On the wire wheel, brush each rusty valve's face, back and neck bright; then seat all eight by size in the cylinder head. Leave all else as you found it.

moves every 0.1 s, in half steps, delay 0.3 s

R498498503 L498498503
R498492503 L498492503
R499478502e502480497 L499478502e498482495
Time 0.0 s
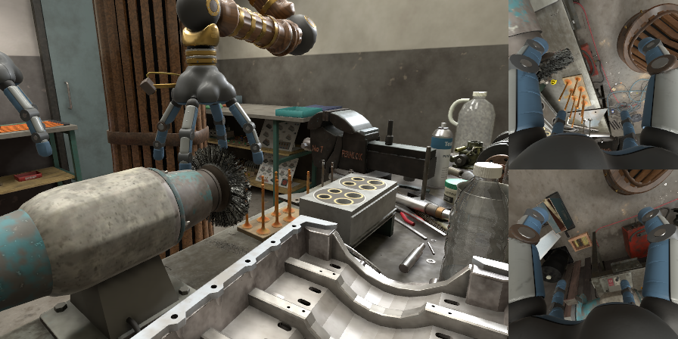C516 R375527410500600500597500477195t500390679i609500679m500609679r391500679e295465476 L472537427500600500403500523195t500610679i610500679m500390679r390500679e529471515

R499464502e502462497 L499462502e498464495
R496454503e502454497 L498452503e498458495
R497452505e502458497 L498454503e498460495
R498458503e502460497 L499460502e498462495
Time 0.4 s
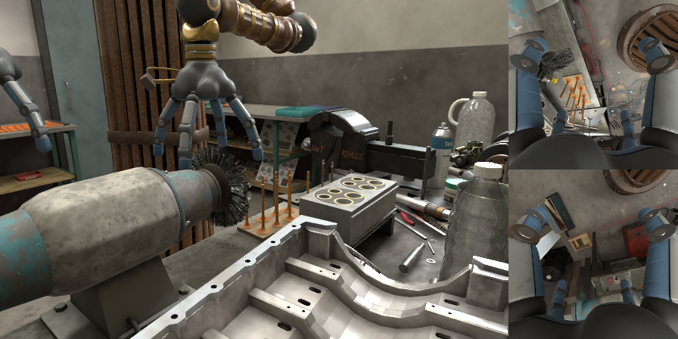C516 R375523410500600500597500477195t500390679i609500679m500609679r391500679e295461476 L472533427500600500403500523195t500610679i610500679m500390679r390500679e529467514

R499474502e503464499 L499472502e497466496
hold
hold
hold
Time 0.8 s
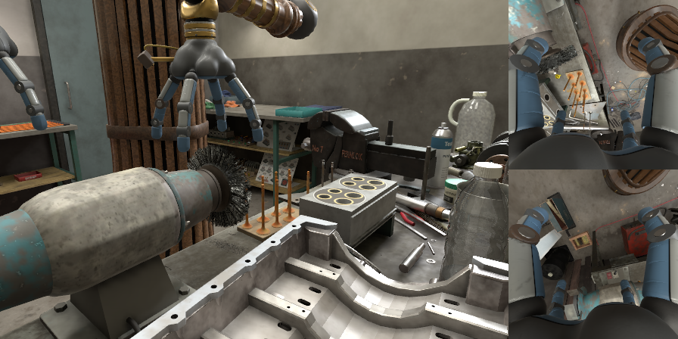C516 R375514410500600500597500477195t500390679i609500679m500609679r391500679e295452476 L472524427500600500403500523195t500610679i610500679m500390679r390500679e529458514

hold
hold
Re508506502
Re523526515 L498498503
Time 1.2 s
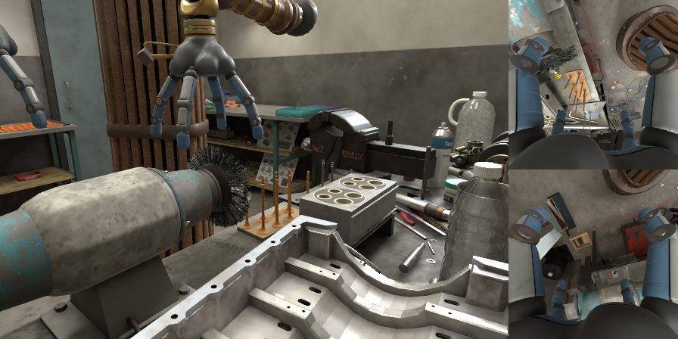C516 R375514410500600500597500477195t500390679i609500679m500609679r391500679e295452476 L472524427500600500403500523195t500610679i610500679m500390679r390500679e529458515

Re535540527
Re541544530
R501498503e542540528
Re543536526
Re544532525
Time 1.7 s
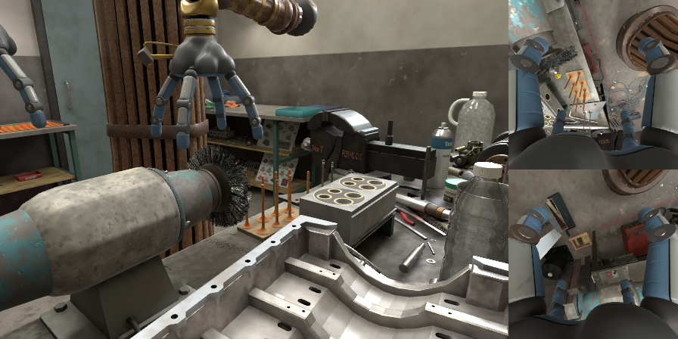C516 R375514410500600501597500477195t500390679i609500679m500609679r391500679e301460482 L472524427500600500403500523195t500610679i610500679m500390679r390500679e529458515

Re544530525
Re543528522
Re541524521
Re542520519
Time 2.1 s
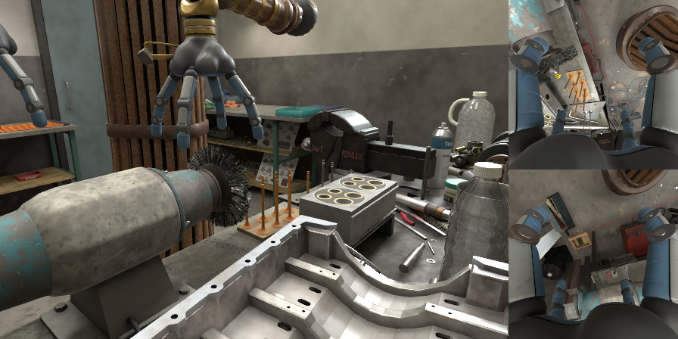C516 R375514410501600501597500477195t500390679i609500679m500609679r391500679e310467488 L472524427500600500403500523195t500610679i610500679m500390679r390500679e529458515

Re540518518
Re540516515
Re540514515
Re538512514
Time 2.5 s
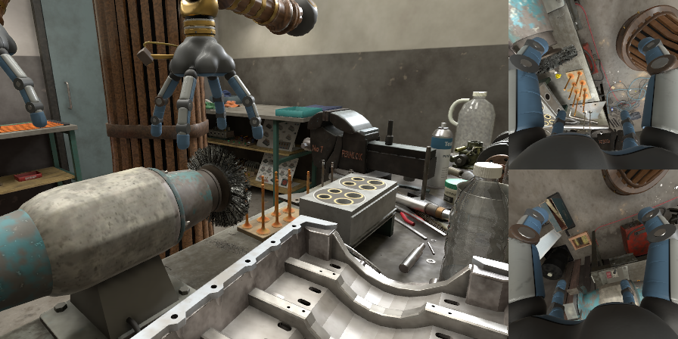C516 R375514410501600501597500477195t500390679i609500679m500609679r391500679e319472493 L472524427500600500403500523195t500610679i610500679m500390679r390500679e529458514

Re534510512
Re535508511
Re528506507
hold
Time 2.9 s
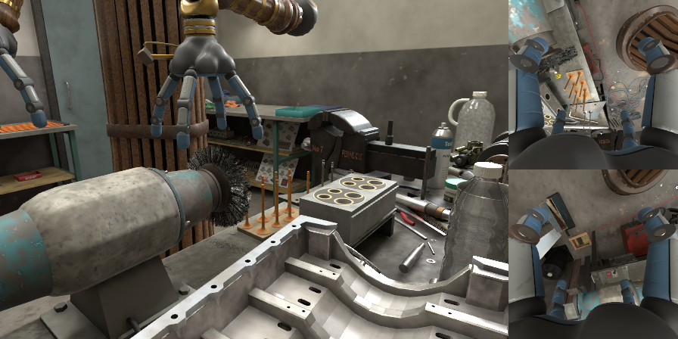C516 R375514410500600501597500477195t500390679i609500679m500609679r391500679e327476497 L472524427500600500403500523195t500610679i610500679m500390679r390500679e529458514

hold
hold
hold
Re511500501
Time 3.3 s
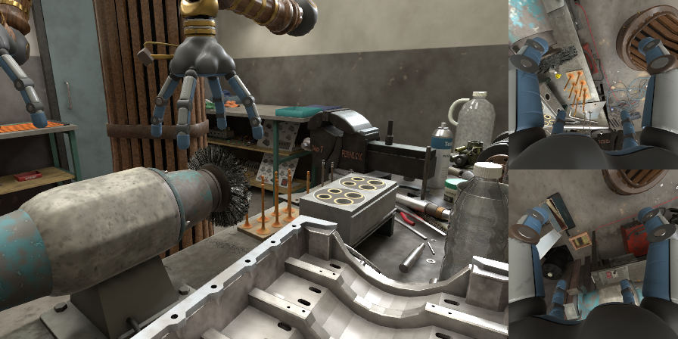C516 R375514410500600500597500477195t500390679i609500679m500609679r391500679e331477499 L472524427500600500403500523195t500610679i610500679m500390679r390500679e529458514

hold
Re517502503
R495498504t500502500i498500500m500498500r502500500 L498496503t500498500i498500500m500502500r502500500
R486498513497508501500t500508500i492500500m500492500r508500500e511508518 L498482503t500492500i492500500m500508500r508500500
R468496521494520499500t500512500i488500500m500488500r512500500 L499464502498502499500t500488500i488500500m500512500r512500500
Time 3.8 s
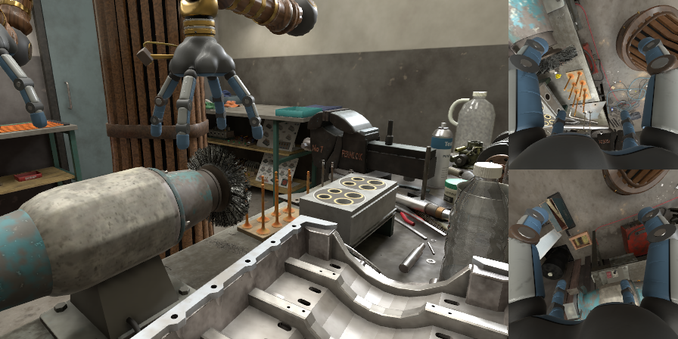C516 R375514410500600500597500477195t500390679i609500679m500609679r391500679e334477499 L472524427500600500403500523195t500610679i610500679m500390679r390500679e529458514

R445496536488534498500t500510500i489500500m500489500r511500500 L509442496495510497500t500490500i489500500m500511500r511500500
R423494551484546496500t500507500i489500500m500489500r511500500 L523430488490520494500t500492500i489500500m500511500r511500500e533466486
R410494562482554495500t500505500i489500500m500489500r511500500 L543442472479538488500t500495500i489500500m500511500r511500500e554442494
R407494563482558492500t500505500i489500500m500489500r511500500 L565462458471554482500t500495500i489500500m500511500r511500500e553442516
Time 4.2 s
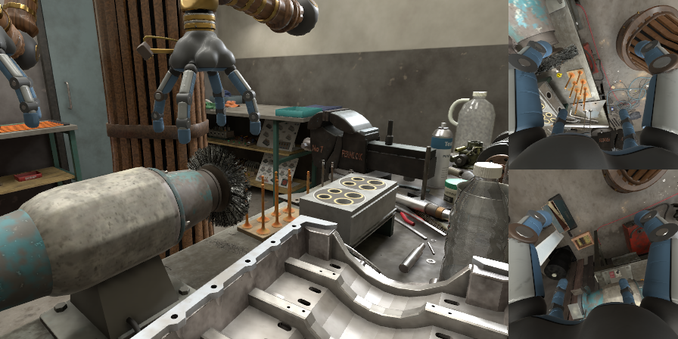C516 R370514412501600497594498467178t500401679i599500679m500599679r401500679e334481509 L472519427500600499403501524179t500599679i599500679m500401679r401500679e531456514

R406494562483560490500t500506500i489500500m500489500r511500500 L578474452468562475500t500494500i489500500m500511500r511500500e523478545
R404496561484560488500t500508500i489500500m500489500r511500500 L577480449468560471500t500492500i489500500m500511500r511500500e493514565
R403496562483558486500t500508500i489500500m500489500r511500500 L559486460475546475500t500492500i489500500m500511500r511500500e482524556
R403496562481556485500t500509500i489500500m500489500r511500500 L537492475485530482500t500491500i488500500m500511500r512500500e483518539
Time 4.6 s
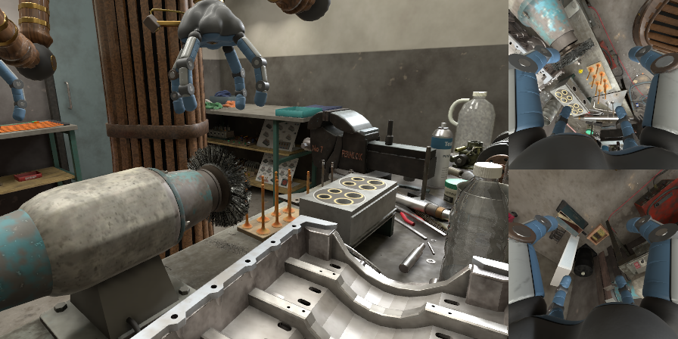C516 R351512425503598483572486432157t500409679i585500679m500585679r415500679e335488533 L484508419508598481417517553157t500591679i586500679m500414679r414500679e540447518

R404496561482556483500t500509500i489500500m500489500r511500500 L518496489492514491500t500491500i488500500m500512500r512500500e488512521
R404496561482556479500t500509500i488500500m500488500r512500500 L504498497496504495500t500491500i488500500m500512500r512500500
R404496561483556477500t500509500i488500500m500488500r512500500 Lt500491500i488500500m500512500r512500500
R406494562483554477500t500509500i488500500m500488500r512500500 Lt500491500i488500500m500512500r512500500
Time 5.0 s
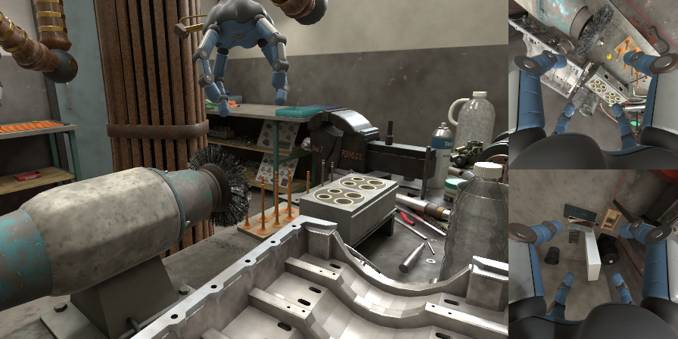C516 R330511437503595468534469411132t500420679i572500679m500572679r428500679e340488556 L496505410514592463441538571132t500580679i571500679m500428679r429500679e537450527

R406494562482554474500t500511500i487500500m500487500r513500500e529486558 Lt500489500i488500500m500512500r512500500
R405496563482552471500t500512500i487500500m500487500r513500500e512486557 Lt500488500i487500500m500513500r513500500
R405496563483550470500t500512500i487500500m500487500r513500500e500488553 Lt500488500i487500500m500513500r513500500
R403496562484550468500t500513500i487500500m500487500r513500500e500490541 Lt500487500i487500500m500513500r513500500
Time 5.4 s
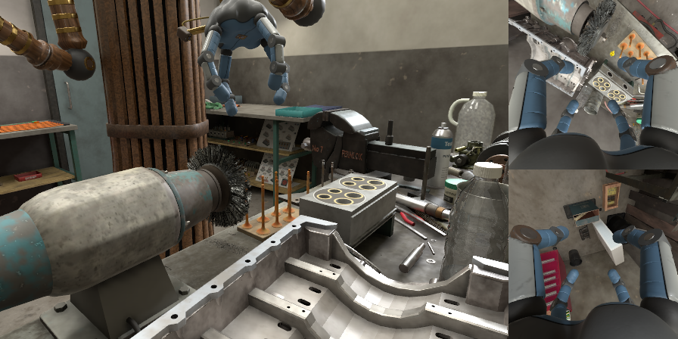C516 R309510450504589454487455412106t500432679i557500679m500557679r443500679e348486571 L496505410515591462442540571106t500568679i557500679m500443679r443500679e537450527

R407496560485548466500t500513499i487500499m500487499r513500499e500492528 Lt500487500i487500500m500513500r513500500
R414498555485542466500t500513499i486500499m500486499r514500499e501494519 Lt500487500i487500500m500513500r513500500
R434498543487532474500t500513500i487500500m500487500r513500500e498496512 Lt500487499i487500499m500513499r513500499
R457498528493522484500t500512500i488500500m500488500r512500500e499500506 Lt500487499i486500499m500514499r514500499
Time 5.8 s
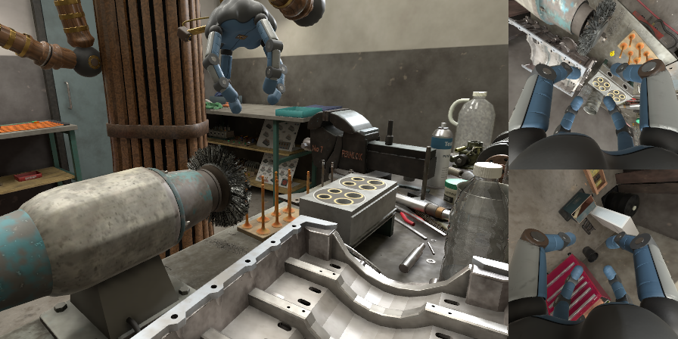C516 R288509463505581441444454431073t500448679i541500679m500541679r459500679e348484579 L496505410515591462442540571073t500552679i541500679m500459679r459500679e537450527

R478498515497510494500t500512500i487500500m500488500r513500500 Lt500488500i487500500m500513500r513500500
Rt500512500i487500500m500487500r513500500 Lt500489500i495500500m500505500r505500500
R499500502500500500500t500512500i494500499m500494499r506500499 Lt500488500i495500499m500505499r505500499
Rt500512500i494500499m500493499r506500499 Lt500498500i496500499m500504499r504500499
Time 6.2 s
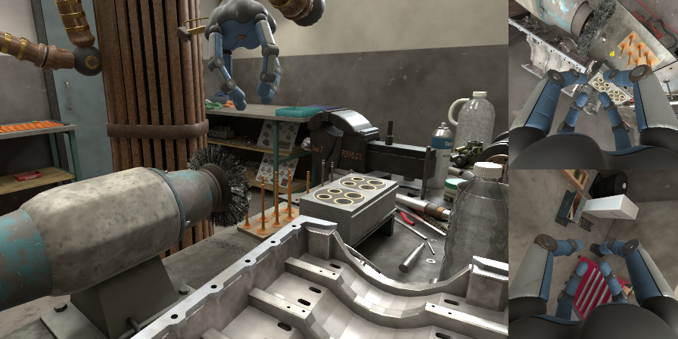C516 R275508470505575434423461449041t500465679i526500679m500526679r474500679e348484581 L496505410515591462442540571040t500535679i525500679m500475679r475500679e537450527

Rt500510500i498500499m500498499r502500499 Lt500498498i491500497m500509497r509500497
R498500503t500501498i492500497m500493497r508500497 Lt500496500i499500500m500501500r501500500
R497500505t500502500i498500500m500498500r502500500 L497496505t500496501i502500501r498500501
R496500507t500502500i499500500m500499500r501500500 Lt500497501
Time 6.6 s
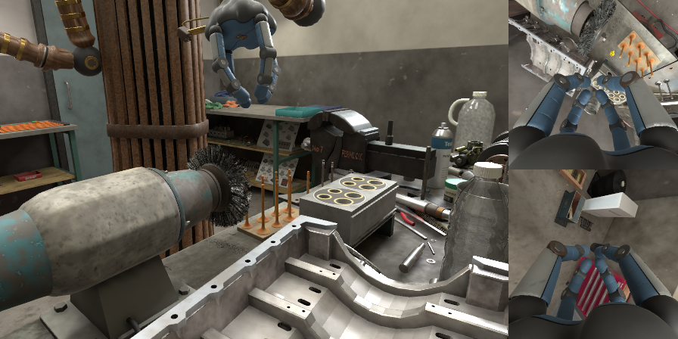C516 R275508470505575434423461449016t500480679i516500679m500516679r484500679e348484581 L496505410515591462442540571024t500525679i518500678m500481678r482500678e537450527

Rt500507498i496500497m500495497r504500497 L497496505t500499499i498500499m500502499r502500499
Rt500502500i501500500m500500501r499500500 Lt500498499i501500500m500499500r499500500
Rt500501499i498500499m500497499r502500499 Lt500498500
Rt500499501i502500502m500501501r498500502 Lt500499501m500498501
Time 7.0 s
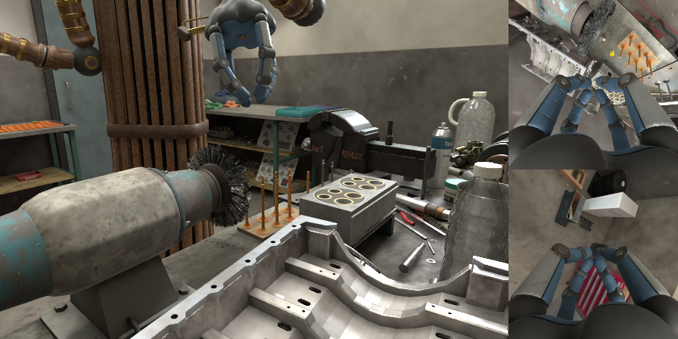C516 R275508471505575434423461449010t500484679i513500678m500513678r487500678e348484581 L496505410515591462442540571019t500521679i518500679m500482678r482500679e537450527

Rt500501500i499500500m500498499r501500500
Rt500505498i494500497m500493496r506500497e493496512
Rt500501500i501500500m500501500r499500500e486494520
Rm500502501
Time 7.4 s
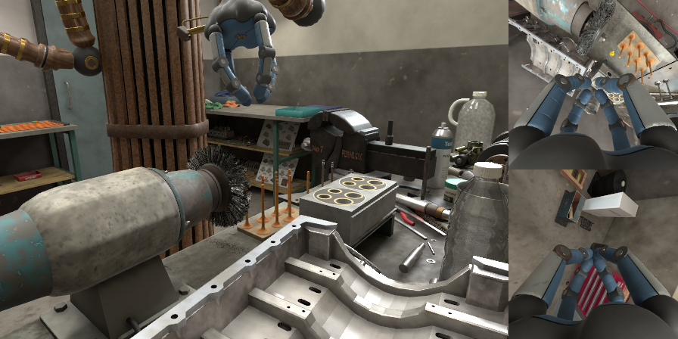C516 R275508471505575434423461449008t500485678i513500678m500513678r487500678e348484581 L496505410515591462442540571018t500519679i519500679m500482679r481500679e537450527

hold
hold
hold
B500500501
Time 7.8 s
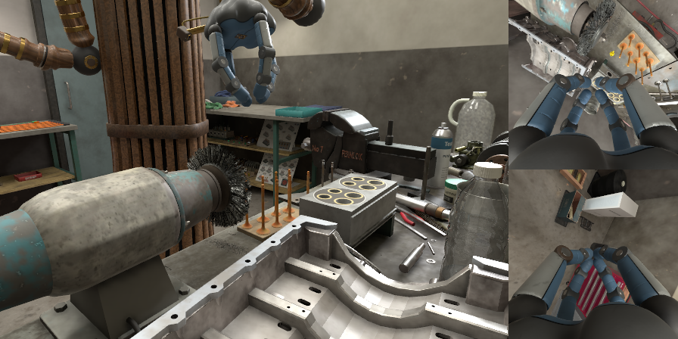C516 R274508471505575434423461449008t500486679i514500678m500513679r486500678e346483583 L496505410515591462442540571018t500519679i519500679m500481679r481500679e537450527

B501501506
B502504516
B503506526
B504508535
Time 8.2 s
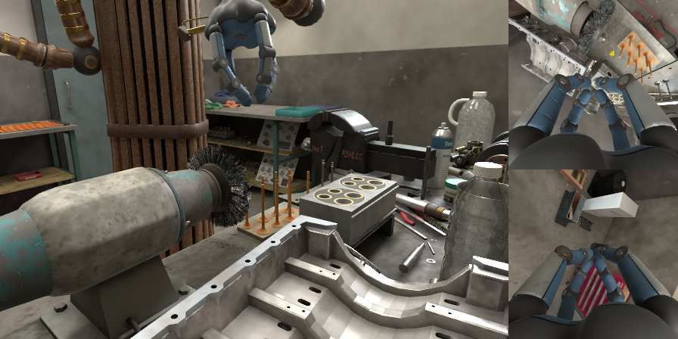C516 R275508470506575434423461449008t500486679i514500678m500514679r486500678e346483583 L497505411516591462442540571018t500519679i519500679m500481679r481500679e537450528

B505510544
B505512552
B506513559
B507514565
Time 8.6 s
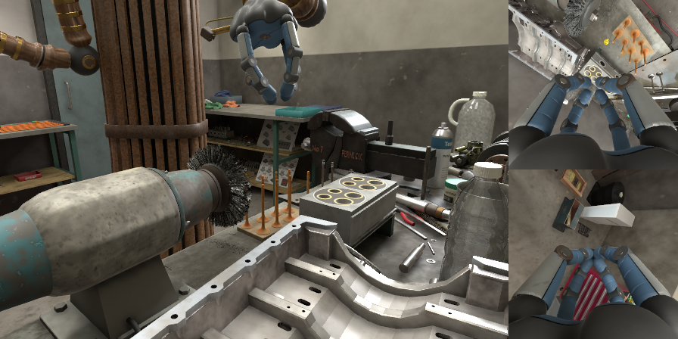C516 R287508455513575435429461441008t500486679i514500678m500514679r486500678e346483575 L514505419520591464435540564018t500519679i519500679m500481679r481500679e542450540

B507515570
B507517574
B508517577
B508517579
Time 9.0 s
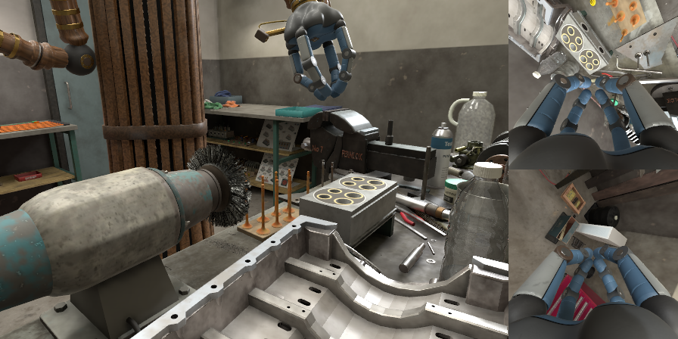C516 R315508431525575439442461428008t500486679i514500678m500514679r486500678e349483560 L544505441526591468423540550018t500519679i519500679m500481679r481500679e548450565

B508518579
B508518578
B508517575
B508516572
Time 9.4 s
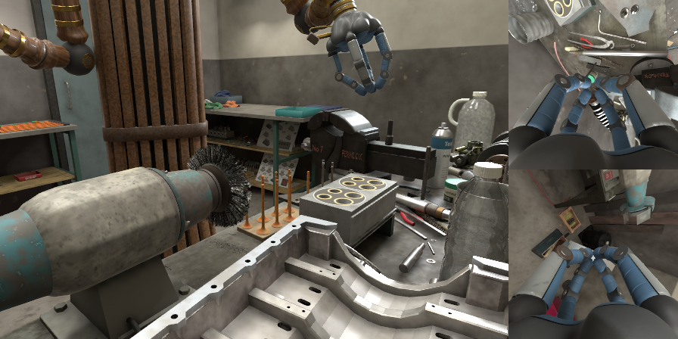C516 R354508410539575447461461417008t500486679i514500678m500514679r486500678e356483543 L575505474533591475413540530018t500519679i519500679m500481679r481500679e548450595

B507515568
B506513562
B506512555
B505511548
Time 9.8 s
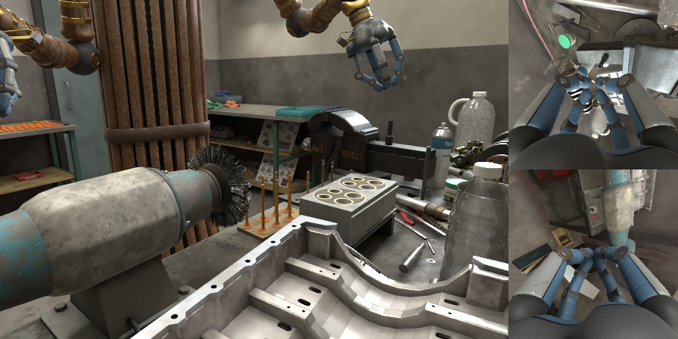C516 R394508399550575457481461410008t500486679i514500678m500514679r486500678e366483529 L595505511538591483409539510018t500519679i519500679m500481679r481500679e542450623

B504509539
B503506530
B503504521
B501502511
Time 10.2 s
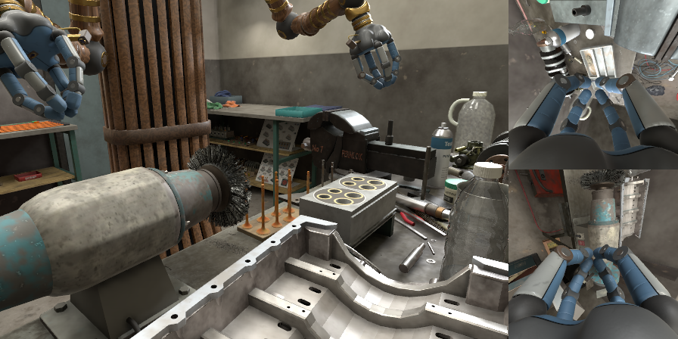C516 R422508397556575465494461408008t500486679i514500678m500514679r486500678e375483522 L603505538540591489408539497018t500519679i519500679m500481679r481500679e534450641

hold
hold
hold
hold
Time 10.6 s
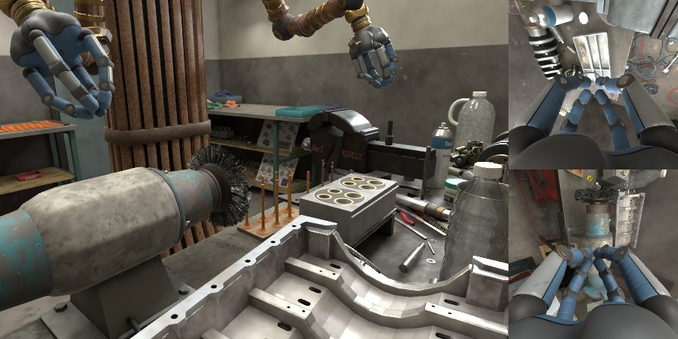C516 R429508397557575467498461408008t500486679i514500678m500514679r486500678e377483520 L605505545540591491408540493018t500519679i519500679m500481679r481500679e531450645

hold
Le490512494
Le471534482
Le458546472
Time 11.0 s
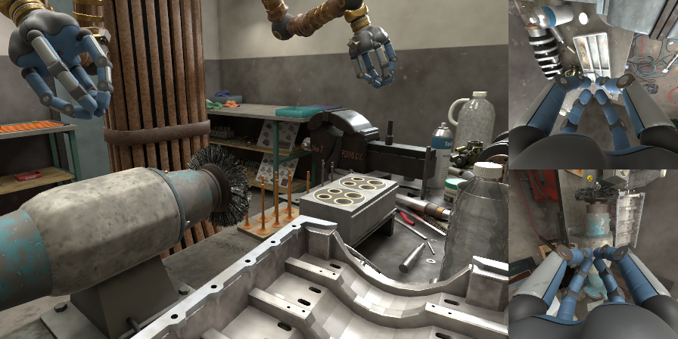C516 R429508397557575467498461408008t500486679i514500678m500514679r486500678e377483520 L604505545540591491408540493018t500519679i519500679m500481679r481500679e531450645

Le455548466
Le456548464
Le458546460
Le459544459
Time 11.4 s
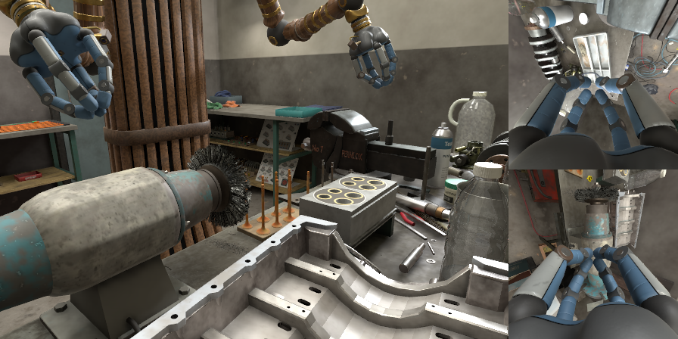C516 R429508397557575467498461408008t500486679i514500678m500514679r486500678e377483520 L604505545540591491408539493018t500519679i519500679m500481679r481500679e524459640

Le460542457
Le461540455
Le462538453
Le463536452
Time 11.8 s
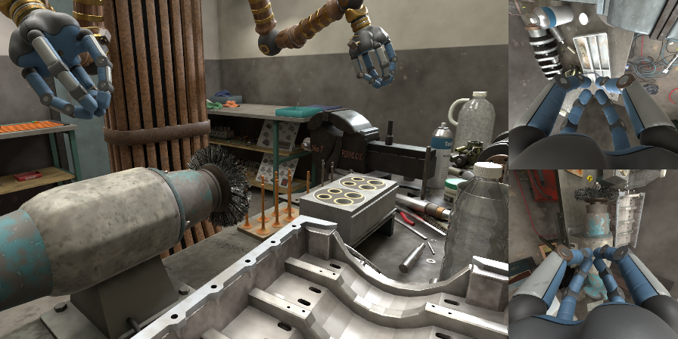C516 R429508397557575467498461408008t500486679i514500678m500514679r486500678e377483520 L604505545540591491408539493018t500519679i519500679m500481679r481500679e514469631

Le464532450
Le467530449
Le469528448
Le469526448
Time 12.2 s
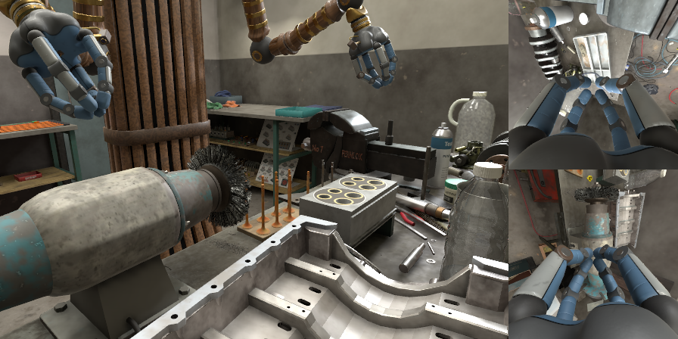C516 R429508397557575467498461408008t500486679i514500678m500514679r486500678e377483520 L604505545540591490408540493018t500519679i519500679m500481679r481500679e506476620

Le471522449
Le475520451
Le476518452
Le478516453
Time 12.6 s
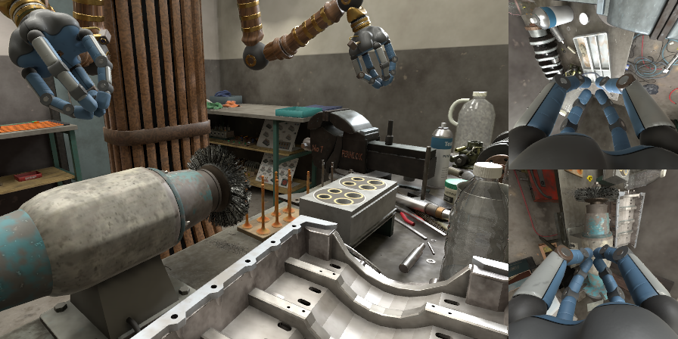C516 R429508397557575467498461408008t500486679i514500678m500514679r486500678e377483520 L604505545540591490408540493018t500519679i519500679m500481679r481500679e499482609

L497498501e482512455
Le482510458
Le485510462
Le487508465
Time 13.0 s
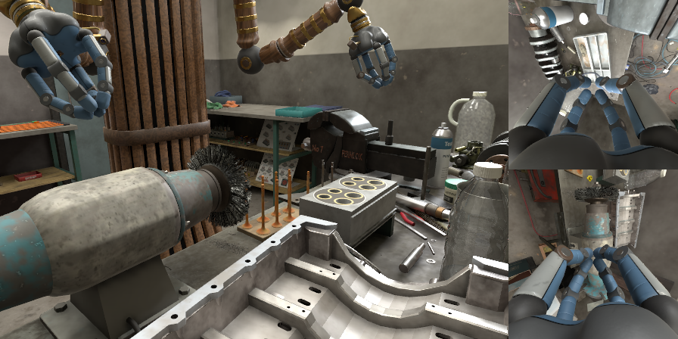C516 R429508397557575467498461408008t500486679i514500678m500514679r486500678e377483520 L604505545540591491408540493018t500519679i519500679m500481679r481500679e495485599

Le490506469
Le491506472
Le493504475
hold
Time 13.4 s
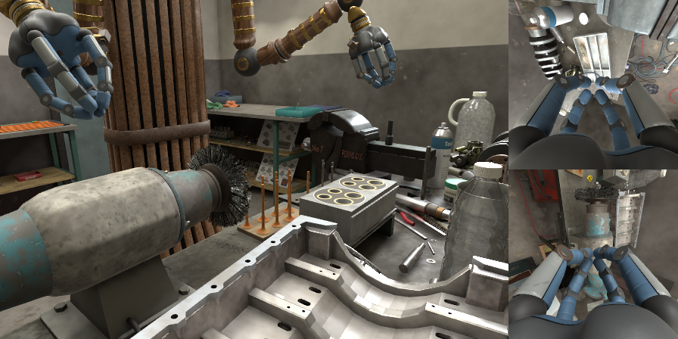C516 R429508397557575467498461408008t500486679i514500678m500514679r486500678e377483520 L604505545540591491409540493018t500519679i519500679m500481679r481500679e492487591

hold
L485500489
L473500475499500502500
L454500456
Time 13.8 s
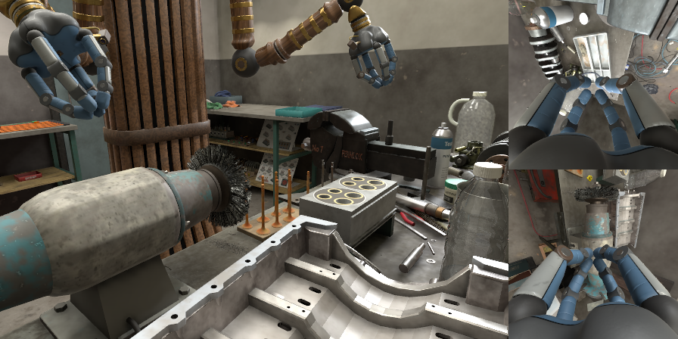C516 R429508397557575467498461408008t500486679i514500678m500514679r486500678e377483520 L604505545540591491408540493018t500519679i519500679m500481679r481500679e491487588

L436502439497502501500
L426504428496502503500
L423502425495502504500
L423504425495502504500
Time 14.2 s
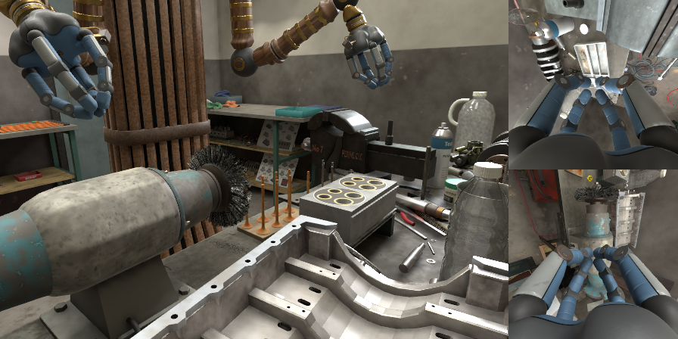C516 R429508397557575467498461408008t500486679i514500678m500514679r486500678e377483520 L595506535540591490408539493018t500519679i519500679m500481679r481500679e488487593

L424504423
L421504424495500504500
L421502424495502504500e508502493
L423502425495502504500
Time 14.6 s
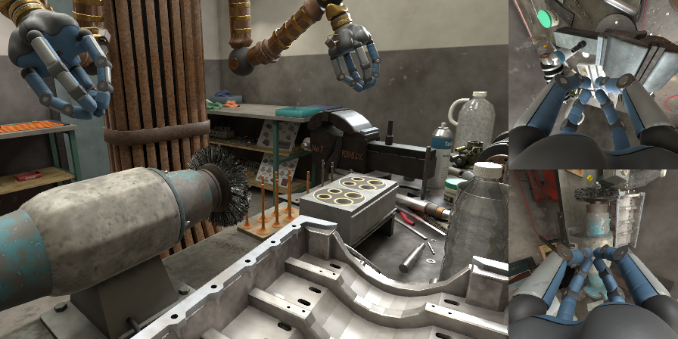C516 R429508397557575467498461408008t500486679i514500678m500514679r486500678e377483520 L578506518538592487408537493018t500519679i519500679m500481679r481500679e487486595

L423504425
L423504425497502505500
L423502425495502504500
L423504425495502504500
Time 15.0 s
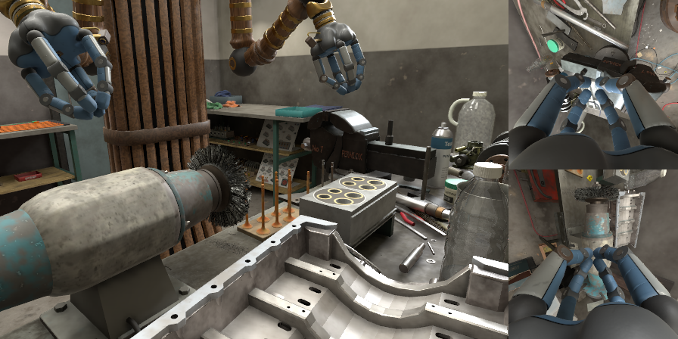C516 R429508397557575467498461408008t500486679i514500678m500514679r486500678e377483520 L561507500536592485407535492018t500519679i519500679m500481679r481500679e489487592

L422504426
L422502426496502503500
L423502425495502504500
L425504426495502504500
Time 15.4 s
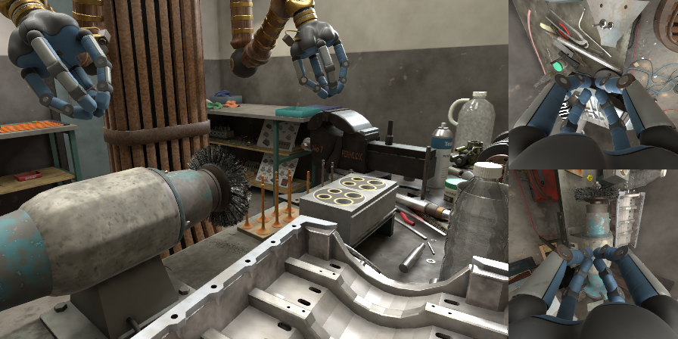C516 R429508397557575467498461408008t500486679i514500678m500514679r486500678e377483520 L544509483534593483406533492018t500519679i519500679m500481679r481500679e489488584

L425504426495502504500
L425502426
L424502427496502503500
L427502429495502504500
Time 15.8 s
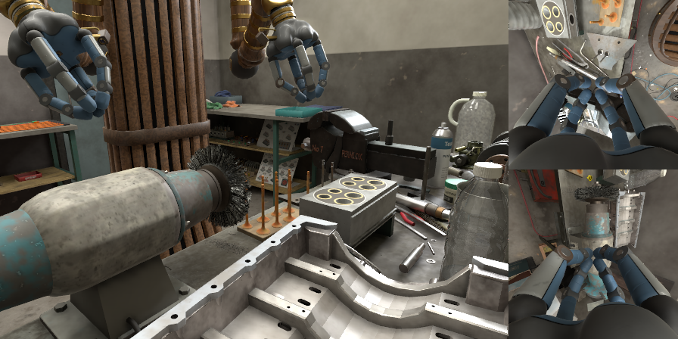C516 R429508397557575467498461408008t500486679i514500678m500514679r486500678e377483520 L527510465531593480405530492018t500519679i519500679m500481679r481500679e489489573

L433502435
L449502453496502503500
L468500471
L485498489
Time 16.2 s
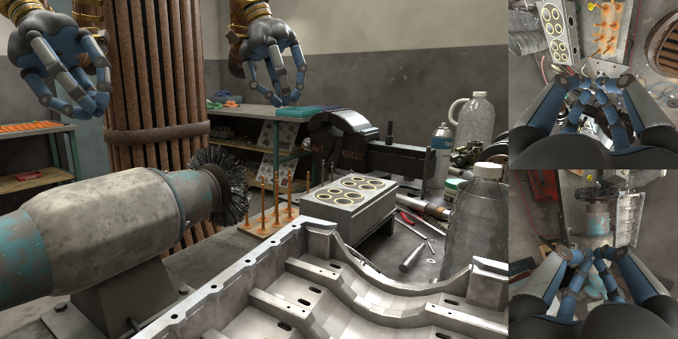C516 R429508397557575467498461408008t500486679i514500678m500514679r486500678e377483520 L511510449530593478405529492018t500519679i519500679m500481679r481500679e488488559

L497498501
L502500505499500502500
hold
R498500503 L502498501500502500500
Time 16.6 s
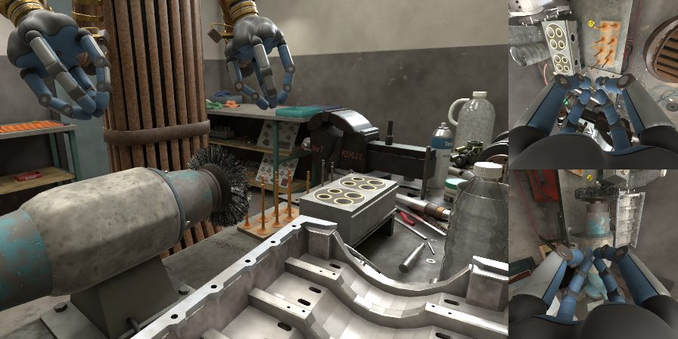C516 R429508397557575467498461408008t500486679i514500678m500514679r486500678e377483520 L507511444529593477404528493018t500519679i519500679m500481679r481500679e488487556

R491512504499500502500 L502500497504512500500
R484526505498502503500 L502502492511526497500
R470548508495504504500 L504506484517548494500
R459568511494504506500 L506508478525566493500
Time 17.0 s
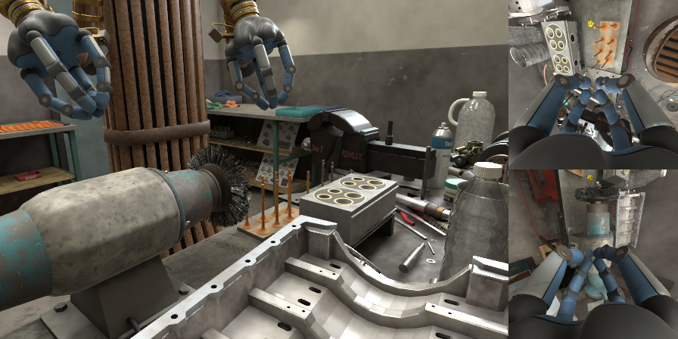C516 R428509397557575467498461408008t500486678i514500678m500514679r486500678e377483521 L507511444528593477404528497018t500519679i519500679m500481679r481500679e488487555

R455576514495504509500e474482538 L508510474526576494500
R456572512495506509500e472482533 L507510472526582494500
R465556510496504507500 L508510470525584496500e501488453
R477534508497502505500 L508510470524584498500
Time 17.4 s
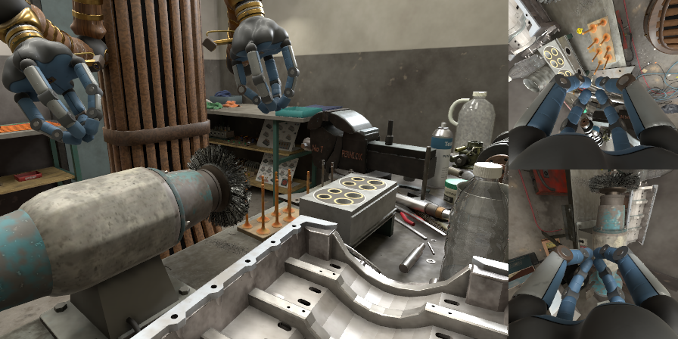C516 R420523398552577463498458409008t500486678i514500678m500514679r486500678e373479528 L508513439523596481415529545018t500519679i519500679m500481679r481500679e489486548

R490514506496502503500 L507510472522582498500
L509508475519576499500
L507506483512558500500
L503502490506538501500
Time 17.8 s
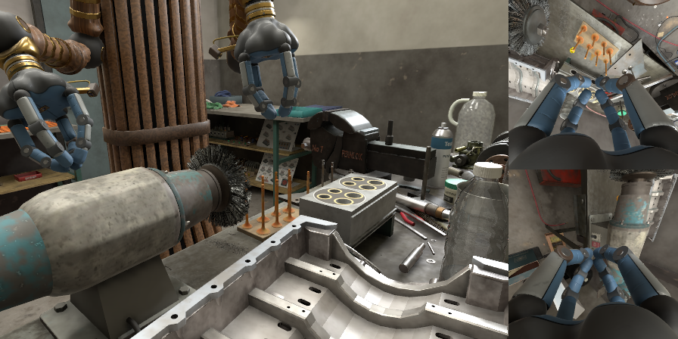C516 R414532399549577460497455411008t500486678i514500678m500514679r486500678e370477531 L509516432515598488461517590018t500519679i519500679m500481679r481500679e490483538

L498500499503518502500
hold
L501498503
L501498503498500499500
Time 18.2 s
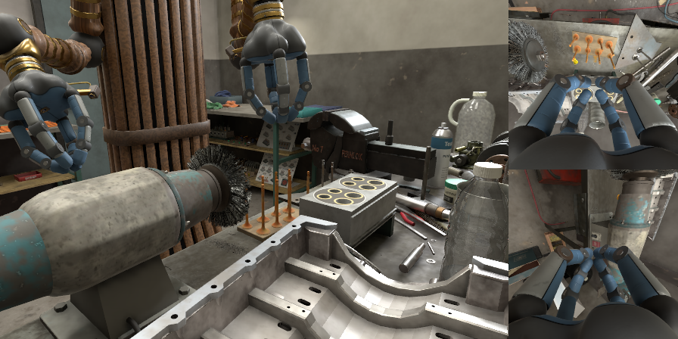C516 R414532399549577460497455411008t500486678i514500678m500514679r486500678e370477532 L510517429511599491491510599018t500519679i519500679m500481679r481500679e492481533

hold
hold
hold
L503498504
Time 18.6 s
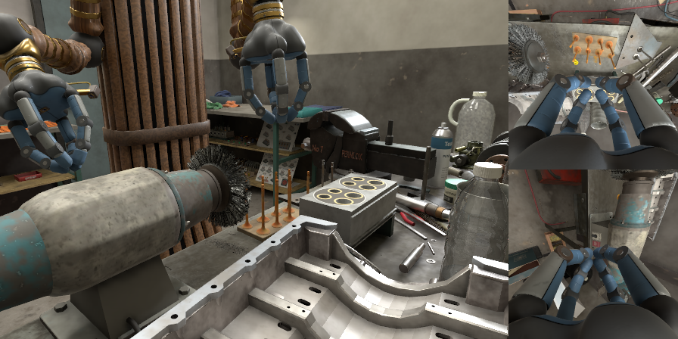C516 R414532399549577460497455411008t500486678i514500678m500514679r486500678e370477532 L510517429511599490491511599018t500519679i519500679m500481679r481500679e492482533

R504498505 L505500507
hold
hold
R501500503 L501498503
R507512499498500499500
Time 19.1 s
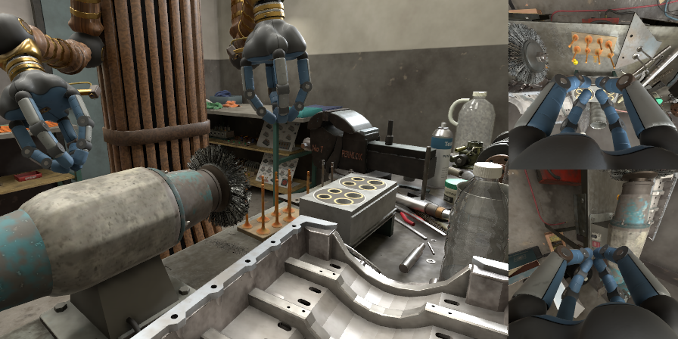C516 R415532400549577460497455411008t500486678i514500678m500514679r486500678e370477532 L511517429511599490491511599018t500519679i519500679m500481679r481500679e492482534

R516530493496502495500
R529558484493502492500
R540582479490502490500
R546592475489502487500
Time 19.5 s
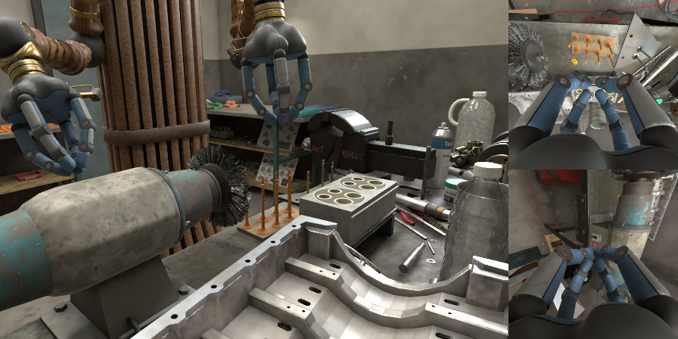C516 R416536398550576458496454411008t500486678i514500678m500514679r486500678e371477531 L511517429511599490491511599018t500519679i519500679m500481679r481500679e492482534

R548594476489502487500
R543580476490502490500
R539562476492502493500
R534542476
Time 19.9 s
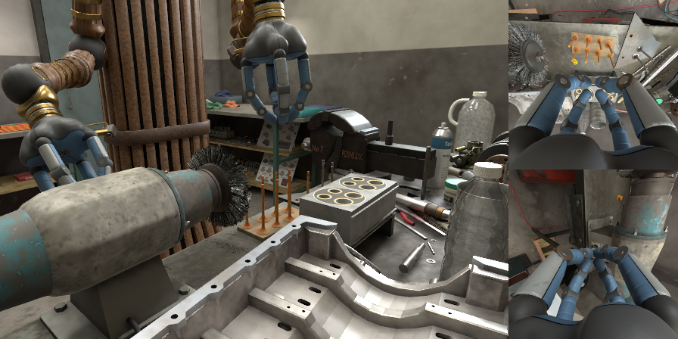C516 R426555392556568453491448415008t500486678i514500678m500514679r486500678e374480526 L511517429511599490491511599018t500519679i519500679m500481679r481500679e492482534

R531530478
R528522479
R522516478
R509510480
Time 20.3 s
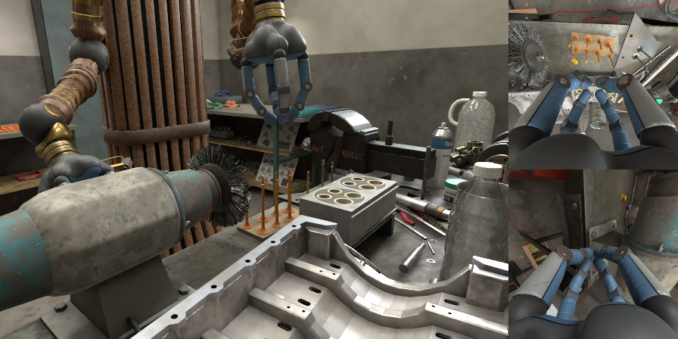C516 R434566387558564450488446417008t500486678i514500678m500514679r486500678e378483518 L511517429511599490491511599018t500519679i519500679m500481679r481500679e492482534

R497504480
R489502482
R485498482
R481498485
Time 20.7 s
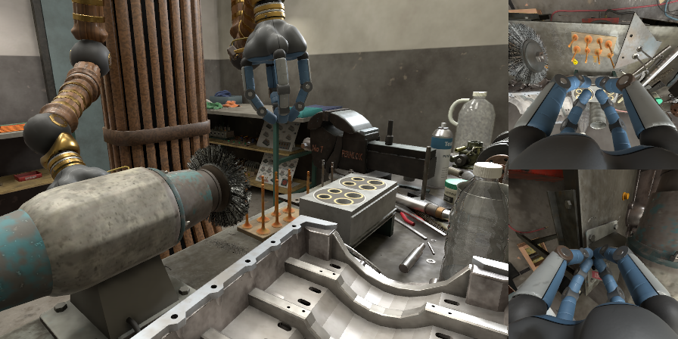C516 R436569381558565450488446417008t500486678i514500678m500514679r486500678e381485513 L511517429511599490491511599018t500519679i519500679m500481679r481500679e492482534

R483498486
R488498489m497502501
R494498494i499501500m497503501
hold
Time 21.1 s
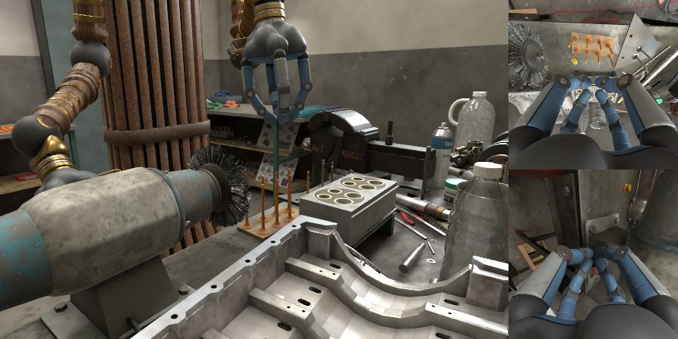C516 R433569378558565450488446417006t500486678i515499679m502512678r486499678e383486509 L511517429511599490491511599018t500519679i519500679m500481679r481500679e492482534

R498500499m495505503
Rm494506503
Rm493507504
hold
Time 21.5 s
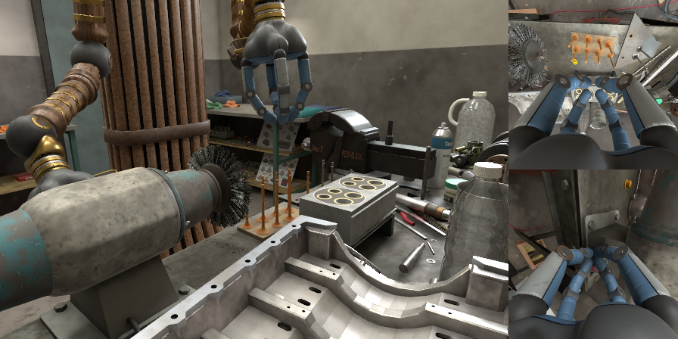C516 R433569377558565450489446417004t500486679i515499679m503510677r486499678e383486509 L511517429511599490491511599018t500519679i519500679m500481679r481500679e492482534

Rm492508504
R497500501t500497500i502501499m491513504r497501500 L499502502t500498500i498500500m500502500r502500500
R494496506t500491500i508501499m491520504r491501500 L489512499502500501500t500497498i496500498m500504498r504500498
R491492511t500486501i513501500m491528504r486500501 L478528494504500505500t500498500i498500500m500502500r502500500
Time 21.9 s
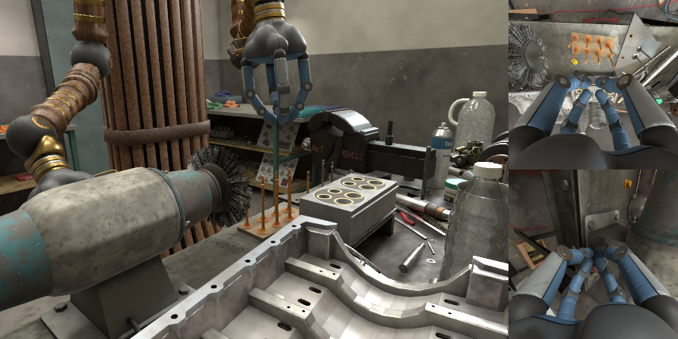C516 R433569377558565450489446417005t500486679i515499679m503510677r486499678e383486509 L511517429511599490491511599018t500519679i519500679m500481679r481500679e492482534

R489486524t500484501i517501501m491534503r483500501 L461552487505500507500
R486478533t500483500i518500500m494532500r482500500 L448574482507502508500
R482468536t500483500i518500500m504514499r482500500 L442582481508502509500
R480454532t500483499i518500500m506507499r481500500 L444580485508502511500
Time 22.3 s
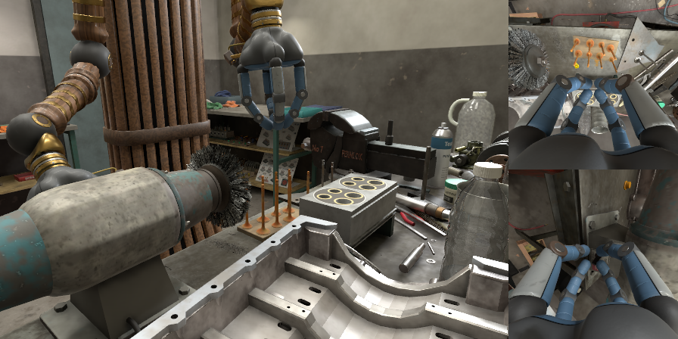C516 R431568379558565450488446417044t500472679i527500679m495536680r473500679e381485512 L506524427508599493491507599013t500516679i517500678m500483679r483500678e491481532

R471436523t500483500i519500501m505507500r481500501 L456562489504502509500
R465422513501498498500t500485500i516500500m502509500r484500500 L472538493502500505500
R474418506504494493500 L488518498501500503500
R488426505508488486500
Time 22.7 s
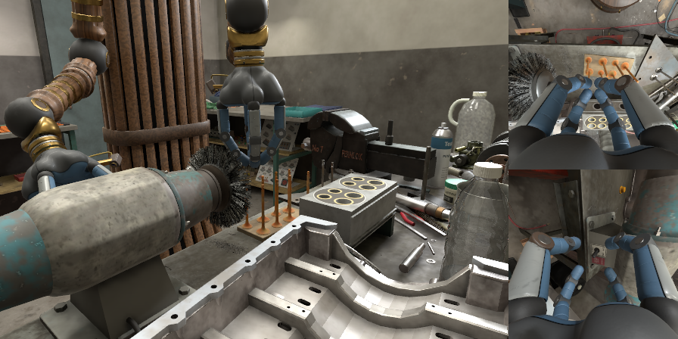C516 R426558385557565450488446417083t500449679i549500679m499552679r450500679e377482521 L494541423502600500492500600013t500516679i517500679m500483679r483500679e490479527

R509440508513482477500i502500500
R528452511517476470500
R536458513519472467500
R538460514517470466500
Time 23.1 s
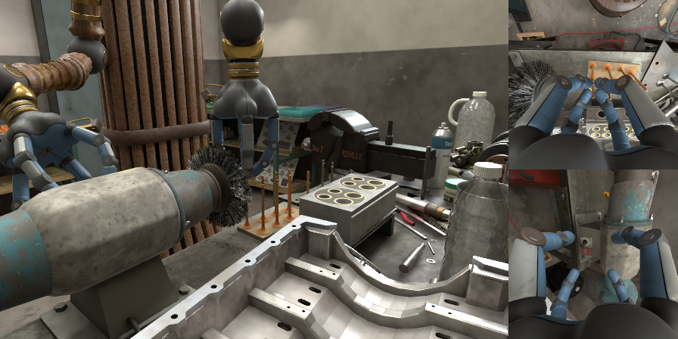C516 R423542387567562459490452413099t500440679i559500679m500559679r441500679e375483519 L492544422500600501492499600013t500516679i517500679m500483679r483500679e489479526

R540460515516472463500
R539460517516472463500
R539462517514474462500
R537466516513478464500
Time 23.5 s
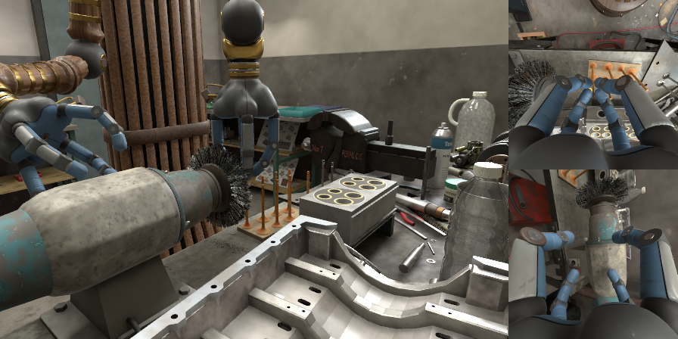C516 R432533391587546482498466406099t500440679i559500679m500559679r440500679e381486507 L493544422500600500492500600013t500516679i517500679m500483679r483500679e489479526

R528474511509482473500
R518482508505488482500
hold
R503496504501498498500
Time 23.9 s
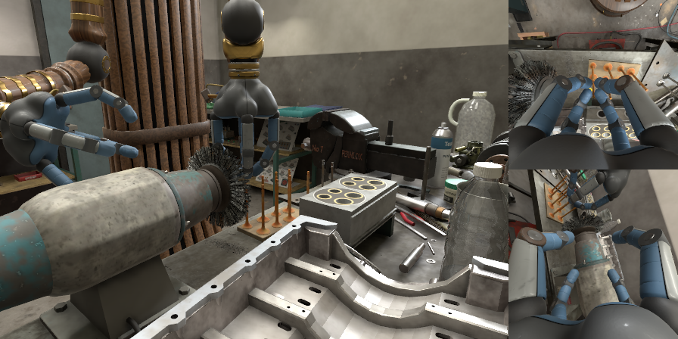C516 R440526394597524500506475404099t500440679i559500679m500559679r440500679e387488495 L493544422500600500492500600013t500516679i517500679m500483679r483500679e489479527

hold
hold
L501506503
L499514502
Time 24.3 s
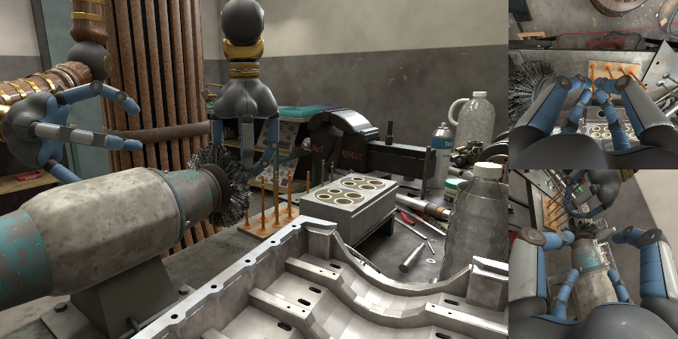C516 R441524394598520503508476403099t500440679i559500679m500559679r440500679e389488493 L492544422500600500492500600013t500516679i517500679m500483679r483500679e489479527

L499526502
L500536504
L500542504
L500540504
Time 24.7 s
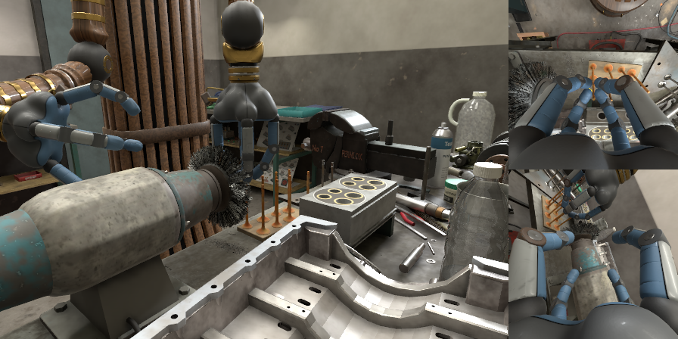C516 R441524394598521503508476403099t500440679i559500679m500559679r440500679e389488493 L492547422500600501492499600013t500516679i517500679m500483679r483500679e489479526

L500530504
L501518503
L501508503
hold
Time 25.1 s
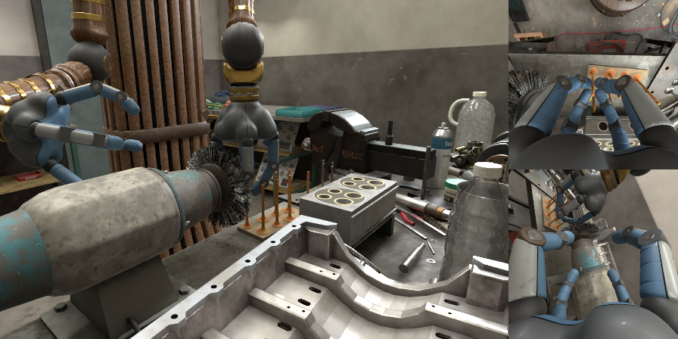C516 R441524394598521503508476403099t500440679i559500679m500559679r440500679e389488493 L492556422500600501492499600013t500516679i517500679m500483679r483500679e489479527

hold
hold
hold
Lt500498500i499500500m500502500r501500500
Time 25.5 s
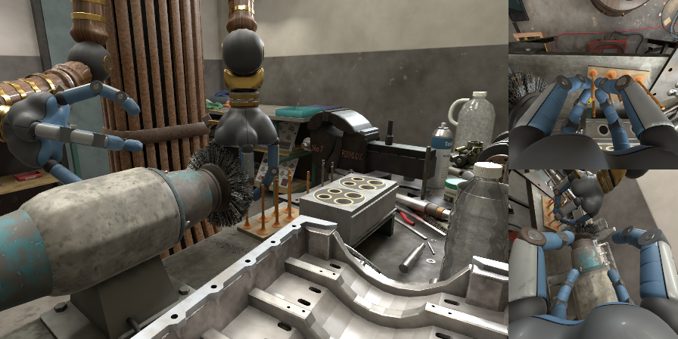C516 R441524394598521503508476403099t500440679i559500679m500559679r440500679e389488493 L492557422500600500492500600013t500516679i517500679m500483679r483500679e489479527

Lt500494500i495500500m500505500r505500500
Lm500505500
Lt500494500i495500500m500506500r505500500
Lt500494500i494500500m500506500r506500500
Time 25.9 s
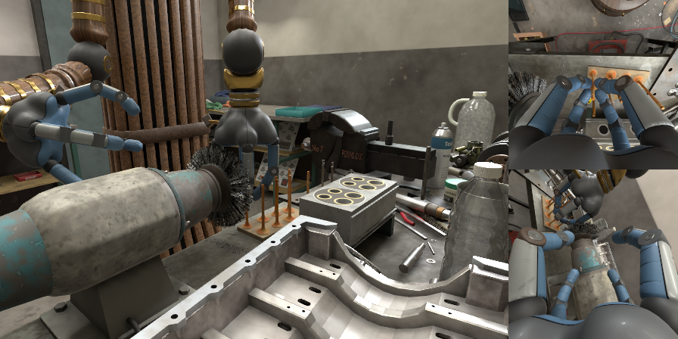C516 R441524394598521503508476403099t500440679i559500679m500559679r440500679e389488493 L492557422500600500492500600009t500514679i515500679m500485679r485500679e489479527

Lt500498499i494500499m500504499r506500499
Lt500496497i497500498m500505497r504500497
Lt500492495i492500494m500511493r508500494
Lt500488494i487500491m501515491r512500492
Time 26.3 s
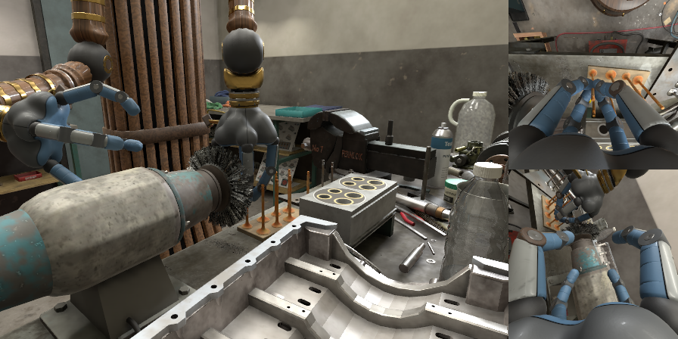C516 R441524394598521503508476403099t500440679i559500679m500559679r440500679e389488493 L492557422500600500492500600003t500510681i511500680m500488681r488500680e489479527

Lt500490495i489501493m501513492r510500494
Li490501494m501513493r509500495
hold
L498494503t500491495r509499495
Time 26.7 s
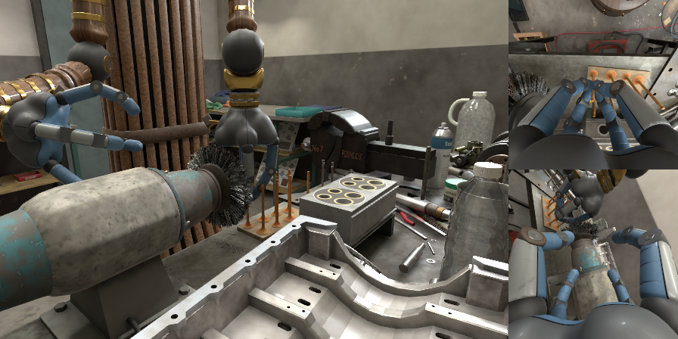C516 R441524394598521503508476403099t500440679i559500679m500559679r440500679e389488493 L492557422500600500492500600000t500509680i510499678m499489679r490500679e489479527

L499484502
L501470503
L501448503
L500426504m502514492
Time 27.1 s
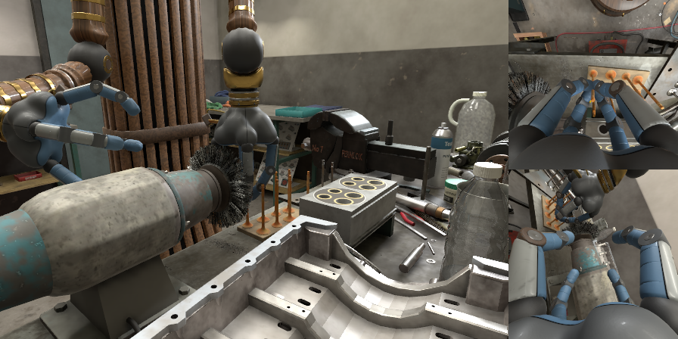C516 R441524394598521503508476403099t500440679i559500679m500559679r440500679e389488493 L492556422500600500492500600000t500509680i510499678m499489680r490500679e489479527

L501408503t500490495i488501494m502516491r510499495
L501400503499500502500t500489494i487501493m502517490r512499494
L504408505492500507500t500488493i485501491m502518489r513499493
L507428508484498512500
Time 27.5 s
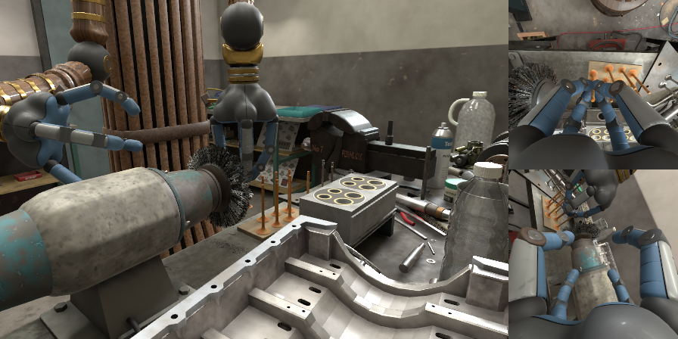C516 R441524394598521503508476403099t500440679i559500679m500559679r440500679e389488493 L492541422500600500492500600000t500509680i510499679m500489680r490500679e490479527

L512454511473496519500i485502491
L515476513462496527500
L516490516458494529500
L515496513457494531500
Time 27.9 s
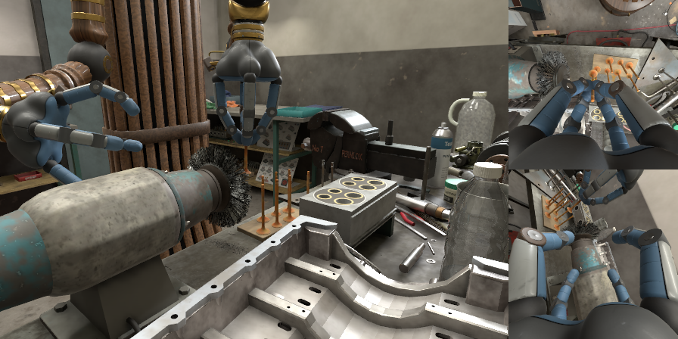C516 R441525394598521503508476403099t500440679i559500679m500559679r440500679e389488493 L493525423492599487490513599000t500509680i510499679m500489680r490499679e491481533

R511492509492504502500 L515502511456496533500
R525486516483506506500 L516504509455494535500
R543474529470510513500 L511506509456494533500
R563462540461516517500e448480604 L509508508458496529500
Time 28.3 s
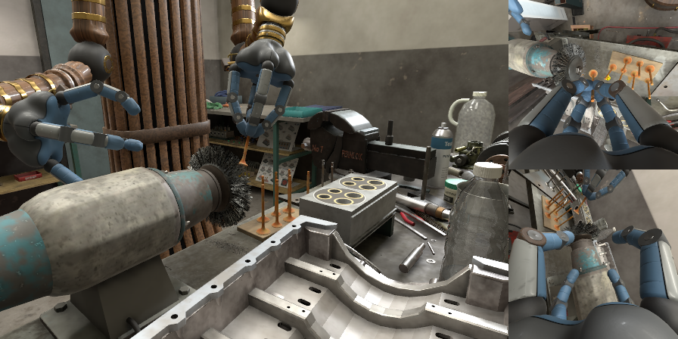C516 R442524395598521501507474404099t500440679i559500679m500559679r440500679e388488495 L496523424472585457481539590000t500509680i510500679m500489680r490499679e492487553

R578456549452518521500 L510512506458496529500
R588452552443520523500 L509516500458496534500
R587458545446520522500 L509520496457496535500m502519488r512499493
R580470529454518520500 L506522494458496534500
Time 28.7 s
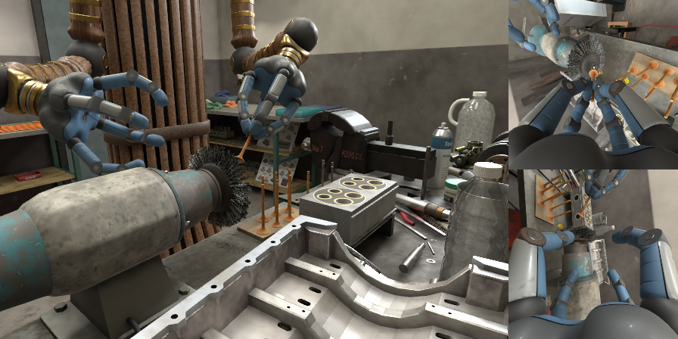C516 R454518401593532484504448414099t500440679i559500679m500559679r440500679e377484515 L497524424456560433467559574000t500509680i510500679m500489680r490499679e491488568

R573486509465514517500 L503524490459496532500
R562504491474510513500 L502524485459498532500
R548514481482508511500 L499520486465498529500
R532512484489506508500 L499512490476496519500
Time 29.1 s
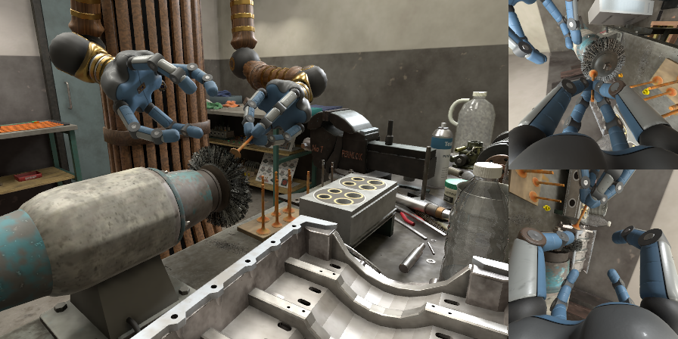C516 R472512407584538461505423436099t500440679i559500679m500559679r440500679e372479529 L498527422447524419449568553000t500509680i510500679m500489679r490499679e491489570

R517506494 L497506496485498510500t500492495i490502494m503515491r507499496
R506500501497502501500
hold
R498498503500500500500 Li489501494
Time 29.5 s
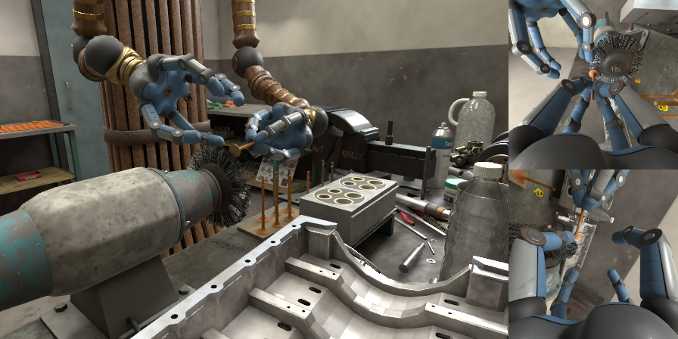C516 R480515403580539454507418443099t500440679i559500679m500559679r440500679e375480527 L498530418446499416438568539000t500509680i510500679m500489679r490500679e493488563

hold
hold
hold
hold
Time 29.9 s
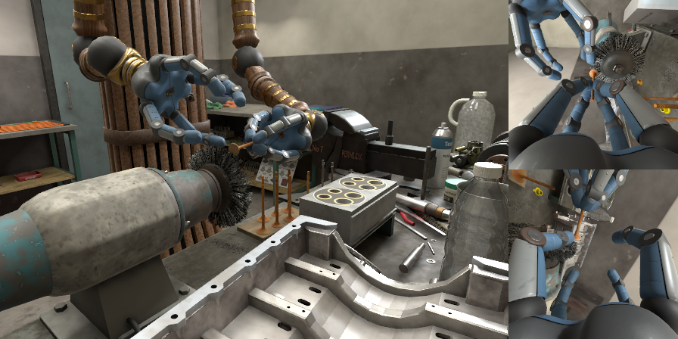C516 R480515403580538454507418444099t500440679i559500679m500559679r440500679e375480527 L497529419446498416438568538000t500509680i510500679m500490679r490500679e493488563

R499500502 L497498501
hold
hold
R499498502 L499500502
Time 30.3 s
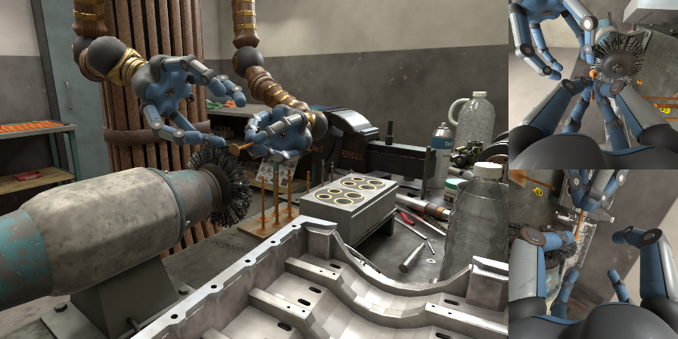C516 R480515403580539454507418444099t500440679i559500679m500559679r440500679e375480527 L497530418446499416438568538000t500509680i510500679m500490679r490500679e493488563

hold
L499498502
R502500501 L497498501
R505502498 L495498497
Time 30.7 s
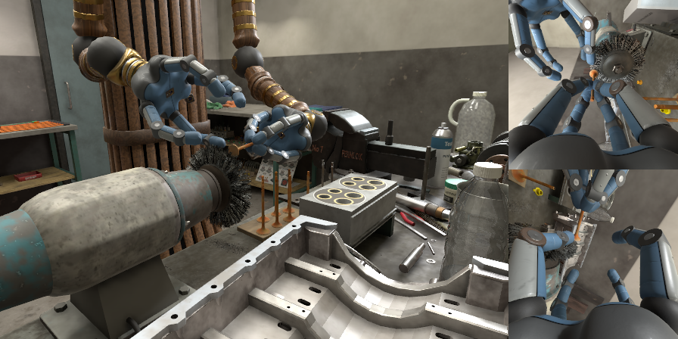C516 R480515403580538454507418444099t500440679i559500679m500559679r440500679e375480527 L497530418446499416438568538000t500509680i510500679m500490679r490500679e493488563

R512504495 L491500492
R517506494 L488500489498500499500
R515506494 L490498490496500495500
R509504496 L492498493495500493500
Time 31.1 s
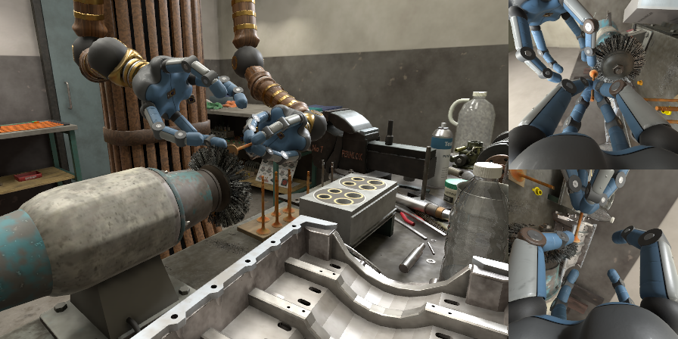C516 R481516402580538454507417444099t500440679i559500679m500559679r440500679e376481526 L496530417446499416438568538000t500509680i510500679m500490679r490500679e493488562

L494498499495500493500
L497498501495500493500
L499498502497500494500
L499498502497500496500t500491495i488501492m502516490
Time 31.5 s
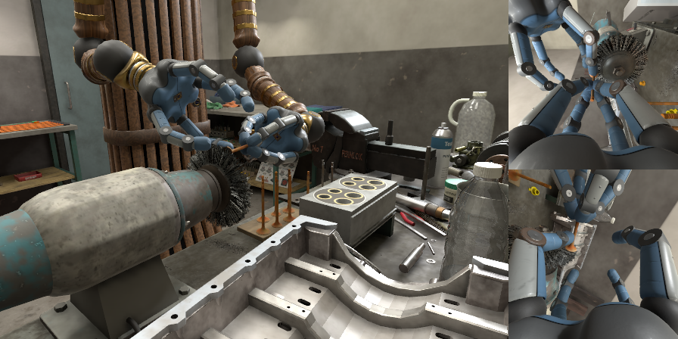C516 R484517400580538454507418444099t500440679i559500679m500559679r440500679e377482524 L494530415446498416441572536000t500509679i510500679m500490679r490500679e493488561

Lt500490495i487501492m502517490
R500500500 L500498500498498499500r508499496
L500498500497498496500
hold
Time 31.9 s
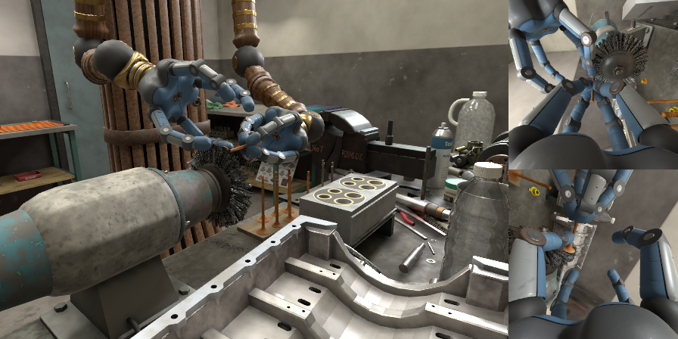C516 R484517400580538454507418444099t500440679i559500679m500559679r440500679e377482524 L494530415446498416444575535000t500509680i510500678m500490679r490500679e493488561

L497498501498500499500
L497498501498500499500i487501492m502518488r509499495
hold
L499498502498500499500t500490494i486501492m502519488
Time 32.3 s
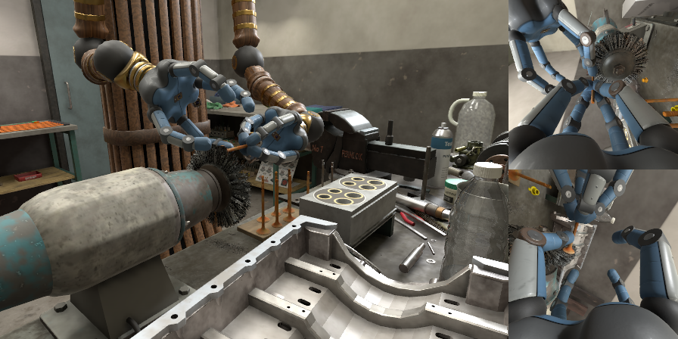C516 R484517400580538454507418444099t500440679i559500679m500559679r440500679e377482524 L494530415446498416445576534000t500509680i510500678m500489680r490499679e493488561

L499498502499500497500t500489494r510500494
L498498499499500497500t500490494i487501493m502518489r509500495
Lt500491495i489501493m502516490r508500495
L499498502498500499500t500492495i490500494m502515491r507499496
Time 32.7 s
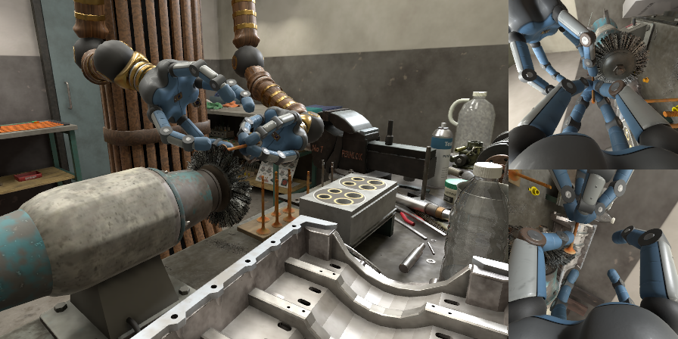C516 R484517400580539454507418444099t500440679i559500679m500559679r440500679e377482524 L494530415446498416446577533000t500509680i509500678m500490679r490500679e493488561

Lt500491495i489500493m502516490
L497498501498500499500i489500494r508499495
L497498501497500496500
hold
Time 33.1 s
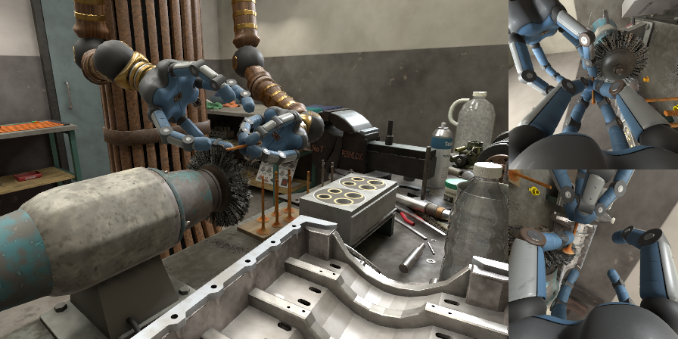C516 R484517400580539454507418444100t500440679i559500679m500559679r440500679e377482524 L494530415446498416446578533000t500509680i509500678m500490679r489500679e493488561

hold
L500500500498500499500t500490495m501517490r509500496
R495496504 L501498503496502495500t500491495i491500495m500515491r508500496
R489494508 L503494504495504493500
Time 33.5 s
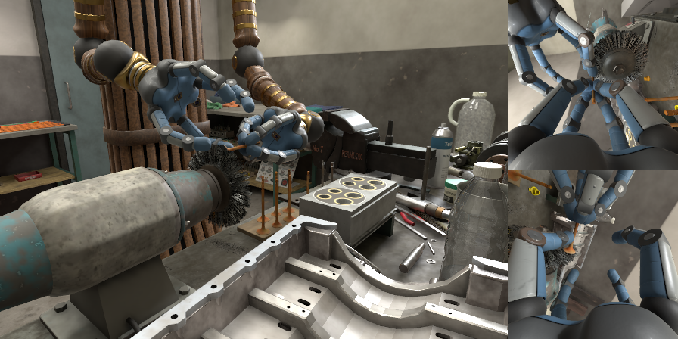C516 R484517400580539454507418444100t500440679i559500679m500559679r440500679e377482524 L494530415446498416448579532000t500509680i509501678m501490679r489499679e493488561

R474486518 L505488507490508481500
R458480525 L508480509482510467500
R444482526506498497500 L508468509474512453500i490499494m500516490r509500495
R435488518515494490500 L506460506467514440500t500489494i489499493m500518489r511500494
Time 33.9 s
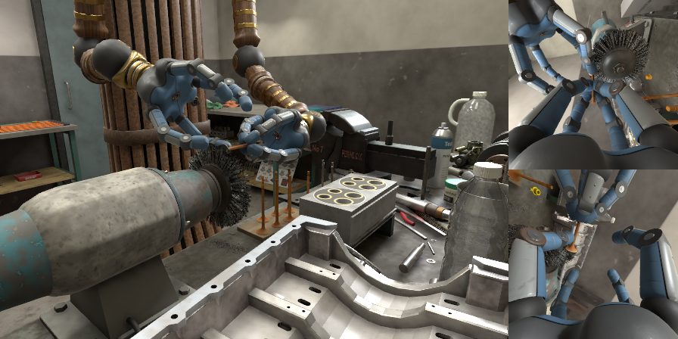C516 R481516402580539454507418444100t500440679i559500679m500559679r440500679e376481526 L495529415443499418455584530000t500509680i509501678m500490679r489499679e494488559

R428504498529488484500e495504484 L503458502464514434500t500488493i488499492m500519488r512500493
R422522479543484476500 L501458498462516437500i487499492m500520488r513500493
R418530466551482471500 L502466497470514451500m499520488
R417534460555480471500 L502478497481508469500
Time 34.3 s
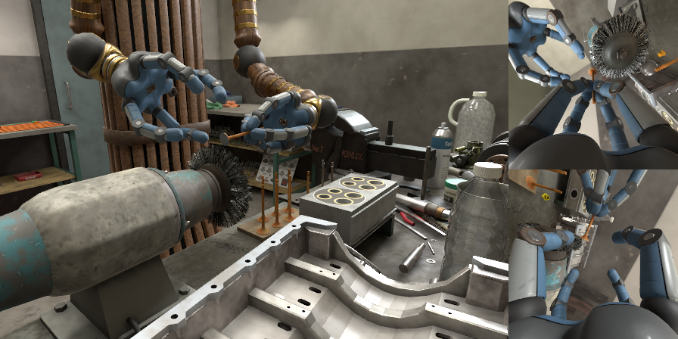C516 R467514405584539462505425434100t500440679i559500679m500559679r440500679e371478529 L496521417436507423498599510000t500509680i509501678m500490679r489500679e494488559

R422532463553480475500 L499488502490504485500
R431530468548480476500 L498494503t500490495i490498495m499517490r510501495
R447522477539484480500 Lt500491495i492498496m499515491r508501495
R464514487527488488500 L500498504
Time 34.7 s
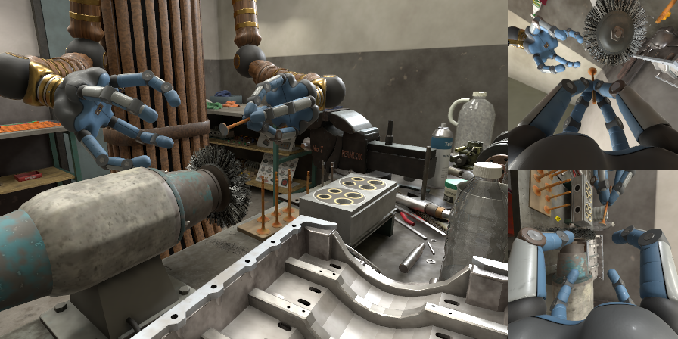C516 R449521398595530488503455410100t500440679i559500679m500559679r440500679e379485510 L496517416433513426525597494000t500509680i509501677m500490679r489500679e495487558

R481508494515492494500
hold
hold
hold
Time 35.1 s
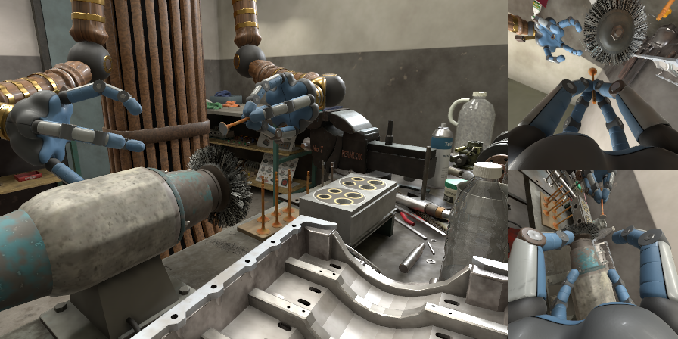C516 R440525394598520502507475403100t500440679i559500679m500559679r440500679e389488493 L496517416433512426525597494000t500509680i509500678m500490679r488500679e495487558

hold
hold
hold
hold
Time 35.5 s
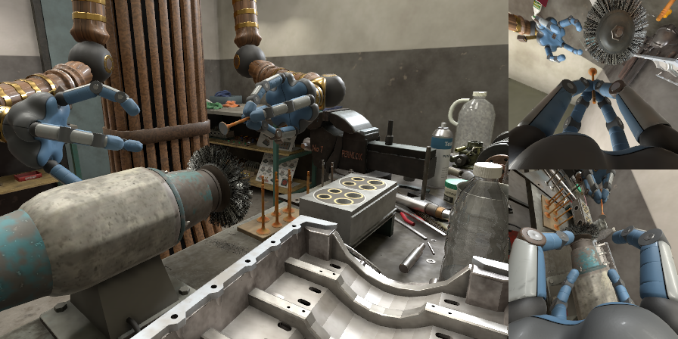C516 R441525394598520503508475403100t500440679i559500679m500559679r440500679e389488493 L496517416433512426525597493000t500509680i509500678m500490679r488500679e495487558

L503496504
hold
hold
hold
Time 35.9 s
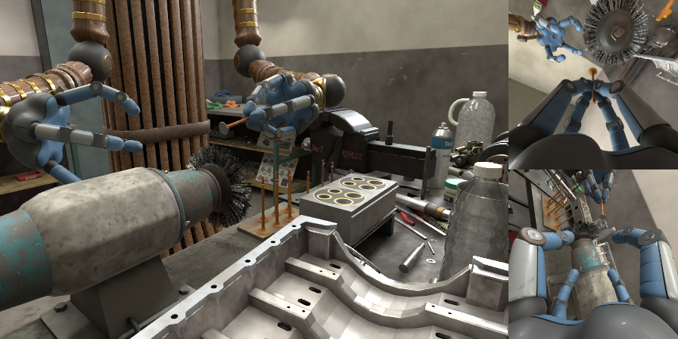C516 R441525394598520503508475403100t500440679i559500679m500559679r440500679e389488493 L496516416433512426525597493000t500509680i509500678m500490679r488500679e495487558

L497496498493502487500t499490494i492499495m499516490r510500495
L492490491489506471500t499489494i491499495
L486484480480512450500t499489493i490499494m499517489r511500494
L481478473471518433500t499489494i492499495m499517490r510500495
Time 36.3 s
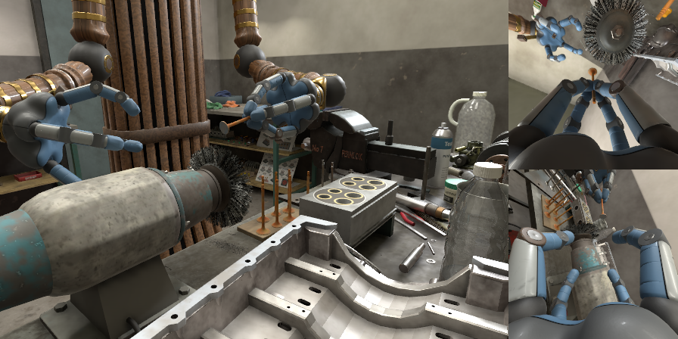C516 R441525394598520503508475403100t500440679i559500679m500559679r440500679e389488493 L496516416433513427529595492000t500509680i509500678m500490679r488500679e495487558

L477476467470526423500t499488493i490499494m499518489r512500494
L476476466469532421500t499487493i488499493m499520488r513500493
L478478465468536422500t499486492i487499492m499521486r515500491e501490445
L477482467469542425500t499486492
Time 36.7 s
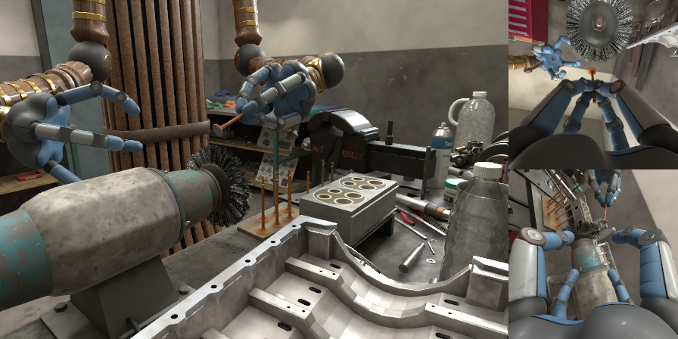C516 R441525394598520503508475403100t500440679i559500679m500559679r440500679e389488493 L492513410434532432566569469000t500509680i509500678m500490679r489500680e495486553

L478488474471550433500t499486492
L486494480473552441500t499486491
L493504492476546457500t499486492
L500512504480534470500t499486492
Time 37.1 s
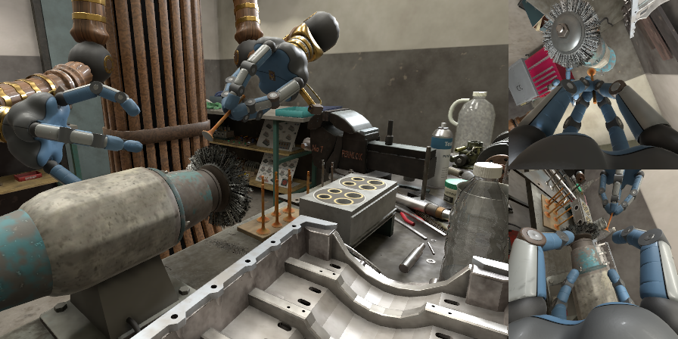C516 R441525394598520503508475403100t500440679i559500679m500559679r440500679e389488493 L487510402438553443574515434000t500509680i509500678m500490679r489500679e496484541

L507516516488520484500t498486492
L512516520498508492500t498486492
L509510517507502488500t498488493i490499494m499519488r513500493
L504502509514500483500t499489494i493499496m499517490r510500494
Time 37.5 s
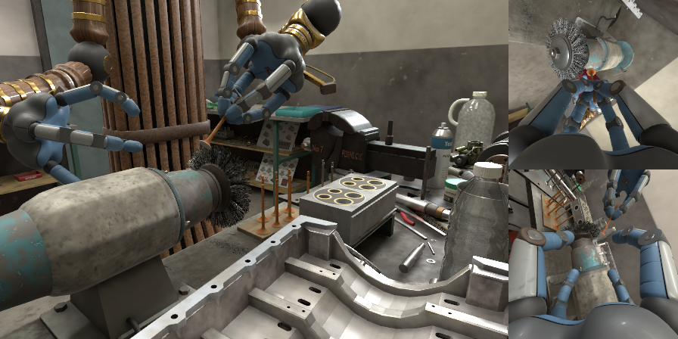C516 R441525394598520503508475403100t500440679i559500679m500559679r440500679e389488493 L487513402438561451554488417000t500509680i509500678m500490679r489500679e498482535

R499498502 L500498504516498484500t498489494i492499496r511500494
L501498503514494487500t498489493i491499495m499518489
L501498503511490492500t498489494i491499495m499517490r510500495
L500498504508488498500t498489494
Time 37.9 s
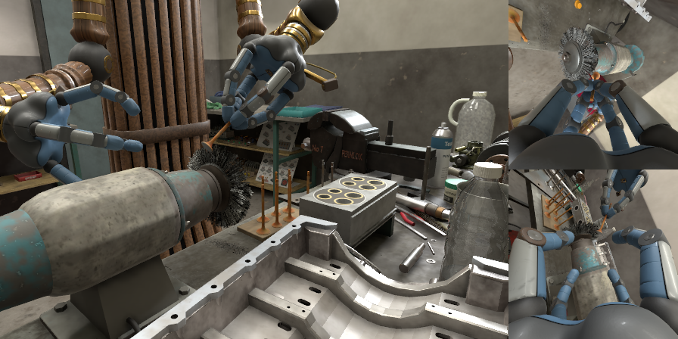C516 R441525394598520503508475403100t500440679i559500679m500559679r440500679e389488493 L488515404444571457552489415000t500509680i510500678m500490679r489500679e498481533

L499498506508486502500t498489494
L499498506508482507500t498489494
L500498504512474511500t498488493i490499494m499518489r511499494
L501498503519468515500t498488493
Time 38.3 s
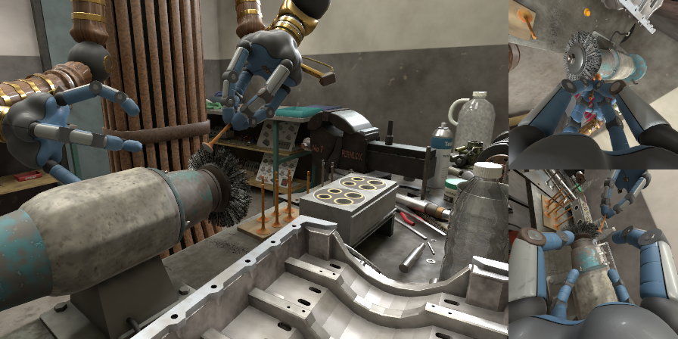C516 R441525394598520503508475403100t500440679i559500679m500559679r440500679e389488493 L489515404450575458559494420000t500509680i510500679m500490679r489500679e498481533

L501498503525462521500t498487493i488499493m499520488r512499493
L501498503529456526500t498486492i486499492m499521486r514499492
L501498503531454527500t498486491i486499491m499522486
L500498504529454526500t498486491
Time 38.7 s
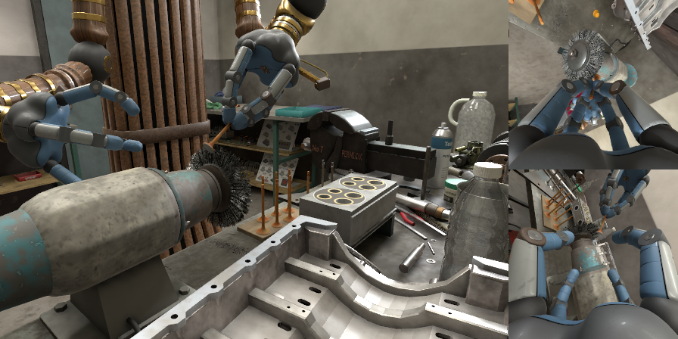C516 R441525394598520503508475403100t500440679i559500679m500559679r440500679e389488493 L489515404451575456576513437000t500509680i510500679m500490679r489500679e497482534

L502498505529454526500t498486491
L503498504531454527500t498486492
L501498503531454527500t498486492
L501498503531452527500t498486492i486499492
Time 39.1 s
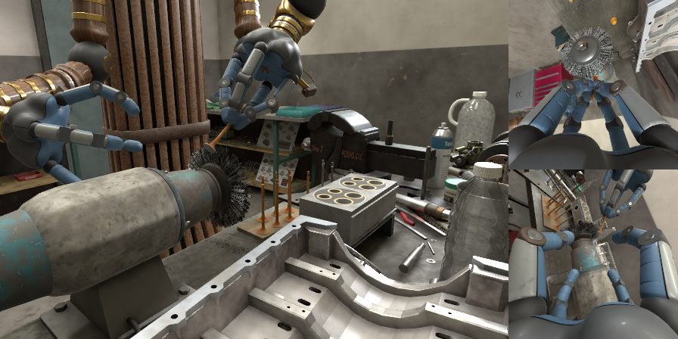C516 R441525394598520503508475403100t500440679i559500679m500559679r440500679e389488493 L489515404451575456587541473000t500509680i509500678m500490679r489500679e496482535

L501498503531452527500t498485491
L500498504531454527500t498485491
L500498504531454527500t498485491
L501498503529454526500t498485491r514500492
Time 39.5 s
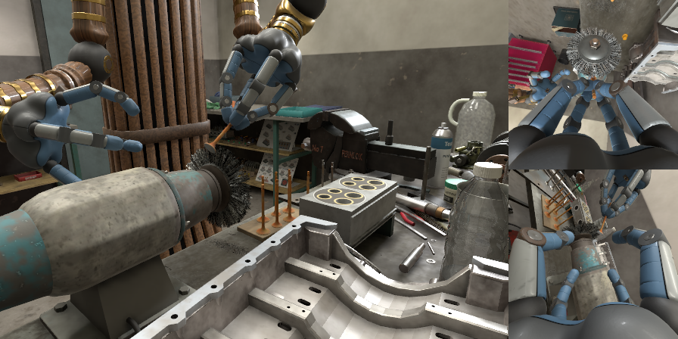C516 R441525394598520503508475403100t500440679i559500679m500559679r440500679e389488493 L489515404451575456578560516000t500509680i509501678m500490679r489500679e495482534

L501498503529454526500t498485491
L502498505531454527500t498485491e488498493
L503498504531454527500t498485491
L499498502531454527500t498485491i487499492
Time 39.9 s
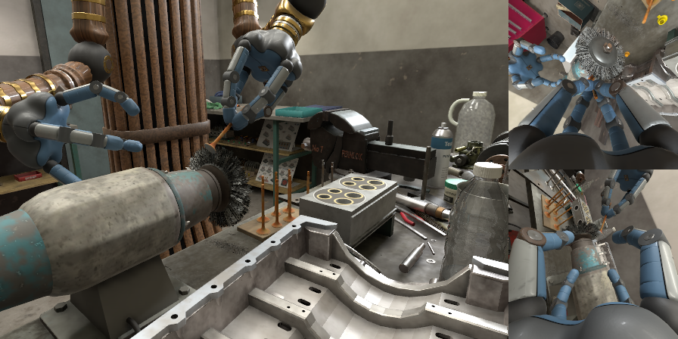C516 R441525394598520503508475403100t500440679i559500679m500559679r440500679e389488493 L489515404451575456552566555000t500510680i509501678m500490679r489500679e494482534

L501498503531454527500t498485491
L502498505529454526500t498485491
L500498504529454526500t498485491
L500498504531454527500t498485491
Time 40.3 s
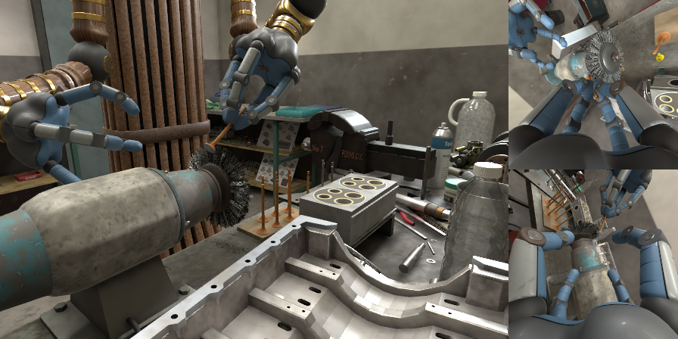C516 R441525394598520503508475403100t500440679i559500679m500559679r440500679e389488493 L489515404451575456514556581000t500510680i509501678m500490679r489500679e492481533

L501498503531454527500t498485491
L501500503531454527500t498485491i488498493
L501500503531452527500t498485491
L501498503529452526500t498485491
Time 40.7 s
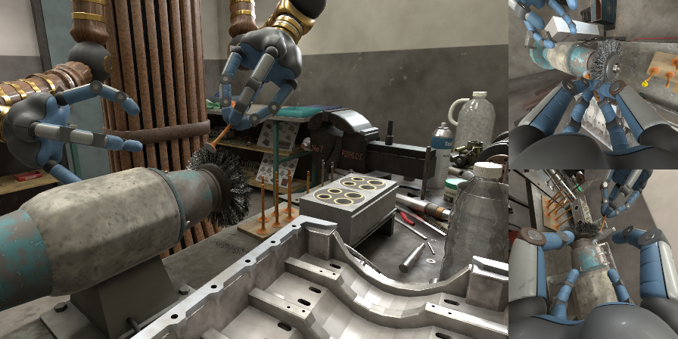C516 R441525394598520503508475403100t500440679i559500679m500559679r440500679e389488493 L489515404451575456473535590000t500510680i509501678m500490679r489500679e491481533

L502498505529454526500t498485491r515500491
L502498505530454528500t498485491
L501498503530454528500t498485491
L501498503529454526500t498485491
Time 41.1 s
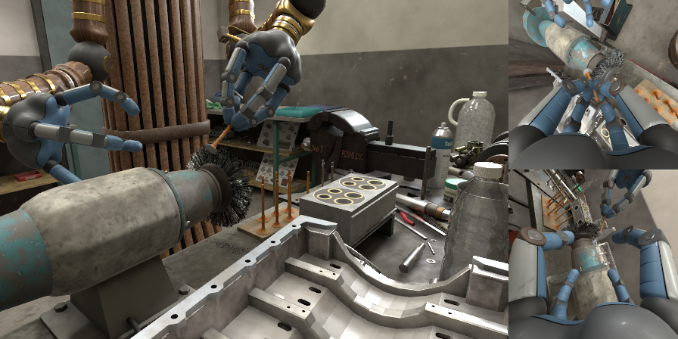C516 R441525394598520503508475403100t500440679i559500679m500559679r440500679e389488493 L489515404451575456438505578000t500509680i509501678m500490679r489500679e490481533

L500498504529454526500t498485491
L500498504531454527500t498485491r515501491
L501498503531454527500t497485491
L501498503531454527500t497485491i489498493
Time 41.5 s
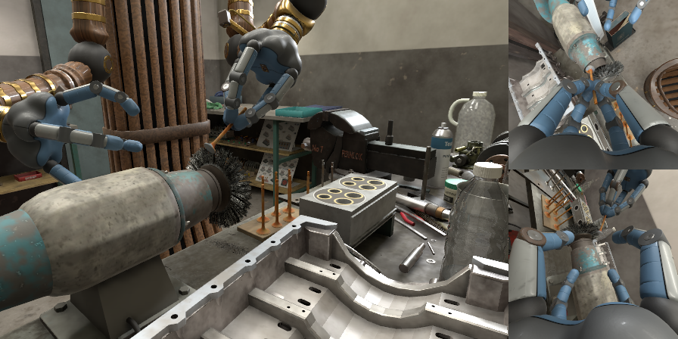C516 R441525394598520503508475403100t500440679i559500679m500559679r440500679e389488493 L489515404451575456417475549000t500509680i509501678m500490679r489500679e489481532

L502498505531454527500t497485491e486498492
L500498504531454527500t497485491
L498500503529454526500t497485491i489498494r516501491
L501498503529452526500t497485491
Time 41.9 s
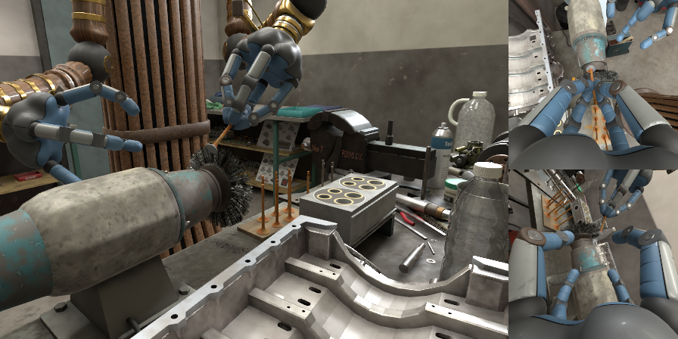C516 R441525394598520503508475403100t500440679i559500679m500559679r440500679e389488493 L489515404451575456414449509000t500509680i509500678m500490679r489499679e487481531

L503498504531452527500t497485491
L501498503531454527500t497486491
L501498503531454527500t497486492m498523485r515502491
L500498504531454527500t497486492
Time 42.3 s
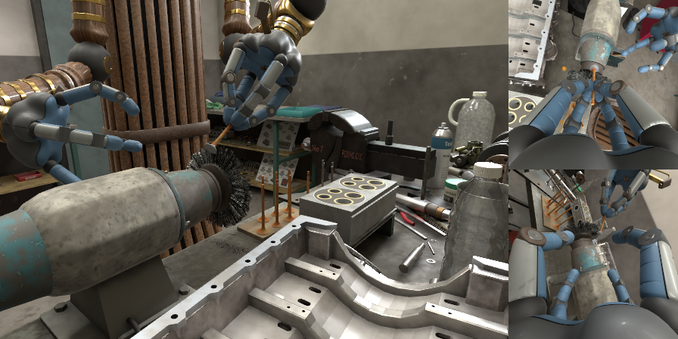C516 R441525394598520503508475403100t500440679i559500679m500559679r440500679e389488493 L489515404451575456431435467000t500509679i509500678m500490679r489499679e485481531

L500498504529454526500t497486492
L503498504529454526500t497486492
L503498504531454527500t497486492
L500498504532454525500t497486491
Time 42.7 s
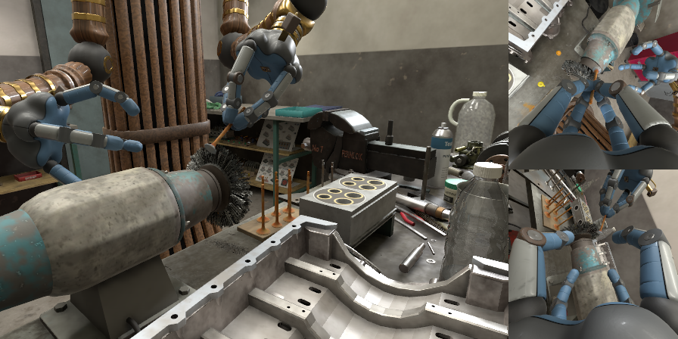C516 R441525394598520503508475403100t500440679i559500679m500559679r440500679e389488493 L488515404451575456464436432000t500509679i509500678m500490680r490499679e483480530

L500500504527460522500t497486491
L500498504521468519500t497486491
L503498504515476513500t497486492
L501498503511482509500t497486492
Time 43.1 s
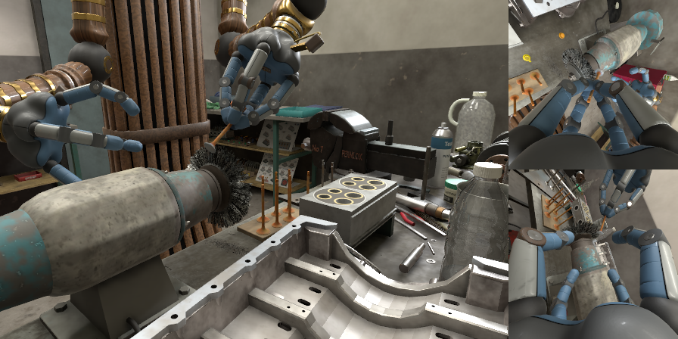C516 R441525394598520503508475403100t500440679i559500679m500559679r440500679e389488493 L488515404451575456502450413000t500509679i510500679m500490680r490499679e482480530

L501498503508486507500t498488493i490498494m498521486r512502493
L501498503505490507500t498486492i488498493m498522485r513502492
L501496503499492511500t498489494i492498495m498518489r510502494
L497494501492494514500t498489494e495502509
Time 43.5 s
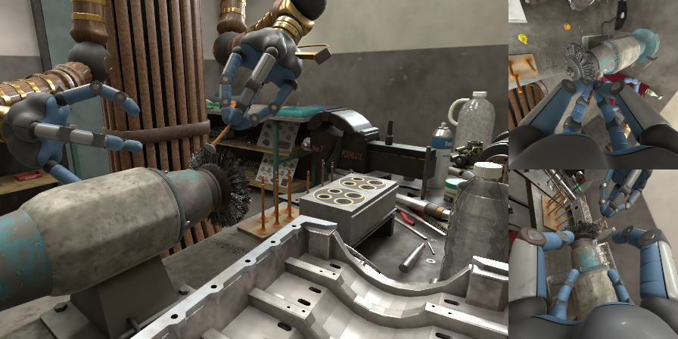C516 R441525394598520503508475403100t500440679i559500679m500559679r440500679e389488493 L489515404451575455519459411000t500509679i510500679m500490679r490499679e481480529

L492488493491496511500t498489494i491498495
L486482485t498489494i492498496
L484480484501500498500t498489494
L487480486505500496500t498489494
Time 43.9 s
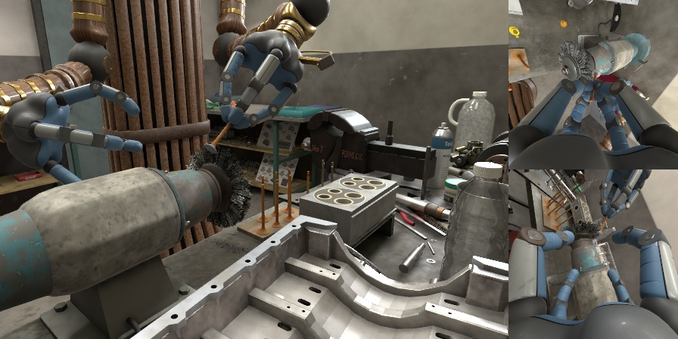C516 R441525394598520503508475403100t500440679i559500679m500559679r440500679e389488493 L488514403447569451527459413000t500509680i510500678m500490679r489500679e480480531

L494486494t498489494
Lt498489493
Lt498489493
Lt498489493
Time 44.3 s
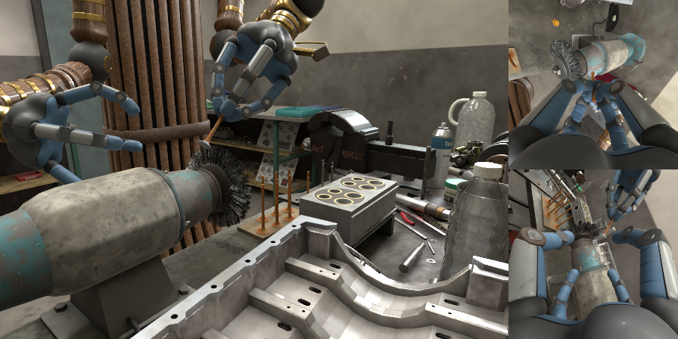C516 R440525394598520503508475403100t500440679i559500679m500559679r440500679e389488493 L485510399448571452527460412000t500509680i510500679m500490679r489500679e478478527

Lt498489494
L499498502t498489494
L499500502493506496500t498489494
L500500504484516491500t498489494
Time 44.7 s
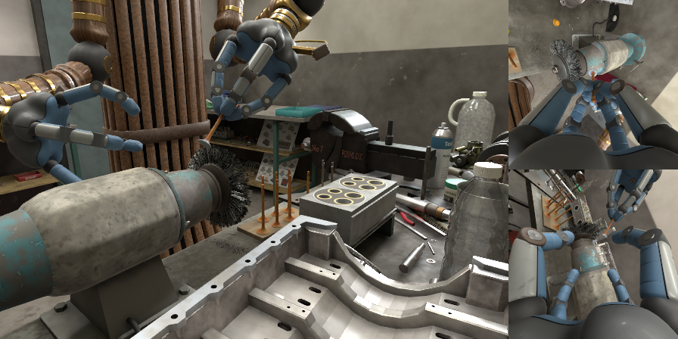C516 R441525394598520503508475403100t500440679i559500679m500559679r440500679e389488493 L485510400448571452527460412000t500509679i510500679m500490679r489500679e478479527

L504500509471532482500t498488494i491498495m498518489r511501494
L506502510454548472500t498488494
L506504510443556463500t498487492i489499493m498521487r513501492
L506504510439556461500t498486491i487499492m498522485r515501491
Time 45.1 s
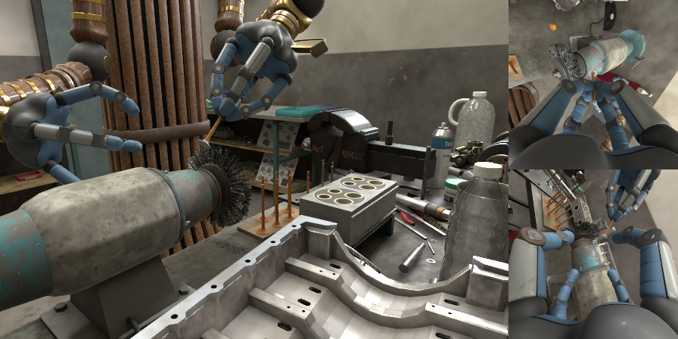C516 R441525394598520503508475403100t500440679i559500679m500559679r440500679e389488493 L485511400447569450512448415000t500509680i510500679m500490679r489500679e480479529

L504504509441554462500t498486491
L504504509441552462500t498486492m498522486
L504502509440550459500t498486492i488498493
L504504509440548459500t498486492
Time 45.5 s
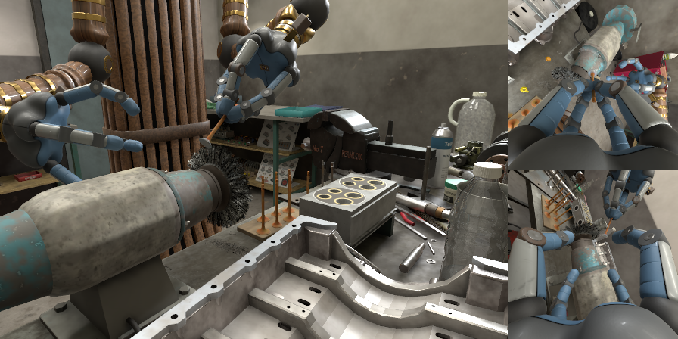C516 R441525394598520503508475403100t500440679i559500679m500559679r440500679e389488493 L486512401444562445462422451000t500509680i509500678m500490679r489500679e484482535

L504504509440546459500t498486492
L504504509441546458500t498486492
L504504509441542458500t498486492
L502504508440540459500t498486491r514502492
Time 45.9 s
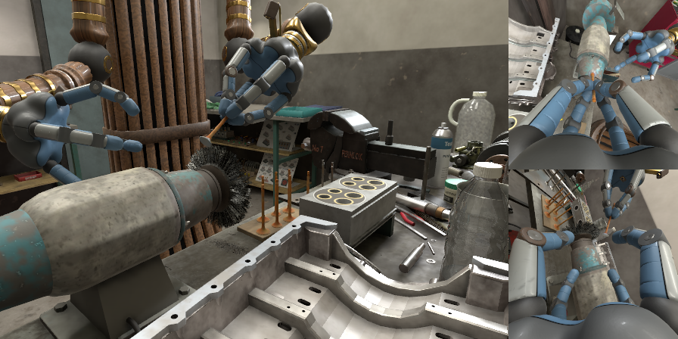C516 R441525394598520503508475403100t500440679i559500679m500559679r440500679e389488493 L487513402441554440429430507000t500509680i509500678m500490679r489500679e487484540

L504504509439538457500t498485491
L505504507440536455500t498486492
L503504506440536455500t498486492
L502504508440534455500t498486492
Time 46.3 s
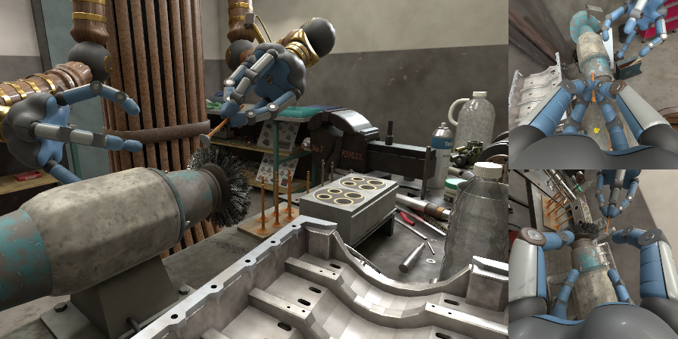C516 R441525394598520503508475403100t500440679i559500679m500559679r440500679e389488493 L488514403438547436422470554000t500509680i509500678m500490679r489500679e489485544

L505504507439532454500t498485491
L502506508439530454500t498485491e498500503
L501506507439528454500t498485491
L501504507439526454500t498485491
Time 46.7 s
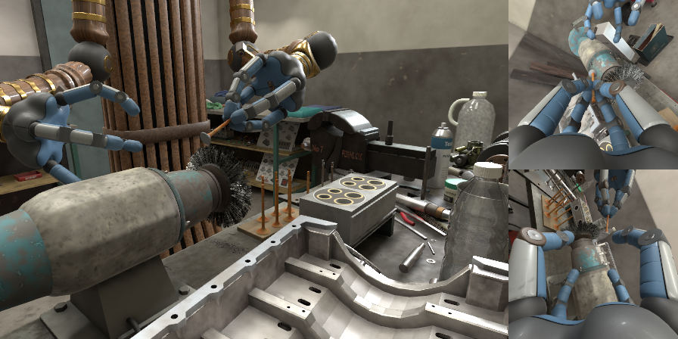C516 R441525394598520503508475403100t500440679i559500679m500559679r440500679e389488493 L489515404436539433438526574000t500509680i509500678m500490679r489500679e491486546

L505504507441524453500t498485491
L503504506440522452500t498485491
L503504506440522452500t498485491
L503506506440520452500t498485491
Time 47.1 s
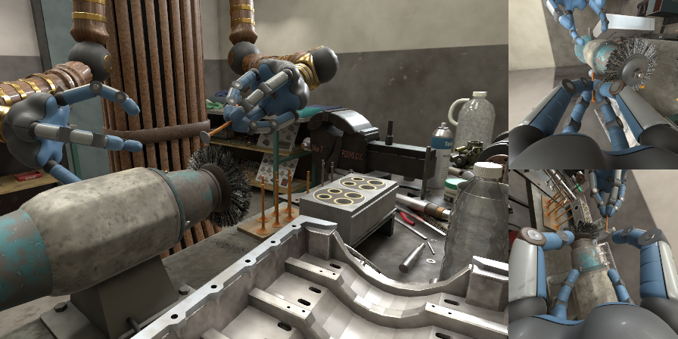C516 R441525394598520503508475403100t500440679i559500679m500559679r440500679e389488493 L489516405435531431471575560000t500509680i509500678m500490679r489500679e491486548

L502504505440518452500t498485491
L501506507441516451500t498485491
L503506506439514450500t498485491
L503506506438514451500t498485491
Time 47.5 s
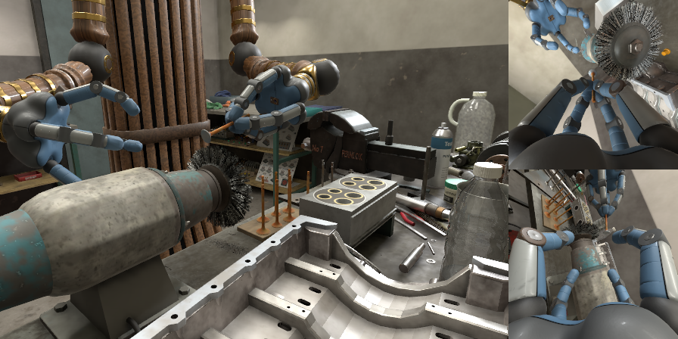C516 R441525394598520503508475403100t500440679i559500679m500559679r440500679e389488493 L489517405434522429511597520000t500509680i509500678m500490679r489500679e491486549

L502504505438512451500t498485491m498522485
L500506504439508450500t498485491
L502506505441508451500t498485491
L501510507445506455500t498485491m498522486
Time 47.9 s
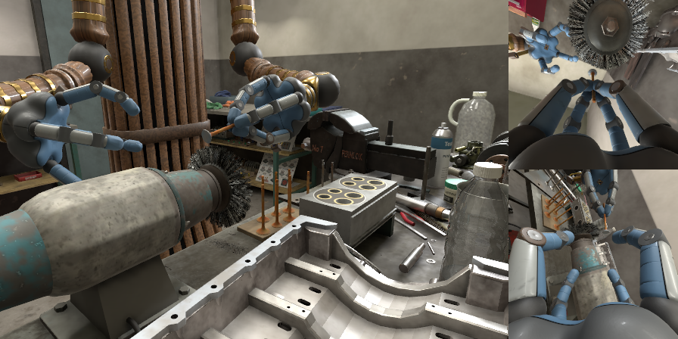C516 R441525394598520503508475403100t500440679i559500679m500559679r440500679e389488493 L490518406433514427546584473000t500509680i509500678m500490679r489500679e492486549

L501516507452504459500t498485491i489498494
L502520508470504472500t498485491
L502522508490502485500t498485491
L502518508504502493500t498486491m498521486r514501492
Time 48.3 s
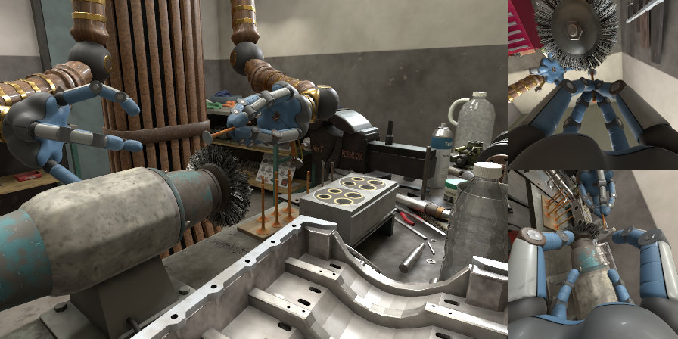C516 R441525394598520503508475403100t500440679i559500679m500559679r440500679e389488493 L490521406433507426568546443000t500509680i509500678m500490679r489500679e492486548

L501512507512502495500t498489493i493498496m498517490r510501494
L502506505513502498500t498489494
L502504505512500502500t498489494
L501502503514498508500t498488494
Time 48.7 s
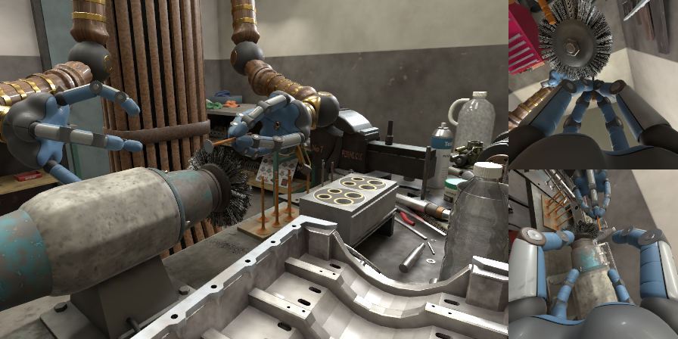C516 R441525394598520503508475403100t500440679i559500679m500559679r440500679e389488493 L490525407432512427570540441000t500509679i510500678m500490679r489500679e493486548

L501500503514498512500t498488494
L501498503516496516500t498488493i492499496m498516490
L501500503522494522500t498488493
L499500502529494530500t498487492i491500495m498517489r511500494e493500492
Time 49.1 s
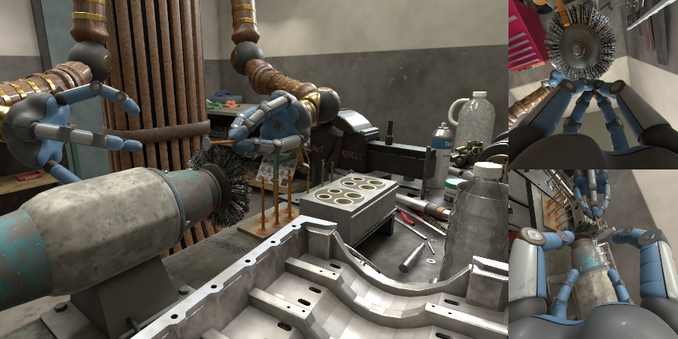C516 R441525394598520503508475403100t500440679i559500679m500559679r440500679e389488493 L490526408432515428568550446000t500510680i510500679m500490679r489500679e493486547

L501498503536492538500t498486491i489500493m498519488r512500493
L498498503542490544500t498485491i487500492m498520487r514500492
L500498504543490545500t498484490
L501498503542492544500t498484491
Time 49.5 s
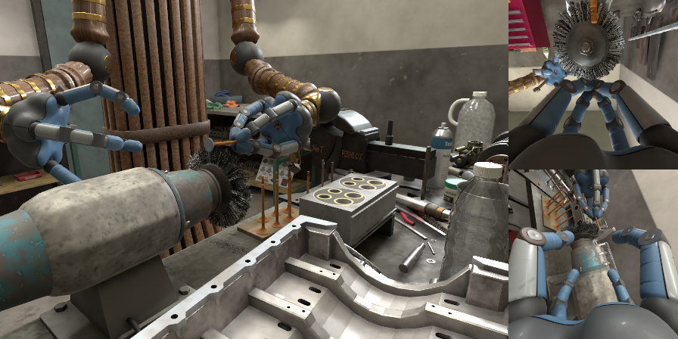C516 R441525394598520503508475403100t500440679i559500679m500559679r440500679e389488493 L490526407432515428556574463000t500510680i510500679m500491679r489500679e492486547

L501498503542492544500t498484491
L501498503543490545500t498484491
L501498503543490545500t498484490
L501498503543490545500t498484490
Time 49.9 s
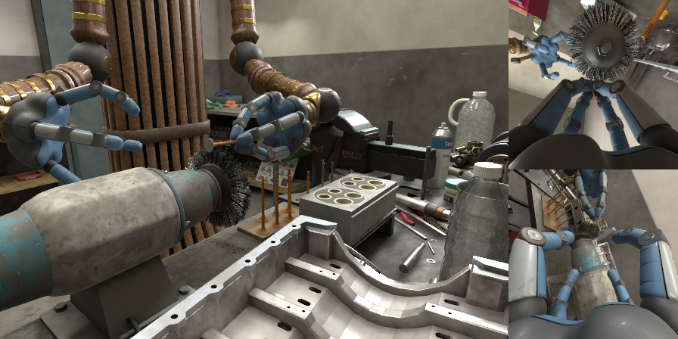C516 R441525394598520503508475403100t500440679i559500679m500559679r440500679e389488493 L490526408432515428527596494000t500510680i509500678m500491679r489500679e492486547

L501498503543490545500t498484490
L501500503543490545500t498484490i488501493
L501500503543490545500t498484490r514499492
L501498503543490545500t498484490r515499491
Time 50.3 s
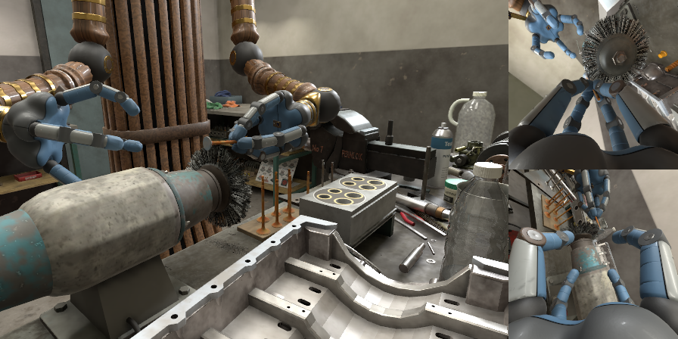C516 R441525394598520503508475403100t500440679i559500679m500559679r440500679e389488493 L490526408432515428491596528000t500510680i509500678m500491679r489501679e492486547

L501498503542490544500t498484490m500520487
L500498504542490544500t498484490
L500498504543492545500t498484490
L498498503543492545500t498484491
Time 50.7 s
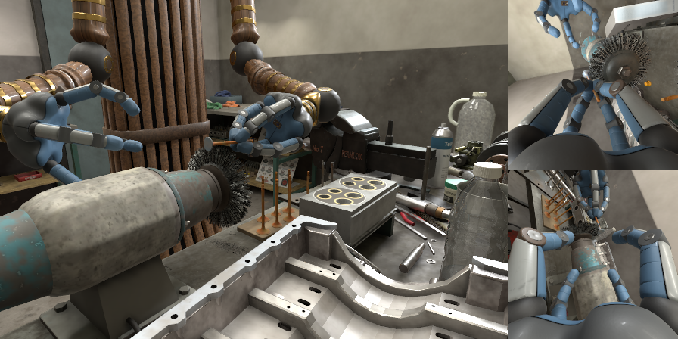C516 R441525394598520503508475403100t500440679i559500679m500559679r440500679e389488493 L491526407432515428458572555000t500509680i509500678m499491679r489500679e492486547

L499498502543490545500t498484491
L501498503543490545500t498484490e495498493
L503500504543490545500t498484490r516501491
L501500503543490545500t498484490r515501491
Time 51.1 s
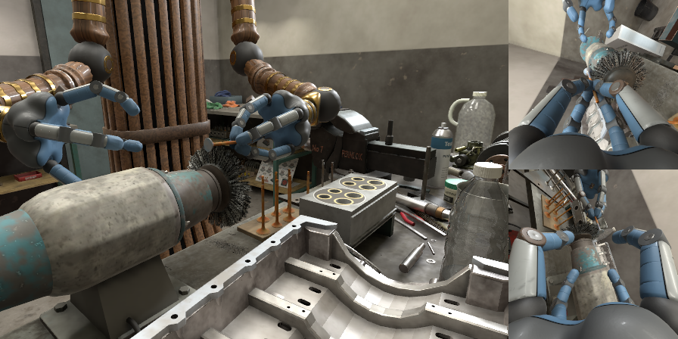C516 R441525394598520503508475403100t500440679i559500679m500559679r440500679e389488493 L490526408432515428435532569000t500509680i509501678m500490679r489499679e492486547

L501498503542490544500t498484490
L501498503542490544500t497484490
L501498503543490545500t497484490
L500498504543490545500t497484490
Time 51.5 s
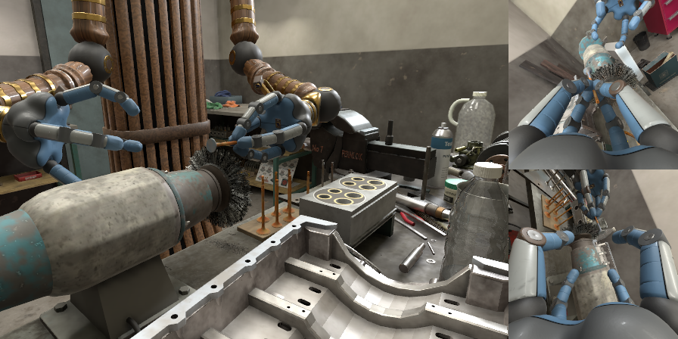C516 R441525394598520503508475403100t500440679i559500679m500559679r440500679e389488493 L490526408432515428427484566000t500509680i509501678m500490679r489500679e492486547

L500498504543490545500t497484490
L500500504543490545500t497484490
L501498503542490544500t497484490
L501498503542490544500t497484490i489500493r515502491
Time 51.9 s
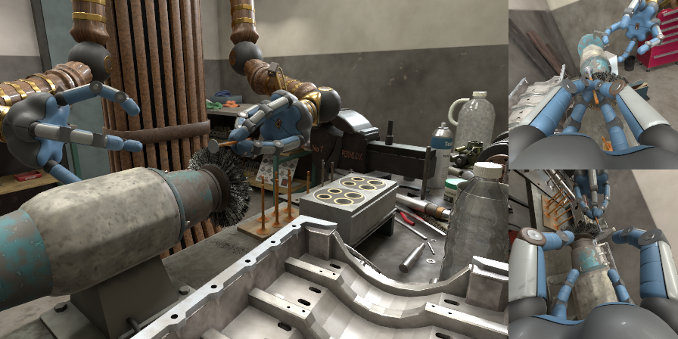C516 R441525394598520503508475403100t500440679i559500679m500559679r440500679e389488493 L490526408432516428436440548000t500509680i509501678m500490679r489500679e492486547

L501498503543490545500t497484491i489500494
L501498503543490545500t497484491
L499498502543490545500t497484491
L498500503543490545500t497484490
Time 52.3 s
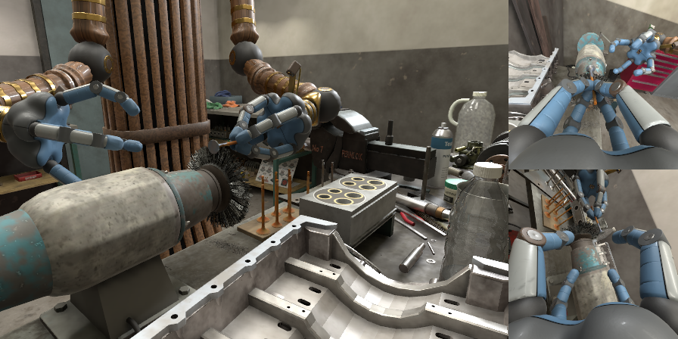C516 R441525394598520503508475403100t500440679i559500679m500559679r440500679e389488493 L490526408432515428460410519000t500509680i509501678m500490679r489499679e492486547

L500500504543490545500t497484490m498521487
L503500504543490545500t497484491
L501498503543490545500t498485490i488500493e493498492
L501498503543490545500t498485491r514502492
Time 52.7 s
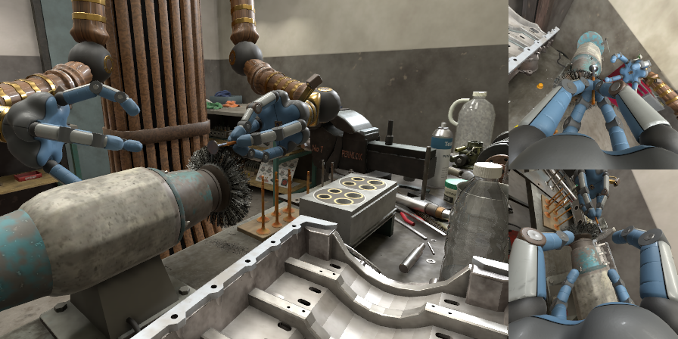C516 R441525394598520503508475403100t500440679i559500679m500559679r440500679e389488493 L490526408432515428494401485000t500509680i509500678m500490679r489499679e492486547

L498500503544490543500t498485491m499522486r513502493
L500500504543490542500t498485491i487499493
L500498504542490544500t497485491
L501498503543490545500t497485491i487498492m499522485
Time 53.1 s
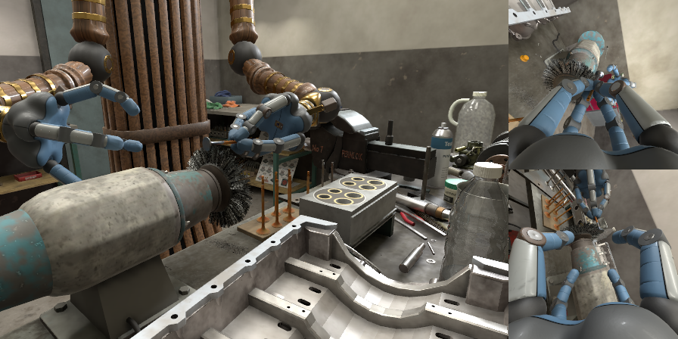C516 R441525394598520503508475403100t500440679i559500679m500559679r440500679e389488493 L490526407432515428529416455000t500508679i510501679m499489680r490499679e491485546

L501498503543492545500t497485491
L499498502529494530500t497485491
L499500502512496511500t497485491r512502494
Lt498486492m500521487
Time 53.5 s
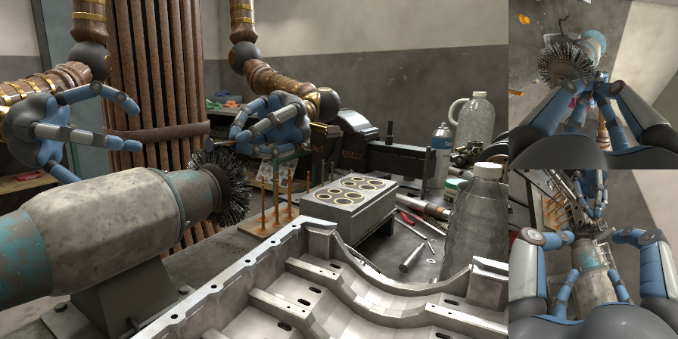C516 R441525394598520503508475403100t500440679i559500679m500559679r440500679e389488493 L490526408432515428557450435000t500508679i510500679m499489679r490499679e491485546

Lt498489494i491498495m499517490r508502495
L503498504500500500500t498489494r510501494
L501498503509498512500t498489493
L501498503525494528500t498489494
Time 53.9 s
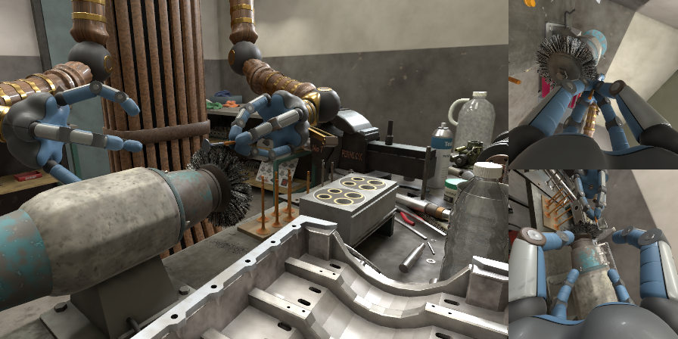C516 R441525394598520503508475403100t500440679i559500679m500559679r440500679e389488493 L490526407432516428561457434000t500509680i510500679m499489679r490500679e491485547

L500498504529494530500t498488493i489498494m500519488
L500498504523496524500t498487492i487498492m500521487r512501493
L500498504518496517500t498486491i486498491m499522485r513501492
L501498503513496514500t498486491i485498491m499522486
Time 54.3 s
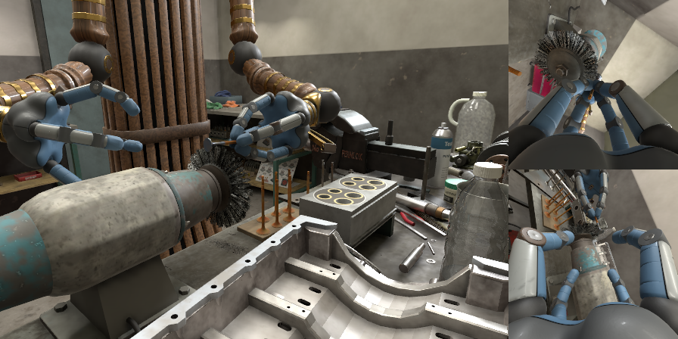C516 R441525394598520503508475403100t500440679i559500679m500559679r440500679e389488493 L490526407432515428568477431000t500509680i510500679m499489679r490500679e491485546

L499494502509498512500t498487492i487498492r512501493
L500490500503498511500t498489494i491498495m500517490r509501495
L498482499500498509500t498489494
L497472498496500507500t498489494
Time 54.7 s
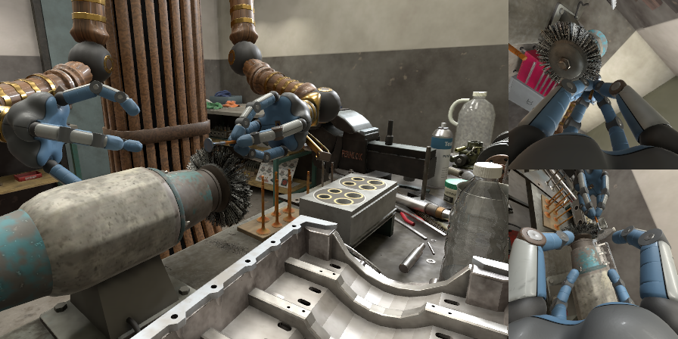C516 R441525394598520503508475403100t500440679i559500679m500559679r440500679e389488493 L490526408432515428572493431000t500509679i510500679m499490679r490500679e491485546

L497470498495500504500t498489494m500518489
L498476499t498489494
L500486500t498489494
Lt498489494
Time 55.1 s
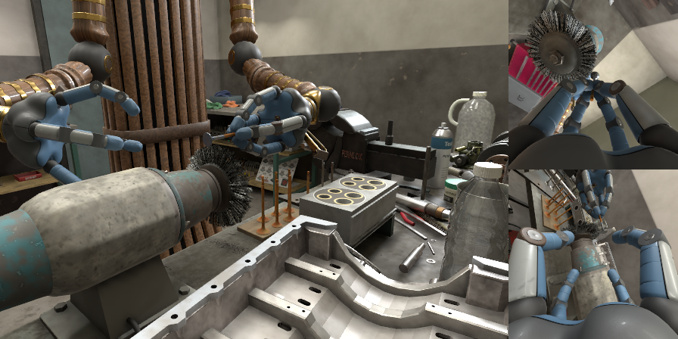C516 R441525394598520503508475403100t500440679i559500679m500559679r440500679e389488493 L490521406432510427573496431000t500509680i510500679m500490679r490500679e491485546

Lt498489494
Lt498489494
Lt498489494
L500498504498500499500t498489494
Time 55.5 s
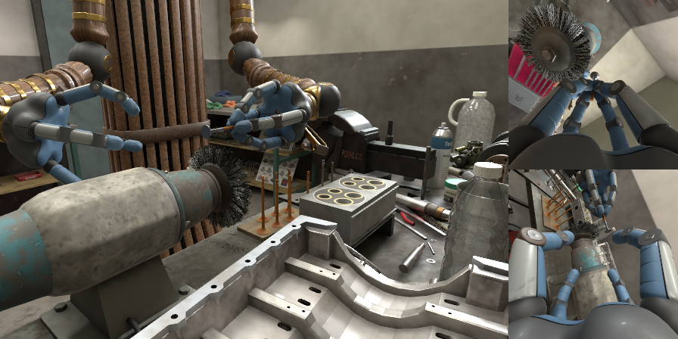C516 R441525394598520503508475403100t500440679i559500679m500559679r440500679e389488493 L490519406432510427573496431000t500509680i510500679m500490679r490500679e491485546

L503494511493500487500t498489494
L509490517488502473500t498489494
L518482529480506450500t498489494
L525476537475510431500t498489494
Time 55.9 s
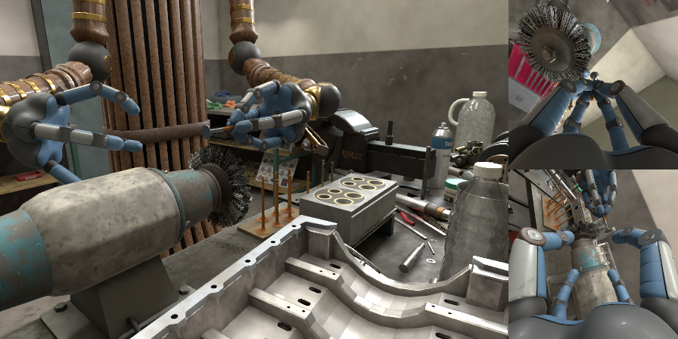C516 R441525394598520503508475403100t500440679i559500679m500559679r440500679e389488493 L490519407432511427572492432000t500509680i510500679m500490679r490500679e491486548

L528472541471516422500t498488493i489498494m500519489r510501495
L527472543470524419500t498487492i487498492m500521487r512501494
L528474543471528417500t498486491i485498491m500522486r513500493
L528474541473532418500t498486491
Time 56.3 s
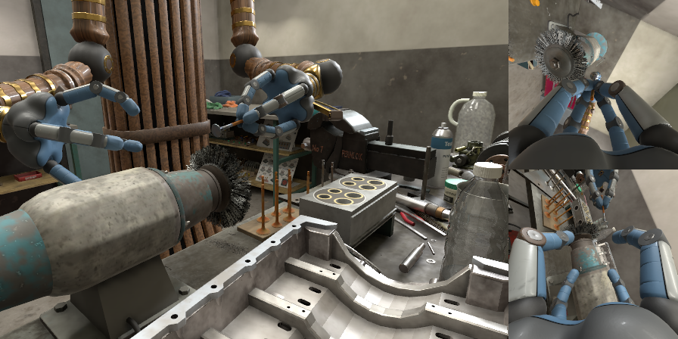C516 R441525394598520503508475403100t500440679i559500679m500559679r440500679e389488493 L495515413437530429552448432000t500509680i510500679m500489679r489500679e492487557

L522478538476538420500t498486491
L516482532480544422500t498486492
L505494519484548427500t498486492m500523485
L493506508489552430500t498486492
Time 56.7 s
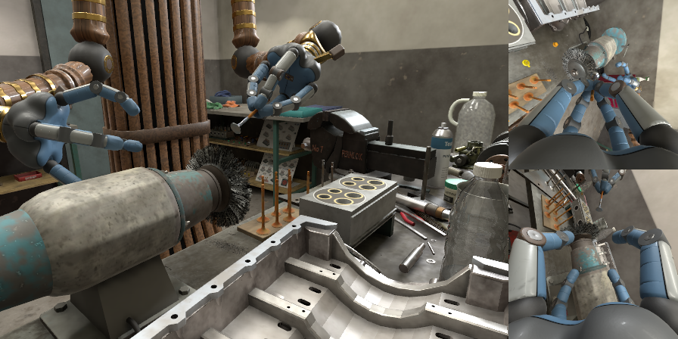C516 R441525394598520503508475403100t500440679i559500679m500559679r440500679e389488493 L501511422447554434492420441000t500508679i510500678m500489679r490499679e492488561

L484516500493558434500t498486491
L480520495497562436500t498486491
L481520494499564440500t498486492e479490440
L480520495502566444500t498486492
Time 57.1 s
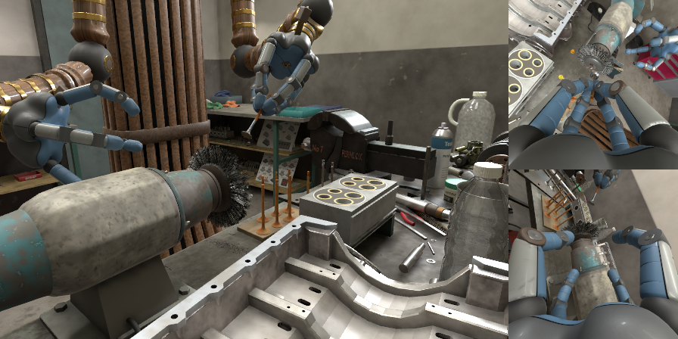C516 R441525394598520503508475403100t500440679i559500679m500559679r440500679e389488493 L501513425459574447431437465000t500509679i510500678m500490679r490499679e491487556

L477522496506570448500t498486492
L481522496509572452500t498486492
L480520495511576456500t498486492
L480522495514576459500t498486492i485497491
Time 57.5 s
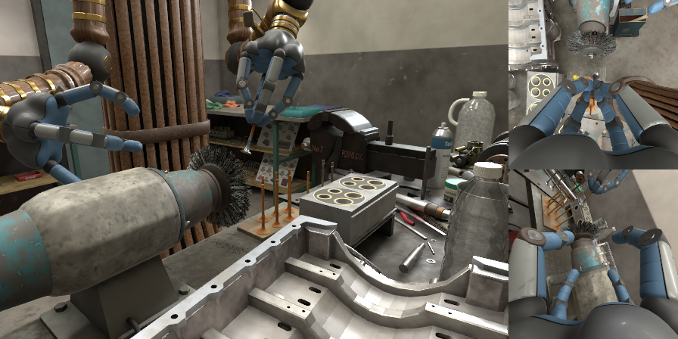C516 R441525394598520503508475403100t500440679i559500679m500559679r440500679e389488493 L497519424473590466404474509000t500509679i510500678m500490679r490499679e487485544

L480526495515578465500t498486492
L481532496517580470500t498486492
L488552498512578479500t498486492i485498491
L493574501507574488500t498486492
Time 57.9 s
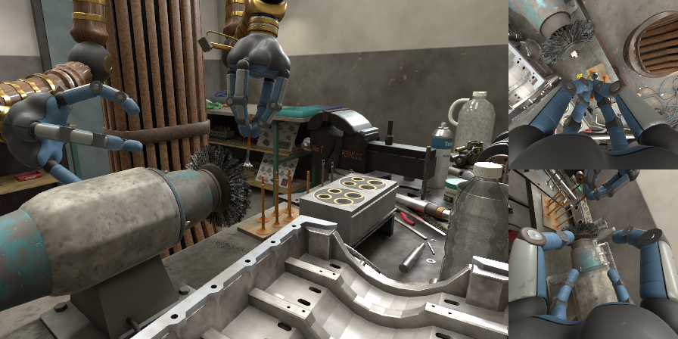C516 R441525394598520503508475403100t500440679i559500679m500559679r440500679e389488493 L493525423488598487421498561000t500508680i510500678m500489679r490499679e485481532

L498588503503556495500t498486492
L500592504501538498500t498486492
L500582504500520500500t498486492
L500566504t498486492
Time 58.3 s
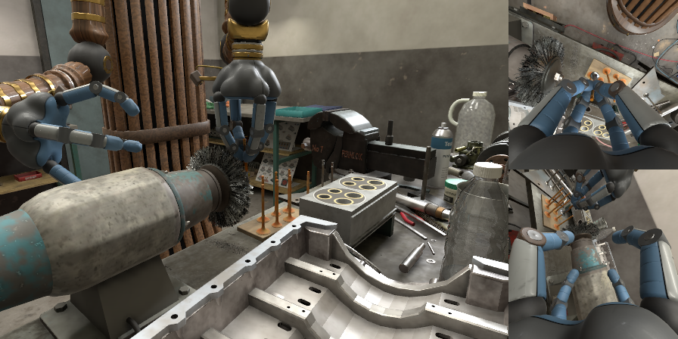C516 R441525394598520503508475403100t500440679i559500679m500559679r440500679e389488493 L492540422496600499464500593000t500508680i510500678m500489679r490499679e486479527

L499544502t498486492
L499526502t498486492r512501493
L500512504t498486491
L500506504t498488493i488498493m501521487r511501494
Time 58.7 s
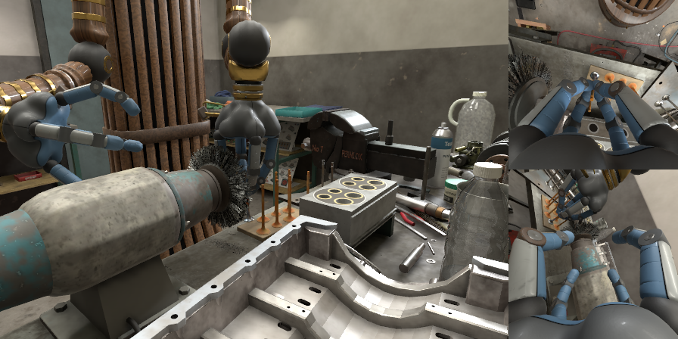C516 R441525394598520503508475403100t500440679i559500679m500559679r440500679e389488493 L492556423496600500472499596000t500508680i510500678m500489679r490499679e487479527

Lt498490494i491498494m501518489r509501495
Lt498489493i489498493m501519488r510501494
Lt498488492i487498492m500521487r512501493
Lt498486491i485498491m500523485r513500492
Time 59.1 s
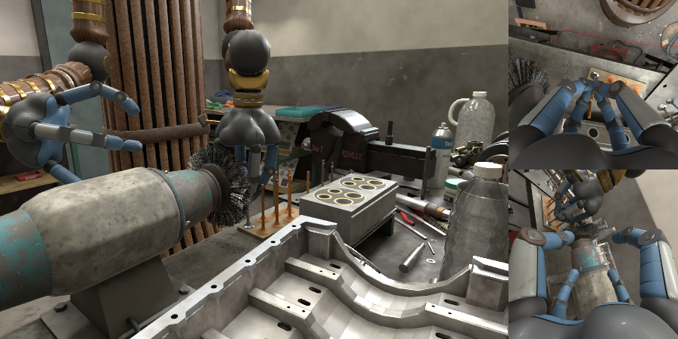C516 R441525394598520503508475403100t500440679i559500679m500559679r440500679e389488493 L492557423496600499472500596000t500509680i510500678m500489679r490500679e487479527

Lt498490494i489498493m500517489r510500494
Lt499497498i496499498m500506497r503500498
Lt500501500i501500500m500499500r499500500
Lt500501500i501500500m500499500r499500500
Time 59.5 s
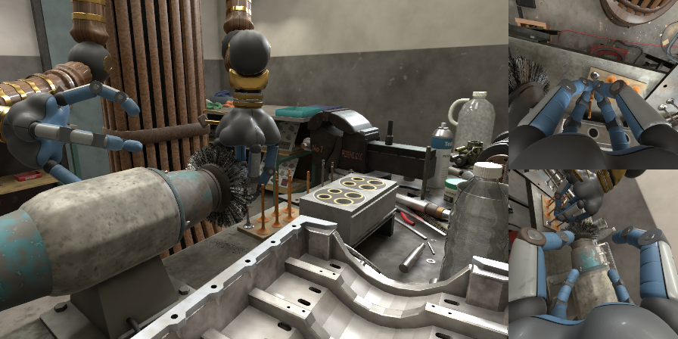C516 R441525394598520503508475403100t500440679i559500679m500559679r440500679e389488493 L492557422496600499472500596000t500509679i510500678m500490679r490500679e487479527

L500502504t500502500i502500500m500498500r498500500
Lt500502500i502500500m500498500r498500500
Lt500507500i506500500m500495500r494500500
hold
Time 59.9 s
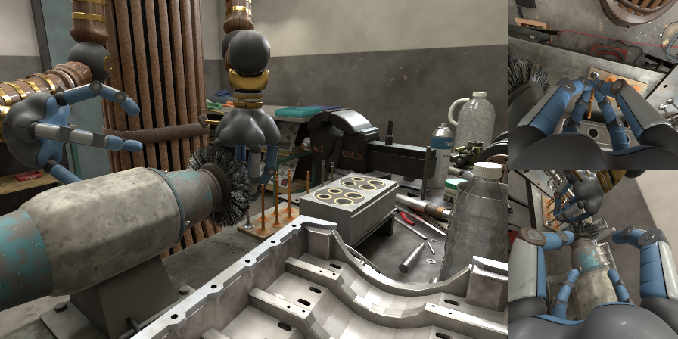C516 R441525394598520503508475403100t500440679i559500679m500559679r440500679e389488493 L492558423496600499472500596004t500511680i512500679m500487680r488500679e487479527

Lt500503500i503500501m500497500
Lr499500500
Lt500500499r501500500
hold
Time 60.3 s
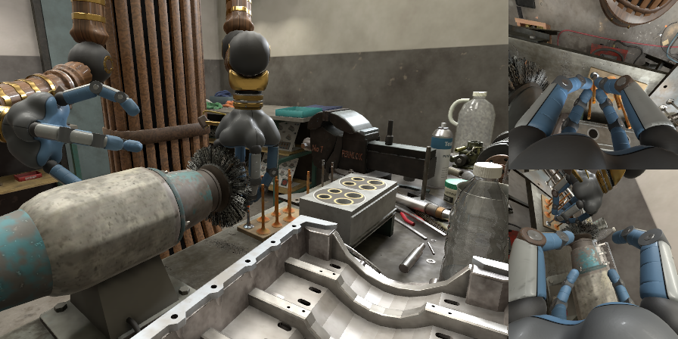C516 R441525394598520503508475403100t500440679i559500679m500559679r440500679e389488493 L492558423496600499472499596015t500517680i517500679m500483679r482500679e487479527

hold
hold
L501488503
L501474503
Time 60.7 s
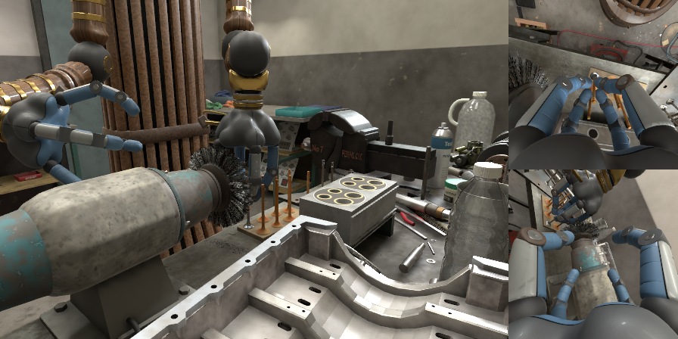C516 R441525394598520503508475403100t500440679i559500679m500559679r440500679e389488493 L492558423496600499472499596015t500517679i517500679m500483679r483500679e487479527

L502458501
L505446498
L521448487499504497500
L537460475501506494500
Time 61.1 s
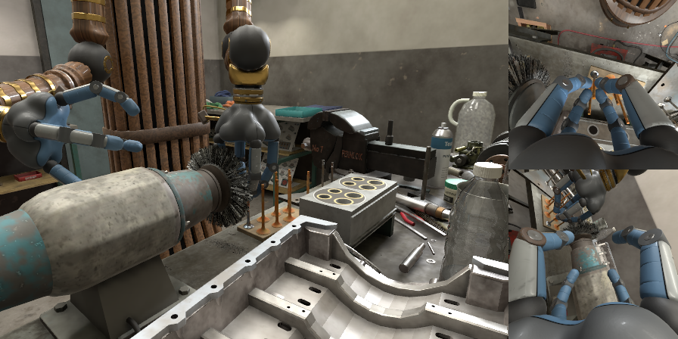C516 R441525394598520503508475403100t500440679i559500679m500559679r440500679e389488493 L492553423496600499472500596015t500517679i517500679m500483679r483500679e487479528

L539474471503506495500
L532488476502506497500
L518496489
L504498500499500497500
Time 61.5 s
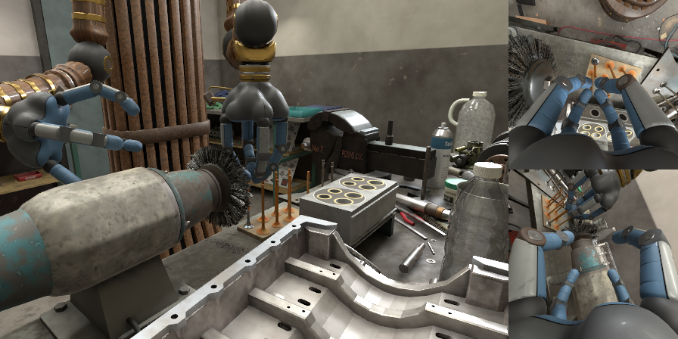C516 R441525394598520503508475403100t500440679i559500679m500559679r440500679e389488493 L498544418499600500475500597015t500517679i517500679m500483679r483500679e488477522

L500496504
hold
hold
hold
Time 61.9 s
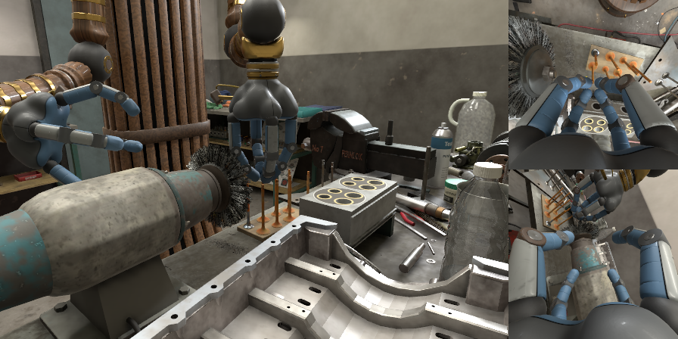C516 R441525394598520503508475403100t500440679i559500679m500559679r440500679e389488493 L501544416500600500477500597015t500517679i517500679m500483679r483500679e489476520

L502506501
L501516503
L499528502e494496494
L498536503
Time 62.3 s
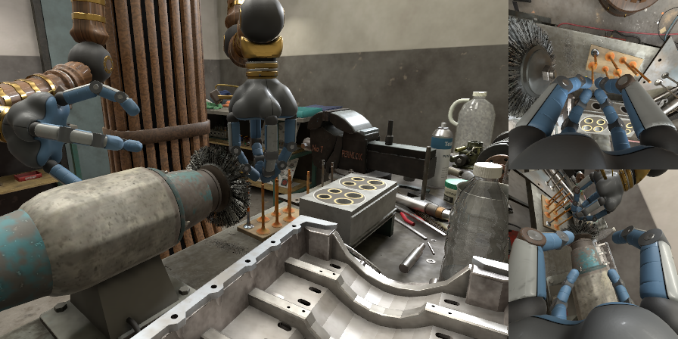C516 R441525394598520503508475403100t500440679i559500679m500559679r440500679e389488493 L501544416500600500477500597015t500517679i517500679m500483679r483500679e489476520

L501540503
L503540504
L501530503
L501518503
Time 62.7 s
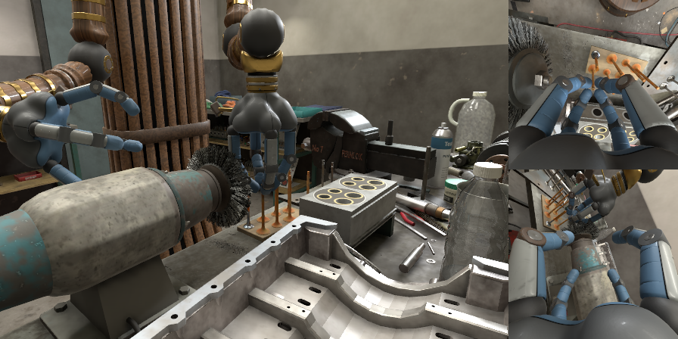C516 R441525394598520503508475403100t500440679i559500679m500559679r440500679e389488493 L501552416500600500477500597015t500517679i517500679m500483679r483500679e488475519

L501508503
hold
hold
hold
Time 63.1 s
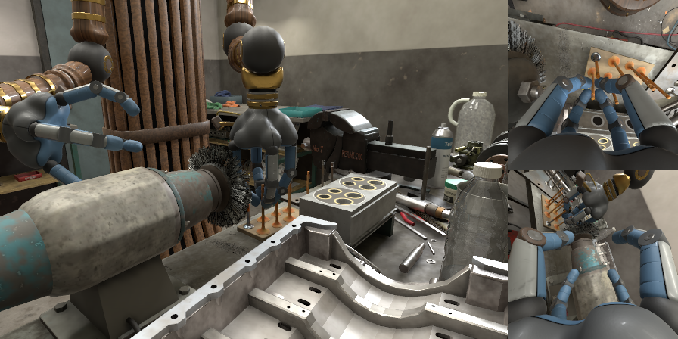C516 R441525394598520503508475403100t500440679i559500679m500559679r440500679e389488493 L501557416500600500477500597015t500517679i517500679m500483679r483500679e488475519

Lt500496501i494500500m500506500r505500500
hold
Lt500495500i493500499m500507499r506500500
Lt500494499i493500499m500507499r506500499
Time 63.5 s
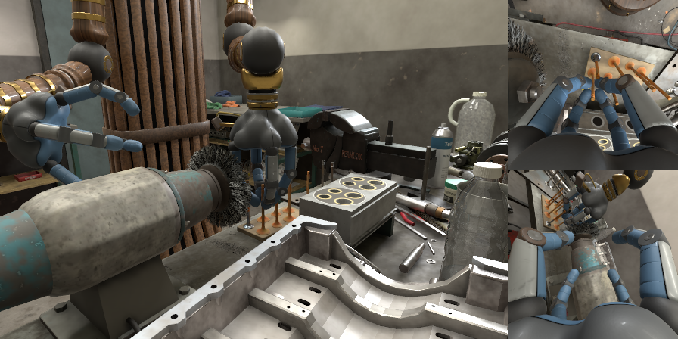C516 R441525394598520503508475403100t500440679i559500679m500559679r440500679e389488493 L501557416500600500477500597013t500516679i516500680m500484680r484500679e488475519

Lt500494499m500507499r507500499
Lt500498499i496500498m500504498r504500498
Lt500495496i491500494m500509494r509501494
Lt500491493i485500490m500514490r514501490
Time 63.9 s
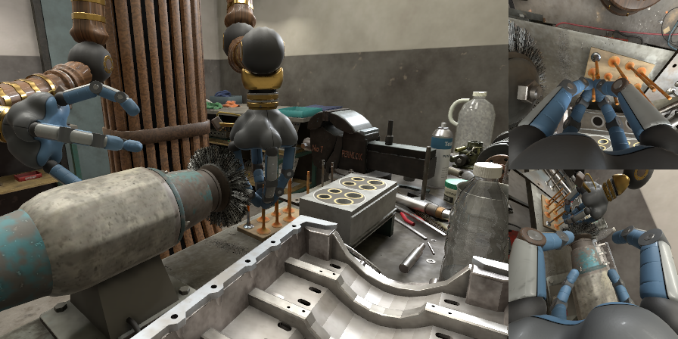C516 R441525394598520503508475403100t500440679i559500679m500559679r440500679e389488493 L501557416500600500477500597002t500511680i511500681m500489681r489499680e488475519

Lt500489493i483499489m500516490r516501490
L501496503t500490494i484499490m500515491
L501488503
L500476504
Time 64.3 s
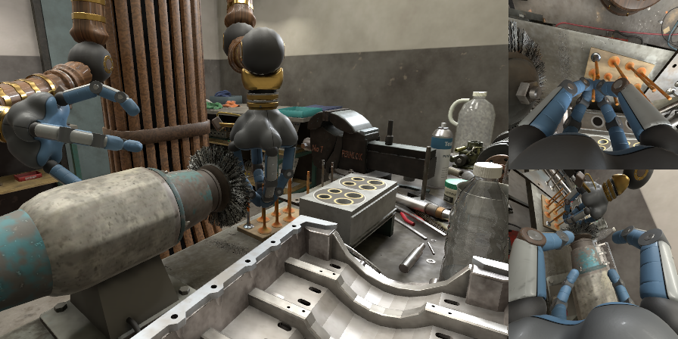C516 R441525394598520503508475403100t500440679i559500679m500559679r440500679e389488493 L501557416500600500477500597000t500510678i509501679m500491679r490500679e488475519

L498456503
L499434502
L502414501
L501402503
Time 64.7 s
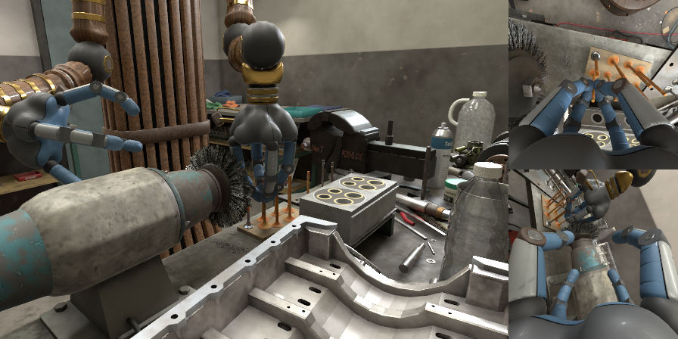C516 R441525394598520503508475403100t500440679i559500679m500559679r440500679e389488493 L501552416500600500477500597000t500510678i509501679m500491679r490500679e488476520

L500404504495500504500
L502418508487500511500
L504444514477500517500
L505470519467500523500
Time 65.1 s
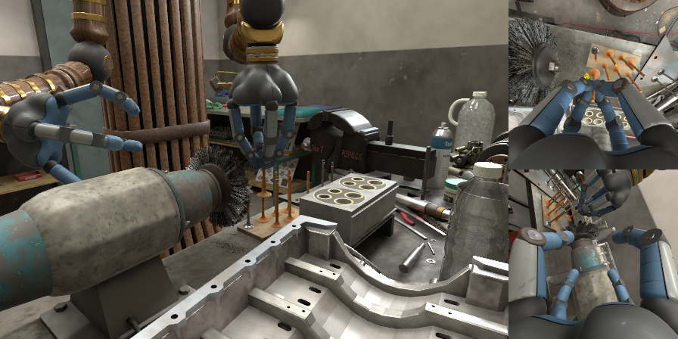C516 R441525394598520503508475403100t500440679i559500679m500559679r440500679e389488493 L501532416499600498477502597000t500510678i509501679m500491679r490500679e488476520

L506486522459500528500
L506494522456500530500
R506496506496502503500 L505498519455500532500
R518488513488506505500 L504502518453500531500
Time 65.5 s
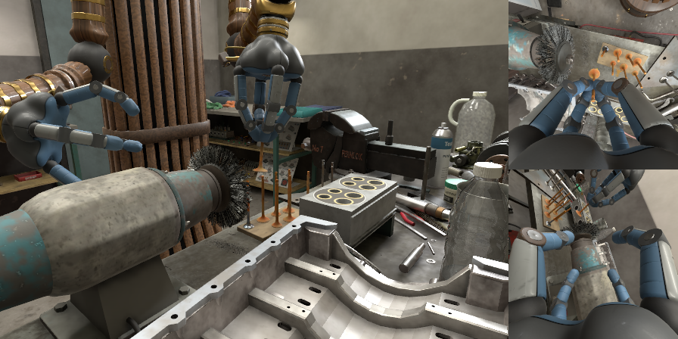C516 R441525394598520503508475403100t500440679i559500679m500559679r440500679e389488493 L501524418484595475475521595000t500510678i509501679m500491679r490500679e490482535

R536478522476508510500 L503506515454498529500
R556468536463514516500e454484594 L499508513457498528500
R571460545455518518500 L500510512458500529500
R583454552449520522500 L500514509456500530500m499514492r515502491
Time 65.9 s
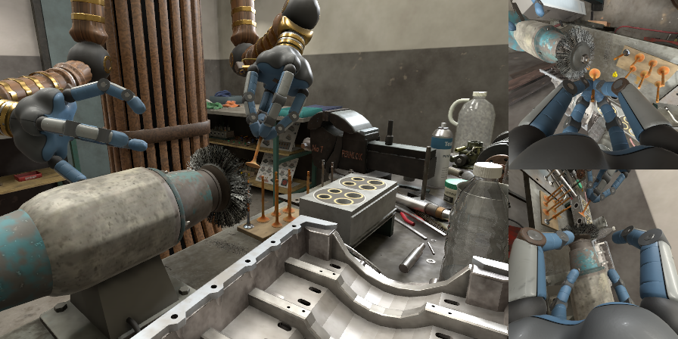C516 R445523396597525497506467406100t500440679i559500679m500559679r440500679e384487501 L501524420465576445468545583000t500510678i509501679m500491679r490500679e492487556

R590454548445520524500 L499518506455498532500
R584464534451518523500 L496520503456498530500
R574480516460516519500 L494522499456498530500
R564498497471512516500 L491524495457498528500
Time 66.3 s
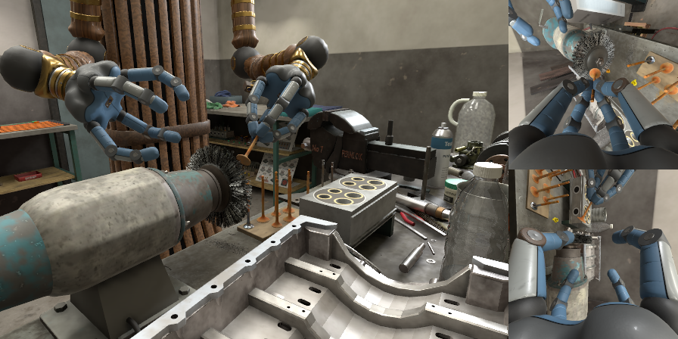C516 R462514405590536473503435424100t500440679i559500679m500559679r440500679e374481524 L500525421451546426456561566000t500510678i509500679m500491679r490500679e492488568

R553512484480510512500 L492524493460498526500
R538512482487506507500 L493516492470498520500
R523510488493504505500 L494508494479498513500
R509504496
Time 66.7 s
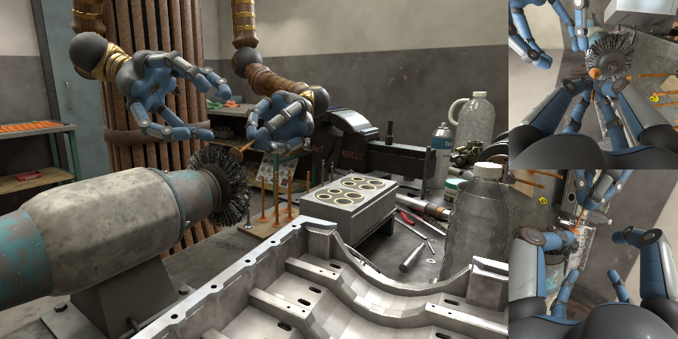C516 R476513404582538456506419441100t500440679i559500679m500559679r440500679e374479529 L498529419446509416442568545000t500510678i509501679m500491679r490500679e492488566

hold
L497498505
hold
hold
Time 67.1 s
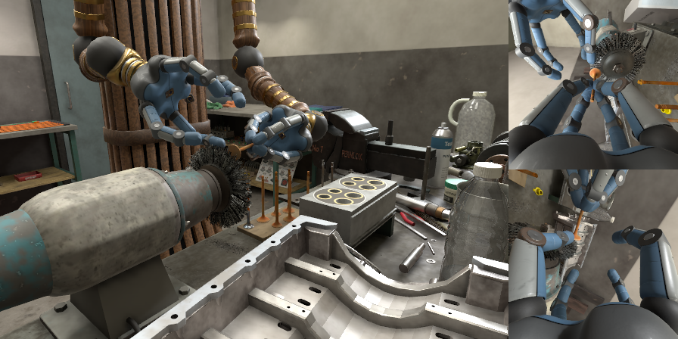C516 R480515402580539454507418444100t500440679i559500679m500559679r440500679e376480527 L497530418446498416438568538000t500510678i509501679m500491679r490500679e493488563

hold
L500500500
L497500501
Li484500490
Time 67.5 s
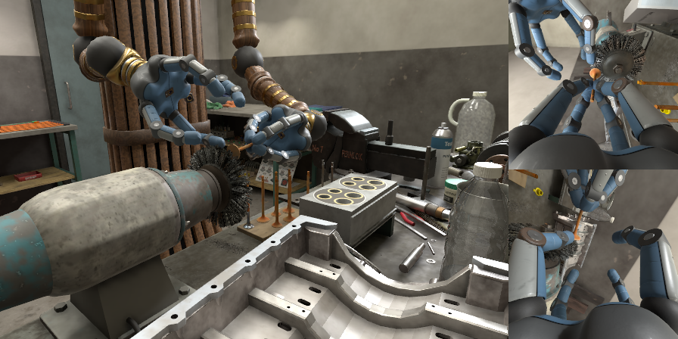C516 R480515402580539454507418443100t500440679i559500679m500559679r440500679e376480527 L497530418446499416438568538000t500510678i509501679m500491679r490500679e493488563

hold
hold
hold
R504500500 L498500499
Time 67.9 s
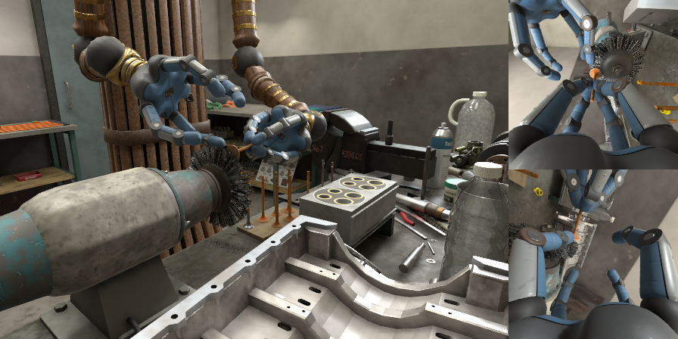C516 R480515402580539454507418443100t500440679i559500679m500559679r440500679e376480527 L497530418446499416438568538000t500510678i509501679m500491679r490500679e493488563

R508502498 L495500497
R512506495 L491498492
R516508493 L488498489498500499500
R513506493 L489498491496500495500
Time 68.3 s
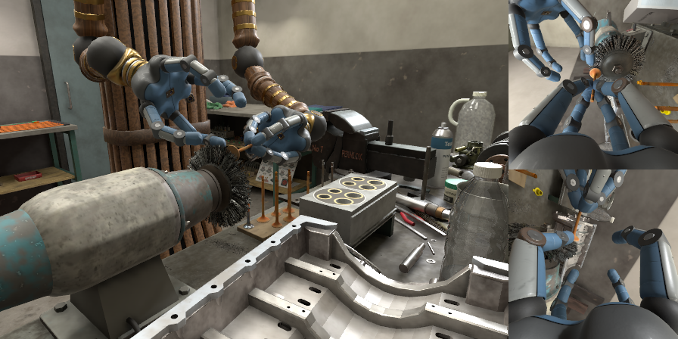C516 R481515402580539454507418444100t500440679i559500679m500559679r440500679e376480527 L496530418446499416438568538000t500510678i509501679m500491679r490500679e493488562

R509502496 L491498495495500493500
R504500500 L495496497495500493500
L498496499495500493500
L499498502497500494500
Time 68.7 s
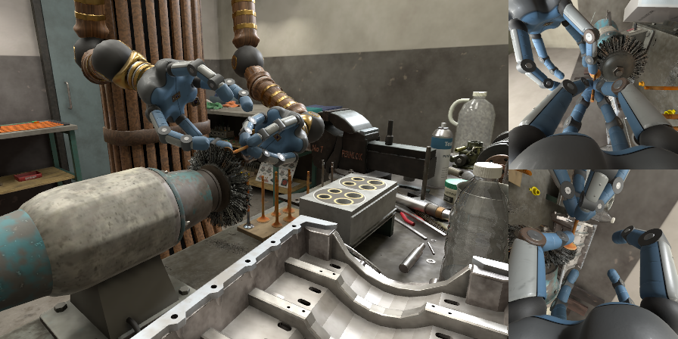C516 R484517400580538454507418443100t500440679i559500679m500559679r440500679e378482524 L494530415446498416440571537000t500510678i509501679m500491679r490500679e493488561

L499498502497500496500
L497498501497500498500
hold
L499500502499500497500
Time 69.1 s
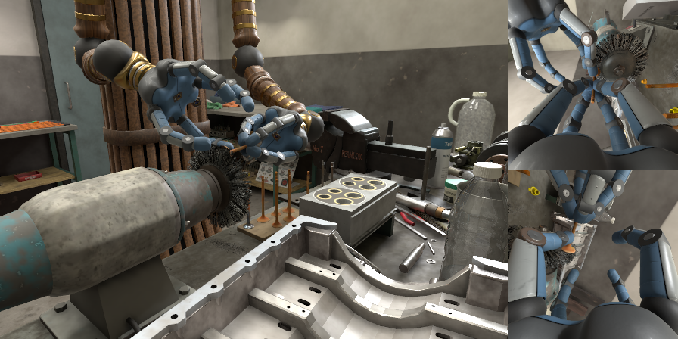C516 R484517400580539454507418443100t500440679i559500679m500559679r440500679e378482524 L494530415446499416443575535000t500510678i509501679m500491679r490500679e493488561

hold
L497498501498500499500
L497498501498500499500
hold
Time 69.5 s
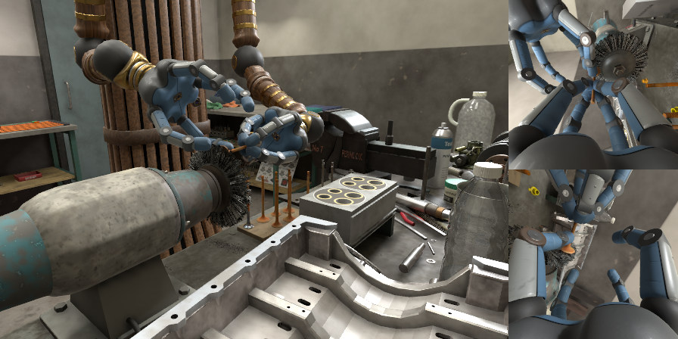C516 R484517400580539454507418443100t500440679i559500679m500559679r440500679e378482524 L494530415446498416444576534000t500510678i509501679m500491679r490500679e493488561

L500498500498500499500
hold
L499498502499498497500
L497498501
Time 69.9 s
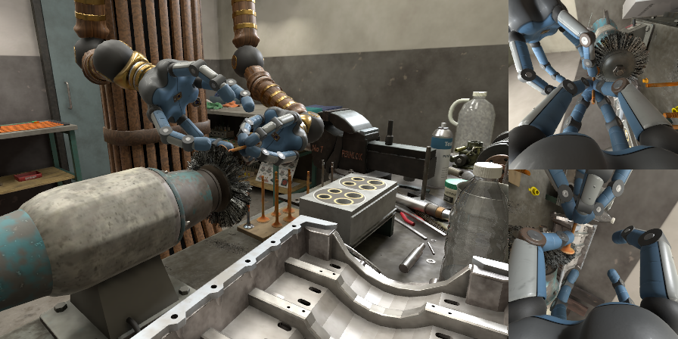C516 R484517400580539454507418443100t500440679i559500679m500559679r440500679e378482524 L494530415446498416445577534000t500510678i509501679m500491679r490500679e493488560

L497498501499500497500
L497498501
L497498501498500499500
L497500501498500499500
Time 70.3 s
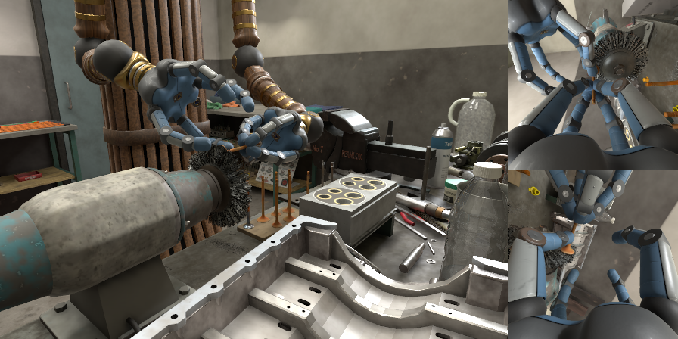C516 R484517400580539454507418443100t500440679i559500679m500559679r440500679e378482524 L494530415446498416446578533000t500510678i509501679m500491679r489500679e493488560

hold
L500498500499500497500
Lt500491495i486501492r518501489
hold
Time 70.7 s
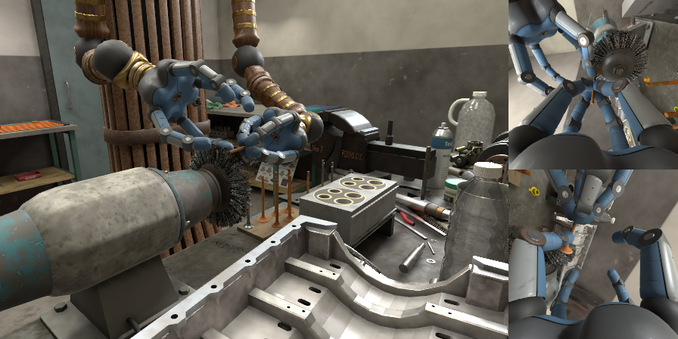C516 R484517400580539454507418443100t500439679i559500679m500559679r440500679e378482524 L494530415446498416447578532000t500510678i508500678m499491679r488501680e493488560

R498498503t500502500 L497500501499500497500
R494496506 L499498502496502495500
R488492509 L502494505494504490500i487502492r519500489
R472484517 L505488507488508480500r520499488
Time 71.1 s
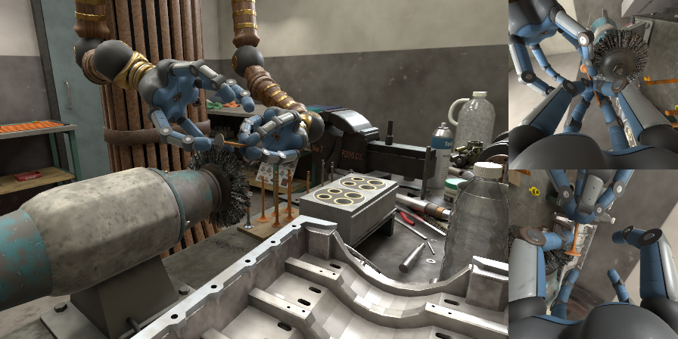C516 R484517400580539454507418444100t500439679i559500679m500559679r440500679e378482524 L494530415446498416448579532000t500510678i508500678m499491679r488502680e493488560

R456478526 L508480509480512466500r518499490
R441482524507498495500t500499500 L509468508473514450500
R432492515517494491500 L506458506466514437500
R425508495530488483500 L502454501463514435500
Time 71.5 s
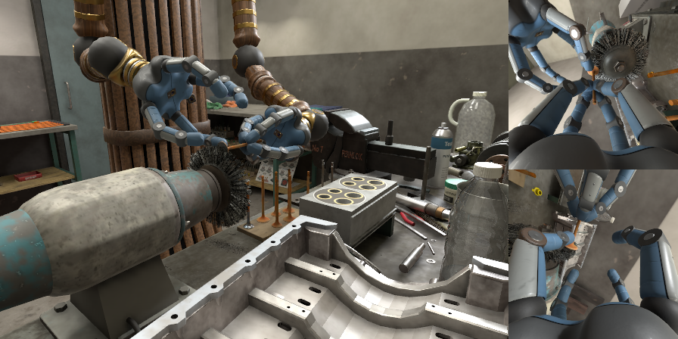C516 R478514403580539454507418443099t500441679i559500679m500559679r440500679e374479529 L495528416441500419463589527000t500510678i509501678m500491679r489501679e493488558

R421524476544484474500 L501458498464514438500
R419532464552480472500 L502470497471512454500
R419534461554478473500 L502480497482508471500
R422532463551480474500 L500488500491504488500
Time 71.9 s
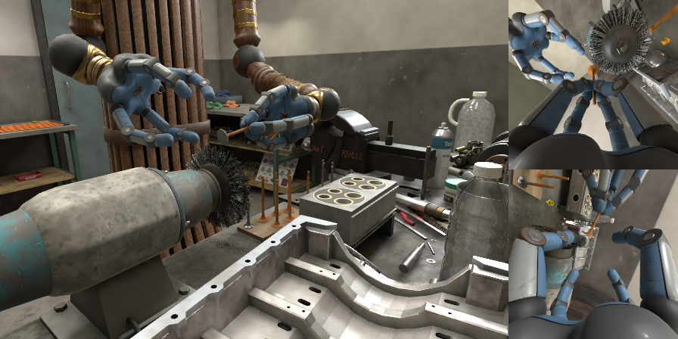C516 R462516404587537469503432427100t500440679i559500679m500559679r440500679e372480525 L496519416435509425512599502000t500510678i509501678m500491679r489501680e494487558

R431528468548482476500 Lt499491495r518500488
R448520478538484482500
R467514489525488489500
R484506496515494494500
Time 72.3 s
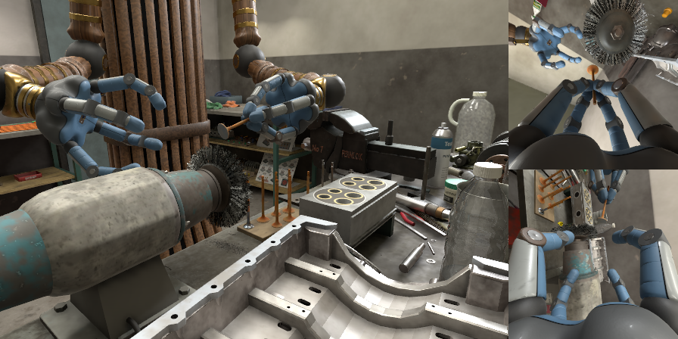C516 R445523396597526495504464407100t500440679i559500679m500559679r440500679e383487503 L496517415433512427525597493000t500510678i509501678m500491679r489501679e494487557

hold
hold
hold
hold
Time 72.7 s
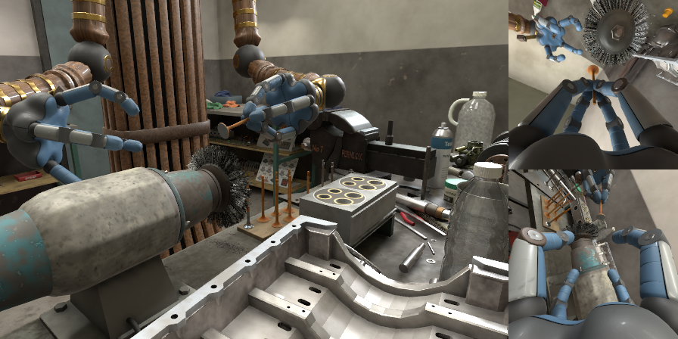C516 R440524394598520503507476403100t500440679i559500679m500559679r440500679e389488493 L496517416433512427524597493000t500510678i509501678m500491679r489501679e494487558

hold
L501498503
hold
L502498505
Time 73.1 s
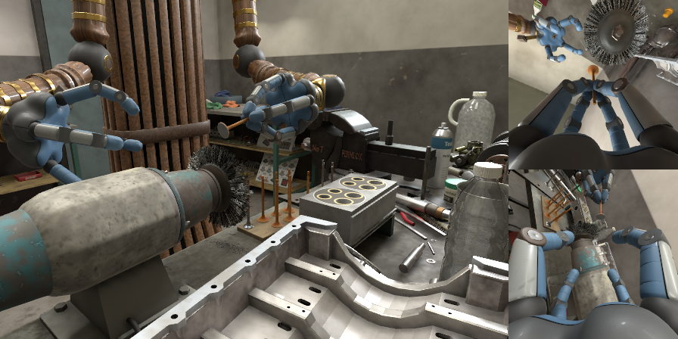C516 R441524394598520503508476403100t500440679i559500679m500559679r440500679e389488493 L496517416433512427524597493000t500510678i509501678m500491679r489501679e494487558

Lt499491495i487502493r518499489
hold
hold
L497494496494502485500t499493497i491501495m499510494r516499491
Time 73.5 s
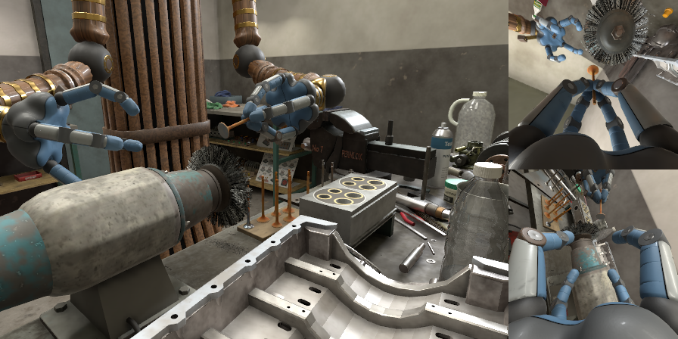C516 R441524394598520503508476403100t500440679i559500679m500559679r440500679e389488493 L496517416433512427524597493000t500510678i509501679m500491679r489501679e494487558

L492490489487506470500t499493496i490501494r516499490
L484484480477512451500t499492496i489501494m498512493r517499490
L478480469469518432500t499491494i487501492m498514491r519500488
L475476463466524421500t499490494i485501491m498516490r520500487
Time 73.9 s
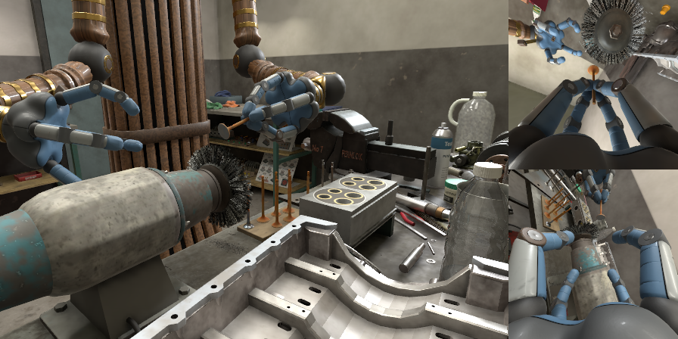C516 R441524394598520503508476403100t500440679i559500679m500559679r440500679e389488493 L496516414433516427535593488000t500510679i509501679m500490679r489500679e494487557

L475476463465530420500t499490494r521500487e495492451
L477482467466538426500t499490494
L478488469467544433500t499490494
L488494477467546445500
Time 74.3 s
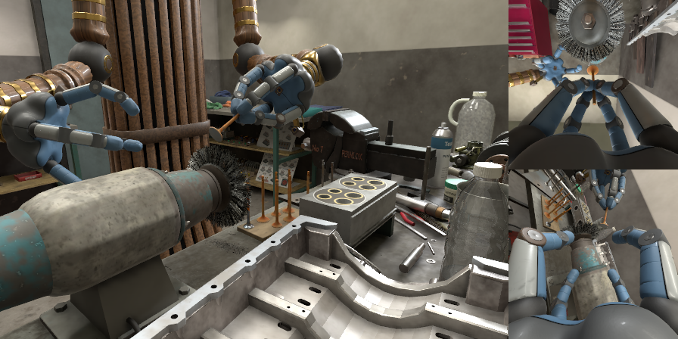C516 R441525394598520503508476403100t500440679i559500679m500559679r440500679e389488493 L491512406435536433573554459000t500510678i509501679m500491679r489500679e494486549

L492502489469546457500
L503514504476534473500
L508518514485520487500t499490494
L508514518496508491500t499490494
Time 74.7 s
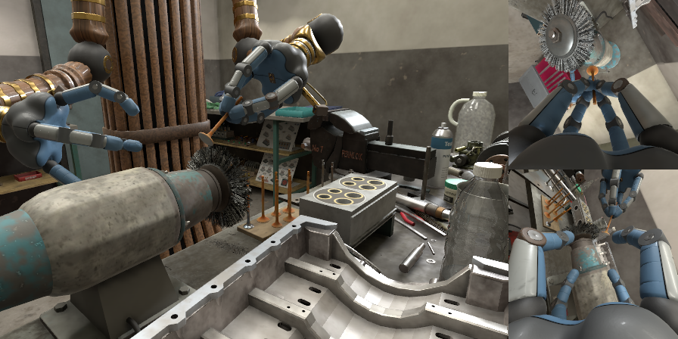C516 R441525394598520503508476403100t500440679i559500679m500559679r440500679e389488493 L487512401433549445566508426000t500510678i509501679m500491679r489500679e495483537

L505510516508502486500t499491495i488501493m499513492r518499488
L501504510515500481500t499493496i491501495m499511494r516499490
L501498503518498480500t499492496i490501494m499512493r517500490
L501498503516496484500t499491495i487501492m498514492r519500488
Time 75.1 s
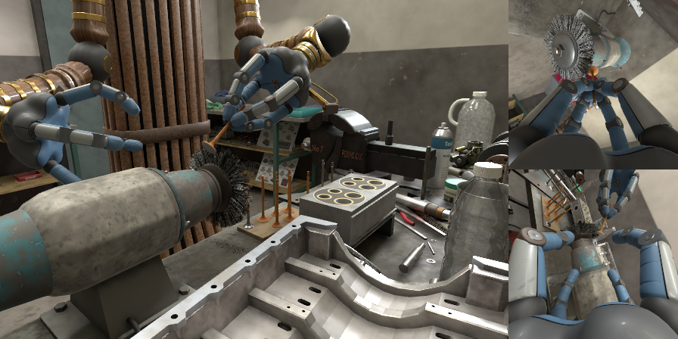C516 R441524394598520503508476403100t500440679i559500679m500559679r440500679e389488493 L489516404433555450559498419000t500510678i509501679m500491679r490500679e496482536

L500498504512492491500t499492496i488501494m498512493r517500490
L502496505507488495500t499493496i489501494m498511494r515500491
L501498507505486498500t499493496
L499498506505484503500t499493495r516500490
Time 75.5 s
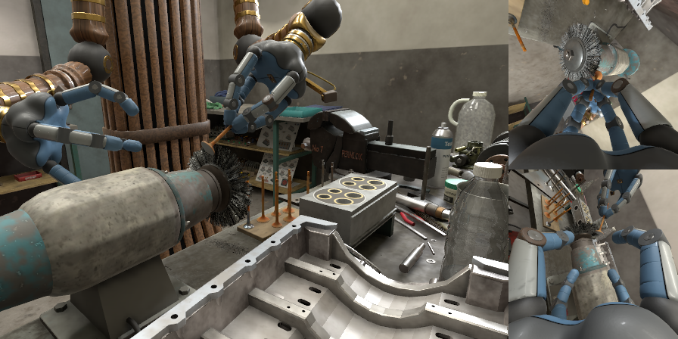C516 R440525394598520503508476403100t500440679i559500679m500559679r440500679e389488493 L489516404442567454562501421000t500510679i510501679m500490679r490500679e496482534

L500498504508482507500t499493496m498511493
R501498503 L501498503514476512500
L501498503518472517500t499492496i487501492m498512493
L501498503521470519500t499491495i485500491m498513492r517500489
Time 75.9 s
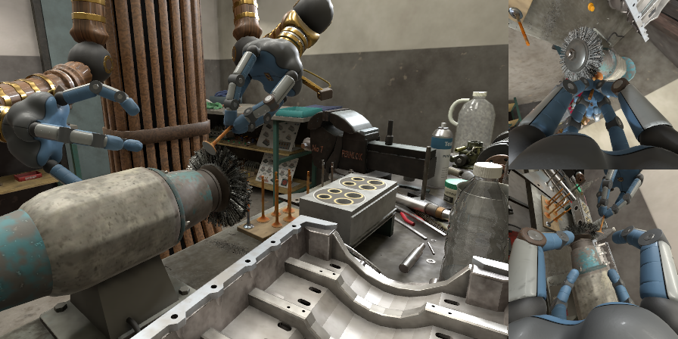C516 R441524394598520503508476403100t500440679i559500679m500559679r440500679e389488493 L489516405446569451571506430000t500511678i510501680m500490679r490500678e494483537

L501498503524470523500t499490494i483500490m498515491r519500488
L500498504526468524500t499489494i482500489
L502500505524468523500t499489494
L503498504524468523500t499489494
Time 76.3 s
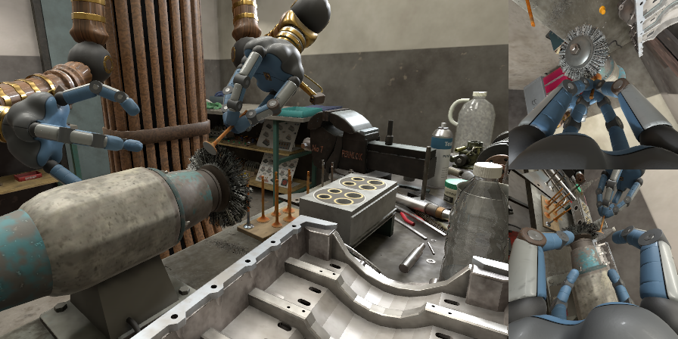C516 R441524394598520503508476403100t500440679i559500679m500559679r440500679e389488493 L489516404447568450582527450000t500510679i510501680m500491679r491500678e494483538

L501498503524470523500
L500498504525470521500
L500498504525468521500
L501498503524468523500
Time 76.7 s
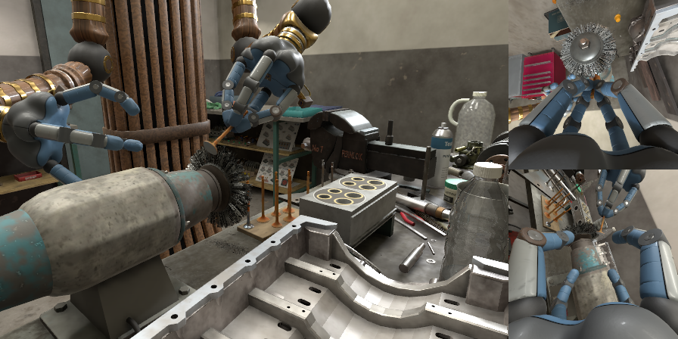C516 R441524394598520503508476403100t500440679i559500679m500559679r440500679e389488493 L489516404447568450584550478000t500510679i510501679m500491679r491500678e493483538

L501498503524468523500
L501498503526468524500
L500498504526470524500
L500498504524470523500
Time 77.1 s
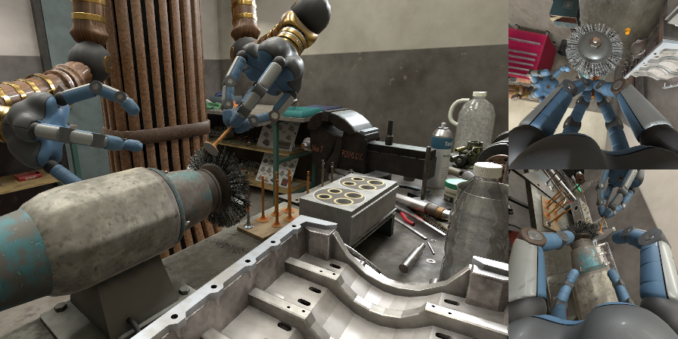C516 R441524394598520503508476403100t500440679i559500679m500559679r440500679e389488493 L489517404447568450575565509000t500510679i510501679m500491679r491500678e493483538

L501498503525468521500t499489493r518501489
L503498504525468521500e490498494
L503498504524468523500
L500498504524468523500
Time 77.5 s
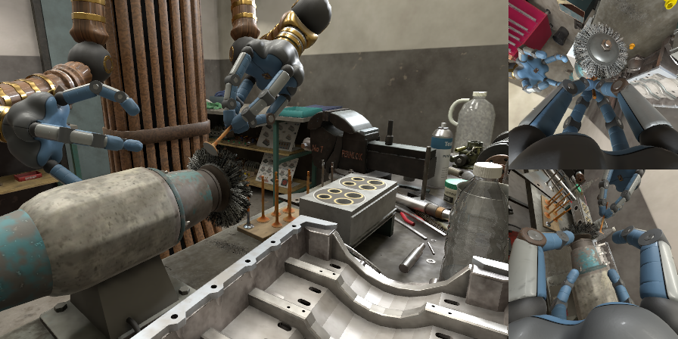C516 R441524394598520503508476403100t500440679i559500679m500559679r440500679e389488493 L489517404447569450557572539000t500510679i510501679m500491679r491500678e492483537

L500498504525468521500
L500498504525470521500
L501498503524470523500
L501498503526468524500
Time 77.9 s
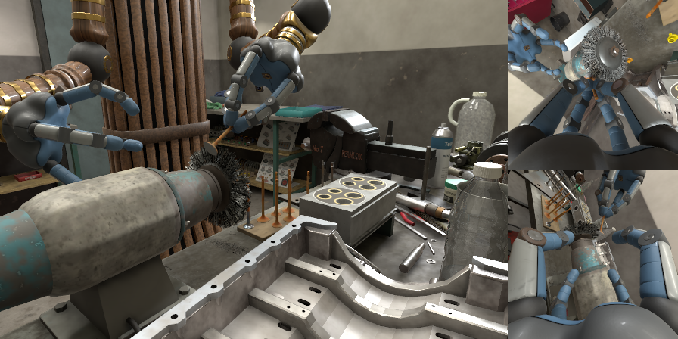C516 R441524394598520503508476403100t500440679i559500679m500559679r440500679e389488493 L489517404447569450531570564000t500511679i510501679m500491679r490500679e491483537

L501498503526468524500
L501498503524468523500
L503498504525468521500t499489493i482499488m497515491r519502488
L502498505525468521500
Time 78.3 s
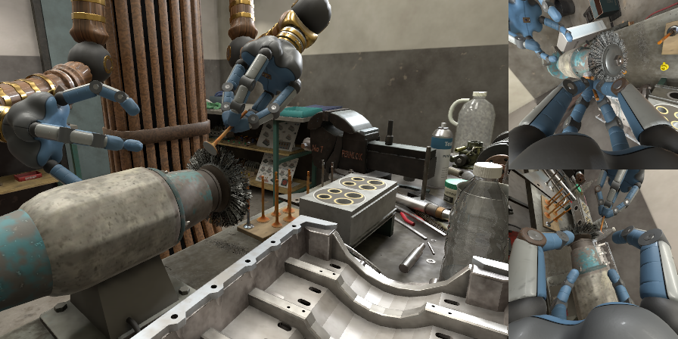C516 R441524394598520503508476403100t500440679i559500679m500559679r440500679e389488493 L489517404447568450501559580000t500511679i510501679m500491679r490500679e490483536

L500498504524468523500
L500498504524470523500
L503498504524470523500
L503498504525468521500
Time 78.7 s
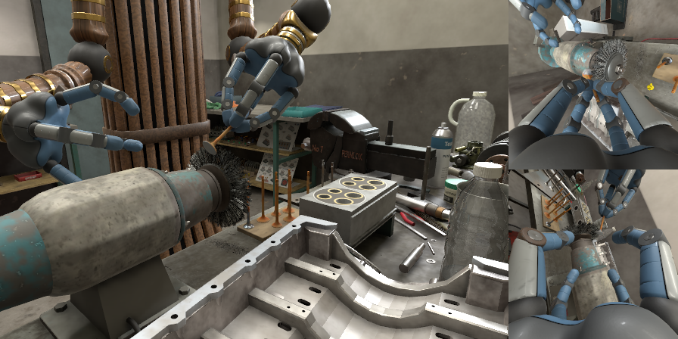C516 R441524394598520503508476403100t500440679i559500679m500559679r440500679e389488493 L489517404447568450471541587000t500510678i509501679m500491679r490500679e490483537

L501498503525468521500
L501498503524468523500t499489494i483499490
L500498504524468523500
L500498504524468523500
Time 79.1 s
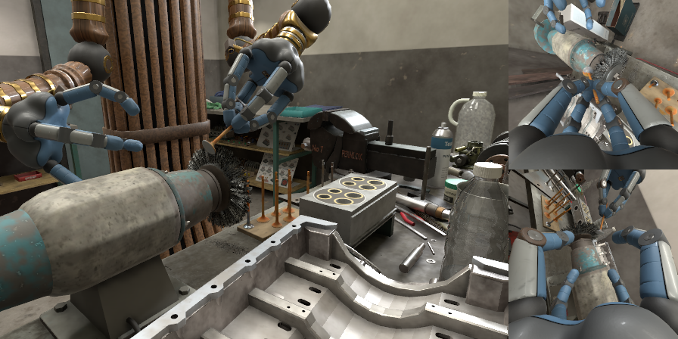C516 R441524394598520503508476403100t500440679i559500679m500559679r440500679e389488493 L489516404447569450445517582000t500510678i509501678m499491679r490500679e489483536

L503498504524468523500
L503498504524470523500
L500498504525470521500e490496490
L500498504527468522500
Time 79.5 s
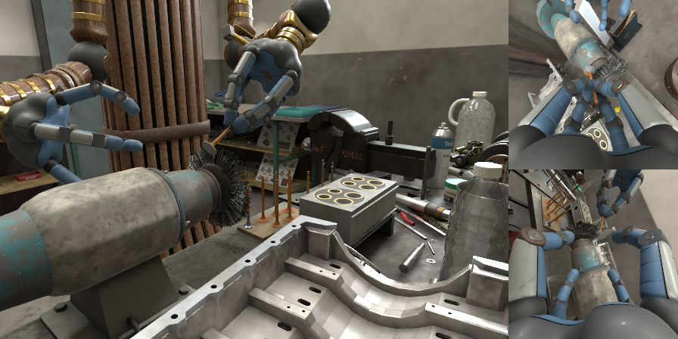C516 R441524394598520503508476403100t500440679i559500679m500559679r440500679e389488493 L489517404447568450426491567000t500510678i509501679m499491679r490500679e488483536

L500498504524468523500
L503500504524468523500
L503498504525468521500
L500498504525468521500t499489493m499515491
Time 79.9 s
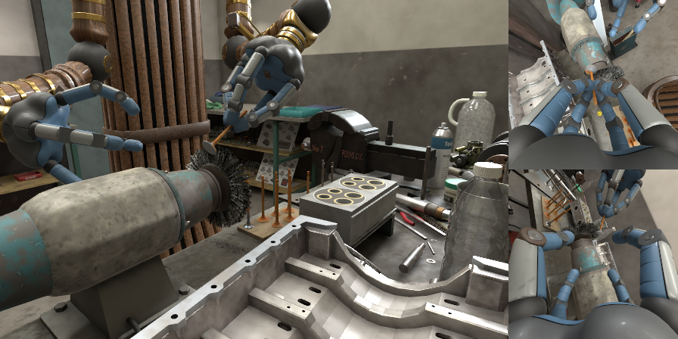C516 R441524394598520503508476403100t500440679i559500679m500559679r440500679e389488493 L489516404447568450416466543000t500510678i509501679m499491679r490500679e487482535

L500498504524468523500
L501498503524468523500
L501498503524470523500
L500498504524470523500
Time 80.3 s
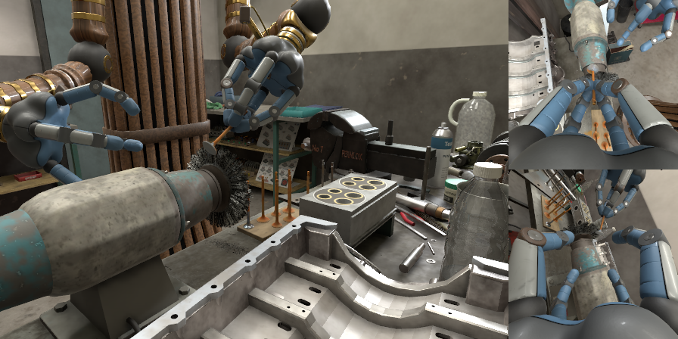C516 R441524394598520503508476403100t500440679i559500679m500559679r440500679e389488493 L489517404447568450417446514000t500510678i509501679m500490679r490500679e486482535

L500498504525468521500
L501498503525468521500
L501498503524468523500
L501498503524468523500
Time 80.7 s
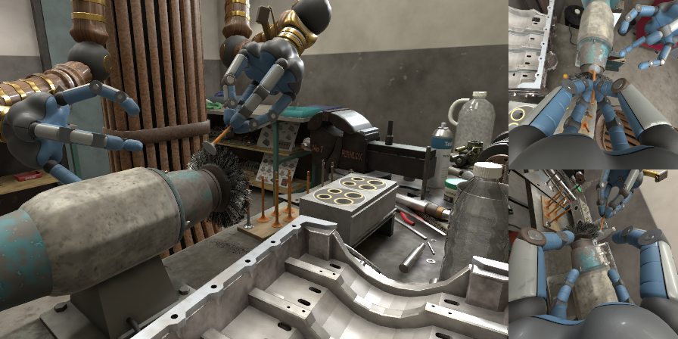C516 R441524394598520503508476403100t500440679i559500679m500559679r440500679e389488493 L489517404447569450428432483000t500510678i509501679m500490679r490500679e485482535

L500498504524468523500
L500498504526468524500
L503498504527468522500e488496489
L503496504525470521500
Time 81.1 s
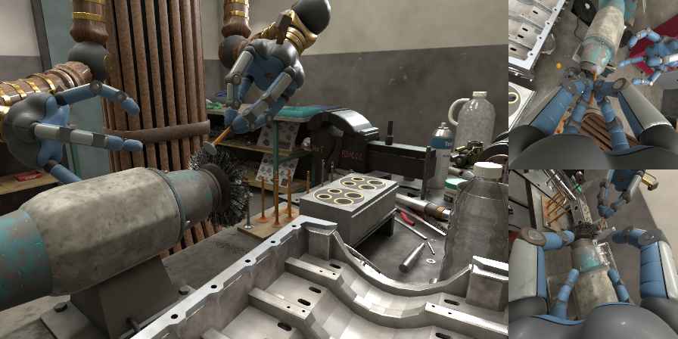C516 R441524394598520503508476403100t500440679i559500679m500559679r440500679e389488493 L489517404447568450449427454000t500510678i509501679m500490679r490500679e484482535

L500498504524470523500t499490494i483498489
L500498504524468523500
L500498504523470520500
L501498503514482512500
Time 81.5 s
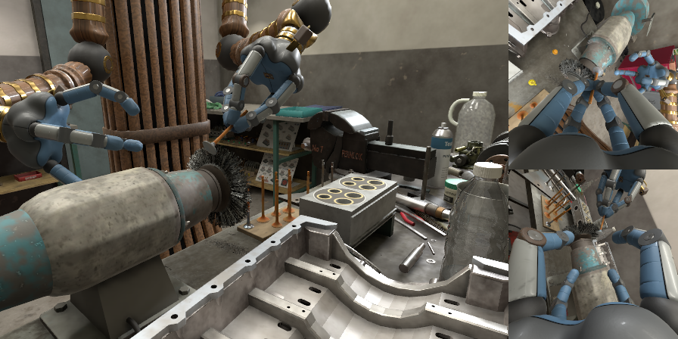C516 R441524394598520503508476403100t500440679i559500679m500559679r440500679e389488493 L489517404447568450476431431000t500510678i510501679m500490679r490500679e482481533

hold
hold
Lt499492495i485498491m498513492r517503489
Lt499492495
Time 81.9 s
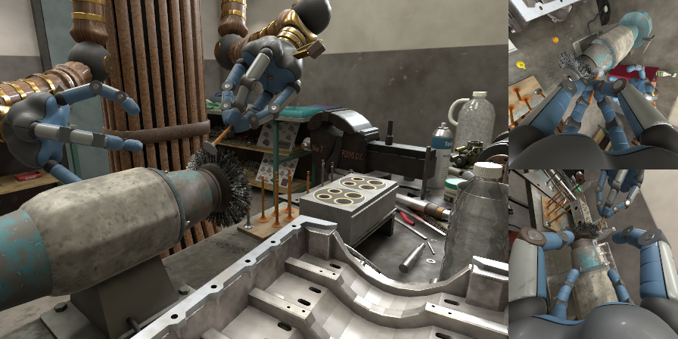C516 R441524394598520503508476403100t500440679i559500679m500559679r440500679e389488493 L489517404447568450494438422000t500510678i510500679m500490679r490500679e481481533

Lt499493497i488498493m498511494r515503491
L502498505t499493497
L501498507t499493496r515502491
Lt499493496i487498493
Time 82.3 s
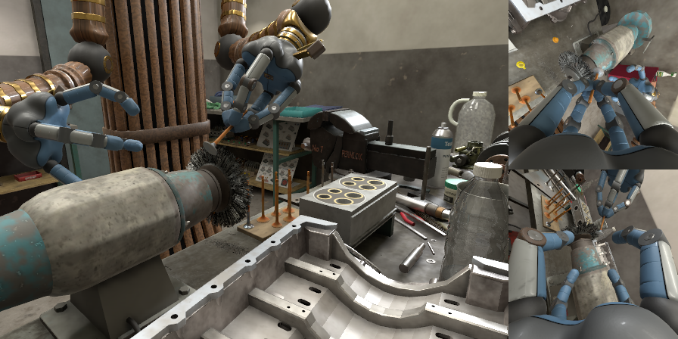C516 R441524394598520503508476403100t500440679i559500679m500559679r440500679e389488493 L489517404447568450493438422000t500510678i510500679m500490679r490500679e481481533

hold
hold
L501498503511486509500
L501498503521474519500
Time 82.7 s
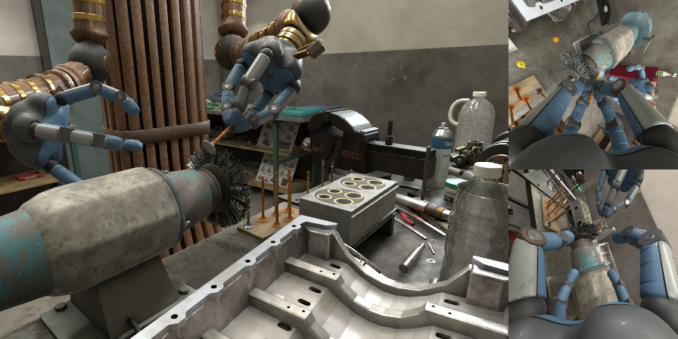C516 R441524394598520503508476403100t500440679i559500679m500559679r440500679e389488493 L489517405447568450493438422001t500510678i510500679m500490680r490500679e482481533

L500498504523472520500t499493496i486498492m499513493
L503498504520474518500t499492495i484498490m498515491r516502490
L503496504514480512500t499491495i482498489m498516490r518502489
L501498503510486510500t499490494i481498488m498517489r519502488
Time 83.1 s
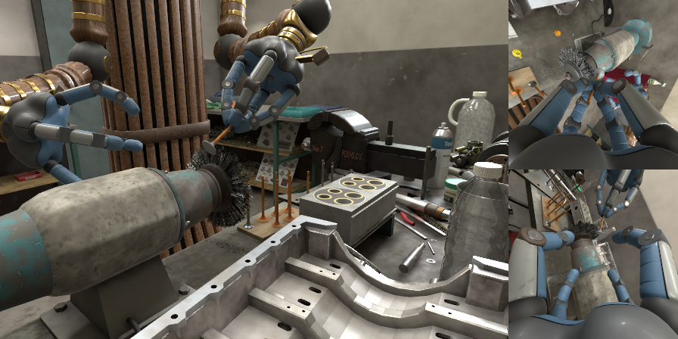C516 R441524394598520503508476403100t500440679i559500679m500559679r440500679e389488493 L489517405447569451512448415000t500510678i510500679m500490680r490500679e481481533

L500498504508488509500t499492495i484498490m498514491r516502490
L501496503507490508500t499494496i487498492m499511493r514502492
L501496503500492512500
L499494502493492512500
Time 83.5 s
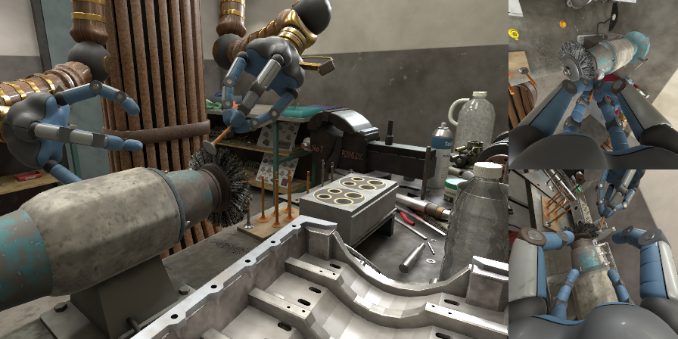C516 R441524394598520503508476403100t500440679i559500679m500559679r440500679e389488493 L489517405447568450528458413000t500510678i510500679m500490679r490500679e480481533

L494488494492496509500t499493496i485498491m498512493r515502491
L489478487494500506500t500493497i486498492m498511494r514502492
L486478485500500500500
L486480488504500497500m499511494
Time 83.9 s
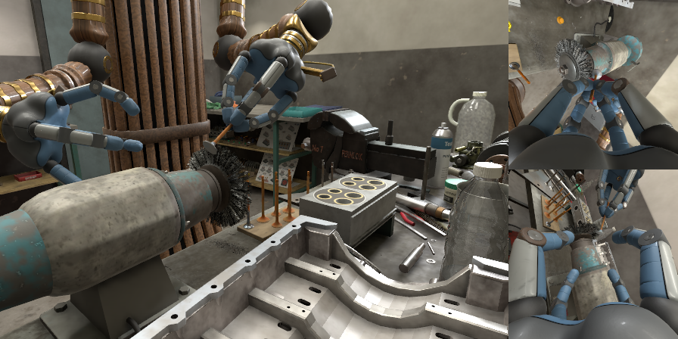C516 R441524394598520503508476403100t500440679i559500679m500559679r440500679e389488493 L488515403444563446535459416001t500510678i510500679m500490679r490500679e480482534

L492486493504500497500
L499494502
hold
hold
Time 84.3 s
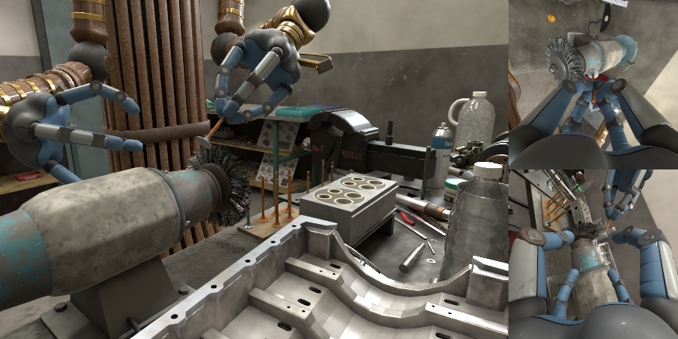C516 R441525394598520503508476403100t500440679i559500679m500559679r440500679e389488493 L486511400444564447535460415001t500510679i510500679m500490679r490500679e479480530

L502500505488510493500
L502500505477522485500
L503502506460536473500t500493496m499512493r515502491e507504508
L503504506447546463500t500491494i483498490m499515491r518502489
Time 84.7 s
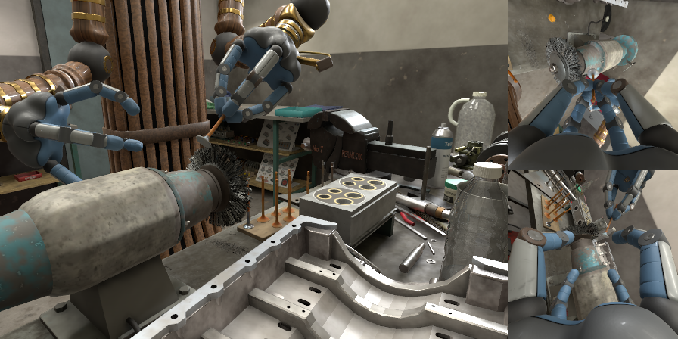C516 R441524394598520503508476403100t500440679i559500679m500559679r440500679e389488493 L486511401444563446531456416001t500510679i510500679m500490679r490500679e479480531

L502504508443550459500t500490494i482498489m499517490r519502488
L504502509439550457500
L506502510439550457500
L505502507439548457500
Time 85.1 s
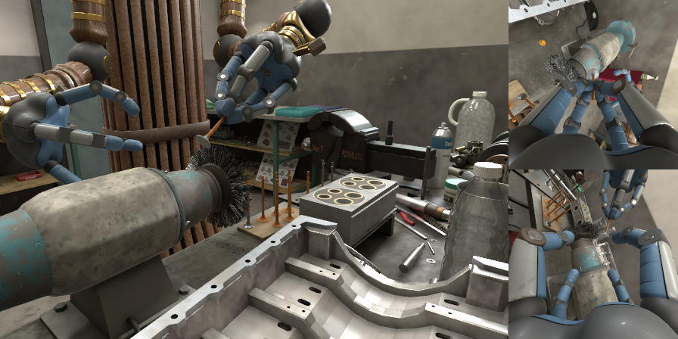C516 R441524394598520503508476403100t500440679i559500679m500559679r440500679e389488493 L486512401442559443490426434000t500510678i510500679m500490679r490500679e482482535

L503504506439544457500
L502504508438542456500
L502502508439542454500
L504504509440540455500
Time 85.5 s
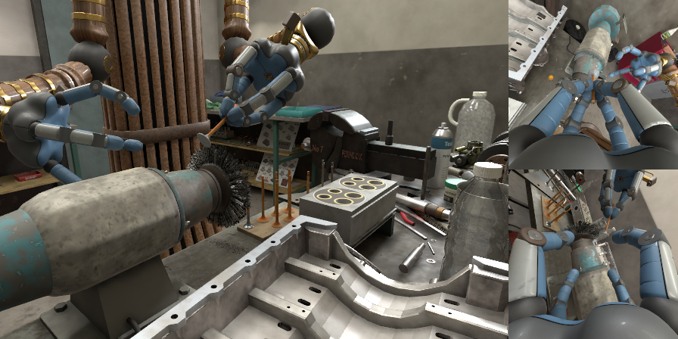C516 R441524394598520503508476403100t500440679i559500679m500559679r440500679e389488493 L487513402439552440446417483000t500510678i510500679m500490679r490500679e485483539

L503504506440538455500
L503504506440536455500
L503502506439536454500
L503504506439534454500
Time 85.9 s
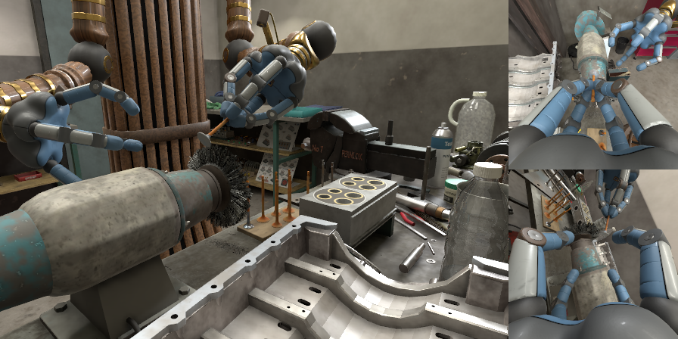C516 R441524394598520503508476403100t500440679i559500679m500559679r440500679e389488493 L488514403437545436424446536000t500510678i510500679m500490679r490500679e488485542

L502504508440532452500
L502502508440530452500
L503502506440528452500
L502504505438528451500
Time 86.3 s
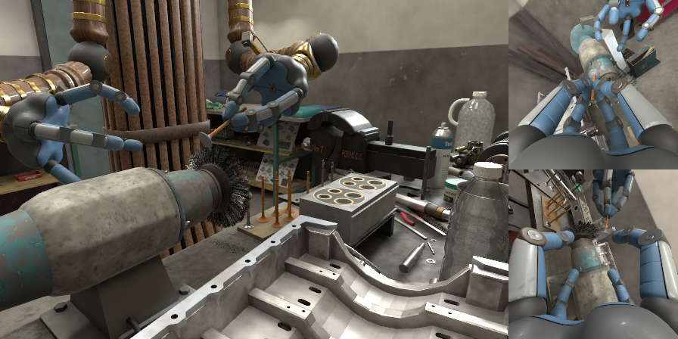C516 R441524394598520503508476403100t500440679i559500679m500559679r440500679e389488493 L488515404435538434428499570000t500510678i510500679m500490679r490500679e489485545

L502506505438526451500
L503504506438524451500
L502504508439524450500
L501502507437522449500
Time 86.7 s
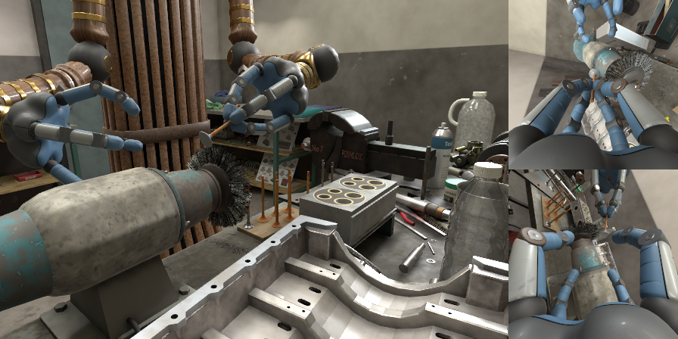C516 R441524394598520503508476403100t500440679i559500679m500559679r440500679e389488493 L489516404434531431454556569000t500510678i510500679m500490679r490500679e490486547

L503502506437520449500
L503504506439518450500
L502504505439518450500
L502504505439516450500
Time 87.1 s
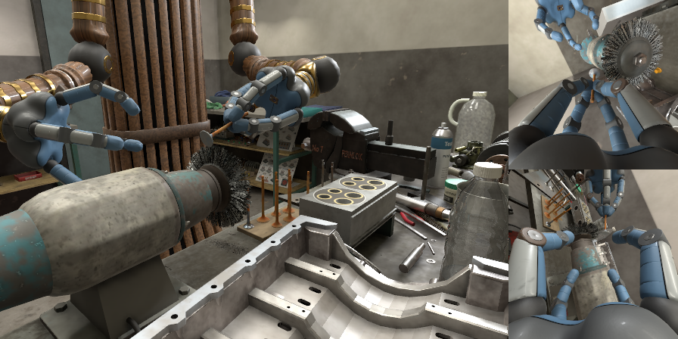C516 R441524394598520503508476403100t500440679i559500679m500559679r440500679e389488493 L489517405433524430494592538000t500510678i510500679m500490679r490500679e491486548

L502504505439514450500
L502504505439514450500
L502504505439512450500i481499488m500516491r519501488
L502504505437510449500
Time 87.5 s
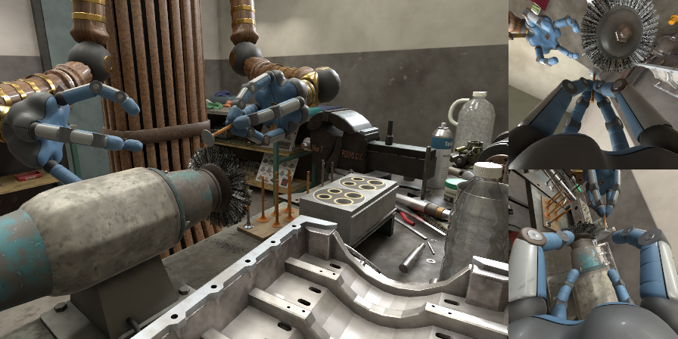C516 R441524394598520503508476403100t500440679i559500679m500559679r440500679e389488493 L489518405433518428534594491000t500510678i510500679m500490679r490500679e492486548

L502508505439508450500
L501512507445506455500
L501518507460506466500
L502522508481504478500
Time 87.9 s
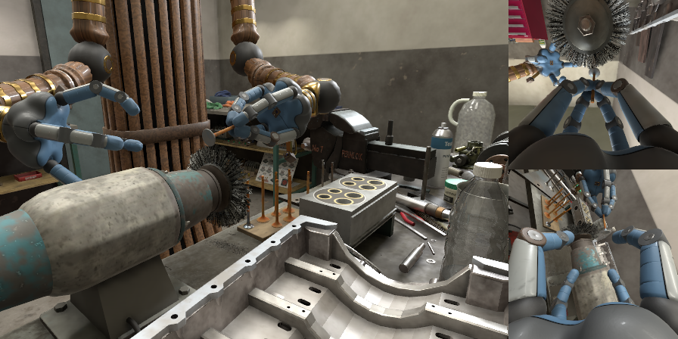C516 R441524394598520503508476403100t500440679i559500679m500559679r440500679e389488493 L490519406432510427562560450000t500510678i510500679m500490679r490500679e492486547

L502520508497500489500
L502518508507500495500
L501510507511500497500
L502504505512498502500
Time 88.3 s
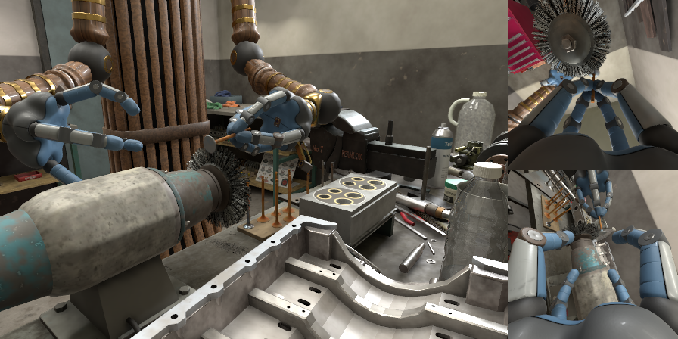C516 R441524394598520503508476403100t500440679i559500679m500559679r440500679e389488493 L490524407432510428570538439000t500510678i510500679m500490679r490500679e493486547

L500502504512498507500
L501500503512498511500
L501500503516496516500
L501500503522494522500e494498494
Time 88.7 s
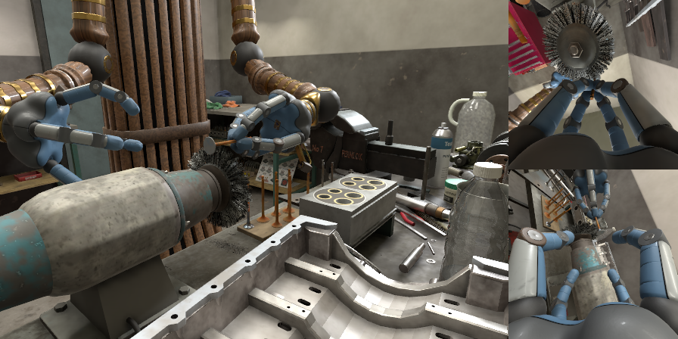C516 R441524394598520503508476403100t500440679i559500679m500559679r440500679e389488493 L490526407432515428570544443000t500510678i510500679m500490679r490500679e493486547

L501498503528494527500
L498498503535492536500
L501498503540490543500i481498488m498516490r518502489
L501498503543490545500
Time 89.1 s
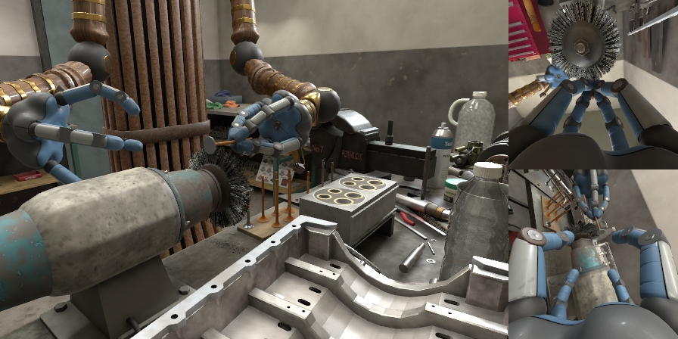C516 R441524394598520503508476403100t500440679i559500679m500559679r440500679e389488493 L490526407432515428562564454000t500510679i510501679m500490679r490500679e492485547

L501498503543492545500
L500500504543492545500
L501500503543490545500
L501500503543490545500
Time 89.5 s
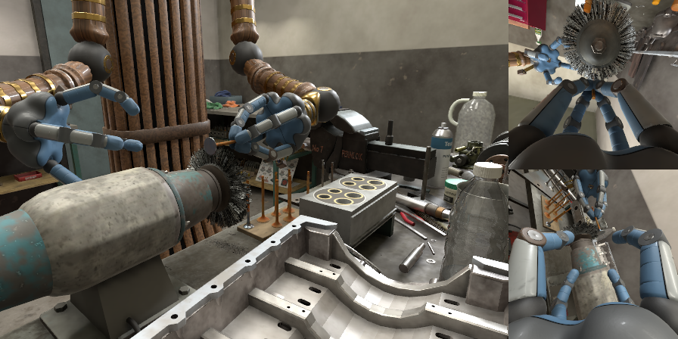C516 R441524394598520503508476403100t500440679i559500679m500559679r440500679e389488493 L490526407432515428537591484000t500510679i510501679m500491679r490500679e492485547

L500498504543490545500
L500498504544490543500
L501498503542490544500
L502498501542490544500
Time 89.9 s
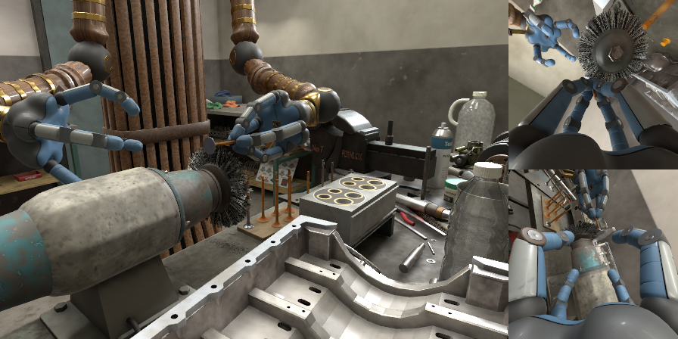C516 R441524394598520503508476403100t500440679i559500679m500559679r440500679e389488493 L490526407432515428503598517000t500510679i510501679m500491679r490500679e492486547

L501500503543492545500t500489493i482498489m500515491
L501498503543492545500r519499488
L501498503543490545500
L501498503543490545500
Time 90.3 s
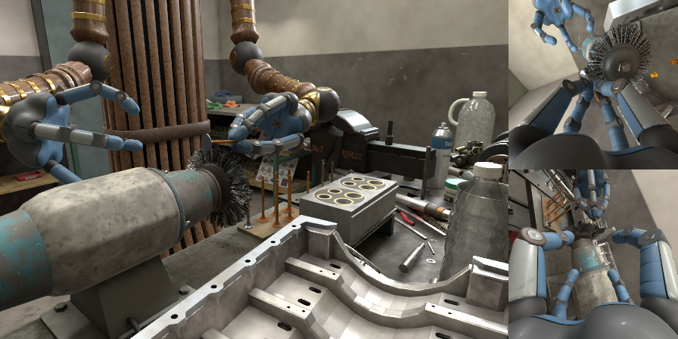C516 R441524394598520503508476403100t500440679i559500679m500559679r440500679e389488493 L490526407432515428469582547000t500510679i509500679m499491679r489502679e492485547

L500498504543490545500i483499489m501515491
L500498504543490545500
L501498503542490544500e493500492
L501498503542490544500
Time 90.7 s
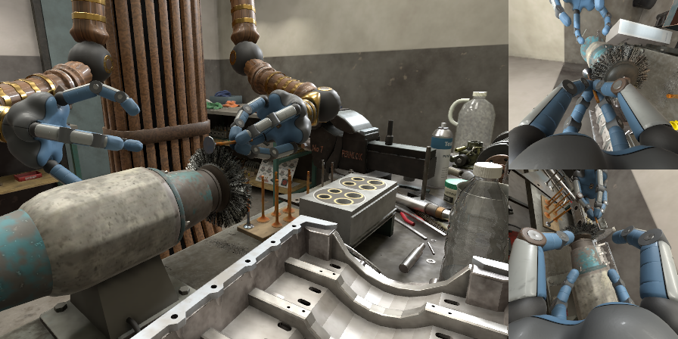C516 R441524394598520503508476403100t500440679i559500679m500559679r440500679e389488493 L490526407432515428441547566000t500510678i509500679m499490679r490501679e492486547

L499498502543490545500t500490494i483500489r520498487
L501498503543490545500
L501498503542490547500
L500498504542490547500
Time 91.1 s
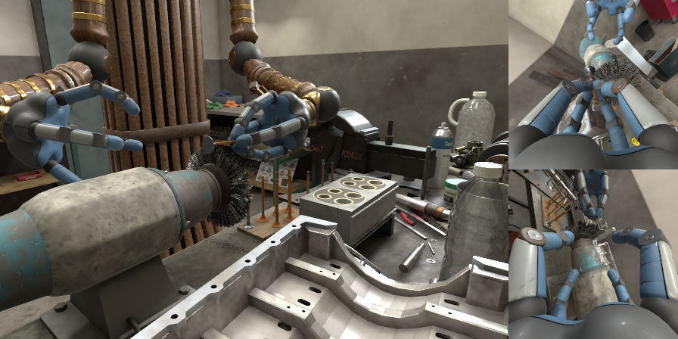C516 R441524394598520503508476403100t500440679i559500679m500559679r440500679e389488493 L490526407432516428427500569000t500510678i509500678m499490679r490501679e491486547

L500498504542490544500
L501500503542490544500
L501500503543490545500
L501498503543490545500i483500490m500517490
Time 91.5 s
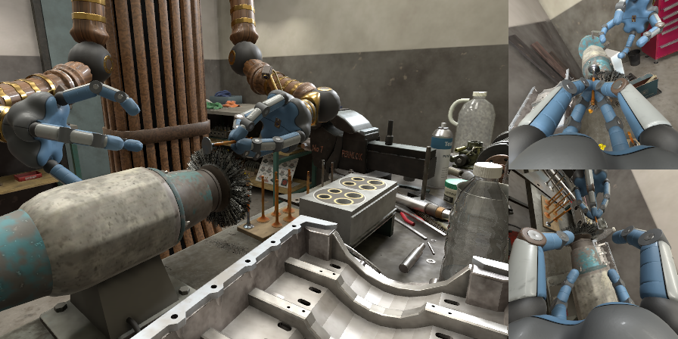C516 R441524394598520503508476403100t500440679i559500679m500559679r440500679e389488493 L490526407432515428431454555000t500509678i509500678m500490679r490500679e491486547

L499498502543492545500
L499498502543492545500
L500498504542490544500
L499498506542490544500
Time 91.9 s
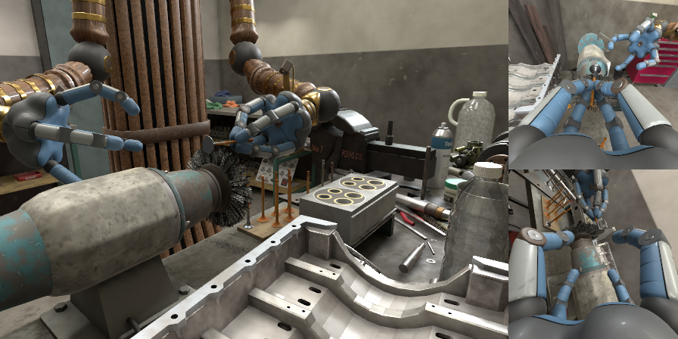C516 R441524394598520503508476403100t500440679i559500679m500559679r440500679e389488493 L490526407432515428451418529000t500509678i509500679m500490679r490499679e491486547

L500498504543490545500
L501498503543490545500
L501498503543490545500
L501498503543490545500
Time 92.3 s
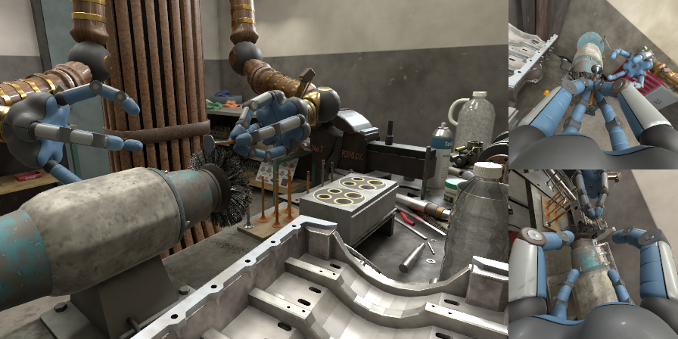C516 R441524394598520503508476403100t500440679i559500679m500559679r440500679e389488493 L490526407432515428482402496000t500509678i510500679m500490680r490499679e491486547

L501498503542490544500
L501498503542490544500
L501500503543490545500e493498492
L500498504543490545500t500491495i482499489m499518489
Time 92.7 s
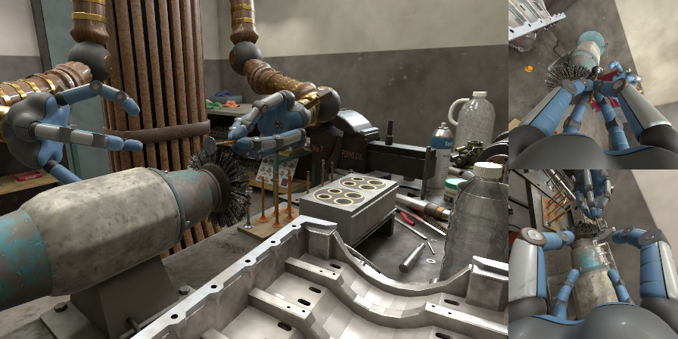C516 R441524394598520503508476403100t500440679i559500679m500559679r440500679e389488493 L490526407432515428518408464000t500509678i510500679m500490680r490499679e492486547

L498498503543490545500
L501500503543490545500
L501498503535492536500
L503498504518496517500
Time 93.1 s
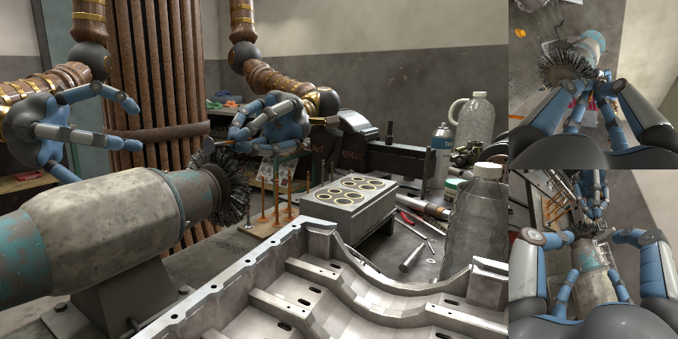C516 R441524394598520503508476403100t500440679i559500679m500559679r440500679e389488493 L490526407432515428549437440000t500509678i510500679m501490679r491499678e491486547

Li480499487r517501489
Lt500493496i482498489m498515491r515501491
L501498503498500499500t500495497i485498491m498512493r512501493
hold
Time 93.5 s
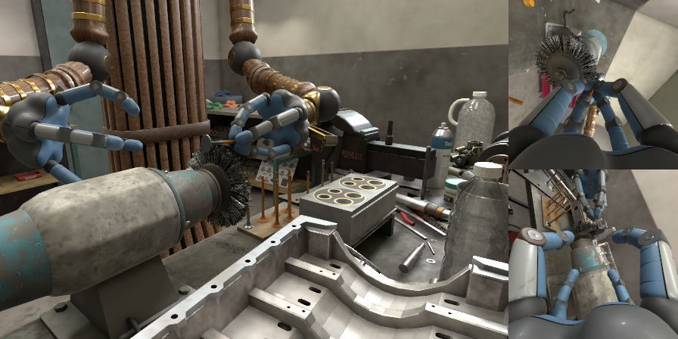C516 R441524394598520503508476403100t500440679i559500679m500559679r440500679e389488493 L490526407432516428561457433000t500509678i510500679m501490679r491499678e491486546

hold
L498498503515496518500
L498500503530494533500
L501500503529494530500t501493496i484500490m498513492
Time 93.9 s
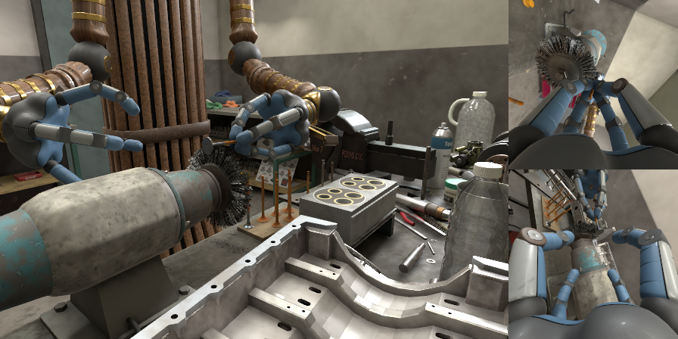C516 R441524394598520503508476403100t500440679i559500679m500559679r440500679e389488493 L490526407432515428560456434001t500510678i511499680m501490679r491499678e491486546

L501498503522494522500t501491495i482500489m499514491r515501491
L501498503516496516500t501490494i481501488m499516490r516501490
L501498503513498514500t501490494i480501488r517500490
L501492503507498513500t501491495i483501489m499513492r514500491
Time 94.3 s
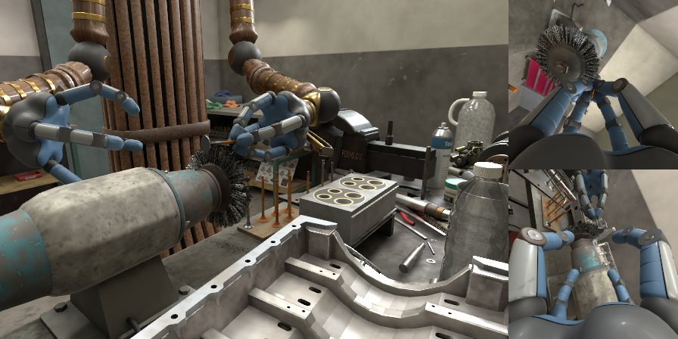C516 R441524394598520503508476403100t500440679i559500679m500559679r440500679e389488493 L490526407432515428570484430000t500510679i510499679m500490679r491499678e491486546

L499488502501498510500t501493496i485501491m499511494r512500493
L498480499498498508500t501493496
L497472496496498507500t501493496
L497472498t501493496r512501493
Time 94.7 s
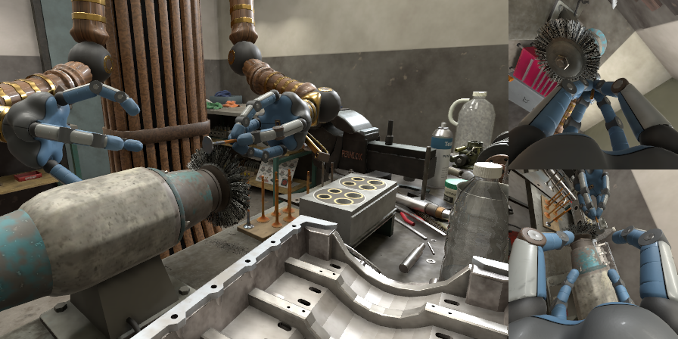C516 R441524394598520503508476403100t500440679i559500679m500559679r440500679e389488493 L490525407432513428572495431000t500510678i510499679m500490679r490499678e491486546

L498478499
hold
L501496503t501492496i484501491m499512493r513501493
Lt501492495i484502490
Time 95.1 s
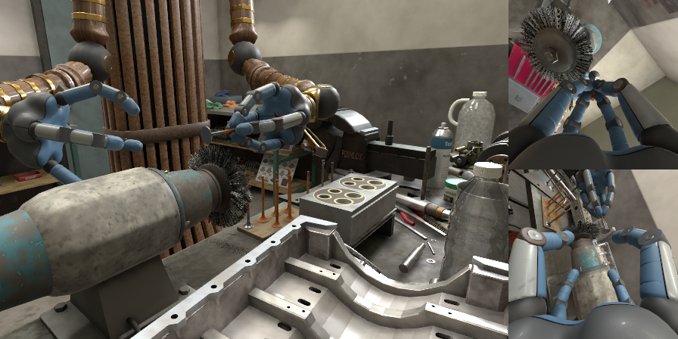C516 R441524394598520503508476403100t500440679i559500679m500559679r440500679e389488493 L490520406432510427573496432001t500510678i510499679m500490679r490500678e491486547

Lt501492495m499513492r514500492
Lt501491495i483502490
Lt501491495r515500491
Lt501491495m499513492
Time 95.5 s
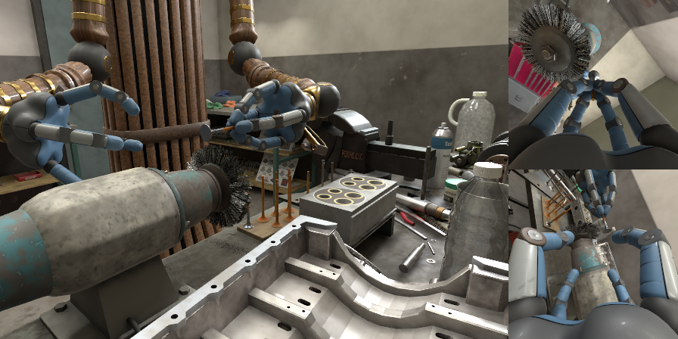C516 R441524394598520503508476403100t500440679i559500679m500559679r440500679e389488493 L490519406432510427573496432000t500511678i510500679m500491679r490500679e491486547

Lt501490495i482502489m499514492
Lt501490495
Lt501490494r516501490
Lt501490494i481502488m499515491
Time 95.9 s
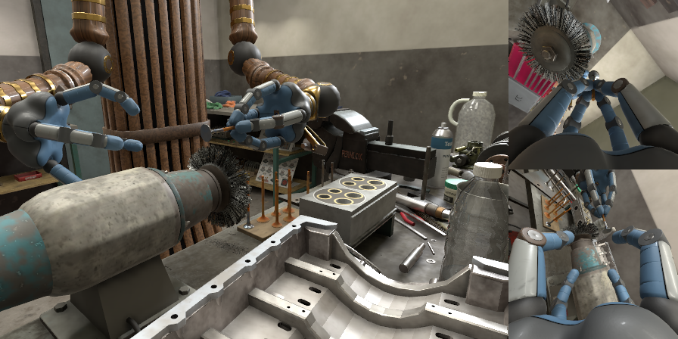C516 R441524394598520503508476403100t500440679i559500679m500559679r440500679e389488493 L490519406432510427573496432000t500511679i510500679m500491679r490500679e491486547

Lt501490494
Lt501489494
Lt501489494r517501490
Lt501489494
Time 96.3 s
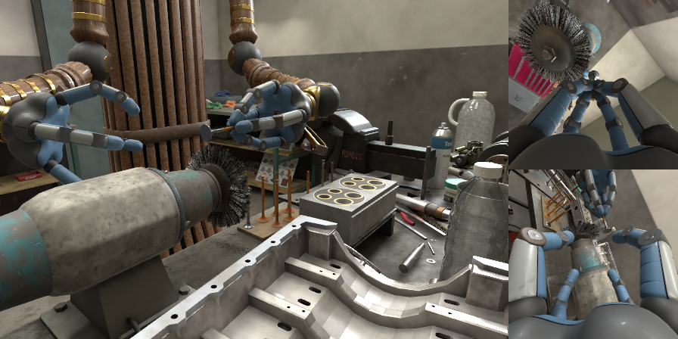C516 R441524394598520503508476403100t500440679i559500679m500559679r440500679e389488493 L490519406432510427573496432000t500510679i510500679m500491679r491500678e491486547

Lt501489493
Lt501489493
Lt501489493
Lt501489494
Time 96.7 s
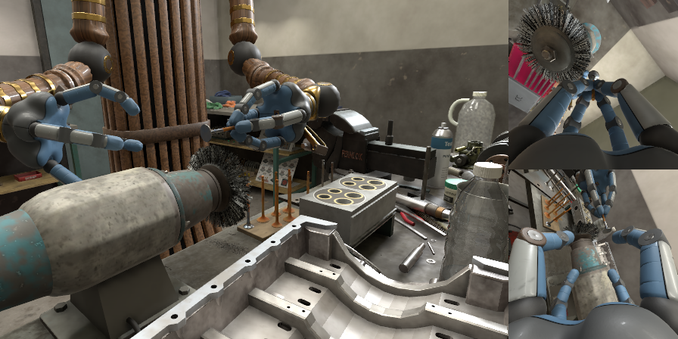C516 R441524394598520503508476403100t500440679i559500679m500559679r440500679e389488493 L490519406432510427573496432000t500510679i510500679m500491679r491500679e491486547

Lt501489494i480503488
Lt501489494r516501490
Lt501489493
Lt501489493
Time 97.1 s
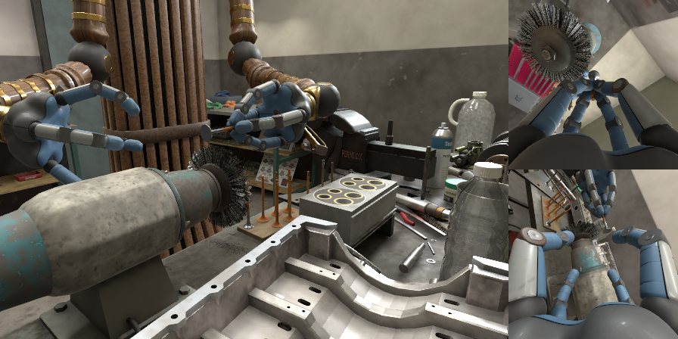C516 R441524394598520503508476403100t500440679i559500679m500559679r440500679e389488493 L490519406432510427573496432000t500510679i510500679m500491679r491500679e491486547

Lt501489493
Lt501489493i480503487
Lt502489493
L502496505497502496500t502489493
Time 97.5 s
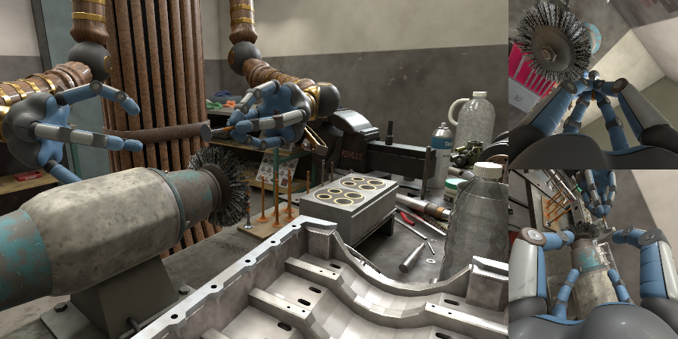C516 R441524394598520503508476403100t500440679i559500679m500559679r440500679e389488493 L490519406432510427573496432000t500510679i510500679m500491679r490500679e491486547

L506492510493502484500t502489493
L513488519485504469500t502489493
L517482530477506448500t502489493
L522476538472510431500t502489493
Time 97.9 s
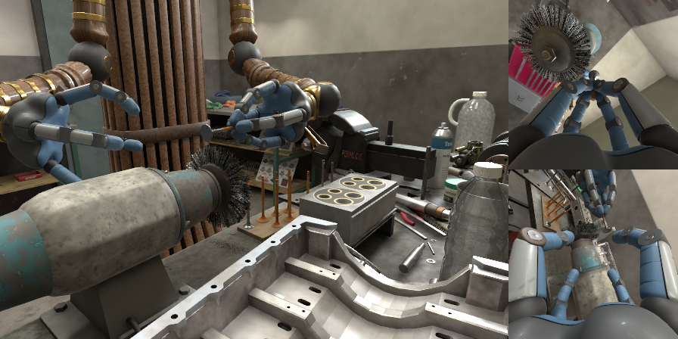C516 R441524394598520503508476403100t500440679i559500679m500559679r440500679e389488493 L490519406432512427572491431000t500511678i510500679m500491679r490500679e491486548

L525474542470516423500t502489493
L529474542471522422500t502489494
L527474543472528423500t502488494m498514492
L526474540472532423500t502488494
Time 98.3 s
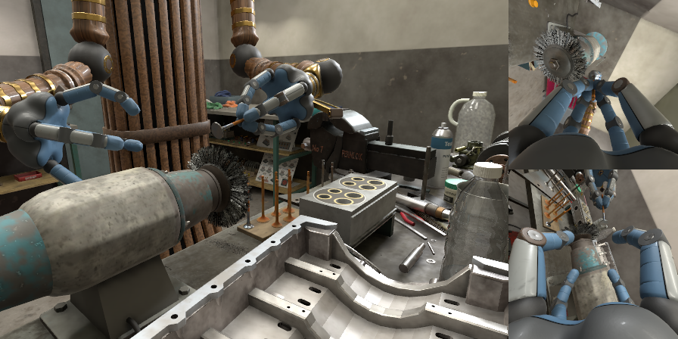C516 R441524394598520503508476403100t500440679i559500679m500559679r440500679e389488493 L495515414437530429551446433000t500511678i510500679m500491679r490500679e492487557

L525478537474536424500t502488493
L520484530479540426500t502488493
L511494518484544431500t502488493
L504504505487548433500t502488493
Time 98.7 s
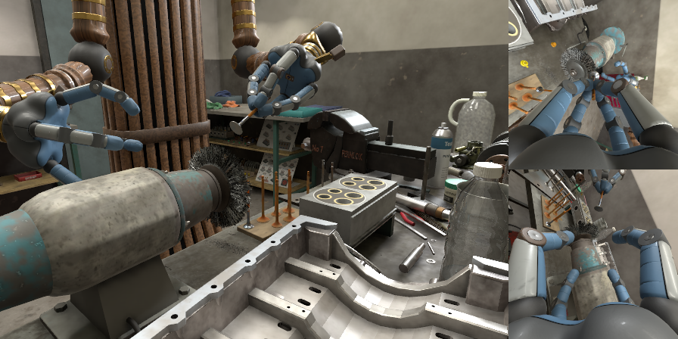C516 R441524394598520503508476403100t500440679i559500679m500559679r440500679e389488493 L501511422446552434493419442000t500511679i510500679m500491679r490500679e493488561

L497514494492552436500t502488493
L493516487495556440500t502488493
L494518485498558442500t502488493i480503487e481486432
L493520487501560445500t502488493
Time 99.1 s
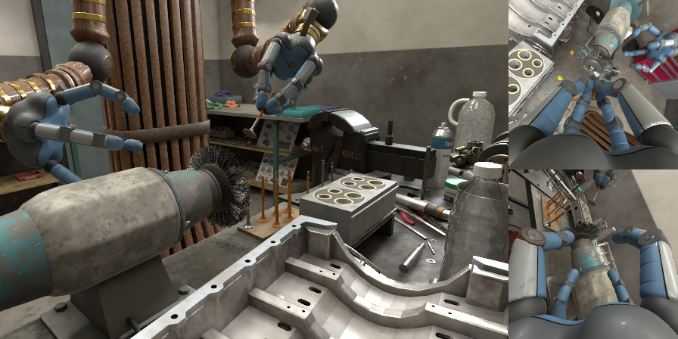C516 R441524394598520503508476403100t500440679i559500679m500559679r440500679e389488493 L503512424457572445435433464000t500510679i510500679m500491679r490500679e491487554

L491518488503564449500t502488493
L493518487504568452500t502488493
L493518487507570456500t502488493m499514492
L493520487510570458500t502488493
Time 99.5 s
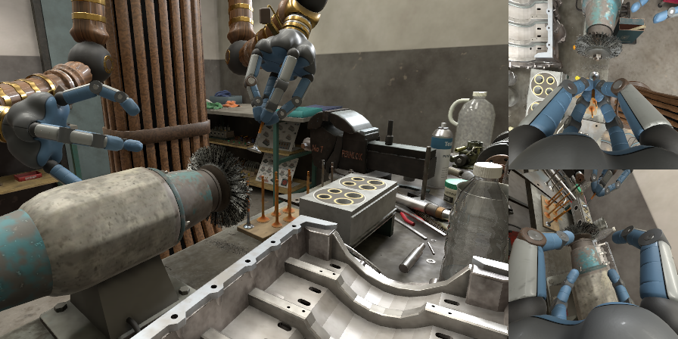C516 R441524394598520503508476403100t500440679i559500679m500559679r440500679e389488493 L502518421469588463405468503000t500510679i510500679m500491679r490500679e488484541

L493520487514572462500t502488493
L493522487516574468500t502488493
L493528487515574474500t502488493
L495542493512574479500t502488493
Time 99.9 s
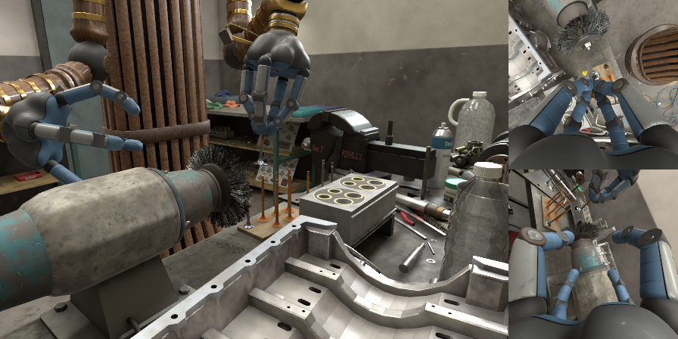C516 R441524394598520503508476403100t500440679i559500679m500559679r440500679e389488493 L502523418484597484415495553000t500510679i510500679m500491679r490500679e487479528

L497564496508572486500t502488493r515501491
L497582501504560493500t502488493
L501588503501540498500t502488493
L500584504497524501500t502488493m499513492
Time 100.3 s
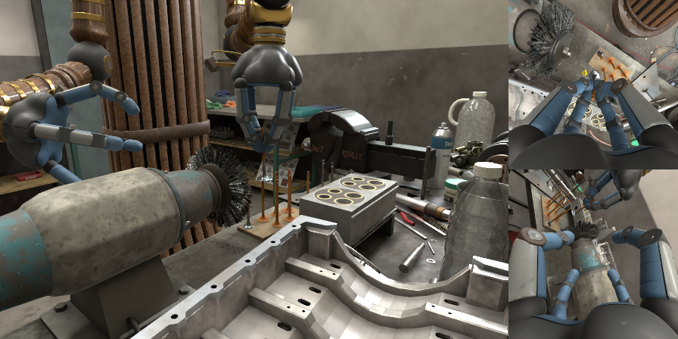C516 R441524394598520503508476403100t500440679i559500679m500559679r440500679e389488493 L501534416495600500457498590000t500510679i510500679m500491679r490500679e489475519

L500568504497510501500t502488493
L498552503t502488493
L499534502t502488493
L498520503t502488493
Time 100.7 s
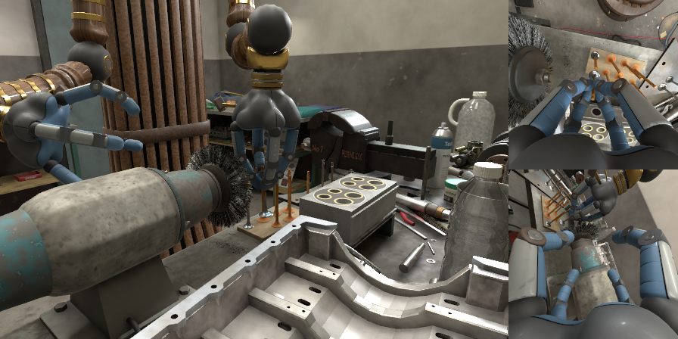C516 R441524394598520503508476403100t500440679i559500679m500559679r440500679e389488493 L501552416496600502478498597000t500510679i510500679m500491679r490500679e490475519

L498508503t502488493
L500504504t502488493i480504487
Lt502488493
Lt502488493
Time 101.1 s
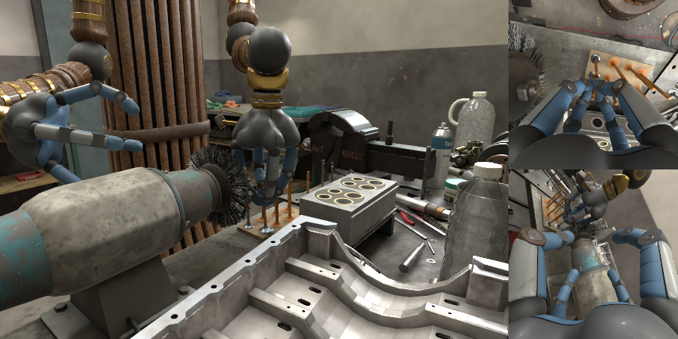C516 R441524394598520503508476403100t500440679i559500679m500559679r440500679e389488493 L501558416496600501477498597000t500510679i510500679m500491679r490500679e490475519

Lt502488492r515502491
Lt502488492
Lt501493496i487502493m499508496r509501495
Lt500499500i498500499m500501499r502500499
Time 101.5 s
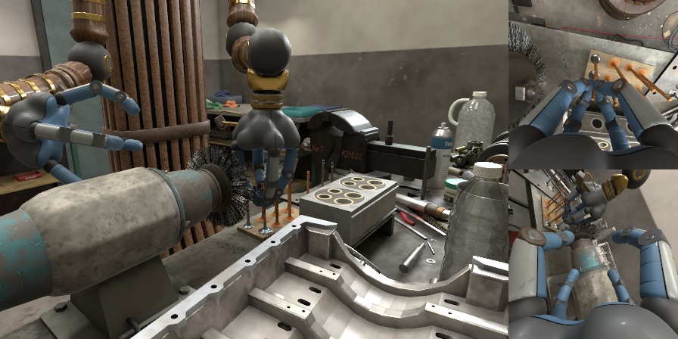C516 R441524394598520503508476403100t500440679i559500679m500559679r440500679e389488493 L501558416496600501477498597000t500510679i510501679m500491679r490500679e490475519

Lt500501500i501500500m500499500r499500500
Lt500501500i501500500m500499500r499500500
Lt500502499i502500499m500498499r498500499
Li502500499m500497499r498500499
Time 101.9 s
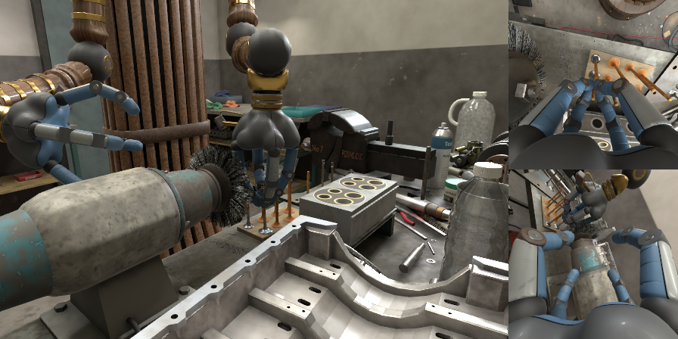C516 R441524394598520503508476403100t500440679i559500679m500559679r440500679e389488493 L501558416496600501477498597003t500512679i511500680m500490679r489500679e490475519

Lt500505500i506500500m500493500r495500500
Lt500503500i505500500m500495500
Li503500500
hold
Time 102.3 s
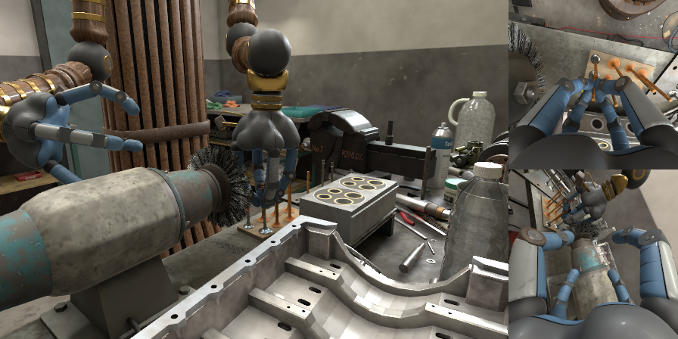C516 R441524394598520503508476403100t500440679i559500679m500559679r440500679e389488493 L501558416496600501477498597009t500515678i514500679m500486678r486500678e490475519

hold
hold
L501490503
L501480503
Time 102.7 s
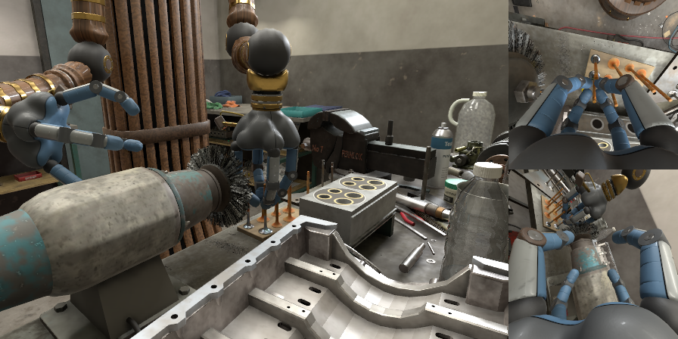C516 R441524394598520503508476403100t500440679i559500679m500559679r440500679e389488493 L501558416496600501477498597013t500517678i517500679m500483678r483500679e490475519

L499464502
L500452504
L501450514
L500456528501500498500
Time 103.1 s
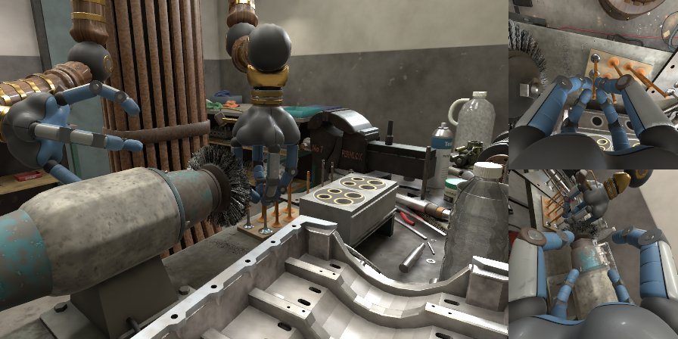C516 R441524394598520503508476403100t500440679i559500679m500559679r440500679e389488493 L501554416496600501477498597014t500517678i517500679m500483678r483500679e490475519

L500470548500500496500
L501482567500500496500
L501492563500500496500
L503496543
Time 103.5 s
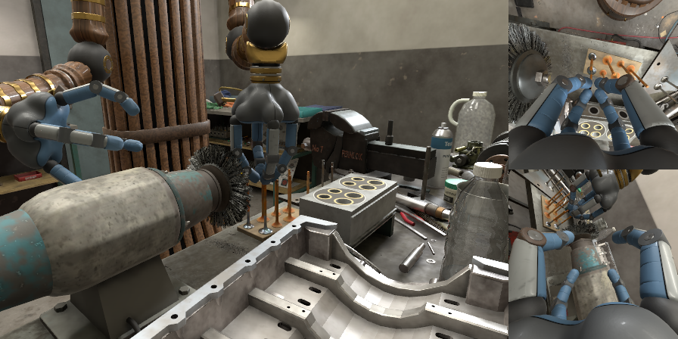C516 R441524394598520503508476403100t500440679i559500679m500559679r440500679e389488493 L501544422498600500477499597014t500517678i517500679m500483678r483500679e490478526

L503500523
L501500507
hold
hold
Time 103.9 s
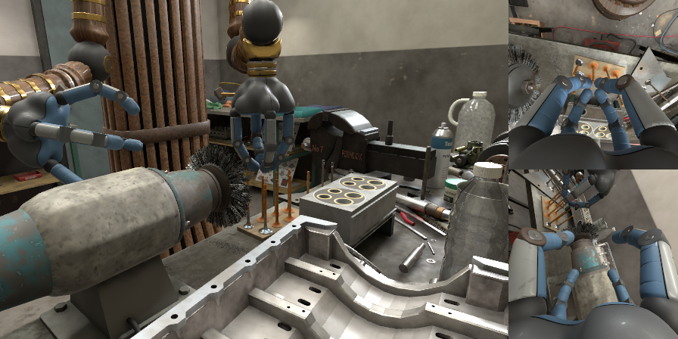C516 R441524395598520503508476403100t500440679i559500679m500559679r440500679e389488493 L501543431500600500477500597014t500517678i517500679m500483678r483500679e490482535

L500506504
L502516505
L500528504
L500538504
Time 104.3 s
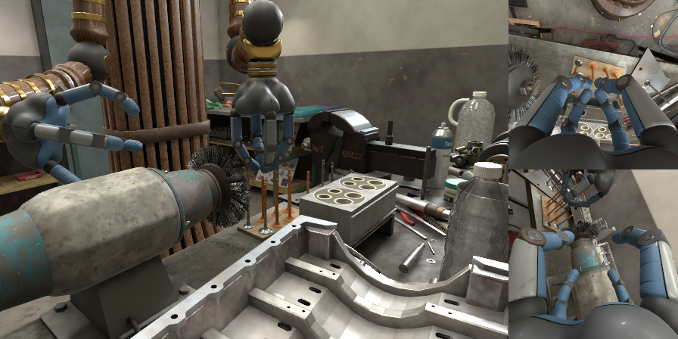C516 R441524394598520503508476403100t500440679i559500679m500559679r440500679e389488493 L501544431500600500477500597014t500517678i517500679m500483678r483500679e490482534

L501542503
L501540503
L498530503
L498518503
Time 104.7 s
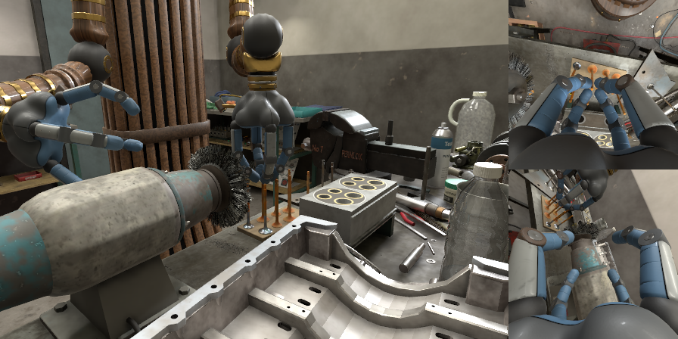C516 R441524394598520503508476403100t500440679i559500679m500559679r440500679e389488493 L501552431500600501477499597014t500517678i517500679m500483678r483500679e490482535

L500508504
hold
hold
hold
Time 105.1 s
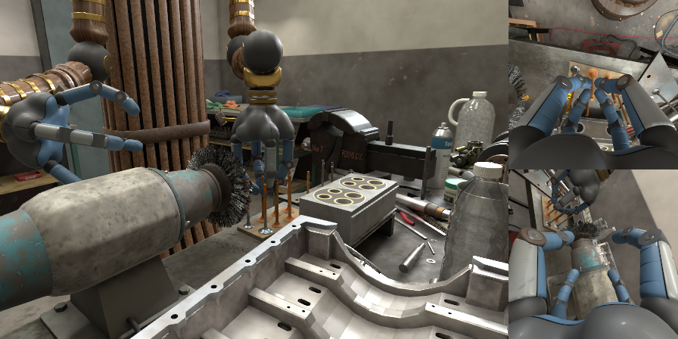C516 R441524394598520503508476403100t500440679i559500679m500559679r440500679e389488493 L501557431500600501477499597014t500517678i517500679m500483678r483500679e490482535

hold
L499498502
L500498500
hold
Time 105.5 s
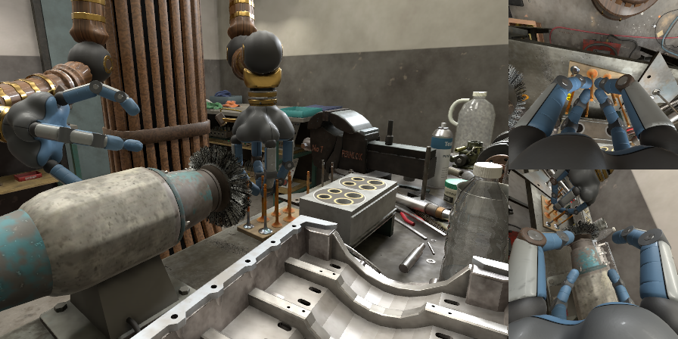C516 R441524394598520503508476403100t500440679i559500679m500559679r440500679e389488493 L501557431500600500477500597014t500517678i517500679m500483678r483500679e490482535

hold
hold
Lt500496500i495500500m500504500r505500500
hold
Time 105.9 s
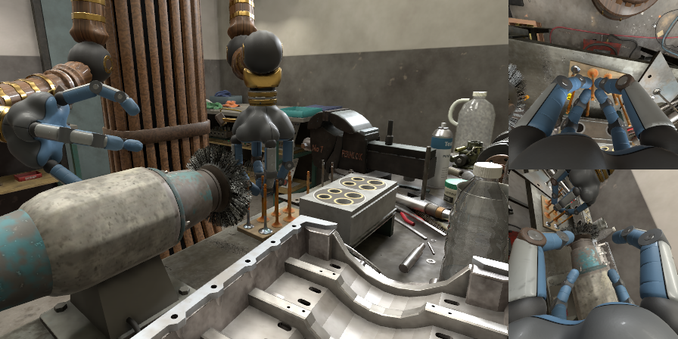C516 R441524394598520503508476403100t500440679i559500679m500559679r440500679e389488493 L501557431500600500477500597014t500517678i517500679m500483678r483500679e490482535

Lt500496500i495500500m500504500r506500500
Lt500496500i494500499m500505500r506500499
Lt500495500i494500499m500505500r506500499
Lt500495500i493500499m500506500r506500499
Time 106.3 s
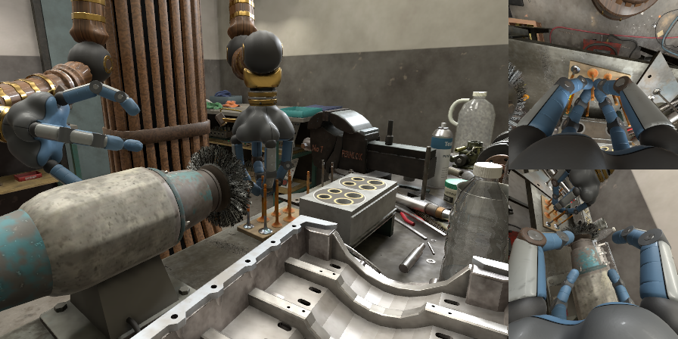C516 R441524394598520503508476403100t500440679i559500679m500559679r440500679e389488493 L501557431500600500477500597007t500513679i513500679m500487679r487500680e490482535

Lt500499499i497500498m500503498r504500498
L500498504t500495496i491500494m500509494r509500494
L501490503t500491494i485500491m500514491r515500491
L499474502t500489494i483499490m499515491r517500490
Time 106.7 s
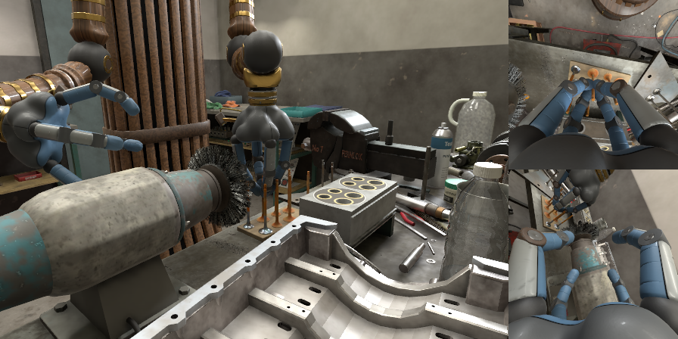C516 R441524394598520503508476403100t500440679i559500679m500559679r440500679e389488493 L501557431500600500477500597002t500511680i511500681m500489680r489500681e490482535

L499452502t500490494r516500490
L500432504
L501414503e492496491
L499402502500500500500
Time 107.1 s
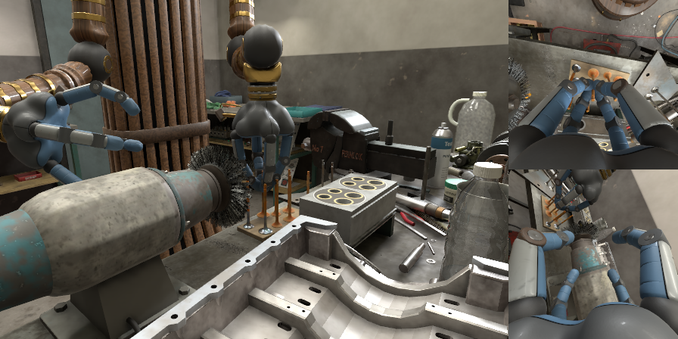C516 R441524394598520503508476403100t500440679i559500679m500559679r440500679e389488493 L501551431500600500477500597000t500510679i510501679m500490679r490500679e490482535

L499404502494500503500
L503422502485500510500
L506448506476500519500
L506470506466500524500
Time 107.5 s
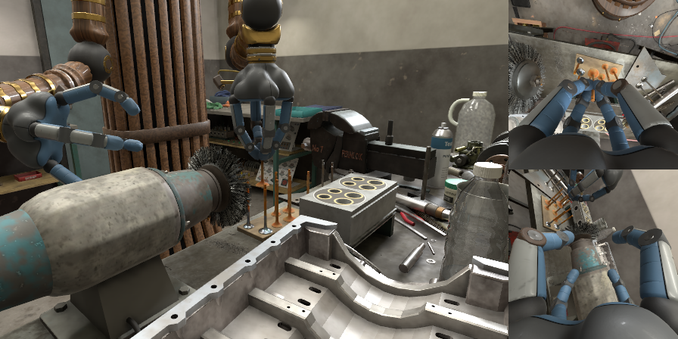C516 R441524394598520503508476403100t500440679i559500679m500559679r440500679e389488493 L501531431499600497477502597000t500510678i510501679m500490679r491500679e489482535

L507486504459500528500
L505494503456498530500
R508494507495502502500 L504500500453498531500
R520488514485506506500 L503502499453500531500
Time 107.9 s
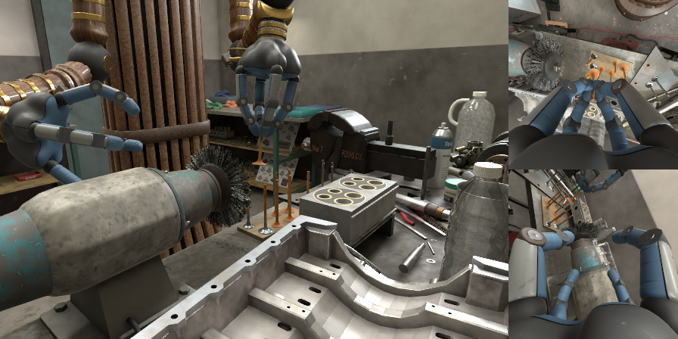C516 R441524394598520503508476403100t500440679i559500679m500559679r440500679e389488493 L501524430483595474475522594000t500509678i510500679m500490679r491500679e491486547

R536478525475510511500e468492569 L503504499456500530500
R557466537463514516500e459484597 L501508498457500528500
R574458544452516519500 L500512496457498528500t500491495i483498490m499515491r516501491
R586454551446518522500 L498514492456498530500
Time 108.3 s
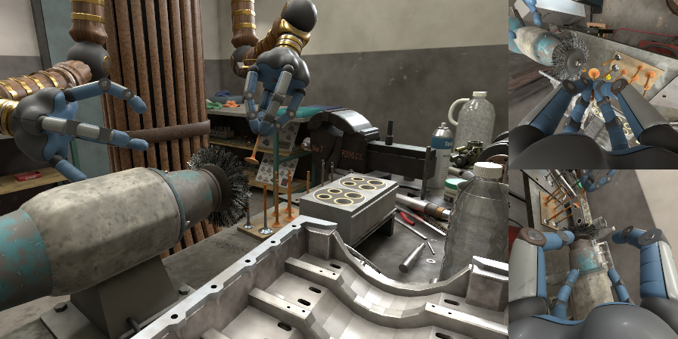C516 R445522396597525497505466406100t500440679i559500679m500559679r440500679e385487501 L501523428464575445467545583000t500509678i510501679m500490679r491500679e491488564

R590456548445520524500 L498516487454498529500
R582466534452520521500 L497520485454498529500
R574480516461516517500 L495524481456498530500
R565500495472512514500 L492524477458498529500
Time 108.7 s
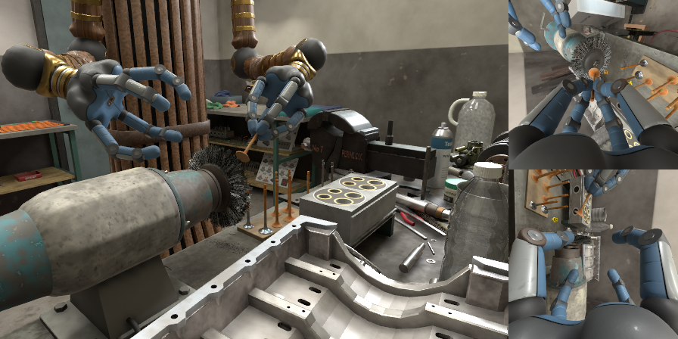C516 R463514405589536473504434425100t500440679i559500679m500559679r440500679e374481524 L500525425451545425456561566000t500510678i510500679m500490679r490500679e491488573

R554514482481510513500 L490522476460498526500
R536514481488506509500 L492516482471498518500
R522508489493504505500 L495508488482498511500
L497500498491498504500
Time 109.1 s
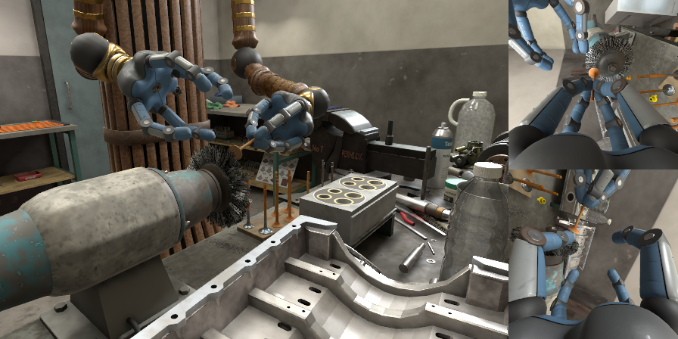C516 R477514404581538456506419441100t500440679i559500679m500559679r440500679e375479529 L498529420446508416442568545000t500510678i510500679m500490679r490500679e492488567

hold
L497500505500500500500
L498500503
hold
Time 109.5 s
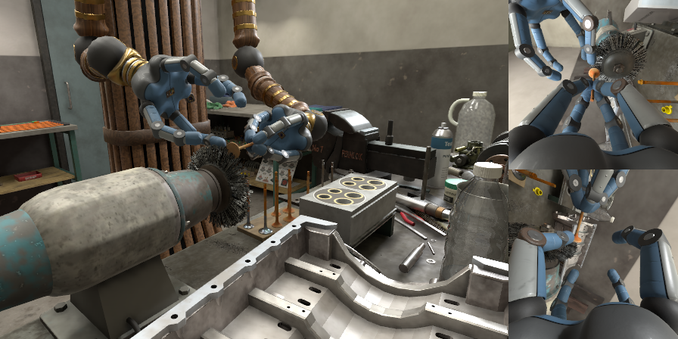C516 R480515403580539454507418444100t500440679i559500679m500559679r440500679e376480528 L497529418447498415438569538000t500510678i510500679m500490679r490500679e493488563

hold
R500500500 L500500500
hold
R499500502
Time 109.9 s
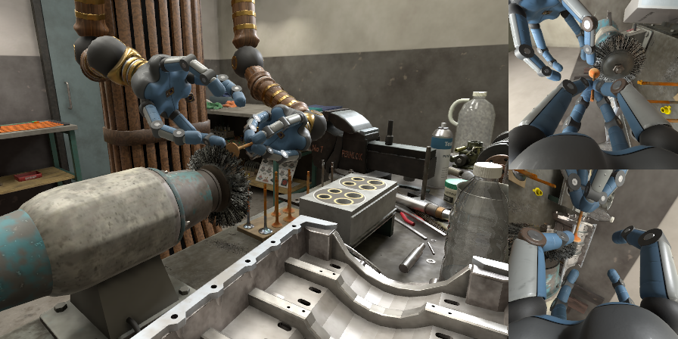C516 R480515403580539454507418444100t500440679i559500679m500559679r440500679e376480528 L497530418447498416438568538000t500510678i510500679m500490679r490500679e493488563

hold
hold
hold
R502500501 L497498498
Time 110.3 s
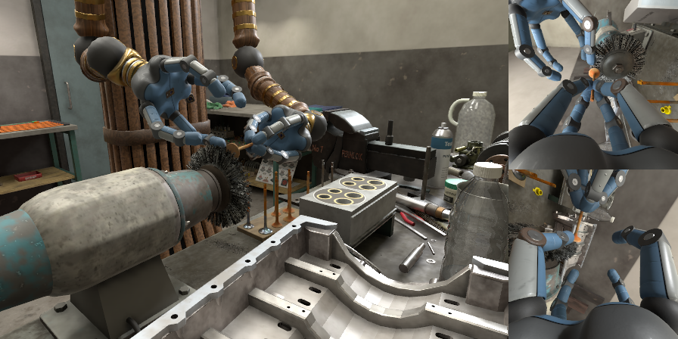C516 R480515402580538454507418444100t500440679i559500679m500559679r440500679e376480528 L497530418446498416438568538000t500510678i510500679m500490679r490500679e493488563

R505502498 L493498496
R512504495 L489500491
R516506493 L487500490498500499500
R513506493 L489498491496500495500
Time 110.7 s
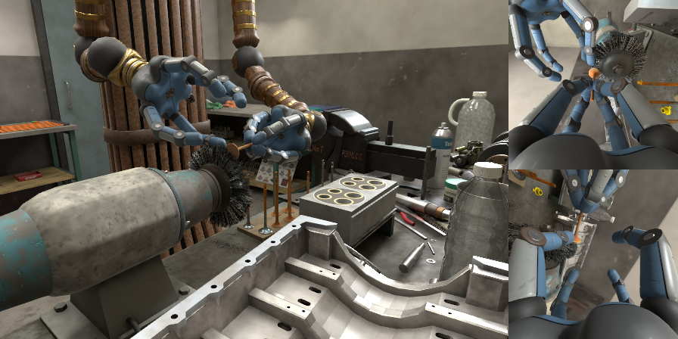C516 R480515402580538454507418444100t500440679i559500679m500559679r440500679e377480527 L496530417446498416438568538000t500510678i510500679m500490679r490500679e493488562

R508502498 L492498493495500493500
R503500502 L495496497495500493500
R501498503 L496496500495500493500t500492495r517501490
L497498501497500494500
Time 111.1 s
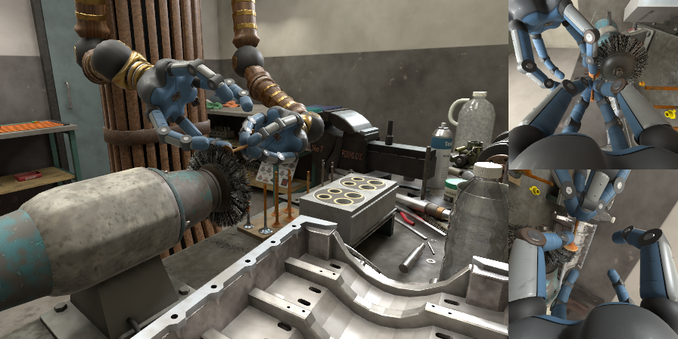C516 R483517400580538454507418444100t500440679i559500679m500559679r440500679e378482525 L494530415446498416440571537000t500509678i510500679m500490679r490500680e493488561

L498498499497500496500
L498498499
L497500501498500499500
hold
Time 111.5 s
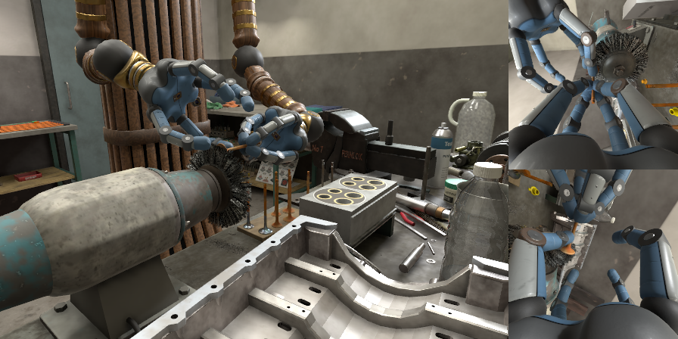C516 R484517400580539454507418444100t500440679i559500679m500559679r440500679e378482524 L494530415446498416443575535000t500509678i509500679m500490679r490500680e493488561

L497498501499500497500
L497498501499500497500
hold
Rt500501500 L498498499498500499500
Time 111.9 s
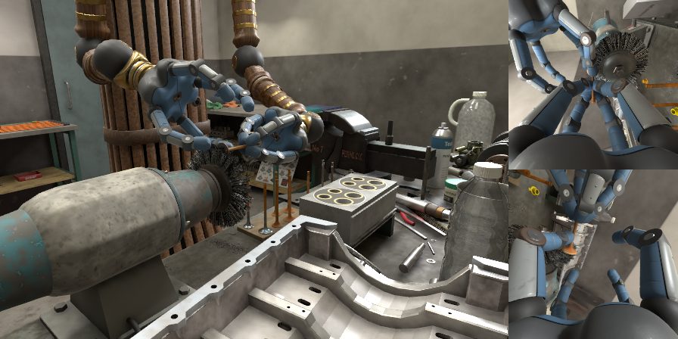C516 R484517400580539454507418444100t500440679i559500679m500559679r440500679e378482524 L494530415446498416444576534000t500509678i509500679m500490679r490500680e493488561

Lr518500489
L497498501499500497500
hold
L497498501498500499500
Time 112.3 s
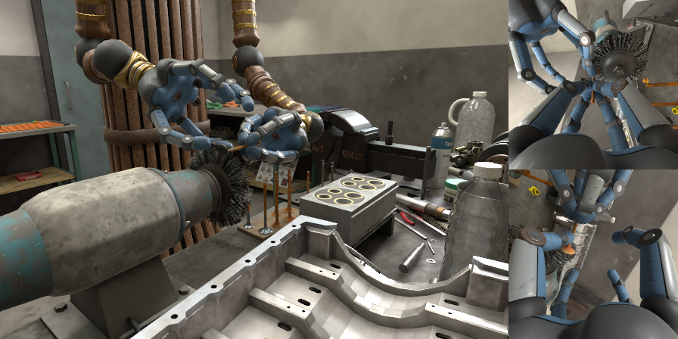C516 R484517400580539454507418444099t500440679i559500679m500559679r440500679e378482524 L494530415446498416445576534000t500509678i509499679m500490679r490501680e493488560

L498498499498500499500t500493496i485500491m499515491r519499488
L498498499499500497500
hold
L497500501498500499500
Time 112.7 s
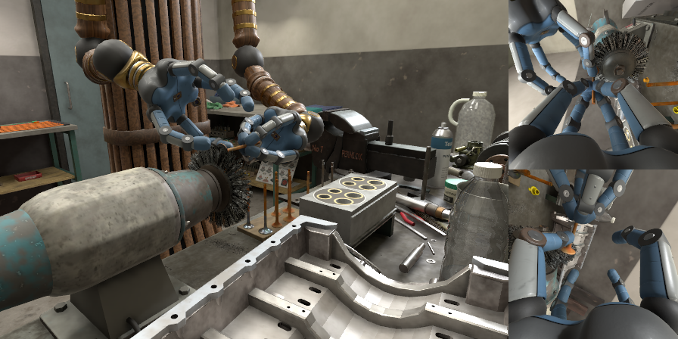C516 R484517400580539454507418444099t500440679i559500679m500559679r440500679e378482524 L494530415446498416446577533000t500509678i509499679m500490679r489501680e493488560

Li486501491m498515491r519498488
L497498501498498499500
L497498501499498497500
L497498501499500497500
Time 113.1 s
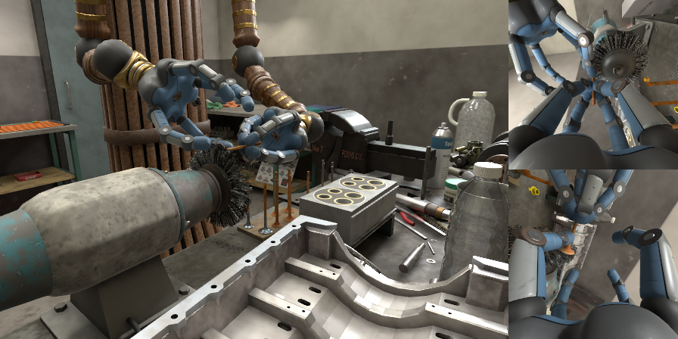C516 R484517400580539454507418443099t500440679i559500679m500559679r440500679e378482524 L494530415446498416447578532000t500509678i508499678m500490679r489501680e493488560

Li487502492m497515491r520497487
R495496504 L502496501496502495500
R488494509 L504494505494506490500
R471486518 L507488508488510480500
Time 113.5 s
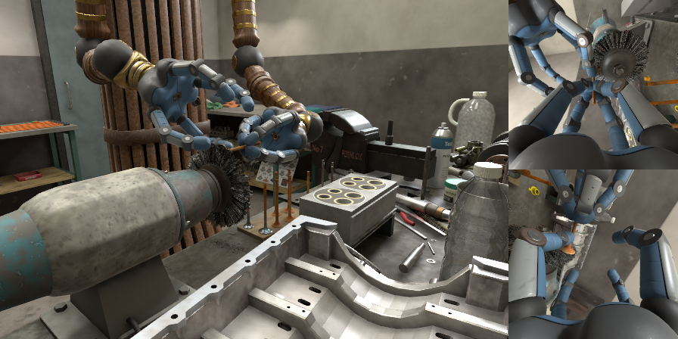C516 R484517400580539454507418444099t500440679i559500679m500559679r440500679e378482524 L494530415446498416448579532000t500509678i508499678m500490679r489501680e493488561

R456478526 L508480509480512466500i488501493m496514491r521496487
R442482525507496495500 L508468507473512450500
R434490516517492491500 L504458505465512439500
R425508495530488483500 L503456502463514435500
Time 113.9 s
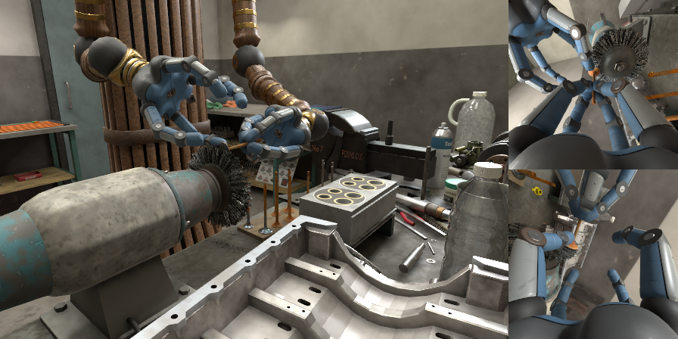C516 R478514403580539454507418443099t500441679i559500679m500559679r440500679e375479529 L495528416441500420463589527000t500509678i508500678m500490679r489501680e494488559

R420524475543484476500 L503458499465514439500
R419532464552482472500 L502468497473512455500t499493496i489502493m496515491
R419534461555480471500 L501480498482510471500
R422532463552480472500 L500490500490506485500
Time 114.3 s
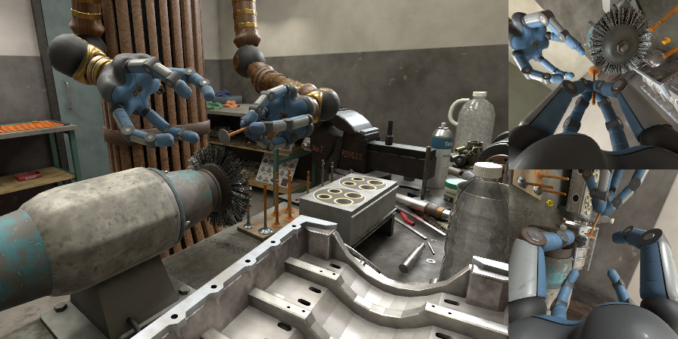C516 R462516404587537469503432427099t500441679i559500679m500559679r440500679e373480525 L496519416435509425511599503000t500509678i508500678m500490679r489501680e494487558

R429528467548480476500
R447520477538484482500
R467512489526490490500 Lt499493496i489502494m495515491r522496486
R484506496514494496500
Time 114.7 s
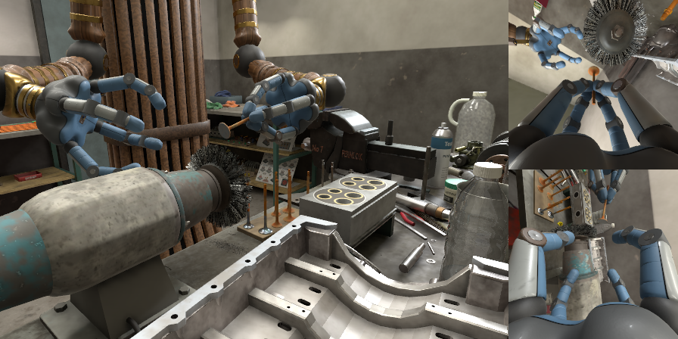C516 R445523396597525495504464407099t500441679i559500679m500559679r440500679e384487502 L496517415433513427525596493000t500509678i508500678m500490679r489501680e494487557

hold
hold
Lt499493496i490503494
hold
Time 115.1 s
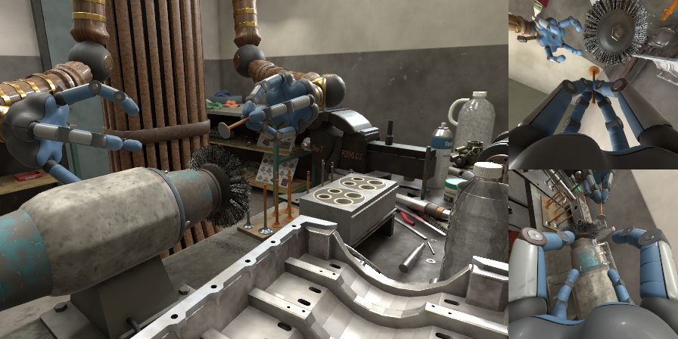C516 R440524394598520503508476403099t500441679i559500679m500559679r440500679e389488493 L496517416433512427525597493000t500509678i508500678m500490679r489500680e494487558

L501498503
R500498504
L502496505
hold
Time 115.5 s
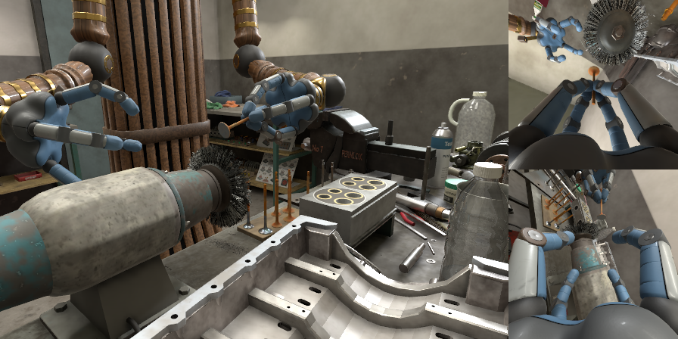C516 R440524394598520503508476403099t500441679i559500679m500559679r440500679e390488493 L496517416433512427525597493000t500509678i508500678m500490679r489500680e494487557

hold
Lt499493497i491502495m494515491
R501498503 Lt499493497
L499498502498500499500t499492496i490503495m495516490r523496485
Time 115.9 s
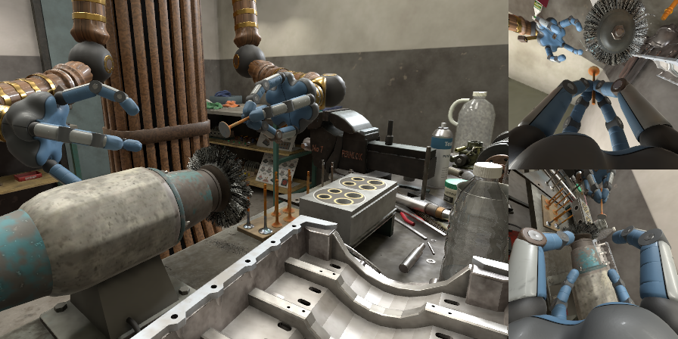C516 R440524394598520503508476403099t500441679i559500679m500559679r440500679e389488493 L496516416433512427525597493000t500509678i508500678m500490679r489500680e494487558

L497496498495502488500t499495497i494503497m496512493r518497489
L493492492489504475500t499495497
L487484481478510453500t499495497
L479480472469518432500t499493496i492502495m495514491r522496486
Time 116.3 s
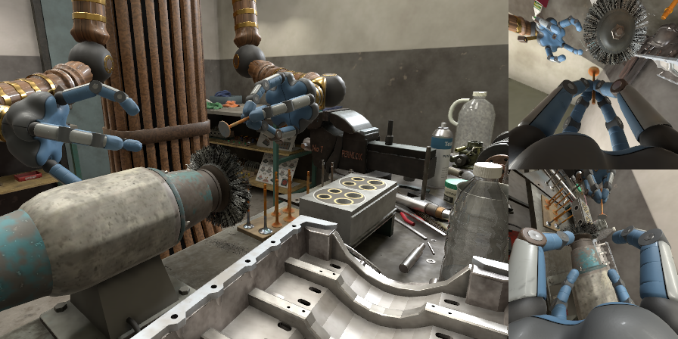C516 R440524394598520503508476403099t500441679i559500679m500559679r440500679e389488493 L496516415433514427529595492000t500510679i509500679m500490679r489501680e494487557

L477478464464524422500t499492495i490502494m495516490r524496484
L475478463463530419500t499491494i489502493m495517489
L478480465465536423500t499491495
L480486470469542429500t499491496
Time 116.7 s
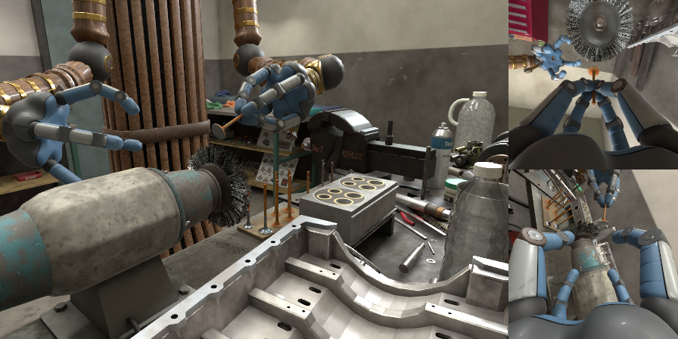C516 R440524394598520503508476403099t500441679i559500679m500559679r440500679e389488493 L492513409434529431565569467000t500510678i508500678m500490679r489500680e495487553

L485492478471548438500t499492495i490502494e505482434
L490498485474550449500t498491495
L497508498477540467500t498491494
L506516510480526482500t498491495
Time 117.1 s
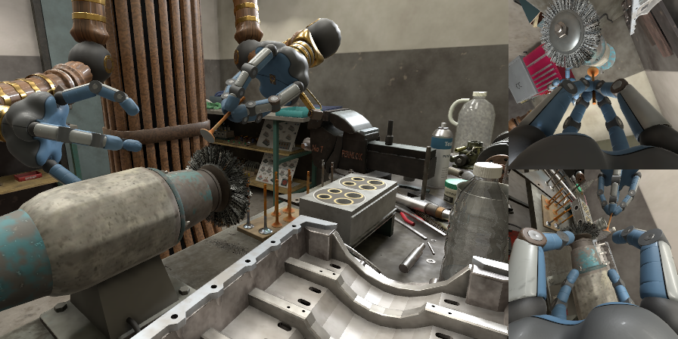C516 R440524394598520503508476403099t500441679i559500679m500559679r440500679e389488493 L488511402435549442572516433000t500509678i508500678m500490678r489500680e496484540

L509518517491514488500t498491495
L511514518501504489500t498492495m495517490
L504506514511500485500t499494497i495502498m496512493r518497489
L501502507517498482500t499494497
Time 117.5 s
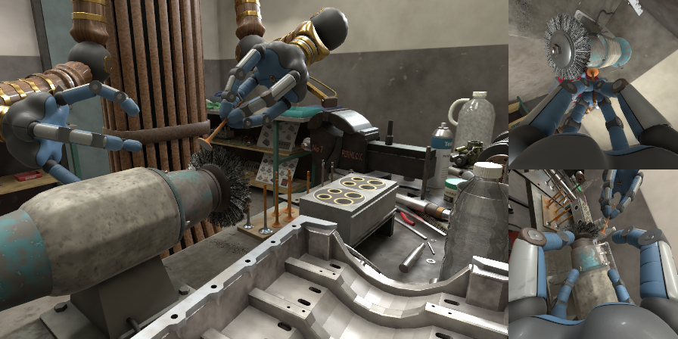C516 R441524394598520503508476403099t500441679i559500679m500559679r440500679e389488493 L488515403433555450556494418000t500509678i508500678m500490678r489500680e498482536

L500498504515494486500t499493496i492502496m496514492r520497488
L501498503509490492500t499493496i492502495m496513492r521497486
L500498504506488497500t499494496i493502496m496512493r518497489
R502496505 L501498507504486500500t499494496
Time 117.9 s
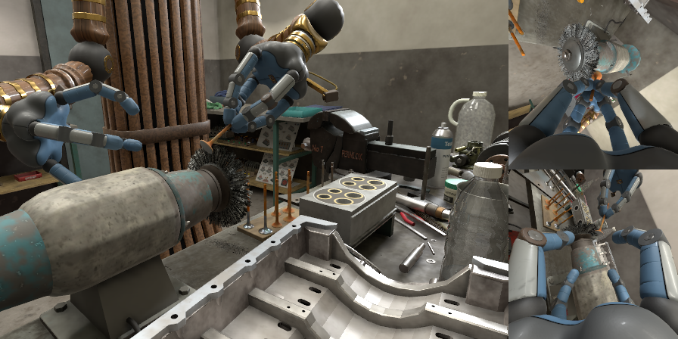C516 R440524394598520503508476403099t500441679i559500679m500559679r440500679e389488493 L489516404440566455557495418000t500510679i510501679m500490679r490500679e497482535

L501498507507484504500t499494497r517497490
L500498504509480508500t499494497r518497489
L499498502514476512500t499492496i490501494m497513492r520497487
L499498502520472518500t499491495i488501493m497515491r522497486
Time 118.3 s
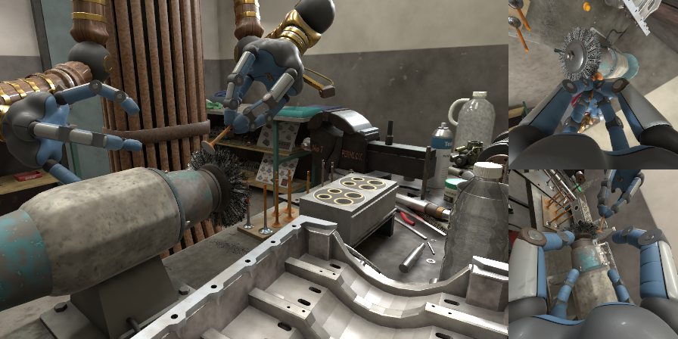C516 R440524394598520503508476403099t500441679i559500679m500559679r440500679e389488493 L489517405445569452566500425001t500510678i510501680m500490679r490500679e496483537

L501498503522470522500t499490494i486501492m497517490r523497485
L503498504524468523500t499490494r522497486
L502498505524468523500t499490494
L500498504524470523500t499491494
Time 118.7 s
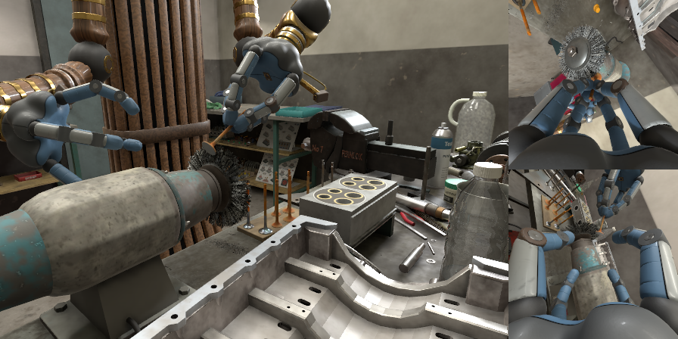C516 R440524394598520503508476403099t500441679i559500679m500559679r440500679e389488493 L489516404447568450579518441000t500510679i510501679m500490679r490500679e495483538

L498498503524470523500t499491494
L501498503525468521500t499491495
L501498503527468522500t499490495m497516490
L500498504526468524500t499490495
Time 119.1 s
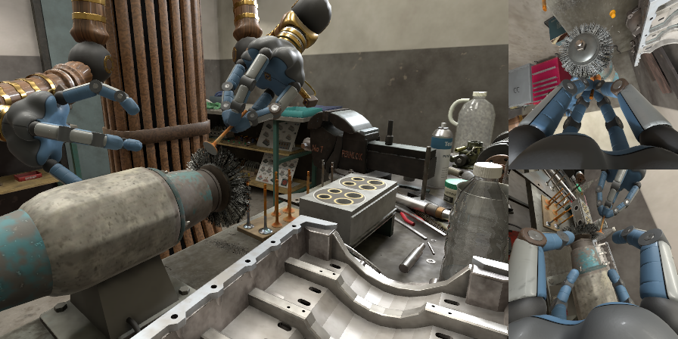C516 R440524394598520503508476403099t500441679i559500679m500559679r440500679e389488493 L489516404447568450584542467000t500510678i510501679m500490679r490500679e495483538

L500498504524468523500t499490494r521498486
L501498503524468523500t499490494
L503498504524468523500t499490494
L503498504524470523500t498490494
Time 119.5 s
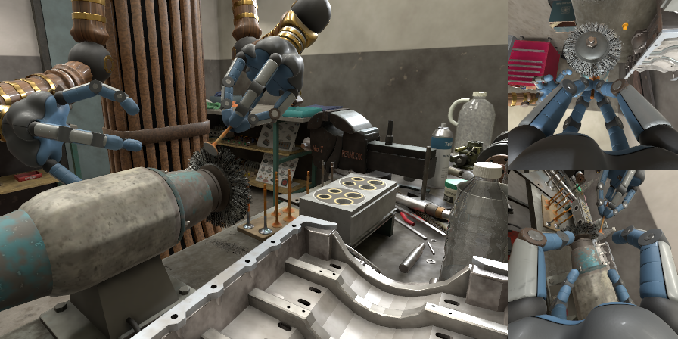C516 R440524394598520503508476403099t500441679i559500679m500559679r440500679e389488493 L489516404447569450580560498000t500510679i510501679m500490678r490500679e494483538

L500498504525470521500t498490494
L501498503525468521500t498490494i486500492
L501498503524468523500t498490494
L500498504524468523500t498490494
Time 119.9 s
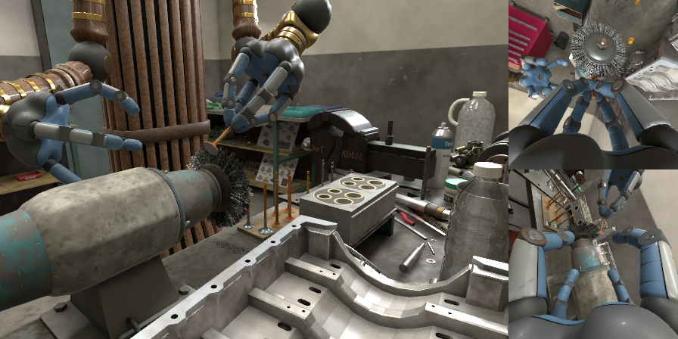C516 R440524394598520503508476403099t500441679i559500679m500559679r440500679e389488493 L489516404447569450565571528000t500510679i510501679m500491678r490500679e494483538

L500498504526468524500t498490494m497515491e491498492
L501498503526468524500t498490494
L501498503524470523500t498489494
L503498504525470521500t498489494r521499487
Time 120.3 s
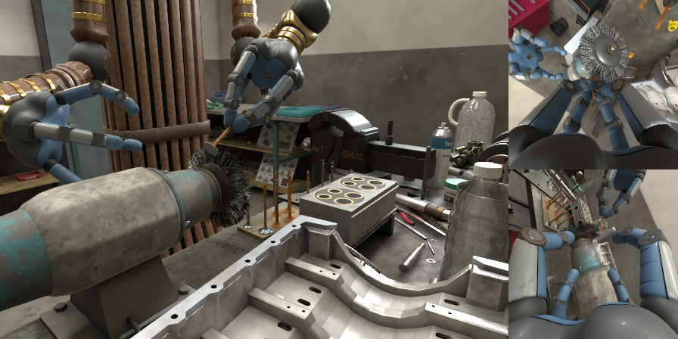C516 R441524394598520503508476403099t500441679i559500679m500559679r440500679e389488493 L489516404447568450541572556000t500510679i510501679m500491678r490500679e492483538

L500498504525468521500t498489494
L500498504524468523500t498489494
L502498505524468523500t498489493
L501498503524468523500t498489493
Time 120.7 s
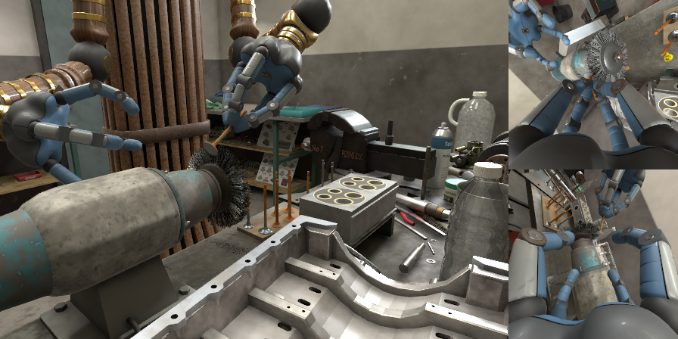C516 R440524394598520503508476403099t500441679i559500679m500559679r440500679e389488493 L489516404447569450513564575000t500510679i510501679m500490678r490500679e492483537

L501498503524468523500t498489493r521499486
L501498503527468522500t498489493
L500498504527470522500t498489493
L500498504524470523500t498489493i486499491
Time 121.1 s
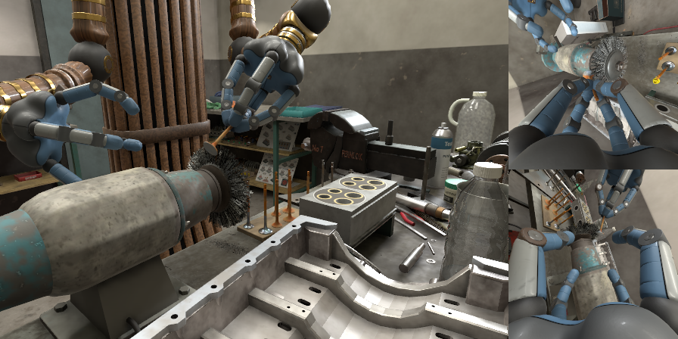C516 R440524394598520503508476403099t500441679i559500679m500559679r440500679e389488493 L489516404447568450482549585000t500510679i510501679m500490678r490500679e491483537

L503498504524468523500t498489493
L503498504524468523500t498489494i486499492r521500486
L501498503524468523500t498490494m498515491
L501498503525468521500t498490494i485500491
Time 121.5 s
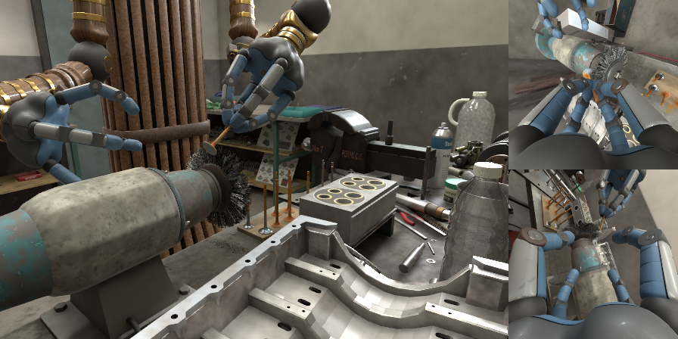C516 R440524394598520503508476403099t500441679i559500679m500559679r440500679e389488493 L489516404447568450454526585000t500510678i510501679m500490678r490500679e491483537

L500498504525468521500t498490494i484500491
L500498504524468523500t498490494
L501498503524468523500t498490494
L501498503524468523500t498490494
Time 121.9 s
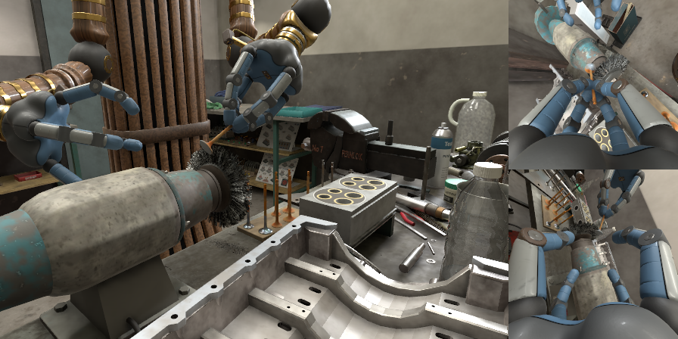C516 R441524394598520503508476403099t500441679i559500679m500559679r440500679e389488493 L489517404447569450432501573000t500510678i511500679m500490679r491500679e490483537

L500498504524470523500t498490494
L500498504524470523500t498490494
L501498503524468523500t498490494m499515491
L501498503524468523500t498490494e489498491
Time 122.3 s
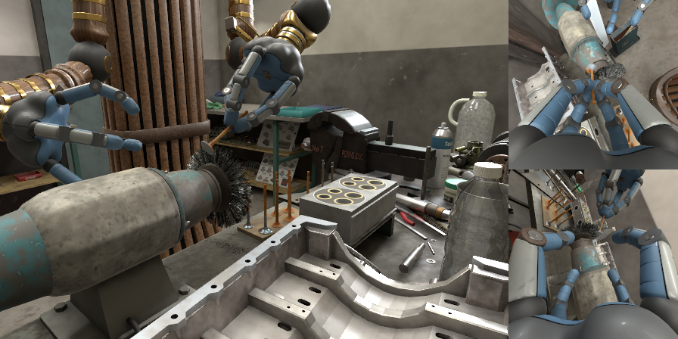C516 R441524394598520503508476403099t500441679i559500679m500559679r440500679e389488493 L489517405447569450419475552000t500510678i510500679m500490679r491500679e489483536

L501498503524468523500t498490494r520501487
L498498503524468523500t498490494i484499490
L500498504524468523500t498490494
L500498504526468524500t498490494
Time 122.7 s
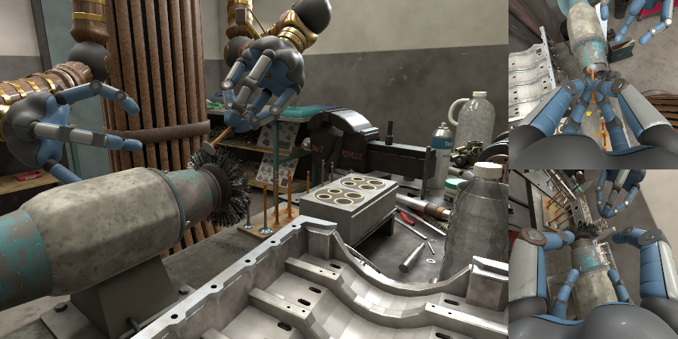C516 R441524394598520503508476403099t500441679i559500679m500559679r440500679e389488493 L489517404447568450416452525000t500510678i511501679m500490679r491500679e488483536

L501498503526468524500t498490494
L501498503524470523500t498490494
L502498505525470521500t498490494
L500498504525468521500t498490494
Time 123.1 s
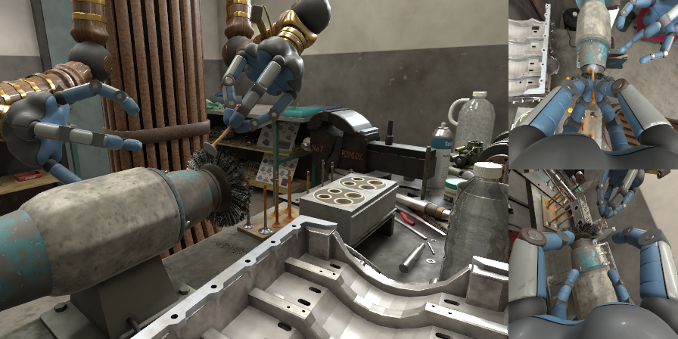C516 R441524394598520503508476403099t500441679i559500679m500559679r440500679e389488493 L489516404447568450424436493000t500510678i510500679m500490679r491500679e487482535

L501498503524468523500t498490494i483499490
L501498503524468523500t498490494
L501498503524468523500t498490494
L500498504524468523500t498490494
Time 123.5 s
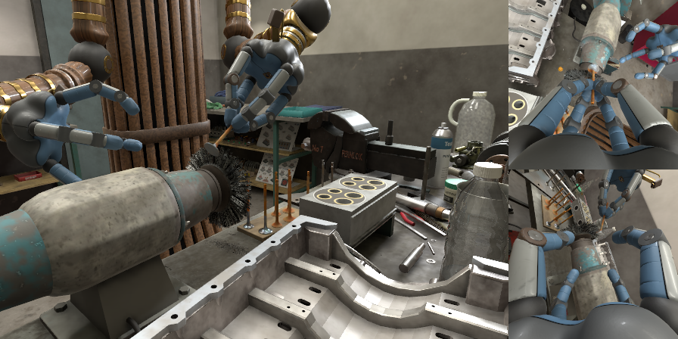C516 R440524394598520503508476403099t500441679i559500679m500559679r440500679e389488493 L489516404447569450441428464000t500510678i510500679m500490679r491500679e486482535

L500498504524468523500t499490494i483498490m499516490
L501498503524468523500t499490494
L501498503524470523500t499490494r519502488
L500498504525470521500t499490494
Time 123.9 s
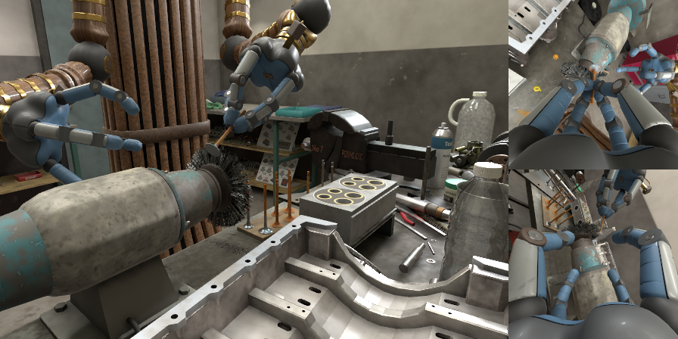C516 R440524394598520503508476403099t500441679i559500679m500559679r440500679e389488493 L489517404447568450467429438000t500510678i510500679m500490679r491500679e485482535

L500498504515480513500t499490494
L501498503t499490494
Lt499490494
Lt499490494m498516490
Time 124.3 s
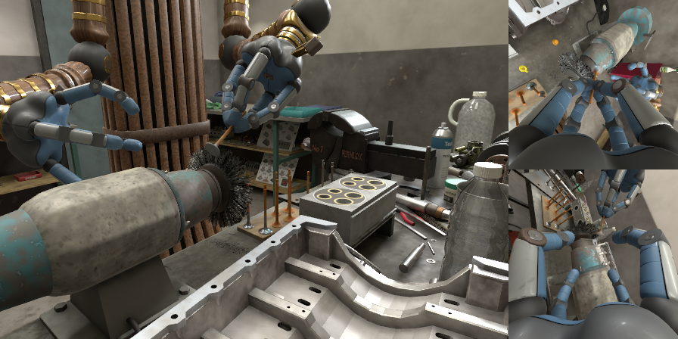C516 R440524394598520503508476403099t500441679i559500679m500559679r440500679e389488493 L489516404447568450491437423000t500509678i511500679m500490679r491500678e484482535

L500498504502498501500t499490494i482498489
L500498504511488509500t499490494
L501498503520476518500t499490494
L501498503521472519500t499490494
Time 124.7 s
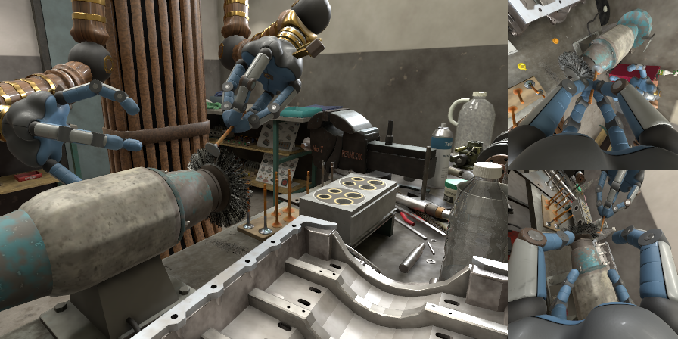C516 R441524394598520503508476403099t500441679i559500679m500559679r440500679e389488493 L489516404447568450492437422000t500509678i510500679m500490679r491500678e484482534

L500498504520474518500t499491494
L500498504515480513500t499491494
L501498503511486509500t499491495
L503498504508488509500
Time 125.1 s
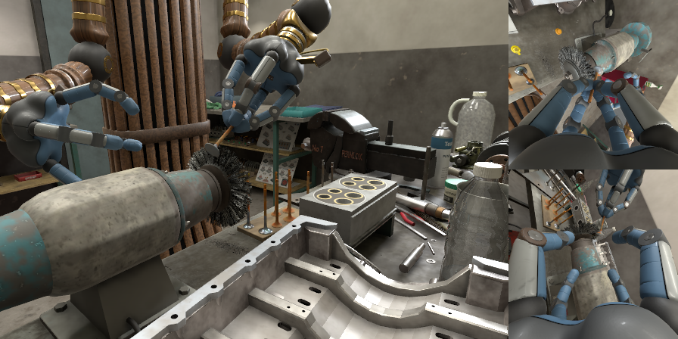C516 R440524394598520503508476403099t500441679i559500679m500559679r440500679e389488493 L489516404447568450516450415000t500509678i511500679m500490679r491500678e483482534

L503498504507488508500
L501498503500490512500
L497496501494494515500e496502507
L493488496491496511500t499490494r518502489
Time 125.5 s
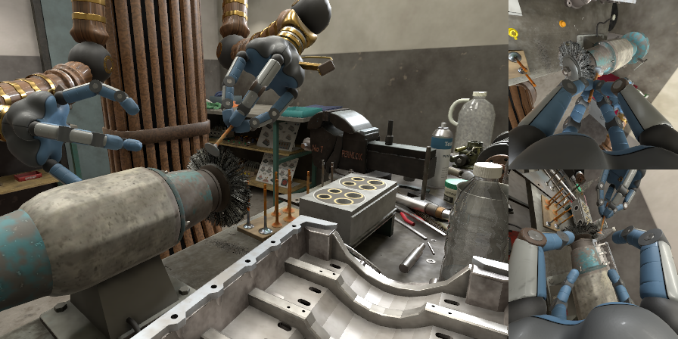C516 R440524394598520503508476403099t500441679i559500679m500559679r440500679e389488493 L489516404447568450528458414000t500510678i511500679m500490679r491500678e483482534

L488478489494498506500
L487476486500500500500
L487480486505502496500
L493488492t499490495i481497489r518502489
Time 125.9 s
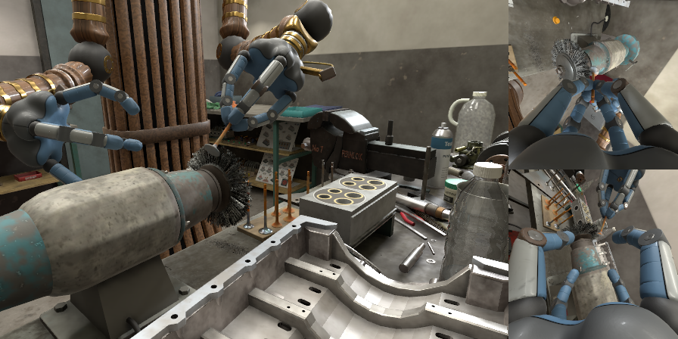C516 R441524394598520503508476403099t500441679i559500679m500559679r440500679e389488493 L487514402443561445535457417000t500510678i510500679m500490679r491500679e482482535

hold
hold
hold
hold
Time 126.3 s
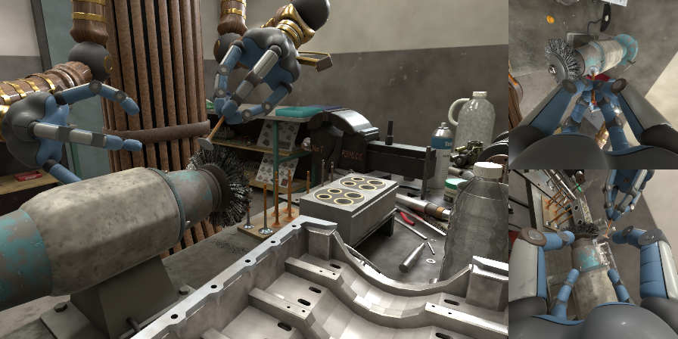C516 R440524394598520503508476403099t500441679i559500679m500559679r440500679e389488493 L486512400444564447533459415000t500510679i510500680m500490679r491500679e481481531

L500498504491510492500
L499498502479522481500
L501498503463540468500t499490494i481498488m500515491
L500498504451554456500
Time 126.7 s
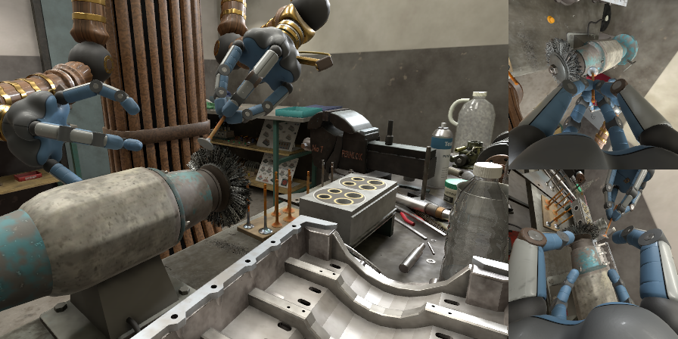C516 R441524394598520503508476403099t500441679i559500679m500559679r440500679e389488493 L486512400444564447529455415000t500510679i510500680m500490679r491500679e481481532

L500498504447560452500
L501496503445562451500
L503498504445562451500
L501498503446560453500
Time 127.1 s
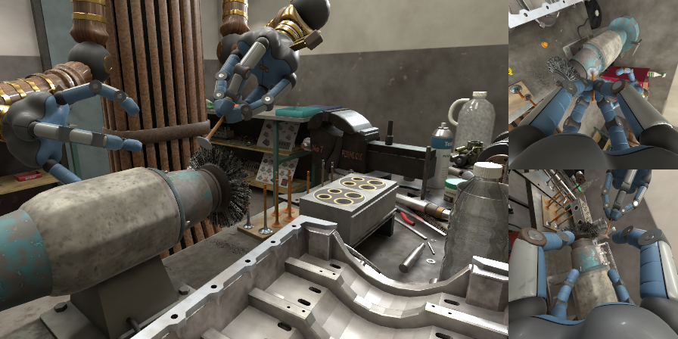C516 R441524394598520503508476403099t500441679i559500679m500559679r440500679e389488493 L486511400444563447482428433000t500510679i510500680m500490679r491500679e484481533

L500498504446558453500
L500498504446558453500
L503498504446558453500
L501498503446558453500t499490494i480498487r517502489
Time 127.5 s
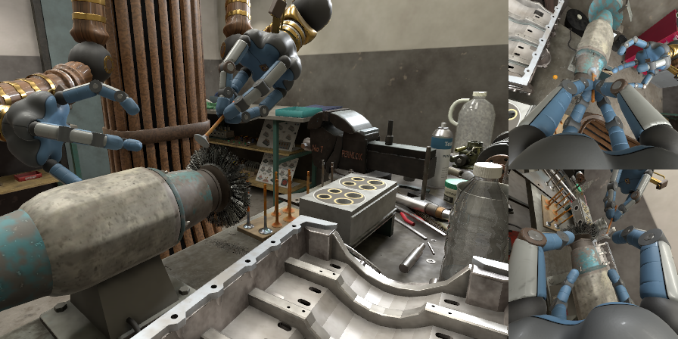C516 R441524394598520503508476403099t500441679i559500679m500559679r440500679e389488493 L486511400443563447433427485000t500510679i510500680m500490679r491500679e487482533

L501498503446560453500
L501498503444560452500e503498495
L501498503444558452500
L498498503446558453500
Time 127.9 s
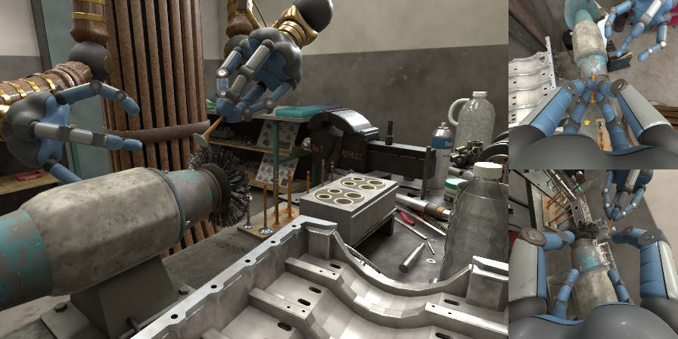C516 R440524394598520503508476403099t500441679i559500679m500559679r440500679e389488493 L486512400442562448419461544000t500509679i510500679m500490679r491500679e489482533

L500496504446558453500
L500496504445558455500
L503498504443558454500
L501500503443558454500
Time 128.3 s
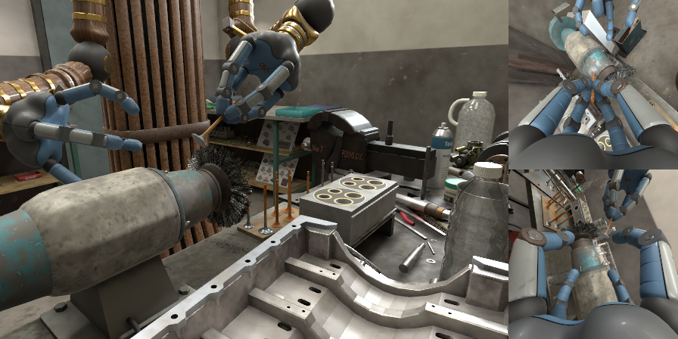C516 R440524394598520503508476403099t500441679i559500679m500559679r440500679e389488493 L486511400441562448444515582000t500509679i510500679m500490679r491500679e490482534

L501498503443556454500
L501496503444556452500
L500498504444556452500
L500498504443556454500t499490494r516502490
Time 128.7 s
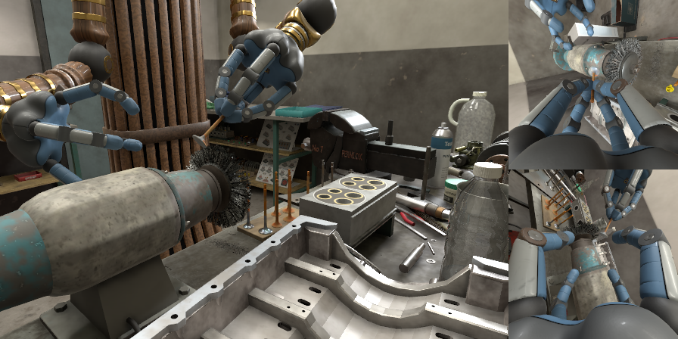C516 R441524394598520503508476403099t500441679i559500679m500559679r440500679e389488493 L486511400440561448496562578000t500509679i510500679m500490679r491500679e492482534

L501498503443558454500
L501498503443558454500
L501498503443556454500e500498496
L503498504441556453500
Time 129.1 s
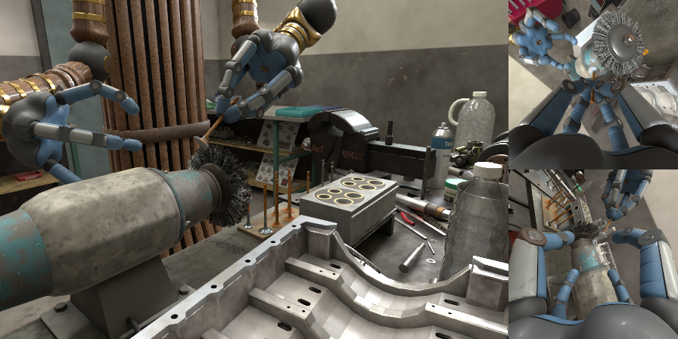C516 R440524394598520503508476403099t500441679i559500679m500559679r440500679e389488493 L486511400439561449549580536000t500509679i510500679m500490679r491500679e494482534

L500498504441556453500
L500498504443556454500
L500498504442556456500
L503498504440556455500
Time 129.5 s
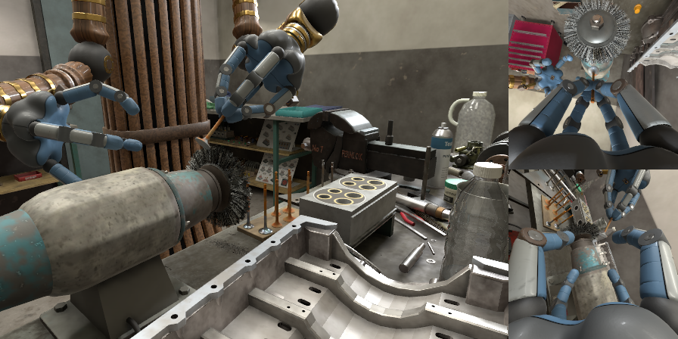C516 R440524394598520503508476403099t500441679i559500679m500559679r440500679e389488493 L486511400439560449577558476000t500509679i510500679m500490679r491500679e495482534

L503502506443552459500
L508510514449540469500
L510518519461528480500
L513518521482514487500
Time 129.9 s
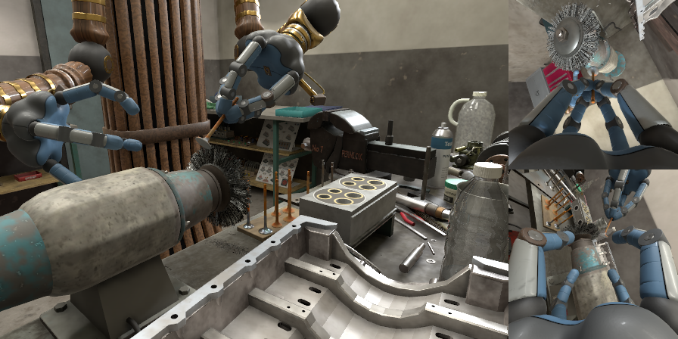C516 R441524394598520503508476403099t500441679i559500679m500559679r440500679e389488493 L486512400437559449568510428000t500509679i510500679m500490679r491500679e497482535

L511512518499504490500
L505506512511500488500
L502502505517498487500
L501498503516494488500
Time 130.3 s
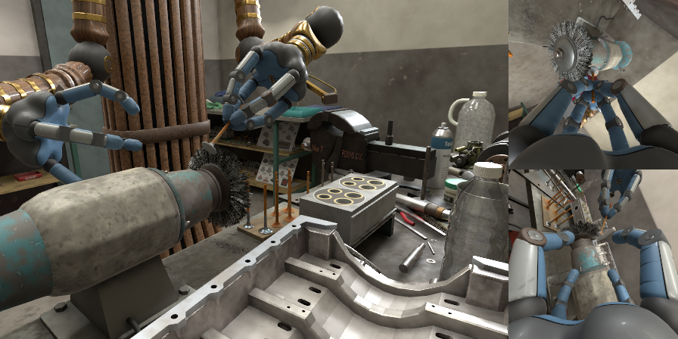C516 R441524394598520503508476403099t500441679i559500679m500559679r440500679e389488493 L489515404437558448558490419000t500509679i510500679m500490679r491500679e497483538

L500498504510490494500
L501498507507488499500
L501498507508488502500i479499486r515502491
L501498503510484506500
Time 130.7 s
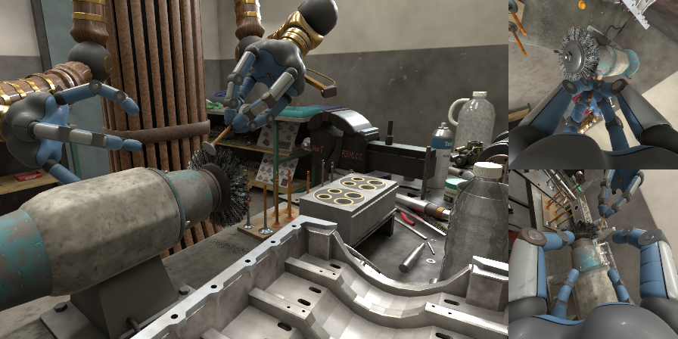C516 R440524394598520503508476403099t500441679i559500679m500559679r440500679e389488493 L489516404444568452561494421000t500509679i510500679m500490679r491500679e497483537

L501500503513480510500
L503500504516476516500
L503498504521472519500
L500498504523470520500
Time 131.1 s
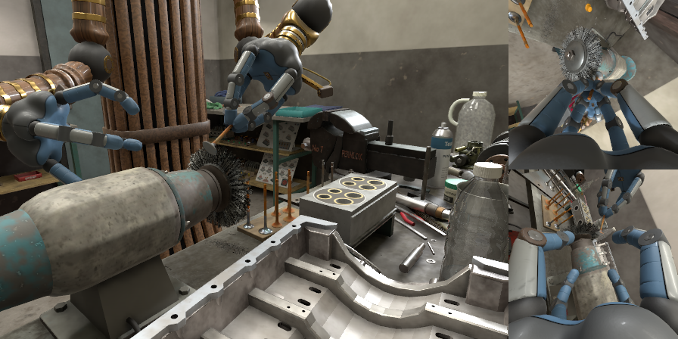C516 R440524394598520503508476403099t500441679i559500679m500559679r440500679e389488493 L489516405447569451570503429000t500509679i510500679m500490679r491500679e496483538

L500498504524468523500
L500498504526468524500
L500498504525468521500
L501498503525468521500m500514492r515502492
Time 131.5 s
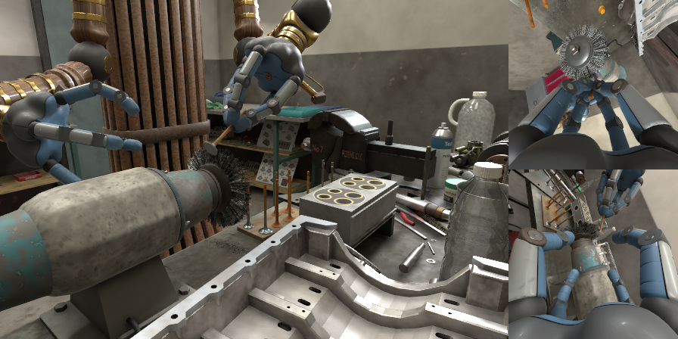C516 R440524394598520503508476403099t500441679i559500679m500559679r440500679e389488493 L489516404447568450582527449000t500510679i510500679m500490679r491500679e495483539

L503498504524468523500
L501498503524468523500
L500498504526468524500
L500498504526470524500
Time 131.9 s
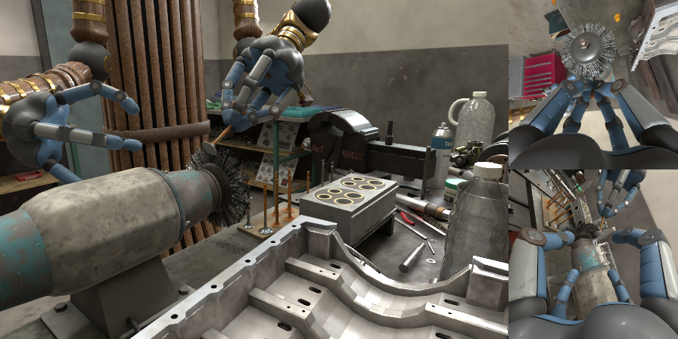C516 R440524394598520503508476403099t500441679i559500679m500559679r440500679e389488493 L489516404447568450584549477000t500510679i510500679m500490679r491500679e495483538

L502498505525470521500
L503498504525468521500e490498494
L501498503524468523500
L499498502524468523500
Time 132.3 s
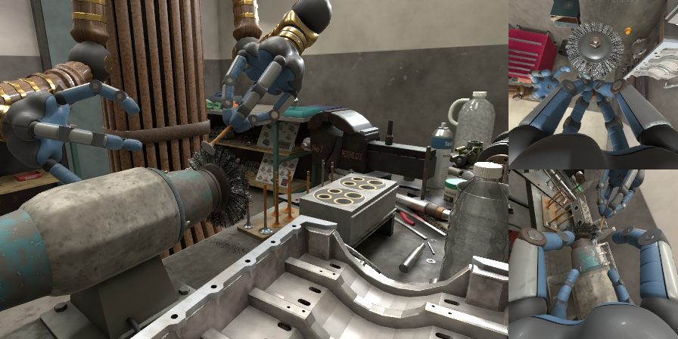C516 R440524394598520503508476403099t500441679i559500679m500559679r440500679e389488493 L489516405447569450576565508000t500510679i510500679m500490679r491500679e494483538

L503498504525468521500
L503498504525468521500
L501498503526468524500
L500498504526470524500
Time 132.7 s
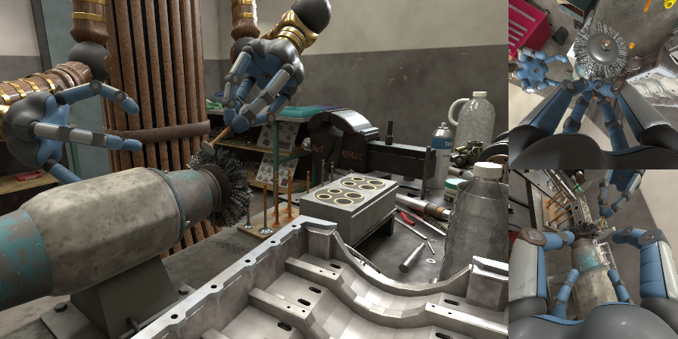C516 R440524394598520503508476403099t500441679i559500679m500559679r440500679e389488493 L489516405447569450558572538000t500510679i510500679m500490679r490500679e493483538

L500498504524470523500
L501498503524468523500
L501498503525468521500t500489493i480500487
L500498504525468521500
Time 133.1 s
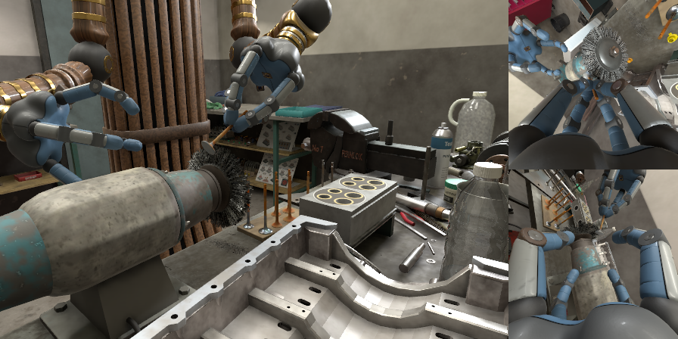C516 R441524394598520503508476403099t500441679i559500679m500559679r440500679e389488493 L489516405446568450532571563000t500510679i510500679m500490679r490500680e492483537

L500498504524468523500
L500498504524468523500i480499487m501513493r516501490
L503498504526468524500
L503498504526468524500
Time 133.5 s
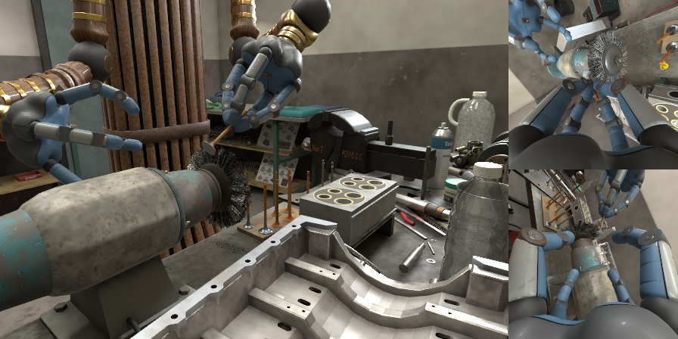C516 R440524394598520503508476403099t500441679i559500679m500559679r440500679e389488493 L489516405447569450502560580000t500510679i510501679m500491678r490501680e492483537

L501498503524470523500
L500498504524470523500
L500498504525468521500
L501498503525468521500
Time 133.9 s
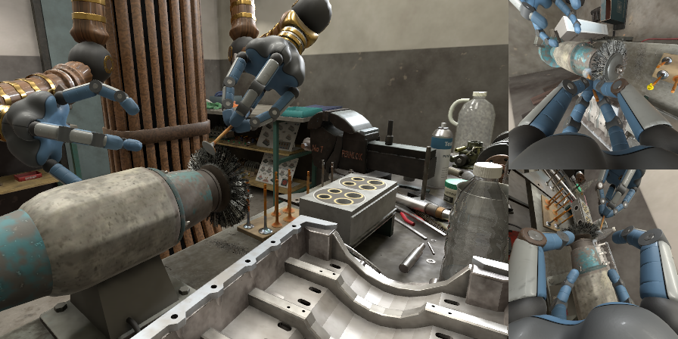C516 R440524394598520503508476403099t500441679i559500679m500559679r440500679e389488493 L489516405447568450472541587000t500510679i510501679m500490679r490501680e491483537

L501498503524468523500
L501498503524468523500
L500498504524468523500
L500498504524468523500
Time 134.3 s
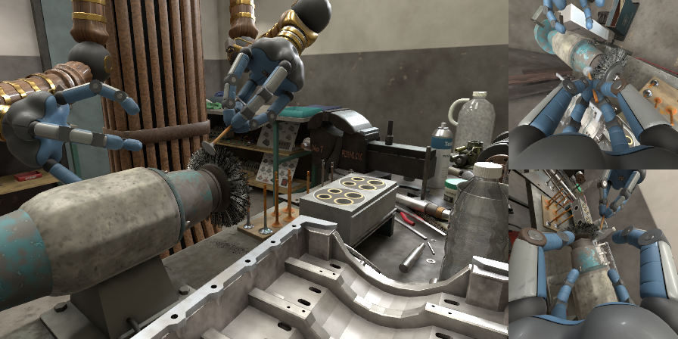C516 R440524394598520503508476403099t500441679i559500679m500559679r440500679e389488493 L489516405447568450446517582000t500510679i510501679m500490679r490500680e491483537

L502498505524468523500
L503498504527468522500
L501498503527470522500m499513492r517502490
L501498503524468523500
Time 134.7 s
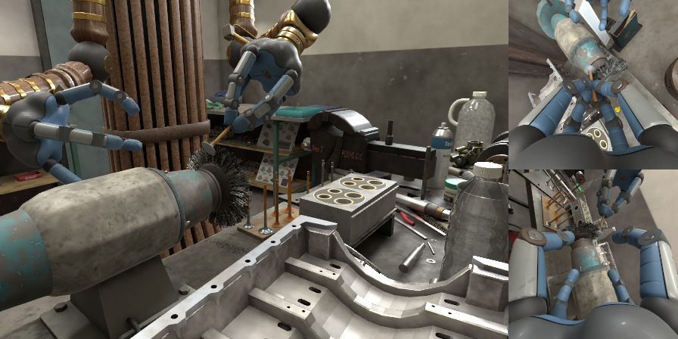C516 R440524394598520503508476403099t500441679i559500679m500559679r440500679e389488493 L489516405447568450426492567000t500510678i510501679m500490679r490500680e490483537

L501498503520472518500
L500498504510486510500
hold
hold
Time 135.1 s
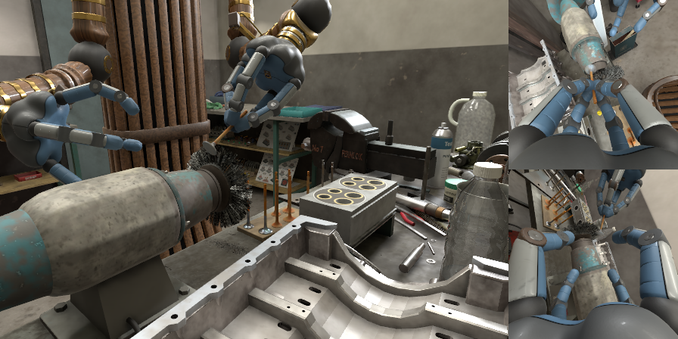C516 R440524394598520503508476403099t500441679i559500679m500559679r440500679e389488493 L489516405447569450416468544000t500510678i509501679m500490679r490500680e490483537

L501498503511488509500e491498492
L501498503521474519500
L501498503525468521500
L502500505525468521500
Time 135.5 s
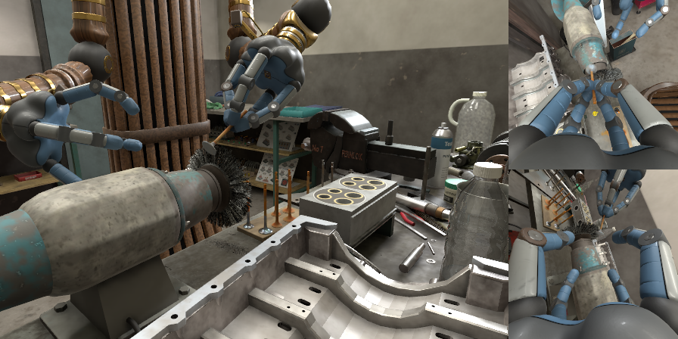C516 R441524394598520503508476403099t500441679i559500679m500559679r440500679e389488493 L489516405447568450416462538000t500510678i509501679m500490679r490500680e489483536

L500498504524468523500
L500498504524468523500
L501498503524468523500
L501498503524468523500
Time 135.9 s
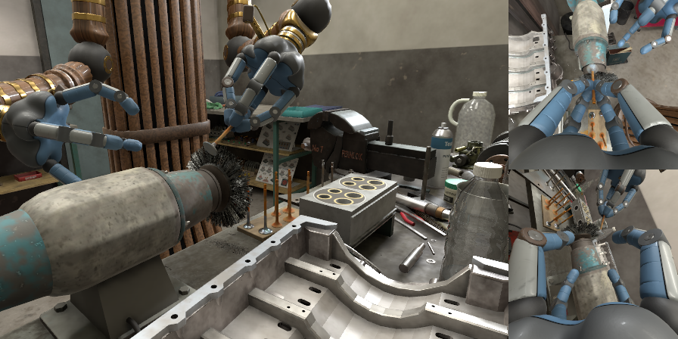C516 R440524394598520503508476403099t500441679i559500679m500559679r440500679e389488493 L489516405447569450418443508000t500510678i509501679m500490679r490500680e488483536

L500498504524468523500t499489494i481499488r518502489
L500498504527468522500
L500498504527468522500
L503498504524468523500
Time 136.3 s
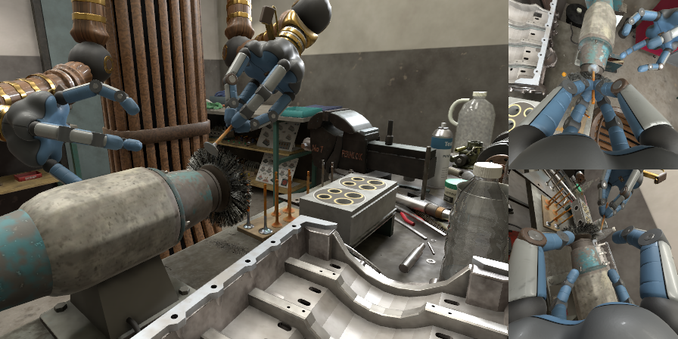C516 R440524394598520503508476403099t500441679i559500679m500559679r440500679e389488493 L489516405447568450432430478000t500510678i509501679m500490679r490500680e487483536

L503500504524468523500
L500498504524470523500
L500498504525470521500
L501498503525468521500
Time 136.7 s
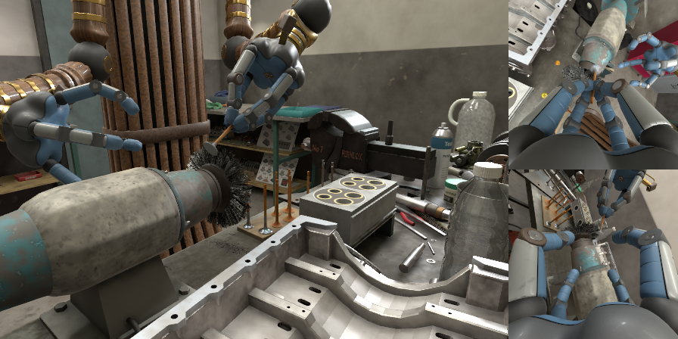C516 R440524394598520503508476403099t500441679i559500679m500559679r440500679e389488493 L489516405447568450454427449000t500509679i509500679m500490679r490500680e486482535

L501498503524468523500
L501498503524468523500
L501498503524468523500
L501498503525468521500e489496491
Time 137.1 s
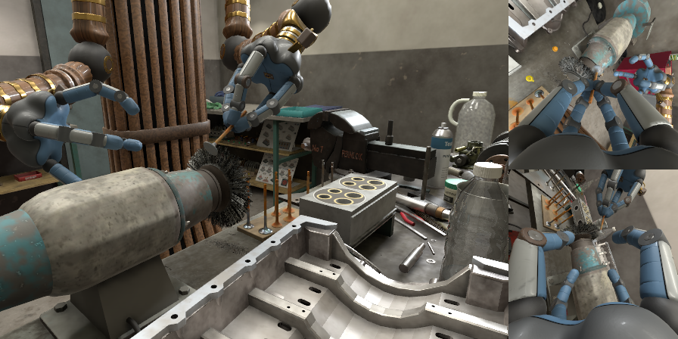C516 R440524394598520503508476403099t500441679i559500679m500559679r440500679e389488493 L489516405447568450482433428000t500509678i509500679m500490679r490500679e485482535

L500498504523472520500
L500498504520476518500
L503498504515480513500
L500498504511486509500t499490493i481498487m499515491
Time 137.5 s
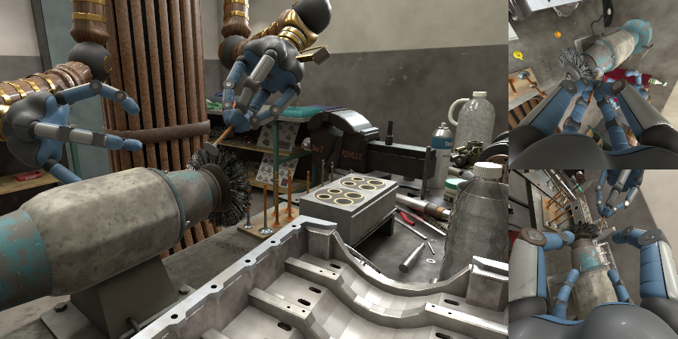C516 R440524394598520503508476403099t500441679i559500679m500559679r440500679e389488493 L489516405447568450511447416000t500509678i510500679m500490679r490500679e484482534

L500498504509488508500
L503498504507488508500
L501496503499492511500
L497494501492494514500
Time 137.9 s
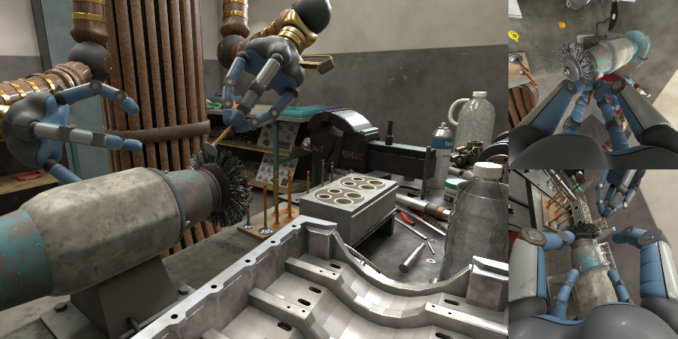C516 R441524394598520503508476403099t500441679i559500679m500559679r440500679e389488493 L489516405447569450526457413000t500509678i510500679m501490679r490500679e483482534

L492486493491496511500
L489478487
L487478486500500500500
L487480486504500497500
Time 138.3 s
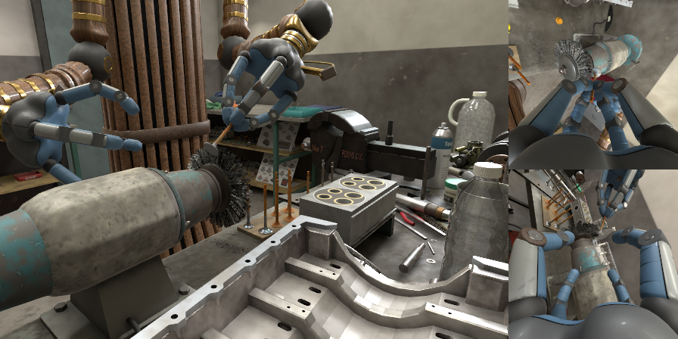C516 R441524394598520503508476403099t500441679i559500679m500559679r440500679e389488493 L488515403444562446534458416000t500509678i510500679m500490679r490500679e483482536

L492488493
L499494502501500498500
hold
hold
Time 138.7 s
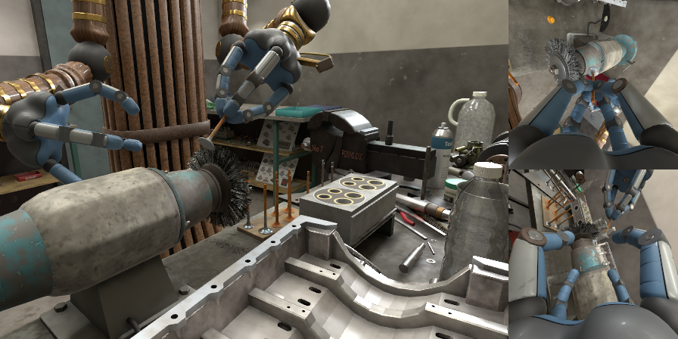C516 R440524394598520503508476403099t500441679i559500679m500559679r440500679e389488493 L486511400444563446534459416000t500510678i510500679m500490679r490500679e482481532

hold
Lt499490494i481498488m498515491r518502488
L499498502495506497500
L500500504485516489500
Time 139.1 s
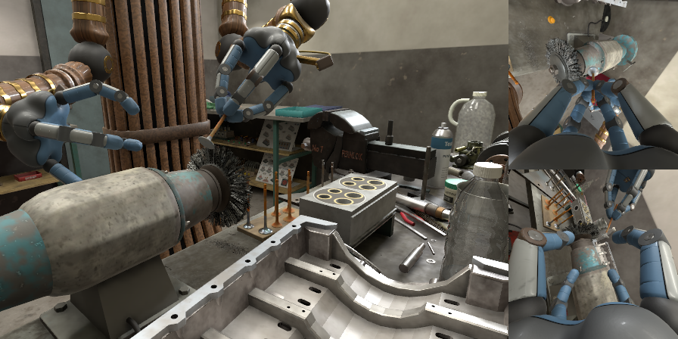C516 R441524394598520503508476403099t500441679i559500679m500559679r440500679e389488493 L486511400445564446534458416000t500510678i510500679m500490679r490500679e482481532

L503500506470528481500
L504502509453542469500
L506504510444548461500
L504504509440548459500
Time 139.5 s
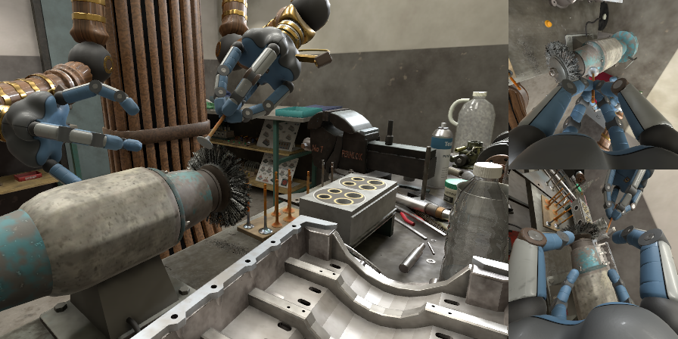C516 R440524394598520503508476403099t500441679i559500679m500559679r440500679e389488493 L486511400443562446519446418000t500510678i510500679m500490679r490500679e483481533

L505502507440548459500
L505504507441548458500
L503504506439546457500
L502504508439542457500
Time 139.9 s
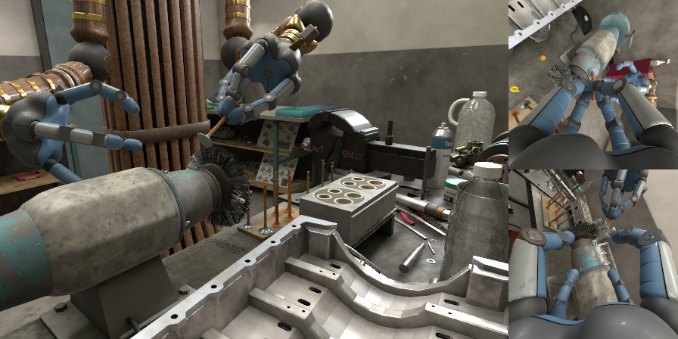C516 R441524394598520503508476403099t500441679i559500679m500559679r440500679e389488493 L487512402440555442472418450000t500510678i510500679m500490679r490500679e486483538

L502504508439540457500
L504502509441540458500
L503502506441538458500e501500503
L503504506439536457500
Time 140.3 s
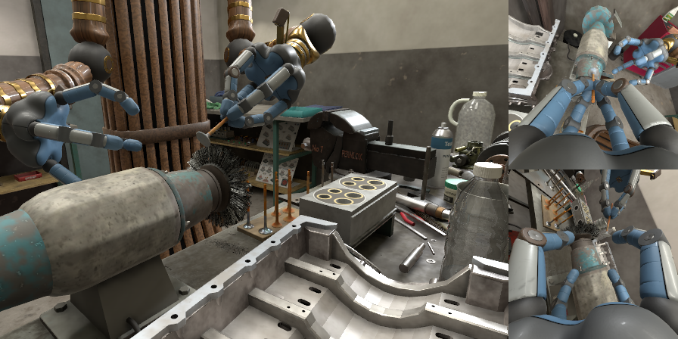C516 R440524394598520503508476403099t500441679i559500679m500559679r440500679e389488493 L487513402438549438436423504000t500510678i510500679m500490679r490500679e489484541

L502504508439536457500
L505504507439534454500t499491495i482498489
L503504506439532454500
L501504507439530454500
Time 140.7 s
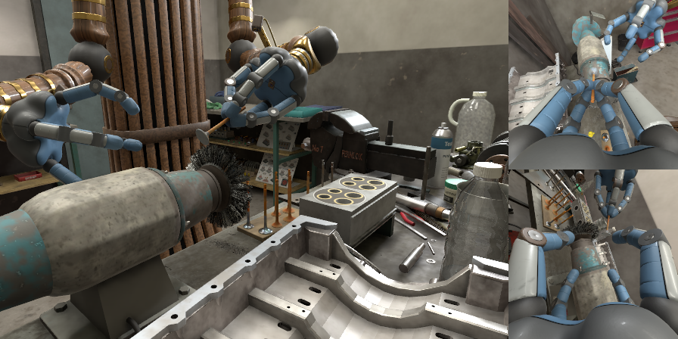C516 R440524394598520503508476403099t500441679i559500679m500559679r440500679e389488493 L488514403435541436424461552000t500510678i510500679m500490679r490500679e489485543

L502504505437528453500
L503504506437526453500
L502504508437526453500
L503504506438524451500
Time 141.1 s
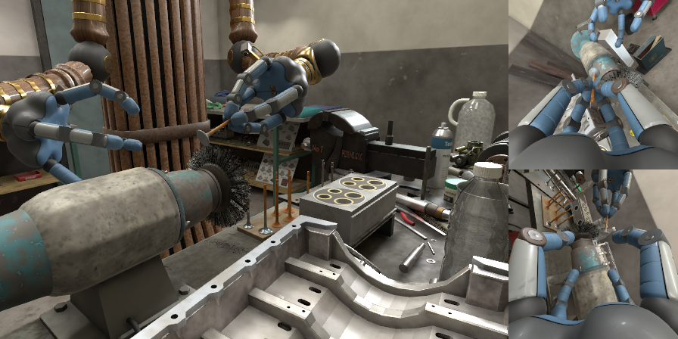C516 R441524394598520503508476403099t500441679i559500679m500559679r440500679e389488493 L488515404434534433435518574000t500510678i510500679m500490679r491500679e491485545

L504504505438522451500
L502504505438522451500
L501504507437520453500
L502502505437518453500
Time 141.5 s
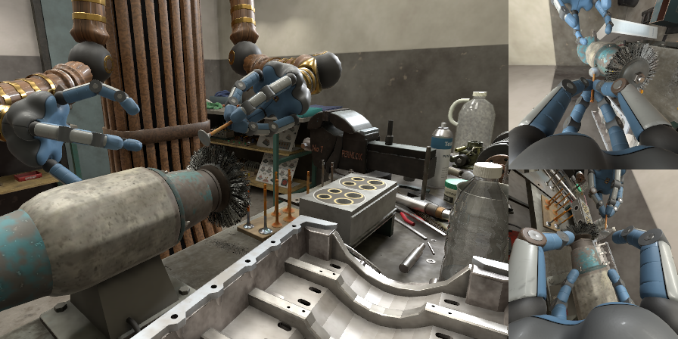C516 R440524394598520503508476403099t500441679i559500679m500559679r440500679e389488493 L489516404432527431465571562000t500510678i510500679m500490679r491500679e492485546

L502504505438516451500
L502504505438514451500e495498493
L502504505438512451500
L499504506438512451500
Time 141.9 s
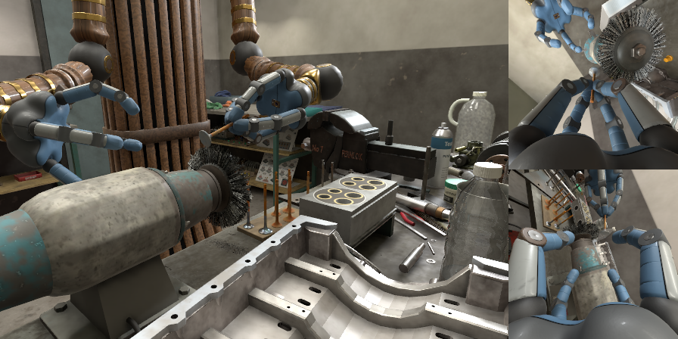C516 R441524394598520503508476403099t500441679i559500679m500559679r440500679e389488493 L489517405431519430504597523000t500510678i510500679m500490679r491500679e492485546

L503504506438510451500
L502504505438508451500
L502504505436506450500
L502510505441506453500t499490495i482499489r518501489
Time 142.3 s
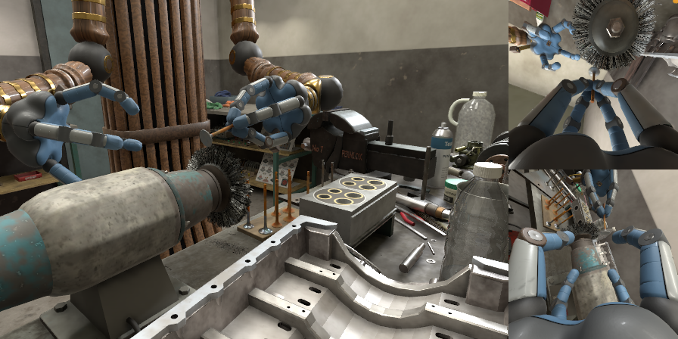C516 R440524394598520503508476403099t500441679i559500679m500559679r440500679e389488493 L489518405430512429540588475000t500510678i510500679m500490679r491500679e492485546

L501516507449504460500
L501520507467502470500
L502520508487502481500
L502518508501502489500
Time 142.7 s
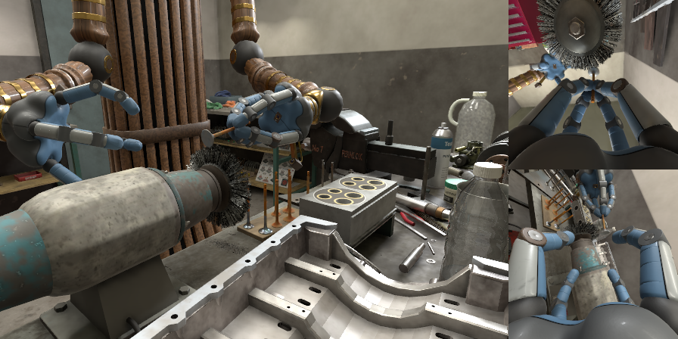C516 R441524394598520503508476403099t500441679i559500679m500559679r440500679e389488493 L490521406430505429563551441000t500510679i510500679m500490679r490500679e493485544

L501514507509500492500
L501508507512498495500
L502502505513498501500
L503502504513496505500
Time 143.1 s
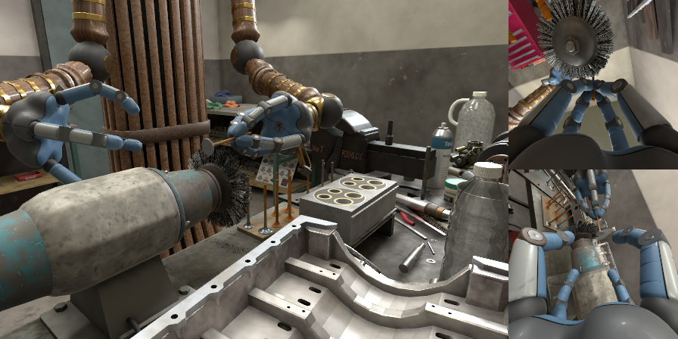C516 R441524394598520503508476403099t500441679i559500679m500559679r440500679e389488493 L490525407430511429568542439000t500510679i510500679m500490679r490500679e493485545

L501500503511496509500
L500500504515496513500
L500500504521494519500
L500500504528492527500
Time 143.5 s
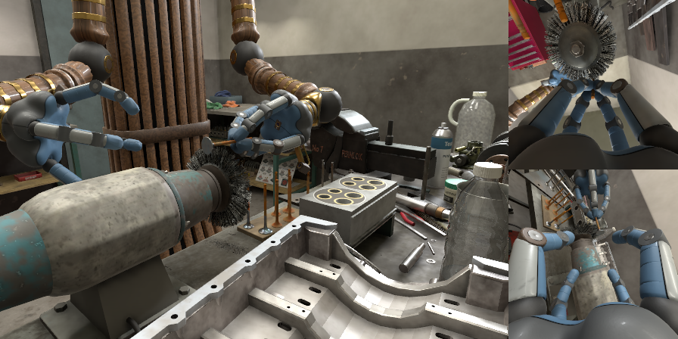C516 R440524394598520503508476403099t500441679i559500679m500559679r440500679e389488493 L490526407431515429567550445000t500510679i510500679m500490679r491500679e493485546

L501498503534490537500
L501498503538490542500
L499498502542492544500
L499498502543492545500t499489493
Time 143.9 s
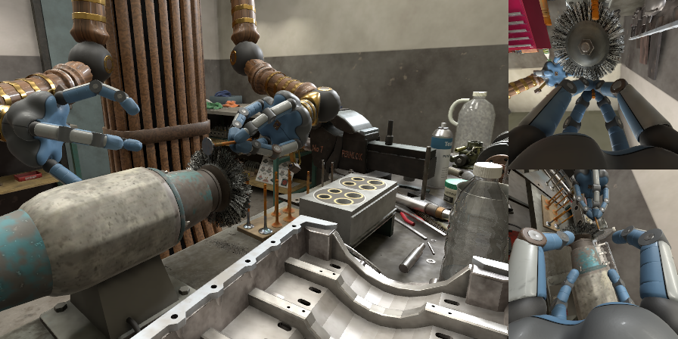C516 R440524394598520503508476403099t500441679i559500679m500559679r440500679e389488493 L490526407432515428557573462000t500510679i510500679m500490679r491500679e492486547

L501498503543490545500
L503500504544490543500i482499489m500516490r518499489
L501498503543490545500i482500489
L499498502543490545500
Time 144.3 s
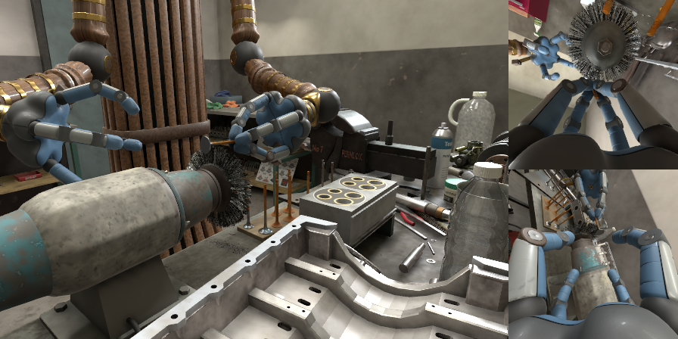C516 R440524394598520503508476403099t500441679i559500679m500559679r440500679e389488493 L490526407432515428528596493000t500510679i510500679m500490678r490501679e493486547

L499498502543490545500
L501498503543490545500i482499489
L501498503543490545500e493498492
L503498504542490544500
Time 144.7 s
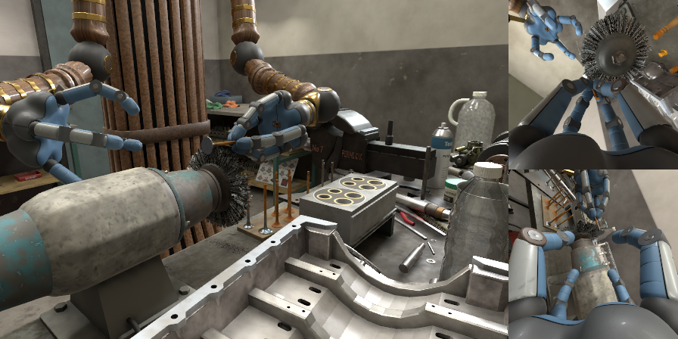C516 R441524394598520503508476403099t500441679i559500679m500559679r440500679e389488493 L490526407432515428493596527000t500510679i510501679m500491678r490501679e493486547

L501500503542490544500
L501500503543490545500r519500488
L499498502543490545500
L501498503543490545500
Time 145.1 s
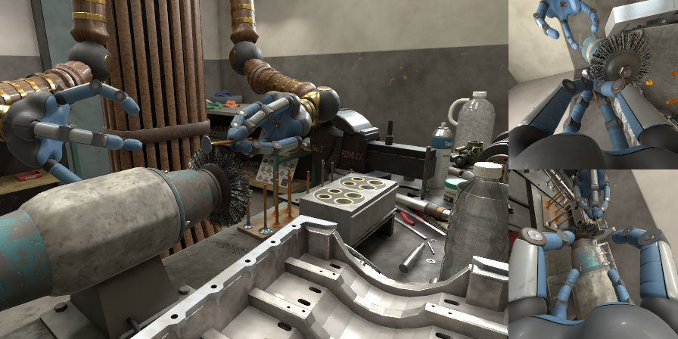C516 R440524394598520503508476403099t500441679i559500679m500559679r440500679e389488493 L490526407432515428460574554000t500510679i510501679m500491678r490500679e492485547

L501498503543490545500
L501500503543490545500
L501500503543490545500i482497489
L501498503543490545500
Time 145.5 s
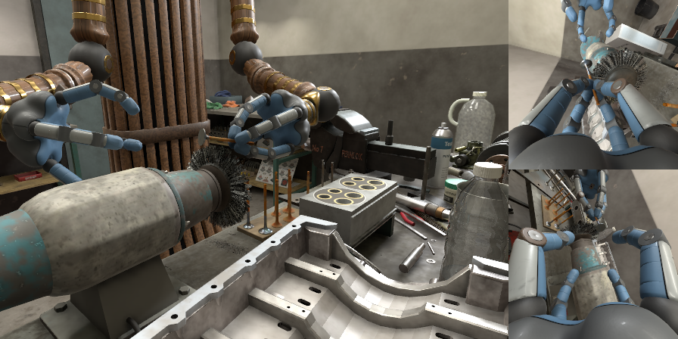C516 R440524394598520503508476403099t500441679i559500679m500559679r440500679e389488493 L490526407432515428435534568000t500510679i510501679m500491678r490499680e492485547

L501498503543490545500
L501498503542490544500
L501498503542490544500
L501498503543490545500
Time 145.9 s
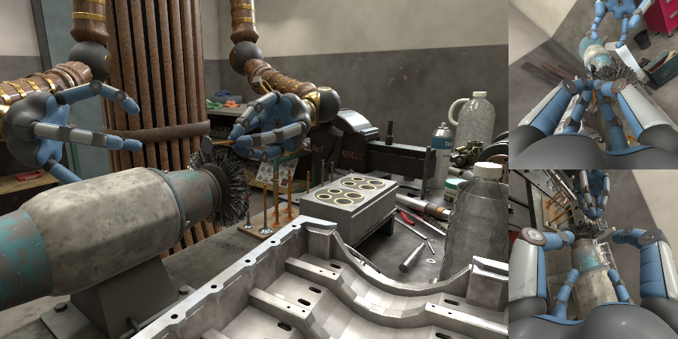C516 R441524394598520503508476403099t500441679i559500679m500559679r440500679e389488493 L490526407432515428427486566000t500510679i510501679m500491678r490499679e492485547

L498498503543490545500
L501500503543490545500
L501500503543490545500t500490494i482497489m499518489r518502488
L501498503543490545500
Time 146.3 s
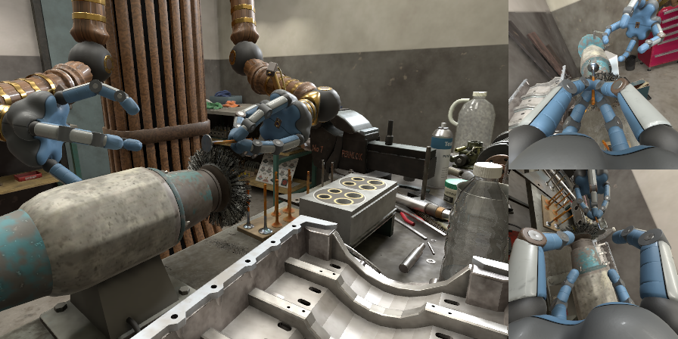C516 R440524394598520503508476403099t500441679i559500679m500559679r440500679e389488493 L490526407432516428435442549000t500510678i510500679m500490679r490499679e492485547

L500498504543490545500
L501498503542490544500
L501500503542490544500
L501498503543490545500e492500493
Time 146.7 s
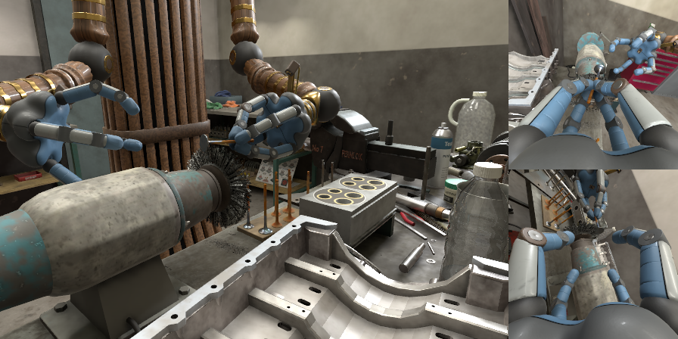C516 R441524394598520503508476403099t500441679i559500679m500559679r440500679e389488493 L490526407432516428459411520000t500510678i510500679m500490679r491499679e492485547

L501498503543490545500
L499498502543490545500
L500500504543490545500t500491495i481497488r518502489
L500500504542490544500
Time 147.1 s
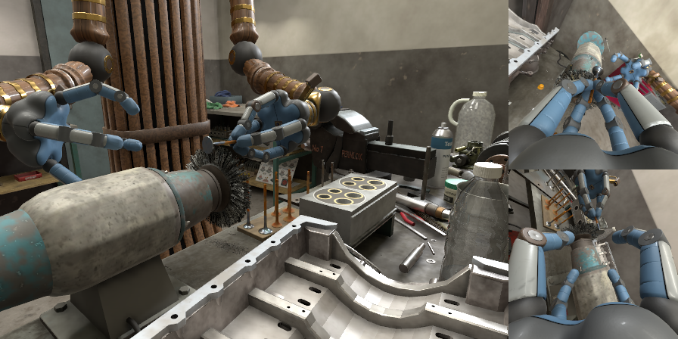C516 R441524394598520503508476403099t500441679i559500679m500559679r440500679e389488493 L490526407432515428493401486000t500510678i510500679m500490679r491499679e491486546

L501498503543490545500
L501498503543490545500i481501488r517502490
L501498503543490545500
L501498503543490545500i482505489m502516490
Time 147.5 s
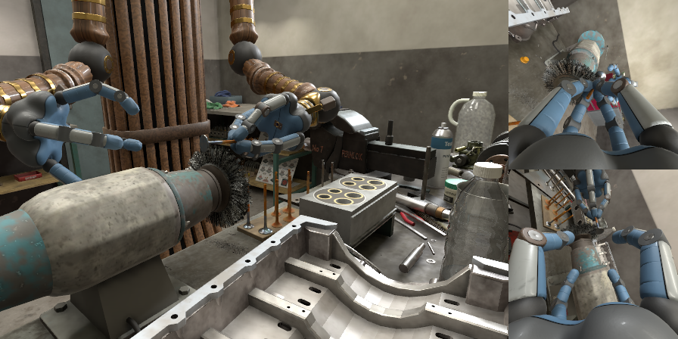C516 R440524394598520503508476403099t500441679i559500679m500559679r440500679e389488493 L490526407432515428528415456000t500511679i510496679m499491678r491500678e491486546

L501498503542490544500
L500498504531492531500
L500498504513498514500i481505488r516500490
L501498503503500504500
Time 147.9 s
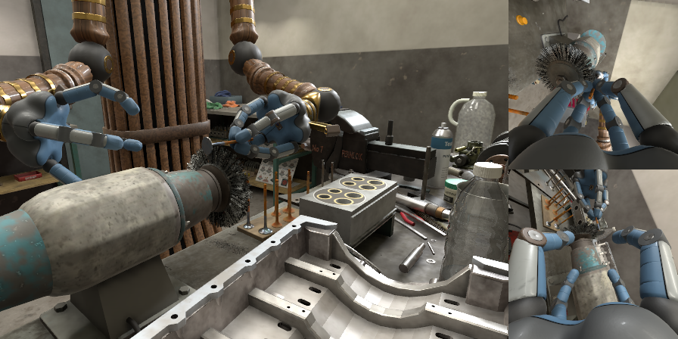C516 R441524394598520503508476403099t500441679i559500679m500559679r440500679e389488493 L490526407432515428557448436000t500511679i510497679m499492678r491500678e491486546

hold
Li481506488m502515491
L500498504508498509500
L500498504525494525500
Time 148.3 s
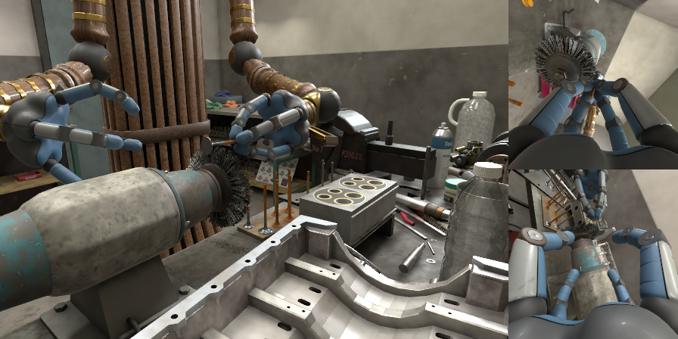C516 R440524394598520503508476403099t500441679i559500679m500559679r440500679e389488493 L490526407432515428561456434000t500512679i510497679m499492678r491500678e491486546

L500498504531494531500t500488493i481507488m501514491r516500491
L501498503525494525500
L501498503517496519500
L499498502513498514500i481508488
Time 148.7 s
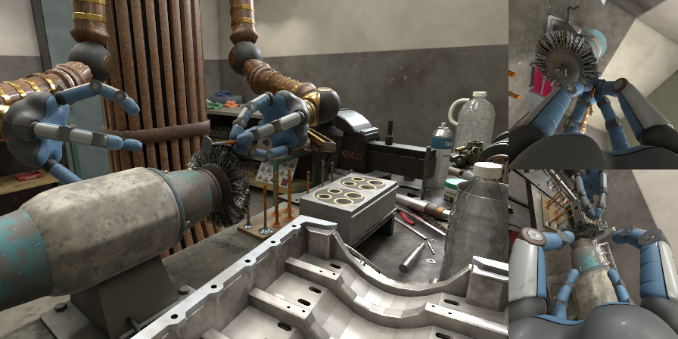C516 R440524394598520503508476403099t500441679i559500679m500559679r440500679e389488493 L490526407432515428568476431000t500512680i510498679m500493678r491500678e491486546

L499496502509498512500
L499492502505498512500
L500484500500498509500i480508487m501512492r515500491
L499474497497498505500
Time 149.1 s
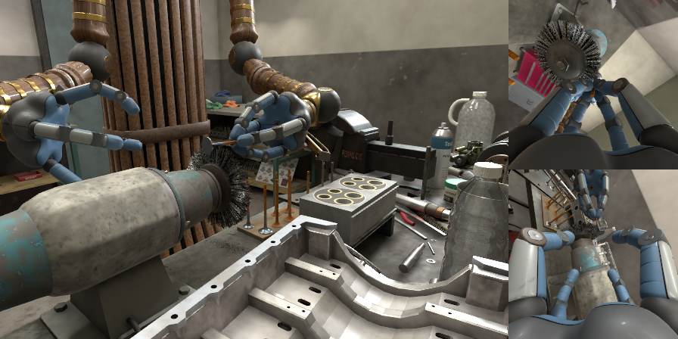C516 R440524394598520503508476403099t500441679i559500679m500559679r440500679e389488493 L490526407432514428572493431000t500512680i510499679m500493678r491500679e491485546

L498470499495500504500
L498476499
L498484499
hold
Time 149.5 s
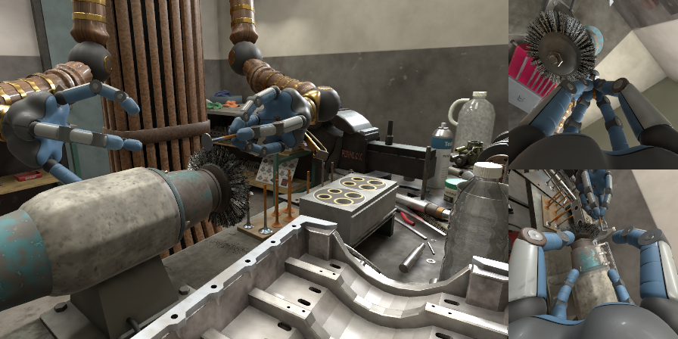C516 R441524394598520503508476403099t500441679i559500679m500559679r440500679e389488493 L490521406432510427573496431000t500512680i510499679m500493677r491500679e491486546

Li480508487m502511493r514501491
hold
hold
hold
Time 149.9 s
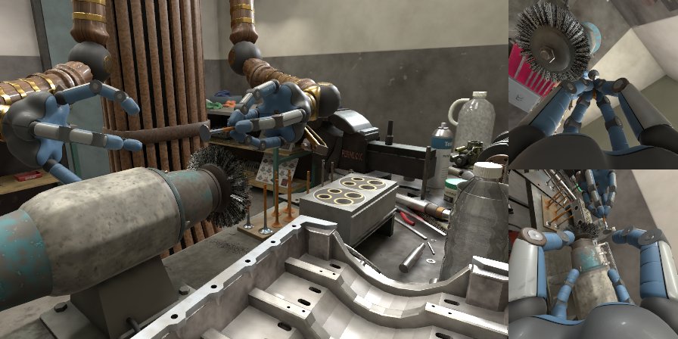C516 R440524394598520503508476403099t500441679i559500679m500559679r440500679e389488493 L489519406432509427572496431000t500512680i510499679m500493677r491500679e491486546

hold
hold
hold
Lt501486492m502510494r514501492
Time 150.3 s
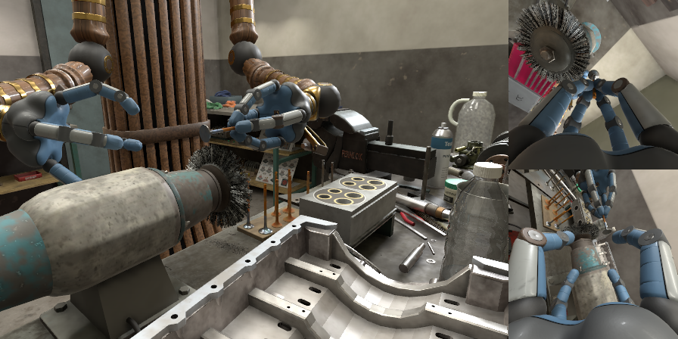C516 R441524394598520503508476403099t500441679i559500679m500559679r440500679e389488493 L490519406432509427572496431000t500513680i510500679m500493677r491500678e491486546

hold
hold
hold
hold
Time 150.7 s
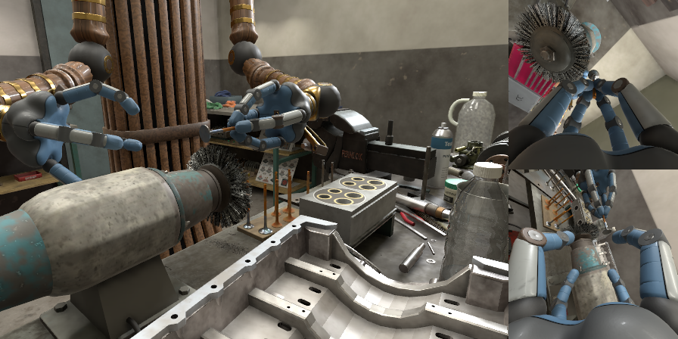C516 R440524394598520503508476403099t500441679i559500679m500559679r440500679e389488493 L490519406432509427572496431000t500512680i510500679m500493677r491500679e491486546

hold
hold
hold
hold
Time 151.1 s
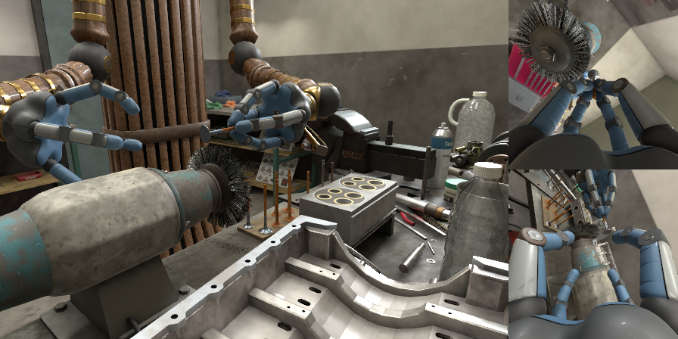C516 R440524394598520503508476403099t500441679i559500679m500559679r440500679e389488493 L490519406432509427572496431000t500512680i510500679m500493677r491500679e491486546

hold
Lt501486492m502509495r513502492
hold
hold
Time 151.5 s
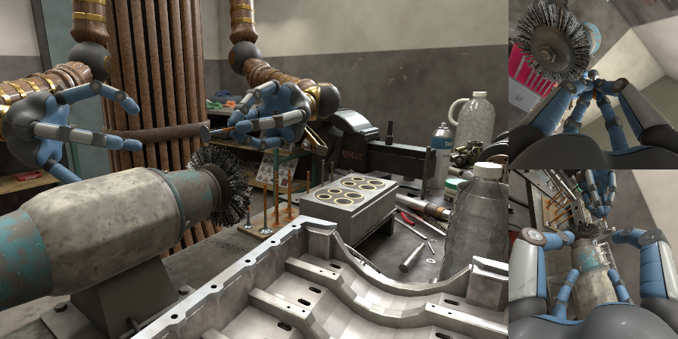C516 R441524394598520503508476403099t500441679i559500679m500559679r440500679e389488493 L490519406432509427572496431000t500512680i510500679m500493677r491500679e491486546

hold
hold
hold
hold
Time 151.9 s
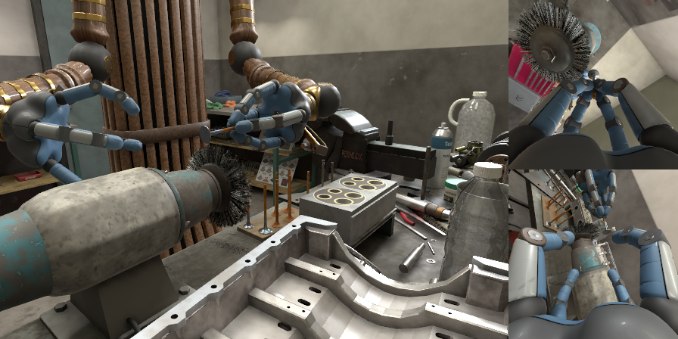C516 R441524394598520503508476403099t500441679i559500679m500559679r440500679e389488493 L490519406432509427572496431000t500512680i510500679m500492678r491500679e491486546

L506494510495500488500
L511490518490502474500
L518482529480506454500t501485491i480507487
L523476536472510436500
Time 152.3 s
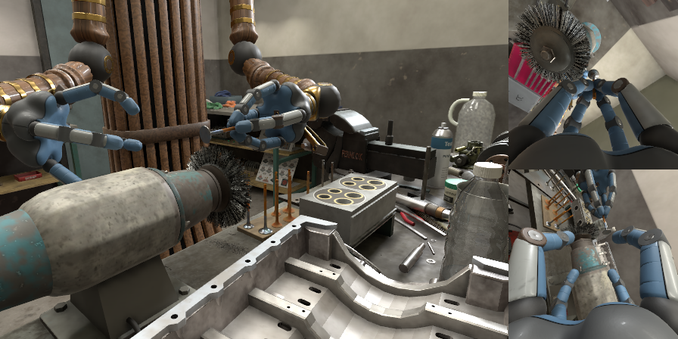C516 R440524394598520503508476403099t500441679i559500679m500559679r440500679e389488493 L490519406432511427572492431000t500512680i510500679m500492678r491500679e491486547

L527474543469516425500
L528474543469520421500
L528474543471526422500
L527474543471530424500
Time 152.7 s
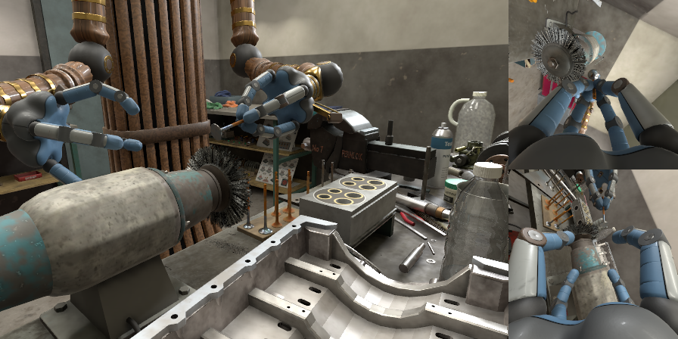C516 R441524394598520503508476403099t500441679i559500679m500559679r440500679e389488493 L495515413436528429553450432000t500512680i510500679m500492678r491500679e492487556

L526478540473536425500
L523482536478540425500
L515490527481544427500t501485491m502508495r512503493
L505500519485546432500
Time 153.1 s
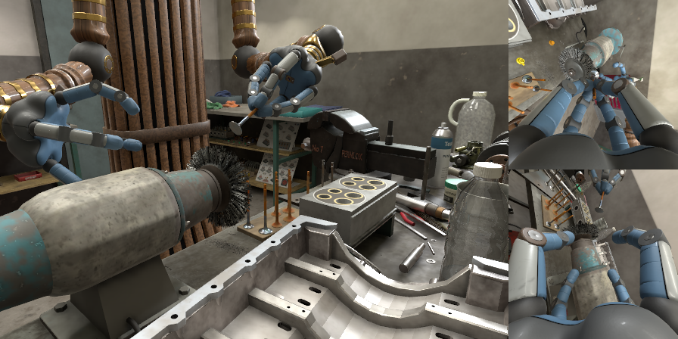C516 R440524394598520503508476403099t500441679i559500679m500559679r440500679e389488493 L501511422444550434497419441000t500512680i510499679m500492678r491500679e493488561

L499510511490550437500
L493516508495554440500
L493518505498558442500
L493516505499560444500e483490449
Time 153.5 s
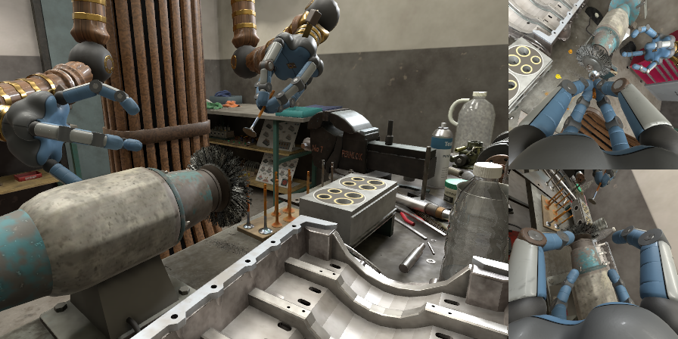C516 R441524394598520503508476403099t500441679i559500679m500559679r440500679e389488493 L504512427455570445438431463000t500512680i510500679m500492678r491501679e492488558

L494516506502562448500
L492518507505566450500
L494518506508568454500
L493518505512570458500
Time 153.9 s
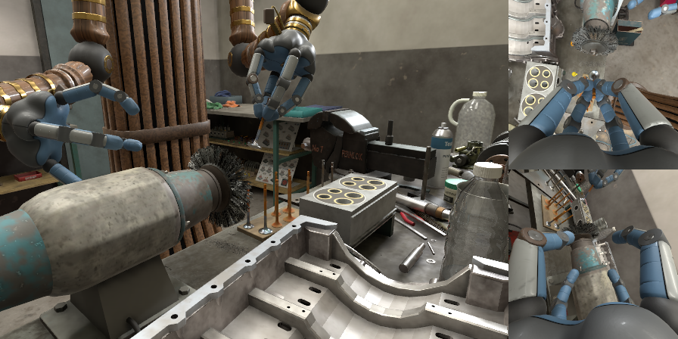C516 R441524394598520503508476403099t500441679i559500679m500559679r440500679e389488493 L503517428467586462406465500000t500512680i510500679m500492678r491501679e489486548

L493520505514572462500t501485491
L493520505514572467500t501485491
L493526505516574472500t501485491m502507496
L495536504515574477500t501485491
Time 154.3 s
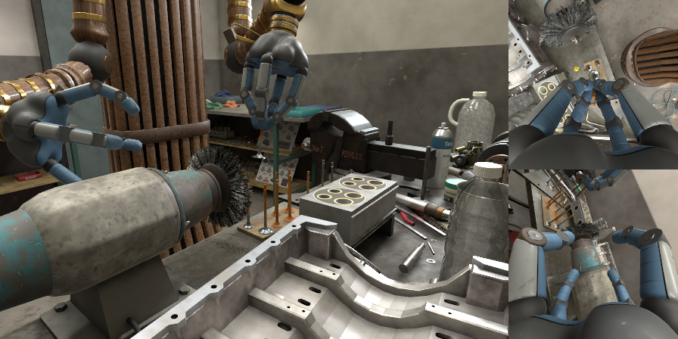C516 R440524394598521503508476403099t500441679i559500679m500559679r440500679e389488493 L502522430483597483413493549000t500512680i510500679m500492678r491501679e487483538

L495558504512572484500t501485491
L496578503507566492500t501485491
L500588504502548497500t501485491
L500586504500530500500t501485491
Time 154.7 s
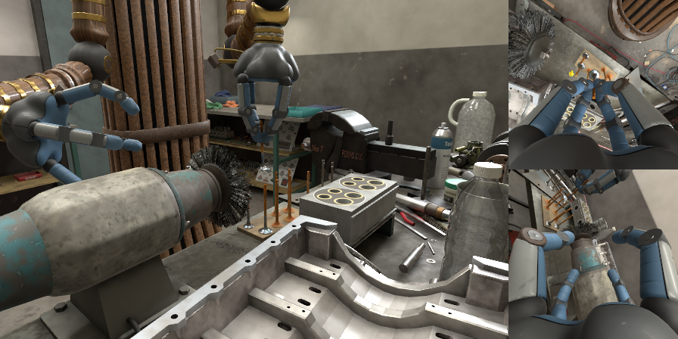C516 R440524394598520503508476403099t500441679i559500679m500559679r440500679e389488493 L501531430496600500453498588000t500512680i510499679m500492678r491501679e487481532

L500574504t501485491
L498558503497502501500t501485491r511503494
L498538503t501485491
L498522503t501484491
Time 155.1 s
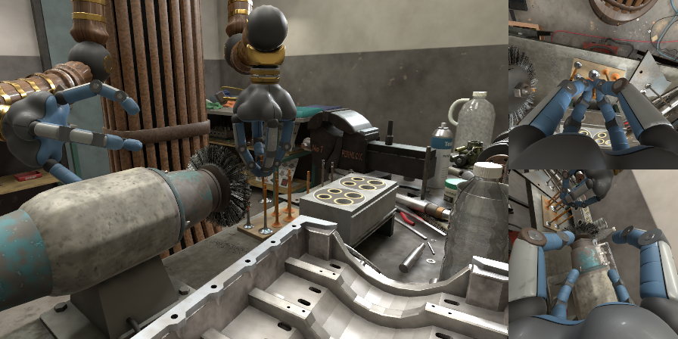C516 R441524394598521503508476403099t500441679i559500679m500559679r440500679e389488493 L501550431497600503477496597000t500512680i510499679m500492678r491501679e488481532

L499512502t502485491m499512492
L501506503t502485491
Lt502485491i481507488m499511493
Lt502485491
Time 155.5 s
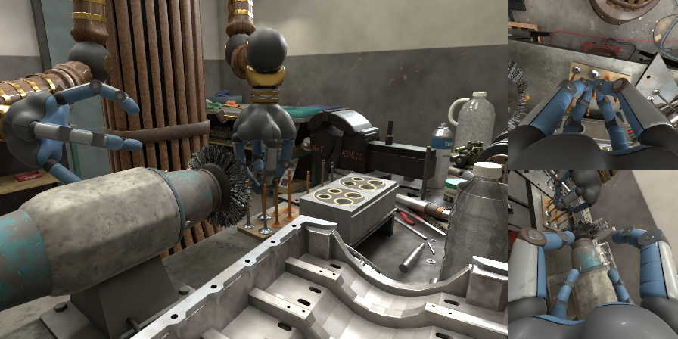C516 R440524394598520503508476403099t500441679i559500679m500559679r440500679e389488493 L501557431497600503477497597000t500512680i510499679m500493678r491501679e489481533

Lt502485491
Lt502485491
Lt501488493i485504491m500508495r509501495
Lt500496498i495502497m500503498r503501498
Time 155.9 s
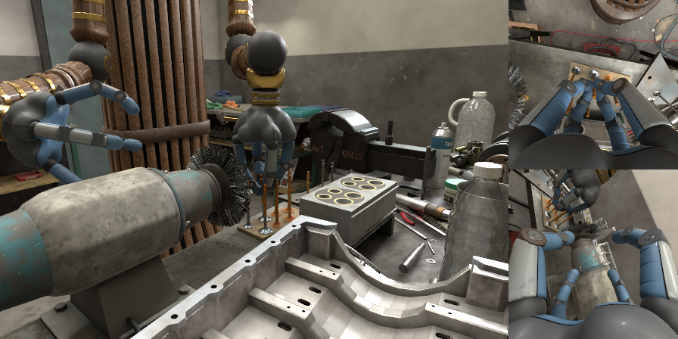C516 R441524394598520503508476403099t500441679i559500679m500559679r440500679e389488493 L501557431497600502477497597000t500512680i510499679m500493677r491501679e489481533

Lt500501500i501500500m500499500r499500500
Lt500501500i501501500m500499500r499500500
Lt500502500i501501500m500498500r498500500
Li502501500m500498500r498500500
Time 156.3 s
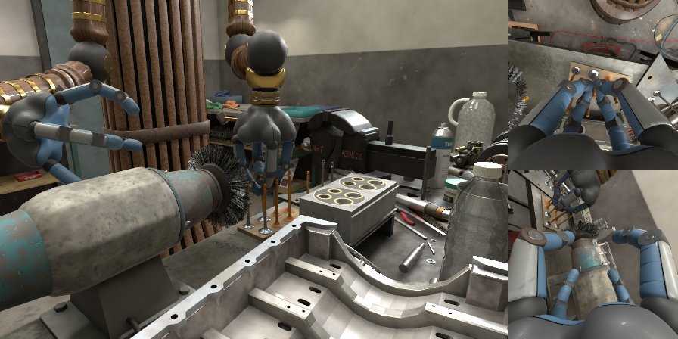C516 R440524394598520503508476403099t500441679i559500679m500559679r440500679e389488493 L501557431497600502477497597002t500514680i511499679m500492678r490501679e489481533

Lt500504499i506501499m500495500r494500500
Lt500502499i505500499m500495500
Li503500500m500495501
hold
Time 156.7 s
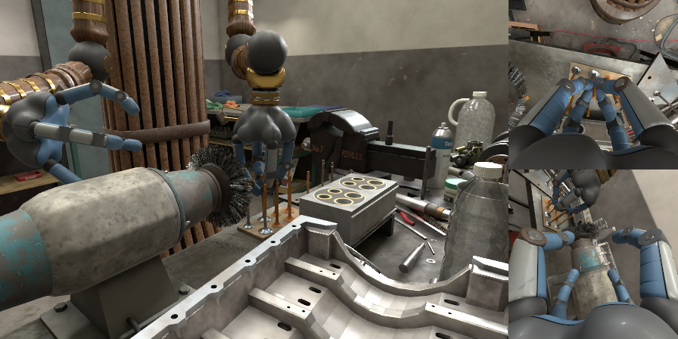C516 R440524394598520503508476403099t500441679i559500679m500559679r440500679e389488493 L501557431497600502477497597008t500516680i514500679m500489678r487501679e489481533

Lt500499500m500498501
hold
hold
L501488503
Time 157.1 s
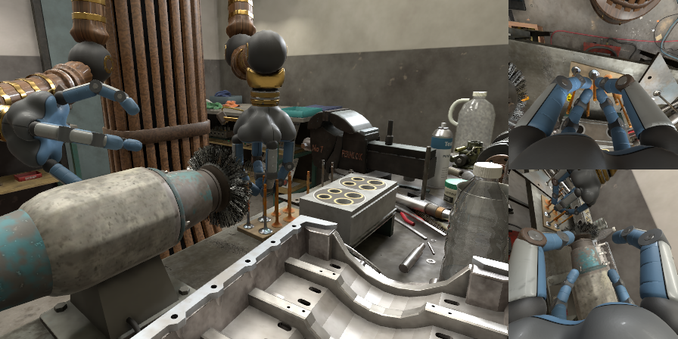C516 R440524394598520503508476403099t500441679i559500679m500559679r440500679e389488493 L501557431497600502477497597013t500517679i517500679m500484678r483501679e489481533

L501476503
L502460501
L504450497
L518450485499500497500
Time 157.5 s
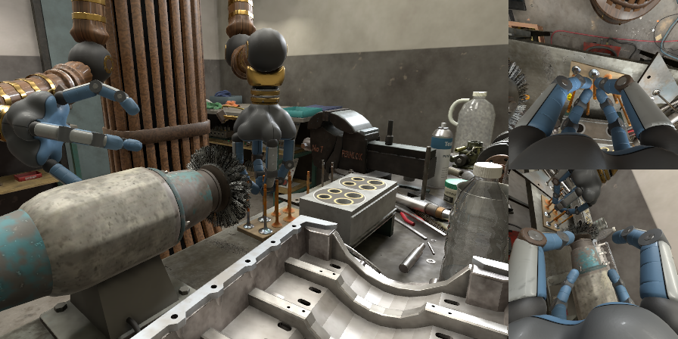C516 R441524394598520503508476403099t500441679i559500679m500559679r440500679e389488493 L501555431497600502477497597013t500517679i517500679m500484679r483501679e489481533

L531460474497500496500
L532476472497500496500
L527490476
L514496487
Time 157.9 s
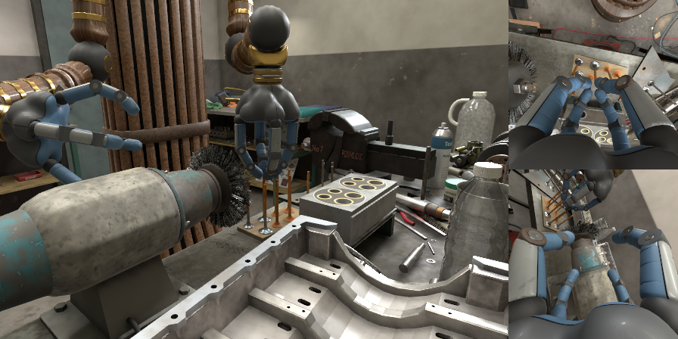C516 R440524394598520503508476403099t500441679i559500679m500559679r440500679e389488493 L505545427498600501477499597013t500517679i517500679m500484679r483501679e489480530

L505498498498500499500
hold
hold
L498504503
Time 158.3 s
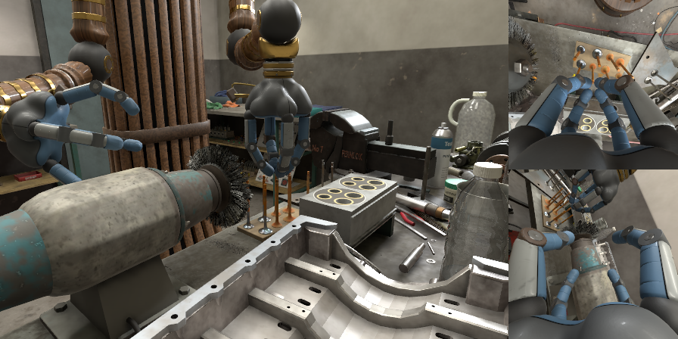C516 R441524394598520503508476403099t500441679i559500679m500559679r440500679e389488493 L509544423500600501477499597013t500517679i517500679m500484679r483501679e490478526

L499514502
L501528503
L501538503
L501542503
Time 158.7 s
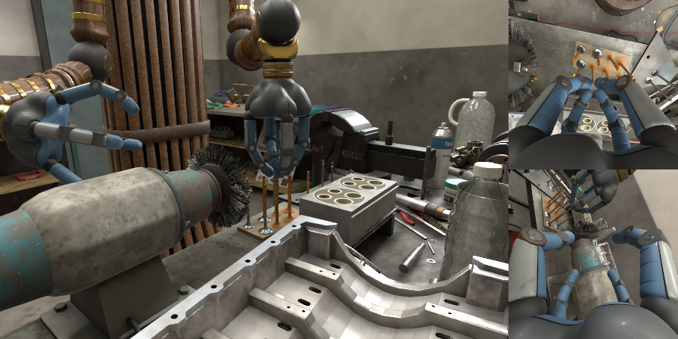C516 R440524394598520503508476403099t500441679i559500679m500559679r440500679e389488493 L508545423500600500477500597013t500517679i517500679m500484679r483501679e490479526

L501538503
L498528503
L498518503
L500508504
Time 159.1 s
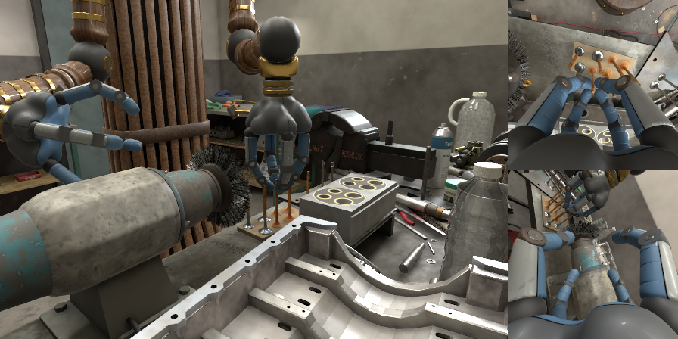C516 R441524394598520503508476403099t500441679i559500679m500559679r440500679e389488493 L509554423500600501477499597013t500517679i517500679m500484679r483501679e491478526

hold
hold
Lt500496500i497500500m500502501r504499500
Lt500494500i495500500m500504501r506499500
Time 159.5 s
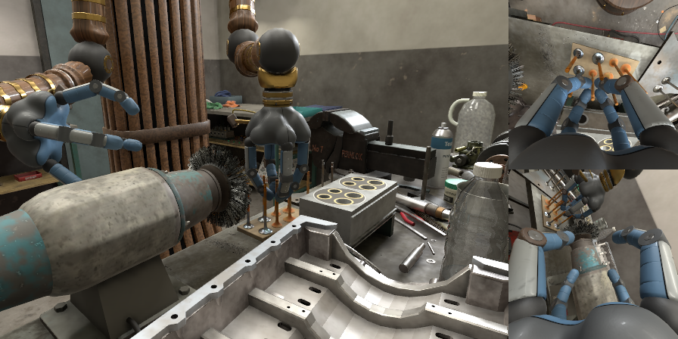C516 R440524394598520503508476403099t500441679i559500679m500559679r440500679e389488493 L508557423500600500477500597013t500517679i517500679m500484679r483501679e491479526

Lt500494500i494500500m500505500r506500500
Lt500494499i494500499m500507499r507500499
Lt500494499i493500499m500507499r507500499
Lt500497498i496500498m500504498r505500497
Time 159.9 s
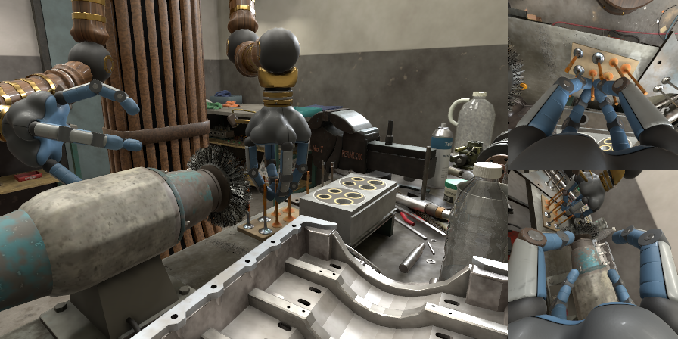C516 R440524394598520503508476403099t500441679i559500679m500559679r440500679e389488493 L508557423500600500477500597006t500512680i513500680m500487680r487500680e491479526

L501494503t500495496i492500495m500508494r508500495
L501482503t500491494i487500491m500513491r513500491
L499466502t500490494i486501491m501515491r514500491
L499444502t500492495i489501493m501512493r512500493e492498493
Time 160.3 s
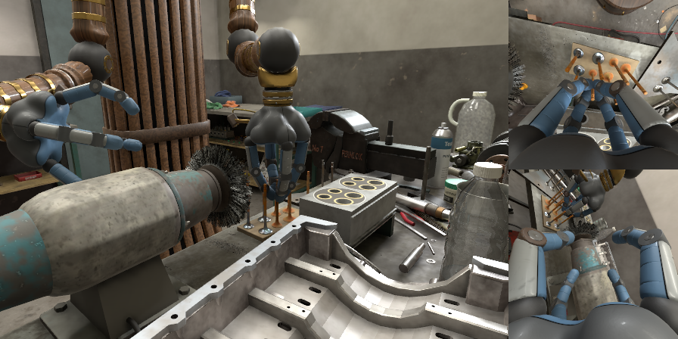C516 R440524394598520503508476403099t500441679i559500679m500559679r440500679e389488493 L508556423500600500477500597002t500510679i511499680m499489680r490500680e491479526

L501422503t500492496i489501494
L499406502i488501493r512499493
L501400503499500502500t500491495i487501492m502514492r514499492
L500412504492500507500t500490494i485501491m502515491r515499491
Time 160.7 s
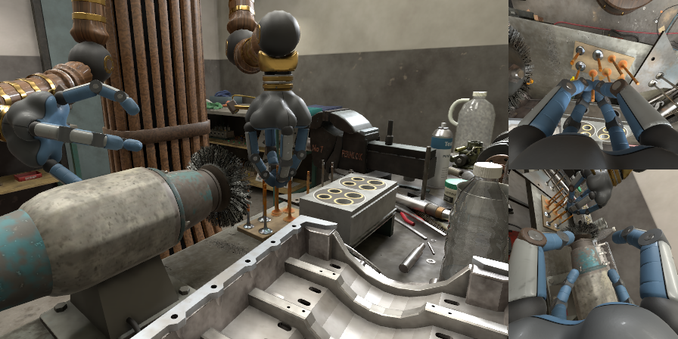C516 R441524394598520503508476403099t500441679i559500679m500559679r440500679e389488493 L508545423500600500477500597000t500509679i510499679m499489679r490500679e489479526

L500432509481500513500
L499458513470500520500
L497480514462500527500
L498492512456500530500
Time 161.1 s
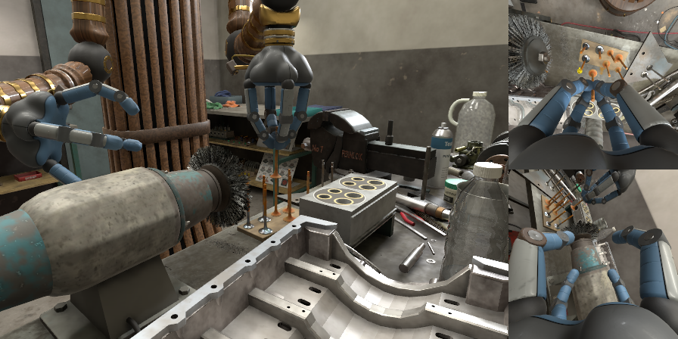C516 R440524394598520503508476403099t500441679i559500679m500559679r440500679e389488493 L508526423495600492476507597000t500509679i510499678m499489679r490500679e490480529

R503498504 L498496512453500531500
R513492510491504504500 L496500511453500531500
R529482518480508507500 L493504508456500530500
R549470532467512514500e464488585 L492508507456500530500
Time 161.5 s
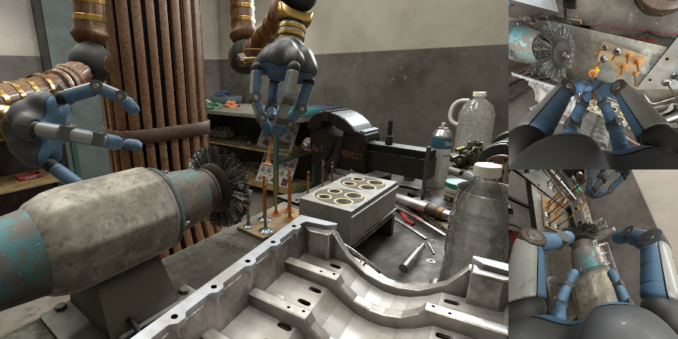C516 R441524395598520503508476403099t500441679i559500679m500559679r440500679e389488493 L506523424476589462473531591000t500509679i510499678m499489679r490500679e492486547

R566462542458516518500 L494510506457498528500
R580456550450518520500 L494514503457498528500
R589452555445520524500 L488516500456500530500
R587460542448520523500 L489520496455498532500
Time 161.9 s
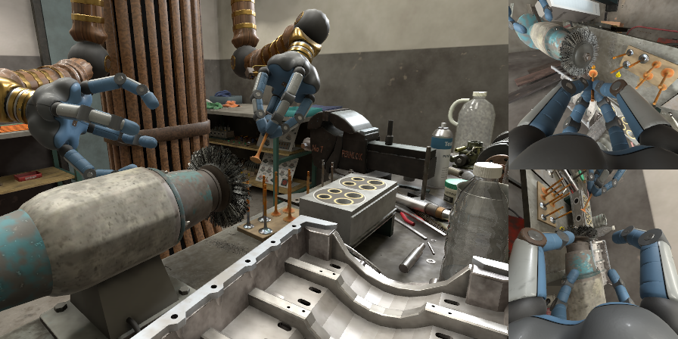C516 R451519399595530489504455411099t500441679i559500679m500559679r440500679e381485511 L504523424459566437464552577000t500509679i510499678m499489679r490500679e492488564

R579474526454516520500 L489522491455498532500
R570492507466514515500e488490521 L485524489457498528500
R560508488477512512500 L481524485457498527500
R545512482485508510500 L485520487467498523500
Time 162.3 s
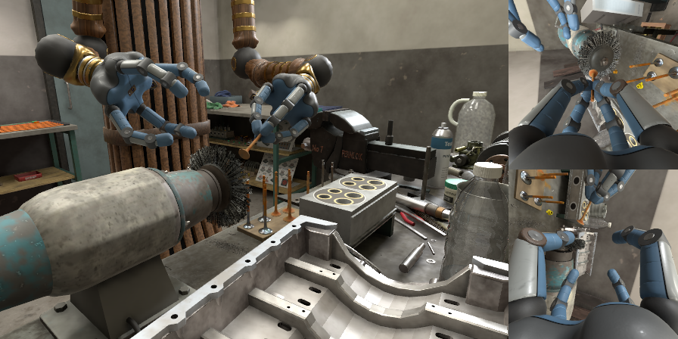C516 R469512407586537464504426433099t500441679i559500679m500559679r440500679e373479530 L501526422448531421450565558000t500509679i510499678m499489679r490500679e492489570

R529508484489504508500 L490512490477498517500
R515504494 L493504496486498508500t500490494i485502491m503515491r515498491
L495500502
hold
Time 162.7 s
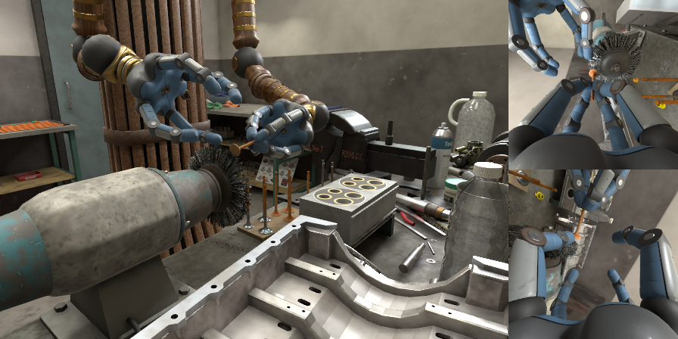C516 R479514403580538454507418443099t500441679i559500679m500559679r440500679e375480528 L498529419446501416439568540000t500509679i510499678m499489679r490500679e493488564

R499498502 L498498503500500500500
hold
R503500499
R505502498 L497500498
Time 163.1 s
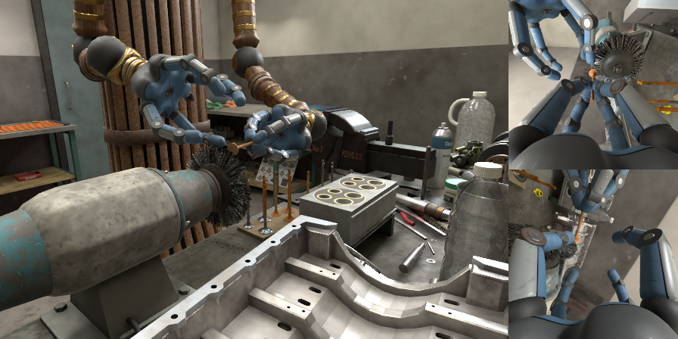C516 R480515403580538454507418444099t500441679i559500679m500559679r440500679e375480528 L497529419447498416438568538000t500509679i510499678m500489679r490500679e493488564

R509504496 L491500495
R513506493 L487500490
R513508493 L487500490497500496500
R510506494 L491500492497500494500
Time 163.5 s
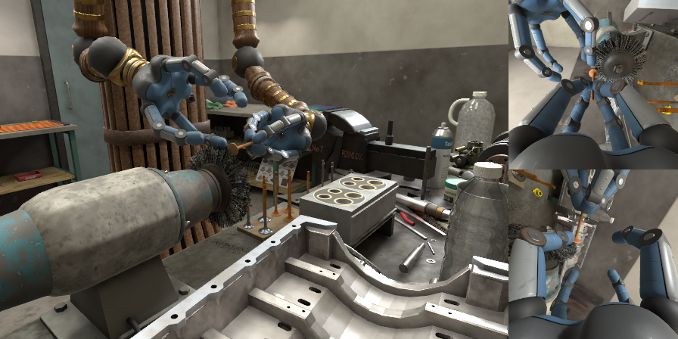C516 R481515402580538454507418444099t500441679i559500679m500559679r440500679e376481526 L496529417447498416438568538000t500509679i510499678m500489679r490500679e493488563

R506502497 L495498497495500493500
L497498498493500492500
L497498501495500493500
L499498502496500495500
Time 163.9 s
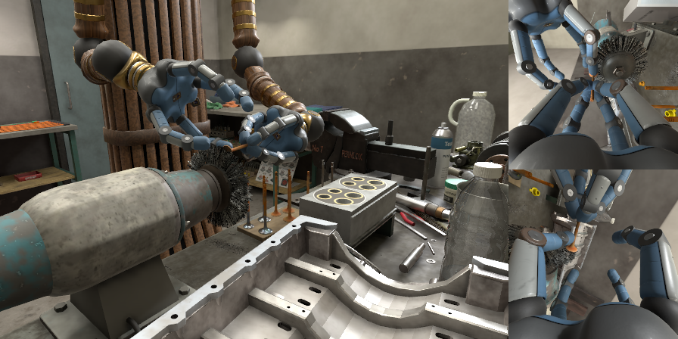C516 R484517400580538454507418444099t500441679i559500679m500559679r440500679e377482524 L494530415446499416440571537000t500509679i510499678m500489679r490500679e493488561

hold
L498498499498500499500
L498498499499500497500
hold
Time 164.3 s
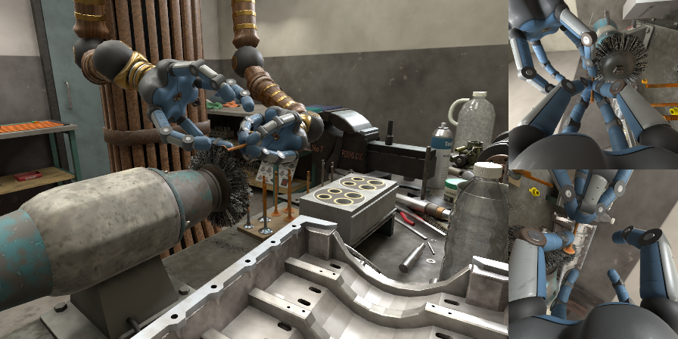C516 R484517401580538454507418444099t500441679i559500679m500559679r440500679e377482524 L494530415446498416443575534000t500509678i510499678m500489679r490499679e493488561

L499498502498500499500
hold
L498498499499500497500
Lm501516490r514500491
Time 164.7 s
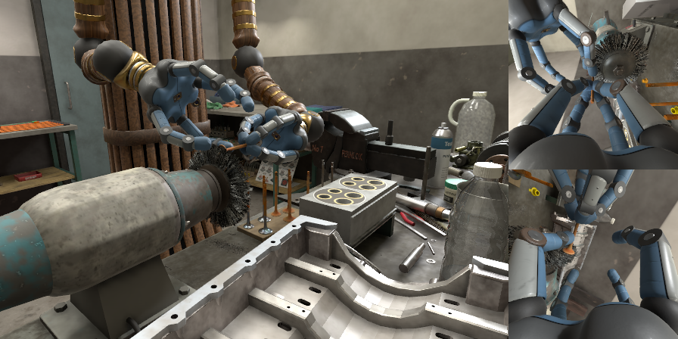C516 R484517401580538454507418444099t500440679i559500679m500559679r440500679e377482524 L494530415446498416444576534000t500508678i510500678m501489679r490499679e493488561

L497498501498498499500
L497498501498498499500
L497498501499500497500
Li486499492m499516491r515501492
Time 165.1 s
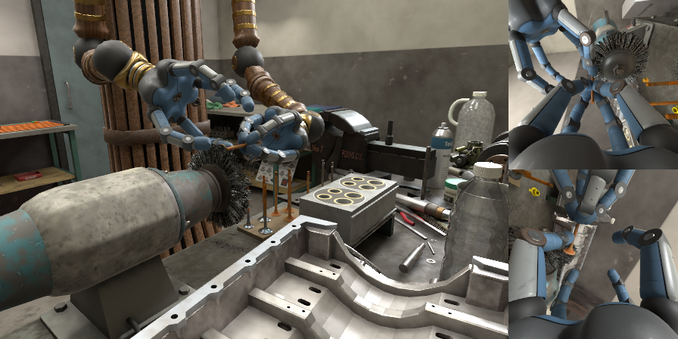C516 R484517401580538454507418444099t500440679i559500679m500559679r440500679e377482524 L494530415446498416445577533000t500508678i510501678m501489679r490498679e493488561

L500498500498500499500
L498498499498500499500
L497498501499500497500i487498492m498517490r515502491
L497500501499500497500
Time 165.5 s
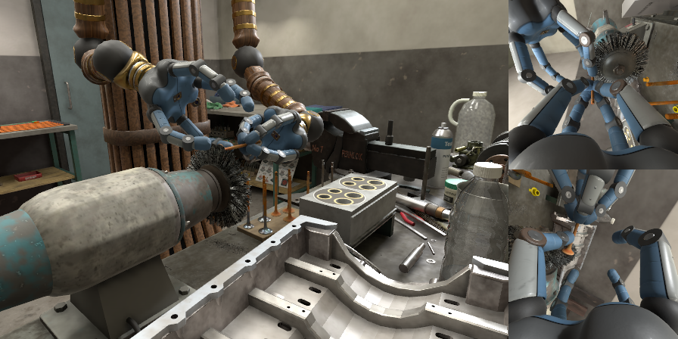C516 R484517401580538454507418444099t500440679i559500679m500559679r440500679e377482524 L494530415446498416446578533000t500508678i509501678m501489679r490498679e493488561

hold
L499498502498500499500t501491495i488497493r516502490
R498498503 L499498502497500496500
R494496506 L501496503497502494500
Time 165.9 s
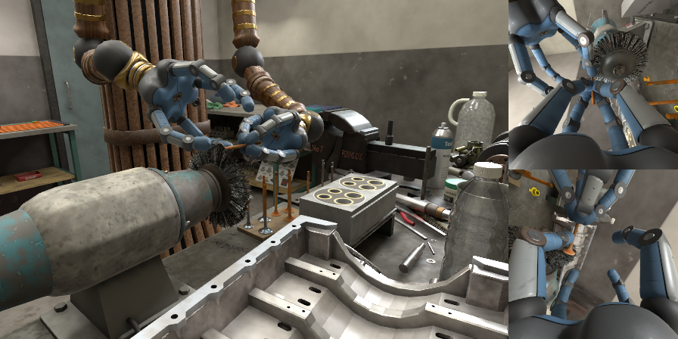C516 R484517401580538454507418444099t500440679i559500679m500559679r440500679e377482524 L494530415446498416447579532000t500508678i508501677m501489679r489499680e493488561

R484490512 L505490507492506486500i489496493m496517489
R468482521 L508484509484510475500r517500489
R451480525503500499500 L508476509478512462500
R437484522510498494500 L506464506471514445500
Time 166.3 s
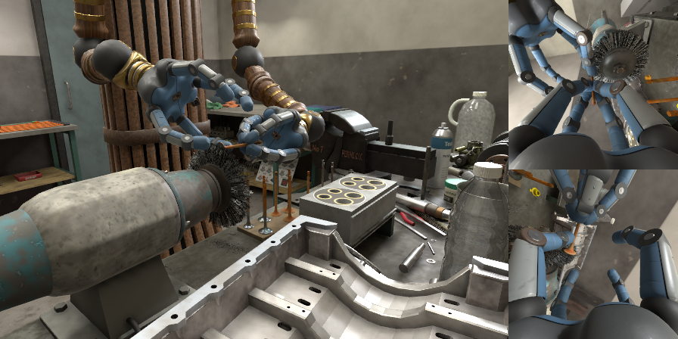C516 R482516402580538454507418444099t500440679i559500679m500559679r440500679e376481526 L494529415444499417453583530000t500508678i508500677m501489679r489500680e493488560

R429496508521492487500 L503458502466514435500
R425514487537486479500 L503456499463514435500
R420528471547482474500 L501462498465514444500t500492495i490496494m495518489r517500490
R417534460552480472500 L501472498474512460500
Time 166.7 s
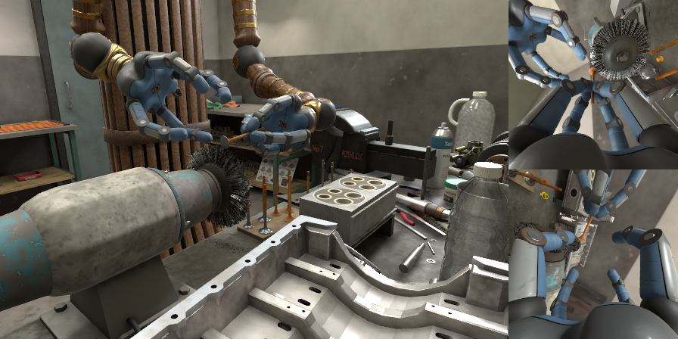C516 R469513406583539459505423437099t500440679i559500679m500559679r440500679e371478530 L496522417437505423492599514000t500508678i508500677m501488679r489500679e494488559

R420534459554480473500 L501484498485508478500
R426530465550480476500 L500492500
R435524473544482479500 L500496504498500499500
R455518482534486485500
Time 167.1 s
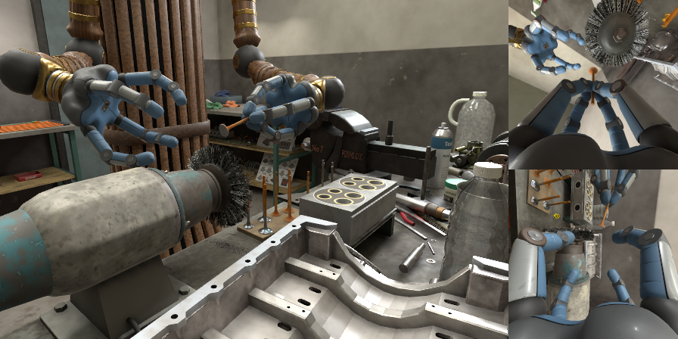C516 R452520399594531485502451413099t500440679i559500679m500559679r440500679e377485512 L496517416433512427524597494000t500508678i508500677m500488679r489500679e494488557

R474512490521490491500
R489504496509494496500 Lt500495497i494497497m495515491r515500492
R497498501503498499500 Lt500496498i495497498m496514492r513500493
R501498503 Lr515499492
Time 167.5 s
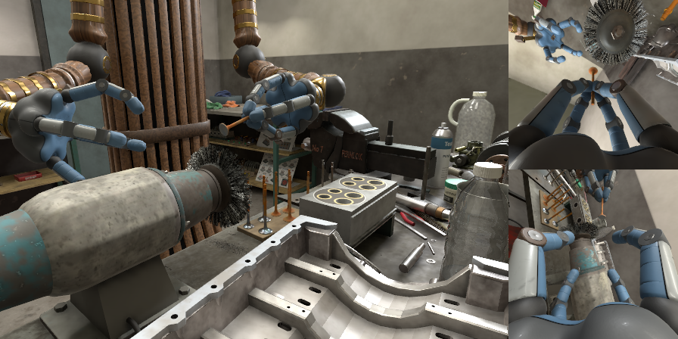C516 R441524394598521502507474404099t500440679i559500679m500559679r440500679e388488494 L496516416433512427525597493000t500508678i508499677m500488679r489500679e494488558

Lm498516491r515498491
hold
L498494499496502491500t500494497i493498496m498517490r516498490
L495490493492504477500
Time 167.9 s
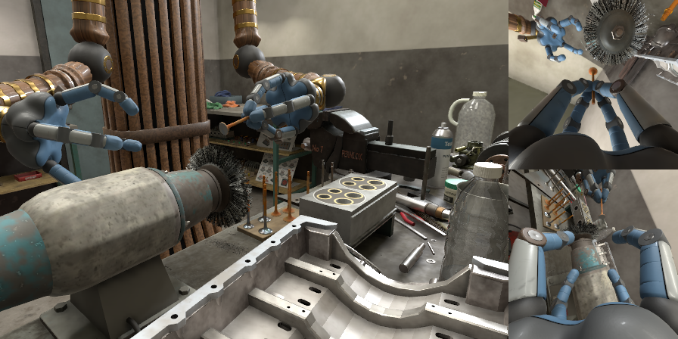C516 R440524394598520503508476403099t500440679i559500679m500559679r440500679e389488493 L496516416433512427525597493001t500508678i509499678m499488679r489501680e494488558

L488486484483510456500
L482480474474516437500t500493496i492499495m498518489r517497489
L477476467469524425500t500492495i490499494m498520487r519497488
L475476463467530420500t500491494i488499493m498521486r521497487
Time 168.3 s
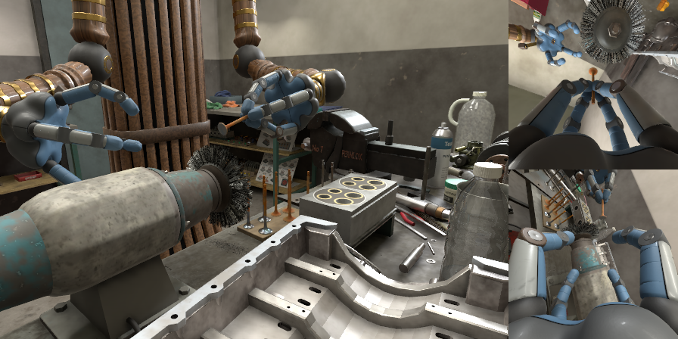C516 R440524394598520503508476403099t500440679i559500679m500559679r440500679e389488492 L495515414433519428542590485000t500508679i509498678m499489679r489501679e494487556

L477476464468536422500t500491495m498520487r520497488e497486443
L477478467472542427500r520496488e497484436
L479486472475548435500e504480429
L486492476476552445500
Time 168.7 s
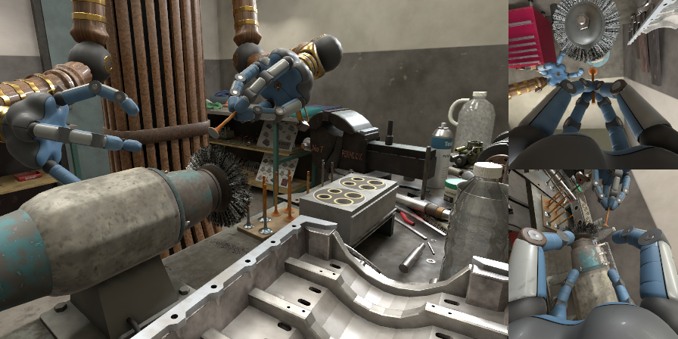C516 R440524394598520503508476403099t500440679i559500679m500559679r440500679e389488492 L490511406436542436576546454000t500508678i509499678m499489679r489500679e494486547

L492502489480550459500
L500510500482542474500
L508514511487526486500
L510516519493512492500t499492495i489500494r520496487
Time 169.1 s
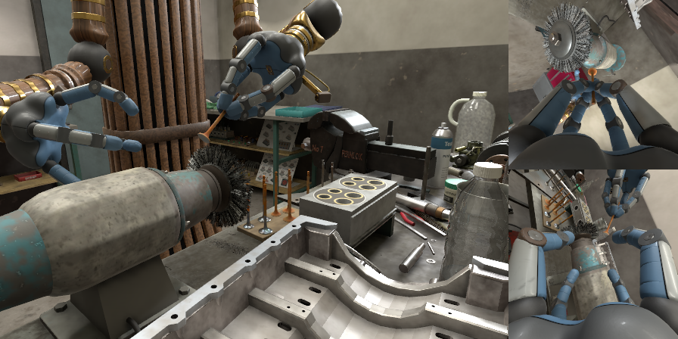C516 R440525394598520503508476403099t500440679i559500679m500559679r440500679e389488493 L486511400435559451563503422000t500508678i509498678m499489679r489500680e496481533

L508512518501504489500i490500495r519496488
L505504512511500481500t499495497i495500497m498516490r515496490
L502500505516496479500m498516491r515496491
L500498504514494483500t499494497i492500496m498518489r517496490
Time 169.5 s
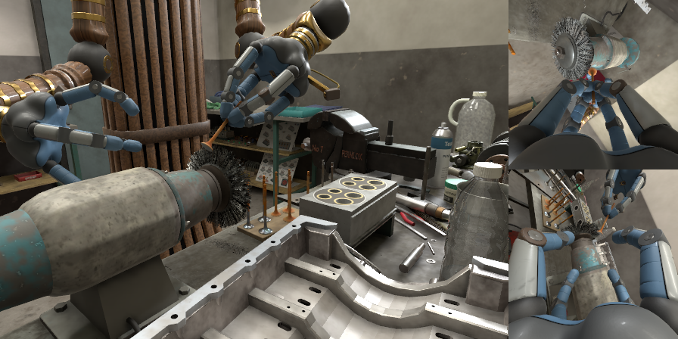C516 R441524394598520503508476403099t500440679i559500679m500559679r440500679e389488493 L488514403435562456551494414000t500508678i509499678m499489679r489500679e497480531

L500498504509490489500t499495497i493500496
L500498504506488494500t499495497
L499498506504486500500t499495497r515496491
L499498506503482502500t499495497
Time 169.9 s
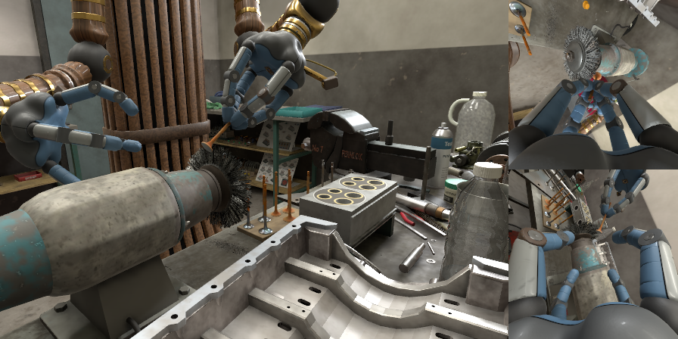C516 R440525394598520503508476403099t500440679i559500679m500559679r440500679e389488493 L489515404446574460555495417000t500509679i510499679m499489679r490500679e496480530

L500498504510476506500r516496490
L500498504515470513500t499494497i491500495
L499498502521462519500t499493496i489499494m498519488r517496489
L501498503527456525500t499491496i487499493m498520487r519496489
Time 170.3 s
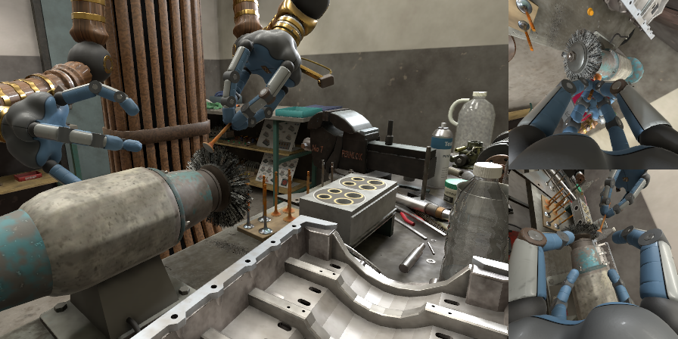C516 R440524394598520503508476403099t500440679i559500679m500559679r440500679e389488493 L489515404450575457566501425000t500509679i511499679m499489679r490500679e495481533

L501498503531454527500t499491495i486499492m498521486r519496488
L500498504531454527500t499491495m498520488
L500498504531454527500t499491494m498520487
L501498503531454527500t499491494
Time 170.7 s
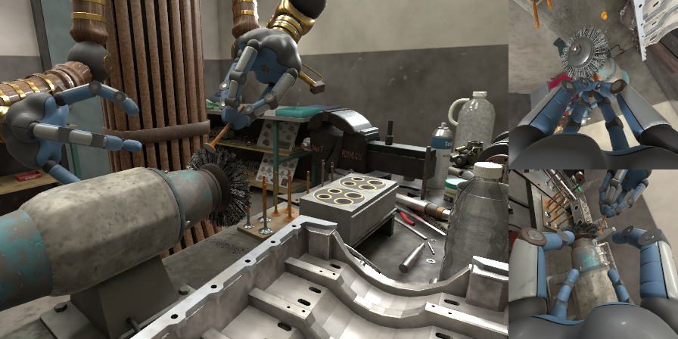C516 R440525394598520503508476403099t500440679i559500679m500559679r440500679e389488493 L489515404451575456584527452000t500509679i510499679m500489679r490500679e494482534

L501498503531454527500e488498493
L501498503531452527500
L500498504531454527500
L500498504531454527500
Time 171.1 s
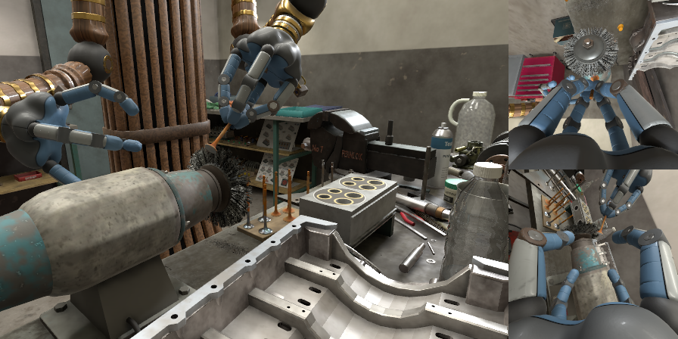C516 R440524394598520503508476403099t500440679i559500679m500559679r440500679e389488493 L489515404451575456585551493000t500509679i510499679m500489679r490500679e492481533

L501498503531452527500
L501498503529452526500
L503498504529454526500
L502498505530454528500t499490495r518496489
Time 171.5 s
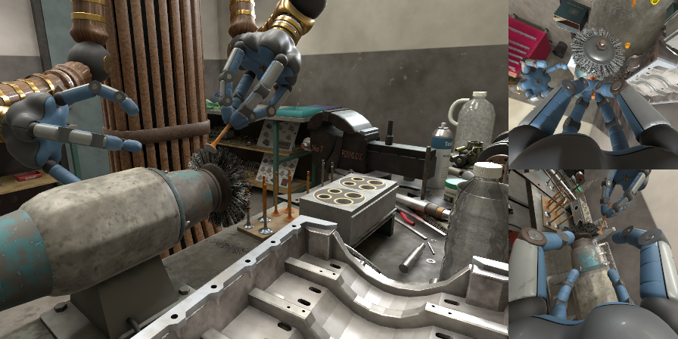C516 R440524394598520503508476403099t500440679i559500679m500559679r440500679e389488493 L488515404451575456568565536000t500509679i510500679m500490679r490499679e491481533

L501498503530454528500
L501498503531454527500
L501498503531454527500
L500498504531452527500
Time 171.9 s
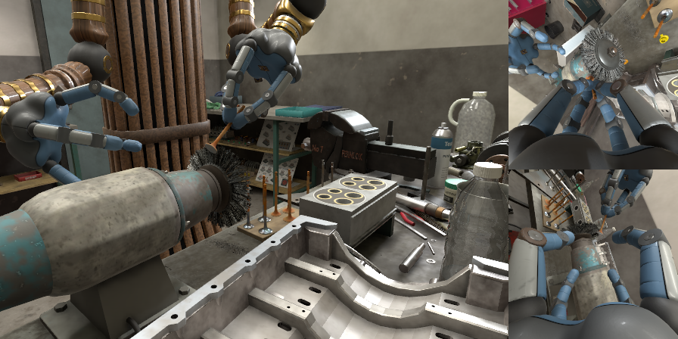C516 R440524394598520503508476403099t500440679i559500679m500559679r440500679e389488493 L489515404451575456534563569000t500509679i510500679m500490678r490499679e490481533

L500498504531452527500
L500498504531454527500t499490494i486498491m498519488r519498488
L503498504531454527500e487496490
L501500503531454527500
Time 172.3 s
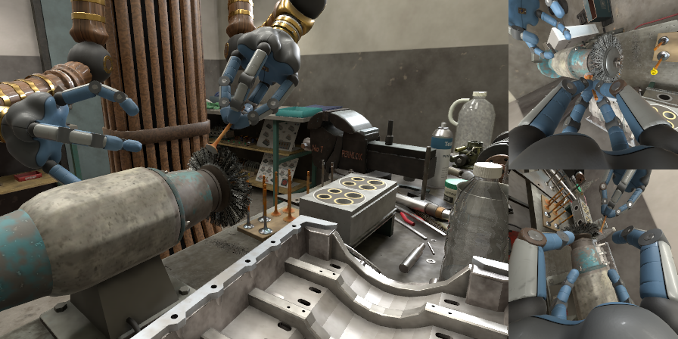C516 R440524394598520503508476403099t500440679i559500679m500559679r440500679e389488493 L488515404451575456493547588000t500509679i510500679m500490679r490499679e489481532

L500500504531454527500
L502498505531452527500
L501498503531452527500
L501498503531454527500
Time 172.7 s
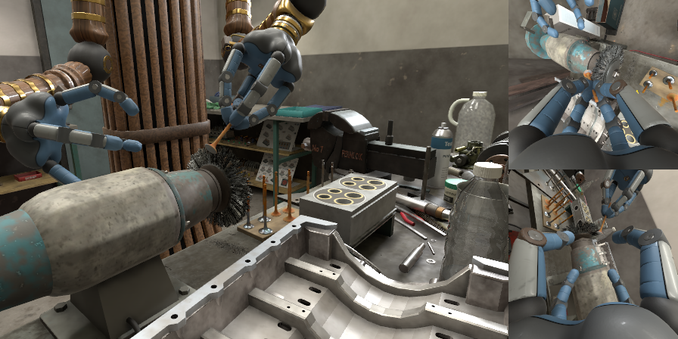C516 R440525394598520503508476403099t500440679i559500679m500559679r440500679e389488493 L488515404451575456454520586000t500509679i510500678m500490679r490499679e486481531

L501498503529454526500
L500498504529454526500
L500498504530452528500
L501496503530452528500t499490494i487497492m497519488r518499488
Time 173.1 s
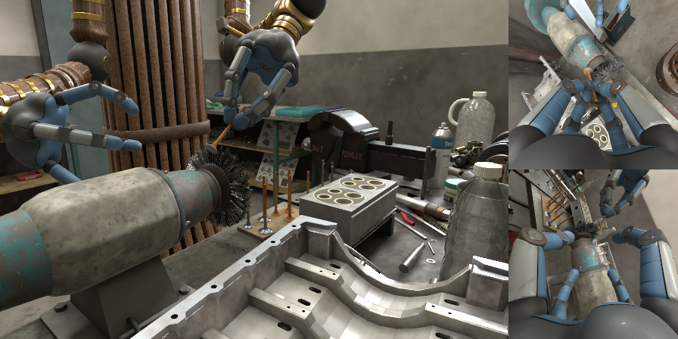C516 R440524394598520503508476403099t500440679i559500679m500559679r440500679e389488493 L489515404451575456425489565000t500509679i510500678m500490679r490499679e485481531

L501498503531454527500
L503498504531454527500
L503498504531454527500e484494491
L500500504531454527500
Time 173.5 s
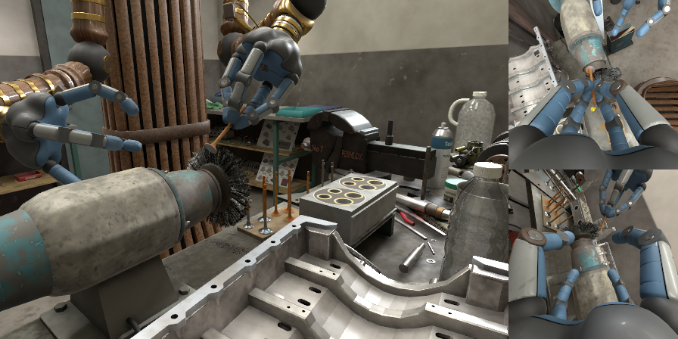C516 R440524394598520503508476403099t500440679i559500679m500559679r440500679e389488493 L488515404451575456413460529000t500508679i510500678m500489679r490499679e483480530

L498500503531452527500
L500498504532452525500
L502496505531454527500t499490494r518500488
L503498504531454527500
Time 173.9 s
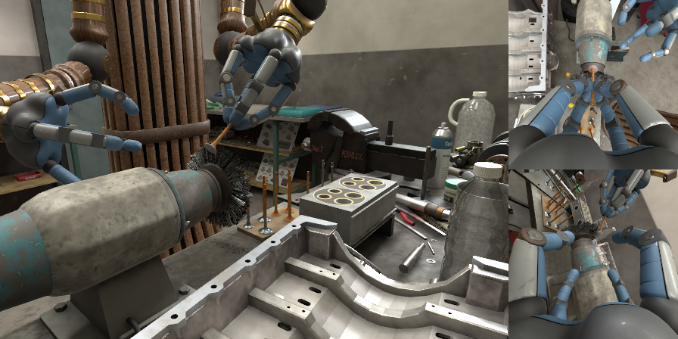C516 R440525394598520503508476403099t500440679i559500679m500559679r440500679e389488493 L488515404451575456421440486000t500508679i510499678m500489679r490498679e481480529

L501498503531454527500
L501498503529452526500t499491494r517501490
L500498504529452526500
L500498504531454527500e480492486
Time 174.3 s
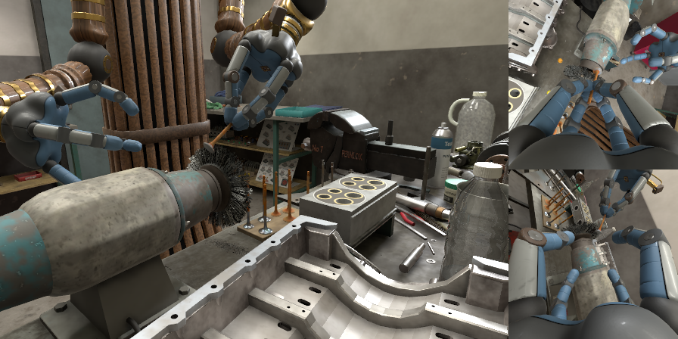C516 R440524394598520503508476403099t500440679i559500679m500559679r440500679e389488493 L488515404451575456447434447000t500508678i510499678m500489679r490498678e478479528

L501498503531454527500
L499498502531454527500
L500498504528458523500t499491495m497521486r518501489
L502498505525464521500
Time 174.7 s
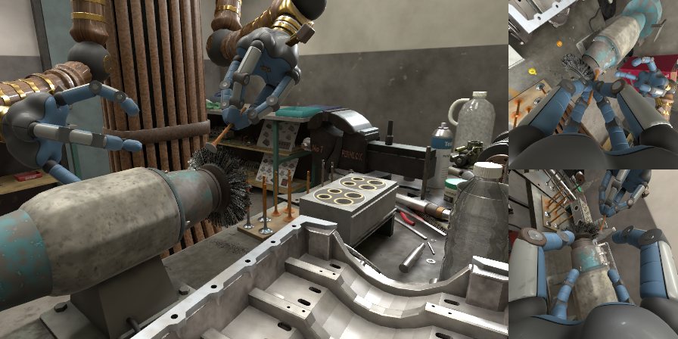C516 R440524394598520503508476403099t500440679i559500679m500559679r440500679e389488493 L488515404451575455486443419000t500508678i510499678m500489679r490499679e475478527

L500498504519472515500
L501498503513480510500
L501498503509486508500
L501498503507488508500t499493496i490497494m498517489r514501492
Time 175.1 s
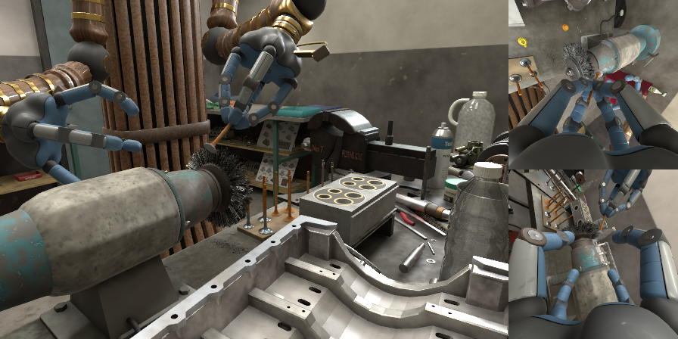C516 R440524394598520503508476403099t500440679i559500679m500559679r440500679e389488493 L488515404451575456518459410000t500509678i510499678m500489679r490499679e472477525

L501498503501490510500t500494497i491497495m498515491r512501493
L499496502493492512500m498516490r513501493
L495490497491496511500
L488482489493498508500t500492496i489497494m498517490r514500492
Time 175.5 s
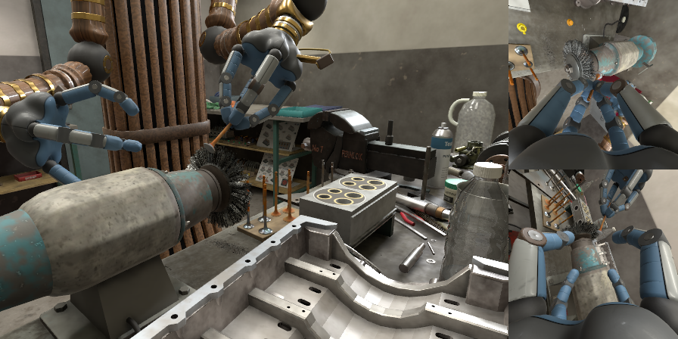C516 R440525394598520503508476403099t500440679i559500679m500559679r440500679e389488493 L488515404450574455529465411000t500509679i511499679m500489679r490499679e471477525

L485478482t500493496i490498495m498515491r513500493
L486480485504500497500
L492486491505500496500
L497492498
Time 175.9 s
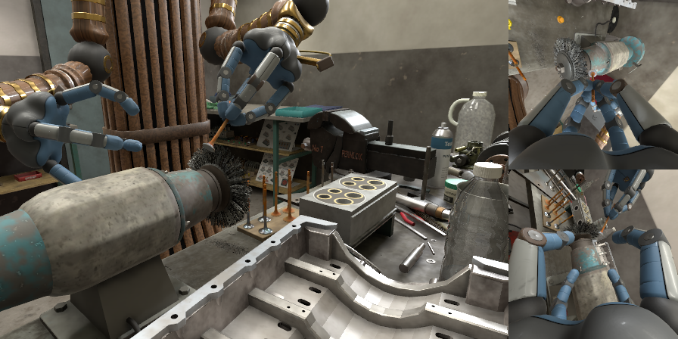C516 R441524394598520503508476403099t500440679i559500679m500559679r440500679e389488493 L486512401447568450534463413000t500509679i510499679m500490679r490499679e470476525

hold
hold
hold
hold
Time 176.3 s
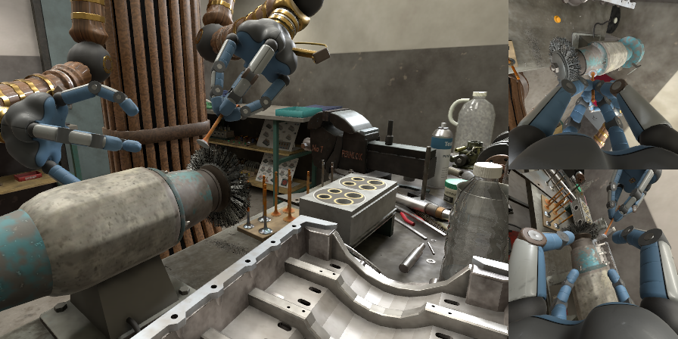C516 R440525394598520503508476403099t500440679i559500679m500559679r440500679e389488493 L485510399448570452533464413000t500509679i510499679m500490679r490499679e469475523

L500500504490512494500
L502500505478524485500
L505502507460540473500t500492495i489498494r513501492
L504502509444556464500t499490495i487498493m498517490r515501491
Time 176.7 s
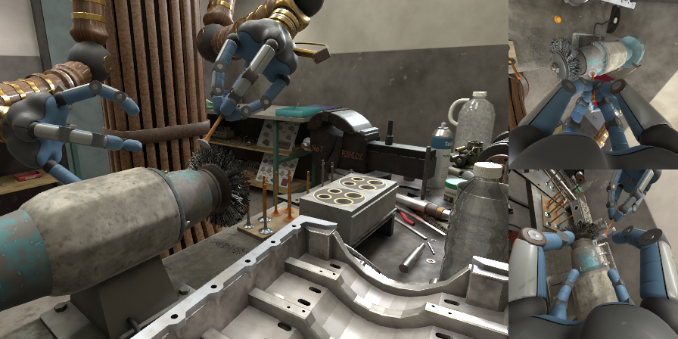C516 R440524394598520503508476403099t500440679i559500679m500559679r440500679e389488493 L485510399448570451529461413000t500509679i510499679m500490679r490499679e470475523

L507504513439560461500t499489494i486498491m498518489r516500490
L508504511437560460500t499489493i485498490m498519488
L504504509437556460500i485498491r517500490
L502504508438554458500m499519488e516510520
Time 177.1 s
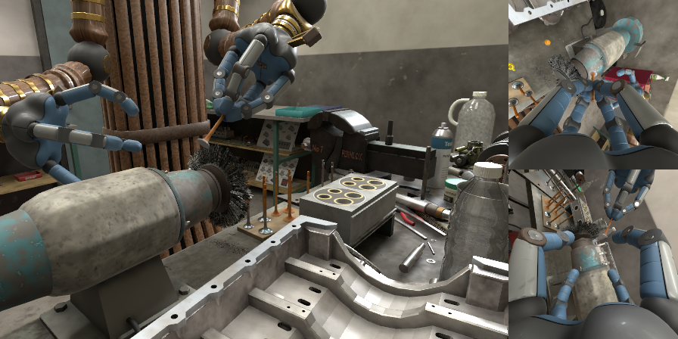C516 R440524394598520503508476403099t500440679i559500679m500559679r440500679e389488493 L486511400445565447484430431000t500509679i510499679m499490679r490499679e476479529

L504504509438552458500
L504502509438548458500
L506504510440546459500
L504504509439544457500
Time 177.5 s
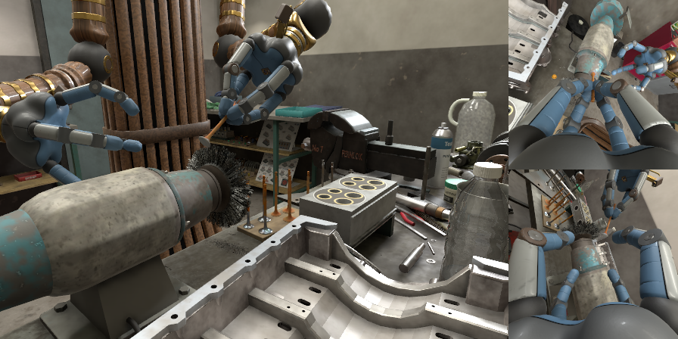C516 R440525394598520503508476403099t500440679i559500679m500559679r440500679e389488493 L487512401442557442440422484000t500509678i510499679m500490679r490499679e481482535

L504506509438542456500
L502504508438540456500
L505504507439538457500
L503504506440536455500
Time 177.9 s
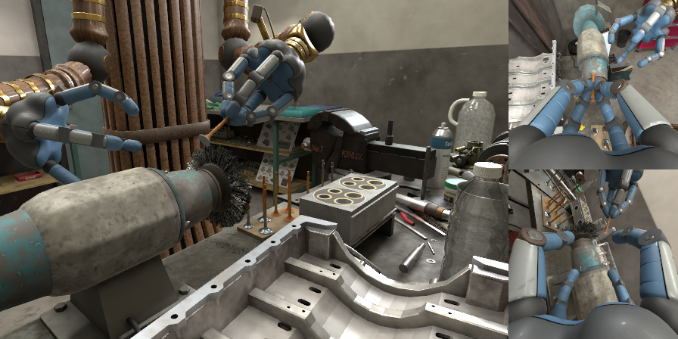C516 R440524394598520503508476403099t500440679i559500679m500559679r440500679e389488493 L487513403439549438421452539000t500509678i510499679m500490679r491499679e485484540

L505504507439534454500
L502504508439534454500e521504516
L502506508439532454500i485499491r516501490
L505506507440528455500
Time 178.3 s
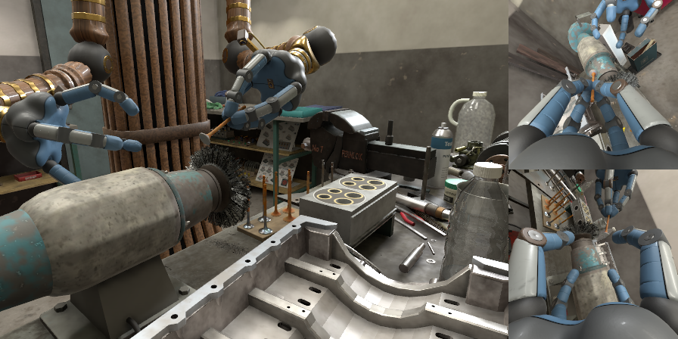C516 R440525394598520503508476403099t500440679i559500679m500559679r440500679e389488493 L488514403437542434430505571000t500509678i510499679m500490679r491499679e487485544

L502504508440528455500
L502504508440526452500
L502504505440524452500
L502504505440522452500
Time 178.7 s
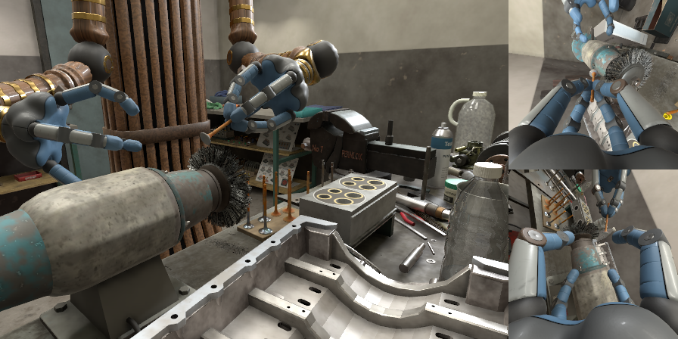C516 R440524394598520503508476403099t500440679i559500679m500559679r440500679e389488493 L489515404435534432458559569000t500509678i510499679m500490679r491499679e490486547

L502504505440520452500
L503504506440518452500
L503504506440518452500
L501506507438516451500
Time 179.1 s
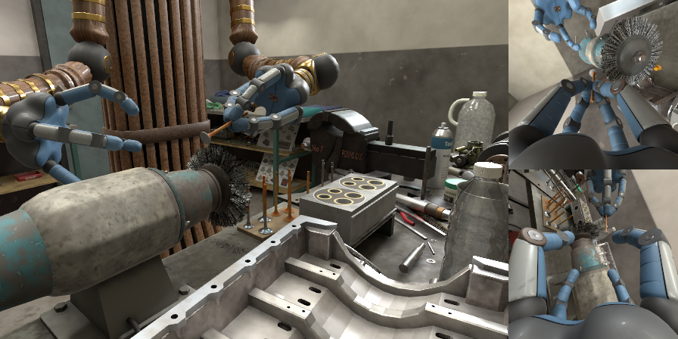C516 R440524394598520503508476403099t500440679i559500679m500559679r440500679e389488493 L489516405434526430497593537000t500509678i510499679m500490679r491500679e491486548

L501504507439514450500
L503506506439514450500
L503506506439512450500
L502506505439510450500
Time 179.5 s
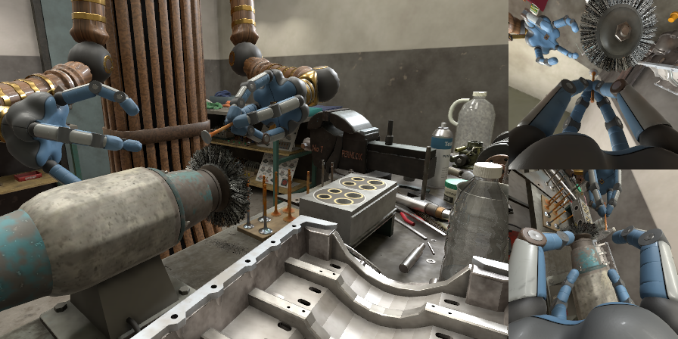C516 R440525394598520503508476403099t500440679i559500679m500559679r440500679e389488493 L489518405433518428535593491000t500509678i510499679m500490679r491500679e492486549

L502508505441508453500i484500491m500518489
L502512505445506455500e496496486
L502520508461504467500
L500522509483502481500
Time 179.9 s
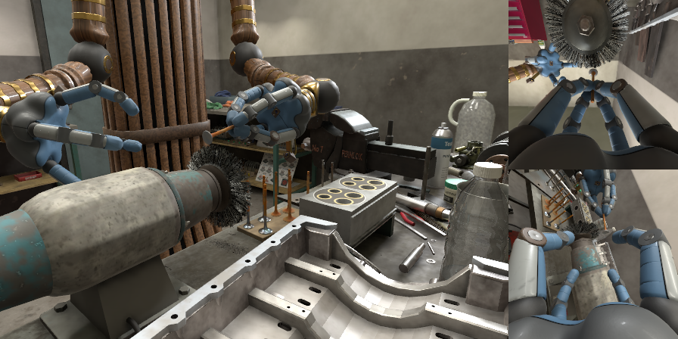C516 R440524394598520503508476403099t500440679i559500679m500559679r440500679e389488493 L490519406433510427563560450000t500509678i510499679m500490679r491500679e492486548

L502520508499502490500
L502516508508502493500
L503510506513500498500
L502506505512500502500
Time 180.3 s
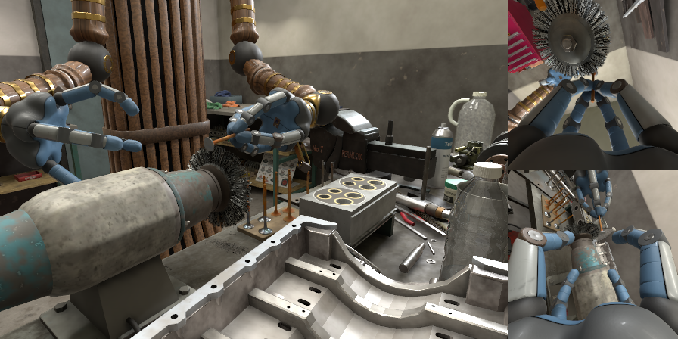C516 R440525394598520503508476403099t500440679i559500679m500559679r440500679e389488493 L490524407432509427570539440000t500509679i510500679m500490679r491500679e492485547

L501502503512498507500t500492496i489499493m499513493r511502494
L499500502513498510500i488499493
L498500503516498516500
L501498503520496521500m499512493
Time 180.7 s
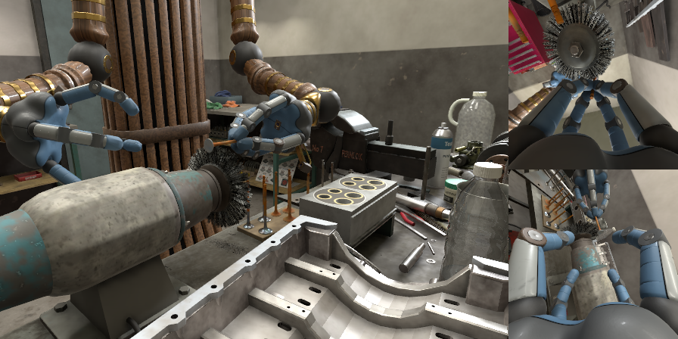C516 R440524394598520503508476403099t500440679i559500679m500559679r440500679e389488493 L490526407432515428569545444000t500510679i510500679m500490679r491500679e492485547

L501498503529492530500t500490494r512500493
L501498503536490538500t500489493i486500491m499514491r513500492
L500498504540490543500t500488493i484500490m500516490r515500491
L500498504542492544500t500487493i483500490r516500491
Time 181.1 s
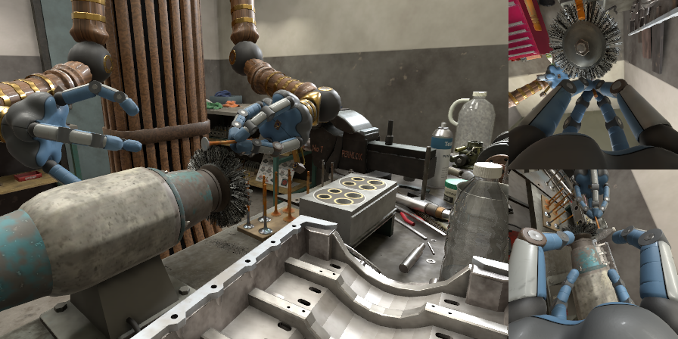C516 R440525394598520503508476403099t500440679i559500679m500559679r440500679e389488492 L490526407432515428562565456000t500510680i510500679m500490679r490501679e492485547

L499498502542492544500i484500490r516500490
L500498500543490545500m499516490
L501498503543490545500
L502498505543490545500
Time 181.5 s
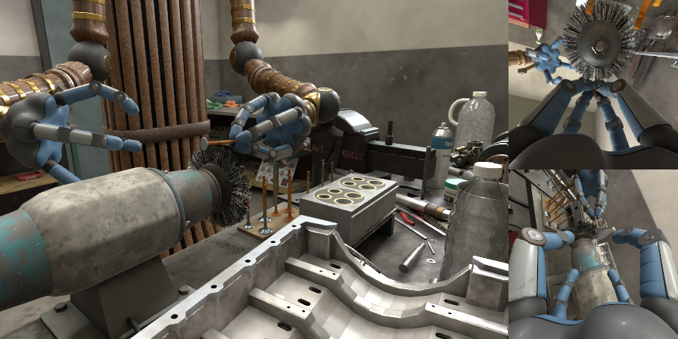C516 R440524394598520503508476403099t500440679i559500679m500559679r440500679e389488492 L490526407432515428537592484000t500510680i510500679m500490678r491500679e492485547

L501500503543490545500
L501498503543492545500
L501498503543492545500
L501498503543490545500
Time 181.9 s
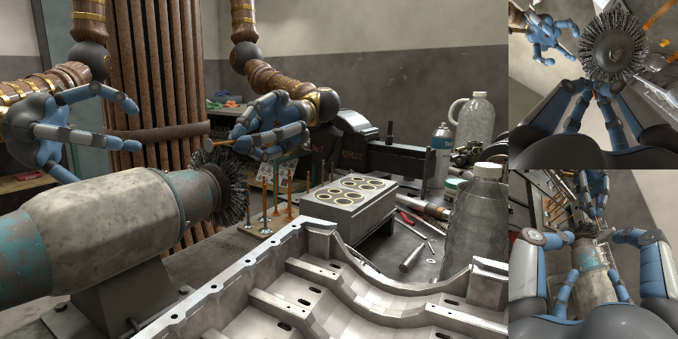C516 R440524394598520503508476403099t500440679i559500679m500559679r440500679e389488492 L490526407432515428502598519000t500510680i510500679m500490678r491500679e492486547

L501498503542490544500
L501498503542490544500t500487492i485500491m500515491e492500493
L501498503543490545500
L498498503543490545500
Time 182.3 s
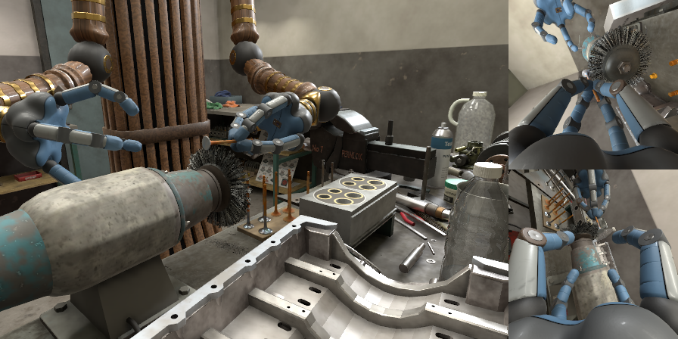C516 R440525394598520503508476403099t500440679i559500679m500559679r440500679e389488492 L490526407432515428468582548000t500510680i509500678m499491678r490501679e492485547

L500498504543490545500
L500498504542490547500
L501498503542490547500
L501498503543492545500
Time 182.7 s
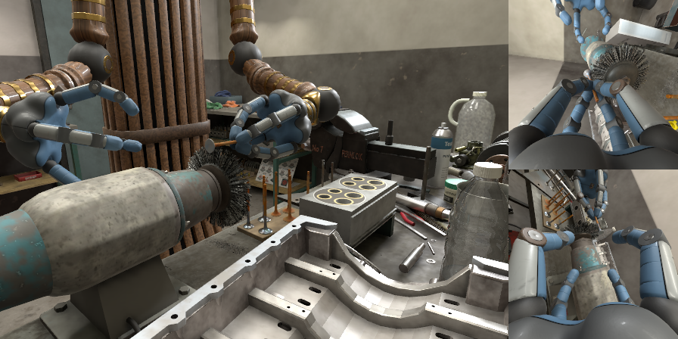C516 R440524394598520503508476403099t500440679i559500679m500559679r440500679e389488493 L490526407432516428440546566000t500510679i509500678m499490678r490500679e491486547

L501498503542492544500
L501500503542490544500
L500500504543490545500
L500498504543490545500
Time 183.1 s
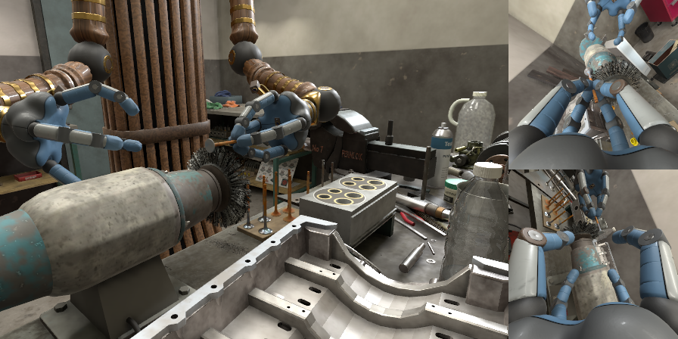C516 R440524394598520503508476403099t500440679i559500679m500559679r440500679e389488493 L490526407432515428427499569000t500509679i509500678m499490678r490500679e491486546

L501498503543490545500
L501498503543490545500i485501491m501517490r517501490
L501498503543490545500
L501498503543490545500
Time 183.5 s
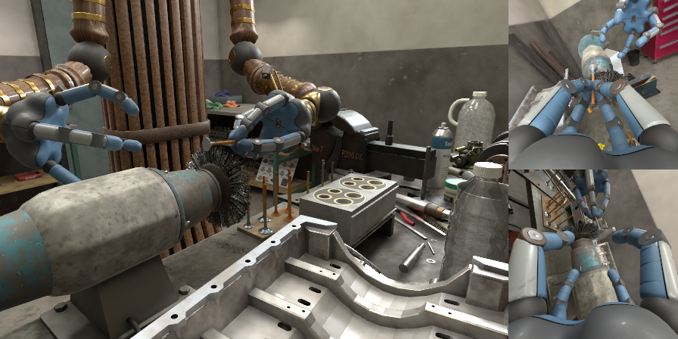C516 R440524394598520503508476403099t500440679i559500679m500559679r440500679e389488493 L490526407432515428431452555000t500509679i509500678m499489679r490500679e491486547

L499498502543490545500
L498498503543490545500
L500500504543490545500
L500500504543490545500
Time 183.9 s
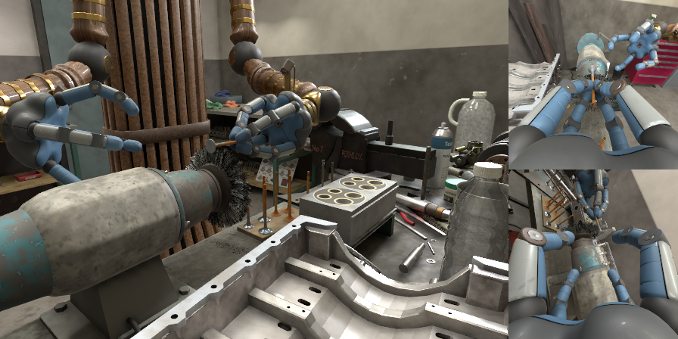C516 R440525394598520503508476403099t500440679i559500679m500559679r440500679e389488493 L490526407432515428452417528000t500509679i510500678m499490679r490500679e491486546

L501498503543490545500
L501498503542490544500e493498492
L501498503542490544500
L498498503543490545500
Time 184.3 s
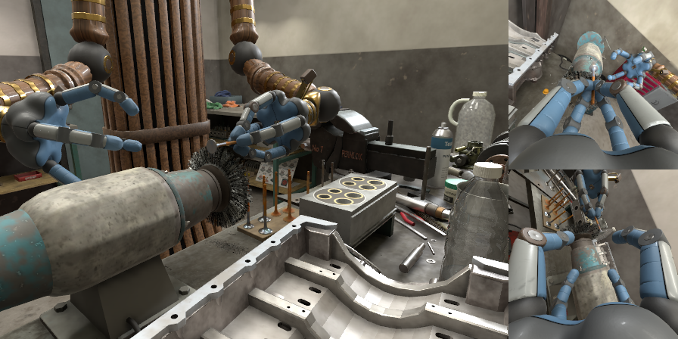C516 R440524394598520503508476403099t500440679i559500679m500559679r440500679e389488493 L490526407432515428484402494000t500509679i510500678m499489679r490500679e491486547

L500500504543490545500
L500500504543490545500
L501498503543490545500
L501498503543490545500
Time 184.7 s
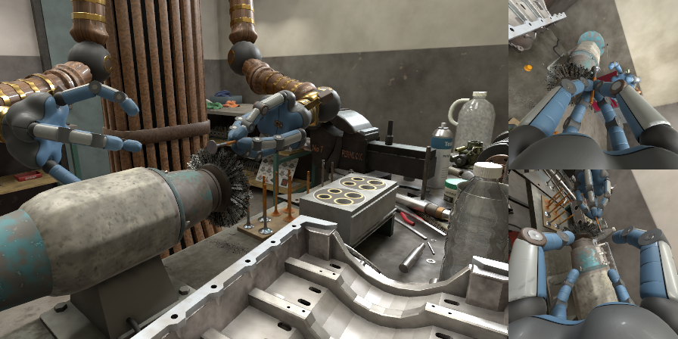C516 R440525394598520503508476403099t500440679i559500679m500559679r440500679e389488493 L490526407432515428519409463000t500509679i510500678m500489679r490500679e490485546

L501498503543490545500
L500500504543490545500
L500500504532494532500
L501498503513498514500
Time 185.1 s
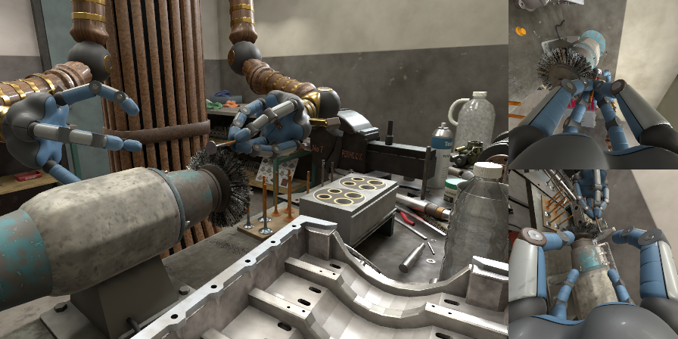C516 R440524394598520503508476403099t500440679i559500679m500559679r440500679e389488493 L490526407432515428551439440000t500509679i510500679m500489679r490500679e491485546

hold
hold
Lt500490494i486497492m499514492r511503493
L501498503509498508500t500491494i488496493m499512492r510503494
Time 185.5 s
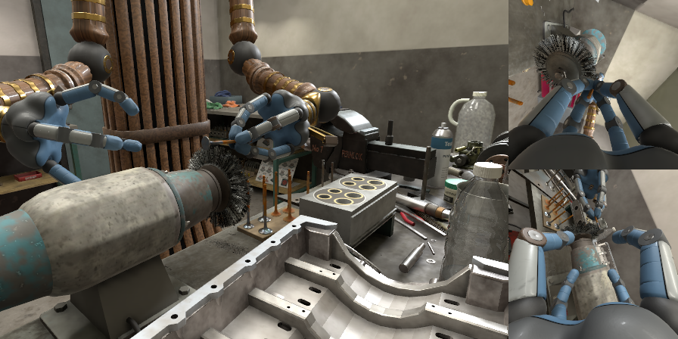C516 R440524394598520503508476403099t500440679i559500679m500559679r440500679e389488493 L490526407432514428561456433000t500509679i511502679m501489679r491499679e491485546

L501498503526494524500
L500500504531492531500m499514492r511503494
L500500504525494525500t500491495
L501498503519496520500t500490495i486496492m499516491r513502493
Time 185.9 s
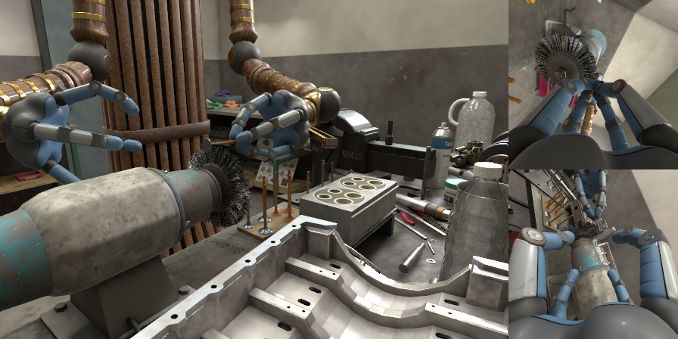C516 R440524394598520503508476403099t500440679i559500679m500559679r440500679e389488492 L490526407432515428565468431000t500508678i510501679m501488679r491500679e491485546

L501496503514496515500t500489493i484496490m500518489r514502491
L499496502509498512500t500488493i483496490m500519489r515502491
L499492502503498511500t500490494i485496491m500517490r513502492
L498482499500498509500t500492495i488496493m500513492r510502495
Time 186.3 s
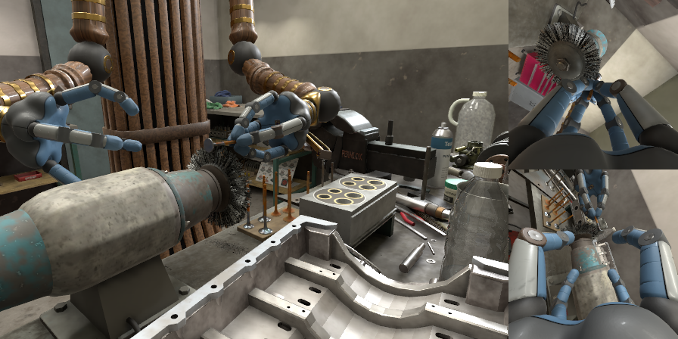C516 R440524394598520503508476403099t500440679i559500679m500559679r440500679e389488493 L490526407432515428572491431000t500508678i510501679m500488679r491500679e491485546

L498474499496500507500i489495493m500514492
L497472496495500504500
L499476497
L499482502499500502500
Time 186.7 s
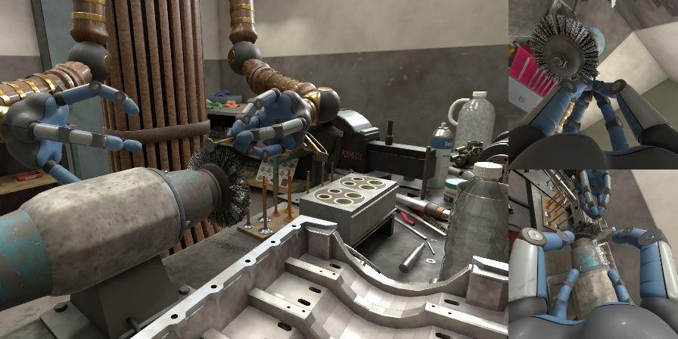C516 R440524394598520503508476403099t500440679i559500679m500559679r440500679e389488493 L490523407432511428573496431000t500508678i510501679m500488679r490500679e491485546

hold
hold
L499498502
hold
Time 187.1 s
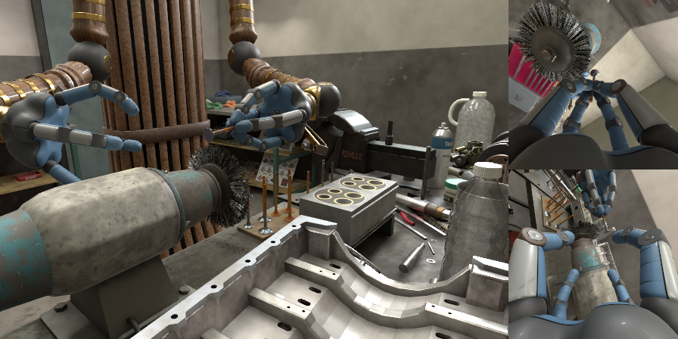C516 R440524394598520503508476403099t500440679i559500679m500559679r440500679e389488493 L490519406432510427573497431000t500508678i510500678m500488679r490500679e490486547

Lt500493496i489495494m501515491r510501494
hold
L502496505497500496500
L505494512494502485500
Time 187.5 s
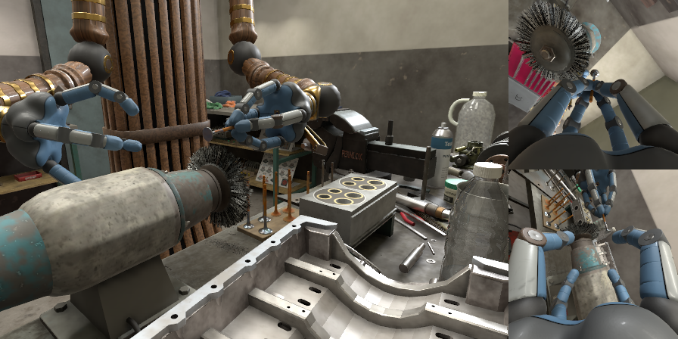C516 R440524394598520503508476403099t500440679i559500679m500559679r440500679e389488493 L490519406432509427573497431000t500508678i510500678m500488679r490500679e490485546

L512488520488504468500
L518482529479508447500
L523476536474512432500i487494492m501517490r511500493
L526474540472518427500t500491495i485494491m501518489r513500493
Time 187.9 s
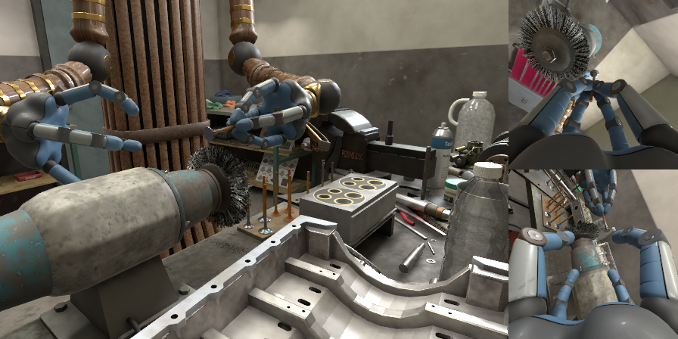C516 R440525394598520503508476403099t500440679i559500679m500559679r440500679e389488493 L491518408432515428570484431000t500508678i510500679m500488679r491500679e491486549

L526474540474522424500t500490494i484494490m501520488r514500492
L527474538474528424500t500489494i483494490r515501491
L524474539476534424500t500490494
L525474537477538427500
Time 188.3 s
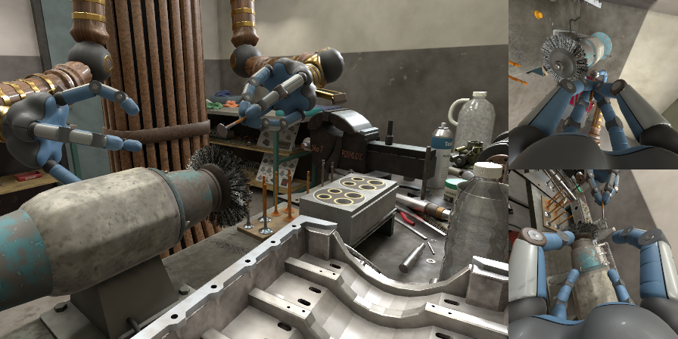C516 R440524394598520503508476403099t500440679i559500679m500559679r440500679e389488492 L497514416438537431539439432000t500508678i510500679m500488679r491500679e492487557

L524480532480540429500
L517492523484544431500
L511502513487550433500
L507512504490554437500
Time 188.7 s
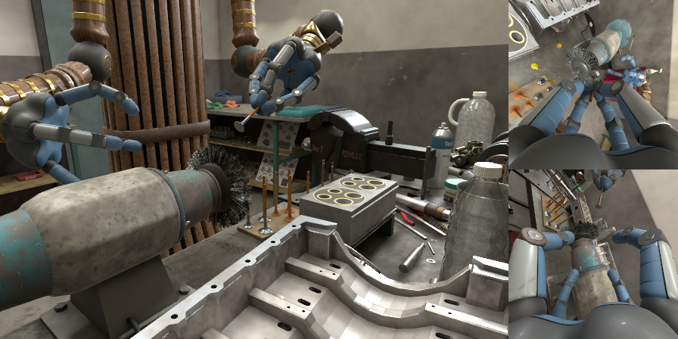C516 R440524394598520503508476403099t500440679i559500679m500559679r440500679e389488492 L502510424448559438479421442000t500508678i510500679m500488679r491500679e492488558

L504518497493558439500e486490448
L502520497497560441500e483490445
L500520496497564443500
L504520497500566447500
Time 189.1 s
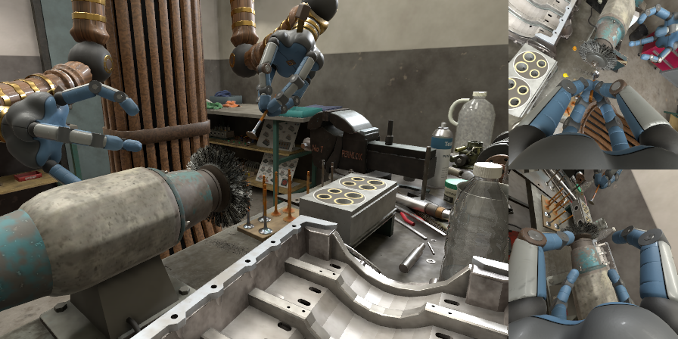C516 R440524394598520503508476403099t500440679i559500679m500559679r440500679e389488492 L505513425460578451425442468000t500508678i510499679m500488679r491500679e491486551

L504518497502568451500
L504520497508570454500
L502520497510570458500t500491495i483494489m501521487r514500492
L502520497513572461500
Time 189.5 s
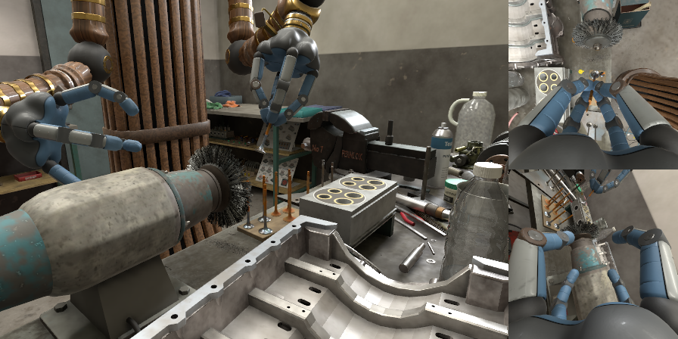C516 R440524394598520503508476403099t500440679i559500679m500559679r440500679e389488493 L506518424474591468403478514000t500508678i510499679m500488679r491500679e489484541

L502522497513574464500
L504530497515576469500
L503544499514576476500
L502566501508572486500
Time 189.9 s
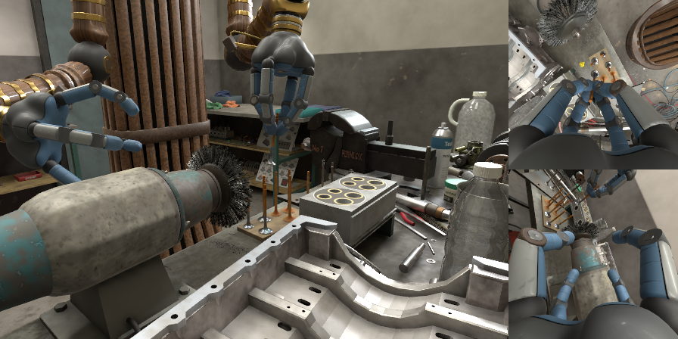C516 R440525394598520503508476403099t500440679i559500679m500559679r440500679e389488493 L507524424491599487423501563000t500508678i510499679m500488679r490499679e488481531

L500582504504560493500
L502588505501542498500
L500584504498524499500
L500570504
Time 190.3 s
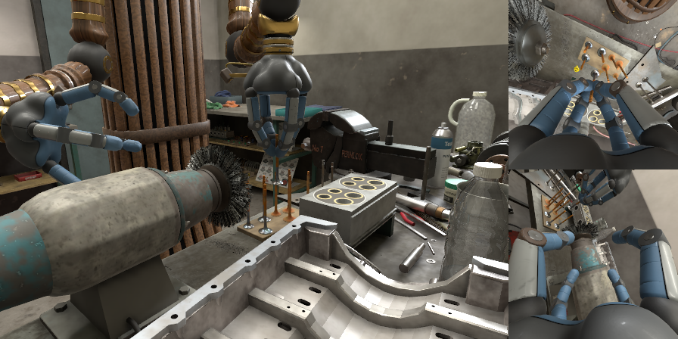C516 R440525394598520503508476403099t500440679i559500679m500559679r440500679e389488493 L508538423499600497466503594000t500508678i510499679m500488679r490499679e490480528

L500552504
L499534502
L499520502
L501508503
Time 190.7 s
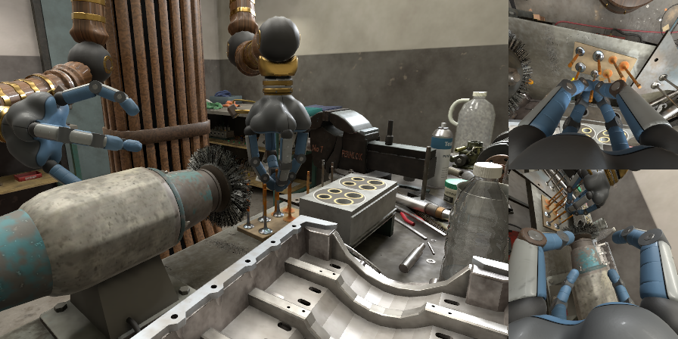C516 R440524394598520503508476403099t500440679i559500679m500559679r440500679e389488493 L508554424499600497477503597000t500508678i510499679m500488679r490499679e491480529

L500502504
L500500504
hold
hold
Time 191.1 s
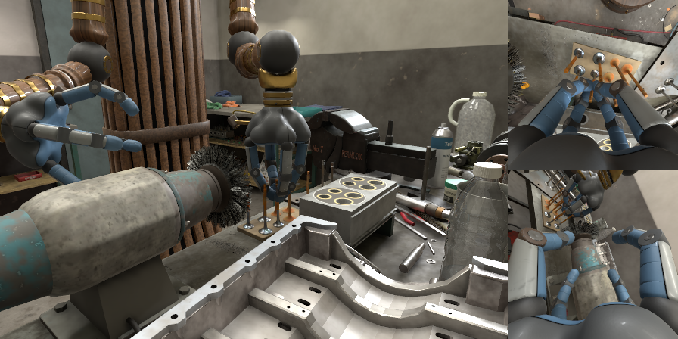C516 R440524394598520503508476403099t500440679i559500679m500559679r440500679e389488493 L508557424499600497477503597000t500508678i510499679m500488679r490499679e491480529

Lt500495497i490496494m501513492r509500495
Lt500499500i498499499m500502499r502500499
Lt500501500i501500500m500499500r499500500
Lt500501500i501500500m500499500r498500500
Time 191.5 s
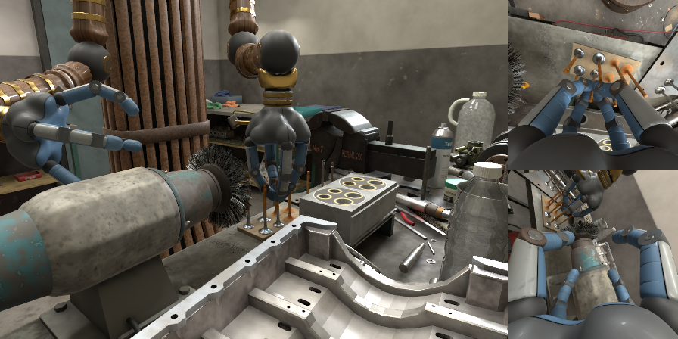C516 R440524394598520503508476403099t500440679i559500679m500559679r440500679e389488493 L508557424499600496477503597000t500508678i510500679m500488679r490499679e491480529

Lt500502499i502500499m500499499
Lt500503500i502499500m500498500r498500500
Lt500507500i506500500m500495500r494500500
Li505500500m500496499
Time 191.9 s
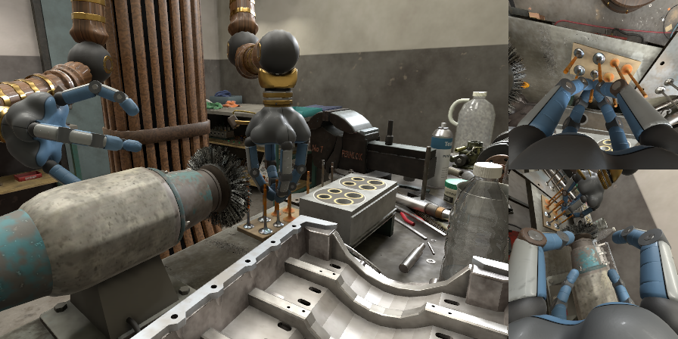C516 R440524394598520503508476403099t500440679i559500679m500559679r440500679e389488493 L508557424499600497477503597004t500510679i512500679m500486680r488499679e491480529

Li503500500m500499499r497501499
Lr499501500
hold
hold
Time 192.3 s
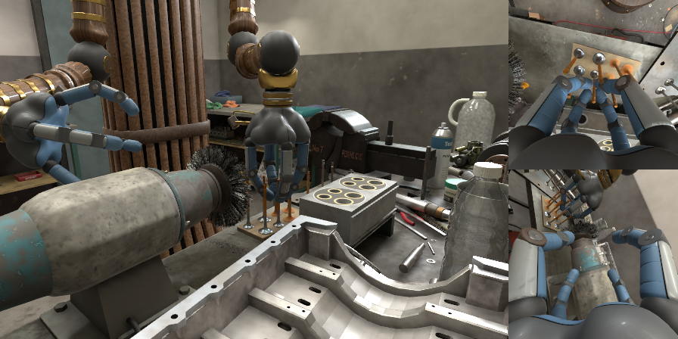C516 R440524394598520503508476403099t500440679i559500679m500559679r440500679e389488493 L508558424499600497477503597014t500516679i517500679m500482679r483500679e491480529

L499490502
L499480502
L501464503
L502454505500502500500
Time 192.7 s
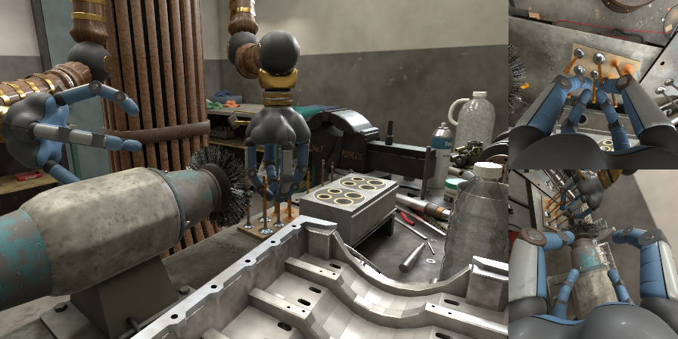C516 R440524394598520503508476403099t500440679i559500679m500559679r440500679e389488493 L508557424499600496477503597014t500517679i517500679m500483679r483500679e491480529

L501452514502512501500
L500458528503524499500
L502470549504542497500
L502482565504556497500
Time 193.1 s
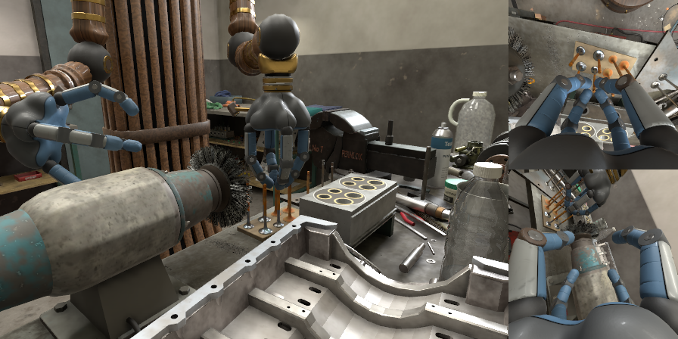C516 R440525394598520503508476403099t500440679i559500679m500559679r440500679e389488493 L508548425499600497480503598014t500517679i517500679m500483679r483500679e491480530

L503492559503550499500
L502498542504536500500
L502500522504518500500
hold
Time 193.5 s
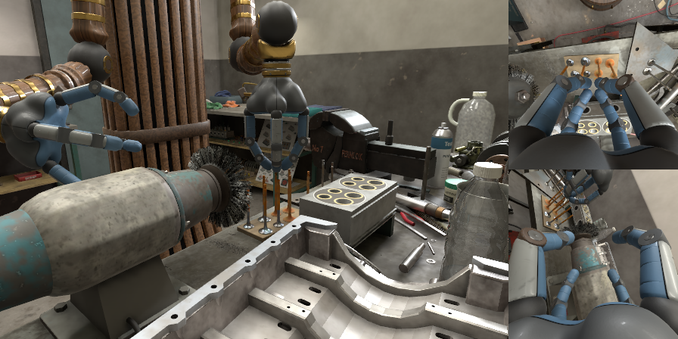C516 R440524394598520503508476403099t500440679i559500679m500559679r440500679e389488493 L509543436500600498515502599014t500517679i517500679m500483679r483500679e491484540

hold
L501498503500500500500
hold
L500506504
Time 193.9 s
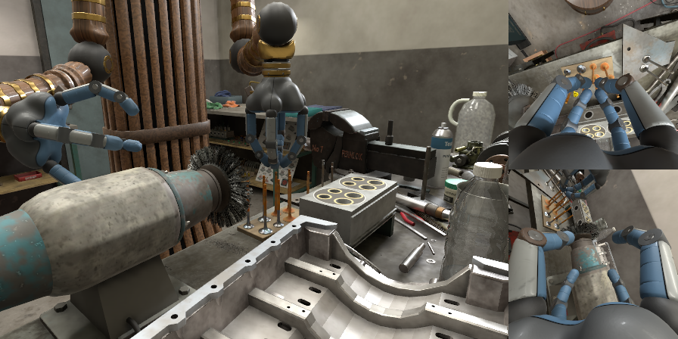C516 R440525394598520503508476403099t500440679i559500679m500559679r440500679e389488492 L509543438500600500523500597014t500517679i517500679m500483679r483500679e491484541

L500516504
L501528503
L501538503
L500542504
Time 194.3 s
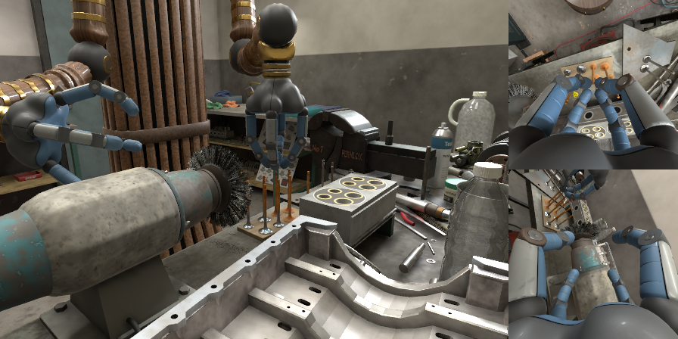C516 R440524394598520503508476403099t500440679i559500679m500559679r440500679e389488493 L509545439500600500523500597014t500517679i517500679m500483679r483500679e491484541

L500540504
L500530504
L501518503
L499506502
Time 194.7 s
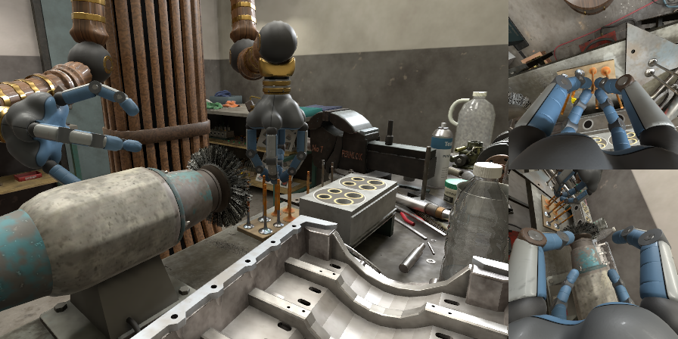C516 R440525394598520503508476403099t500440679i559500679m500559679r440500679e389488493 L509554439500600501523499597014t500517679i517500679m500483679r483500679e492484541

hold
hold
L501500503
Lt500498500i498500500m500502500r503500500
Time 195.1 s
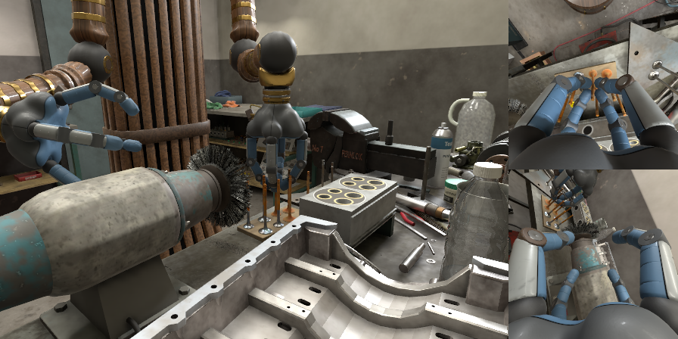C516 R440524394598520503508476403099t500440679i559500679m500559679r440500679e389488493 L509557438500600500523500597014t500517679i517500679m500483679r483500679e492484541

Lt500495500i495500500m500504500r505500500
Lm500505500r506500499
Lt500495500i495500500m500505500r506500499
Lt500495500i495500500m500505500r506500500
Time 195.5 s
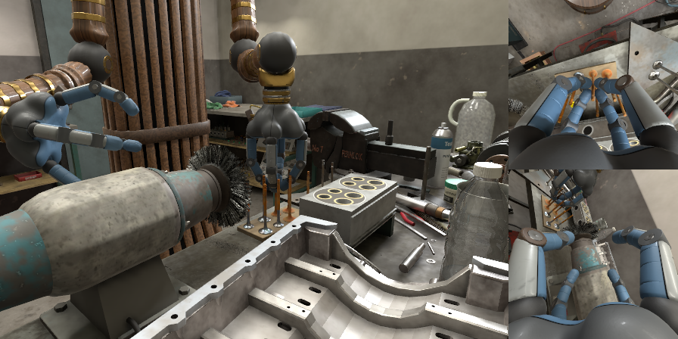C516 R440524394598520503508476403099t500440679i559500679m500559679r440500679e389488493 L509557438500600500523500597010t500515679i515500679m500485679r485500679e492484541

Lt500495500i494500500m500506500r506500500
Lt500499500i498500499m500503499r503500499
Lt500495497i492500495m500508495r508500495
Lt500491494i487500491m500513491r513500491
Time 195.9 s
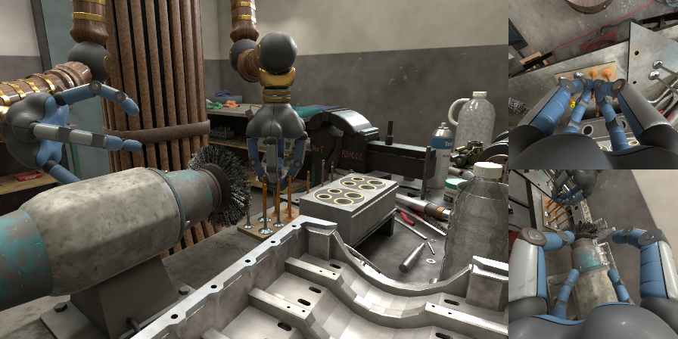C516 R440524394598520503508476403099t500440679i559500679m500559679r440500679e389488493 L509557438500600500523500597003t500510680i512500680m500488680r489500681e492484541

Lt500489492i484500489m500516489r516500489
Lt500490493i484500490m500516490
L501496503i485500491m500515491
L501492503r515499491
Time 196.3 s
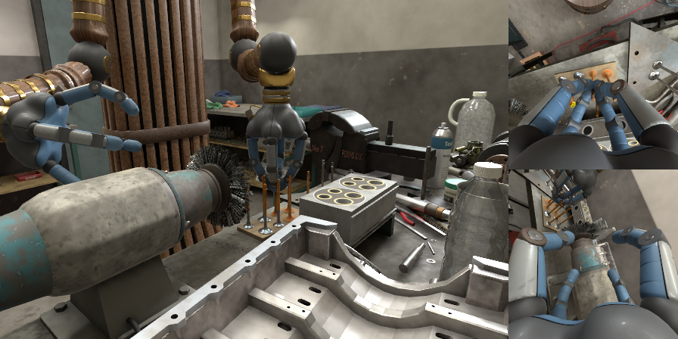C516 R440525394598520503508476403099t500440679i559500679m500559679r440500679e389488493 L509557438500600500523500597000t500509679i511500679m500489679r491500679e492484541

L500480504
L500466504
L501442503
L499420502e492496489
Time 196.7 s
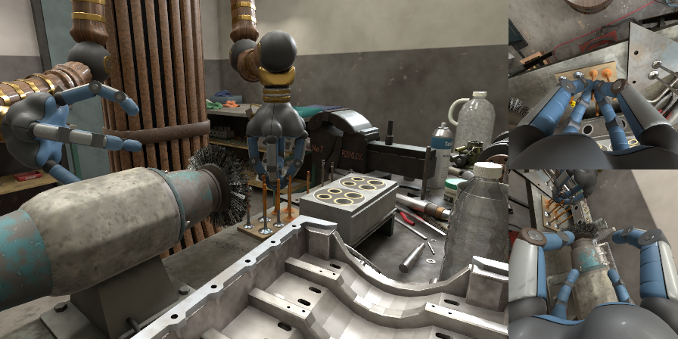C516 R440524394598520503508476403099t500440679i559500679m500559679r440500679e389488493 L509555439500600500523500597000t500509678i510500679m500489679r491500679e492484542

L500406500
L500400500497500501500
L502412501489496508500
L500434500480492514500
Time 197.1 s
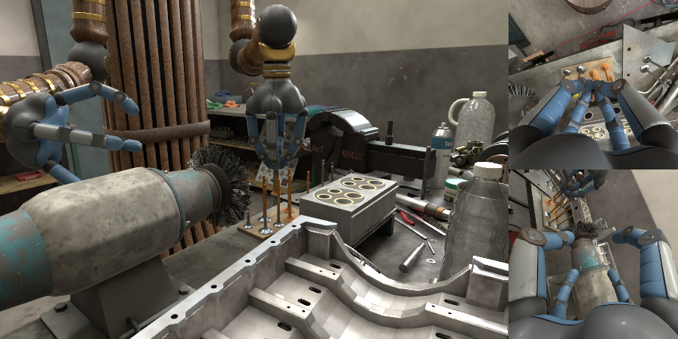C516 R440524394598520503508476403099t500440679i559500679m500559679r440500679e389488493 L509539438500600500524500597000t500509678i510500679m500489679r491500679e491484541

L498460499471488523500
L497480496463486530500
L497492496458484534500
R503498504 L497496494457484535500
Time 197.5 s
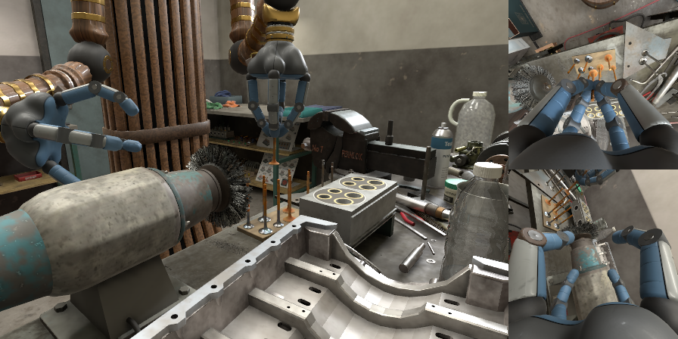C516 R440525394598520503508476403099t500440679i559500679m500559679r440500679e389488493 L508524437490598485517517597000t500509678i510500679m500489679r491500679e491485545

R513492510491504504500 L493500492459486536500
R529482518481508510500 L492504489458486538500
R549470532467512514500e457488588 L492506489461488537500
R566462542458516518500 L494508490463488537500
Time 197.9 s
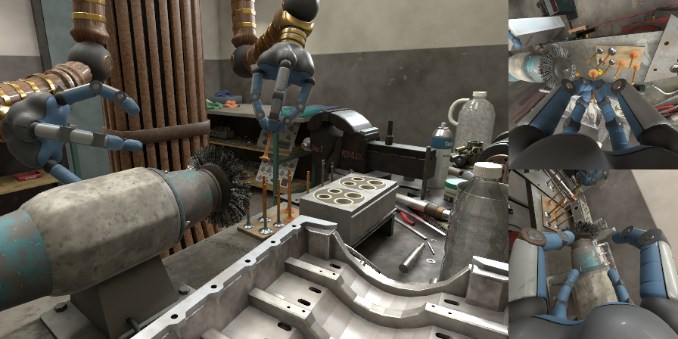C516 R442524395598522501507473404099t500441679i559500679m500559679r440500679e388488495 L506523434470584455499547588000t500509678i510500679m500489679r491500679e492488561

R580456550450520520500 L492512486463490537500
R590452553443520523500 L489516482461490540500
R588460543448518523500 L486518476460490542500
R582472526456518521500 L485522473462492543500
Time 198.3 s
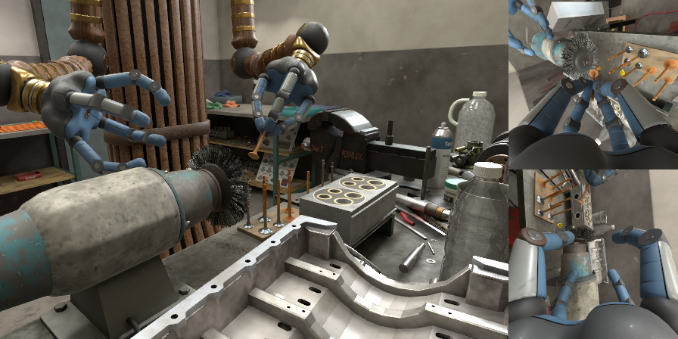C516 R455517402593533483503447416099t500441679i559500679m500559679r440500679e377484516 L503524430455558432476566572000t500509678i510500679m500489679r491500679e491489572

R570492505466514515500 L484524471465494542500
R558508487477510512500 L482524467466496540500
R543514481485508510500 L486518472472496533500
R528510486490506506500 L489512482481496521500
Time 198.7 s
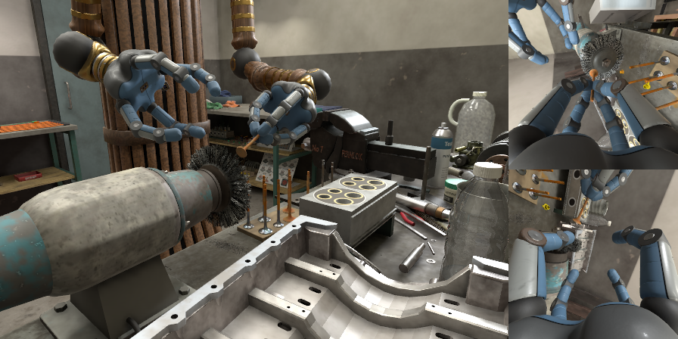C516 R473512407584538460505422437099t500441679i559500679m500559679r440500679e372479529 L500527423446521418451571550000t500509678i510500679m500489679r491500679e491489571

R514504496494502503500 L492504493490498510500t500491495m501515491
R503500502
R500498504500500500500
hold
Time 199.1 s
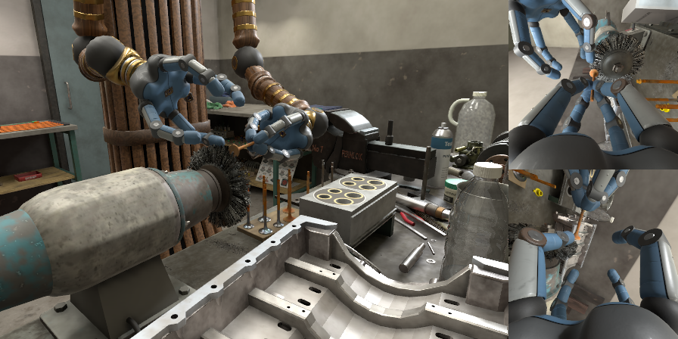C516 R480515403580539454507418444099t500441679i559500679m500559679r440500679e375480528 L497529418446498416438568538000t500509678i510500679m500489679r491500679e493488563

hold
hold
R498500499 L499500502
L497502501
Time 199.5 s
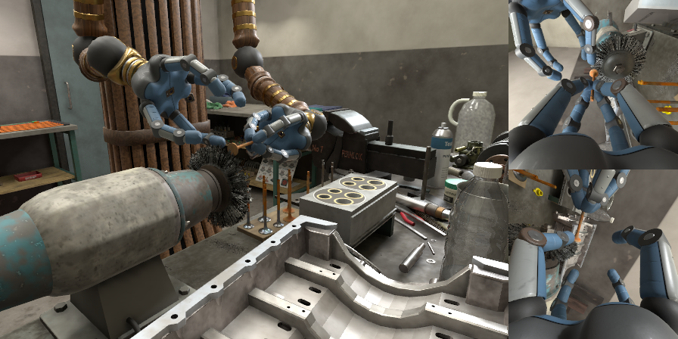C516 R480515403580539454507418444099t500441679i559500679m500559679r440500679e375480527 L497529418446498416438568538000t500509678i510500679m500489679r491500679e493488563

hold
hold
R502500501 L496498500
R508504498 L493498496
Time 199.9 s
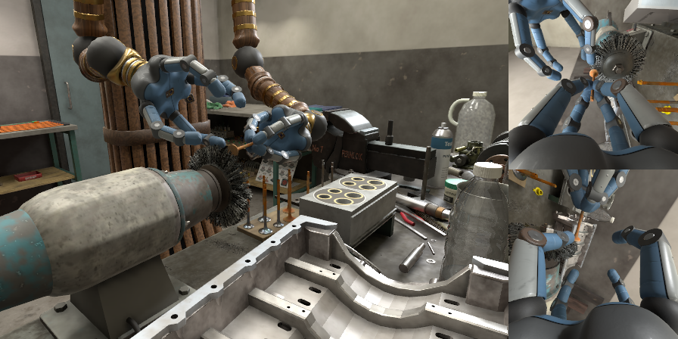C516 R480515403580539454507418444099t500441679i559500679m500559679r440500679e375480527 L497530418446498416438568538000t500509678i510500679m500489679r491500679e493488563

R513506493 L491498492
R516506493 L488498489498500499500
R512506495 L489498491496500495500
R508504498 L493498496495500493500
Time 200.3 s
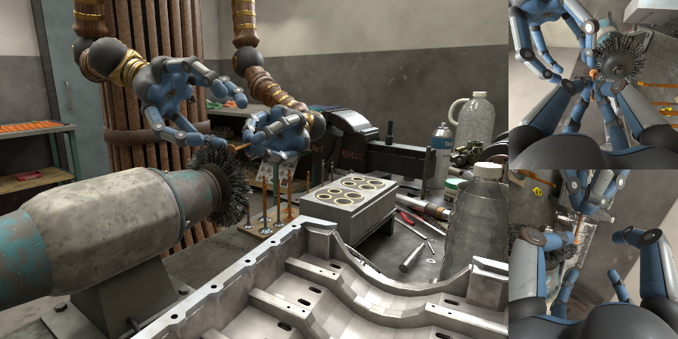C516 R481516402580538454507418444099t500441679i559500679m500559679r440500679e376481526 L496530417446498416438568538000t500509678i510500679m500489679r491500679e493488562

L496498500495500493500
R501498503 L498498499495500493500
L498498499497500494500
L498498499497500496500t500492496i488499493m500513493r513500493
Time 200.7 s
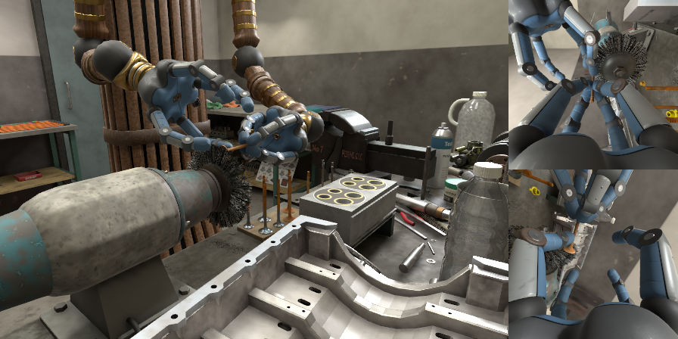C516 R484517400580539454507418444099t500441679i559500679m500559679r440500679e377482524 L494530415446498416441572536000t500509678i510500679m500489679r491500679e493488561

L498498499497500496500t500493496i489498494m499512493r511501493
Lt500494497i490498495m498511494r510502494
L497498501
L497498501498500499500i489498494m498512493r512502493
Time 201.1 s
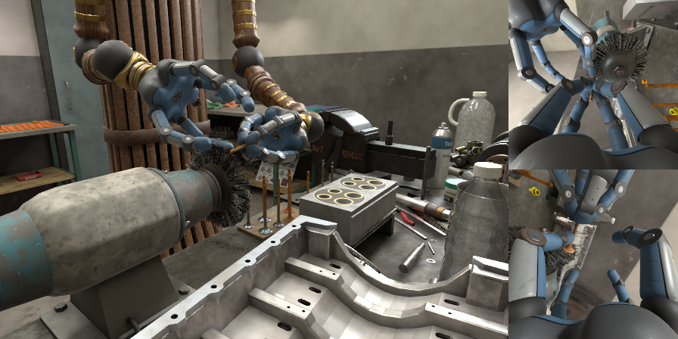C516 R484517400580539454507418444099t500440679i559500679m500559679r440500679e378482524 L494530415446498416444575535000t500509678i510501678m501489679r490499679e493488561

hold
L497498501499500497500
Li491499495m499511494r511501494
L497498501498498499500
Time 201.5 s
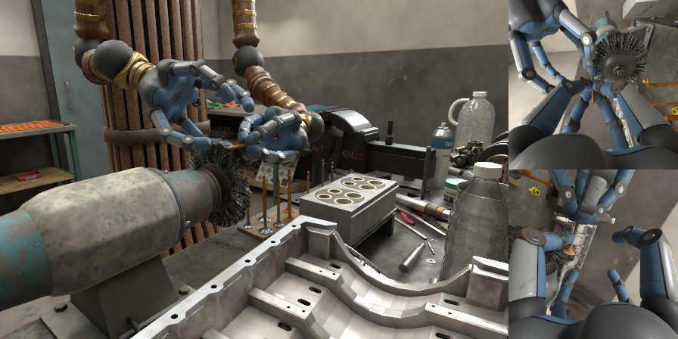C516 R484517400580539454507418444099t500440679i559500679m500559679r440500679e378482524 L494530415446498416444576534000t500510679i510500679m501489679r490500679e493488561

L498498499498498499500t500493496i490499494m498512493r513500493
L497500501499500497500
L497498501t500492495i489499494m498513492r514500492
L498498499498500499500r515500491
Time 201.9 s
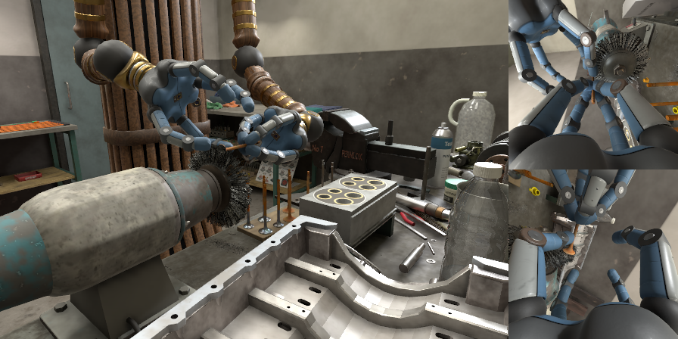C516 R484517400580539454507418444099t500440679i559500679m500559679r440500679e378482524 L494530415446498416445577533000t500509679i510500678m500489679r490500679e493488561

L498498499497500498500t500491495i489499493m499514491r516500490
Lm499515491
L499498502499500497500t500491495i488500493m498516491
hold
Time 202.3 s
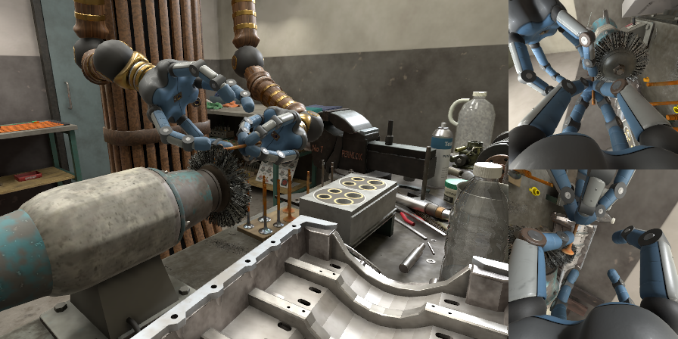C516 R484517400580539454507418444099t500440679i559500679m500559679r440500679e378482524 L494530415446498416447578532000t500509678i509499678m500489679r490501679e493488561

hold
L499498502498500499500
R495496504 L501498503496502495500
R488494509 L503494504494504490500r517498490
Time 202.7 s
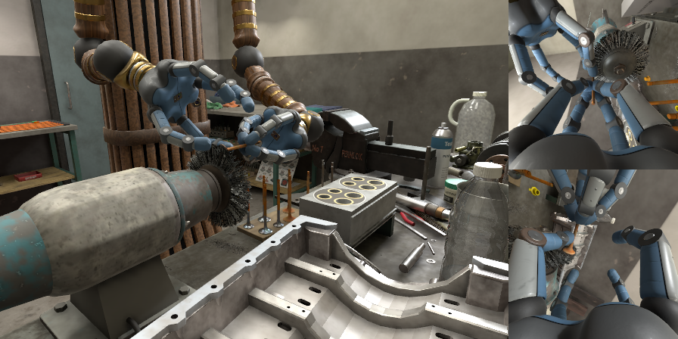C516 R484517400580539454507418444099t500440679i559500679m500559679r440500679e378482524 L494530415446498416448579532000t500509678i509499678m500489679r490501679e493488561

R472486517 L507488508488508480500
R458480525501500498500 L509480512482512467500
R442482525507498495500 L507468508473514450500
R434488516517494491500 L504458505465514439500
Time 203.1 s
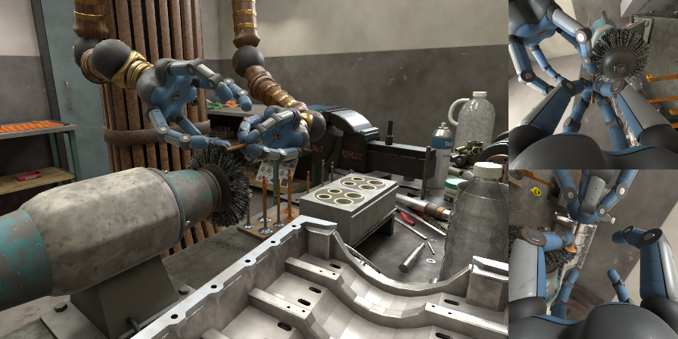C516 R481516402580539454507418444099t500440679i559500679m500559679r440500679e376481526 L495529415443499418456585529000t500509678i509499678m500489679r490501679e493488560

R426506497530488483500e497506480 L504456500463514435500
R421524476543484476500 L502460497464514438500
R418532463550480473500 L500468496472512452500
R417534460555480471500 L501478498482508471500i489501494m498516490
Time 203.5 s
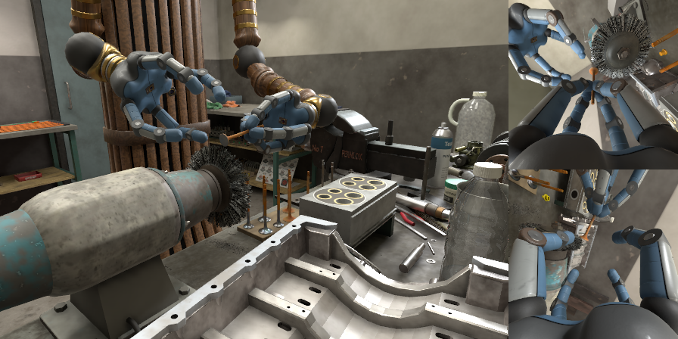C516 R467514405584539463504426433099t500440679i559500679m500559679r440500679e372479529 L496521417436507424499600509000t500509678i509499678m500489679r490501679e494488559

R422530463554480473500 L499488502491506488500
R431526468548480476500
R448520478538484482500
R466514488525488489500
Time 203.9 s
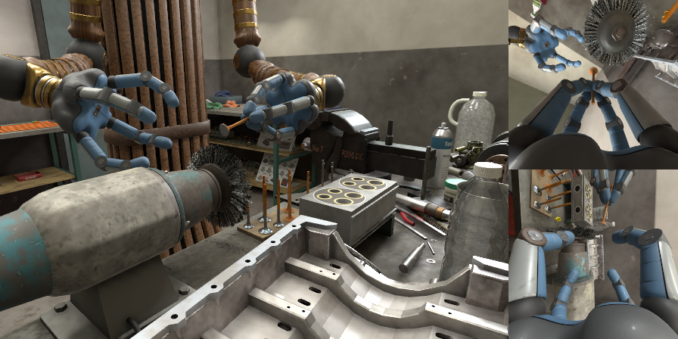C516 R449521398595529489503457410099t500440679i559500679m500559679r440500679e380486509 L496516416433512427525597494000t500509678i509499678m500489679r490501679e494487558

R482506495514494496500
R496500500505498498500 Lm497516490r518497489
hold
hold
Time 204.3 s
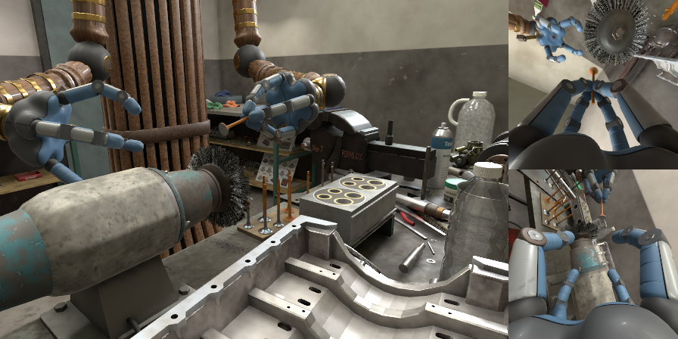C516 R440524394598520502507475403099t500440679i559500679m500559679r440500679e389488493 L496516416433512427524597493000t500509678i509499678m500489679r490501679e494487558

hold
hold
L501498503
hold
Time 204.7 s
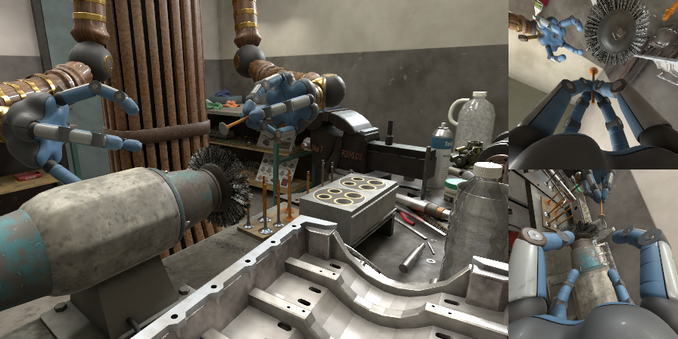C516 R440524394598520503508476403099t500440679i559500679m500559679r440500679e389488493 L496516416433512427524597493000t500509678i509499678m499489679r490500679e494487558

hold
L498494499494502485500t499491495i490501495
L493490492487504470500t499490494i489501493m497518488r520497487
L487482481479512452500t499490494i488501493
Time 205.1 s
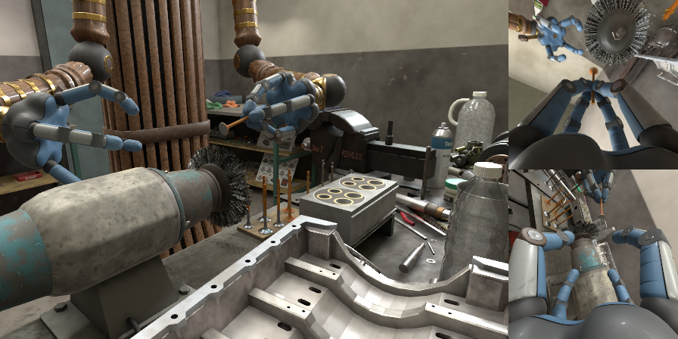C516 R440524394598520503508476403099t500440679i559500679m500559679r440500679e389488493 L496516416433512427524597493000t500509678i509499678m499489679r490500679e494487558

L482478471472518431500t499490494
R501498503 L478476465468524422500t499490494
L476476466467530420500
L477478467470538423500
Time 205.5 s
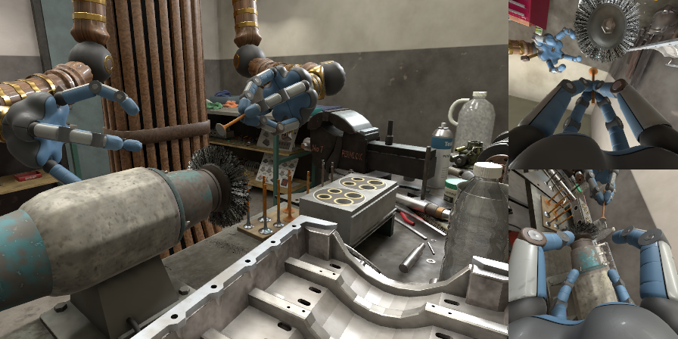C516 R440524394598520503508476403099t500440679i559500679m500559679r440500679e389488493 L494514411434526430556579476000t500509678i509499678m499489679r490500679e495487555

L478482469471544429500
L482486474475550435500e506480428
L487494479479552444500
L491502488481548460500
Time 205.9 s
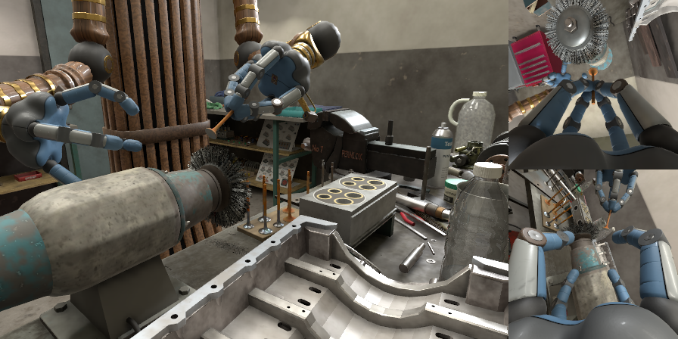C516 R440524394598520503508476403099t500440679i559500679m500559679r440500679e389488493 L488510404437548439577529443000t500509678i509499678m499489679r490500679e496485544

L500510500482538474500
L507516513487524486500t499490494i489501494
L512518520495510493500
L510510519504502489500
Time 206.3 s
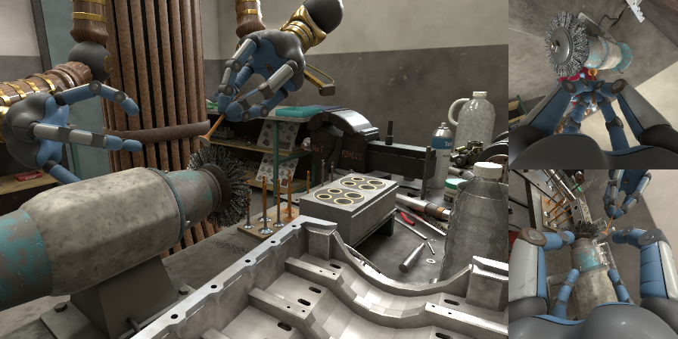C516 R441524394598520503508476403099t500440679i559500679m500559679r440500679e389488493 L487511400436561454555495417000t500509678i509499678m499489679r490500679e498481532

L504502514513500482500
L499500506515496481500
L499500502512494486500
L501498503509490492500
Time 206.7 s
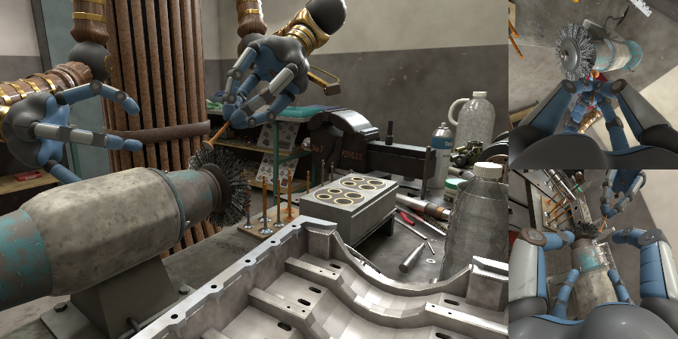C516 R441524394598520503508476403099t500440679i559500679m500559679r440500679e389488493 L489514404440568458551492414000t500509678i510499679m500489679r490500679e499481532

L502496505506486497500
L501498507504484500500
L501500507505482503500
L500498504511474509500
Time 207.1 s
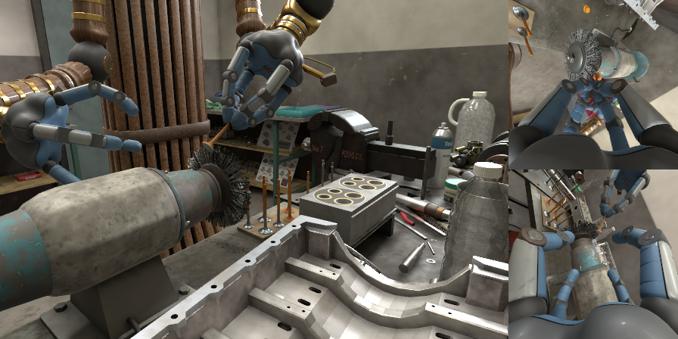C516 R440524394598520503508476403099t500440679i559500679m500559679r440500679e389488493 L488515404448575459557495418000t500509678i510500679m499489679r490500679e498481532

L499496502519466515500
L501498503524460523500
L501498503529456526500
L501498503531454527500t499490494i487501492m498518489
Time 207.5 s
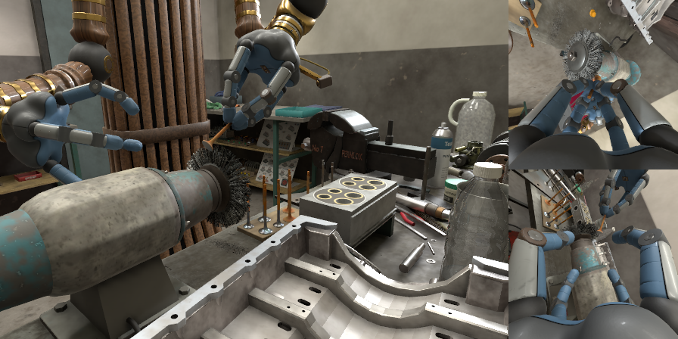C516 R441524394598520503508476403099t500440679i559500679m500559679r440500679e389488493 L489515404451575456572506431000t500509678i511500679m499490678r491500678e496482534

L501498503529454526500
L500498504529454526500
L500498504531454527500
L500498504530454528500
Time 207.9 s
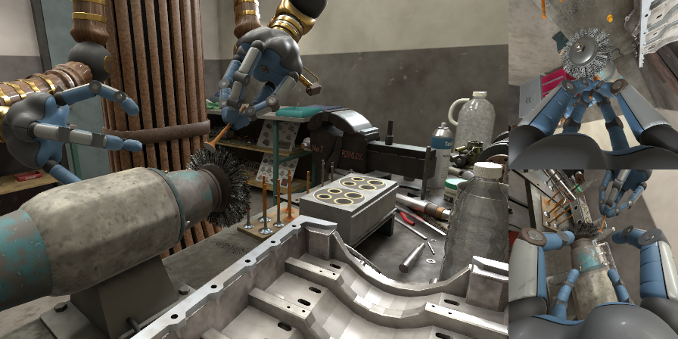C516 R441524394598520503508476403099t500440679i559500679m500559679r440500679e389488493 L489515404451575456586535463000t500509678i510500679m500490678r491500678e495482534

L501498503530454528500
L501498503531454527500
L501496503531454527500t499490494i487499492r519498488e488498493
L501498503531452527500
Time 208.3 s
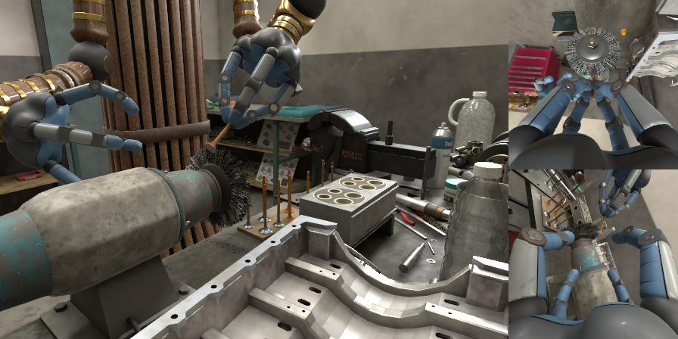C516 R440524394598520503508476403099t500440679i559500679m500559679r440500679e389488493 L489515404451575456582557505000t500509679i510500679m500490678r491500678e495482534

L500498504531454527500
L502498505529454526500
L500498504531454527500
L501498503531454527500t499489494r519499488
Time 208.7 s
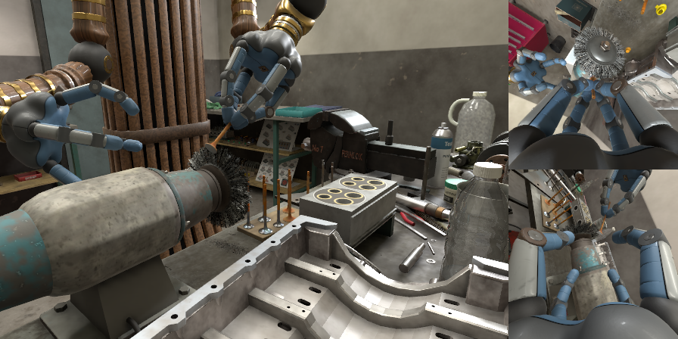C516 R440524394598520503508476403099t500440679i559500679m500559679r440500679e389488493 L489515404451575456559566546000t500509679i510500679m500490678r491500678e493482533

L503498504531454527500
L501498503531454527500
L501498503531454527500
L500498504531452527500
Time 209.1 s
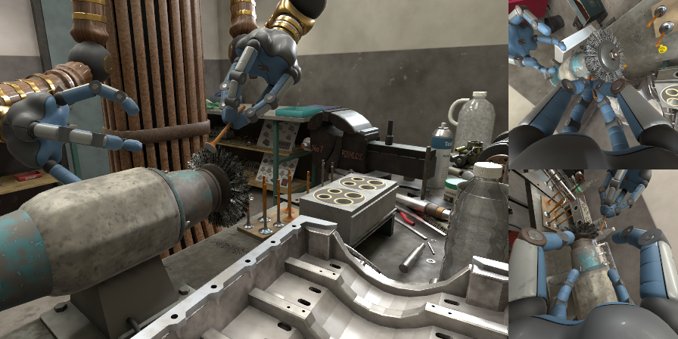C516 R440524394598520503508476403099t500440679i559500679m500559679r440500679e389488493 L488515404451575456524560576000t500509679i510500679m500490678r491500678e492481533

L502498505529452526500t499489493m498517490
L503498504529454526500
L501498503531454527500
L501498503531454527500
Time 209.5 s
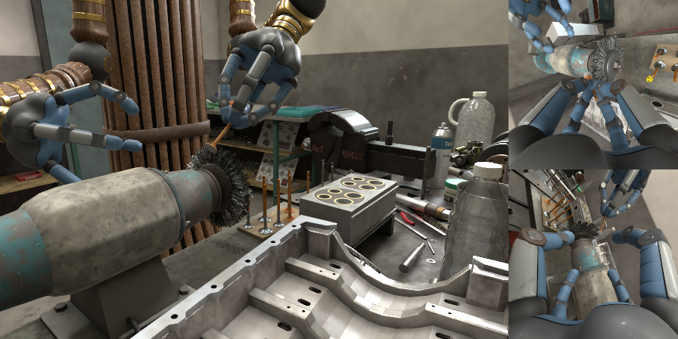C516 R441524394598520503508476403099t500440679i559500679m500559679r440500679e389488493 L488515404451575456482541589000t500509679i510500679m500490678r491500678e490481533

L503498504531454527500
L502498505531454527500
L500498504531452527500
L500498504529452526500t499490494i487498492m498518489r519501488
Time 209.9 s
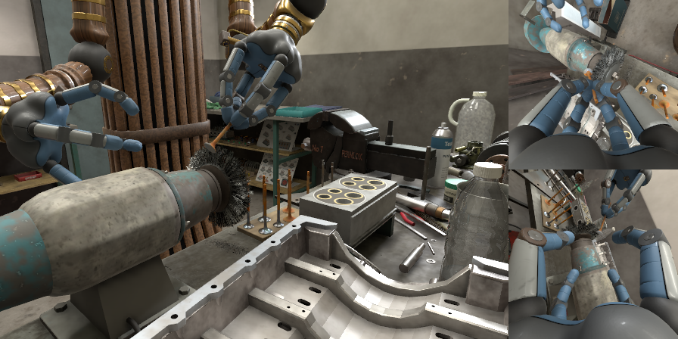C516 R440524394598520503508476403099t500440679i559500679m500559679r440500679e389488493 L489515404451575456445512583000t500509678i510500679m499490679r490499679e489481532

L502498505529454526500t499490494r520501487e488496493
L502498505531454527500t499490494
L501498503531454527500t499490494
L501498503531454527500t499490494
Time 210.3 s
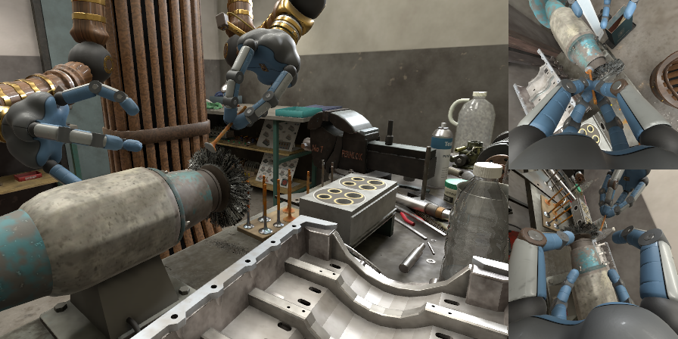C516 R441524394598520503508476403099t500440679i559500679m500559679r440500679e389488493 L489515404451575456420481557000t500509678i510500678m499489679r490500679e488481532

L501498503529454526500t499490494i487498493
L501498503529452526500t499490494
L500498504531452527500t499490494
L500498504530454528500t499490494
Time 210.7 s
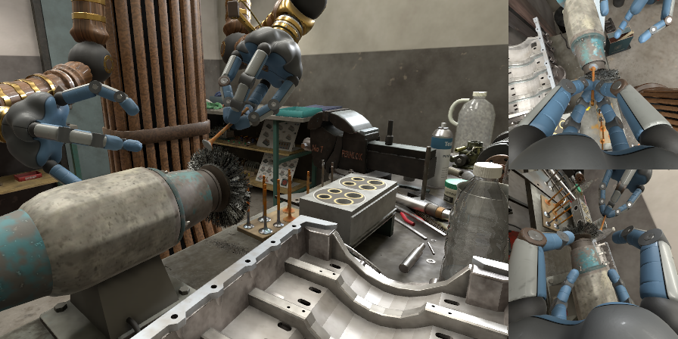C516 R441524394598520503508476403099t500440679i559500679m500559679r440500679e389488493 L489515404451575456413454519000t500509678i510500678m499489679r490500679e486481531

L501498503529454526500t499490494m499519488r519501488
L501496503529454526500t499490494
L500496504531454527500t499490494
L501498503531454527500t499490494
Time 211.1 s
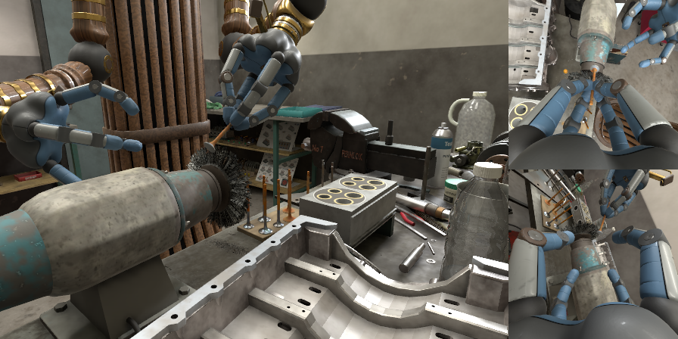C516 R440524394598520503508476403099t500440679i559500679m500559679r440500679e389488493 L489515404451575456426438476000t500509678i510499679m499489679r491500678e484480531

L503498504531452527500t499490494i486499492
L500500504531452527500t499490494e484496491
L500498504529454526500t499490494
L500498504529454526500t499490494i485498491m499519488
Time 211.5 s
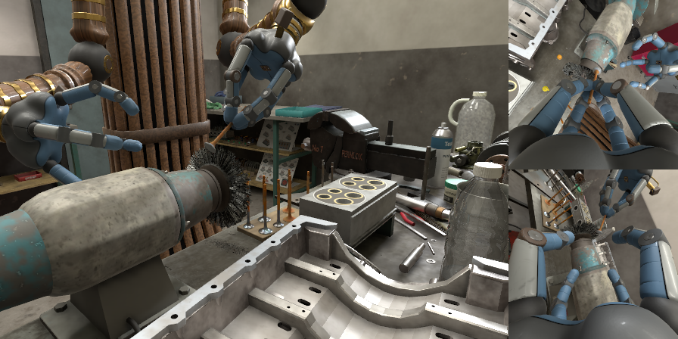C516 R441524394598520503508476403099t500440679i559500679m500559679r440500679e389488493 L489515404451575456456435438000t500509678i511499679m500489679r491500678e483480530

L503498504529454526500t499490494r518501489
L501498503526460524500t499490494
L501498503523466520500t499490494r517501489
L498498503517476514500t499490494
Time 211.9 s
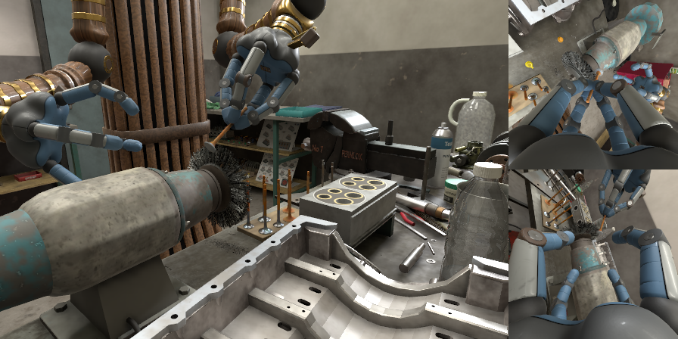C516 R440524394598520503508476403099t500440679i559500679m500559679r440500679e389488493 L489515404451575455495447416000t500509678i511499679m499489679r491500678e480480529

L500498504511484509500t499490494i484499491m500519488
L501498503508486507500t499490495
L501498503505488507500t499491494i483499490
L501496503498492512500t499490494r516500490
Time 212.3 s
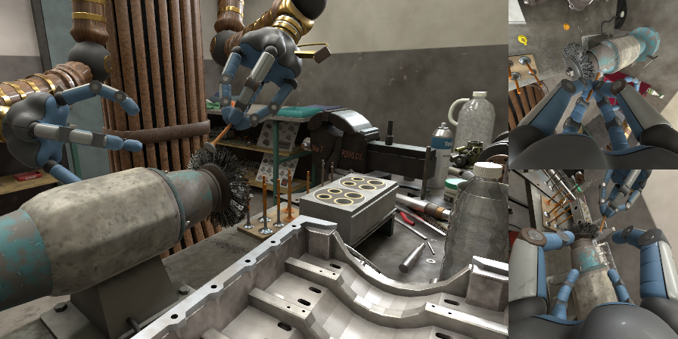C516 R441524394598520503508476403099t500440679i559500679m500559679r440500679e389488493 L488515404451575456518459410000t500509678i511499679m500489679r492500678e478479528

L499494502492494514500
L492488493491496511500
L486480485
L484478484500500500500
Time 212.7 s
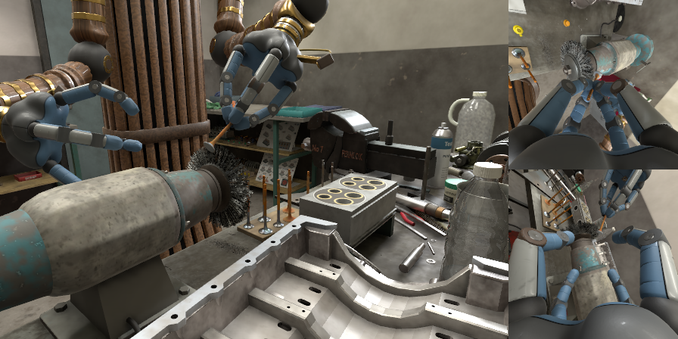C516 R441524394598520503508476403099t500440679i559500679m500559679r440500679e389488493 L488514404448571452528461412000t500509678i511499680m500489679r492500678e479480530

L487482486505500496500
L494490494t499490494i483499489r515500491
hold
hold
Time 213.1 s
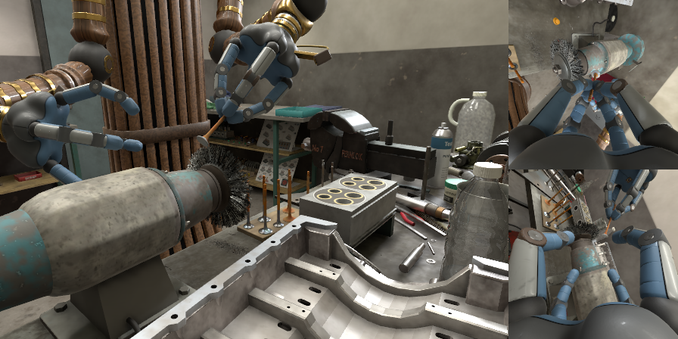C516 R440524394598520503508476403099t500440679i559500679m500559679r440500679e389488493 L485511400448570451529461413000t500509678i511499680m500489679r492500678e477478527

hold
hold
hold
L498496503
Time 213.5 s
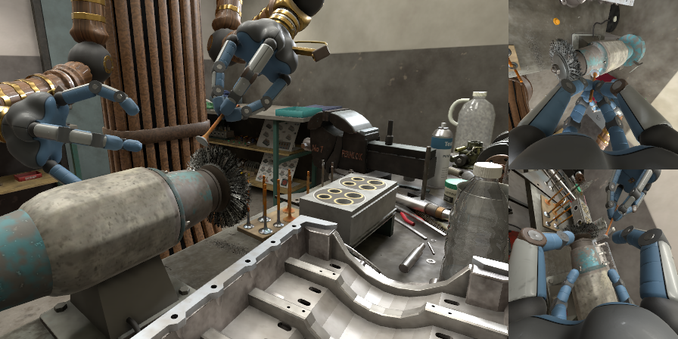C516 R441524394598520503508476403099t500440679i559500679m500559679r440500679e389488493 L485510399448571452529461412000t500509678i511499679m500489679r492500678e477478526

hold
hold
hold
L502500505490512494500
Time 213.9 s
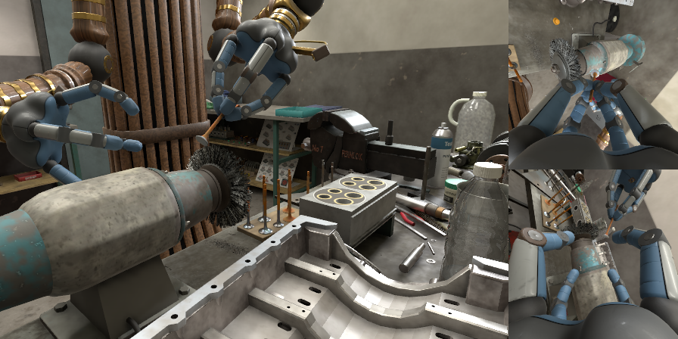C516 R440524394598520503508476403099t500440679i559500679m500559679r440500679e389488493 L485510399448571452529461412000t500509678i511499679m500489679r492500678e477478526

L503500506478524485500
L505502507463540477500t499490494i483499489m501519488r515499491
L505502507449556469500
L506504510443560463500
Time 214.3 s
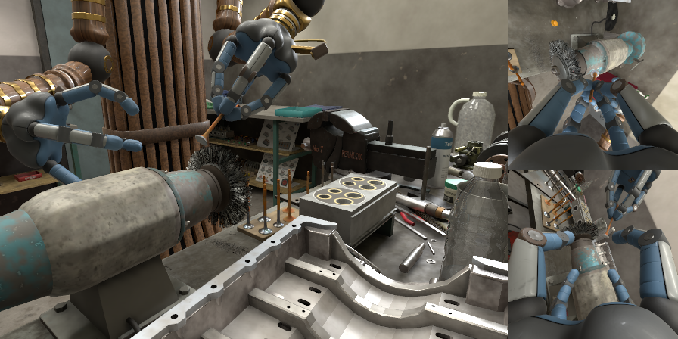C516 R441524394598520503508476403099t500440679i559500679m500559679r440500679e389488493 L485510400447570451519453414000t500509678i511499679m500489679r492500678e478479527

L504504509441558462500
L504504509443556463500
L505504507443552463500
L504504509441552462500e509504512
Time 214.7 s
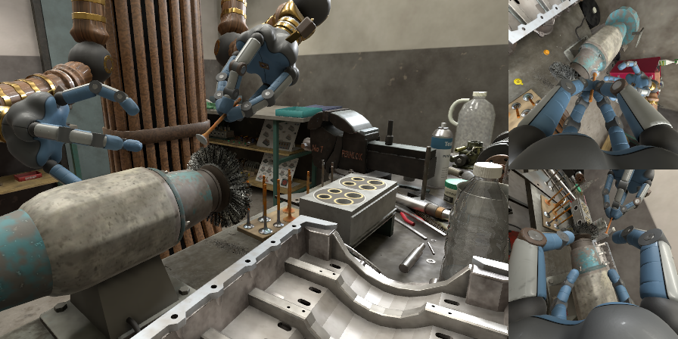C516 R441524394598520503508476403099t500440679i559500679m500559679r440500679e389488493 L486511401443564448468425442000t500509678i511499679m500489679r492500678e483481532

L504504509441550462500e508504511
L505502507441548462500e510504510
L505504507439546461500e510504510
L504504509437546460500
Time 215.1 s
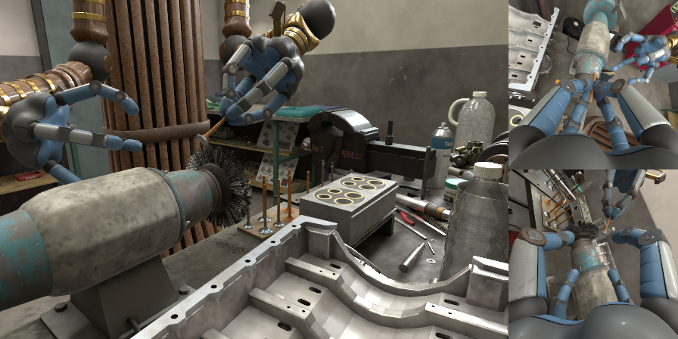C516 R441524394598520503508476403099t500440679i559500679m500559679r440500679e389488493 L487512402439557444433426497000t500509678i511499679m500489679r492500678e485482535

L504504509437544460500i482499489m501519488r514500491
L505504507438542458500
L503504506438540458500
L505504507438538458500
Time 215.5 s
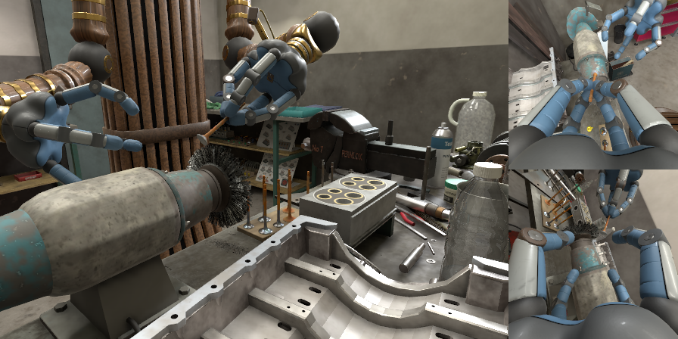C516 R441524394598520503508476403099t500440679i559500679m500559679r440500679e389488493 L488513403436549441423461551000t500509678i511499679m500489679r492500678e488483538

L502504508438536458500
L503504506438534458500
L503504506438534458500
L503504506437532457500
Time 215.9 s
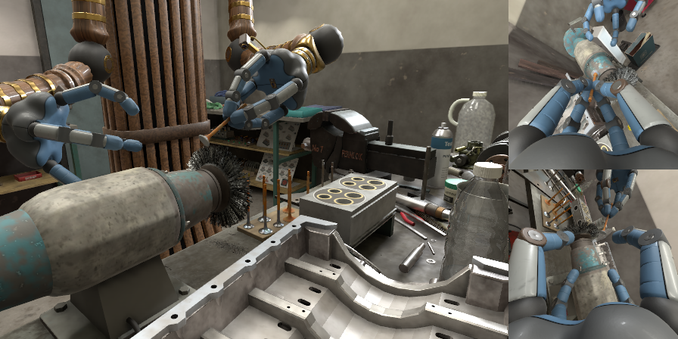C516 R441524394598520503508476403099t500440679i559500679m500559679r440500679e389488493 L488514403433543439439515578000t500509678i511499679m500489679r492500678e490484541

L502504508435530456500m502519488r513500492
L502506508435528456500
L503506506435528456500
L503504506435526456500
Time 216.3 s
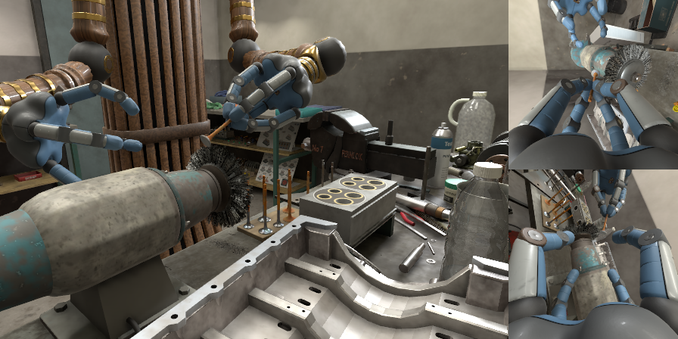C516 R441524394598520503508476403099t500440679i559500679m500559679r440500679e389488493 L489515404431535437472567569000t500509678i511499679m500489679r492500678e491484542

L503502506435524456500
L501506507434522454500
L502506505434520454500
L503506506433518456500
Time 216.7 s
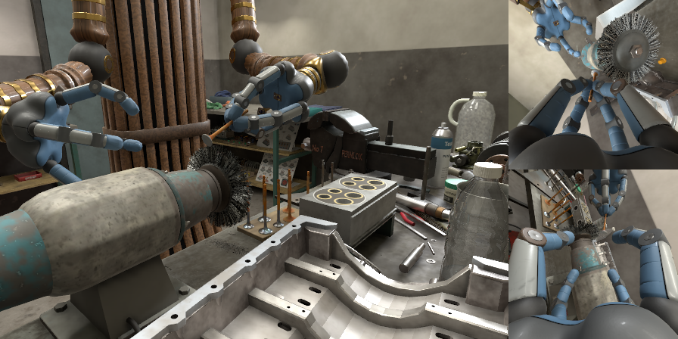C516 R441524394598520503508476403099t500440679i559500679m500559679r440500679e389488493 L489516405428528436511595529000t500509678i511499679m500489679r492500678e492484543

L502504505431518455500
L502504505432516453500
L502504505434514454500
L502510508437512457500
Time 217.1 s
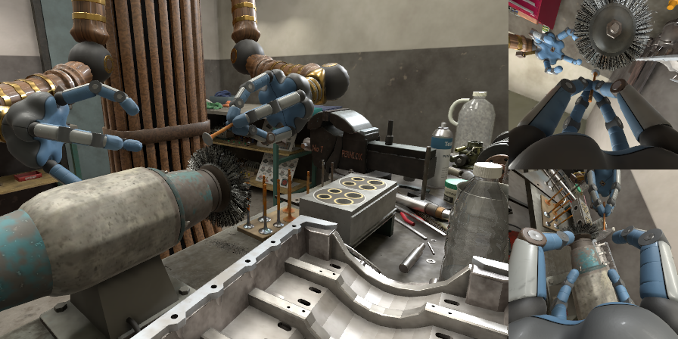C516 R441524394598520503508476403099t500440679i559500679m500559679r440500679e389488493 L490518405427520434544586477000t500509678i511499679m500489679r492500678e493484543

L502514508442510460500
L502520508461506471500
L501524510483502486500
L501522510497500494500r512499493
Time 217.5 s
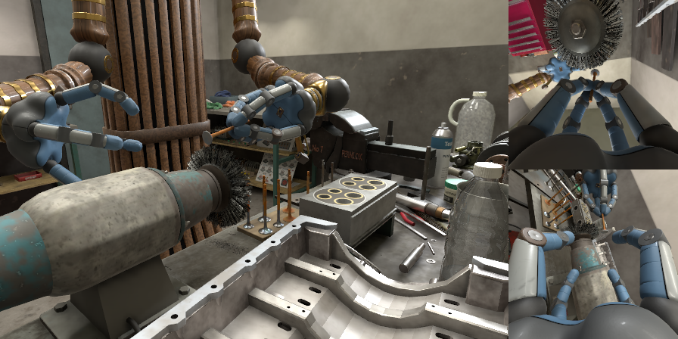C516 R441524394598520503508476403099t500440679i559500679m500559679r440500679e389488493 L490520406426513434563547439000t500509678i511499679m500489679r492500678e494484542

L502518508502498497500t501493496i486499492m501515491r508499496
L502510505506496501500t501494496r507500496
L499504506507492504500
L499500506509490505500t501493496
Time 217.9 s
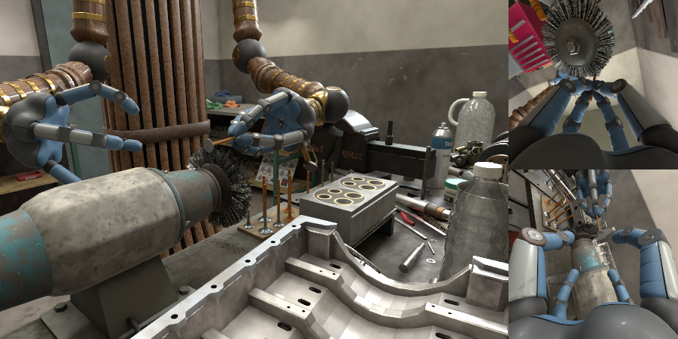C516 R441524394598520503508476403099t500440679i559500679m500559679r440500679e389488493 L490525407427514433566538435000t500509678i511499679m500489679r491500678e494484542

L500498504509490508500t501493496
L501498503516490516500t501492496m501514492
L501500503525490525500t501492496
L499498502534490533500t501491495i484499491m501515491r509500495
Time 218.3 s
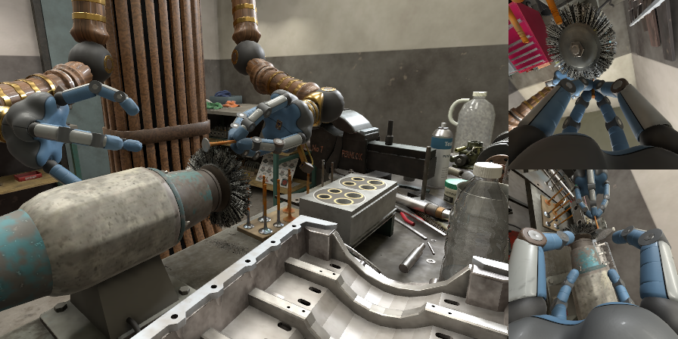C516 R440524394598520503508476403099t500440679i559500679m500559679r440500679e389488493 L490526408431515430568545442000t500510679i511500679m501490678r491500678e493485546

L498498503539490540500t501490494i483499490m501516490r511500494
L500498504542490544500t501488493i481499488m500518489r513500493
L500498504542490544500t501489493
L501498503543490545500t501488493m500517489
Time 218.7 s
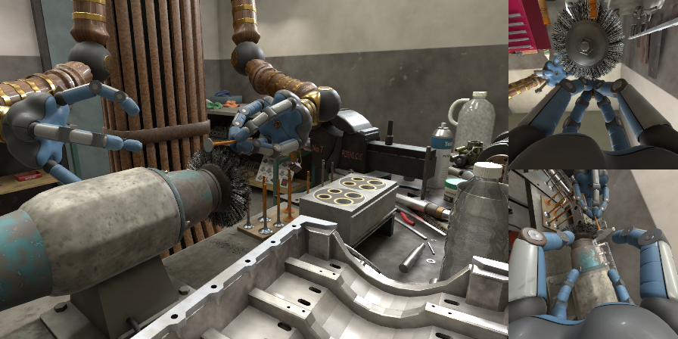C516 R441524394598520503508476403099t500440679i559500679m500559679r440500679e389488493 L490526408432515428557573462000t500510679i511500679m501490678r491500678e493486548

L501498503542490547500t501488493i482498489
L501498503542490547500
L501498503543492545500
L501498503543492545500
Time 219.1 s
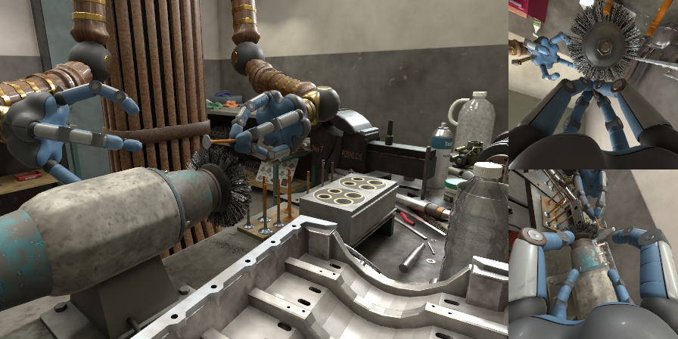C516 R440524394598520503508476403099t500440679i559500679m500559679r440500679e389488493 L490526408432515428528596493000t500510679i510500678m500491678r490500679e493486548

L499498502543490545500
L498498503543490545500
L500498504542492544500
L503498504542490544500
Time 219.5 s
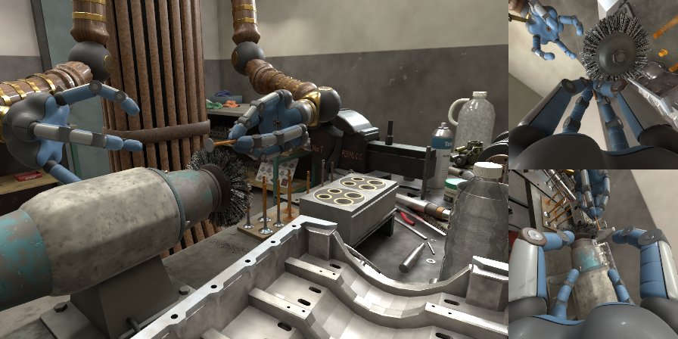C516 R441524394598520503508476403099t500440679i559500679m500559679r440500679e389488493 L490526407432515428493596527000t500510679i510500678m500491678r490500679e493486548

L501498503543490545500t501488492i483499489m500516490r514501491
L501498503543490545500e493498492
L501498503542490547500
L498498503542492547500
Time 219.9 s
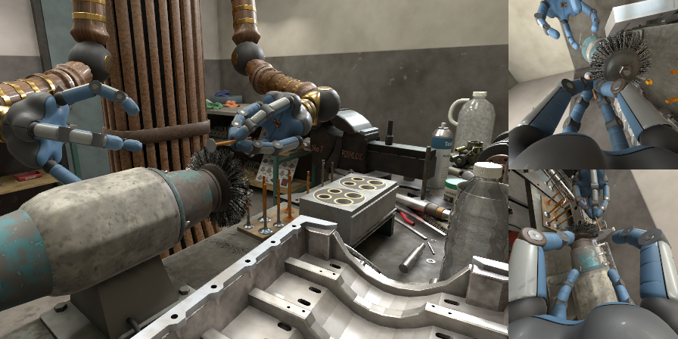C516 R441524394598520503508476403099t500440679i559500679m500559679r440500679e389488493 L490526408432515428460574554000t500510679i510500678m500491678r490500679e493486548

L501500503543490545500
L501500503543490545500
L500498504543490545500
L501498503543492545500t501488493m499515491
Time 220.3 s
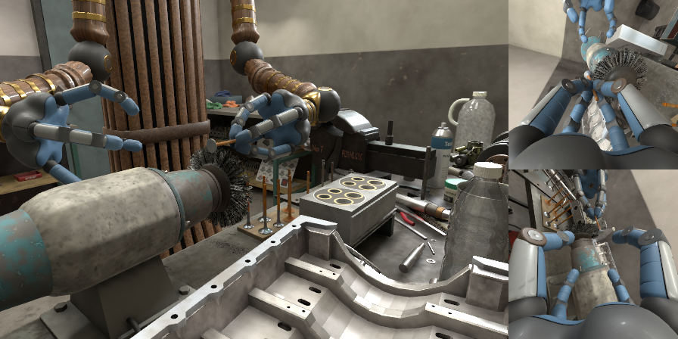C516 R440524394598520503508476403099t500440679i559500679m500559679r440500679e389488493 L490526407432515428435534568000t500510678i510500678m500491678r490501679e492486548

L501498503543492545500
L501498503543490545500
L500500504543490545500
L500500504543490545500
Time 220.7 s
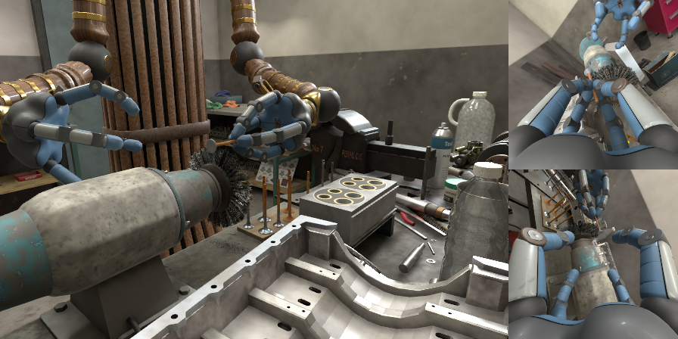C516 R441524394598520503508476403099t500440679i559500679m500559679r440500679e389488493 L490526408432515428427486567000t500510678i510500678m500491678r490500679e493485547

L501498503543490545500
L501498503543490545500t501488493i484498490m499516490r515502491
L501498503543490545500
L501498503543490545500
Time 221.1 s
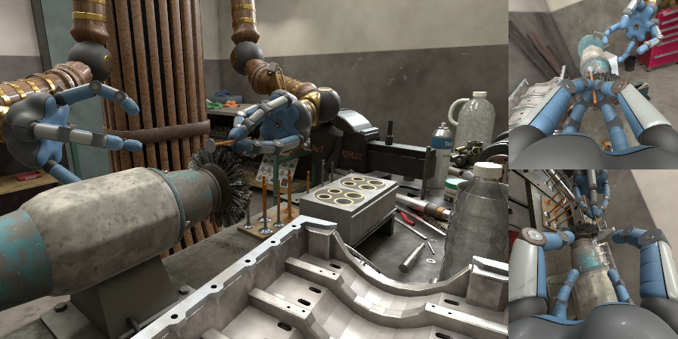C516 R441524394598520503508476403099t500440679i559500679m500559679r440500679e389488493 L490526408432515428436441549000t500510678i510500678m500490678r490500679e493486547

L501498503543490545500
L500498504543490545500
L500498504543490545500
L501500503543492545500
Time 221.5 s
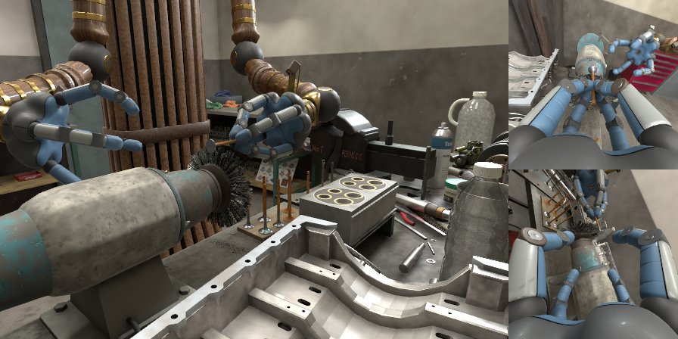C516 R441524394598520503508476403099t500440679i559500679m500559679r440500679e389488493 L490526407432515428460410519000t500510678i510500678m500490678r490500679e493486547

L501500503543492545500
L501498503544490543500
L500498504544490543500
L500498504543490545500
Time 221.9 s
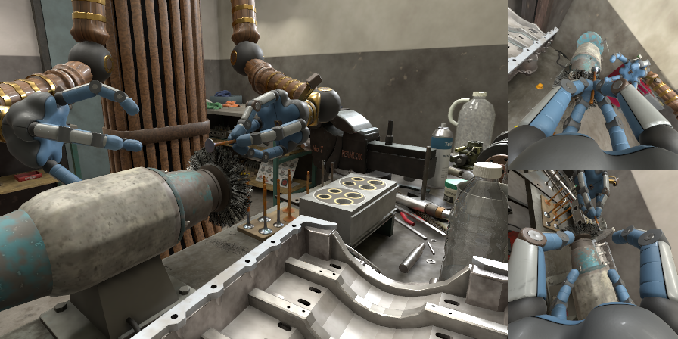C516 R441524394598520503508476403099t500440679i559500679m500559679r440500679e389488493 L490526408432515428494401486000t500509678i510500678m500490678r490501679e493485547

L501498503543490545500
L501498503543490545500t501489494i484500491r516502491
L501498503543490545500
L501500503543490545500e494500494
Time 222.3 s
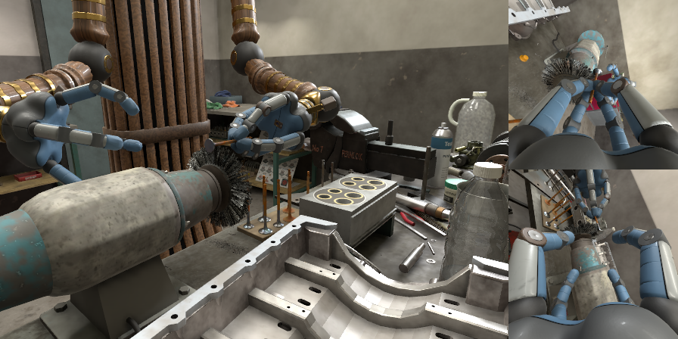C516 R441524394598520503508476403099t500440679i559500679m500559679r440500679e389488493 L490526408432515428529416455000t500509678i510500678m500490678r490500679e493486547

L501500503543490542500
L498498503528494527500
L502498505510498510500
hold
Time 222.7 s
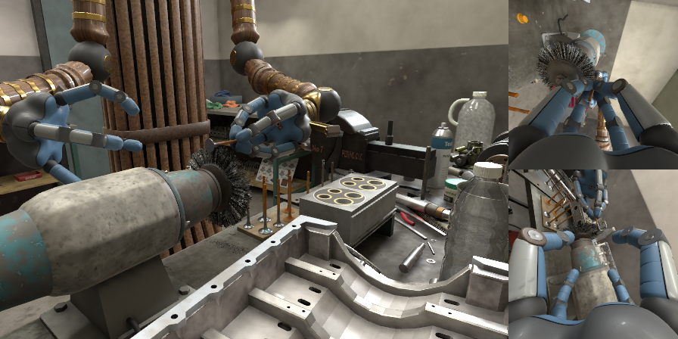C516 R441524394598520503508476403099t500440679i559500679m500559679r440500679e389488493 L490526407432515428557450435000t500510678i510500679m500490678r491500679e492486547

L501498503t501488493i483500489m497516490r515502491
hold
hold
L501498503516496516500
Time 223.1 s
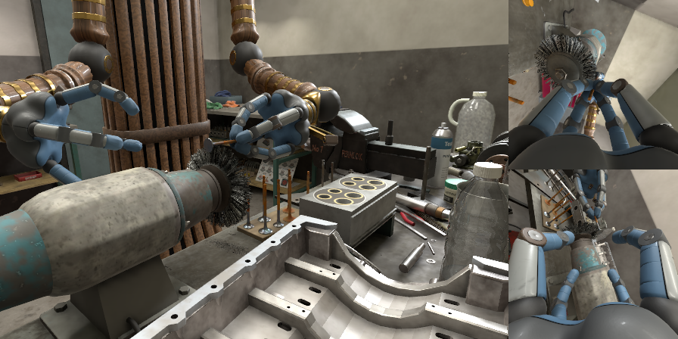C516 R441524394598520503508476403099t500440679i559500679m500559679r440500679e389488493 L490526408432515428560456434000t500509678i510500679m500490678r491500679e492486547

L501498503531492531500
L501500503529494530500
L500500504521496523500
L501498503518496517500
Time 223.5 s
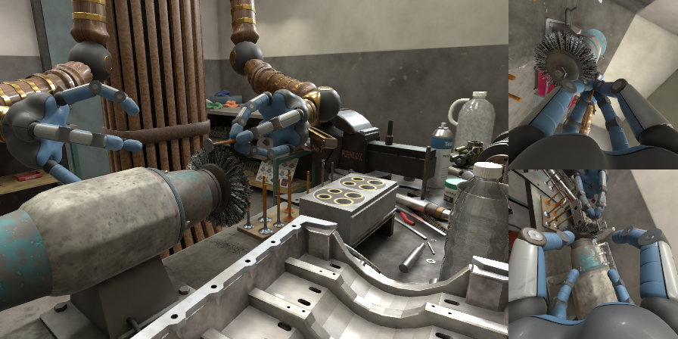C516 R440524394598520503508476403099t500440679i559500679m500559679r440500679e389488493 L490526408432515428567471431000t500509678i510500679m500490678r490500679e492486547

L501498503513496514500
L499494502508498511500
L499488502501498510500
L498478499498498508500
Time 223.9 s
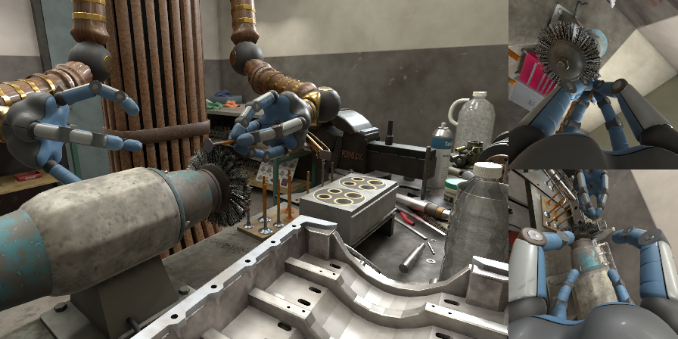C516 R441524394598520503508476403099t500440679i559500679m500559679r440500679e389488493 L490526407432515428571491431000t500509678i510500679m500490678r490500679e492486547

L499472497497500505500
L499472497496500503500
L498478499t501492495i489500493m498511493r511502494
hold
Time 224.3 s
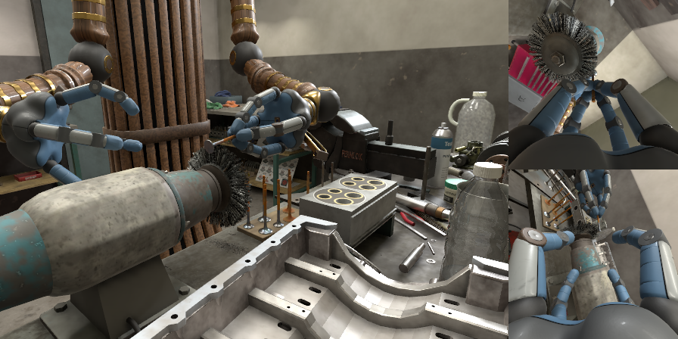C516 R441524394598520503508476403099t500440679i559500679m500559679r440500679e389488493 L490522407432511428572496431000t500509678i510500678m500490678r490501679e492486547

hold
L501496503499500502500m498511494
L501496503
hold
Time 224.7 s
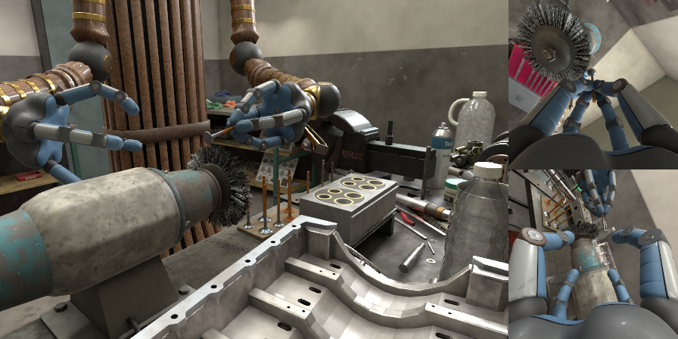C516 R441524394598520503508476403099t500440679i559500679m500559679r440500679e389488493 L490519406432510427573495431000t500510678i510500678m500490678r490501679e492486548

L500498504497500496500
L504494509494502485500
L509490517487504470500
L517484528477508451500
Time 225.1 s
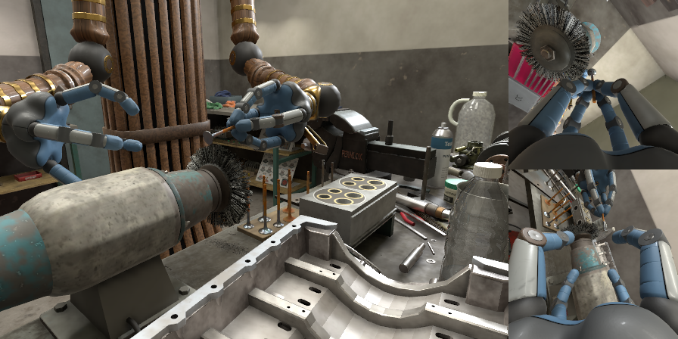C516 R441524394598520503508476403099t500440679i559500679m500559679r440500679e389488493 L490519406432509427573495431000t500510678i510500678m500490678r490501679e492486548

L522480535471512433500t500491495i488500493m498512493r513502492
L525476537467518424500t500489494i486500492m498514492r515501491
L526476540465524423500t500488493i484500490m498516490r516501490
L524476539467528424500
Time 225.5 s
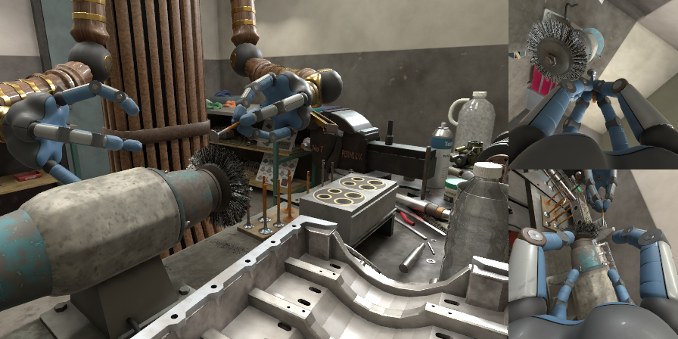C516 R441524394598520503508476403099t500440679i559500679m500559679r440500679e389488493 L493516411434523429560459431000t500510678i510500678m500490678r490501679e492487554

L522478538469532425500r516502490
L523476536471536426500
L523480536474540428500
L520486534476546429500
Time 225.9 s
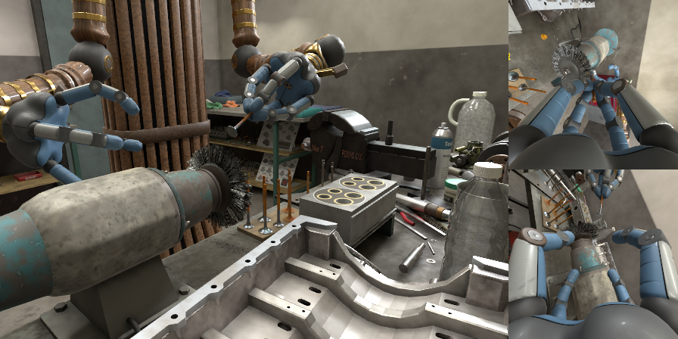C516 R441524394598520503508476403099t500440679i559500679m500559679r440500679e389488493 L499512419440544433509421440000t500510678i510500678m500490678r490501679e493488559

L514494528479550431500
L509506521483552433500
L505514516485554437500
L504516514490558440500
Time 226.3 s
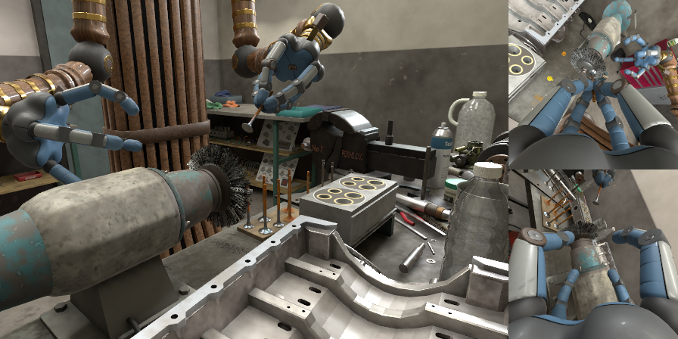C516 R441524394598520503508476403099t500440679i559500679m500559679r440500679e389488493 L504510427449564442447424463000t500510678i510500678m500490678r490501679e493488558

L503516515492562441500
L505516516495564444500
L503518515497566448500
L503518515500570452500e490492465
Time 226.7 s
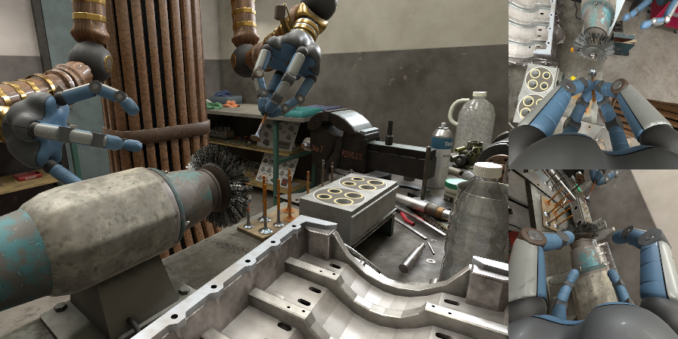C516 R440524394598520503508476403099t500440679i559500679m500559679r440500679e389488493 L505515430461581456409458502000t500510678i510500678m500490678r490501679e492487553

L503518515503572454500e488492464
L501518514506574457500
L504518514509574459500
L504518514512576463500
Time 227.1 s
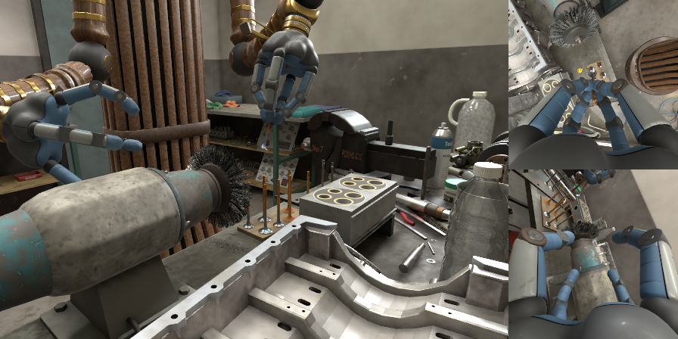C516 R441524394598520503508476403099t500440679i559500679m500559679r440500679e389488493 L506519433475593472414492551000t500510678i510500678m500490678r490501679e491486547

L503520515513578468500
L504526514515578474500
L502540513515578478500i485500491m498515491r517501490
L500562509509574484500
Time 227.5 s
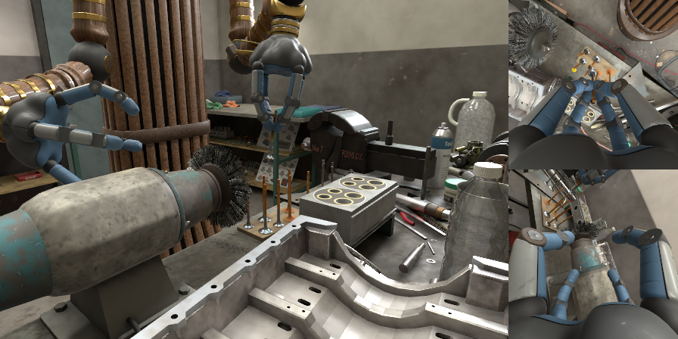C516 R440524394598520503508476403099t500440679i559500679m500559679r440500679e389488493 L508524437491599490457505590000t500510678i510500678m500490678r490501679e490484541

L502580505504564493500
L500588504501544498500
L500586504500526500500
L500574504
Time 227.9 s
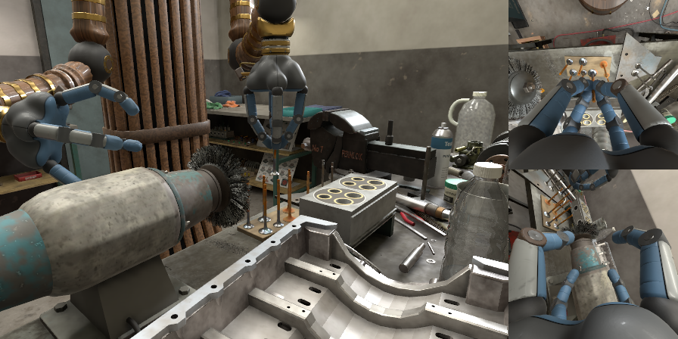C516 R440524394598520503508476403099t500440679i559500679m500559679r440500679e389488493 L509538438500600500512500599000t500510678i510500678m500490678r490501679e491484540

L498556503
L498536503
L500520504498500499500
L501510503
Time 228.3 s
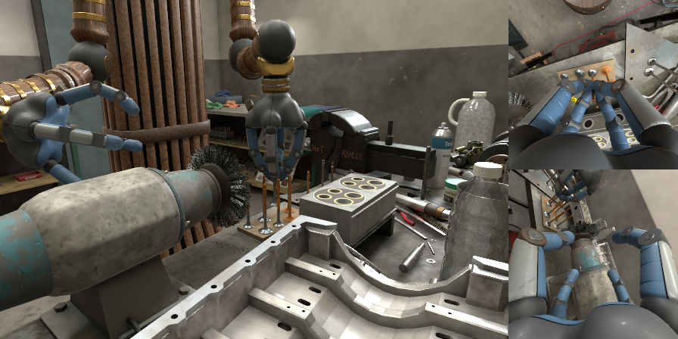C516 R441524394598520503508476403099t500440679i559500679m500559679r440500679e389488493 L509554438500600501524499597000t500510678i510500678m500490678r490501679e491484541

L501504503
hold
hold
Lt500492495i490500494m498510494r512501493
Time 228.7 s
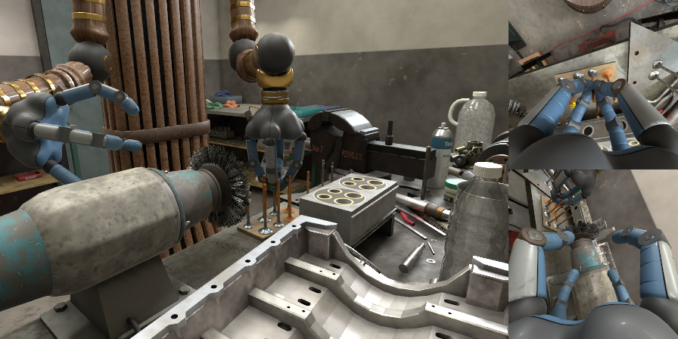C516 R440524394598520503508476403099t500440679i559500679m500559679r440500679e389488493 L509558438501600500524499597000t500510678i510500678m500490678r490501679e491484541

Lt500498499i498500499m500502499r503500499
Lt500501500i501500500m500499500r499500500
Lt500501500i501500500m500499500r499500500
Lt500502499i501500499m500498499r498500499
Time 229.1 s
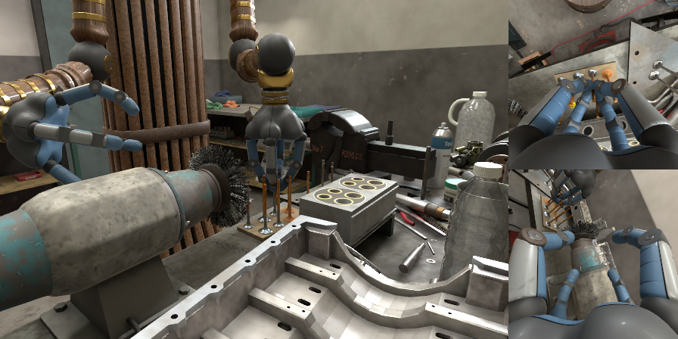C516 R441524394598520503508476403099t500440679i559500679m500559679r440500679e389488493 L509558438501600500524500597001t500510679i511500679m500489679r490500679e491484541

Lt500502499i502500499m500498499r498500499
Lt500505500i505500500m500495500r494500500
Lm500496500r495500500
Li503500501m500497501
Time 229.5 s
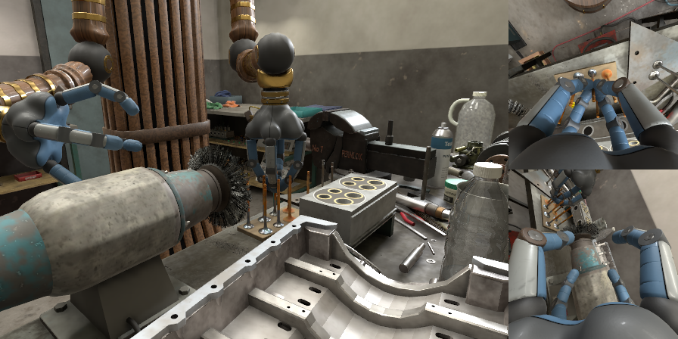C516 R441524394598520503508476403099t500440679i559500679m500559679r440500679e389488493 L509558438501600500524499597006t500513678i513500678m500487678r488500679e491484541

hold
hold
hold
L499490502
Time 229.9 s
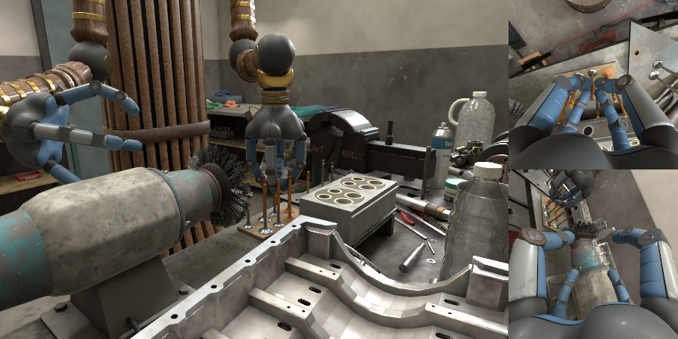C516 R441524394598520503508476403099t500440679i559500679m500559679r440500679e389488493 L509558438501600500524500597014t500517679i517500679m500483679r483500679e491484541

L499480502
L500464504
L501452503500498500500
L506450497500486500500
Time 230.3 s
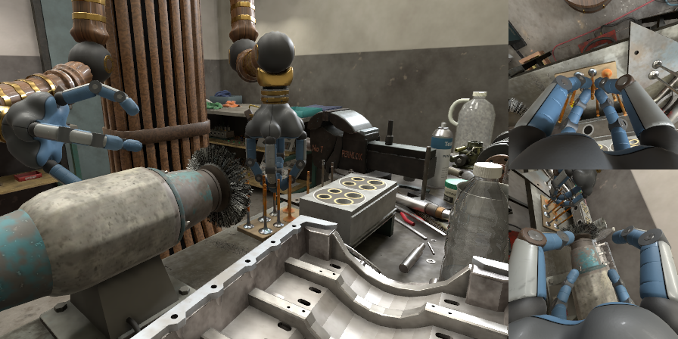C516 R441524394598520503508476403099t500440679i559500679m500559679r440500679e389488493 L509555438501600500524500597014t500517679i517500679m500483679r483500679e491484541

L516456488500472500500
L526470478499452502500
L532482472499438502500
L527492476502446501500
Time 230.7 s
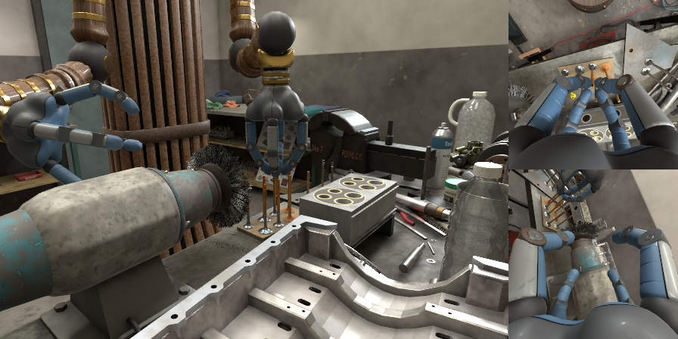C516 R440524394598520503508476403099t500440679i559500679m500559679r440500679e389488493 L510546437501600500513500599014t500517679i517500679m500483679r483500679e491484540

L520496486500462500500e495490472
L510496494500480500500
L502496501
hold
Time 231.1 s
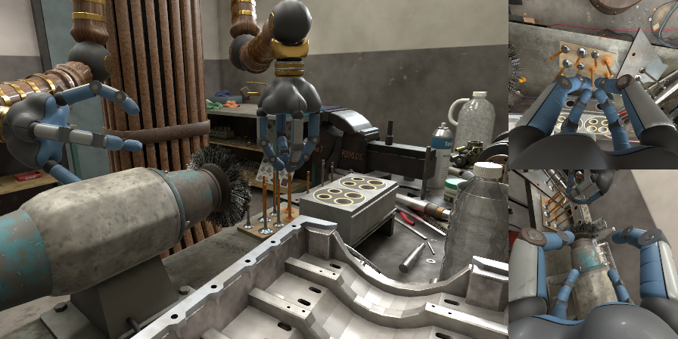C516 R441524394598520503508476403099t500440679i559500679m500559679r440500679e389488493 L516543432500600501474499596014t500517679i517500679m500483679r483500679e491481533

L500500504498502499500
hold
hold
L501504503
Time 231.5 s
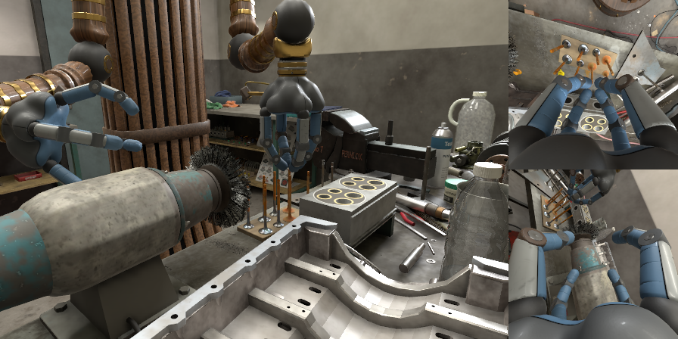C516 R440524394598520503508476403099t500440679i559500679m500559679r440500679e389488493 L516543431500600500472500596014t500517679i517500679m500483679r483500679e491481532

L501512503
L499526502
L499538502
L501542503
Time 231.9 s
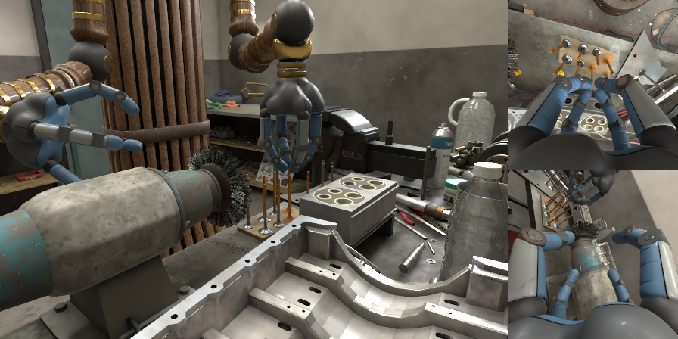C516 R441524394598520503508476403099t500440679i559500679m500559679r440500679e389488493 L516545431500600500472500596014t500517679i517500679m500483679r483500679e491481533

L501542503
L498532503
L498518503
L501508503
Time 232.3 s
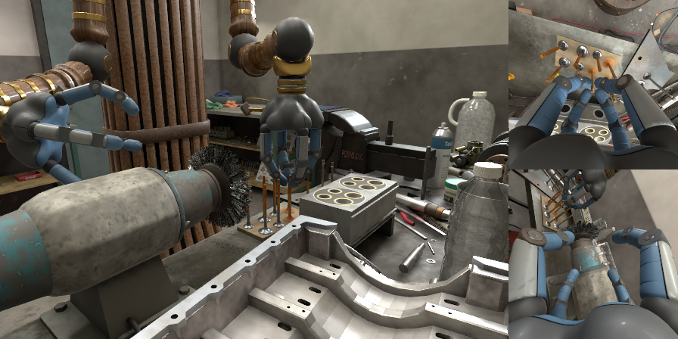C516 R441524394598520503508476403099t500440679i559500679m500559679r440500679e389488493 L516554431500600501472500596014t500517679i517500679m500483679r483500679e491481532

L501502503
hold
hold
Lt500498500i497500500m500502500r502500500
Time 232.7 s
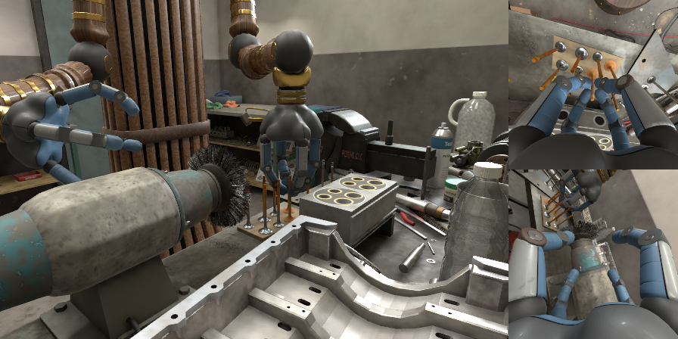C516 R440524394598520503508476403099t500440679i559500679m500559679r440500679e389488493 L516557431500600500472500596014t500517679i517500679m500483679r483500679e491481533

Lt500495500i495500500m500505500r505500500
Li494500500m500505500
Lt500495500i494500500m500506500r505500500
Lt500495500i494500500m500506500r505500500
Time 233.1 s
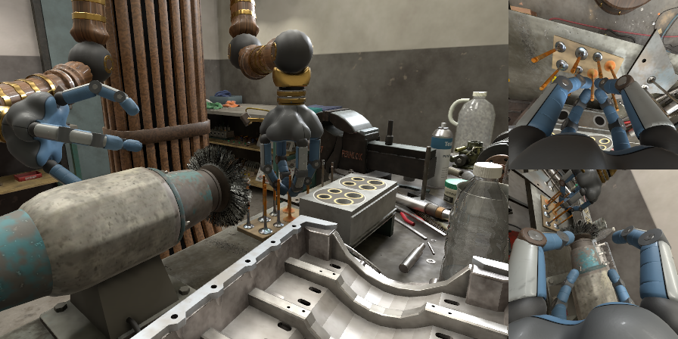C516 R441524394598520503508476403099t500440679i559500679m500559679r440500679e389488493 L516557431500600500472500596010t500515679i515500679m500485679r485500679e491481533

Lt500494500i493500499m500507499r506500500
Lt500498499i496500498m500504498r503500499
Lt500495496i491500494m500509494r508500495
Lt500491494i485500491m500515491r513500491
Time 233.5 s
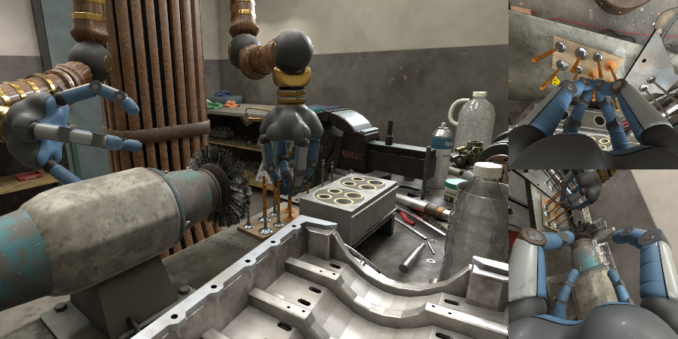C516 R441524394598520503508476403099t500440679i559500679m500559679r440500679e389488493 L516557431500600500472500596002t500510680i511500681m500488681r488500680e491481533

Lt500489493i483500489m500518489r516500489
Lm500517490
L501496503r515499491
L501494503
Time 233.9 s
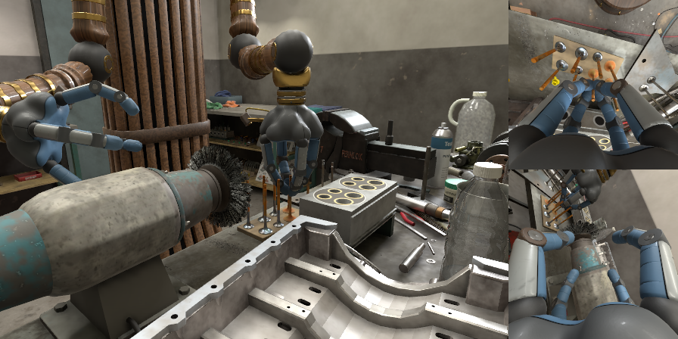C516 R441524394598520503508476403099t500440679i559500679m500559679r440500679e389488493 L516557431500600500472500596000t500510679i510500680m500490680r490501679e491481533

L499482502
L499468502
L501446503
L500424504
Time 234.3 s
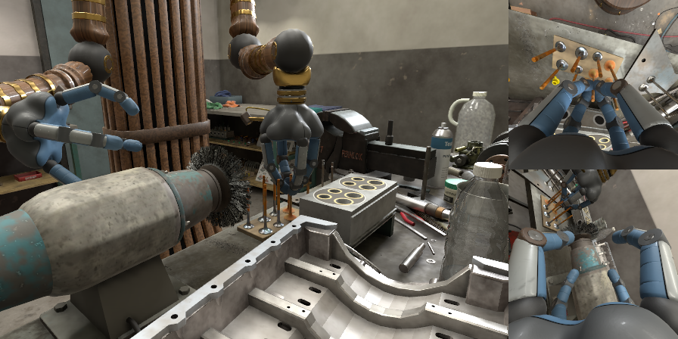C516 R441524394598520503508476403099t500440679i559500679m500559679r440500679e389488493 L516555431500600500472500596000t500509679i509500679m500490680r489500679e491481533

L499406502
L499400502499500502500
L498410503492500507500
L495430504481500513500
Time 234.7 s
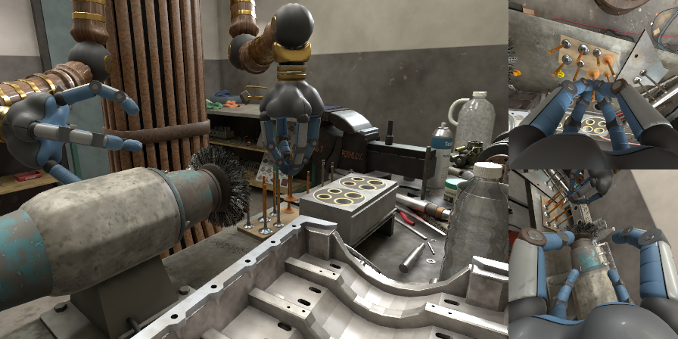C516 R441524394598520503508476403099t500440679i559500679m500559679r440500679e389488493 L516540431500600499472501596000t500509679i509500679m500490680r489500679e491481533

L494458503470500520500
L493478505462502527500
L490490506457502528500
R502496505499500502500 L489496503454500529500
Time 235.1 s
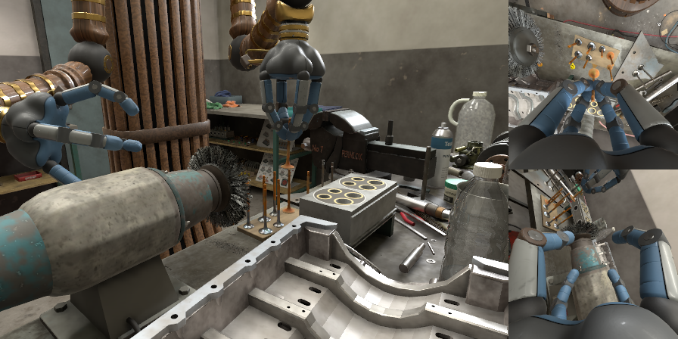C516 R440524394598520503508476403099t500440679i559500679m500559679r440500679e389488493 L514524430491599486472511595000t500509679i509500679m500490680r489500679e492483537

R513492510493502505500 L486502501453500531500
R527484517482506508500 L485506498453502531500
R546472528470512513500e457490584 L485506498456500530500
R564462541459516516500e451480608 L485508498457500527500
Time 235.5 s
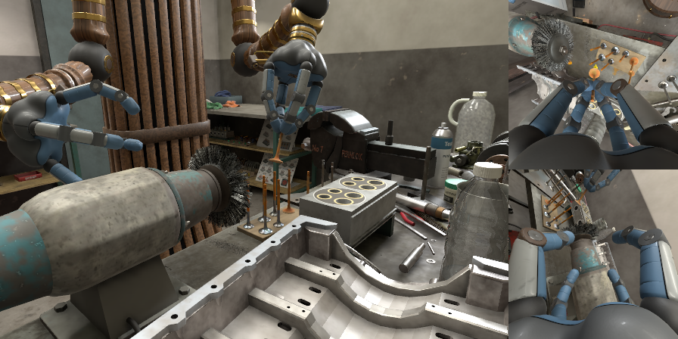C516 R442524395598522502508474404099t500440679i559500679m500559679r440500679e388488495 L511523429471585455468536588000t500509679i509500679m500490680r489500679e492487555

R578456549450518520500 L484512496455500527500
R588452552445520524500 L482516492454500529500
R590458544448520523500 L480520486454498529500i485499491m500517489
R583472528454518520500 L478522483454498529500
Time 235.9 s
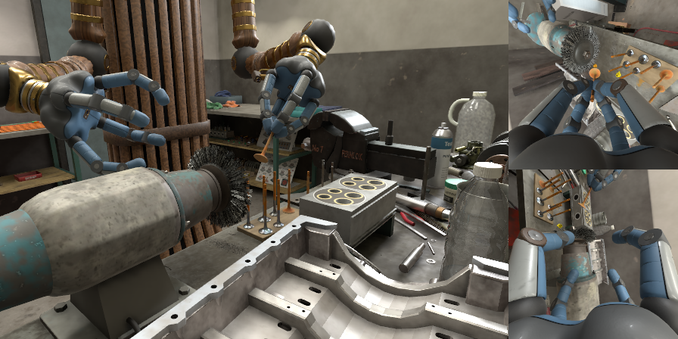C516 R455517401593532484504447415099t500440679i559500679m500559679r440500679e377484516 L506524427456559432460554574000t500509679i509500679m500490680r489500679e492488568

R570490505463514516500 L475524479454500529500
R561508486474512513500 L474524476457498528500
R546514480485508510500 L480520479465498522500
R528512486492506507500 L486514485476498514500
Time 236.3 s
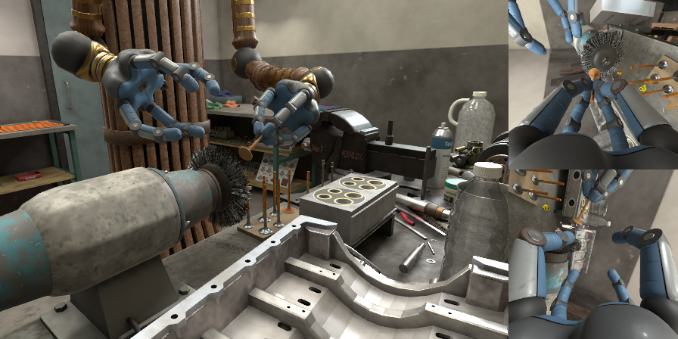C516 R472512407584538461505422437099t500440679i559500679m500559679r440500679e373479530 L501527422446522419447566553000t500509678i509500679m500490679r489500679e492488570

R513506493 L490506494486498508500
R504500500497500501500
hold
hold
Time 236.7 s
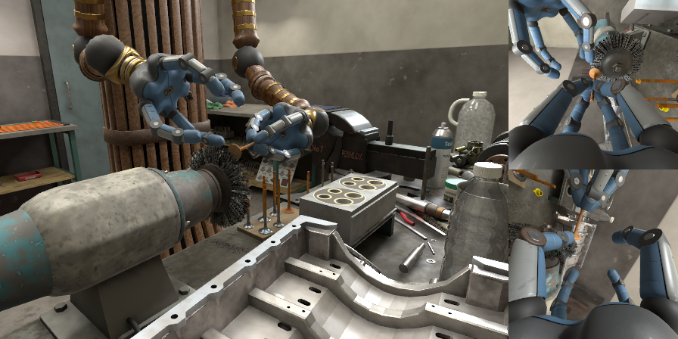C516 R480515403580539454507418443099t500440679i559500679m500559679r440500679e376480528 L497529418446499416438568539000t500509678i509500679m500490679r489500679e493488563

hold
hold
L500500500
R499500502 L498500499
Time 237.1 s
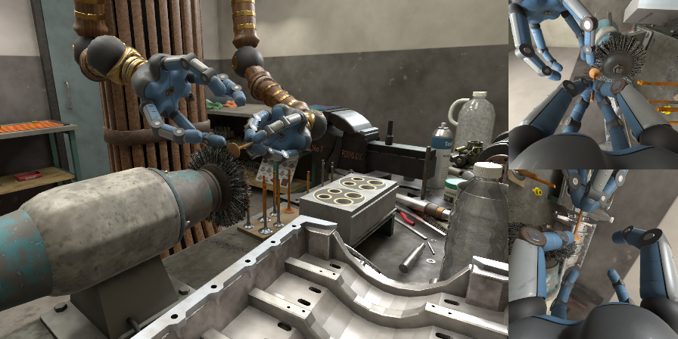C516 R480514403580538454507417444099t500440679i559500679m500559679r440500679e376480527 L497529419446498416438568538000t500509678i509500679m500490679r489500679e493488563

hold
hold
hold
R502500501 L496500500
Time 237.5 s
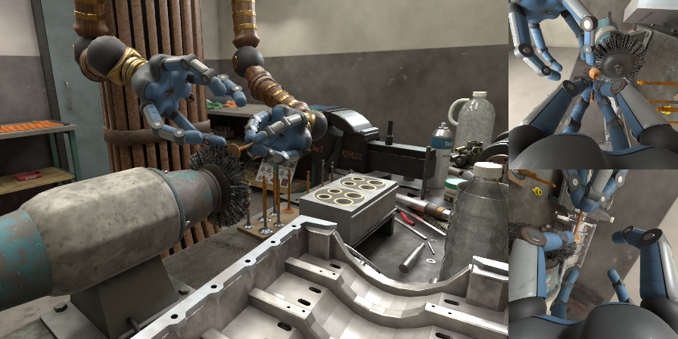C516 R480515402580538454507418444099t500440679i559500679m500559679r440500679e376480527 L497530418446498416438568538000t500509678i509500679m500490679r489500679e493488563

R505502498 L493500496
R512506495 L489498491498500499500
R516506493 L487498490
R513506493 L489498491497500496500
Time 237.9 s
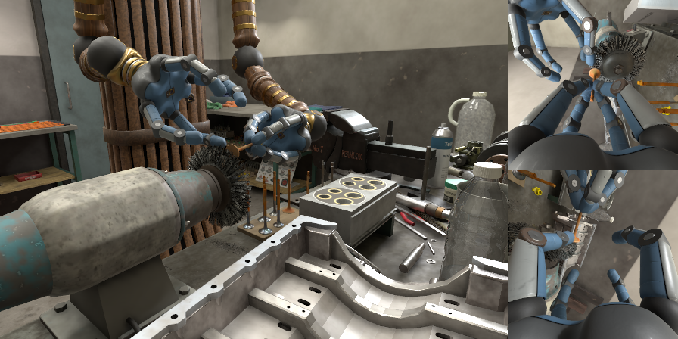C516 R481515402580538454507417444099t500440679i559500679m500559679r440500679e376480527 L496530417446499416438568538000t500509678i509500679m500490679r489500679e493488562

R509504496 L494498494495500493500
L497498498493500492500
L497498501495500493500
L497498501497500494500
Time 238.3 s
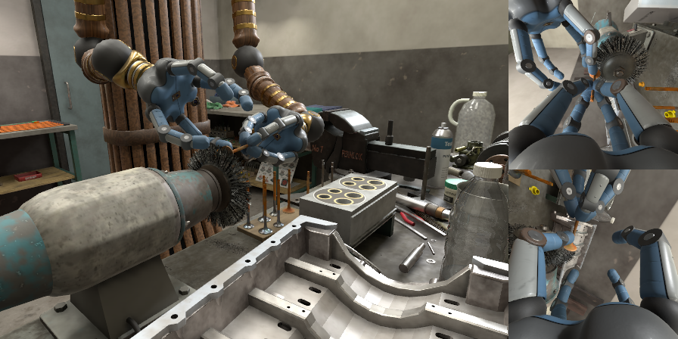C516 R484517400580538454507417444099t500440679i559500679m500559679r440500679e378482524 L494530415446498416440571537000t500509678i509500679m500489679r489500679e493488561

L498498499497500496500
hold
L498498499498500499500
Li486498492m498517490r516501490
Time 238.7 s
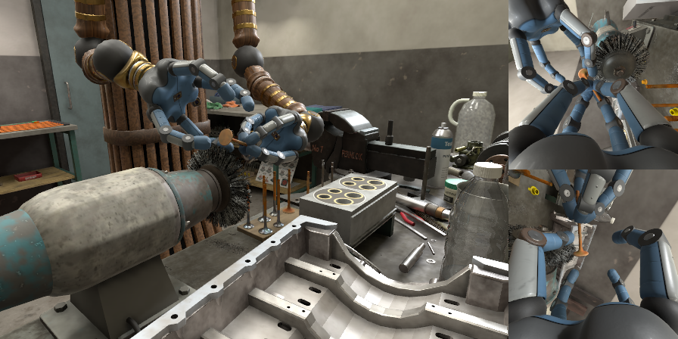C516 R484517400580538454507417444099t500440679i559500679m500559679r440500679e378482524 L494530415446498416443575535000t500509678i509500679m500490679r489499679e493488561

L497498501499500497500
R499498502 Lt500494497i491498495m497513493r512502493
L497498501498498499500t500493496i490498494m497514492r514502492
L497498501498498499500t500494496i492497495m497513492r513502493
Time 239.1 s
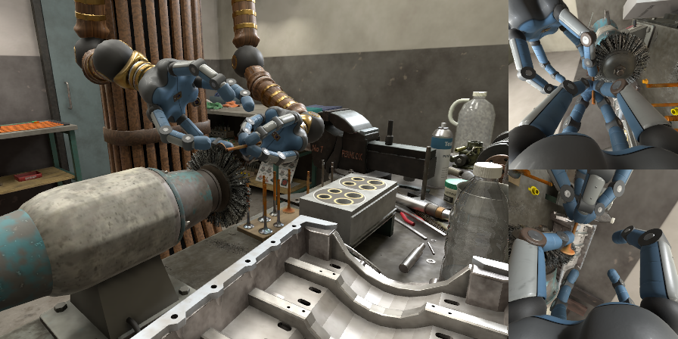C516 R484517400580538454507418444099t500440679i559500679m500559679r440500679e378482524 L494530415446498416444575534000t500509678i508500679m501490679r489499679e493488560

L497500501499500497500m498513493
Li492498496r514501492
L500498500498500499500t499492496i491498495m498514492r516500491
Lt499491496i490499495m498516491r517500490
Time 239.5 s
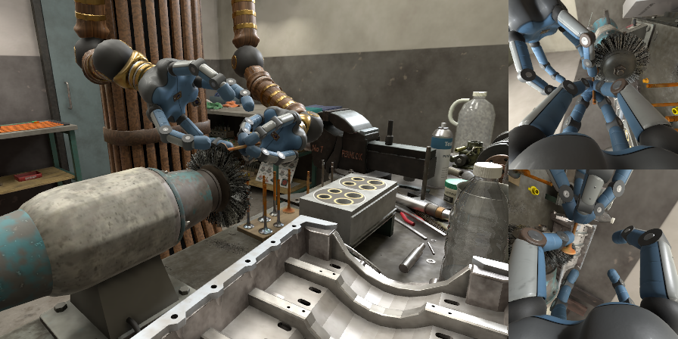C516 R484517400580538454507418444099t500440679i559500679m500559679r440500679e378482524 L494530415446498416445577534000t500510678i508500678m500490679r488500680e493488561

L497498501499500497500t499492496i491499495m497514491r516500490
L497498501t499494496i493500496m497512492r515500491
L499498502498500499500t499494496r514500492
L500498500498500499500t499493496i494500497m497512493
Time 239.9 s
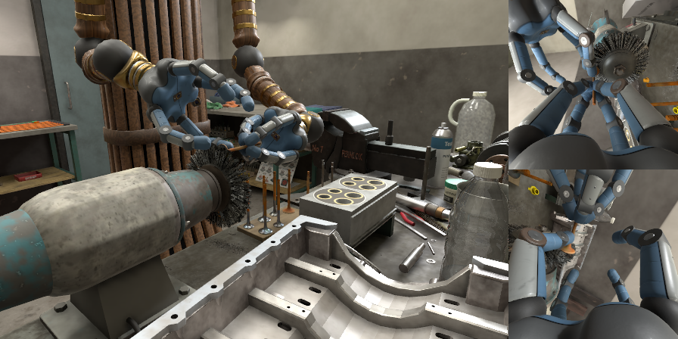C516 R484517400580538454507418444099t500440679i559500679m500559679r440500679e378482524 L494530415446498416446577533000t500509679i508499679m500490679r488500680e493488561

L498498499498500499500t499493497
L497498501499500497500t499493497i494501497r516499491
L499500502499500497500t499493496i493501496m497513493r517499490
Lt499493496i494501497m497512494r516499491
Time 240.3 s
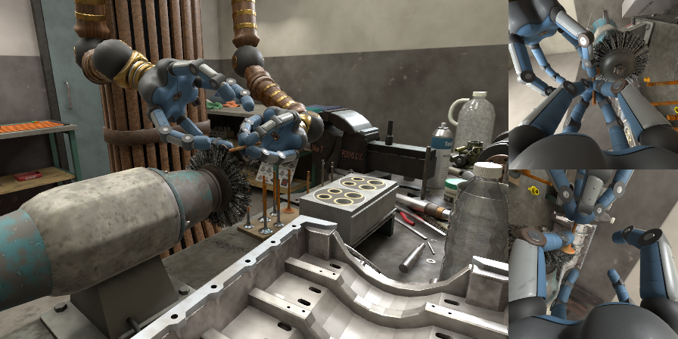C516 R484517400580538454507418444099t500440679i559500679m500559679r440500679e378482524 L494530414446498416447578532000t500510678i508499679m500490679r488501680e493488560

L499498502498500499500
R495496504 L501496503496502495500
R488492509 L503494506494504490500t499493496i494501497r517500490
R471486518 L507486508488508480500t499492495i493500496m496513492r518501489
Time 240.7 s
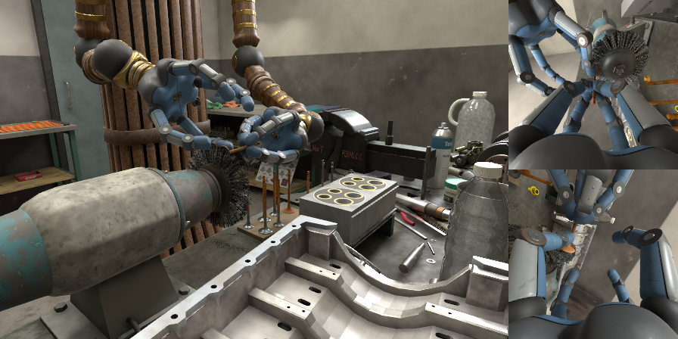C516 R484517400580538454507417444099t500440679i559500679m500559679r440500679e378482524 L494530415446498416448579532000t500510679i508500679m500490679r488500680e493488560

R456480526501500498500 L508478509480512466500t499493496i494500497m496512493r516501490
R441482524507498495500 L505468507473514450500t499492495i494500496
R432490515517494491500 L504460505465514439500t499491495i492500496m496514492r517501490
R425508495532488484500 L504456500463514435500t499490495i491500495m496515491r519501489
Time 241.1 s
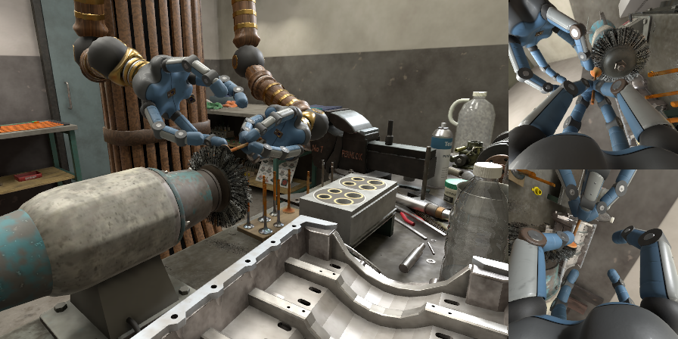C516 R478514403580538454507418443099t500440679i559500679m500559679r440500679e375479529 L495527416441500419463589527000t500510679i508500679m500490679r488500679e493488559

R421524476545484477500 L502458497464514438500t499490494i490500494m495516490r519501488
R419532464551482471500 L499468497473512455500t499489494
R419534461553480470500 L501480498482508471500t499490494
R422532463552478472500 L502490501490504485500t499490494i491500495
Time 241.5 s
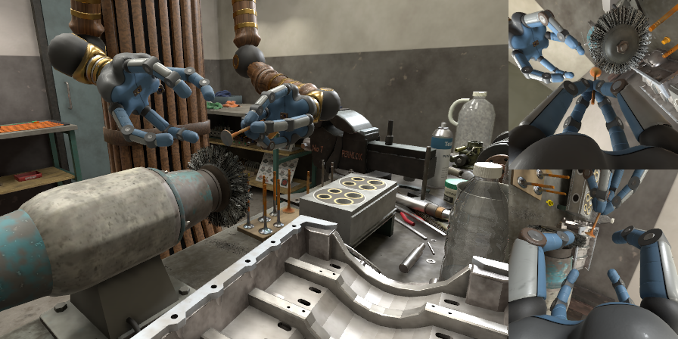C516 R462515404587538469503432427099t500440679i559500679m500559679r440500679e373480525 L496519416435509425511599502000t500510679i508500679m500490679r488500679e494487558

R428530469549480477500 L501494503t499493496i496500498m496511494r515502491
R447522477538484482500 Lt499493496
R467512486525490489500 Lt499492496
R484506496514494496500 Lt499492495r517501490
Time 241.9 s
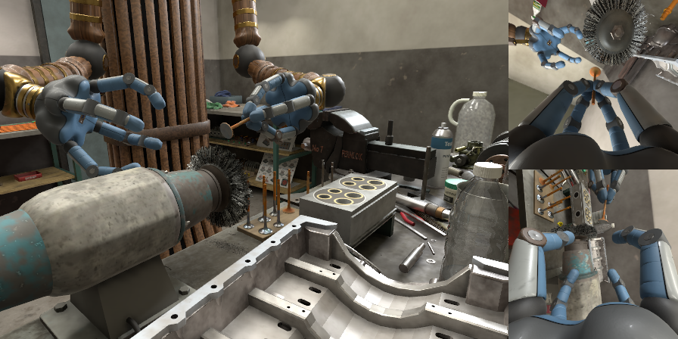C516 R445523396597525495504465407099t500441679i559500679m500559679r440500679e383487502 L496516415433513426525596493000t500510679i508500679m500490679r488500679e494487558

Lt499492495
L500498504t499492495
Lt499492495r516501490
Lt499492495i495501497
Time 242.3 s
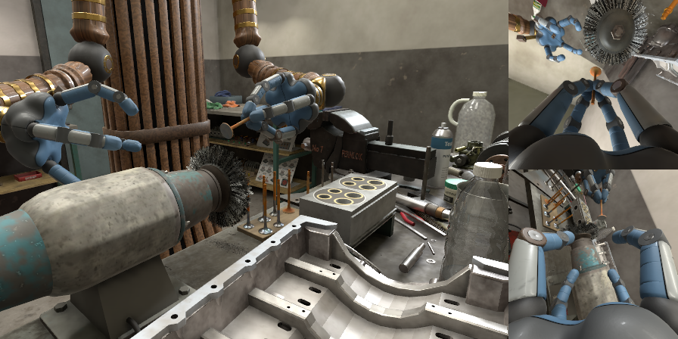C516 R440525394598520503508476403099t500441679i559500679m500559679r440500679e389488493 L496516416433512426525597493000t500510679i508500679m500490679r488501679e494487558

Lt499492496
R501498503 Lt499492496r516500491
R502496505 L500496504t499492496
Lt499492496
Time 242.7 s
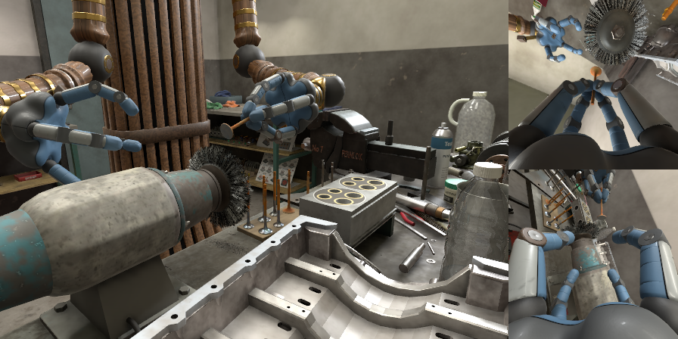C516 R440525394598520503508476403099t500441679i559500679m500559679r440500679e389488493 L496516416433512426525597493000t500510679i509500679m500490679r488501679e494487558

L500498504t499492496r517500490
Lt499492496
Lt499492495
Lt499491495m496512493r519500488
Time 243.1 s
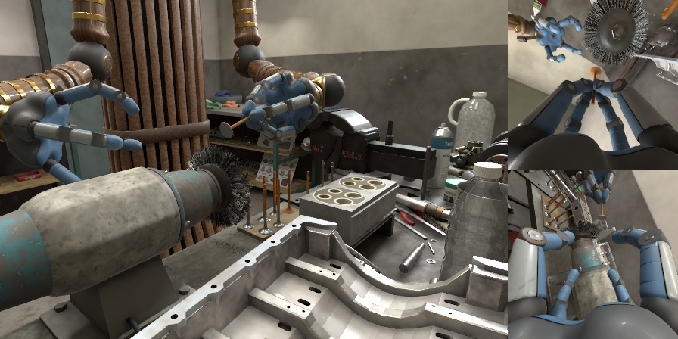C516 R440524394598521503508476403099t500441679i559500679m500559679r440500679e389488493 L496516416433512426525597493000t500510679i509500679m500490679r488500679e494487558

L498496499494502490500t499491495i494501497r520501488
L495492493489506475500t499491495
L487486481480510454500t499491495m496513492r518500489
L481482473470516435500t498490495
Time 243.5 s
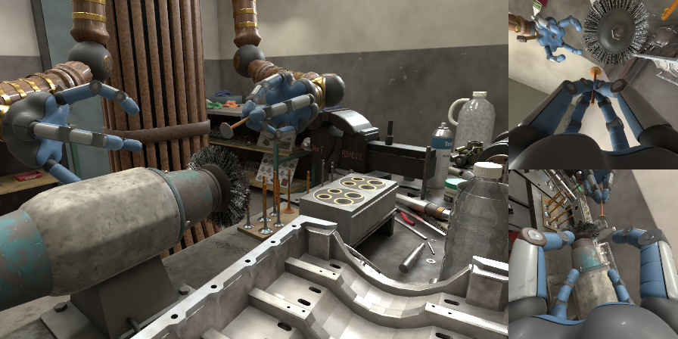C516 R440524394598520503508476403099t500441679i559500679m500559679r440500679e389488493 L496516416433513427528596492000t500510679i509500679m500490679r488500679e494487558

L477478467464524422500t498489493i492501495m496515490r520500487
L475478463463530419500t498488493i490501495m496517490r522501486
L478478465465536423500t498488493i489502494m496518489e497488443
R501498503 L480484470470542428500t498488493
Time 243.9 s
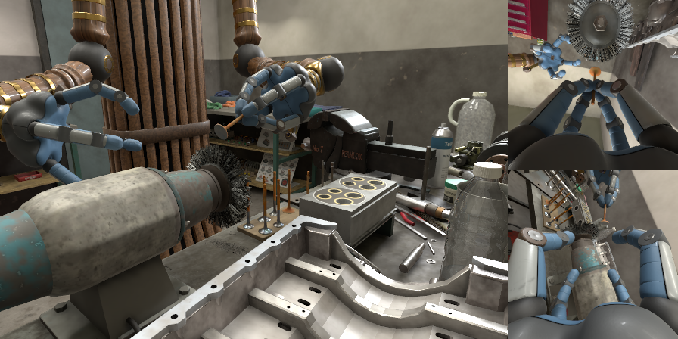C516 R440524394598520503508476403099t500441679i559500679m500559679r440500679e389488493 L492513409434529431564570468000t500510679i508500679m500490679r488500679e494487553

L481488476475548438500t498488493
L489494482480550445500t498488493i490501494m496517489r522500486
L497504494483544461500t498488493
L503514504483534477500t498488493
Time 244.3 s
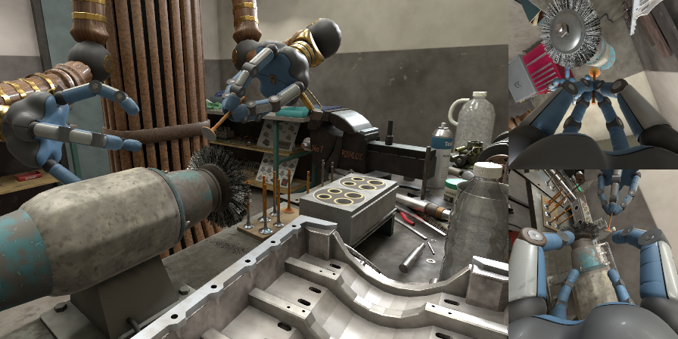C516 R440524394598520503508476403099t500441679i559500679m500559679r440500679e389488493 L488511402435550442573518434000t500510679i508500679m500490679r489501679e495483540

L506518515489520487500t498488493
L510516519496508491500t498488493i491502495m496517490
L508512518504500489500t498489493i493502496m496515491r521500487
L503504511511496485500t498492495i495501497m496512493r517500489
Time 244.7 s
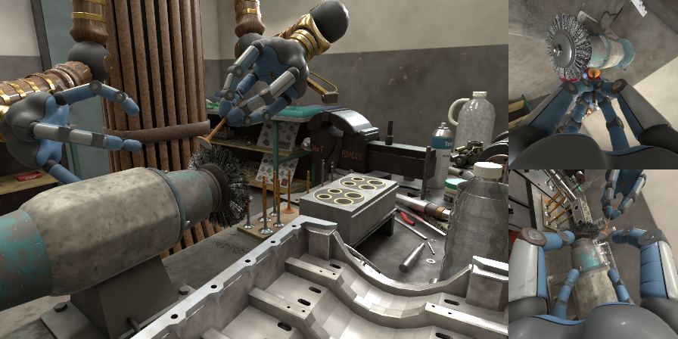C516 R440524394598521503508476403099t500441679i559500679m500559679r440500679e389488493 L488514402433558453554495416000t500510679i508500679m500490679r489500679e497481533

L502500505511492488500t498492495
L501498503508490493500t498491495m496512493r517500490
L500498504505488496500t499490494
L501498507503486499500t499490494r517500489
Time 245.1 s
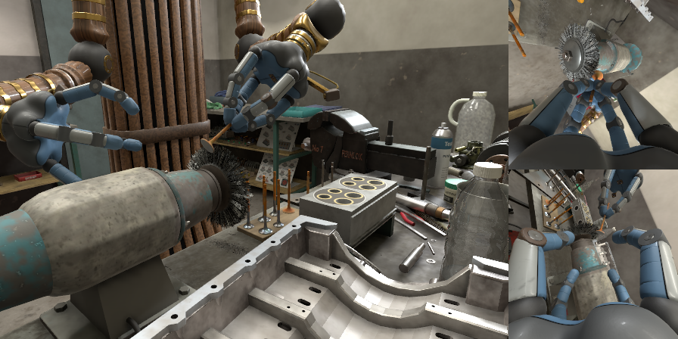C516 R440524394598520503508476403099t500441679i559500679m500559679r440500679e389488493 L489516404440566456556495417000t500510679i509500680m500490679r489501679e496481534

L501498507505482503500t499490494r518500489
L500498504509478508500t499491494r517500489
L498496503515476513500t498489494i491502495m496513492r518500489
L501498503520472518500t498488493i489502494m496515491r520500488
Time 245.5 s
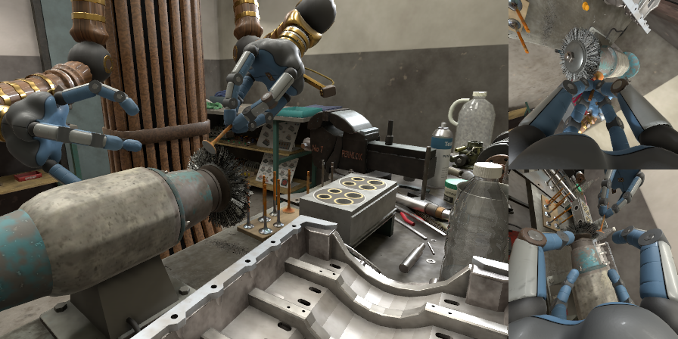C516 R440524394598520503508476403099t500441679i559500679m500559679r440500679e389488493 L489517405445569452565498424000t500510679i510500680m500490679r489501678e495483537

L501500503522468522500t498487493i487502493m496517490r521500487
L501498503524468523500t498487492
L500498504524470523500t498487492
L502498505524468523500t498488493
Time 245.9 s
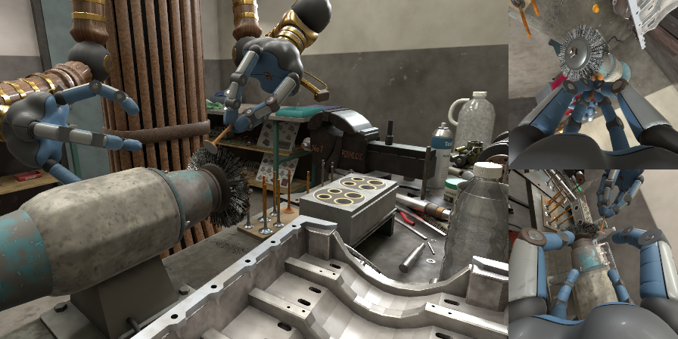C516 R440524394598520503508476403099t500441679i559500679m500559679r440500679e389488493 L489517404447568450578517440000t500510679i509500680m500490679r490501679e494483538

L502498505527468522500t498488493
L501498503527468522500t498488493m497516490
L501498503524468523500t498487492
L501498503524468523500t498487492
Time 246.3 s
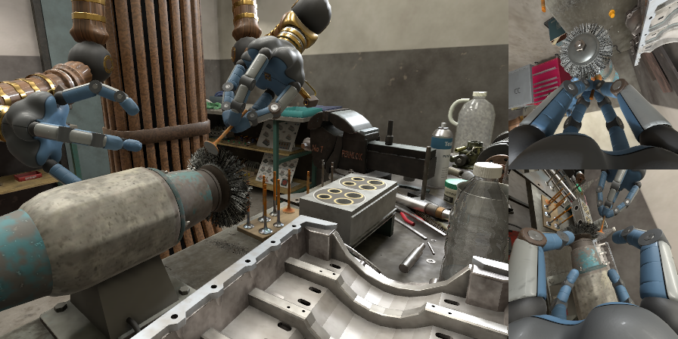C516 R440524394598520503508476403099t500441679i559500679m500559679r440500679e389488493 L489516405447569450585541466000t500510679i509501680m500491679r490501679e494483538

L503498504524468523500t498487492
L502498505524470523500t498487492
L500498504524470523500t498487492
L501498503525468521500t498487492r520501487
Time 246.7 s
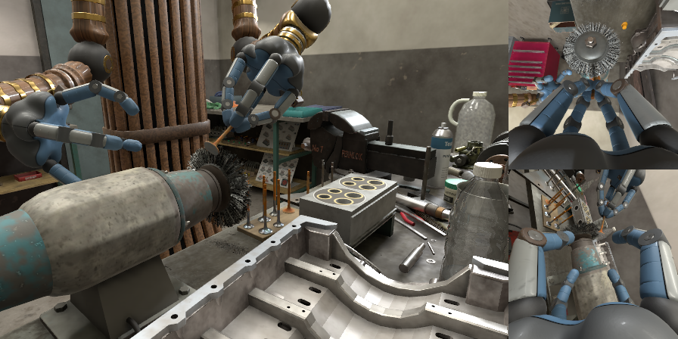C516 R440524394598520503508476403099t500441679i559500679m500559679r440500679e389488493 L489516404447568450580560497000t500510679i509501680m500491679r490501679e493483538

L501498503525468521500t498487492i487501492
L503496504526468524500t498487492
L502498505526468524500t498487492m497515491
L500498504524468523500t498487492e490500494
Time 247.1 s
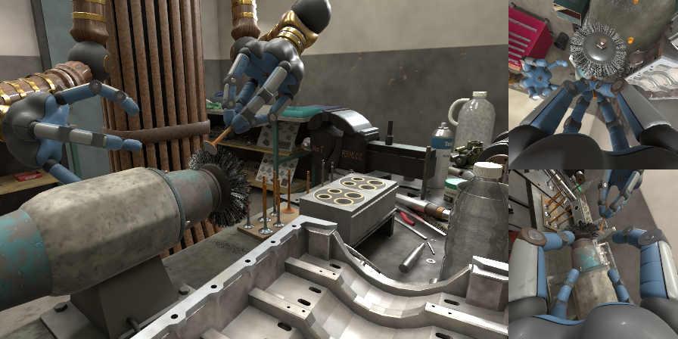C516 R440524394598520503508476403099t500441679i559500679m500559679r440500679e389488493 L489517404447569450566570527000t500510679i509501680m500491679r490501679e493483538

L500498504525468521500t498486492
L500498504525468521500t498486492
L503496504524468523500t498486492
L503498504524470523500t498486491
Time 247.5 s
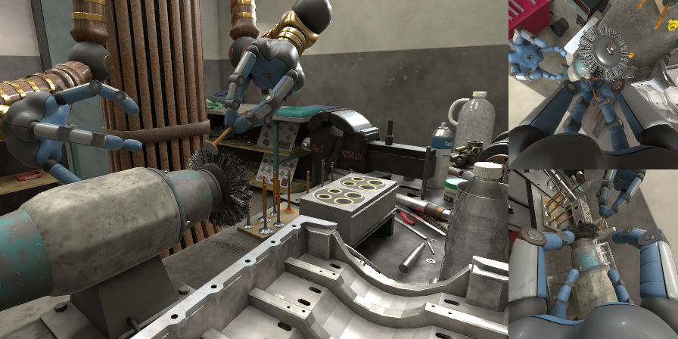C516 R440524394598521503508476403099t500441679i559500679m500559679r440500679e389488493 L489517404447569450542572555000t500511679i509501679m500491679r490501679e491483537

L501498503524470523500t498486491
L501498503526468524500t498486491i488501493
L502498505527468522500t498486491
L502498505525468521500t498486492
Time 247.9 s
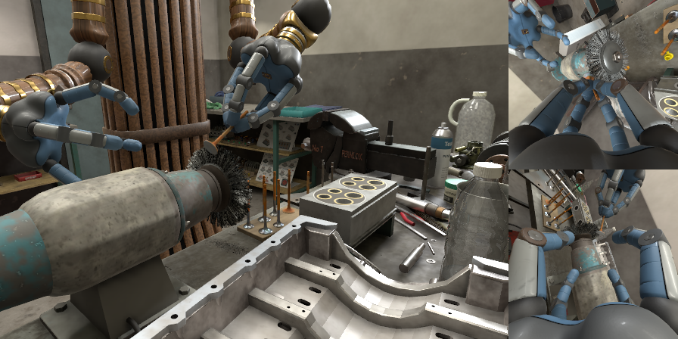C516 R440524394598520503508476403099t500441679i559500679m500559679r440500679e389488493 L489516404447568450514565575000t500510679i509501679m500491679r490501679e491483537

L501498503524468523500t498486492
L501498503524468523500t498486492
L503498504525468521500t498486492
L503498504525468521500t498486492m498514492
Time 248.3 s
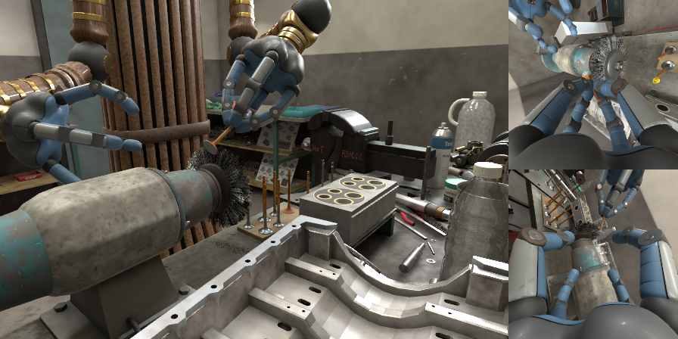C516 R440524394598520503508476403099t500441679i559500679m500559679r440500679e389488493 L489517404447568450483549585000t500510679i509501679m500491679r489501679e490483537

L500496504524468523500t498486491
L500498504526468524500t498486491
L502498505526470524500t498486491r520501487
L503498504525470521500t498486492m498515491
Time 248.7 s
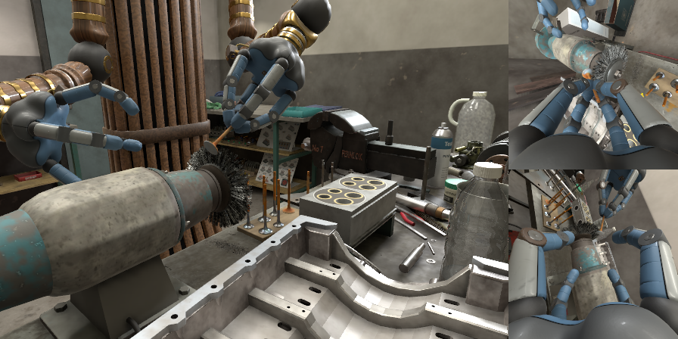C516 R440524394598520503508476403099t500441679i559500679m500559679r440500679e389488493 L489516404447568450455527585000t500510679i509501679m500491679r489501679e490483537

L503498504525468521500t498487492
L503498504524468523500t498487492
L500498504524468523500t498486491i487500493
L500498504525468521500t498486492
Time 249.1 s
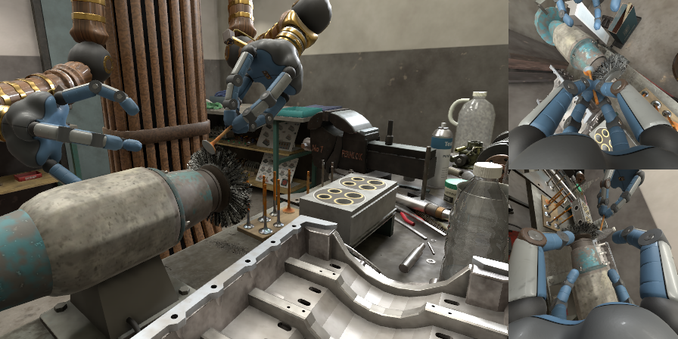C516 R440524394598520503508476403099t500441679i559500679m500559679r440500679e389488493 L489516404447568450433501574000t500510679i509501679m500490679r489500679e489483536

L503498504525468521500t498487492
L503498504524468523500t498487492r520502487
L500498504526468524500t498487492e489496491
L500498504527468522500t498487492
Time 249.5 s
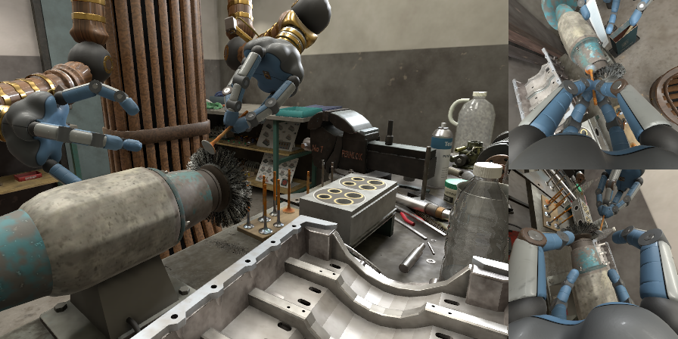C516 R440524394598520503508476403099t500441679i559500679m500559679r440500679e389488493 L489516404447568450419475553000t500510679i509501679m500490679r489500679e488483536

L500498504525468521500t498487492
L504498505524468523500t498487492
L502498505524468523500t498487492
L500498504525470521500t498487492r521502487
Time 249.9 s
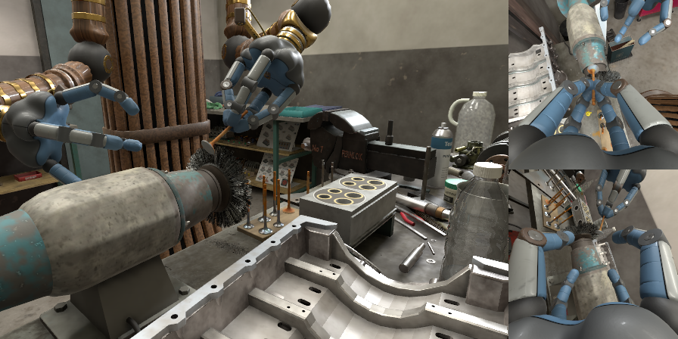C516 R440524394598520503508476403099t500441679i559500679m500559679r440500679e389488493 L489516404447569450416453525000t500509679i509501679m500490679r489500679e487482535

L503498504525470521500t498487492m498516490
L503498504524468523500t498487492r520502487
L501498503524468523500t498487492
L500496504524468523500t498487492i487500492
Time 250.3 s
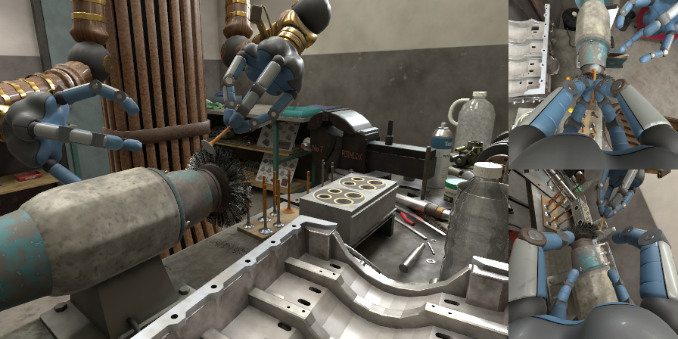C516 R440524394598520503508476403099t500441679i559500679m500559679r440500679e389488493 L489517404447569450423436494000t500509678i509501680m500490680r490500679e486482535

L500496504527468522500t498487492m498517490
L501498503527468522500t498487492
L501498503524468523500t498487492
L501498503524468523500t498487492
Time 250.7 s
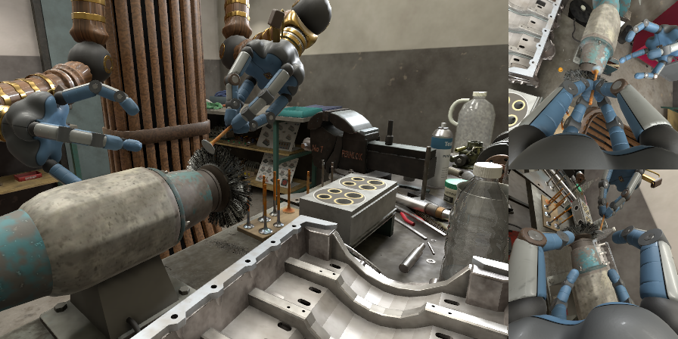C516 R440524394598520503508476403099t500441679i559500679m500559679r440500679e389488493 L489516405447569450441428464000t500509678i509500679m500490680r490500679e485482535

L500496504524468523500t498487492i487499492
L502496505525468521500t498487492m498517489r519503488
L503498504525468521500t498487492
L501498503524470523500t498488492
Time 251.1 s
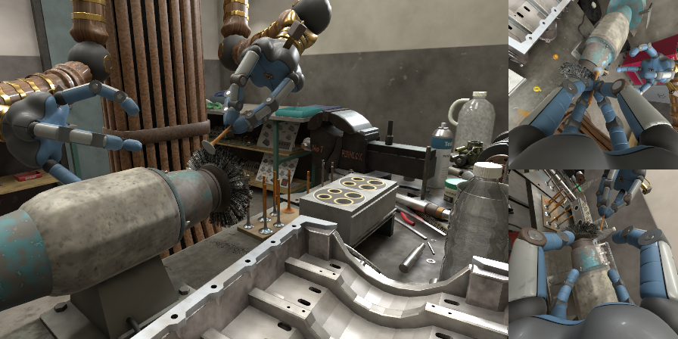C516 R440524394598520503508476403099t500441679i559500679m500559679r440500679e389488493 L489516404447568450467429438000t500509678i509500679m500490680r490500678e484482534

L500498504516480516500t498488492
Lt498488492
Lt498489494i488499494m498516491r517503490
Lt499491496i492499496m498512493r514503492
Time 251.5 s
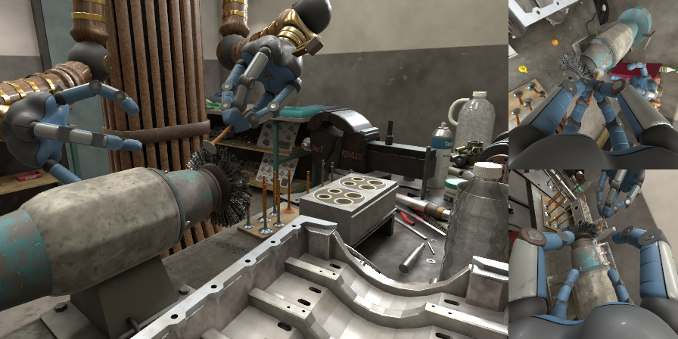C516 R440524394598520503508476403099t500441679i559500679m500559679r440500679e389488493 L489516404446568450492437423000t500509678i510500679m500490679r490500678e483481534

Lt499491495
Lt499491495i491499495r516502491
Lt499491494
L502498505t499491494m498513492
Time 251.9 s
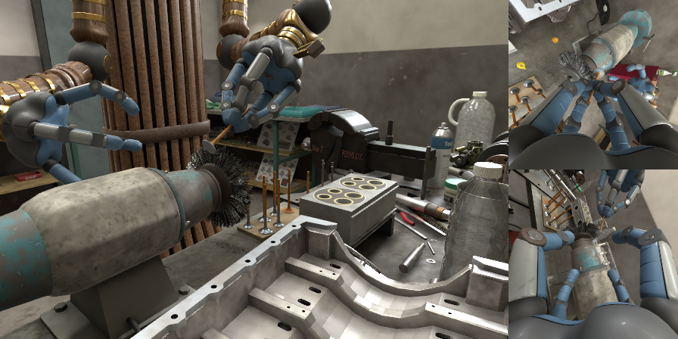C516 R440524394598520503508476403099t500441679i559500679m500559679r440500679e389488493 L489516404446568450492437422000t500509679i510500680m500489680r490500679e483481534

Lt499491494r515503490
Lt499491495
Lt499491495r514503491
Lt499491495i490499494
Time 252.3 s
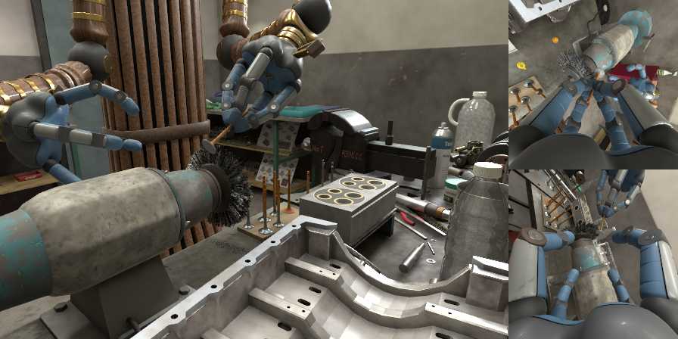C516 R440524394598520503508476403099t500441679i559500679m500559679r440500679e389488493 L489516405446568450492437422000t500509678i510500680m500489680r490500679e483482534

L501498503503494502500t499491495
L501498503514482512500t499491495e489496491
L502498505521474519500t499491495
L500498504521472519500t499490494i488499493m498515491r516502490
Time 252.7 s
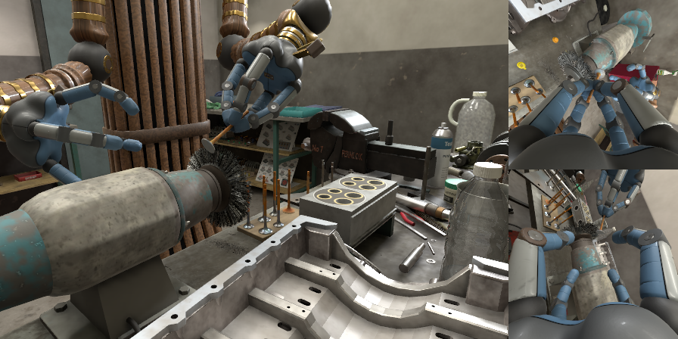C516 R440524394598520503508476403099t500441679i559500679m500559679r440500679e389488493 L489516405447568450494438422000t500509678i510500680m500489679r490500678e483482534

L501498503518476517500t499489493i486499492m498517490r517502489
L500498504514482512500t499488493i484499491m498518489r518502489
L503496504511486509500t499488493
L503496504508488509500t499489494i486499492m498516491r516503491
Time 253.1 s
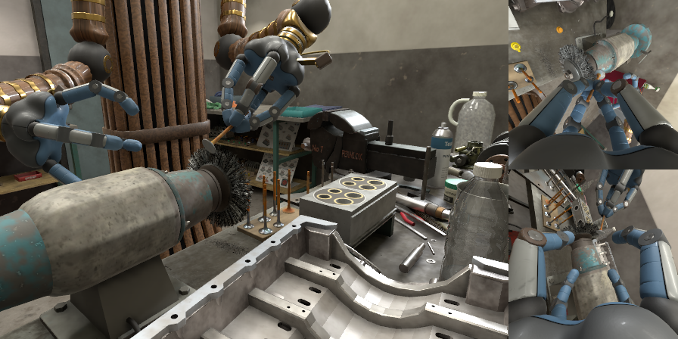C516 R440524394598520503508476403099t500441679i559500679m500559679r440500679e389488493 L489517405447568450518452414000t500509678i510500680m500490679r490500678e481481533

L501498503504490509500t499491495i489499494m498514492r513503492
L499496502498492512500t499491495m498513492
L496492500492494514500t499491495r514502492
L491484492492498509500t499491495
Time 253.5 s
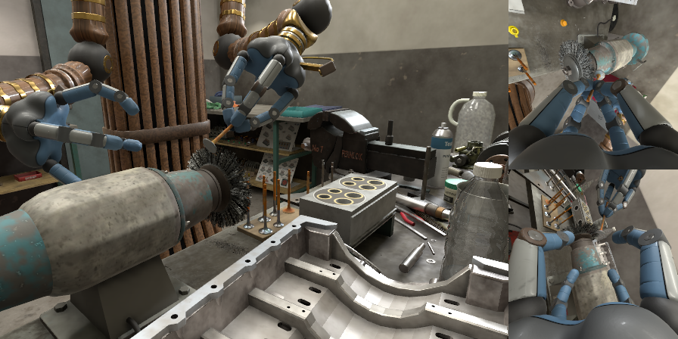C516 R440524394598520503508476403099t500441679i559500679m500559679r440500679e389488493 L489516405446568449530459414000t500509678i510500680m500489680r490500679e480481533

L487478486t499491495m499513493
L487478486501500498500t499491495
L490482490505500496500t499491495
Lt499491495
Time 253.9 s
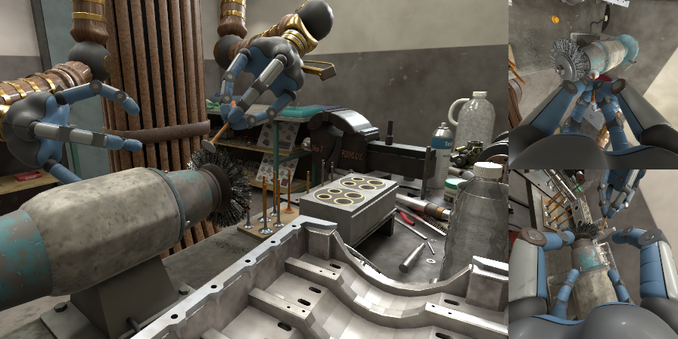C516 R441524394598521503508476403099t500441679i559500679m500559679r440500679e389488493 L487513402443561445535458416000t500510679i510500680m500490679r490500679e480481533

Lt499491495
Lt499491495
Lt499491495r513502492
L501498503497502498500t499491494
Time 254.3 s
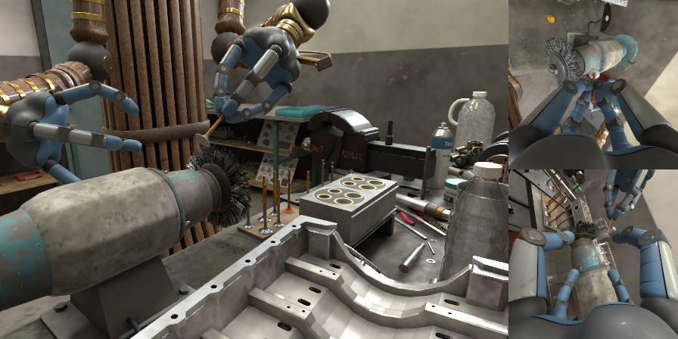C516 R440524394598520503508476403099t500441679i559500679m500559679r440500679e389488493 L486511400444564447534459415000t500510679i510500680m500490679r490500679e479480531

L501500503487512490500t499491494
L502500505475524484500t499491494
L502502508458538472500t499490494i487499492m499514491r514502491
L504502509445548462500t499488493i485499491m499516490r516502490
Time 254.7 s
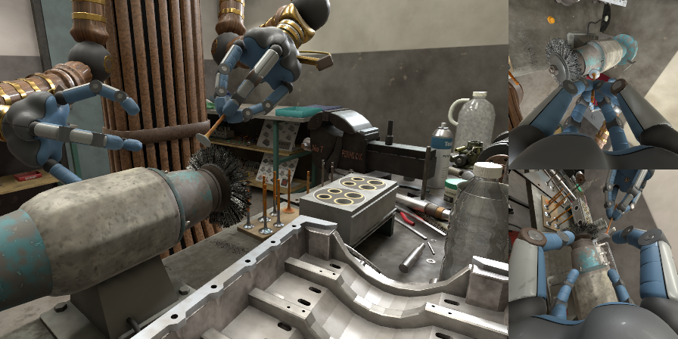C516 R440524394598520503508476403099t500441679i559500679m500559679r440500679e389488493 L486511400444563446529455416000t500510678i510500680m500490679r490500679e480480531

L504502509441552458500t499487493i483499490m499518489r517502489
L504504509441552458500t499487492
L503504506439550457500t499488492
L503502506439546457500t499488493
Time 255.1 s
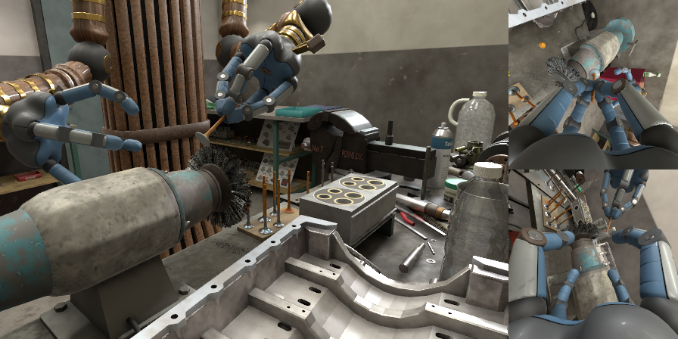C516 R440524394598520503508476403099t500441679i559500679m500559679r440500679e389488493 L487512401442558444486424436000t500509678i509500679m500490679r490500678e483482535

L502502508441544458500t499488493r517502490
L505502507439544457500t499488493
L505504507439544457500t499488493
L505504507438542456500t499488493e503502504
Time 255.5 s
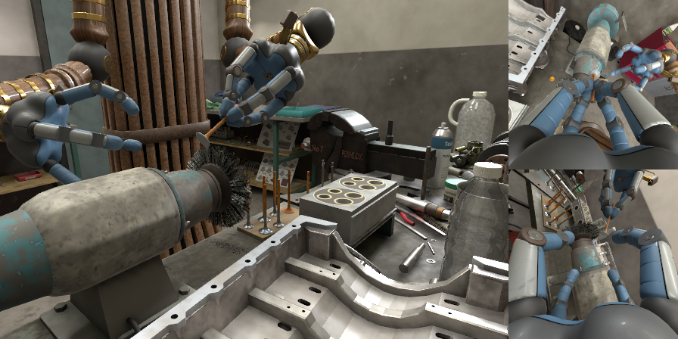C516 R440524394598520503508476403099t500441679i559500679m500559679r440500679e389488493 L487513402439552440444419486000t500509678i509500679m500490679r490500678e486483539

L503504506438540456500t499488493
L501504507439538454500t499487493
L502504508439536454500t499487493
L505502507438534456500t499488493
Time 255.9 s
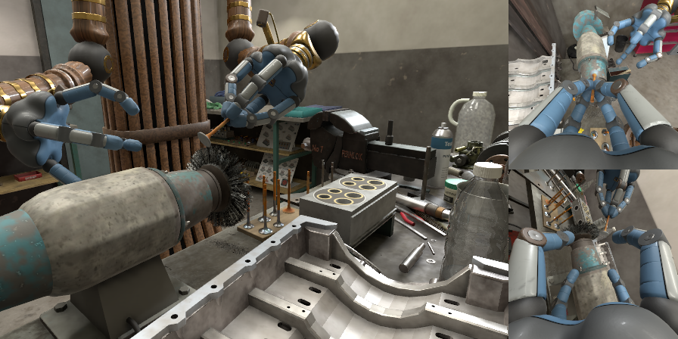C516 R440524394598521503508476403099t500441679i559500679m500559679r440500679e389488493 L488514403436545438424449541000t500510678i509500679m500490679r490500679e488484541

L503502506439532454500t499488492
L503504506439530454500t499488492
L502504508439530454500t499488492
L502504505439530454500t499488493
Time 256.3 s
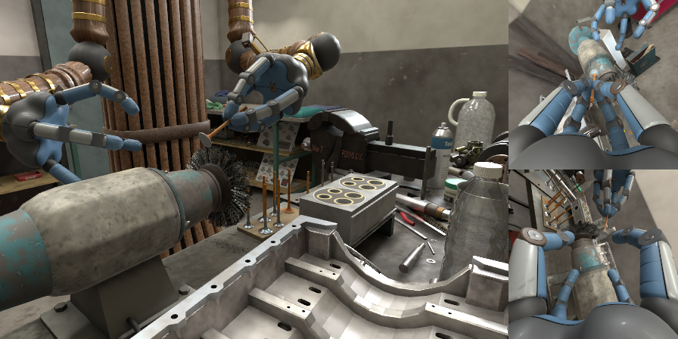C516 R440524394598520503508476403099t500441679i559500679m500559679r440500679e389488493 L488515404434539435431503572000t500509679i509500679m500490679r490500679e489485543

L502504505438528451500t499488493
L502504505438526451500t499488493
L503502506437524453500t499488493
L503504506435522452500t499488493
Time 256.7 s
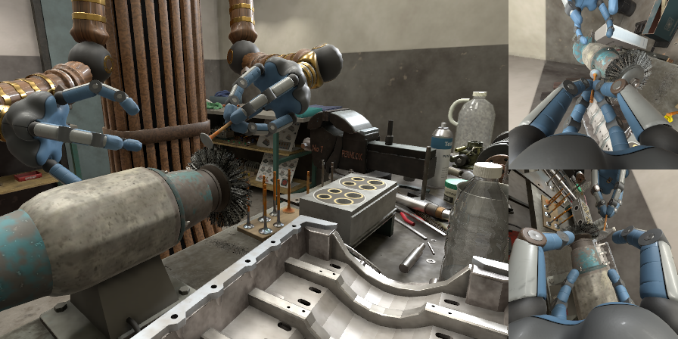C516 R440524394598521503508476403099t500441679i559500679m500559679r440500679e389488493 L489516404432532434459558570000t500509678i509500679m500490679r490500679e490485545

L501504507436522450500t499487493
L501504507436520450500t499487493e496498495
L502504505436518450500t499488493
L502504505436518450500t499488492i483499489
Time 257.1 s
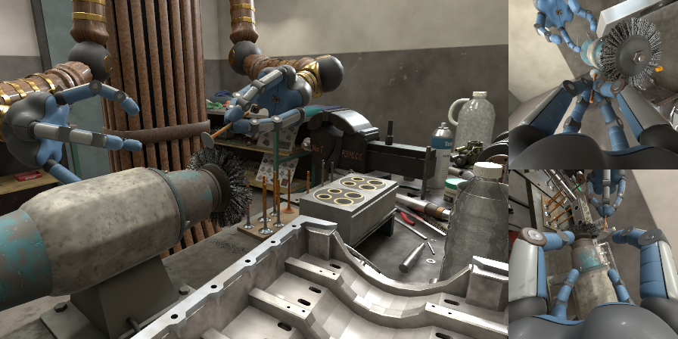C516 R440524394598521503508476403099t500441679i559500679m500559679r440500679e389488493 L489517405431525432499593536000t500509679i509500679m500490679r490500679e491485545

L503504506436516450500t499488492
L502504505434514449500t499488492
L502504505434512449500t499488493i483499490
L502504505436512450500t499488493
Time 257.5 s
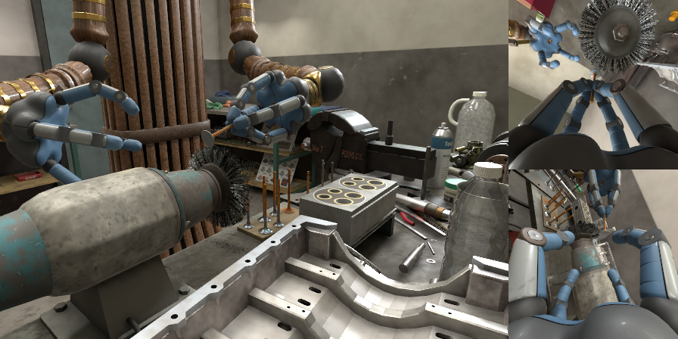C516 R440524394598520503508476403099t500441679i559500679m500559679r440500679e389488493 L489518405430518431537592487000t500509678i509500679m500490679r490500679e491485545

L501510507441510453500t499488493
L501516507449508460500t499488493
L502522508469504473500t499487492r516502490
L502522508489502487500t499487492
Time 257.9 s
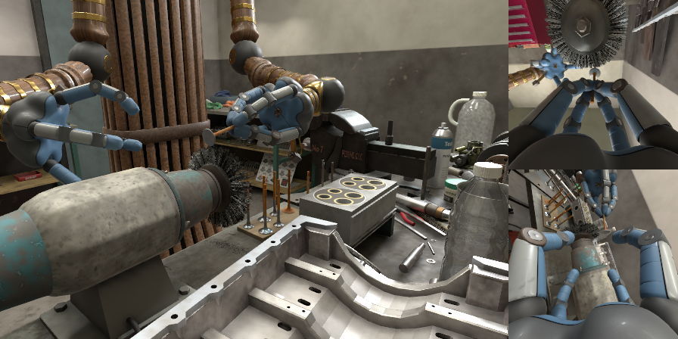C516 R440524394598521503508476403099t500441679i559500679m500559679r440500679e389488493 L490519406429512430563556446000t500509678i509500679m500490679r490500679e492485545

L502518508501500494500t499488492
L502514505506498497500t499491495i488499493m500512493r512502493
L502508505509498500500t499491495
L501504507509496505500t499491495
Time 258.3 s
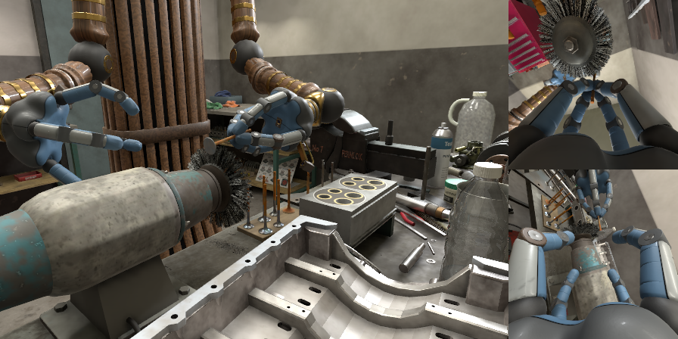C516 R440524394598521503508476403099t500441679i559500679m500559679r440500679e389488493 L490524407429512430568539438000t500509678i509500679m500490679r490500679e492485544

L500500504509494508500t499490494
L500498504512494511500t499490494
L501498503520494518500t499490494
L500500504526492526500t499490494
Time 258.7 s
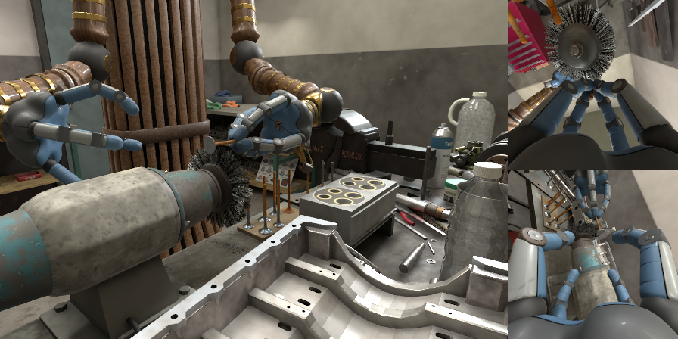C516 R440524394598520503508476403099t500441679i559500679m500559679r440500679e389488493 L490526407431515429568545443000t500510679i510500680m500490679r490500679e492485546

L500500504533492535500t499489494i486499492m499514492r513502493
L501500503539490540500t499488493i484499490m499516491r514502492
L502498501543490542500t499487492i482499489m499517490r516502491
L501498503542490544500t499487492
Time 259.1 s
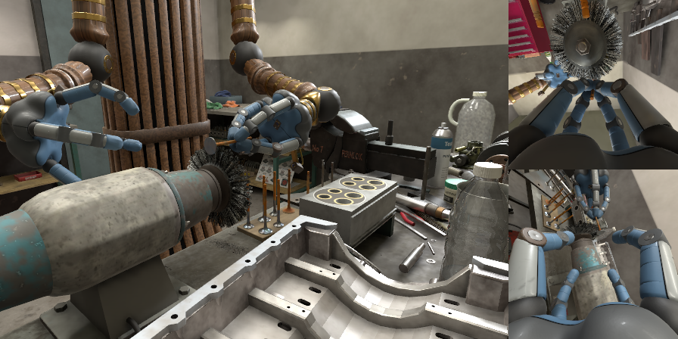C516 R440524394598520503508476403099t500441679i559500679m500559679r440500679e389488493 L490526408432515428560568457000t500510679i510500680m500490679r490500679e492485547

L500498504543490545500t499487492
L500500504543492545500t499487492
L501498503543490545500t499487492r516502490
L502498501543490545500t499487492e493500492
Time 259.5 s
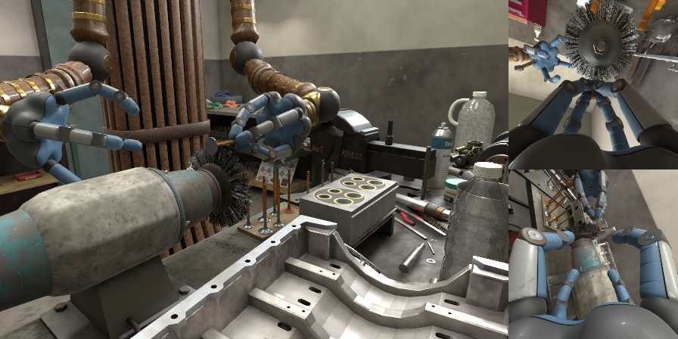C516 R440524394598520503508476403099t500441679i559500679m500559679r440500679e389488493 L490526407432515428534593488000t500510679i510500680m500490679r490500679e492486547

L501498503543490545500t499487492
L498498503543490545500t499487492
L500498504542490544500t499487492
L501498503542490544500
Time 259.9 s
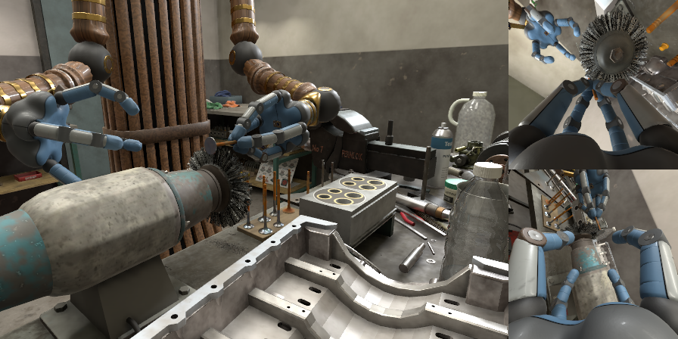C516 R440524394598521503508476403099t500441679i559500679m500559679r440500679e389488493 L490526407432515428499598522000t500510679i509500679m500490679r490501679e491486547

L501498503543492545500t499487492
L501498503543492545500t499487492
L501500503543490545500t499487492
L500500504543490545500t499487492
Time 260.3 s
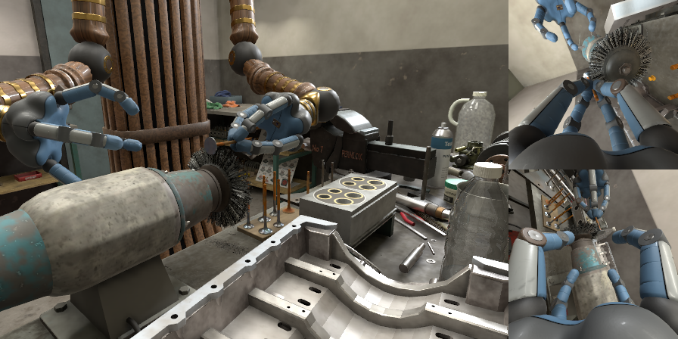C516 R440524394598520503508476403099t500441679i559500679m500559679r440500679e389488493 L490526407432515428464579550000t500510679i509500679m500490679r490501679e491486547

L500498504543490545500t499487492
L501498503543490545500
L501498503543490545500
L501498503542490544500t499487492r517499489
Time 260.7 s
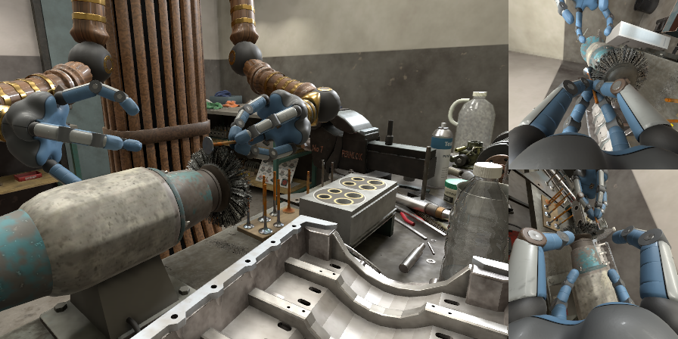C516 R440524394598520503508476403099t500441679i559500679m500559679r440500679e389488493 L490526407432515428438541567000t500509678i509500679m500490679r489502679e491486547

L501500503542490544500t499488492
L500498504543490545500t499488492m500518489
L500498504543492545500t499488492
L501498503543492545500t499488493
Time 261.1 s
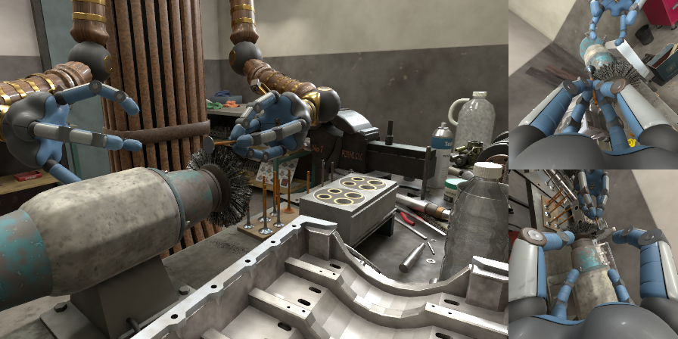C516 R440524394598520503508476403099t500441679i559500679m500559679r440500679e389488493 L490526407432515428427494568000t500509678i509500679m500490680r489501679e491486547

L499498502543490545500t499488493e493498492
L501500503543490545500t499488493
L500498504543490545500t499488493r517499490
L503500504543490545500t499488493
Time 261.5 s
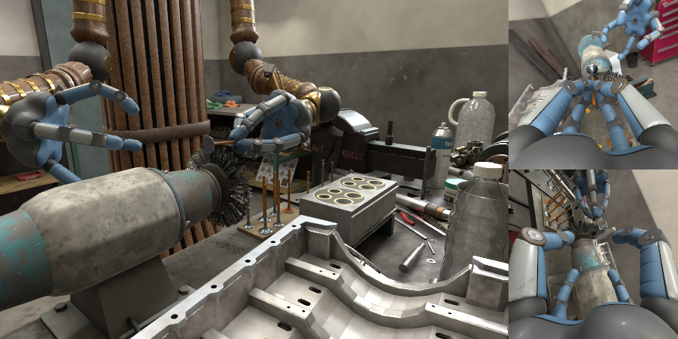C516 R440524394598521503508476403099t500441679i559500679m500559679r440500679e389488493 L490526407432515428433448553000t500509678i509500679m500490680r489501679e491486546

L500500504542490544500t499488493
L501498503542490544500t499489494
L501498503543490545500t499489493
L501498503543490545500t499489493
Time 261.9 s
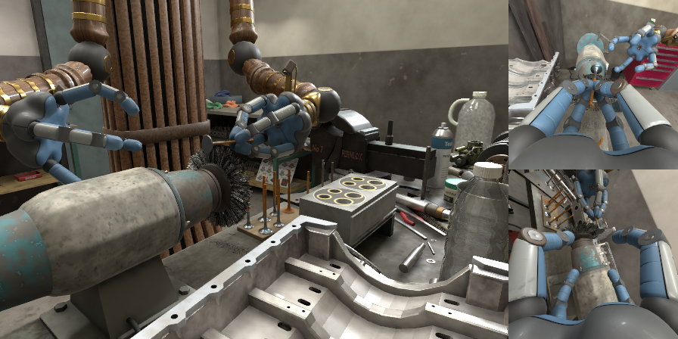C516 R440524394598520503508476403099t500441679i559500679m500559679r440500679e389488493 L490526407432515428455415525000t500508678i509500679m500489680r490501679e491485546

L500500504544490543500t499489493
L500498504543490545500t499489494m501520488
L499498502543490545500t499490494r517499490
L499498502543490545500t499490494
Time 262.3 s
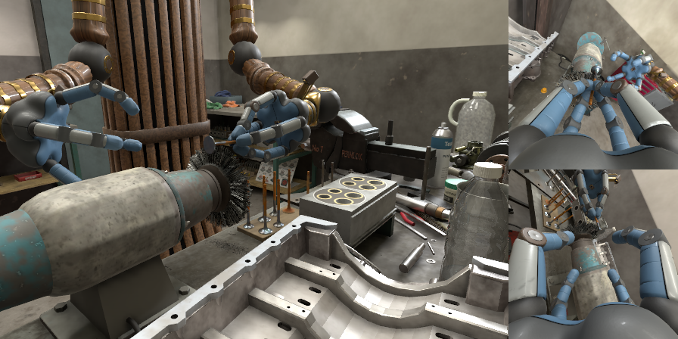C516 R440524394598520503508476403099t500441679i559500679m500559679r440500679e389488493 L490526407432515428487401492000t500508678i509500679m500489680r490500679e491486547

L501498503542490544500t499490493m500520487r516500490
L503500504542490544500t499489494
L501498503543490545500t499489494m498520488
L501498503543490545500t499489494i481498488m498519488r515501491
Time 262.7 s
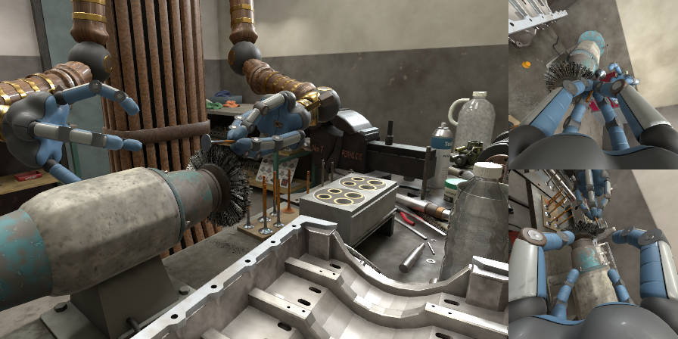C516 R440524394598520503508476403099t500441679i559500679m500559679r440500679e389488493 L490526407432515428522411460000t500508678i510500680m501489680r490499679e491486547

L501498503543490545500t499489493
L501498503540492543500
L499498502525494528500
hold
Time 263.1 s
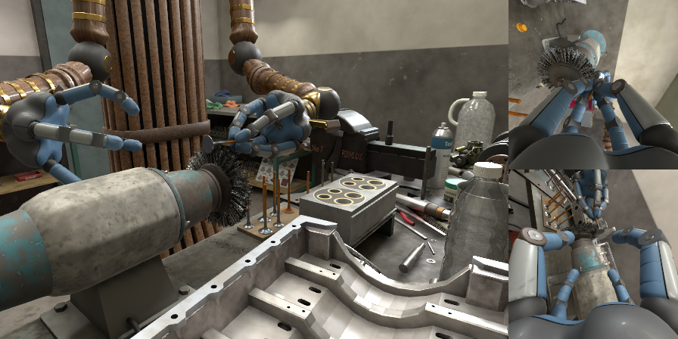C516 R440524394598520503508476403099t500441679i559500679m500559679r440500679e389488493 L490526407432515428553442438000t500508678i510500680m501489680r490499678e491486547

Lt499491495i484498491m498517490r513502493
Lt499493496i487498492m498515491r511502494
L500498504502500501500t499493496e493498492
L500498504514498515500t499493496
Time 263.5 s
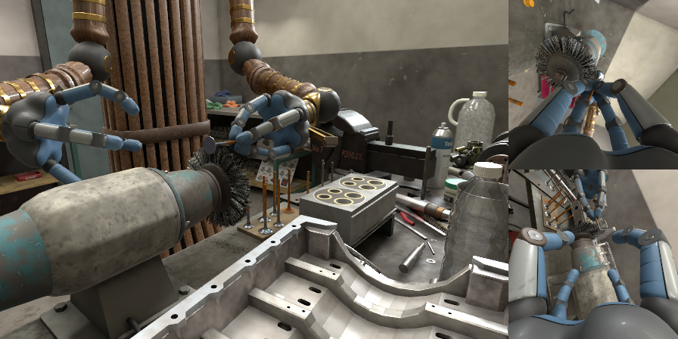C516 R440524394598520503508476403099t500441679i559500679m500559679r440500679e389488493 L490526407432515428561457434000t500508678i510500680m501489680r490499679e491486546

L498498503527494529500t499493496
L501498503529494530500t499492495i486498491m498516490r512502493
L501498503521496523500t499491494i484498490m498518489r513502492
L501498503516496516500t499490494i482498489m498519488r515502491
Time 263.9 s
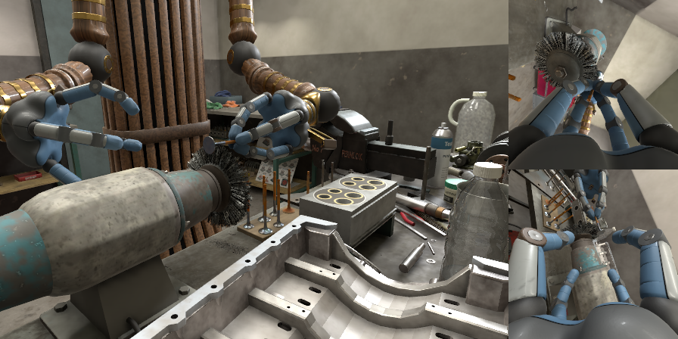C516 R440524394598520503508476403099t500441679i559500679m500559679r440500679e389488493 L490526407432515428567471431000t500509678i510500680m501489680r490499679e490485546

L501498503514496512500t499489494m498520488r516502491
L501494503508498511500t499493496i487497493m498515491r511502494
L499488502503498511500t499493496
L498480499500498509500t499493496
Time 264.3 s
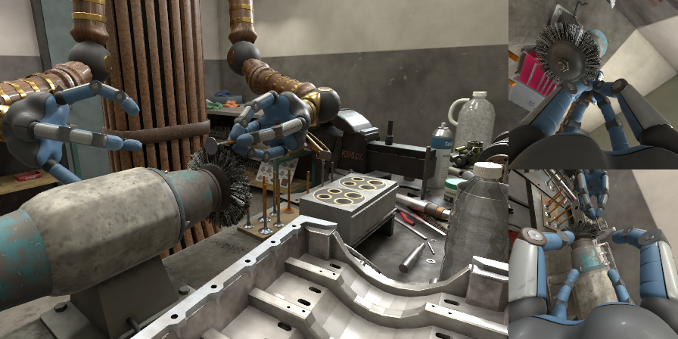C516 R440524394598520503508476403099t500441679i559500679m500559679r440500679e389488493 L490526407432515428572491431000t500509678i510500679m501490680r490500679e490485546

L499472497494500506500t499492496
L499472497495500504500
L498478499
L499486502
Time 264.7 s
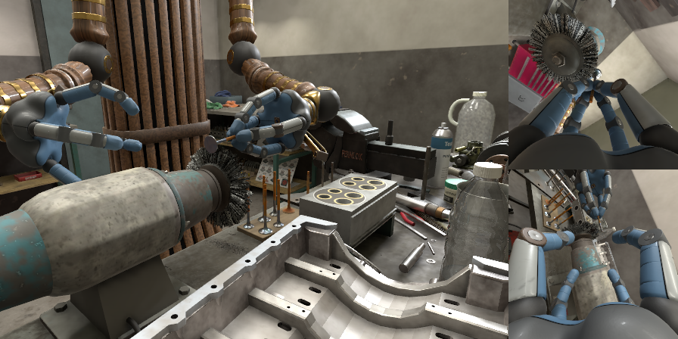C516 R440524394598520503508476403099t500441679i559500679m500559679r440500679e389488493 L490522406432511428572496431000t500509678i510500680m500489680r490500679e490485546

hold
hold
hold
L502496505494502490500
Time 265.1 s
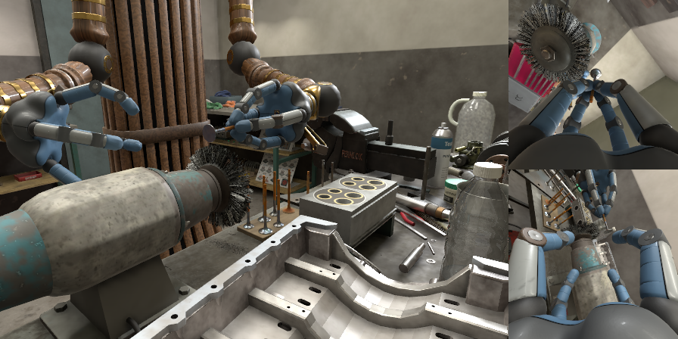C516 R440524394598520503508476403099t500441679i559500679m500559679r440500679e389488493 L490519406432510427573496431000t500509679i510499680m500489680r490500679e490485546

L506490510490504474500
L512484516483508453500
L518478521476512436500
L521474523474518428500t499492495i486498491m498516490
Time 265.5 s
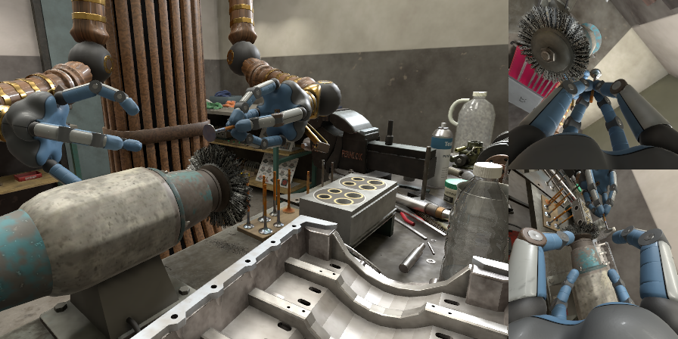C516 R440524394598520503508476403099t500441679i559500679m500559679r440500679e389488493 L490519407432514428571487431000t500509679i510499680m500489680r490500679e490486547

L520476525473524425500t499491494i484498490m498518489r513501492
L519476522473530425500t499490494i483498489m498519488r515501491
L518474521475536426500t499489493i482498489m498520487r516501490
L519474522476540429500t499489494
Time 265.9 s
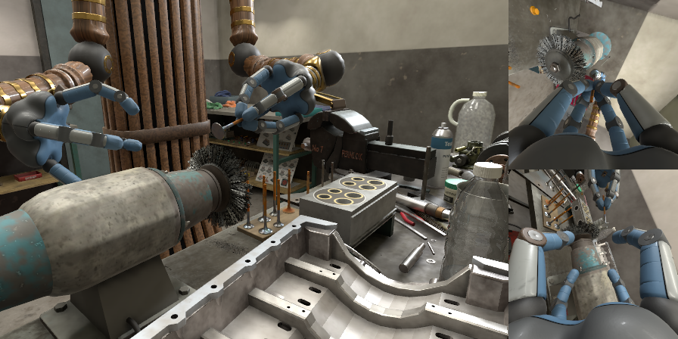C516 R440524394598520503508476403099t500441679i559500679m500559679r440500679e389488493 L495515411436536432542442430000t500509678i509499679m500490680r490500679e491487552

L519476522477544430500
L519480522480548434500
L518484521482552435500
L517494519481556436500
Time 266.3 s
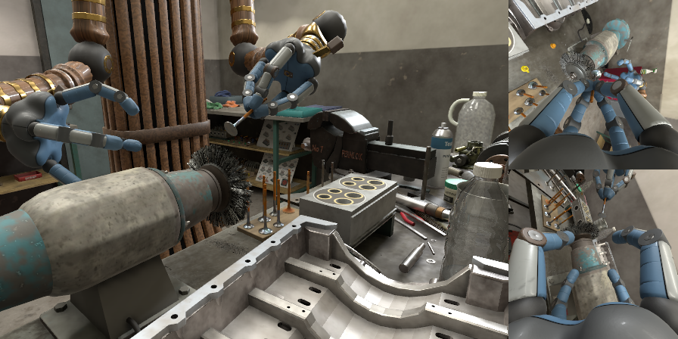C516 R440524394598520503508476403099t500441679i559500679m500559679r440500679e389488493 L499510416444558441482422440000t500509678i509499679m500490679r490500679e491486549

L516506516482562439500
L516516516482566442500
L517518514483570445500
L515520513484572447500e496492475
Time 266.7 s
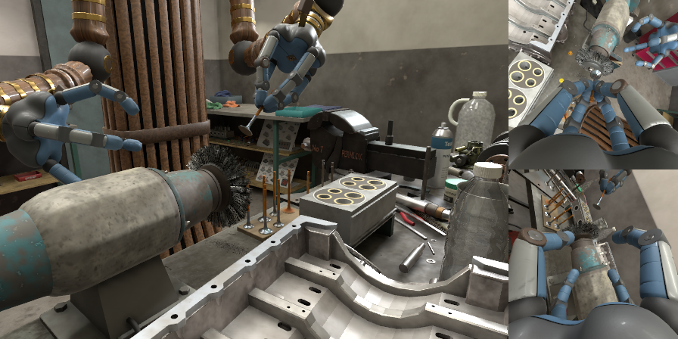C516 R440524394598520503508476403099t500441679i559500679m500559679r440500679e389488493 L504510420455576453427439471000t500509679i509499679m500490679r490500679e491485544

L517520514487574449500
L514520515491576451500
L516520516493578452500
L516522516497580457500
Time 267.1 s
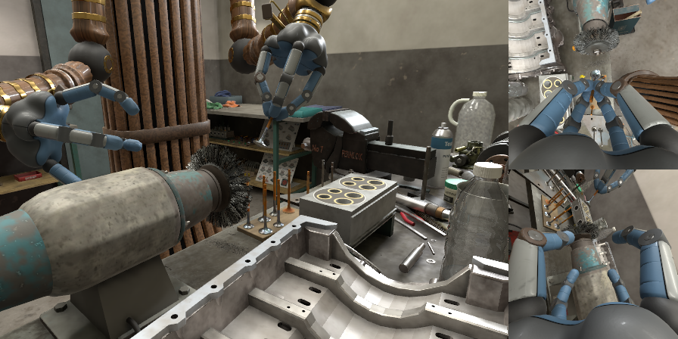C516 R440524394598521503508476403099t500441679i559500679m500559679r440500679e389488493 L508515423466588465407474525000t500509679i509499679m500490679r490500679e491483540

L516522516499582461500
L517520514502584464500
L517520514505584466500
L514528512508584470500
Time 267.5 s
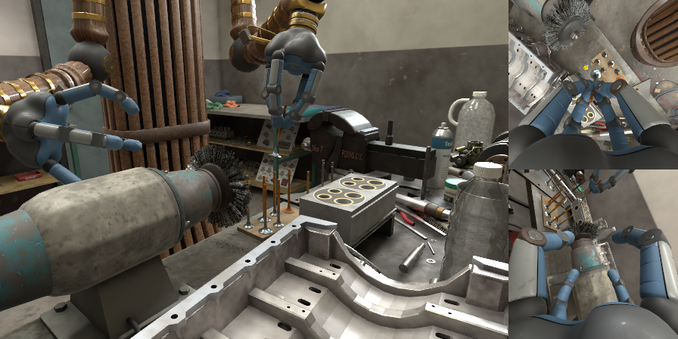C516 R440524394598521503508476403099t500441679i559500679m500559679r440500679e389488493 L512521427480596479435503576000t500509678i509499679m500490679r490500679e493482536

L511538513508584474500
L510556510504580484500
L508576507502572492500
L504588505500552496500
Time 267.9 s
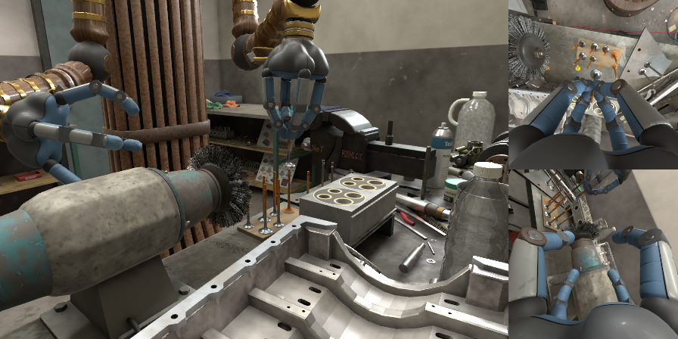C516 R440524394598521503508476403099t500441679i559500679m500559679r440500679e389488493 L516528429493599493496507600000t500509678i509499679m500490679r490500679e494481533

L500588504499532497500
L498576503498514499500
L498560503
L498540503
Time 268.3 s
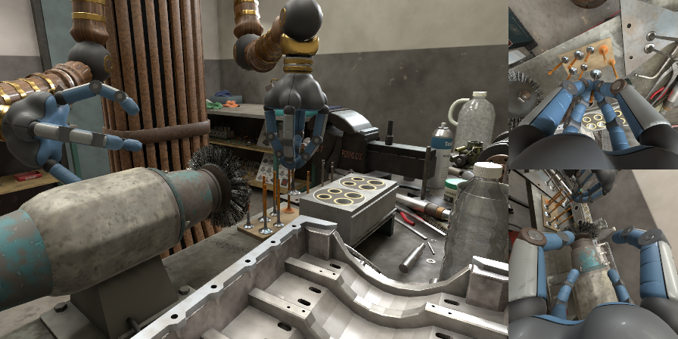C516 R440524394598521503508476403099t500441679i559500679m500559679r440500679e389488493 L517547430495600497537504593000t500509678i509499679m500490679r490500679e496481534

L499524502
L499512502
L501504503t499493496i488499493m499515491r511501494
L500500504t499493496
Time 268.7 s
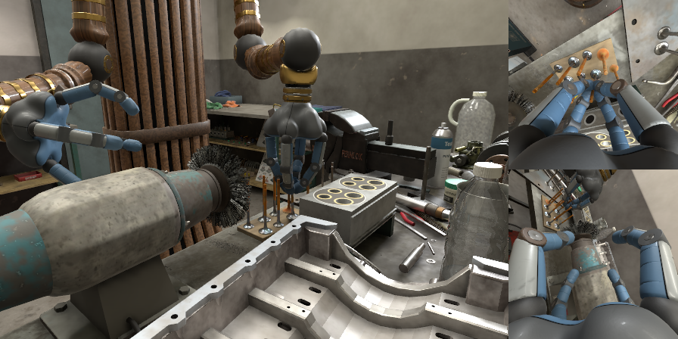C516 R440524394598521503508476403099t500441679i559500679m500559679r440500679e389488493 L517557430495600497538505592000t500509678i509499679m500490679r490500679e496481534

Lt499493496
Lt499492496
hold
Lt499494496i491499495m499512493r509501495
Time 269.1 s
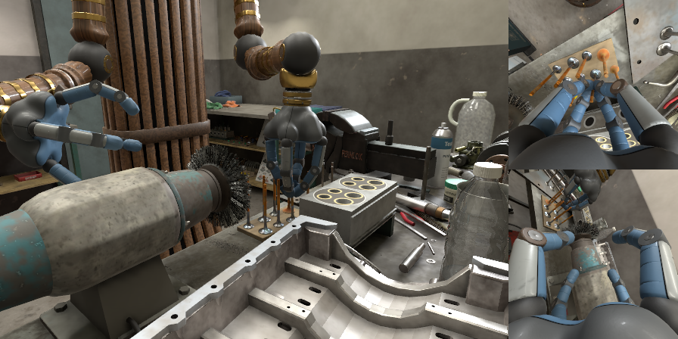C516 R440524394598520503508476403099t500441679i559500679m500559679r440500679e389488493 L517558430495600496538505592000t500509679i509500679m500490679r489500679e496482534

Lt500498499i497500499m500504498r503500499
Lt500501500i501500500m500499500r499500500
Lt500501500m500499500r499500500
Lt500502499i502500499m500499499r498500499
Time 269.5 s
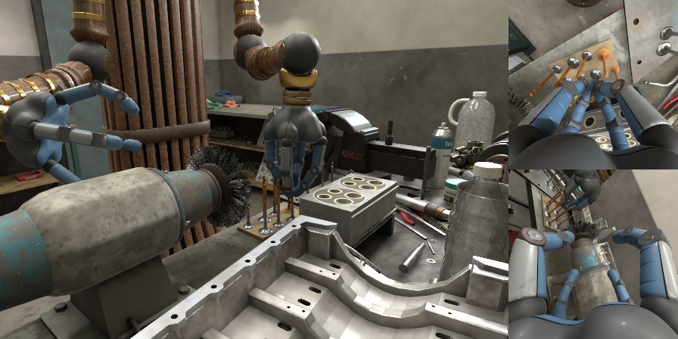C516 R440524394598520503508476403099t500441679i559500679m500559679r440500679e389488493 L517558430495600496538505592001t500510679i510500680m500489680r489500679e496482534

Lt500502499i502500499m500498499r498500499
Lt500506500i507500500m500494500r494500500
Li506500500m500495500r495500500
Li504500500m500497500r498500500
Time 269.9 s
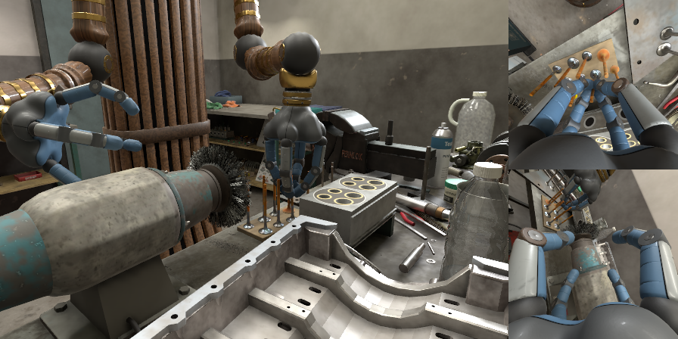C516 R440524394598520503508476403099t500441679i559500679m500559679r440500679e389488493 L517558430495600496538505592005t500512678i512500679m500487679r487500679e496482535

Li501500500
hold
hold
L501490503
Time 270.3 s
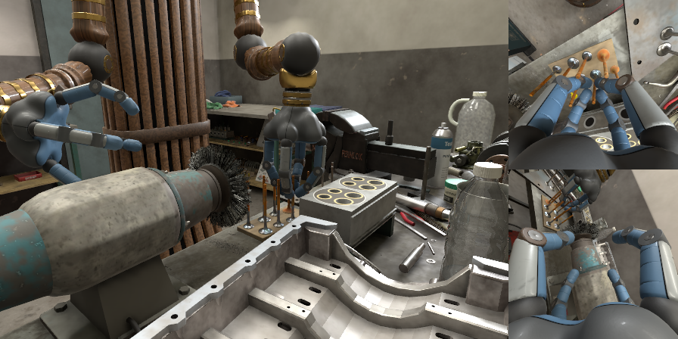C516 R440524394598520503508476403099t500441679i559500679m500559679r440500679e389488493 L517558430495600496538505592015t500517679i517500679m500483679r483500679e496482535

L501480503
L499468502
L500456504
L500452512502496501500
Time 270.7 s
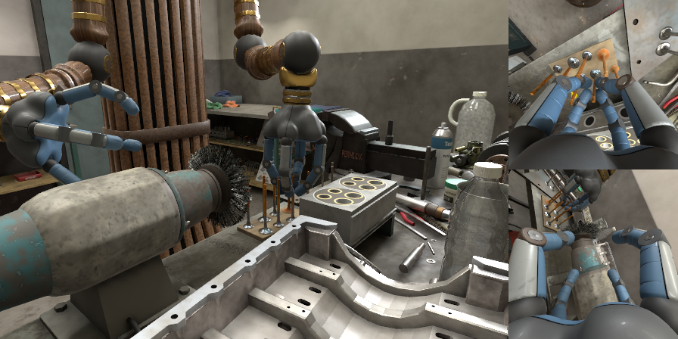C516 R440524394598520503508476403099t500441679i559500679m500559679r440500679e389488493 L517556430495600496538505592015t500517679i517500679m500483679r483500679e496482535

L500456521503490499500
L500466541505478496500
L500478557506468494500
L501490556505470496500
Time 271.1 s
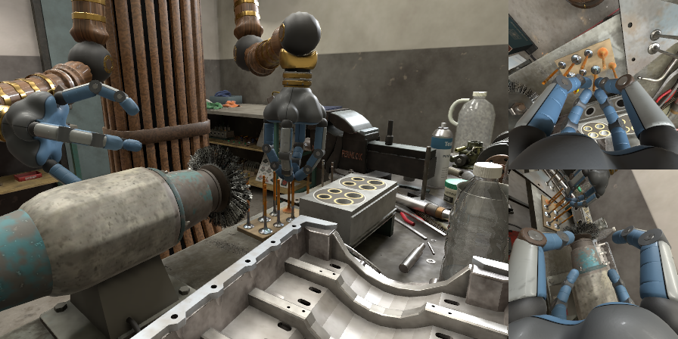C516 R440524394598520503508476403099t500441679i559500679m500559679r440500679e389488493 L517546432496600497534505594015t500517679i517500679m500483679r483500679e495482536

L501496539505478496500
L500498521
L501500507
hold
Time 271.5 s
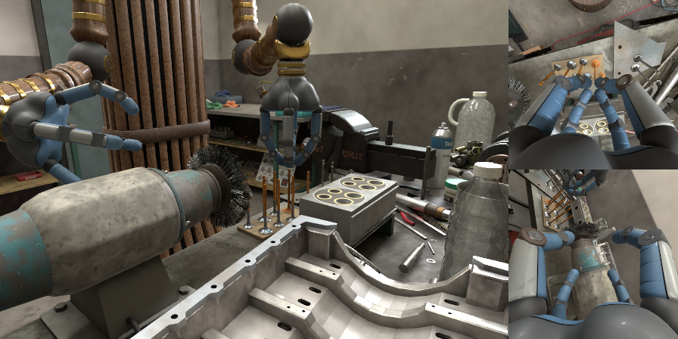C516 R440524395598520503508476403099t500441679i559500679m500559679r440500679e389488493 L517543443500600499514501599015t500517679i517500679m500483679r483500679e493485544

hold
L500504504
L500514504
L501526503
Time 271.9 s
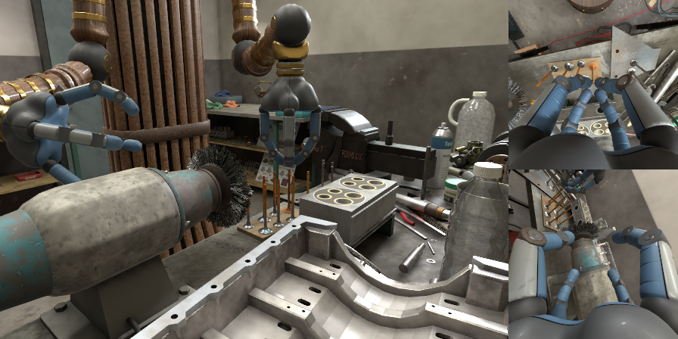C516 R440524394598520503508476403099t500441679i559500679m500559679r440500679e389488493 L517543443500600500514500599015t500517679i517500679m500483679r483500679e493485544

L501534503
L501540503
L501538503
L500528504
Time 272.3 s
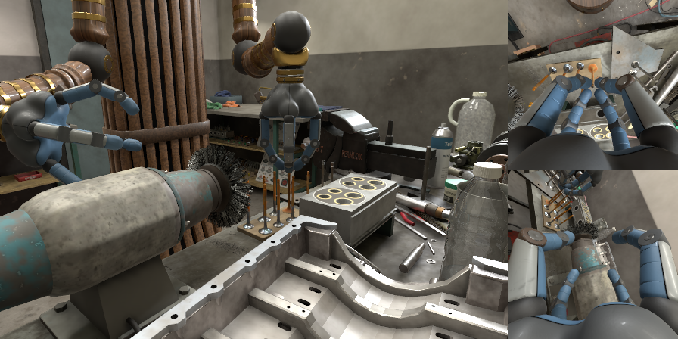C516 R440524394598521503508476403099t500441679i559500679m500559679r440500679e389488493 L517549443500600500514499599015t500517679i517500679m500483679r483500679e493485545

L500518504
hold
hold
hold
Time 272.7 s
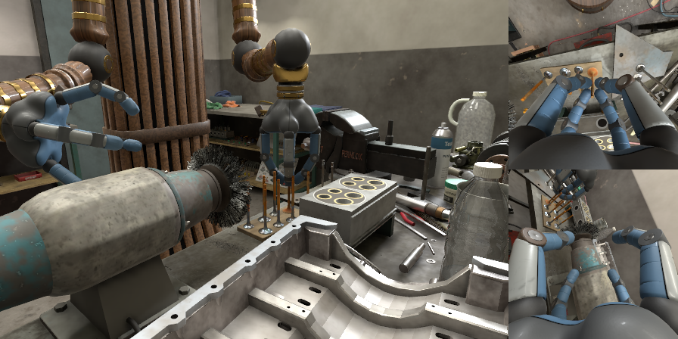C516 R440524394598521503508476403099t500441679i559500679m500559679r440500679e389488493 L517556443500600501514499599015t500517679i517500679m500483679r483500679e493485545

hold
hold
Lt500497500i497500500m500503500r502500500
Lt500495500i495500500m500505500r505500500
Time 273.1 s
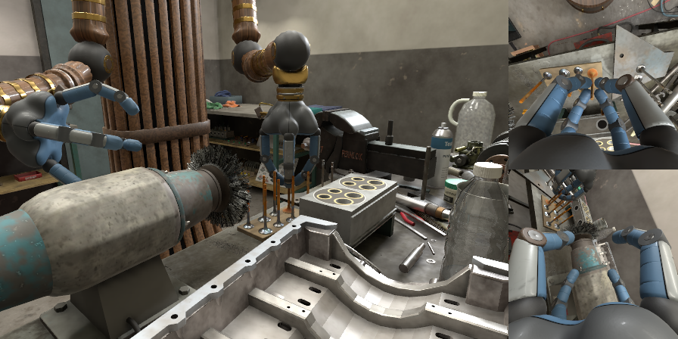C516 R440524394598520503508476403099t500441679i559500679m500559679r440500679e389488493 L517556444500600500514500599015t500517679i517500679m500483679r483500679e493485545

Lt500495500i495500500m500506500
Lt500495500i494500500m500506500r505500500
Lt500495500i494500500m500506500r505500500
Lt500494500i493500499m500507499r506500500
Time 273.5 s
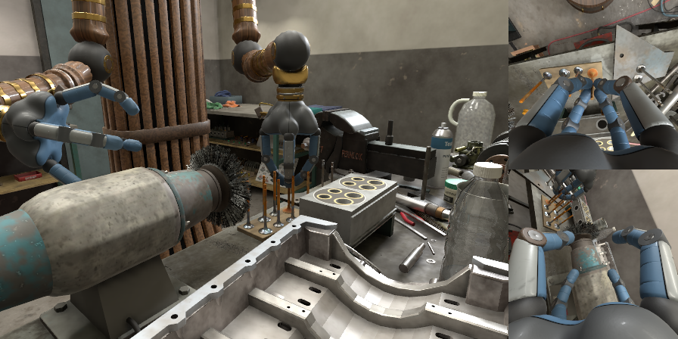C516 R440524394598520503508476403099t500441679i559500679m500559679r440500679e389488493 L517556443500600500514500599007t500513679i513500679m500486680r487500679e493485545

Lt500498499i496500498m500505497r504500498
Lt500495496i491500494m500510493r508500494
Lt500492494i486500491m500515491r512500492
Lt500490493i485500490m500516490r514500491
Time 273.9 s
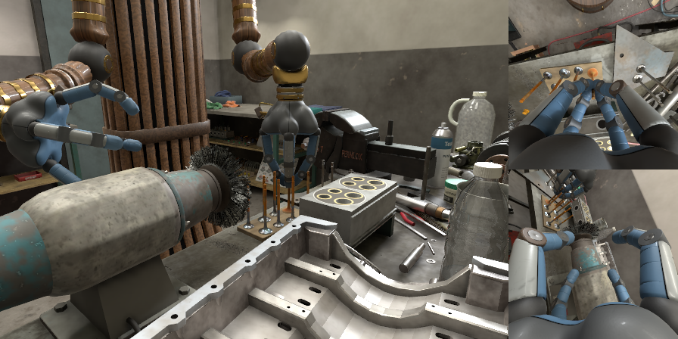C516 R440524394598520503508476403099t500441679i559500679m500559679r440500679e389488493 L517556443500600500514500599002t500510680i511500681m500489681r489500681e493485545

Lt500491494i486500491
hold
L499494502m500515491
L499480502t500492496i488500493m500512493r511500494
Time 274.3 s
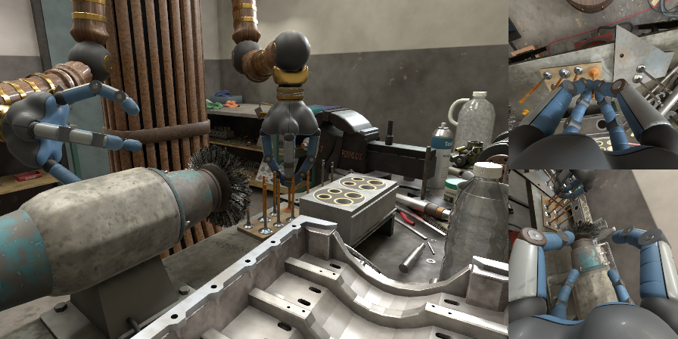C516 R440524394598520503508476403099t500441679i559500679m500559679r440500679e389488493 L517556444500600500514500599000t500510678i509500679m500490679r490500679e493485545

L501464503i489500494m500511494r510500495
L501442503t500493496
L501422503r510500494
L499406502499498502500t500492495i488499493m500512493r511500493
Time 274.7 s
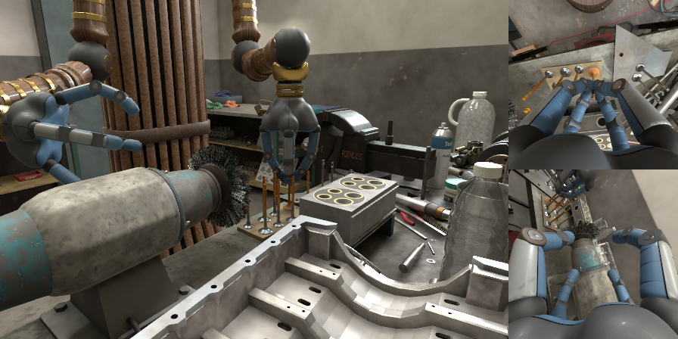C516 R440524394598520503508476403099t500441679i559500679m500559679r440500679e389488493 L517552443500600500514500599000t500510679i510500679m500490679r490500679e493485545

L499402502498498503500t500491495i487499492m500514492r513500492
L498414499491498508500t500490495i485500491m500515491r514500492
L495434497480494514500t500490494m500516490r514500491
L491460495469490522500
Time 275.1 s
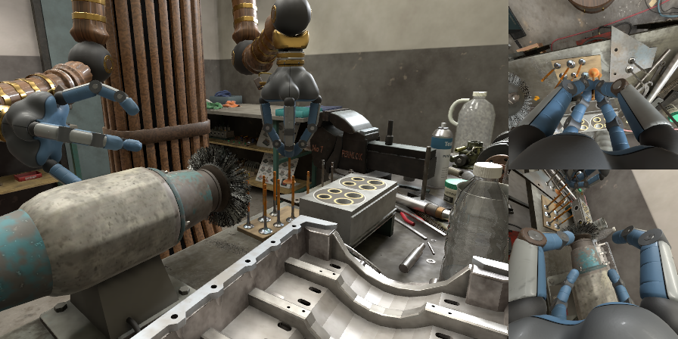C516 R440524394598520503508476403099t500441679i559500679m500559679r440500679e389488493 L517533443499600498513502599000t500510678i510500679m500490680r490500679e494485544

L489480491461488529500i485500491
L489492491459488532500
R503496504 L487498490458488534500
R513492510491504504500 L485502487457490535500
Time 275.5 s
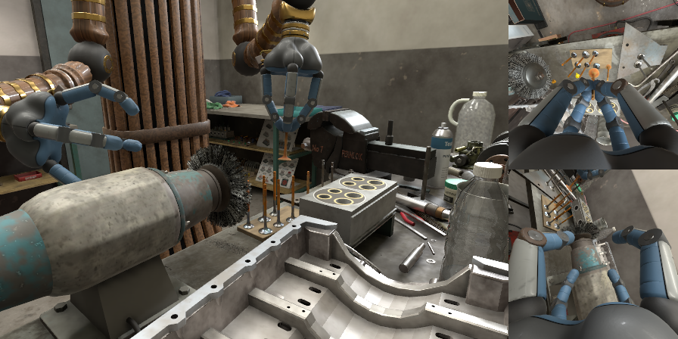C516 R440524394598520503508476403099t500441679i559500679m500559679r440500679e389488493 L514523440485596477505524597000t500510678i510500679m500490679r490500678e493486552

R529484518480508507500 L486504485457490535500
R549472532467512514500e463490587 L484506484459490536500
R566462542458516518500 L486510485462490536500
R582454551450518520500 L483514481462492536500
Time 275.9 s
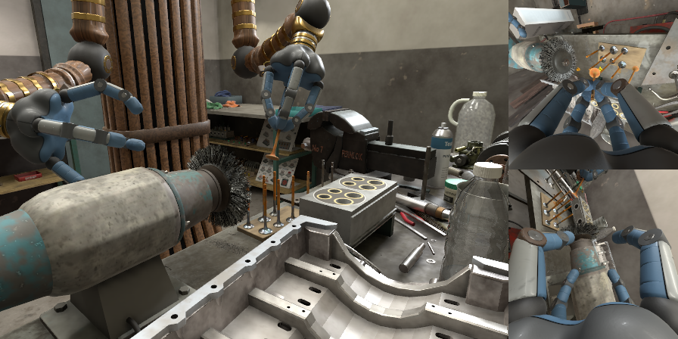C516 R444523396597523499506469405099t500441679i559500679m500559679r440500679e385487499 L510523436466578448488551585000t500510678i510500679m500490679r490500678e492488566

R591452554445520524500 L481516478461492537500
R589460541448520523500 L479520472460492539500
R580474525454518520500 L476524470460494539500
R569492504465514517500 L474524465462494538500
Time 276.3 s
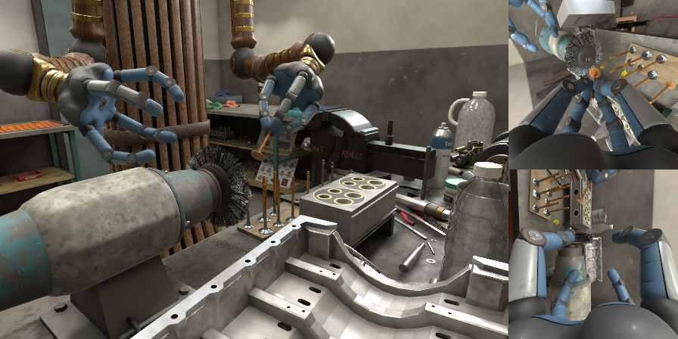C516 R460515405591535476503438421099t500441679i559500679m500559679r440500679e375482523 L506524430452549427467567567000t500510678i510500679m500490679r490500678e490489573

R560508488476510514500 L473524462465496538500
R545514482485506510500 L476520468472496530500
R528512486493504505500 L484514480479496520500
R512504495495504502500 L491506492490498510500t500492496i488500493m501513493r510499495
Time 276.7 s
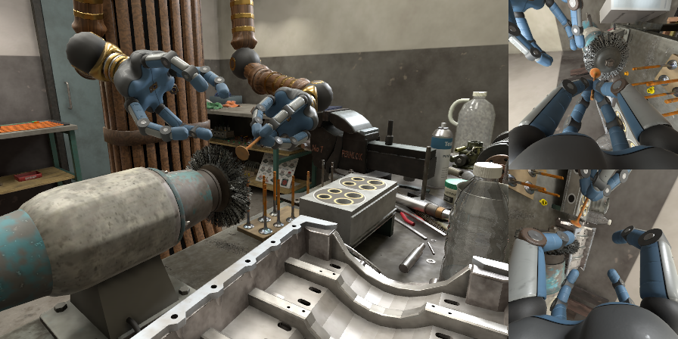C516 R476513405582538457506420441099t500441679i559500679m500559679r440500679e374479529 L500528422445512417445570546000t500510678i510500679m500490679r490500678e491489568

R503498502497502501500 L496500500t500493496i489500493m501511493r509499495
hold
L498498503500500500500i489499494m501512493r510500495
hold
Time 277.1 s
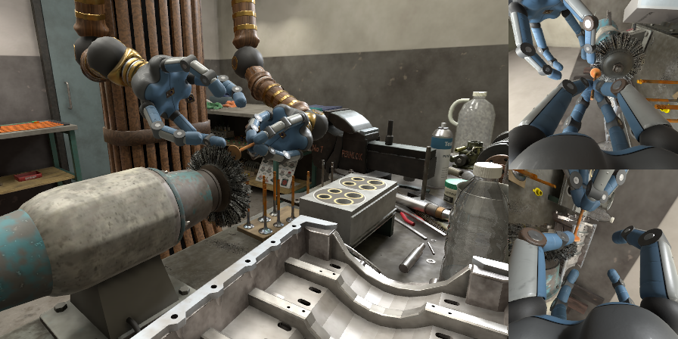C516 R480515403580539453507418444099t500441679i559500679m500559679r440500679e376480528 L498529419446499416438568538000t500510679i510500679m500490679r490500679e493488564

R501500498 L498500499
R504502497 L496500495
R510506494 L491500492
R516508493 L487500490498500499500
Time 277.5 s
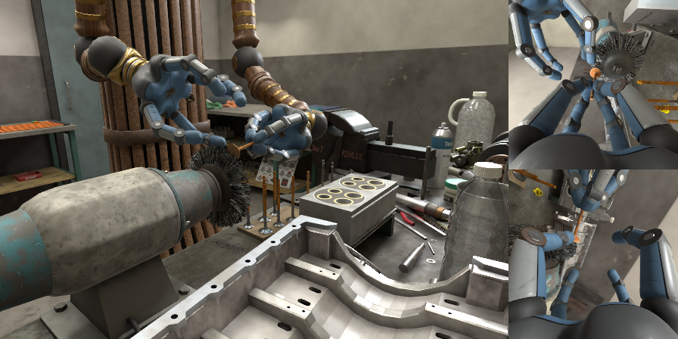C516 R480515403580539454507418444099t500441679i559500679m500559679r440500679e376480528 L498529419446499416438568538000t500510678i510500679m500490679r490500679e493488564

R515506494 L489500491497500496500
R511504497 L491498495497500494500
R505500498 L495498497495500493500
L496498500493500492500
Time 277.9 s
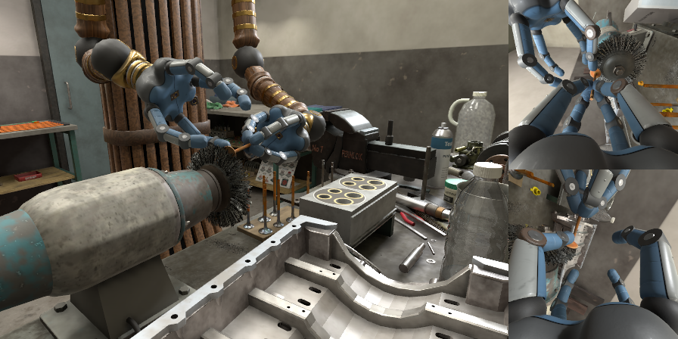C516 R483517401580538454507418444099t500441679i559500679m500559679r440500679e378481525 L495530416446498416439569538000t500510678i510500679m500490679r490500679e493488562

L497498501494500494500
R499500502 L498498499497500496500t500493496i488500493m500514492r511500493
L498496499499500497500t500492496i487500493r512501493
L498496499499500497500i486500492m500515491r513501492
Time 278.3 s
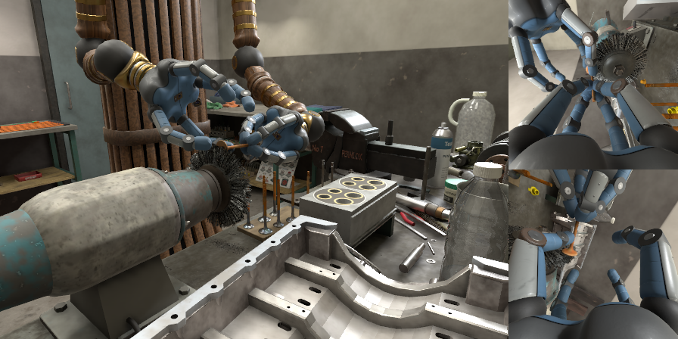C516 R484517400580539454507418444099t500441679i559500679m500559679r440500679e379482525 L495530416446498416442574535000t500509678i510500679m501489680r489499679e493488562

hold
L497498501498500499500i487500492
Lt500491495i486500492m499516491r514500492
L497500501498500499500t500490494i486500491
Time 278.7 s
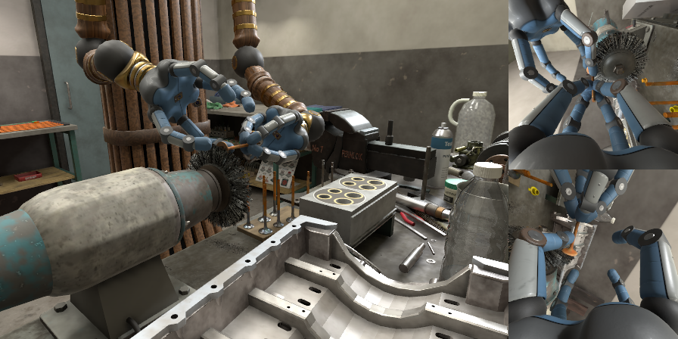C516 R484517400580539454507418444099t500441679i559500679m500559679r440500679e379482525 L495530416446499416444575535000t500509679i509500679m501490679r489500679e493488561

L498498499497500496500r516501491
L498498499m499516490
hold
L497498501498500499500
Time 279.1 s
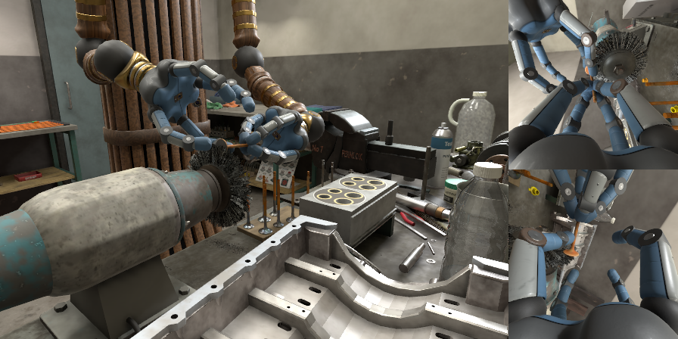C516 R484517400580539454507418444099t500441679i559500679m500559679r440500679e379482525 L495530415446498416445576534000t500509678i509500678m500490680r489499679e493488561

L497498501
Li487499493
L497498501499500497500
hold
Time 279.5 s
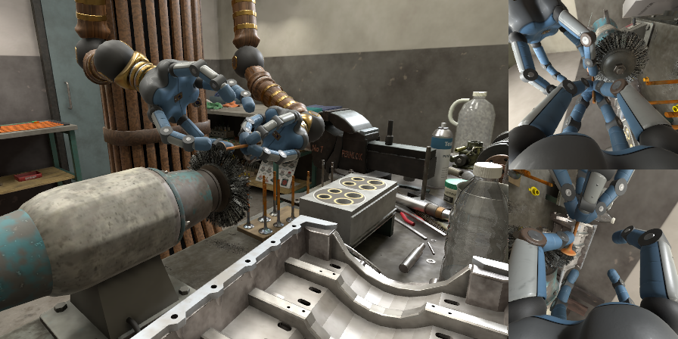C516 R484517400580539454507418444099t500441679i559500679m500559679r440500679e379482525 L495530415446498416446577533000t500509678i508500678m500490679r489499680e493488561

hold
L498498499498500499500
hold
L497498501499500497500i489498493m498516491r518502489
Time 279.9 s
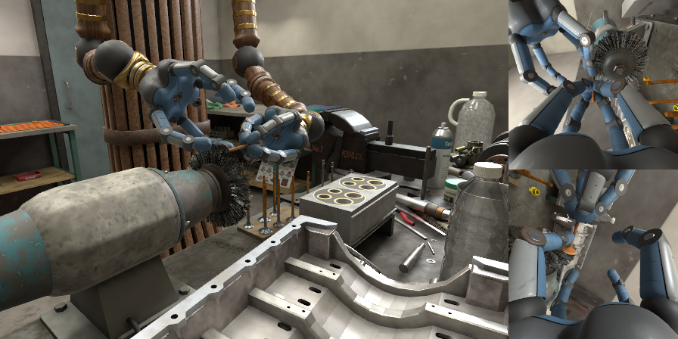C516 R484517400580539454507418444099t500440679i559500679m500559679r440500679e379482525 L494530415446498416447578533000t500509678i508500678m500490679r488499680e493488561

hold
L497500501498500499500
R495496504 L501498503497500496500m497516491
R489494508 L504496505495504493500
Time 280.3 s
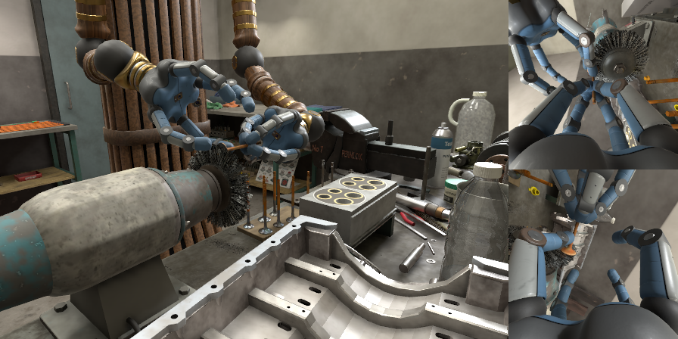C516 R484517400580539454507418444099t500440679i559500679m500559679r440500679e379482525 L494530415446499416448579532000t500509678i508500678m501490679r488499680e493488561

R475488516 L506490506489508482500m495516491
R461480524 L508482509484510471500
R447480525506498497500e467484523 L508470509474512456500
R436486519514494492500 L506460506466514442500i489500494m494516490r519502488
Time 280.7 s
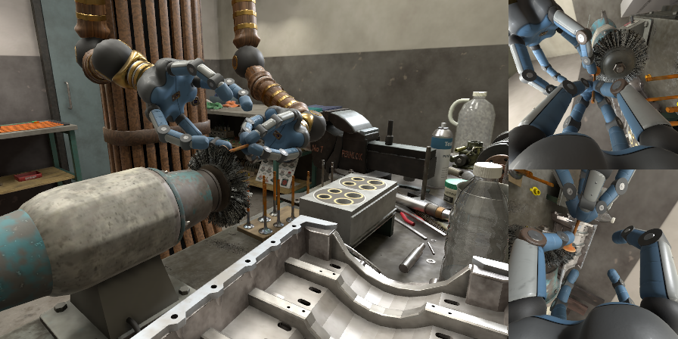C516 R481516402580539454507418444099t500441679i559500679m500559679r440500679e377481527 L495529416443499418455584530000t500509678i508499678m501490679r488499680e494488560

R428502501527490485500 L504456500465514436500
R422520479541486477500 L503458499463514435500
R418530466550482473500 L501466498469514448500
R416534462552480472500 L501476498480510466500
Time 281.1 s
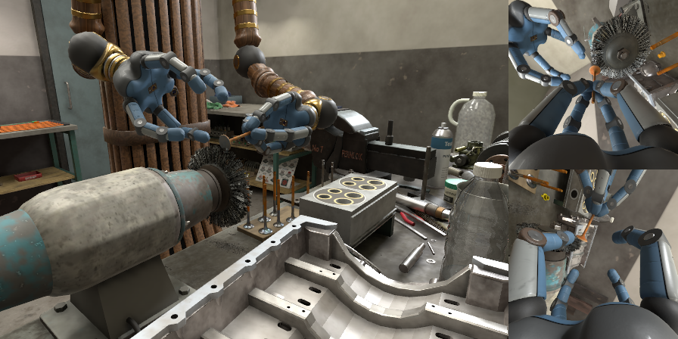C516 R468514405583539461505424435099t500441679i559500679m500559679r440500679e371478529 L496521417436506423495599511000t500509678i508500678m501490679r488500680e494488559

R422532463552480472500 L500486500487506481500i490499494m494516490
R429528467549480475500
R441522474540482481500
R459516484530488487500 Li491500495m493516490r520502487
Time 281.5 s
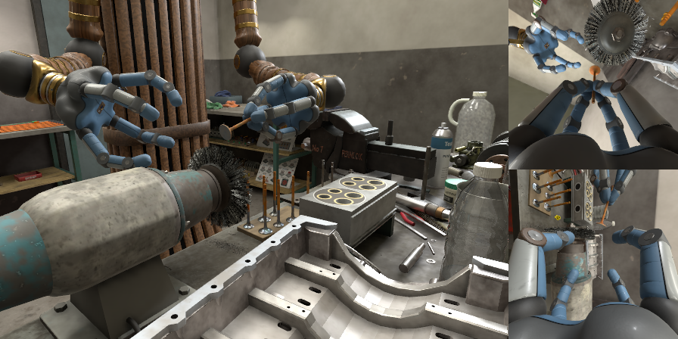C516 R450521398594530487502454411099t500441679i559500679m500559679r440500679e378485511 L497516416433512427525597494000t500509678i508500678m501490679r488500680e495488558

R479508493517492494500
R493502501
Lt499492496i494499497m493513492r518502489
R501498503500500500500 Lt499494497i496499498m494511494r516502491
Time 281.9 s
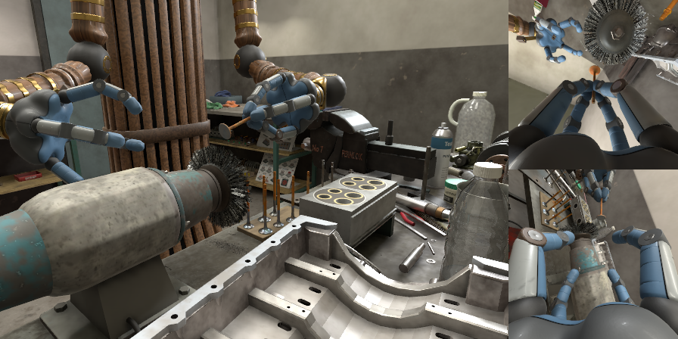C516 R440524394598520502507475403099t500441679i559500679m500559679r440500679e388488494 L496516416433512427525597493000t500509678i508500678m501490679r488500680e495488558

Lt499494496m495511493
Lt499493496i496499498
Lt499493496r518501489
hold
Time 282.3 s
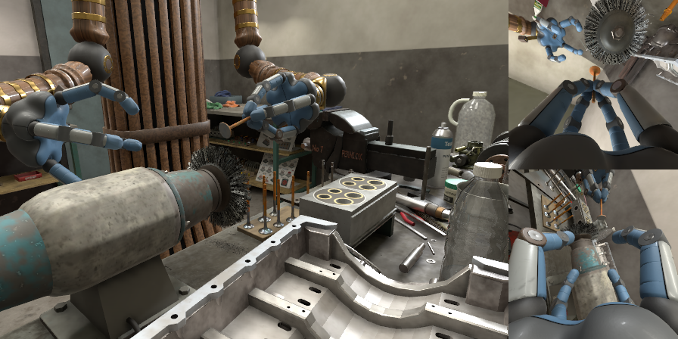C516 R440524394598520503508476403099t500441679i559500679m500559679r440500679e389488493 L496516417433512427525597493000t500510679i508500679m500490680r488501680e495488558

L501496503
Lt499493496i496501498m497512493r516499490
L499498502
hold
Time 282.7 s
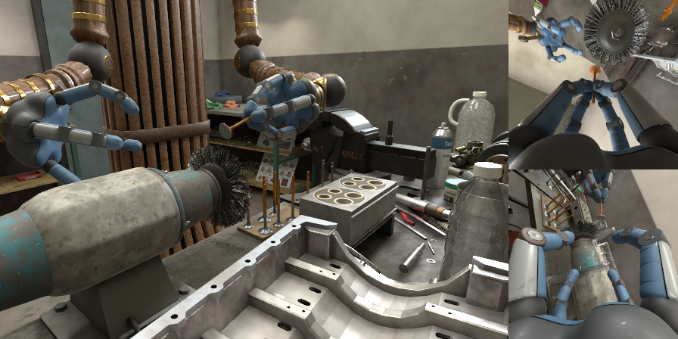C516 R440524394598520503508476403099t500441679i559500679m500559679r440500679e389488493 L497516416433512427525597493000t500510678i508499679m499490679r488501680e495488558

hold
Lt499494497
L500496500497500494500t499493496m497513492r520499488
L496492495490504481500t499493496m497514492
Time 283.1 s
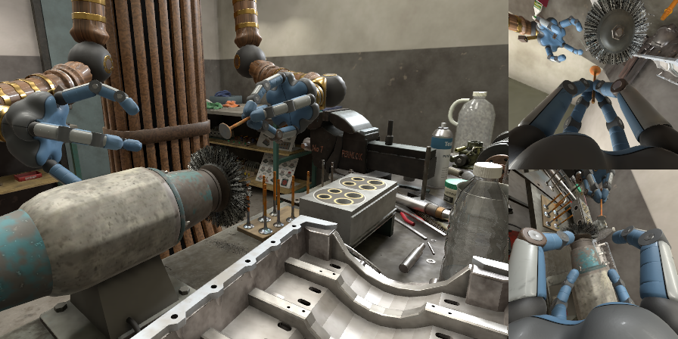C516 R440524394598520503508476403099t500441679i559500679m500559679r440500679e389488493 L496516416433512427525597493000t500509678i508499679m499490679r488501679e495488558

L489488487483508461500t499492496i495501497r519498488
L484482475473514439500t499492496
L479478468464522425500t499491495i493502496m496516490r521498487
L476478466463528419500t498490494i491502495m496518489r522498486
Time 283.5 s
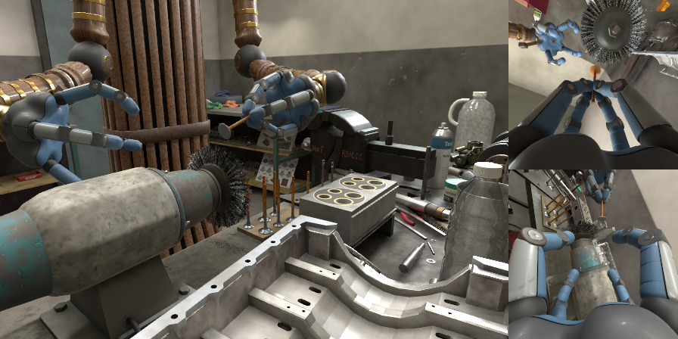C516 R440524394598520503508476403099t500441679i559500679m500559679r440500679e389488493 L495515414433518428540591486000t500509678i508500679m500490679r488501679e495487557

L477478464464534422500t498489493i490502494m496519488e501490450
L477480467468540427500t498490493r523498485
L481486473472546436500t498490494i491501495
L487492481476550445500t498490494
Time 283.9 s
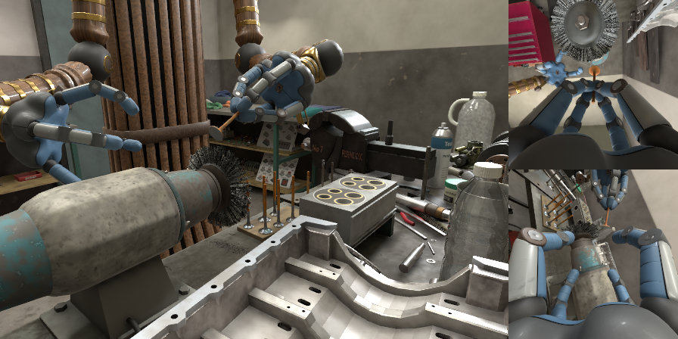C516 R440524394598520503508476403099t500441679i559500679m500559679r440500679e389488493 L491512406435538434575546453000t500509678i508500678m499490679r488500679e496486549

L493502492480548459500t498490494
L502510501482538474500t498490494
R500498504 L508516511486524485500t498490494i492502495
L511516518493510492500t498490494
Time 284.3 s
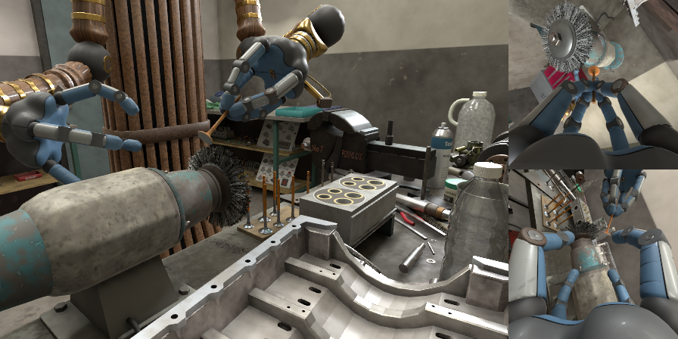C516 R440524394598520503508476403099t500441679i559500679m500559679r440500679e389488493 L487511402433554449563504422000t500509678i508500678m499490679r488500679e499482536

L508514518503502490500t498490495
L505506512509500484500t498493497i496501498m497514492r517498490
L502500505512496484500t498493496m496515491r518498489
L500498504510492487500t498492495
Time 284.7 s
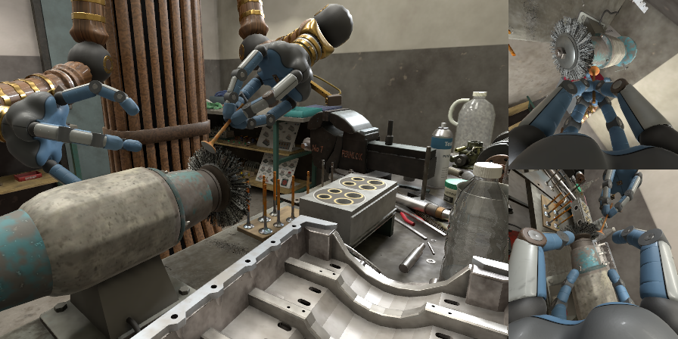C516 R440524394598520503508475403099t500441679i559500679m500559679r440500679e389488493 L489515404433558454553494415000t500509678i508500678m499490679r488500679e500481535

L499500506507488492500t498493496m496514492
L499498506504486497500t498493496
L499496506504484500500t498493496
L500498504507482504500t498493496m497514492r519498489
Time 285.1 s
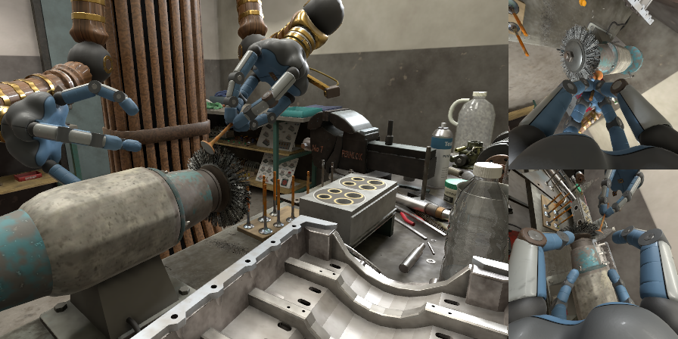C516 R440524394598520503508476403099t500441679i559500679m500559679r440500679e389488493 L489516405442568455557495418000t500510679i509500679m499490679r489500679e499482535

L500498504511478509500t498492496i494501497m497515491r519498488
L501498503515474513500t498493496m497514492r517498490
L501500503520472518500t498491495i492501496m497516491r519498488
L500500504522470522500t498490494i490501494m497518489r521498486
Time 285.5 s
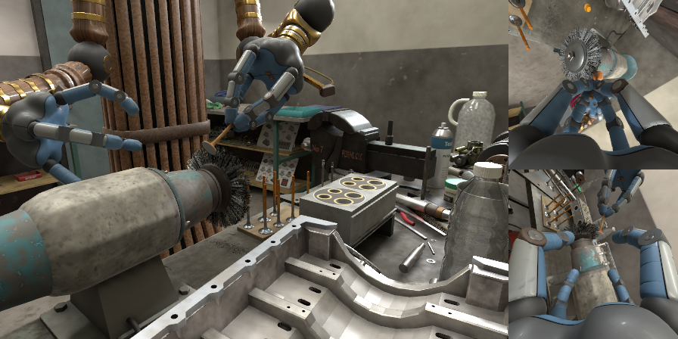C516 R440524394598520503508476403099t500441679i559500679m500559679r440500679e389488493 L489516405446569451568502427000t500510679i510500679m500490679r489500679e497483538

L500498504524468523500t498489493i488501493m497519488r522498485
L500498504526468524500t498489493r521498486
L500498504526468524500t498489493
L503498504524468523500t498489494
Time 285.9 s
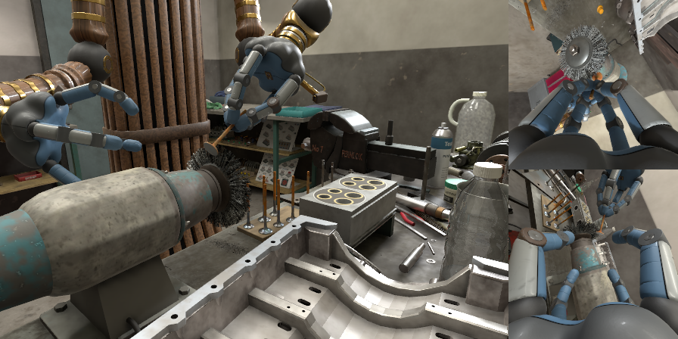C516 R440524394598520503508476403099t500441679i559500679m500559679r440500679e389488493 L489516405447568450581524447000t500509679i509500679m500490679r490500678e497483539

L503498504525468521500t498489494
L501498503525468521500t498489494
L501498503524470523500t498489493r520499487
L500498504524470523500t498489493
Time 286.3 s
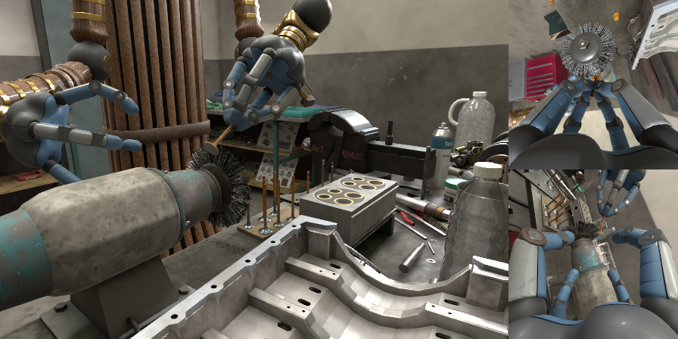C516 R440524394598520503508476403099t500441679i559500679m500559679r440500679e389488493 L489516405447569450585547475000t500510679i509500679m500490679r490500678e496483539

L500498504524468523500t498489493
L501498503526468524500t498489493i488500493
L503498504526468524500t498489493m497518489
L500498504525468521500t498488493
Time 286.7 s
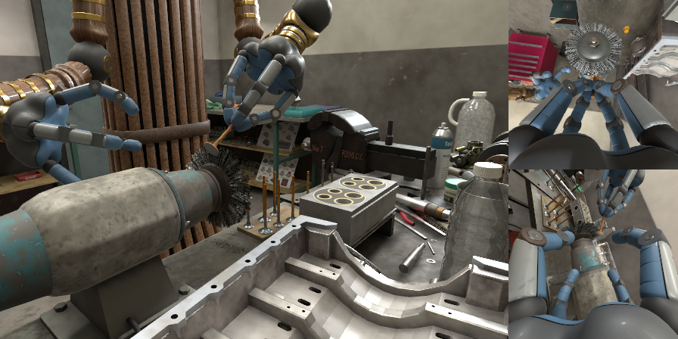C516 R440524394598520503508476403099t500441679i559500679m500559679r440500679e389488493 L489516405447568450577564505000t500510679i509501679m500490679r490500678e496483539

L500498504525468521500t498488493
L501498503524468523500t498488493
L503498504524468523500t498488493
L502498505524468523500t498488493
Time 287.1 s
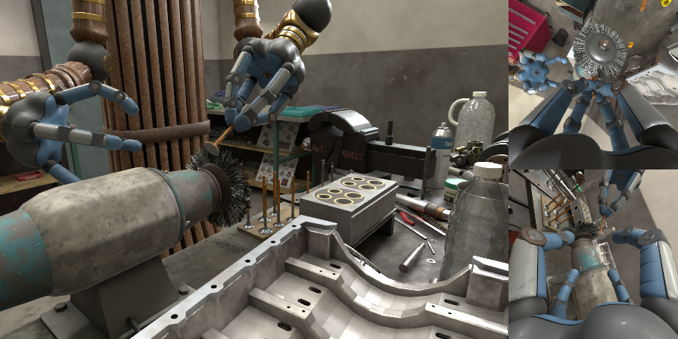C516 R440524394598520503508476403099t500441679i559500679m500559679r440500679e389488493 L489516405447569450560572536000t500510679i509501679m500490679r490500678e495483539

L500498504526468524500t498488493
L501498503526470524500t498488493
L501496503525470521500t498488493
L501498503525468521500t498488492
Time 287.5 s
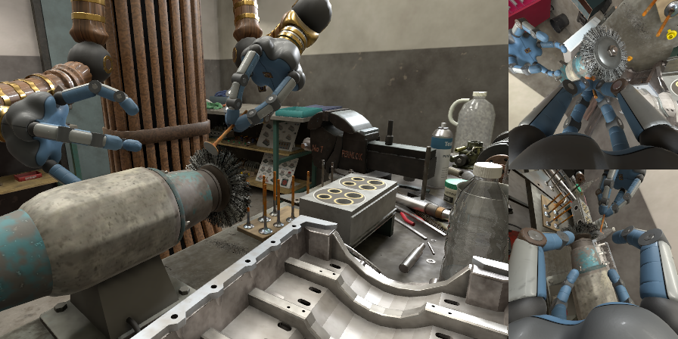C516 R440524394598520503508476403099t500441679i559500679m500559679r440500679e389488493 L489516405447568450534571562000t500510679i509501679m500491679r490500678e495483539

L500498504524468523500t498488492
L502498505524468523500t498488493i488499493r520500487
L503498504524468523500t498488493
L501498503525468521500t498488493
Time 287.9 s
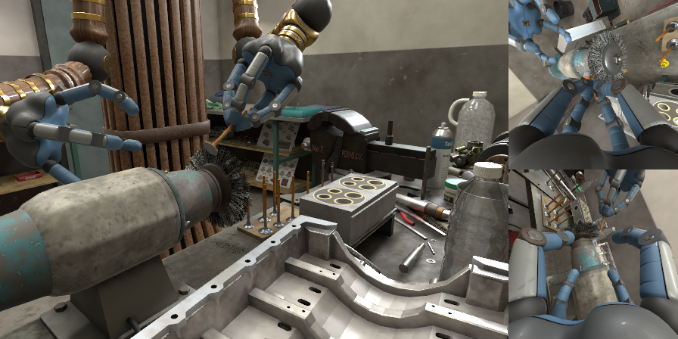C516 R440524394598520503508476403099t500441679i559500679m500559679r440500679e389488493 L489516405447568450505561579000t500510678i509501679m500491679r490500678e494483538

L501498503527468522500t498488493e491498492
L501498503526468524500t498488493
L500498504524470523500t498488493
L502498505525470521500t498488493
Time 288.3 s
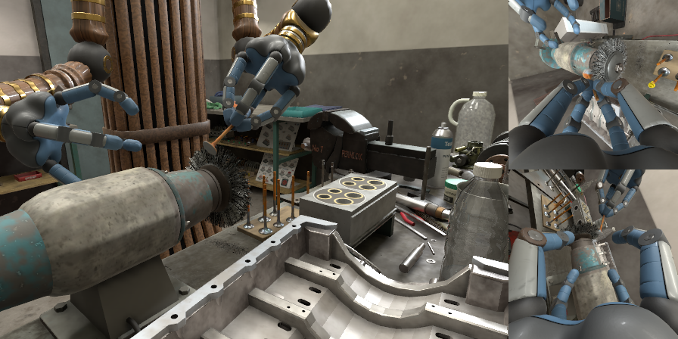C516 R440524394598520503508476403099t500441679i559500679m500559679r440500679e389488493 L489516405447569450474543587000t500510679i509501679m500491679r490500679e493483538

L502498505525468521500t498488493
L503498504524468523500t498488493
L501498503524468523500t498488493
L501498503525468521500t498488493
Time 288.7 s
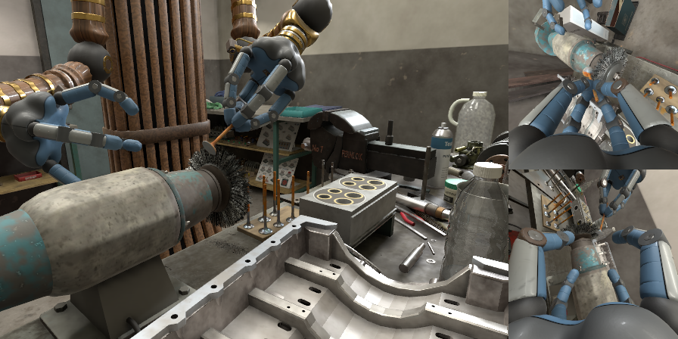C516 R440524394598520503508476403099t500441679i559500679m500559679r440500679e389488493 L489516405447569450448520583000t500510679i509501679m500491679r489500679e492483538

L501498503525468521500t498488493
L500498504526468524500t498488493i489498493m496517489
L502498505526468524500t498488493r520501487
L503498504524468523500t498488493
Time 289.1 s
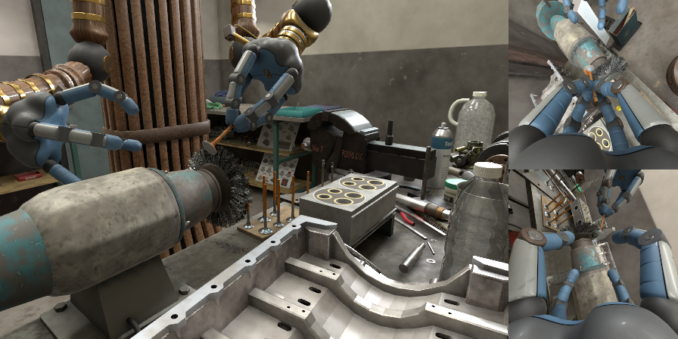C516 R440524394598520503508476403099t500441679i559500679m500559679r440500679e389488493 L489516405447569450428494569000t500510678i509501679m500490679r489500679e492483537

L501498503524468523500t498488493
L500498504525468521500t498488493i489499494m497518489
L500498504525468521500t498488493
L501498503524468523500t498489493
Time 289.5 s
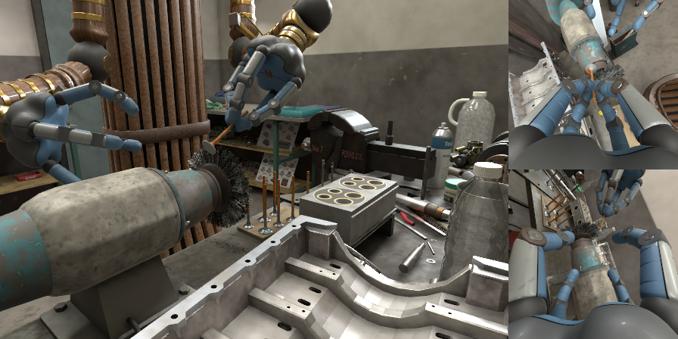C516 R440524394598520503508476403099t500441679i559500679m500559679r440500679e389488493 L489516405447568450417468545000t500509678i509500678m500490679r489500679e491483537

L503498504524468523500t498489493r521501487
L503496504524470523500t498489493
L500498504524470523500t498489494i488498494
L500498504525468521500t498489494r520501487
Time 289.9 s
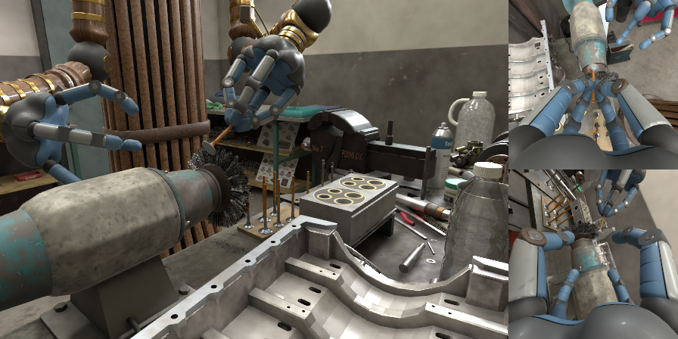C516 R440524394598520503508476403099t500441679i559500679m500559679r440500679e389488493 L489516405447568450417447516000t500509678i509500679m500490679r490500679e491483537

L500498504525468521500t498489494
L501498503524468523500t498489494
L503498504526468524500t498489493
L503498504526468524500t498489493
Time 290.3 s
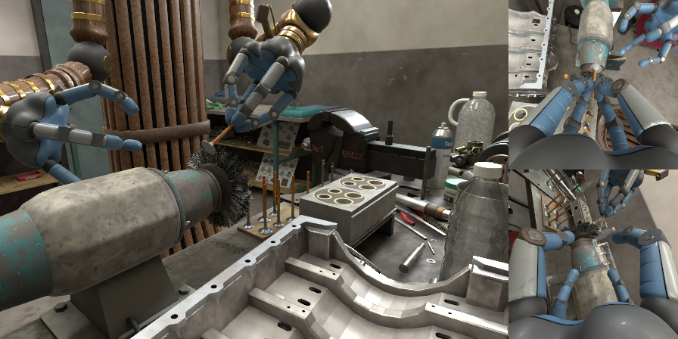C516 R440524394598520503508476403099t500441679i559500679m500559679r440500679e389488493 L489516405447569450427433486000t500509678i509500679m500490680r490500679e490483537

L501498503525468521500t498489493m497519488
L501498503525468521500t498489494i488499493
L500498504524468523500t498489494e490496494
L500498504524468523500t498489494
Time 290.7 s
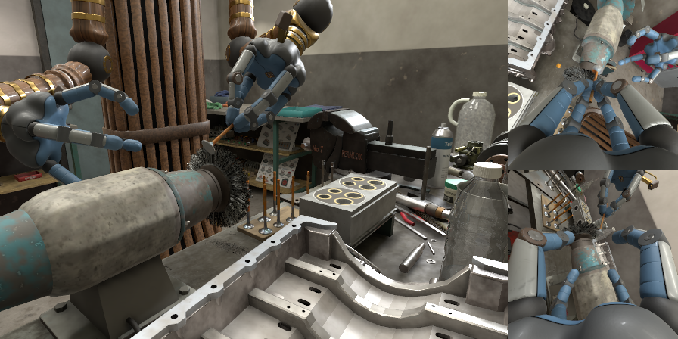C516 R440524394598520503508476403099t500441679i559500679m500559679r440500679e389488493 L489516405447569450447427456000t500509678i509500679m500489680r490499679e490483536

L500498504524468523500t498489494
L503498504525468521500t498489493
L501498503519476515500t498489493
L501498503509490508500t498489493
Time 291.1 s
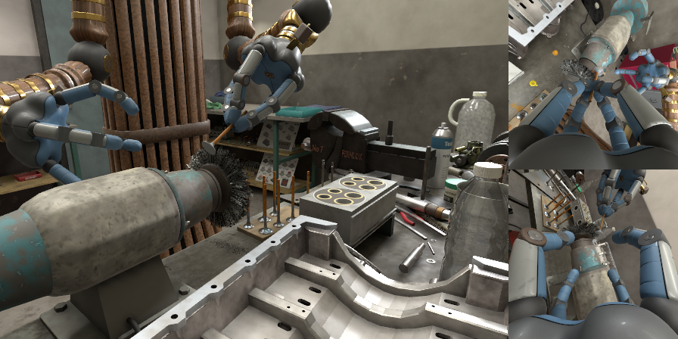C516 R440524394598520503508476403099t500441679i559500679m500559679r440500679e389488493 L489516405447568450475431432000t500509678i509500679m500489680r490499679e488482536

Lt498490494
Lt498493496i493498496m497514492r515502491
L500498504t498493496
Lt498493496
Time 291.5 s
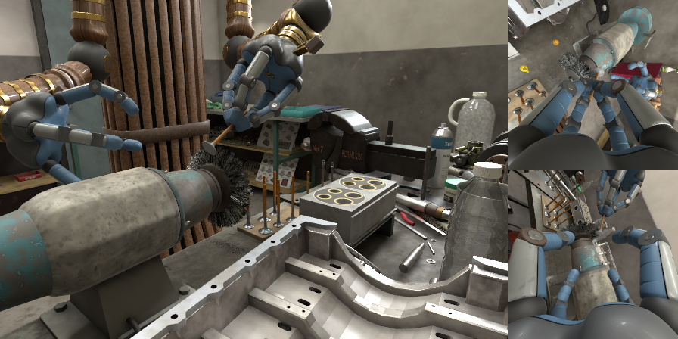C516 R440524394598520503508476403099t500441679i559500679m500559679r440500679e389488493 L489516405447569451488436424000t500509678i510500679m500489680r490499679e488482535

Lt498493496r517502490
L500498504t498493496m498515491
Lt498493496
L502498505t498493496i492499495
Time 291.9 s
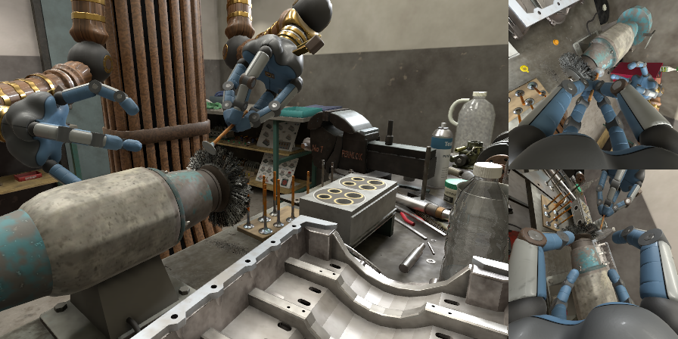C516 R440524394598520503508476403099t500441679i559500679m500559679r440500679e389488493 L489516405447569451487436424000t500509678i510499680m500489680r490500679e488482535

Lt498493496r516502490
Lt498493496
L500498504501496503500t499493496
L500498504510486510500t499493496
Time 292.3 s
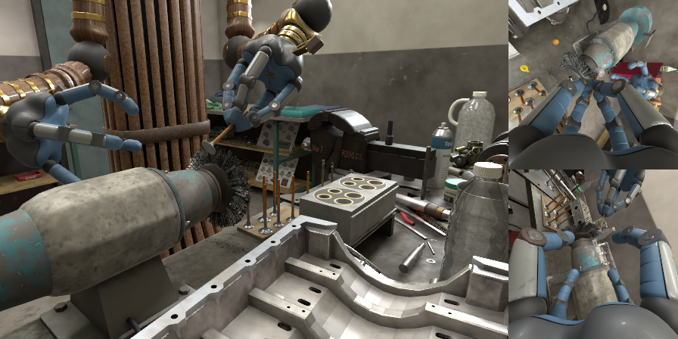C516 R440524394598520503508476403099t500441679i559500679m500559679r440500679e389488493 L489516405447569451487436424000t500509678i510500679m500489680r490500679e488482536

L501498503520476518500t499493496
L501496503521472519500t499492496i490498495m497516491
L500498504520474518500t499491495i488498494m497518490r518501489
L500498504515480513500t498490494i486498492m497519488r519501488
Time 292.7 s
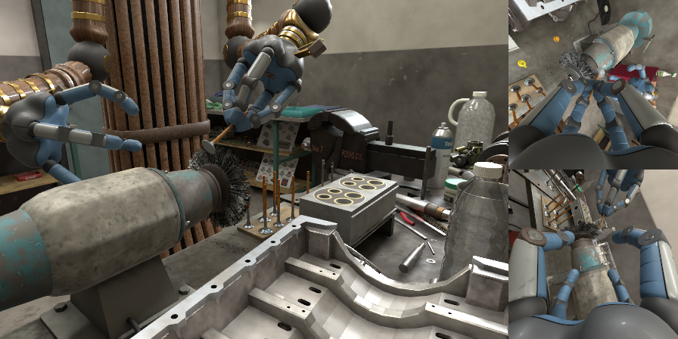C516 R440524394598520503508476403099t500441679i559500679m500559679r440500679e389488493 L489516405447568450500441419000t500509678i510500679m500489680r490500678e487482536

L501498503510486510500t498489493i485498491m497520487r519501487
L501498503507488508500t498489493r518502488
L501498503507490508500t499493496i491498495m498514491r513502492
L501496503500492512500t499493496
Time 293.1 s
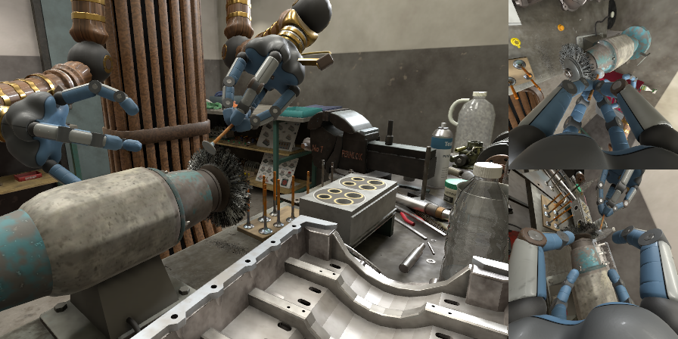C516 R440524394598520503508476403099t500441679i559500679m500559679r440500679e389488493 L489516405447568450520453414000t500509678i510500679m500490680r490500678e487482536

L497492501492494514500t499493496m498515491r515501491
L492486493492496509500t499492496i490498495
L489478487494498506500t499492496i491499495
L486476485500500500500t499492496
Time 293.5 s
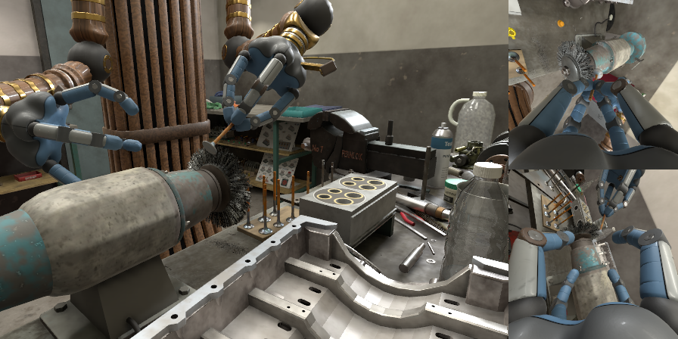C516 R440524394598520503508476403099t500441679i559500679m500559679r440500679e389488493 L489515405444564447529455416000t500510678i510500679m500490679r490500678e487483537

L489480487505500496500t499492495
L494488494t499492495i490498494
Lt499492495
Lt499492496i491498495
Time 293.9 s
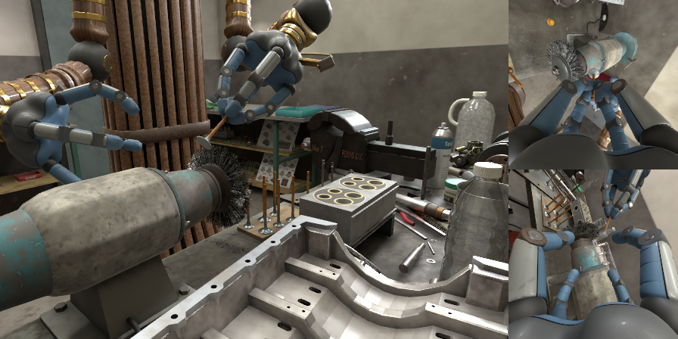C516 R440524394598520503508476403099t500441679i559500679m500559679r440500679e389488493 L486511401444563446530455416000t500510679i510500679m500490679r490500678e486482534

Lt499492496
L501496503498502499500
L501498503489512491500
L500500504477522485500
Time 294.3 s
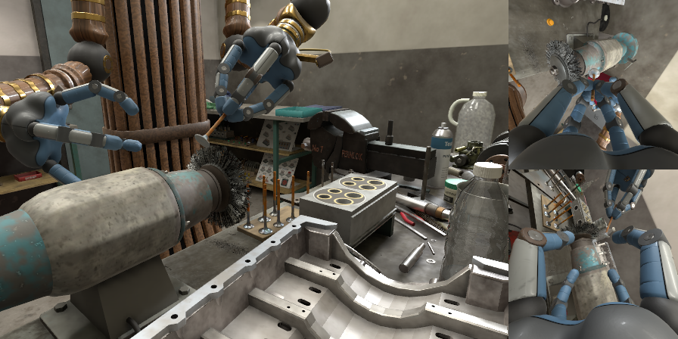C516 R440524394598520503508476403099t500441679i559500679m500559679r440500679e389488493 L486511401444564447530455416000t500510679i510500679m500490679r490500678e486482534

L501502507462534474500t499491495i489498494
L504502509449546464500t499490494i487498493m497517490r517502490
L506504510445550460500t499489493i485498491m497519488r518502489
L504504509443550459500t499489493
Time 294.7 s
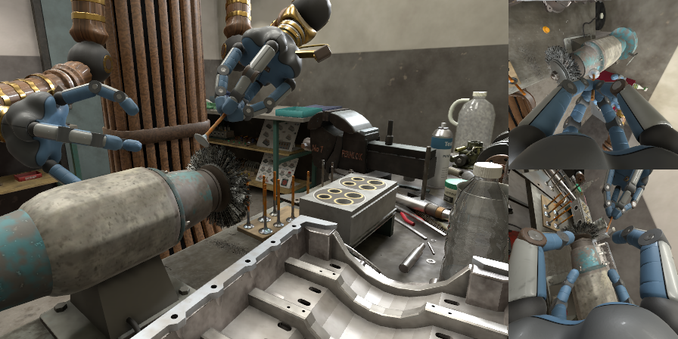C516 R440524394598520503508476403099t500441679i559500679m500559679r440500679e389488493 L486511401443562445510439421000t500510679i510500679m500490679r490500678e487482536

L505504507441550458500t499489493i485499491
L503504506441548458500t499489493m498519488
L503504506441546458500t499489493
L502502508439544457500t499489493r518501489
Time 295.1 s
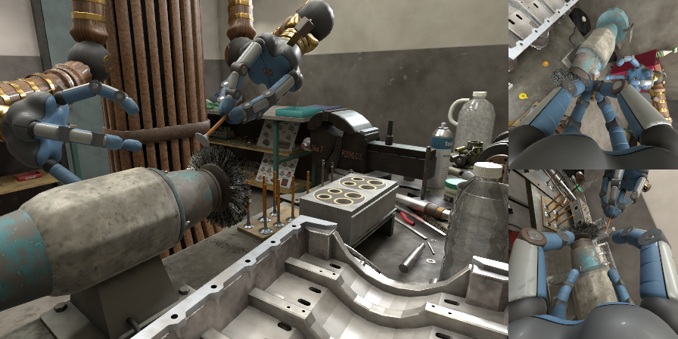C516 R440524394598520503508476403099t500441679i559500679m500559679r440500679e389488493 L487512402440556442461417459000t500509678i509500679m500490679r490500679e489483539

L505502507439542457500t499489493
L502504508439540457500t499489494
L502504508439540457500t499489494
L505504507440538455500t499489494
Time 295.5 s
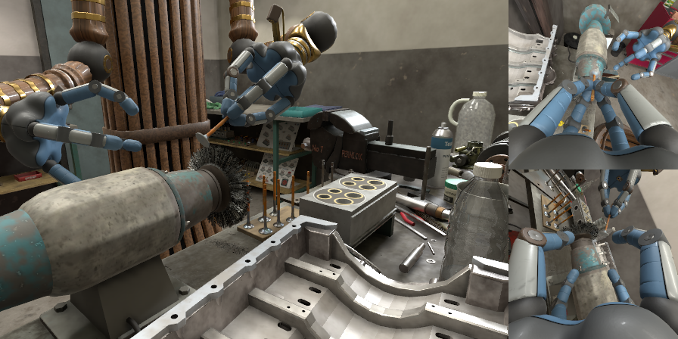C516 R440524394598520503508476403099t500441679i559500679m500559679r440500679e389488493 L488513403438550439430430515000t500509678i509500679m500490679r490500679e491484542

L504502505439536454500t499489493
L503504506439536454500t499489493
L502504508439534454500t499489493
L502504508440532452500t499489494
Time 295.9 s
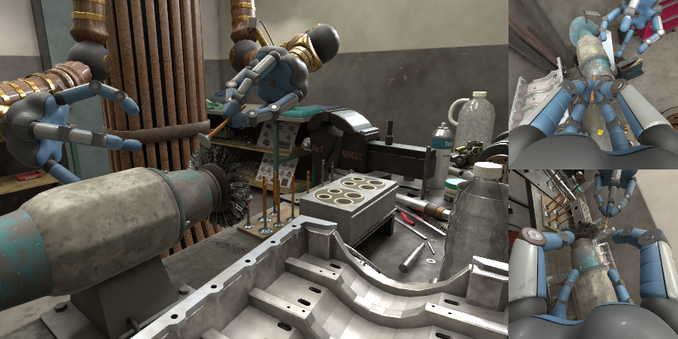C516 R440524394598520503508476403099t500441679i559500679m500559679r440500679e389488493 L488514403436543436424474560000t500509679i509500679m500490679r490500679e492485544

L502504508440530452500t499489494e496502500
L502504505439530454500t499489494
L502504505439528454500t499489493
L503504506438526451500t499489493
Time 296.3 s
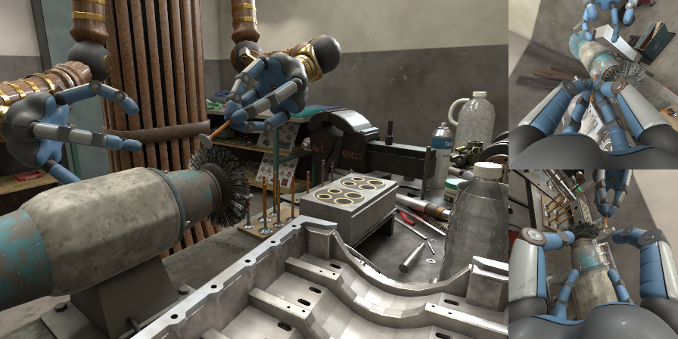C516 R440524394598520503508476403099t500441679i559500679m500559679r440500679e389488493 L489515404434537434443532575000t500509679i510500679m500490679r490500679e492485546

L502504508438526451500t499489493
L503504506438524451500t499489494
L504504505438522451500t499489494
L502504505438522451500t499489494
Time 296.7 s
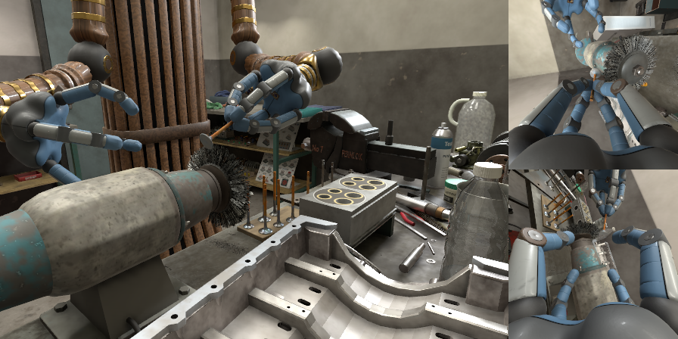C516 R440524394598520503508476403099t500441679i559500679m500559679r440500679e389488493 L489516405432530433479579557000t500509678i509500679m500490679r490500679e493486547

L500502504438520451500t499489493
L502504505438518451500t499489493
L502504508436516450500t499489493
L502504505436516450500t499489494i484499491
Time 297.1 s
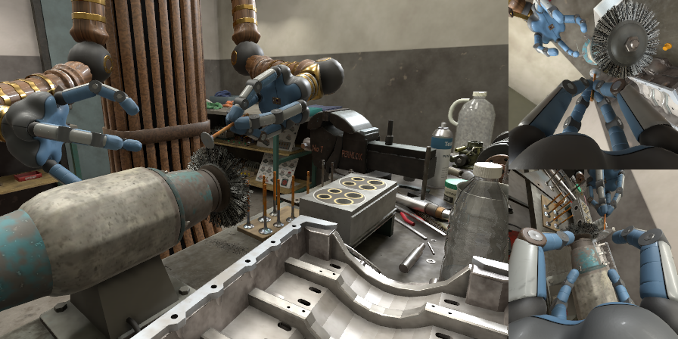C516 R440524394598520503508476403099t500441679i559500679m500559679r440500679e389488493 L490517405431524431519597514000t500509679i509500679m500490679r490500679e493486547

L502504505438514451500t499489494
L502504505438512451500t499489493
L501508507439512450500t499489493r517501489
L501512507448510457500t499489493
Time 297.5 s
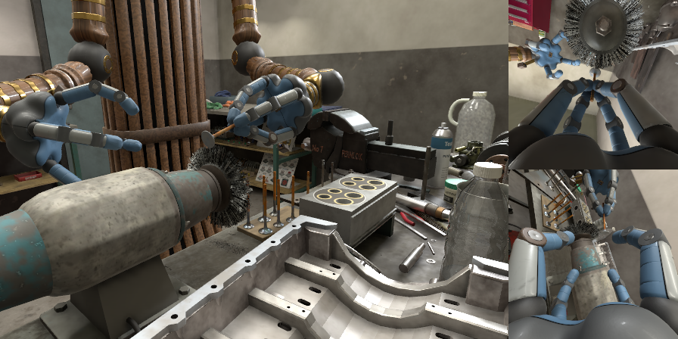C516 R440524394598520503508476403099t500441679i559500679m500559679r440500679e389488493 L490518406430517430553578466000t500509679i509500679m500490679r490500679e494486547

L502520508462506469500t499489493
L502524508480502482500t499489493
L502524508495502493500t499489493
L502518508505500498500t499492495i489498493m499514491r513501492
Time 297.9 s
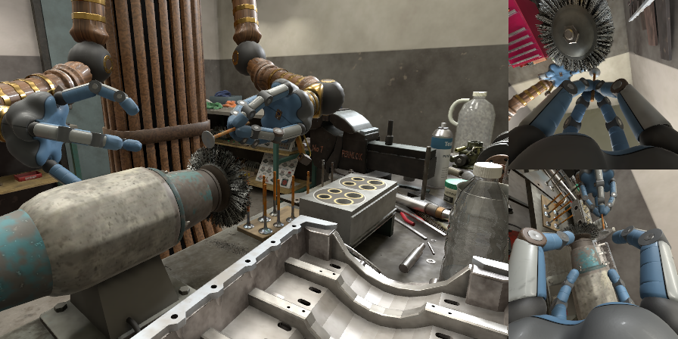C516 R440524394598520503508476403099t500441679i559500679m500559679r440500679e389488493 L490521407430512430568540439000t500509678i509500679m500490679r490500679e494485546

L501510507508498502500t499492496i490498494m499514492r512502493
L499506506509496505500t499492496r513501493
L500500504511494509500t499492496
L501498503514494512500t499492495m499513492
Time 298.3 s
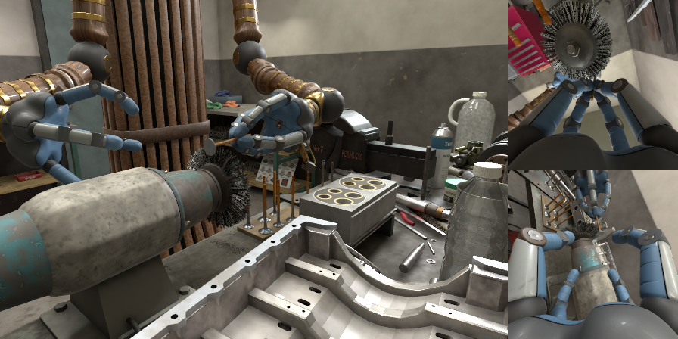C516 R440524394598520503508476403099t500441679i559500679m500559679r440500679e389488493 L490526408430514430569538439000t500510678i510500679m500490679r490500678e495485546

L501500503518494517500t499490494i488499493m499514492r513501492
L501500503526492526500t499491495i488500493
L501498503533490535500t499489494i486500492m499515491r515501491
L500498504539490540500t499488493i484500490m499517490r516501490
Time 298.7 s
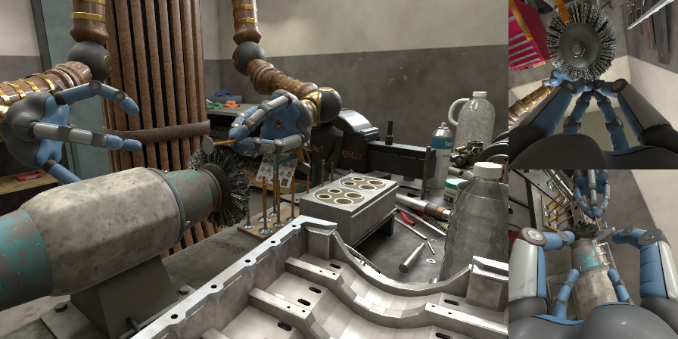C516 R440524394598520503508476403099t500441679i559500679m500559679r440500679e389488493 L490526408432515429567551446001t500510679i510499679m500490679r490500679e494486548

L500498504543492545500t499487493i483500490
L501498503543492545500t499488493
L501498503543490545500t499488493
L501498503543490545500t499488492r516500490
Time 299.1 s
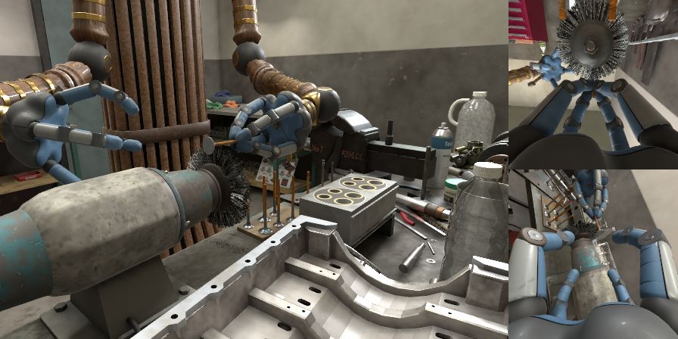C516 R440524394598520503508476403099t500441679i559500679m500559679r440500679e389488493 L490526408432515428549582471000t500510679i510500679m500490679r490501678e494486549

L501498503545490546500t499487492
L501498503545490546500
L500498504542490547500t499488493i483501490
L500498504542490547500
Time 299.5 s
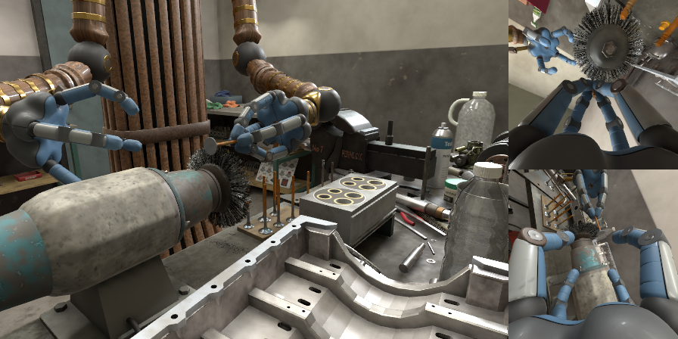C516 R440524394598520503508476403099t500441679i559500679m500559679r440500679e389488493 L491526408432515428518598505000t500510679i510500679m500490679r490500678e494486548

L501500503545490546500e493498492
L501500503545490546500t499487492
L498498503543492545500
L501498503543490545500
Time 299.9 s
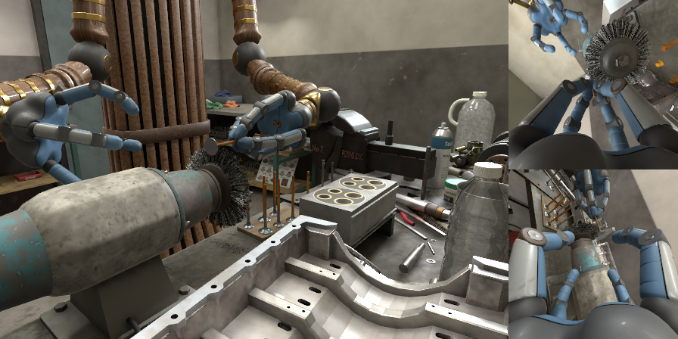C516 R440524394598520503508476403099t500441679i559500679m500559679r440500679e389488493 L491526408432515428481591537000t500510679i510500679m500490679r490500678e494486548

L501498503545490546500
L500498504545490546500
L501498503543490545500
L499500502543490545500
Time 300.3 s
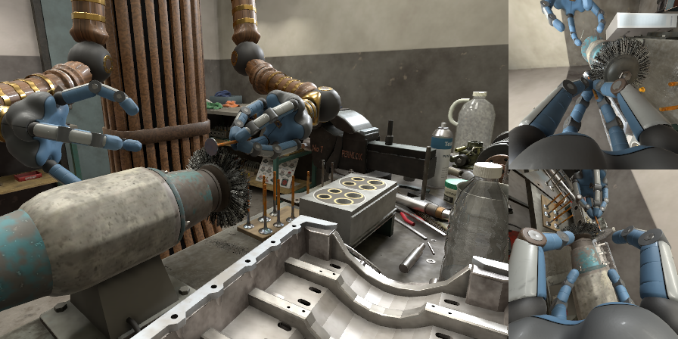C516 R440524394598520503508476403099t500441679i559500679m500559679r440500679e389488493 L491526408432515428449561561000t500510679i510500679m500490679r490500679e493486548

L501500503542490547500
L501498503545490546500
L501498503545490546500
L501498503543490545500
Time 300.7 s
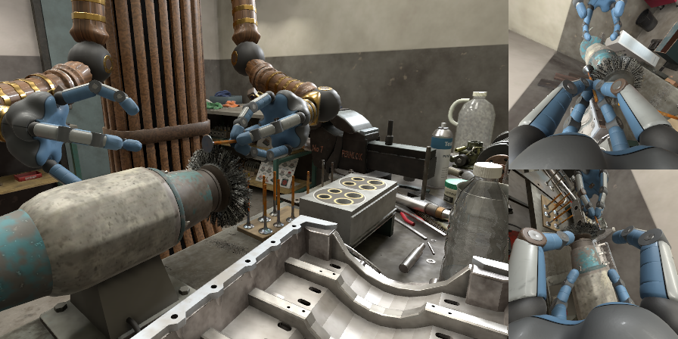C516 R440524394598520503508476403099t500441679i559500679m500559679r440500679e389488493 L490526408432515428430516569000t500510678i510500679m500490679r490500679e493486548

L501498503543490545500
L500498504545490546500
L500500504545490546500
L503500504542490547500t499489493i483501489m499519488r516502490
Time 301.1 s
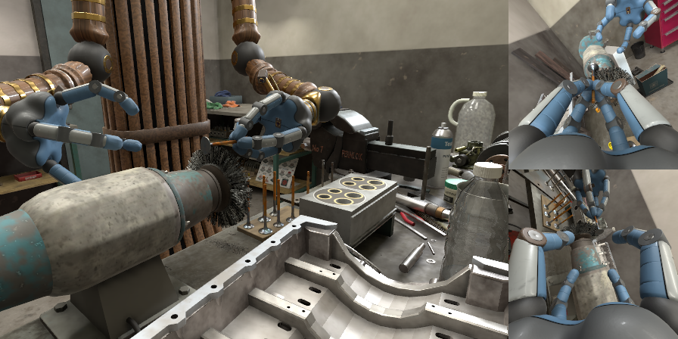C516 R440524394598520503508476403099t500441679i559500679m500559679r440500679e389488493 L490526408432515428428468561000t500509678i510500679m500490680r490500679e493486548

L502498501543490545500
L502498501543490545500
L501498503543490545500
L500498504545490546500
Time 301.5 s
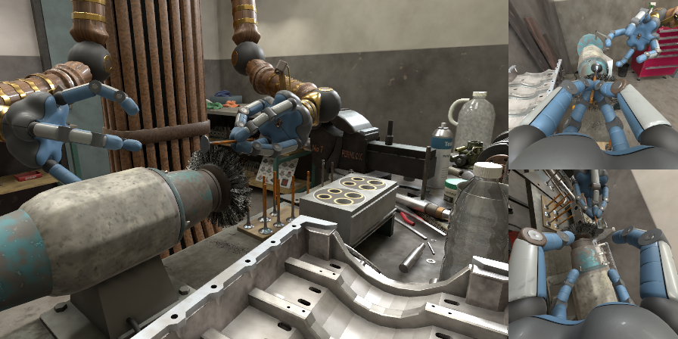C516 R440524394598520503508476403099t500441679i559500679m500559679r440500679e389488493 L491526408432515428444426538000t500509678i509500679m500490680r490500678e494486548

L498498503545490546500
L500498504543490545500
L501498503543488545500
L501498503542488547500
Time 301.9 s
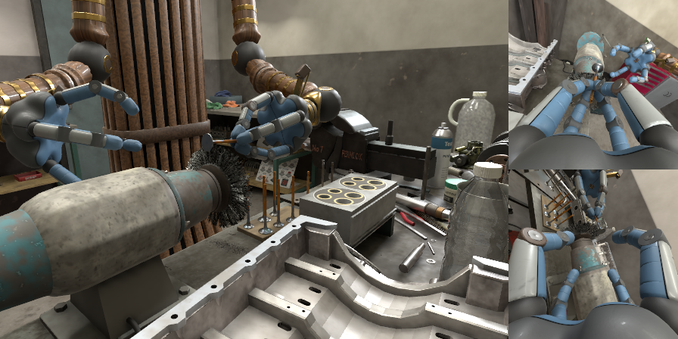C516 R440524394598520503508476403099t500441679i559500679m500559679r440500679e389488493 L490526408432515429473404505000t500509678i510500679m500490679r490500678e494486548

L501498503542490547500
L501498503545490546500
L498498503545490546500
L498498503543490545500
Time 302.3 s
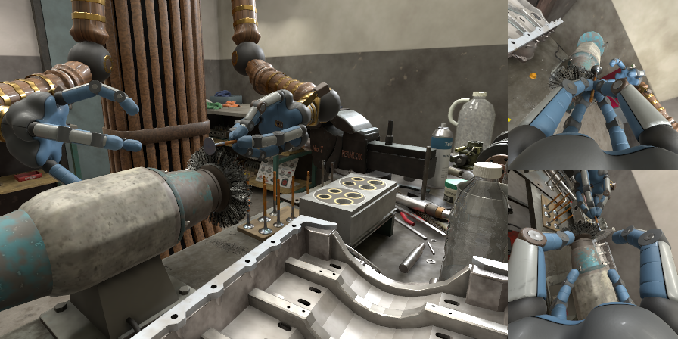C516 R440524394598520503508476403099t500441679i559500679m500559679r440500679e389488493 L491526408432515428509405472000t500509678i510500679m500490679r490500678e494486548

L500498504543490545500t499489493i482499489m500518489r515501491
L501498503542490547500
L501500503542490547500e494498490
L501500503542492544500
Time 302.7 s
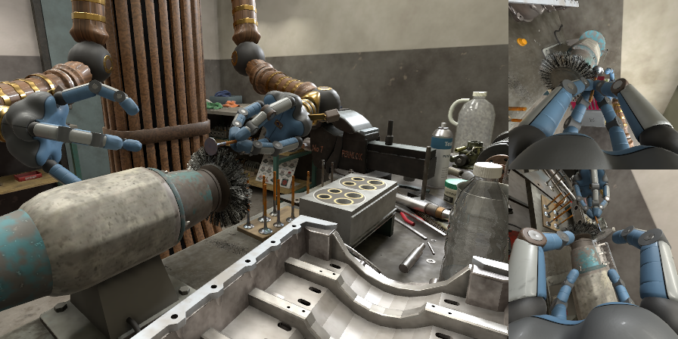C516 R440524394598520503508476403099t500441679i559500679m500559679r440500679e389488493 L490526408432515428543429444000t500509678i510500679m500490679r490500678e494486549

L498498503539492540500
L503498504526494526500
hold
hold
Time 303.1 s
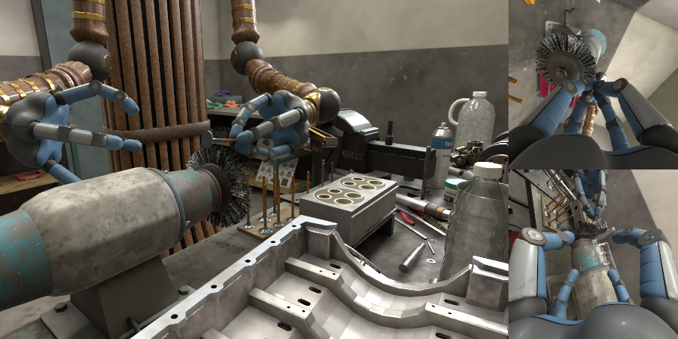C516 R440524394598520503508476403099t500441679i559500679m500559679r440500679e389488493 L490526408432515428566468432000t500509678i510500679m500490679r490500678e493486548

L499498502500500500500t499491495i486500491m501513492r510500494
L499498502t499492496i487500492m501513493r510500495
Lt499492496
L501498503506498506500t499491496r510500495
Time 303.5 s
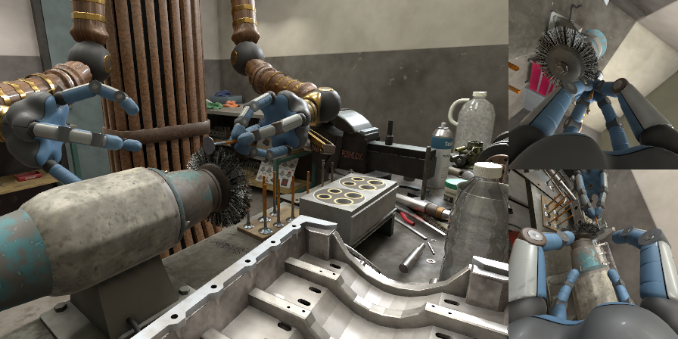C516 R440524394598520503508476403099t500441679i559500679m500559679r440500679e389488493 L491526408432515428567474431000t500510678i510500679m500490679r490500678e493486548

L501498503514496515500
L500498504516496516500
L500498504514498515500t499491495i486501492m501514492
L501494503509498512500t499491495
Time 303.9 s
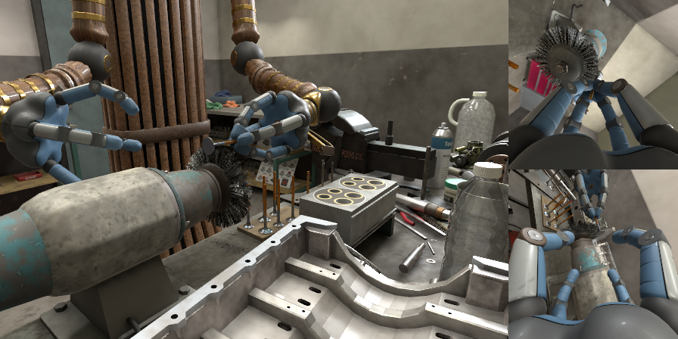C516 R440524394598520503508476403099t500441679i559500679m500559679r440500679e389488493 L491526408432515428570482431000t500510679i510500679m500490680r490500679e493486548

L500490500503498511500t499491494i485501491
L498482499500498509500t499491494r511501494
L499472497496498507500t499491494
L498472499t499491495
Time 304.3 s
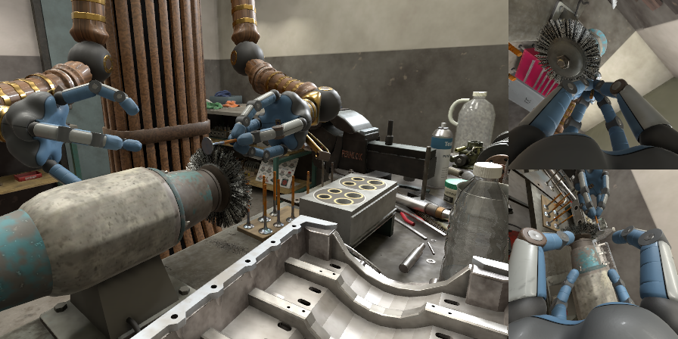C516 R440524394598520503508476403099t500441679i559500679m500559679r440500679e389488493 L490525408432513428572494431000t500510679i510500679m500490680r490500679e493486548

L498476499496500503500
L500486500t499490494i485500491m500515491r512500493
hold
L501498503t499490494
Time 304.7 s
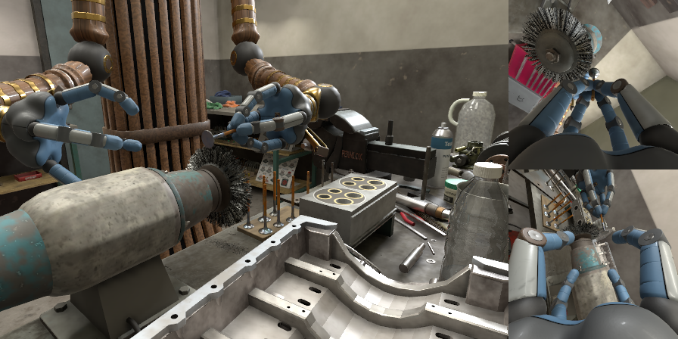C516 R440524394598520503508476403099t500441679i559500679m500559679r440500679e389488493 L490520407432510427573495432000t500510679i510500679m500490680r490500679e493486548

Lt499490494i484500490m501516490r513500492
Lt499490494
L500496504499500497500t499490494
L503494511495502488500
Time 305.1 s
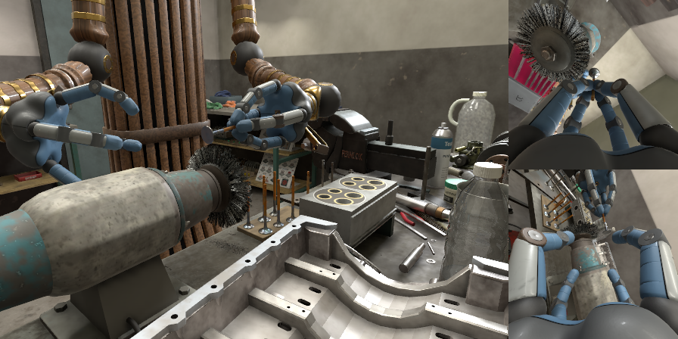C516 R440524394598520503508476403099t500441679i559500679m500559679r440500679e389488493 L490519406432509427573495431000t500510679i510500679m500490680r490500679e493486548

L511490518488504473500
L518484529479506452500
L523476536473512434500
L526472540471518426500t499489493i483500489m500517489r514500492
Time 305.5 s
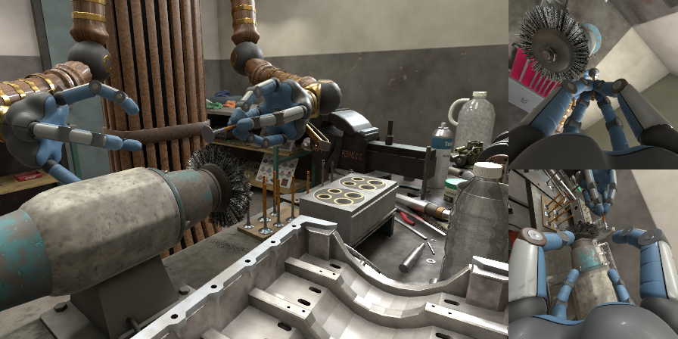C516 R440524394598520503508476403099t500441679i559500679m500559679r440500679e389488493 L491518408432514428571485431000t500510679i510500679m500490679r490500679e493486550

L528474541470522423500t499488493i482500489m500518489
L527474543472528423500t499488493r515500491
L525474542474532424500t499488493
L524476539475538426500
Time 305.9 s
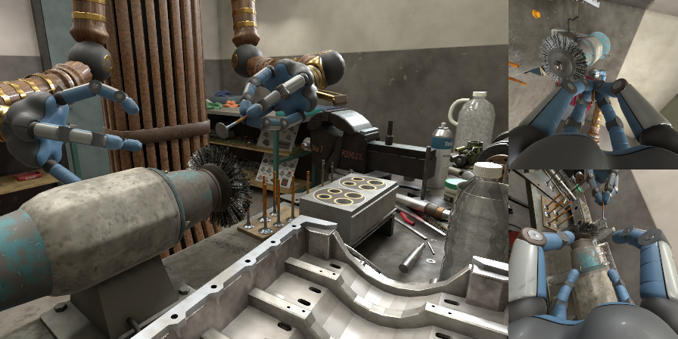C516 R440524394598520503508476403099t500441679i559500679m500559679r440500679e389488493 L497514416437535431540438433000t500510678i509500679m500490679r490500679e493487558

L524482539477542427500
L524490534480546429500
L519502531485550432500
L516510529490552437500
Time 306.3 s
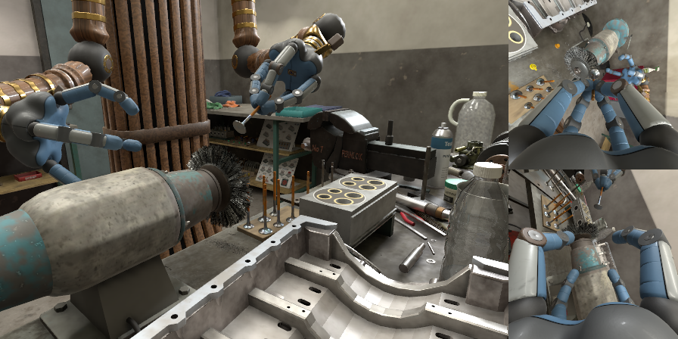C516 R440524394598520503508476403099t500441679i559500679m500559679r440500679e389488493 L503510425446557438479420444000t500510678i509500679m500490679r490500679e493488560

L515516527493556439500
L513518526496560442500
L511518525497562443500
L513520526500564447500
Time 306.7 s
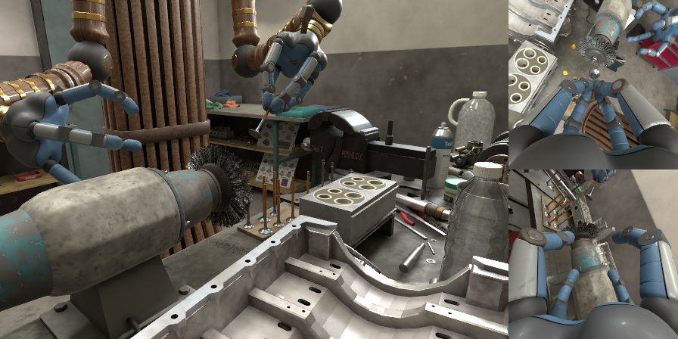C516 R440524394598520503508476403099t500441679i559500679m500559679r440500679e389488493 L508513431458576451425440471000t500510678i509500679m500490679r490500679e493487556

L513520526505568450500
L513520526508570454500
L513518526510572458500
L513518526513574461500
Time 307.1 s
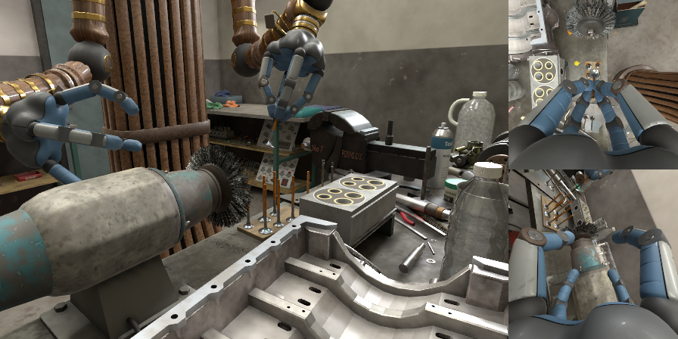C516 R440524394598520503508476403099t500441679i559500679m500559679r440500679e389488493 L511518437473591468404477516000t500510678i509500679m500490679r490500679e493486551

L513522526515574465500
L511530525517574470500
L510540519516576475500
L506560515512574484500
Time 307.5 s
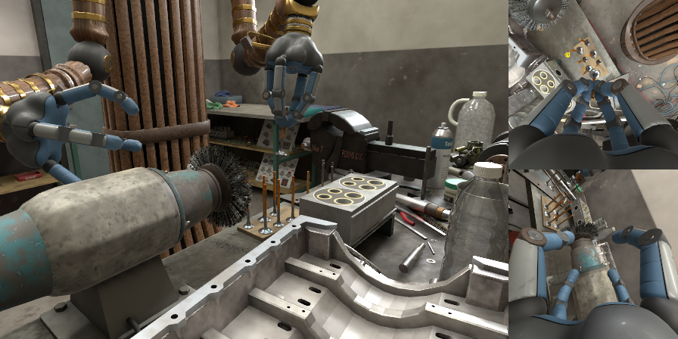C516 R440524394598520503508476403099t500441679i559500679m500559679r440500679e389488493 L515523443489599487424500565000t500510678i509500679m500490679r490500679e493485547

L503580511508566491500
L501588507505548496500
L500586504500528500500
L501574503497512501500
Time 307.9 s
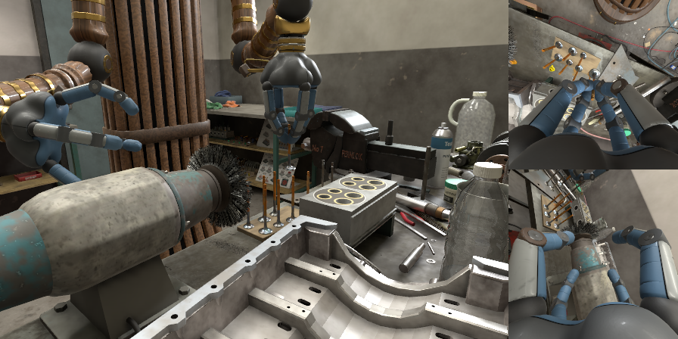C516 R440524394598520503508476403099t500441679i559500679m500559679r440500679e389488493 L517536446499600500469500595000t500510678i509500679m500490679r490500679e493485546

L501558503
L498538503
L498522503
L501512503
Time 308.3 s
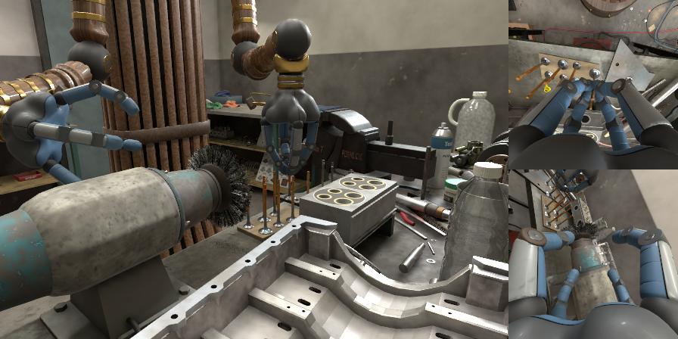C516 R440524394598520503508476403099t500441679i559500679m500559679r440500679e389488493 L517553447500600501483499598000t500510678i509500679m500490679r490500679e493486548

L501506503
hold
hold
Lt500492495i487500493m501513493r510500494
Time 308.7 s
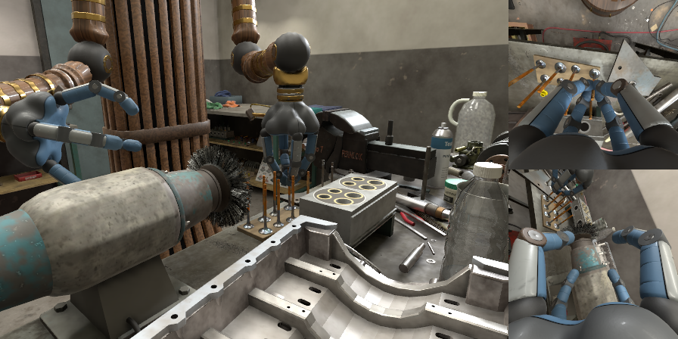C516 R440524394598520503508476403099t500441679i559500679m500559679r440500679e389488493 L517557447500600500482500598000t500510678i509500679m500490679r490500679e493486548

Lt500498499i496500498m500504498r503500499
Lt500501500i501500500m500499500r499500500
Lt500501500m500499500r499500500
Lt500502499i502500499m500498499r498500499
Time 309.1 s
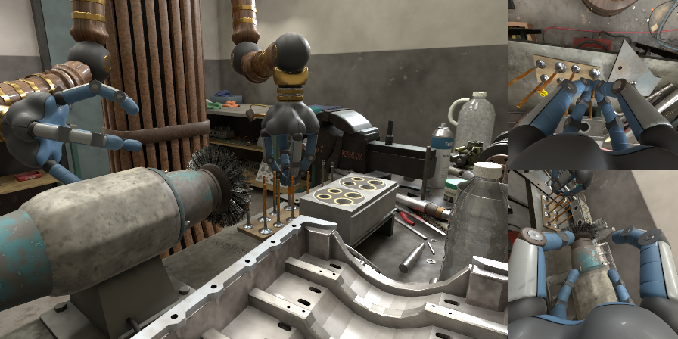C516 R440524394598520503508476403099t500441679i559500679m500559679r440500679e389488493 L517557447500600500482500598001t500510679i510500679m500490680r490500679e493486548

Lt500502499i502500499m500498499r498500499
Lt500505500i506500500m500494500r495500500
Lm500495500
hold
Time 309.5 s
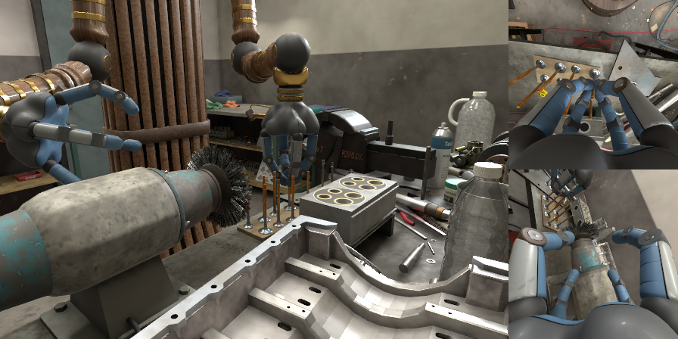C516 R440524394598520503508476403099t500441679i559500679m500559679r440500679e389488493 L517557447500600500482500598005t500513678i512500679m500488679r487500678e493486548

Li501500500m500499500
hold
hold
L501490503
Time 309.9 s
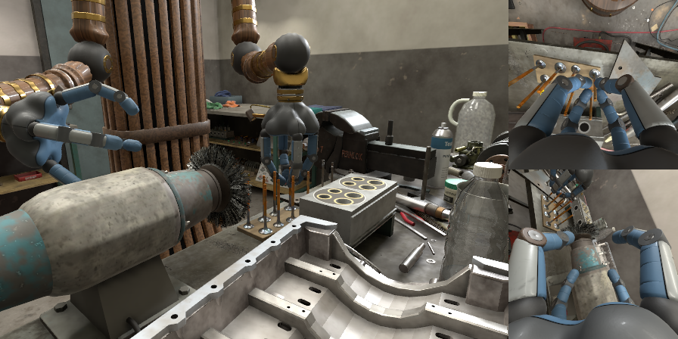C516 R440524394598520503508476403099t500441679i559500679m500559679r440500679e389488493 L517557447500600500482500598014t500517679i517500679m500483679r483500679e493486548

L501480503
L500468504
L501458503
L506456497e495498484
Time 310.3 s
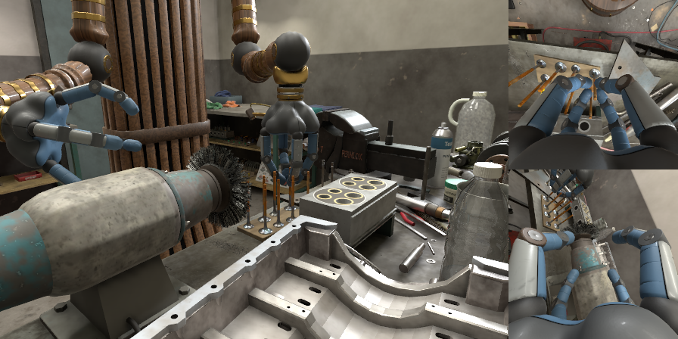C516 R440524394598520503508476403099t500441679i559500679m500559679r440500679e389488493 L517555446500600500482500598014t500517679i517500679m500483679r483500679e493486548

L516460488
L530470476
L544480467
L539490471
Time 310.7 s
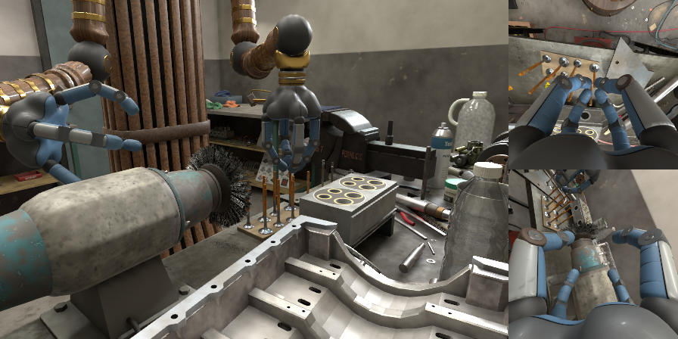C516 R440524394598520503508475403099t500441679i559500679m500559679r440500679e389488493 L519546445500600500482500598014t500517679i517500679m500483679r483500679e492485546

L529494482
L514496492
hold
L500498504
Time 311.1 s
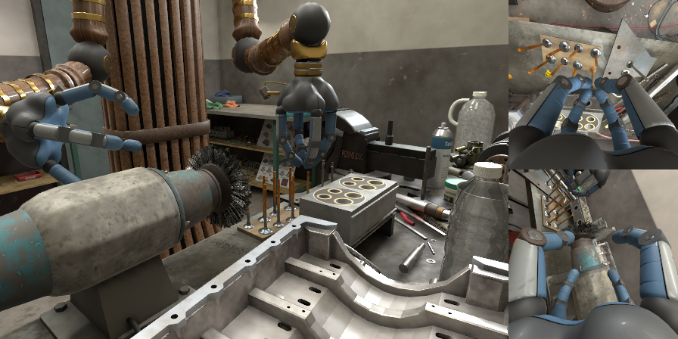C516 R441524394598520503508476403099t500441679i559500679m500559679r440500679e389488493 L527543439499600500482500598014t500517679i517500679m500483679r483500679e495483538

hold
hold
L501506503
L501514503
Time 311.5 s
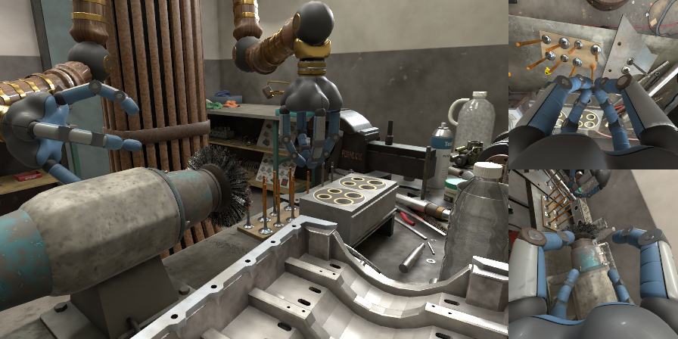C516 R440524394598520503508475403099t500441679i559500679m500559679r440500679e389488493 L527543439500600500482500598014t500517679i517500679m500483679r483500679e495483537

L501526503
L501536503
L499540502
L499540502
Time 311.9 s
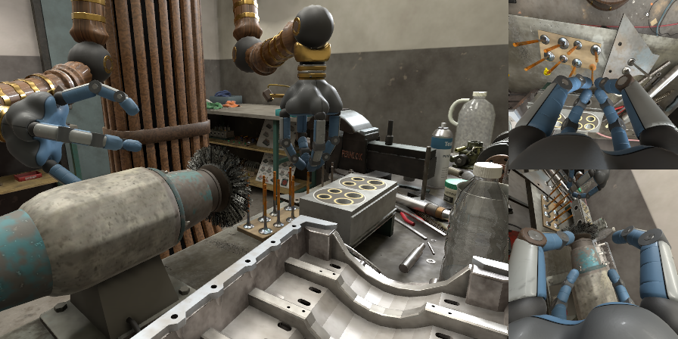C516 R440524394598520503508476403099t500441679i559500679m500559679r440500679e389488493 L527547438500600500482500598014t500517679i517500679m500483679r483500679e495483537

L501532503
L501520503
L499508502
hold
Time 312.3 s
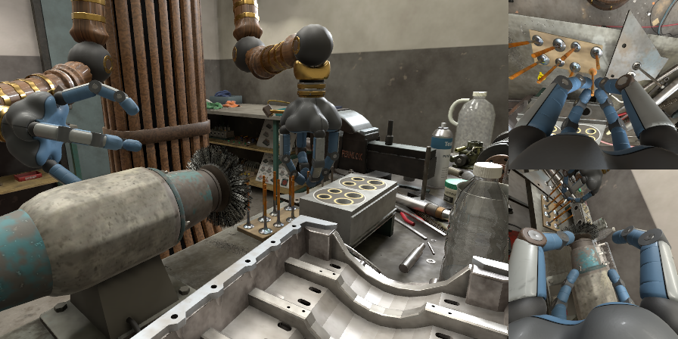C516 R440524394598520503508476403099t500441679i559500679m500559679r440500679e389488493 L527556438500600500482500598014t500517679i517500679m500483679r483500679e495483537

L500498504
hold
Lt500498500i498500500m500503500r502500500
Lt500495500i495500500m500505500r505500500
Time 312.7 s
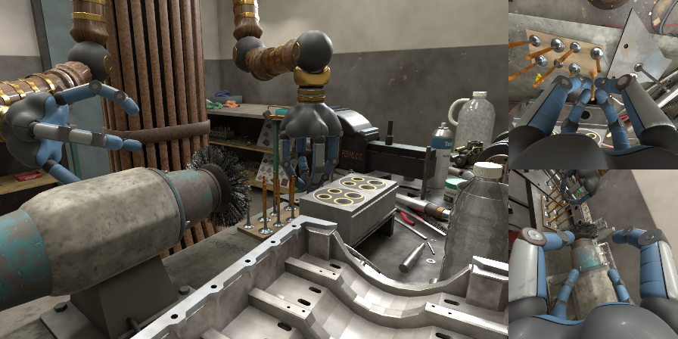C516 R440524394598520503508476403099t500441679i559500679m500559679r440500679e389488493 L527557438500600500482500598014t500517679i517500679m500483679r483500679e495483538

Li495500500m500506500r505500500
Lt500495500i494500500m500506500r506500500
Lt500495500i494500499m500506499r506500499
Lt500495500i493500499m500506499r507500499
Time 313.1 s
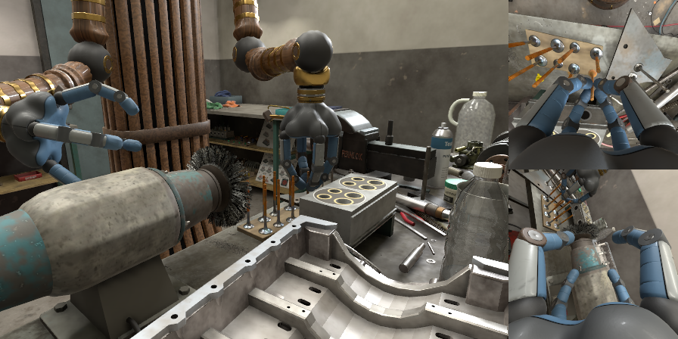C516 R440524394598520503508476403099t500441679i559500679m500559679r440500679e389488493 L527557438500600500482500598006t500513679i513500679m500487680r486500679e495483538

Lt500498499i496500498m500505498r504500498
Lt500495496i492500495m500510494r508500495
Lt500492494i487500491m500515491r513500492
Lt500490493i484499490m500516489r515500490
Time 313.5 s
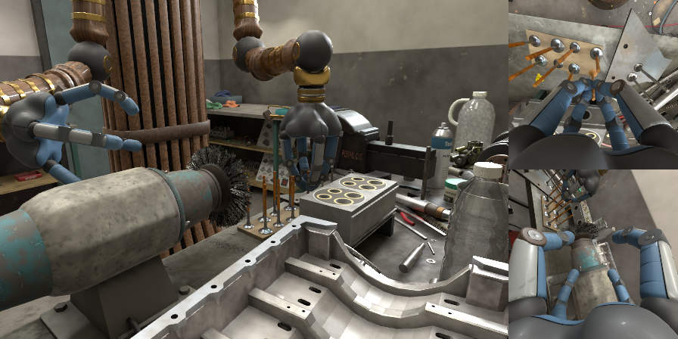C516 R440524394598520503508476403099t500441679i559500679m500559679r440500679e389488493 L527557438500600500482500598002t500511680i511500680m500489681r489500680e495483538

Lt500490494m500516490
hold
L499494502
L499482502
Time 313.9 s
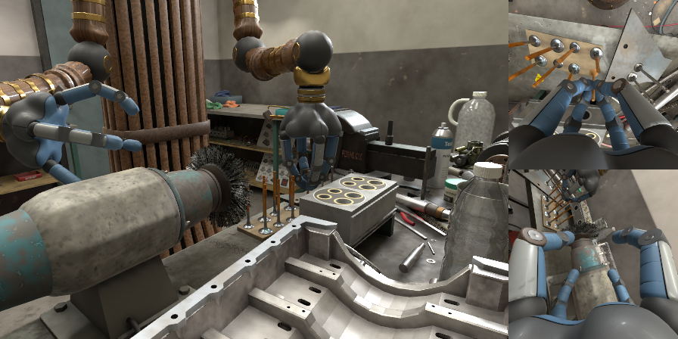C516 R440524394598520503508476403099t500441679i559500679m500559679r440500679e389488493 L527557438500600500482500598000t500510678i510500679m500491679r490500679e495483538

L501468503
L501446503
L501424503
L499408502
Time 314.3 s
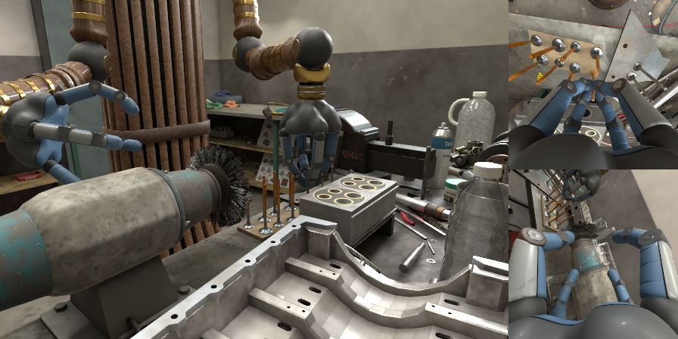C516 R440524394598520503508476403099t500441679i559500679m500559679r440500679e389488493 L527553438500600500482500598000t500510678i510500679m500491679r490500679e495483538

L499400502499500502500
L495410502492500507500
L491430500481498513500
L485458498470498520500
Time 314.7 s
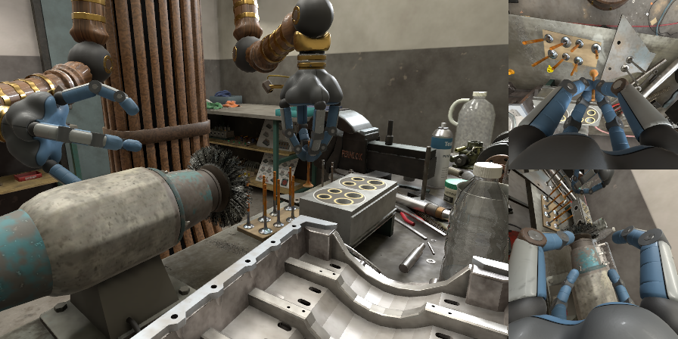C516 R440524394598520503508476403099t500441679i559500679m500559679r440500679e389488493 L527534438500600499482501598000t500510678i510500679m500491679r490500679e495483537

L479478497462498527500
L476490498458498529500
R503498504 L475496495456498530500
R513492510494504503500 L474502492455498532500
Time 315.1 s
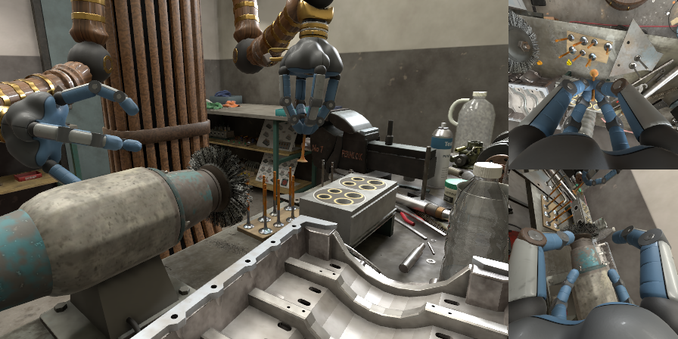C516 R440524394598520503508476403099t500441679i559500679m500559679r440500679e389488493 L523524436486597478480519596000t500510678i510500679m500491679r490500679e495485545

R527484517482508508500 L471504491454498534500
R543474529470512513500 L471506491456498530500
R561464539461514517500 L473508491459498528500
R576458548452516521500 L474512490458498529500
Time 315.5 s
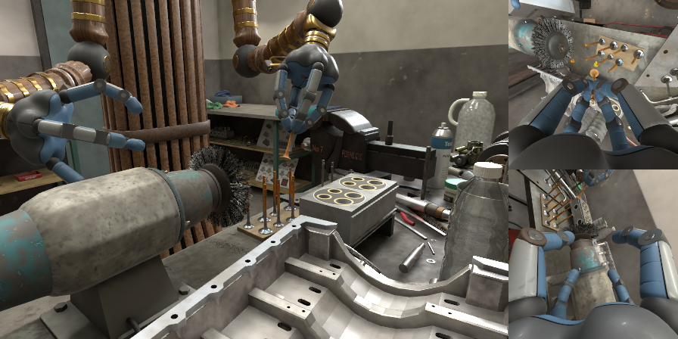C516 R443523395597523499506470405099t500441679i559500679m500559679r440500679e385488499 L516523433466579449471543586000t500510678i510500679m500491679r490500679e493488560

R588454552445520524500 L470516483456498530500
R589458546446520522500 L467518477455498532500
R585470529454518520500 L464520475455498535500
R573488509463514516500 L463524472456496533500
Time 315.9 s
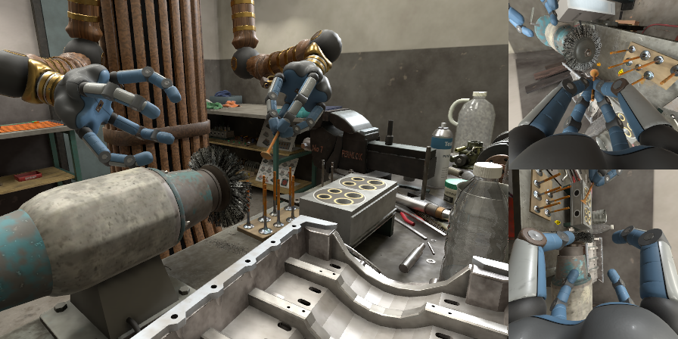C516 R459516404591535477504440420099t500441679i559500679m500559679r440500679e373482521 L509525428453551428460560569000t500510678i510500679m500491679r490500679e492489570

R561506489474512513500 L462524469458496529500
R548514481482508511500 L467522472466498524500
R531510485489506508500 L479514481474498518500t500490494i484500490m501516490r514500492
R516506493 L487506490485498510500
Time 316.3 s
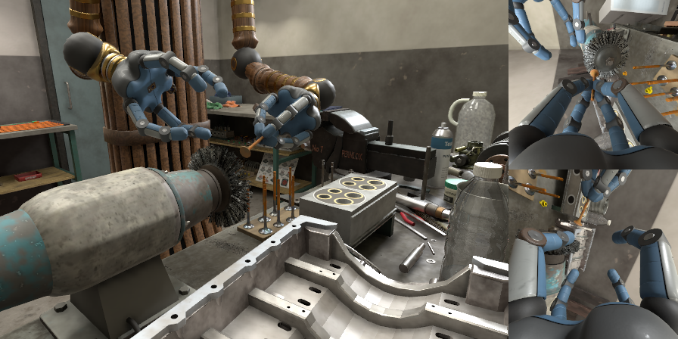C516 R475513405582538458506420440099t500441679i559500679m500559679r440500679e372479528 L500528422446513417444568548000t500510678i510500679m500491679r490500679e492488568

hold
R500498504499500502500 L495500504
hold
hold
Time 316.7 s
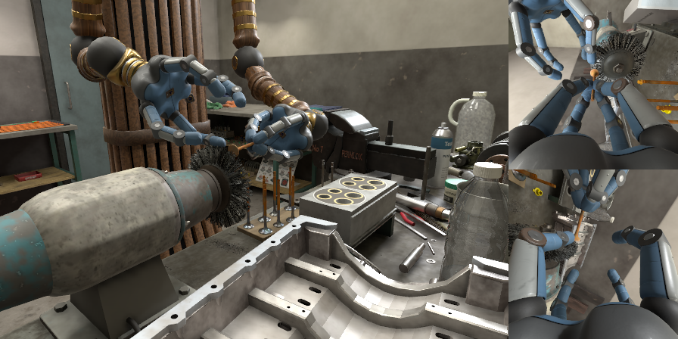C516 R480515402580538454507418443099t500441679i559500679m500559679r440500679e374480527 L497529418446498416438568538000t500510678i510501679m500491679r490501679e493488563

hold
hold
R497500501 L499500497
hold
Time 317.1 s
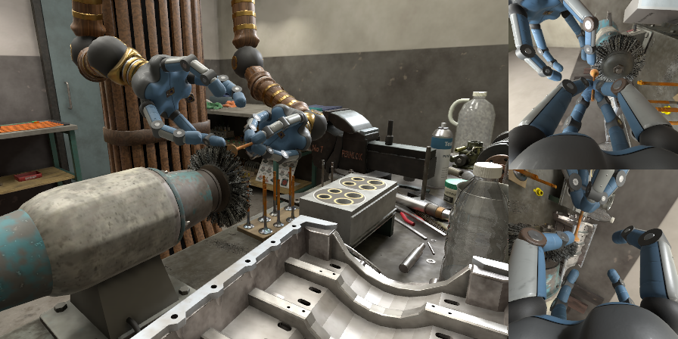C516 R480515403580539454507418444099t500441679i559500679m500559679r440500679e374480527 L497529418446498416438568538000t500510678i510501679m500491679r490501679e493488563

hold
hold
R504500500 L497498501
R508502498 L493498496
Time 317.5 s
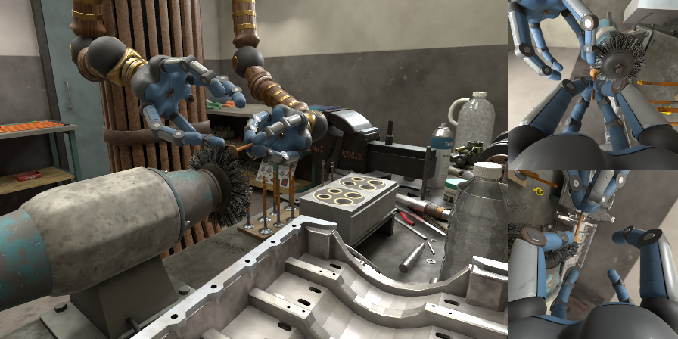C516 R480515403580539454507418444099t500441679i559500679m500559679r440500679e374480527 L497530418446498416438568539000t500510678i510501679m500491679r490501679e493488563

R513504493 L491498492498500499500
R516506493 L487498490
R515506494 L489498491496500495500
R508502498 L493498496495500493500
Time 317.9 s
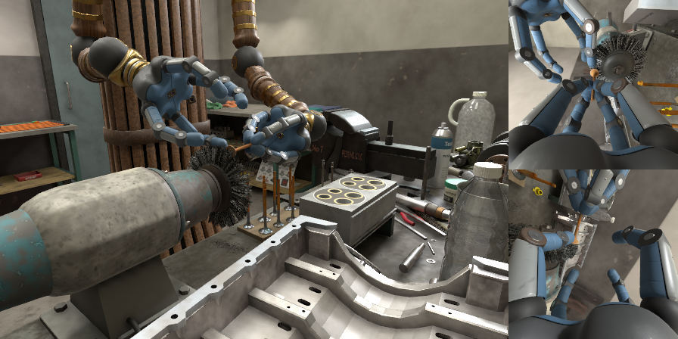C516 R481516401580539454507418444099t500441679i559500679m500559679r440500679e375481525 L496530417446498416438568538000t500510678i510501679m500491679r490501679e493488562

R504500500 L496498500495500493500
L497498501495500493500
L498498499497500494500
L498498499497500496500
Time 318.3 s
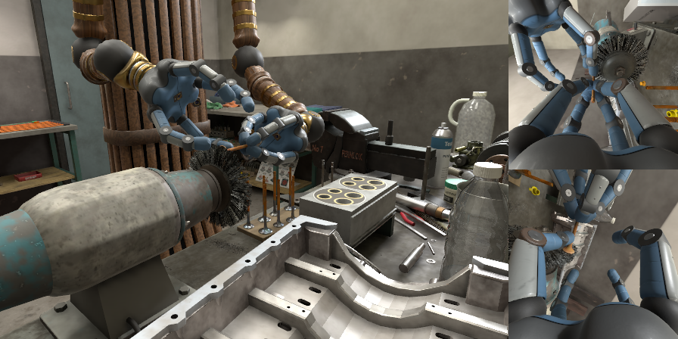C516 R484517400580539454508418444099t500441679i559500679m500559679r440500679e377482523 L494530415446498416441572536000t500510678i509501679m500490679r490500679e493488561

hold
L497498501499500497500
hold
L497498501498500499500
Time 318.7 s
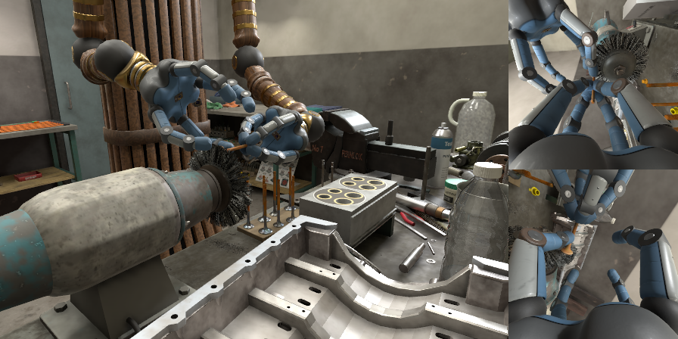C516 R484517400580539454508418444099t500440679i559500679m500559679r440500679e377482523 L494530415446498416443575535000t500510678i509501678m500490679r489500679e493488561

L496498500498498499500
L498498499499498497500i486499491m500516490
L498498499499500497500
hold
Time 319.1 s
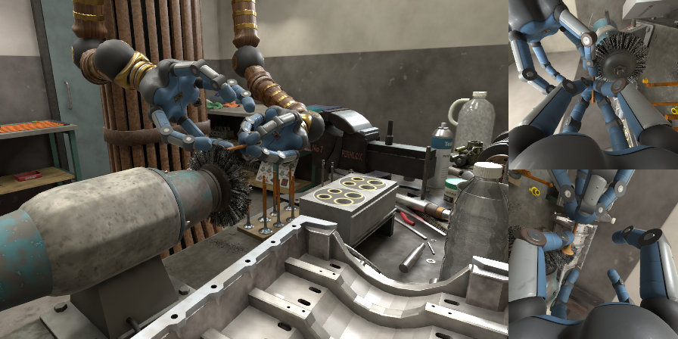C516 R484517400580539454508418444099t500440679i559500679m500559679r440500679e377482523 L494530415446498416444576534000t500510678i509501678m501490679r489500679e493488561

L497500501498500499500
L497500501497500498500
Li487499493m499517491r516501491
L497498501499500497500
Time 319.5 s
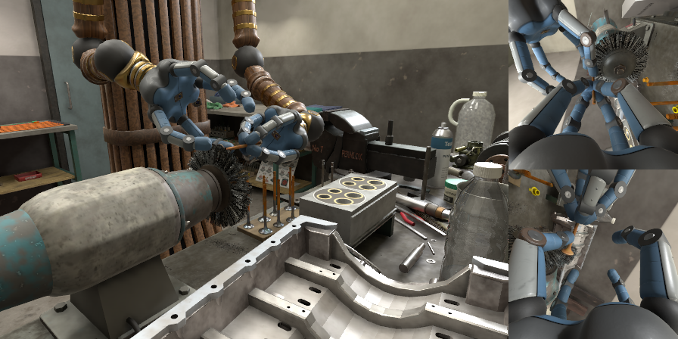C516 R484517400580539454508418444099t500440679i559500679m500559679r440500679e377482523 L494530415446498416445577533000t500510678i508501678m501490679r489500680e493488561

hold
L498498499498500499500
L497498498498500499500t500491495i488499493m498517489r517500490
L497498498499500497500
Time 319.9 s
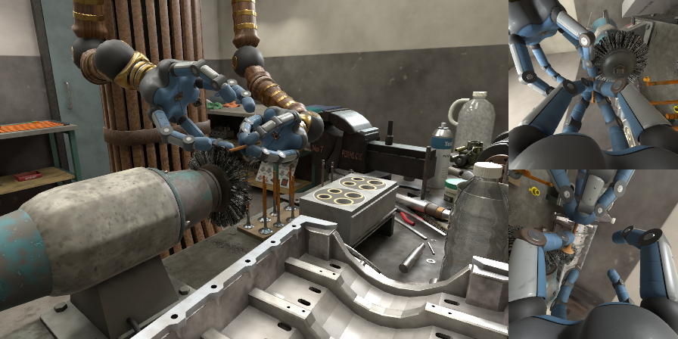C516 R484517400580539454508418444099t500440679i559500679m500559679r440500679e377482523 L494530415446498416447578533000t500509678i508500678m501490680r489500680e493488561

hold
R497498501 L497498501498500499500
R494496503 L499498502496502495500
R488494509 L503494504494506490500i490500494m497516490r518499489
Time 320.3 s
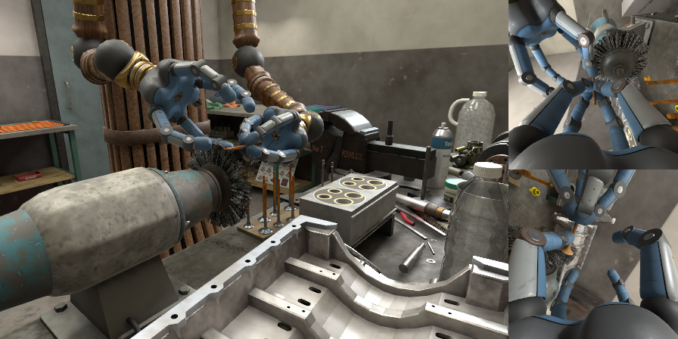C516 R484517400580539454508418444099t500440679i559500679m500559679r440500679e377482523 L494530415446498416448579532000t500510678i507500678m501491679r488501680e493488561

R474486518 L508486507488508480500
R458480525501500498500 L510480510482512467500
R442482525507498495500 L508468509473514450500
R433488517515494490500 L506458506465514439500m496516490r519499488
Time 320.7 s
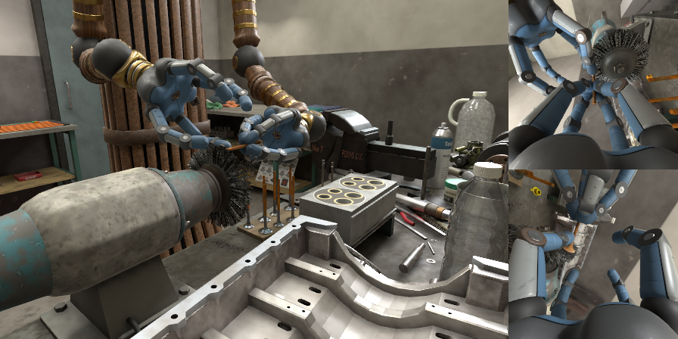C516 R481516402580539454507418444099t500441679i559500679m500559679r440500679e375481526 L495528415443499418456585529000t500510678i507500678m501491679r488501680e493488559

R426506497530488483500 L502456501463514435500
R420524478543484476500 L501460498464514438500
R418532463551480471500 L502470497471512454500t499491495i491500495m495516490
R417534460555478471500 L504480497482508471500
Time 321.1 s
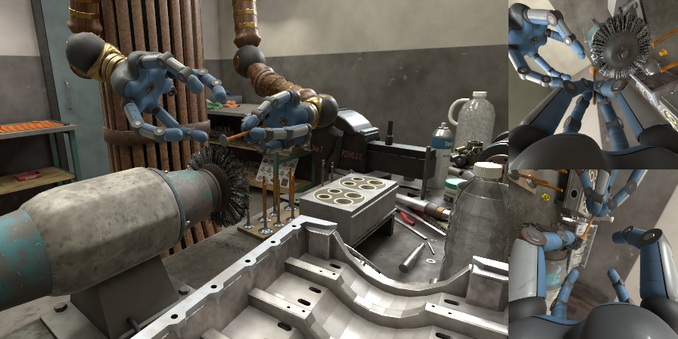C516 R467514405584539462504426433099t500441679i559500679m500559679r440500679e370478528 L496521417436507424499600509000t500510678i507500678m500491679r488501680e494488559

R424530464551480474500 L502488501492504486500
R430528470548482476500
R446522479538484482500
R467512486526488490500 Lt499491495i492500496r520498488
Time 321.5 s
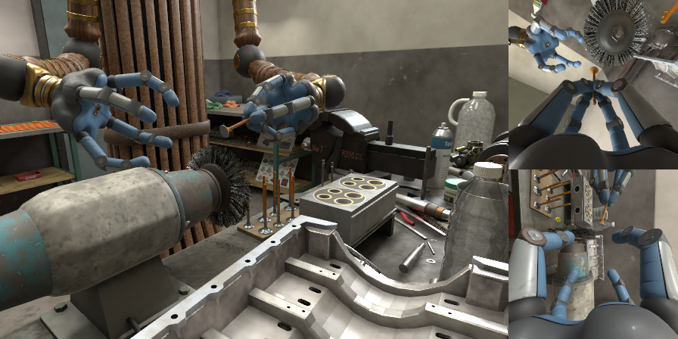C516 R449521398595529489503456410099t500441679i559500679m500559679r440500679e378485509 L496516416433513427525597494000t500510678i507500678m500491679r488501680e495487558

R485506494515492494500
R496502500
Lt499493496i497501498m495513492r517498490
Lt499494497m496512493
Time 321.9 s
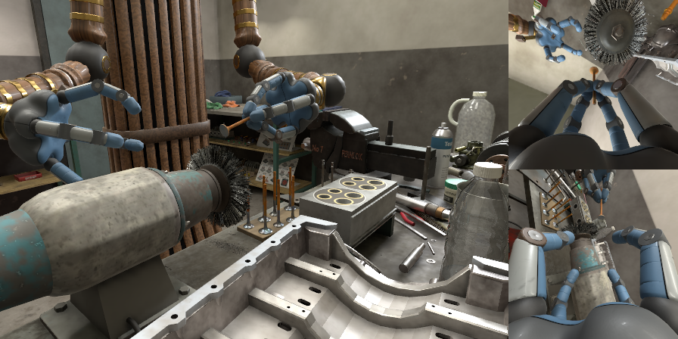C516 R440524394598520502507475403099t500441679i559500679m500559679r440500679e388488493 L496516416433512427525597494000t500510678i507500678m500491679r488501680e494487558

Lt499494497
Lt499494497
hold
R503496504 L500496504
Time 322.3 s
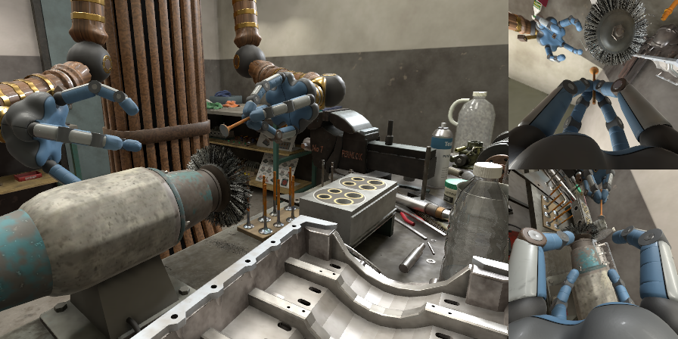C516 R440524394598520503508476403099t500441679i559500679m500559679r440500679e388488493 L496516416433512427525597494000t500510679i508501678m500490679r488501680e494487558

R502496505 Lt499493496r518498489
L500498504
Lt499493496
Lt499494497r517498490
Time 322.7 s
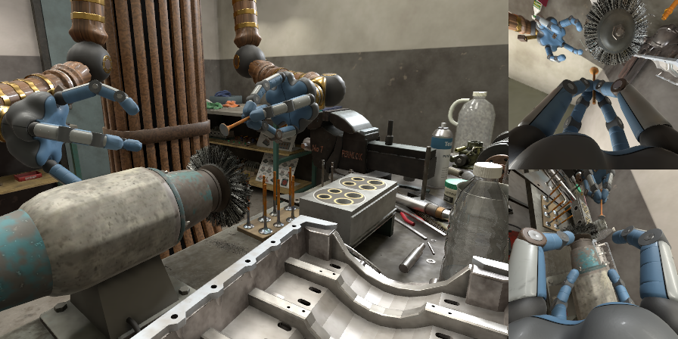C516 R441524394598520503508476403099t500441679i559500679m500559679r440500679e388488493 L496516416433512427525597494000t500510679i508501678m500490679r488501680e494488558

L501498503498500499500t499493496m496513492r519498488
L498496499494502490500t499493496i496500498m496514492r520498487
L495492493490504476500t499493496
L487484481482510455500t499493496r518498489
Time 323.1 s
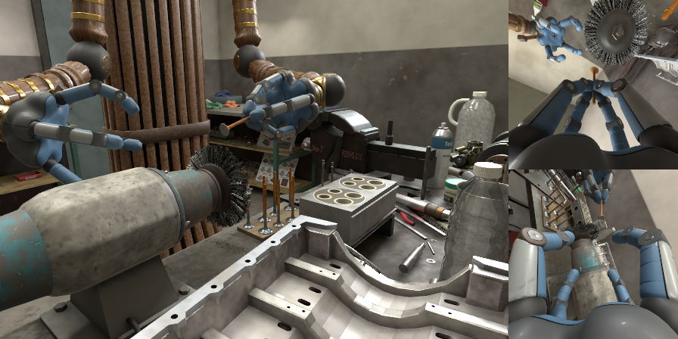C516 R440524394598520503508476403099t500441679i559500679m500559679r440500679e388488493 L496516416433512427525597493000t500510679i508501678m500490679r488501680e494488558

L482478474473518434500t499492495i495500497m495516490r520498488
L477476467470524423500t498490494i493500496m495517489r521498486
L477478464467530420500t498490494i491501495m495519488r523498485
L477478464468536422500t498490494e499488444
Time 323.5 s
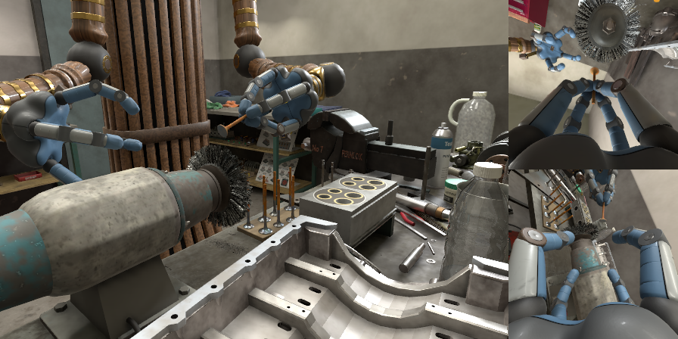C516 R440524394598520503508476403099t500441679i559500679m500559679r440500679e388488493 L494514412433524429554581478000t500510678i508500678m500490679r488500680e495487555

L477480467471542426500t498490494i492501496
L478486474475548435500t498490494
L484492480479552444500t498490494
L491500488481550457500t498490494
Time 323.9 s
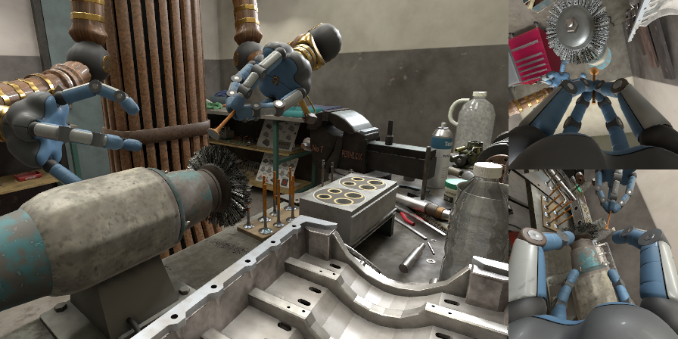C516 R440524394598520503508476403099t500441679i559500679m500559679r440500679e388488493 L489510404437548439577531444000t500510678i508500678m500490679r489500680e495485544

L499510497482542471500t498490494
L508516511487528483500t498490494i493500496
L510516519493512492500t498490494m494519488
L510510519501502489500t498491495i495500497m494517489r522498486
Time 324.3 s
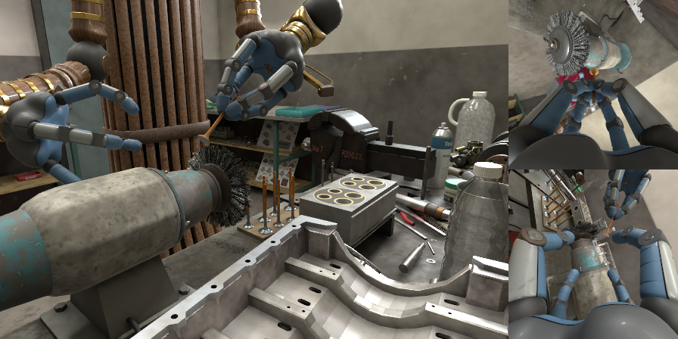C516 R440524394598520503508476403099t500441679i559500679m500559679r440500679e388488493 L487512400436561453556496417000t500510678i508500678m500490679r489500680e498480532

L506504515510500483500t498493497i496500498m496514492r518499489
L501500507514498483500t498493496
L499500502513494485500t498492495m495515491r519499488
L501498503510490490500t499493496m495514492r518499489
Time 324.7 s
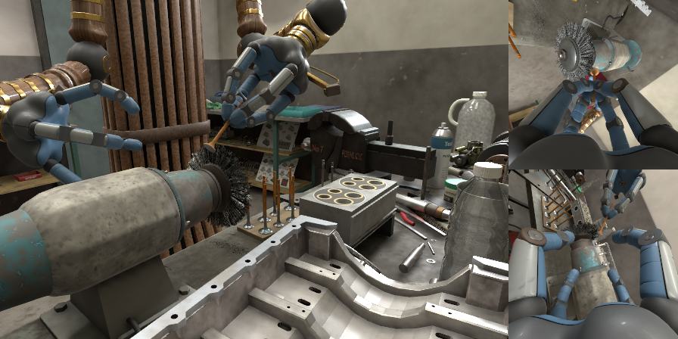C516 R441524395598520503508476403099t500441679i559500679m500559679r440500679e388488493 L489515404439567457551491414000t500510679i509500679m500490679r489500680e498481532

L502498505506486497500t499493496m496514491
L499498506504484500500t499493496
L499498506505484503500t499493496
L500498504509478508500t499493496r519498489
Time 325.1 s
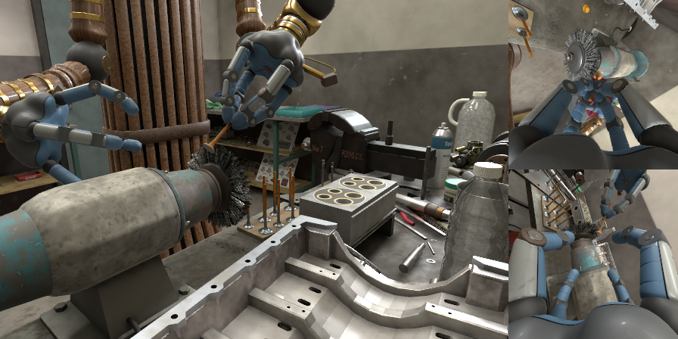C516 R440524394598520503508476403099t500441679i559500679m500559679r440500679e388488493 L489515404447575459556494417000t500510679i509500679m500490680r489500679e498481532

L501498503515468513500t499492496i494501497m496515491r519498488
L501498503523460520500t498491495i492501495m496517490r520498487
L501498503528456523500t498490494i490500494m496518489r521498486
L500498504531456527500t498489493i489500493m496519488r522499486
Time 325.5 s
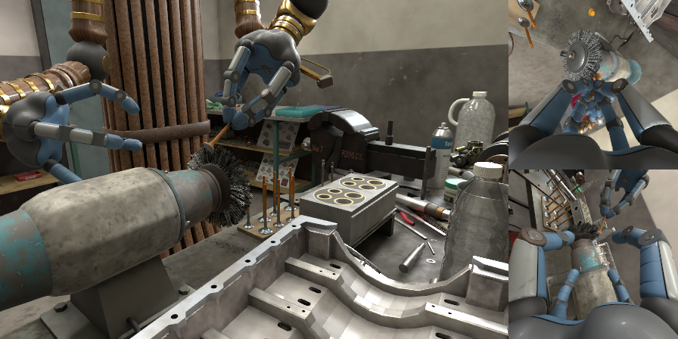C516 R440524394598520503508476403099t500441679i559500679m500559679r440500679e388488493 L489515404451575456570504429000t500510679i510500679m500490679r489500679e496482534

L500498504530454528500t498489494i489500494
L501498503531454527500t498490494
L501498503531454527500t498489494
L501498503531454527500t498489494
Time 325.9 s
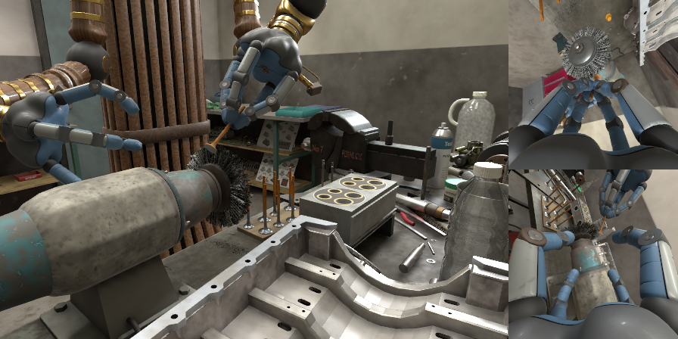C516 R440524394598520503508476403099t500441679i559500679m500559679r440500679e388488493 L489515404451575456586533461000t500510679i510501679m500490679r490500679e495482534

L500498504531454527500t498489494
L500498504531454527500t498489494
L500498504529454526500t498489493m496518489
L501498503529454526500t498489493e488498493
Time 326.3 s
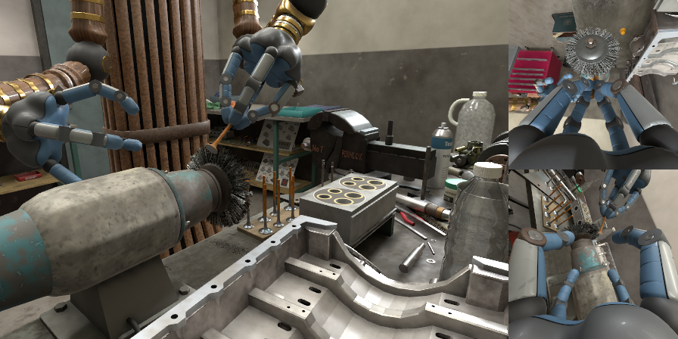C516 R440524394598520503508476403099t500441679i559500679m500559679r440500679e388488493 L489515404451575456583556502000t500510679i510501679m500491679r490500679e494481534

L501498503531454527500t498489493
L500498504531454527500t498489493r521499487
L501498503531452527500t498489493i489499494
L503498504531452527500t498489493
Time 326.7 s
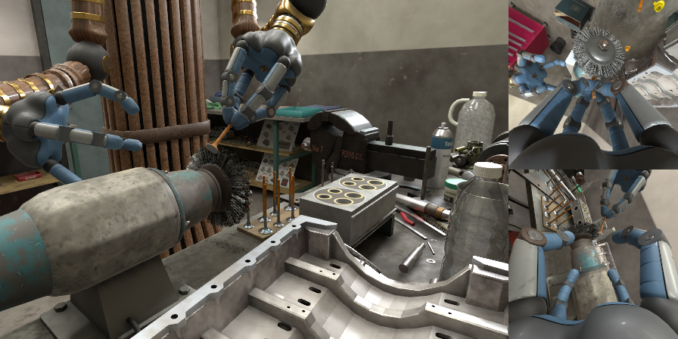C516 R440524394598520503508476403099t500441679i559500679m500559679r440500679e388488493 L488515404451575456562566543000t500510679i510501679m500491679r490500679e492481533

L500498504531454527500t498488493m495518489
L500498504531454527500t498488493
L501498503531454527500t498488493
L501498503531454527500t498488493r521500486
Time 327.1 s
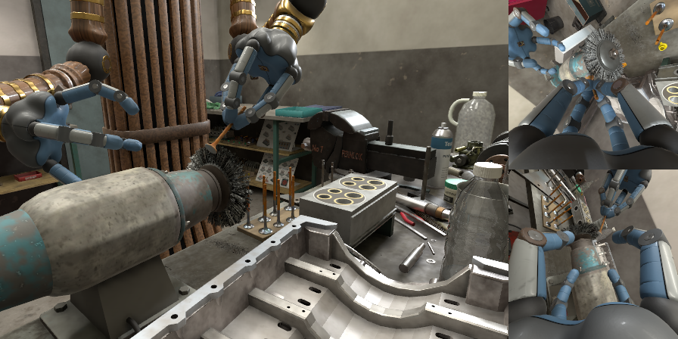C516 R440524394598520503508476403099t500441679i559500679m500559679r440500679e388488493 L488515404451575456526561575000t500510679i509501679m500491679r490500679e491481533

L501498503529454526500t498488493
L503500504529454526500t498488493
L502500505531454527500t498488493
L500498504531452527500t498488493
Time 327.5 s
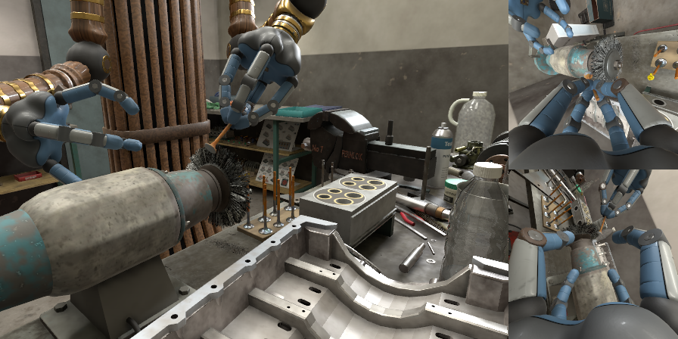C516 R440524394598520503508476403099t500441679i559500679m500559679r440500679e388488493 L488515404451575456485543589000t500510679i509501679m500491679r490500679e490481532

L501498503531452527500t498488493
L503498504531454527500t498488493
L500498504531454527500t498488493
L500498504531454527500t498489493
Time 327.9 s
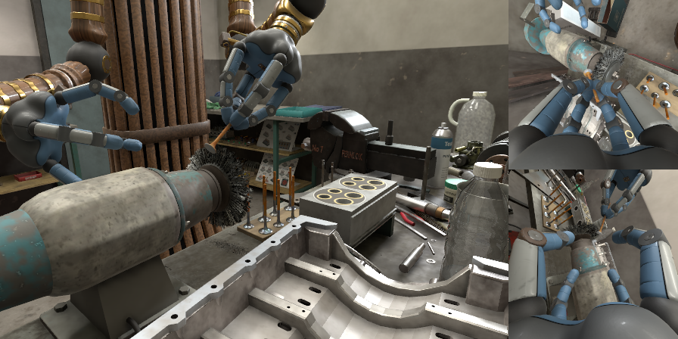C516 R440524394598520503508476403099t500441679i559500679m500559679r440500679e388488493 L489515404451575456447514583000t500510679i509501679m500491679r490500679e489481532

L503498504529454526500t498489493m497517489e488498493
L500498504529454526500t498489493
L500498504531454527500t498489493i489498493
L501498503531452527500t498489493
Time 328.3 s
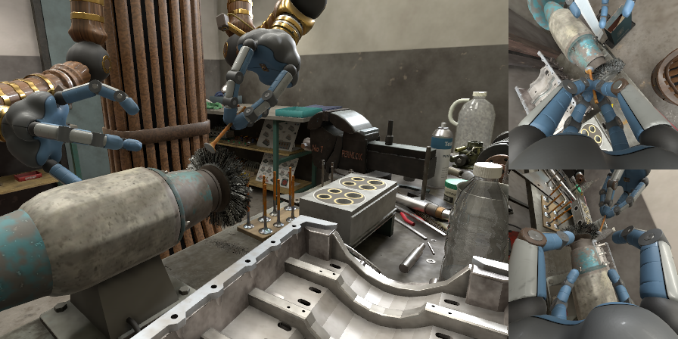C516 R440524394598520503508476403099t500441679i559500679m500559679r440500679e388488493 L489515404451575456421483559000t500510678i509501679m499491679r490500679e487481531

L501498503531452527500t498489494
L500498504529454526500t498489494m497518489r521501486
L503498504529454526500t498489494
L501498503531454527500t498489494
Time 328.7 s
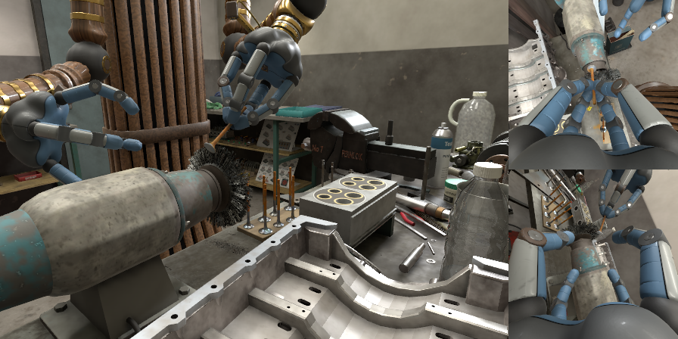C516 R440524394598520503508476403099t500441679i559500679m500559679r440500679e388488493 L488515404451575456413455521000t500510678i509501678m499490679r490500679e486481531

L501498503531454527500t498489494
L501498503531454527500t498489494
L500498504531452527500t498489494m498519489
L500498504529452526500t498490494
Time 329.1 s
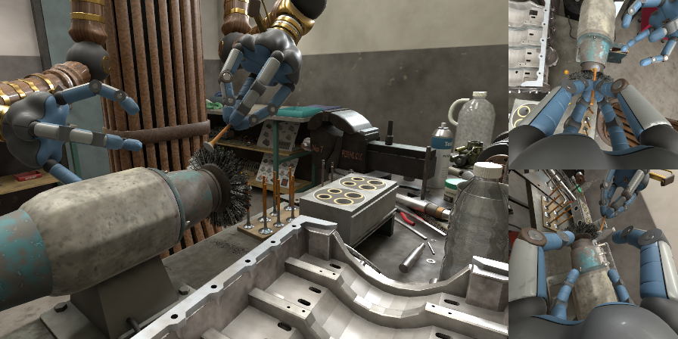C516 R440524394598520503508476403099t500441679i559500679m500559679r440500679e388488493 L489515404451575456424438479000t500509678i510500678m499490679r490500679e484480530

L502498505529454526500t498490493m498519488e483496493
L500498504531454527500t498490494
L498498503531454527500t498490494
L501498503531454527500t498490494
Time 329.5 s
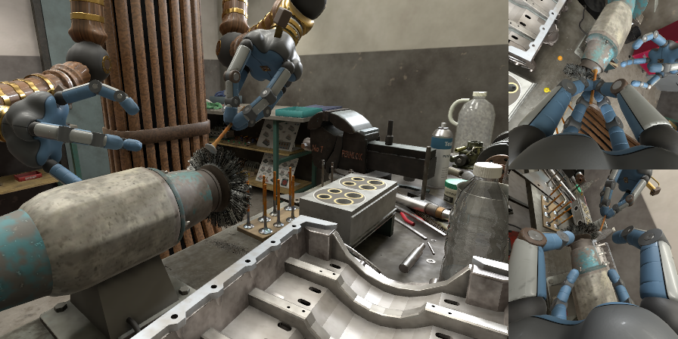C516 R440524394598520503508476403099t500441679i559500679m500559679r440500679e388488493 L489515404451575456453434441000t500509678i510500679m500490680r490500679e482480530

L501498503529454526500t498489494i488498494r520501487
L503498504527458522500t498489494
L500498504523464520500t498489494
L501498503517474514500t498489494i487498493
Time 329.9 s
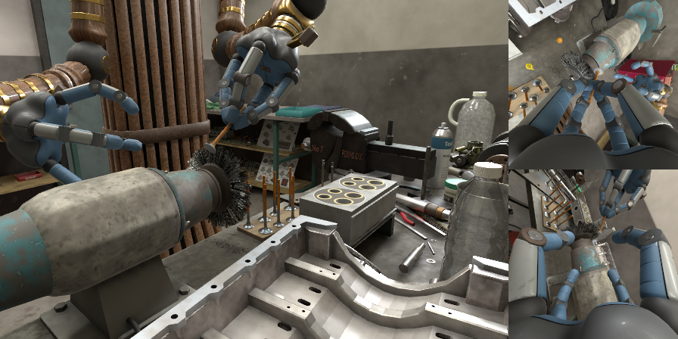C516 R440524394598520503508476403099t500441679i559500679m500559679r440500679e388488493 L489515404451575456492446416000t500510678i510500679m500490679r491500678e479479528

L501498503512482511500t498489493
L501498503508486509500t498489493
L500498504507488508500t498491494i489498493m498517489r518501488
L500496504500490509500t498491495i490498494m498516490r517502489
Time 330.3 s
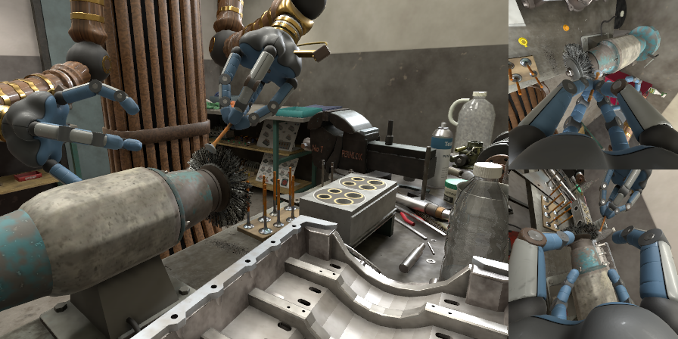C516 R440524394598520503508476403099t500441679i559500679m500559679r440500679e388488493 L489515404451575456517458411000t500509678i510500679m500490680r491500678e478479528

L499496502493492512500t498493496i492498496m498514492r515502491
L494490494491496511500t498493496
L487480486493500508500t498492496r516501490
L485478482499500502500t498492496
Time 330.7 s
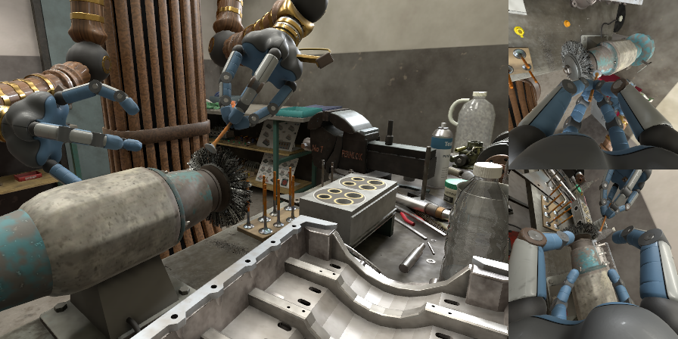C516 R440524394598520503508476403099t500441679i559500679m500559679r440500679e388488493 L488515403449571452527461412000t500510678i510500679m500490679r491500678e478480530

L486482485505500496500t498492496
L491486492t498492495i491498495
Lt498492496
L502498505t499492496
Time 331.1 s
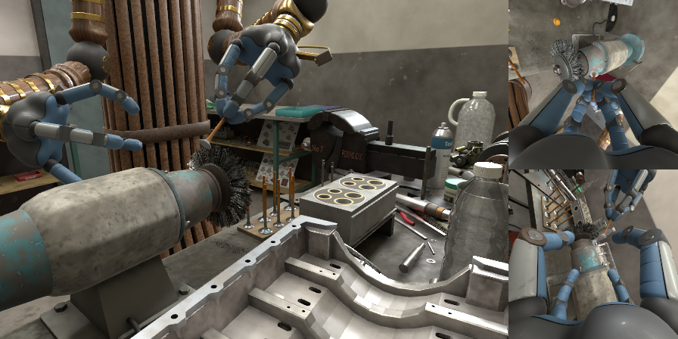C516 R441524394598520503508476403099t500441679i559500679m500559679r440500679e388488493 L486511400448570452528461413000t500510679i510500680m500490679r490500679e476478526

Lt499492496r516501491
Lt499492495
Lt499492495
Rt500504500i496500500m500496500r504500500 L501500503497504498500t499492495r515502490
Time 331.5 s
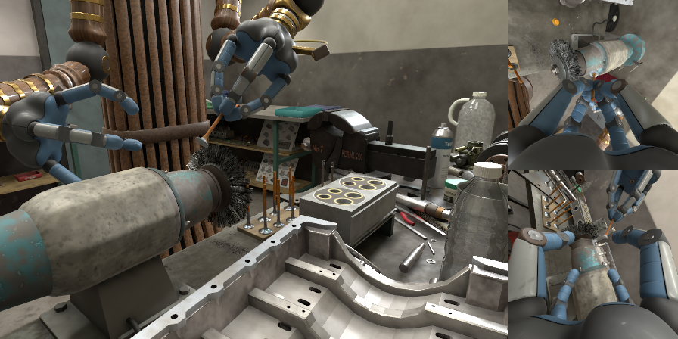C516 R440524394598520503508476403099t500441679i559500679m500559679r440500679e388488493 L485510399448570452528461412000t500510679i510500680m500490679r490500679e476478526

Rt500510500i491500500m500490500r509500500 L500500504488512493500t499492496
Rt500512500i488500500m500488500r512500500 L503500506477526485500t499492496
Rt500513500i488500500m500488500r512500500 L504500509459544475500t499491495i489498494m498515491r516501490
Rt500513500i488500500m500488500r512500500 L504502509445556467500t498490493i487498492m498517489r518501489
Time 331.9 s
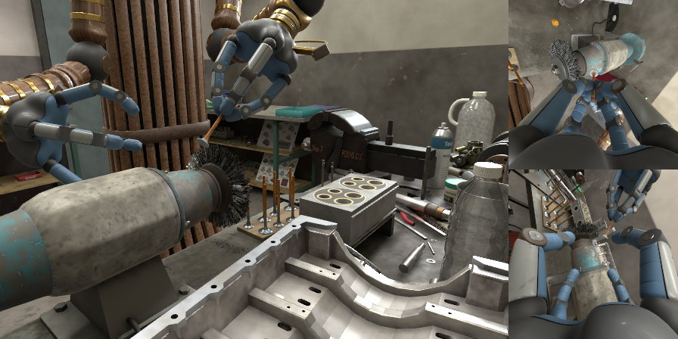C516 R440524394598520503508476403090t500445679i556500679m500555679r444500679e388488493 L485511399448570451523457413000t500510679i510500680m500490679r490500679e477478526

Rt500513500i488500500m500488500r512500500 L506504510441558462500t498489493i485498491m498519488r519501488
Rt500513500i488500500m500487500r512500500 L507504508441556462500t498489493
Rt500513500i488500500m500487500r512500500 L504504509441554462500t498489493
Rt500513500i488500500m500487500r512500500 L502502508442552460500t498489494
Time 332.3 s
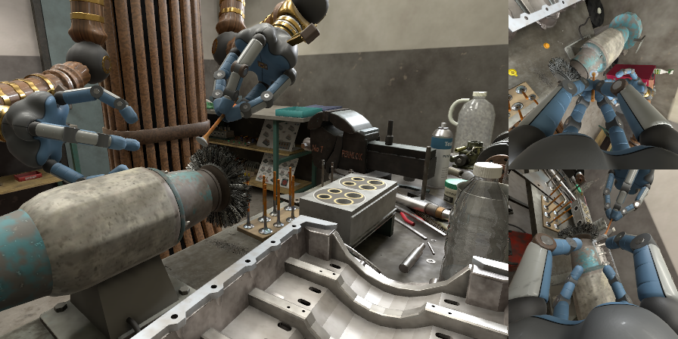C516 R441524394598520503508476403058t500463679i541500679m500540679r459500679e388488493 L486511400445565448478428434000t500510678i510500679m500491679r490500679e481481531

Rt500513500i487500500m500487500r513500500 L504504509442550460500t498489494r518502489
Ri487500499m500486499r513500499 L504504509441548462500t498489494
Rt500506499i487500499m500493499r513500499 L504504509440546459500t498489493e506504510
Rt500504499i494500499m500493499r506500499 L505504507438546458500t498489493r519501488
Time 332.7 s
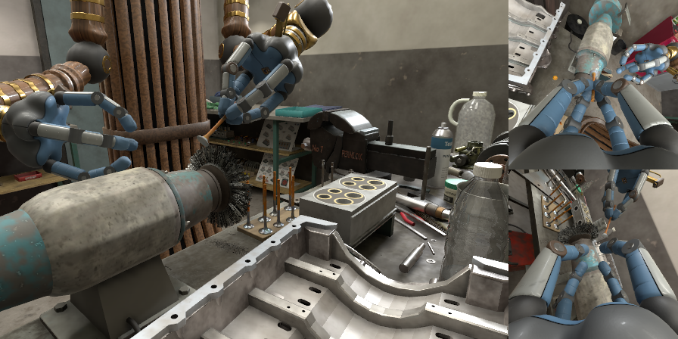C516 R440524394598520503508476403026t500479680i526500679m500525680r474500679e388488493 L487512401441558444437423486000t500510679i510500679m500491679r490500679e485482536

Ri495500500r505500500 L503502506438544458500t498489493m499518489
Rt500503499i497500498m500495498r503500498 L504504509439542457500t498489494
Rt500500501i499500500m500499500r501500500 L504504509439540457500t498489494i485498491r518501489
Rt500499500i499500500r501500500 L505504507439538457500t498489494
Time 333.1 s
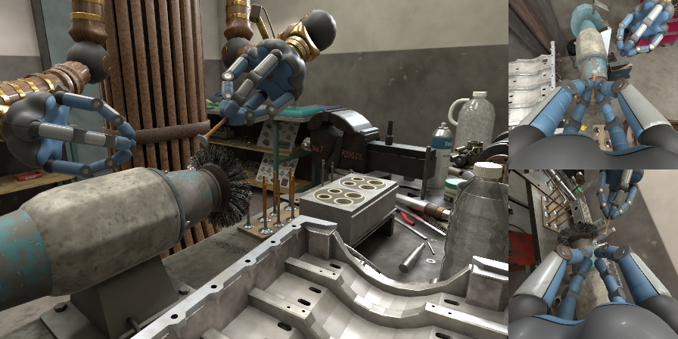C516 R440524394598520503508476403009t500486679i516500679m500515679r484500679e388488493 L487513402438550440422453541000t500510678i510500679m500491679r490500679e487484539

Rt500499500i500500501m500500501r500500501 L503504506439536457500t498489493
L502506508439534457500t498489493
L502506508438534456500t498489494
L503504506439532454500t498489494
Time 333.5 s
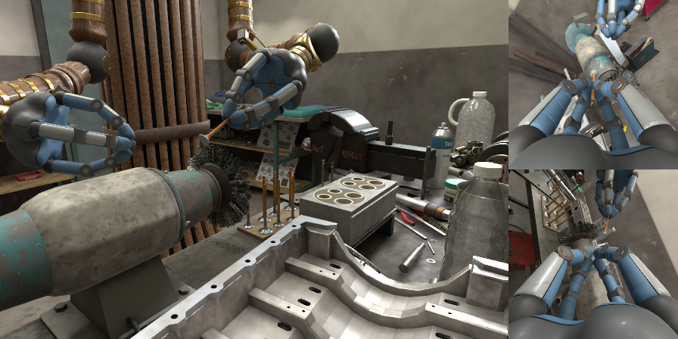C516 R440524394598520503508476403008t500486679i514500679m500514679r486500679e388488493 L488514403436543437432506573000t500510679i510500679m500491679r490500679e489484542

L503504506439530454500t498489494
L502504508437528453500t498489493
L503504506437526453500t498489493
L503504506437526453500t498489493
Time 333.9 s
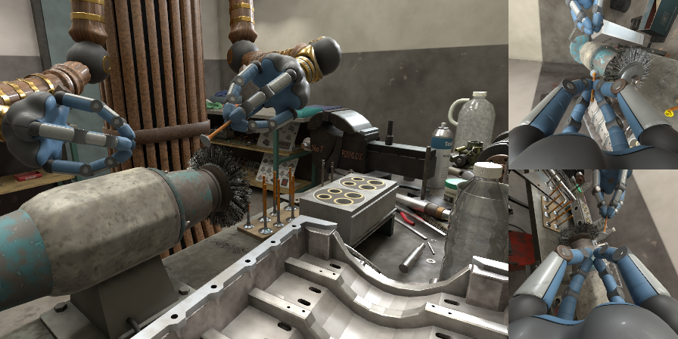C516 R440524394598520503508476403008t500486679i514500679m500514679r486500679e388488493 L488515404434536435463560571000t500510679i510500679m500490679r490500679e490485544

L502504508437524453500t498489494
L503504506439522454500t498489494
L502506505439520454500t498489494
L502504505437518453500t498489493
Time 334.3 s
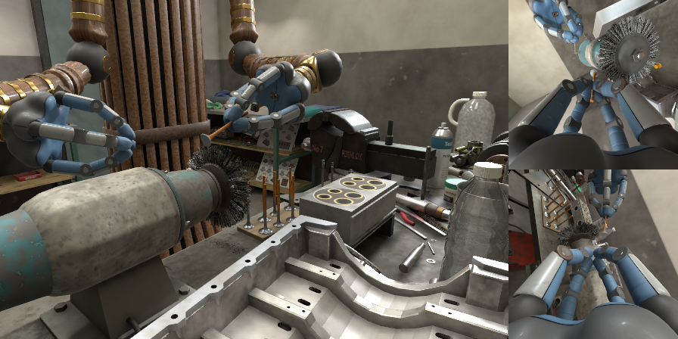C516 R440524394598520503508476403008t500486679i514500679m500514679r486500679e388488493 L489516405432528432503593536000t500510678i510500679m500490679r490500679e491485546

L502506508438518451500t498489493
L502504505438516451500t498489493i484498490
L502504505439514454500t498489493
L502504505439512454500t498489493
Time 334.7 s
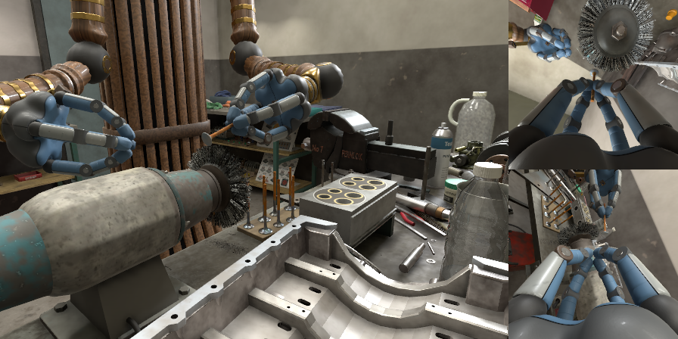C516 R440524394598520503508476403008t500486679i514500679m500514679r486500679e388488493 L490518405431521431540591488000t500510678i510500679m500490679r490500679e492485546

L503510506440510455500t498489494
L502514508446508458500t498489494
L501520510464506470500t498489494
L501524510484504484500t498489493
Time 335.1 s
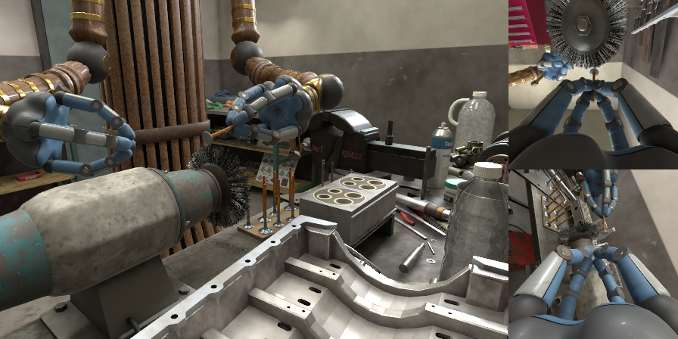C516 R440524394598520503508476403008t500486679i514500679m500514679r486500679e388488493 L490519406430513430564556447000t500510678i510500679m500490679r490500679e493485546

L502522508498500492500t498489493r517502489
L501516507505500496500t498489493
L502510505508498502500t498489494
L502504505510496506500t498489494
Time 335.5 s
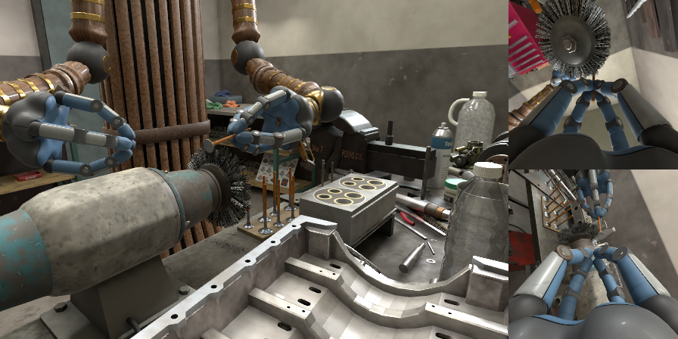C516 R440524394598520503508476403008t500486679i514500679m500514679r486500679e388488493 L490524407430512430569536438000t500510678i510500679m500490679r490500679e493485545

L500502504511496509500t499491495i488498493m500515491r514501492
R501498503 L500500504512494511500t499492495i489498494m500513492r512501493
L500498504518494517500t499492495
L501498503526494524500t499491495
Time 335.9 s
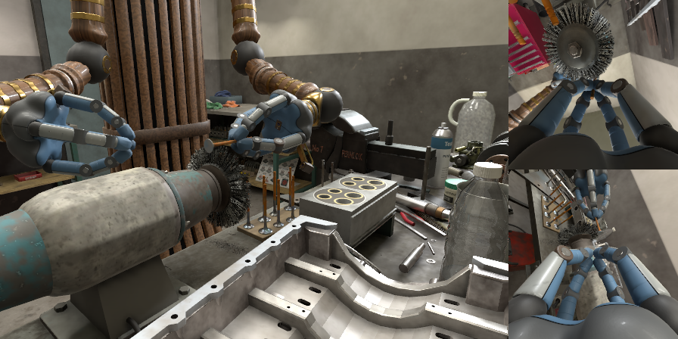C516 R440524394598520503508476403008t500486679i514500679m500514679r486500679e388488493 L490526407431515429569543442000t500510679i510500679m500491679r490500679e493485546

L500498500532492532500t499490494i487498492m499514492r513501492
L499498502539490540500t499489493i485499491m499515491r515501491
L500498504542490544500t499488493i483499490m499517490r516501491
L501498503542490544500t499488493
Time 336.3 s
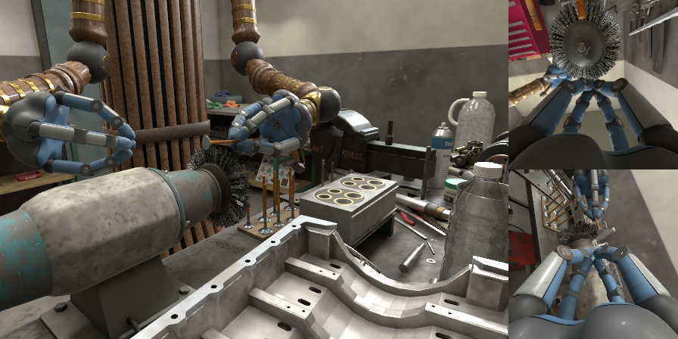C516 R440524394598520503508476403008t500486679i514500679m500514679r486500679e388488493 L490526407432515428561565456000t500511679i510500679m500491679r490501679e493486547

L501498503543490545500t499488493
L501498503543490545500t499487493
L503500504543490545500t499487493i484500490
L501500503543490545500t499487493r516500490
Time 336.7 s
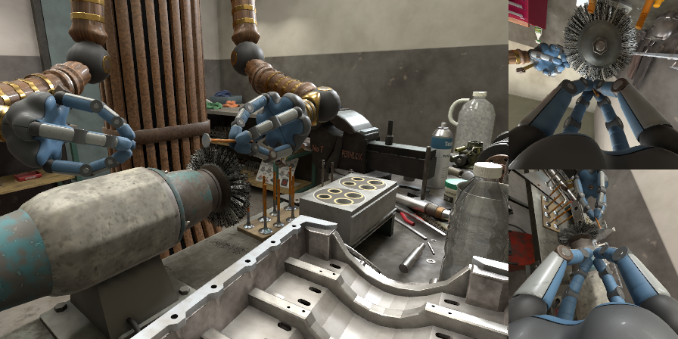C516 R440524394598520503508476403008t500486679i514500679m500514679r486500679e388488493 L490526407432515428536592486001t500511679i510500679m500491679r490501679e493486548

L501498503543490545500t499487492
L501498503542490544500t499487492
L501498503542490544500t499487492
L501498503542492547500t499488492
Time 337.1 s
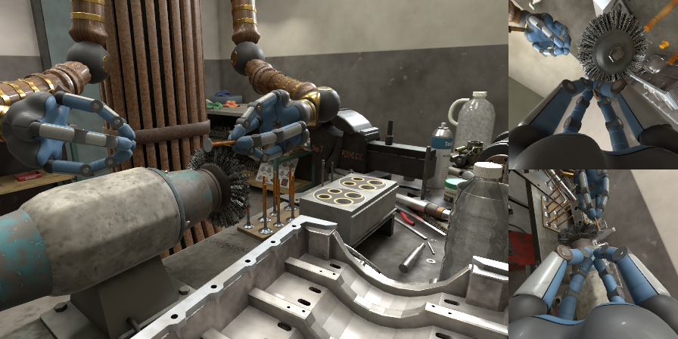C516 R441524394598520503508476403008t500486679i514500679m500514679r486500679e388488493 L490526407432516428501598520000t500511679i510500679m500491679r490501679e493486548

L501498503542492547500t499488492e494498490
L501498503543490545500t499487492
L498498503543490545500t499487492i484501490m500516490
L500498504543490545500t499487493
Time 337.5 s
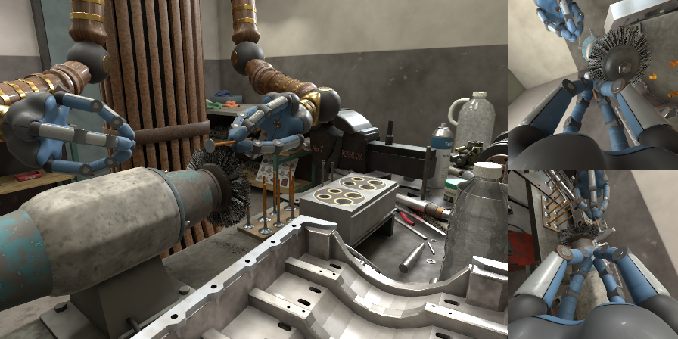C516 R440524394598520503508476403008t500486679i514500679m500514679r486500679e388488493 L491526407432515428466581549000t500511679i510500679m500491679r490501679e493486547

L500498504543490545500t499487493
L501498503542490544500t499487493
L501498503542492544500t499487492i483500490
L499500502543492545500t499487492
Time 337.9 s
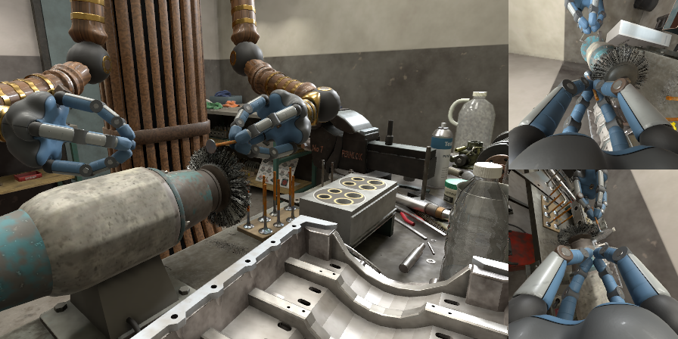C516 R440524394598520503508476403008t500486679i514500679m500514679r486500679e388488493 L490526407432515428439544566000t500510679i510501679m500491679r490501679e492486548

L499500502543490545500t499487492
L501498503543490545500t499487492
L500498504543490545500t499487492
L500498504543490545500t499488492i483501489
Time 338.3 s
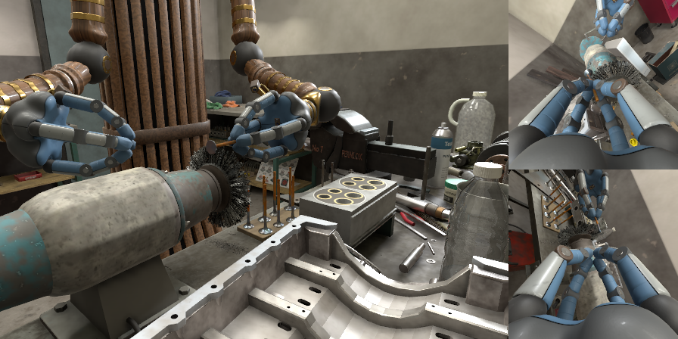C516 R440524394598520503508476403008t500486679i514500679m500514679r486500679e388488493 L490526407432515428427497568000t500510679i510500679m500491679r490501679e492486547

L500498504543490545500t499488493
L501498503543490545500t499488493m499518489
L502500501543490545500t499488493
L501498503542490544500t499488493
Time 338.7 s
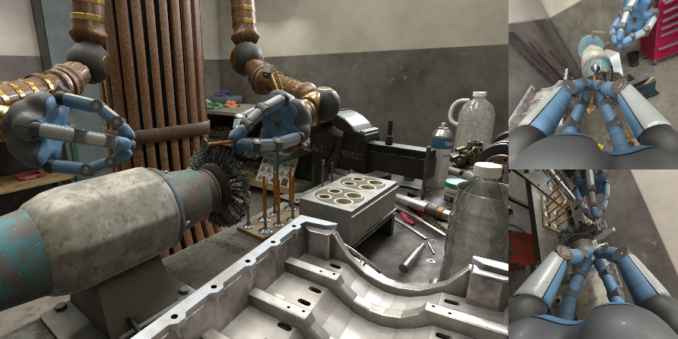C516 R440524394598520503508476403008t500486679i514500679m500514679r486500679e388488493 L490526407432515428432451554000t500509678i510500679m500490679r490500679e492486547

L501498503542490544500t499488493
L500498504542490544500t499488493
L501498503543490545500t499488493e493496492
L501498503543490545500t499488493
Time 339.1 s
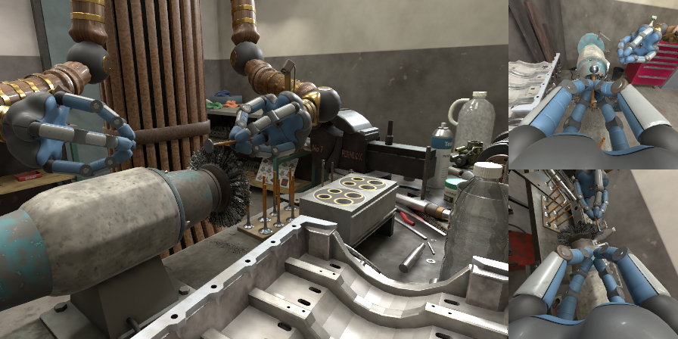C516 R441524394598520503508476403008t500486679i514500679m500514679r486500679e388488493 L490526407432515428452416527000t500509678i510500679m500490679r490500679e493486547

L499498502543490545500t499488493i483500490
L503500504543490545500
L500498504543490545500
L501498503543490545500
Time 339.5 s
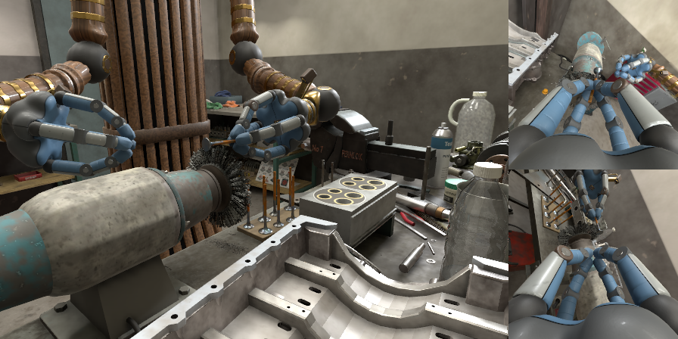C516 R440524394598520503508476403008t500486679i514500679m500514679r486500679e388488493 L490526407432515428484401494000t500510678i510500679m500490679r490500679e492485547

L501498503542490544500
L501498503542490544500
L498500503543490545500
L500500504543490545500
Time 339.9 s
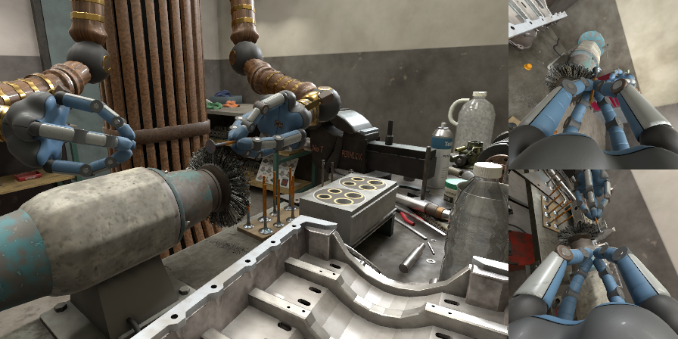C516 R441524394598520503508476403008t500486679i514500679m500514679r486500679e388488493 L490526407432515428520410462000t500509678i510500679m500490679r490500679e492485547

L501498503543490545500
L501498503542490544500
L499498502529494530500
L500498504512498511500
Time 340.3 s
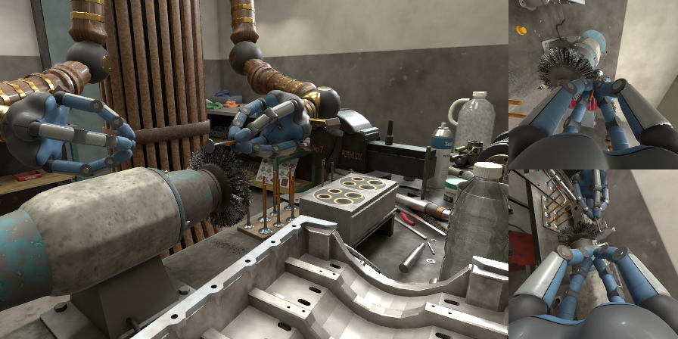C516 R440524394598520503508476403008t500486679i514500679m500514679r486500679e388488493 L490526407432515428551440439000t500509678i510500679m500490679r490500679e492485547

L501498503
L501500503500500500500t499489493i482499489m500517490r514501492
Lt499492495i487499492m500513493r510501495
L501498503511496513500t499492495
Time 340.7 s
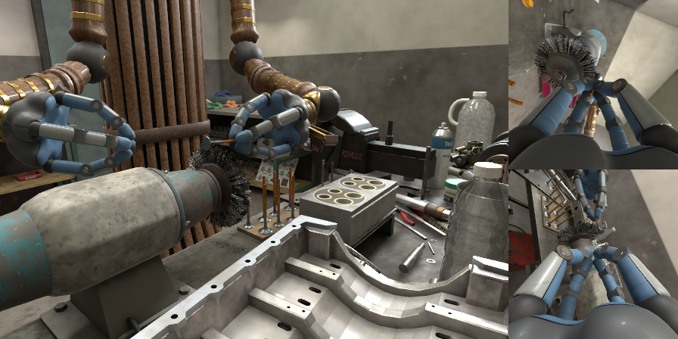C516 R440524394598520503508476403008t500486679i514500679m500514679r486500679e388488493 L490526407432516428560456433000t500509678i510501680m500490679r491500679e492485547

L501498503525494528500t499491495i485499491m500514492r512502494
L500500504529494530500t499490494i483499489m499516490r514501492
L501500503524494523500t499489493i482500488m500518488r516501490
L498498503518496517500t499489493m500518489
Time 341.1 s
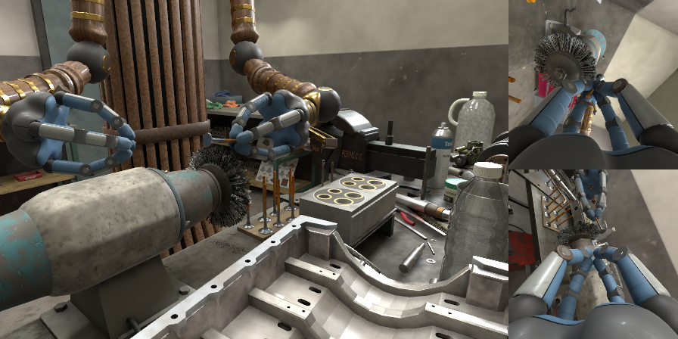C516 R440524394598520503508476403008t500486679i514500679m500514679r486500679e388488493 L490526407432515428566469431000t500510678i510500679m500490680r490500679e492485547

L499496502513498514500t499489493
L501494503509498512500t499490494i484499490m500516491r513500492
L502490501505498512500t499492496i486499492m500513493r511500494
L498482499500498509500t499492496
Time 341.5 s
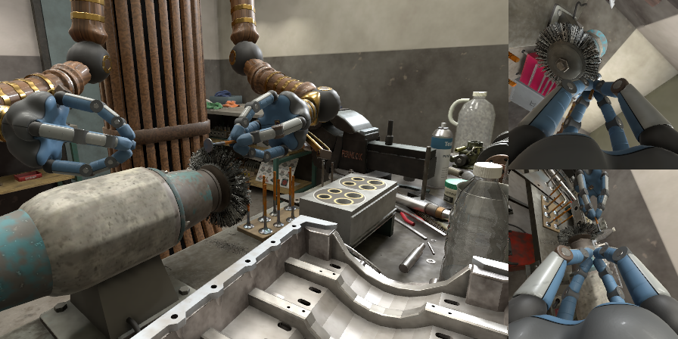C516 R440524394598520503508476403008t500486679i514500679m500514679r486500679e388488493 L490526407432515428571490430000t500509678i510500679m500490679r490501679e492485547

L497472498496498507500t499491495m500514491
L497472498495500504500t499491495i485500491m500515491r512500493
L498478499
L500486500t499491494r513500492
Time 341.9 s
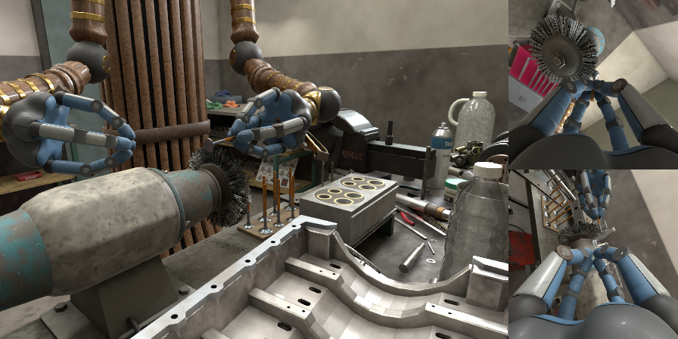C516 R441524394598520503508476403008t500486679i514500679m500514679r486500679e388488493 L490522406432511427573496431000t500510678i510500679m500490680r490500679e492485547

L501494503t499490494i484499491m500516491
Lt499490494i484499490r514500492
Lt499490494m500517490
Lt499490494i483499490
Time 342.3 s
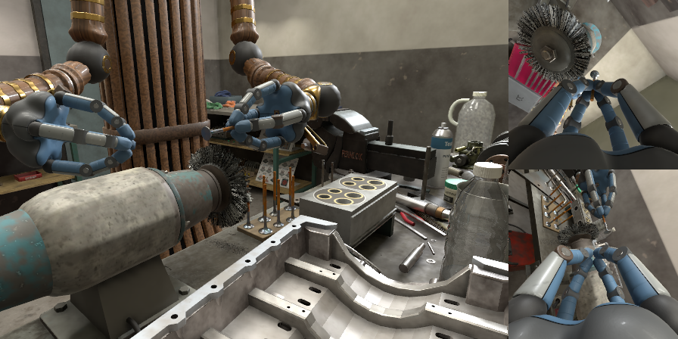C516 R440524394598520503508476403008t500486679i514500679m500514679r486500679e388488493 L490519406432510428572496431000t500509678i510500679m500490679r490500679e492485547

L500498504498500499500t499490494r515500491
L504494509495500488500t499490494m500518489
L509488517490502474500t499489494i483500489
L518482529481508452500t499489494i482500489r516500491
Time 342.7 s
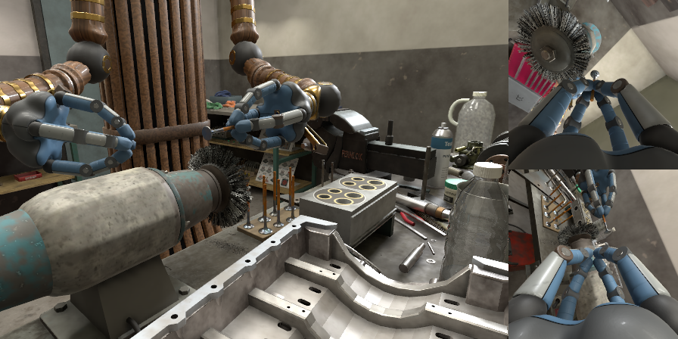C516 R441524394598520503508476403008t500486679i514500679m500514679r486500679e388488493 L490519406432510427572495431000t500509678i510500679m500490680r490500679e492485547

L525478537474512432500
L528472541471518422500
L527472545470524419500
L530472544472528420500
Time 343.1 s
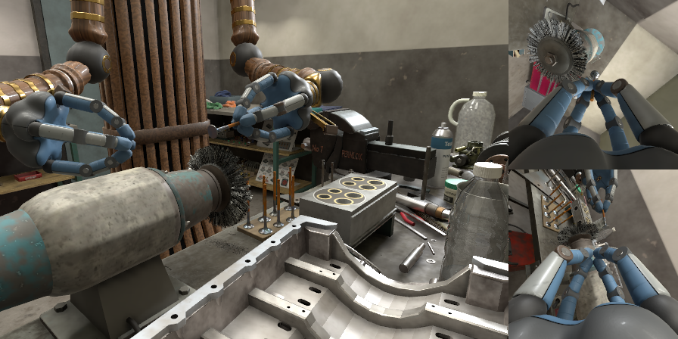C516 R441524394598520503508476403008t500486679i514500679m500514679r486500679e388488493 L494516411434524429561462431000t500509678i510500679m500490680r490500679e492487554

L528474543473534421500
L528478541477540423500
L528484536480544425500
L529496530484548427500t499489493m499519488r516500490
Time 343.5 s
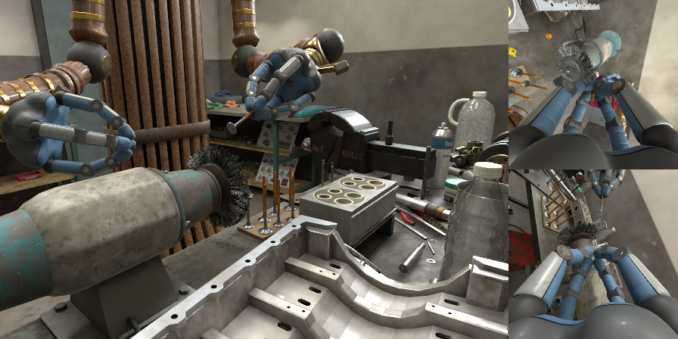C516 R440524394598520503508476403008t500486679i514500679m500514679r486500679e388488493 L500511421443549434509424436000t500509678i510500679m500490680r490500679e493488560

L529508526488552431500
L530516519493556434500
L530520517497560436500e492492449
L529522518501564441500
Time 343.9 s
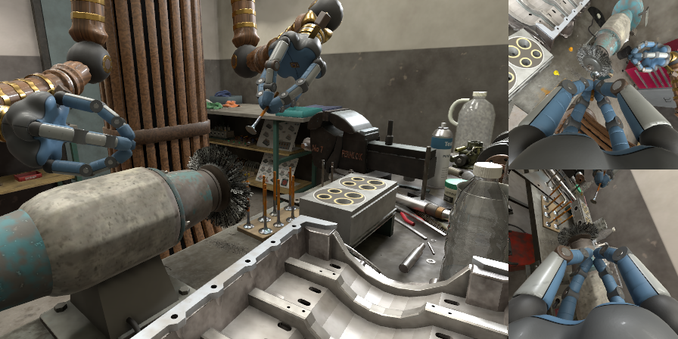C516 R440524394598520503508476403008t500486679i514500679m500514679r486500679e388488493 L507512428455570445446429455000t500509678i510500679m500490679r490500679e493487557

L527520517504568445500
L530520517506570448500
L529522518509572452500
L527522517511574456500
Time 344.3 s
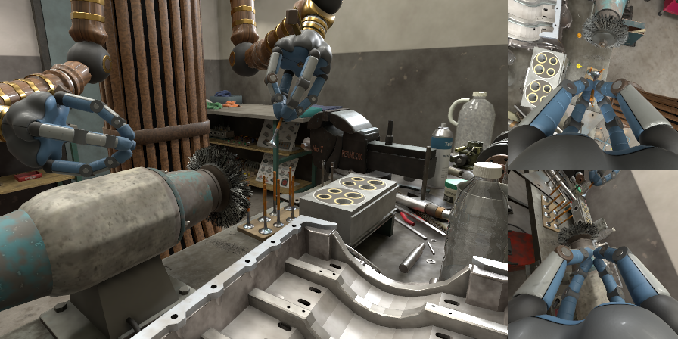C516 R440524394598520503508476403008t500486679i514500679m500514679r486500679e388488493 L515517432469587462407464493000t500509678i510500679m500490679r490500679e492486548

L528524516515576458500
L528528516518578464500
L526536515519578470500
L518554513515578478500
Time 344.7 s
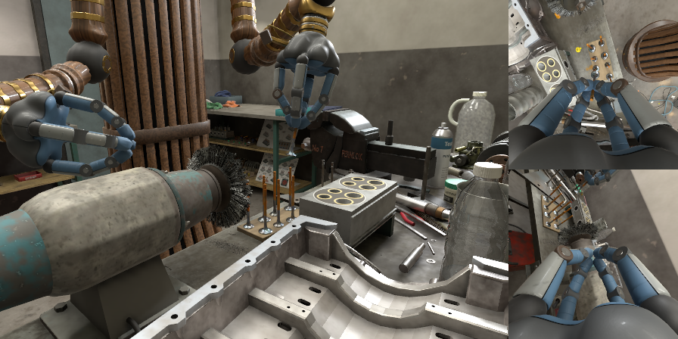C516 R441524394598520503508476403008t500486679i514500679m500514679r486500679e388488493 L522522436486597483411495545000t500509678i510500679m500490679r490500679e492484540

L508574509510574487500
L505588507504556493500
L500594504501536498500
L500584504500518500500t500490494i482499489
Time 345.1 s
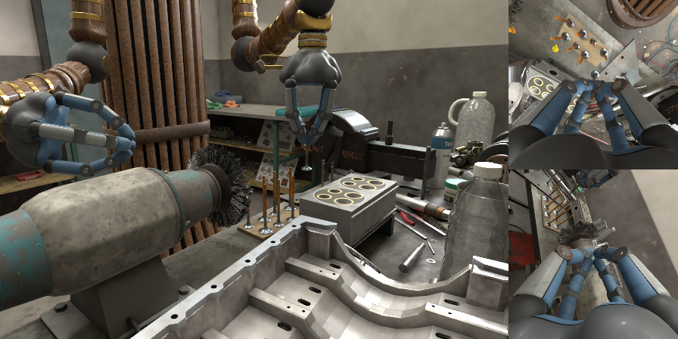C516 R440524394598520503508476403008t500486679i514500679m500514679r486500679e388488493 L526535439498600499451500587000t500509678i510500679m500490679r490500679e494483537

L499566502
L499544502
L498526503
L498514503
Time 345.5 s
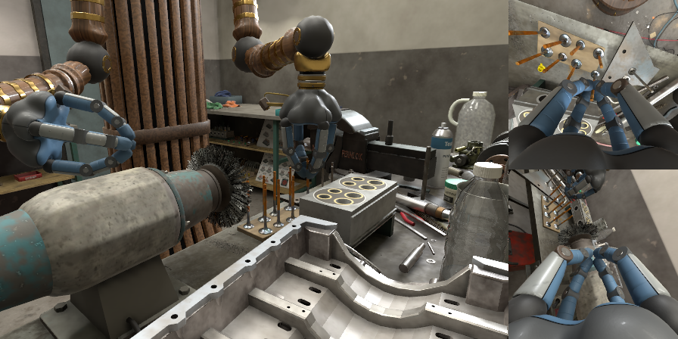C516 R441524394598520503508476403008t500486679i514500679m500514679r486500679e388488493 L527553439498600500467499594000t500509678i510500679m500490679r490500679e494483538

L498506503
hold
L501500503
hold
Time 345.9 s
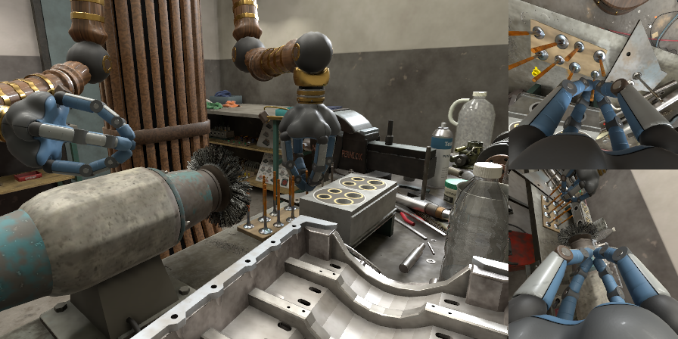C516 R440524394598520503508476403008t500486679i514500679m500514679r486500679e388488493 L527557439498600500467500594000t500509678i510500679m500490679r490500679e494483538

hold
Lt500492496i486499492m500514492r512499493
Lt500497499i495500498m500505498r504500498
Lt500501500i501500500m500499500r499500500
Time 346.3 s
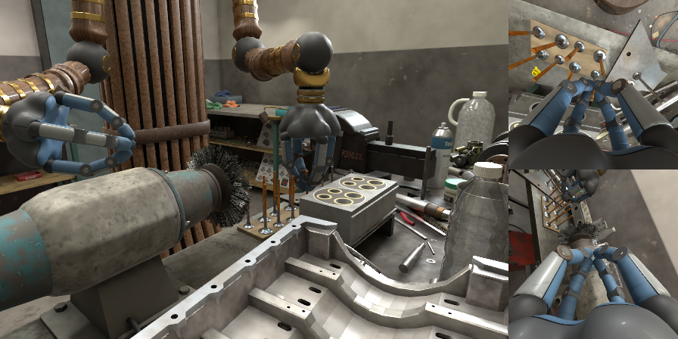C516 R441524394598520503508476403008t500486679i514500679m500514679r486500679e388488493 L527557439498600500467500594000t500509678i510500679m500490679r490500679e494483538

Lr499500500
Lt500502499i502500499m500499499r499500499
Lt500502499i502500499m500498499r498500499
Lt500506500i506500500m500494500r494500500
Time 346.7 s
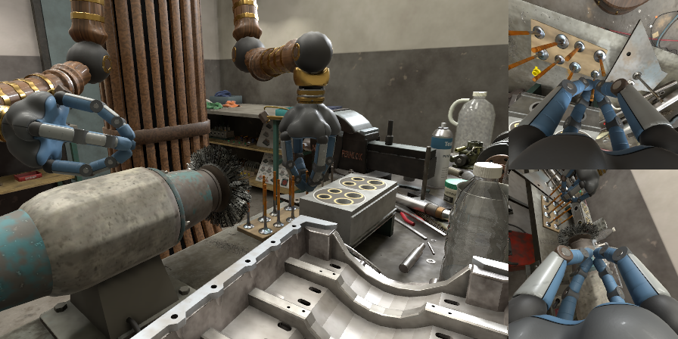C516 R440524394598520503508476403008t500486679i514500679m500514679r486500679e388488493 L527557439498600499467500594003t500511679i511500679m500488680r488500680e494483538

Lm500494500r494500500
Lt500503501i503500500m500497500r497500500
Li501500500
hold
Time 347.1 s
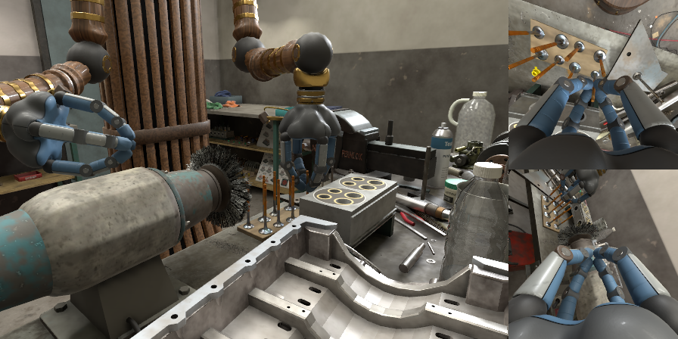C516 R441524394598520503508476403008t500486679i514500679m500514679r486500679e388488493 L527558439498600500467500594013t500516678i516500679m500484679r484500679e494483538

hold
L501488503
L501476503
L499460502500502500500
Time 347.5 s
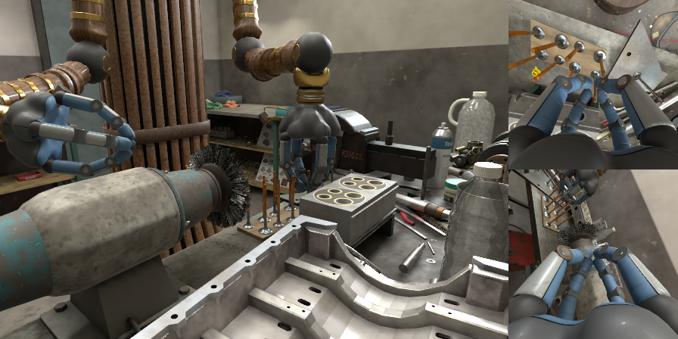C516 R440524394598520503508476403008t500486679i514500679m500514679r486500679e388488493 L527557439498600500467500594014t500517679i517500679m500483679r483500679e494483538

L494448499500506500500
L478448485500520500500
L460460468500536500500
L441476451501554498500
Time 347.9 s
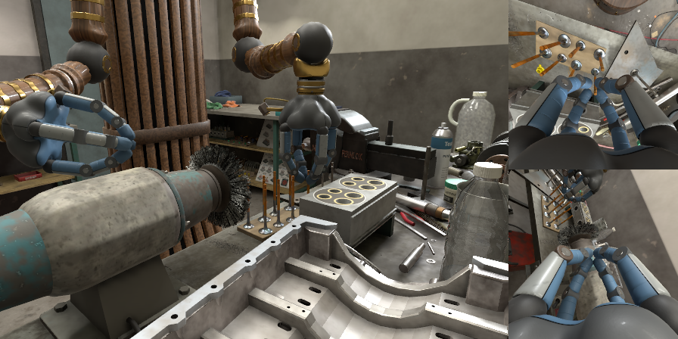C516 R441524394598520503508476403008t500486679i514500679m500514679r486500679e388488493 L526549438499600499469500595014t500517679i517500679m500483679r483500679e494483538

L431488443501566498500
L443494454501554498500
L463496472500536500500
L482496487498518499500
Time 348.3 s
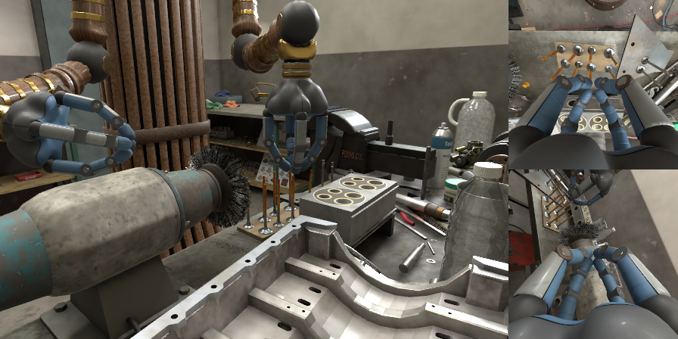C516 R440524394598520503508476403008t500486679i514500679m500514679r486500679e388488493 L514544428499600500507500600014t500517679i517500679m500483679r483500679e493480530

hold
L500498504499500502500
hold
hold
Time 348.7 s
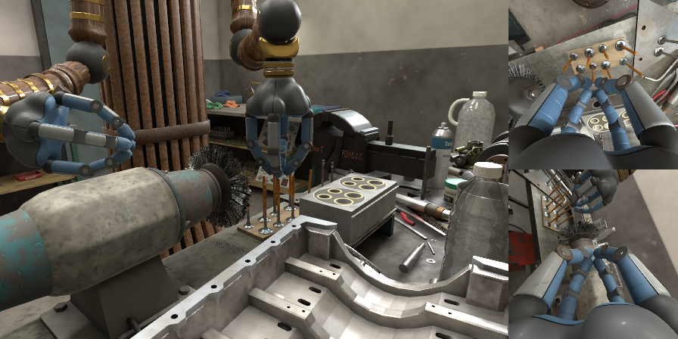C516 R440524394598520503508476403008t500486679i514500679m500514679r486500679e388488493 L509543424501600500524499597014t500517679i517500679m500483679r483500679e493479527

L502506501
L501514503
L501526503
L500536504
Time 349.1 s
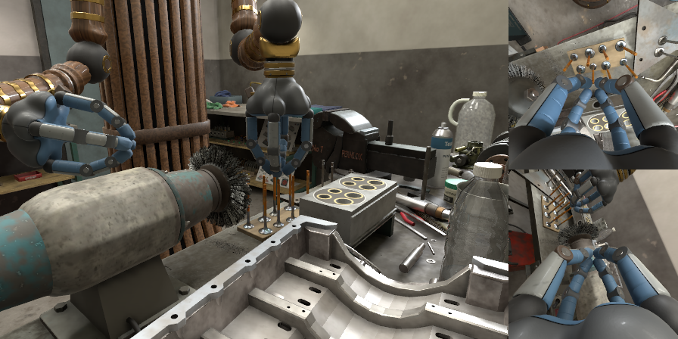C516 R441524394598520503508476403008t500486679i514500679m500514679r486500679e388488493 L509544424500600501524499597014t500517679i517500679m500483679r483500679e493479527

L500542504
L500540504
L499530502
L499518502
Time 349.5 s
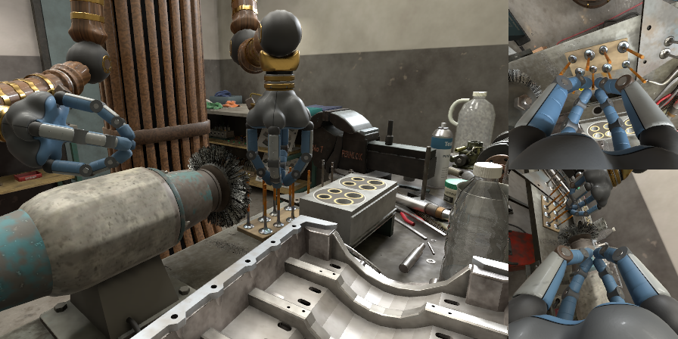C516 R440524394598520503508476403008t500486679i514500679m500514679r486500679e388488493 L509552424500600501524499597014t500517679i517500679m500483679r483500679e493479527

hold
L500500504
hold
hold
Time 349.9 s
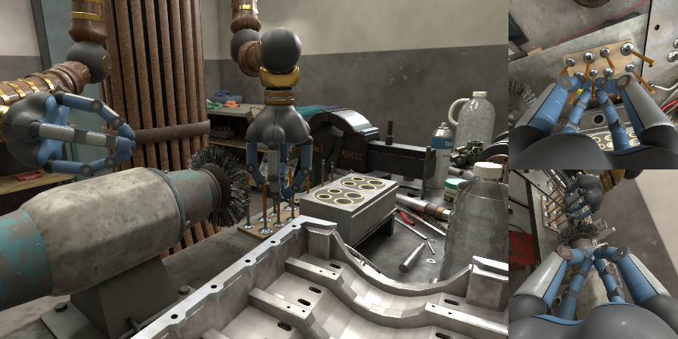C516 R440524394598520503508476403008t500486679i514500679m500514679r486500679e388488493 L509557424500600501524499597014t500517679i517500679m500483679r483500679e493479527

Lt500497500i498500500m500503500r503500500
Lt500495500i495500500m500506500r505500500
Lt500495500r505500500
Lt500495500i495500500m500506500r505500500
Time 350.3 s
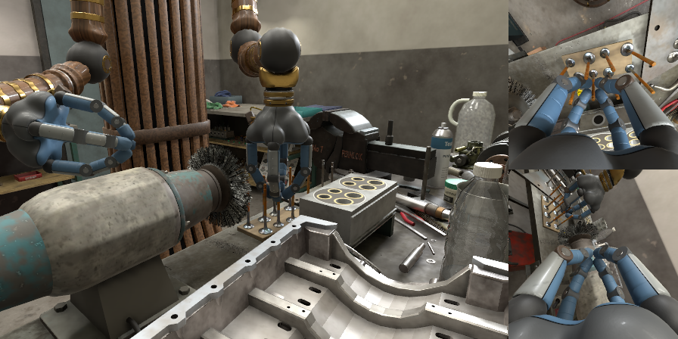C516 R440524394598520503508476403008t500486679i514500679m500514679r486500679e388488493 L509557424500600500524500597013t500516679i516500679m500484679r484500679e493479527

L501498503t500494500i494500500m500507500r506500500
Lt500494499i494500499m500507499r506500499
Lt500496497i495500497m500506496r504500497
Lt500493495i491500494m500512492r510500493
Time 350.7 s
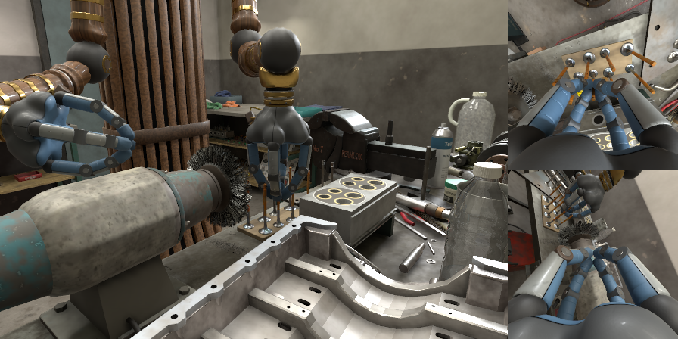C516 R440524394598520503508476403008t500486679i514500679m500514679r486500679e388488493 L509557424500600500524500597003t500511680i513500680m500488681r488500680e493479527

Lt500491494i489500493m500514491r512500492
Lt500492495m500513492
Li490500494
L501496503r511499494
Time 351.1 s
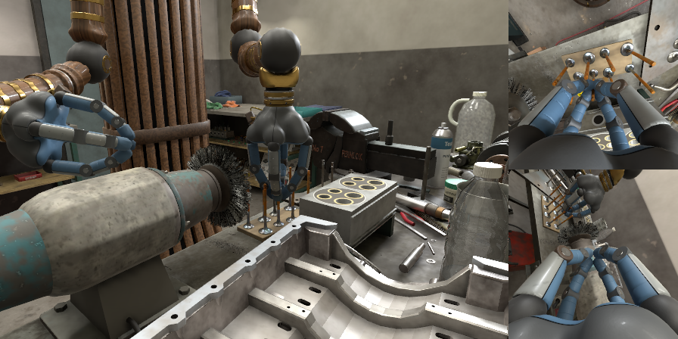C516 R440524394598520503508476403008t500486679i514500679m500514679r486500679e388488493 L509557424500600501524500597000t500510679i510500679m500490680r490500679e493479527

L501492503
L501480503e493500496
L501462503
L498436503
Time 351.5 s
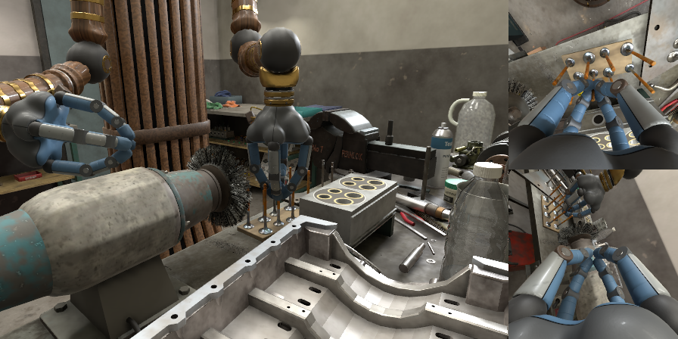C516 R440524394598520503508476403008t500486679i514500679m500514679r486500679e388488493 L509556424500600500524500597000t500510679i510500679m500490680r490500679e493479527

L501416503
L501402503499500502500
L501396503495502504500t500491495i489501493m500515491r513499492
L498410503487510511500t500490494i487501492m500516490r515499491
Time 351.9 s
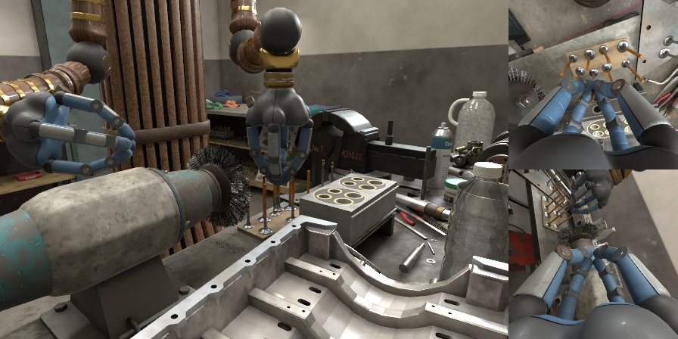C516 R440524394598520503508476403008t500486679i514500679m500514679r486500679e388488493 L509543424500600500524500597000t500510679i510500679m500490680r490500679e492479527

L497432505479516518500t500489494m500517490
L496454507469520526500
L497470505459524532500r515499491
L497480505455526532500
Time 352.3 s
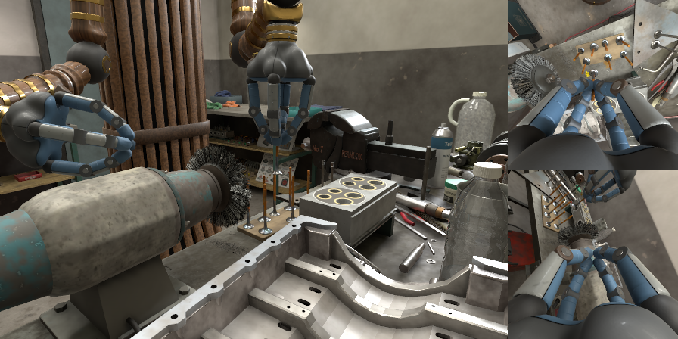C516 R440524394598520503508476403008t500486679i514500679m500514679r486500679e388488493 L508524423492599490530512595000t500510679i510500679m500490680r490500679e493480530

L494484503451526530500
L492488502449524529500
L488492500449522526500
L488494498445520524500
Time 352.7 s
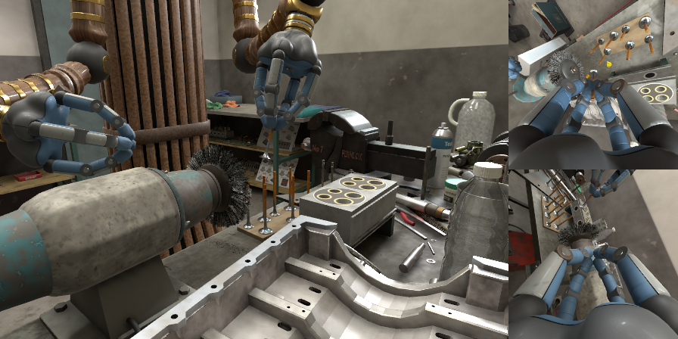C516 R441524394598520503508476403008t500486679i514500679m500514679r486500679e388488493 L506518423467587463540549578000t500509679i510500679m500490680r490500679e495485543

L486498497443518523500
L485500494443514523500
L483502490442512522500
L481506489444510519500
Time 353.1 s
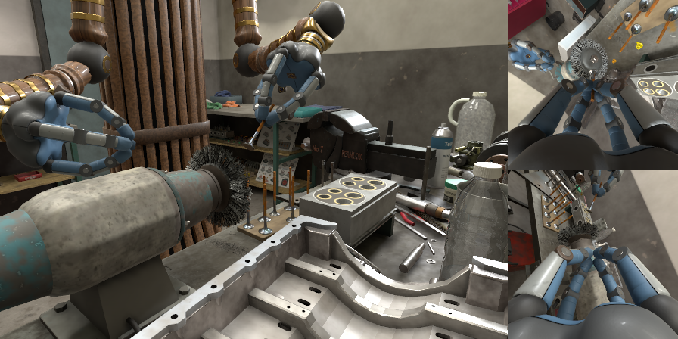C516 R440524394598520503508476403008t500486679i514500679m500514679r486500679e388488493 L503516421446560441539580545000t500509679i510500679m500490680r490500679e494487555

L480506486447506516500
L485506489460502514500
L490504494475500509500
L496500500486500504500
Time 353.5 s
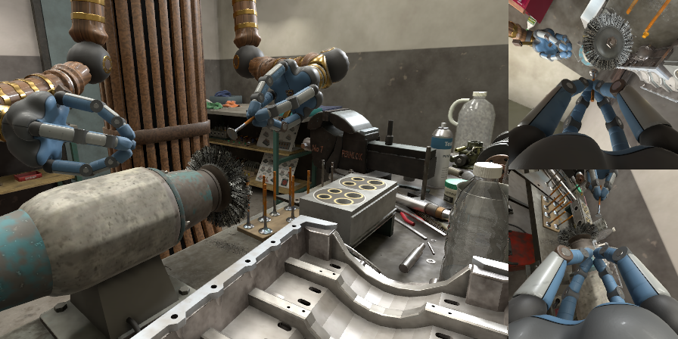C516 R441524394598520503508476403008t500486679i514500679m500514679r486500679e388488493 L498516417434524429529596505000t500509679i510500679m500490680r490500679e494488559

L499500502
Lr516500490
hold
L497498501
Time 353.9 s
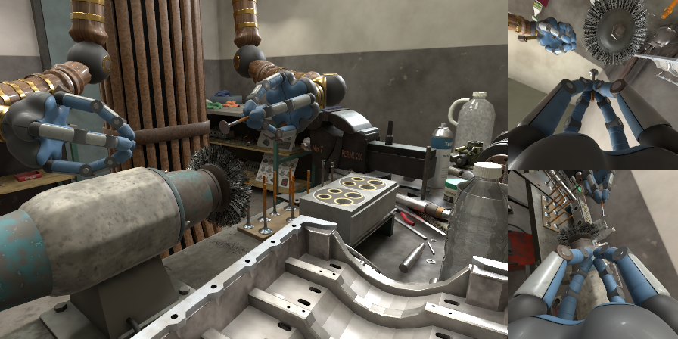C516 R440524394598520503508476403008t500486679i514500679m500514679r486500679e388488493 L496516416433512427525597493000t500509679i510500679m500490680r490500679e494488558

L490498490496500495500t499488493i486500492m500518489r517499489
L482502474489502491500r518499489
L475510463478504485500t499490494i488501493m500516490r515499491
L473518462473506483500t499492496i490501495m499514492r513500493
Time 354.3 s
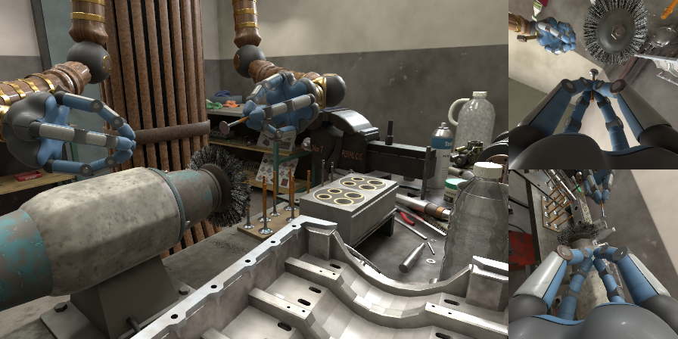C516 R441524394598520503508476403008t500486679i514500679m500514679r486500679e388488493 L495516415433512427526596492000t500509679i510500679m500490680r490500678e494487557

L481524476477506487500t499491495i489501494m499516491r514500492
L491530495484504491500t499489494i487501492m500517490r516499490
L499528506496500491500t499488493i485501491m500519489r518499489
L502518508507500492500t499490494i488501493m500516490r515499490
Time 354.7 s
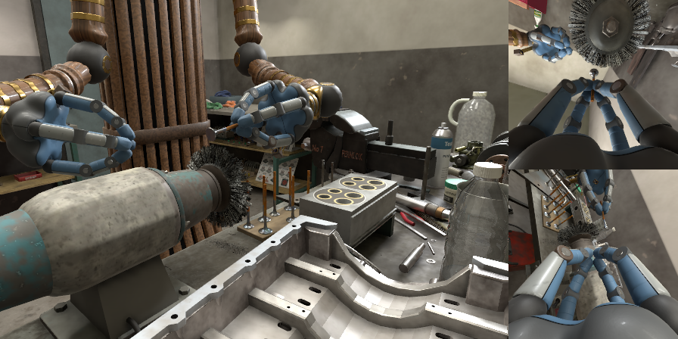C516 R440524394598520503508476403008t500486679i514500679m500514679r486500679e388488493 L490520406431507428535590475000t500510679i510500679m500490680r490500679e496486548

L502510508512500495500t499492495i491501495m500514492r513499492
L502508505513498498500
L500504504514498503500
L501500503515496511500t499490495i490500495m499513493
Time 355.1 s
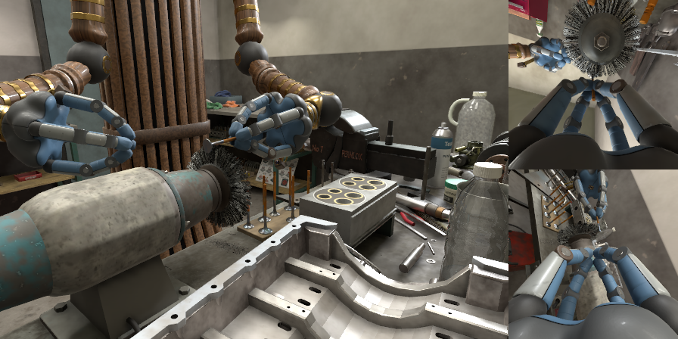C516 R440524395598520503508476403008t500486679i514500679m500514679r486500679e388488493 L490525407431512428540589476000t500510679i510500679m500490680r490500678e496486548

L501500503518494517500t499490494i489500494m499514492
L501500503522494522500m499513493r512499493
L500498504526494526500i488500493m499514492
L501498503531492531500t500488493i487500492m499516490r514500491
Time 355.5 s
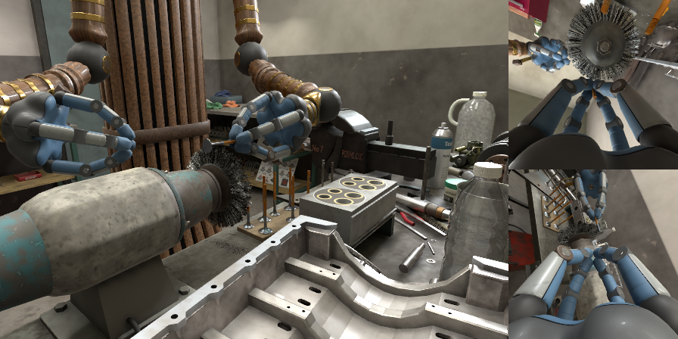C516 R440524394598520503508476403008t500486679i514500679m500514679r486500679e388488493 L490526407432515428533594488001t500510680i511501679m500490680r491500678e496486549

L501500503533492535500i485500491m499518489r516500490
L501498503534492537500t500487493i484500491
L501498503534492537500
L500498504533494535500t500487492
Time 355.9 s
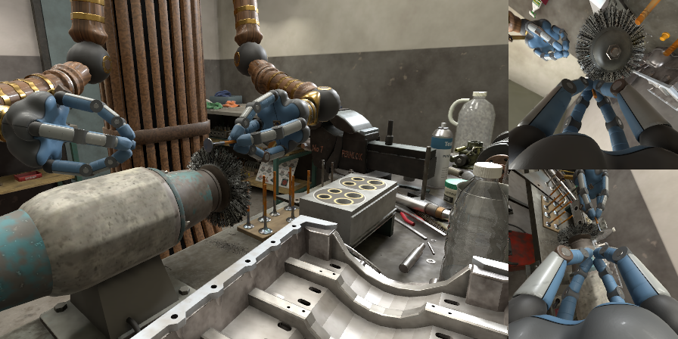C516 R440524394598520503508476403008t500486679i514500679m500514679r486500679e388488493 L490526407432515428510599512000t500510679i511501679m501490679r491500678e496486549

L500498504533494535500
L501498503535492536500
L501498503535492536500
L500498504533492535500
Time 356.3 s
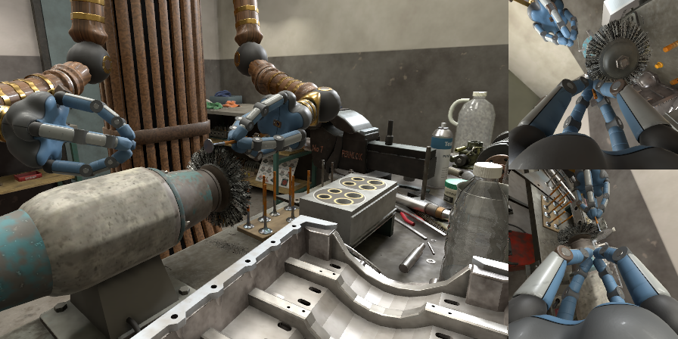C516 R441524394598520503508476403008t500486679i514500679m500514679r486500679e388488493 L490526407432515428482591537000t500510679i511501679m501490679r491500678e496486549

L501498503533492535500
L501500503534492537500i484499490r516501490
L501498503534492537500
L500498504535494536500
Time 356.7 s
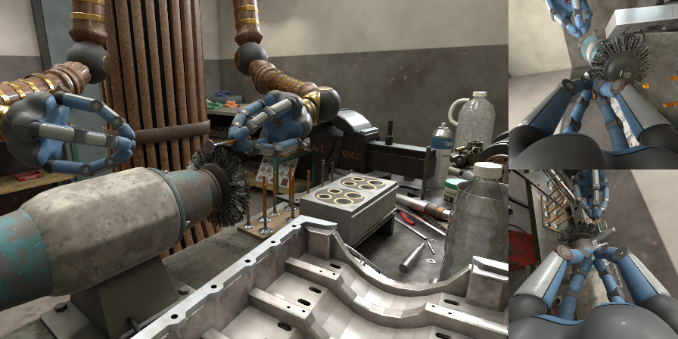C516 R440524394598520503508476403008t500486679i514500679m500514679r486500679e388488493 L490526407432515428456570556000t500510679i511501679m501490679r491500678e496486549

L500498504533494535500
L501498503533492535500
L501500503535492536500
L501500503533492535500
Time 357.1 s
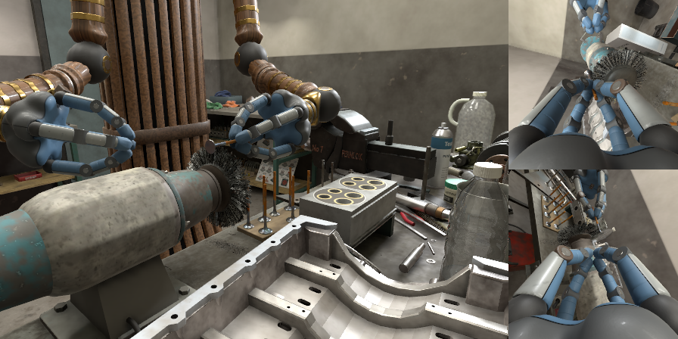C516 R440524394598520503508476403008t500486679i514500679m500514679r486500679e388488493 L490526408432515428437538568000t500510679i511501679m501490679r491500678e496486549

L501498503529494530500
L500498504526494526500
L500498504520496521500
L498498503515496518500i484498490m498518489r516502490
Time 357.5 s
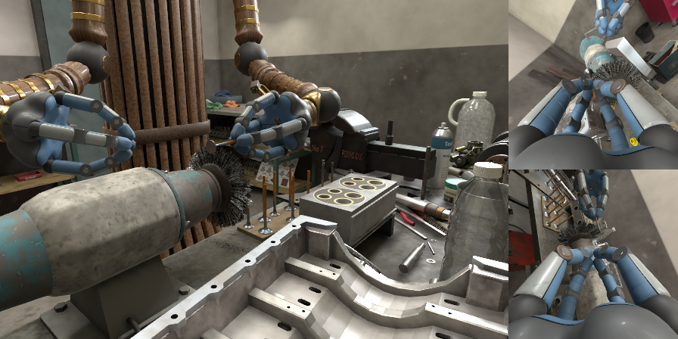C516 R440524394598520503508476403008t500486679i514500679m500514679r486500679e388488493 L490526407432515428428502569000t500510679i511501679m501490679r491500678e496486549

L500494500510496515500t500489494i486498492m498515491r514503492
L500488500505498512500t500491495i488498493m498513492r512503493
L498478499500500509500i489498494m498513493r511502494
L499472497494500506500m499513493
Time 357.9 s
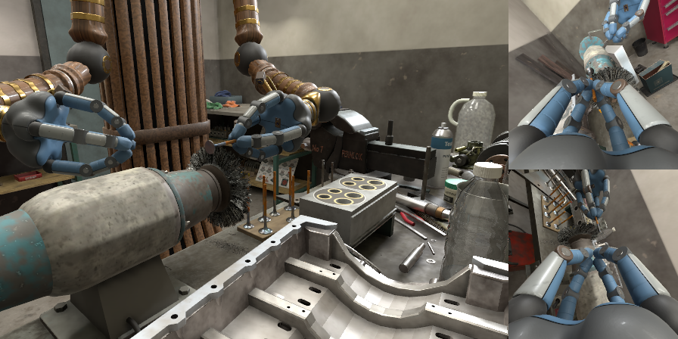C516 R440524394598520503508476403008t500486679i514500679m500514679r486500679e388488493 L490525407432514428427483566000t500510679i510500679m500490680r491500678e496486549

L499472497i489499494
L498478499
hold
hold
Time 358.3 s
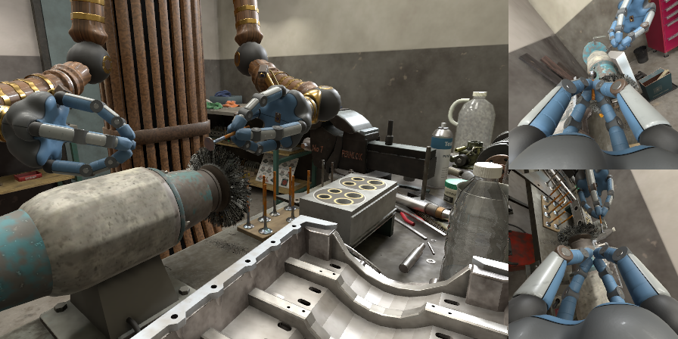C516 R441524394598520503508476403008t500486679i514500679m500514679r486500679e388488493 L490520406432510428427480566000t500510679i511500679m500490680r491500678e496486549

hold
hold
hold
hold
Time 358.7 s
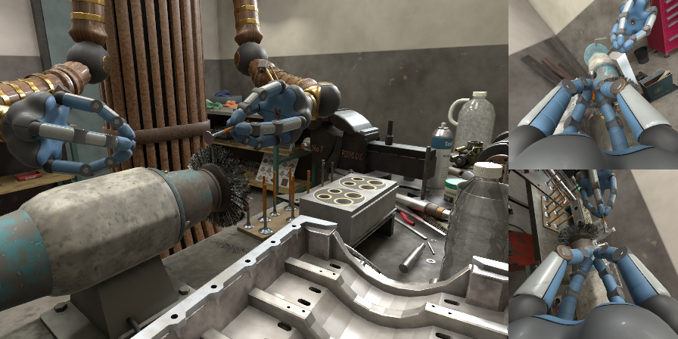C516 R440524394598520503508476403008t500486679i514500679m500514679r486500679e388488493 L490519406432510428427480566000t500510679i511500679m500490680r491500678e496486549

hold
hold
hold
hold
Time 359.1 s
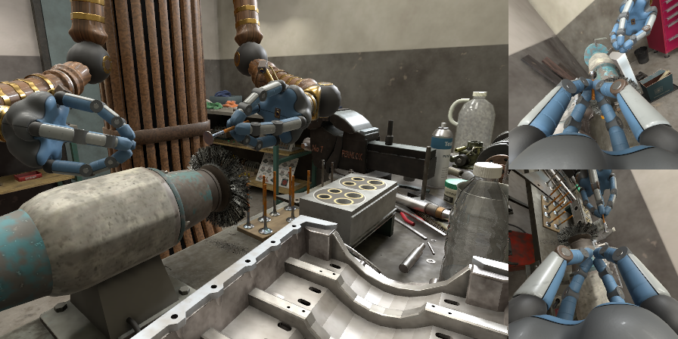C516 R441524394598520503508476403008t500486679i514500679m500514679r486500679e388488493 L490519406432510428427480566000t500510679i511500679m500490680r491500678e496486549

hold
hold
hold
hold
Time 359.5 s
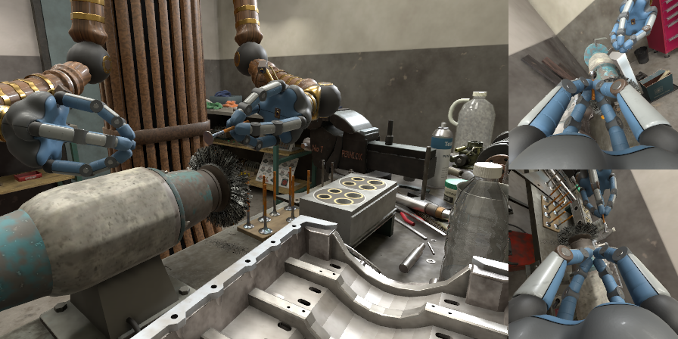C516 R440524394598520503508476403008t500486679i514500679m500514679r486500679e388488493 L490519406432510428427480566000t500510679i511500679m500490680r491500678e496486549

hold
hold
hold
Li488500493m500513492
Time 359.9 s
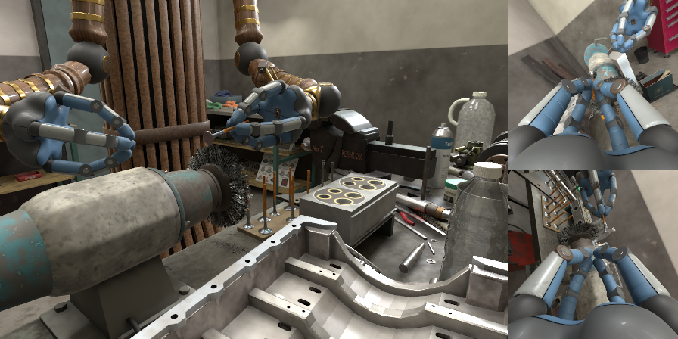C516 R440524394598520503508476403008t500486679i514500679m500514679r486500679e388488493 L490519406432510428427480566000t500510679i511500679m500490680r491500678e496486549

hold
hold
hold
hold
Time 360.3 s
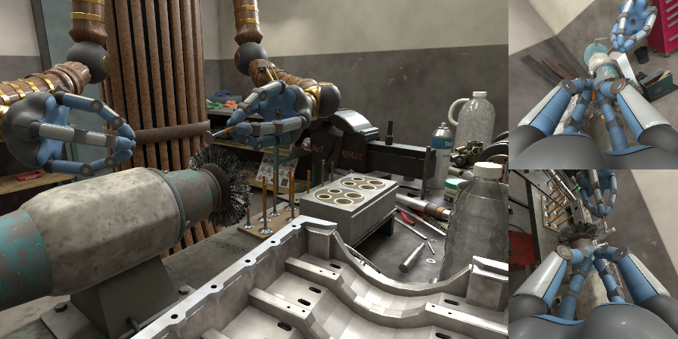C516 R440524394598520503508476403008t500486679i514500679m500514679r486500679e388488493 L490519406432510428427480566000t500510679i511500679m500490680r491500678e496486549

hold
hold
hold
hold
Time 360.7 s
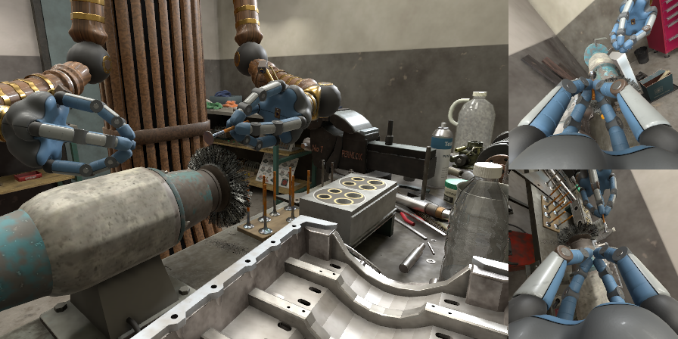C516 R440524394598520503508476403008t500486679i514500679m500514679r486500679e388488493 L490519406432510428427480566000t500510679i511500679m500490680r491500678e496486549

L507494520497496494500
L515492538494494483500
L524490567488492468500
L535486589483490456500t501490494i487499492m500514492r511502493
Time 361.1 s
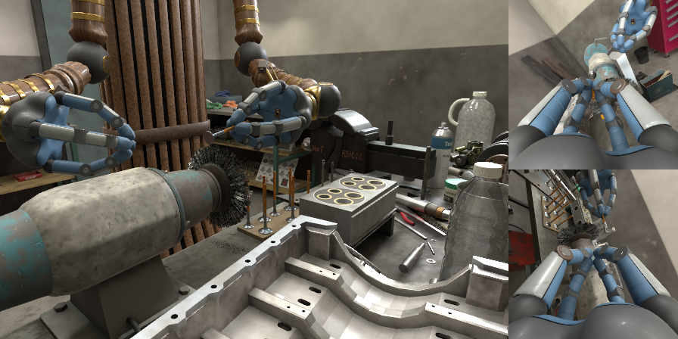C516 R441524394598520503508476403008t500486679i514500679m500514679r486500679e388488493 L491519407433510427426482565000t500510679i511500679m500490680r491500678e495486551

L541484603481488448500t501489493i485499491m500515491r513502492e481506620
L542484604480490445500t501488493i484499490m500517490r515502491e484498622
L541486599485492446500t501487493i483499490
L537488585491494447500t501487493
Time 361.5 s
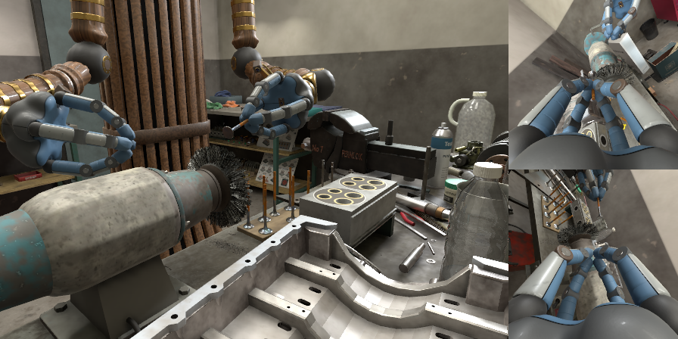C516 R440524394598520503508476403008t500486679i514500679m500514679r486500679e388488493 L498517425444523420421514559000t500510679i511500679m500490680r491500678e491489574

L525494553505500450500
L515502518518504455500
L507508488532508460500
L502510469541510464500t501488492m500518489
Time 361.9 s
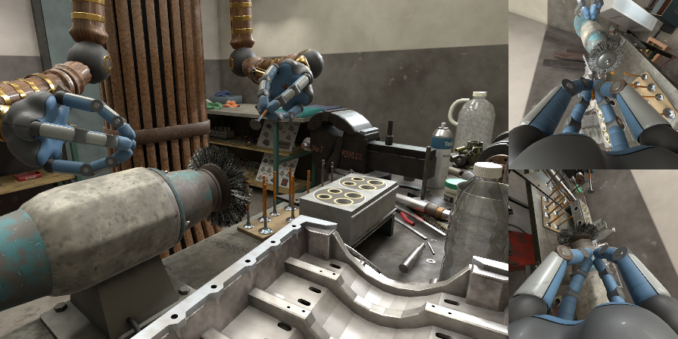C516 R441524395598520503508476403008t500486679i514500679m500514679r486500679e388488493 L506515442460539417432548556000t500509679i511500679m500490680r491500678e488487594

L501510462545512465500
L498512462546512466500
L498512462546514466500
L498512462548516467500
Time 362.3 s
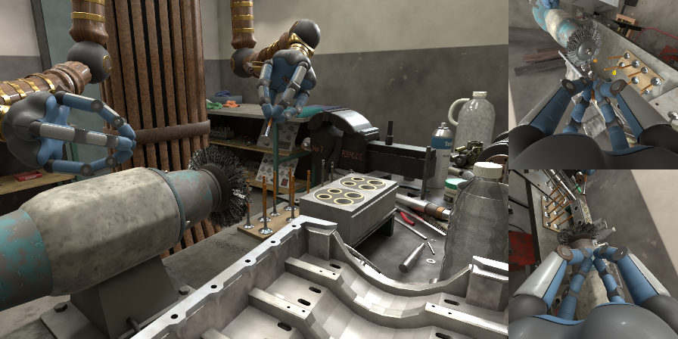C516 R441524394598520503508476403008t500486679i514500679m500514679r486500679e388488493 L508519438470570435451547573000t500509679i511500679m500490680r491500678e491488579

L498512462550516468500
L497512464549516470500
L499518465547520474500
L499528469543528476500
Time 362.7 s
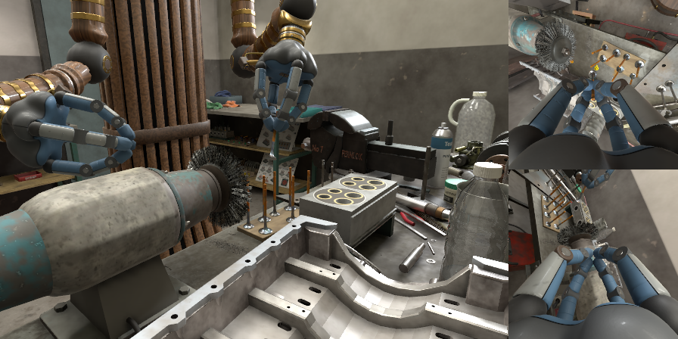C516 R441524394598520503508476403008t500486679i514500679m500514679r486500679e388488493 L509523431484593466470528591000t500509679i511500679m500490680r491500678e491486550

L498550478529540482500
L500572488516550488500
L500586500507544495500
L498588503501530498500
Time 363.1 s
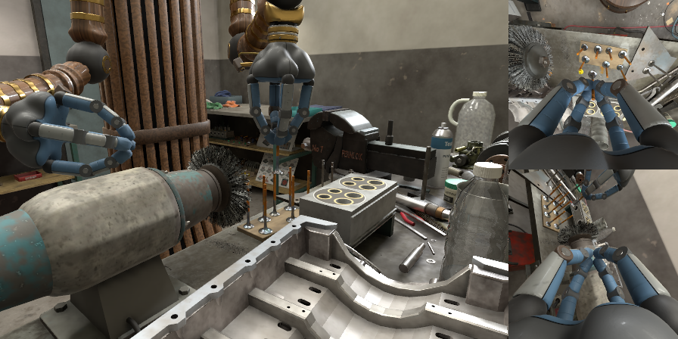C516 R440524394598520503508476403008t500486679i514500679m500514679r486500679e388488493 L509531424498600497494503600000t500509679i511500679m500490680r491500678e491479528

L498578503498514499500
L499562502497504501500
L499542502
L498526503
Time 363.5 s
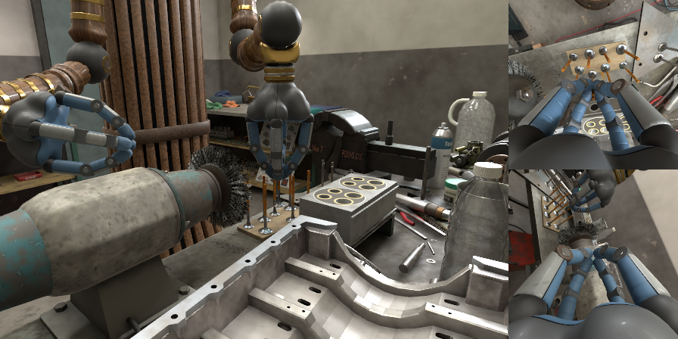C516 R441524395598520503508476403008t500486679i514500679m500514679r486500679e388488493 L509550424500600502518498598000t500509679i511500679m500490680r491500678e492479526

L498514503
L500506504t501491495i487499492m500513492r510502494
Lt501491495
Lt501491495
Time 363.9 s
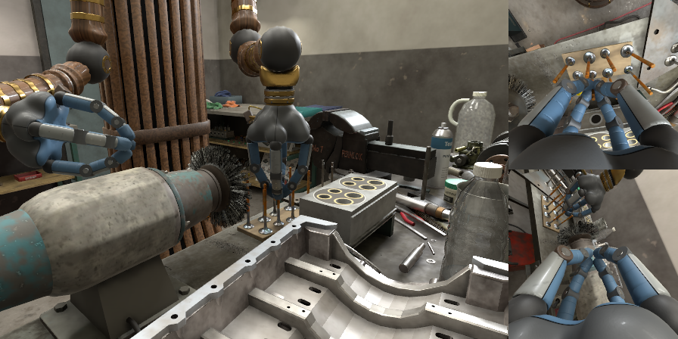C516 R440524394598520503508476403008t500486679i514500679m500514679r486500679e388488493 L509557424500600501518499598000t500509679i511500679m500490680r491500678e493479526

Lt501491495m500513493
hold
Lt501493497i490500495m500510495r508501496
Lt500498499i497500498m500503498r503500499
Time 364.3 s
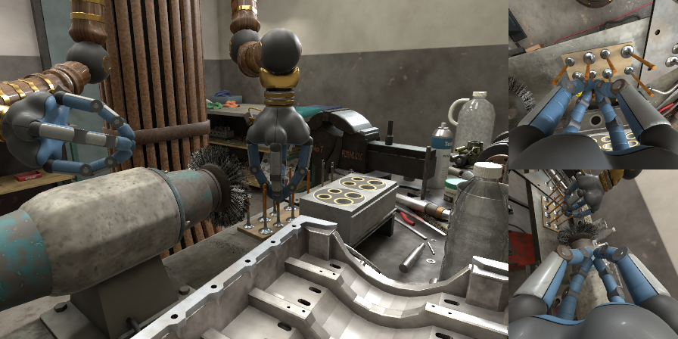C516 R440524394598520503508476403008t500486679i514500679m500514679r486500679e388488493 L509557424500600501518499598000t500510679i511500679m500490679r491500678e493479527

Lt500501500i501500500m500499500r499500500
hold
Lt500502499i501500499m500499499r498500499
Lt500502499i502500499m500498499r498500499
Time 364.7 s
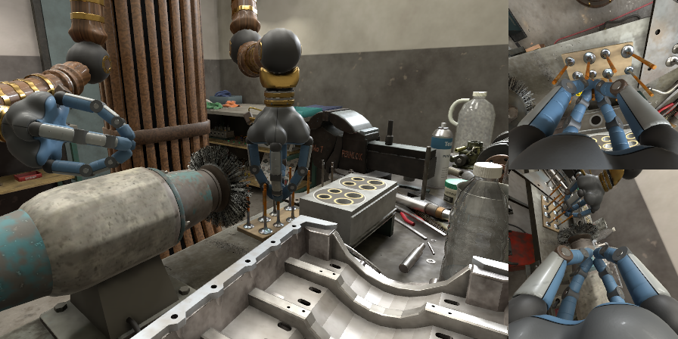C516 R440524394598520503508476403008t500486679i514500679m500514679r486500679e388488493 L509557424500600501518499598002t500511679i512500680m500489680r490500679e493479527

Lt500505500i505500500m500494500r494500500
Lm500494500
Li503500500m500497500
Li501500500
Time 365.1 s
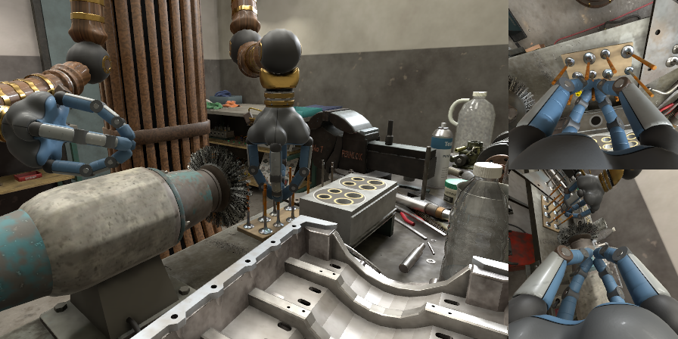C516 R441524394598520503508476403008t500486679i514500679m500514679r486500679e388488493 L509557424500600501518499598008t500514679i514500679m500486679r487500678e493479527

hold
hold
L499490502
L501480503
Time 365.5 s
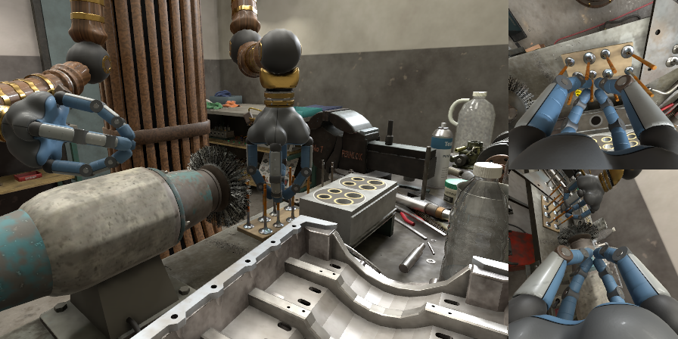C516 R440524394598520503508476403008t500486679i514500679m500514679r486500679e388488493 L509557424500600501518499598014t500517679i517500679m500483679r483500678e493479527

L501466503
L499456506
L498452515
L499458527500498500500
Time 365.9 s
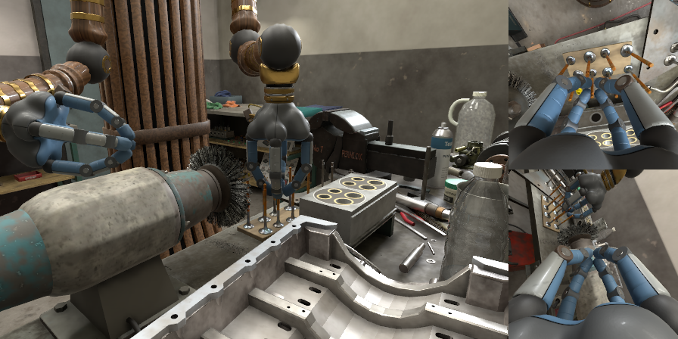C516 R440524394598520503508476403008t500486679i514500679m500514679r486500679e388488493 L509553424500600501518499598014t500517679i517500679m500483679r483500678e493479527

L498470549500494500500
L495482566500494500500
L496492560500494500500
L499498543
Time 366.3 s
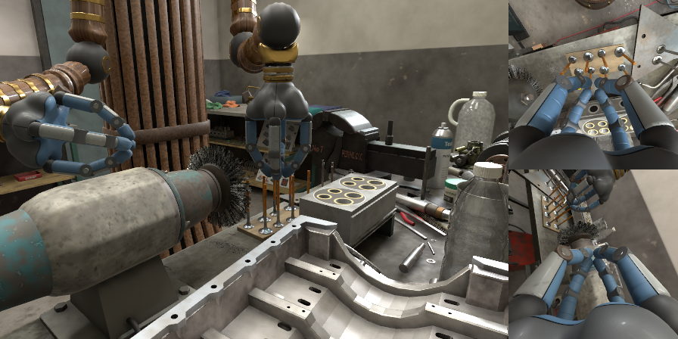C516 R440524394598520503508476403008t500486679i514500679m500514679r486500679e388488493 L509544430500600500516500599014t500517679i517500679m500483679r483500678e492481533

L499500522
L501500507
hold
hold
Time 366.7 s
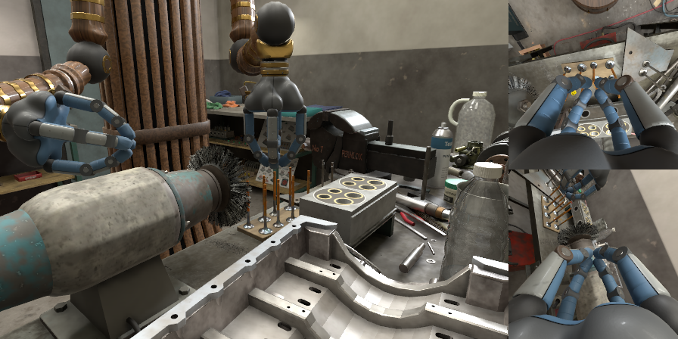C516 R440524395598520503508476403008t500486679i514500679m500514679r486500679e388488493 L508543439500600499514501599014t500517679i517500679m500483679r483500678e491484542

hold
hold
L499498506
hold
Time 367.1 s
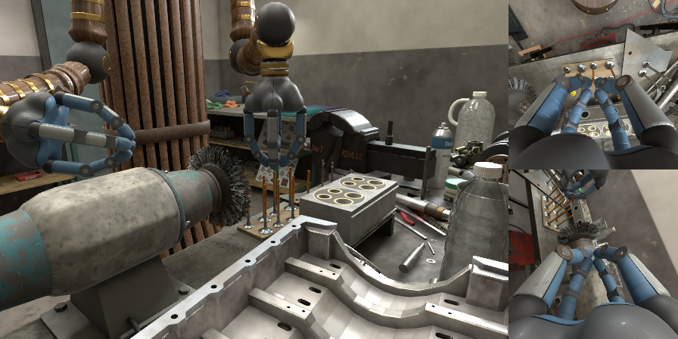C516 R440524394598520503508476403008t500486679i514500679m500514679r486500679e388488493 L508543439500600500514500599014t500517679i517500679m500483679r483500678e491484541

hold
L501500503
hold
hold
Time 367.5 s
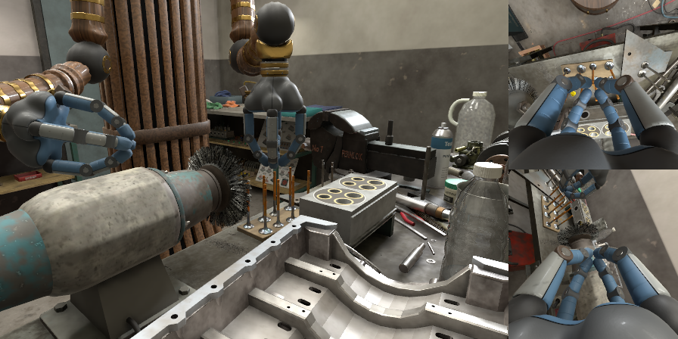C516 R440524394598520503508476403008t500486679i514500679m500514679r486500679e388488493 L508543439500600500514500599014t500517679i517500679m500483679r483500678e491484542

L501506503
L501514503
L500526504
L501536503
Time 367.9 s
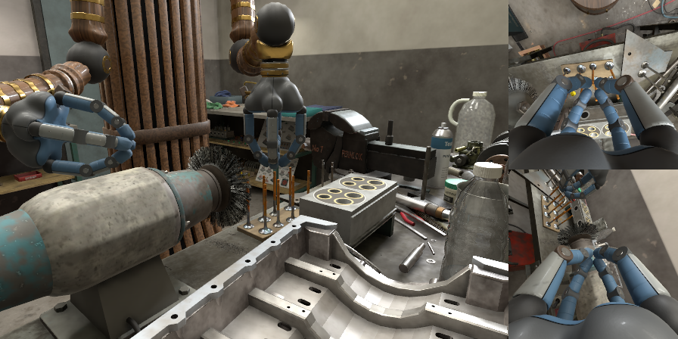C516 R440524394598520503508476403008t500486679i514500679m500514679r486500679e388488493 L508544439500600500514500599014t500517679i517500679m500483679r483500678e491484542

L501542503
L499540502
L498530503
L501518503
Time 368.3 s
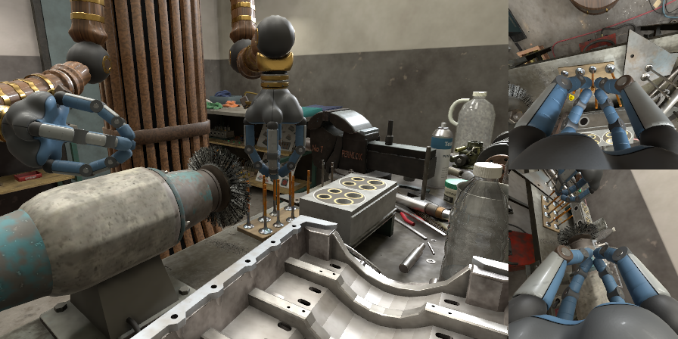C516 R440524394598520503508476403008t500486679i514500679m500514679r486500679e388488493 L508552439500600500514500599014t500517679i517500679m500483679r483500678e491484542

L501508503
hold
hold
hold
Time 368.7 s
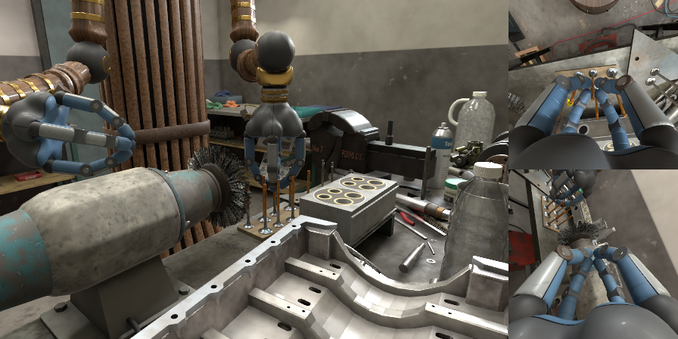C516 R440524394598520503508476403008t500486679i514500679m500514679r486500679e388488493 L508557439500600500514500599014t500517679i517500679m500483679r483500678e491484542

hold
hold
hold
L500498500
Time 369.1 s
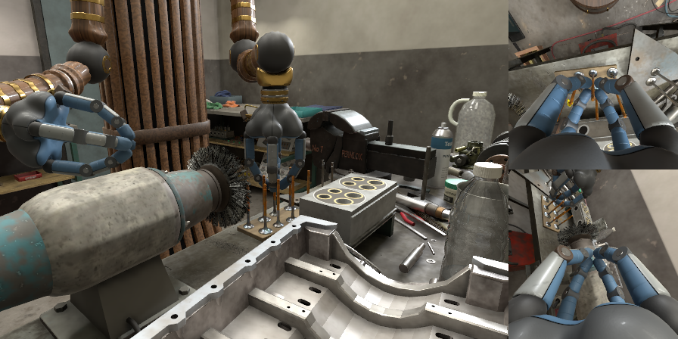C516 R440524394598520503508476403008t500486679i514500679m500514679r486500679e388488493 L508557439500600500514500599014t500517679i517500679m500483679r483500678e491484542

hold
hold
hold
Lt500494500i495500500m500506500r504500501
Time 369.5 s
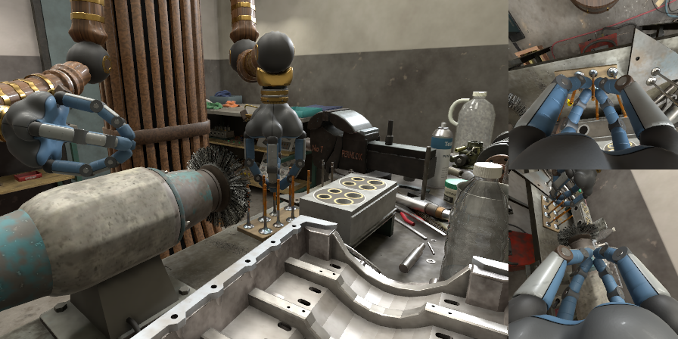C516 R440524394598520503508476403008t500486679i514500679m500514679r486500679e388488493 L508557439500600500514500599014t500517679i517500679m500483679r483500678e491484542

hold
Lt500494500i494500500m500506500r505500500
Lt500494499i494500499m500507499r506500499
Li493500499m500507499r507500499
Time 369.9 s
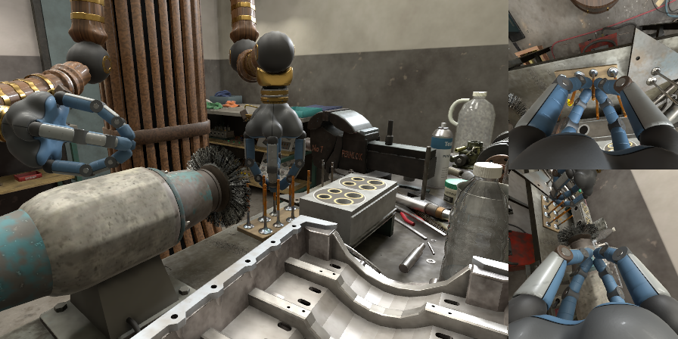C516 R440524394598520503508476403008t500486679i514500679m500514679r486500679e388488493 L508557439500600500514500599006t500512679i514500679m500487680r485500680e491484542

L501496503t500498499i493500499m500503499r507500499
L501488503t500495497i494500496m500507496r506500496
L501474503t500491495i490500493m500513492r509500493
L501452503t500488493i485500490m500518489r515500490
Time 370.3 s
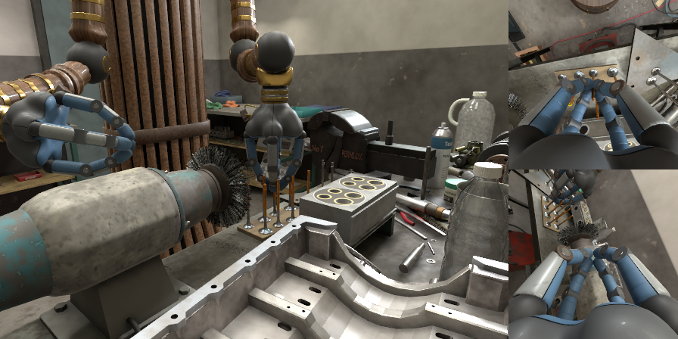C516 R440524394598520503508476403008t500486679i514500679m500514679r486500679e388488493 L508556439500600500514500599002t500510680i511500681m500489681r489500681e491484542

L500426504t500488493m500518489
L499408502
L500398500499500502500e495494481
L501402498493506508500
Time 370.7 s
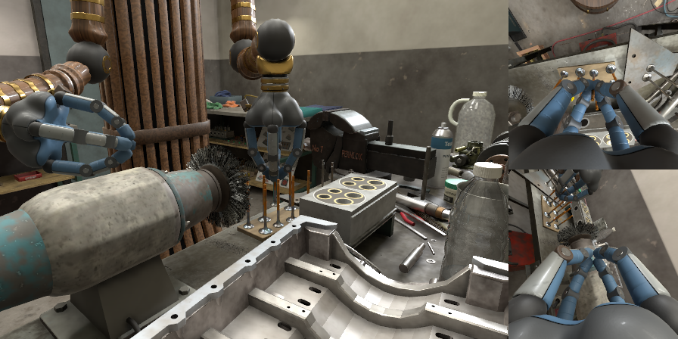C516 R441524394598520503508476403008t500486679i514500679m500514679r486500679e388488493 L508546439500600500514500599000t500509679i510500679m500490680r490500679e491484542

L497420496484514516500
L499440493474520522500
L499460490464526528500
L496474486456530530500
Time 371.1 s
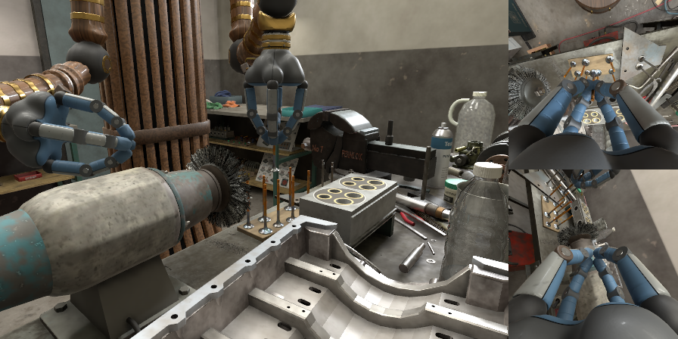C516 R440524394598520503508476403008t500486679i514500679m500514679r486500679e388488493 L508526438494600493518508598000t500509679i510500679m500490680r490500679e491484541

L494482485451528530500
L494486483449526529500
L493488480447526525500
L489492478443524523500
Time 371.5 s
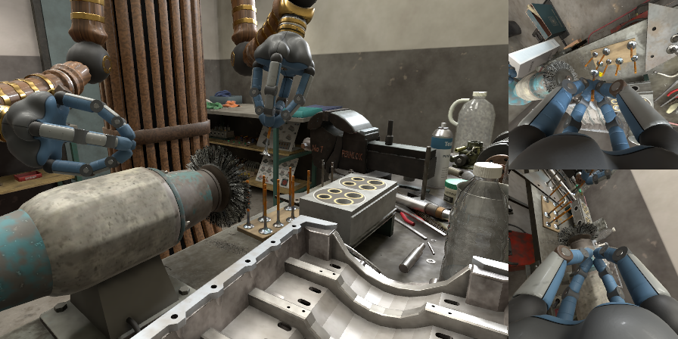C516 R441524394598520503508476403008t500486679i514500679m500514679r486500679e388488493 L506519433470590467533542585000t500509679i510500679m500490680r490500679e493486551

L489496478442522522500
L486500476443520520500
L485502473441516519500
L483504470440512517500
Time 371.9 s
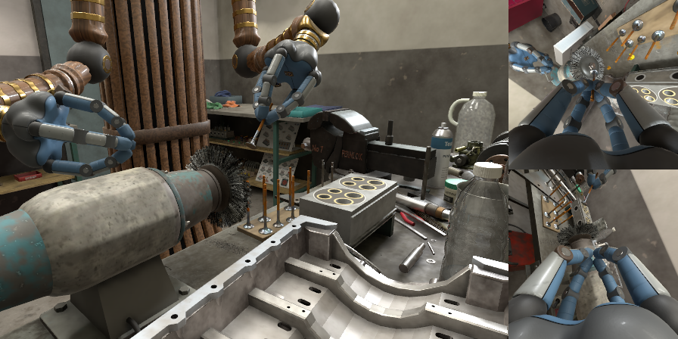C516 R440524394598520503508476403008t500486679i514500679m500514679r486500679e388488493 L503516427448564444536577553000t500509679i510500679m500490680r490500679e493488559

L481506469441508515500
L483506472449504513500
L488504480465502510500
L492502489478500506500
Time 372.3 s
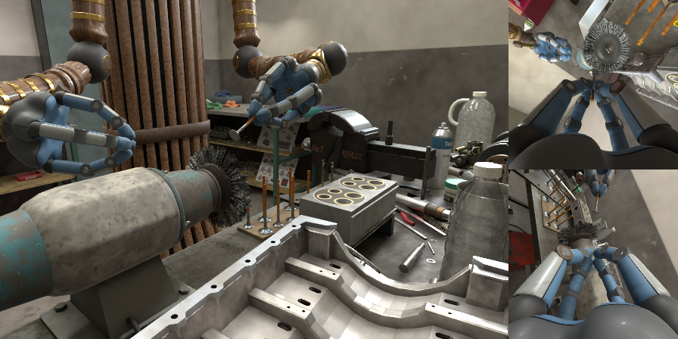C516 R441524394598520503508476403008t500486679i514500679m500514679r486500679e388488493 L498516419435529430529595511000t500509679i510500679m500490680r490500679e494488560

Lt500488493i486500492m499518489r513500492
hold
hold
hold
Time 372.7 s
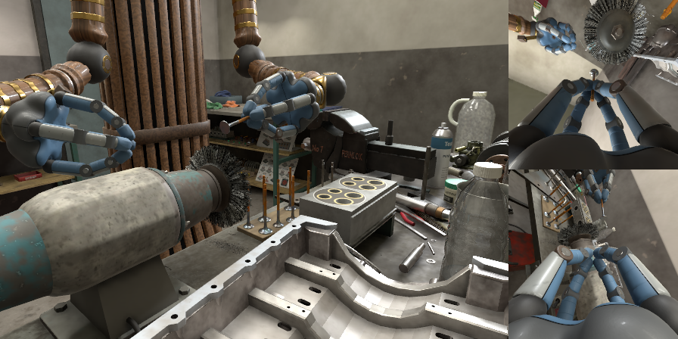C516 R441524394598520503508476403008t500486679i514500679m500514679r486500679e388488493 L496516416433512427525597493000t500509679i510500679m500490680r490500679e494487558

L491500488495502497500t500487492i486500491m499519488r514500492
L481504473489504491500i485500491m499520487r515500491
L474510460482504487500t500486492
L474518460477506485500
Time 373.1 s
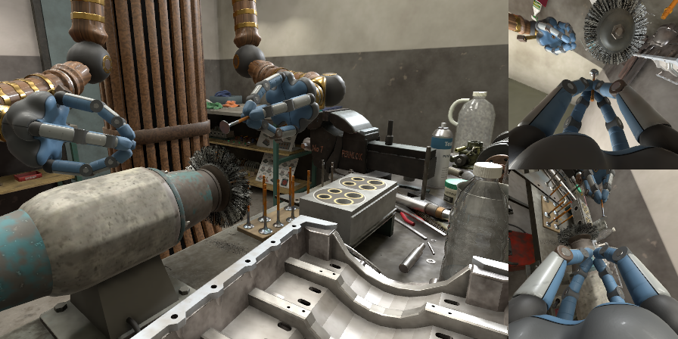C516 R441524394598520503508476403008t500486679i514500679m500514679r486500679e388488493 L496516415433512427526596492000t500509679i510500679m500490680r490500679e494487557

L483524477479506488500
L493528496488504493500
L501526507498502492500
L502520508507502492500
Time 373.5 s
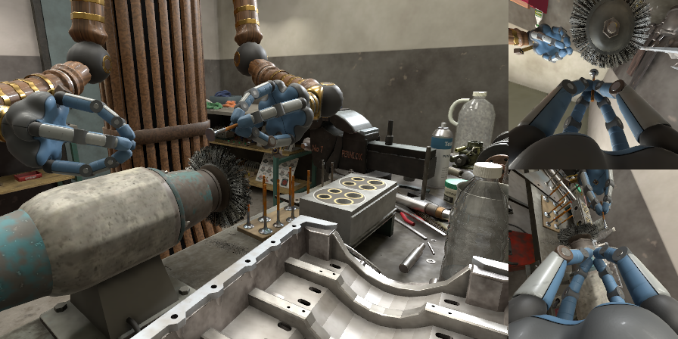C516 R440524394598520503508476403008t500486679i514500679m500514679r486500679e388488493 L490520406431507428534591476000t500509679i510500679m500490680r490499679e496486548

L501514507510500494500
L500506504512498500500
L500504504513496505500
L500502504516494509500
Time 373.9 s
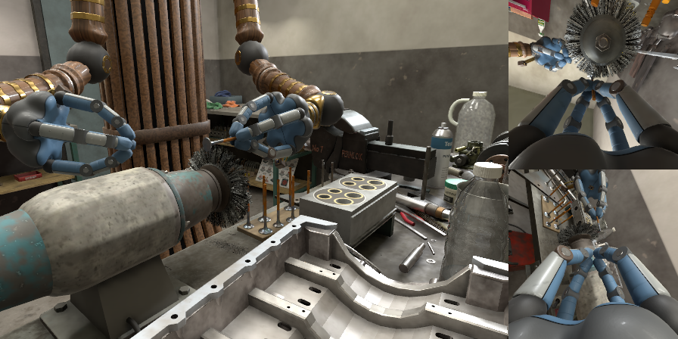C516 R441524394598520503508476403008t500486679i514500679m500514679r486500679e388488493 L491525407430512429538590478000t500509679i510500679m500490680r490500679e496485547

L500500504517494514500
L501498503520494521500
L501498503526492526500
L501500503531492531500
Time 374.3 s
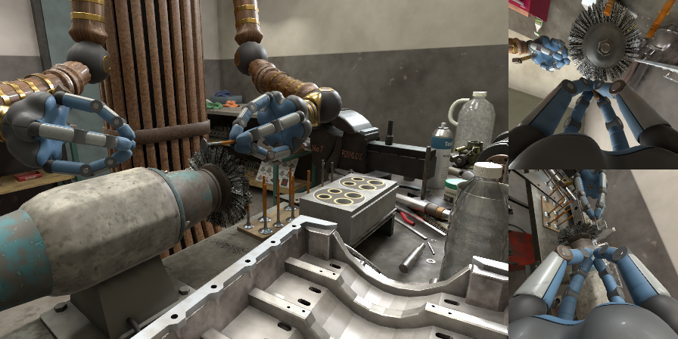C516 R440524394598520503508476403008t500486679i514500679m500514679r486500679e388488493 L490526408432515429532594490000t500510680i510500679m500490679r490500679e496486549

L500500504533492535500t500485491i486499492
L501498503535492536500
L501498503535492536500
L501498503532492537500
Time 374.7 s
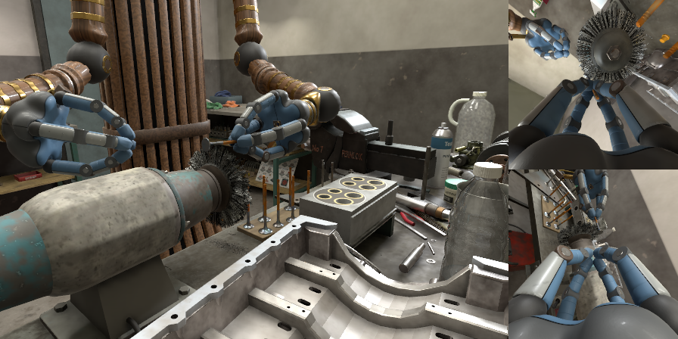C516 R441524394598520503508476403008t500486679i514500679m500514679r486500679e388488493 L491526408432515428509599513000t500510680i510500679m500490679r490500679e496486549

L501498503532492537500
L501498503535492536500
L501498503535492536500
L500498504535494536500t499484490m500519488
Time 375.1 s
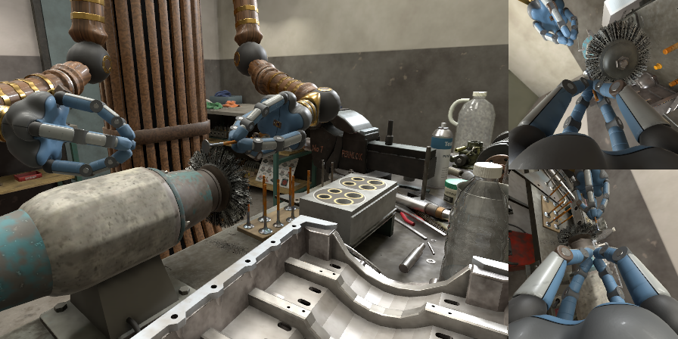C516 R440524394598520503508476403008t500486679i514500679m500514679r486500679e388488493 L490526408432515428480590538000t500509680i510500679m500490679r490500679e496486549

L500498504535494536500
L499498502533492535500
L499500502533492535500
L501500503534492537500
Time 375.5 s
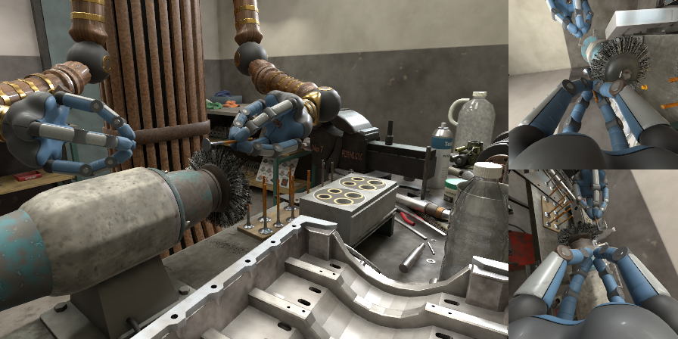C516 R441524394598520503508476403008t500486679i514500679m500514679r486500679e388488493 L491526408432516428455568558000t500509679i510500679m500490679r490499679e496486549

L503498504534492537500
L501498503533492535500
L501500503534492533500
L501500503533492535500
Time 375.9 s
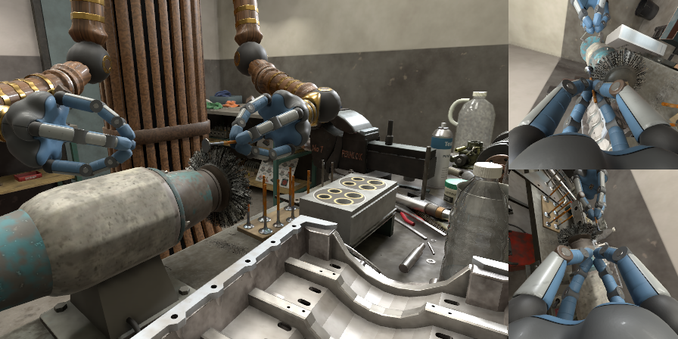C516 R440524394598520503508476403008t500486679i514500679m500514679r486500679e388488493 L490526408432515428436535568000t500509679i510500679m500490680r490499679e496486549

L501498503531494531500
L501498503526494526500
L500498504520494521500
L498498503513496517500
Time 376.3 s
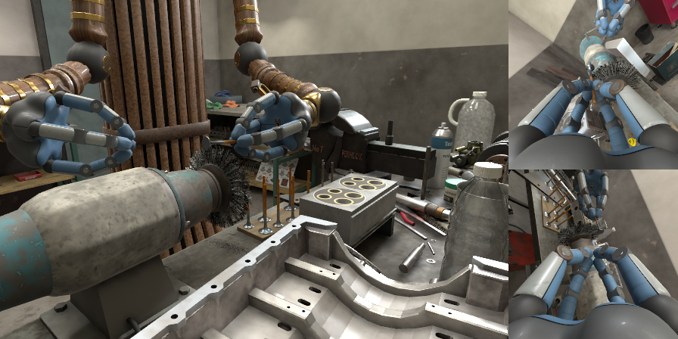C516 R440524394598520503508476403008t500486679i514500679m500514679r486500679e388488493 L491526408432515428428500569000t500508679i510500679m500489680r490499679e496486549

L499492502508498514500
L500486500505498512500
L498478499500498509500
L497472498494500506500
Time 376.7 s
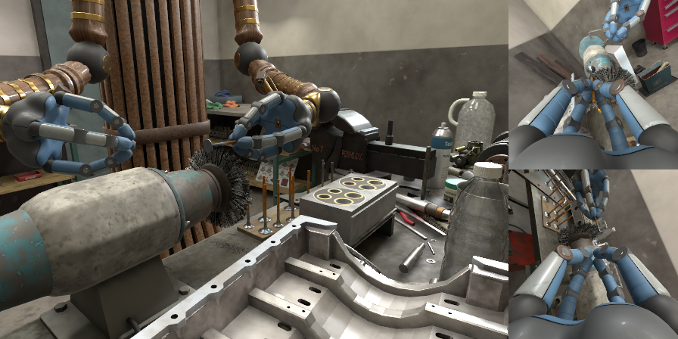C516 R440524394598520503508476403008t500486679i514500679m500514679r486500679e388488493 L490525407432514428427481565000t500508679i510500679m500489680r490499679e496486549

L498474499
L500480500497500501500
L500488500
hold
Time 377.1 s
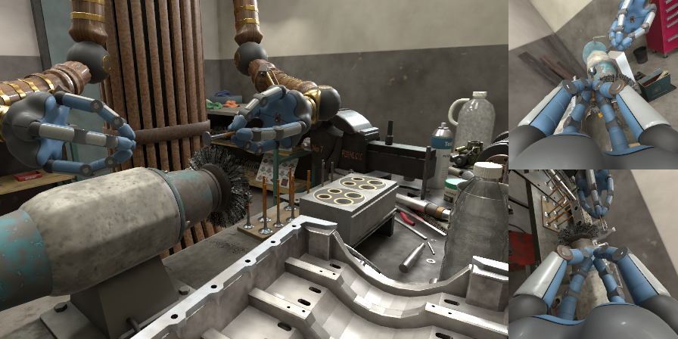C516 R441524394598520503508476403008t500486679i514500679m500514679r486500679e388488493 L490521406432510428427479565000t500508679i510500679m500489680r490499679e496486549

Lt499485491i487500492m499520488r514502492
hold
hold
hold
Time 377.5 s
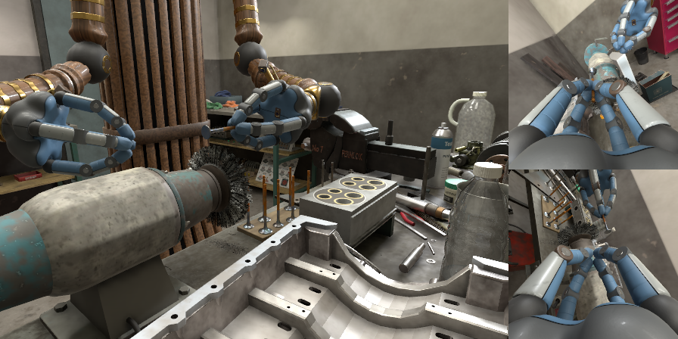C516 R440524394598520503508476403008t500486679i514500679m500514679r486500679e388488493 L490519406432510427427479565000t500508679i510500679m500489680r490499679e496486549

hold
hold
hold
hold
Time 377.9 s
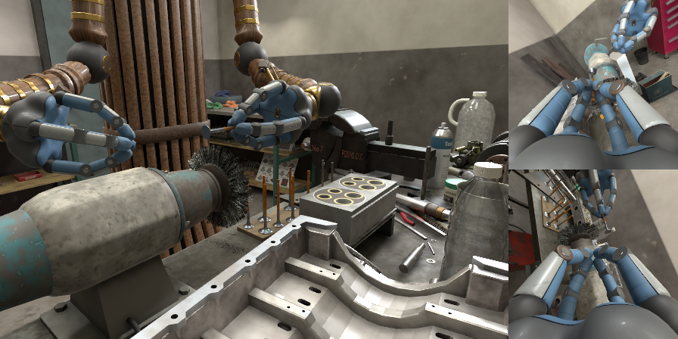C516 R440524394598520503508476403008t500486679i514500679m500514679r486500679e388488493 L490519406432510427427479565000t500508679i510500679m500489680r490499679e496486549

hold
hold
hold
hold
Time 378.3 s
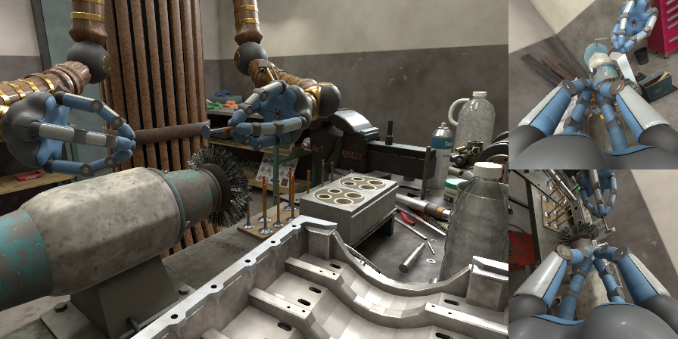C516 R440524394598520503508476403008t500486679i514500679m500514679r486500679e388488493 L490519406432510427427479565000t500508679i510500679m500489680r490499679e496486549

hold
Lt499485491i487499493
Lt499485491
Lt499485491
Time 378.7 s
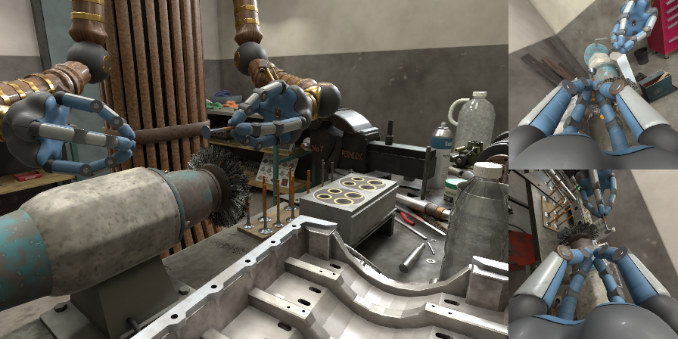C516 R440524394598520503508476403008t500486679i514500679m500514679r486500679e388488493 L490519406432510427427479565000t500508679i510500679m500489680r490499679e496486549

Lt499485490m499521487
Lt499485490
Lt499485490
Lt499485491r514501492
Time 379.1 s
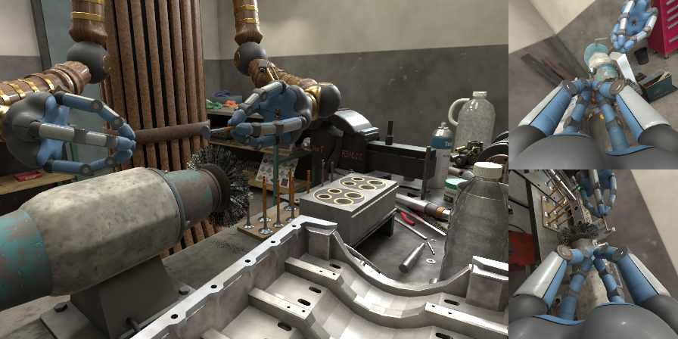C516 R440524394598520503508476403008t500486679i514500679m500514679r486500679e388488493 L490519406432510427427479565000t500508679i510499679m500489680r490499679e496486549

Lt499485491
Lt499485491
Lt499485490
Lt499485490
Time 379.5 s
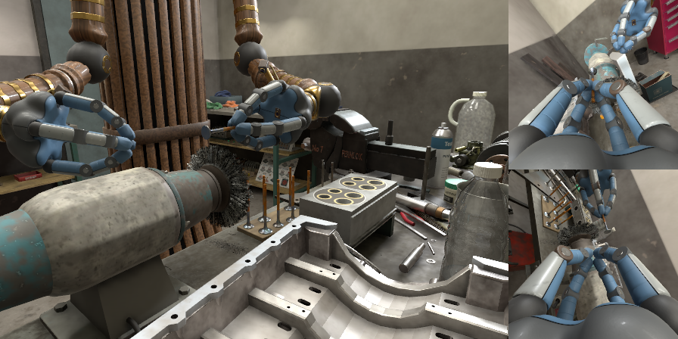C516 R440524394598520503508476403008t500486679i514500679m500514679r486500679e388488493 L490519406432510427427479565000t500508679i510499679m500489680r490499679e496486549

R494506499499504506500 L513492510499502502500t499485491
R486518492496508511500 L531484515501504503500t499485491
R476536486493512521500 L558474523500508504500t499485491e512494475
R464554478489518533500 L583464533498512503500t499485491
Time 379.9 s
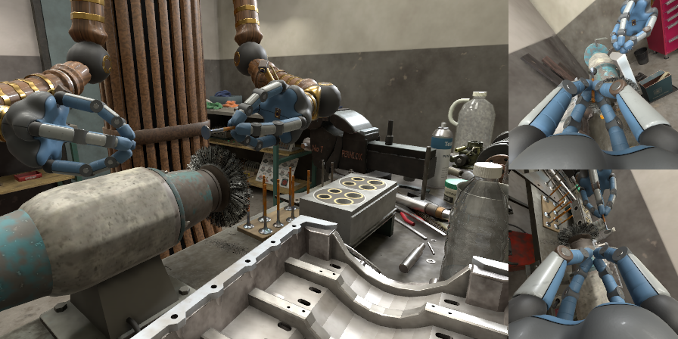C516 R440525394598522502507475403008t500486679i514500679m500514679r486500679e388488493 L491519407431509428428479566000t500508679i510499679m500489680r490499679e496486549

R457566471486524538500 L596456538497516505500t499485491
R453570469483528539500 L605454541498516508500t499485491
R451570468481528538500 L604454540498516508500t499485491
R453572469481530538500 L596458538496516507500t499485491
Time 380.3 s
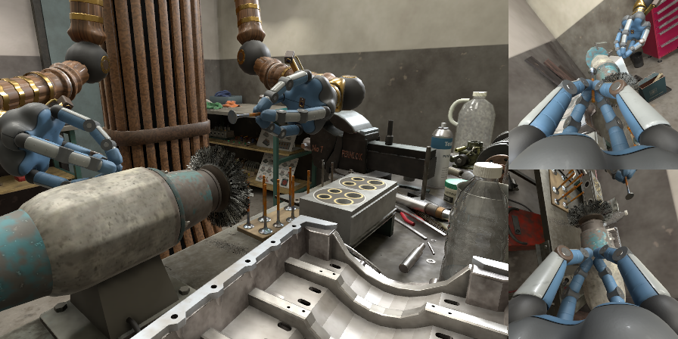C516 R432537388590541488501469405008t500486679i514500679m500514679r486500679e384488498 L507512413426506433434477571000t500508679i510499679m500489680r490499679e500484543

R456572468480530535500 L575468531497512505500t499485491
R460568468480528532500 L550476521498508503500t498485491
R476556473484522525500 L524486514499506502500t498485491
R493544475489516515500 Lt498485491
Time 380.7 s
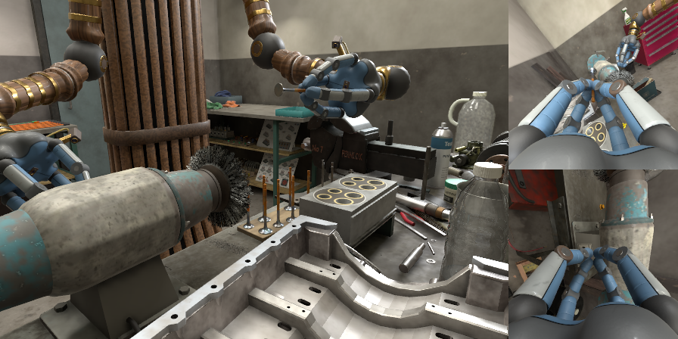C516 R422554379571560463492455411008t500486679i514500679m500514679r486500679e380486506 L527503421419501441443475578000t500508679i510499679m500489680r490499679e511479534

R511532476493510508500 L501498503t498485491
R522524478498504503500 Lt498485491
R527520481 Lt498485491
R527516485 Lt498485491
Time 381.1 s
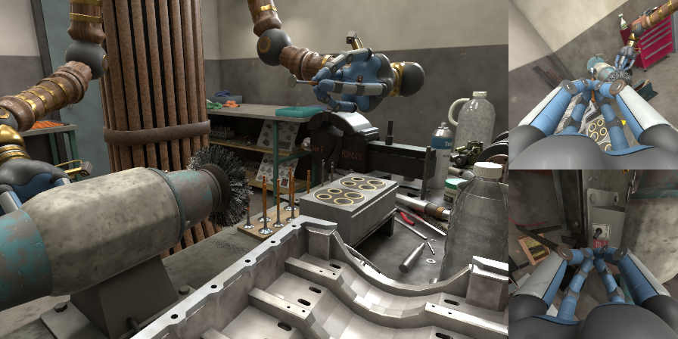C516 R420565372559564450488446417008t500486679i514500679m500514679r486500679e381486506 L530502422418500443445475579000t500508679i510499679m500489680r490499679e514478532

R523510499 Lt498485491
R520504509 Lt498485491
R518500517 Lt498485491
R518498521 Lt498485491
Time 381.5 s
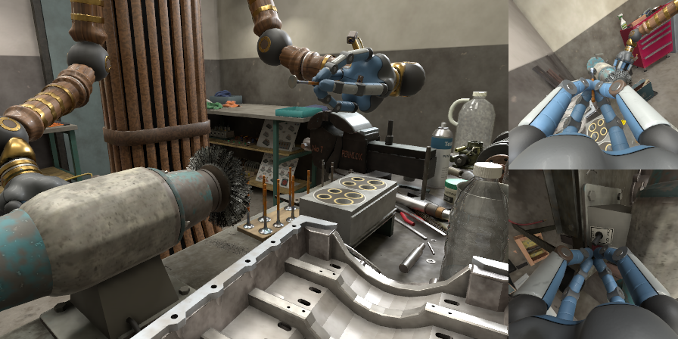C516 R425569369558564450488446417008t500486679i514500679m500514679r486500679e384487502 L530502422418500443445475579000t500508679i510499679m500489680r490499679e514478532

R519500524 Lt498485491
R519500520i502498501 Lt498485491
R513498514i502497501 Lt498485491
R510498510i504496502 Lt498485491
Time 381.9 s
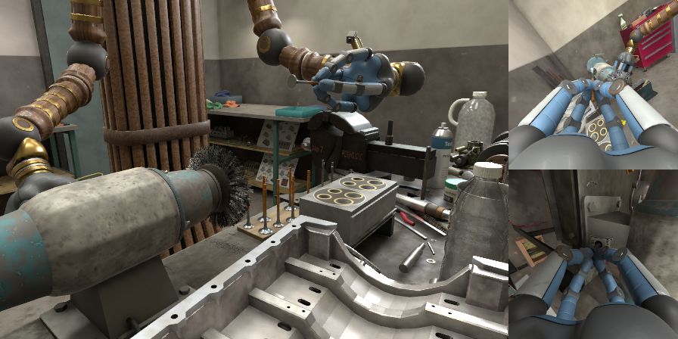C516 R428569373558565450488446417008t500486679i512502678m499514679r486500679e382487505 L530502422418500443445475580000t500508679i510499679m500489680r490499679e514478532

Ri505494503 Lt498485491
R507500508i506493503m502499499 Lt498485491i488499493
Rt500500501i507493504 Lt498485490
Ri508492504 Lt498485490m499522487
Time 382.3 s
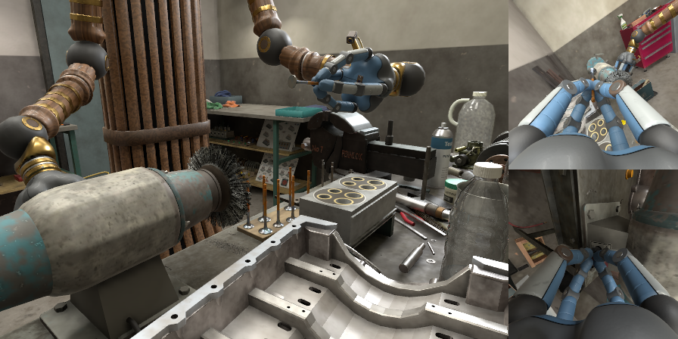C516 R430569374557565450488446417009t500486678i510504677m498515680r486500679e381486507 L530502422418500443445475579000t500508679i510499679m500489680r490499679e514478532

Ri509491504 Lt498485491
Ri509490504 Lt498485491
Rt500498500i511489504m502500499r499500500 Lt498485490
R502498508t500492500i518489504m502505499r493500500 Lt498485490
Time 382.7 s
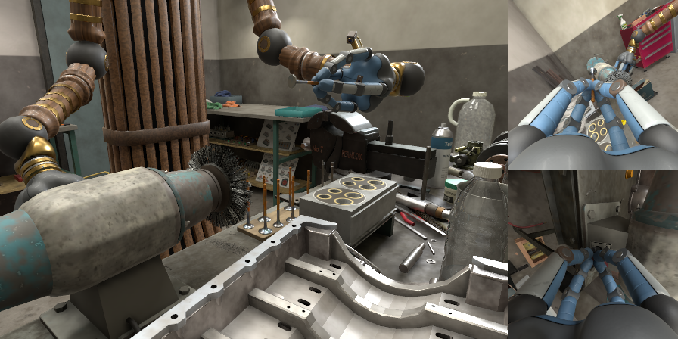C516 R429569374557564449488446417009t500487679i510504677m498515680r486500679e381486507 L530502422418500443445475579000t500508679i510499679m500489680r490499679e514478532

R497494510t500485500i526488504m501511500r488500500 Lt498485490
R483486513t500483500i528488504r489500500 Lt498485491
R469480515t500493500i519493503 Lt498485491
R462466515t500501500i498505500m500503500 Lt498485491m500522486
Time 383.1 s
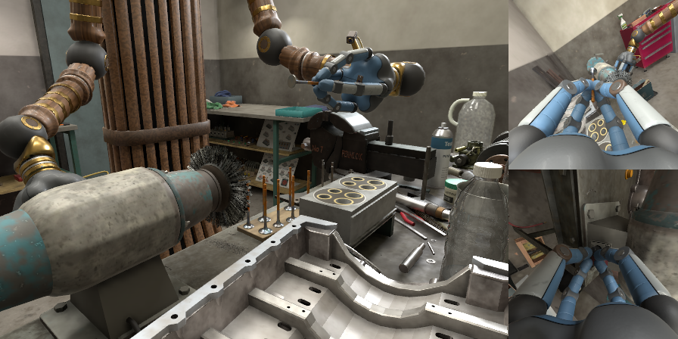C516 R429568374558564450488446417022t500478679i520500678m500520678r480500678e381486507 L530502422418500443445475579000t500508679i510499679m500489680r490499679e514478532

R465452522i491508499 Lt498485491
R475434532i491506498 Lt498485491
R488416537501498498500i495503499 Lt498485491
R508406534508494491500 Lt498485490m499522486
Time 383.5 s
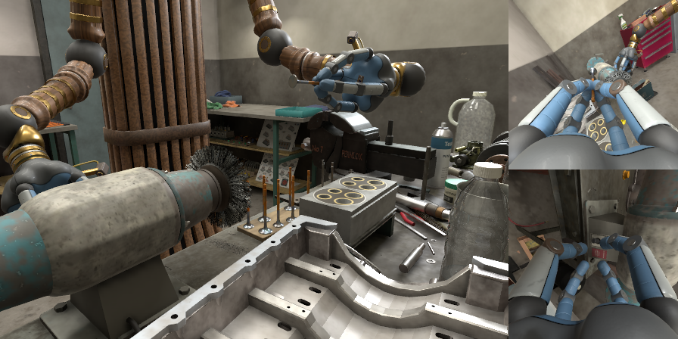C516 R422561378558565450488446416034t500473679i532497680m500526679r474500679e377485512 L531502422418500443445475579000t500509679i510499679m500490680r490499679e514478532

R526404526514490483500 Lt498485490
R542408512522484473500 Lt498485490
R556412499529478466500 Lt498485491
R563416494531476462500 Lt498485491
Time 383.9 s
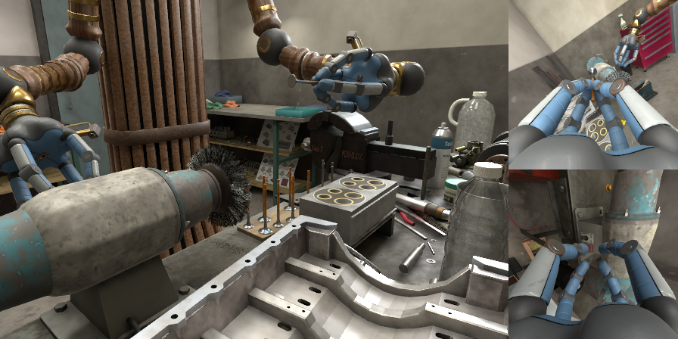C516 R423542385563564456488452413034t500473679i527500679m500527679r473500679e373482519 L530502423418500443445475580000t500508679i510499679m500490680r490499679e514478532

R563416494532476460500 Lt498485491r513501492
R564414497530476459500 Lt498485491
R564416500530476459500 Lt498485491
R572428506531476465500 Lt498485491
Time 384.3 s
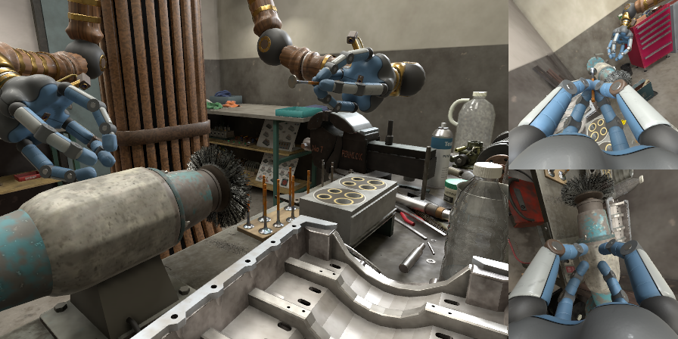C516 R436523385584551481493475403034t500473679i527500679m500527679r473500679e382487503 L530502422418500443445475579000t500509679i510499679m500490680r490499679e514478532

R583444512534476473500 Lt498485491
R594462521535476483500 Lt498485491
R603478528533474491500 Lt498485491
R607488535533474494500 Lt498485491
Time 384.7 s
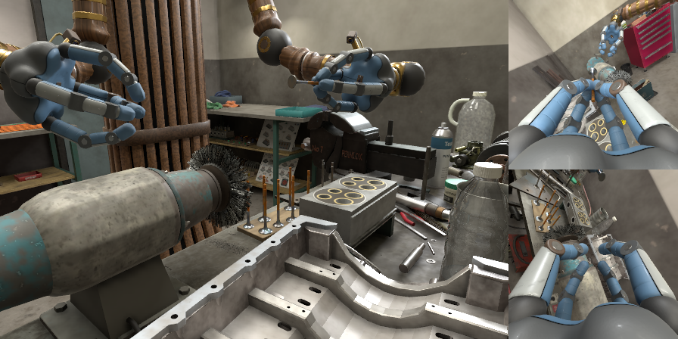C516 R452507387595530506506500400034t500473679i527500679m500527679r473500679e394488487 L530502422418500443445475579000t500509679i510499679m500490680r490499679e514478532

R608492536534474496500 Lt498485491
R608492536534474496500 Lt498485491
R609492539534474496500 Lt498485491
R604494536532476495500 Lt498485491
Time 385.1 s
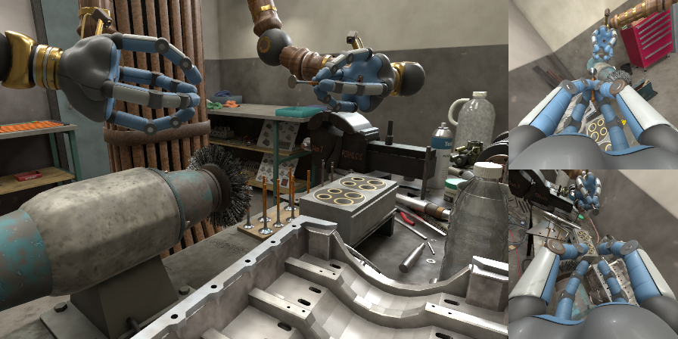C516 R475504394593520531526525407034t500473679i527500679m500527679r473500679e403488477 L530502422418500443445475579000t500509679i510499679m500490680r490499679e514478532

R599494533531476494500 Lt498485491
R577494527524482495500 Lt498485491
R549494519515490497500 Lt498485491
R524496511508496498500 Lt498485491
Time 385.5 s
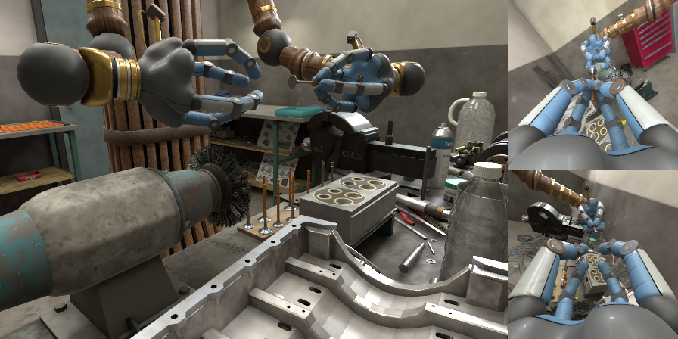C516 R499502402585505552544546423034t500473679i527500679m500527679r473500679e416485467 L530502422418500443445475579000t500509679i510499679m500490680r490499679e513478532

Lt498485491
Lt498485490i488500493m500523485
Lt498485490
Lt498485490r513500493
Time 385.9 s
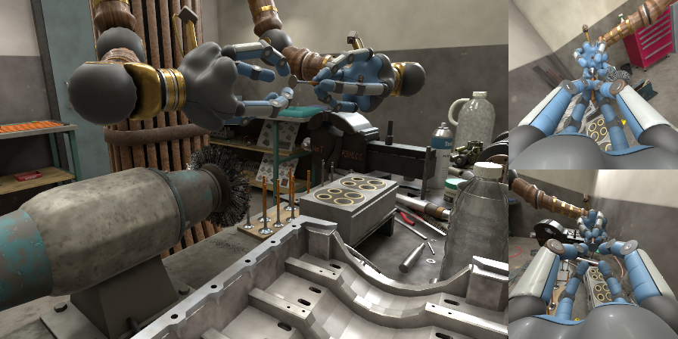C516 R506502405582499557549551429034t500473679i527500679m500527679r473500679e420483464 L530502422418500443445475579000t500509679i510499679m500490680r490499679e513478532

Lt498485491i488499493
R502498505 Lt498484491
R506496510 Lt498485491
R513494514499500502500 Lt498484490r513501492
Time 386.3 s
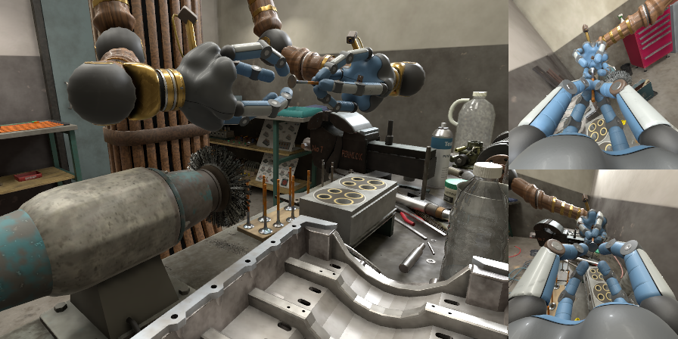C516 R506502405582500557549551429034t500473679i527500679m500527679r473500679e420483464 L530502422418500443445475579000t500509679i510500679m500490680r490499679e513478532

R520492521 Lt498484490
R527492525497500501500 Lt498484490
R528494523 Lt498484490
R527496522 Lt498484490m499523485
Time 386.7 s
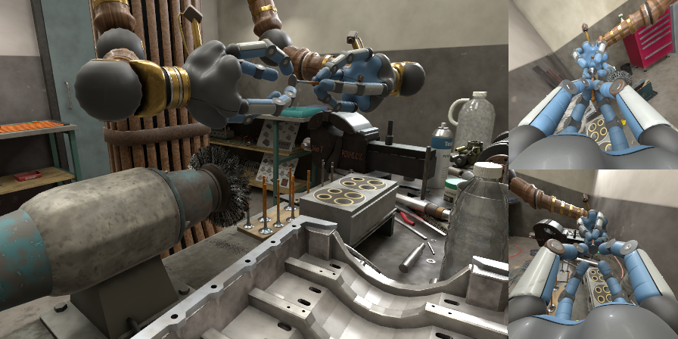C516 R509501407582501557548551429034t500473679i527500679m500527679r473500679e419484466 L530502422418500443445475579000t500509679i510500679m500490680r490499679e513478532

R521498519500502500500 Lt498484490
R519498515 Lt498484490
R512498511 Lt498484490
R507498508 Lt498484490
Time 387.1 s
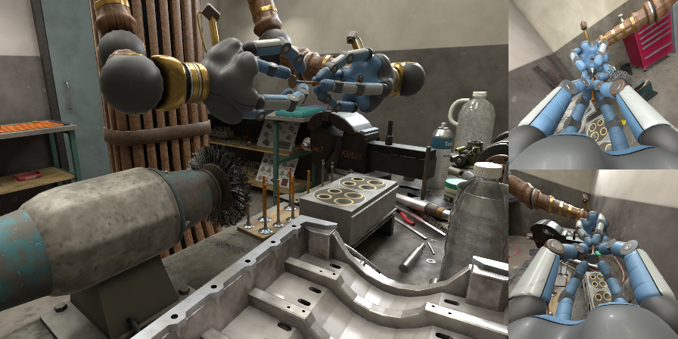C516 R515500411583502556548550428034t500473679i527500679m500527679r473500679e419484469 L531502422418500443445475579000t500509679i510500679m500490680r490499679e513478532

Lt498484490
Lt498484490
Lt498484490
Lt498484490r512501493
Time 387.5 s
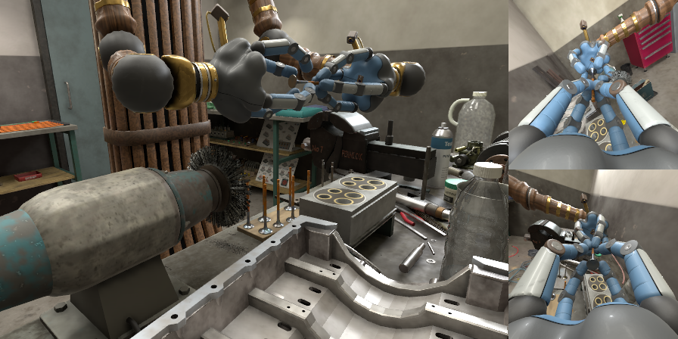C516 R517500413583501556548551428034t500473679i527500679m500527679r473500679e419485469 L530502422418500443445475579000t500509679i510500679m500490680r490499679e513478532

Lt498484490
Lt498484490
Lt498484490
R498500503 Lt498484490
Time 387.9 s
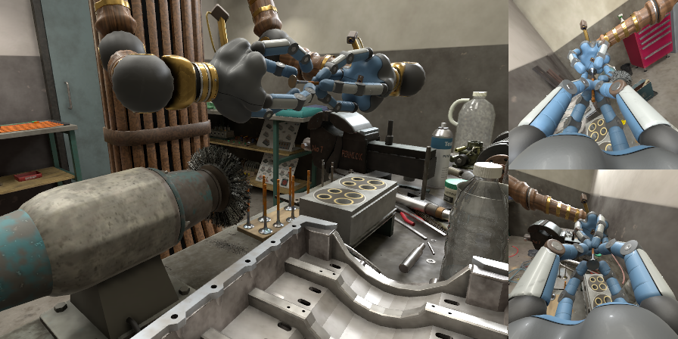C516 R517500413583501556548551428034t500473679i527500679m500527679r473500679e419485469 L530502422418500443445475579000t500509679i510500679m500490680r490499679e513478532

Lt498484490
R498498503 Lt498484490
Lt498484490
Rt500501500i498500500m500499500r501500500 Lt498484490
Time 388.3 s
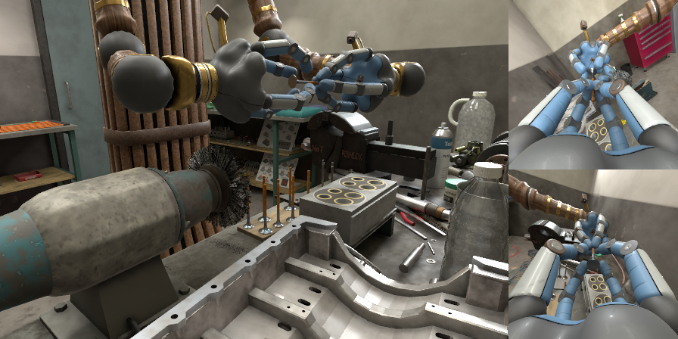C516 R517501413583501556548551428034t500473679i527500679m500527679r473500679e419485470 L530502422418500443445475579000t500509679i510500679m500490680r490499679e513478532

R499498502t500505500i494500500m500495500r505500500 Lt498484490
Rt500505500 Lt498484490
Rt500506500i494500500m500495500r505500500 Lt498484490
Rt500505500i494500500m500494500r505500500 Lt498484490i489499493
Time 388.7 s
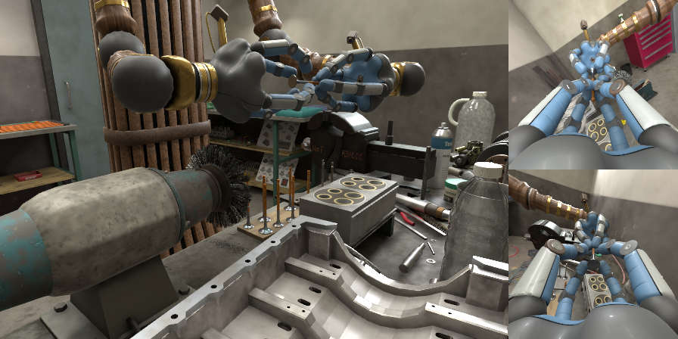C516 R516500413583501556548551428031t500475679i525500679m500525679r475500679e418485470 L530502422418500443445475579000t500509679i510500679m500490680r490499679e513478532

Rt500506500i494500500m500494500r505500500 Lt498484490
Rt500506500i493500499m500494500r505500500 Lt498484490
Rt500506500i493500499m500494500r505500500 Lt498484490
Rt500506500i494500500m500494500r506500500 Lt498484490
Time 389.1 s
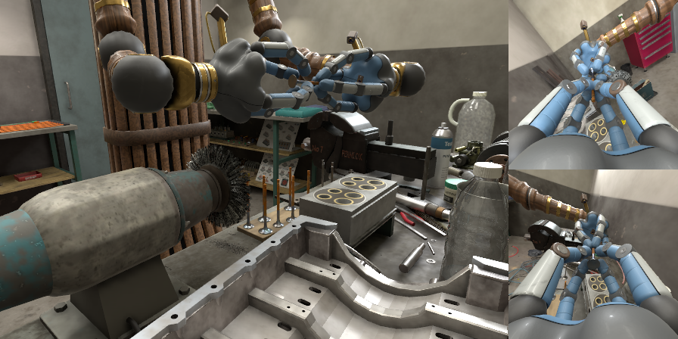C516 R516500413583501556548551428017t500482679i518500680m500519679r481500679e419485470 L530502422418500443445475579000t500509679i510500679m500490680r490499679e513478532

Rt500506500i494500500m500493500r506500500 Lt498484490i489499494
Rt500506499i494500499m500493499r506500499 Lt498484490
Rt500504498i494500498m500497498r507500499 Lt498484490
Rt500505497i495499497m500493496r504500497 Lt498484490
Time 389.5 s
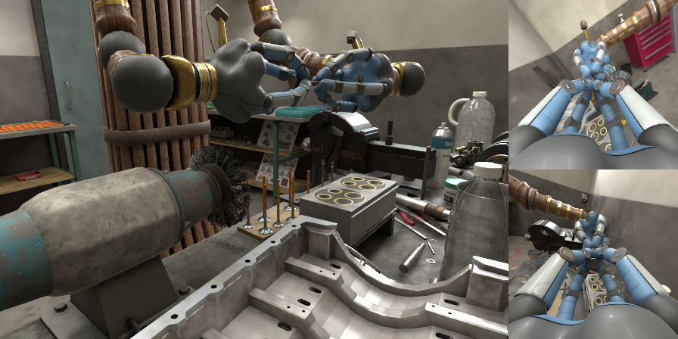C516 R516500413583501556548551428005t500488680i512500680m500513681r486500680e419485470 L530502422418500443445475579000t500509679i510500679m500490680r490499679e513478532

Rt500508496i490500494m500487493r510500494 Lt498484490
Rt500511494i485500491m500481490r515500491 Lt498484490
Rt500512493i484500490m500480488r516500490 Lt498484490
Lt498484490
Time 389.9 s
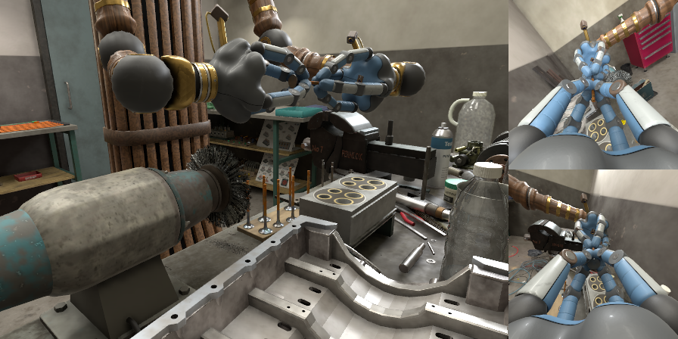C516 R517500413583501556548551428001t500491680i510500680m500512680r489500679e419485470 L530502422418500443445475579000t500509679i510500679m500490680r490499679e513478532

Rm499481489 Lt498484490
Lt498484490
Lt498484490
Lt498484490
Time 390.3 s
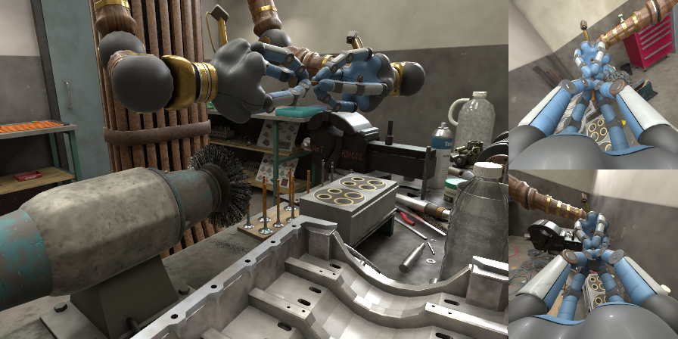C516 R517500413583502556547551428000t500492679i509500679m500511680r489500679e418485470 L530502422418500443445475579000t500509679i510500679m500490680r490499679e513478532

Lt498486491i490499494m500521486r511500494
Lt499493497i495500498m500510495r505500498
Lt500501500i501500500m500499500r499500500
hold
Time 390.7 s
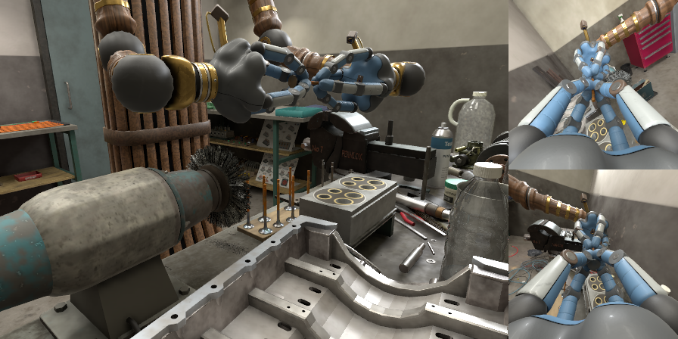C516 R517500413583502556547551428000t500492679i509500679m500512680r489500679e418485470 L530502422418500443445475579000t500509679i510500679m500490680r490499679e513478532

Lt500501499i501500499m500498499r498500499
Rt500510494i485501491m498480488r516501491 Lt500501499i502500499m500498499r498500499
Lt500503499i504500500m500496500r496500500
Lt500506499i506500500m500495500r495500500
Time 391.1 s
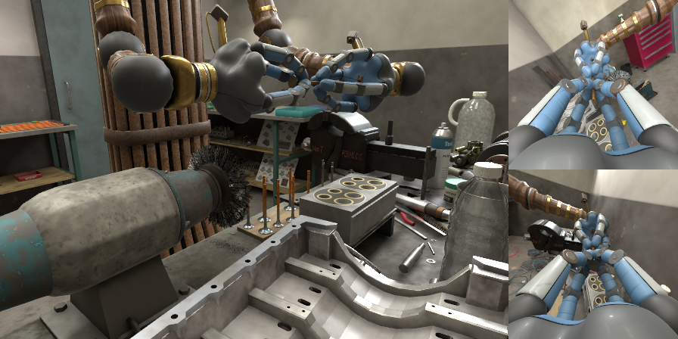C516 R516500413583502556547551428000t500492679i509500679m500512680r489500679e418485470 L530502422418500443445475579004t500512680i512500679m500488680r488500679e513478532

Li503500500r497500500
hold
Lt500499500
Rm500480488r516502490 L503498506t500499500
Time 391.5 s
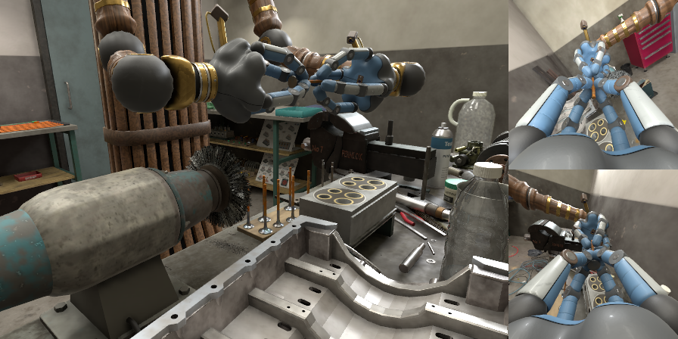C516 R516500413583501556548551428000t500492679i509501679m499511680r489500679e418485470 L530502422418500443445475579014t500517679i517500679m500484679r484500678e513478532

L510498510
L523500520
L534500529
L547498535
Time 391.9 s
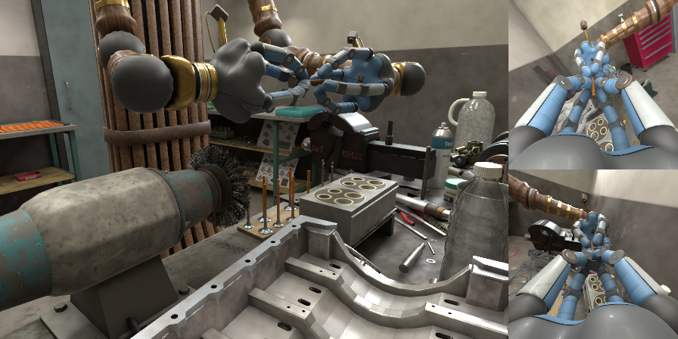C516 R516500413583501556548551428000t500492679i509501679m499511680r489500679e419485470 L532502423418500443445475579015t500517679i517500679m500483679r484500678e514478532

L557496541
R500500500494500506500 L562498549500500496500
R504504497490500513500 L557504553502500488500
R507508492482500524500t500509495i486501492r516503490 L536510550503500474500
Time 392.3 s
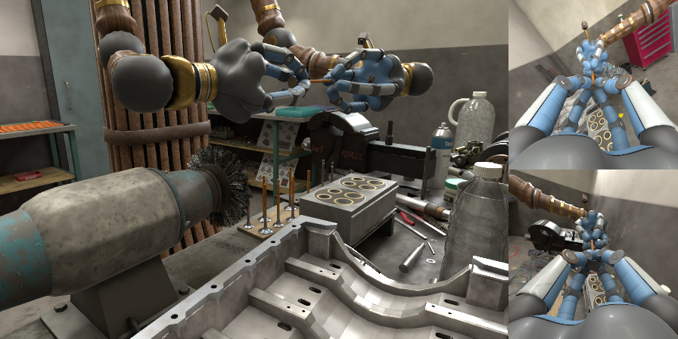C516 R516500413583501556548551428000t500492679i509501679m499511680r489500679e419485470 L542502430418500443445475579015t500517679i517500679m500483679r484500678e519477533

R511514488476500535500 L506516542503500458500
R511514485470500541500 L484522537505502446500
R512516484468502544500 L471524534507502442500
R514516483468502544500 L466524531508504440500
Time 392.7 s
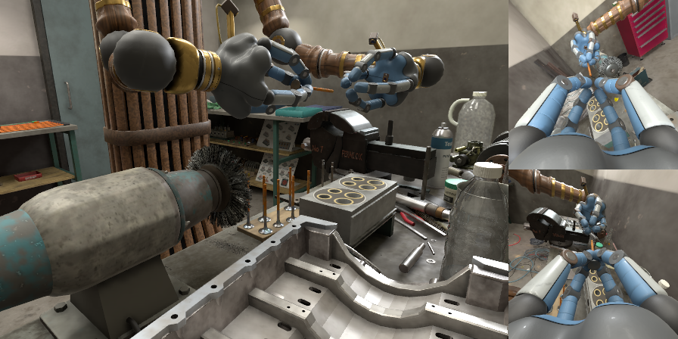C516 R519504411581523555539549422000t500492679i509501679m499511680r489500679e420484469 L550505441420517442440484579015t500517679i517500679m500483679r484500678e519479538

R516518484468502544500 L466526531508508440500
R516518484467502546500m499479487r516503490 L469528531510510441500
R518518485467502546500e544484491 L468530532512512442500
R518518485467502546500 L466528531512514442500
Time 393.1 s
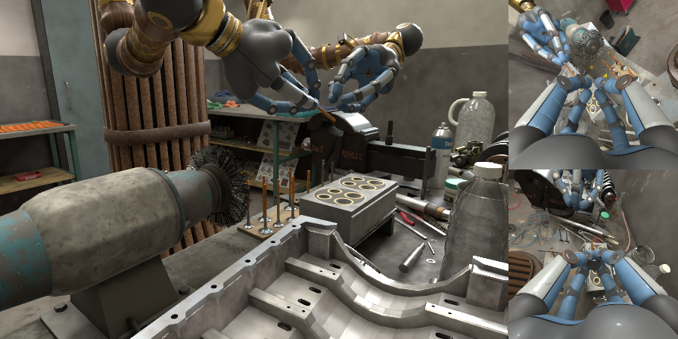C516 R521509407567560544523539411000t500492679i509501679m499511680r489500679e424483467 L544512448435555447441507580015t500517679i517500679m500483679r484500678e508484550

R517518487468500544500 L466528531515514442500
R517520487468500544500 L466528531515516444500
R517520487466502545500 L467526530516516447500
R517522487467502543500 L474522522515512458500
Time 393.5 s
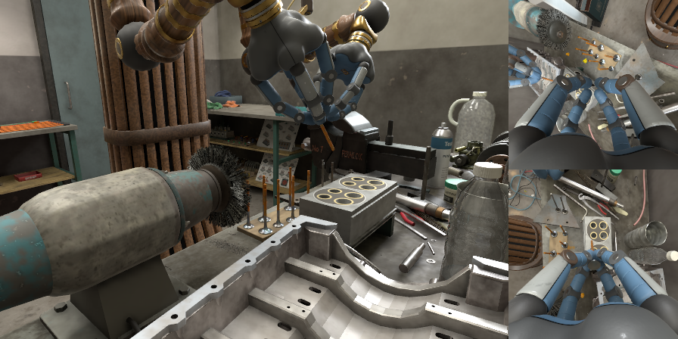C516 R524515402542587525512522403000t500492679i509501679m499511680r489500679e433480465 L538520455462583459456523587015t500517679i517500679m500483679r484500678e498487560

R516522488469502542500 L482514515510508474500
R514516492476500535500 L491508508507504488500
R511510497483500522500 L496504503503502495500
R503506499491500511500 L497500501
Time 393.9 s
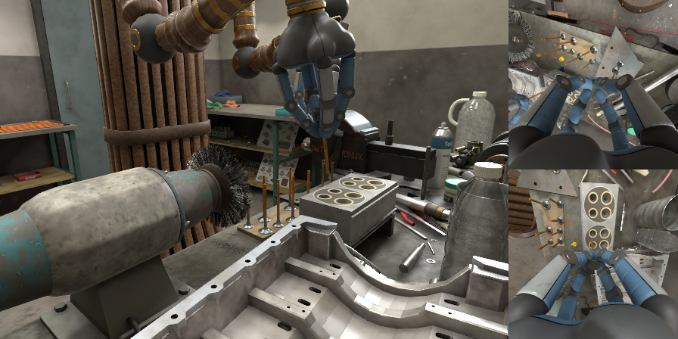C516 R527520397511599502507502400000t500492679i509501679m499511680r489500679e443475463 L534525460487595471472525593015t500517679i517500679m500483679r484500678e492488567

R499500502495500504500
hold
hold
R497500501t499508495i486500492m500478486r516504490
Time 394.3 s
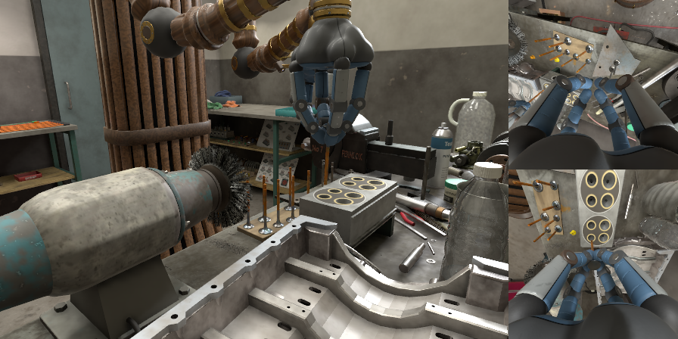C516 R528522396500600494507494400000t500492679i509501679m499511680r489500679e446474462 L534526461489595472474524593015t500517679i517500679m500483679r484500678e491488567

hold
hold
R498500499 L498500499
L496500500
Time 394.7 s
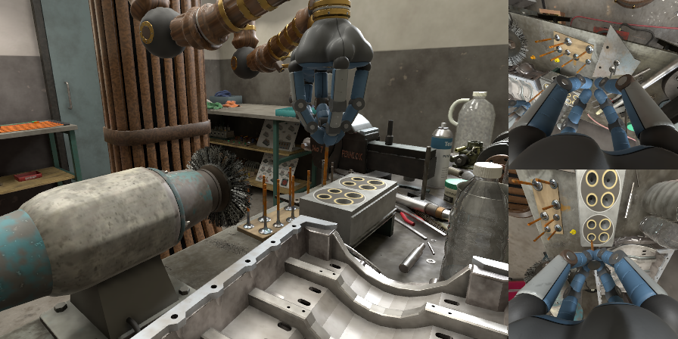C516 R528522396500600494507494400000t500492679i509501679m499511680r489500679e446474462 L534526461489595472474524593015t500517679i517500679m500483679r484500678e491488567

hold
hold
hold
R498500503
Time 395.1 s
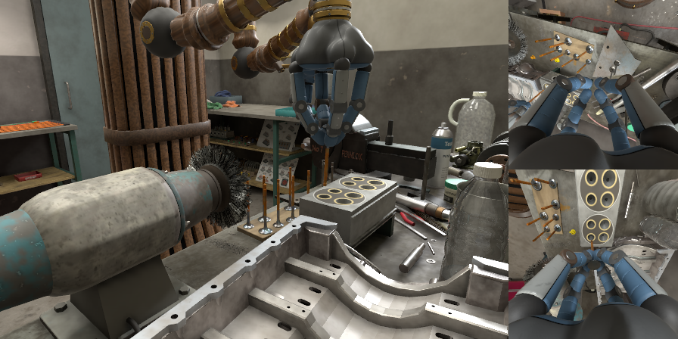C516 R528522396500600494507494400000t500491679i509501679m499511680r489500679e446474462 L534526460489595472474524593015t500517679i517500679m500483679r484500678e491488567

R498504503
R499508502503500499500
R499512502
R499514502
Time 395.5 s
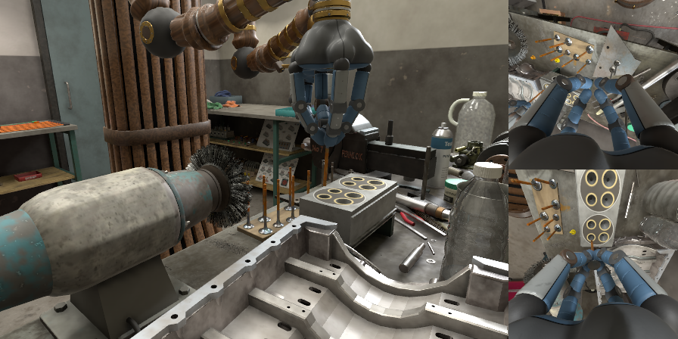C516 R528523396500600494507494400000t500491679i509501679m499511680r489500679e446474462 L533526460489595472474524593015t500517679i517500679m500483679r484500678e491488567

R498516503
R498520503500500500500
R496522503
R497522501t499508496i486501492
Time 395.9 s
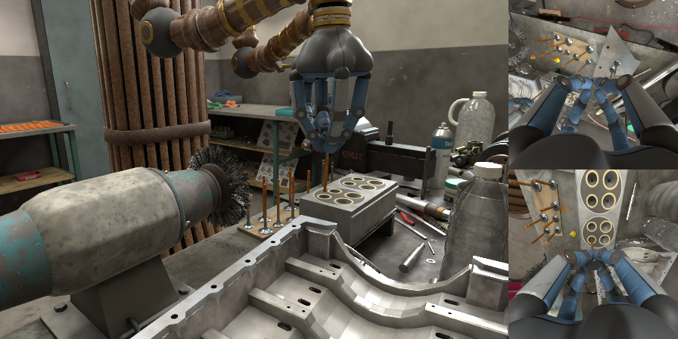C516 R528526396500600495507495400000t500491679i509501679m499511680r489500679e446474462 L534526460489595472474524593015t500517679i517500679m500483679r484500678e491488567

R500522500
R499524502
R497526501
R496532503
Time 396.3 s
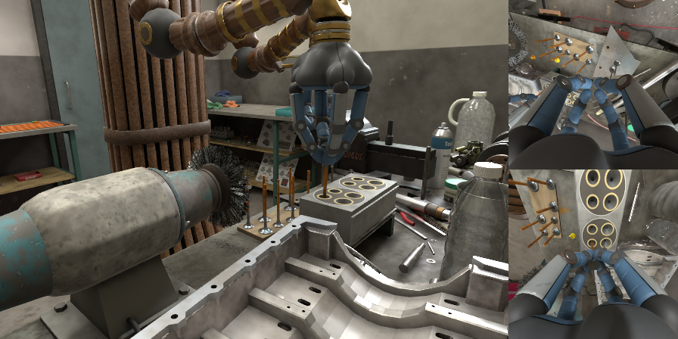C516 R528532397500600495507495400000t500491679i509501679m499511680r489500679e445474462 L533526460489595472474524593015t500517679i517500679m500483679r484500678e491488567

R496534503
R499532502
R499528502
R499522502
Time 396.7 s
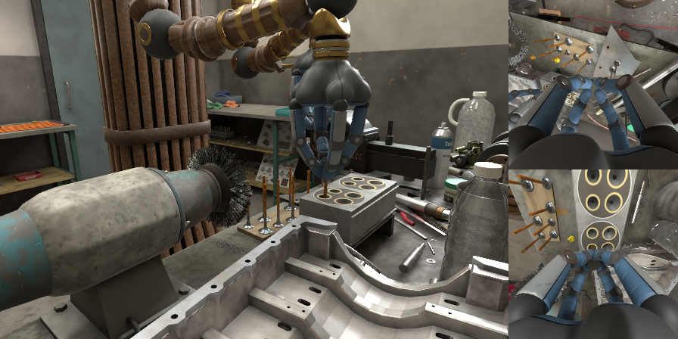C516 R528539397500600495507495400000t500491679i509501679m500511680r489500679e445474463 L533526460489595472474524593015t500517679i517500679m500483679r484500678e491488567

R499516502
R499508502
R498502503
hold
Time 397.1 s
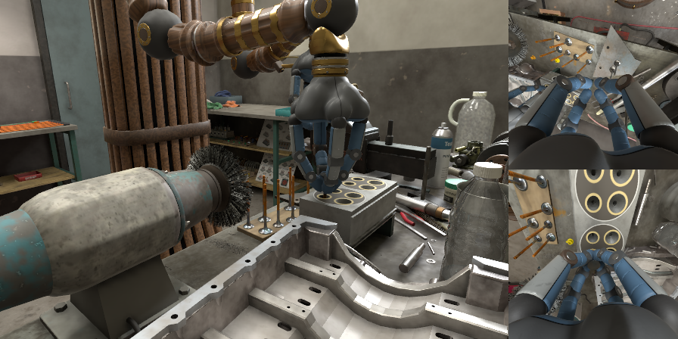C516 R528544396500600495507495400000t500491679i508501679m499511680r489500679e445475463 L533526460489595472474524593015t500517679i517500679m500483679r484500678e491488567

hold
Rt499506497i490501495m500483490r513503493
Rt500502499i497500498m500494497r505501498
Rt500499500i501500500m500501500r499500500
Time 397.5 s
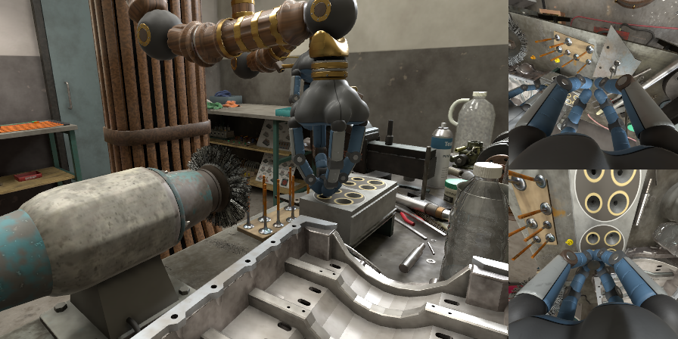C516 R528545396500600495507495400000t500491679i508501679m499511680r489501679e444475463 L533526460489595472474524593015t500517679i517500679m500483679r484500678e491488567

Rt500499500m500501500
Rt500498499i502500499m500501499r499500499
Rt500497499i502500499m500501499r498500499
Rt500494500i506500500m500504499r495500499
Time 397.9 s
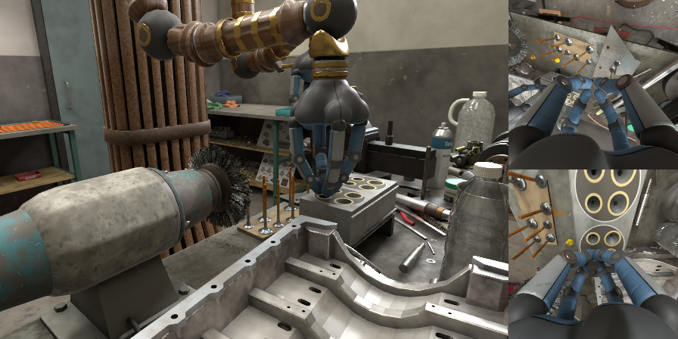C516 R528545397500600495507495400003t500490680i510501680m499513681r487500680e444475463 L533526460489595472474524593015t500517679i517500679m500483679r484500678e491488567

Rt500490500i511499500m501510498r489500499
Rt500486500i515499500m501514499r485500500
Rm501510500r489500500
Rr494500501
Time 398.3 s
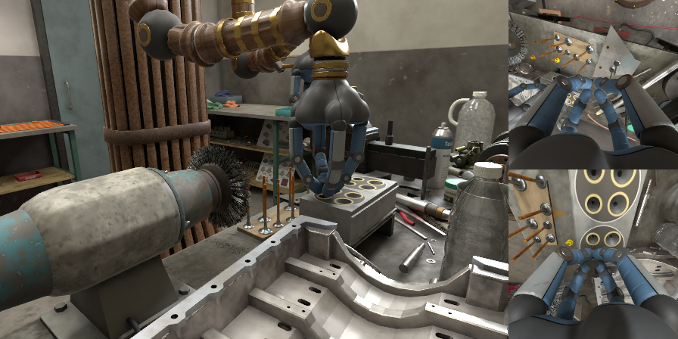C516 R528545397500600495507495400014t500483679i515501679m499517679r482500678e444475463 L534526460489595472474524593015t500517679i517500679m500483679r484500678e491488567

Rm500501500r500500501
Rr502500500
R499490502
R497480501
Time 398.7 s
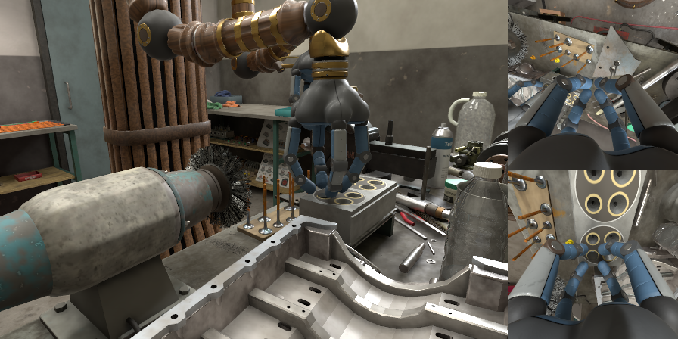C516 R528545397500600495507495400034t500473679i527500679m500527679r471500679e444475463 L534526460489595472474524593015t500517679i517500679m500483679r484500678e491488567

R497466501
R498454499
R500450500
R497452501
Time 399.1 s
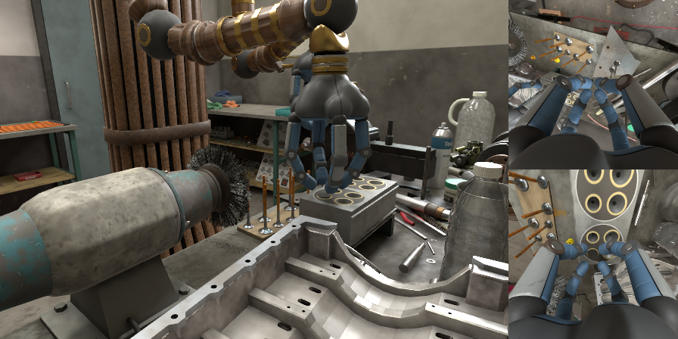C516 R528541396500600495507495400034t500473679i527500679m500527679r473500679e444475463 L534526460489595472474524593015t500517679i517500679m500483679r484500678e491488567

R497462501
R497476501
R500488500
hold
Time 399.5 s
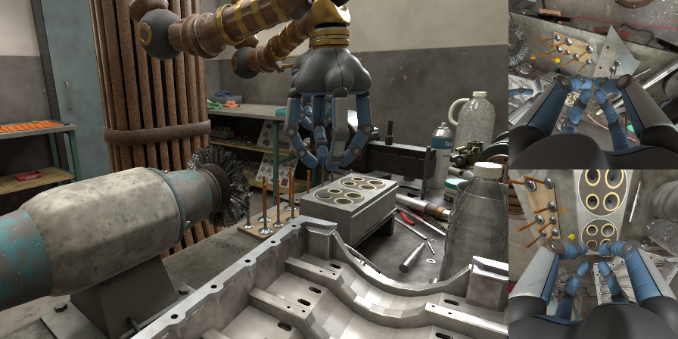C516 R528531396500600495507495400034t500473679i527500679m500527679r473500679e445474463 L533526460489595472474524593015t500517679i517500679m500483679r484500678e491488567

hold
hold
hold
hold
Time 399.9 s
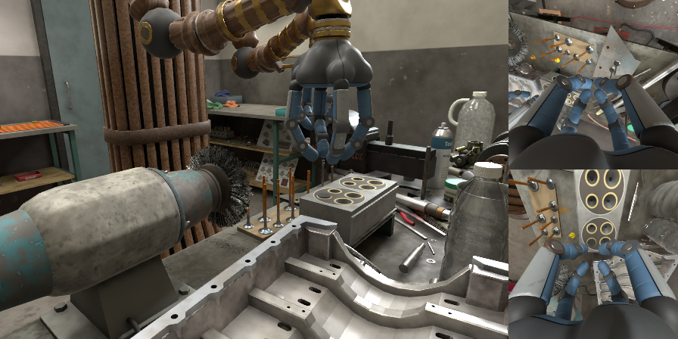C516 R528530396500600495507495400034t500473679i527500679m500527679r473500679e446474462 L534526460489595472474524593015t500517679i517500679m500483679r484500678e491488567

R496496503
hold
hold
R499498502
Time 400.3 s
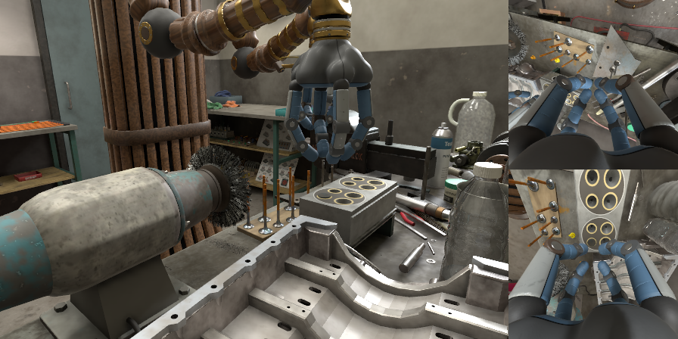C516 R528529396500600495507495400034t500473679i527500679m500527679r473500679e446474462 L534526460489595472474524593015t500517679i517500679m500483679r484500678e491488567

hold
hold
hold
hold
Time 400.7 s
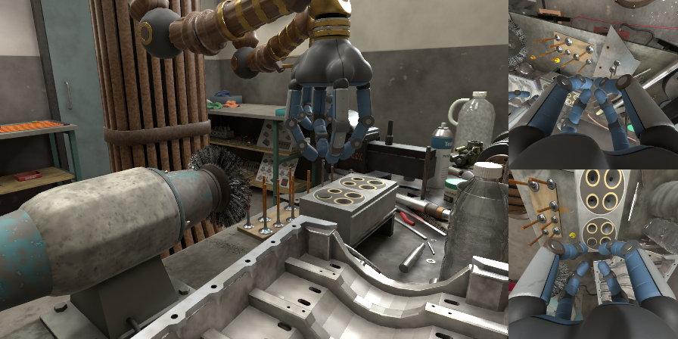C516 R528529396500600495507495400034t500473679i527500679m500527679r473500679e445474462 L533526460489595472474524593015t500517679i517500679m500483679r484500678e491488567

hold
hold
hold
hold
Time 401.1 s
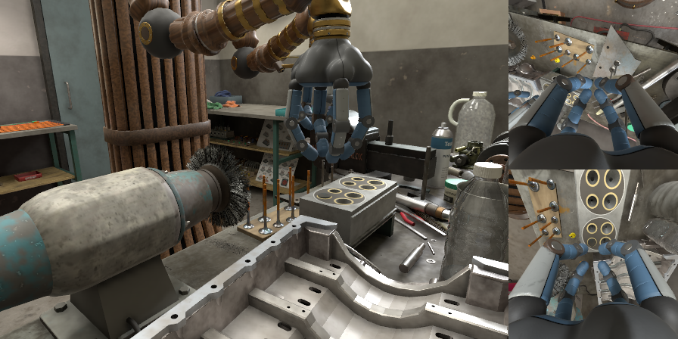C516 R528529396500600495507495400034t500473679i527500679m500527679r473500679e445474462 L534526460489595472474524593015t500517679i517500679m500483679r484500678e491488567

hold
hold
hold
hold
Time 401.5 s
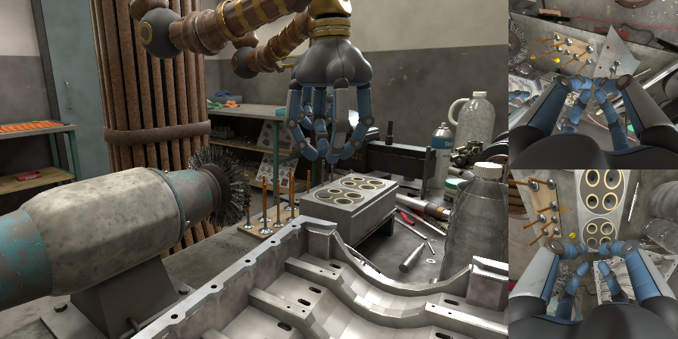C516 R528529396500600495507495400034t500473679i527500679m500527679r473500679e445474462 L534526460489595472474524593015t500517679i517500679m500483679r484500678e491488567

hold
hold
hold
hold
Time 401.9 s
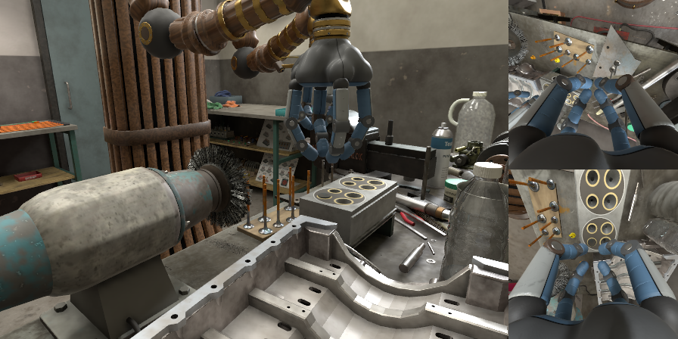C516 R528529396500600495507495400034t500473679i527500679m500527679r473500679e445474462 L534526460489595472474524593015t500517679i517500679m500483679r484500678e491488567

hold
hold
hold
hold
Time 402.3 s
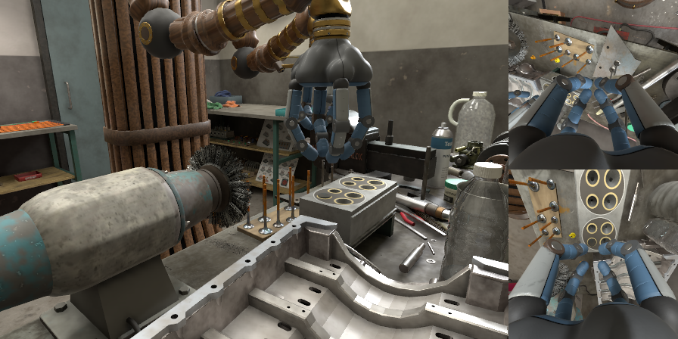C516 R528529396500600495507495400034t500473679i527500679m500527679r473500679e445474462 L534526460489595472474524593015t500517679i517500679m500483679r484500678e491488567

hold
hold
hold
R488492498502500492500 L487504490503500499500
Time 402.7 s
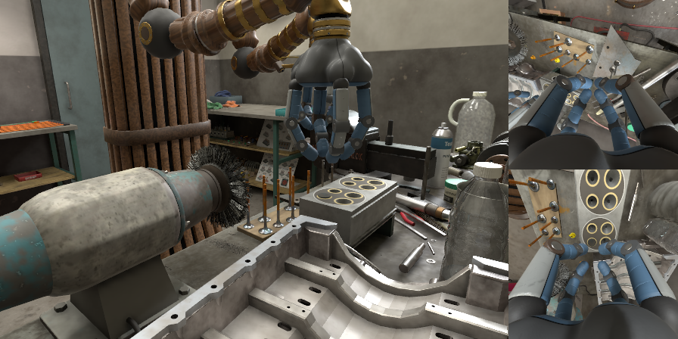C516 R528529396500600495507495400034t500473679i527500679m500527679r473500679e445474462 L534526460489595472474524593015t500517679i517500679m500483679r484500678e491488567

R474486492507500483500 L471510474505500498500
R458478485512500470500 L448518454509500496500
R445470480515498460500 L429526439513500493500
R433466476517498454500 L418530429516502493500
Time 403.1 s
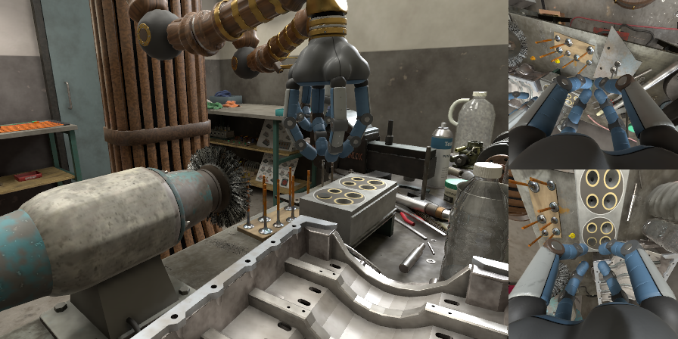C516 R526528396506600497507497400034t500473679i527500679m500527679r473500679e442476463 L531527458489596474474522594015t500517679i517500679m500483679r484500678e492488565

R431464475519498451500 L416532425516502493500
R431464475520498449500 L417532423516500493500
R433464476520500449500 L418532426516500493500
R435466477520500449500 L422530431513502493500
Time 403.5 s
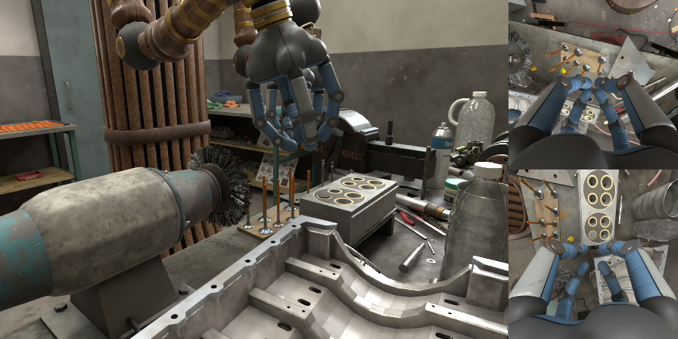C516 R514520391538592510509507401034t500473679i527500679m500527679r473500679e428482466 L514534443493599486476512596015t500517679i517500679m500483679r484500678e494486552

R436466480520498449500 L428528436512502495500
R436466480518498448500 L446520453509502496500
R437466478518498448500 L466510471505500498500
R440466480519498451500 L485504489e491492479
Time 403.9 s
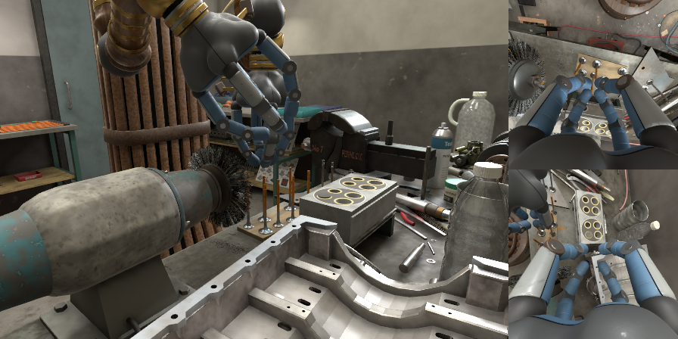C516 R501512386569569521514517402034t500473679i527500679m500527679r473500679e417484467 L497542427499600498476502597015t500517679i517500679m500483679r484500678e494481533

R445468483517498454500
R458476488512500466500
R473484494507500479500
R489492499503500490500
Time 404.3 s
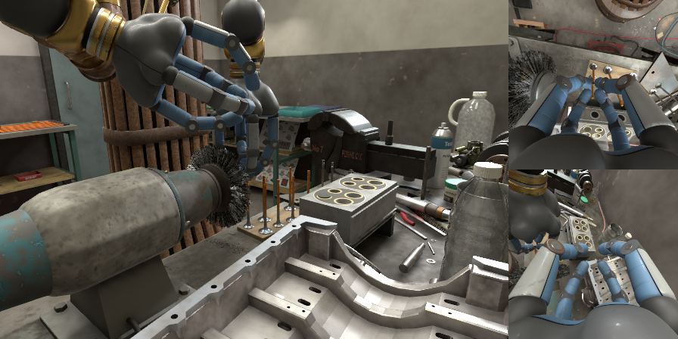C516 R488504381589536529522523405034t500473679i527500679m500527679r473500679e414484464 L493544423500600501477499597015t500517679i517500679m500483679r484500678e493479527

R497496501502500497500
R501498503
hold
hold
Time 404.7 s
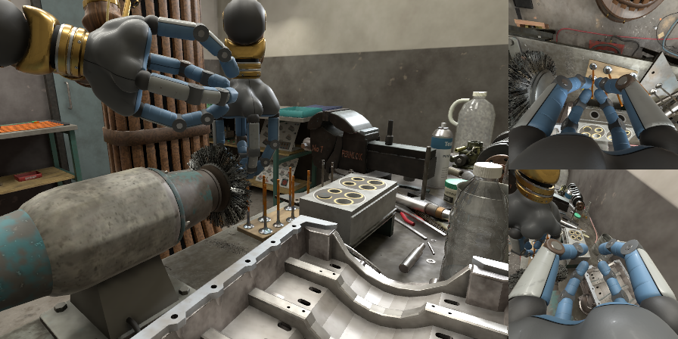C516 R485502379592526530524524406034t500473679i527500679m500527679r473500679e414484463 L493544423500600500477500597015t500517679i517500679m500483679r484500678e493479527

hold
R502498505 L500498504
R503498506
R502498505 L502498505
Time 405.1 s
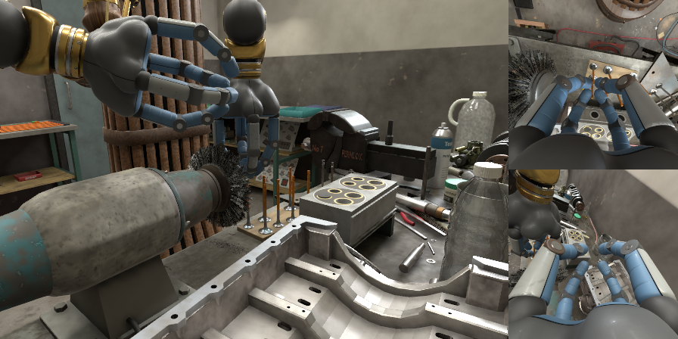C516 R485502379592526530524524406034t500473679i527500679m500527679r473500679e414484462 L493544423500600500477500597015t500517679i517500679m500483679r484500678e493479527

hold
L501498503
hold
L499502502
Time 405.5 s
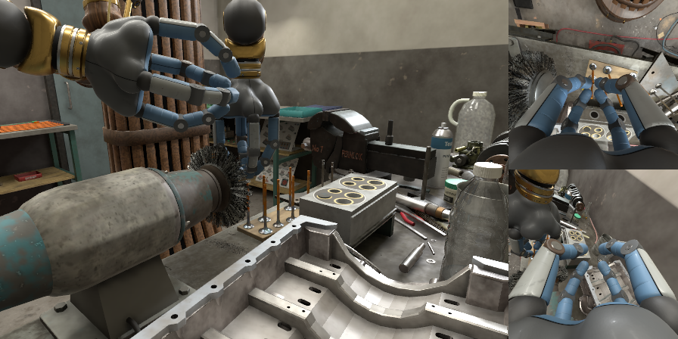C516 R485502380592526530524524406034t500473679i527500679m500527679r473500679e413484463 L493544423500600500477500597015t500517679i517500679m500483679r484500678e493479528

L501508503
L500520504
L500532504
L500540504
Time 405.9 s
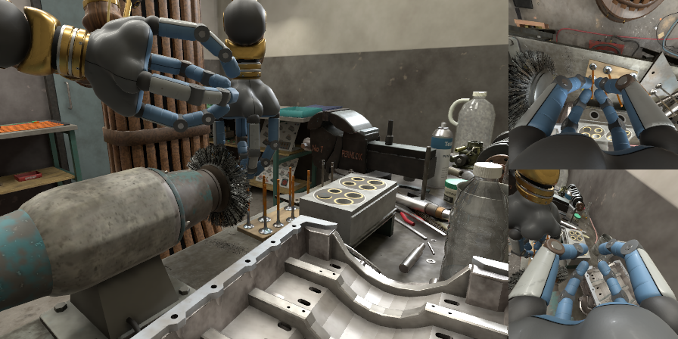C516 R485502380592526530524524406034t500473679i527500679m500527679r473500679e413484463 L493544423500600500477500597015t500517679i517500679m500483679r484500678e493479527

L501542503
L501534503
L501522503
L500512504
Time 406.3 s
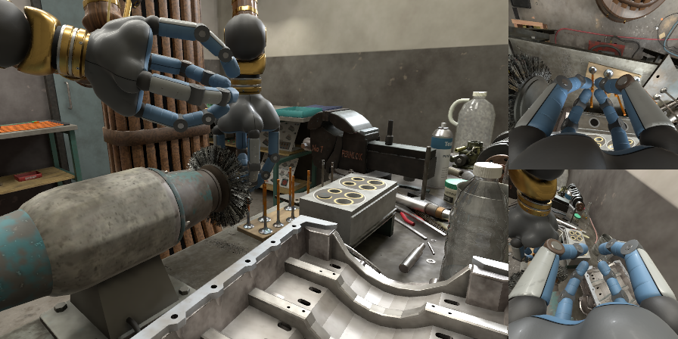C516 R485502380592526530524524406034t500473679i527500679m500527679r473500679e413484463 L493553423500600501476499597015t500517679i517500679m500483679r484500678e493479527

hold
hold
hold
Lt500495500i495500500m500506499r504500500
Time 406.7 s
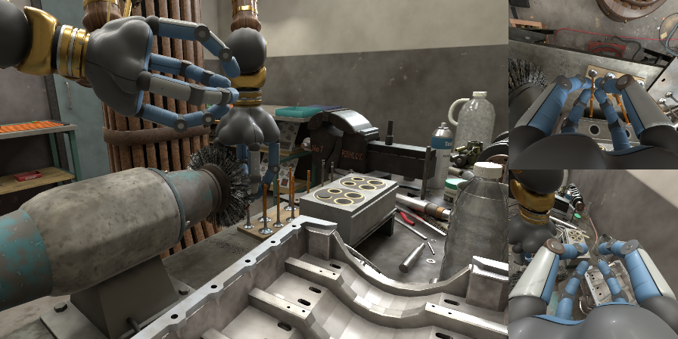C516 R485502380592526530524524406034t500473679i527500679m500527679r473500679e413484463 L493557423500600500477500597015t500517679i517500679m500483679r484500678e493479528

hold
Lt500495500i495500500m500506500r504500500
Lt500495500i494500500m500505500r505500500
Lt500495500i494500500m500506500r505500500
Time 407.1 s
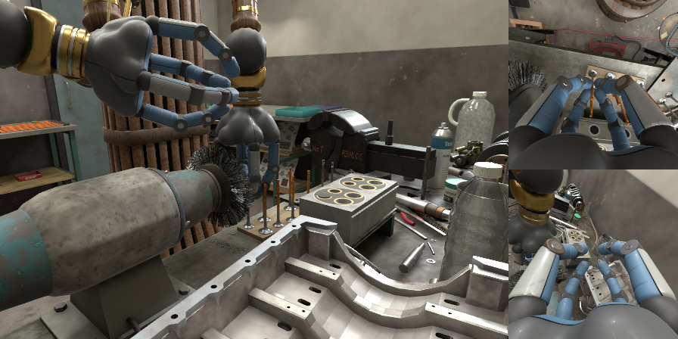C516 R485502380592526530524524406034t500473679i527500679m500527679r473500679e413484463 L493557423500600500477500597007t500513679i514500679m500487679r486500679e493479528

Lt500494499i494500499m500502499r506500499
L501500503t500497498i495500497m500505497r504500498
Lt500494496i490500494m500511494r508500495
Lt500492495i486500492m500515492r512501493
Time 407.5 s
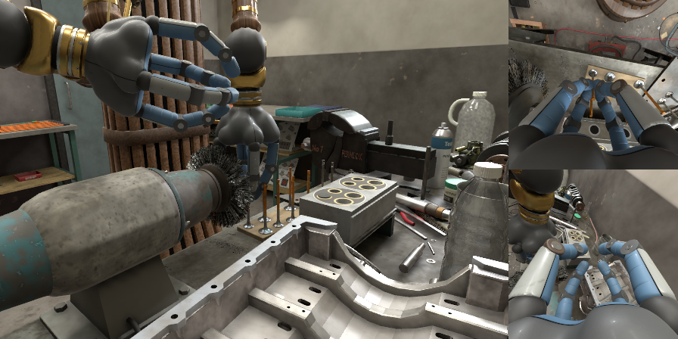C516 R485502380592526530524524406034t500473679i527500679m500527679r473500679e413484463 L493557423500600500477500597002t500510680i511500681m500489681r489500680e493479528

Li487500492m500513492r511501493
L499494502
L499486502m500512493r510500494
L501470503i488500493
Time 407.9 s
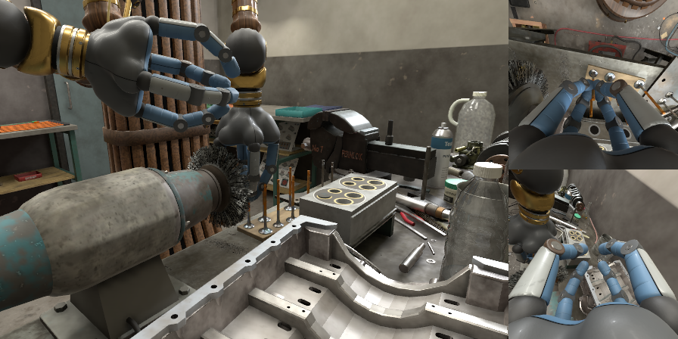C516 R485502380592526530524524406034t500473679i527500679m500527679r473500679e413484463 L493557423500600500477500597000t500510679i510500680m500490680r490500679e493479528

L501452503
L500432504
L500412504t500491494i486500492m500514492r512500493
L505402503499500502500t500490494i485500491m500515491r513500492
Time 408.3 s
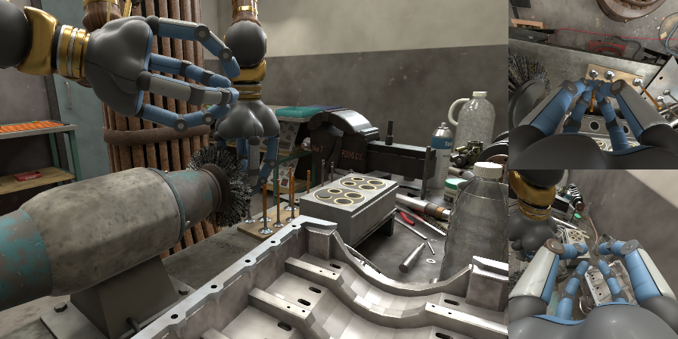C516 R485502380592526530524524406034t500473679i527500679m500527679r473500679e413484463 L493551423500600500477500597000t500510679i510500680m500490679r490500679e493479528

L514402503495496509500t500489493i483500490m500517490r515500491
L527414506488490521500t500489494
L542432510481484533500
L557446514478482543500
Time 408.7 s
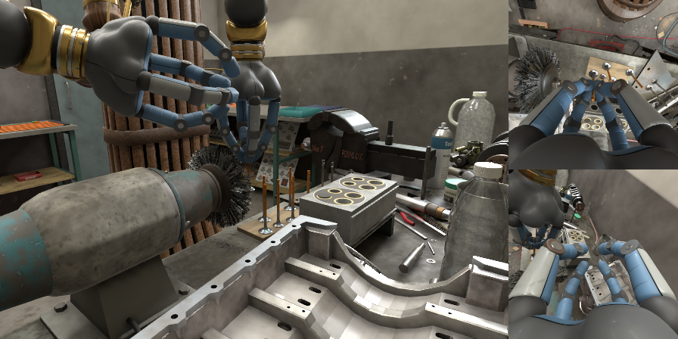C516 R485502380592526530524524406034t500473679i527500679m500527679r473500679e413484463 L494530423497600497475502597000t500509679i509500679m500490679r490500679e494479528

L561454514475480548500
L560460511476480551500
L559464510478480552500
L555470508479482553500
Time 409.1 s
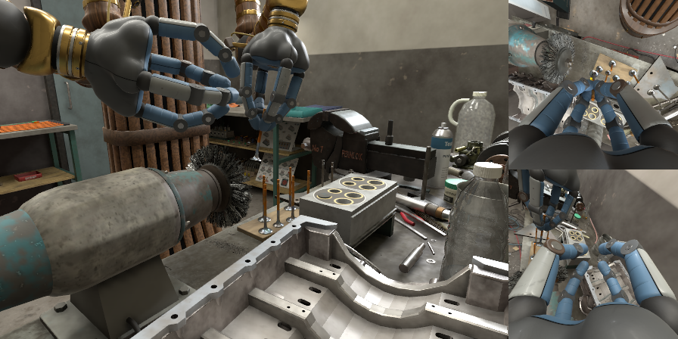C516 R485502380592526530524524406034t500473679i527500679m500527679r473500679e413484463 L504518424470593479461508592000t500509679i509500679m500490679r490500679e498482536

L553474507481484554500
R506498510503498499500 L552476506480484555500
R517498523508494498500 L548480504482486556500
R535500545516488495500 L545484502485488556500
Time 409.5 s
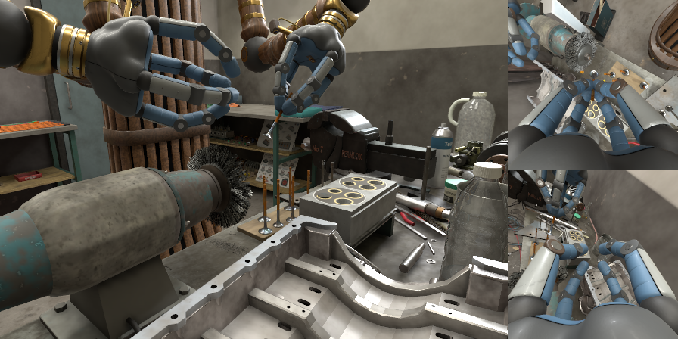C516 R485502380592526530524524406034t500473679i527500679m500527679r473500679e413484463 L515510425441570460446503584000t500509679i509500679m500490679r490500679e503483540

R554500567527482492500 L542484498485490556500
R565500580533478491500 L538486498485492556500
R567502581534476489500 L532488495486494554500
R557502571528480491500 L524490495489496544500
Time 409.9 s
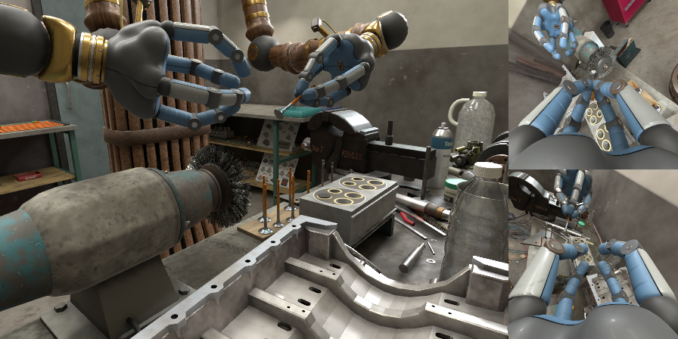C516 R492502389589518541533535412034t500473679i527500679m500527679r473500679e415484464 L525505424423535447440489579000t500509679i509500679m500490679r490500679e508481538

R540500552520486493500 L514492496492498530500t500492496i488499493m501512494r509500495
R520498530512492495500 L504494500496500516500
R507498513 L499496502499500506500t500492495m501513493
Li488500493
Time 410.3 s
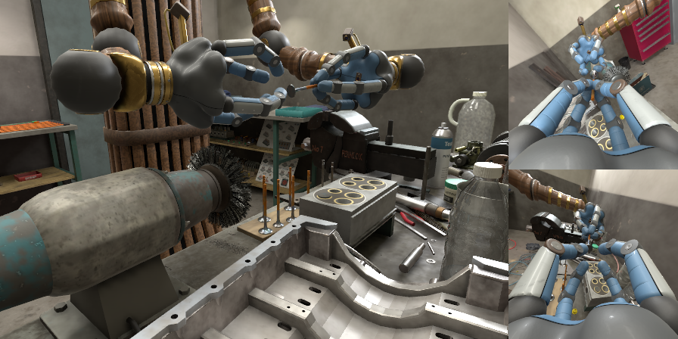C516 R505502404583502556548550427034t500473679i527500679m500527679r473500679e418483464 L531502423418503443444476579000t500509679i509500680m500490680r490500679e513478533

hold
hold
hold
hold
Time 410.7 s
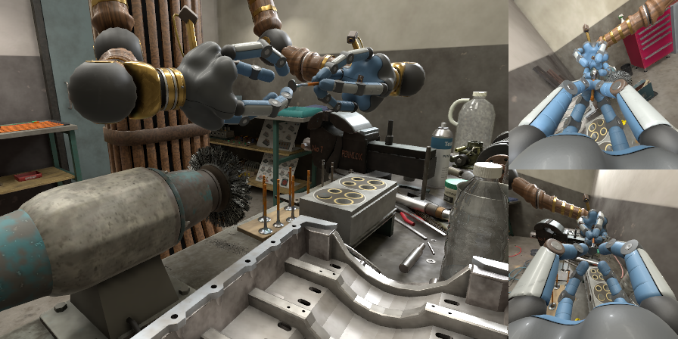C516 R505502405582500557549551429034t500473679i527500679m500527679r473500679e419483464 L530502422418500443445475579000t500509679i510500680m500490680r490500679e513478532

R499498502 L501498503
hold
hold
hold
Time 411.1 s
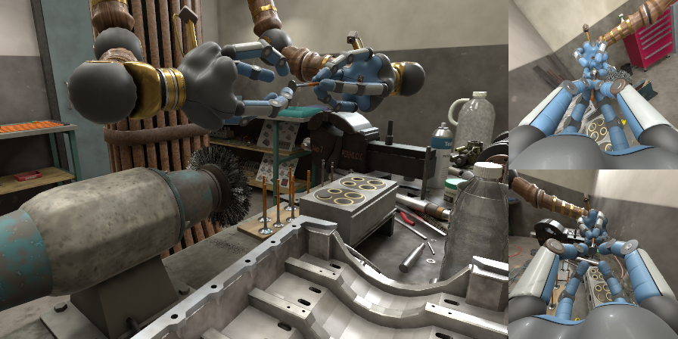C516 R506502405582500557549551429034t500473679i527500679m500527679r473500679e419483464 L531502422418500443445475579000t500509679i510500680m500490680r490500679e513478532

R505498507
R512500511
R521502519
R529502526
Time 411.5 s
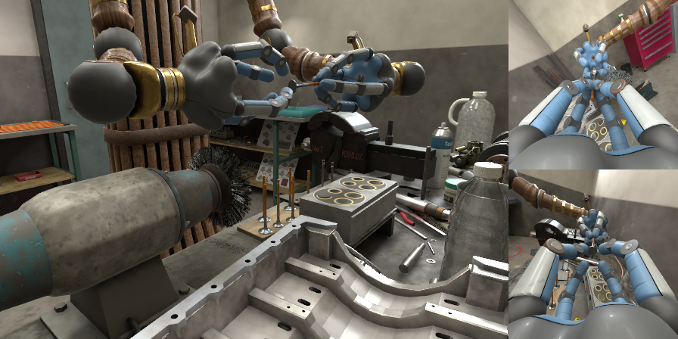C516 R506502405582500557549551429034t500473679i527500679m500527679r473500679e419483464 L531502422418500443445475579000t500509679i510500680m500490680r490500679e513478532

R529500526
R525498521500502500500
R524496518
R521498516
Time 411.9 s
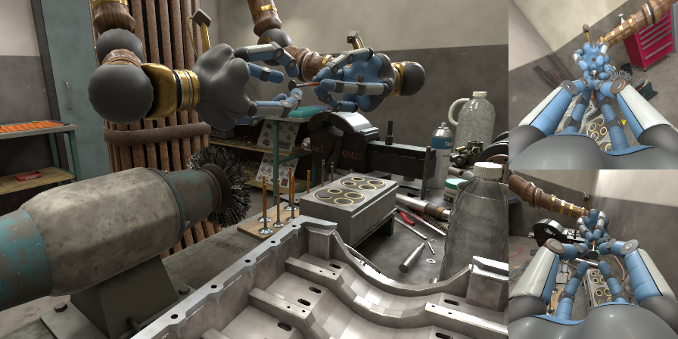C516 R512502410582500557549551429034t500473679i527500679m500527679r473500679e419484467 L531502422418500443445475579000t500509679i510500680m500490680r490500679e513478532

R514498512
R508498509
hold
hold
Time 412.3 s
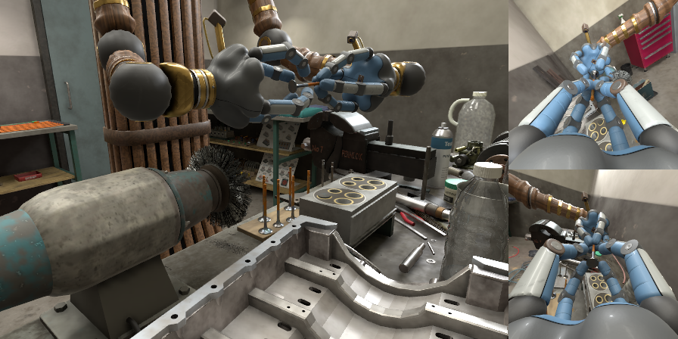C516 R516502413583500556549551429034t500473679i527500679m500527679r473500679e419484468 L531502422418500443445475579000t500509679i510500680m500490680r490500679e513478532

Lt500492496m501514492
hold
hold
hold
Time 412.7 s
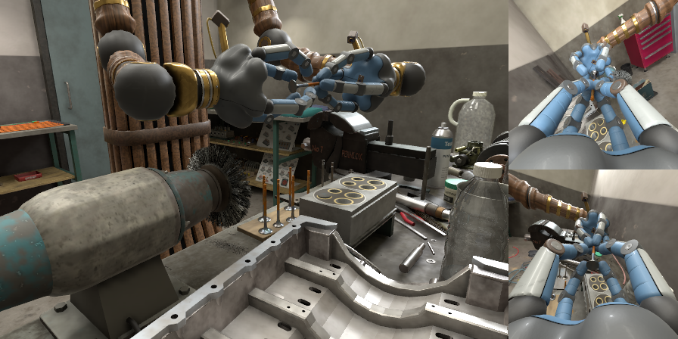C516 R517502413583500556548551429034t500473679i527500679m500527679r473500679e418484469 L531502422418500443445475579000t500510679i510500680m500490680r490500679e513478532

Rt500505500i495500500m500495500r504500500
hold
Rt500505500i495500500m500495500r505500500
Rt500505500i495500500m500495500r505500500
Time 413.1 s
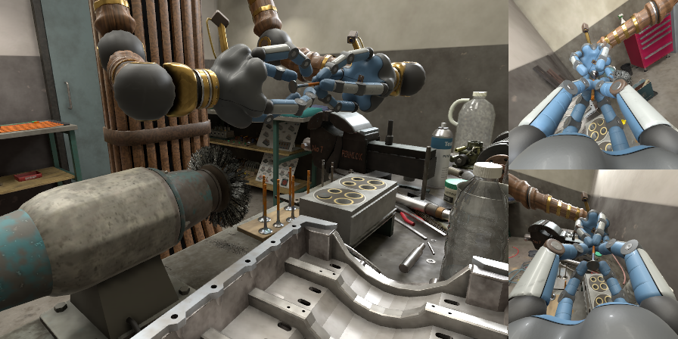C516 R517502413583500556548551429032t500474679i526500679m500526679r474500679e418484469 L531502422418500443445475579000t500510679i510500680m500490680r490500679e513478532

Rt500505500i495500500m500495500r505500500
Rt500505500i495500500m500495500r505500500
Rt500505500i495500500m500495500r505500500
Rt500505500i495500500m500495500r505500500
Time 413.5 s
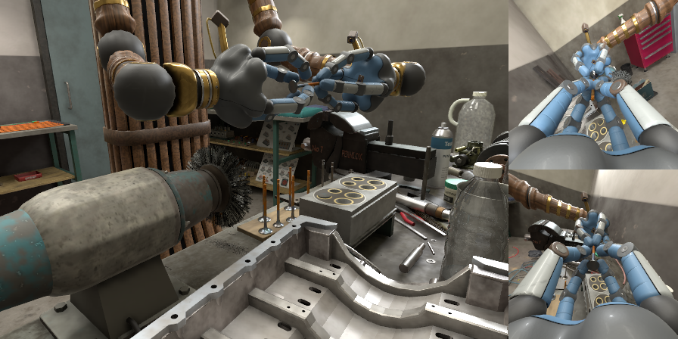C516 R517502413583500556548551429019t500481679i520500679m500520679r480500679e418484469 L531502422418500443445475579000t500510679i510500680m500490680r490500679e513478532

Rt500505500i494500500m500494500r506500500
Rt500505500i494500500m500494500r506500500
Rt500505500i494500500m500494500r506500500
Rt500506499i493500499m500495499r507500499
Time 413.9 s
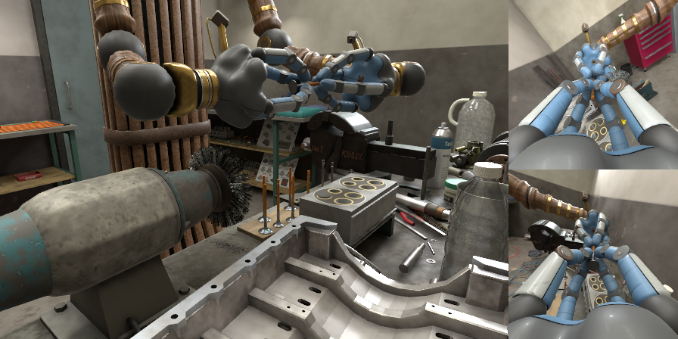C516 R517502413583500556548551429007t500487679i514500679m500514679r486500679e418484469 L531502422418500443445475579000t500510679i510500680m500490680r490500679e513478532

Rt500504497i494500496m500494496r505500496 Li488499493r508500496
Rt500507495i490500493m500487492r510500493
Rt500509494i487500491m500483490r514499491
Rt500507495i490500494m500487492r511500493
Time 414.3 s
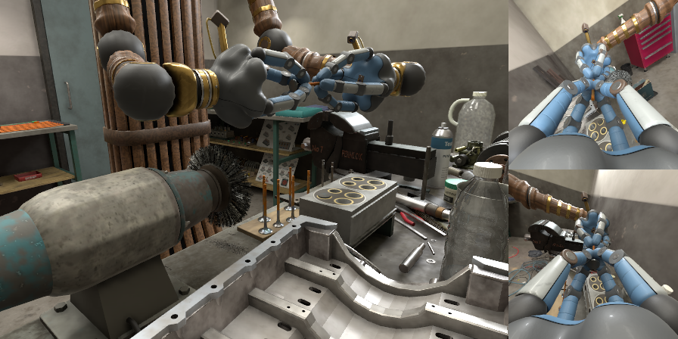C516 R517502413583500556548551429002t500490680i511500680m500512681r489501680e418484469 L531502422418500443445475579000t500510679i510500680m500490680r489500679e513478532

Rt500507496
Ri491501495r511500494
Rm499488493
hold
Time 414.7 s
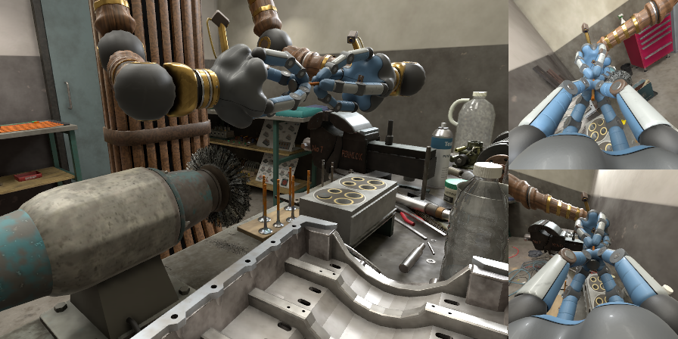C516 R517502413583500556548551429001t500490679i510500679m500510679r489500679e418484469 L531502422418500443445475579000t500510679i510500680m500490680r489500679e513478532

hold
hold
hold
R496498503
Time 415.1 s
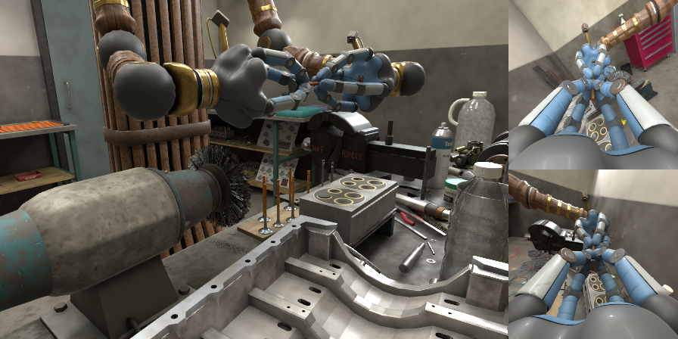C516 R517502413583500556548551429001t500490679i510500679m500511679r489500679e418484469 L531502422418500443445475579000t500510679i510500680m500490680r489500679e513478532

hold
hold
Rt500508495i490501494m499486491r513500492 Lt500490494i487499492m501516490r510500494
Rt500509495i489501494m499484491r514500492 Li485500491m501517489r512500493
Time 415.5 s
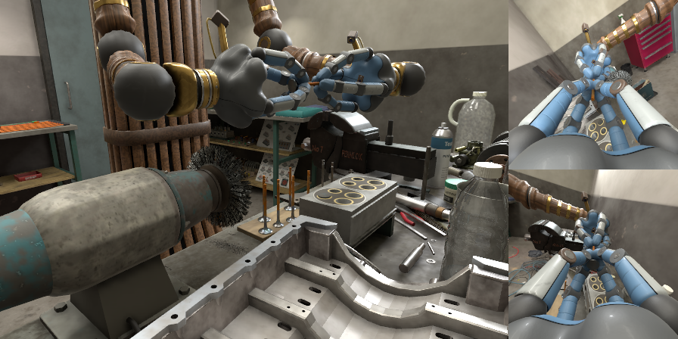C516 R517502413583500556548551429001t500490679i510500679m500511679r489500679e418484469 L531502422418500443445475579000t500510679i510500680m500490680r489500679e513478532

Rt500510494i487501492m499483489r516500490 Lt500492495i488500493m501514492r509500495
Lt500497499i496500498m500504498r503500499
Lt500501500i501500500m500499500r499500500
Ri488501493 Lt500501500i501500500m500498500r498500500
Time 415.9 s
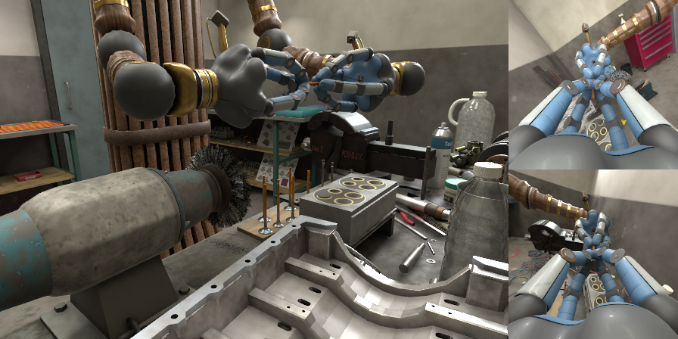C516 R517502413583500556548551429000t500490679i510500679m500511679r490500679e418484469 L531502422418500443445475579000t500510679i509500680m500490679r489500679e513478532

Rt500507497i493501496m498487493r511501494 Lt500502500i502500500m500498500r498500500
Lt500502500m500498500r498500500
Rt500507496 Lt500505499i506500499m500495499r495500499
Rm500486492r512501493 Lr496500499
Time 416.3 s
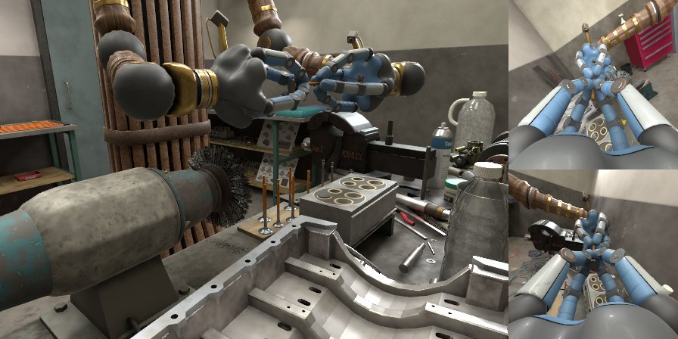C516 R517502413583500556548551429000t500490679i510500679m499510679r490500679e418484469 L531502422418500443445475579005t500512680i512500680m500488680r487500680e513478532

hold
Li502500500r499500500
hold
L505498507
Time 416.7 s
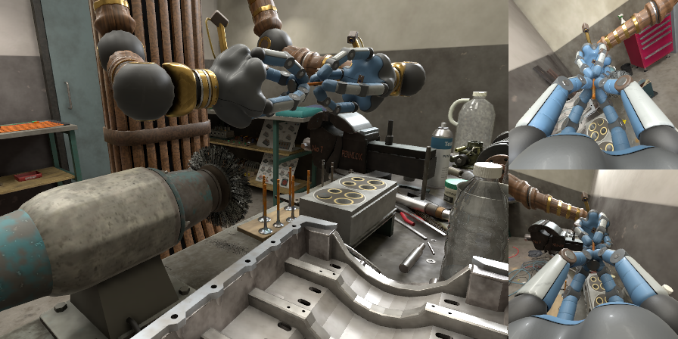C516 R516502413583500556548551429000t500491679i510501679m499511679r490500679e418484469 L531502422418500443445475579014t500517679i517500679m500483679r483500679e513478532

L513498514
L527498522
L539498529
L552498538
R501500503499500502500i493499497r512502493 L560498545
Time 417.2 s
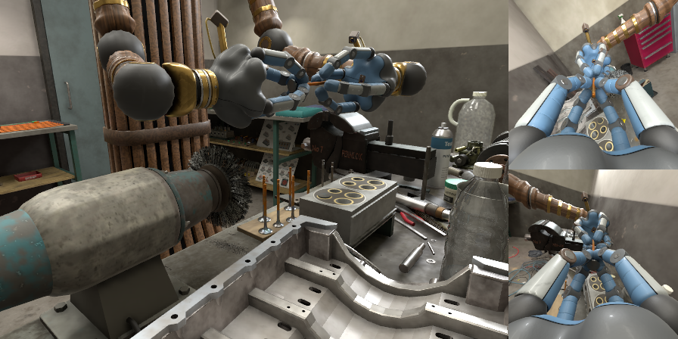C516 R516502413583500556548551429000t500491679i510501679m499511679r490500679e418484469 L533502424418500443445475579015t500517679i517500679m500483679r483500679e515478533

R504502500493500508500 L561500550499500493500
R507504499487500515500 L553506553503500483500
R511506497480500528500 L526512547504500468500
R516512493474502538500 L497518542505500455500
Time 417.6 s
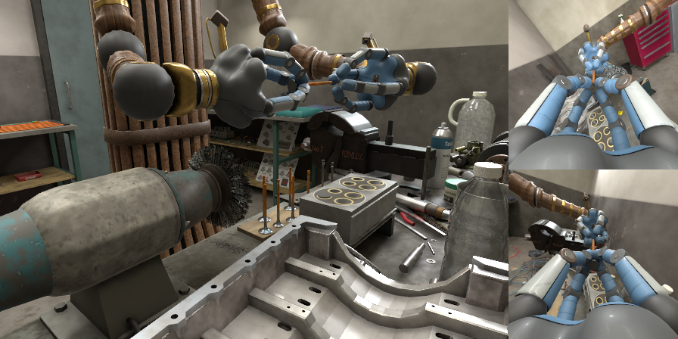C516 R517503413583502556548551428000t500491679i510501679m499511679r490500679e418484469 L545502433418500443444475579015t500517679i517500679m500483679r483500679e521476533

R518512492469502542500 L478522536505502446500
R520514493468502544500 L470524533506504441500
R523514492468502544500 L468526532508506440500
R524514490468500544500t499506497i493499496m501485491 L469528531508508440500
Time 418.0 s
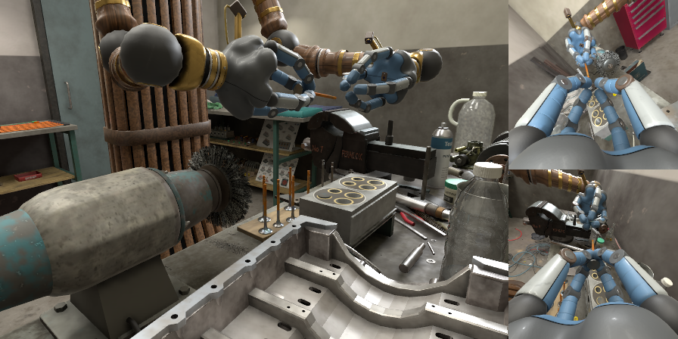C516 R520506411579530553536548420000t500491679i510500679m499511679r490500679e420484468 L550506443422525443439489578015t500517679i517500679m500483679r483500679e516481542

R524516490467500546500 L467528530510510441500
R525516493467502546500 L466528531513512441500
R524516495466502545500t499508496i491500495m500484490r514502492 L466528531515514442500
R524516495466502545500t499509495i490500494m500482489r516502491 L464528530515516444500
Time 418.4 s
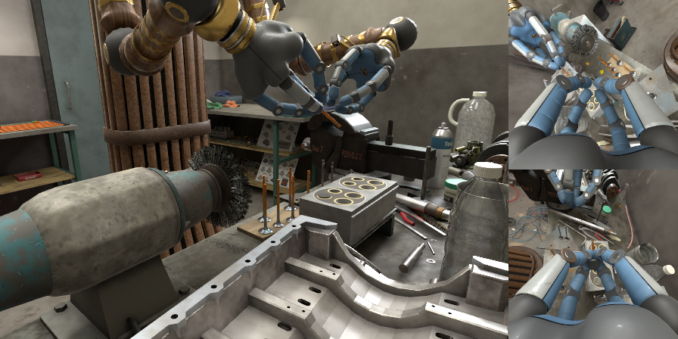C516 R525511409563566541521537409000t500490679i510500679m500510679r490500679e426482466 L544514450440561449443512581015t500517679i517500679m500483679r483500679e505486553

R524518495467502546500t499510494i489500493m500481488r516502490 L467526530516516447500
R524518495468502544500t499509494e559476492 L469526526517514450500
R524520495469502542500t499509494i489499494 L477520521513512461500
R524518498470500541500t499509495 L485512514508508477500
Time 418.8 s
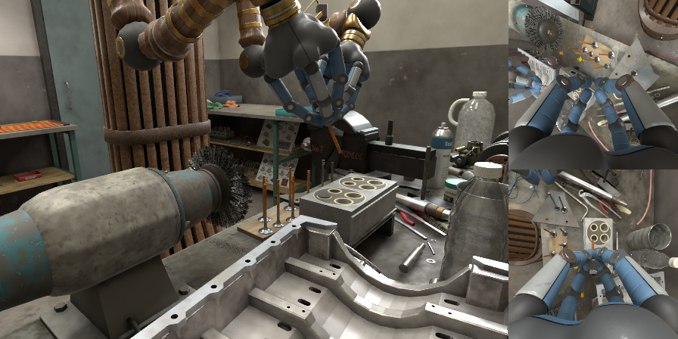C516 R529516406536591521510518402000t500491679i510500679m500510679r490500679e435479464 L537521456468587462460524589015t500517679i517500679m500483679r483500679e495488563

R517514498476500530500 L492506507506504490500
R510508499485500519500
R503504499492500509500t499508496i491500495m500484490r513502492 L497500501500500500500
Rt499506496i493500496m500486491r511502493
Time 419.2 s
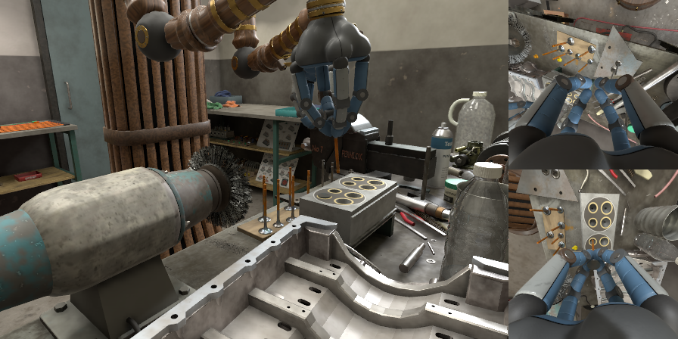C516 R534521404506600499507498400000t500490679i510500679m500510679r490500678e446474463 L534525461488595472474524593015t500517679i517500679m500483679r483500679e492488567

Rt499506496
Rt499506496
L497498501
hold
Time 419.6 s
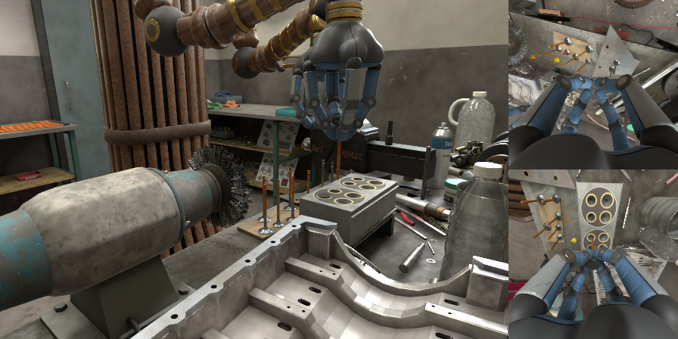C516 R535522403500600494507494400000t500490679i510500679m500510679r490500678e448473463 L534526461489595472474524593015t500517679i517500679m500483679r483500679e491488567

hold
L496500500
hold
hold
L497498501
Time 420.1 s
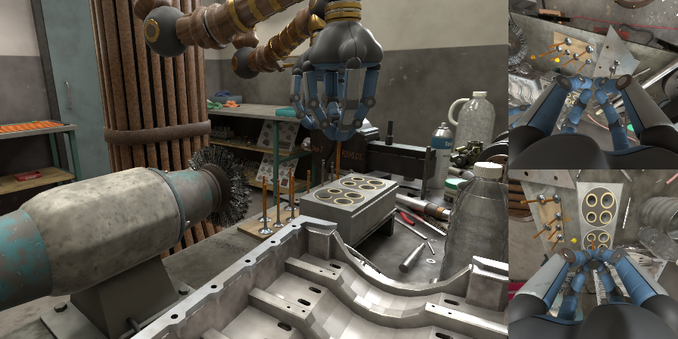C516 R535522403500600494507494400000t500490679i510500679m500510679r490500678e448473463 L534526460488595472474524593015t500517679i517500679m500483679r483500679e492488567

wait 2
R499502502502500501500
R499506502503500504500
R497510501503500504500
R499514502503500504500
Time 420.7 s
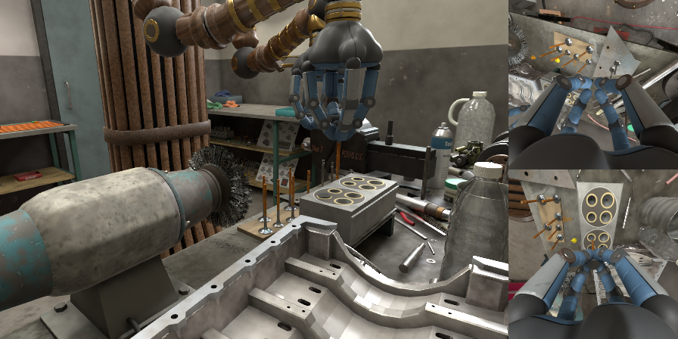C516 R534522404500600495507495400000t500490679i510500679m500510679r490500678e448473463 L533526460488595472474524593015t500517679i517500679m500483679r483500679e491488567

R500516500503500504500
R499518502503500502500
R497520501
R497522501
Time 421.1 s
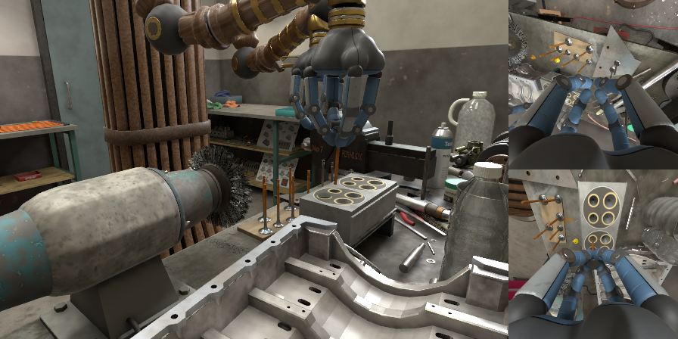C516 R535526404496600497508497400000t500490679i510500679m500510679r490500678e450472462 L534526460488595472474524593015t500517679i517500679m500483679r483500679e491488567

R497522501
R496524503
R497526501
R499530502
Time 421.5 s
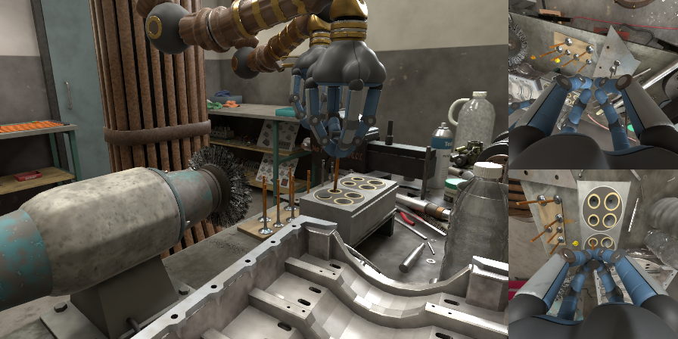C516 R535531403496600498507498400000t500490679i510500679m500510679r490500678e450472462 L534526460488595472474524593015t500517679i517500679m500483679r483500679e491488567

R499532502
R499532502
R496530503
R498528503t499507497i492499496m500484491r513502493
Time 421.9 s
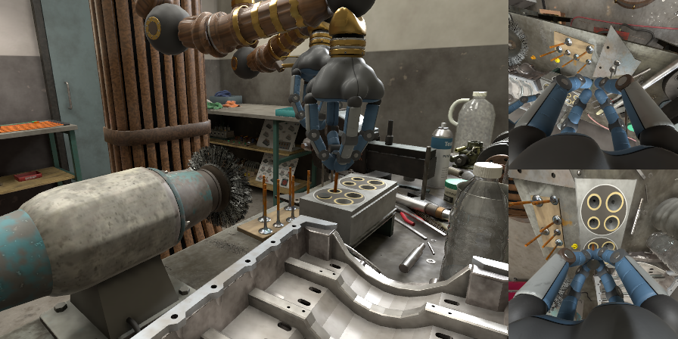C516 R535538403496600498507498400000t500490679i510500679m500510679r490500678e449472462 L533526460488595472474524593015t500517679i517500679m500483679r483500679e491488567

R501520503t499508496i491499495m500483490r515502491
R501512503t499509495i490499494m501481488r517502490
Rt499509495
Rt499509495
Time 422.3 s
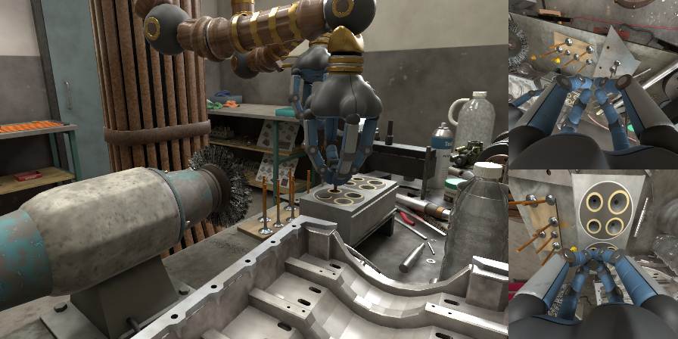C516 R534544403496600498507498400000t500490679i510500679m499510679r490500679e449472462 L533526460489595472474524593015t500517679i517500679m500483679r483500679e491488567

Rt499509495i490499495
hold
Rt500504497i495500497m500490494r509501495
Rt500499500i500500499m500499500r501500500
Ri501500500m500501500r499500500
Rt500499500i502500500m500501500r499500500
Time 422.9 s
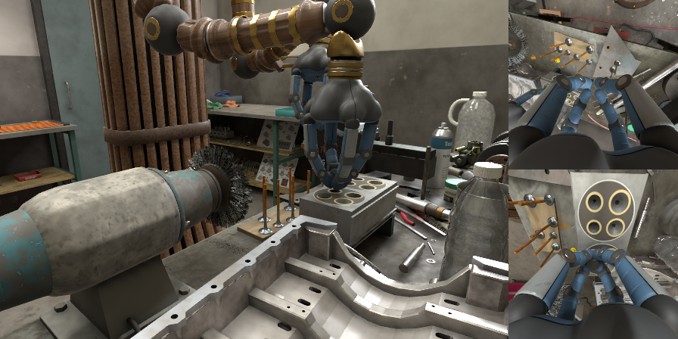C516 R534545403496600498507498400000t500491679i510500679m500510679r490500679e449472462 L533526460489595472474524593015t500517679i517500679m500483679r483500679e491488567

Rt500498500i502500500m500502499r499500499
Rt500497500i503500500m501502499r498500499
Rt500492500i508500500m501508499r492500499
Rt500487500i513500500m501514500r485500499
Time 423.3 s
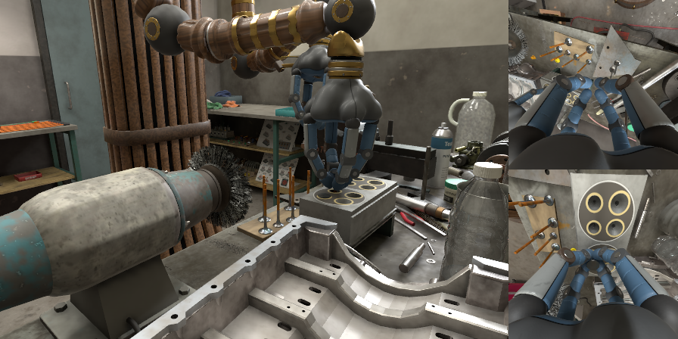C516 R534545404496600498507498400004t500489679i511500679m499513680r487500680e449472462 L533526460488595472474524593015t500517679i517500679m500483679r483500679e491488567

Rt500488500i512500500
Rm500507500r492500500
Rm500502500r498500501
Rr501500501
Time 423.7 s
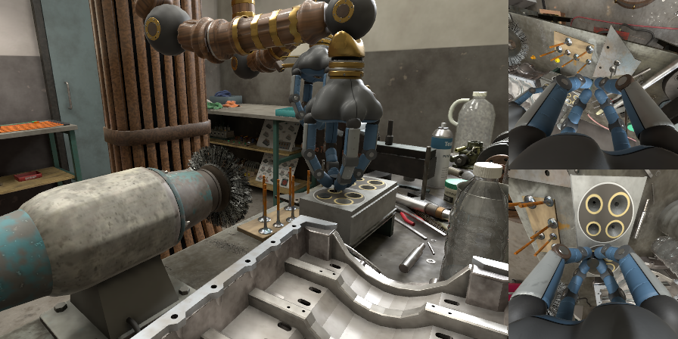C516 R535545404496600498507498400025t500478679i521500678m500523678r477500678e449472462 L534526460488595472474524593015t500517679i517500679m500483679r483500679e491488567

R497494501
R497486501
R497474501
R497460501
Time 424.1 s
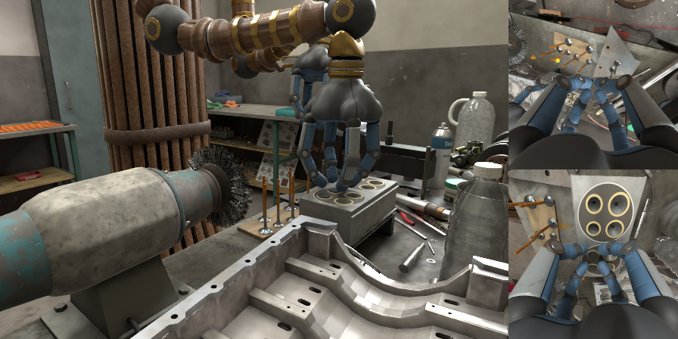C516 R535544404496600498507498400034t500473679i526500679m500527678r473500679e449472462 L534526460488595472474524593015t500517679i517500679m500483679r483500679e491488567

R497450501
R497448501
R499458502
R499470502
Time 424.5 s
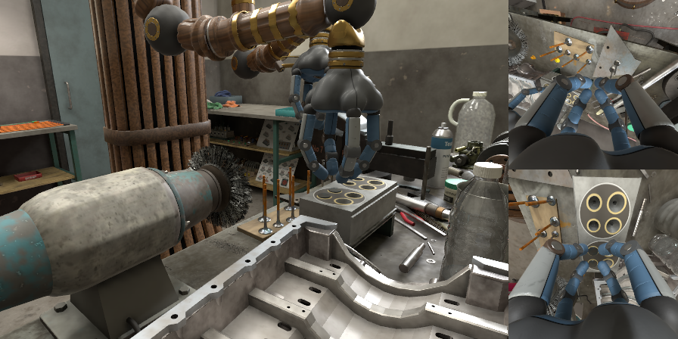C516 R534538403497600498507498400034t500473679i526500679m500527678r473500679e449472462 L534526460488595472474524593015t500517679i517500679m500483679r483500679e491488567

R497482501
R497492501
hold
hold
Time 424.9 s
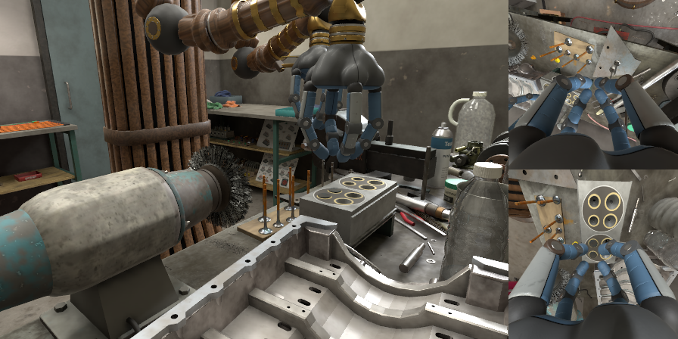C516 R535530403497600497507498400034t500473679i526500679m500527678r473500679e450472462 L533526460488595472474524593015t500517679i517500679m500483679r483500679e491488567

R486492497502500492500t500497500i504500500m500503500r497500500 L488504489503500499500
R472486489505500482500 L476510470505500498500
R452478480509500471500 L459518447510500494500
R435472473514500459500 L444526427513500493500
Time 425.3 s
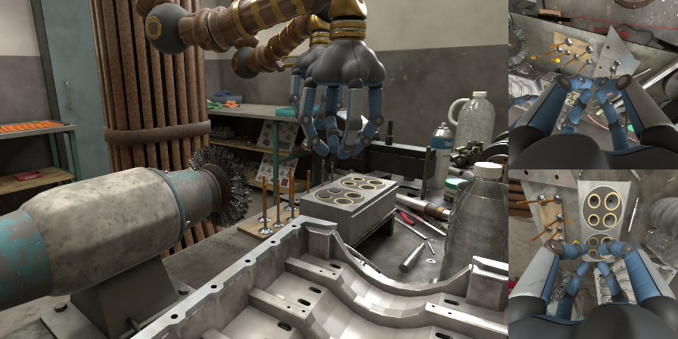C516 R534529403499600498507498400035t500472679i527500679m500527678r473500679e448473462 L533526459488596473474523594015t500517679i517500679m500483679r483500679e492488566

R425466467518500453500 L435530415514502492500
R422464463518500448500 L433532412516502493500
R422464463518500448500 L434532413516500493500
R423464466518500448500 L435532415516500493500
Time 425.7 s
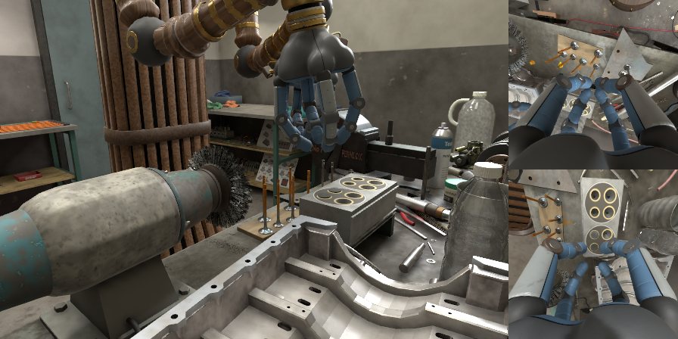C516 R522523398527596508508506400039t500470679i530500679m500529678r471500679e433480465 L522532445492598482475515596015t500517679i517500679m500483679r483500679e495487554

R425464467518500448500 L438530419513502493500e497468400
R426466468519500446500 L444526425512502495500
R426466468519498446500 L455520445509500496500
R426466468518498448500 L475512467505500496500
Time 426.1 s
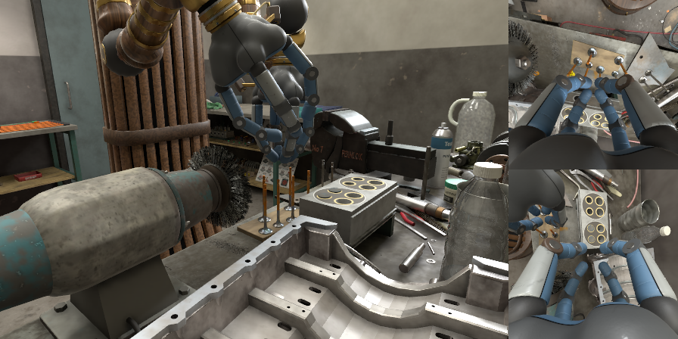C516 R507514390561577519512515402039t500470679i530500679m500529678r470500679e419484468 L508540425498600495476504597015t500517679i517500679m500483679r483500679e496481532

R432468471519500451500 L489504487
R439470475517500454500
R453476482511500465500 L502498505
R469484490508500477500
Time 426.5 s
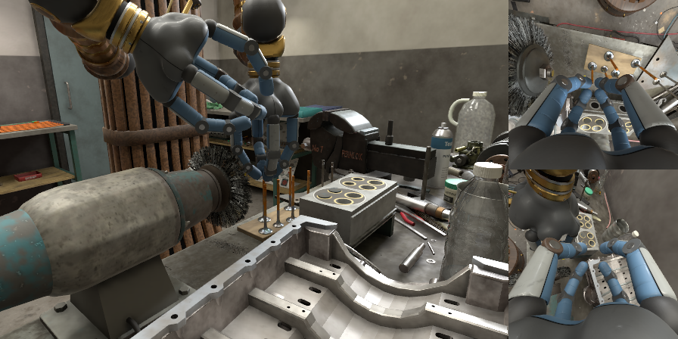C516 R492506383585545528520522404039t500470679i530500679m500529678r470500679e413485466 L502543416501600501477499597015t500517679i517500679m500483679r483500679e495476521

R487490495504500489500
R497496501
hold
hold
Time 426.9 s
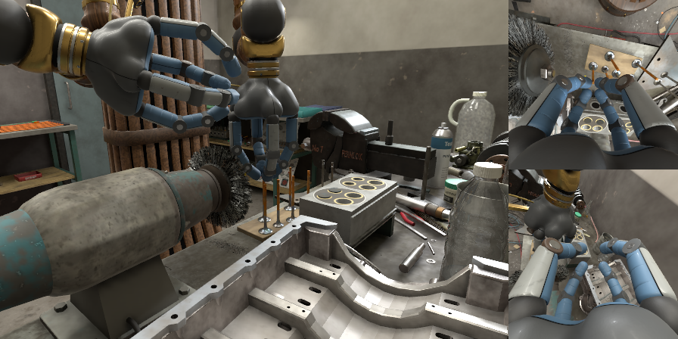C516 R485502379592526530524524406039t500470679i530500679m500529678r470500679e413484463 L502543416500600500477500597015t500517679i517500679m500483679r483500679e495476521

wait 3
R503498504 L502498505
hold
hold
L501498503
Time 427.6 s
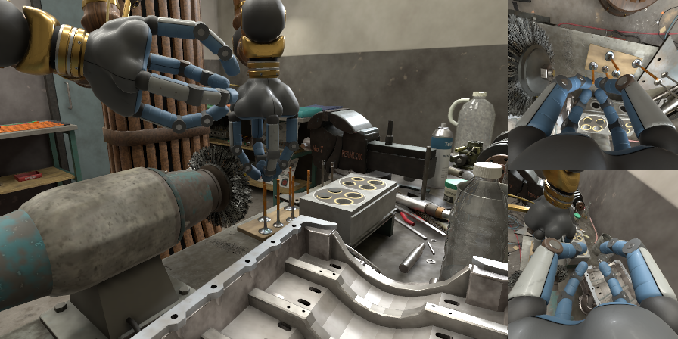C516 R485502379592526530524524406039t500470679i530500679m500529678r470500679e413484463 L502543416500600500477500597015t500517679i517500679m500483679r483500679e495476521

hold
L501502503
L501510503
L500520504
L500532504
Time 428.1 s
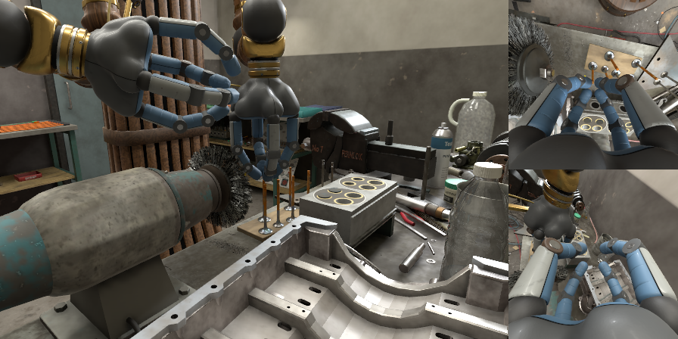C516 R485502379592526530524524406039t500470679i530500679m500529678r470500679e413484463 L502544417500600500477500597015t500517679i517500679m500483679r483500679e495476521

L500540504
L499542502
L499534502
L501522503
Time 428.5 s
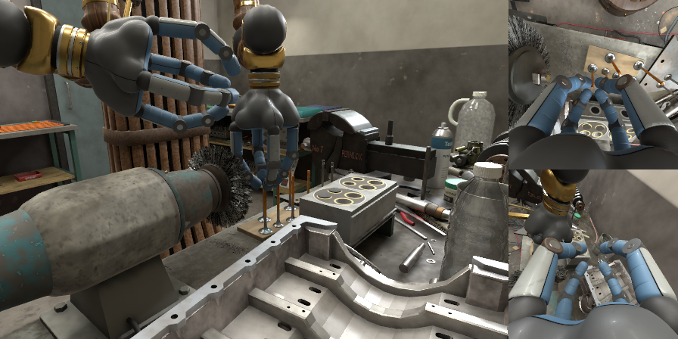C516 R485502379592526530524524406039t500470679i530500679m500529678r470500679e413484463 L502551417500600500477500597015t500517679i517500679m500483679r483500679e495476521

L501512503
hold
hold
hold
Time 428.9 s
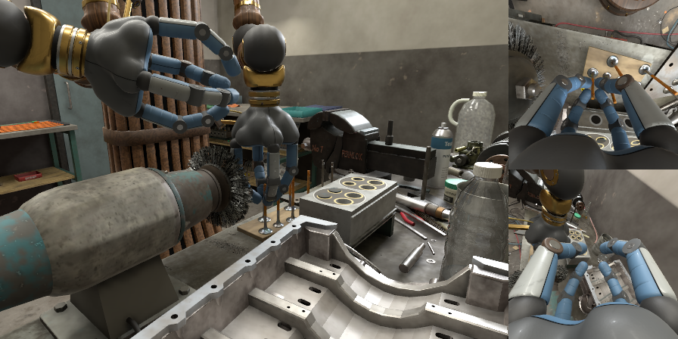C516 R485502379592526530524524406039t500470679i530500679m500529678r470500679e413484463 L502557417500600500477500597015t500517679i517500679m500483679r483500679e495476521

Lt500495500i495500500m500505500r504500500
hold
Lt500495500i494500500m500506500r505500500
Lt500495500i494500500m500506500r505500500
Lt500494500i494500500m500506500r505500500
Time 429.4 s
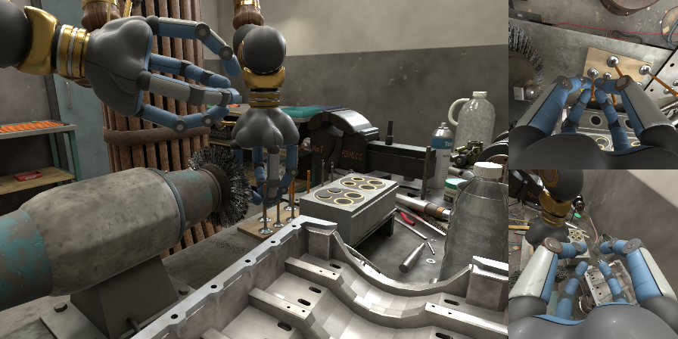C516 R485502379592526530524524406039t500470679i530500679m500529678r470500679e413484463 L502557417500600500477500597008t500513679i514500679m500486679r485500679e495476521

Lt500494499i493500499m500506499r506500499
Lt500496498i495500497m500506497r505500498
Lt500493495i490500493m500512492r509500494
Lt500491494i487500491m500515490r511500492
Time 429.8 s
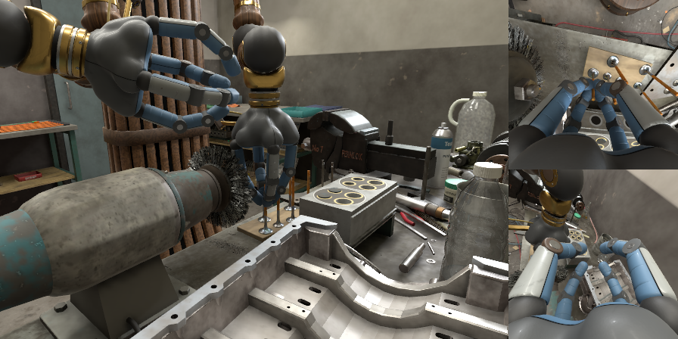C516 R485502379592526530524524406039t500470679i530500679m500529678r470500679e413484463 L502557417500600500477500597002t500510681i511500681m500489681r489500680e495476521

Lm500514492r511500494
L501494503i488500493r510500494
L500486504
L500470504
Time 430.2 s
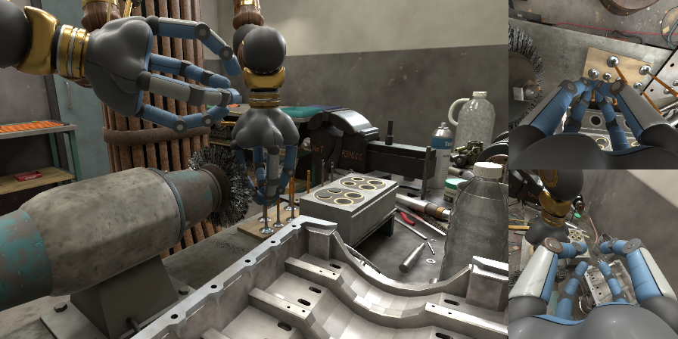C516 R485502379592526530524524406039t500470679i530500679m500529678r470500679e413484463 L502557417500600500477500597000t500509679i510500679m500490680r489500679e495476521

L501452503
L499432502
L499412502t500491495i487500493m501515491r511500494
L504402505498498503500t500490494i485500492m501517490r513500493
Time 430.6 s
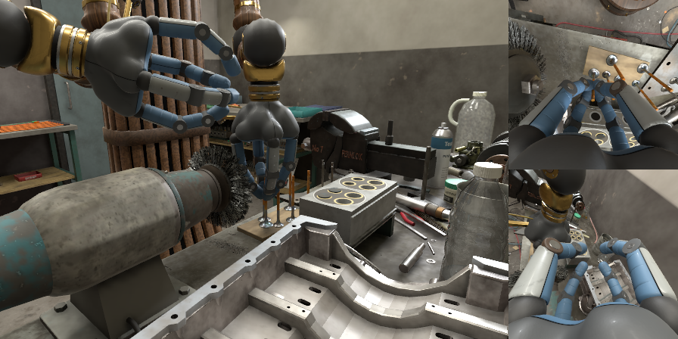C516 R485502379592526530524524406039t500470679i530500679m500529678r470500679e413484463 L502551417500600500477500597000t500509679i510500679m500490680r489500679e495476522

L512402507494496510500t500489494i484500491m501518489r514500492
L524414511490490522500i484500490
L535430515483484534500
L547446519476482542500
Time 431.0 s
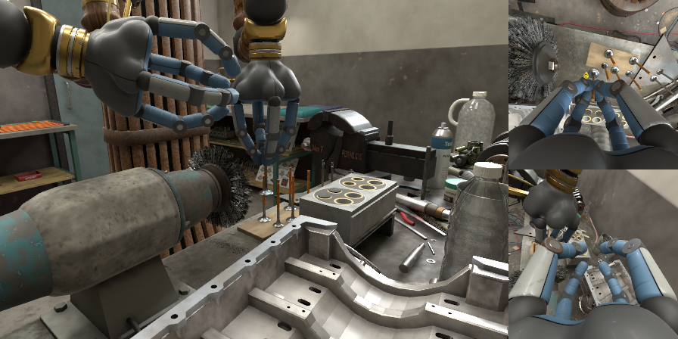C516 R485502379592526530524524406039t500470679i530500679m500529678r470500679e413484463 L503530417497600497475502597000t500509679i509500680m500490680r490500679e496477522

L550456521475480548500
L551462520476480551500
L547466518478480552500
L544468516479482553500
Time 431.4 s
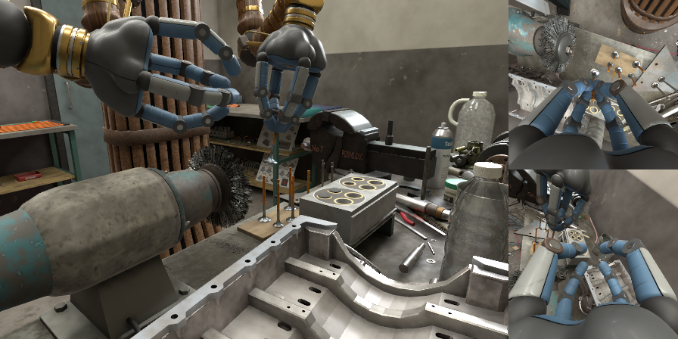C516 R485502380592526530524524406039t500470679i530500679m500529678r470500679e413484463 L511518420470593479461508592000t500509679i509500679m500490680r490500679e500480530

L542474515480484555500
R506498510503498499500 L542478512480486555500
R517498523508494498500 L539480513483486555500
R535500545516488495500 L535482511485488556500
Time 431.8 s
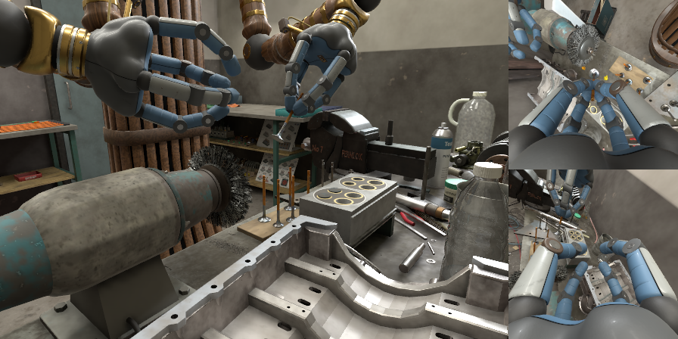C516 R485502379592526530524524406039t500470679i530500679m500529678r470500679e413484463 L520510422441570459446503584000t500509679i509500679m500490680r490500679e504481536

R552500566527482492500 L531484506484490557500
R566500578533478491500 L526486503485492556500
R568502582534476489500 L523488504488494553500
R558500572531480490500 L515490502489498544500
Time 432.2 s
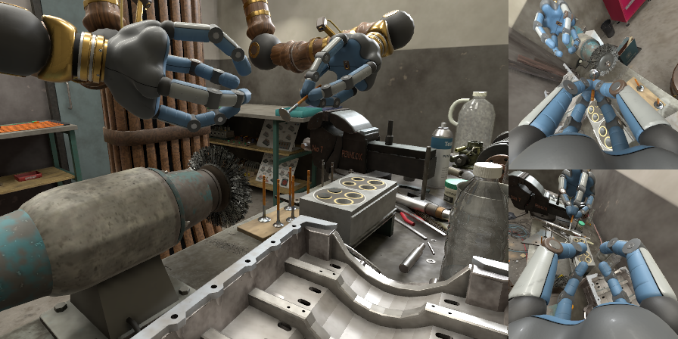C516 R492502389589518541533535412039t500470679i530500679m500529678r470500679e414484463 L527505423423534447440489579000t500509679i509500679m500490680r490500679e508481536

R538500551522488494500 L508494502491498532500
R519500531512492495500 L502494501495498518500
R506498515 L498496503499500506500t500491494i486500492m501516490r511500494
Lt500492495i488500493m501514491r508500495
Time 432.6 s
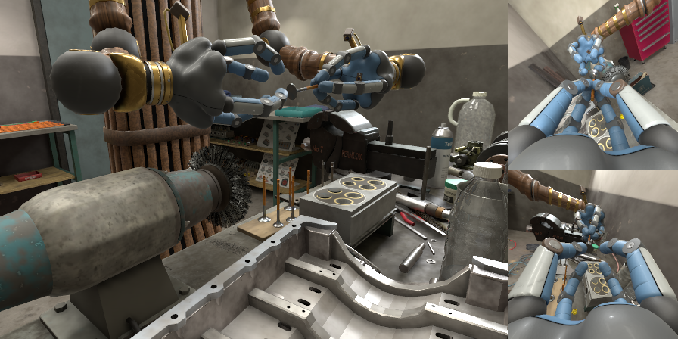C516 R505502404583502555547550427039t500470679i530500679m500529678r470500679e417484464 L531502422418503443444476579000t500509679i509500679m500490680r490500679e512478532

hold
Lm501514492
hold
hold
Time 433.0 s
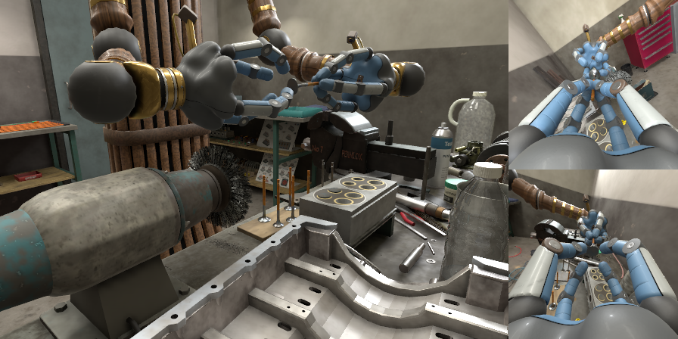C516 R505501405582500557549551429039t500470679i530500679m500529678r470500679e418484464 L530502423418500443445475579000t500510679i509500679m500490679r489500679e513478532

R499500502
hold
hold
hold
R505498507
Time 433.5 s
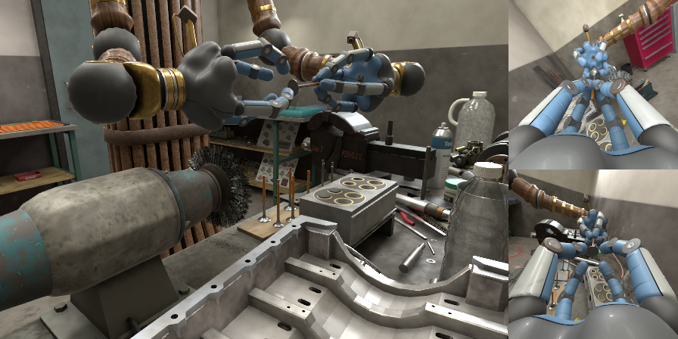C516 R505502405582500557549551429039t500470679i530500679m500529678r470500679e418483464 L531502422418500443445475579000t500510679i509500679m500490680r489500679e513478532

R514500512
R523502520
R530502524
R530502524
R527500522
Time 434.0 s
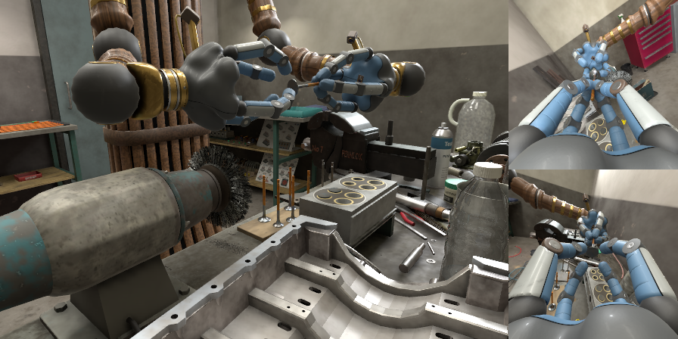C516 R508502406582500557549551429039t500470679i530500679m500529678r470500679e418484465 L531502422418500443445475579000t500510679i509500679m500490680r489500679e513478532

R523498520
R518498517
R514498512
R508498509
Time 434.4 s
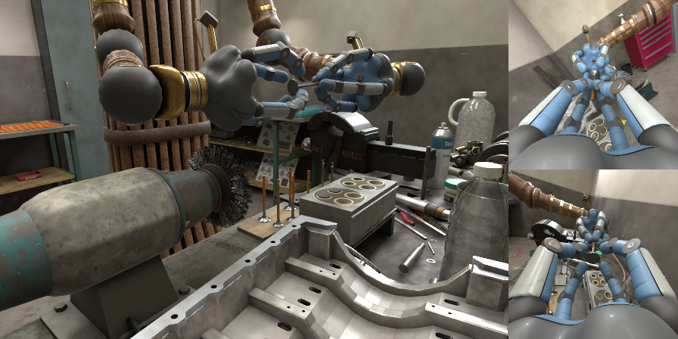C516 R514503411582500557549551429039t500470679i530500679m500529678r470500679e418484467 L531502422418500443445475579000t500510679i509500679m500490680r489500679e513478532

hold
hold
R499498502 Lr508499497
hold
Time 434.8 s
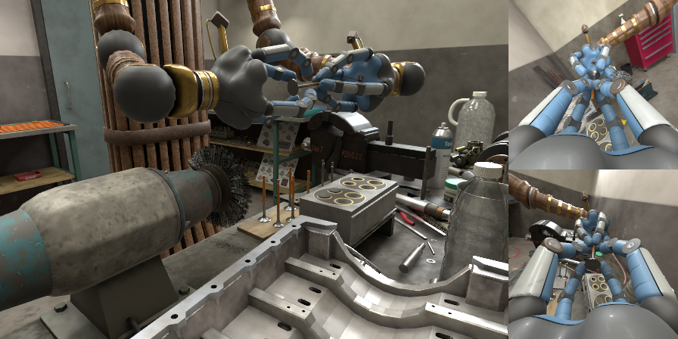C516 R517503413582500557549551429039t500470679i530500679m500529678r470500679e418484468 L531502422418500443445475579000t500510679i509500679m500490680r489500679e513478531

Rt500503500i498500500m500498500r503500500
Rt500505500i496500500m500496500r505500500
Rt500505500i496500500r505500500
Rt500505500i495500500m500496500r506500500
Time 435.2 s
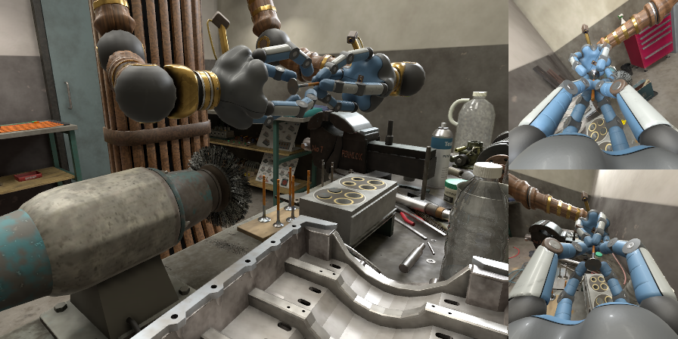C516 R517503413582500557549551429038t500471679i530500679m500529678r471500679e418484468 L531502422418500443445475579000t500510679i509500679m500490680r489500680e513478531

Rt500505500i495500500m500496500r506500500 Lt500492496m501515491r508500495
Rt500505500i495500500m500496500r506500500
Rt500505500i495500500m500495500r506500499
Rt500505500i495500500m500495500r506500499
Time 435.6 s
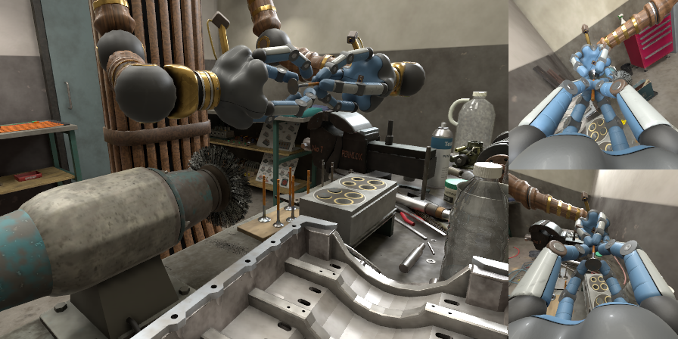C516 R517503413582500557549551429027t500478679i524500679m500524679r478500679e418484468 L531502422418500443445475579000t500510679i509500679m500490680r489500679e513478532

Rt500505500i495500500m500495500r506500500
Rt500505500i495500500m500495500r505500500
Rt500505500i494500500m500495500r505500500
Rt500505500i494500500m500495500r506500500
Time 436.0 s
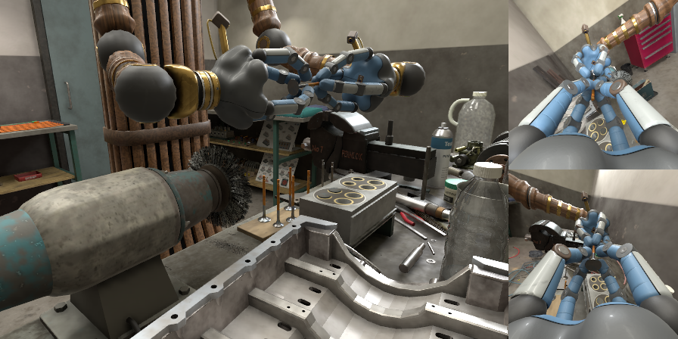C516 R517503413582500557549551429015t500484679i519500679m500519679r485500679e418484468 L531502422418500443445475579000t500510680i509500679m500490679r489500679e513478532

Rt500506500i494500500m500494500r506500500
Rt500506499i494500499m500494499r506499499
Ri493500499m500496499
Rt500505496i492499495m500493495r508499495
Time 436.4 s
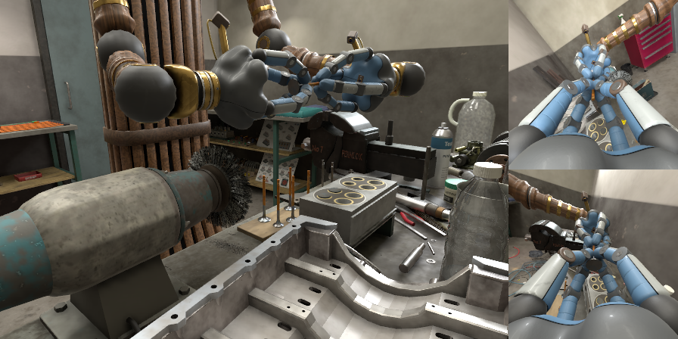C516 R517503413582500557549551429005t500489680i513500680m500514680r489501681e418484468 L531502422418500443445475579000t500510680i509500679m500490679r489500679e513478532

Rt500508494i487499491m500486491r514500491
Rt500510494i486500491m500485491r516500490
Rt500507496i489501493m500488494r513500493
hold
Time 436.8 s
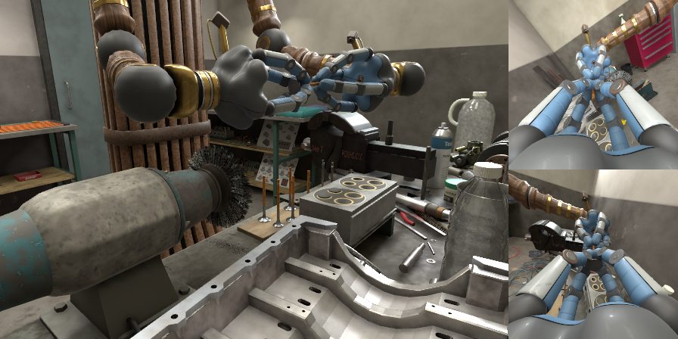C516 R517503413582500557549551429001t500491679i511500679m500512679r491500680e418484468 L531502422418500443445475579000t500510680i509500679m500490679r489500679e513478531

Rm500488493
Rt500507496i488501493r513501492
hold
Rt500508496i487501493m500487493 Lt500494496i490499494m501511494r506500497
Rm500486492r514501492 Lt500498499i497500498m500504498r502500499
Ri487501492 Lt500501500i501500500m500499500r499500500
Ri486501492 Lt500501500i501500500m500499500r499500500
Rt500508495m500485491r515501491 Lt500502500i501500500m500498500r498500500
Li502500499m500498499r498500499
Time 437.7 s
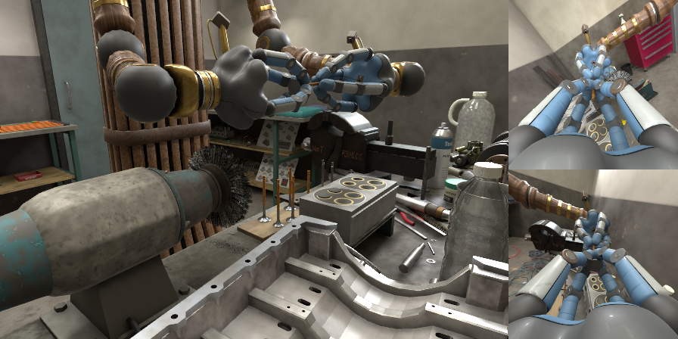C516 R517503413582500557549551429001t500492679i511500679m500512679r491501680e418484468 L531502422418500443445475579002t500511680i510501680m500489680r489500679e513478532

Ri486501491m500484491 Lt500505499i506500499m500495499r495500499
Lr496500500
Ri485501491r516501490 Li504500500
hold
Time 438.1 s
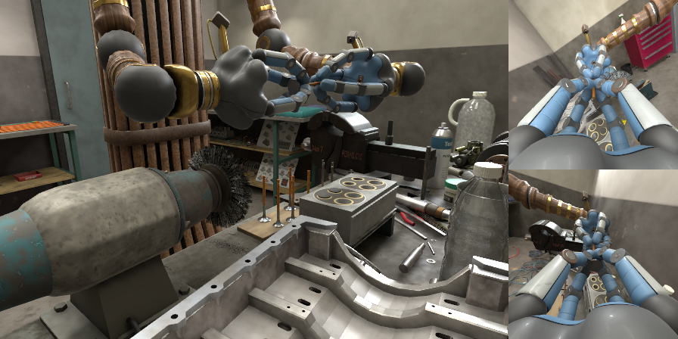C516 R517503413582500557549551429001t500492679i511500679m500512679r491501680e418484468 L531502422418500443445475579008t500514680i513501679m500486679r486500678e513478532

Rt500509495m500484490
L505498507
L515498513
L527500522i500499500
L539498529
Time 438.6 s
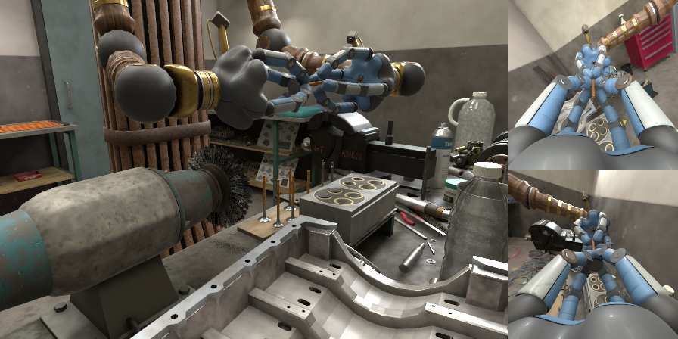C516 R517503413582500557549551429000t500492679i511500679m500512679r491501679e418484468 L531502423418500443445475579014t500517679i517501679m500483679r483500679e513478532

L550498537
R501498503497502501500 L560498545
R504500497493502508500t500508495i484502490m500483490r516502490 L561502550501500494500
R507504492488500516500 L553504553503500483500
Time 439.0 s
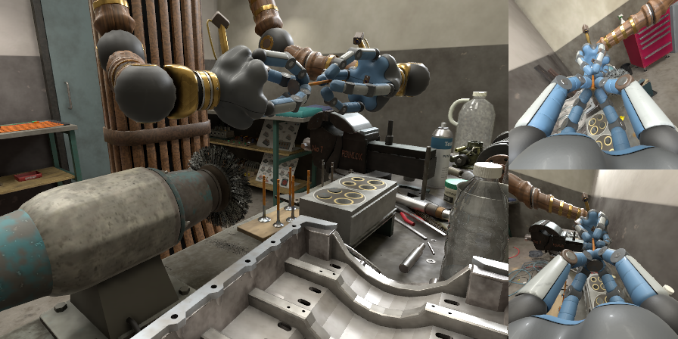C516 R517503413582500557549551429000t500492679i511500679m500512679r491501679e418484468 L538502427418500443444475579014t500517679i517500679m500483679r483500679e517477532

R513508485480500528500 L528510548504500468500
R518512480472500537500 L500518541505500455500
R520512477468502544500 L477524537505502446500
R520512477467502546500 L467526534507504439500
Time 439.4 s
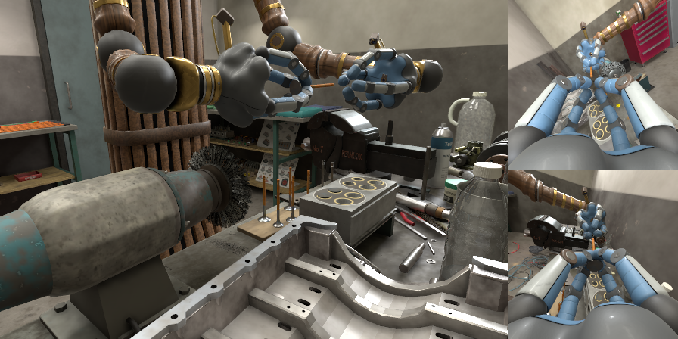C516 R518504411582511556544550426000t500492678i511500679m500512679r491501679e419484467 L551503438419508442442479579014t500517679i517500679m500483679r483500679e520477535

R522514478468502544500 L466526531508506440500
R523514476468502544500 L469526531508508440500
R525516475467502546500 L469526531510510441500
R525516475466502545500 L466528531512512442500
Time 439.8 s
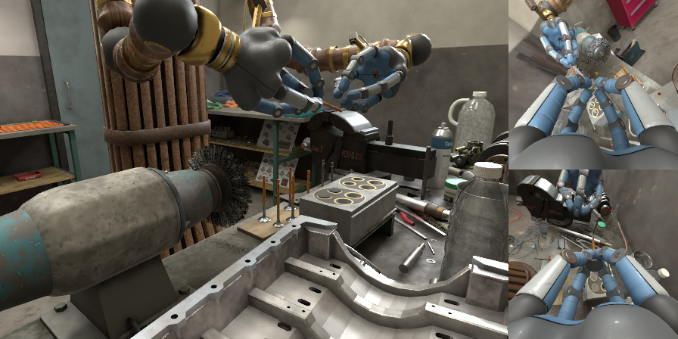C516 R523509406572549548528543414000t500492678i511500679m500512679r491501679e424482464 L546510446429544445439501579014t500517679i517500679m500483679r483500679e509484547

R523516479466502545500 L466530531514514443500
R524516481467502546500 L464528530515516444500
R525518480467500546500 L467526530515516444500
R525520480468500544500t500507496i484502491 L469526526517516450500
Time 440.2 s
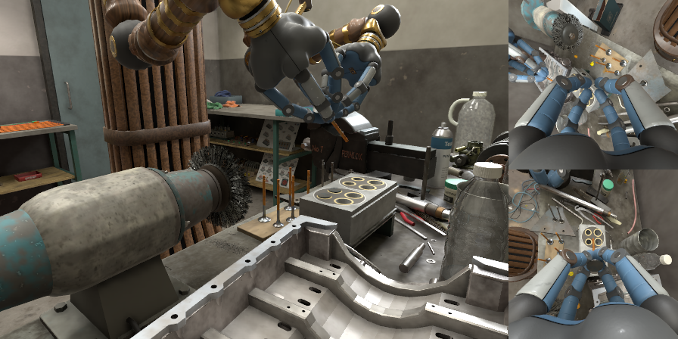C516 R528514399551580531515528405000t500492678i511500679m500512679r491501679e433479460 L540518453453576455450519585014t500517679i517500679m500483679r483500679e499487558

R525518480469502542500 L475520520513512464500
R523518483470502541500 L483512513508508477500
R516512488476500530500 L493506508504504489500
R510508494485500519500 L498502503502500497500
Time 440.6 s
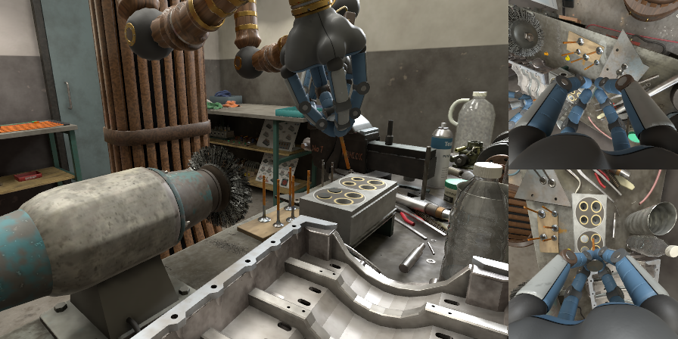C516 R532519394521597510508508401000t500492678i511500679m500512679r491501679e444472455 L535524459482593469470525592014t500517679i517500679m500483679r483500679e492488566

R503504499492500509500
hold
hold
Ri484503490m501482489r516503490
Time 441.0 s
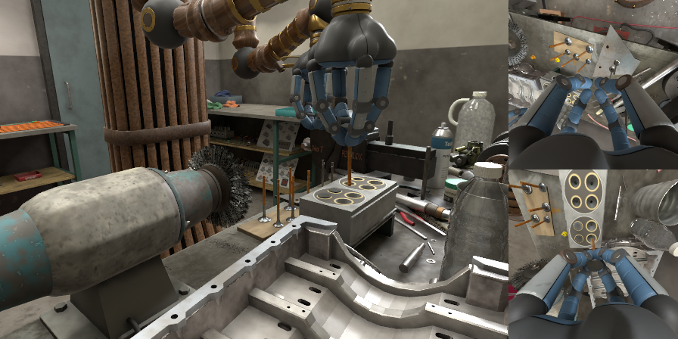C516 R536522390500600495507495400000t500492678i511500679m500512679r491501679e451468454 L534526461489595472474524593014t500517679i517500679m500483679r483500679e492488567

hold
R497500501 L497500501
hold
L497500501
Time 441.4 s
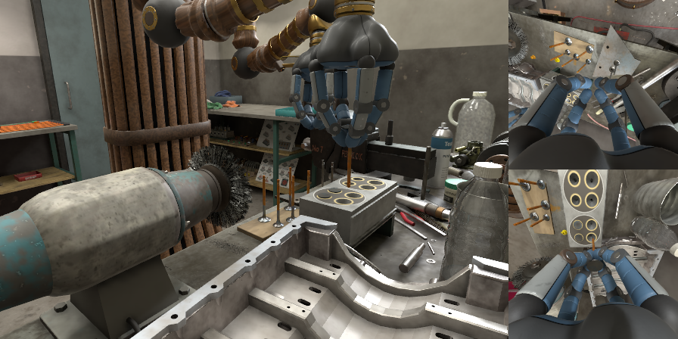C516 R535522390500600494507494400000t500492678i511501679m500512679r491501679e451468454 L534526461489595472474524593014t500517679i517500679m500483679r483500679e492488567

hold
L497498501
Rt500506497 L497498501
hold
R499502502499500502500
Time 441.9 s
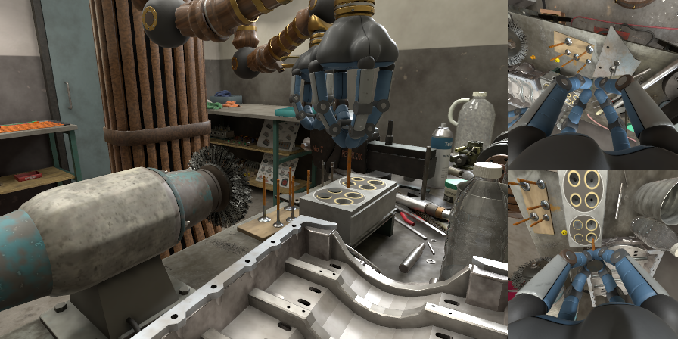C516 R535522390500600494507494400000t500492678i511501679m500512679r491501679e451469454 L534526460488595472474524593014t500517679i517500679m500483679r483500679e492488567

R499506502497500505500
R498508503498500508500
R498512503498500508500
R498516503499500506500
R498520503
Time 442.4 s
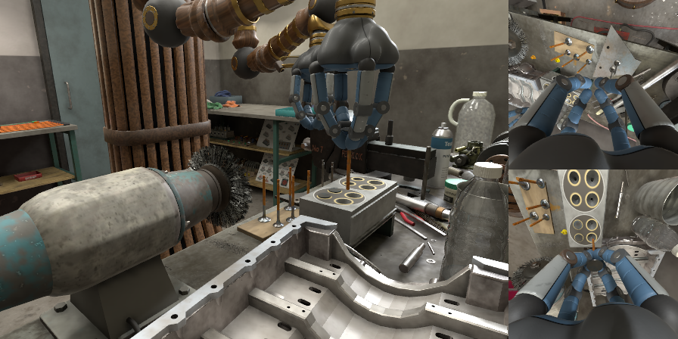C516 R535523390498600493508493401001t500492679i511501679m500512679r491501679e452468453 L534526460488595472474524593014t500517679i517500679m500483679r483500679e492488567

R499522502
R496522503
R496522503
R499524502
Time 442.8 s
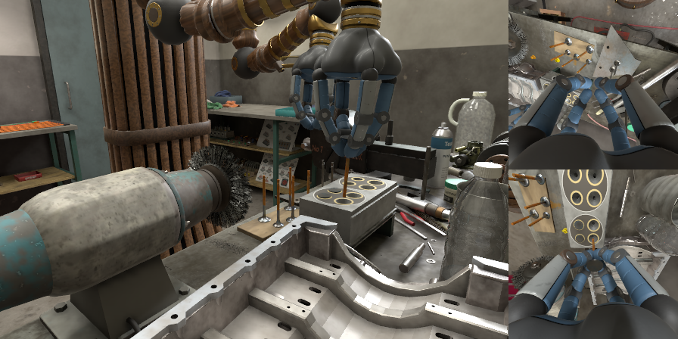C516 R535528390494600493508493401001t500492679i511501679m500512679r491501679e453467453 L534526460488595472474524593014t500517679i517500679m500483679r483500679e492488567

R499526502
R497528501
R496532503
R499532502
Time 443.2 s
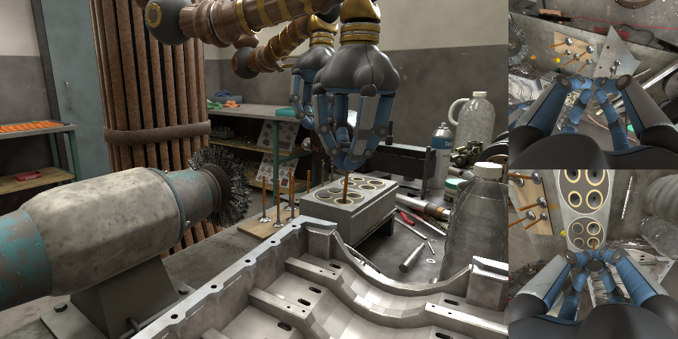C516 R535533390494600493508493401001t500492679i511501679m500512679r491501679e453467453 L534526460488595472474524593014t500517679i517500679m500483679r483500679e492488567

R499532502500500500500
R499526502
R498520503
R500512504
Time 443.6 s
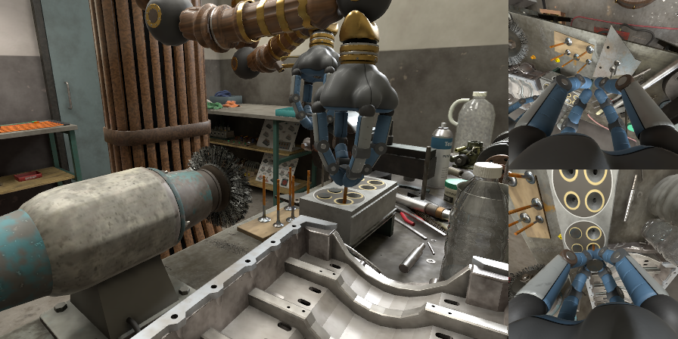C516 R535540390493600493508493401001t500492679i510501679m500512679r491502679e453467453 L534526460488595472474524593014t500517679i517500679m500483679r483500679e492488567

hold
hold
R501498503
hold
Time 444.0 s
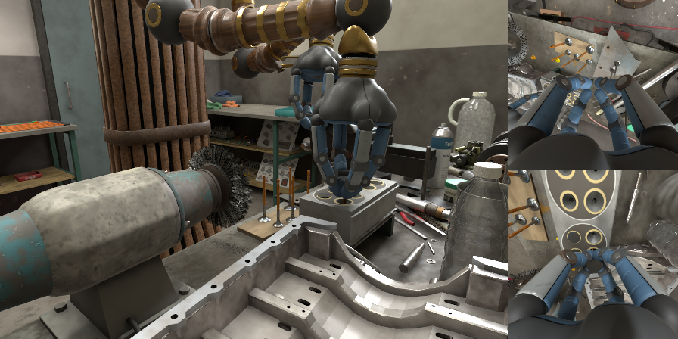C516 R535545390493600493507493401001t500492679i510501679m500512679r491502679e453467454 L533526460488595472474524593014t500517679i517500679m500483679r483500679e492488567

Rt500503498i492502495m500490494r509501495
Rt500501500i499500500m500499500r501500500
Rt500499500i501500500m500501500r499500500
Rt500498500i502500500m500501500r499500500
Rt500498499i502500499m501501499r499500499
Rt500497500i503500500m501502499r498500499
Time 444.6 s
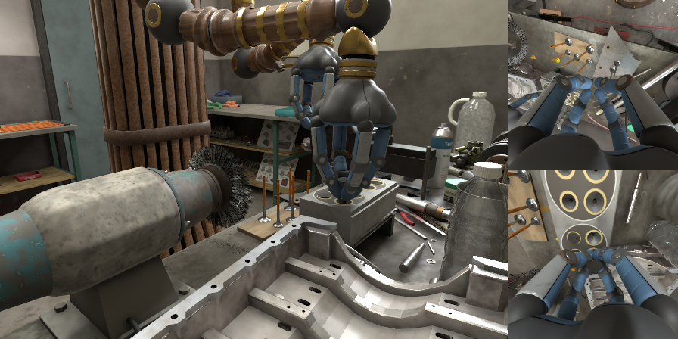C516 R535545390493600493508493401003t500491679i511501679m499514680r489501680e453467453 L533526460488595472474524593014t500517679i517500679m500483679r483500679e492488567

Rt500491500i508500500m501508499r491499498
Rt500486500i513499500m500514499r483499498
Rt500484500i516499500m500516500r482499499
Ri511499501r489499501
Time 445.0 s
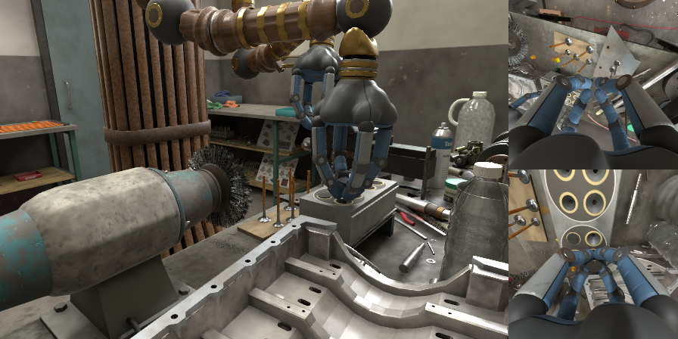C516 R535545390493600493508493401008t500488679i514501679m500516679r486501680e453467454 L534526460488595472473524593014t500517679i517500679m500483679r483500679e492488567

Rr496500501
Rm500500501
R497494501m500497500r501500500
R497486501m500497500
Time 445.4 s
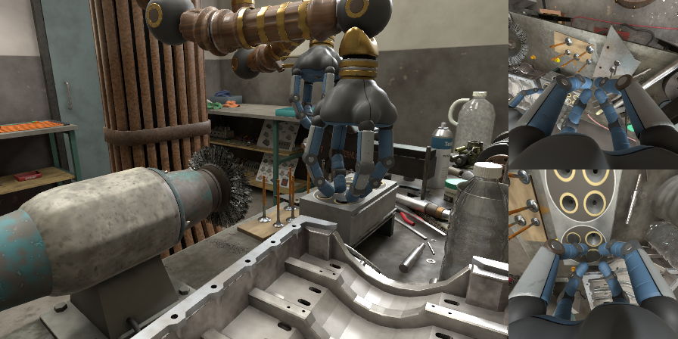C516 R535545390493600493508493401041t500471679i529500679m500532678r470500679e453467454 L534526460488595472474524593014t500517679i517500679m500483679r483500679e492488567

R497472501
R497460501
R498452499
R498450499
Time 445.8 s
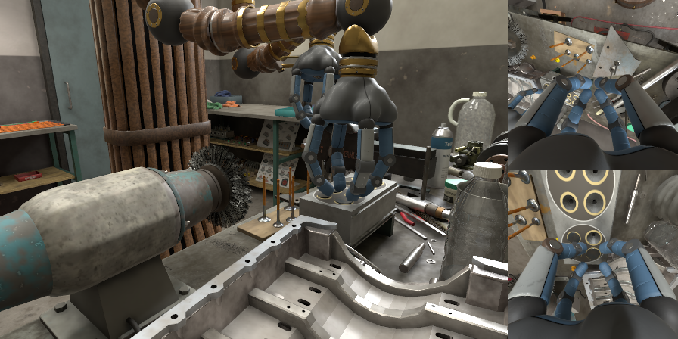C516 R535543390493600493508493401040t500470679i530500679m500530679r470500679e452467454 L534526460488595472474524593014t500517679i517500679m500483679r483500679e492488567

R498456499
R497468501
R499482502
R499492502
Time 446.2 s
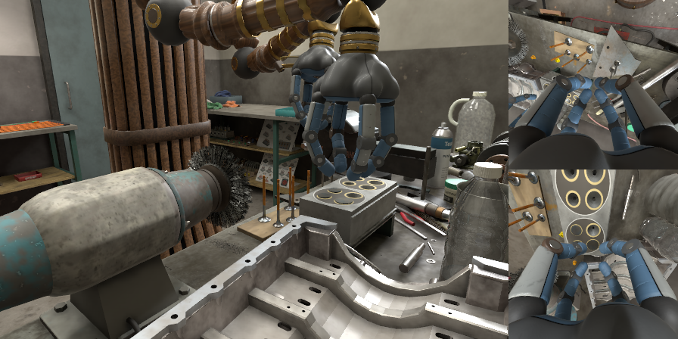C516 R535532390494600493508493401039t500470679i530500679m500530679r470500679e453467453 L534526460488595472474524593014t500517679i517500679m500483679r483500679e492488567

hold
hold
R487492499502500492500 L485506489504500497500
R472486496505500482500 L470514476506500497500
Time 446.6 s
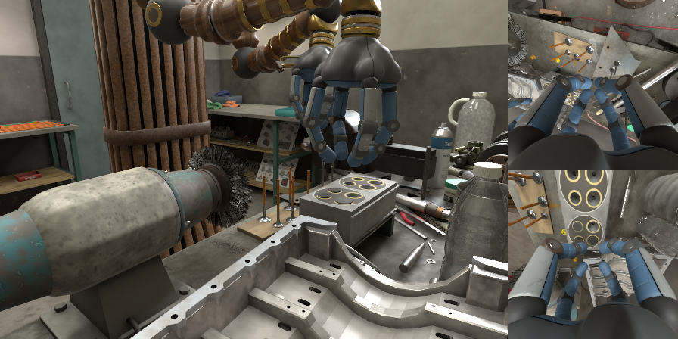C516 R535529390494600493508493401039t500470679i530500679m500530679r470500679e453467453 L534526460488595472474524593014t500517679i517500679m500483679r483500679e492488567

R450478490512500470500 L447524456513502493500
R434470486517500457500 L427534438518502492500
R425466483519498451500 L418538426519502490500
R420464483520498449500 L416540425519502490500
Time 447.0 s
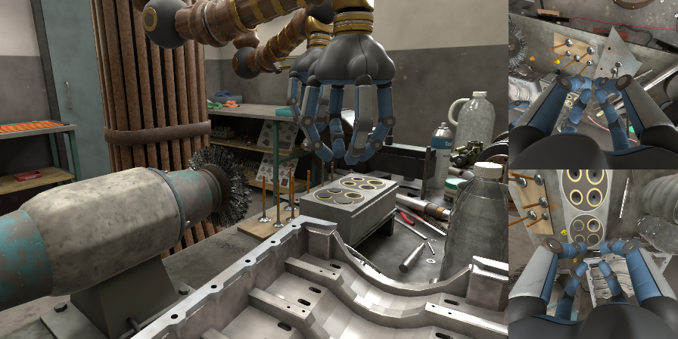C516 R532527390503600496507496400039t500470679i530500679m500530679r470500679e445472455 L530528457490596476474521594014t500517679i517500679m500483679r483500679e492488563

R422464484521498447500 L418540429518500492500
R424466485519498446500 L426538435517500494500
R425464486519500446500 L446526453512502495500
R425464487521500446500 L466514471506502497500
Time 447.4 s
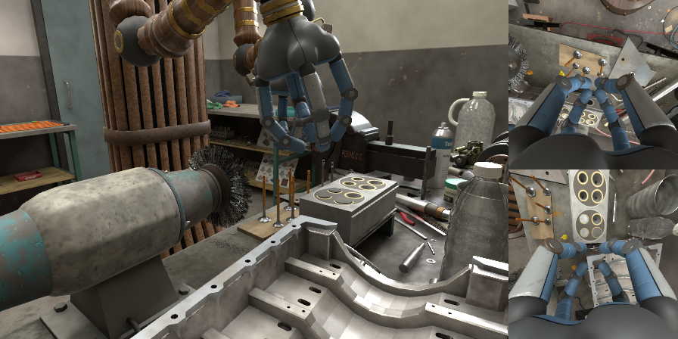C516 R517519386539592510509507401039t500470679i530500679m500530679r470500679e427481461 L512538441496600491476508597014t500517679i517500679m500483679r483500679e494485546

R426464488521498446500 L484506488503500499500
R426466488521498447500
R431468489520498449500
R435472489518498453500
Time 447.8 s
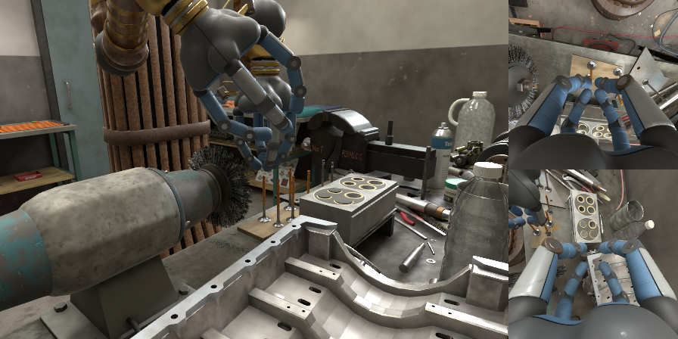C516 R501511383571567522514517402039t500470679i530500679m500530679r470500679e416484464 L501543431500600501477499597014t500517679i517500679m500483679r483500679e494482535

R452478491513498461500
R471484495509500475500
R487490499504500489500
hold
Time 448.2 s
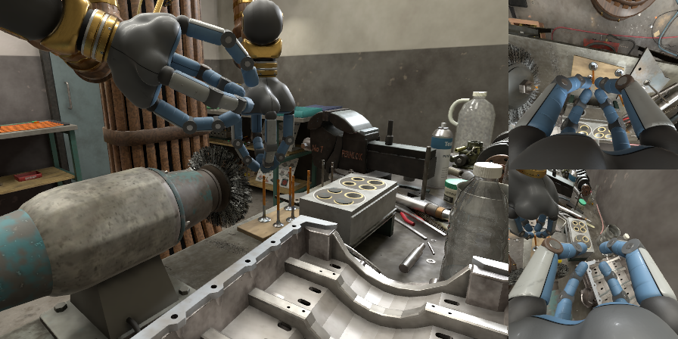C516 R487503380589534529522523405039t500470679i530500679m500530679r470500679e412484463 L502543431500600500477499597014t500517679i517500679m500483679r483500679e494482535

R500498504
hold
hold
hold
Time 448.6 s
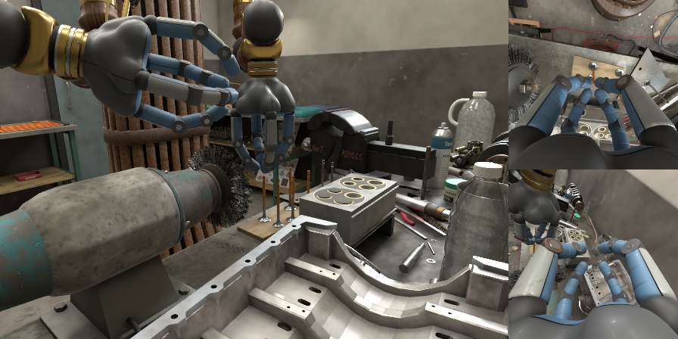C516 R485502379592526530524524406039t500470679i530500679m500530679r470500679e411484462 L502543431500600500477500597014t500517679i517500679m500483679r483500679e494482535

R503498504
hold
L502498505
hold
hold
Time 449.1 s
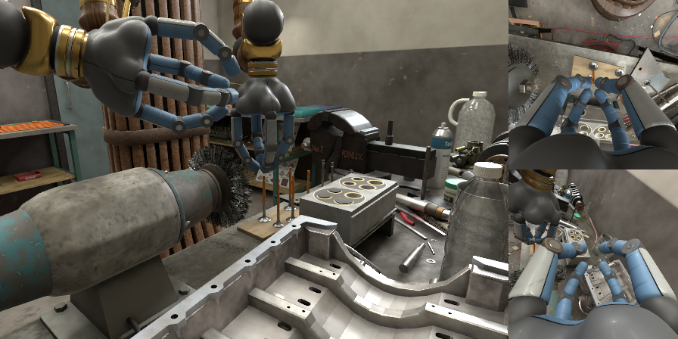C516 R485502379592526530524524406039t500470679i530500679m500530679r470500679e411484462 L502543431500600500477500597014t500517679i517500679m500483679r483500679e494482535

hold
L501506503
L501516503
L501528503
L501538503
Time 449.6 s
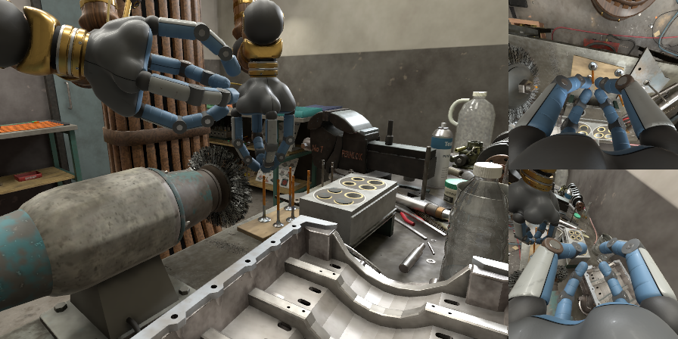C516 R485502379592526530524524406039t500470679i530500679m500530679r470500679e411484462 L502543431500600500477500597014t500517679i517500679m500483679r483500679e494482535

L501540503
L500540504
L500530504
L501518503
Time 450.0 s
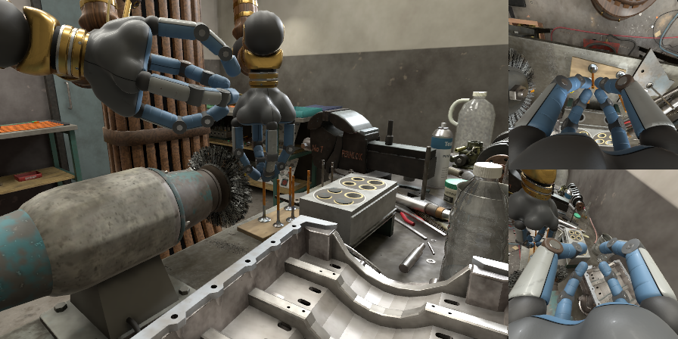C516 R485502379592526530524524406039t500470679i530500679m500530679r470500679e411484462 L502551431500600501477499597014t500517679i517500679m500483679r483500679e494482535

L501508503
hold
hold
Lt500497500i497500500m500503500r503500500
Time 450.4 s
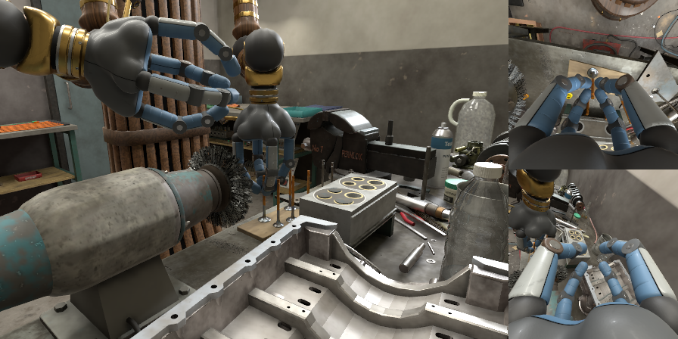C516 R485502379592526530524524406039t500470679i530500679m500530679r470500679e411484462 L502557431500600501477499597014t500517679i517500679m500483679r483500679e494482535

Lt500495500i495500500m500505500r505500500
Lt500495500i495500500m500505500r506500500
Lt500494500i494500500m500506500r506500500
Lt500494500i494500500m500506500r506500500
Lt500494499i493500499m500507499r507500499
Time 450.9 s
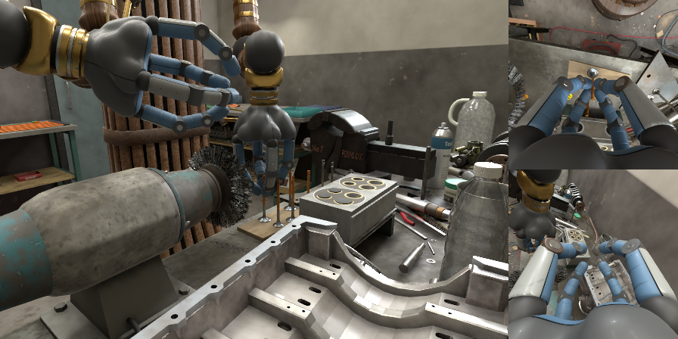C516 R485502379592526530524524406039t500470679i530500679m500530679r470500679e411484462 L502557431500600500477500597007t500513679i514500679m500487679r487500679e494482536

Lt500496497i494500496m500506496r506500496
Lt500494495i490500493m500511493r510500493
Lt500490493i486500490m500515490r514500490
Li486500491r514500491
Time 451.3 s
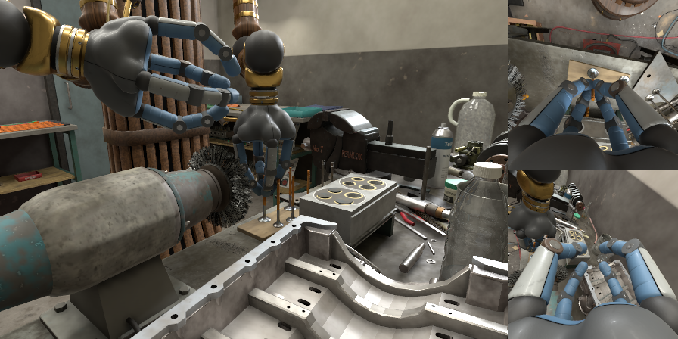C516 R485502379592526530524524406039t500470679i530500679m500530679r470500679e411484462 L502557431500600500477500597001t500510680i511500681m500489681r490500681e494482536

L498496503
R500496504 L498490503r514499492
L501480503i486500491r515499491
L501462503t500490494m500515490
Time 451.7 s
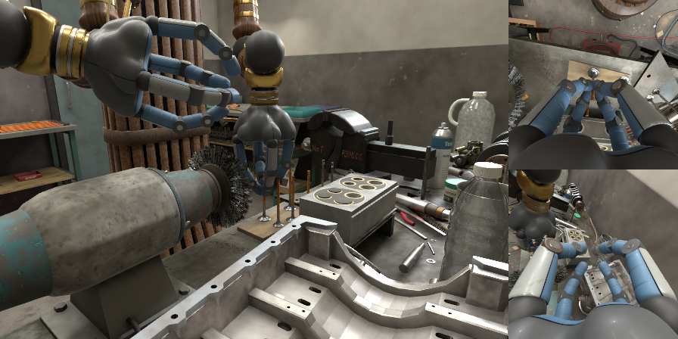C516 R485502379592526530524524406039t500470679i530500679m500530679r470500679e411484462 L502557431500600500477500597000t500510679i510500679m500490679r490500679e494482536

L501442503i485501491
L501420503
L501406503m501515491r515500491
L508402502496496507500
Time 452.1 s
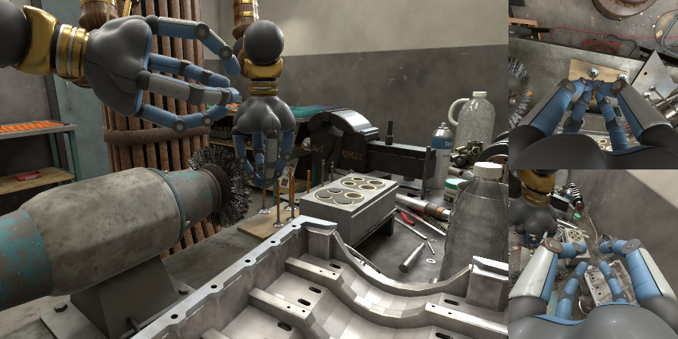C516 R485502379592526530524524406039t500470679i530500679m500530679r470500679e411484462 L502549431500600500477500597000t500509679i510500679m500490679r490500679e494482536

L517406503492492514500
L530422503485488526500
L540440502478484538500
L549452502476480546500
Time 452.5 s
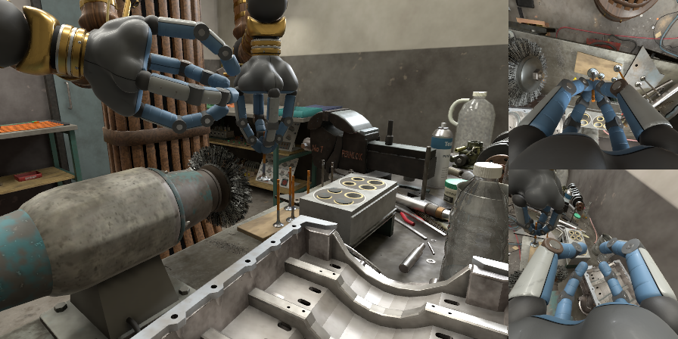C516 R485502379592526530524524406039t500470679i530500679m500530679r470500679e411484462 L503528431495600496474502596000t500509679i510500679m500490679r490500679e495482535

L551458503477480549500
L549464502476480551500
L547468499478480552500
L543472497479482553500
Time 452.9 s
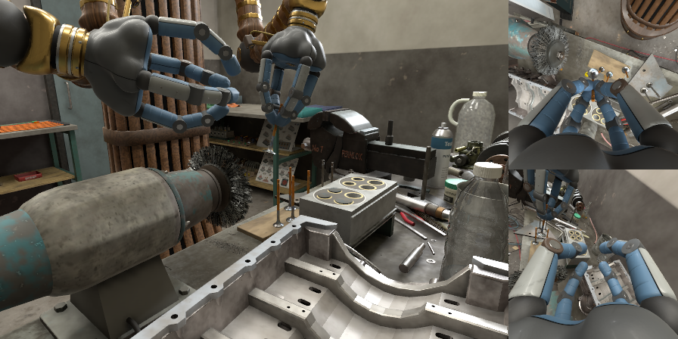C516 R485502379592526530524524406039t500470679i530500679m500530679r470500679e411484462 L512516430466591477459508591000t500509679i510500679m500490679r490500679e499483540

R502498505500498500500 L541474496480484555500
R512498516505496498500 L539478497482486556500
R524500532514492496500 L536482493483488555500
R545500555522486494500 L533484491485490556500
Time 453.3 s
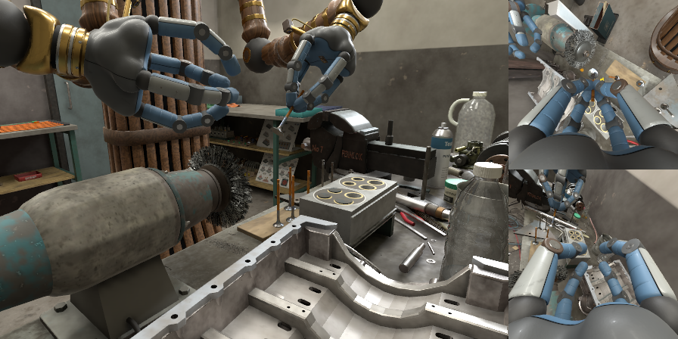C516 R485502380592526531525524406039t500470679i530500679m500530679r470500679e411484462 L521509429438566457445502583000t500509679i510500679m500490679r490500679e504483542

R562500574530480492500 L529484489485492556500
R567502584534476489500 L525488489486492554500
R563500579534478489500 L520490486488494550500
R548500561525484491500 L511492488490498538500
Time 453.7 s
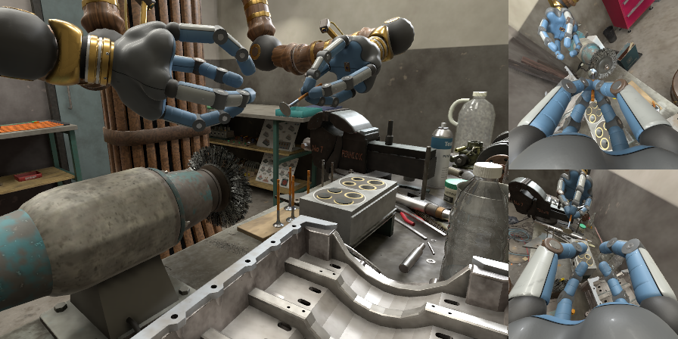C516 R494502391589516543535537414039t500470679i530500679m500530679r470500679e413484463 L528504426421530446441487579000t500509679i510500679m500490679r490500679e509481538

R530500540516490495500 L504492493493498524500
R512498520508494498500
L498498503
R498498503 L498500503500500500500
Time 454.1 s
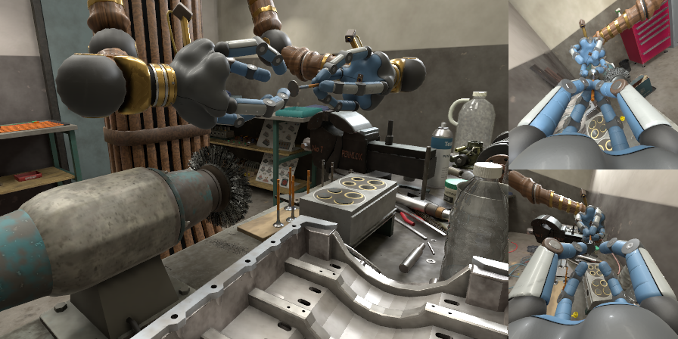C516 R505502404583501556548551428039t500470679i530500679m500530679r470500679e416484464 L531502422418501443444475579000t500509679i510500679m500490679r490500679e513478532

hold
hold
R506498506
R514498512
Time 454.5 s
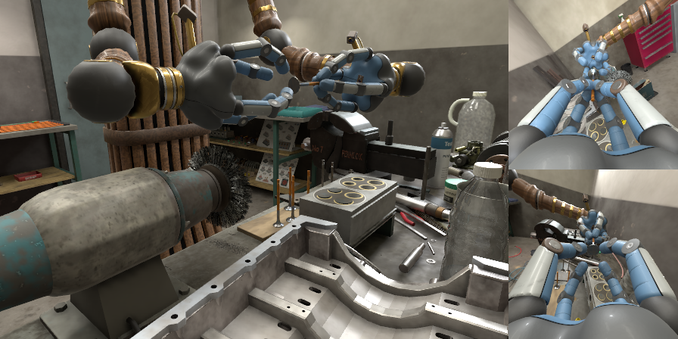C516 R505501405582500557549551429039t500470679i530500679m500530679r470500679e416484464 L531502422418500443445475579000t500509679i510500679m500490679r490500679e513478532

R523498520
R530498524498500499500
R530498524
R527498522
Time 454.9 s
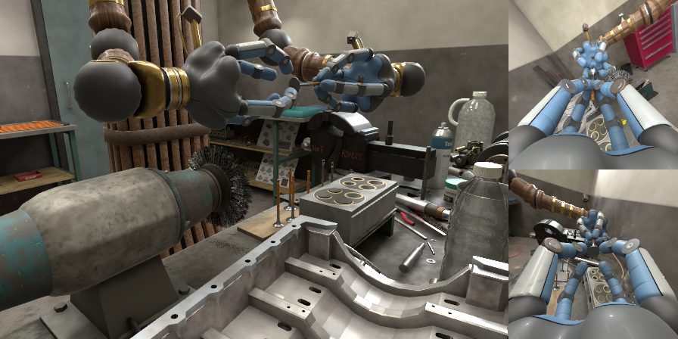C516 R508502407582500557549551429039t500470679i530500679m500530679r470500679e417484465 L531502422418500443444475579000t500509679i510500679m500490679r490500679e513478532

R524498518
R519498515
R514498512
R508498511
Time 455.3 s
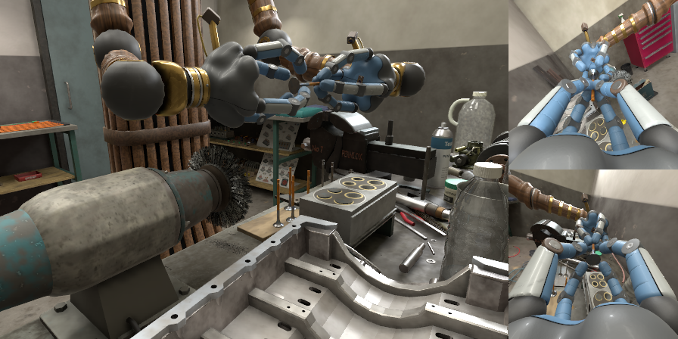C516 R515501411582500557549551429039t500470679i530500679m500530679r470500679e417484467 L531502422418500443445475579000t500509679i510500679m500490679r490500679e513478532

hold
hold
hold
hold
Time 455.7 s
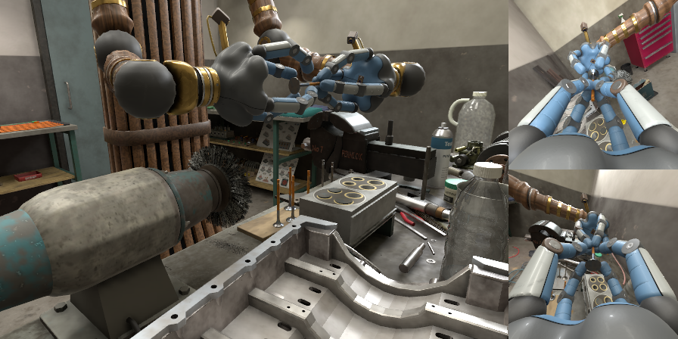C516 R517501413582500557549551429039t500470679i530500679m500530679r470500679e417485467 L531502422418500443445475579000t500509679i510500679m500490679r490500679e513478532

hold
hold
R499498502
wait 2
Rt500503500i497500500m500498500r503500500
Rt500505500i494500500m500496500r505500500
Rt500505500m500495500r505500500
Rt500505500i494500499m500495500r505500500
Rt500505500i494500500m500495500r505500500
Rt500505500i495500500m500495500r505500500
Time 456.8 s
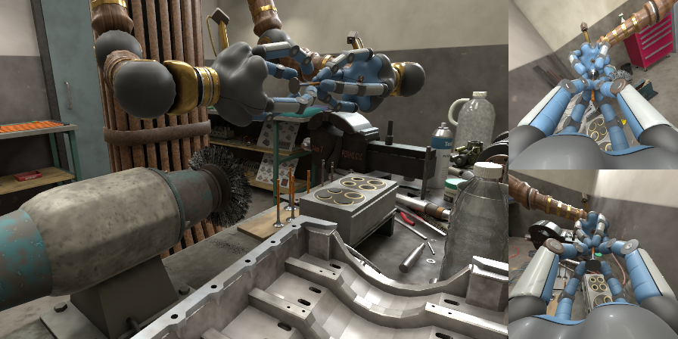C516 R517501413582500557549551429033t500474679i526500679m500527679r473500679e417484467 L531502422418500443444475579000t500509679i510500679m500490679r490500679e513478532

Rt500505500i495500500m500495500r505500500
Rt500505500i494500500m500495500r506500500
Rt500505500i494500500m500495500r506500500
Rt500505500i494500500m500495500r506500500
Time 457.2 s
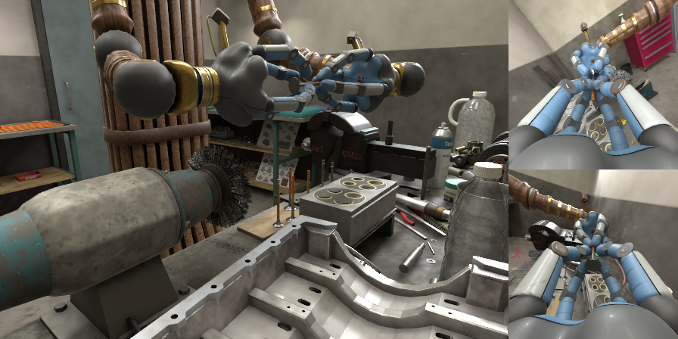C516 R517501413582500557549551429021t500480679i520500679m500521679r479500679e417484467 L531502422418500443444475579000t500509679i510500679m500490679r490500679e513478532

Rt500505500i494500500m500494500r506500500
Rt500505500i494500500m500494500r506500500
Rt500506500i493500499m500494500r507500499
Rt500503498i494500497m500495497r505500497
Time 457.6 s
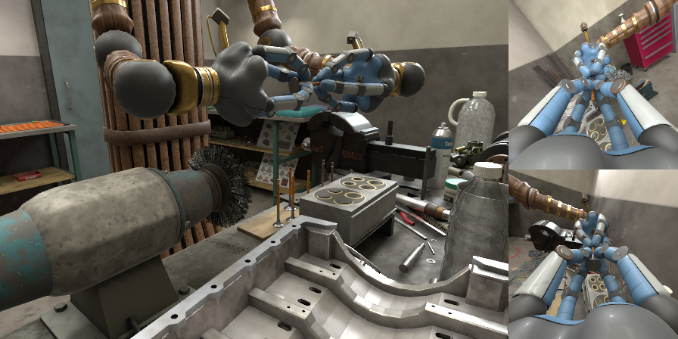C516 R517501413582500557549551429009t500487679i513500680m500516679r486500680e417484467 L531502422418500443444475579000t500509679i510500679m500490679r490500679e513478532

Rt500506495i489500493m500489493r510500493
Rt500510493i484499490m499484490r515499490 Lm502515491r515499491
Ri486499491m499486492
Rt500507496i489499493m499490494r511499494
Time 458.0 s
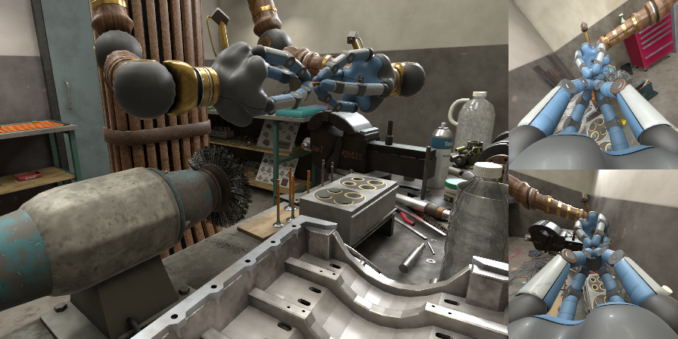C516 R517501413582500557549551429005t500488680i511501681m501513680r488500680e417484467 L531502422418500443444475579000t500509679i510500679m500490679r490500679e513478532

Rm499489494r511500494
Rt500507496i488499493m499488493r513501493 L501498503
Rt500508496i486500492m499486492r514501492
Rt500509495i485500491m499485491r515501491 Lt500492496i489500494m501511494r511499494
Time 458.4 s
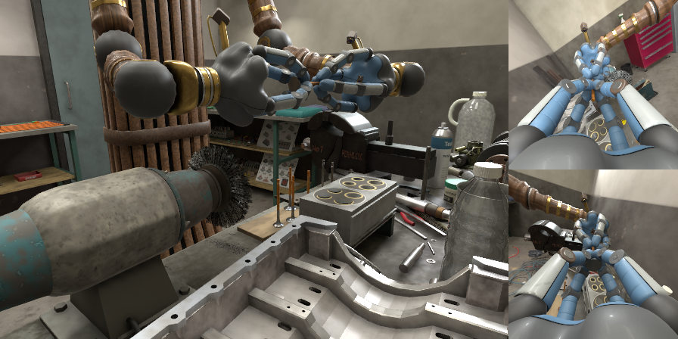C516 R517501413582500557549551429002t500490678i509501679m501512679r489500679e417485467 L530502422418500443445475579000t500509679i510500679m500490679r491500679e513478532

Ri484499490 Lt500497499i496500498m500504498r504500498
Lt500501500i501500500m500499500r499500500
Rt500507496i487499492m498487492r513501493 Lm500499500r499500500
Rt500506496i489500493m498489493r511501493 Lt500501499i501500499m500498499r498500499
Rt500505497m498489494r510501494 Lt500502499i502500499m500498499r498500499
Lt500505499i505500500m500495500r494500500
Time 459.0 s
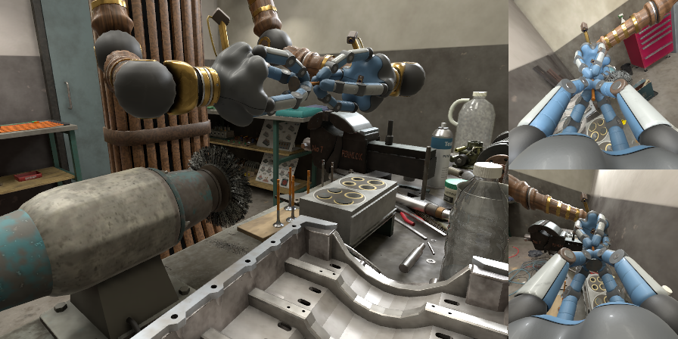C516 R517501413582500557549551429001t500491678i509501679m501512679r489500679e417485468 L531502422418500443445475579003t500511680i512500679m500489679r489500680e513478532

Ri489500494r511502494 Lt500505499i505500500r495500500
Li503500500
Lt500501500i501500500
L500498504
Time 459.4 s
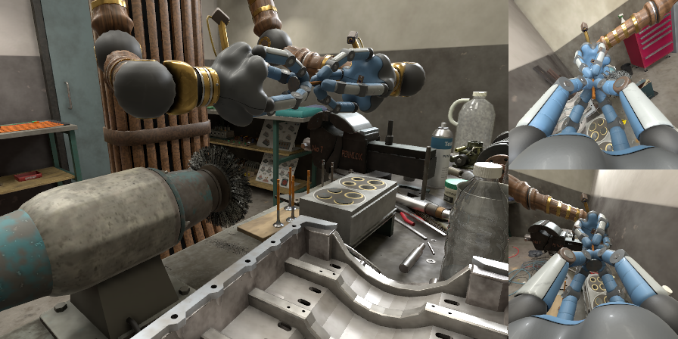C516 R517501413582500557549551429001t500491678i509501678m500512679r489500679e417484467 L531502422418500443444475579011t500516679i515500679m500485678r485500679e513478532

L505498507
L514498512t500499500
L527498522
L538498531
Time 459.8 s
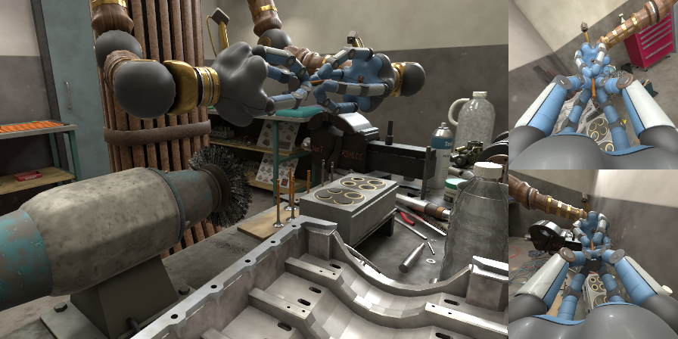C516 R517501413582500557549551429001t500491678i509501679m500512679r489500679e417484467 L531502423418500443444475579014t500518678i517500679m500483679r483500679e514478532

L550498537
R501500503499500502500 L560498545
R505502498493502508500 L561500550501500494500
R510504494488502516500 L553504553502500485500
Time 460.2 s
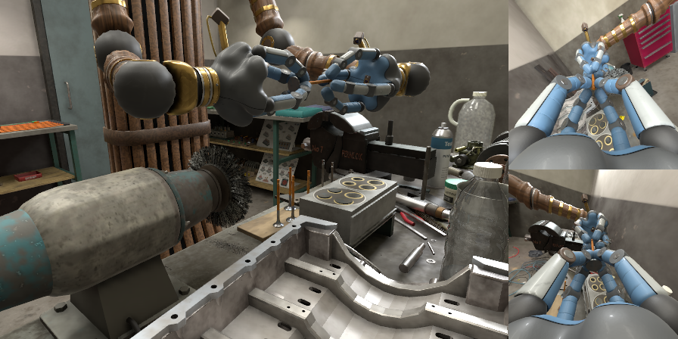C516 R517501413582500557549551429001t500491678i509501679m500512679r489500679e417484467 L538502428418500443444475579014t500517678i517500679m500483679r483500679e517477533

R517508494480500528500 L528510548502500469500
R523512488472500537500i489501493m499488493r511503494 L500518541506500453500
R527514485469502542500 L478522536506502444500
R528514483468502544500 L470526533507504442500
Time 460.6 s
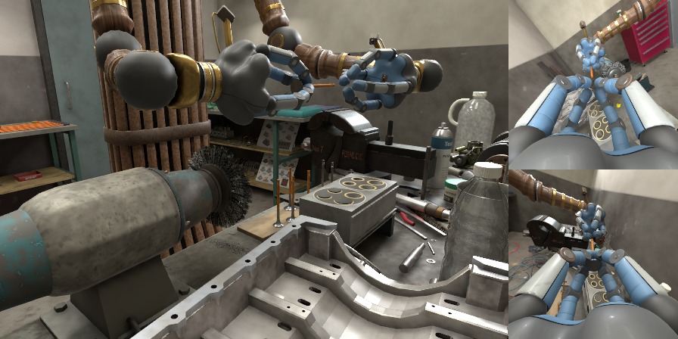C516 R519503412582511556544550425001t500491678i509501679m500512679r489500679e418484467 L551503438419507442442479579014t500517678i517500679m500483679r483500679e521477536

R529514484467502546500 L466526531508506440500
R529516484467502546500 L466526531508508440500
R531516485468502544500 L468528532510510441500
R531516485468502544500i488501493m498487492 L466528531512512442500
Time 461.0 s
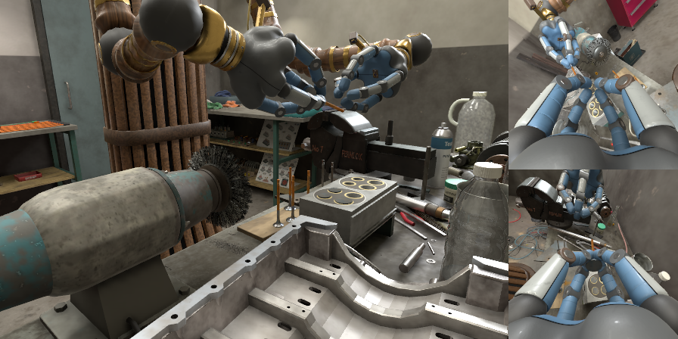C516 R525508408573549548528543414001t500491678i509501678m500512679r489500679e423482464 L547510446429544445439500579014t500517678i517500679m500483679r483500679e510484547

R531516485466502545500t500506497i487502493m498486492r513503493e558476482 L467528530515514442500
R533518486466502545500t500507496i485502491m498484491r515503492e560474483 L466528531516516443500
R534518489467502546500r515503491 L467528530514516446500
R530520487467502546500m499485491 L469526526516516452500
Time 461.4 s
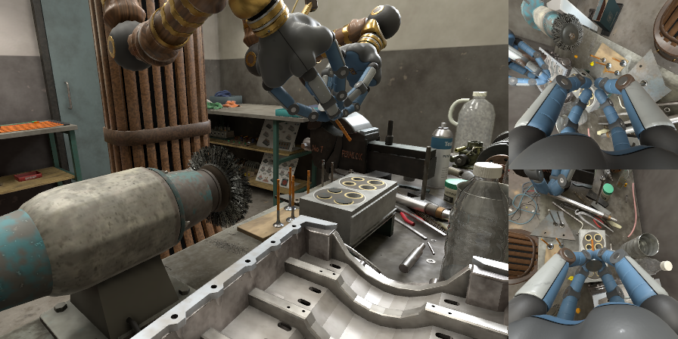C516 R531514403551580532515528405001t500491678i509501678m500512679r489500679e433479460 L540518453453576455450519584014t500517678i517500679m500483679r483500679e500487558

R531520490468500544500r514503492 L477520521514512462500
R528518491470500541500 L483512513509506475500
R523512492477500528500 L492506507504504489500
R512508495485502519500
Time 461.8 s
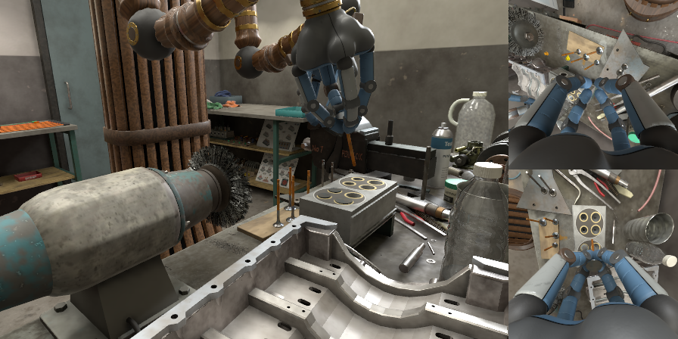C516 R538519399520597509508508401001t500492677i509501679m500512679r489500679e446472456 L535524459482593469470525592014t500517678i517500679m500483679r483500679e492488566

R503504499t500503498i489502494m498489494r510503495
R499500502497500501500
Rm498488493r511503494
R496498503m499487492
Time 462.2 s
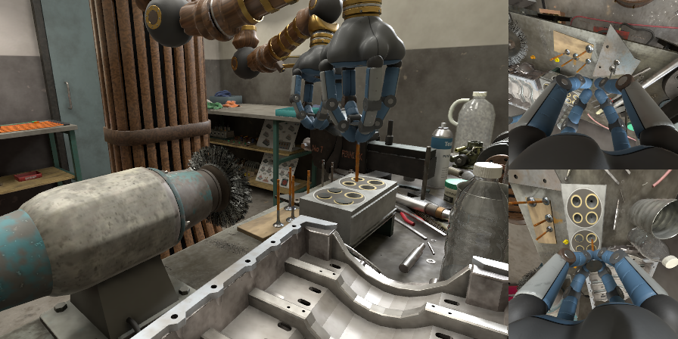C516 R542522397500600495507495400001t500492677i509501679m500512679r489500679e453467454 L534526461489595472474524593014t500517678i517500679m500483679r483500679e491488567

L497498501
hold
L497500501
hold
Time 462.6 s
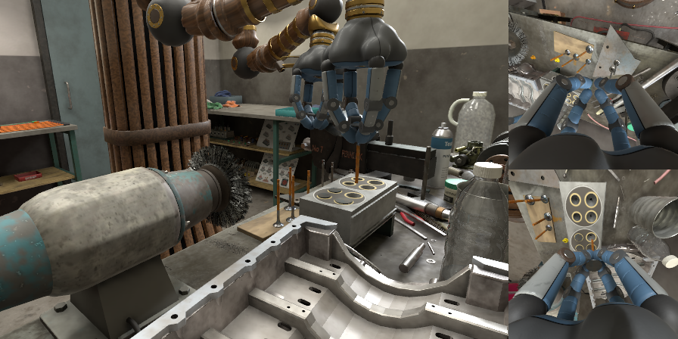C516 R541522397501600494507494400001t500491678i509501679m500512679r489500679e453468455 L534526461488595472474524593014t500517678i517500679m500483679r483500679e491488567

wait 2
R496500503499500502500 L497498501
R499504502
R501508503500500504500
R499512502502500505500
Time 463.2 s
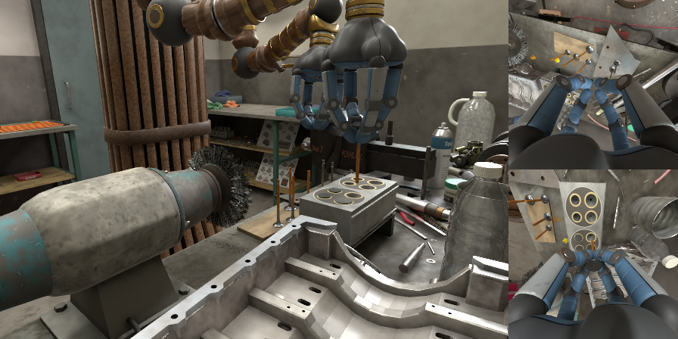C516 R541522397500600494507494400001t500491678i509501679m500512679r489500679e453468455 L534526461488595472474524593014t500517678i517500679m500483679r483500679e491488567

R499516502500500504500
R499518502501500503500
R498518503
R497520501500500500500r512503493
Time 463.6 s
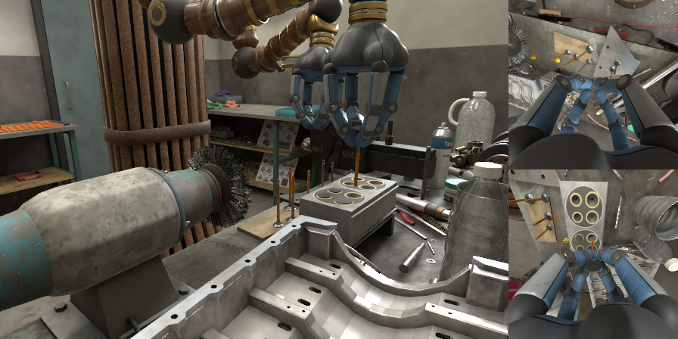C516 R542525397497600494507495400001t500491678i509501679m500512679r489500679e454466454 L534526460488595472474524593014t500517678i517500679m500483679r483500679e491488567

R497522501
R497522501
R497524501
R497528501
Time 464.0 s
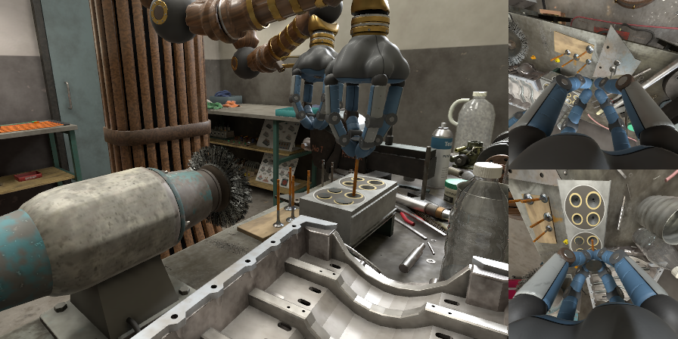C516 R542530397495600495507495400001t500491678i509501679m500512679r489500679e455466454 L534526460488595472474524593014t500517678i517500679m500483679r483500679e491488567

R498530503
R498532503
R497532501
R497530501
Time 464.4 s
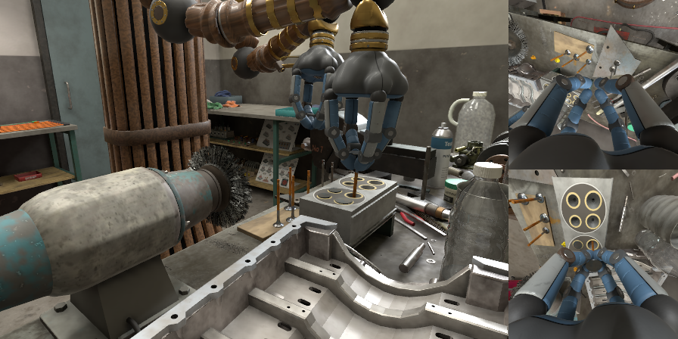C516 R542536397495600495507495400001t500491678i509501679m500512679r489500679e455466454 L534526460488595472474524593014t500517678i517500679m500483679r483500679e491488567

R499522502
R499512502
R498504503
R498502503t499505498i487502492m499485492r514504492
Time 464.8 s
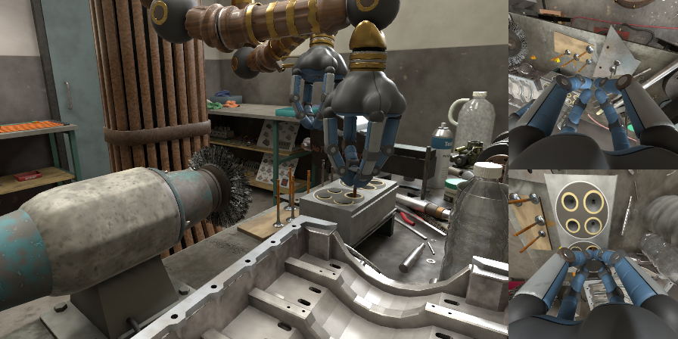C516 R542543397495600495507495400001t500491678i509501679m500512679r489500679e455466454 L534526460488595472474524593014t500517678i517500679m500483679r483500679e491488567

Rt499504498i488502493m499487493r513503493
Rt499504498r512503493
Ri491501494m499490494r509502495
Rt500501499i497500498m500496498r503501498
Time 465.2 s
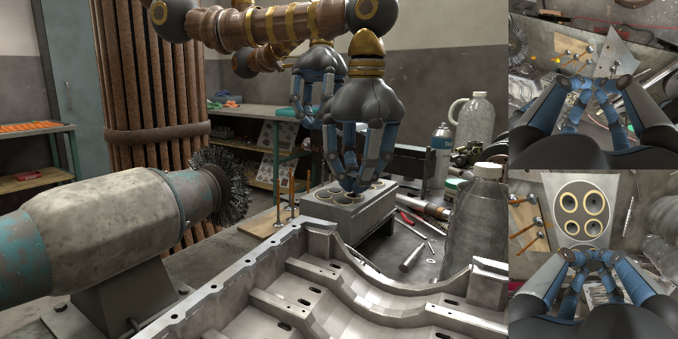C516 R541544397496600494507495400001t500491678i509502679m500512679r489501679e455466455 L534526460488595472474524593014t500517678i517500679m500483679r483500679e491488567

Rt500499500i501500500m500501500r499500500
Rt500498500i501500500m500501500r499500500
Rt500498500i502500500m500502500r499500500
Rt500498500i502500500r498500500
Rt500495500i507500500m500505499r495500499
Rt500488501i512499500m500510499r490500499
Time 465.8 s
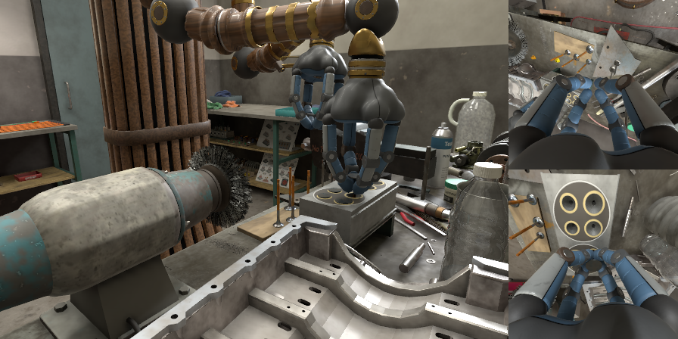C516 R542544397496600495507495400006t500489678i511502679m500515679r486501680e455466455 L534526460488595472474524593014t500517678i517500679m500483679r483500679e491488567

Rt500485501i516499500m500515500r486500500
Rt500488500i513499500
hold
hold
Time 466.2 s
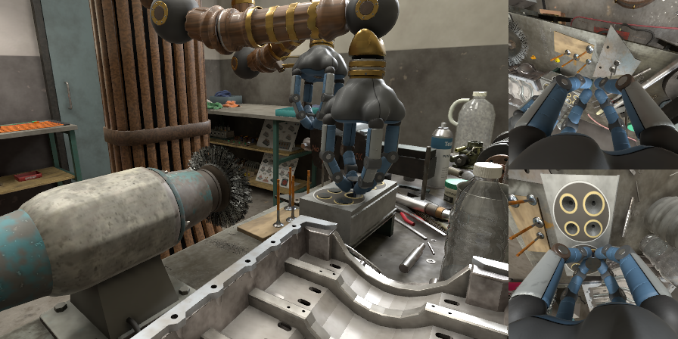C516 R542544397496600495507495400027t500477679i522501678m500524678r477501679e455466455 L534526460488595472474524593014t500517678i517500679m500483679r483500679e491488567

Rm500499500
R497490501m500499500
R497480501
R497466501i500499500
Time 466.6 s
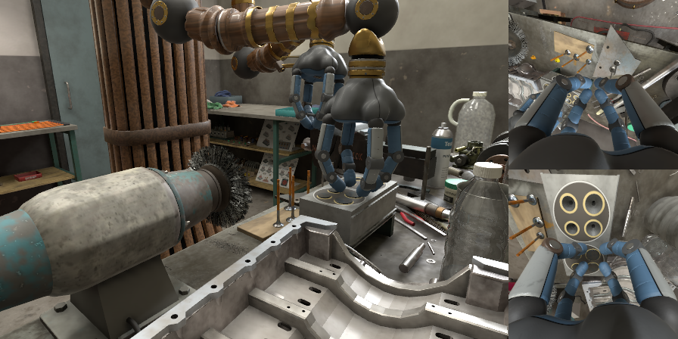C516 R542544397496600495507495400040t500471678i529501679m500530679r471501679e455466455 L534526460488595472474524593014t500517678i517500679m500483679r483500679e491488567

R497454501
R498450499
R498452499
R497462501
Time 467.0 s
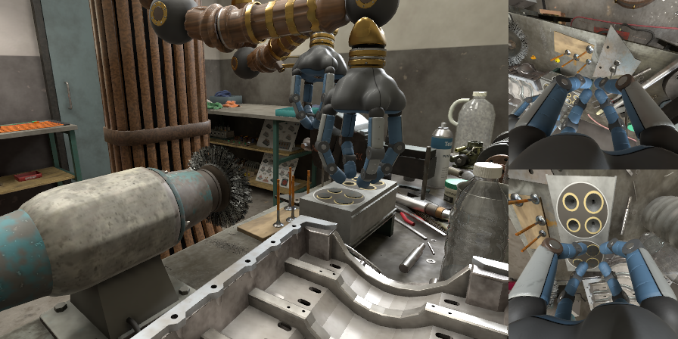C516 R542538397496600494507495400039t500471678i529500679m500530679r471501679e454467455 L534526460488595472474524593014t500517678i517500679m500483679r483500679e491488567

R497476501
R497488501
hold
hold
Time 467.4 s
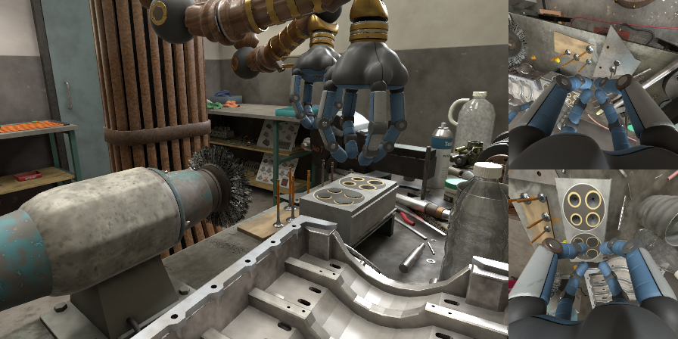C516 R542530397496600494507495400039t500471678i529500679m500530679r471501679e455466454 L534526460488595472474524593014t500517678i517500679m500483679r483500679e491488567

hold
R486492497502500492500m500499499r502499499 L490504490503502499500
R470486492505500482500t500503499i495500498m500494498r507499497 L480510475505504496500
R444478485512498470500t500501500i498500500m500498500r502500499 L467518456508506493500
R427470479516498459500i498500499m500498499r502500499 L455526440512510491500
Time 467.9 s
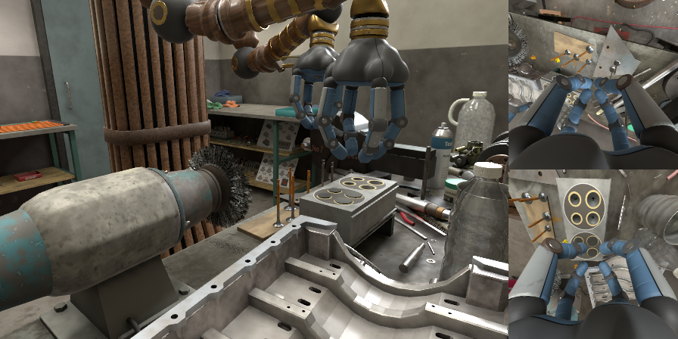C516 R541529397497600495507495400039t500471678i529500679m500530679r471501679e453467455 L534526460488595472474524594014t500517678i517500679m500483679r483500679e492488566

R415466475518500453500t500504498i494500497m500494497r506500497 L448530429515512490500
R412466473520500449500t500499500i501500500m500500501r499500500 L447532427515512490500
R412466473518498448500t500502499i496500499m500496499r503500499 L449532428515512490500
R414464474518498448500t500505498i492500497m500492497r507500497 L451532429514512492500
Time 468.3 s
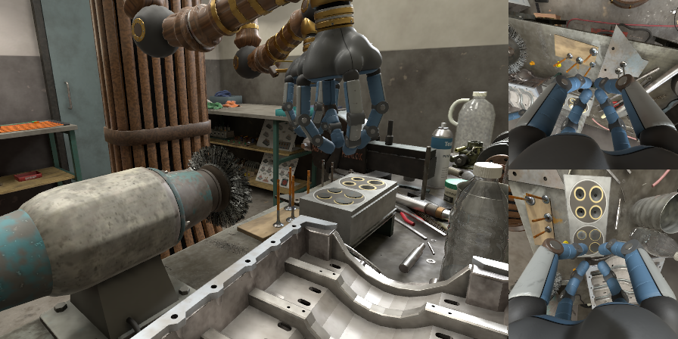C516 R530523394522598504508502400034t500472678i526500678m500526678r475500677e435477459 L526531450492598481481518597014t500517678i517500679m500483679r483500679e495487555

R416464478521498447500t500508497i489500495m500489494r511500495 L451530431513512493500
R416466478521498447500m500492496 L456528439513512493500
R417466476521500447500t500494503i508500504m500508504r492500504 L466520454509510496500
R419466477521500447500t500493504i511500506m500512506r487500506 L479510472504506497500
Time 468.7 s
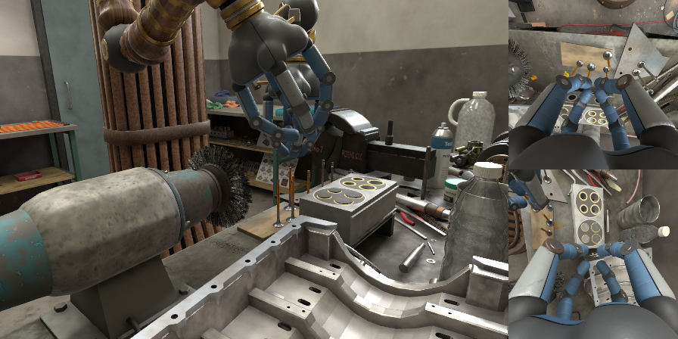C516 R512515388557580517511512401022t500477676i520500675m500519675r481500675e419483464 L515539433497600493491506599014t500517678i517500679m500483679r483500679e497482537

R421470481520498449500i510500505 L492504491501502498500
R427472482515498453500 L499500502
R446476486511500465500
R465484492508500477500 L501498503
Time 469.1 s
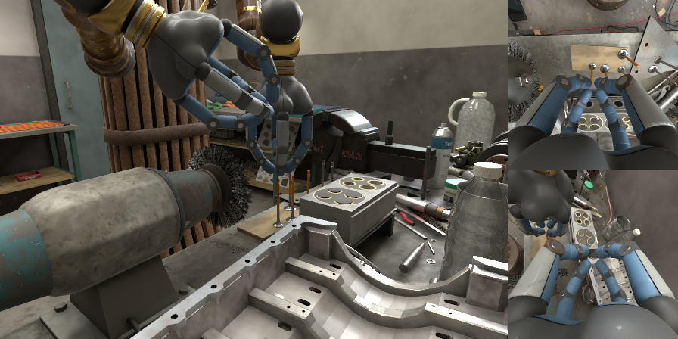C516 R495507382583549527518521404030t500474678i524500678m500524678r476500677e412484465 L509543424500600501498499600014t500517678i517500679m500483679r483500679e498479528

R485492498504498489500
R496496503502498497500
hold
hold
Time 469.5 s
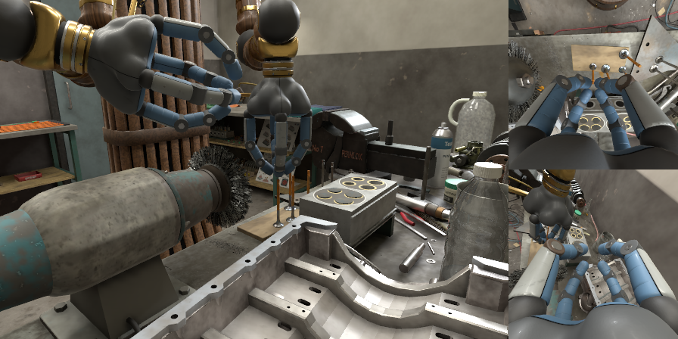C516 R485502379592527530524524406033t500473679i527500678m500526678r473500678e411484462 L509543424500600500497500600014t500517678i517500679m500483679r483500679e498479528

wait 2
L502498505
R503498504
hold
R502498505
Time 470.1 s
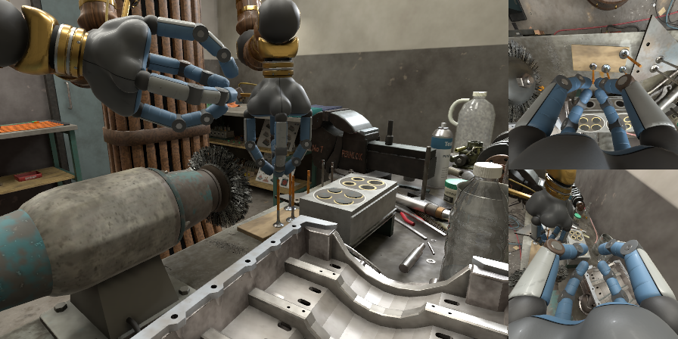C516 R484502379592526531525524406033t500473679i527500678m500526678r473500678e411484462 L509543424500600500497500600014t500517678i517500679m500483679r483500679e498479528

hold
hold
L501506503
L501514503
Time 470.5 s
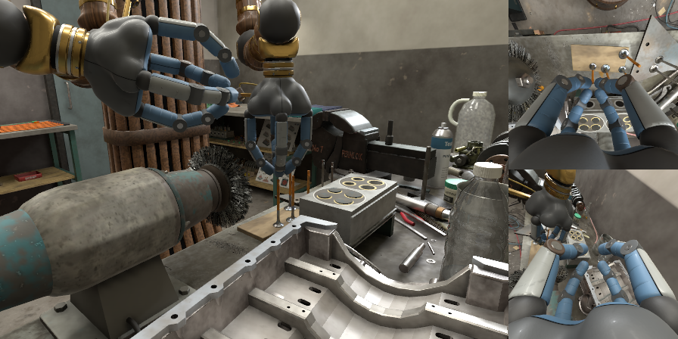C516 R485502379592526531525524406033t500473679i527500678m500526678r473500678e411484462 L509543424500600500497500600014t500517678i517500679m500483679r483500679e498479528

L501526503
L501536503
L501542503
L498540503
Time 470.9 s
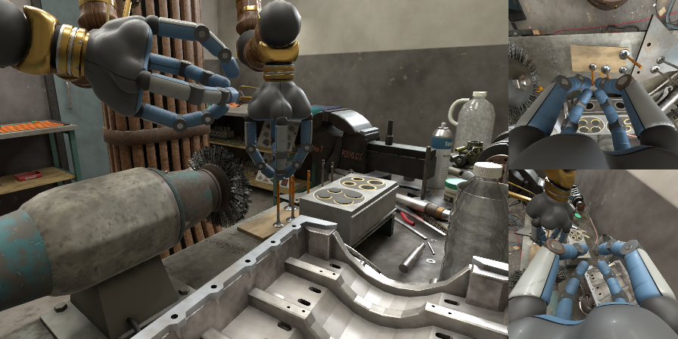C516 R485502379592526531525524406033t500473679i527500678m500526678r473500678e411484462 L509547424500600500497500600014t500517678i517500679m500483679r483500679e498479528

L498530503
L501518503
L501506503
hold
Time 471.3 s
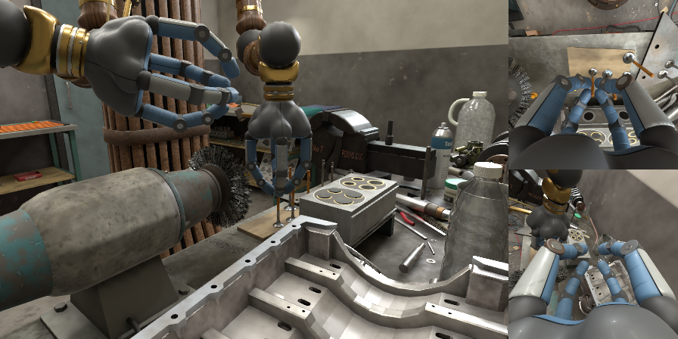C516 R485502379592526531525524406033t500473679i527500678m500526678r473500678e411484462 L509556424500600501497499600014t500517678i517500679m500483679r483500679e498479528

hold
Lt500496500i495500500m500505500r504500500
hold
Lt500496500i495500500m500505500r505500500
Lt500496501i495500500m500506500r505500500
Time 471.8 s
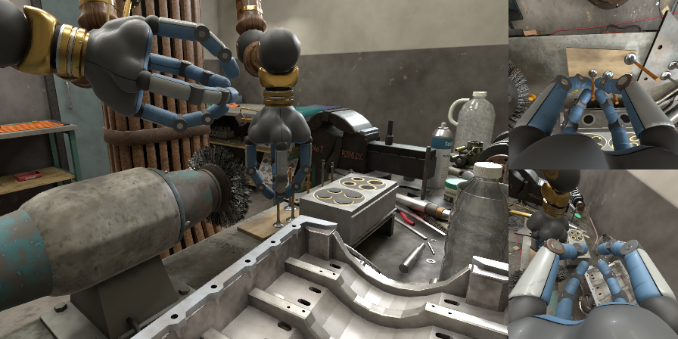C516 R485502380592526531525524406033t500473679i527500678m500526678r473500678e411484462 L509557424500600500497500600012t500516678i516500679m500484679r484500679e498479528

Lt500496501i494500500m500506500r505500500
Lt500494500i493500499m500506499r506500499
Lt500497498i496500498m500505497r505500498
Lt500494495i491500494m500510493r508500494
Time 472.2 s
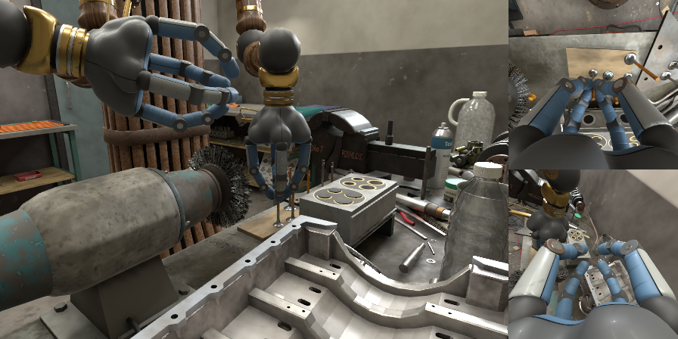C516 R485502379592526531525524406033t500473679i527500678m500526678r473500678e411484462 L509557424500600500497500600003t500512680i512500680m500489681r488500680e498479528

Lt500491493i487500491m500515490r513500491
Lt500492495i489500492m500513492r511499493
L501494503i489500494
L501486503m501512493
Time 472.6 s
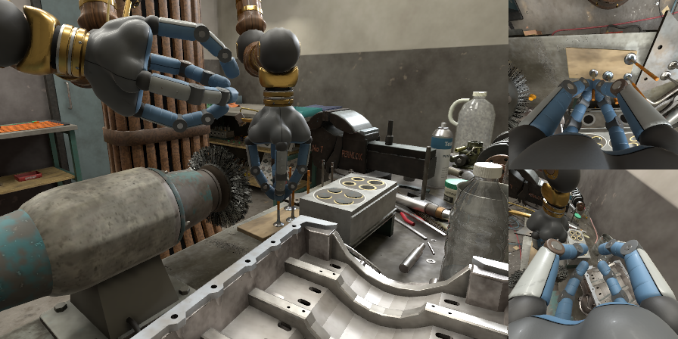C516 R485502379592526531525524406033t500473679i527500678m500526678r473500678e411484462 L509557424500600500497500600000t500510679i510500679m500490679r490501679e498479528

L501472503
L500452504e494498494
L498430503
L499410502i488501493
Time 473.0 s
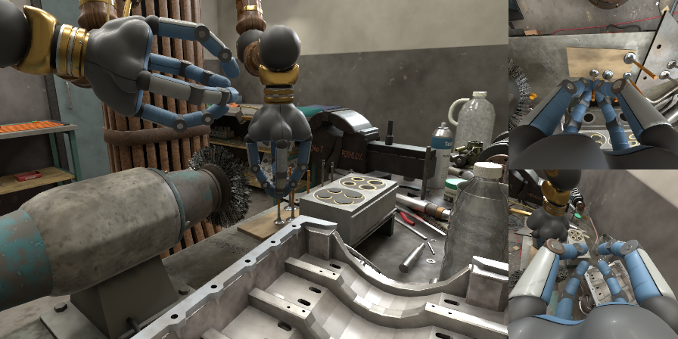C516 R485502379592526531525524406033t500473679i527500678m500526678r473500678e411484462 L509554424500600500497500600000t500510679i510500679m500490679r490501679e498479528

L505400503498498503500t500491495i487501492m501514492r512499493
L510402506494494510500t500490494i485501491m501516491r514499492
L519414506489486524500t500489494
L532432509482480536500
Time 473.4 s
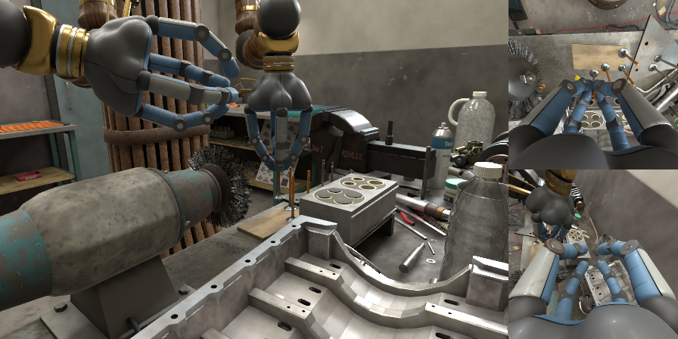C516 R485502379592526531525524406033t500473679i527500678m500526678r473500678e411484462 L509535424499600499497501600000t500510679i510500679m500490679r490501679e497479528

L539446513478476543500m501516490
L542456512477472549500i485500491
L541462509479472553500
L538466510481474554500
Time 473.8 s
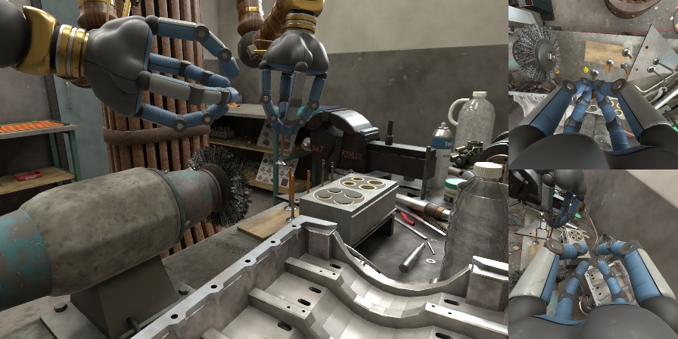C516 R485502379592526531525524406033t500473679i527500678m500526678r473500678e411484462 L514520425477596484481511598000t500510679i509500679m500490679r490500679e500480532

L536470509483476555500
L536474506485478556500
R506498510503498499500 L532478504485480558500
R517498523508494498500 L529480502485482558500
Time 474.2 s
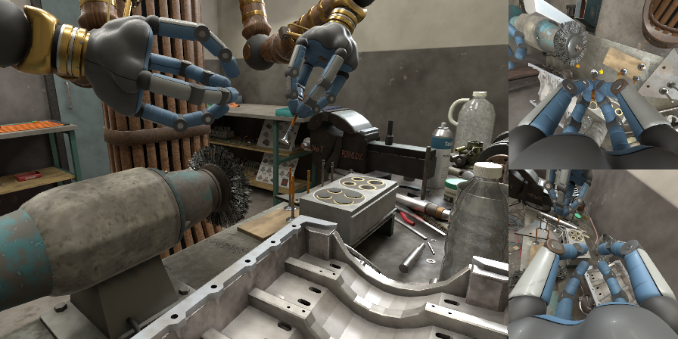C516 R485502380592526531525524406033t500473679i527500678m500526678r473500678e411484462 L522512425447577464457513589000t500510679i509500679m500491679r490500679e504481537

R534500542516488495500 L527482501488486558500
R553500564527482492500 L522484498490488559500
R565500580533478491500 L518486496492490560500
R567500584534478489500 L514488496493494558500
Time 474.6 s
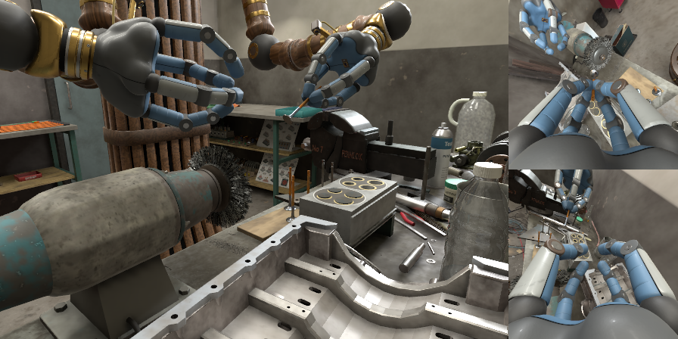C516 R489502384590522537529530409033t500473679i527500678m500526678r473500678e411484462 L527506425426544449443499582000t500510679i509500679m500491679r490500679e508481537

R558500572531482490500 L507490495494496547500
R540500552522486494500 L504494497496498532500
R520500530512492495500 L500494500496498519500t500491495i487501492m502514492r512499494
R505498512 Lt500493496i489501493m502512493r509499495
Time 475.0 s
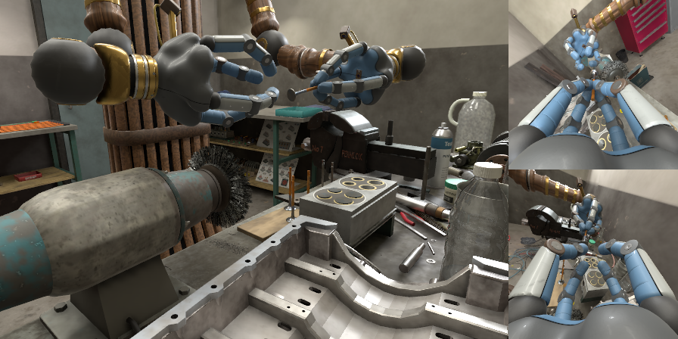C516 R503502401584504554545548425033t500473679i527500678m500526678r473500678e415484464 L531502423418508443443478579000t500510679i509500679m500491679r490500679e512478532

hold
R498498503
hold
R504498505
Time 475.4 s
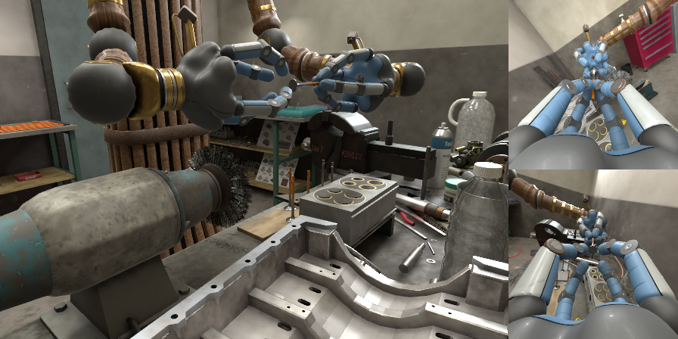C516 R505501405582500557549551429033t500473679i527500678m500526678r473500678e416484464 L531502423418500443445475579000t500510679i510500679m500490679r490500679e512478531

R511498509
R518498517
R526500524
R529500526
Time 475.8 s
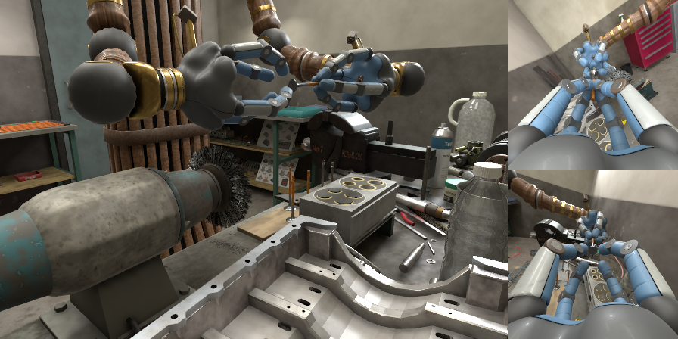C516 R506502406582500557549551429033t500473679i527500678m500526678r473500678e416484464 L531502422418500443444475579000t500510679i510500679m500490679r490500679e512478531

R527498525
R525498521 L499498502
R520498518
R517498514
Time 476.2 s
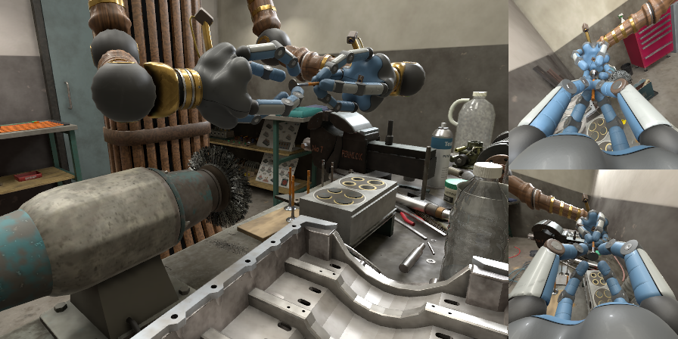C516 R512502411582500557549551429033t500473679i527500678m500526678r473500678e416484466 L531502423418500443444475579000t500510679i510500679m500490679r490500679e512478531

R512498511
R505498507
hold
R499498502
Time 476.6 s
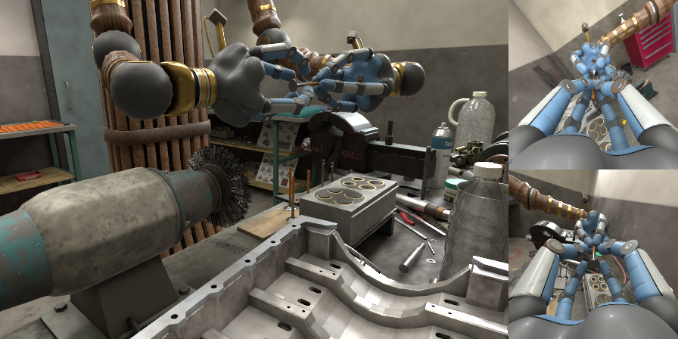C516 R517502413582500557549551429033t500473679i527500678m500526678r473500678e416485468 L531502422418500443445475579000t500510679i510500679m500490679r490500679e513478531

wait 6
Rt500505500i496500500m500496500r504500500
hold
Rt500505500i496500500m500496500r504500500
Rt500505500i495500500m500495500r504500500
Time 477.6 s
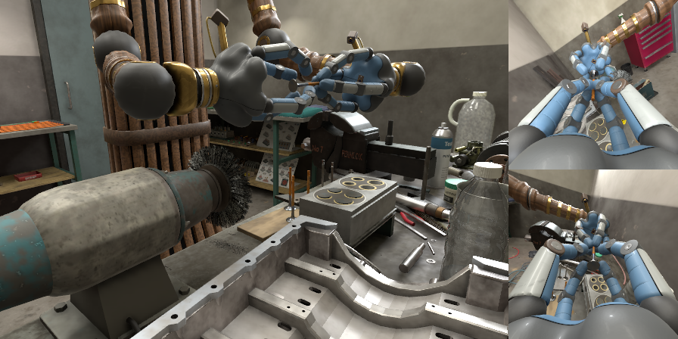C516 R517502413582500557549551429033t500473679i527500679m500526679r473500678e416485468 L531502422418500443444475579000t500510679i510500679m500490679r490500679e513478531

Rt500505500r504500500
Rt500505500i495500500m500495500r504500500
Rt500505500i495500500m500495500r505500500
Rt500505500i495500500m500495500r505500500
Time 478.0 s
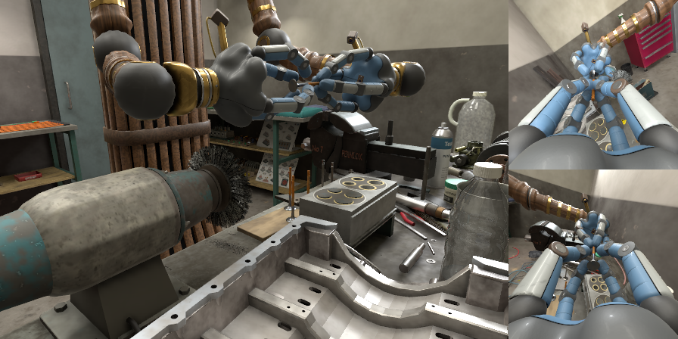C516 R517502413582500557549551429021t500480679i521500679m500521679r478500679e416485468 L531502422418500443444475579000t500510679i510500679m500490679r490500679e513478531

Rt500505500i495500500m500495500r505500500
Rt500505500i495500500m500495500r505500500
Rt500505500i494500500m500494500r505500500
Rt500505500i494500500m500494500r506500500
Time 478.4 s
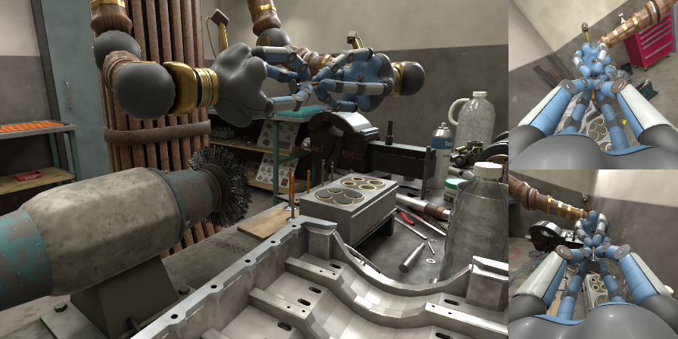C516 R517502413582500557549551429009t500487679i516500679m500515679r484500679e416485468 L531502422418500443444475579000t500510679i510500679m500490679r490500679e513478531

Rt500502499i493500499m500499499r504500500
Rt500506496i492500495m500492495r506500496
Rt500509494i487500491m500486491r511500492
Rt500509495
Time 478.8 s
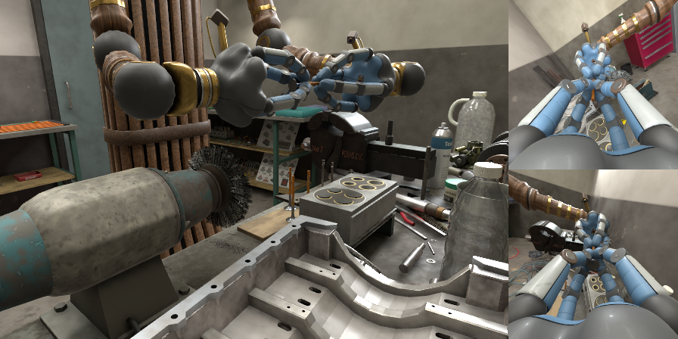C516 R517502413583500556549551429003t500490681i513500681m500512681r487500680e416485468 L531502423418500443445475579000t500510679i510500679m500491679r490500679e513478531

Ri491500495
Ri492500495 Lt500496498i494501497m501506497r504499498
Lt500500501i499500500m500501500r501500500
Lt500501500i501500500m500499500r499500500
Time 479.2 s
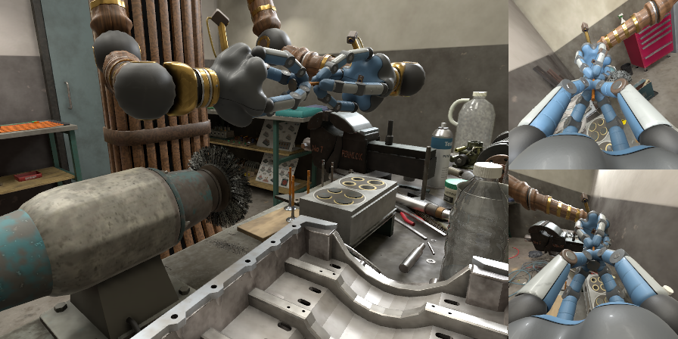C516 R517502413583500556549551429000t500492679i509500679m501512679r489500678e416485468 L531502422418500443445475579001t500511679i510500679m500490679r490501679e513478531

Lt500501499i501500499m500499499r499500499
Lt500502499i502500499m500498499r498500499
Rm498486492r511501494 Lt500503500i503500500m500497500r497500500
Lt500505500i505500500m500494500r495500500
Rt500508495m498485491 Lt500503500
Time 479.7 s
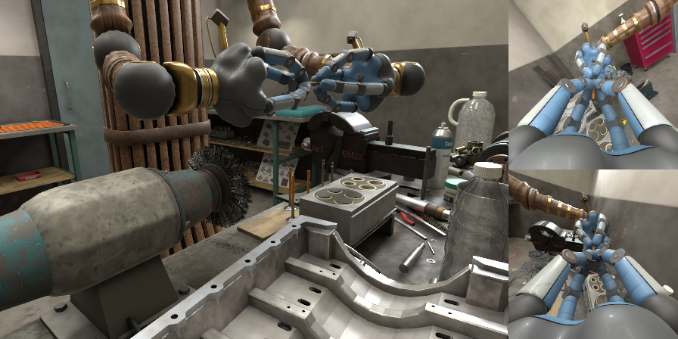C516 R517502413583500556549551429000t500492679i509500678m501512679r489500678e416485468 L531502422418500443445475579005t500513679i512500679m500489679r488501679e513478531

Rr512501493 Lm500497500r498499500
Rt500509495i492501495m499484491 Lm500499500
Rr513501493 L503498506
Ri491501495 L510498510
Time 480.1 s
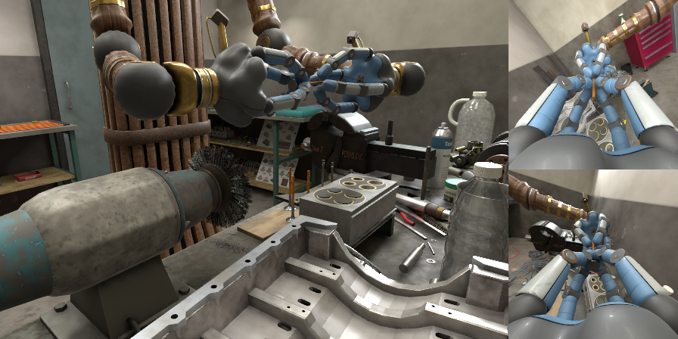C516 R517502413582500557549551429000t500492679i509500678m500511679r489500678e416485468 L531502422418500443444475579014t500517679i516500679m500483679r483501679e513478531

Rr513501492 L521498516
Rm499483490 L532498525
R499498502r514501492 L545498534
Rt500510494 L556498543
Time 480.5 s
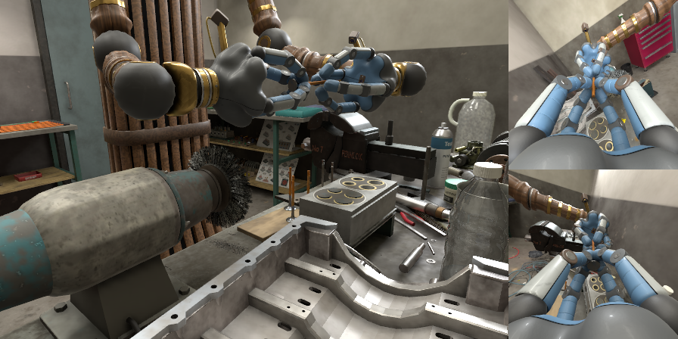C516 R517502413582500557549551429000t500492679i509501678m500511679r489500678e416485468 L533502424418500443444475579014t500517679i517500679m500483679r483500679e514477531

R503500504495500504500i490501494m498482489r514502492 L560500548502500497500
R507504504490500513500 L558504551501500489500
R516508504483500522500r514502491 L540508550501500478500
R523510504477500533500 L511514545504500461500e494516536
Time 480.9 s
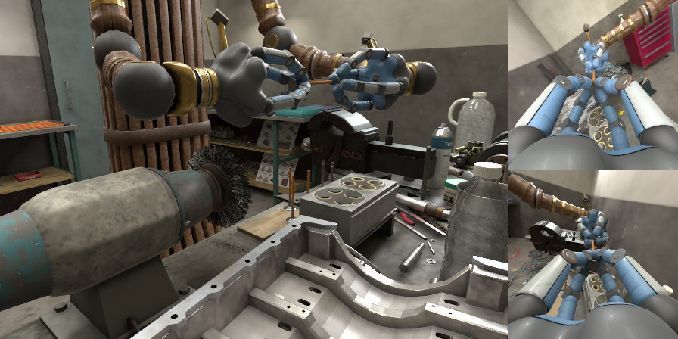C516 R517502413583502556548551428000t500492679i509501678m500511679r489500678e416485468 L545502433418501442444475579014t500517679i517500679m500483679r483500679e519476532

R528512504470502541500 L486520541506502448500e473526549
R530514503468502544500 L473524535507502442500
R532514504468502544500 L468526532508504440500
R535514504467502543500 L467526530508508440500
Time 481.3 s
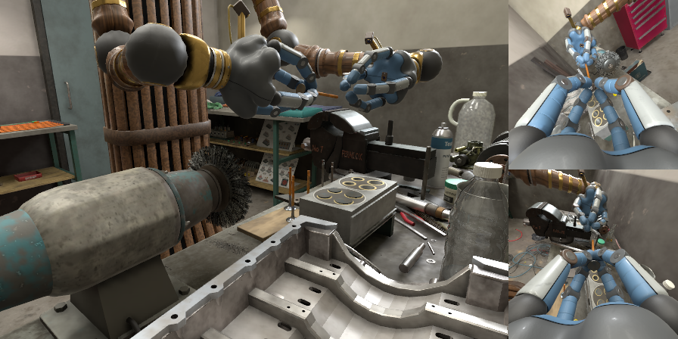C516 R522506414579530554536548420000t500492679i509501678m500512679r489500678e417485468 L550506443422525443439489578014t500517679i517500679m500483679r483500679e517480540

R535518504468502544500i491501495m498481488 L469526531508510440500
R536516504467502546500 L467528530510512441500
R536516506467502546500 L464528530514512443500
R535518508467502546500 L466528531514514443500
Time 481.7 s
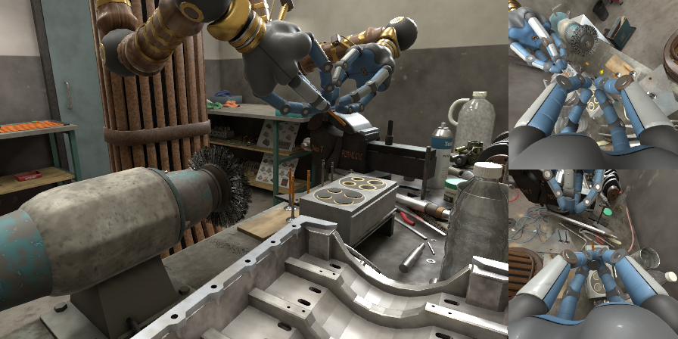C516 R529511414563566541521537409000t500492679i509501678m500511679r489500678e423483467 L544514450440561449443512581014t500517679i517500679m500483679r483500679e506485552

R533518507467502543500 L466528531515516444500
R534518505467500543500 L467528530516516447500
R536520506468500544500 L471522523516514456500
R535520508469502542500 L480516516512510470500
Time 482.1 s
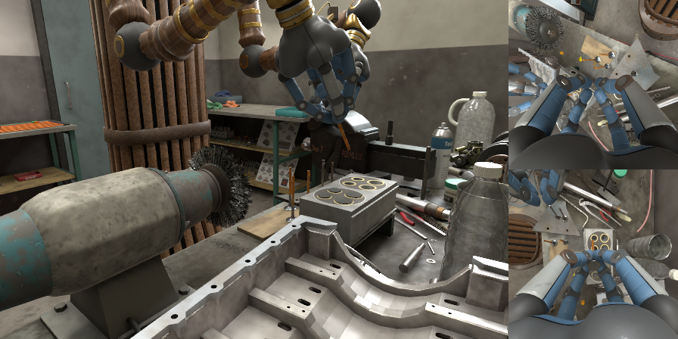C516 R536516414536591521510518402000t500492679i509501678m500511679r489500678e433480464 L538521457468587462460524589014t500517679i517500679m500483679r483500679e496488562

R529516505473502535500 L490510510507504483500
R519510504481500526500 L495504504504502493500
R507504504488500514500i491500495m498480487r515503491 L496500503
R499500502 L496498503500500500500
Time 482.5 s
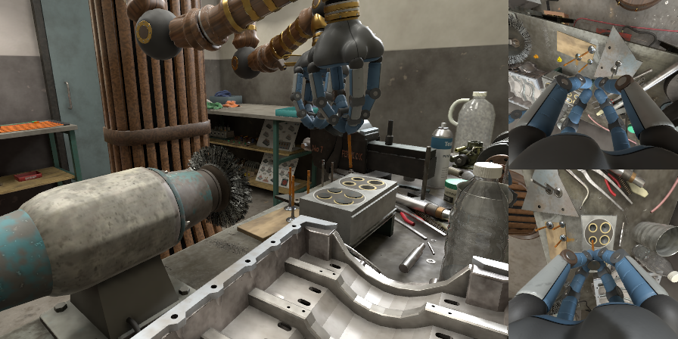C516 R543521414506600499507499400000t500492679i509501678m500511679r489500678e447473461 L534525461488595472473524593014t500517679i517500679m500483679r483500679e492488567

L495498502
hold
hold
R499498502
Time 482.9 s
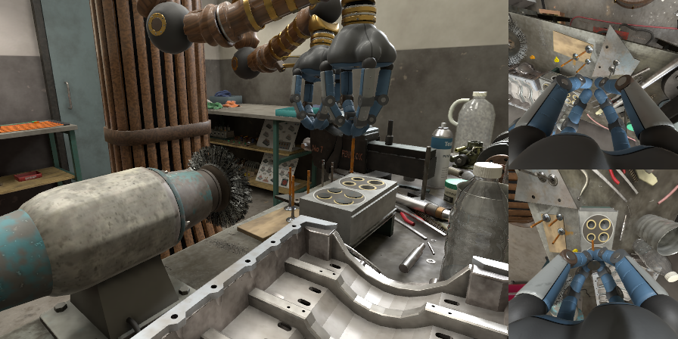C516 R544522414500600494507494400000t500492679i509501678m500511679r489500678e450471461 L534526461489595472474524593014t500517679i517500679m500483679r483500679e491488567

hold
L498500499
hold
hold
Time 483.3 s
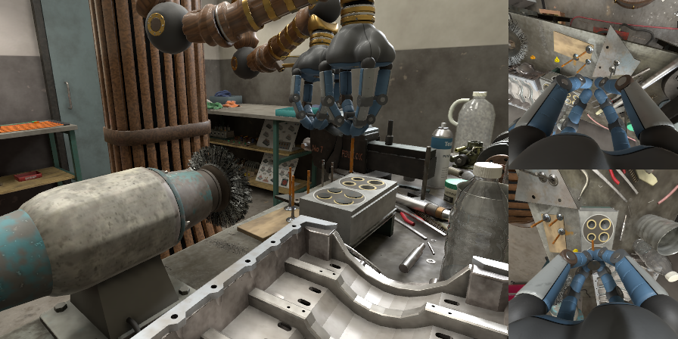C516 R544522414500600494507494400000t500492679i509501678m500511679r489500678e450471461 L534526461489595472474524593014t500517679i517500679m500483679r483500679e491488567

hold
R497502501502500501500
R499504502
R499508502501500503500
R499512502503500504500
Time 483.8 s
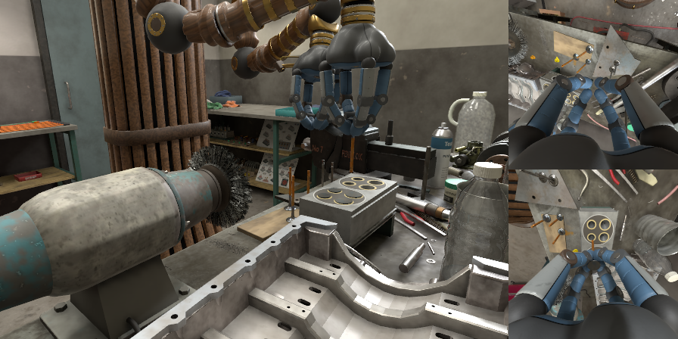C516 R544522414500600494507494400000t500492679i509501678m500511679r489500678e450471461 L534526460489595472474524593014t500517679i517500679m500483679r483500679e492488567

R499516502
R500518500502500501500
R497520501
R497520501
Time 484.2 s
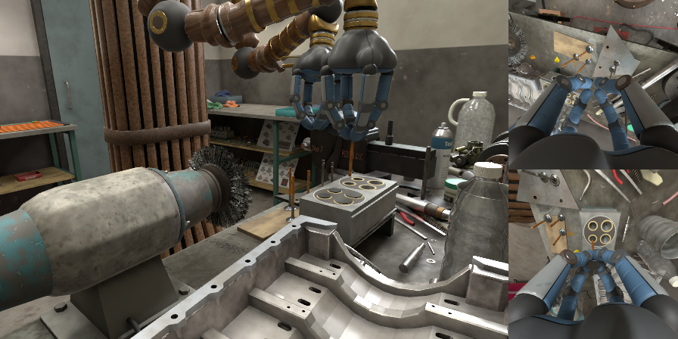C516 R544525414498600496507496400000t500492679i509501678m500511679r489500678e452470460 L534526460489595472474524593014t500517679i517500679m500483679r483500679e492488567

R497522501500500500500
R499522502
R499524502
R497528501
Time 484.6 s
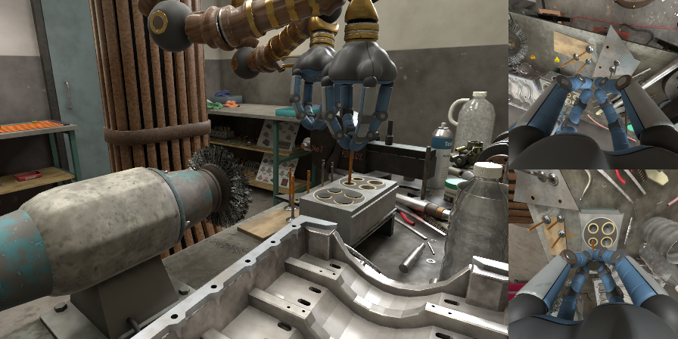C516 R544530414497600496507497400000t500492679i509501678m500511679r489500678e452470460 L534526460489595472474524593014t500517679i517500679m500483679r483500679e492488567

R497530501
R496532503
R496532503
R497530501
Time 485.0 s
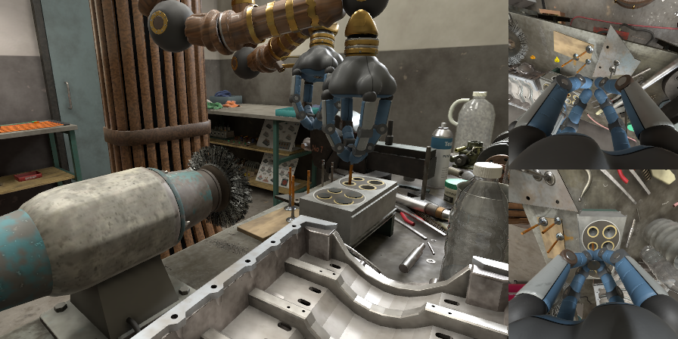C516 R544537414497600496507497400000t500492679i509501678m500511679r489500678e451470461 L534526460489595472474524593014t500517679i517500679m500483679r483500679e492488567

R497522501
R499514502
R499506502
hold
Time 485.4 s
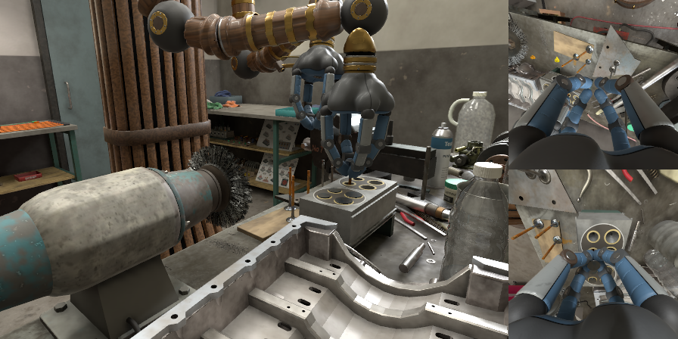C516 R544543414497600496507497400000t500492679i509501678m500511679r489500678e451471461 L534526460489595472474524593014t500517679i517500679m500483679r483500679e492488567

hold
Rt500508495i493500496m499484490r512503493
Rt500503499i498500499m500494497r504501498
Rt500499500i501500500m500501500r499500500
Rt500499500i501500500m500501500r499500500
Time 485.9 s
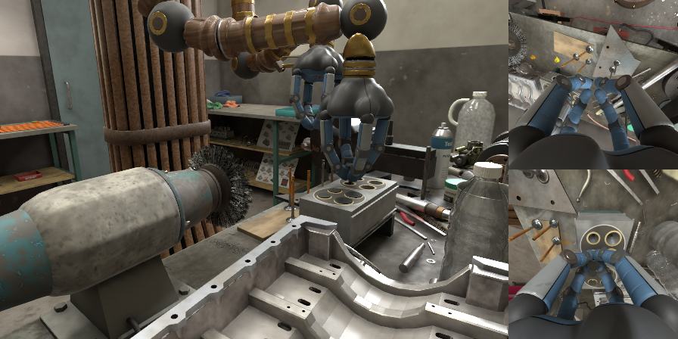C516 R544544414497600496507497400000t500492679i509501678m500511679r489500678e451471461 L534526460489595472474524593014t500517679i517500679m500483679r483500679e492488567

Rt500498499i502500499m500501499r499500499
Rt500497500i503500500m500501499r498500499
Rt500493500i506500500m500505499r495500499
Rt500489500i511500501m500511499r488500500
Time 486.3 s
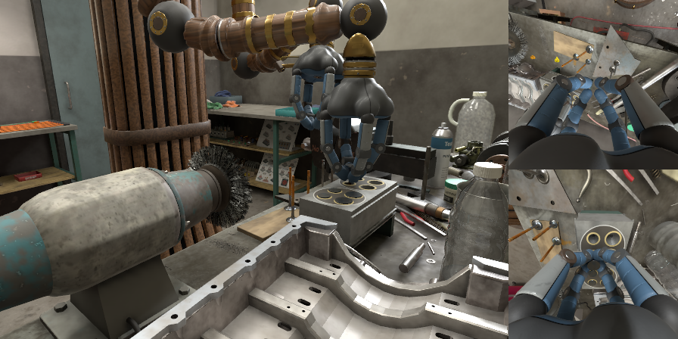C516 R544544414497600496507497400004t500490679i511501678m500514680r487500679e451471461 L534526460489595472474524593014t500517679i517500679m500483679r483500679e492488567

Rt500486500i513499501m500513500r485500501
Rt500490500r489500501
Rm500505501r495500501
Ri503500500m500501500r500499500
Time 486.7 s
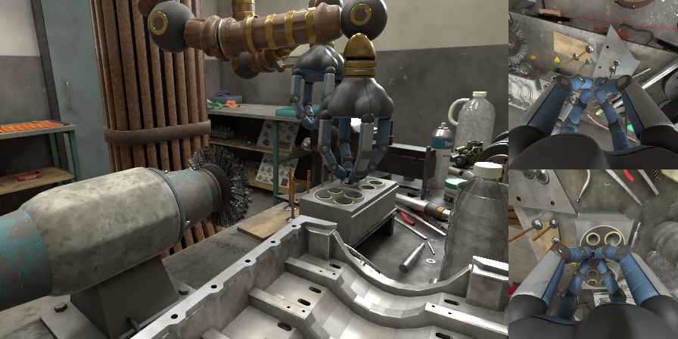C516 R544544414497600496507497400025t500478679i521501679m500523678r476500678e451471461 L534526460489595472474524593014t500517679i517500679m500483679r483500679e492488567

Rr502500500
R497490501m500499500r502500500
R497480501
R497466501
R497456501
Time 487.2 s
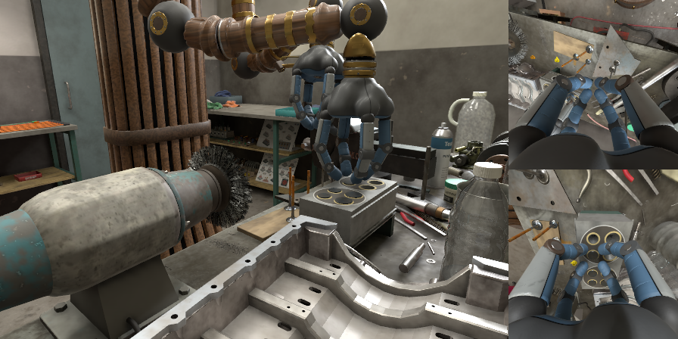C516 R544544414497600496507497400034t500473679i527500679m500527679r472500679e451471461 L534526460489595472474524593014t500517679i517500679m500483679r483500679e492488567

R498450499
R497452498
R497462501
R497476501
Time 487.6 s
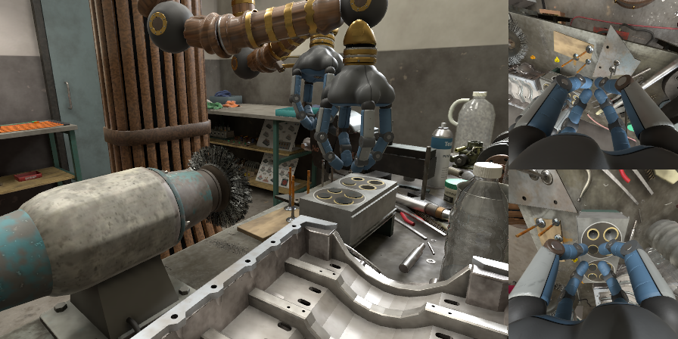C516 R544536414498600496507496400034t500473679i527500679m500527679r473500679e451471461 L534526460489595472474524593014t500517679i517500679m500483679r483500679e492488567

R497488501
hold
R499498502
hold
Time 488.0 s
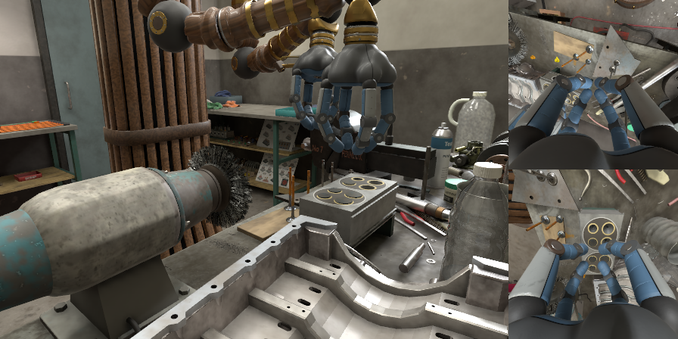C516 R544529414497600496507497400034t500473679i527500679m500527679r473500679e451470460 L534526460489595472474524593014t500517679i517500679m500483679r483500679e492488567

R496498500501500498500t500497500i503500500m500503500r497500500 L497500498
R483492493502500492500 L491506488503500499500
R469486485504500484500 L482512474506500497500
R445478471512500470500 L471524454513500493500
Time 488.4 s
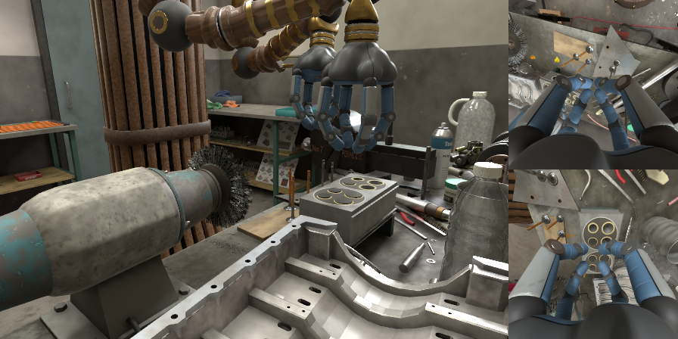C516 R544529414498600497507497400035t500472679i527500679m500527679r473500679e451470460 L534526460489595472474524593014t500517679i517500679m500483679r483500679e492488567

R424470460516500459500 L463534435517502491500
R410466452518500453500 L456538423519502490500
R408464448517498450500 L456540420519500490500
R409466449518498448500 L458540424518502492500
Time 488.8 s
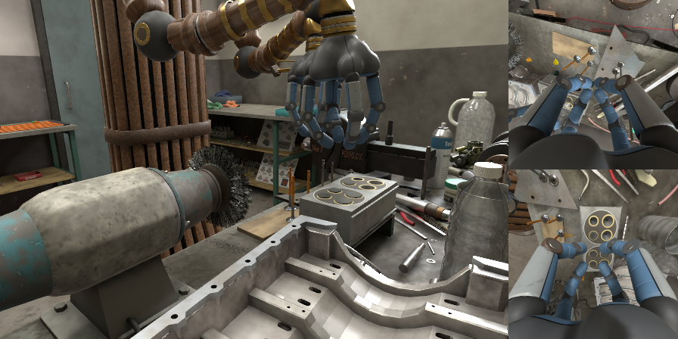C516 R534525409519598504507503400039t500470679i530500679m500529679r470500679e437478463 L529532451492598481475516595014t500517679i517500679m500483679r483500679e494487558

R410466452518500448500 L461538430518502492500
R412466453520500449500 L471526449513500493500
R412464453520500449500 L483516470506500497500
R413464455518500448500 L492506489
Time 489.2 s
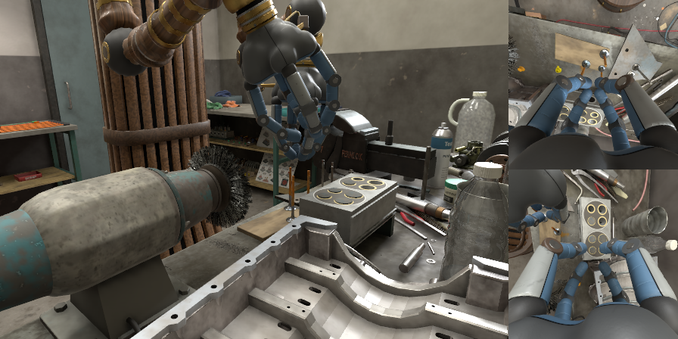C516 R516516397554583516511512401040t500470679i530500679m500529679r470500679e419484468 L520541434498600497477502597014t500517679i517500679m500483679r483500679e498483538

R414466456518498448500
R417468456517498450500
R424470460517500454500 L500500504
R443478470512500466500 L501500503500500500500
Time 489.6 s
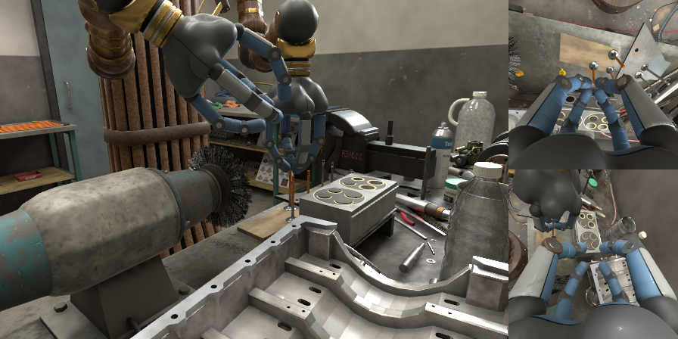C516 R498508387581553526518520404040t500470679i530500679m500530679r470500679e411485468 L518543429500600500477500597014t500517679i517500679m500483679r483500679e499481532

R465484480508500477500
R485492494
R496496503501500498500
L500498504
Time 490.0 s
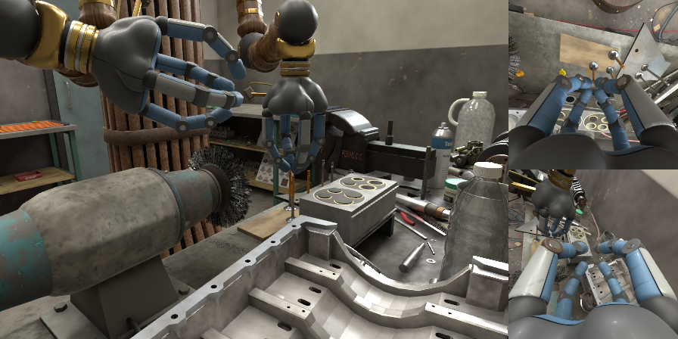C516 R485502379592527530524524406040t500470679i530500679m500530679r470500679e410484463 L518543429500600500477500597014t500517679i517500679m500483679r483500679e499481532

hold
hold
hold
hold
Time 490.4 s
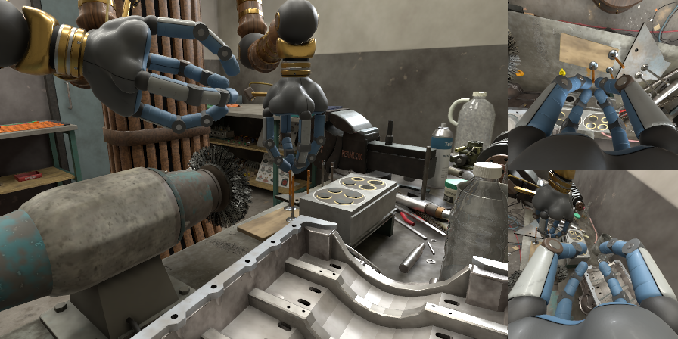C516 R485502379592526530524524406040t500470679i530500679m500530679r470500679e410484462 L518543430500600500477500597014t500517679i517500679m500483679r483500679e499481532

R501500503
L502498505
hold
hold
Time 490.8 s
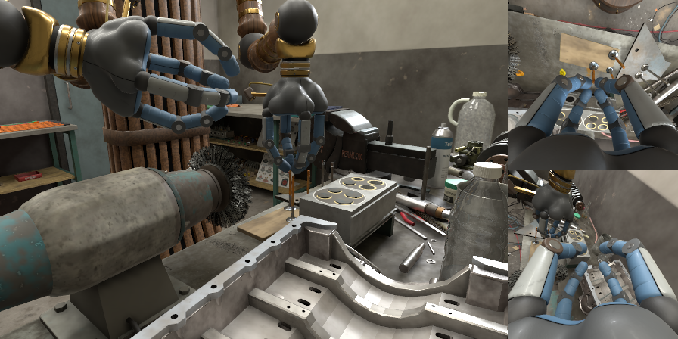C516 R485502379592526530524524406040t500470679i530500679m500530679r470500679e410484462 L518543429500600500477500597014t500517679i517500679m500483679r483500679e499481532

hold
L499506502
L499514502
L500526504
L500536504
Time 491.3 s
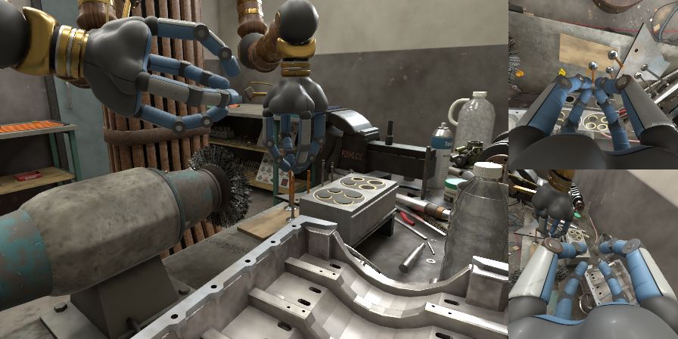C516 R485502379592526530524524406040t500470679i530500679m500530679r470500679e410484462 L518544430500600500477500597014t500517679i517500679m500483679r483500679e499481532

L500542504
L500540504
L500530504
L500518504
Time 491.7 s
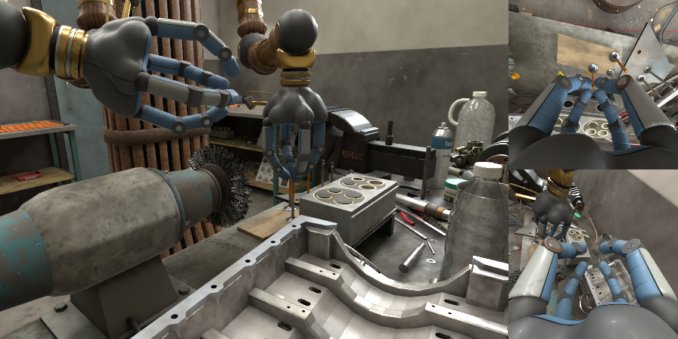C516 R485502379592526530524524406040t500470679i530500679m500530679r470500679e410484462 L518551430500600501477499597014t500517679i517500679m500483679r483500679e499481532

L501506503
hold
hold
hold
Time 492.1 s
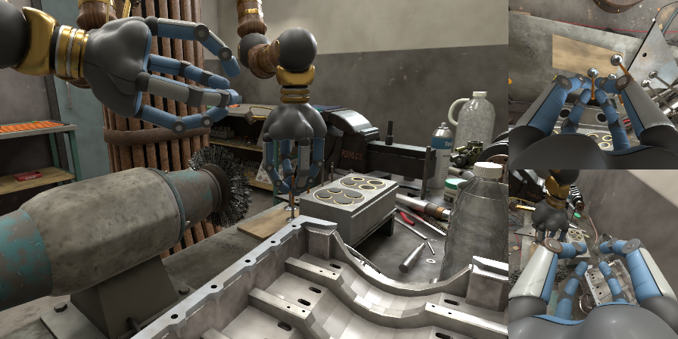C516 R485502379592526530524524406040t500470679i530500679m500530679r470500679e410484462 L518557430500600500477500597014t500517679i517500679m500483679r483500679e498481533

hold
Lt500494500i495500500m500505500r505500500
hold
Lt500494500i495500500m500506500r505500500
Lt500494500i494500500m500506500r506500500
Lt500494499i494500499m500507499r506500499
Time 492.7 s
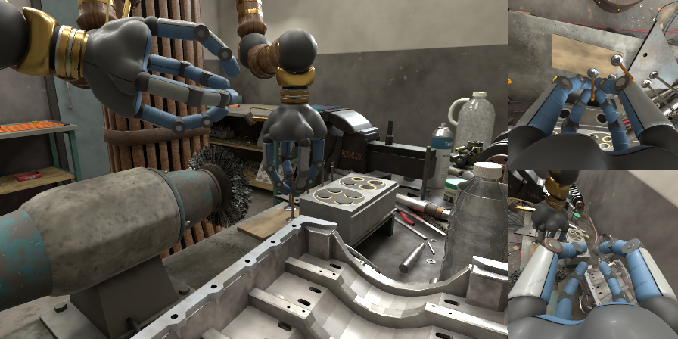C516 R485502379592526530524524406040t500470679i530500679m500530679r470500679e410484462 L518557430500600500477500597007t500513680i514500679m500486679r486500679e498481533

Lt500496498m500504498
Lt500494496i493500495m500509494r507500495
Lt500490494i487500492m500514491r512500492
Li488500492r511501493
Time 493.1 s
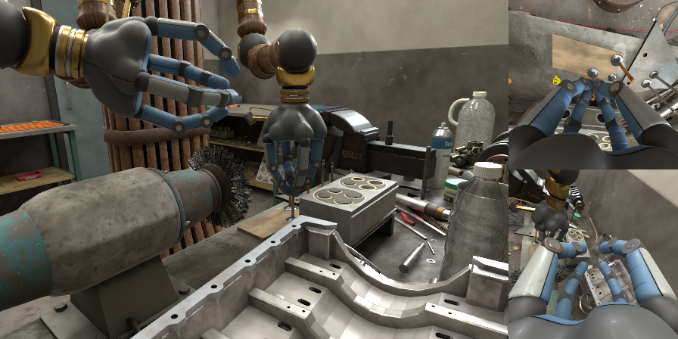C516 R485502379592526530524524406040t500470679i530500679m500530679r470500679e410484462 L518557430500600500477500597002t500510681i511500680m500488681r489500680e498481533

Lt500491495i489500493m500513493r510501494
L498494503
L500488504
L501472503
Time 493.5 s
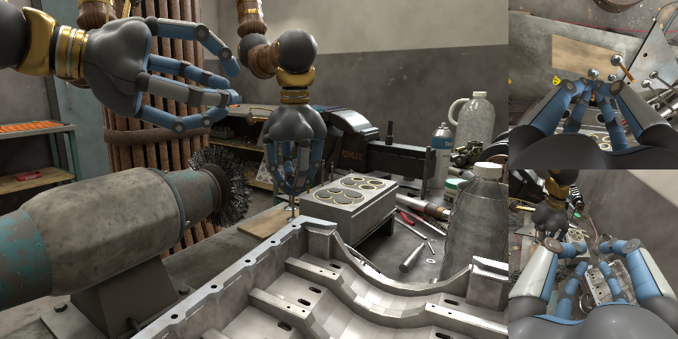C516 R485502379592526530524524406040t500470679i530500679m500530679r470500679e410484462 L518557430500600500477500597000t500509680i510500679m500489680r490500679e498481533

L502452501
L499430502
L499410502
L503402502498498503500t500490494i487499492m500515491r512500493
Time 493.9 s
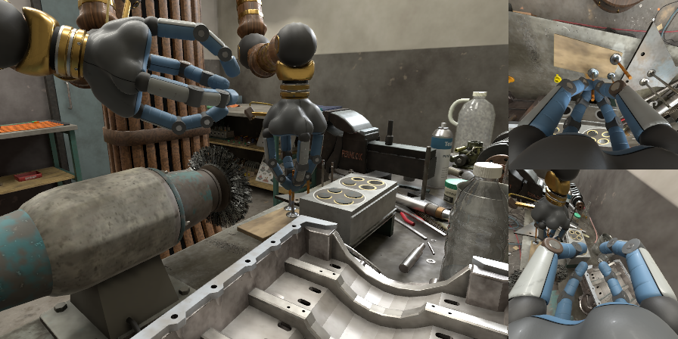C516 R485502379592526530524524406040t500470679i530500679m500530679r470500679e410484462 L518551430500600500477500597000t500509680i510500679m500489680r490500679e498481533

L508402502494496510500t500489493i485499491m500517490r513500492
L516414504488490521500t500488493r514501492
L523432504481484533500
L529448505478482543500t500489494i484500491
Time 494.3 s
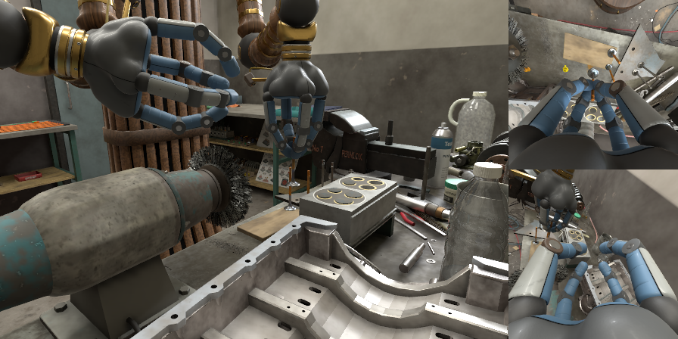C516 R485502379592526530524524406040t500470679i530500679m500530679r470500679e410484462 L518530430497600497475502597000t500509679i510500679m500489680r490499679e499481533

L532456504475480548500
L530460503476480551500
L529464502478480552500
L525470500479482554500
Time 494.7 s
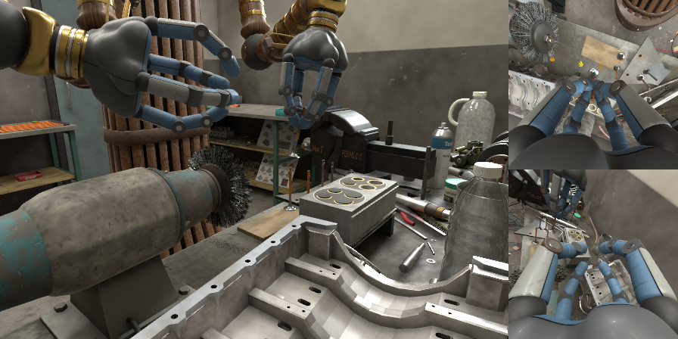C516 R485502379592526530524524406040t500470679i530500679m500530679r470500679e410484462 L523518429470593479461508592000t500509679i510500679m500489680r490499679e503481536

L523474499480484555500
R506498510503498499500 L523476497481484554500
R517498523508494498500 L519480495483486555500
R535498543516488495500 L515482494484488557500e514492483
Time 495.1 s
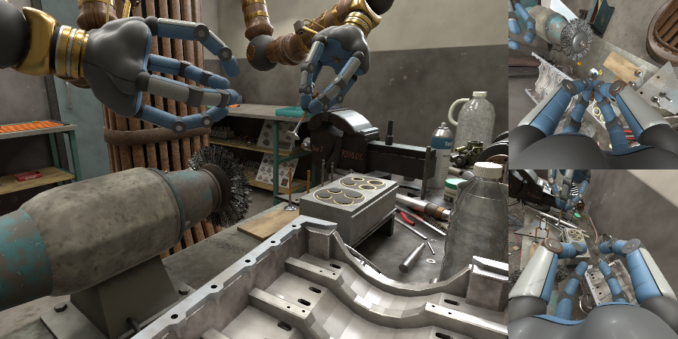C516 R485502379592526530524524406040t500470679i530500679m500530679r470500679e410484462 L527510428441570460446503584000t500509679i510500679m500489680r490499679e506482538

R553500564525482491500 L512484491484490557500
R565500580533478491500 L506488490486492554500
R567500584535476490500 L504488489487494552500
R558500572529480489500 L501488489489496544500
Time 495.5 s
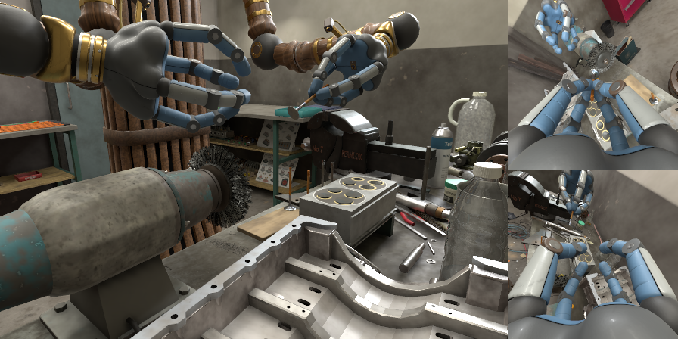C516 R492502388590518541533535412040t500470679i530500679m500530679r470500679e411484463 L530505425423534447440488579000t500509679i510500679m500489680r490499679e509480536

R540500550520486493500 L499492493492498530500
R520500530512492495500 L497494496495500518500t500490494i486499491m500515491r511501494
R507498513 Lt500492495i488499493m500513492r508501495
hold
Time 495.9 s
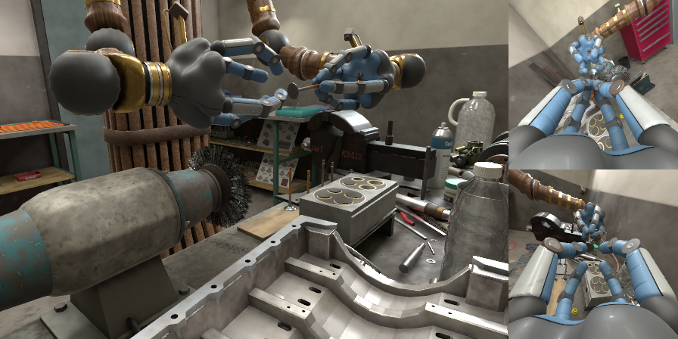C516 R504502403583502556548550428040t500470679i530500679m500530679r470500679e415484463 L531502422418503443444476579000t500509679i510500679m500489680r490499679e512478532

hold
hold
R505500507
R512500511
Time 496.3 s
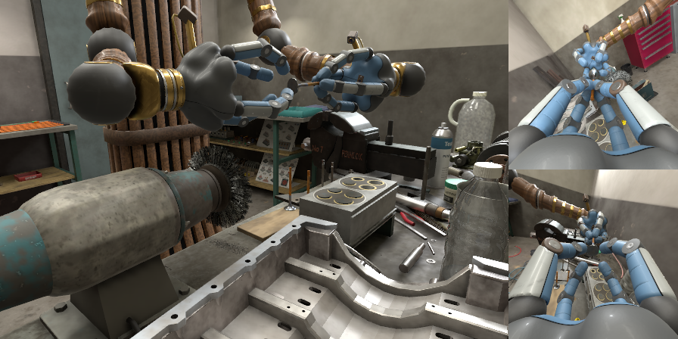C516 R505502405582500557549551429040t500470679i530500679m500530679r470500679e415484463 L530502422418500443445475579000t500509679i510500679m500489679r490500679e513478531

R521500519
R528498523
R530498524
R527498522
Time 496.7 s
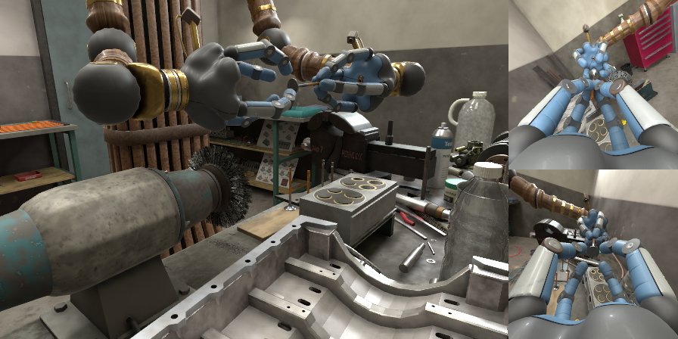C516 R508502407582500557549551429040t500470679i530500679m500530679r470500679e415484464 L531502422418500443445475579000t500509679i510500679m500489679r490500679e513478531

R521498519
R519498515
R514498512
R508498509
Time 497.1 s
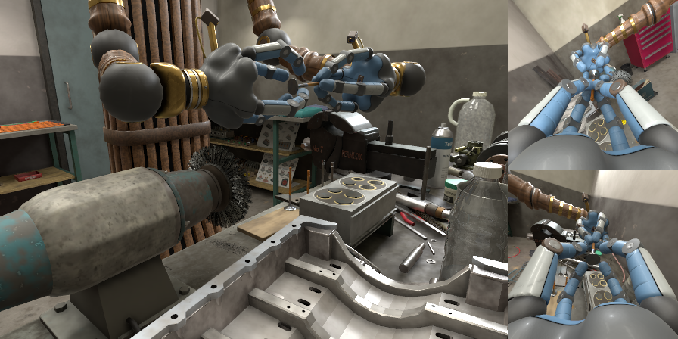C516 R514502411582500557549551429040t500470679i530500679m500530679r470500679e416484466 L531502422418500443445475579000t500509679i510500679m500489679r490500679e513478531

hold
hold
hold
hold
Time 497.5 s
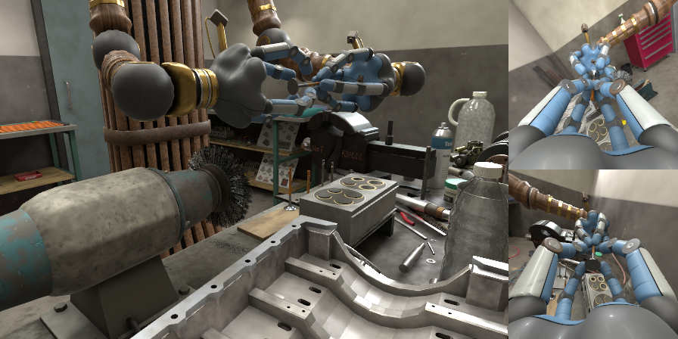C516 R516502412582500557549551429040t500470679i530500679m500530679r470500679e416484467 L531502422418500443445475579000t500509679i510500679m500489679r490500679e513478531

hold
R498498503
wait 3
Rt500505500i495500500m500495500r505500500 Li487500492m501513493r508500496
hold
Rt500505500i495500500m500495500r505500500
Rt500505500i494500500m500495500r505500500
Rt500505500i495500500m500495500r505500500
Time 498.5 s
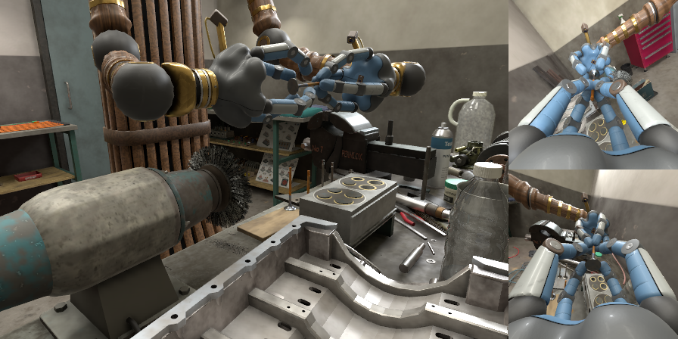C516 R516502413582500557549551429033t500474679i527500679m500526679r473500679e416484467 L531502422418500443445475579000t500509679i510500679m500489680r490499679e513478531

Rt500505500i494500500m500495500r506500500
Rt500505500i494500500m500494500r506500500
Rt500505500i494500500m500494500r506500500
Rt500505500i494500500m500494500r506500500
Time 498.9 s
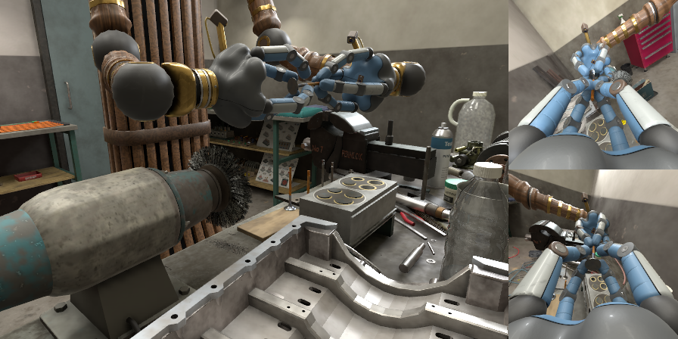C516 R516502413582500557549551429021t500480679i521500679m500521679r479500679e416484467 L531502422418500443445475579000t500509679i510500679m500489680r490499679e513478531

Rt500505500i494500499m500494499r506500499
Rt500505500i493500499m500494499r507500499
Rt500505500i494500500m500494500r506500500
Rt500500499i494500499m500499499r501500499
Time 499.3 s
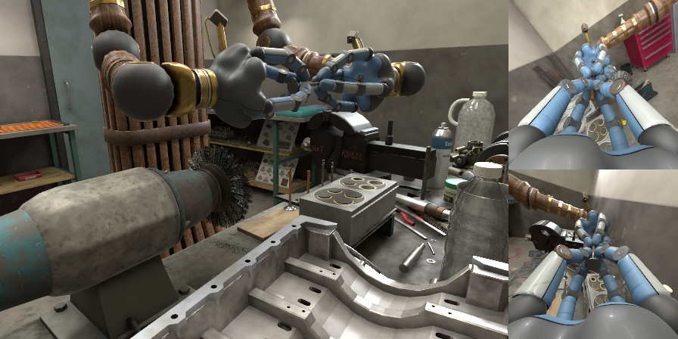C516 R516502413582500557549551429008t500486679i514500679m500514679r486500679e416484467 L531502422418500443445475579000t500509679i510500679m500489680r490499679e513478531

Rt500504497i495500496m500494496r505500496
Rt500508495i490500493m500489493r511500493
Rt500509495i489500492m500488493r512500493
Rt500508496
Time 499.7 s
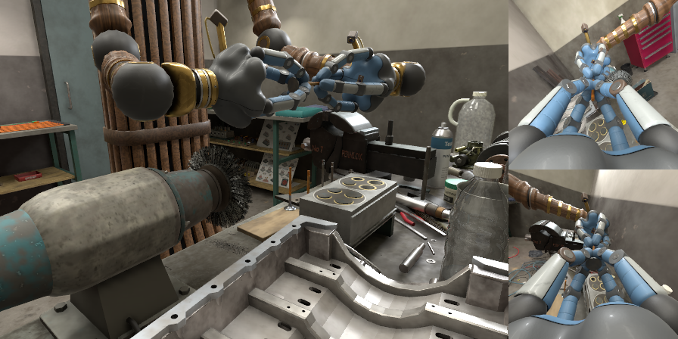C516 R516502413582500557549551429006t500487679i511500680m500513679r488500679e416484467 L530502422418500443445475579000t500509679i510500679m500489680r490499679e513478531

Ri489499494r511499494
Rt500508496i488499494m499487493r512499494 Lt500491495i486499491m501515491r510501494
Rt500508496i487500493m499485492r513500493 Lt500490495i484499490m501516491r511501494
Rt500509495i485500491m499484491r514500492 Lt500489494i483499489m501517490r512500493
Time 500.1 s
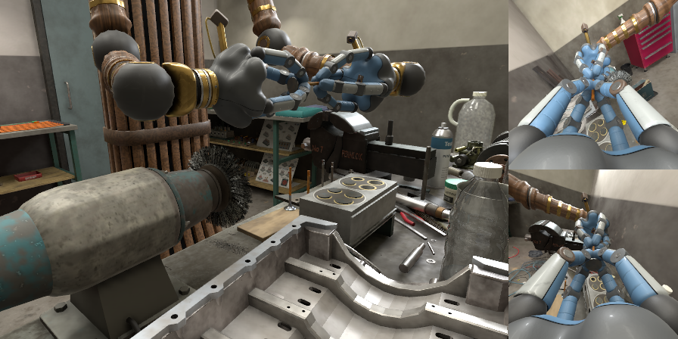C516 R517502413582500557549551429002t500490678i510500678m500512679r489500678e416484467 L530502422418500443445475579000t500509679i510500679m500490680r490500679e513478531

Lt500494497i491499495m501509495r506500497
Lt500500499i500500501m500499500r500499500
Lt500501500i501500500r499500500
Lt500501500i501500500m500498500r498500500
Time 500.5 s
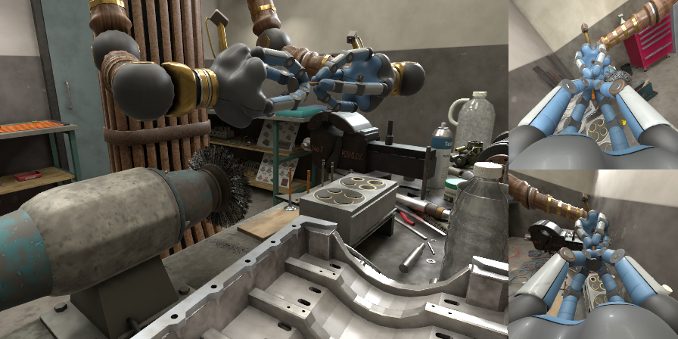C516 R517502413582500557549551429002t500490678i509501679m500512679r489500679e416485467 L530502422418500443445475579000t500510680i510500679m500490679r490500679e513478531

Rt500506497i490500494m500489494r510500495 Lt500501500i502500499m500498500r498500500
Lt500502499i502500499m500497500r497500500
Rr510501495 Lt500506499i506499499m500495500r495500500
Rm499488493 Lt500505498i504499500m500496499r496500500
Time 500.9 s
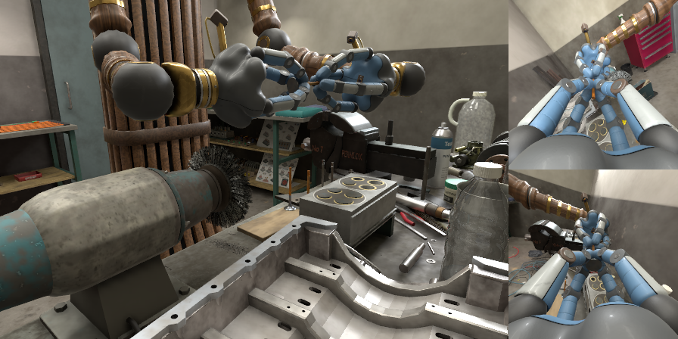C516 R516502413582500557549551429001t500491678i509500678m500512679r489500679e416485467 L531502422418500443445475579006t500513681i512501679m500488680r488500679e513478531

hold
Lt500500499r499500500
Ri489502493 L502498505t500499500
L508500509
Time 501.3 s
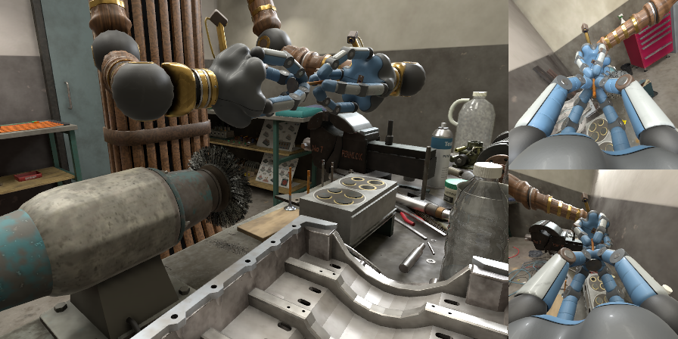C516 R516502413582500557549551429001t500491678i509500678m500512679r489500679e416484467 L531502422418500443445475579015t500518678i517500679m500484679r483500679e513478531

L520500518
L534498526
L545496534
L555498540
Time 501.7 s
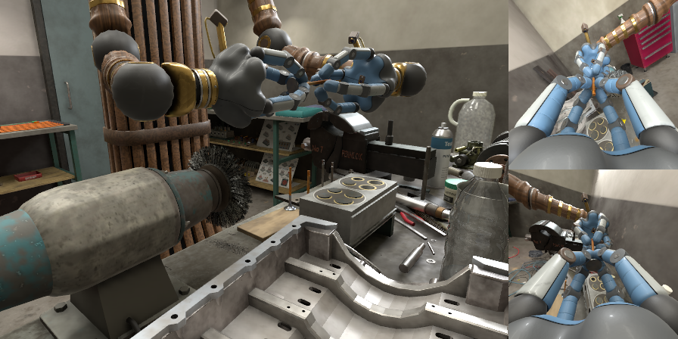C516 R516502413582500557549551429001t500491678i509501678m500512679r489500679e416484467 L533502424418500443445475579015t500517678i517500679m500483679r483500679e514478531

R503500502495500504500 L560500548500500496500
R511504501490502513500 L559502554501500489500
R521506500485502523500 L542508551504500477500
R530510501477500533500 L512514544504500461500
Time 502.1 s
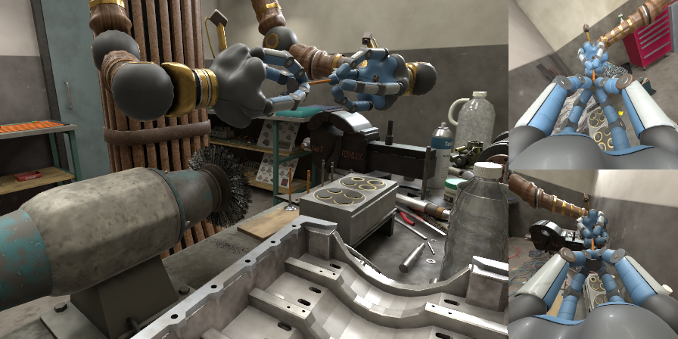C516 R517502412582502557548550428001t500491678i509501678m500512679r489500679e416484467 L545502432418501443444475579015t500517678i517500679m500483679r483500679e519476532

R538512498470500541500t500506496m500488493r509502495 L486520541505502450500
R539514497468502544500 L473524535506502444500
R539514497468502544500 L468526532507504439500
R540514498467502543500 L466526531509508439500
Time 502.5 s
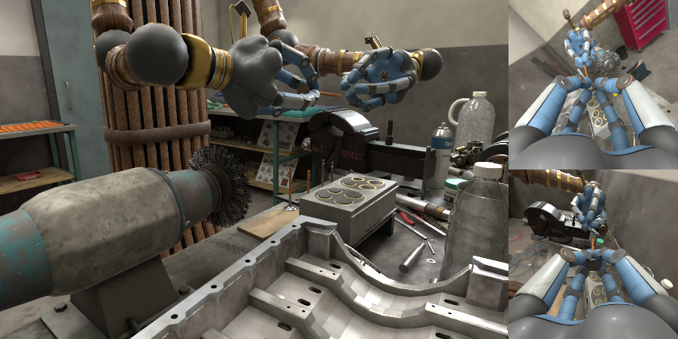C516 R523506412579530554536548420001t500491678i509501678m500512679r489500679e418484466 L549506442422525443439488579015t500517678i517500679m500483679r483500679e517480539

R543516497466502545500 L467528530510510441500
R545516498467502546500 L467528530510512441500
R544516499468502544500t500507496i488502493m500486492r510502494 L468528532512512442500
R544518499468502544500t500506497i489502494m500487493r509501495 L466528531514514443500
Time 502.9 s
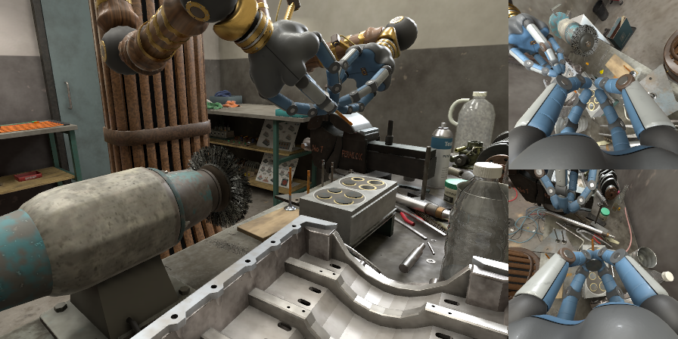C516 R532511410563566541521536409001t500491678i509501678m500512679r489500679e425482463 L543514449439561449443511581015t500517678i517500679m500483679r483500679e506485551

R544518499467502546500i488502493m500486492r510501495 L466528531515516444500
R543518501466502545500t500508496i486502492m500484491r512502494 L467528530516516447500
R543518501467500543500t500509495i485503491m500483490r513502493 L473522524516512456500
R541518500469500542500m500484490r513502492 L480516516512508470500
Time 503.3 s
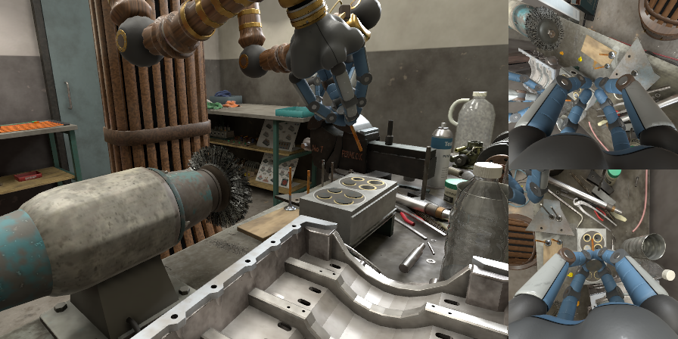C516 R541517409536591521510519402001t500491678i509501678m500512679r489500679e437477459 L537521456468587462461524589015t500517678i517500679m500483679r483500679e496488562

R535516499473502535500 L488510509507506483500
R524510502480502523500
R511504501489500512500t500506496i487502492m499486492r510501494 L498500503501500498500
R500500500495500504500i489502493m499487493r509501496
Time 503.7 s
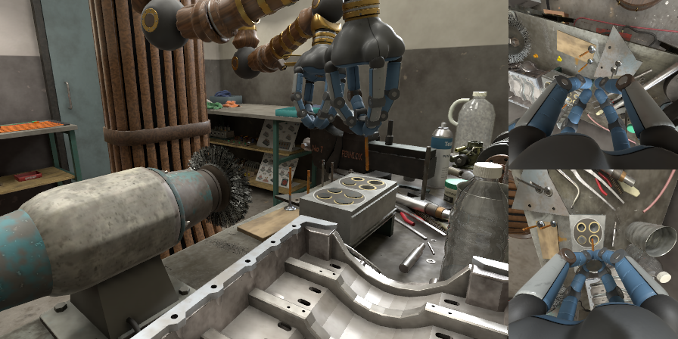C516 R550521408506600499507499400001t500492678i509501678m500512679r489501679e453468455 L534526460488595472473524593015t500517678i517500679m500483679r483500679e492488567

R495498502t500505497m500488493
Rm500487493r509501495
Rm500486492 L498498499
hold
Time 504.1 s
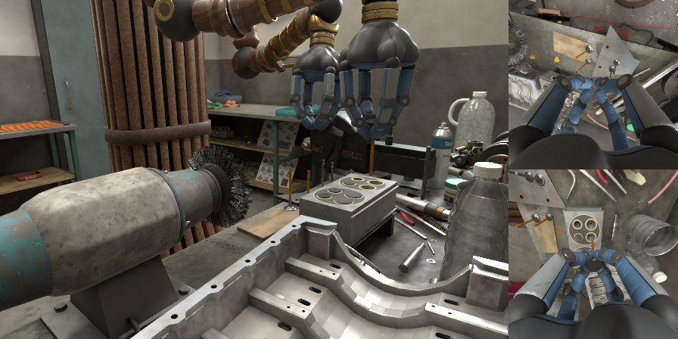C516 R551522408500600494507494400001t500491678i509501678m499512679r489501679e456465455 L534526461489595472474524593015t500517678i517500679m500483679r483500679e491488567

hold
L497500501
R497498501
hold
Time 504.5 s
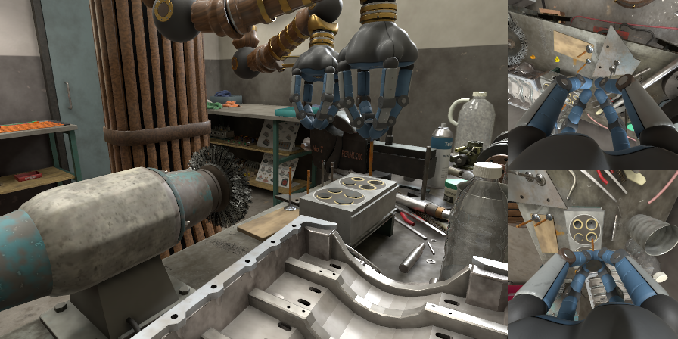C516 R551522408500600494507494400001t500491678i509501678m500512679r489501679e456466455 L534526460489595472474524593015t500517678i517500679m500483679r483500679e492488567

L497498501
hold
R497500501
R499502502499500502500
R499504502500500504500
R499506502500500504500
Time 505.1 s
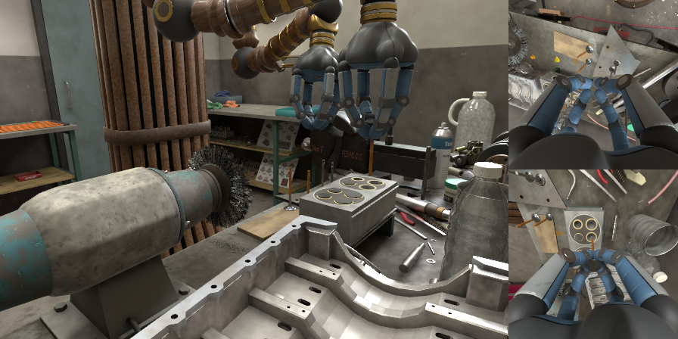C516 R551522408500600494507494400001t500491678i509501678m500512679r489501679e456466455 L534526460489595472474524593015t500517678i517500679m500483679r483500679e492488567

R498510503499500506500
R500514504497500505500
R501518503498500503500 L497498501
R499520502
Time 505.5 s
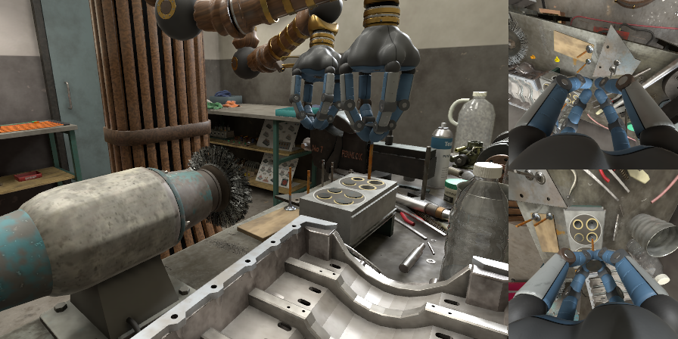C516 R551524408496600493507494400001t500491678i509501678m500512679r489501679e458464454 L534526460489595472474524593015t500517678i517500679m500483679r483500679e492488567

R497520501
R496522503500500500500
R496524503
R497524501
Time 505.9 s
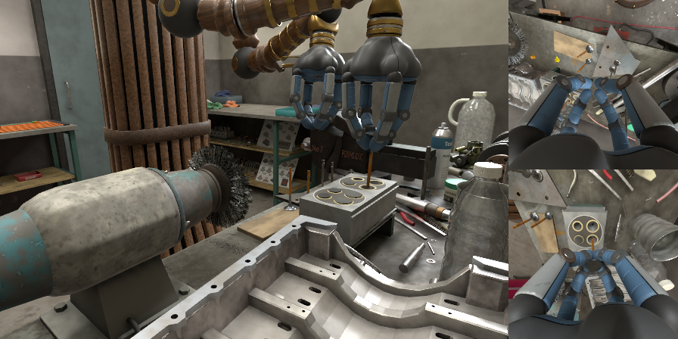C516 R551529408495600493507493401001t500491678i509501678m500512679r489501679e459464455 L534526460489595472474524593015t500517678i517500679m500483679r483500679e492488567

R497528501
R497530501t499505497i490503494
R497532501
R497532501
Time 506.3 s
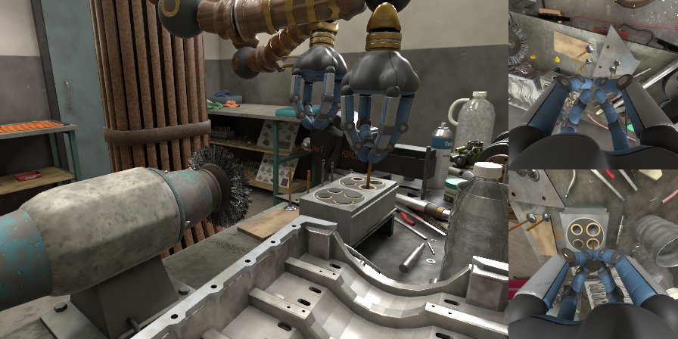C516 R551535408494600493507493401001t500491678i509501678m500512679r489501679e459463455 L534526460489595472474524593015t500517678i517500679m500483679r483500679e492488567

R496528503
R496522503
R497514501
hold
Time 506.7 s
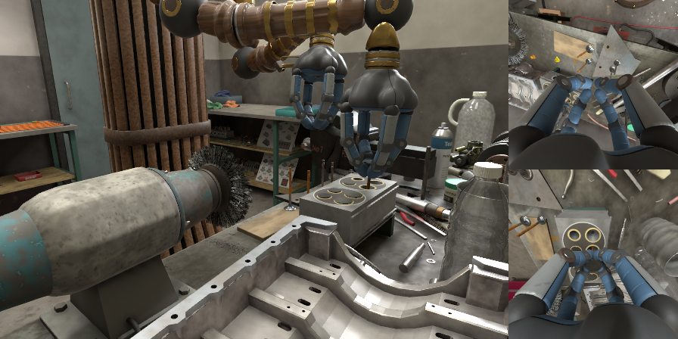C516 R551543408494600493507493401001t500491678i509502678m500512679r489501679e460463455 L534526460489595472474524593015t500517678i517500679m500483679r483500679e492488567

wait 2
Rt499503498i495501497m500493496r505501497
Rt500501500i499500500m500499500r501500500
Rt500499500i501500500m500501500r499500500
Rt500498500i502500500m500501500r498500500
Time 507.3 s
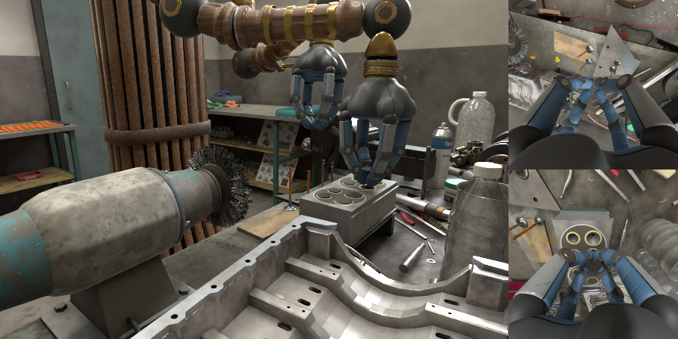C516 R551545408494600493507493401001t500491678i509502678m500512679r489501679e460463455 L534526460489595472474524593015t500517678i517500679m500483679r483500679e492488567

Rt500498499i502500499m500502499r498500499
Rt500497500i503500500m500502500r497500500
Rt500491500i509500500m500508499r492500499
Rt500486501i514499501m500512500r487500500
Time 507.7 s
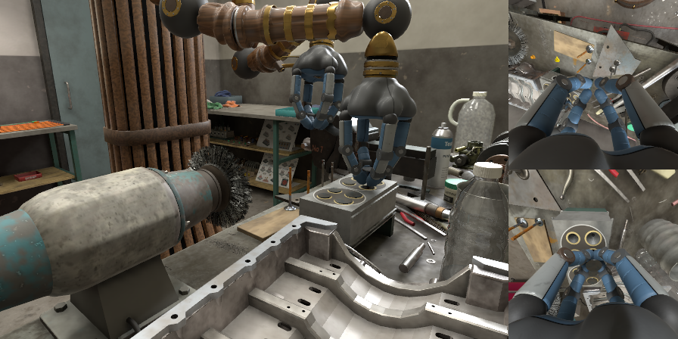C516 R551545408494600493507493401005t500489678i511501678m500514680r486501679e460463455 L534526460489595472474524593015t500517678i517500679m500483679r483500679e492488567

Rt500485501i515499501m500514500r487499500
Ri511499501
Rm500505500
Rm500501500r498500500
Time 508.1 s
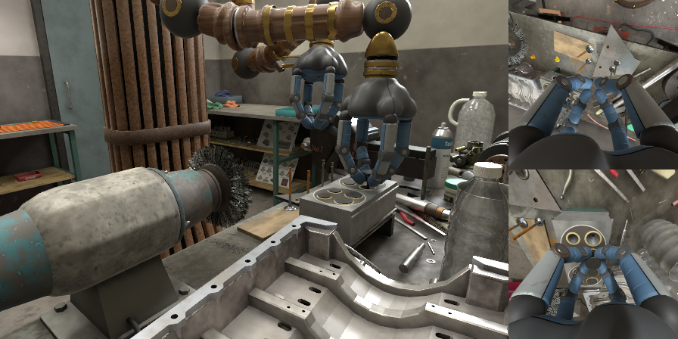C516 R551545408494600493507493401026t500477678i521501678m500523679r477501679e460463455 L534526460489595472474524593015t500517678i517500679m500483679r483500679e492488567

R497494501
R497486501
R497474501
R497460501
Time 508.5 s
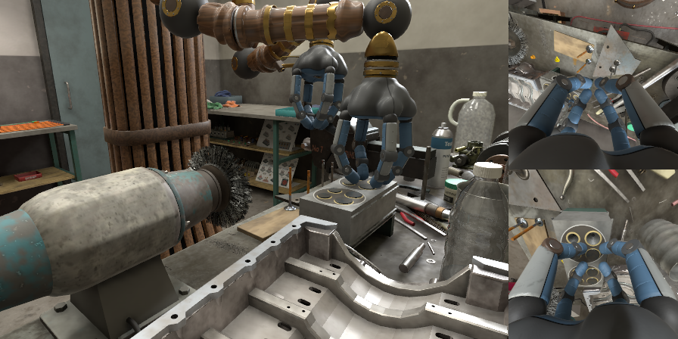C516 R551544408494600493507493401040t500470679i529500679m500530679r471500679e460463455 L534526460489595472474524593015t500517678i517500679m500483679r483500679e492488567

R497450498
R497448498
R498456499
R498470499
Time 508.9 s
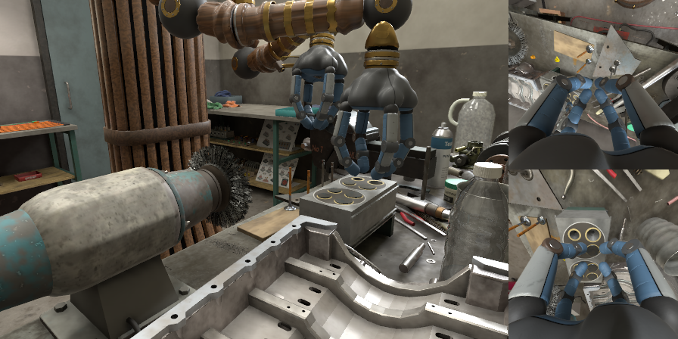C516 R551538408495600493507493401040t500470679i530500679m500530679r470500679e459464455 L534526460489595472474524593015t500517678i517500679m500483679r483500679e492488567

R497482501
hold
hold
hold
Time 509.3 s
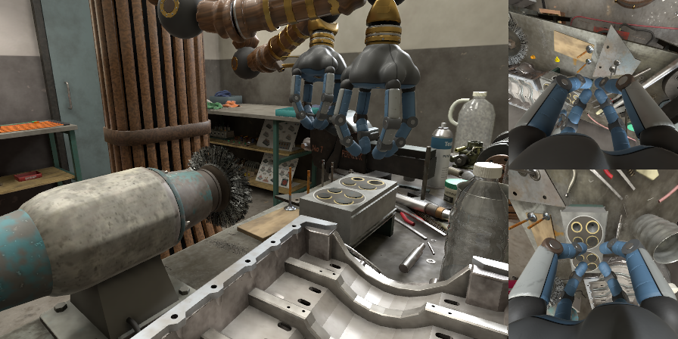C516 R551530407495600493507493401040t500470679i530500679m500530679r470500679e459464455 L534526460489595472474524593015t500517678i517500679m500483679r483500679e492488567

R482492495502500492500 L490508494504500497500
R466486488507500483500 L479520484509500496500
R441480478511498472500 L464532470516502493500
R422472467514498462500 L451544461522502489500
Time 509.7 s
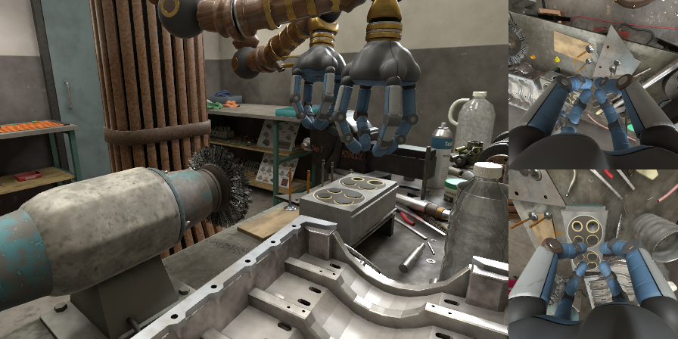C516 R550529407497600493507493400040t500470679i530500679m500530679r470500679e457465455 L533527460489596473474523594015t500517678i517500679m500483679r483500679e492488566

R409468462517500454500 L447550456525502489500
R401466460520500449500 L445552455525502489500
R399466459521498447500 L456542464521502491500
R401464460521498447500 L472526477513500493500
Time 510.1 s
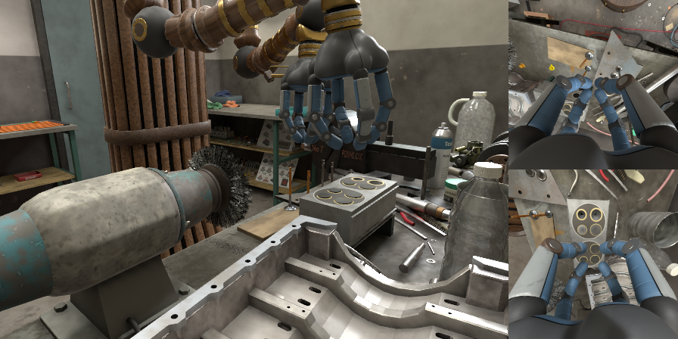C516 R536523401524597503507502400040t500470679i530500679m500530679r470500679e437477459 L525536452495599488476510597015t500517678i517500679m500483679r483500679e493487557

R403464461520498449500 L487512490506500497500
R403466461518498448500
R402466463519498446500
R403466464521498446500
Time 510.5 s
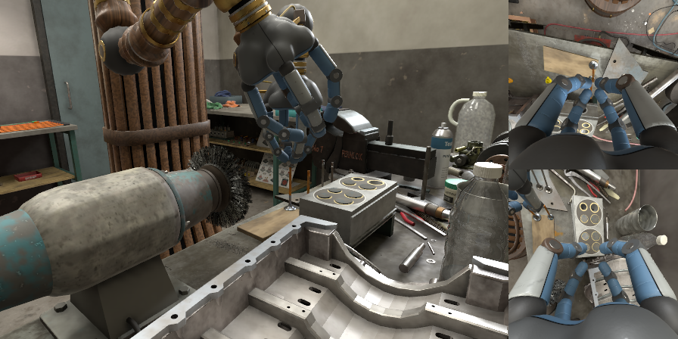C516 R515515392559579517511513401040t500470679i530500679m500530679r470500679e419484465 L518543446500600501477499597015t500517678i517500679m500483679r483500679e494486548

R407468461521498447500
R413470463519498451500
R432476473514500462500
R456482484509500475500
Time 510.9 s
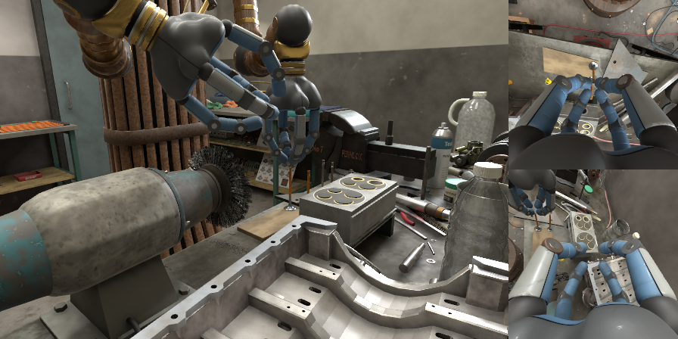C516 R495506384584547527519521404040t500470679i530500679m500530679r470500679e410485465 L518543447500600500477500597015t500517678i517500679m500483679r483500679e494486548

R480490495505498487500
R495496502
R500498504500500500500
hold
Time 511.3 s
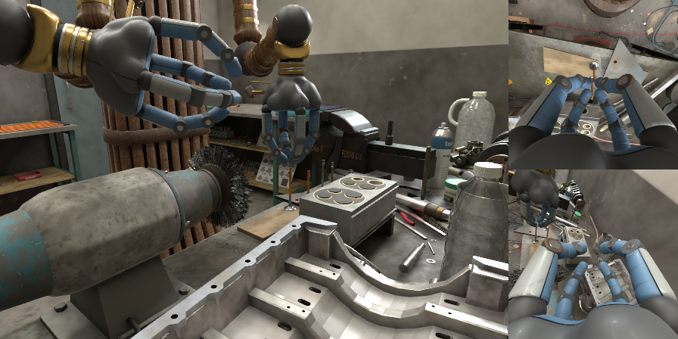C516 R485502379592526530524524406040t500470679i530500679m500530679r470500679e409484462 L518543446500600500477500597015t500517678i517500679m500483679r483500679e494486548

hold
hold
hold
R502496505 L500498504
R503496506
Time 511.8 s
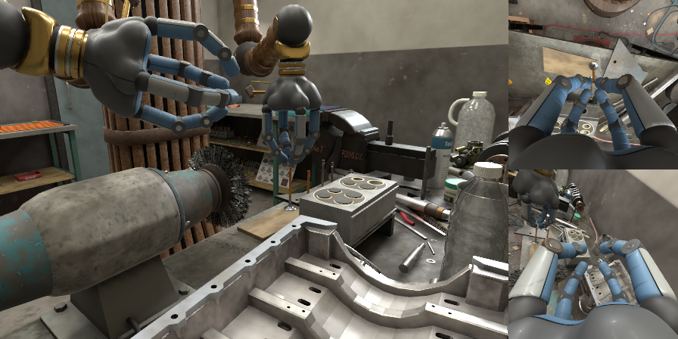C516 R485502379592526530524524406040t500470679i530500679m500530679r470500679e409484462 L518543447500600500477500597015t500517678i517500679m500483679r483500679e494486548

hold
hold
hold
L500506504
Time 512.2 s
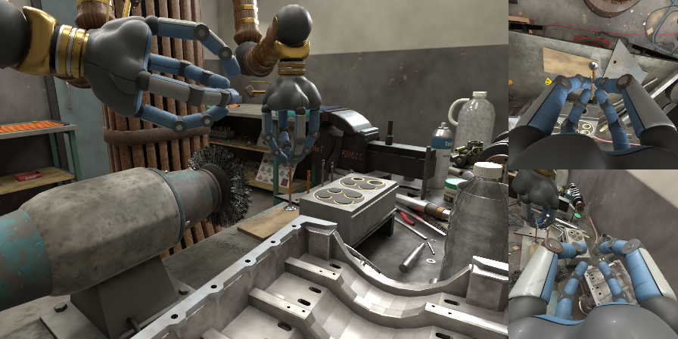C516 R485502379592526530524524406040t500470679i530500679m500530679r470500679e409484462 L518543447500600500477500597015t500517678i517500679m500483679r483500679e494486548

L500516504
L500528504
L500538504
L500542504
L500540504
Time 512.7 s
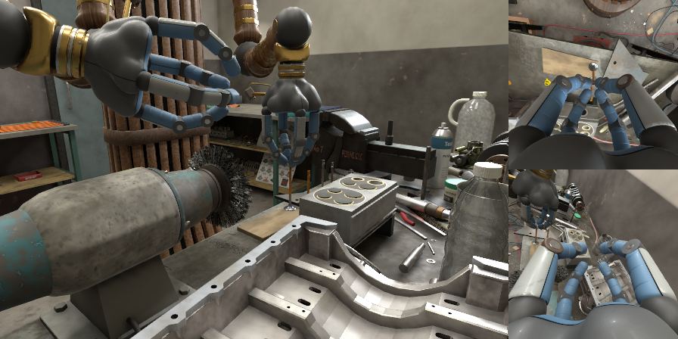C516 R485502379592526530524524406040t500470679i530500679m500530679r470500679e409484462 L518546447500600500477500597015t500517678i517500679m500483679r483500679e494486548

L501530503
L501518503
L500508504
L500502504
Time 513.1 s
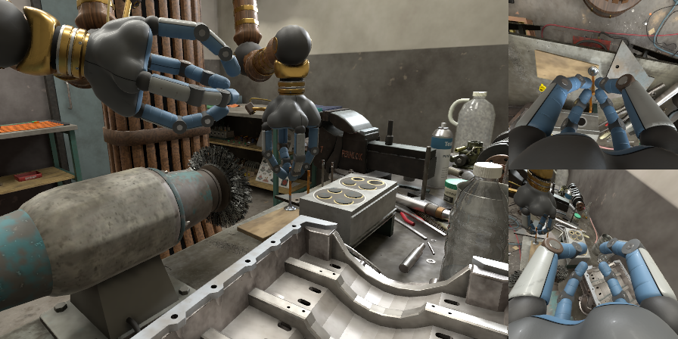C516 R485502379592526530524524406040t500470679i530500679m500530679r470500679e409484462 L518555447500600501477499597015t500517678i517500679m500483679r483500679e494486549

hold
hold
Lt500496500i495500500m500505500r505500500
hold
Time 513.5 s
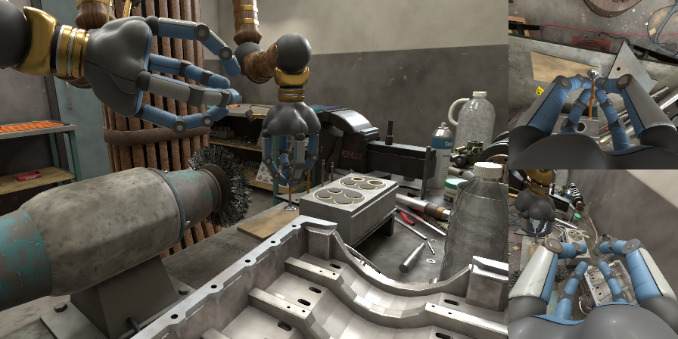C516 R485502379592526530524524406040t500470679i530500679m500530679r470500679e409484462 L518557447500600500477500597015t500517678i517500679m500483679r483500679e494486549

Lt500496500i495500500m500505500r506500500
Lt500496501i494500500m500505500r506500500
Lt500495500i494500499m500506499r507500499
Lt500494500i493500499m500507499
L501494503t500497498i495500497m500504498r506500497
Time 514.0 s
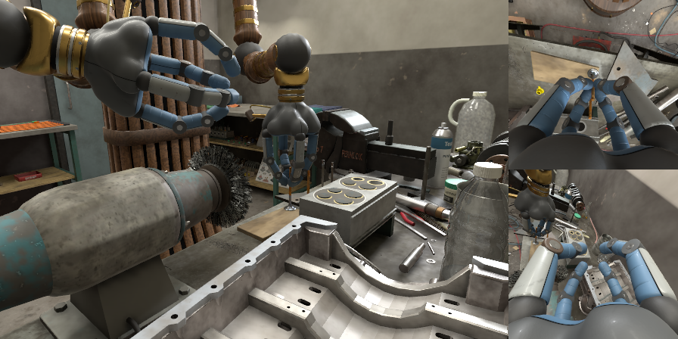C516 R485502379592526530524524406040t500470679i530500679m500530679r470500679e409484462 L518557447500600500477500597007t500513679i513500680m500487679r488500680e494486549

L501486503t500494496i490500494m500509494r511500494
L501472503t500491493i484500490m500515490r516500490
L501454503t500489493i483500489m500516489r518500488
L499432502t500490494m500515491r517499489
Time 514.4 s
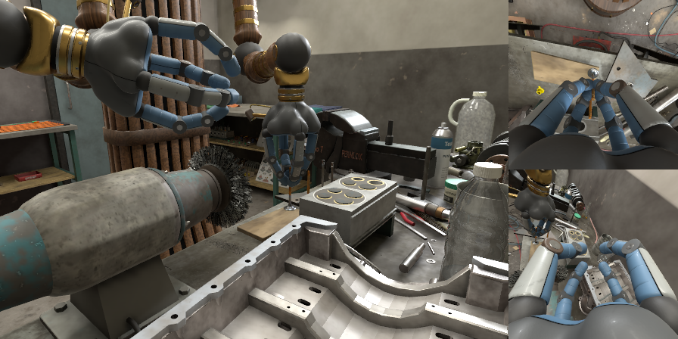C516 R485502379592526530524524406040t500470679i530500679m500530679r470500679e409484462 L518556447500600500477500597002t500511680i511500680m500489680r490500681e494486549

L499410502
L502402501498498503500i484500490
L507402499494496510500
R501498503 L516414495488490521500
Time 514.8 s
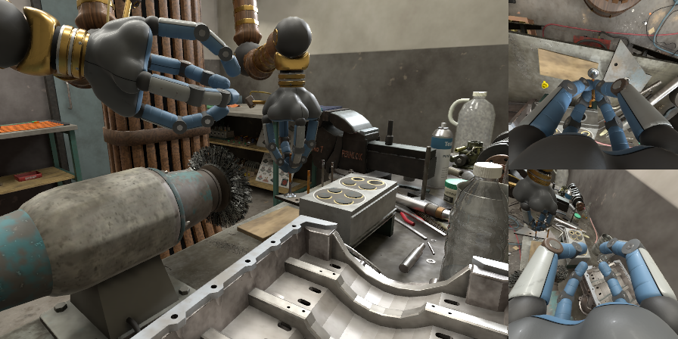C516 R485502379592526530524524406040t500470679i530500679m500530679r470500679e409484462 L518544447500600500477500597000t500510679i510500679m500490679r490500680e494486548

R501498503 L525432489481484533500
L529446484478482543500
L532454484475480548500
L530460483476480551500
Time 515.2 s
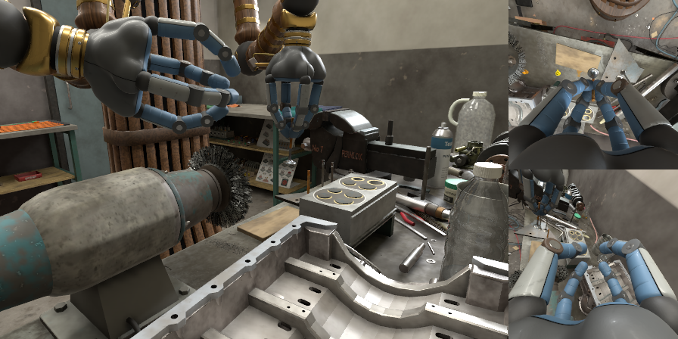C516 R485502379592526530524524406040t500470679i530500679m500530679r470500679e409484462 L520524446489599492471505596000t500510679i510500679m500490679r490500680e497485546

L529466482477480553500
L525470480479482554500
L523474479479482553500e517492482
R506498510503498499500 L520476477481484554500
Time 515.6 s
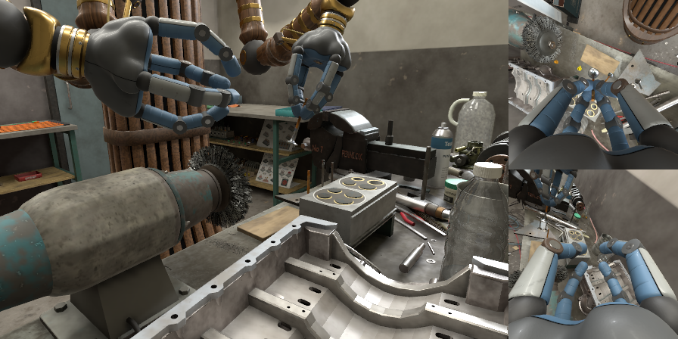C516 R485502379592526530524524406040t500470679i530500679m500530679r470500679e409484462 L525514440458586472455507589000t500510679i510500679m500490679r490500680e502484545

R517498523508494498500 L516480475482486556500
R534500542516488495500 L516482472485488556500
R553500564527482492500 L512484470485490556500
R566500578533478491500 L508486470485492556500
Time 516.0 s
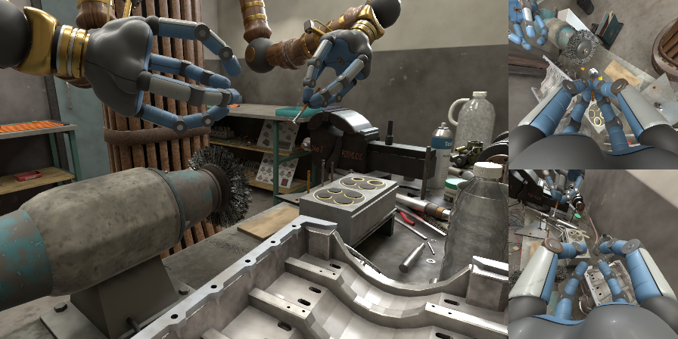C516 R486502381591525532526525407040t500470679i530500679m500530679r470500679e409484462 L529508434432558454443499582000t500510679i510500679m500490679r490500680e506483541

R567502584534478489500 L505488471487494552500
R556500573528482491500 L501490473489496544500
R538500551520486493500 L497494480492496530500
R520498530512492495500 L496496491496498516500
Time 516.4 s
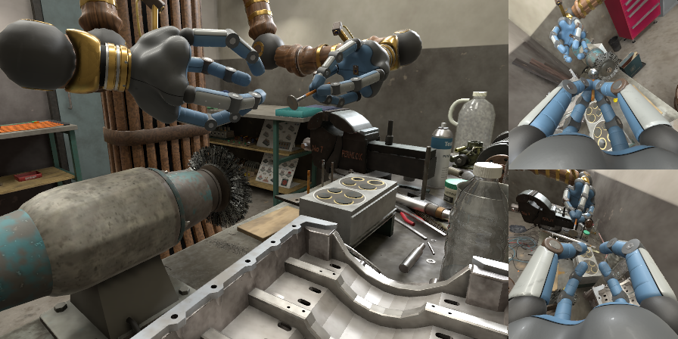C516 R498502395587511548540542419040t500470679i530500679m500530679r470500679e413484463 L531504427419520445442482579000t500510679i510500679m500490679r490500680e511479534

R507498513 L496496500499500506500
R500498504
R499498502500500500500
hold
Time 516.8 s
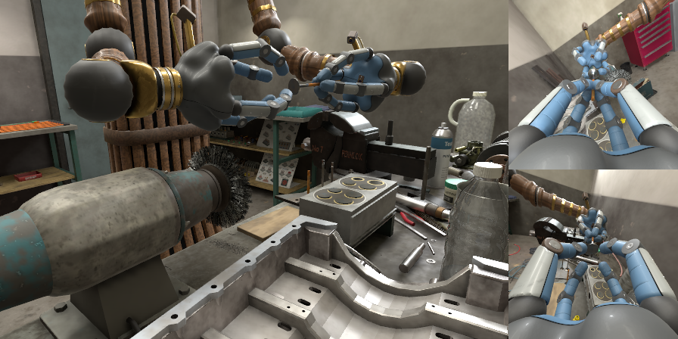C516 R505502405583500557549551429040t500470679i530500679m500530679r470500679e414484463 L531502422418500443445475580000t500510679i510500679m500490679r490500680e513478531

R504498505
R508498509
R516498516
R527496522
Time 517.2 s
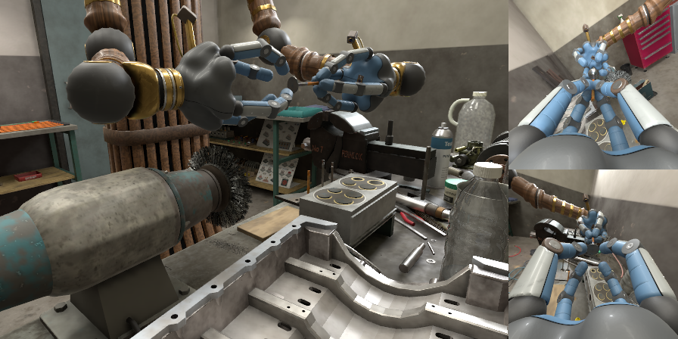C516 R505502405583500556549551429040t500470679i530500679m500530679r470500679e414484463 L530502422418500443445474579000t500510679i510500679m500490679r490500680e513478531

R530496524
R528498523
R525498521
R521498519
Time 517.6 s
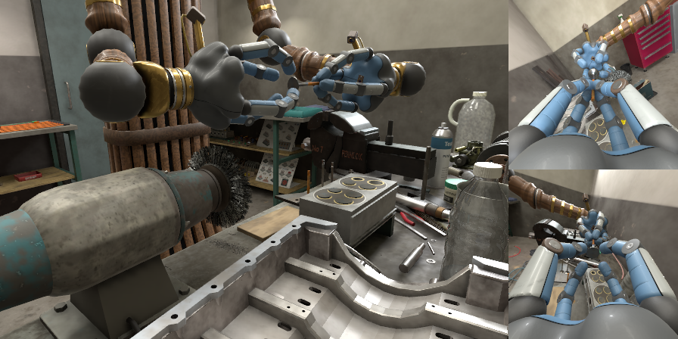C516 R510501408582500557549551429040t500470679i530500679m500530679r470500679e415484465 L531502422418500443445475579000t500510679i510500679m500490679r490500680e513478531

R517498514
R510498510
R505498507
hold
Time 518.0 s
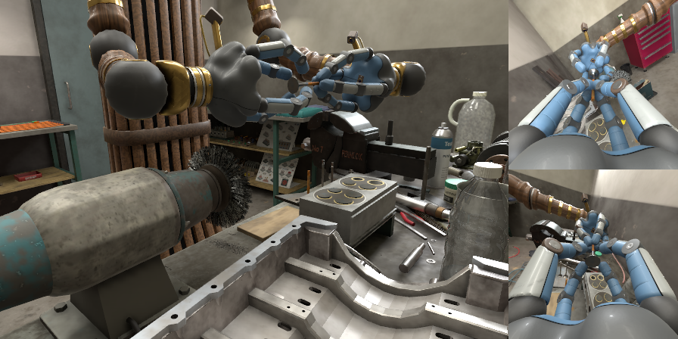C516 R516501412582500557549551429040t500470679i530500679m500530679r470500679e415484467 L531502422418500443445474579000t500510679i510500679m500490679r490500680e513478531

hold
hold
hold
Rt500503500i497500500m500497500r503500500
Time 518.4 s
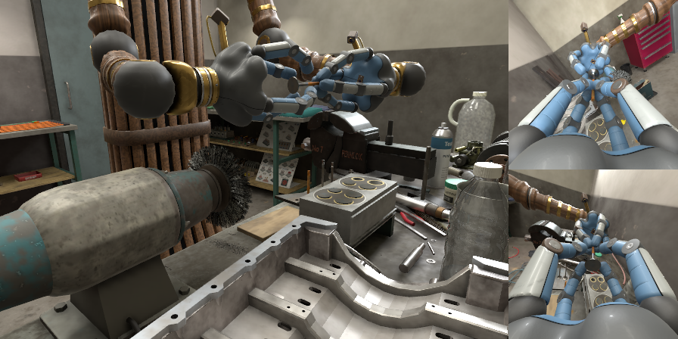C516 R517501413583500557549551429039t500470679i530500679m500530679r470500679e415485467 L531502422418500443445475579000t500510679i510500679m500490679r490500680e513478531

Rt500505500i495500500m500495500r505500500
Rt500505500i494500500r505500500
Rt500505500i494500500m500495500r505500500
Rt500505500i494500500m500495500r505500500
Rt500505500i494500500m500495500r505500500
Rt500505500i494500500m500495500r505500500
Rt500505500i494500499m500495500r506500500
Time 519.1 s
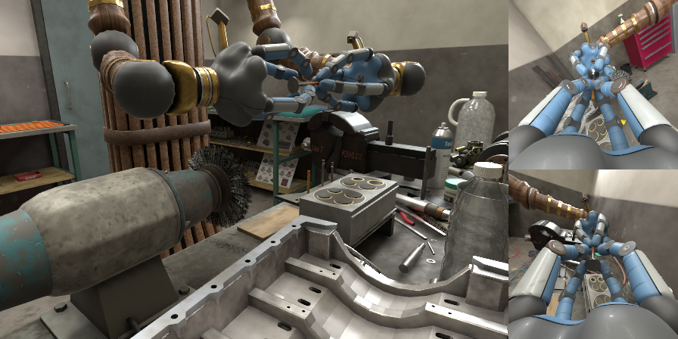C516 R517501413583500556549551429027t500477679i523500679m500524679r476500679e415485467 L531502422418500443445475579000t500510679i510500679m500490679r490500680e513478531

Rt500505500i493500499m500494500r506500500
Rt500505500i494500500m500494500r506500500
Rt500505500i495500500m500494500r506500500
Rt500505500i494500500m500494500r506500500
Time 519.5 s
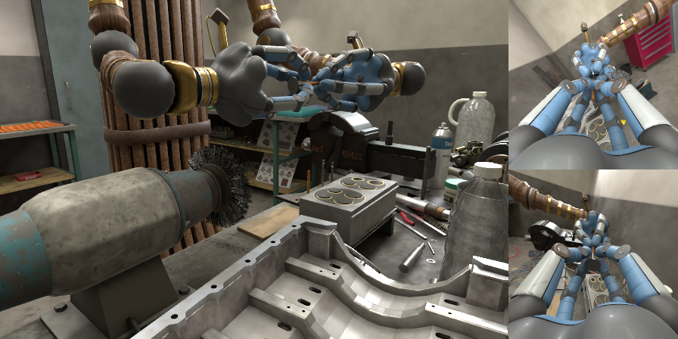C516 R517501413583500556549551429015t500484679i516500679m500518679r482500679e415485467 L531502422418500443445475579000t500510679i510500679m500490679r490500680e513478531

Rt500506499i494500499m500493499r507500499
Rt500503498i496500497m500495497r505500497
Rt500506496i491499494m500490494r509500494
Rt500509494i487499491m500486491r514500491
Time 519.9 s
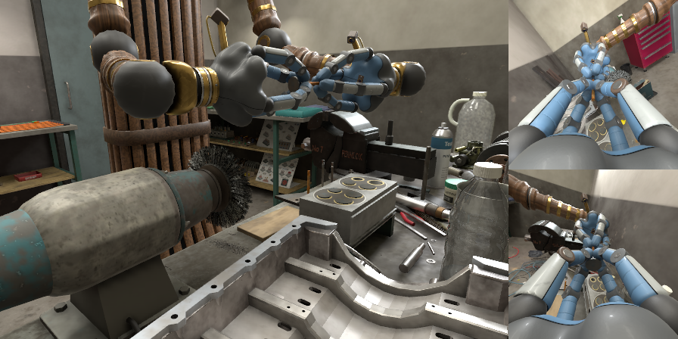C516 R517501413583500556549551429006t500488680i511500681m500513681r487500681e415485467 L531502422418500443445475579000t500510679i510500679m500490679r490500680e513478531

Rt500508495i488499493m500488493r512500493
hold
Ri488500493m499487492r513500492 L501500503
Rt500508496i487500492m499485491r514501491
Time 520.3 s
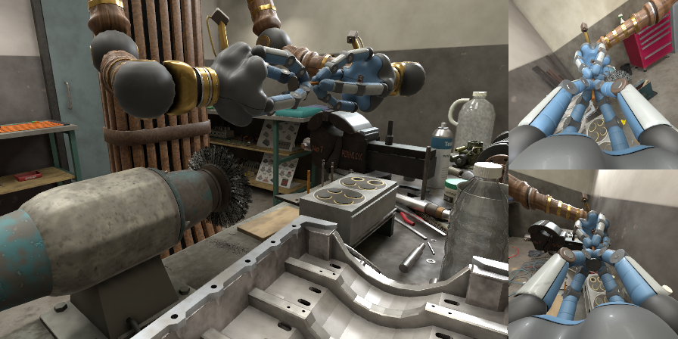C516 R517502413583500556548551429002t500490678i509501678m500512679r489500679e415485467 L530502422418500443445475580000t500510679i510500679m500490679r491500680e512478531

Rt500509495i485500491m499484490r516501490
Lt500493496i487500492m501511493r513498492
Rt500508495r515501491 Lt500498499i495500498m500504498r504499498
Lt500501500i501500500m500499500r499500500
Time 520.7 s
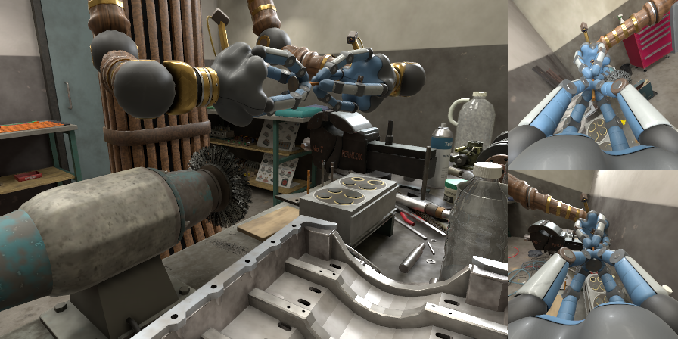C516 R517502413583500556548551429001t500491678i509501678m500512679r489500679e415485467 L530502422418500443445474580000t500510679i510500679m500490679r491500680e513478531

Lt500501500i501500500m500499500r499500500
Lt500501499i502500499m500498499r499500499
Rt500504497i490501494m498489493r511501494 Lt500501499i502500499m500497500r498500499
Rt500504498m498489494 Lt500504499i505500499m500494500r493500499
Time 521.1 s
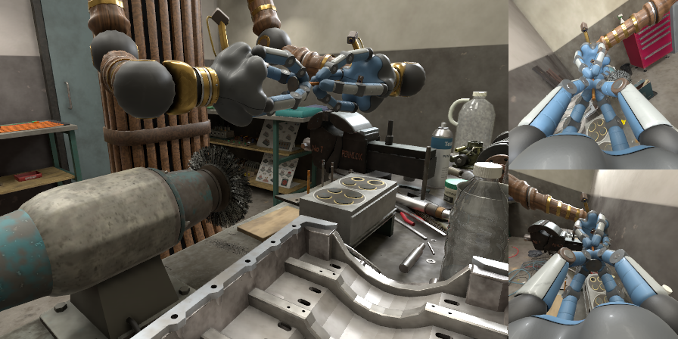C516 R517502413583500556548551429001t500491678i509501678m500511679r489500679e415485467 L531502422418500443445474580004t500513680i512500680m500489679r489500680e513478531

Rm499488493r511502494 Lt500505499r494500500
Lr496500500
Lt500501500i501500500
L500498504t500499500
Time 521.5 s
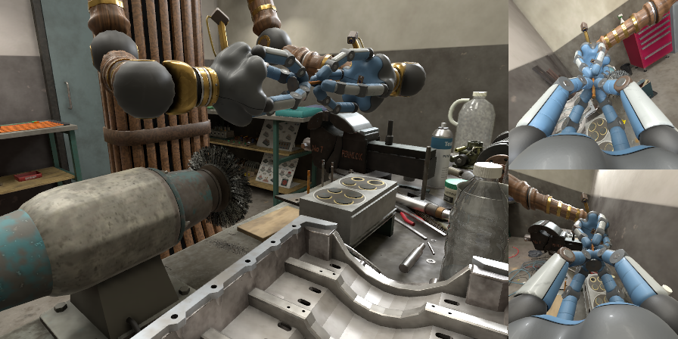C516 R517501413583500556548551429001t500491678i509501678m500512679r489499679e415485467 L531502422418500443445474579013t500517678i516500679m500485678r484500679e513477531

L505498507
L514498512
L527498522
L540498532
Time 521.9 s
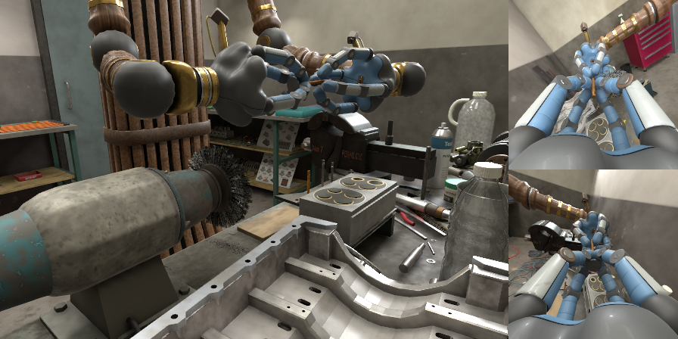C516 R517501413583500556549551429001t500491678i509501678m500512679r489500679e415485467 L531502423418500443445474579015t500517678i517500679m500483679r483500679e513477531

L552498538
R503500504499500502500 L560498545
R510502503493500508500 L559500549501500494500
R519504504487500515500 L553504553502500485500
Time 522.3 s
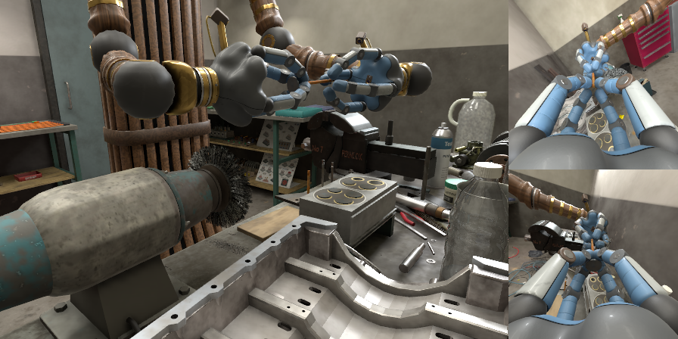C516 R517501413583500556549551429001t500491678i509501678m500512679r489500679e415485467 L540502429418500443445475579014t500517678i517500679m500483679r483500679e517476531

R529508505480500528500 L528510548502500469500e507512532
R540512506474502538500 L499518543503500454500e481524547
R544514507469502542500 L478524538506502444500
R545514505468502544500i489502494m498487493r513503493 L470526533508504440500
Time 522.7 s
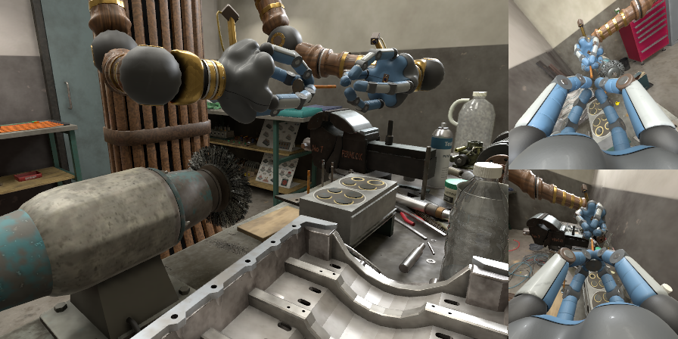C516 R521504413581516556542550424001t500491678i509501678m500512679r489500679e416485467 L551504439419511443442481579014t500517678i517500679m500483679r483500679e521477535

R548516504467502546500 L466526531508506440500
R550516505467502546500 L467526530508508440500
R550516505468502544500 L467528530510510441500
R552516506467502543500 L466528531512512442500
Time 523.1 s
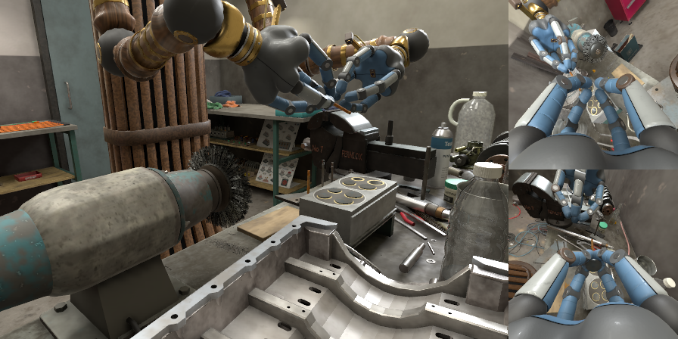C516 R531509414570554547526542413001t500491678i509501678m499512679r489500679e421483465 L546511447431549446440503580014t500517678i517500679m500483679r483500679e510483547

R551518508466502545500 L466528531512514442500t500500501
R551518508467502546500t500505497i487502492m499485491r514503492 L466528531514514443500
R551518508467502546500t500506496i486502491m499483490r516503490 L467528530517514445500
R551520508467502543500t500507496i485502490 L468526528517516450500
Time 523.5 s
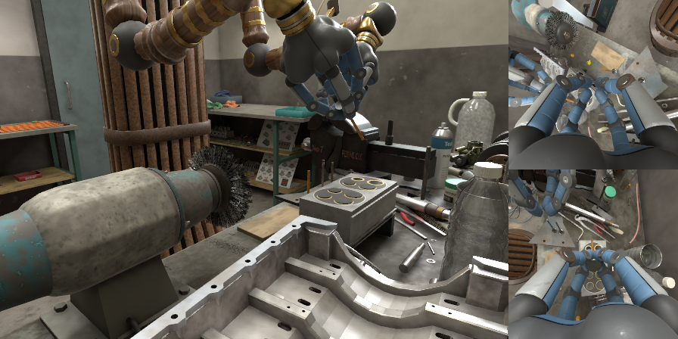C516 R542514414547583529514526404001t500491678i509501678m499512679r489500679e432479461 L540519454456579457453521586014t500517678i517500679m500483679r483500679e500487558

R548520509468500541500i485502491r515503491 L477520521513512464500
R543518508471500539500m499484491 L485512514508508477500
R534512505476502530500 L492506507504504489500
R520506505485502519500 L496502503
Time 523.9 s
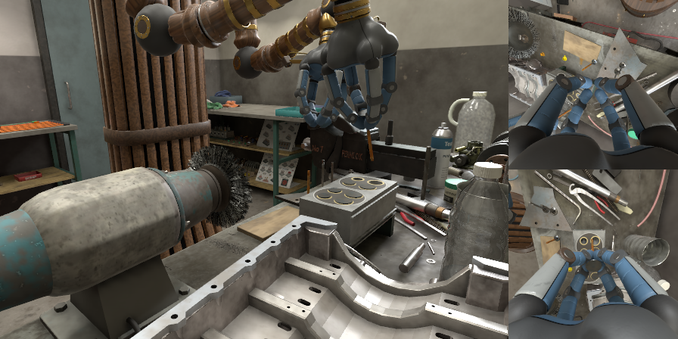C516 R553520415516598506508505400001t500491677i508501678m499512679r489500679e449470456 L535525460484594470471525592014t500517679i517500679m500483679r483500679e492488566

R507502504493500508500t500504498i488502493m499486492r513503493
Rt500503499i490502494m499488493r511503494
Rm499487493
Rm499486492r513503493
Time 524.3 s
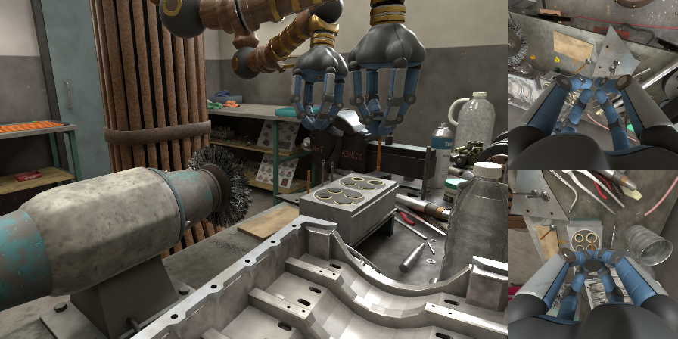C516 R558522415500600494507494400001t500491678i508501678m499512679r489500679e460463455 L534526461488595472474524593014t500517679i517500679m500483679r483500679e491488567

hold
hold
L498500499
R496498500
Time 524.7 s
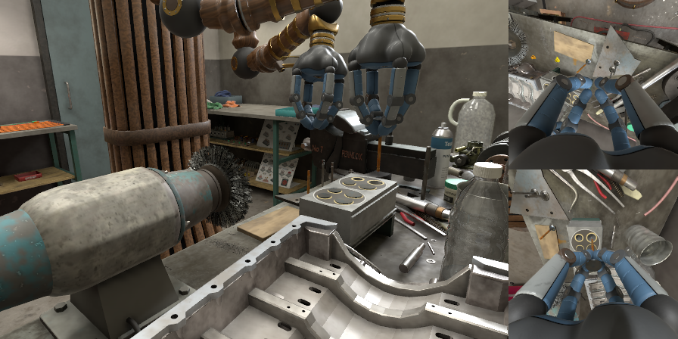C516 R558522415500600494507494400001t500491678i509501678m499512679r489500679e460463455 L534526461488595472474524593014t500517679i517500679m500483679r483500679e491488567

hold
R496498500
hold
hold
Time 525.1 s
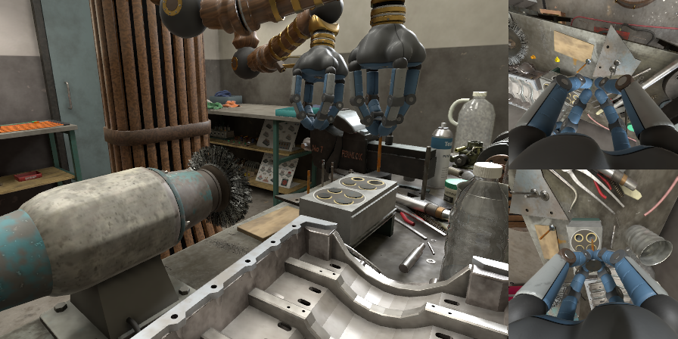C516 R558522415500600494507494400001t500491678i509501678m499512679r489500679e460463455 L534526460488595472474524593014t500517679i517500679m500483679r483500679e491488567

R497500501499500502500
R499504502
R499508502500500504500
R499510502501500507500
R500514500499500506500
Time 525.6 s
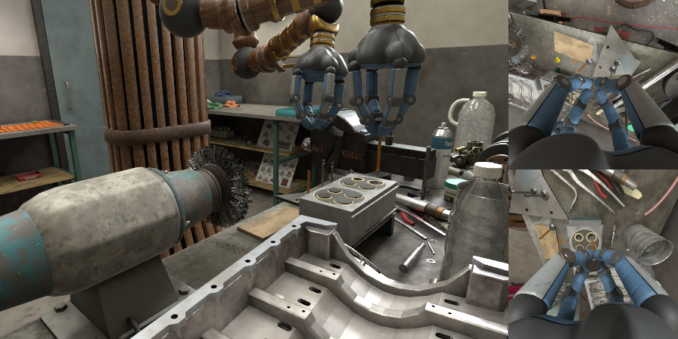C516 R557522415500600494507494400001t500491678i509501678m499512679r489500679e460463455 L534526461488595472474524593014t500517679i517500679m500483679r483500679e491488567

R500518500500500504500
R496520503
R496520503
R496522503
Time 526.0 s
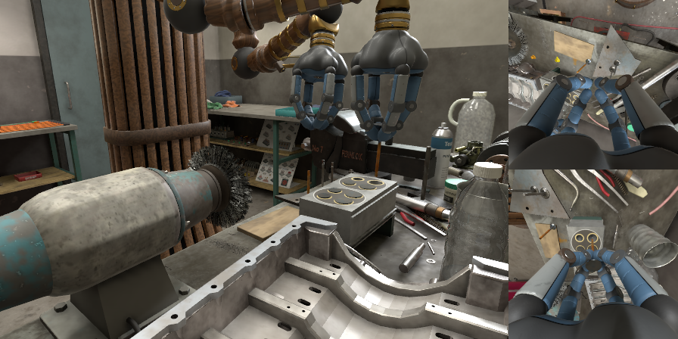C516 R558526415495600494507494400001t500491678i509501678m499512679r489500679e463460454 L534526460488595472474524593014t500517679i517500679m500483679r483500679e491488567

R497522501
R497524501
R497528501
R497530501
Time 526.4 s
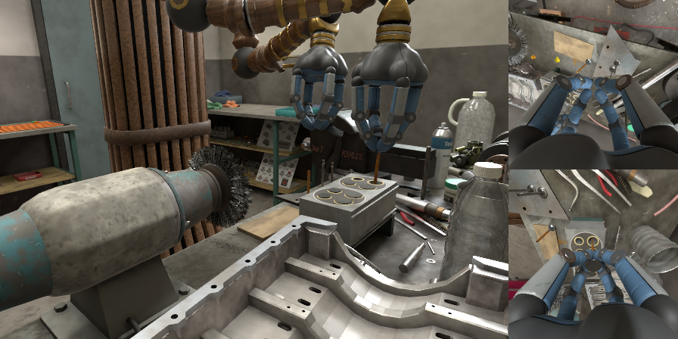C516 R558531415494600494507495400001t500491678i509501678m499512679r489500679e463461455 L534526461488595472474524593014t500517679i517500679m500483679r483500679e491488567

R497532501
R497532501
R497528501
R497520501
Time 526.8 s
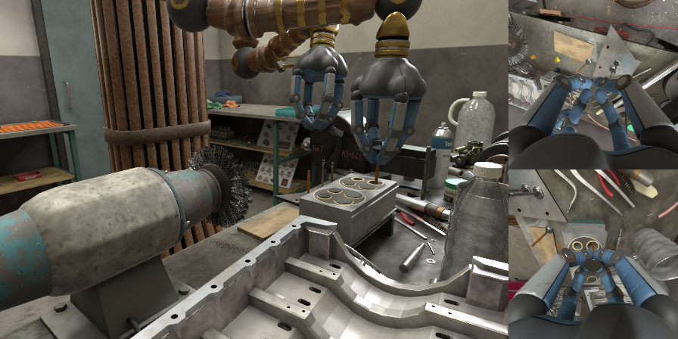C516 R558538415494600494507495400001t500491678i509501678m499512679r489500679e464460455 L534526461488595472474524593014t500517679i517500679m500483679r483500679e491488567

R496512503
hold
R497500501
hold
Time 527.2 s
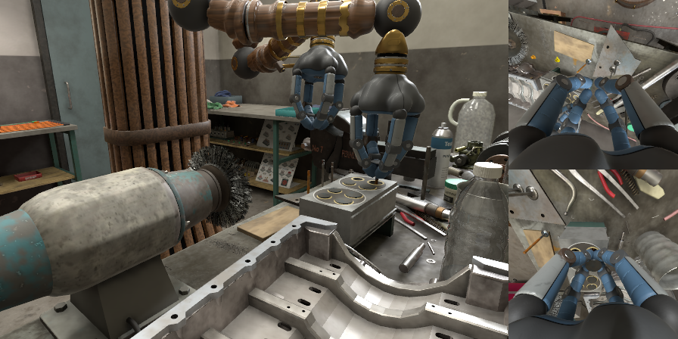C516 R558544415494600494507495400001t500491678i509502678m499512679r489500679e464460456 L534526460488595472474524593014t500517679i517500679m500483679r483500679e491488567

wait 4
R497496501t499503498i491502494r513504492
hold
hold
hold
Rt499501499i495501497m499493496r506502496
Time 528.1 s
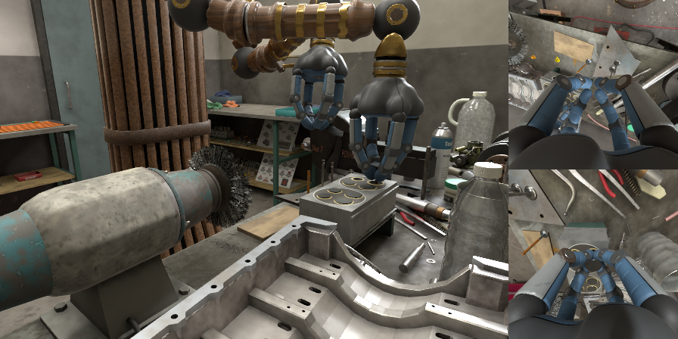C516 R558545415494600494507494400001t500491678i509502678m499512679r489500679e464460456 L534526460488595472474524593014t500517679i517500679m500483679r483500679e491488567

Rt500500501i499500500m500499500r500500501
Rt500499500i501500500m500501500r499500500
Rt500498500i502500500m500502500r499500500
Rt500498499i502500499m500502499r498500499
Rt500497499i503500499m500502499r498500499
Rt500492500i509500500m500507499r492500499
Rt500486501i514499501m500512500r488500500
Rt500486501i516499501m500514500r486500500
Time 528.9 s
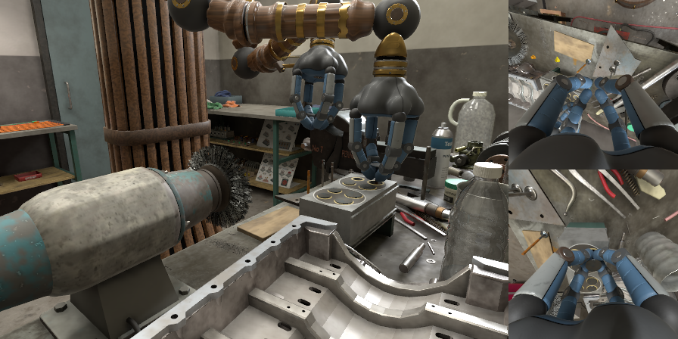C516 R558544415494600494507495400007t500488678i511501678m499514679r486500679e464460456 L534526461488595472474524593014t500517679i517500679m500483679r483500679e491488567

Ri511499501
Rt500496500
hold
R496494503
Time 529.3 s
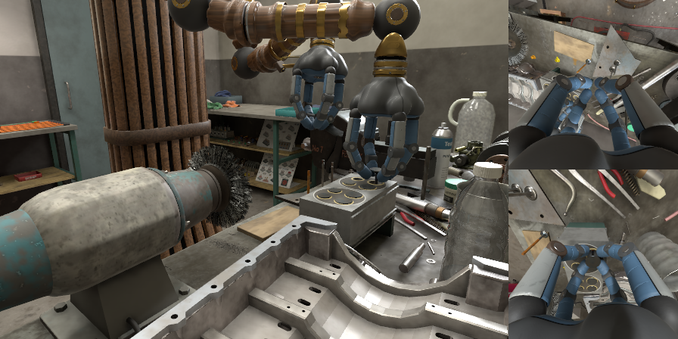C516 R558544415494600494507495400034t500473679i526501678m499527679r473500679e464460456 L534526461488595472474524593014t500517679i517500679m500483679r483500679e491488567

R497486501
R497472501
R496458500
R496452500
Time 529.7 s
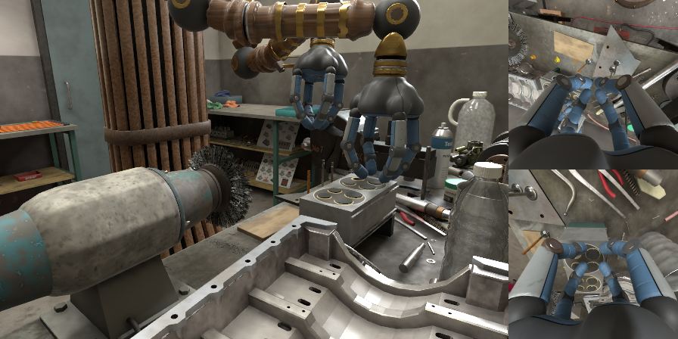C516 R558544415494600494507495400040t500471679i529500679m499530679r470500679e464460456 L534526461488595472474524593014t500517679i517500679m500483679r483500679e491488567

R496450500e502494488
R496456500499500502500e502492488
R496470500
R497484501
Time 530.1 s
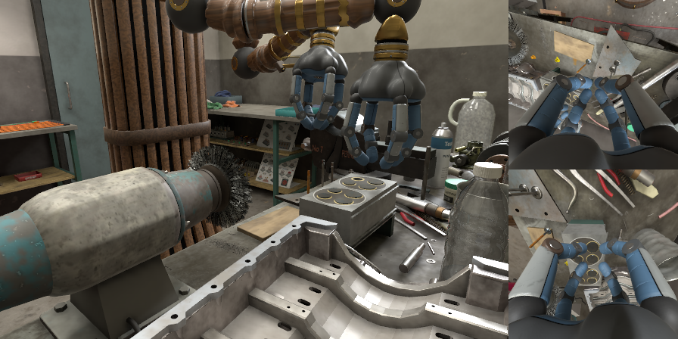C516 R558535415495600494507494400040t500471679i529500679m499530679r470500679e463461455 L534526461488595472474524593014t500517679i517500679m500483679r483500679e491488567

R497492501
hold
hold
R481494494502500492500t500503500i498500500m501498500r502500500 L492508489506500497500
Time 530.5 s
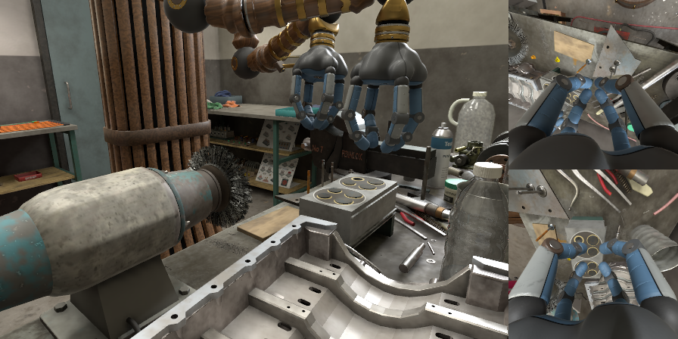C516 R557529415494600493507494400040t500471679i529500679m499530679r470500679e463461454 L534526460488595472474524593014t500517679i517500679m500483679r483500679e491488567

R463486484507500483500t500502499i497500499m501497499r503500499 L487520474510500494500
R440480473511500472500t500505498i492500497m500492497r508500497 L481530457516500493500
R422474463513500464500t500501500i500499500m500499500r501500500 L477540443519502490500
R406470459515498458500t500503500i496500499m500496499r503500499 L475546435522502489500
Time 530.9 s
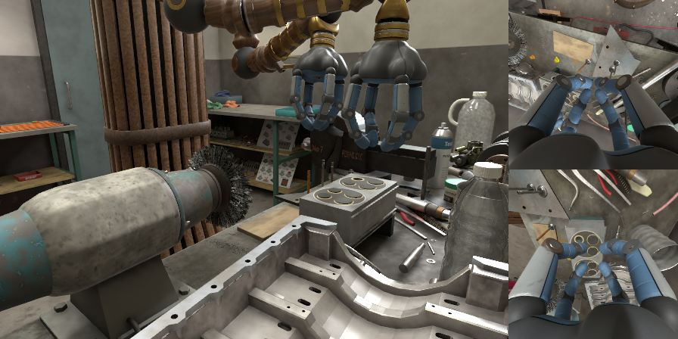C516 R555528414498600495507495400037t500472679i529500679m500529679r471500679e457465454 L534527459489596475474522594014t500517679i517500679m500483679r483500679e493488564

R396466453518498453500t500499501i502500502m500502502r498500502 L475550431525500489500
R391466450520500449500t500501499i497500499m500498499r502500499 L479544440522502489500
R391464450521500447500t500498501i502500501m500502501r499500501 L486530460516502493500
R392464451521498447500r499500501 L492514482506500497500
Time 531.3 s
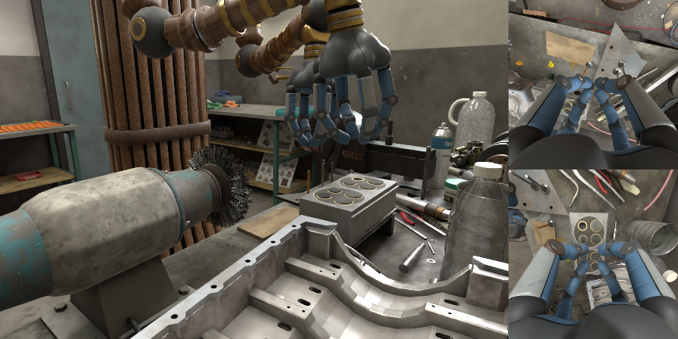C516 R539522406526596505508503400030t500475678i524500677m500525677r475500677e433479460 L529537446495599490476509597014t500517679i517500679m500483679r483500679e497485547

R393466454519498446500
R395466455519500446500 L500500504
R396466453520500449500
R397466451520498449500
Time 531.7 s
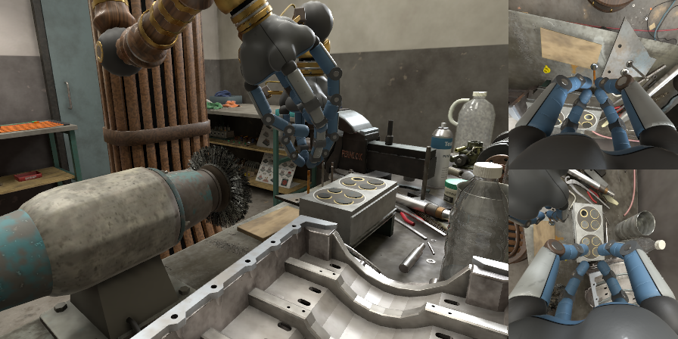C516 R517514395561577519512514402033t500473679i526500678m500526678r474500679e415485467 L527543438500600501477499597014t500517679i517500679m500483679r483500679e499483539

R402468454517498450500
R420474462515498458500
R445482476511500472500
R472488489506500485500
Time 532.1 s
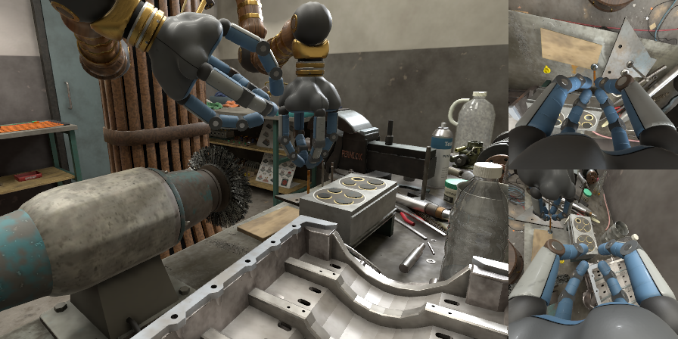C516 R495505384585544527520522404033t500473679i526500679m500527678r473500679e409485465 L527544439500600500477500597014t500517679i517500679m500483679r483500679e499483539

hold
hold
R500498504500500500500
L499498502
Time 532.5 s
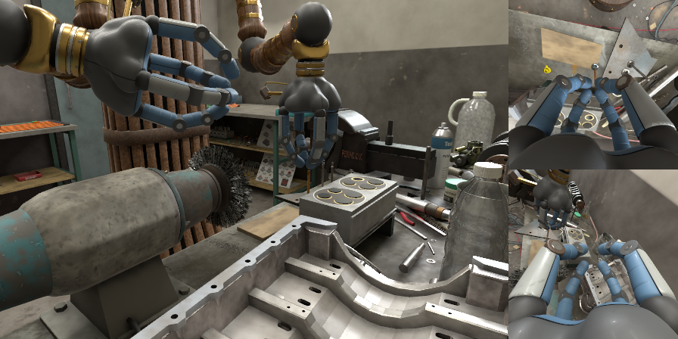C516 R484502379592526530524524406033t500473679i526500679m500527678r473500679e408484462 L527544439500600500477500597014t500517679i517500679m500483679r483500679e499483539

hold
hold
R503500504
hold
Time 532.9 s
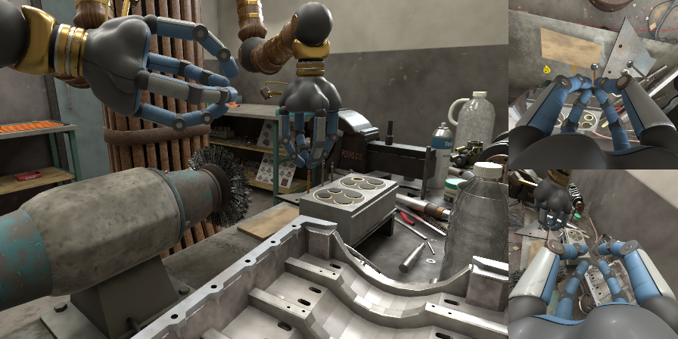C516 R484502379592526530524524406033t500473679i526500679m500527678r473500679e408484462 L527543439500600500477500597014t500517679i517500679m500483679r483500679e499483539

R502498505
hold
L501498503
hold
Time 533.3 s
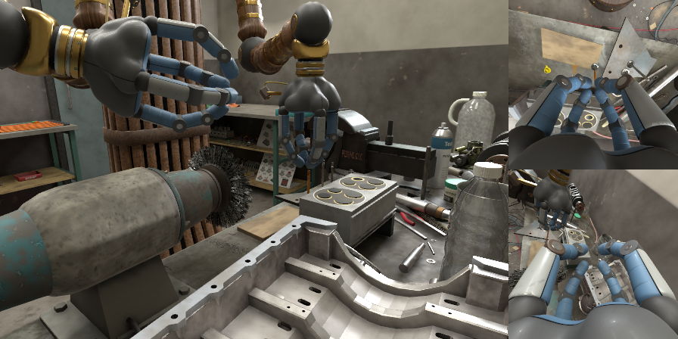C516 R485502379592526530524524406033t500473679i526500679m500527678r473500679e408484462 L527543439500600500477500597014t500517679i517500679m500483679r483500679e499483539

L502504505
L503514506
L505526507
L503538506
L502544505
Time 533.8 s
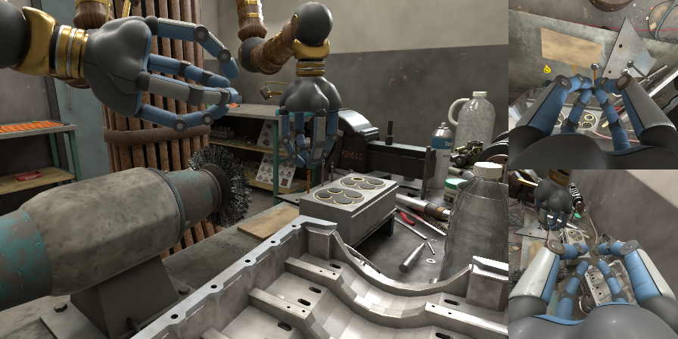C516 R485502379592526530524524406033t500473679i526500679m500527678r473500679e408484462 L527544439500600500477500597014t500517679i517500679m500483679r483500679e499483539

L500540504
L501528503
L499518502
L499508502
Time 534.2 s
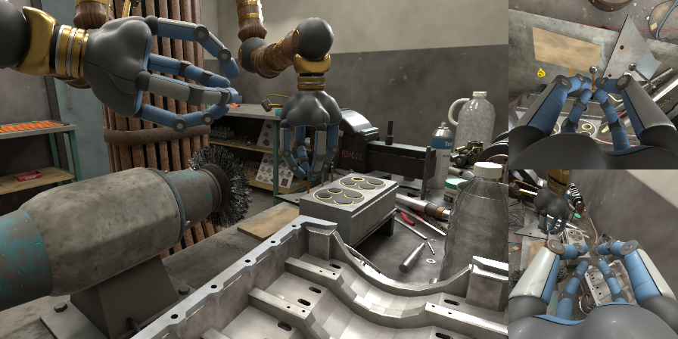C516 R485502379592526530524524406033t500473679i526500679m500527678r473500679e408484462 L528553439500600500477500597014t500517679i517500679m500483679r483500679e499483540

hold
hold
hold
hold
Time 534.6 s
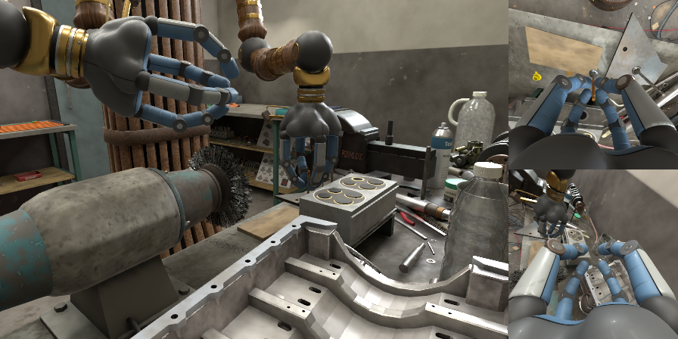C516 R485502379592526530524524406033t500473679i526500679m500527678r473500679e408484462 L527557439500600500477500597014t500517679i517500679m500483679r483500679e499483540

hold
L502498505
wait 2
Lt500499500
Lt500494500i495500500m500504500r505500500
hold
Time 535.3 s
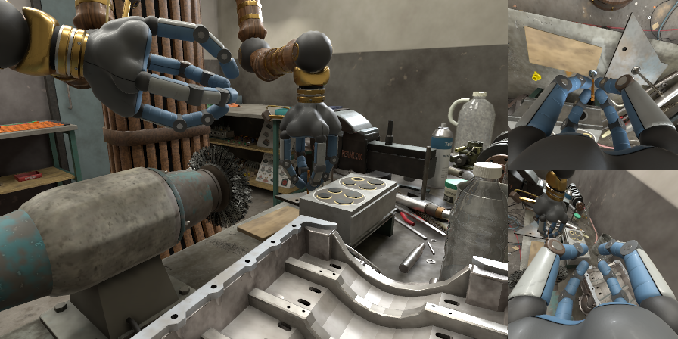C516 R485502379592526530524524406033t500473679i526500679m500527678r473500679e408484462 L528557440500600500477500597014t500517679i517500679m500483679r483500679e499483540

Lt500494500i495500500m500505500r505500500
Lt500494500i494500500m500505500r506500500
Lt500494499i494500499m500505500r506500499
Li493500499m500506500r507500499
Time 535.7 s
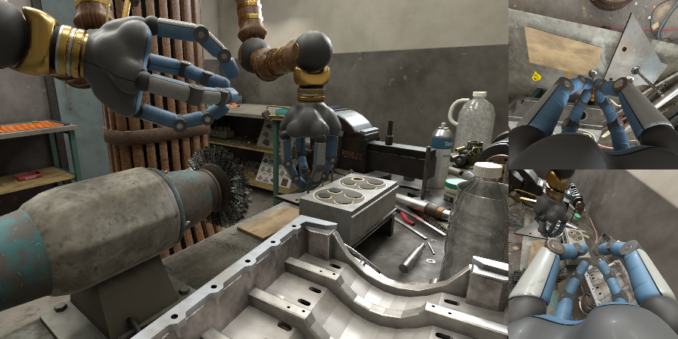C516 R485502379592526530524524406033t500473679i526500679m500527678r473500679e408484462 L528557440500600500477500597006t500512680i513500679m500487679r486500679e499483540

Lt500495497i495500497m500506497r506500497
Lt500492495i490500493m500511492r510500493
Lt500490494i488500492m500513491r512500492
Lt500491495r511500493
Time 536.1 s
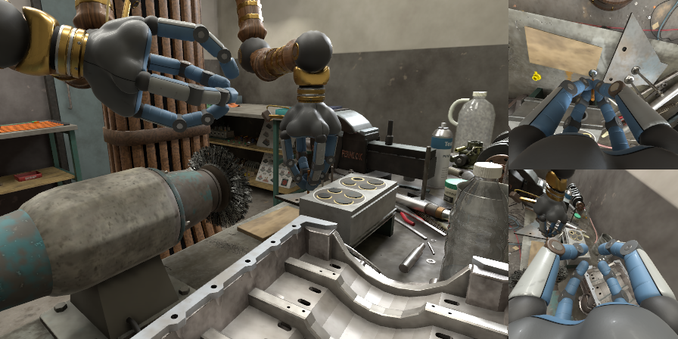C516 R485502379592526530524524406033t500473679i526500679m500527678r473500679e408484462 L528557440500600500477500597001t500509680i511500681m500488681r489500681e499483540

L501494503
L501486503
L501468503
L499450502
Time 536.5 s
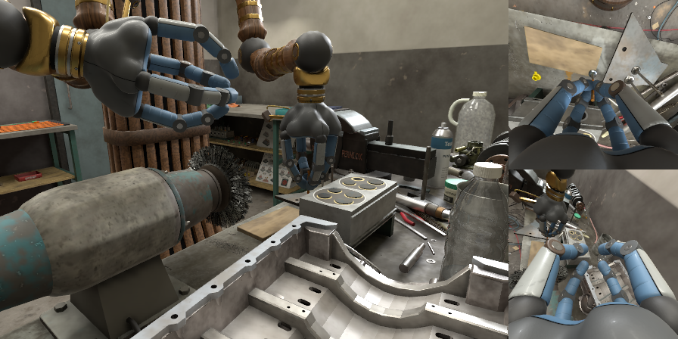C516 R485502379592526530524524406033t500473679i526500679m500527678r473500679e408484462 L528556440500600500477500597000t500508679i510500679m500489679r490500679e499483540

L499428502
L501408503
L503402502498498503500t500490494i487500492m500515491r512500493
L504404500494494510500t500489494i485500491m500516490r514500492
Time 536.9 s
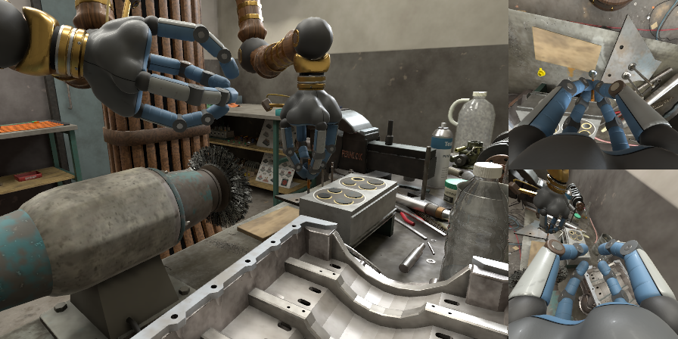C516 R485502379592526530524524406033t500473679i526500679m500527678r473500679e408484462 L528546440500600500477500597000t500508679i510500679m500489679r490500679e499483540

L510418499487490523500m500517490
L516434495480484535500
L520448493477482545500t500489493r514500491
L520456493477480549500
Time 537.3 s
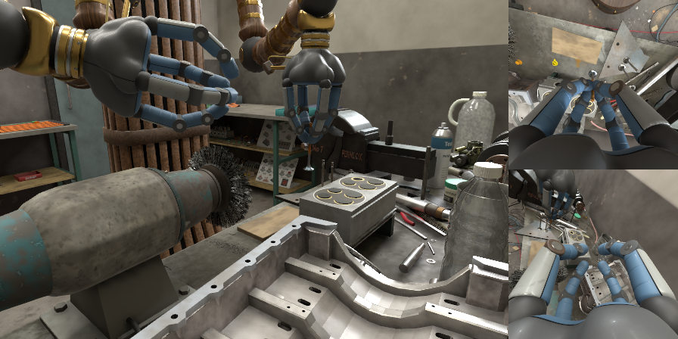C516 R485502379592526530524524406033t500473679i526500679m500527678r473500679e408484462 L528526439492599494473504596000t500508679i510500679m500489679r490500679e500483539

L518460492476480551500
L517466491477480553500
L513470489479482554500
L512472486479484554500
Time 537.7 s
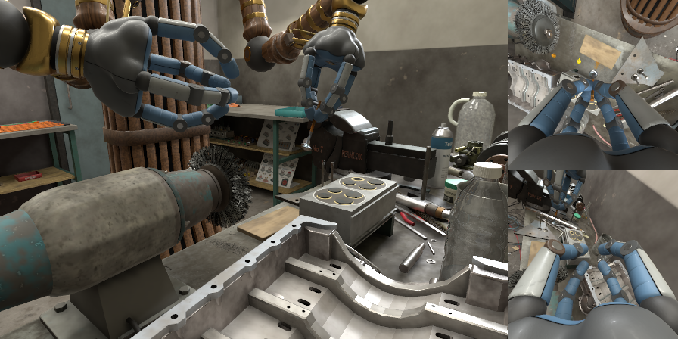C516 R485502379592526530524524406033t500473679i526500679m500527678r473500679e408484462 L531515436461588474457508590000t500508679i510500679m500489679r490500679e505482540

R508498511503498499500 L511476485481484554500
R519498524508494498500 L506482485485486556500
R536500546519488495500 L503484483484488557500
R554500567527480492500 L500484479484490557500
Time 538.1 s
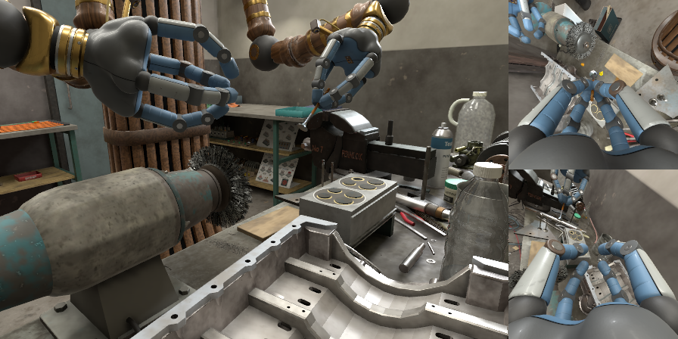C516 R485502380592525531525525406033t500473679i526500679m500527678r473500679e408484462 L533508432435561455444500583000t500508679i510500679m500489679r490500679e508482539

R565500580533478491500 L498486478486492554500
R568500582534478489500 L494488478487494552500t500489494i485499491m500518489r513500492e511484465
R555502570528480491500 L490490481490496542500e510486466
R537500548520486493500 L490494485492498530500t500491495i487500493m500516491r511500494
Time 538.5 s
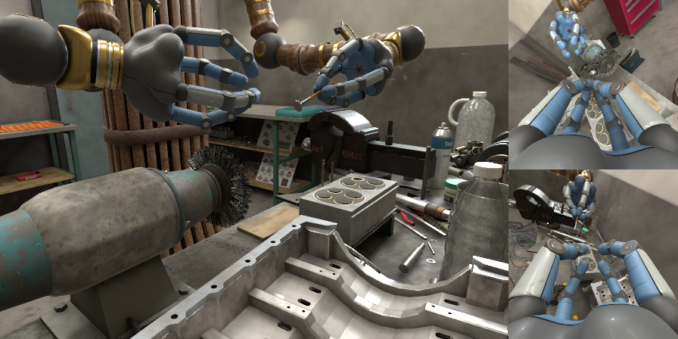C516 R496502393588513546538540417033t500473679i526500679m500527678r473500679e410484462 L532504426420524445441484579000t500508679i510500679m500489679r490500679e512480536

R519498527512494495500 L494496494496498516500t500492496i489500494m501513492r509500495
R507498513
Lm500514492
hold
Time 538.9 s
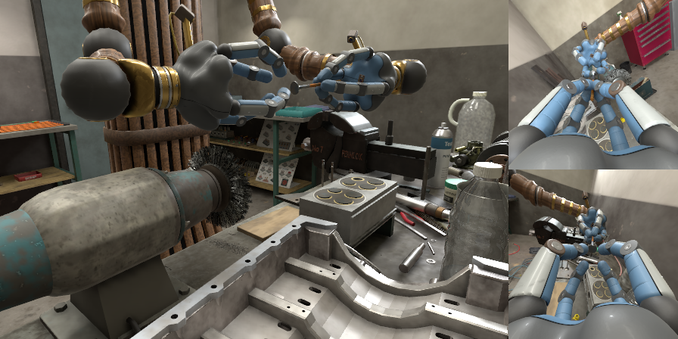C516 R505502405583500556548551429033t500473679i526500679m500527678r473500679e413484463 L531502422418500443445475579000t500508679i510500679m500489679r490500679e513478531

L501498503
R503498504
R509500508
R521500516
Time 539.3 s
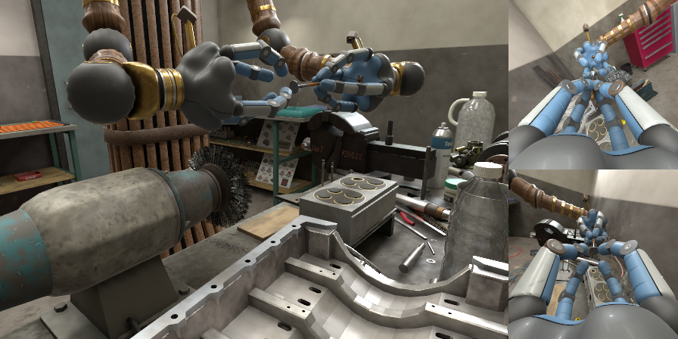C516 R505502405583500556549551429033t500473679i526500679m500527678r473500679e413484463 L531502422418500443445475579000t500508680i510500679m500489679r490500679e512478531

R529500521 L498498503
R532500525
R530500524
R525500521
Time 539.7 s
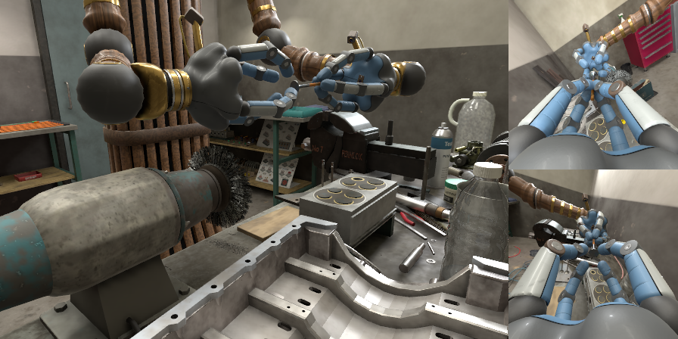C516 R509502407583500556549551429033t500473679i526500679m500527678r473500679e414484464 L531502422418500443445475579000t500508680i510500679m500489679r490500679e512478531

R521498519
R517498514 Li489499494m501515491r508499496
R510498510
R506498506
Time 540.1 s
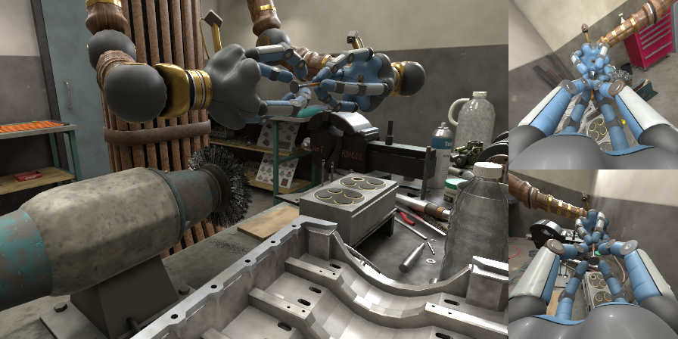C516 R516502412583500557549551429033t500473679i526500679m500527678r473500679e414484466 L531502422418500443445475579000t500508680i510500679m500489679r490500679e512478531

hold
hold
R498498503t500501500r501500500
Rt500505500i496500500m500496500r505500500
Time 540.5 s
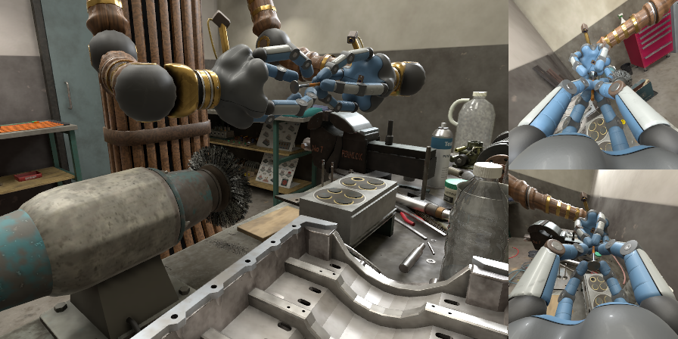C516 R517502413583500556548551429033t500473679i526500679m500527678r473500679e414485466 L531502422418500443445475579000t500508680i510500679m500489679r490499679e512478531

Rt500505500
Rt500506500i495500500m500495500r505500500
Rt500505500i495500500m500495500r506500500
Rt500506500i495500500m500495500r506500500
Rt500506500i495500500m500495500r506500500
Rt500506500i495500500m500495500r506500500
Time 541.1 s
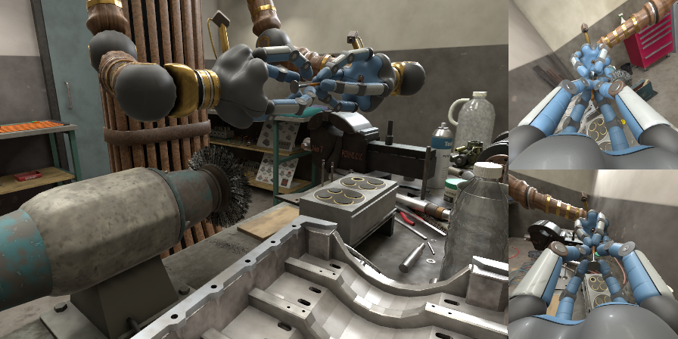C516 R517502413583500556548551429023t500480679i522500679m500522679r478500679e414485466 L531502422418500443445475579000t500508680i510500679m500489679r490499679e512478531

Rt500506500i495500500m500495500r506500500
Rt500506500i494500500m500495500r507500500
Rt500506499i494500500m500494500r507500499
Rt500505499i494500500m500494500r507499499
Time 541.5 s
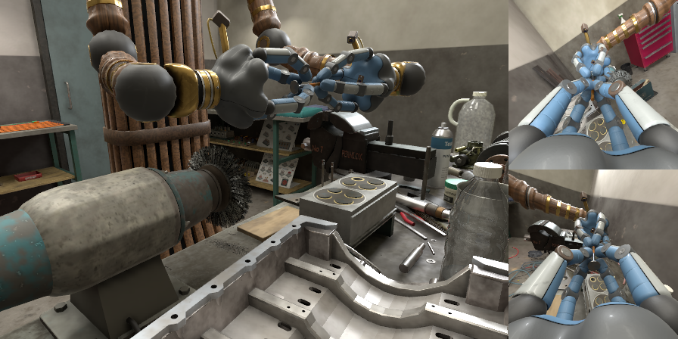C516 R517502413583500556548551429010t500487679i516500679m500516679r485500680e414485466 L531502422418500443445475579000t500508680i510500679m500489679r490499679e512478531

Rt500502499i492499499m500499499r503500498
Rt500506497i493500496m500492495r509500495
Rt500509495i489500492m500488492r513500492
Rt500509495m500487493r514500492
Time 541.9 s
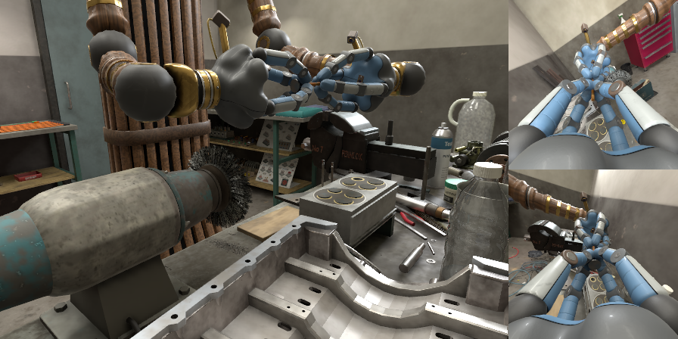C516 R517502413583500556548551429002t500491680i512500681m500513681r490500681e414485466 L531502422418500443445475579000t500508680i510500679m500489679r490499679e512478531

hold
hold
Rr512500493 Lt500494497i492500496m500511494r506500497
Lt500498499i498500499m500503498r502500499
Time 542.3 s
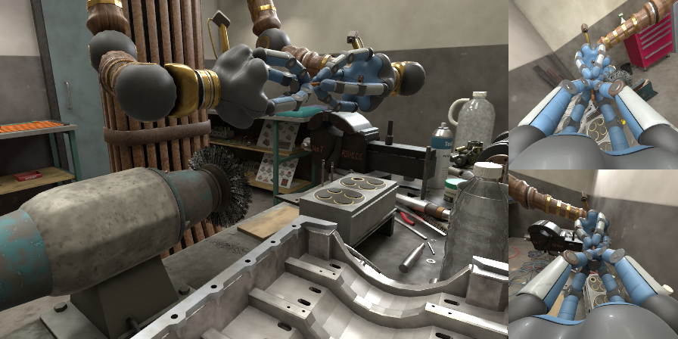C516 R517502413583500556549551429001t500492679i511500679m501512679r491500680e414485466 L531502422418500443445475579000t500508680i510500679m500489679r490499679e512478531

Lt500501500i501500500m500499500r499500500
Lt500501500i501500500m500499500r499500500
Lt500502500i502500500m500499500r498500500
Lt500502499i502500499m500498499r497500499
Lt500507499i506500499m500494499r494500499
Li504500500r496500500
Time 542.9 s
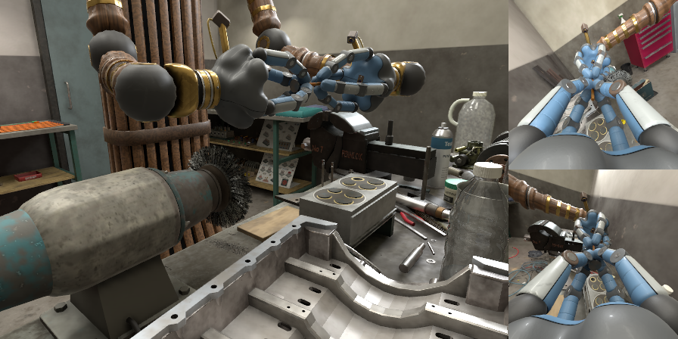C516 R517502413583500556548551429001t500492679i511500679m501512679r491500680e414485466 L531502422418500443445475579004t500510680i512500680m500486680r488499680e512478531

Lt500504500i503500500m500497500
Ri489501494m499487493r512501493 Lm500501500
L500498504
L507498508
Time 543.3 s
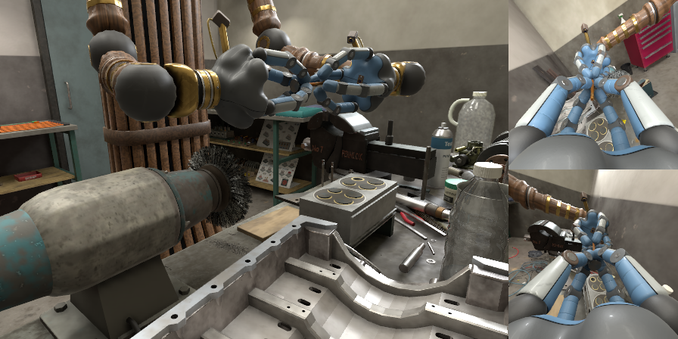C516 R517502413583500556548551429001t500492679i511500679m500512679r491500680e414485466 L531502422418500443445475579016t500517679i516500679m500481679r483499679e512478531

L515498513
L528498523
L541498530
L552498538
R501500503497500501500 L560498545
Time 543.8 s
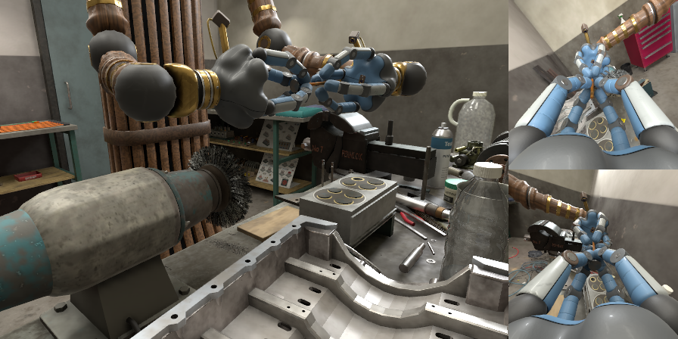C516 R517502413583500556548551429001t500492679i511500679m500513679r491500680e414485466 L533502424418500443444475579014t500517679i517500679m500483678r483499679e514478531

R507502504492500509500 L560502552501500494500
R517504507487500518500 L551506552501500482500
R525508512479500529500 L525510549503500467500
R533512514471500539500 L497518542506500453500
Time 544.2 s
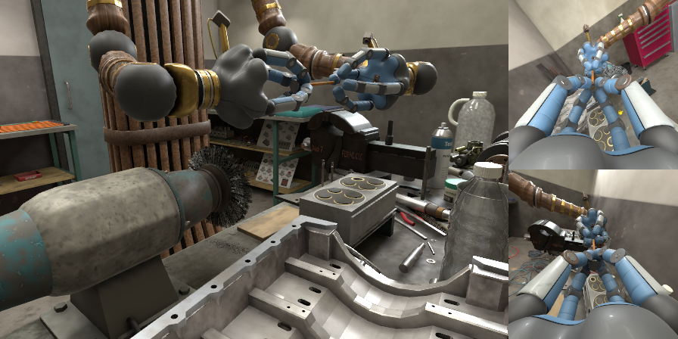C516 R518503413583502556548551428001t500492679i511500679m500513679r491500680e414485466 L545502433418501442444475579014t500517679i517500679m500483678r483499679e520476532

R536512513469502542500 L477522537506502444500
R537514512468502544500 L468524532507504439500
R540514511468502544500 L468526532508506440500
R542514512468502544500i490501494m499486492 L469528531510508441500
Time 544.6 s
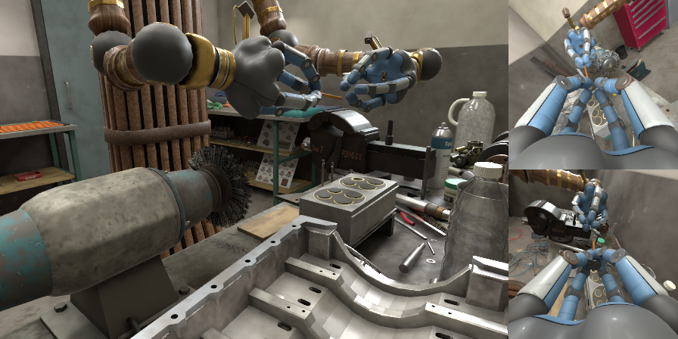C516 R524506415578531554536548420001t500492679i511501679m500513679r491500680e416485467 L550506443422526443439489578014t500517679i517500679m500483678r483499679e515481541

R542516515468502544500 L467528530510512441500
R542516515466502545500 L467528530512514442500
R541518514466502545500 L466530531514514443500
R541518514468502544500 L466528531514514443500
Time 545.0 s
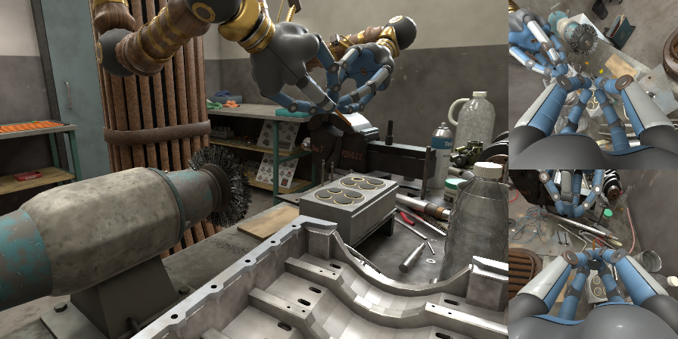C516 R533511417562567541520536409001t500492679i511501679m500513679r491500680e422483465 L543514450440562449443512581014t500517679i517500679m500483678r483499679e504486552

R541518516468502544500r512501493 L466526531517516445500
R541516516467500543500t500509495i488501493m499485491r513501492 L469524526516514452500
R542518515467500543500t500510494i487501492m499483490r515501491 L478520519513510464500
R539518513471502539500t500509495i489501493m499485491r513502492 L486514513510508478500
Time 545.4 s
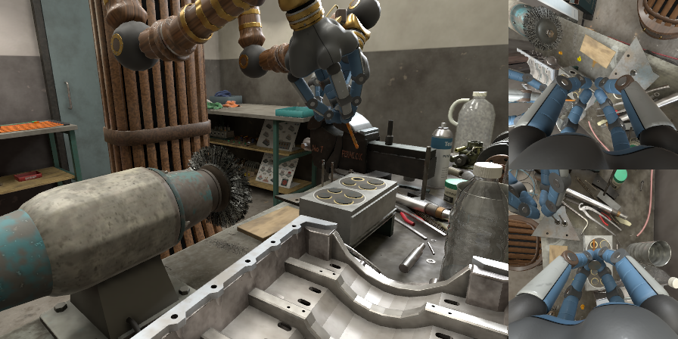C516 R541517419535591521510518402000t500492679i511501679m500512679r491500680e435478461 L538521457469587462461524589014t500517679i517500679m500483678r483499679e495488563

R526512510479502529500t500510494i487501492m499484490r515502491 L493506505503504490500
R515506506486500517500t500507495i490501494m499487492r512501493
Rt500507496i490501495 L496498503500500500500
R496498503497500501500m499486492
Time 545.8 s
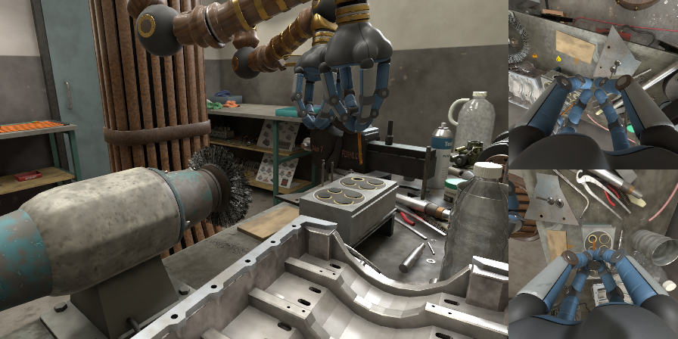C516 R549521421506600499507498400000t500493679i511501679m500512679r491500679e450470458 L534526461488595472474524593014t500517679i517500679m500483678r483499679e492488567

Rr512502493
hold
hold
hold
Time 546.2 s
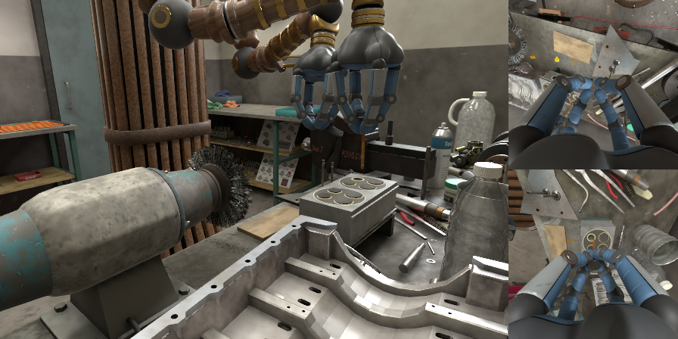C516 R550522421500600493507493400000t500492679i511501679m500512679r491500679e452469458 L534526461489595472474524593014t500517679i517500679m500483678r483499679e492488567

L498500499
R497498501 L497500498
hold
hold
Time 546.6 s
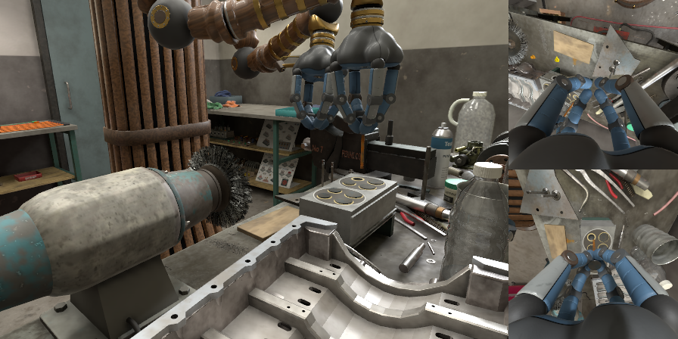C516 R550522421500600494507494400000t500492679i511501679m500512679r491500679e452469458 L534526461489595472474524593014t500517679i517500679m500483678r483499679e492488567

hold
R497502501502500501500
R497504501503500504500
R497506501504500505500
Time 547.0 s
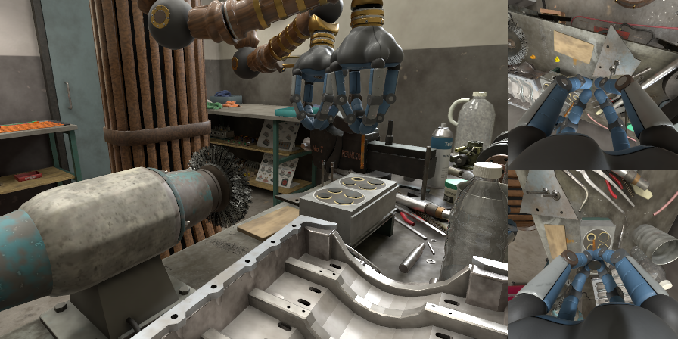C516 R550522421500600494507494400000t500492679i511501679m500512679r491500679e452469458 L534526460489595472474524593014t500517679i517500679m500483678r483499679e492488567

R499510502505500507500
R497516501503500506500
R497518501503500504500
R497520501
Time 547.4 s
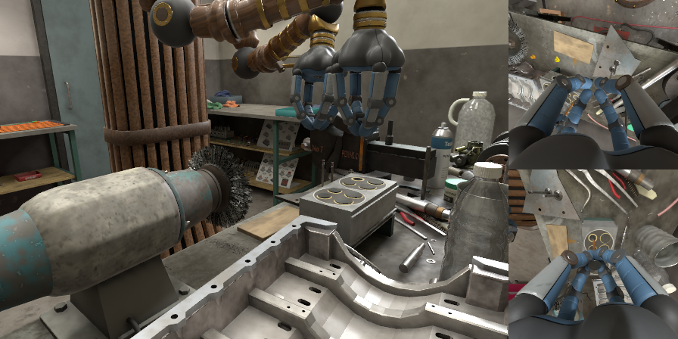C516 R550524421496600497508497400000t500492679i511501679m500512679r491500679e455467457 L534526460489595472474524593014t500517679i517500679m500483678r483499679e492488567

R498520499
R497522501
R497522501
R497524501
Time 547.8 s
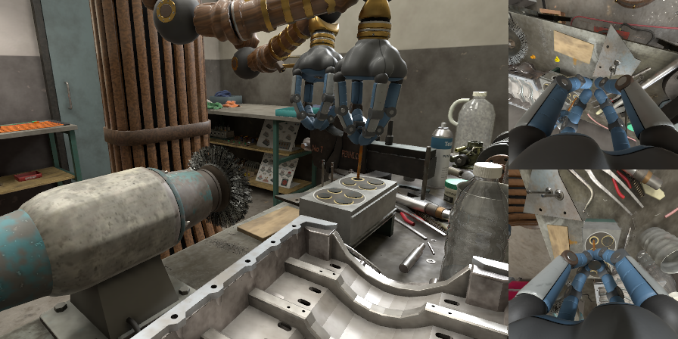C516 R550529421494600498508498400000t500492679i511501679m500512679r491500679e456467457 L534526460489595472474524593014t500517679i517500679m500483678r483499679e492488567

R497528501
R497530501500500500500
R496532503
R497532501
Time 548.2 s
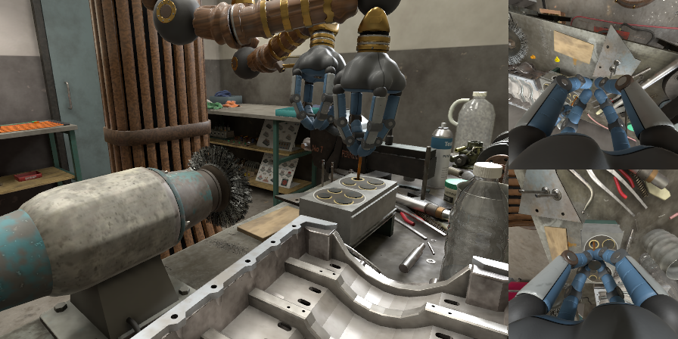C516 R550535421494600498508498400000t500492679i511501679m500512679r491500679e456467457 L534526460489595472474524593014t500517679i517500679m500483678r483499679e492488567

R497530501
R497522501
R499512502i490500494m500485492r512503493
R499506502
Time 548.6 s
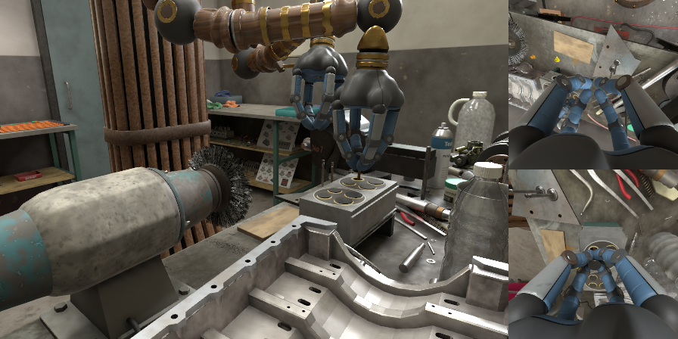C516 R550543421494600498507499400000t500492679i511501679m500512679r491500680e456467457 L534526460489595472474524593014t500517679i517500679m500483678r483499679e492488567

Rt500509495i488500493m500483490r514503492
Rt499510494i487500492m500482489r516503490
Ri486501492
Rt500508496i490500494m500486492r513502493
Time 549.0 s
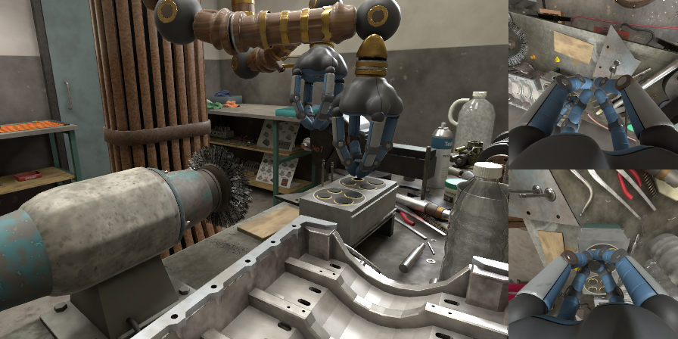C516 R550544421494600498507498400000t500493679i510501679m500512679r491501680e456467457 L534526460489595472474524593014t500517679i517500679m500483678r483499679e492488567

Rt500502499i497500498m500495498r504501498
Rt500499500i501500500m500501500r499500500
Rt500499500i501500500m500501500r499500500
Rt500498500i502500500m500502500r499500500
Rt500498499i503500499m500502499r498500499
Rt500493499i506500500m500505499r494500499
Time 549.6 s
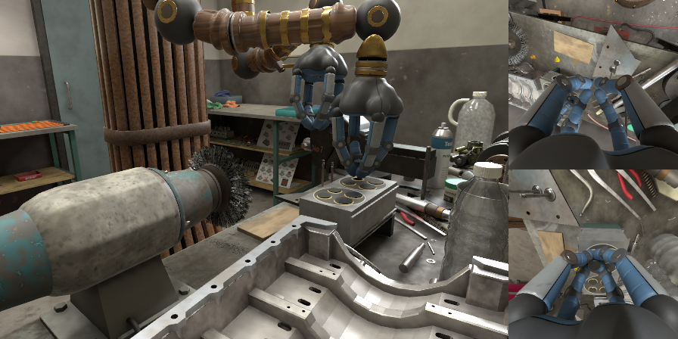C516 R550545421494600498508498400003t500491680i512501679m500514680r489501680e456467458 L534526460489595472474524593014t500517679i517500679m500483678r483499679e492488567

Rt500488500i510500500m500510499r488500498
Rt500485500i514499500m500514500r485500499
Ri510499500r490500500
Rt500495500i505499501
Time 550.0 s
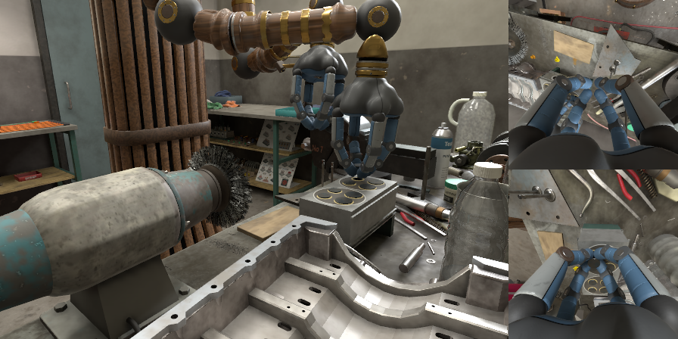C516 R550545421494600498508498400016t500483679i517501678m500519678r483501679e456467458 L534526460488595472474524593014t500517679i517500679m500483678r483499679e492488567

Rm500501500
R497496501m500498500
R497488501
R497476501
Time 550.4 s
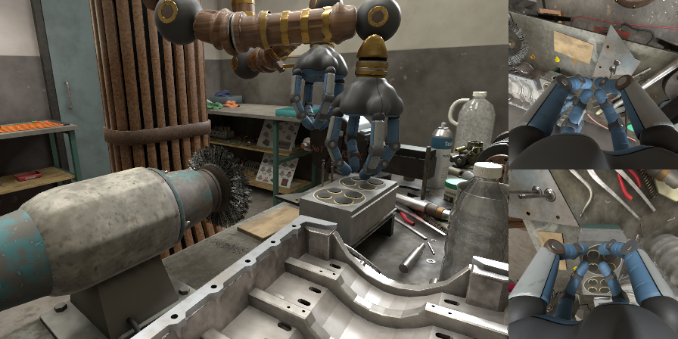C516 R550544421494600498508498400037t500473679i527500679m500530679r473501679e456467458 L534526460488595472474524593014t500517679i517500679m500483678r483499679e492488567

R496456500
R494440499e499496486
R481432494
R461430487
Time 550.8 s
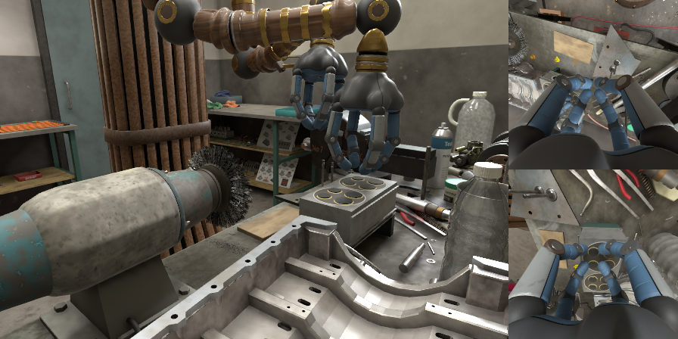C516 R550539421494600498508498400035t500473679i527500679m500527679r473501679e455467457 L534526460488595472474524593014t500517679i517500679m500483678r483499679e492488567

R436432480
R420438475
R439460482
R468482491
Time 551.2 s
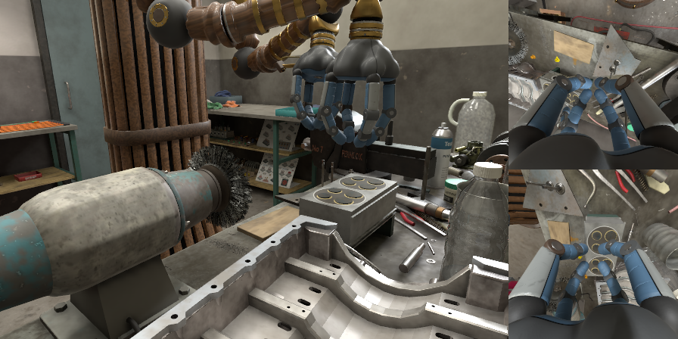C516 R543524418495600498508498400035t500473679i527500679m500527679r473501679e449470456 L534526460488595472474524593014t500517679i517500679m500483678r483499679e492489567

R484490496
R488490498
R485490498
R483490497 L496498503
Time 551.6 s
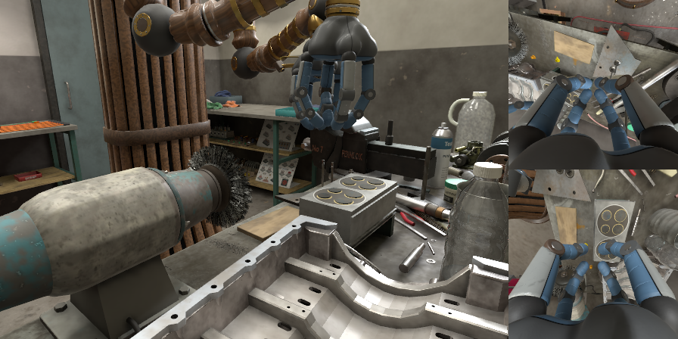C516 R534518415495600498508498400035t500473679i527500679m500527679r473501679e444473456 L534526460489595472474524593014t500517679i517500679m500483678r483499679e492488567

R483490497
R483490497
R484490496
R490486494e491496479
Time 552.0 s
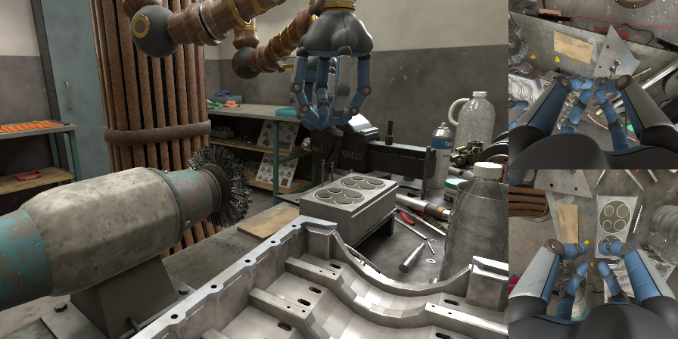C516 R531516415494600498508498400035t500473679i527500679m500527679r473501679e443474456 L534526461488595472474524593014t500517679i517500679m500483678r483499679e492489567

R493482496498500499500e481488452
R487488495e468486438
R473494494502500501500e463486440
R465486492e463486440
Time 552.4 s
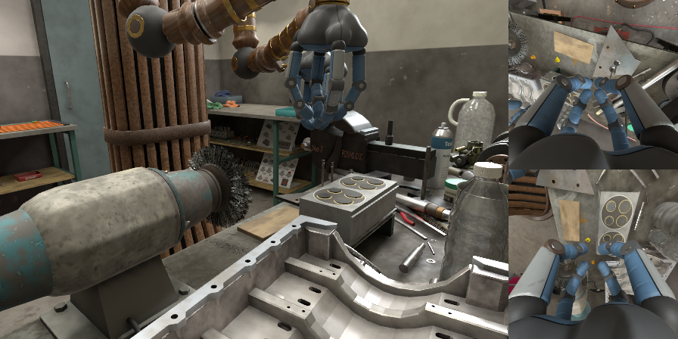C516 R529513413495600497508497400035t500473679i527500679m500527679r473501679e440473452 L534526461488595472474524593014t500517679i517500679m500483678r483499679e492488567

R469482494e465484444
R483490497e481488464
hold
hold
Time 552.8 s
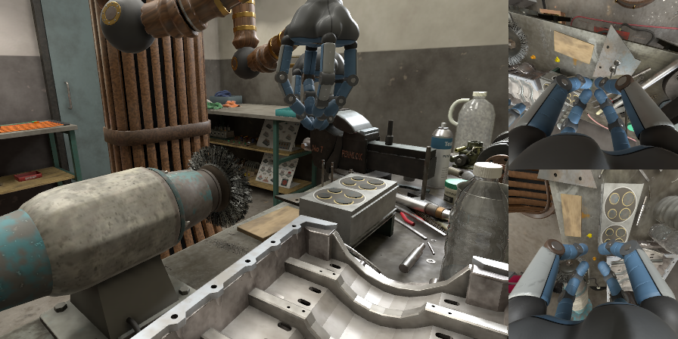C516 R523511412494600497508497400035t500473679i527500679m500527679r473501679e431471440 L534526460488595472474524593014t500517679i517500679m500483678r483499679e492489567

hold
hold
hold
R496496503
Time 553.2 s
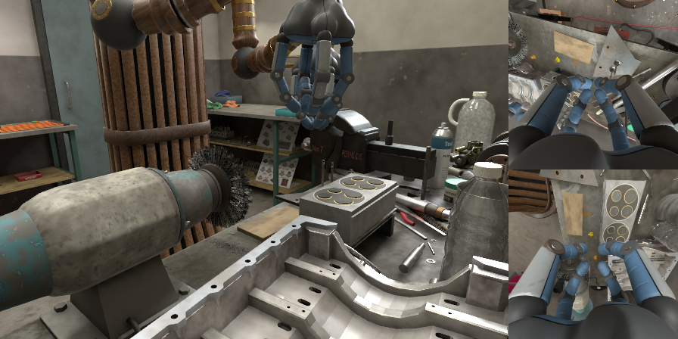C516 R523511412494600498508498400035t500473679i527500679m500527679r473501679e430470438 L534526460489595472474524593014t500517679i517500679m500483678r483499679e492489567

hold
hold
hold
hold
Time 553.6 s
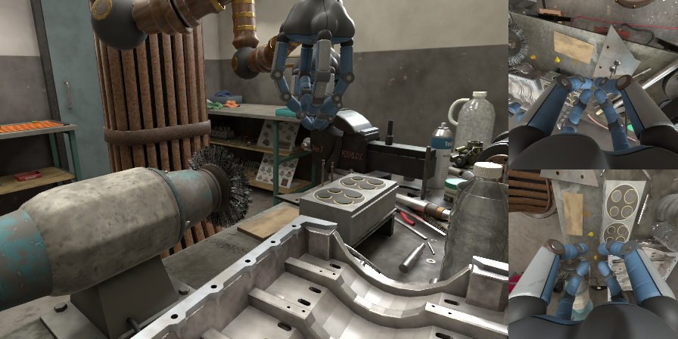C516 R523510412494600498508498400035t500473679i527500679m500527679r473501679e430470439 L534526460489595472474524593014t500517679i517500679m500483678r483499679e492489567

hold
hold
hold
hold
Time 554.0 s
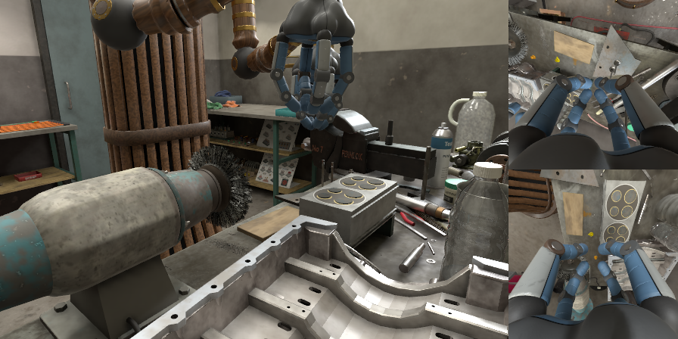C516 R523510412494600498508498400035t500473679i527500679m500527679r473501679e430470439 L534526460489595472474524593014t500517679i517500679m500483678r483499679e492489567

hold
hold
hold
hold
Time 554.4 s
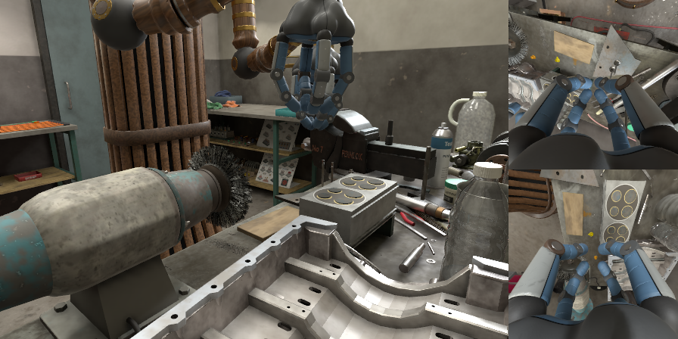C516 R523510412494600498508498400035t500473679i527500679m500527679r473501679e430470439 L534526460489595472474524593014t500517679i517500679m500483678r483499679e492489567

done
